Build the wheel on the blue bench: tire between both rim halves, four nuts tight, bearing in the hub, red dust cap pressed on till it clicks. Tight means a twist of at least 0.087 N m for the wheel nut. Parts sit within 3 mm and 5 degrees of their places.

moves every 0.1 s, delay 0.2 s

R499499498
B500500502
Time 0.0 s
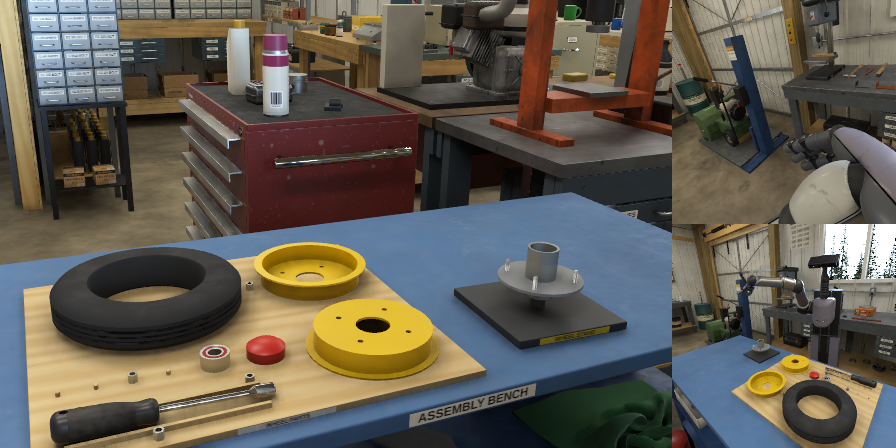C519 R656519478563551558566505425081t513490603i518589604m503590605r489590602e585508401

B500500508
B500500516
B500500525
B500500534
B500500542
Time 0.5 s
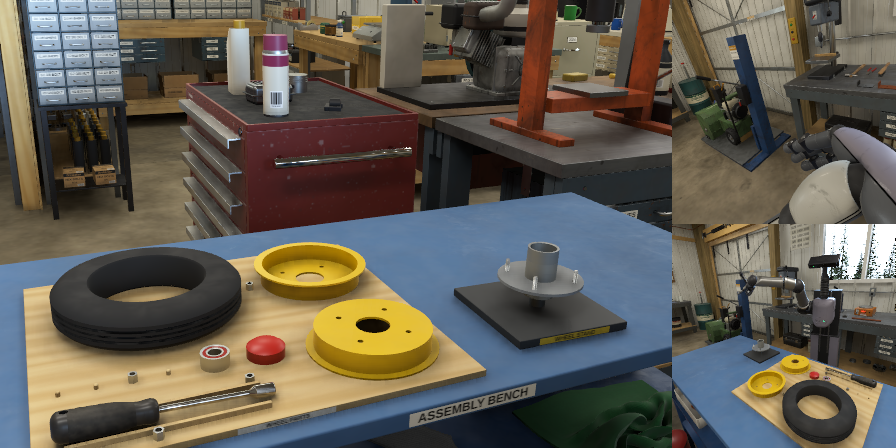C519 R653519479562551560568505426081t513490603i518589604m503590605r489590602e583508401

B500500549
R500499499 B500500556
B500500562
B500500568
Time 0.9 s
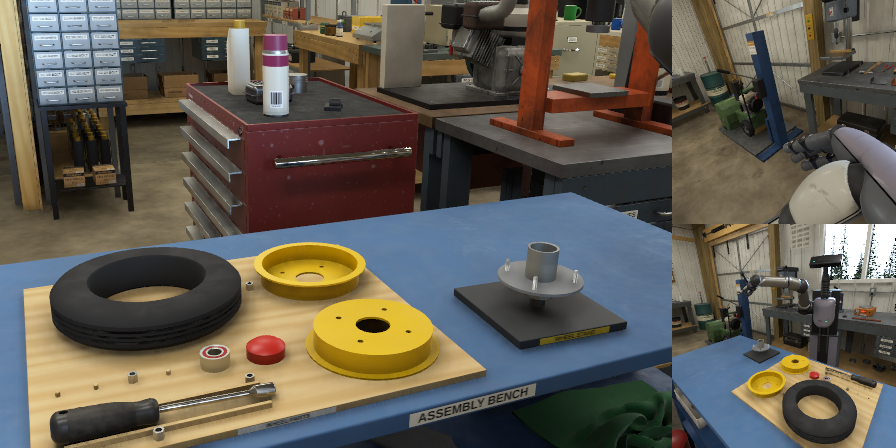C519 R634519484554551566576505435081t513490603i518589604m503590605r489590602e575508398

B500500573
B500500578
B500500581
B500500584
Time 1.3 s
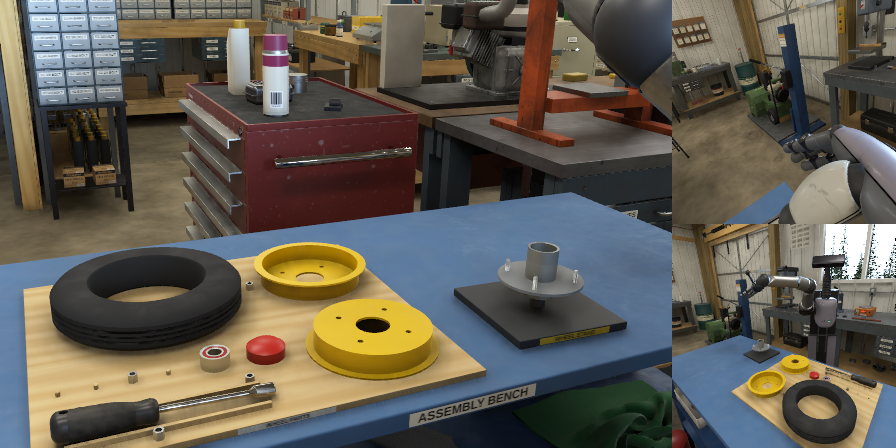C519 R603519487541551576587505450081t513490603i518589604m503590605r489590602e561508391

B500500586
B500500587
B500500587
B500500586
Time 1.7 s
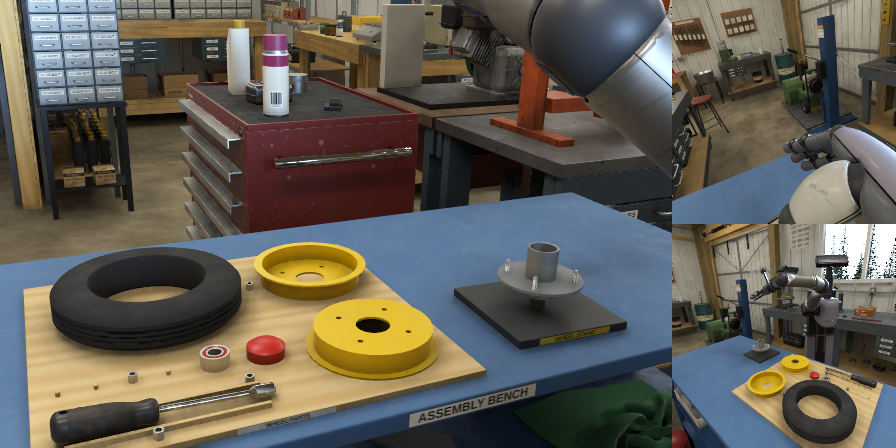C519 R564519483521551583596505472081t513490603i518589604m503590605r489590602e546508380

B500500585
B500500582
B500500579
B500500575
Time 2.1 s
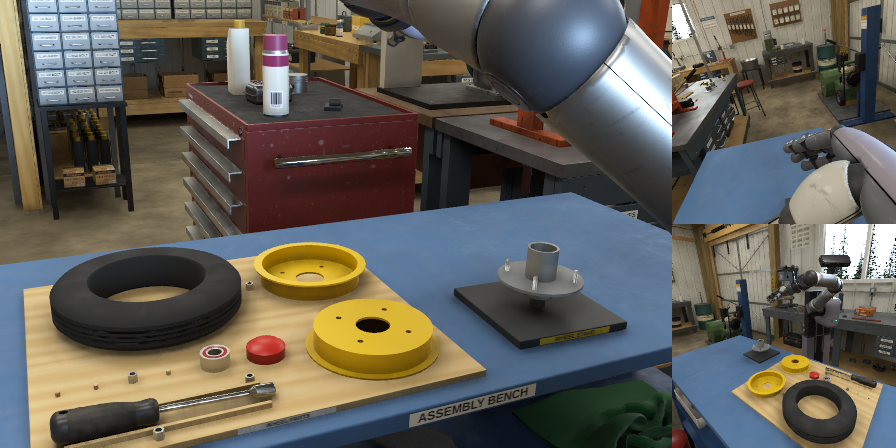C519 R526519468500551586600505497081t513490603i518589604m503590605r489590602e534508364

B500500570
B500500564
B500500558
B500500551
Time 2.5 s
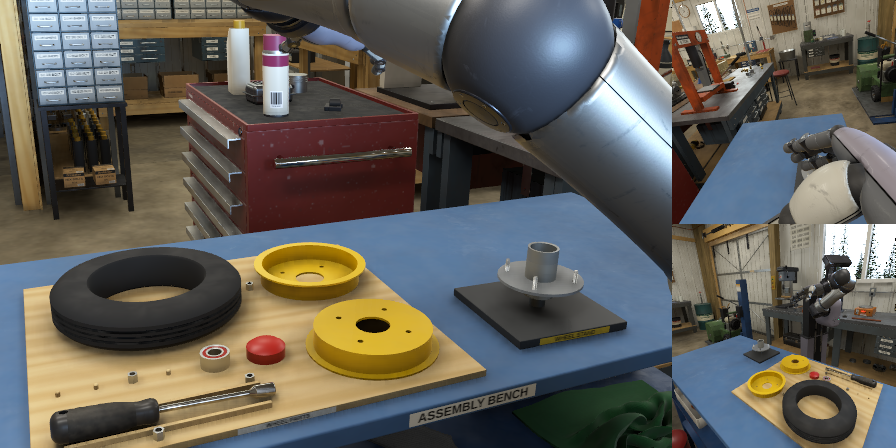C519 R496519448482551584598505519081t513490603i518589604m503590605r489590602e527508348

B500500544
B500500536
B500500528
B500500520
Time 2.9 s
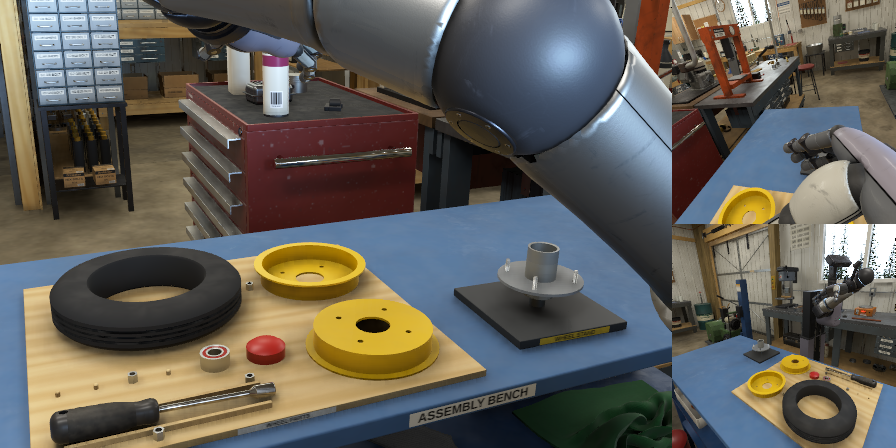C519 R479519431469551580594505534081t513490603i518589604m503590605r489590602e524508337

B500500511
hold
hold
hold
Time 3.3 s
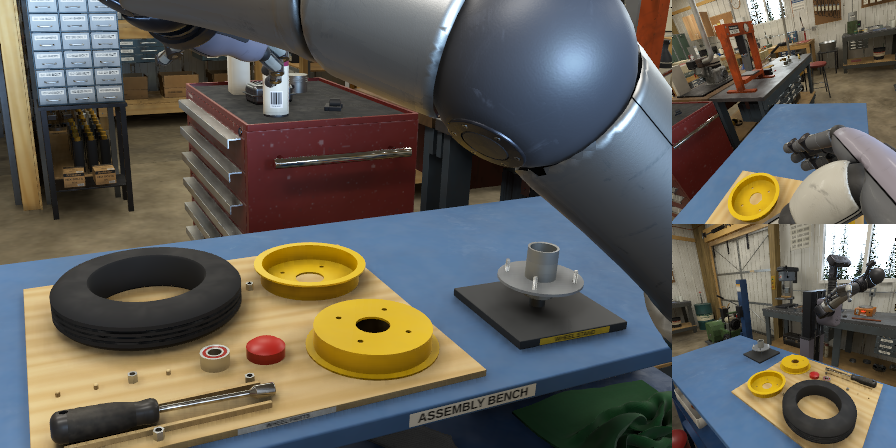C519 R472519423464551578592505539081t513490603i518589604m503590605r489590602e523508332

hold
hold
R501497499
R501492499e500493500
R501483499e500484500
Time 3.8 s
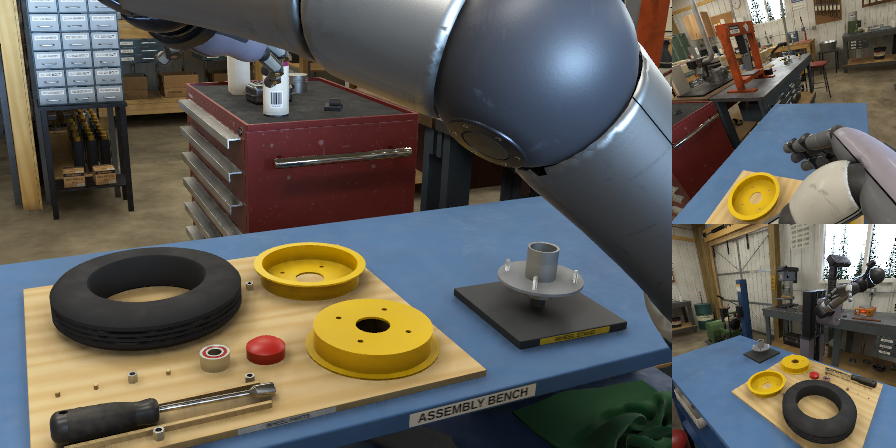C519 R472519423464551578592505539081t513490603i518589604m503590605r489590602e523508332

R502474499e500476500
R502467499e501471501
R502466499e500470502
R501467499e500470502
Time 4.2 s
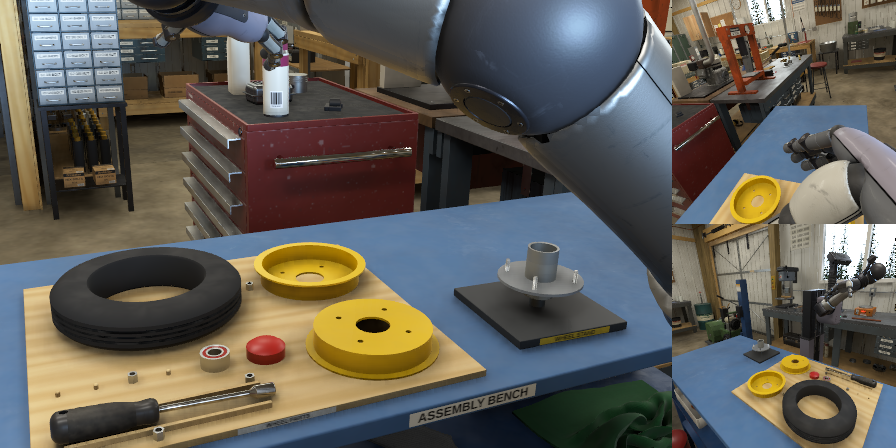C519 R472513423464551578592505539081t513490603i518589604m503590605r489590602e523505332

R501469499e500471501
R501471499e500472500
R501471499e500473500
R501474499e500474499
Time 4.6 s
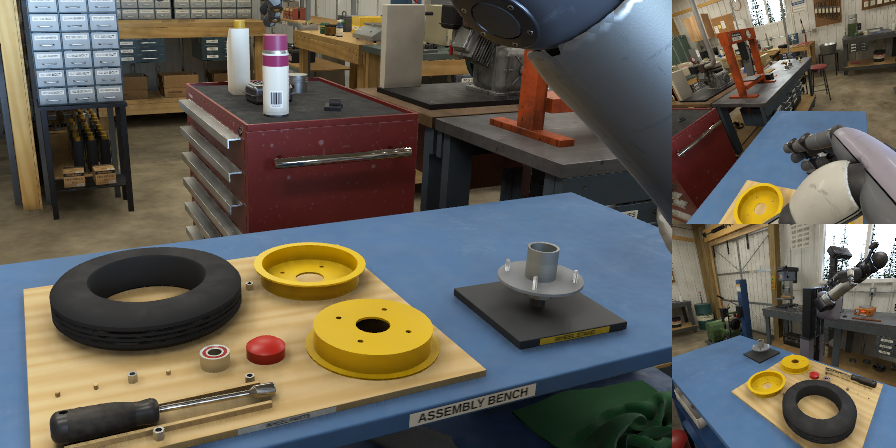C519 R472503423464551578592505539081t513490603i518589604m503590605r489590602e524495332

R501479499e499476498
hold
hold
hold
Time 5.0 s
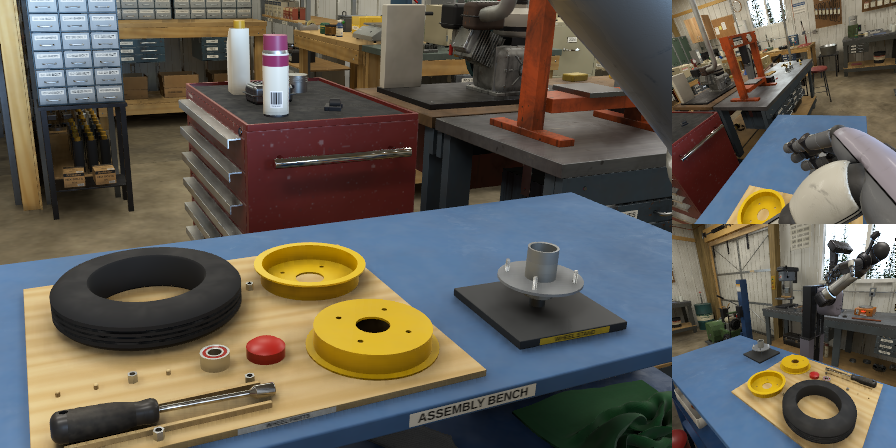C519 R472495423464551578592505539081t513490603i518589604m503590605r489590602e523487332

hold
R511506501497498499500
R521514503492496498500
R535526507487494496500
R546534510482492495500
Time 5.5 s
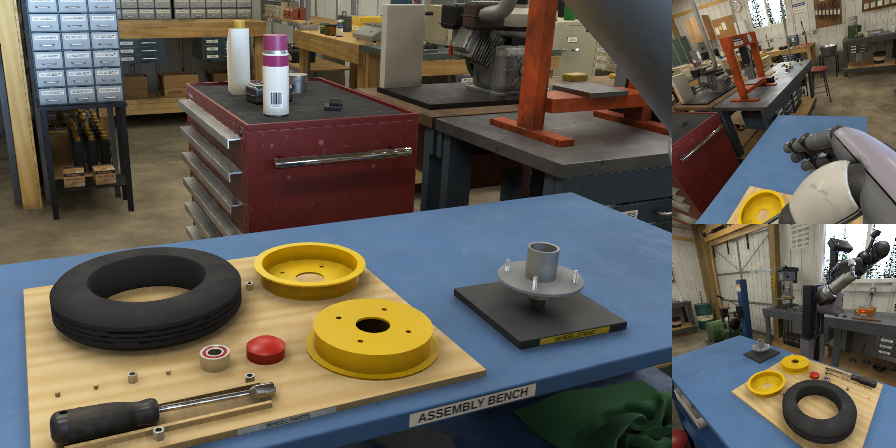C519 R473495423464552578592505540081t513490603i518589604m503590605r489590602e524485332

R553541512479490494500
R556543513478489493500
R557545513477489493500
R557545513477489493500e535469526
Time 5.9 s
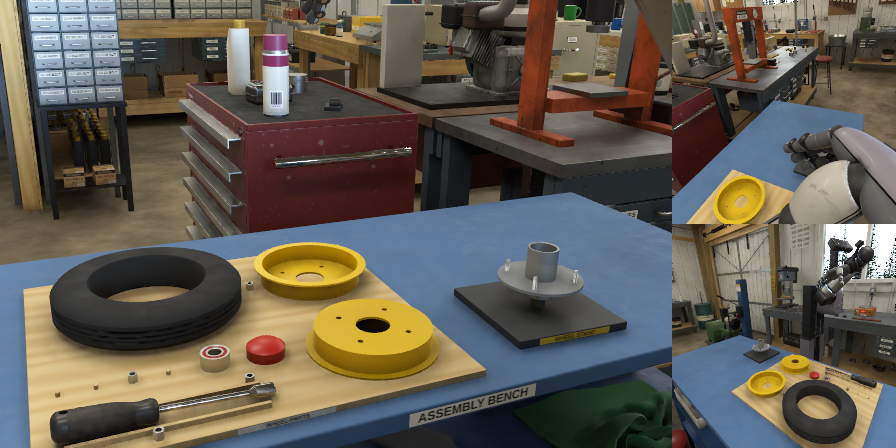C519 R485506426461566565589508546081t513490603i518589604m503590605r489590602e531478330

R557546514477489493500e534470534
R557547514477489493500e529475537
R556546513477490493500e519483535
R553545512478490493500e510490533
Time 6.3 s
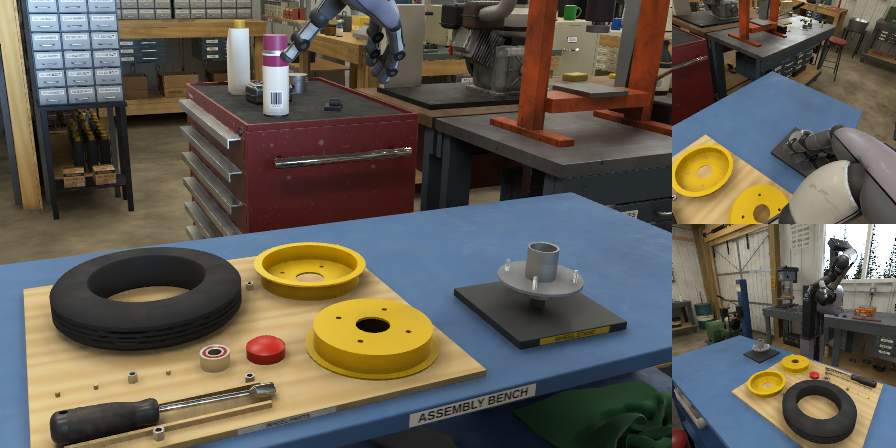C519 R503521430460582541583514554081t513490603i518589604m503590605r489590602e542468337

R545538510481491494500e504495529
R536530508486493496500e500497524
R523518505491496497500
hold
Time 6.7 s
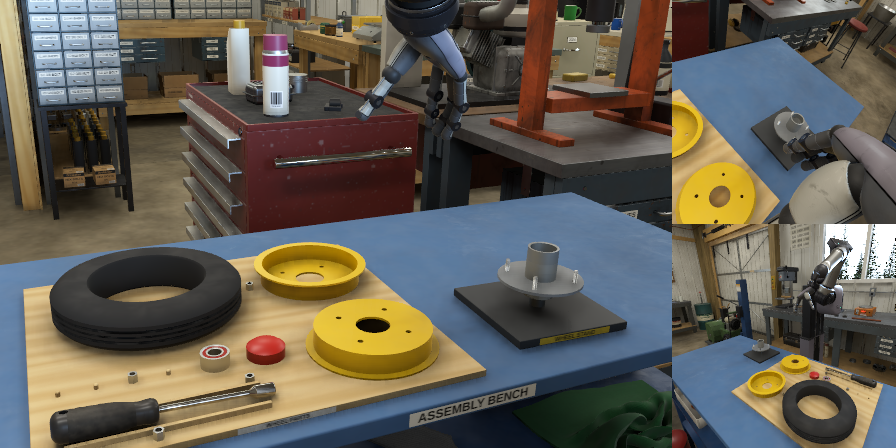C519 R520536433463592515578522559081t513490603i518589604m503590605r489590602e547464347

hold
hold
hold
hold
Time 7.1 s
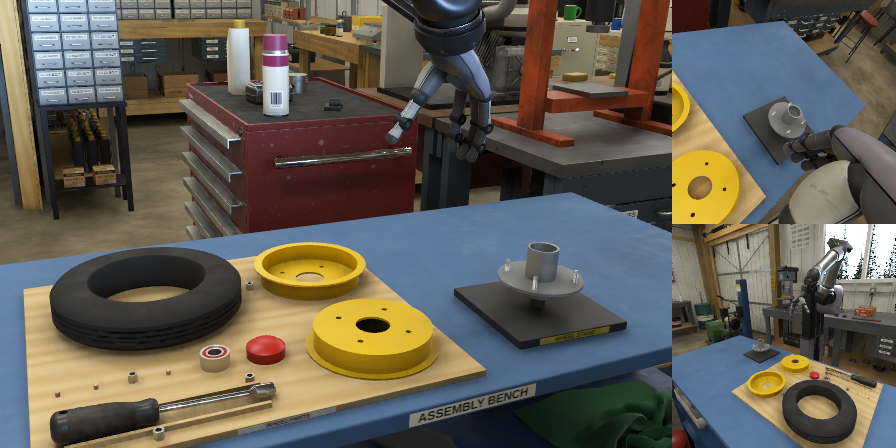C519 R525540434465593506576525560081t513490603i518589604m503590605r489590602e547463352

hold
hold
R500498498
hold
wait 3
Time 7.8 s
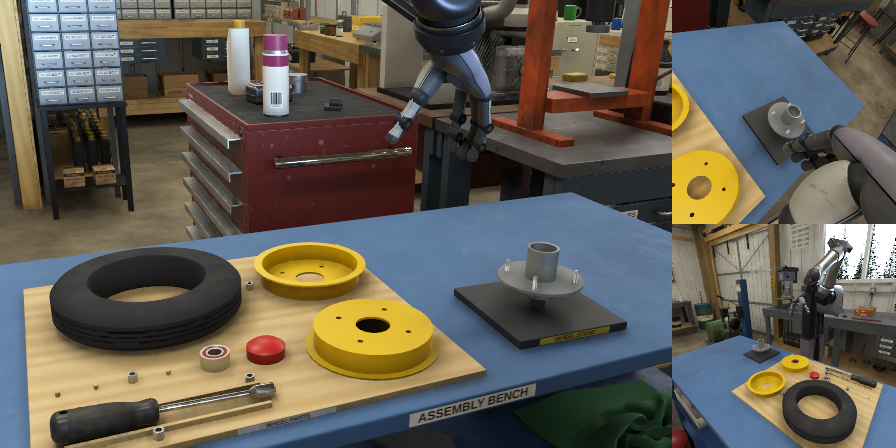C519 R525540434465594507577524560081t513490603i518589604m503590605r489590602e547463351

B497497500
B489488500
B479478500
B475474501
B479478500
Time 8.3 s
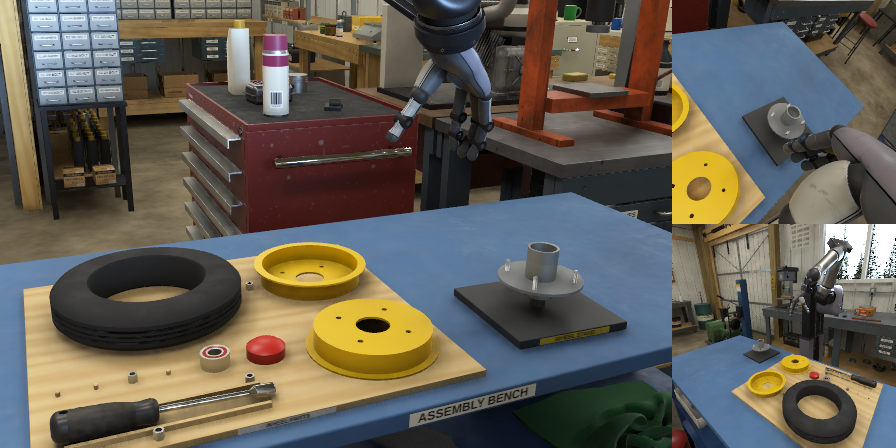C519 R526540435465594507577524560081t513490603i518589604m503590605r489590602e548463354

B489489500
hold
hold
hold
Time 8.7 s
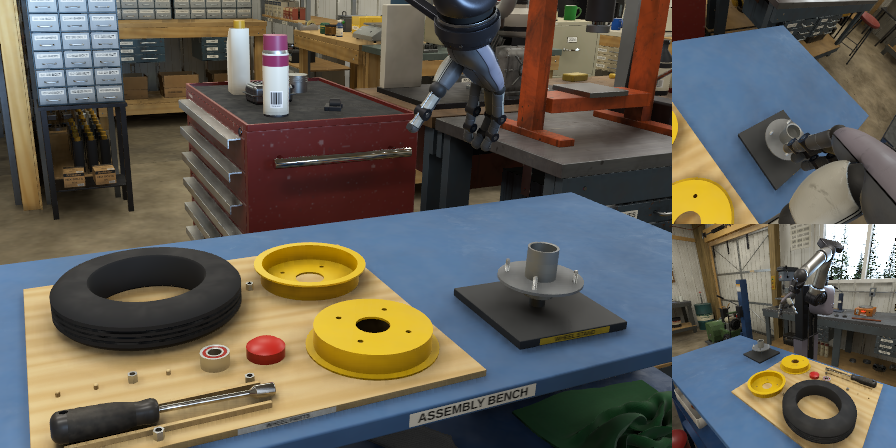C519 R532541449465593506576525559081t513490603i518589604m503590605r489590602e553463364

hold
hold
hold
hold
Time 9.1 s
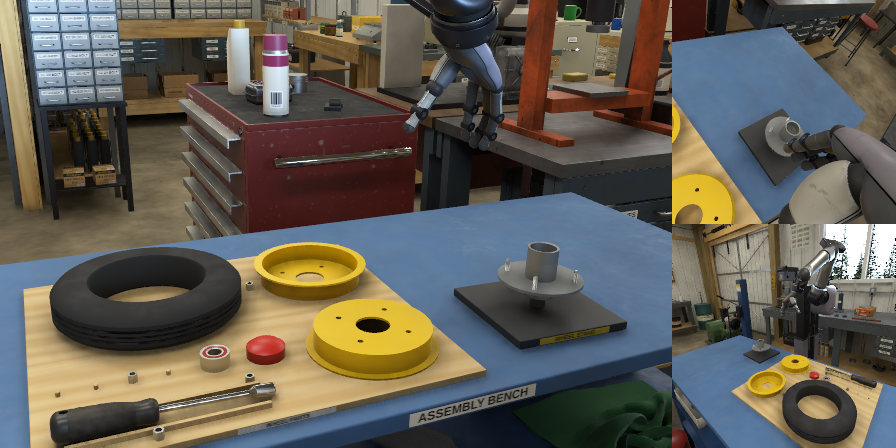C519 R531540446465594507576524560081t513490603i518589604m503590605r489590602e553463364

hold
hold
hold
hold
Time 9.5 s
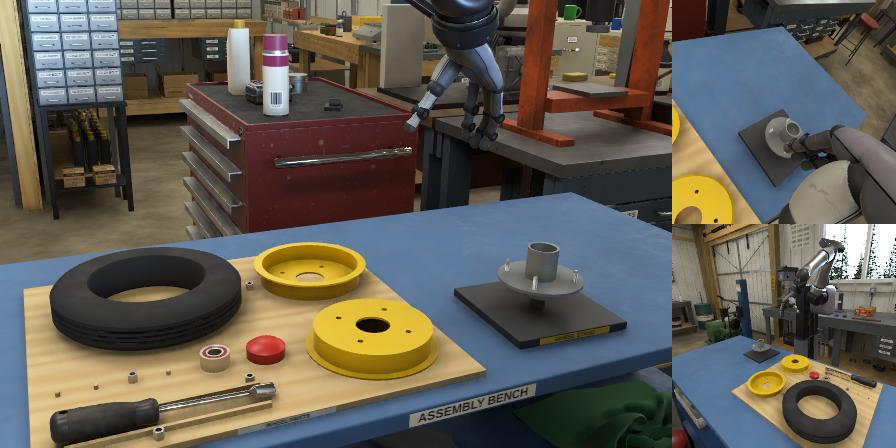C519 R531540446465593507576524560081t513490603i518589604m503590605r489590602e553463364

Rr500499500
Ri501500500m501500500r500483501
Ri502500500r501456489
Rm502500500r502447464
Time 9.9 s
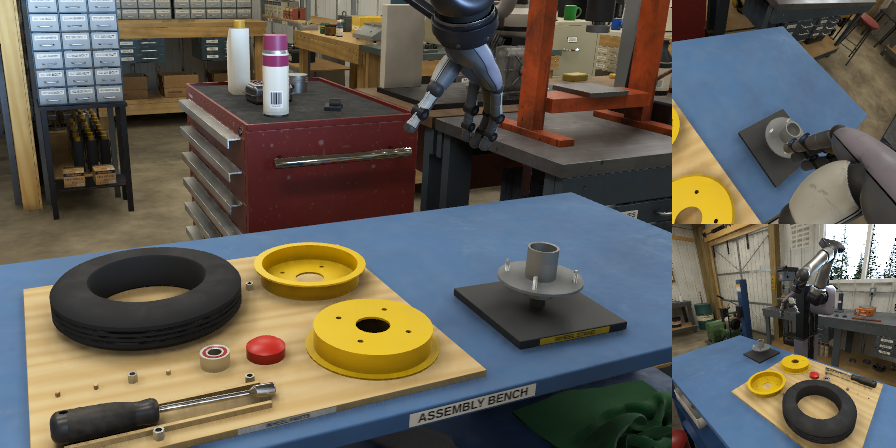C519 R531540447465593507576524560081t513490603i518589604m503590605r489590602e553463364

Rr502464455
Rr501487466
hold
Rr500500495
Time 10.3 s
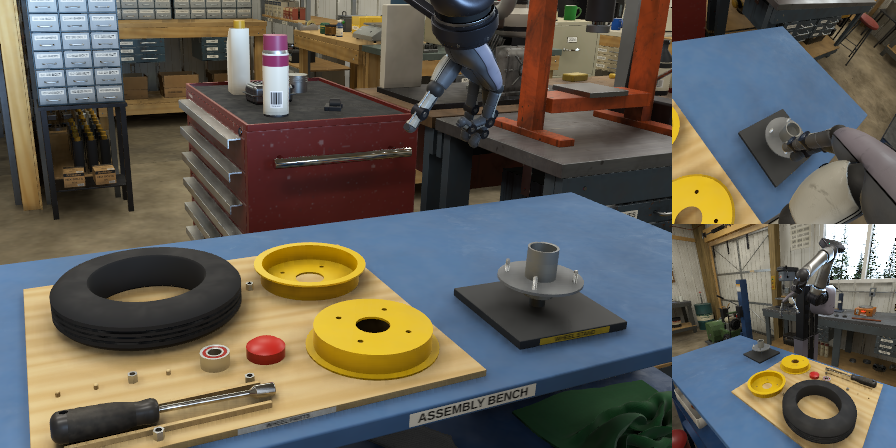C519 R531540447465593507576524560081t513490603i520589604m505590605r491534571e553463364

R500501499t500504501i500494501m500496500
R498512501t500512501i500486501m500488500e488505503
R496526504t500511501m500488500e479509509
R494546508500499500500t500506500i500496500m500490500
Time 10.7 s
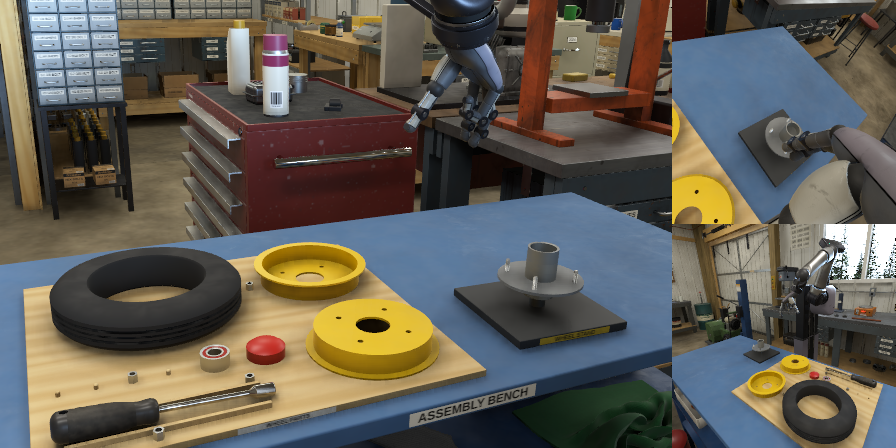C519 R531540447465593507576524560081t513490603i520587605m505589605r491533556e553463364

R491561511t500504500i500498500
R491571512500498500500t500506500i500497500
R490574512t500519500i500489500m500493499r500500498
R490575512501498500500t500506500i500498500m500497500r500501500
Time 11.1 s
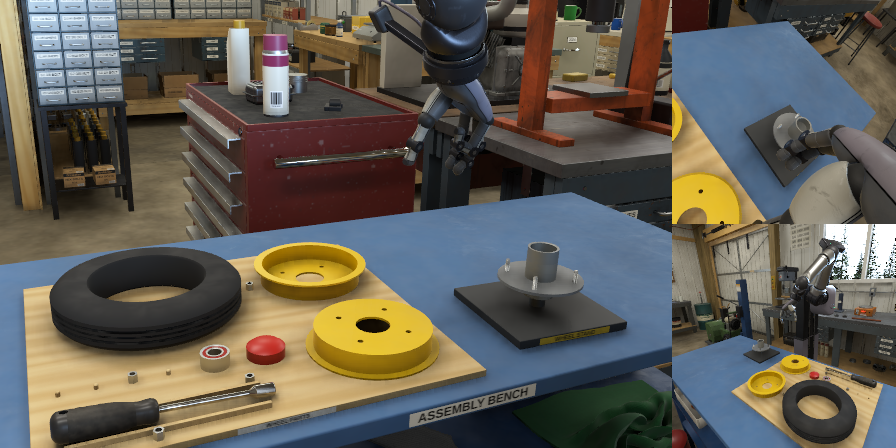C519 R529552449465594506576524560063t513501604i520577605m505576605r491533556e545467369

R491573512t500496500i500503500m500501500
R492564510r500500501
R494550508500499501500
R497531504
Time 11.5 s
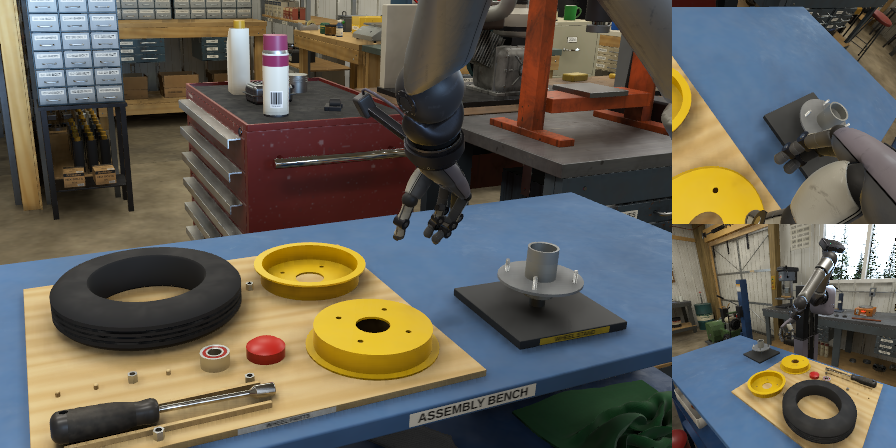C519 R526576453466594506575524562050t513510605i520572606m505572605r491534555e533477382

hold
hold
hold
hold
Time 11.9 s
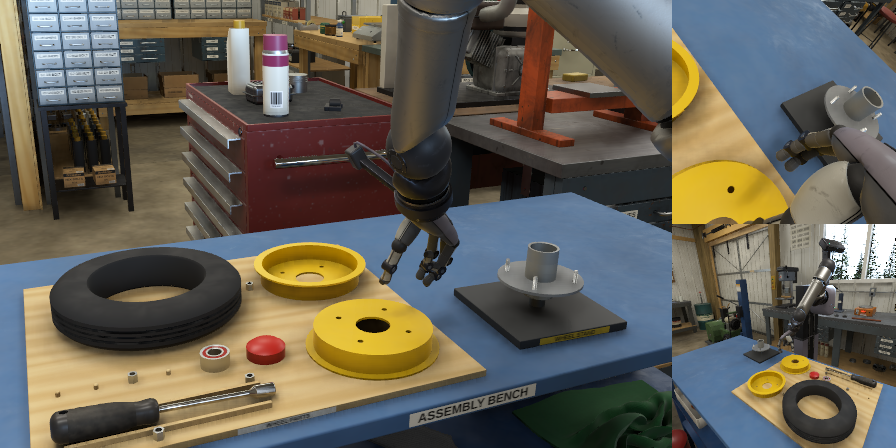C519 R524589455465594505574524562059t513504605i520575606m505575605r491534556e528485390

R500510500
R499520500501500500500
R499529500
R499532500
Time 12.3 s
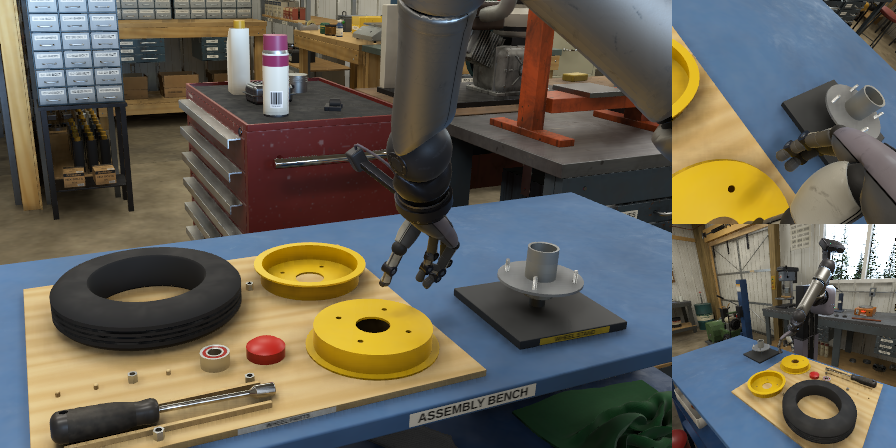C519 R524590455465593505574525562059t513504605i520575606m505575605r491534556e527486390

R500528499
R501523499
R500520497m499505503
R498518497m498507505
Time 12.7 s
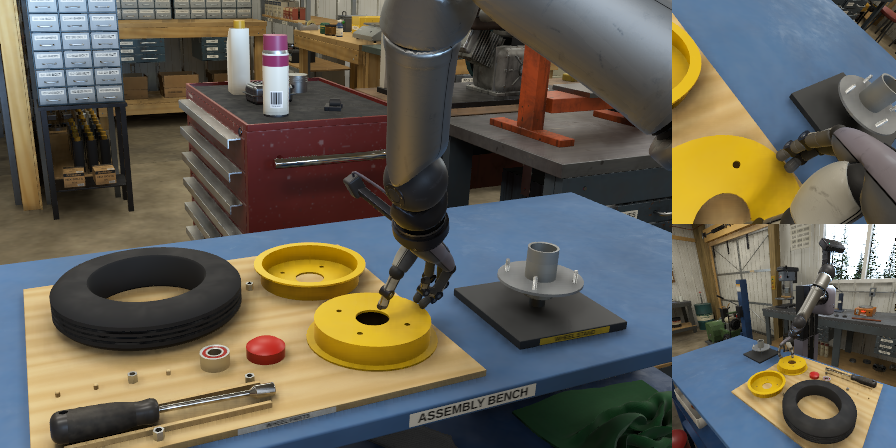C519 R524598456465593507574523563057t513504605i520575606m506571603r491534556e524492393

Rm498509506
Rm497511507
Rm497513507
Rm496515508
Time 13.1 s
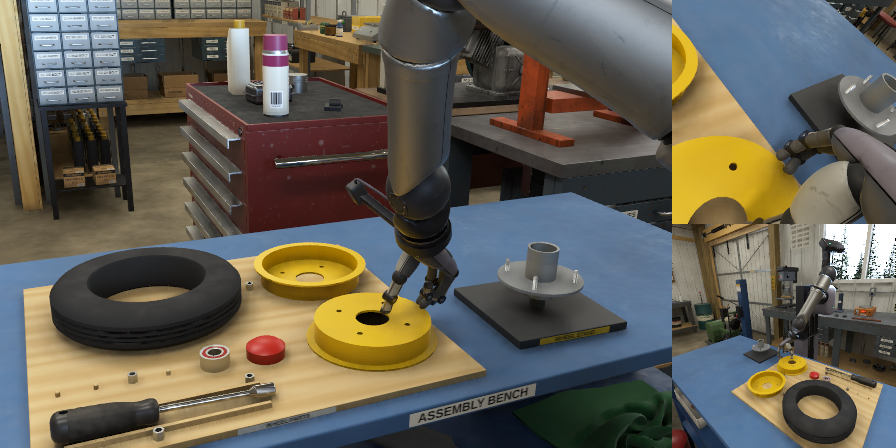C519 R525599457466594509574521563055t513504605i520575605m508567600r491534556e522495393

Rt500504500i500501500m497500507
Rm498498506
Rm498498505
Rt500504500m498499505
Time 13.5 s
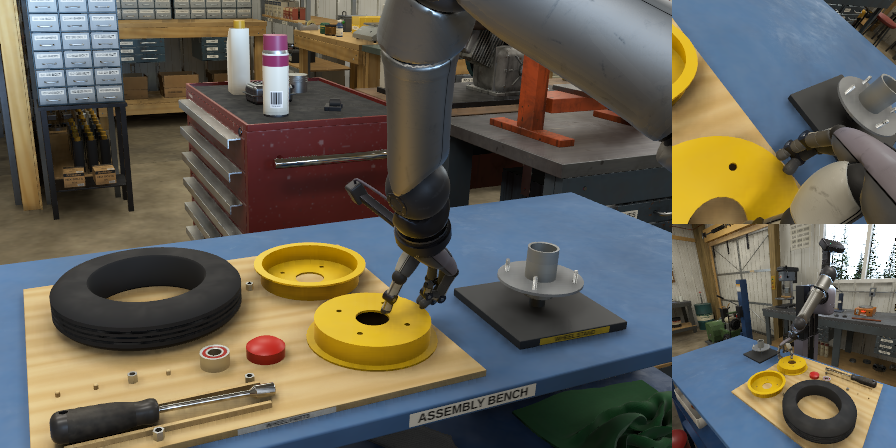C519 R525599457466594509574521564053t513505605i520576605m508566600r491534556e522495392

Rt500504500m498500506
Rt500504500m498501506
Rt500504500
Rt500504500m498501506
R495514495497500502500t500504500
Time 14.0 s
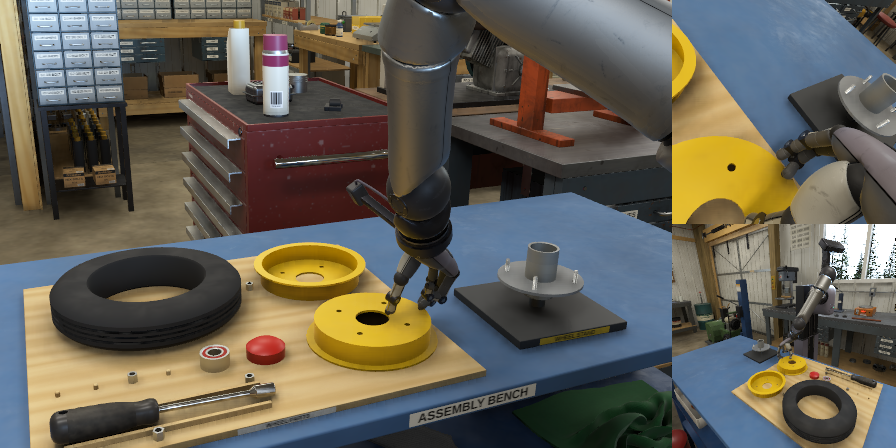C519 R525599457467594509574521563045t513511605i520576605m507560600r491534556e522495393

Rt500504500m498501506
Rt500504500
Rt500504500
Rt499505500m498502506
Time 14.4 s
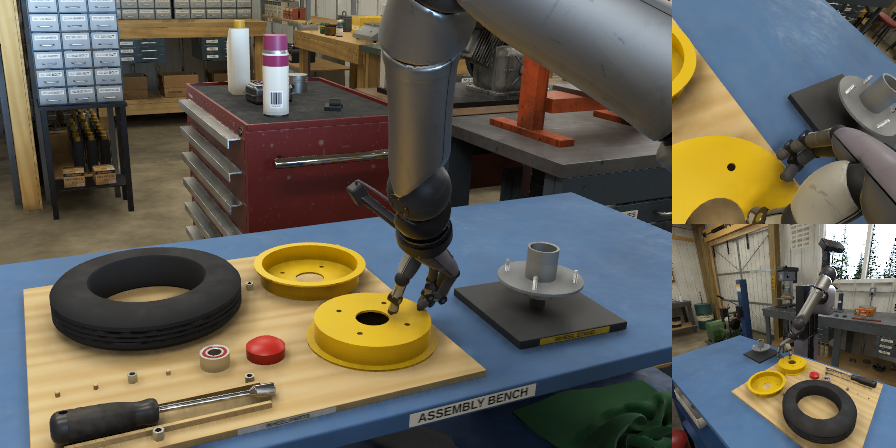C519 R525599457466594508574521564039t513515605i520576605m507558600r491534556e522495393

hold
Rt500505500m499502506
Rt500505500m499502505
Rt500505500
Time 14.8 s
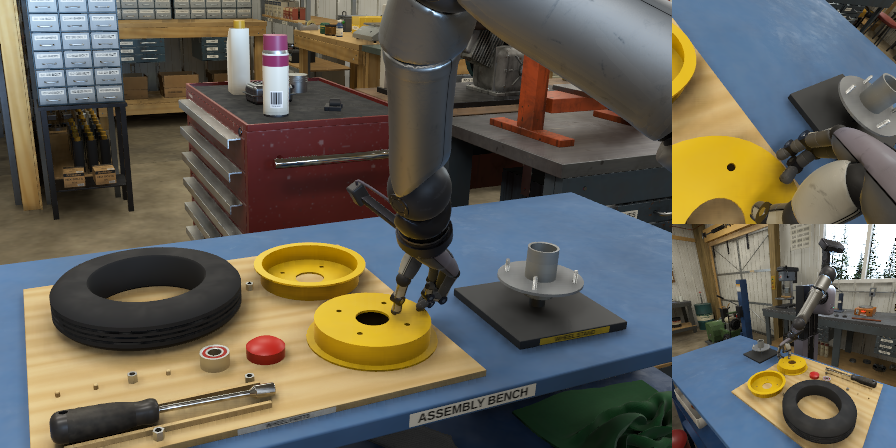C519 R525599457466594508574521564034t512520605i520576605m506556600r491534556e522495393

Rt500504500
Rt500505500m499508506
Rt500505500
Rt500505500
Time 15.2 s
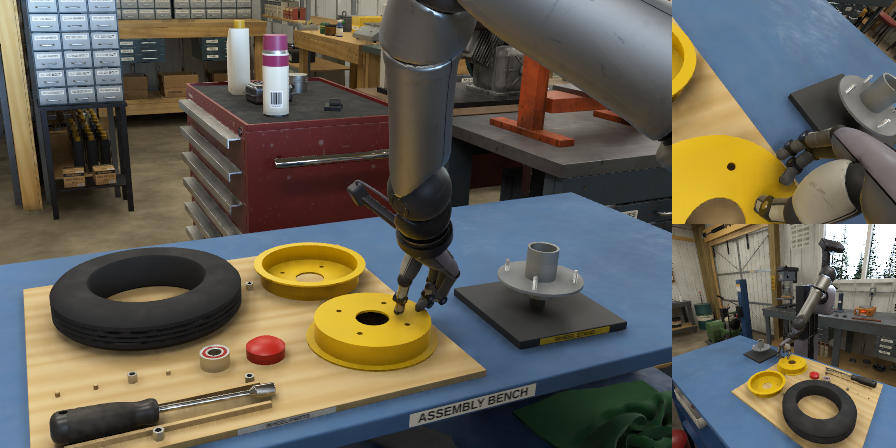C519 R525600457466594508574521564027t513525605i520576605m506555600r491534556e522495393

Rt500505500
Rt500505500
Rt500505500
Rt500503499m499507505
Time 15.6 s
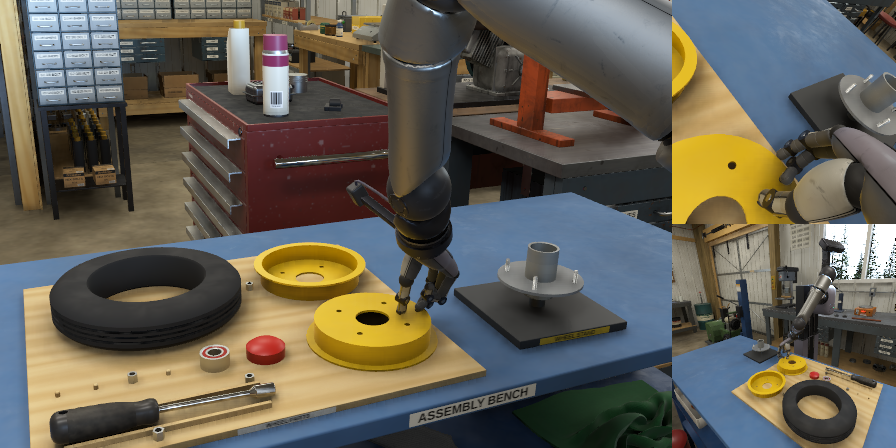C519 R525599457466594508574521564022t513531605i520576605m506555600r491534556e522495393

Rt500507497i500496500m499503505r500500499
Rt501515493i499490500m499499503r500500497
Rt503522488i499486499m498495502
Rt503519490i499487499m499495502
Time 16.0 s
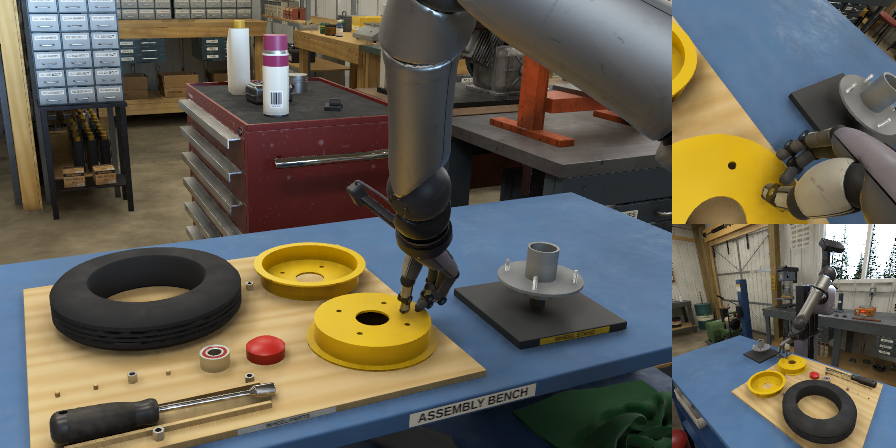C519 R525600457466594508574521563014t513538603i520575605m506555599r491534555e522495393

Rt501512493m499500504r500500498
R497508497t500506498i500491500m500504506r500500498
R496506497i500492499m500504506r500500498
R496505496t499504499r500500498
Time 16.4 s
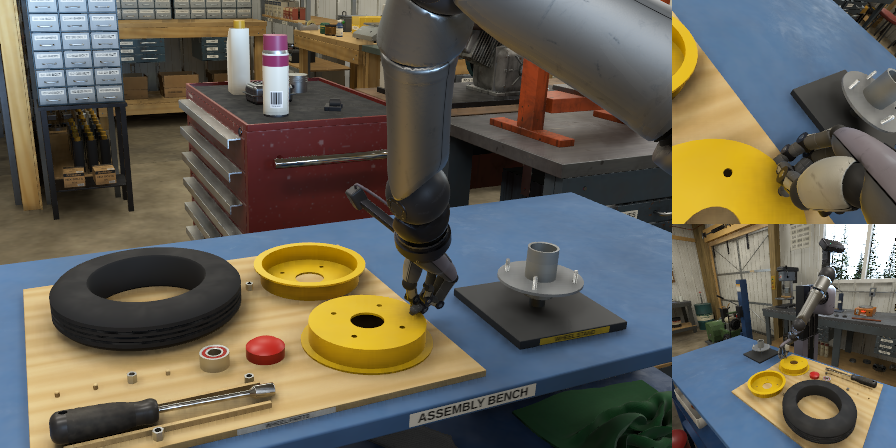C519 R525601456466594507574522563000t516556594i519566605m505543596r491534552e522495394

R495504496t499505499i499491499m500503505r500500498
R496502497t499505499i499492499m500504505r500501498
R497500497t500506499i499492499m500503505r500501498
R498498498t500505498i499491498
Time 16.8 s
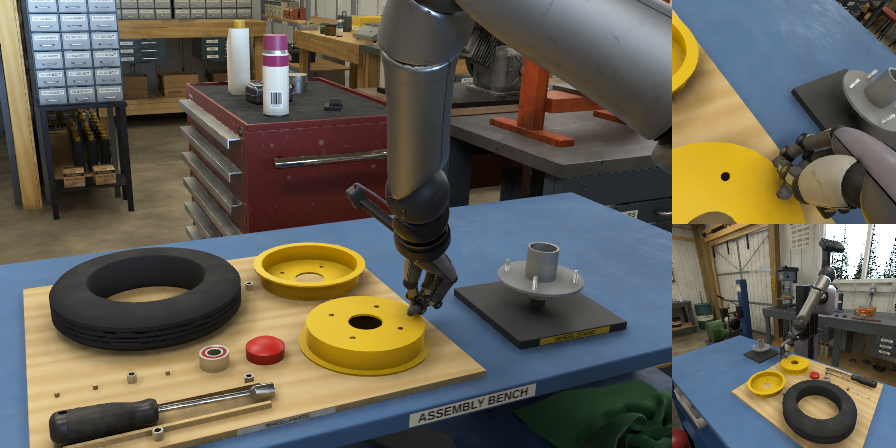C519 R525601456465594507574523563000t516558595i519563605m504541597r491534549e523495394

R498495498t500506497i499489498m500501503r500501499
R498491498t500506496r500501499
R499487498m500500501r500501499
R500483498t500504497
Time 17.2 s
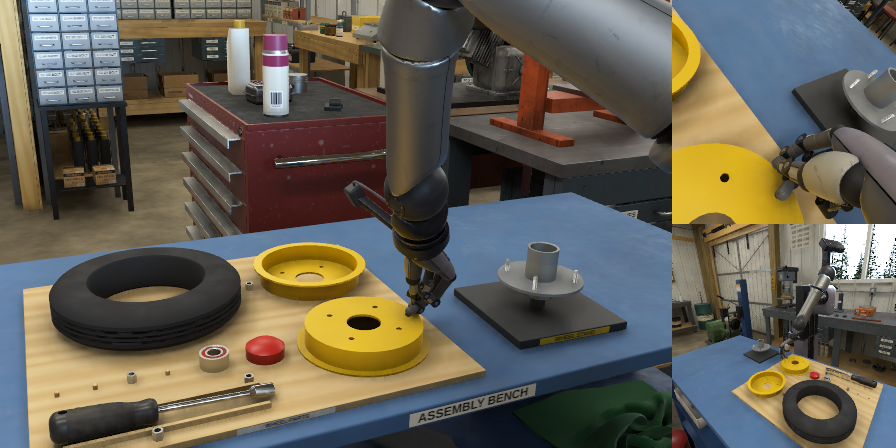C519 R524600456465594506574524563000t515560596i519563605m504541600r491535548e523494394

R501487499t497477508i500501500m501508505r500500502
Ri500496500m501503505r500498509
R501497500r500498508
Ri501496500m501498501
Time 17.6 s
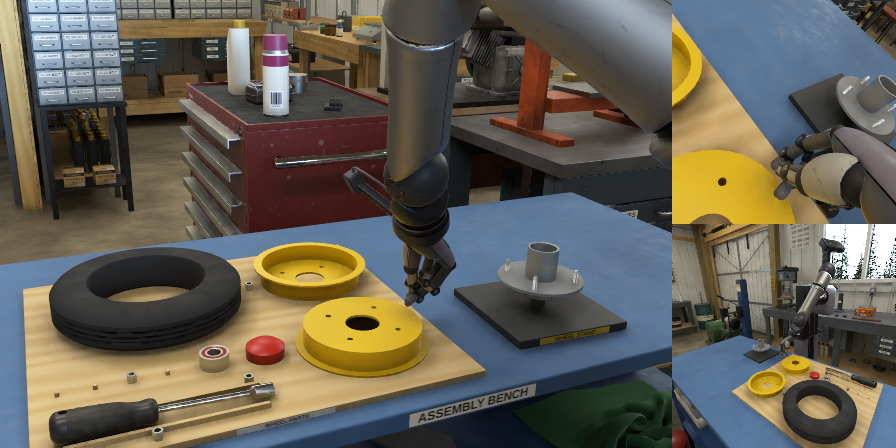C519 R524596456465593506574524563000t515553599i519562605m505544603r491536548e524490392

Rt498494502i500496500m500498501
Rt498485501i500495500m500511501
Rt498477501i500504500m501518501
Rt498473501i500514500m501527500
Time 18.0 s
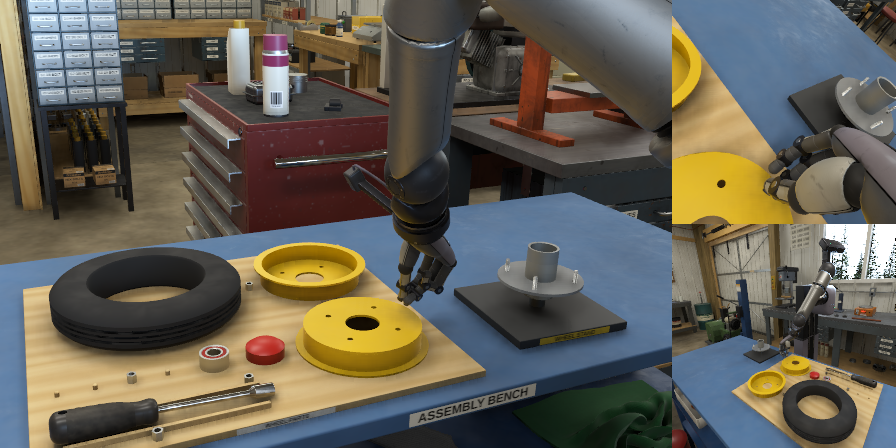C519 R524595456465593506574524563000t515540604i520556605m505541605r491534555e525490392

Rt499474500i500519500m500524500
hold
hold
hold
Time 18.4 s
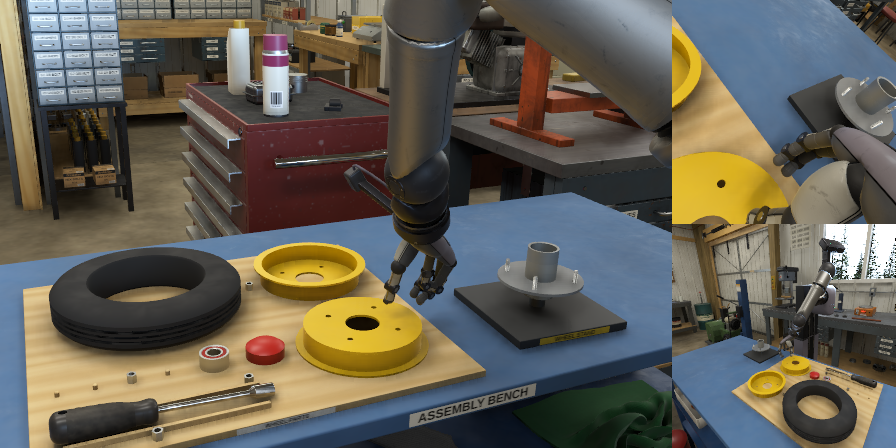C519 R524595456465593506574524563048t512510605i520571605m506570605r491534555e525490392

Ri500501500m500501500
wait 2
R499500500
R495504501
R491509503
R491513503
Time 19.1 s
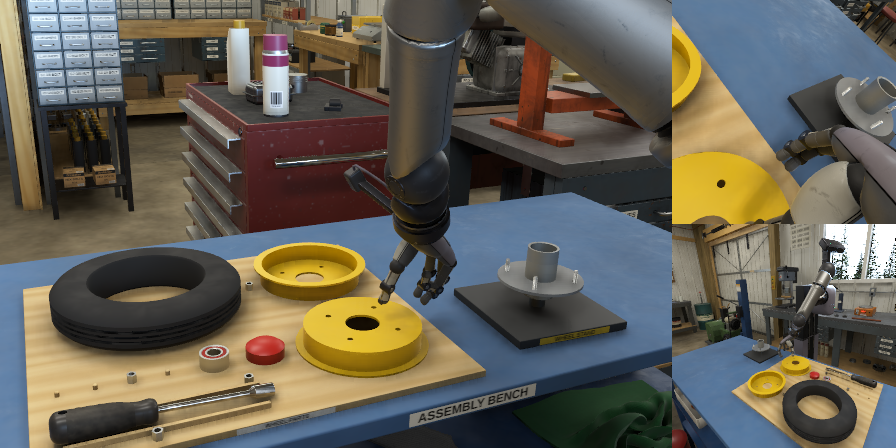C519 R524595456465593506574524563058t512504604i520575605m505575605r491534555e525490392

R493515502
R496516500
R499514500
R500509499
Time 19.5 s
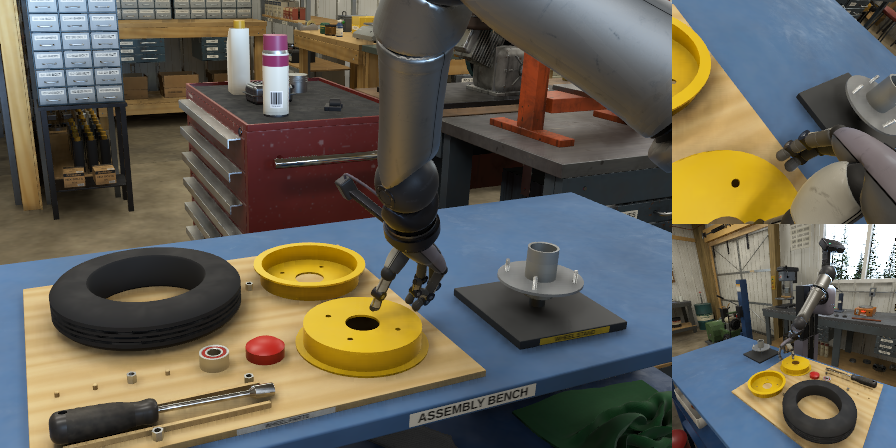C519 R521599457465594506574524563058t512504604i520575605m505575605r491534555e523494393

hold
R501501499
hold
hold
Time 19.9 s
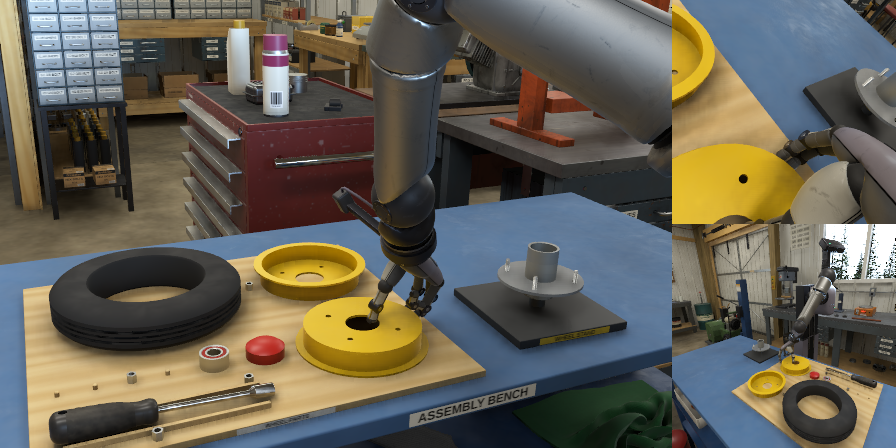C519 R521603457465593506574524563058t512504604i520575605m505575605r491534555e521497394

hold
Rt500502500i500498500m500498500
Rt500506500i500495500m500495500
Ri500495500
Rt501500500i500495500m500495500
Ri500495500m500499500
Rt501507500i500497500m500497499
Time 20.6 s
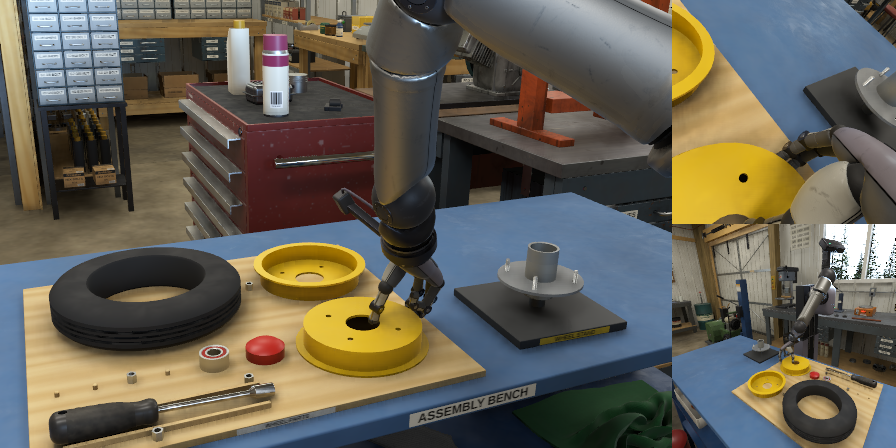C519 R521603457465593506574524563052t512506604i520571605m505571605r491534555e521497394

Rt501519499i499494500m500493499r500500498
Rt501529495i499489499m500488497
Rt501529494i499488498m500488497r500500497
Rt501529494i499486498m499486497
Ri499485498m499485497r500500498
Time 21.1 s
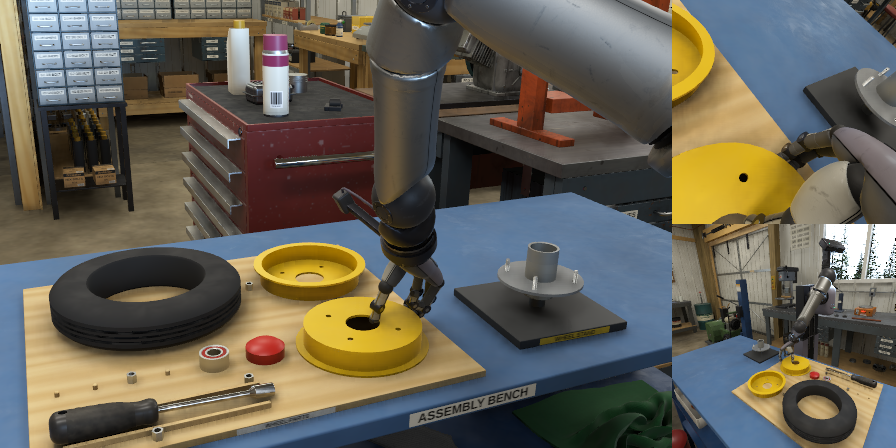C519 R521603457465593506574524563048t513509605i520569605m506569605r491534553e521497394

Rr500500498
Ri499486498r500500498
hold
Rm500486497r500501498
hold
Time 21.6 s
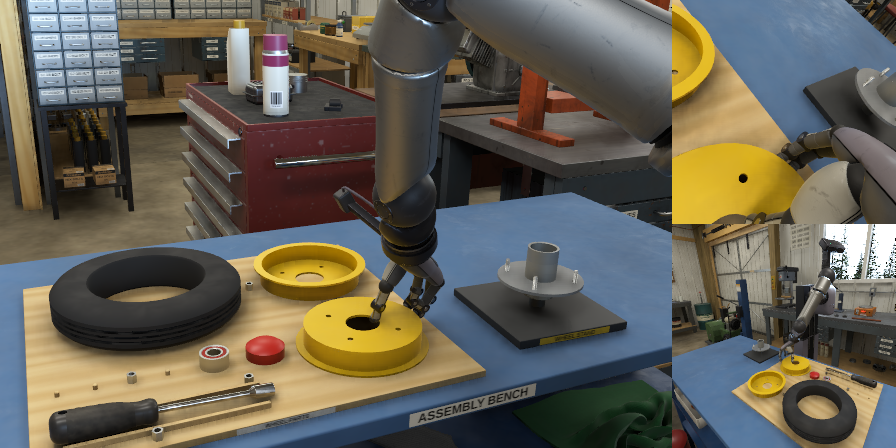C519 R521603457464593506574524563047t513509605i520568605m505569605r491534550e522496394

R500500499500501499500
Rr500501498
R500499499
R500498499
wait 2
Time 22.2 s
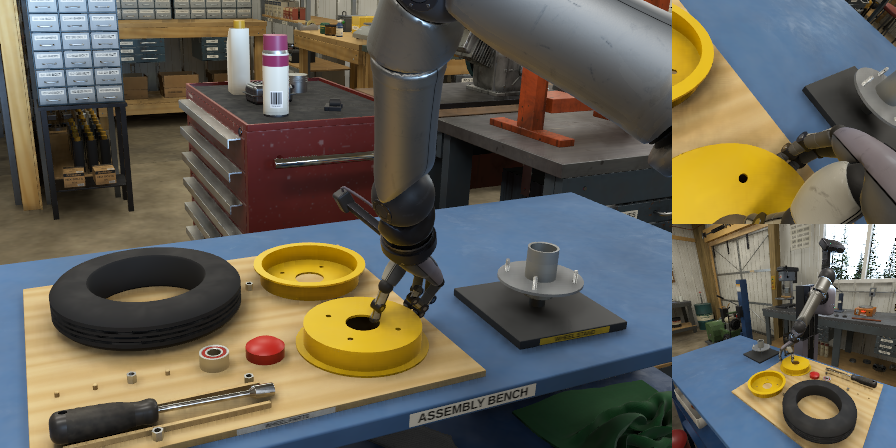C519 R521602457465593506574524562047t513509605i520568605m505569605r491536547e522496394

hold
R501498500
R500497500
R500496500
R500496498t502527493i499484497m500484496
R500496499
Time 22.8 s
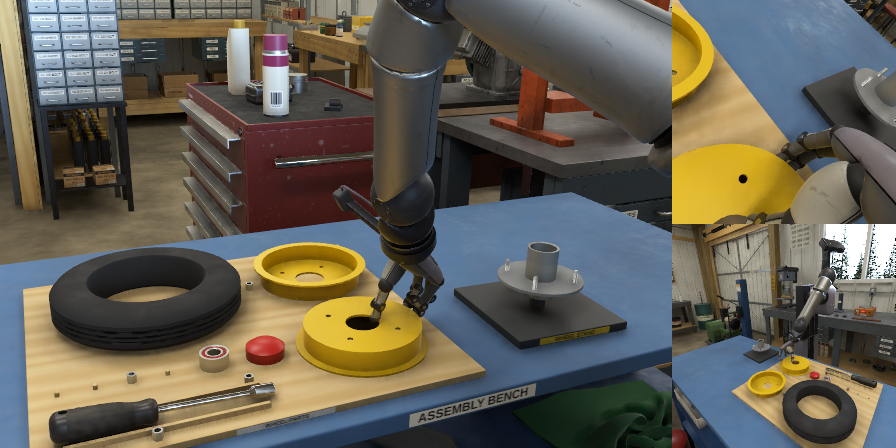C519 R521602457465594506575524562041t513513604i520566605m505567605r491536547e522496394

R501495499
R501495499
R501495499
Rt503529492
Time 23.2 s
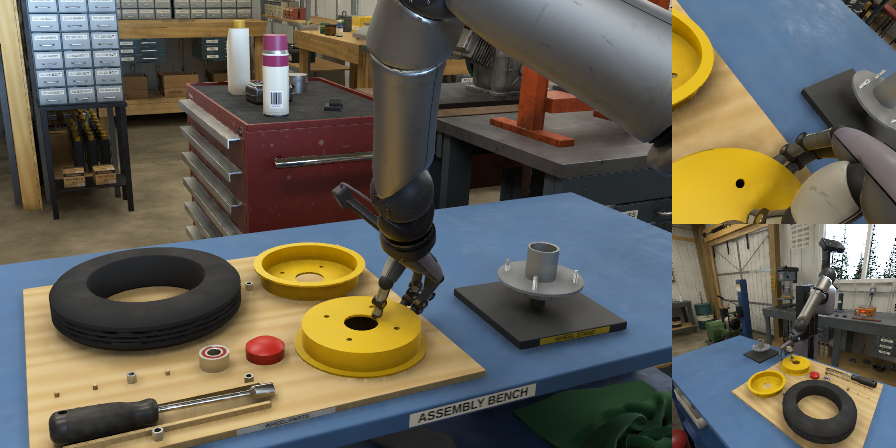C519 R521601457465594506575524562040t513513605i520565605m505566605r491536547e522496393

R500497499
hold
hold
R501498499
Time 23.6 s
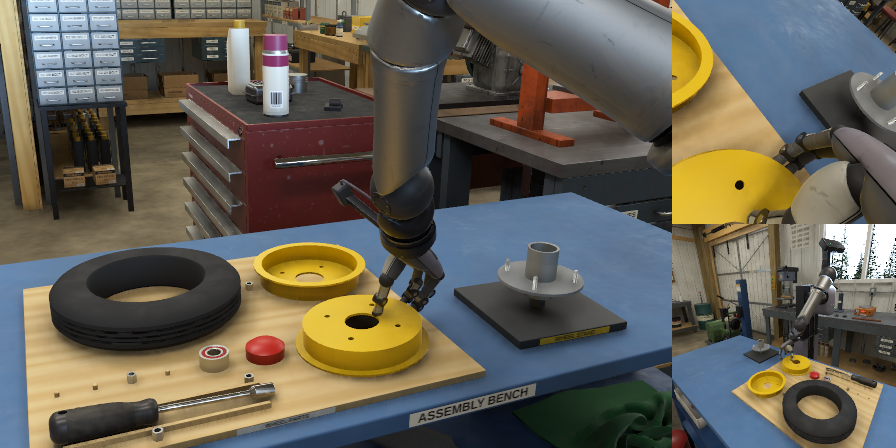C519 R521600457466594506575523562040t512513605i521564605m506566605r491536547e522495393

hold
R501497499
R501495499t505529492
R501491499
R501488499
R500485499
R500481499
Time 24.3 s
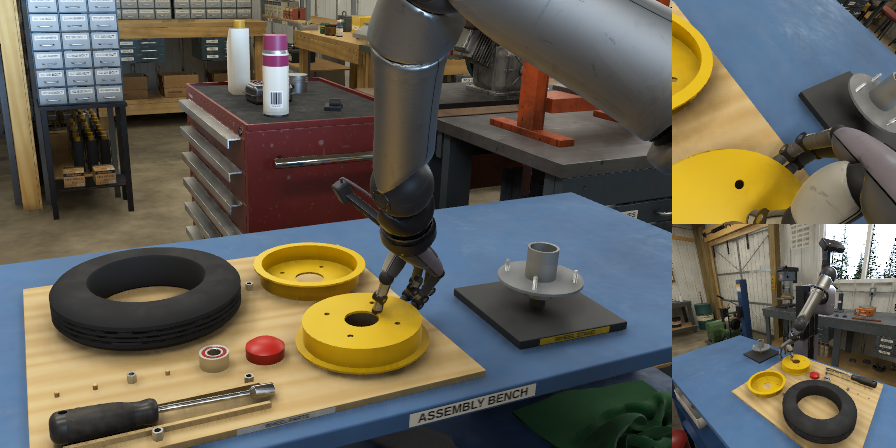C519 R521599457466594506575523562040t513512605i521564605m506565605r491536547e522494392

R500479499
R501478499499500501500
R501481499
hold
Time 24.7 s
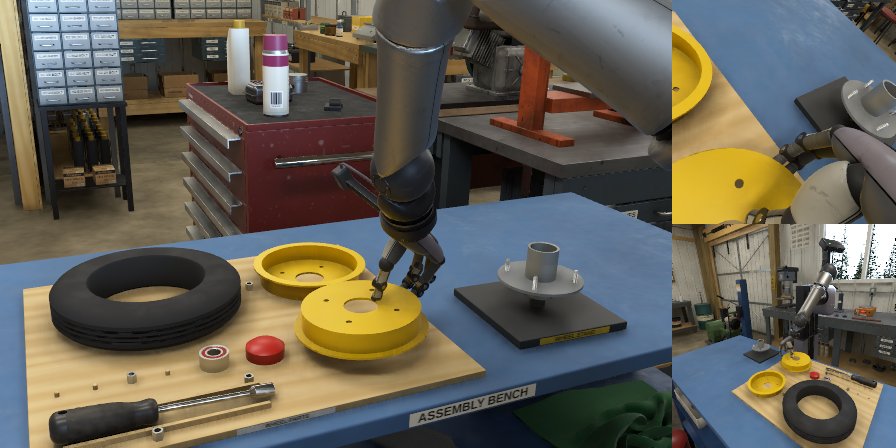C519 R520594457466594506575523562040t513512605i521564605m506565605r491536547e524491390

hold
hold
hold
R507487502
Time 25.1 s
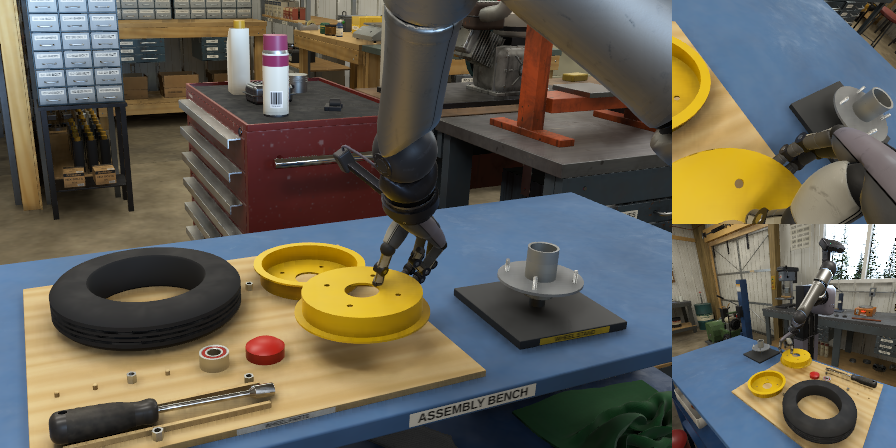C519 R521590457465594505575524562040t513512605i521564605m506565605r491536547e526488389

R515474505
R529463511500501501500
R541459515500502501500
R553467520500503501500
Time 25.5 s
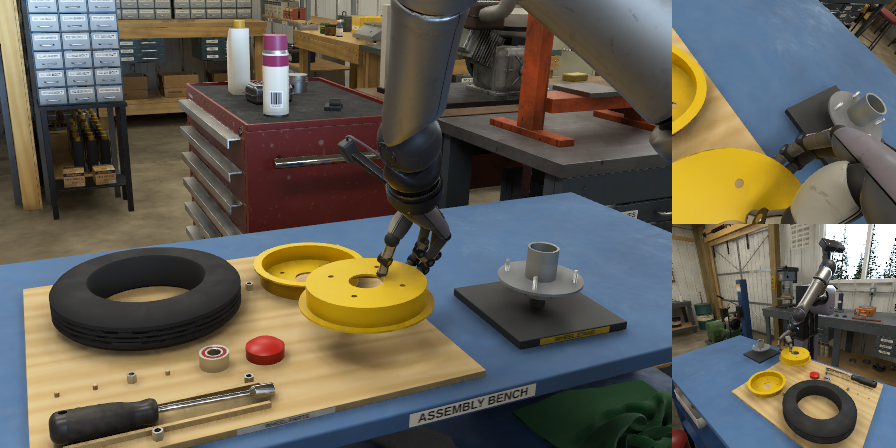C519 R523586458465594506575524562040t513512605i521564605m506565605r491536547e527486389

R560477524500503502500
R565488526
R567495527501502501500
R568498526501502501500
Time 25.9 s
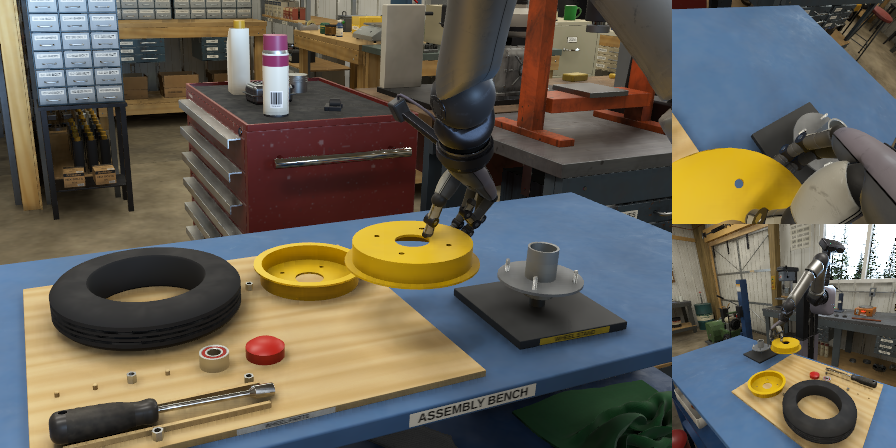C519 R539576465464593507576525560040t513512605i521564605m506565605r491536547e538477393

R567500525501503501500
R562500523e530504528
R557501521500503501500e516510524
R553501521e504515522
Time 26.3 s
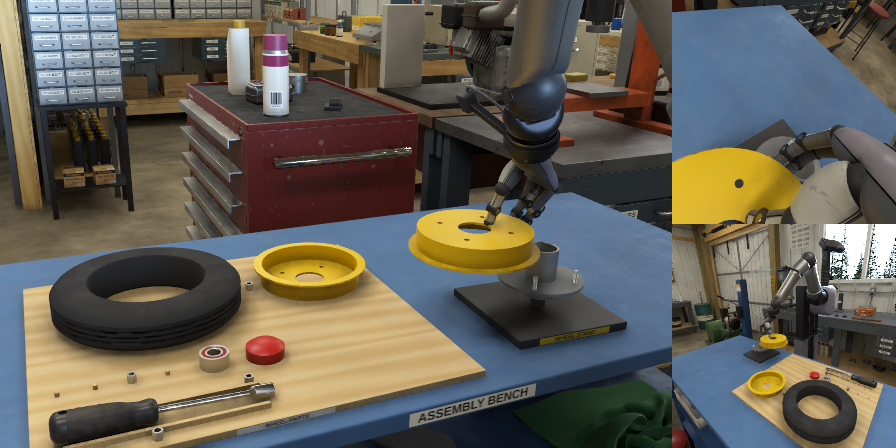C519 R560575474463592508577526559040t513512605i521564605m506565605r491536547e552474403

R553503522501502501500e501521525
R549509521e499525528
R536518515e498527527
R520522508t505530492m499486497e497524522
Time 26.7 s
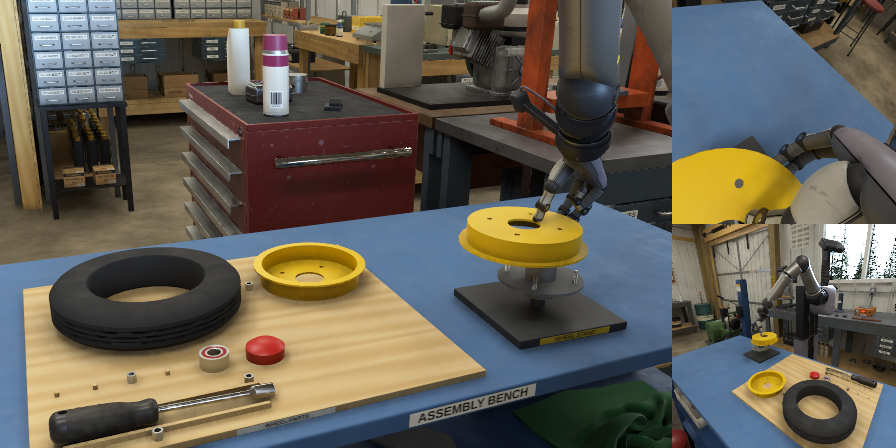C519 R578577481462592509578527556040t513512605i521564605m506565605r491536547e556478411

R508517502e497516513
hold
R500502498
hold
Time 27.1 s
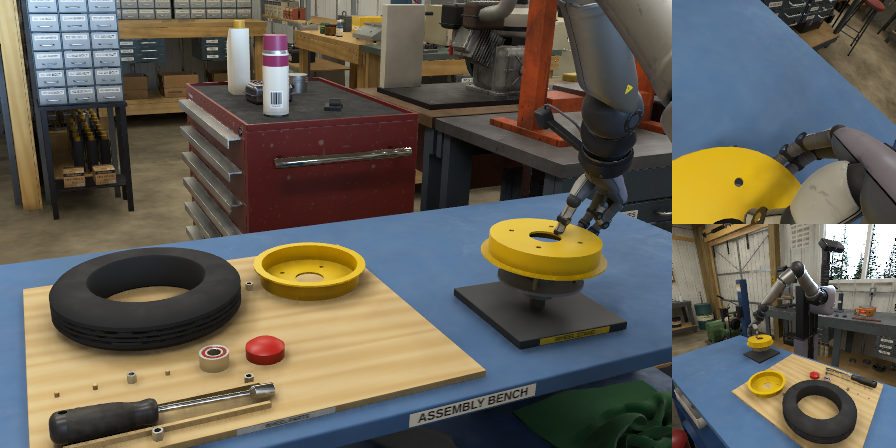C519 R585583484462592510578527556040t515512605i520564605m505565605r491536547e556485418

hold
hold
Rt502530492
hold
R499498498
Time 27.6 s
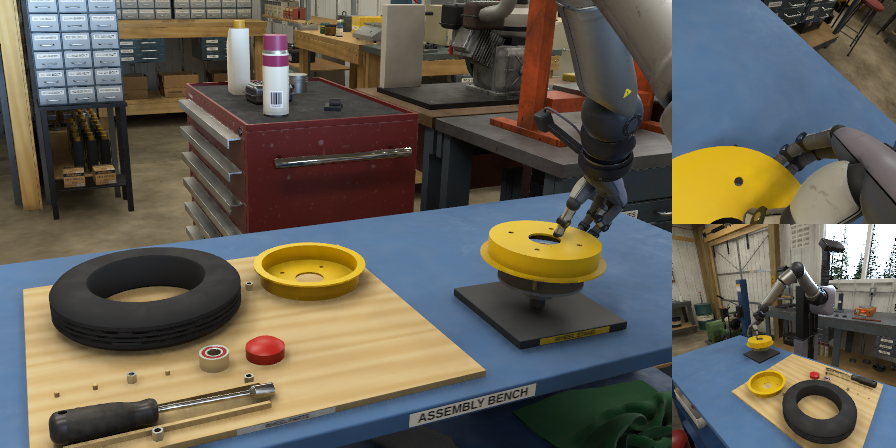C519 R585584484462592510578526556040t515512605i520564605m505565605r491536547e556486419

hold
hold
R499499498
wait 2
R500502499499499502500
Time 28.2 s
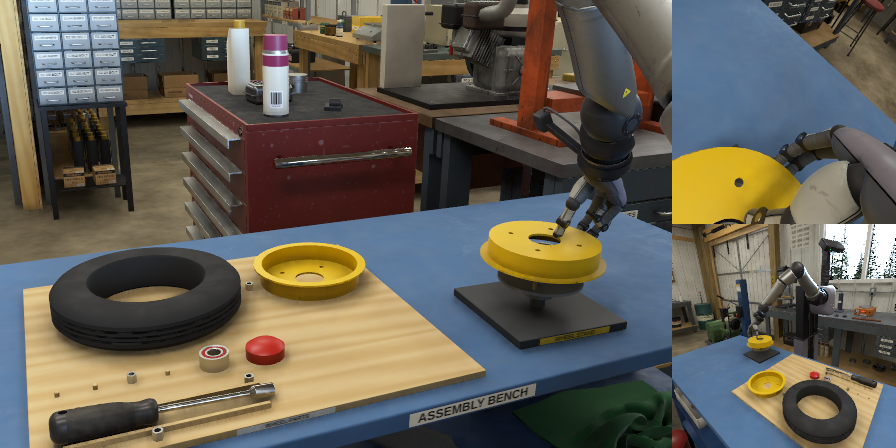C519 R584584484462592510578526556040t514512605i520564605m505565605r491536547e555486419

R500505499498498504500e499508506
R501508499497498505500
R501509499496499505500
R501510499496499505500
R500510499497500505500
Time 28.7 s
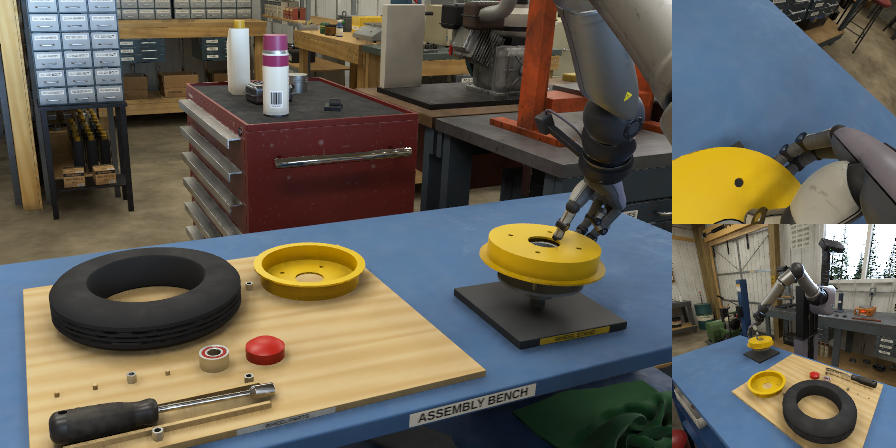C519 R584585484459591508577530557040t514512605i520564605m505565606r491536547e556487420

R500512498497500505500t502530492
R500512499498500505500
R500514498498500504500e496516509
R500514498e495517509
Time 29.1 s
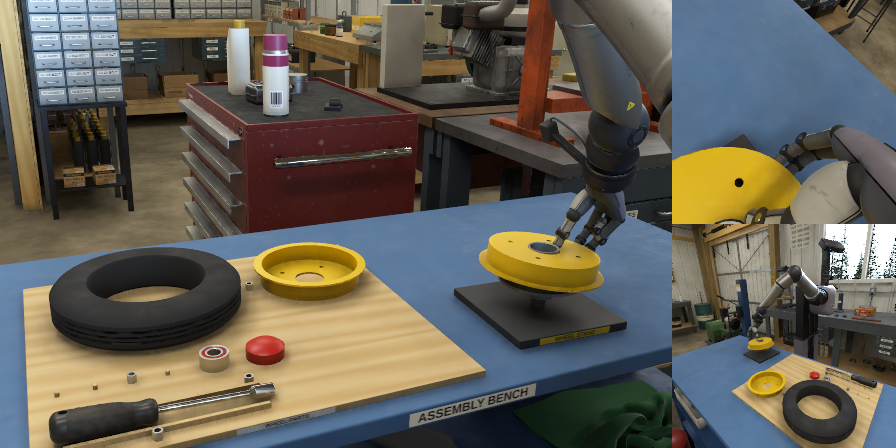C519 R584589484454589504575536556040t514512605i520564605m505565606r491536547e556491423

R500514498499500501500e494516507
R500513498e495514506
hold
R500504498
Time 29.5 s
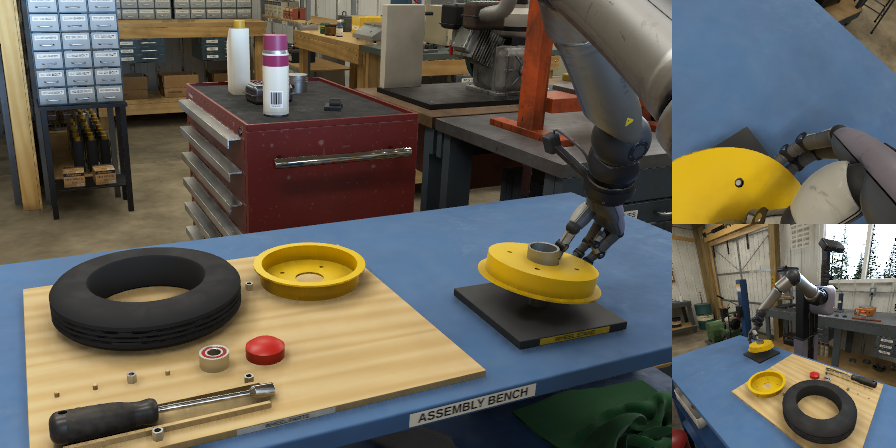C519 R584594484452587503574539555040t514512605i520564605m505565606r491536547e555495425

hold
hold
hold
R501500499t501527493i498488498m500488496
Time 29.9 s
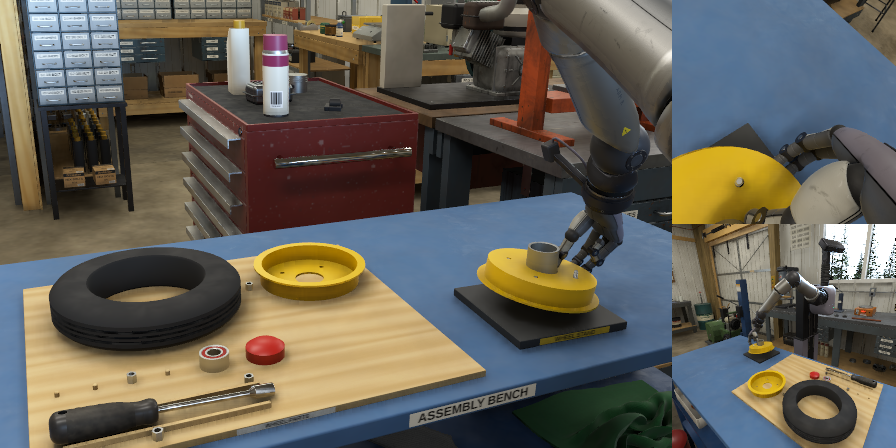C519 R584596484451587502573539555040t514512605i521564605m505565606r491536547e554498426

R502500500t500515497i499495499m500494498r500499503e496507502
R503500501t499501499i499503500m500502499r500498507e494508502
R503499501t499497500i500506500m500506500r500499506e493508501
Rt498497500i500507500m500506500r500500505e495506501
R502497500i500504500r500500503
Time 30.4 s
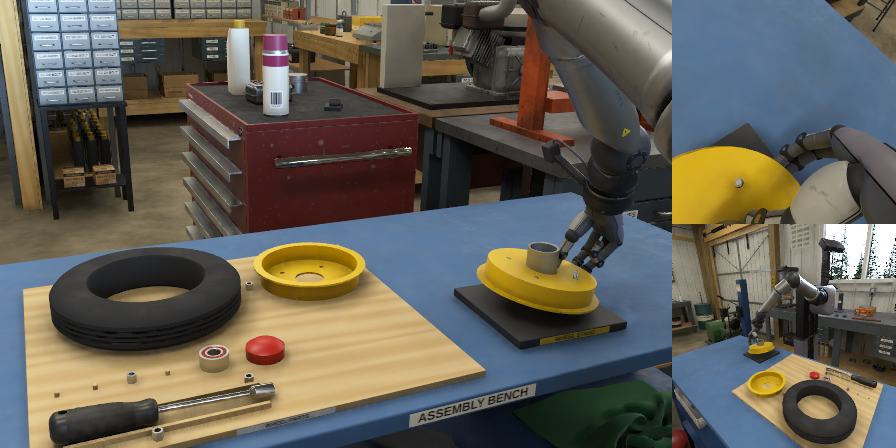C519 R585596484451587502573540555041t514511605i520565605m505565605r491534550e554499427

R501489499m500501500e493500497
R500478499e487498493
R499466499e480497488
R499459499e476499486
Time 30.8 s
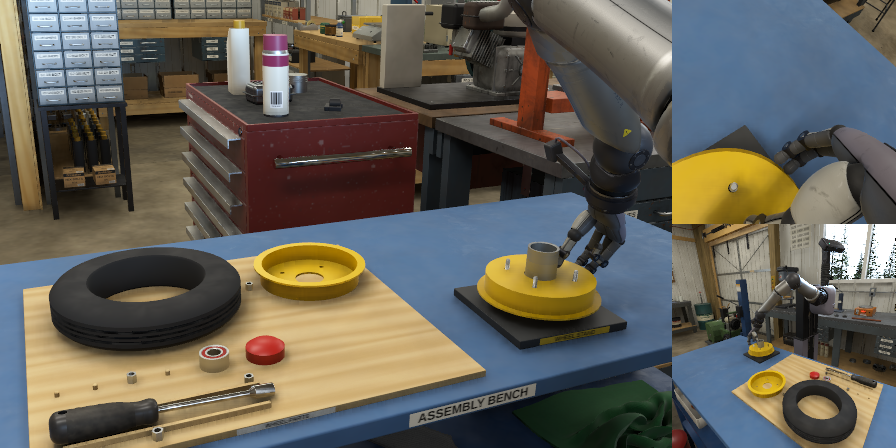C519 R586595484451587502573540555050t512508605i520571605m505571605r491534555e552500427

R499459498e477501487
R500465498e483500489
R500476499
R500487499
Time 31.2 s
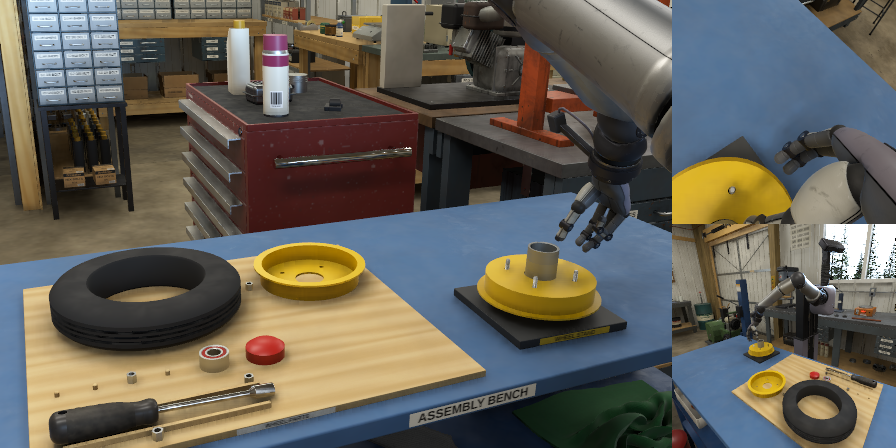C519 R586584484452587502574539555050t512508605i520571605m505571605r491534556e546499423

hold
hold
hold
hold
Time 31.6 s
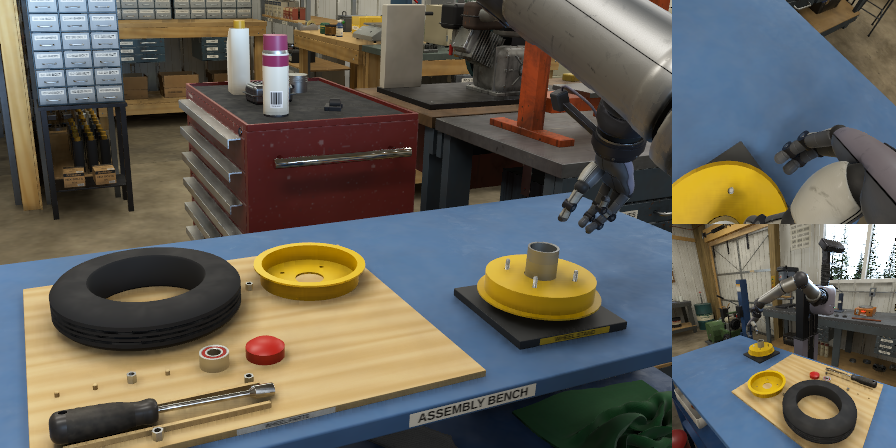C519 R586579484452587502573539555050t512508605i520571605m505571605r491534556e543499421

Rt500498500i500502501m500501500r500500501
Rt500493501i499509501m500506501r500499511
Rt500486500i498513500m499513501r499507532
Rt501484498i498512499m498516500r498537545
Ri499510498m498513499r498551535
Rr499544514
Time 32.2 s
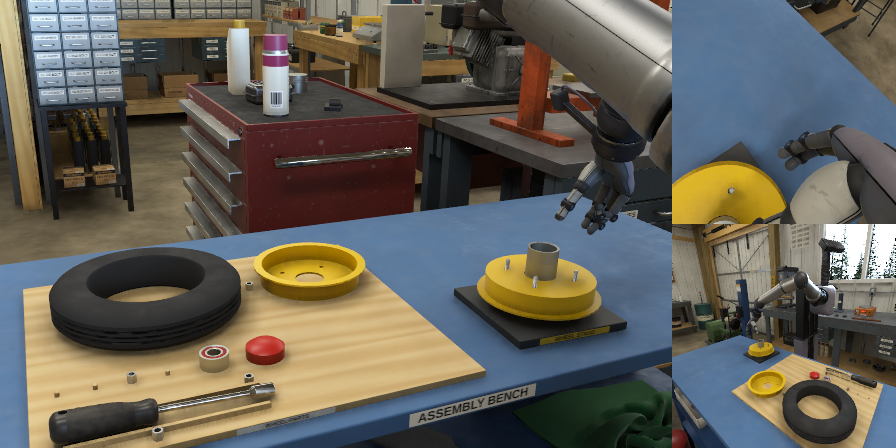C519 R586579484451587502573539555070t512498605i519582606m505580606r491535578e543499421

Rr500523501
Rr500512498
hold
hold
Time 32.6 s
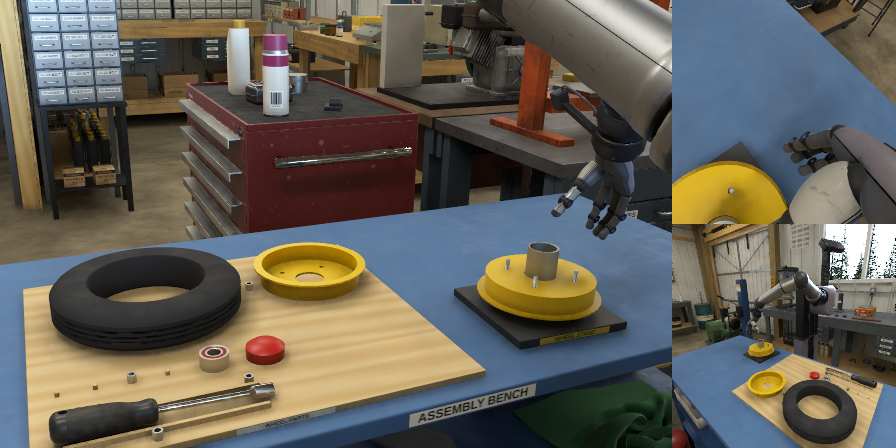C519 R586579484451587502573539555081t513490603i518589604m503589605r489585603e543499421

hold
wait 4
R486499495502496498500t500504501i500495501m500496500r500496500
R471499491505491497500m500495500
R451498486508485495500r500496500
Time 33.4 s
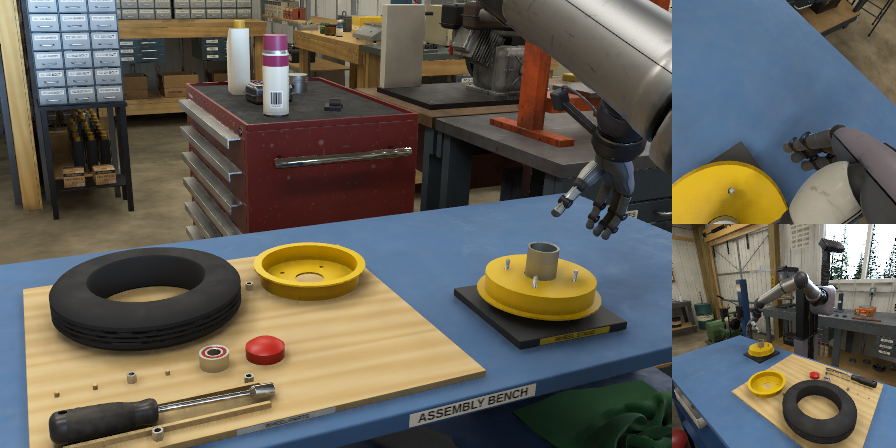C519 R586579484451587502573539555081t513490603i518589604m503589605r489590602e543499421

R437498481510481494500t500502501
R427497479511478492500
R423498477511476492500e475481456
R422498477512476492500e473488455
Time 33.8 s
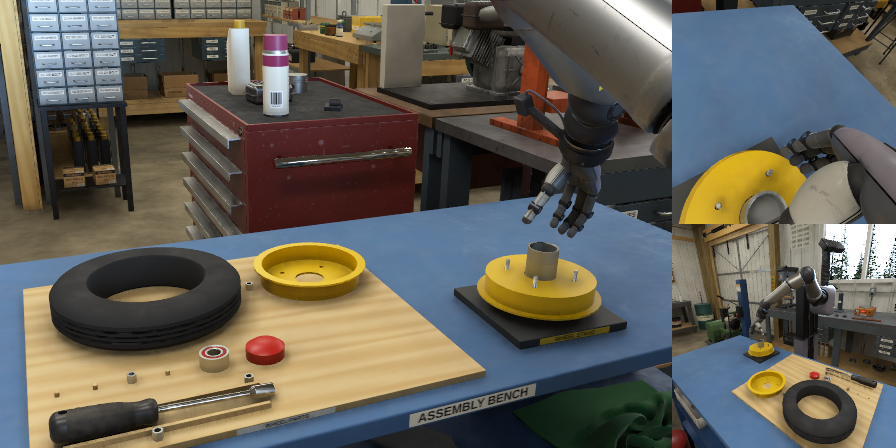C519 R571578481456590502565530569078t513494604i518584605m503585605r489585602e539493414

R421499476512476492500e470497454
R421499476512476492500
R421499476512476492500
R422499476512476492500
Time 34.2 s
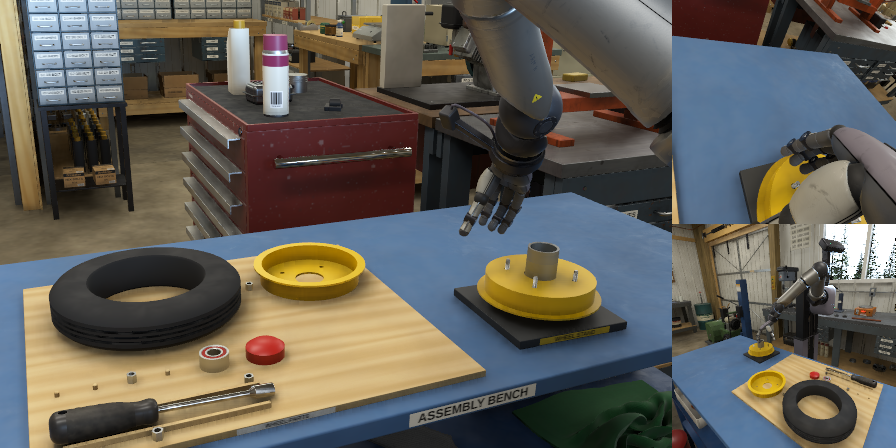C519 R546578474463593504547515587078t513494605i518584605m503585605r489585602e530488399

R422499476512475492500
R422499476511475492500
R422499476511475492500
R422499476511476492500
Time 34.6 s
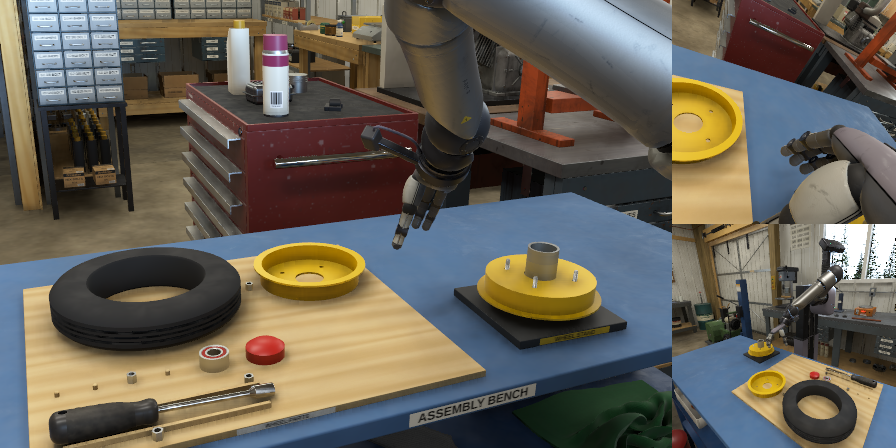C519 R521578467471595508522499597078t513494605i518584605m503585605r489585602e520493383

R422499477512476492500
R422499476512476492500
R422499476512475493500e492522476
R422499476512475493500
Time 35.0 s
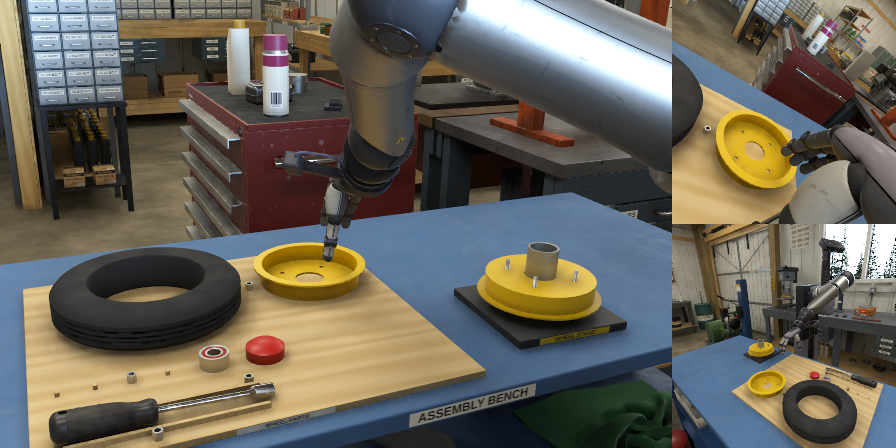C519 R496578461477597513495486599078t513494605i518584605m503585605r489585602e514500369

R422500477512475493500
R425506478513475493500
R431514479513475495500
R445524482512478497500
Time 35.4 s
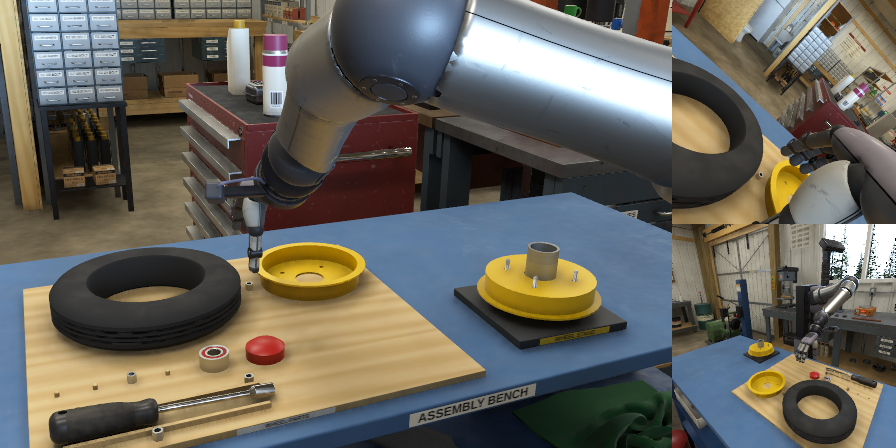C519 R471578454481596520467475591078t513494605i518584605m503585605r489585602e512507362

R462528486509482499500
R479522491506488500500
hold
R498504498
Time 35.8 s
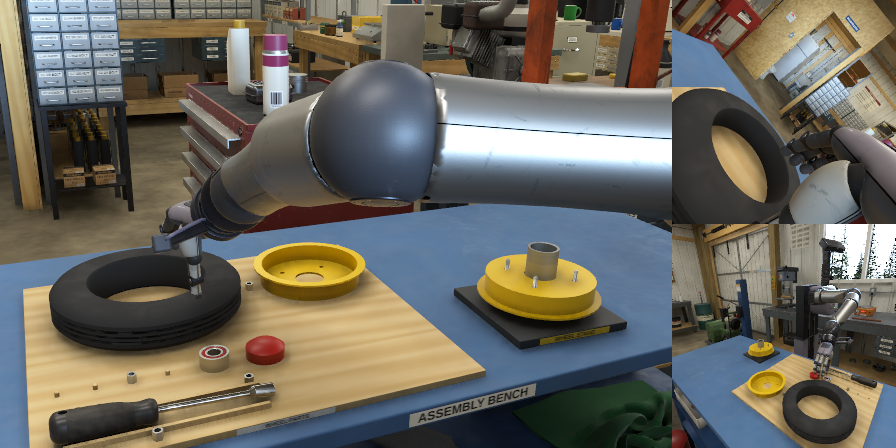C519 R454585449480594527446466577077t513494605i518584605m503585605r489585602e509522359

hold
hold
hold
hold
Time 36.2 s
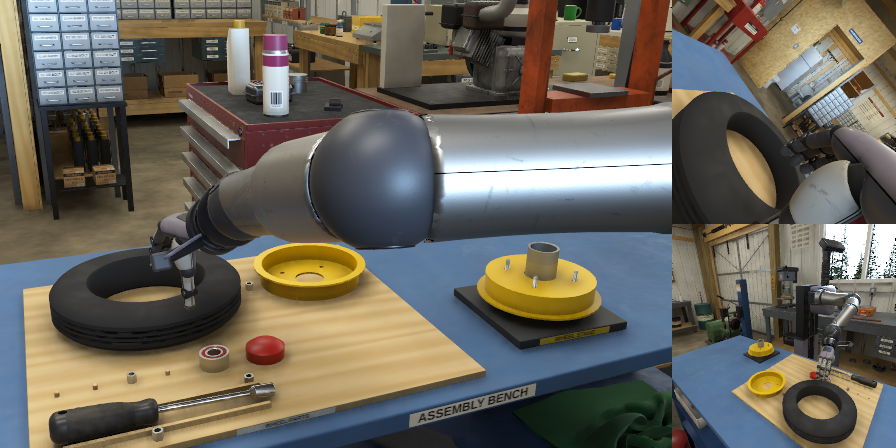C519 R453587448479594528444465575077t513494605i518584605m503585605r489585602e509529357

hold
R503498501
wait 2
R502498500
hold
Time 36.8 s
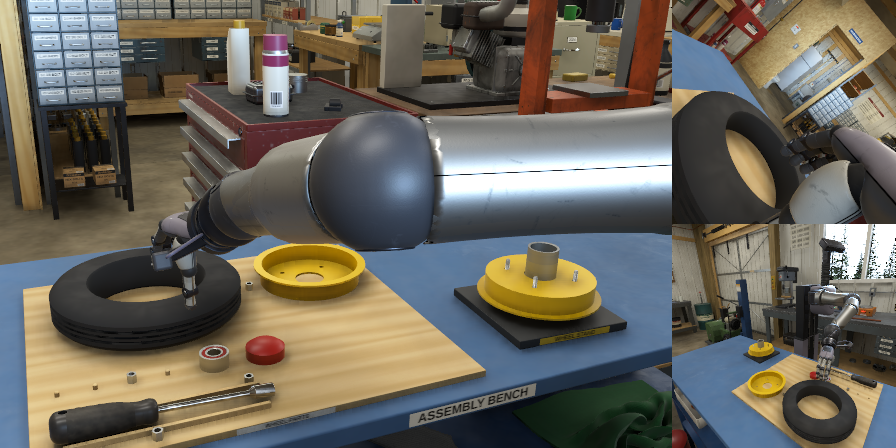C519 R453587449479594528444465575077t513494605i518584605m503585605r489585602e509530357

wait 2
R500510499
R498521498
R498529499
R499531499
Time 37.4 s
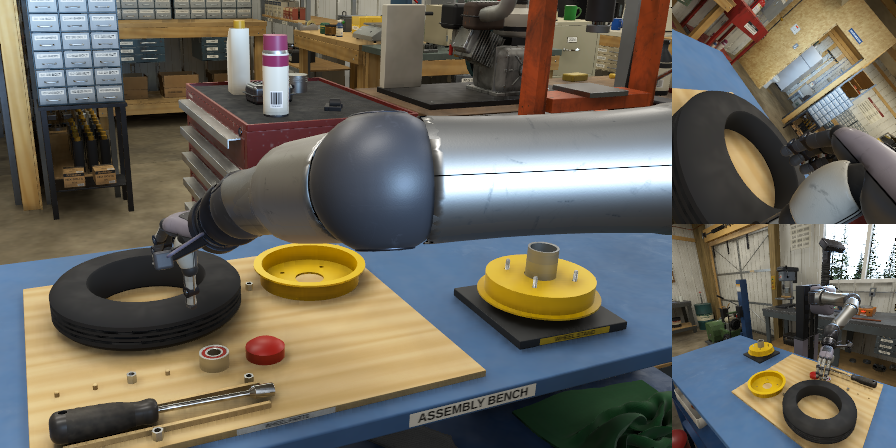C519 R453587449478594528444465575077t513494605i518584605m503585605r489585602e509530357

R500529499500501500500
R501526499
R501518499
hold
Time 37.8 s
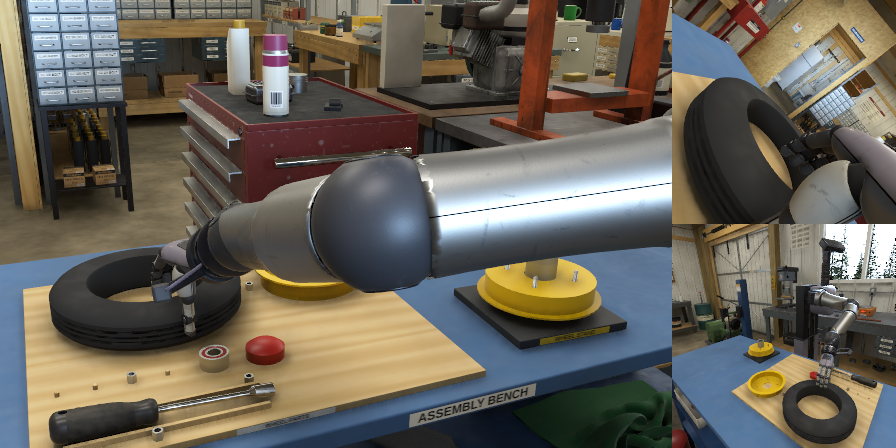C519 R452597448479594528444465575077t513494605i518584605m503585605r489585602e509538359

hold
hold
hold
Rt500504500i500495500m500496500r500496500
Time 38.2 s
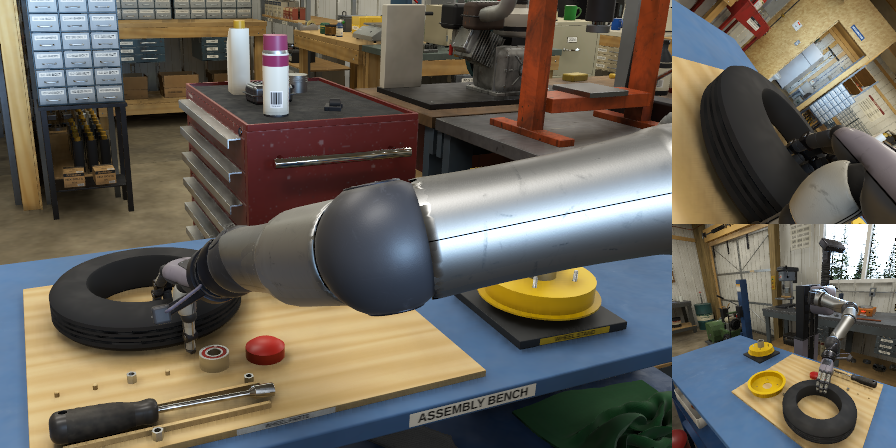C519 R452602448479594528444465575077t513494605i518584605m503585605r489585602e510541359

Rt500505500m500495500r500495500
Ri500495500m500495500
Rt499504500i500495500m500495500r500495500
Rt499504500i500495500m500495500r500495500
Rt500504500i500495500m500495500r500495500
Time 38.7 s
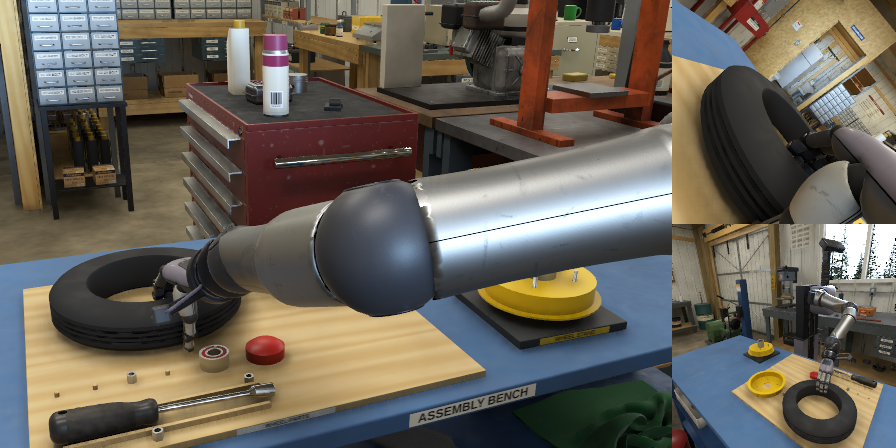C519 R452602448479594528444465575067t513499605i518578605m503579605r489580602e510541359

Rt500504500i500495500m500495500r500495500
Rt500504500i500495500m500495500r500495500
Rt500504500i500495500m500495500r500495500
Rt500504500i499500500m500495500r500501500
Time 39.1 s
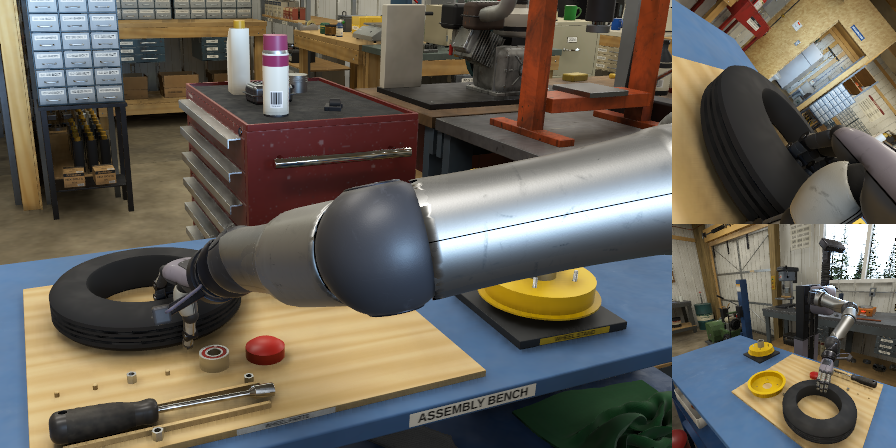C519 R452602448479594528444465575056t513504605i518572605m503573605r489574602e510541359

Rt500504500i500501500m500495500r500501500
Rt500504500m500498500
Rt501514498i500490499m500496499r500498500
Rt502530494i499481498m500491498r500496500
R501497499t504542487i499474495m500486497r500493500
R501489499m500486497
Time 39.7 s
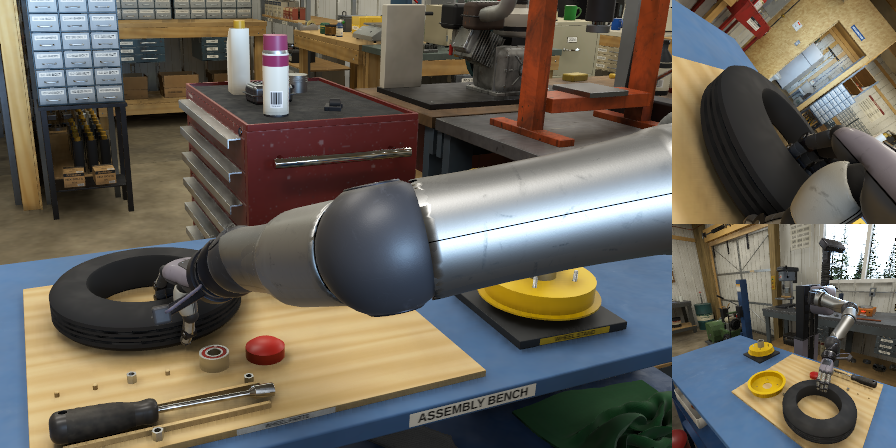C519 R452602448479594528444465575048t513509604i518570605m503569605r489573602e510541359

R501480499t504543485i500473494m500483496r500493499
R502469499
R502462499t504544484m501485496
R502460499
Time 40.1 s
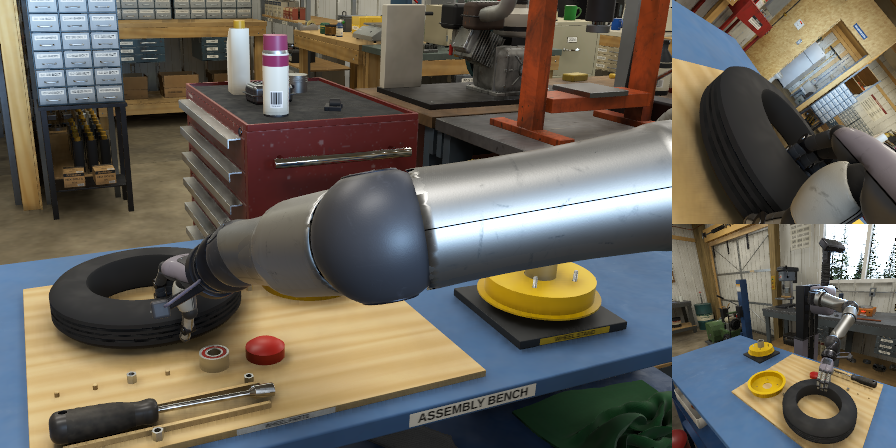C519 R452600448480594527444466575046t513509605i518567605m503567606r489571602e509539359

R502462499
R501472499
Re501492496
hold
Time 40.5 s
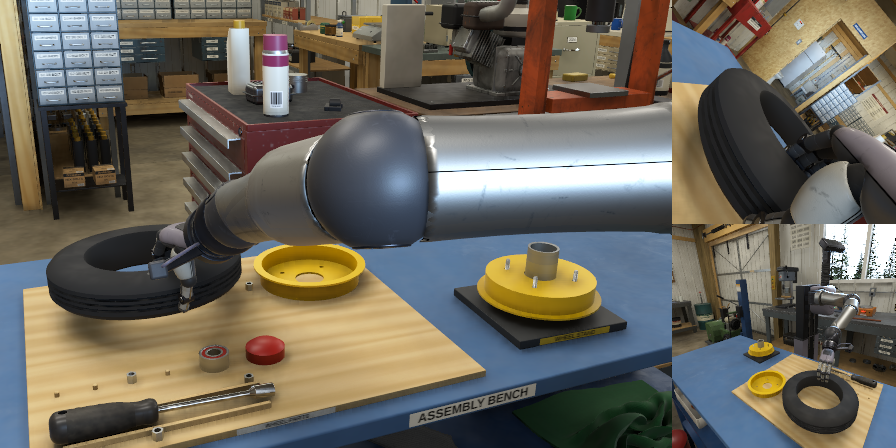C519 R452589448480594526444467576046t513509605i518567606m504566606r489571602e509530359

R501494499503500502500
R502494499504500502500
hold
R502495499504500503500
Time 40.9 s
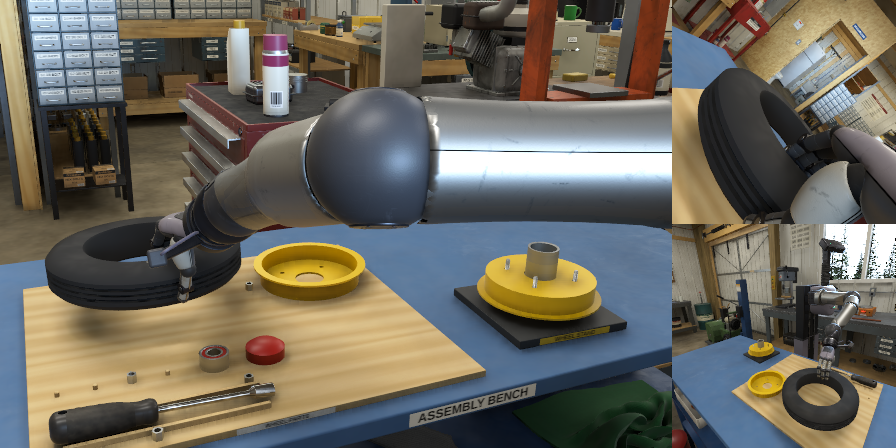C519 R452587448480594526444467576046t513509605i518567606m504566606r489571602e509526359

hold
hold
R501495499503500502500
hold
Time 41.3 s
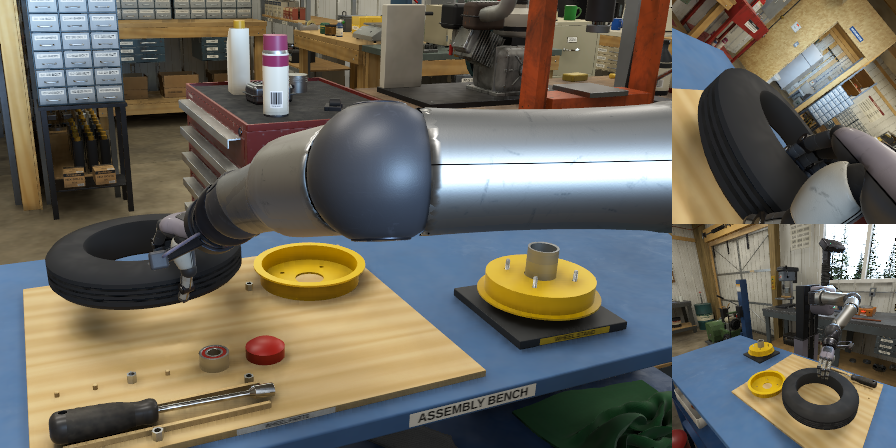C519 R452587449479594528444465575046t513509605i518567606m504566606r489571602e509528358

R505488499503503502500
R512477500503509502500
R524466502503517502500
R539458504503524503500
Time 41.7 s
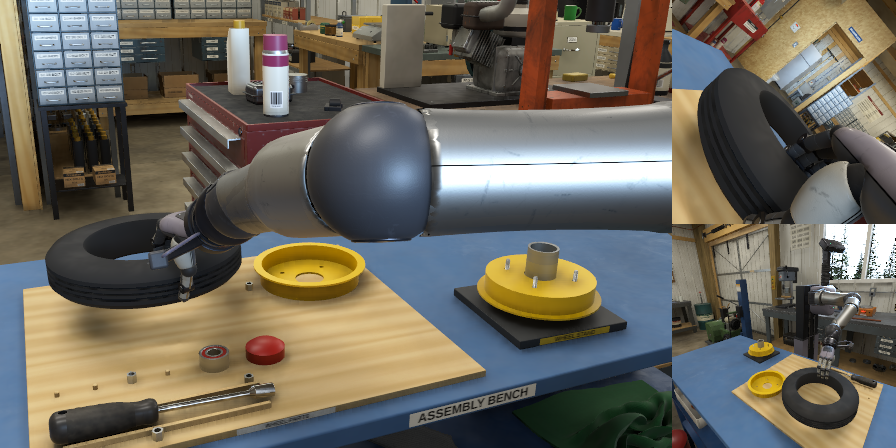C519 R453586449479594528445465576046t513508605i518567606m504566606r490571602e509528358

R554462505503529502500
R564473506503530502500
R569485506502530501500
R571493507502530501500
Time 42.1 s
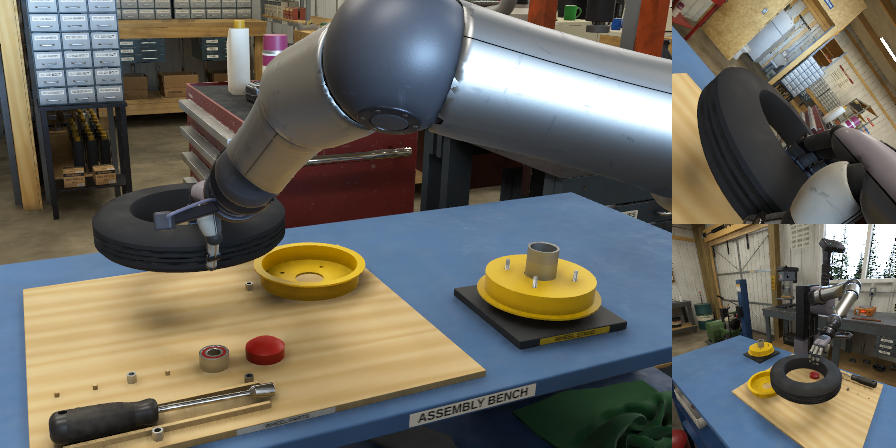C519 R465576451486593533466464587045t513509605i518567606m504566606r490571602e511510358

R572495507502530501500e509477508
R574497508503530501500e507484508
R574497508503529501500e505488509
R574497508503529500500e504492510
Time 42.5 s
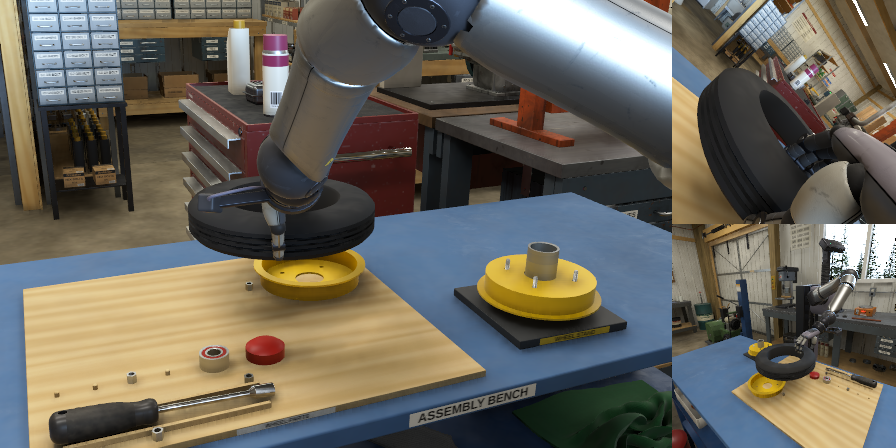C519 R487574453497593535497465593046t513508605i518567606m504566606r490571602e516498361

R574497508503529500500e503494512
R574497509503529500500e502497516
R574498509503529500500e501498518
R573498509503529499500e501499522
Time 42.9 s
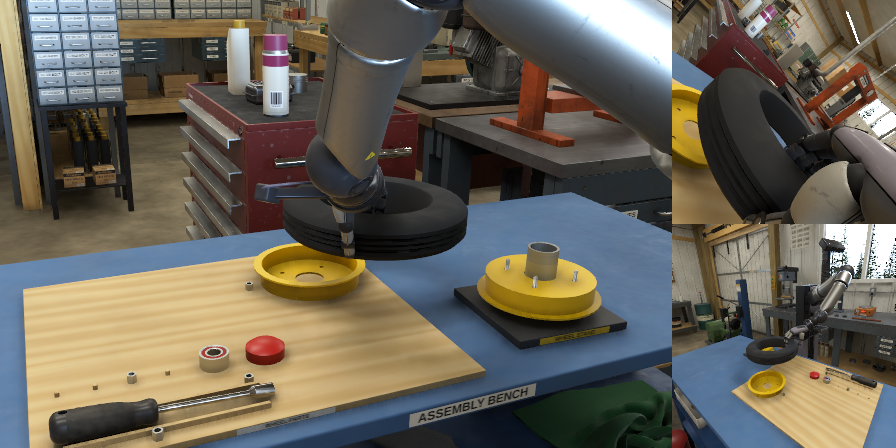C519 R511575456507593535526465590046t513508605i518567606m504566606r490571602e518493365

R573498508503529499500e502500526
R573497508502529499500e503501529
R568503507502527499500e500508530
R558513506502523499500e496516531
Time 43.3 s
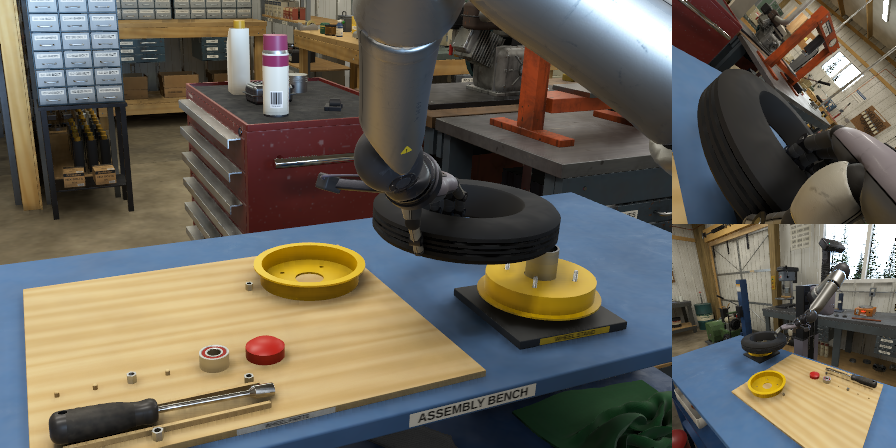C519 R534575459517594531553465577046t513509605i518567606m504566606r490571602e520490372

R541523504503517498500e491525527
R524529502e487532520
R510525500502504498500e488530512
R504515498e491522505
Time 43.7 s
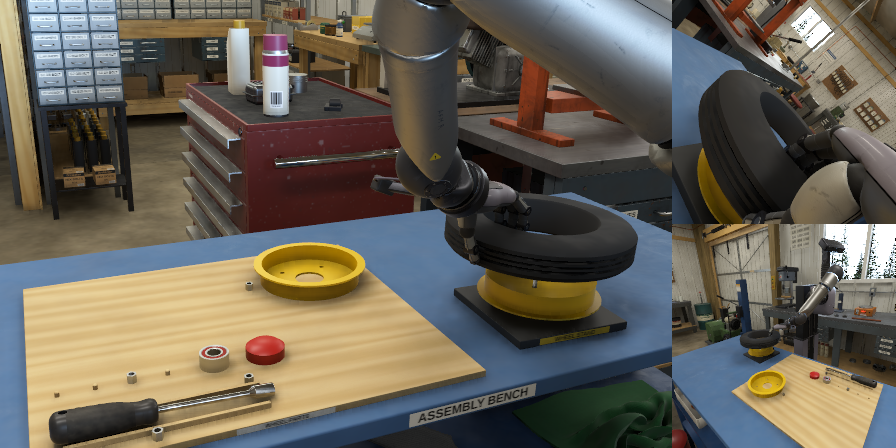C519 R552581462523594526571465562046t514509605i518567606m504566606r489570602e520492382

R501505498e495512501
Re497507500
Re497506498
hold
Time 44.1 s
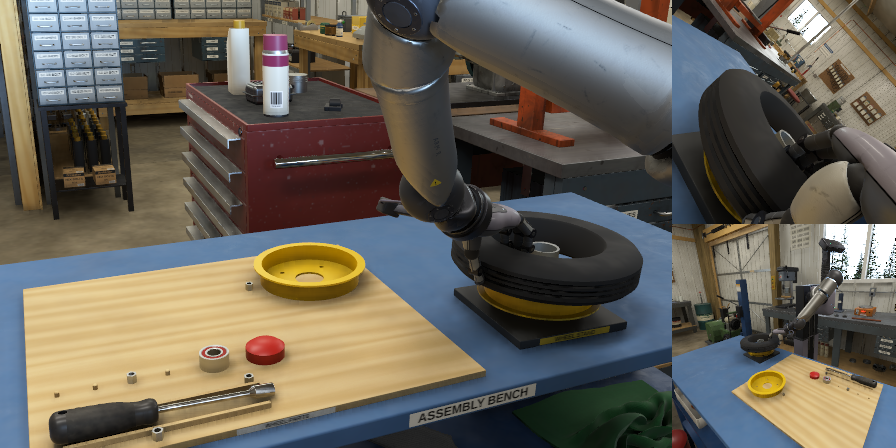C519 R553587462524594525572465560046t514509605i518567606m504566606r489570602e517499385

hold
hold
R501496498502500497500
R501496498502500496500
R500498498502500495500t502545484r501494500
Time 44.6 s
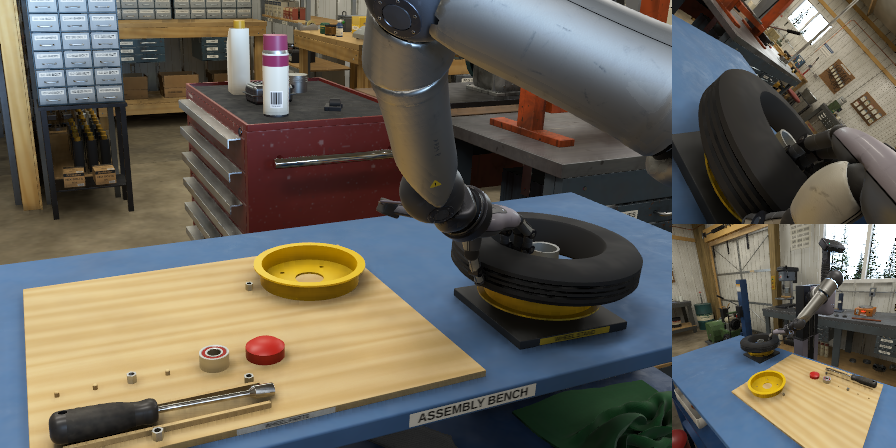C519 R553587462524594525572466560046t514509605i518567606m504566606r489570602e517499385

R500502499502500493500
R500506499
R500509499501500495500
R500510499501500496500
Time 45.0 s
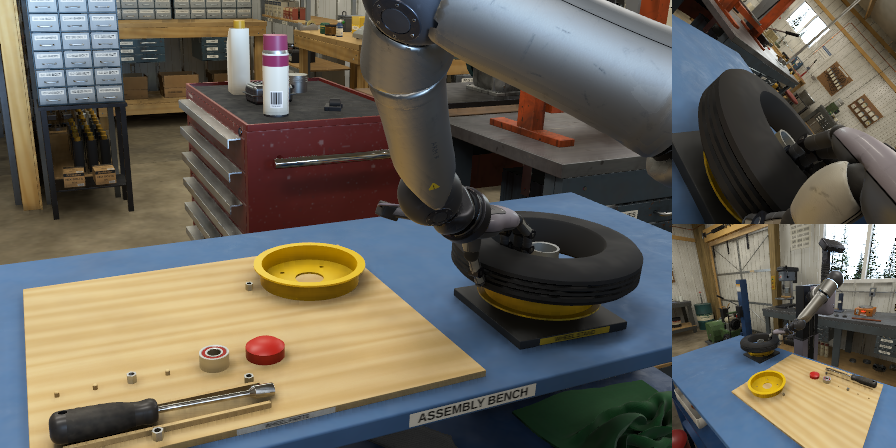C519 R553587462526593526571463560046t513508605i518567606m504566606r490570602e516500385

R501510499
R501512499e495516503
R501511499e495516502
R501509499e495514500
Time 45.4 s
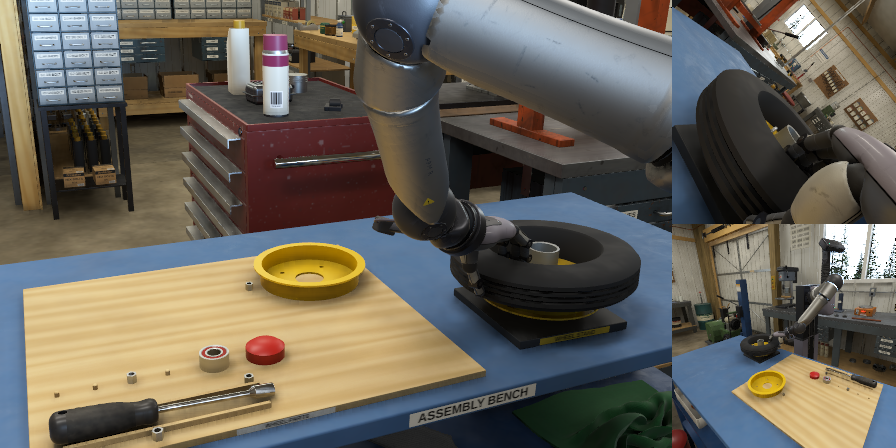C519 R553591462529592525570462560046t512508605i518567606m504566606r490570602e515504387

Re496511499
hold
hold
R501498499
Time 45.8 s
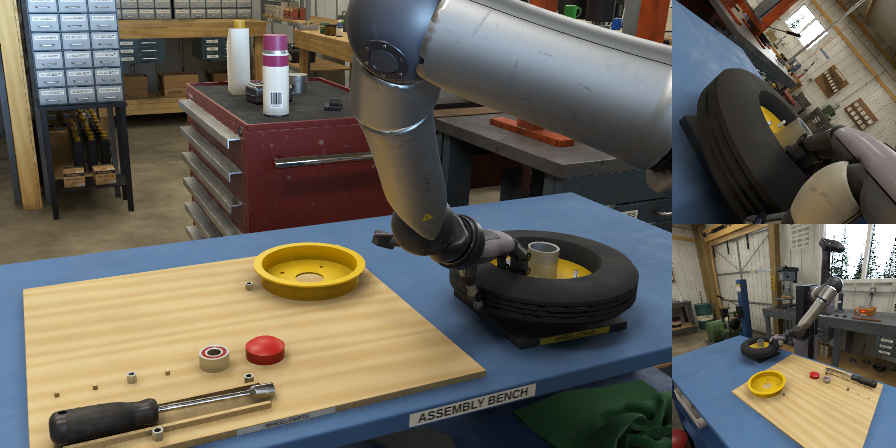C519 R553595462529592525570462560046t512508605i518566606m504566606r490570603e514507388

hold
R501500499500500500500t502535491i499482496m500489497r500496500
Rt500513499i499494499m500496499r500499500
Rt500499500i500501500m500501500r500501500
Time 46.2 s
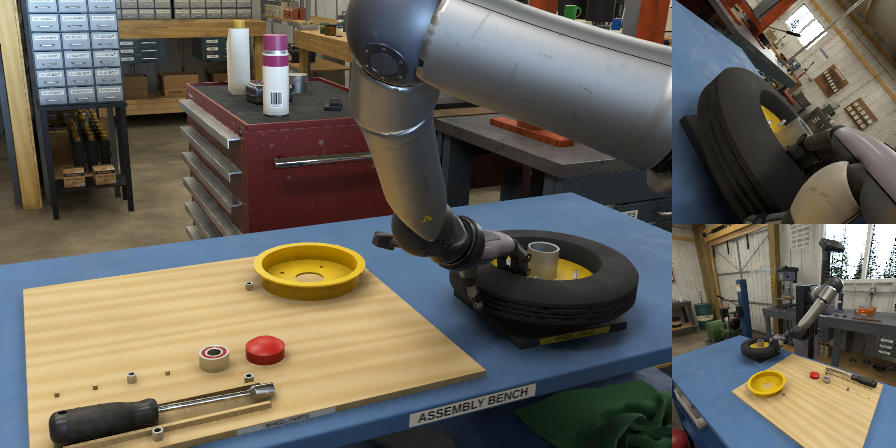C519 R553595462529592525570462560046t512508605i518566606m504566606r490570603e514508388

Rt500498500i500502500m500502500r500502500
Rt500497500i501503500m500503500r500503500
Rt500497500i500504500m500504500r500504500
Rt500491499i500512499m500511499r500511500
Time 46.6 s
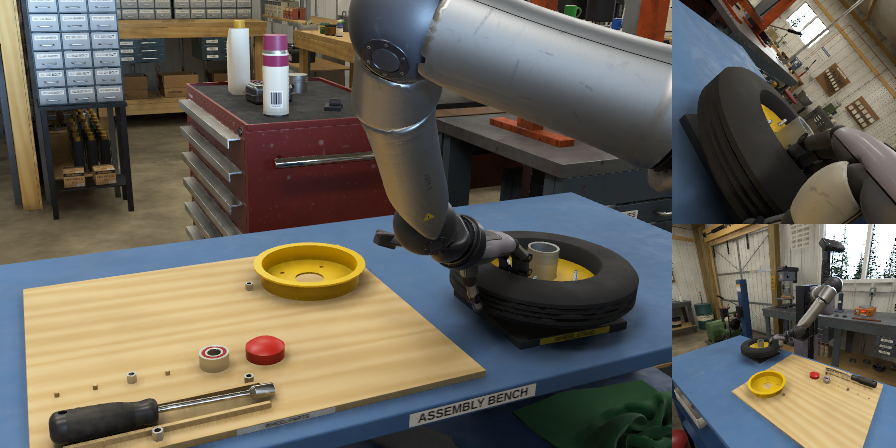C519 R553595462529593524570463560051t513505604i518569606m504568606r490572603e515507388

Rt500493500i500509500m500509500
Rt500497500i500505500r500504499
Rt500501500r500498499
R500497499i499499500
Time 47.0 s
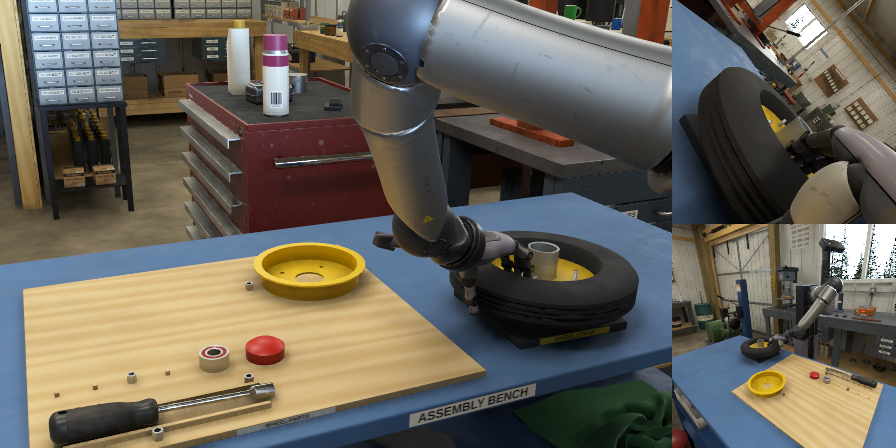C519 R553596462529592525570462560069t512497604i518579605m503578606r490582603e514508388

R501488499t500502500
R501477499e504484493
R501465499
R501457499
R500456499
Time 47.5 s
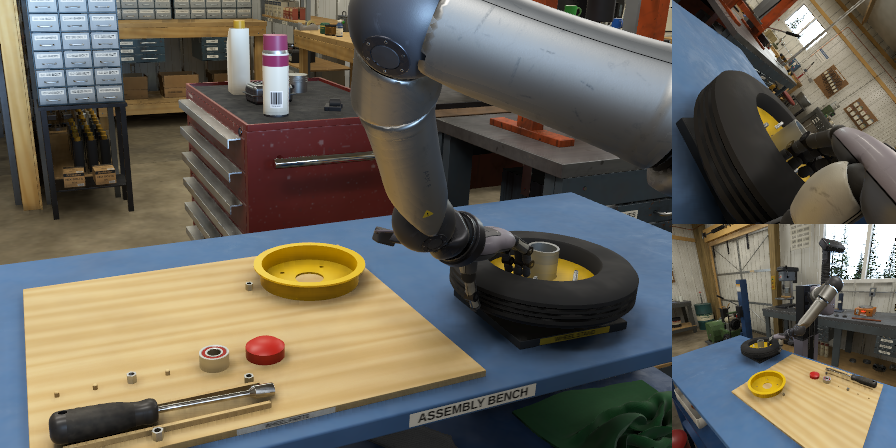C519 R553593462529592525570462560066t512500604i517578605m503579606r490580602e515505387

R501462499
R501474499
hold
hold
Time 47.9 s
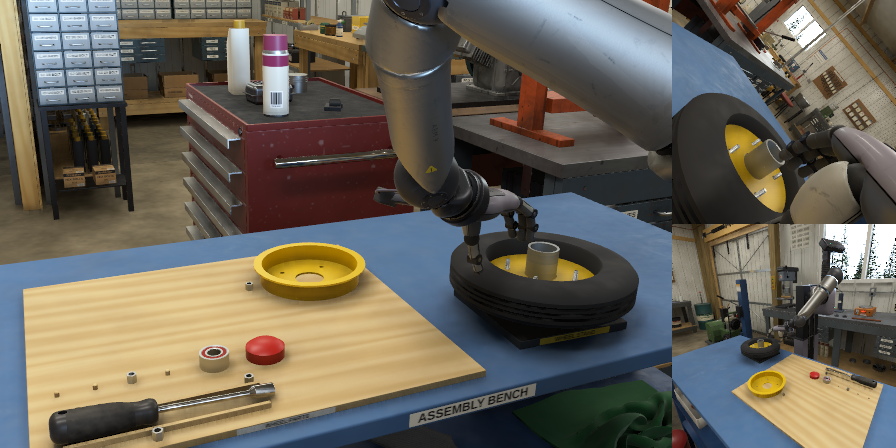C519 R553580462529592525570462560066t512500604i517578605m503579606r490580602e519495384

hold
hold
hold
hold
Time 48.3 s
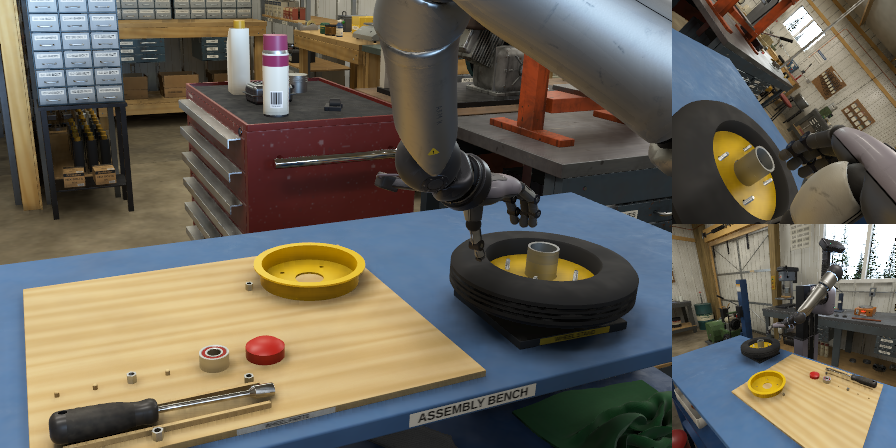C519 R553577462529592525570462560066t512500604i517578605m503579606r490580602e520492383

R500500499
R499500499
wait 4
Rt500496500i500505499m500502499
Rt500486498i500516495m500511497r499505499
Rt500477492i500524489m500521492r499517495
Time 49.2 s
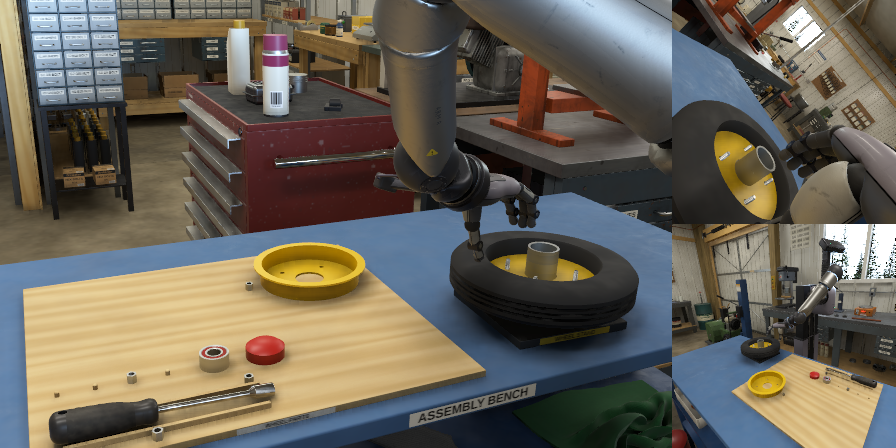C519 R553577462529592525570462560066t512500604i517578605m503579606r490580602e520492383

Rt499475487i500523488m500523490r500522492
Rt498482487i500517489m500520489r500522490
Rm500513491
Rm500507495r500510493
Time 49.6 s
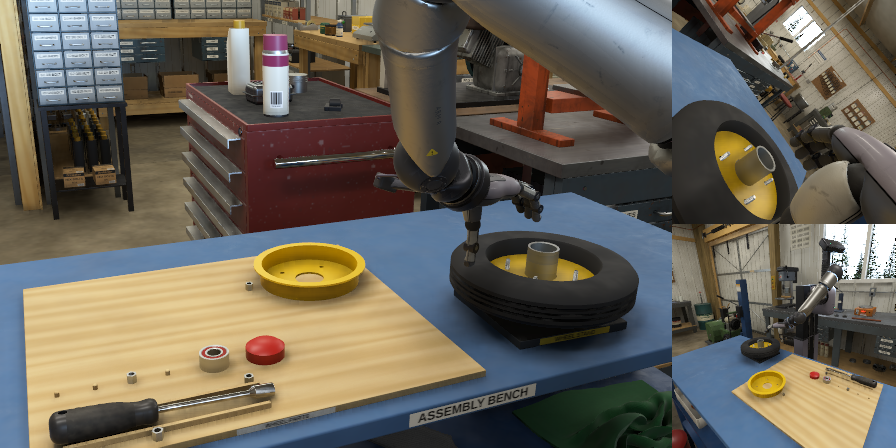C519 R553577462529592525570462560081t512478598i517601596m503597599r489594598e520492383

Rt502499498
hold
R498499502502499501500
R492498510505497503500
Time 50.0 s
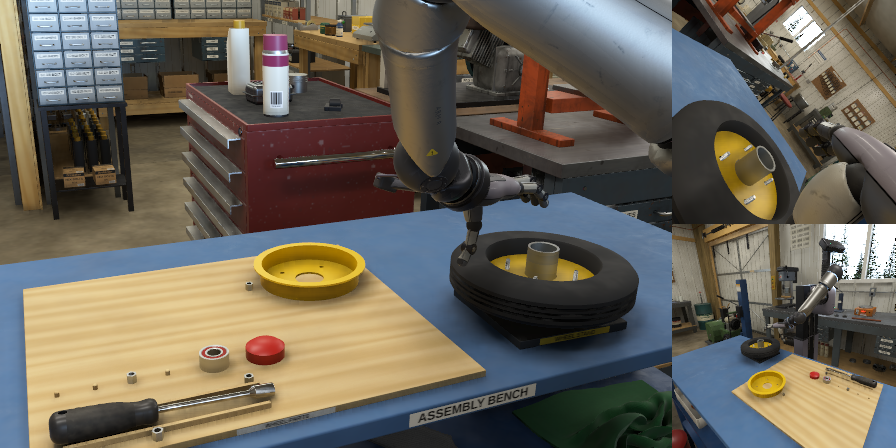C519 R553577462529592525570462560081t511469589i517610590m503610591r489610589e520492383

R482497522509494506500
R470495535513490510500e493514504
R457493547516486515500e492517506
R444491554517482519500e491522508
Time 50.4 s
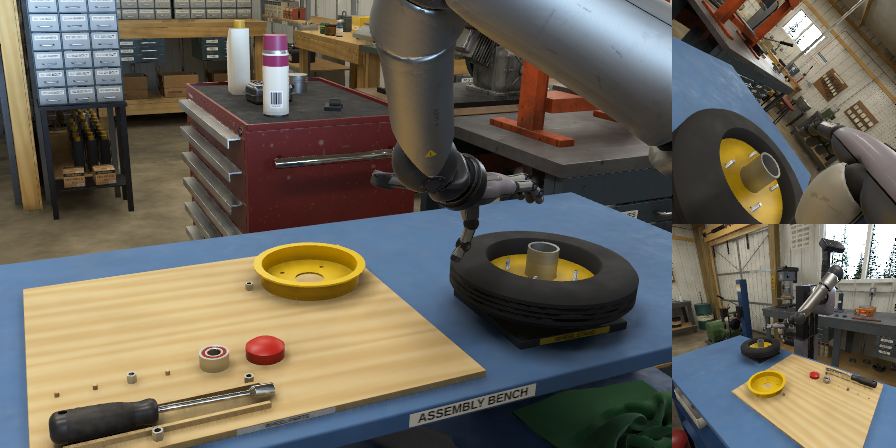C519 R551577465526592529570461560081t513469589i517610590m503610591r489611588e519494383

R432490557517479523500e489528508
R422491555514476526500e488533509
R417494548509475527500e488538510
R416499539502475526500
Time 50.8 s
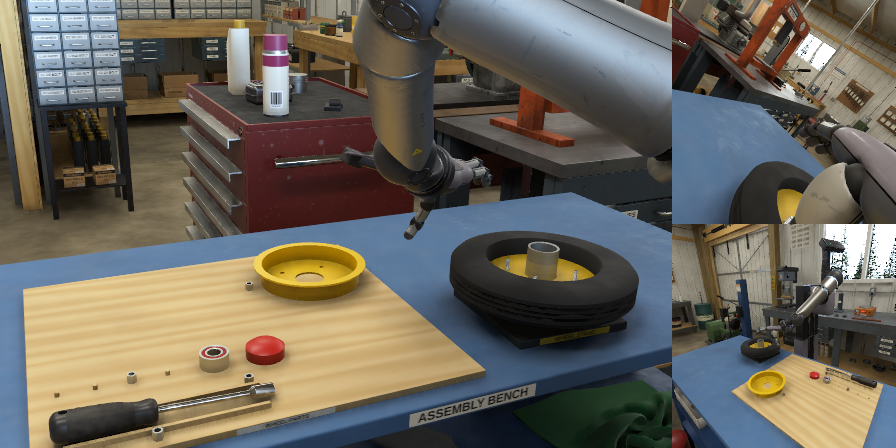C519 R534574482503588548566462565081t513469589i517610590m503610591r490611588e517500385

R420506528495478523500e492542513
R427512518488482518500e495542515
R439518509484487512500e498539516
R455523504481493505500
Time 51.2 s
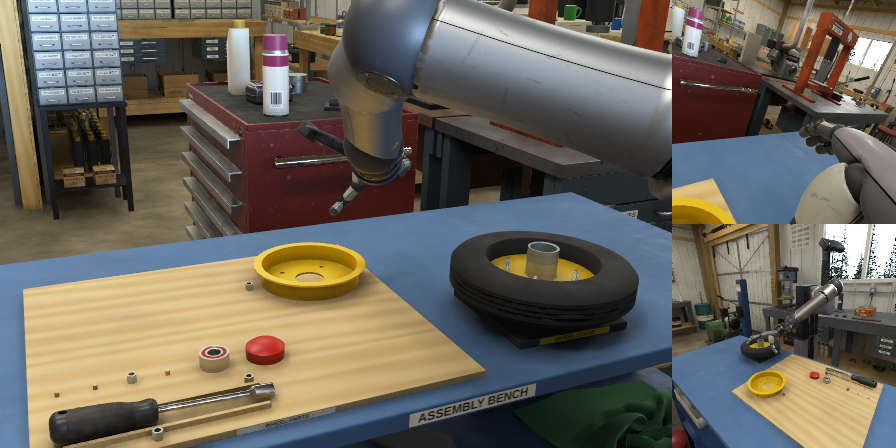C519 R507573496466580549556475579081t513469589i517610590m503610591r490611588e513512389

R470525500481499500500
R484525499483505495500e505532516
R496522498487509492500e505529515
R504518499491512490500e506524513
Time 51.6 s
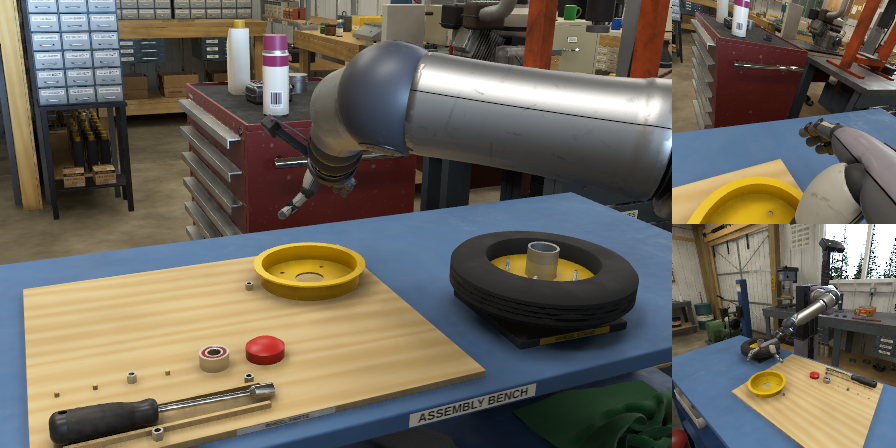C519 R489580498454584529548496588081t513469589i517610590m503610591r490611588e513524393

R508513500494512491500e506519512
R509509500497511492500e505515510
R508505500498508494500
R505502499499505496500
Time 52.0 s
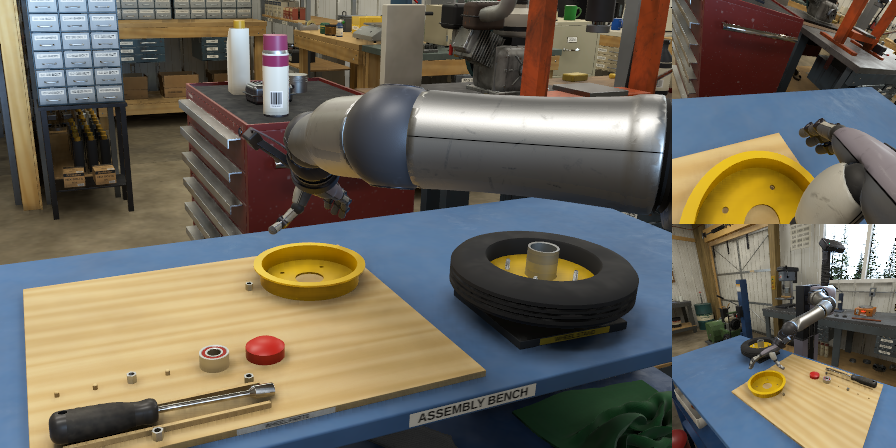C519 R489587498464591522557502582081t513469589i517610590m503610591r490611588e515532397

R503500499
hold
hold
hold
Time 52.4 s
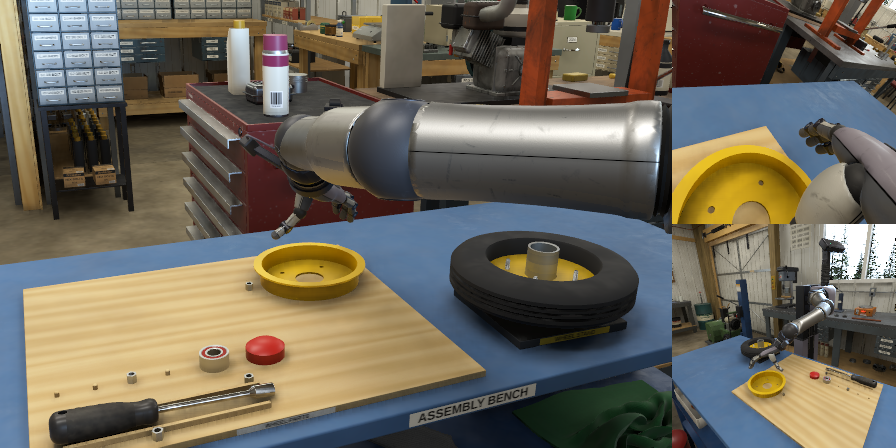C519 R491589498471593523563500578081t513469589i517610590m503610591r490611588e516535399

R501506499t500506506i500492507m500492507r500491507
R501513499t500509509i500493506m500493506r500493506
R501519499t500508507i500496503m500498501
R501521500t500499499i500495503m500497502r500497502
R501521500501500500500t500499498i500495503m500495503r500495503
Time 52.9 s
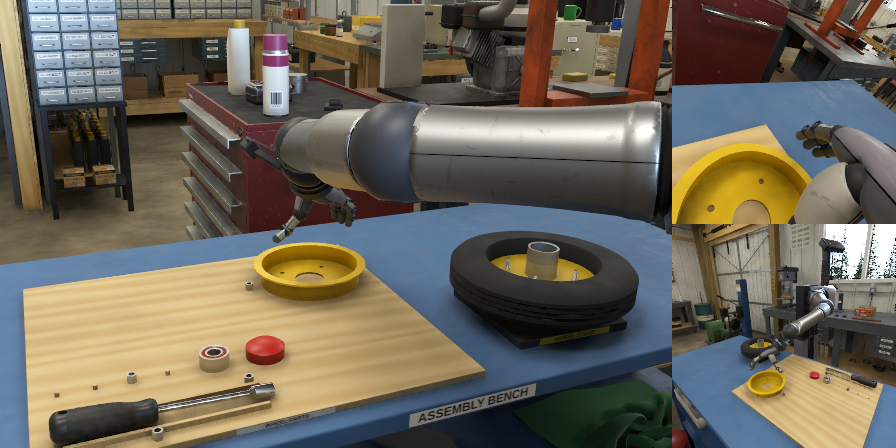C519 R491591498471593523563500578081t513474594i517605595m503605596r490605593e516535399

R501522499t500499499m500496504
R501521499t500502502m500496503
R500521499t500502502
R501519499t500503502
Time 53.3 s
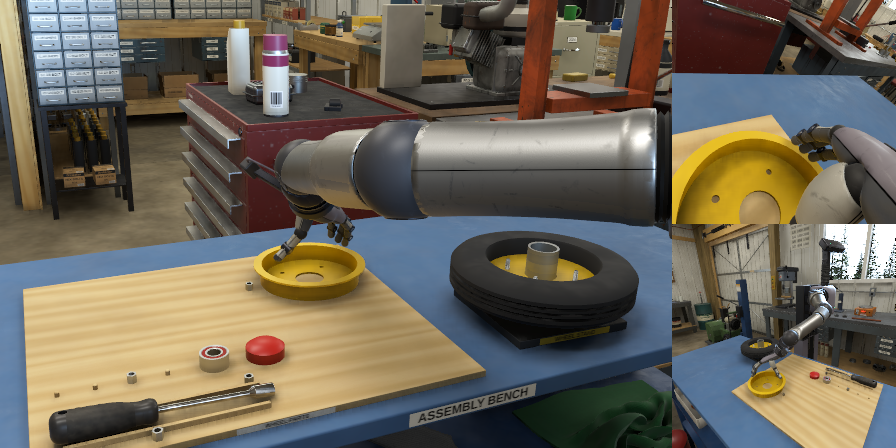C519 R491598498471593524563500578081t513475594i517599598m503601598r490600596e517540400

R501518499t500507503i500496502m500497501
R501512499t501521507i500488505m500493502
Rt500502501i501500500m500499500
Rt500495498i500504498m500503499
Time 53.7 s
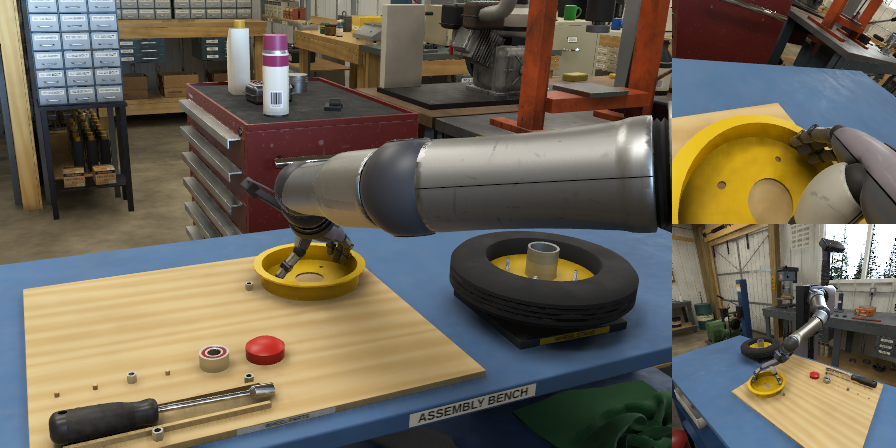C519 R491605498471593524563500578081t513479598i517598599m503599600r490599596e519544402

R501501499i500507497
Rm499504499
Rm500501500
Rt500493495i500509493m500509493r499506496
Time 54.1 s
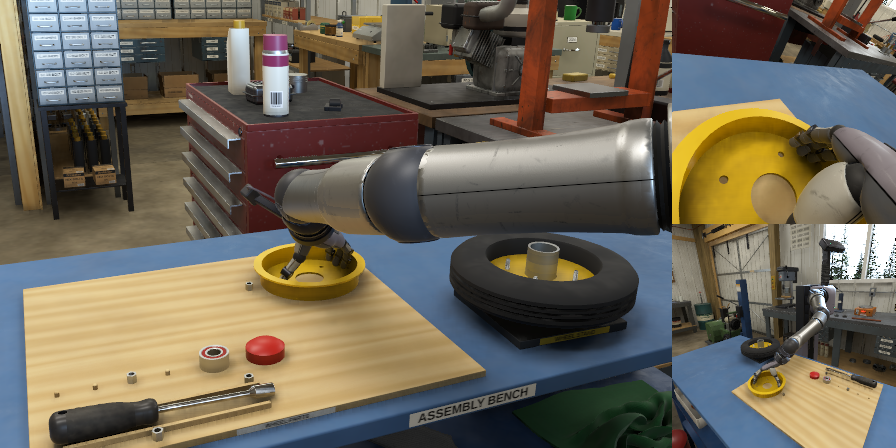C519 R491606498472593524563499578081t513482599i518597599m504599600r490600596e519545402

Rt500489492i500512491m500511491r499512491
Rm500509493r499513490
Rt500492492m500510492r499509493
Rt501488489m500510493r499509492
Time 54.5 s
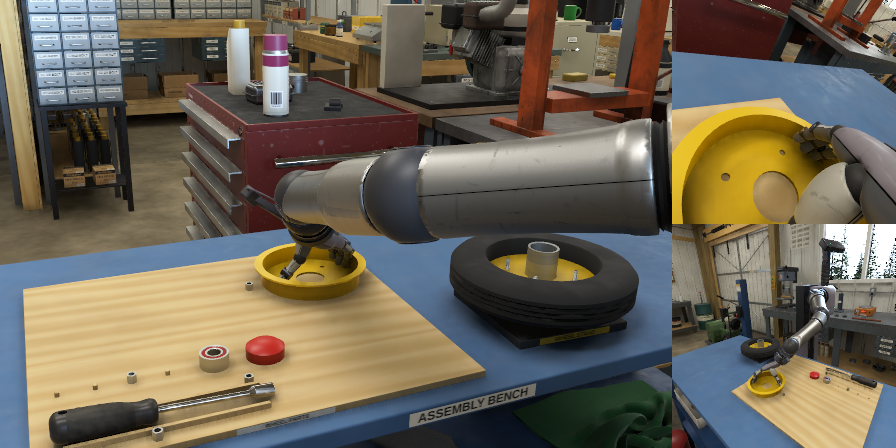C519 R491607498472593524563499578081t513477596i518605594m503603596r490604593e519545402

Rt502485487m500510492r499509492
R500492499t504483486m500510493r499509492
R500483499t505481484i501501499m500511493
R501474498t505479482m499512493r498510492
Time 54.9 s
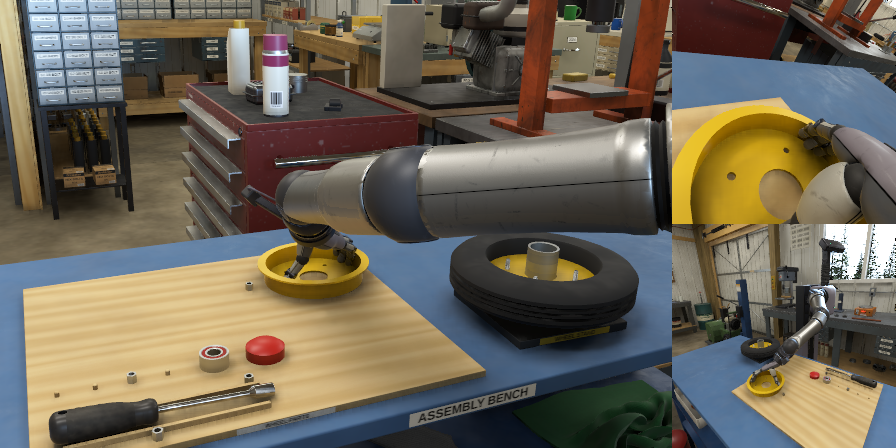C519 R491607498471593524563500578081t510480596i517609590m504606593r490608589e519545402

R501469498t506478480
R501473498t506476478i500502499m499513492r498511491
R501481499t507475476
Rt507473474m499514491r498512491
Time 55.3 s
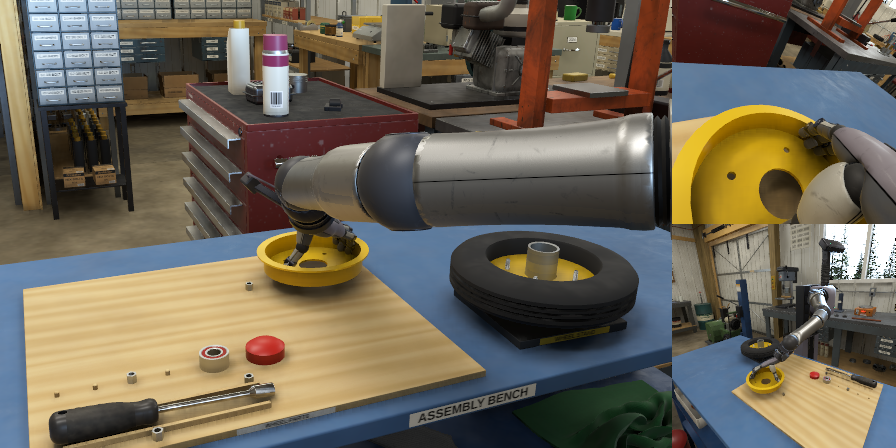C519 R491601498471593524563500578081t510480596i518610590m504607593r490608589e517541401

Rt507472471i500502498m499515490r497512490
Rt508470469r497513490
Rt508470467m499515489r497513489
R502496498t509470467m499516489r497514488
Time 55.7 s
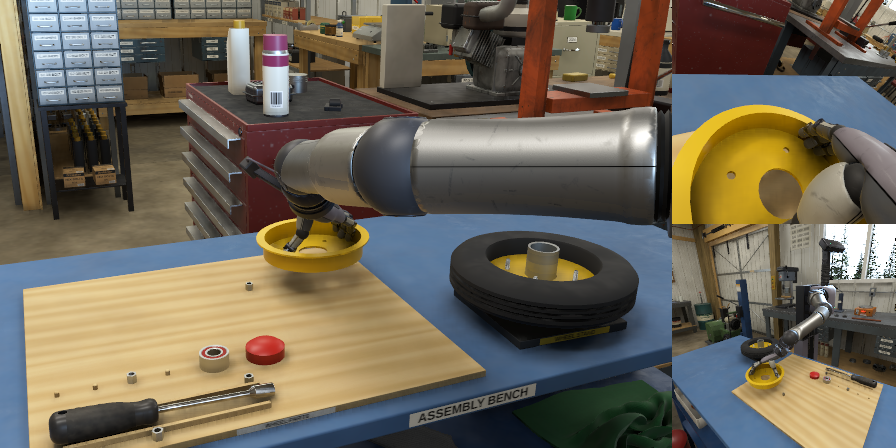C519 R491597498471593524563500578081t511480596i518610590m504607593r490608589e517539400

R506487497t509470467m499517488
R512476496500501501500t509470467m499517487r497515487
R522464493i501504497m499518486e490474486
R531457490r497516486
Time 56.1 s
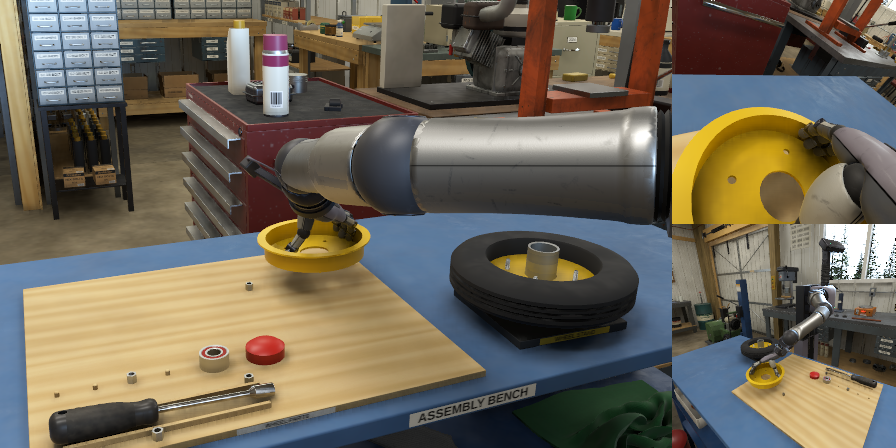C519 R491596498471593524563500578081t507479595i517609590m503607593r490608590e516538400

R542459488500501500500t511470467m499519485r497516486
R549465486501502500500t511470468i502505497m499519485r497516485
R556478485m499519485
R559487484500502500500m499519484
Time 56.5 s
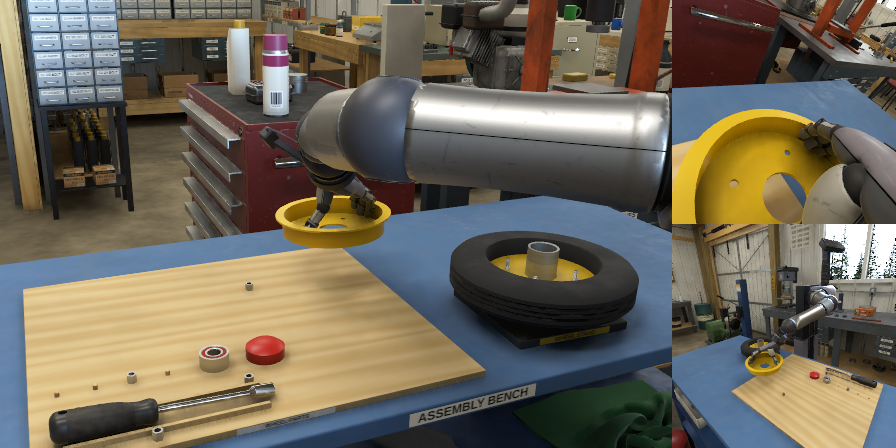C519 R499584496470592524564500577081t502480595i517609590m503608593r489609589e513528394

R561494483r498515485
R561498483500501501500t511469468r498515485
R561500483i503504497m500518484
R560500483500502500500i504504496
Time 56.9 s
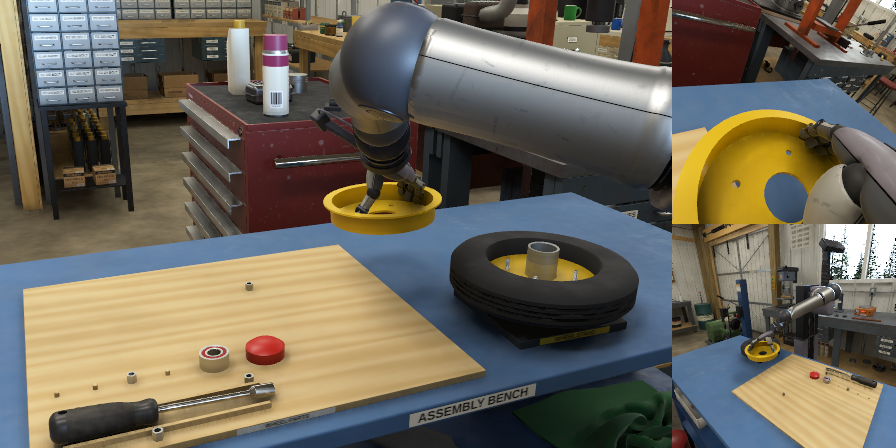C519 R517579492470592525565500576081t500481595i516610590m503610592r489611588e514513391

R555501484
R547501485m499518483r498515485
R541502487t511468467i503504497
R542502487500501500500e561469528
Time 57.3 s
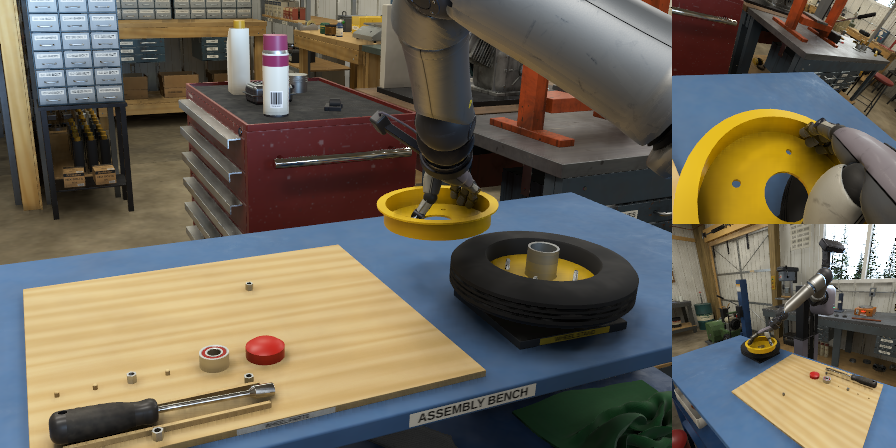C519 R536579487470592526566500575081t500481595i518610589m503610592r489611588e526493398

R548502486t511468467e554477522
R554502484500502501500t511468467m500518484e544484514
R557501483t511468467i503504498e530490508
R554503484t511468467r498514486e515497505
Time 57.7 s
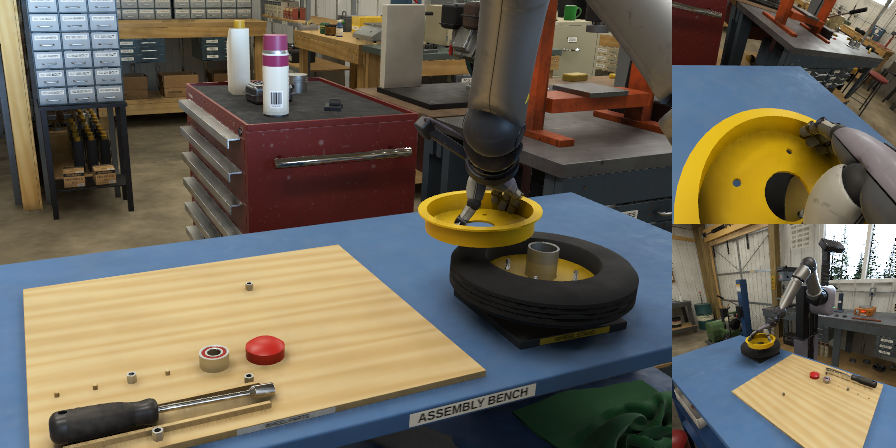C519 R550579483471592526567500574081t500482596i518610589m503610591r489611587e547480408

R544506486500501500500t511468467i502504498m499519484e504503506
R530507489t511468467e499505507
R516505493t511468467e498505505
Rm499518484e498503502
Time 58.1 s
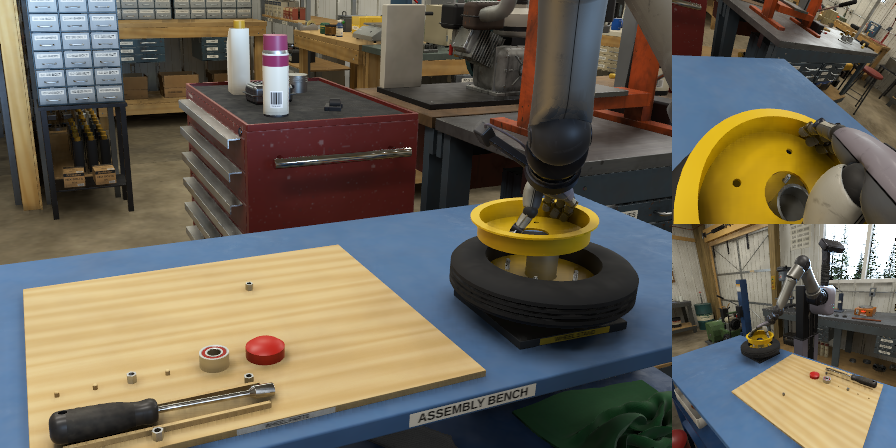C519 R567581479470592527568501573081t500482596i518610590m504610591r490612587e555478411

Rt511468467r498513487
Ri502503497
Rt511468467
Rm499517485
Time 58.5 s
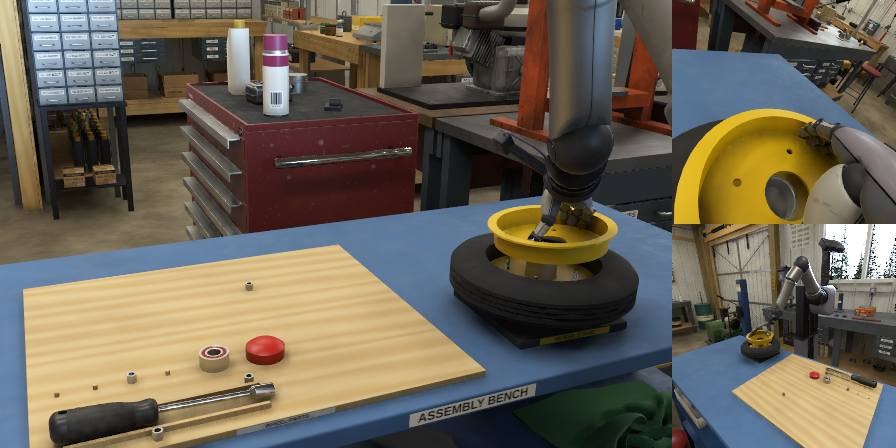C519 R571582477470592527568501573081t500482596i518610590m503611591r489612587e555479412

R499499500501501502500t511468467r498513488
R498500500501502504500e500502502
R497500501501503506500t511468467
R496501501501504507500i501503498e498503502
Rt511468467r499512488
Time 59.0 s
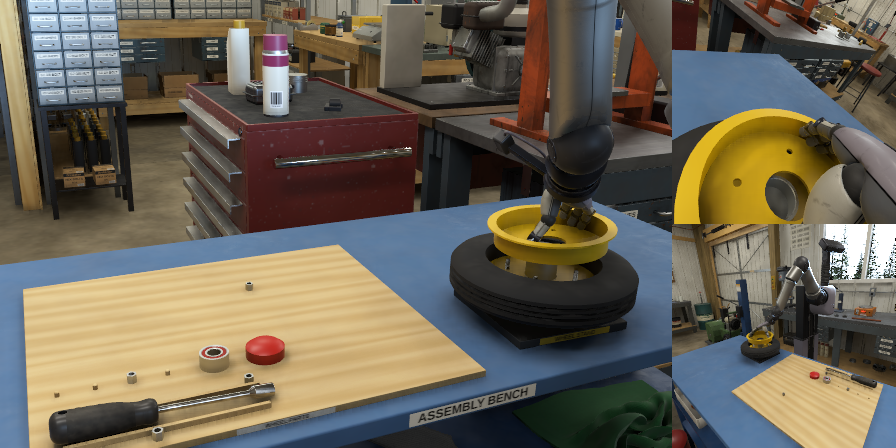C519 R571582477469591527569502573081t500482596i518610589m503611591r489612587e555479412

hold
Rt511468467m500516485
hold
Rt511468467
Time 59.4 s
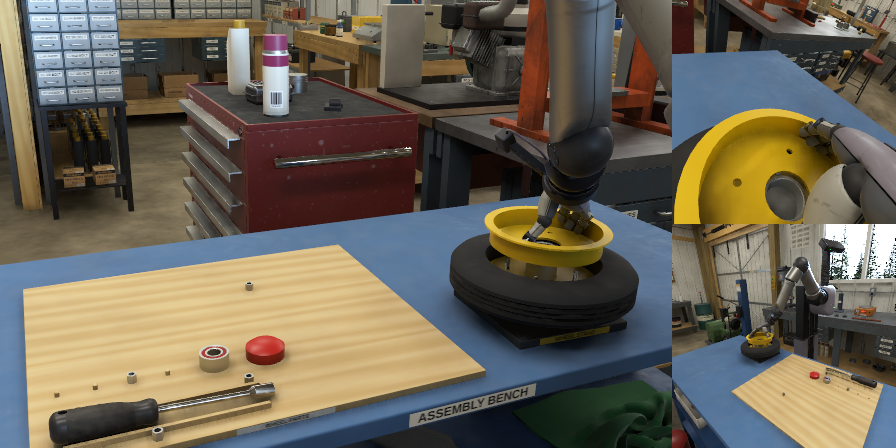C519 R570583478464589529571505570081t500482596i518610590m503611591r489612587e555480413

Rt511468467
R500501499t511468467
R500505499501500499500t511468467
R500509499t511468467e490510506
R500513498t511468467i500503498r499512489e488513508
R500515499t511468467e489515509
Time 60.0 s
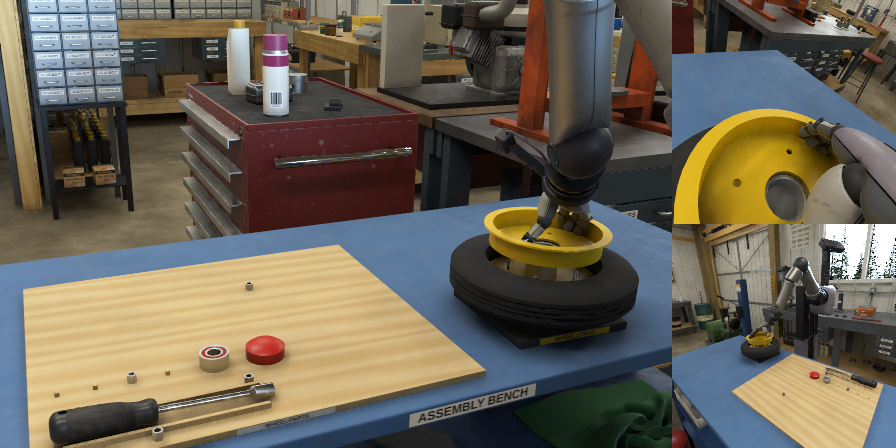C519 R570584478464589529571505570081t500482596i518610590m503610591r489611587e555480413

R500516499t511468467e490515509
R500515499t511468467m500518485e491516509
R501515498t511468467e491516508
R500512498t511468467r500512489e493514507
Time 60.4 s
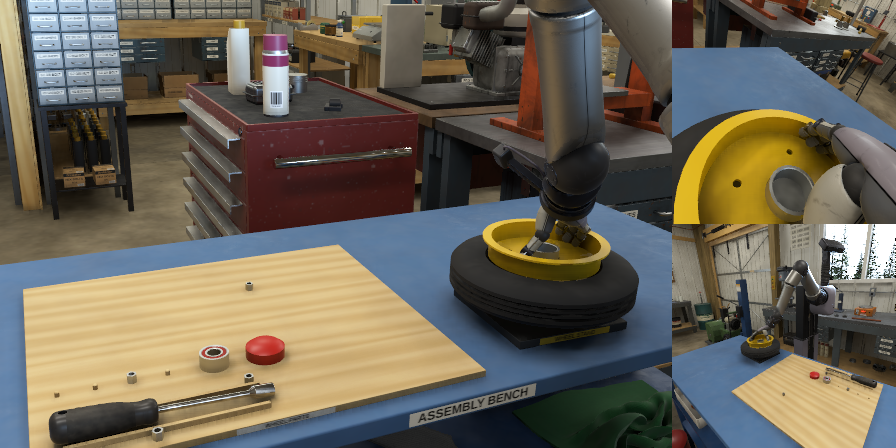C519 R569588478465589530571504570081t500482596i518610590m503610591r489611587e551485416

R501509498t511468467i501503497e495509505
Rr499511489
R501500498t511468467
Rt511468467
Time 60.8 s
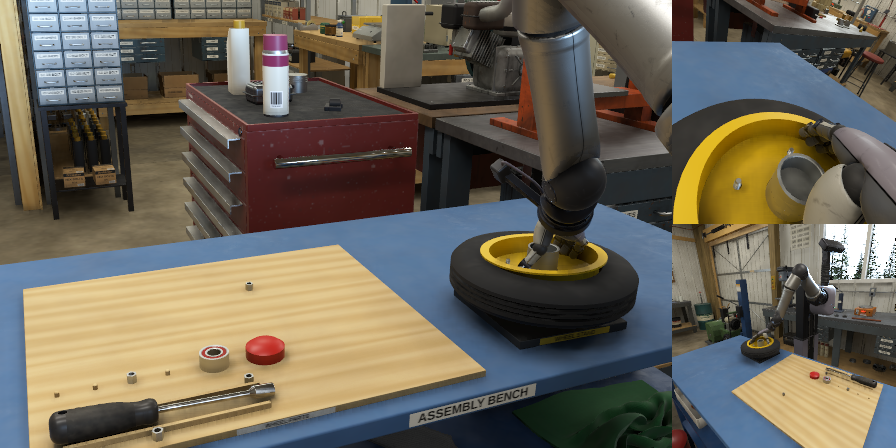C519 R569593478465589530571504570081t500482596i518610590m504611591r490612587e549489418

hold
Rt513476485i500497503m499506497r499502499
Rt512490497i500489509m499492507r499490508
Rt510493498m500490508r499489509
Rt508498499i500494504m500495503r500495504
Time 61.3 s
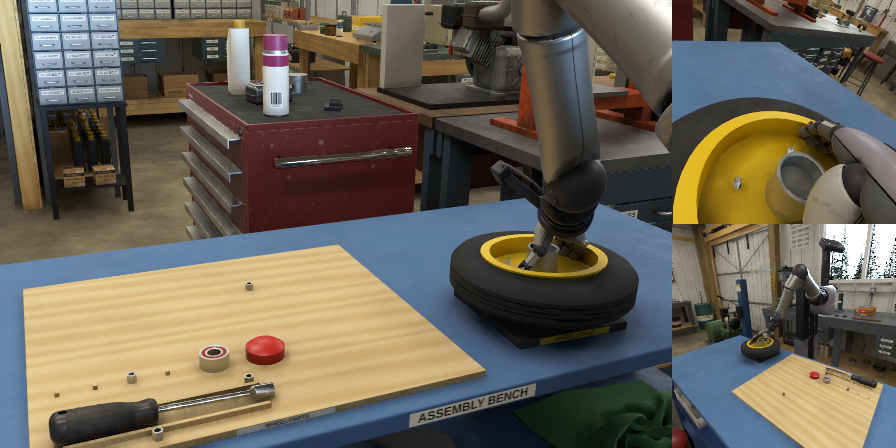C519 R570593478465589530571504570081t502482596i518610590m504610592r490611588e549489418

Rt505504503i500496502m500497501r500494504
Rt503513506i499488505m500493502
Rt502528508i499479507m500488503
Rt503535506i499477506m500486504
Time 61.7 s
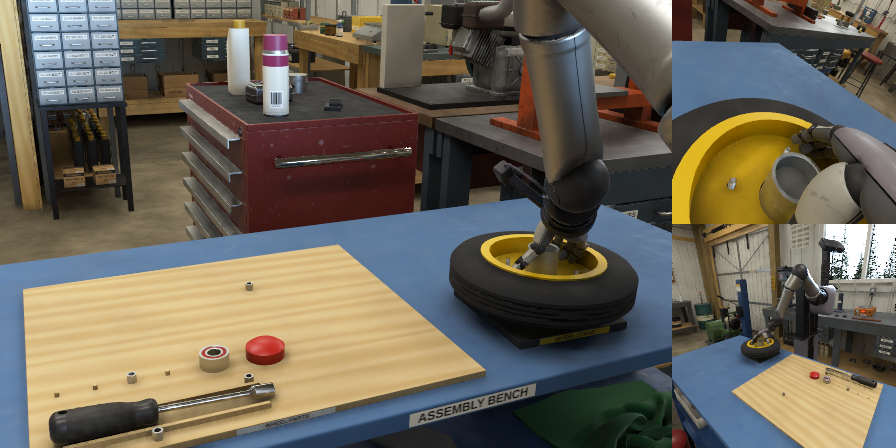C519 R570593478465589530571504570081t512480598i518600597m503601598r490605593e548489418

R498500499t502526503i500481505m500489503r499489507
R497494498t499477493i500509496m500509499r499498501e499496496
R495494497i500513494m500513497r499499500e499495495
Ri500514493m500511497e500496496
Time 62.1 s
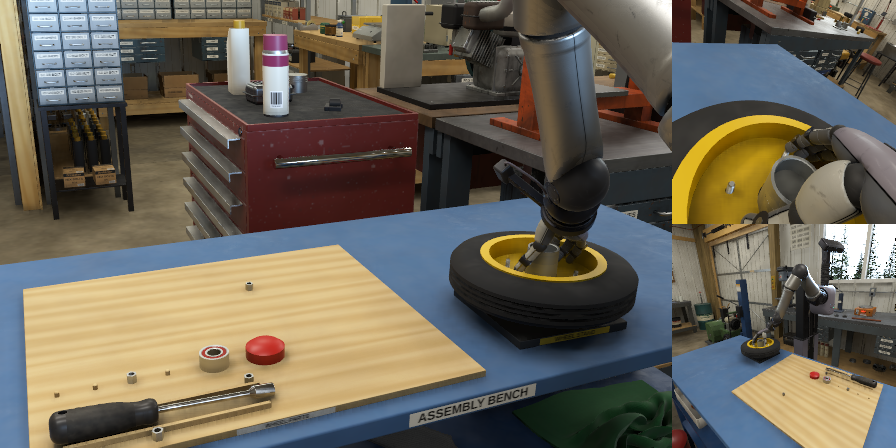C519 R571592478466589531571503570064t515512606i518588602m504588602r490600597e548489418

R499496498i500505498m500503499r500501499
Ri500499501
Rt500497498m500499500
hold
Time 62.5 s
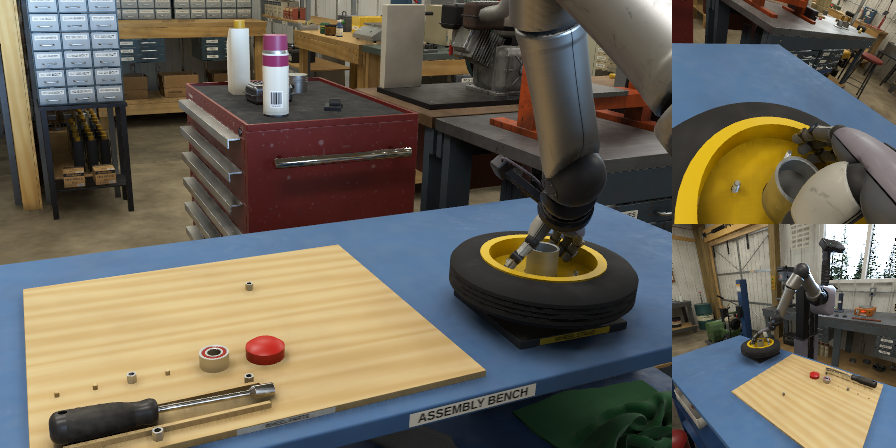C519 R569591478465589530571504570081t512482599i518602596m503600599r489599597e548488417

Rt500498499
R499491499t501497499
R500479499e498487487
R499469499e498481480
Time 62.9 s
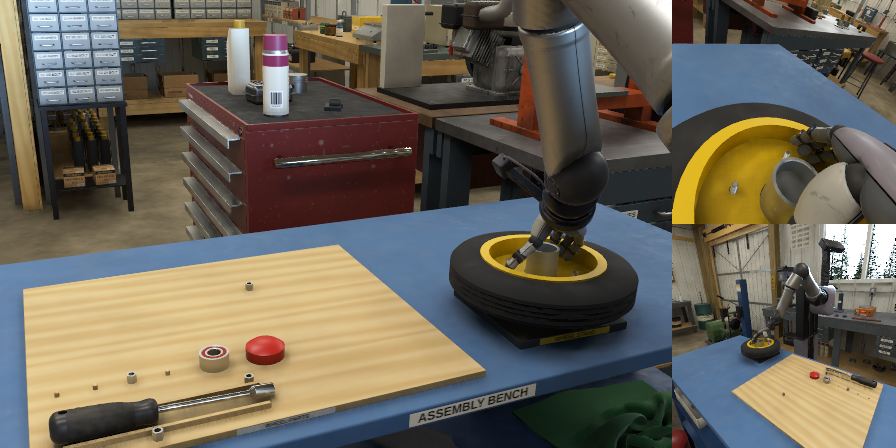C519 R570591478465589530571504570081t512481598i518599598m503599600r490599596e548488417

R500464498t501500500e498479477
R499471499t500501500e500483482
R500481499e500489489
hold
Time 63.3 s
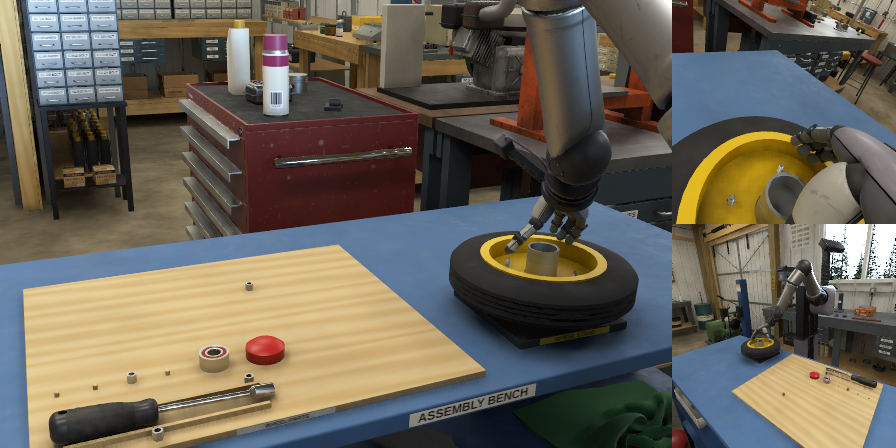C519 R569583478465589530571504570081t513479598i518599598m503599599r490600596e548483412

R500497499
hold
hold
hold
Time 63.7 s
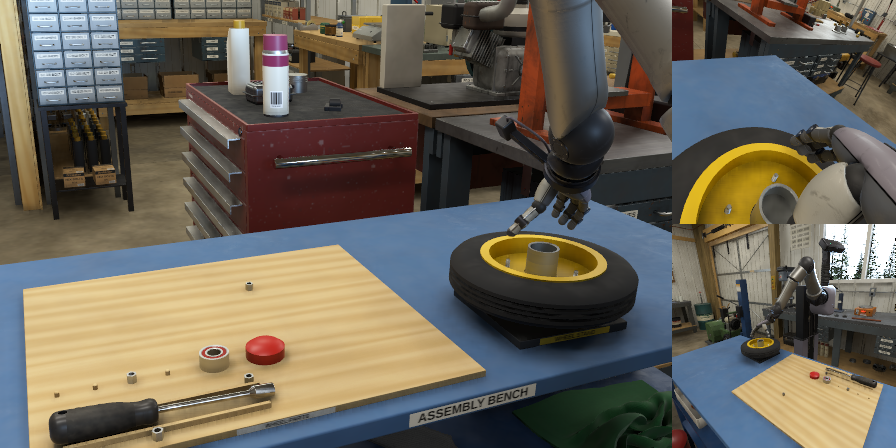C519 R570579478465589530571504570081t513480598i518599598m503599599r490600596e548480409

Rt500501501i499498501m500491502r500497501
Rt501504503i497494504m500464498r500477504
Rt502507505i496492505m501447482r501444489
Rt500508504i496492504m502451465r501442468
Rt499507503r502460459
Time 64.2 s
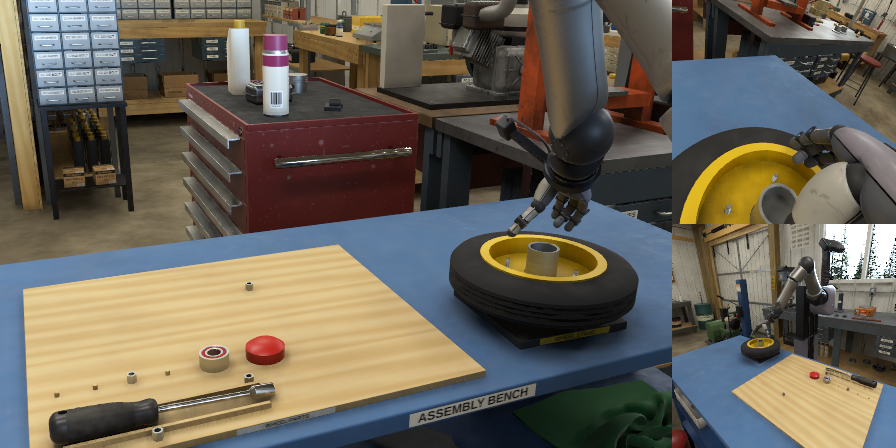C519 R570579478465589530571504570081t514482599i516596601m504576600r490585600e548480409

Rm500491482r501487469
Rt499502501m500498494
Rm500499495r500500494
R495499500500498499500t499510501i500494502r500500498
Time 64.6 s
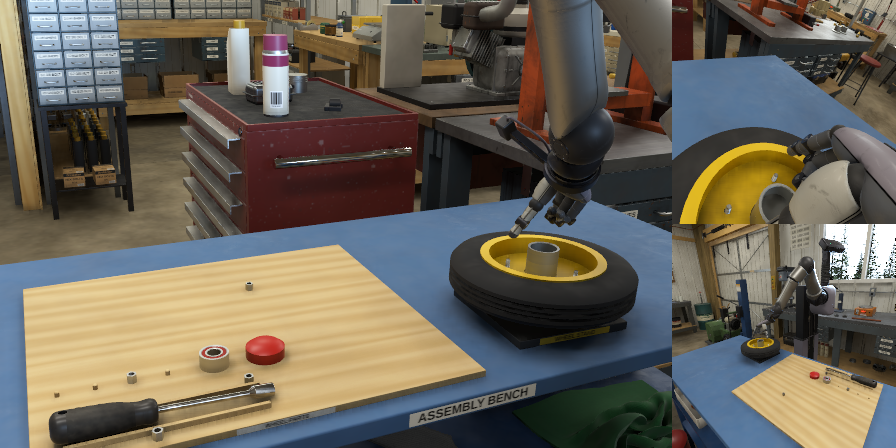C519 R570579478465589530571504570062t513489603i513590603m505538566r491534559e548480409

R482499501500494498500t500512501i500488502
R465499503500487496500t500513501i500486502
R446500505499480493500t500511500i500488500
R430500506499473491500t500512500i500490500
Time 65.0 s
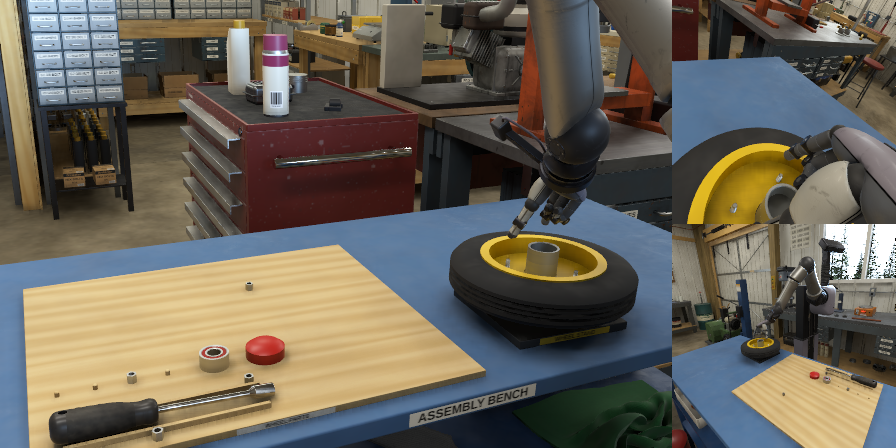C519 R567579478465589529569504573047t513499605i513581606m505537562r491534556e547480408

R421500507499470489500t500512500i500490500
R417500507499468489500t500512500i500489500
R415500507499468489500t500510500i500489500
R415499507499468490500t500508500i500494500
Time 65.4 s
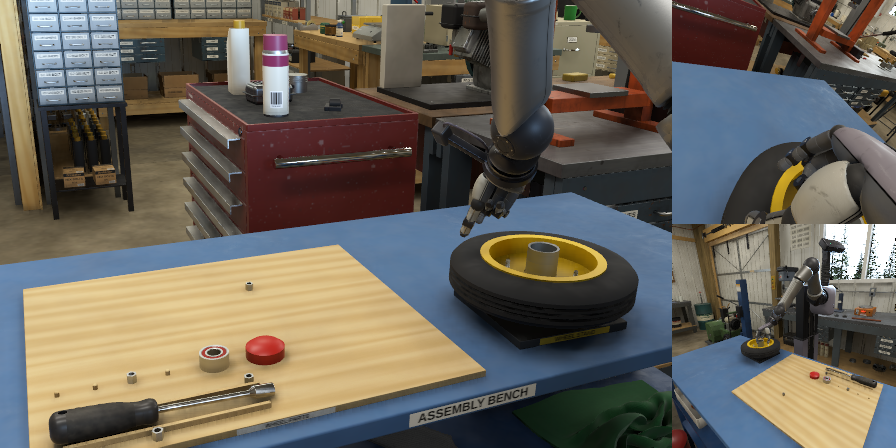C519 R546579480468593518546499589027t513513605i513567606m505537562r491534556e541482405

R415499507499468490500t500503500i500493500
R416499507499468490500t500503500
R415499507499468489500t500507498i501490498
R415501507500468489500t500502500i500498500
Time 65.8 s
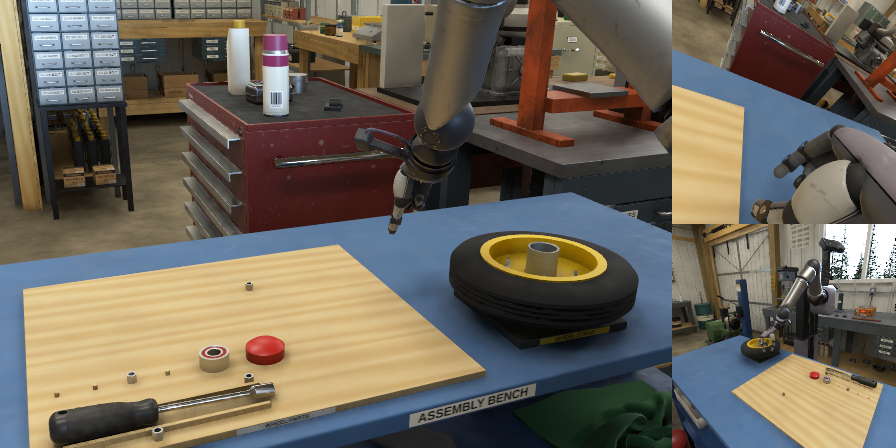C519 R519580483475597506512497599014t513521605i513558606m505537562r491534556e538485405

R416505507500467489500
R420512506501466490500e508550542
R431523505502468491500
R443532504503470492500
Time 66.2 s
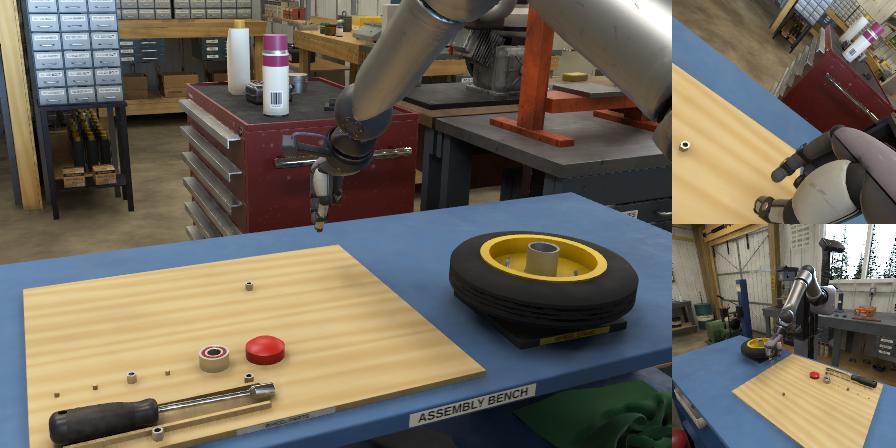C519 R492581485487599498476499597009t513524605i513554606m505537562r491534555e539491413

R458537504503475494500
R470537503503479495500e492564513
R483531504503485497500e492551506
R493520503e495532502
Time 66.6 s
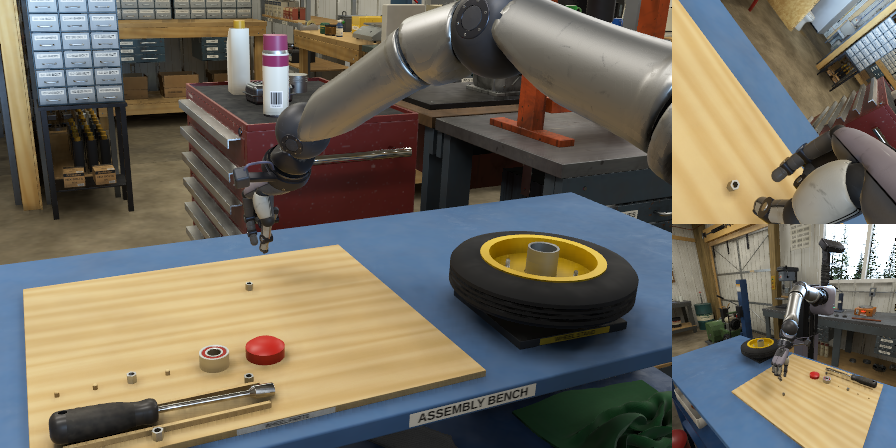C519 R473591486498600498446501584010t513523605i513555606m505537562r491534555e540511424

hold
hold
R501500499
hold
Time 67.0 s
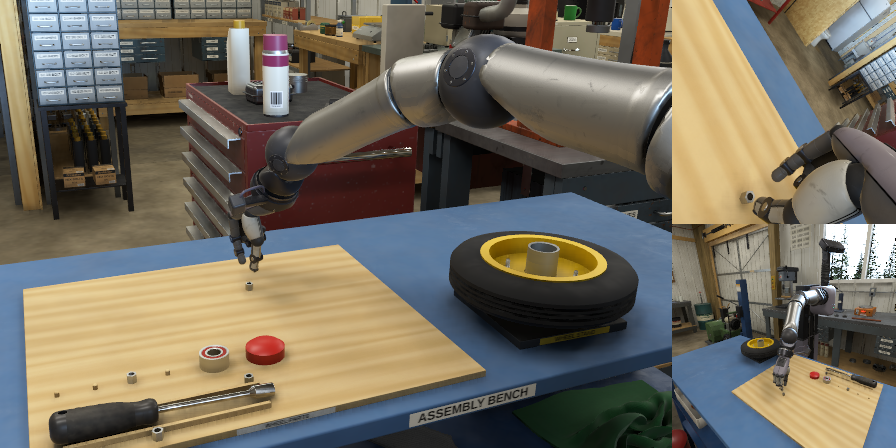C519 R470598487500600500438500578010t513523605i513555606m505537562r491534555e538523425

hold
hold
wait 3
R502498497
hold
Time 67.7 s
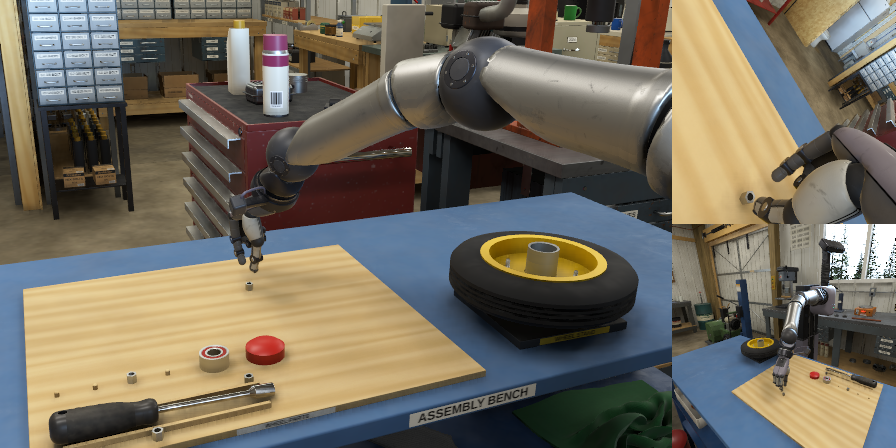C519 R470598488500600500438500578010t513523605i513555606m505537562r491534555e538524425

hold
hold
hold
R501502499500506500500
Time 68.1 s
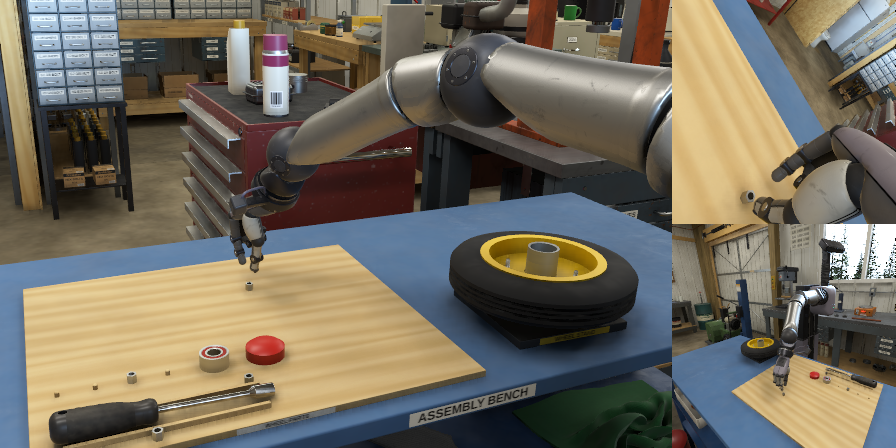C519 R470598487500600500437500578010t513523605i513555606m505537562r491534555e538523425

R501506499500511500500
R501509499500517499500
R501510499500519499500
R501512499500520500500
R501513499500519500500
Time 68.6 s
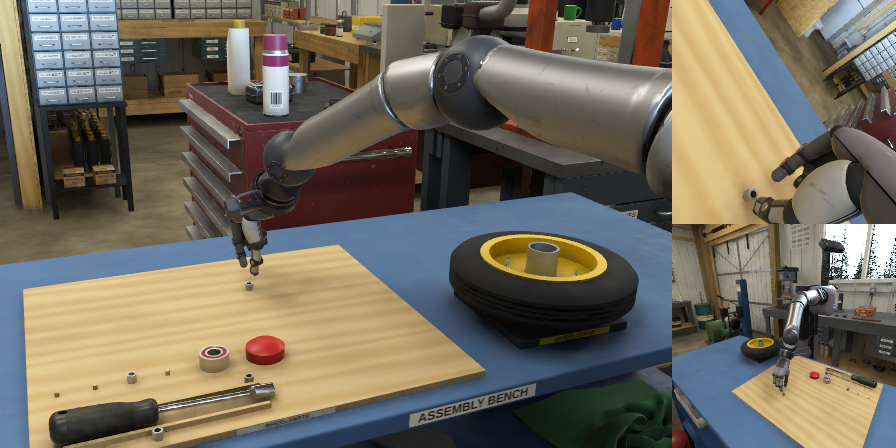C519 R470599487500600500445500583010t513523605i513555606m505537562r491534555e535524423

R501515498501514500500
R501515498
R501511498
hold
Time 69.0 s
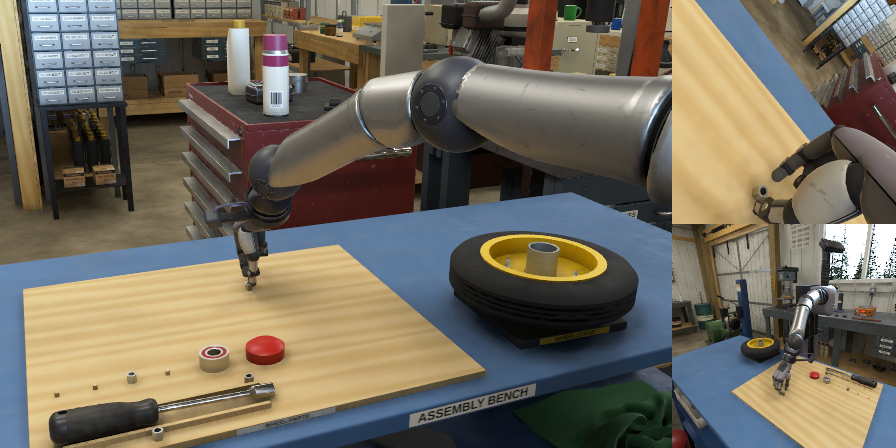C519 R470604488500600500463500593010t513523605i513555606m505537562r491534555e530529419

hold
hold
hold
Rt500505500i500495500
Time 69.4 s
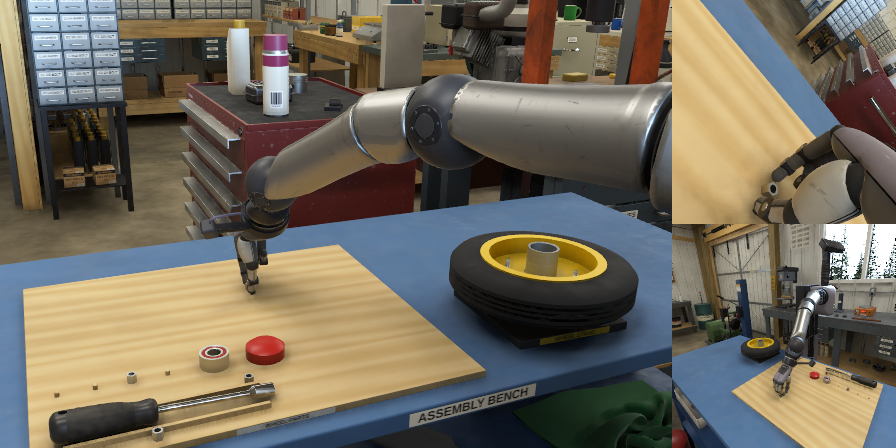C519 R470606488500600501466500594010t513523605i513554606m505537562r491534555e529532418

Ri500494500
Rt500506500i501493500
Rt500506500i501491499
Rt500505500i501490499
Ri501492499
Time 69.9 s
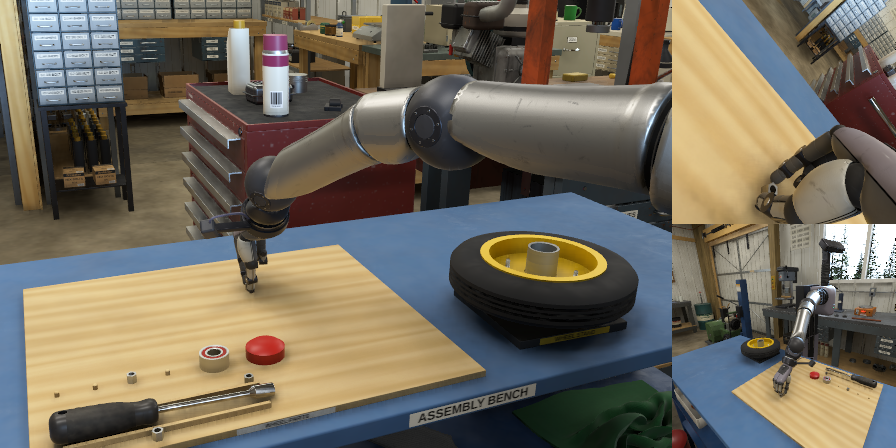C519 R470606488500600501466499594004t513528605i513552607m505537562r491534555e529532418

Rt500506498i501491497
Rt501511496i503486495m500500497r500500498
R501500498t501516494i503483493
R501494498t502516494i503485494r500500497
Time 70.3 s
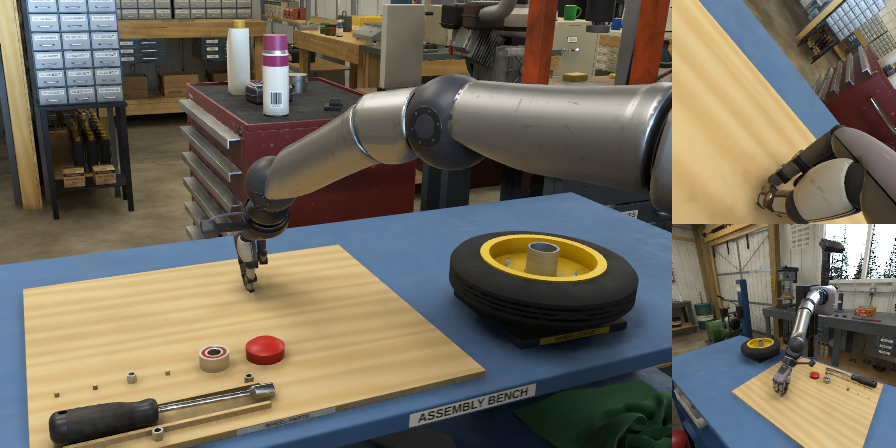C519 R470606488500600501466499594000t513530605i513548607m505537562r491534555e529532418

R502486498m500500497
R502479498i502487494r500500498
R502477498m500500497r500500498
R502482498t506515494i499485493m500500497r500500498
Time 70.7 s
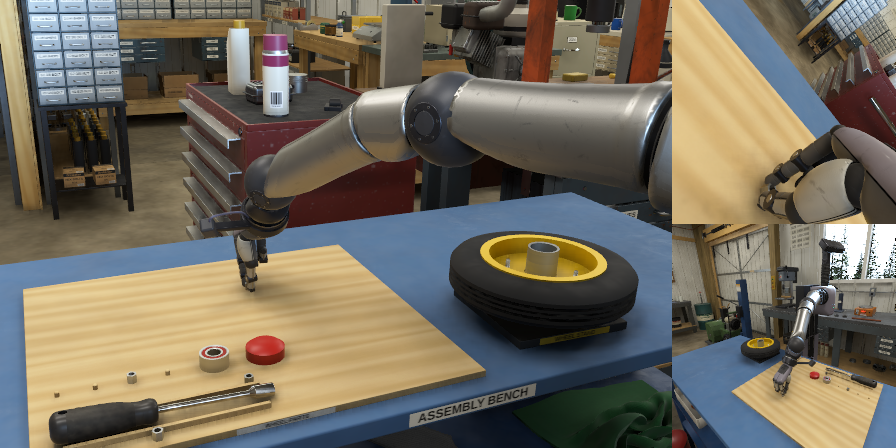C519 R470605488500600500466500594000t511530605i517546606m505537559r491534553e529531418

hold
Rt507514495m500500498r500501498
R501498499
Rt507514495i498484493m500501498r500501498
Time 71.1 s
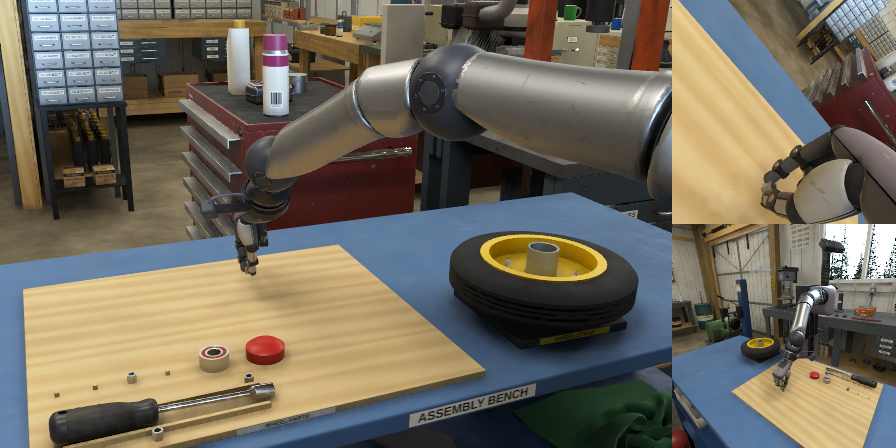C519 R470599487500600500466500594000t510532604i518547606m505537555r491534550e530525419

hold
R503493498500501500500
R509482498500502500500t508514495i497483493r500501499
R517469496500504500500
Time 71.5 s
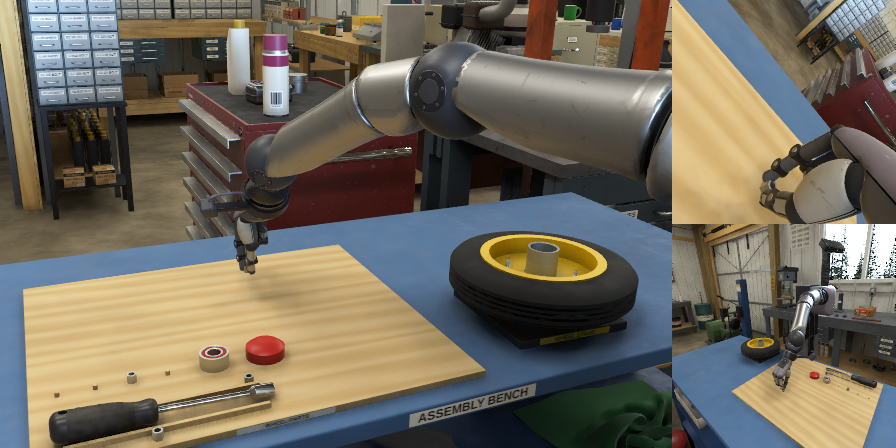C519 R470599488500600500466500594000t512531604i520546606m505538553r491535548e530525419

R530458496500507500500
R543455496500509500500t502515494i502486494e519437495
R557460497500511500500
R569470497500511500500t496514495i502487495
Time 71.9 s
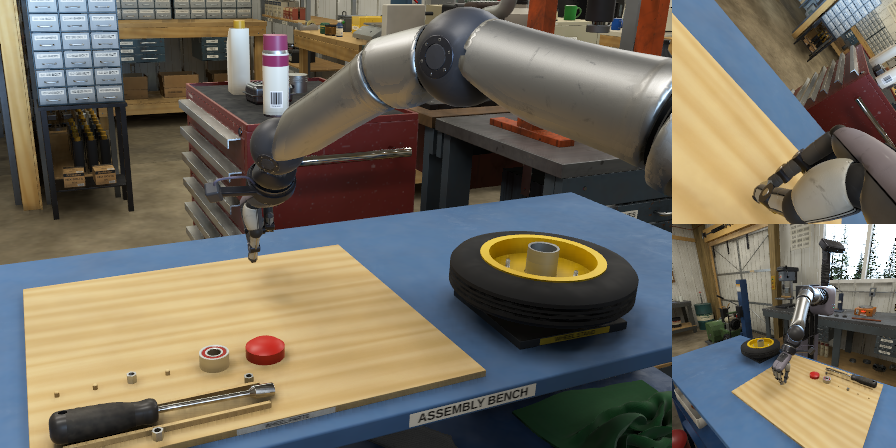C519 R474592487500600500469500595000t520530605i513546606m505538553r491536547e532514418

R576482497500512499500
R579491496500511499500
R580496495500511499500t496513495i503484493
R579498494500511500500
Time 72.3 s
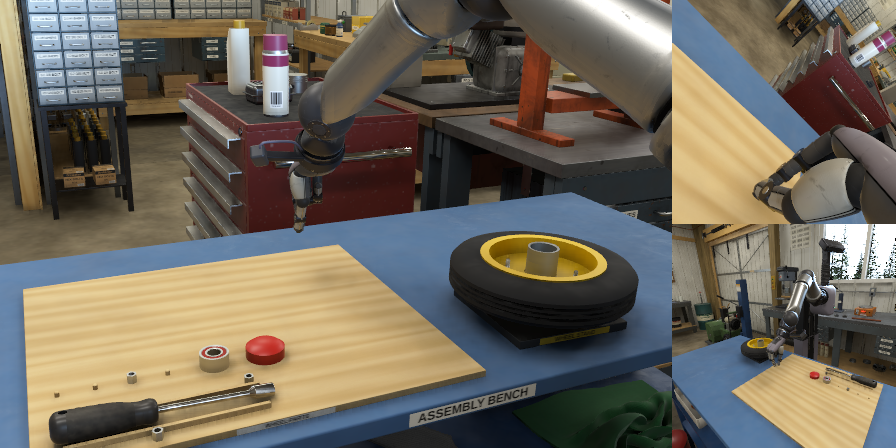C519 R493582486500600500480500598000t519532604i513548606m505538553r491536547e538495415

R579499494500511500500
R579499494500511500500
R578499494499510499500
R578499494499510499500
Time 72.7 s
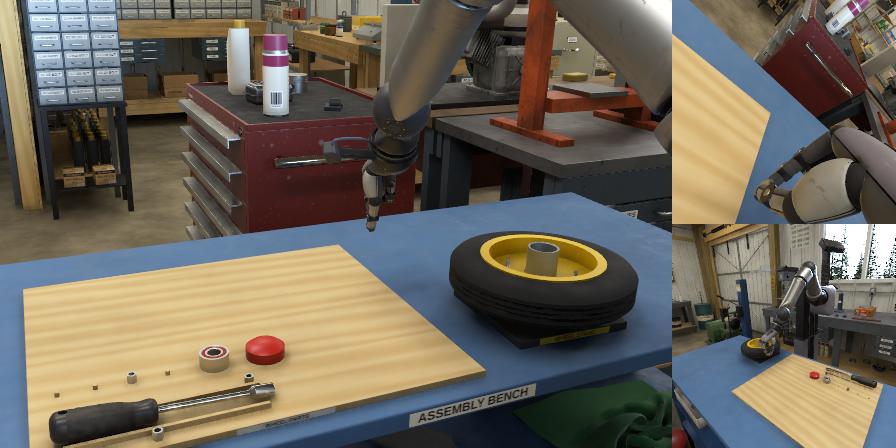C519 R518581485500600500492500600000t518531604i513548606m505538553r491536547e541486410

R578499494500510499500t497514495i503484494
R575501494500510500500
R568506494500510500500
R555513495500508500500e503509512
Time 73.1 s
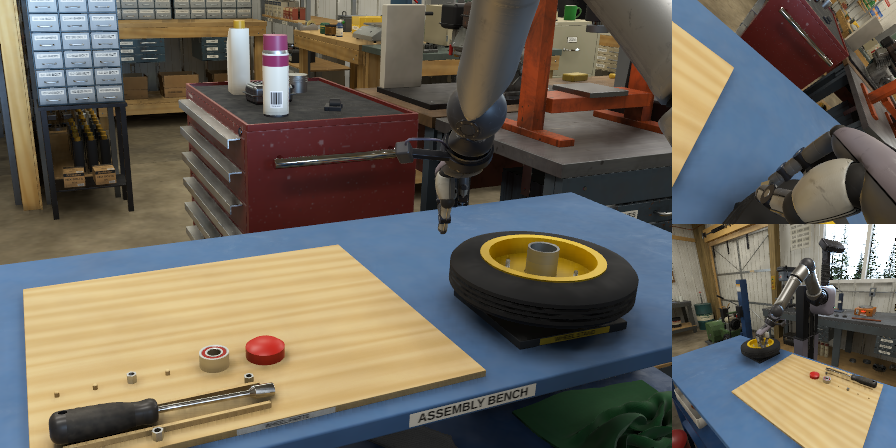C519 R543581483500600500503500600000t517531604i513548606m505538553r491536547e547482409

R535522497
R517523498
R505517499500501499500
R501509499
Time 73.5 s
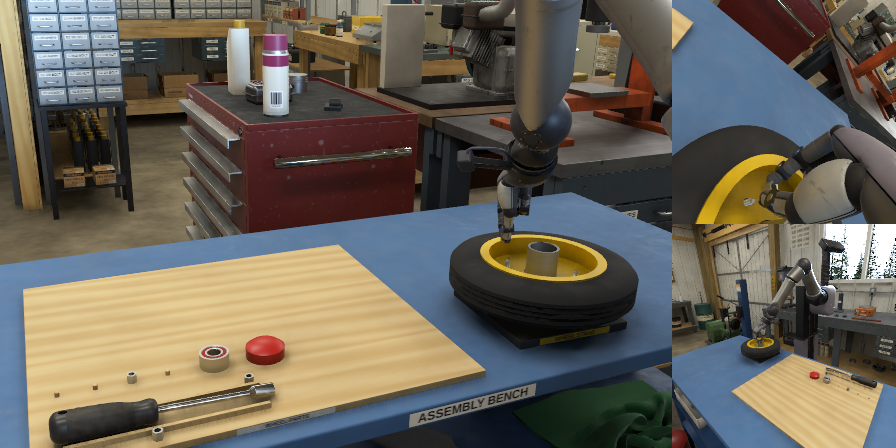C519 R562584482499600500512500599000t512531604i515548606m505538553r491536547e549483412

Rt504514495
hold
hold
hold
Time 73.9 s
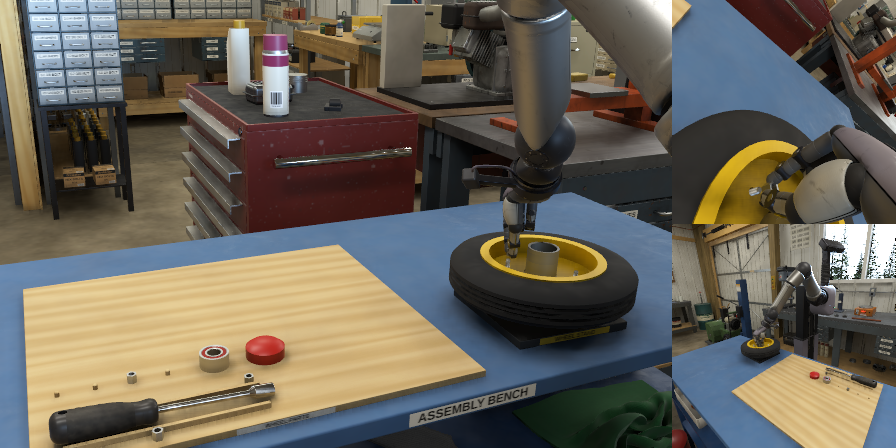C519 R563589482500600500513500599000t512531604i515548606m505538553r491536547e546487414

hold
hold
R499499499
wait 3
R499502499
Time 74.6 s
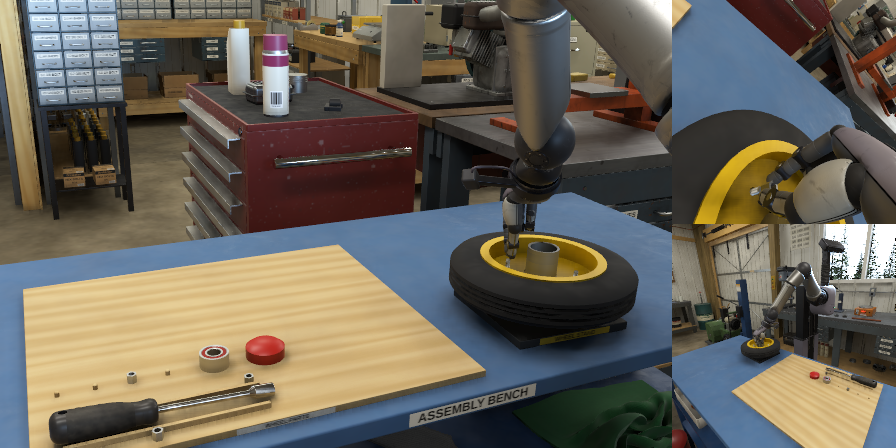C519 R563589482500600500513500599000t513531604i515548606m505538553r491536547e546487414

R499504498t504514495
R499507498501501500500
R499507498
R500506499
R500503499500500501500
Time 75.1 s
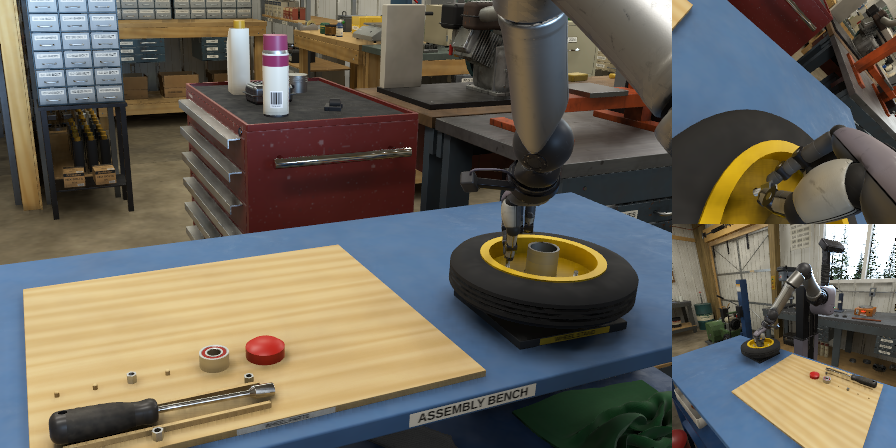C519 R563590482500600500513500599000t514531604i515548606m505538553r491536547e545488415

hold
hold
hold
hold
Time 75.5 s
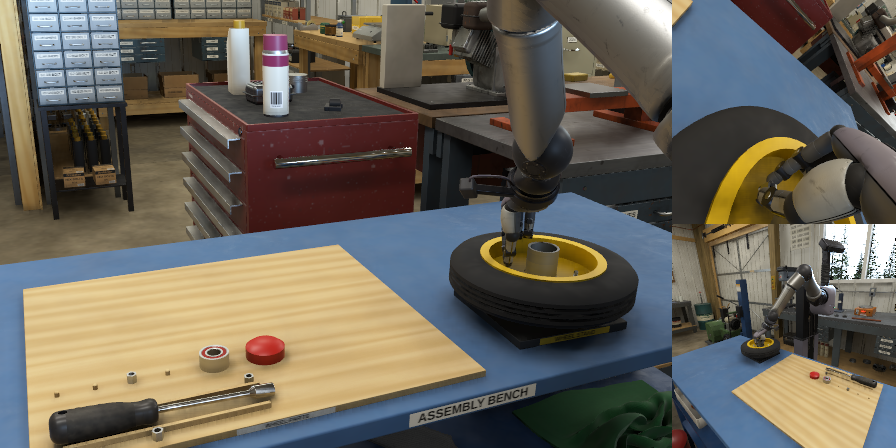C519 R563592481500600500513500599000t515531604i515548606m505538553r491536547e544490415

R499501499
R499502499500502500500
R499502499500511500500
R499501499500522500500
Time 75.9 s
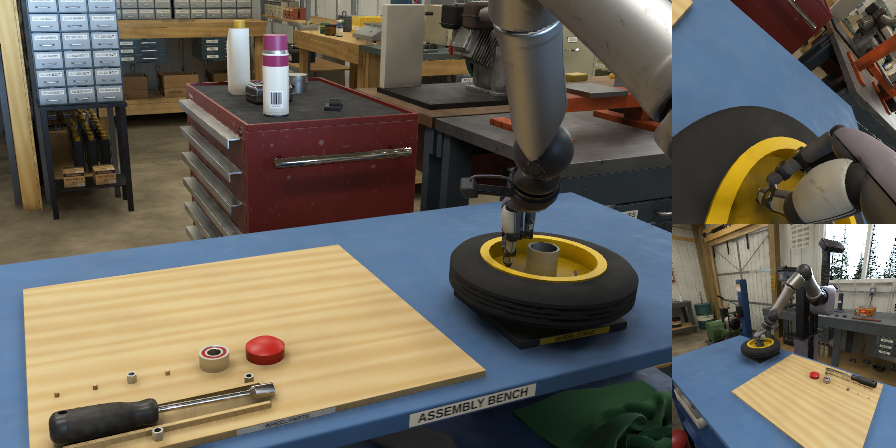C519 R563592481499600500513500599000t515531604i515548606m505538553r491536547e544490415

R499501499500530500500
R499501499500534499500
R499501499500536500500
R499500498500535500500
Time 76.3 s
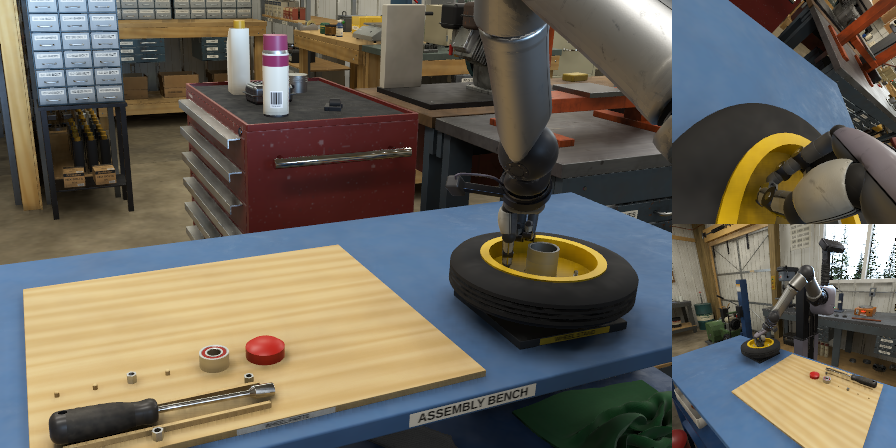C519 R563592481499600500535500594000t515530605i515547606m505538553r491536547e541491414

R499501498500526500500
hold
hold
hold
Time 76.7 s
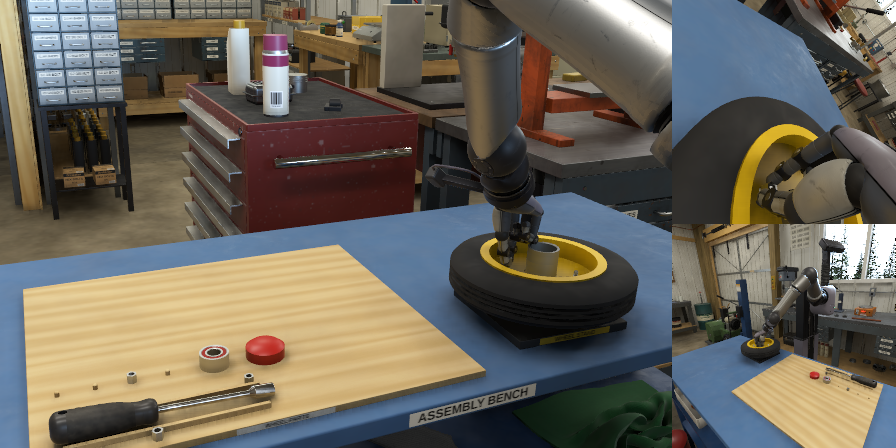C519 R563592481500600501565499576000t514530605i515547606m505538553r491536547e536494412

hold
hold
Rt501508497i500492497
Rt500499500i500499500
Rt500498500i500501500
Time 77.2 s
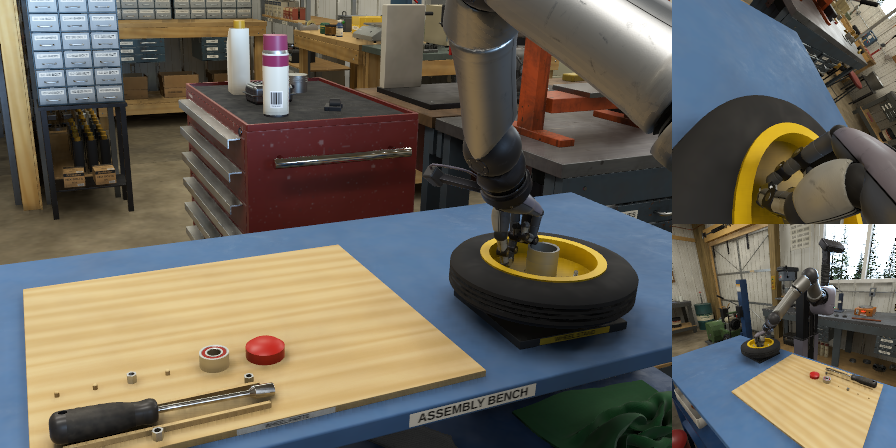C519 R563592481501600500567499574000t514530605i515547606m505538553r491536547e535495412

Rt500497500i500502500
Rt500497500i500503500
Rt500493500i500509499m500500502r500500502
Rt500496500i499507499m500501503r500499504
Rt499497500m500500505
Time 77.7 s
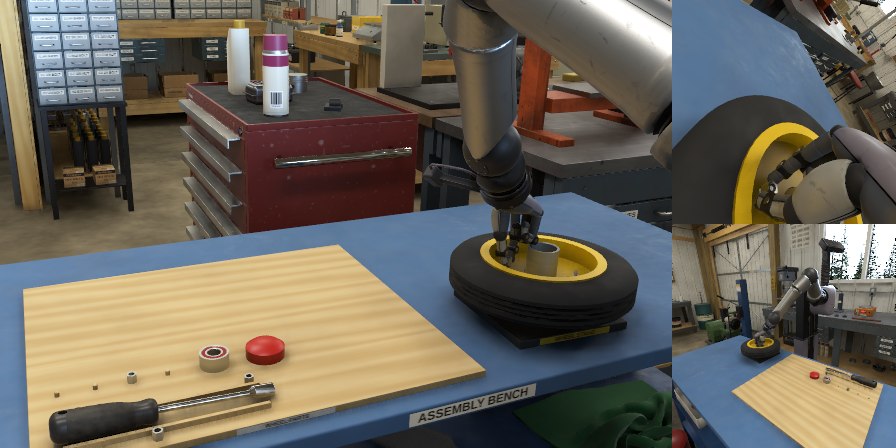C519 R563592481501600500567499574005t514527605i515550606m505538553r491536547e535495412

Rt499500500i498501500m500500505r501497506
Rm500499504r501498506
R501496500m500500502r500499507
R502487500m500500502r500501506
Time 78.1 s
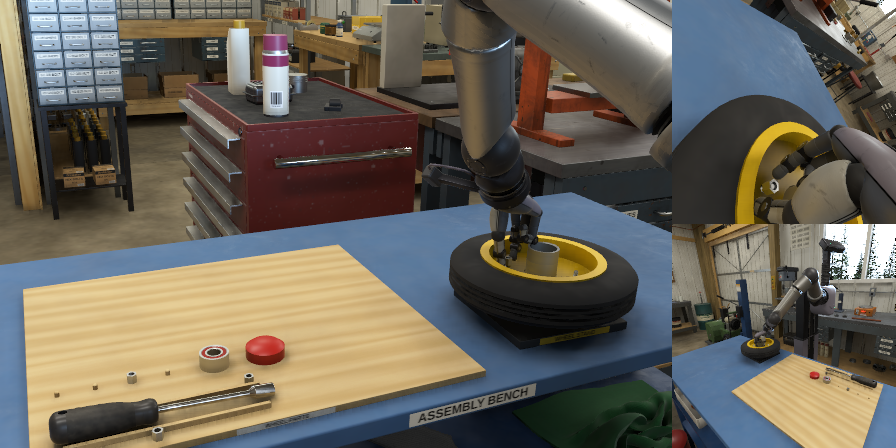C519 R562592481501600501567499574012t513523605i513557605m505538558r492534551e535495412

R502477500r499502505
R501470499r500501500
R500473498m500500501r500501497
R500482498
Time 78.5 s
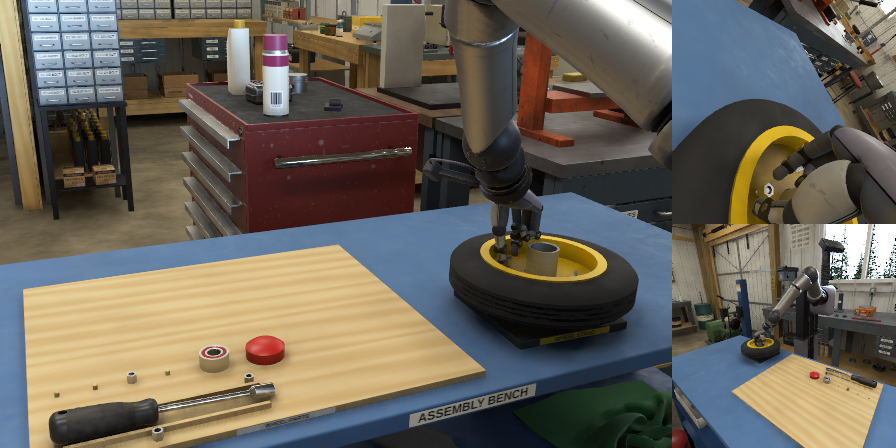C519 R562589482500600500567500574012t513523605i513557606m505537560r492533559e536493411

Rr500500498
R500497500m500499501
hold
hold
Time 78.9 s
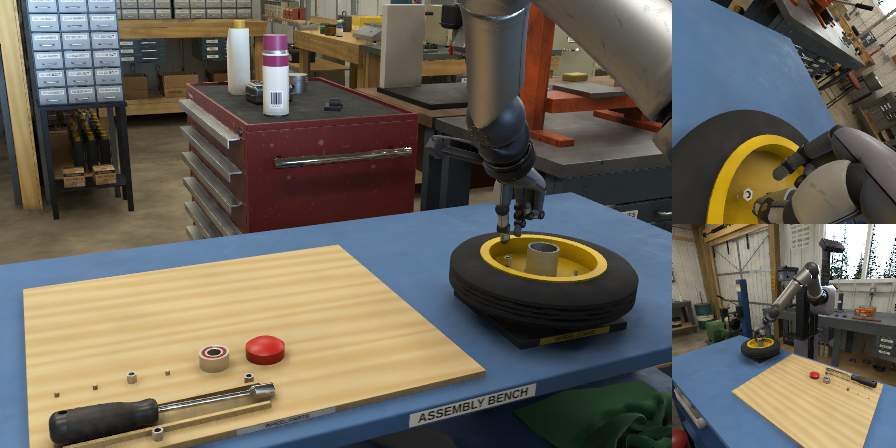C519 R562583481500600500567500574012t513523605i513557606m505537561r492534556e538488408

R491499493500493500500t500501500i500499500
R482499486500486500500
R468499477500475500500i500499500
R459499470500468500500
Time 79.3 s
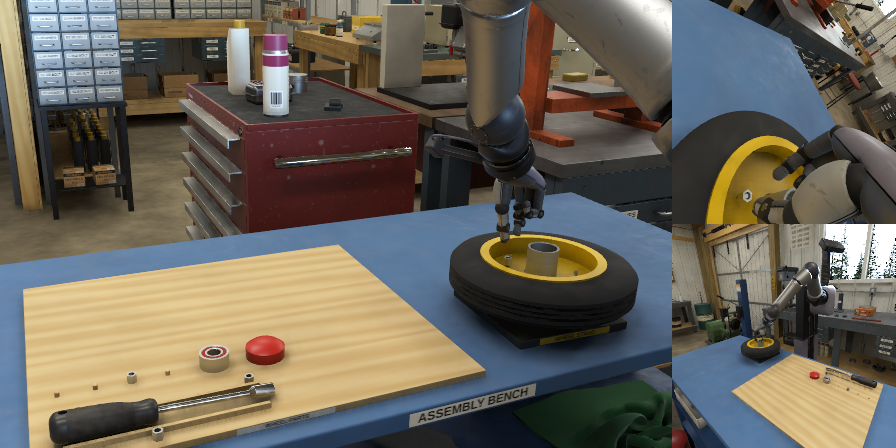C519 R562583481500600500566500575011t513523605i513556606m505536562r492534556e538488408

R452499465500462500500
R449499463500460500500
R448498463500459500500
R448498463500459500500
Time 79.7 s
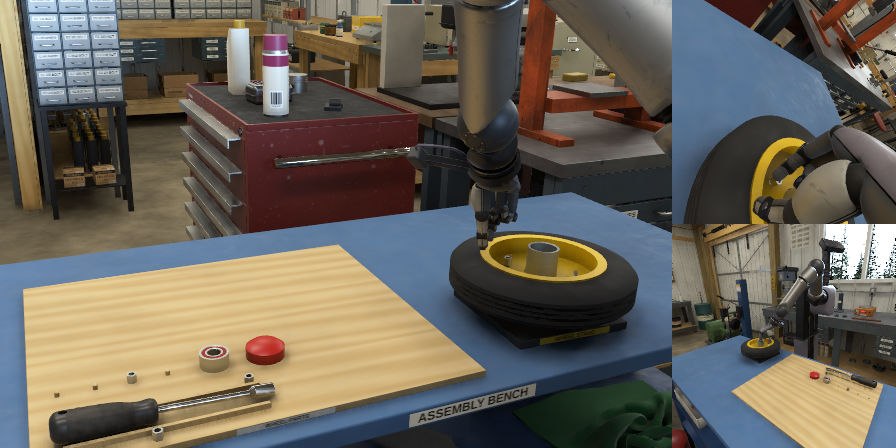C519 R551582473500600500540500592010t513524605i513556606m505536562r492534555e535484401

R449498463500459500500e497491478
R449499462499459501500e499492481
R449499462499459501500e501493485
R448499462499459500500
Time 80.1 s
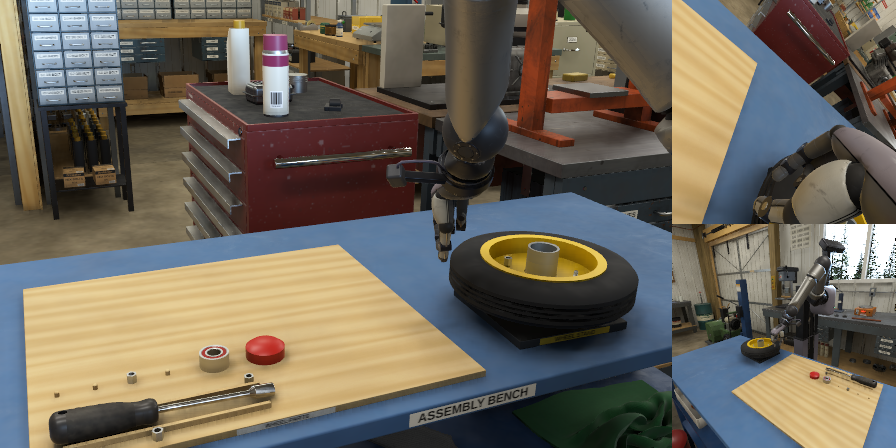C519 R534582462500600501496499600010t513524605i513556606m505536562r492534555e533481392

R448499463500459500500
R448498463500458500500
R448498463500458501500
R449498463499459501500
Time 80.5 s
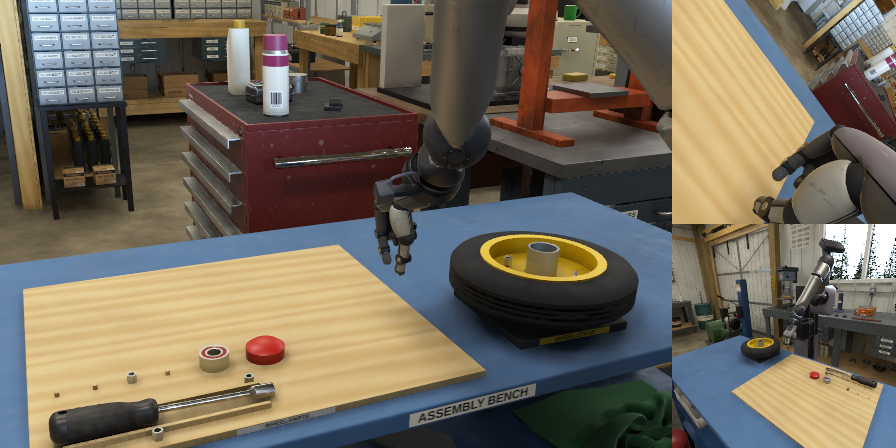C519 R517582450501600500452500588010t513524605i513556606m505536562r492534555e533479387

R450500464499459500500
R450501464499459500500e508501519
R453508467500459500500e502508522
R457515469500459501500e495516525
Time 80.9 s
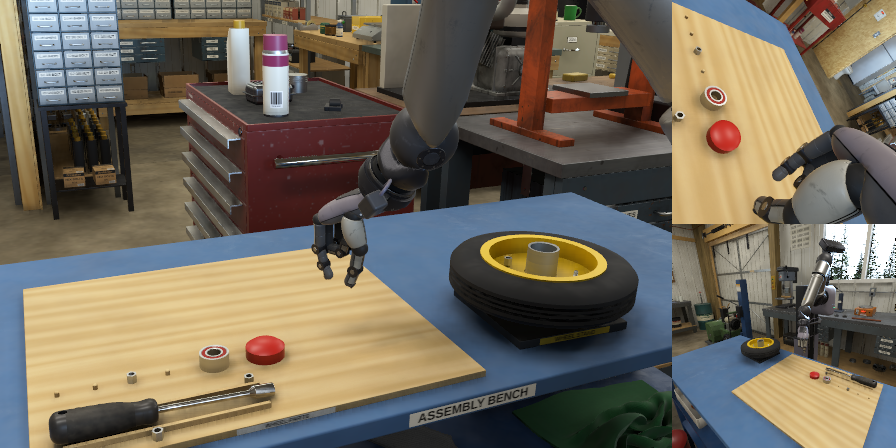C519 R501582439500600500418500558010t513524605i513556606m505536562r492534555e536477389

R463526473500459501500
R469534477500461501500
R477536482499466500500
R483532487499473500500
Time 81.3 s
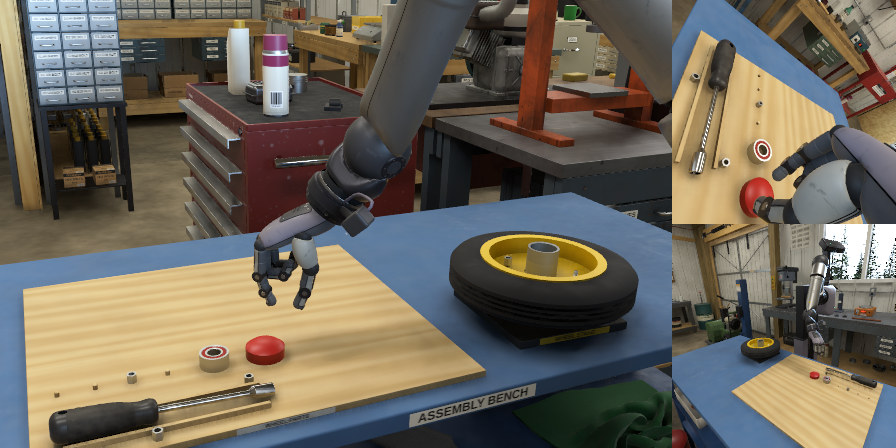C519 R486586429500600500401500516010t513524605i513556606m505536562r492534555e535481396

R491521492500483500500
hold
R500503498500497501500
R501500499
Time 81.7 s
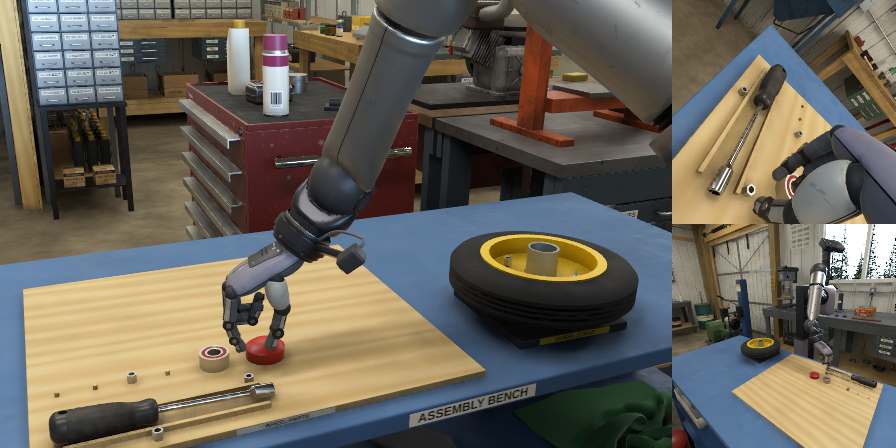C519 R479597425501600500401501483010t513524605i513556606m505536562r492534555e530491402

hold
hold
R500502499500495500500
R500504498500489500500
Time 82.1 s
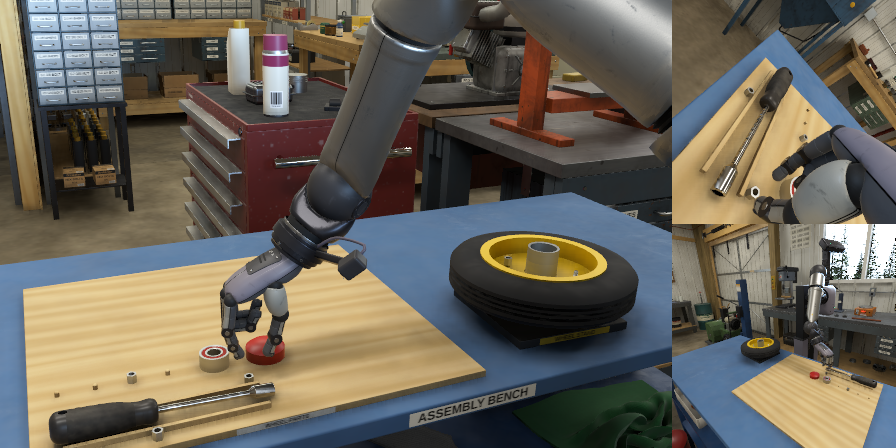C519 R479598424500600500402500480010t513524605i513556606m505536562r492534555e530492403

R500507498500484500500
R500507498500481500500
R501508498500480500500
R501508497500480500500
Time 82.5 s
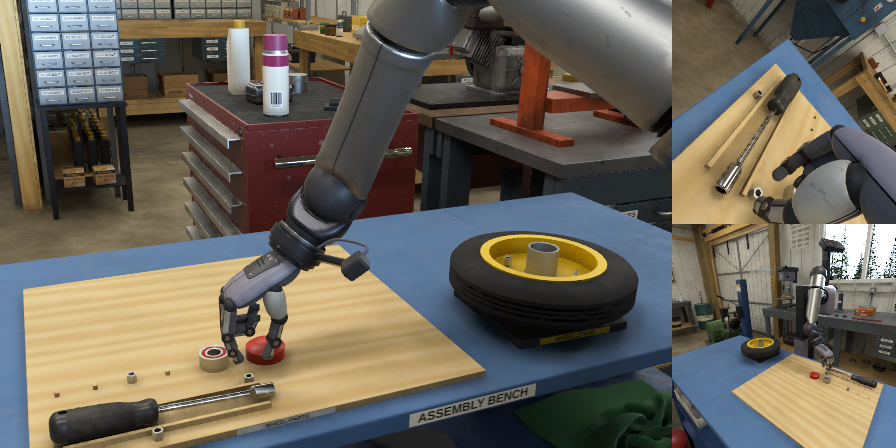C519 R479599424500600500405500469010t513524605i513556606m505536562r492534555e529494403

R501510497500481500500
R501511498500483500500
R500513499500488500500
R500513499e499514509
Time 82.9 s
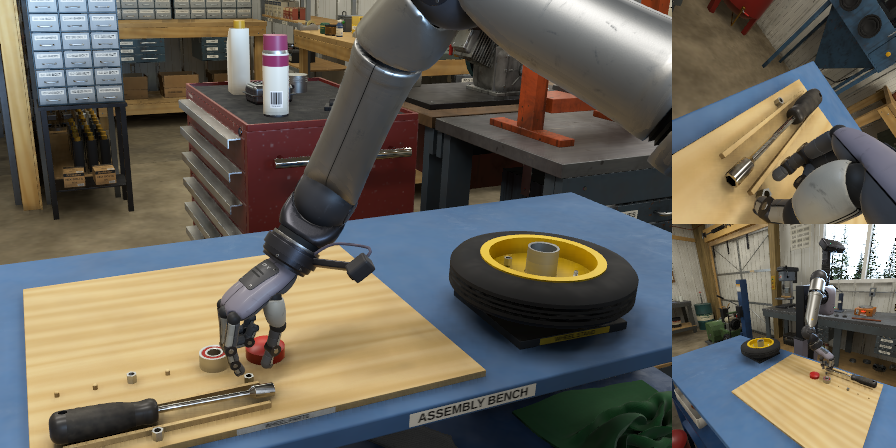C519 R479602424500600500414500449010t513524605i513556606m505536562r492534555e526498404

R501510499e501509508
Re501506506
hold
R502507500501500499500
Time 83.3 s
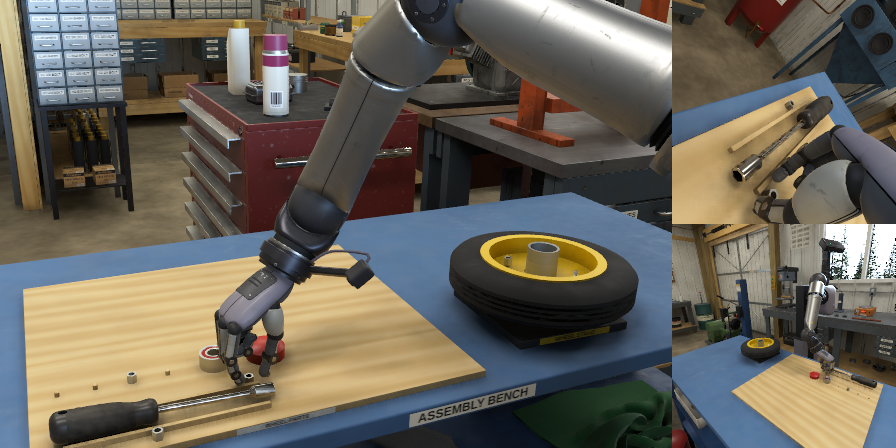C519 R479605423499600500418499442009t513524605i513554605m505536562r492534555e525502406

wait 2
Ri500502501
Rt500505500i501497501
hold
Rt500506500i501496500
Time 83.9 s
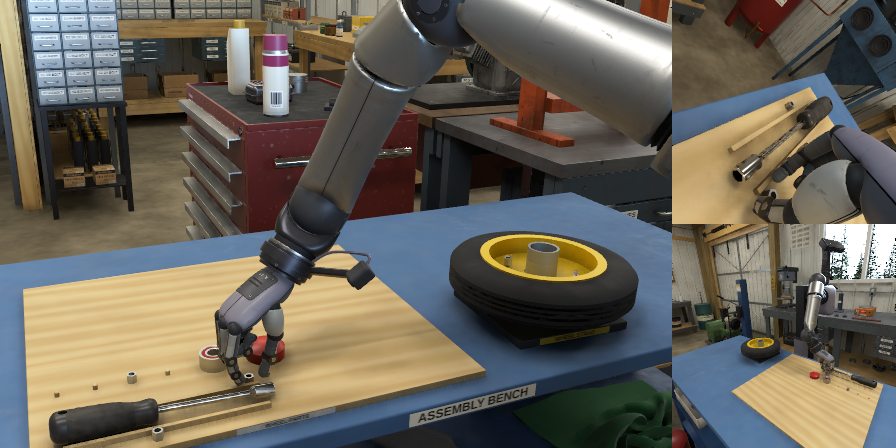C519 R479605423499600500419499442009t513524605i513554605m505536562r492534555e526502406

Rt500505500i501494500
Rt500505500i501494500
Rt500505500i501494500
Rt499505500i501492499
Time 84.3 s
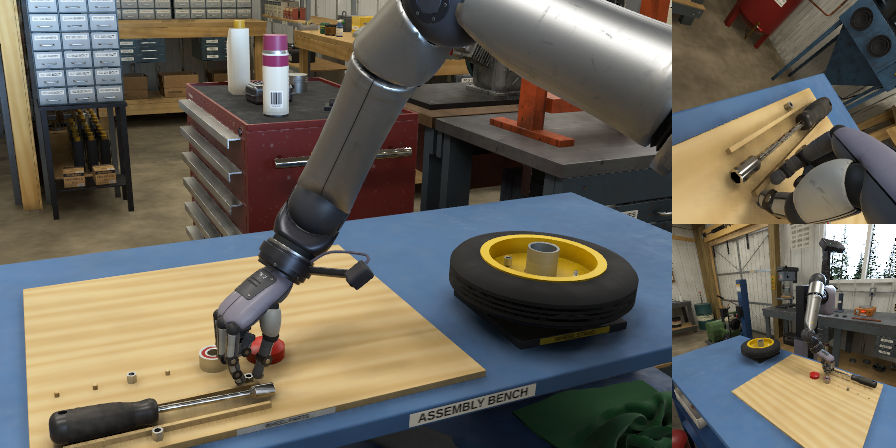C519 R478604423498600500419498442001t513530605i513551606m505536562r492534555e526502406

Rt500503499i501493498
R504504501t500508497i502487496m500500499r500500499
R504497501t501512495i503482494m500500497r500500497
R504490501t501513495i503480493
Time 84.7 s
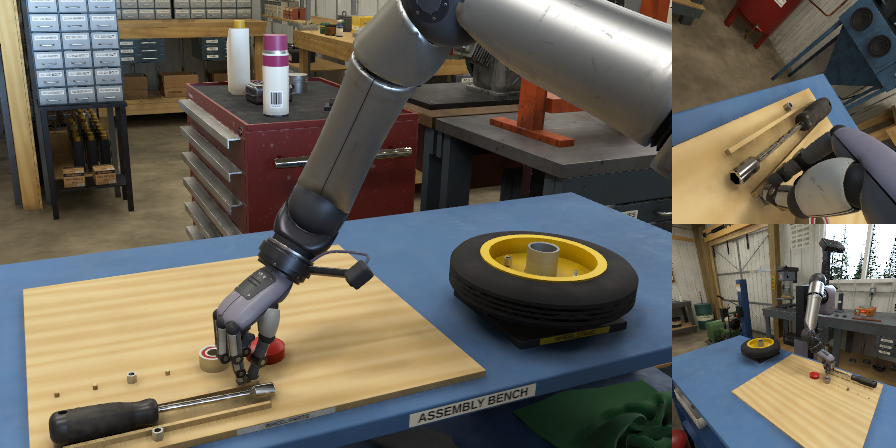C519 R478604423498600500419498442000t513536604i513549607m505536562r492534555e526502406

R502482500t501509497i502487495m500500497
R501480498500500500500t500502499i500495498m500500497r500500498
R501485498r500500498
Rt500502499i501496499m500500498r500500498
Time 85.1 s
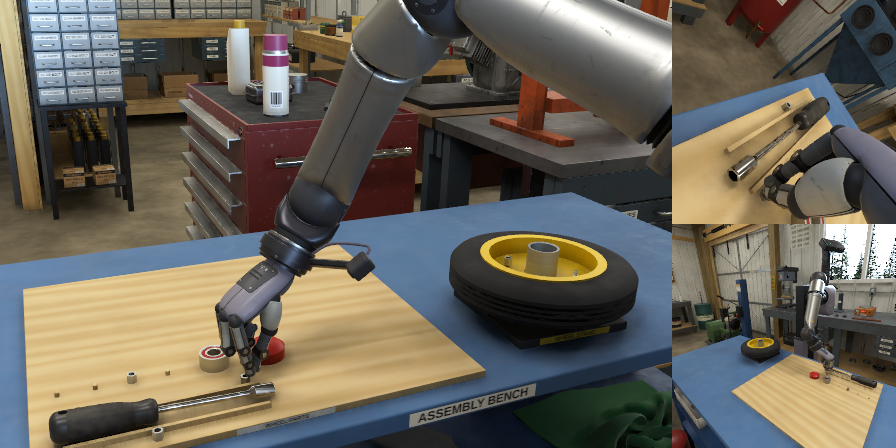C519 R479602424500600500418500442000t512537604i515544606m505536558r492534553e526500405

Rr500501499
hold
Rm500500501
hold
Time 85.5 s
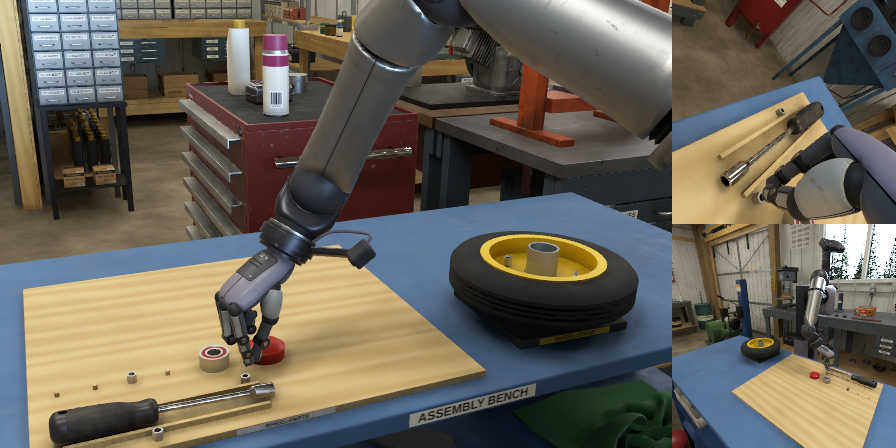C519 R479599423500600500418500442000t512536604i514545606m505536556r492534550e526498404

hold
R501500499
R502500499
hold
Rt501502499
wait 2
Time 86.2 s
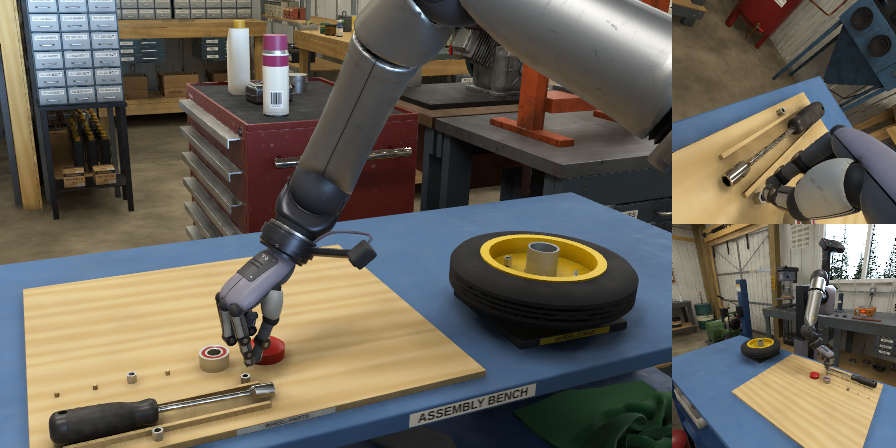C519 R479599423500600500418500442000t512536604i514545606m505536557r492535550e526498404

R499499500500505500500t500501499i501498499r500500501
R498499501500509500500t500495500i500504500m500500502r500499502
R496499501500513500500t500489500i499511500m500500505r500499504
R496499501500515500500t500488500i499512500m500500505r500499504
R496499501500516500500i499509500
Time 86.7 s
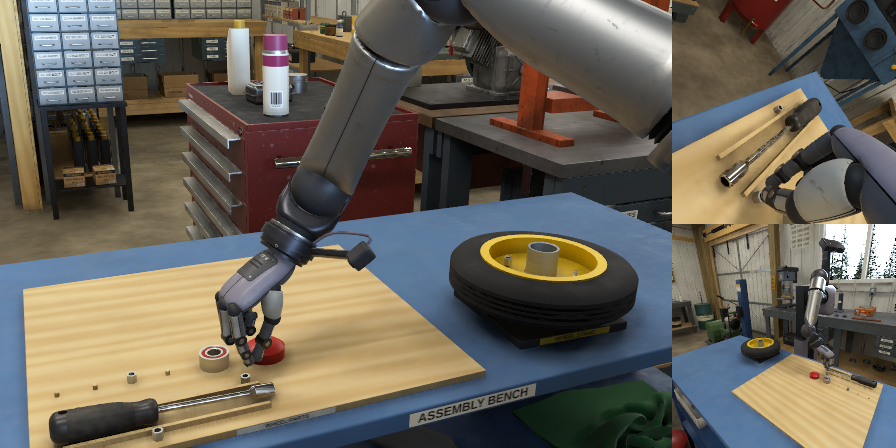C519 R479599424500600500415500447000t513533604i515546606m505536558r492534552e526497403

R496500501500516500500t500496500i499504500
R496499501500516500500e504496501
R496500501500515500500
hold
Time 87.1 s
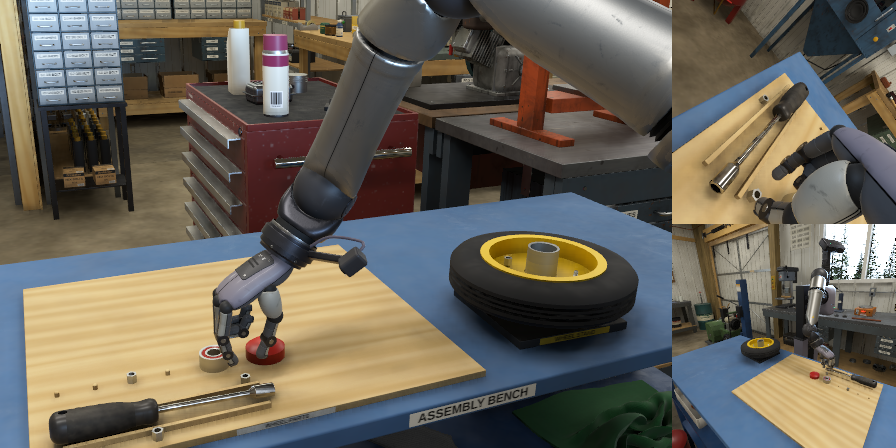C519 R477599424500600500407500462011t512523604i513556606m505536562r492534555e527496403

hold
R500499499501502500500t500501501
hold
hold
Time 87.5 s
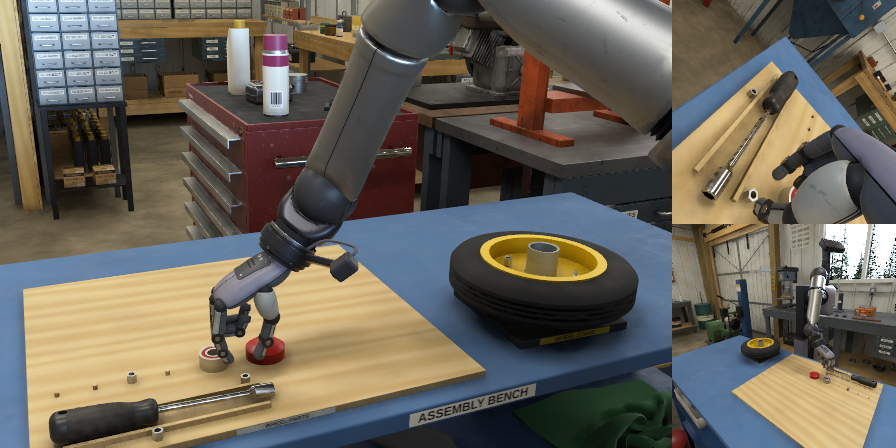C519 R476599425500600500404500472011t513522604i513556606m505536562r492534555e528495403

R501499499500500500500
R501504499
R501513499500499500500
R501519499
R501520499
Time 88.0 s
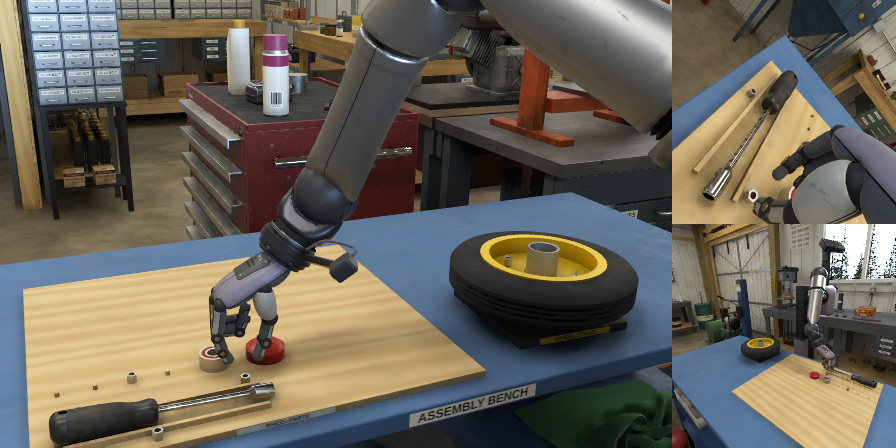C519 R476599425500600500404500473010t513523605i513556606m505536562r492534555e528495403

R500515500
R500509499
hold
R501501499
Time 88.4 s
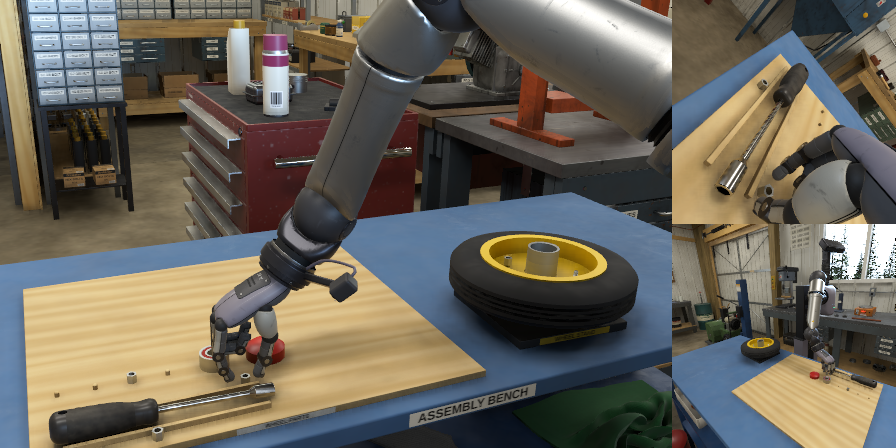C519 R476605425500600500404500472010t513523605i513556606m505536562r492534555e527499405

hold
hold
Rt500506500i500495500
hold
Rt500506500i500494500
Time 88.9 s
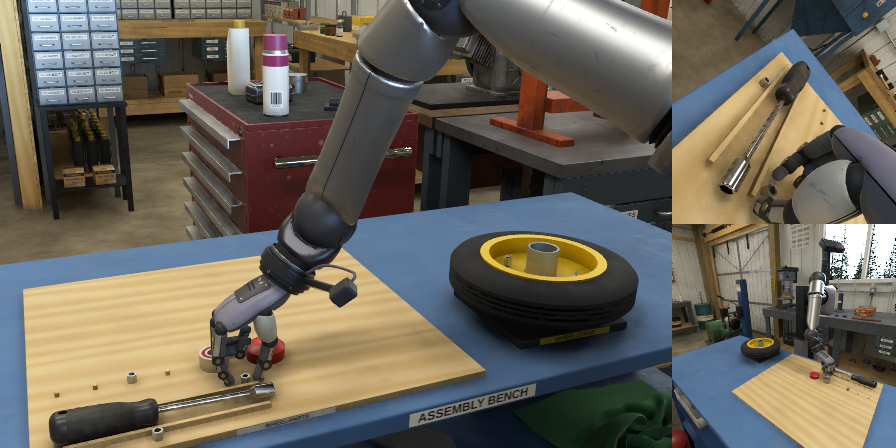C519 R476606425500600500404500472010t512524605i513556606m505536562r492534555e527500406

Rt500506500i501493500
Rt500506499i501492499
Rt500506500i501490499
Rt500502499i501493498
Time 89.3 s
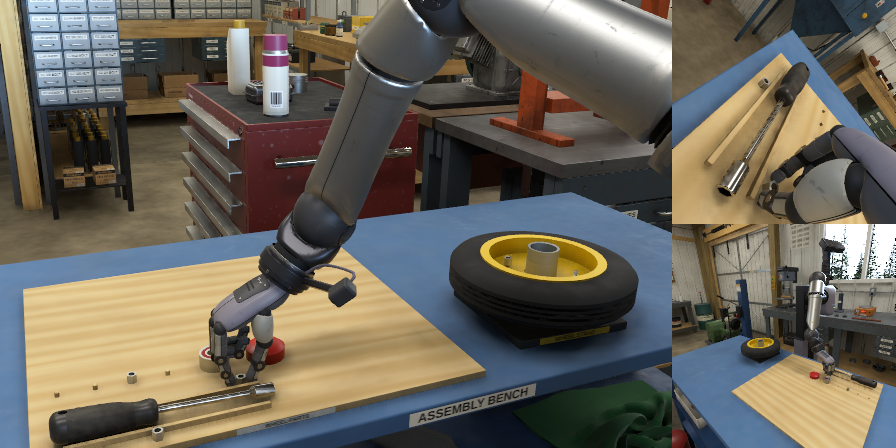C519 R476606424499600500404499472001t513531605i513553607m505536562r492534555e527500406

Rt501507497i502489496m500500499r500500499
Rt502513495i503485494m500500497r500500498
Rt502517493i503484493r500500497
R502497500t502516494m500500497
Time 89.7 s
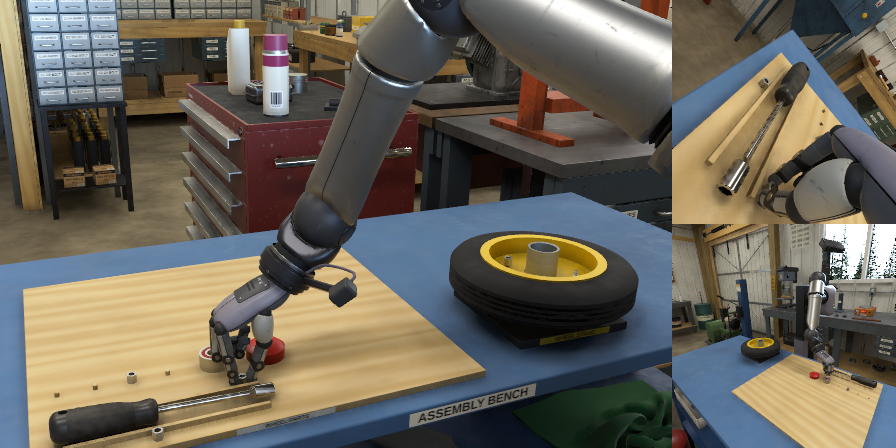C519 R476606424500600500404500472000t512531605i513549607m505537562r492534555e527500406

R502490499m500500497r500500498
R501483499t502514495r500500498
R501477499500499500500
R501479499m500500497r500500498
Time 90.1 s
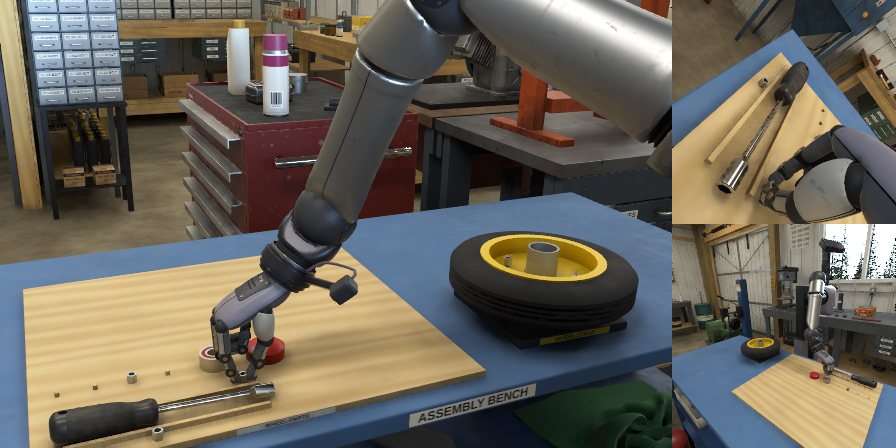C519 R476605425500600500404500472000t512532604i513549606m505537558r492534552e527500405

hold
Rr500500498
Rm500500498r500501498
hold
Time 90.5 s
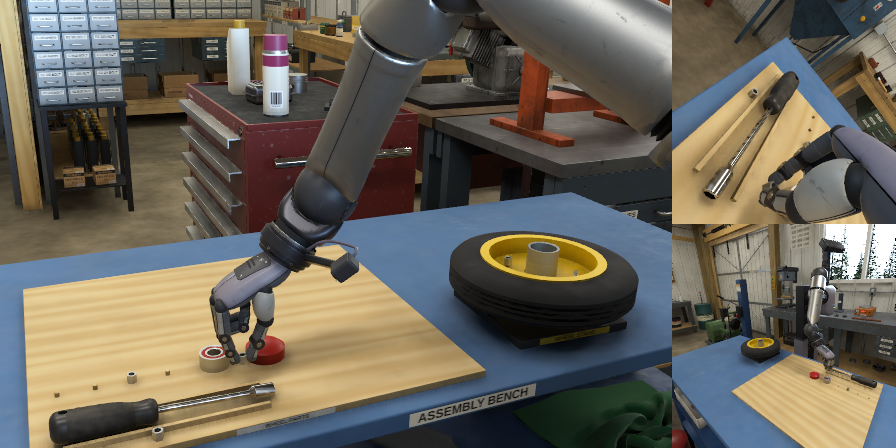C519 R476599425500600500404500472000t512532604i513549606m505537555r492534550e527495403

hold
R506486501500502500500m500501499r500501499e506490499
R514473505500503500500
R527458511500506500500
R540451517500508500500
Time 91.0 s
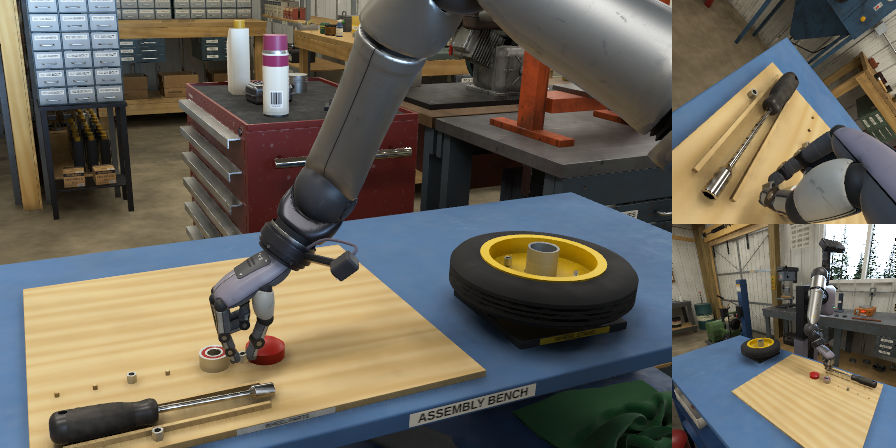C519 R477599425500600500404500472000t512532604i513549606m505537553r492535548e528495402

R554457523500509500500
R564468528500509500500e519475491
R571482532500509500500e509488495
R573491534500509499500e504497501
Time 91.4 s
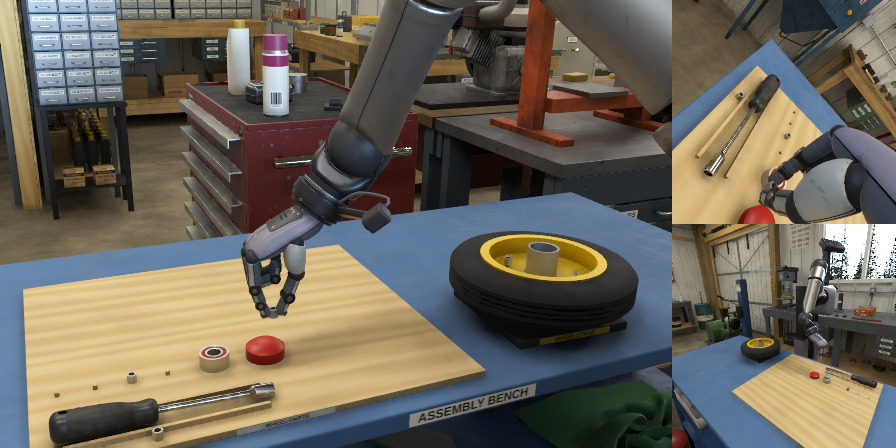C519 R487585429500600500402500479000t512532604i513549606m505538553r492535547e534483398

R574497534500509499500e502504509
R575499534500509499500e500510515
R576499533500509500500t503515494r500501499e503512521
R576499534500509500500e508513527
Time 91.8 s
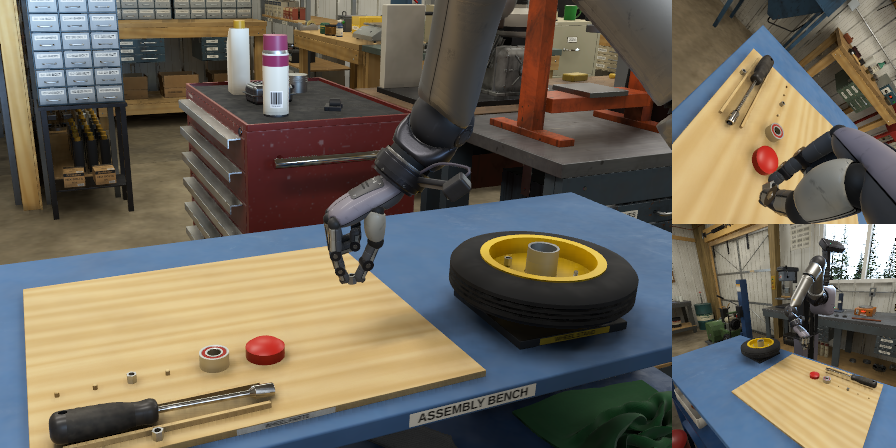C519 R510581440500600500401500489000t512532604i513549606m505538553r492535547e537480398

R576499533500509500500e506520530
R576500533500509499500e506525533
R576500533501509499500
R574500533501508499500e512533538
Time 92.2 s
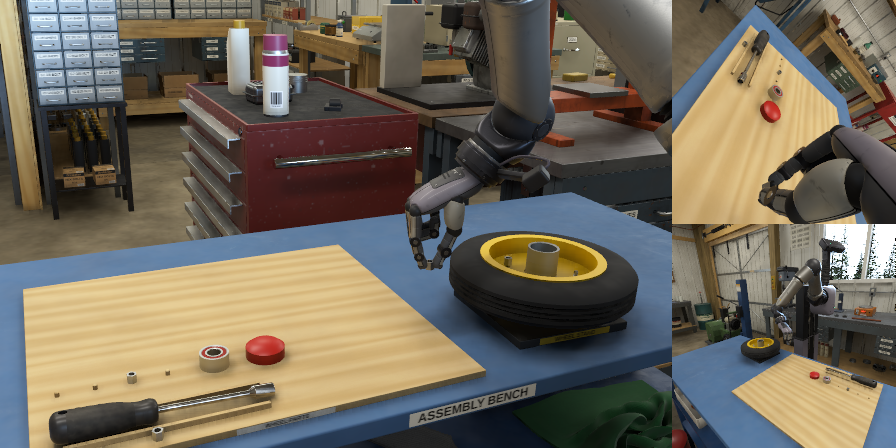C519 R534581451499600500400499499000t513532604i513549606m505538553r492536546e539484406

R570504531500508500500e514538539
R562509527500507500500
R543518518
R523525509501503499500
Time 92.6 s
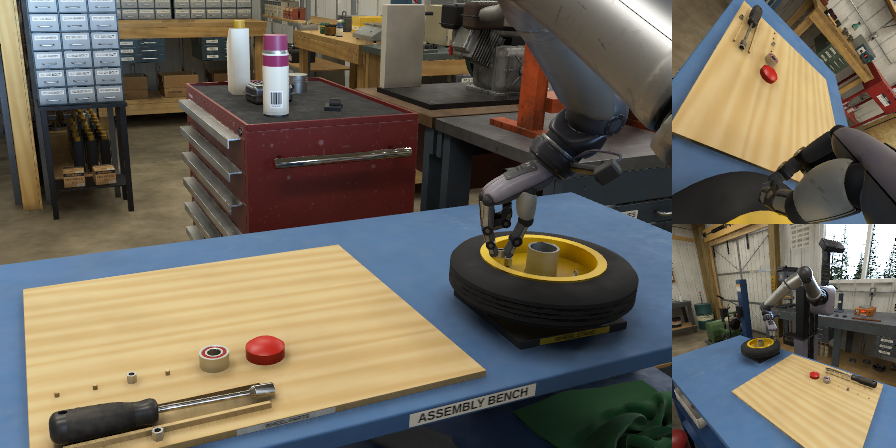C519 R557581462500600500400500508000t513532604i513549606m505538553r492536546e542494417

R508521502
hold
hold
R500501499
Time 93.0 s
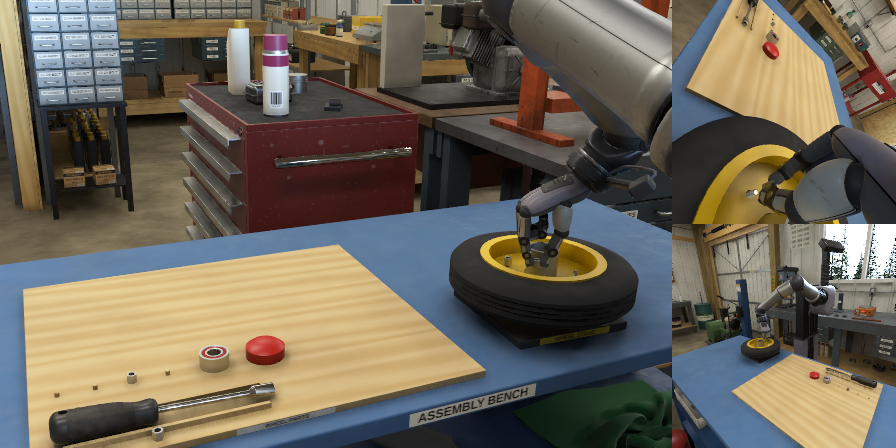C519 R568587466500600500401500513000t513532604i513549606m505538553r492536546e546503425

hold
hold
R499502499
R499505499500500501500
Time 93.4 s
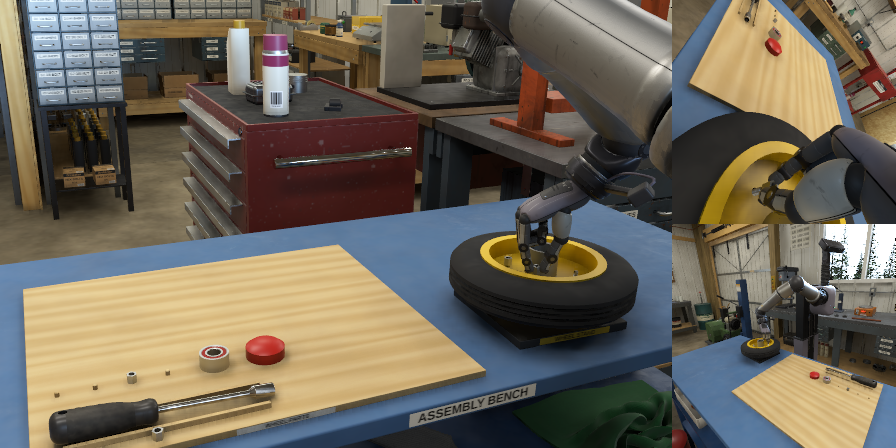C519 R568589466500600500401500513000t513532604i513549606m505538553r492536546e547504425

R499508499e498510503
R499509499e497512503
hold
hold
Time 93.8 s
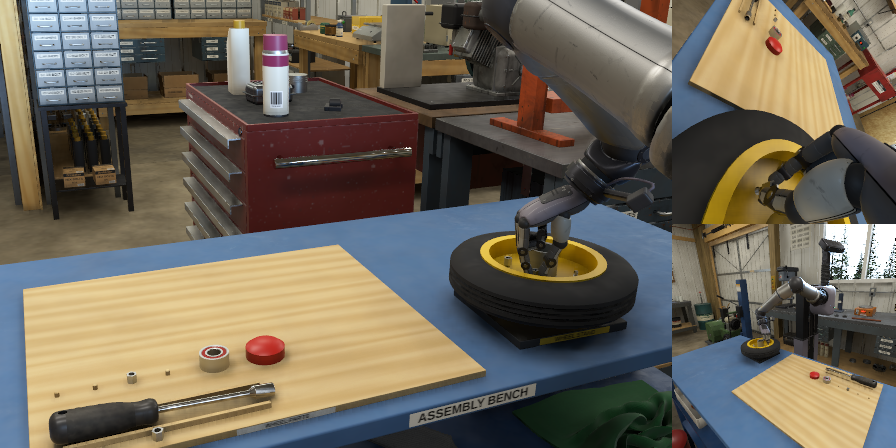C519 R568591467500600500401500513000t514532604i513549606m505538553r492536546e547505426

hold
hold
R499501499
R499502499500502500500
R499502499500512500500
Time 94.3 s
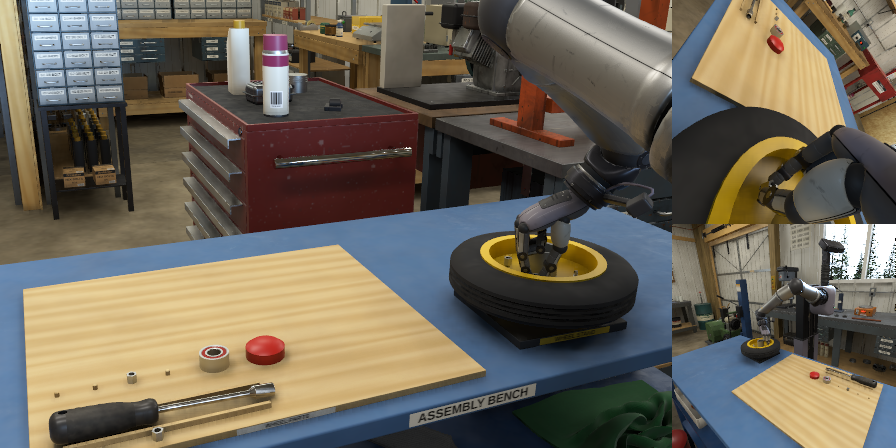C519 R568592467499600500401499513000t514531605i513548606m505538553r492536546e546507426

R499502499500522500500
R499501499500531500500
R500501499500535500500
R499501499500536500500
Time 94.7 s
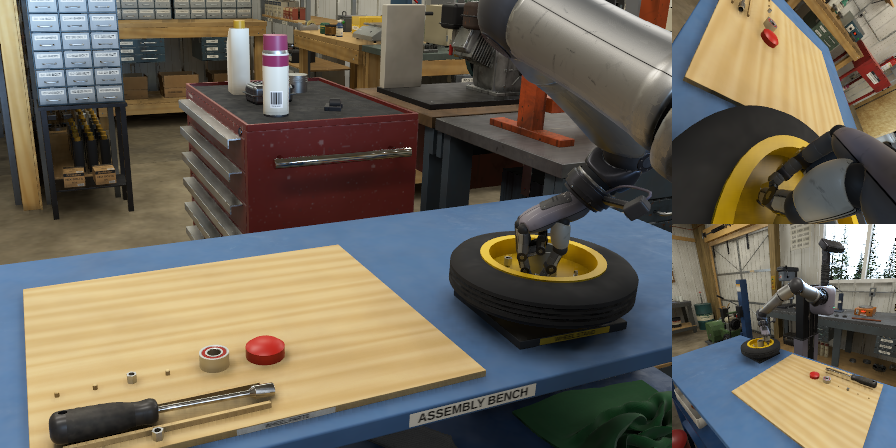C519 R568592467499600500402499522000t514531605i514548606m505538553r492536546e546506426

R499501499500535500500
R500501499500526500500t500517494i502487495
hold
hold
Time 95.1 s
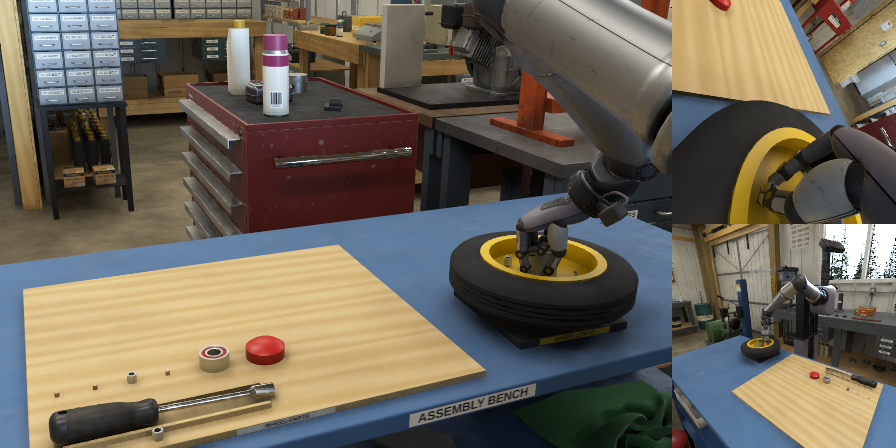C519 R568592466500600501417499556000t514530605i514547606m505538553r492536546e543502422

hold
R500502499499501500500
hold
hold
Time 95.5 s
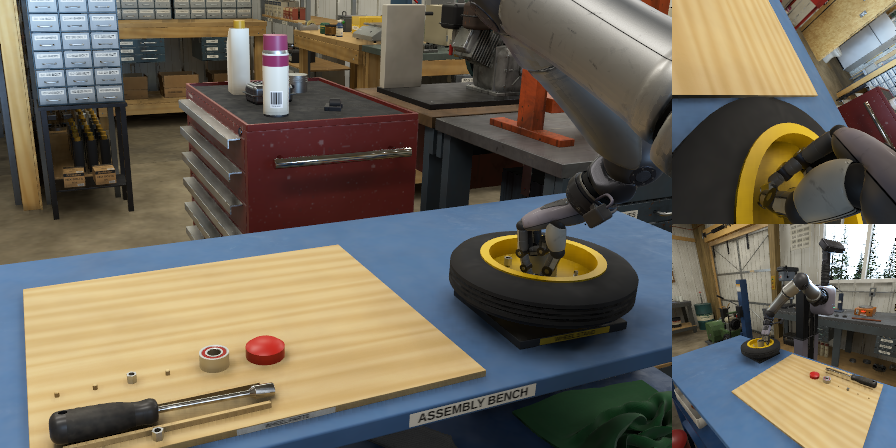C519 R568592466499600501425499567000t512530605i513548606m505538553r492536546e542501421

hold
Rt501509497i501493498
Rt501500500i500499500
Rt500498500i500501500
Rt500497500i500503500
Rt500497500i500504500
Rt500494499i499507499m500500502r500499502
Rm500500503r500498506
Rt500497500m500499506
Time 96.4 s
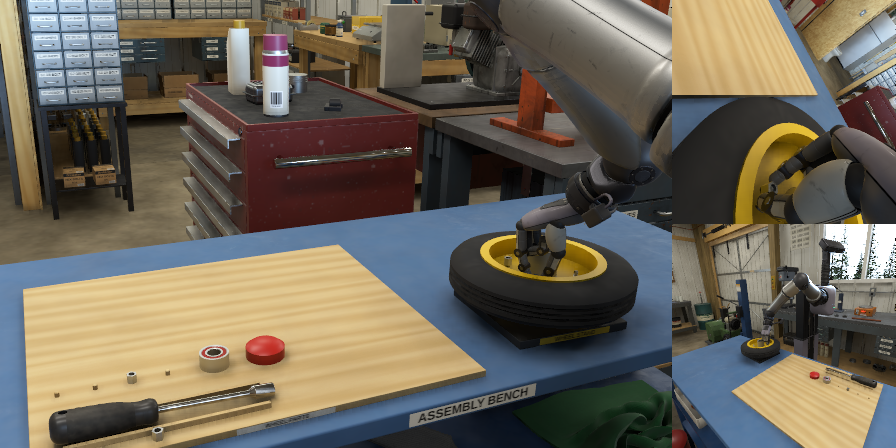C519 R568592466499600501426499567005t512527605i513551606m505538553r492536546e542501421

Rt500499500m500500503r500499510
Rm500498504
R499497500m500499503r499501507
R499487499m500499503r499502506e499492495
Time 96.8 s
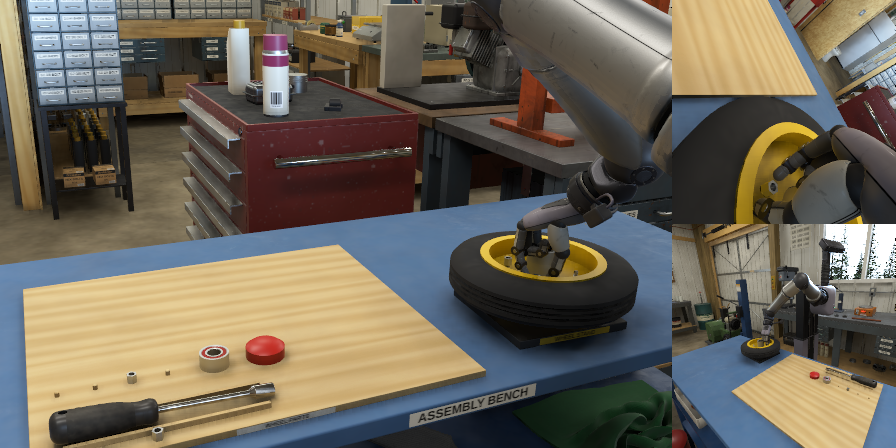C519 R568592466499600501426499567012t512522605i512556605m506537558r492533551e542501421

R499478499e497487491
R500470499m500501502r500500499
R501473498r500499496
hold
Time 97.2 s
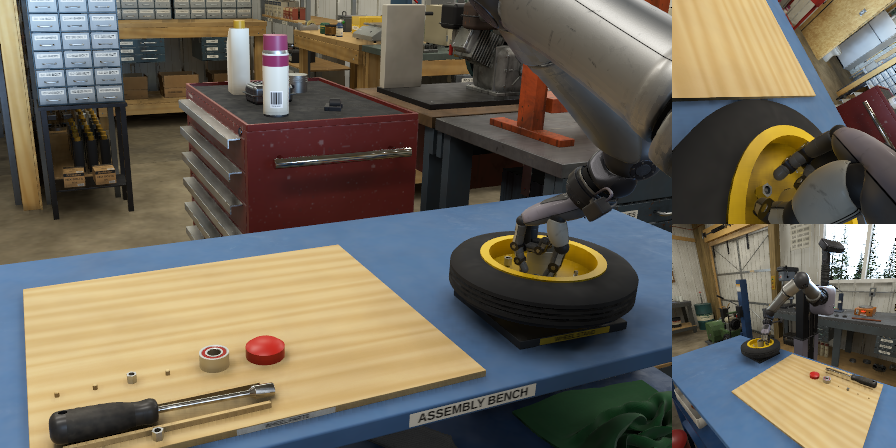C519 R568589467499600500426499567011t512523604i512556605m506536561r491535560e542499420

R500492499
hold
hold
hold
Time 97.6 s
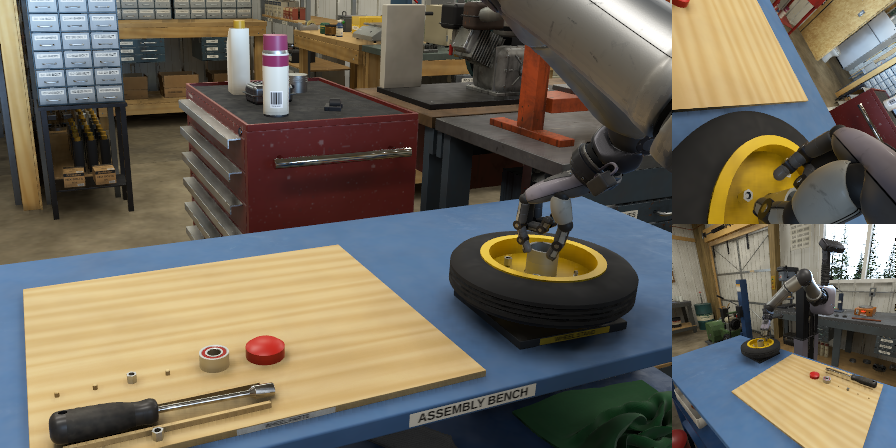C519 R568583466499600500426499567011t512523604i512556605m506537562r491534556e541496417

R489499492500497500500
R476499484500494500500t501504499i501497499r500500499
R459499474500490499500t500501500i500499500
R447498466500487500500t501504499i501497499
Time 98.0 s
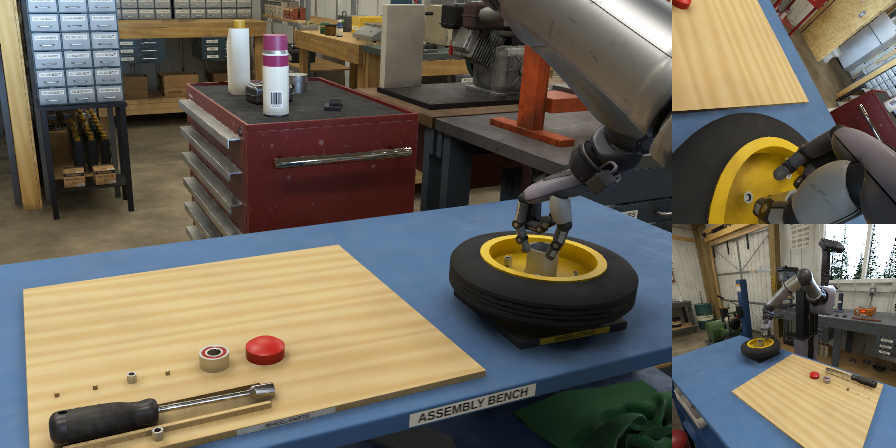C519 R567583466499600500425500566011t512523604i512556605m506537562r491534556e540496417

R439498461500485500500t501508498i501493498m500500498r500500498
R435499458500484500500t501513497i502488497m500500497r500500497e484479459
R434499457500483500500t501510497e486480458
R434499457500483500500t499492502i499506502m500500502r500500502
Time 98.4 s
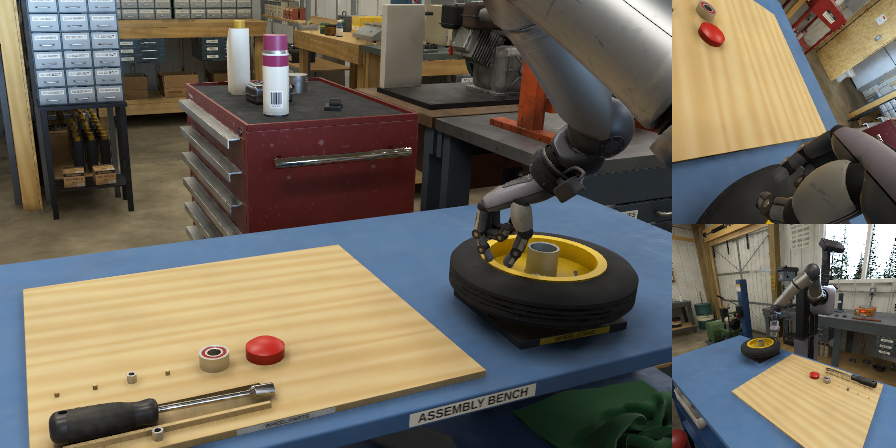C519 R551583456500600500417500555002t513529603i514551603m506537561r491534554e535490408

R434498457500483500500i498510503m500500502
R434498457500483500500
R434498457500483500500m499500501
R434499458500483500500
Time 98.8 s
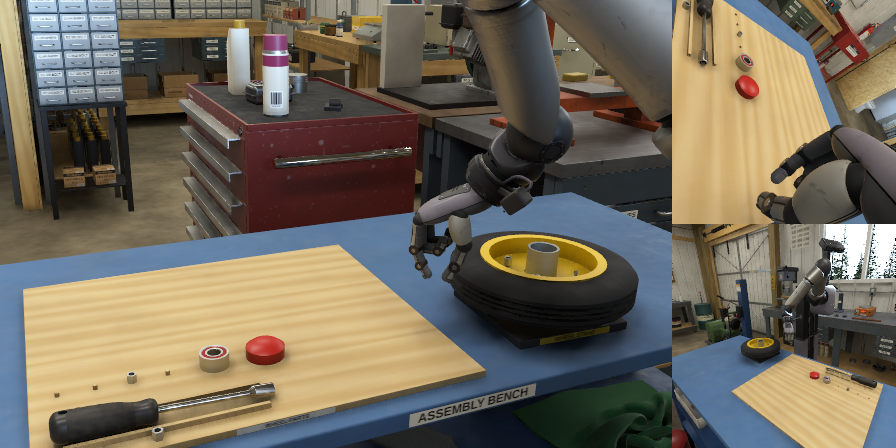C519 R529582443500600500408500539006t513526604i513553605m506537562r491533555e531484394

R434499458500483500500m500500501
R434499457500483501500
R434498457500483501500
R434498457500483501500
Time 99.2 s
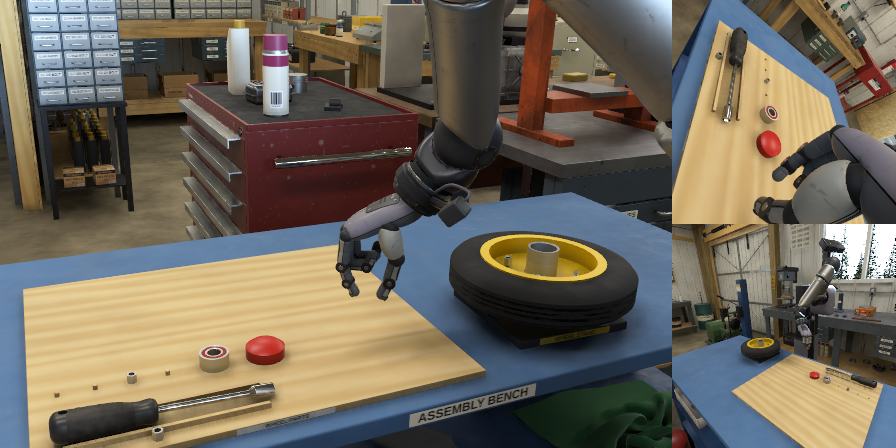C519 R508582430500600500402500521010t513523604i513555605m505537563r491534555e528482381

R434498458500483500500
R434499458500483500500
R435503458500483500500
R436510458500482501500
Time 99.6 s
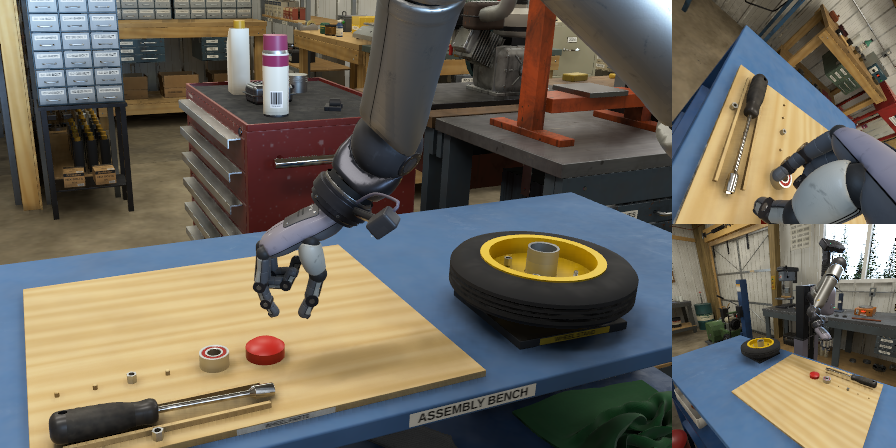C519 R487582417500600500400500502010t513523604i513555605m506537563r491534555e525483373

R441523462500482501500
R449534466500482501500
R461539475499485500500
R474537483500488500500
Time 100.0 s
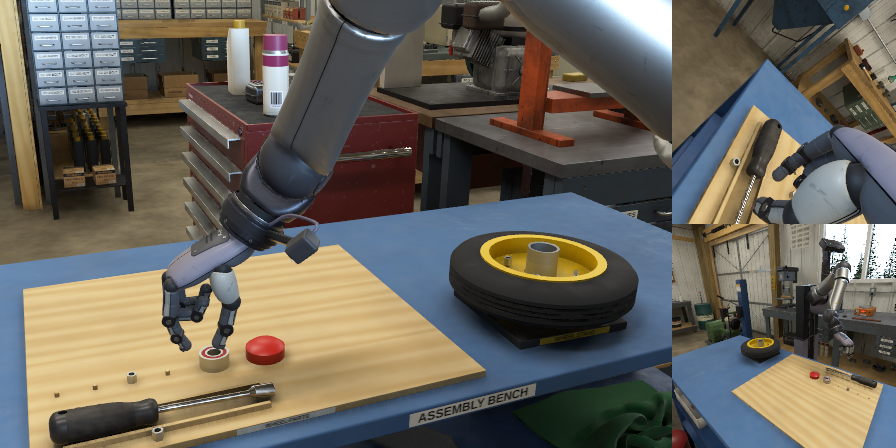C519 R467586404500600501402500483010t513523604i513555605m506537563r491534555e521489368

R486525491
hold
R499504498500499501500
R501500499
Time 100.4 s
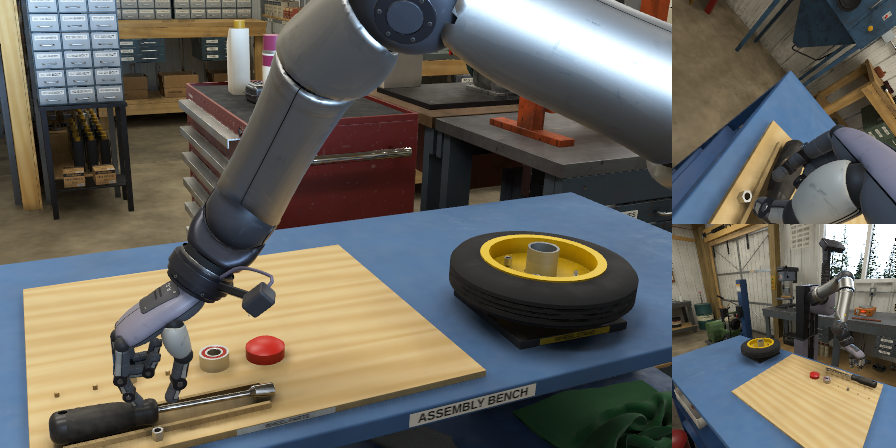C519 R458597399501600501404501470010t513523604i513555605m506537563r491534555e514500370

hold
hold
hold
hold
hold
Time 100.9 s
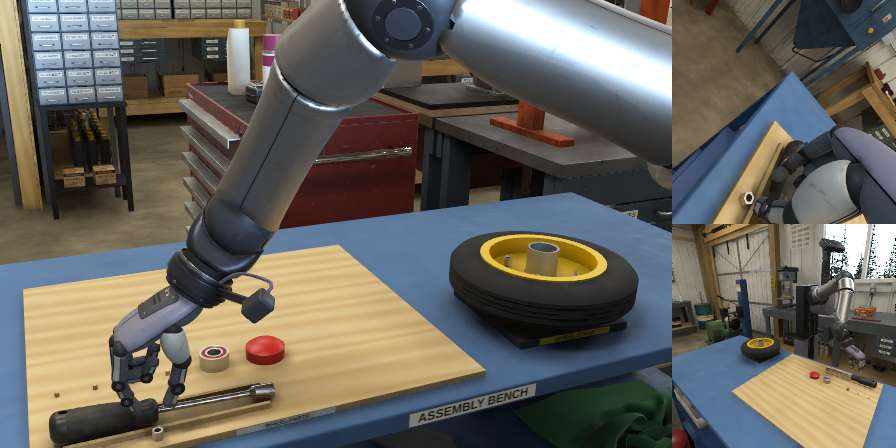C519 R457598399500600500405500470010t513523604i513555605m506537563r491534555e514501370

hold
R502504500500504500500
R502511500500508500500
R502517500500511500500
R502519500500511501500
R502518500
R502515500
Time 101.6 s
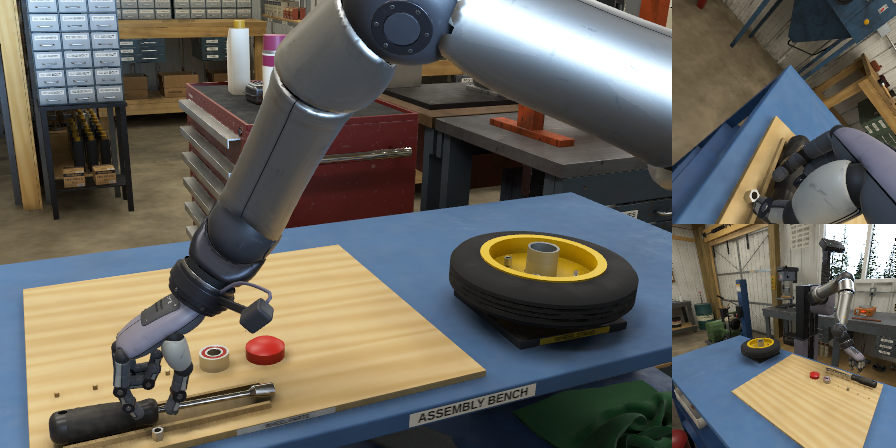C519 R458601399500600500403500476010t513523604i513555605m506537563r491534555e513502370

hold
R501504500
hold
hold
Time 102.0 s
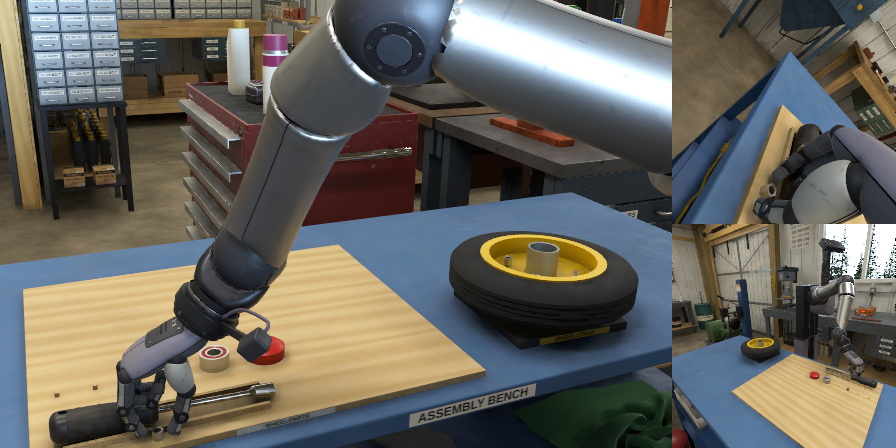C519 R458606399499600500402499482010t513523604i513554605m506537563r491534555e512505370

hold
hold
Rt500505500i500497500
hold
Rt500505500i500497500
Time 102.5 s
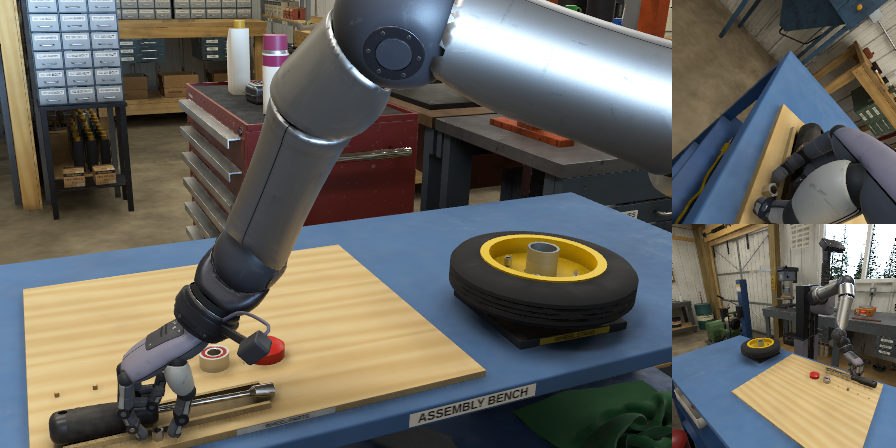C519 R458606399499600500402499482009t513523604i513554605m506537563r491534555e512506370

Rt500505500i500496500
Rt500505500
Rt500505500i500496500
Rt500503499i500498499
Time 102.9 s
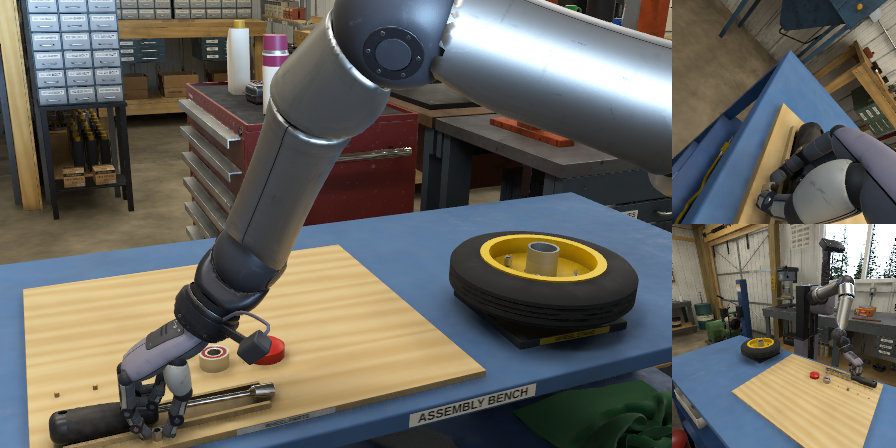C519 R458606399499600500402500482002t513529605i513550605m506537563r491534555e512506370

Rt500508497i501493497m500500498r500500499
Rt501513495i502488495m500500497r500500497
Rt501512495i502489496
R501496499t501506498i501494498m500500497
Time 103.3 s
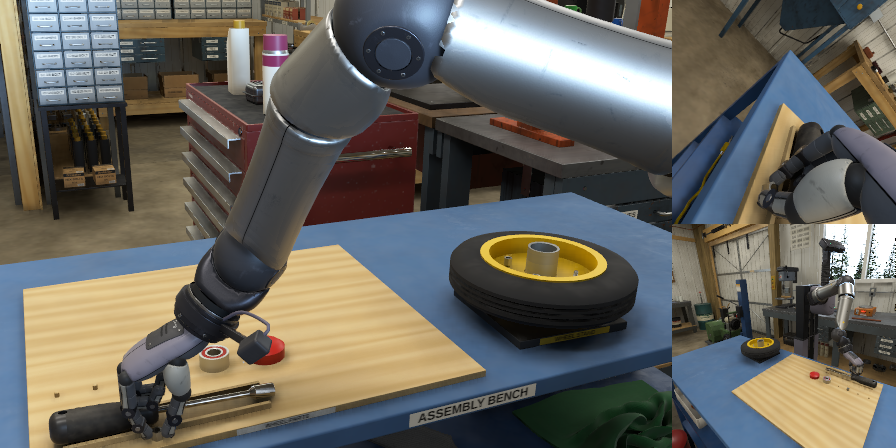C519 R458606399500600500402500482000t512530604i513549605m506537562r491534555e512506370

R501488499t501504499i501495499m500500497r500500498
R501481499r500500498
R501477499m500500497r500500498
R501480500t501506498r500501498
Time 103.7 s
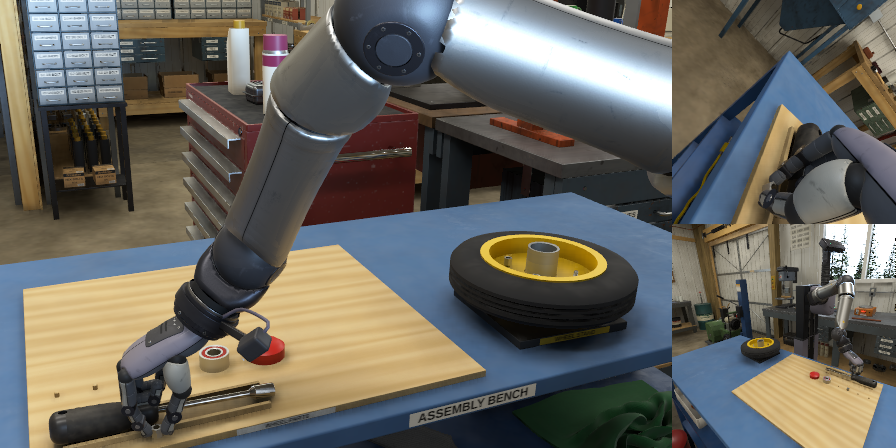C519 R458605399500600500402500482000t512530604i514549605m506537558r491534552e512505370

R501487500
hold
hold
hold
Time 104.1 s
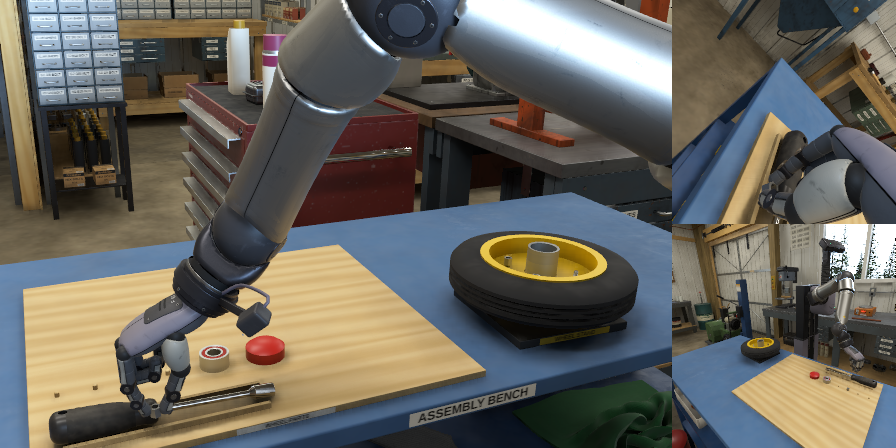C519 R458599399499600500402499482000t512530604i514549605m506537556r491535550e514501369

R505486503500502500500
R512473507500503500500
R523459516500505500500
R534452523500506500500
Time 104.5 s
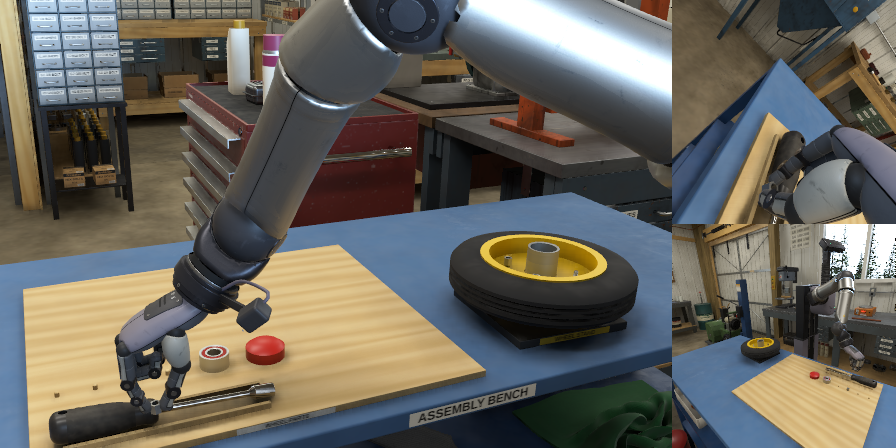C519 R458597400500600500401500483000t512530604i514549605m506537556r491535549e514500369

R546457533500508500500
R555467539500508500500t502507498i501494498m500500499r500501499
R561481544500508499500t502508497i501492497m500501498
R564491546500508499500t502510497i501491497r500501498
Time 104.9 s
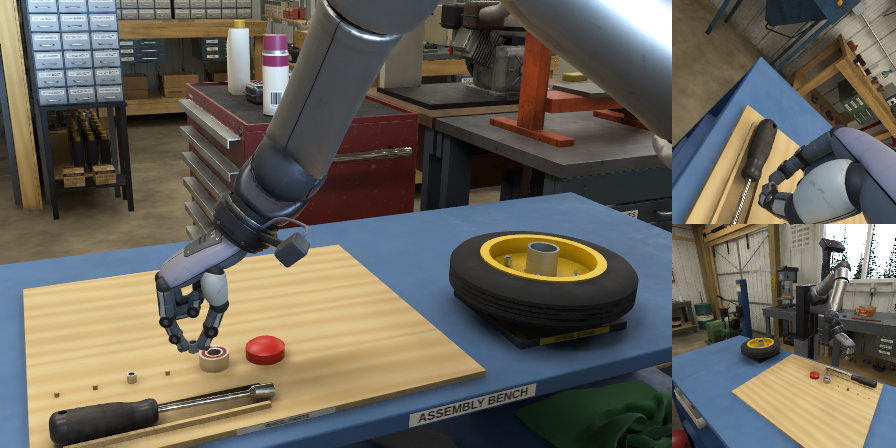C519 R469584407499600500400499490000t512530604i514549605m506537556r491535549e521489370

R565497547500508499500t502511496i501490496
R566499547500507500500t502512496i502489496m500500499
R566499547500507500500t502513495i502488495
R566499547500507500500t502511496i502490496
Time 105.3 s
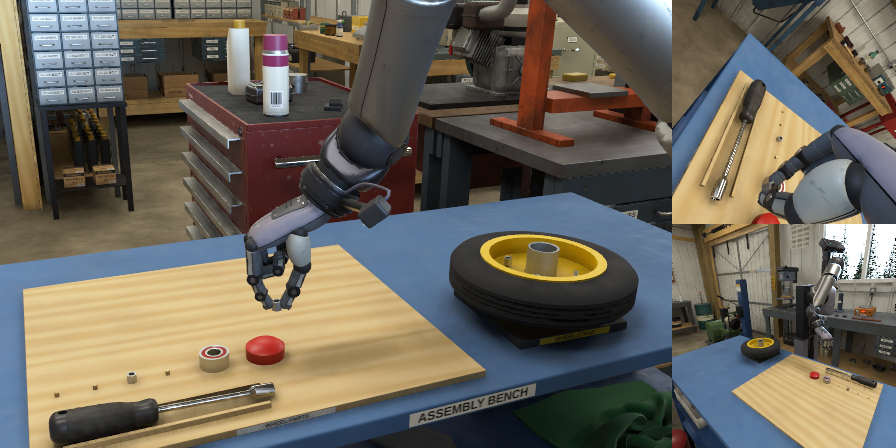C519 R489581422500600500400500499000t513531604i513548605m506538554r491536547e526482376

R565500547500508499500t501506498i501494498
R565500547500508499500t501504499i501496499
R565500547500508499500m500500501r500500501
R565499547500507500500
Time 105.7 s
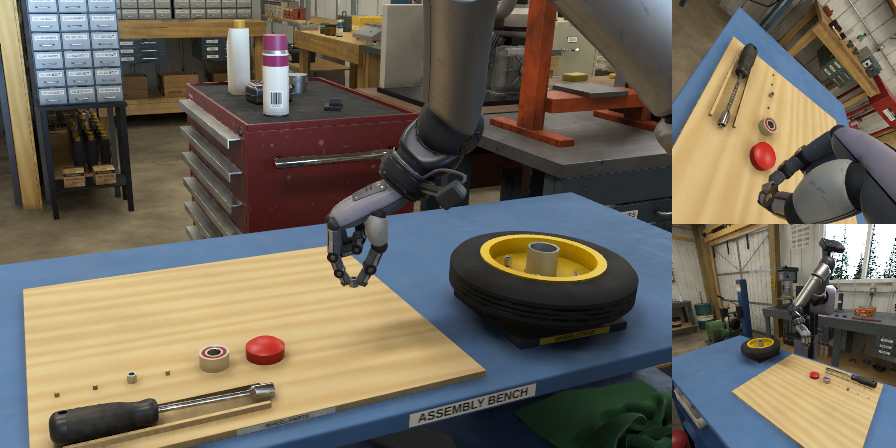C519 R509580437499600500400499507000t513531604i514549605m506538553r491536547e530482388

R565499547500507500500t500506498i500494498
R566499546500507500500t501507498i501493497
R565500546500508499500t501509497i501491497m500500499r500500499
R565500547501508499500t501510497i501490497
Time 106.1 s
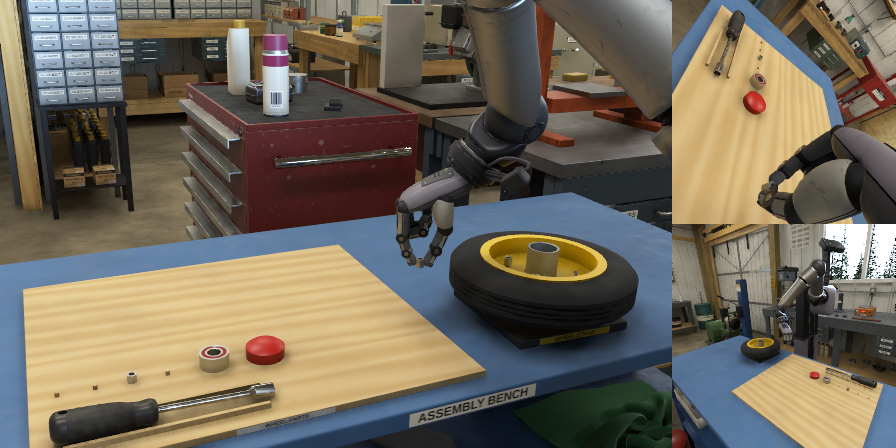C519 R530580453499600500401499515000t513530604i513549605m506538554r491536548e534485401

R565500547501508499500t502512496i502489496e524527543
R565500547501507500500t501513495i502488495e525532542
R565500546500507500500t501512496e523542541
R564500545500507500500e523549539
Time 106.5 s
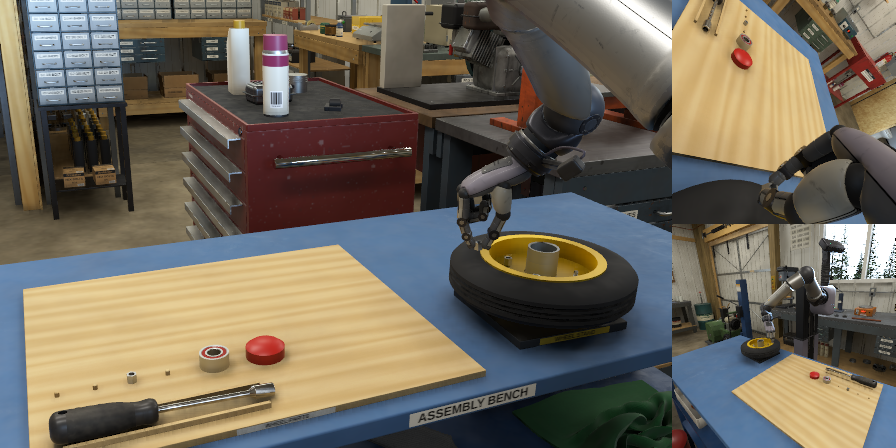C519 R551580468500600500403500523000t513531604i514548605m506538553r491536547e540493414

R559504542500507499500e523556536
R552510537501507500500
R536519524
R519524513501503500500
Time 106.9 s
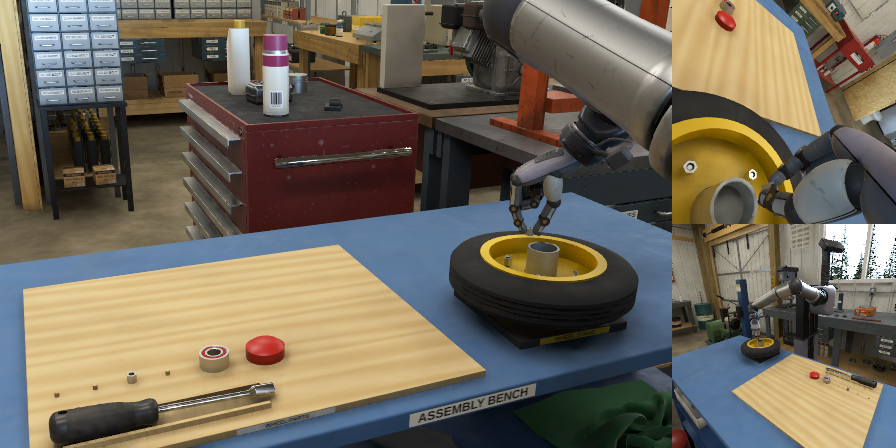C519 R571581483500600499405500531000t513531604i513548605m506538553r491536547e547507427

R506520504
R500512500t502511496i502491496
Rt501506498i501495498
Rt501505499i501496499
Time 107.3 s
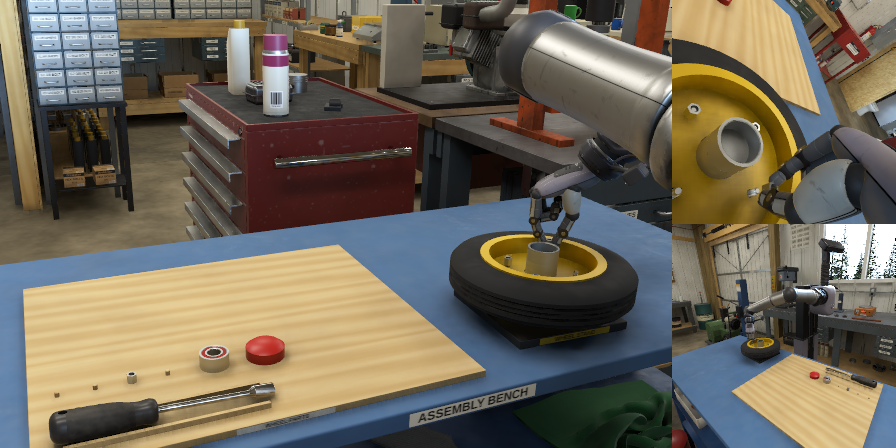C519 R578588488500600500406500534000t513531604i513548605m506538553r491536547e553518433

Rm500500501r500500501
hold
hold
hold
R499499498
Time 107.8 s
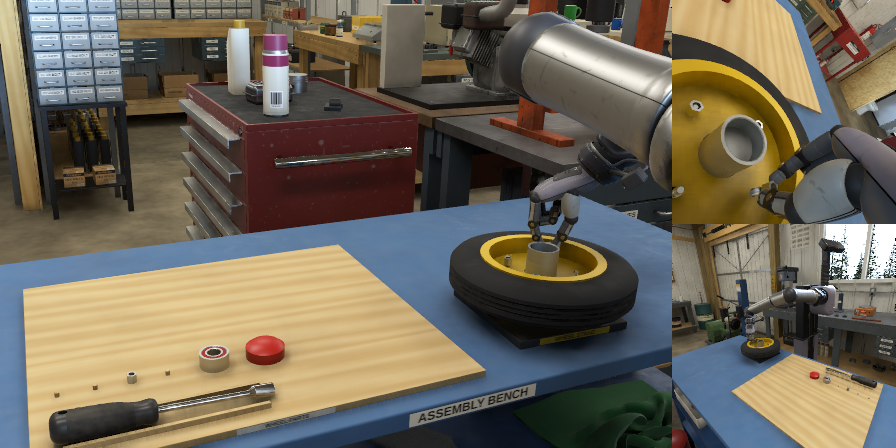C519 R578589488500600500406500534000t513530604i514549605m506538554r491536548e553519433

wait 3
R499502498
R499505498
R499508498
R499509498
hold
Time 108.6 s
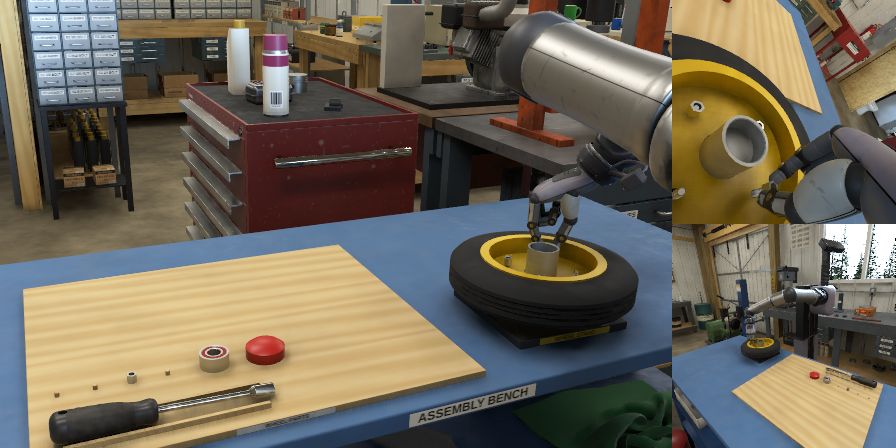C519 R577589487500600500406500534000t513530604i514549605m506538554r491536548e553518433

hold
hold
hold
R499501499
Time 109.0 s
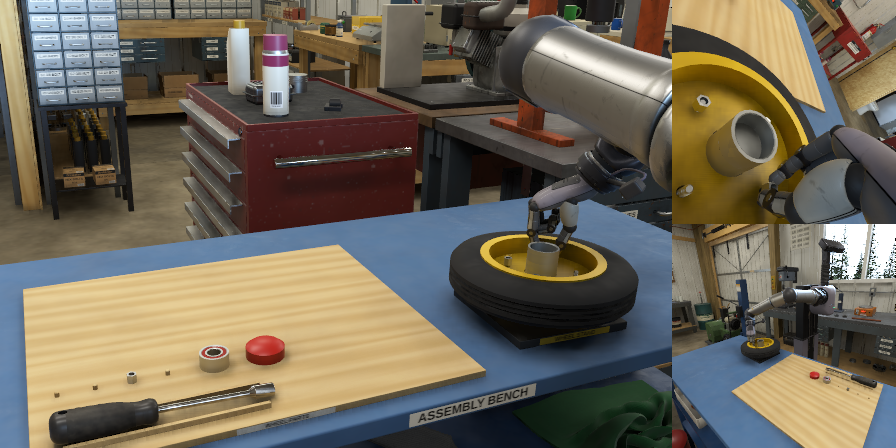C519 R577592487500600500406500534001t513530605i514549605m506538554r491536548e554519433

R500502499500501500500
R499502499500511500500
R499501498500522500500
R499501498500531499500t501506498i500495498m500500501
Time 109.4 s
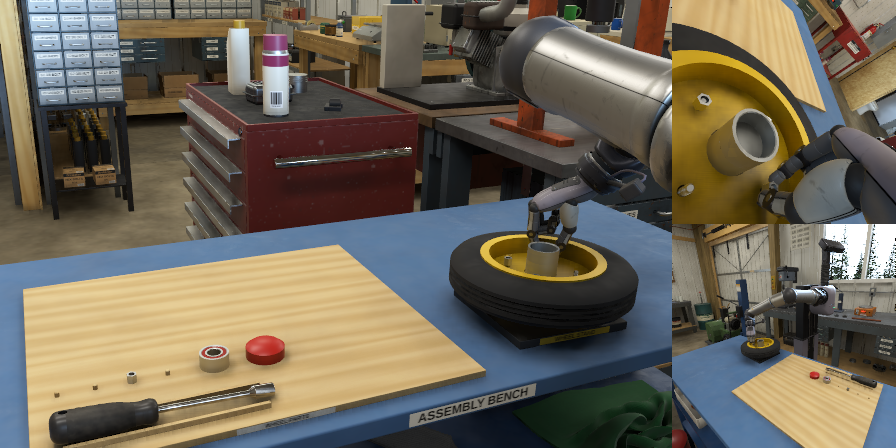C519 R578592487500600500406500535001t513530605i514549605m506538554r491536548e554520433

R499501498500534499500t502508497i501494498
R499501498500536500500t503510497i501492498m500500499r500500499
R499500498500534500500t502511496i501491497
R499500498500525500500t502512496i501490496
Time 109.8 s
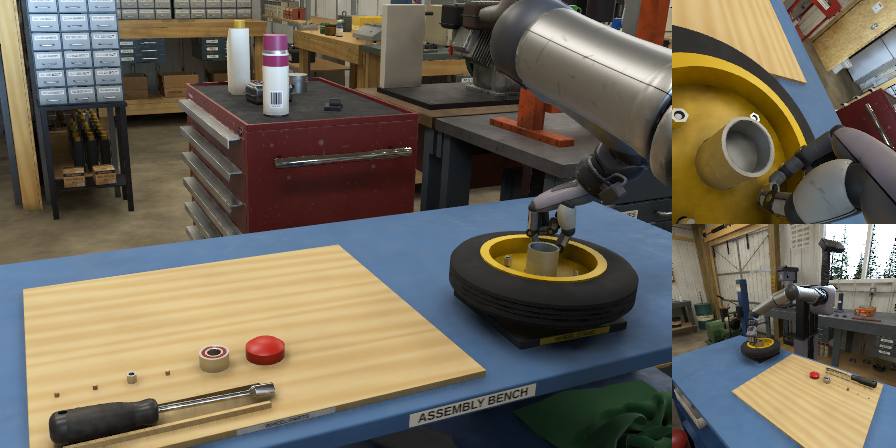C519 R578592487500600500422500562000t513530604i514548605m506538555r491536548e551515431

Rt503513495i502488495
R500500499500506500500
R500500499
hold
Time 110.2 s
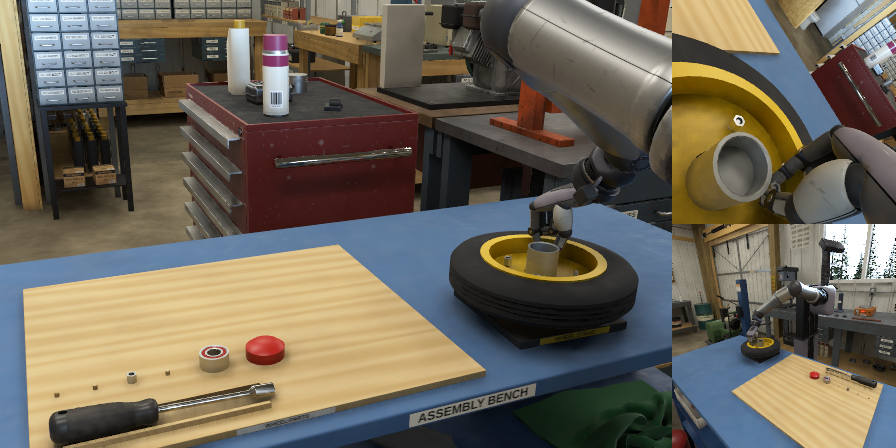C519 R577592487500600500441500580000t512531604i514548605m506538553r491536547e547510428

hold
Rt502506498i501494498
Rt499500500i500499500
Rt500499500i500501500
Rt500497500i499503500
Rt501496500i500504500
Ri500504500
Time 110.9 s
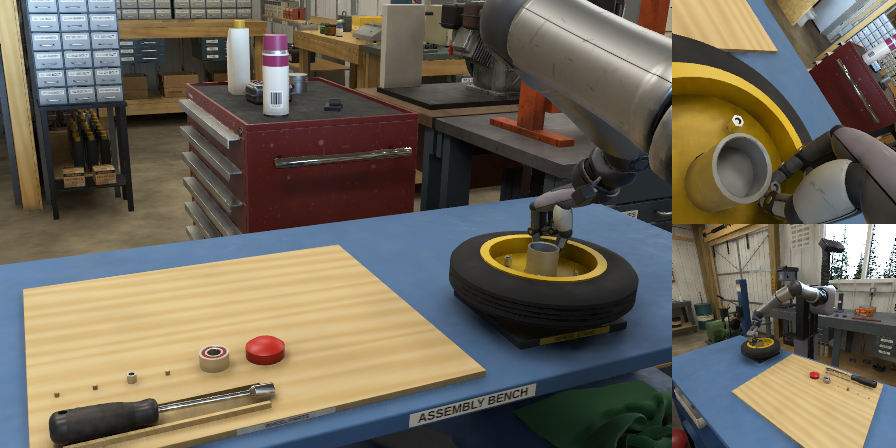C519 R577593487500600500442500581002t512529604i514550605m506538553r491536547e547509428

Rt500496500i500503500m500500502r500499502
Ri499502500m500500505r500499504
Ri499502500m500499506r500498505
Rt500498500m500498504r500499505
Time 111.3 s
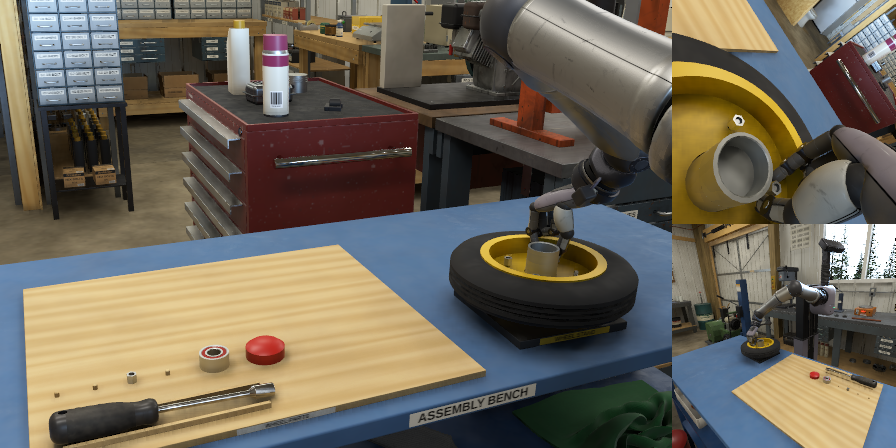C519 R577593487500600500442500581008t512525604i513554605m506538554r491535548e547510428

R500494499m499499504r500499504e501495499
R499484499
R499475499r500500502
R500470498m500501501
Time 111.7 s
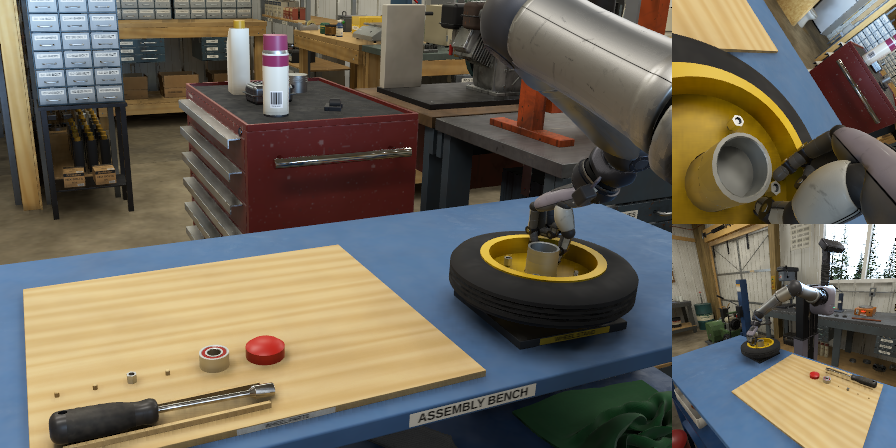C519 R577592487500600500442500581010t512523604i513556605m505536560r491534554e547509428

R500473499m500501501
hold
Rm500500501
hold
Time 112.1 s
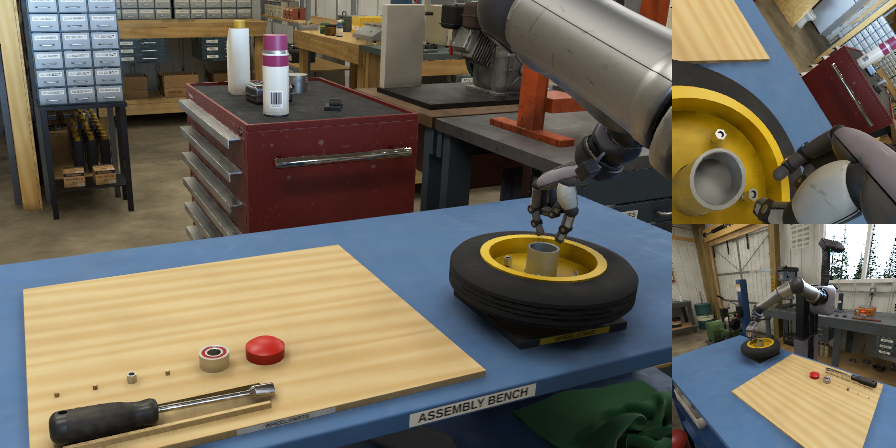C519 R577584487500600500442500581011t512523604i513556605m505537562r491534555e546505426

hold
R488498493500499500500
R474498486500498500500t501504499i501496499m500500499r500500499
R455498477500497500500t500499500i500501500m500501500r501500500
R441499471500496500500t501504499i501496499m500500499r500500499
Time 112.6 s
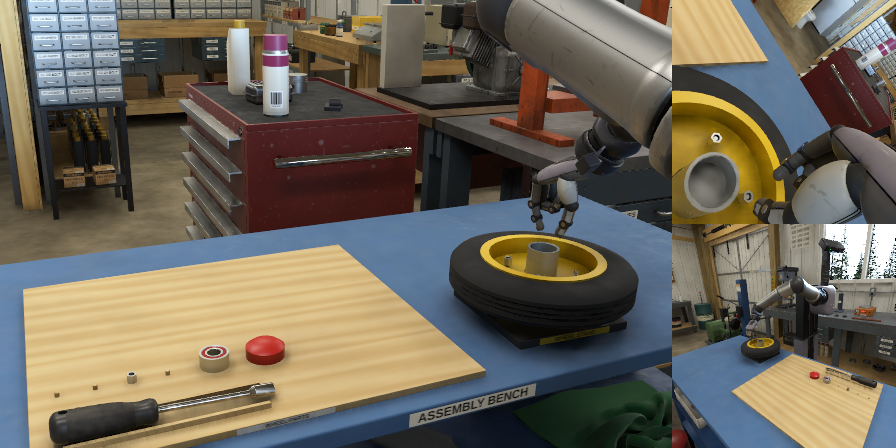C519 R577583487500600500441500581011t512523604i513556605m505536562r491534556e545505425

R431499467500496500500t501509498i501492498m500500498r500500498e477470462
R428499465500496499500t501513497i501488497m500500497e478471459
R427498464500495500500r500500498
R427498463499495500500t499492502i498508502m500500502r500500502
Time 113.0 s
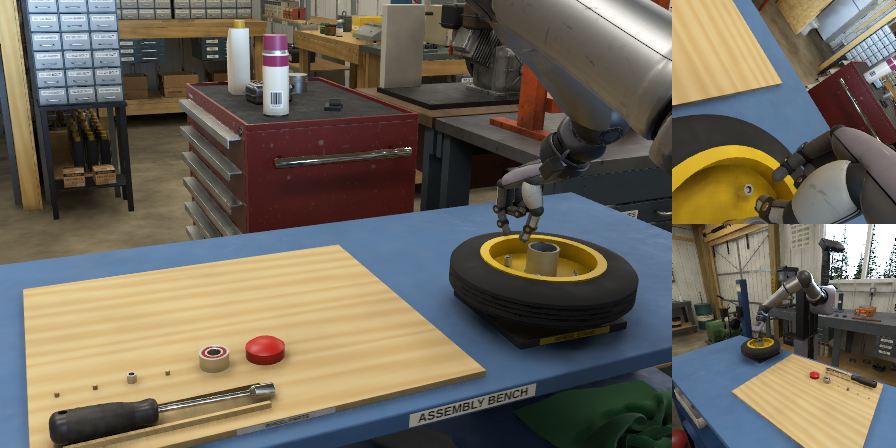C519 R561583480500600500439500579005t513527603i514552604m505537561r491534554e539497416

R427498463499495500500i498510503m500500502
R427499464499495500500
R427499464500495500500m500500501
R428499464500496500500i500501500m500500501
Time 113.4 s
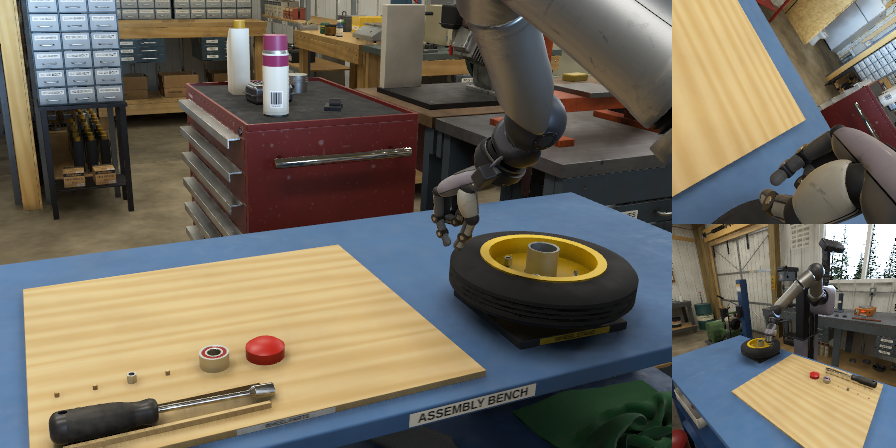C519 R537582469500600500435500576004t513528603i513552605m505537561r491534555e532489403

R427498464500496500500
R427498464500496500500
R427498464500495500500
R428498464500495500500
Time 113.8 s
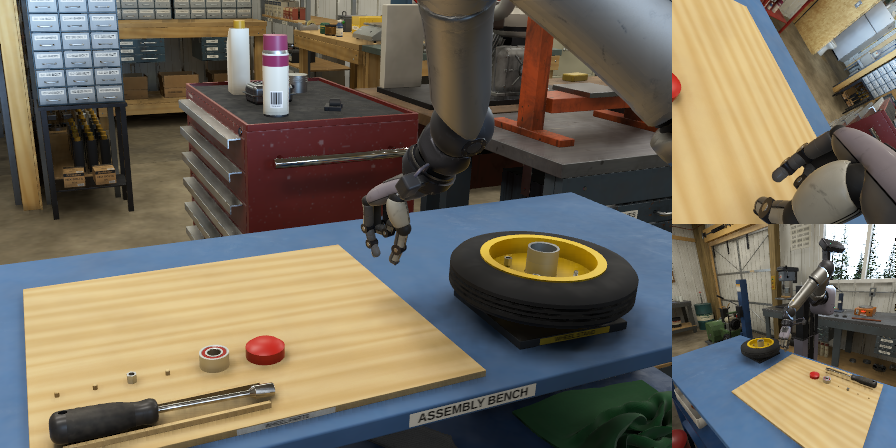C519 R514582458500600500431500573010t512523604i513554605m505537562r491534555e527486390

R428498465500495501500
R428498465500495501500e498501494
R427498465500496501500e493507492
R427498465500496501500e482518480
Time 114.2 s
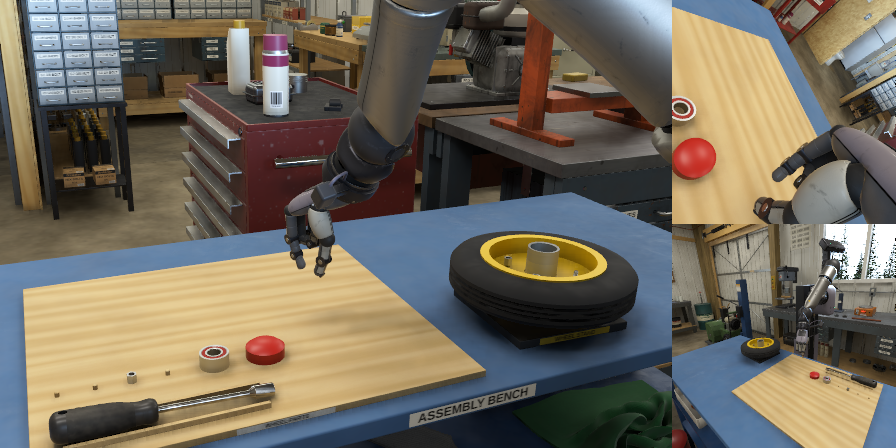C519 R491582447501600500428501569010t512523604i513555605m505537562r491534555e525485383

R427501465501496501500
R429508465500495501500
R434522466500495500500
R442535470499495500500
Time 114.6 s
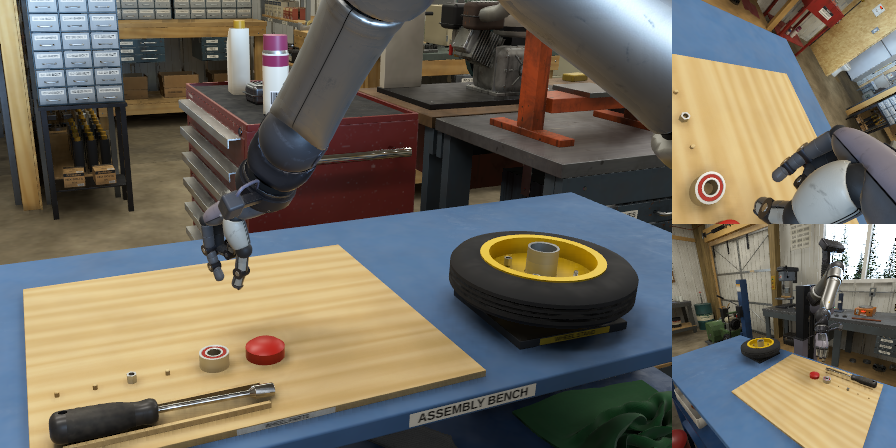C519 R468582436500600500424500565010t512523604i513555605m505537562r491534555e521490377

R457541478
R471538485500497501500
R485526491
R493513495500499501500
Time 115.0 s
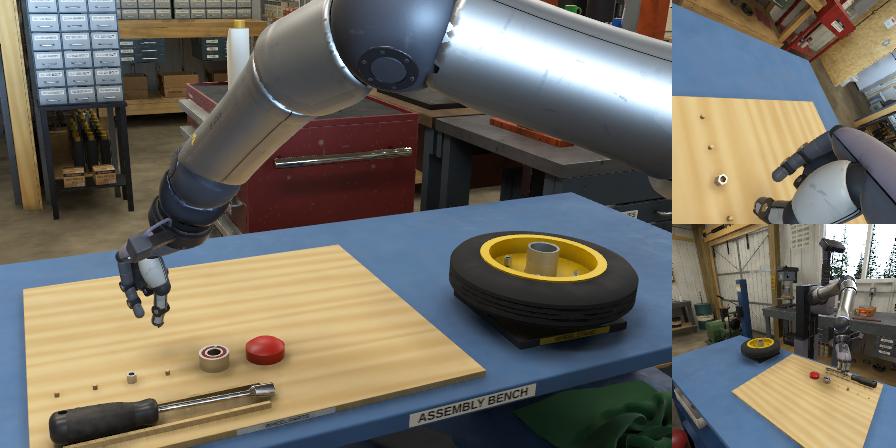C519 R448591427501600500421501561010t513523604i513555605m505537562r491534555e511508368

R498504498
hold
hold
hold
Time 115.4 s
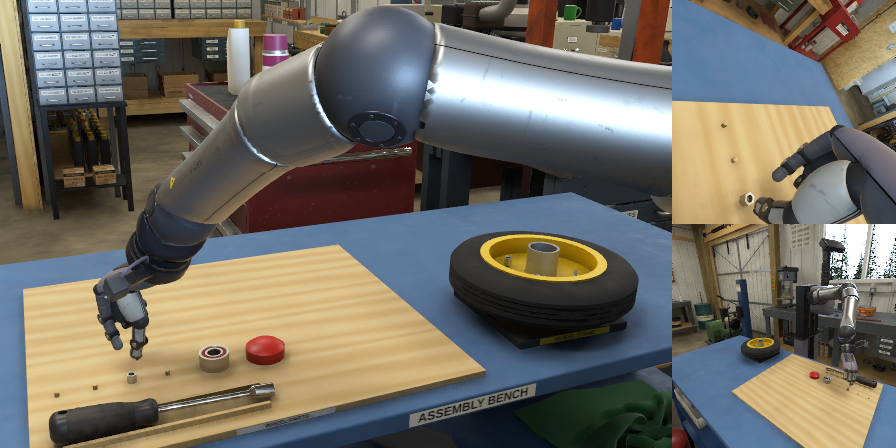C519 R444598425501600500420500560010t512523604i513555605m505537562r491534555e509515368

hold
hold
R503498500
hold
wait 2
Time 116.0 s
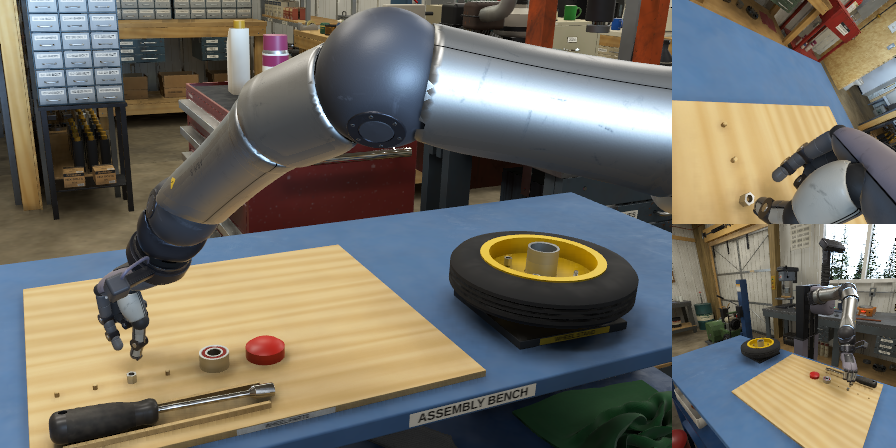C519 R444598425500600500420500560010t512523604i513555605m505537562r491534555e509515368

hold
R502510499e500503506
R502520499
R502525499
R502523500
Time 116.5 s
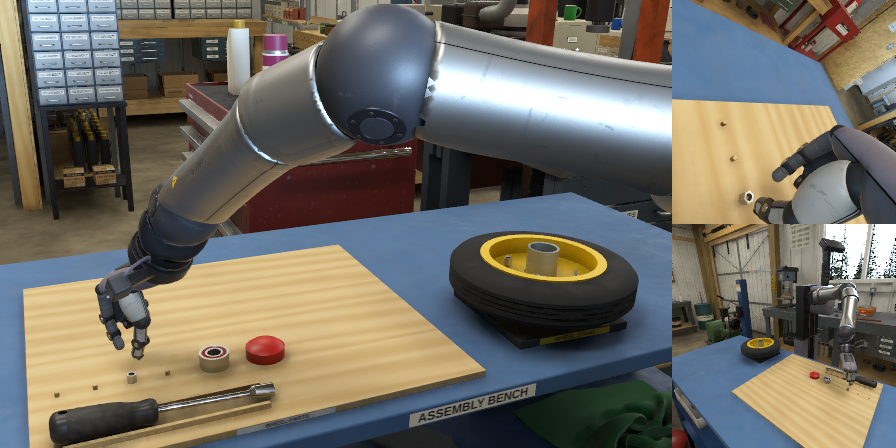C519 R444598425500600500420500560010t512523604i513555605m505537562r491534555e509515369

R501514499
hold
R501502499
hold
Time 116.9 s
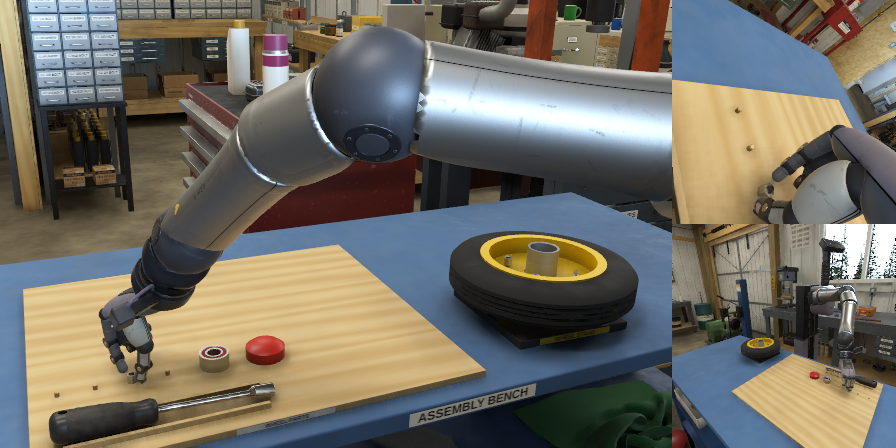C519 R444606425501600500420501560010t512523604i513555605m505537562r491534555e509519371

hold
Rt500504500i500497500
Rt500505500i500496500
hold
Rt500504500i501495500
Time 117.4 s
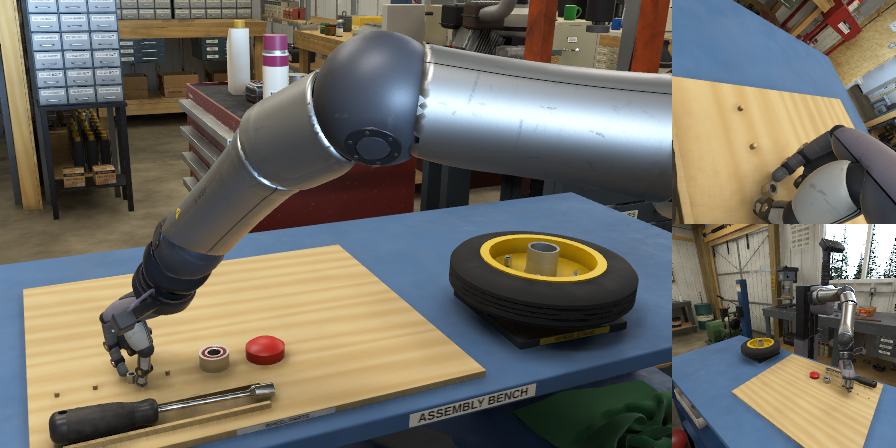C519 R444606425500600500420500560009t513524604i513554605m505537562r491534555e509519371

Rt500503500i501495500
Rt500504500i501494500
Rt500499500i501493500
Ri501493499
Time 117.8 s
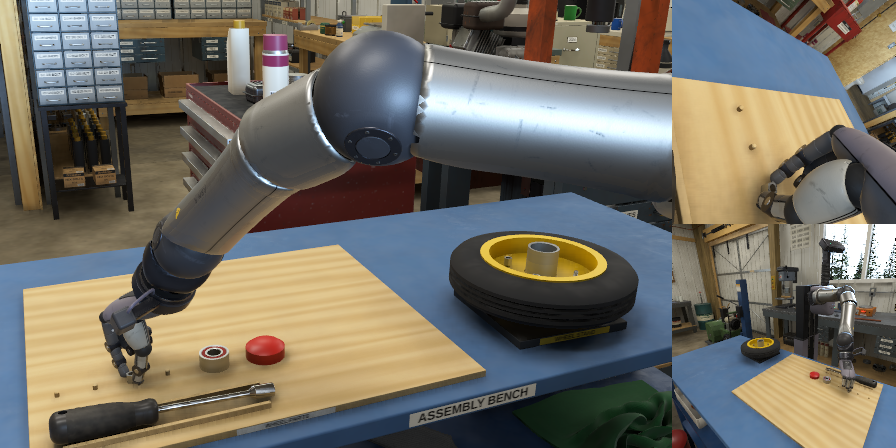C519 R444606425500600500420500560003t513529604i513551606m505537562r491534555e509519371

R501501499500500500500t500504499i500495498
Rt501511497i501491496m500500499r500500498
Rt502517495i502488495m500500497
R502500499t502516494i503486494r500500497
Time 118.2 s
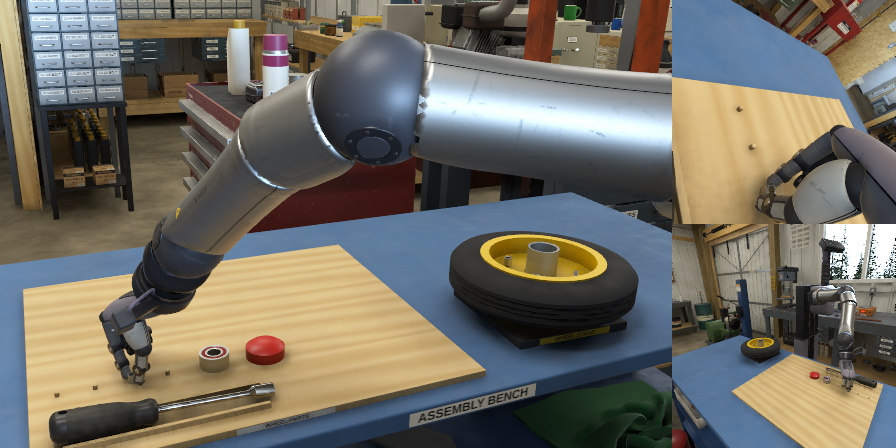C519 R444606425500600500420500560002t512527605i514547606m505537562r491534555e509519371

R502499499i503485494m500500497
R501493499m500500497r500500498
R501485499t502513496r500500498
R501478499m500500497r500500498
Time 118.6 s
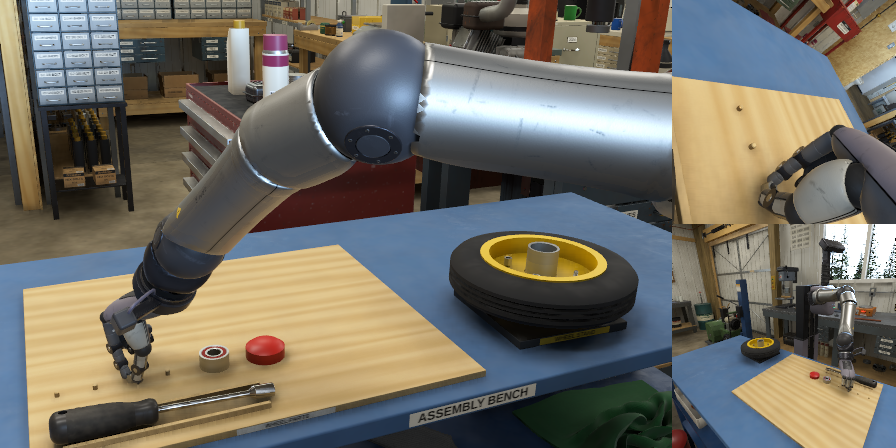C519 R444606425500600500420500560000t513531604i515548606m505537559r491534553e509519372

R501477499
R501483499t503514495m500500498r500501498
R501490500t504514495m500500498r500501498
hold
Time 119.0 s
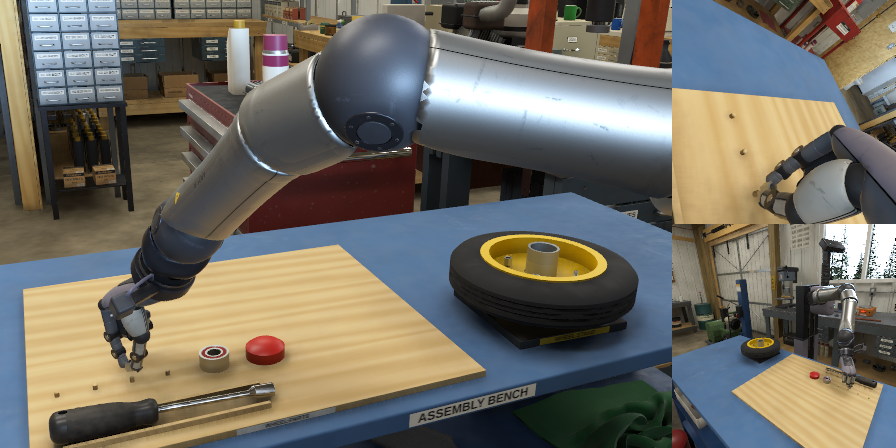C519 R444601425500600500420500560000t512530604i516547606m505537556r491534550e509516370

hold
Rt504514495m500501499r500501498
hold
R504492500500502500500
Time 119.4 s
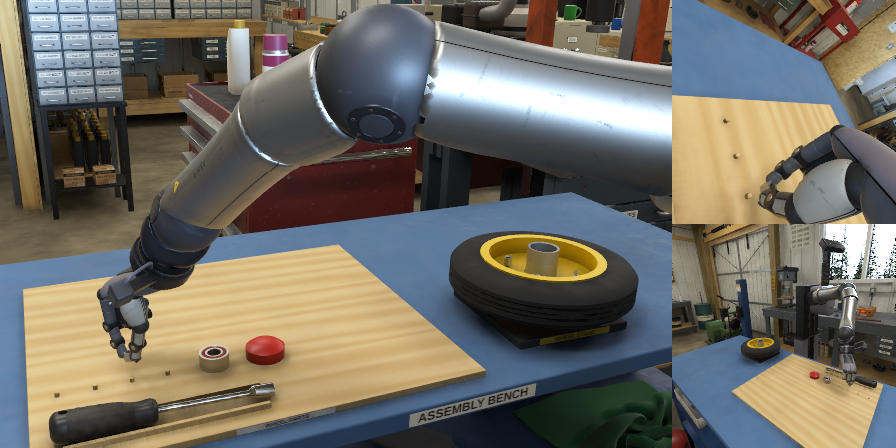C519 R444599425500600500420500560000t512531604i516547606m505537554r491535549e510515369

R510481502500504500500
R520467506500507500500
R533455510500511500500e512461487
R546453515500514500500
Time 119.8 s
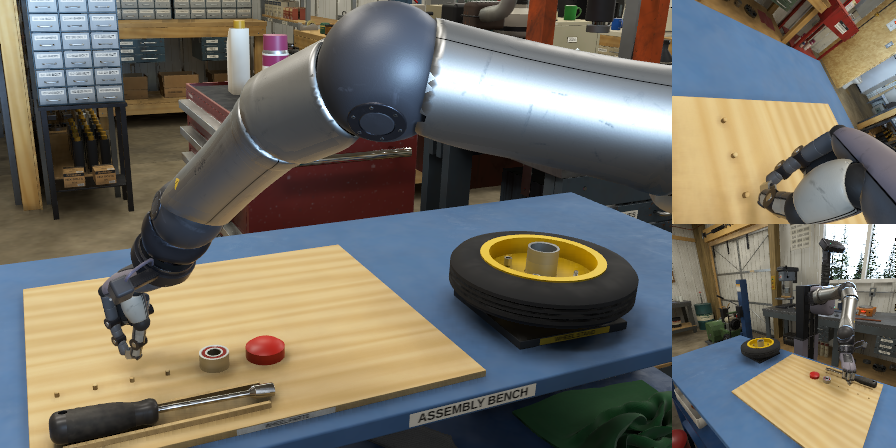C519 R445597425500600500421500561000t513530604i516547606m505538553r491536547e510513368

R559460519500515500500
R568473523500516500500t504515495
R574485525500515500500
R577494525500515499500
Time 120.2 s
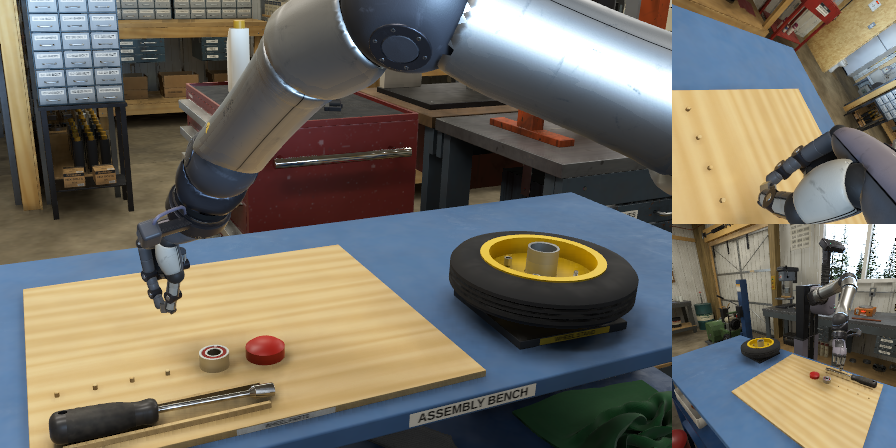C519 R457584429500600500430500571000t513530604i516547606m505538553r491536547e514500365

R578499524500515499500e516476513
R579501523500515499500e504495497
R578501523500514499500e495506490
R576500524500514499500e494509497
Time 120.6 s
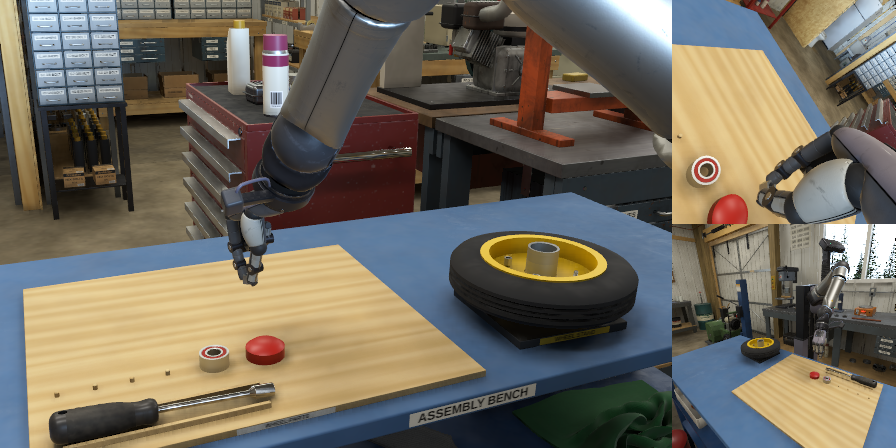C519 R480580437499600500442500582000t514530605i516547606m505538553r491536547e522487371

R575499526500514500500
R576499526500515500500
R576499526501515500500
R576499525501515499500e496509526
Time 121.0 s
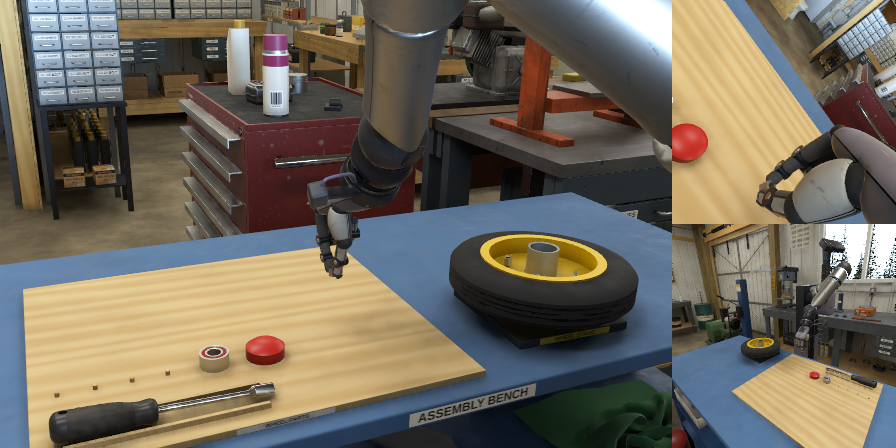C519 R504581445500600500456500590000t514530605i516547606m505538553r491536547e520489369

R576499524501514499500e497510532
R576499524500514500500e500510538
R576499525500514500500e504510544
R576499525500515500500e508511548
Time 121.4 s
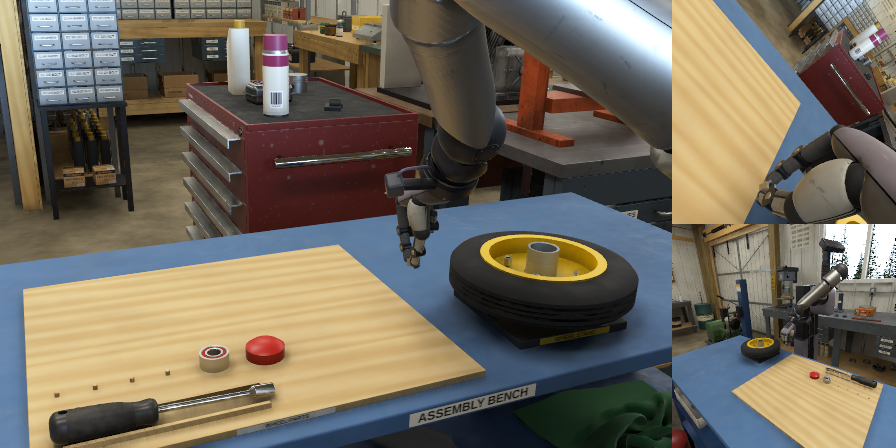C519 R528581453500600500471500596000t514530605i516547606m505538553r491536547e519491376

R576499525500515500500t504514494
R576499524500515499500
R576499524500514499500
R573502523501514499500
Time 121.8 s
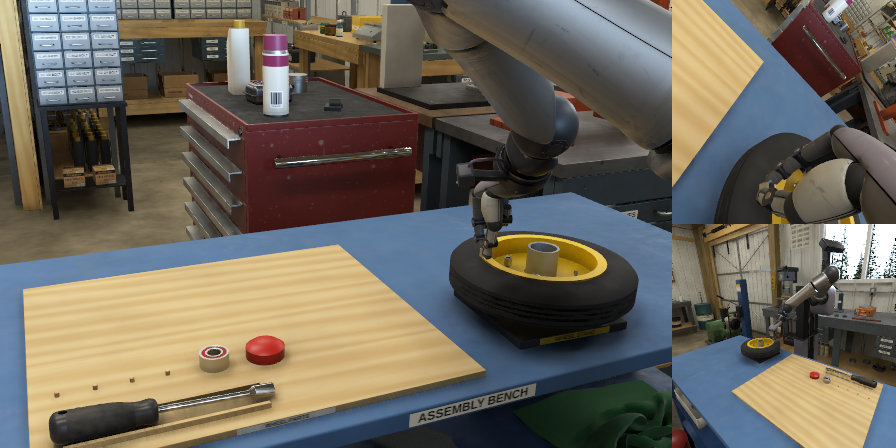C519 R552581462499600500486500599000t515530605i516547606m505538553r491536547e521495391

R567507521501513500500
R552515516501511500500t500514495
R531523510
R514523504
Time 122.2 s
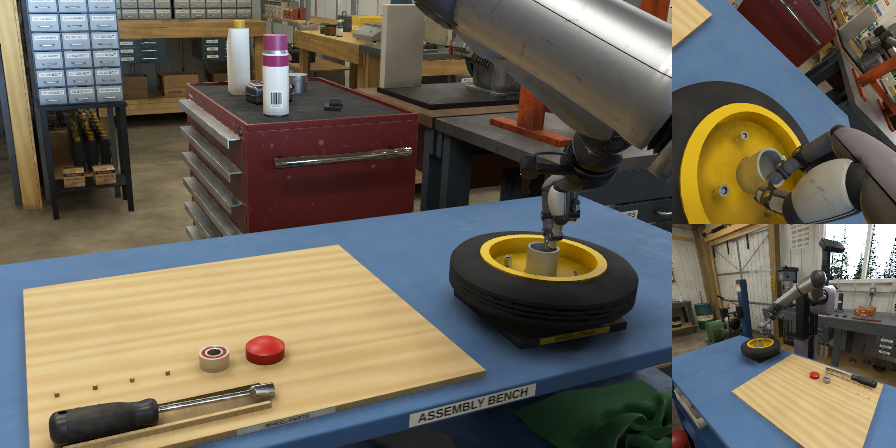C519 R576581469500600500502500600000t517530604i516547606m505538553r491536547e528499407

R504516500
hold
hold
hold
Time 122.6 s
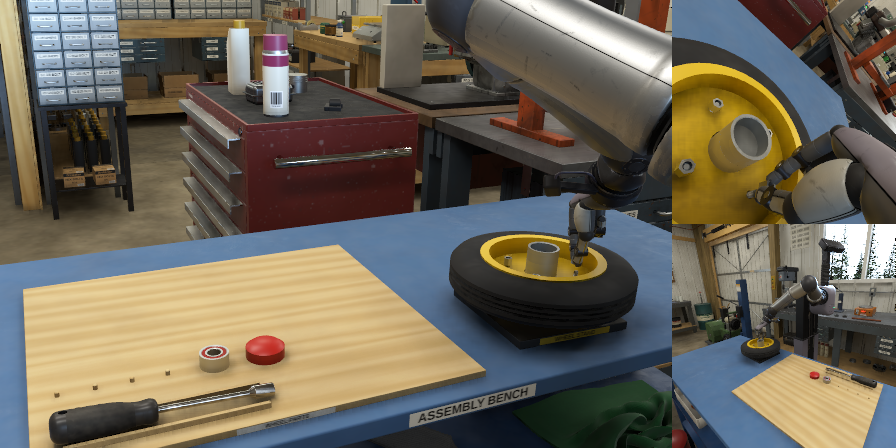C519 R584588472500600500507500600000t516530604i516547606m505538553r491536547e532504415

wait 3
R499500498
R498500498
hold
R499499499t499514495
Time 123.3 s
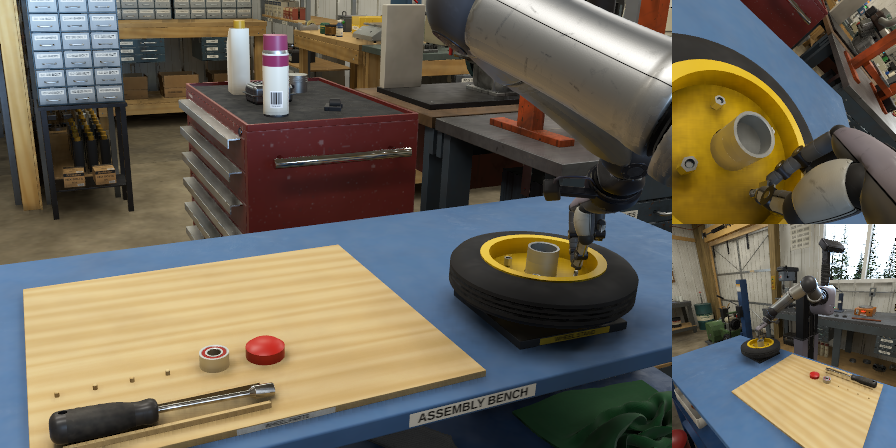C519 R584589472500600500507500600000t516530604i516547606m505538553r491536547e532505415

hold
hold
R501502499
R502505499499500500500
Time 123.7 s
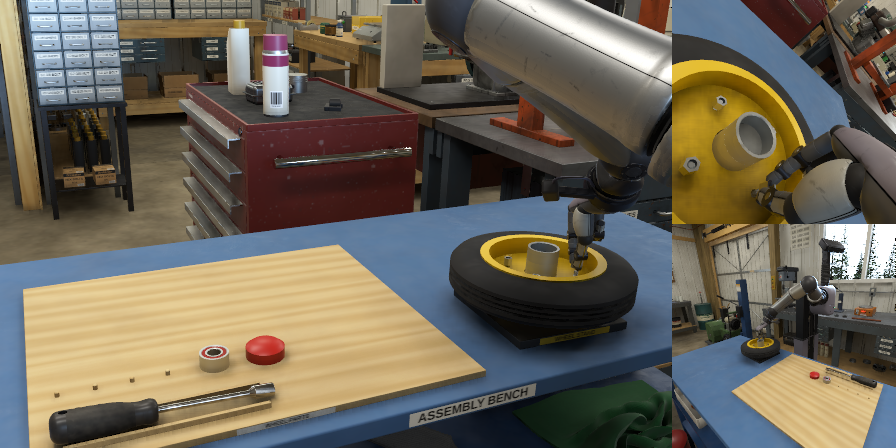C519 R583589472500600500507500600000t514530604i516547606m505538553r491536547e532505415

R502507499
R502508499
Rt503514495
hold
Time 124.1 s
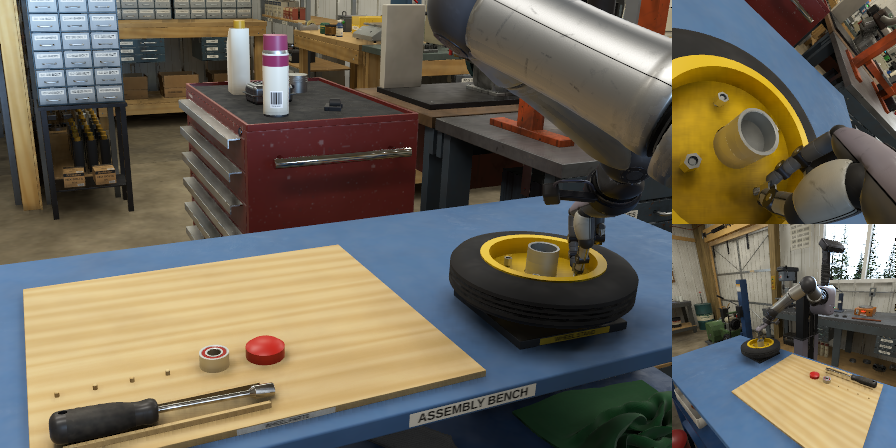C519 R584590472500600499507501600000t513530604i516547606m505538553r491536547e533505416

hold
hold
R500501499
R500502499500502500500
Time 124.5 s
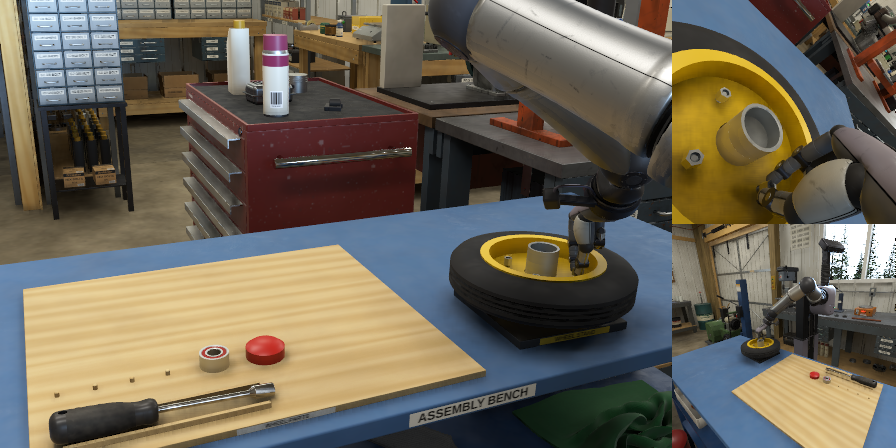C519 R584592472500600499507501600000t514530604i516547606m505538553r491536547e533506417

R500502498500511500500
R500501498501522500500
R500501498500531500500
R500501498500535499500
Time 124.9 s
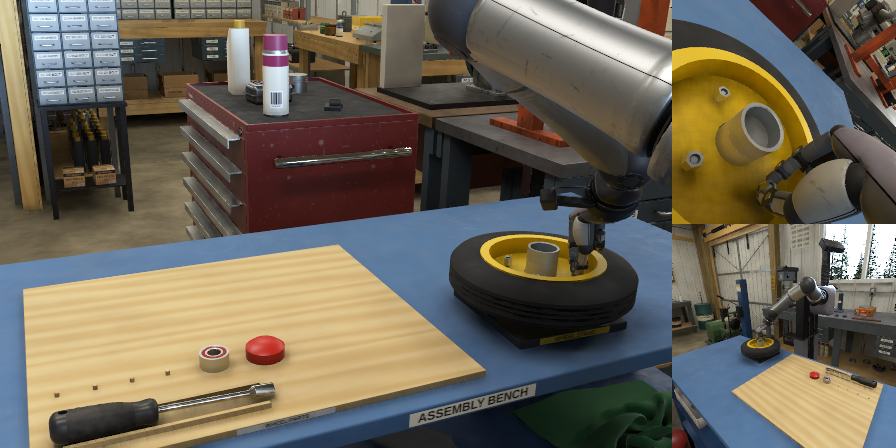C519 R584592472500600499513501599000t515530604i516547606m505538553r491536547e533506417

R499501498500536499500
R500500498500534499500
R500500498500525500500
hold
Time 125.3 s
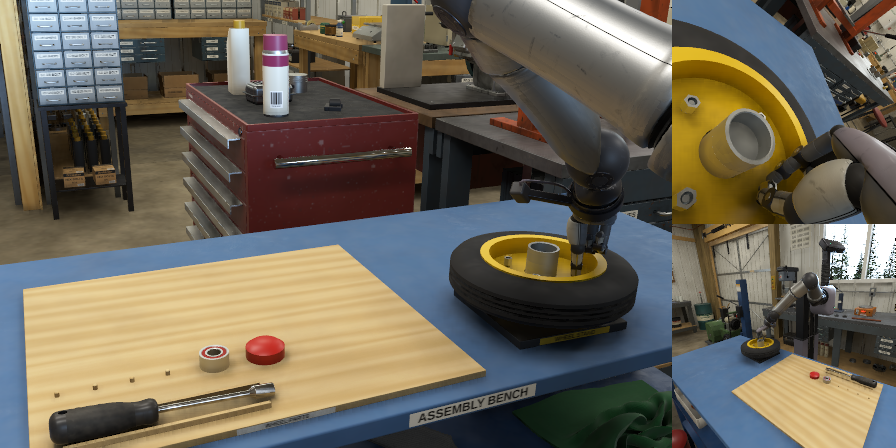C519 R584592472500600500548500588000t514530604i516547606m505538553r491536547e533501413

hold
hold
hold
hold
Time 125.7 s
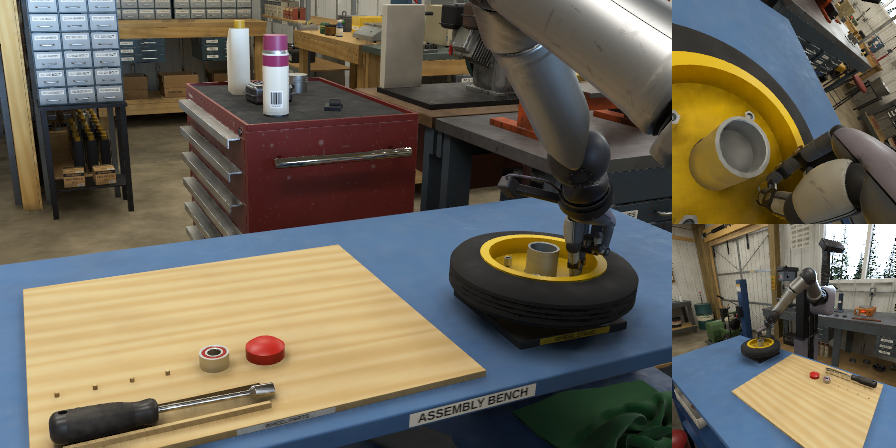C519 R584592472500600500562500578000t514530604i516547606m505538553r491536547e537495413

Rt502507498i500492497
Rt500501500i500499500
Rt500499500i500502500
Rt500497500i500503500
Rt500496500i500503500
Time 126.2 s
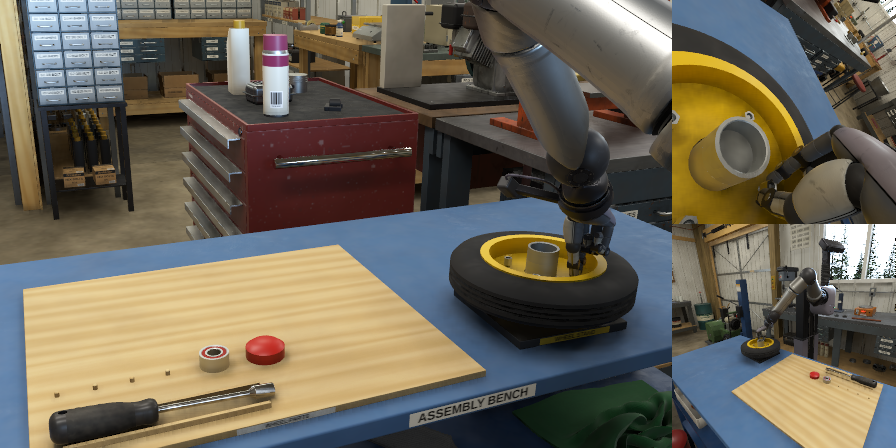C519 R584592472500600500562500578001t515529604i515548606m505538553r491536547e537495413

Rt499493500i499507500m500499502r500499502
Rt499496500i498506500m500499505r500499504
Ri498504499m500498506r500498505
Rm500499506r500499505
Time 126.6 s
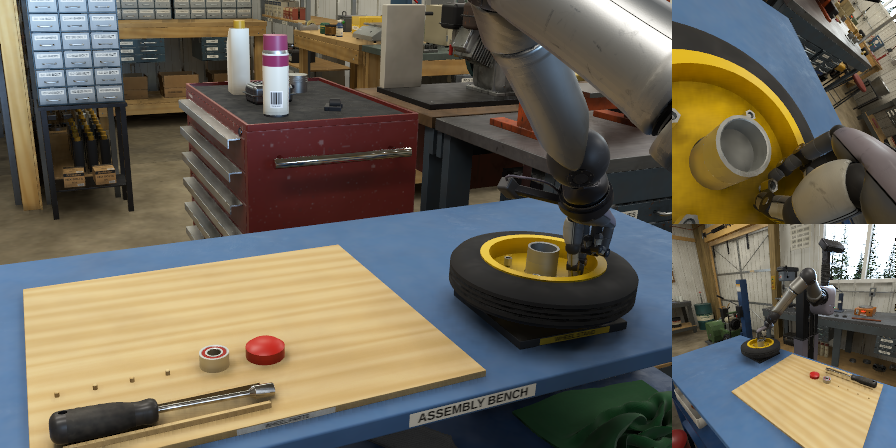C519 R584593472500600499562500578007t514525605i515552606m505538553r491535547e537495413

Rt499500500m500500504r500499505
R499494499i499500500m500500502
R499485499m500501502r500500502
R499476499
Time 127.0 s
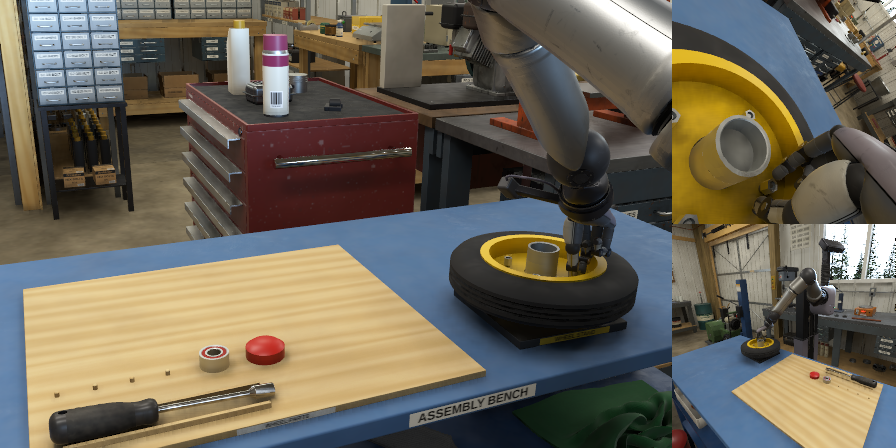C519 R584593472500600499562500578011t513523604i514556605m505536561r491534553e537495413

R500470499
R501474499
R501483499
R501492499
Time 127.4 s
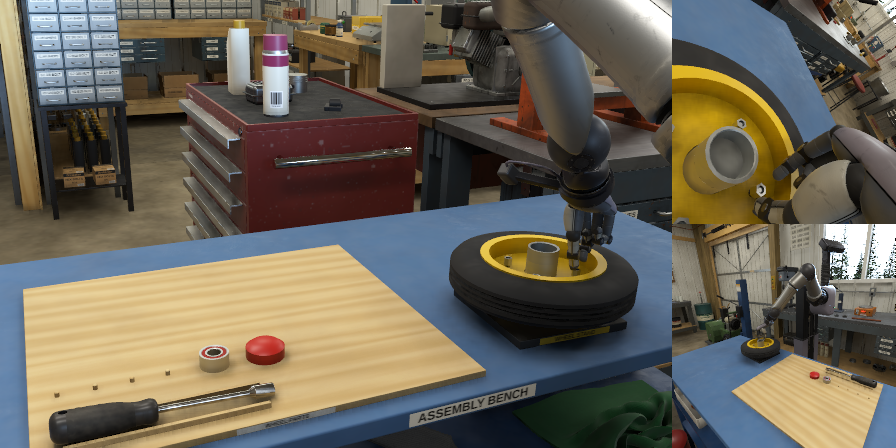C519 R584587472500600500562500578011t513523604i513556605m505537562r491534555e542488411

hold
hold
hold
hold
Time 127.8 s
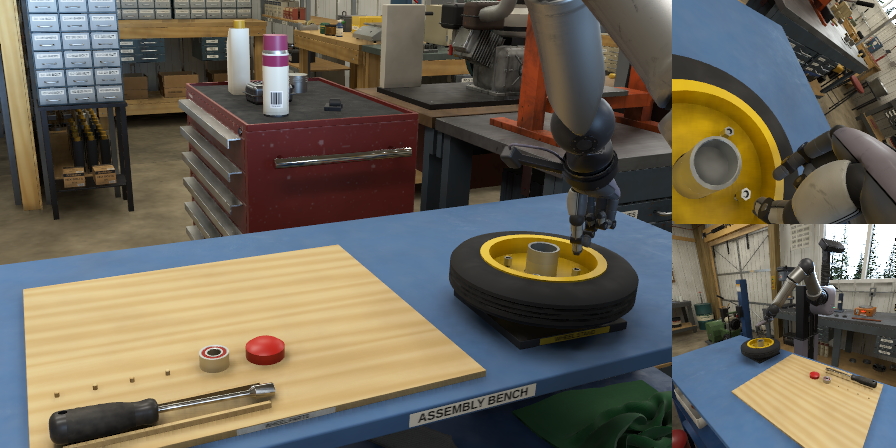C519 R584583472500600499562501578011t513523604i513556605m505537562r491534555e546482410

Rt500496501i500505501m500500504
Rt500486502i500515502m499502517
Rt500475501i502524501m498518535
Rt500472498i505525498m498545537
Rt500479497i505518497m500546525
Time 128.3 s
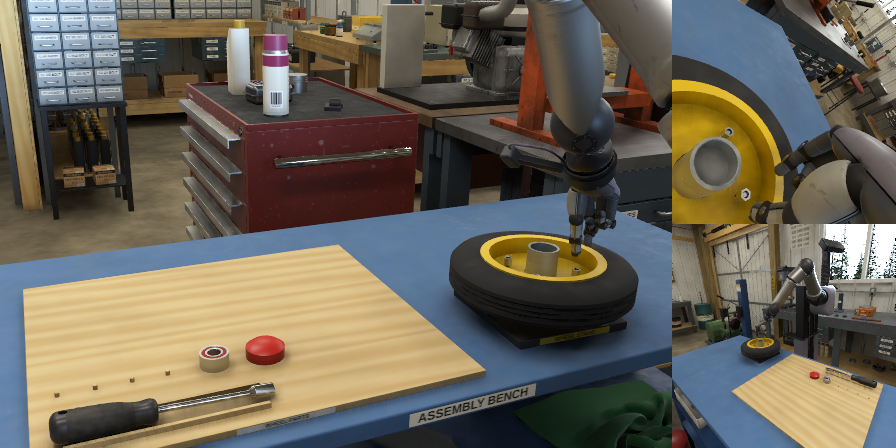C519 R584583472500600499562500578024t513515606i513566607m505537574r491534555e547482410

Ri505509497m502532507
Rm502517500
hold
Ri501503499
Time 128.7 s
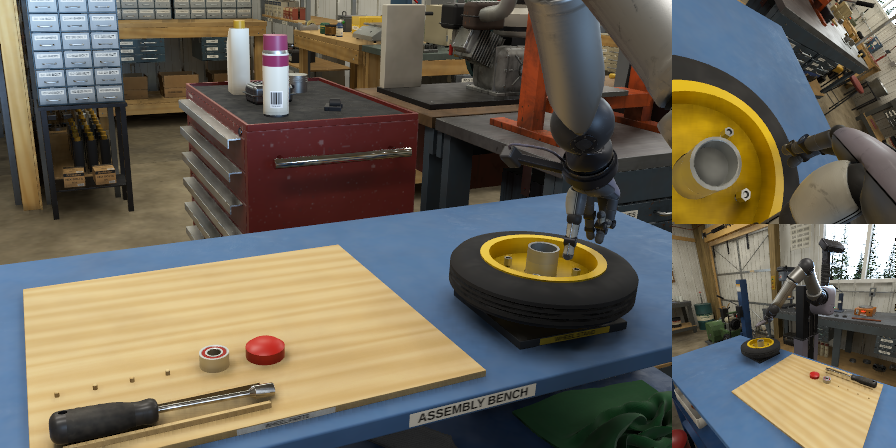C519 R584583472500600499562500578081t513491604i518587605m505584605r491534555e547482410

R499498499m500501500
R498495502502500499500
R496490505504501499500
R494484509506501498500
R490479513507501498500
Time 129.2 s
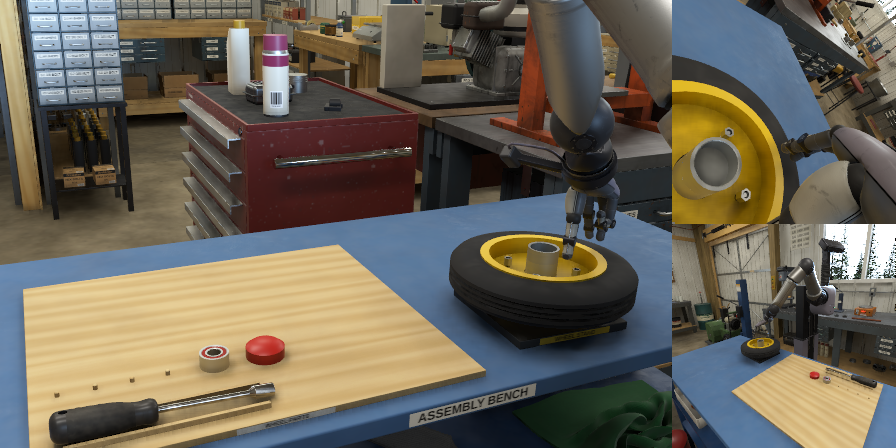C519 R584582472500600500562500578081t513490603i520588605m505590605r491534555e546482410

R487473516509501498500
R483468518510501498500e486497483
R478464518512501498500e481499479
R471461518512500498500e477501476
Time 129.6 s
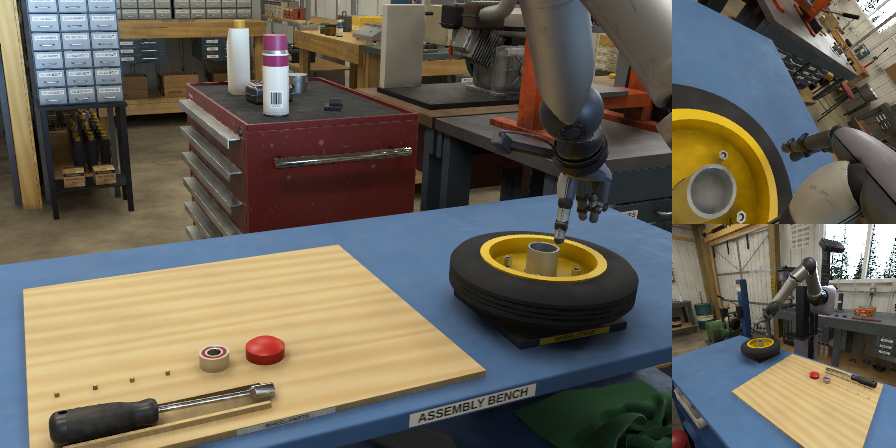C519 R581577476502600507563493577081t513490603i520588605m505590605r491534555e544481407

R464459516512500498500e476502473
R457459513512499499500e475504470
R449461510511498500500e473506468
R441464505510496502500e473509465
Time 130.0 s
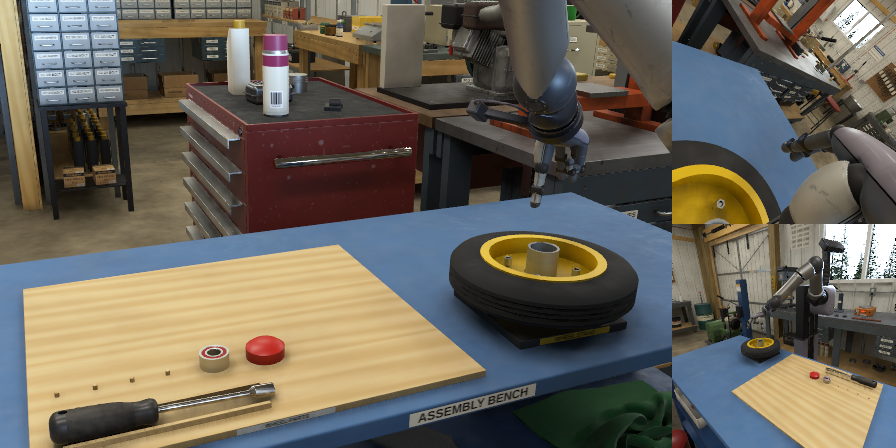C519 R573565483505598519563482575081t513490603i520588605m505590605r491534555e538481399

R432469500508494503500e472512463
R424475493506491504500e472516461
R416483487504489505500e472519460
R410491480502486506500e474523459
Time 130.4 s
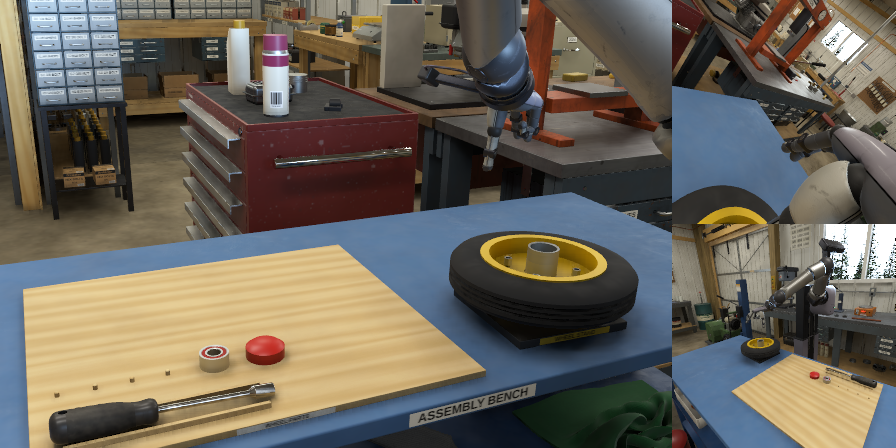C519 R556553486503595531561474575081t513490603i520588605m505590605r491534555e529483389

R405501472500483507500e476526459
R401510465498480507500e478529459
R398518457496477507500e480532459
R397525449494474507500e483533460
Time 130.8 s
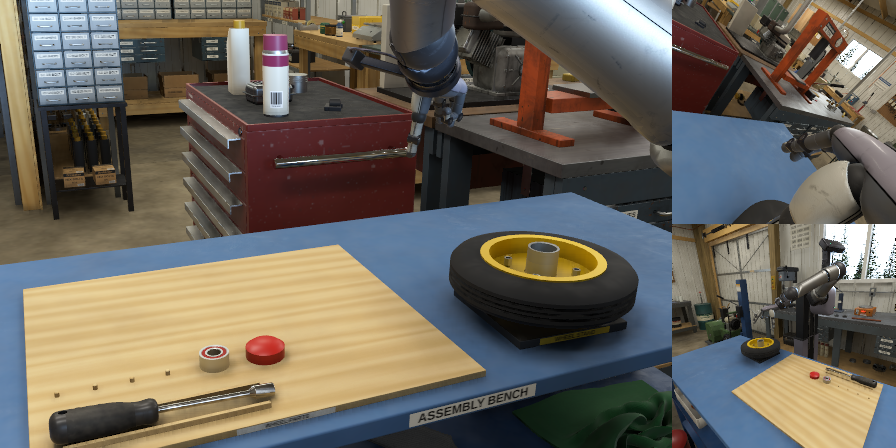C519 R528549481494594534552474581081t513490603i520588605m505590605r491534555e520490375

R397532440493471507500e487533461
R399537432492469507500e491532462
R403541424492469507500e495531463
R409543418492469507500e498530464
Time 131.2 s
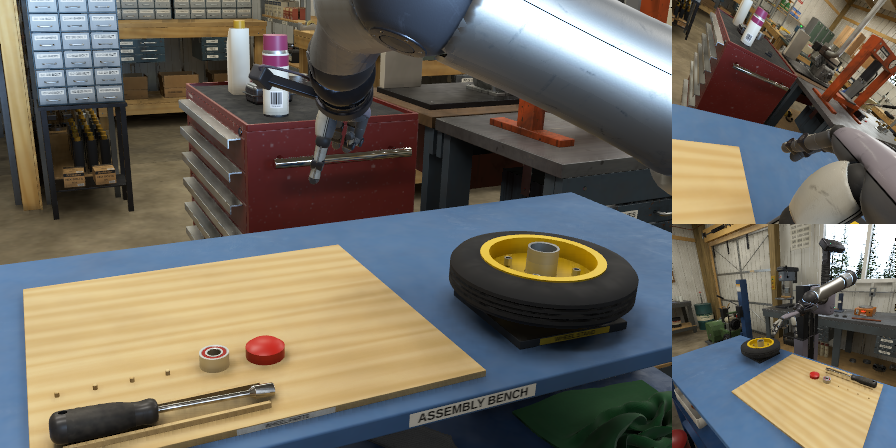C519 R495556467479594525530481594081t513490603i520588605m505590605r491534555e514501362

R417544413493470507500e501528465
R428543411493471507500e503525468
R439542412493474507500e505523470
R451538417493477506500e506519474
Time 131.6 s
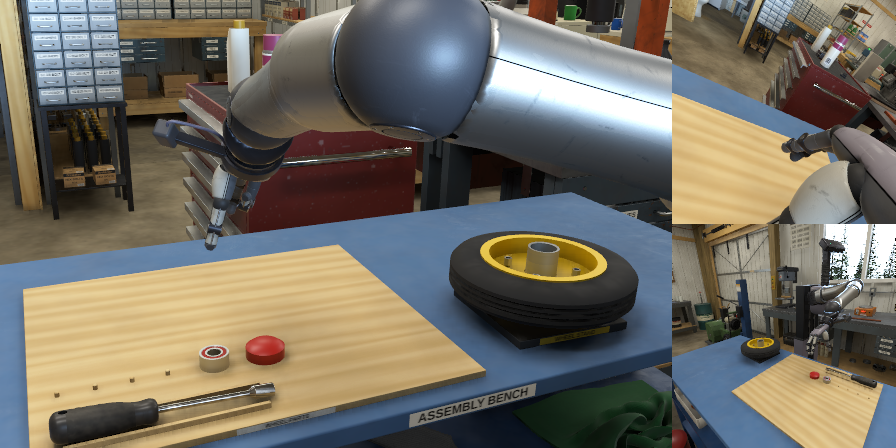C519 R464570442467594508498490600081t513490603i520588605m505590605r491534555e513511350

R462533425493480505500e506517478
R472528436494484504500e506515481
R481522450495488503500
R488515464497492502500
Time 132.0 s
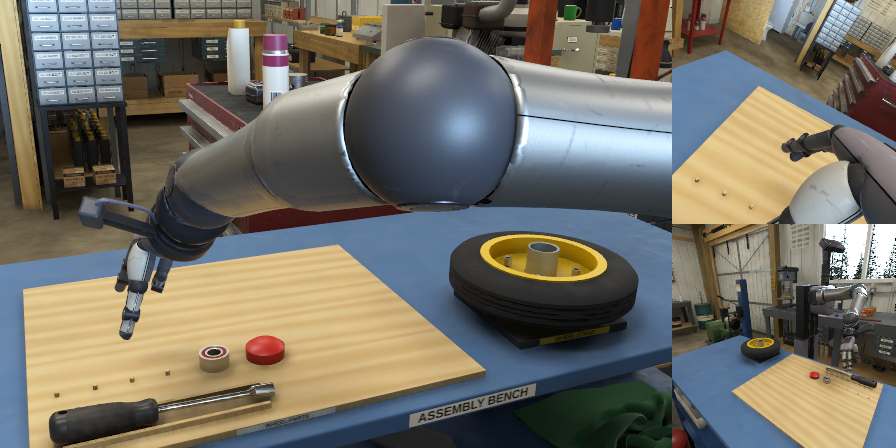C519 R446583414461592492471497596081t513490603i520588605m505590605r491534555e514518341

R494509478498495501500
hold
hold
hold
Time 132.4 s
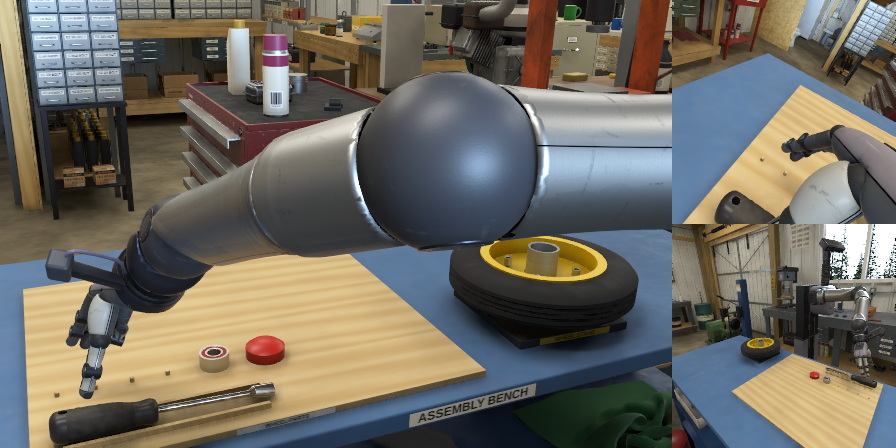C519 R441589401461590483461500592081t513490603i520588605m505590605r491534555e516521337

hold
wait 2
R503498500
hold
hold
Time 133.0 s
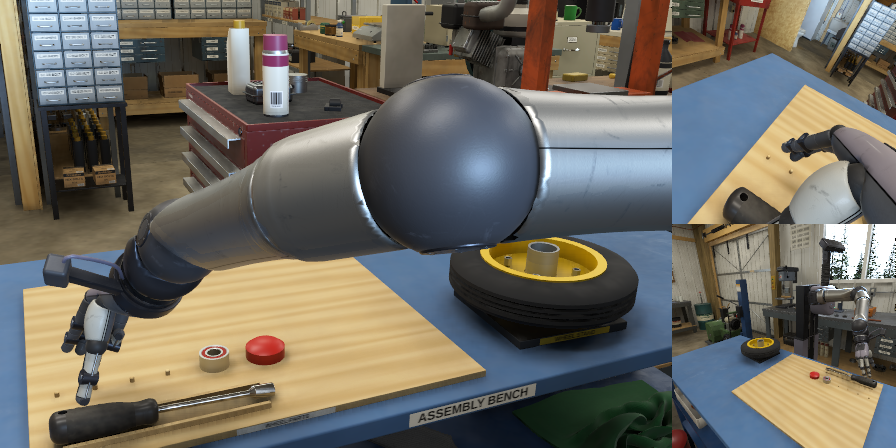C519 R440590400461590483460500592081t513490603i520588605m505590605r491534555e516522337

hold
hold
R501507499t500512501i500492501m500492500
R501515499t500516502i500488501m500488500
R501523499500500501500t500515501m500488500
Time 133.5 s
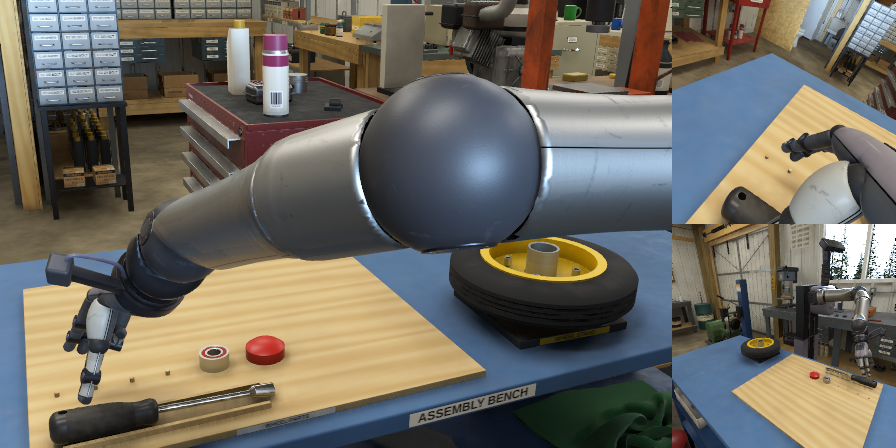C519 R441590400461590483460500592081t513490603i520588605m505589605r491534555e516521337

R501525500t500506500m500488500
R502524500t500503500i500495499m500495500
R501522500t500503500i500498500m500495500
R501520499i500497500
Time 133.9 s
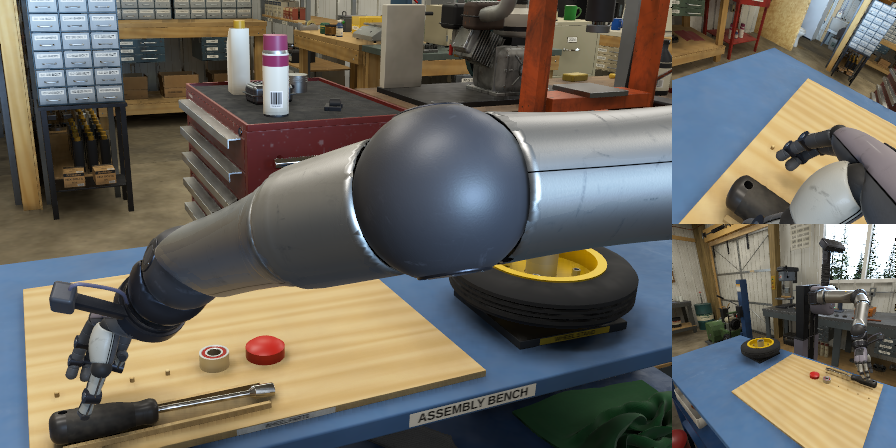C519 R441597400460590482460500592057t513506605i520575606m505574605r491534555e515525337

R501518499t500501500i500501500m500499500
R501512499t500505500i500498500m500497500r500500499
Rt500499500i500502500m500499500r500501500
Rt500505500i500499500m500497500
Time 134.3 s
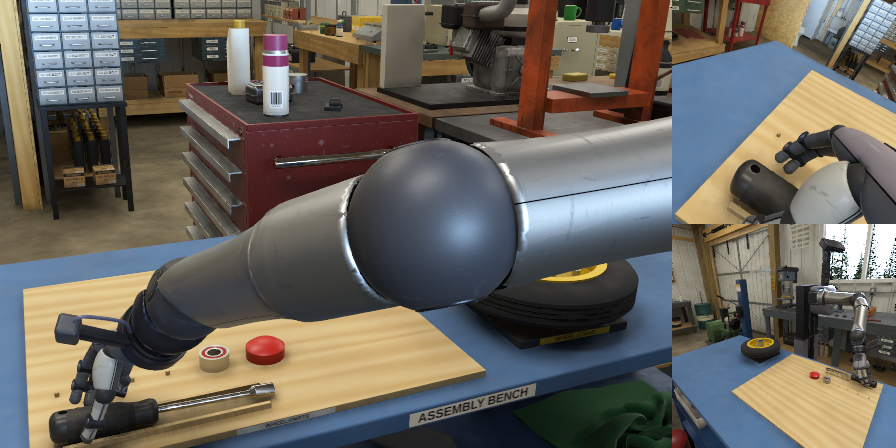C519 R441603400460590483460500592052t513508605i520573606m505571605r491534555e515530338

Rt500498500i500498500m500501500r500500501
Rm500501500
hold
Rt500503500i500497500m500495500
Rt500503500
Ri500497500m500495500
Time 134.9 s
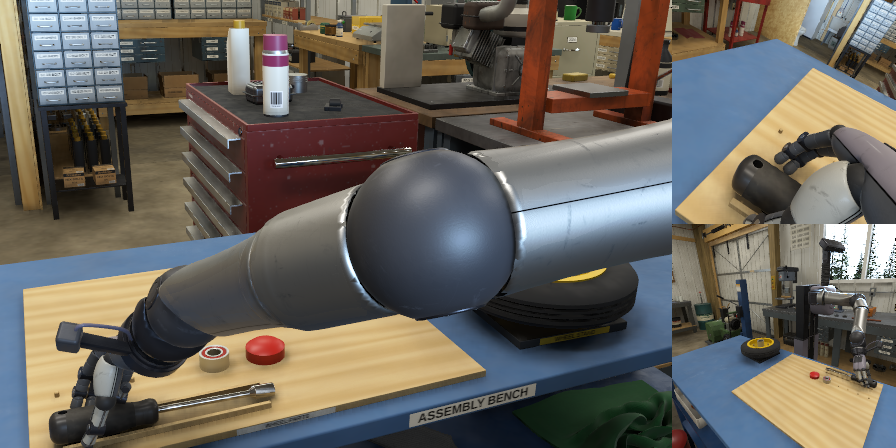C519 R441604400460590483460500592050t513508605i519571606m505571605r491534556e515531339

Rt500503500i500496500m500495500
Rt500504500i500495500m500495500
Ri500495500m500500499
Rt500504500i500494500m500501500
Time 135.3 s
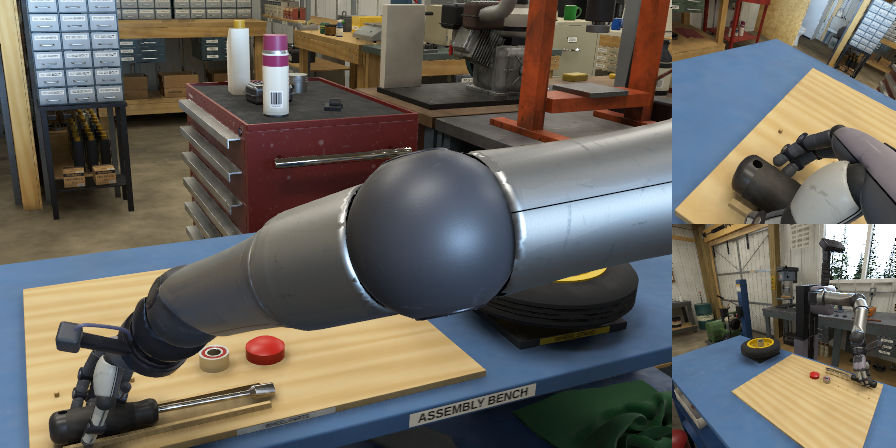C519 R441604400460590483460500592042t513511605i519567606m505565606r491534556e515531339

Rt500505500i500493500m500501500
Rt500505499i500493499
Rt500505500
Rt500504499m500498499
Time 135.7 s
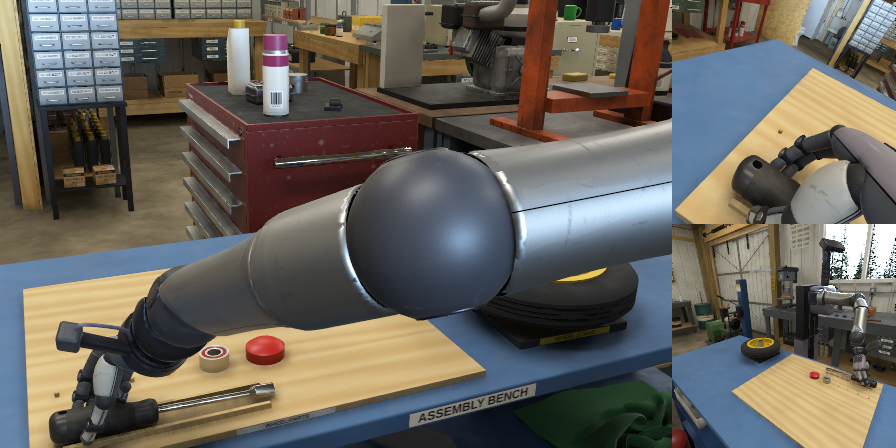C519 R441604400460590483460500592034t513516605i519560606m505565605r491534556e515531339

Rt500509498i500495499m500495499r500500498
Rt501512498i500494499m500494499
Rt501511498m500495499r500500497
R502493499i499492498
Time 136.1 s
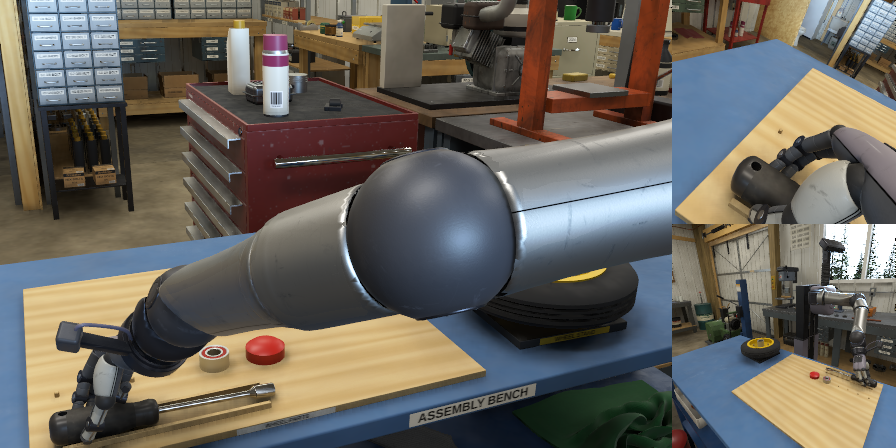C519 R441604400460590483460500592032t513517605i520558606m505564605r491534555e515531339

R504482500r500500498
R506469501r500500498e503481494
R508459503e505474492
R511455504t502509498r500500498e506474491
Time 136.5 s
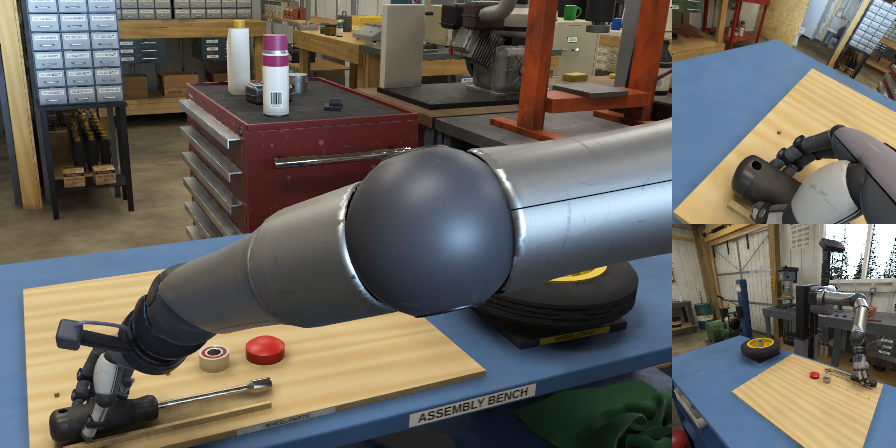C519 R441603400460590483460500592029t512519605i520559606m506561604r491534552e515530338

R513454506
R517455507r500501498
R520456508500500499500
R523458509501500498500
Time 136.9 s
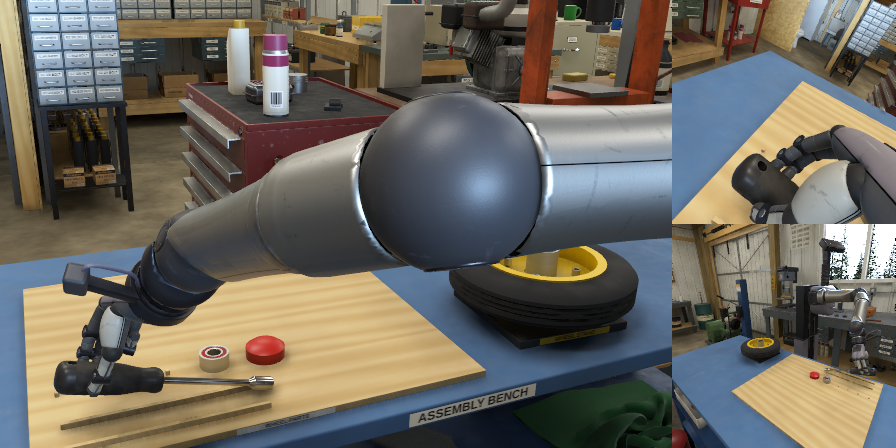C519 R443590401460590483460500592029t512518604i520559606m505561604r491534550e516522336

R525459509502500497500t502510498r500501498
R528462511502501496500e511465500
R530464512502501495500e513457505
R532466513502500494500e515451510
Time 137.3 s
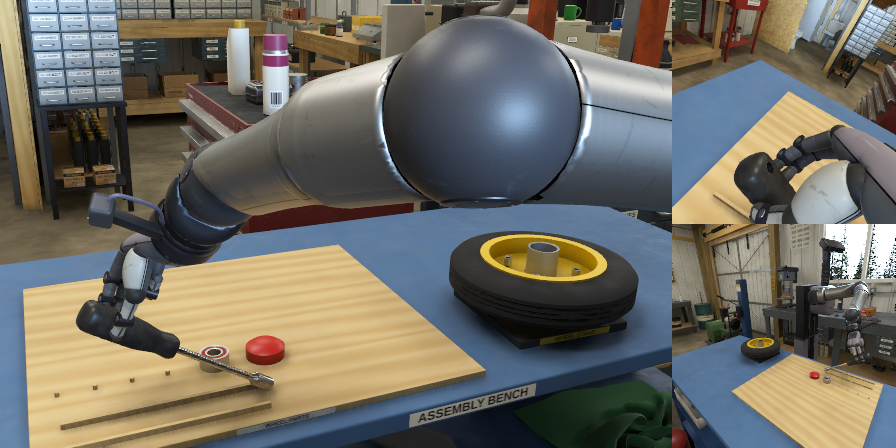C519 R450577404461590483460500592029t513518604i520558605m505561604r491535548e519513334

R534469513502500494500e517450513
R536472514502500494500e519452515
R538476514502500494500e519461512
R540479516503500494500
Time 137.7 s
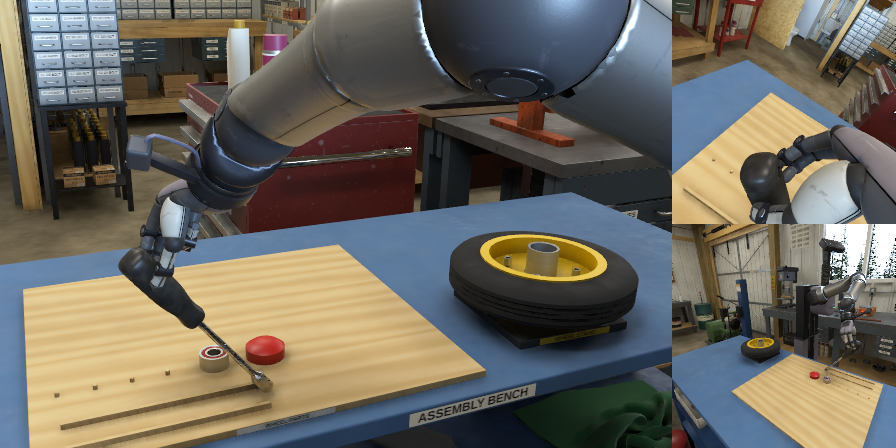C519 R459566408466593486461500592028t513519604i520558605m505560604r491536547e523499336

R541482516503500494500
R540485516503500494500
R538488515502500494500
R530492511
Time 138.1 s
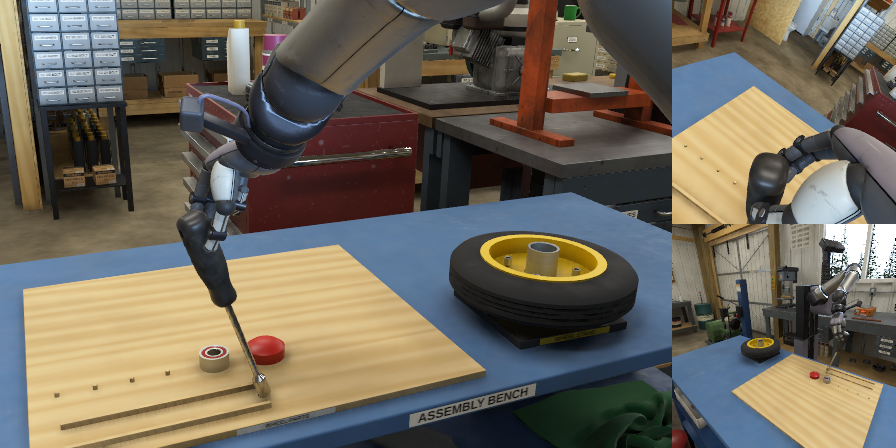C519 R471559414472595488461500592028t513519604i520558605m505559604r491536547e529488339

R520495507501500497500e503496501
hold
hold
Rt503509498r500501500
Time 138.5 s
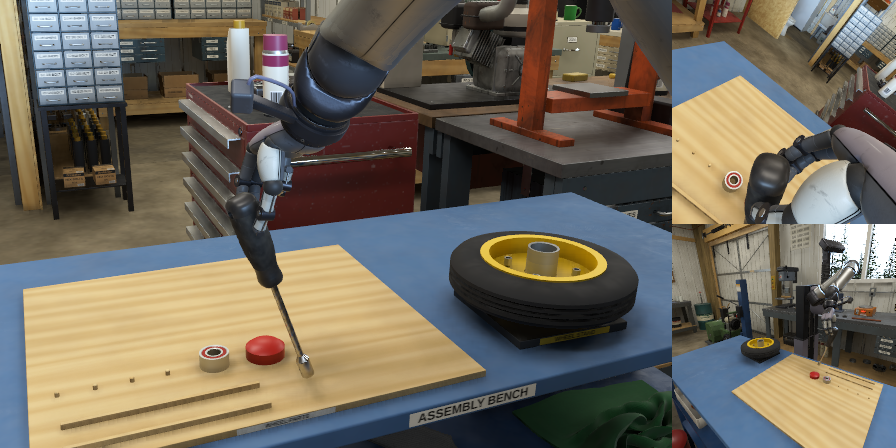C519 R482557418477597490461500592027t513519604i520558605m505559604r491536547e532484340

hold
R502497500
R507489506502498497500t502508499i499493499
R512479512504496493500t501507499m500501501
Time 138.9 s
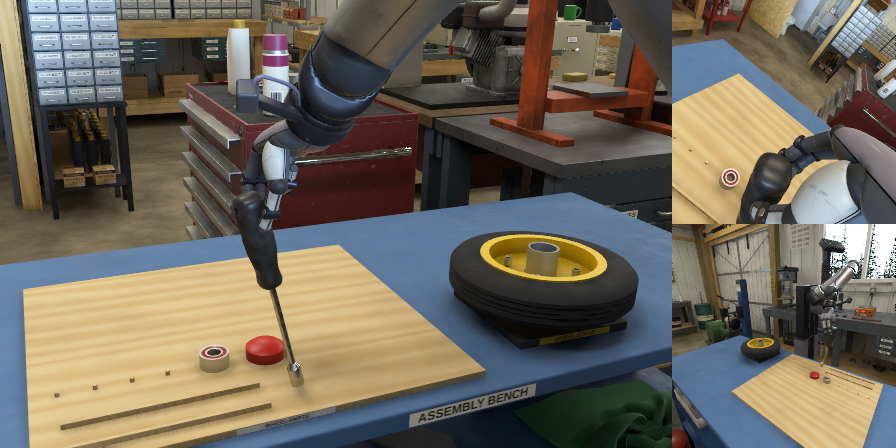C519 R482557418477597490461500592028t514519604i520559605m505559604r491536547e532485340

R519468519506494489500
R523461524507493487500m500501500
R528459527508492486500e503493508
R531460530508490486500e503490512
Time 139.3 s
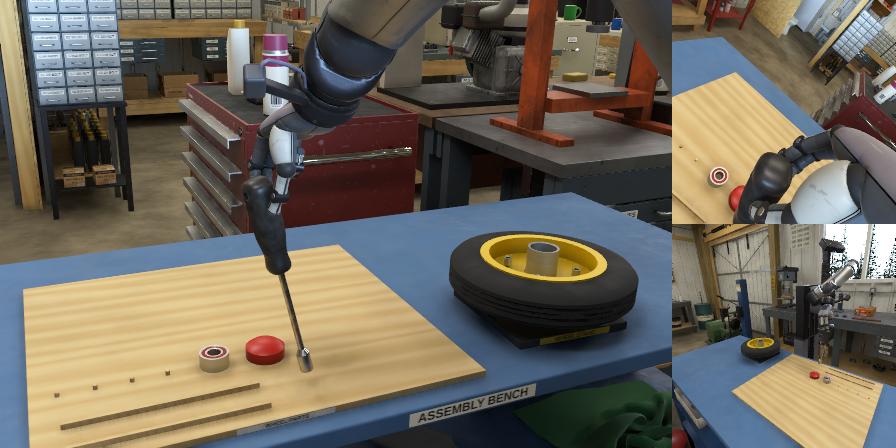C519 R485552421483598492457500591028t514519605i520559606m505560605r491537547e532484340

R535464533507488488500t501506499r500499500
R538469535505486490500
R543477538503484494500
R546483540502482497500
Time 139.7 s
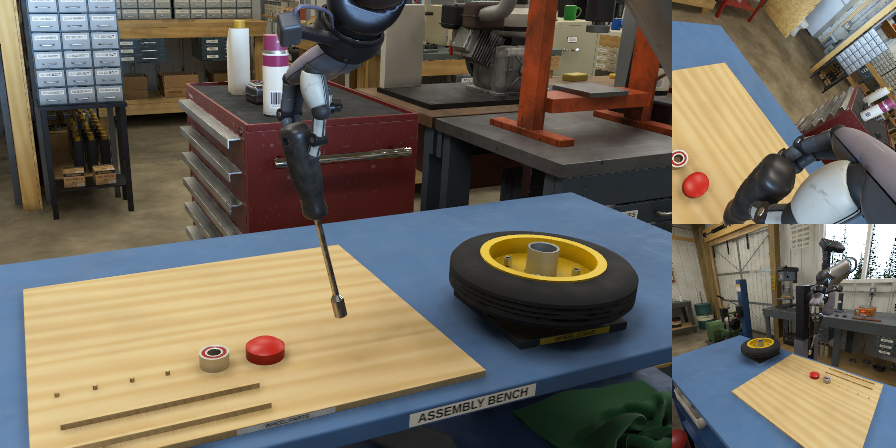C519 R495540431498600500448499586028t514519605i520559606m505560604r491536547e534480344

R548488542501481499500e537466554
R549491542501481499500e534474554
R549493541500481500500e523485552
R549494540500482500500e513494549
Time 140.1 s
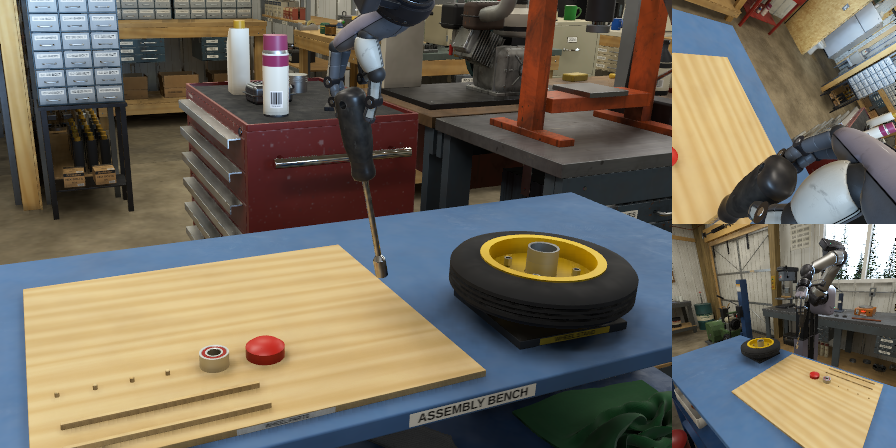C519 R509533444503600503433500575029t514518605i520558606m505560604r491536547e543469358

R550495538498483501500e504501549
R550497537497485502500e499507551
R551499535496487503500e496512553
R551501534495488503500e496517555
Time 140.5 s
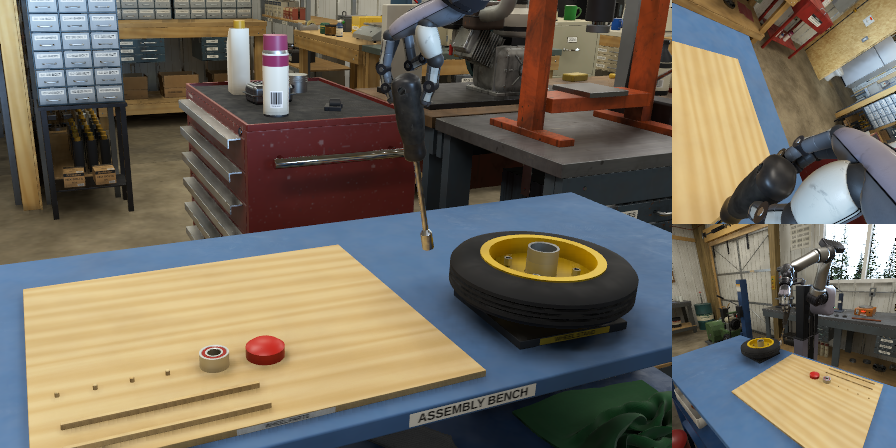C519 R524531457502600502420501560029t514518605i520558606m505560604r491536547e549465374

R551502532495490503500e497522558
R551502531494490503500e500526560
R551503531493491503500e504531562
R550503530493491503500e510535562
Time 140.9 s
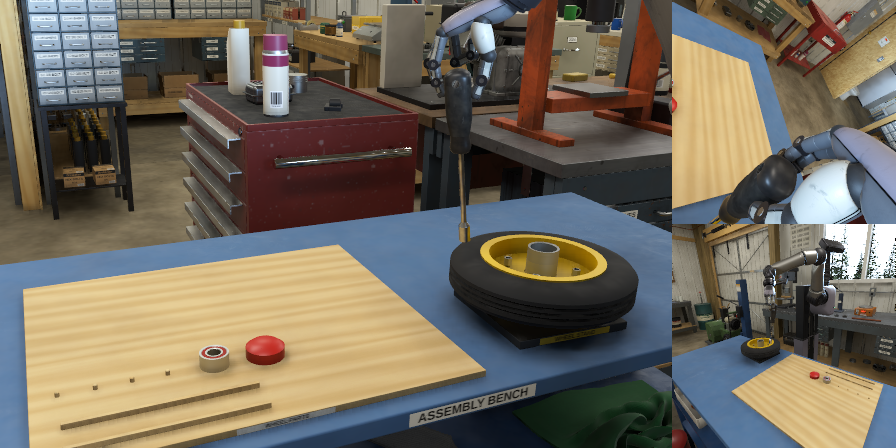C519 R540532468499600497412501548029t514518605i520558606m505560604r491536547e548470391

R546503527494492503500e516535556
R538503523495493503500e522528545
R525502514e519517529
Re512509516
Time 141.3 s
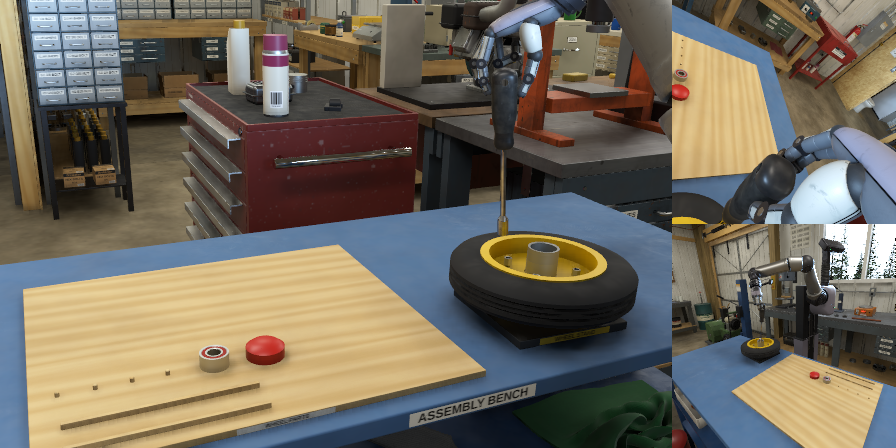C519 R556533478496599489408500539029t514518605i520558606m505560604r491536547e551480410

R504499500499499500500
hold
hold
hold
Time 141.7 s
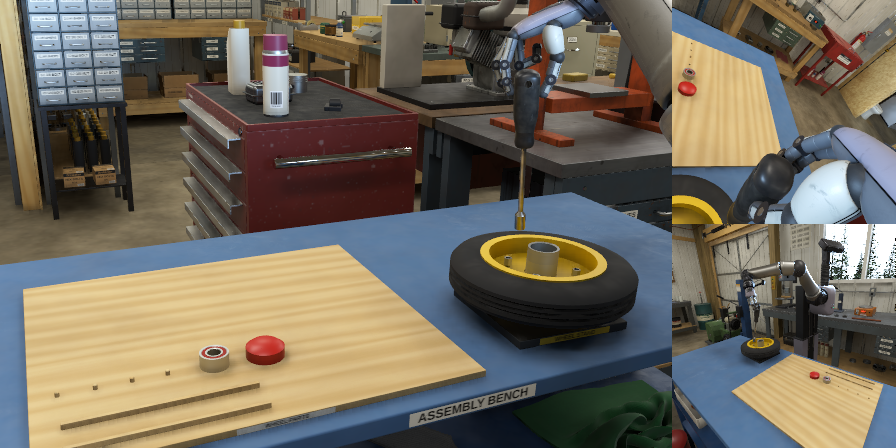C519 R563533482494599486406500535029t514518605i520558606m505560604r491536547e555484417

R500501499499504502500t500511498i499492498m500498500r500500501
R500504499498508504500t500514497i498491498m500497500
R500506499497512505500i498490497m500497499r500501500
R500507499496513506500t502515496i498488497m500496499e497505503
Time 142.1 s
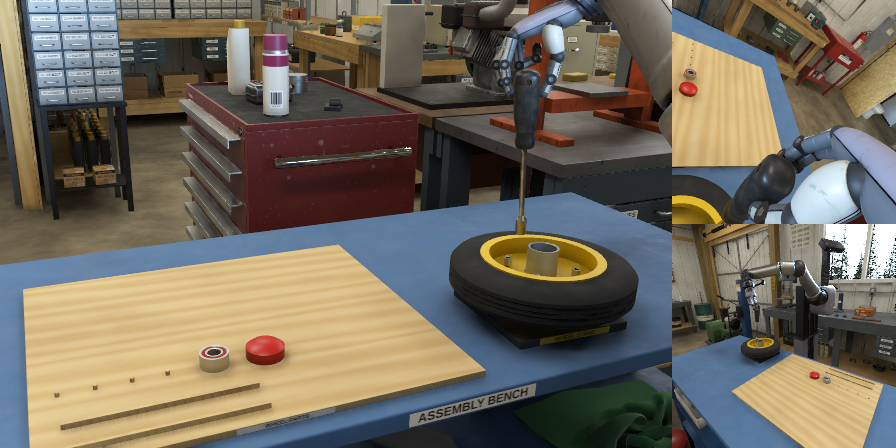C519 R563533482494599485407500536028t514519605i520558606m505560604r491536547e556484417

R500509499496513506500i499487497e494508504
R500512499496511505500r500500499e492511506
R500515499497508504500e490514507
R500516499e489516508
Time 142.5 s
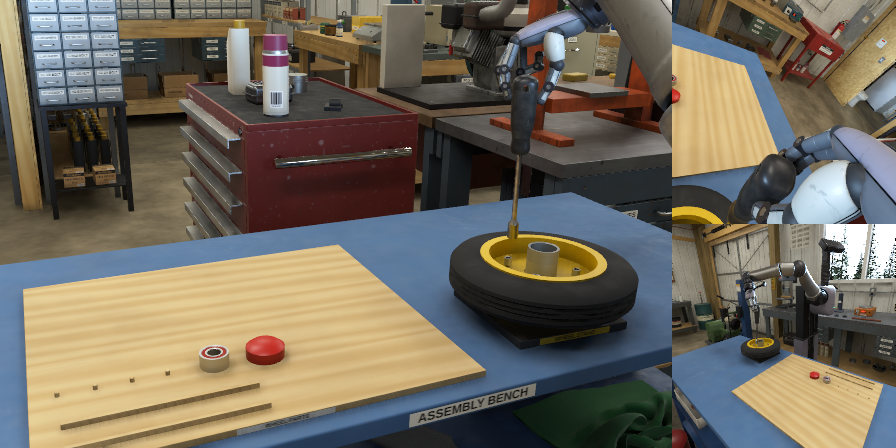C519 R563536482486598483412496548025t513520604i520559606m505557604r491537547e555485417

R500512499
hold
hold
R500500498
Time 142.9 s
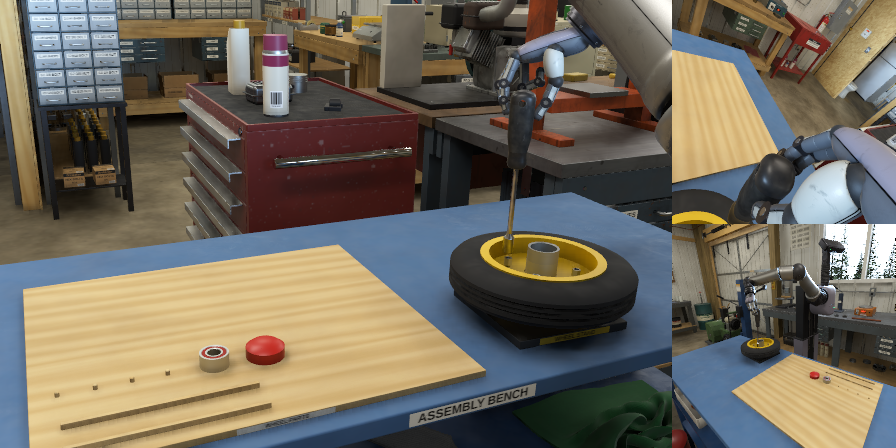C519 R563541482482596481416494554025t513520604i521559606m505557604r491536547e552489419

hold
hold
hold
Rt504514497
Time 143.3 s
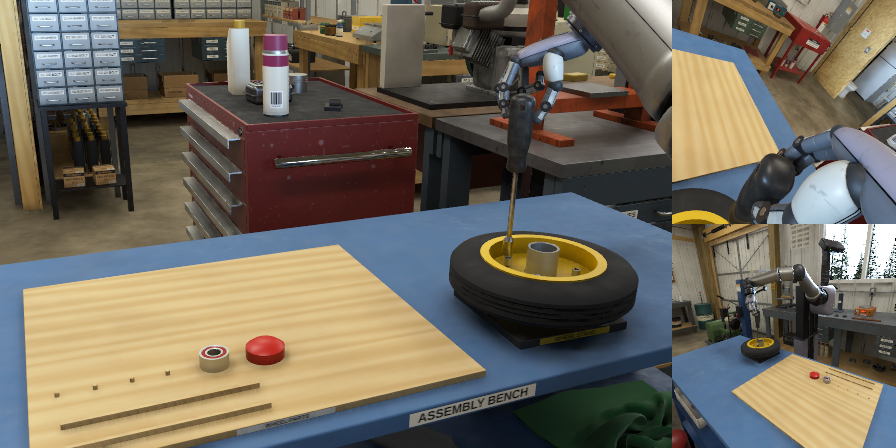C519 R563542482481596481416494554025t513520604i521559606m505557604r491536547e552489420

R499499497
hold
hold
R499499498
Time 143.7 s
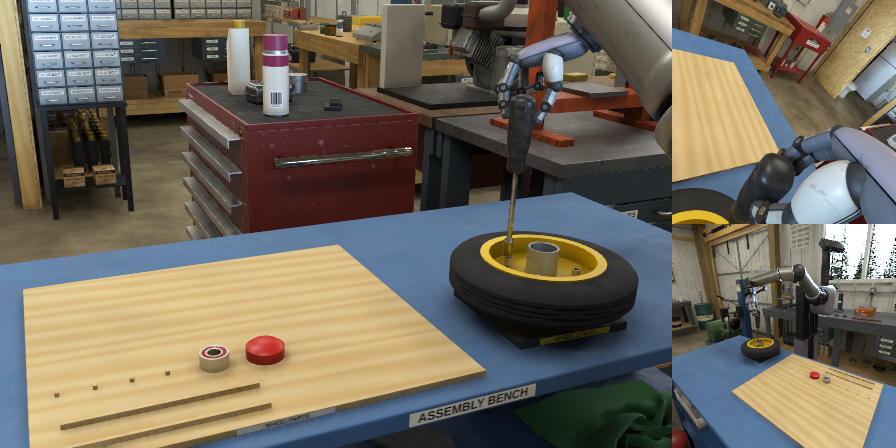C519 R562542482481596481416494554025t514520604i521559606m505557604r491536547e552489420

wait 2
R500495499500501500500
R500492499500503500500
R500492499499505500500
R500495499498507501500
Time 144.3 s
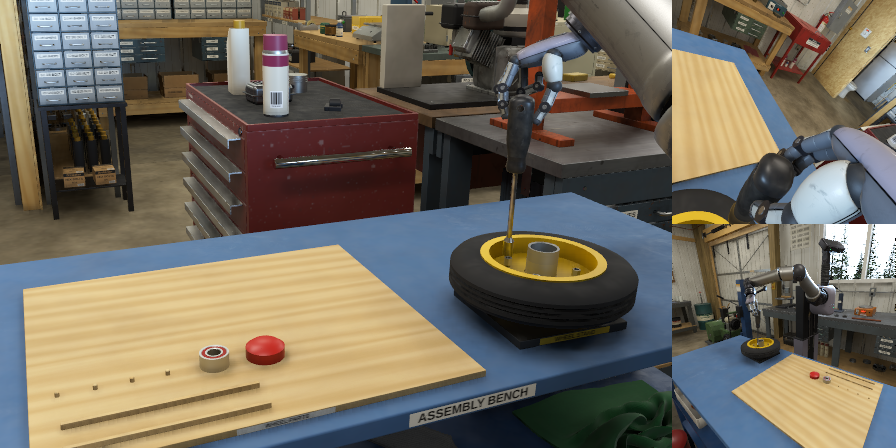C519 R562541482481596481416494554025t514520605i521559606m505557604r491536547e551489419

R500497499498507501500
R501498499497508501500
R501498499497508501500
R501498499497508501500t501515496i498486496m500499500
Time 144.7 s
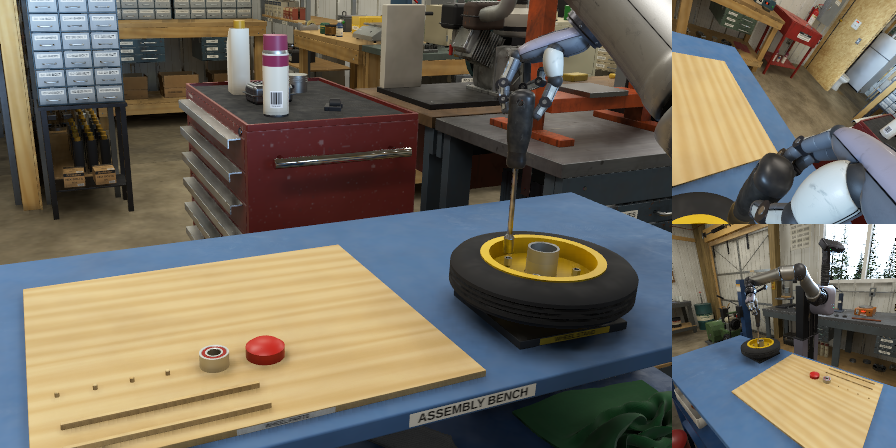C519 R562540482479596481420495560025t514520605i521559606m505556604r491536547e551488419

R500498499498508501500
R500499499498507501500
R500499498499505500500
R500499498499503500500
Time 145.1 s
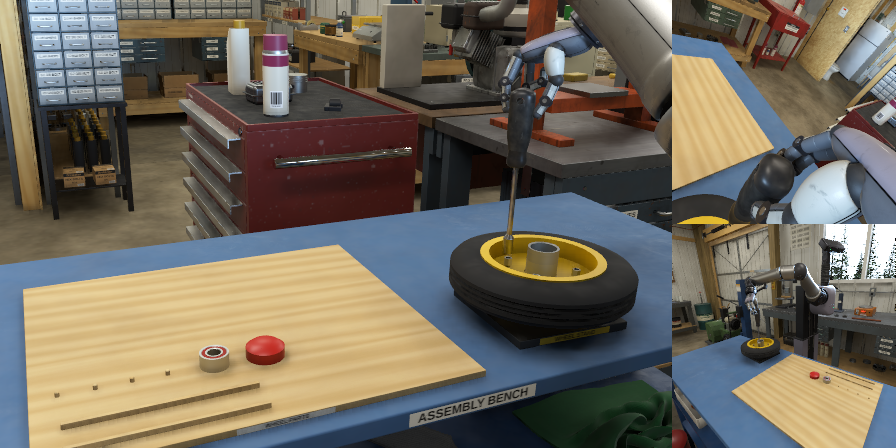C519 R563540482476595480426496567025t513520604i521558606m505557604r491536547e551488418

hold
hold
hold
R500502499
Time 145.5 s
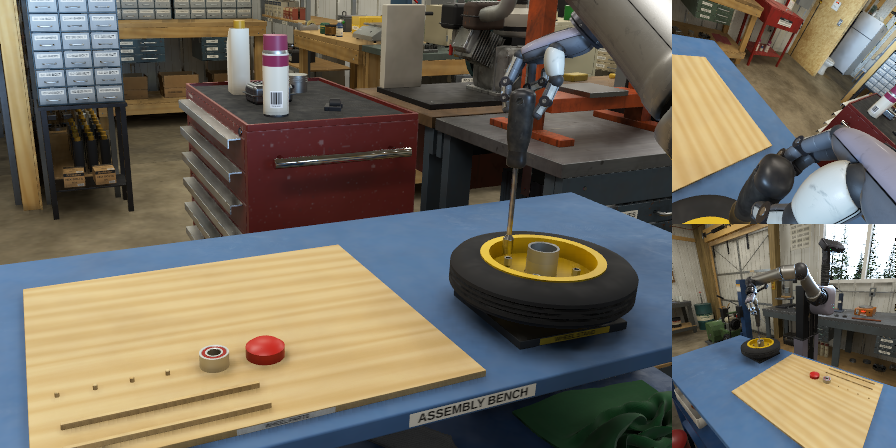C519 R563540482476595479428497570025t513520604i521558606m505557604r491536547e550488417

R500505498t504514497
R500505498499500500500
Re498505503
hold
hold
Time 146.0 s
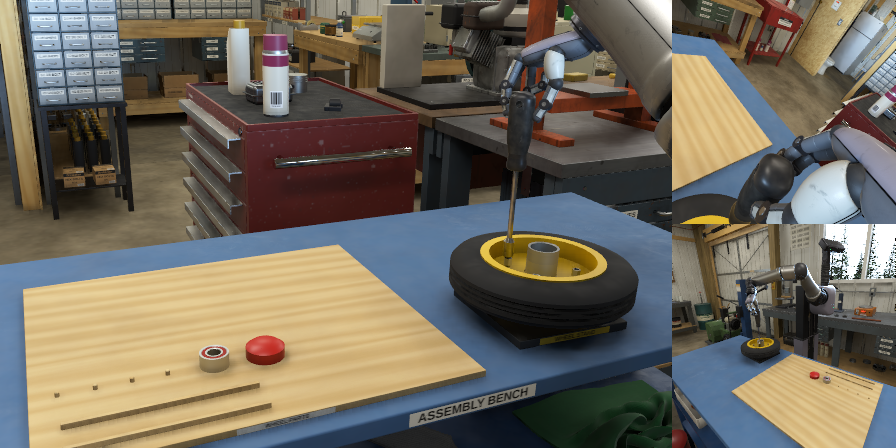C519 R563541482476595479428497570025t513519605i521558606m505557604r491536547e550488418

hold
hold
R499501499
R499503499
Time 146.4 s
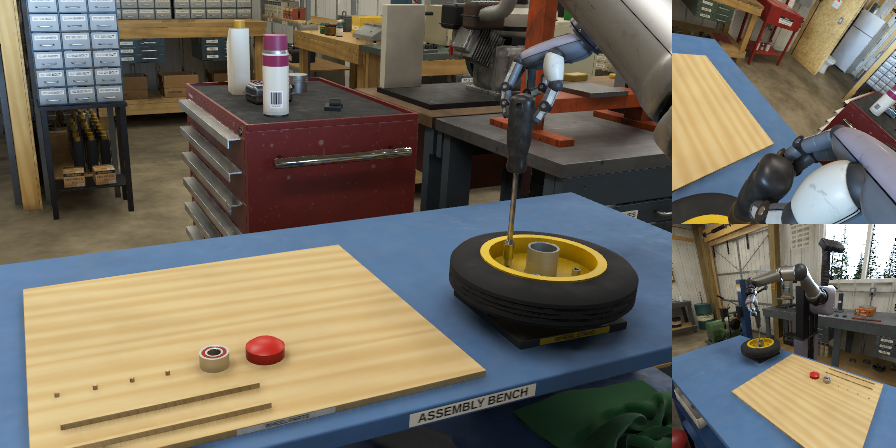C519 R563541482476595478428497570025t514519605i521558606m505556604r491536547e550489418

hold
hold
hold
hold
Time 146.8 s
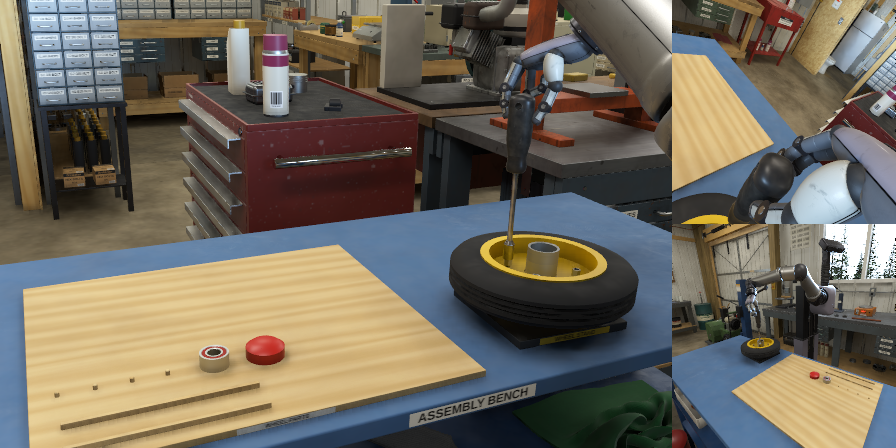C519 R563542482475595479428497570025t514519605i521558606m505556604r491536547e550489418

R500502499501504500500t501515496i497486496
R501502498501525500500
R501502496500549500500e465492467
R501502494500568500500i498487497e449496452
R500502493500576499500e440506444
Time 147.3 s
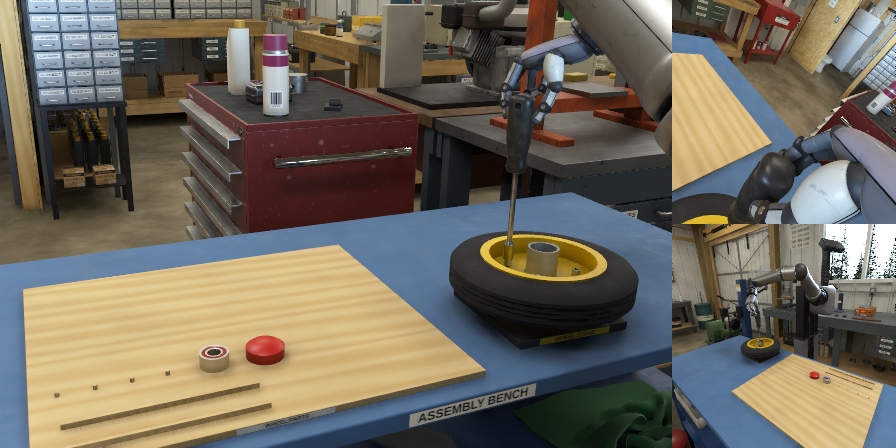C519 R563542482474595481432497574025t514519604i520558606m505556604r491536547e549488417

R500503493500577499500e439518443
R500503493500575500500e443530447
R500503494500571500500e448543456
R500502495501567499500t501514497i498486496e455555468
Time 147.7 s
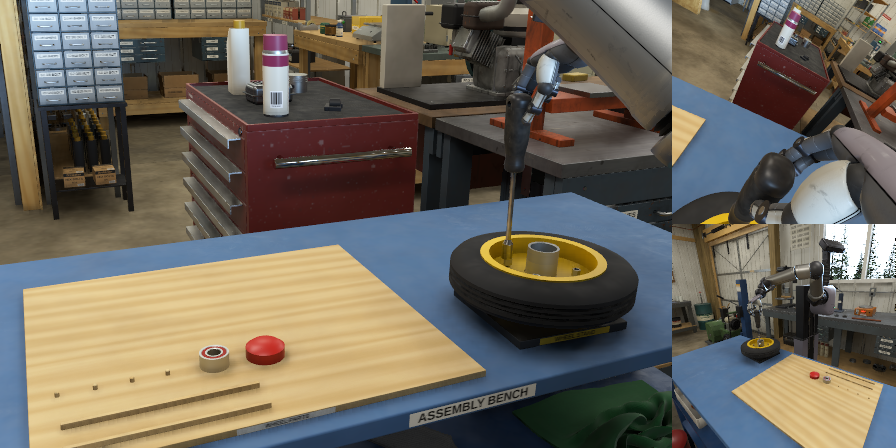C519 R563542482468595503502497600025t514520604i520559606m505556604r491536547e532488402

R498502497501565499500e463566482
R498503498501565499500
R497503498500567499500
R498503498500571499500e499560529
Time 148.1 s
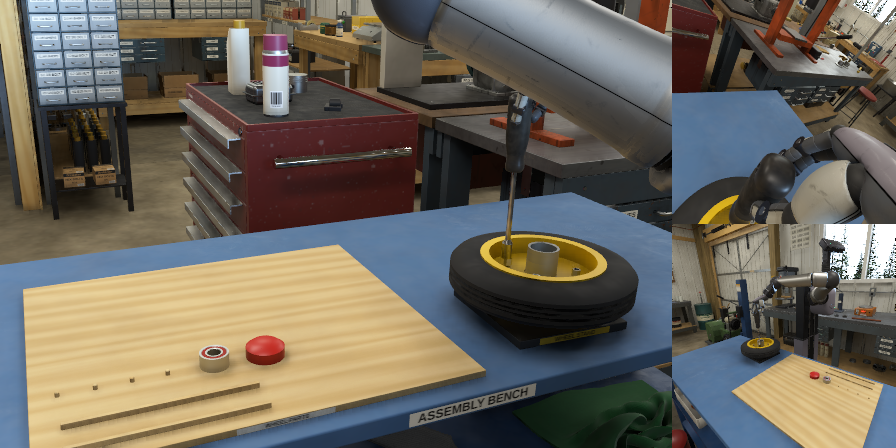C519 R563542481478595523569498572025t513519604i519558606m505556604r491536547e517503390

R498502499500575499500
R499500499500563498500
R500497499
R502496498500501499500
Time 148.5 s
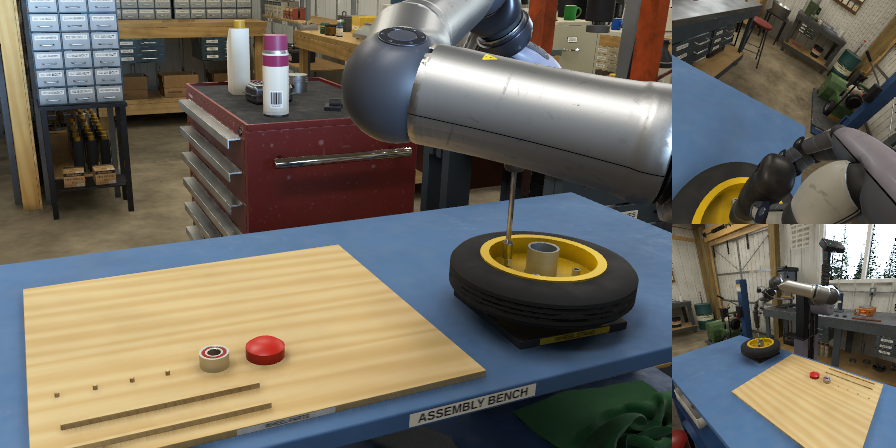C519 R562542481500595532600498507025t513519604i519558606m505556604r491536547e514522396

R503494498500465500500e489489475
R504494497500441501500e486476463
R505495498501431500500
R506496499501431499500
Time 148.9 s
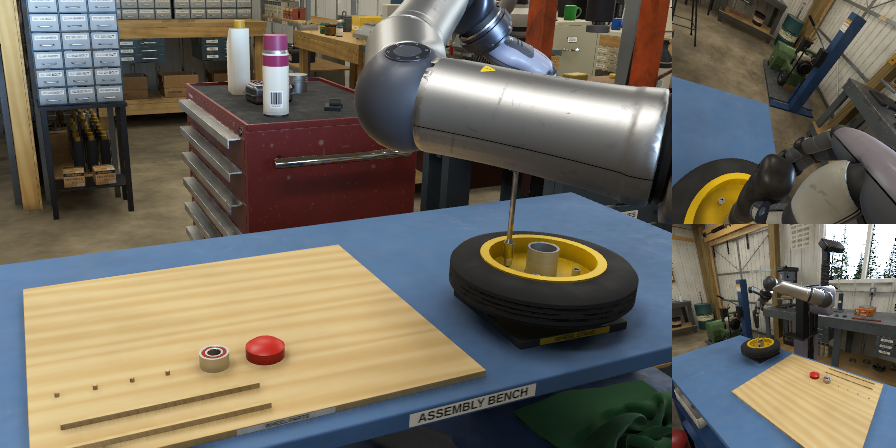C519 R562542481506595531599497487026t513519605i519558606m505556604r491536547e516523400

R506497501502434499500e517427484
R506498501502436499500e531424498
R505498501502436500500e543429513
R504498502502434499500e552439527
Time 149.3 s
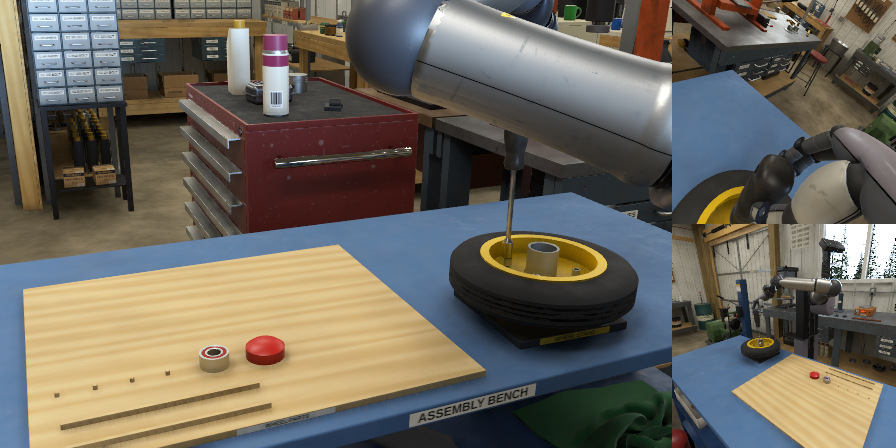C519 R562541481483595526581499559026t513519605i519558606m505556604r491536547e515507390

R503498503502430499500e559453540
R502499504502425500500
R501499505502422500500e562488558
R500500504502420501500e550516564
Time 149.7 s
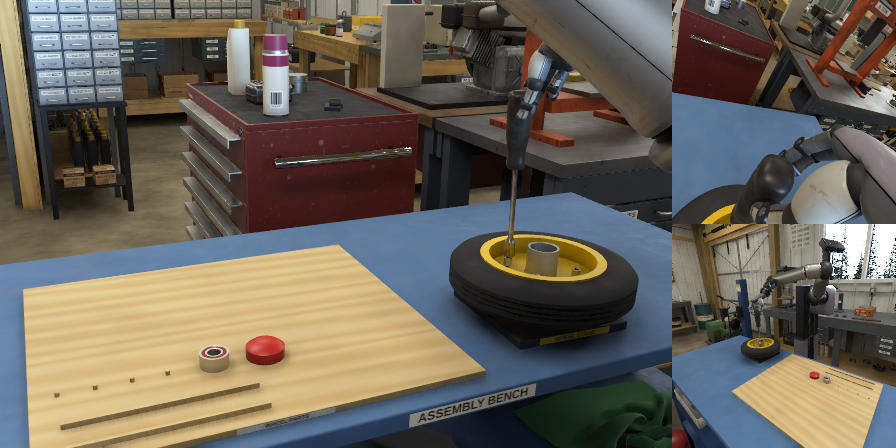C519 R563540481469595509523499597026t513519605i519558606m505556604r491536547e530486396

R499501501501432500500e535527555
R498502499500455500500
hold
R499499496
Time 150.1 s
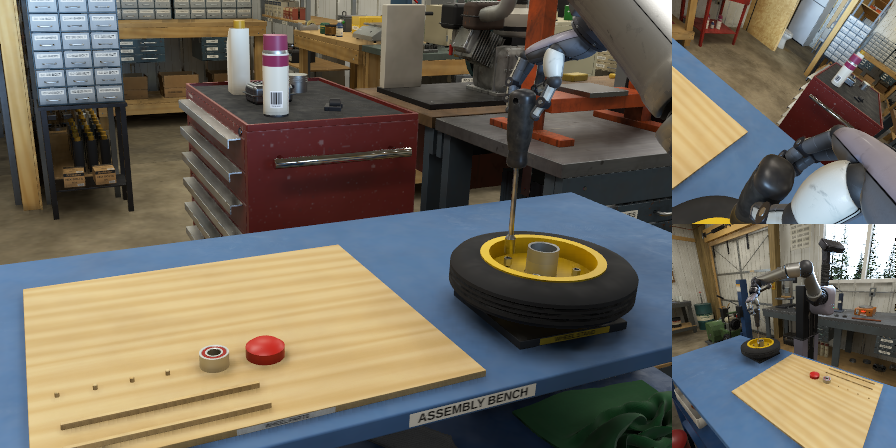C519 R563540483472595484443497582026t513519605i519558606m505556604r491536547e547486414

hold
Rt501515497i499487497
hold
R500500500500501501500
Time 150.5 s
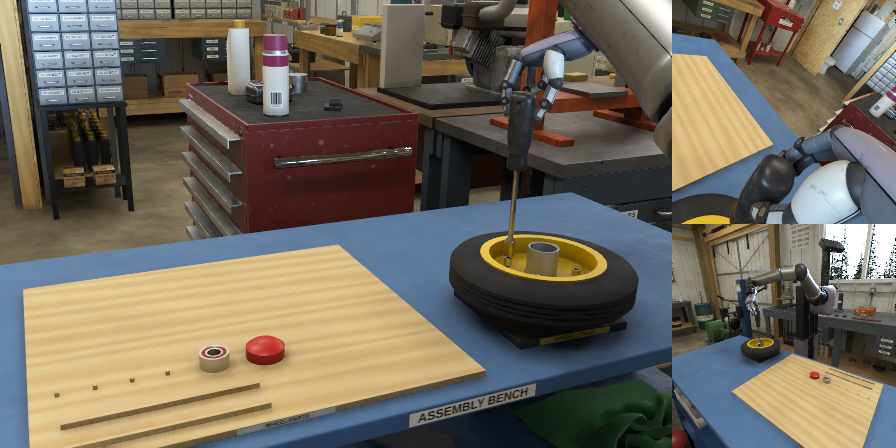C519 R563541482476595479428497569026t513519605i519558606m505556604r491536547e549489418

R500502499500502501500
R500504499
R500506498500505501500
R501504498500525500500
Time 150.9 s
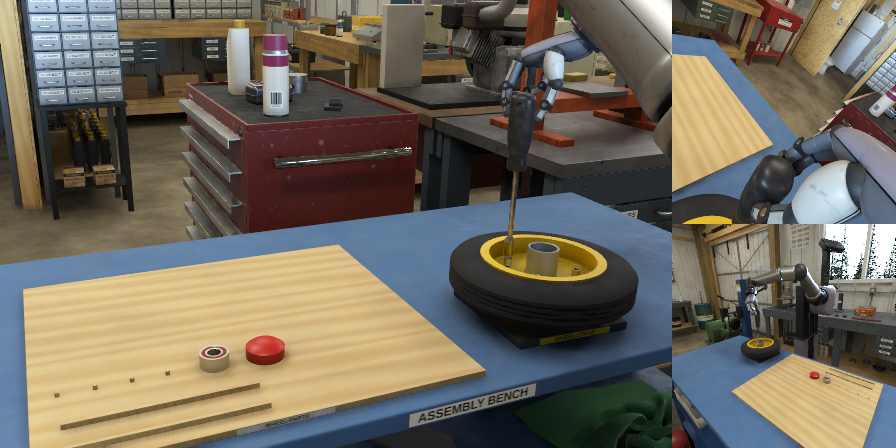C519 R563541482475594479429497570025t512519605i519558606m505557604r491536547e550489418

R501504497500549500500e465494469
R501503495499568500500e448497453
R500503493499576500500e439506444
R499504492499577500500e439517442
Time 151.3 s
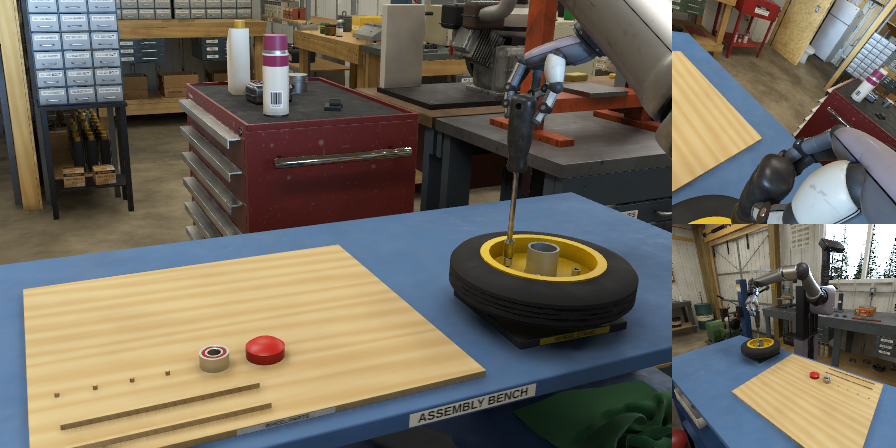C519 R563542482470594485445496583025t512519605i519558606m505557604r491536547e546487415

R500504493500575499500e442530446
R500504494500571499500e448542454
R499503495501566499500t503515497i499487496e455554467
R498503497501563499500e463565481
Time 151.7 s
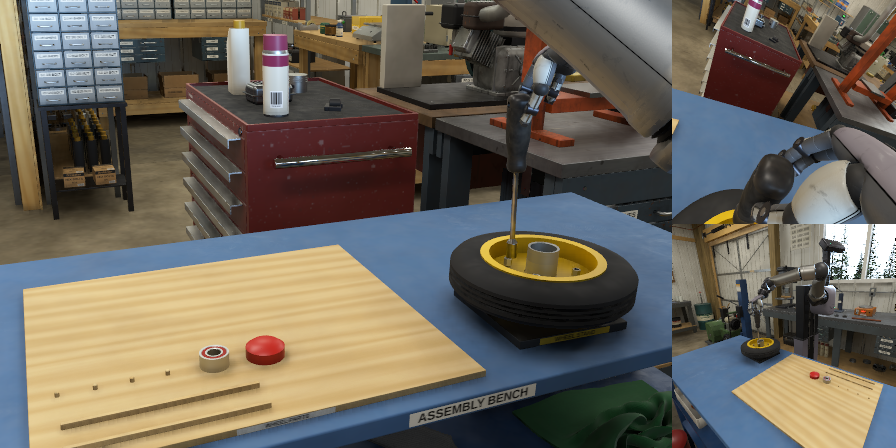C519 R563542481468594510523498597025t512519605i519558606m505557604r491536547e527490397

R497503498501563499500
R497503498500566499500
R498503498500570499500e498560527
R498503499500575499500
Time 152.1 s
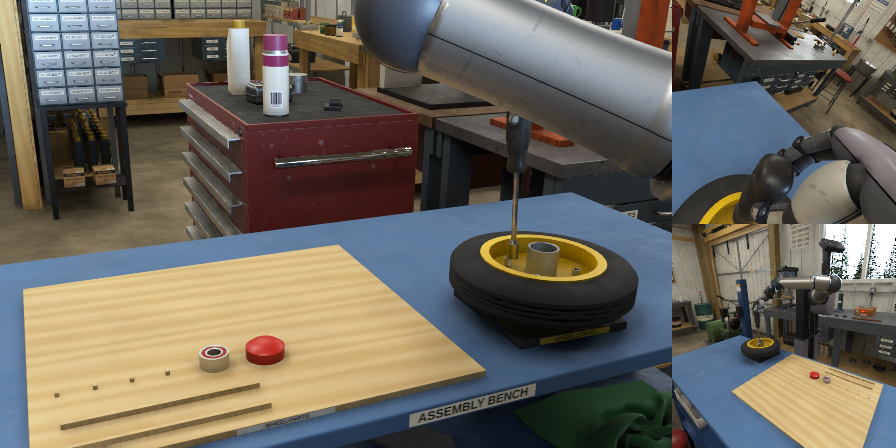C519 R562542481482594528580498559025t513519605i520558606m505556604r491536547e515508389

R500501499500564498500
R500498499500543498500
R502496499500506499500
R503495498500469500500e490492478
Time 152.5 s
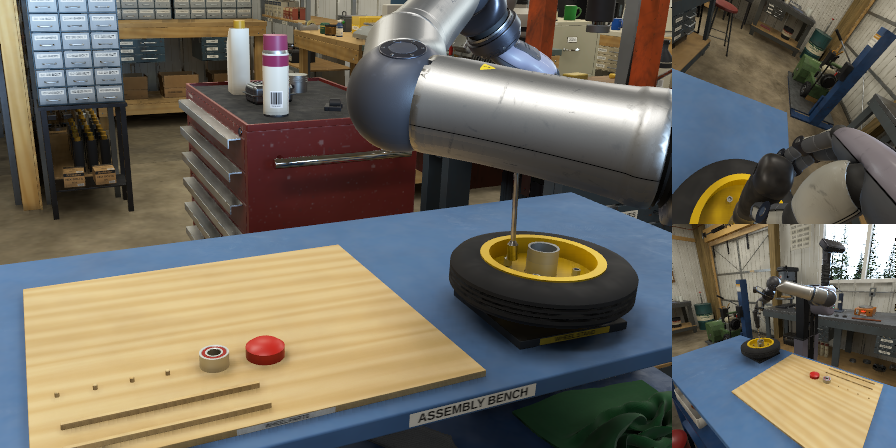C519 R562542481506594532599498488025t513519605i521558606m505556604r491536547e516524399

R504495498500443500500e485479462
R504495497501431499500e490460460
R505496499502430499500t504515496e502440469
R506497500502433499500e516426482
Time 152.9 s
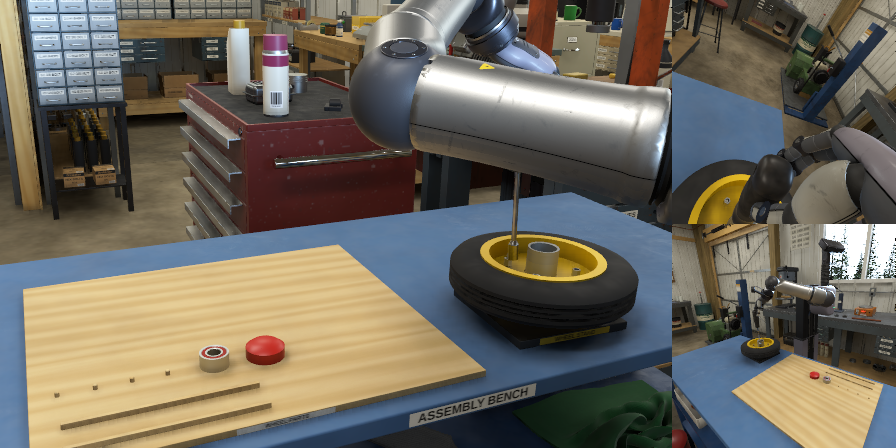C519 R562541481501595532600498501025t512519605i520558606m505557604r491536547e515522397

R506497501502436499500e531422497
R506498501502437499500e542427512
R505498502502436499500e551439526
R504499503502433499500e557452538
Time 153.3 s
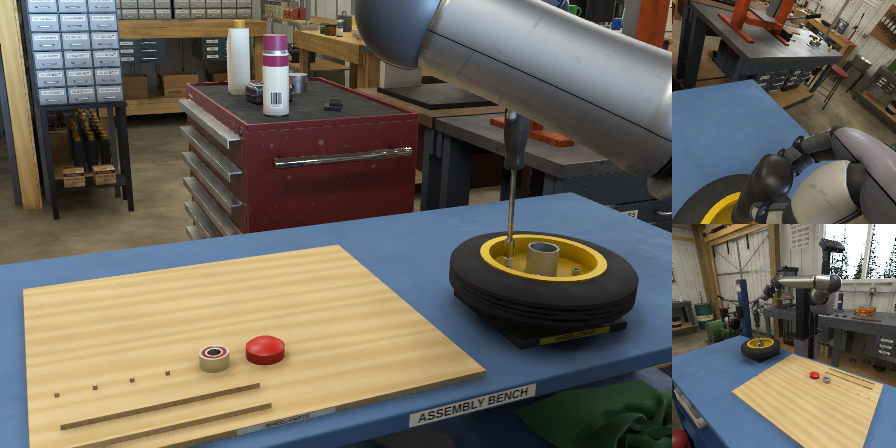C519 R562541481478594525572499570025t513519605i520558606m505556604r491536547e517501389

R502499504502428500500e562467549
R501499505502423500500e563484556
R500499504502420500500e552511564
R499500502501428500500e540525558
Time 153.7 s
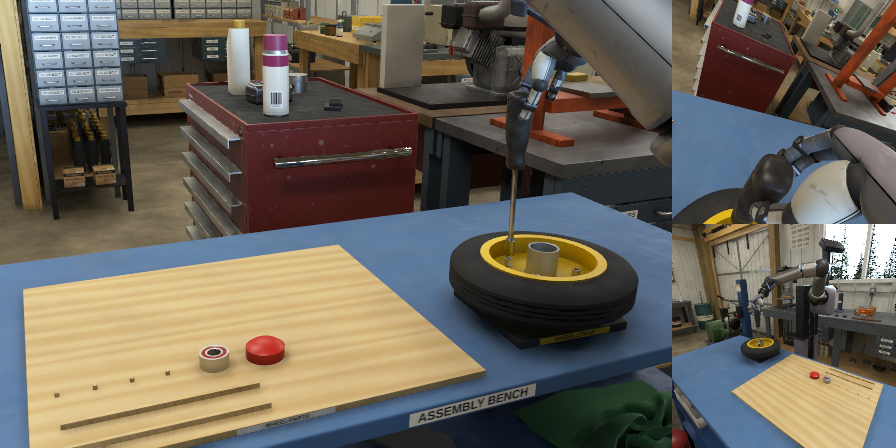C519 R563541482467594504508498600025t513519605i520558606m505556604r491536547e534484399

R499501499501451500500
R498501497500474500500
hold
hold
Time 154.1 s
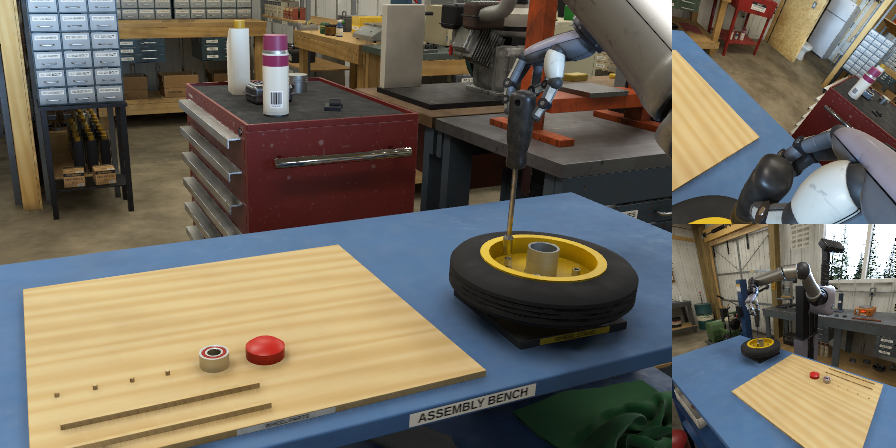C519 R563541483473594481435497576025t513519605i520558606m505556604r491536547e548488416

hold
R500501500499501500500
R499503500499501499500
R499505499
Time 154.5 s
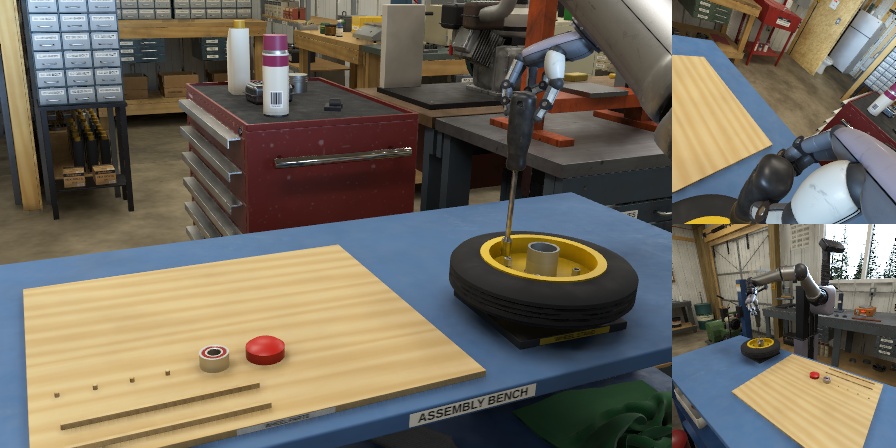C519 R563541482475594479429497570025t513519605i520558606m505556604r491536547e550489418

R499505498499504499500
R501504497499525499500e482498487
R502503497499549499500e464495470
R501503496500568499500
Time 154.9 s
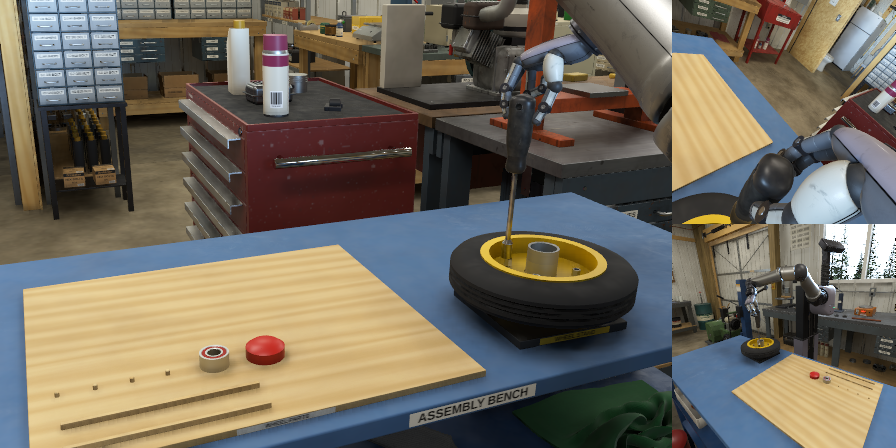C519 R563542482475594478430498571025t514519605i520558606m505556604r491536547e549489418

R500503494500576500500
R500503492500577500500e440518444
R500503492500575500500e443531448
R500503494500571499500e448544456
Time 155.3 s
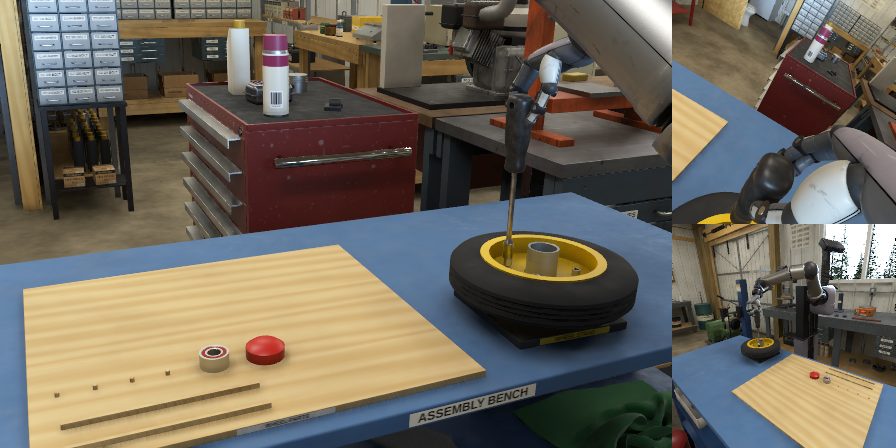C519 R563542482467594495482499598025t514519605i521558606m505556604r491536547e537487407

R499503495500567499500e456554468
R498503497501565499500e464565482
R497503497501566499500
R497503498500569499500
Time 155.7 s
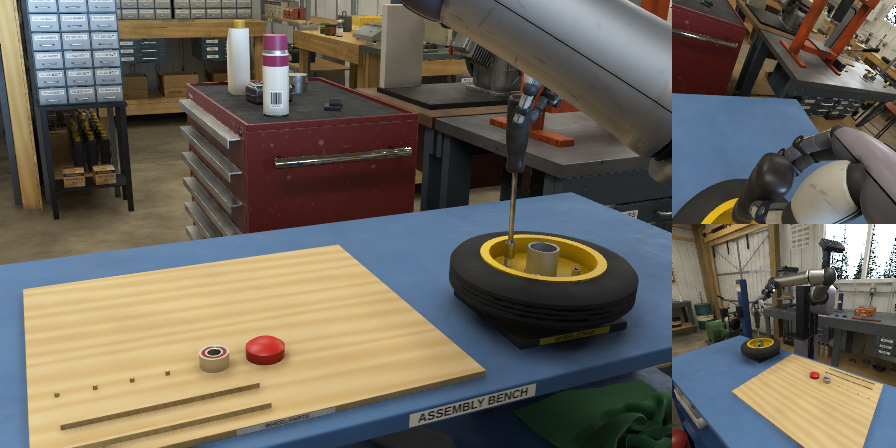C519 R563542481473594519557500582025t514519605i521558606m505556604r491536547e520498392

R498503498500574499500e500559530
R498503499500576499500
R499500499500561498500
R500498499
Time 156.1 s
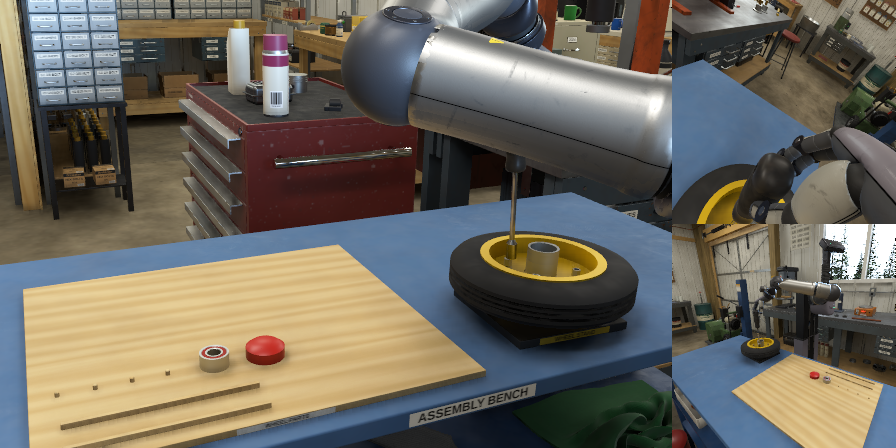C519 R562542481492595532597500524025t514519605i521558606m505556604r491536547e514518393

R502496498500498499500
R503495498500462500500e489488475
R504495498500439501500e486473462
R504495498501430500500e493456464
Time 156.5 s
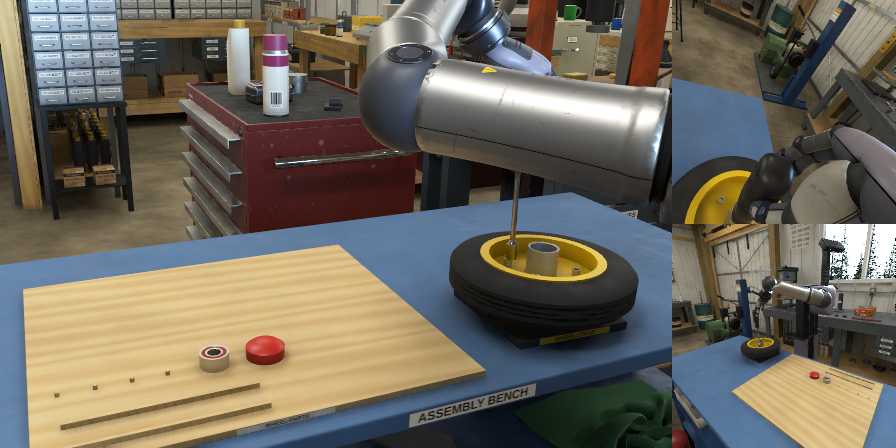C519 R562542481510595531597498475025t514519605i521558606m505556604r491536547e517524402

R505496499502431499500e505439474
R506497500502433499500e519427487
R506498501502435499500e533424502
R506498502502434499500e545430517
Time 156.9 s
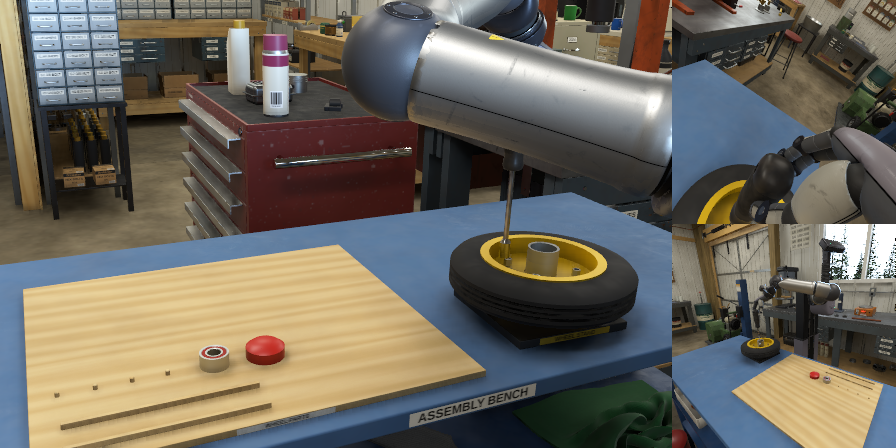C519 R562541481486595529590501543025t514519605i520558606m505556604r491536547e514513391

R504498503502432499500e553442530
R503498504502429499500e559457542
R501499504502424500500e563471551
R500499504502421500500e561490557
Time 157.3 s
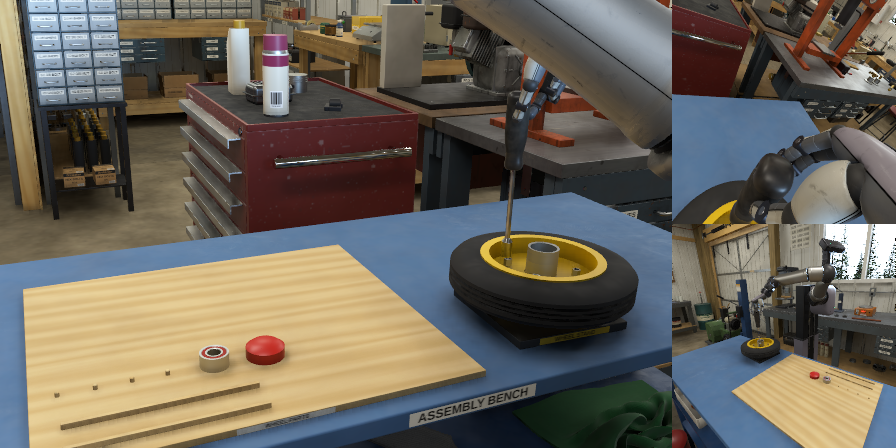C519 R563541481470594513539500592025t514519605i520558606m505556604r491536547e526490394

R499500503502420501500e549517563
R499501501501437500500e532527551
R499502498500461500500t501514497
R499501497500482500500
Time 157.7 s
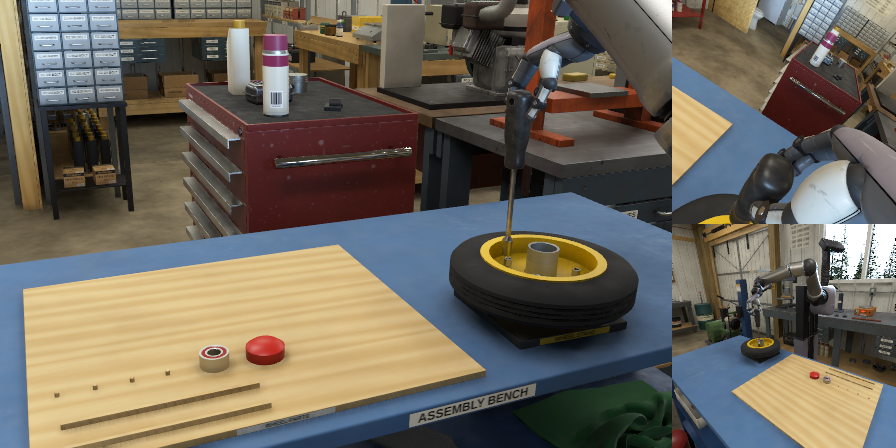C519 R563540483470594487458499591025t514519605i520558606m505556604r491536547e545484411

hold
hold
hold
R499500499499502500500
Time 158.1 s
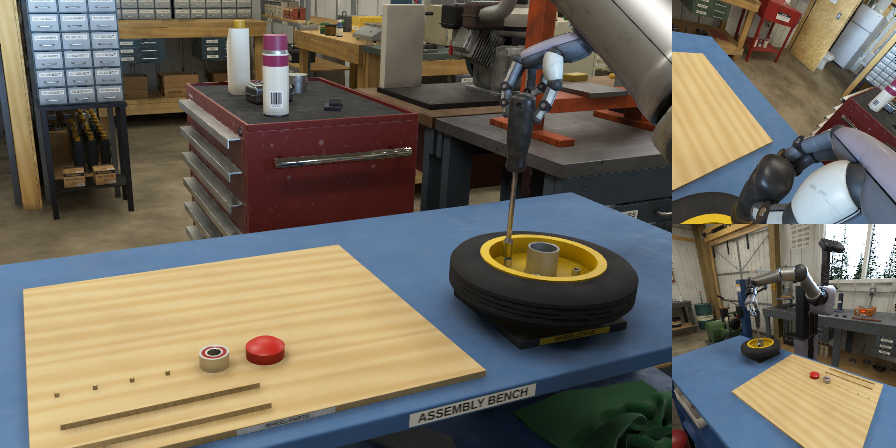C519 R563541482476594478429499571025t512519605i520558606m505556604r491536547e549490418

R499501499498503500500t503515497
R499503498
R500504498499506500500
R501504497500525500500
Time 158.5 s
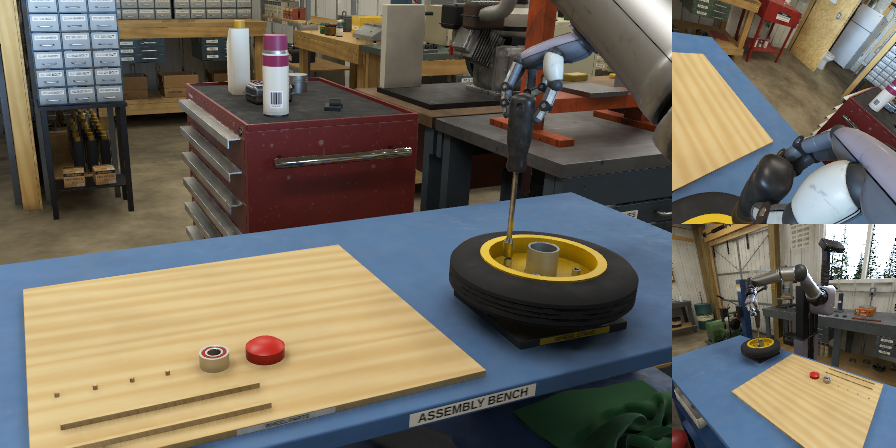C519 R563542482475594477430499572025t512519605i520558606m505556604r491536547e549490418

R502503496500549499500e465494469
R501502495499568499500e449498454
R500502493499577499500e440508446
R500503493500578500500e440519444
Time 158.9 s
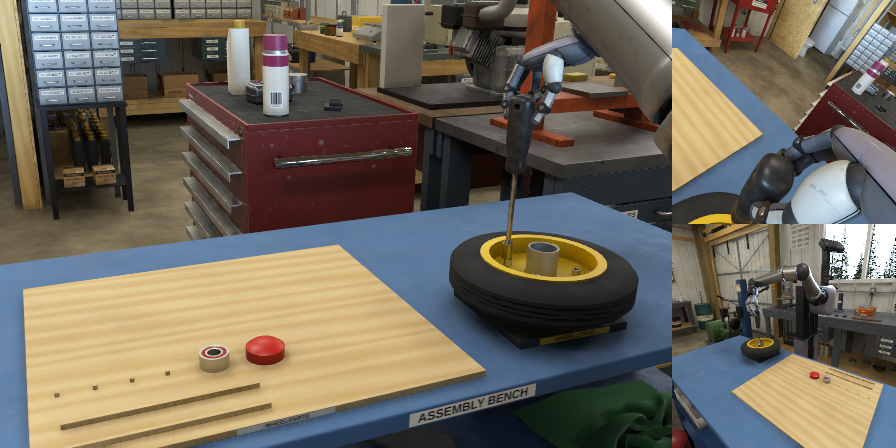C519 R563542482471594482447499585025t513519605i521558606m505556604r491536547e545488415

R500503493500577500500e443532447
R500503494501573500500e449545456
R499503495501569499500e456557468
R498503496501567499500e466566484
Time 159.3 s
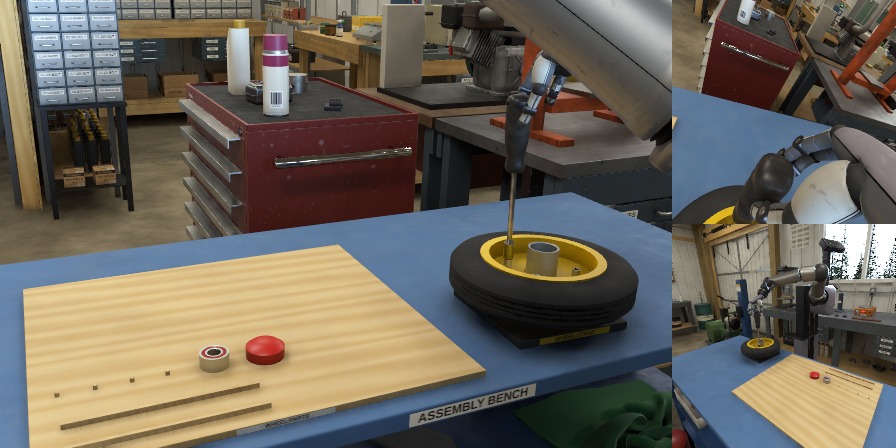C519 R563542482467594508527501596025t513519605i521558606m505556604r491536547e527492398

R497503497500568499500e477570500
R497503498500571499500
R498502498500575499500
R498502499500575498500e515536544
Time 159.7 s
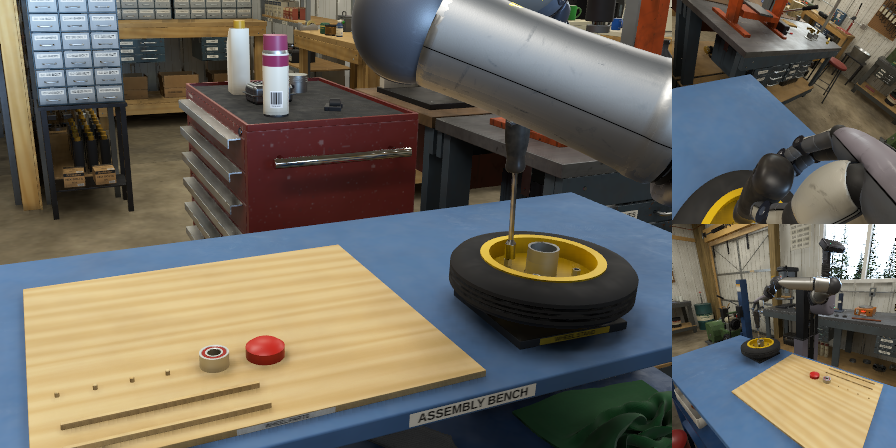C519 R562542481481594528585501553025t513519605i521558606m505556604r491536547e514510391

R500499498500557498500
R501497499500530498500
R502495499500489500500t504515497
R503494498500456501500e487485470
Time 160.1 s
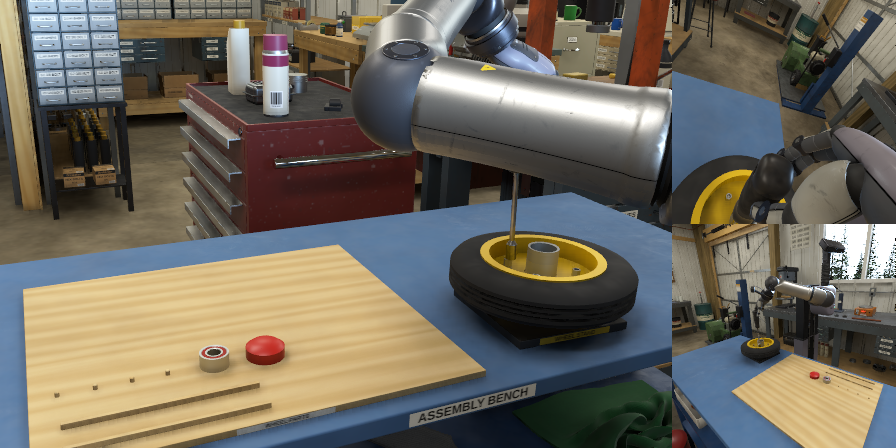C519 R562542481506594533598501479025t513519605i521558606m505556604r491536547e516524401

R504494497500435501500e486469460
R505495498501428499500e495452466
R506497500502429499500e507436476
R506498501502432499500e521428491
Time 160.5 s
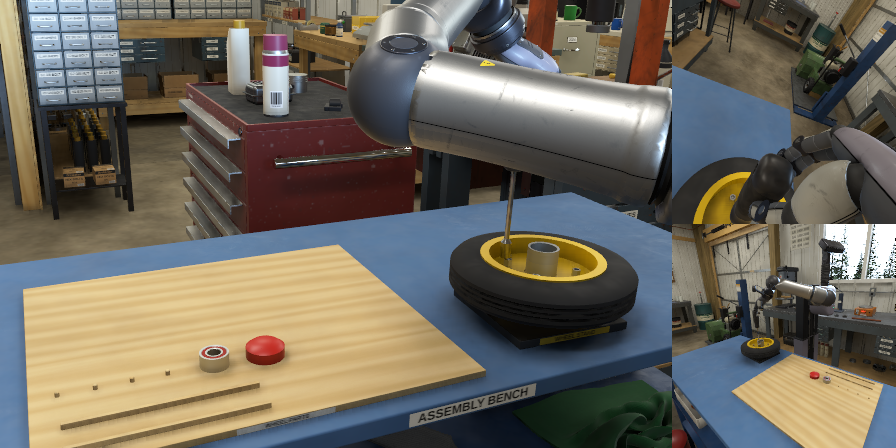C519 R562541481496594533600502507025t514519605i520558606m505556604r491536547e514520396

R506498502502435499500e535427506
R505498502502434499500e545434520
R504498503502432499500t502515496e553446533
R503499504502427500500e560460545
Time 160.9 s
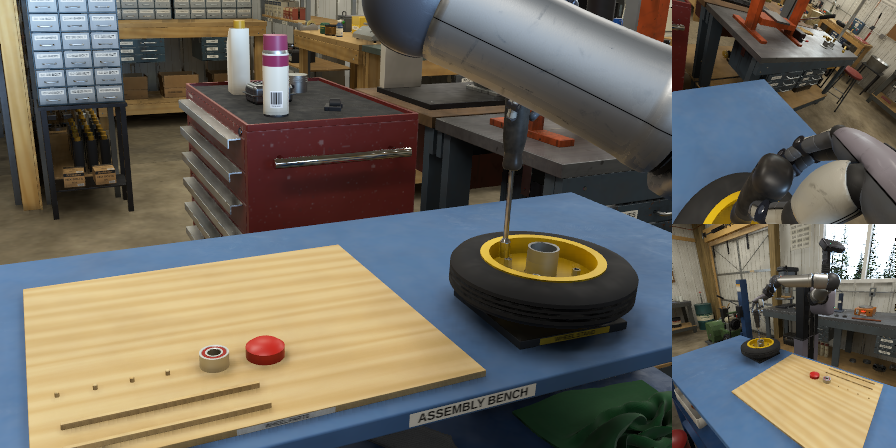C519 R562541481474594521567502574025t514519605i520558606m505556604r491536547e519500391

R501499504502423500500e564475552
R500500504502420500500e561494557
R499500503502423500500e545519559
R499501500501444501500e527526546
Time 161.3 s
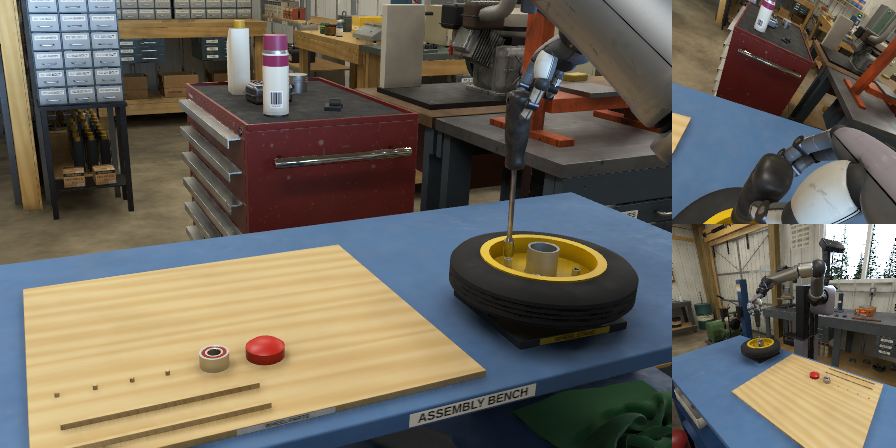C519 R563541482466594497496501600025t514519605i520558606m505556604r491536547e536484403

R499501498500468501500
R498500497
R499498496500496500500
hold
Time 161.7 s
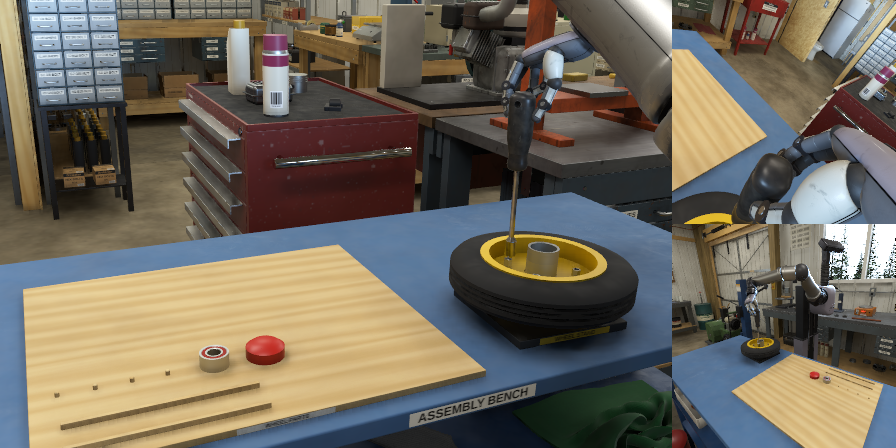C519 R563541483475594477434500575025t514519605i520558606m505556604r491536547e548490418

R500499499
hold
hold
R499501499
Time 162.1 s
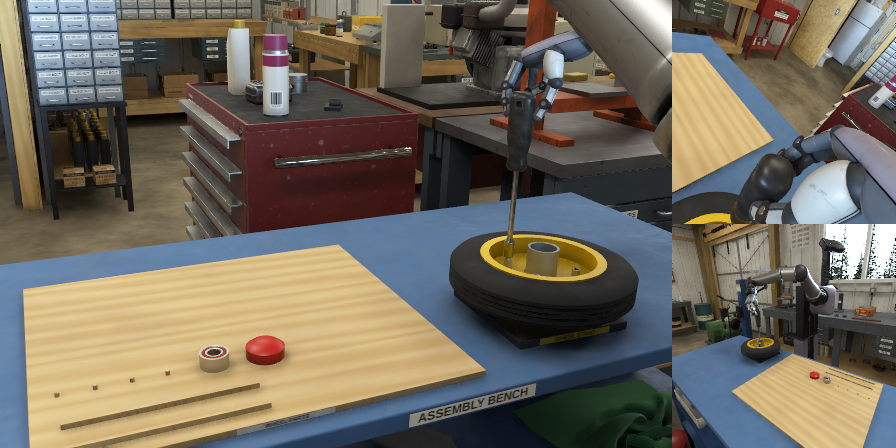C519 R563541482476594477431500572025t514519605i520558606m505556604r491536547e548490418

R499502498
R499505499
R500506499500505500500
R501504498500525500500
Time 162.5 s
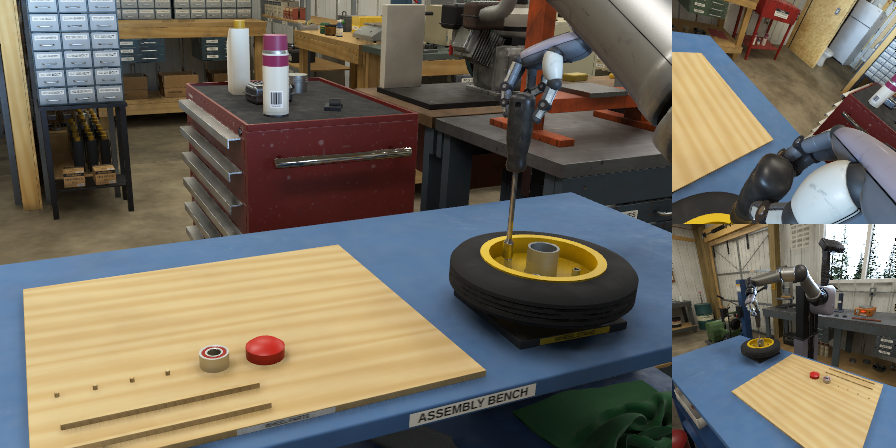C519 R563541482475594476431500572025t514519605i520558606m505556604r491536547e548490419

R502503496500549500500e465494468
R501502494500568500500t501515497e449497453
R500503493500577500500e441507445
R500503492500577499500e441518443
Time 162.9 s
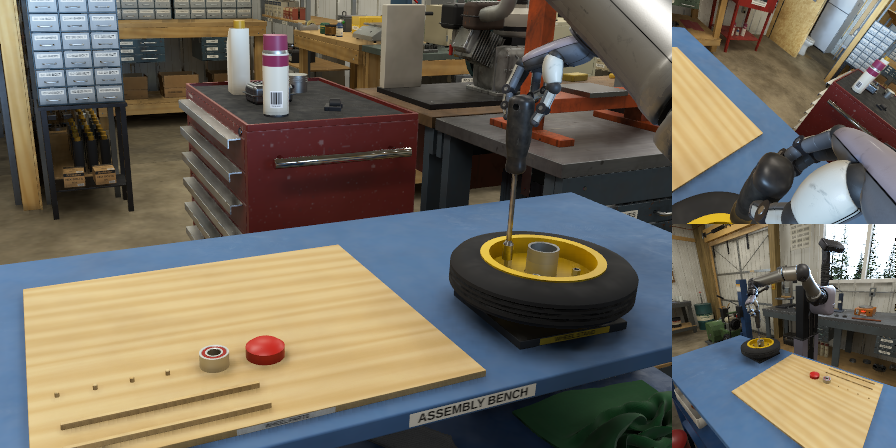C519 R563542483471594482447500585025t514519605i521558606m505556604r491536547e545489415

R500503493500575499500e444531447
R500503494500571499500e450543456
R499503495501568499500e457555468
R498503496501567499500e465566482
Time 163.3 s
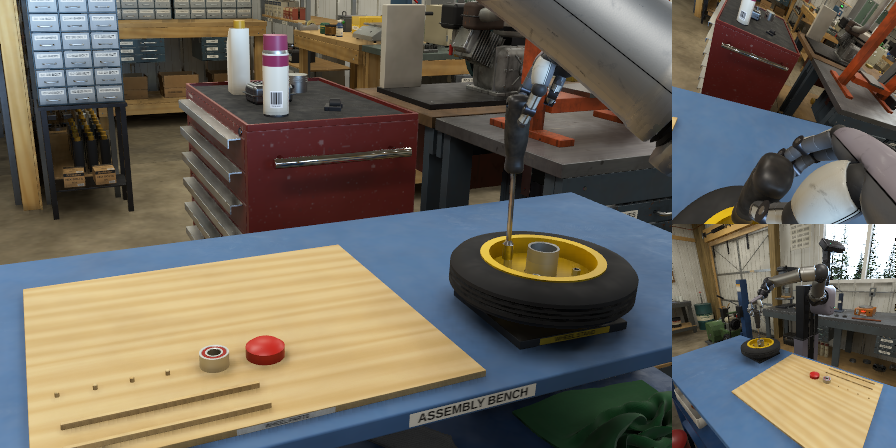C519 R563542482467594508526501596025t514519605i521558606m505556604r491536547e527492398

R497503497501568499500e476570498
R497503498500570499500
R498503498500574499500
R498502499500575499500e514537542
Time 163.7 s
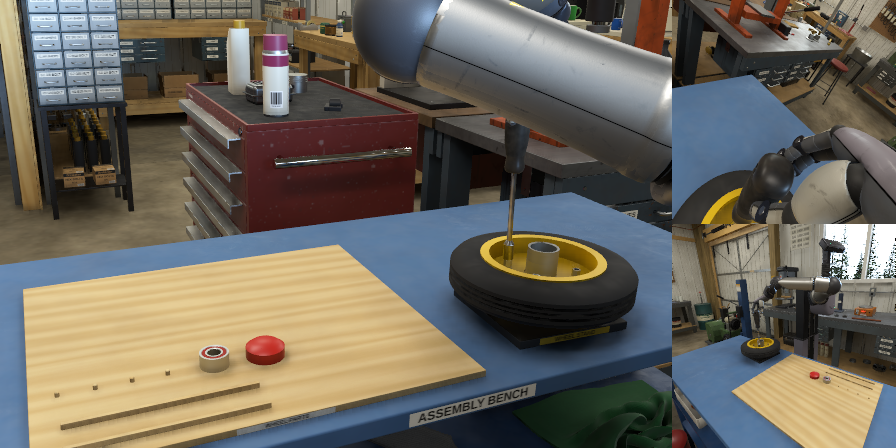C519 R562542481481594528584501554025t513519605i521558606m505556604r491536547e514510391

R499500498500559498500
R500497499500534498500
R501496499500494499500
R503495498500459500500e488487473
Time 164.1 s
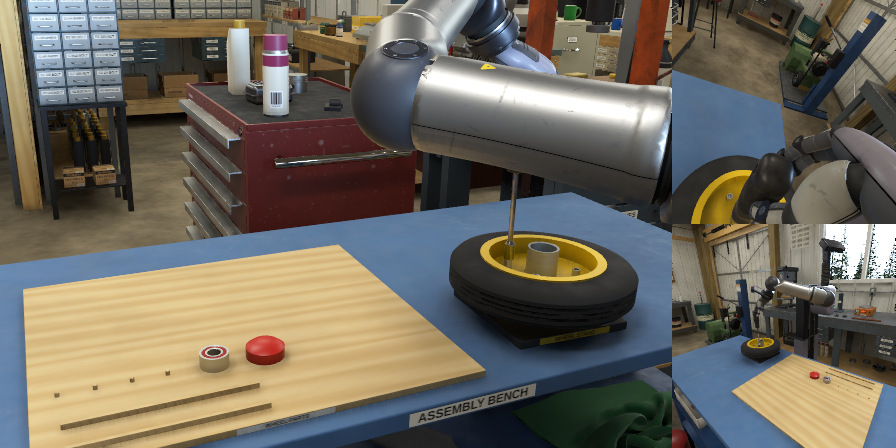C519 R562542481506594533598501481025t513519605i521558606m505556604r491536547e516524401

R504495497500438500500e485473460
R505495497501430500500e493455464
R505496499501431499500e505440475
R506497501502433499500e519429489
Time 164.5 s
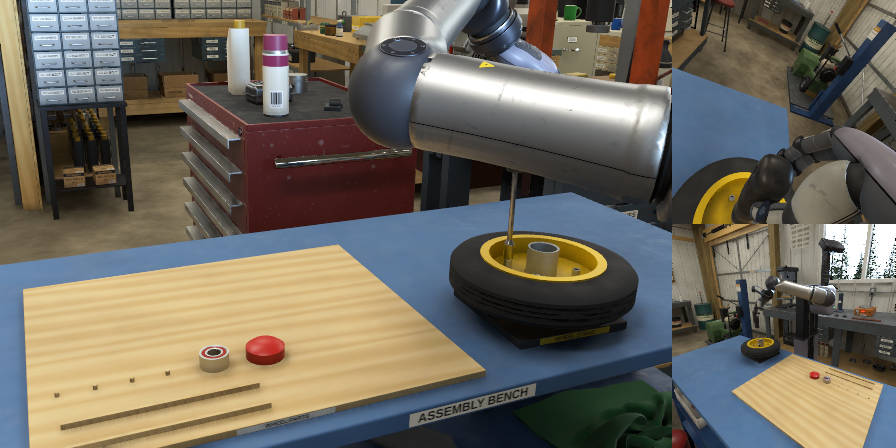C519 R562542481498594533600501504025t513519605i520558606m505556604r491536547e514521396

R506498502502435499500e532427503
R506498502502434499500e543433518
R504498503502432499500e551444531
R503498504502428500500e558458543
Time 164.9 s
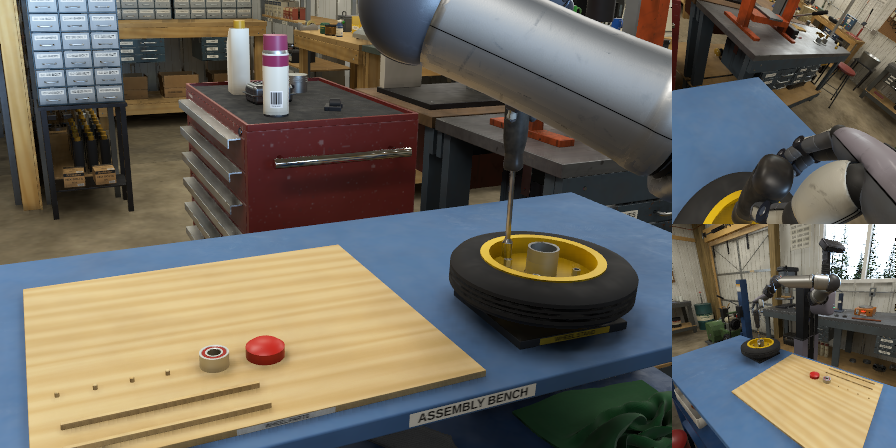C519 R562541481475594522570502571025t513519605i520558606m505556604r491536547e518501390

R501499505502424500500e563472552
R500500504502421500500e562489557
R499500503502421500500e552512560
R499501500501439500500e534521547
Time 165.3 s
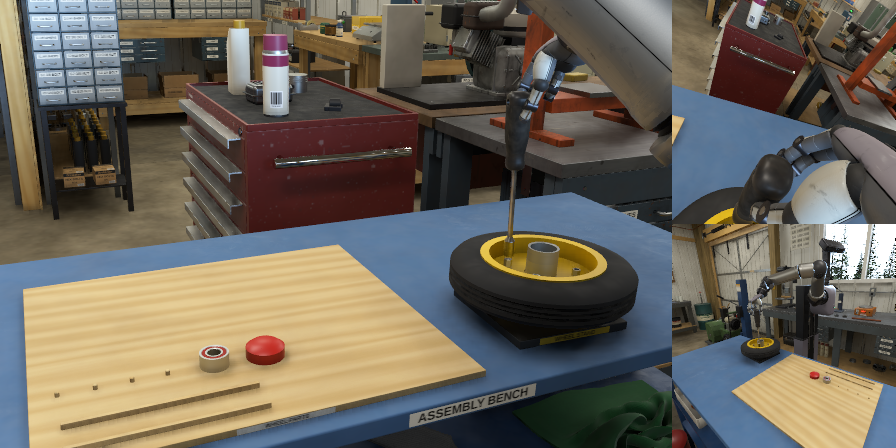C519 R563541482466594499501501600025t513519605i520558606m505556604r491536547e535485402

R499501498500463500500
hold
hold
hold
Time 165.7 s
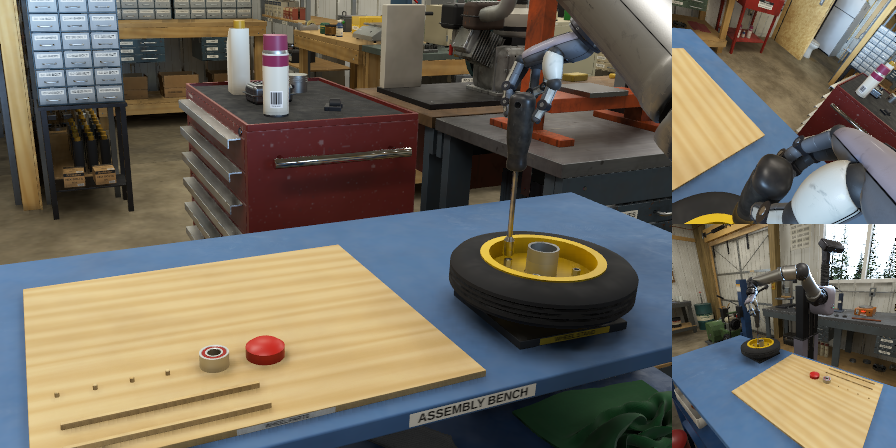C519 R563541483475594478435500576025t513519605i520558606m505556604r491536547e548489417

hold
R500501500
R500502499499500499500t504515496
R499504499
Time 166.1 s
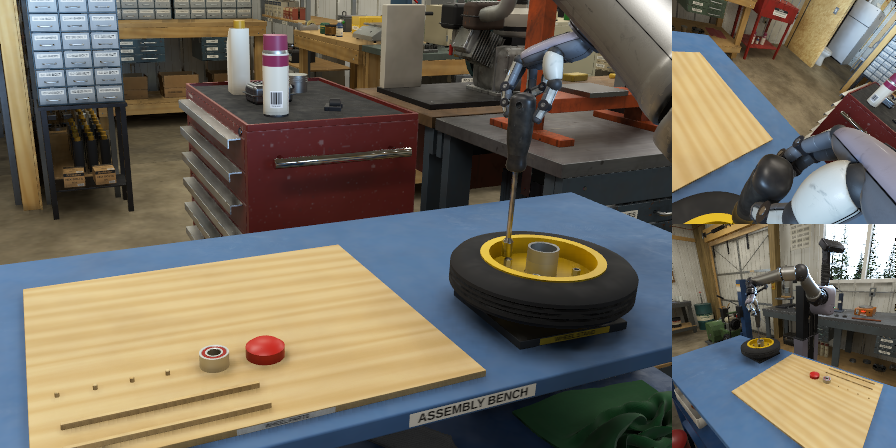C519 R563541482475594477432500573025t513519605i520558606m505556604r491536547e549489418

R500505498499504499500
R500504497500525500500
R502503496500549500500e465495469
R501503495500568500500e449498454
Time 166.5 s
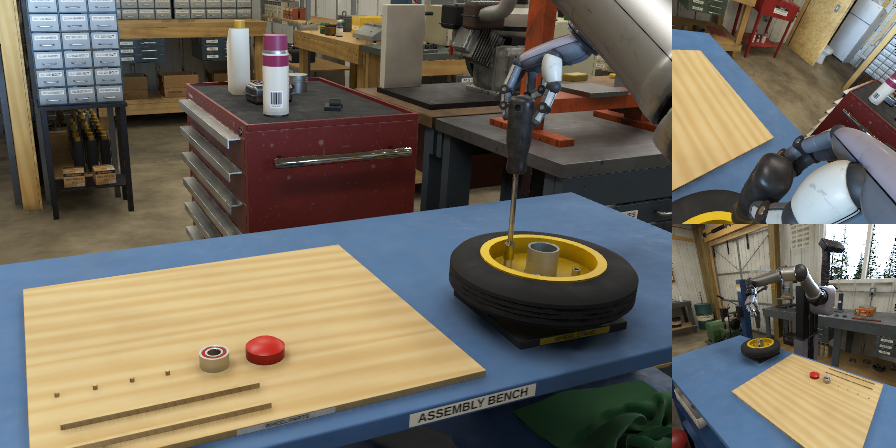C519 R563542482476594476432501573025t514519605i520558606m505556604r491536547e549490418

R501503493499577500500e441508447
R500503493500578500500e440519445
R500503493500577499500e443532448
R500503494500573499500e448545457
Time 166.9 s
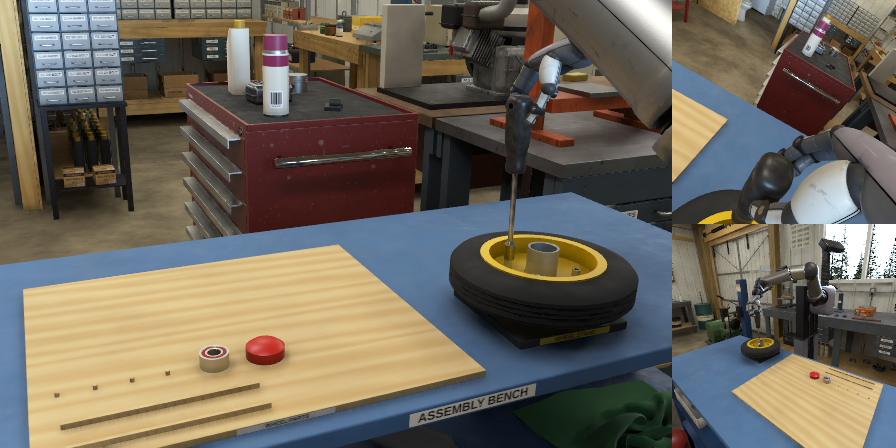C519 R563542482466594494486502599025t514519605i521558606m505556604r491536547e536488407

R499503495500570499500e456556469
R498503496501568499500t501515496i497488497e465567484
R497503497501568499500e477568499
R497503498500570499500
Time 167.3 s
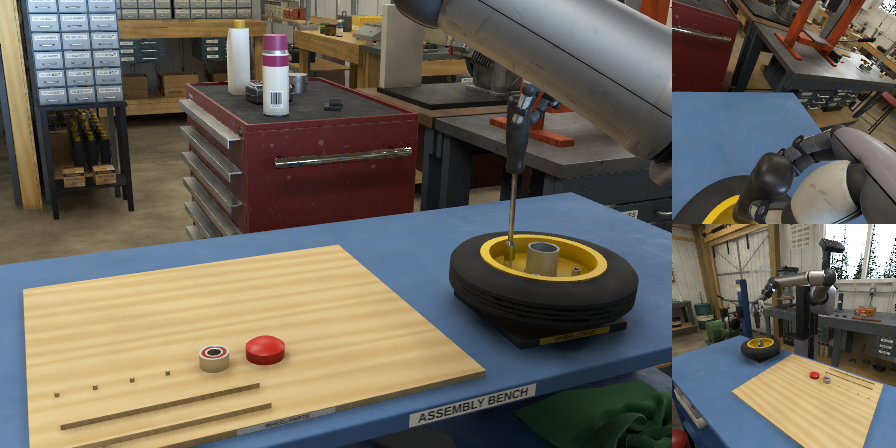C519 R563543481472594519562503579025t514519605i521558606m505556604r491536547e519500393

R497503498500575499500e503553531
R498502498500575499500
R499500499500557498500
R501497499500530499500
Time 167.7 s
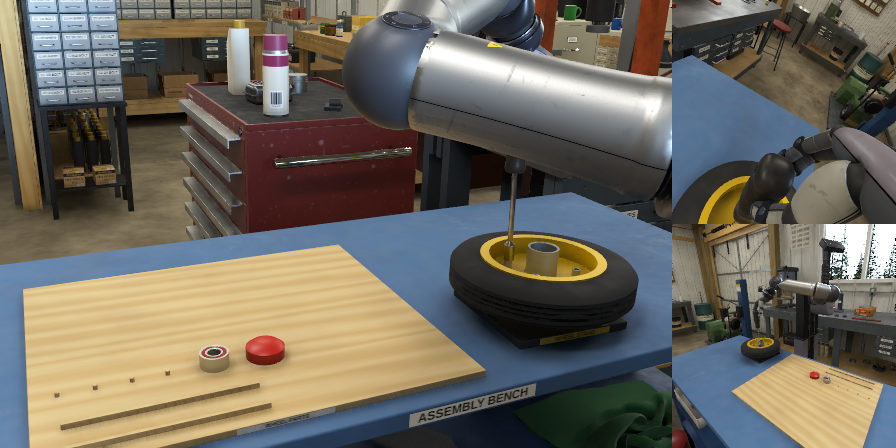C519 R562543481492594532599503516025t513519605i519558606m505556604r491536547e514519394

R502496499500490500500
R503495498500456501500e487486470
R504495498500435501500e487471463
R505495498501428500500e495453466
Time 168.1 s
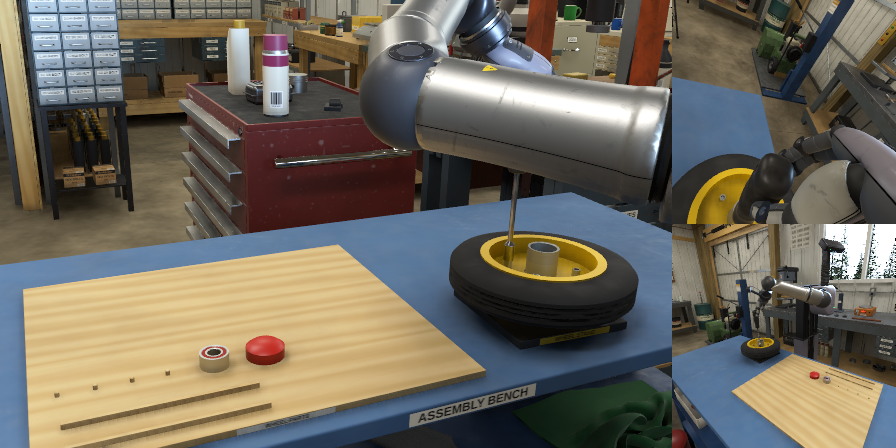C519 R562542481508594532596501473025t513519605i519558606m505557604r491536547e517523402

R506496500502429499500e508436477
R506497501502431499500e522427491
R506498502502432499500e536426506
R505498502502431499500e547434522
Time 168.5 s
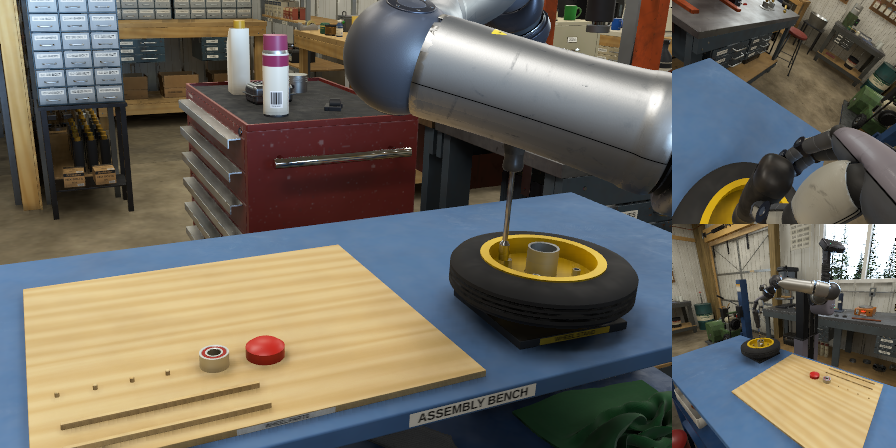C519 R562541481482594528589504545026t513520605i519559606m505557604r491536547e515511392

R504499503502428500500e556446535
R502499504502424500500e562461546
R501499505502421500500e565476553
R500499504502420500500e558499558
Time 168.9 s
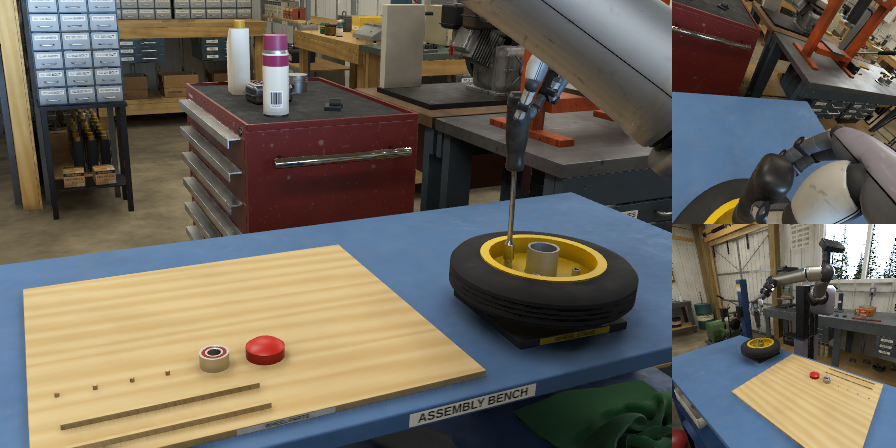C519 R563541481467594509535503594026t513520605i519559606m505557604r491536547e527489396

R499500502502426501500e541522557
R499501499501448501500
R498501498
hold
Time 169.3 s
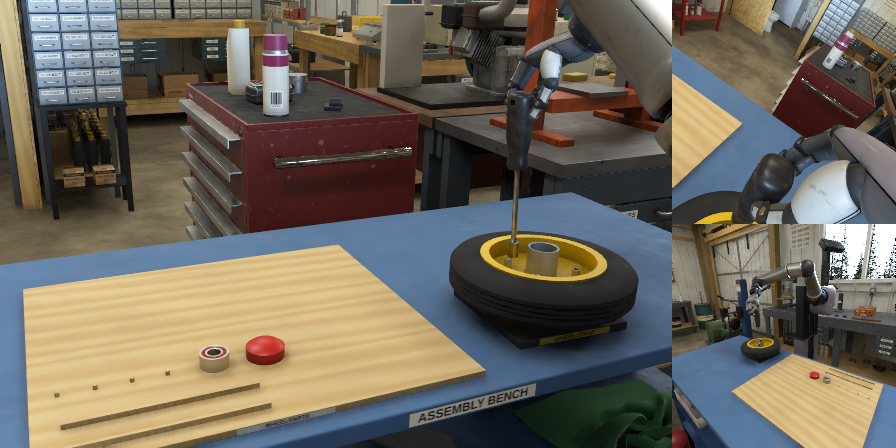C519 R563541483471594482452502588026t513520605i519559606m505557604r491536547e546486413

Rt501514497
hold
hold
R500500499501500501500
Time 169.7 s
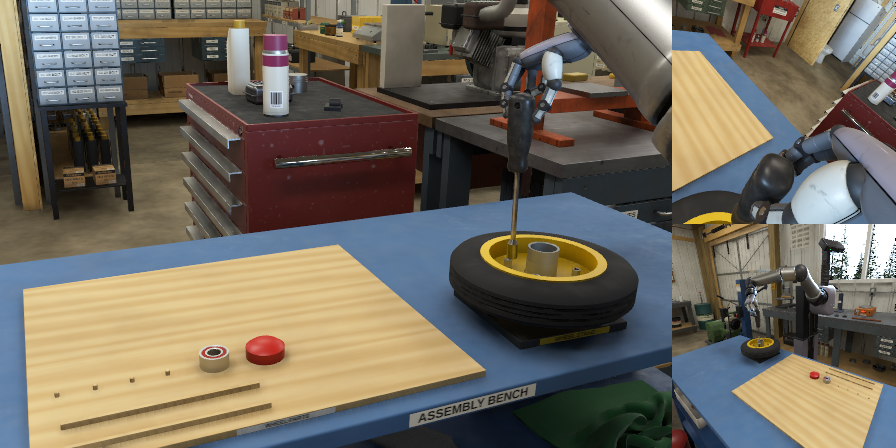C519 R563541482476594476432501573026t513520605i519559606m505557604r491536547e548490418

R500499498501499502500
R500500498502499503500
R500500498501499502500
R500503499
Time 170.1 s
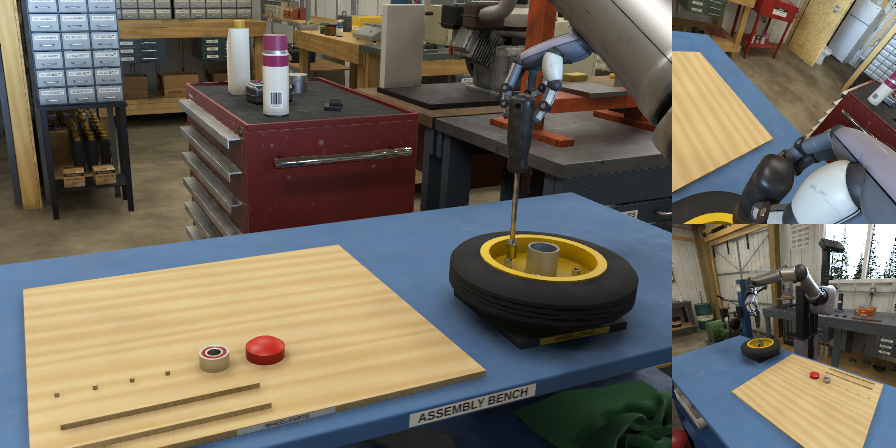C519 R563542482475594476432500573026t512519605i519558606m505557604r491536547e549490418

R500505498500501500500
R501505498500518500500e487499491
R501504496500542500500e469495474
R501503495500563499500e452495457
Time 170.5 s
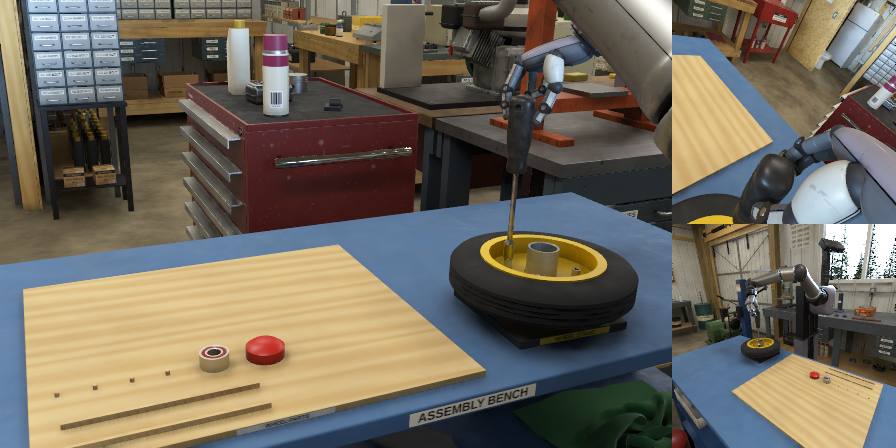C519 R563542482473594477431498573026t512520605i519558606m505557604r491536547e549490419

R500503493499575499500e442502445
R500503493499577499500e440513442
R500503493500576500500e443525444
R500503494501572500500e448537451
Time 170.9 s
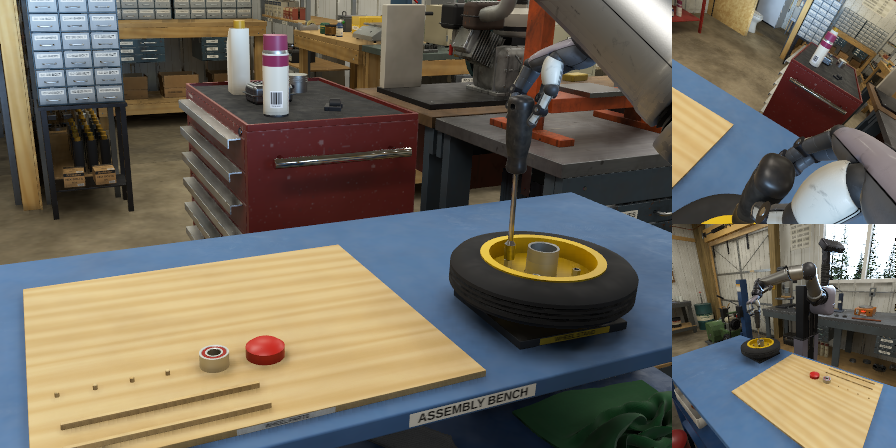C519 R563542482466594494478499598025t512520605i519558606m505557604r491536547e538488408

R499503495501569499500e454550462
R498503496501566499500e461562476
R497503497501565499500e470571491
R497503498500566499500
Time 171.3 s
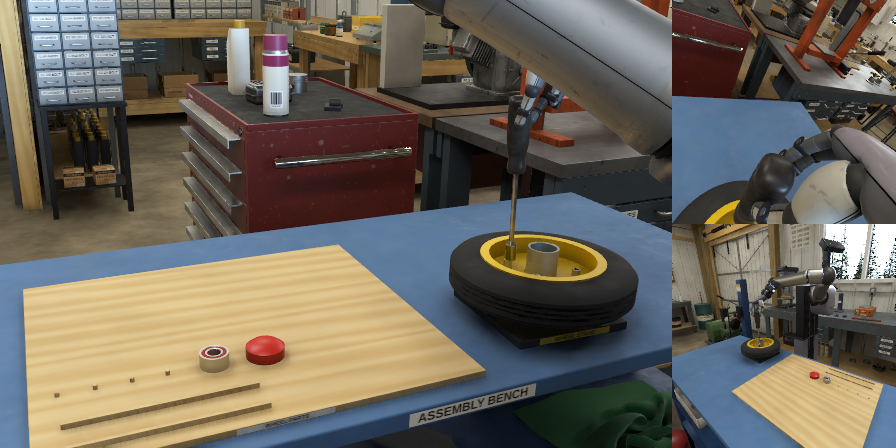C519 R563543481471594519555500584025t512520605i519558606m505557604r491536547e521497392

R498503498500569499500
R498503499500575499500e509548539
R499501499500568498500
R500498499500548498500
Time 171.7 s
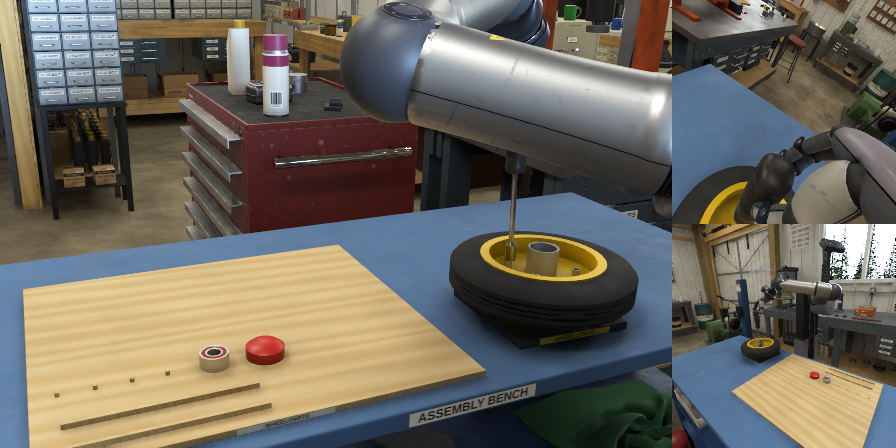C519 R562543481490594533596500528025t512520605i519558606m505557604r491536547e513518392

R502496499500514499500
R503495498500475500500
R504495497500447500500e485480463
R504495497501433500500t503514497i499487497m500498499e488463459
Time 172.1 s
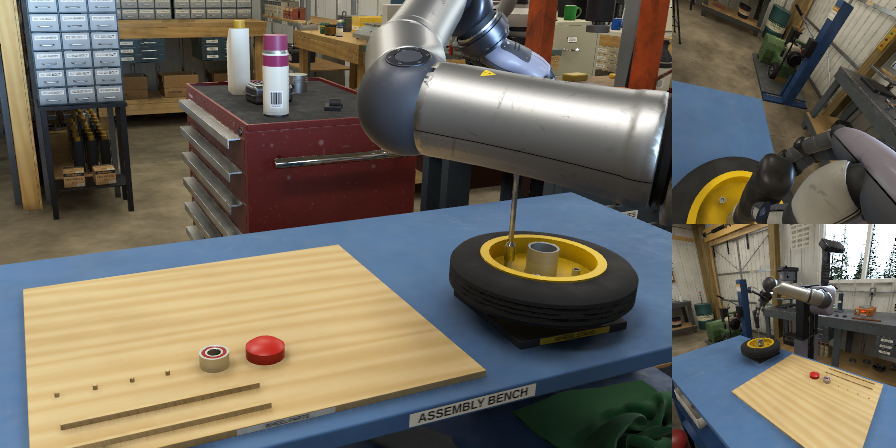C519 R562542481511594533596499472025t512519605i519558606m505557604r491536547e517525402

R505496498501430499500e499446469
R506497500502432499500e513430481
R507497501502436499500e527425496
R506497502502437499500e539427510
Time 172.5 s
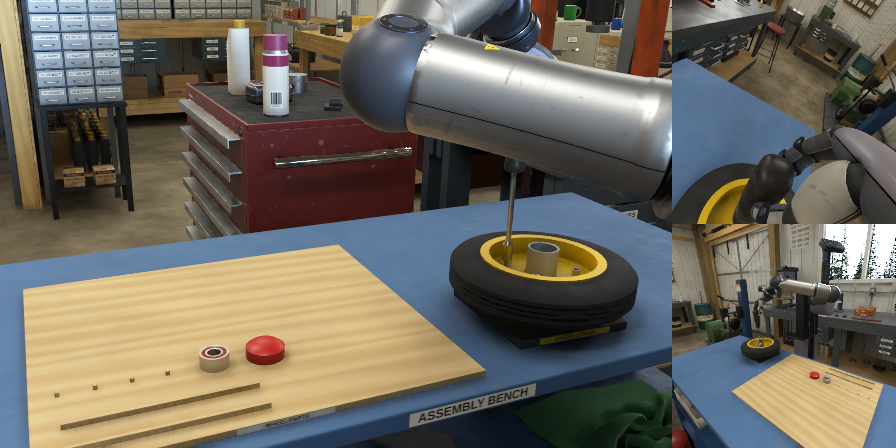C519 R562542481488594532594501533026t513519605i519558606m505557604r491536547e513515391

R505498502502435499500e549437525
R504499503502431499500e556450538
R503499504502427500500e562464549
R501499505502423500500e565480556
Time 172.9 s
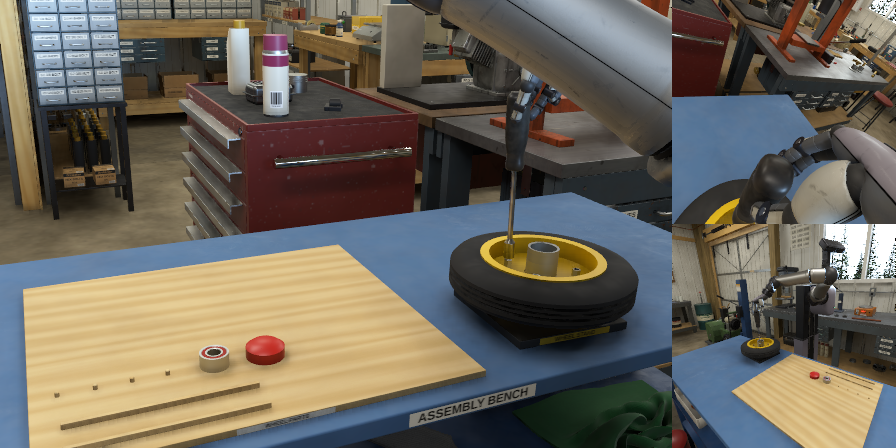C519 R562541481470594517550500587026t513519605i519558606m505556604r491536547e523492392

R500500505502420500500e555506563
R499501502501426500500e541525560
R499501500501448500500
hold
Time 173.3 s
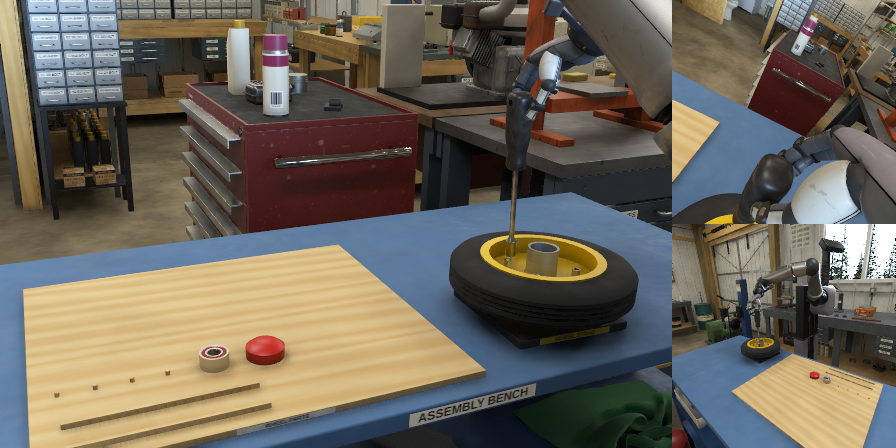C519 R563541482466594491471499596026t513519605i519558606m505556604r491536547e543484408

R498499496500489501500
hold
hold
hold
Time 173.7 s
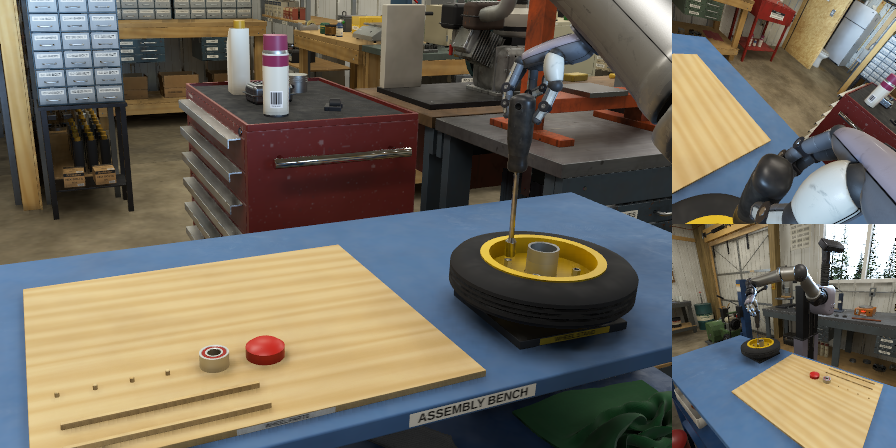C519 R563542482474594477432498573026t513519605i519558606m505556604r491536547e549490418

hold
R500499499
R500499498500501500500
R501499499499503501500
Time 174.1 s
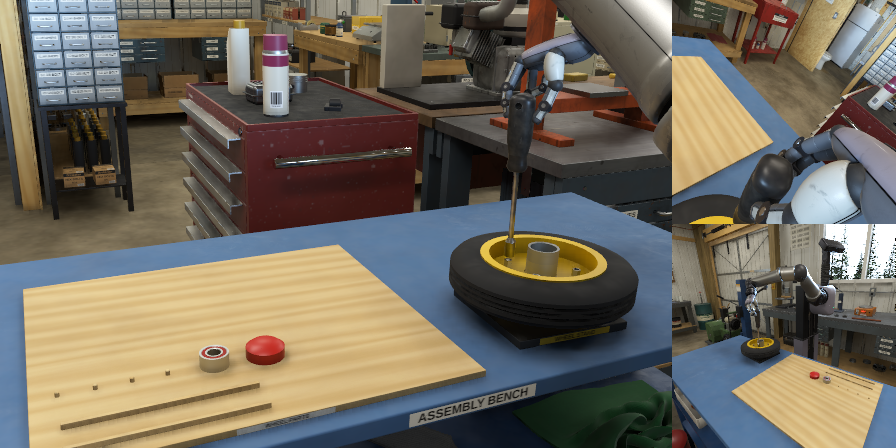C519 R563541482474594477431498572026t513519605i519558606m505556604r491536547e549490419

R500500499498505501500
R500501499498504501500
R500502499
R500504498
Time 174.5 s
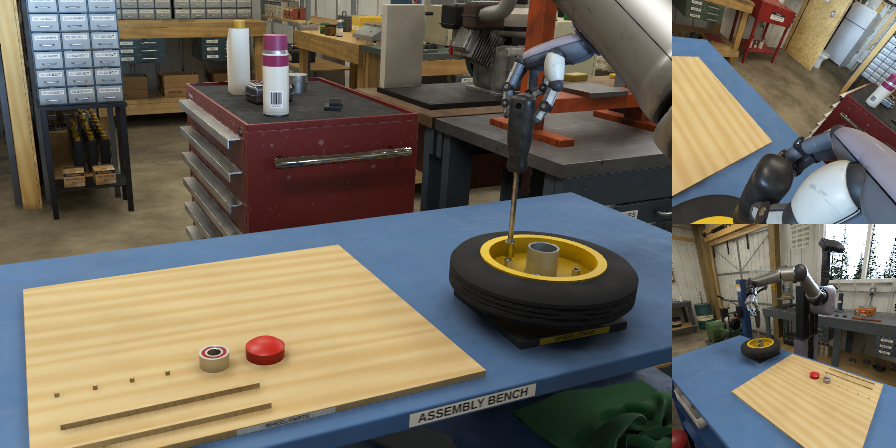C519 R563542482472593477433499574026t513519605i519558606m505556604r491536547e549490419

R500505498500507500500
R501504497500529500500e478497482
R501503496500553500500e460495465
R501503494499571500500e446498450
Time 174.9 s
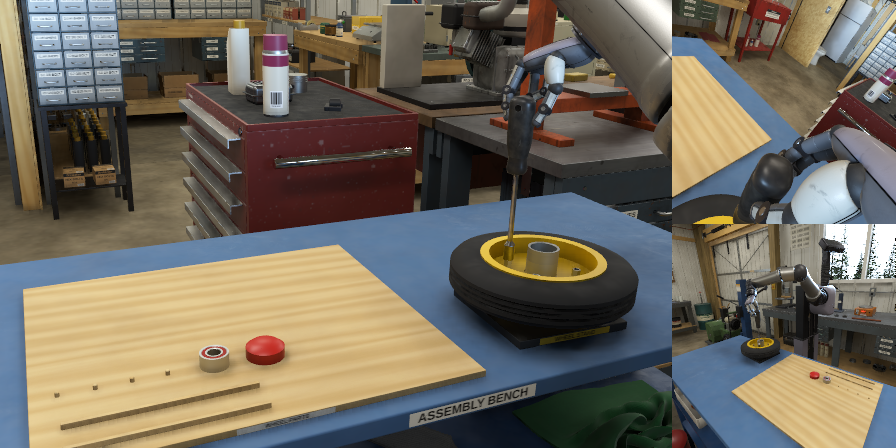C519 R563543482471593477435499576025t513519605i519558606m505556604r491536547e549490419

R500503492499577500500e440507442
R500503492499577500500e440518441
R500503493500574499500e444531446
R499503494500570499500e450543455
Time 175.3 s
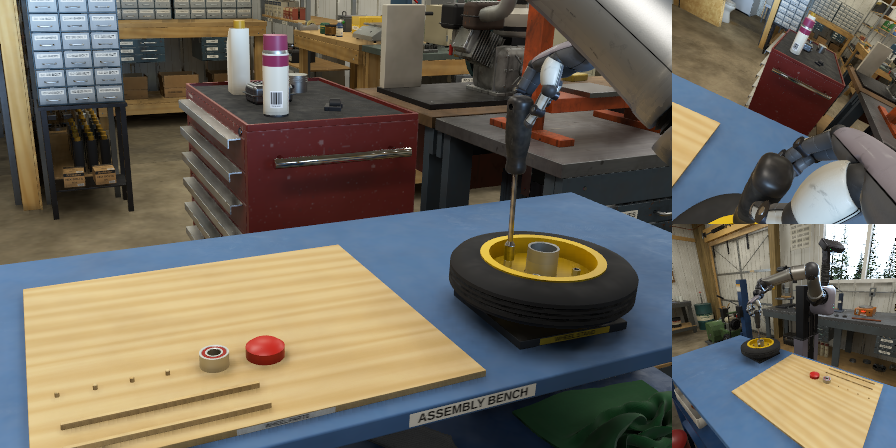C519 R563543482462593498493500600025t513519605i520558606m505556603r491536547e535488406

R498503495501565499500e458555468
R497503496501563499500m501500500e466565482
R497503498501564499500e476571498
R497503498500566499500
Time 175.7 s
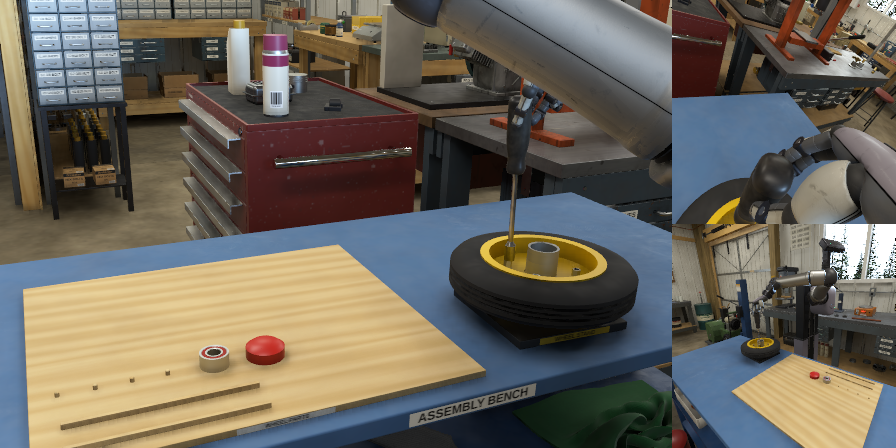C519 R563543481471593524565501576025t513519605i520558606m505556603r491536547e519499391

R497503499500571499500
R497502499500575499500e513540543
R499500499500561498500
R500497499500537498500
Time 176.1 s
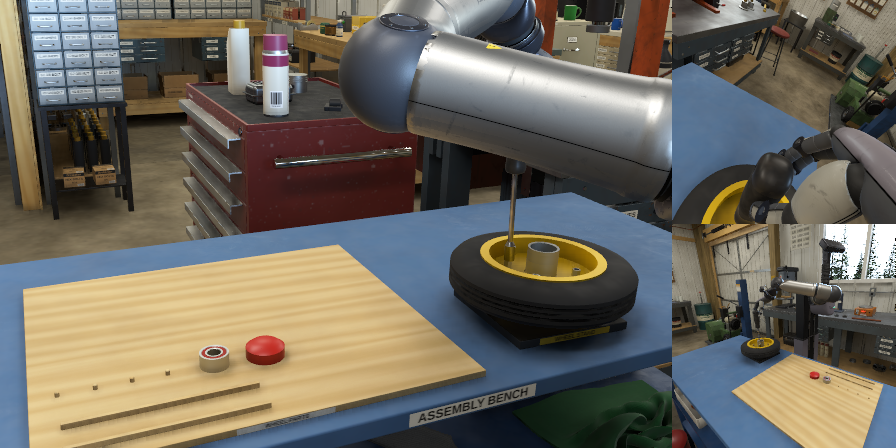C519 R562543481493593536599501517026t513519605i520558606m506557603r491536547e513519392

R502496498500497499500
R504495498500462500500e488488472
R504495497500439501500e485473459
R505495498500431500500e492456463
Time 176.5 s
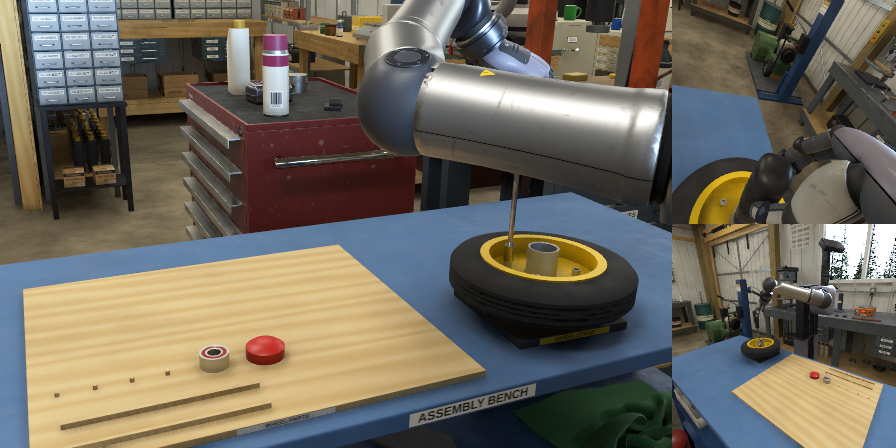C519 R562542481512593535595499469026t513519605i520558606m506557604r491536547e517525402

R506496499501431499500e504438473
R506497501502434499500e519426487
R506497501502436499500e532423501
R506497502502437499500e544429516
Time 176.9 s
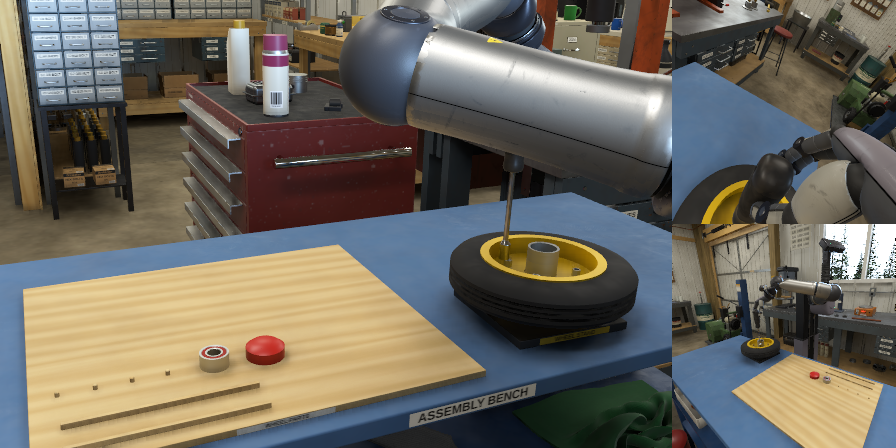C519 R562542481485593533593501537026t513519605i519558606m506557604r491536547e514513390

R505498502502436499500e551442529
R504499504502432499500e557456542
R502499505502426500500e563470551
R501499505502422500500e564486558
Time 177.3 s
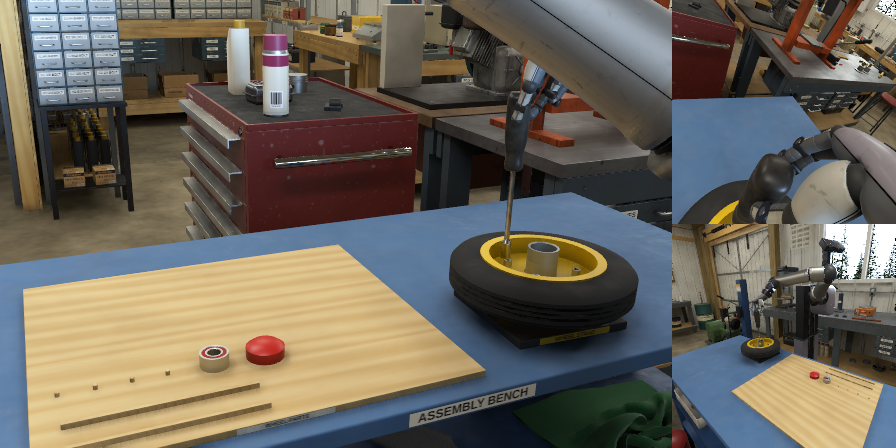C519 R563541481467593517547501588026t513519605i519558606m506557604r491536547e525490393

R500500504502420500500e552514564
R499501501501433501500e536527556
R499502499500456500500
R498501497500478501500
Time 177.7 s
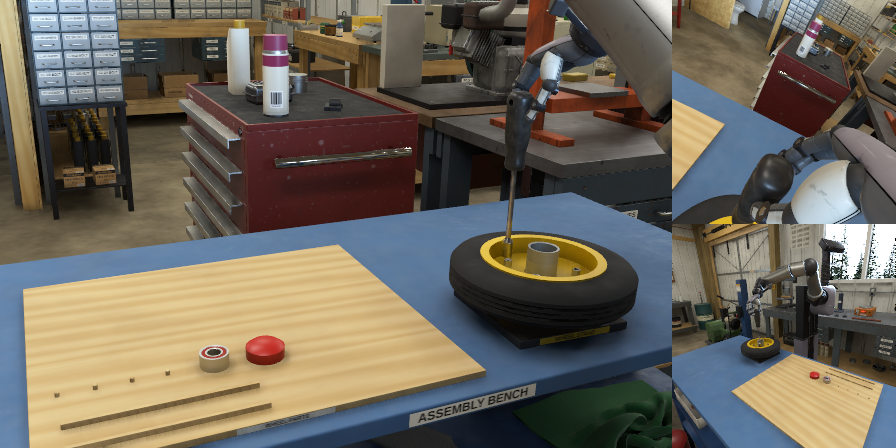C519 R563541483465593488468500595026t513519605i519558606m506557604r491536547e544484409

hold
hold
R500498498500500500500
hold
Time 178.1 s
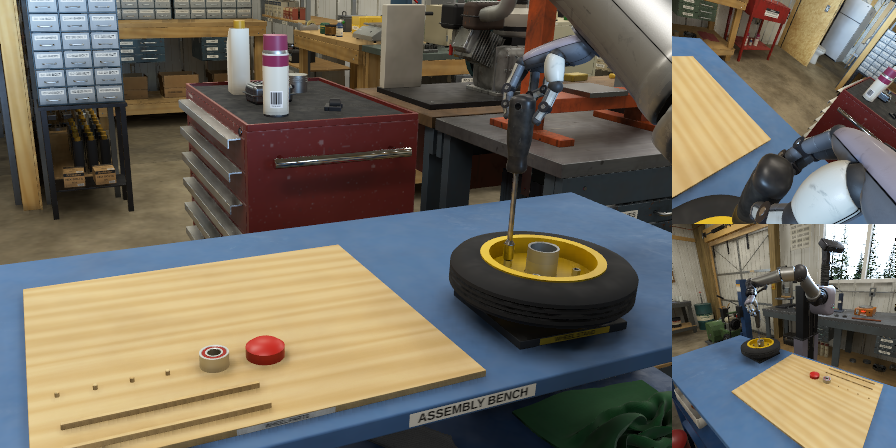C519 R563542482471593476434499575026t513519605i519558606m506557604r491536547e549490419

R499500500500499499500
R499502499501498499500
R499504499
R500505498501503500500
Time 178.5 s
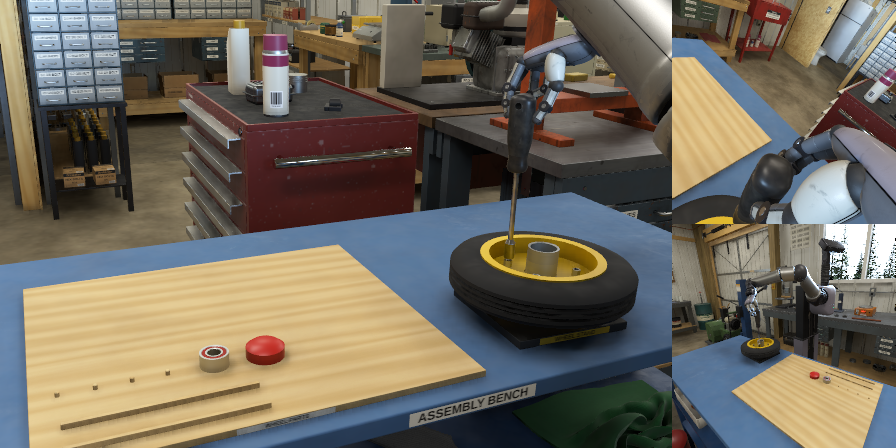C519 R563542482471593476434499575026t513519605i519558606m506557604r491536547e549490419

R500504498500524500500
R501503496500549500500e464493468
R501502494500568500500e448496452
R500503492500577499500e439505442
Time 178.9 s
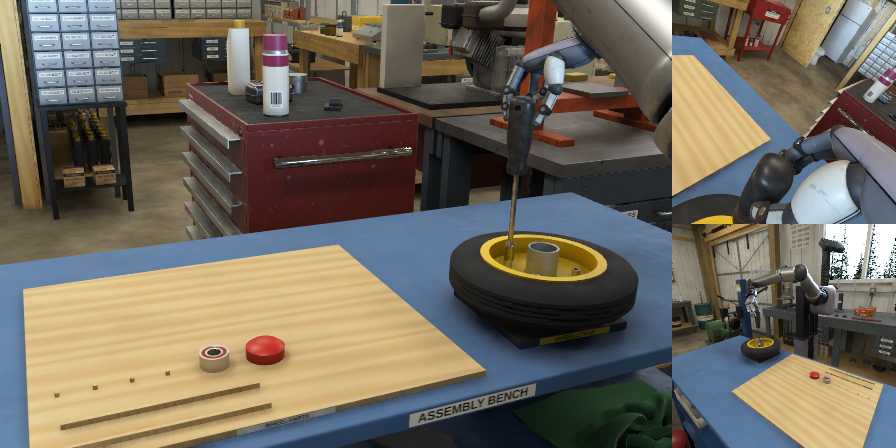C519 R563543482471593478437499578026t513519605i520558606m506557604r491536547e548489418

R499503492500577499500e440516441
R500503493500575500500e443529445
R500503494500571500500e450541455
R499503495501566500500e457552466
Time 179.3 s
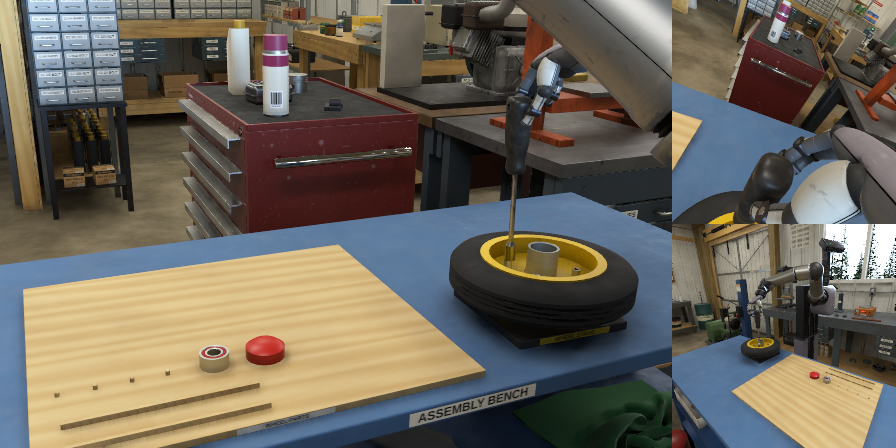C519 R563543482464593503508500600026t513519605i520558606m506557604r491536547e531489402

R497503496501563499500e464563479
R496503497501563499500e473571494
R497503498500566499500e485570511
R498503498500570499500
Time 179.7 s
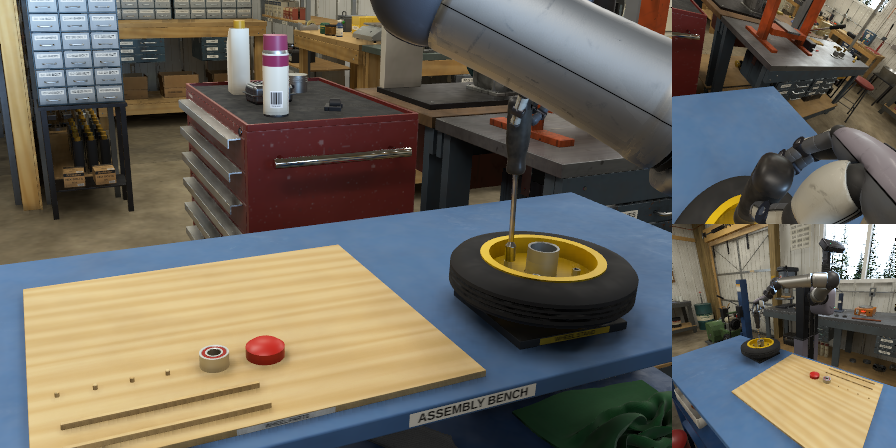C519 R563543481475593527573500568026t513519605i520558606m506557604r491536547e517503390

R498503499500575499500i499487496m499499501
R499500499500564498500
R500497499500543498500
R501495499500506499500e502503504
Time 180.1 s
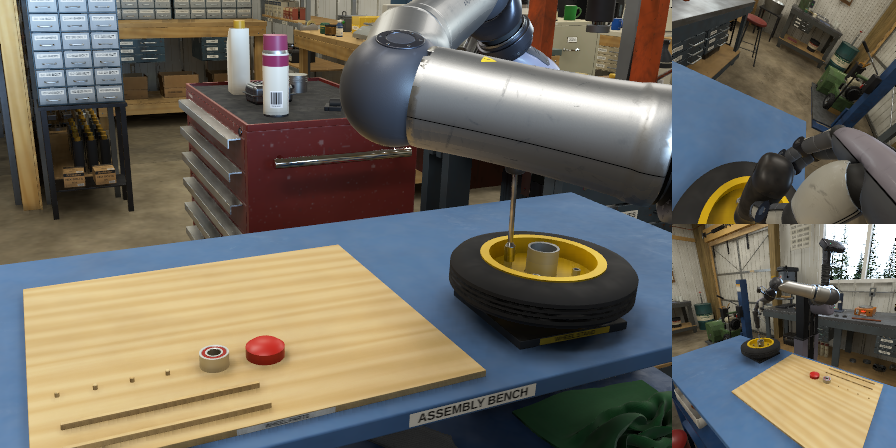C519 R562543481499593536600500502026t513519605i520558606m506557604r491536547e514522395

R503494498500469500500e490491477
R504494497500443501500e485478461
R505495497501431500500e490459461
R505496499501430499500e502441471
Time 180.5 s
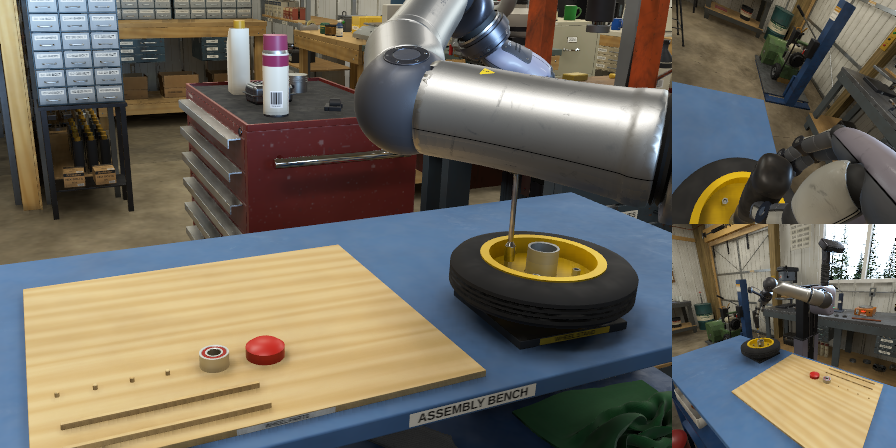C519 R562542482508593535598499479026t513519605i521558606m505557605r491536547e516524400

R506497501502433499500e516428484
R506498502502436499500e530423498
R506498502502437499500e542428513
R505499502502436499500t504515497m500499499e550439527
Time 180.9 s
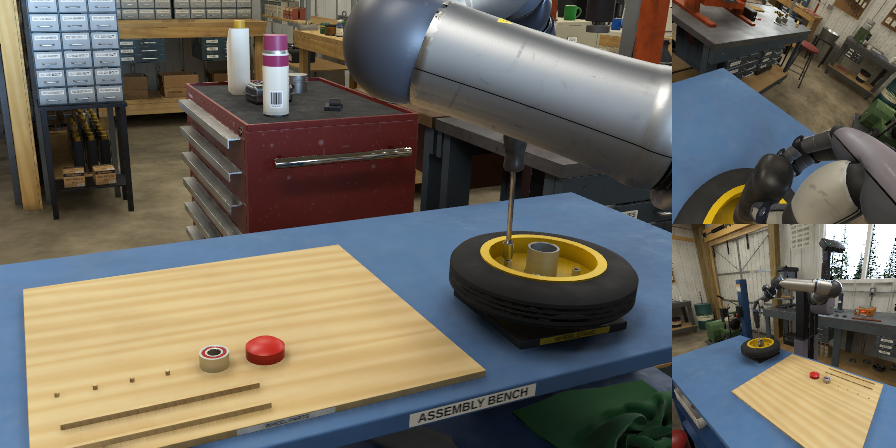C519 R562542481481593530585501552026t513519605i521558606m505557605r491536547e515508389

R504499503502433499500e556453539
R502499504502428500500e561467549
R501499505502423500500e564483556
R500499504502420500500e554509563
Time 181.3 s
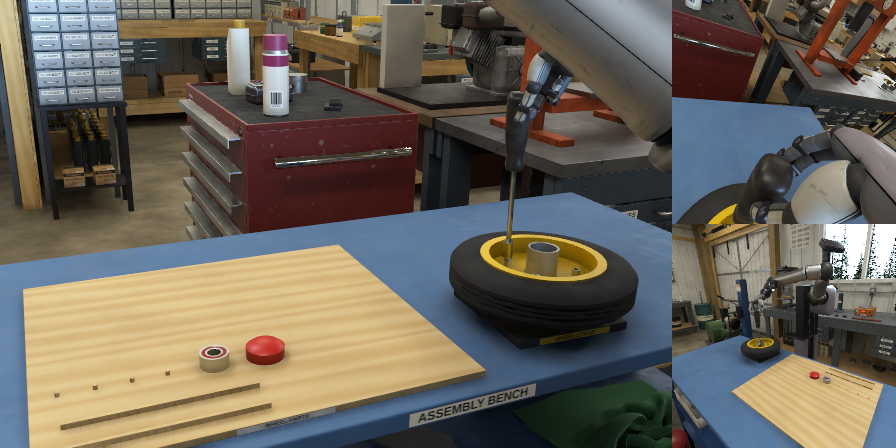C519 R563541481465593511532501595026t513519605i521558606m505557604r491536547e529487395

R499500502501428500500e539527559
R499501499500451500500
hold
R499500496500491501500
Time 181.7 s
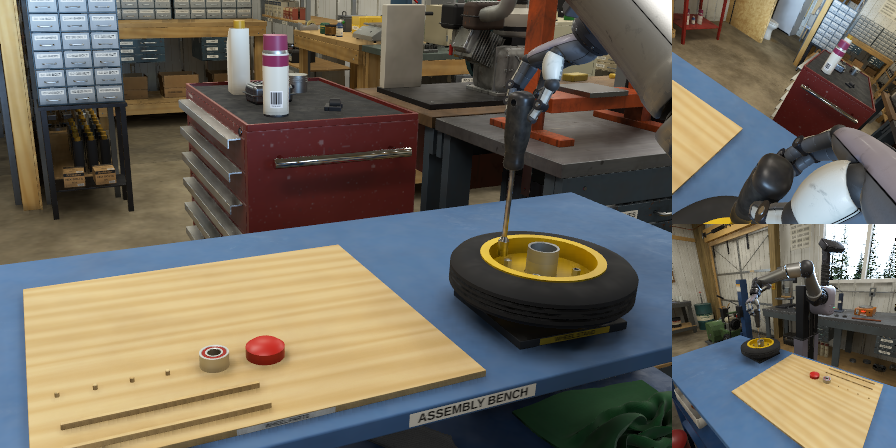C519 R563541483468593483451499587026t514519605i521558606m505557604r491536547e546486414

hold
hold
R499499500501499498500
R499500500501498496500
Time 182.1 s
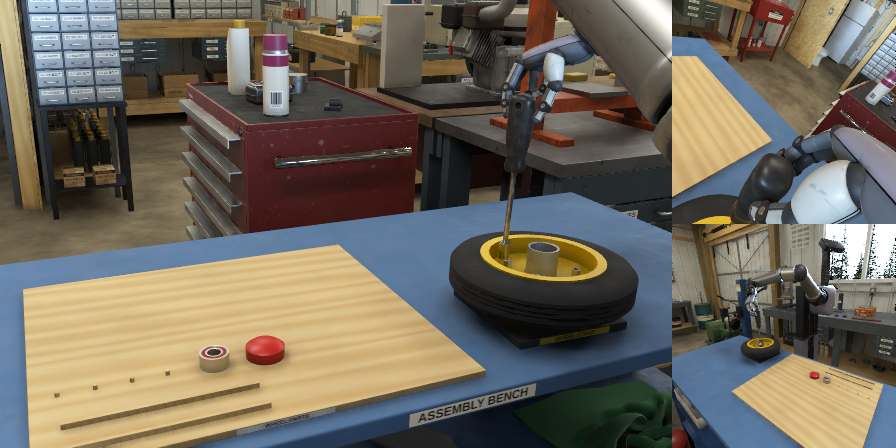C519 R563542482472593476433499574026t514519605i521558606m505557604r491536547e549490419

R499500499
R499501498501498498500
R499503498
R500505498500503500500
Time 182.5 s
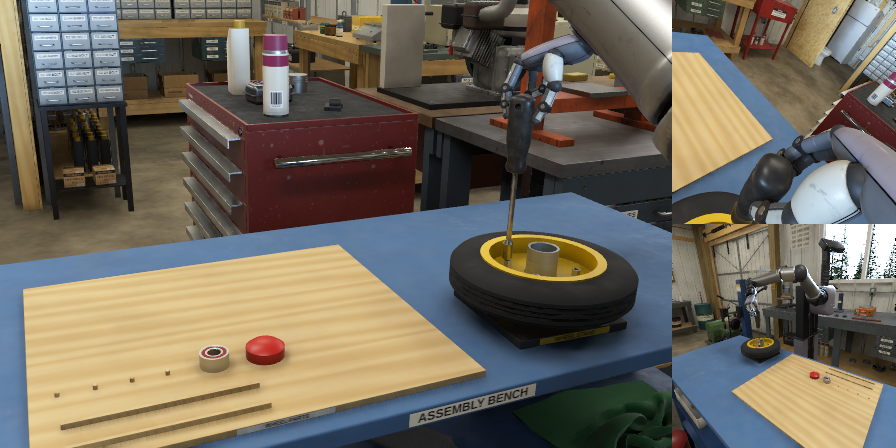C519 R563542482475594477432500573026t514519605i521558606m505557604r491536547e548490418

R501504498500524500500
R501503497500547500500e467495471
R501502495500565499500
R500502493500570499500t501515496i497487496
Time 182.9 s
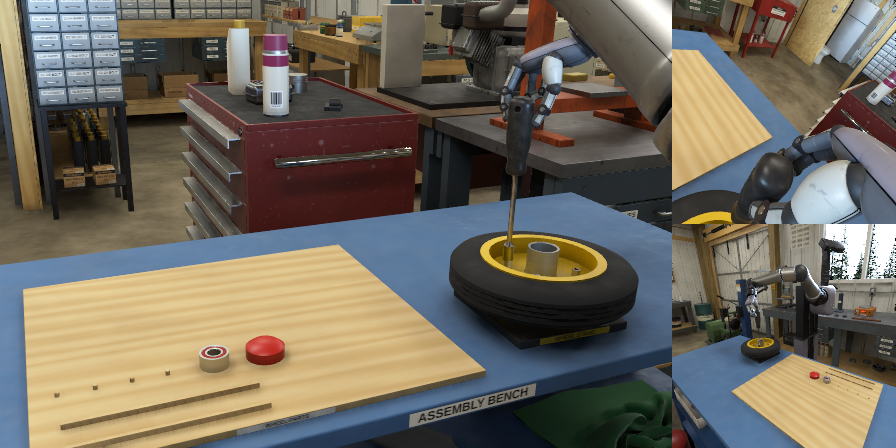C519 R563543482474594478435500576025t514519605i521558606m505556604r491536547e547490418

R500503494500553500500
R501503496500531500500
R502502498500513500500
hold
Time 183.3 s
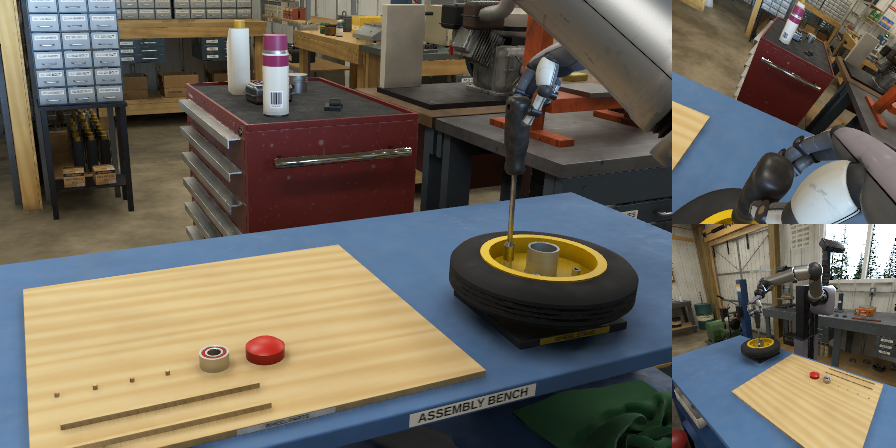C519 R563543482467594499497500600025t514519605i520558606m505557604r491536547e533489404

hold
hold
R499502497500523500500e481513485
R499503496499545500500
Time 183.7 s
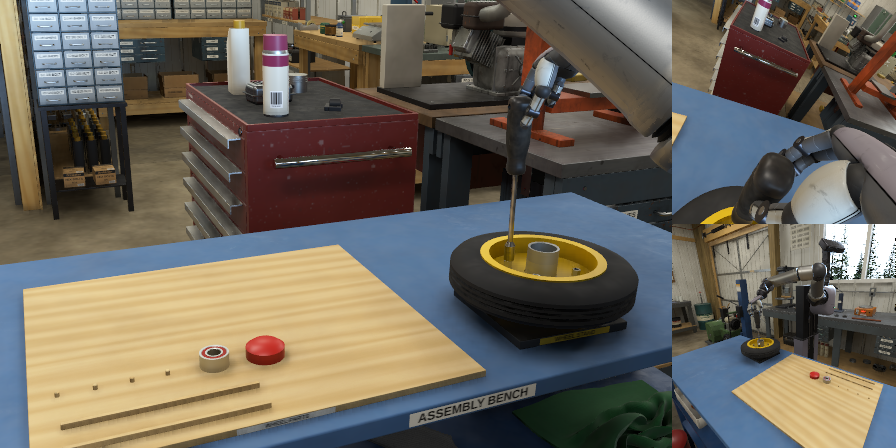C519 R563543482466594503509500600025t514519605i520558606m505557604r491536547e531489402

R498503495499562500500e456540464
R497502495500566499500e458553470
R498502496501556499500
R500502499502536499500
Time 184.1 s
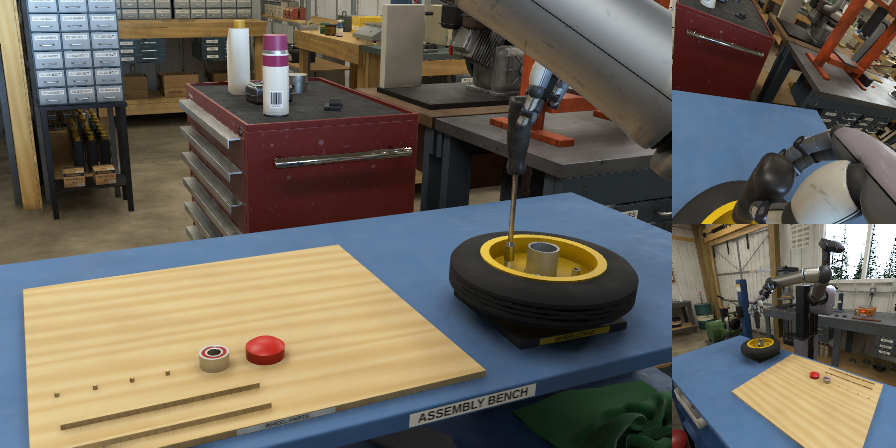C519 R563543481469594513543502590025t514519605i520558606m505556604r491536547e523495395

R501502499501518499500
hold
hold
hold
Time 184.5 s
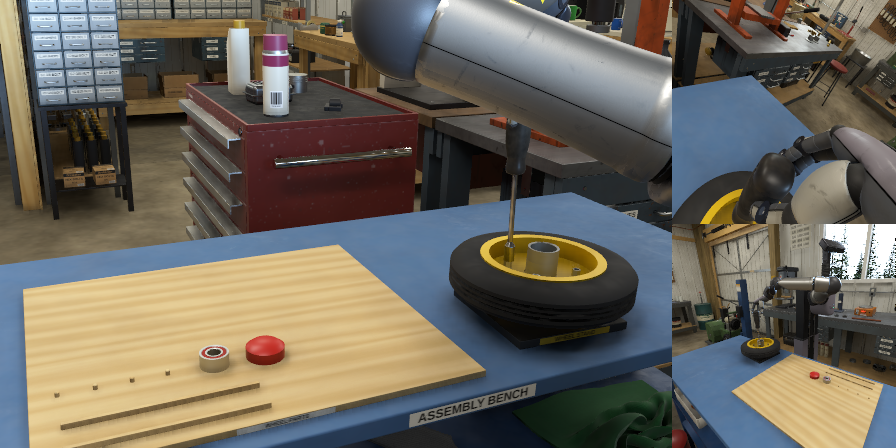C519 R563543481479594527580500560025t513519605i520558605m505556604r491536547e515507390

hold
R499502499500516500500t501514497
R498502498500531500500
R498502498500544500500e494544512
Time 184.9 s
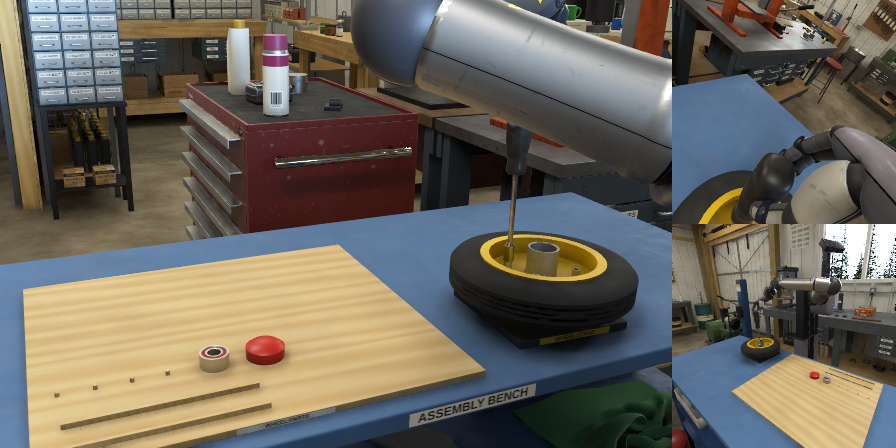C519 R563543481480594527581500559025t514519605i519558605m505557604r491536547e515508390

R497502499500546500500
R499502499500535500500
R501502499500521500500
hold
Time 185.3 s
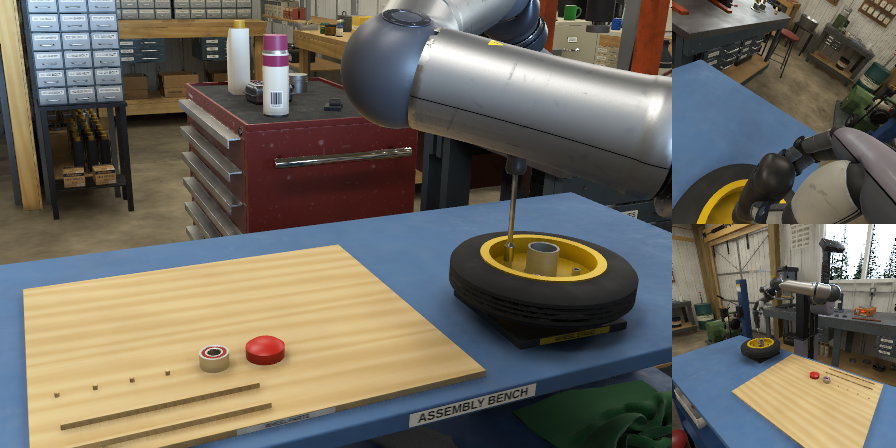C519 R562543481491594532597500526025t513519605i519558605m505557604r491536547e513518393

hold
R500502499
hold
R499502500499512500500
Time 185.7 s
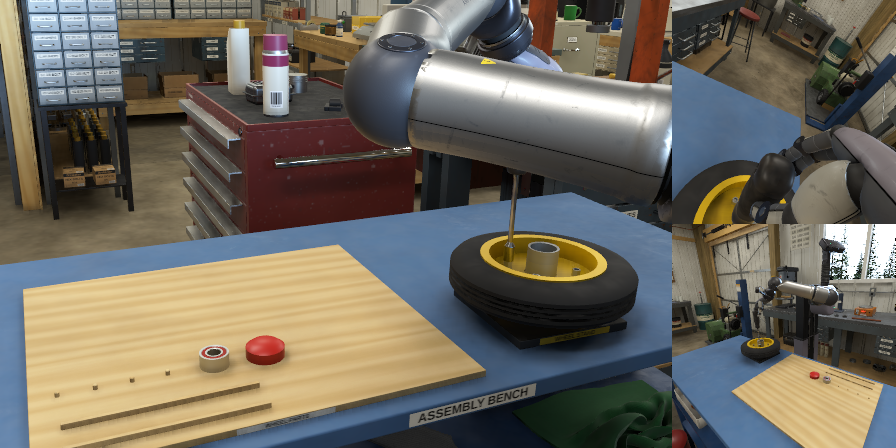C519 R563543481497594534600500508025t513519605i519558605m505557604r491536547e514522395

R497502500499534500500
R497502500499543500500
R498502500500535499500
hold
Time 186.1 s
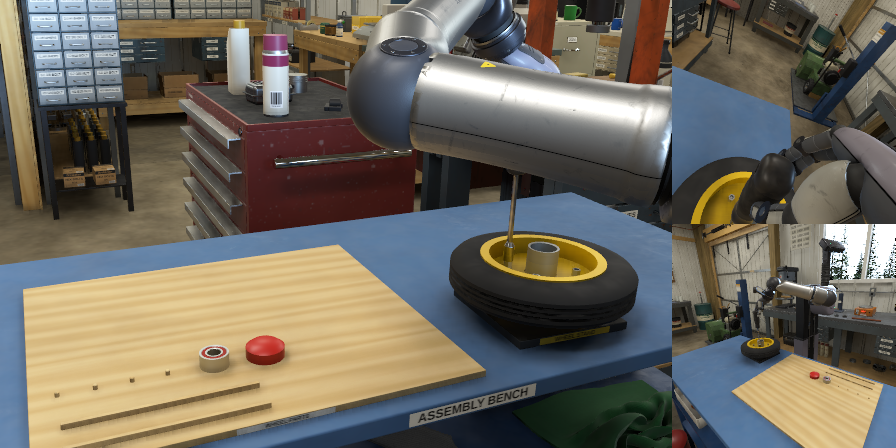C519 R562543481502594533600501490025t513519605i519558605m505557604r491536547e515522397

hold
hold
hold
R501500499
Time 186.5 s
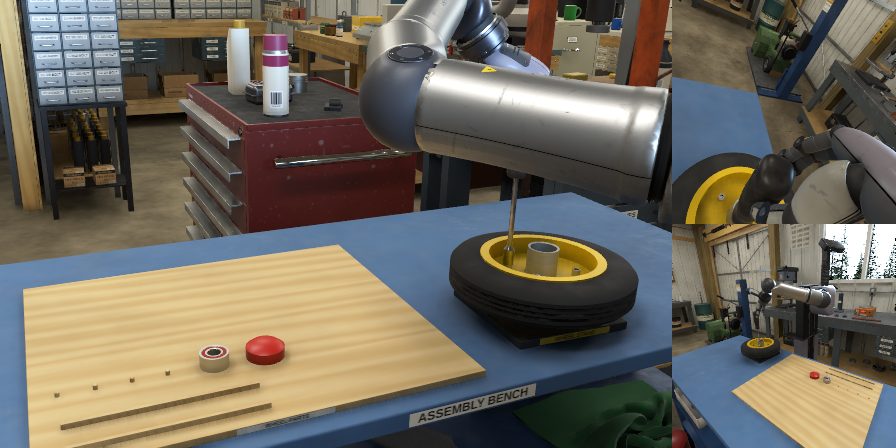C519 R562544481511594532595500468026t513519605i519558605m505557604r491536547e518524403

R501503500
R501504499
R500505498500503500500
R499503499500519501500e511506518
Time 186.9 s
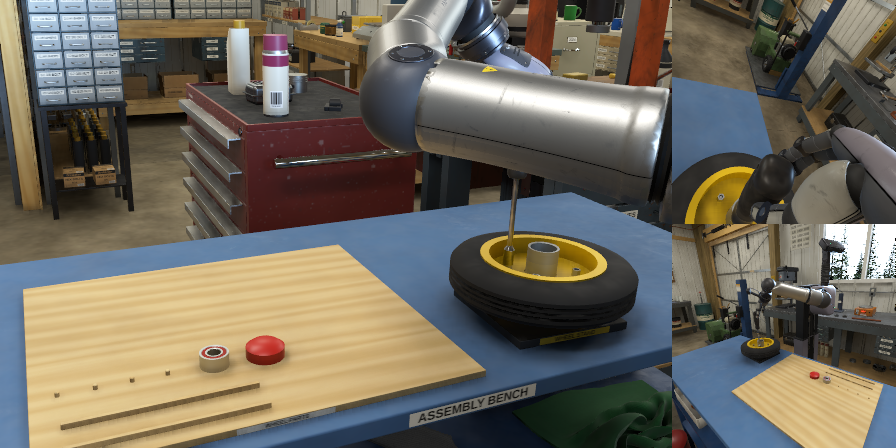C519 R562544481511594532595500467026t513519605i519558605m505557604r491536547e518524403

R498502499500535500500
R499501500500534500500
hold
R500500499500510500500
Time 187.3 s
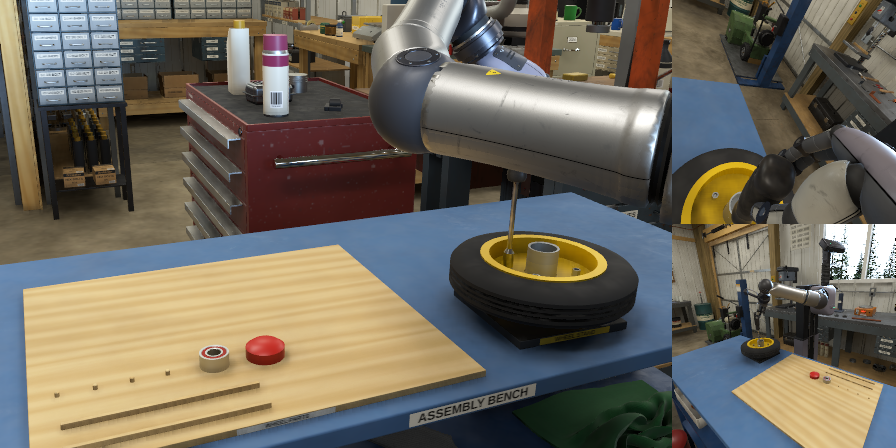C519 R562545481517594529585501448026t512519605i519558605m505557604r491536547e520525407

R500500498
hold
hold
hold
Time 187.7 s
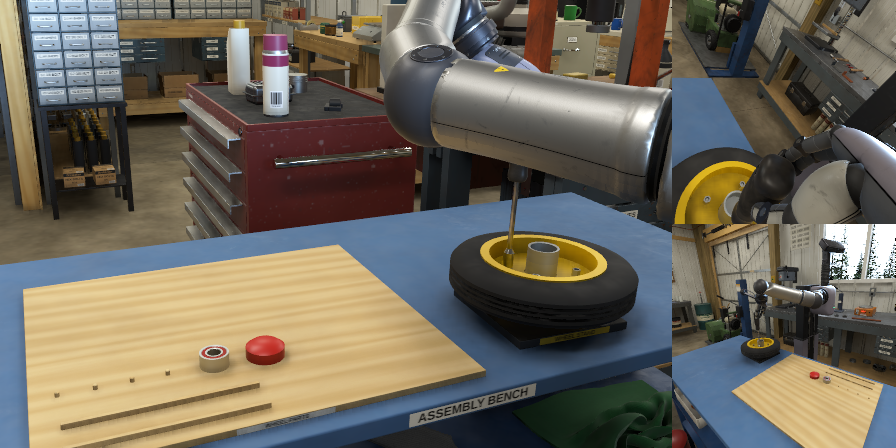C519 R562545481521594526578500437026t512519605i519558605m505557604r491536547e523525412

R500500500500514500500e511488512
R499500500500525500500e520479520
R499501501499525500500
hold
R500500499500507500500
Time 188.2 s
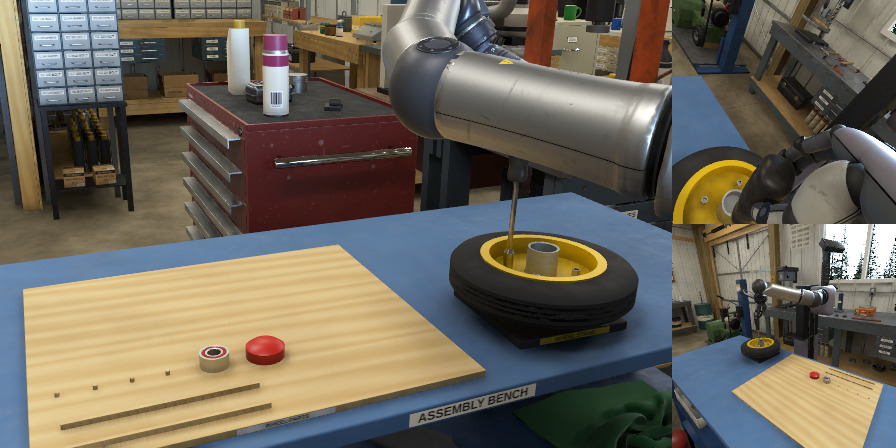C519 R562545481524594524570500429026t512519605i519558605m505557604r491536547e526522414

R500500498
hold
Rt504515497i499487497m500498499
R501500500500499501500t503512498i499489498m500499500
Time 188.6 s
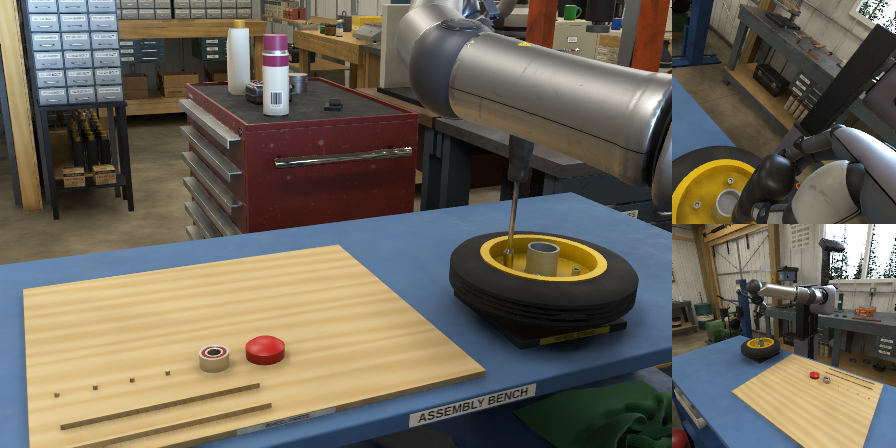C519 R562545481527594520560500420026t512519605i519558605m505557604r491536547e529520417

R501500500499497501500t503510498i499491498m500501500e500496498
R501500500498493502500t502508498m500502500e499490498
R501500500496487504500t502507498i499492498m500502500r500500501
R501499500495483505500t502506499
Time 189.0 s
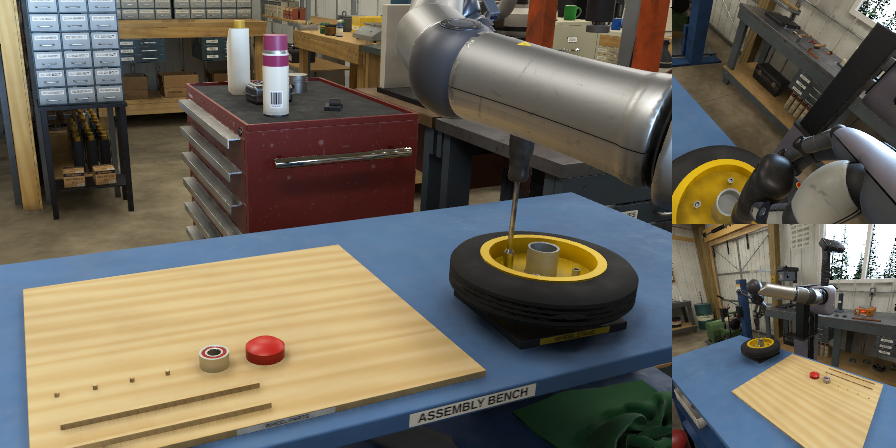C519 R562545481526594520560500420026t513519605i520558606m505557604r491536547e529519417

R502499500494479506500t501506499i499493499r500499502
R502499500494482505500i499494499m500501501r500499502
R501499500496488504500r500499502
Rt500506499
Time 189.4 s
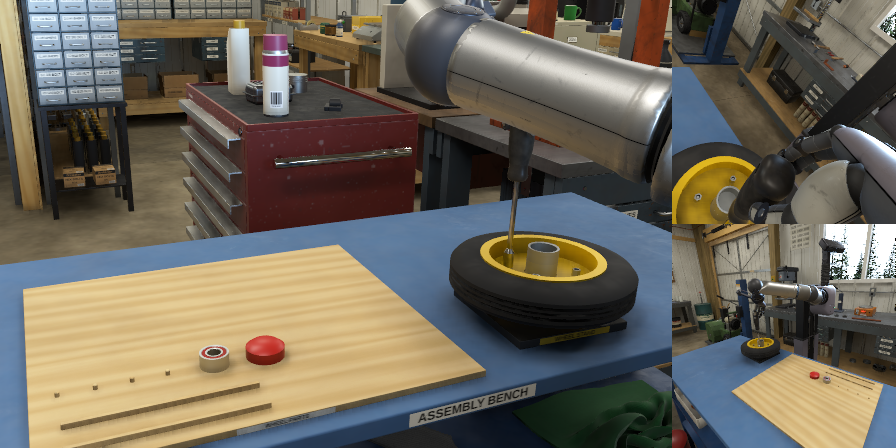C519 R562545481519596519572500430028t514518605i520558606m505559604r491536548e528516415

Rr500499501
R500500499500499500500r500500501
Rr500500501
Rt500508499m500499500r500500501
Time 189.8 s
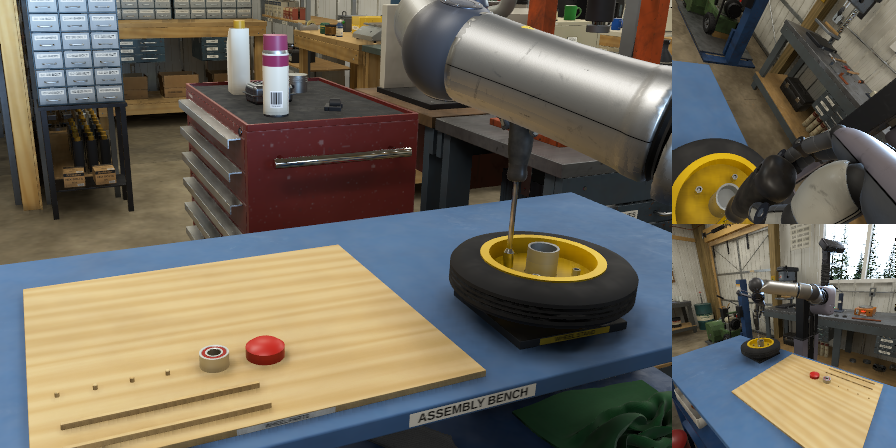C519 R562545482514598517578500438029t514518605i520558606m505560605r491535550e527515414

R500500499500498500500t500513498i499492498m500497499
R501500499500497500500t500517496i499489497m500495498r500500499
R501499499500496500500r500500498
R500499499500496500500i499487497
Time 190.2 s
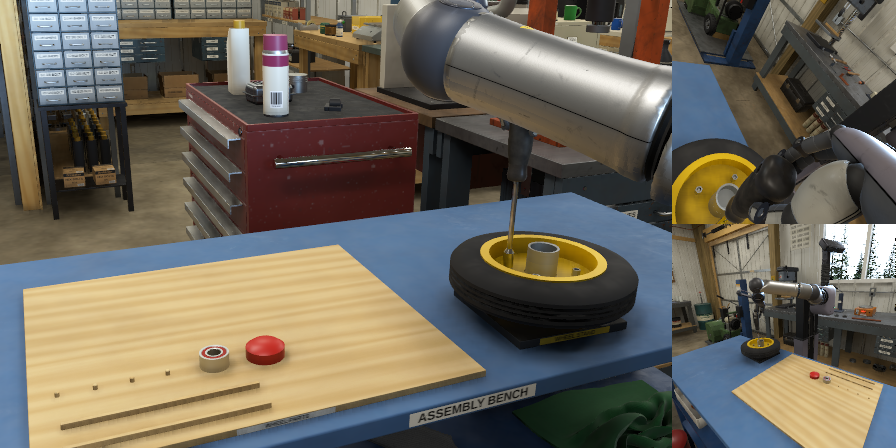C519 R562545481514598517579499439027t514518605i520558606m505559605r491535551e527515414

R500497499r500501498
R500495499501497500500r500501498
R501494499
R501493498t504515496i497487496r500501499
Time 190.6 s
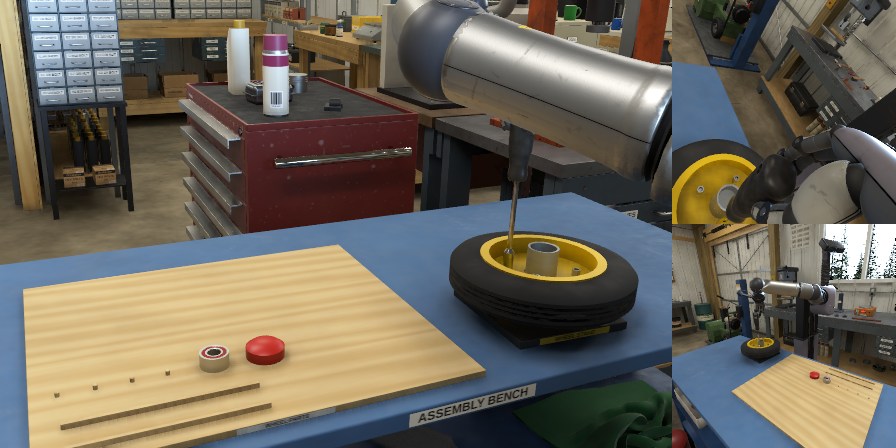C519 R562545481513598518581499442025t512520604i521558606m506557604r491535549e526515413

hold
R500495498
hold
hold
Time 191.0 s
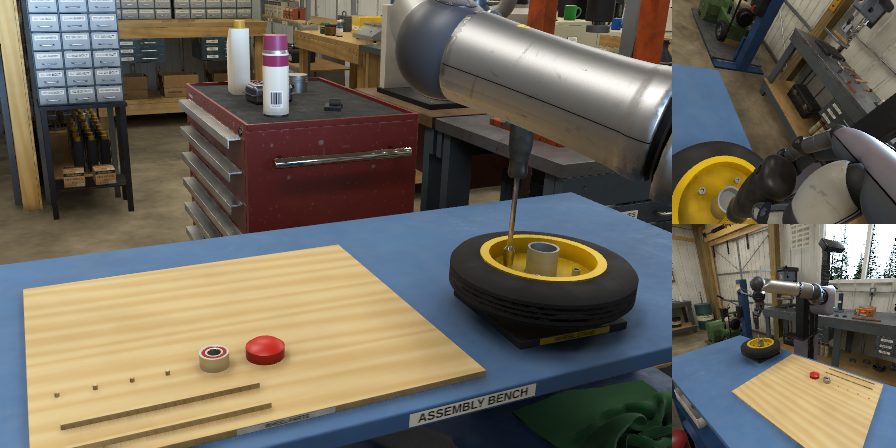C519 R562544482513597519582500443025t512520604i520558606m505556604r491536547e526514412

hold
hold
R500498498500496501500
R500496498500489501500
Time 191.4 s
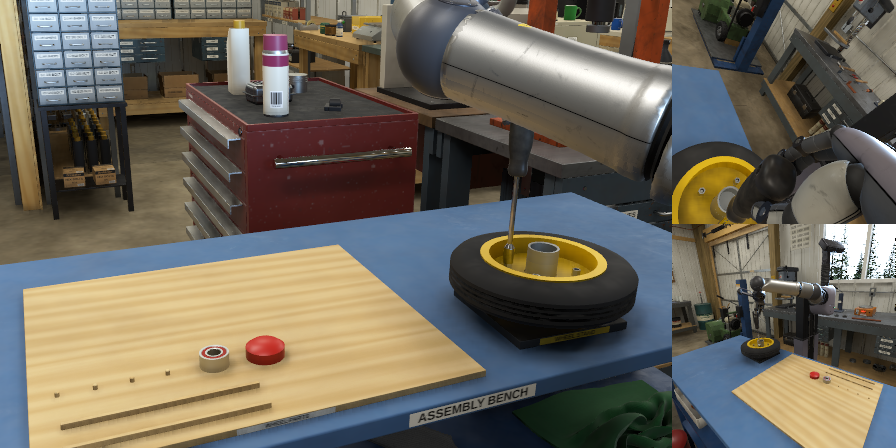C519 R562543482513597518582500443025t513520604i520558606m505556604r491536547e526514412

R501495498500469501500
R502494498500448500500
R502495497500432500500
R502495497501425499500
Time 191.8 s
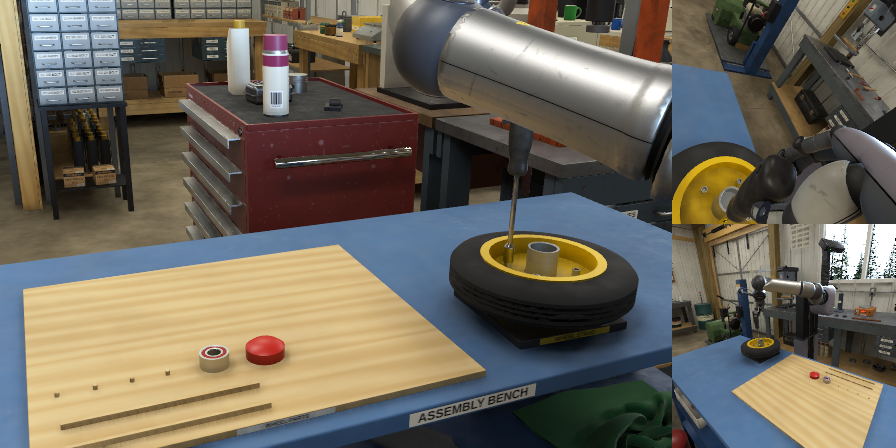C519 R562543482510598520588500453025t513520605i520558606m505556604r491536547e524513410

R503496497501424499500
R504497498502425499500e528424466
R504498499502428499500
R504498500502432499500e578412493
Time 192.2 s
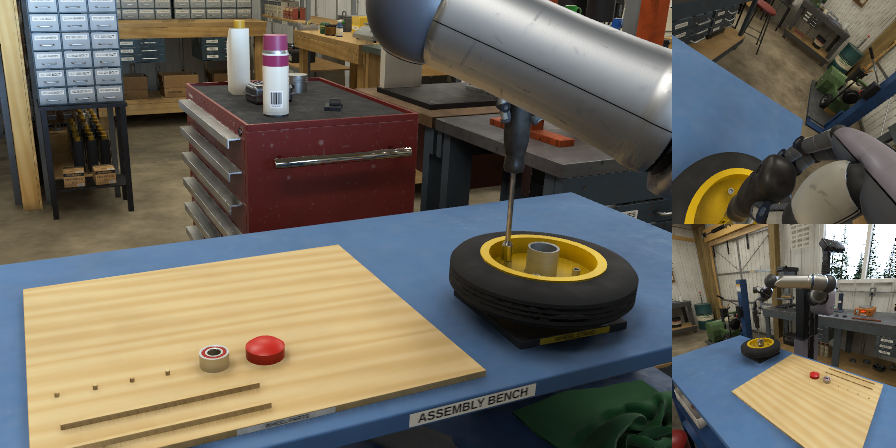C519 R562542482492598520596502527025t513520605i520558606m505556603r491536547e519502393

R504498500502436499500e592425505
R504499501501437499500e592447515
R503499501501436499500e579469524
R502500502501431500500e553492534
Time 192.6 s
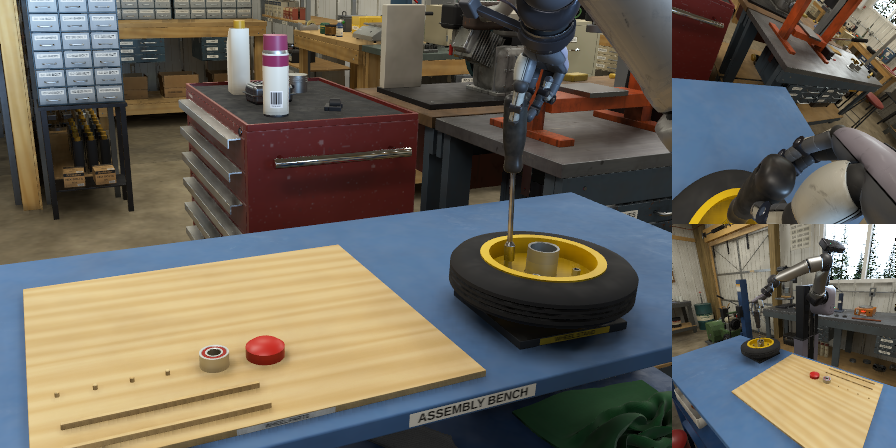C519 R562542481480597510550501587025t513520604i520558606m505556603r491536547e539475389

R500499502502426500500e525513546
R499499502502423501500e505530556
R498499501502425501500e496541559
R499499499501445501500e495535545
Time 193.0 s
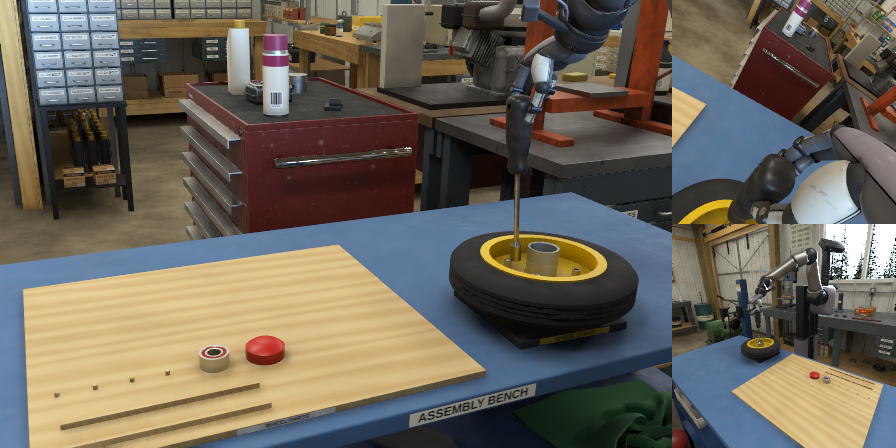C519 R563542482478597494480502598025t513520604i520558606m505556603r491536547e559468398

R499500497501468500500
R500499496
R500499496500496500500
hold
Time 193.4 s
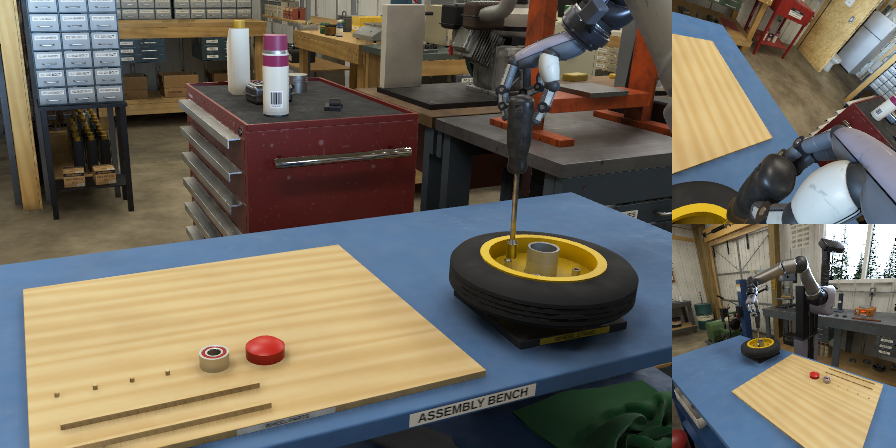C519 R563542482485597483424500564025t513520604i520558606m505556603r491536547e558479413

hold
hold
R500499499499502501500
R500500499499503503500e499503503
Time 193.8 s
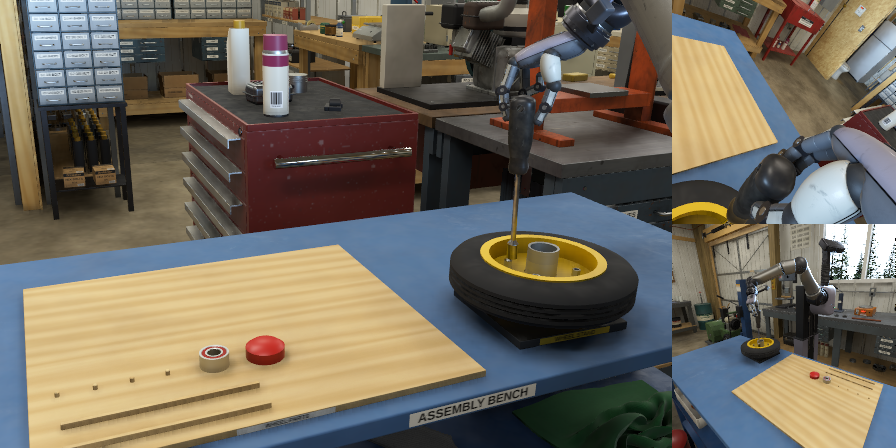C519 R563542482486597482421500562025t513520604i520558606m505556603r491536547e558479413

R500501499499503503500
R500502499t503515496i498486496m500499500e494507504
R499504499e492508505
R499506499500503500500e488510504
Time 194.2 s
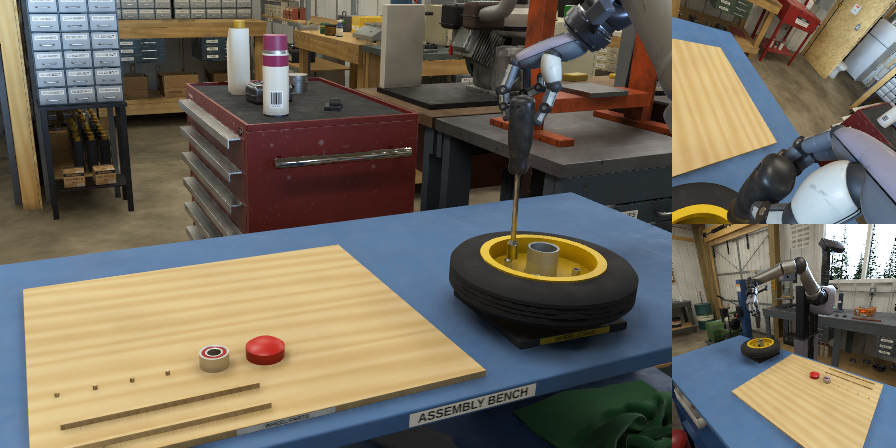C519 R563542482483597482423499563025t513520604i520558606m505556603r491536547e558480414

R499506498500515500500e475511498
R500506498499530500500e460514489
R500505498500542500500e454512480
R500505498500546500500e457509475
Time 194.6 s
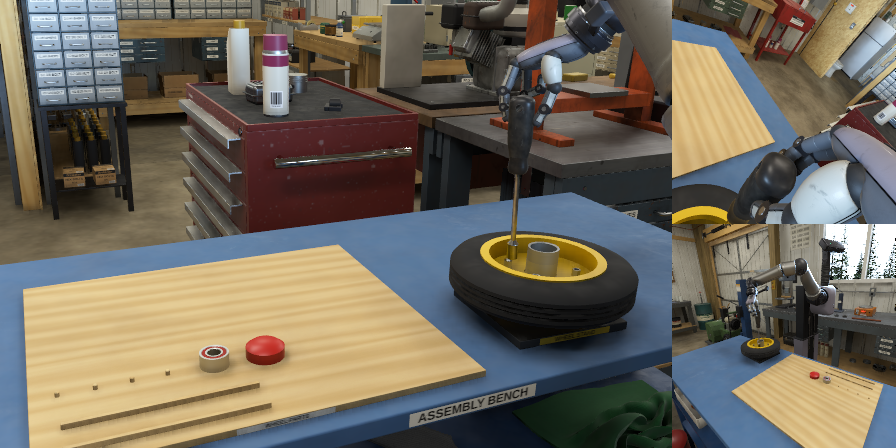C519 R563542482482597483425498567025t514520604i520558606m505556604r491536547e554482414

R500505498500535500500
hold
hold
hold
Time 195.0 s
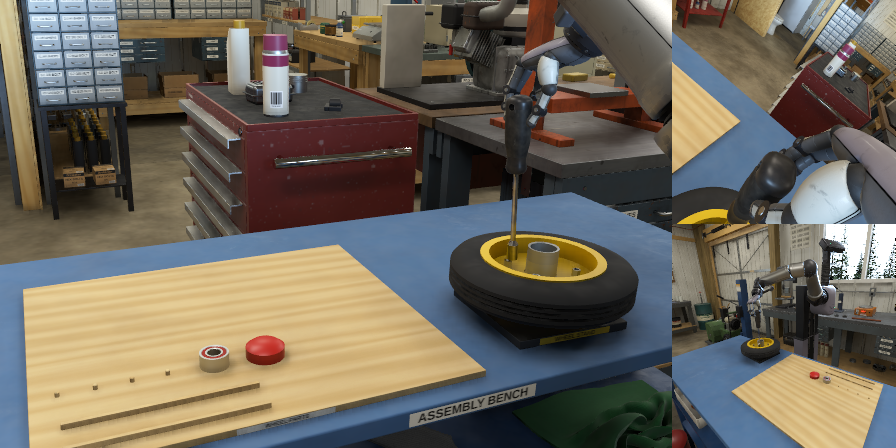C519 R562543482476597492461498592025t514520604i520558606m505556604r491536547e541485408

R500505499
hold
R499505498499509500500t500515497
R499505497499523500500
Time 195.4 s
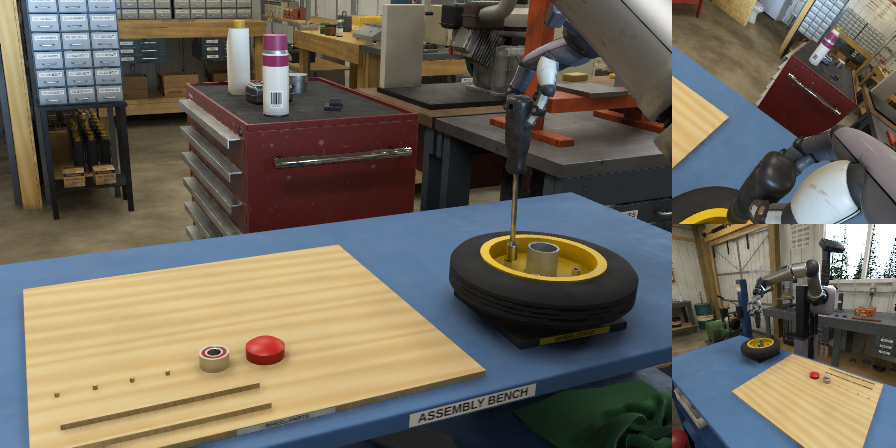C519 R563543482475597494468498595025t515520604i520558606m505556604r491536547e539485407

R499504497499537500500
R499505497500546499500e463516470
R499505497500541499500e466519474
R499505498500528499500
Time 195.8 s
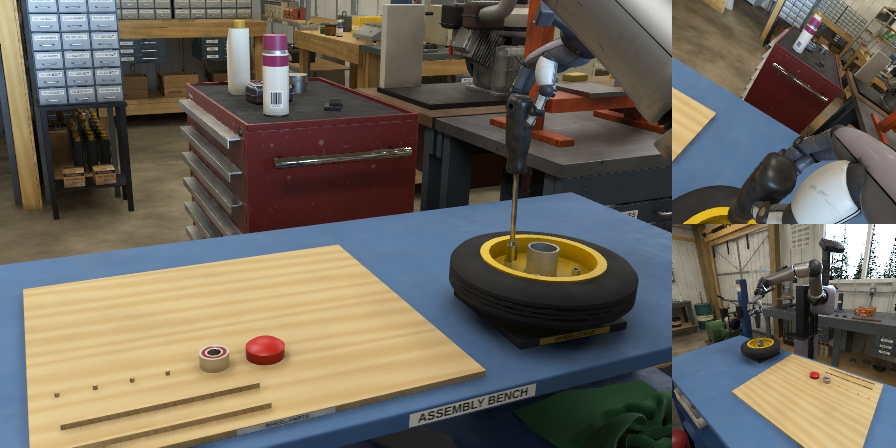C519 R563543482474597498485498599025t513520604i520558606m505556604r491536547e536485403

hold
R501503499500505500500
hold
hold
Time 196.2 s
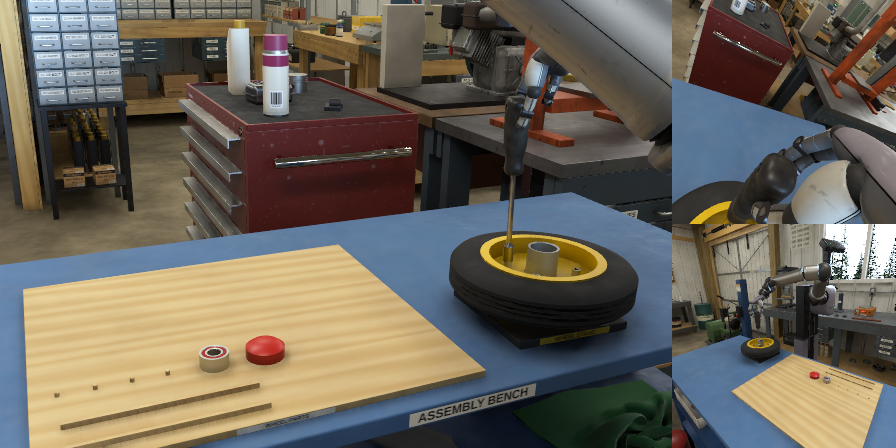C519 R562543482476597507521498598025t513520604i520558606m505556604r491536547e527490396

R500503498500515500500
R499503498499531500500
R498503497499543500500t503515496m500499500e470537483
R498503497500546499500
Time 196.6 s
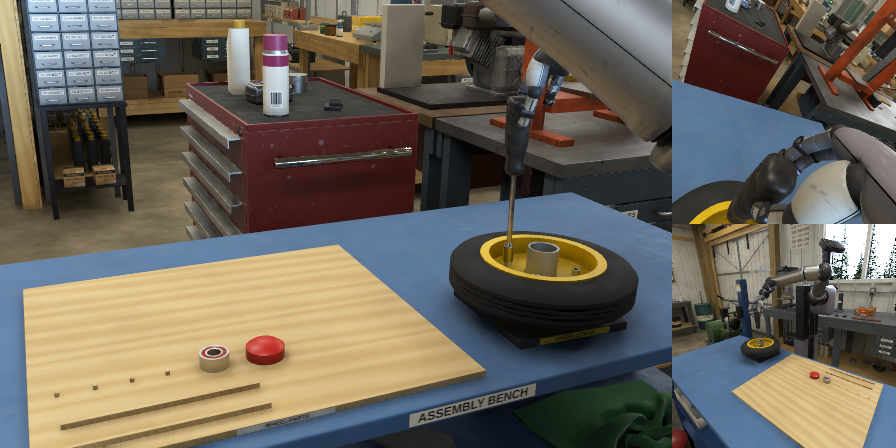C519 R563543482476597508525498597025t512520604i520558606m505556604r491536547e527490396

R499503498501535499500
R500503499501521499500
hold
hold
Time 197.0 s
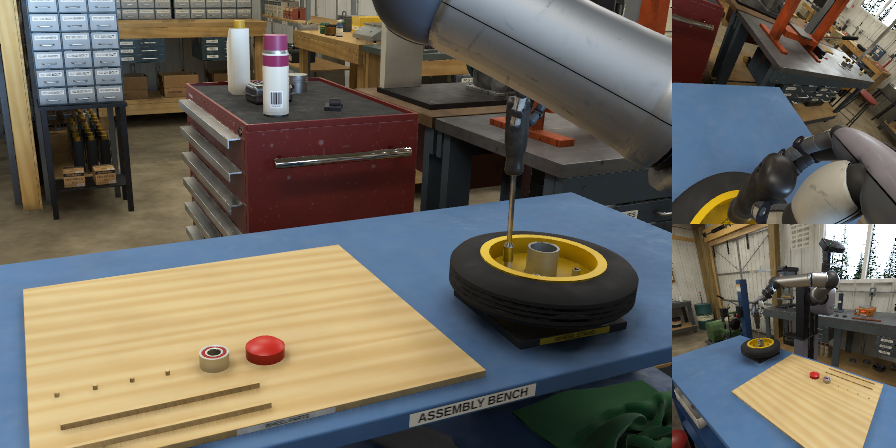C519 R562543481482597518564498577025t513520604i520558606m505556604r491536547e518502391

hold
hold
R499503499499515500500
R498503499499530500500
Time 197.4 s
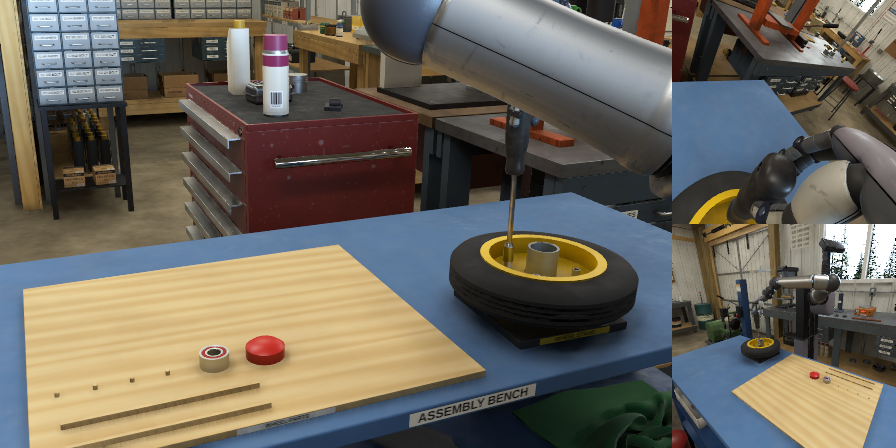C519 R563543481483597520570498571025t513520604i520558606m505556604r491536547e517504391

R498503499499543500500e491546512
R498503499500546500500
R500499498500535499500
R501498497501521499500
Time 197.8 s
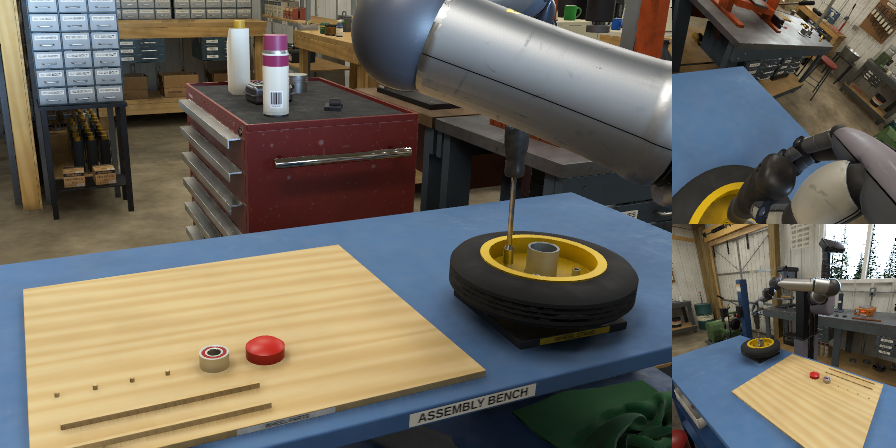C519 R562544482488597522585499553025t513520604i520558606m505556604r491536547e515511392

Rt505515497
hold
hold
hold
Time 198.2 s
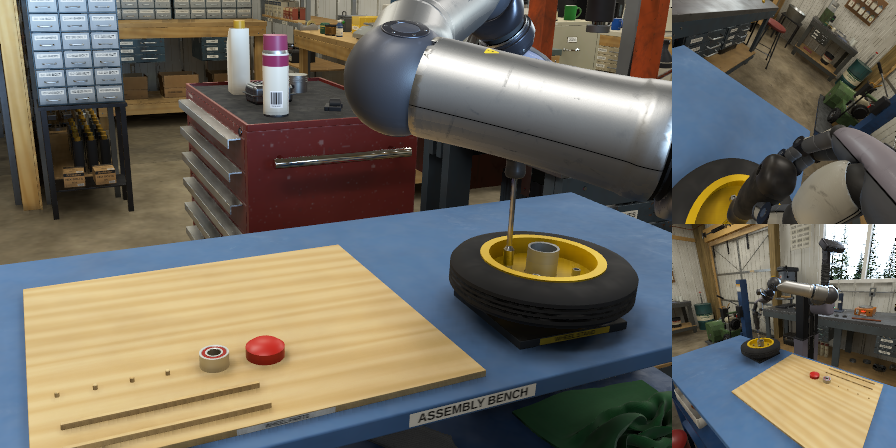C519 R562544481496597525597498525025t512520604i520558606m505557604r491536547e514519395

R501499499
R501500499
R501501499
R500503499
R500505499
R500506499499508501500
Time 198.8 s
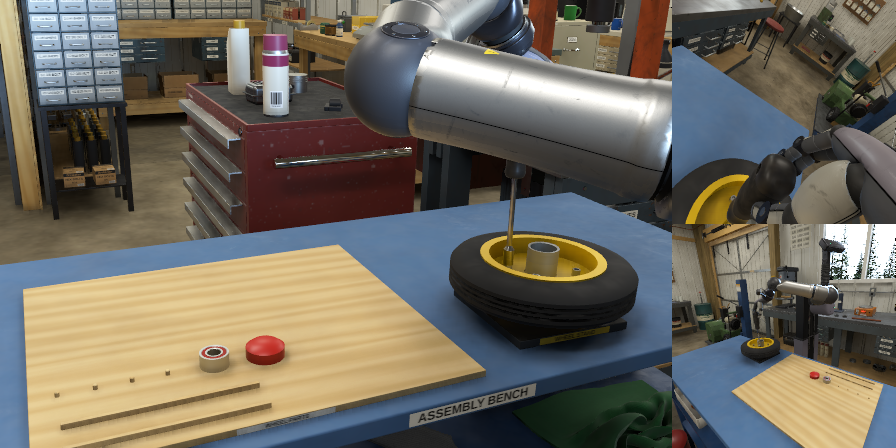C519 R562544481496597525597498524025t513520605i520558606m505557604r491536547e514519395

R499505499499521501500
R499505500499526500500
R499504500500521500500
hold
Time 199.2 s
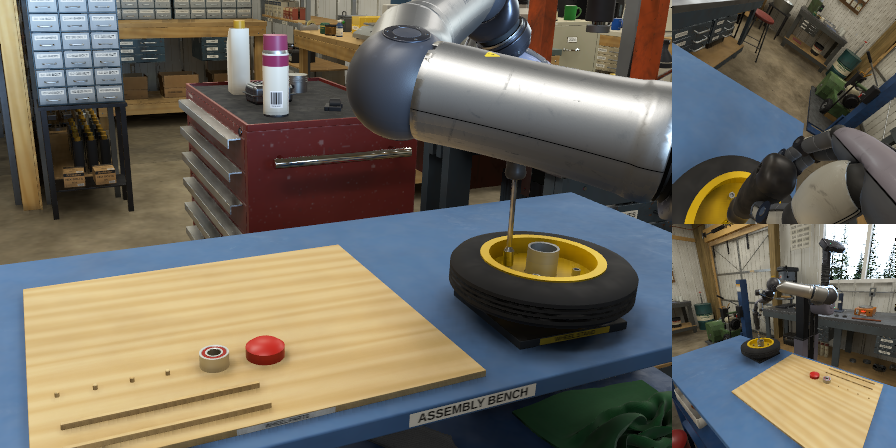C519 R562545481498597525599499513025t513520605i520558606m505556604r491536547e514520396

hold
hold
hold
R499504501499520500500
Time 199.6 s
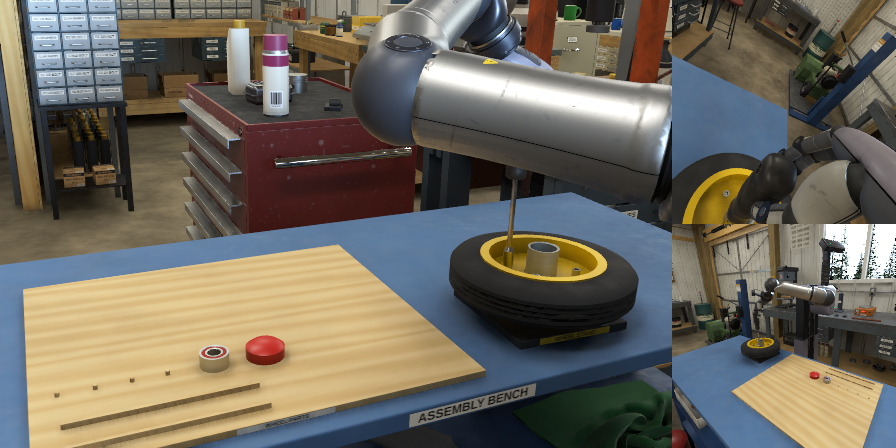C519 R562545481502597526600498500025t513520604i520558606m505556604r491536547e516522399

R499504501499536500500e516509530
R499504501499536500500
R500504501499524500500
Rt507515497
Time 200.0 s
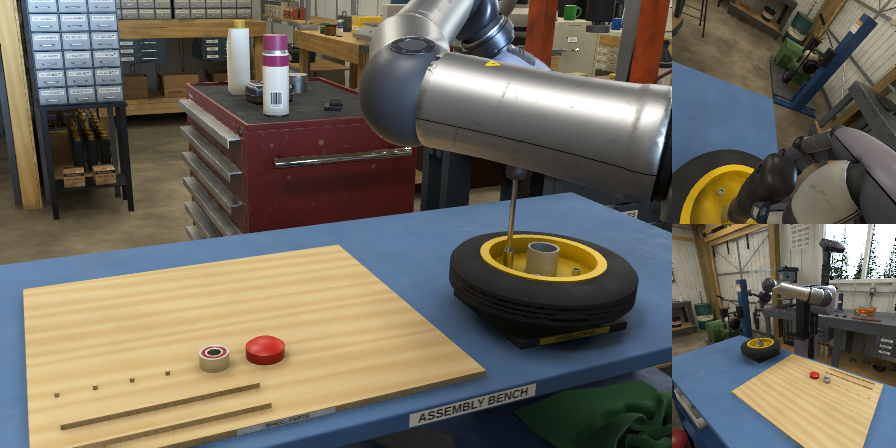C519 R562545481507597525598498479025t512520604i520558606m505556604r491536547e517523402

hold
hold
hold
R500504500500514500500
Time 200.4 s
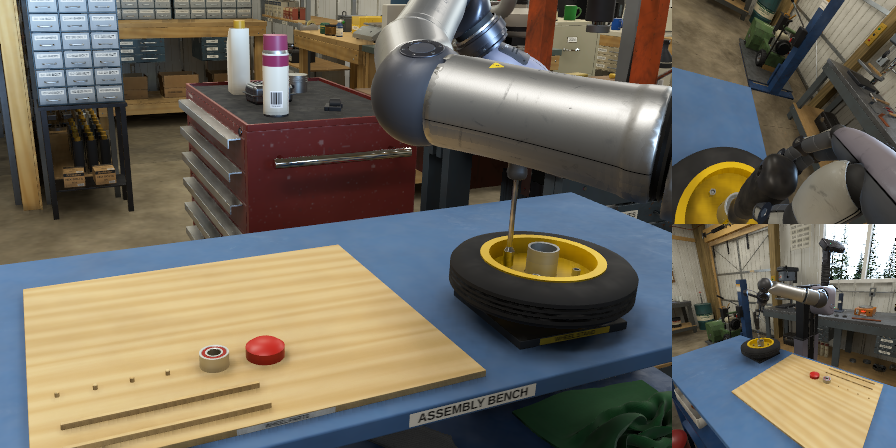C519 R562545481511597523594498466025t511520604i521558606m505556604r491536547e520524407

R499504500500526500500
R500504501500526500500
R500504501
hold
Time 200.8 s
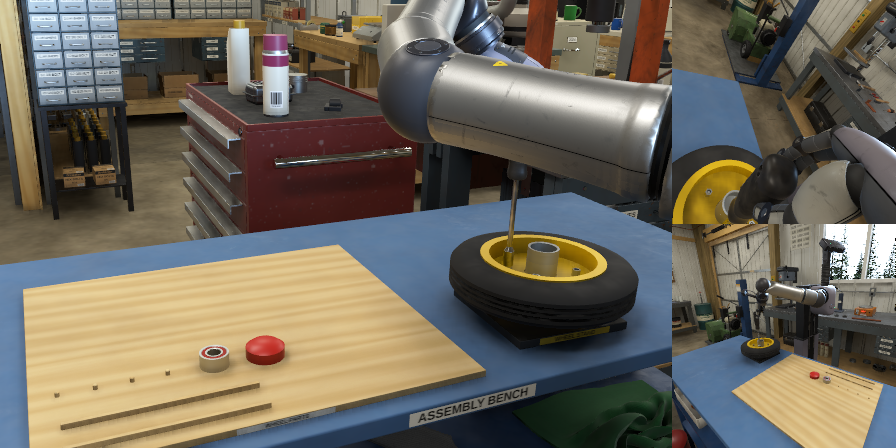C519 R562545481514597522588498452025t511520604i521558606m505556604r491536547e522524409

hold
Rt509515497
hold
Rt508512498i497488497m500499500
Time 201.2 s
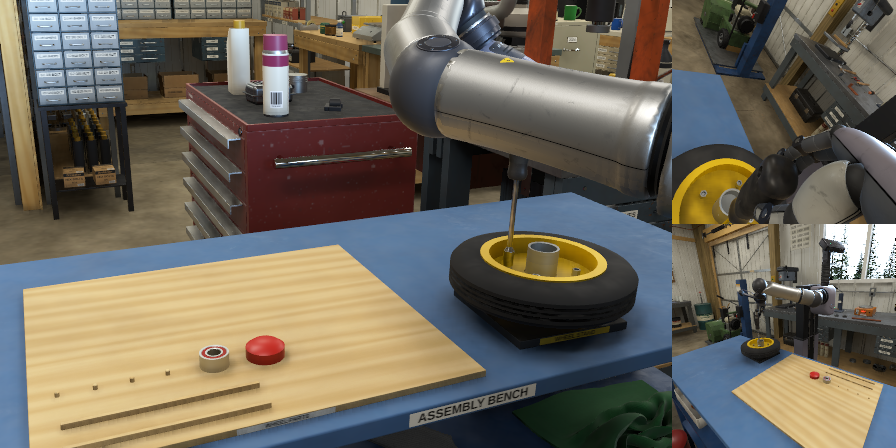C519 R562545481516597521583498444024t510520604i521558606m505557604r491536547e524523413

R501503500499500501500t507509498i498490497m500501500
R501503500498496502500t506508499i498491498
R501502500497491502500t506507499i498491498m500501500
R501502500496487503500t505506499i498492498r500499501
R501501500495485503500t505505499m500501500r500499502
R501501500496487503500
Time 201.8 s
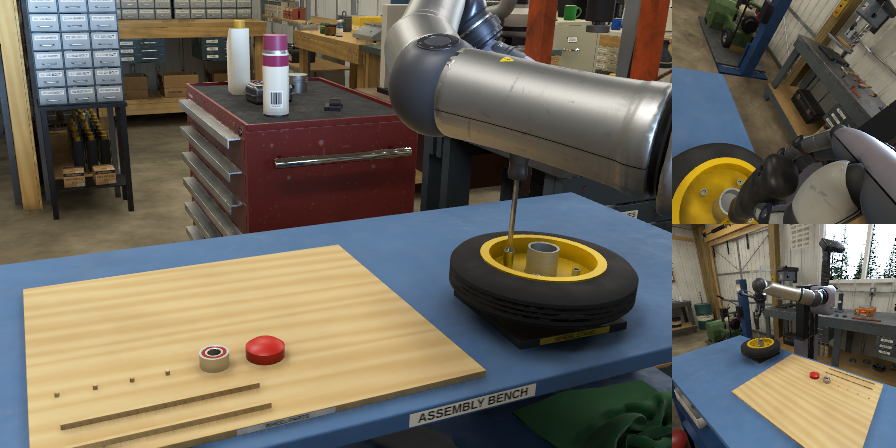C519 R562545481514597520585499447025t510520604i521559606m505558604r491536547e524523412

Rt503505500i498493499r500499502
Ri499493499
hold
Rr500500501
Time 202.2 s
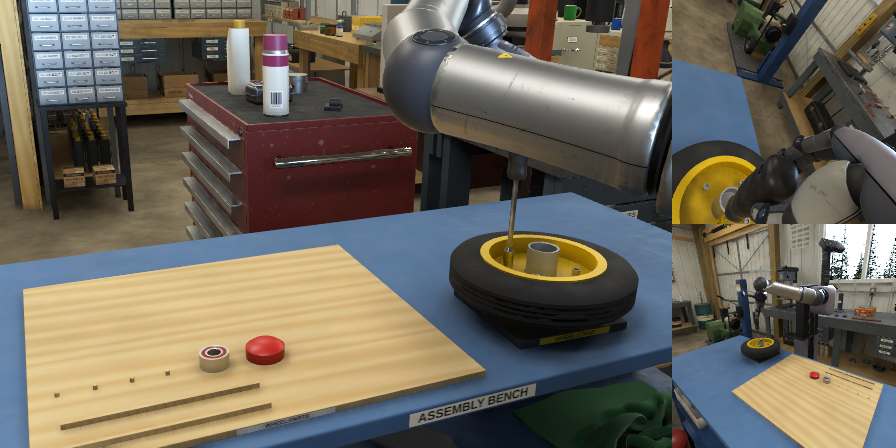C519 R562545481509598517592499460027t512519604i520558606m505559604r491535549e523522411

Ri499494499
Rt503508498i498493498r500500501
R500501499500498500500t503513497i498491498m500498500
R500500499499497500500t504517496i498488497m500496499r500500499
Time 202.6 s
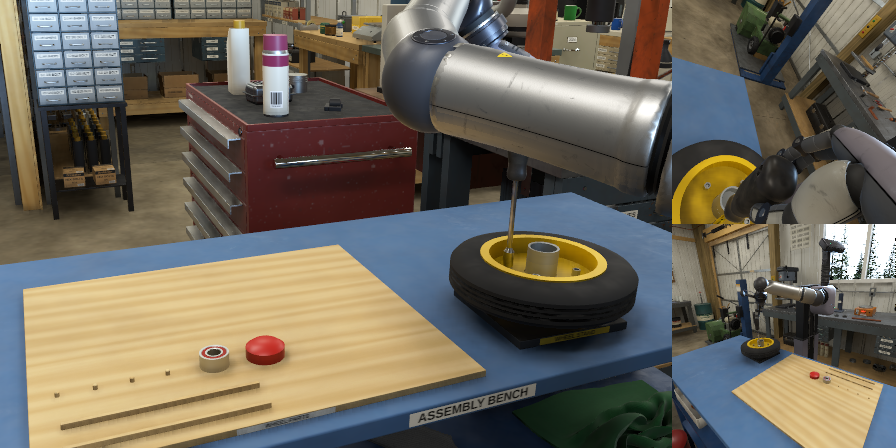C519 R562545482508598517592499461027t512518605i521558606m505559604r491535550e523522410

R500500499499496500500r500500498
R500499499500496500500
R500497499500496500500i498487496r500501498
R500495499
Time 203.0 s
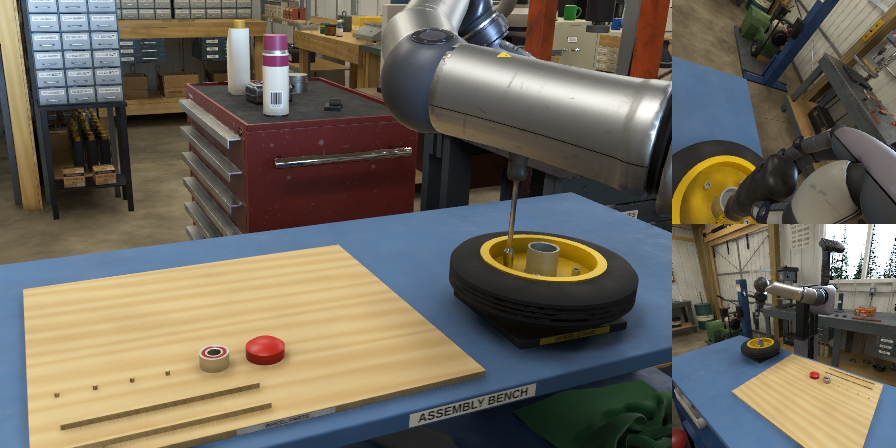C519 R562545482508598517593499464025t513520605i521558606m505557604r491535549e522521410

R500494499
R501493498
hold
hold
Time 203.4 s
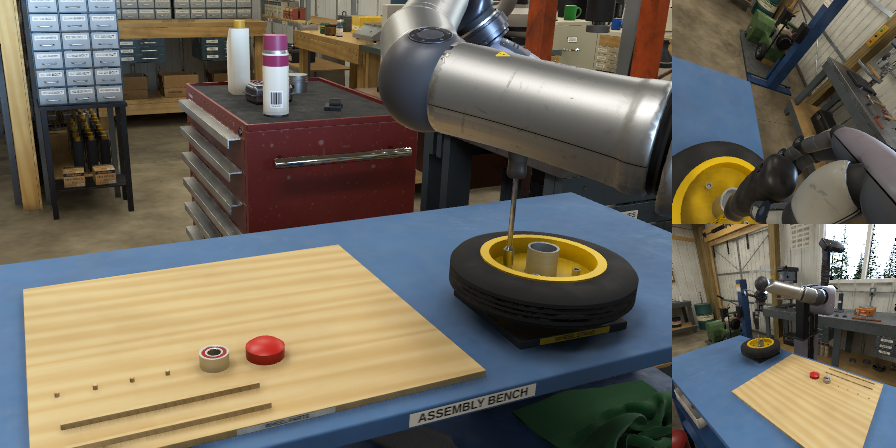C519 R562544482507598517594499467025t513520605i520558606m505557604r491536548e522521409

hold
R500499499
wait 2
R500487499e503499503
R501475499500498500500e505494506
R503466497500491500500e502491501
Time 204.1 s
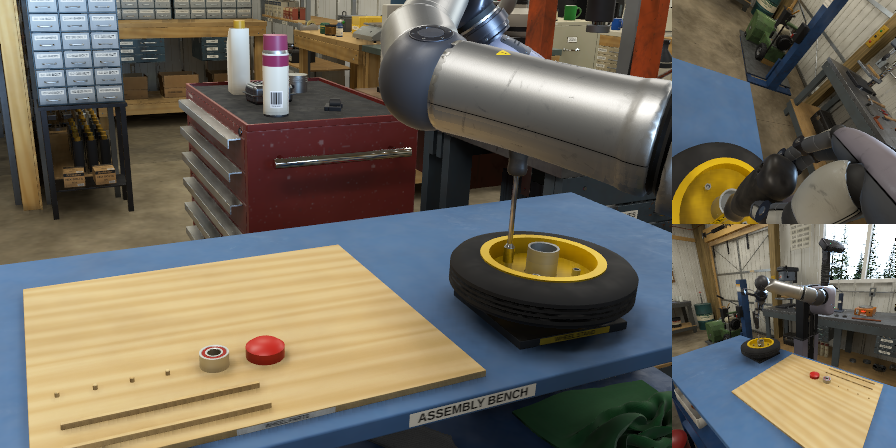C519 R562543482507598517594499467025t513520605i520558606m505556604r491536548e522521409

R506467496500483501500
R510476494500473500500
R512486493501466500500
R513494492501461500500
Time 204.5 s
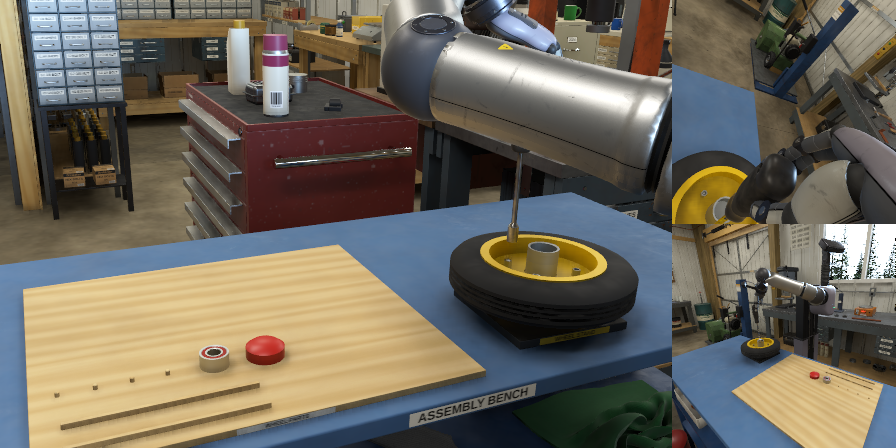C519 R563534481505598518597499477025t513520605i520558606m505556604r491536548e522519409

R514498492501459500500e487487472
R514499493500459499500
R515500493500459499500
R515500493500459499500
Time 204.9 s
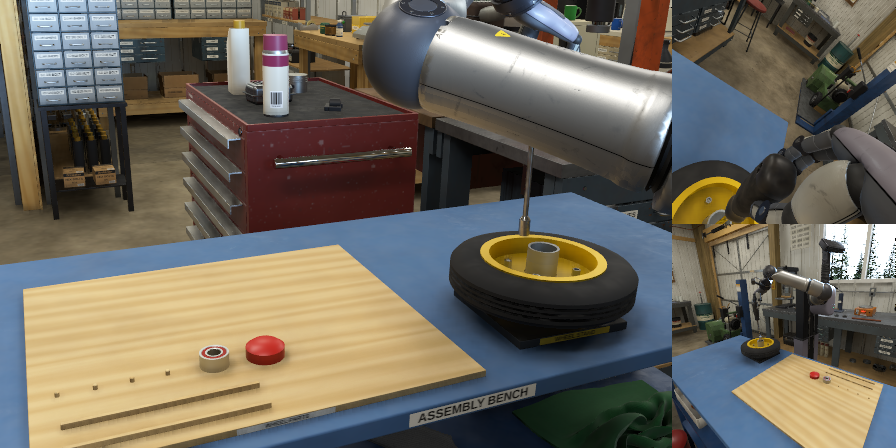C519 R567532479496598518598500519025t514520605i520558606m505556604r491536548e518514401

R515500493500458499500e507461484
R515499493501458500500e514456488
R515499493501458500500e520453493
R515499493501459500500e528451497
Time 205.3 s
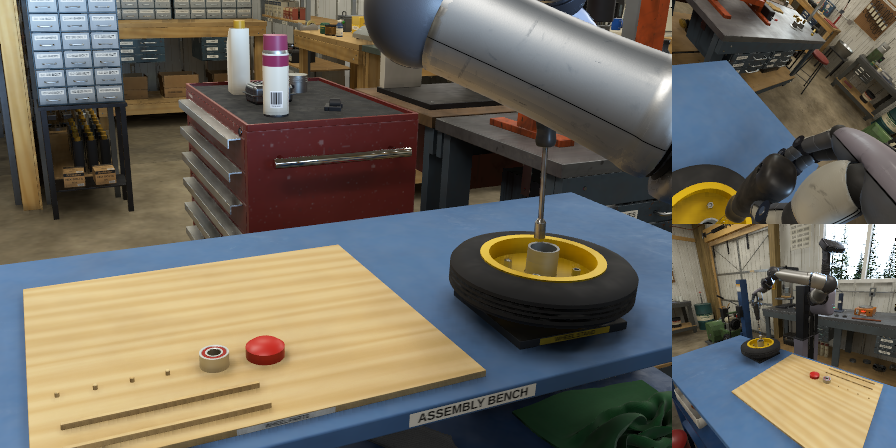C519 R571532478489598515580500560025t514520605i520558606m505556604r491536548e518505394

R515500493500459499500
R515500494500459499500
R514500494501458499500
R514500494501458500500e546464513
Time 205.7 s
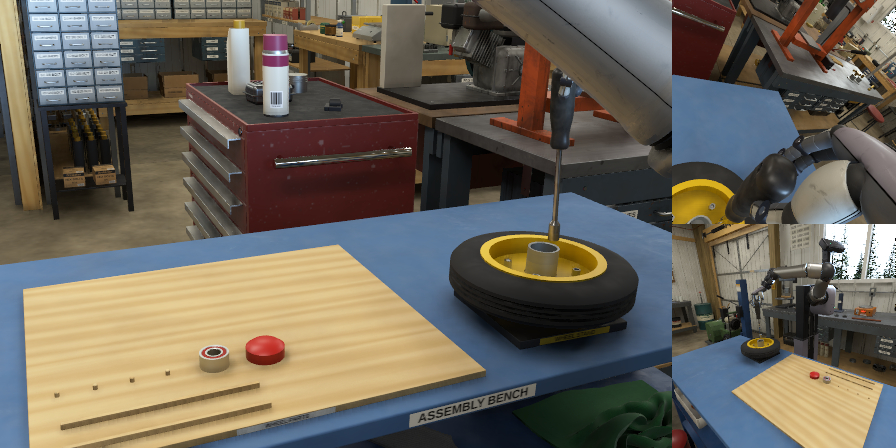C519 R575532476483598509545500589025t514520605i520558606m505556604r491536548e525490392

R514500494501458500500
R513499494501459500500
R513499494500460499500
R511499494500465499500e541487517
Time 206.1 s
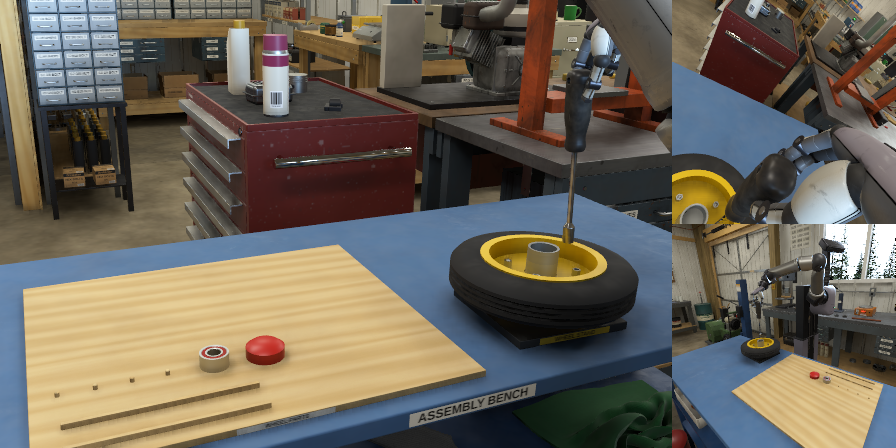C519 R579533474481598501501499600025t514520605i520558606m505556604r491536548e540477395

R509499495500471500500e532493515
R505500496500482500500
hold
R500499498
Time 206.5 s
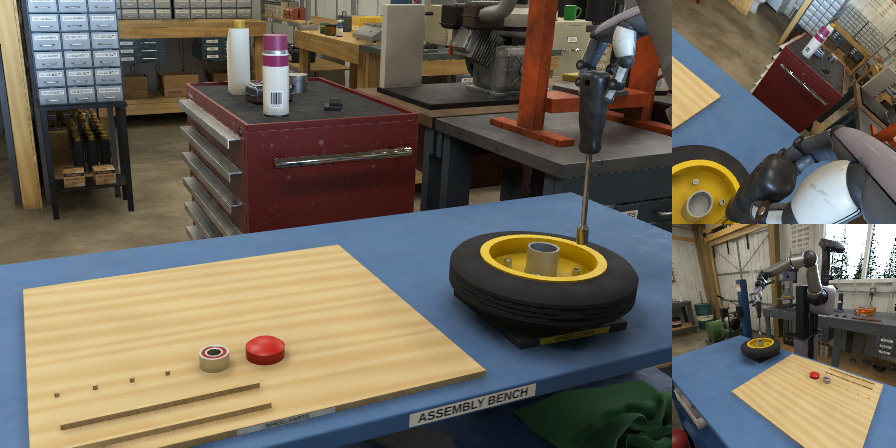C519 R583533472482598494464500593025t514520605i520558606m505556604r491536548e553472400

R500498498500499500500
hold
hold
hold
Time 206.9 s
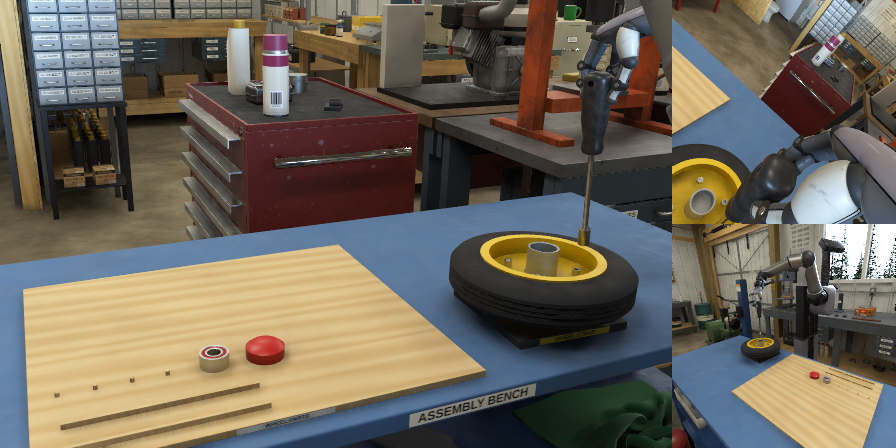C519 R583533472483598493459500591025t514520605i520558606m505556604r491536548e555472402

R499509498500501501500e496505506
R499518498500503502500e492511511
R499524498499503502500e490514514
R499522499e491514514
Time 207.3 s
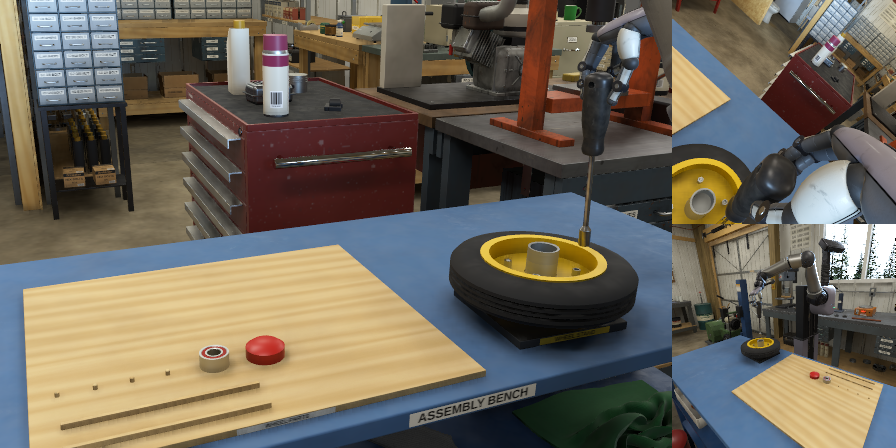C519 R584534472482598493460500591025t514520605i520558606m505556604r491536548e556472402

R500518499e492512512
R500513498e493510510
R500508498e495507507
hold
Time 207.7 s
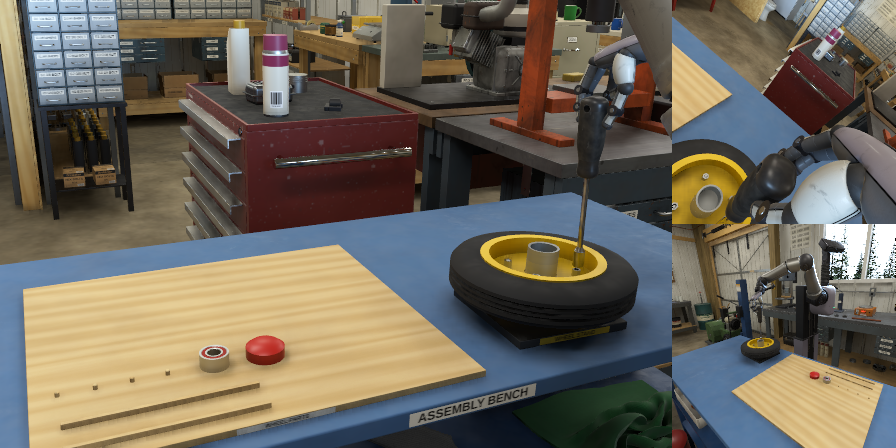C519 R583541472480598492462500592025t514520605i520558606m505556604r491536548e553476406

hold
hold
Re497504503
R500503499500504500500e490508503
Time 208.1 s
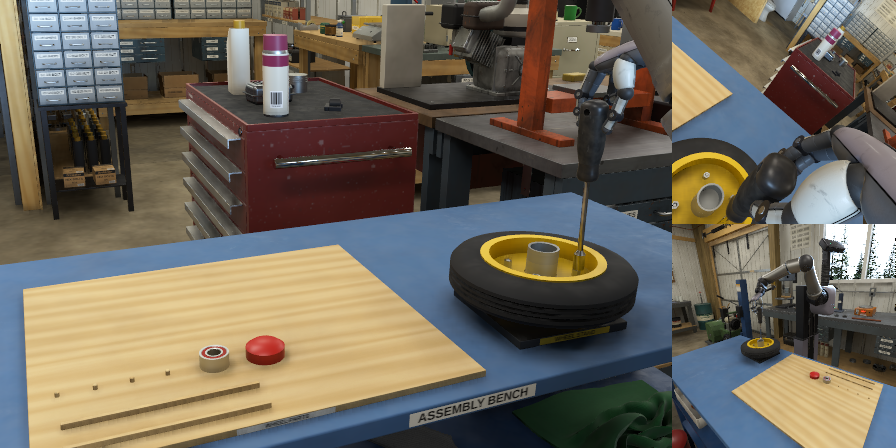C519 R583542472480598493462499592025t514520605i520558606m505556604r491536548e551477408

R500503498500524500500t501515496i498486496m500499500r500501499e472514495
R499503497500546500500
R499503496500564500500
R498503495500572500500e437533465
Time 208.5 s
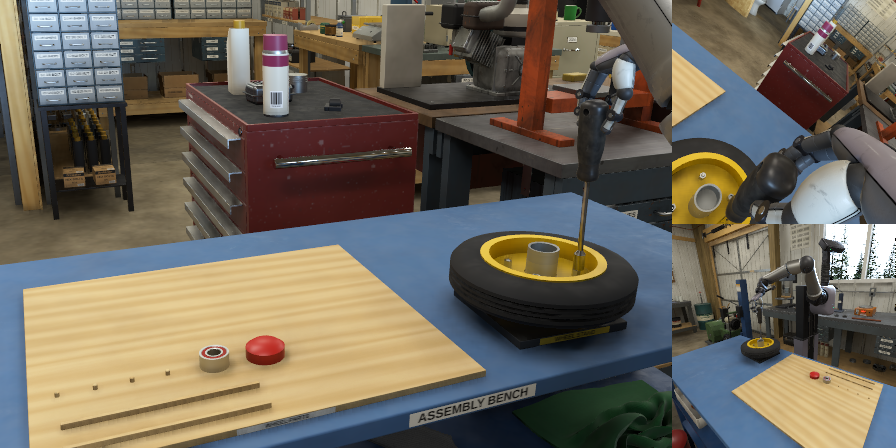C519 R584542472479598495473499596025t514520605i521558606m505556604r491536547e549479408

R499503496500573500500e439544469
R499503497500571500500e445555477
R499503498500568499500
R499503499501567499500
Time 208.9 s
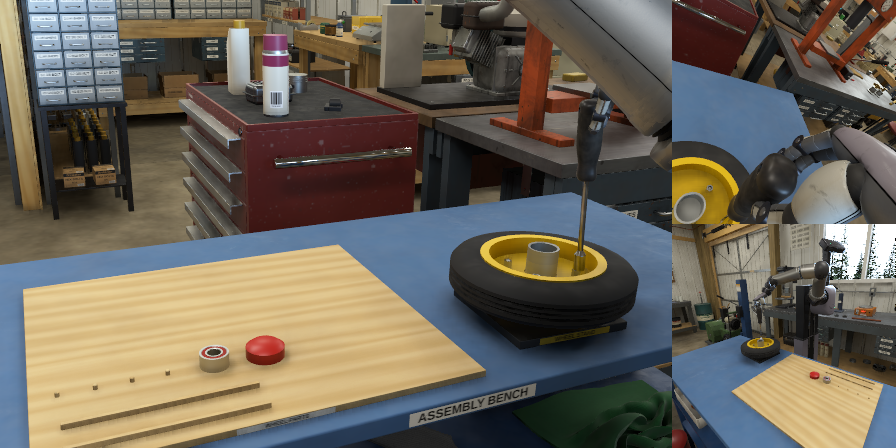C519 R583542472481598509546500589025t513520604i521558606m505556604r491537547e530488398

R500503499500568499500
R500503499500572499500
R500503499500575499500
R500503499500577499500t504515497i497487497
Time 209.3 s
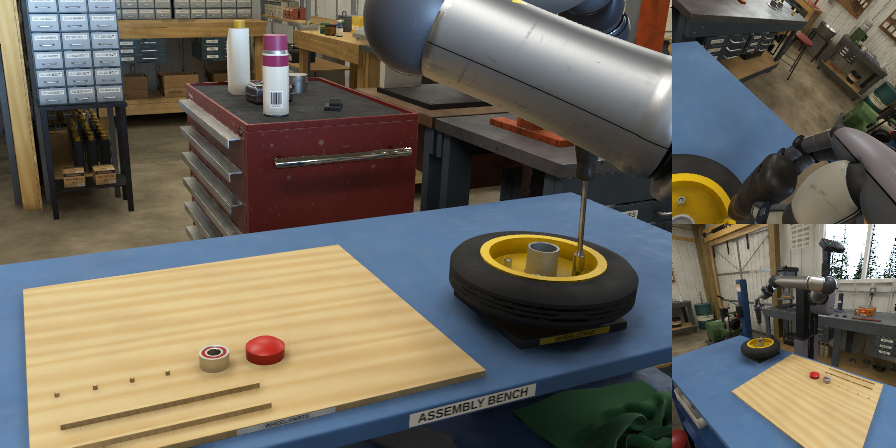C519 R583542472492598520593501536025t512520604i521558606m505556604r491537547e518507396

R500501499500567498500
R500499499499545498500
R501497499499513499500
R501495498500477500500e491496486
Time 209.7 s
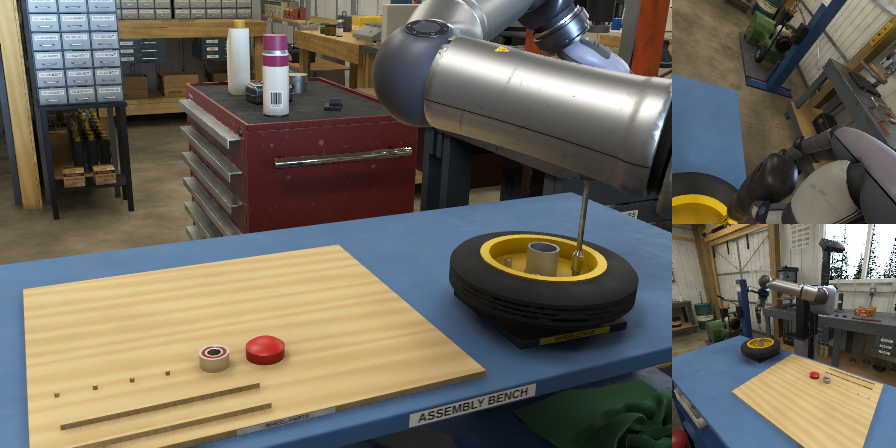C519 R583542472509598520592500460025t514520605i520558606m505556604r491537547e520519407

R501495498500449501500e481486467
R501495497500433500500e481473459
R502496497501427499500t501515496e490456460
R503497498501428499500e503440467
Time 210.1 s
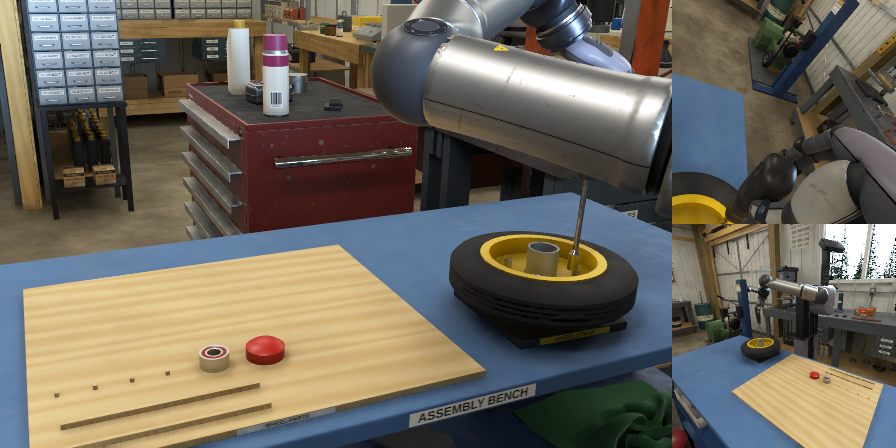C519 R583541472503598520598500482025t514520605i519559606m505556604r491537547e520519406

R504498499501430499500
R504497499501431499500e537419487
R504498499502431499500e553421498
R504498500502430499500e561435512
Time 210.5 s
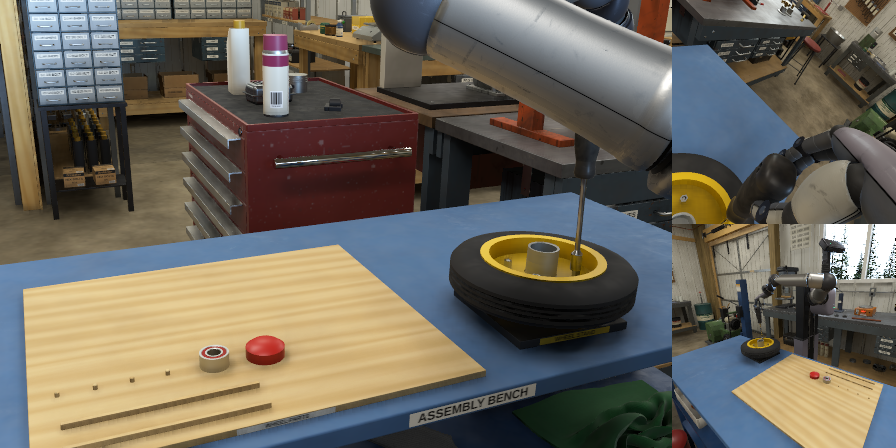C519 R582541472487598516582501558025t513520605i519559606m505557604r491537547e519503395

R504499501502428499500e567450524
R502499502502425499500e568467533
R501500502502428500500e555489542
R501501500502447500500e535502535
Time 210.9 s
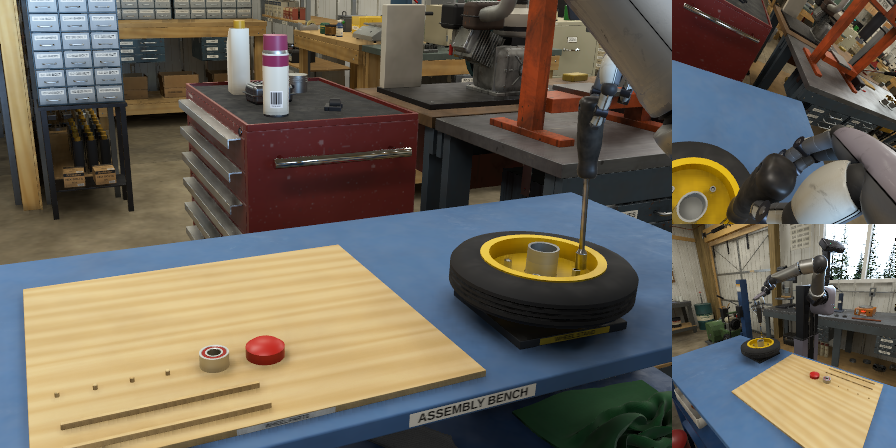C519 R583541472479598503519501598025t513520605i519559606m505557604r491537547e536480396

R500500499501469500500
hold
hold
hold
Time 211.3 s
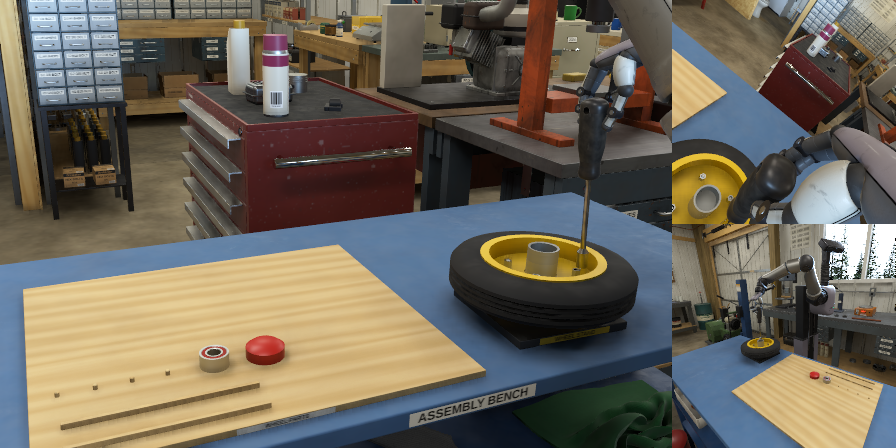C519 R584541473480598493464499593025t513520605i519559606m505557604r491537547e550477407

R500499498
R500500499500501501500
R501500498500503502500e497504503
R501500498500504503500e495507505
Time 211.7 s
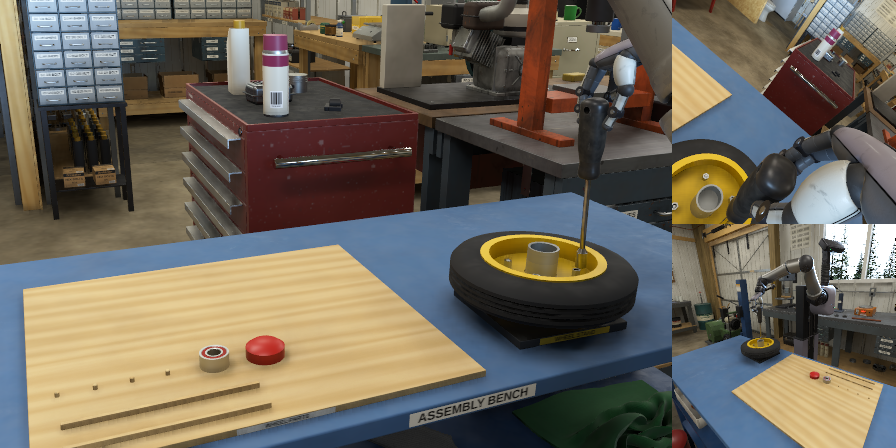C519 R583541472480598492462499592025t513520605i519559606m505557604r491537547e551478408

R501501498
R500503498e494510507
R500505498e493510507
R500505498500512500500e480515502
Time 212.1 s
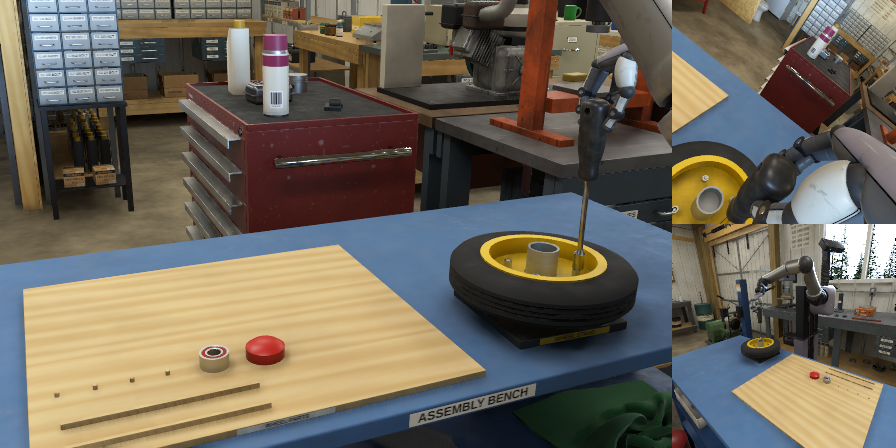C519 R584542472477597493465499594025t513520605i519559606m505557604r491537547e550479409

R500504497500534500500t501515496e463517488
R499504497500556500500e447521473
R498503496500569500500e439527462
R498504495500573500500e440535461
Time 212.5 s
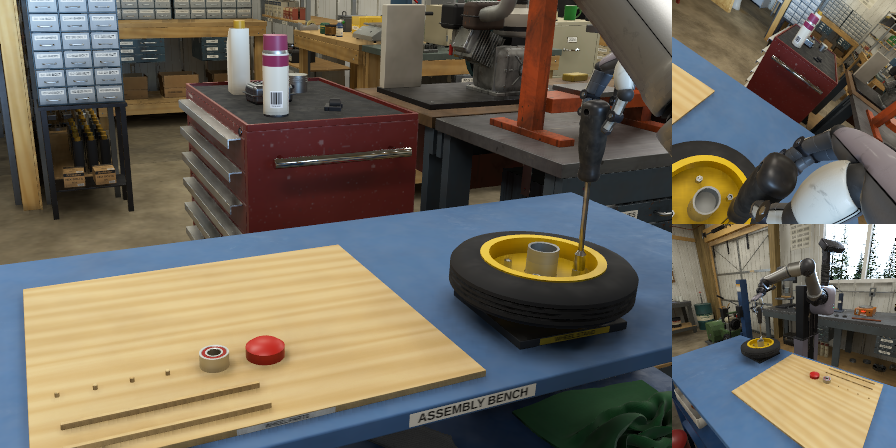C519 R584542472476597498483498599025t513520604i519559606m505557604r491537547e545483409

R498504496500572500500e446545466
R499503497500569499500e453555476
R499503499500568499500
R499503499500567499500
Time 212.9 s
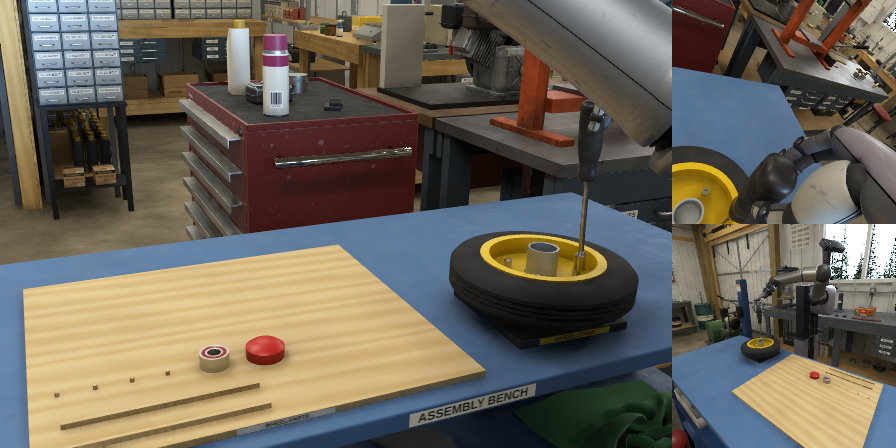C519 R583542471480597514557499582025t513520604i520559606m505557604r491537547e526492398

R499504499500570499500
R499504499500573499500
R500503499500576499500
R500503500500575498500
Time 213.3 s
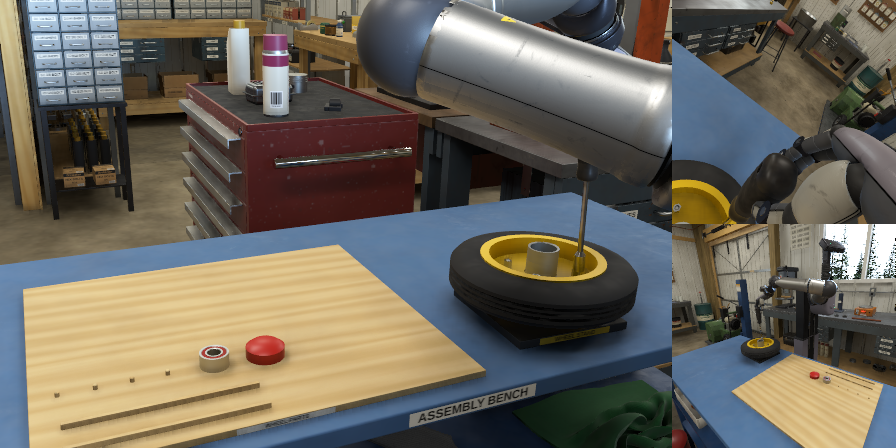C519 R583542472495597523597500524025t513520604i520559606m505557604r491537547e516511396

R500500500500557498500
R501498499499532499500
R501496498499494500500
R501495497500461501500e485490475
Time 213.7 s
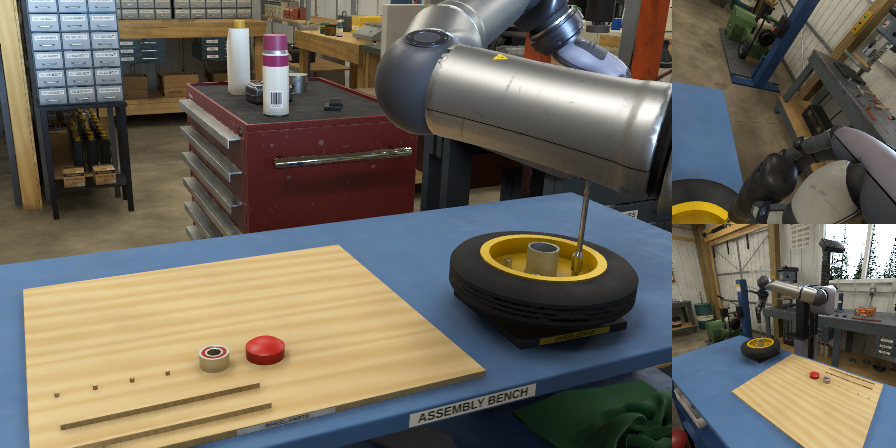C519 R583542472513597520588498453025t513520604i520559606m505557604r491537547e521522408

R501495497500439500500e479481461
R502496497501429500500e483467458
R503497498501428499500
R504497499501430499500
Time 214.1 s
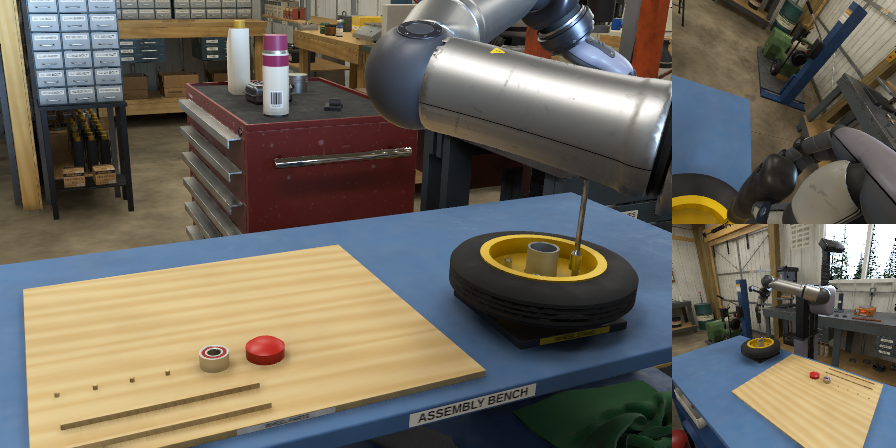C519 R583541472503597523599500488025t512520604i519559606m505557604r491537547e519519404

R504497499502433498500e525424482
R504498499502435499500e540423493
R504499499502434499500e552429505
R504499500501431499500e560443520
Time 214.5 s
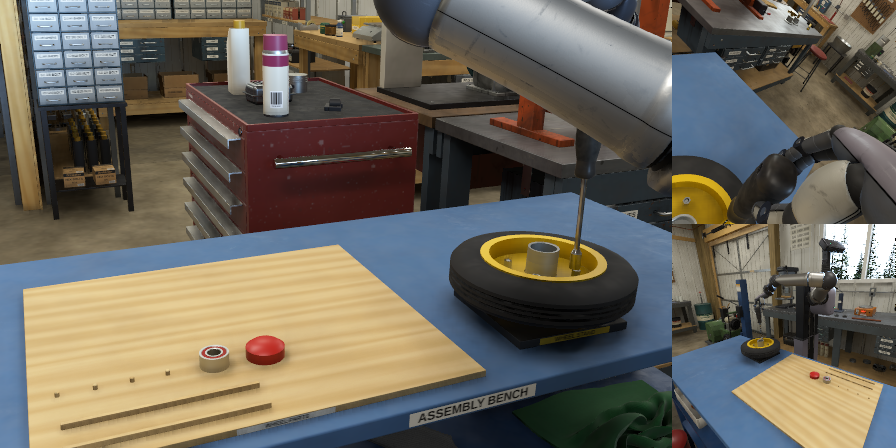C519 R583541472485597519579500561025t512520604i519559606m505557604r491537547e519501394

R504499501502427499500e565458532
R503499502502425499500e566473540
R502500502502433500500e553491542
R501500500502454500500t503514497i499485496
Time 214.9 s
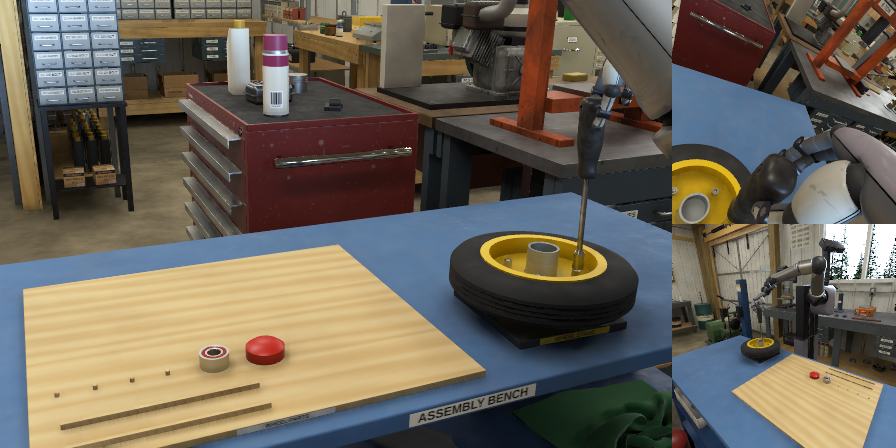C519 R583541472476597504515500599025t512520604i519559606m505557604r491537547e536481398

hold
R498499498501491500500
hold
R499499498
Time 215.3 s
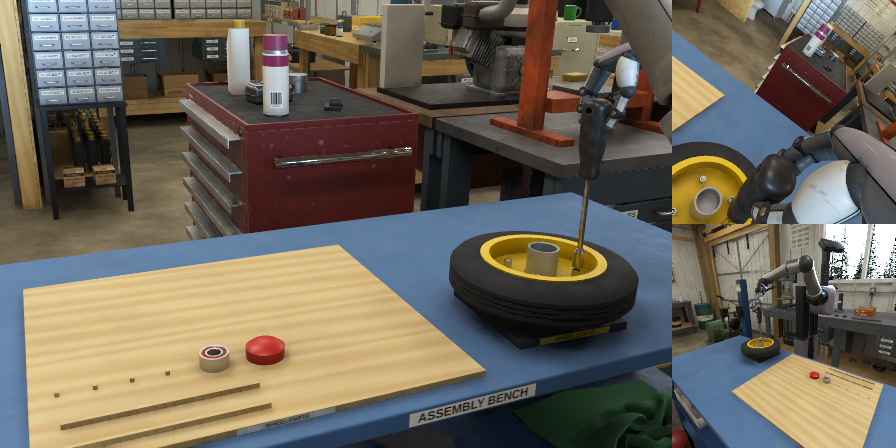C519 R584541472477597494466498594025t512520605i521558606m505557604r491537547e550478408

hold
R500501499499501500500
R500502499498501500500
R500504499t504515496e496507505
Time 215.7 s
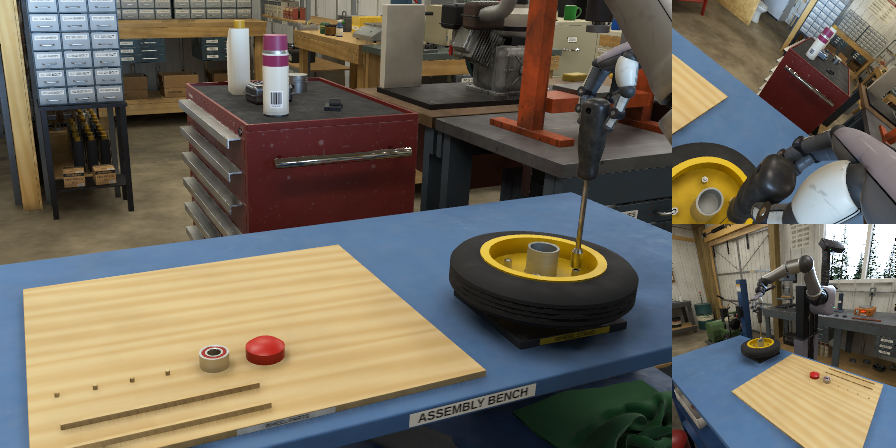C519 R584541472477597494465498594025t512519605i521558606m505557604r491537547e550478408

R500505499498502500500e492511507
R499505498499519500500e475516499
R499504497499541500500e457518484
R499503496499561499500e443522470
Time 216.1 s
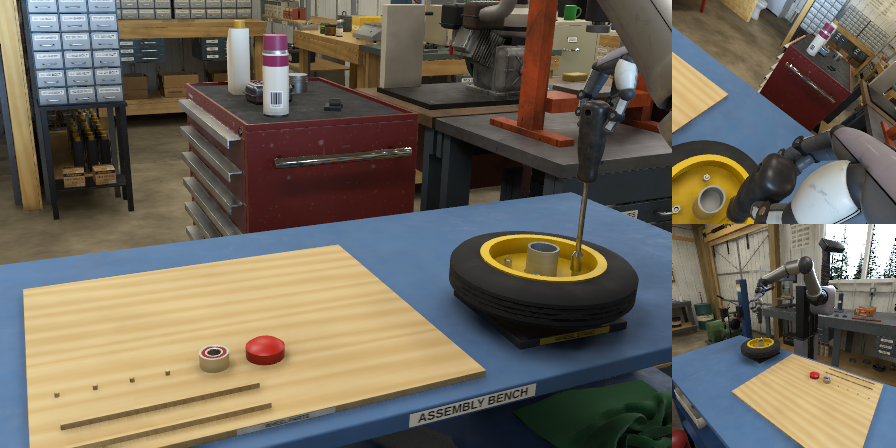C519 R584542472477597492467500594025t513519605i521558606m505556604r491537547e550480409

R499503495500571499500e438529463
R499503495500573499500e440538463
R499503496501571499500e447549471
R499503497501569499500e455559481
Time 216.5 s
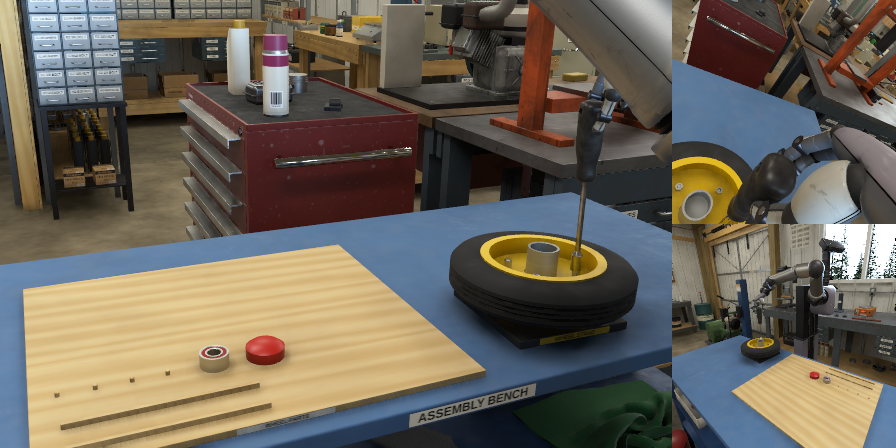C519 R583542472477597506528501596025t514520604i521558606m505556604r491537547e535486403

R499503498501568499500
R499503499500568499500
R499503499500571500500
R500503499500574499500
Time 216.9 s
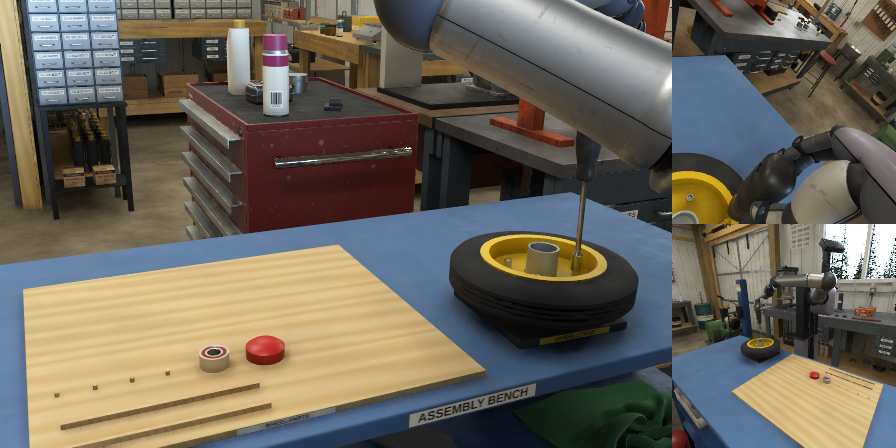C519 R583542472487597520586501552025t514520604i521558606m505556604r491537547e519502395

R500503499500577499500
R500502499499571499500
R500499499499550499500
R500497499499521499500
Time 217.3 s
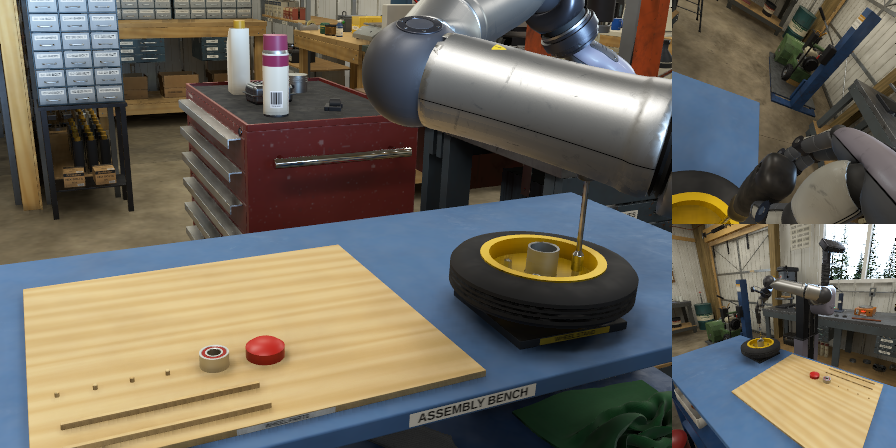C519 R583542472505597524597501476025t514520604i521558606m505556604r491537547e518519402

R500495498500483500500
R501495497500453501500e482487469
R501495496500435501500e479476458
R503496496501428499500e487461460
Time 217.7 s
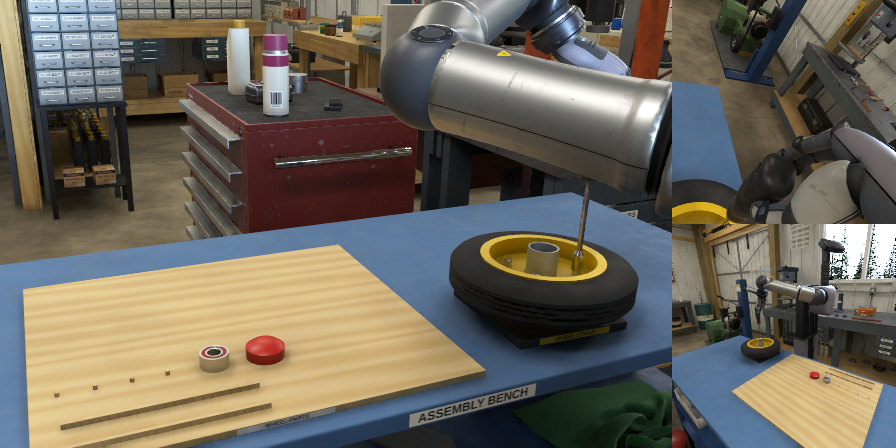C519 R583542472510597522591500458025t514519604i521558606m505556604r491537547e522521409

R503497498501428499500e499445466
R504497499502429499500
R504498500502432499500e532423486
R505498500502434499500e546424498
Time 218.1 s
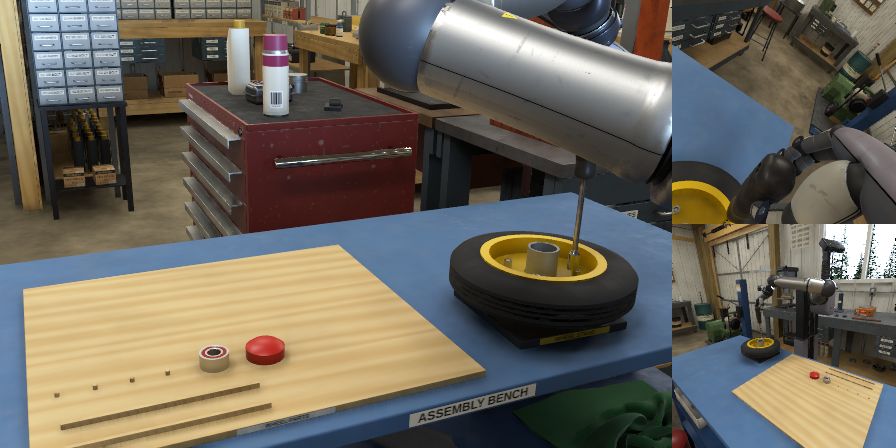C519 R583541472490597522594502533025t514519604i521558606m505556604r491537547e517510397

R505499500502433499500e557434510
R504499501501429499500e562449523
R502499501501426499500e567463532
R502500502502425499500e562481541
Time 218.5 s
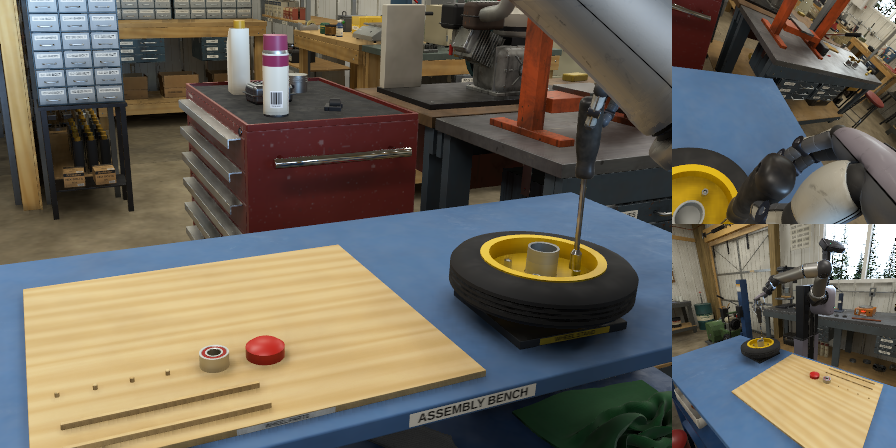C519 R583541472477597510547502588025t514519604i521558606m505556604r491537547e529486394

R501500501502440500500e545495537
R501500499502463500500
hold
hold
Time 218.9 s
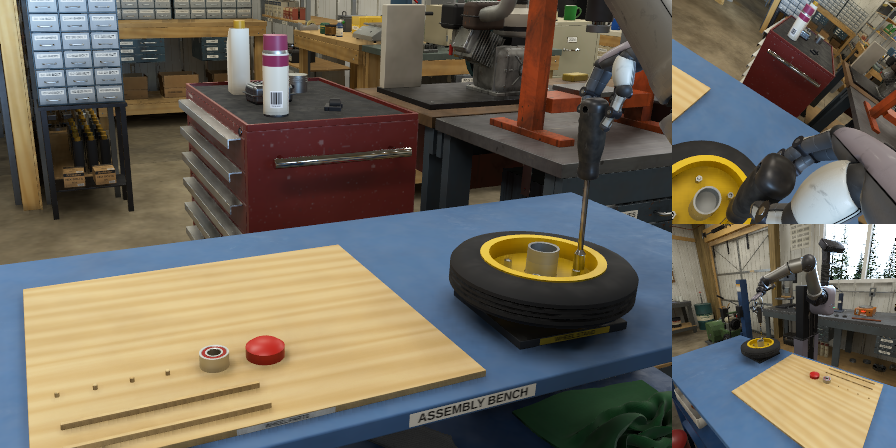C519 R584541472477597493474501597025t514519604i521558606m505556604r491537547e548477405

hold
hold
R499501499501499500500e498504503
R499502499501498500500e496506505
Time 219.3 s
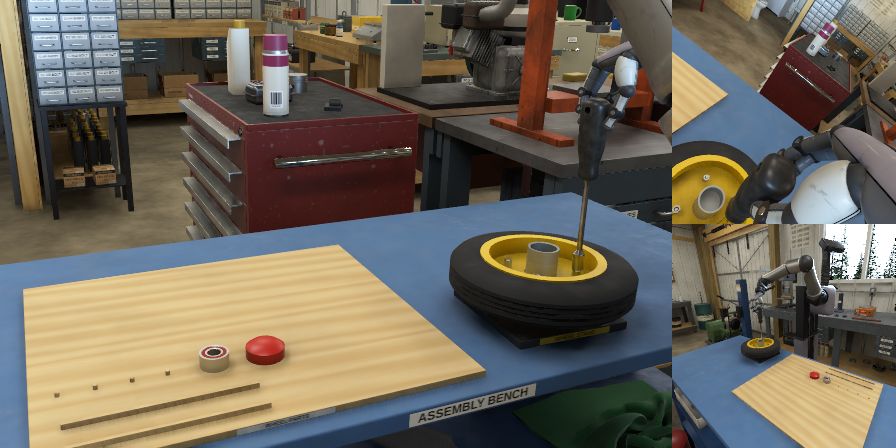C519 R584541472477597492466500594025t514519604i521558606m505556604r491537547e551478408

R499504499e495509507
R499505499501503500500e491510505
R499504498501523500500e476510493
R499503497500546500500e458513478
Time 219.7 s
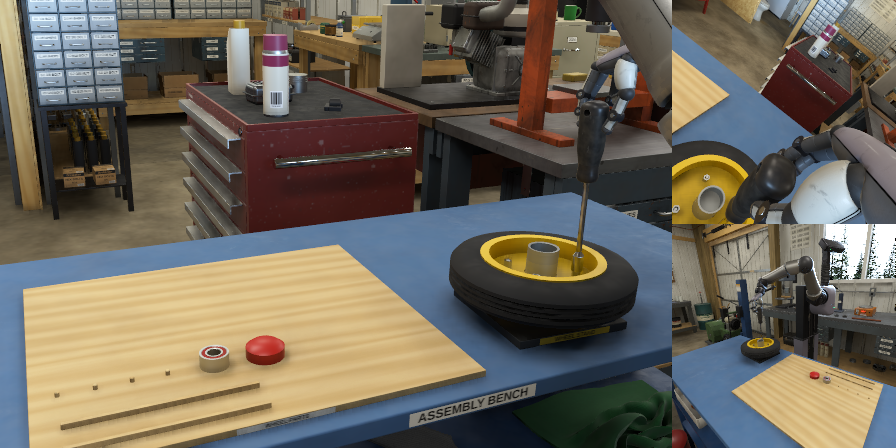C519 R584542472477597493465499594025t514519604i521558606m505556604r491537547e550479409

R499503496499564500500
R498503495500572500500
R498503496500572500500e440541465
R499503497501570499500e445553473
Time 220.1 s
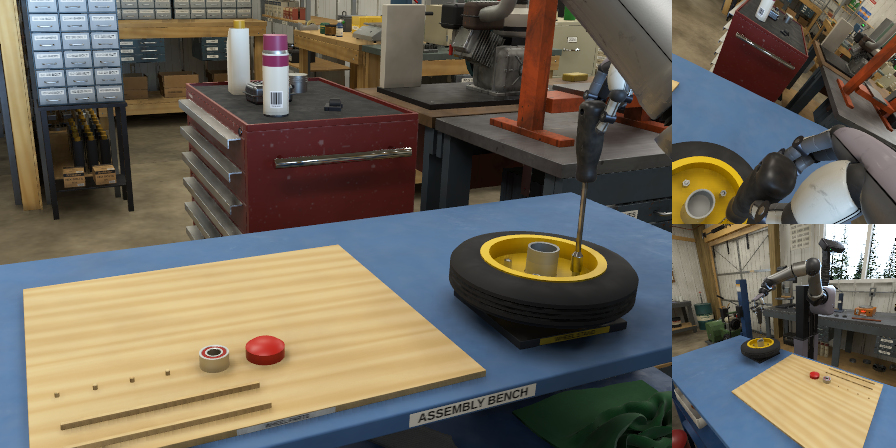C519 R583542472476597503511499599025t514519604i521558606m505556604r491537547e540483404

R499503498500568499500
R499503499501568499500
R499503499500569499500
R500503499500572499500
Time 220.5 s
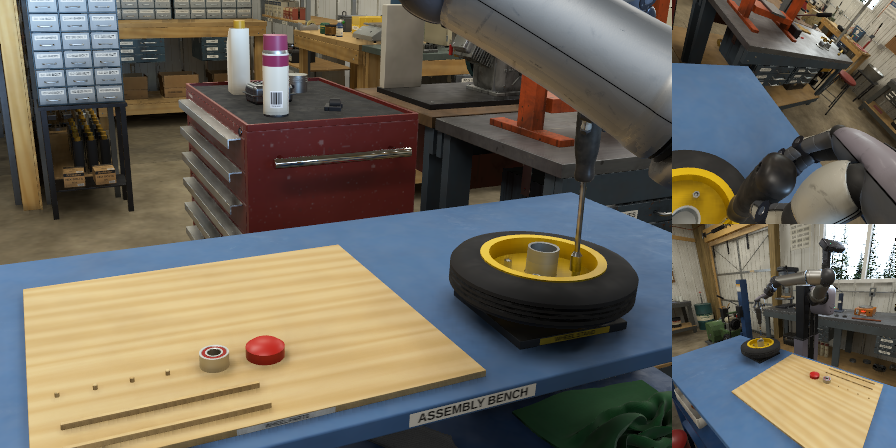C519 R583542472485597518576500565025t514519604i521558606m505556604r491537547e522497395

R500503499500575499500
R501502499500577499500
R501501499500567498500
R501498499499546498500
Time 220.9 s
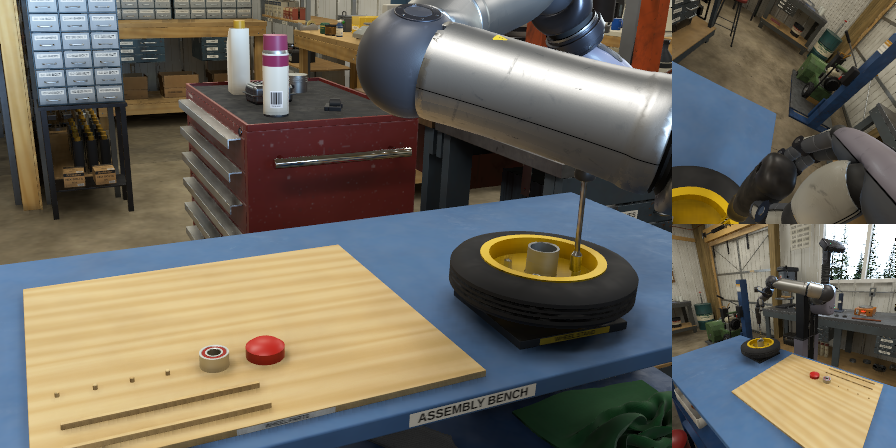C519 R582543472501597524600500494025t514519604i521558606m505556604r491537547e517516399

R501496499499513499500
R501495498500477500500e491497486
R501495497500449501500
R502495496501433500500
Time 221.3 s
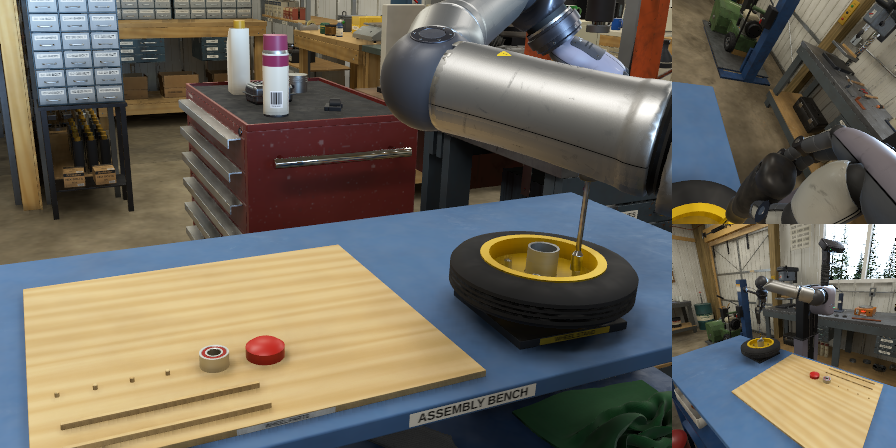C519 R583542472513597520587498451025t514519604i521558606m505556604r491537547e522521410

R502496497501428499500
R504497498501429499500e503439467
R504497499501432499500t502515497i497486496e519427477
R505498499501434499500e536421488
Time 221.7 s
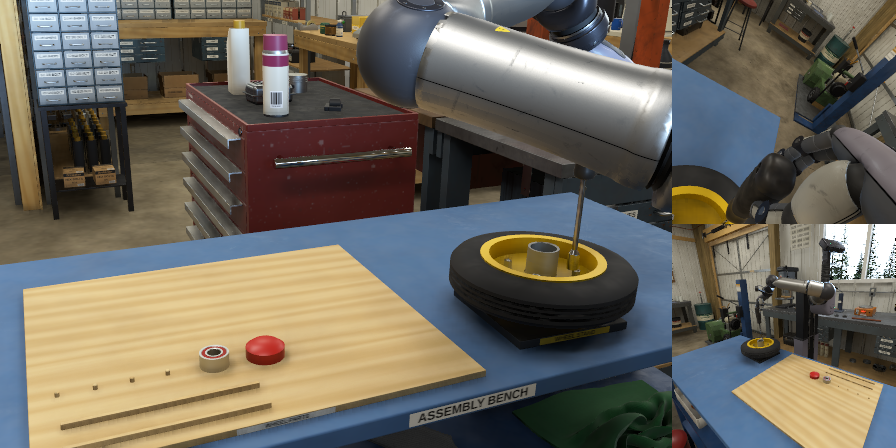C519 R582541472495597523598500519025t514519604i521558606m505556604r491537547e517514399

R504498500502434499500e551422498
R504499500502432499500e561434511
R504499501502429499500e566449524
R503499502502426499500e569465533
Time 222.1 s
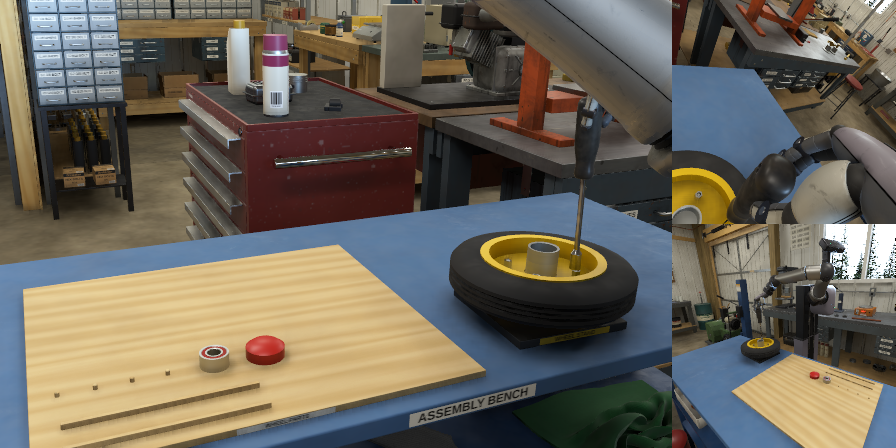C519 R583541472480597514560501580025t513519605i519558606m505556604r491537547e525490393

R502500502502426499500e559487544
R501500500502443500500e539501539
R501500499501465500500
hold
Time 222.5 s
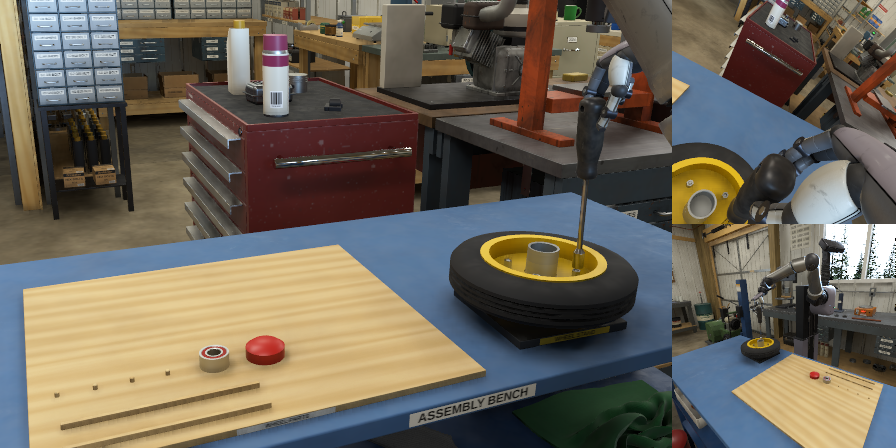C519 R583541472476597497485499599025t513519605i519558606m505556604r491537547e546476402

hold
hold
hold
R499501499500501500500e497504502
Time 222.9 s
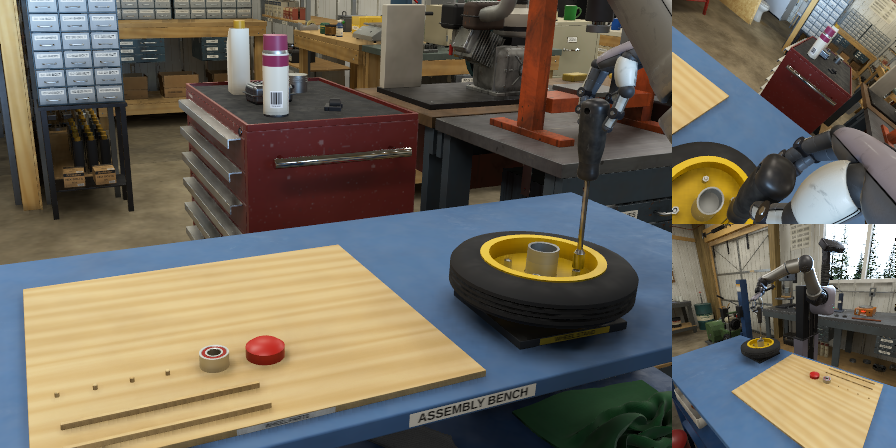C519 R584541472477597493465499593025t513519605i519558606m505556604r491537547e551478408

R499502498500502501500e494507503
R499504498e492509505
R499505498500506500500e490510504
R500504498500524500500t501515497e475510492
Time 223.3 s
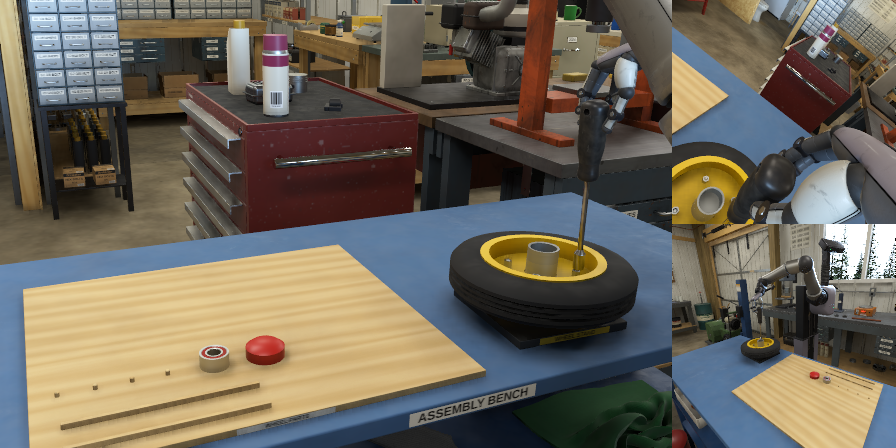C519 R583542472477597493465499594025t513519605i519558606m505556604r491537547e550479409

R500504497500546500500e457513478
R499503496500564500500e443520466
R498503495500572500500e438530461
R498503496500572500500e441540464
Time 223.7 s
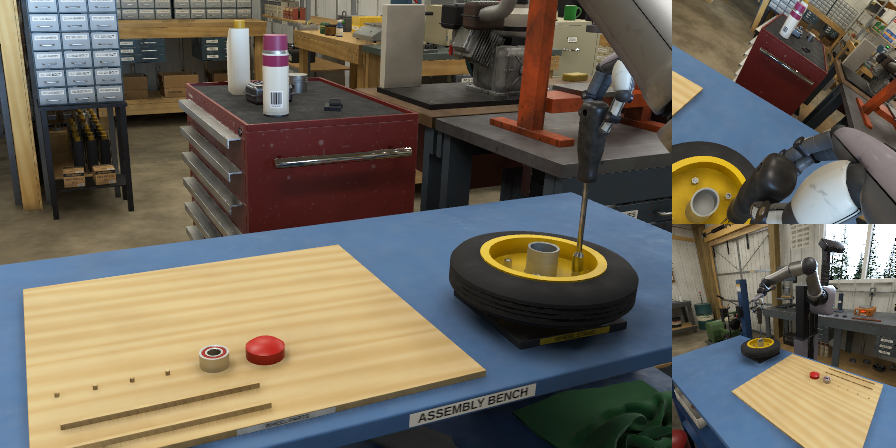C519 R584542472475597500493499600025t513519605i519558606m505556604r491537547e544482407

R499503497500569499500e447551473
R499503498500566499500
R499503499500565499500
R499504499500567499500e476571509
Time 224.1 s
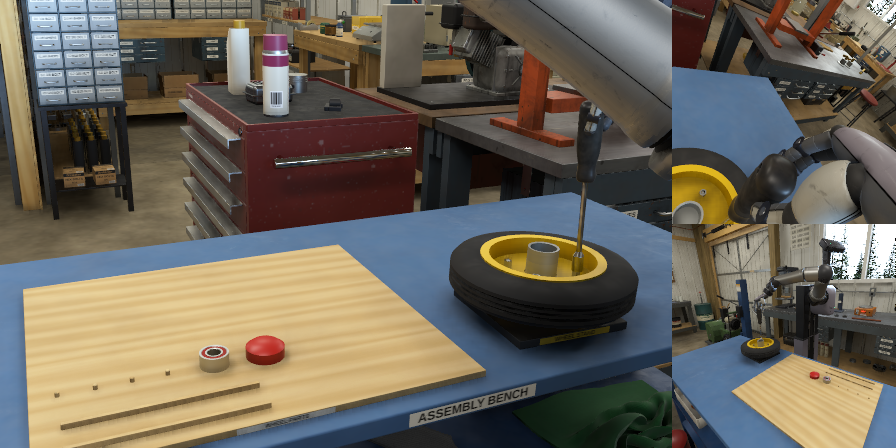C519 R583542471481597516565500576025t513519605i520558606m505556604r491537547e525492396

R499503499500571499500e490563521
R499503499500575499500
R500503499500577499500
R500502499500569498500
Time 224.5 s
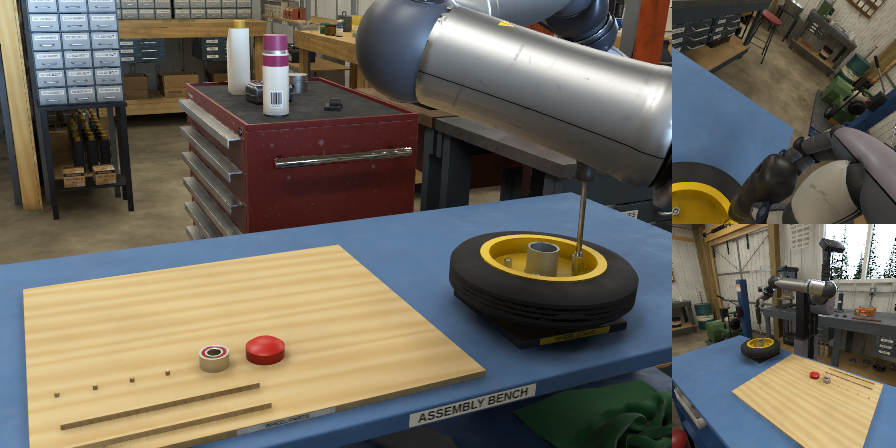C519 R582542472496597524599500514025t513519605i520558606m505556604r491537547e516512397

R501499499500548498500
R501497499499517499500
R501496498500480500500
R501495497500451500500e481487467
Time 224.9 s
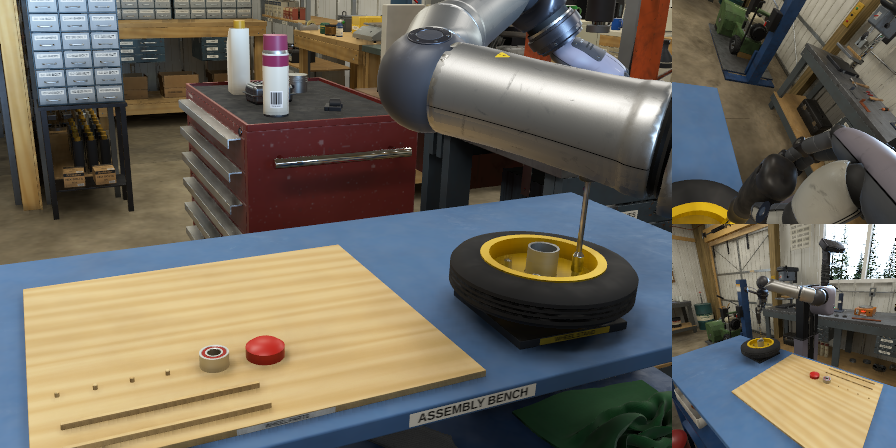C519 R583542472514597521586499449025t513519605i520558606m505556604r491537547e522521409

R502495497500434500500e480475458
R502496497500428499500e488459459
R503497498501429499500e501442466
R504497499502431499500
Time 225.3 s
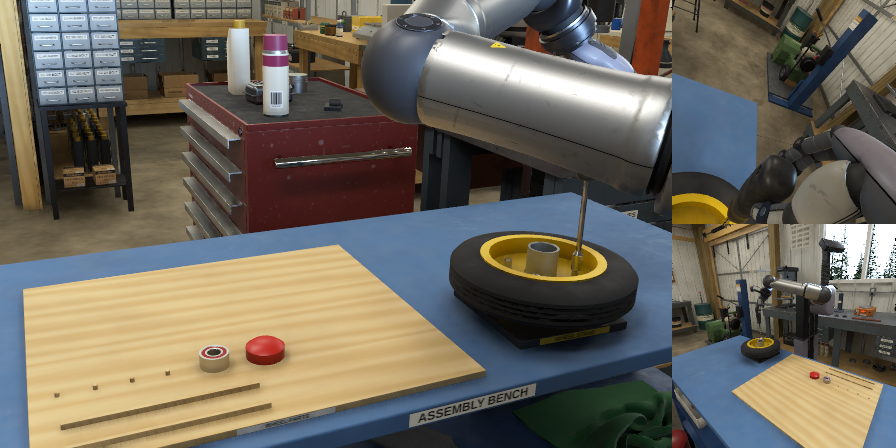C519 R583542472501597524600500495025t512519605i519558606m505556604r491537547e518518402

R505497499502434499500e534419485
R505498499502435499500e549421497
R505499500501433499500e559432510
R504499501501429499500t503516496e566447523
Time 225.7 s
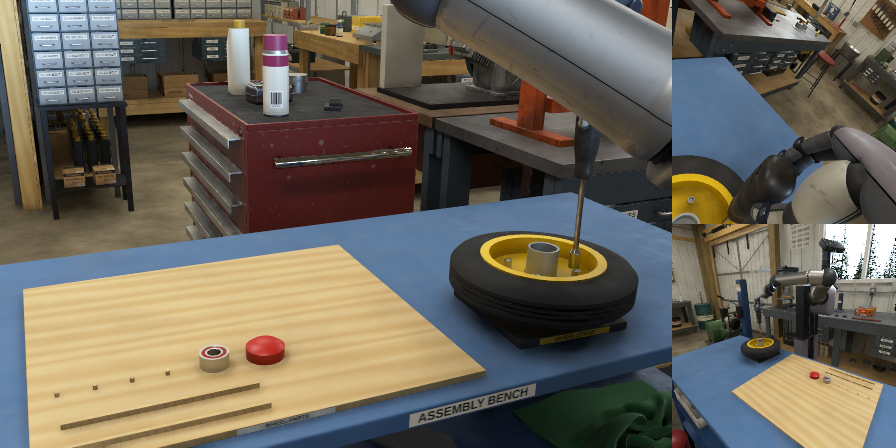C519 R582541472483597519575500566025t512519605i519558606m505556604r491537547e521497393

R503500502502426499500e570462533
R502500502502425499500e560484544
R501500501502440500500e541500540
R500500499502463500500
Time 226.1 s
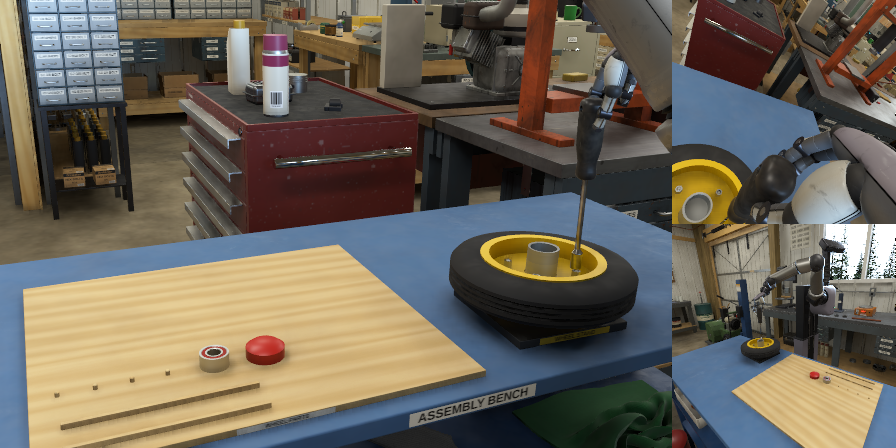C519 R583541472475597502509500600025t512519605i519558606m505556604r491537547e540478398

hold
hold
hold
hold
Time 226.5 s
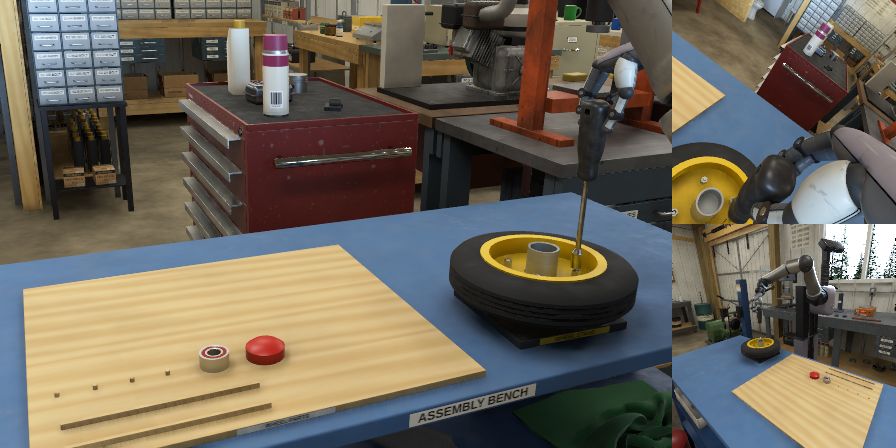C519 R583542472476597493467498594025t512519605i519558606m505556604r491537547e551478407

R500500500498500499500e497505504
R500502500497500499500e494509507
R500504499e492511508
R500506499499504499500e490511506
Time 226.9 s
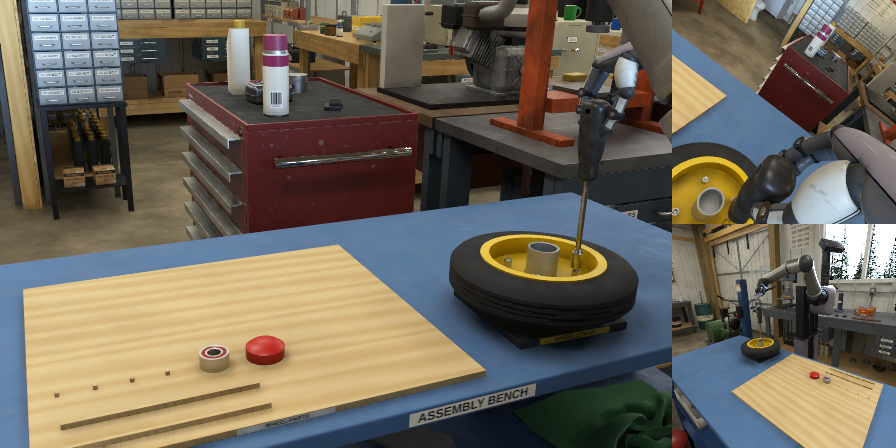C519 R584542472477597493467499594025t512519605i519558606m505556604r491537547e551478408

R500504498500523500500e476510493
R500504497500546500500e459514479
R499503496499564500500t504515496i499487496e444521467
R498503495499572500500e439531464
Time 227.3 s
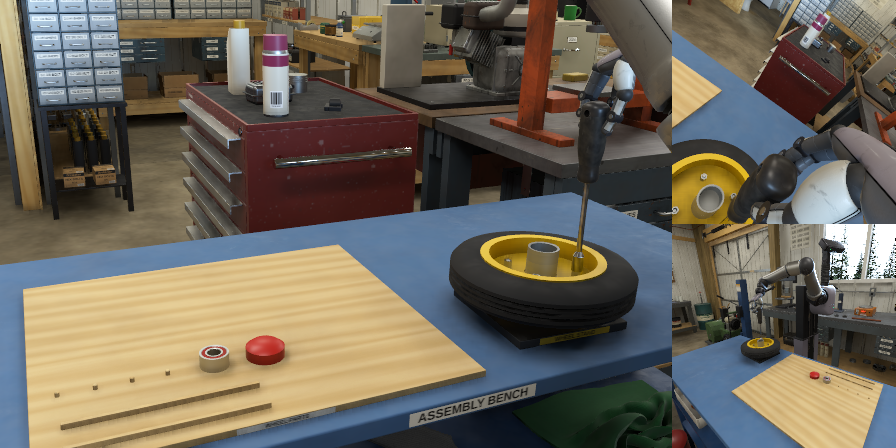C519 R584542472476597494477501597025t513519605i519558606m505556604r491537547e547481409

R498503496500573500500e441541466
R499503496501571499500e447551474
R499503497501568499500e456560485
R499503498500567499500
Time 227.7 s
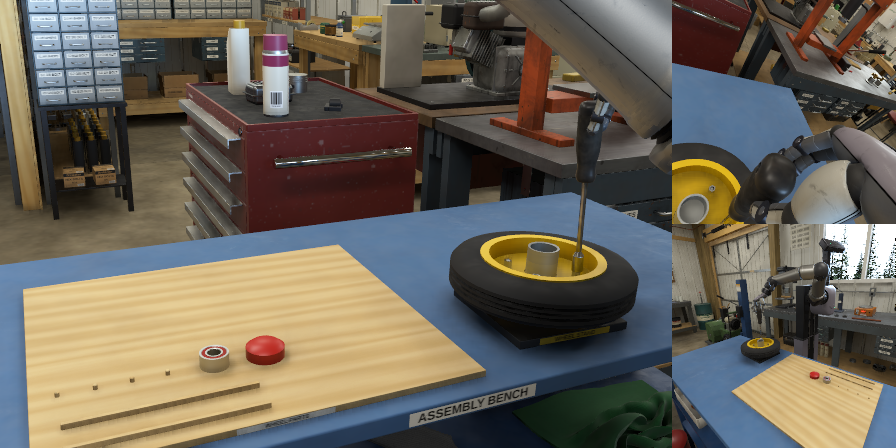C519 R583543472478597510550502586025t514519605i521558606m505556604r491537547e530489399

R499503499500568499500
R500503499500572499500
R500502499500575499500
R500502499500577499500
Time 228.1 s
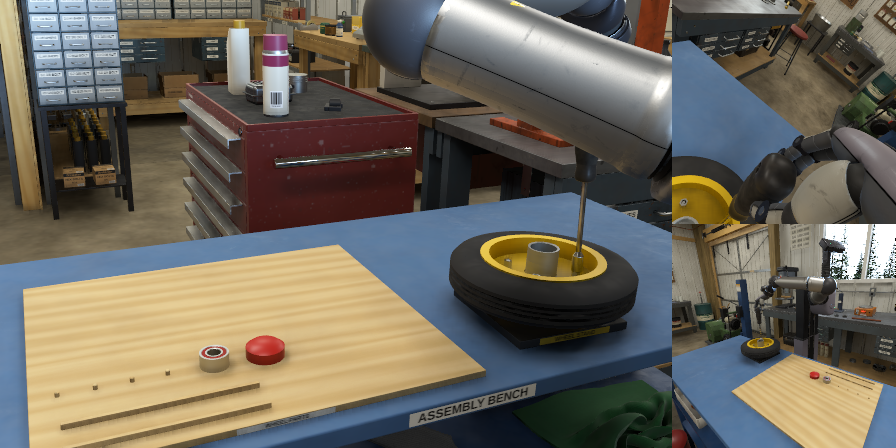C519 R583543472490597522595502531025t514519605i521558606m505556604r491537547e518508396

R500501499500567499500
R500498499500545499500
R501496499499513499500
R501495498499477500500
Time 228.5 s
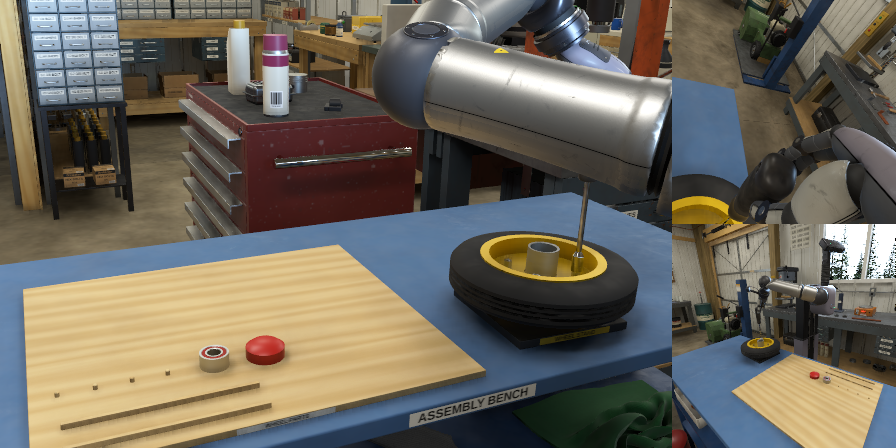C519 R583543472509597523590502456025t514519605i521558606m505556604r491537547e520520407

R501494497500449500500e482486468
R502495497501433500500t501515496i497486496e481473459
R502496497501427499500e490458461
R503497498501428499500e503441468
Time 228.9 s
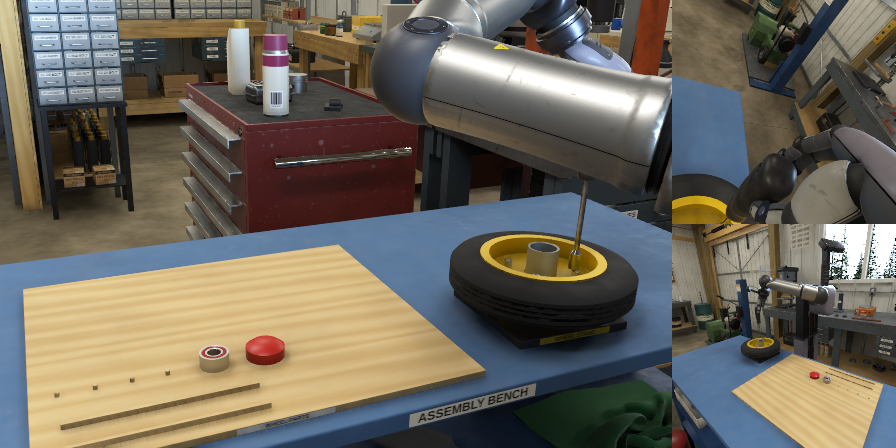C519 R583542472503597523597502477025t514519605i520558606m505556604r491537547e520519406

R504498499501430499500
R505498500502431499500e537421489
R505498500502431499500e552423500
R505498500502430499500e561436513
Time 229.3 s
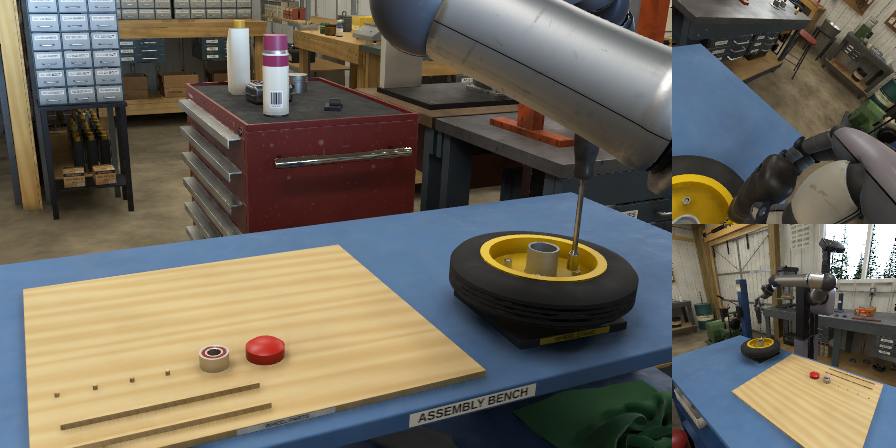C519 R583541472485597519585503553025t513519605i519558606m505556604r491537547e519503395

R503499501501427499500e565452525
R502500502502425499500e566468535
R501500502502428500500e553491544
R501500500502447500500
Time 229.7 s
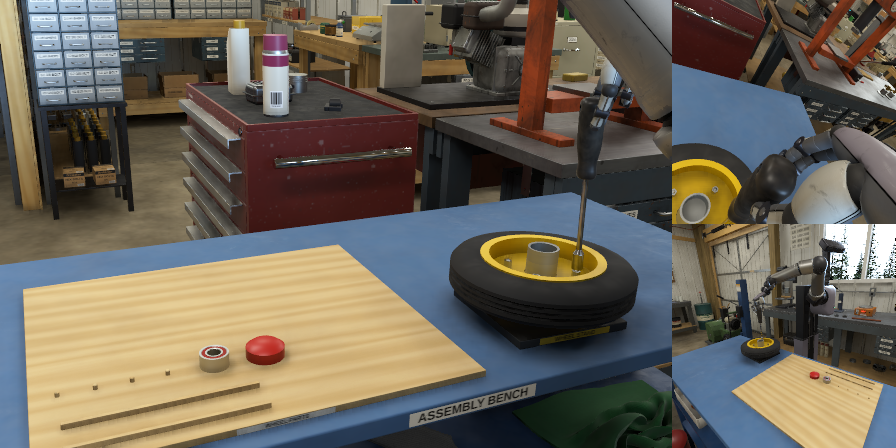C519 R583541472475597503523503597025t513519605i519558606m505556604r491537547e536481397

Re516507523
R499499498501488500500
hold
hold
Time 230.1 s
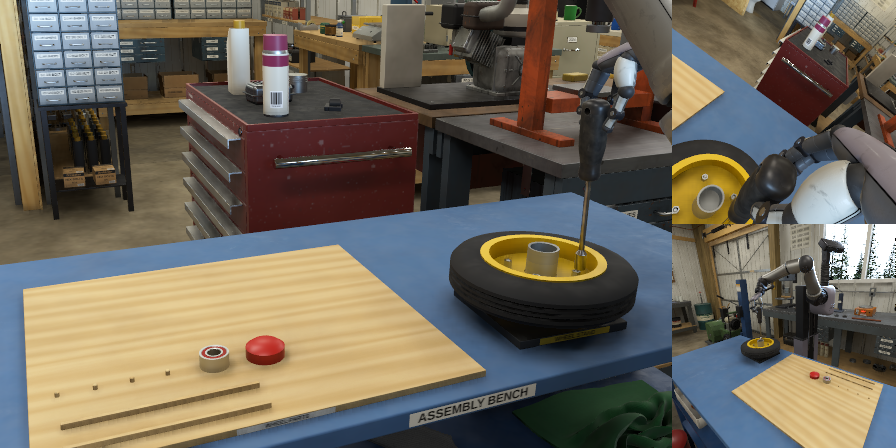C519 R584542472477597491469501595025t513519605i519558606m505556604r491537547e550478408

hold
R500501499e498504502
R499503498e496506504
R499505498501500500500e494509506
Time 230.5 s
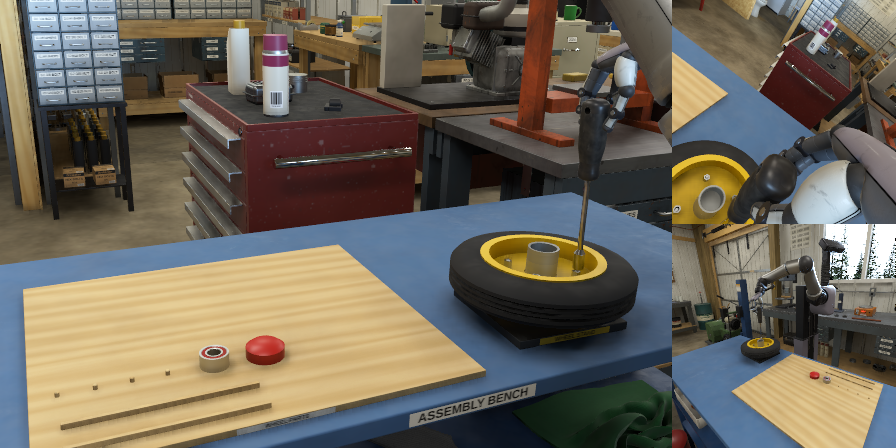C519 R584541472477597491467501594025t513519605i519558606m505556604r491537547e550479409

R499506498501503500500e491510505
R500504498500523500500e477510493
R500503497500545500500e459513478
R499503496500564500500
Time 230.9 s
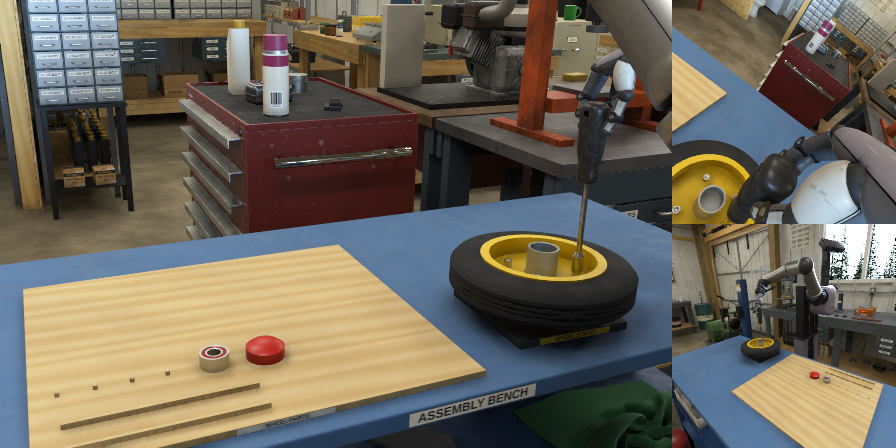C519 R584543472477597492469500595025t513519604i519558606m505556604r491537547e548481410

R498503495500572500500
R498503495500573500500e441540464
R499503496500570499500e447552474
R499503498500568499500e455562485
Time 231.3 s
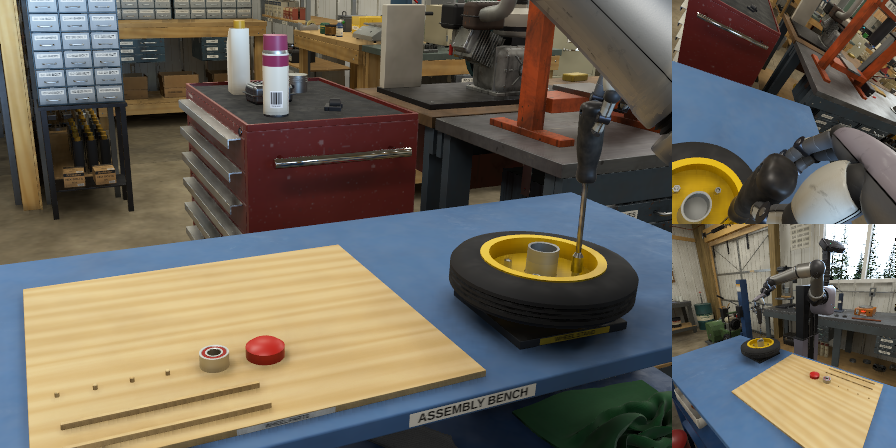C519 R583543472476597507532501595025t513519604i519558606m505556604r491537547e534486401

R499503499500567499500t502515497i499487497
R499503499500569499500
R500503499500572499500
R500503499500575499500
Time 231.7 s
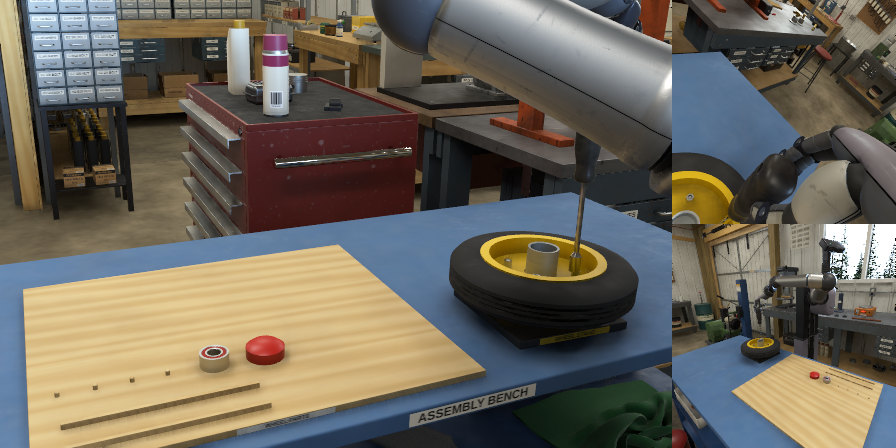C519 R583543472487597520587502548025t513519604i519558606m505556604r491537547e519503395

R500503499500577499500
R500501499500567498500
R501499499500545498500
R501497499499513499500
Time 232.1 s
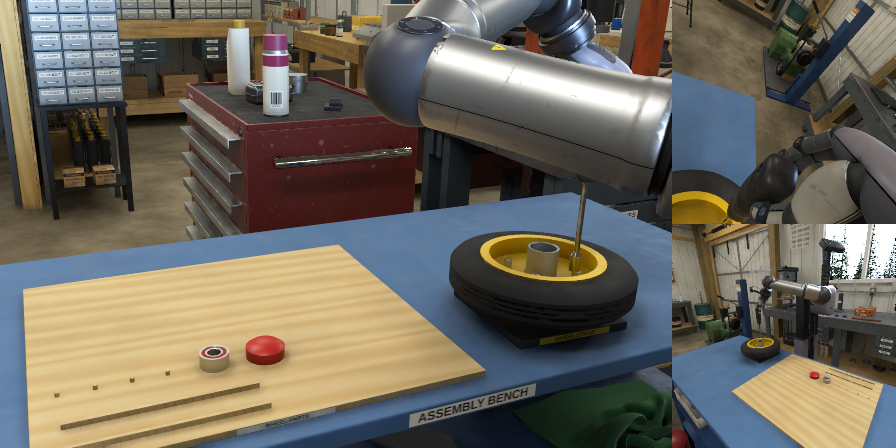C519 R583543472506597524596502471025t513519605i520558606m505556604r491537547e518519403

R501495498500477500500
R501495498500449501500e481487467
R502495497500433500500
R503496497501427499500
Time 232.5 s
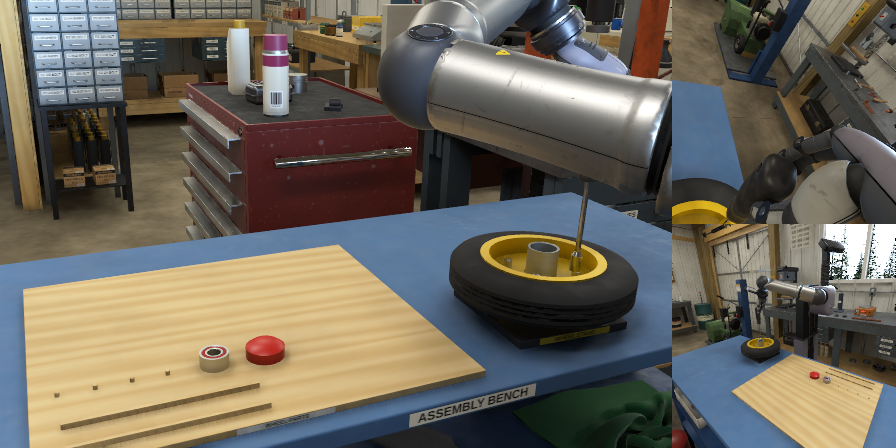C519 R583542472509597522592501460025t513519605i520558606m505556604r491537547e521520408

R504497498501428499500
R504497499501430499500e519426477
R504498499501432499500e536422489
R504498500502433499500e549426500
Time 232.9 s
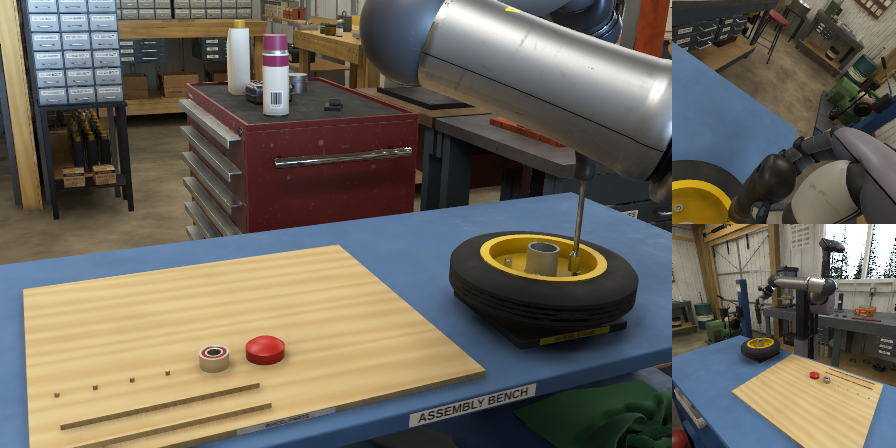C519 R583542472489597522593502537025t513519605i520558606m505556604r491537547e517509396

R504499500502432499500e560436512
R504499501502429499500e565451525
R503499502502426499500e566467535
R502500502502427499500e555490545
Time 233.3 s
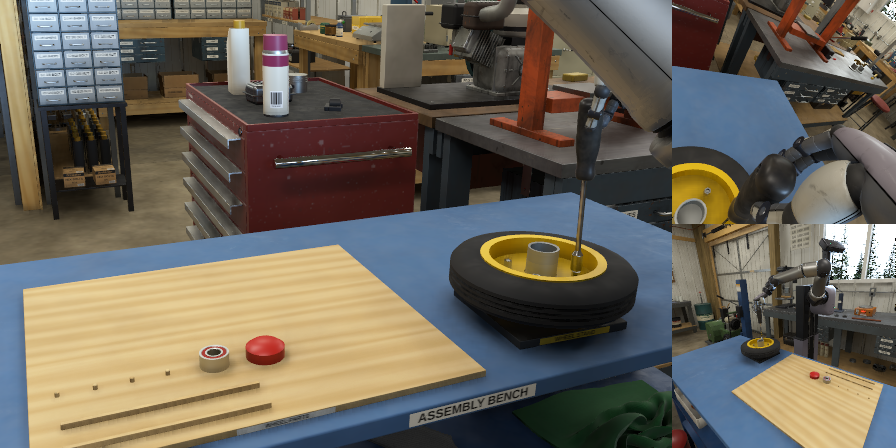C519 R583541472477597509544502590025t513519605i520558606m505556604r491537547e530485394

R501500501502444500500e536503538
hold
hold
hold
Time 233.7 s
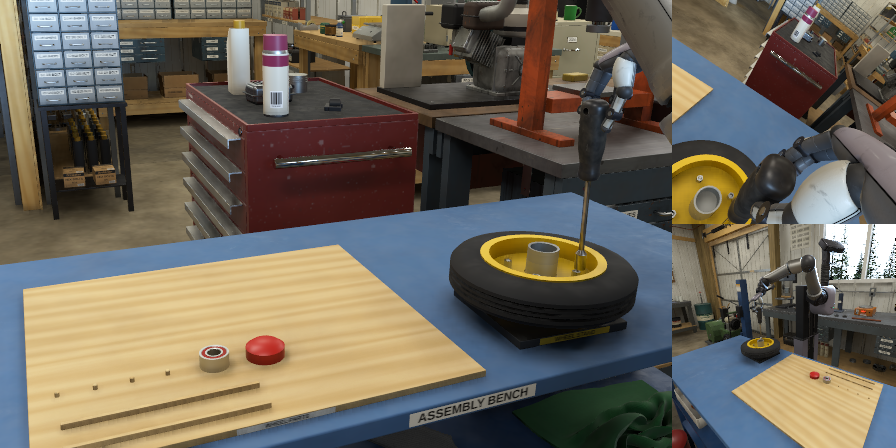C519 R584542472477597493473500596025t513519605i520558606m505556604r491537547e548478406

R499499497500499500500
hold
hold
R500501499e498504503
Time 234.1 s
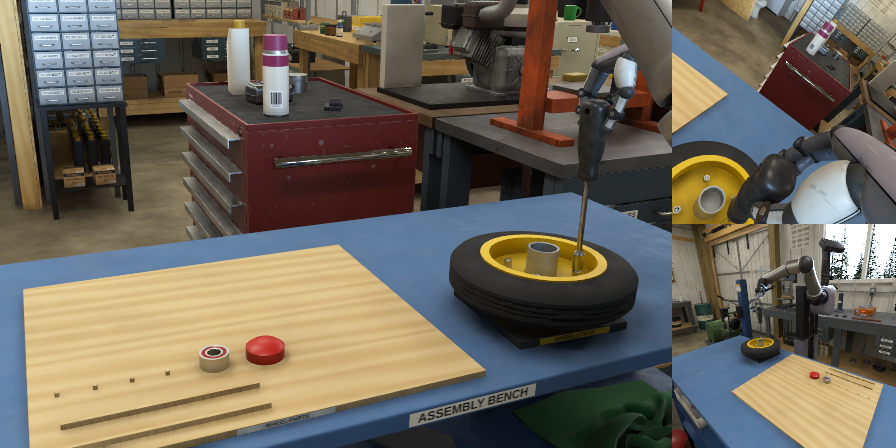C519 R584542472477597492467500594025t513519605i520558606m505556604r491537547e550479409

R500502499e495507505
R500504499e494509506
R499505499500504500500e491510504
R499504498500523500500e476510492
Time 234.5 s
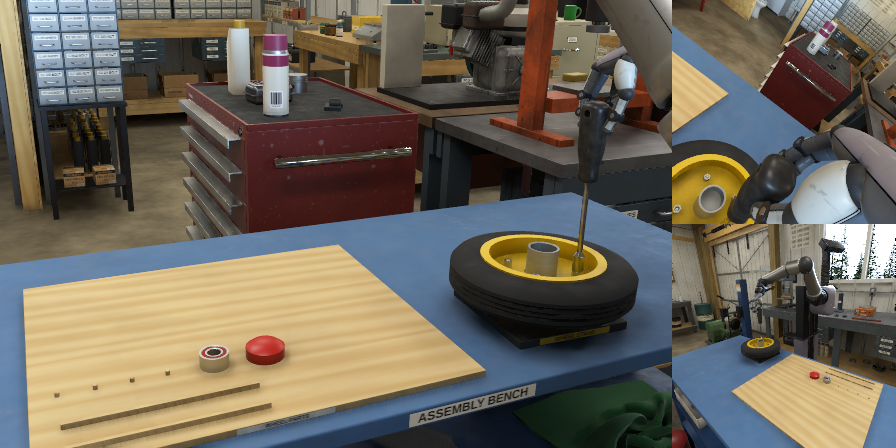C519 R584542472477597492467500594025t513519605i520558606m505556604r491537547e549480409

R499504497500546500500e458513478
R499504496500564500500e444519466
R498504495500572500500e440529462
R499504495500573500500e442540465
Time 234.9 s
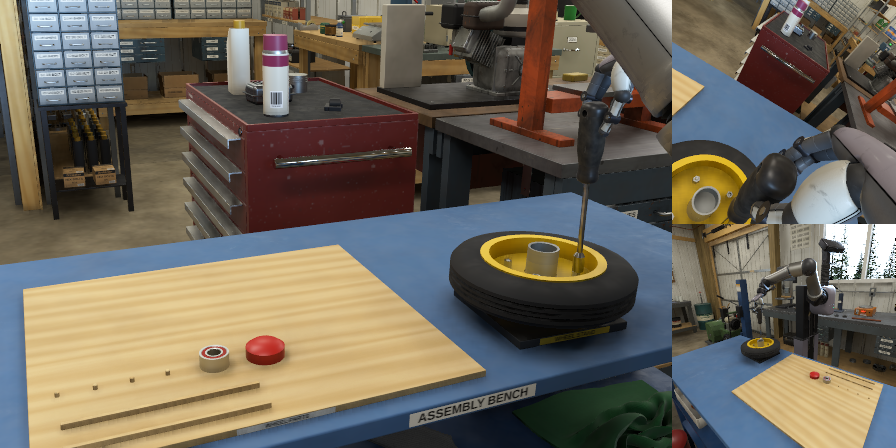C519 R584543472475597498493500600025t513519605i520558606m505556604r491537547e543483408

R499503497500570499500e448551473
R499503498500568499500
R499503499500567499500
R499504499500569499500
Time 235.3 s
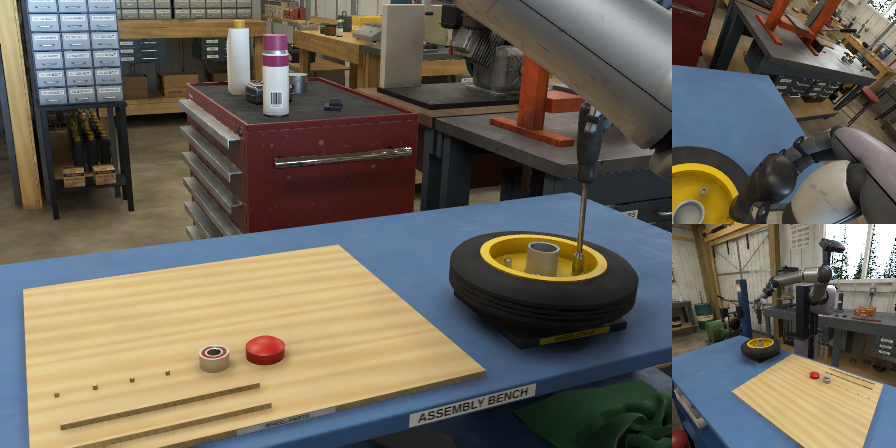C519 R583543472481597515565501576025t513519605i520558606m505556604r491537547e525493397

R499504499500572499500
R499503499500575499500
R500503499500577499500
R500502499500567499500
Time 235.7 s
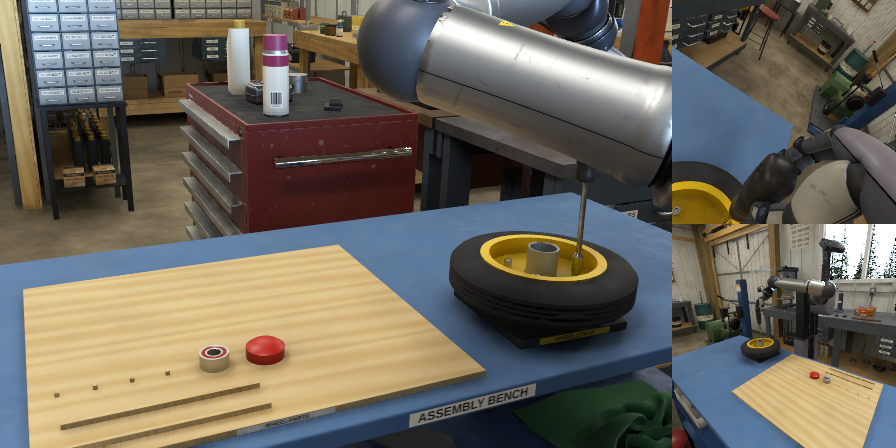C519 R583543472496597524599501512025t513519605i520558606m505556604r491537547e517512397

R501499499499546499500
R501497499499513499500
R501496498500477500500e491497486
R501495498500449500500
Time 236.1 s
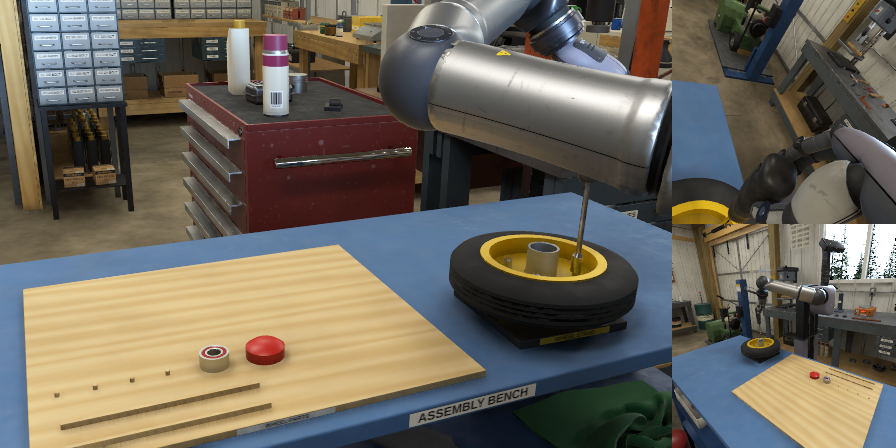C519 R583543472512597521586500448025t513519605i520558606m505556604r491537547e522521409

R501495497500433500500
R502496497501427499500e489456460
R503497498501427499500e503440468
R505497499502430499500
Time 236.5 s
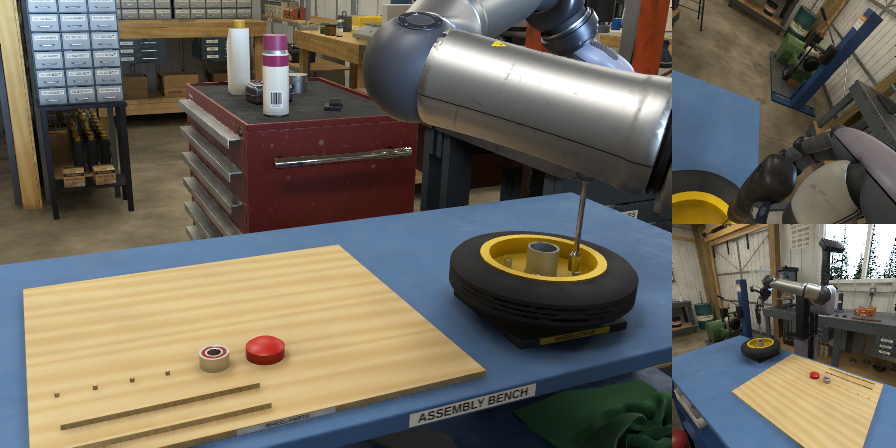C519 R583542472499597523600501497025t513519605i520558606m505556604r491537547e518518402

R505498499502432499500e536421489
R505498499501434499500
R504499500501432499500e559435513
R503499501501429499500e564451525
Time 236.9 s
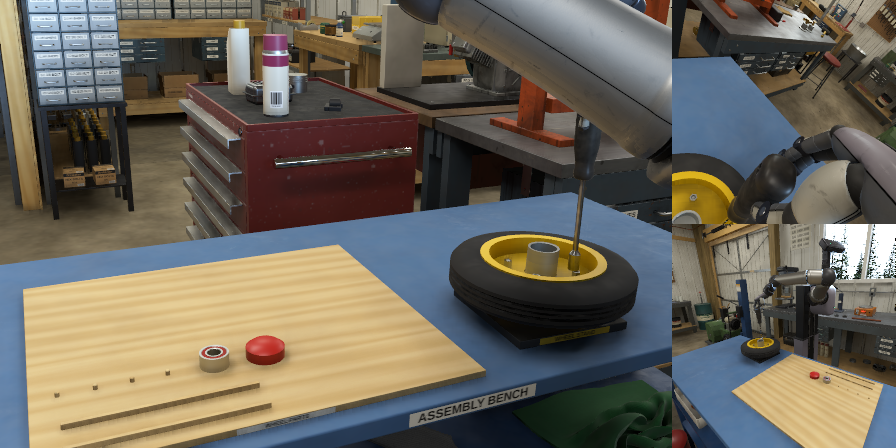C519 R583542472482597517573502568025t513519605i520558606m505556604r491537547e521497394

R502500502502426499500e566467535
R502500502502427500500e555491545
R501500501502444500500e536503538
hold
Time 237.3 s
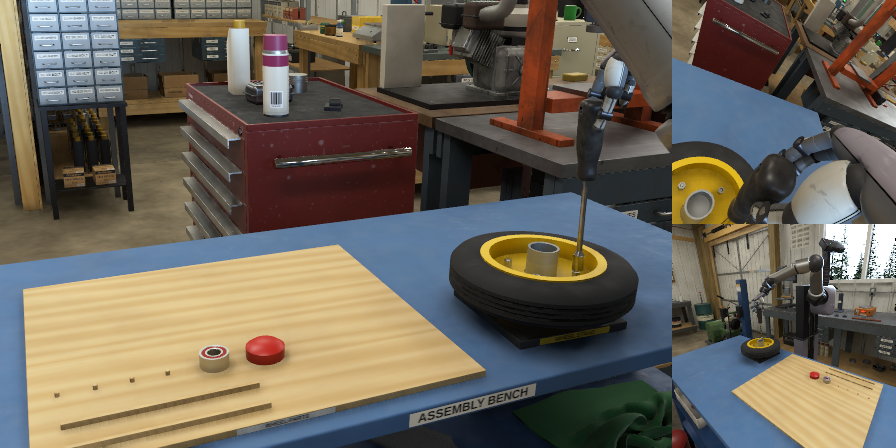C519 R583542472476597500505502600025t513519605i520558606m505556604r491537547e540479399

R499500498501486500500
hold
hold
hold
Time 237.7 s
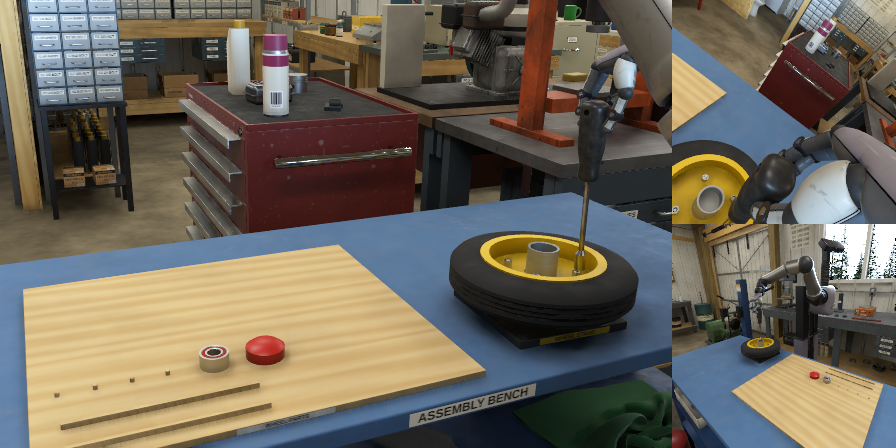C519 R584542472477597492467500594025t513519605i520558606m505556604r491537547e550479409

R500500499500501501500e497504502
Re495507504
R499503498
R499504498500505500500e491510504
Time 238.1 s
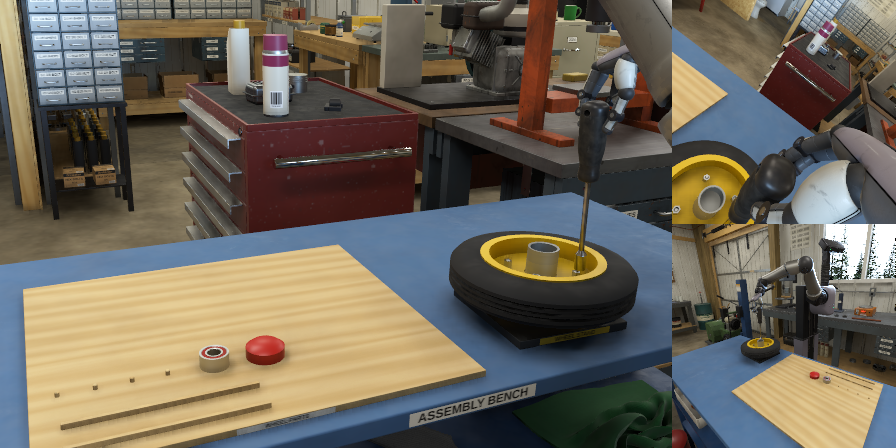C519 R584542472477597492467500594025t513519605i520558606m505556604r491537547e550479409

R500505497500524500500e476510492
R500503497500546500500e458514478
R499502496500564500500
R498502495500572500500
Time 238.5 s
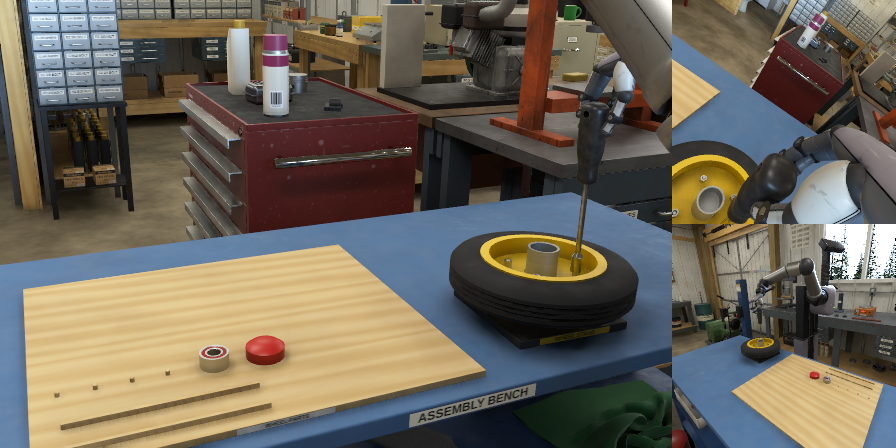C519 R584543472475597495479500598025t513519605i520558606m505556604r491537547e547482410

R498503495500573500500e442540464
R499503496500570500500e447552473
R499502498500568499500e455563485
R499502499500567499500
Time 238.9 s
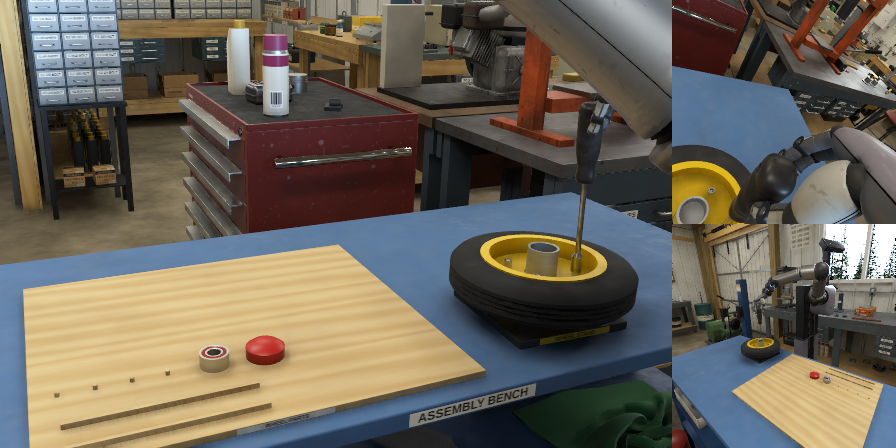C519 R583543472478597512551501586025t513519605i520558606m505556604r491537547e529489398

R499502499500569499500
R499503499500572499500
R500502499500575499500
R500502499500577498500
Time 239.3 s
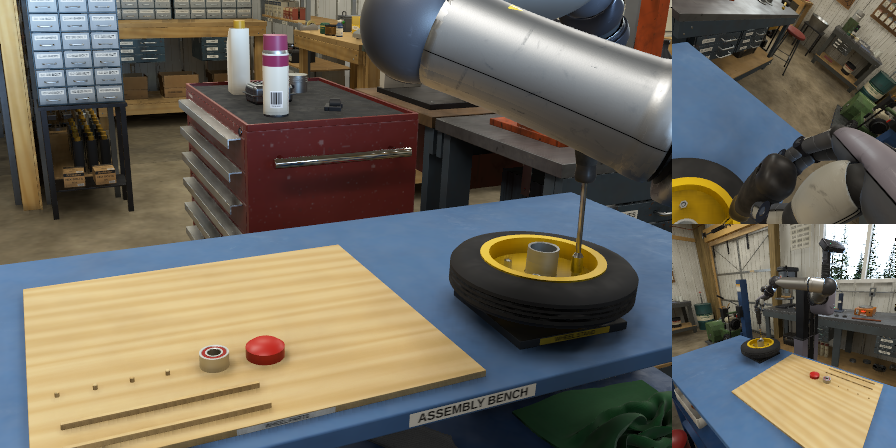C519 R583543472491597524595501530025t513519605i520558606m505556604r491537547e517508396

R500501499500567498500
R500498499500545498500
R501496498500513499500
R501495498500477500500
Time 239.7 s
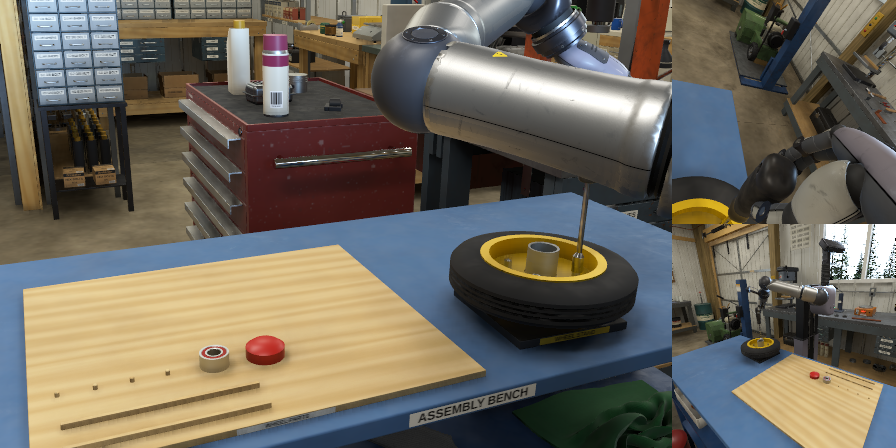C519 R583543472511597523589500455025t513519605i520558606m505556604r491537547e520521407

R501494497500449501500e481484466
R502494497500433500500e481473459
R503496497500427499500e489458461
R504497498501428499500e503440468
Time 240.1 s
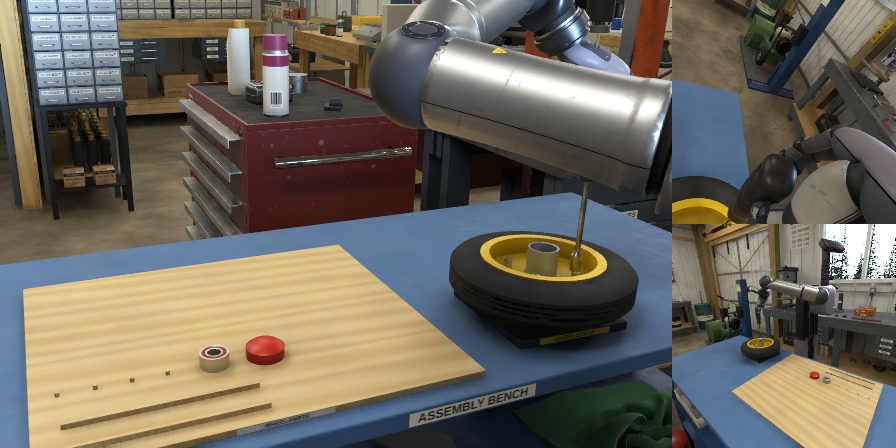C519 R583542472505597524597501476025t513519605i520558606m505556604r491537547e520520405

R504498499501430499500e519426477
R504498499502432499500e536420488
R504498500502433499500e550424500
R504499500502432499500e560435513
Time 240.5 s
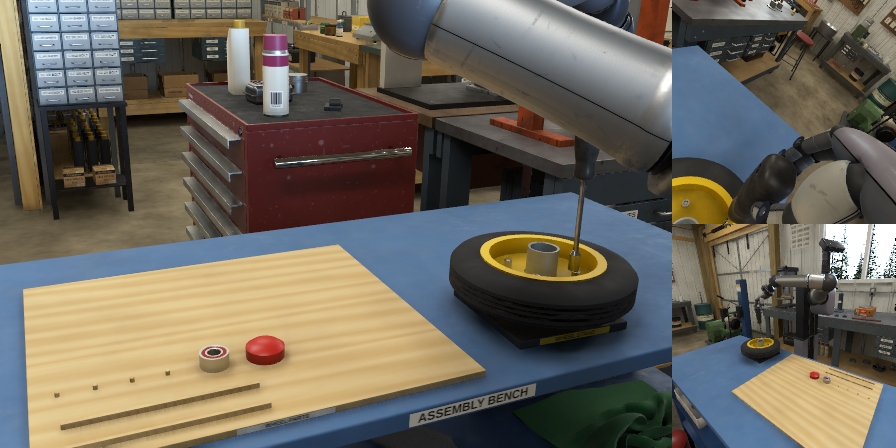C519 R583542472485597520585502552025t513519605i520558606m505556604r491537547e518503394

R504499501502429499500e564451526
R503499502502426499500e566467536
R502500502502427499500e555490546
R501500501502445500500e537503538
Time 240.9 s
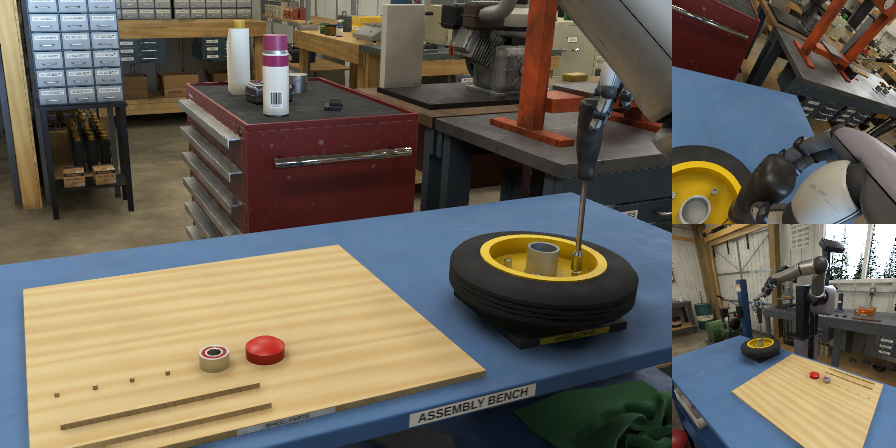C519 R583541472475597506527501596025t513519605i520558606m505556604r491537547e535481396

R500500499501467500500
hold
hold
hold
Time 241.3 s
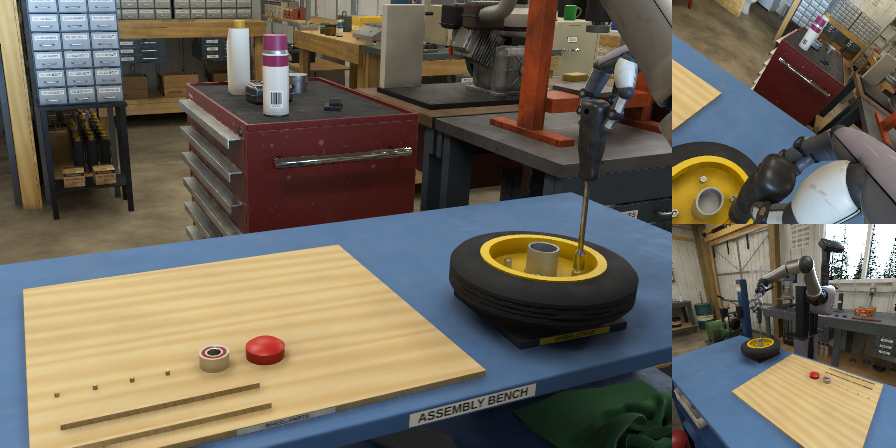C519 R584542472476597492470500595025t513519605i520558606m505556604r491537547e549479408

hold
R500501499e497504503
R500503499500500499500e495507505
R499505499e493510507
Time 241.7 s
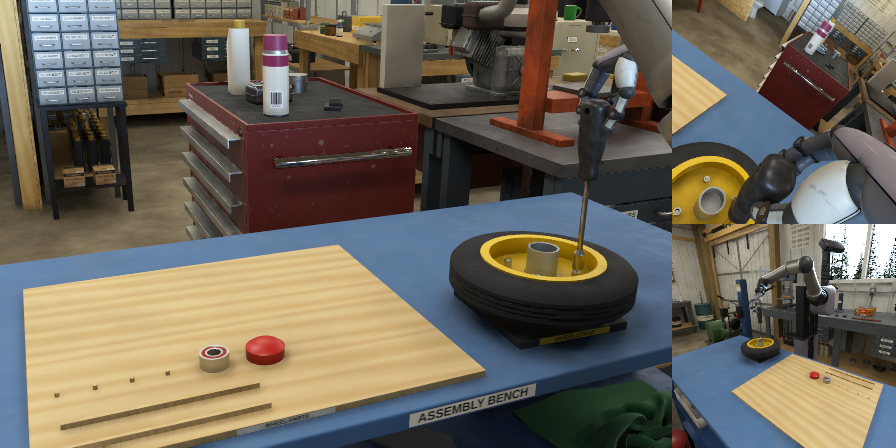C519 R584542472476597492468500595025t513519605i520558606m505556604r491537547e550479409

R499506499500504499500t504515497i498486496e490510505
R500505498500523500500e476510493
R500504497500546500500e459513478
R499503496499564500500e445520466
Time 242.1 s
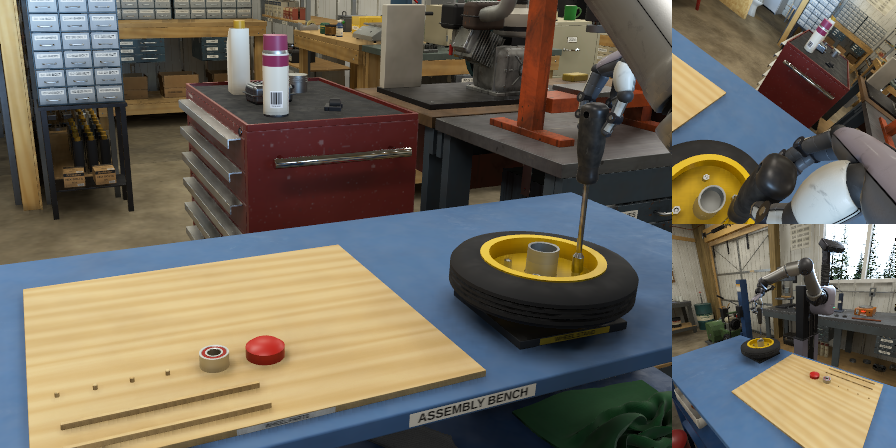C519 R584543472476597493470500595025t513519605i519558606m505556604r491537547e548482410

R498503495499572500500e440529461
R498503495500572500500t501515496m501500500e443539464
R499503496501570499500e449550472
R499503497501568499500e456561483
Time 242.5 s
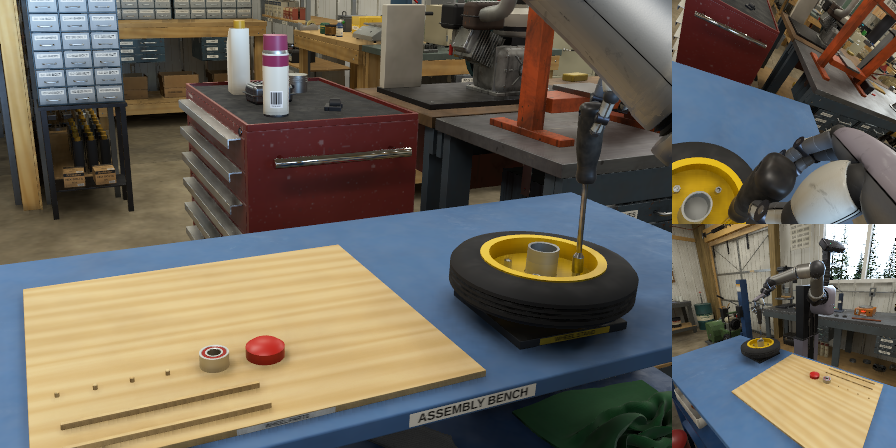C519 R583543472476597507534501594025t515519605i519558606m505556604r491537547e534487402

R499503498500567499500
R499503499500569499500
R499503499500572499500
R499503499500575499500
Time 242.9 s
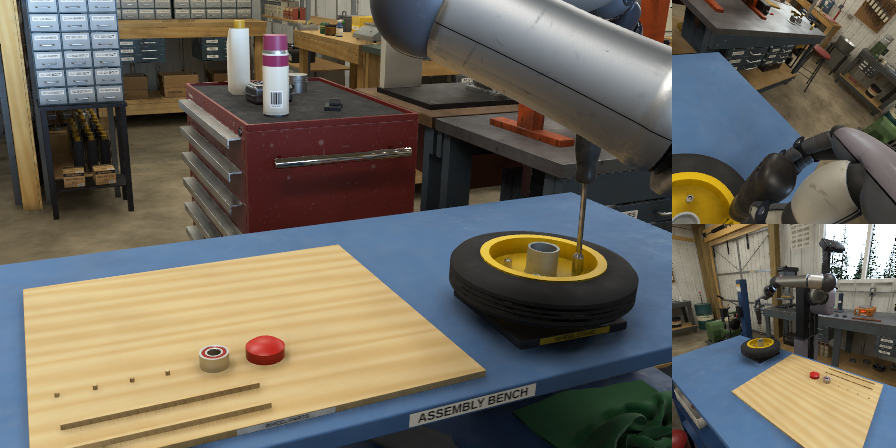C519 R583543472487597521588501547025t514519605i519558606m506556604r491537547e519503395

R500503499500577499500
R500501499500567499500
R500498500499545499500
R501496499499513499500
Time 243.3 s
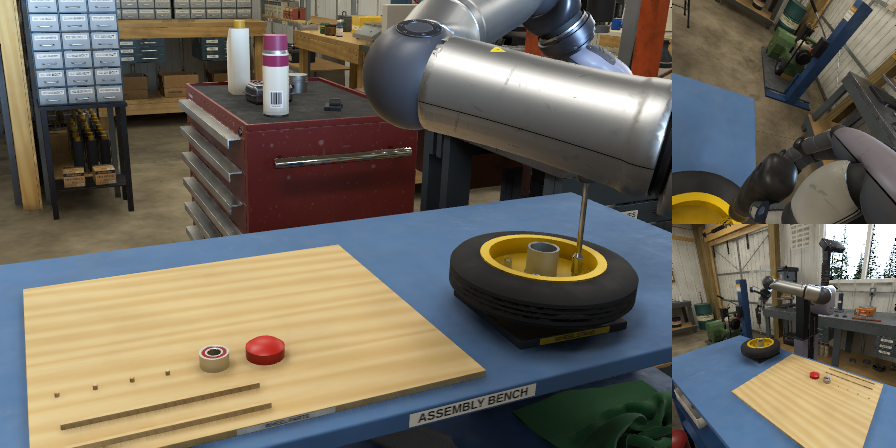C519 R583543472506597524595501470025t514519605i519558606m506556604r491537547e518519403

R501495498499477500500
R501495497500449500500e481487467
R502495497501433500500e481473459
R502496497501427500500e489458461
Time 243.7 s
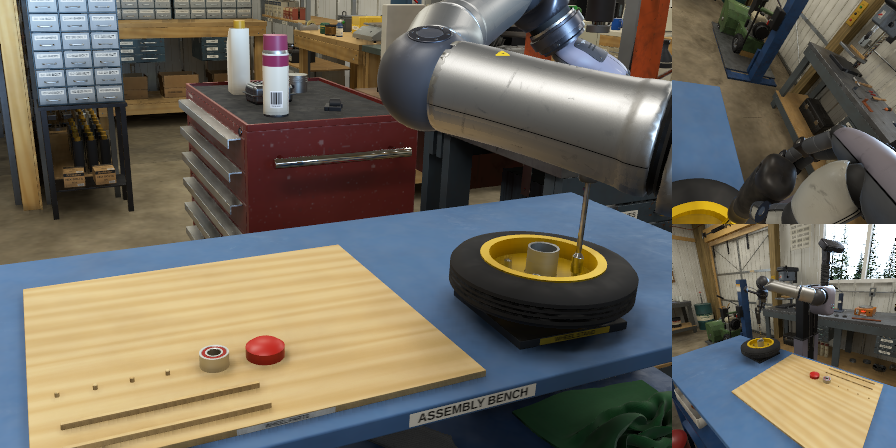C519 R583543472509597522591501459026t514519605i519558606m506557604r491537547e522521409

R503497498501428499500
R504497499501430499500t501515496i499487496m499499500
R505498499502432499500e535421488
R505498500502433499500
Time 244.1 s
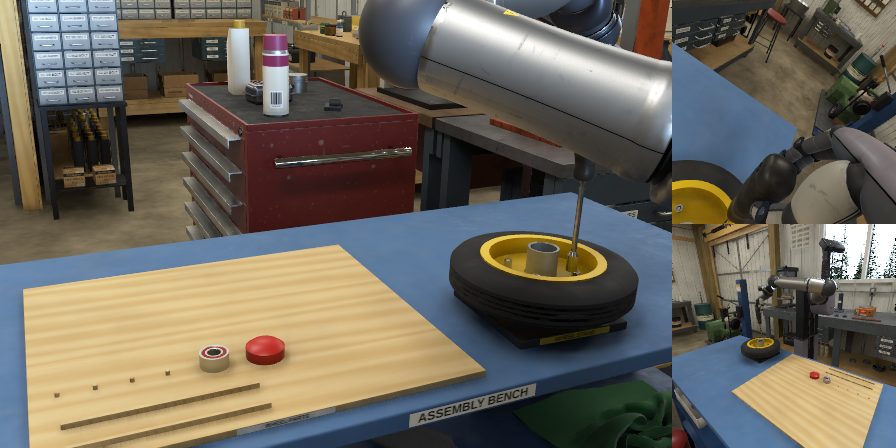C519 R582542472489597522593502536026t513519605i519558606m506557604r491537547e517510397

R505499500502432499500e559436513
R504499501502429499500e563452526
R502500502502426499500e565468536
R501500502502427499500e555490545
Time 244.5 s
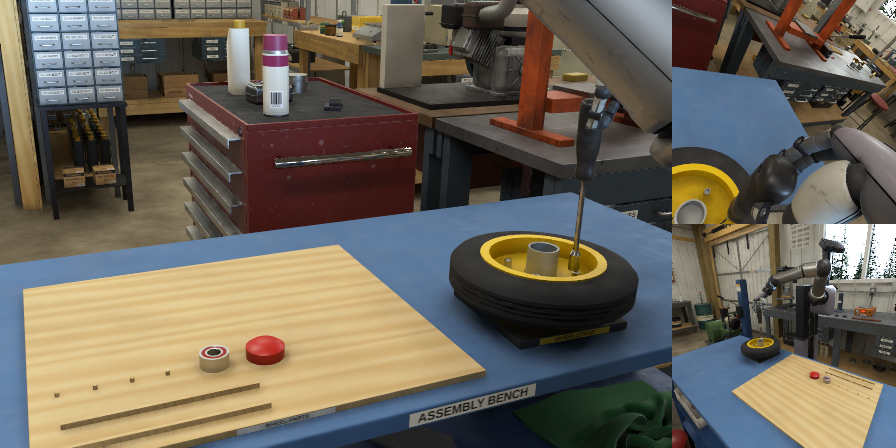C519 R583542472476597510545502589026t512519604i519558606m505557604r491537547e530485395

R501500501502445500500e536503538
R501500499501467500500
hold
hold
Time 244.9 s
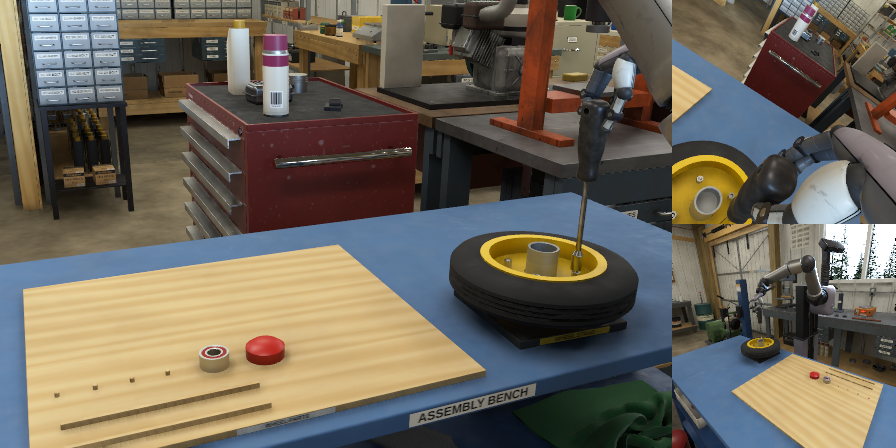C519 R584542472476597493475500597026t512519604i519558606m505557604r491537547e548479406

hold
Rt504515497
R499499499
R499500499500501500500
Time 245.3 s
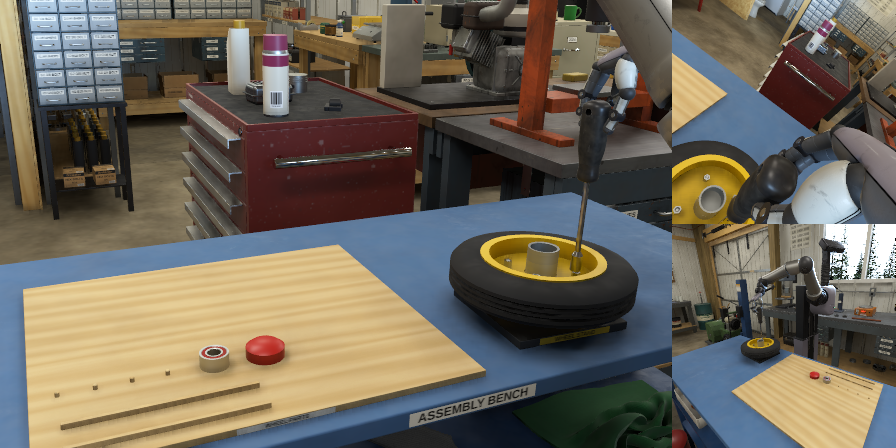C519 R584542472476597492468500595026t512519604i519558606m505557604r491537547e550480409

R498502499
R499504498e496506504
R499505498499510500500e484512502
R500504498499530500500e467516491
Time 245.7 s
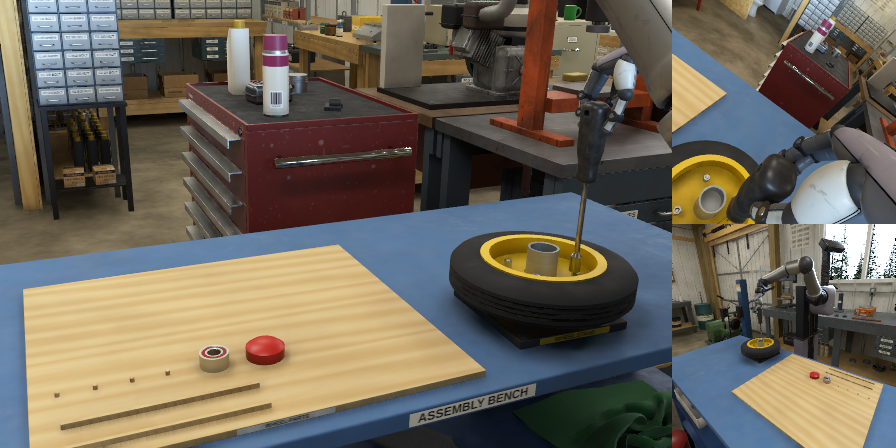C519 R583542472476597492468500595026t513519605i519558606m505557604r491537547e549480409

R499503497499551500500e452519477
R499502496500566500500
R499502495500567500500
R500502496501548499500
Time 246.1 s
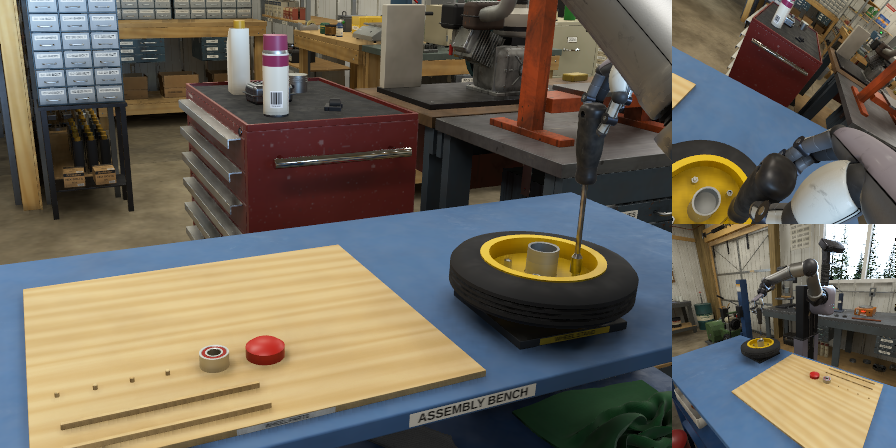C519 R583543472475597499501501600026t514519605i520558606m505557604r491537547e542483407

R501502498501527499500
R501502499t501515497
hold
hold
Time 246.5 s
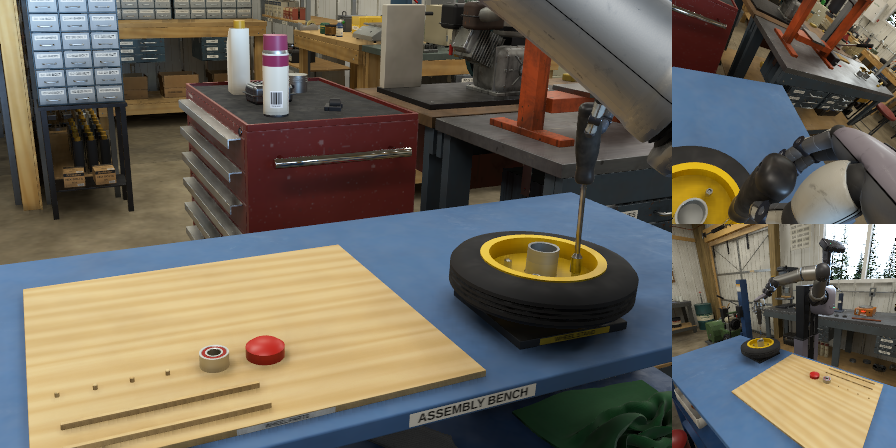C519 R583543472478597512549500587026t514519605i520558606m505557604r491537547e528490398

hold
R499502498500515500500e488514496
R499502498499531500500
R499502498500543500500
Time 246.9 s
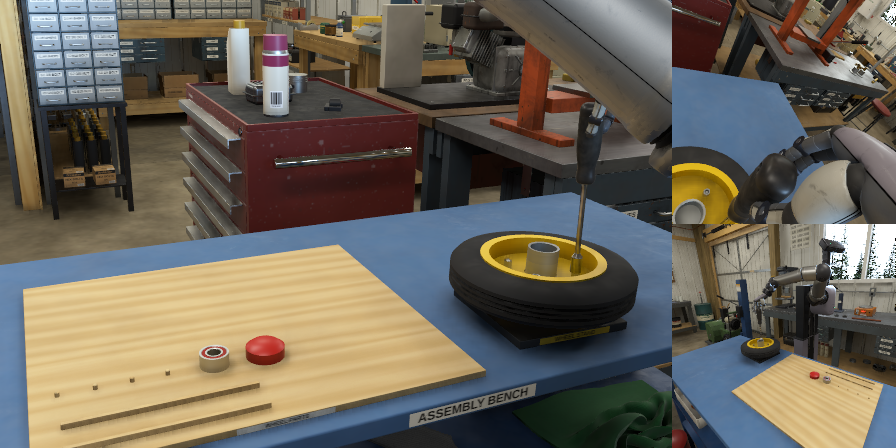C519 R583543472478597513551500586026t513519605i520558606m505557604r491537547e527491397

R498502498500546500500e474545494
R499502498500535499500
R501502499500521499500
hold
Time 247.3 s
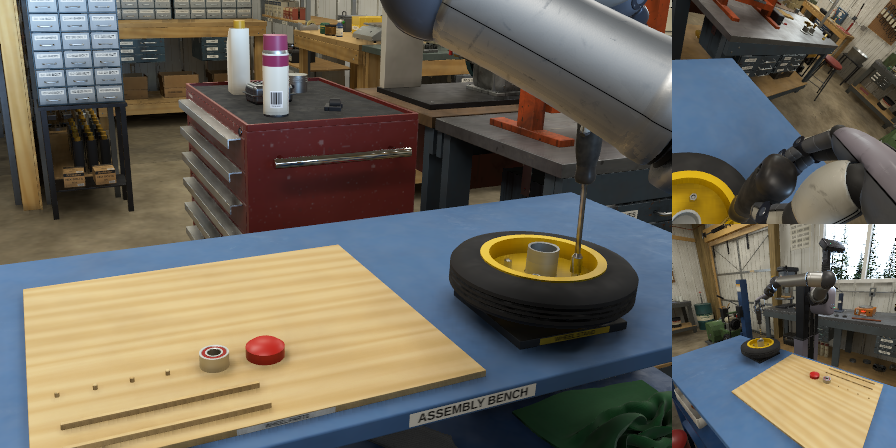C519 R583543472484597520582501558025t513519605i520558606m505557604r491537547e520500395

R502502499500503500500
hold
R500502499
R499502499500508500500
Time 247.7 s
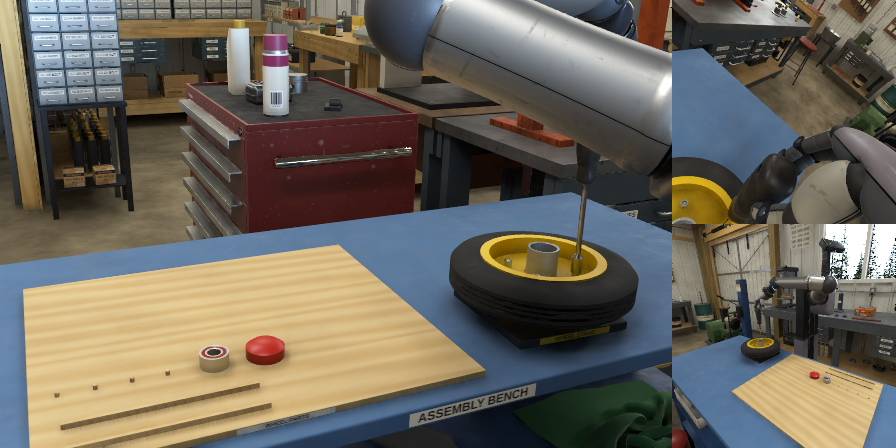C519 R583543472488597522588500547025t513519605i520558606m505557604r491537547e518506395

R499502499500523500500
R499502499499537500500
R498502499499546500500e498540518
R499502499500541500500
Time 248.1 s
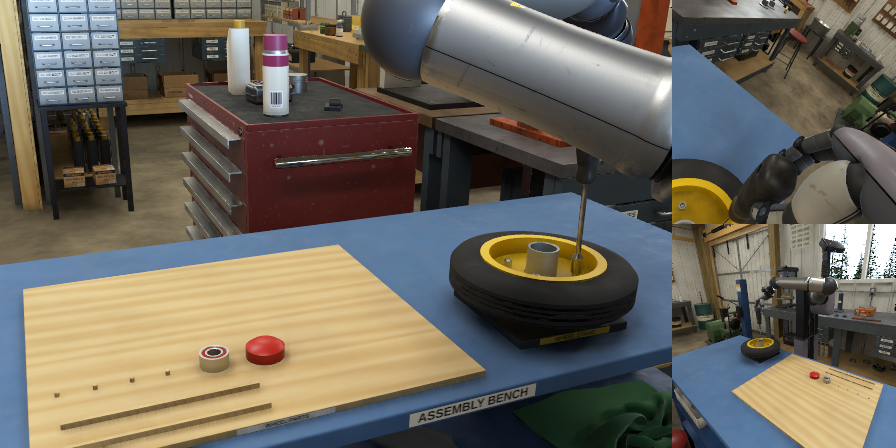C519 R583543472490597524593501536025t512519605i520558606m505557604r491537547e517508395

R500502499500528499500
hold
R501502498
hold
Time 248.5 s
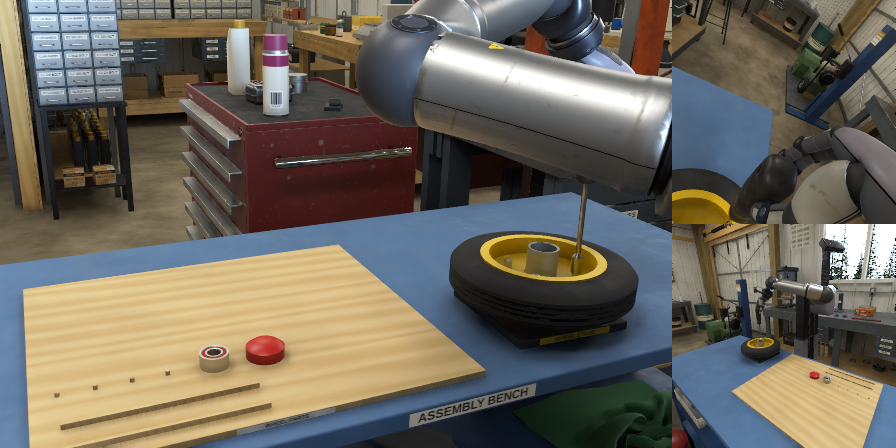C519 R583543472500597526600500497025t512519605i520558606m505557604r491537547e517518400

hold
R499502500500516501500
R499502500500531501500
R499502500500544500500
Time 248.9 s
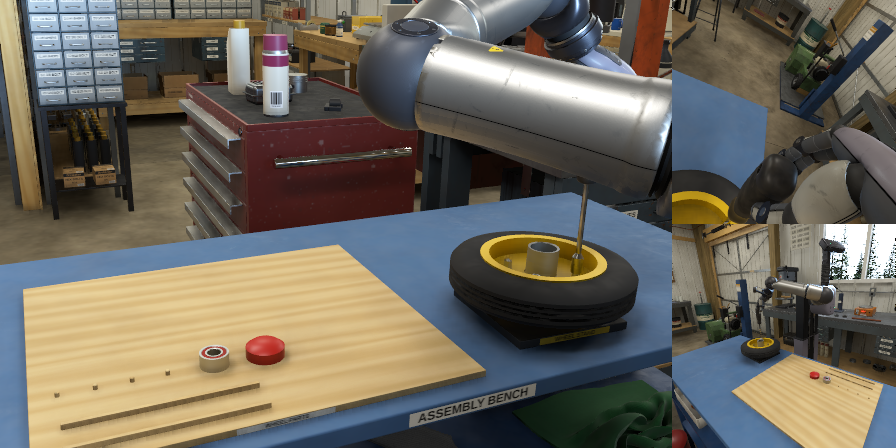C519 R583543471501597526600500494025t512519605i520558606m505557604r491537547e517519400

R499502500499546500500
R500502499499535500500
Rt504516496i499487497m500498499
hold
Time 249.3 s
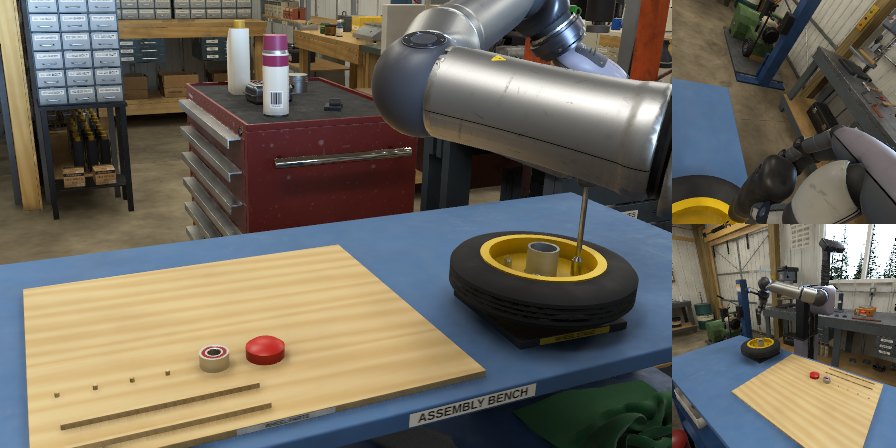C519 R583544472511597523588501453026t512519605i520558606m505557604r491537547e520522407

R500498498
hold
hold
R500500499
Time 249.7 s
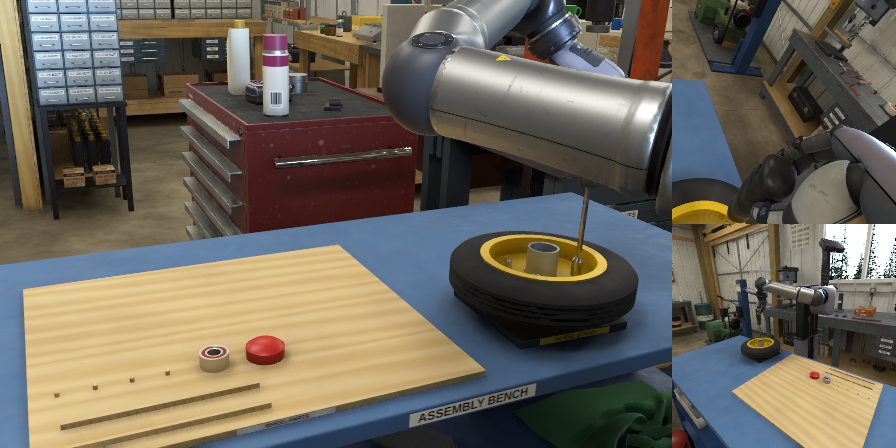C519 R583544472514597521582501443025t512520605i521558606m505556604r491537547e523522411

R500501498
R500503498
R500505499500503500500
R500505500500514500500
R499504500500526500500
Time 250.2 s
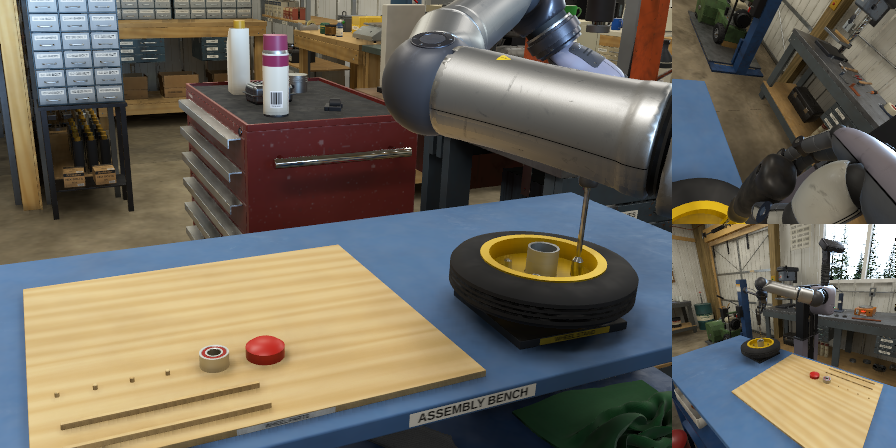C519 R583544472514597521582501443025t512520605i521558606m505556604r491537547e523522410

R500503501500525500500
R500502500e511505513
hold
hold
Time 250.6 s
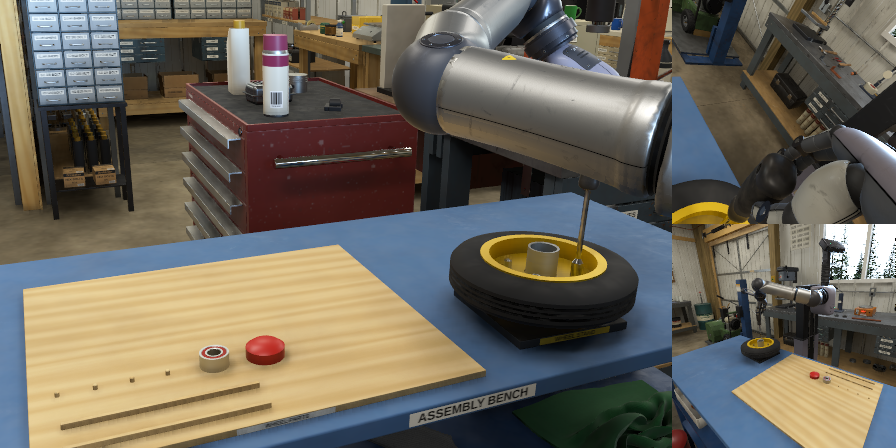C519 R583545472518597518570501428025t512520605i521558606m505556604r491537547e526523414

Rt505515497i497486496
hold
R500502500500511500500
R499502501500529501500e521488519
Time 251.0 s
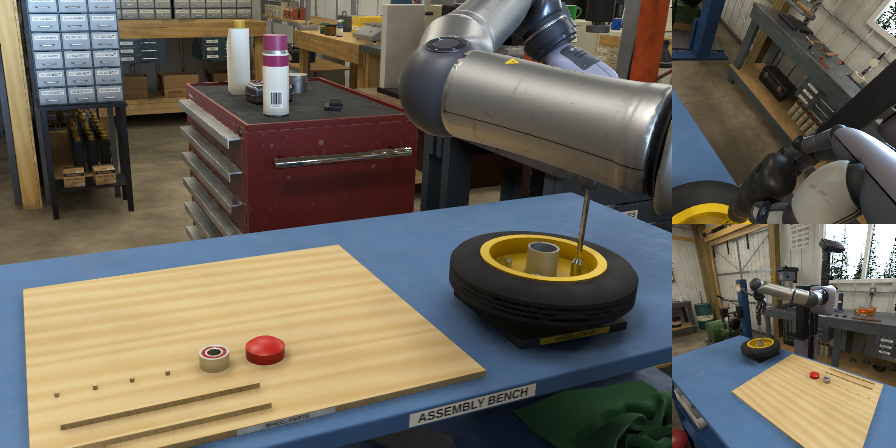C519 R583545471519597517565501424025t512520605i521558606m505556604r491537547e527524416

R500502501500537500500e527483523
R500502501499529500500
R501502500499516500500
hold
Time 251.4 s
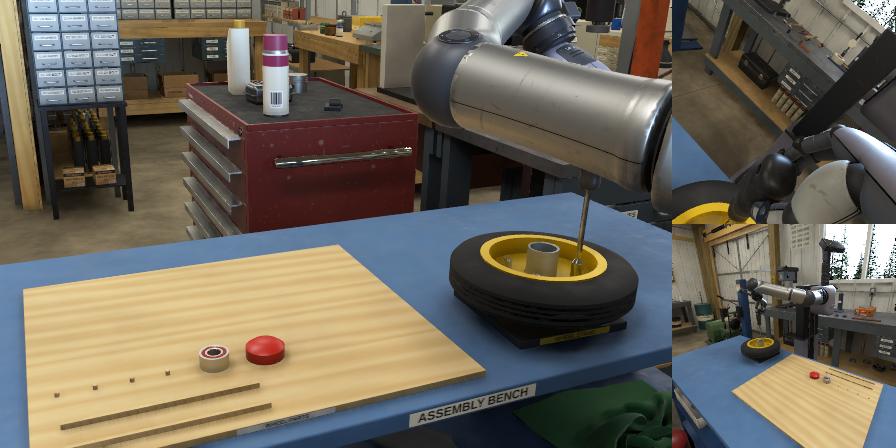C519 R583545472522597513548501412025t512520605i521558606m505556604r491537547e531521420

hold
hold
R501502499500499501500t506513497i498488497m501500500
R501502499499497501500t505511497i498489497m500501500e499494498
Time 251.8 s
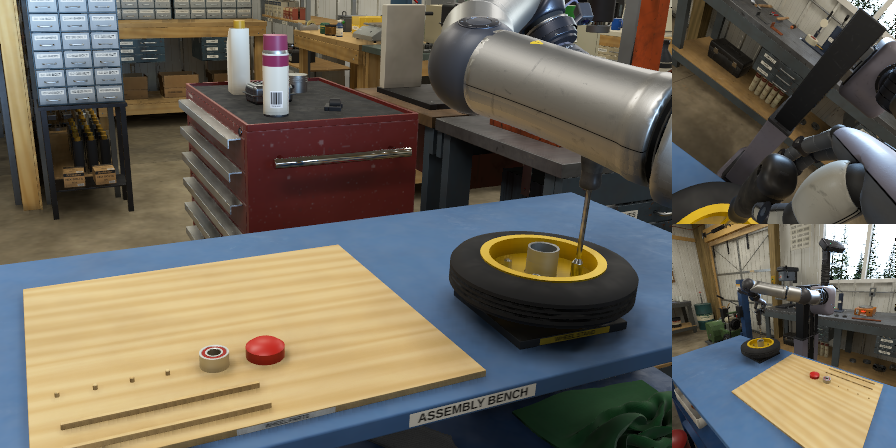C519 R583545472524597510536501407025t512520605i521558606m505556604r491537547e534519422

R501501499499493502500t505509498i498490498m500502501e497488495
R500501499498488504500t504508499i498491498r500499500e496483493
R501500499497485505500t503507499i498492498r500499501e495482490
R501500499497484505500t503506499
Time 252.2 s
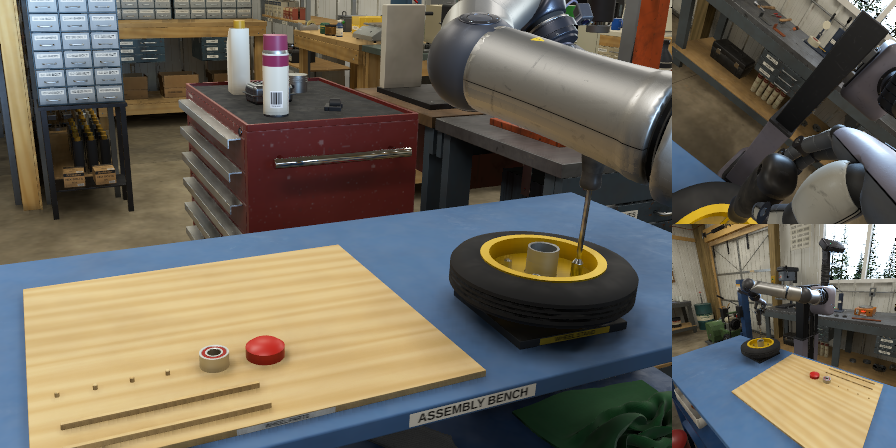C519 R583545472523597510538500408026t512520604i521558606m506557604r491537547e534518421

R501499500498488503500t502506499r500499502
R500499499i499493498m500501500
Rr500499502
hold
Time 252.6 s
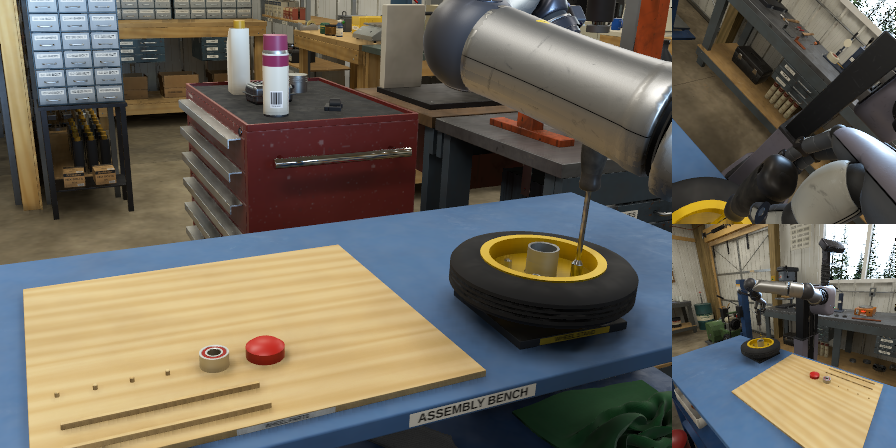C519 R583545472516598510553500415027t513518605i520558606m506558605r491536548e532513419

Rt501506499
Rr500500501
Rt501510498i499492498m500498499
R500499499t501515497i499489498m499496499r500501500
Rt502517496m499496499r500501498
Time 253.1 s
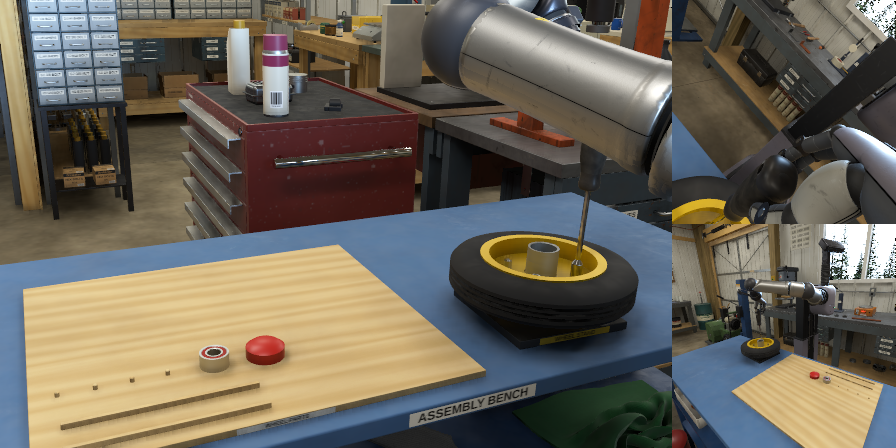C519 R583545472516598510555500416028t513518605i520558606m506559605r491535550e532513418

R500499499500501500500i499488497
R500498499i498487496m500498499r500501498
R500496499r500501498
R500494499
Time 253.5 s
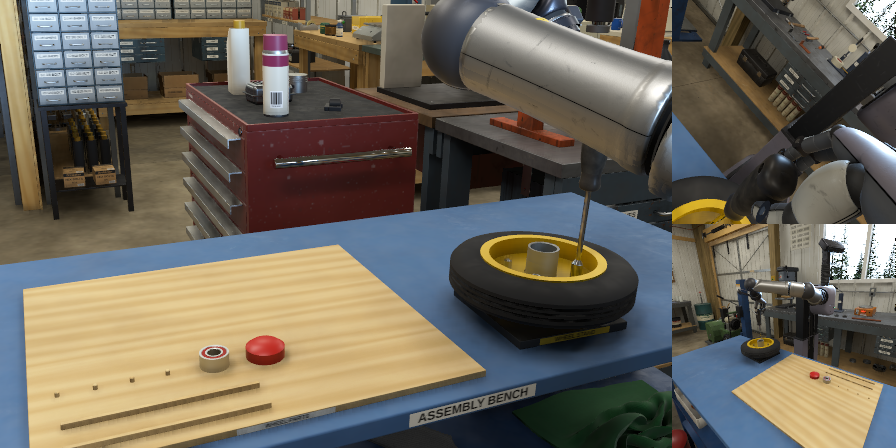C519 R583545472516598510554500416025t513520605i521558606m505556604r491536549e532513418

R500494498
R500495498
R500496498
hold
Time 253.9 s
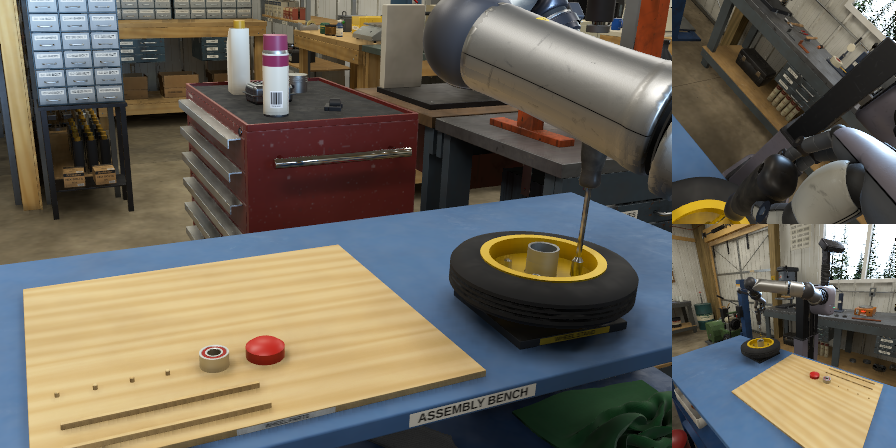C519 R583544472516598510554500416025t513520605i520558606m505556604r491537547e532513419

hold
hold
R500497498500492500500
R500496498500482500500
R500494498500463501500
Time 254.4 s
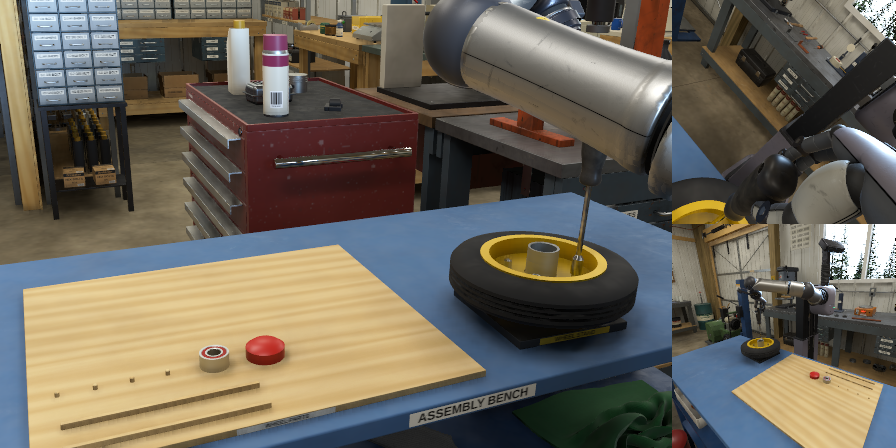C519 R583543472516598510554500416025t513520605i520558606m505556604r491537547e532513419

R500494498501446501500
R501494497501434500500
R501494496501428499500
R502495496501426499500
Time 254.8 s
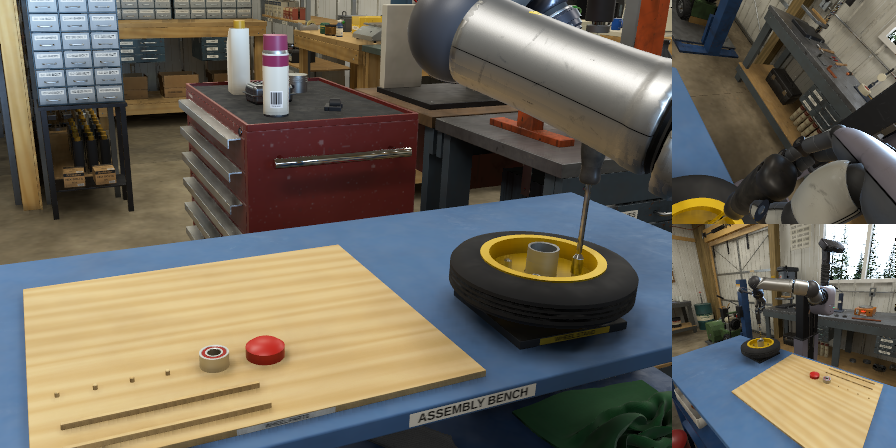C519 R583543472510598514577501436025t515519605i520558606m505556603r491537547e527510412

R502496497501426499500
R503498499501428499500
R503498500501430499500
R503498500501432499500e586413476
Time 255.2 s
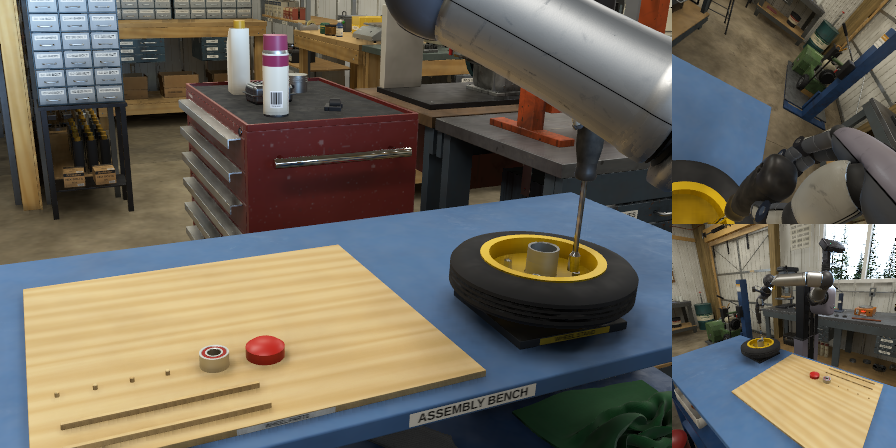C519 R583542472496598518599502511025t513520605i520558606m505556603r491537547e522497396

R504498499502433499500e605424484
R504499499501438499500e602446493
R504500499501445499500e573472504
R502500500501451500500e539492515
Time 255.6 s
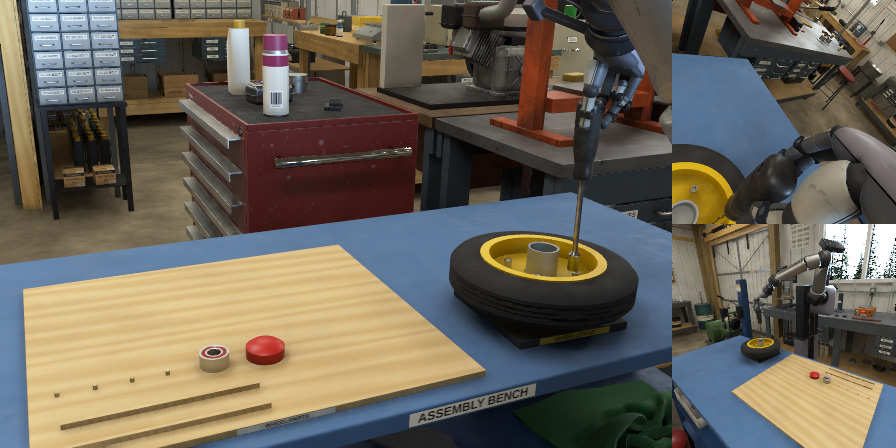C519 R582542472485598510564502577025t513520605i520558606m505556603r491537547e544470386

R499500501501452500500e512505526
R498499501502444500500e499516540
R499499501502442500500e493523548
R500498500502456500500
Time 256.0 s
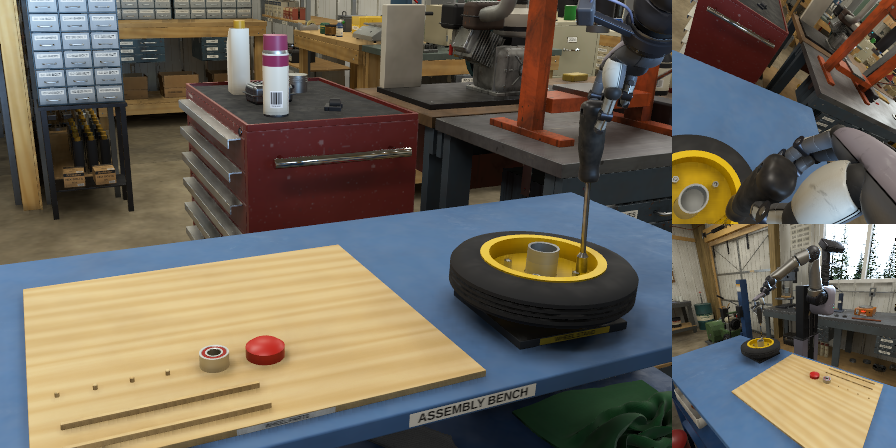C519 R583542472481598500512502599025t513520605i520558606m505556603r491537547e562464389

Re496512523
Rt501515496m501500500
R500499497500497500500
R499499498
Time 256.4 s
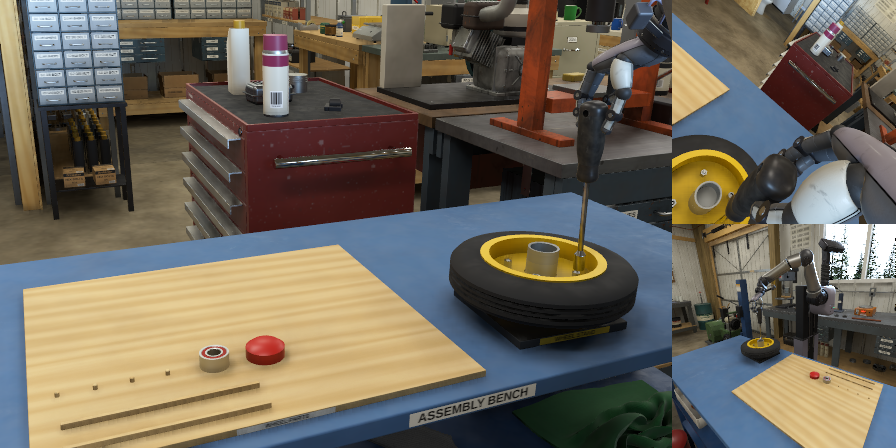C519 R583542472483598493462500592025t513520605i520558606m505556603r491537547e561469401

hold
hold
R500500498
R500501498501499499500t504515496i498486496m500498500e495504504
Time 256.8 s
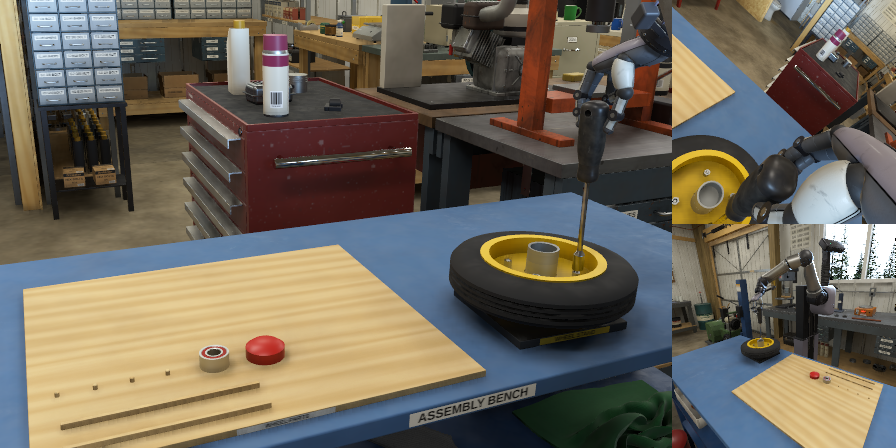C519 R583542472483598492459500591025t512520605i520558606m506557604r491537547e561470402

R500503498e493507506
R500505499e490509508
R499505499500510500500e476513506
R499504498500525500500e455522502
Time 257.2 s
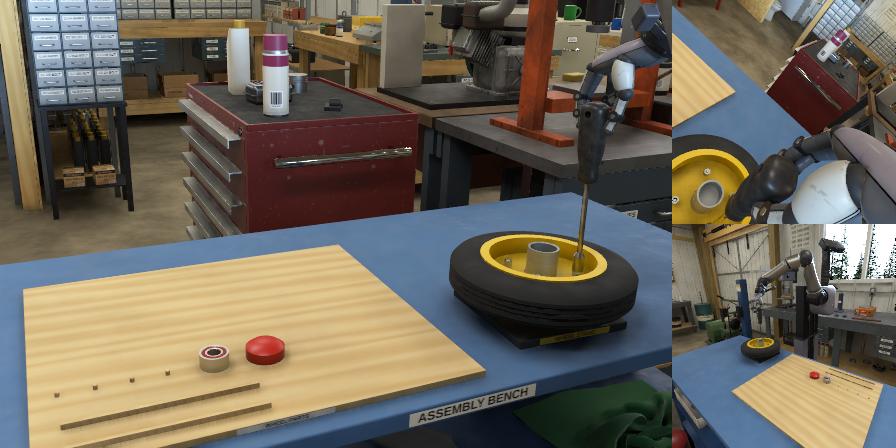C519 R583542472484598492459500591025t513520605i520558606m506556604r491537547e560471403

R500504498499539500500e443527495
R499503498499547499500e444527488
R500503498500539500500
R501503498500525500500
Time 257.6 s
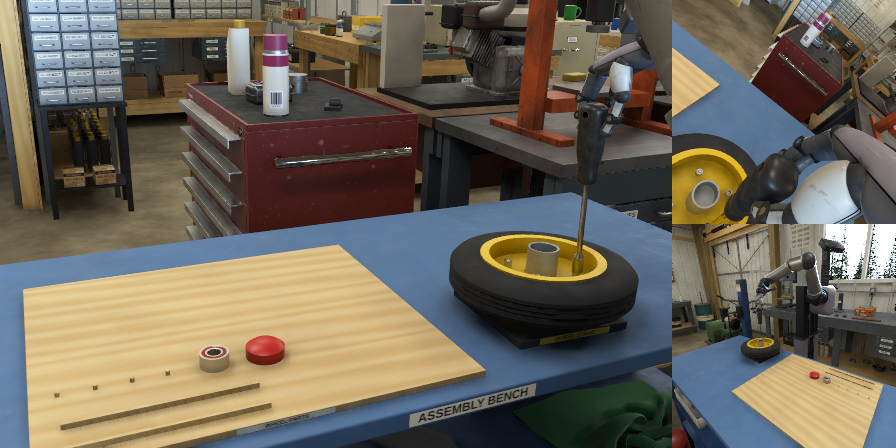C519 R583543472482598496477500597025t513520604i520558606m506556604r491537547e549476403

hold
hold
R500503499
hold
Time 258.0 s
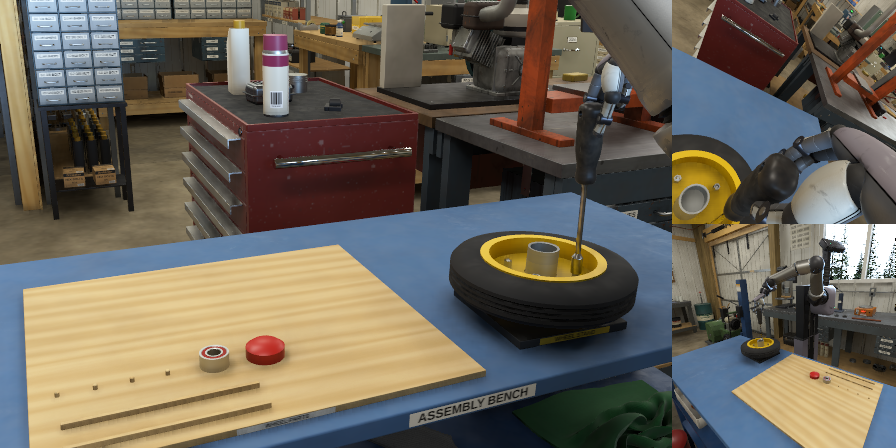C519 R583543472482598502511500599025t513520604i520558606m506556604r491537547e539480400

R499503498500505500500
R500503498500519500500
R500503498500533500500e470522488
R499503498499544500500
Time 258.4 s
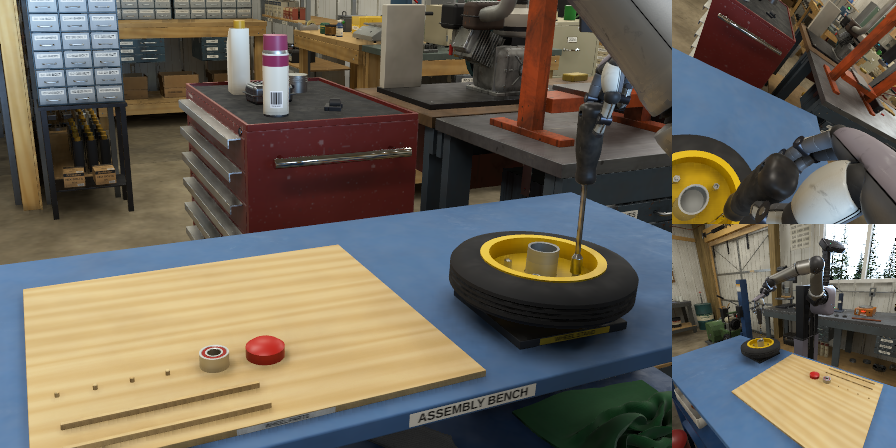C519 R583543472482598502512500599025t513520604i520558606m506556604r491537547e538481400

R498503498500544499500
R499503498500532499500
hold
R501503498500507500500
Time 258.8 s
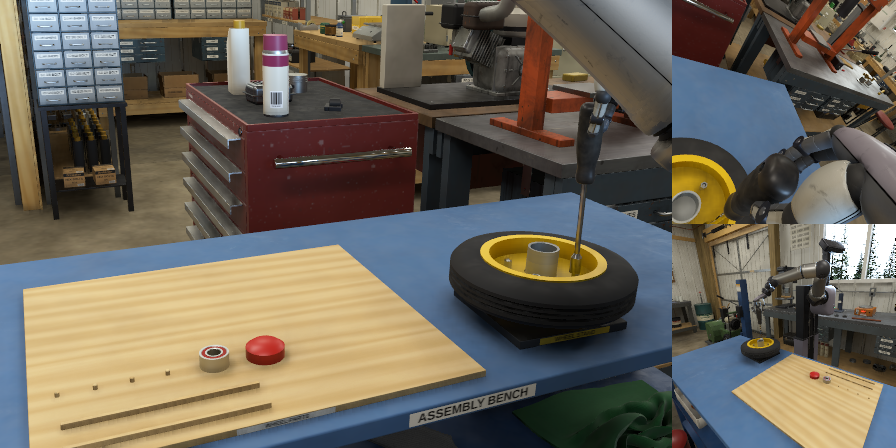C519 R583543472484598508549501587025t513520604i520558606m506556604r491537547e528488396

R501503499
hold
hold
R500503499499516500500
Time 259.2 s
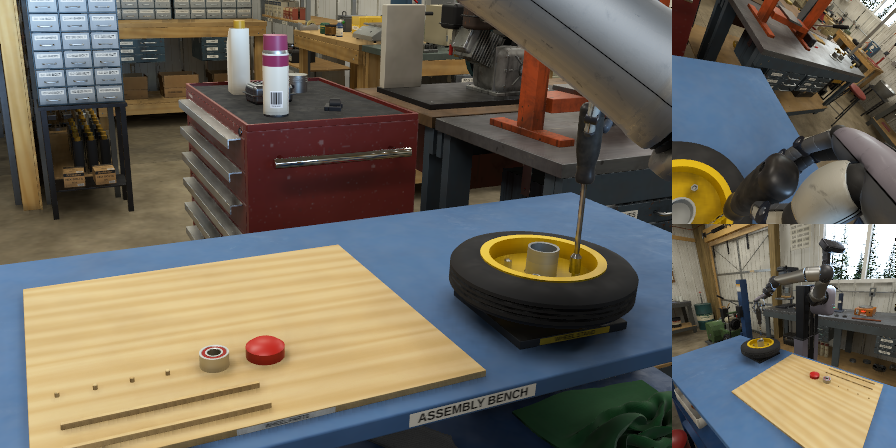C519 R583543472486598511562500579025t513520604i520558606m506556604r491537547e525492395

R500503498499531500500e480536503
R499503498499544500500
R498503499500546500500
R500503499500535500500
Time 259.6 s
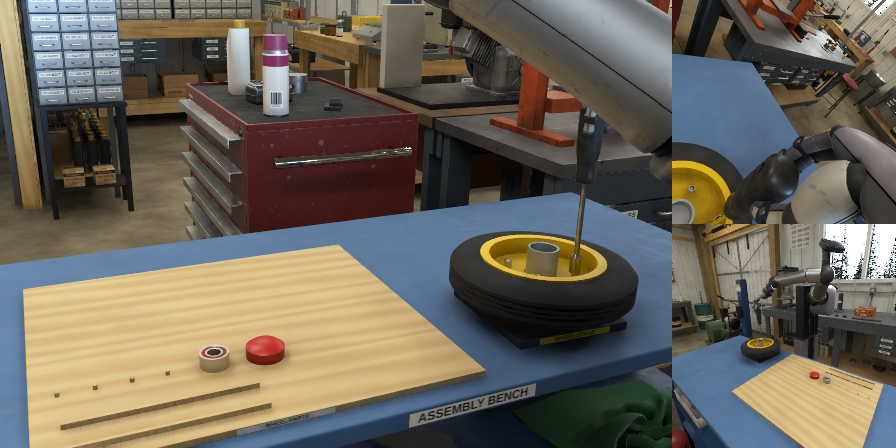C519 R583543472487598512571500571025t513520604i520558606m506556604r491537547e523496395

R502503498500521500500
hold
hold
R500503499
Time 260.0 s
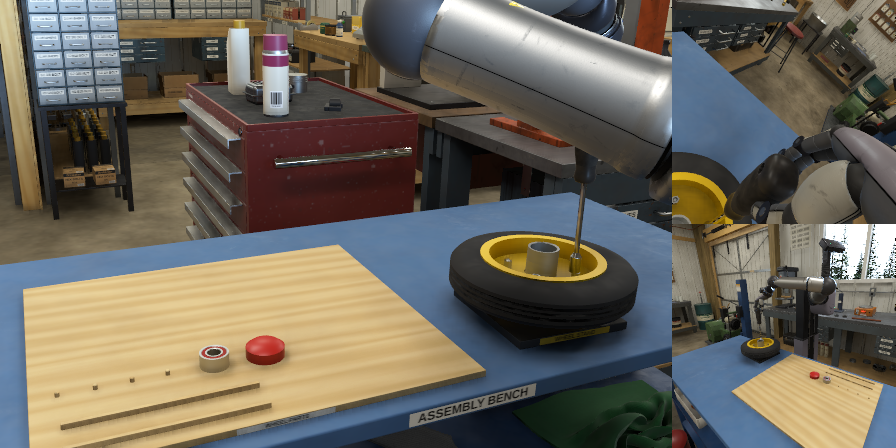C519 R583543472493598517593500537025t513520604i520558606m506556604r491537547e518508397

hold
hold
R500503499500516500500
R499503499500531500500e501527516
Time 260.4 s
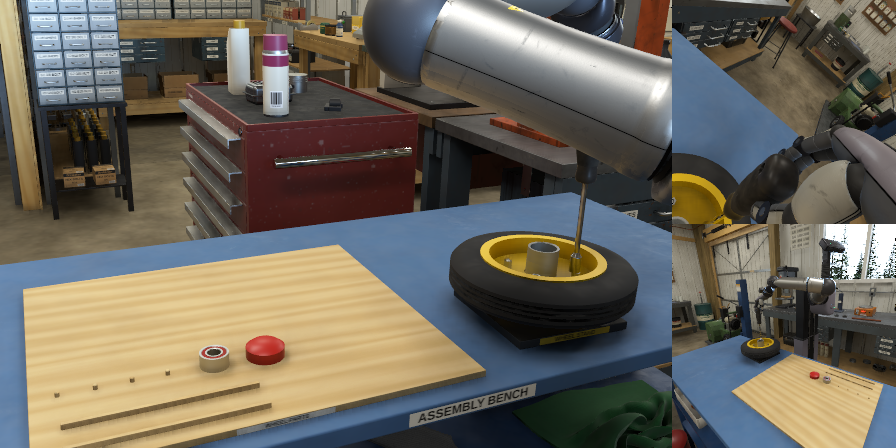C519 R583543472494598517594500535025t513520604i520558606m506556604r491537547e518509397

R499503499499544500500
R499503500499546500500
R500503499500535500500
R501503499500521500500
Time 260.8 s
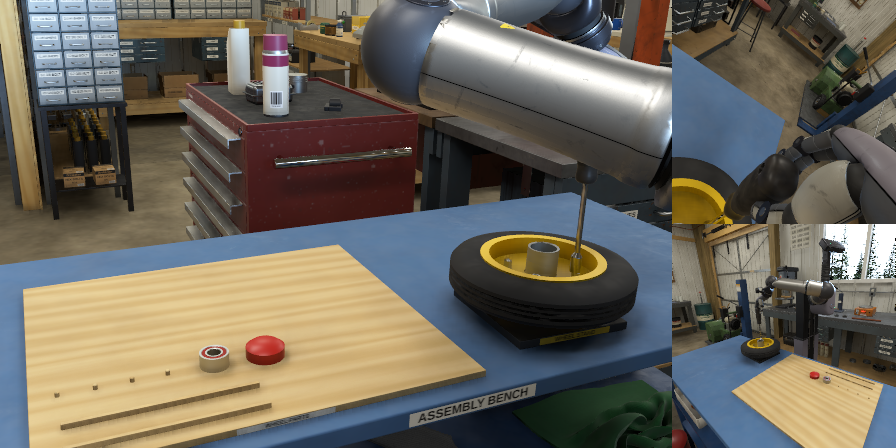C519 R583543472498598518599500511025t513520604i520558606m506556604r491537547e517515400

hold
hold
hold
hold
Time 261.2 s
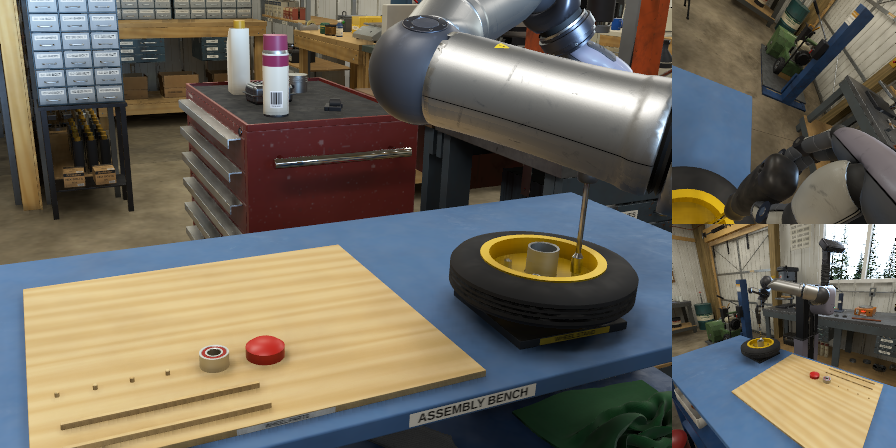C519 R583543472503598518598500481025t513520604i520558606m506556604r491537547e519519405

R500503499499517501500
R499503499499531501500
R499503500499531500500t504515497m500499500
R500503500
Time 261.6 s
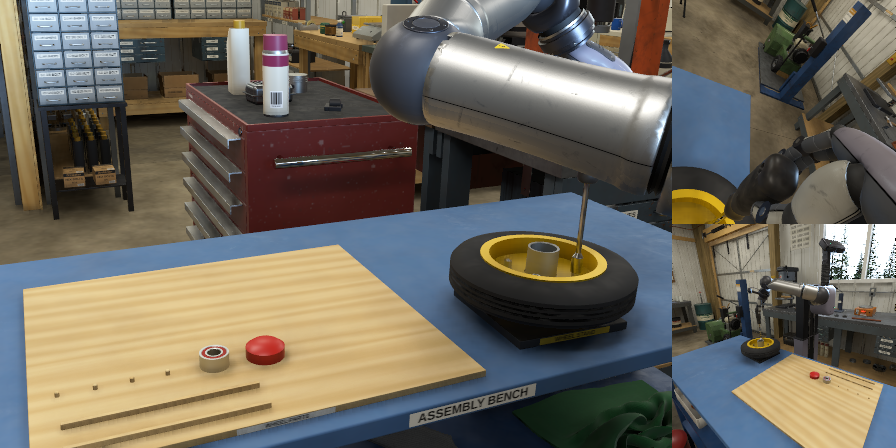C519 R583543472504598518597500478025t513520604i520558606m506556604r491537547e520519406

R500502499500509500500
hold
hold
hold
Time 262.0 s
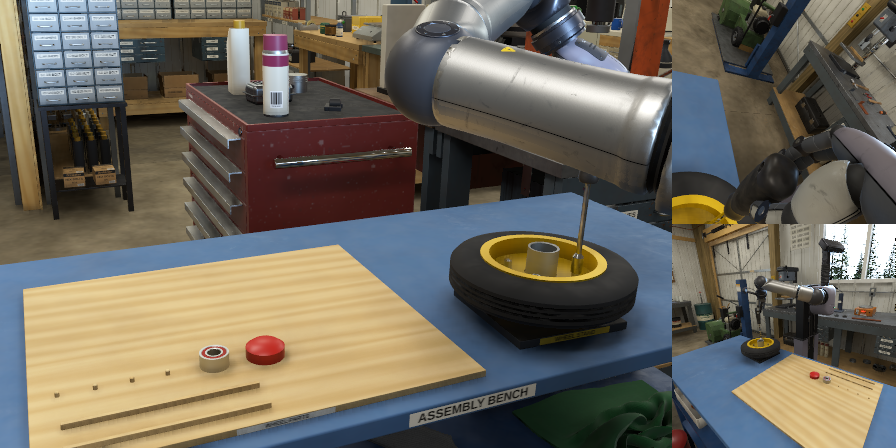C519 R583543472508598516588500453025t514519605i520558606m506556604r491537547e523520411

R500500500
R500497500500496500500
R501496499500477500500e490498486
R501495499500454501500e482490471
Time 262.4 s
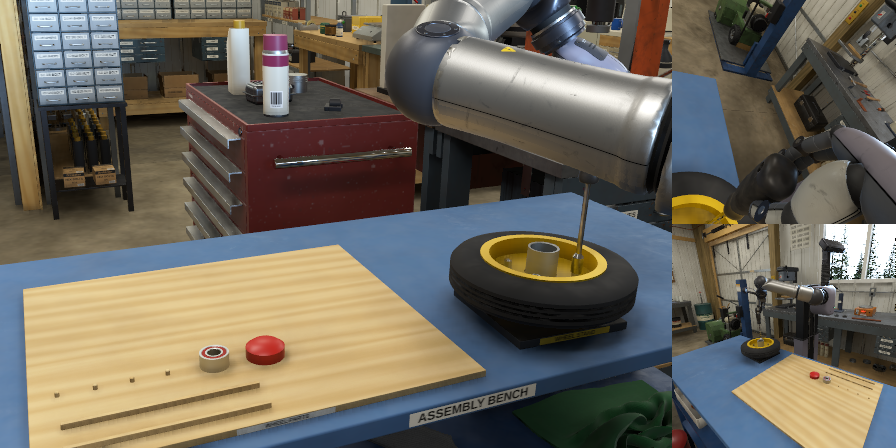C519 R583543472508598516588500452025t514519605i520558606m506556604r491537547e523520411

R501495498500436500500t501516496e481478463
R501495497500428500500e486462460
R502496497501427499500e498447466
R503497498501429499500e513433474
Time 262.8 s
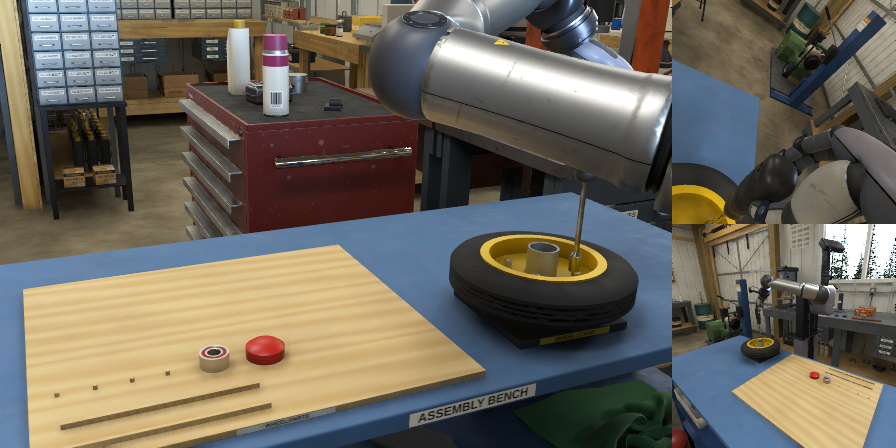C519 R583542472499599517600502498025t514519605i520558606m506556604r491537547e519517404

R504498499502431499500
R504499499502432499500e545424494
R504499500501431499500e557430506
R504499500501428499500e566443517
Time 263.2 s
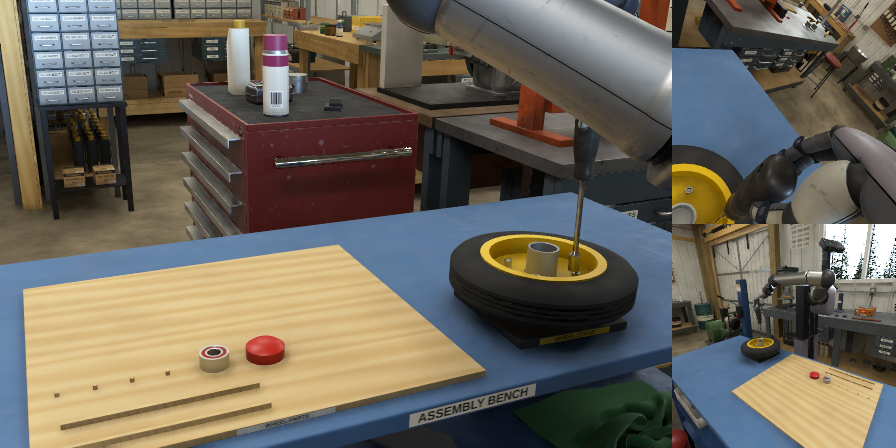C519 R582542472486598511572502570025t513519605i520558606m505556604r491537547e521498395

R502499501501426499500e569457527
R502500501502425500500e558483540
R501500500502438500500e539502539
R500501499502460500500
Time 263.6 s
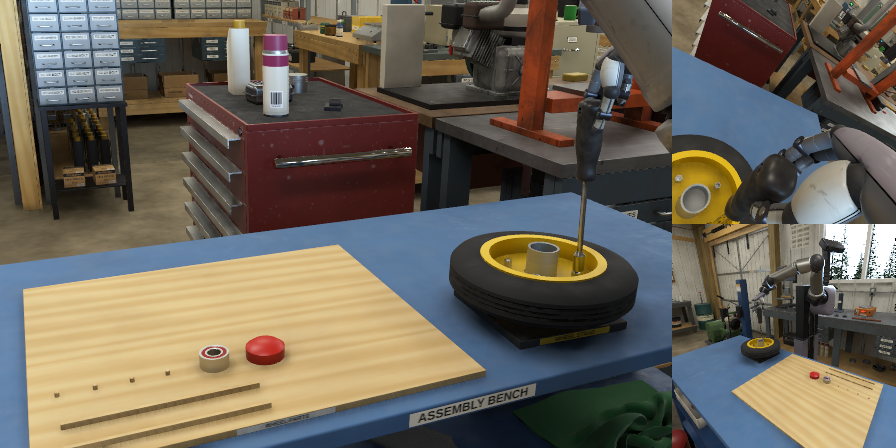C519 R583542472482598498502502600025t513519605i520558606m505556604r491537547e540478398

R499500499
hold
hold
hold
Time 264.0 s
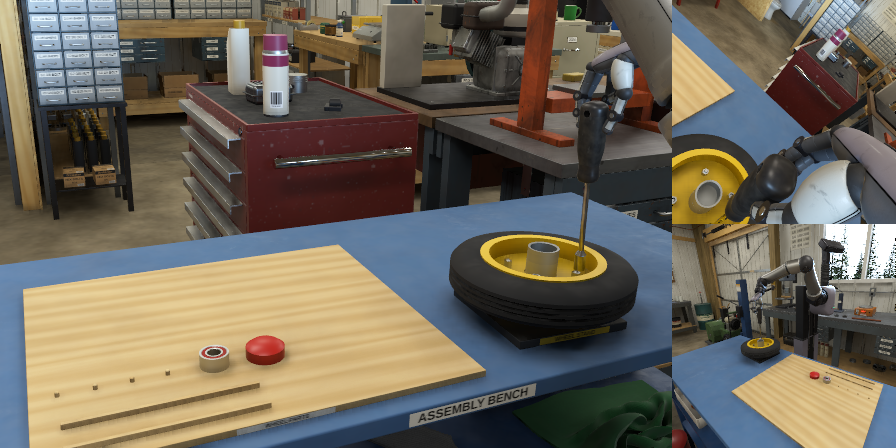C519 R583542472484598492459500591025t513519605i520558606m505556604r491537547e550478408

R500499499499502501500
R499500498499503502500
R499500498499503502500e496504503
R499501498
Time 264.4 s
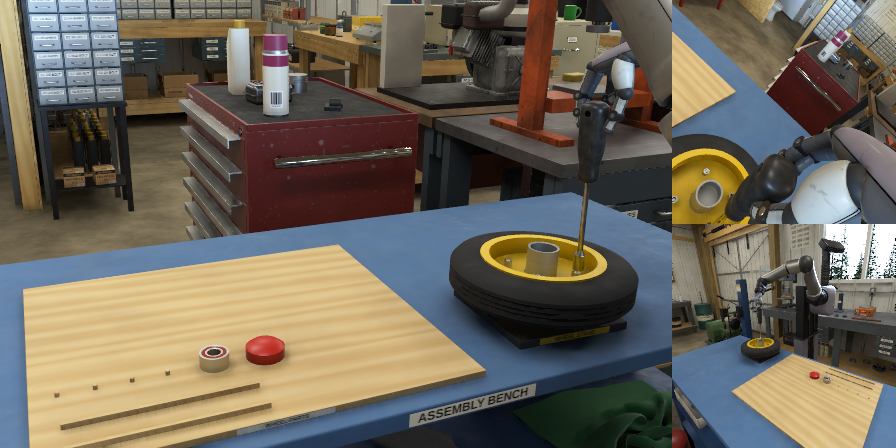C519 R583542472484598492459500591025t513519605i520558606m505556604r491537547e550479408

R500503498e493510507
R500505498500503500500e491510506
R500505498500515500500e482511499
R500505498499530500500
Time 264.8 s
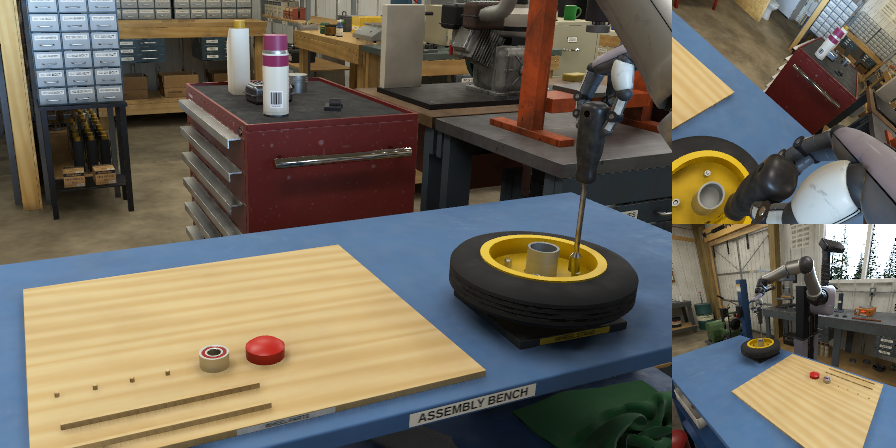C519 R583542472482598492461500592025t513519605i520558606m505556604r491537547e549480409

R500505498499542500500
R499505497499546500500
R499503498500535500500e474506479
hold
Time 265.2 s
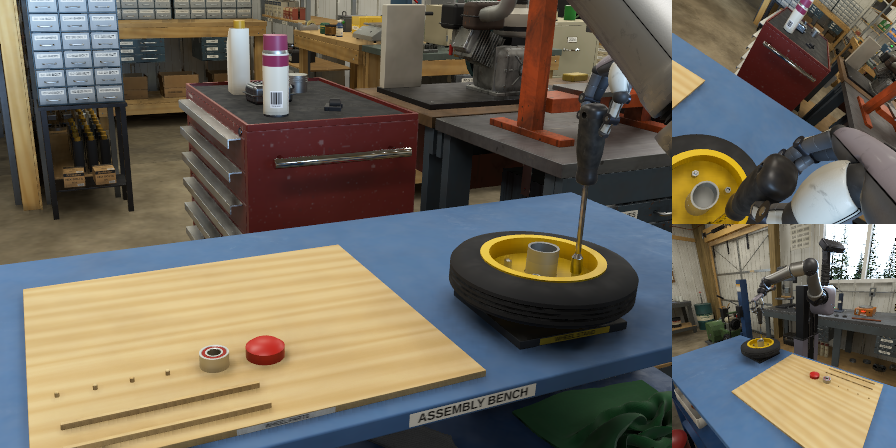C519 R583543472480598497490501600025t513519605i520558606m505556604r491537547e542483407

hold
R501502499500503499500
hold
hold
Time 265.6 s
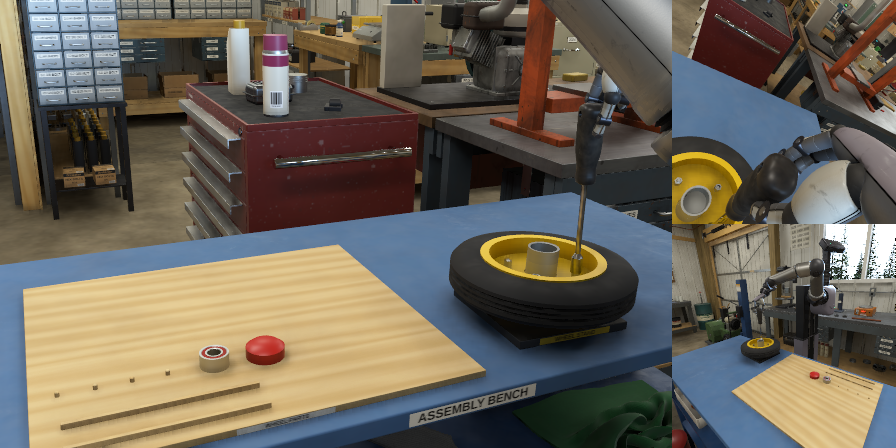C519 R583543472480598502514500599025t513520605i520558606m505556604r491537547e536484402

hold
R500503498500515500500
R500503498499530500500
R499503498499543500500
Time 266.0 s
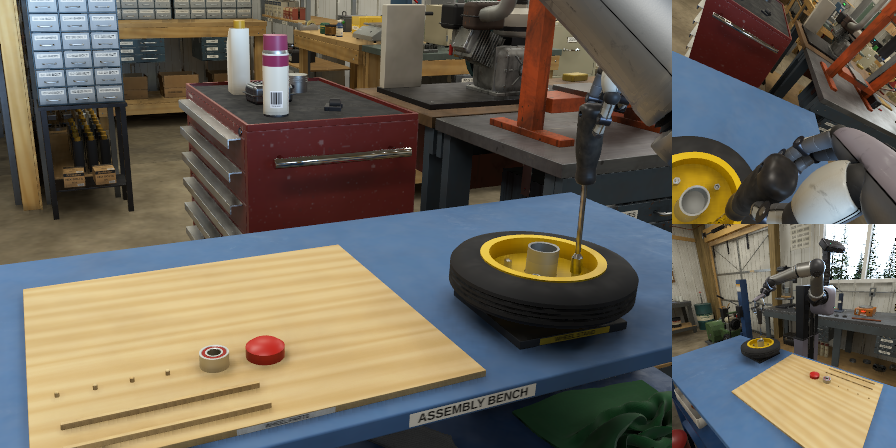C519 R583543472481598503515500599025t513520605i520558606m505556604r491537547e535484401

R499502497500546500500e465534485
R499499498501535499500
R500498498
R501498499501508500500t507515496m500498499
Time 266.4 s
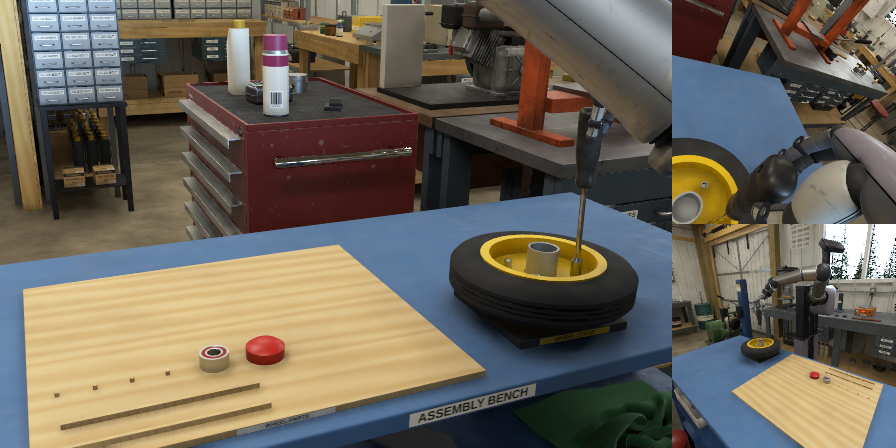C519 R583544472483598509555501584025t511520605i520558606m506556604r491537547e527490397

hold
Rt509515497
hold
hold
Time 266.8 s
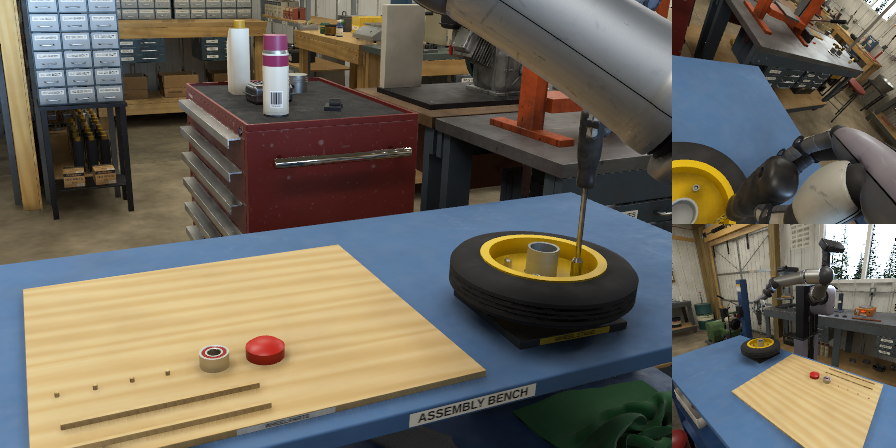C519 R583544472485598512564501577025t510520604i520558606m506556604r491537547e523495396

hold
R500500498
R500501498
R500503498t509515496
R500505499500502500500
R500505499500509500500
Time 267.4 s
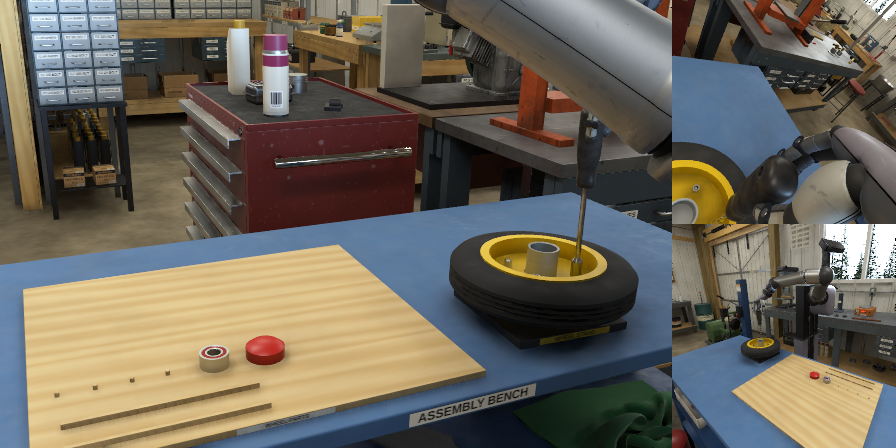C519 R583544472485598512564500577025t511520605i520558606m506556604r491537547e524495396

R500505499500515500500
R499504499499514500500
R499504499
R500504499499505500500
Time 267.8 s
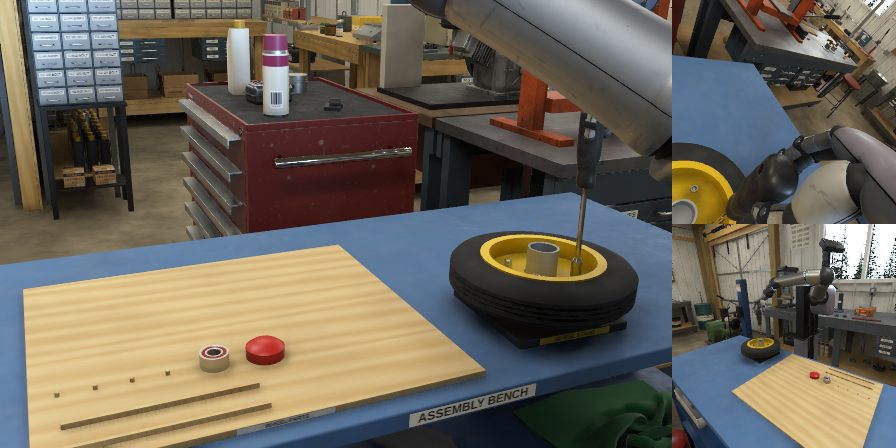C519 R584545472485598514569500573025t512520604i521558606m506556604r491537547e522496395

hold
hold
hold
hold
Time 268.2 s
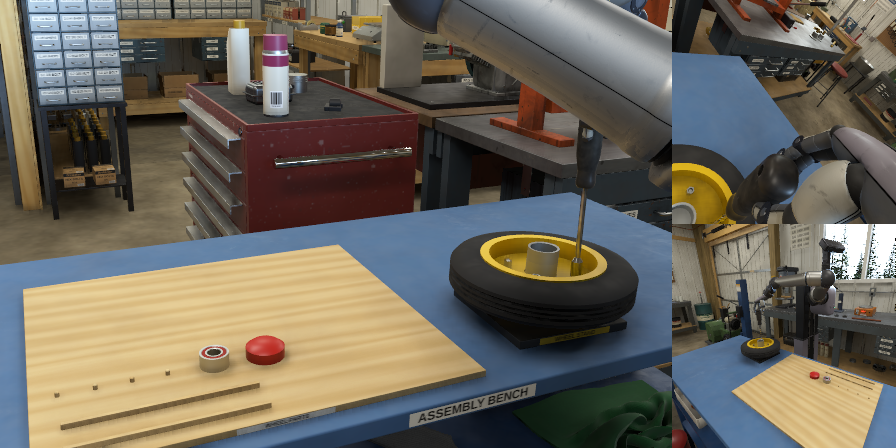C519 R583545472486598515574500567025t512520604i521558606m506556604r491537547e521499395

R499504499499514500500
R499504498499526500500
R499504499500526500500
hold
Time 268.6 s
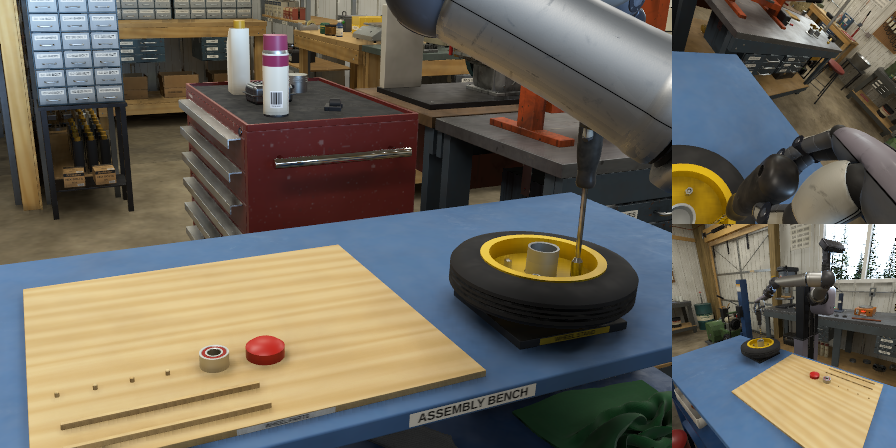C519 R583545472487598515578500563025t512520604i521558606m506556604r491537547e521499395

R500504499500508500500
hold
hold
hold
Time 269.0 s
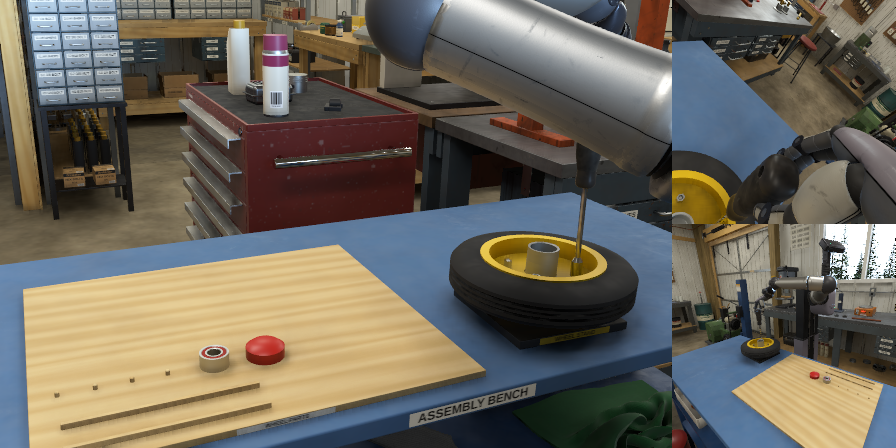C519 R583545472491598518588500548024t511520604i521558606m506556604r491537547e518506396

R500504499499509500500
R500504499499516500500
R500504499499516500500
hold
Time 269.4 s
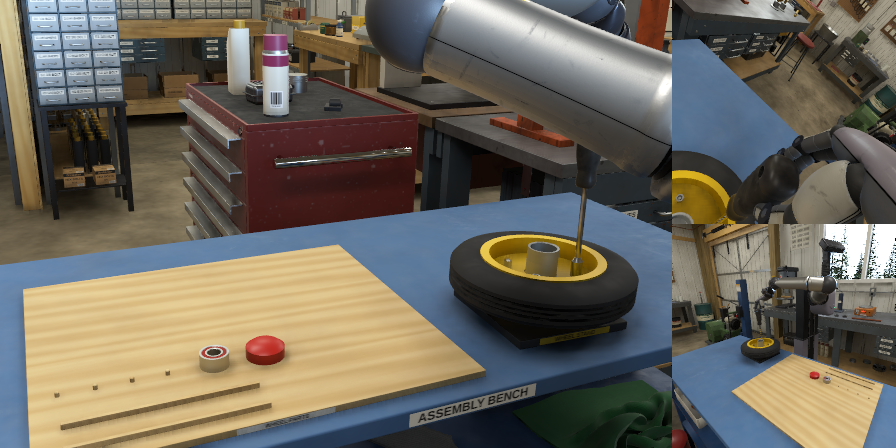C519 R583545472491598518590500544024t510520604i521558606m506556604r491537547e518506396

hold
hold
hold
hold
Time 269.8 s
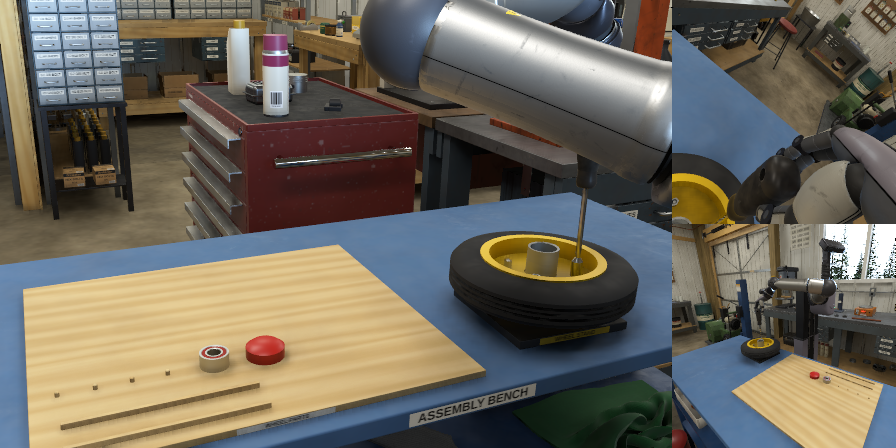C519 R583545472493598519594500534024t508521604i521558606m506556604r491537547e517510397

R500504499499500500500t510511498i497489497
R500504499499498500500t509509499i497490498m499499500
R500503500499495500500t508507499i497491498m499500500e501499501
R500502500498491500500t508506499i498491498m500501500r500499500
R501502500497488499500i498492498r500499501
R501502500497488499500t507505499r500499502
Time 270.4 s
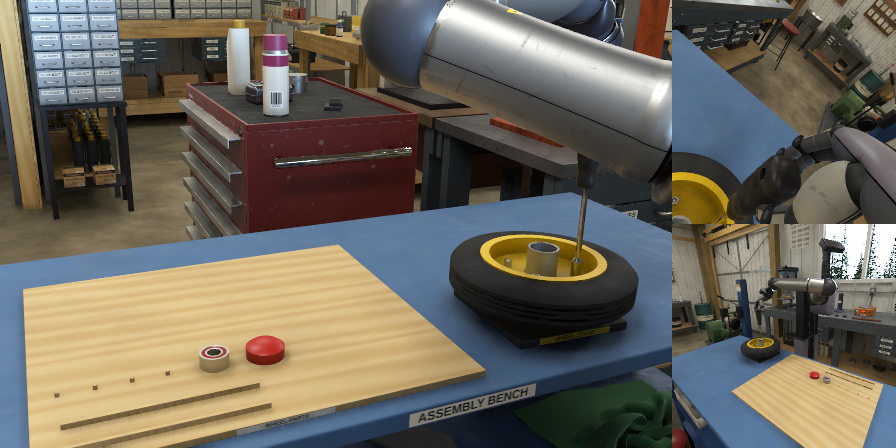C519 R583545472493598518593500537024t508521604i521559606m505556604r491537547e517509396

R501501499498491499500t506505500m500502501
Rt505505500i498493499r500499502
hold
hold
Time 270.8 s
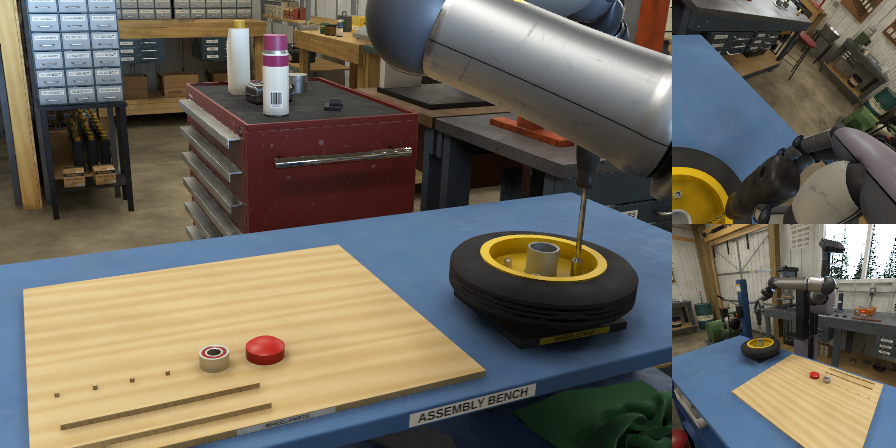C519 R583545472492599515588500548026t510519604i521558606m505558604r491535549e518506396

Rr500500501
hold
R500502499499498500500t506510499i498491498m500499500r500500501
R500502499499495500500t506515497i498489497m500496499r500500499
R500501499500491500500t506516496i498488496m500495498r500501498
R500500499500489500500t506516496
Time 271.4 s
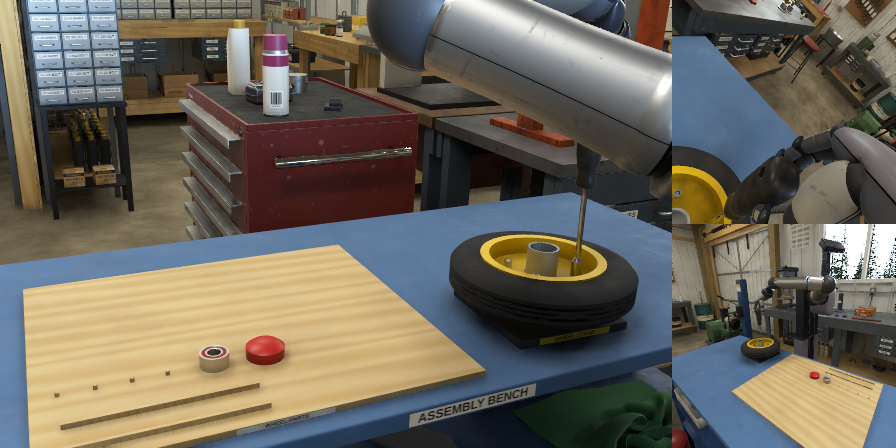C519 R583545472492599514587500550027t511519605i521558606m505559605r491535551e518506396

R501498499500490500500t506515496i498487496m500498499r500501498
R501496499500491500500
R501494499500494500500
R500493499
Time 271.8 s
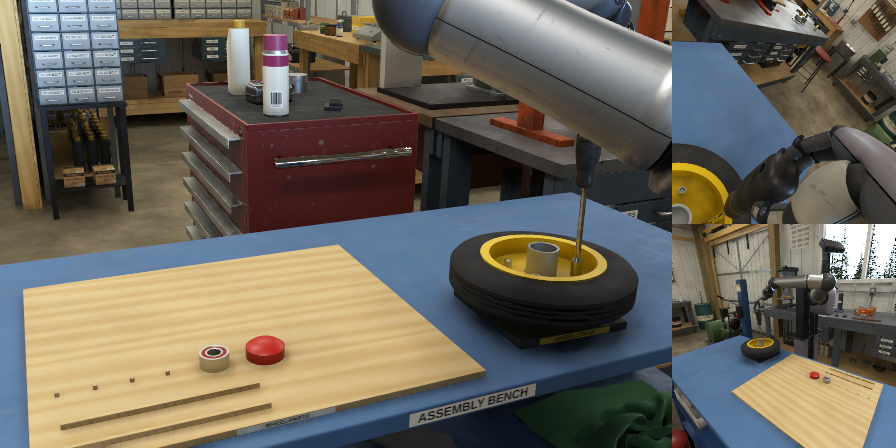C519 R583545472491599513581500559025t513520604i521559606m505556604r491536548e519502395

hold
hold
hold
R500498499
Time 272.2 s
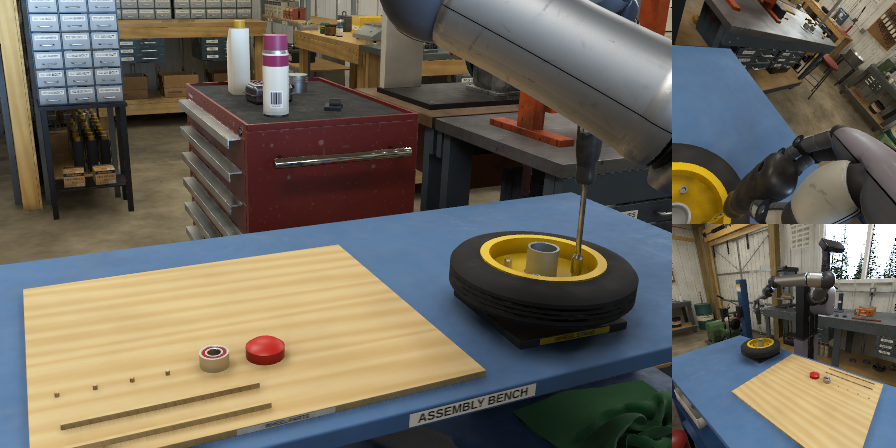C519 R583543472490599512578500563025t514520605i521559606m505556604r491536548e520500395

hold
hold
R500486498
R500475499500498500500e502497502
R499467502500490500500e507488502
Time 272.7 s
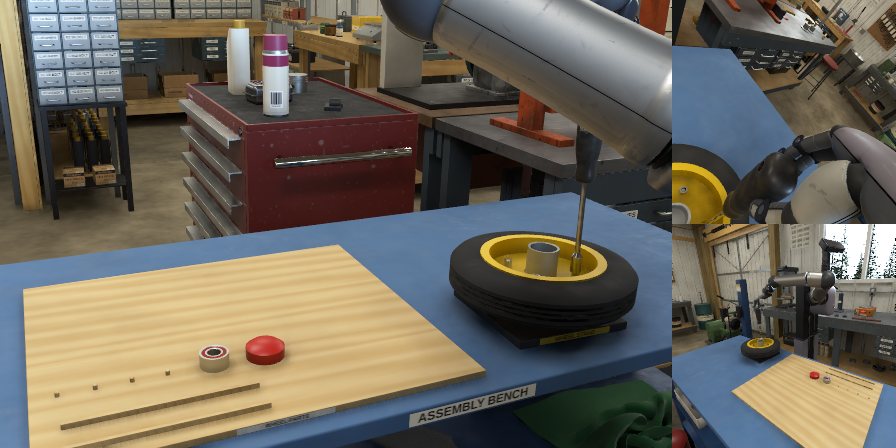C519 R583543472490599512578500563025t515520605i521559606m505556604r491536548e520500395

R498469505500481500500t501515496m500500501r500500499
R497479510500471500500
R496488512500464500500
R496495514500460500500e533463508
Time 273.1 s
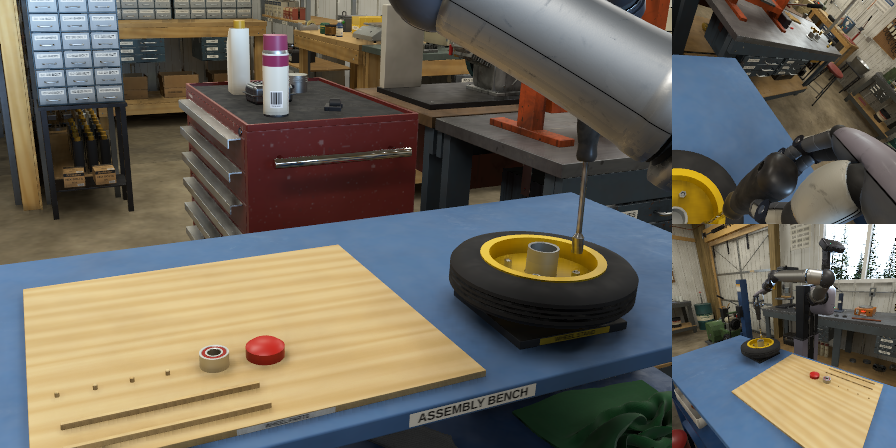C519 R583535473489599511572500569025t514520605i521559606m505556604r491536547e522497395

R496499515500459500500e537466511
R496500515501458500500e540470515
R495500515501458500500e542474517
R495500515501458500500t504515496i497486496m500499499e543479520
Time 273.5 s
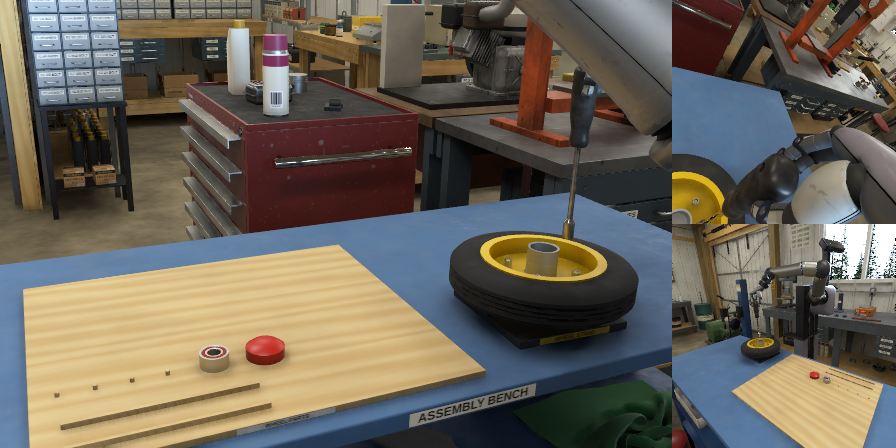C519 R581532477485599505539501592025t513520604i521559606m505556605r491536547e531485397

R494500515501458500500e544484523
R494500515500458500500e542491526
R494500514500459500500e535502530
R495500512500464500500e527508529
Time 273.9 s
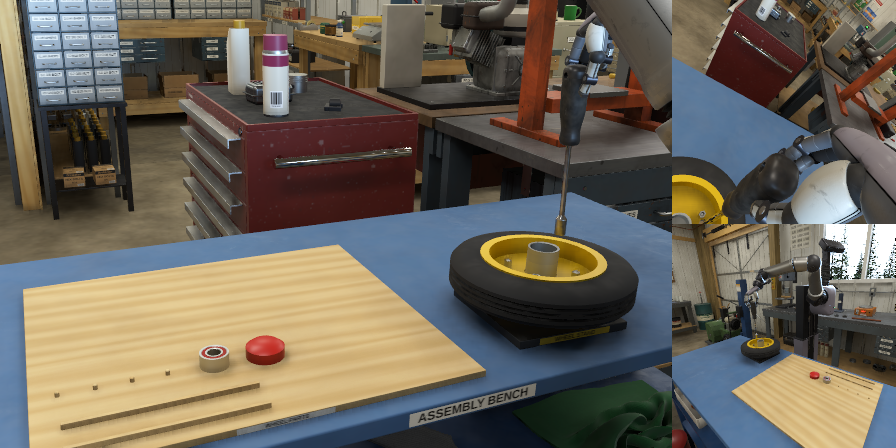C519 R580533482484599498494501600025t514520604i520559606m505556604r491536547e545478402

R495500509501471501500e518512525
R496499505501481501500t501515496i498486497
hold
hold
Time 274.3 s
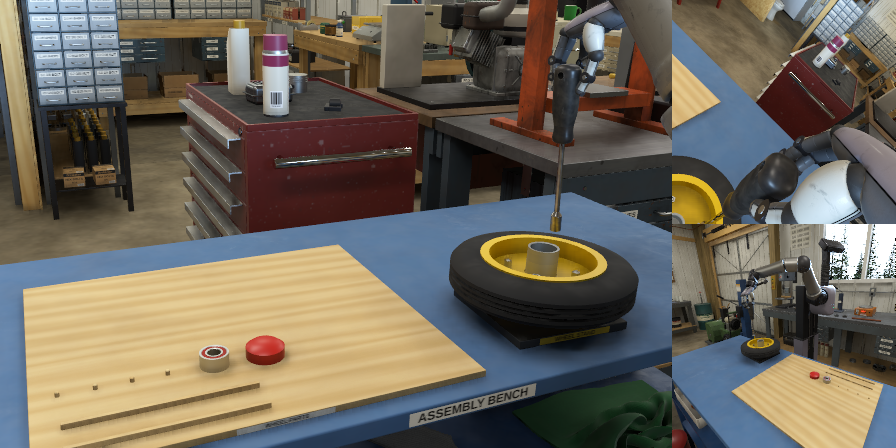C519 R578533487486599492454501589025t515520605i520559606m505556604r491536547e554479411

hold
hold
hold
R500509499500502501500e496507505
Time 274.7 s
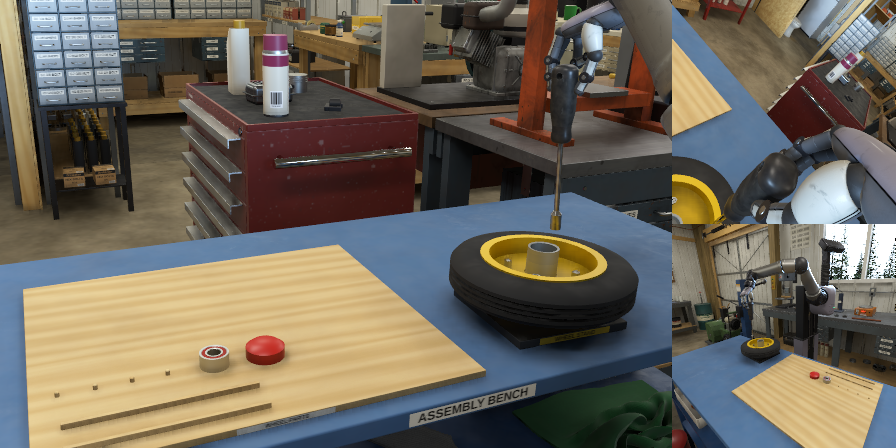C519 R578533487486599491446500584025t514520604i520559606m505556604r491536547e556480413

R501518499500504503500e492513509
R501523499e490516511
R500522499500503502500e491515511
R500518499i498485496e493513509
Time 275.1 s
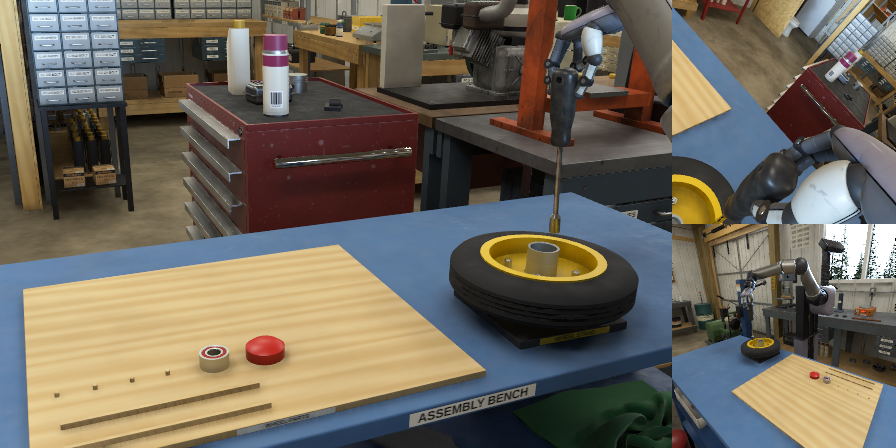C519 R578535487485599491448500585025t513520604i520559606m505556604r491536547e555481414

R500513498e494511507
R500508498e496508505
hold
hold
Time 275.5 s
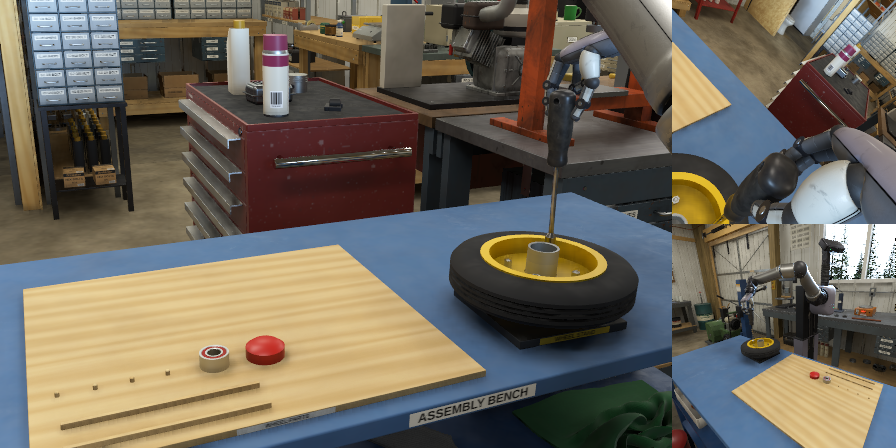C519 R578542487483598492450499587025t513520604i519559606m505556604r491536547e552486417

hold
hold
hold
R499503499499503500500t501514497e493508502
R499503499499520500500e477510494
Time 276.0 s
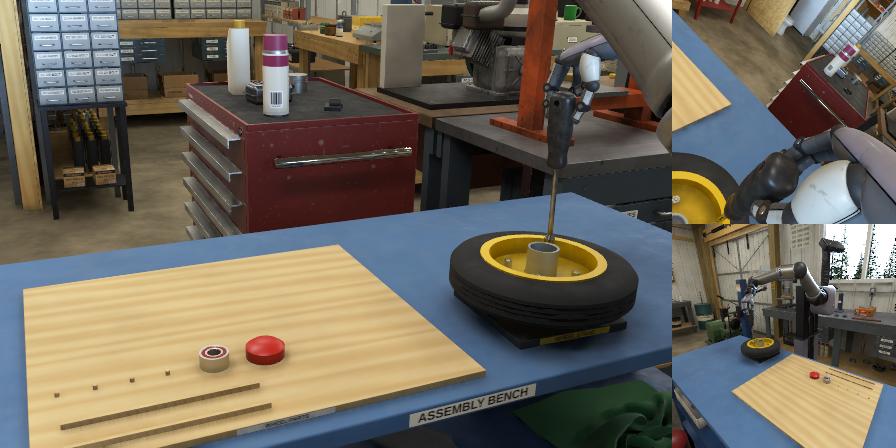C519 R578542487483598492450498587025t514520604i519559606m505556604r491536547e552486417

R499503498499540500500
R499503497500559500500
R499503496500570500500e444517465
R499503496500573499500e443529466
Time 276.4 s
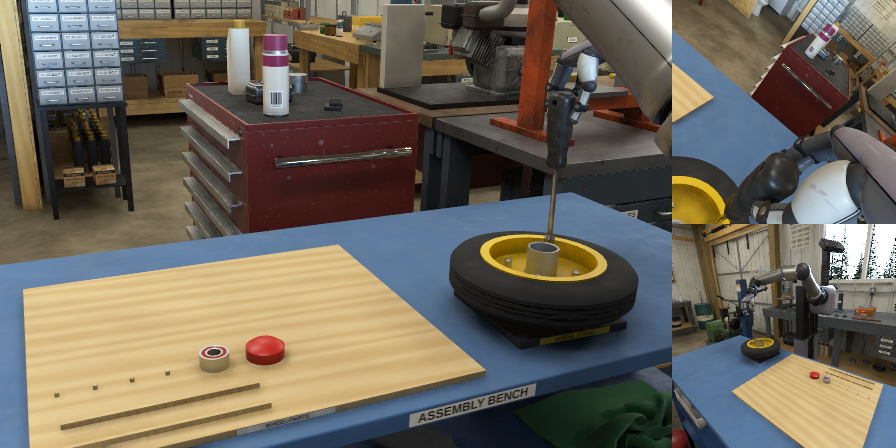C519 R578542488481598495472499596025t513520604i519559606m505556604r491536547e547488416

R499503497500573499500e448542474
R499503498500572499500
R499503499501572499500
R499503499501572499500e480561507
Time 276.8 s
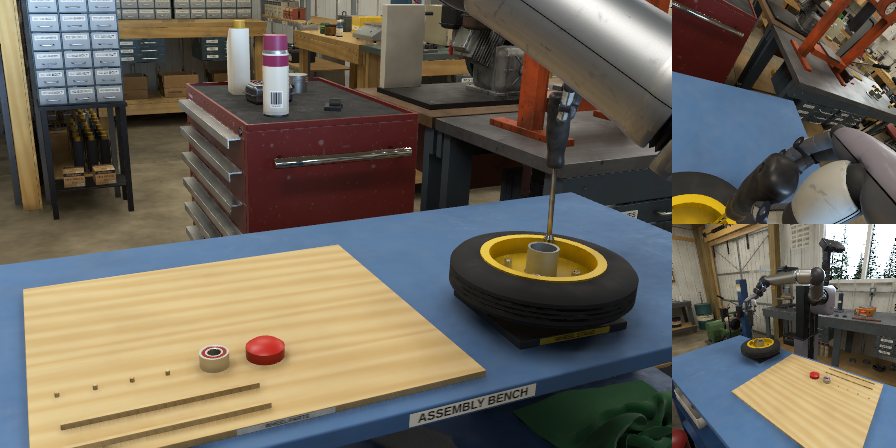C519 R577542487484598509547500588025t513520605i519558606m505556604r491536547e530495406

R500503499500575499500m501500501
R500503499500577499500
R501503500500579499500
R501502499500570498500
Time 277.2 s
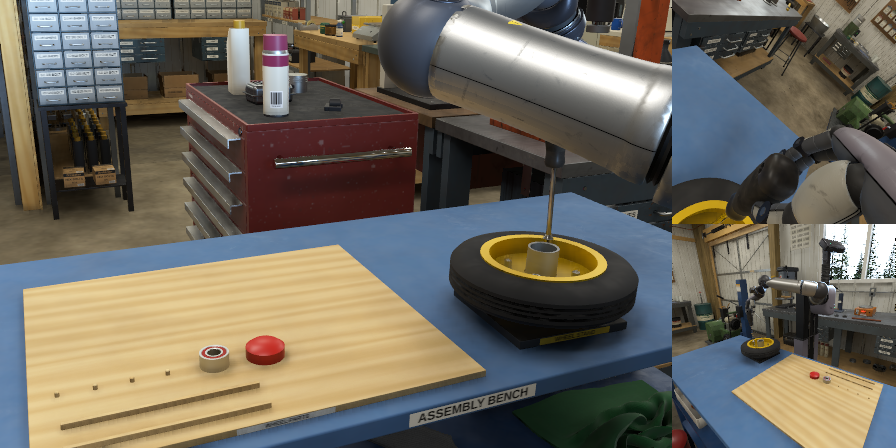C519 R577542487494598518596500529025t512520605i519558606m505556604r491536547e521513406

R501499499500549498500
R501497498500517499500e511505513
R500495498500480500500
R500495498500450501500
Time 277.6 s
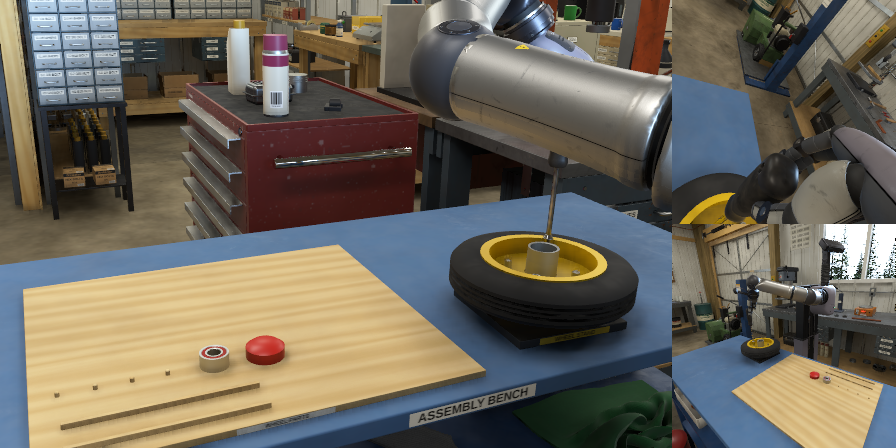C519 R578542487508598517592499461025t512520605i520558606m506556605r491536547e529520418

R500495497500432500500e471481461
R502496497500426499500e479469463
R503496498501426498500e491456469
R504497499502428499500e507444480
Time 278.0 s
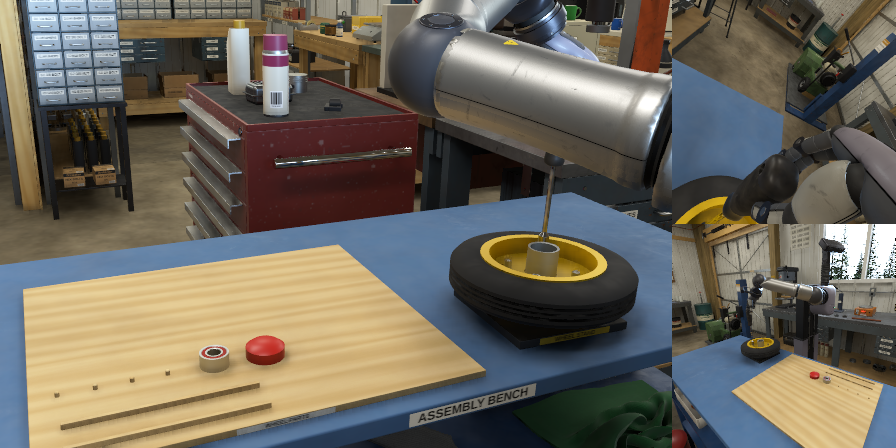C519 R577541487497598518600501510025t512520605i519558606m506557605r491536547e524518412

R503498499502430499500e522438491
R504498499502430499500
R503498500502428499500t503515496m500499499e547447515
R503499501502426499500
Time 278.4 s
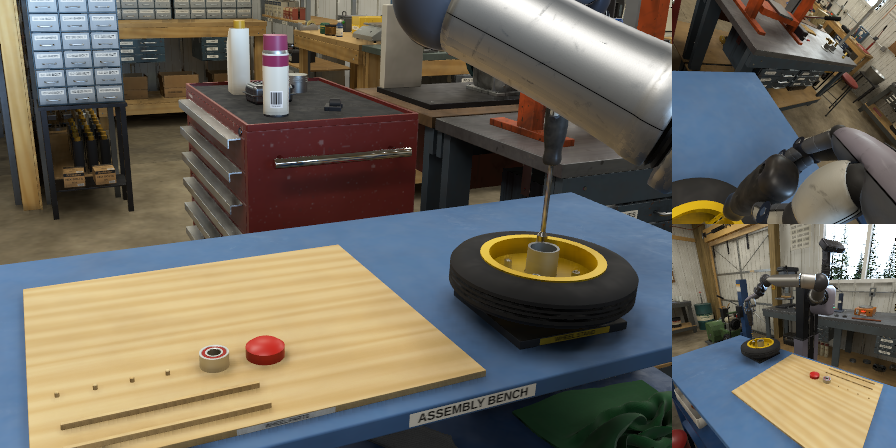C519 R577541487484598511563501578025t512520605i519558606m506557605r491536547e524503404

R502499501502424499500
R501500501502425500500e555495541
R501500500502443500500
hold
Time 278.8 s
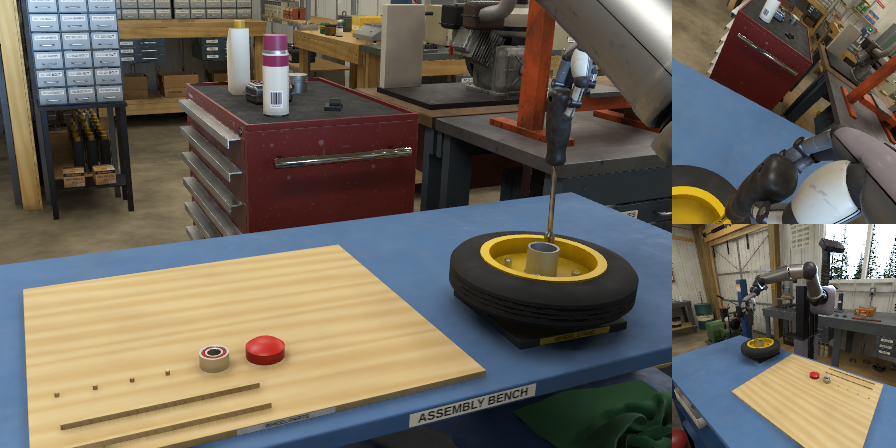C519 R577541487481598498487500599025t513520605i519558606m506556604r491536547e540487410

R499500498e507507510
R498499497500496500500
hold
hold
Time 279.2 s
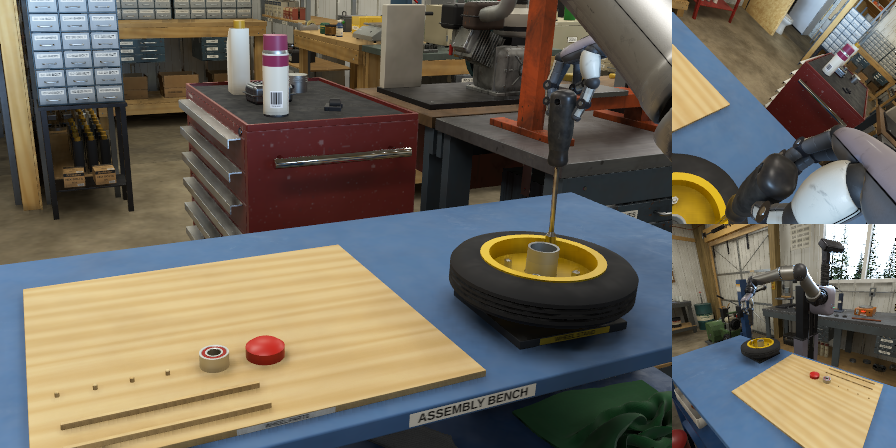C519 R578541488483598492450499587025t513520605i519558606m506556604r491536547e550488418

hold
R500500498
R500501498e498506504
R500504498e496509505
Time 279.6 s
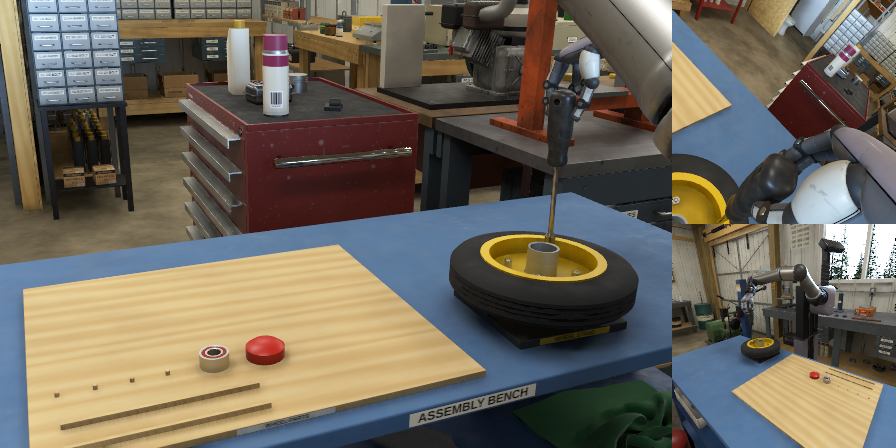C519 R578541487483598491450499586025t513520605i519558606m506556604r491536547e550489418

R500506498500503500500e493511504
R500505498500523500500e479506491
R500503497500546500500e463504477
R499503497500565500500
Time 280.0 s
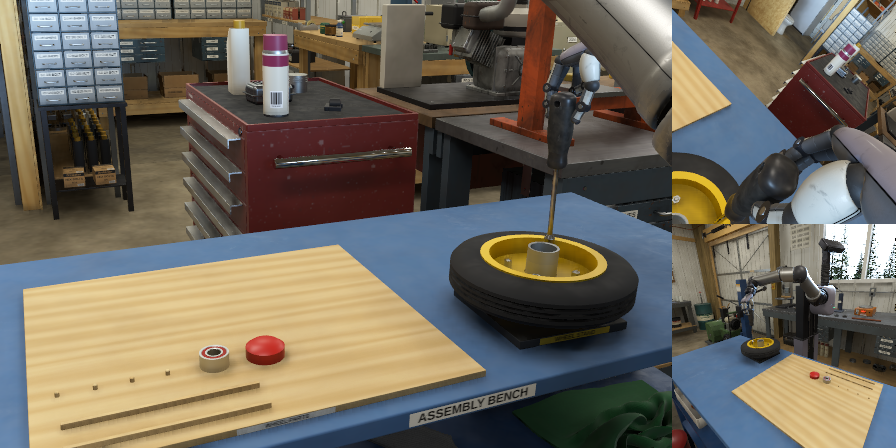C519 R578542487483598492451499587025t513520604i519558606m506556604r491536547e548491419

R498503496500574500500
R498503496500575500500e447529465
R499503497500573500500e453542474
R499503498500572499500
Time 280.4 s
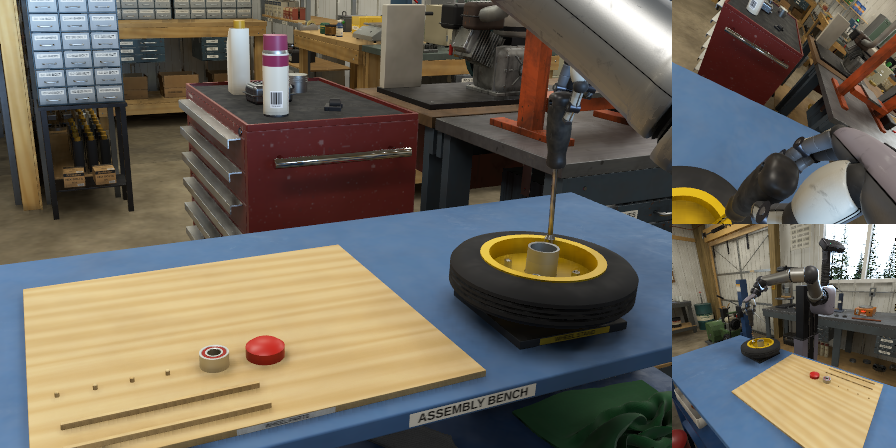C519 R578542487481598504516499599025t513520604i519558606m506556604r491536547e536493411

R499503499500571499500
R499503499500573499500
R500503499500575499500t504515497i499486496
R500503499500578498500
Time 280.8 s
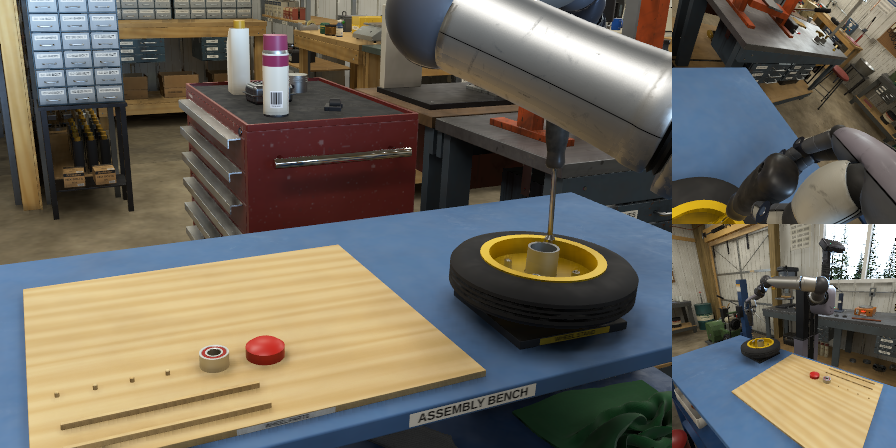C519 R577542487489598515580500560025t513520604i519558606m506556604r491536547e522506404

R501503500500579498500
R501501499500565498500
R501498499500541498500
R501496498500505499500
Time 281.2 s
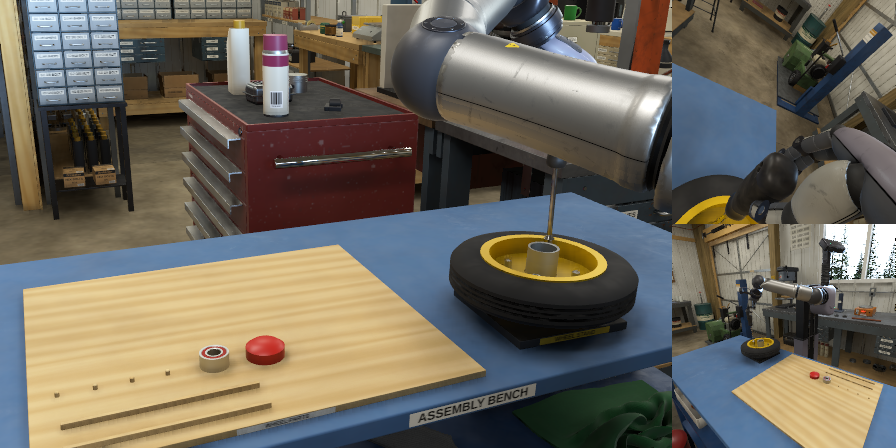C519 R577542487504598518598500481025t514520605i521558606m506556604r491536547e525519413

R501495498500469500500e483497482
R500495497500443501500
R501495497500429500500
R502496497501426499500
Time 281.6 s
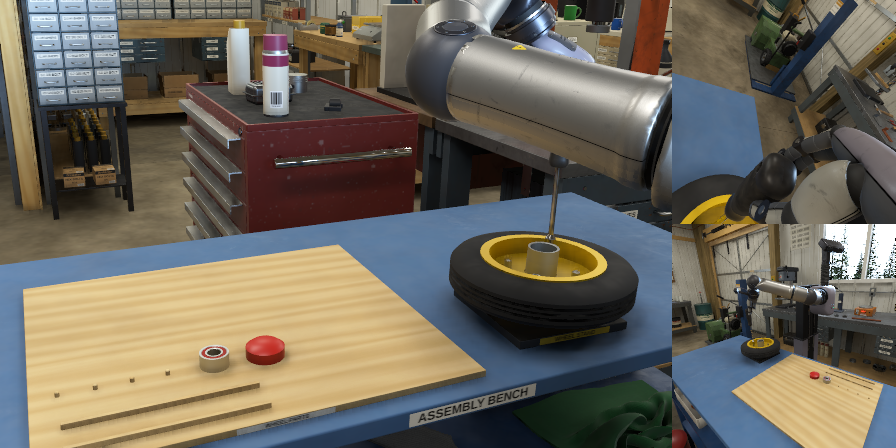C519 R578542488505598518597500477025t514519605i521558606m506556604r491536547e528520417

R503497498501427498500e497449472
R504497499502429498500t501515496
R504498499502430499500e529437495
R504498499502430499500e542441507
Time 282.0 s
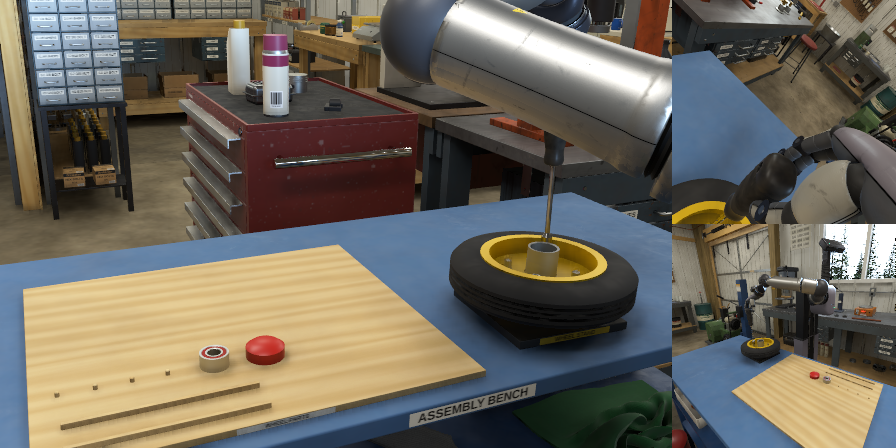C519 R577541487489598515584501554025t514519605i520558606m506556604r491536547e522510405

R504499500502428499500e551454520
R503499501502425499500e556469531
R502499502502423500500
R501500501502429500500e550502542
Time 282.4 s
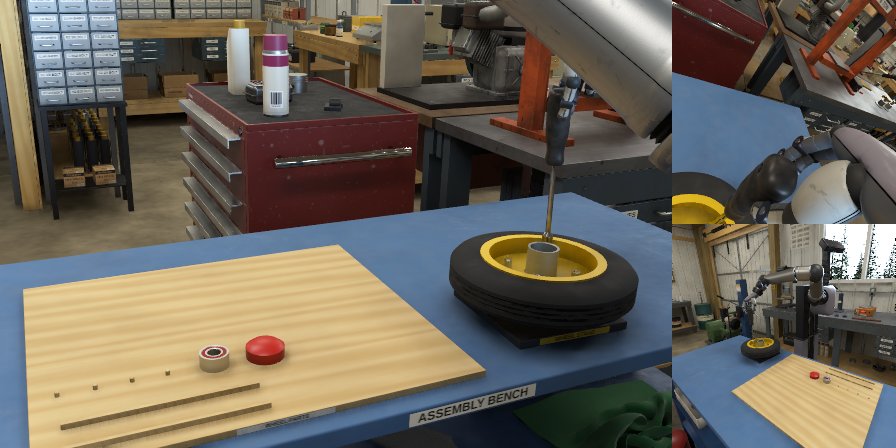C519 R578541487481598504522500597025t513520605i521558606m506556604r491536547e532491405

R500500499501450500500
R500500498501473500500
Rt504515496
R498499497
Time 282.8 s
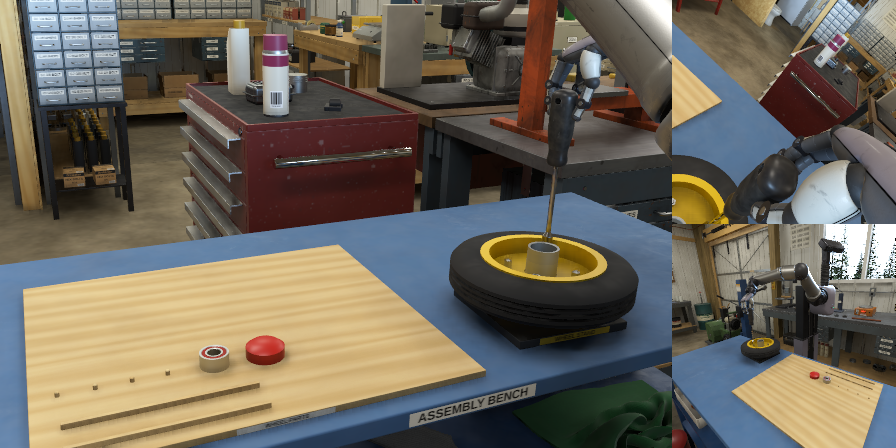C519 R578541488482598492454499589025t513520605i521558606m506556604r491536547e549488417

hold
hold
R500500499500500499500
R499501499500499498500
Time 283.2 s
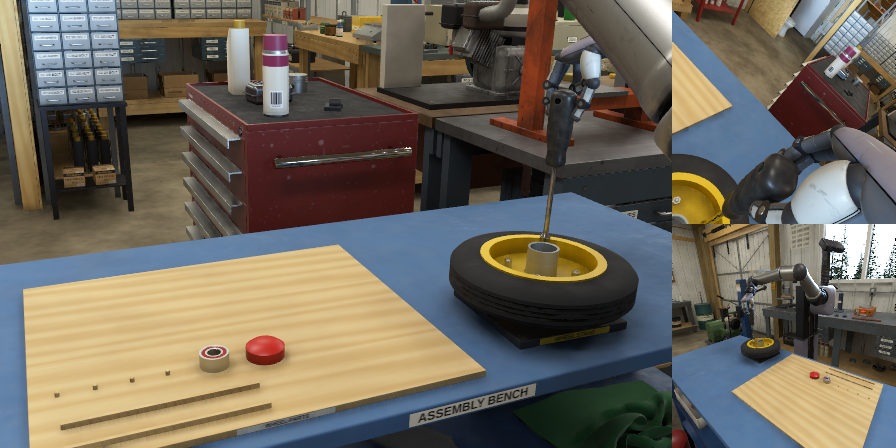C519 R578541487483598492449498586025t514519605i521558606m506556604r491536547e550489418

R499503498e495507503
R499505498500500498500e494509503
R499505498500516499500e482508495
R500503498500540499500e467505481
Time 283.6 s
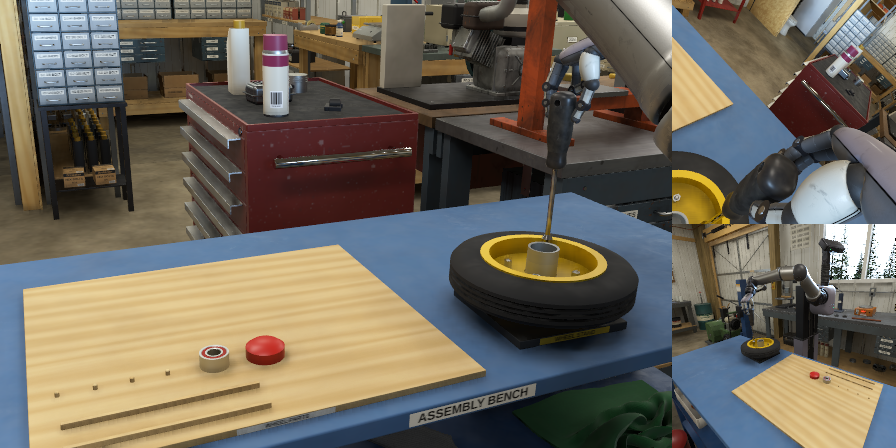C519 R578542487484598491449499586025t514519605i521558606m506556604r491536547e550489419

R500503497500561500500
R499503496500572500500e446515463
R498503496500575500500m500501500e447526465
R499503497500574500500e451539473
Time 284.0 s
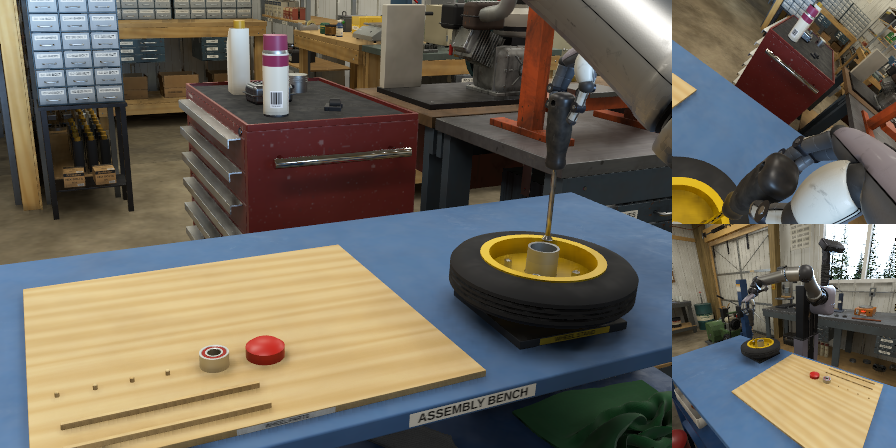C519 R578542487483598498488500599025t514520605i521558606m506556604r491536547e541491414

R499503498500572500500
R500503499500571499500t502515497m499497499
R499503499500572499500e483558508
R500502499500575499500
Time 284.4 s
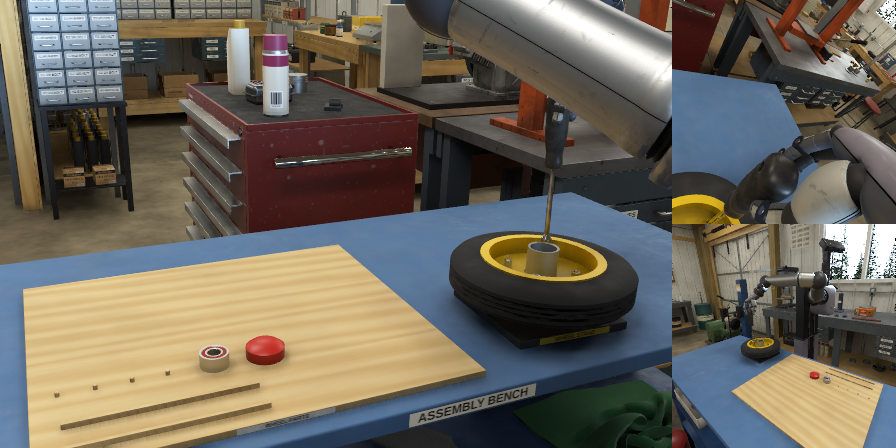C519 R577543487486598510562501578025t514520605i521558606m506557604r491536547e526500405

R501502499500577499500
R501502499500579498500m501500500
R501501499500571498500
R501499498500549498500
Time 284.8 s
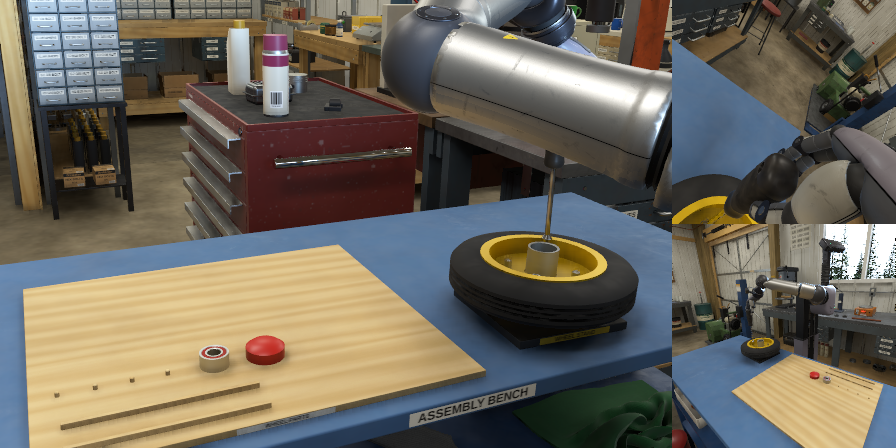C519 R577543487497599517599501510024t514519605i521558606m505555603r491536547e522517409

R501496498500517499500e511505512
R501495498500479500500
R500494497500450500500
R500495497500432500500
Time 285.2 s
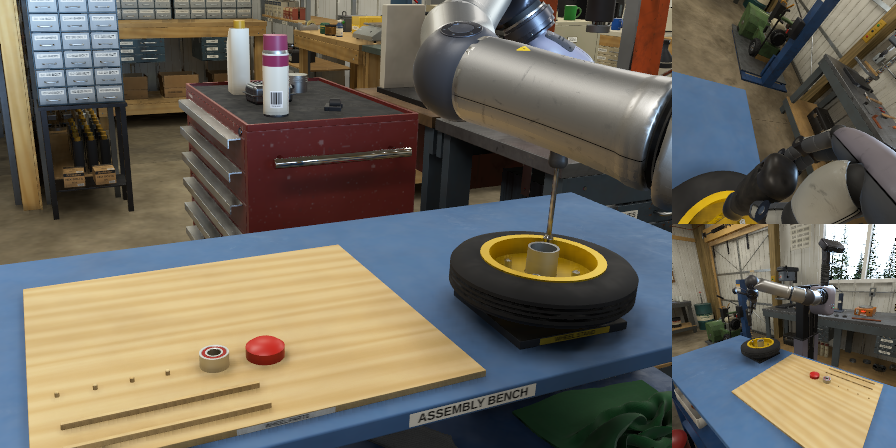C519 R578542487507598516593500463025t514519605i521558606m506555604r491536547e530520419

R501496497500426499500e478469462
R503497498501425499500e492456471
R504498499501426499500
R504498499502427499500e522441494
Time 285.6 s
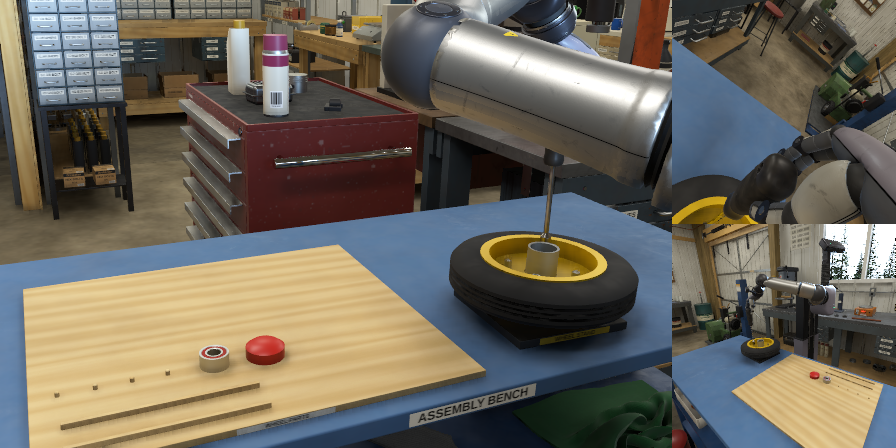C519 R577541487493599515595502532025t514519605i521558606m506555604r491536547e523516409

R504498499502427499500e535443506
R503498500502426499500e546452518
R503499501502424499500e552468530
R502500502502423500500e555483538
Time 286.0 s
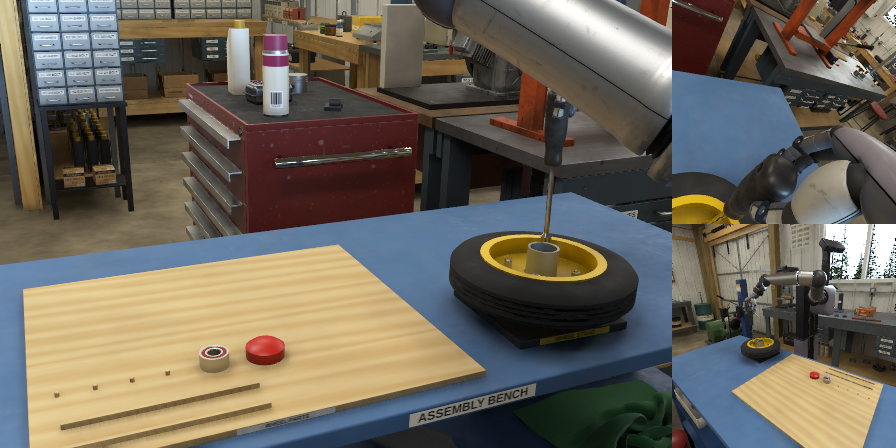C519 R577541487483598506542502591025t514519605i521558606m506555604r491536547e527498405

R501500501502427500500
R500500500502448500500
R500500498501471500500
hold
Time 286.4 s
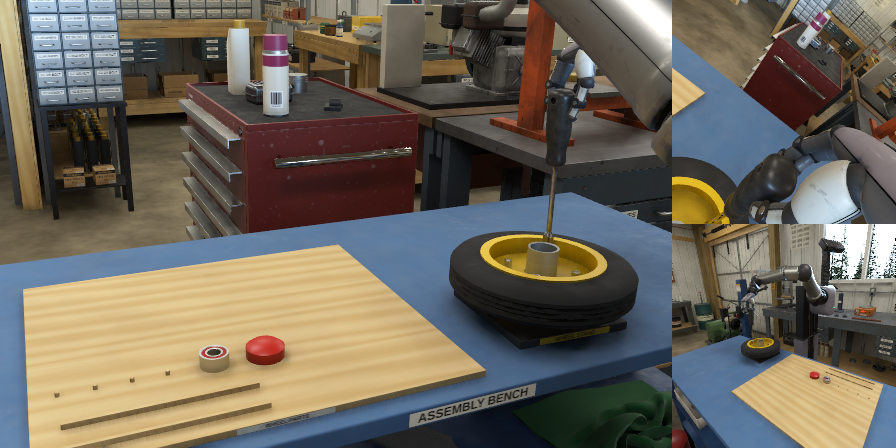C519 R578541488484598493463500593025t514519605i521558606m506555604r491536547e544490415

hold
hold
hold
R500500499
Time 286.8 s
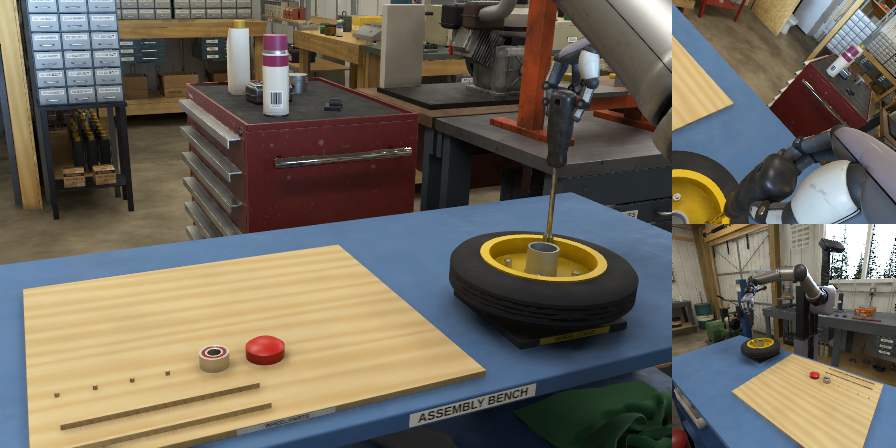C519 R578541487485598491449500586025t514519605i521558606m506555604r491536547e549490418

R499502499
R499504498
R499505498500504500500
R500504498499523500500e481503490
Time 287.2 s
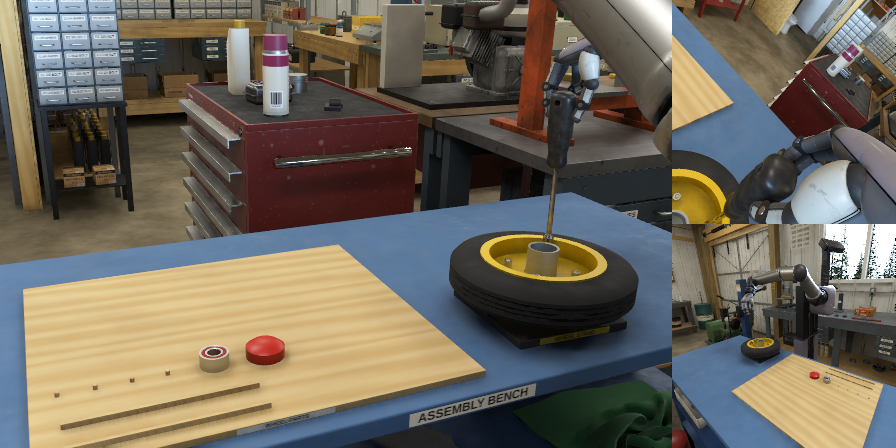C519 R578542487485598491449500586025t514519605i521558606m506555604r491536547e549490419

R500503498499546500500e463505478
R499503497499565500500
R498503496500574499500
R498503496500575499500e447530467
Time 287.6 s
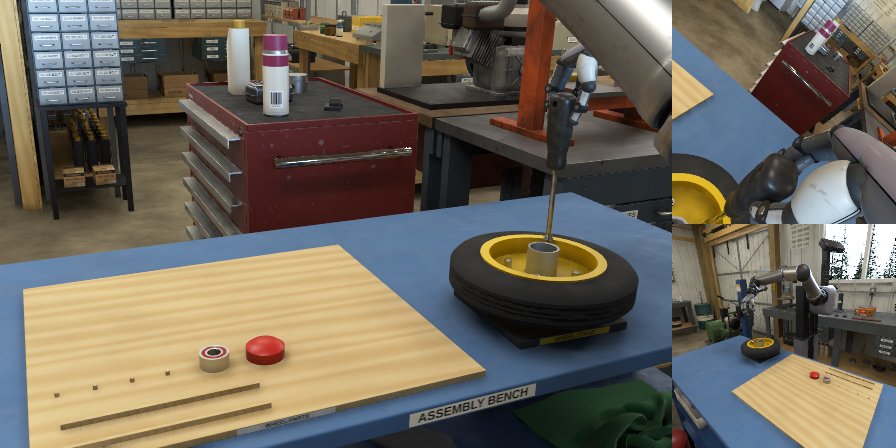C519 R578542487483598495474501597025t514519605i521558606m506555604r491536547e545490416

R499503497500573499500e452543476
R500503498500572499500
R500503499501571499500
R499503499501573499500e485558509
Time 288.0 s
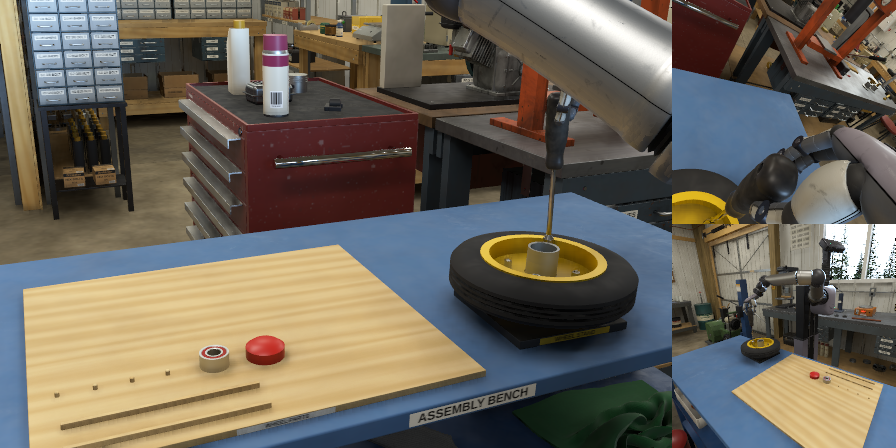C519 R577542487484598507551502586025t514519605i521558606m506555603r491536547e528497406

R499503499501575499500
R500503499500578499500
R501503500500579499500
R501501499500565499500
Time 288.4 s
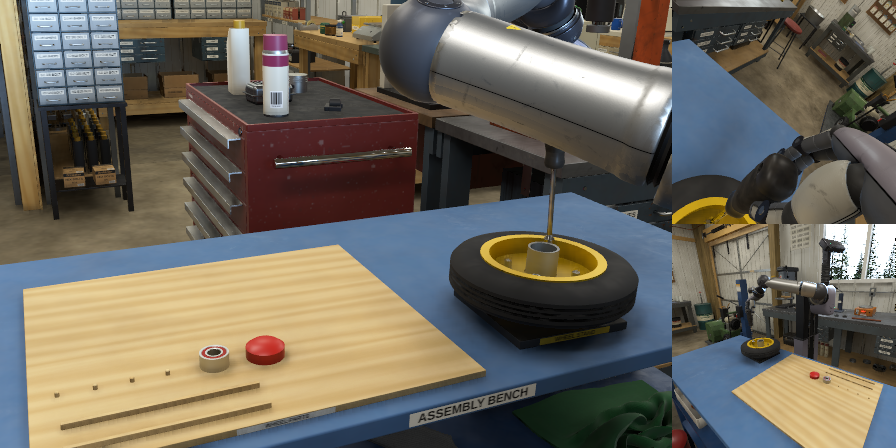C519 R577543487494598517597502525025t514519605i521558606m506555603r491536547e522514407

R501498499499542499500
R501496498499505499500e504503504
R501495498499469500500e484499483
R501495497500443500500
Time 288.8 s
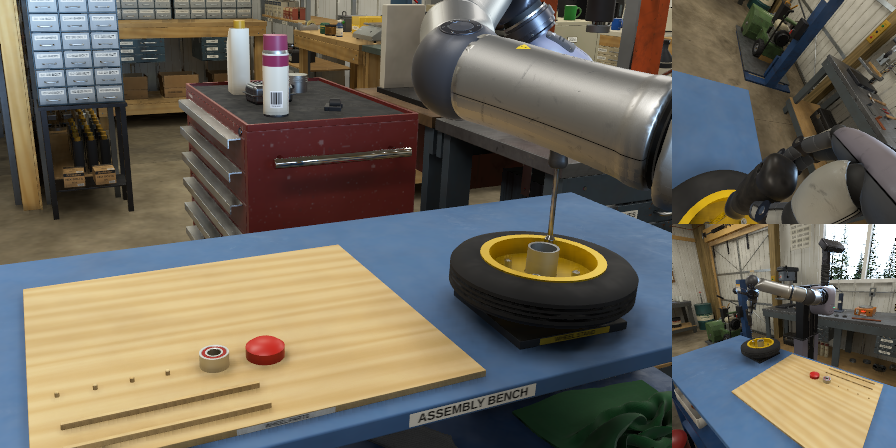C519 R578542487506598516592501461025t514519605i521558606m506555603r491536547e530520418

R501495497501429500500
R501496497501425500500e483464466
R502497498501425499500e496453474
R503498499502426499500
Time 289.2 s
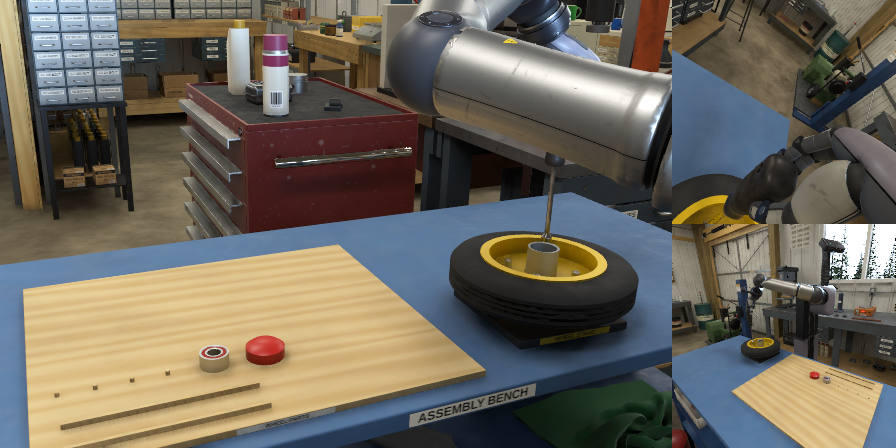C519 R577542487495599516598502518025t514519605i521558606m506556604r491536547e524518411

R504498500502427499500
R504498500502427499500e540444509
R504498500502426499500e549455521
R502499501502424499500e555469530
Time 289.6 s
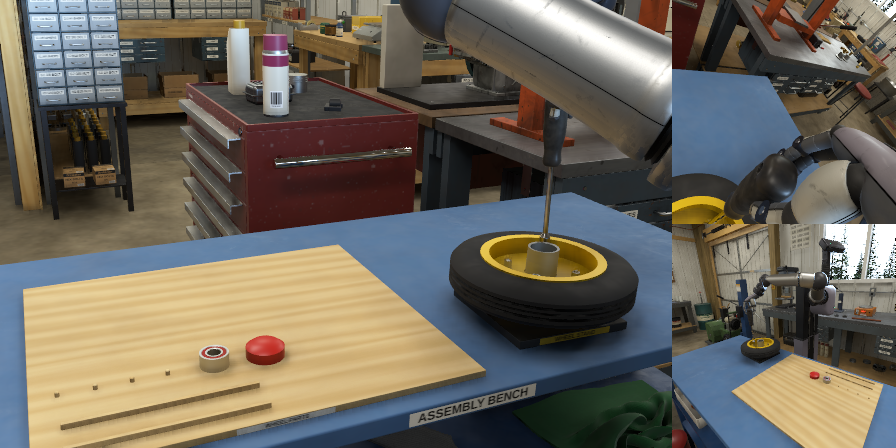C519 R577541487484598508554502584025t514519605i521558606m506556604r491536547e525501404

R501500501502423499500
R500500501502433500500e550496536
R501500499501455500500
R500500498501477500500
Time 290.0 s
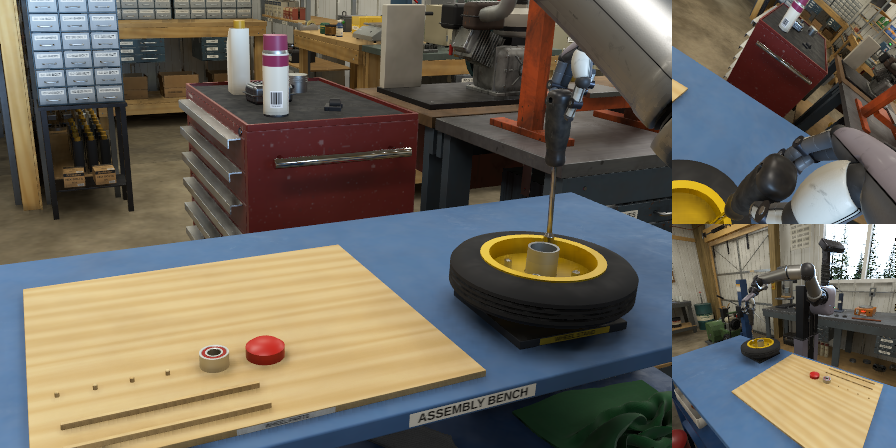C519 R577541487483598494476501597025t514519605i521558606m506556604r491536547e541488412

hold
hold
hold
R500500499499501501500
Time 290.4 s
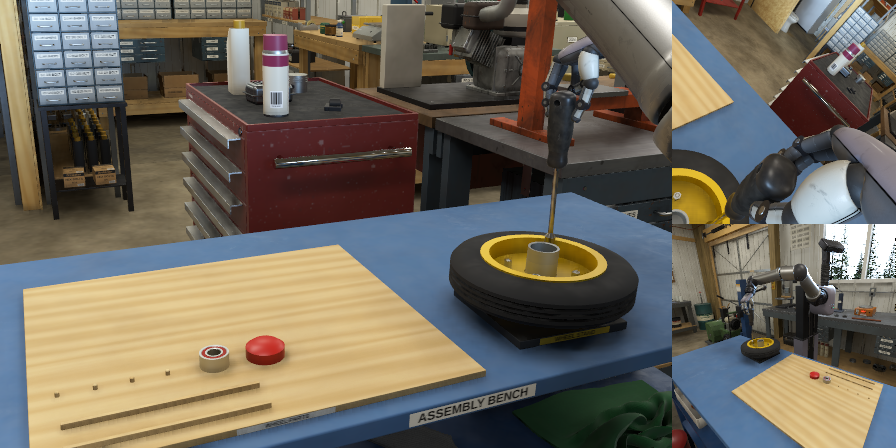C519 R578542487486599491449501586025t514519605i521558606m506556604r491536547e549489418

R500501499499503502500
R500503499e498506503
R500505498499506501500e493508502
R500504498499524500500e479507492
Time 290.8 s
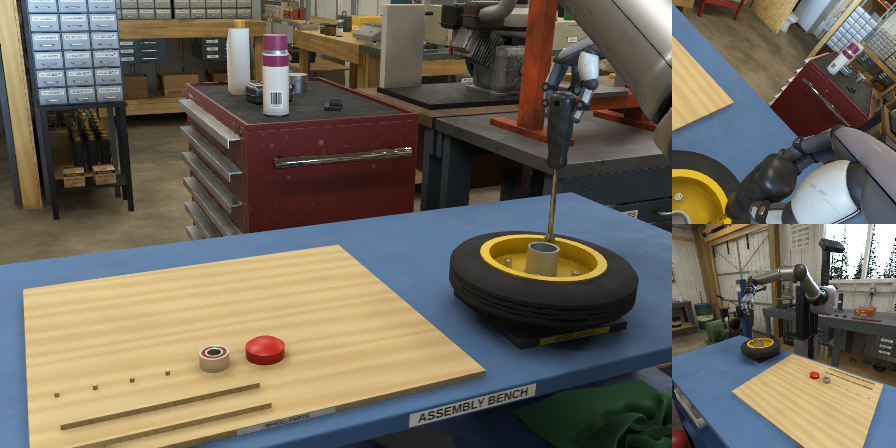C519 R578542487484598490450501587025t514519605i521558606m506556604r491536547e550489418

R500503497499547500500e463505478
R499502497500565499500
R499502496500573499500
R499502496500575499500e447530467
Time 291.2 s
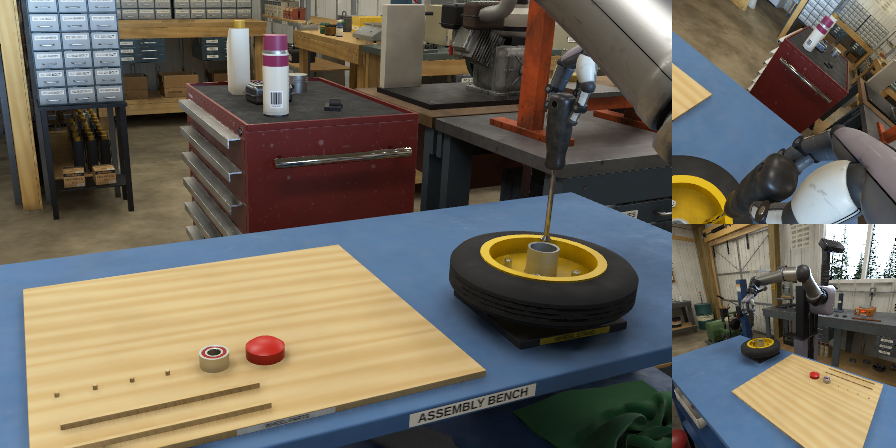C519 R578543487481598494477501597025t514519605i521558606m506555604r491536547e545491416

R499503497500573499500e453542476
R499503498501572499500
R499502498501571499500
R499502499501573499500e486556510
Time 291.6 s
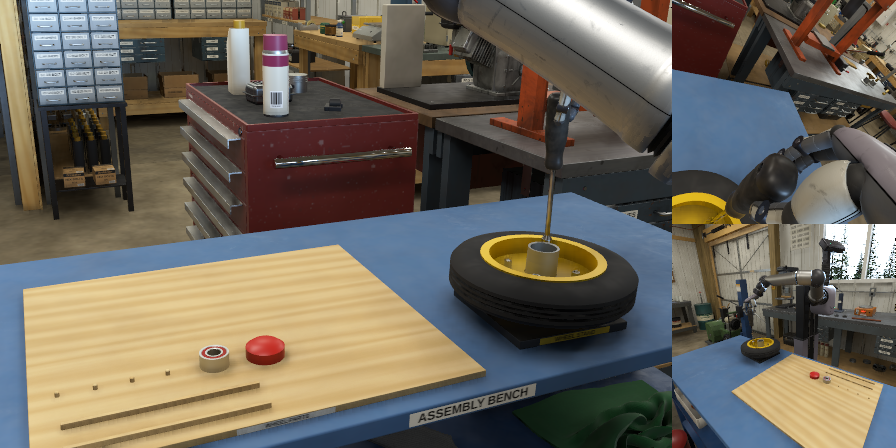C519 R577543487483598508554502584025t514519605i521558606m506555603r491536547e528497406

R500502499500575499500
R501502499500578499500t501515496m500500501
R501502499500579499500e530528544
R501500498500565498500
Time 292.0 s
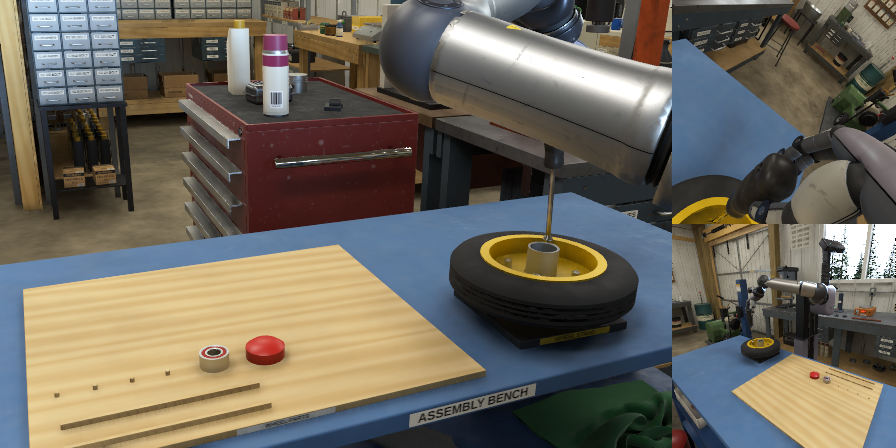C519 R577543487494598518598502522025t514519605i521558606m506555603r491536547e522514407

R501497498500541498500
R501495498500505499500
R501494498500469500500
R501494497500443501500t504515496i497486496m500499499
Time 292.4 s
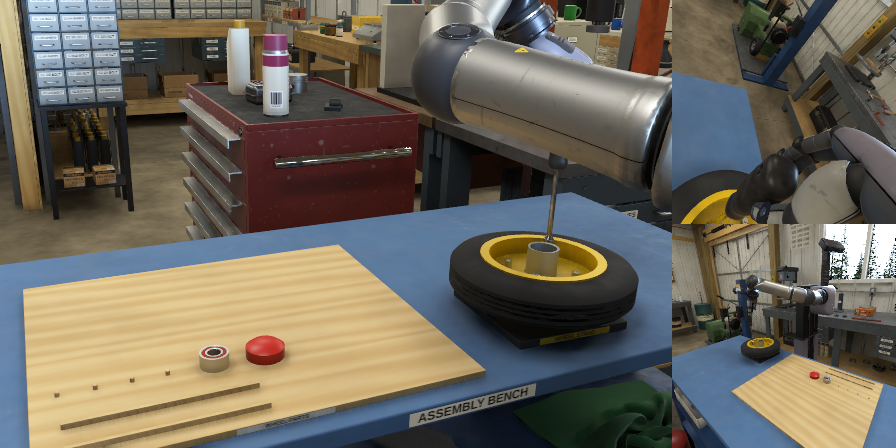C519 R578543487507598518591501459025t512520605i521558606m506556605r491536547e530521418

R501495497500430500500e473478461
R502497497501425499500e483466466
R503498499501425498500
R504498499502426498500e512444486
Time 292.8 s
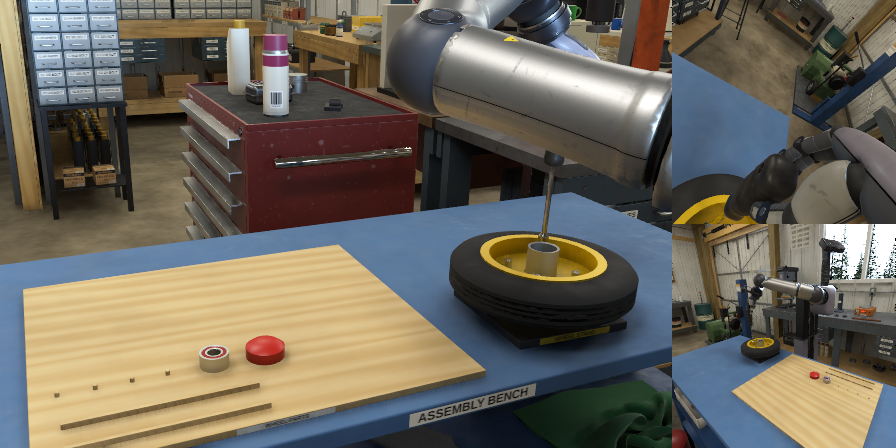C519 R577541487494598518599503515025t513519605i520558606m506556604r491536547e524517411

R504497499502427499500e527440498
R504498499502427499500e540445510
R503498501502425499500e549455522
R502499502502424499500e553473533
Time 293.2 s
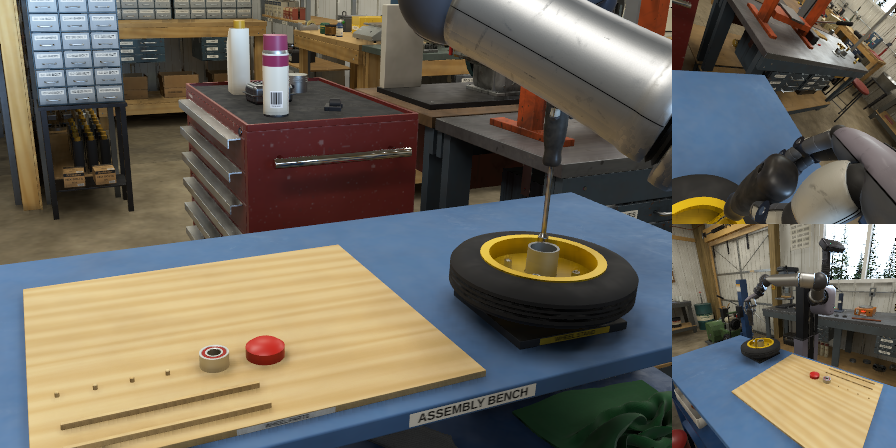C519 R577541487482598509557503582025t513519605i519558606m505556604r491536547e525501405

R501499502502422499500
R501500501502433500500
R500500499501455500500e534501525
hold
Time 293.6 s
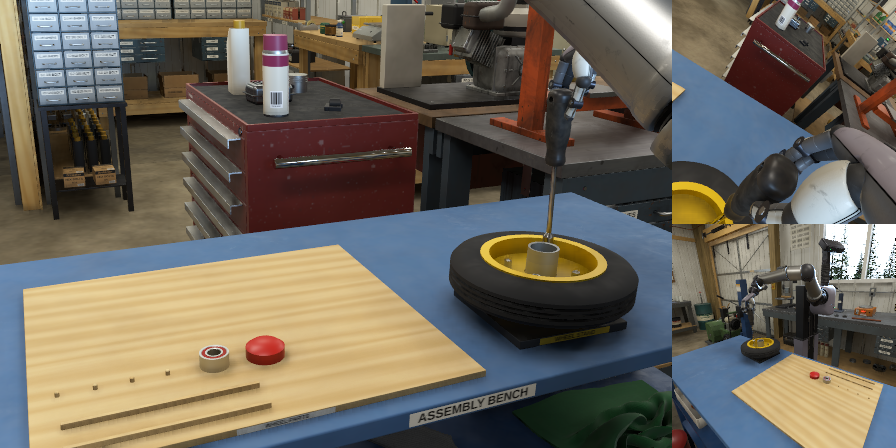C519 R577541487482598494478502597025t514519605i519558606m505556604r491536547e541490413

R499500497500492500500
hold
hold
R501500499501500501500
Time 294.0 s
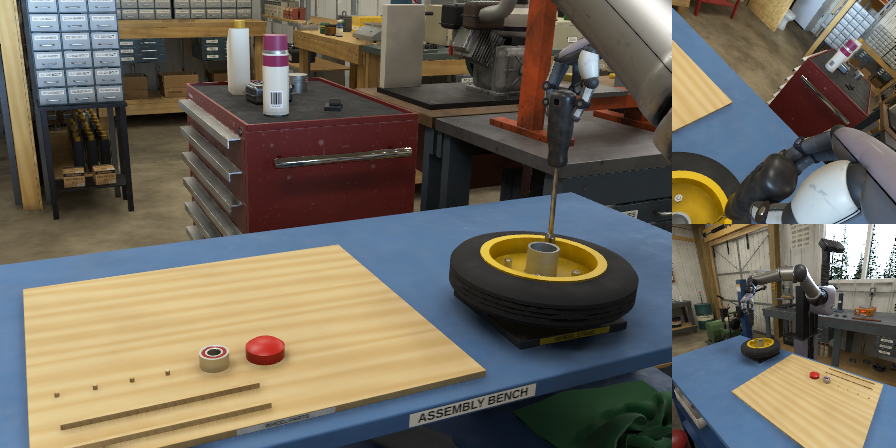C519 R578541487484598490451501587025t514519605i519558606m505556604r491536547e549490419

R501502498
R500504498e498504502
R499505498501504500500e493506501
R499504498501524500500t501515497i499487497e478505490
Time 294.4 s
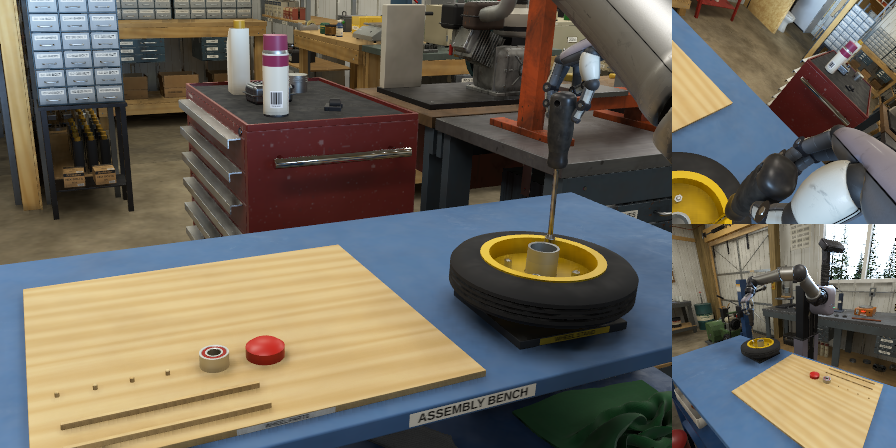C519 R578542487483598490451500587025t514519605i519558606m505556604r491536547e549490419

R500503498500547500500e463504476
R500503497500565500500
R499503496500573500500i498486496
R498503496500575499500e446529465
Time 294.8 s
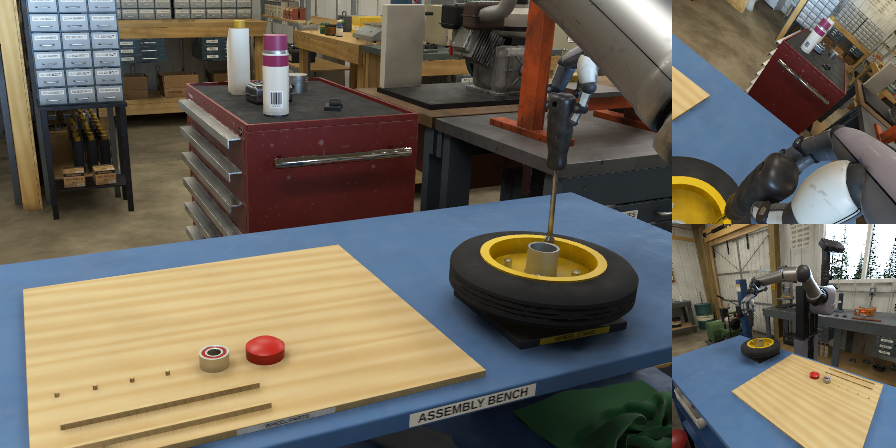C519 R578543487481598496477500597025t513520605i520558606m506556604r491536547e544491416

R498503497500574499500e451543474
R499503498500572499500
R499503499501571499500
R500503499501573499500t504515497e486559511
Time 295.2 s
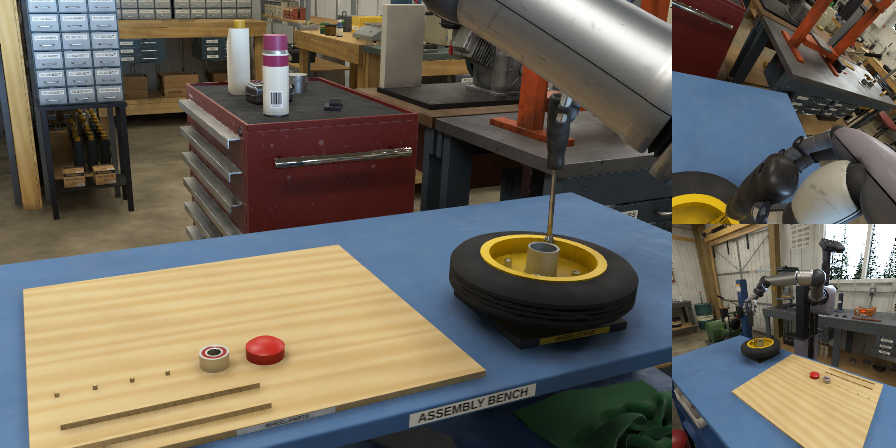C519 R577543487484598509554501584025t512520605i520558606m506556604r491536547e528497406

R500503499501575499500
R500503499500578499500
R500503500500579499500
R501501499500565498500
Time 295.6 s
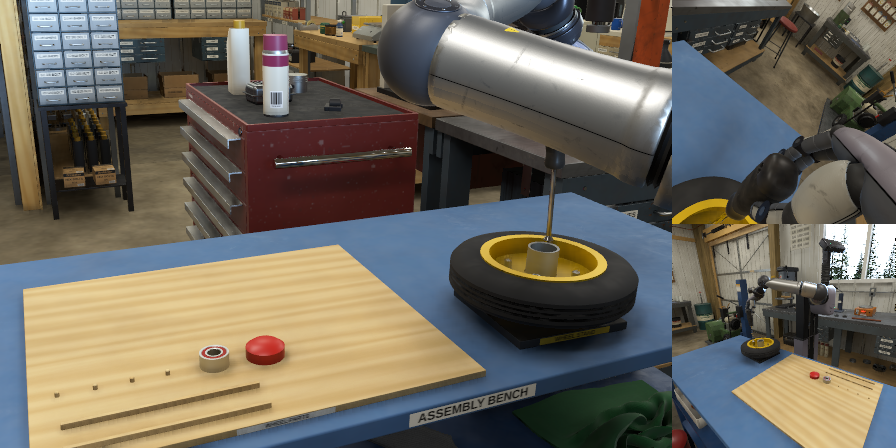C519 R577543487495598519598501522025t513519605i520558606m506556604r491536547e521515407

R502498499499542498500
R501496498499505499500e504503504
R501495498500469500500e483499482
R501495497500443500500
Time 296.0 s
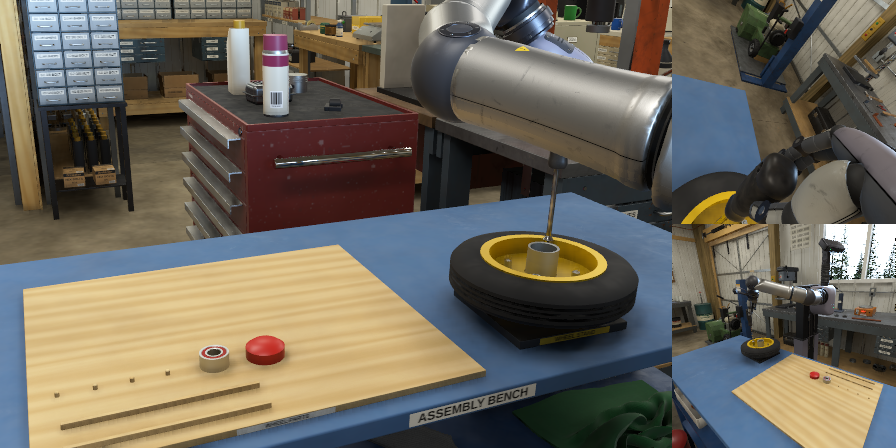C519 R578543487508598517591500458025t514519605i520558606m506556604r491536547e530521418

R501495496501429500500
R502496497501426499500e482465465
R503497498501427499500e495453473
R504497499502429498500
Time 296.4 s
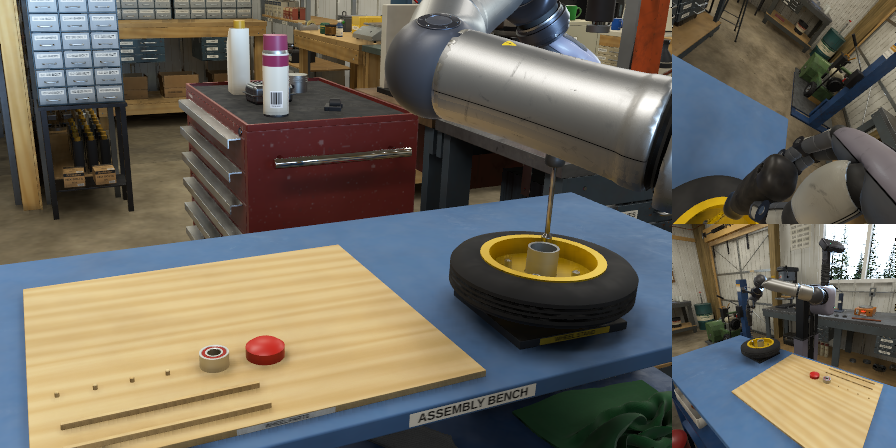C519 R577542487496598518599502515025t514519605i520558606m506556604r491536547e524518411

R504498499502430499500e525441497
R504498500502430499500e537445509
R503498500501428499500e548454521
R502499501502425499500e552471532
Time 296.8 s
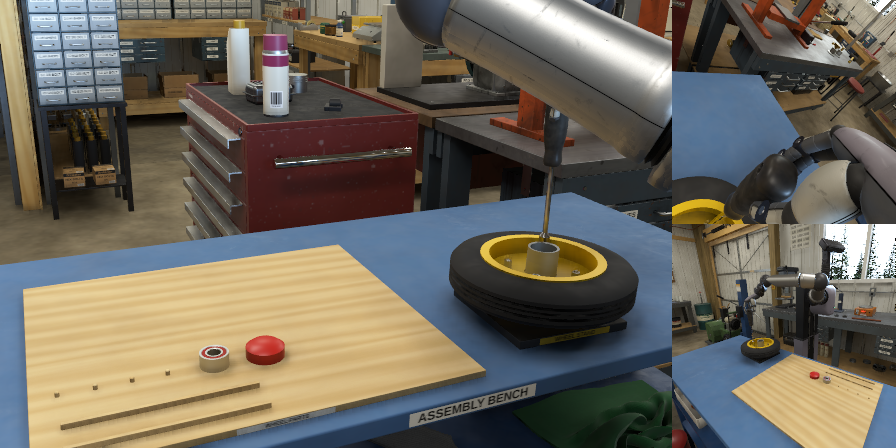C519 R577541487483598510559501581025t514519605i520558606m506556604r491536547e524502404

R501500502502423500500
R501500501502429500500e552496539
R500500500502450500500
R500500498501473500500
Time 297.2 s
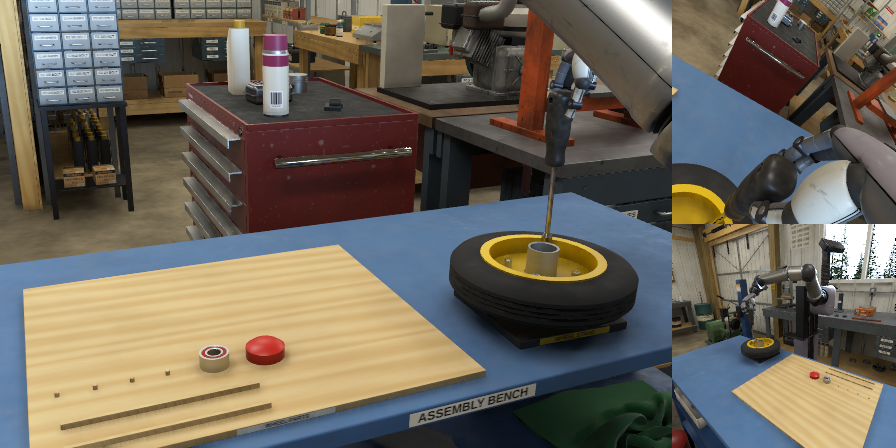C519 R578541487481598496482501598025t514519605i520558606m506556604r491536547e540490412

hold
hold
hold
R500501499500500499500t501515496
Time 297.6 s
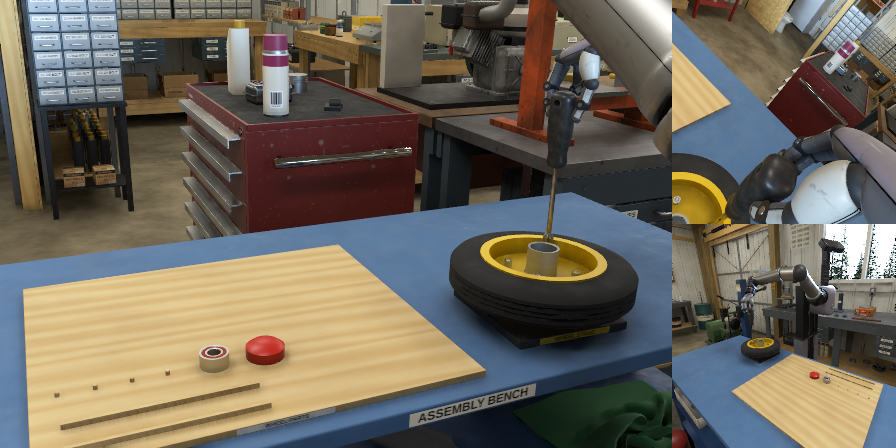C519 R578542487483598491451500587025t514519605i520558606m506556604r491536547e549490419

R500502499499499498500
R499504499
R499505498500503499500
R499504498500523500500
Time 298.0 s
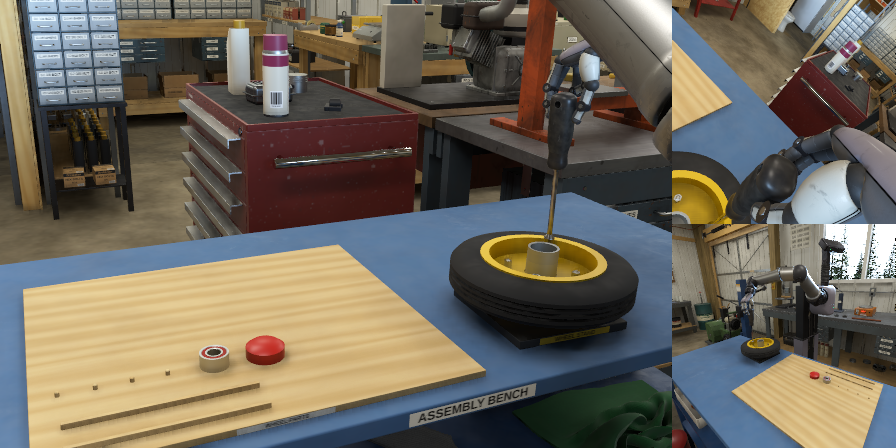C519 R578542487484598490450501587025t512519605i520558606m506556604r491536547e549490419

R500503497500547500500e464503476
R500503497499565500500
R499503496500574499500
R498503496500575499500t504515497e447530468
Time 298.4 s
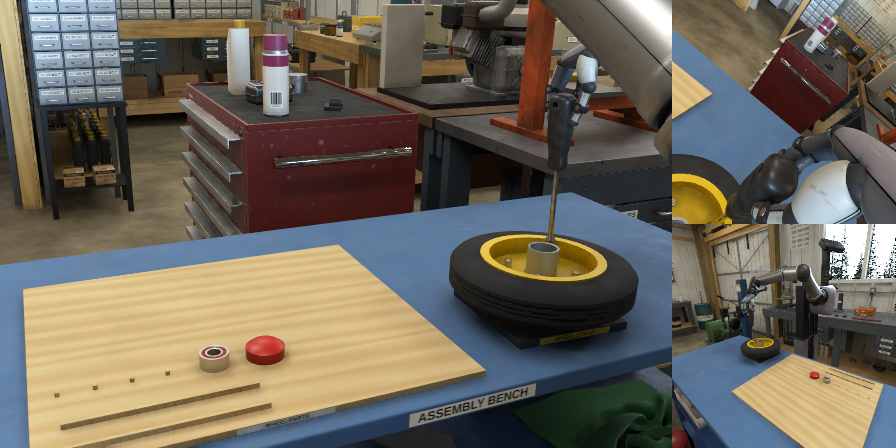C519 R578543487482598495476501597025t512519605i520558606m506556604r491536547e545490416

R499503497500574499500e452543476
R499503498501572500500
R500503499501571499500
R499503499501573499500e486557511
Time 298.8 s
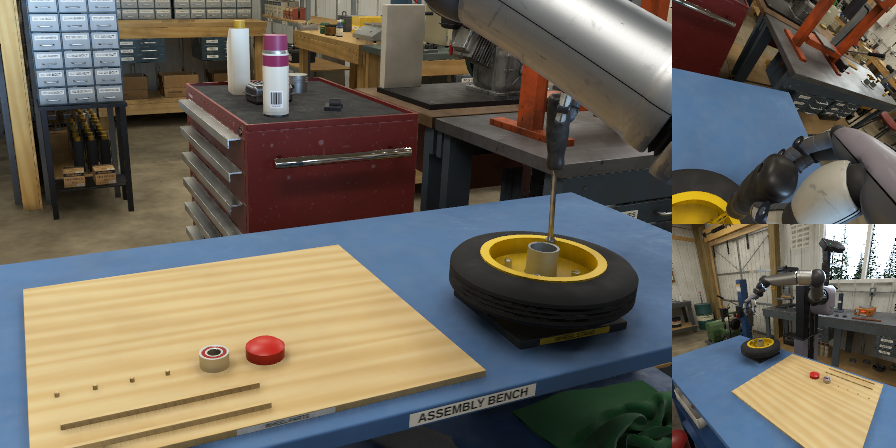C519 R577543487484598508553502585025t513519605i520558606m506556604r491536547e528497406

R500503499500575499500
R500503499500578499500
R501503499500579499500
R501501499500565498500
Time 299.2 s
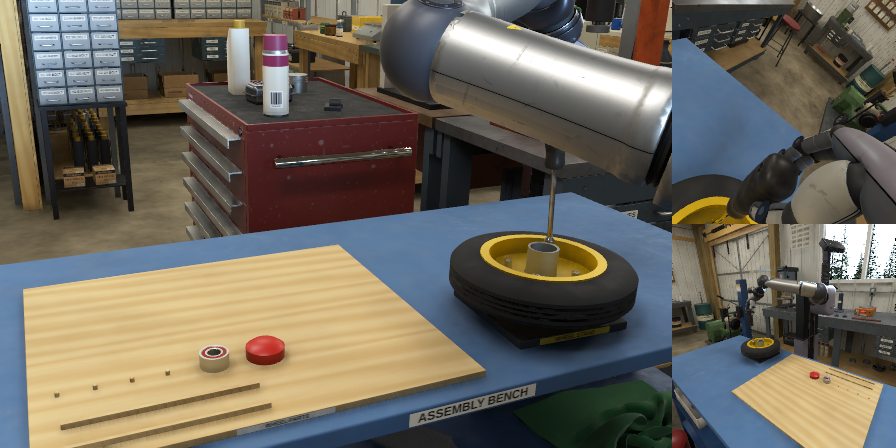C519 R577543487494598517597502523025t513519605i520558606m506556604r491536547e522514407

R501498499500542498500
R501496499500505499500e504504505
R501495498500470501500e484499483
R501495497500443501500
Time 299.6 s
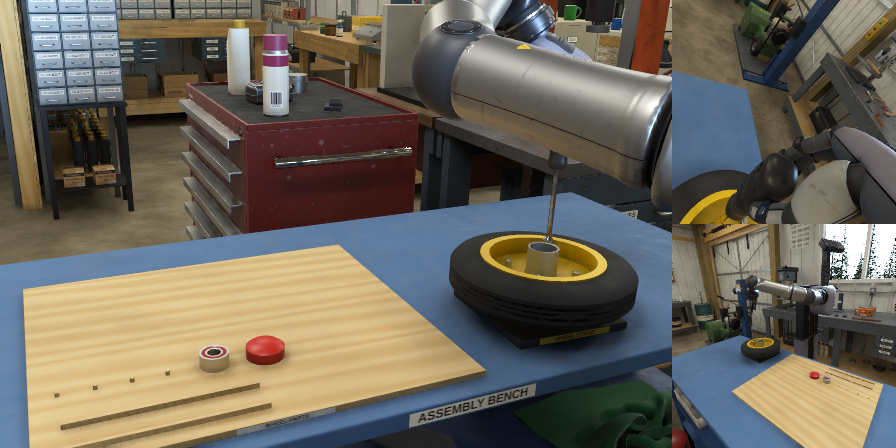C519 R578543487507598517591501459025t514519605i520558606m506556604r491536547e530520418

R501495496500429500500
R502496497501425499500
R503497498501425499500e496452474
R504498499502426499500
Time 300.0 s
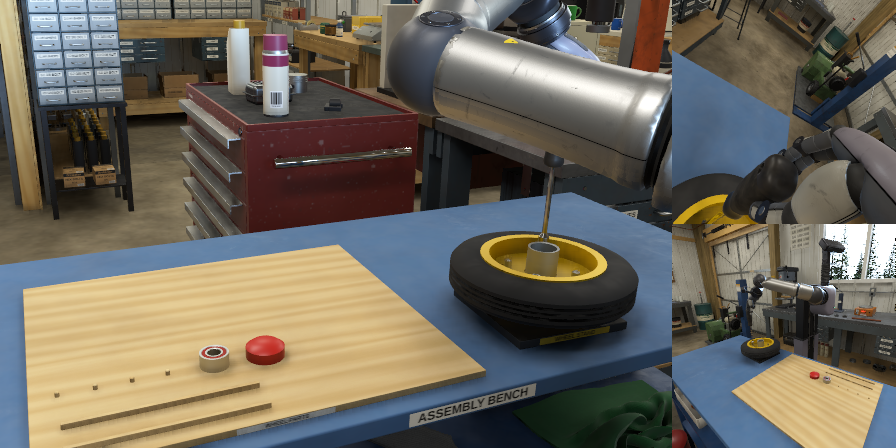C519 R577542487494598517599503516025t514519605i520558606m506556604r491536547e524518411

R504498500502427499500
R503498500502427499500e539446509
R503498500502426499500
R502499501502424499500
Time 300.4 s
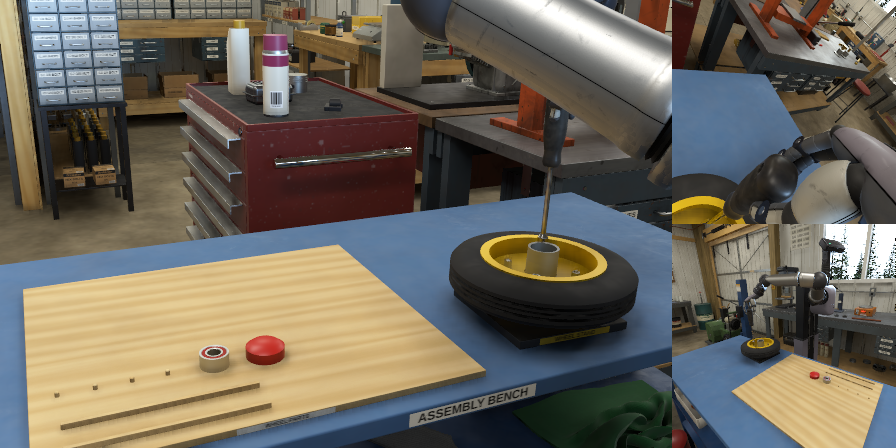C519 R577542487483598508556503583025t514519605i520558606m506556604r491536547e525501405

R501500502502422499500e559482537
R501500501502433500500e549497536
R501500499502455500500
R500500498
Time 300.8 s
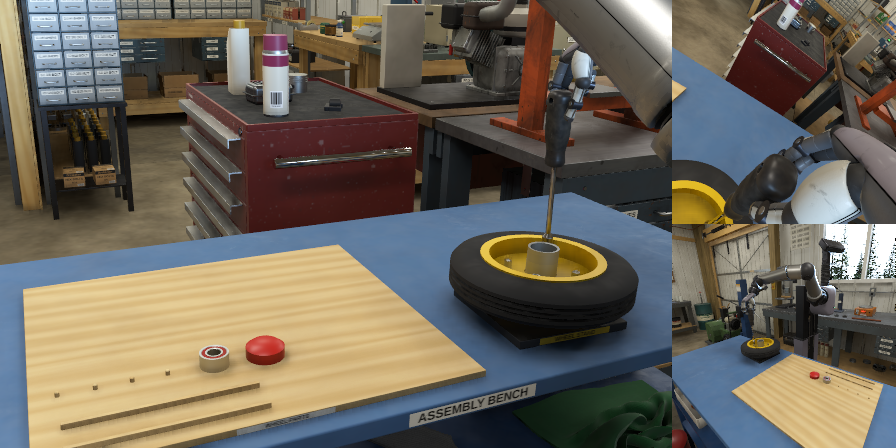C519 R578541487483598494477502597025t514519605i520558606m506556604r491536547e542488412

hold
R499499497500498500500
R499499498
hold
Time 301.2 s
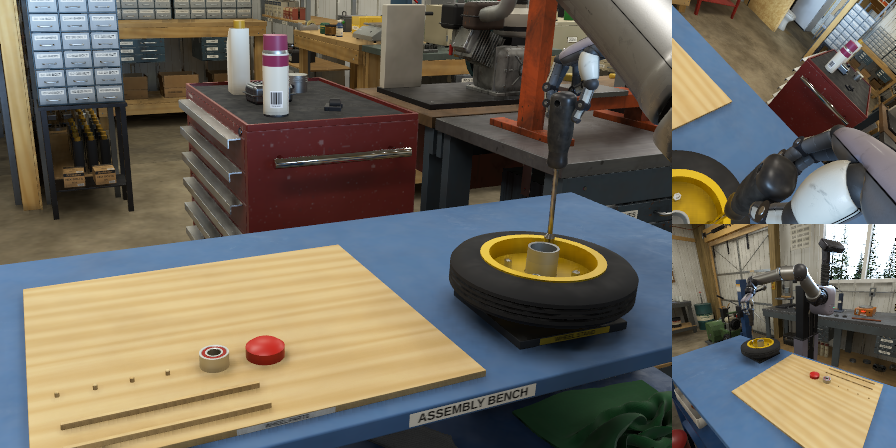C519 R578542487485598490450501587025t514519605i520558606m506556604r491536547e549489418

Rt501515496
R499499499501498499500
R499499498501496498500
R499500499501496498500
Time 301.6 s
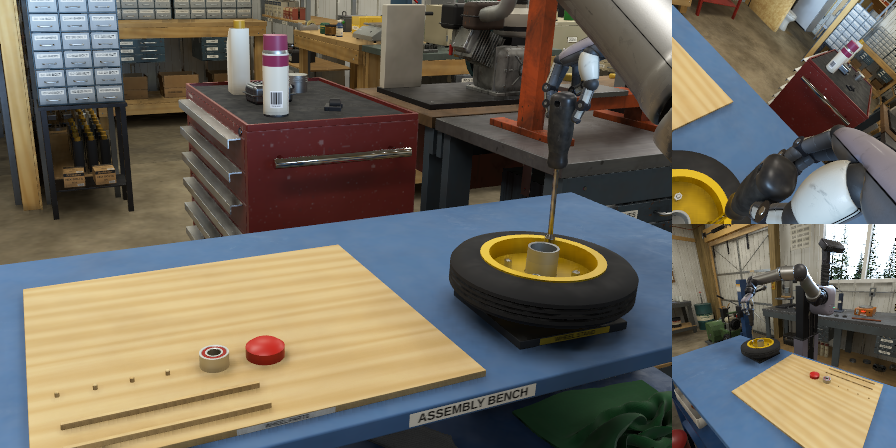C519 R578542487485598490450501587025t513519605i520558606m506556604r491536547e550489418

R499501499501497499500
R499503499e498506503
R499505498500502500500t504515496e494508503
R500504498500521500500e480507493
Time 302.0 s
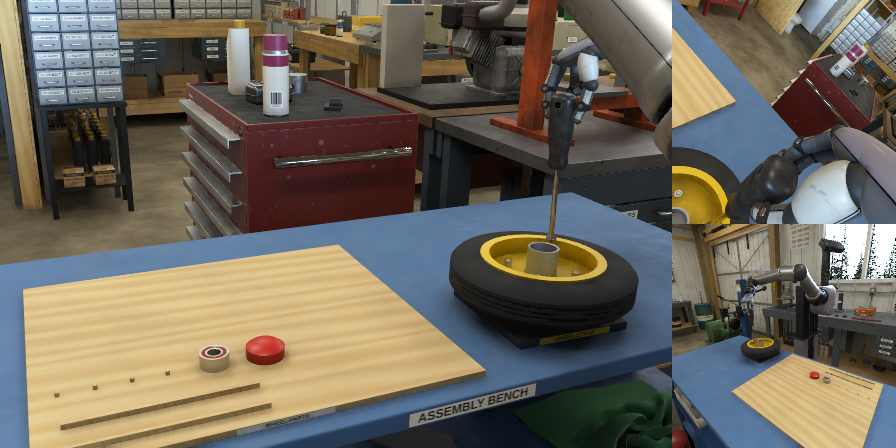C519 R578542487487599490447501585025t512519605i520558606m506556604r491536547e550489418

R500504498500544500500e464505479
R500503497500564500500e452509469
R499503496499573500500
R499503496500575499500
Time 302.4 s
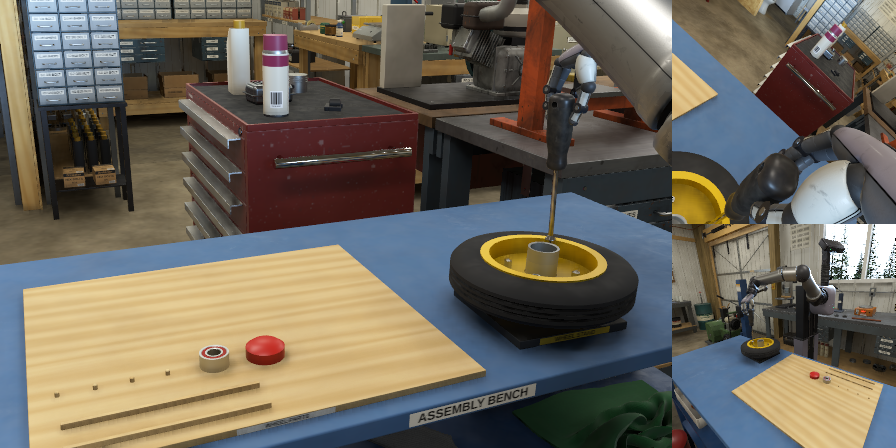C519 R578543488484599494470501595025t513519604i520558606m506556604r491536547e545491417

R500503497500574499500e453539475
R500503498500572499500
R500503499501572499500
R500503499501573499500e484557509
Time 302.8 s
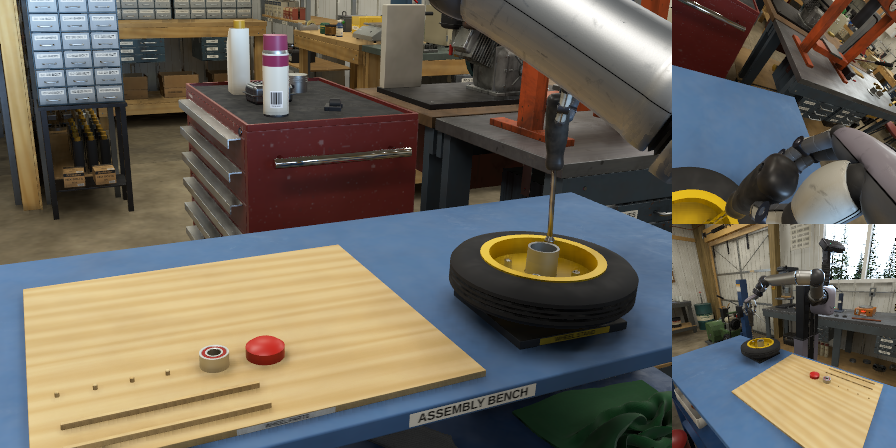C519 R577543487485599506548502588025t513519604i520558606m506556604r491536547e529497406

R500503499500575499500
R501503499500577499500
R501502499500579499500
R501501499500567498500e532518540
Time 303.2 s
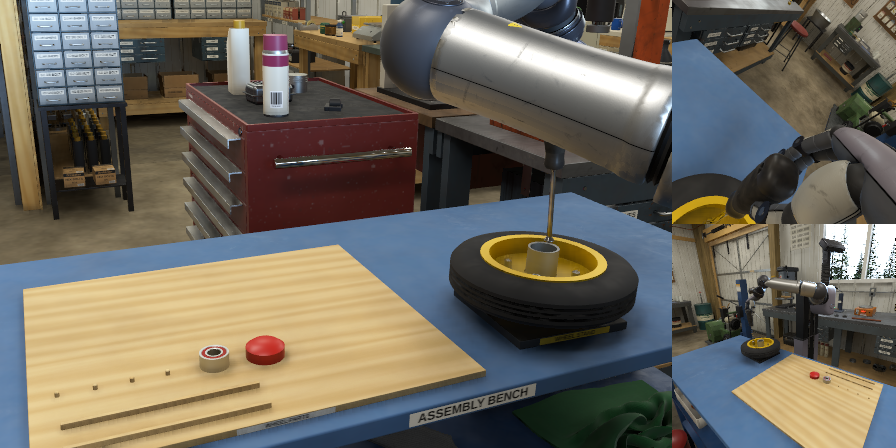C519 R577543487493599515596502528025t513519604i520558606m506556604r491536547e522514407

R501498498499544498500
R501496498499509499500
R501495498500473501500
R501494498500446501500
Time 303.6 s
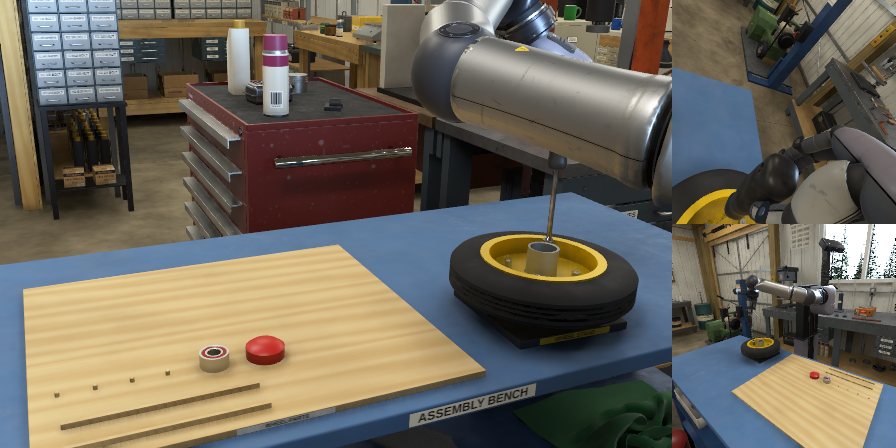C519 R578543487506599515593500464025t513519604i520558606m506556604r491536547e530521418

R501495497501430500500e473479462
R501496497501425499500e482466465
R502497498501425499500e495455474
R503497499502426499500
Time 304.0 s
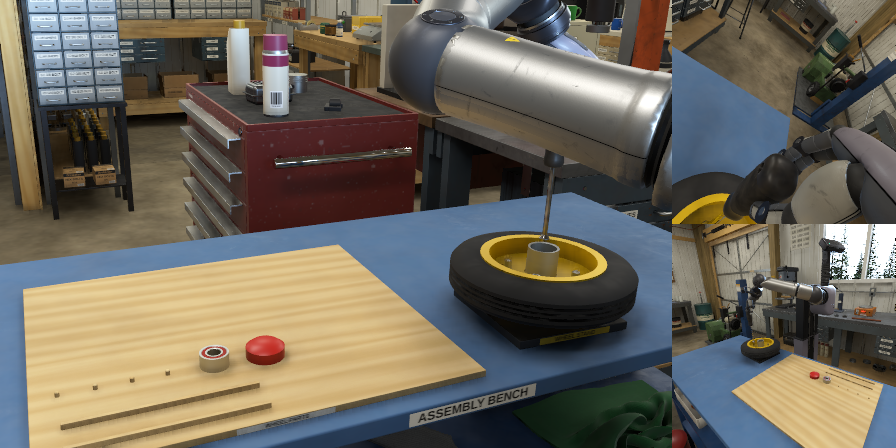C519 R577542487494599515598503517025t514519604i520558606m506556604r491536547e524517412

R504498499502427499500e525442497
R504498499502427499500e538446509
R503498500502425499500e548456520
R502499501502424499500e552472531
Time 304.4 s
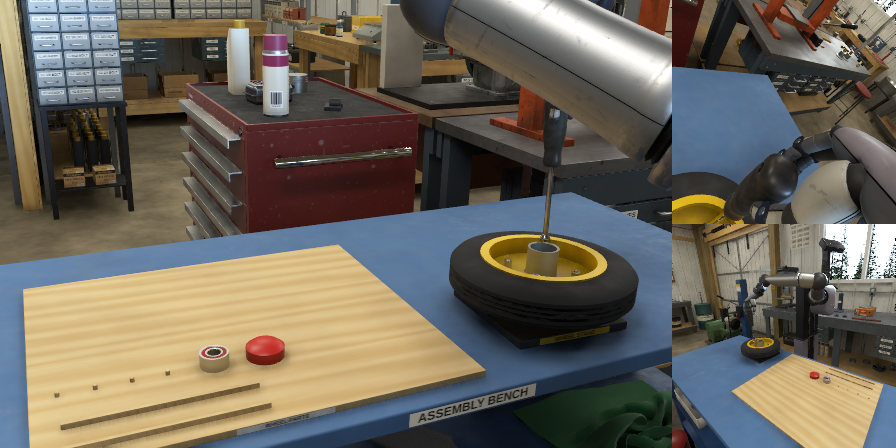C519 R577542487484599507555503584025t514519604i520558606m506556604r491536547e525501405

R501500502502422499500
R501500501502431500500t502515497e549497537
R500500499502453500500
R500500498501475500500
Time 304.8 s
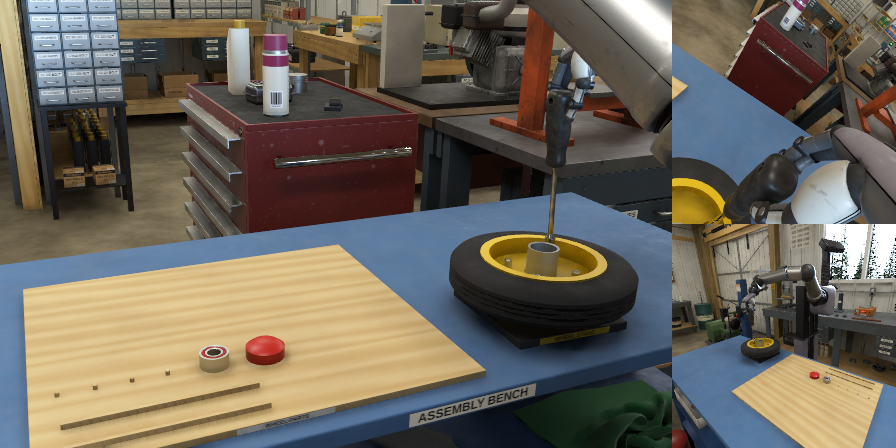C519 R577542487485599494475502597025t514519604i520558606m506556604r491536547e540490413

hold
hold
hold
R500500498499502501500
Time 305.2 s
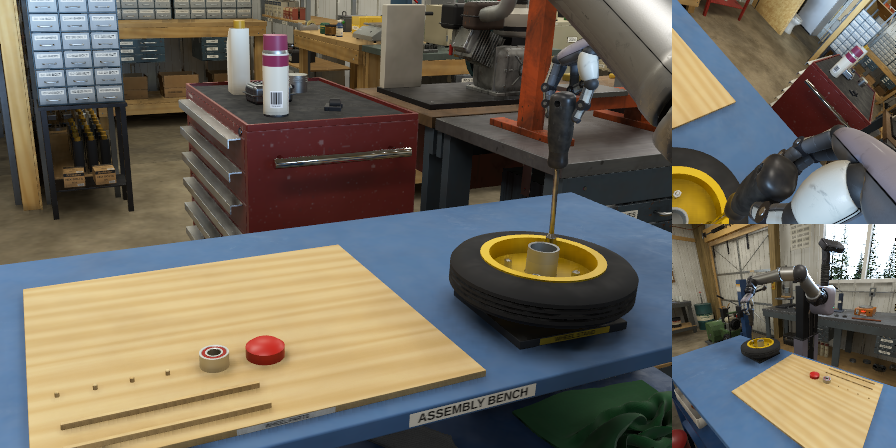C519 R578542487487599491447501585025t513519605i520558606m506556604r491536547e549490419

R500502498499504502500
R500504498
R500505498500506501500e494506501
R500504498500525500500e479506491
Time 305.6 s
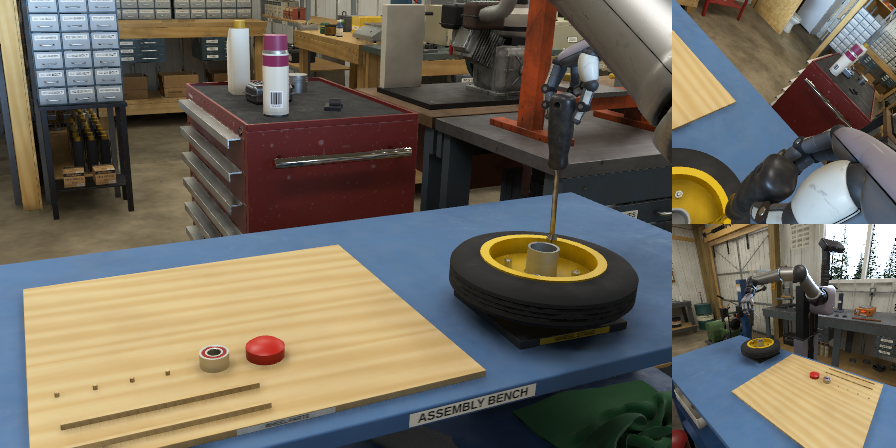C519 R578542487485598490448501586025t513519605i520558606m506556604r491536547e549490419

R500504498500547500500e463507478
R499504498499565500500e451510467
R499504496499574500500e447518464
R499503496500575499500e448529467
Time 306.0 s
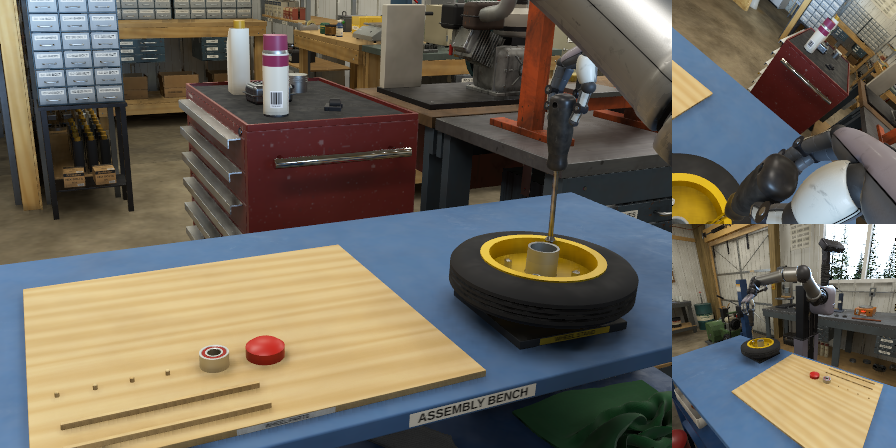C519 R578543487483598495475501597025t513519605i520558606m506556604r491536547e544491417

R500503497500574499500e454540475
R499503498501572499500
R499503499501571499500
R499503499501572499500e486556510
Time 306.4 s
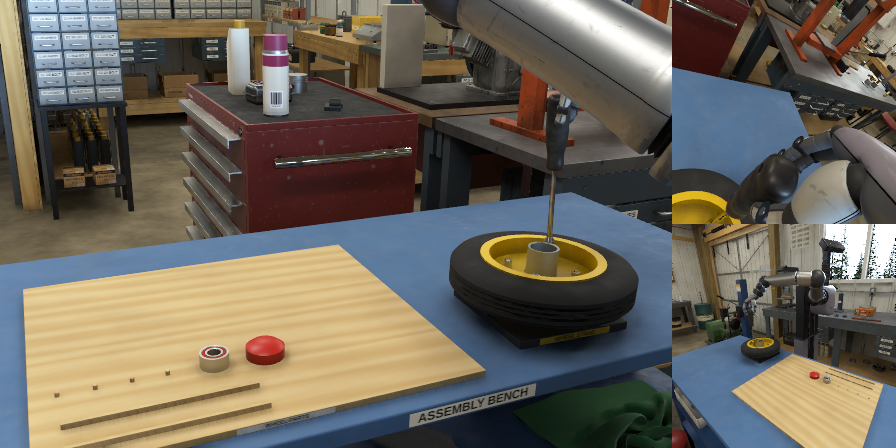C519 R577543487484598507553502585025t513519605i520558606m506556604r491536547e528498406

R500503499500575499500
R501503499500578499500
R501502499500579499500
R501500499500565498500
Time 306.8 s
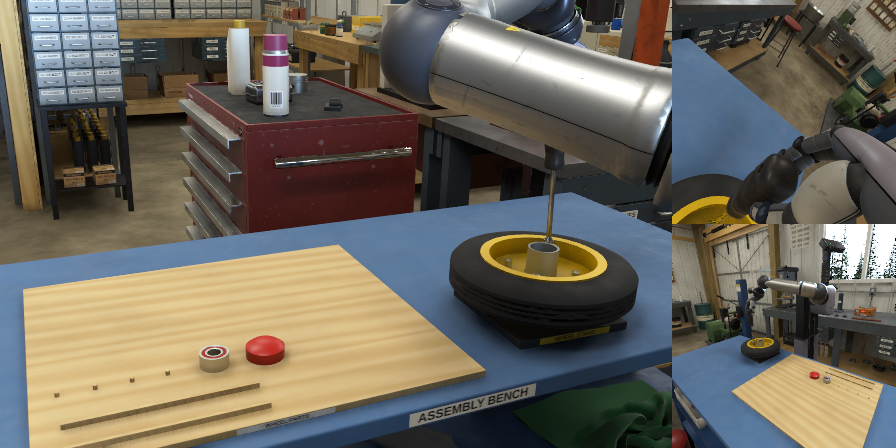C519 R577543487493598517597502523025t513519605i520558606m506556604r491536547e522514407

R501498499499541498500
R501496499499505499500e505504506
R501495498500470500500
R501494497500443501500
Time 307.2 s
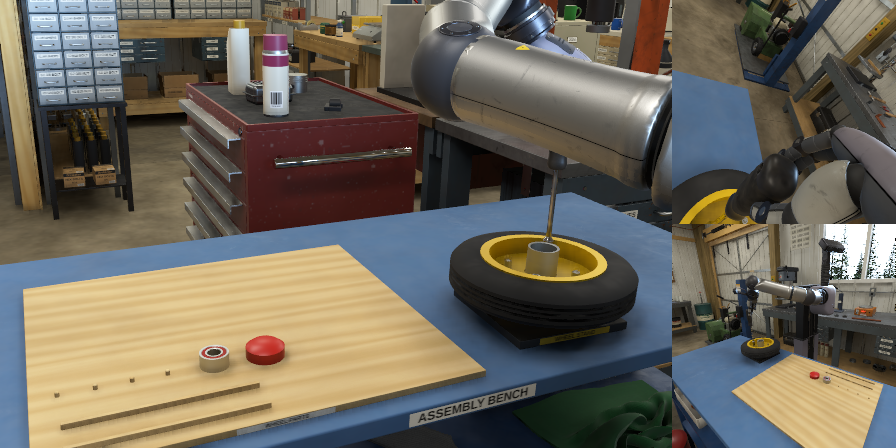C519 R577543487506598517592501460025t513519605i520558606m506556604r491536547e530520418

R501495497500429500500
R502496497501425499500e483465466
R503497498501425499500e496454475
R504498499502426499500
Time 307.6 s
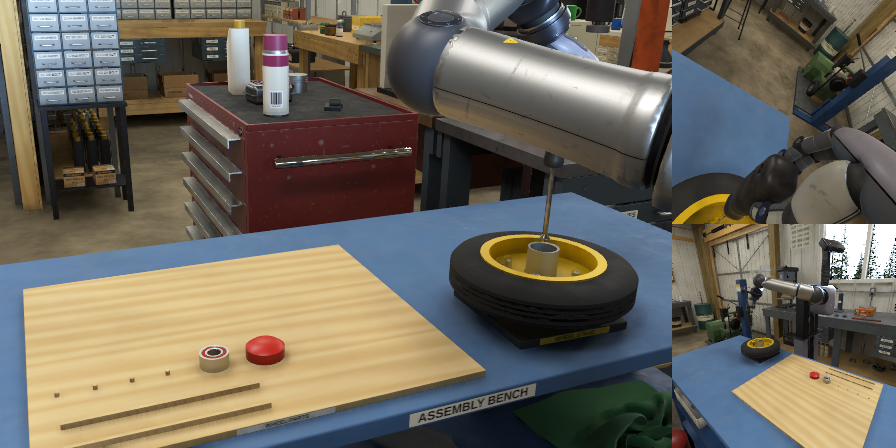C519 R577542487494598517599503516025t513519605i520558606m506556604r491536547e524518411

R504498499502427499500
R504498500502427499500e538446510
R503498500502426499500e548458522
R502499501502424499500e551476533
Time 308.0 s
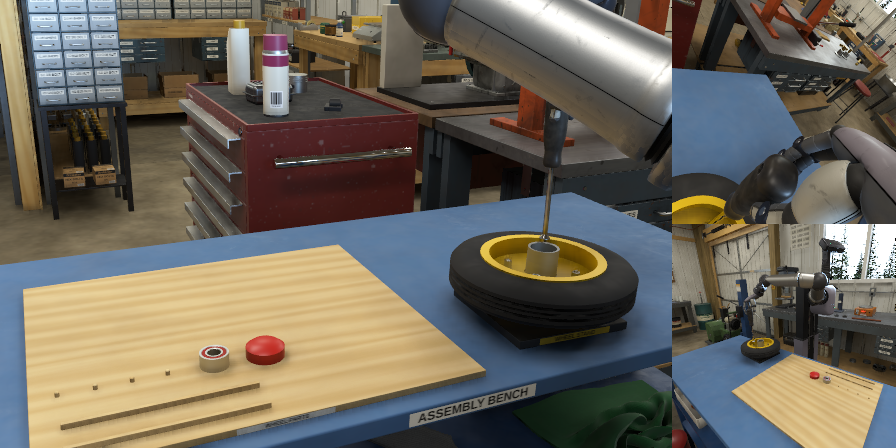C519 R577542487483598508556503583025t513519605i520558606m506556604r491536547e525501405

R501500502502422500500
R501500501502432500500e548498536
R500500499502455500500
R500500498501477500500
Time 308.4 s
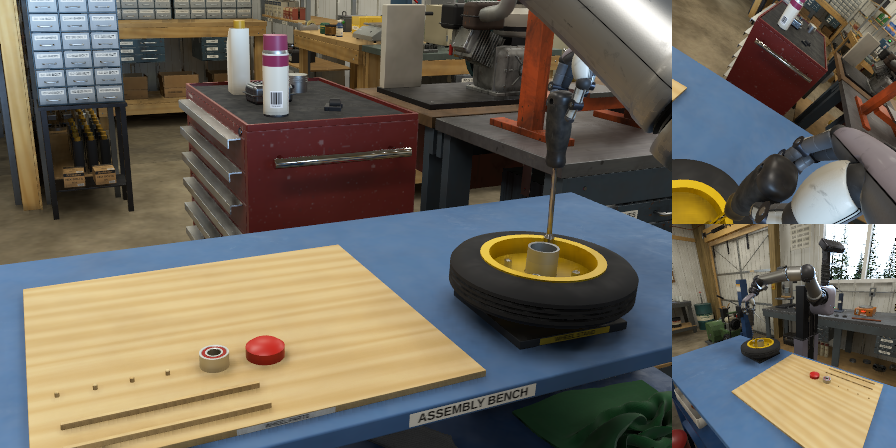C519 R578542487483598494477502597025t513519605i520558606m506556604r491536547e540490413

hold
hold
hold
R500500499500501500500
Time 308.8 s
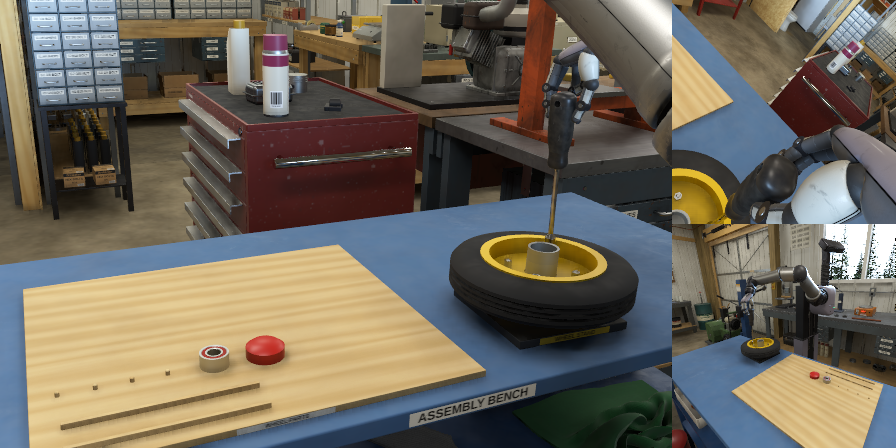C519 R578542487485598490450501586025t513519605i520558606m506556604r491536547e549491419

R500501498500502501500
R499504498
R499505498500505501500
R500504498500524500500
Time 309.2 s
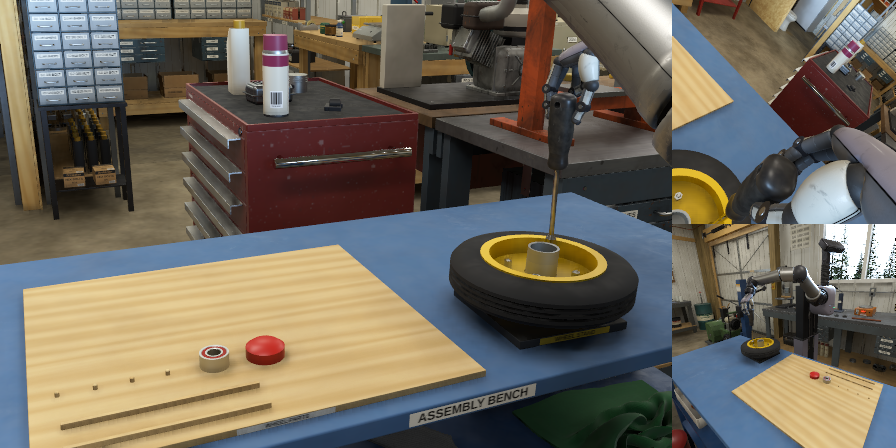C519 R578542487484598490450501587025t513519605i520558606m506556604r491536547e549491419

R500503498499547500500
R500503497499565500500e451508467
R498503496499574500500
R499503496500575499500
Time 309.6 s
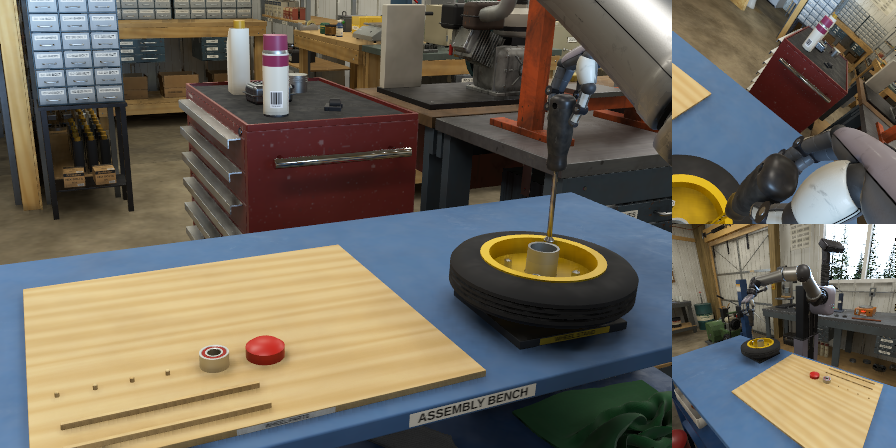C519 R578543487481598495477501597025t513519605i520558606m506556604r491536547e545490416

R499503497500574499500e452543476
R500502498501572499500
R500502499501571499500
R500503499500573499500e485558509
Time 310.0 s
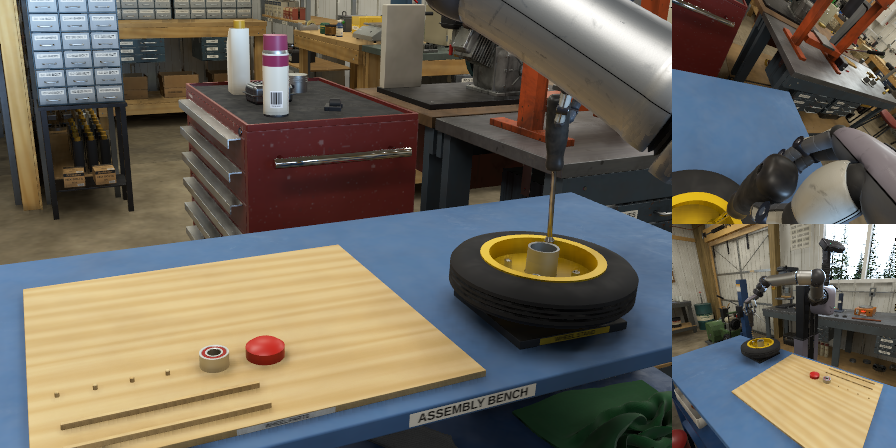C519 R577543487483598508554502584025t513519605i520558606m506556604r491536547e528497406

R500503499500575499500
R500502499500578499500
R500502499500579498500
R501500499500565498500
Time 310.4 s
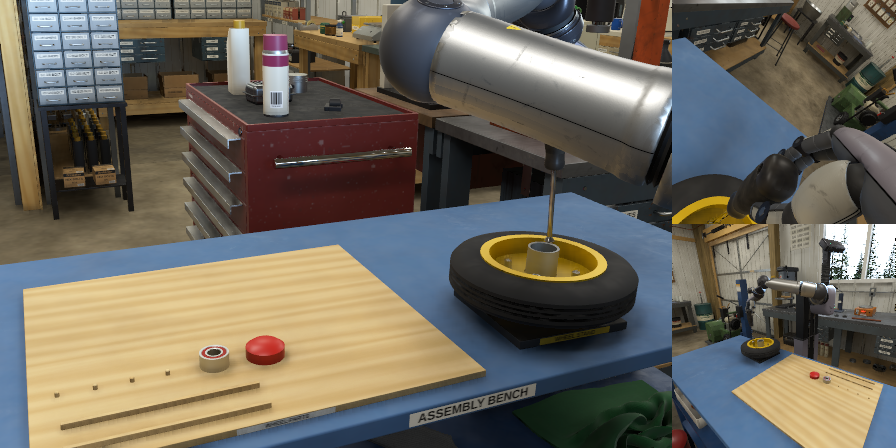C519 R577543487493598518598503522025t513519605i520557606m506556604r491536547e522514407

R502498498499542498500
R502496498500505499500e504503505
R501494498500469500500e484498483
R501494498500443501500e472491466
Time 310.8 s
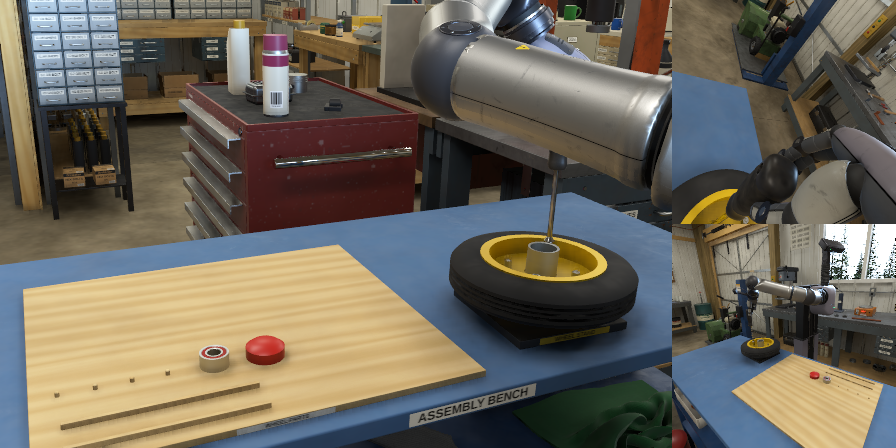C519 R578543487507598518591501458025t513519605i520558606m506556604r491536547e530520418

R501495497500430500500e473479462
R502497497501425499500e483464466
R503498498501425499500
R504498499502426499500t504516496m500498499e512442485
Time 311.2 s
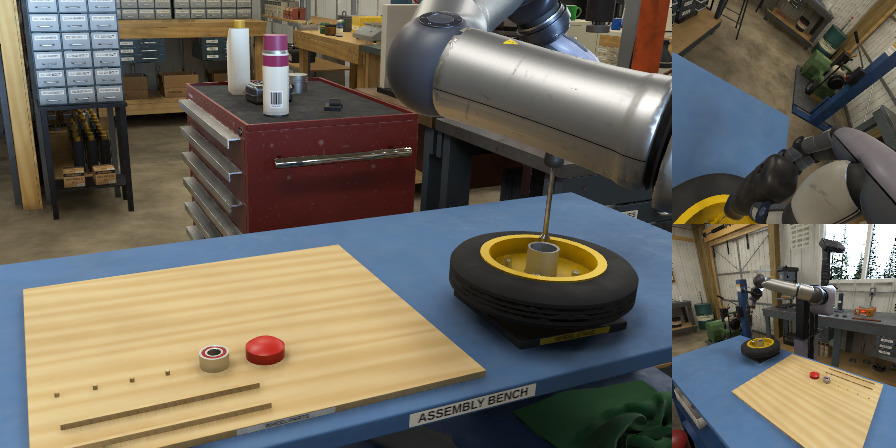C519 R577542487494598518599503515025t513519605i520558606m506556604r491536547e524518411

R504497499502427499500e527440497
R504498500502427499500e539446510
R503498501502425499500e549455521
R502499501502424499500
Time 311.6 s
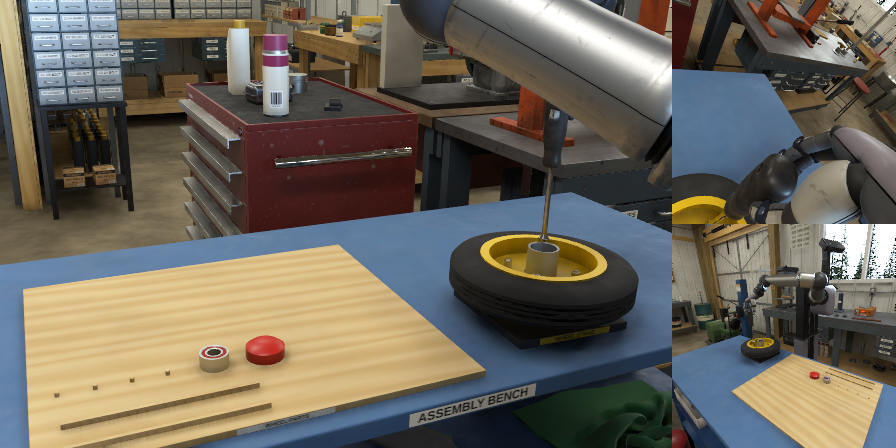C519 R577542487482598508557503582025t514519605i520558606m506555603r491536547e525501405

R501499502502423499500e559481537
R501500500502433500500e549497536
R501500499502455500500
Rt501516497m500499500
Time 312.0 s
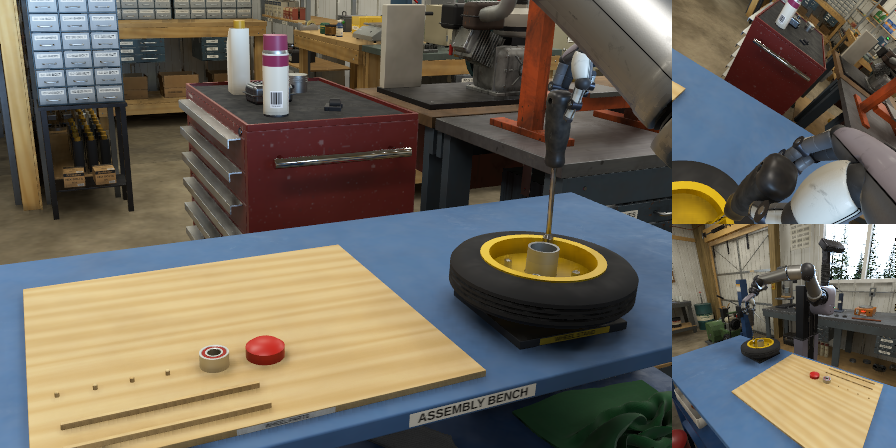C519 R577542487482598494478502598025t514519605i520558606m506555603r491536547e541489412

hold
hold
R499499498
hold
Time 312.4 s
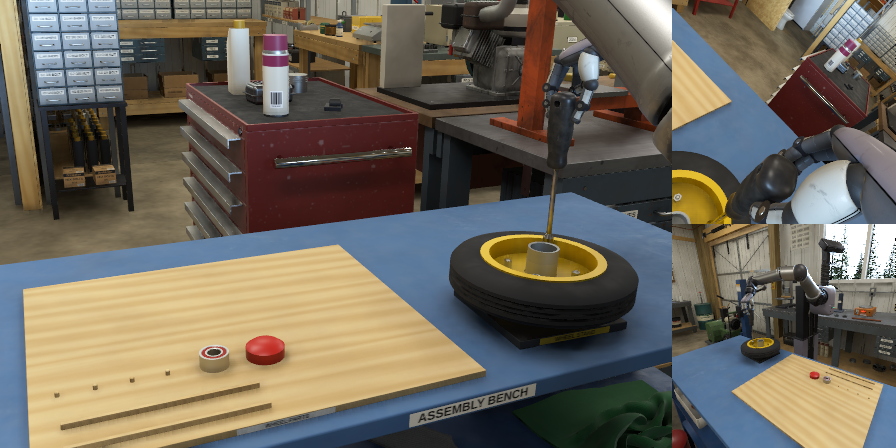C519 R578542487484598490451501587025t513519605i520558606m506556604r491536547e549489418

R499501499499500500500
R499502499
R499504499498500500500e499506504
R500506499499502500500e495509504
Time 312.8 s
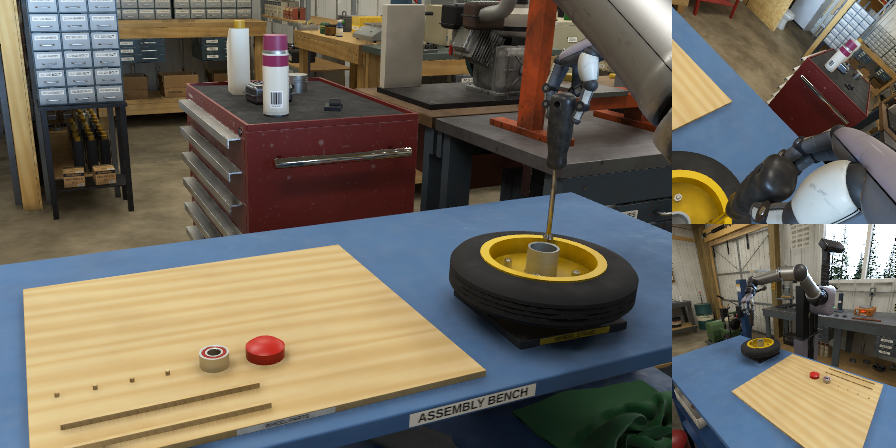C519 R578542487484598490451501587025t513519605i520558606m506556604r491536547e549489418

R500505498499514500500e484511499
R500504498500529500500e474509489
R500503497500541500500e467507481
R500503498500546500500
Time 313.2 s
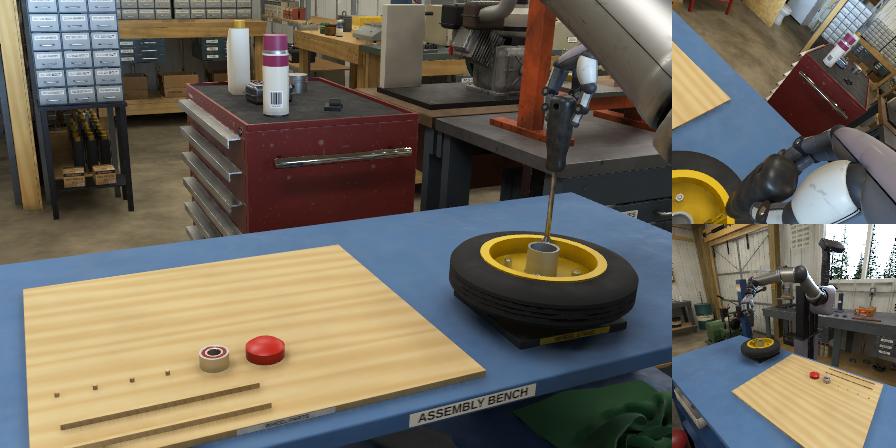C519 R578543487483598490457502590025t513519605i520558606m506556604r491536547e548491419

R500503498500536500500t503516496
hold
hold
hold
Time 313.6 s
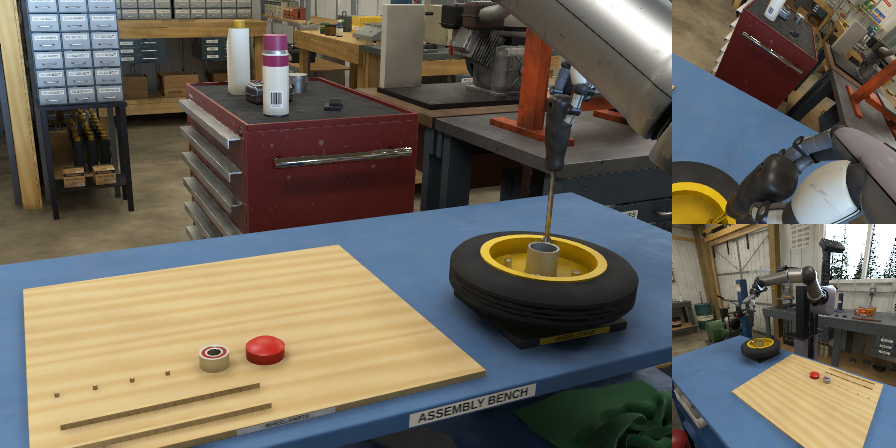C519 R577543487480598498499502600025t513519605i520558606m506556604r491536547e538493413

hold
hold
R500503498499516499500
R500503498499531499500
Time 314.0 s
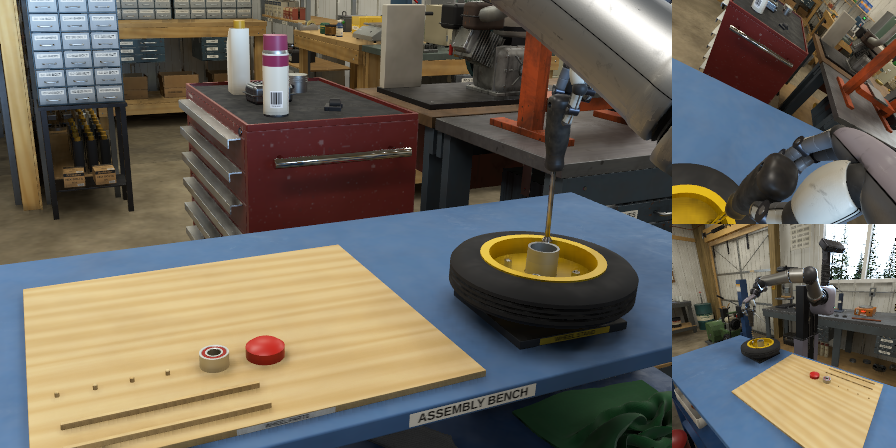C519 R578543487480598499504502600025t514519605i520558606m506556604r491536547e536493412

R499503497499544499500
R498503497500546500500e470524483
R499503498501535500500
hold
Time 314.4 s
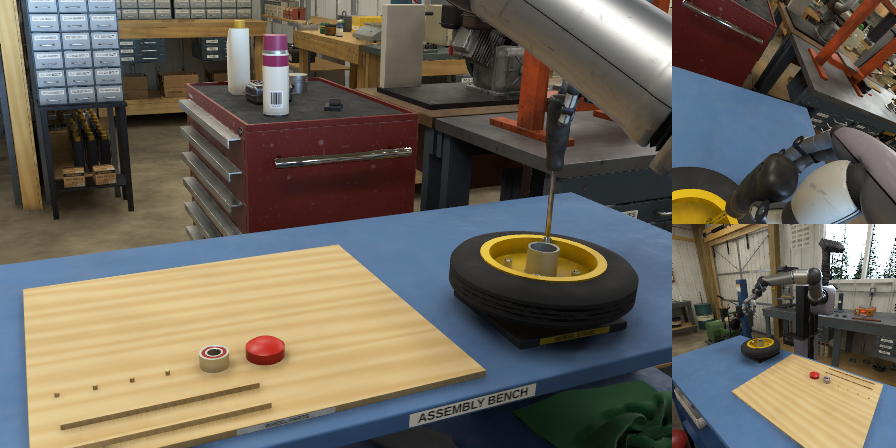C519 R578543487481598504534503594025t514519605i520558606m506556604r491536547e532495408

hold
hold
R500503499499501500500
hold
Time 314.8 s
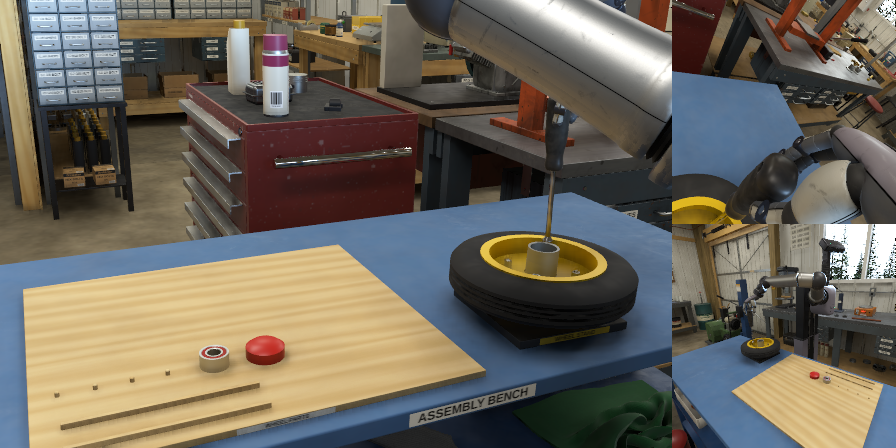C519 R578543487483598510555501583025t514519605i520558606m506556604r491536547e526500406

hold
hold
R500503498499515500500
R500503498499531500500
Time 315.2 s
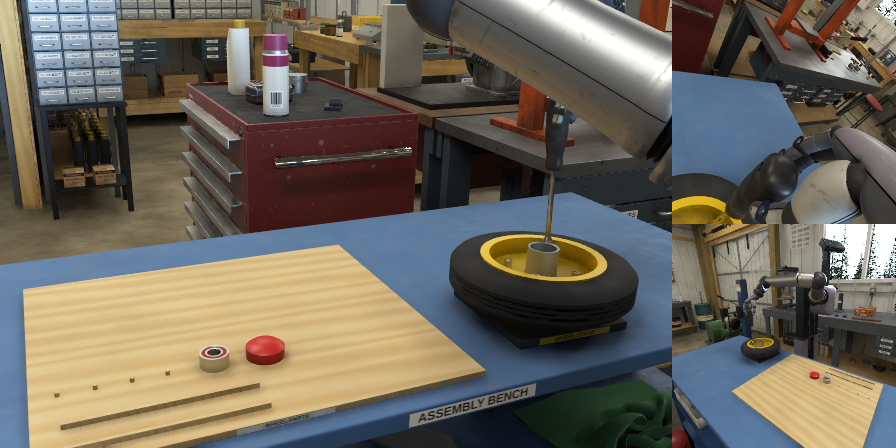C519 R578543487483598509556502583025t514519605i520558606m506556604r491536547e526501406

R499503498499543500500
R498503498500546500500e487538502
R499503498500535499500
R501502499500521499500
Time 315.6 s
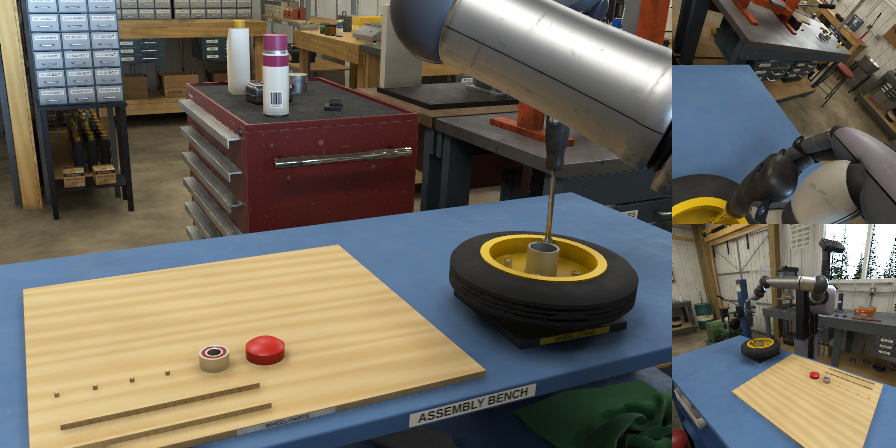C519 R577543487486598513578503563025t514519605i520558606m506556604r491536547e523505405

R501502499500509500500
hold
hold
hold
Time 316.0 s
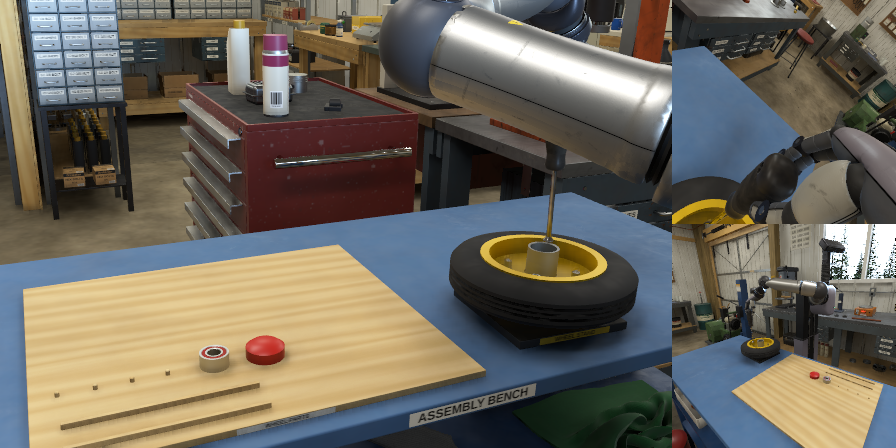C519 R578543487490598517591502542025t514519605i520558606m506556604r491536547e521513406

hold
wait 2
R500503499500515500500
R499503499499531500500
R499503499499543500500
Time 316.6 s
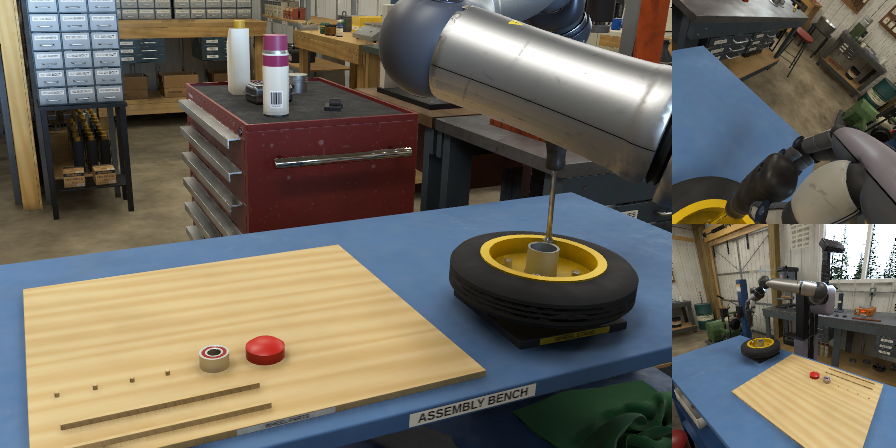C519 R578543487490598517591502541025t514519605i520558606m506556604r491536547e521513406

R498503499500546500500
R500503499500535500500
R500502499500521500500
hold
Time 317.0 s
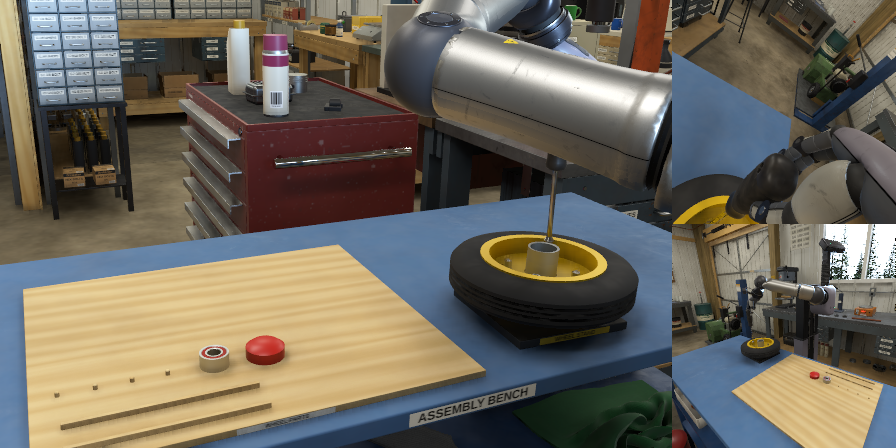C519 R577543487498598519600502500025t513519605i520558606m506556604r491536547e523518410

hold
hold
hold
R499503500500515500500
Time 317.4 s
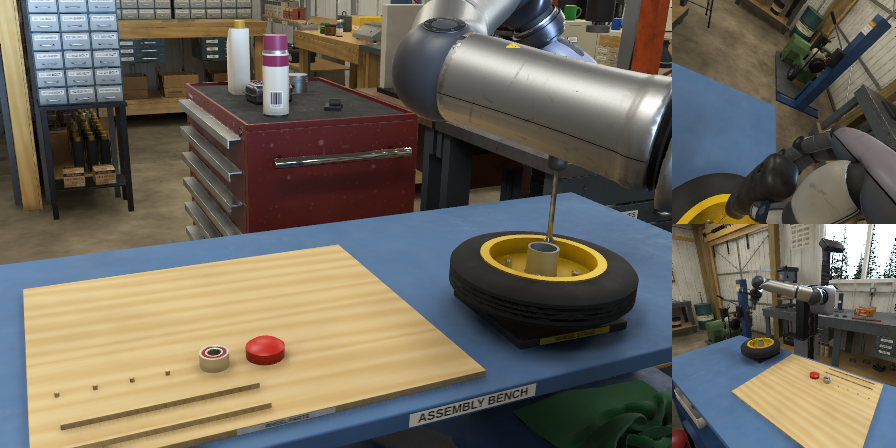C519 R578543487500598520599502488025t513519605i520558606m506556604r491536547e525519413

R499503500500531501500
R499503500500544501500e528508530
R499503500499546500500
R500502499499535500500
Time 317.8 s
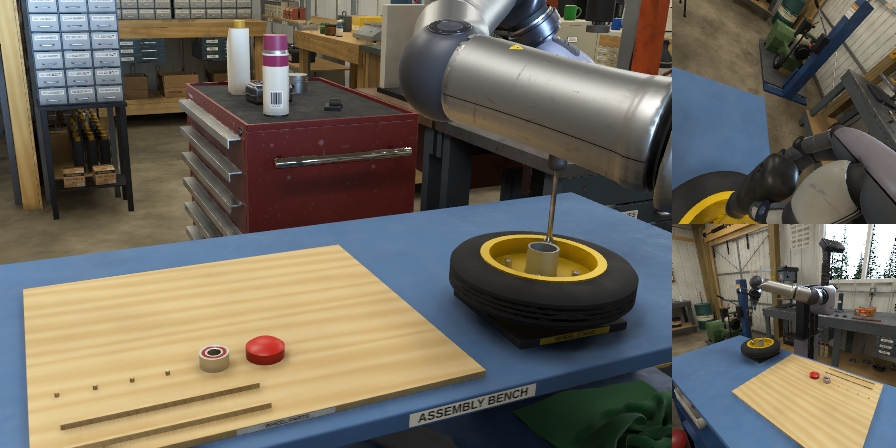C519 R577543487504598519596502471025t513519605i520558606m506556604r491536547e527520415

hold
R500498497
hold
hold
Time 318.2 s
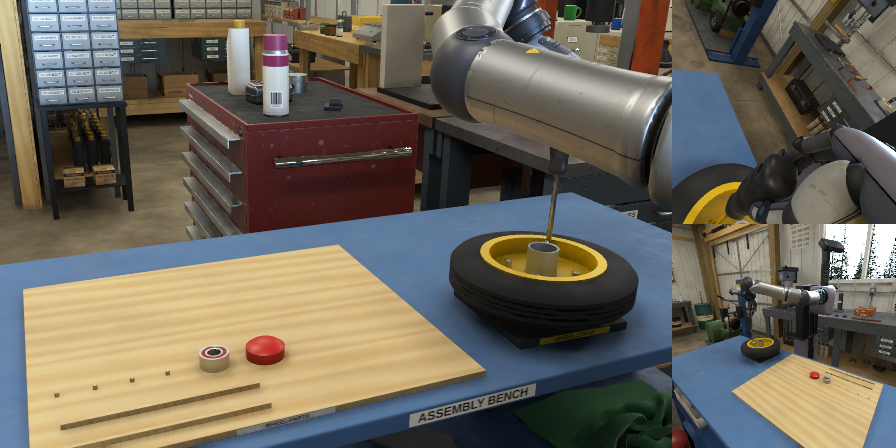C519 R578544487510598516579502439025t513519605i520558606m506556604r491536547e535521423

hold
R501500499
R500501498
R500503498
R500505498500502500500
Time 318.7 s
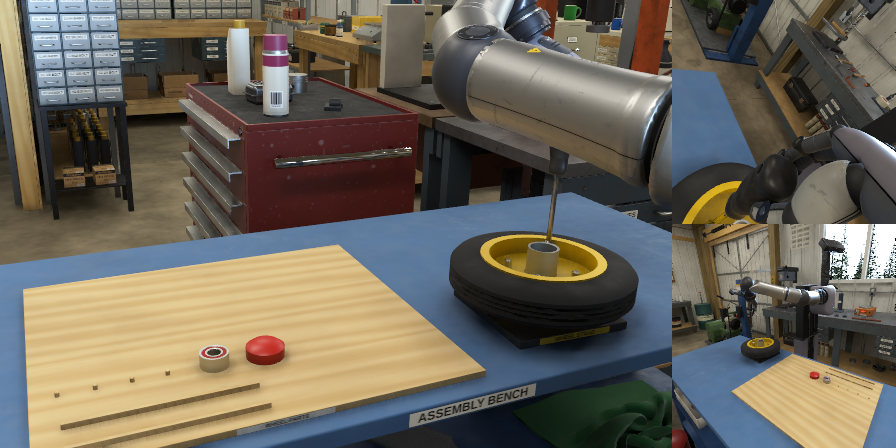C519 R577544487510598516578502438025t513519605i520558606m506556604r491536547e536521423

R500505499500512500500
R500504500500522500500e522496515
R500502500500522500500
hold
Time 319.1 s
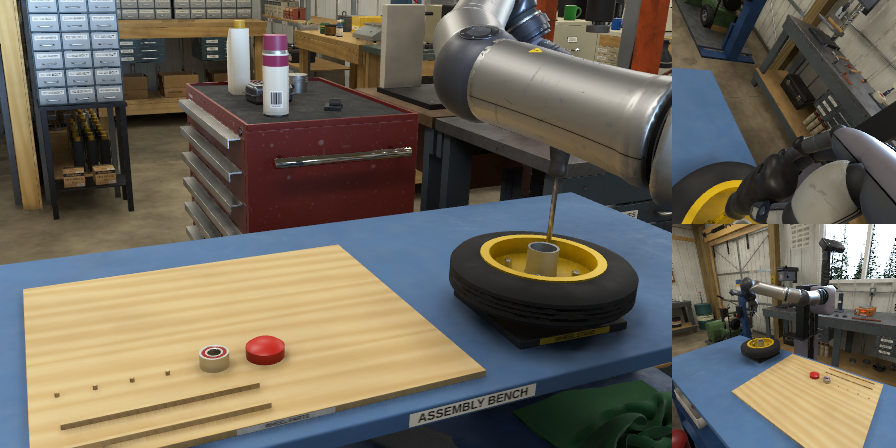C519 R577545487511598516575502434025t513519605i520558606m506556604r491536547e536521424

hold
hold
hold
hold
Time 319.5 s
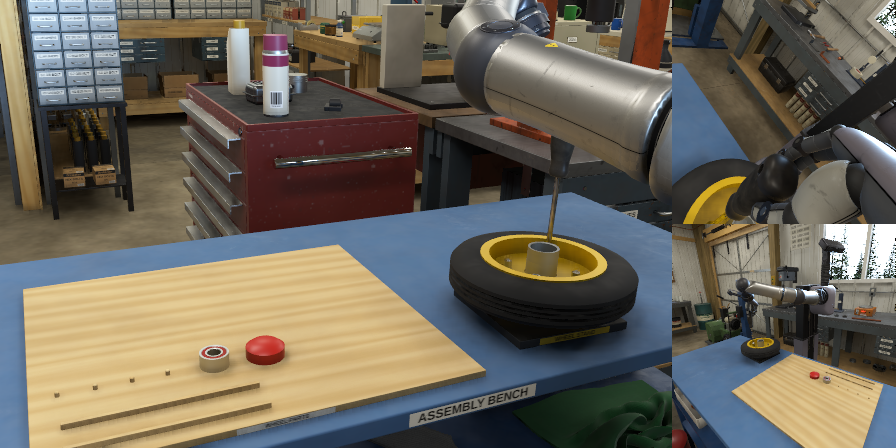C519 R578545487514598514563502423025t512520605i520558606m506556604r491536547e541520427

R500502500500505500500e506496502
R499502500500509500500t505515496e511489505
R499502500500513500500e516482506
R500502500500514501500e519477506
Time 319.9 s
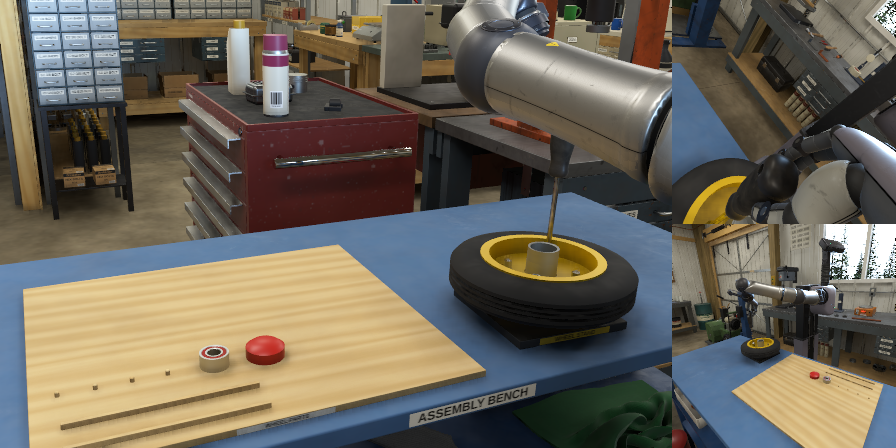C519 R577545487514598513562502421025t512520605i520558606m506556604r491536547e542520427

R500502499500514501500e522473507
R500501499500515500500e527473506
R500502499500515500500e532474507
R501501500501513500500e532478507
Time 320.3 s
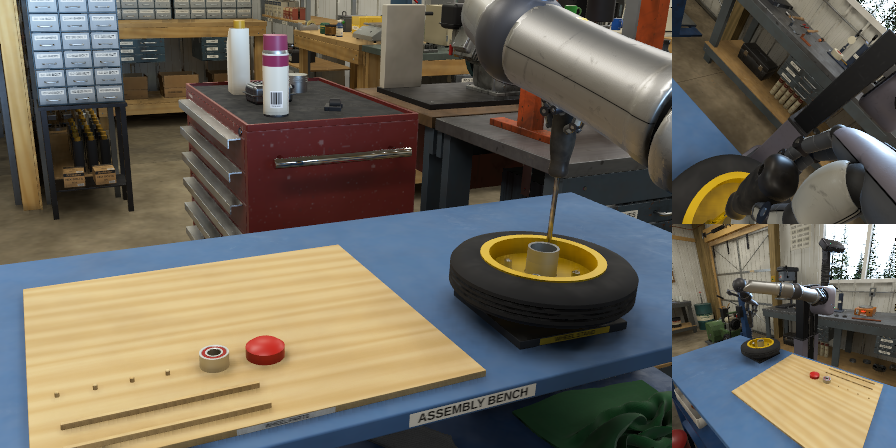C519 R577546487515598511549502413025t512520605i520558606m506556604r491536547e546513429

hold
Rt507515496m500498499
hold
R500501499500501500500
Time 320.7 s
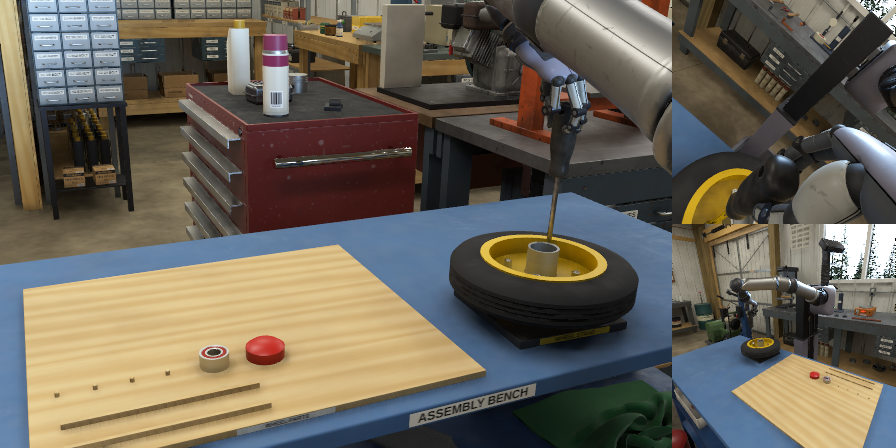C519 R577545487517598509538502408025t511520604i521558606m506556604r491536547e555506430

hold
hold
hold
hold
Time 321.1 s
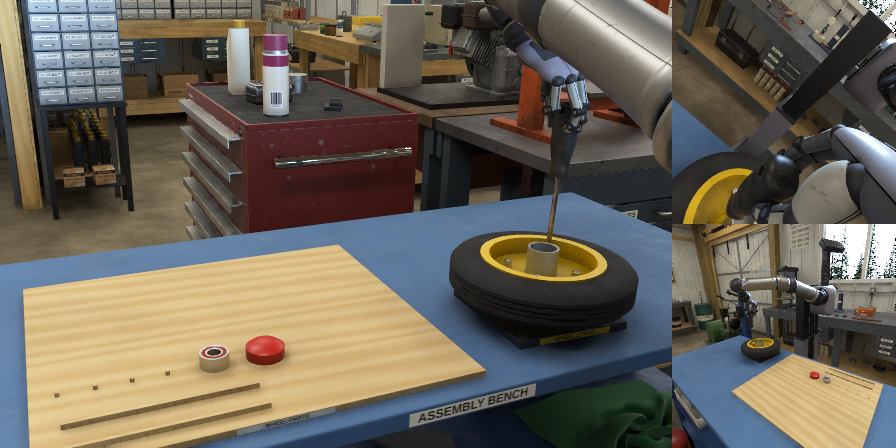C519 R577545487517598509538502407025t511520604i521558606m506556604r491536547e556505430

R500502498500501501500
R500502497500501502500
R500502497500501503500
hold
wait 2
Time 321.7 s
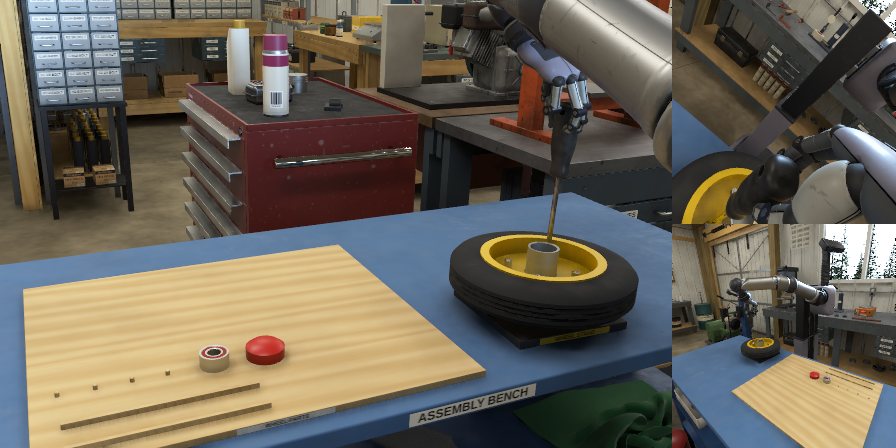C519 R578546487516598509537503407025t511520604i521558606m506556604r491536547e556505430

R500502499500499500500t508514497i498488497
R500501499500497500500t506511498i498490498m500499500
R500501498500493499500t505509498i498491498m500501500e488501496
R500500498500489498500t504508499i498491498
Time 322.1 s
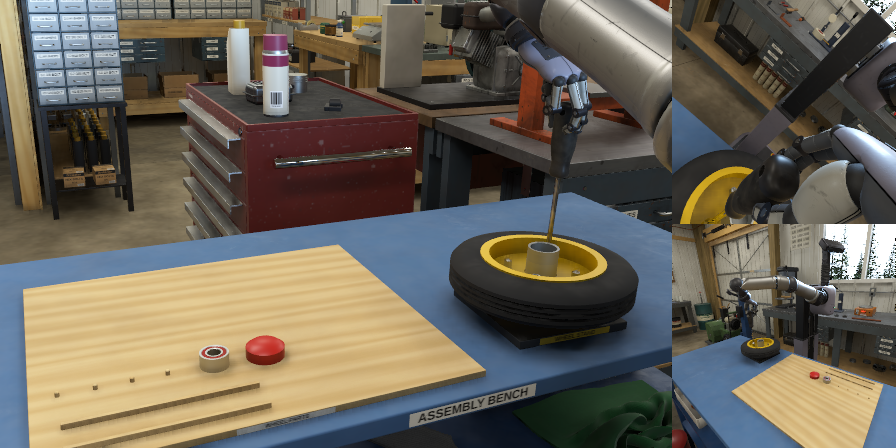C519 R577546487515598509538503407025t512520604i521558606m506556604r491536547e556504430

R500500498501486496500t504507499i498492498m500502500r500500501
R499500498501485496500t503506499r500500502
R499500498501488497500m500502501
Rt502506499i499493499r500499502
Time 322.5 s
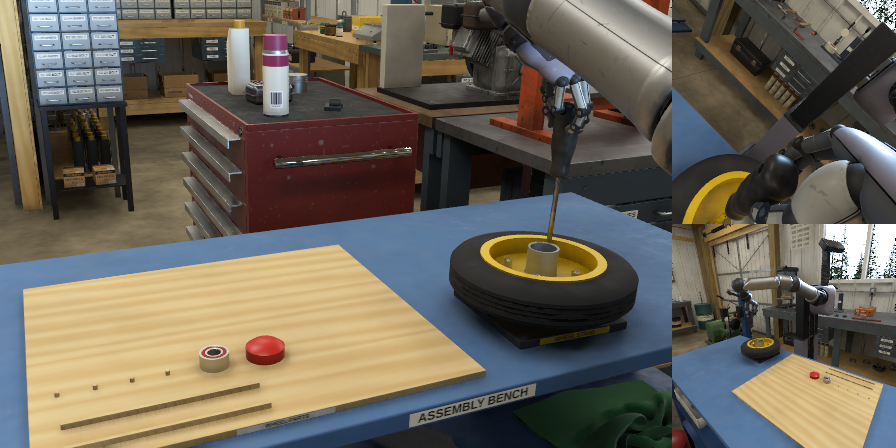C519 R578545487516598511548502412027t513519605i520558606m506558604r491536547e552504428

hold
Rt501506499r500499502
hold
hold
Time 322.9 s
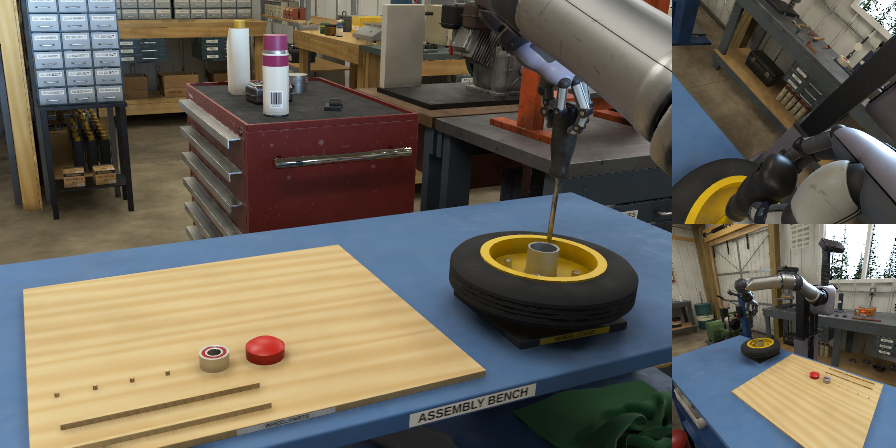C519 R577546487517598513555501417028t514518605i520558606m506559605r491535549e548502425

R500499498500501500500t501510499i499492498m499498500
R500499498500502500500t501515497i499489497m499496499r500500499
Rt501517496i499488497m500495499r500501498
R500499499500502500500t502517496i499487497
R500497499500502500500i498487496r500501498
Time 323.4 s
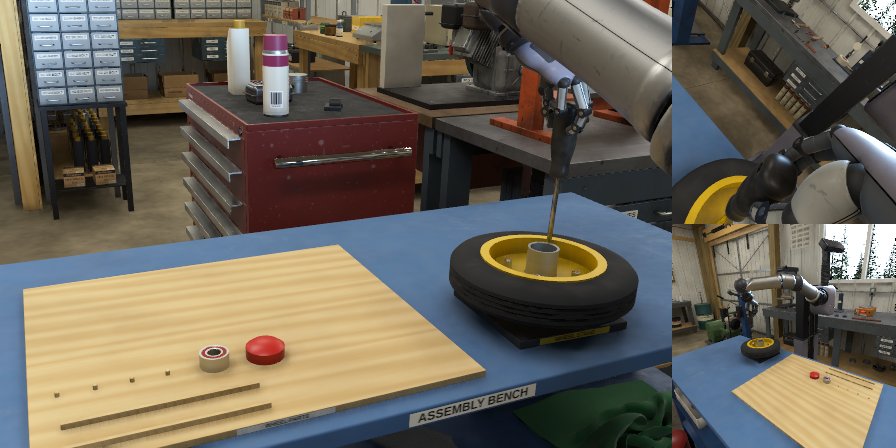C519 R577546487517598513554501416026t513519605i520558606m505556604r491535550e548502426

R500495499i498486496r500501498
R500494498
R500494498
hold
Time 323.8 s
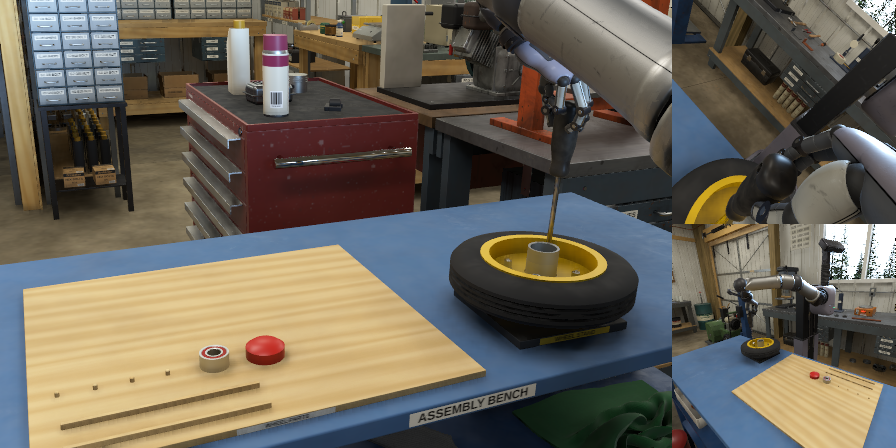C519 R578545487518598512553501415025t512520605i521558606m505556604r491536548e549502426

hold
hold
Rt504516496i497486496
hold
hold
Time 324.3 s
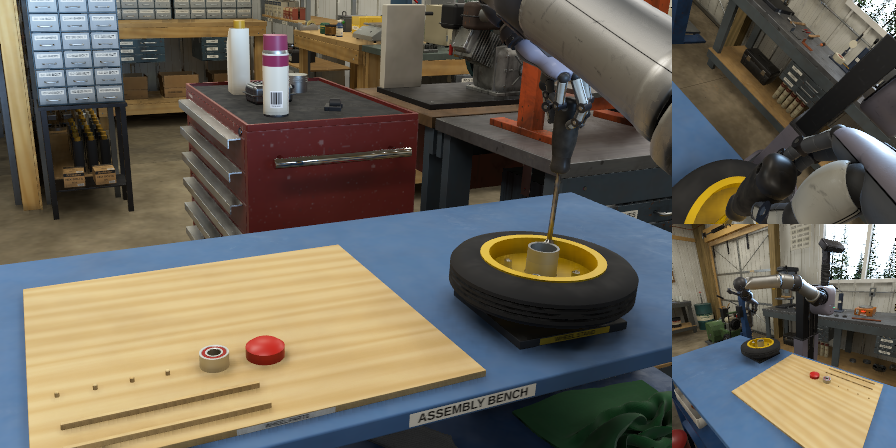C519 R578544487518598512553501415024t512520605i521558606m505556604r491536547e549502426

R500495498501493500500
R500493498501483500500
R501492497501462500500
R501494496500443500500
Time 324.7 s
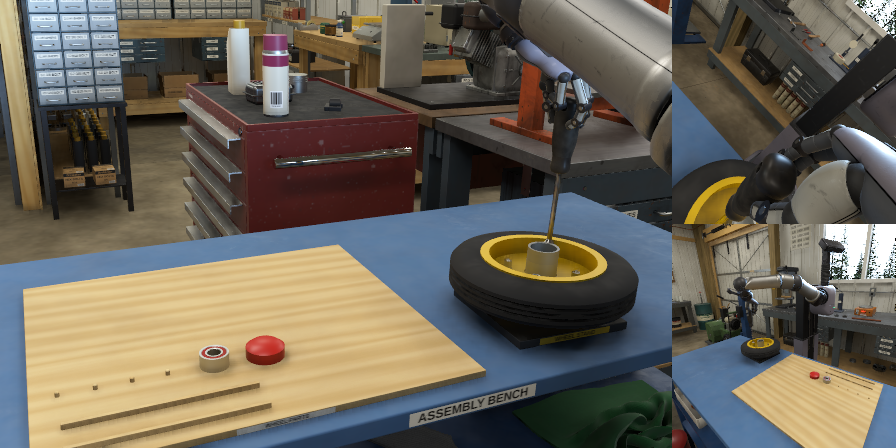C519 R578544487517598513554501416025t513520605i521558606m505555604r491536547e549502426

R500496496500429499500
R500498496500422499500e487449441
R500499497500419499500e509445446
R501499498500418499500e530444454
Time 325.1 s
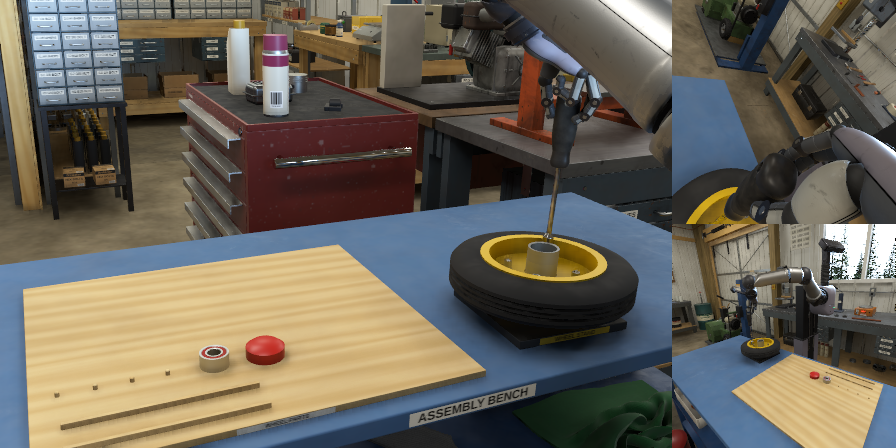C519 R578542487508598520588503452025t514520605i520558606m505555604r491536547e540492414

R501499499501418500500e547449466
R502499499501421500500e562456478
R502499499501434500500e555470489
R504499499502449499500e537484498
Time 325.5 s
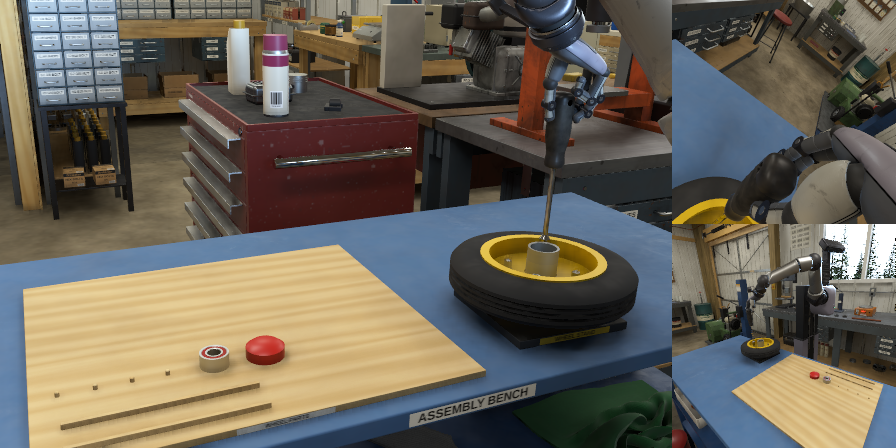C519 R577542487489598518592503538025t514520605i520558606m505555604r491536547e546475398

R503499500502461499500e516496504
R501499500501466499500e505502508
R500499500501468500500e501505511
R500498500501476500500
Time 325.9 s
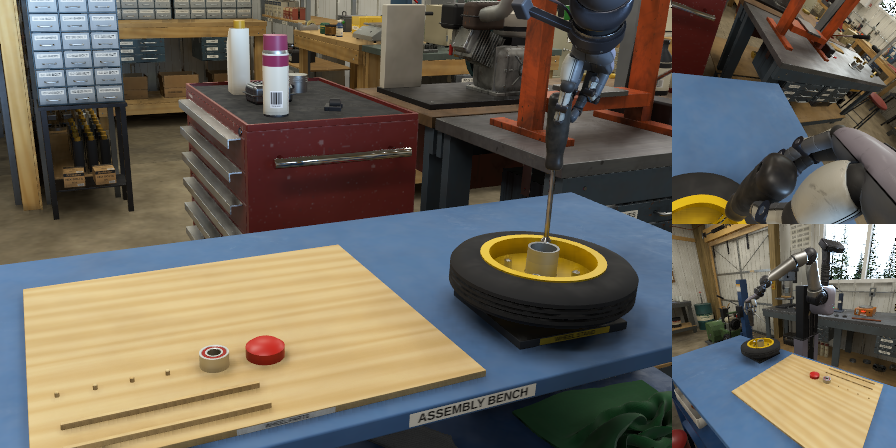C519 R578542486480598509551503586025t514520605i520558606m505555604r491536547e559467396

Re500503506
hold
hold
hold
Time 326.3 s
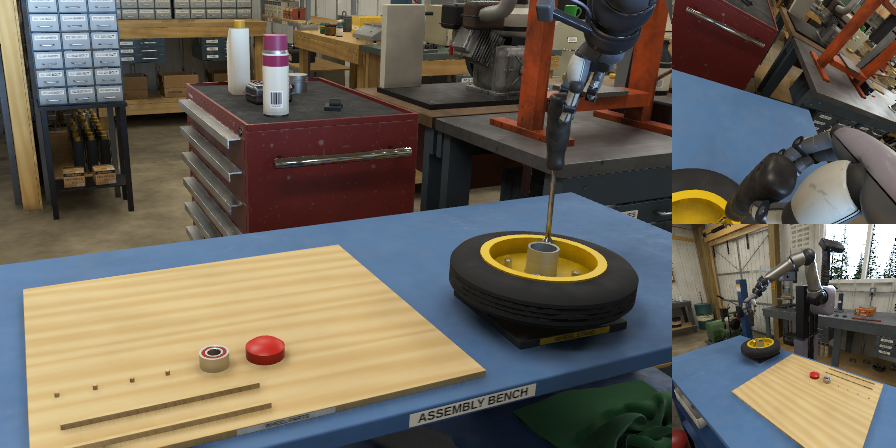C519 R578542487478598503525502597025t514520605i520558606m505555604r491536547e560468398

hold
R499499500501500499500e497502501
R498500500502500499500e494503501
R498502500e493504502
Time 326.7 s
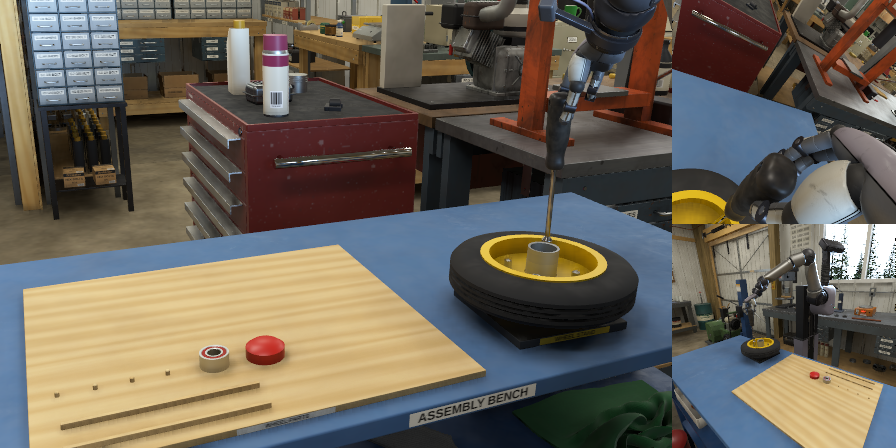C519 R578542487478598503524502597025t514520605i520558606m505555604r491536547e560468399

R499504499502503499500e488506503
R499503499501515499500e461518503
R499502498500530500500
R498501498500542500500
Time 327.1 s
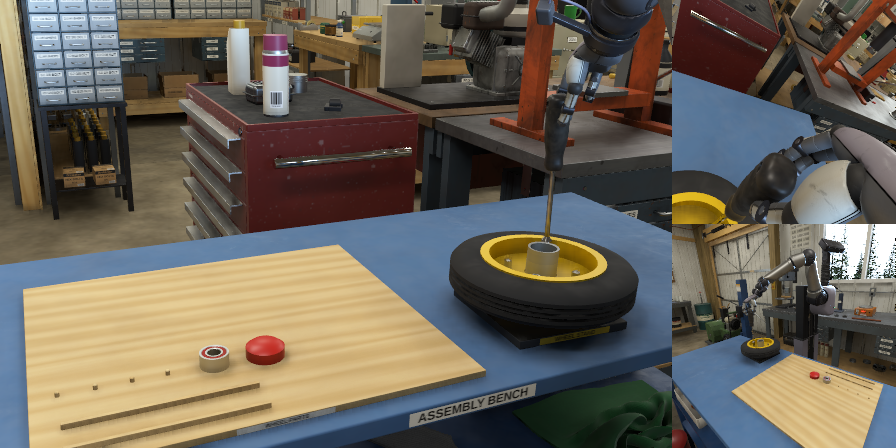C519 R578543487479598505524500597025t514520605i520558606m505555604r491536547e558469399

R498501498500545500500
R500501498500535500500
hold
hold
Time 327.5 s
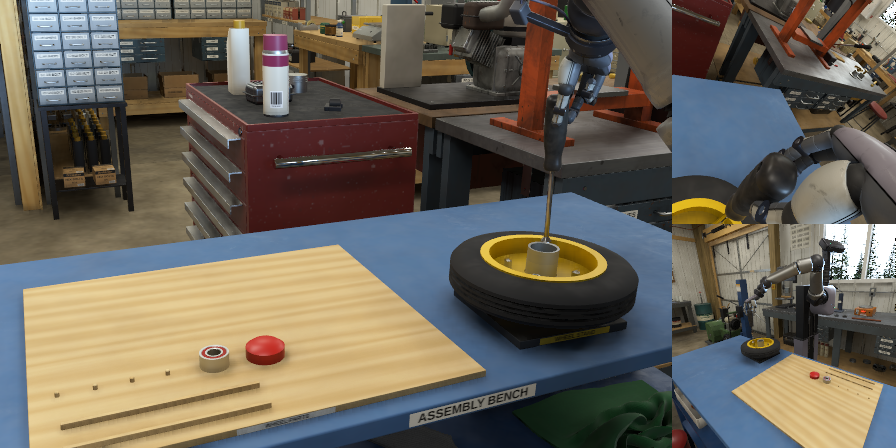C519 R577543487483598512557500582025t514520605i521558606m505555604r491536547e537481399

hold
hold
hold
R498501499500515500500
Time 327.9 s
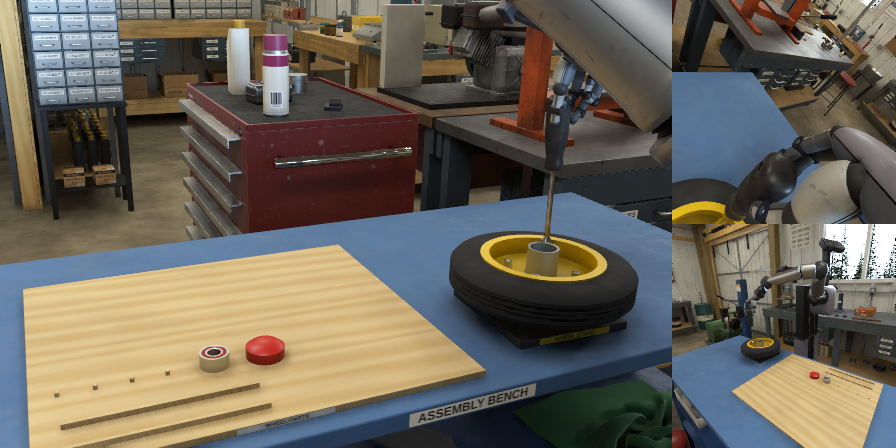C519 R578543487485598515571500570025t514520605i521558606m505555604r491536547e531488399

R499501498500530500500
R499501498500543499500
R499501498500546499500
R500501499500535499500
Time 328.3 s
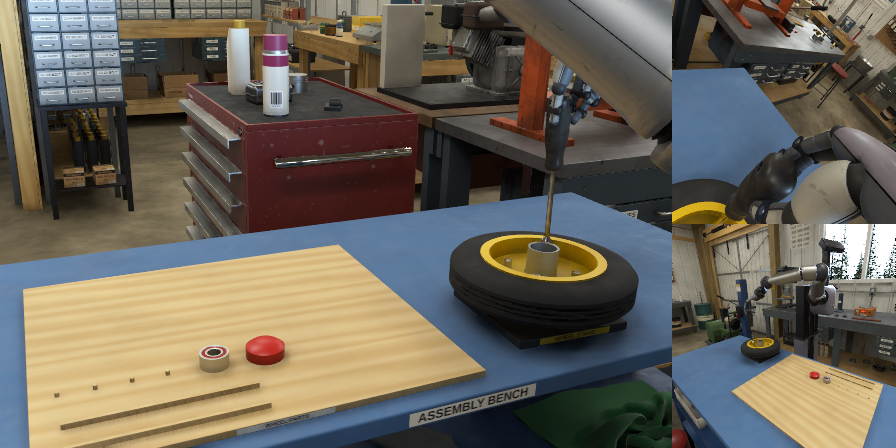C519 R578543487487598517579500562025t514520605i521558606m505555604r491536547e527492400

R501501498500521500500
hold
R500501498
hold
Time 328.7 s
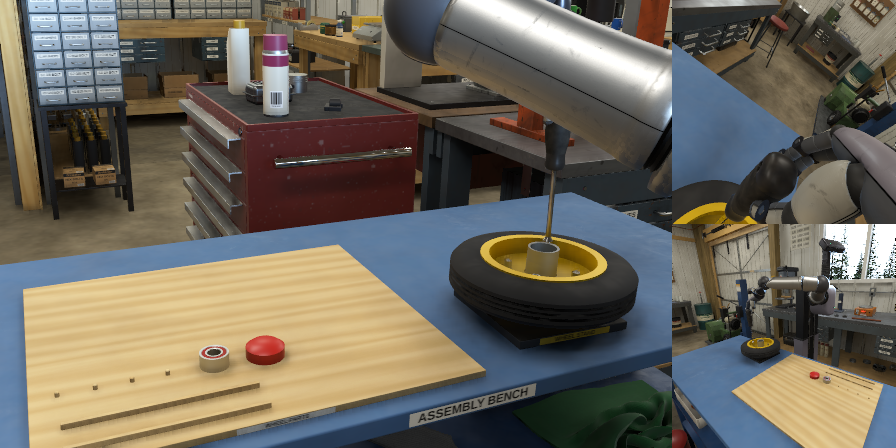C519 R577543487495598521597499525025t514520605i521558606m505555604r491536547e522506404

hold
R499501499499515500500
R499501499499530500500
R498501500499543500500
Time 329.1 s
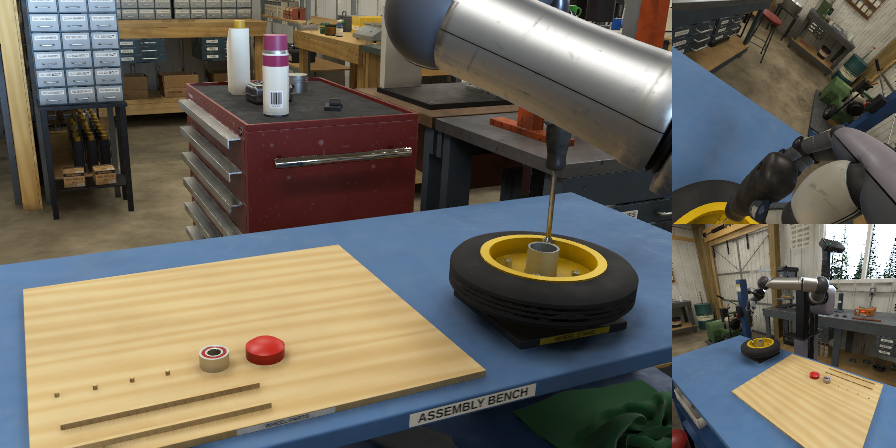C519 R578543487496598521597499522025t514520605i521558606m505555604r491536547e522506404

R498501500499546500500
R499499499500534500500
R501499497500520500500
Rt508515497i497485496
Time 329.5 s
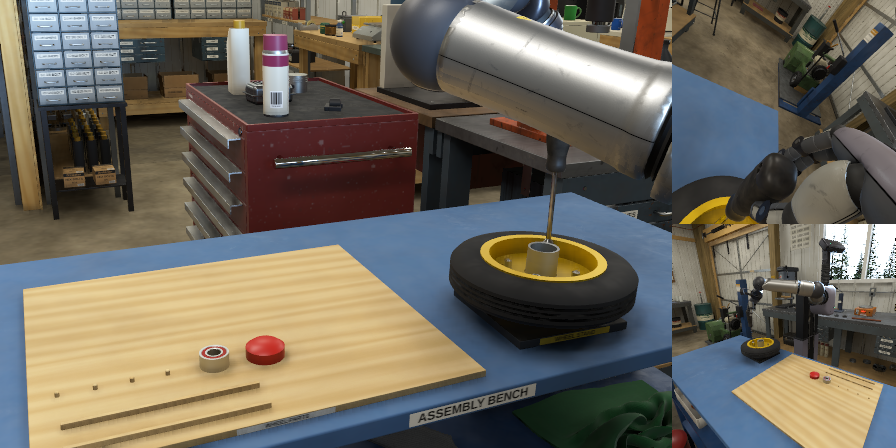C519 R577544487503598520599500486025t512520605i521558606m506556604r491536547e525513411

R500499498
Rt510515497
hold
hold
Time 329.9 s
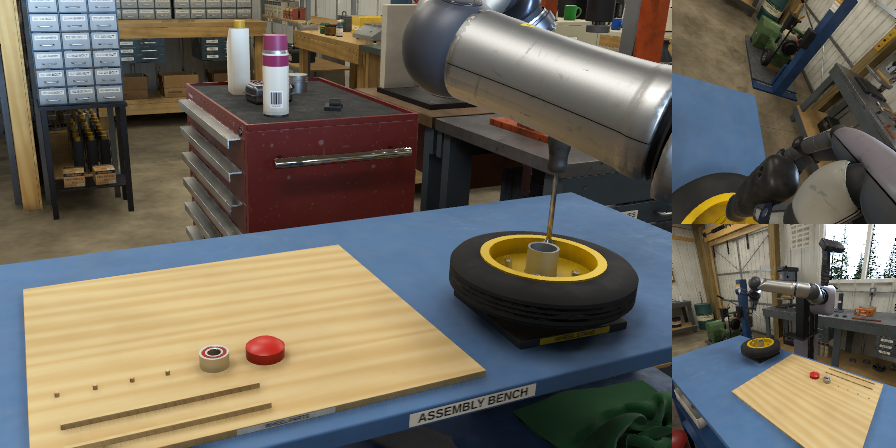C519 R577544487507598520595500469024t510520605i521558606m506556604r491536547e527514414

hold
R500501499
R500502499
R500504499
R500506499500502500500
R500506499500508500500
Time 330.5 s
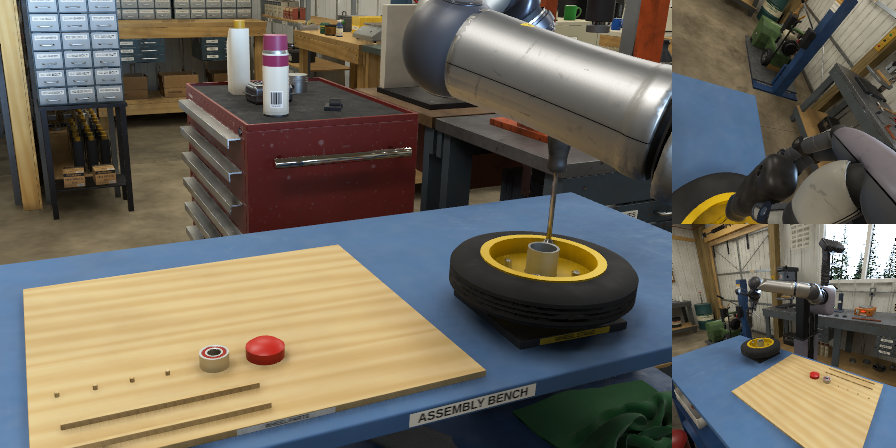C519 R577544487507598520595500469024t512520605i521558606m506556604r491536547e527514414

R500506499500515500500
R500505500500514500500
R500505501499510500500
R500505500
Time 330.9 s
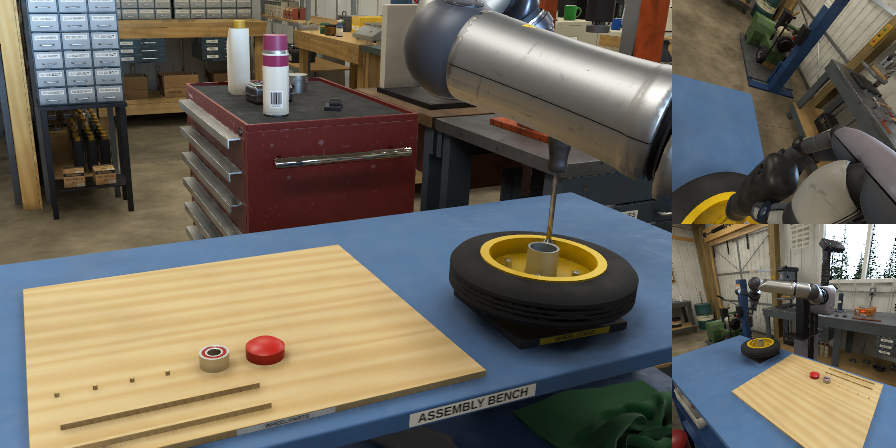C519 R577544487508598520593500464024t512520605i521558606m506555604r491536547e528515415

hold
hold
hold
R500505501500518501500
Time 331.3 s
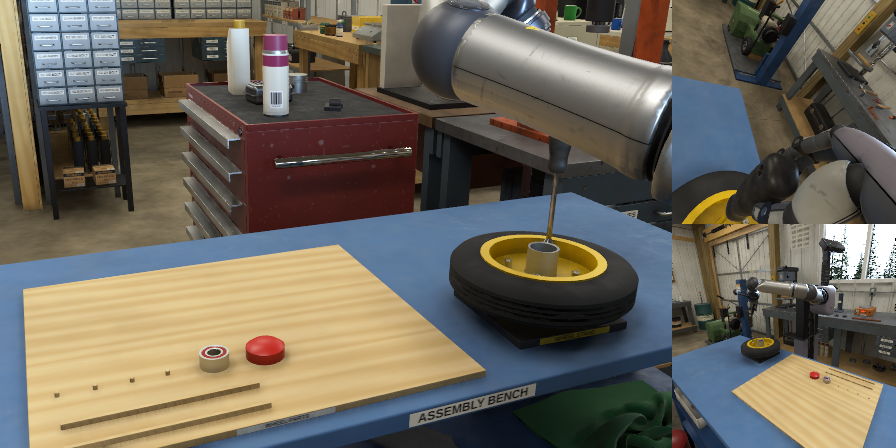C519 R577544487510598519590499456024t511520605i521558606m505555604r491536547e529515417

R500505501500532501500t509516496i497486496
R500505501499532500500
hold
hold
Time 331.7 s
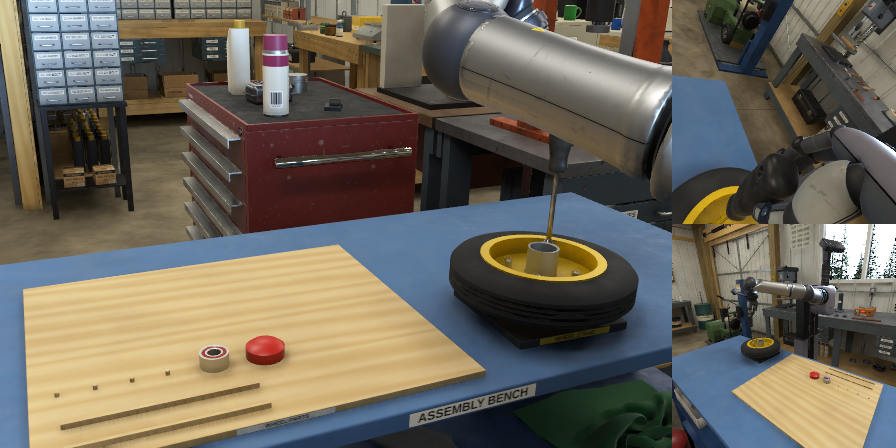C519 R577544487513598517580500441024t511521605i522558606m505555604r491536547e532516420

hold
R500505499500502501500
hold
hold
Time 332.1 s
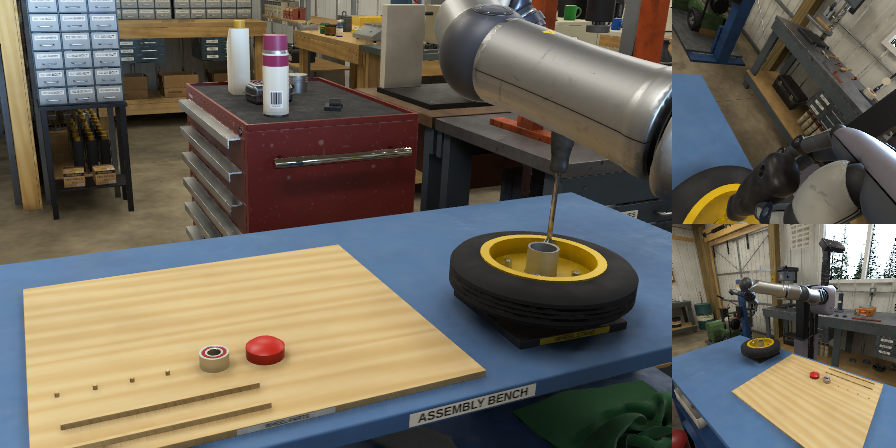C519 R577544487515598515573499432023t510522604i522559607m506555604r491536547e537517423

hold
R500505500500500500500t509512497i496486496
R500505501500499501500t509510498i496487497m499499500
R500505500500497501500t508509498m499500500
R500505500499494501500i497488497
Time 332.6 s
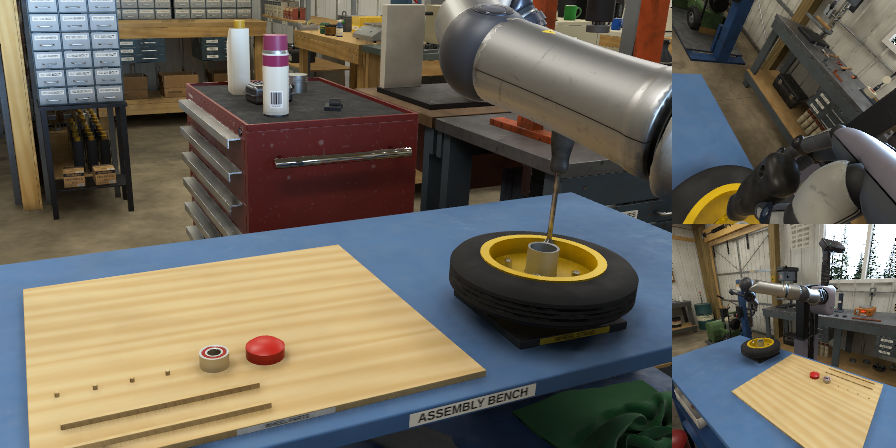C519 R577544487515598515573500432023t510522604i522559607m506555604r491536547e537517423

R500505500499492500500t507508499m500501500
R500505500499492500500i497489497
hold
hold
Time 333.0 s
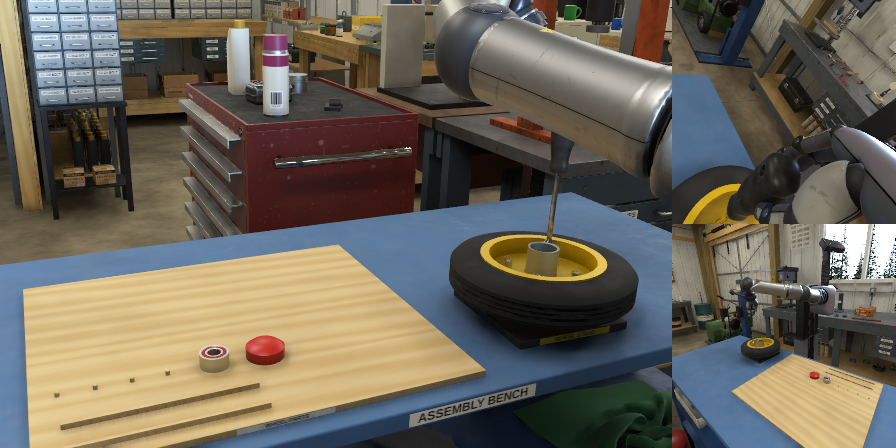C519 R577544487514598516577500436024t510521604i522559606m505556604r491536547e535516422

Rt506508499
R501504500
Ri498490498
Rr500499501
R500504500500498501500t507512498i497487497m500499500
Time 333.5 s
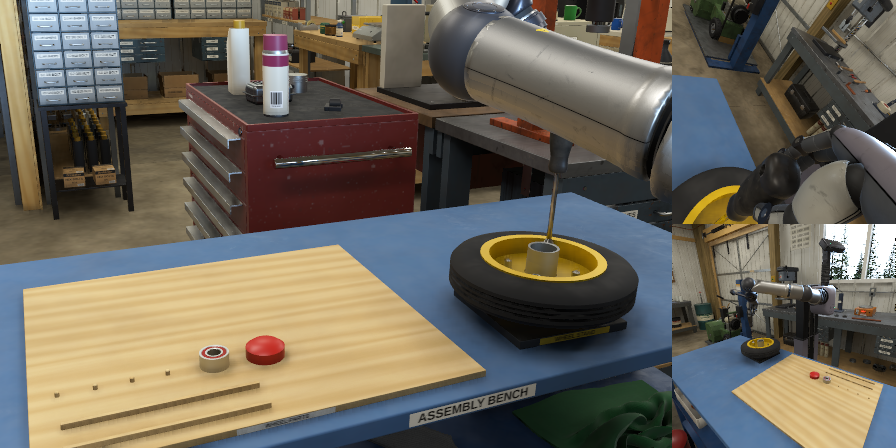C519 R577544487513598517580499440025t511520604i521559606m505556604r491536547e534516421

R501504500500494500500t508515497i497485496m500497499
R500503499500491500500r500501499e492503494
R500500499500489500500t508515496i497486496
R500498499500489501500
R500496500500491501500
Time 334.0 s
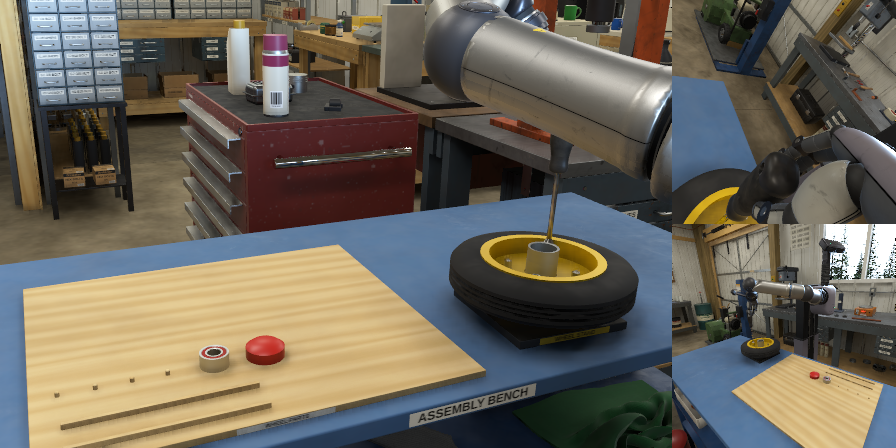C519 R577544487512598518584499445024t512520604i521559606m505555604r491536547e533516420

R500495499500494500500
R501494499500497500500
R500494498
hold
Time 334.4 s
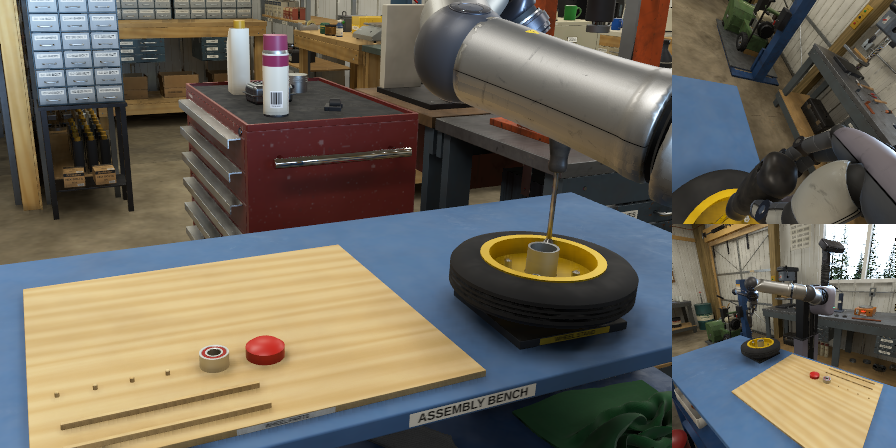C519 R577544487510598518589500454024t514520605i520559606m505555604r491537547e530516418

hold
Rt504516496i498485496m501499500
hold
hold
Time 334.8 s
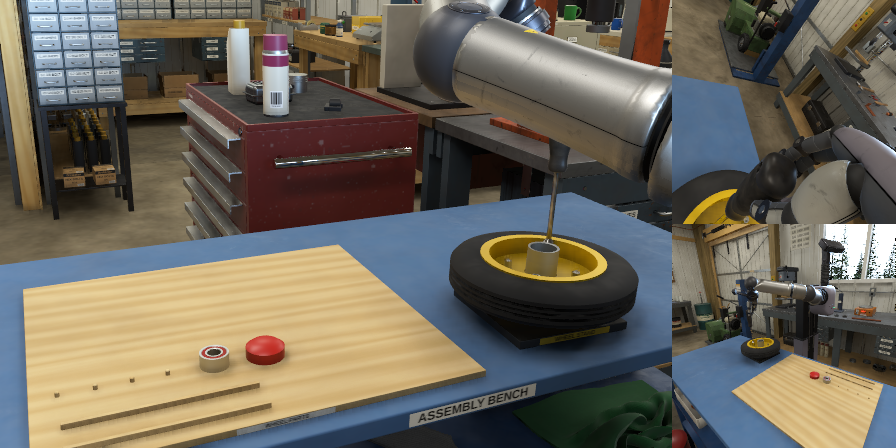C519 R577544487510598518589500454024t514520605i520559606m505555604r491537547e530516418

hold
Rt501516496
hold
R501500499
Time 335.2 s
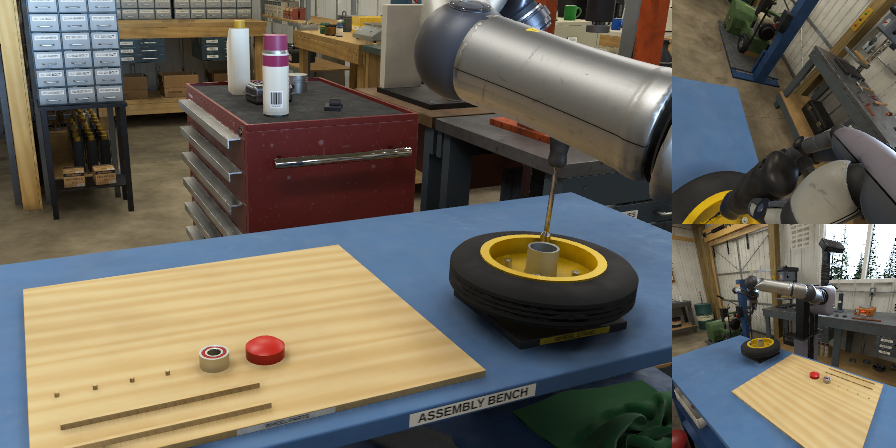C519 R577543487510598519589500454024t516520605i520559606m505554604r491537547e530515418

hold
hold
hold
Rt500516496m500500499
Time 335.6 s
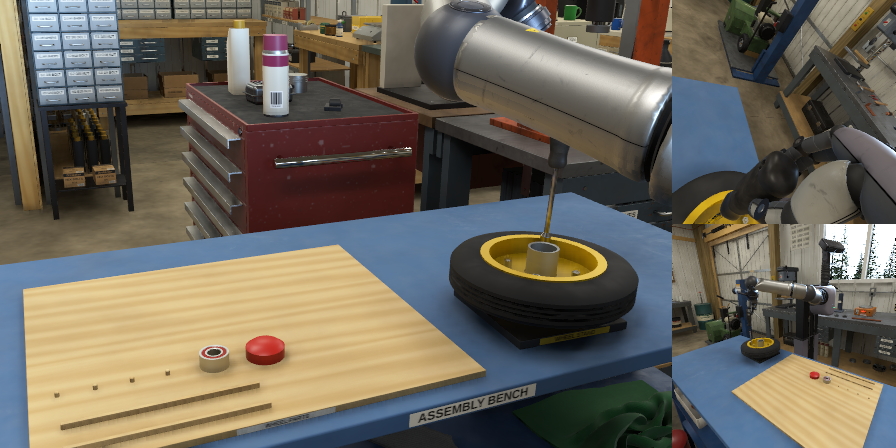C519 R577543487510598518589500454024t515520605i520559606m505554604r491537547e530516418

hold
R500497499
R500486499
R500475498500498500500
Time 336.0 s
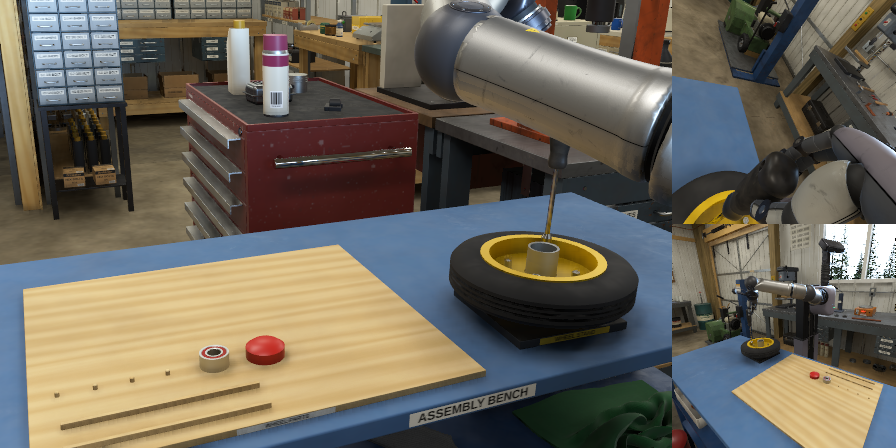C519 R577543487510598518589500454024t514520605i520559606m505555604r491537547e531516418

R499468496500491500500
R499469494500481500500
R498477491500471500500
R497487490500464500500
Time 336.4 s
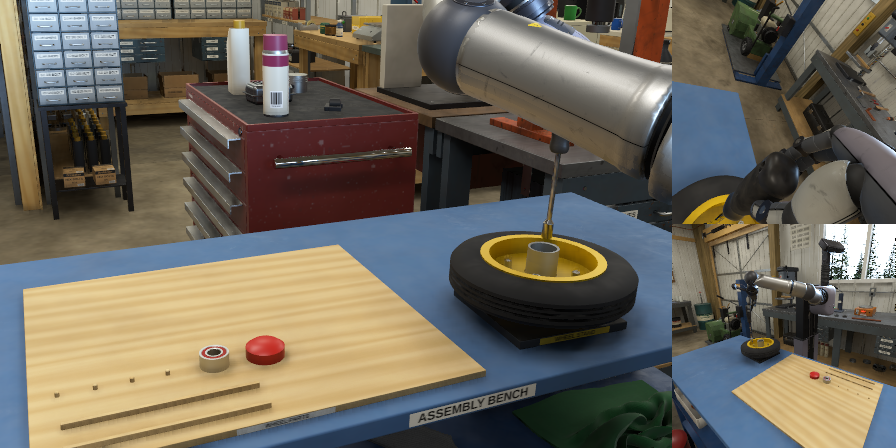C519 R577536487509598519591500458024t513520605i520559606m505555603r491537547e531514418

R497494489500461500500e477488466
R497498489500459499500
R497499489501459499500
R497500489501458499500
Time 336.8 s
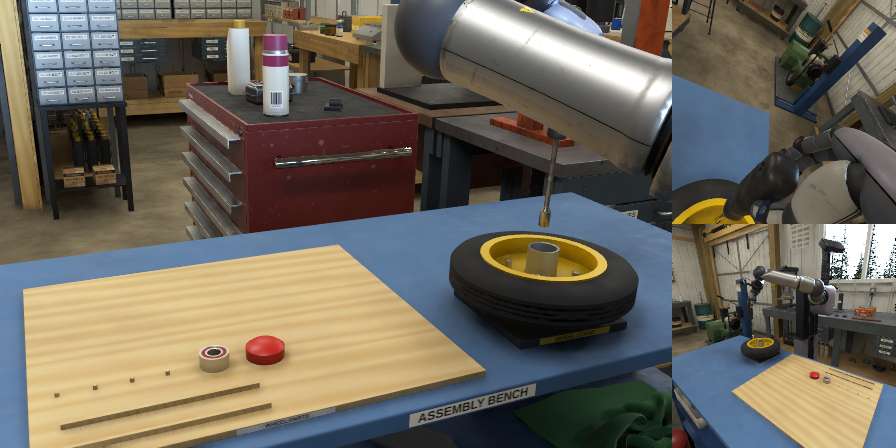C519 R576532485500598520600501495024t513520605i520559606m505555603r491537547e525509409

R497499489500458500500
R498499489500458499500
R498499490500459499500e514456475
R498499490501459500500e523452477
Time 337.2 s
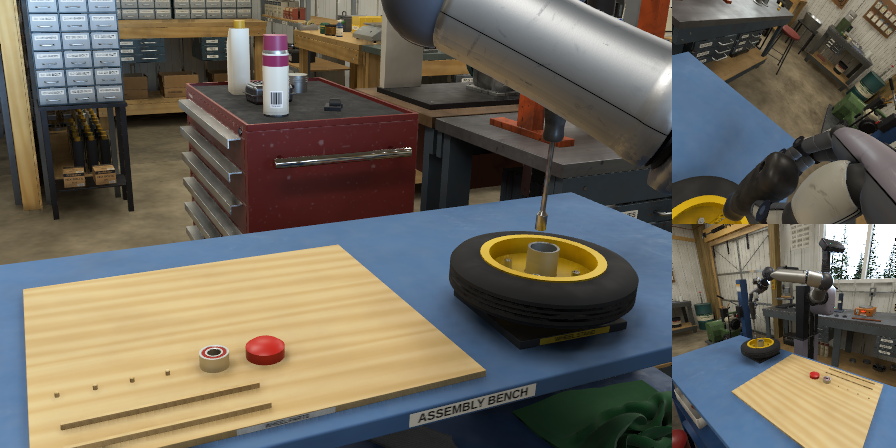C519 R575532482491598519591500541024t513520605i520559606m505555603r491537547e521501398

R497499490500459500500
R497499490500458500500
R498499490500458500500
R498499490501458500500
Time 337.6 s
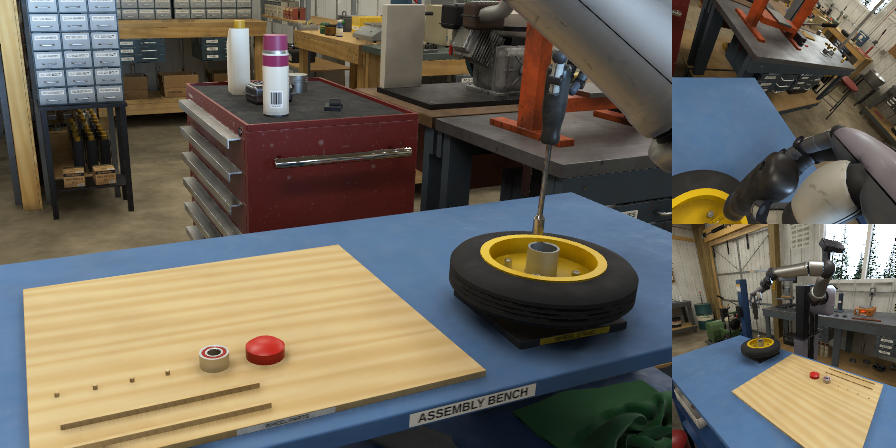C519 R573532479484598513564500577024t513520605i520559606m505555603r491537547e527486390

R498499491501458500500e557461495
R497499491501458500500e546474503
R496500491500458500500e531487511
R495499491500458500500e519497517
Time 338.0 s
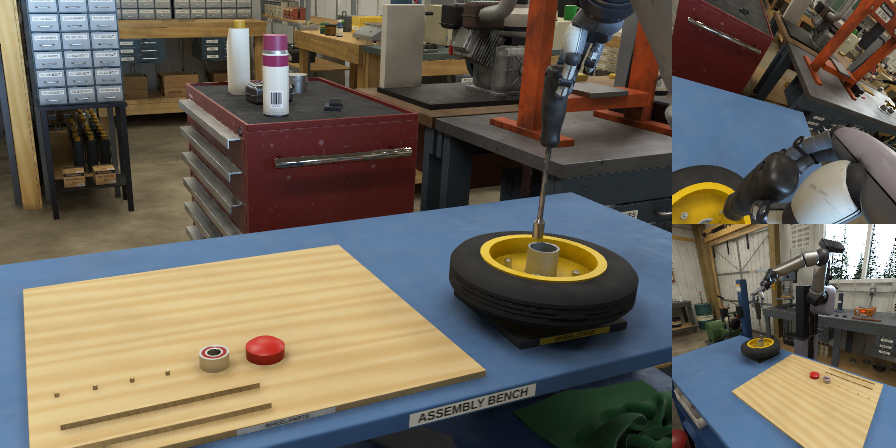C519 R572532476479598505523500597024t513520605i520559606m505555603r491537547e544470386

R495500491500458500500e510504522
R495499491501458500500e504509527
R496499490501458500500e500513530
R495499490501458500500m500500501e497516532
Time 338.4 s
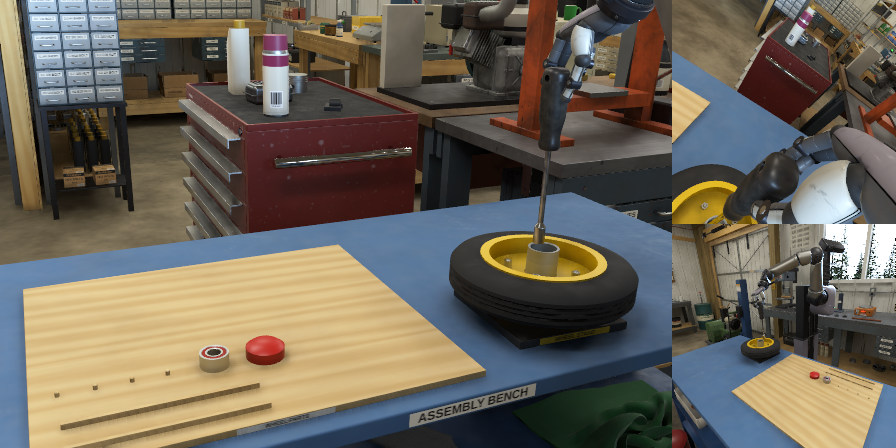C519 R571533473479598495478500597024t513520605i520559606m505555603r491537547e553468390

R495499490500458500500e498518533
R495499490500458500500e499519532
R495499490500458500500e503517529
R495500490500459501500e508512524
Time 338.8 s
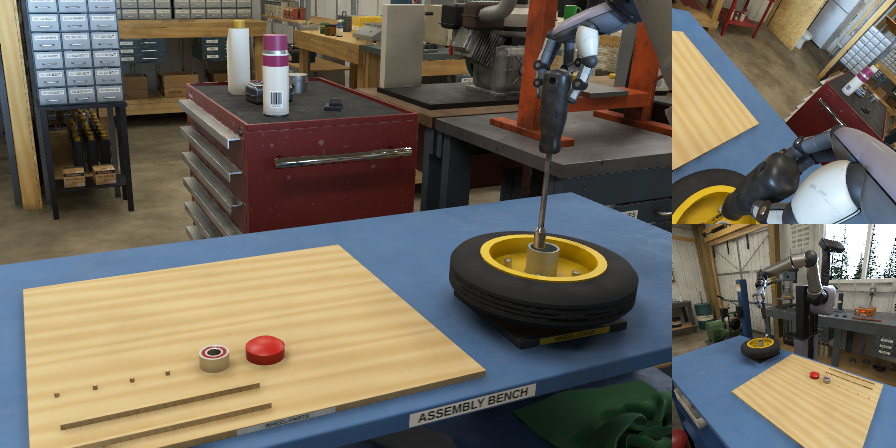C519 R570533470484598487436500577024t513520605i520559606m505555604r491537547e552472400

R495500491500464501500e511508518
R496499492500471501500
R497499494500482500500
hold
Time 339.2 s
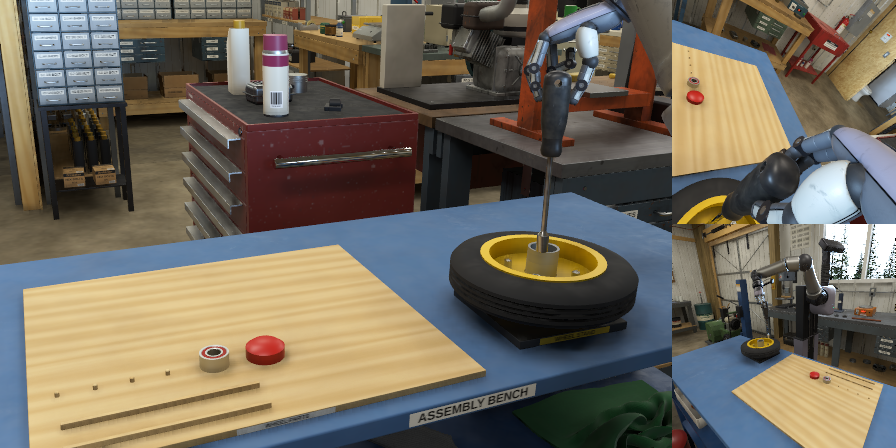C519 R568533467491598481410500543024t513520605i520559606m505555604r491537547e554476408

Rt504515497
hold
R500499499
hold
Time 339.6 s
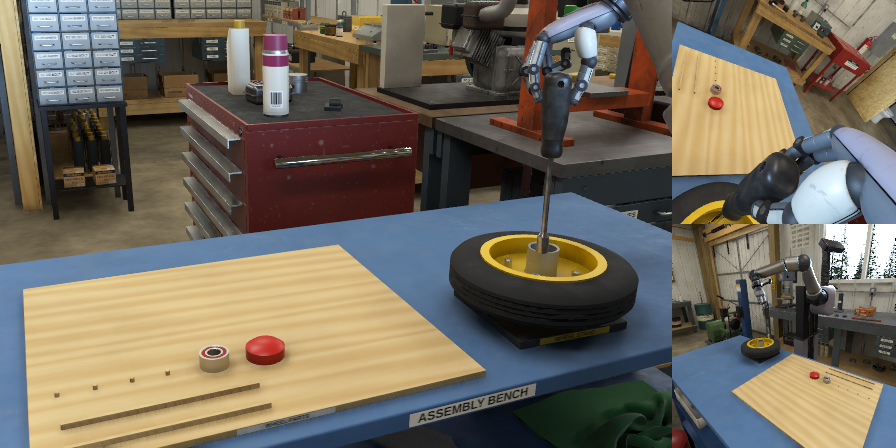C519 R568533466493598481405500533024t513520605i520559606m505555604r491537547e555477409

R500504498501498500500
R500512498504493500500
R500519497505491500500t501515496
R500521497e496508507
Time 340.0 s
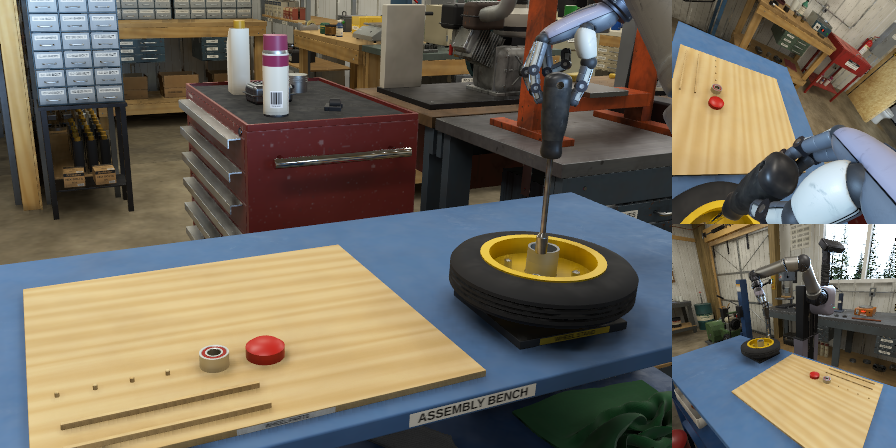C519 R568534467493598481405500532024t514520605i520559606m505555604r491537547e556477409

R500519498503496499500e492510508
R500515498e490512508
R500511499e493509507
R500506498500500500500e496506505
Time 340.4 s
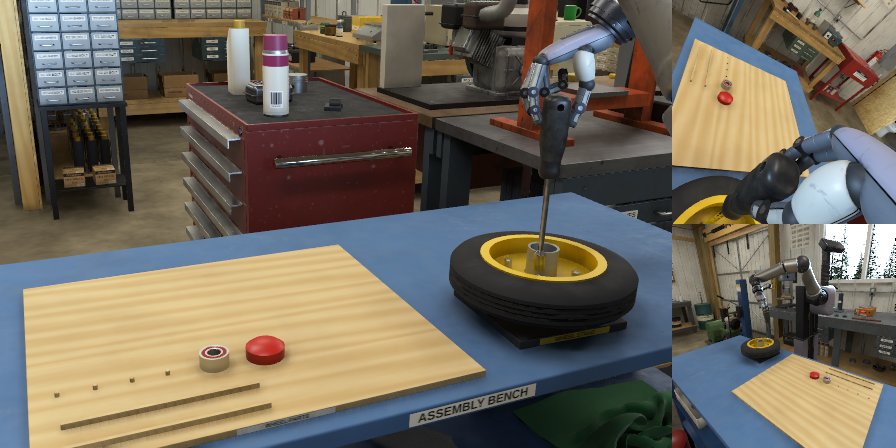C519 R568540466495599485403499525024t513520605i520559606m505555604r491537547e555478411

hold
hold
hold
hold
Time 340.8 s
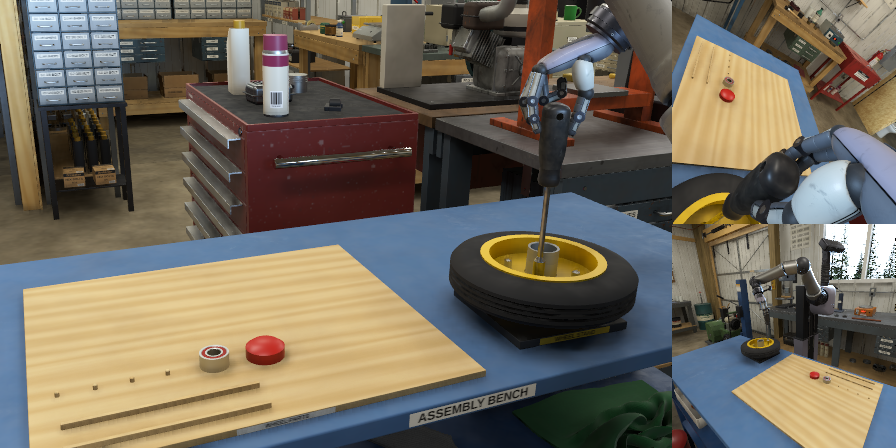C519 R568542466495599485403499524024t513520605i520559606m505555604r491537547e553480412

R500502499
R500503499500503500500
R500503499500523500500e482506494
R500503499500547500500e466506482
R500503498500566500500
R500502497500576500500
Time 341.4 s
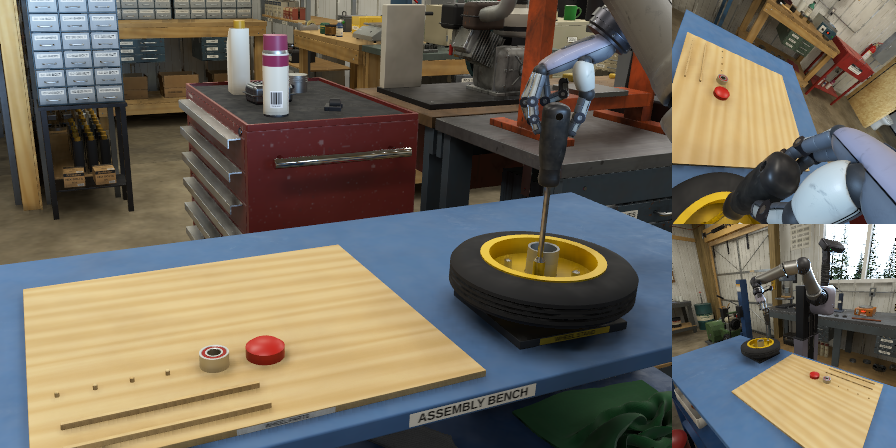C519 R568542466493599485406498535024t513520605i520559606m505555604r491537547e552481412

R500502496500579500500
R501502497500580500500
R500503497500579500500
R500503497500577500500e444548455
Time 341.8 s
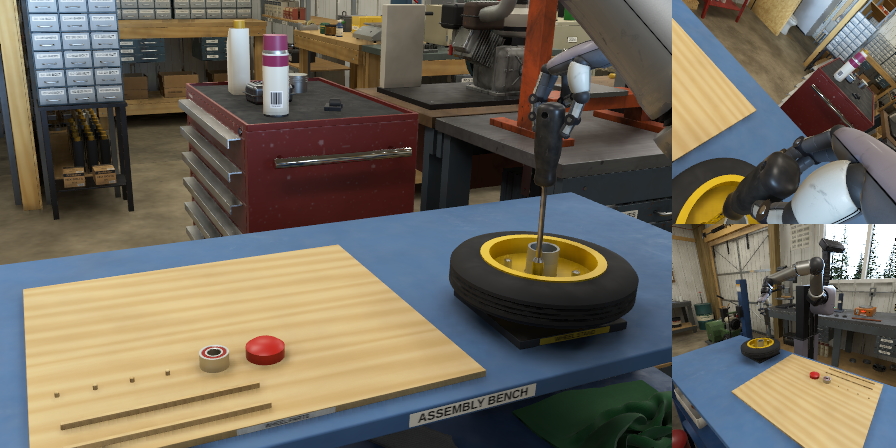C519 R568542466485599494460499591024t513520605i520559606m505556604r491537547e538482401

R499503497501575499500
R500503498501572499500
R499502499501572499500e467574492
R500502499501573499500
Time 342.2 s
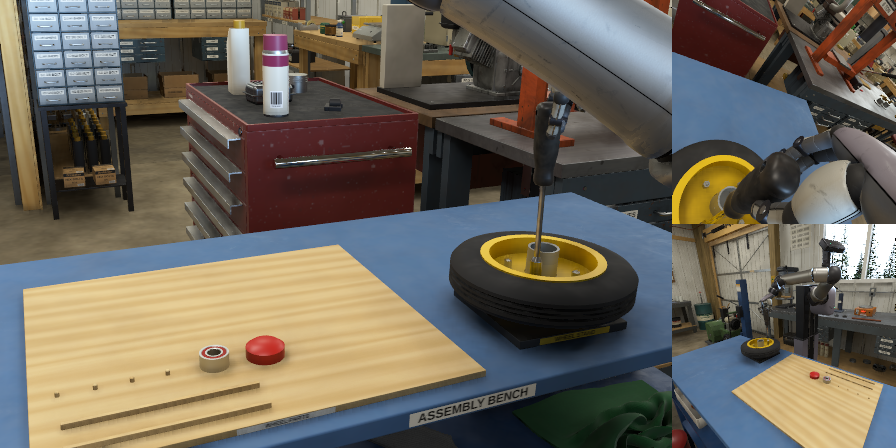C519 R568542466486599506541500591024t513520605i520559606m505556604r491537547e520494386

R501501499501563499500
R502498499501543498500
R502496499500509499500e499508503
R501495499500474500500e502478490
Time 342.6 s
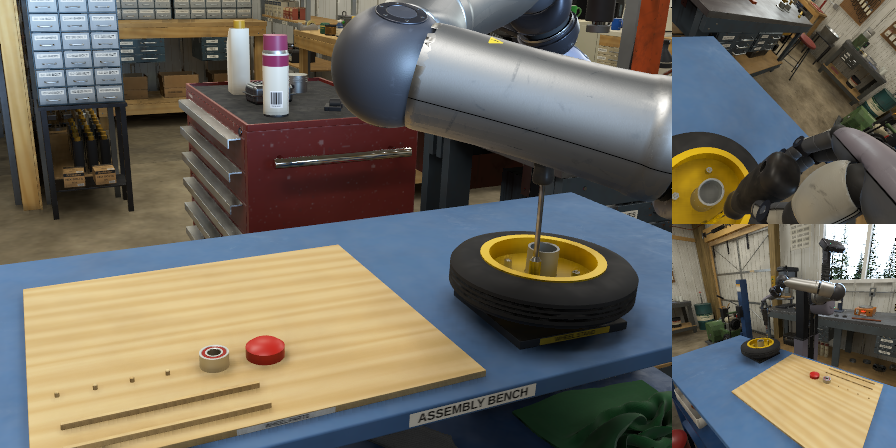C519 R568542466494599515591499541024t513520605i520559606m505556604r491537547e512515386

R502494498500447500500e509450484
R502495498500434500500t503514496m501499499e519430487
R503496498501430500500e533421498
R503498500501428499500e545423513
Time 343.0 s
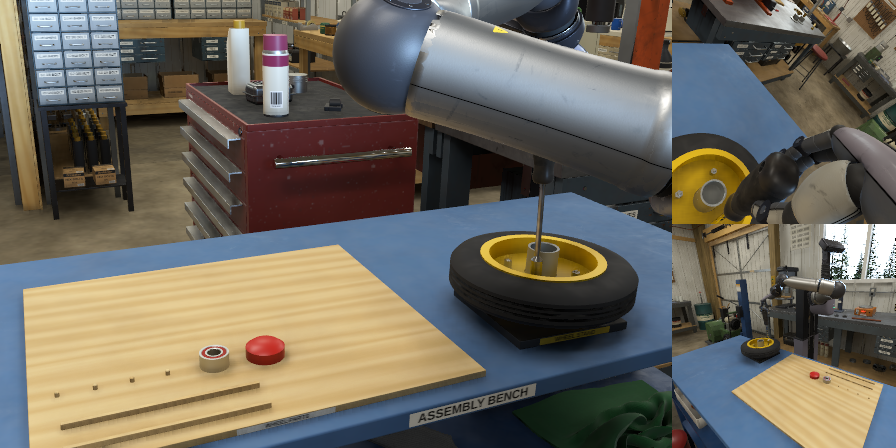C519 R567542466490599512578500563024t513520605i520559606m505556605r491537547e512513385

R503499501502426499500
R503499502502424499500e561444538
R502499502502422500500e561462547
R501499501501421500500e559478551
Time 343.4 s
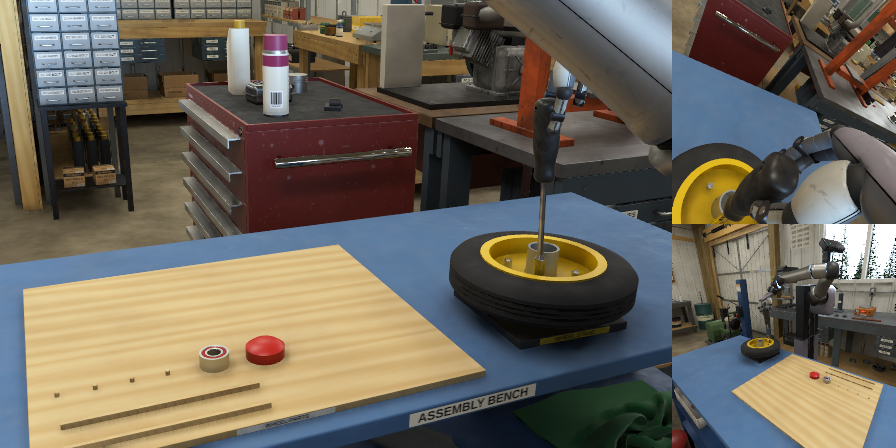C519 R568541466484599502510500599025t513520605i520559606m506556604r491537547e524488386

R500499500501421501500e552493553
R499500500501421501500e543506552
R499500499501427501500
R499501498500448501500
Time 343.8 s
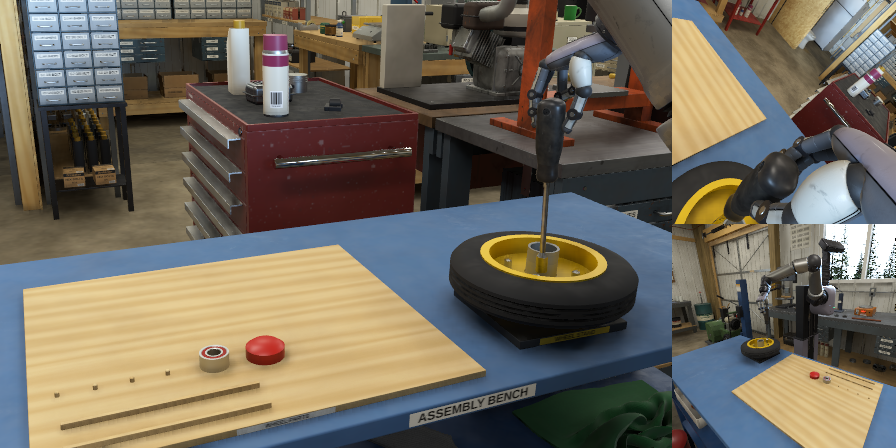C519 R568541467488599490431499573025t513520605i520559606m506556604r491537547e543478401

R500500498500471501500
hold
hold
hold
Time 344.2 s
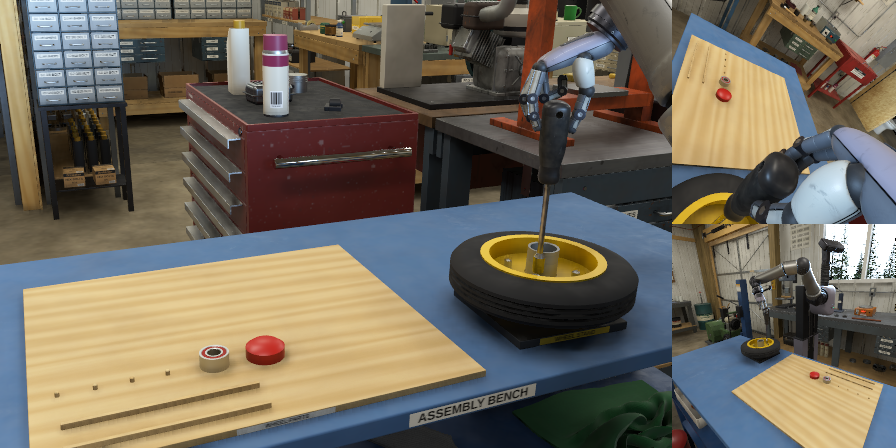C519 R568541467494599485403498525025t513520605i520559606m506556604r491537547e552481412

R499499499
R499500499499502500500e497503502
R499500499498504501500e497504502
R499501498
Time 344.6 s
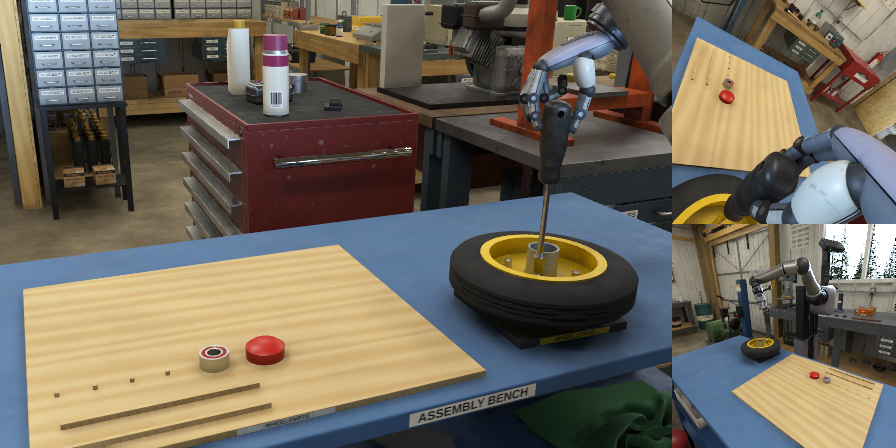C519 R568541466494599485403498524025t513520605i520559606m506556604r491537547e553481412

R499502499
R499503498
R500505498500504500500
R500504498500524500500
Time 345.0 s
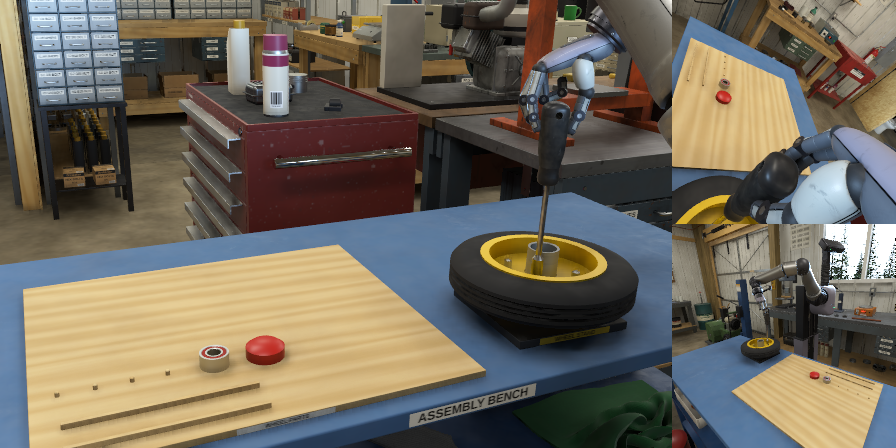C519 R568542466493598483404498527025t513520605i520559606m506556604r491537547e552482413

R501503498500547499500e475496477
R500503498500566499500
R500502497500576499500e449505457
R500502497500579500500
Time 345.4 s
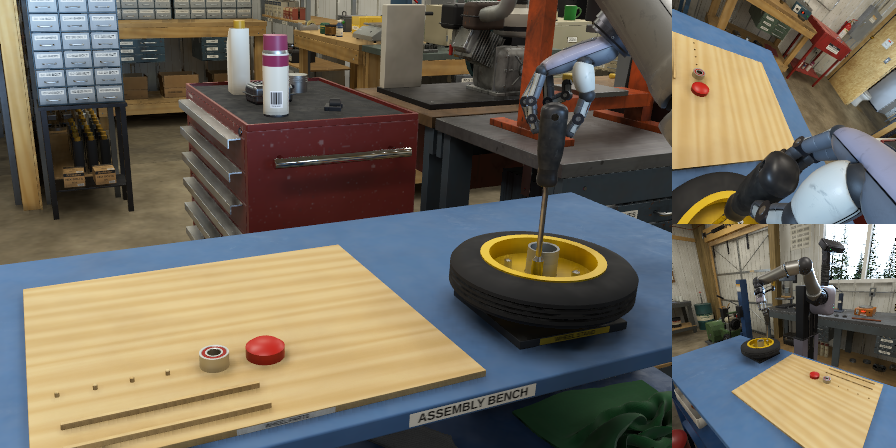C519 R568543466489598486415498553025t514520604i520559606m506556604r491537547e550481410

R501503496500580500500
R501503496500578500500e441537450
R501503496501575500500e443549454
R500503497501573499500e449561464
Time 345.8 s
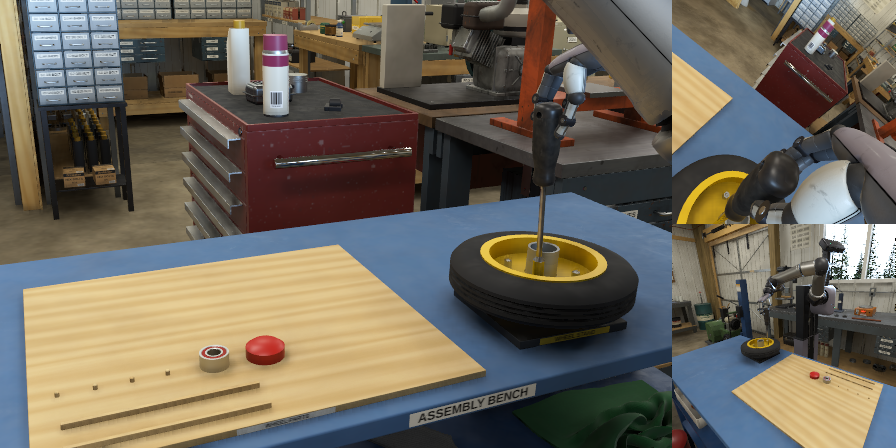C519 R568543466482598498483499599025t514520604i520559606m506556604r491537547e533483396

R499503498501571499500
R499503499501571499500e467575491
R499503499501573499500
R501501499501565499500
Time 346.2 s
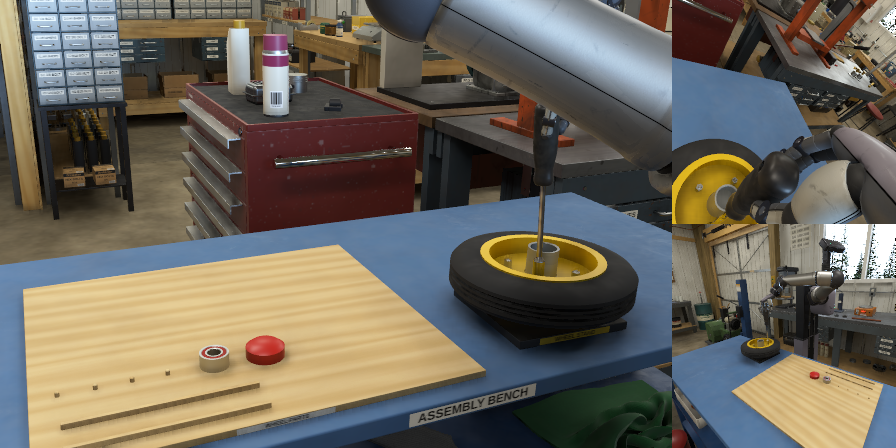C519 R568543466486598511558499581025t514520604i520558606m506556604r491537547e517499384

R501498499500545499500
R502496499500513499500e500509506
R502495499500477500500e502480492
R502494498500450500500e507453483
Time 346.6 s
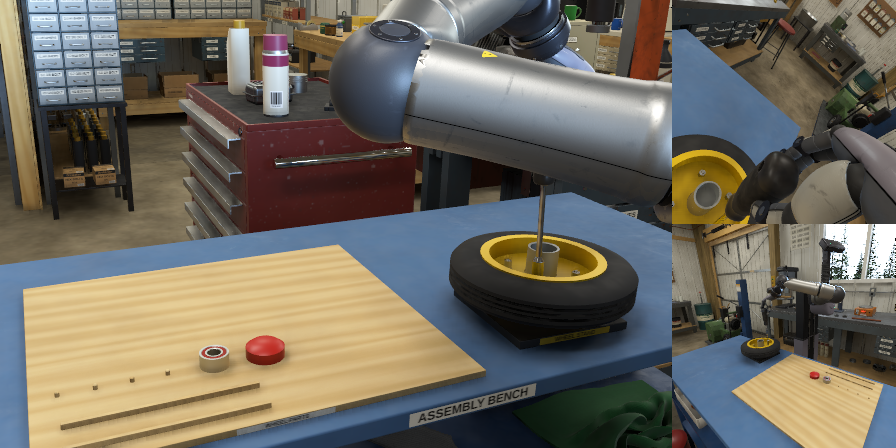C519 R568543466496598517595498531025t514520604i520558606m506556604r491537547e511518386

R502494498500436500500e517432485
R503496498501432500500e530422495
R504498500501431500500e541423509
R504499501502430499500e551431523
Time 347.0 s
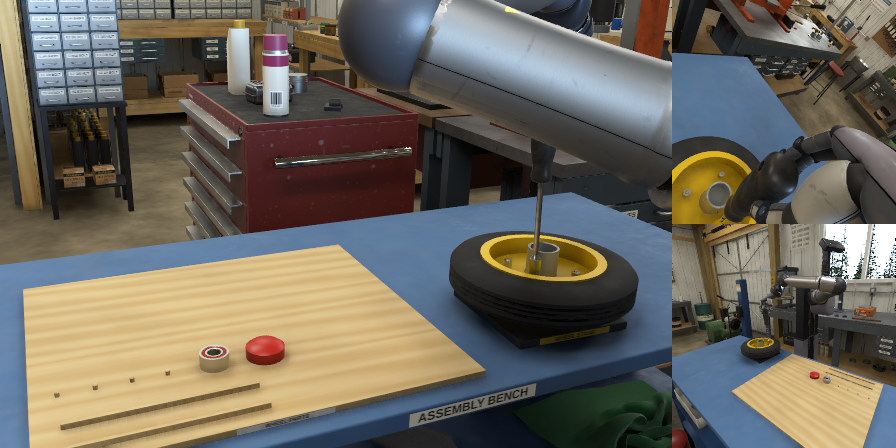C519 R567541466488598512569499573025t514520604i520559606m506556604r491537547e513508383

R503499501502427499500e558442535
R502499501502424499500
R501499501502422500500
R501499501501421500500e559484552
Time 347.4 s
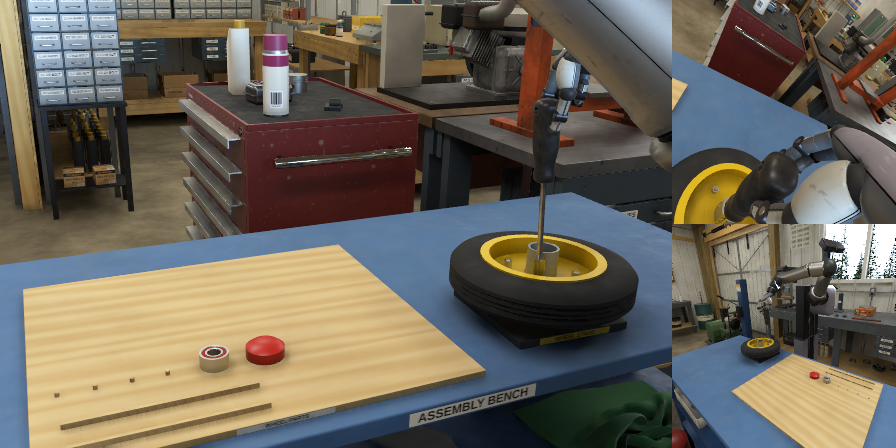C519 R568541466482598500499499600025t514520604i520559606m506556604r491537547e527485388

R500500501501421501500e548502554
R499500500500423501500
R499501499500441501500e528512536
R499500498500464501500
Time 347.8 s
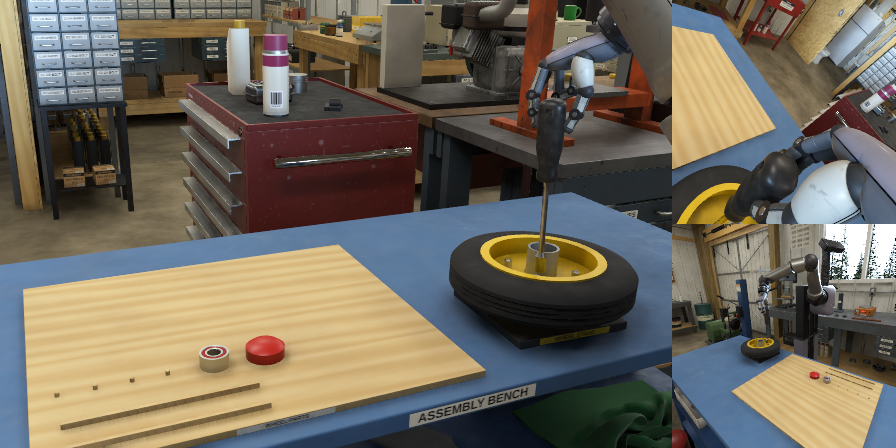C519 R568541467488598487423499564025t514520604i520559606m506556604r491537547e546477403

R500499497
hold
hold
hold
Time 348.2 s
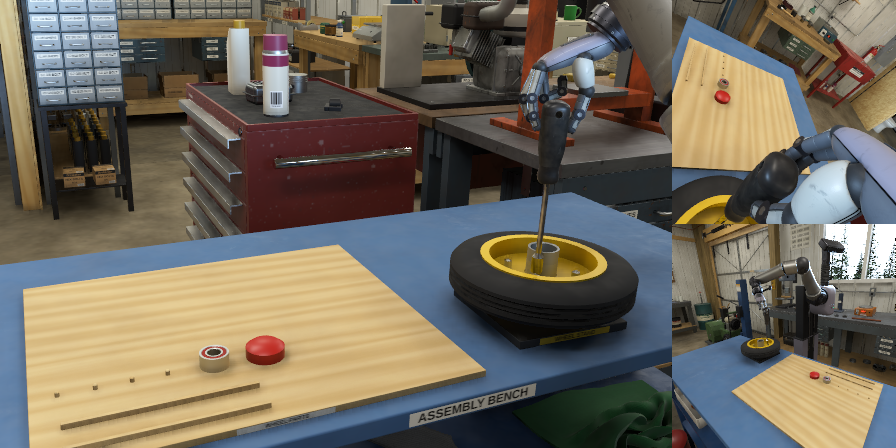C519 R568541466493598483404498527025t514520604i520559606m506556604r491537547e553480412

R500501499499502500500
R500502499498504501500
R500504499
R500505499499506501500e496505502
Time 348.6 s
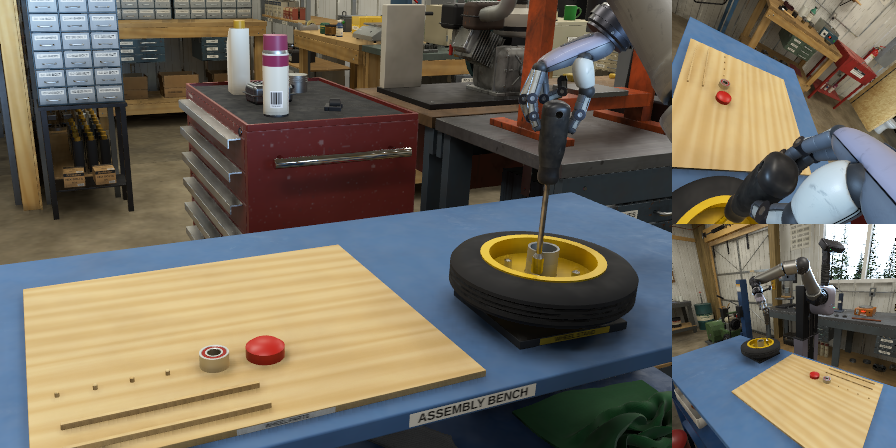C519 R568542466493598483404498528025t514520604i520559606m506556604r491537547e554480412

R500505498500525500500e479507494
R500503498500548500500e465505481
R501502497500566499500
R501502497500575499500
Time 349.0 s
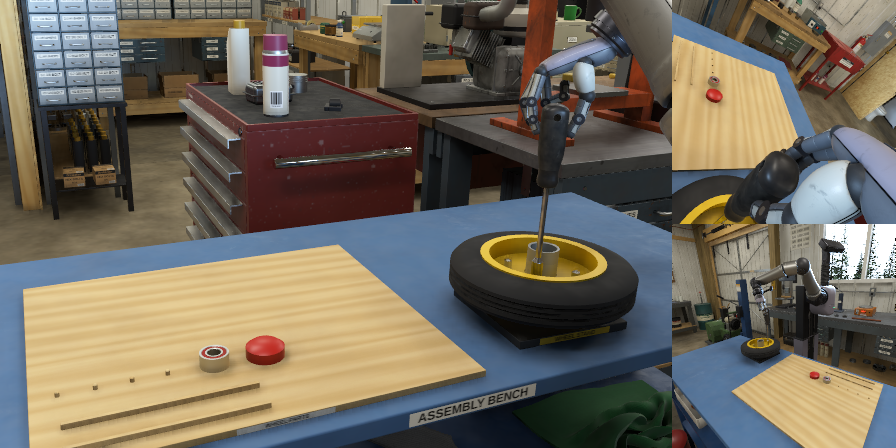C519 R568543467489598483409497541025t514520604i520559606m506556604r491537547e552481412

R501502496500578500500
R500502496500579500500
R500502496500578500500
R500502496500576500500e444546452
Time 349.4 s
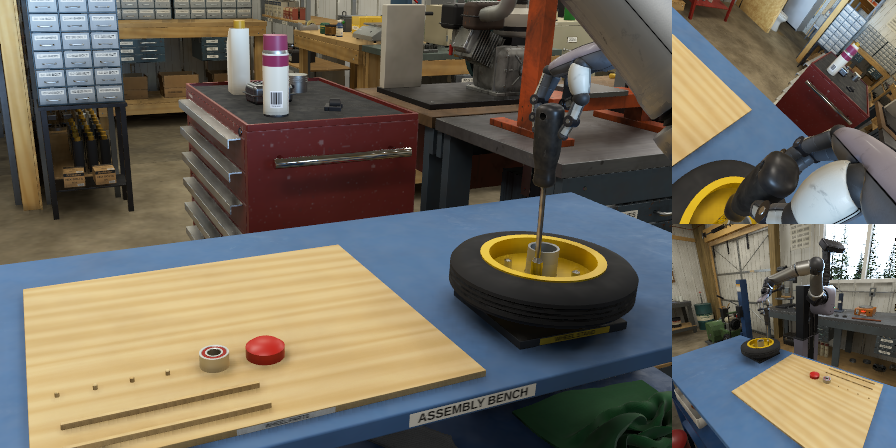C519 R568543466481598495465498594025t514520604i520559606m506556604r491537547e538482401

R500502497501573499500e450558462
R500502498501570499500
R499502498501568499500e466574490
R499502499501569499500
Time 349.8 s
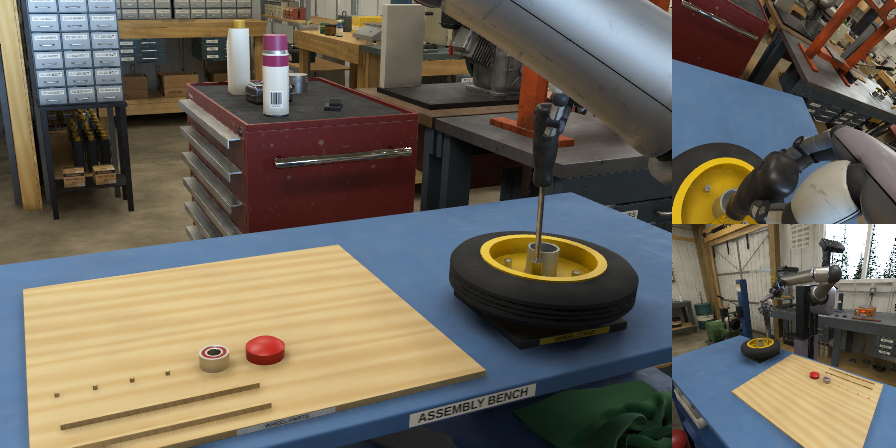C519 R568543466483598509545499589025t514520604i520558606m506556604r491537547e520493385

R500501499501565499500
R501498499501547498500
R502496498500520499500
R502495498500483500500e501486493
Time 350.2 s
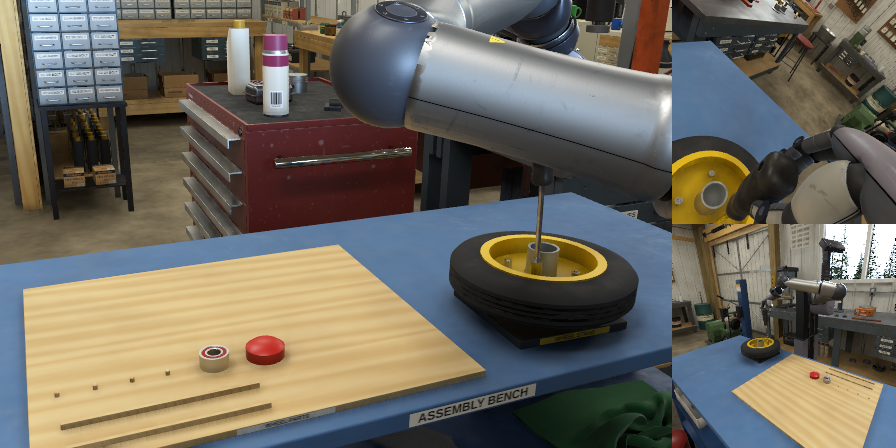C519 R567543466494598519592499538025t514520604i520558606m506556604r491537547e511515384

R502494498500454500500e507457485
R503494498500438500500e516434485
R504495499501433500500e528421494
R504497500501432500500e541420507
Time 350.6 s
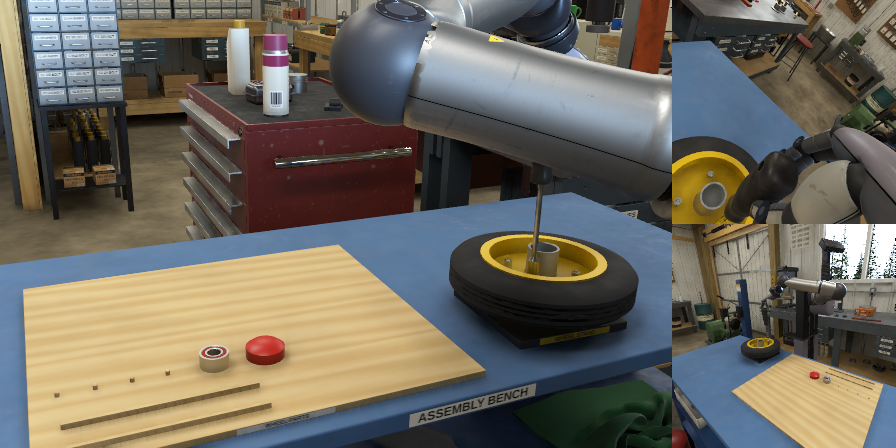C519 R567542466491598517585499553025t514520604i520559606m506556604r491537547e511515384

R504499501501430499500e551428521
R503499502502428499500e559439533
R502499502502425500500e561455545
R501499502502422500500e561470552
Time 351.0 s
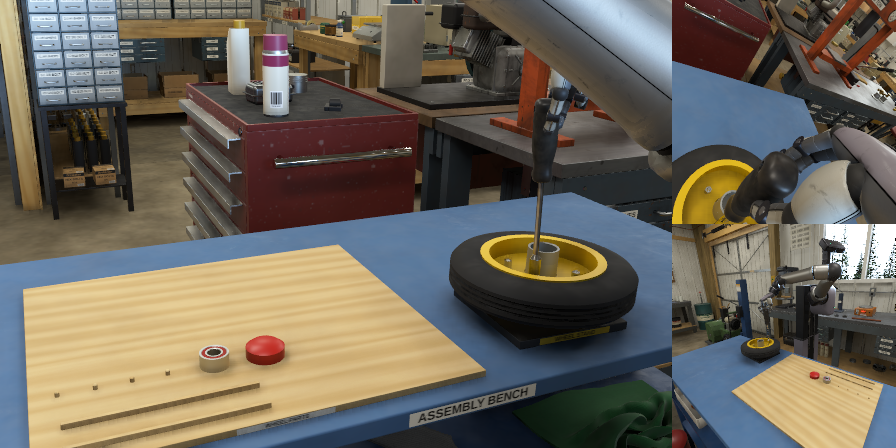C519 R568541466481598505526500597025t514520604i520559606m506556604r491537547e522490384

R501499501502421500500e557485555
R500500500502421500500e547502556
R499500499501421501500
R499501499500436501500e531514540
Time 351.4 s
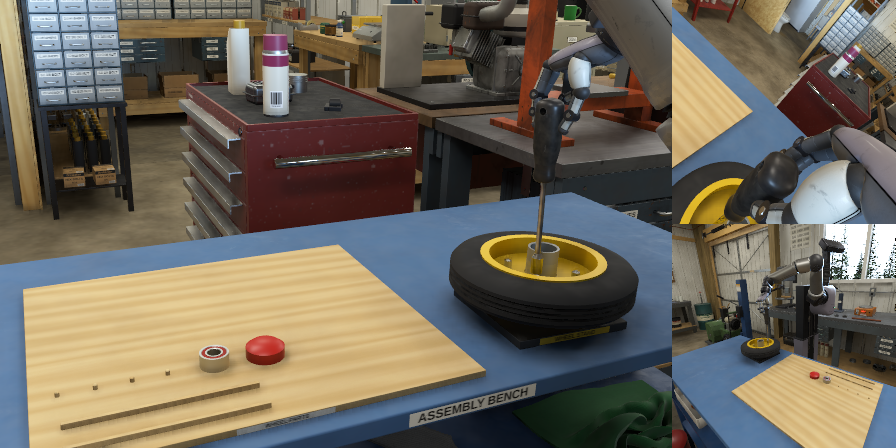C519 R568541467483598490445498583025t514520604i520559606m506556604r491537547e541478399

R499500498500459501500
hold
hold
hold
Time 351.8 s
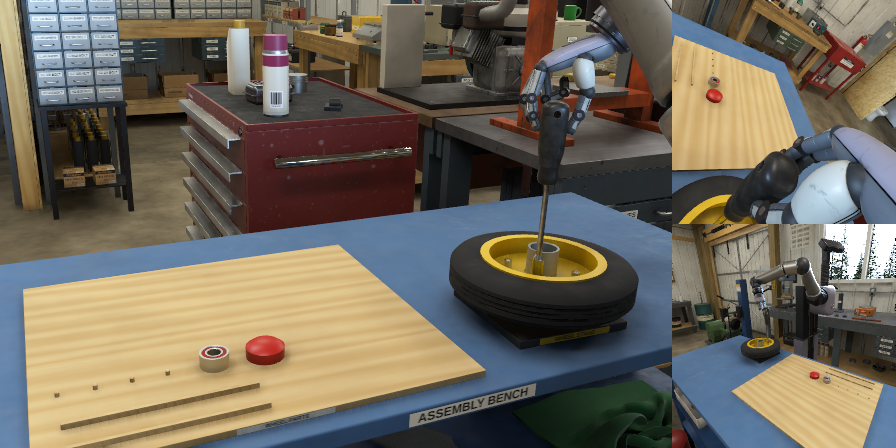C519 R568542467491598482405498532025t514520604i520559606m506556604r491537547e552481412

hold
hold
hold
hold
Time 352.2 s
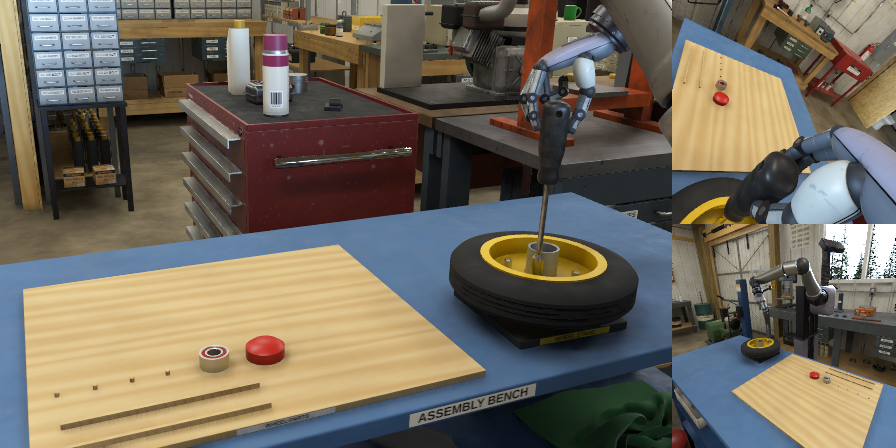C519 R568542466492598482405497530025t514520604i520559606m506556604r491537547e553481413

hold
hold
R500501499
R500503499
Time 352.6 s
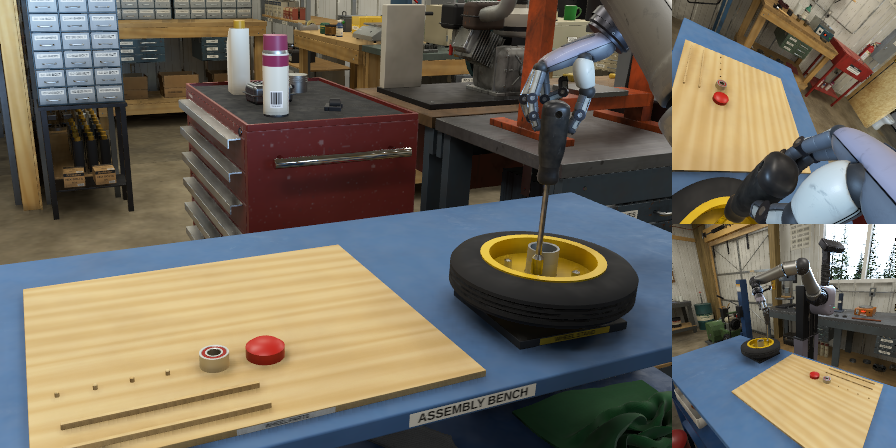C519 R568542466492598482405497530025t514520604i520559606m506556604r491537547e553481413

R500506498500504500500
R500504498500524500500
R500502497500547500500e475495477
R500502497500566500500
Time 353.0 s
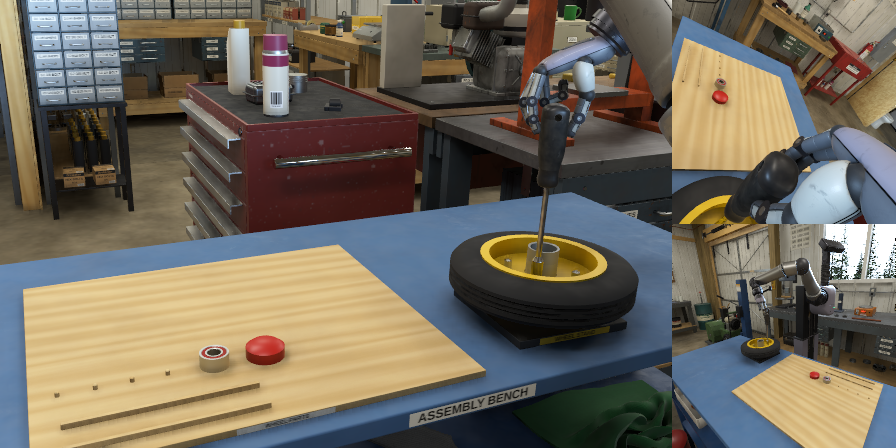C519 R568543466491598482405497532025t514520604i520559606m506556604r491537547e553481413

R500502496500575500500e449504457
R500502496500579500500e442513451
R501502496500580500500e438525448
R501502496500578500500e439536448
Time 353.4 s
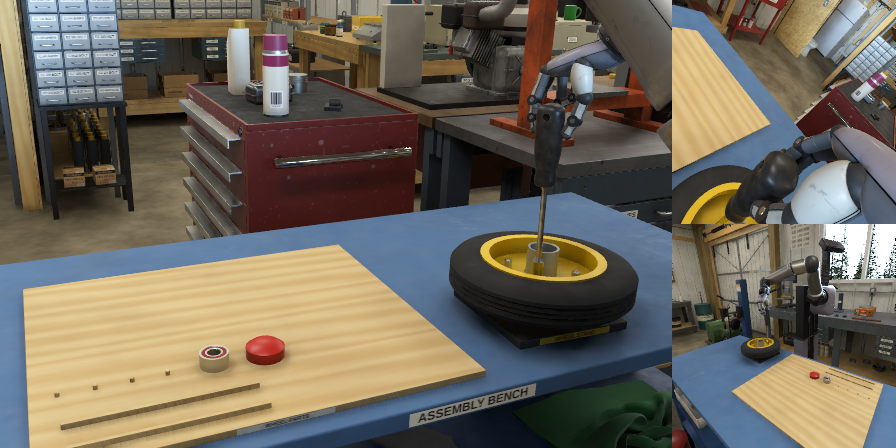C519 R568543466482598491446498584025t514520604i520559606m506556604r491537547e543480404

R500502496500575500500e443548453
R500502497501572500500e450558462
R499501498501570499500
R499502499501569499500e466574489
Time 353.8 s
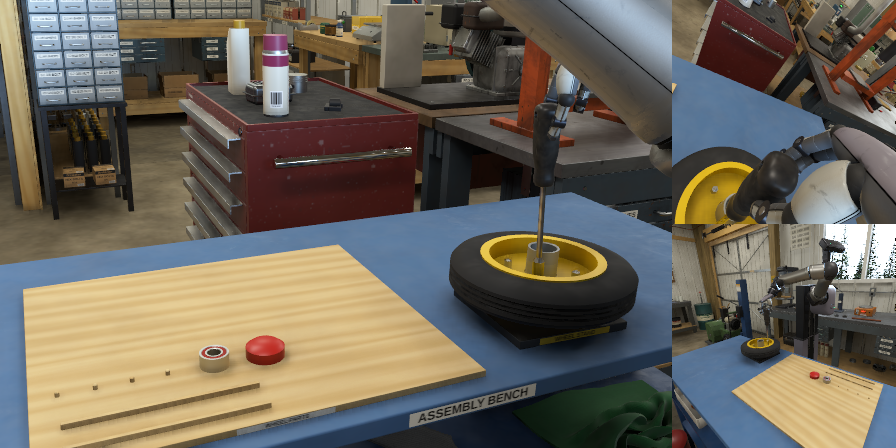C519 R568543466481598506526499596025t514520604i520558606m506556604r491537547e524489388

R499502499501570499500
R500501499501565499500e487566517
R501498498501547499500
R502496499500520499500
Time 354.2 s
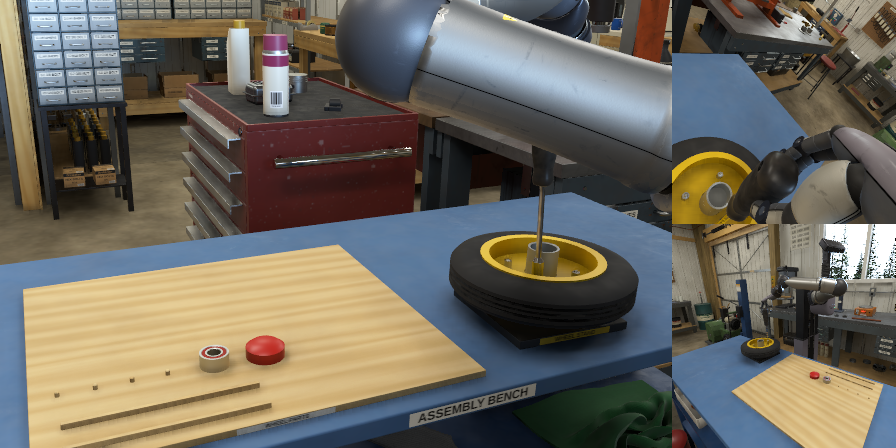C519 R567543466490598518585499553025t514520604i520558606m506556604r491537547e512510382

R502494499500483500500
R502493499500454500500e507453484
R502494498500437500500e516431483
R503495498501433500500e529421493
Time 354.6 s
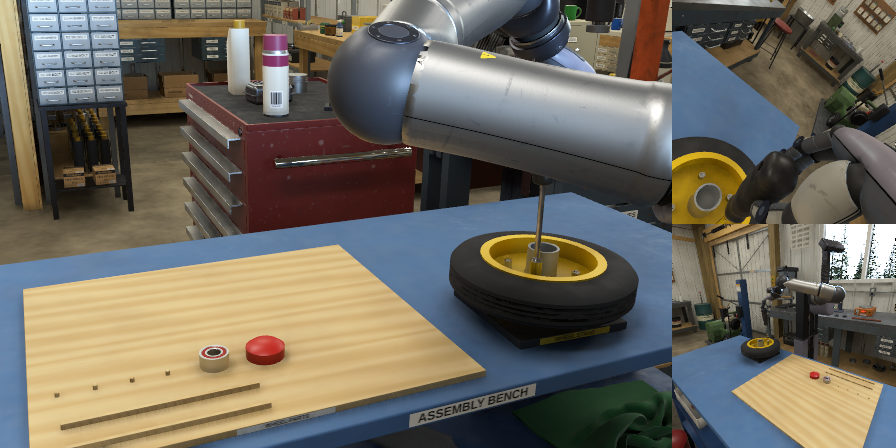C519 R567542466494598519592498538025t514520604i520559606m506556604r491537547e511519386

R504498500501431499500e541420507
R504499501501430499500e551428521
R503499502502428499500e559439534
R502499501502425500500
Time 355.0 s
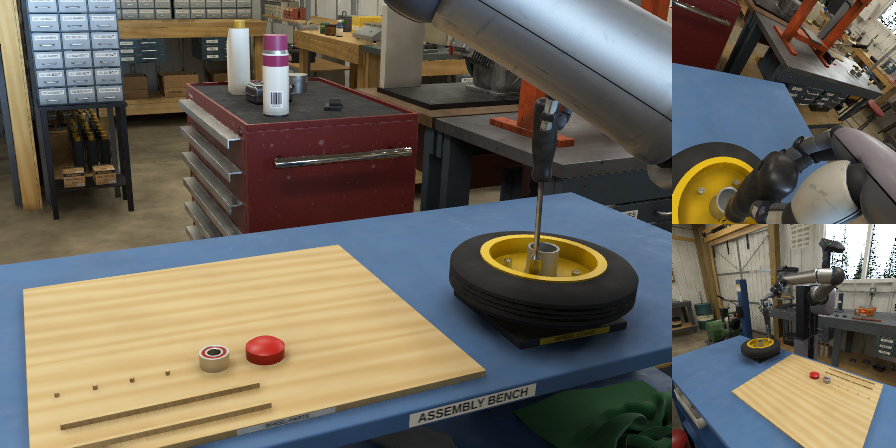C519 R567541466482598509543499590025t514520604i520559606m506556604r491537547e518496382

R501499501502423500500e567465549
R501499501502421500500e560483554
R500499501501421501500t501515497i499485496m499500500e542509559
R500500500501421501500e533520557
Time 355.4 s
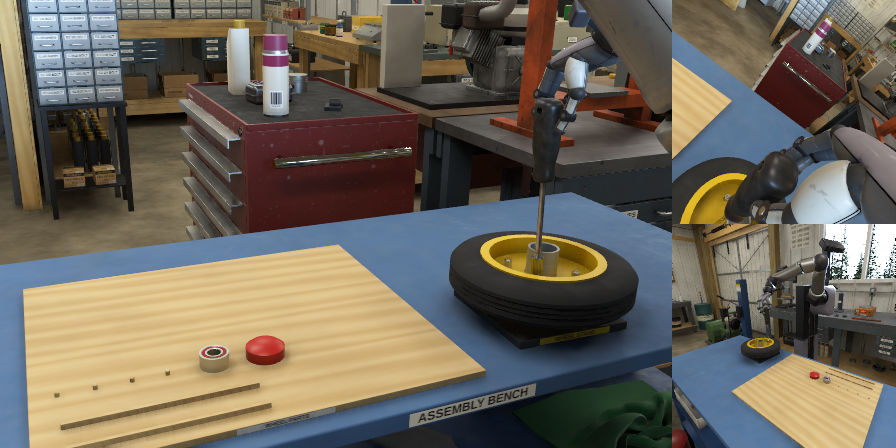C519 R568541466481598494464499593025t514520604i520559606m506556604r491537547e537478394

R499501499500436501500
R499501498500459501500t503515497m500498499
hold
hold
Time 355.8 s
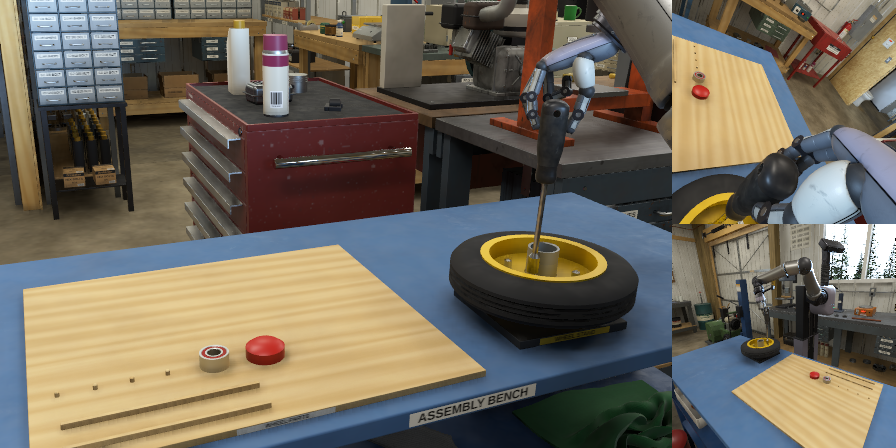C519 R568541467490598482408498539024t512520605i522558606m505556604r491537547e550481411

hold
Rt505515496
hold
R499499500500501498500
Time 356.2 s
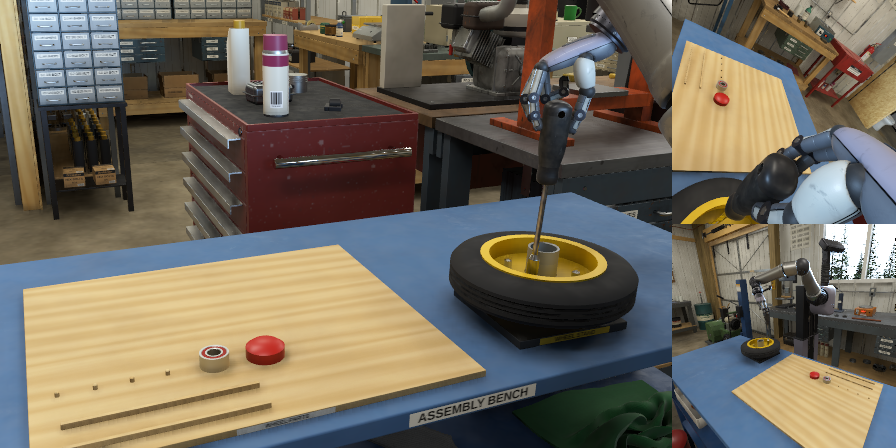C519 R568541466492598482404497529024t512520605i522558606m505555603r491537547e552482413

R499500499500502496500
R498501499
R498502499
R499504499
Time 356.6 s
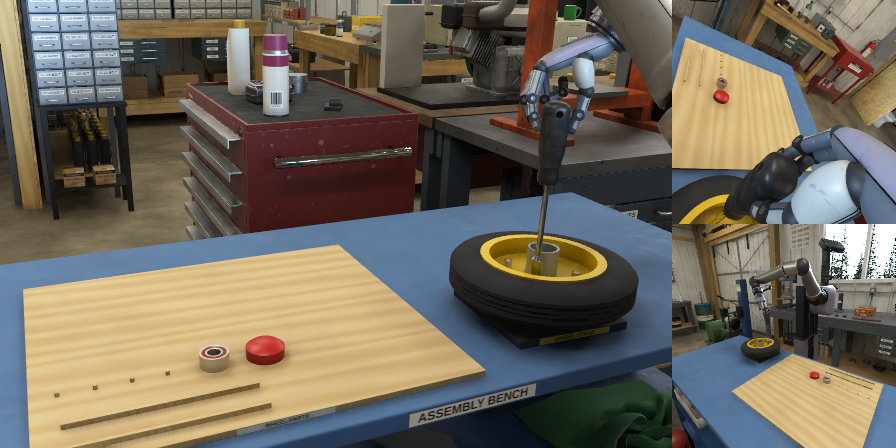C519 R568542467494598481405500531024t513520605i522558606m505554603r491537547e552482413

R500505499500506500500
R501504498500526500500e486500490
R501502498500549500500e473498477
R501502497500567499500
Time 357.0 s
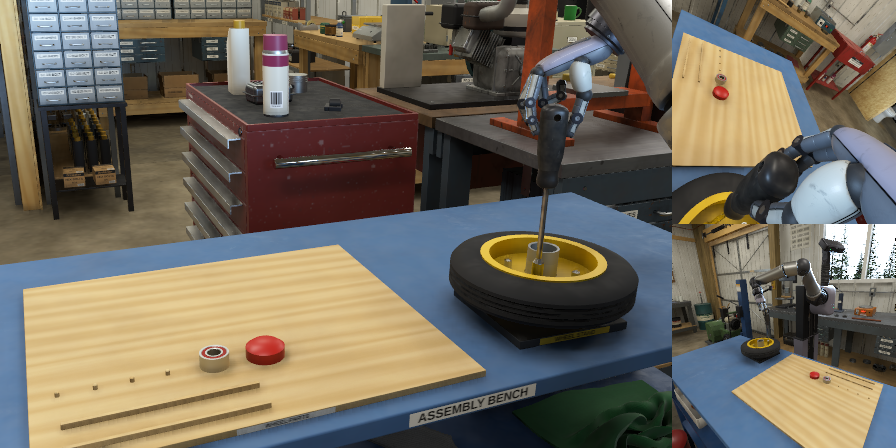C519 R568543467494598482406500534024t514520605i522558606m505554603r491537547e551482413

R500502497500576500500e451506457
R501502497500579500500
R501502496500580500500
R501502496500579500500e442539452
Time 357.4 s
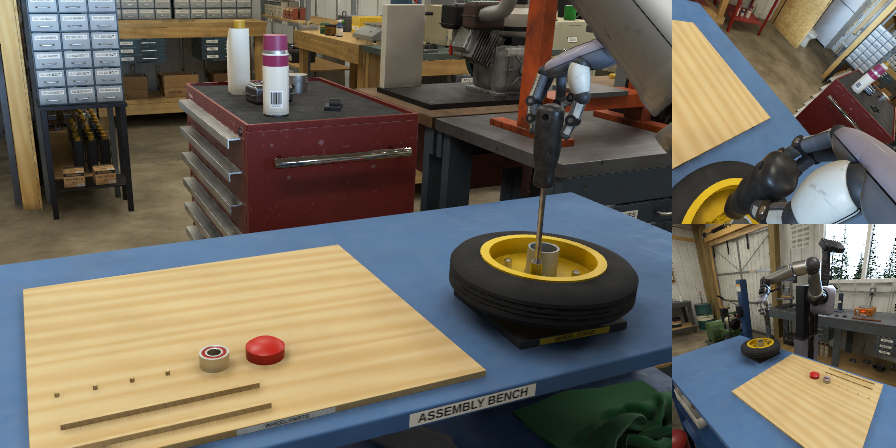C519 R568543467484598489449501586024t514520605i522558606m505554603r491537547e541482404

R500502496500577500500e445552458
R500502497501575500500e451563467
R500502498501574499500
R500502499501574499500
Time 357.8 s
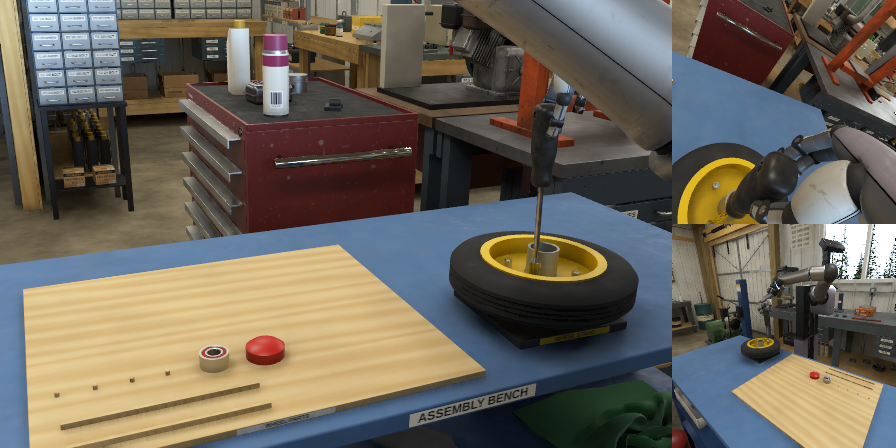C519 R568543466481598504531502595024t514520605i522558606m505554603r491537547e523491389

R500502499501575499500e482570509
R501500499501560498500
R502497499500538498500
R502495499500501499500
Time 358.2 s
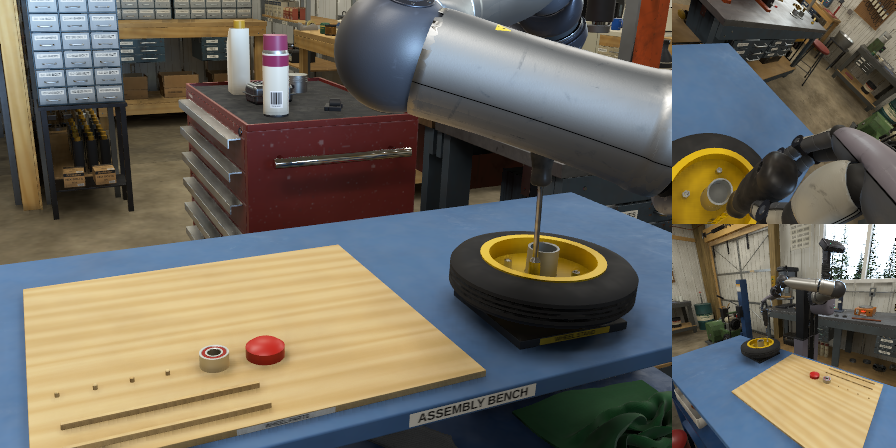C519 R567543466489598517589502545024t514520605i522558606m505554603r491537547e512512385

R502494499500466500500t504515497i496485496e503471489
R502494498500441501500e510445484
R503494498501431500500e521429490
R503496499501429500500e534423502
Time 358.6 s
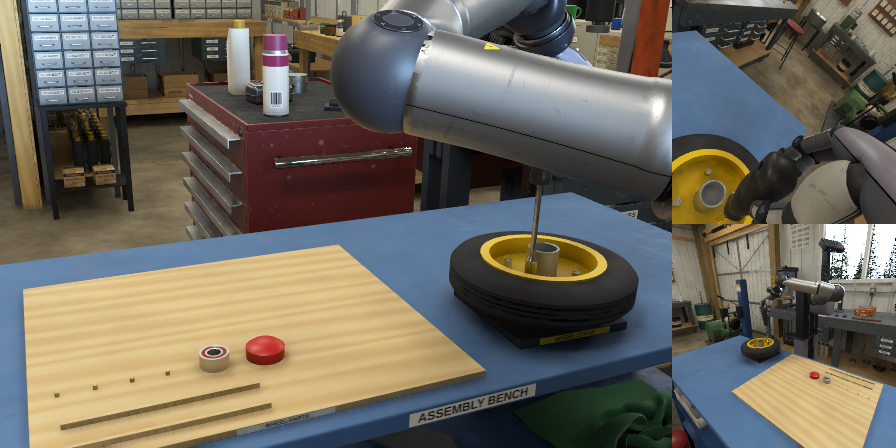C519 R567542467490598516589502545024t514520605i521558606m505554603r491537547e512517386

R504498501501428499500e545426517
R503499502501426499500e554436530
R502499501502423499500
R501499501502421500500e563461546
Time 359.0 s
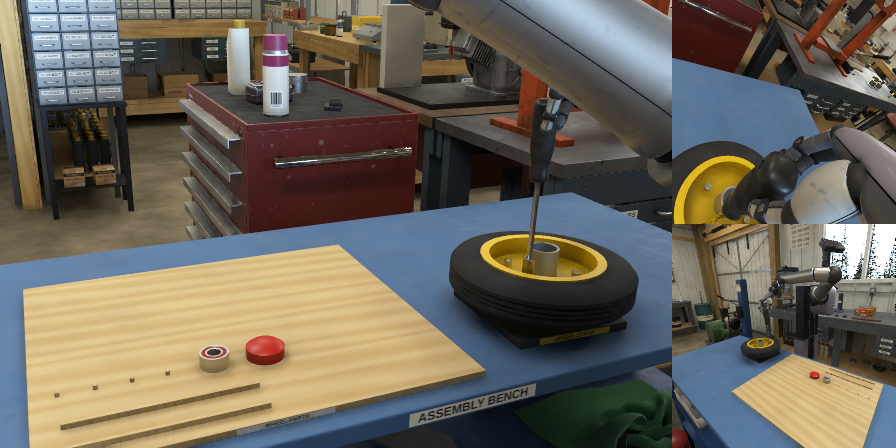C519 R567541466481598504532503595024t515520605i520559606m505554603r491537547e520494385

R500499501502421501500
R500500501501421501500t501515496e552494552
R499501500501421501500e543507551
R499501499501432501500
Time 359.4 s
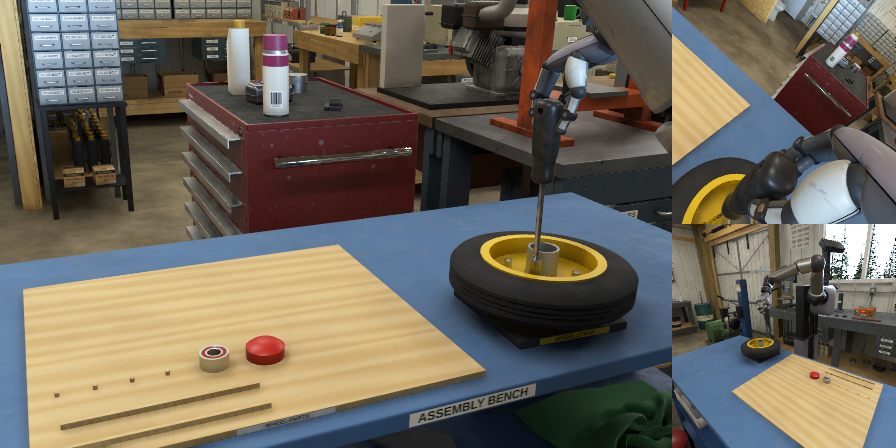C519 R568541467484598489449502586024t515520605i520559606m505554603r491537547e539479398

R499500498501455501500
R500499498500477500500
R500498497500492500500
hold
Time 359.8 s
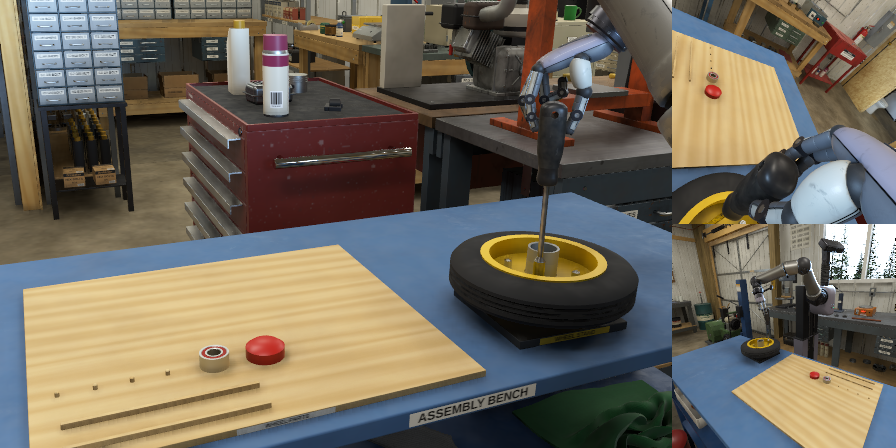C519 R568542467494598482406501535024t514520605i520558606m505554603r491537547e551481411

hold
R500498502501499501500
R501497504502498502500t501515496
hold
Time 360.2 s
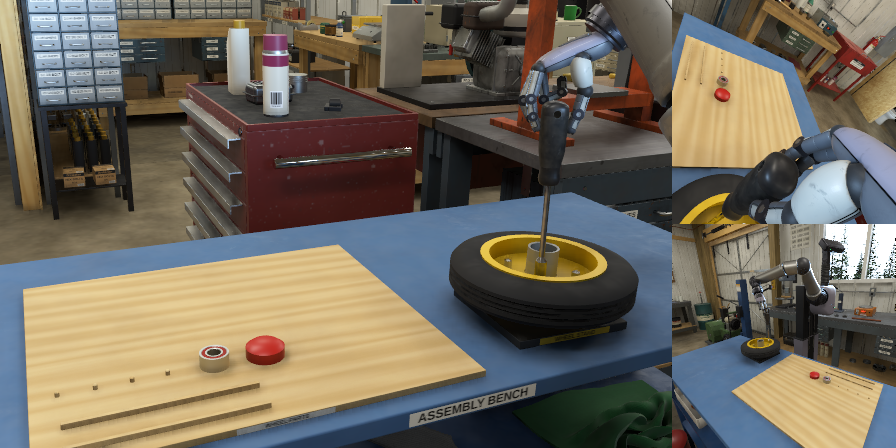C519 R568542466495598481405501531024t514520605i520558606m505554603r491537547e552481412

R500499501
R499501499
R499503499
R499505499
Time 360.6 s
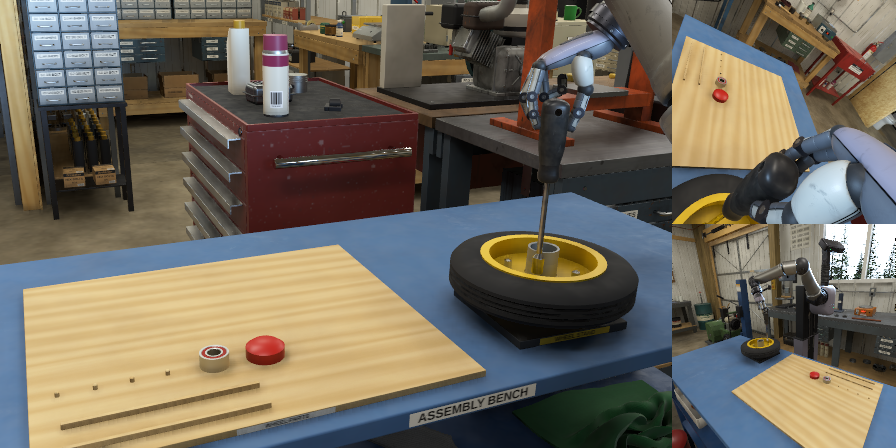C519 R568541468493598483404499529024t514520605i520558606m505554603r491537547e554481413

R500506499500504500500e496504502
R501504498500524500500e480507495
R503502497500547500500e465506483
R504502496500566500500
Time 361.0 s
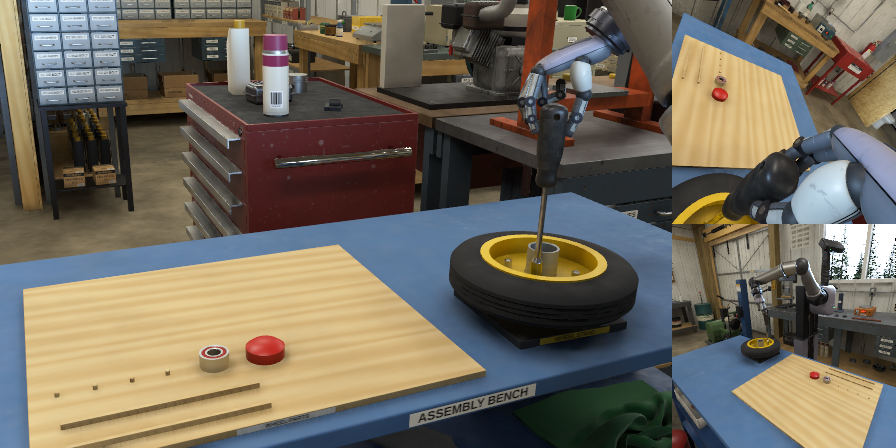C519 R568543468493598483405498531024t514520605i520558606m505554603r491537547e553481413

R504502495500576500500
R503501494500579500500
R503501493500579500500
R501502492500578500500e442533447
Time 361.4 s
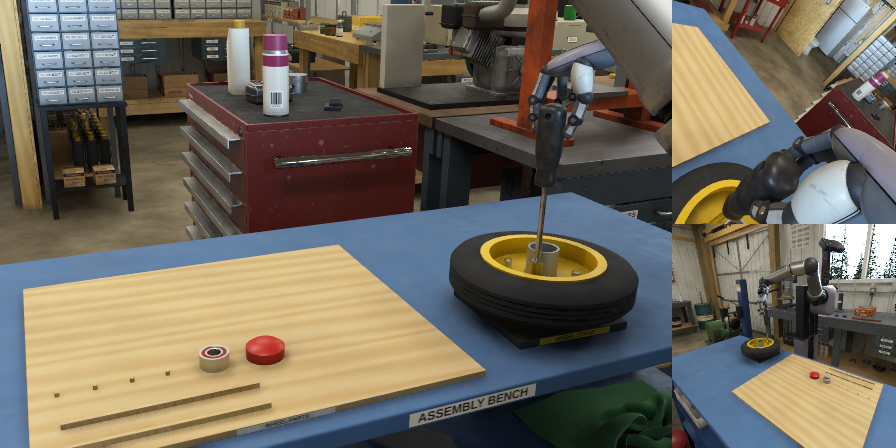C519 R569543468484598491445499584024t513520605i520558606m505554603r491537547e542482406

R500502492500575500500e444546452
R499502493500573499500e449558460
R499502494501571499500e457567472
R498502496501571499500e466575487
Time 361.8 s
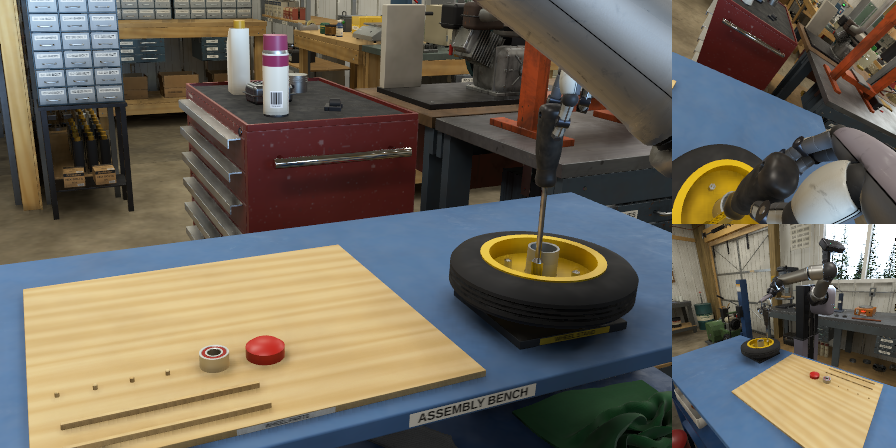C519 R569543466482598505526500597024t513520605i520558606m505554603r491537547e524490390

R497502497501573499500e477575503
R498500497501565499500
R500497497500545498500
R502495498500513499500
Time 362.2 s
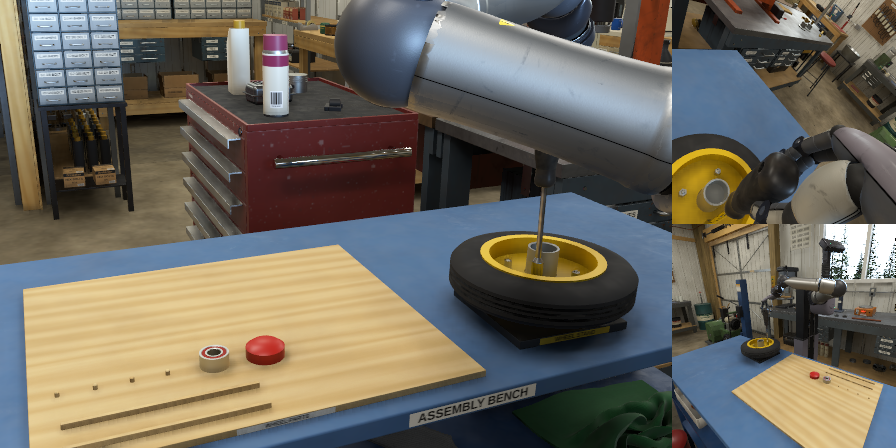C519 R568543465490598516586500552024t513520605i520558606m505554603r491537547e512511383

R503494499500477500500e502479492
R504493500500450501500e508451486
R505494500501436500500e518432489
R505496502501432500500e531422499
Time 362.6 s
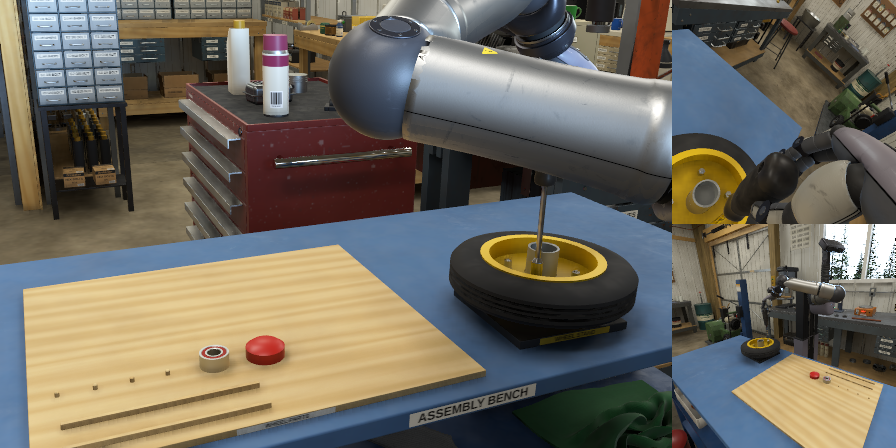C519 R568542465493598517591499542024t513520605i520558606m505555603r491537547e511518385

R505498503501431499500e542424513
R504499504501430499500e551432526
R502499505502427499500e558443537
R501499505502424500500e560460547
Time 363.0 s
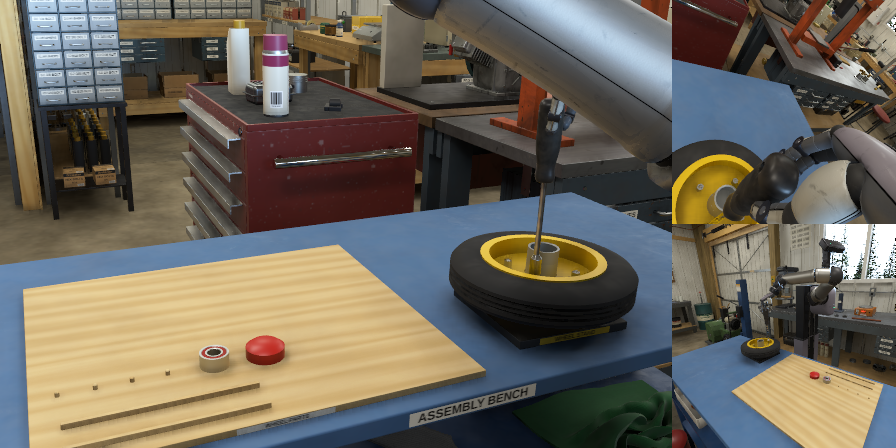C519 R569541466482598507539501592024t513520605i520558606m505555603r491537547e519495384

R499499505502422500500e560475552
R499500504502421500500e557488553
R497500503501421501500e546504553
R496500501501423501500e538513549
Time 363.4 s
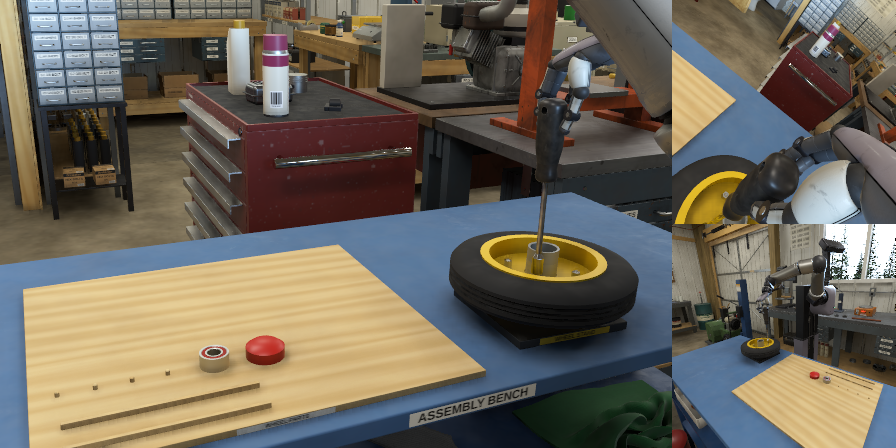C519 R569541467483598493459500591024t513520605i520558606m505555603r491537547e537480397

R497500499500441501500
R497500498500464501500
hold
hold
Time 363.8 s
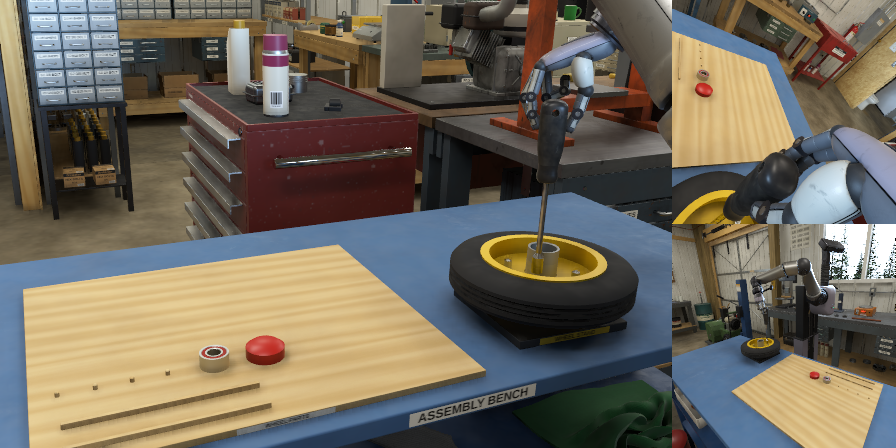C519 R568542468492598483407499536024t513520605i520558606m505555603r491537547e550482412

hold
R500499499
R500500500500501500500
R500501499499502500500
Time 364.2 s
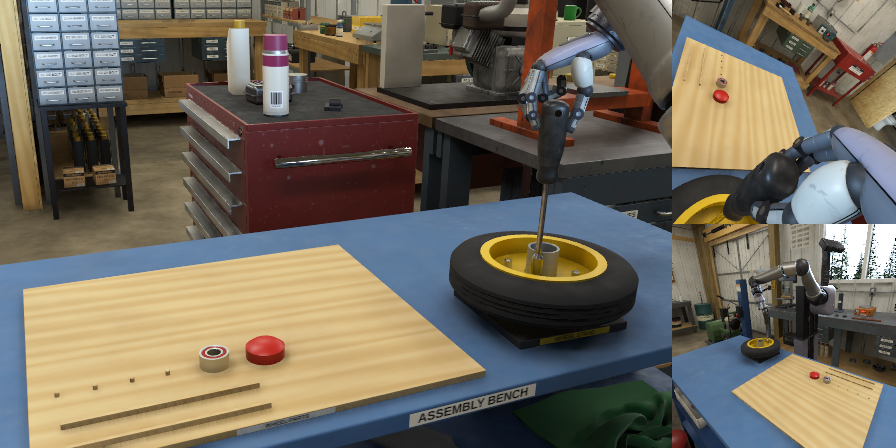C519 R568542468493598482404498529024t513520605i520558606m505555603r491537547e552482414

R500502499
R500504498499502500500
R501505498500510500500
R502504498500532500500e485498487
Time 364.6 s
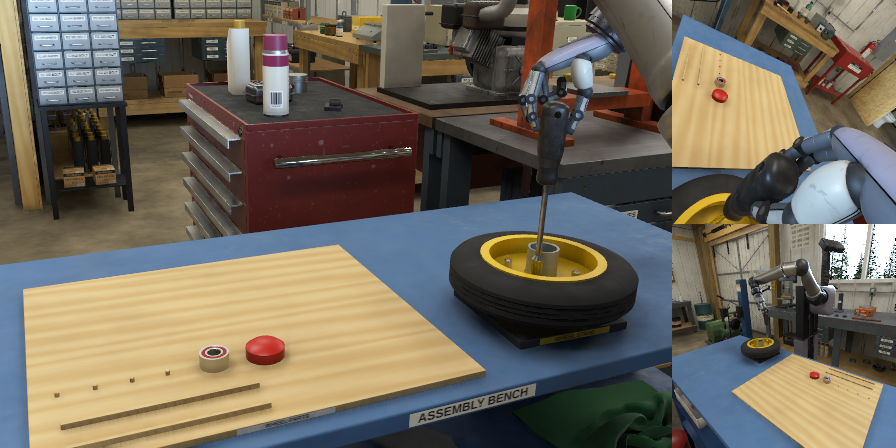C519 R568542468493598482405499530024t513520605i520558606m505555603r491537547e552483414

R503502497500554500500e471496474
R503501495500570500500
R503501494500577500500e449504456
R503501493500579500500e442514450
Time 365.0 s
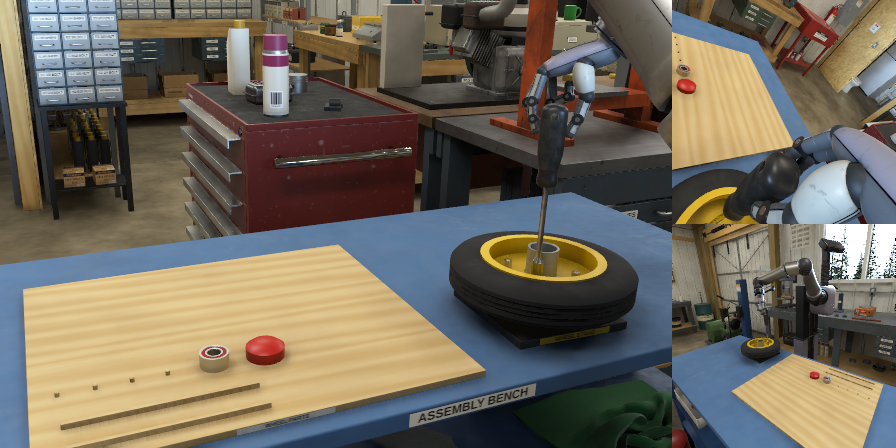C519 R569543468487598485421499561024t513520605i520558606m505555603r491537547e549482411

R502501493500579500500e439527448
R501502493500577500500e441538449
R500501493500574500500e445549454
R499501493500572499500e452560463
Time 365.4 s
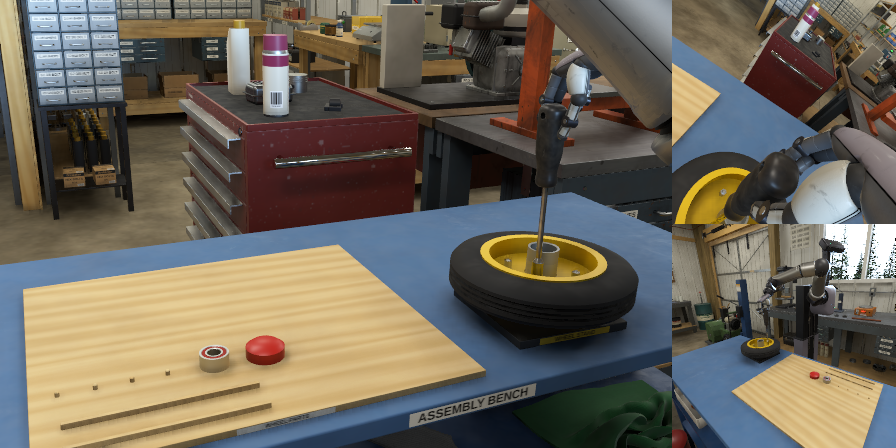C519 R569543467480598499494500600024t513520605i520558606m505555603r491537547e532484396

R499501494501570499500e460569476
R497501496501570499500e469575491
R497501497501571499500e480574507
R498500497501559499500
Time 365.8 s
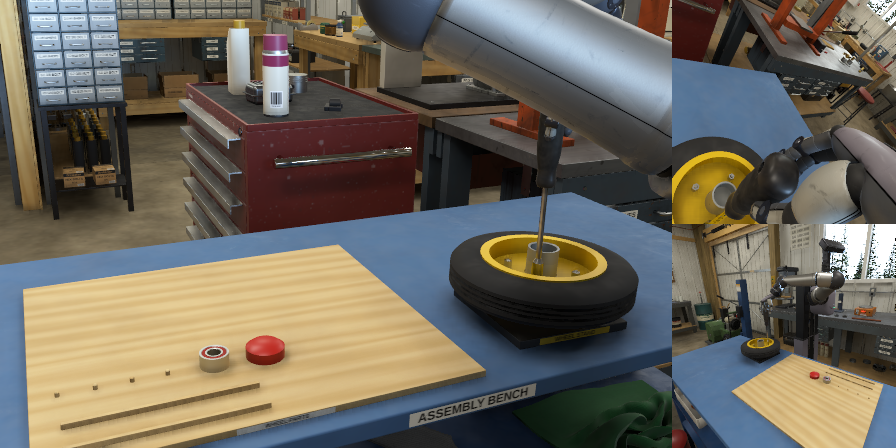C519 R569543465485598513566500575024t513520605i520558606m505555603r491537547e516501384

R500497498500539498500
R502495499500505499500
R503493500500470500500
R504493500500445501500e510443485
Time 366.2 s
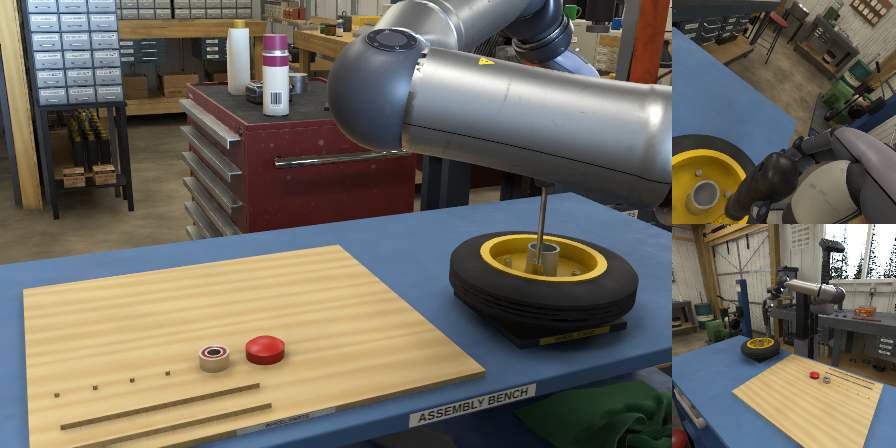C519 R568543465496598520597499526024t513520605i520558606m505555603r491537547e511520386

R505494500500434500500e521427490
R506497501501432499500e533423503
R505499504501431499500e544425516
R504499505502430499500e553434529
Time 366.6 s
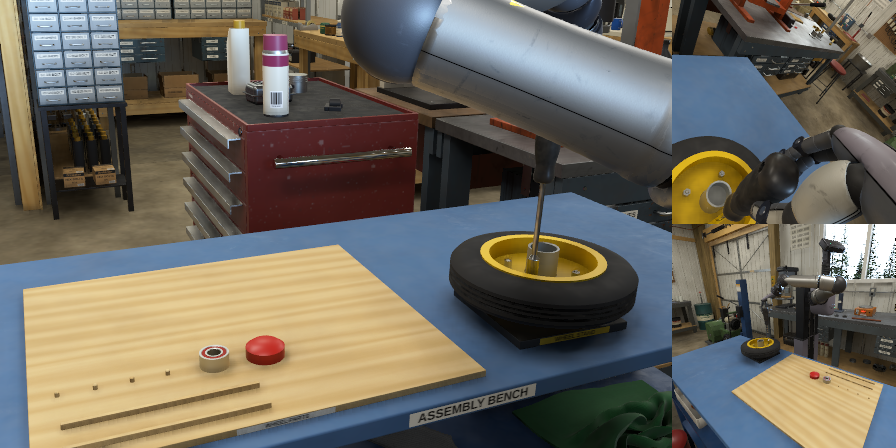C519 R569541465485598513569501572024t513520605i520558606m505555603r491537547e513506383

R502499505502427500500e560446540
R501498505502424500500e564459547
R499499504502422500500e565472550
R498500504502421500500e555492554
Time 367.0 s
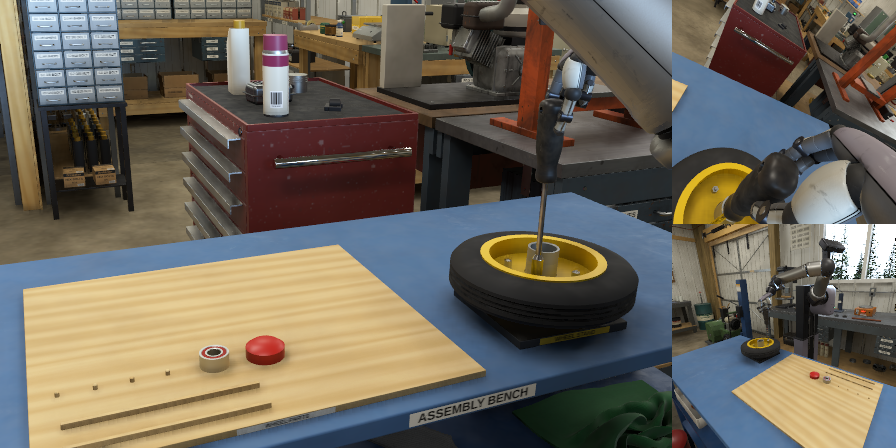C519 R569541467480598500499500600024t513520605i520558606m505555603r491537547e528484390

R497500502501421500500e547506552
R496500501501425501500
R497500500500445501500
R498500499500468501500
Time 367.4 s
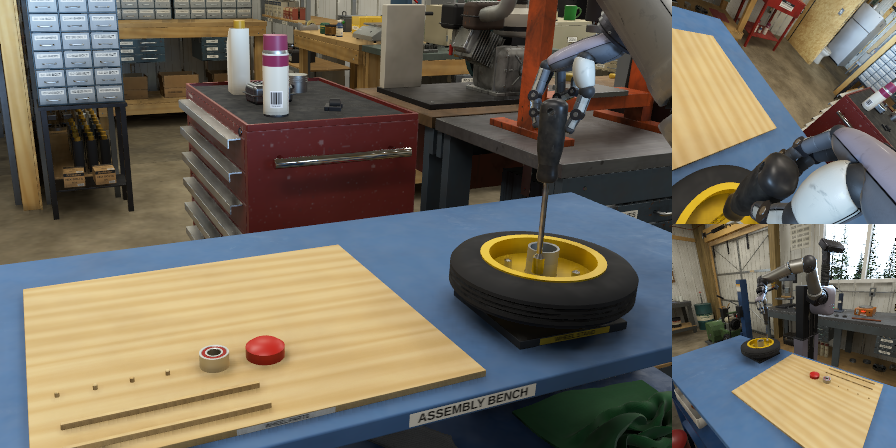C519 R569541468487598485423499564024t513520605i520558606m505555603r491537547e547479406

hold
R499498497
Re497503502
hold
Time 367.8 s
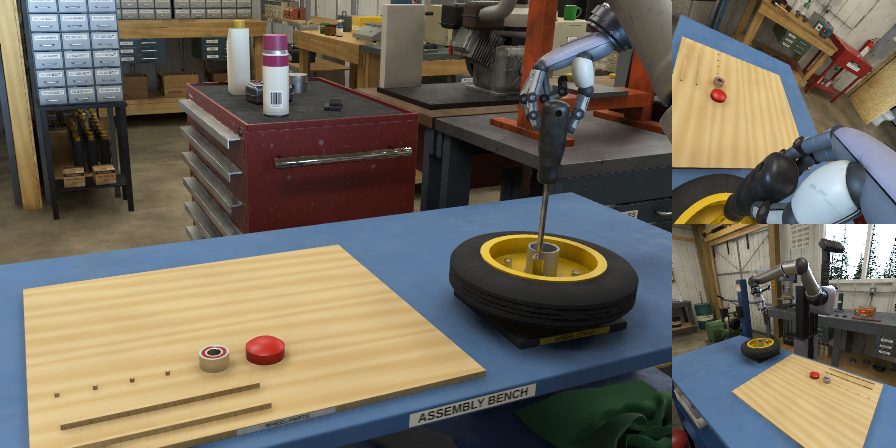C519 R568542468492598481405499531024t513520605i520558606m505555603r491537547e554481413

hold
hold
hold
hold
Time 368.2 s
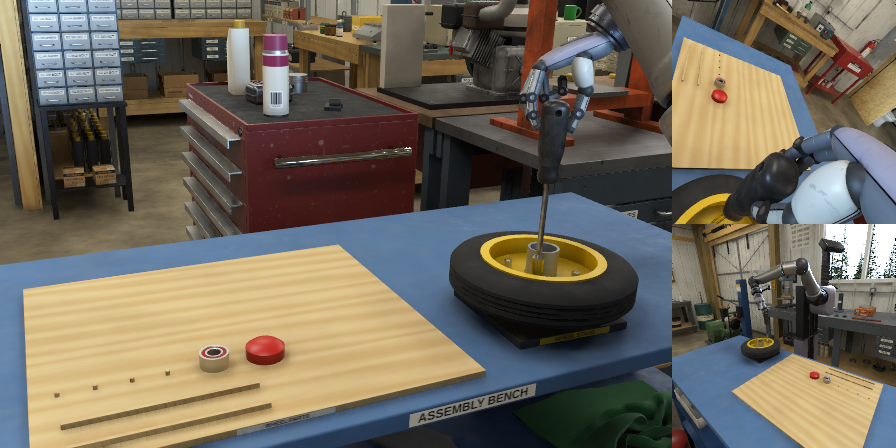C519 R568542468493598481405499530024t513520605i520558606m505555603r491537547e554481413

R499501499500501500500
R499502499
R499504498
R500505498500504500500
R501504497500524500500e480506494
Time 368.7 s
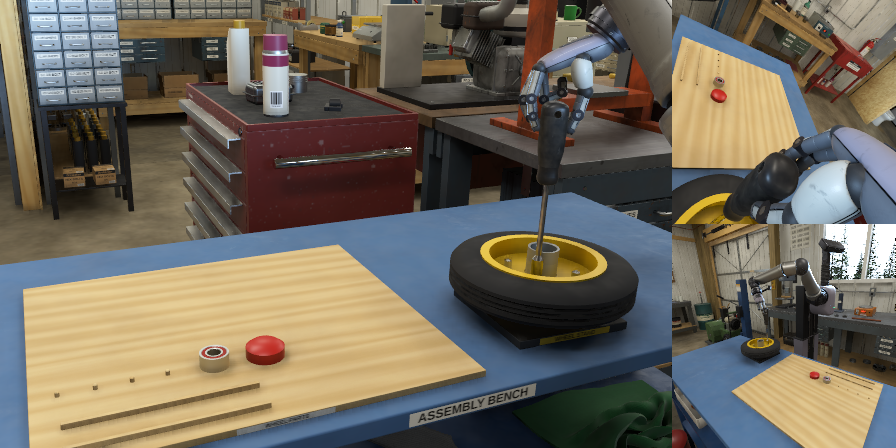C519 R568542468492598481405499531024t513520605i520558606m505555603r491537547e554482414

R503502497500547500500e467504482
R504501496500566499500
R503500495500575500500
R503499493500578500500
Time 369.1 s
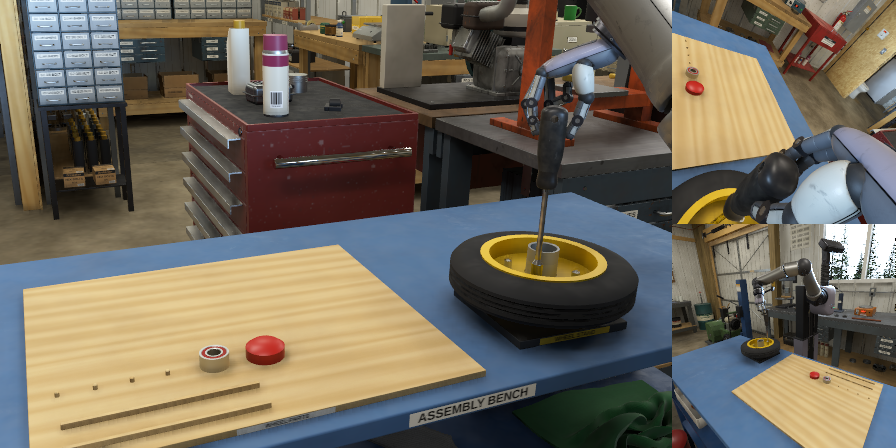C519 R569544468487598484418499557024t513520605i520558606m505555603r491537547e549482412

R503499492500579500500
R502499492500577500500
R500499493501574500500e444544451
R499499493501572499500e449557460
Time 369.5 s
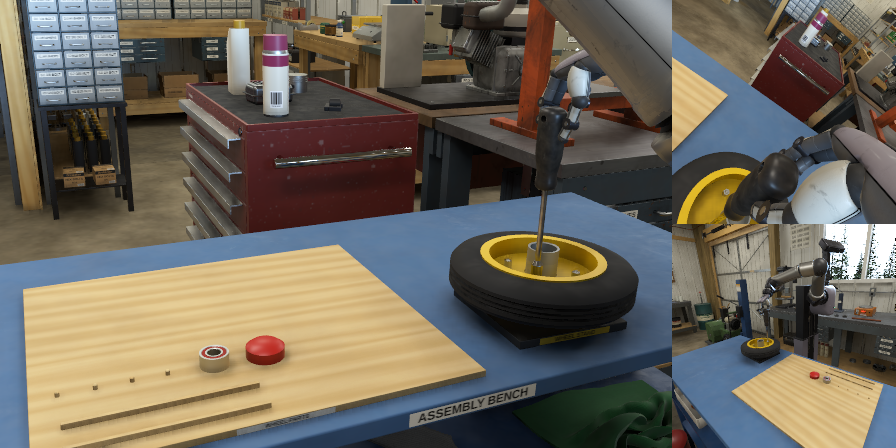C519 R569544467480598498489500599024t513520605i520558606m505555603r491537547e533484397

R498499494501570499500e456568473
R498499496501570499500e466574488
R497499497501570499500e477574503
R498498497501564499500
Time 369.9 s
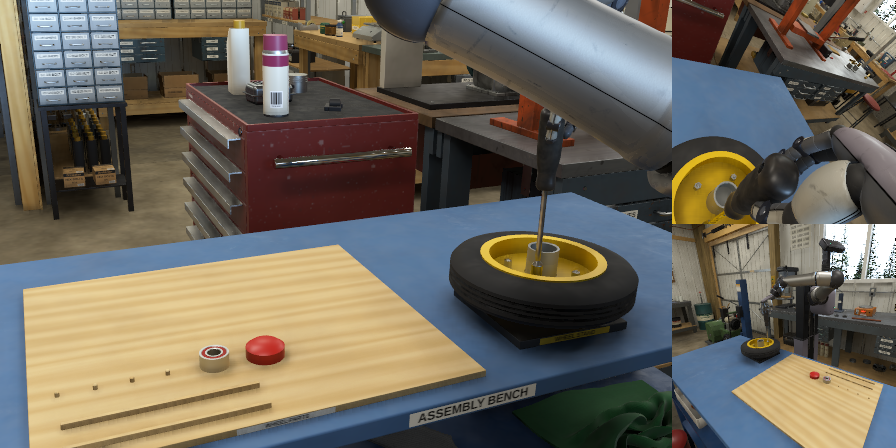C519 R569544465485598512562500578024t513520605i520558606m505555603r491537547e517499384

R500495497501545499500
R501493498501516500500
R503491499501480501500e502479493
R504492500500452501500e508451486
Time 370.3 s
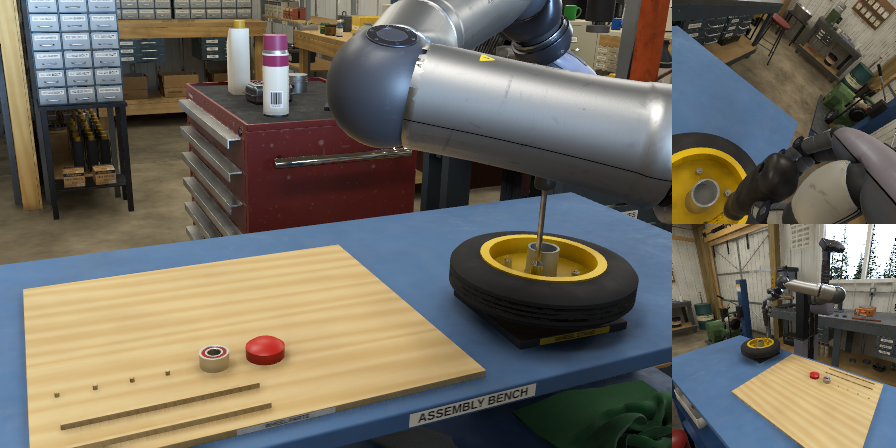C519 R568544465496598519596498527024t513520605i520558606m505555603r491537547e511519385

R505494501501436501500e518431489
R505496502501432500500e531421498
R505498504502431500500e543422512
R505499504502430499500e552430525
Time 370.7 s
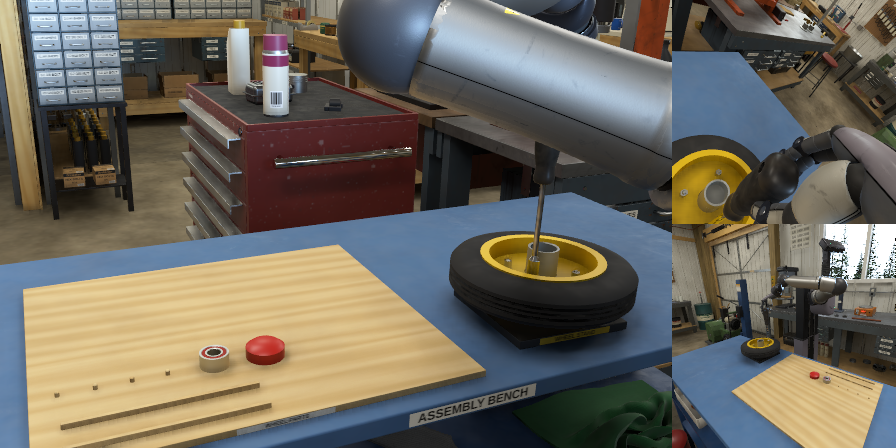C519 R568542465486598514573501568024t513520605i520558606m505555603r491537547e513508383

R503499505502428499500e559441537
R502499505502425499500e560458547
R499499505502422500500e560473552
R498499504501421500500e556489554
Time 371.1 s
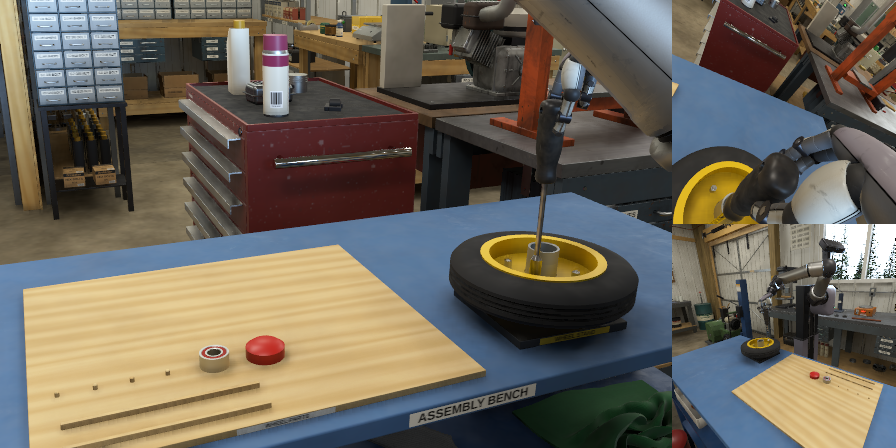C519 R569541466479598501505500600024t513520605i520558606m505555603r491537547e527485388

R497499503501421501500e547505554
R496500501501422501500
R497500500500438501500e529514537
R498500499500462501500
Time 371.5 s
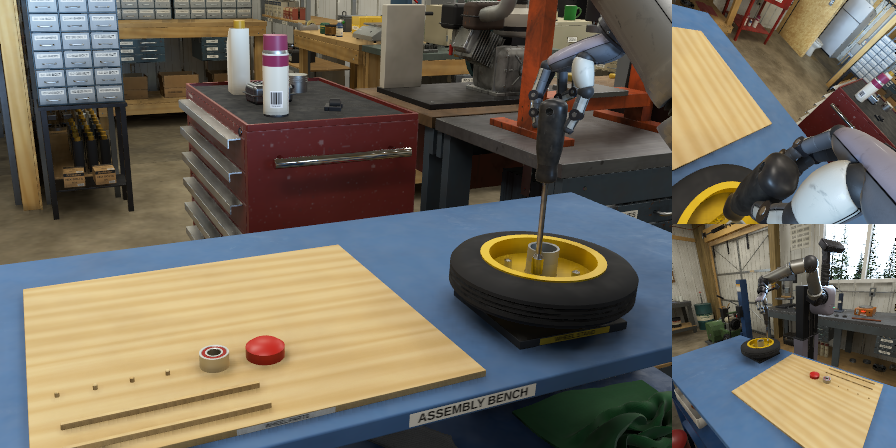C519 R569541468486598486428499569024t513520605i520558606m505555603r491537547e545479404

hold
hold
hold
hold
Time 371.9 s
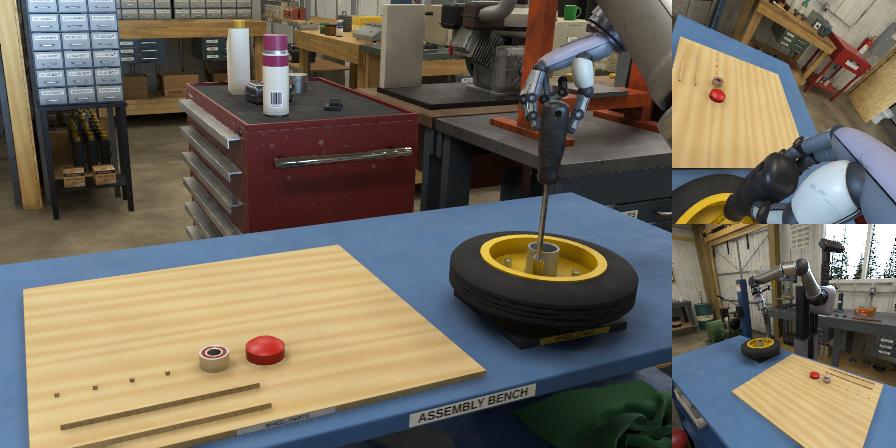C519 R568542468492598481405499532024t513520605i520558606m505555603r491537547e553482414

R499500499
R499502499
R499504498
R500505498500504500500
R501504498500524499500
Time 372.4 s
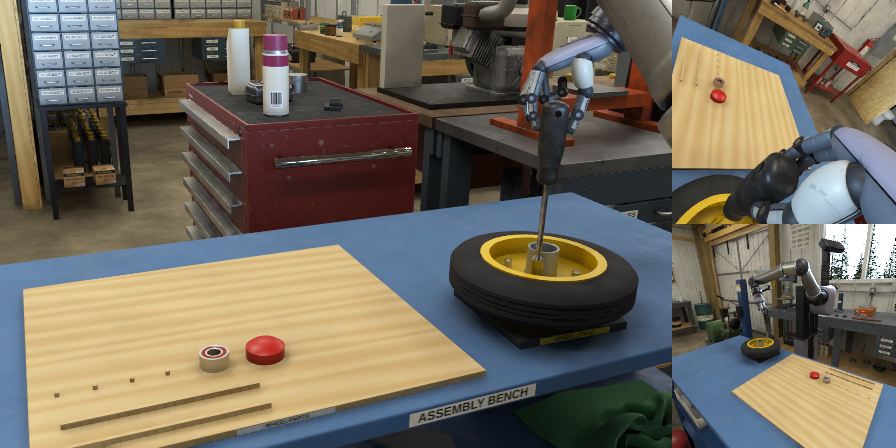C519 R568542468492598481405499532024t513520605i520558606m505555603r491537547e553482414

R503502497500547499500e475495478
R503501495500566499500
R503501494500575500500e450502458
R502501493500578500500e443511452
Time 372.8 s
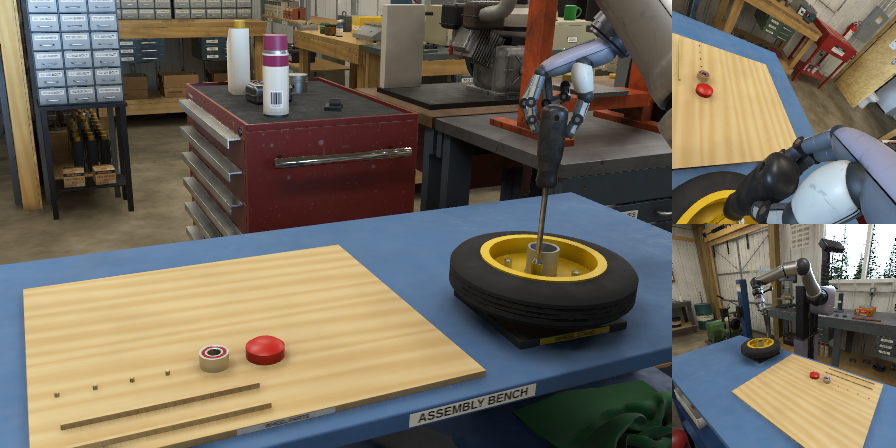C519 R569543468489598483413499549024t513520605i520558606m505555603r491537547e550481411

R503501493500579500500e439523448
R502501493500577500500e440534448
R501501493501575500500e444546452
R499501493501572499500e450556460
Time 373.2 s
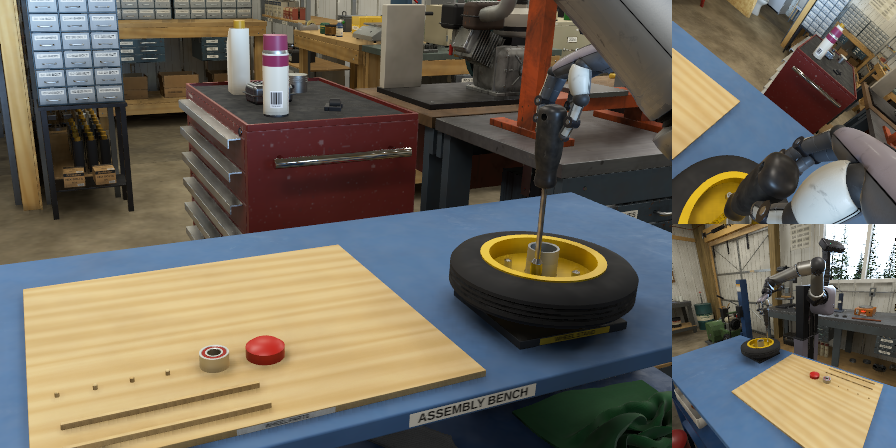C519 R569543467480598496478500597024t513520605i520558606m505555603r491537547e534483397

R498501494501569499500e457566472
R497501495501568499500e466573487
R497501497500569499500e476573502
R498500497500564499500
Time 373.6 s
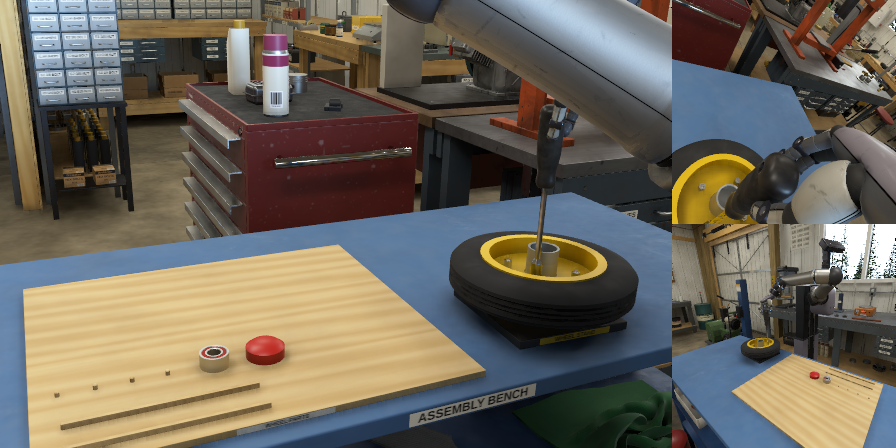C519 R569543465483598511554500584024t513520605i520558606m505555603r491537547e517499384

R499498498500546499500
R501495498500519499500
R502494499500483500500e502484495
R504493500500454500500e507456487
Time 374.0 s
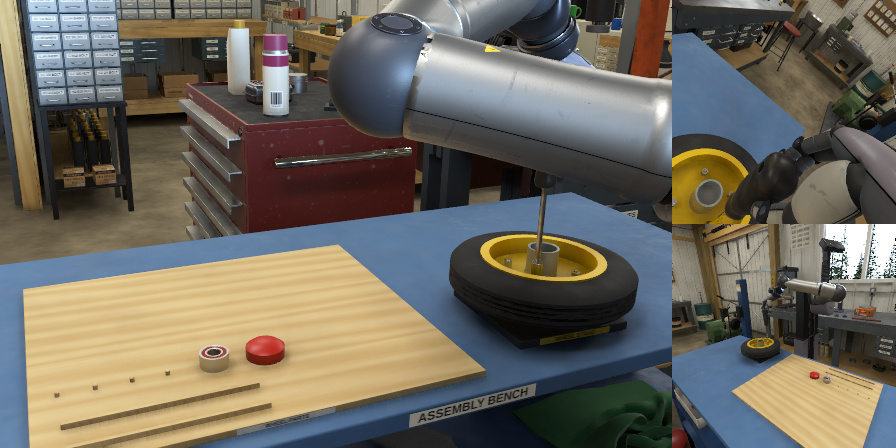C519 R568543465494598520595499531024t513520605i520558606m505555603r491537547e511518385

R504494500500438500500e517434488
R505496501501432499500e529422497
R505497503501431499500e542421511
R505499504501430499500e551429525
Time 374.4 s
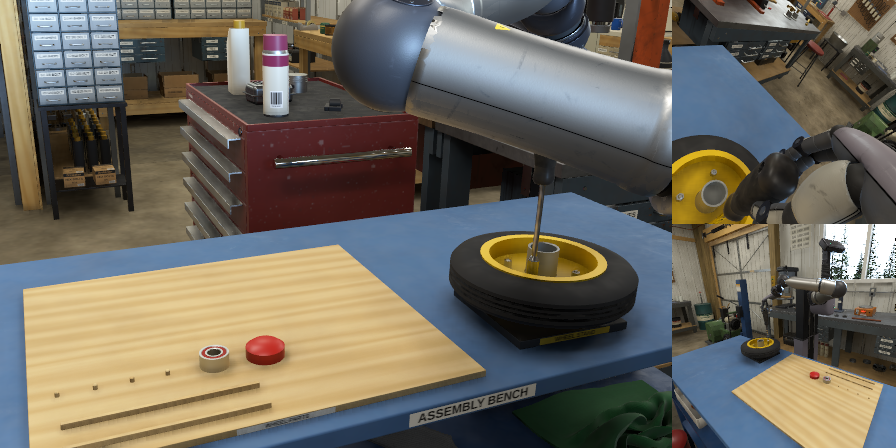C519 R568542465488598516580500559024t513520605i520558606m505555603r491537547e513509383

R503499505501428499500e559440536
R502499505502425500500e564453545
R500499505502422500500e566466549
R499499504502421501500e559485553
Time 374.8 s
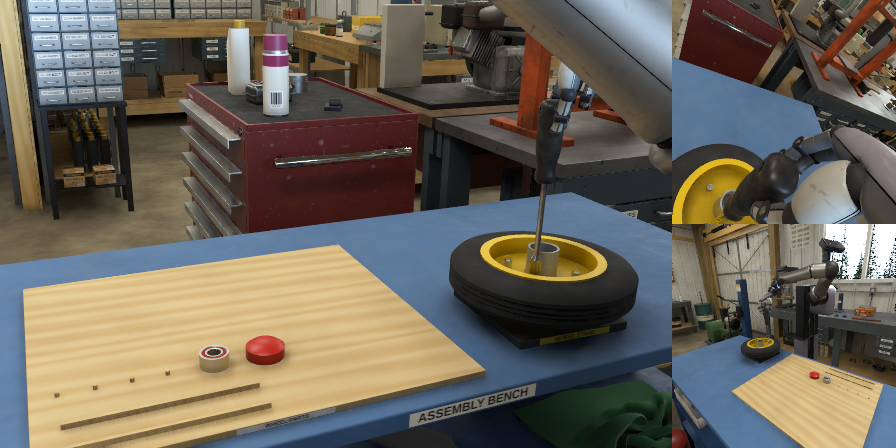C519 R569542466480598503517501598024t513520605i520558606m505555603r491537547e527485388

R497499503502421501500e542509557
R496500502501421501500e532521554
R496501501500436500500e523521541
R497501499500460501500e516512524
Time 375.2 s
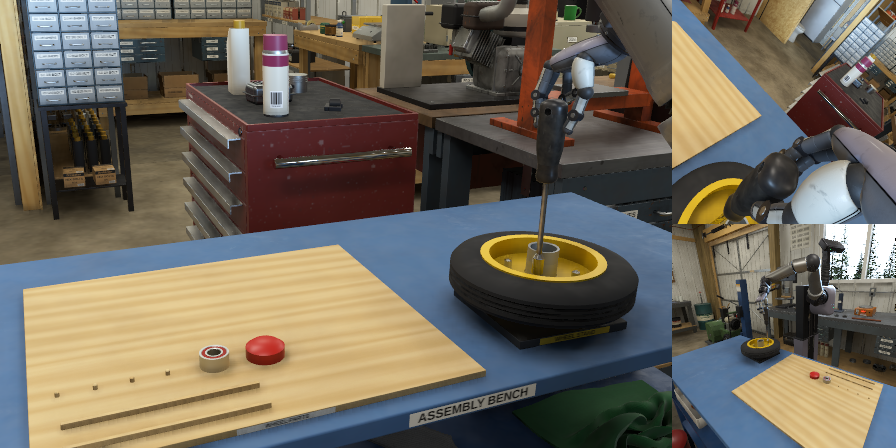C519 R569541467484598488437499578024t513520605i520558606m505555603r491537547e546478404

hold
Rt504515497m501498500
hold
hold
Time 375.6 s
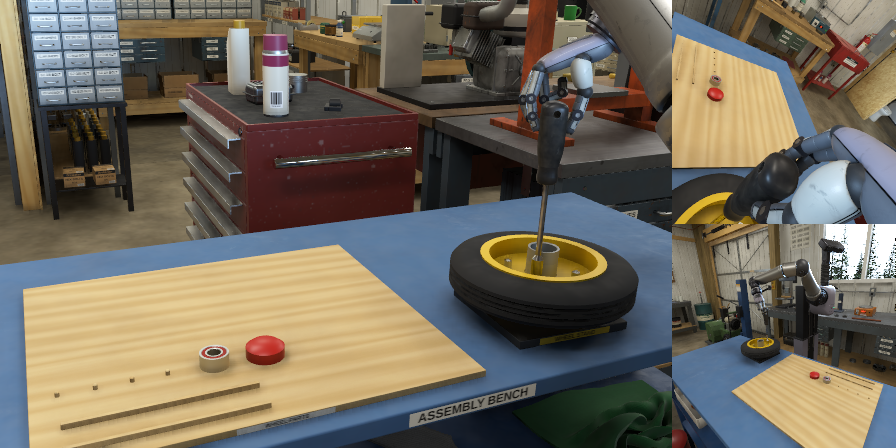C519 R568542468492598481405499533024t513520605i520558606m505555603r491537547e551483414

R499500500500500499500
R499502499
R500504499499499499500
R500505498499503500500t501516496m500499499
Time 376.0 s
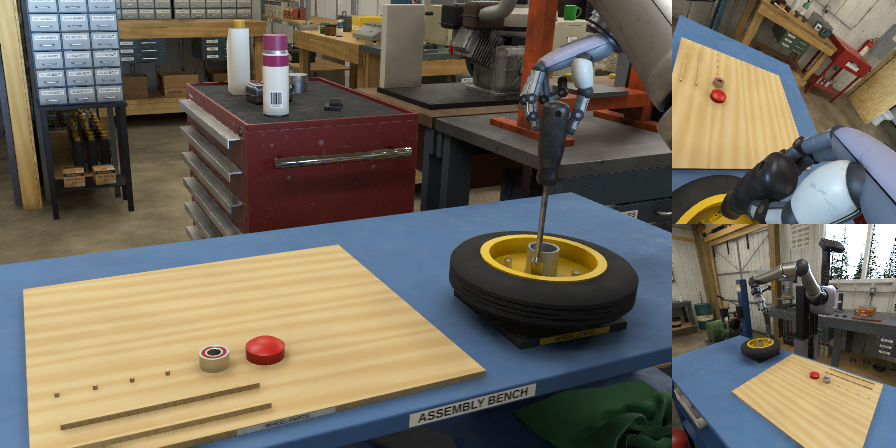C519 R568542468492598481405498532024t515519605i520558606m505554604r491537547e552483414

R501504498500524500500
R503503497500548500500e476495478
R503503496500567500500
R503502494500575500500e451503458
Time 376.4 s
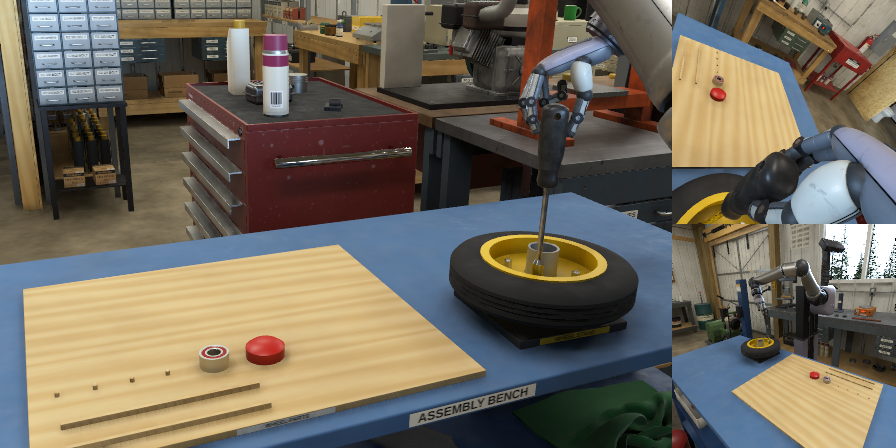C519 R568543468492598481407499536024t514519605i520558606m505554603r491537547e551483414

R502503494500578500500e444511452
R502503493500579500500e440523448
R502503493500579500500e440534447
R501503492500578500500e443547450
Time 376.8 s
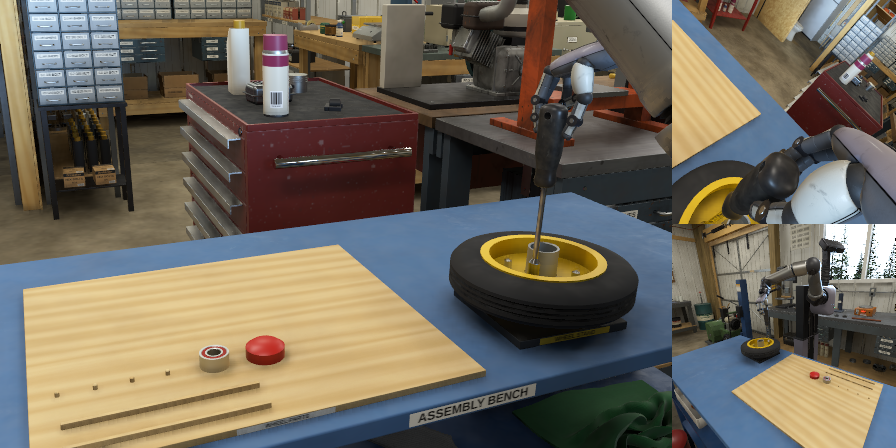C519 R569543467481598491456500590024t514520605i520558606m505554603r491537547e538483402

R500503493500575499500e449558459
R498503494501573499500e457568471
R497503496501571499500e466574485
R497503497501572499500e478573502
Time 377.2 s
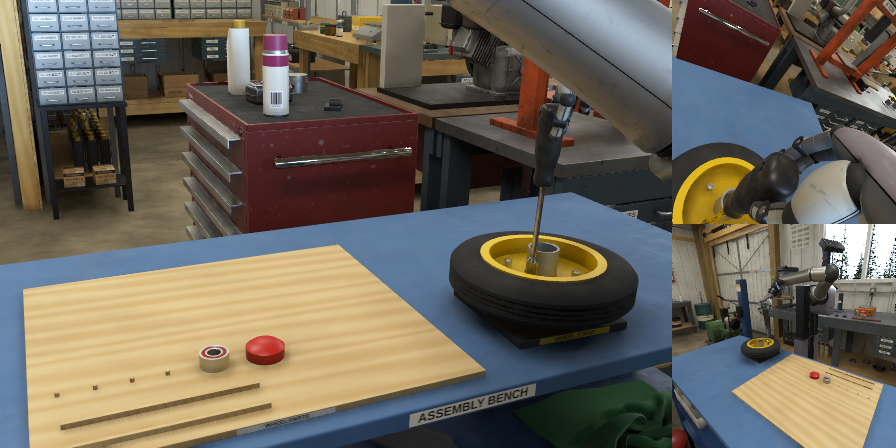C519 R569543466480598507538501592024t513520605i520558606m505554603r491537547e520495387

R498501497501563498500
R500499498500543498500
R502496498500512499500
R503495500500477500500e502478492
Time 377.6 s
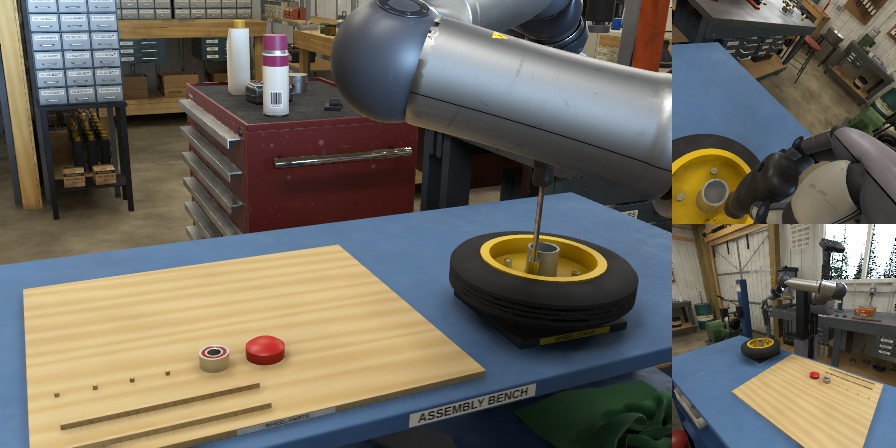C519 R568543465491598519591500541024t513520605i520558606m505554603r491537547e511516384

R504495500500450501500e508451487
R505495501501436500500e518432490
R505496501501432500500e531423501
R505497503501430499500e543424515
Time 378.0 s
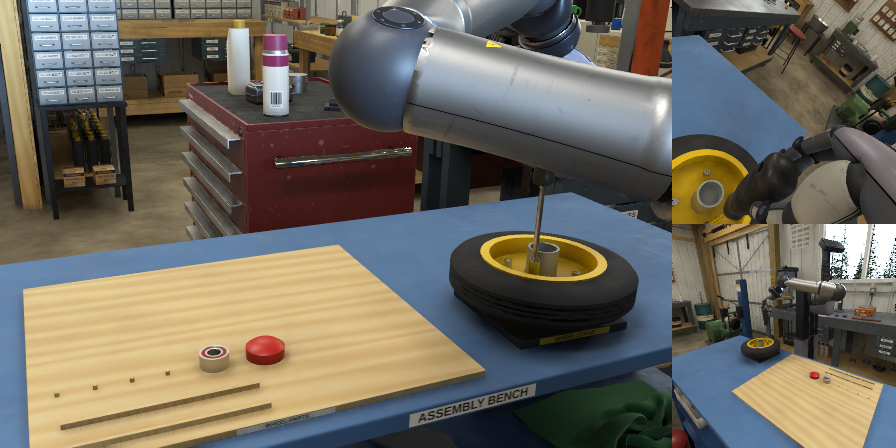C519 R568542465490598518588500547024t513520605i520558606m505554603r491537547e512514384

R504499504501428499500e553432529
R503499505502425499500e560443541
R501499505502423500500e564457548
R500499505502421500500e565471551
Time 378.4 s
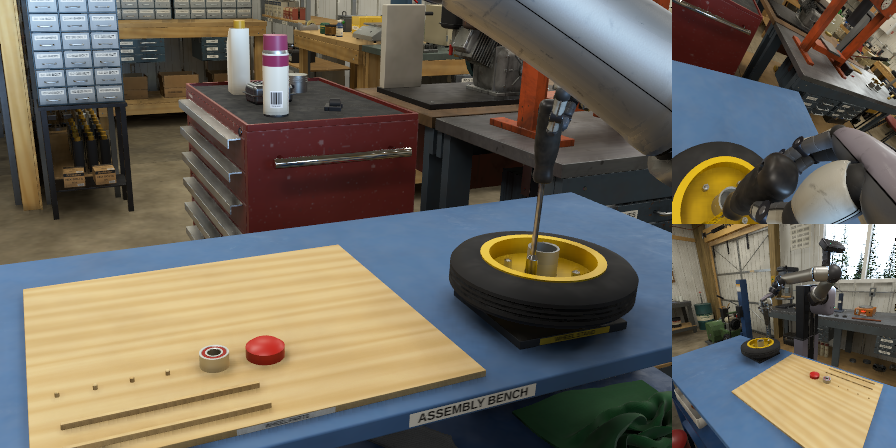C519 R569542466480598505532501595024t513520605i520558606m505554603r491537547e523490386

R499499504502421501500e558489553
R497500503501421501500e547505552
R496500502501424501500
R496501500500443501500e527513533
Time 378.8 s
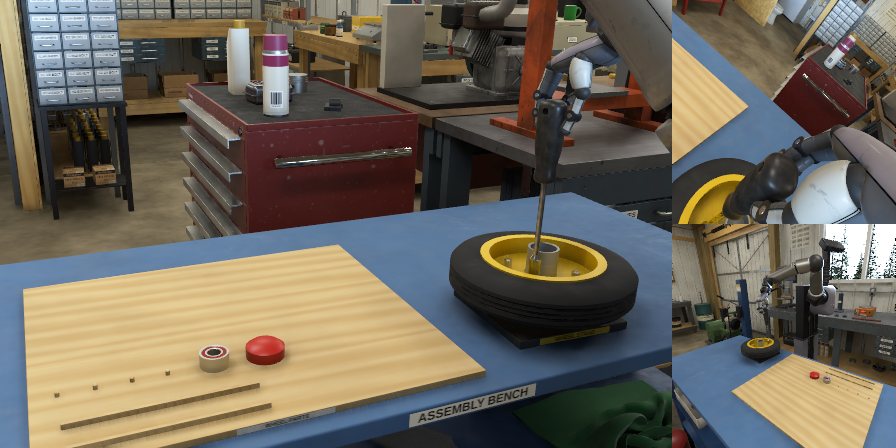C519 R569541467482598489449500586024t513520605i520558606m505554603r491537547e543478401

R498500499500466501500
hold
hold
hold
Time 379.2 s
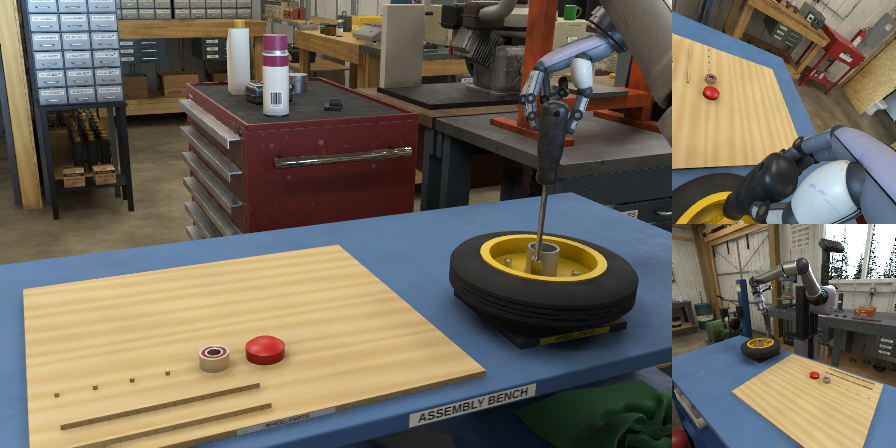C519 R568542468492598480406499534024t513520605i520558606m505554603r491537547e553482413

hold
R499500498501500499500
R499501498502500499500
R499503497
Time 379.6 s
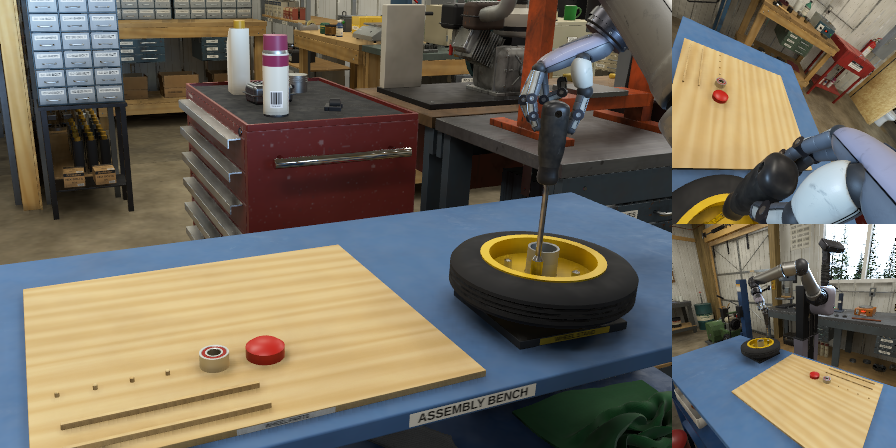C519 R568542468493598480405499531024t513520605i520558606m505554603r491537547e553482414

R499505498502502500500
R501505498501515500500e491500496
R502503498500530500500e477505491
R503502497500542500500
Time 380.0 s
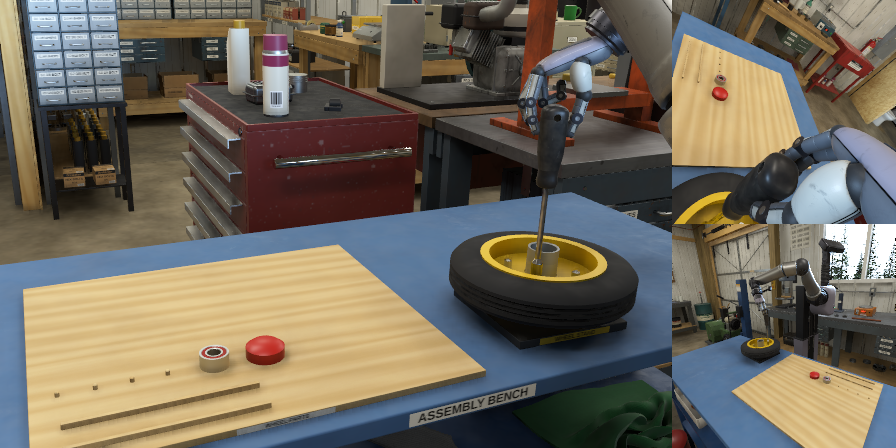C519 R568543468493598482405499531024t513520605i520558606m505554603r491537547e553482413

R502502497500546500500e468505481
R502501497500535500500
hold
hold
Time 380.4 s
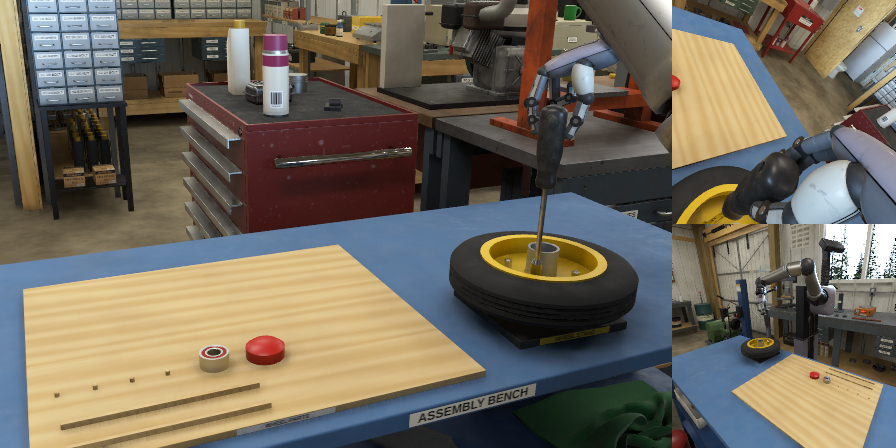C519 R569543467486598487426499567024t513520605i520558606m505554603r491537547e546482409

hold
hold
hold
R500501498500516500500
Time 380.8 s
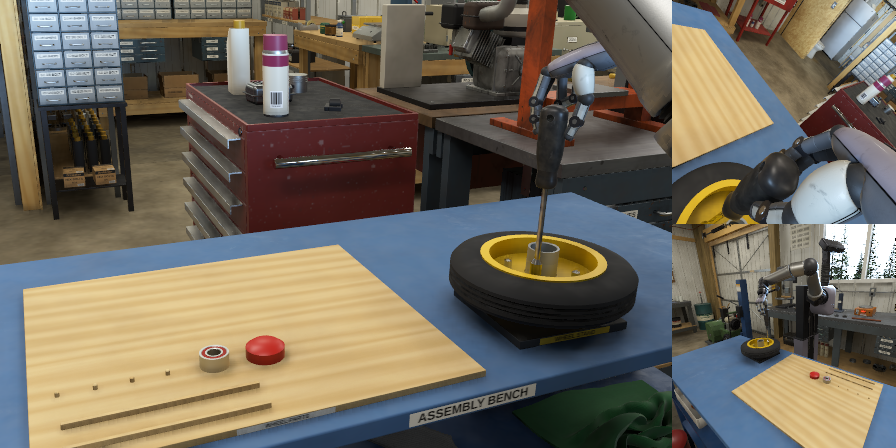C519 R569543467485598488434499575024t513520605i520558606m505554603r491537547e542483407

R501501497500531500500
R501501496500544500500e468509473
R501501495500546500500
R501501496500535500500
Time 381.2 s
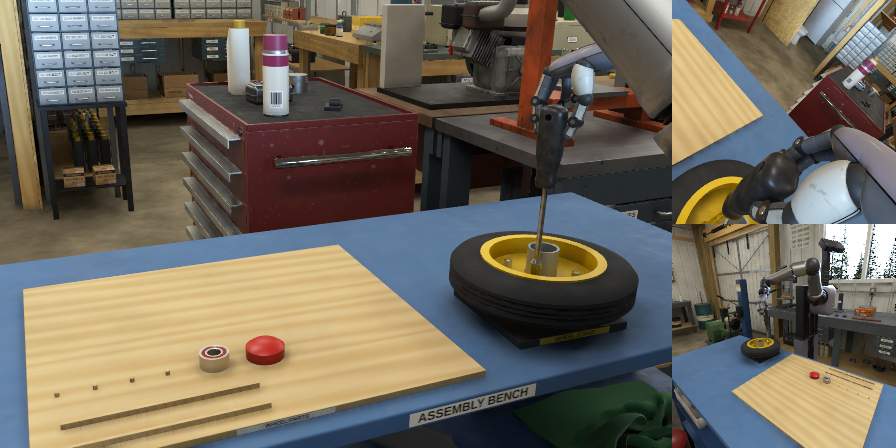C519 R569543467483598491449499586024t513520605i520558606m505554603r491537547e540483405

hold
R501501499500509500500
hold
hold
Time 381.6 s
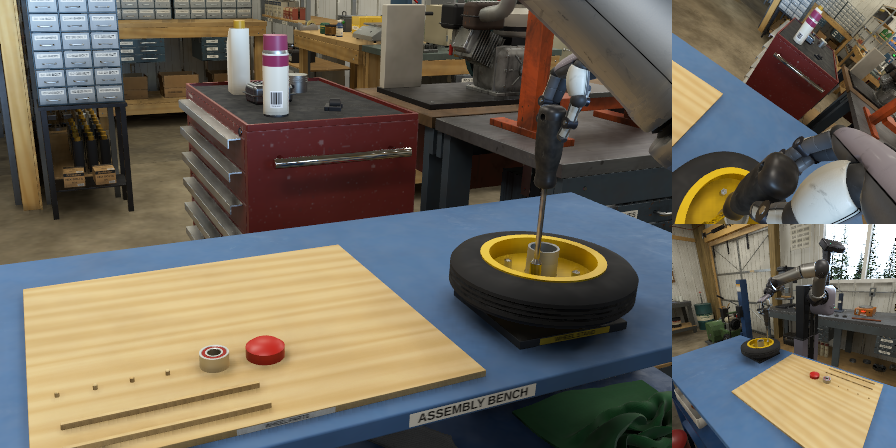C519 R569543467481598498482499598024t513520605i520558606m505554603r491537547e531486397

hold
R500501497499515500500
R500501496499530500500
R500501495500543500500e467526471
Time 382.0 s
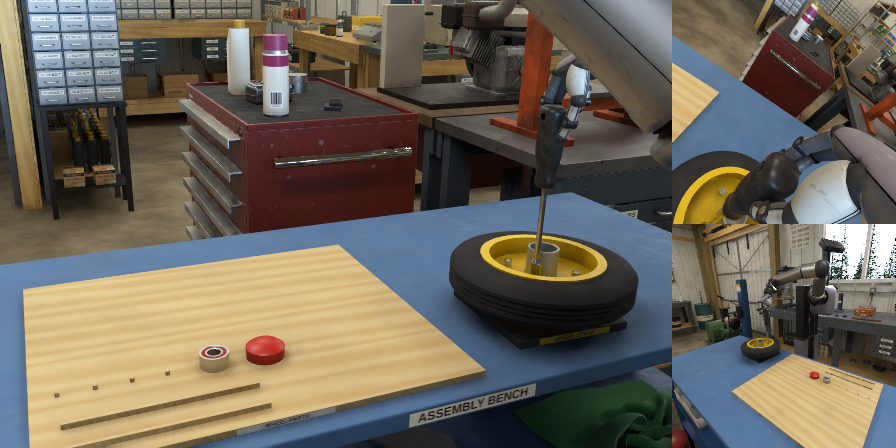C519 R569543467481598498484499599024t513520605i520558606m505554603r491537547e531486397

R499501495500546499500e466532471
R499501496501535499500
hold
R501501499500509500500
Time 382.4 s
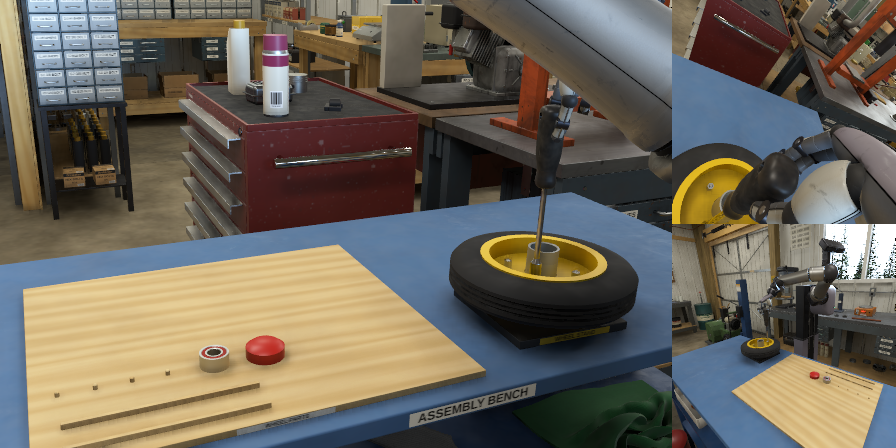C519 R569543466482598505526500596024t513520605i520558606m505554603r491537547e523492389

hold
hold
hold
hold
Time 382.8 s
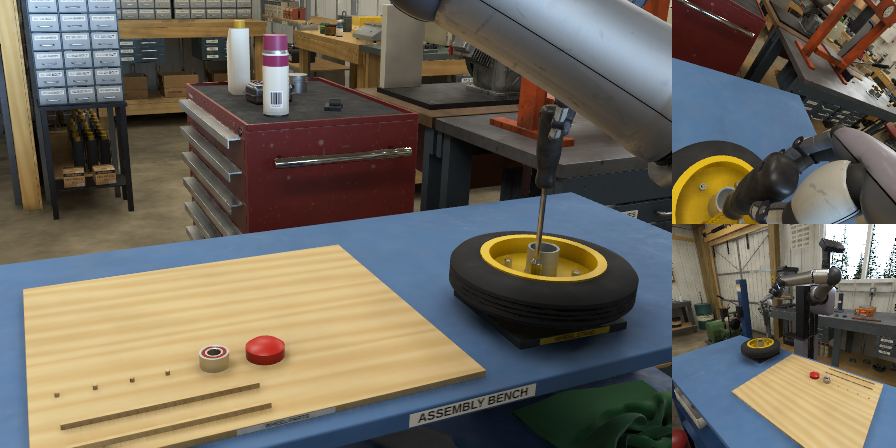C519 R569543466483598508538499593024t513520605i520558606m505554603r491537547e519496386

R500501498500515500500
R499501497500530500500e483530490
R498501496500543500500
R497501496500546500500
R499501497500535499500
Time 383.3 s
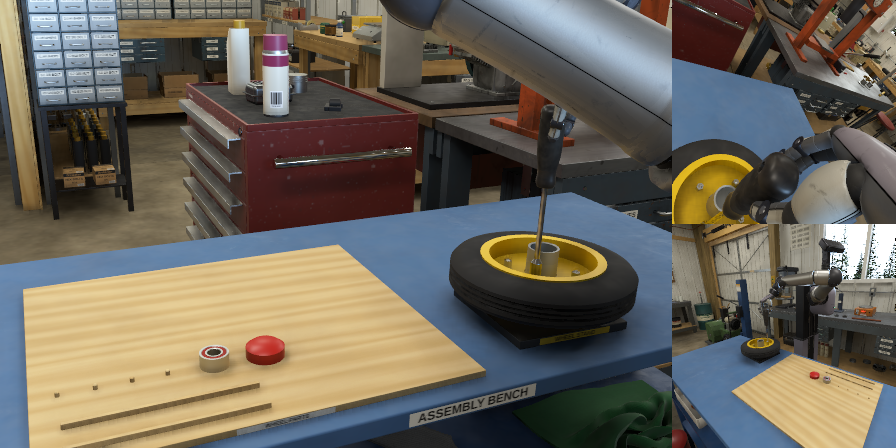C519 R570543466483598510549500587024t513520605i520558606m505554603r491537547e517499385

R500501498500521499500
hold
hold
hold
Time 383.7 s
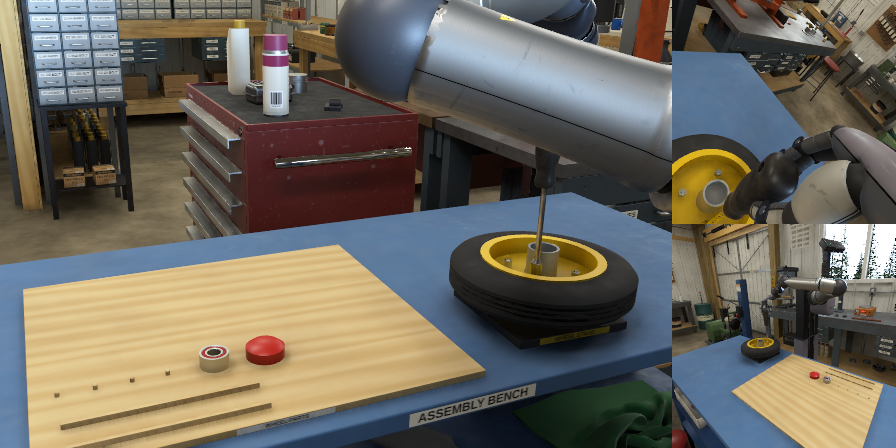C519 R569543465489598516579499561024t513520605i520558606m505554603r491537547e512510383

hold
R499501498500515501500e497518505
R498501498500530501500
R497501498500543500500
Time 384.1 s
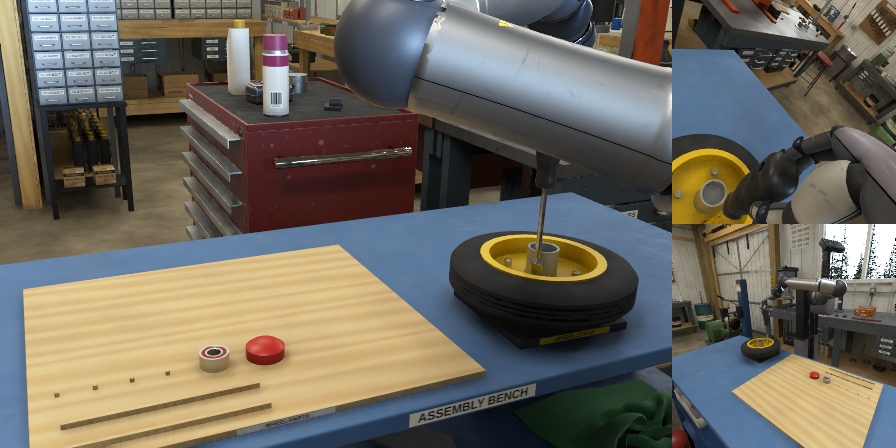C519 R569543465490598516581499559024t513520605i520558606m505554603r491537547e512511383

R497501498500546500500
R499501498500536499500
R500501498
hold
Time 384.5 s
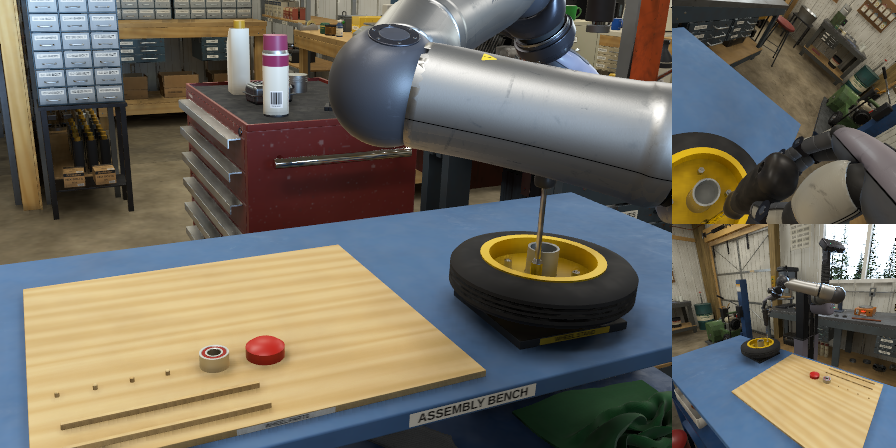C519 R568543465496598519596499527024t513520605i520558606m505554603r491537547e511520386

hold
hold
hold
hold
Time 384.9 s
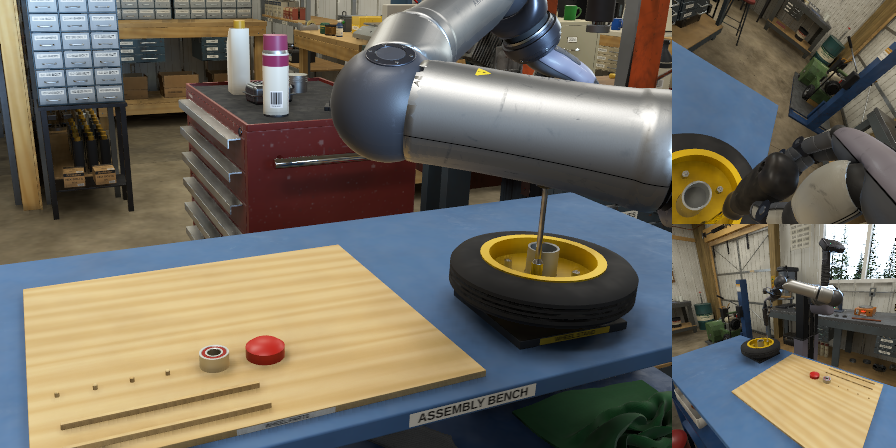C519 R568543465500598519600499508024t513520605i520558606m505554603r491537547e511523389

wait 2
R500497499
R501494499500497501500e501498502
R502493500499478501500e499488492
R504494500500457501500e500470483
R504495501500440500500e504450478
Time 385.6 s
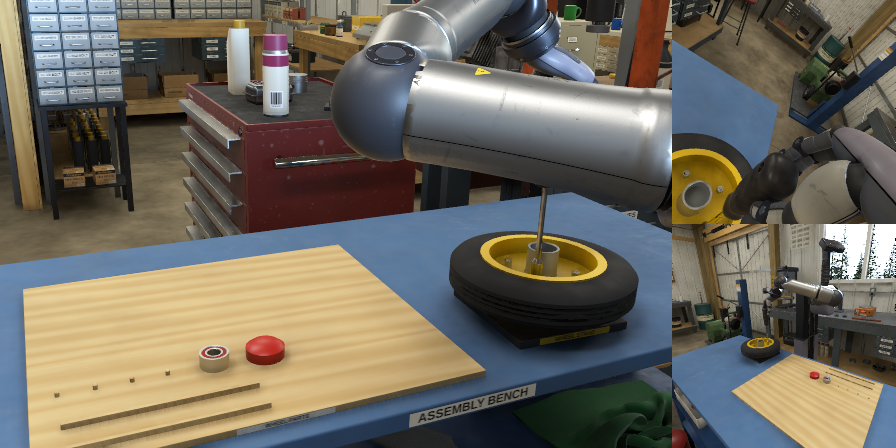C519 R568543465499598519599499510024t513520605i520558606m505554603r491537547e512523389

R505496500501432500500e514433484
R505498502501430499500e526424496
R505499503501430499500e538423510
R504499504502429499500e548430524
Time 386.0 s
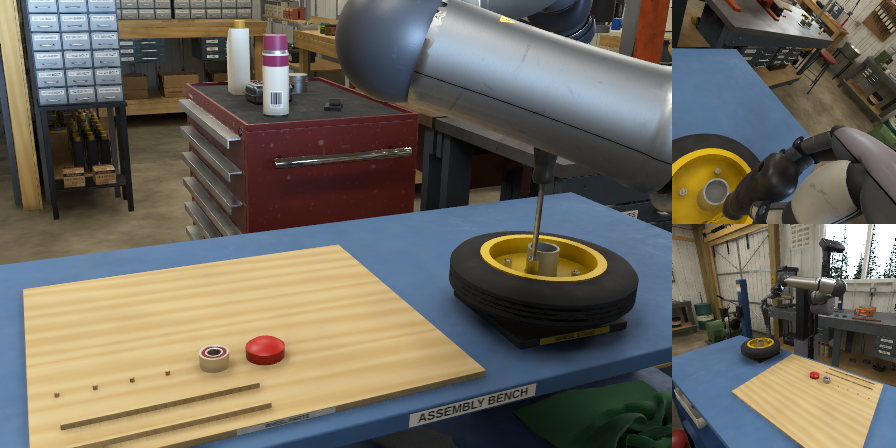C519 R568542465487598513574501567024t513520605i520558606m505554603r491537547e512510384

R503499504502429500500e554442535
R501499504502428500500e558455542
R500499504502428500500e559468545
R499499504502428500500e558479546
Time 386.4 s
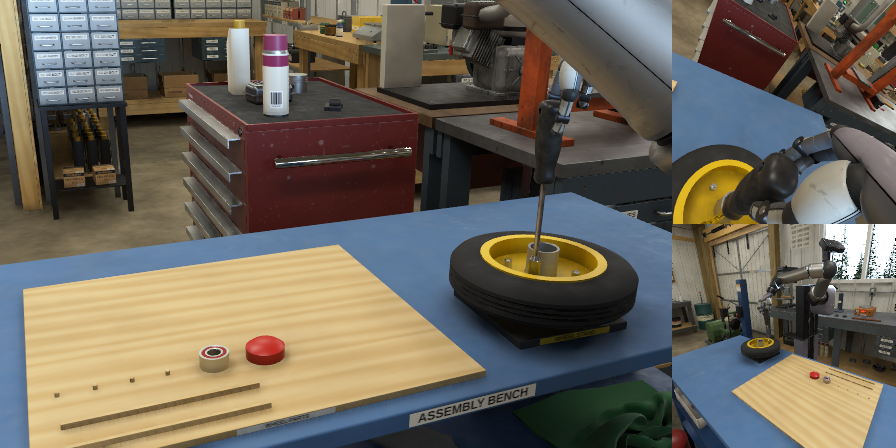C519 R569542466481598500507501600024t513520605i520558606m505554603r491537547e526487389

R498499503501428500500e549495547
R497500502501428500500e539507547
R496500501500432500500
R497500499500451501500
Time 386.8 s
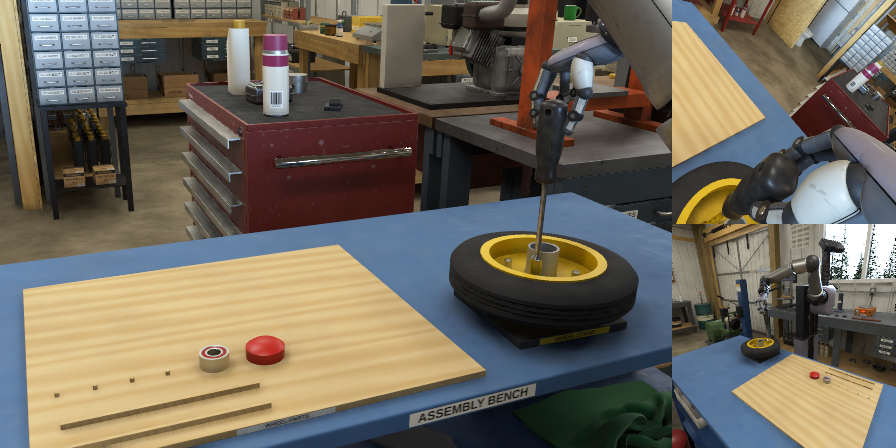C519 R569541468486598488434500575024t513520605i520558606m505554603r491537547e543479403

R498500498500472501500
hold
hold
hold
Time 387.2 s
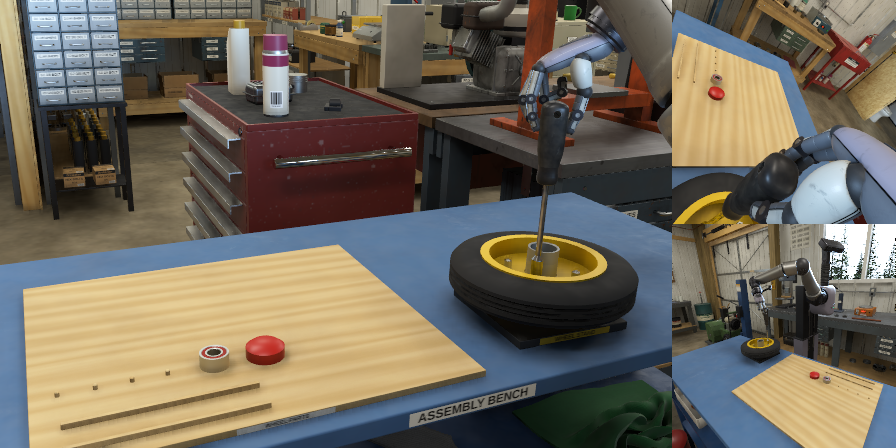C519 R568542468493598482405499532024t513520605i520558606m505554603r491537547e552481413

hold
R500500500500499500500
R500501499
R500503499e498505503
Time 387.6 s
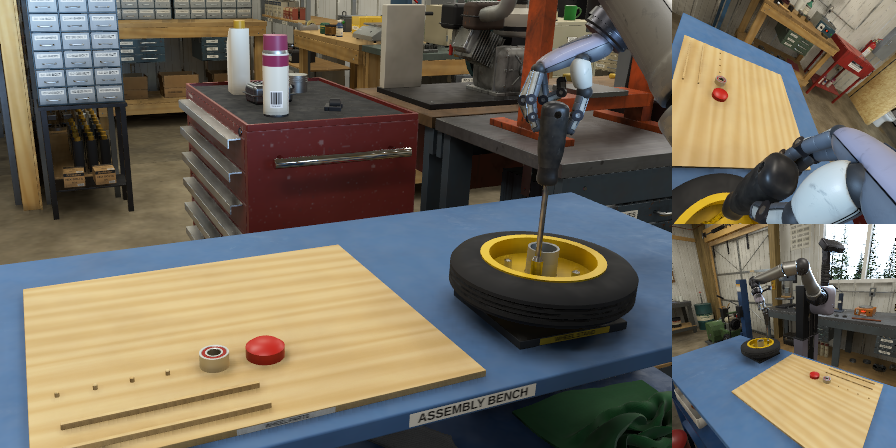C519 R568542468493598482405499530024t513520605i520558606m505554603r491537547e553482413

R500505499501502500500
R501504498501515500500
R502502498501530500500
R502501497500542500500e478496480
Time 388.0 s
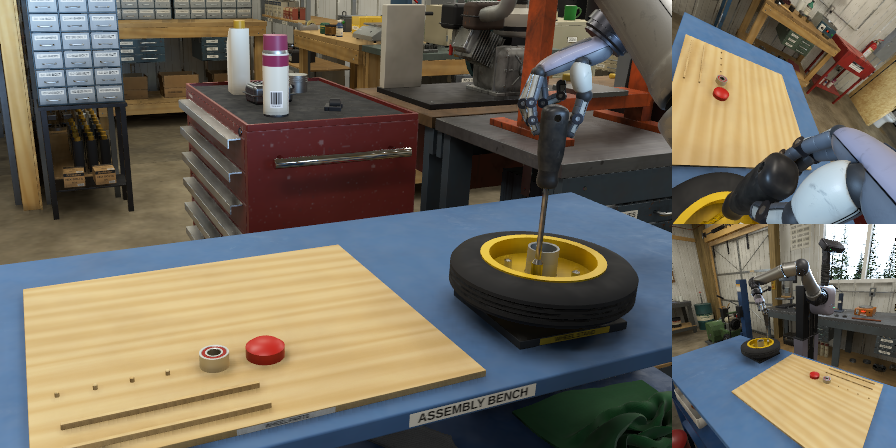C519 R568543468493598482405499531024t513520605i520558606m505554603r491537547e552482414

R502501497500545500500
R501501497500534500500
R501501498500520500500
hold
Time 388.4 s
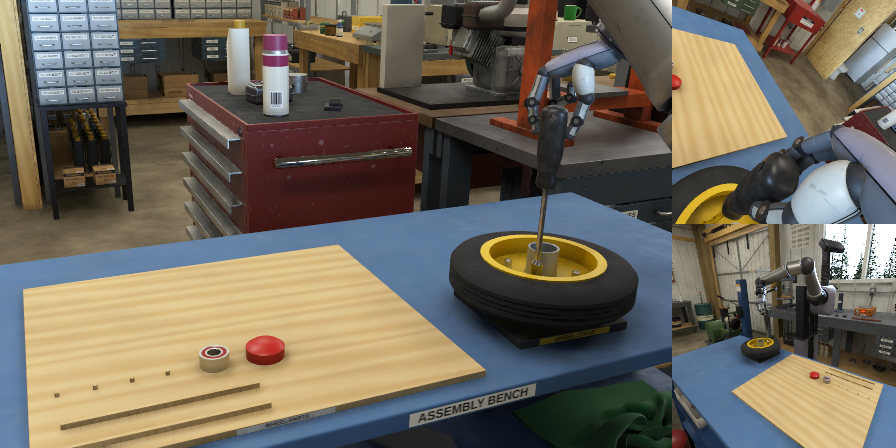C519 R569543468487598487425499566024t513520605i520558606m505554603r491537547e547481409

hold
hold
hold
R500501498500516499500
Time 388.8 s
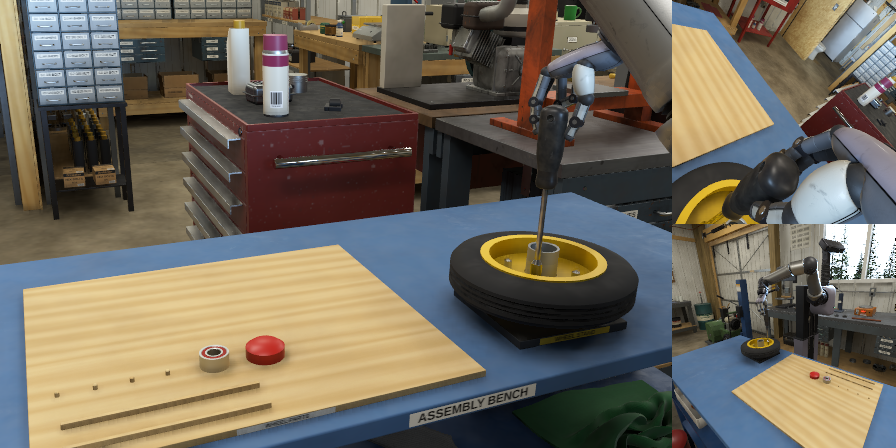C519 R569543467485598488433499574024t513520605i520558606m505554603r491537547e544481406

R501501497500531499500e477504482
R501501496500544500500
R501501495500546500500
R500501496500535500500
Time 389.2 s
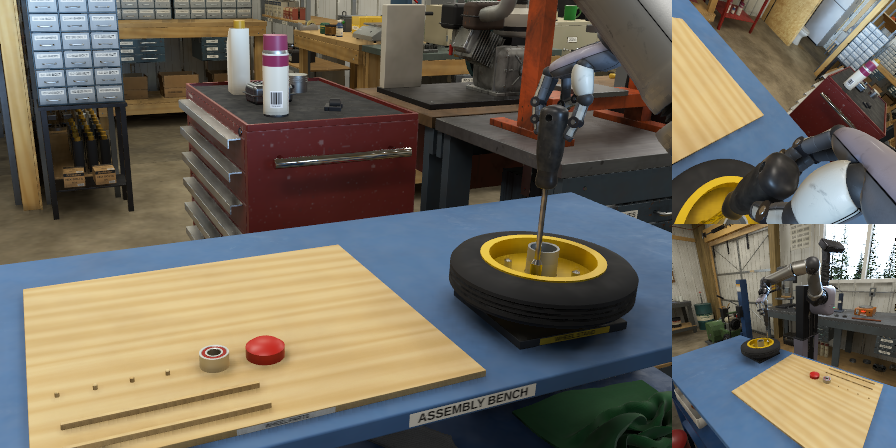C519 R569543467484598491448499585024t513520605i520558606m505554603r491537547e542481404

hold
hold
hold
R501501499
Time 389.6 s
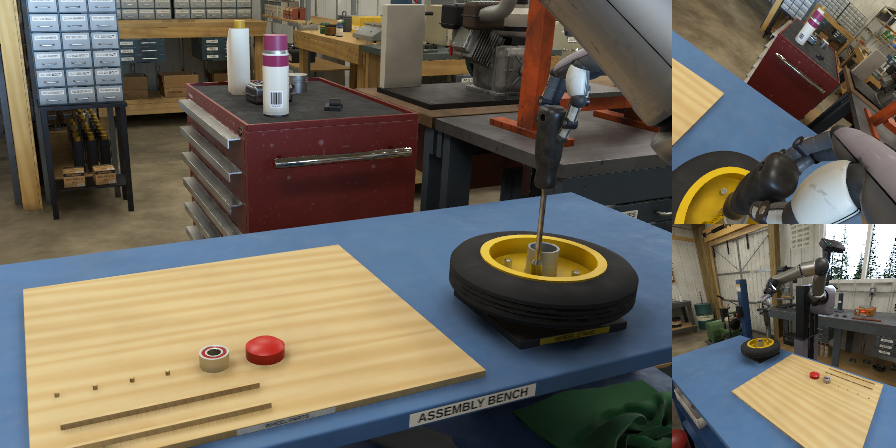C519 R569543467482598497481499598024t513520605i520558606m505554603r491537547e533483396

hold
R500501498500508500500e492507496
R500501497500523500500
R500501496500537500500
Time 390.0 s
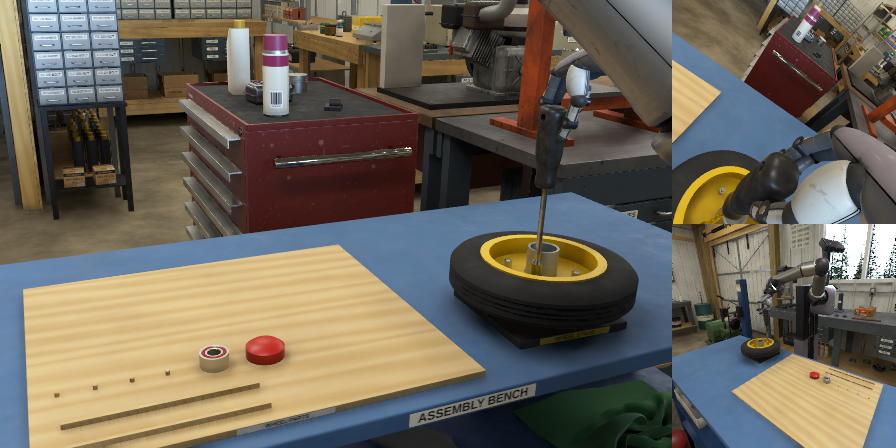C519 R569543467482598498482499598024t513520605i520558606m505554603r491537547e532483396

R499499495500545500500
R499499495500540500500e469529476
R500499497501527500500e479522485
hold
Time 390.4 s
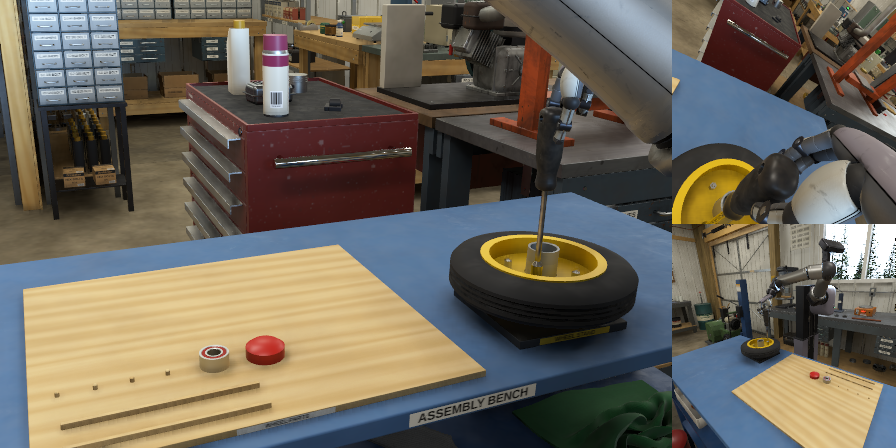C519 R569544466482598504520500598024t512520605i520558606m505555603r491537547e525488390

Rt506515497i498486496
hold
hold
R500500499t507515496
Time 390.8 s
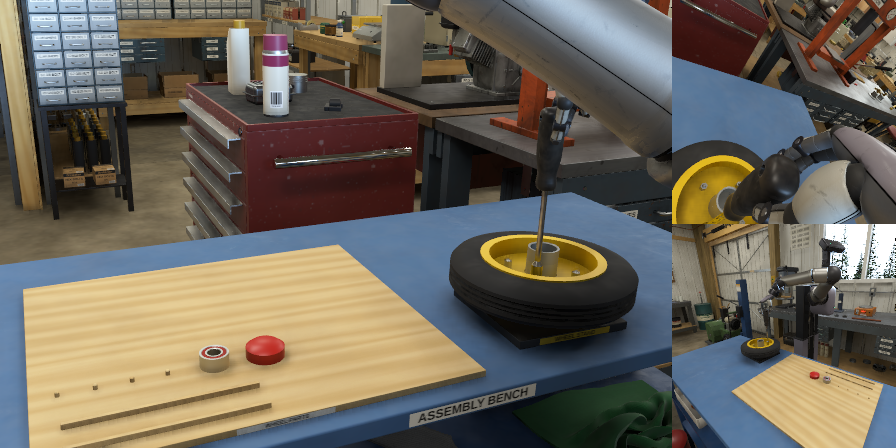C519 R569544466483598508536499593024t511520605i521558606m505555603r491537547e520494386

R500502499
R500504499
R500506499500503500500
R500506498499513500500
R499505498499523500500
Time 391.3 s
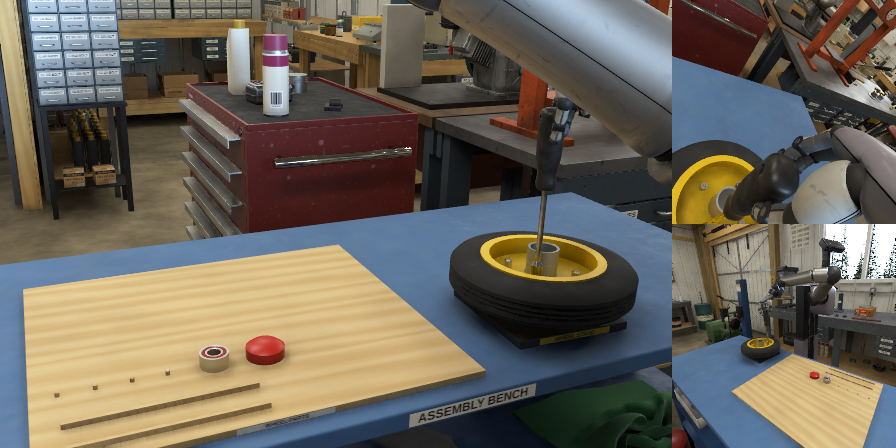C519 R569544466483598508536499593024t512520605i521558606m505555603r491537547e520494386

R499505498499522500500
hold
hold
hold
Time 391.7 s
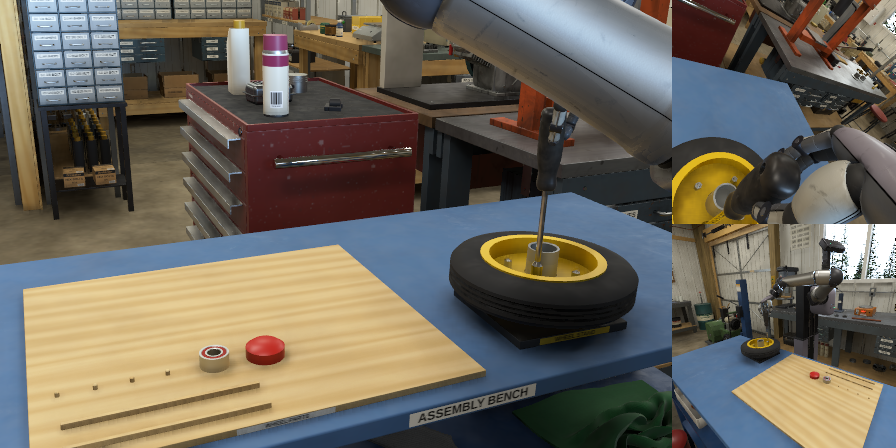C519 R569544466484598510552499586024t512520604i521558606m505554603r491537547e517498384

hold
hold
R498504498499517500500e490522497
R498504497499531500500e484537496
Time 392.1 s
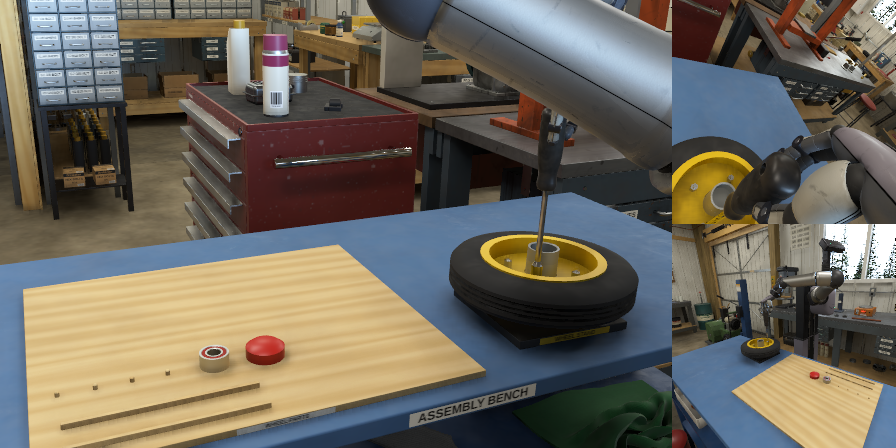C519 R570544466485598511556499583023t511520604i521558606m505554603r491537547e517499384

R498504497500531500500
R498504498500521499500t509515497
hold
R501504499
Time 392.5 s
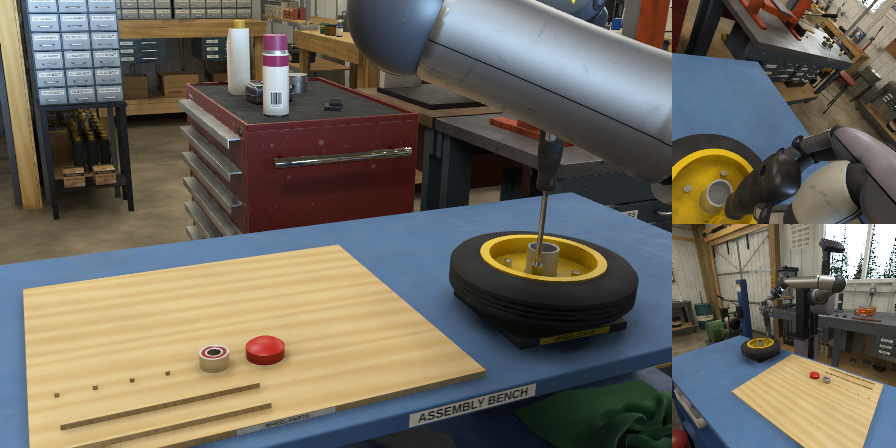C519 R569544465488598514573499569023t510521604i522558606m506555603r491537547e513507383

hold
hold
R499504500499500500500t509513497i496487496m500499500
R500504500499499501500t508511498i497488497m500500501
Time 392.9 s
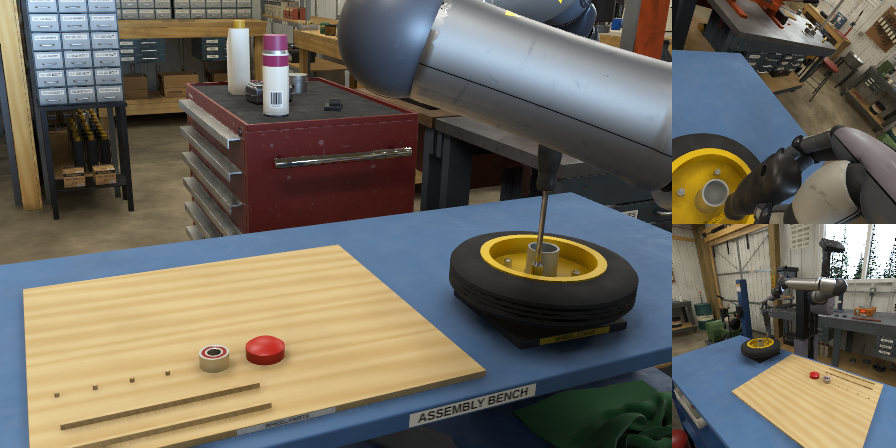C519 R569544465489598515578498563023t510521604i522558606m506555603r491537547e512509383

R500503500499496501500
R501502500500494500500t507510498i497489497
R500502499500492500500t507509499
R500501499500491500500m500501500
R500501499i498489498
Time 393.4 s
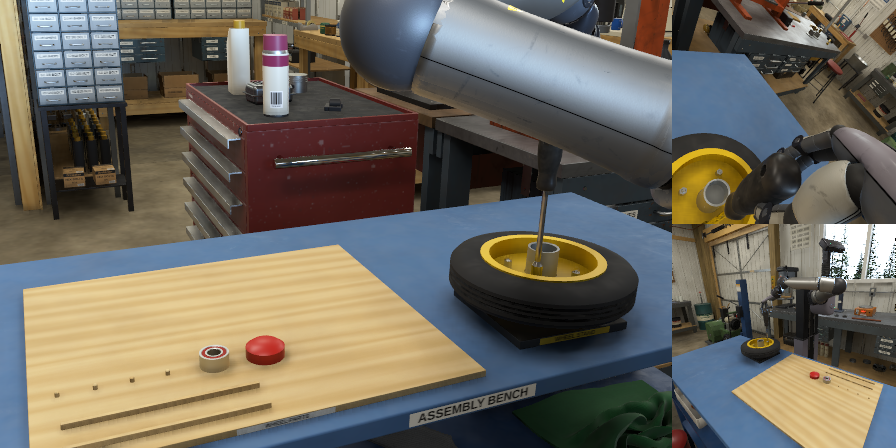C519 R569544465488598515576499566024t510521604i522559606m505555604r491537547e513508383

hold
Rt505509498i498490498
hold
Rm500501500r500499501
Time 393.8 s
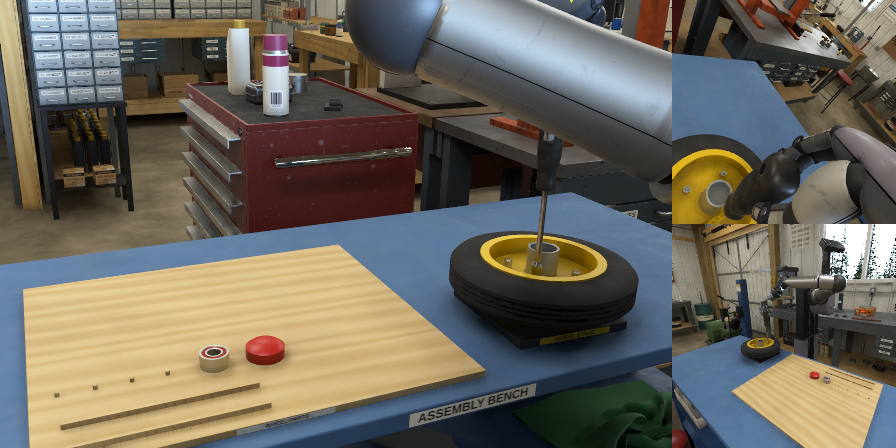C519 R569544465487598514570499571025t512520605i521559606m505556604r491537547e514505383

hold
R500502499500499500500t506512498i497487497m500499500
R500502499500498500500t506515496i497485496m500497499
R500501499500497500500
R500500499499497500500t507516496r500501499
R500498499499497500500i498486496
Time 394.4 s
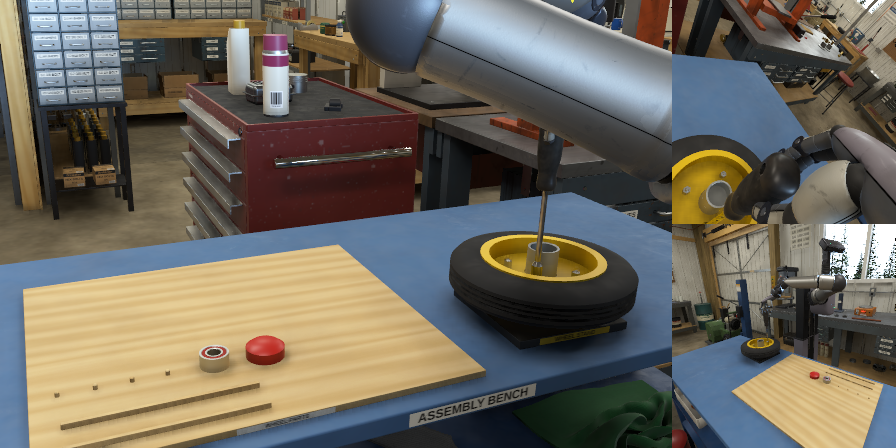C519 R569544465487598514569499572024t512520604i521559606m505556604r491536548e514504382

R500496499
R500495499500498500500
R500493499
hold
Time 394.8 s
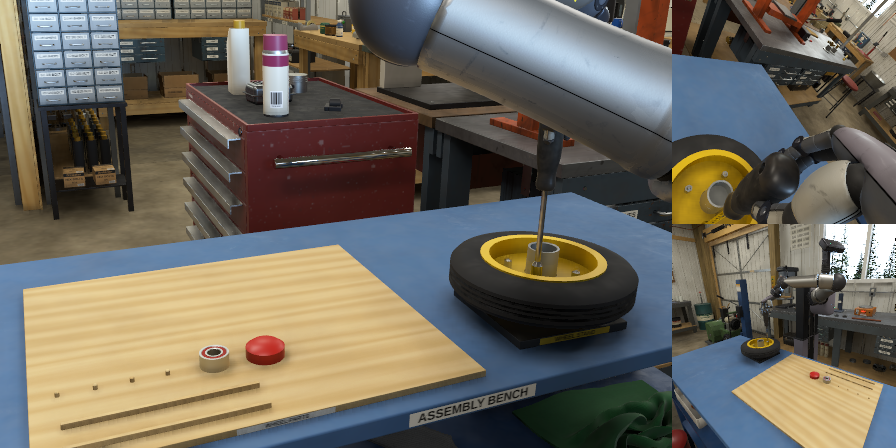C519 R569544466487598513567499574024t513520604i521559606m505555604r491537547e515503383

hold
R501494498i497485496
hold
hold
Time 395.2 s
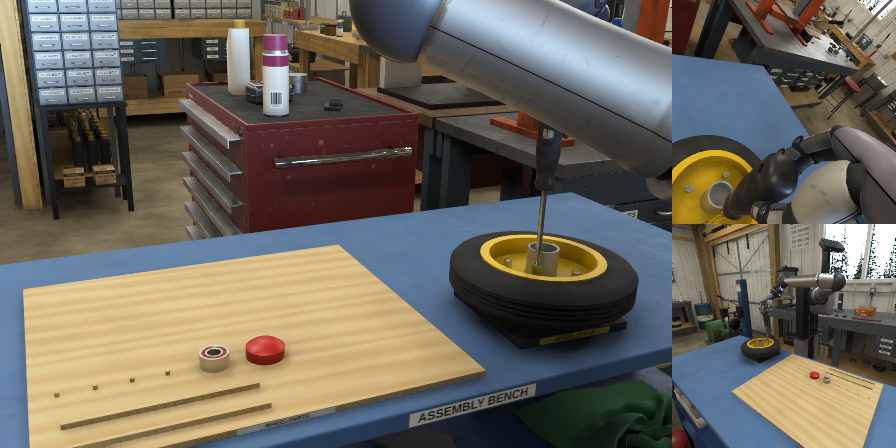C519 R569544466487598512566499575024t513520605i521559606m505554604r491537547e515503382

Rm500501501
hold
Rt501516496
R501500499
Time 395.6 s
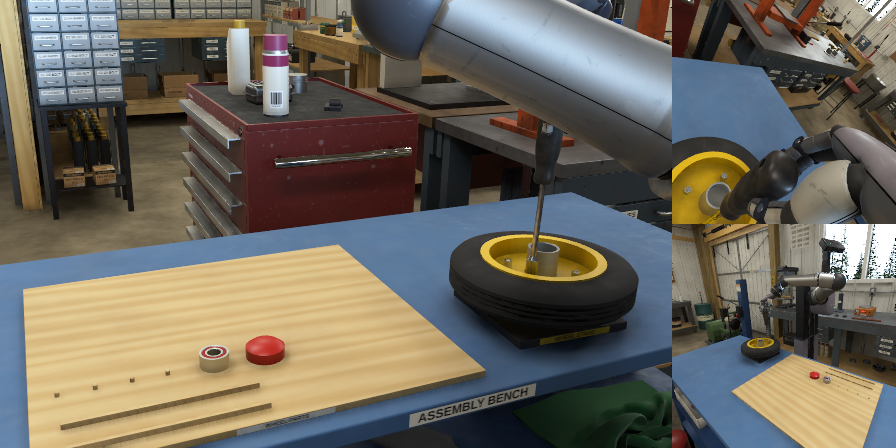C519 R569542465487598513566499575024t516520605i520559606m505554603r491537547e515502382

hold
R501500499
hold
hold
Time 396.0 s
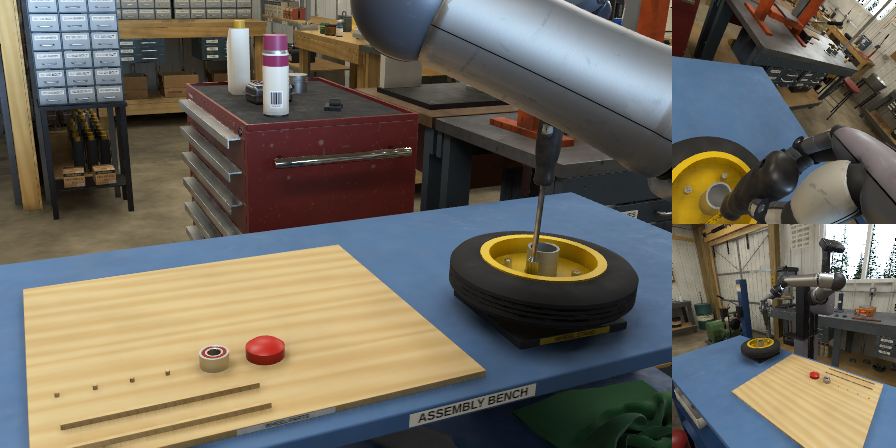C519 R569542466487598513566499575024t515520605i520559606m505555604r491537547e515502382

hold
hold
Rt501516496
R501492499
R500481499e501499502
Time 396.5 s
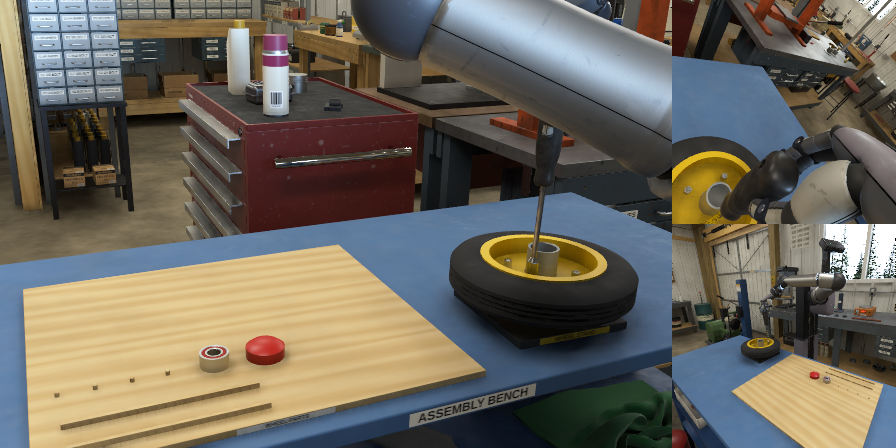C519 R569543466487598513566499575024t515520605i520559606m505555604r491537547e515502383

R494470495500497500500e501496495
R483466488500491500500e500494484
R466470479500483500500e499491467
R450481470501475500500e498494452
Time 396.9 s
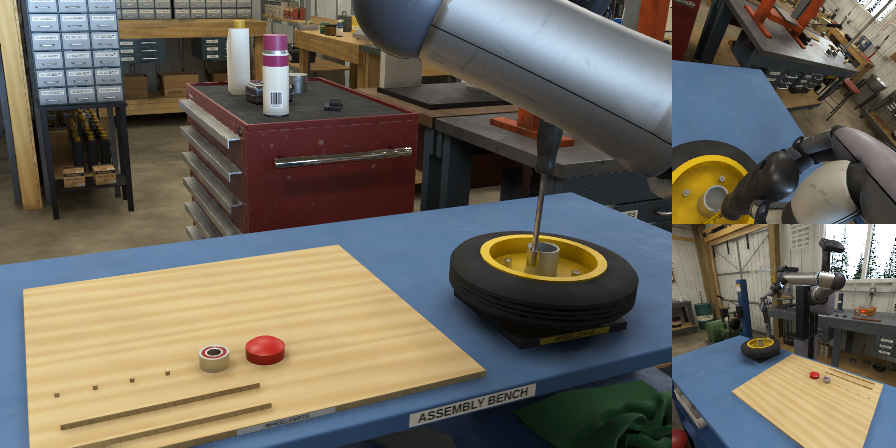C519 R568537465487598513565499576024t514520605i520559606m505555604r491537547e515502382

R438490464501469500500e499496442
R432497461501466500500e502499439
R430499460501465499500t501515496e506500440
R430500460501465499500e509502444
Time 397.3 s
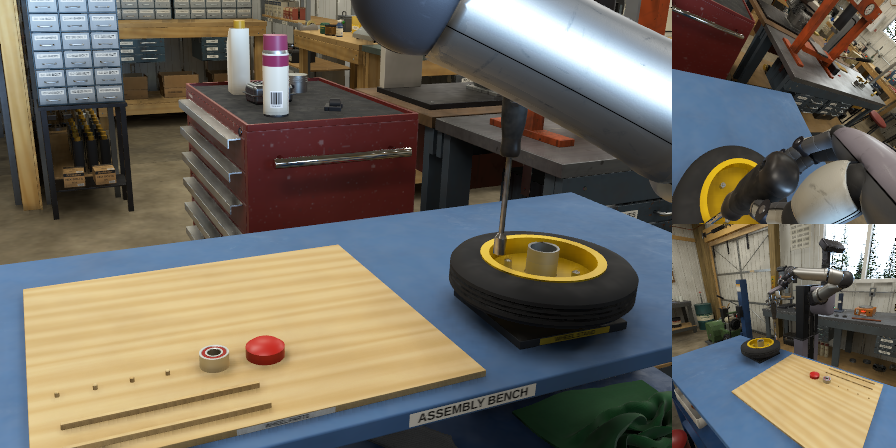C519 R553531457484598510543498590024t514520605i520559606m505555604r491537547e514500369

R430500460501465500500e512501449
R430500460501464500500e514501455
R430500460500464500500e514500462
R430499460500464500500e514499468
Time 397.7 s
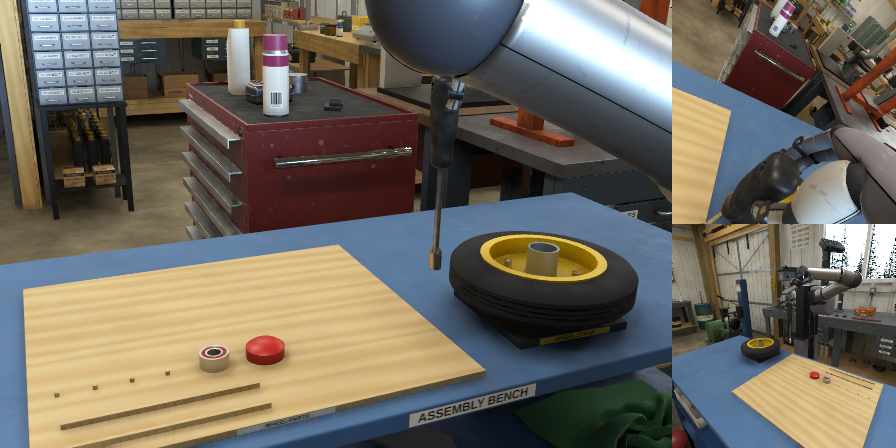C519 R530532444483598504506497600024t513520605i520559606m505555604r491537547e516501351

R435504463500469500500e510504474
R443514467500477500500
R453525472500486500500
R459535476
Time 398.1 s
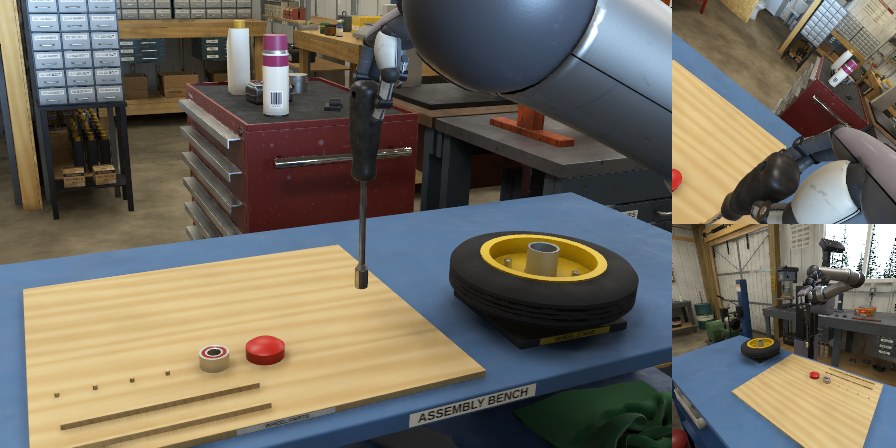C519 R508532432483598498469496595024t513520605i520559606m505555604r491537547e521501339

R463540478e500530481
R465542479e500532482
R470542481e500532485
R477539485
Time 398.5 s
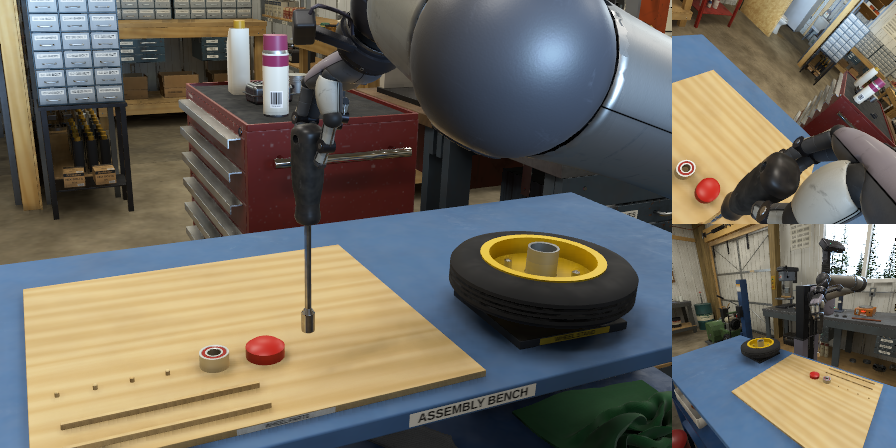C519 R494543425483599496460497592024t513520605i520559606m505555604r491537547e521508333

R486531489
R493519494
Rt504515496m500499499
hold
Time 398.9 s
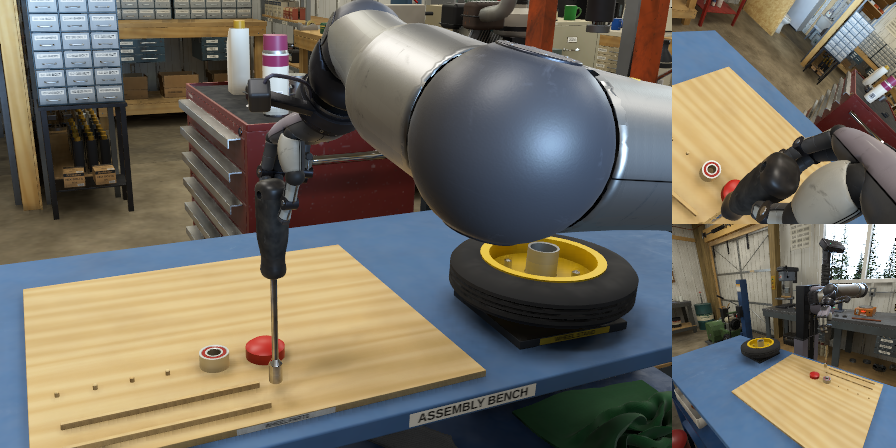C519 R487556420483599496461497592024t513520605i520559606m505555604r491537547e521517329

hold
hold
hold
hold
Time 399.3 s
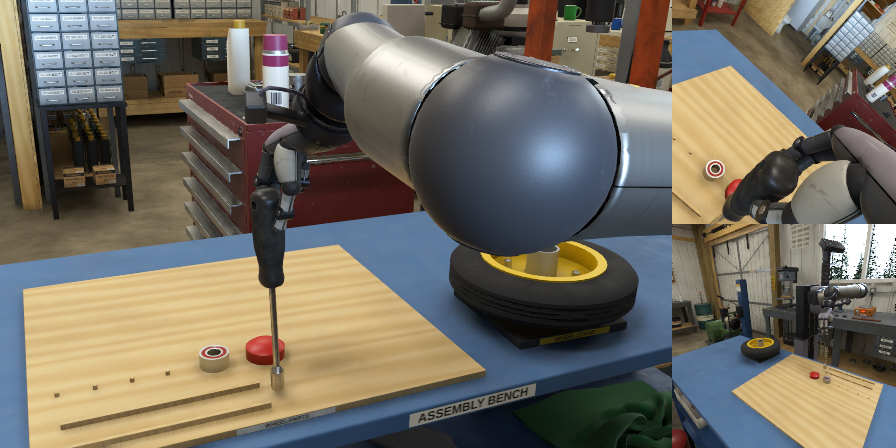C519 R486557420483598496461497592024t514520605i520559606m505555604r491537547e521518329

R502497499t502515496
R502496499
hold
hold
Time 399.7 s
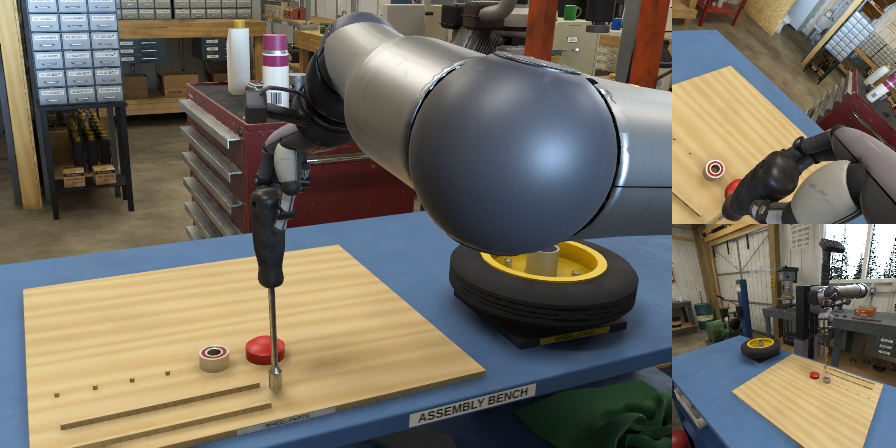C519 R486557420483598496461497592024t514520605i520559606m505555604r491537547e521518329

hold
hold
R499503498t501513497i498486496m501501500
R495507496t501511498i498487497m501502501
R484509491500500501500t501510498i498488497
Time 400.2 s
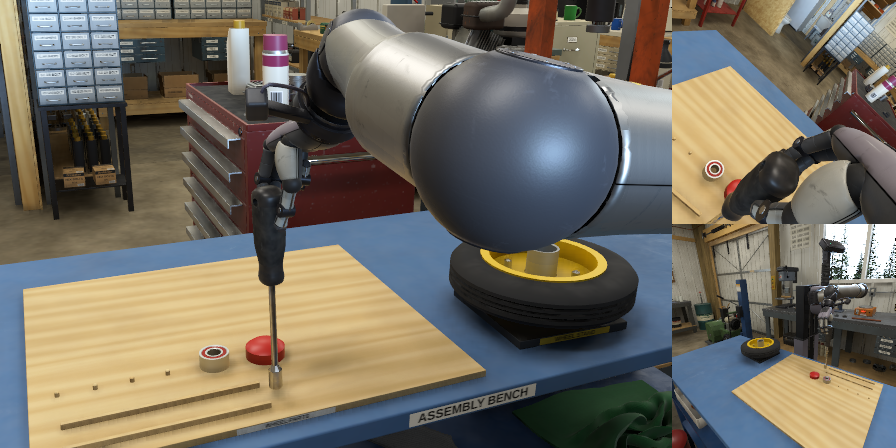C519 R486556420483598496461497592024t514520605i520559606m505555604r491537547e521517329

R472508486500500502500e502511494
R462508482499500503500t502510498i499489497e501512496
R457510480498500505500t502509498m500501500
R455516479498500506500
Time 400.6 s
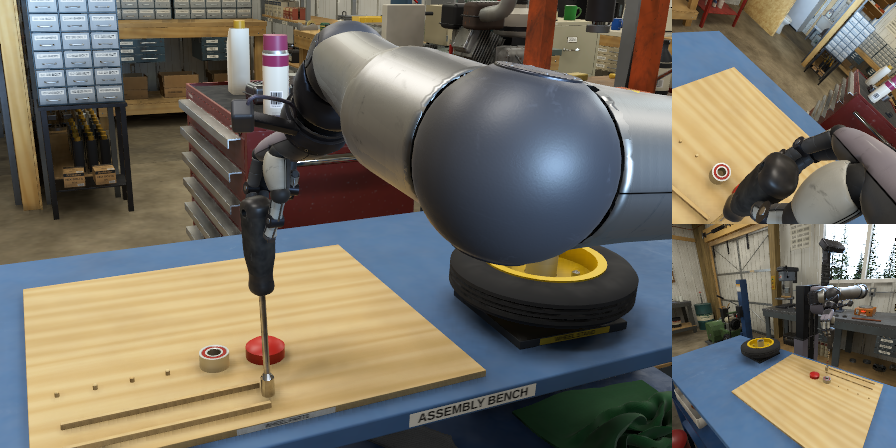C519 R482559418482598496461496592025t513520605i520559606m506556604r491537547e522519328

R456521480497500507500
R457526481497499507500m499500500e498515501
R460529482497499508500e497520502
R462532483497500508500i498490498r500499501
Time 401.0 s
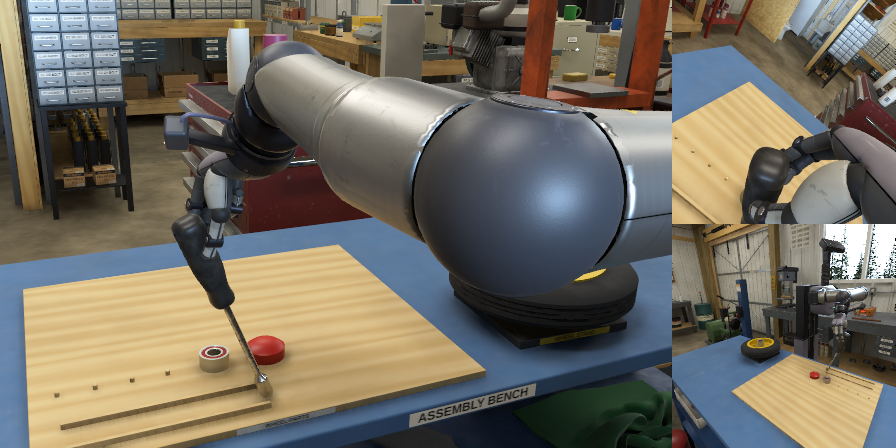C519 R468562412477597494461496592026t514519605i521558606m506557604r491537547e522523327

R465534483497500508500
R468538484497500508500
R471541486497499508500
R474544488497500508500e497525507
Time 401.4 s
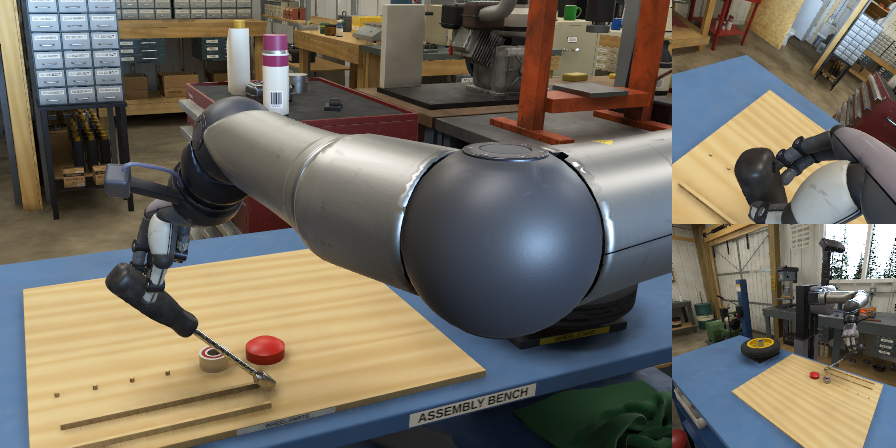C519 R455572407470595491461496592027t514519605i520558606m505557604r491536547e521528328

R478545489497500508500e497526508
R483542491497500506500e498526508
R488537493t500509499i499492498
R492532495t500510499m500498500
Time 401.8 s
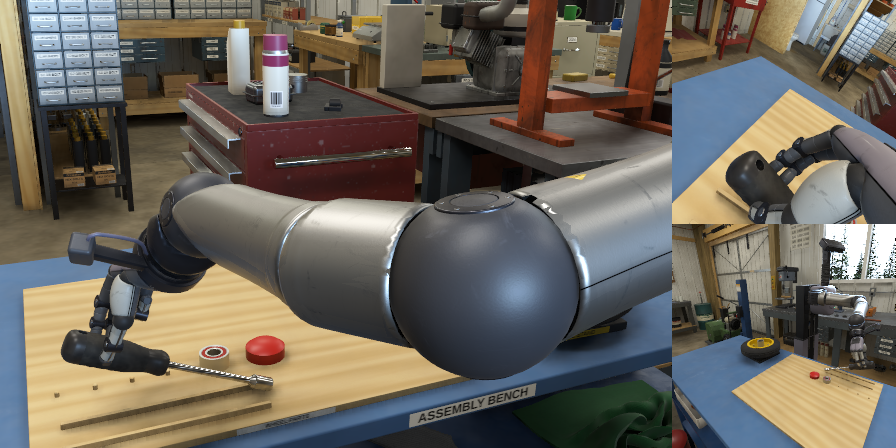C519 R445586402462592488461496592027t514518605i520557606m505558604r491536548e520536330

R494528496
R495526497500500501500
R497523498t501509498
R498516498
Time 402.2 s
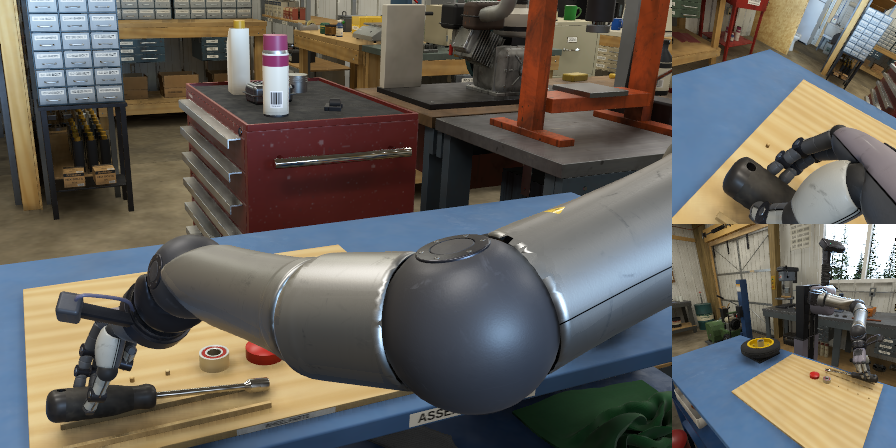C519 R441598401460590486461497592026t513519605i520556606m505559605r491536548e519542332

hold
hold
hold
hold
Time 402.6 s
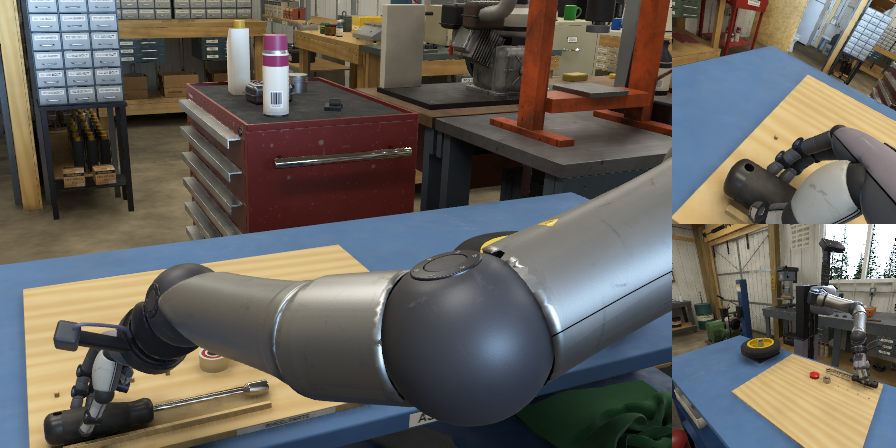C519 R440603400458590487461496592026t513519605i520555606m505558605r491536548e519544334

R501502499t500505499i500497499m500499500
R501499499t500501500i500501500m500500501
Rt500499500i500502500m500502500
Rt500497500i500503500m500503500
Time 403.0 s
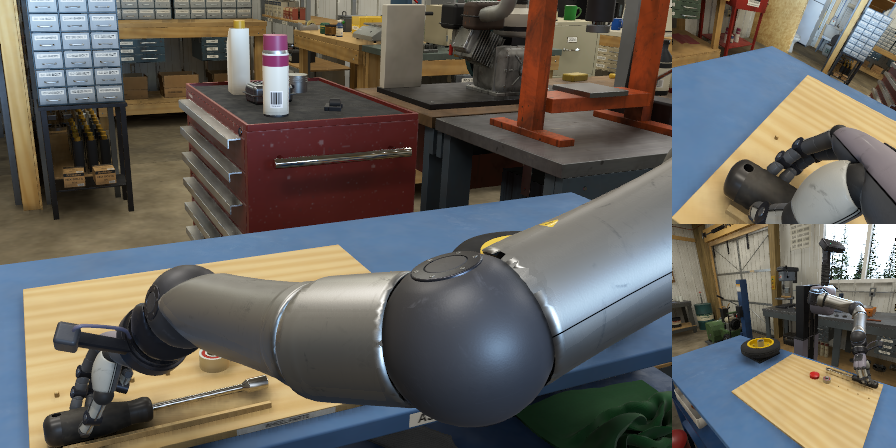C519 R440603400458590487461496592026t513518605i520555606m505558604r491536548e519544334

Rt500496500i500504500m500504500
Rt500493499i500511499m500508500r500499502
R501498499t500490499i499514499m500512500r500499504
Rt500493500m500508501r500499505
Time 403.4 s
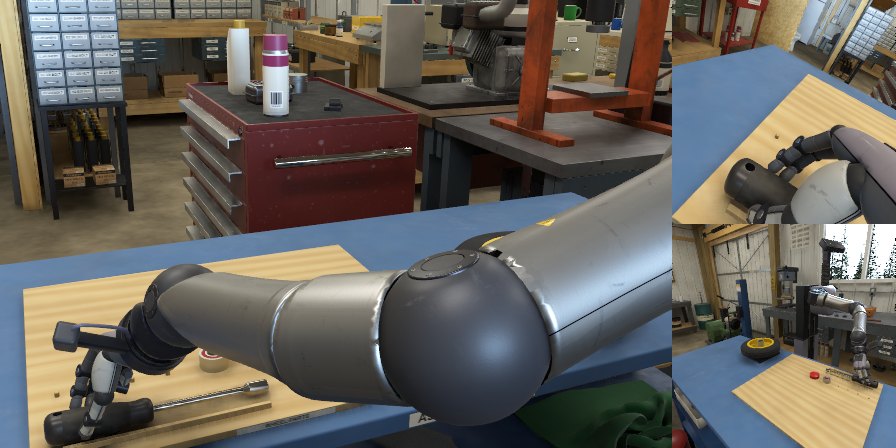C519 R440603400459590486461496592032t513515605i520559606m505561605r491536548e519544334

Rt499496500i500505500m500504500r500499505
hold
R501492499r500500502
R501482499r500500501e501494496
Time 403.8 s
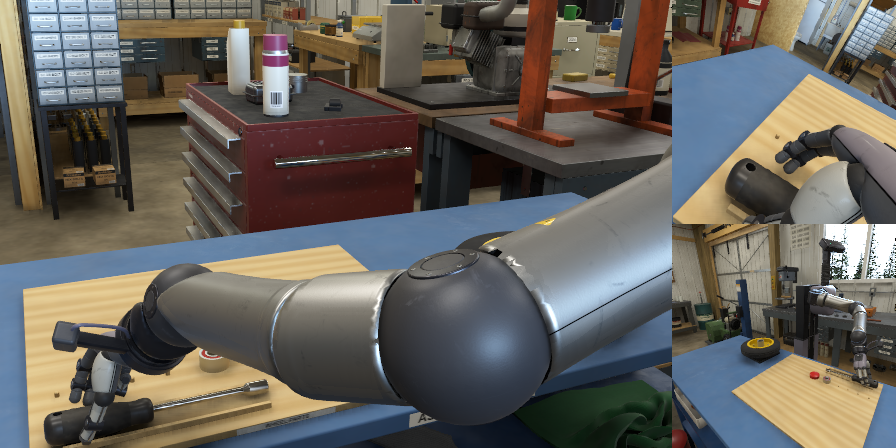C519 R440603400459590486461496592053t513507605i520572605m505572605r492534553e519544334

R503471503501499500500r500500501
R508464509501497498500t500501500
R517466521502494495500
R527476535504490492500
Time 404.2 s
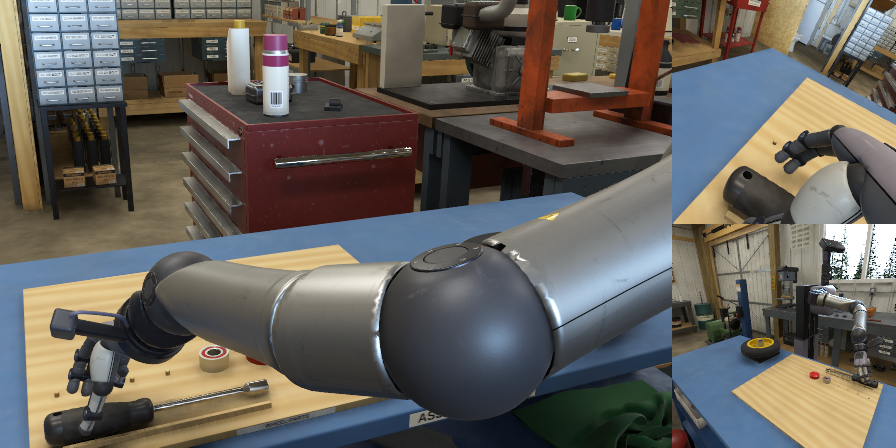C519 R440599400459590486461496592053t512506604i520572605m505572605r492534555e519542333

R535488547505487489500e488502523
R539496553506485487500e487508529
R541499555506485487500e487511533
R540500553506485487500e487510537
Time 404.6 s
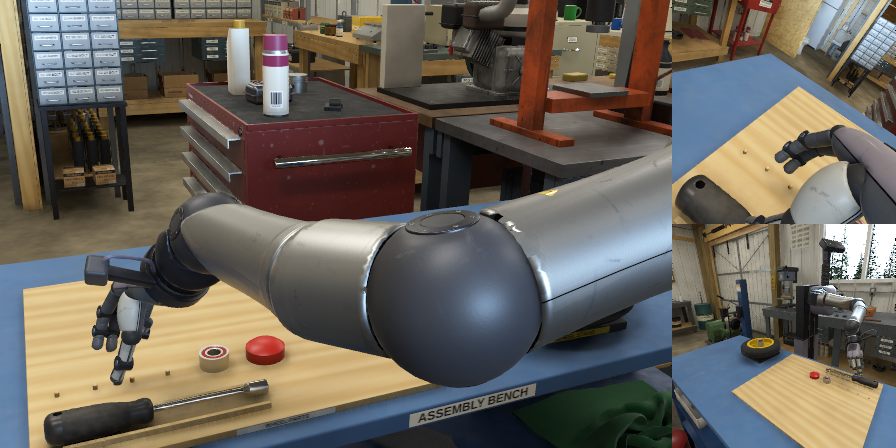C519 R447591409467593486452496588052t513507604i520572605m505572605r492534555e517539336

R538502549506487489500e489509536
R532503541505489491500e492509532
R523503529503492494500
R514502516
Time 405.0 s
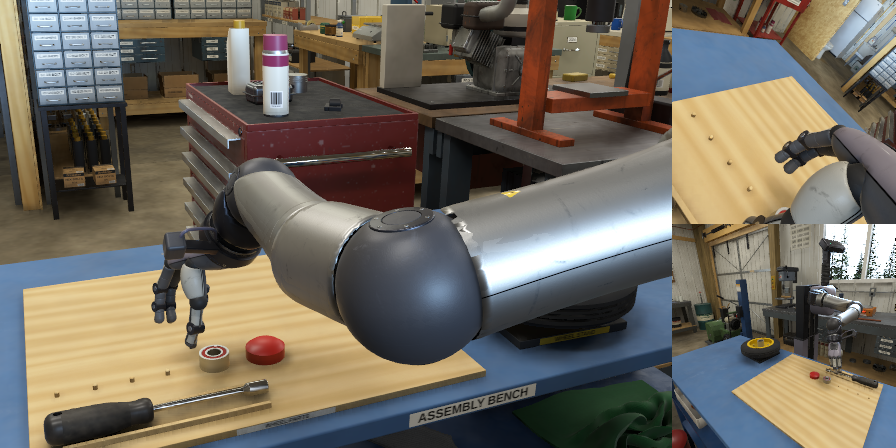C519 R460591427483598488438499579052t513507604i520572605m505572605r492534555e513542346

hold
hold
hold
R501499500
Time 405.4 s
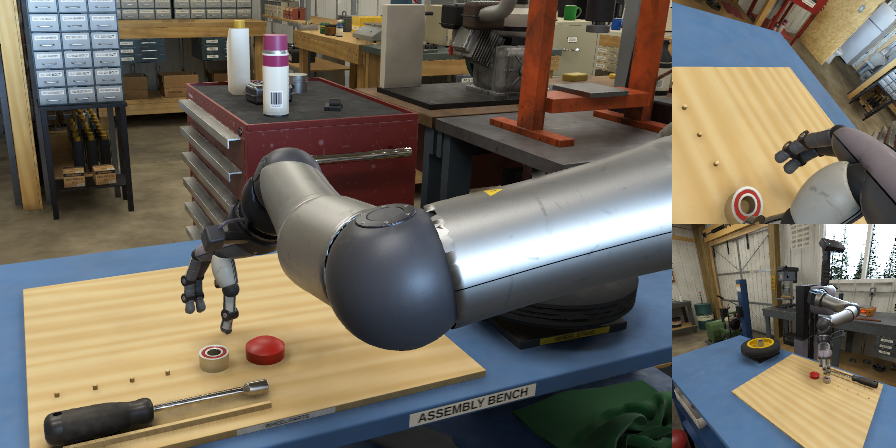C519 R466592434489599490433500574052t513507604i520572605m505572605r492534555e512544352

R501501500
R500510500
R500520499501500500500
R500526499
R501527499
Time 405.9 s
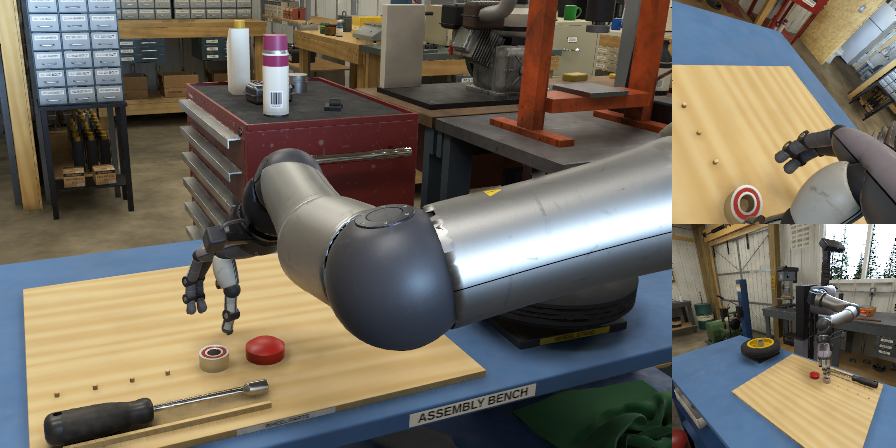C519 R466593434489599490433500574052t513507604i520572605m505572605r492534555e512544353

R501524499e503515503
R501520500e503513503
R501513500e502510503
hold
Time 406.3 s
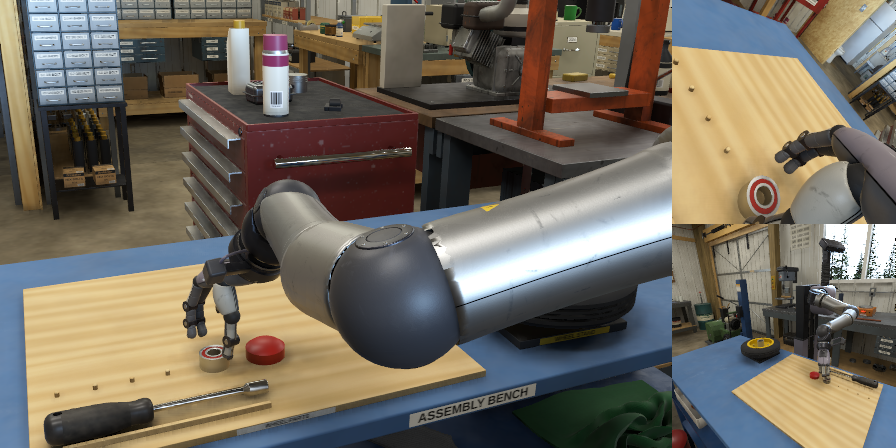C519 R466601434489599490433500574052t513507604i520572605m505572605r492534555e512548353

hold
hold
hold
Rt500505500i500495500m500495500
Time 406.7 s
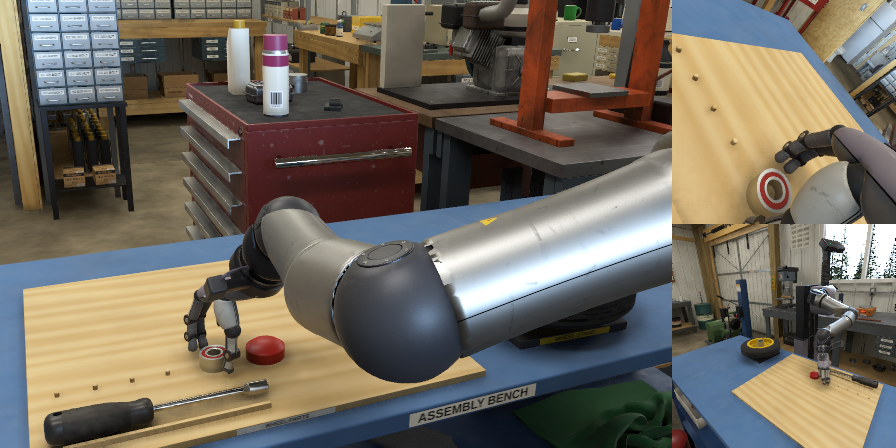C519 R466605434489599490433500574052t513507604i520572605m505572605r492534555e513550354

hold
Rt500505500i500495500m500495500
Rt500504500i500495500m500495500
Rt500504500i500495500m500495500
Rt500504500i500495500m500495500
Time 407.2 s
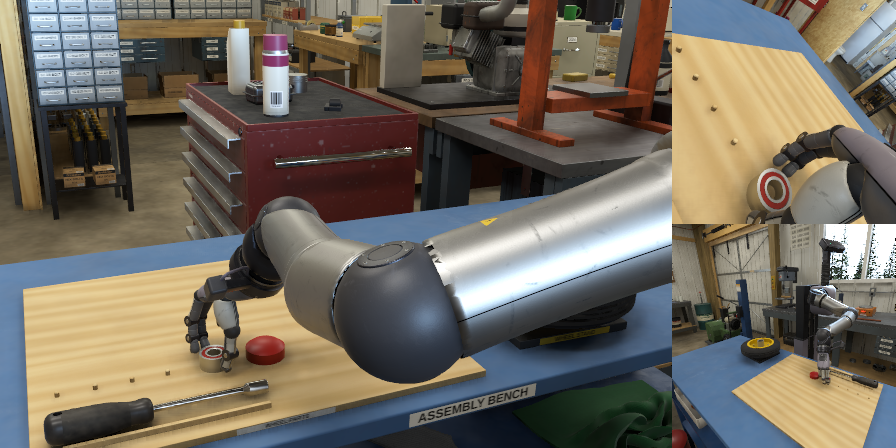C519 R466605434489599490433500574042t513512604i520567605m505566605r492534555e513550354

Rt500504500i500495500m500495500
Rt500504500i500495500m500496500
Rt500504500i500495500m500496500
Rt500499500i500495500m500501500
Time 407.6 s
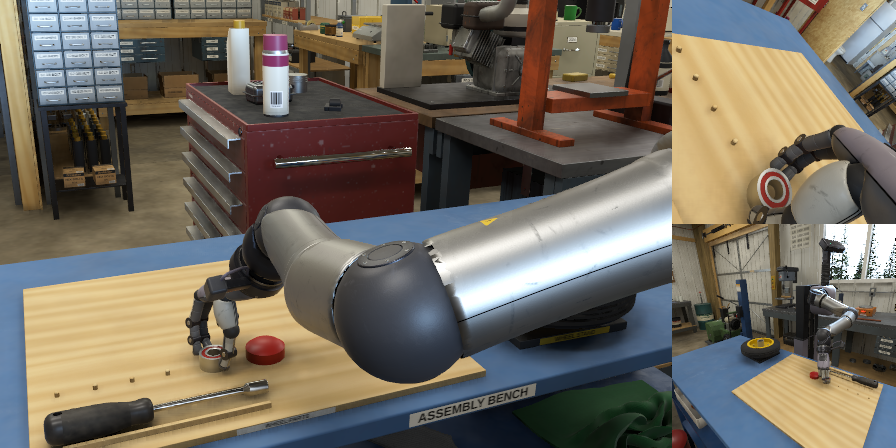C519 R466605434489599490433500574032t513516605i520560605m505560605r492534555e513550354

Rt500503500i500499500m500499500
Rt500509498i499497499m500496499r500500499
Rt501515497i499496498m500494498r500500497
Rt501511498i499496499m500495499
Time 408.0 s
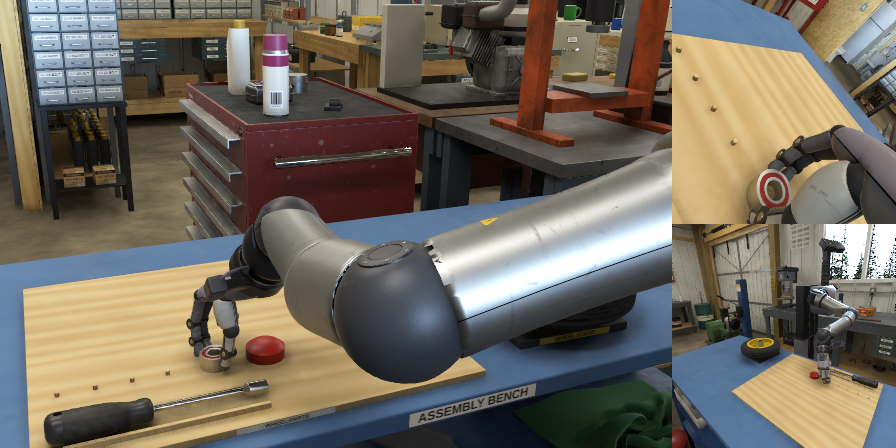C519 R466605434489599490433500574031t513516605i520558606m505560605r492534555e513550354

R501494499t501511498i499494499m500494498
R501486499r500500498
R501478499r500500498
R501473499t501512498r500500498
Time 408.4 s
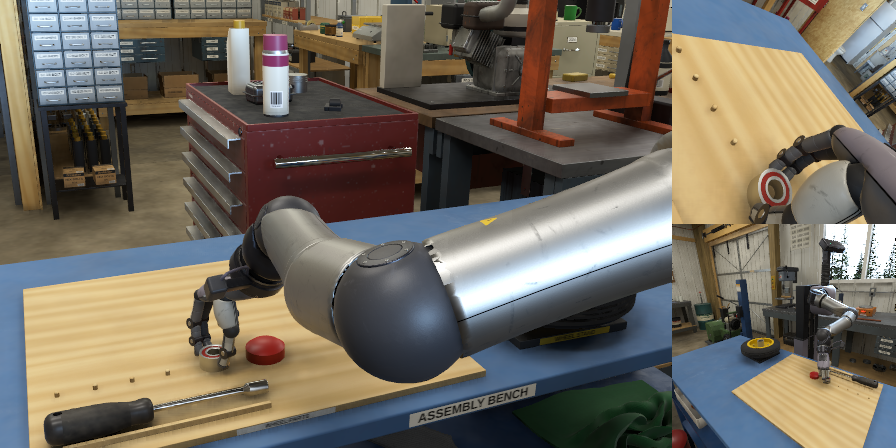C519 R466604434489599490433500574028t513518604i520558605m506559605r492534552e513550354

R501476500r500500498
R501484499t501514497i499493498m499493498r500500498
Rt501515497r500501498
Rr500501498
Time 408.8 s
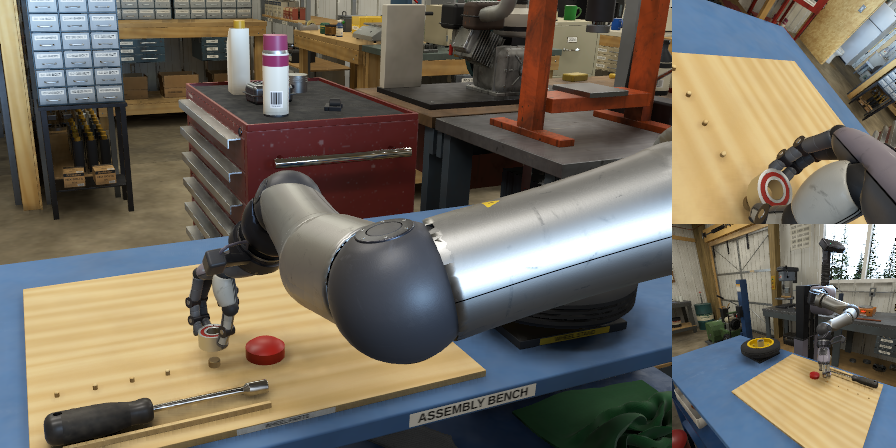C519 R466597434489599490433500574028t513518605i520558605m506559605r492534550e512546353

Rm500493498
R501498500r500501499
R502496500500501500500
R506487502500503500500e500497498
R513474504500506500500e499491496
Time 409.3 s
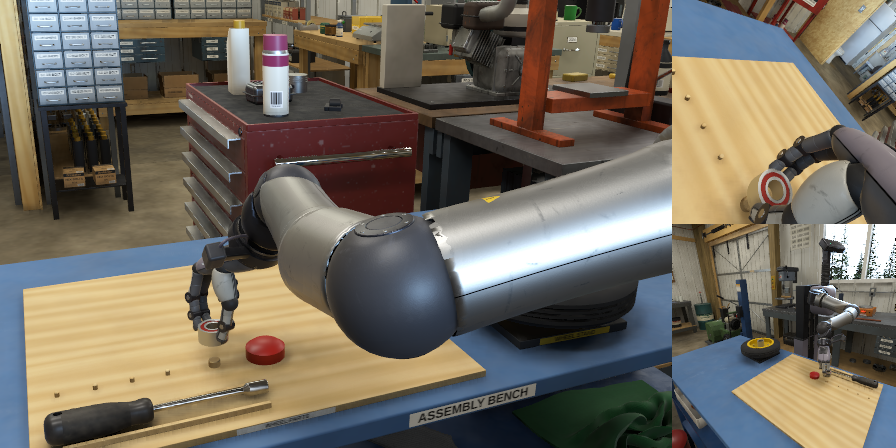C519 R466596434489599490433500574028t513518605i520557605m505559605r492535548e512545353

R524459508500510500500e498484495
R535450512500513500500
R549452518500516500500
R560461523500517500500e497484502
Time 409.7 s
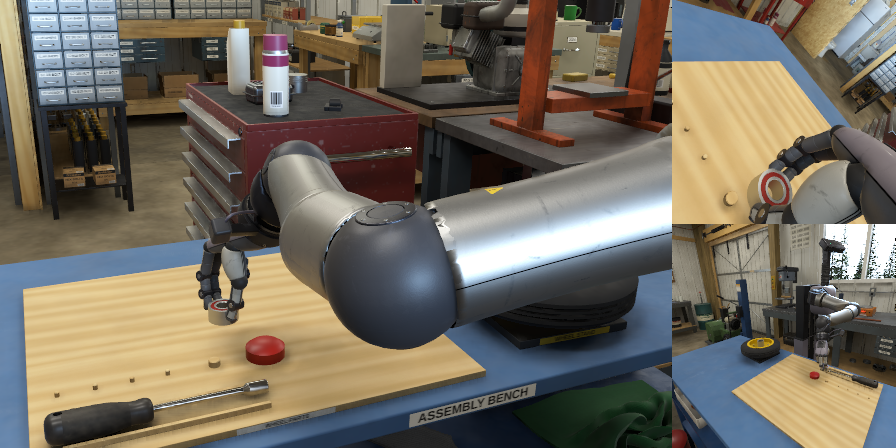C519 R470588436488599491439500579028t513518605i520557605m505559605r492536547e512543352

R568476526500518500500
R572488528501517500500
R573496528501517500500e496501521
R574499529501516500500e495503526
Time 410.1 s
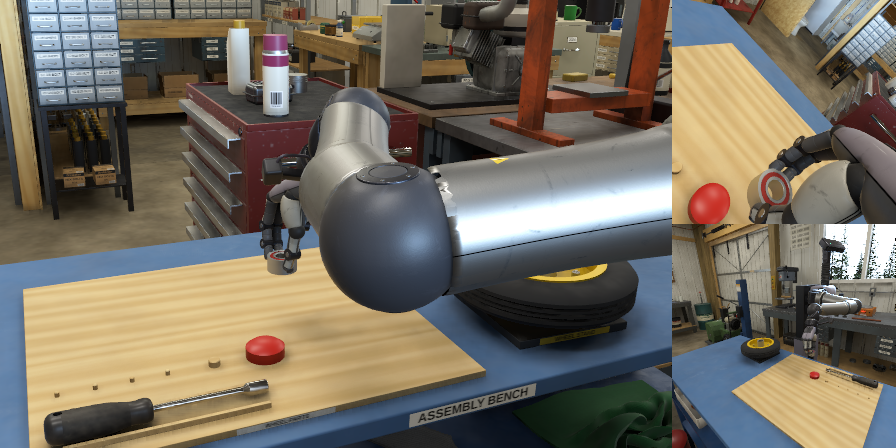C519 R488577443486599494454499589028t513518605i520557605m505559605r492536547e510537352

R574500528500516500500e496506534
R575500529500516500500
R575500528500516500500
R575501528501516500500e500501547
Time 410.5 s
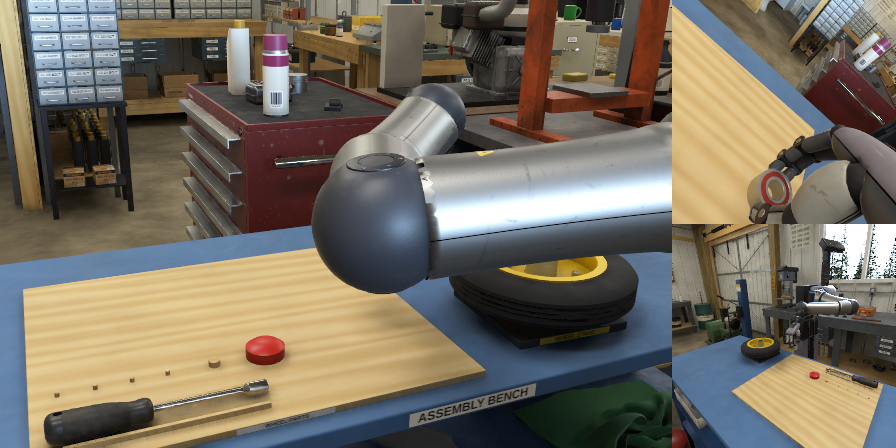C519 R512577453485599497471499596028t513518605i520557605m505559605r492536547e509537359

R574501528501516499500t500515497r500501499e504505551
R574501528501516499500e507505554
R574500529501517500500e511503557
R574500528501517500500e515502558
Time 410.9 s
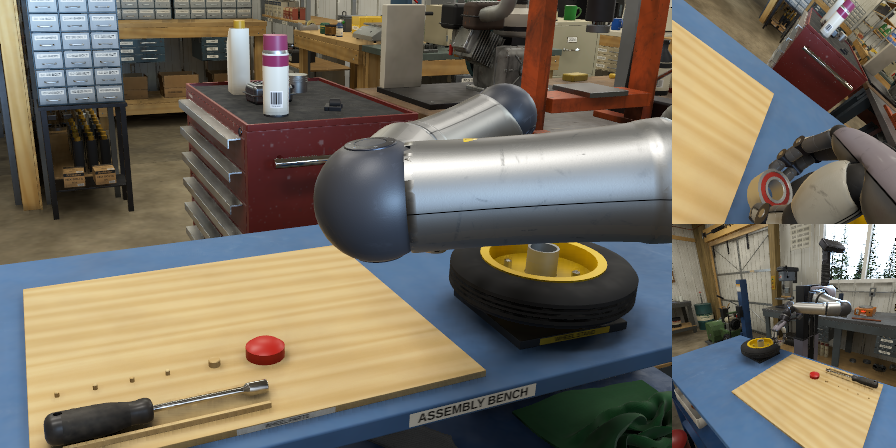C519 R535577462485599500488498599028t512518605i520557605m505559605r492536547e509538374

R574500528500516500500
R571501526500515500500
R559504522501513500500
R544506516501510500500
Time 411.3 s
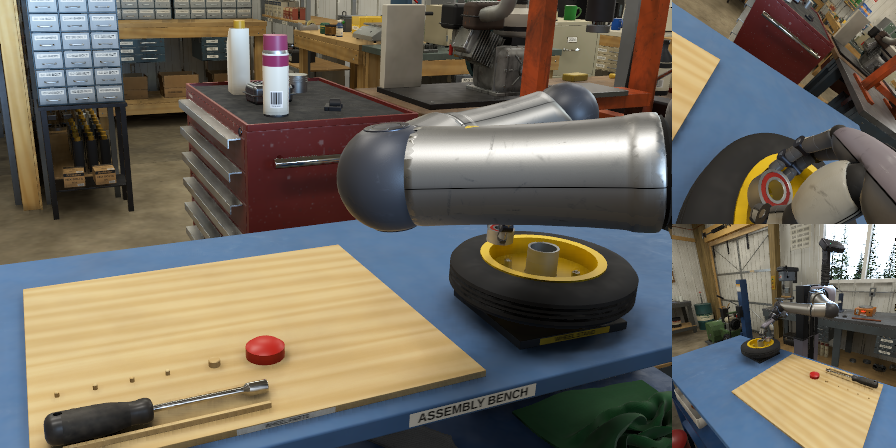C519 R558578471485599503506498600028t512518605i520557605m505559605r492537546e513539392

R526506509
hold
hold
hold
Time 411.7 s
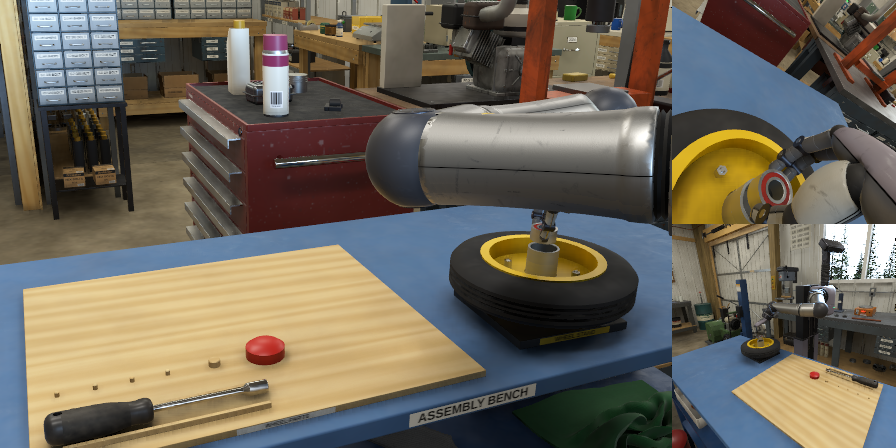C519 R572580477485599505516498599028t512518605i520557605m505559605r492537546e519538405

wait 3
R499499499
hold
hold
R499503498
R499506498500500501500
R499509498
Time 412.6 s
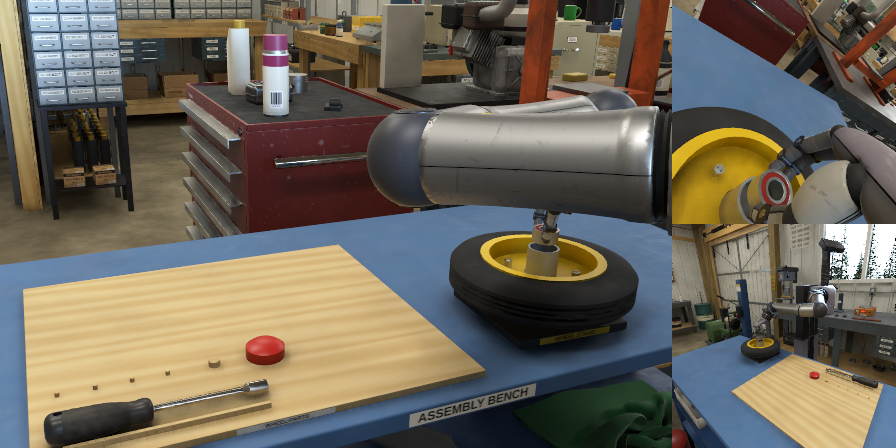C519 R573580477486599505517498599028t512518605i520557605m505559605r492537546e520538406

R499508499
R500506499
hold
hold
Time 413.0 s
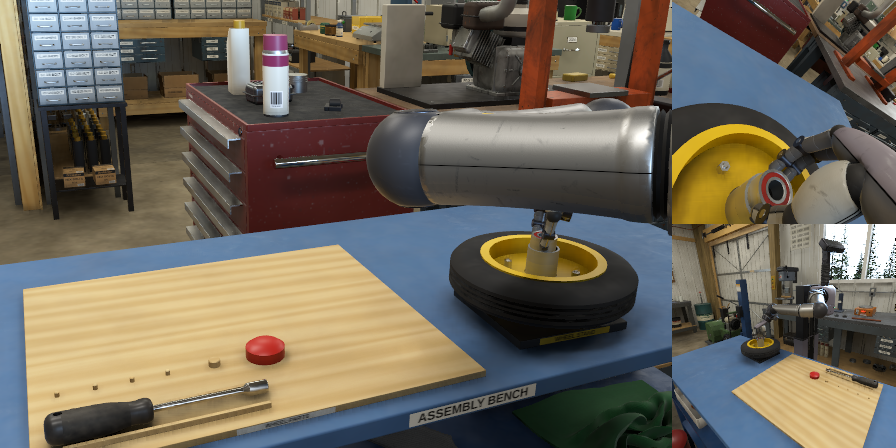C519 R572583477485599505517498599028t512518605i520557605m505559605r492537546e520538406

hold
hold
hold
R498499500499500496500
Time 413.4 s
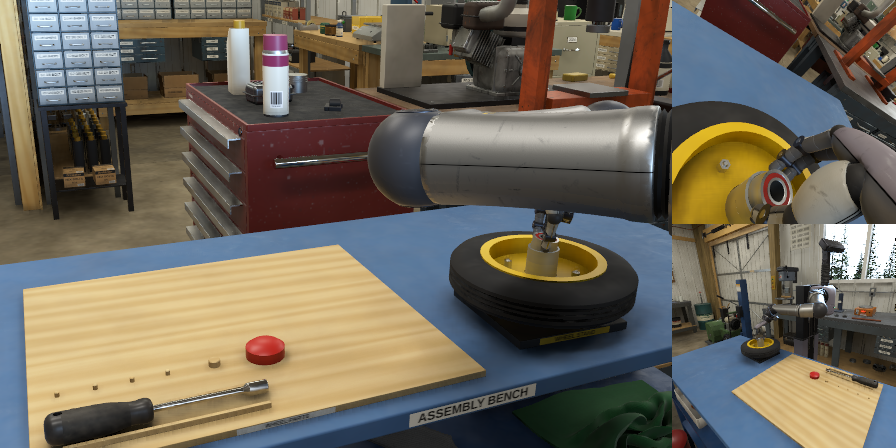C519 R573583477485599505517498599028t511518605i520557605m505559605r492537546e520538406

R497498500497500493500
R497497500496500490500
R497497500495500489500
R498498500
R499499500498500495500t503515496
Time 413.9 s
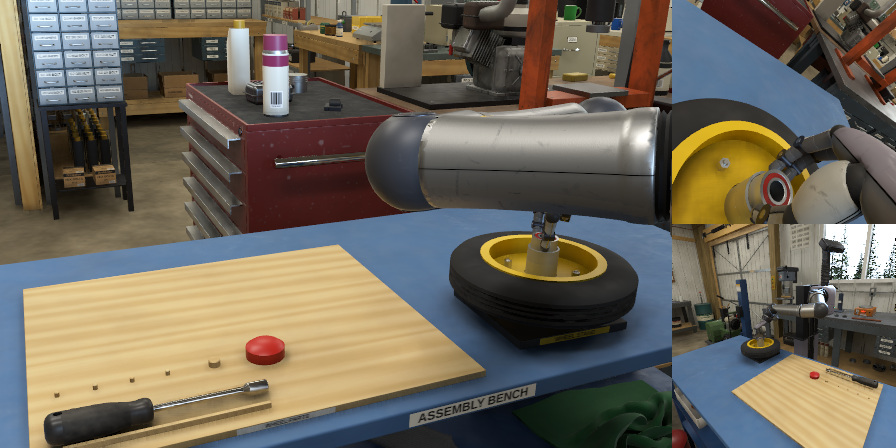C519 R572583477490600503517499599028t511518605i520557605m505559605r492537546e519539404

hold
R500501499
R500502499
R500502499
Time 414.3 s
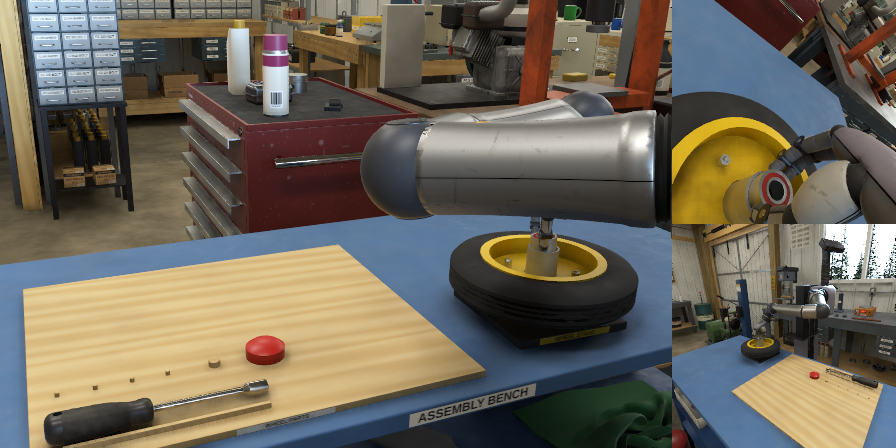C519 R572583477498600499517501599028t512518605i520557605m505559605r492537546e518540403

hold
hold
R500500499
hold
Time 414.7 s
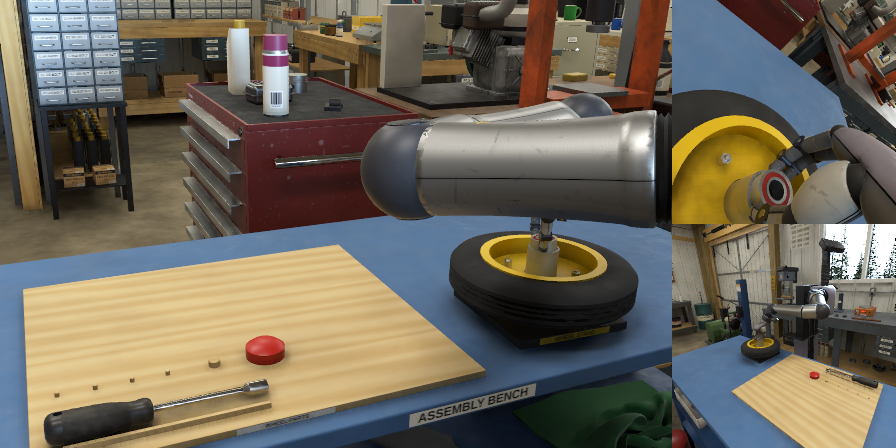C519 R572583477498600499517501599028t513518604i520557605m505559605r492537546e518540403

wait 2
R500500499501500502500
R501500499502500505500
R501501499502500506500
R501502499502500506500
R501502499501500505500t500515497
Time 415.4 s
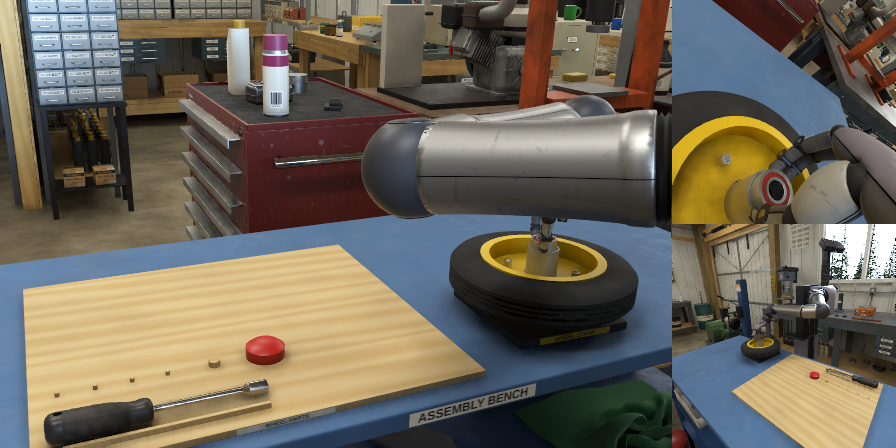C519 R572583477495600500516500599028t513518604i520557605m505559605r492537546e518540403

R500502499501500503500
hold
hold
hold
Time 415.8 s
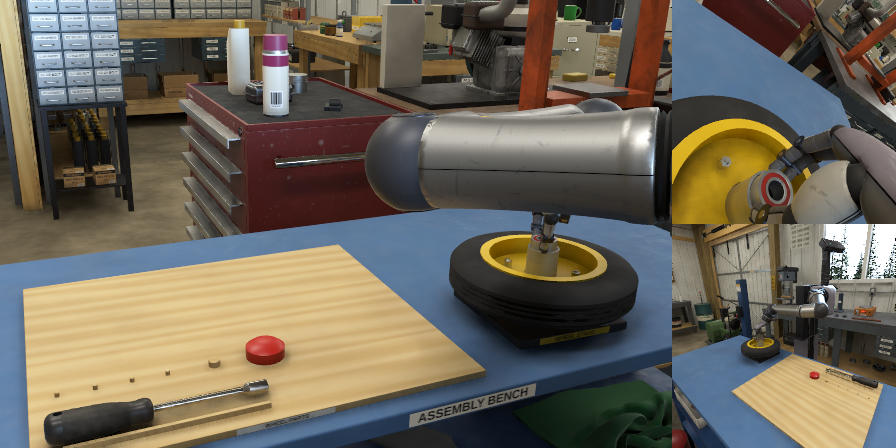C519 R572584477490600502516499599028t512517604i520557605m505559604r492537546e519539405

Rt501512497i500496499m500495499
Rt500504500i500499500m500498500
Rt500499500i500501500m500501500
Rt500498500i500502500m500502500
Rt500497500i500504500m500504501
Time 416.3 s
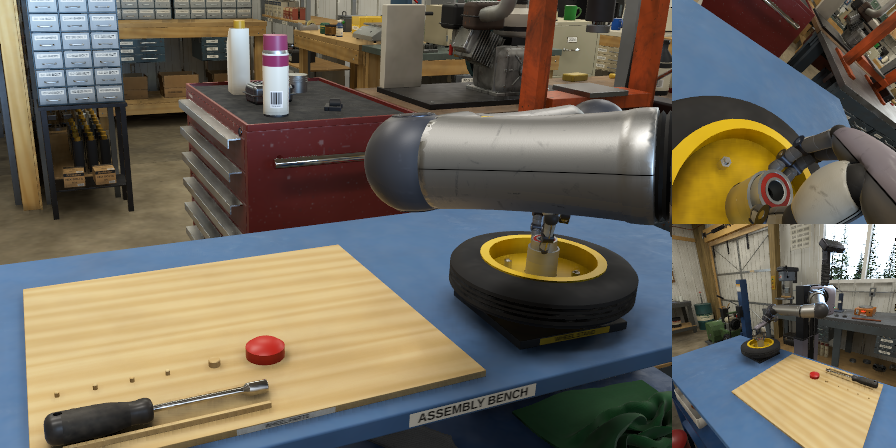C519 R572584477490599503517499599029t512516605i520557605m505559604r492537546e519539404

Rt500497500i500505500m500505501
Rt500492499i500510500m500512501r500499504
Rt500495500m500514502
Ri500506500m501509501r500499504
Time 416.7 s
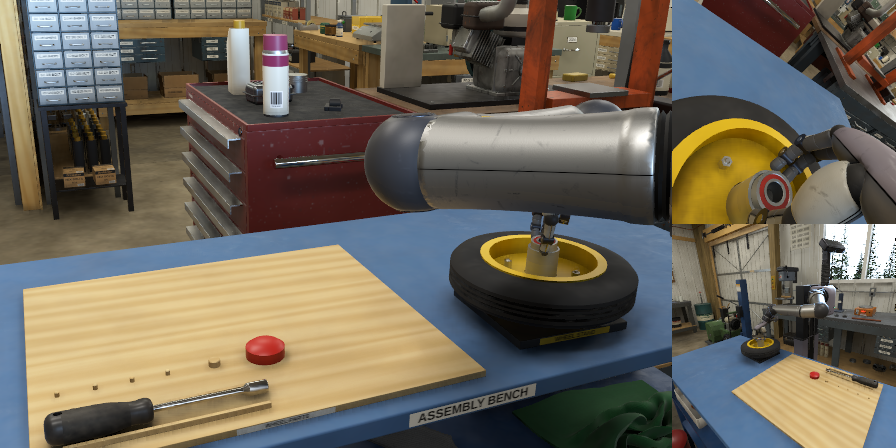C519 R572584477490599503517499599036t512513605i520562605m505561604r492537546e519539404

Rm500501500r500499504
R501497498m500498500r500499504
R501491499m500498500r500499504
R500484499e500501500
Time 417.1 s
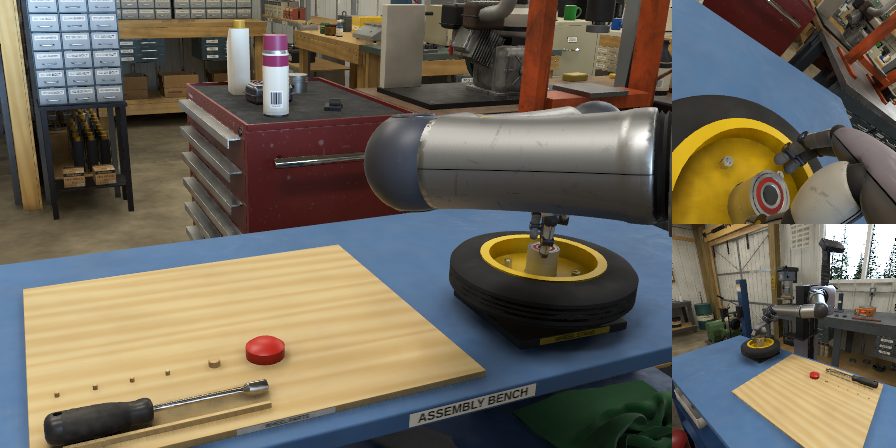C519 R572584477490599502516499599049t512508605i520569605m505571605r492535552e519539405

R500479499
R500478498
R500483499
hold
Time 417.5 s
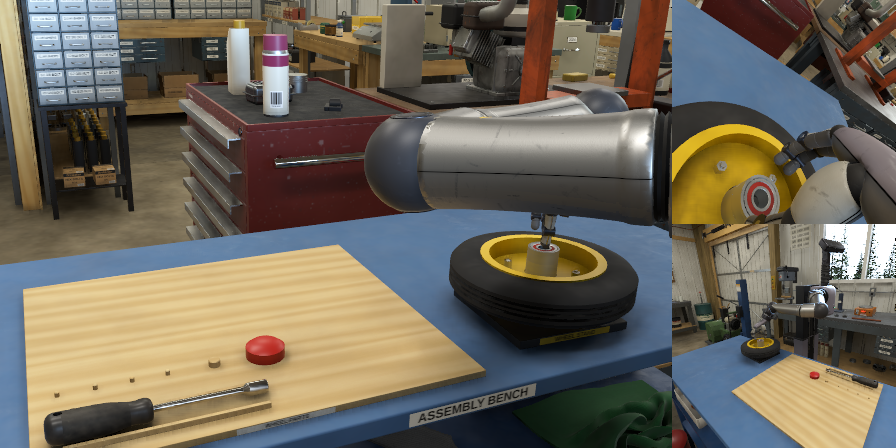C519 R572580477490599502516499599049t512508605i520569605m505570605r492534555e519539404

hold
hold
hold
R487499494500497500500t501496500i500505500m500505500
R473500488500494500500t501493500i500508500m500507500
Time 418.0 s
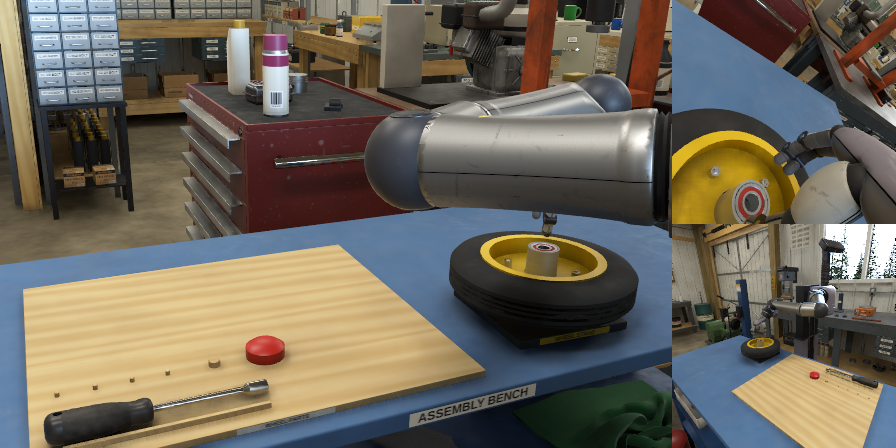C519 R572577477490599502517499599049t512508605i520569605m505570605r492534555e519538405

R453500480500490500500
R438500474500486500500e479504451
R429500470500484500500e480505443
R425500469500483500500e483504440
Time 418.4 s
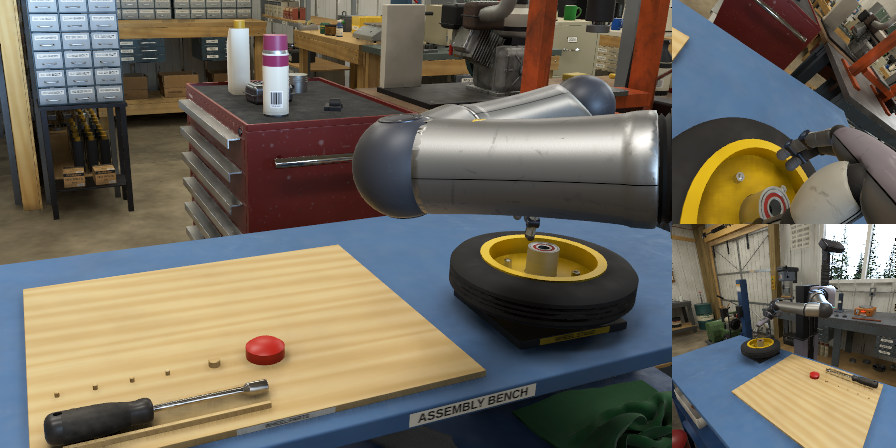C519 R563577474490599502510499600062t513502605i520577605m505576605r492534555e516538399

R424500468499483500500e487502440
R423500468499482500500e491500442
R423500468499482500500e495498446
R423500468500482501500e499498452
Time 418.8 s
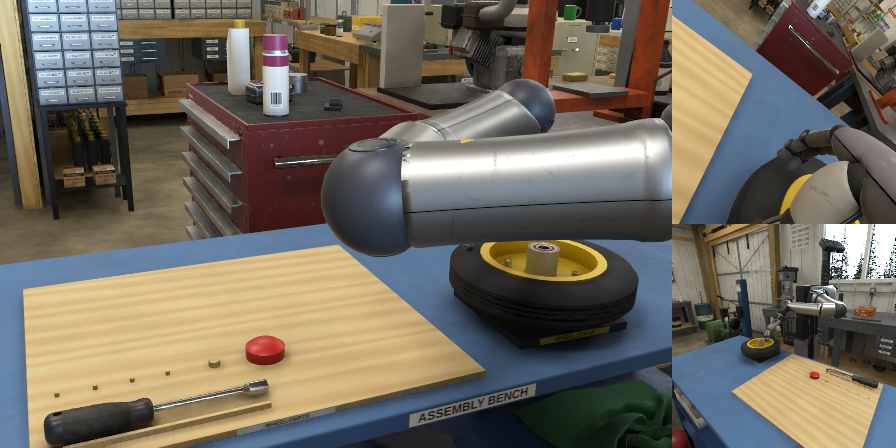C519 R539577464490600500491500600063t513501605i520577605m505577605r492534555e510540381

R424500468500482501500e501498455
R424500469500482501500e503500462
R424504469500482500500e504500467
R426510470500482500500e505504473
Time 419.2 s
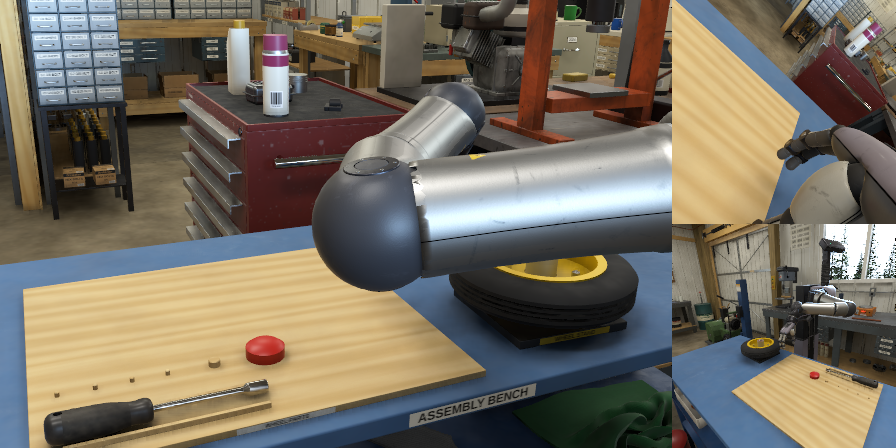C519 R515577455491600497472500596063t513501605i520577605m505577605r492534555e509539364

R431523471500481500500e505508480
R439535474500482501500e506517487
R454541480500484501500
R468539486500487501500
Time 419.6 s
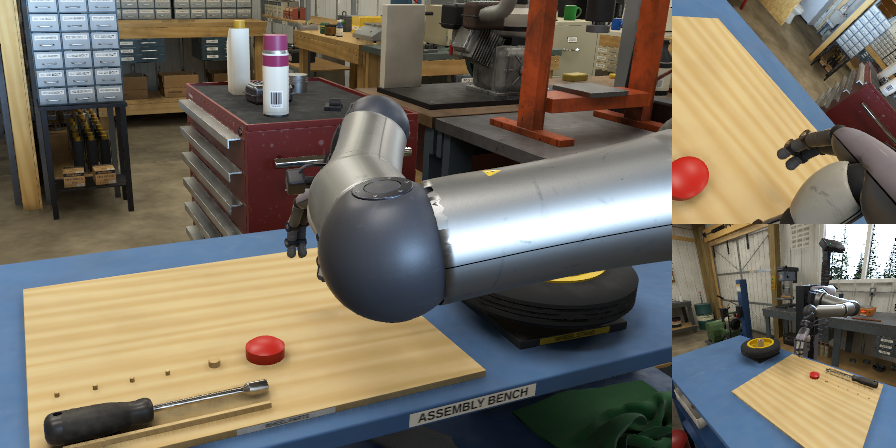C519 R491582446492600495453500588063t513501605i520577605m505577605r492534555e510540355

R483527492
hold
hold
hold
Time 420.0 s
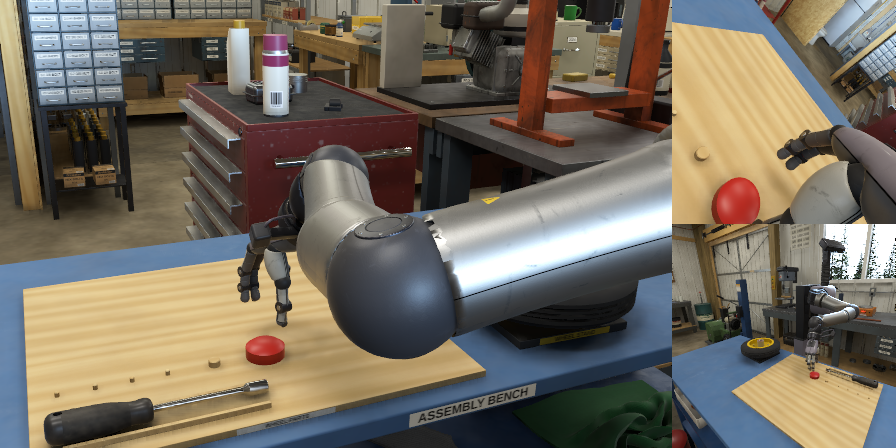C519 R481593441492600494442500581063t513501605i520577605m505577605r492534555e512546353

hold
hold
hold
hold
R502499500
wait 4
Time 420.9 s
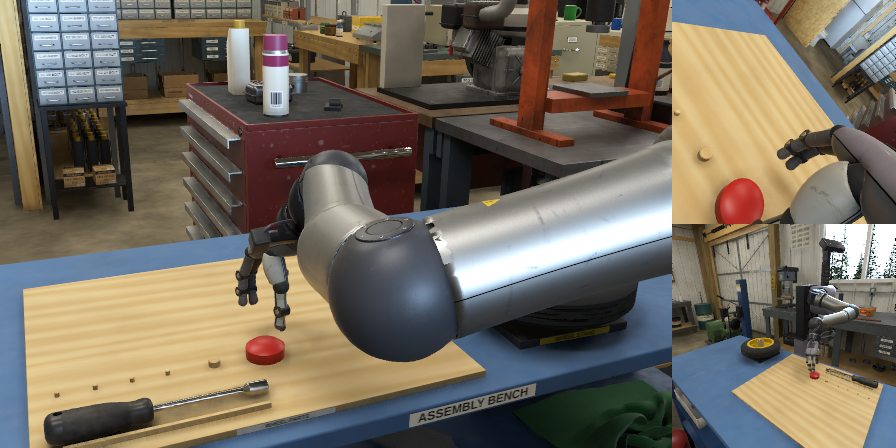C519 R480594441492599494441500581063t513501605i520577605m505577605r492534555e512546353

R502509498
R502519498500499500500
R502526497
R501526498e504516502
R501523499
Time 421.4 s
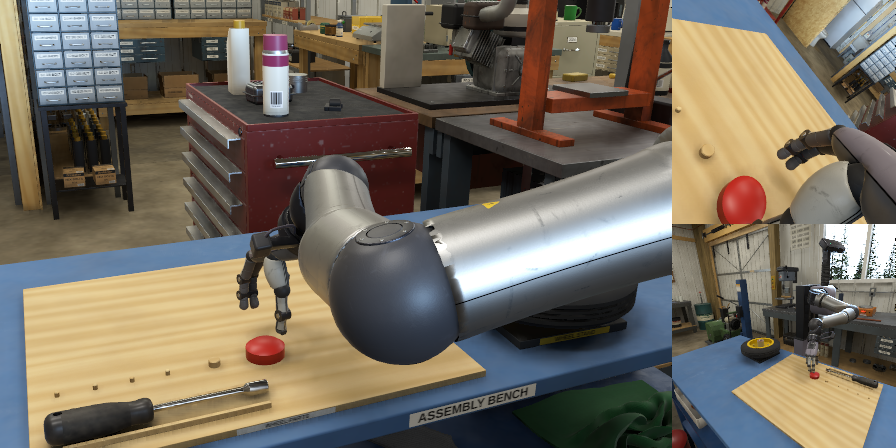C519 R481596441492599494441500581063t513501605i520577605m505577605r492534555e512547353

R501520499
R501513499
hold
hold
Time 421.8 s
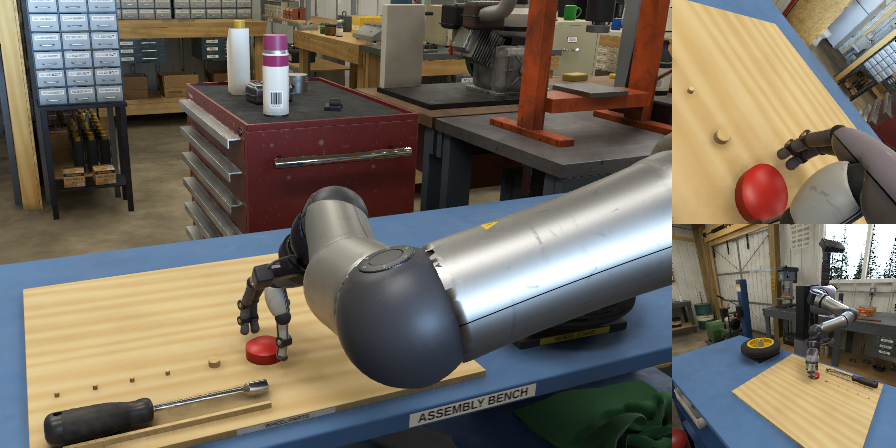C519 R481604441492599494441500581063t513501605i520577605m505577605r492534555e513552353

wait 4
Rm500501500
R500499499
hold
hold
Rt500504500i500494500m500495500
hold
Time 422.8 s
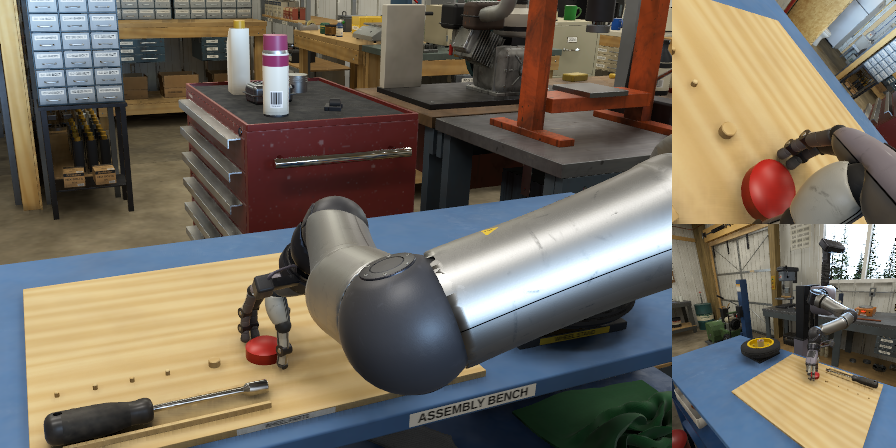C519 R481606441492599494441500581063t513501605i520577605m505578605r492534555e514552354

Rm500495500
Rt500504500i500495500m500495500
Ri500495500m500495500
Rt500504500i500495500m500495500
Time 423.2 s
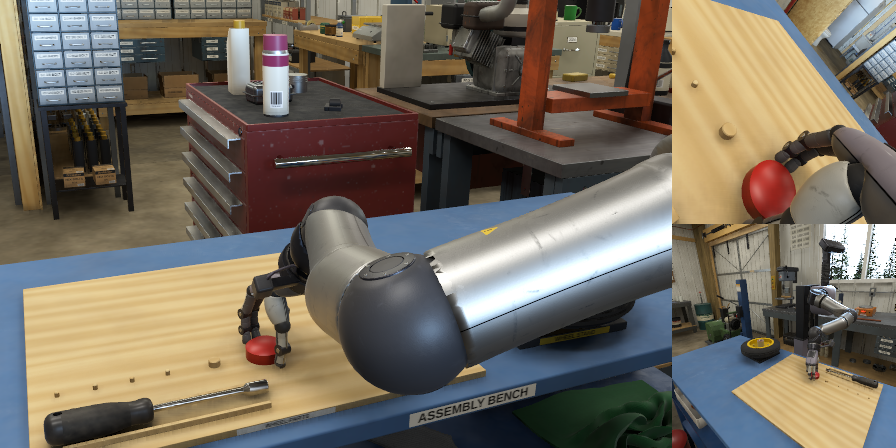C519 R481606441492599494441500581055t513505605i520571605m505573605r492534555e514552354

Rt500504500i500495500m500495500
Rt500504500i500495500m500495500
Rt500504500i500495500m500495500
Rt500499500i500501500m500498500
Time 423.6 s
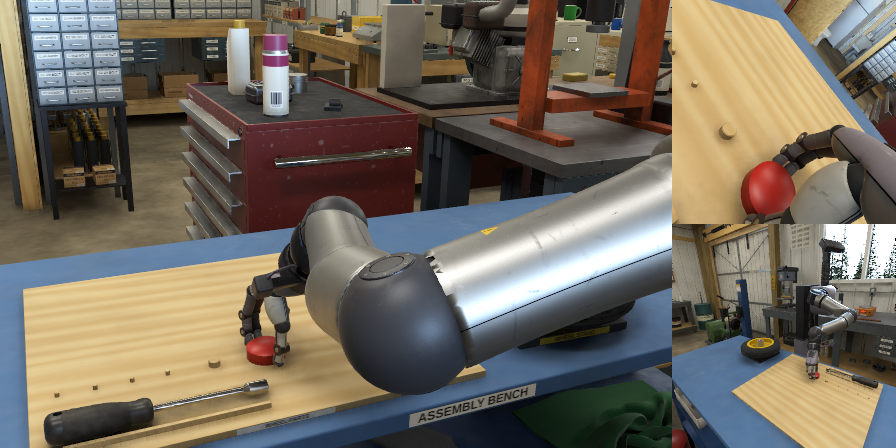C519 R481606441492599494441500581045t513509605i520565605m505567605r492534555e514552354

Rt500508499i500497499m500497499
Rt501517498i499493499m500494498r500500497
Rt501523496i499489498m500491497
hold
R501494499t501523496i499488498m500489497r500500498
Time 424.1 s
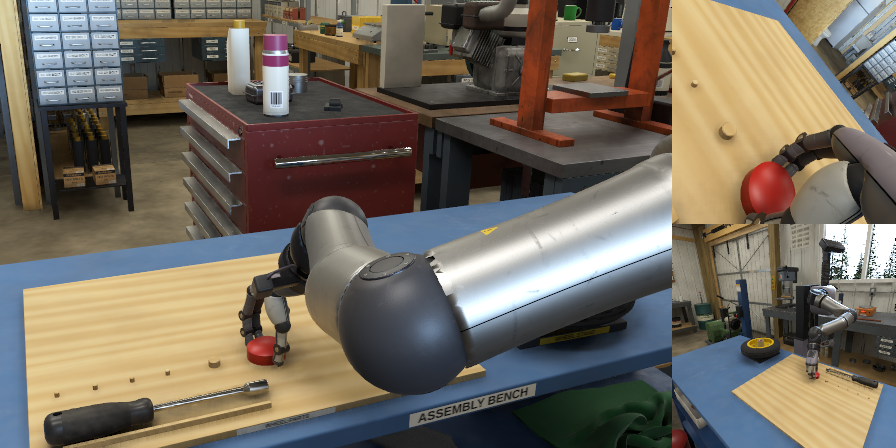C519 R481606441492599494441500581042t513510605i520564605m505565605r492534555e514552354

R501486499r500500498
R501478499r500500498
R501474499
R501477500r500500498e497490500
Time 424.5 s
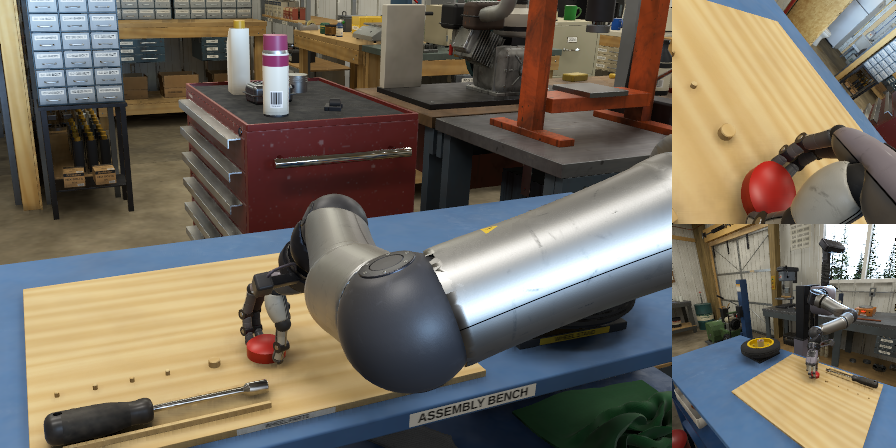C519 R481605441492599494441500581040t512511605i521563605m505564605r492534551e513552353

Re499495500
R501492500
Rt503523496i498488498r500501498
R501498499
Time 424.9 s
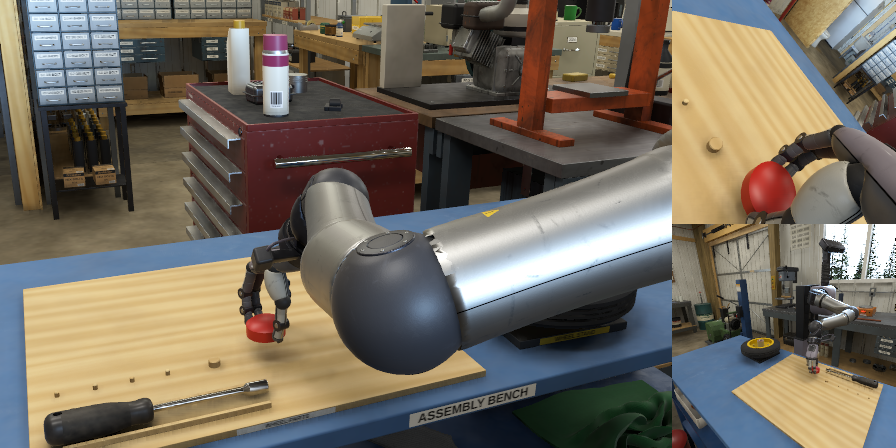C519 R481598441492599494441500581040t512511605i521563605m505564605r492534549e512548353

hold
R501497499
R506488501500503500500
R512476504500506500500
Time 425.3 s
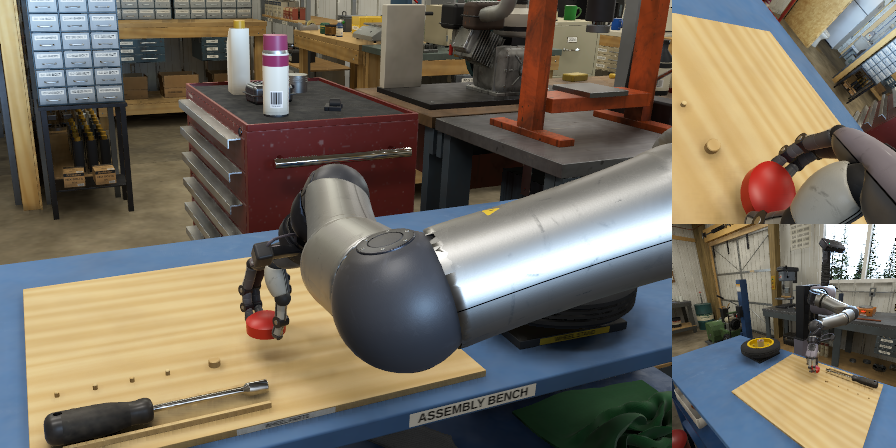C519 R481597441492599494441500581040t513511605i520563605m505564605r492535547e513548353

R522460508500511500500e495480500
R533451512500515500500e495478500
R546452517500518500500e495480505
R557461521499520500500e494481512
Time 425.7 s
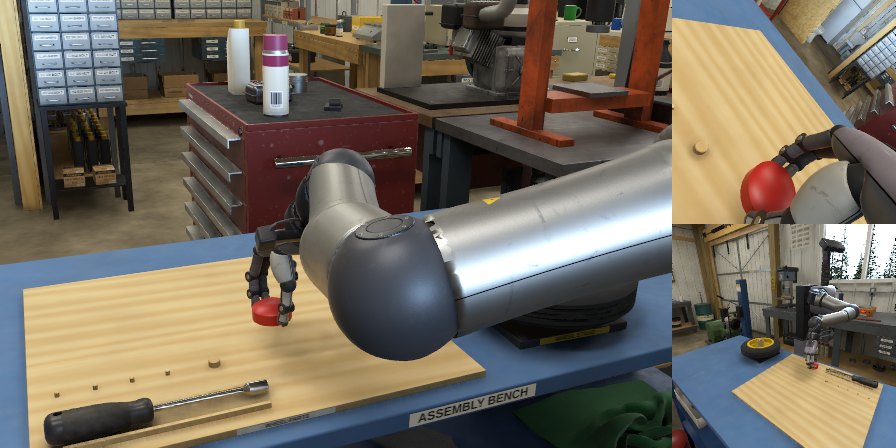C519 R484592442492599494445500584040t513511605i520563605m505564605r492535547e512545352

R565475525499520500500e494488519
R569487526500519500500e495495525
R572495527500518500500e496501531
R572499527500518500500e497502536
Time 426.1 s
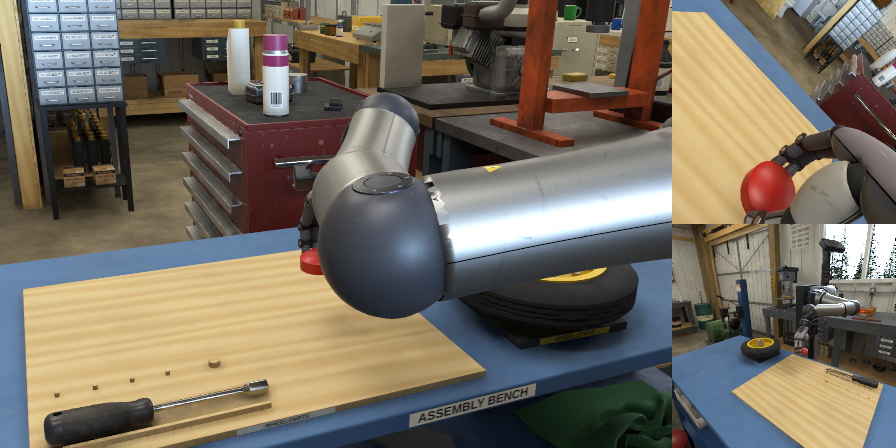C519 R499578448490599496463500593040t514511605i520563605m505564605r492535547e510539355

R573500527500518500500e498503540
R573501527500518500500e500502545
R573501527500518500500e502501548
R573501528500518500500e505500552
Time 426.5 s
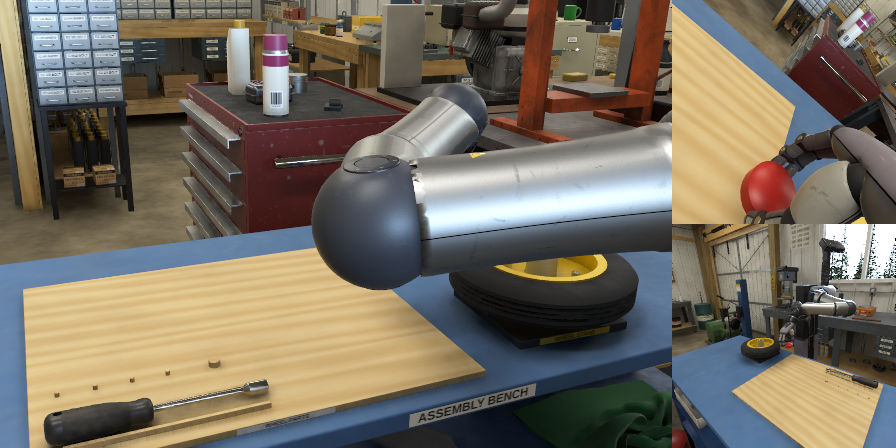C519 R522578457489599498482500598040t514511605i520563605m505564605r492535547e509539366

R572501527500518500500e509501554
R572501527500518500500t501523496r500501500e513502555
R571501527500518500500
R568501526501517500500
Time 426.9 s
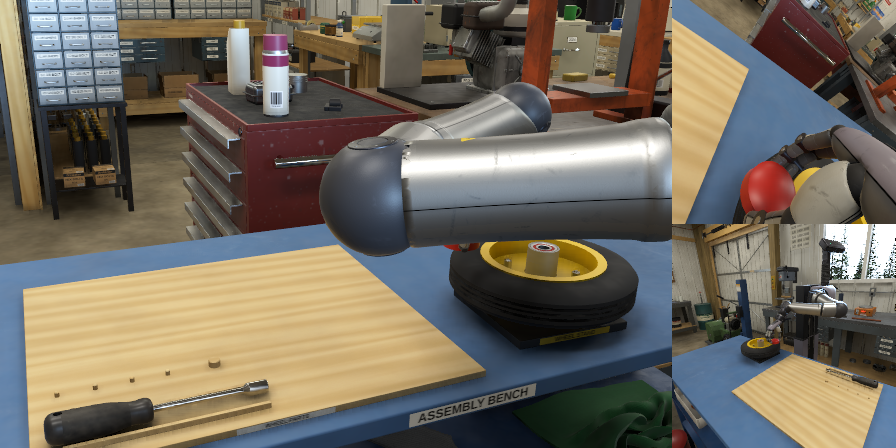C519 R545578466489599500502501600040t514511605i520563605m505564605r492535547e510539382

R557504521501514500500
R542507515501511499500
R525506508
hold
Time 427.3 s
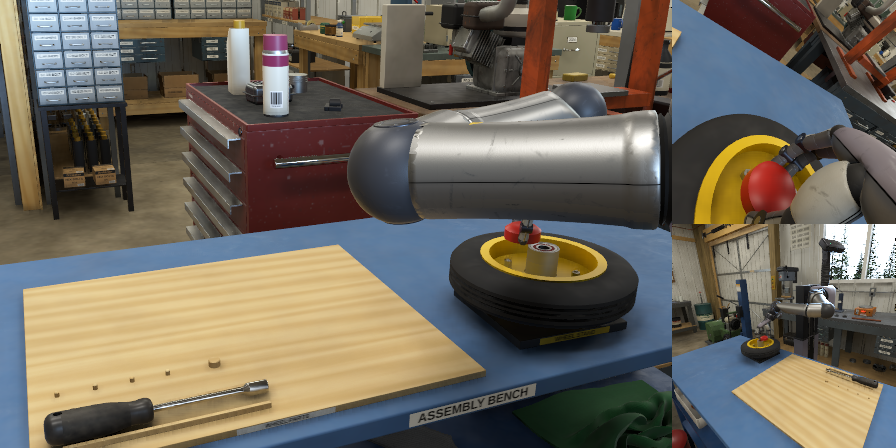C519 R566579475489599502521501598040t513511605i520563605m505564605r492536547e516539399

hold
hold
hold
R500503499500500502500
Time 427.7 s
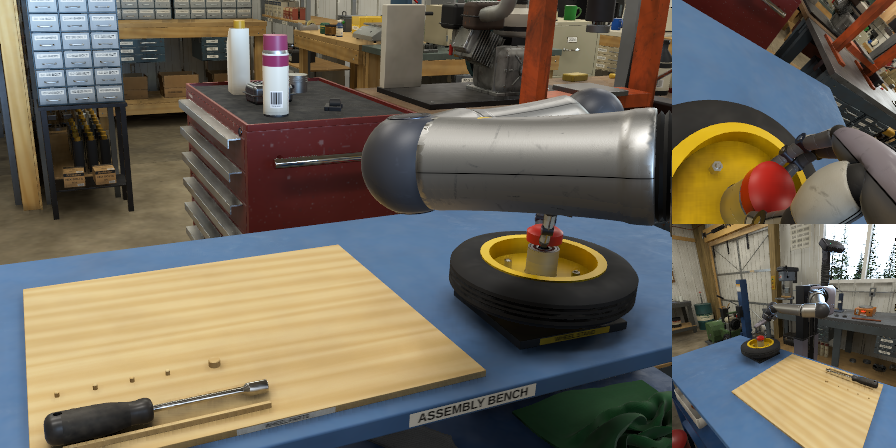C519 R573581477490599503526500597040t513511605i520563605m505564605r492536547e518539403

R500507499
R500509499500500503500
R501509499
hold
hold
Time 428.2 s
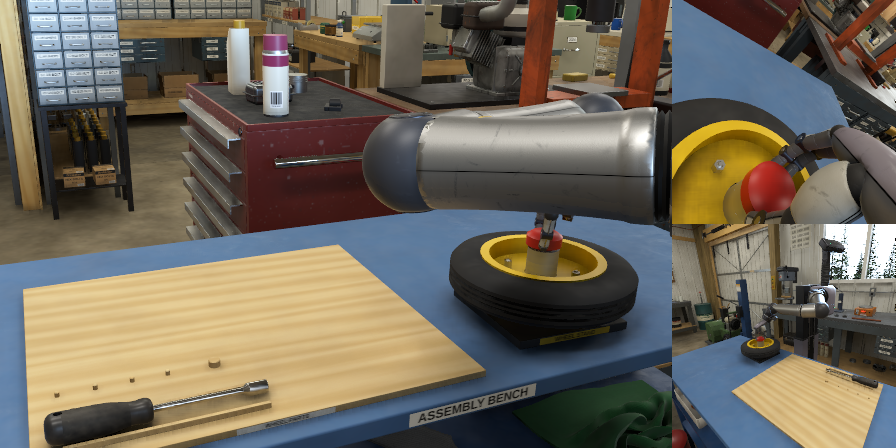C519 R573583477488599503526501597040t513511605i520563605m505564605r492536547e519538404

hold
hold
R500502499
R500505499
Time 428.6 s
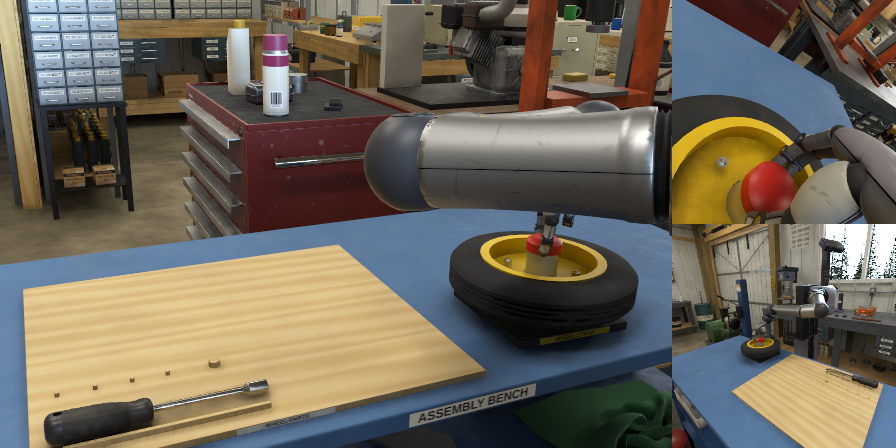C519 R573584477487599503526501597040t513511605i520563605m505564605r492536547e519538404

R500507499
R500507499
R499507499
R499509499
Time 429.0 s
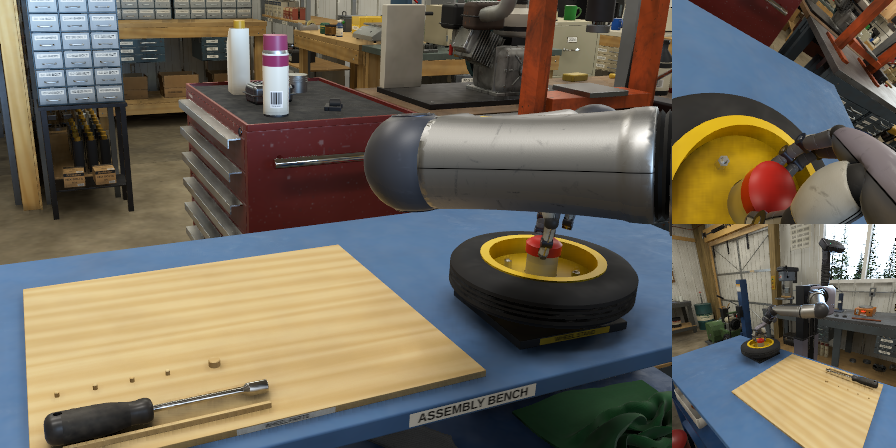C519 R573585477487599503526500596040t513511605i520563605m505564605r492536547e519539404

R499509499
R499509499
R499509498
Rm500491499
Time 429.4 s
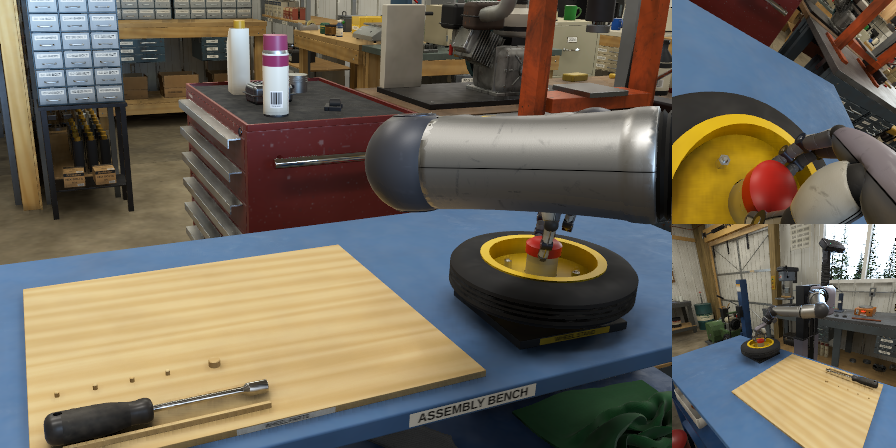C519 R573586477487599504526500596040t513511605i520563605m505564604r492536547e519539404

hold
hold
hold
R499505499
R499502499
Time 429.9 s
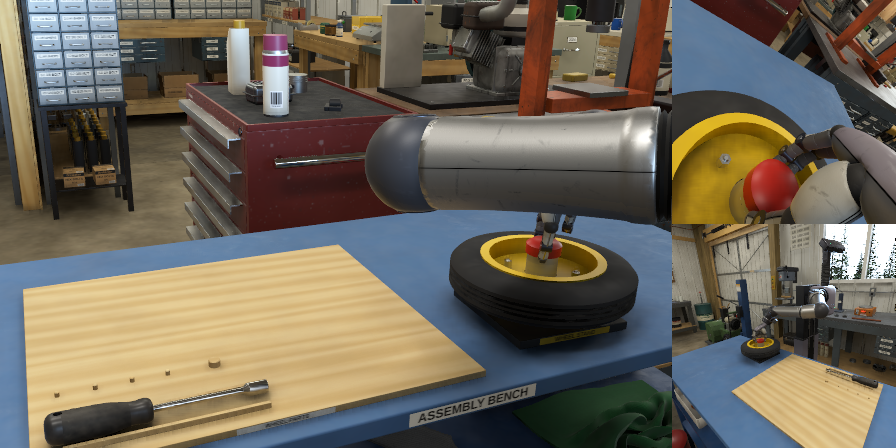C519 R573587477487599504526500596040t513511605i521563605m505564605r492536547e519539404

R499499499
R499497498e500503499
R499496498
R499496498
R500496499
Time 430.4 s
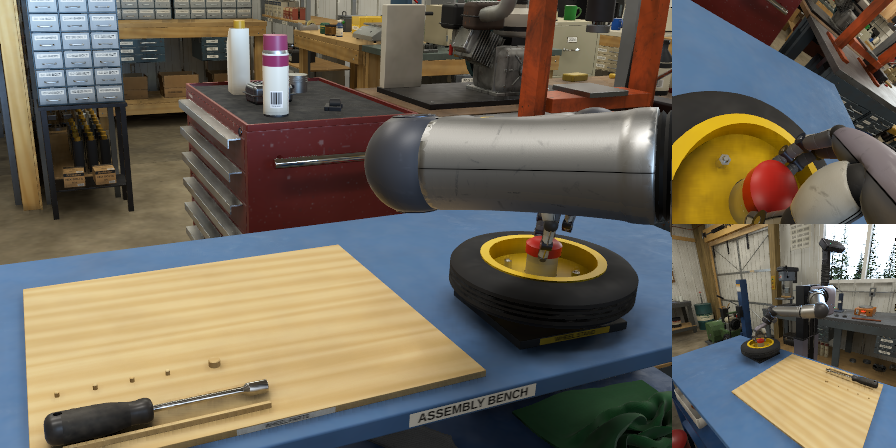C519 R573586477487599503526501596040t513511605i520563605m505564605r492536547e519539404

R500496499
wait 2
Rt501517497i499491498m500492498
Rt500506500i500497500m500497500
Rt500499500i500501500m500501500
Rt500498500i500502500m500502500
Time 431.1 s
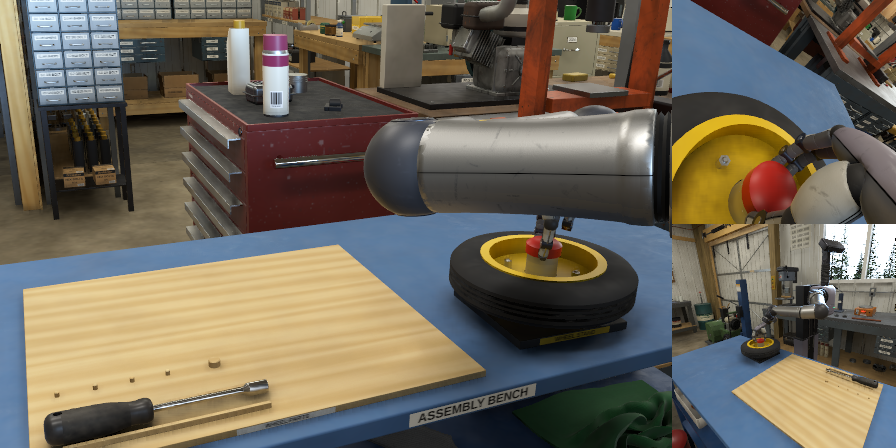C519 R573586477487599503526501596041t513511605i520564605m505564605r492536547e519540404

Rt500497500i500503500m500504500
Rt500497500i500504500m500504500
Rt500490500i500512500m500511500r500499504
Rt500488500i499516500m500515500r500498505
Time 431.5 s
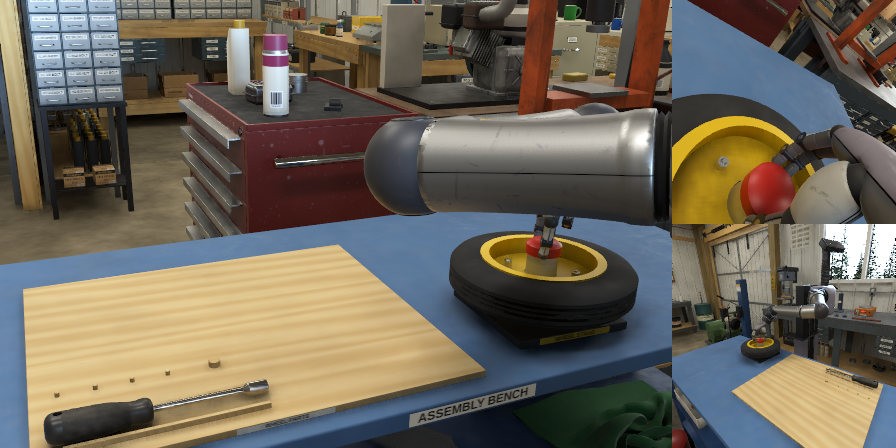C519 R573585477487599503526501596047t513508605i521566606m505568606r492536547e519539404

Rr500498506
Rt500496499r500499504
R500498498r500500503
R500490498
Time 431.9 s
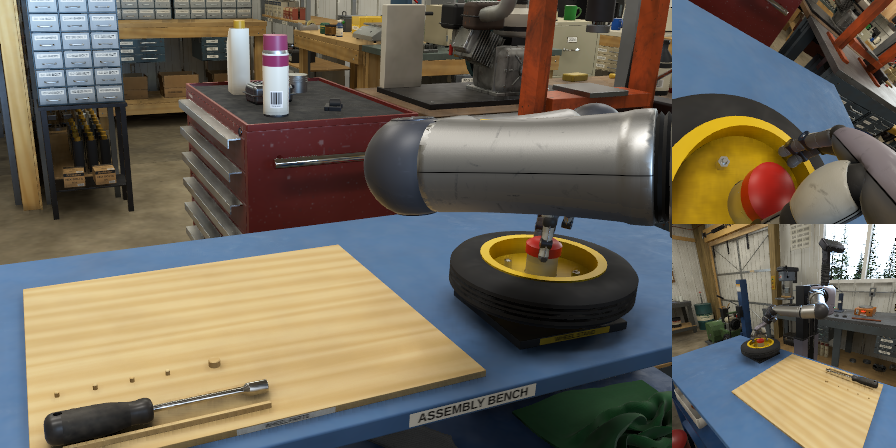C519 R573585477487599503526501597074t513496605i520582606m505582606r492534553e519539404

R500480498
R500469496r500500501
R500462493
R501455484
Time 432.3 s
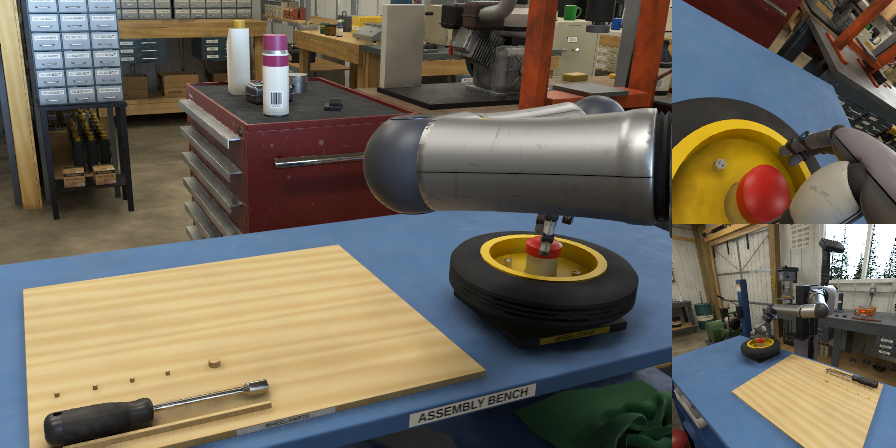C519 R573582477487599503526501597075t513496604i520583606m505583606r492534555e519539404

R502451475
R502448469e494497492
R502449466
R501456470
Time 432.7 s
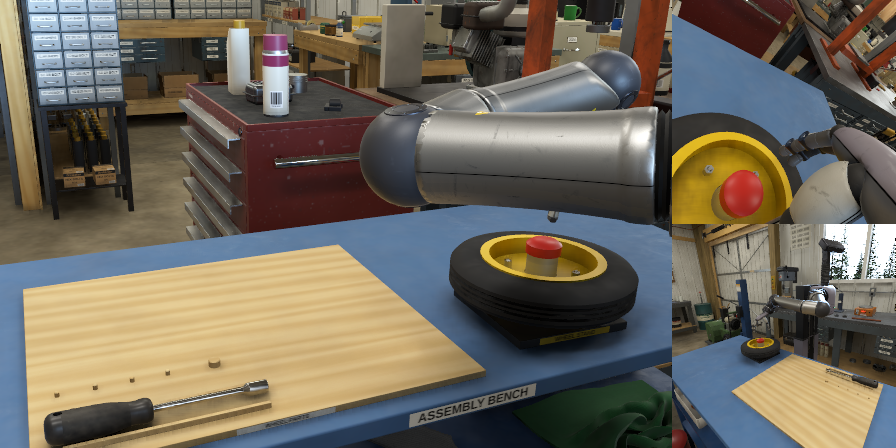C519 R573568472487599503526501596075t513496604i520583606m505583606r492534556e518537403

R501465476
R501478484
hold
R501495496
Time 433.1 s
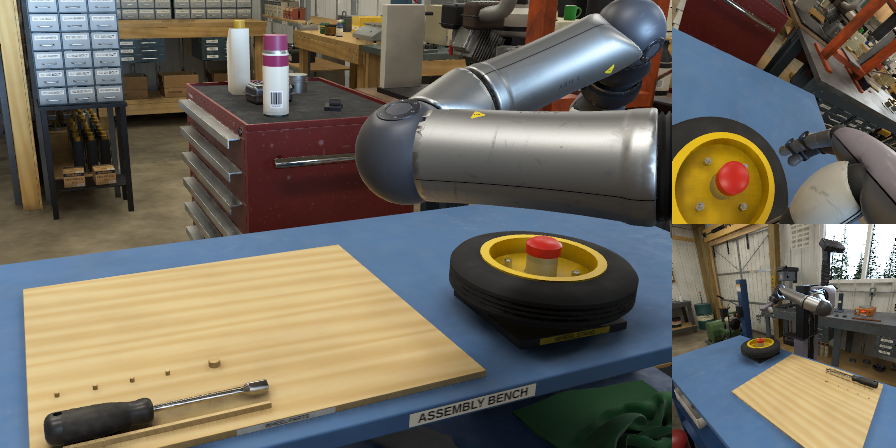C519 R573554463487599503526500596075t513496604i520583606m505583606r492534556e517536401

hold
hold
hold
hold
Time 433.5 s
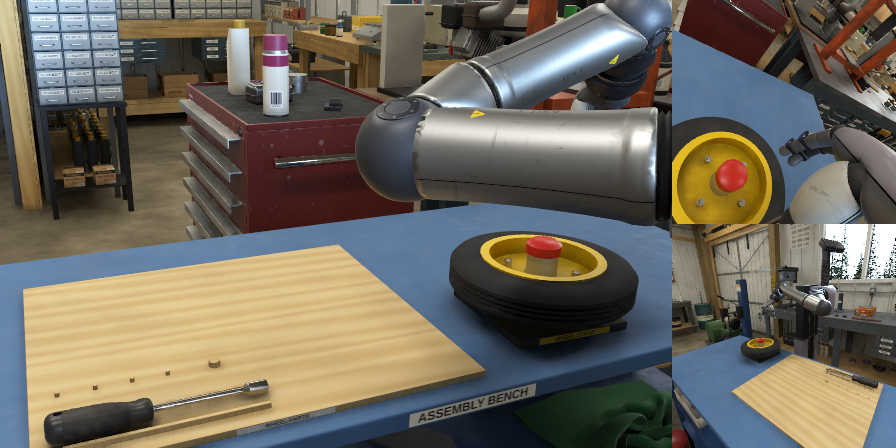C519 R574553462487599503526501596075t513496604i520583606m505583606r492534556e517535402

hold
hold
hold
hold
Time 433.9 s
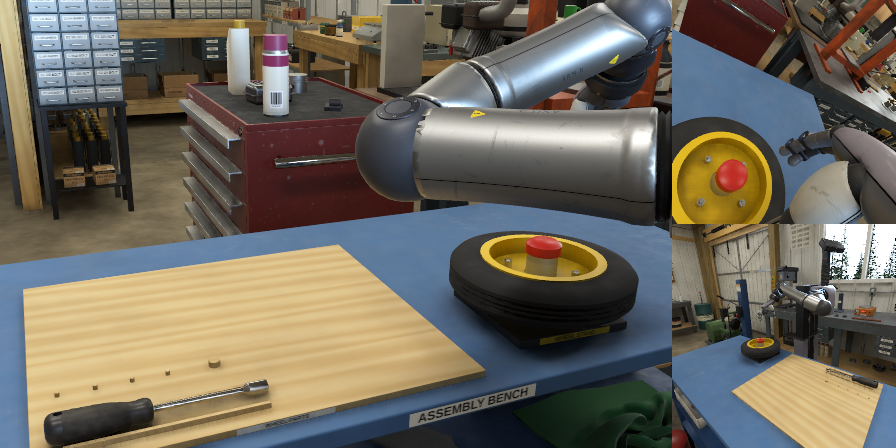C519 R574553462487599503526501597075t513496604i520583606m505583606r492534556e517535402

hold
hold
hold
hold
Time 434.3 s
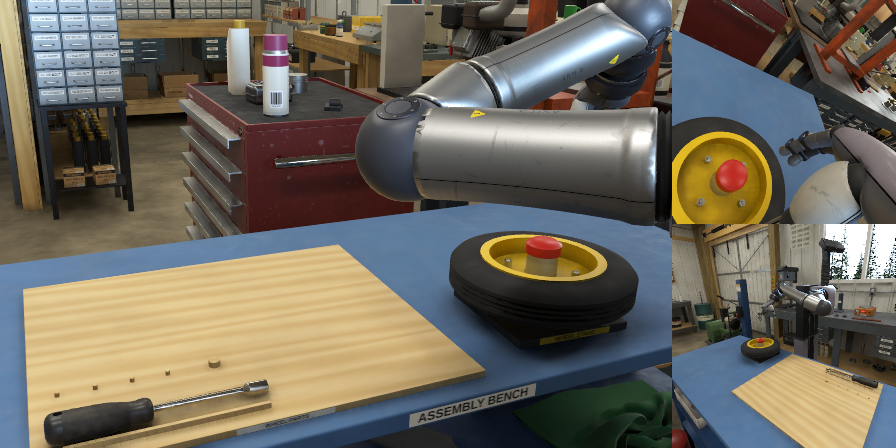C519 R574553462487599503526501597075t513496604i520583606m505583606r492534556e517535402

done
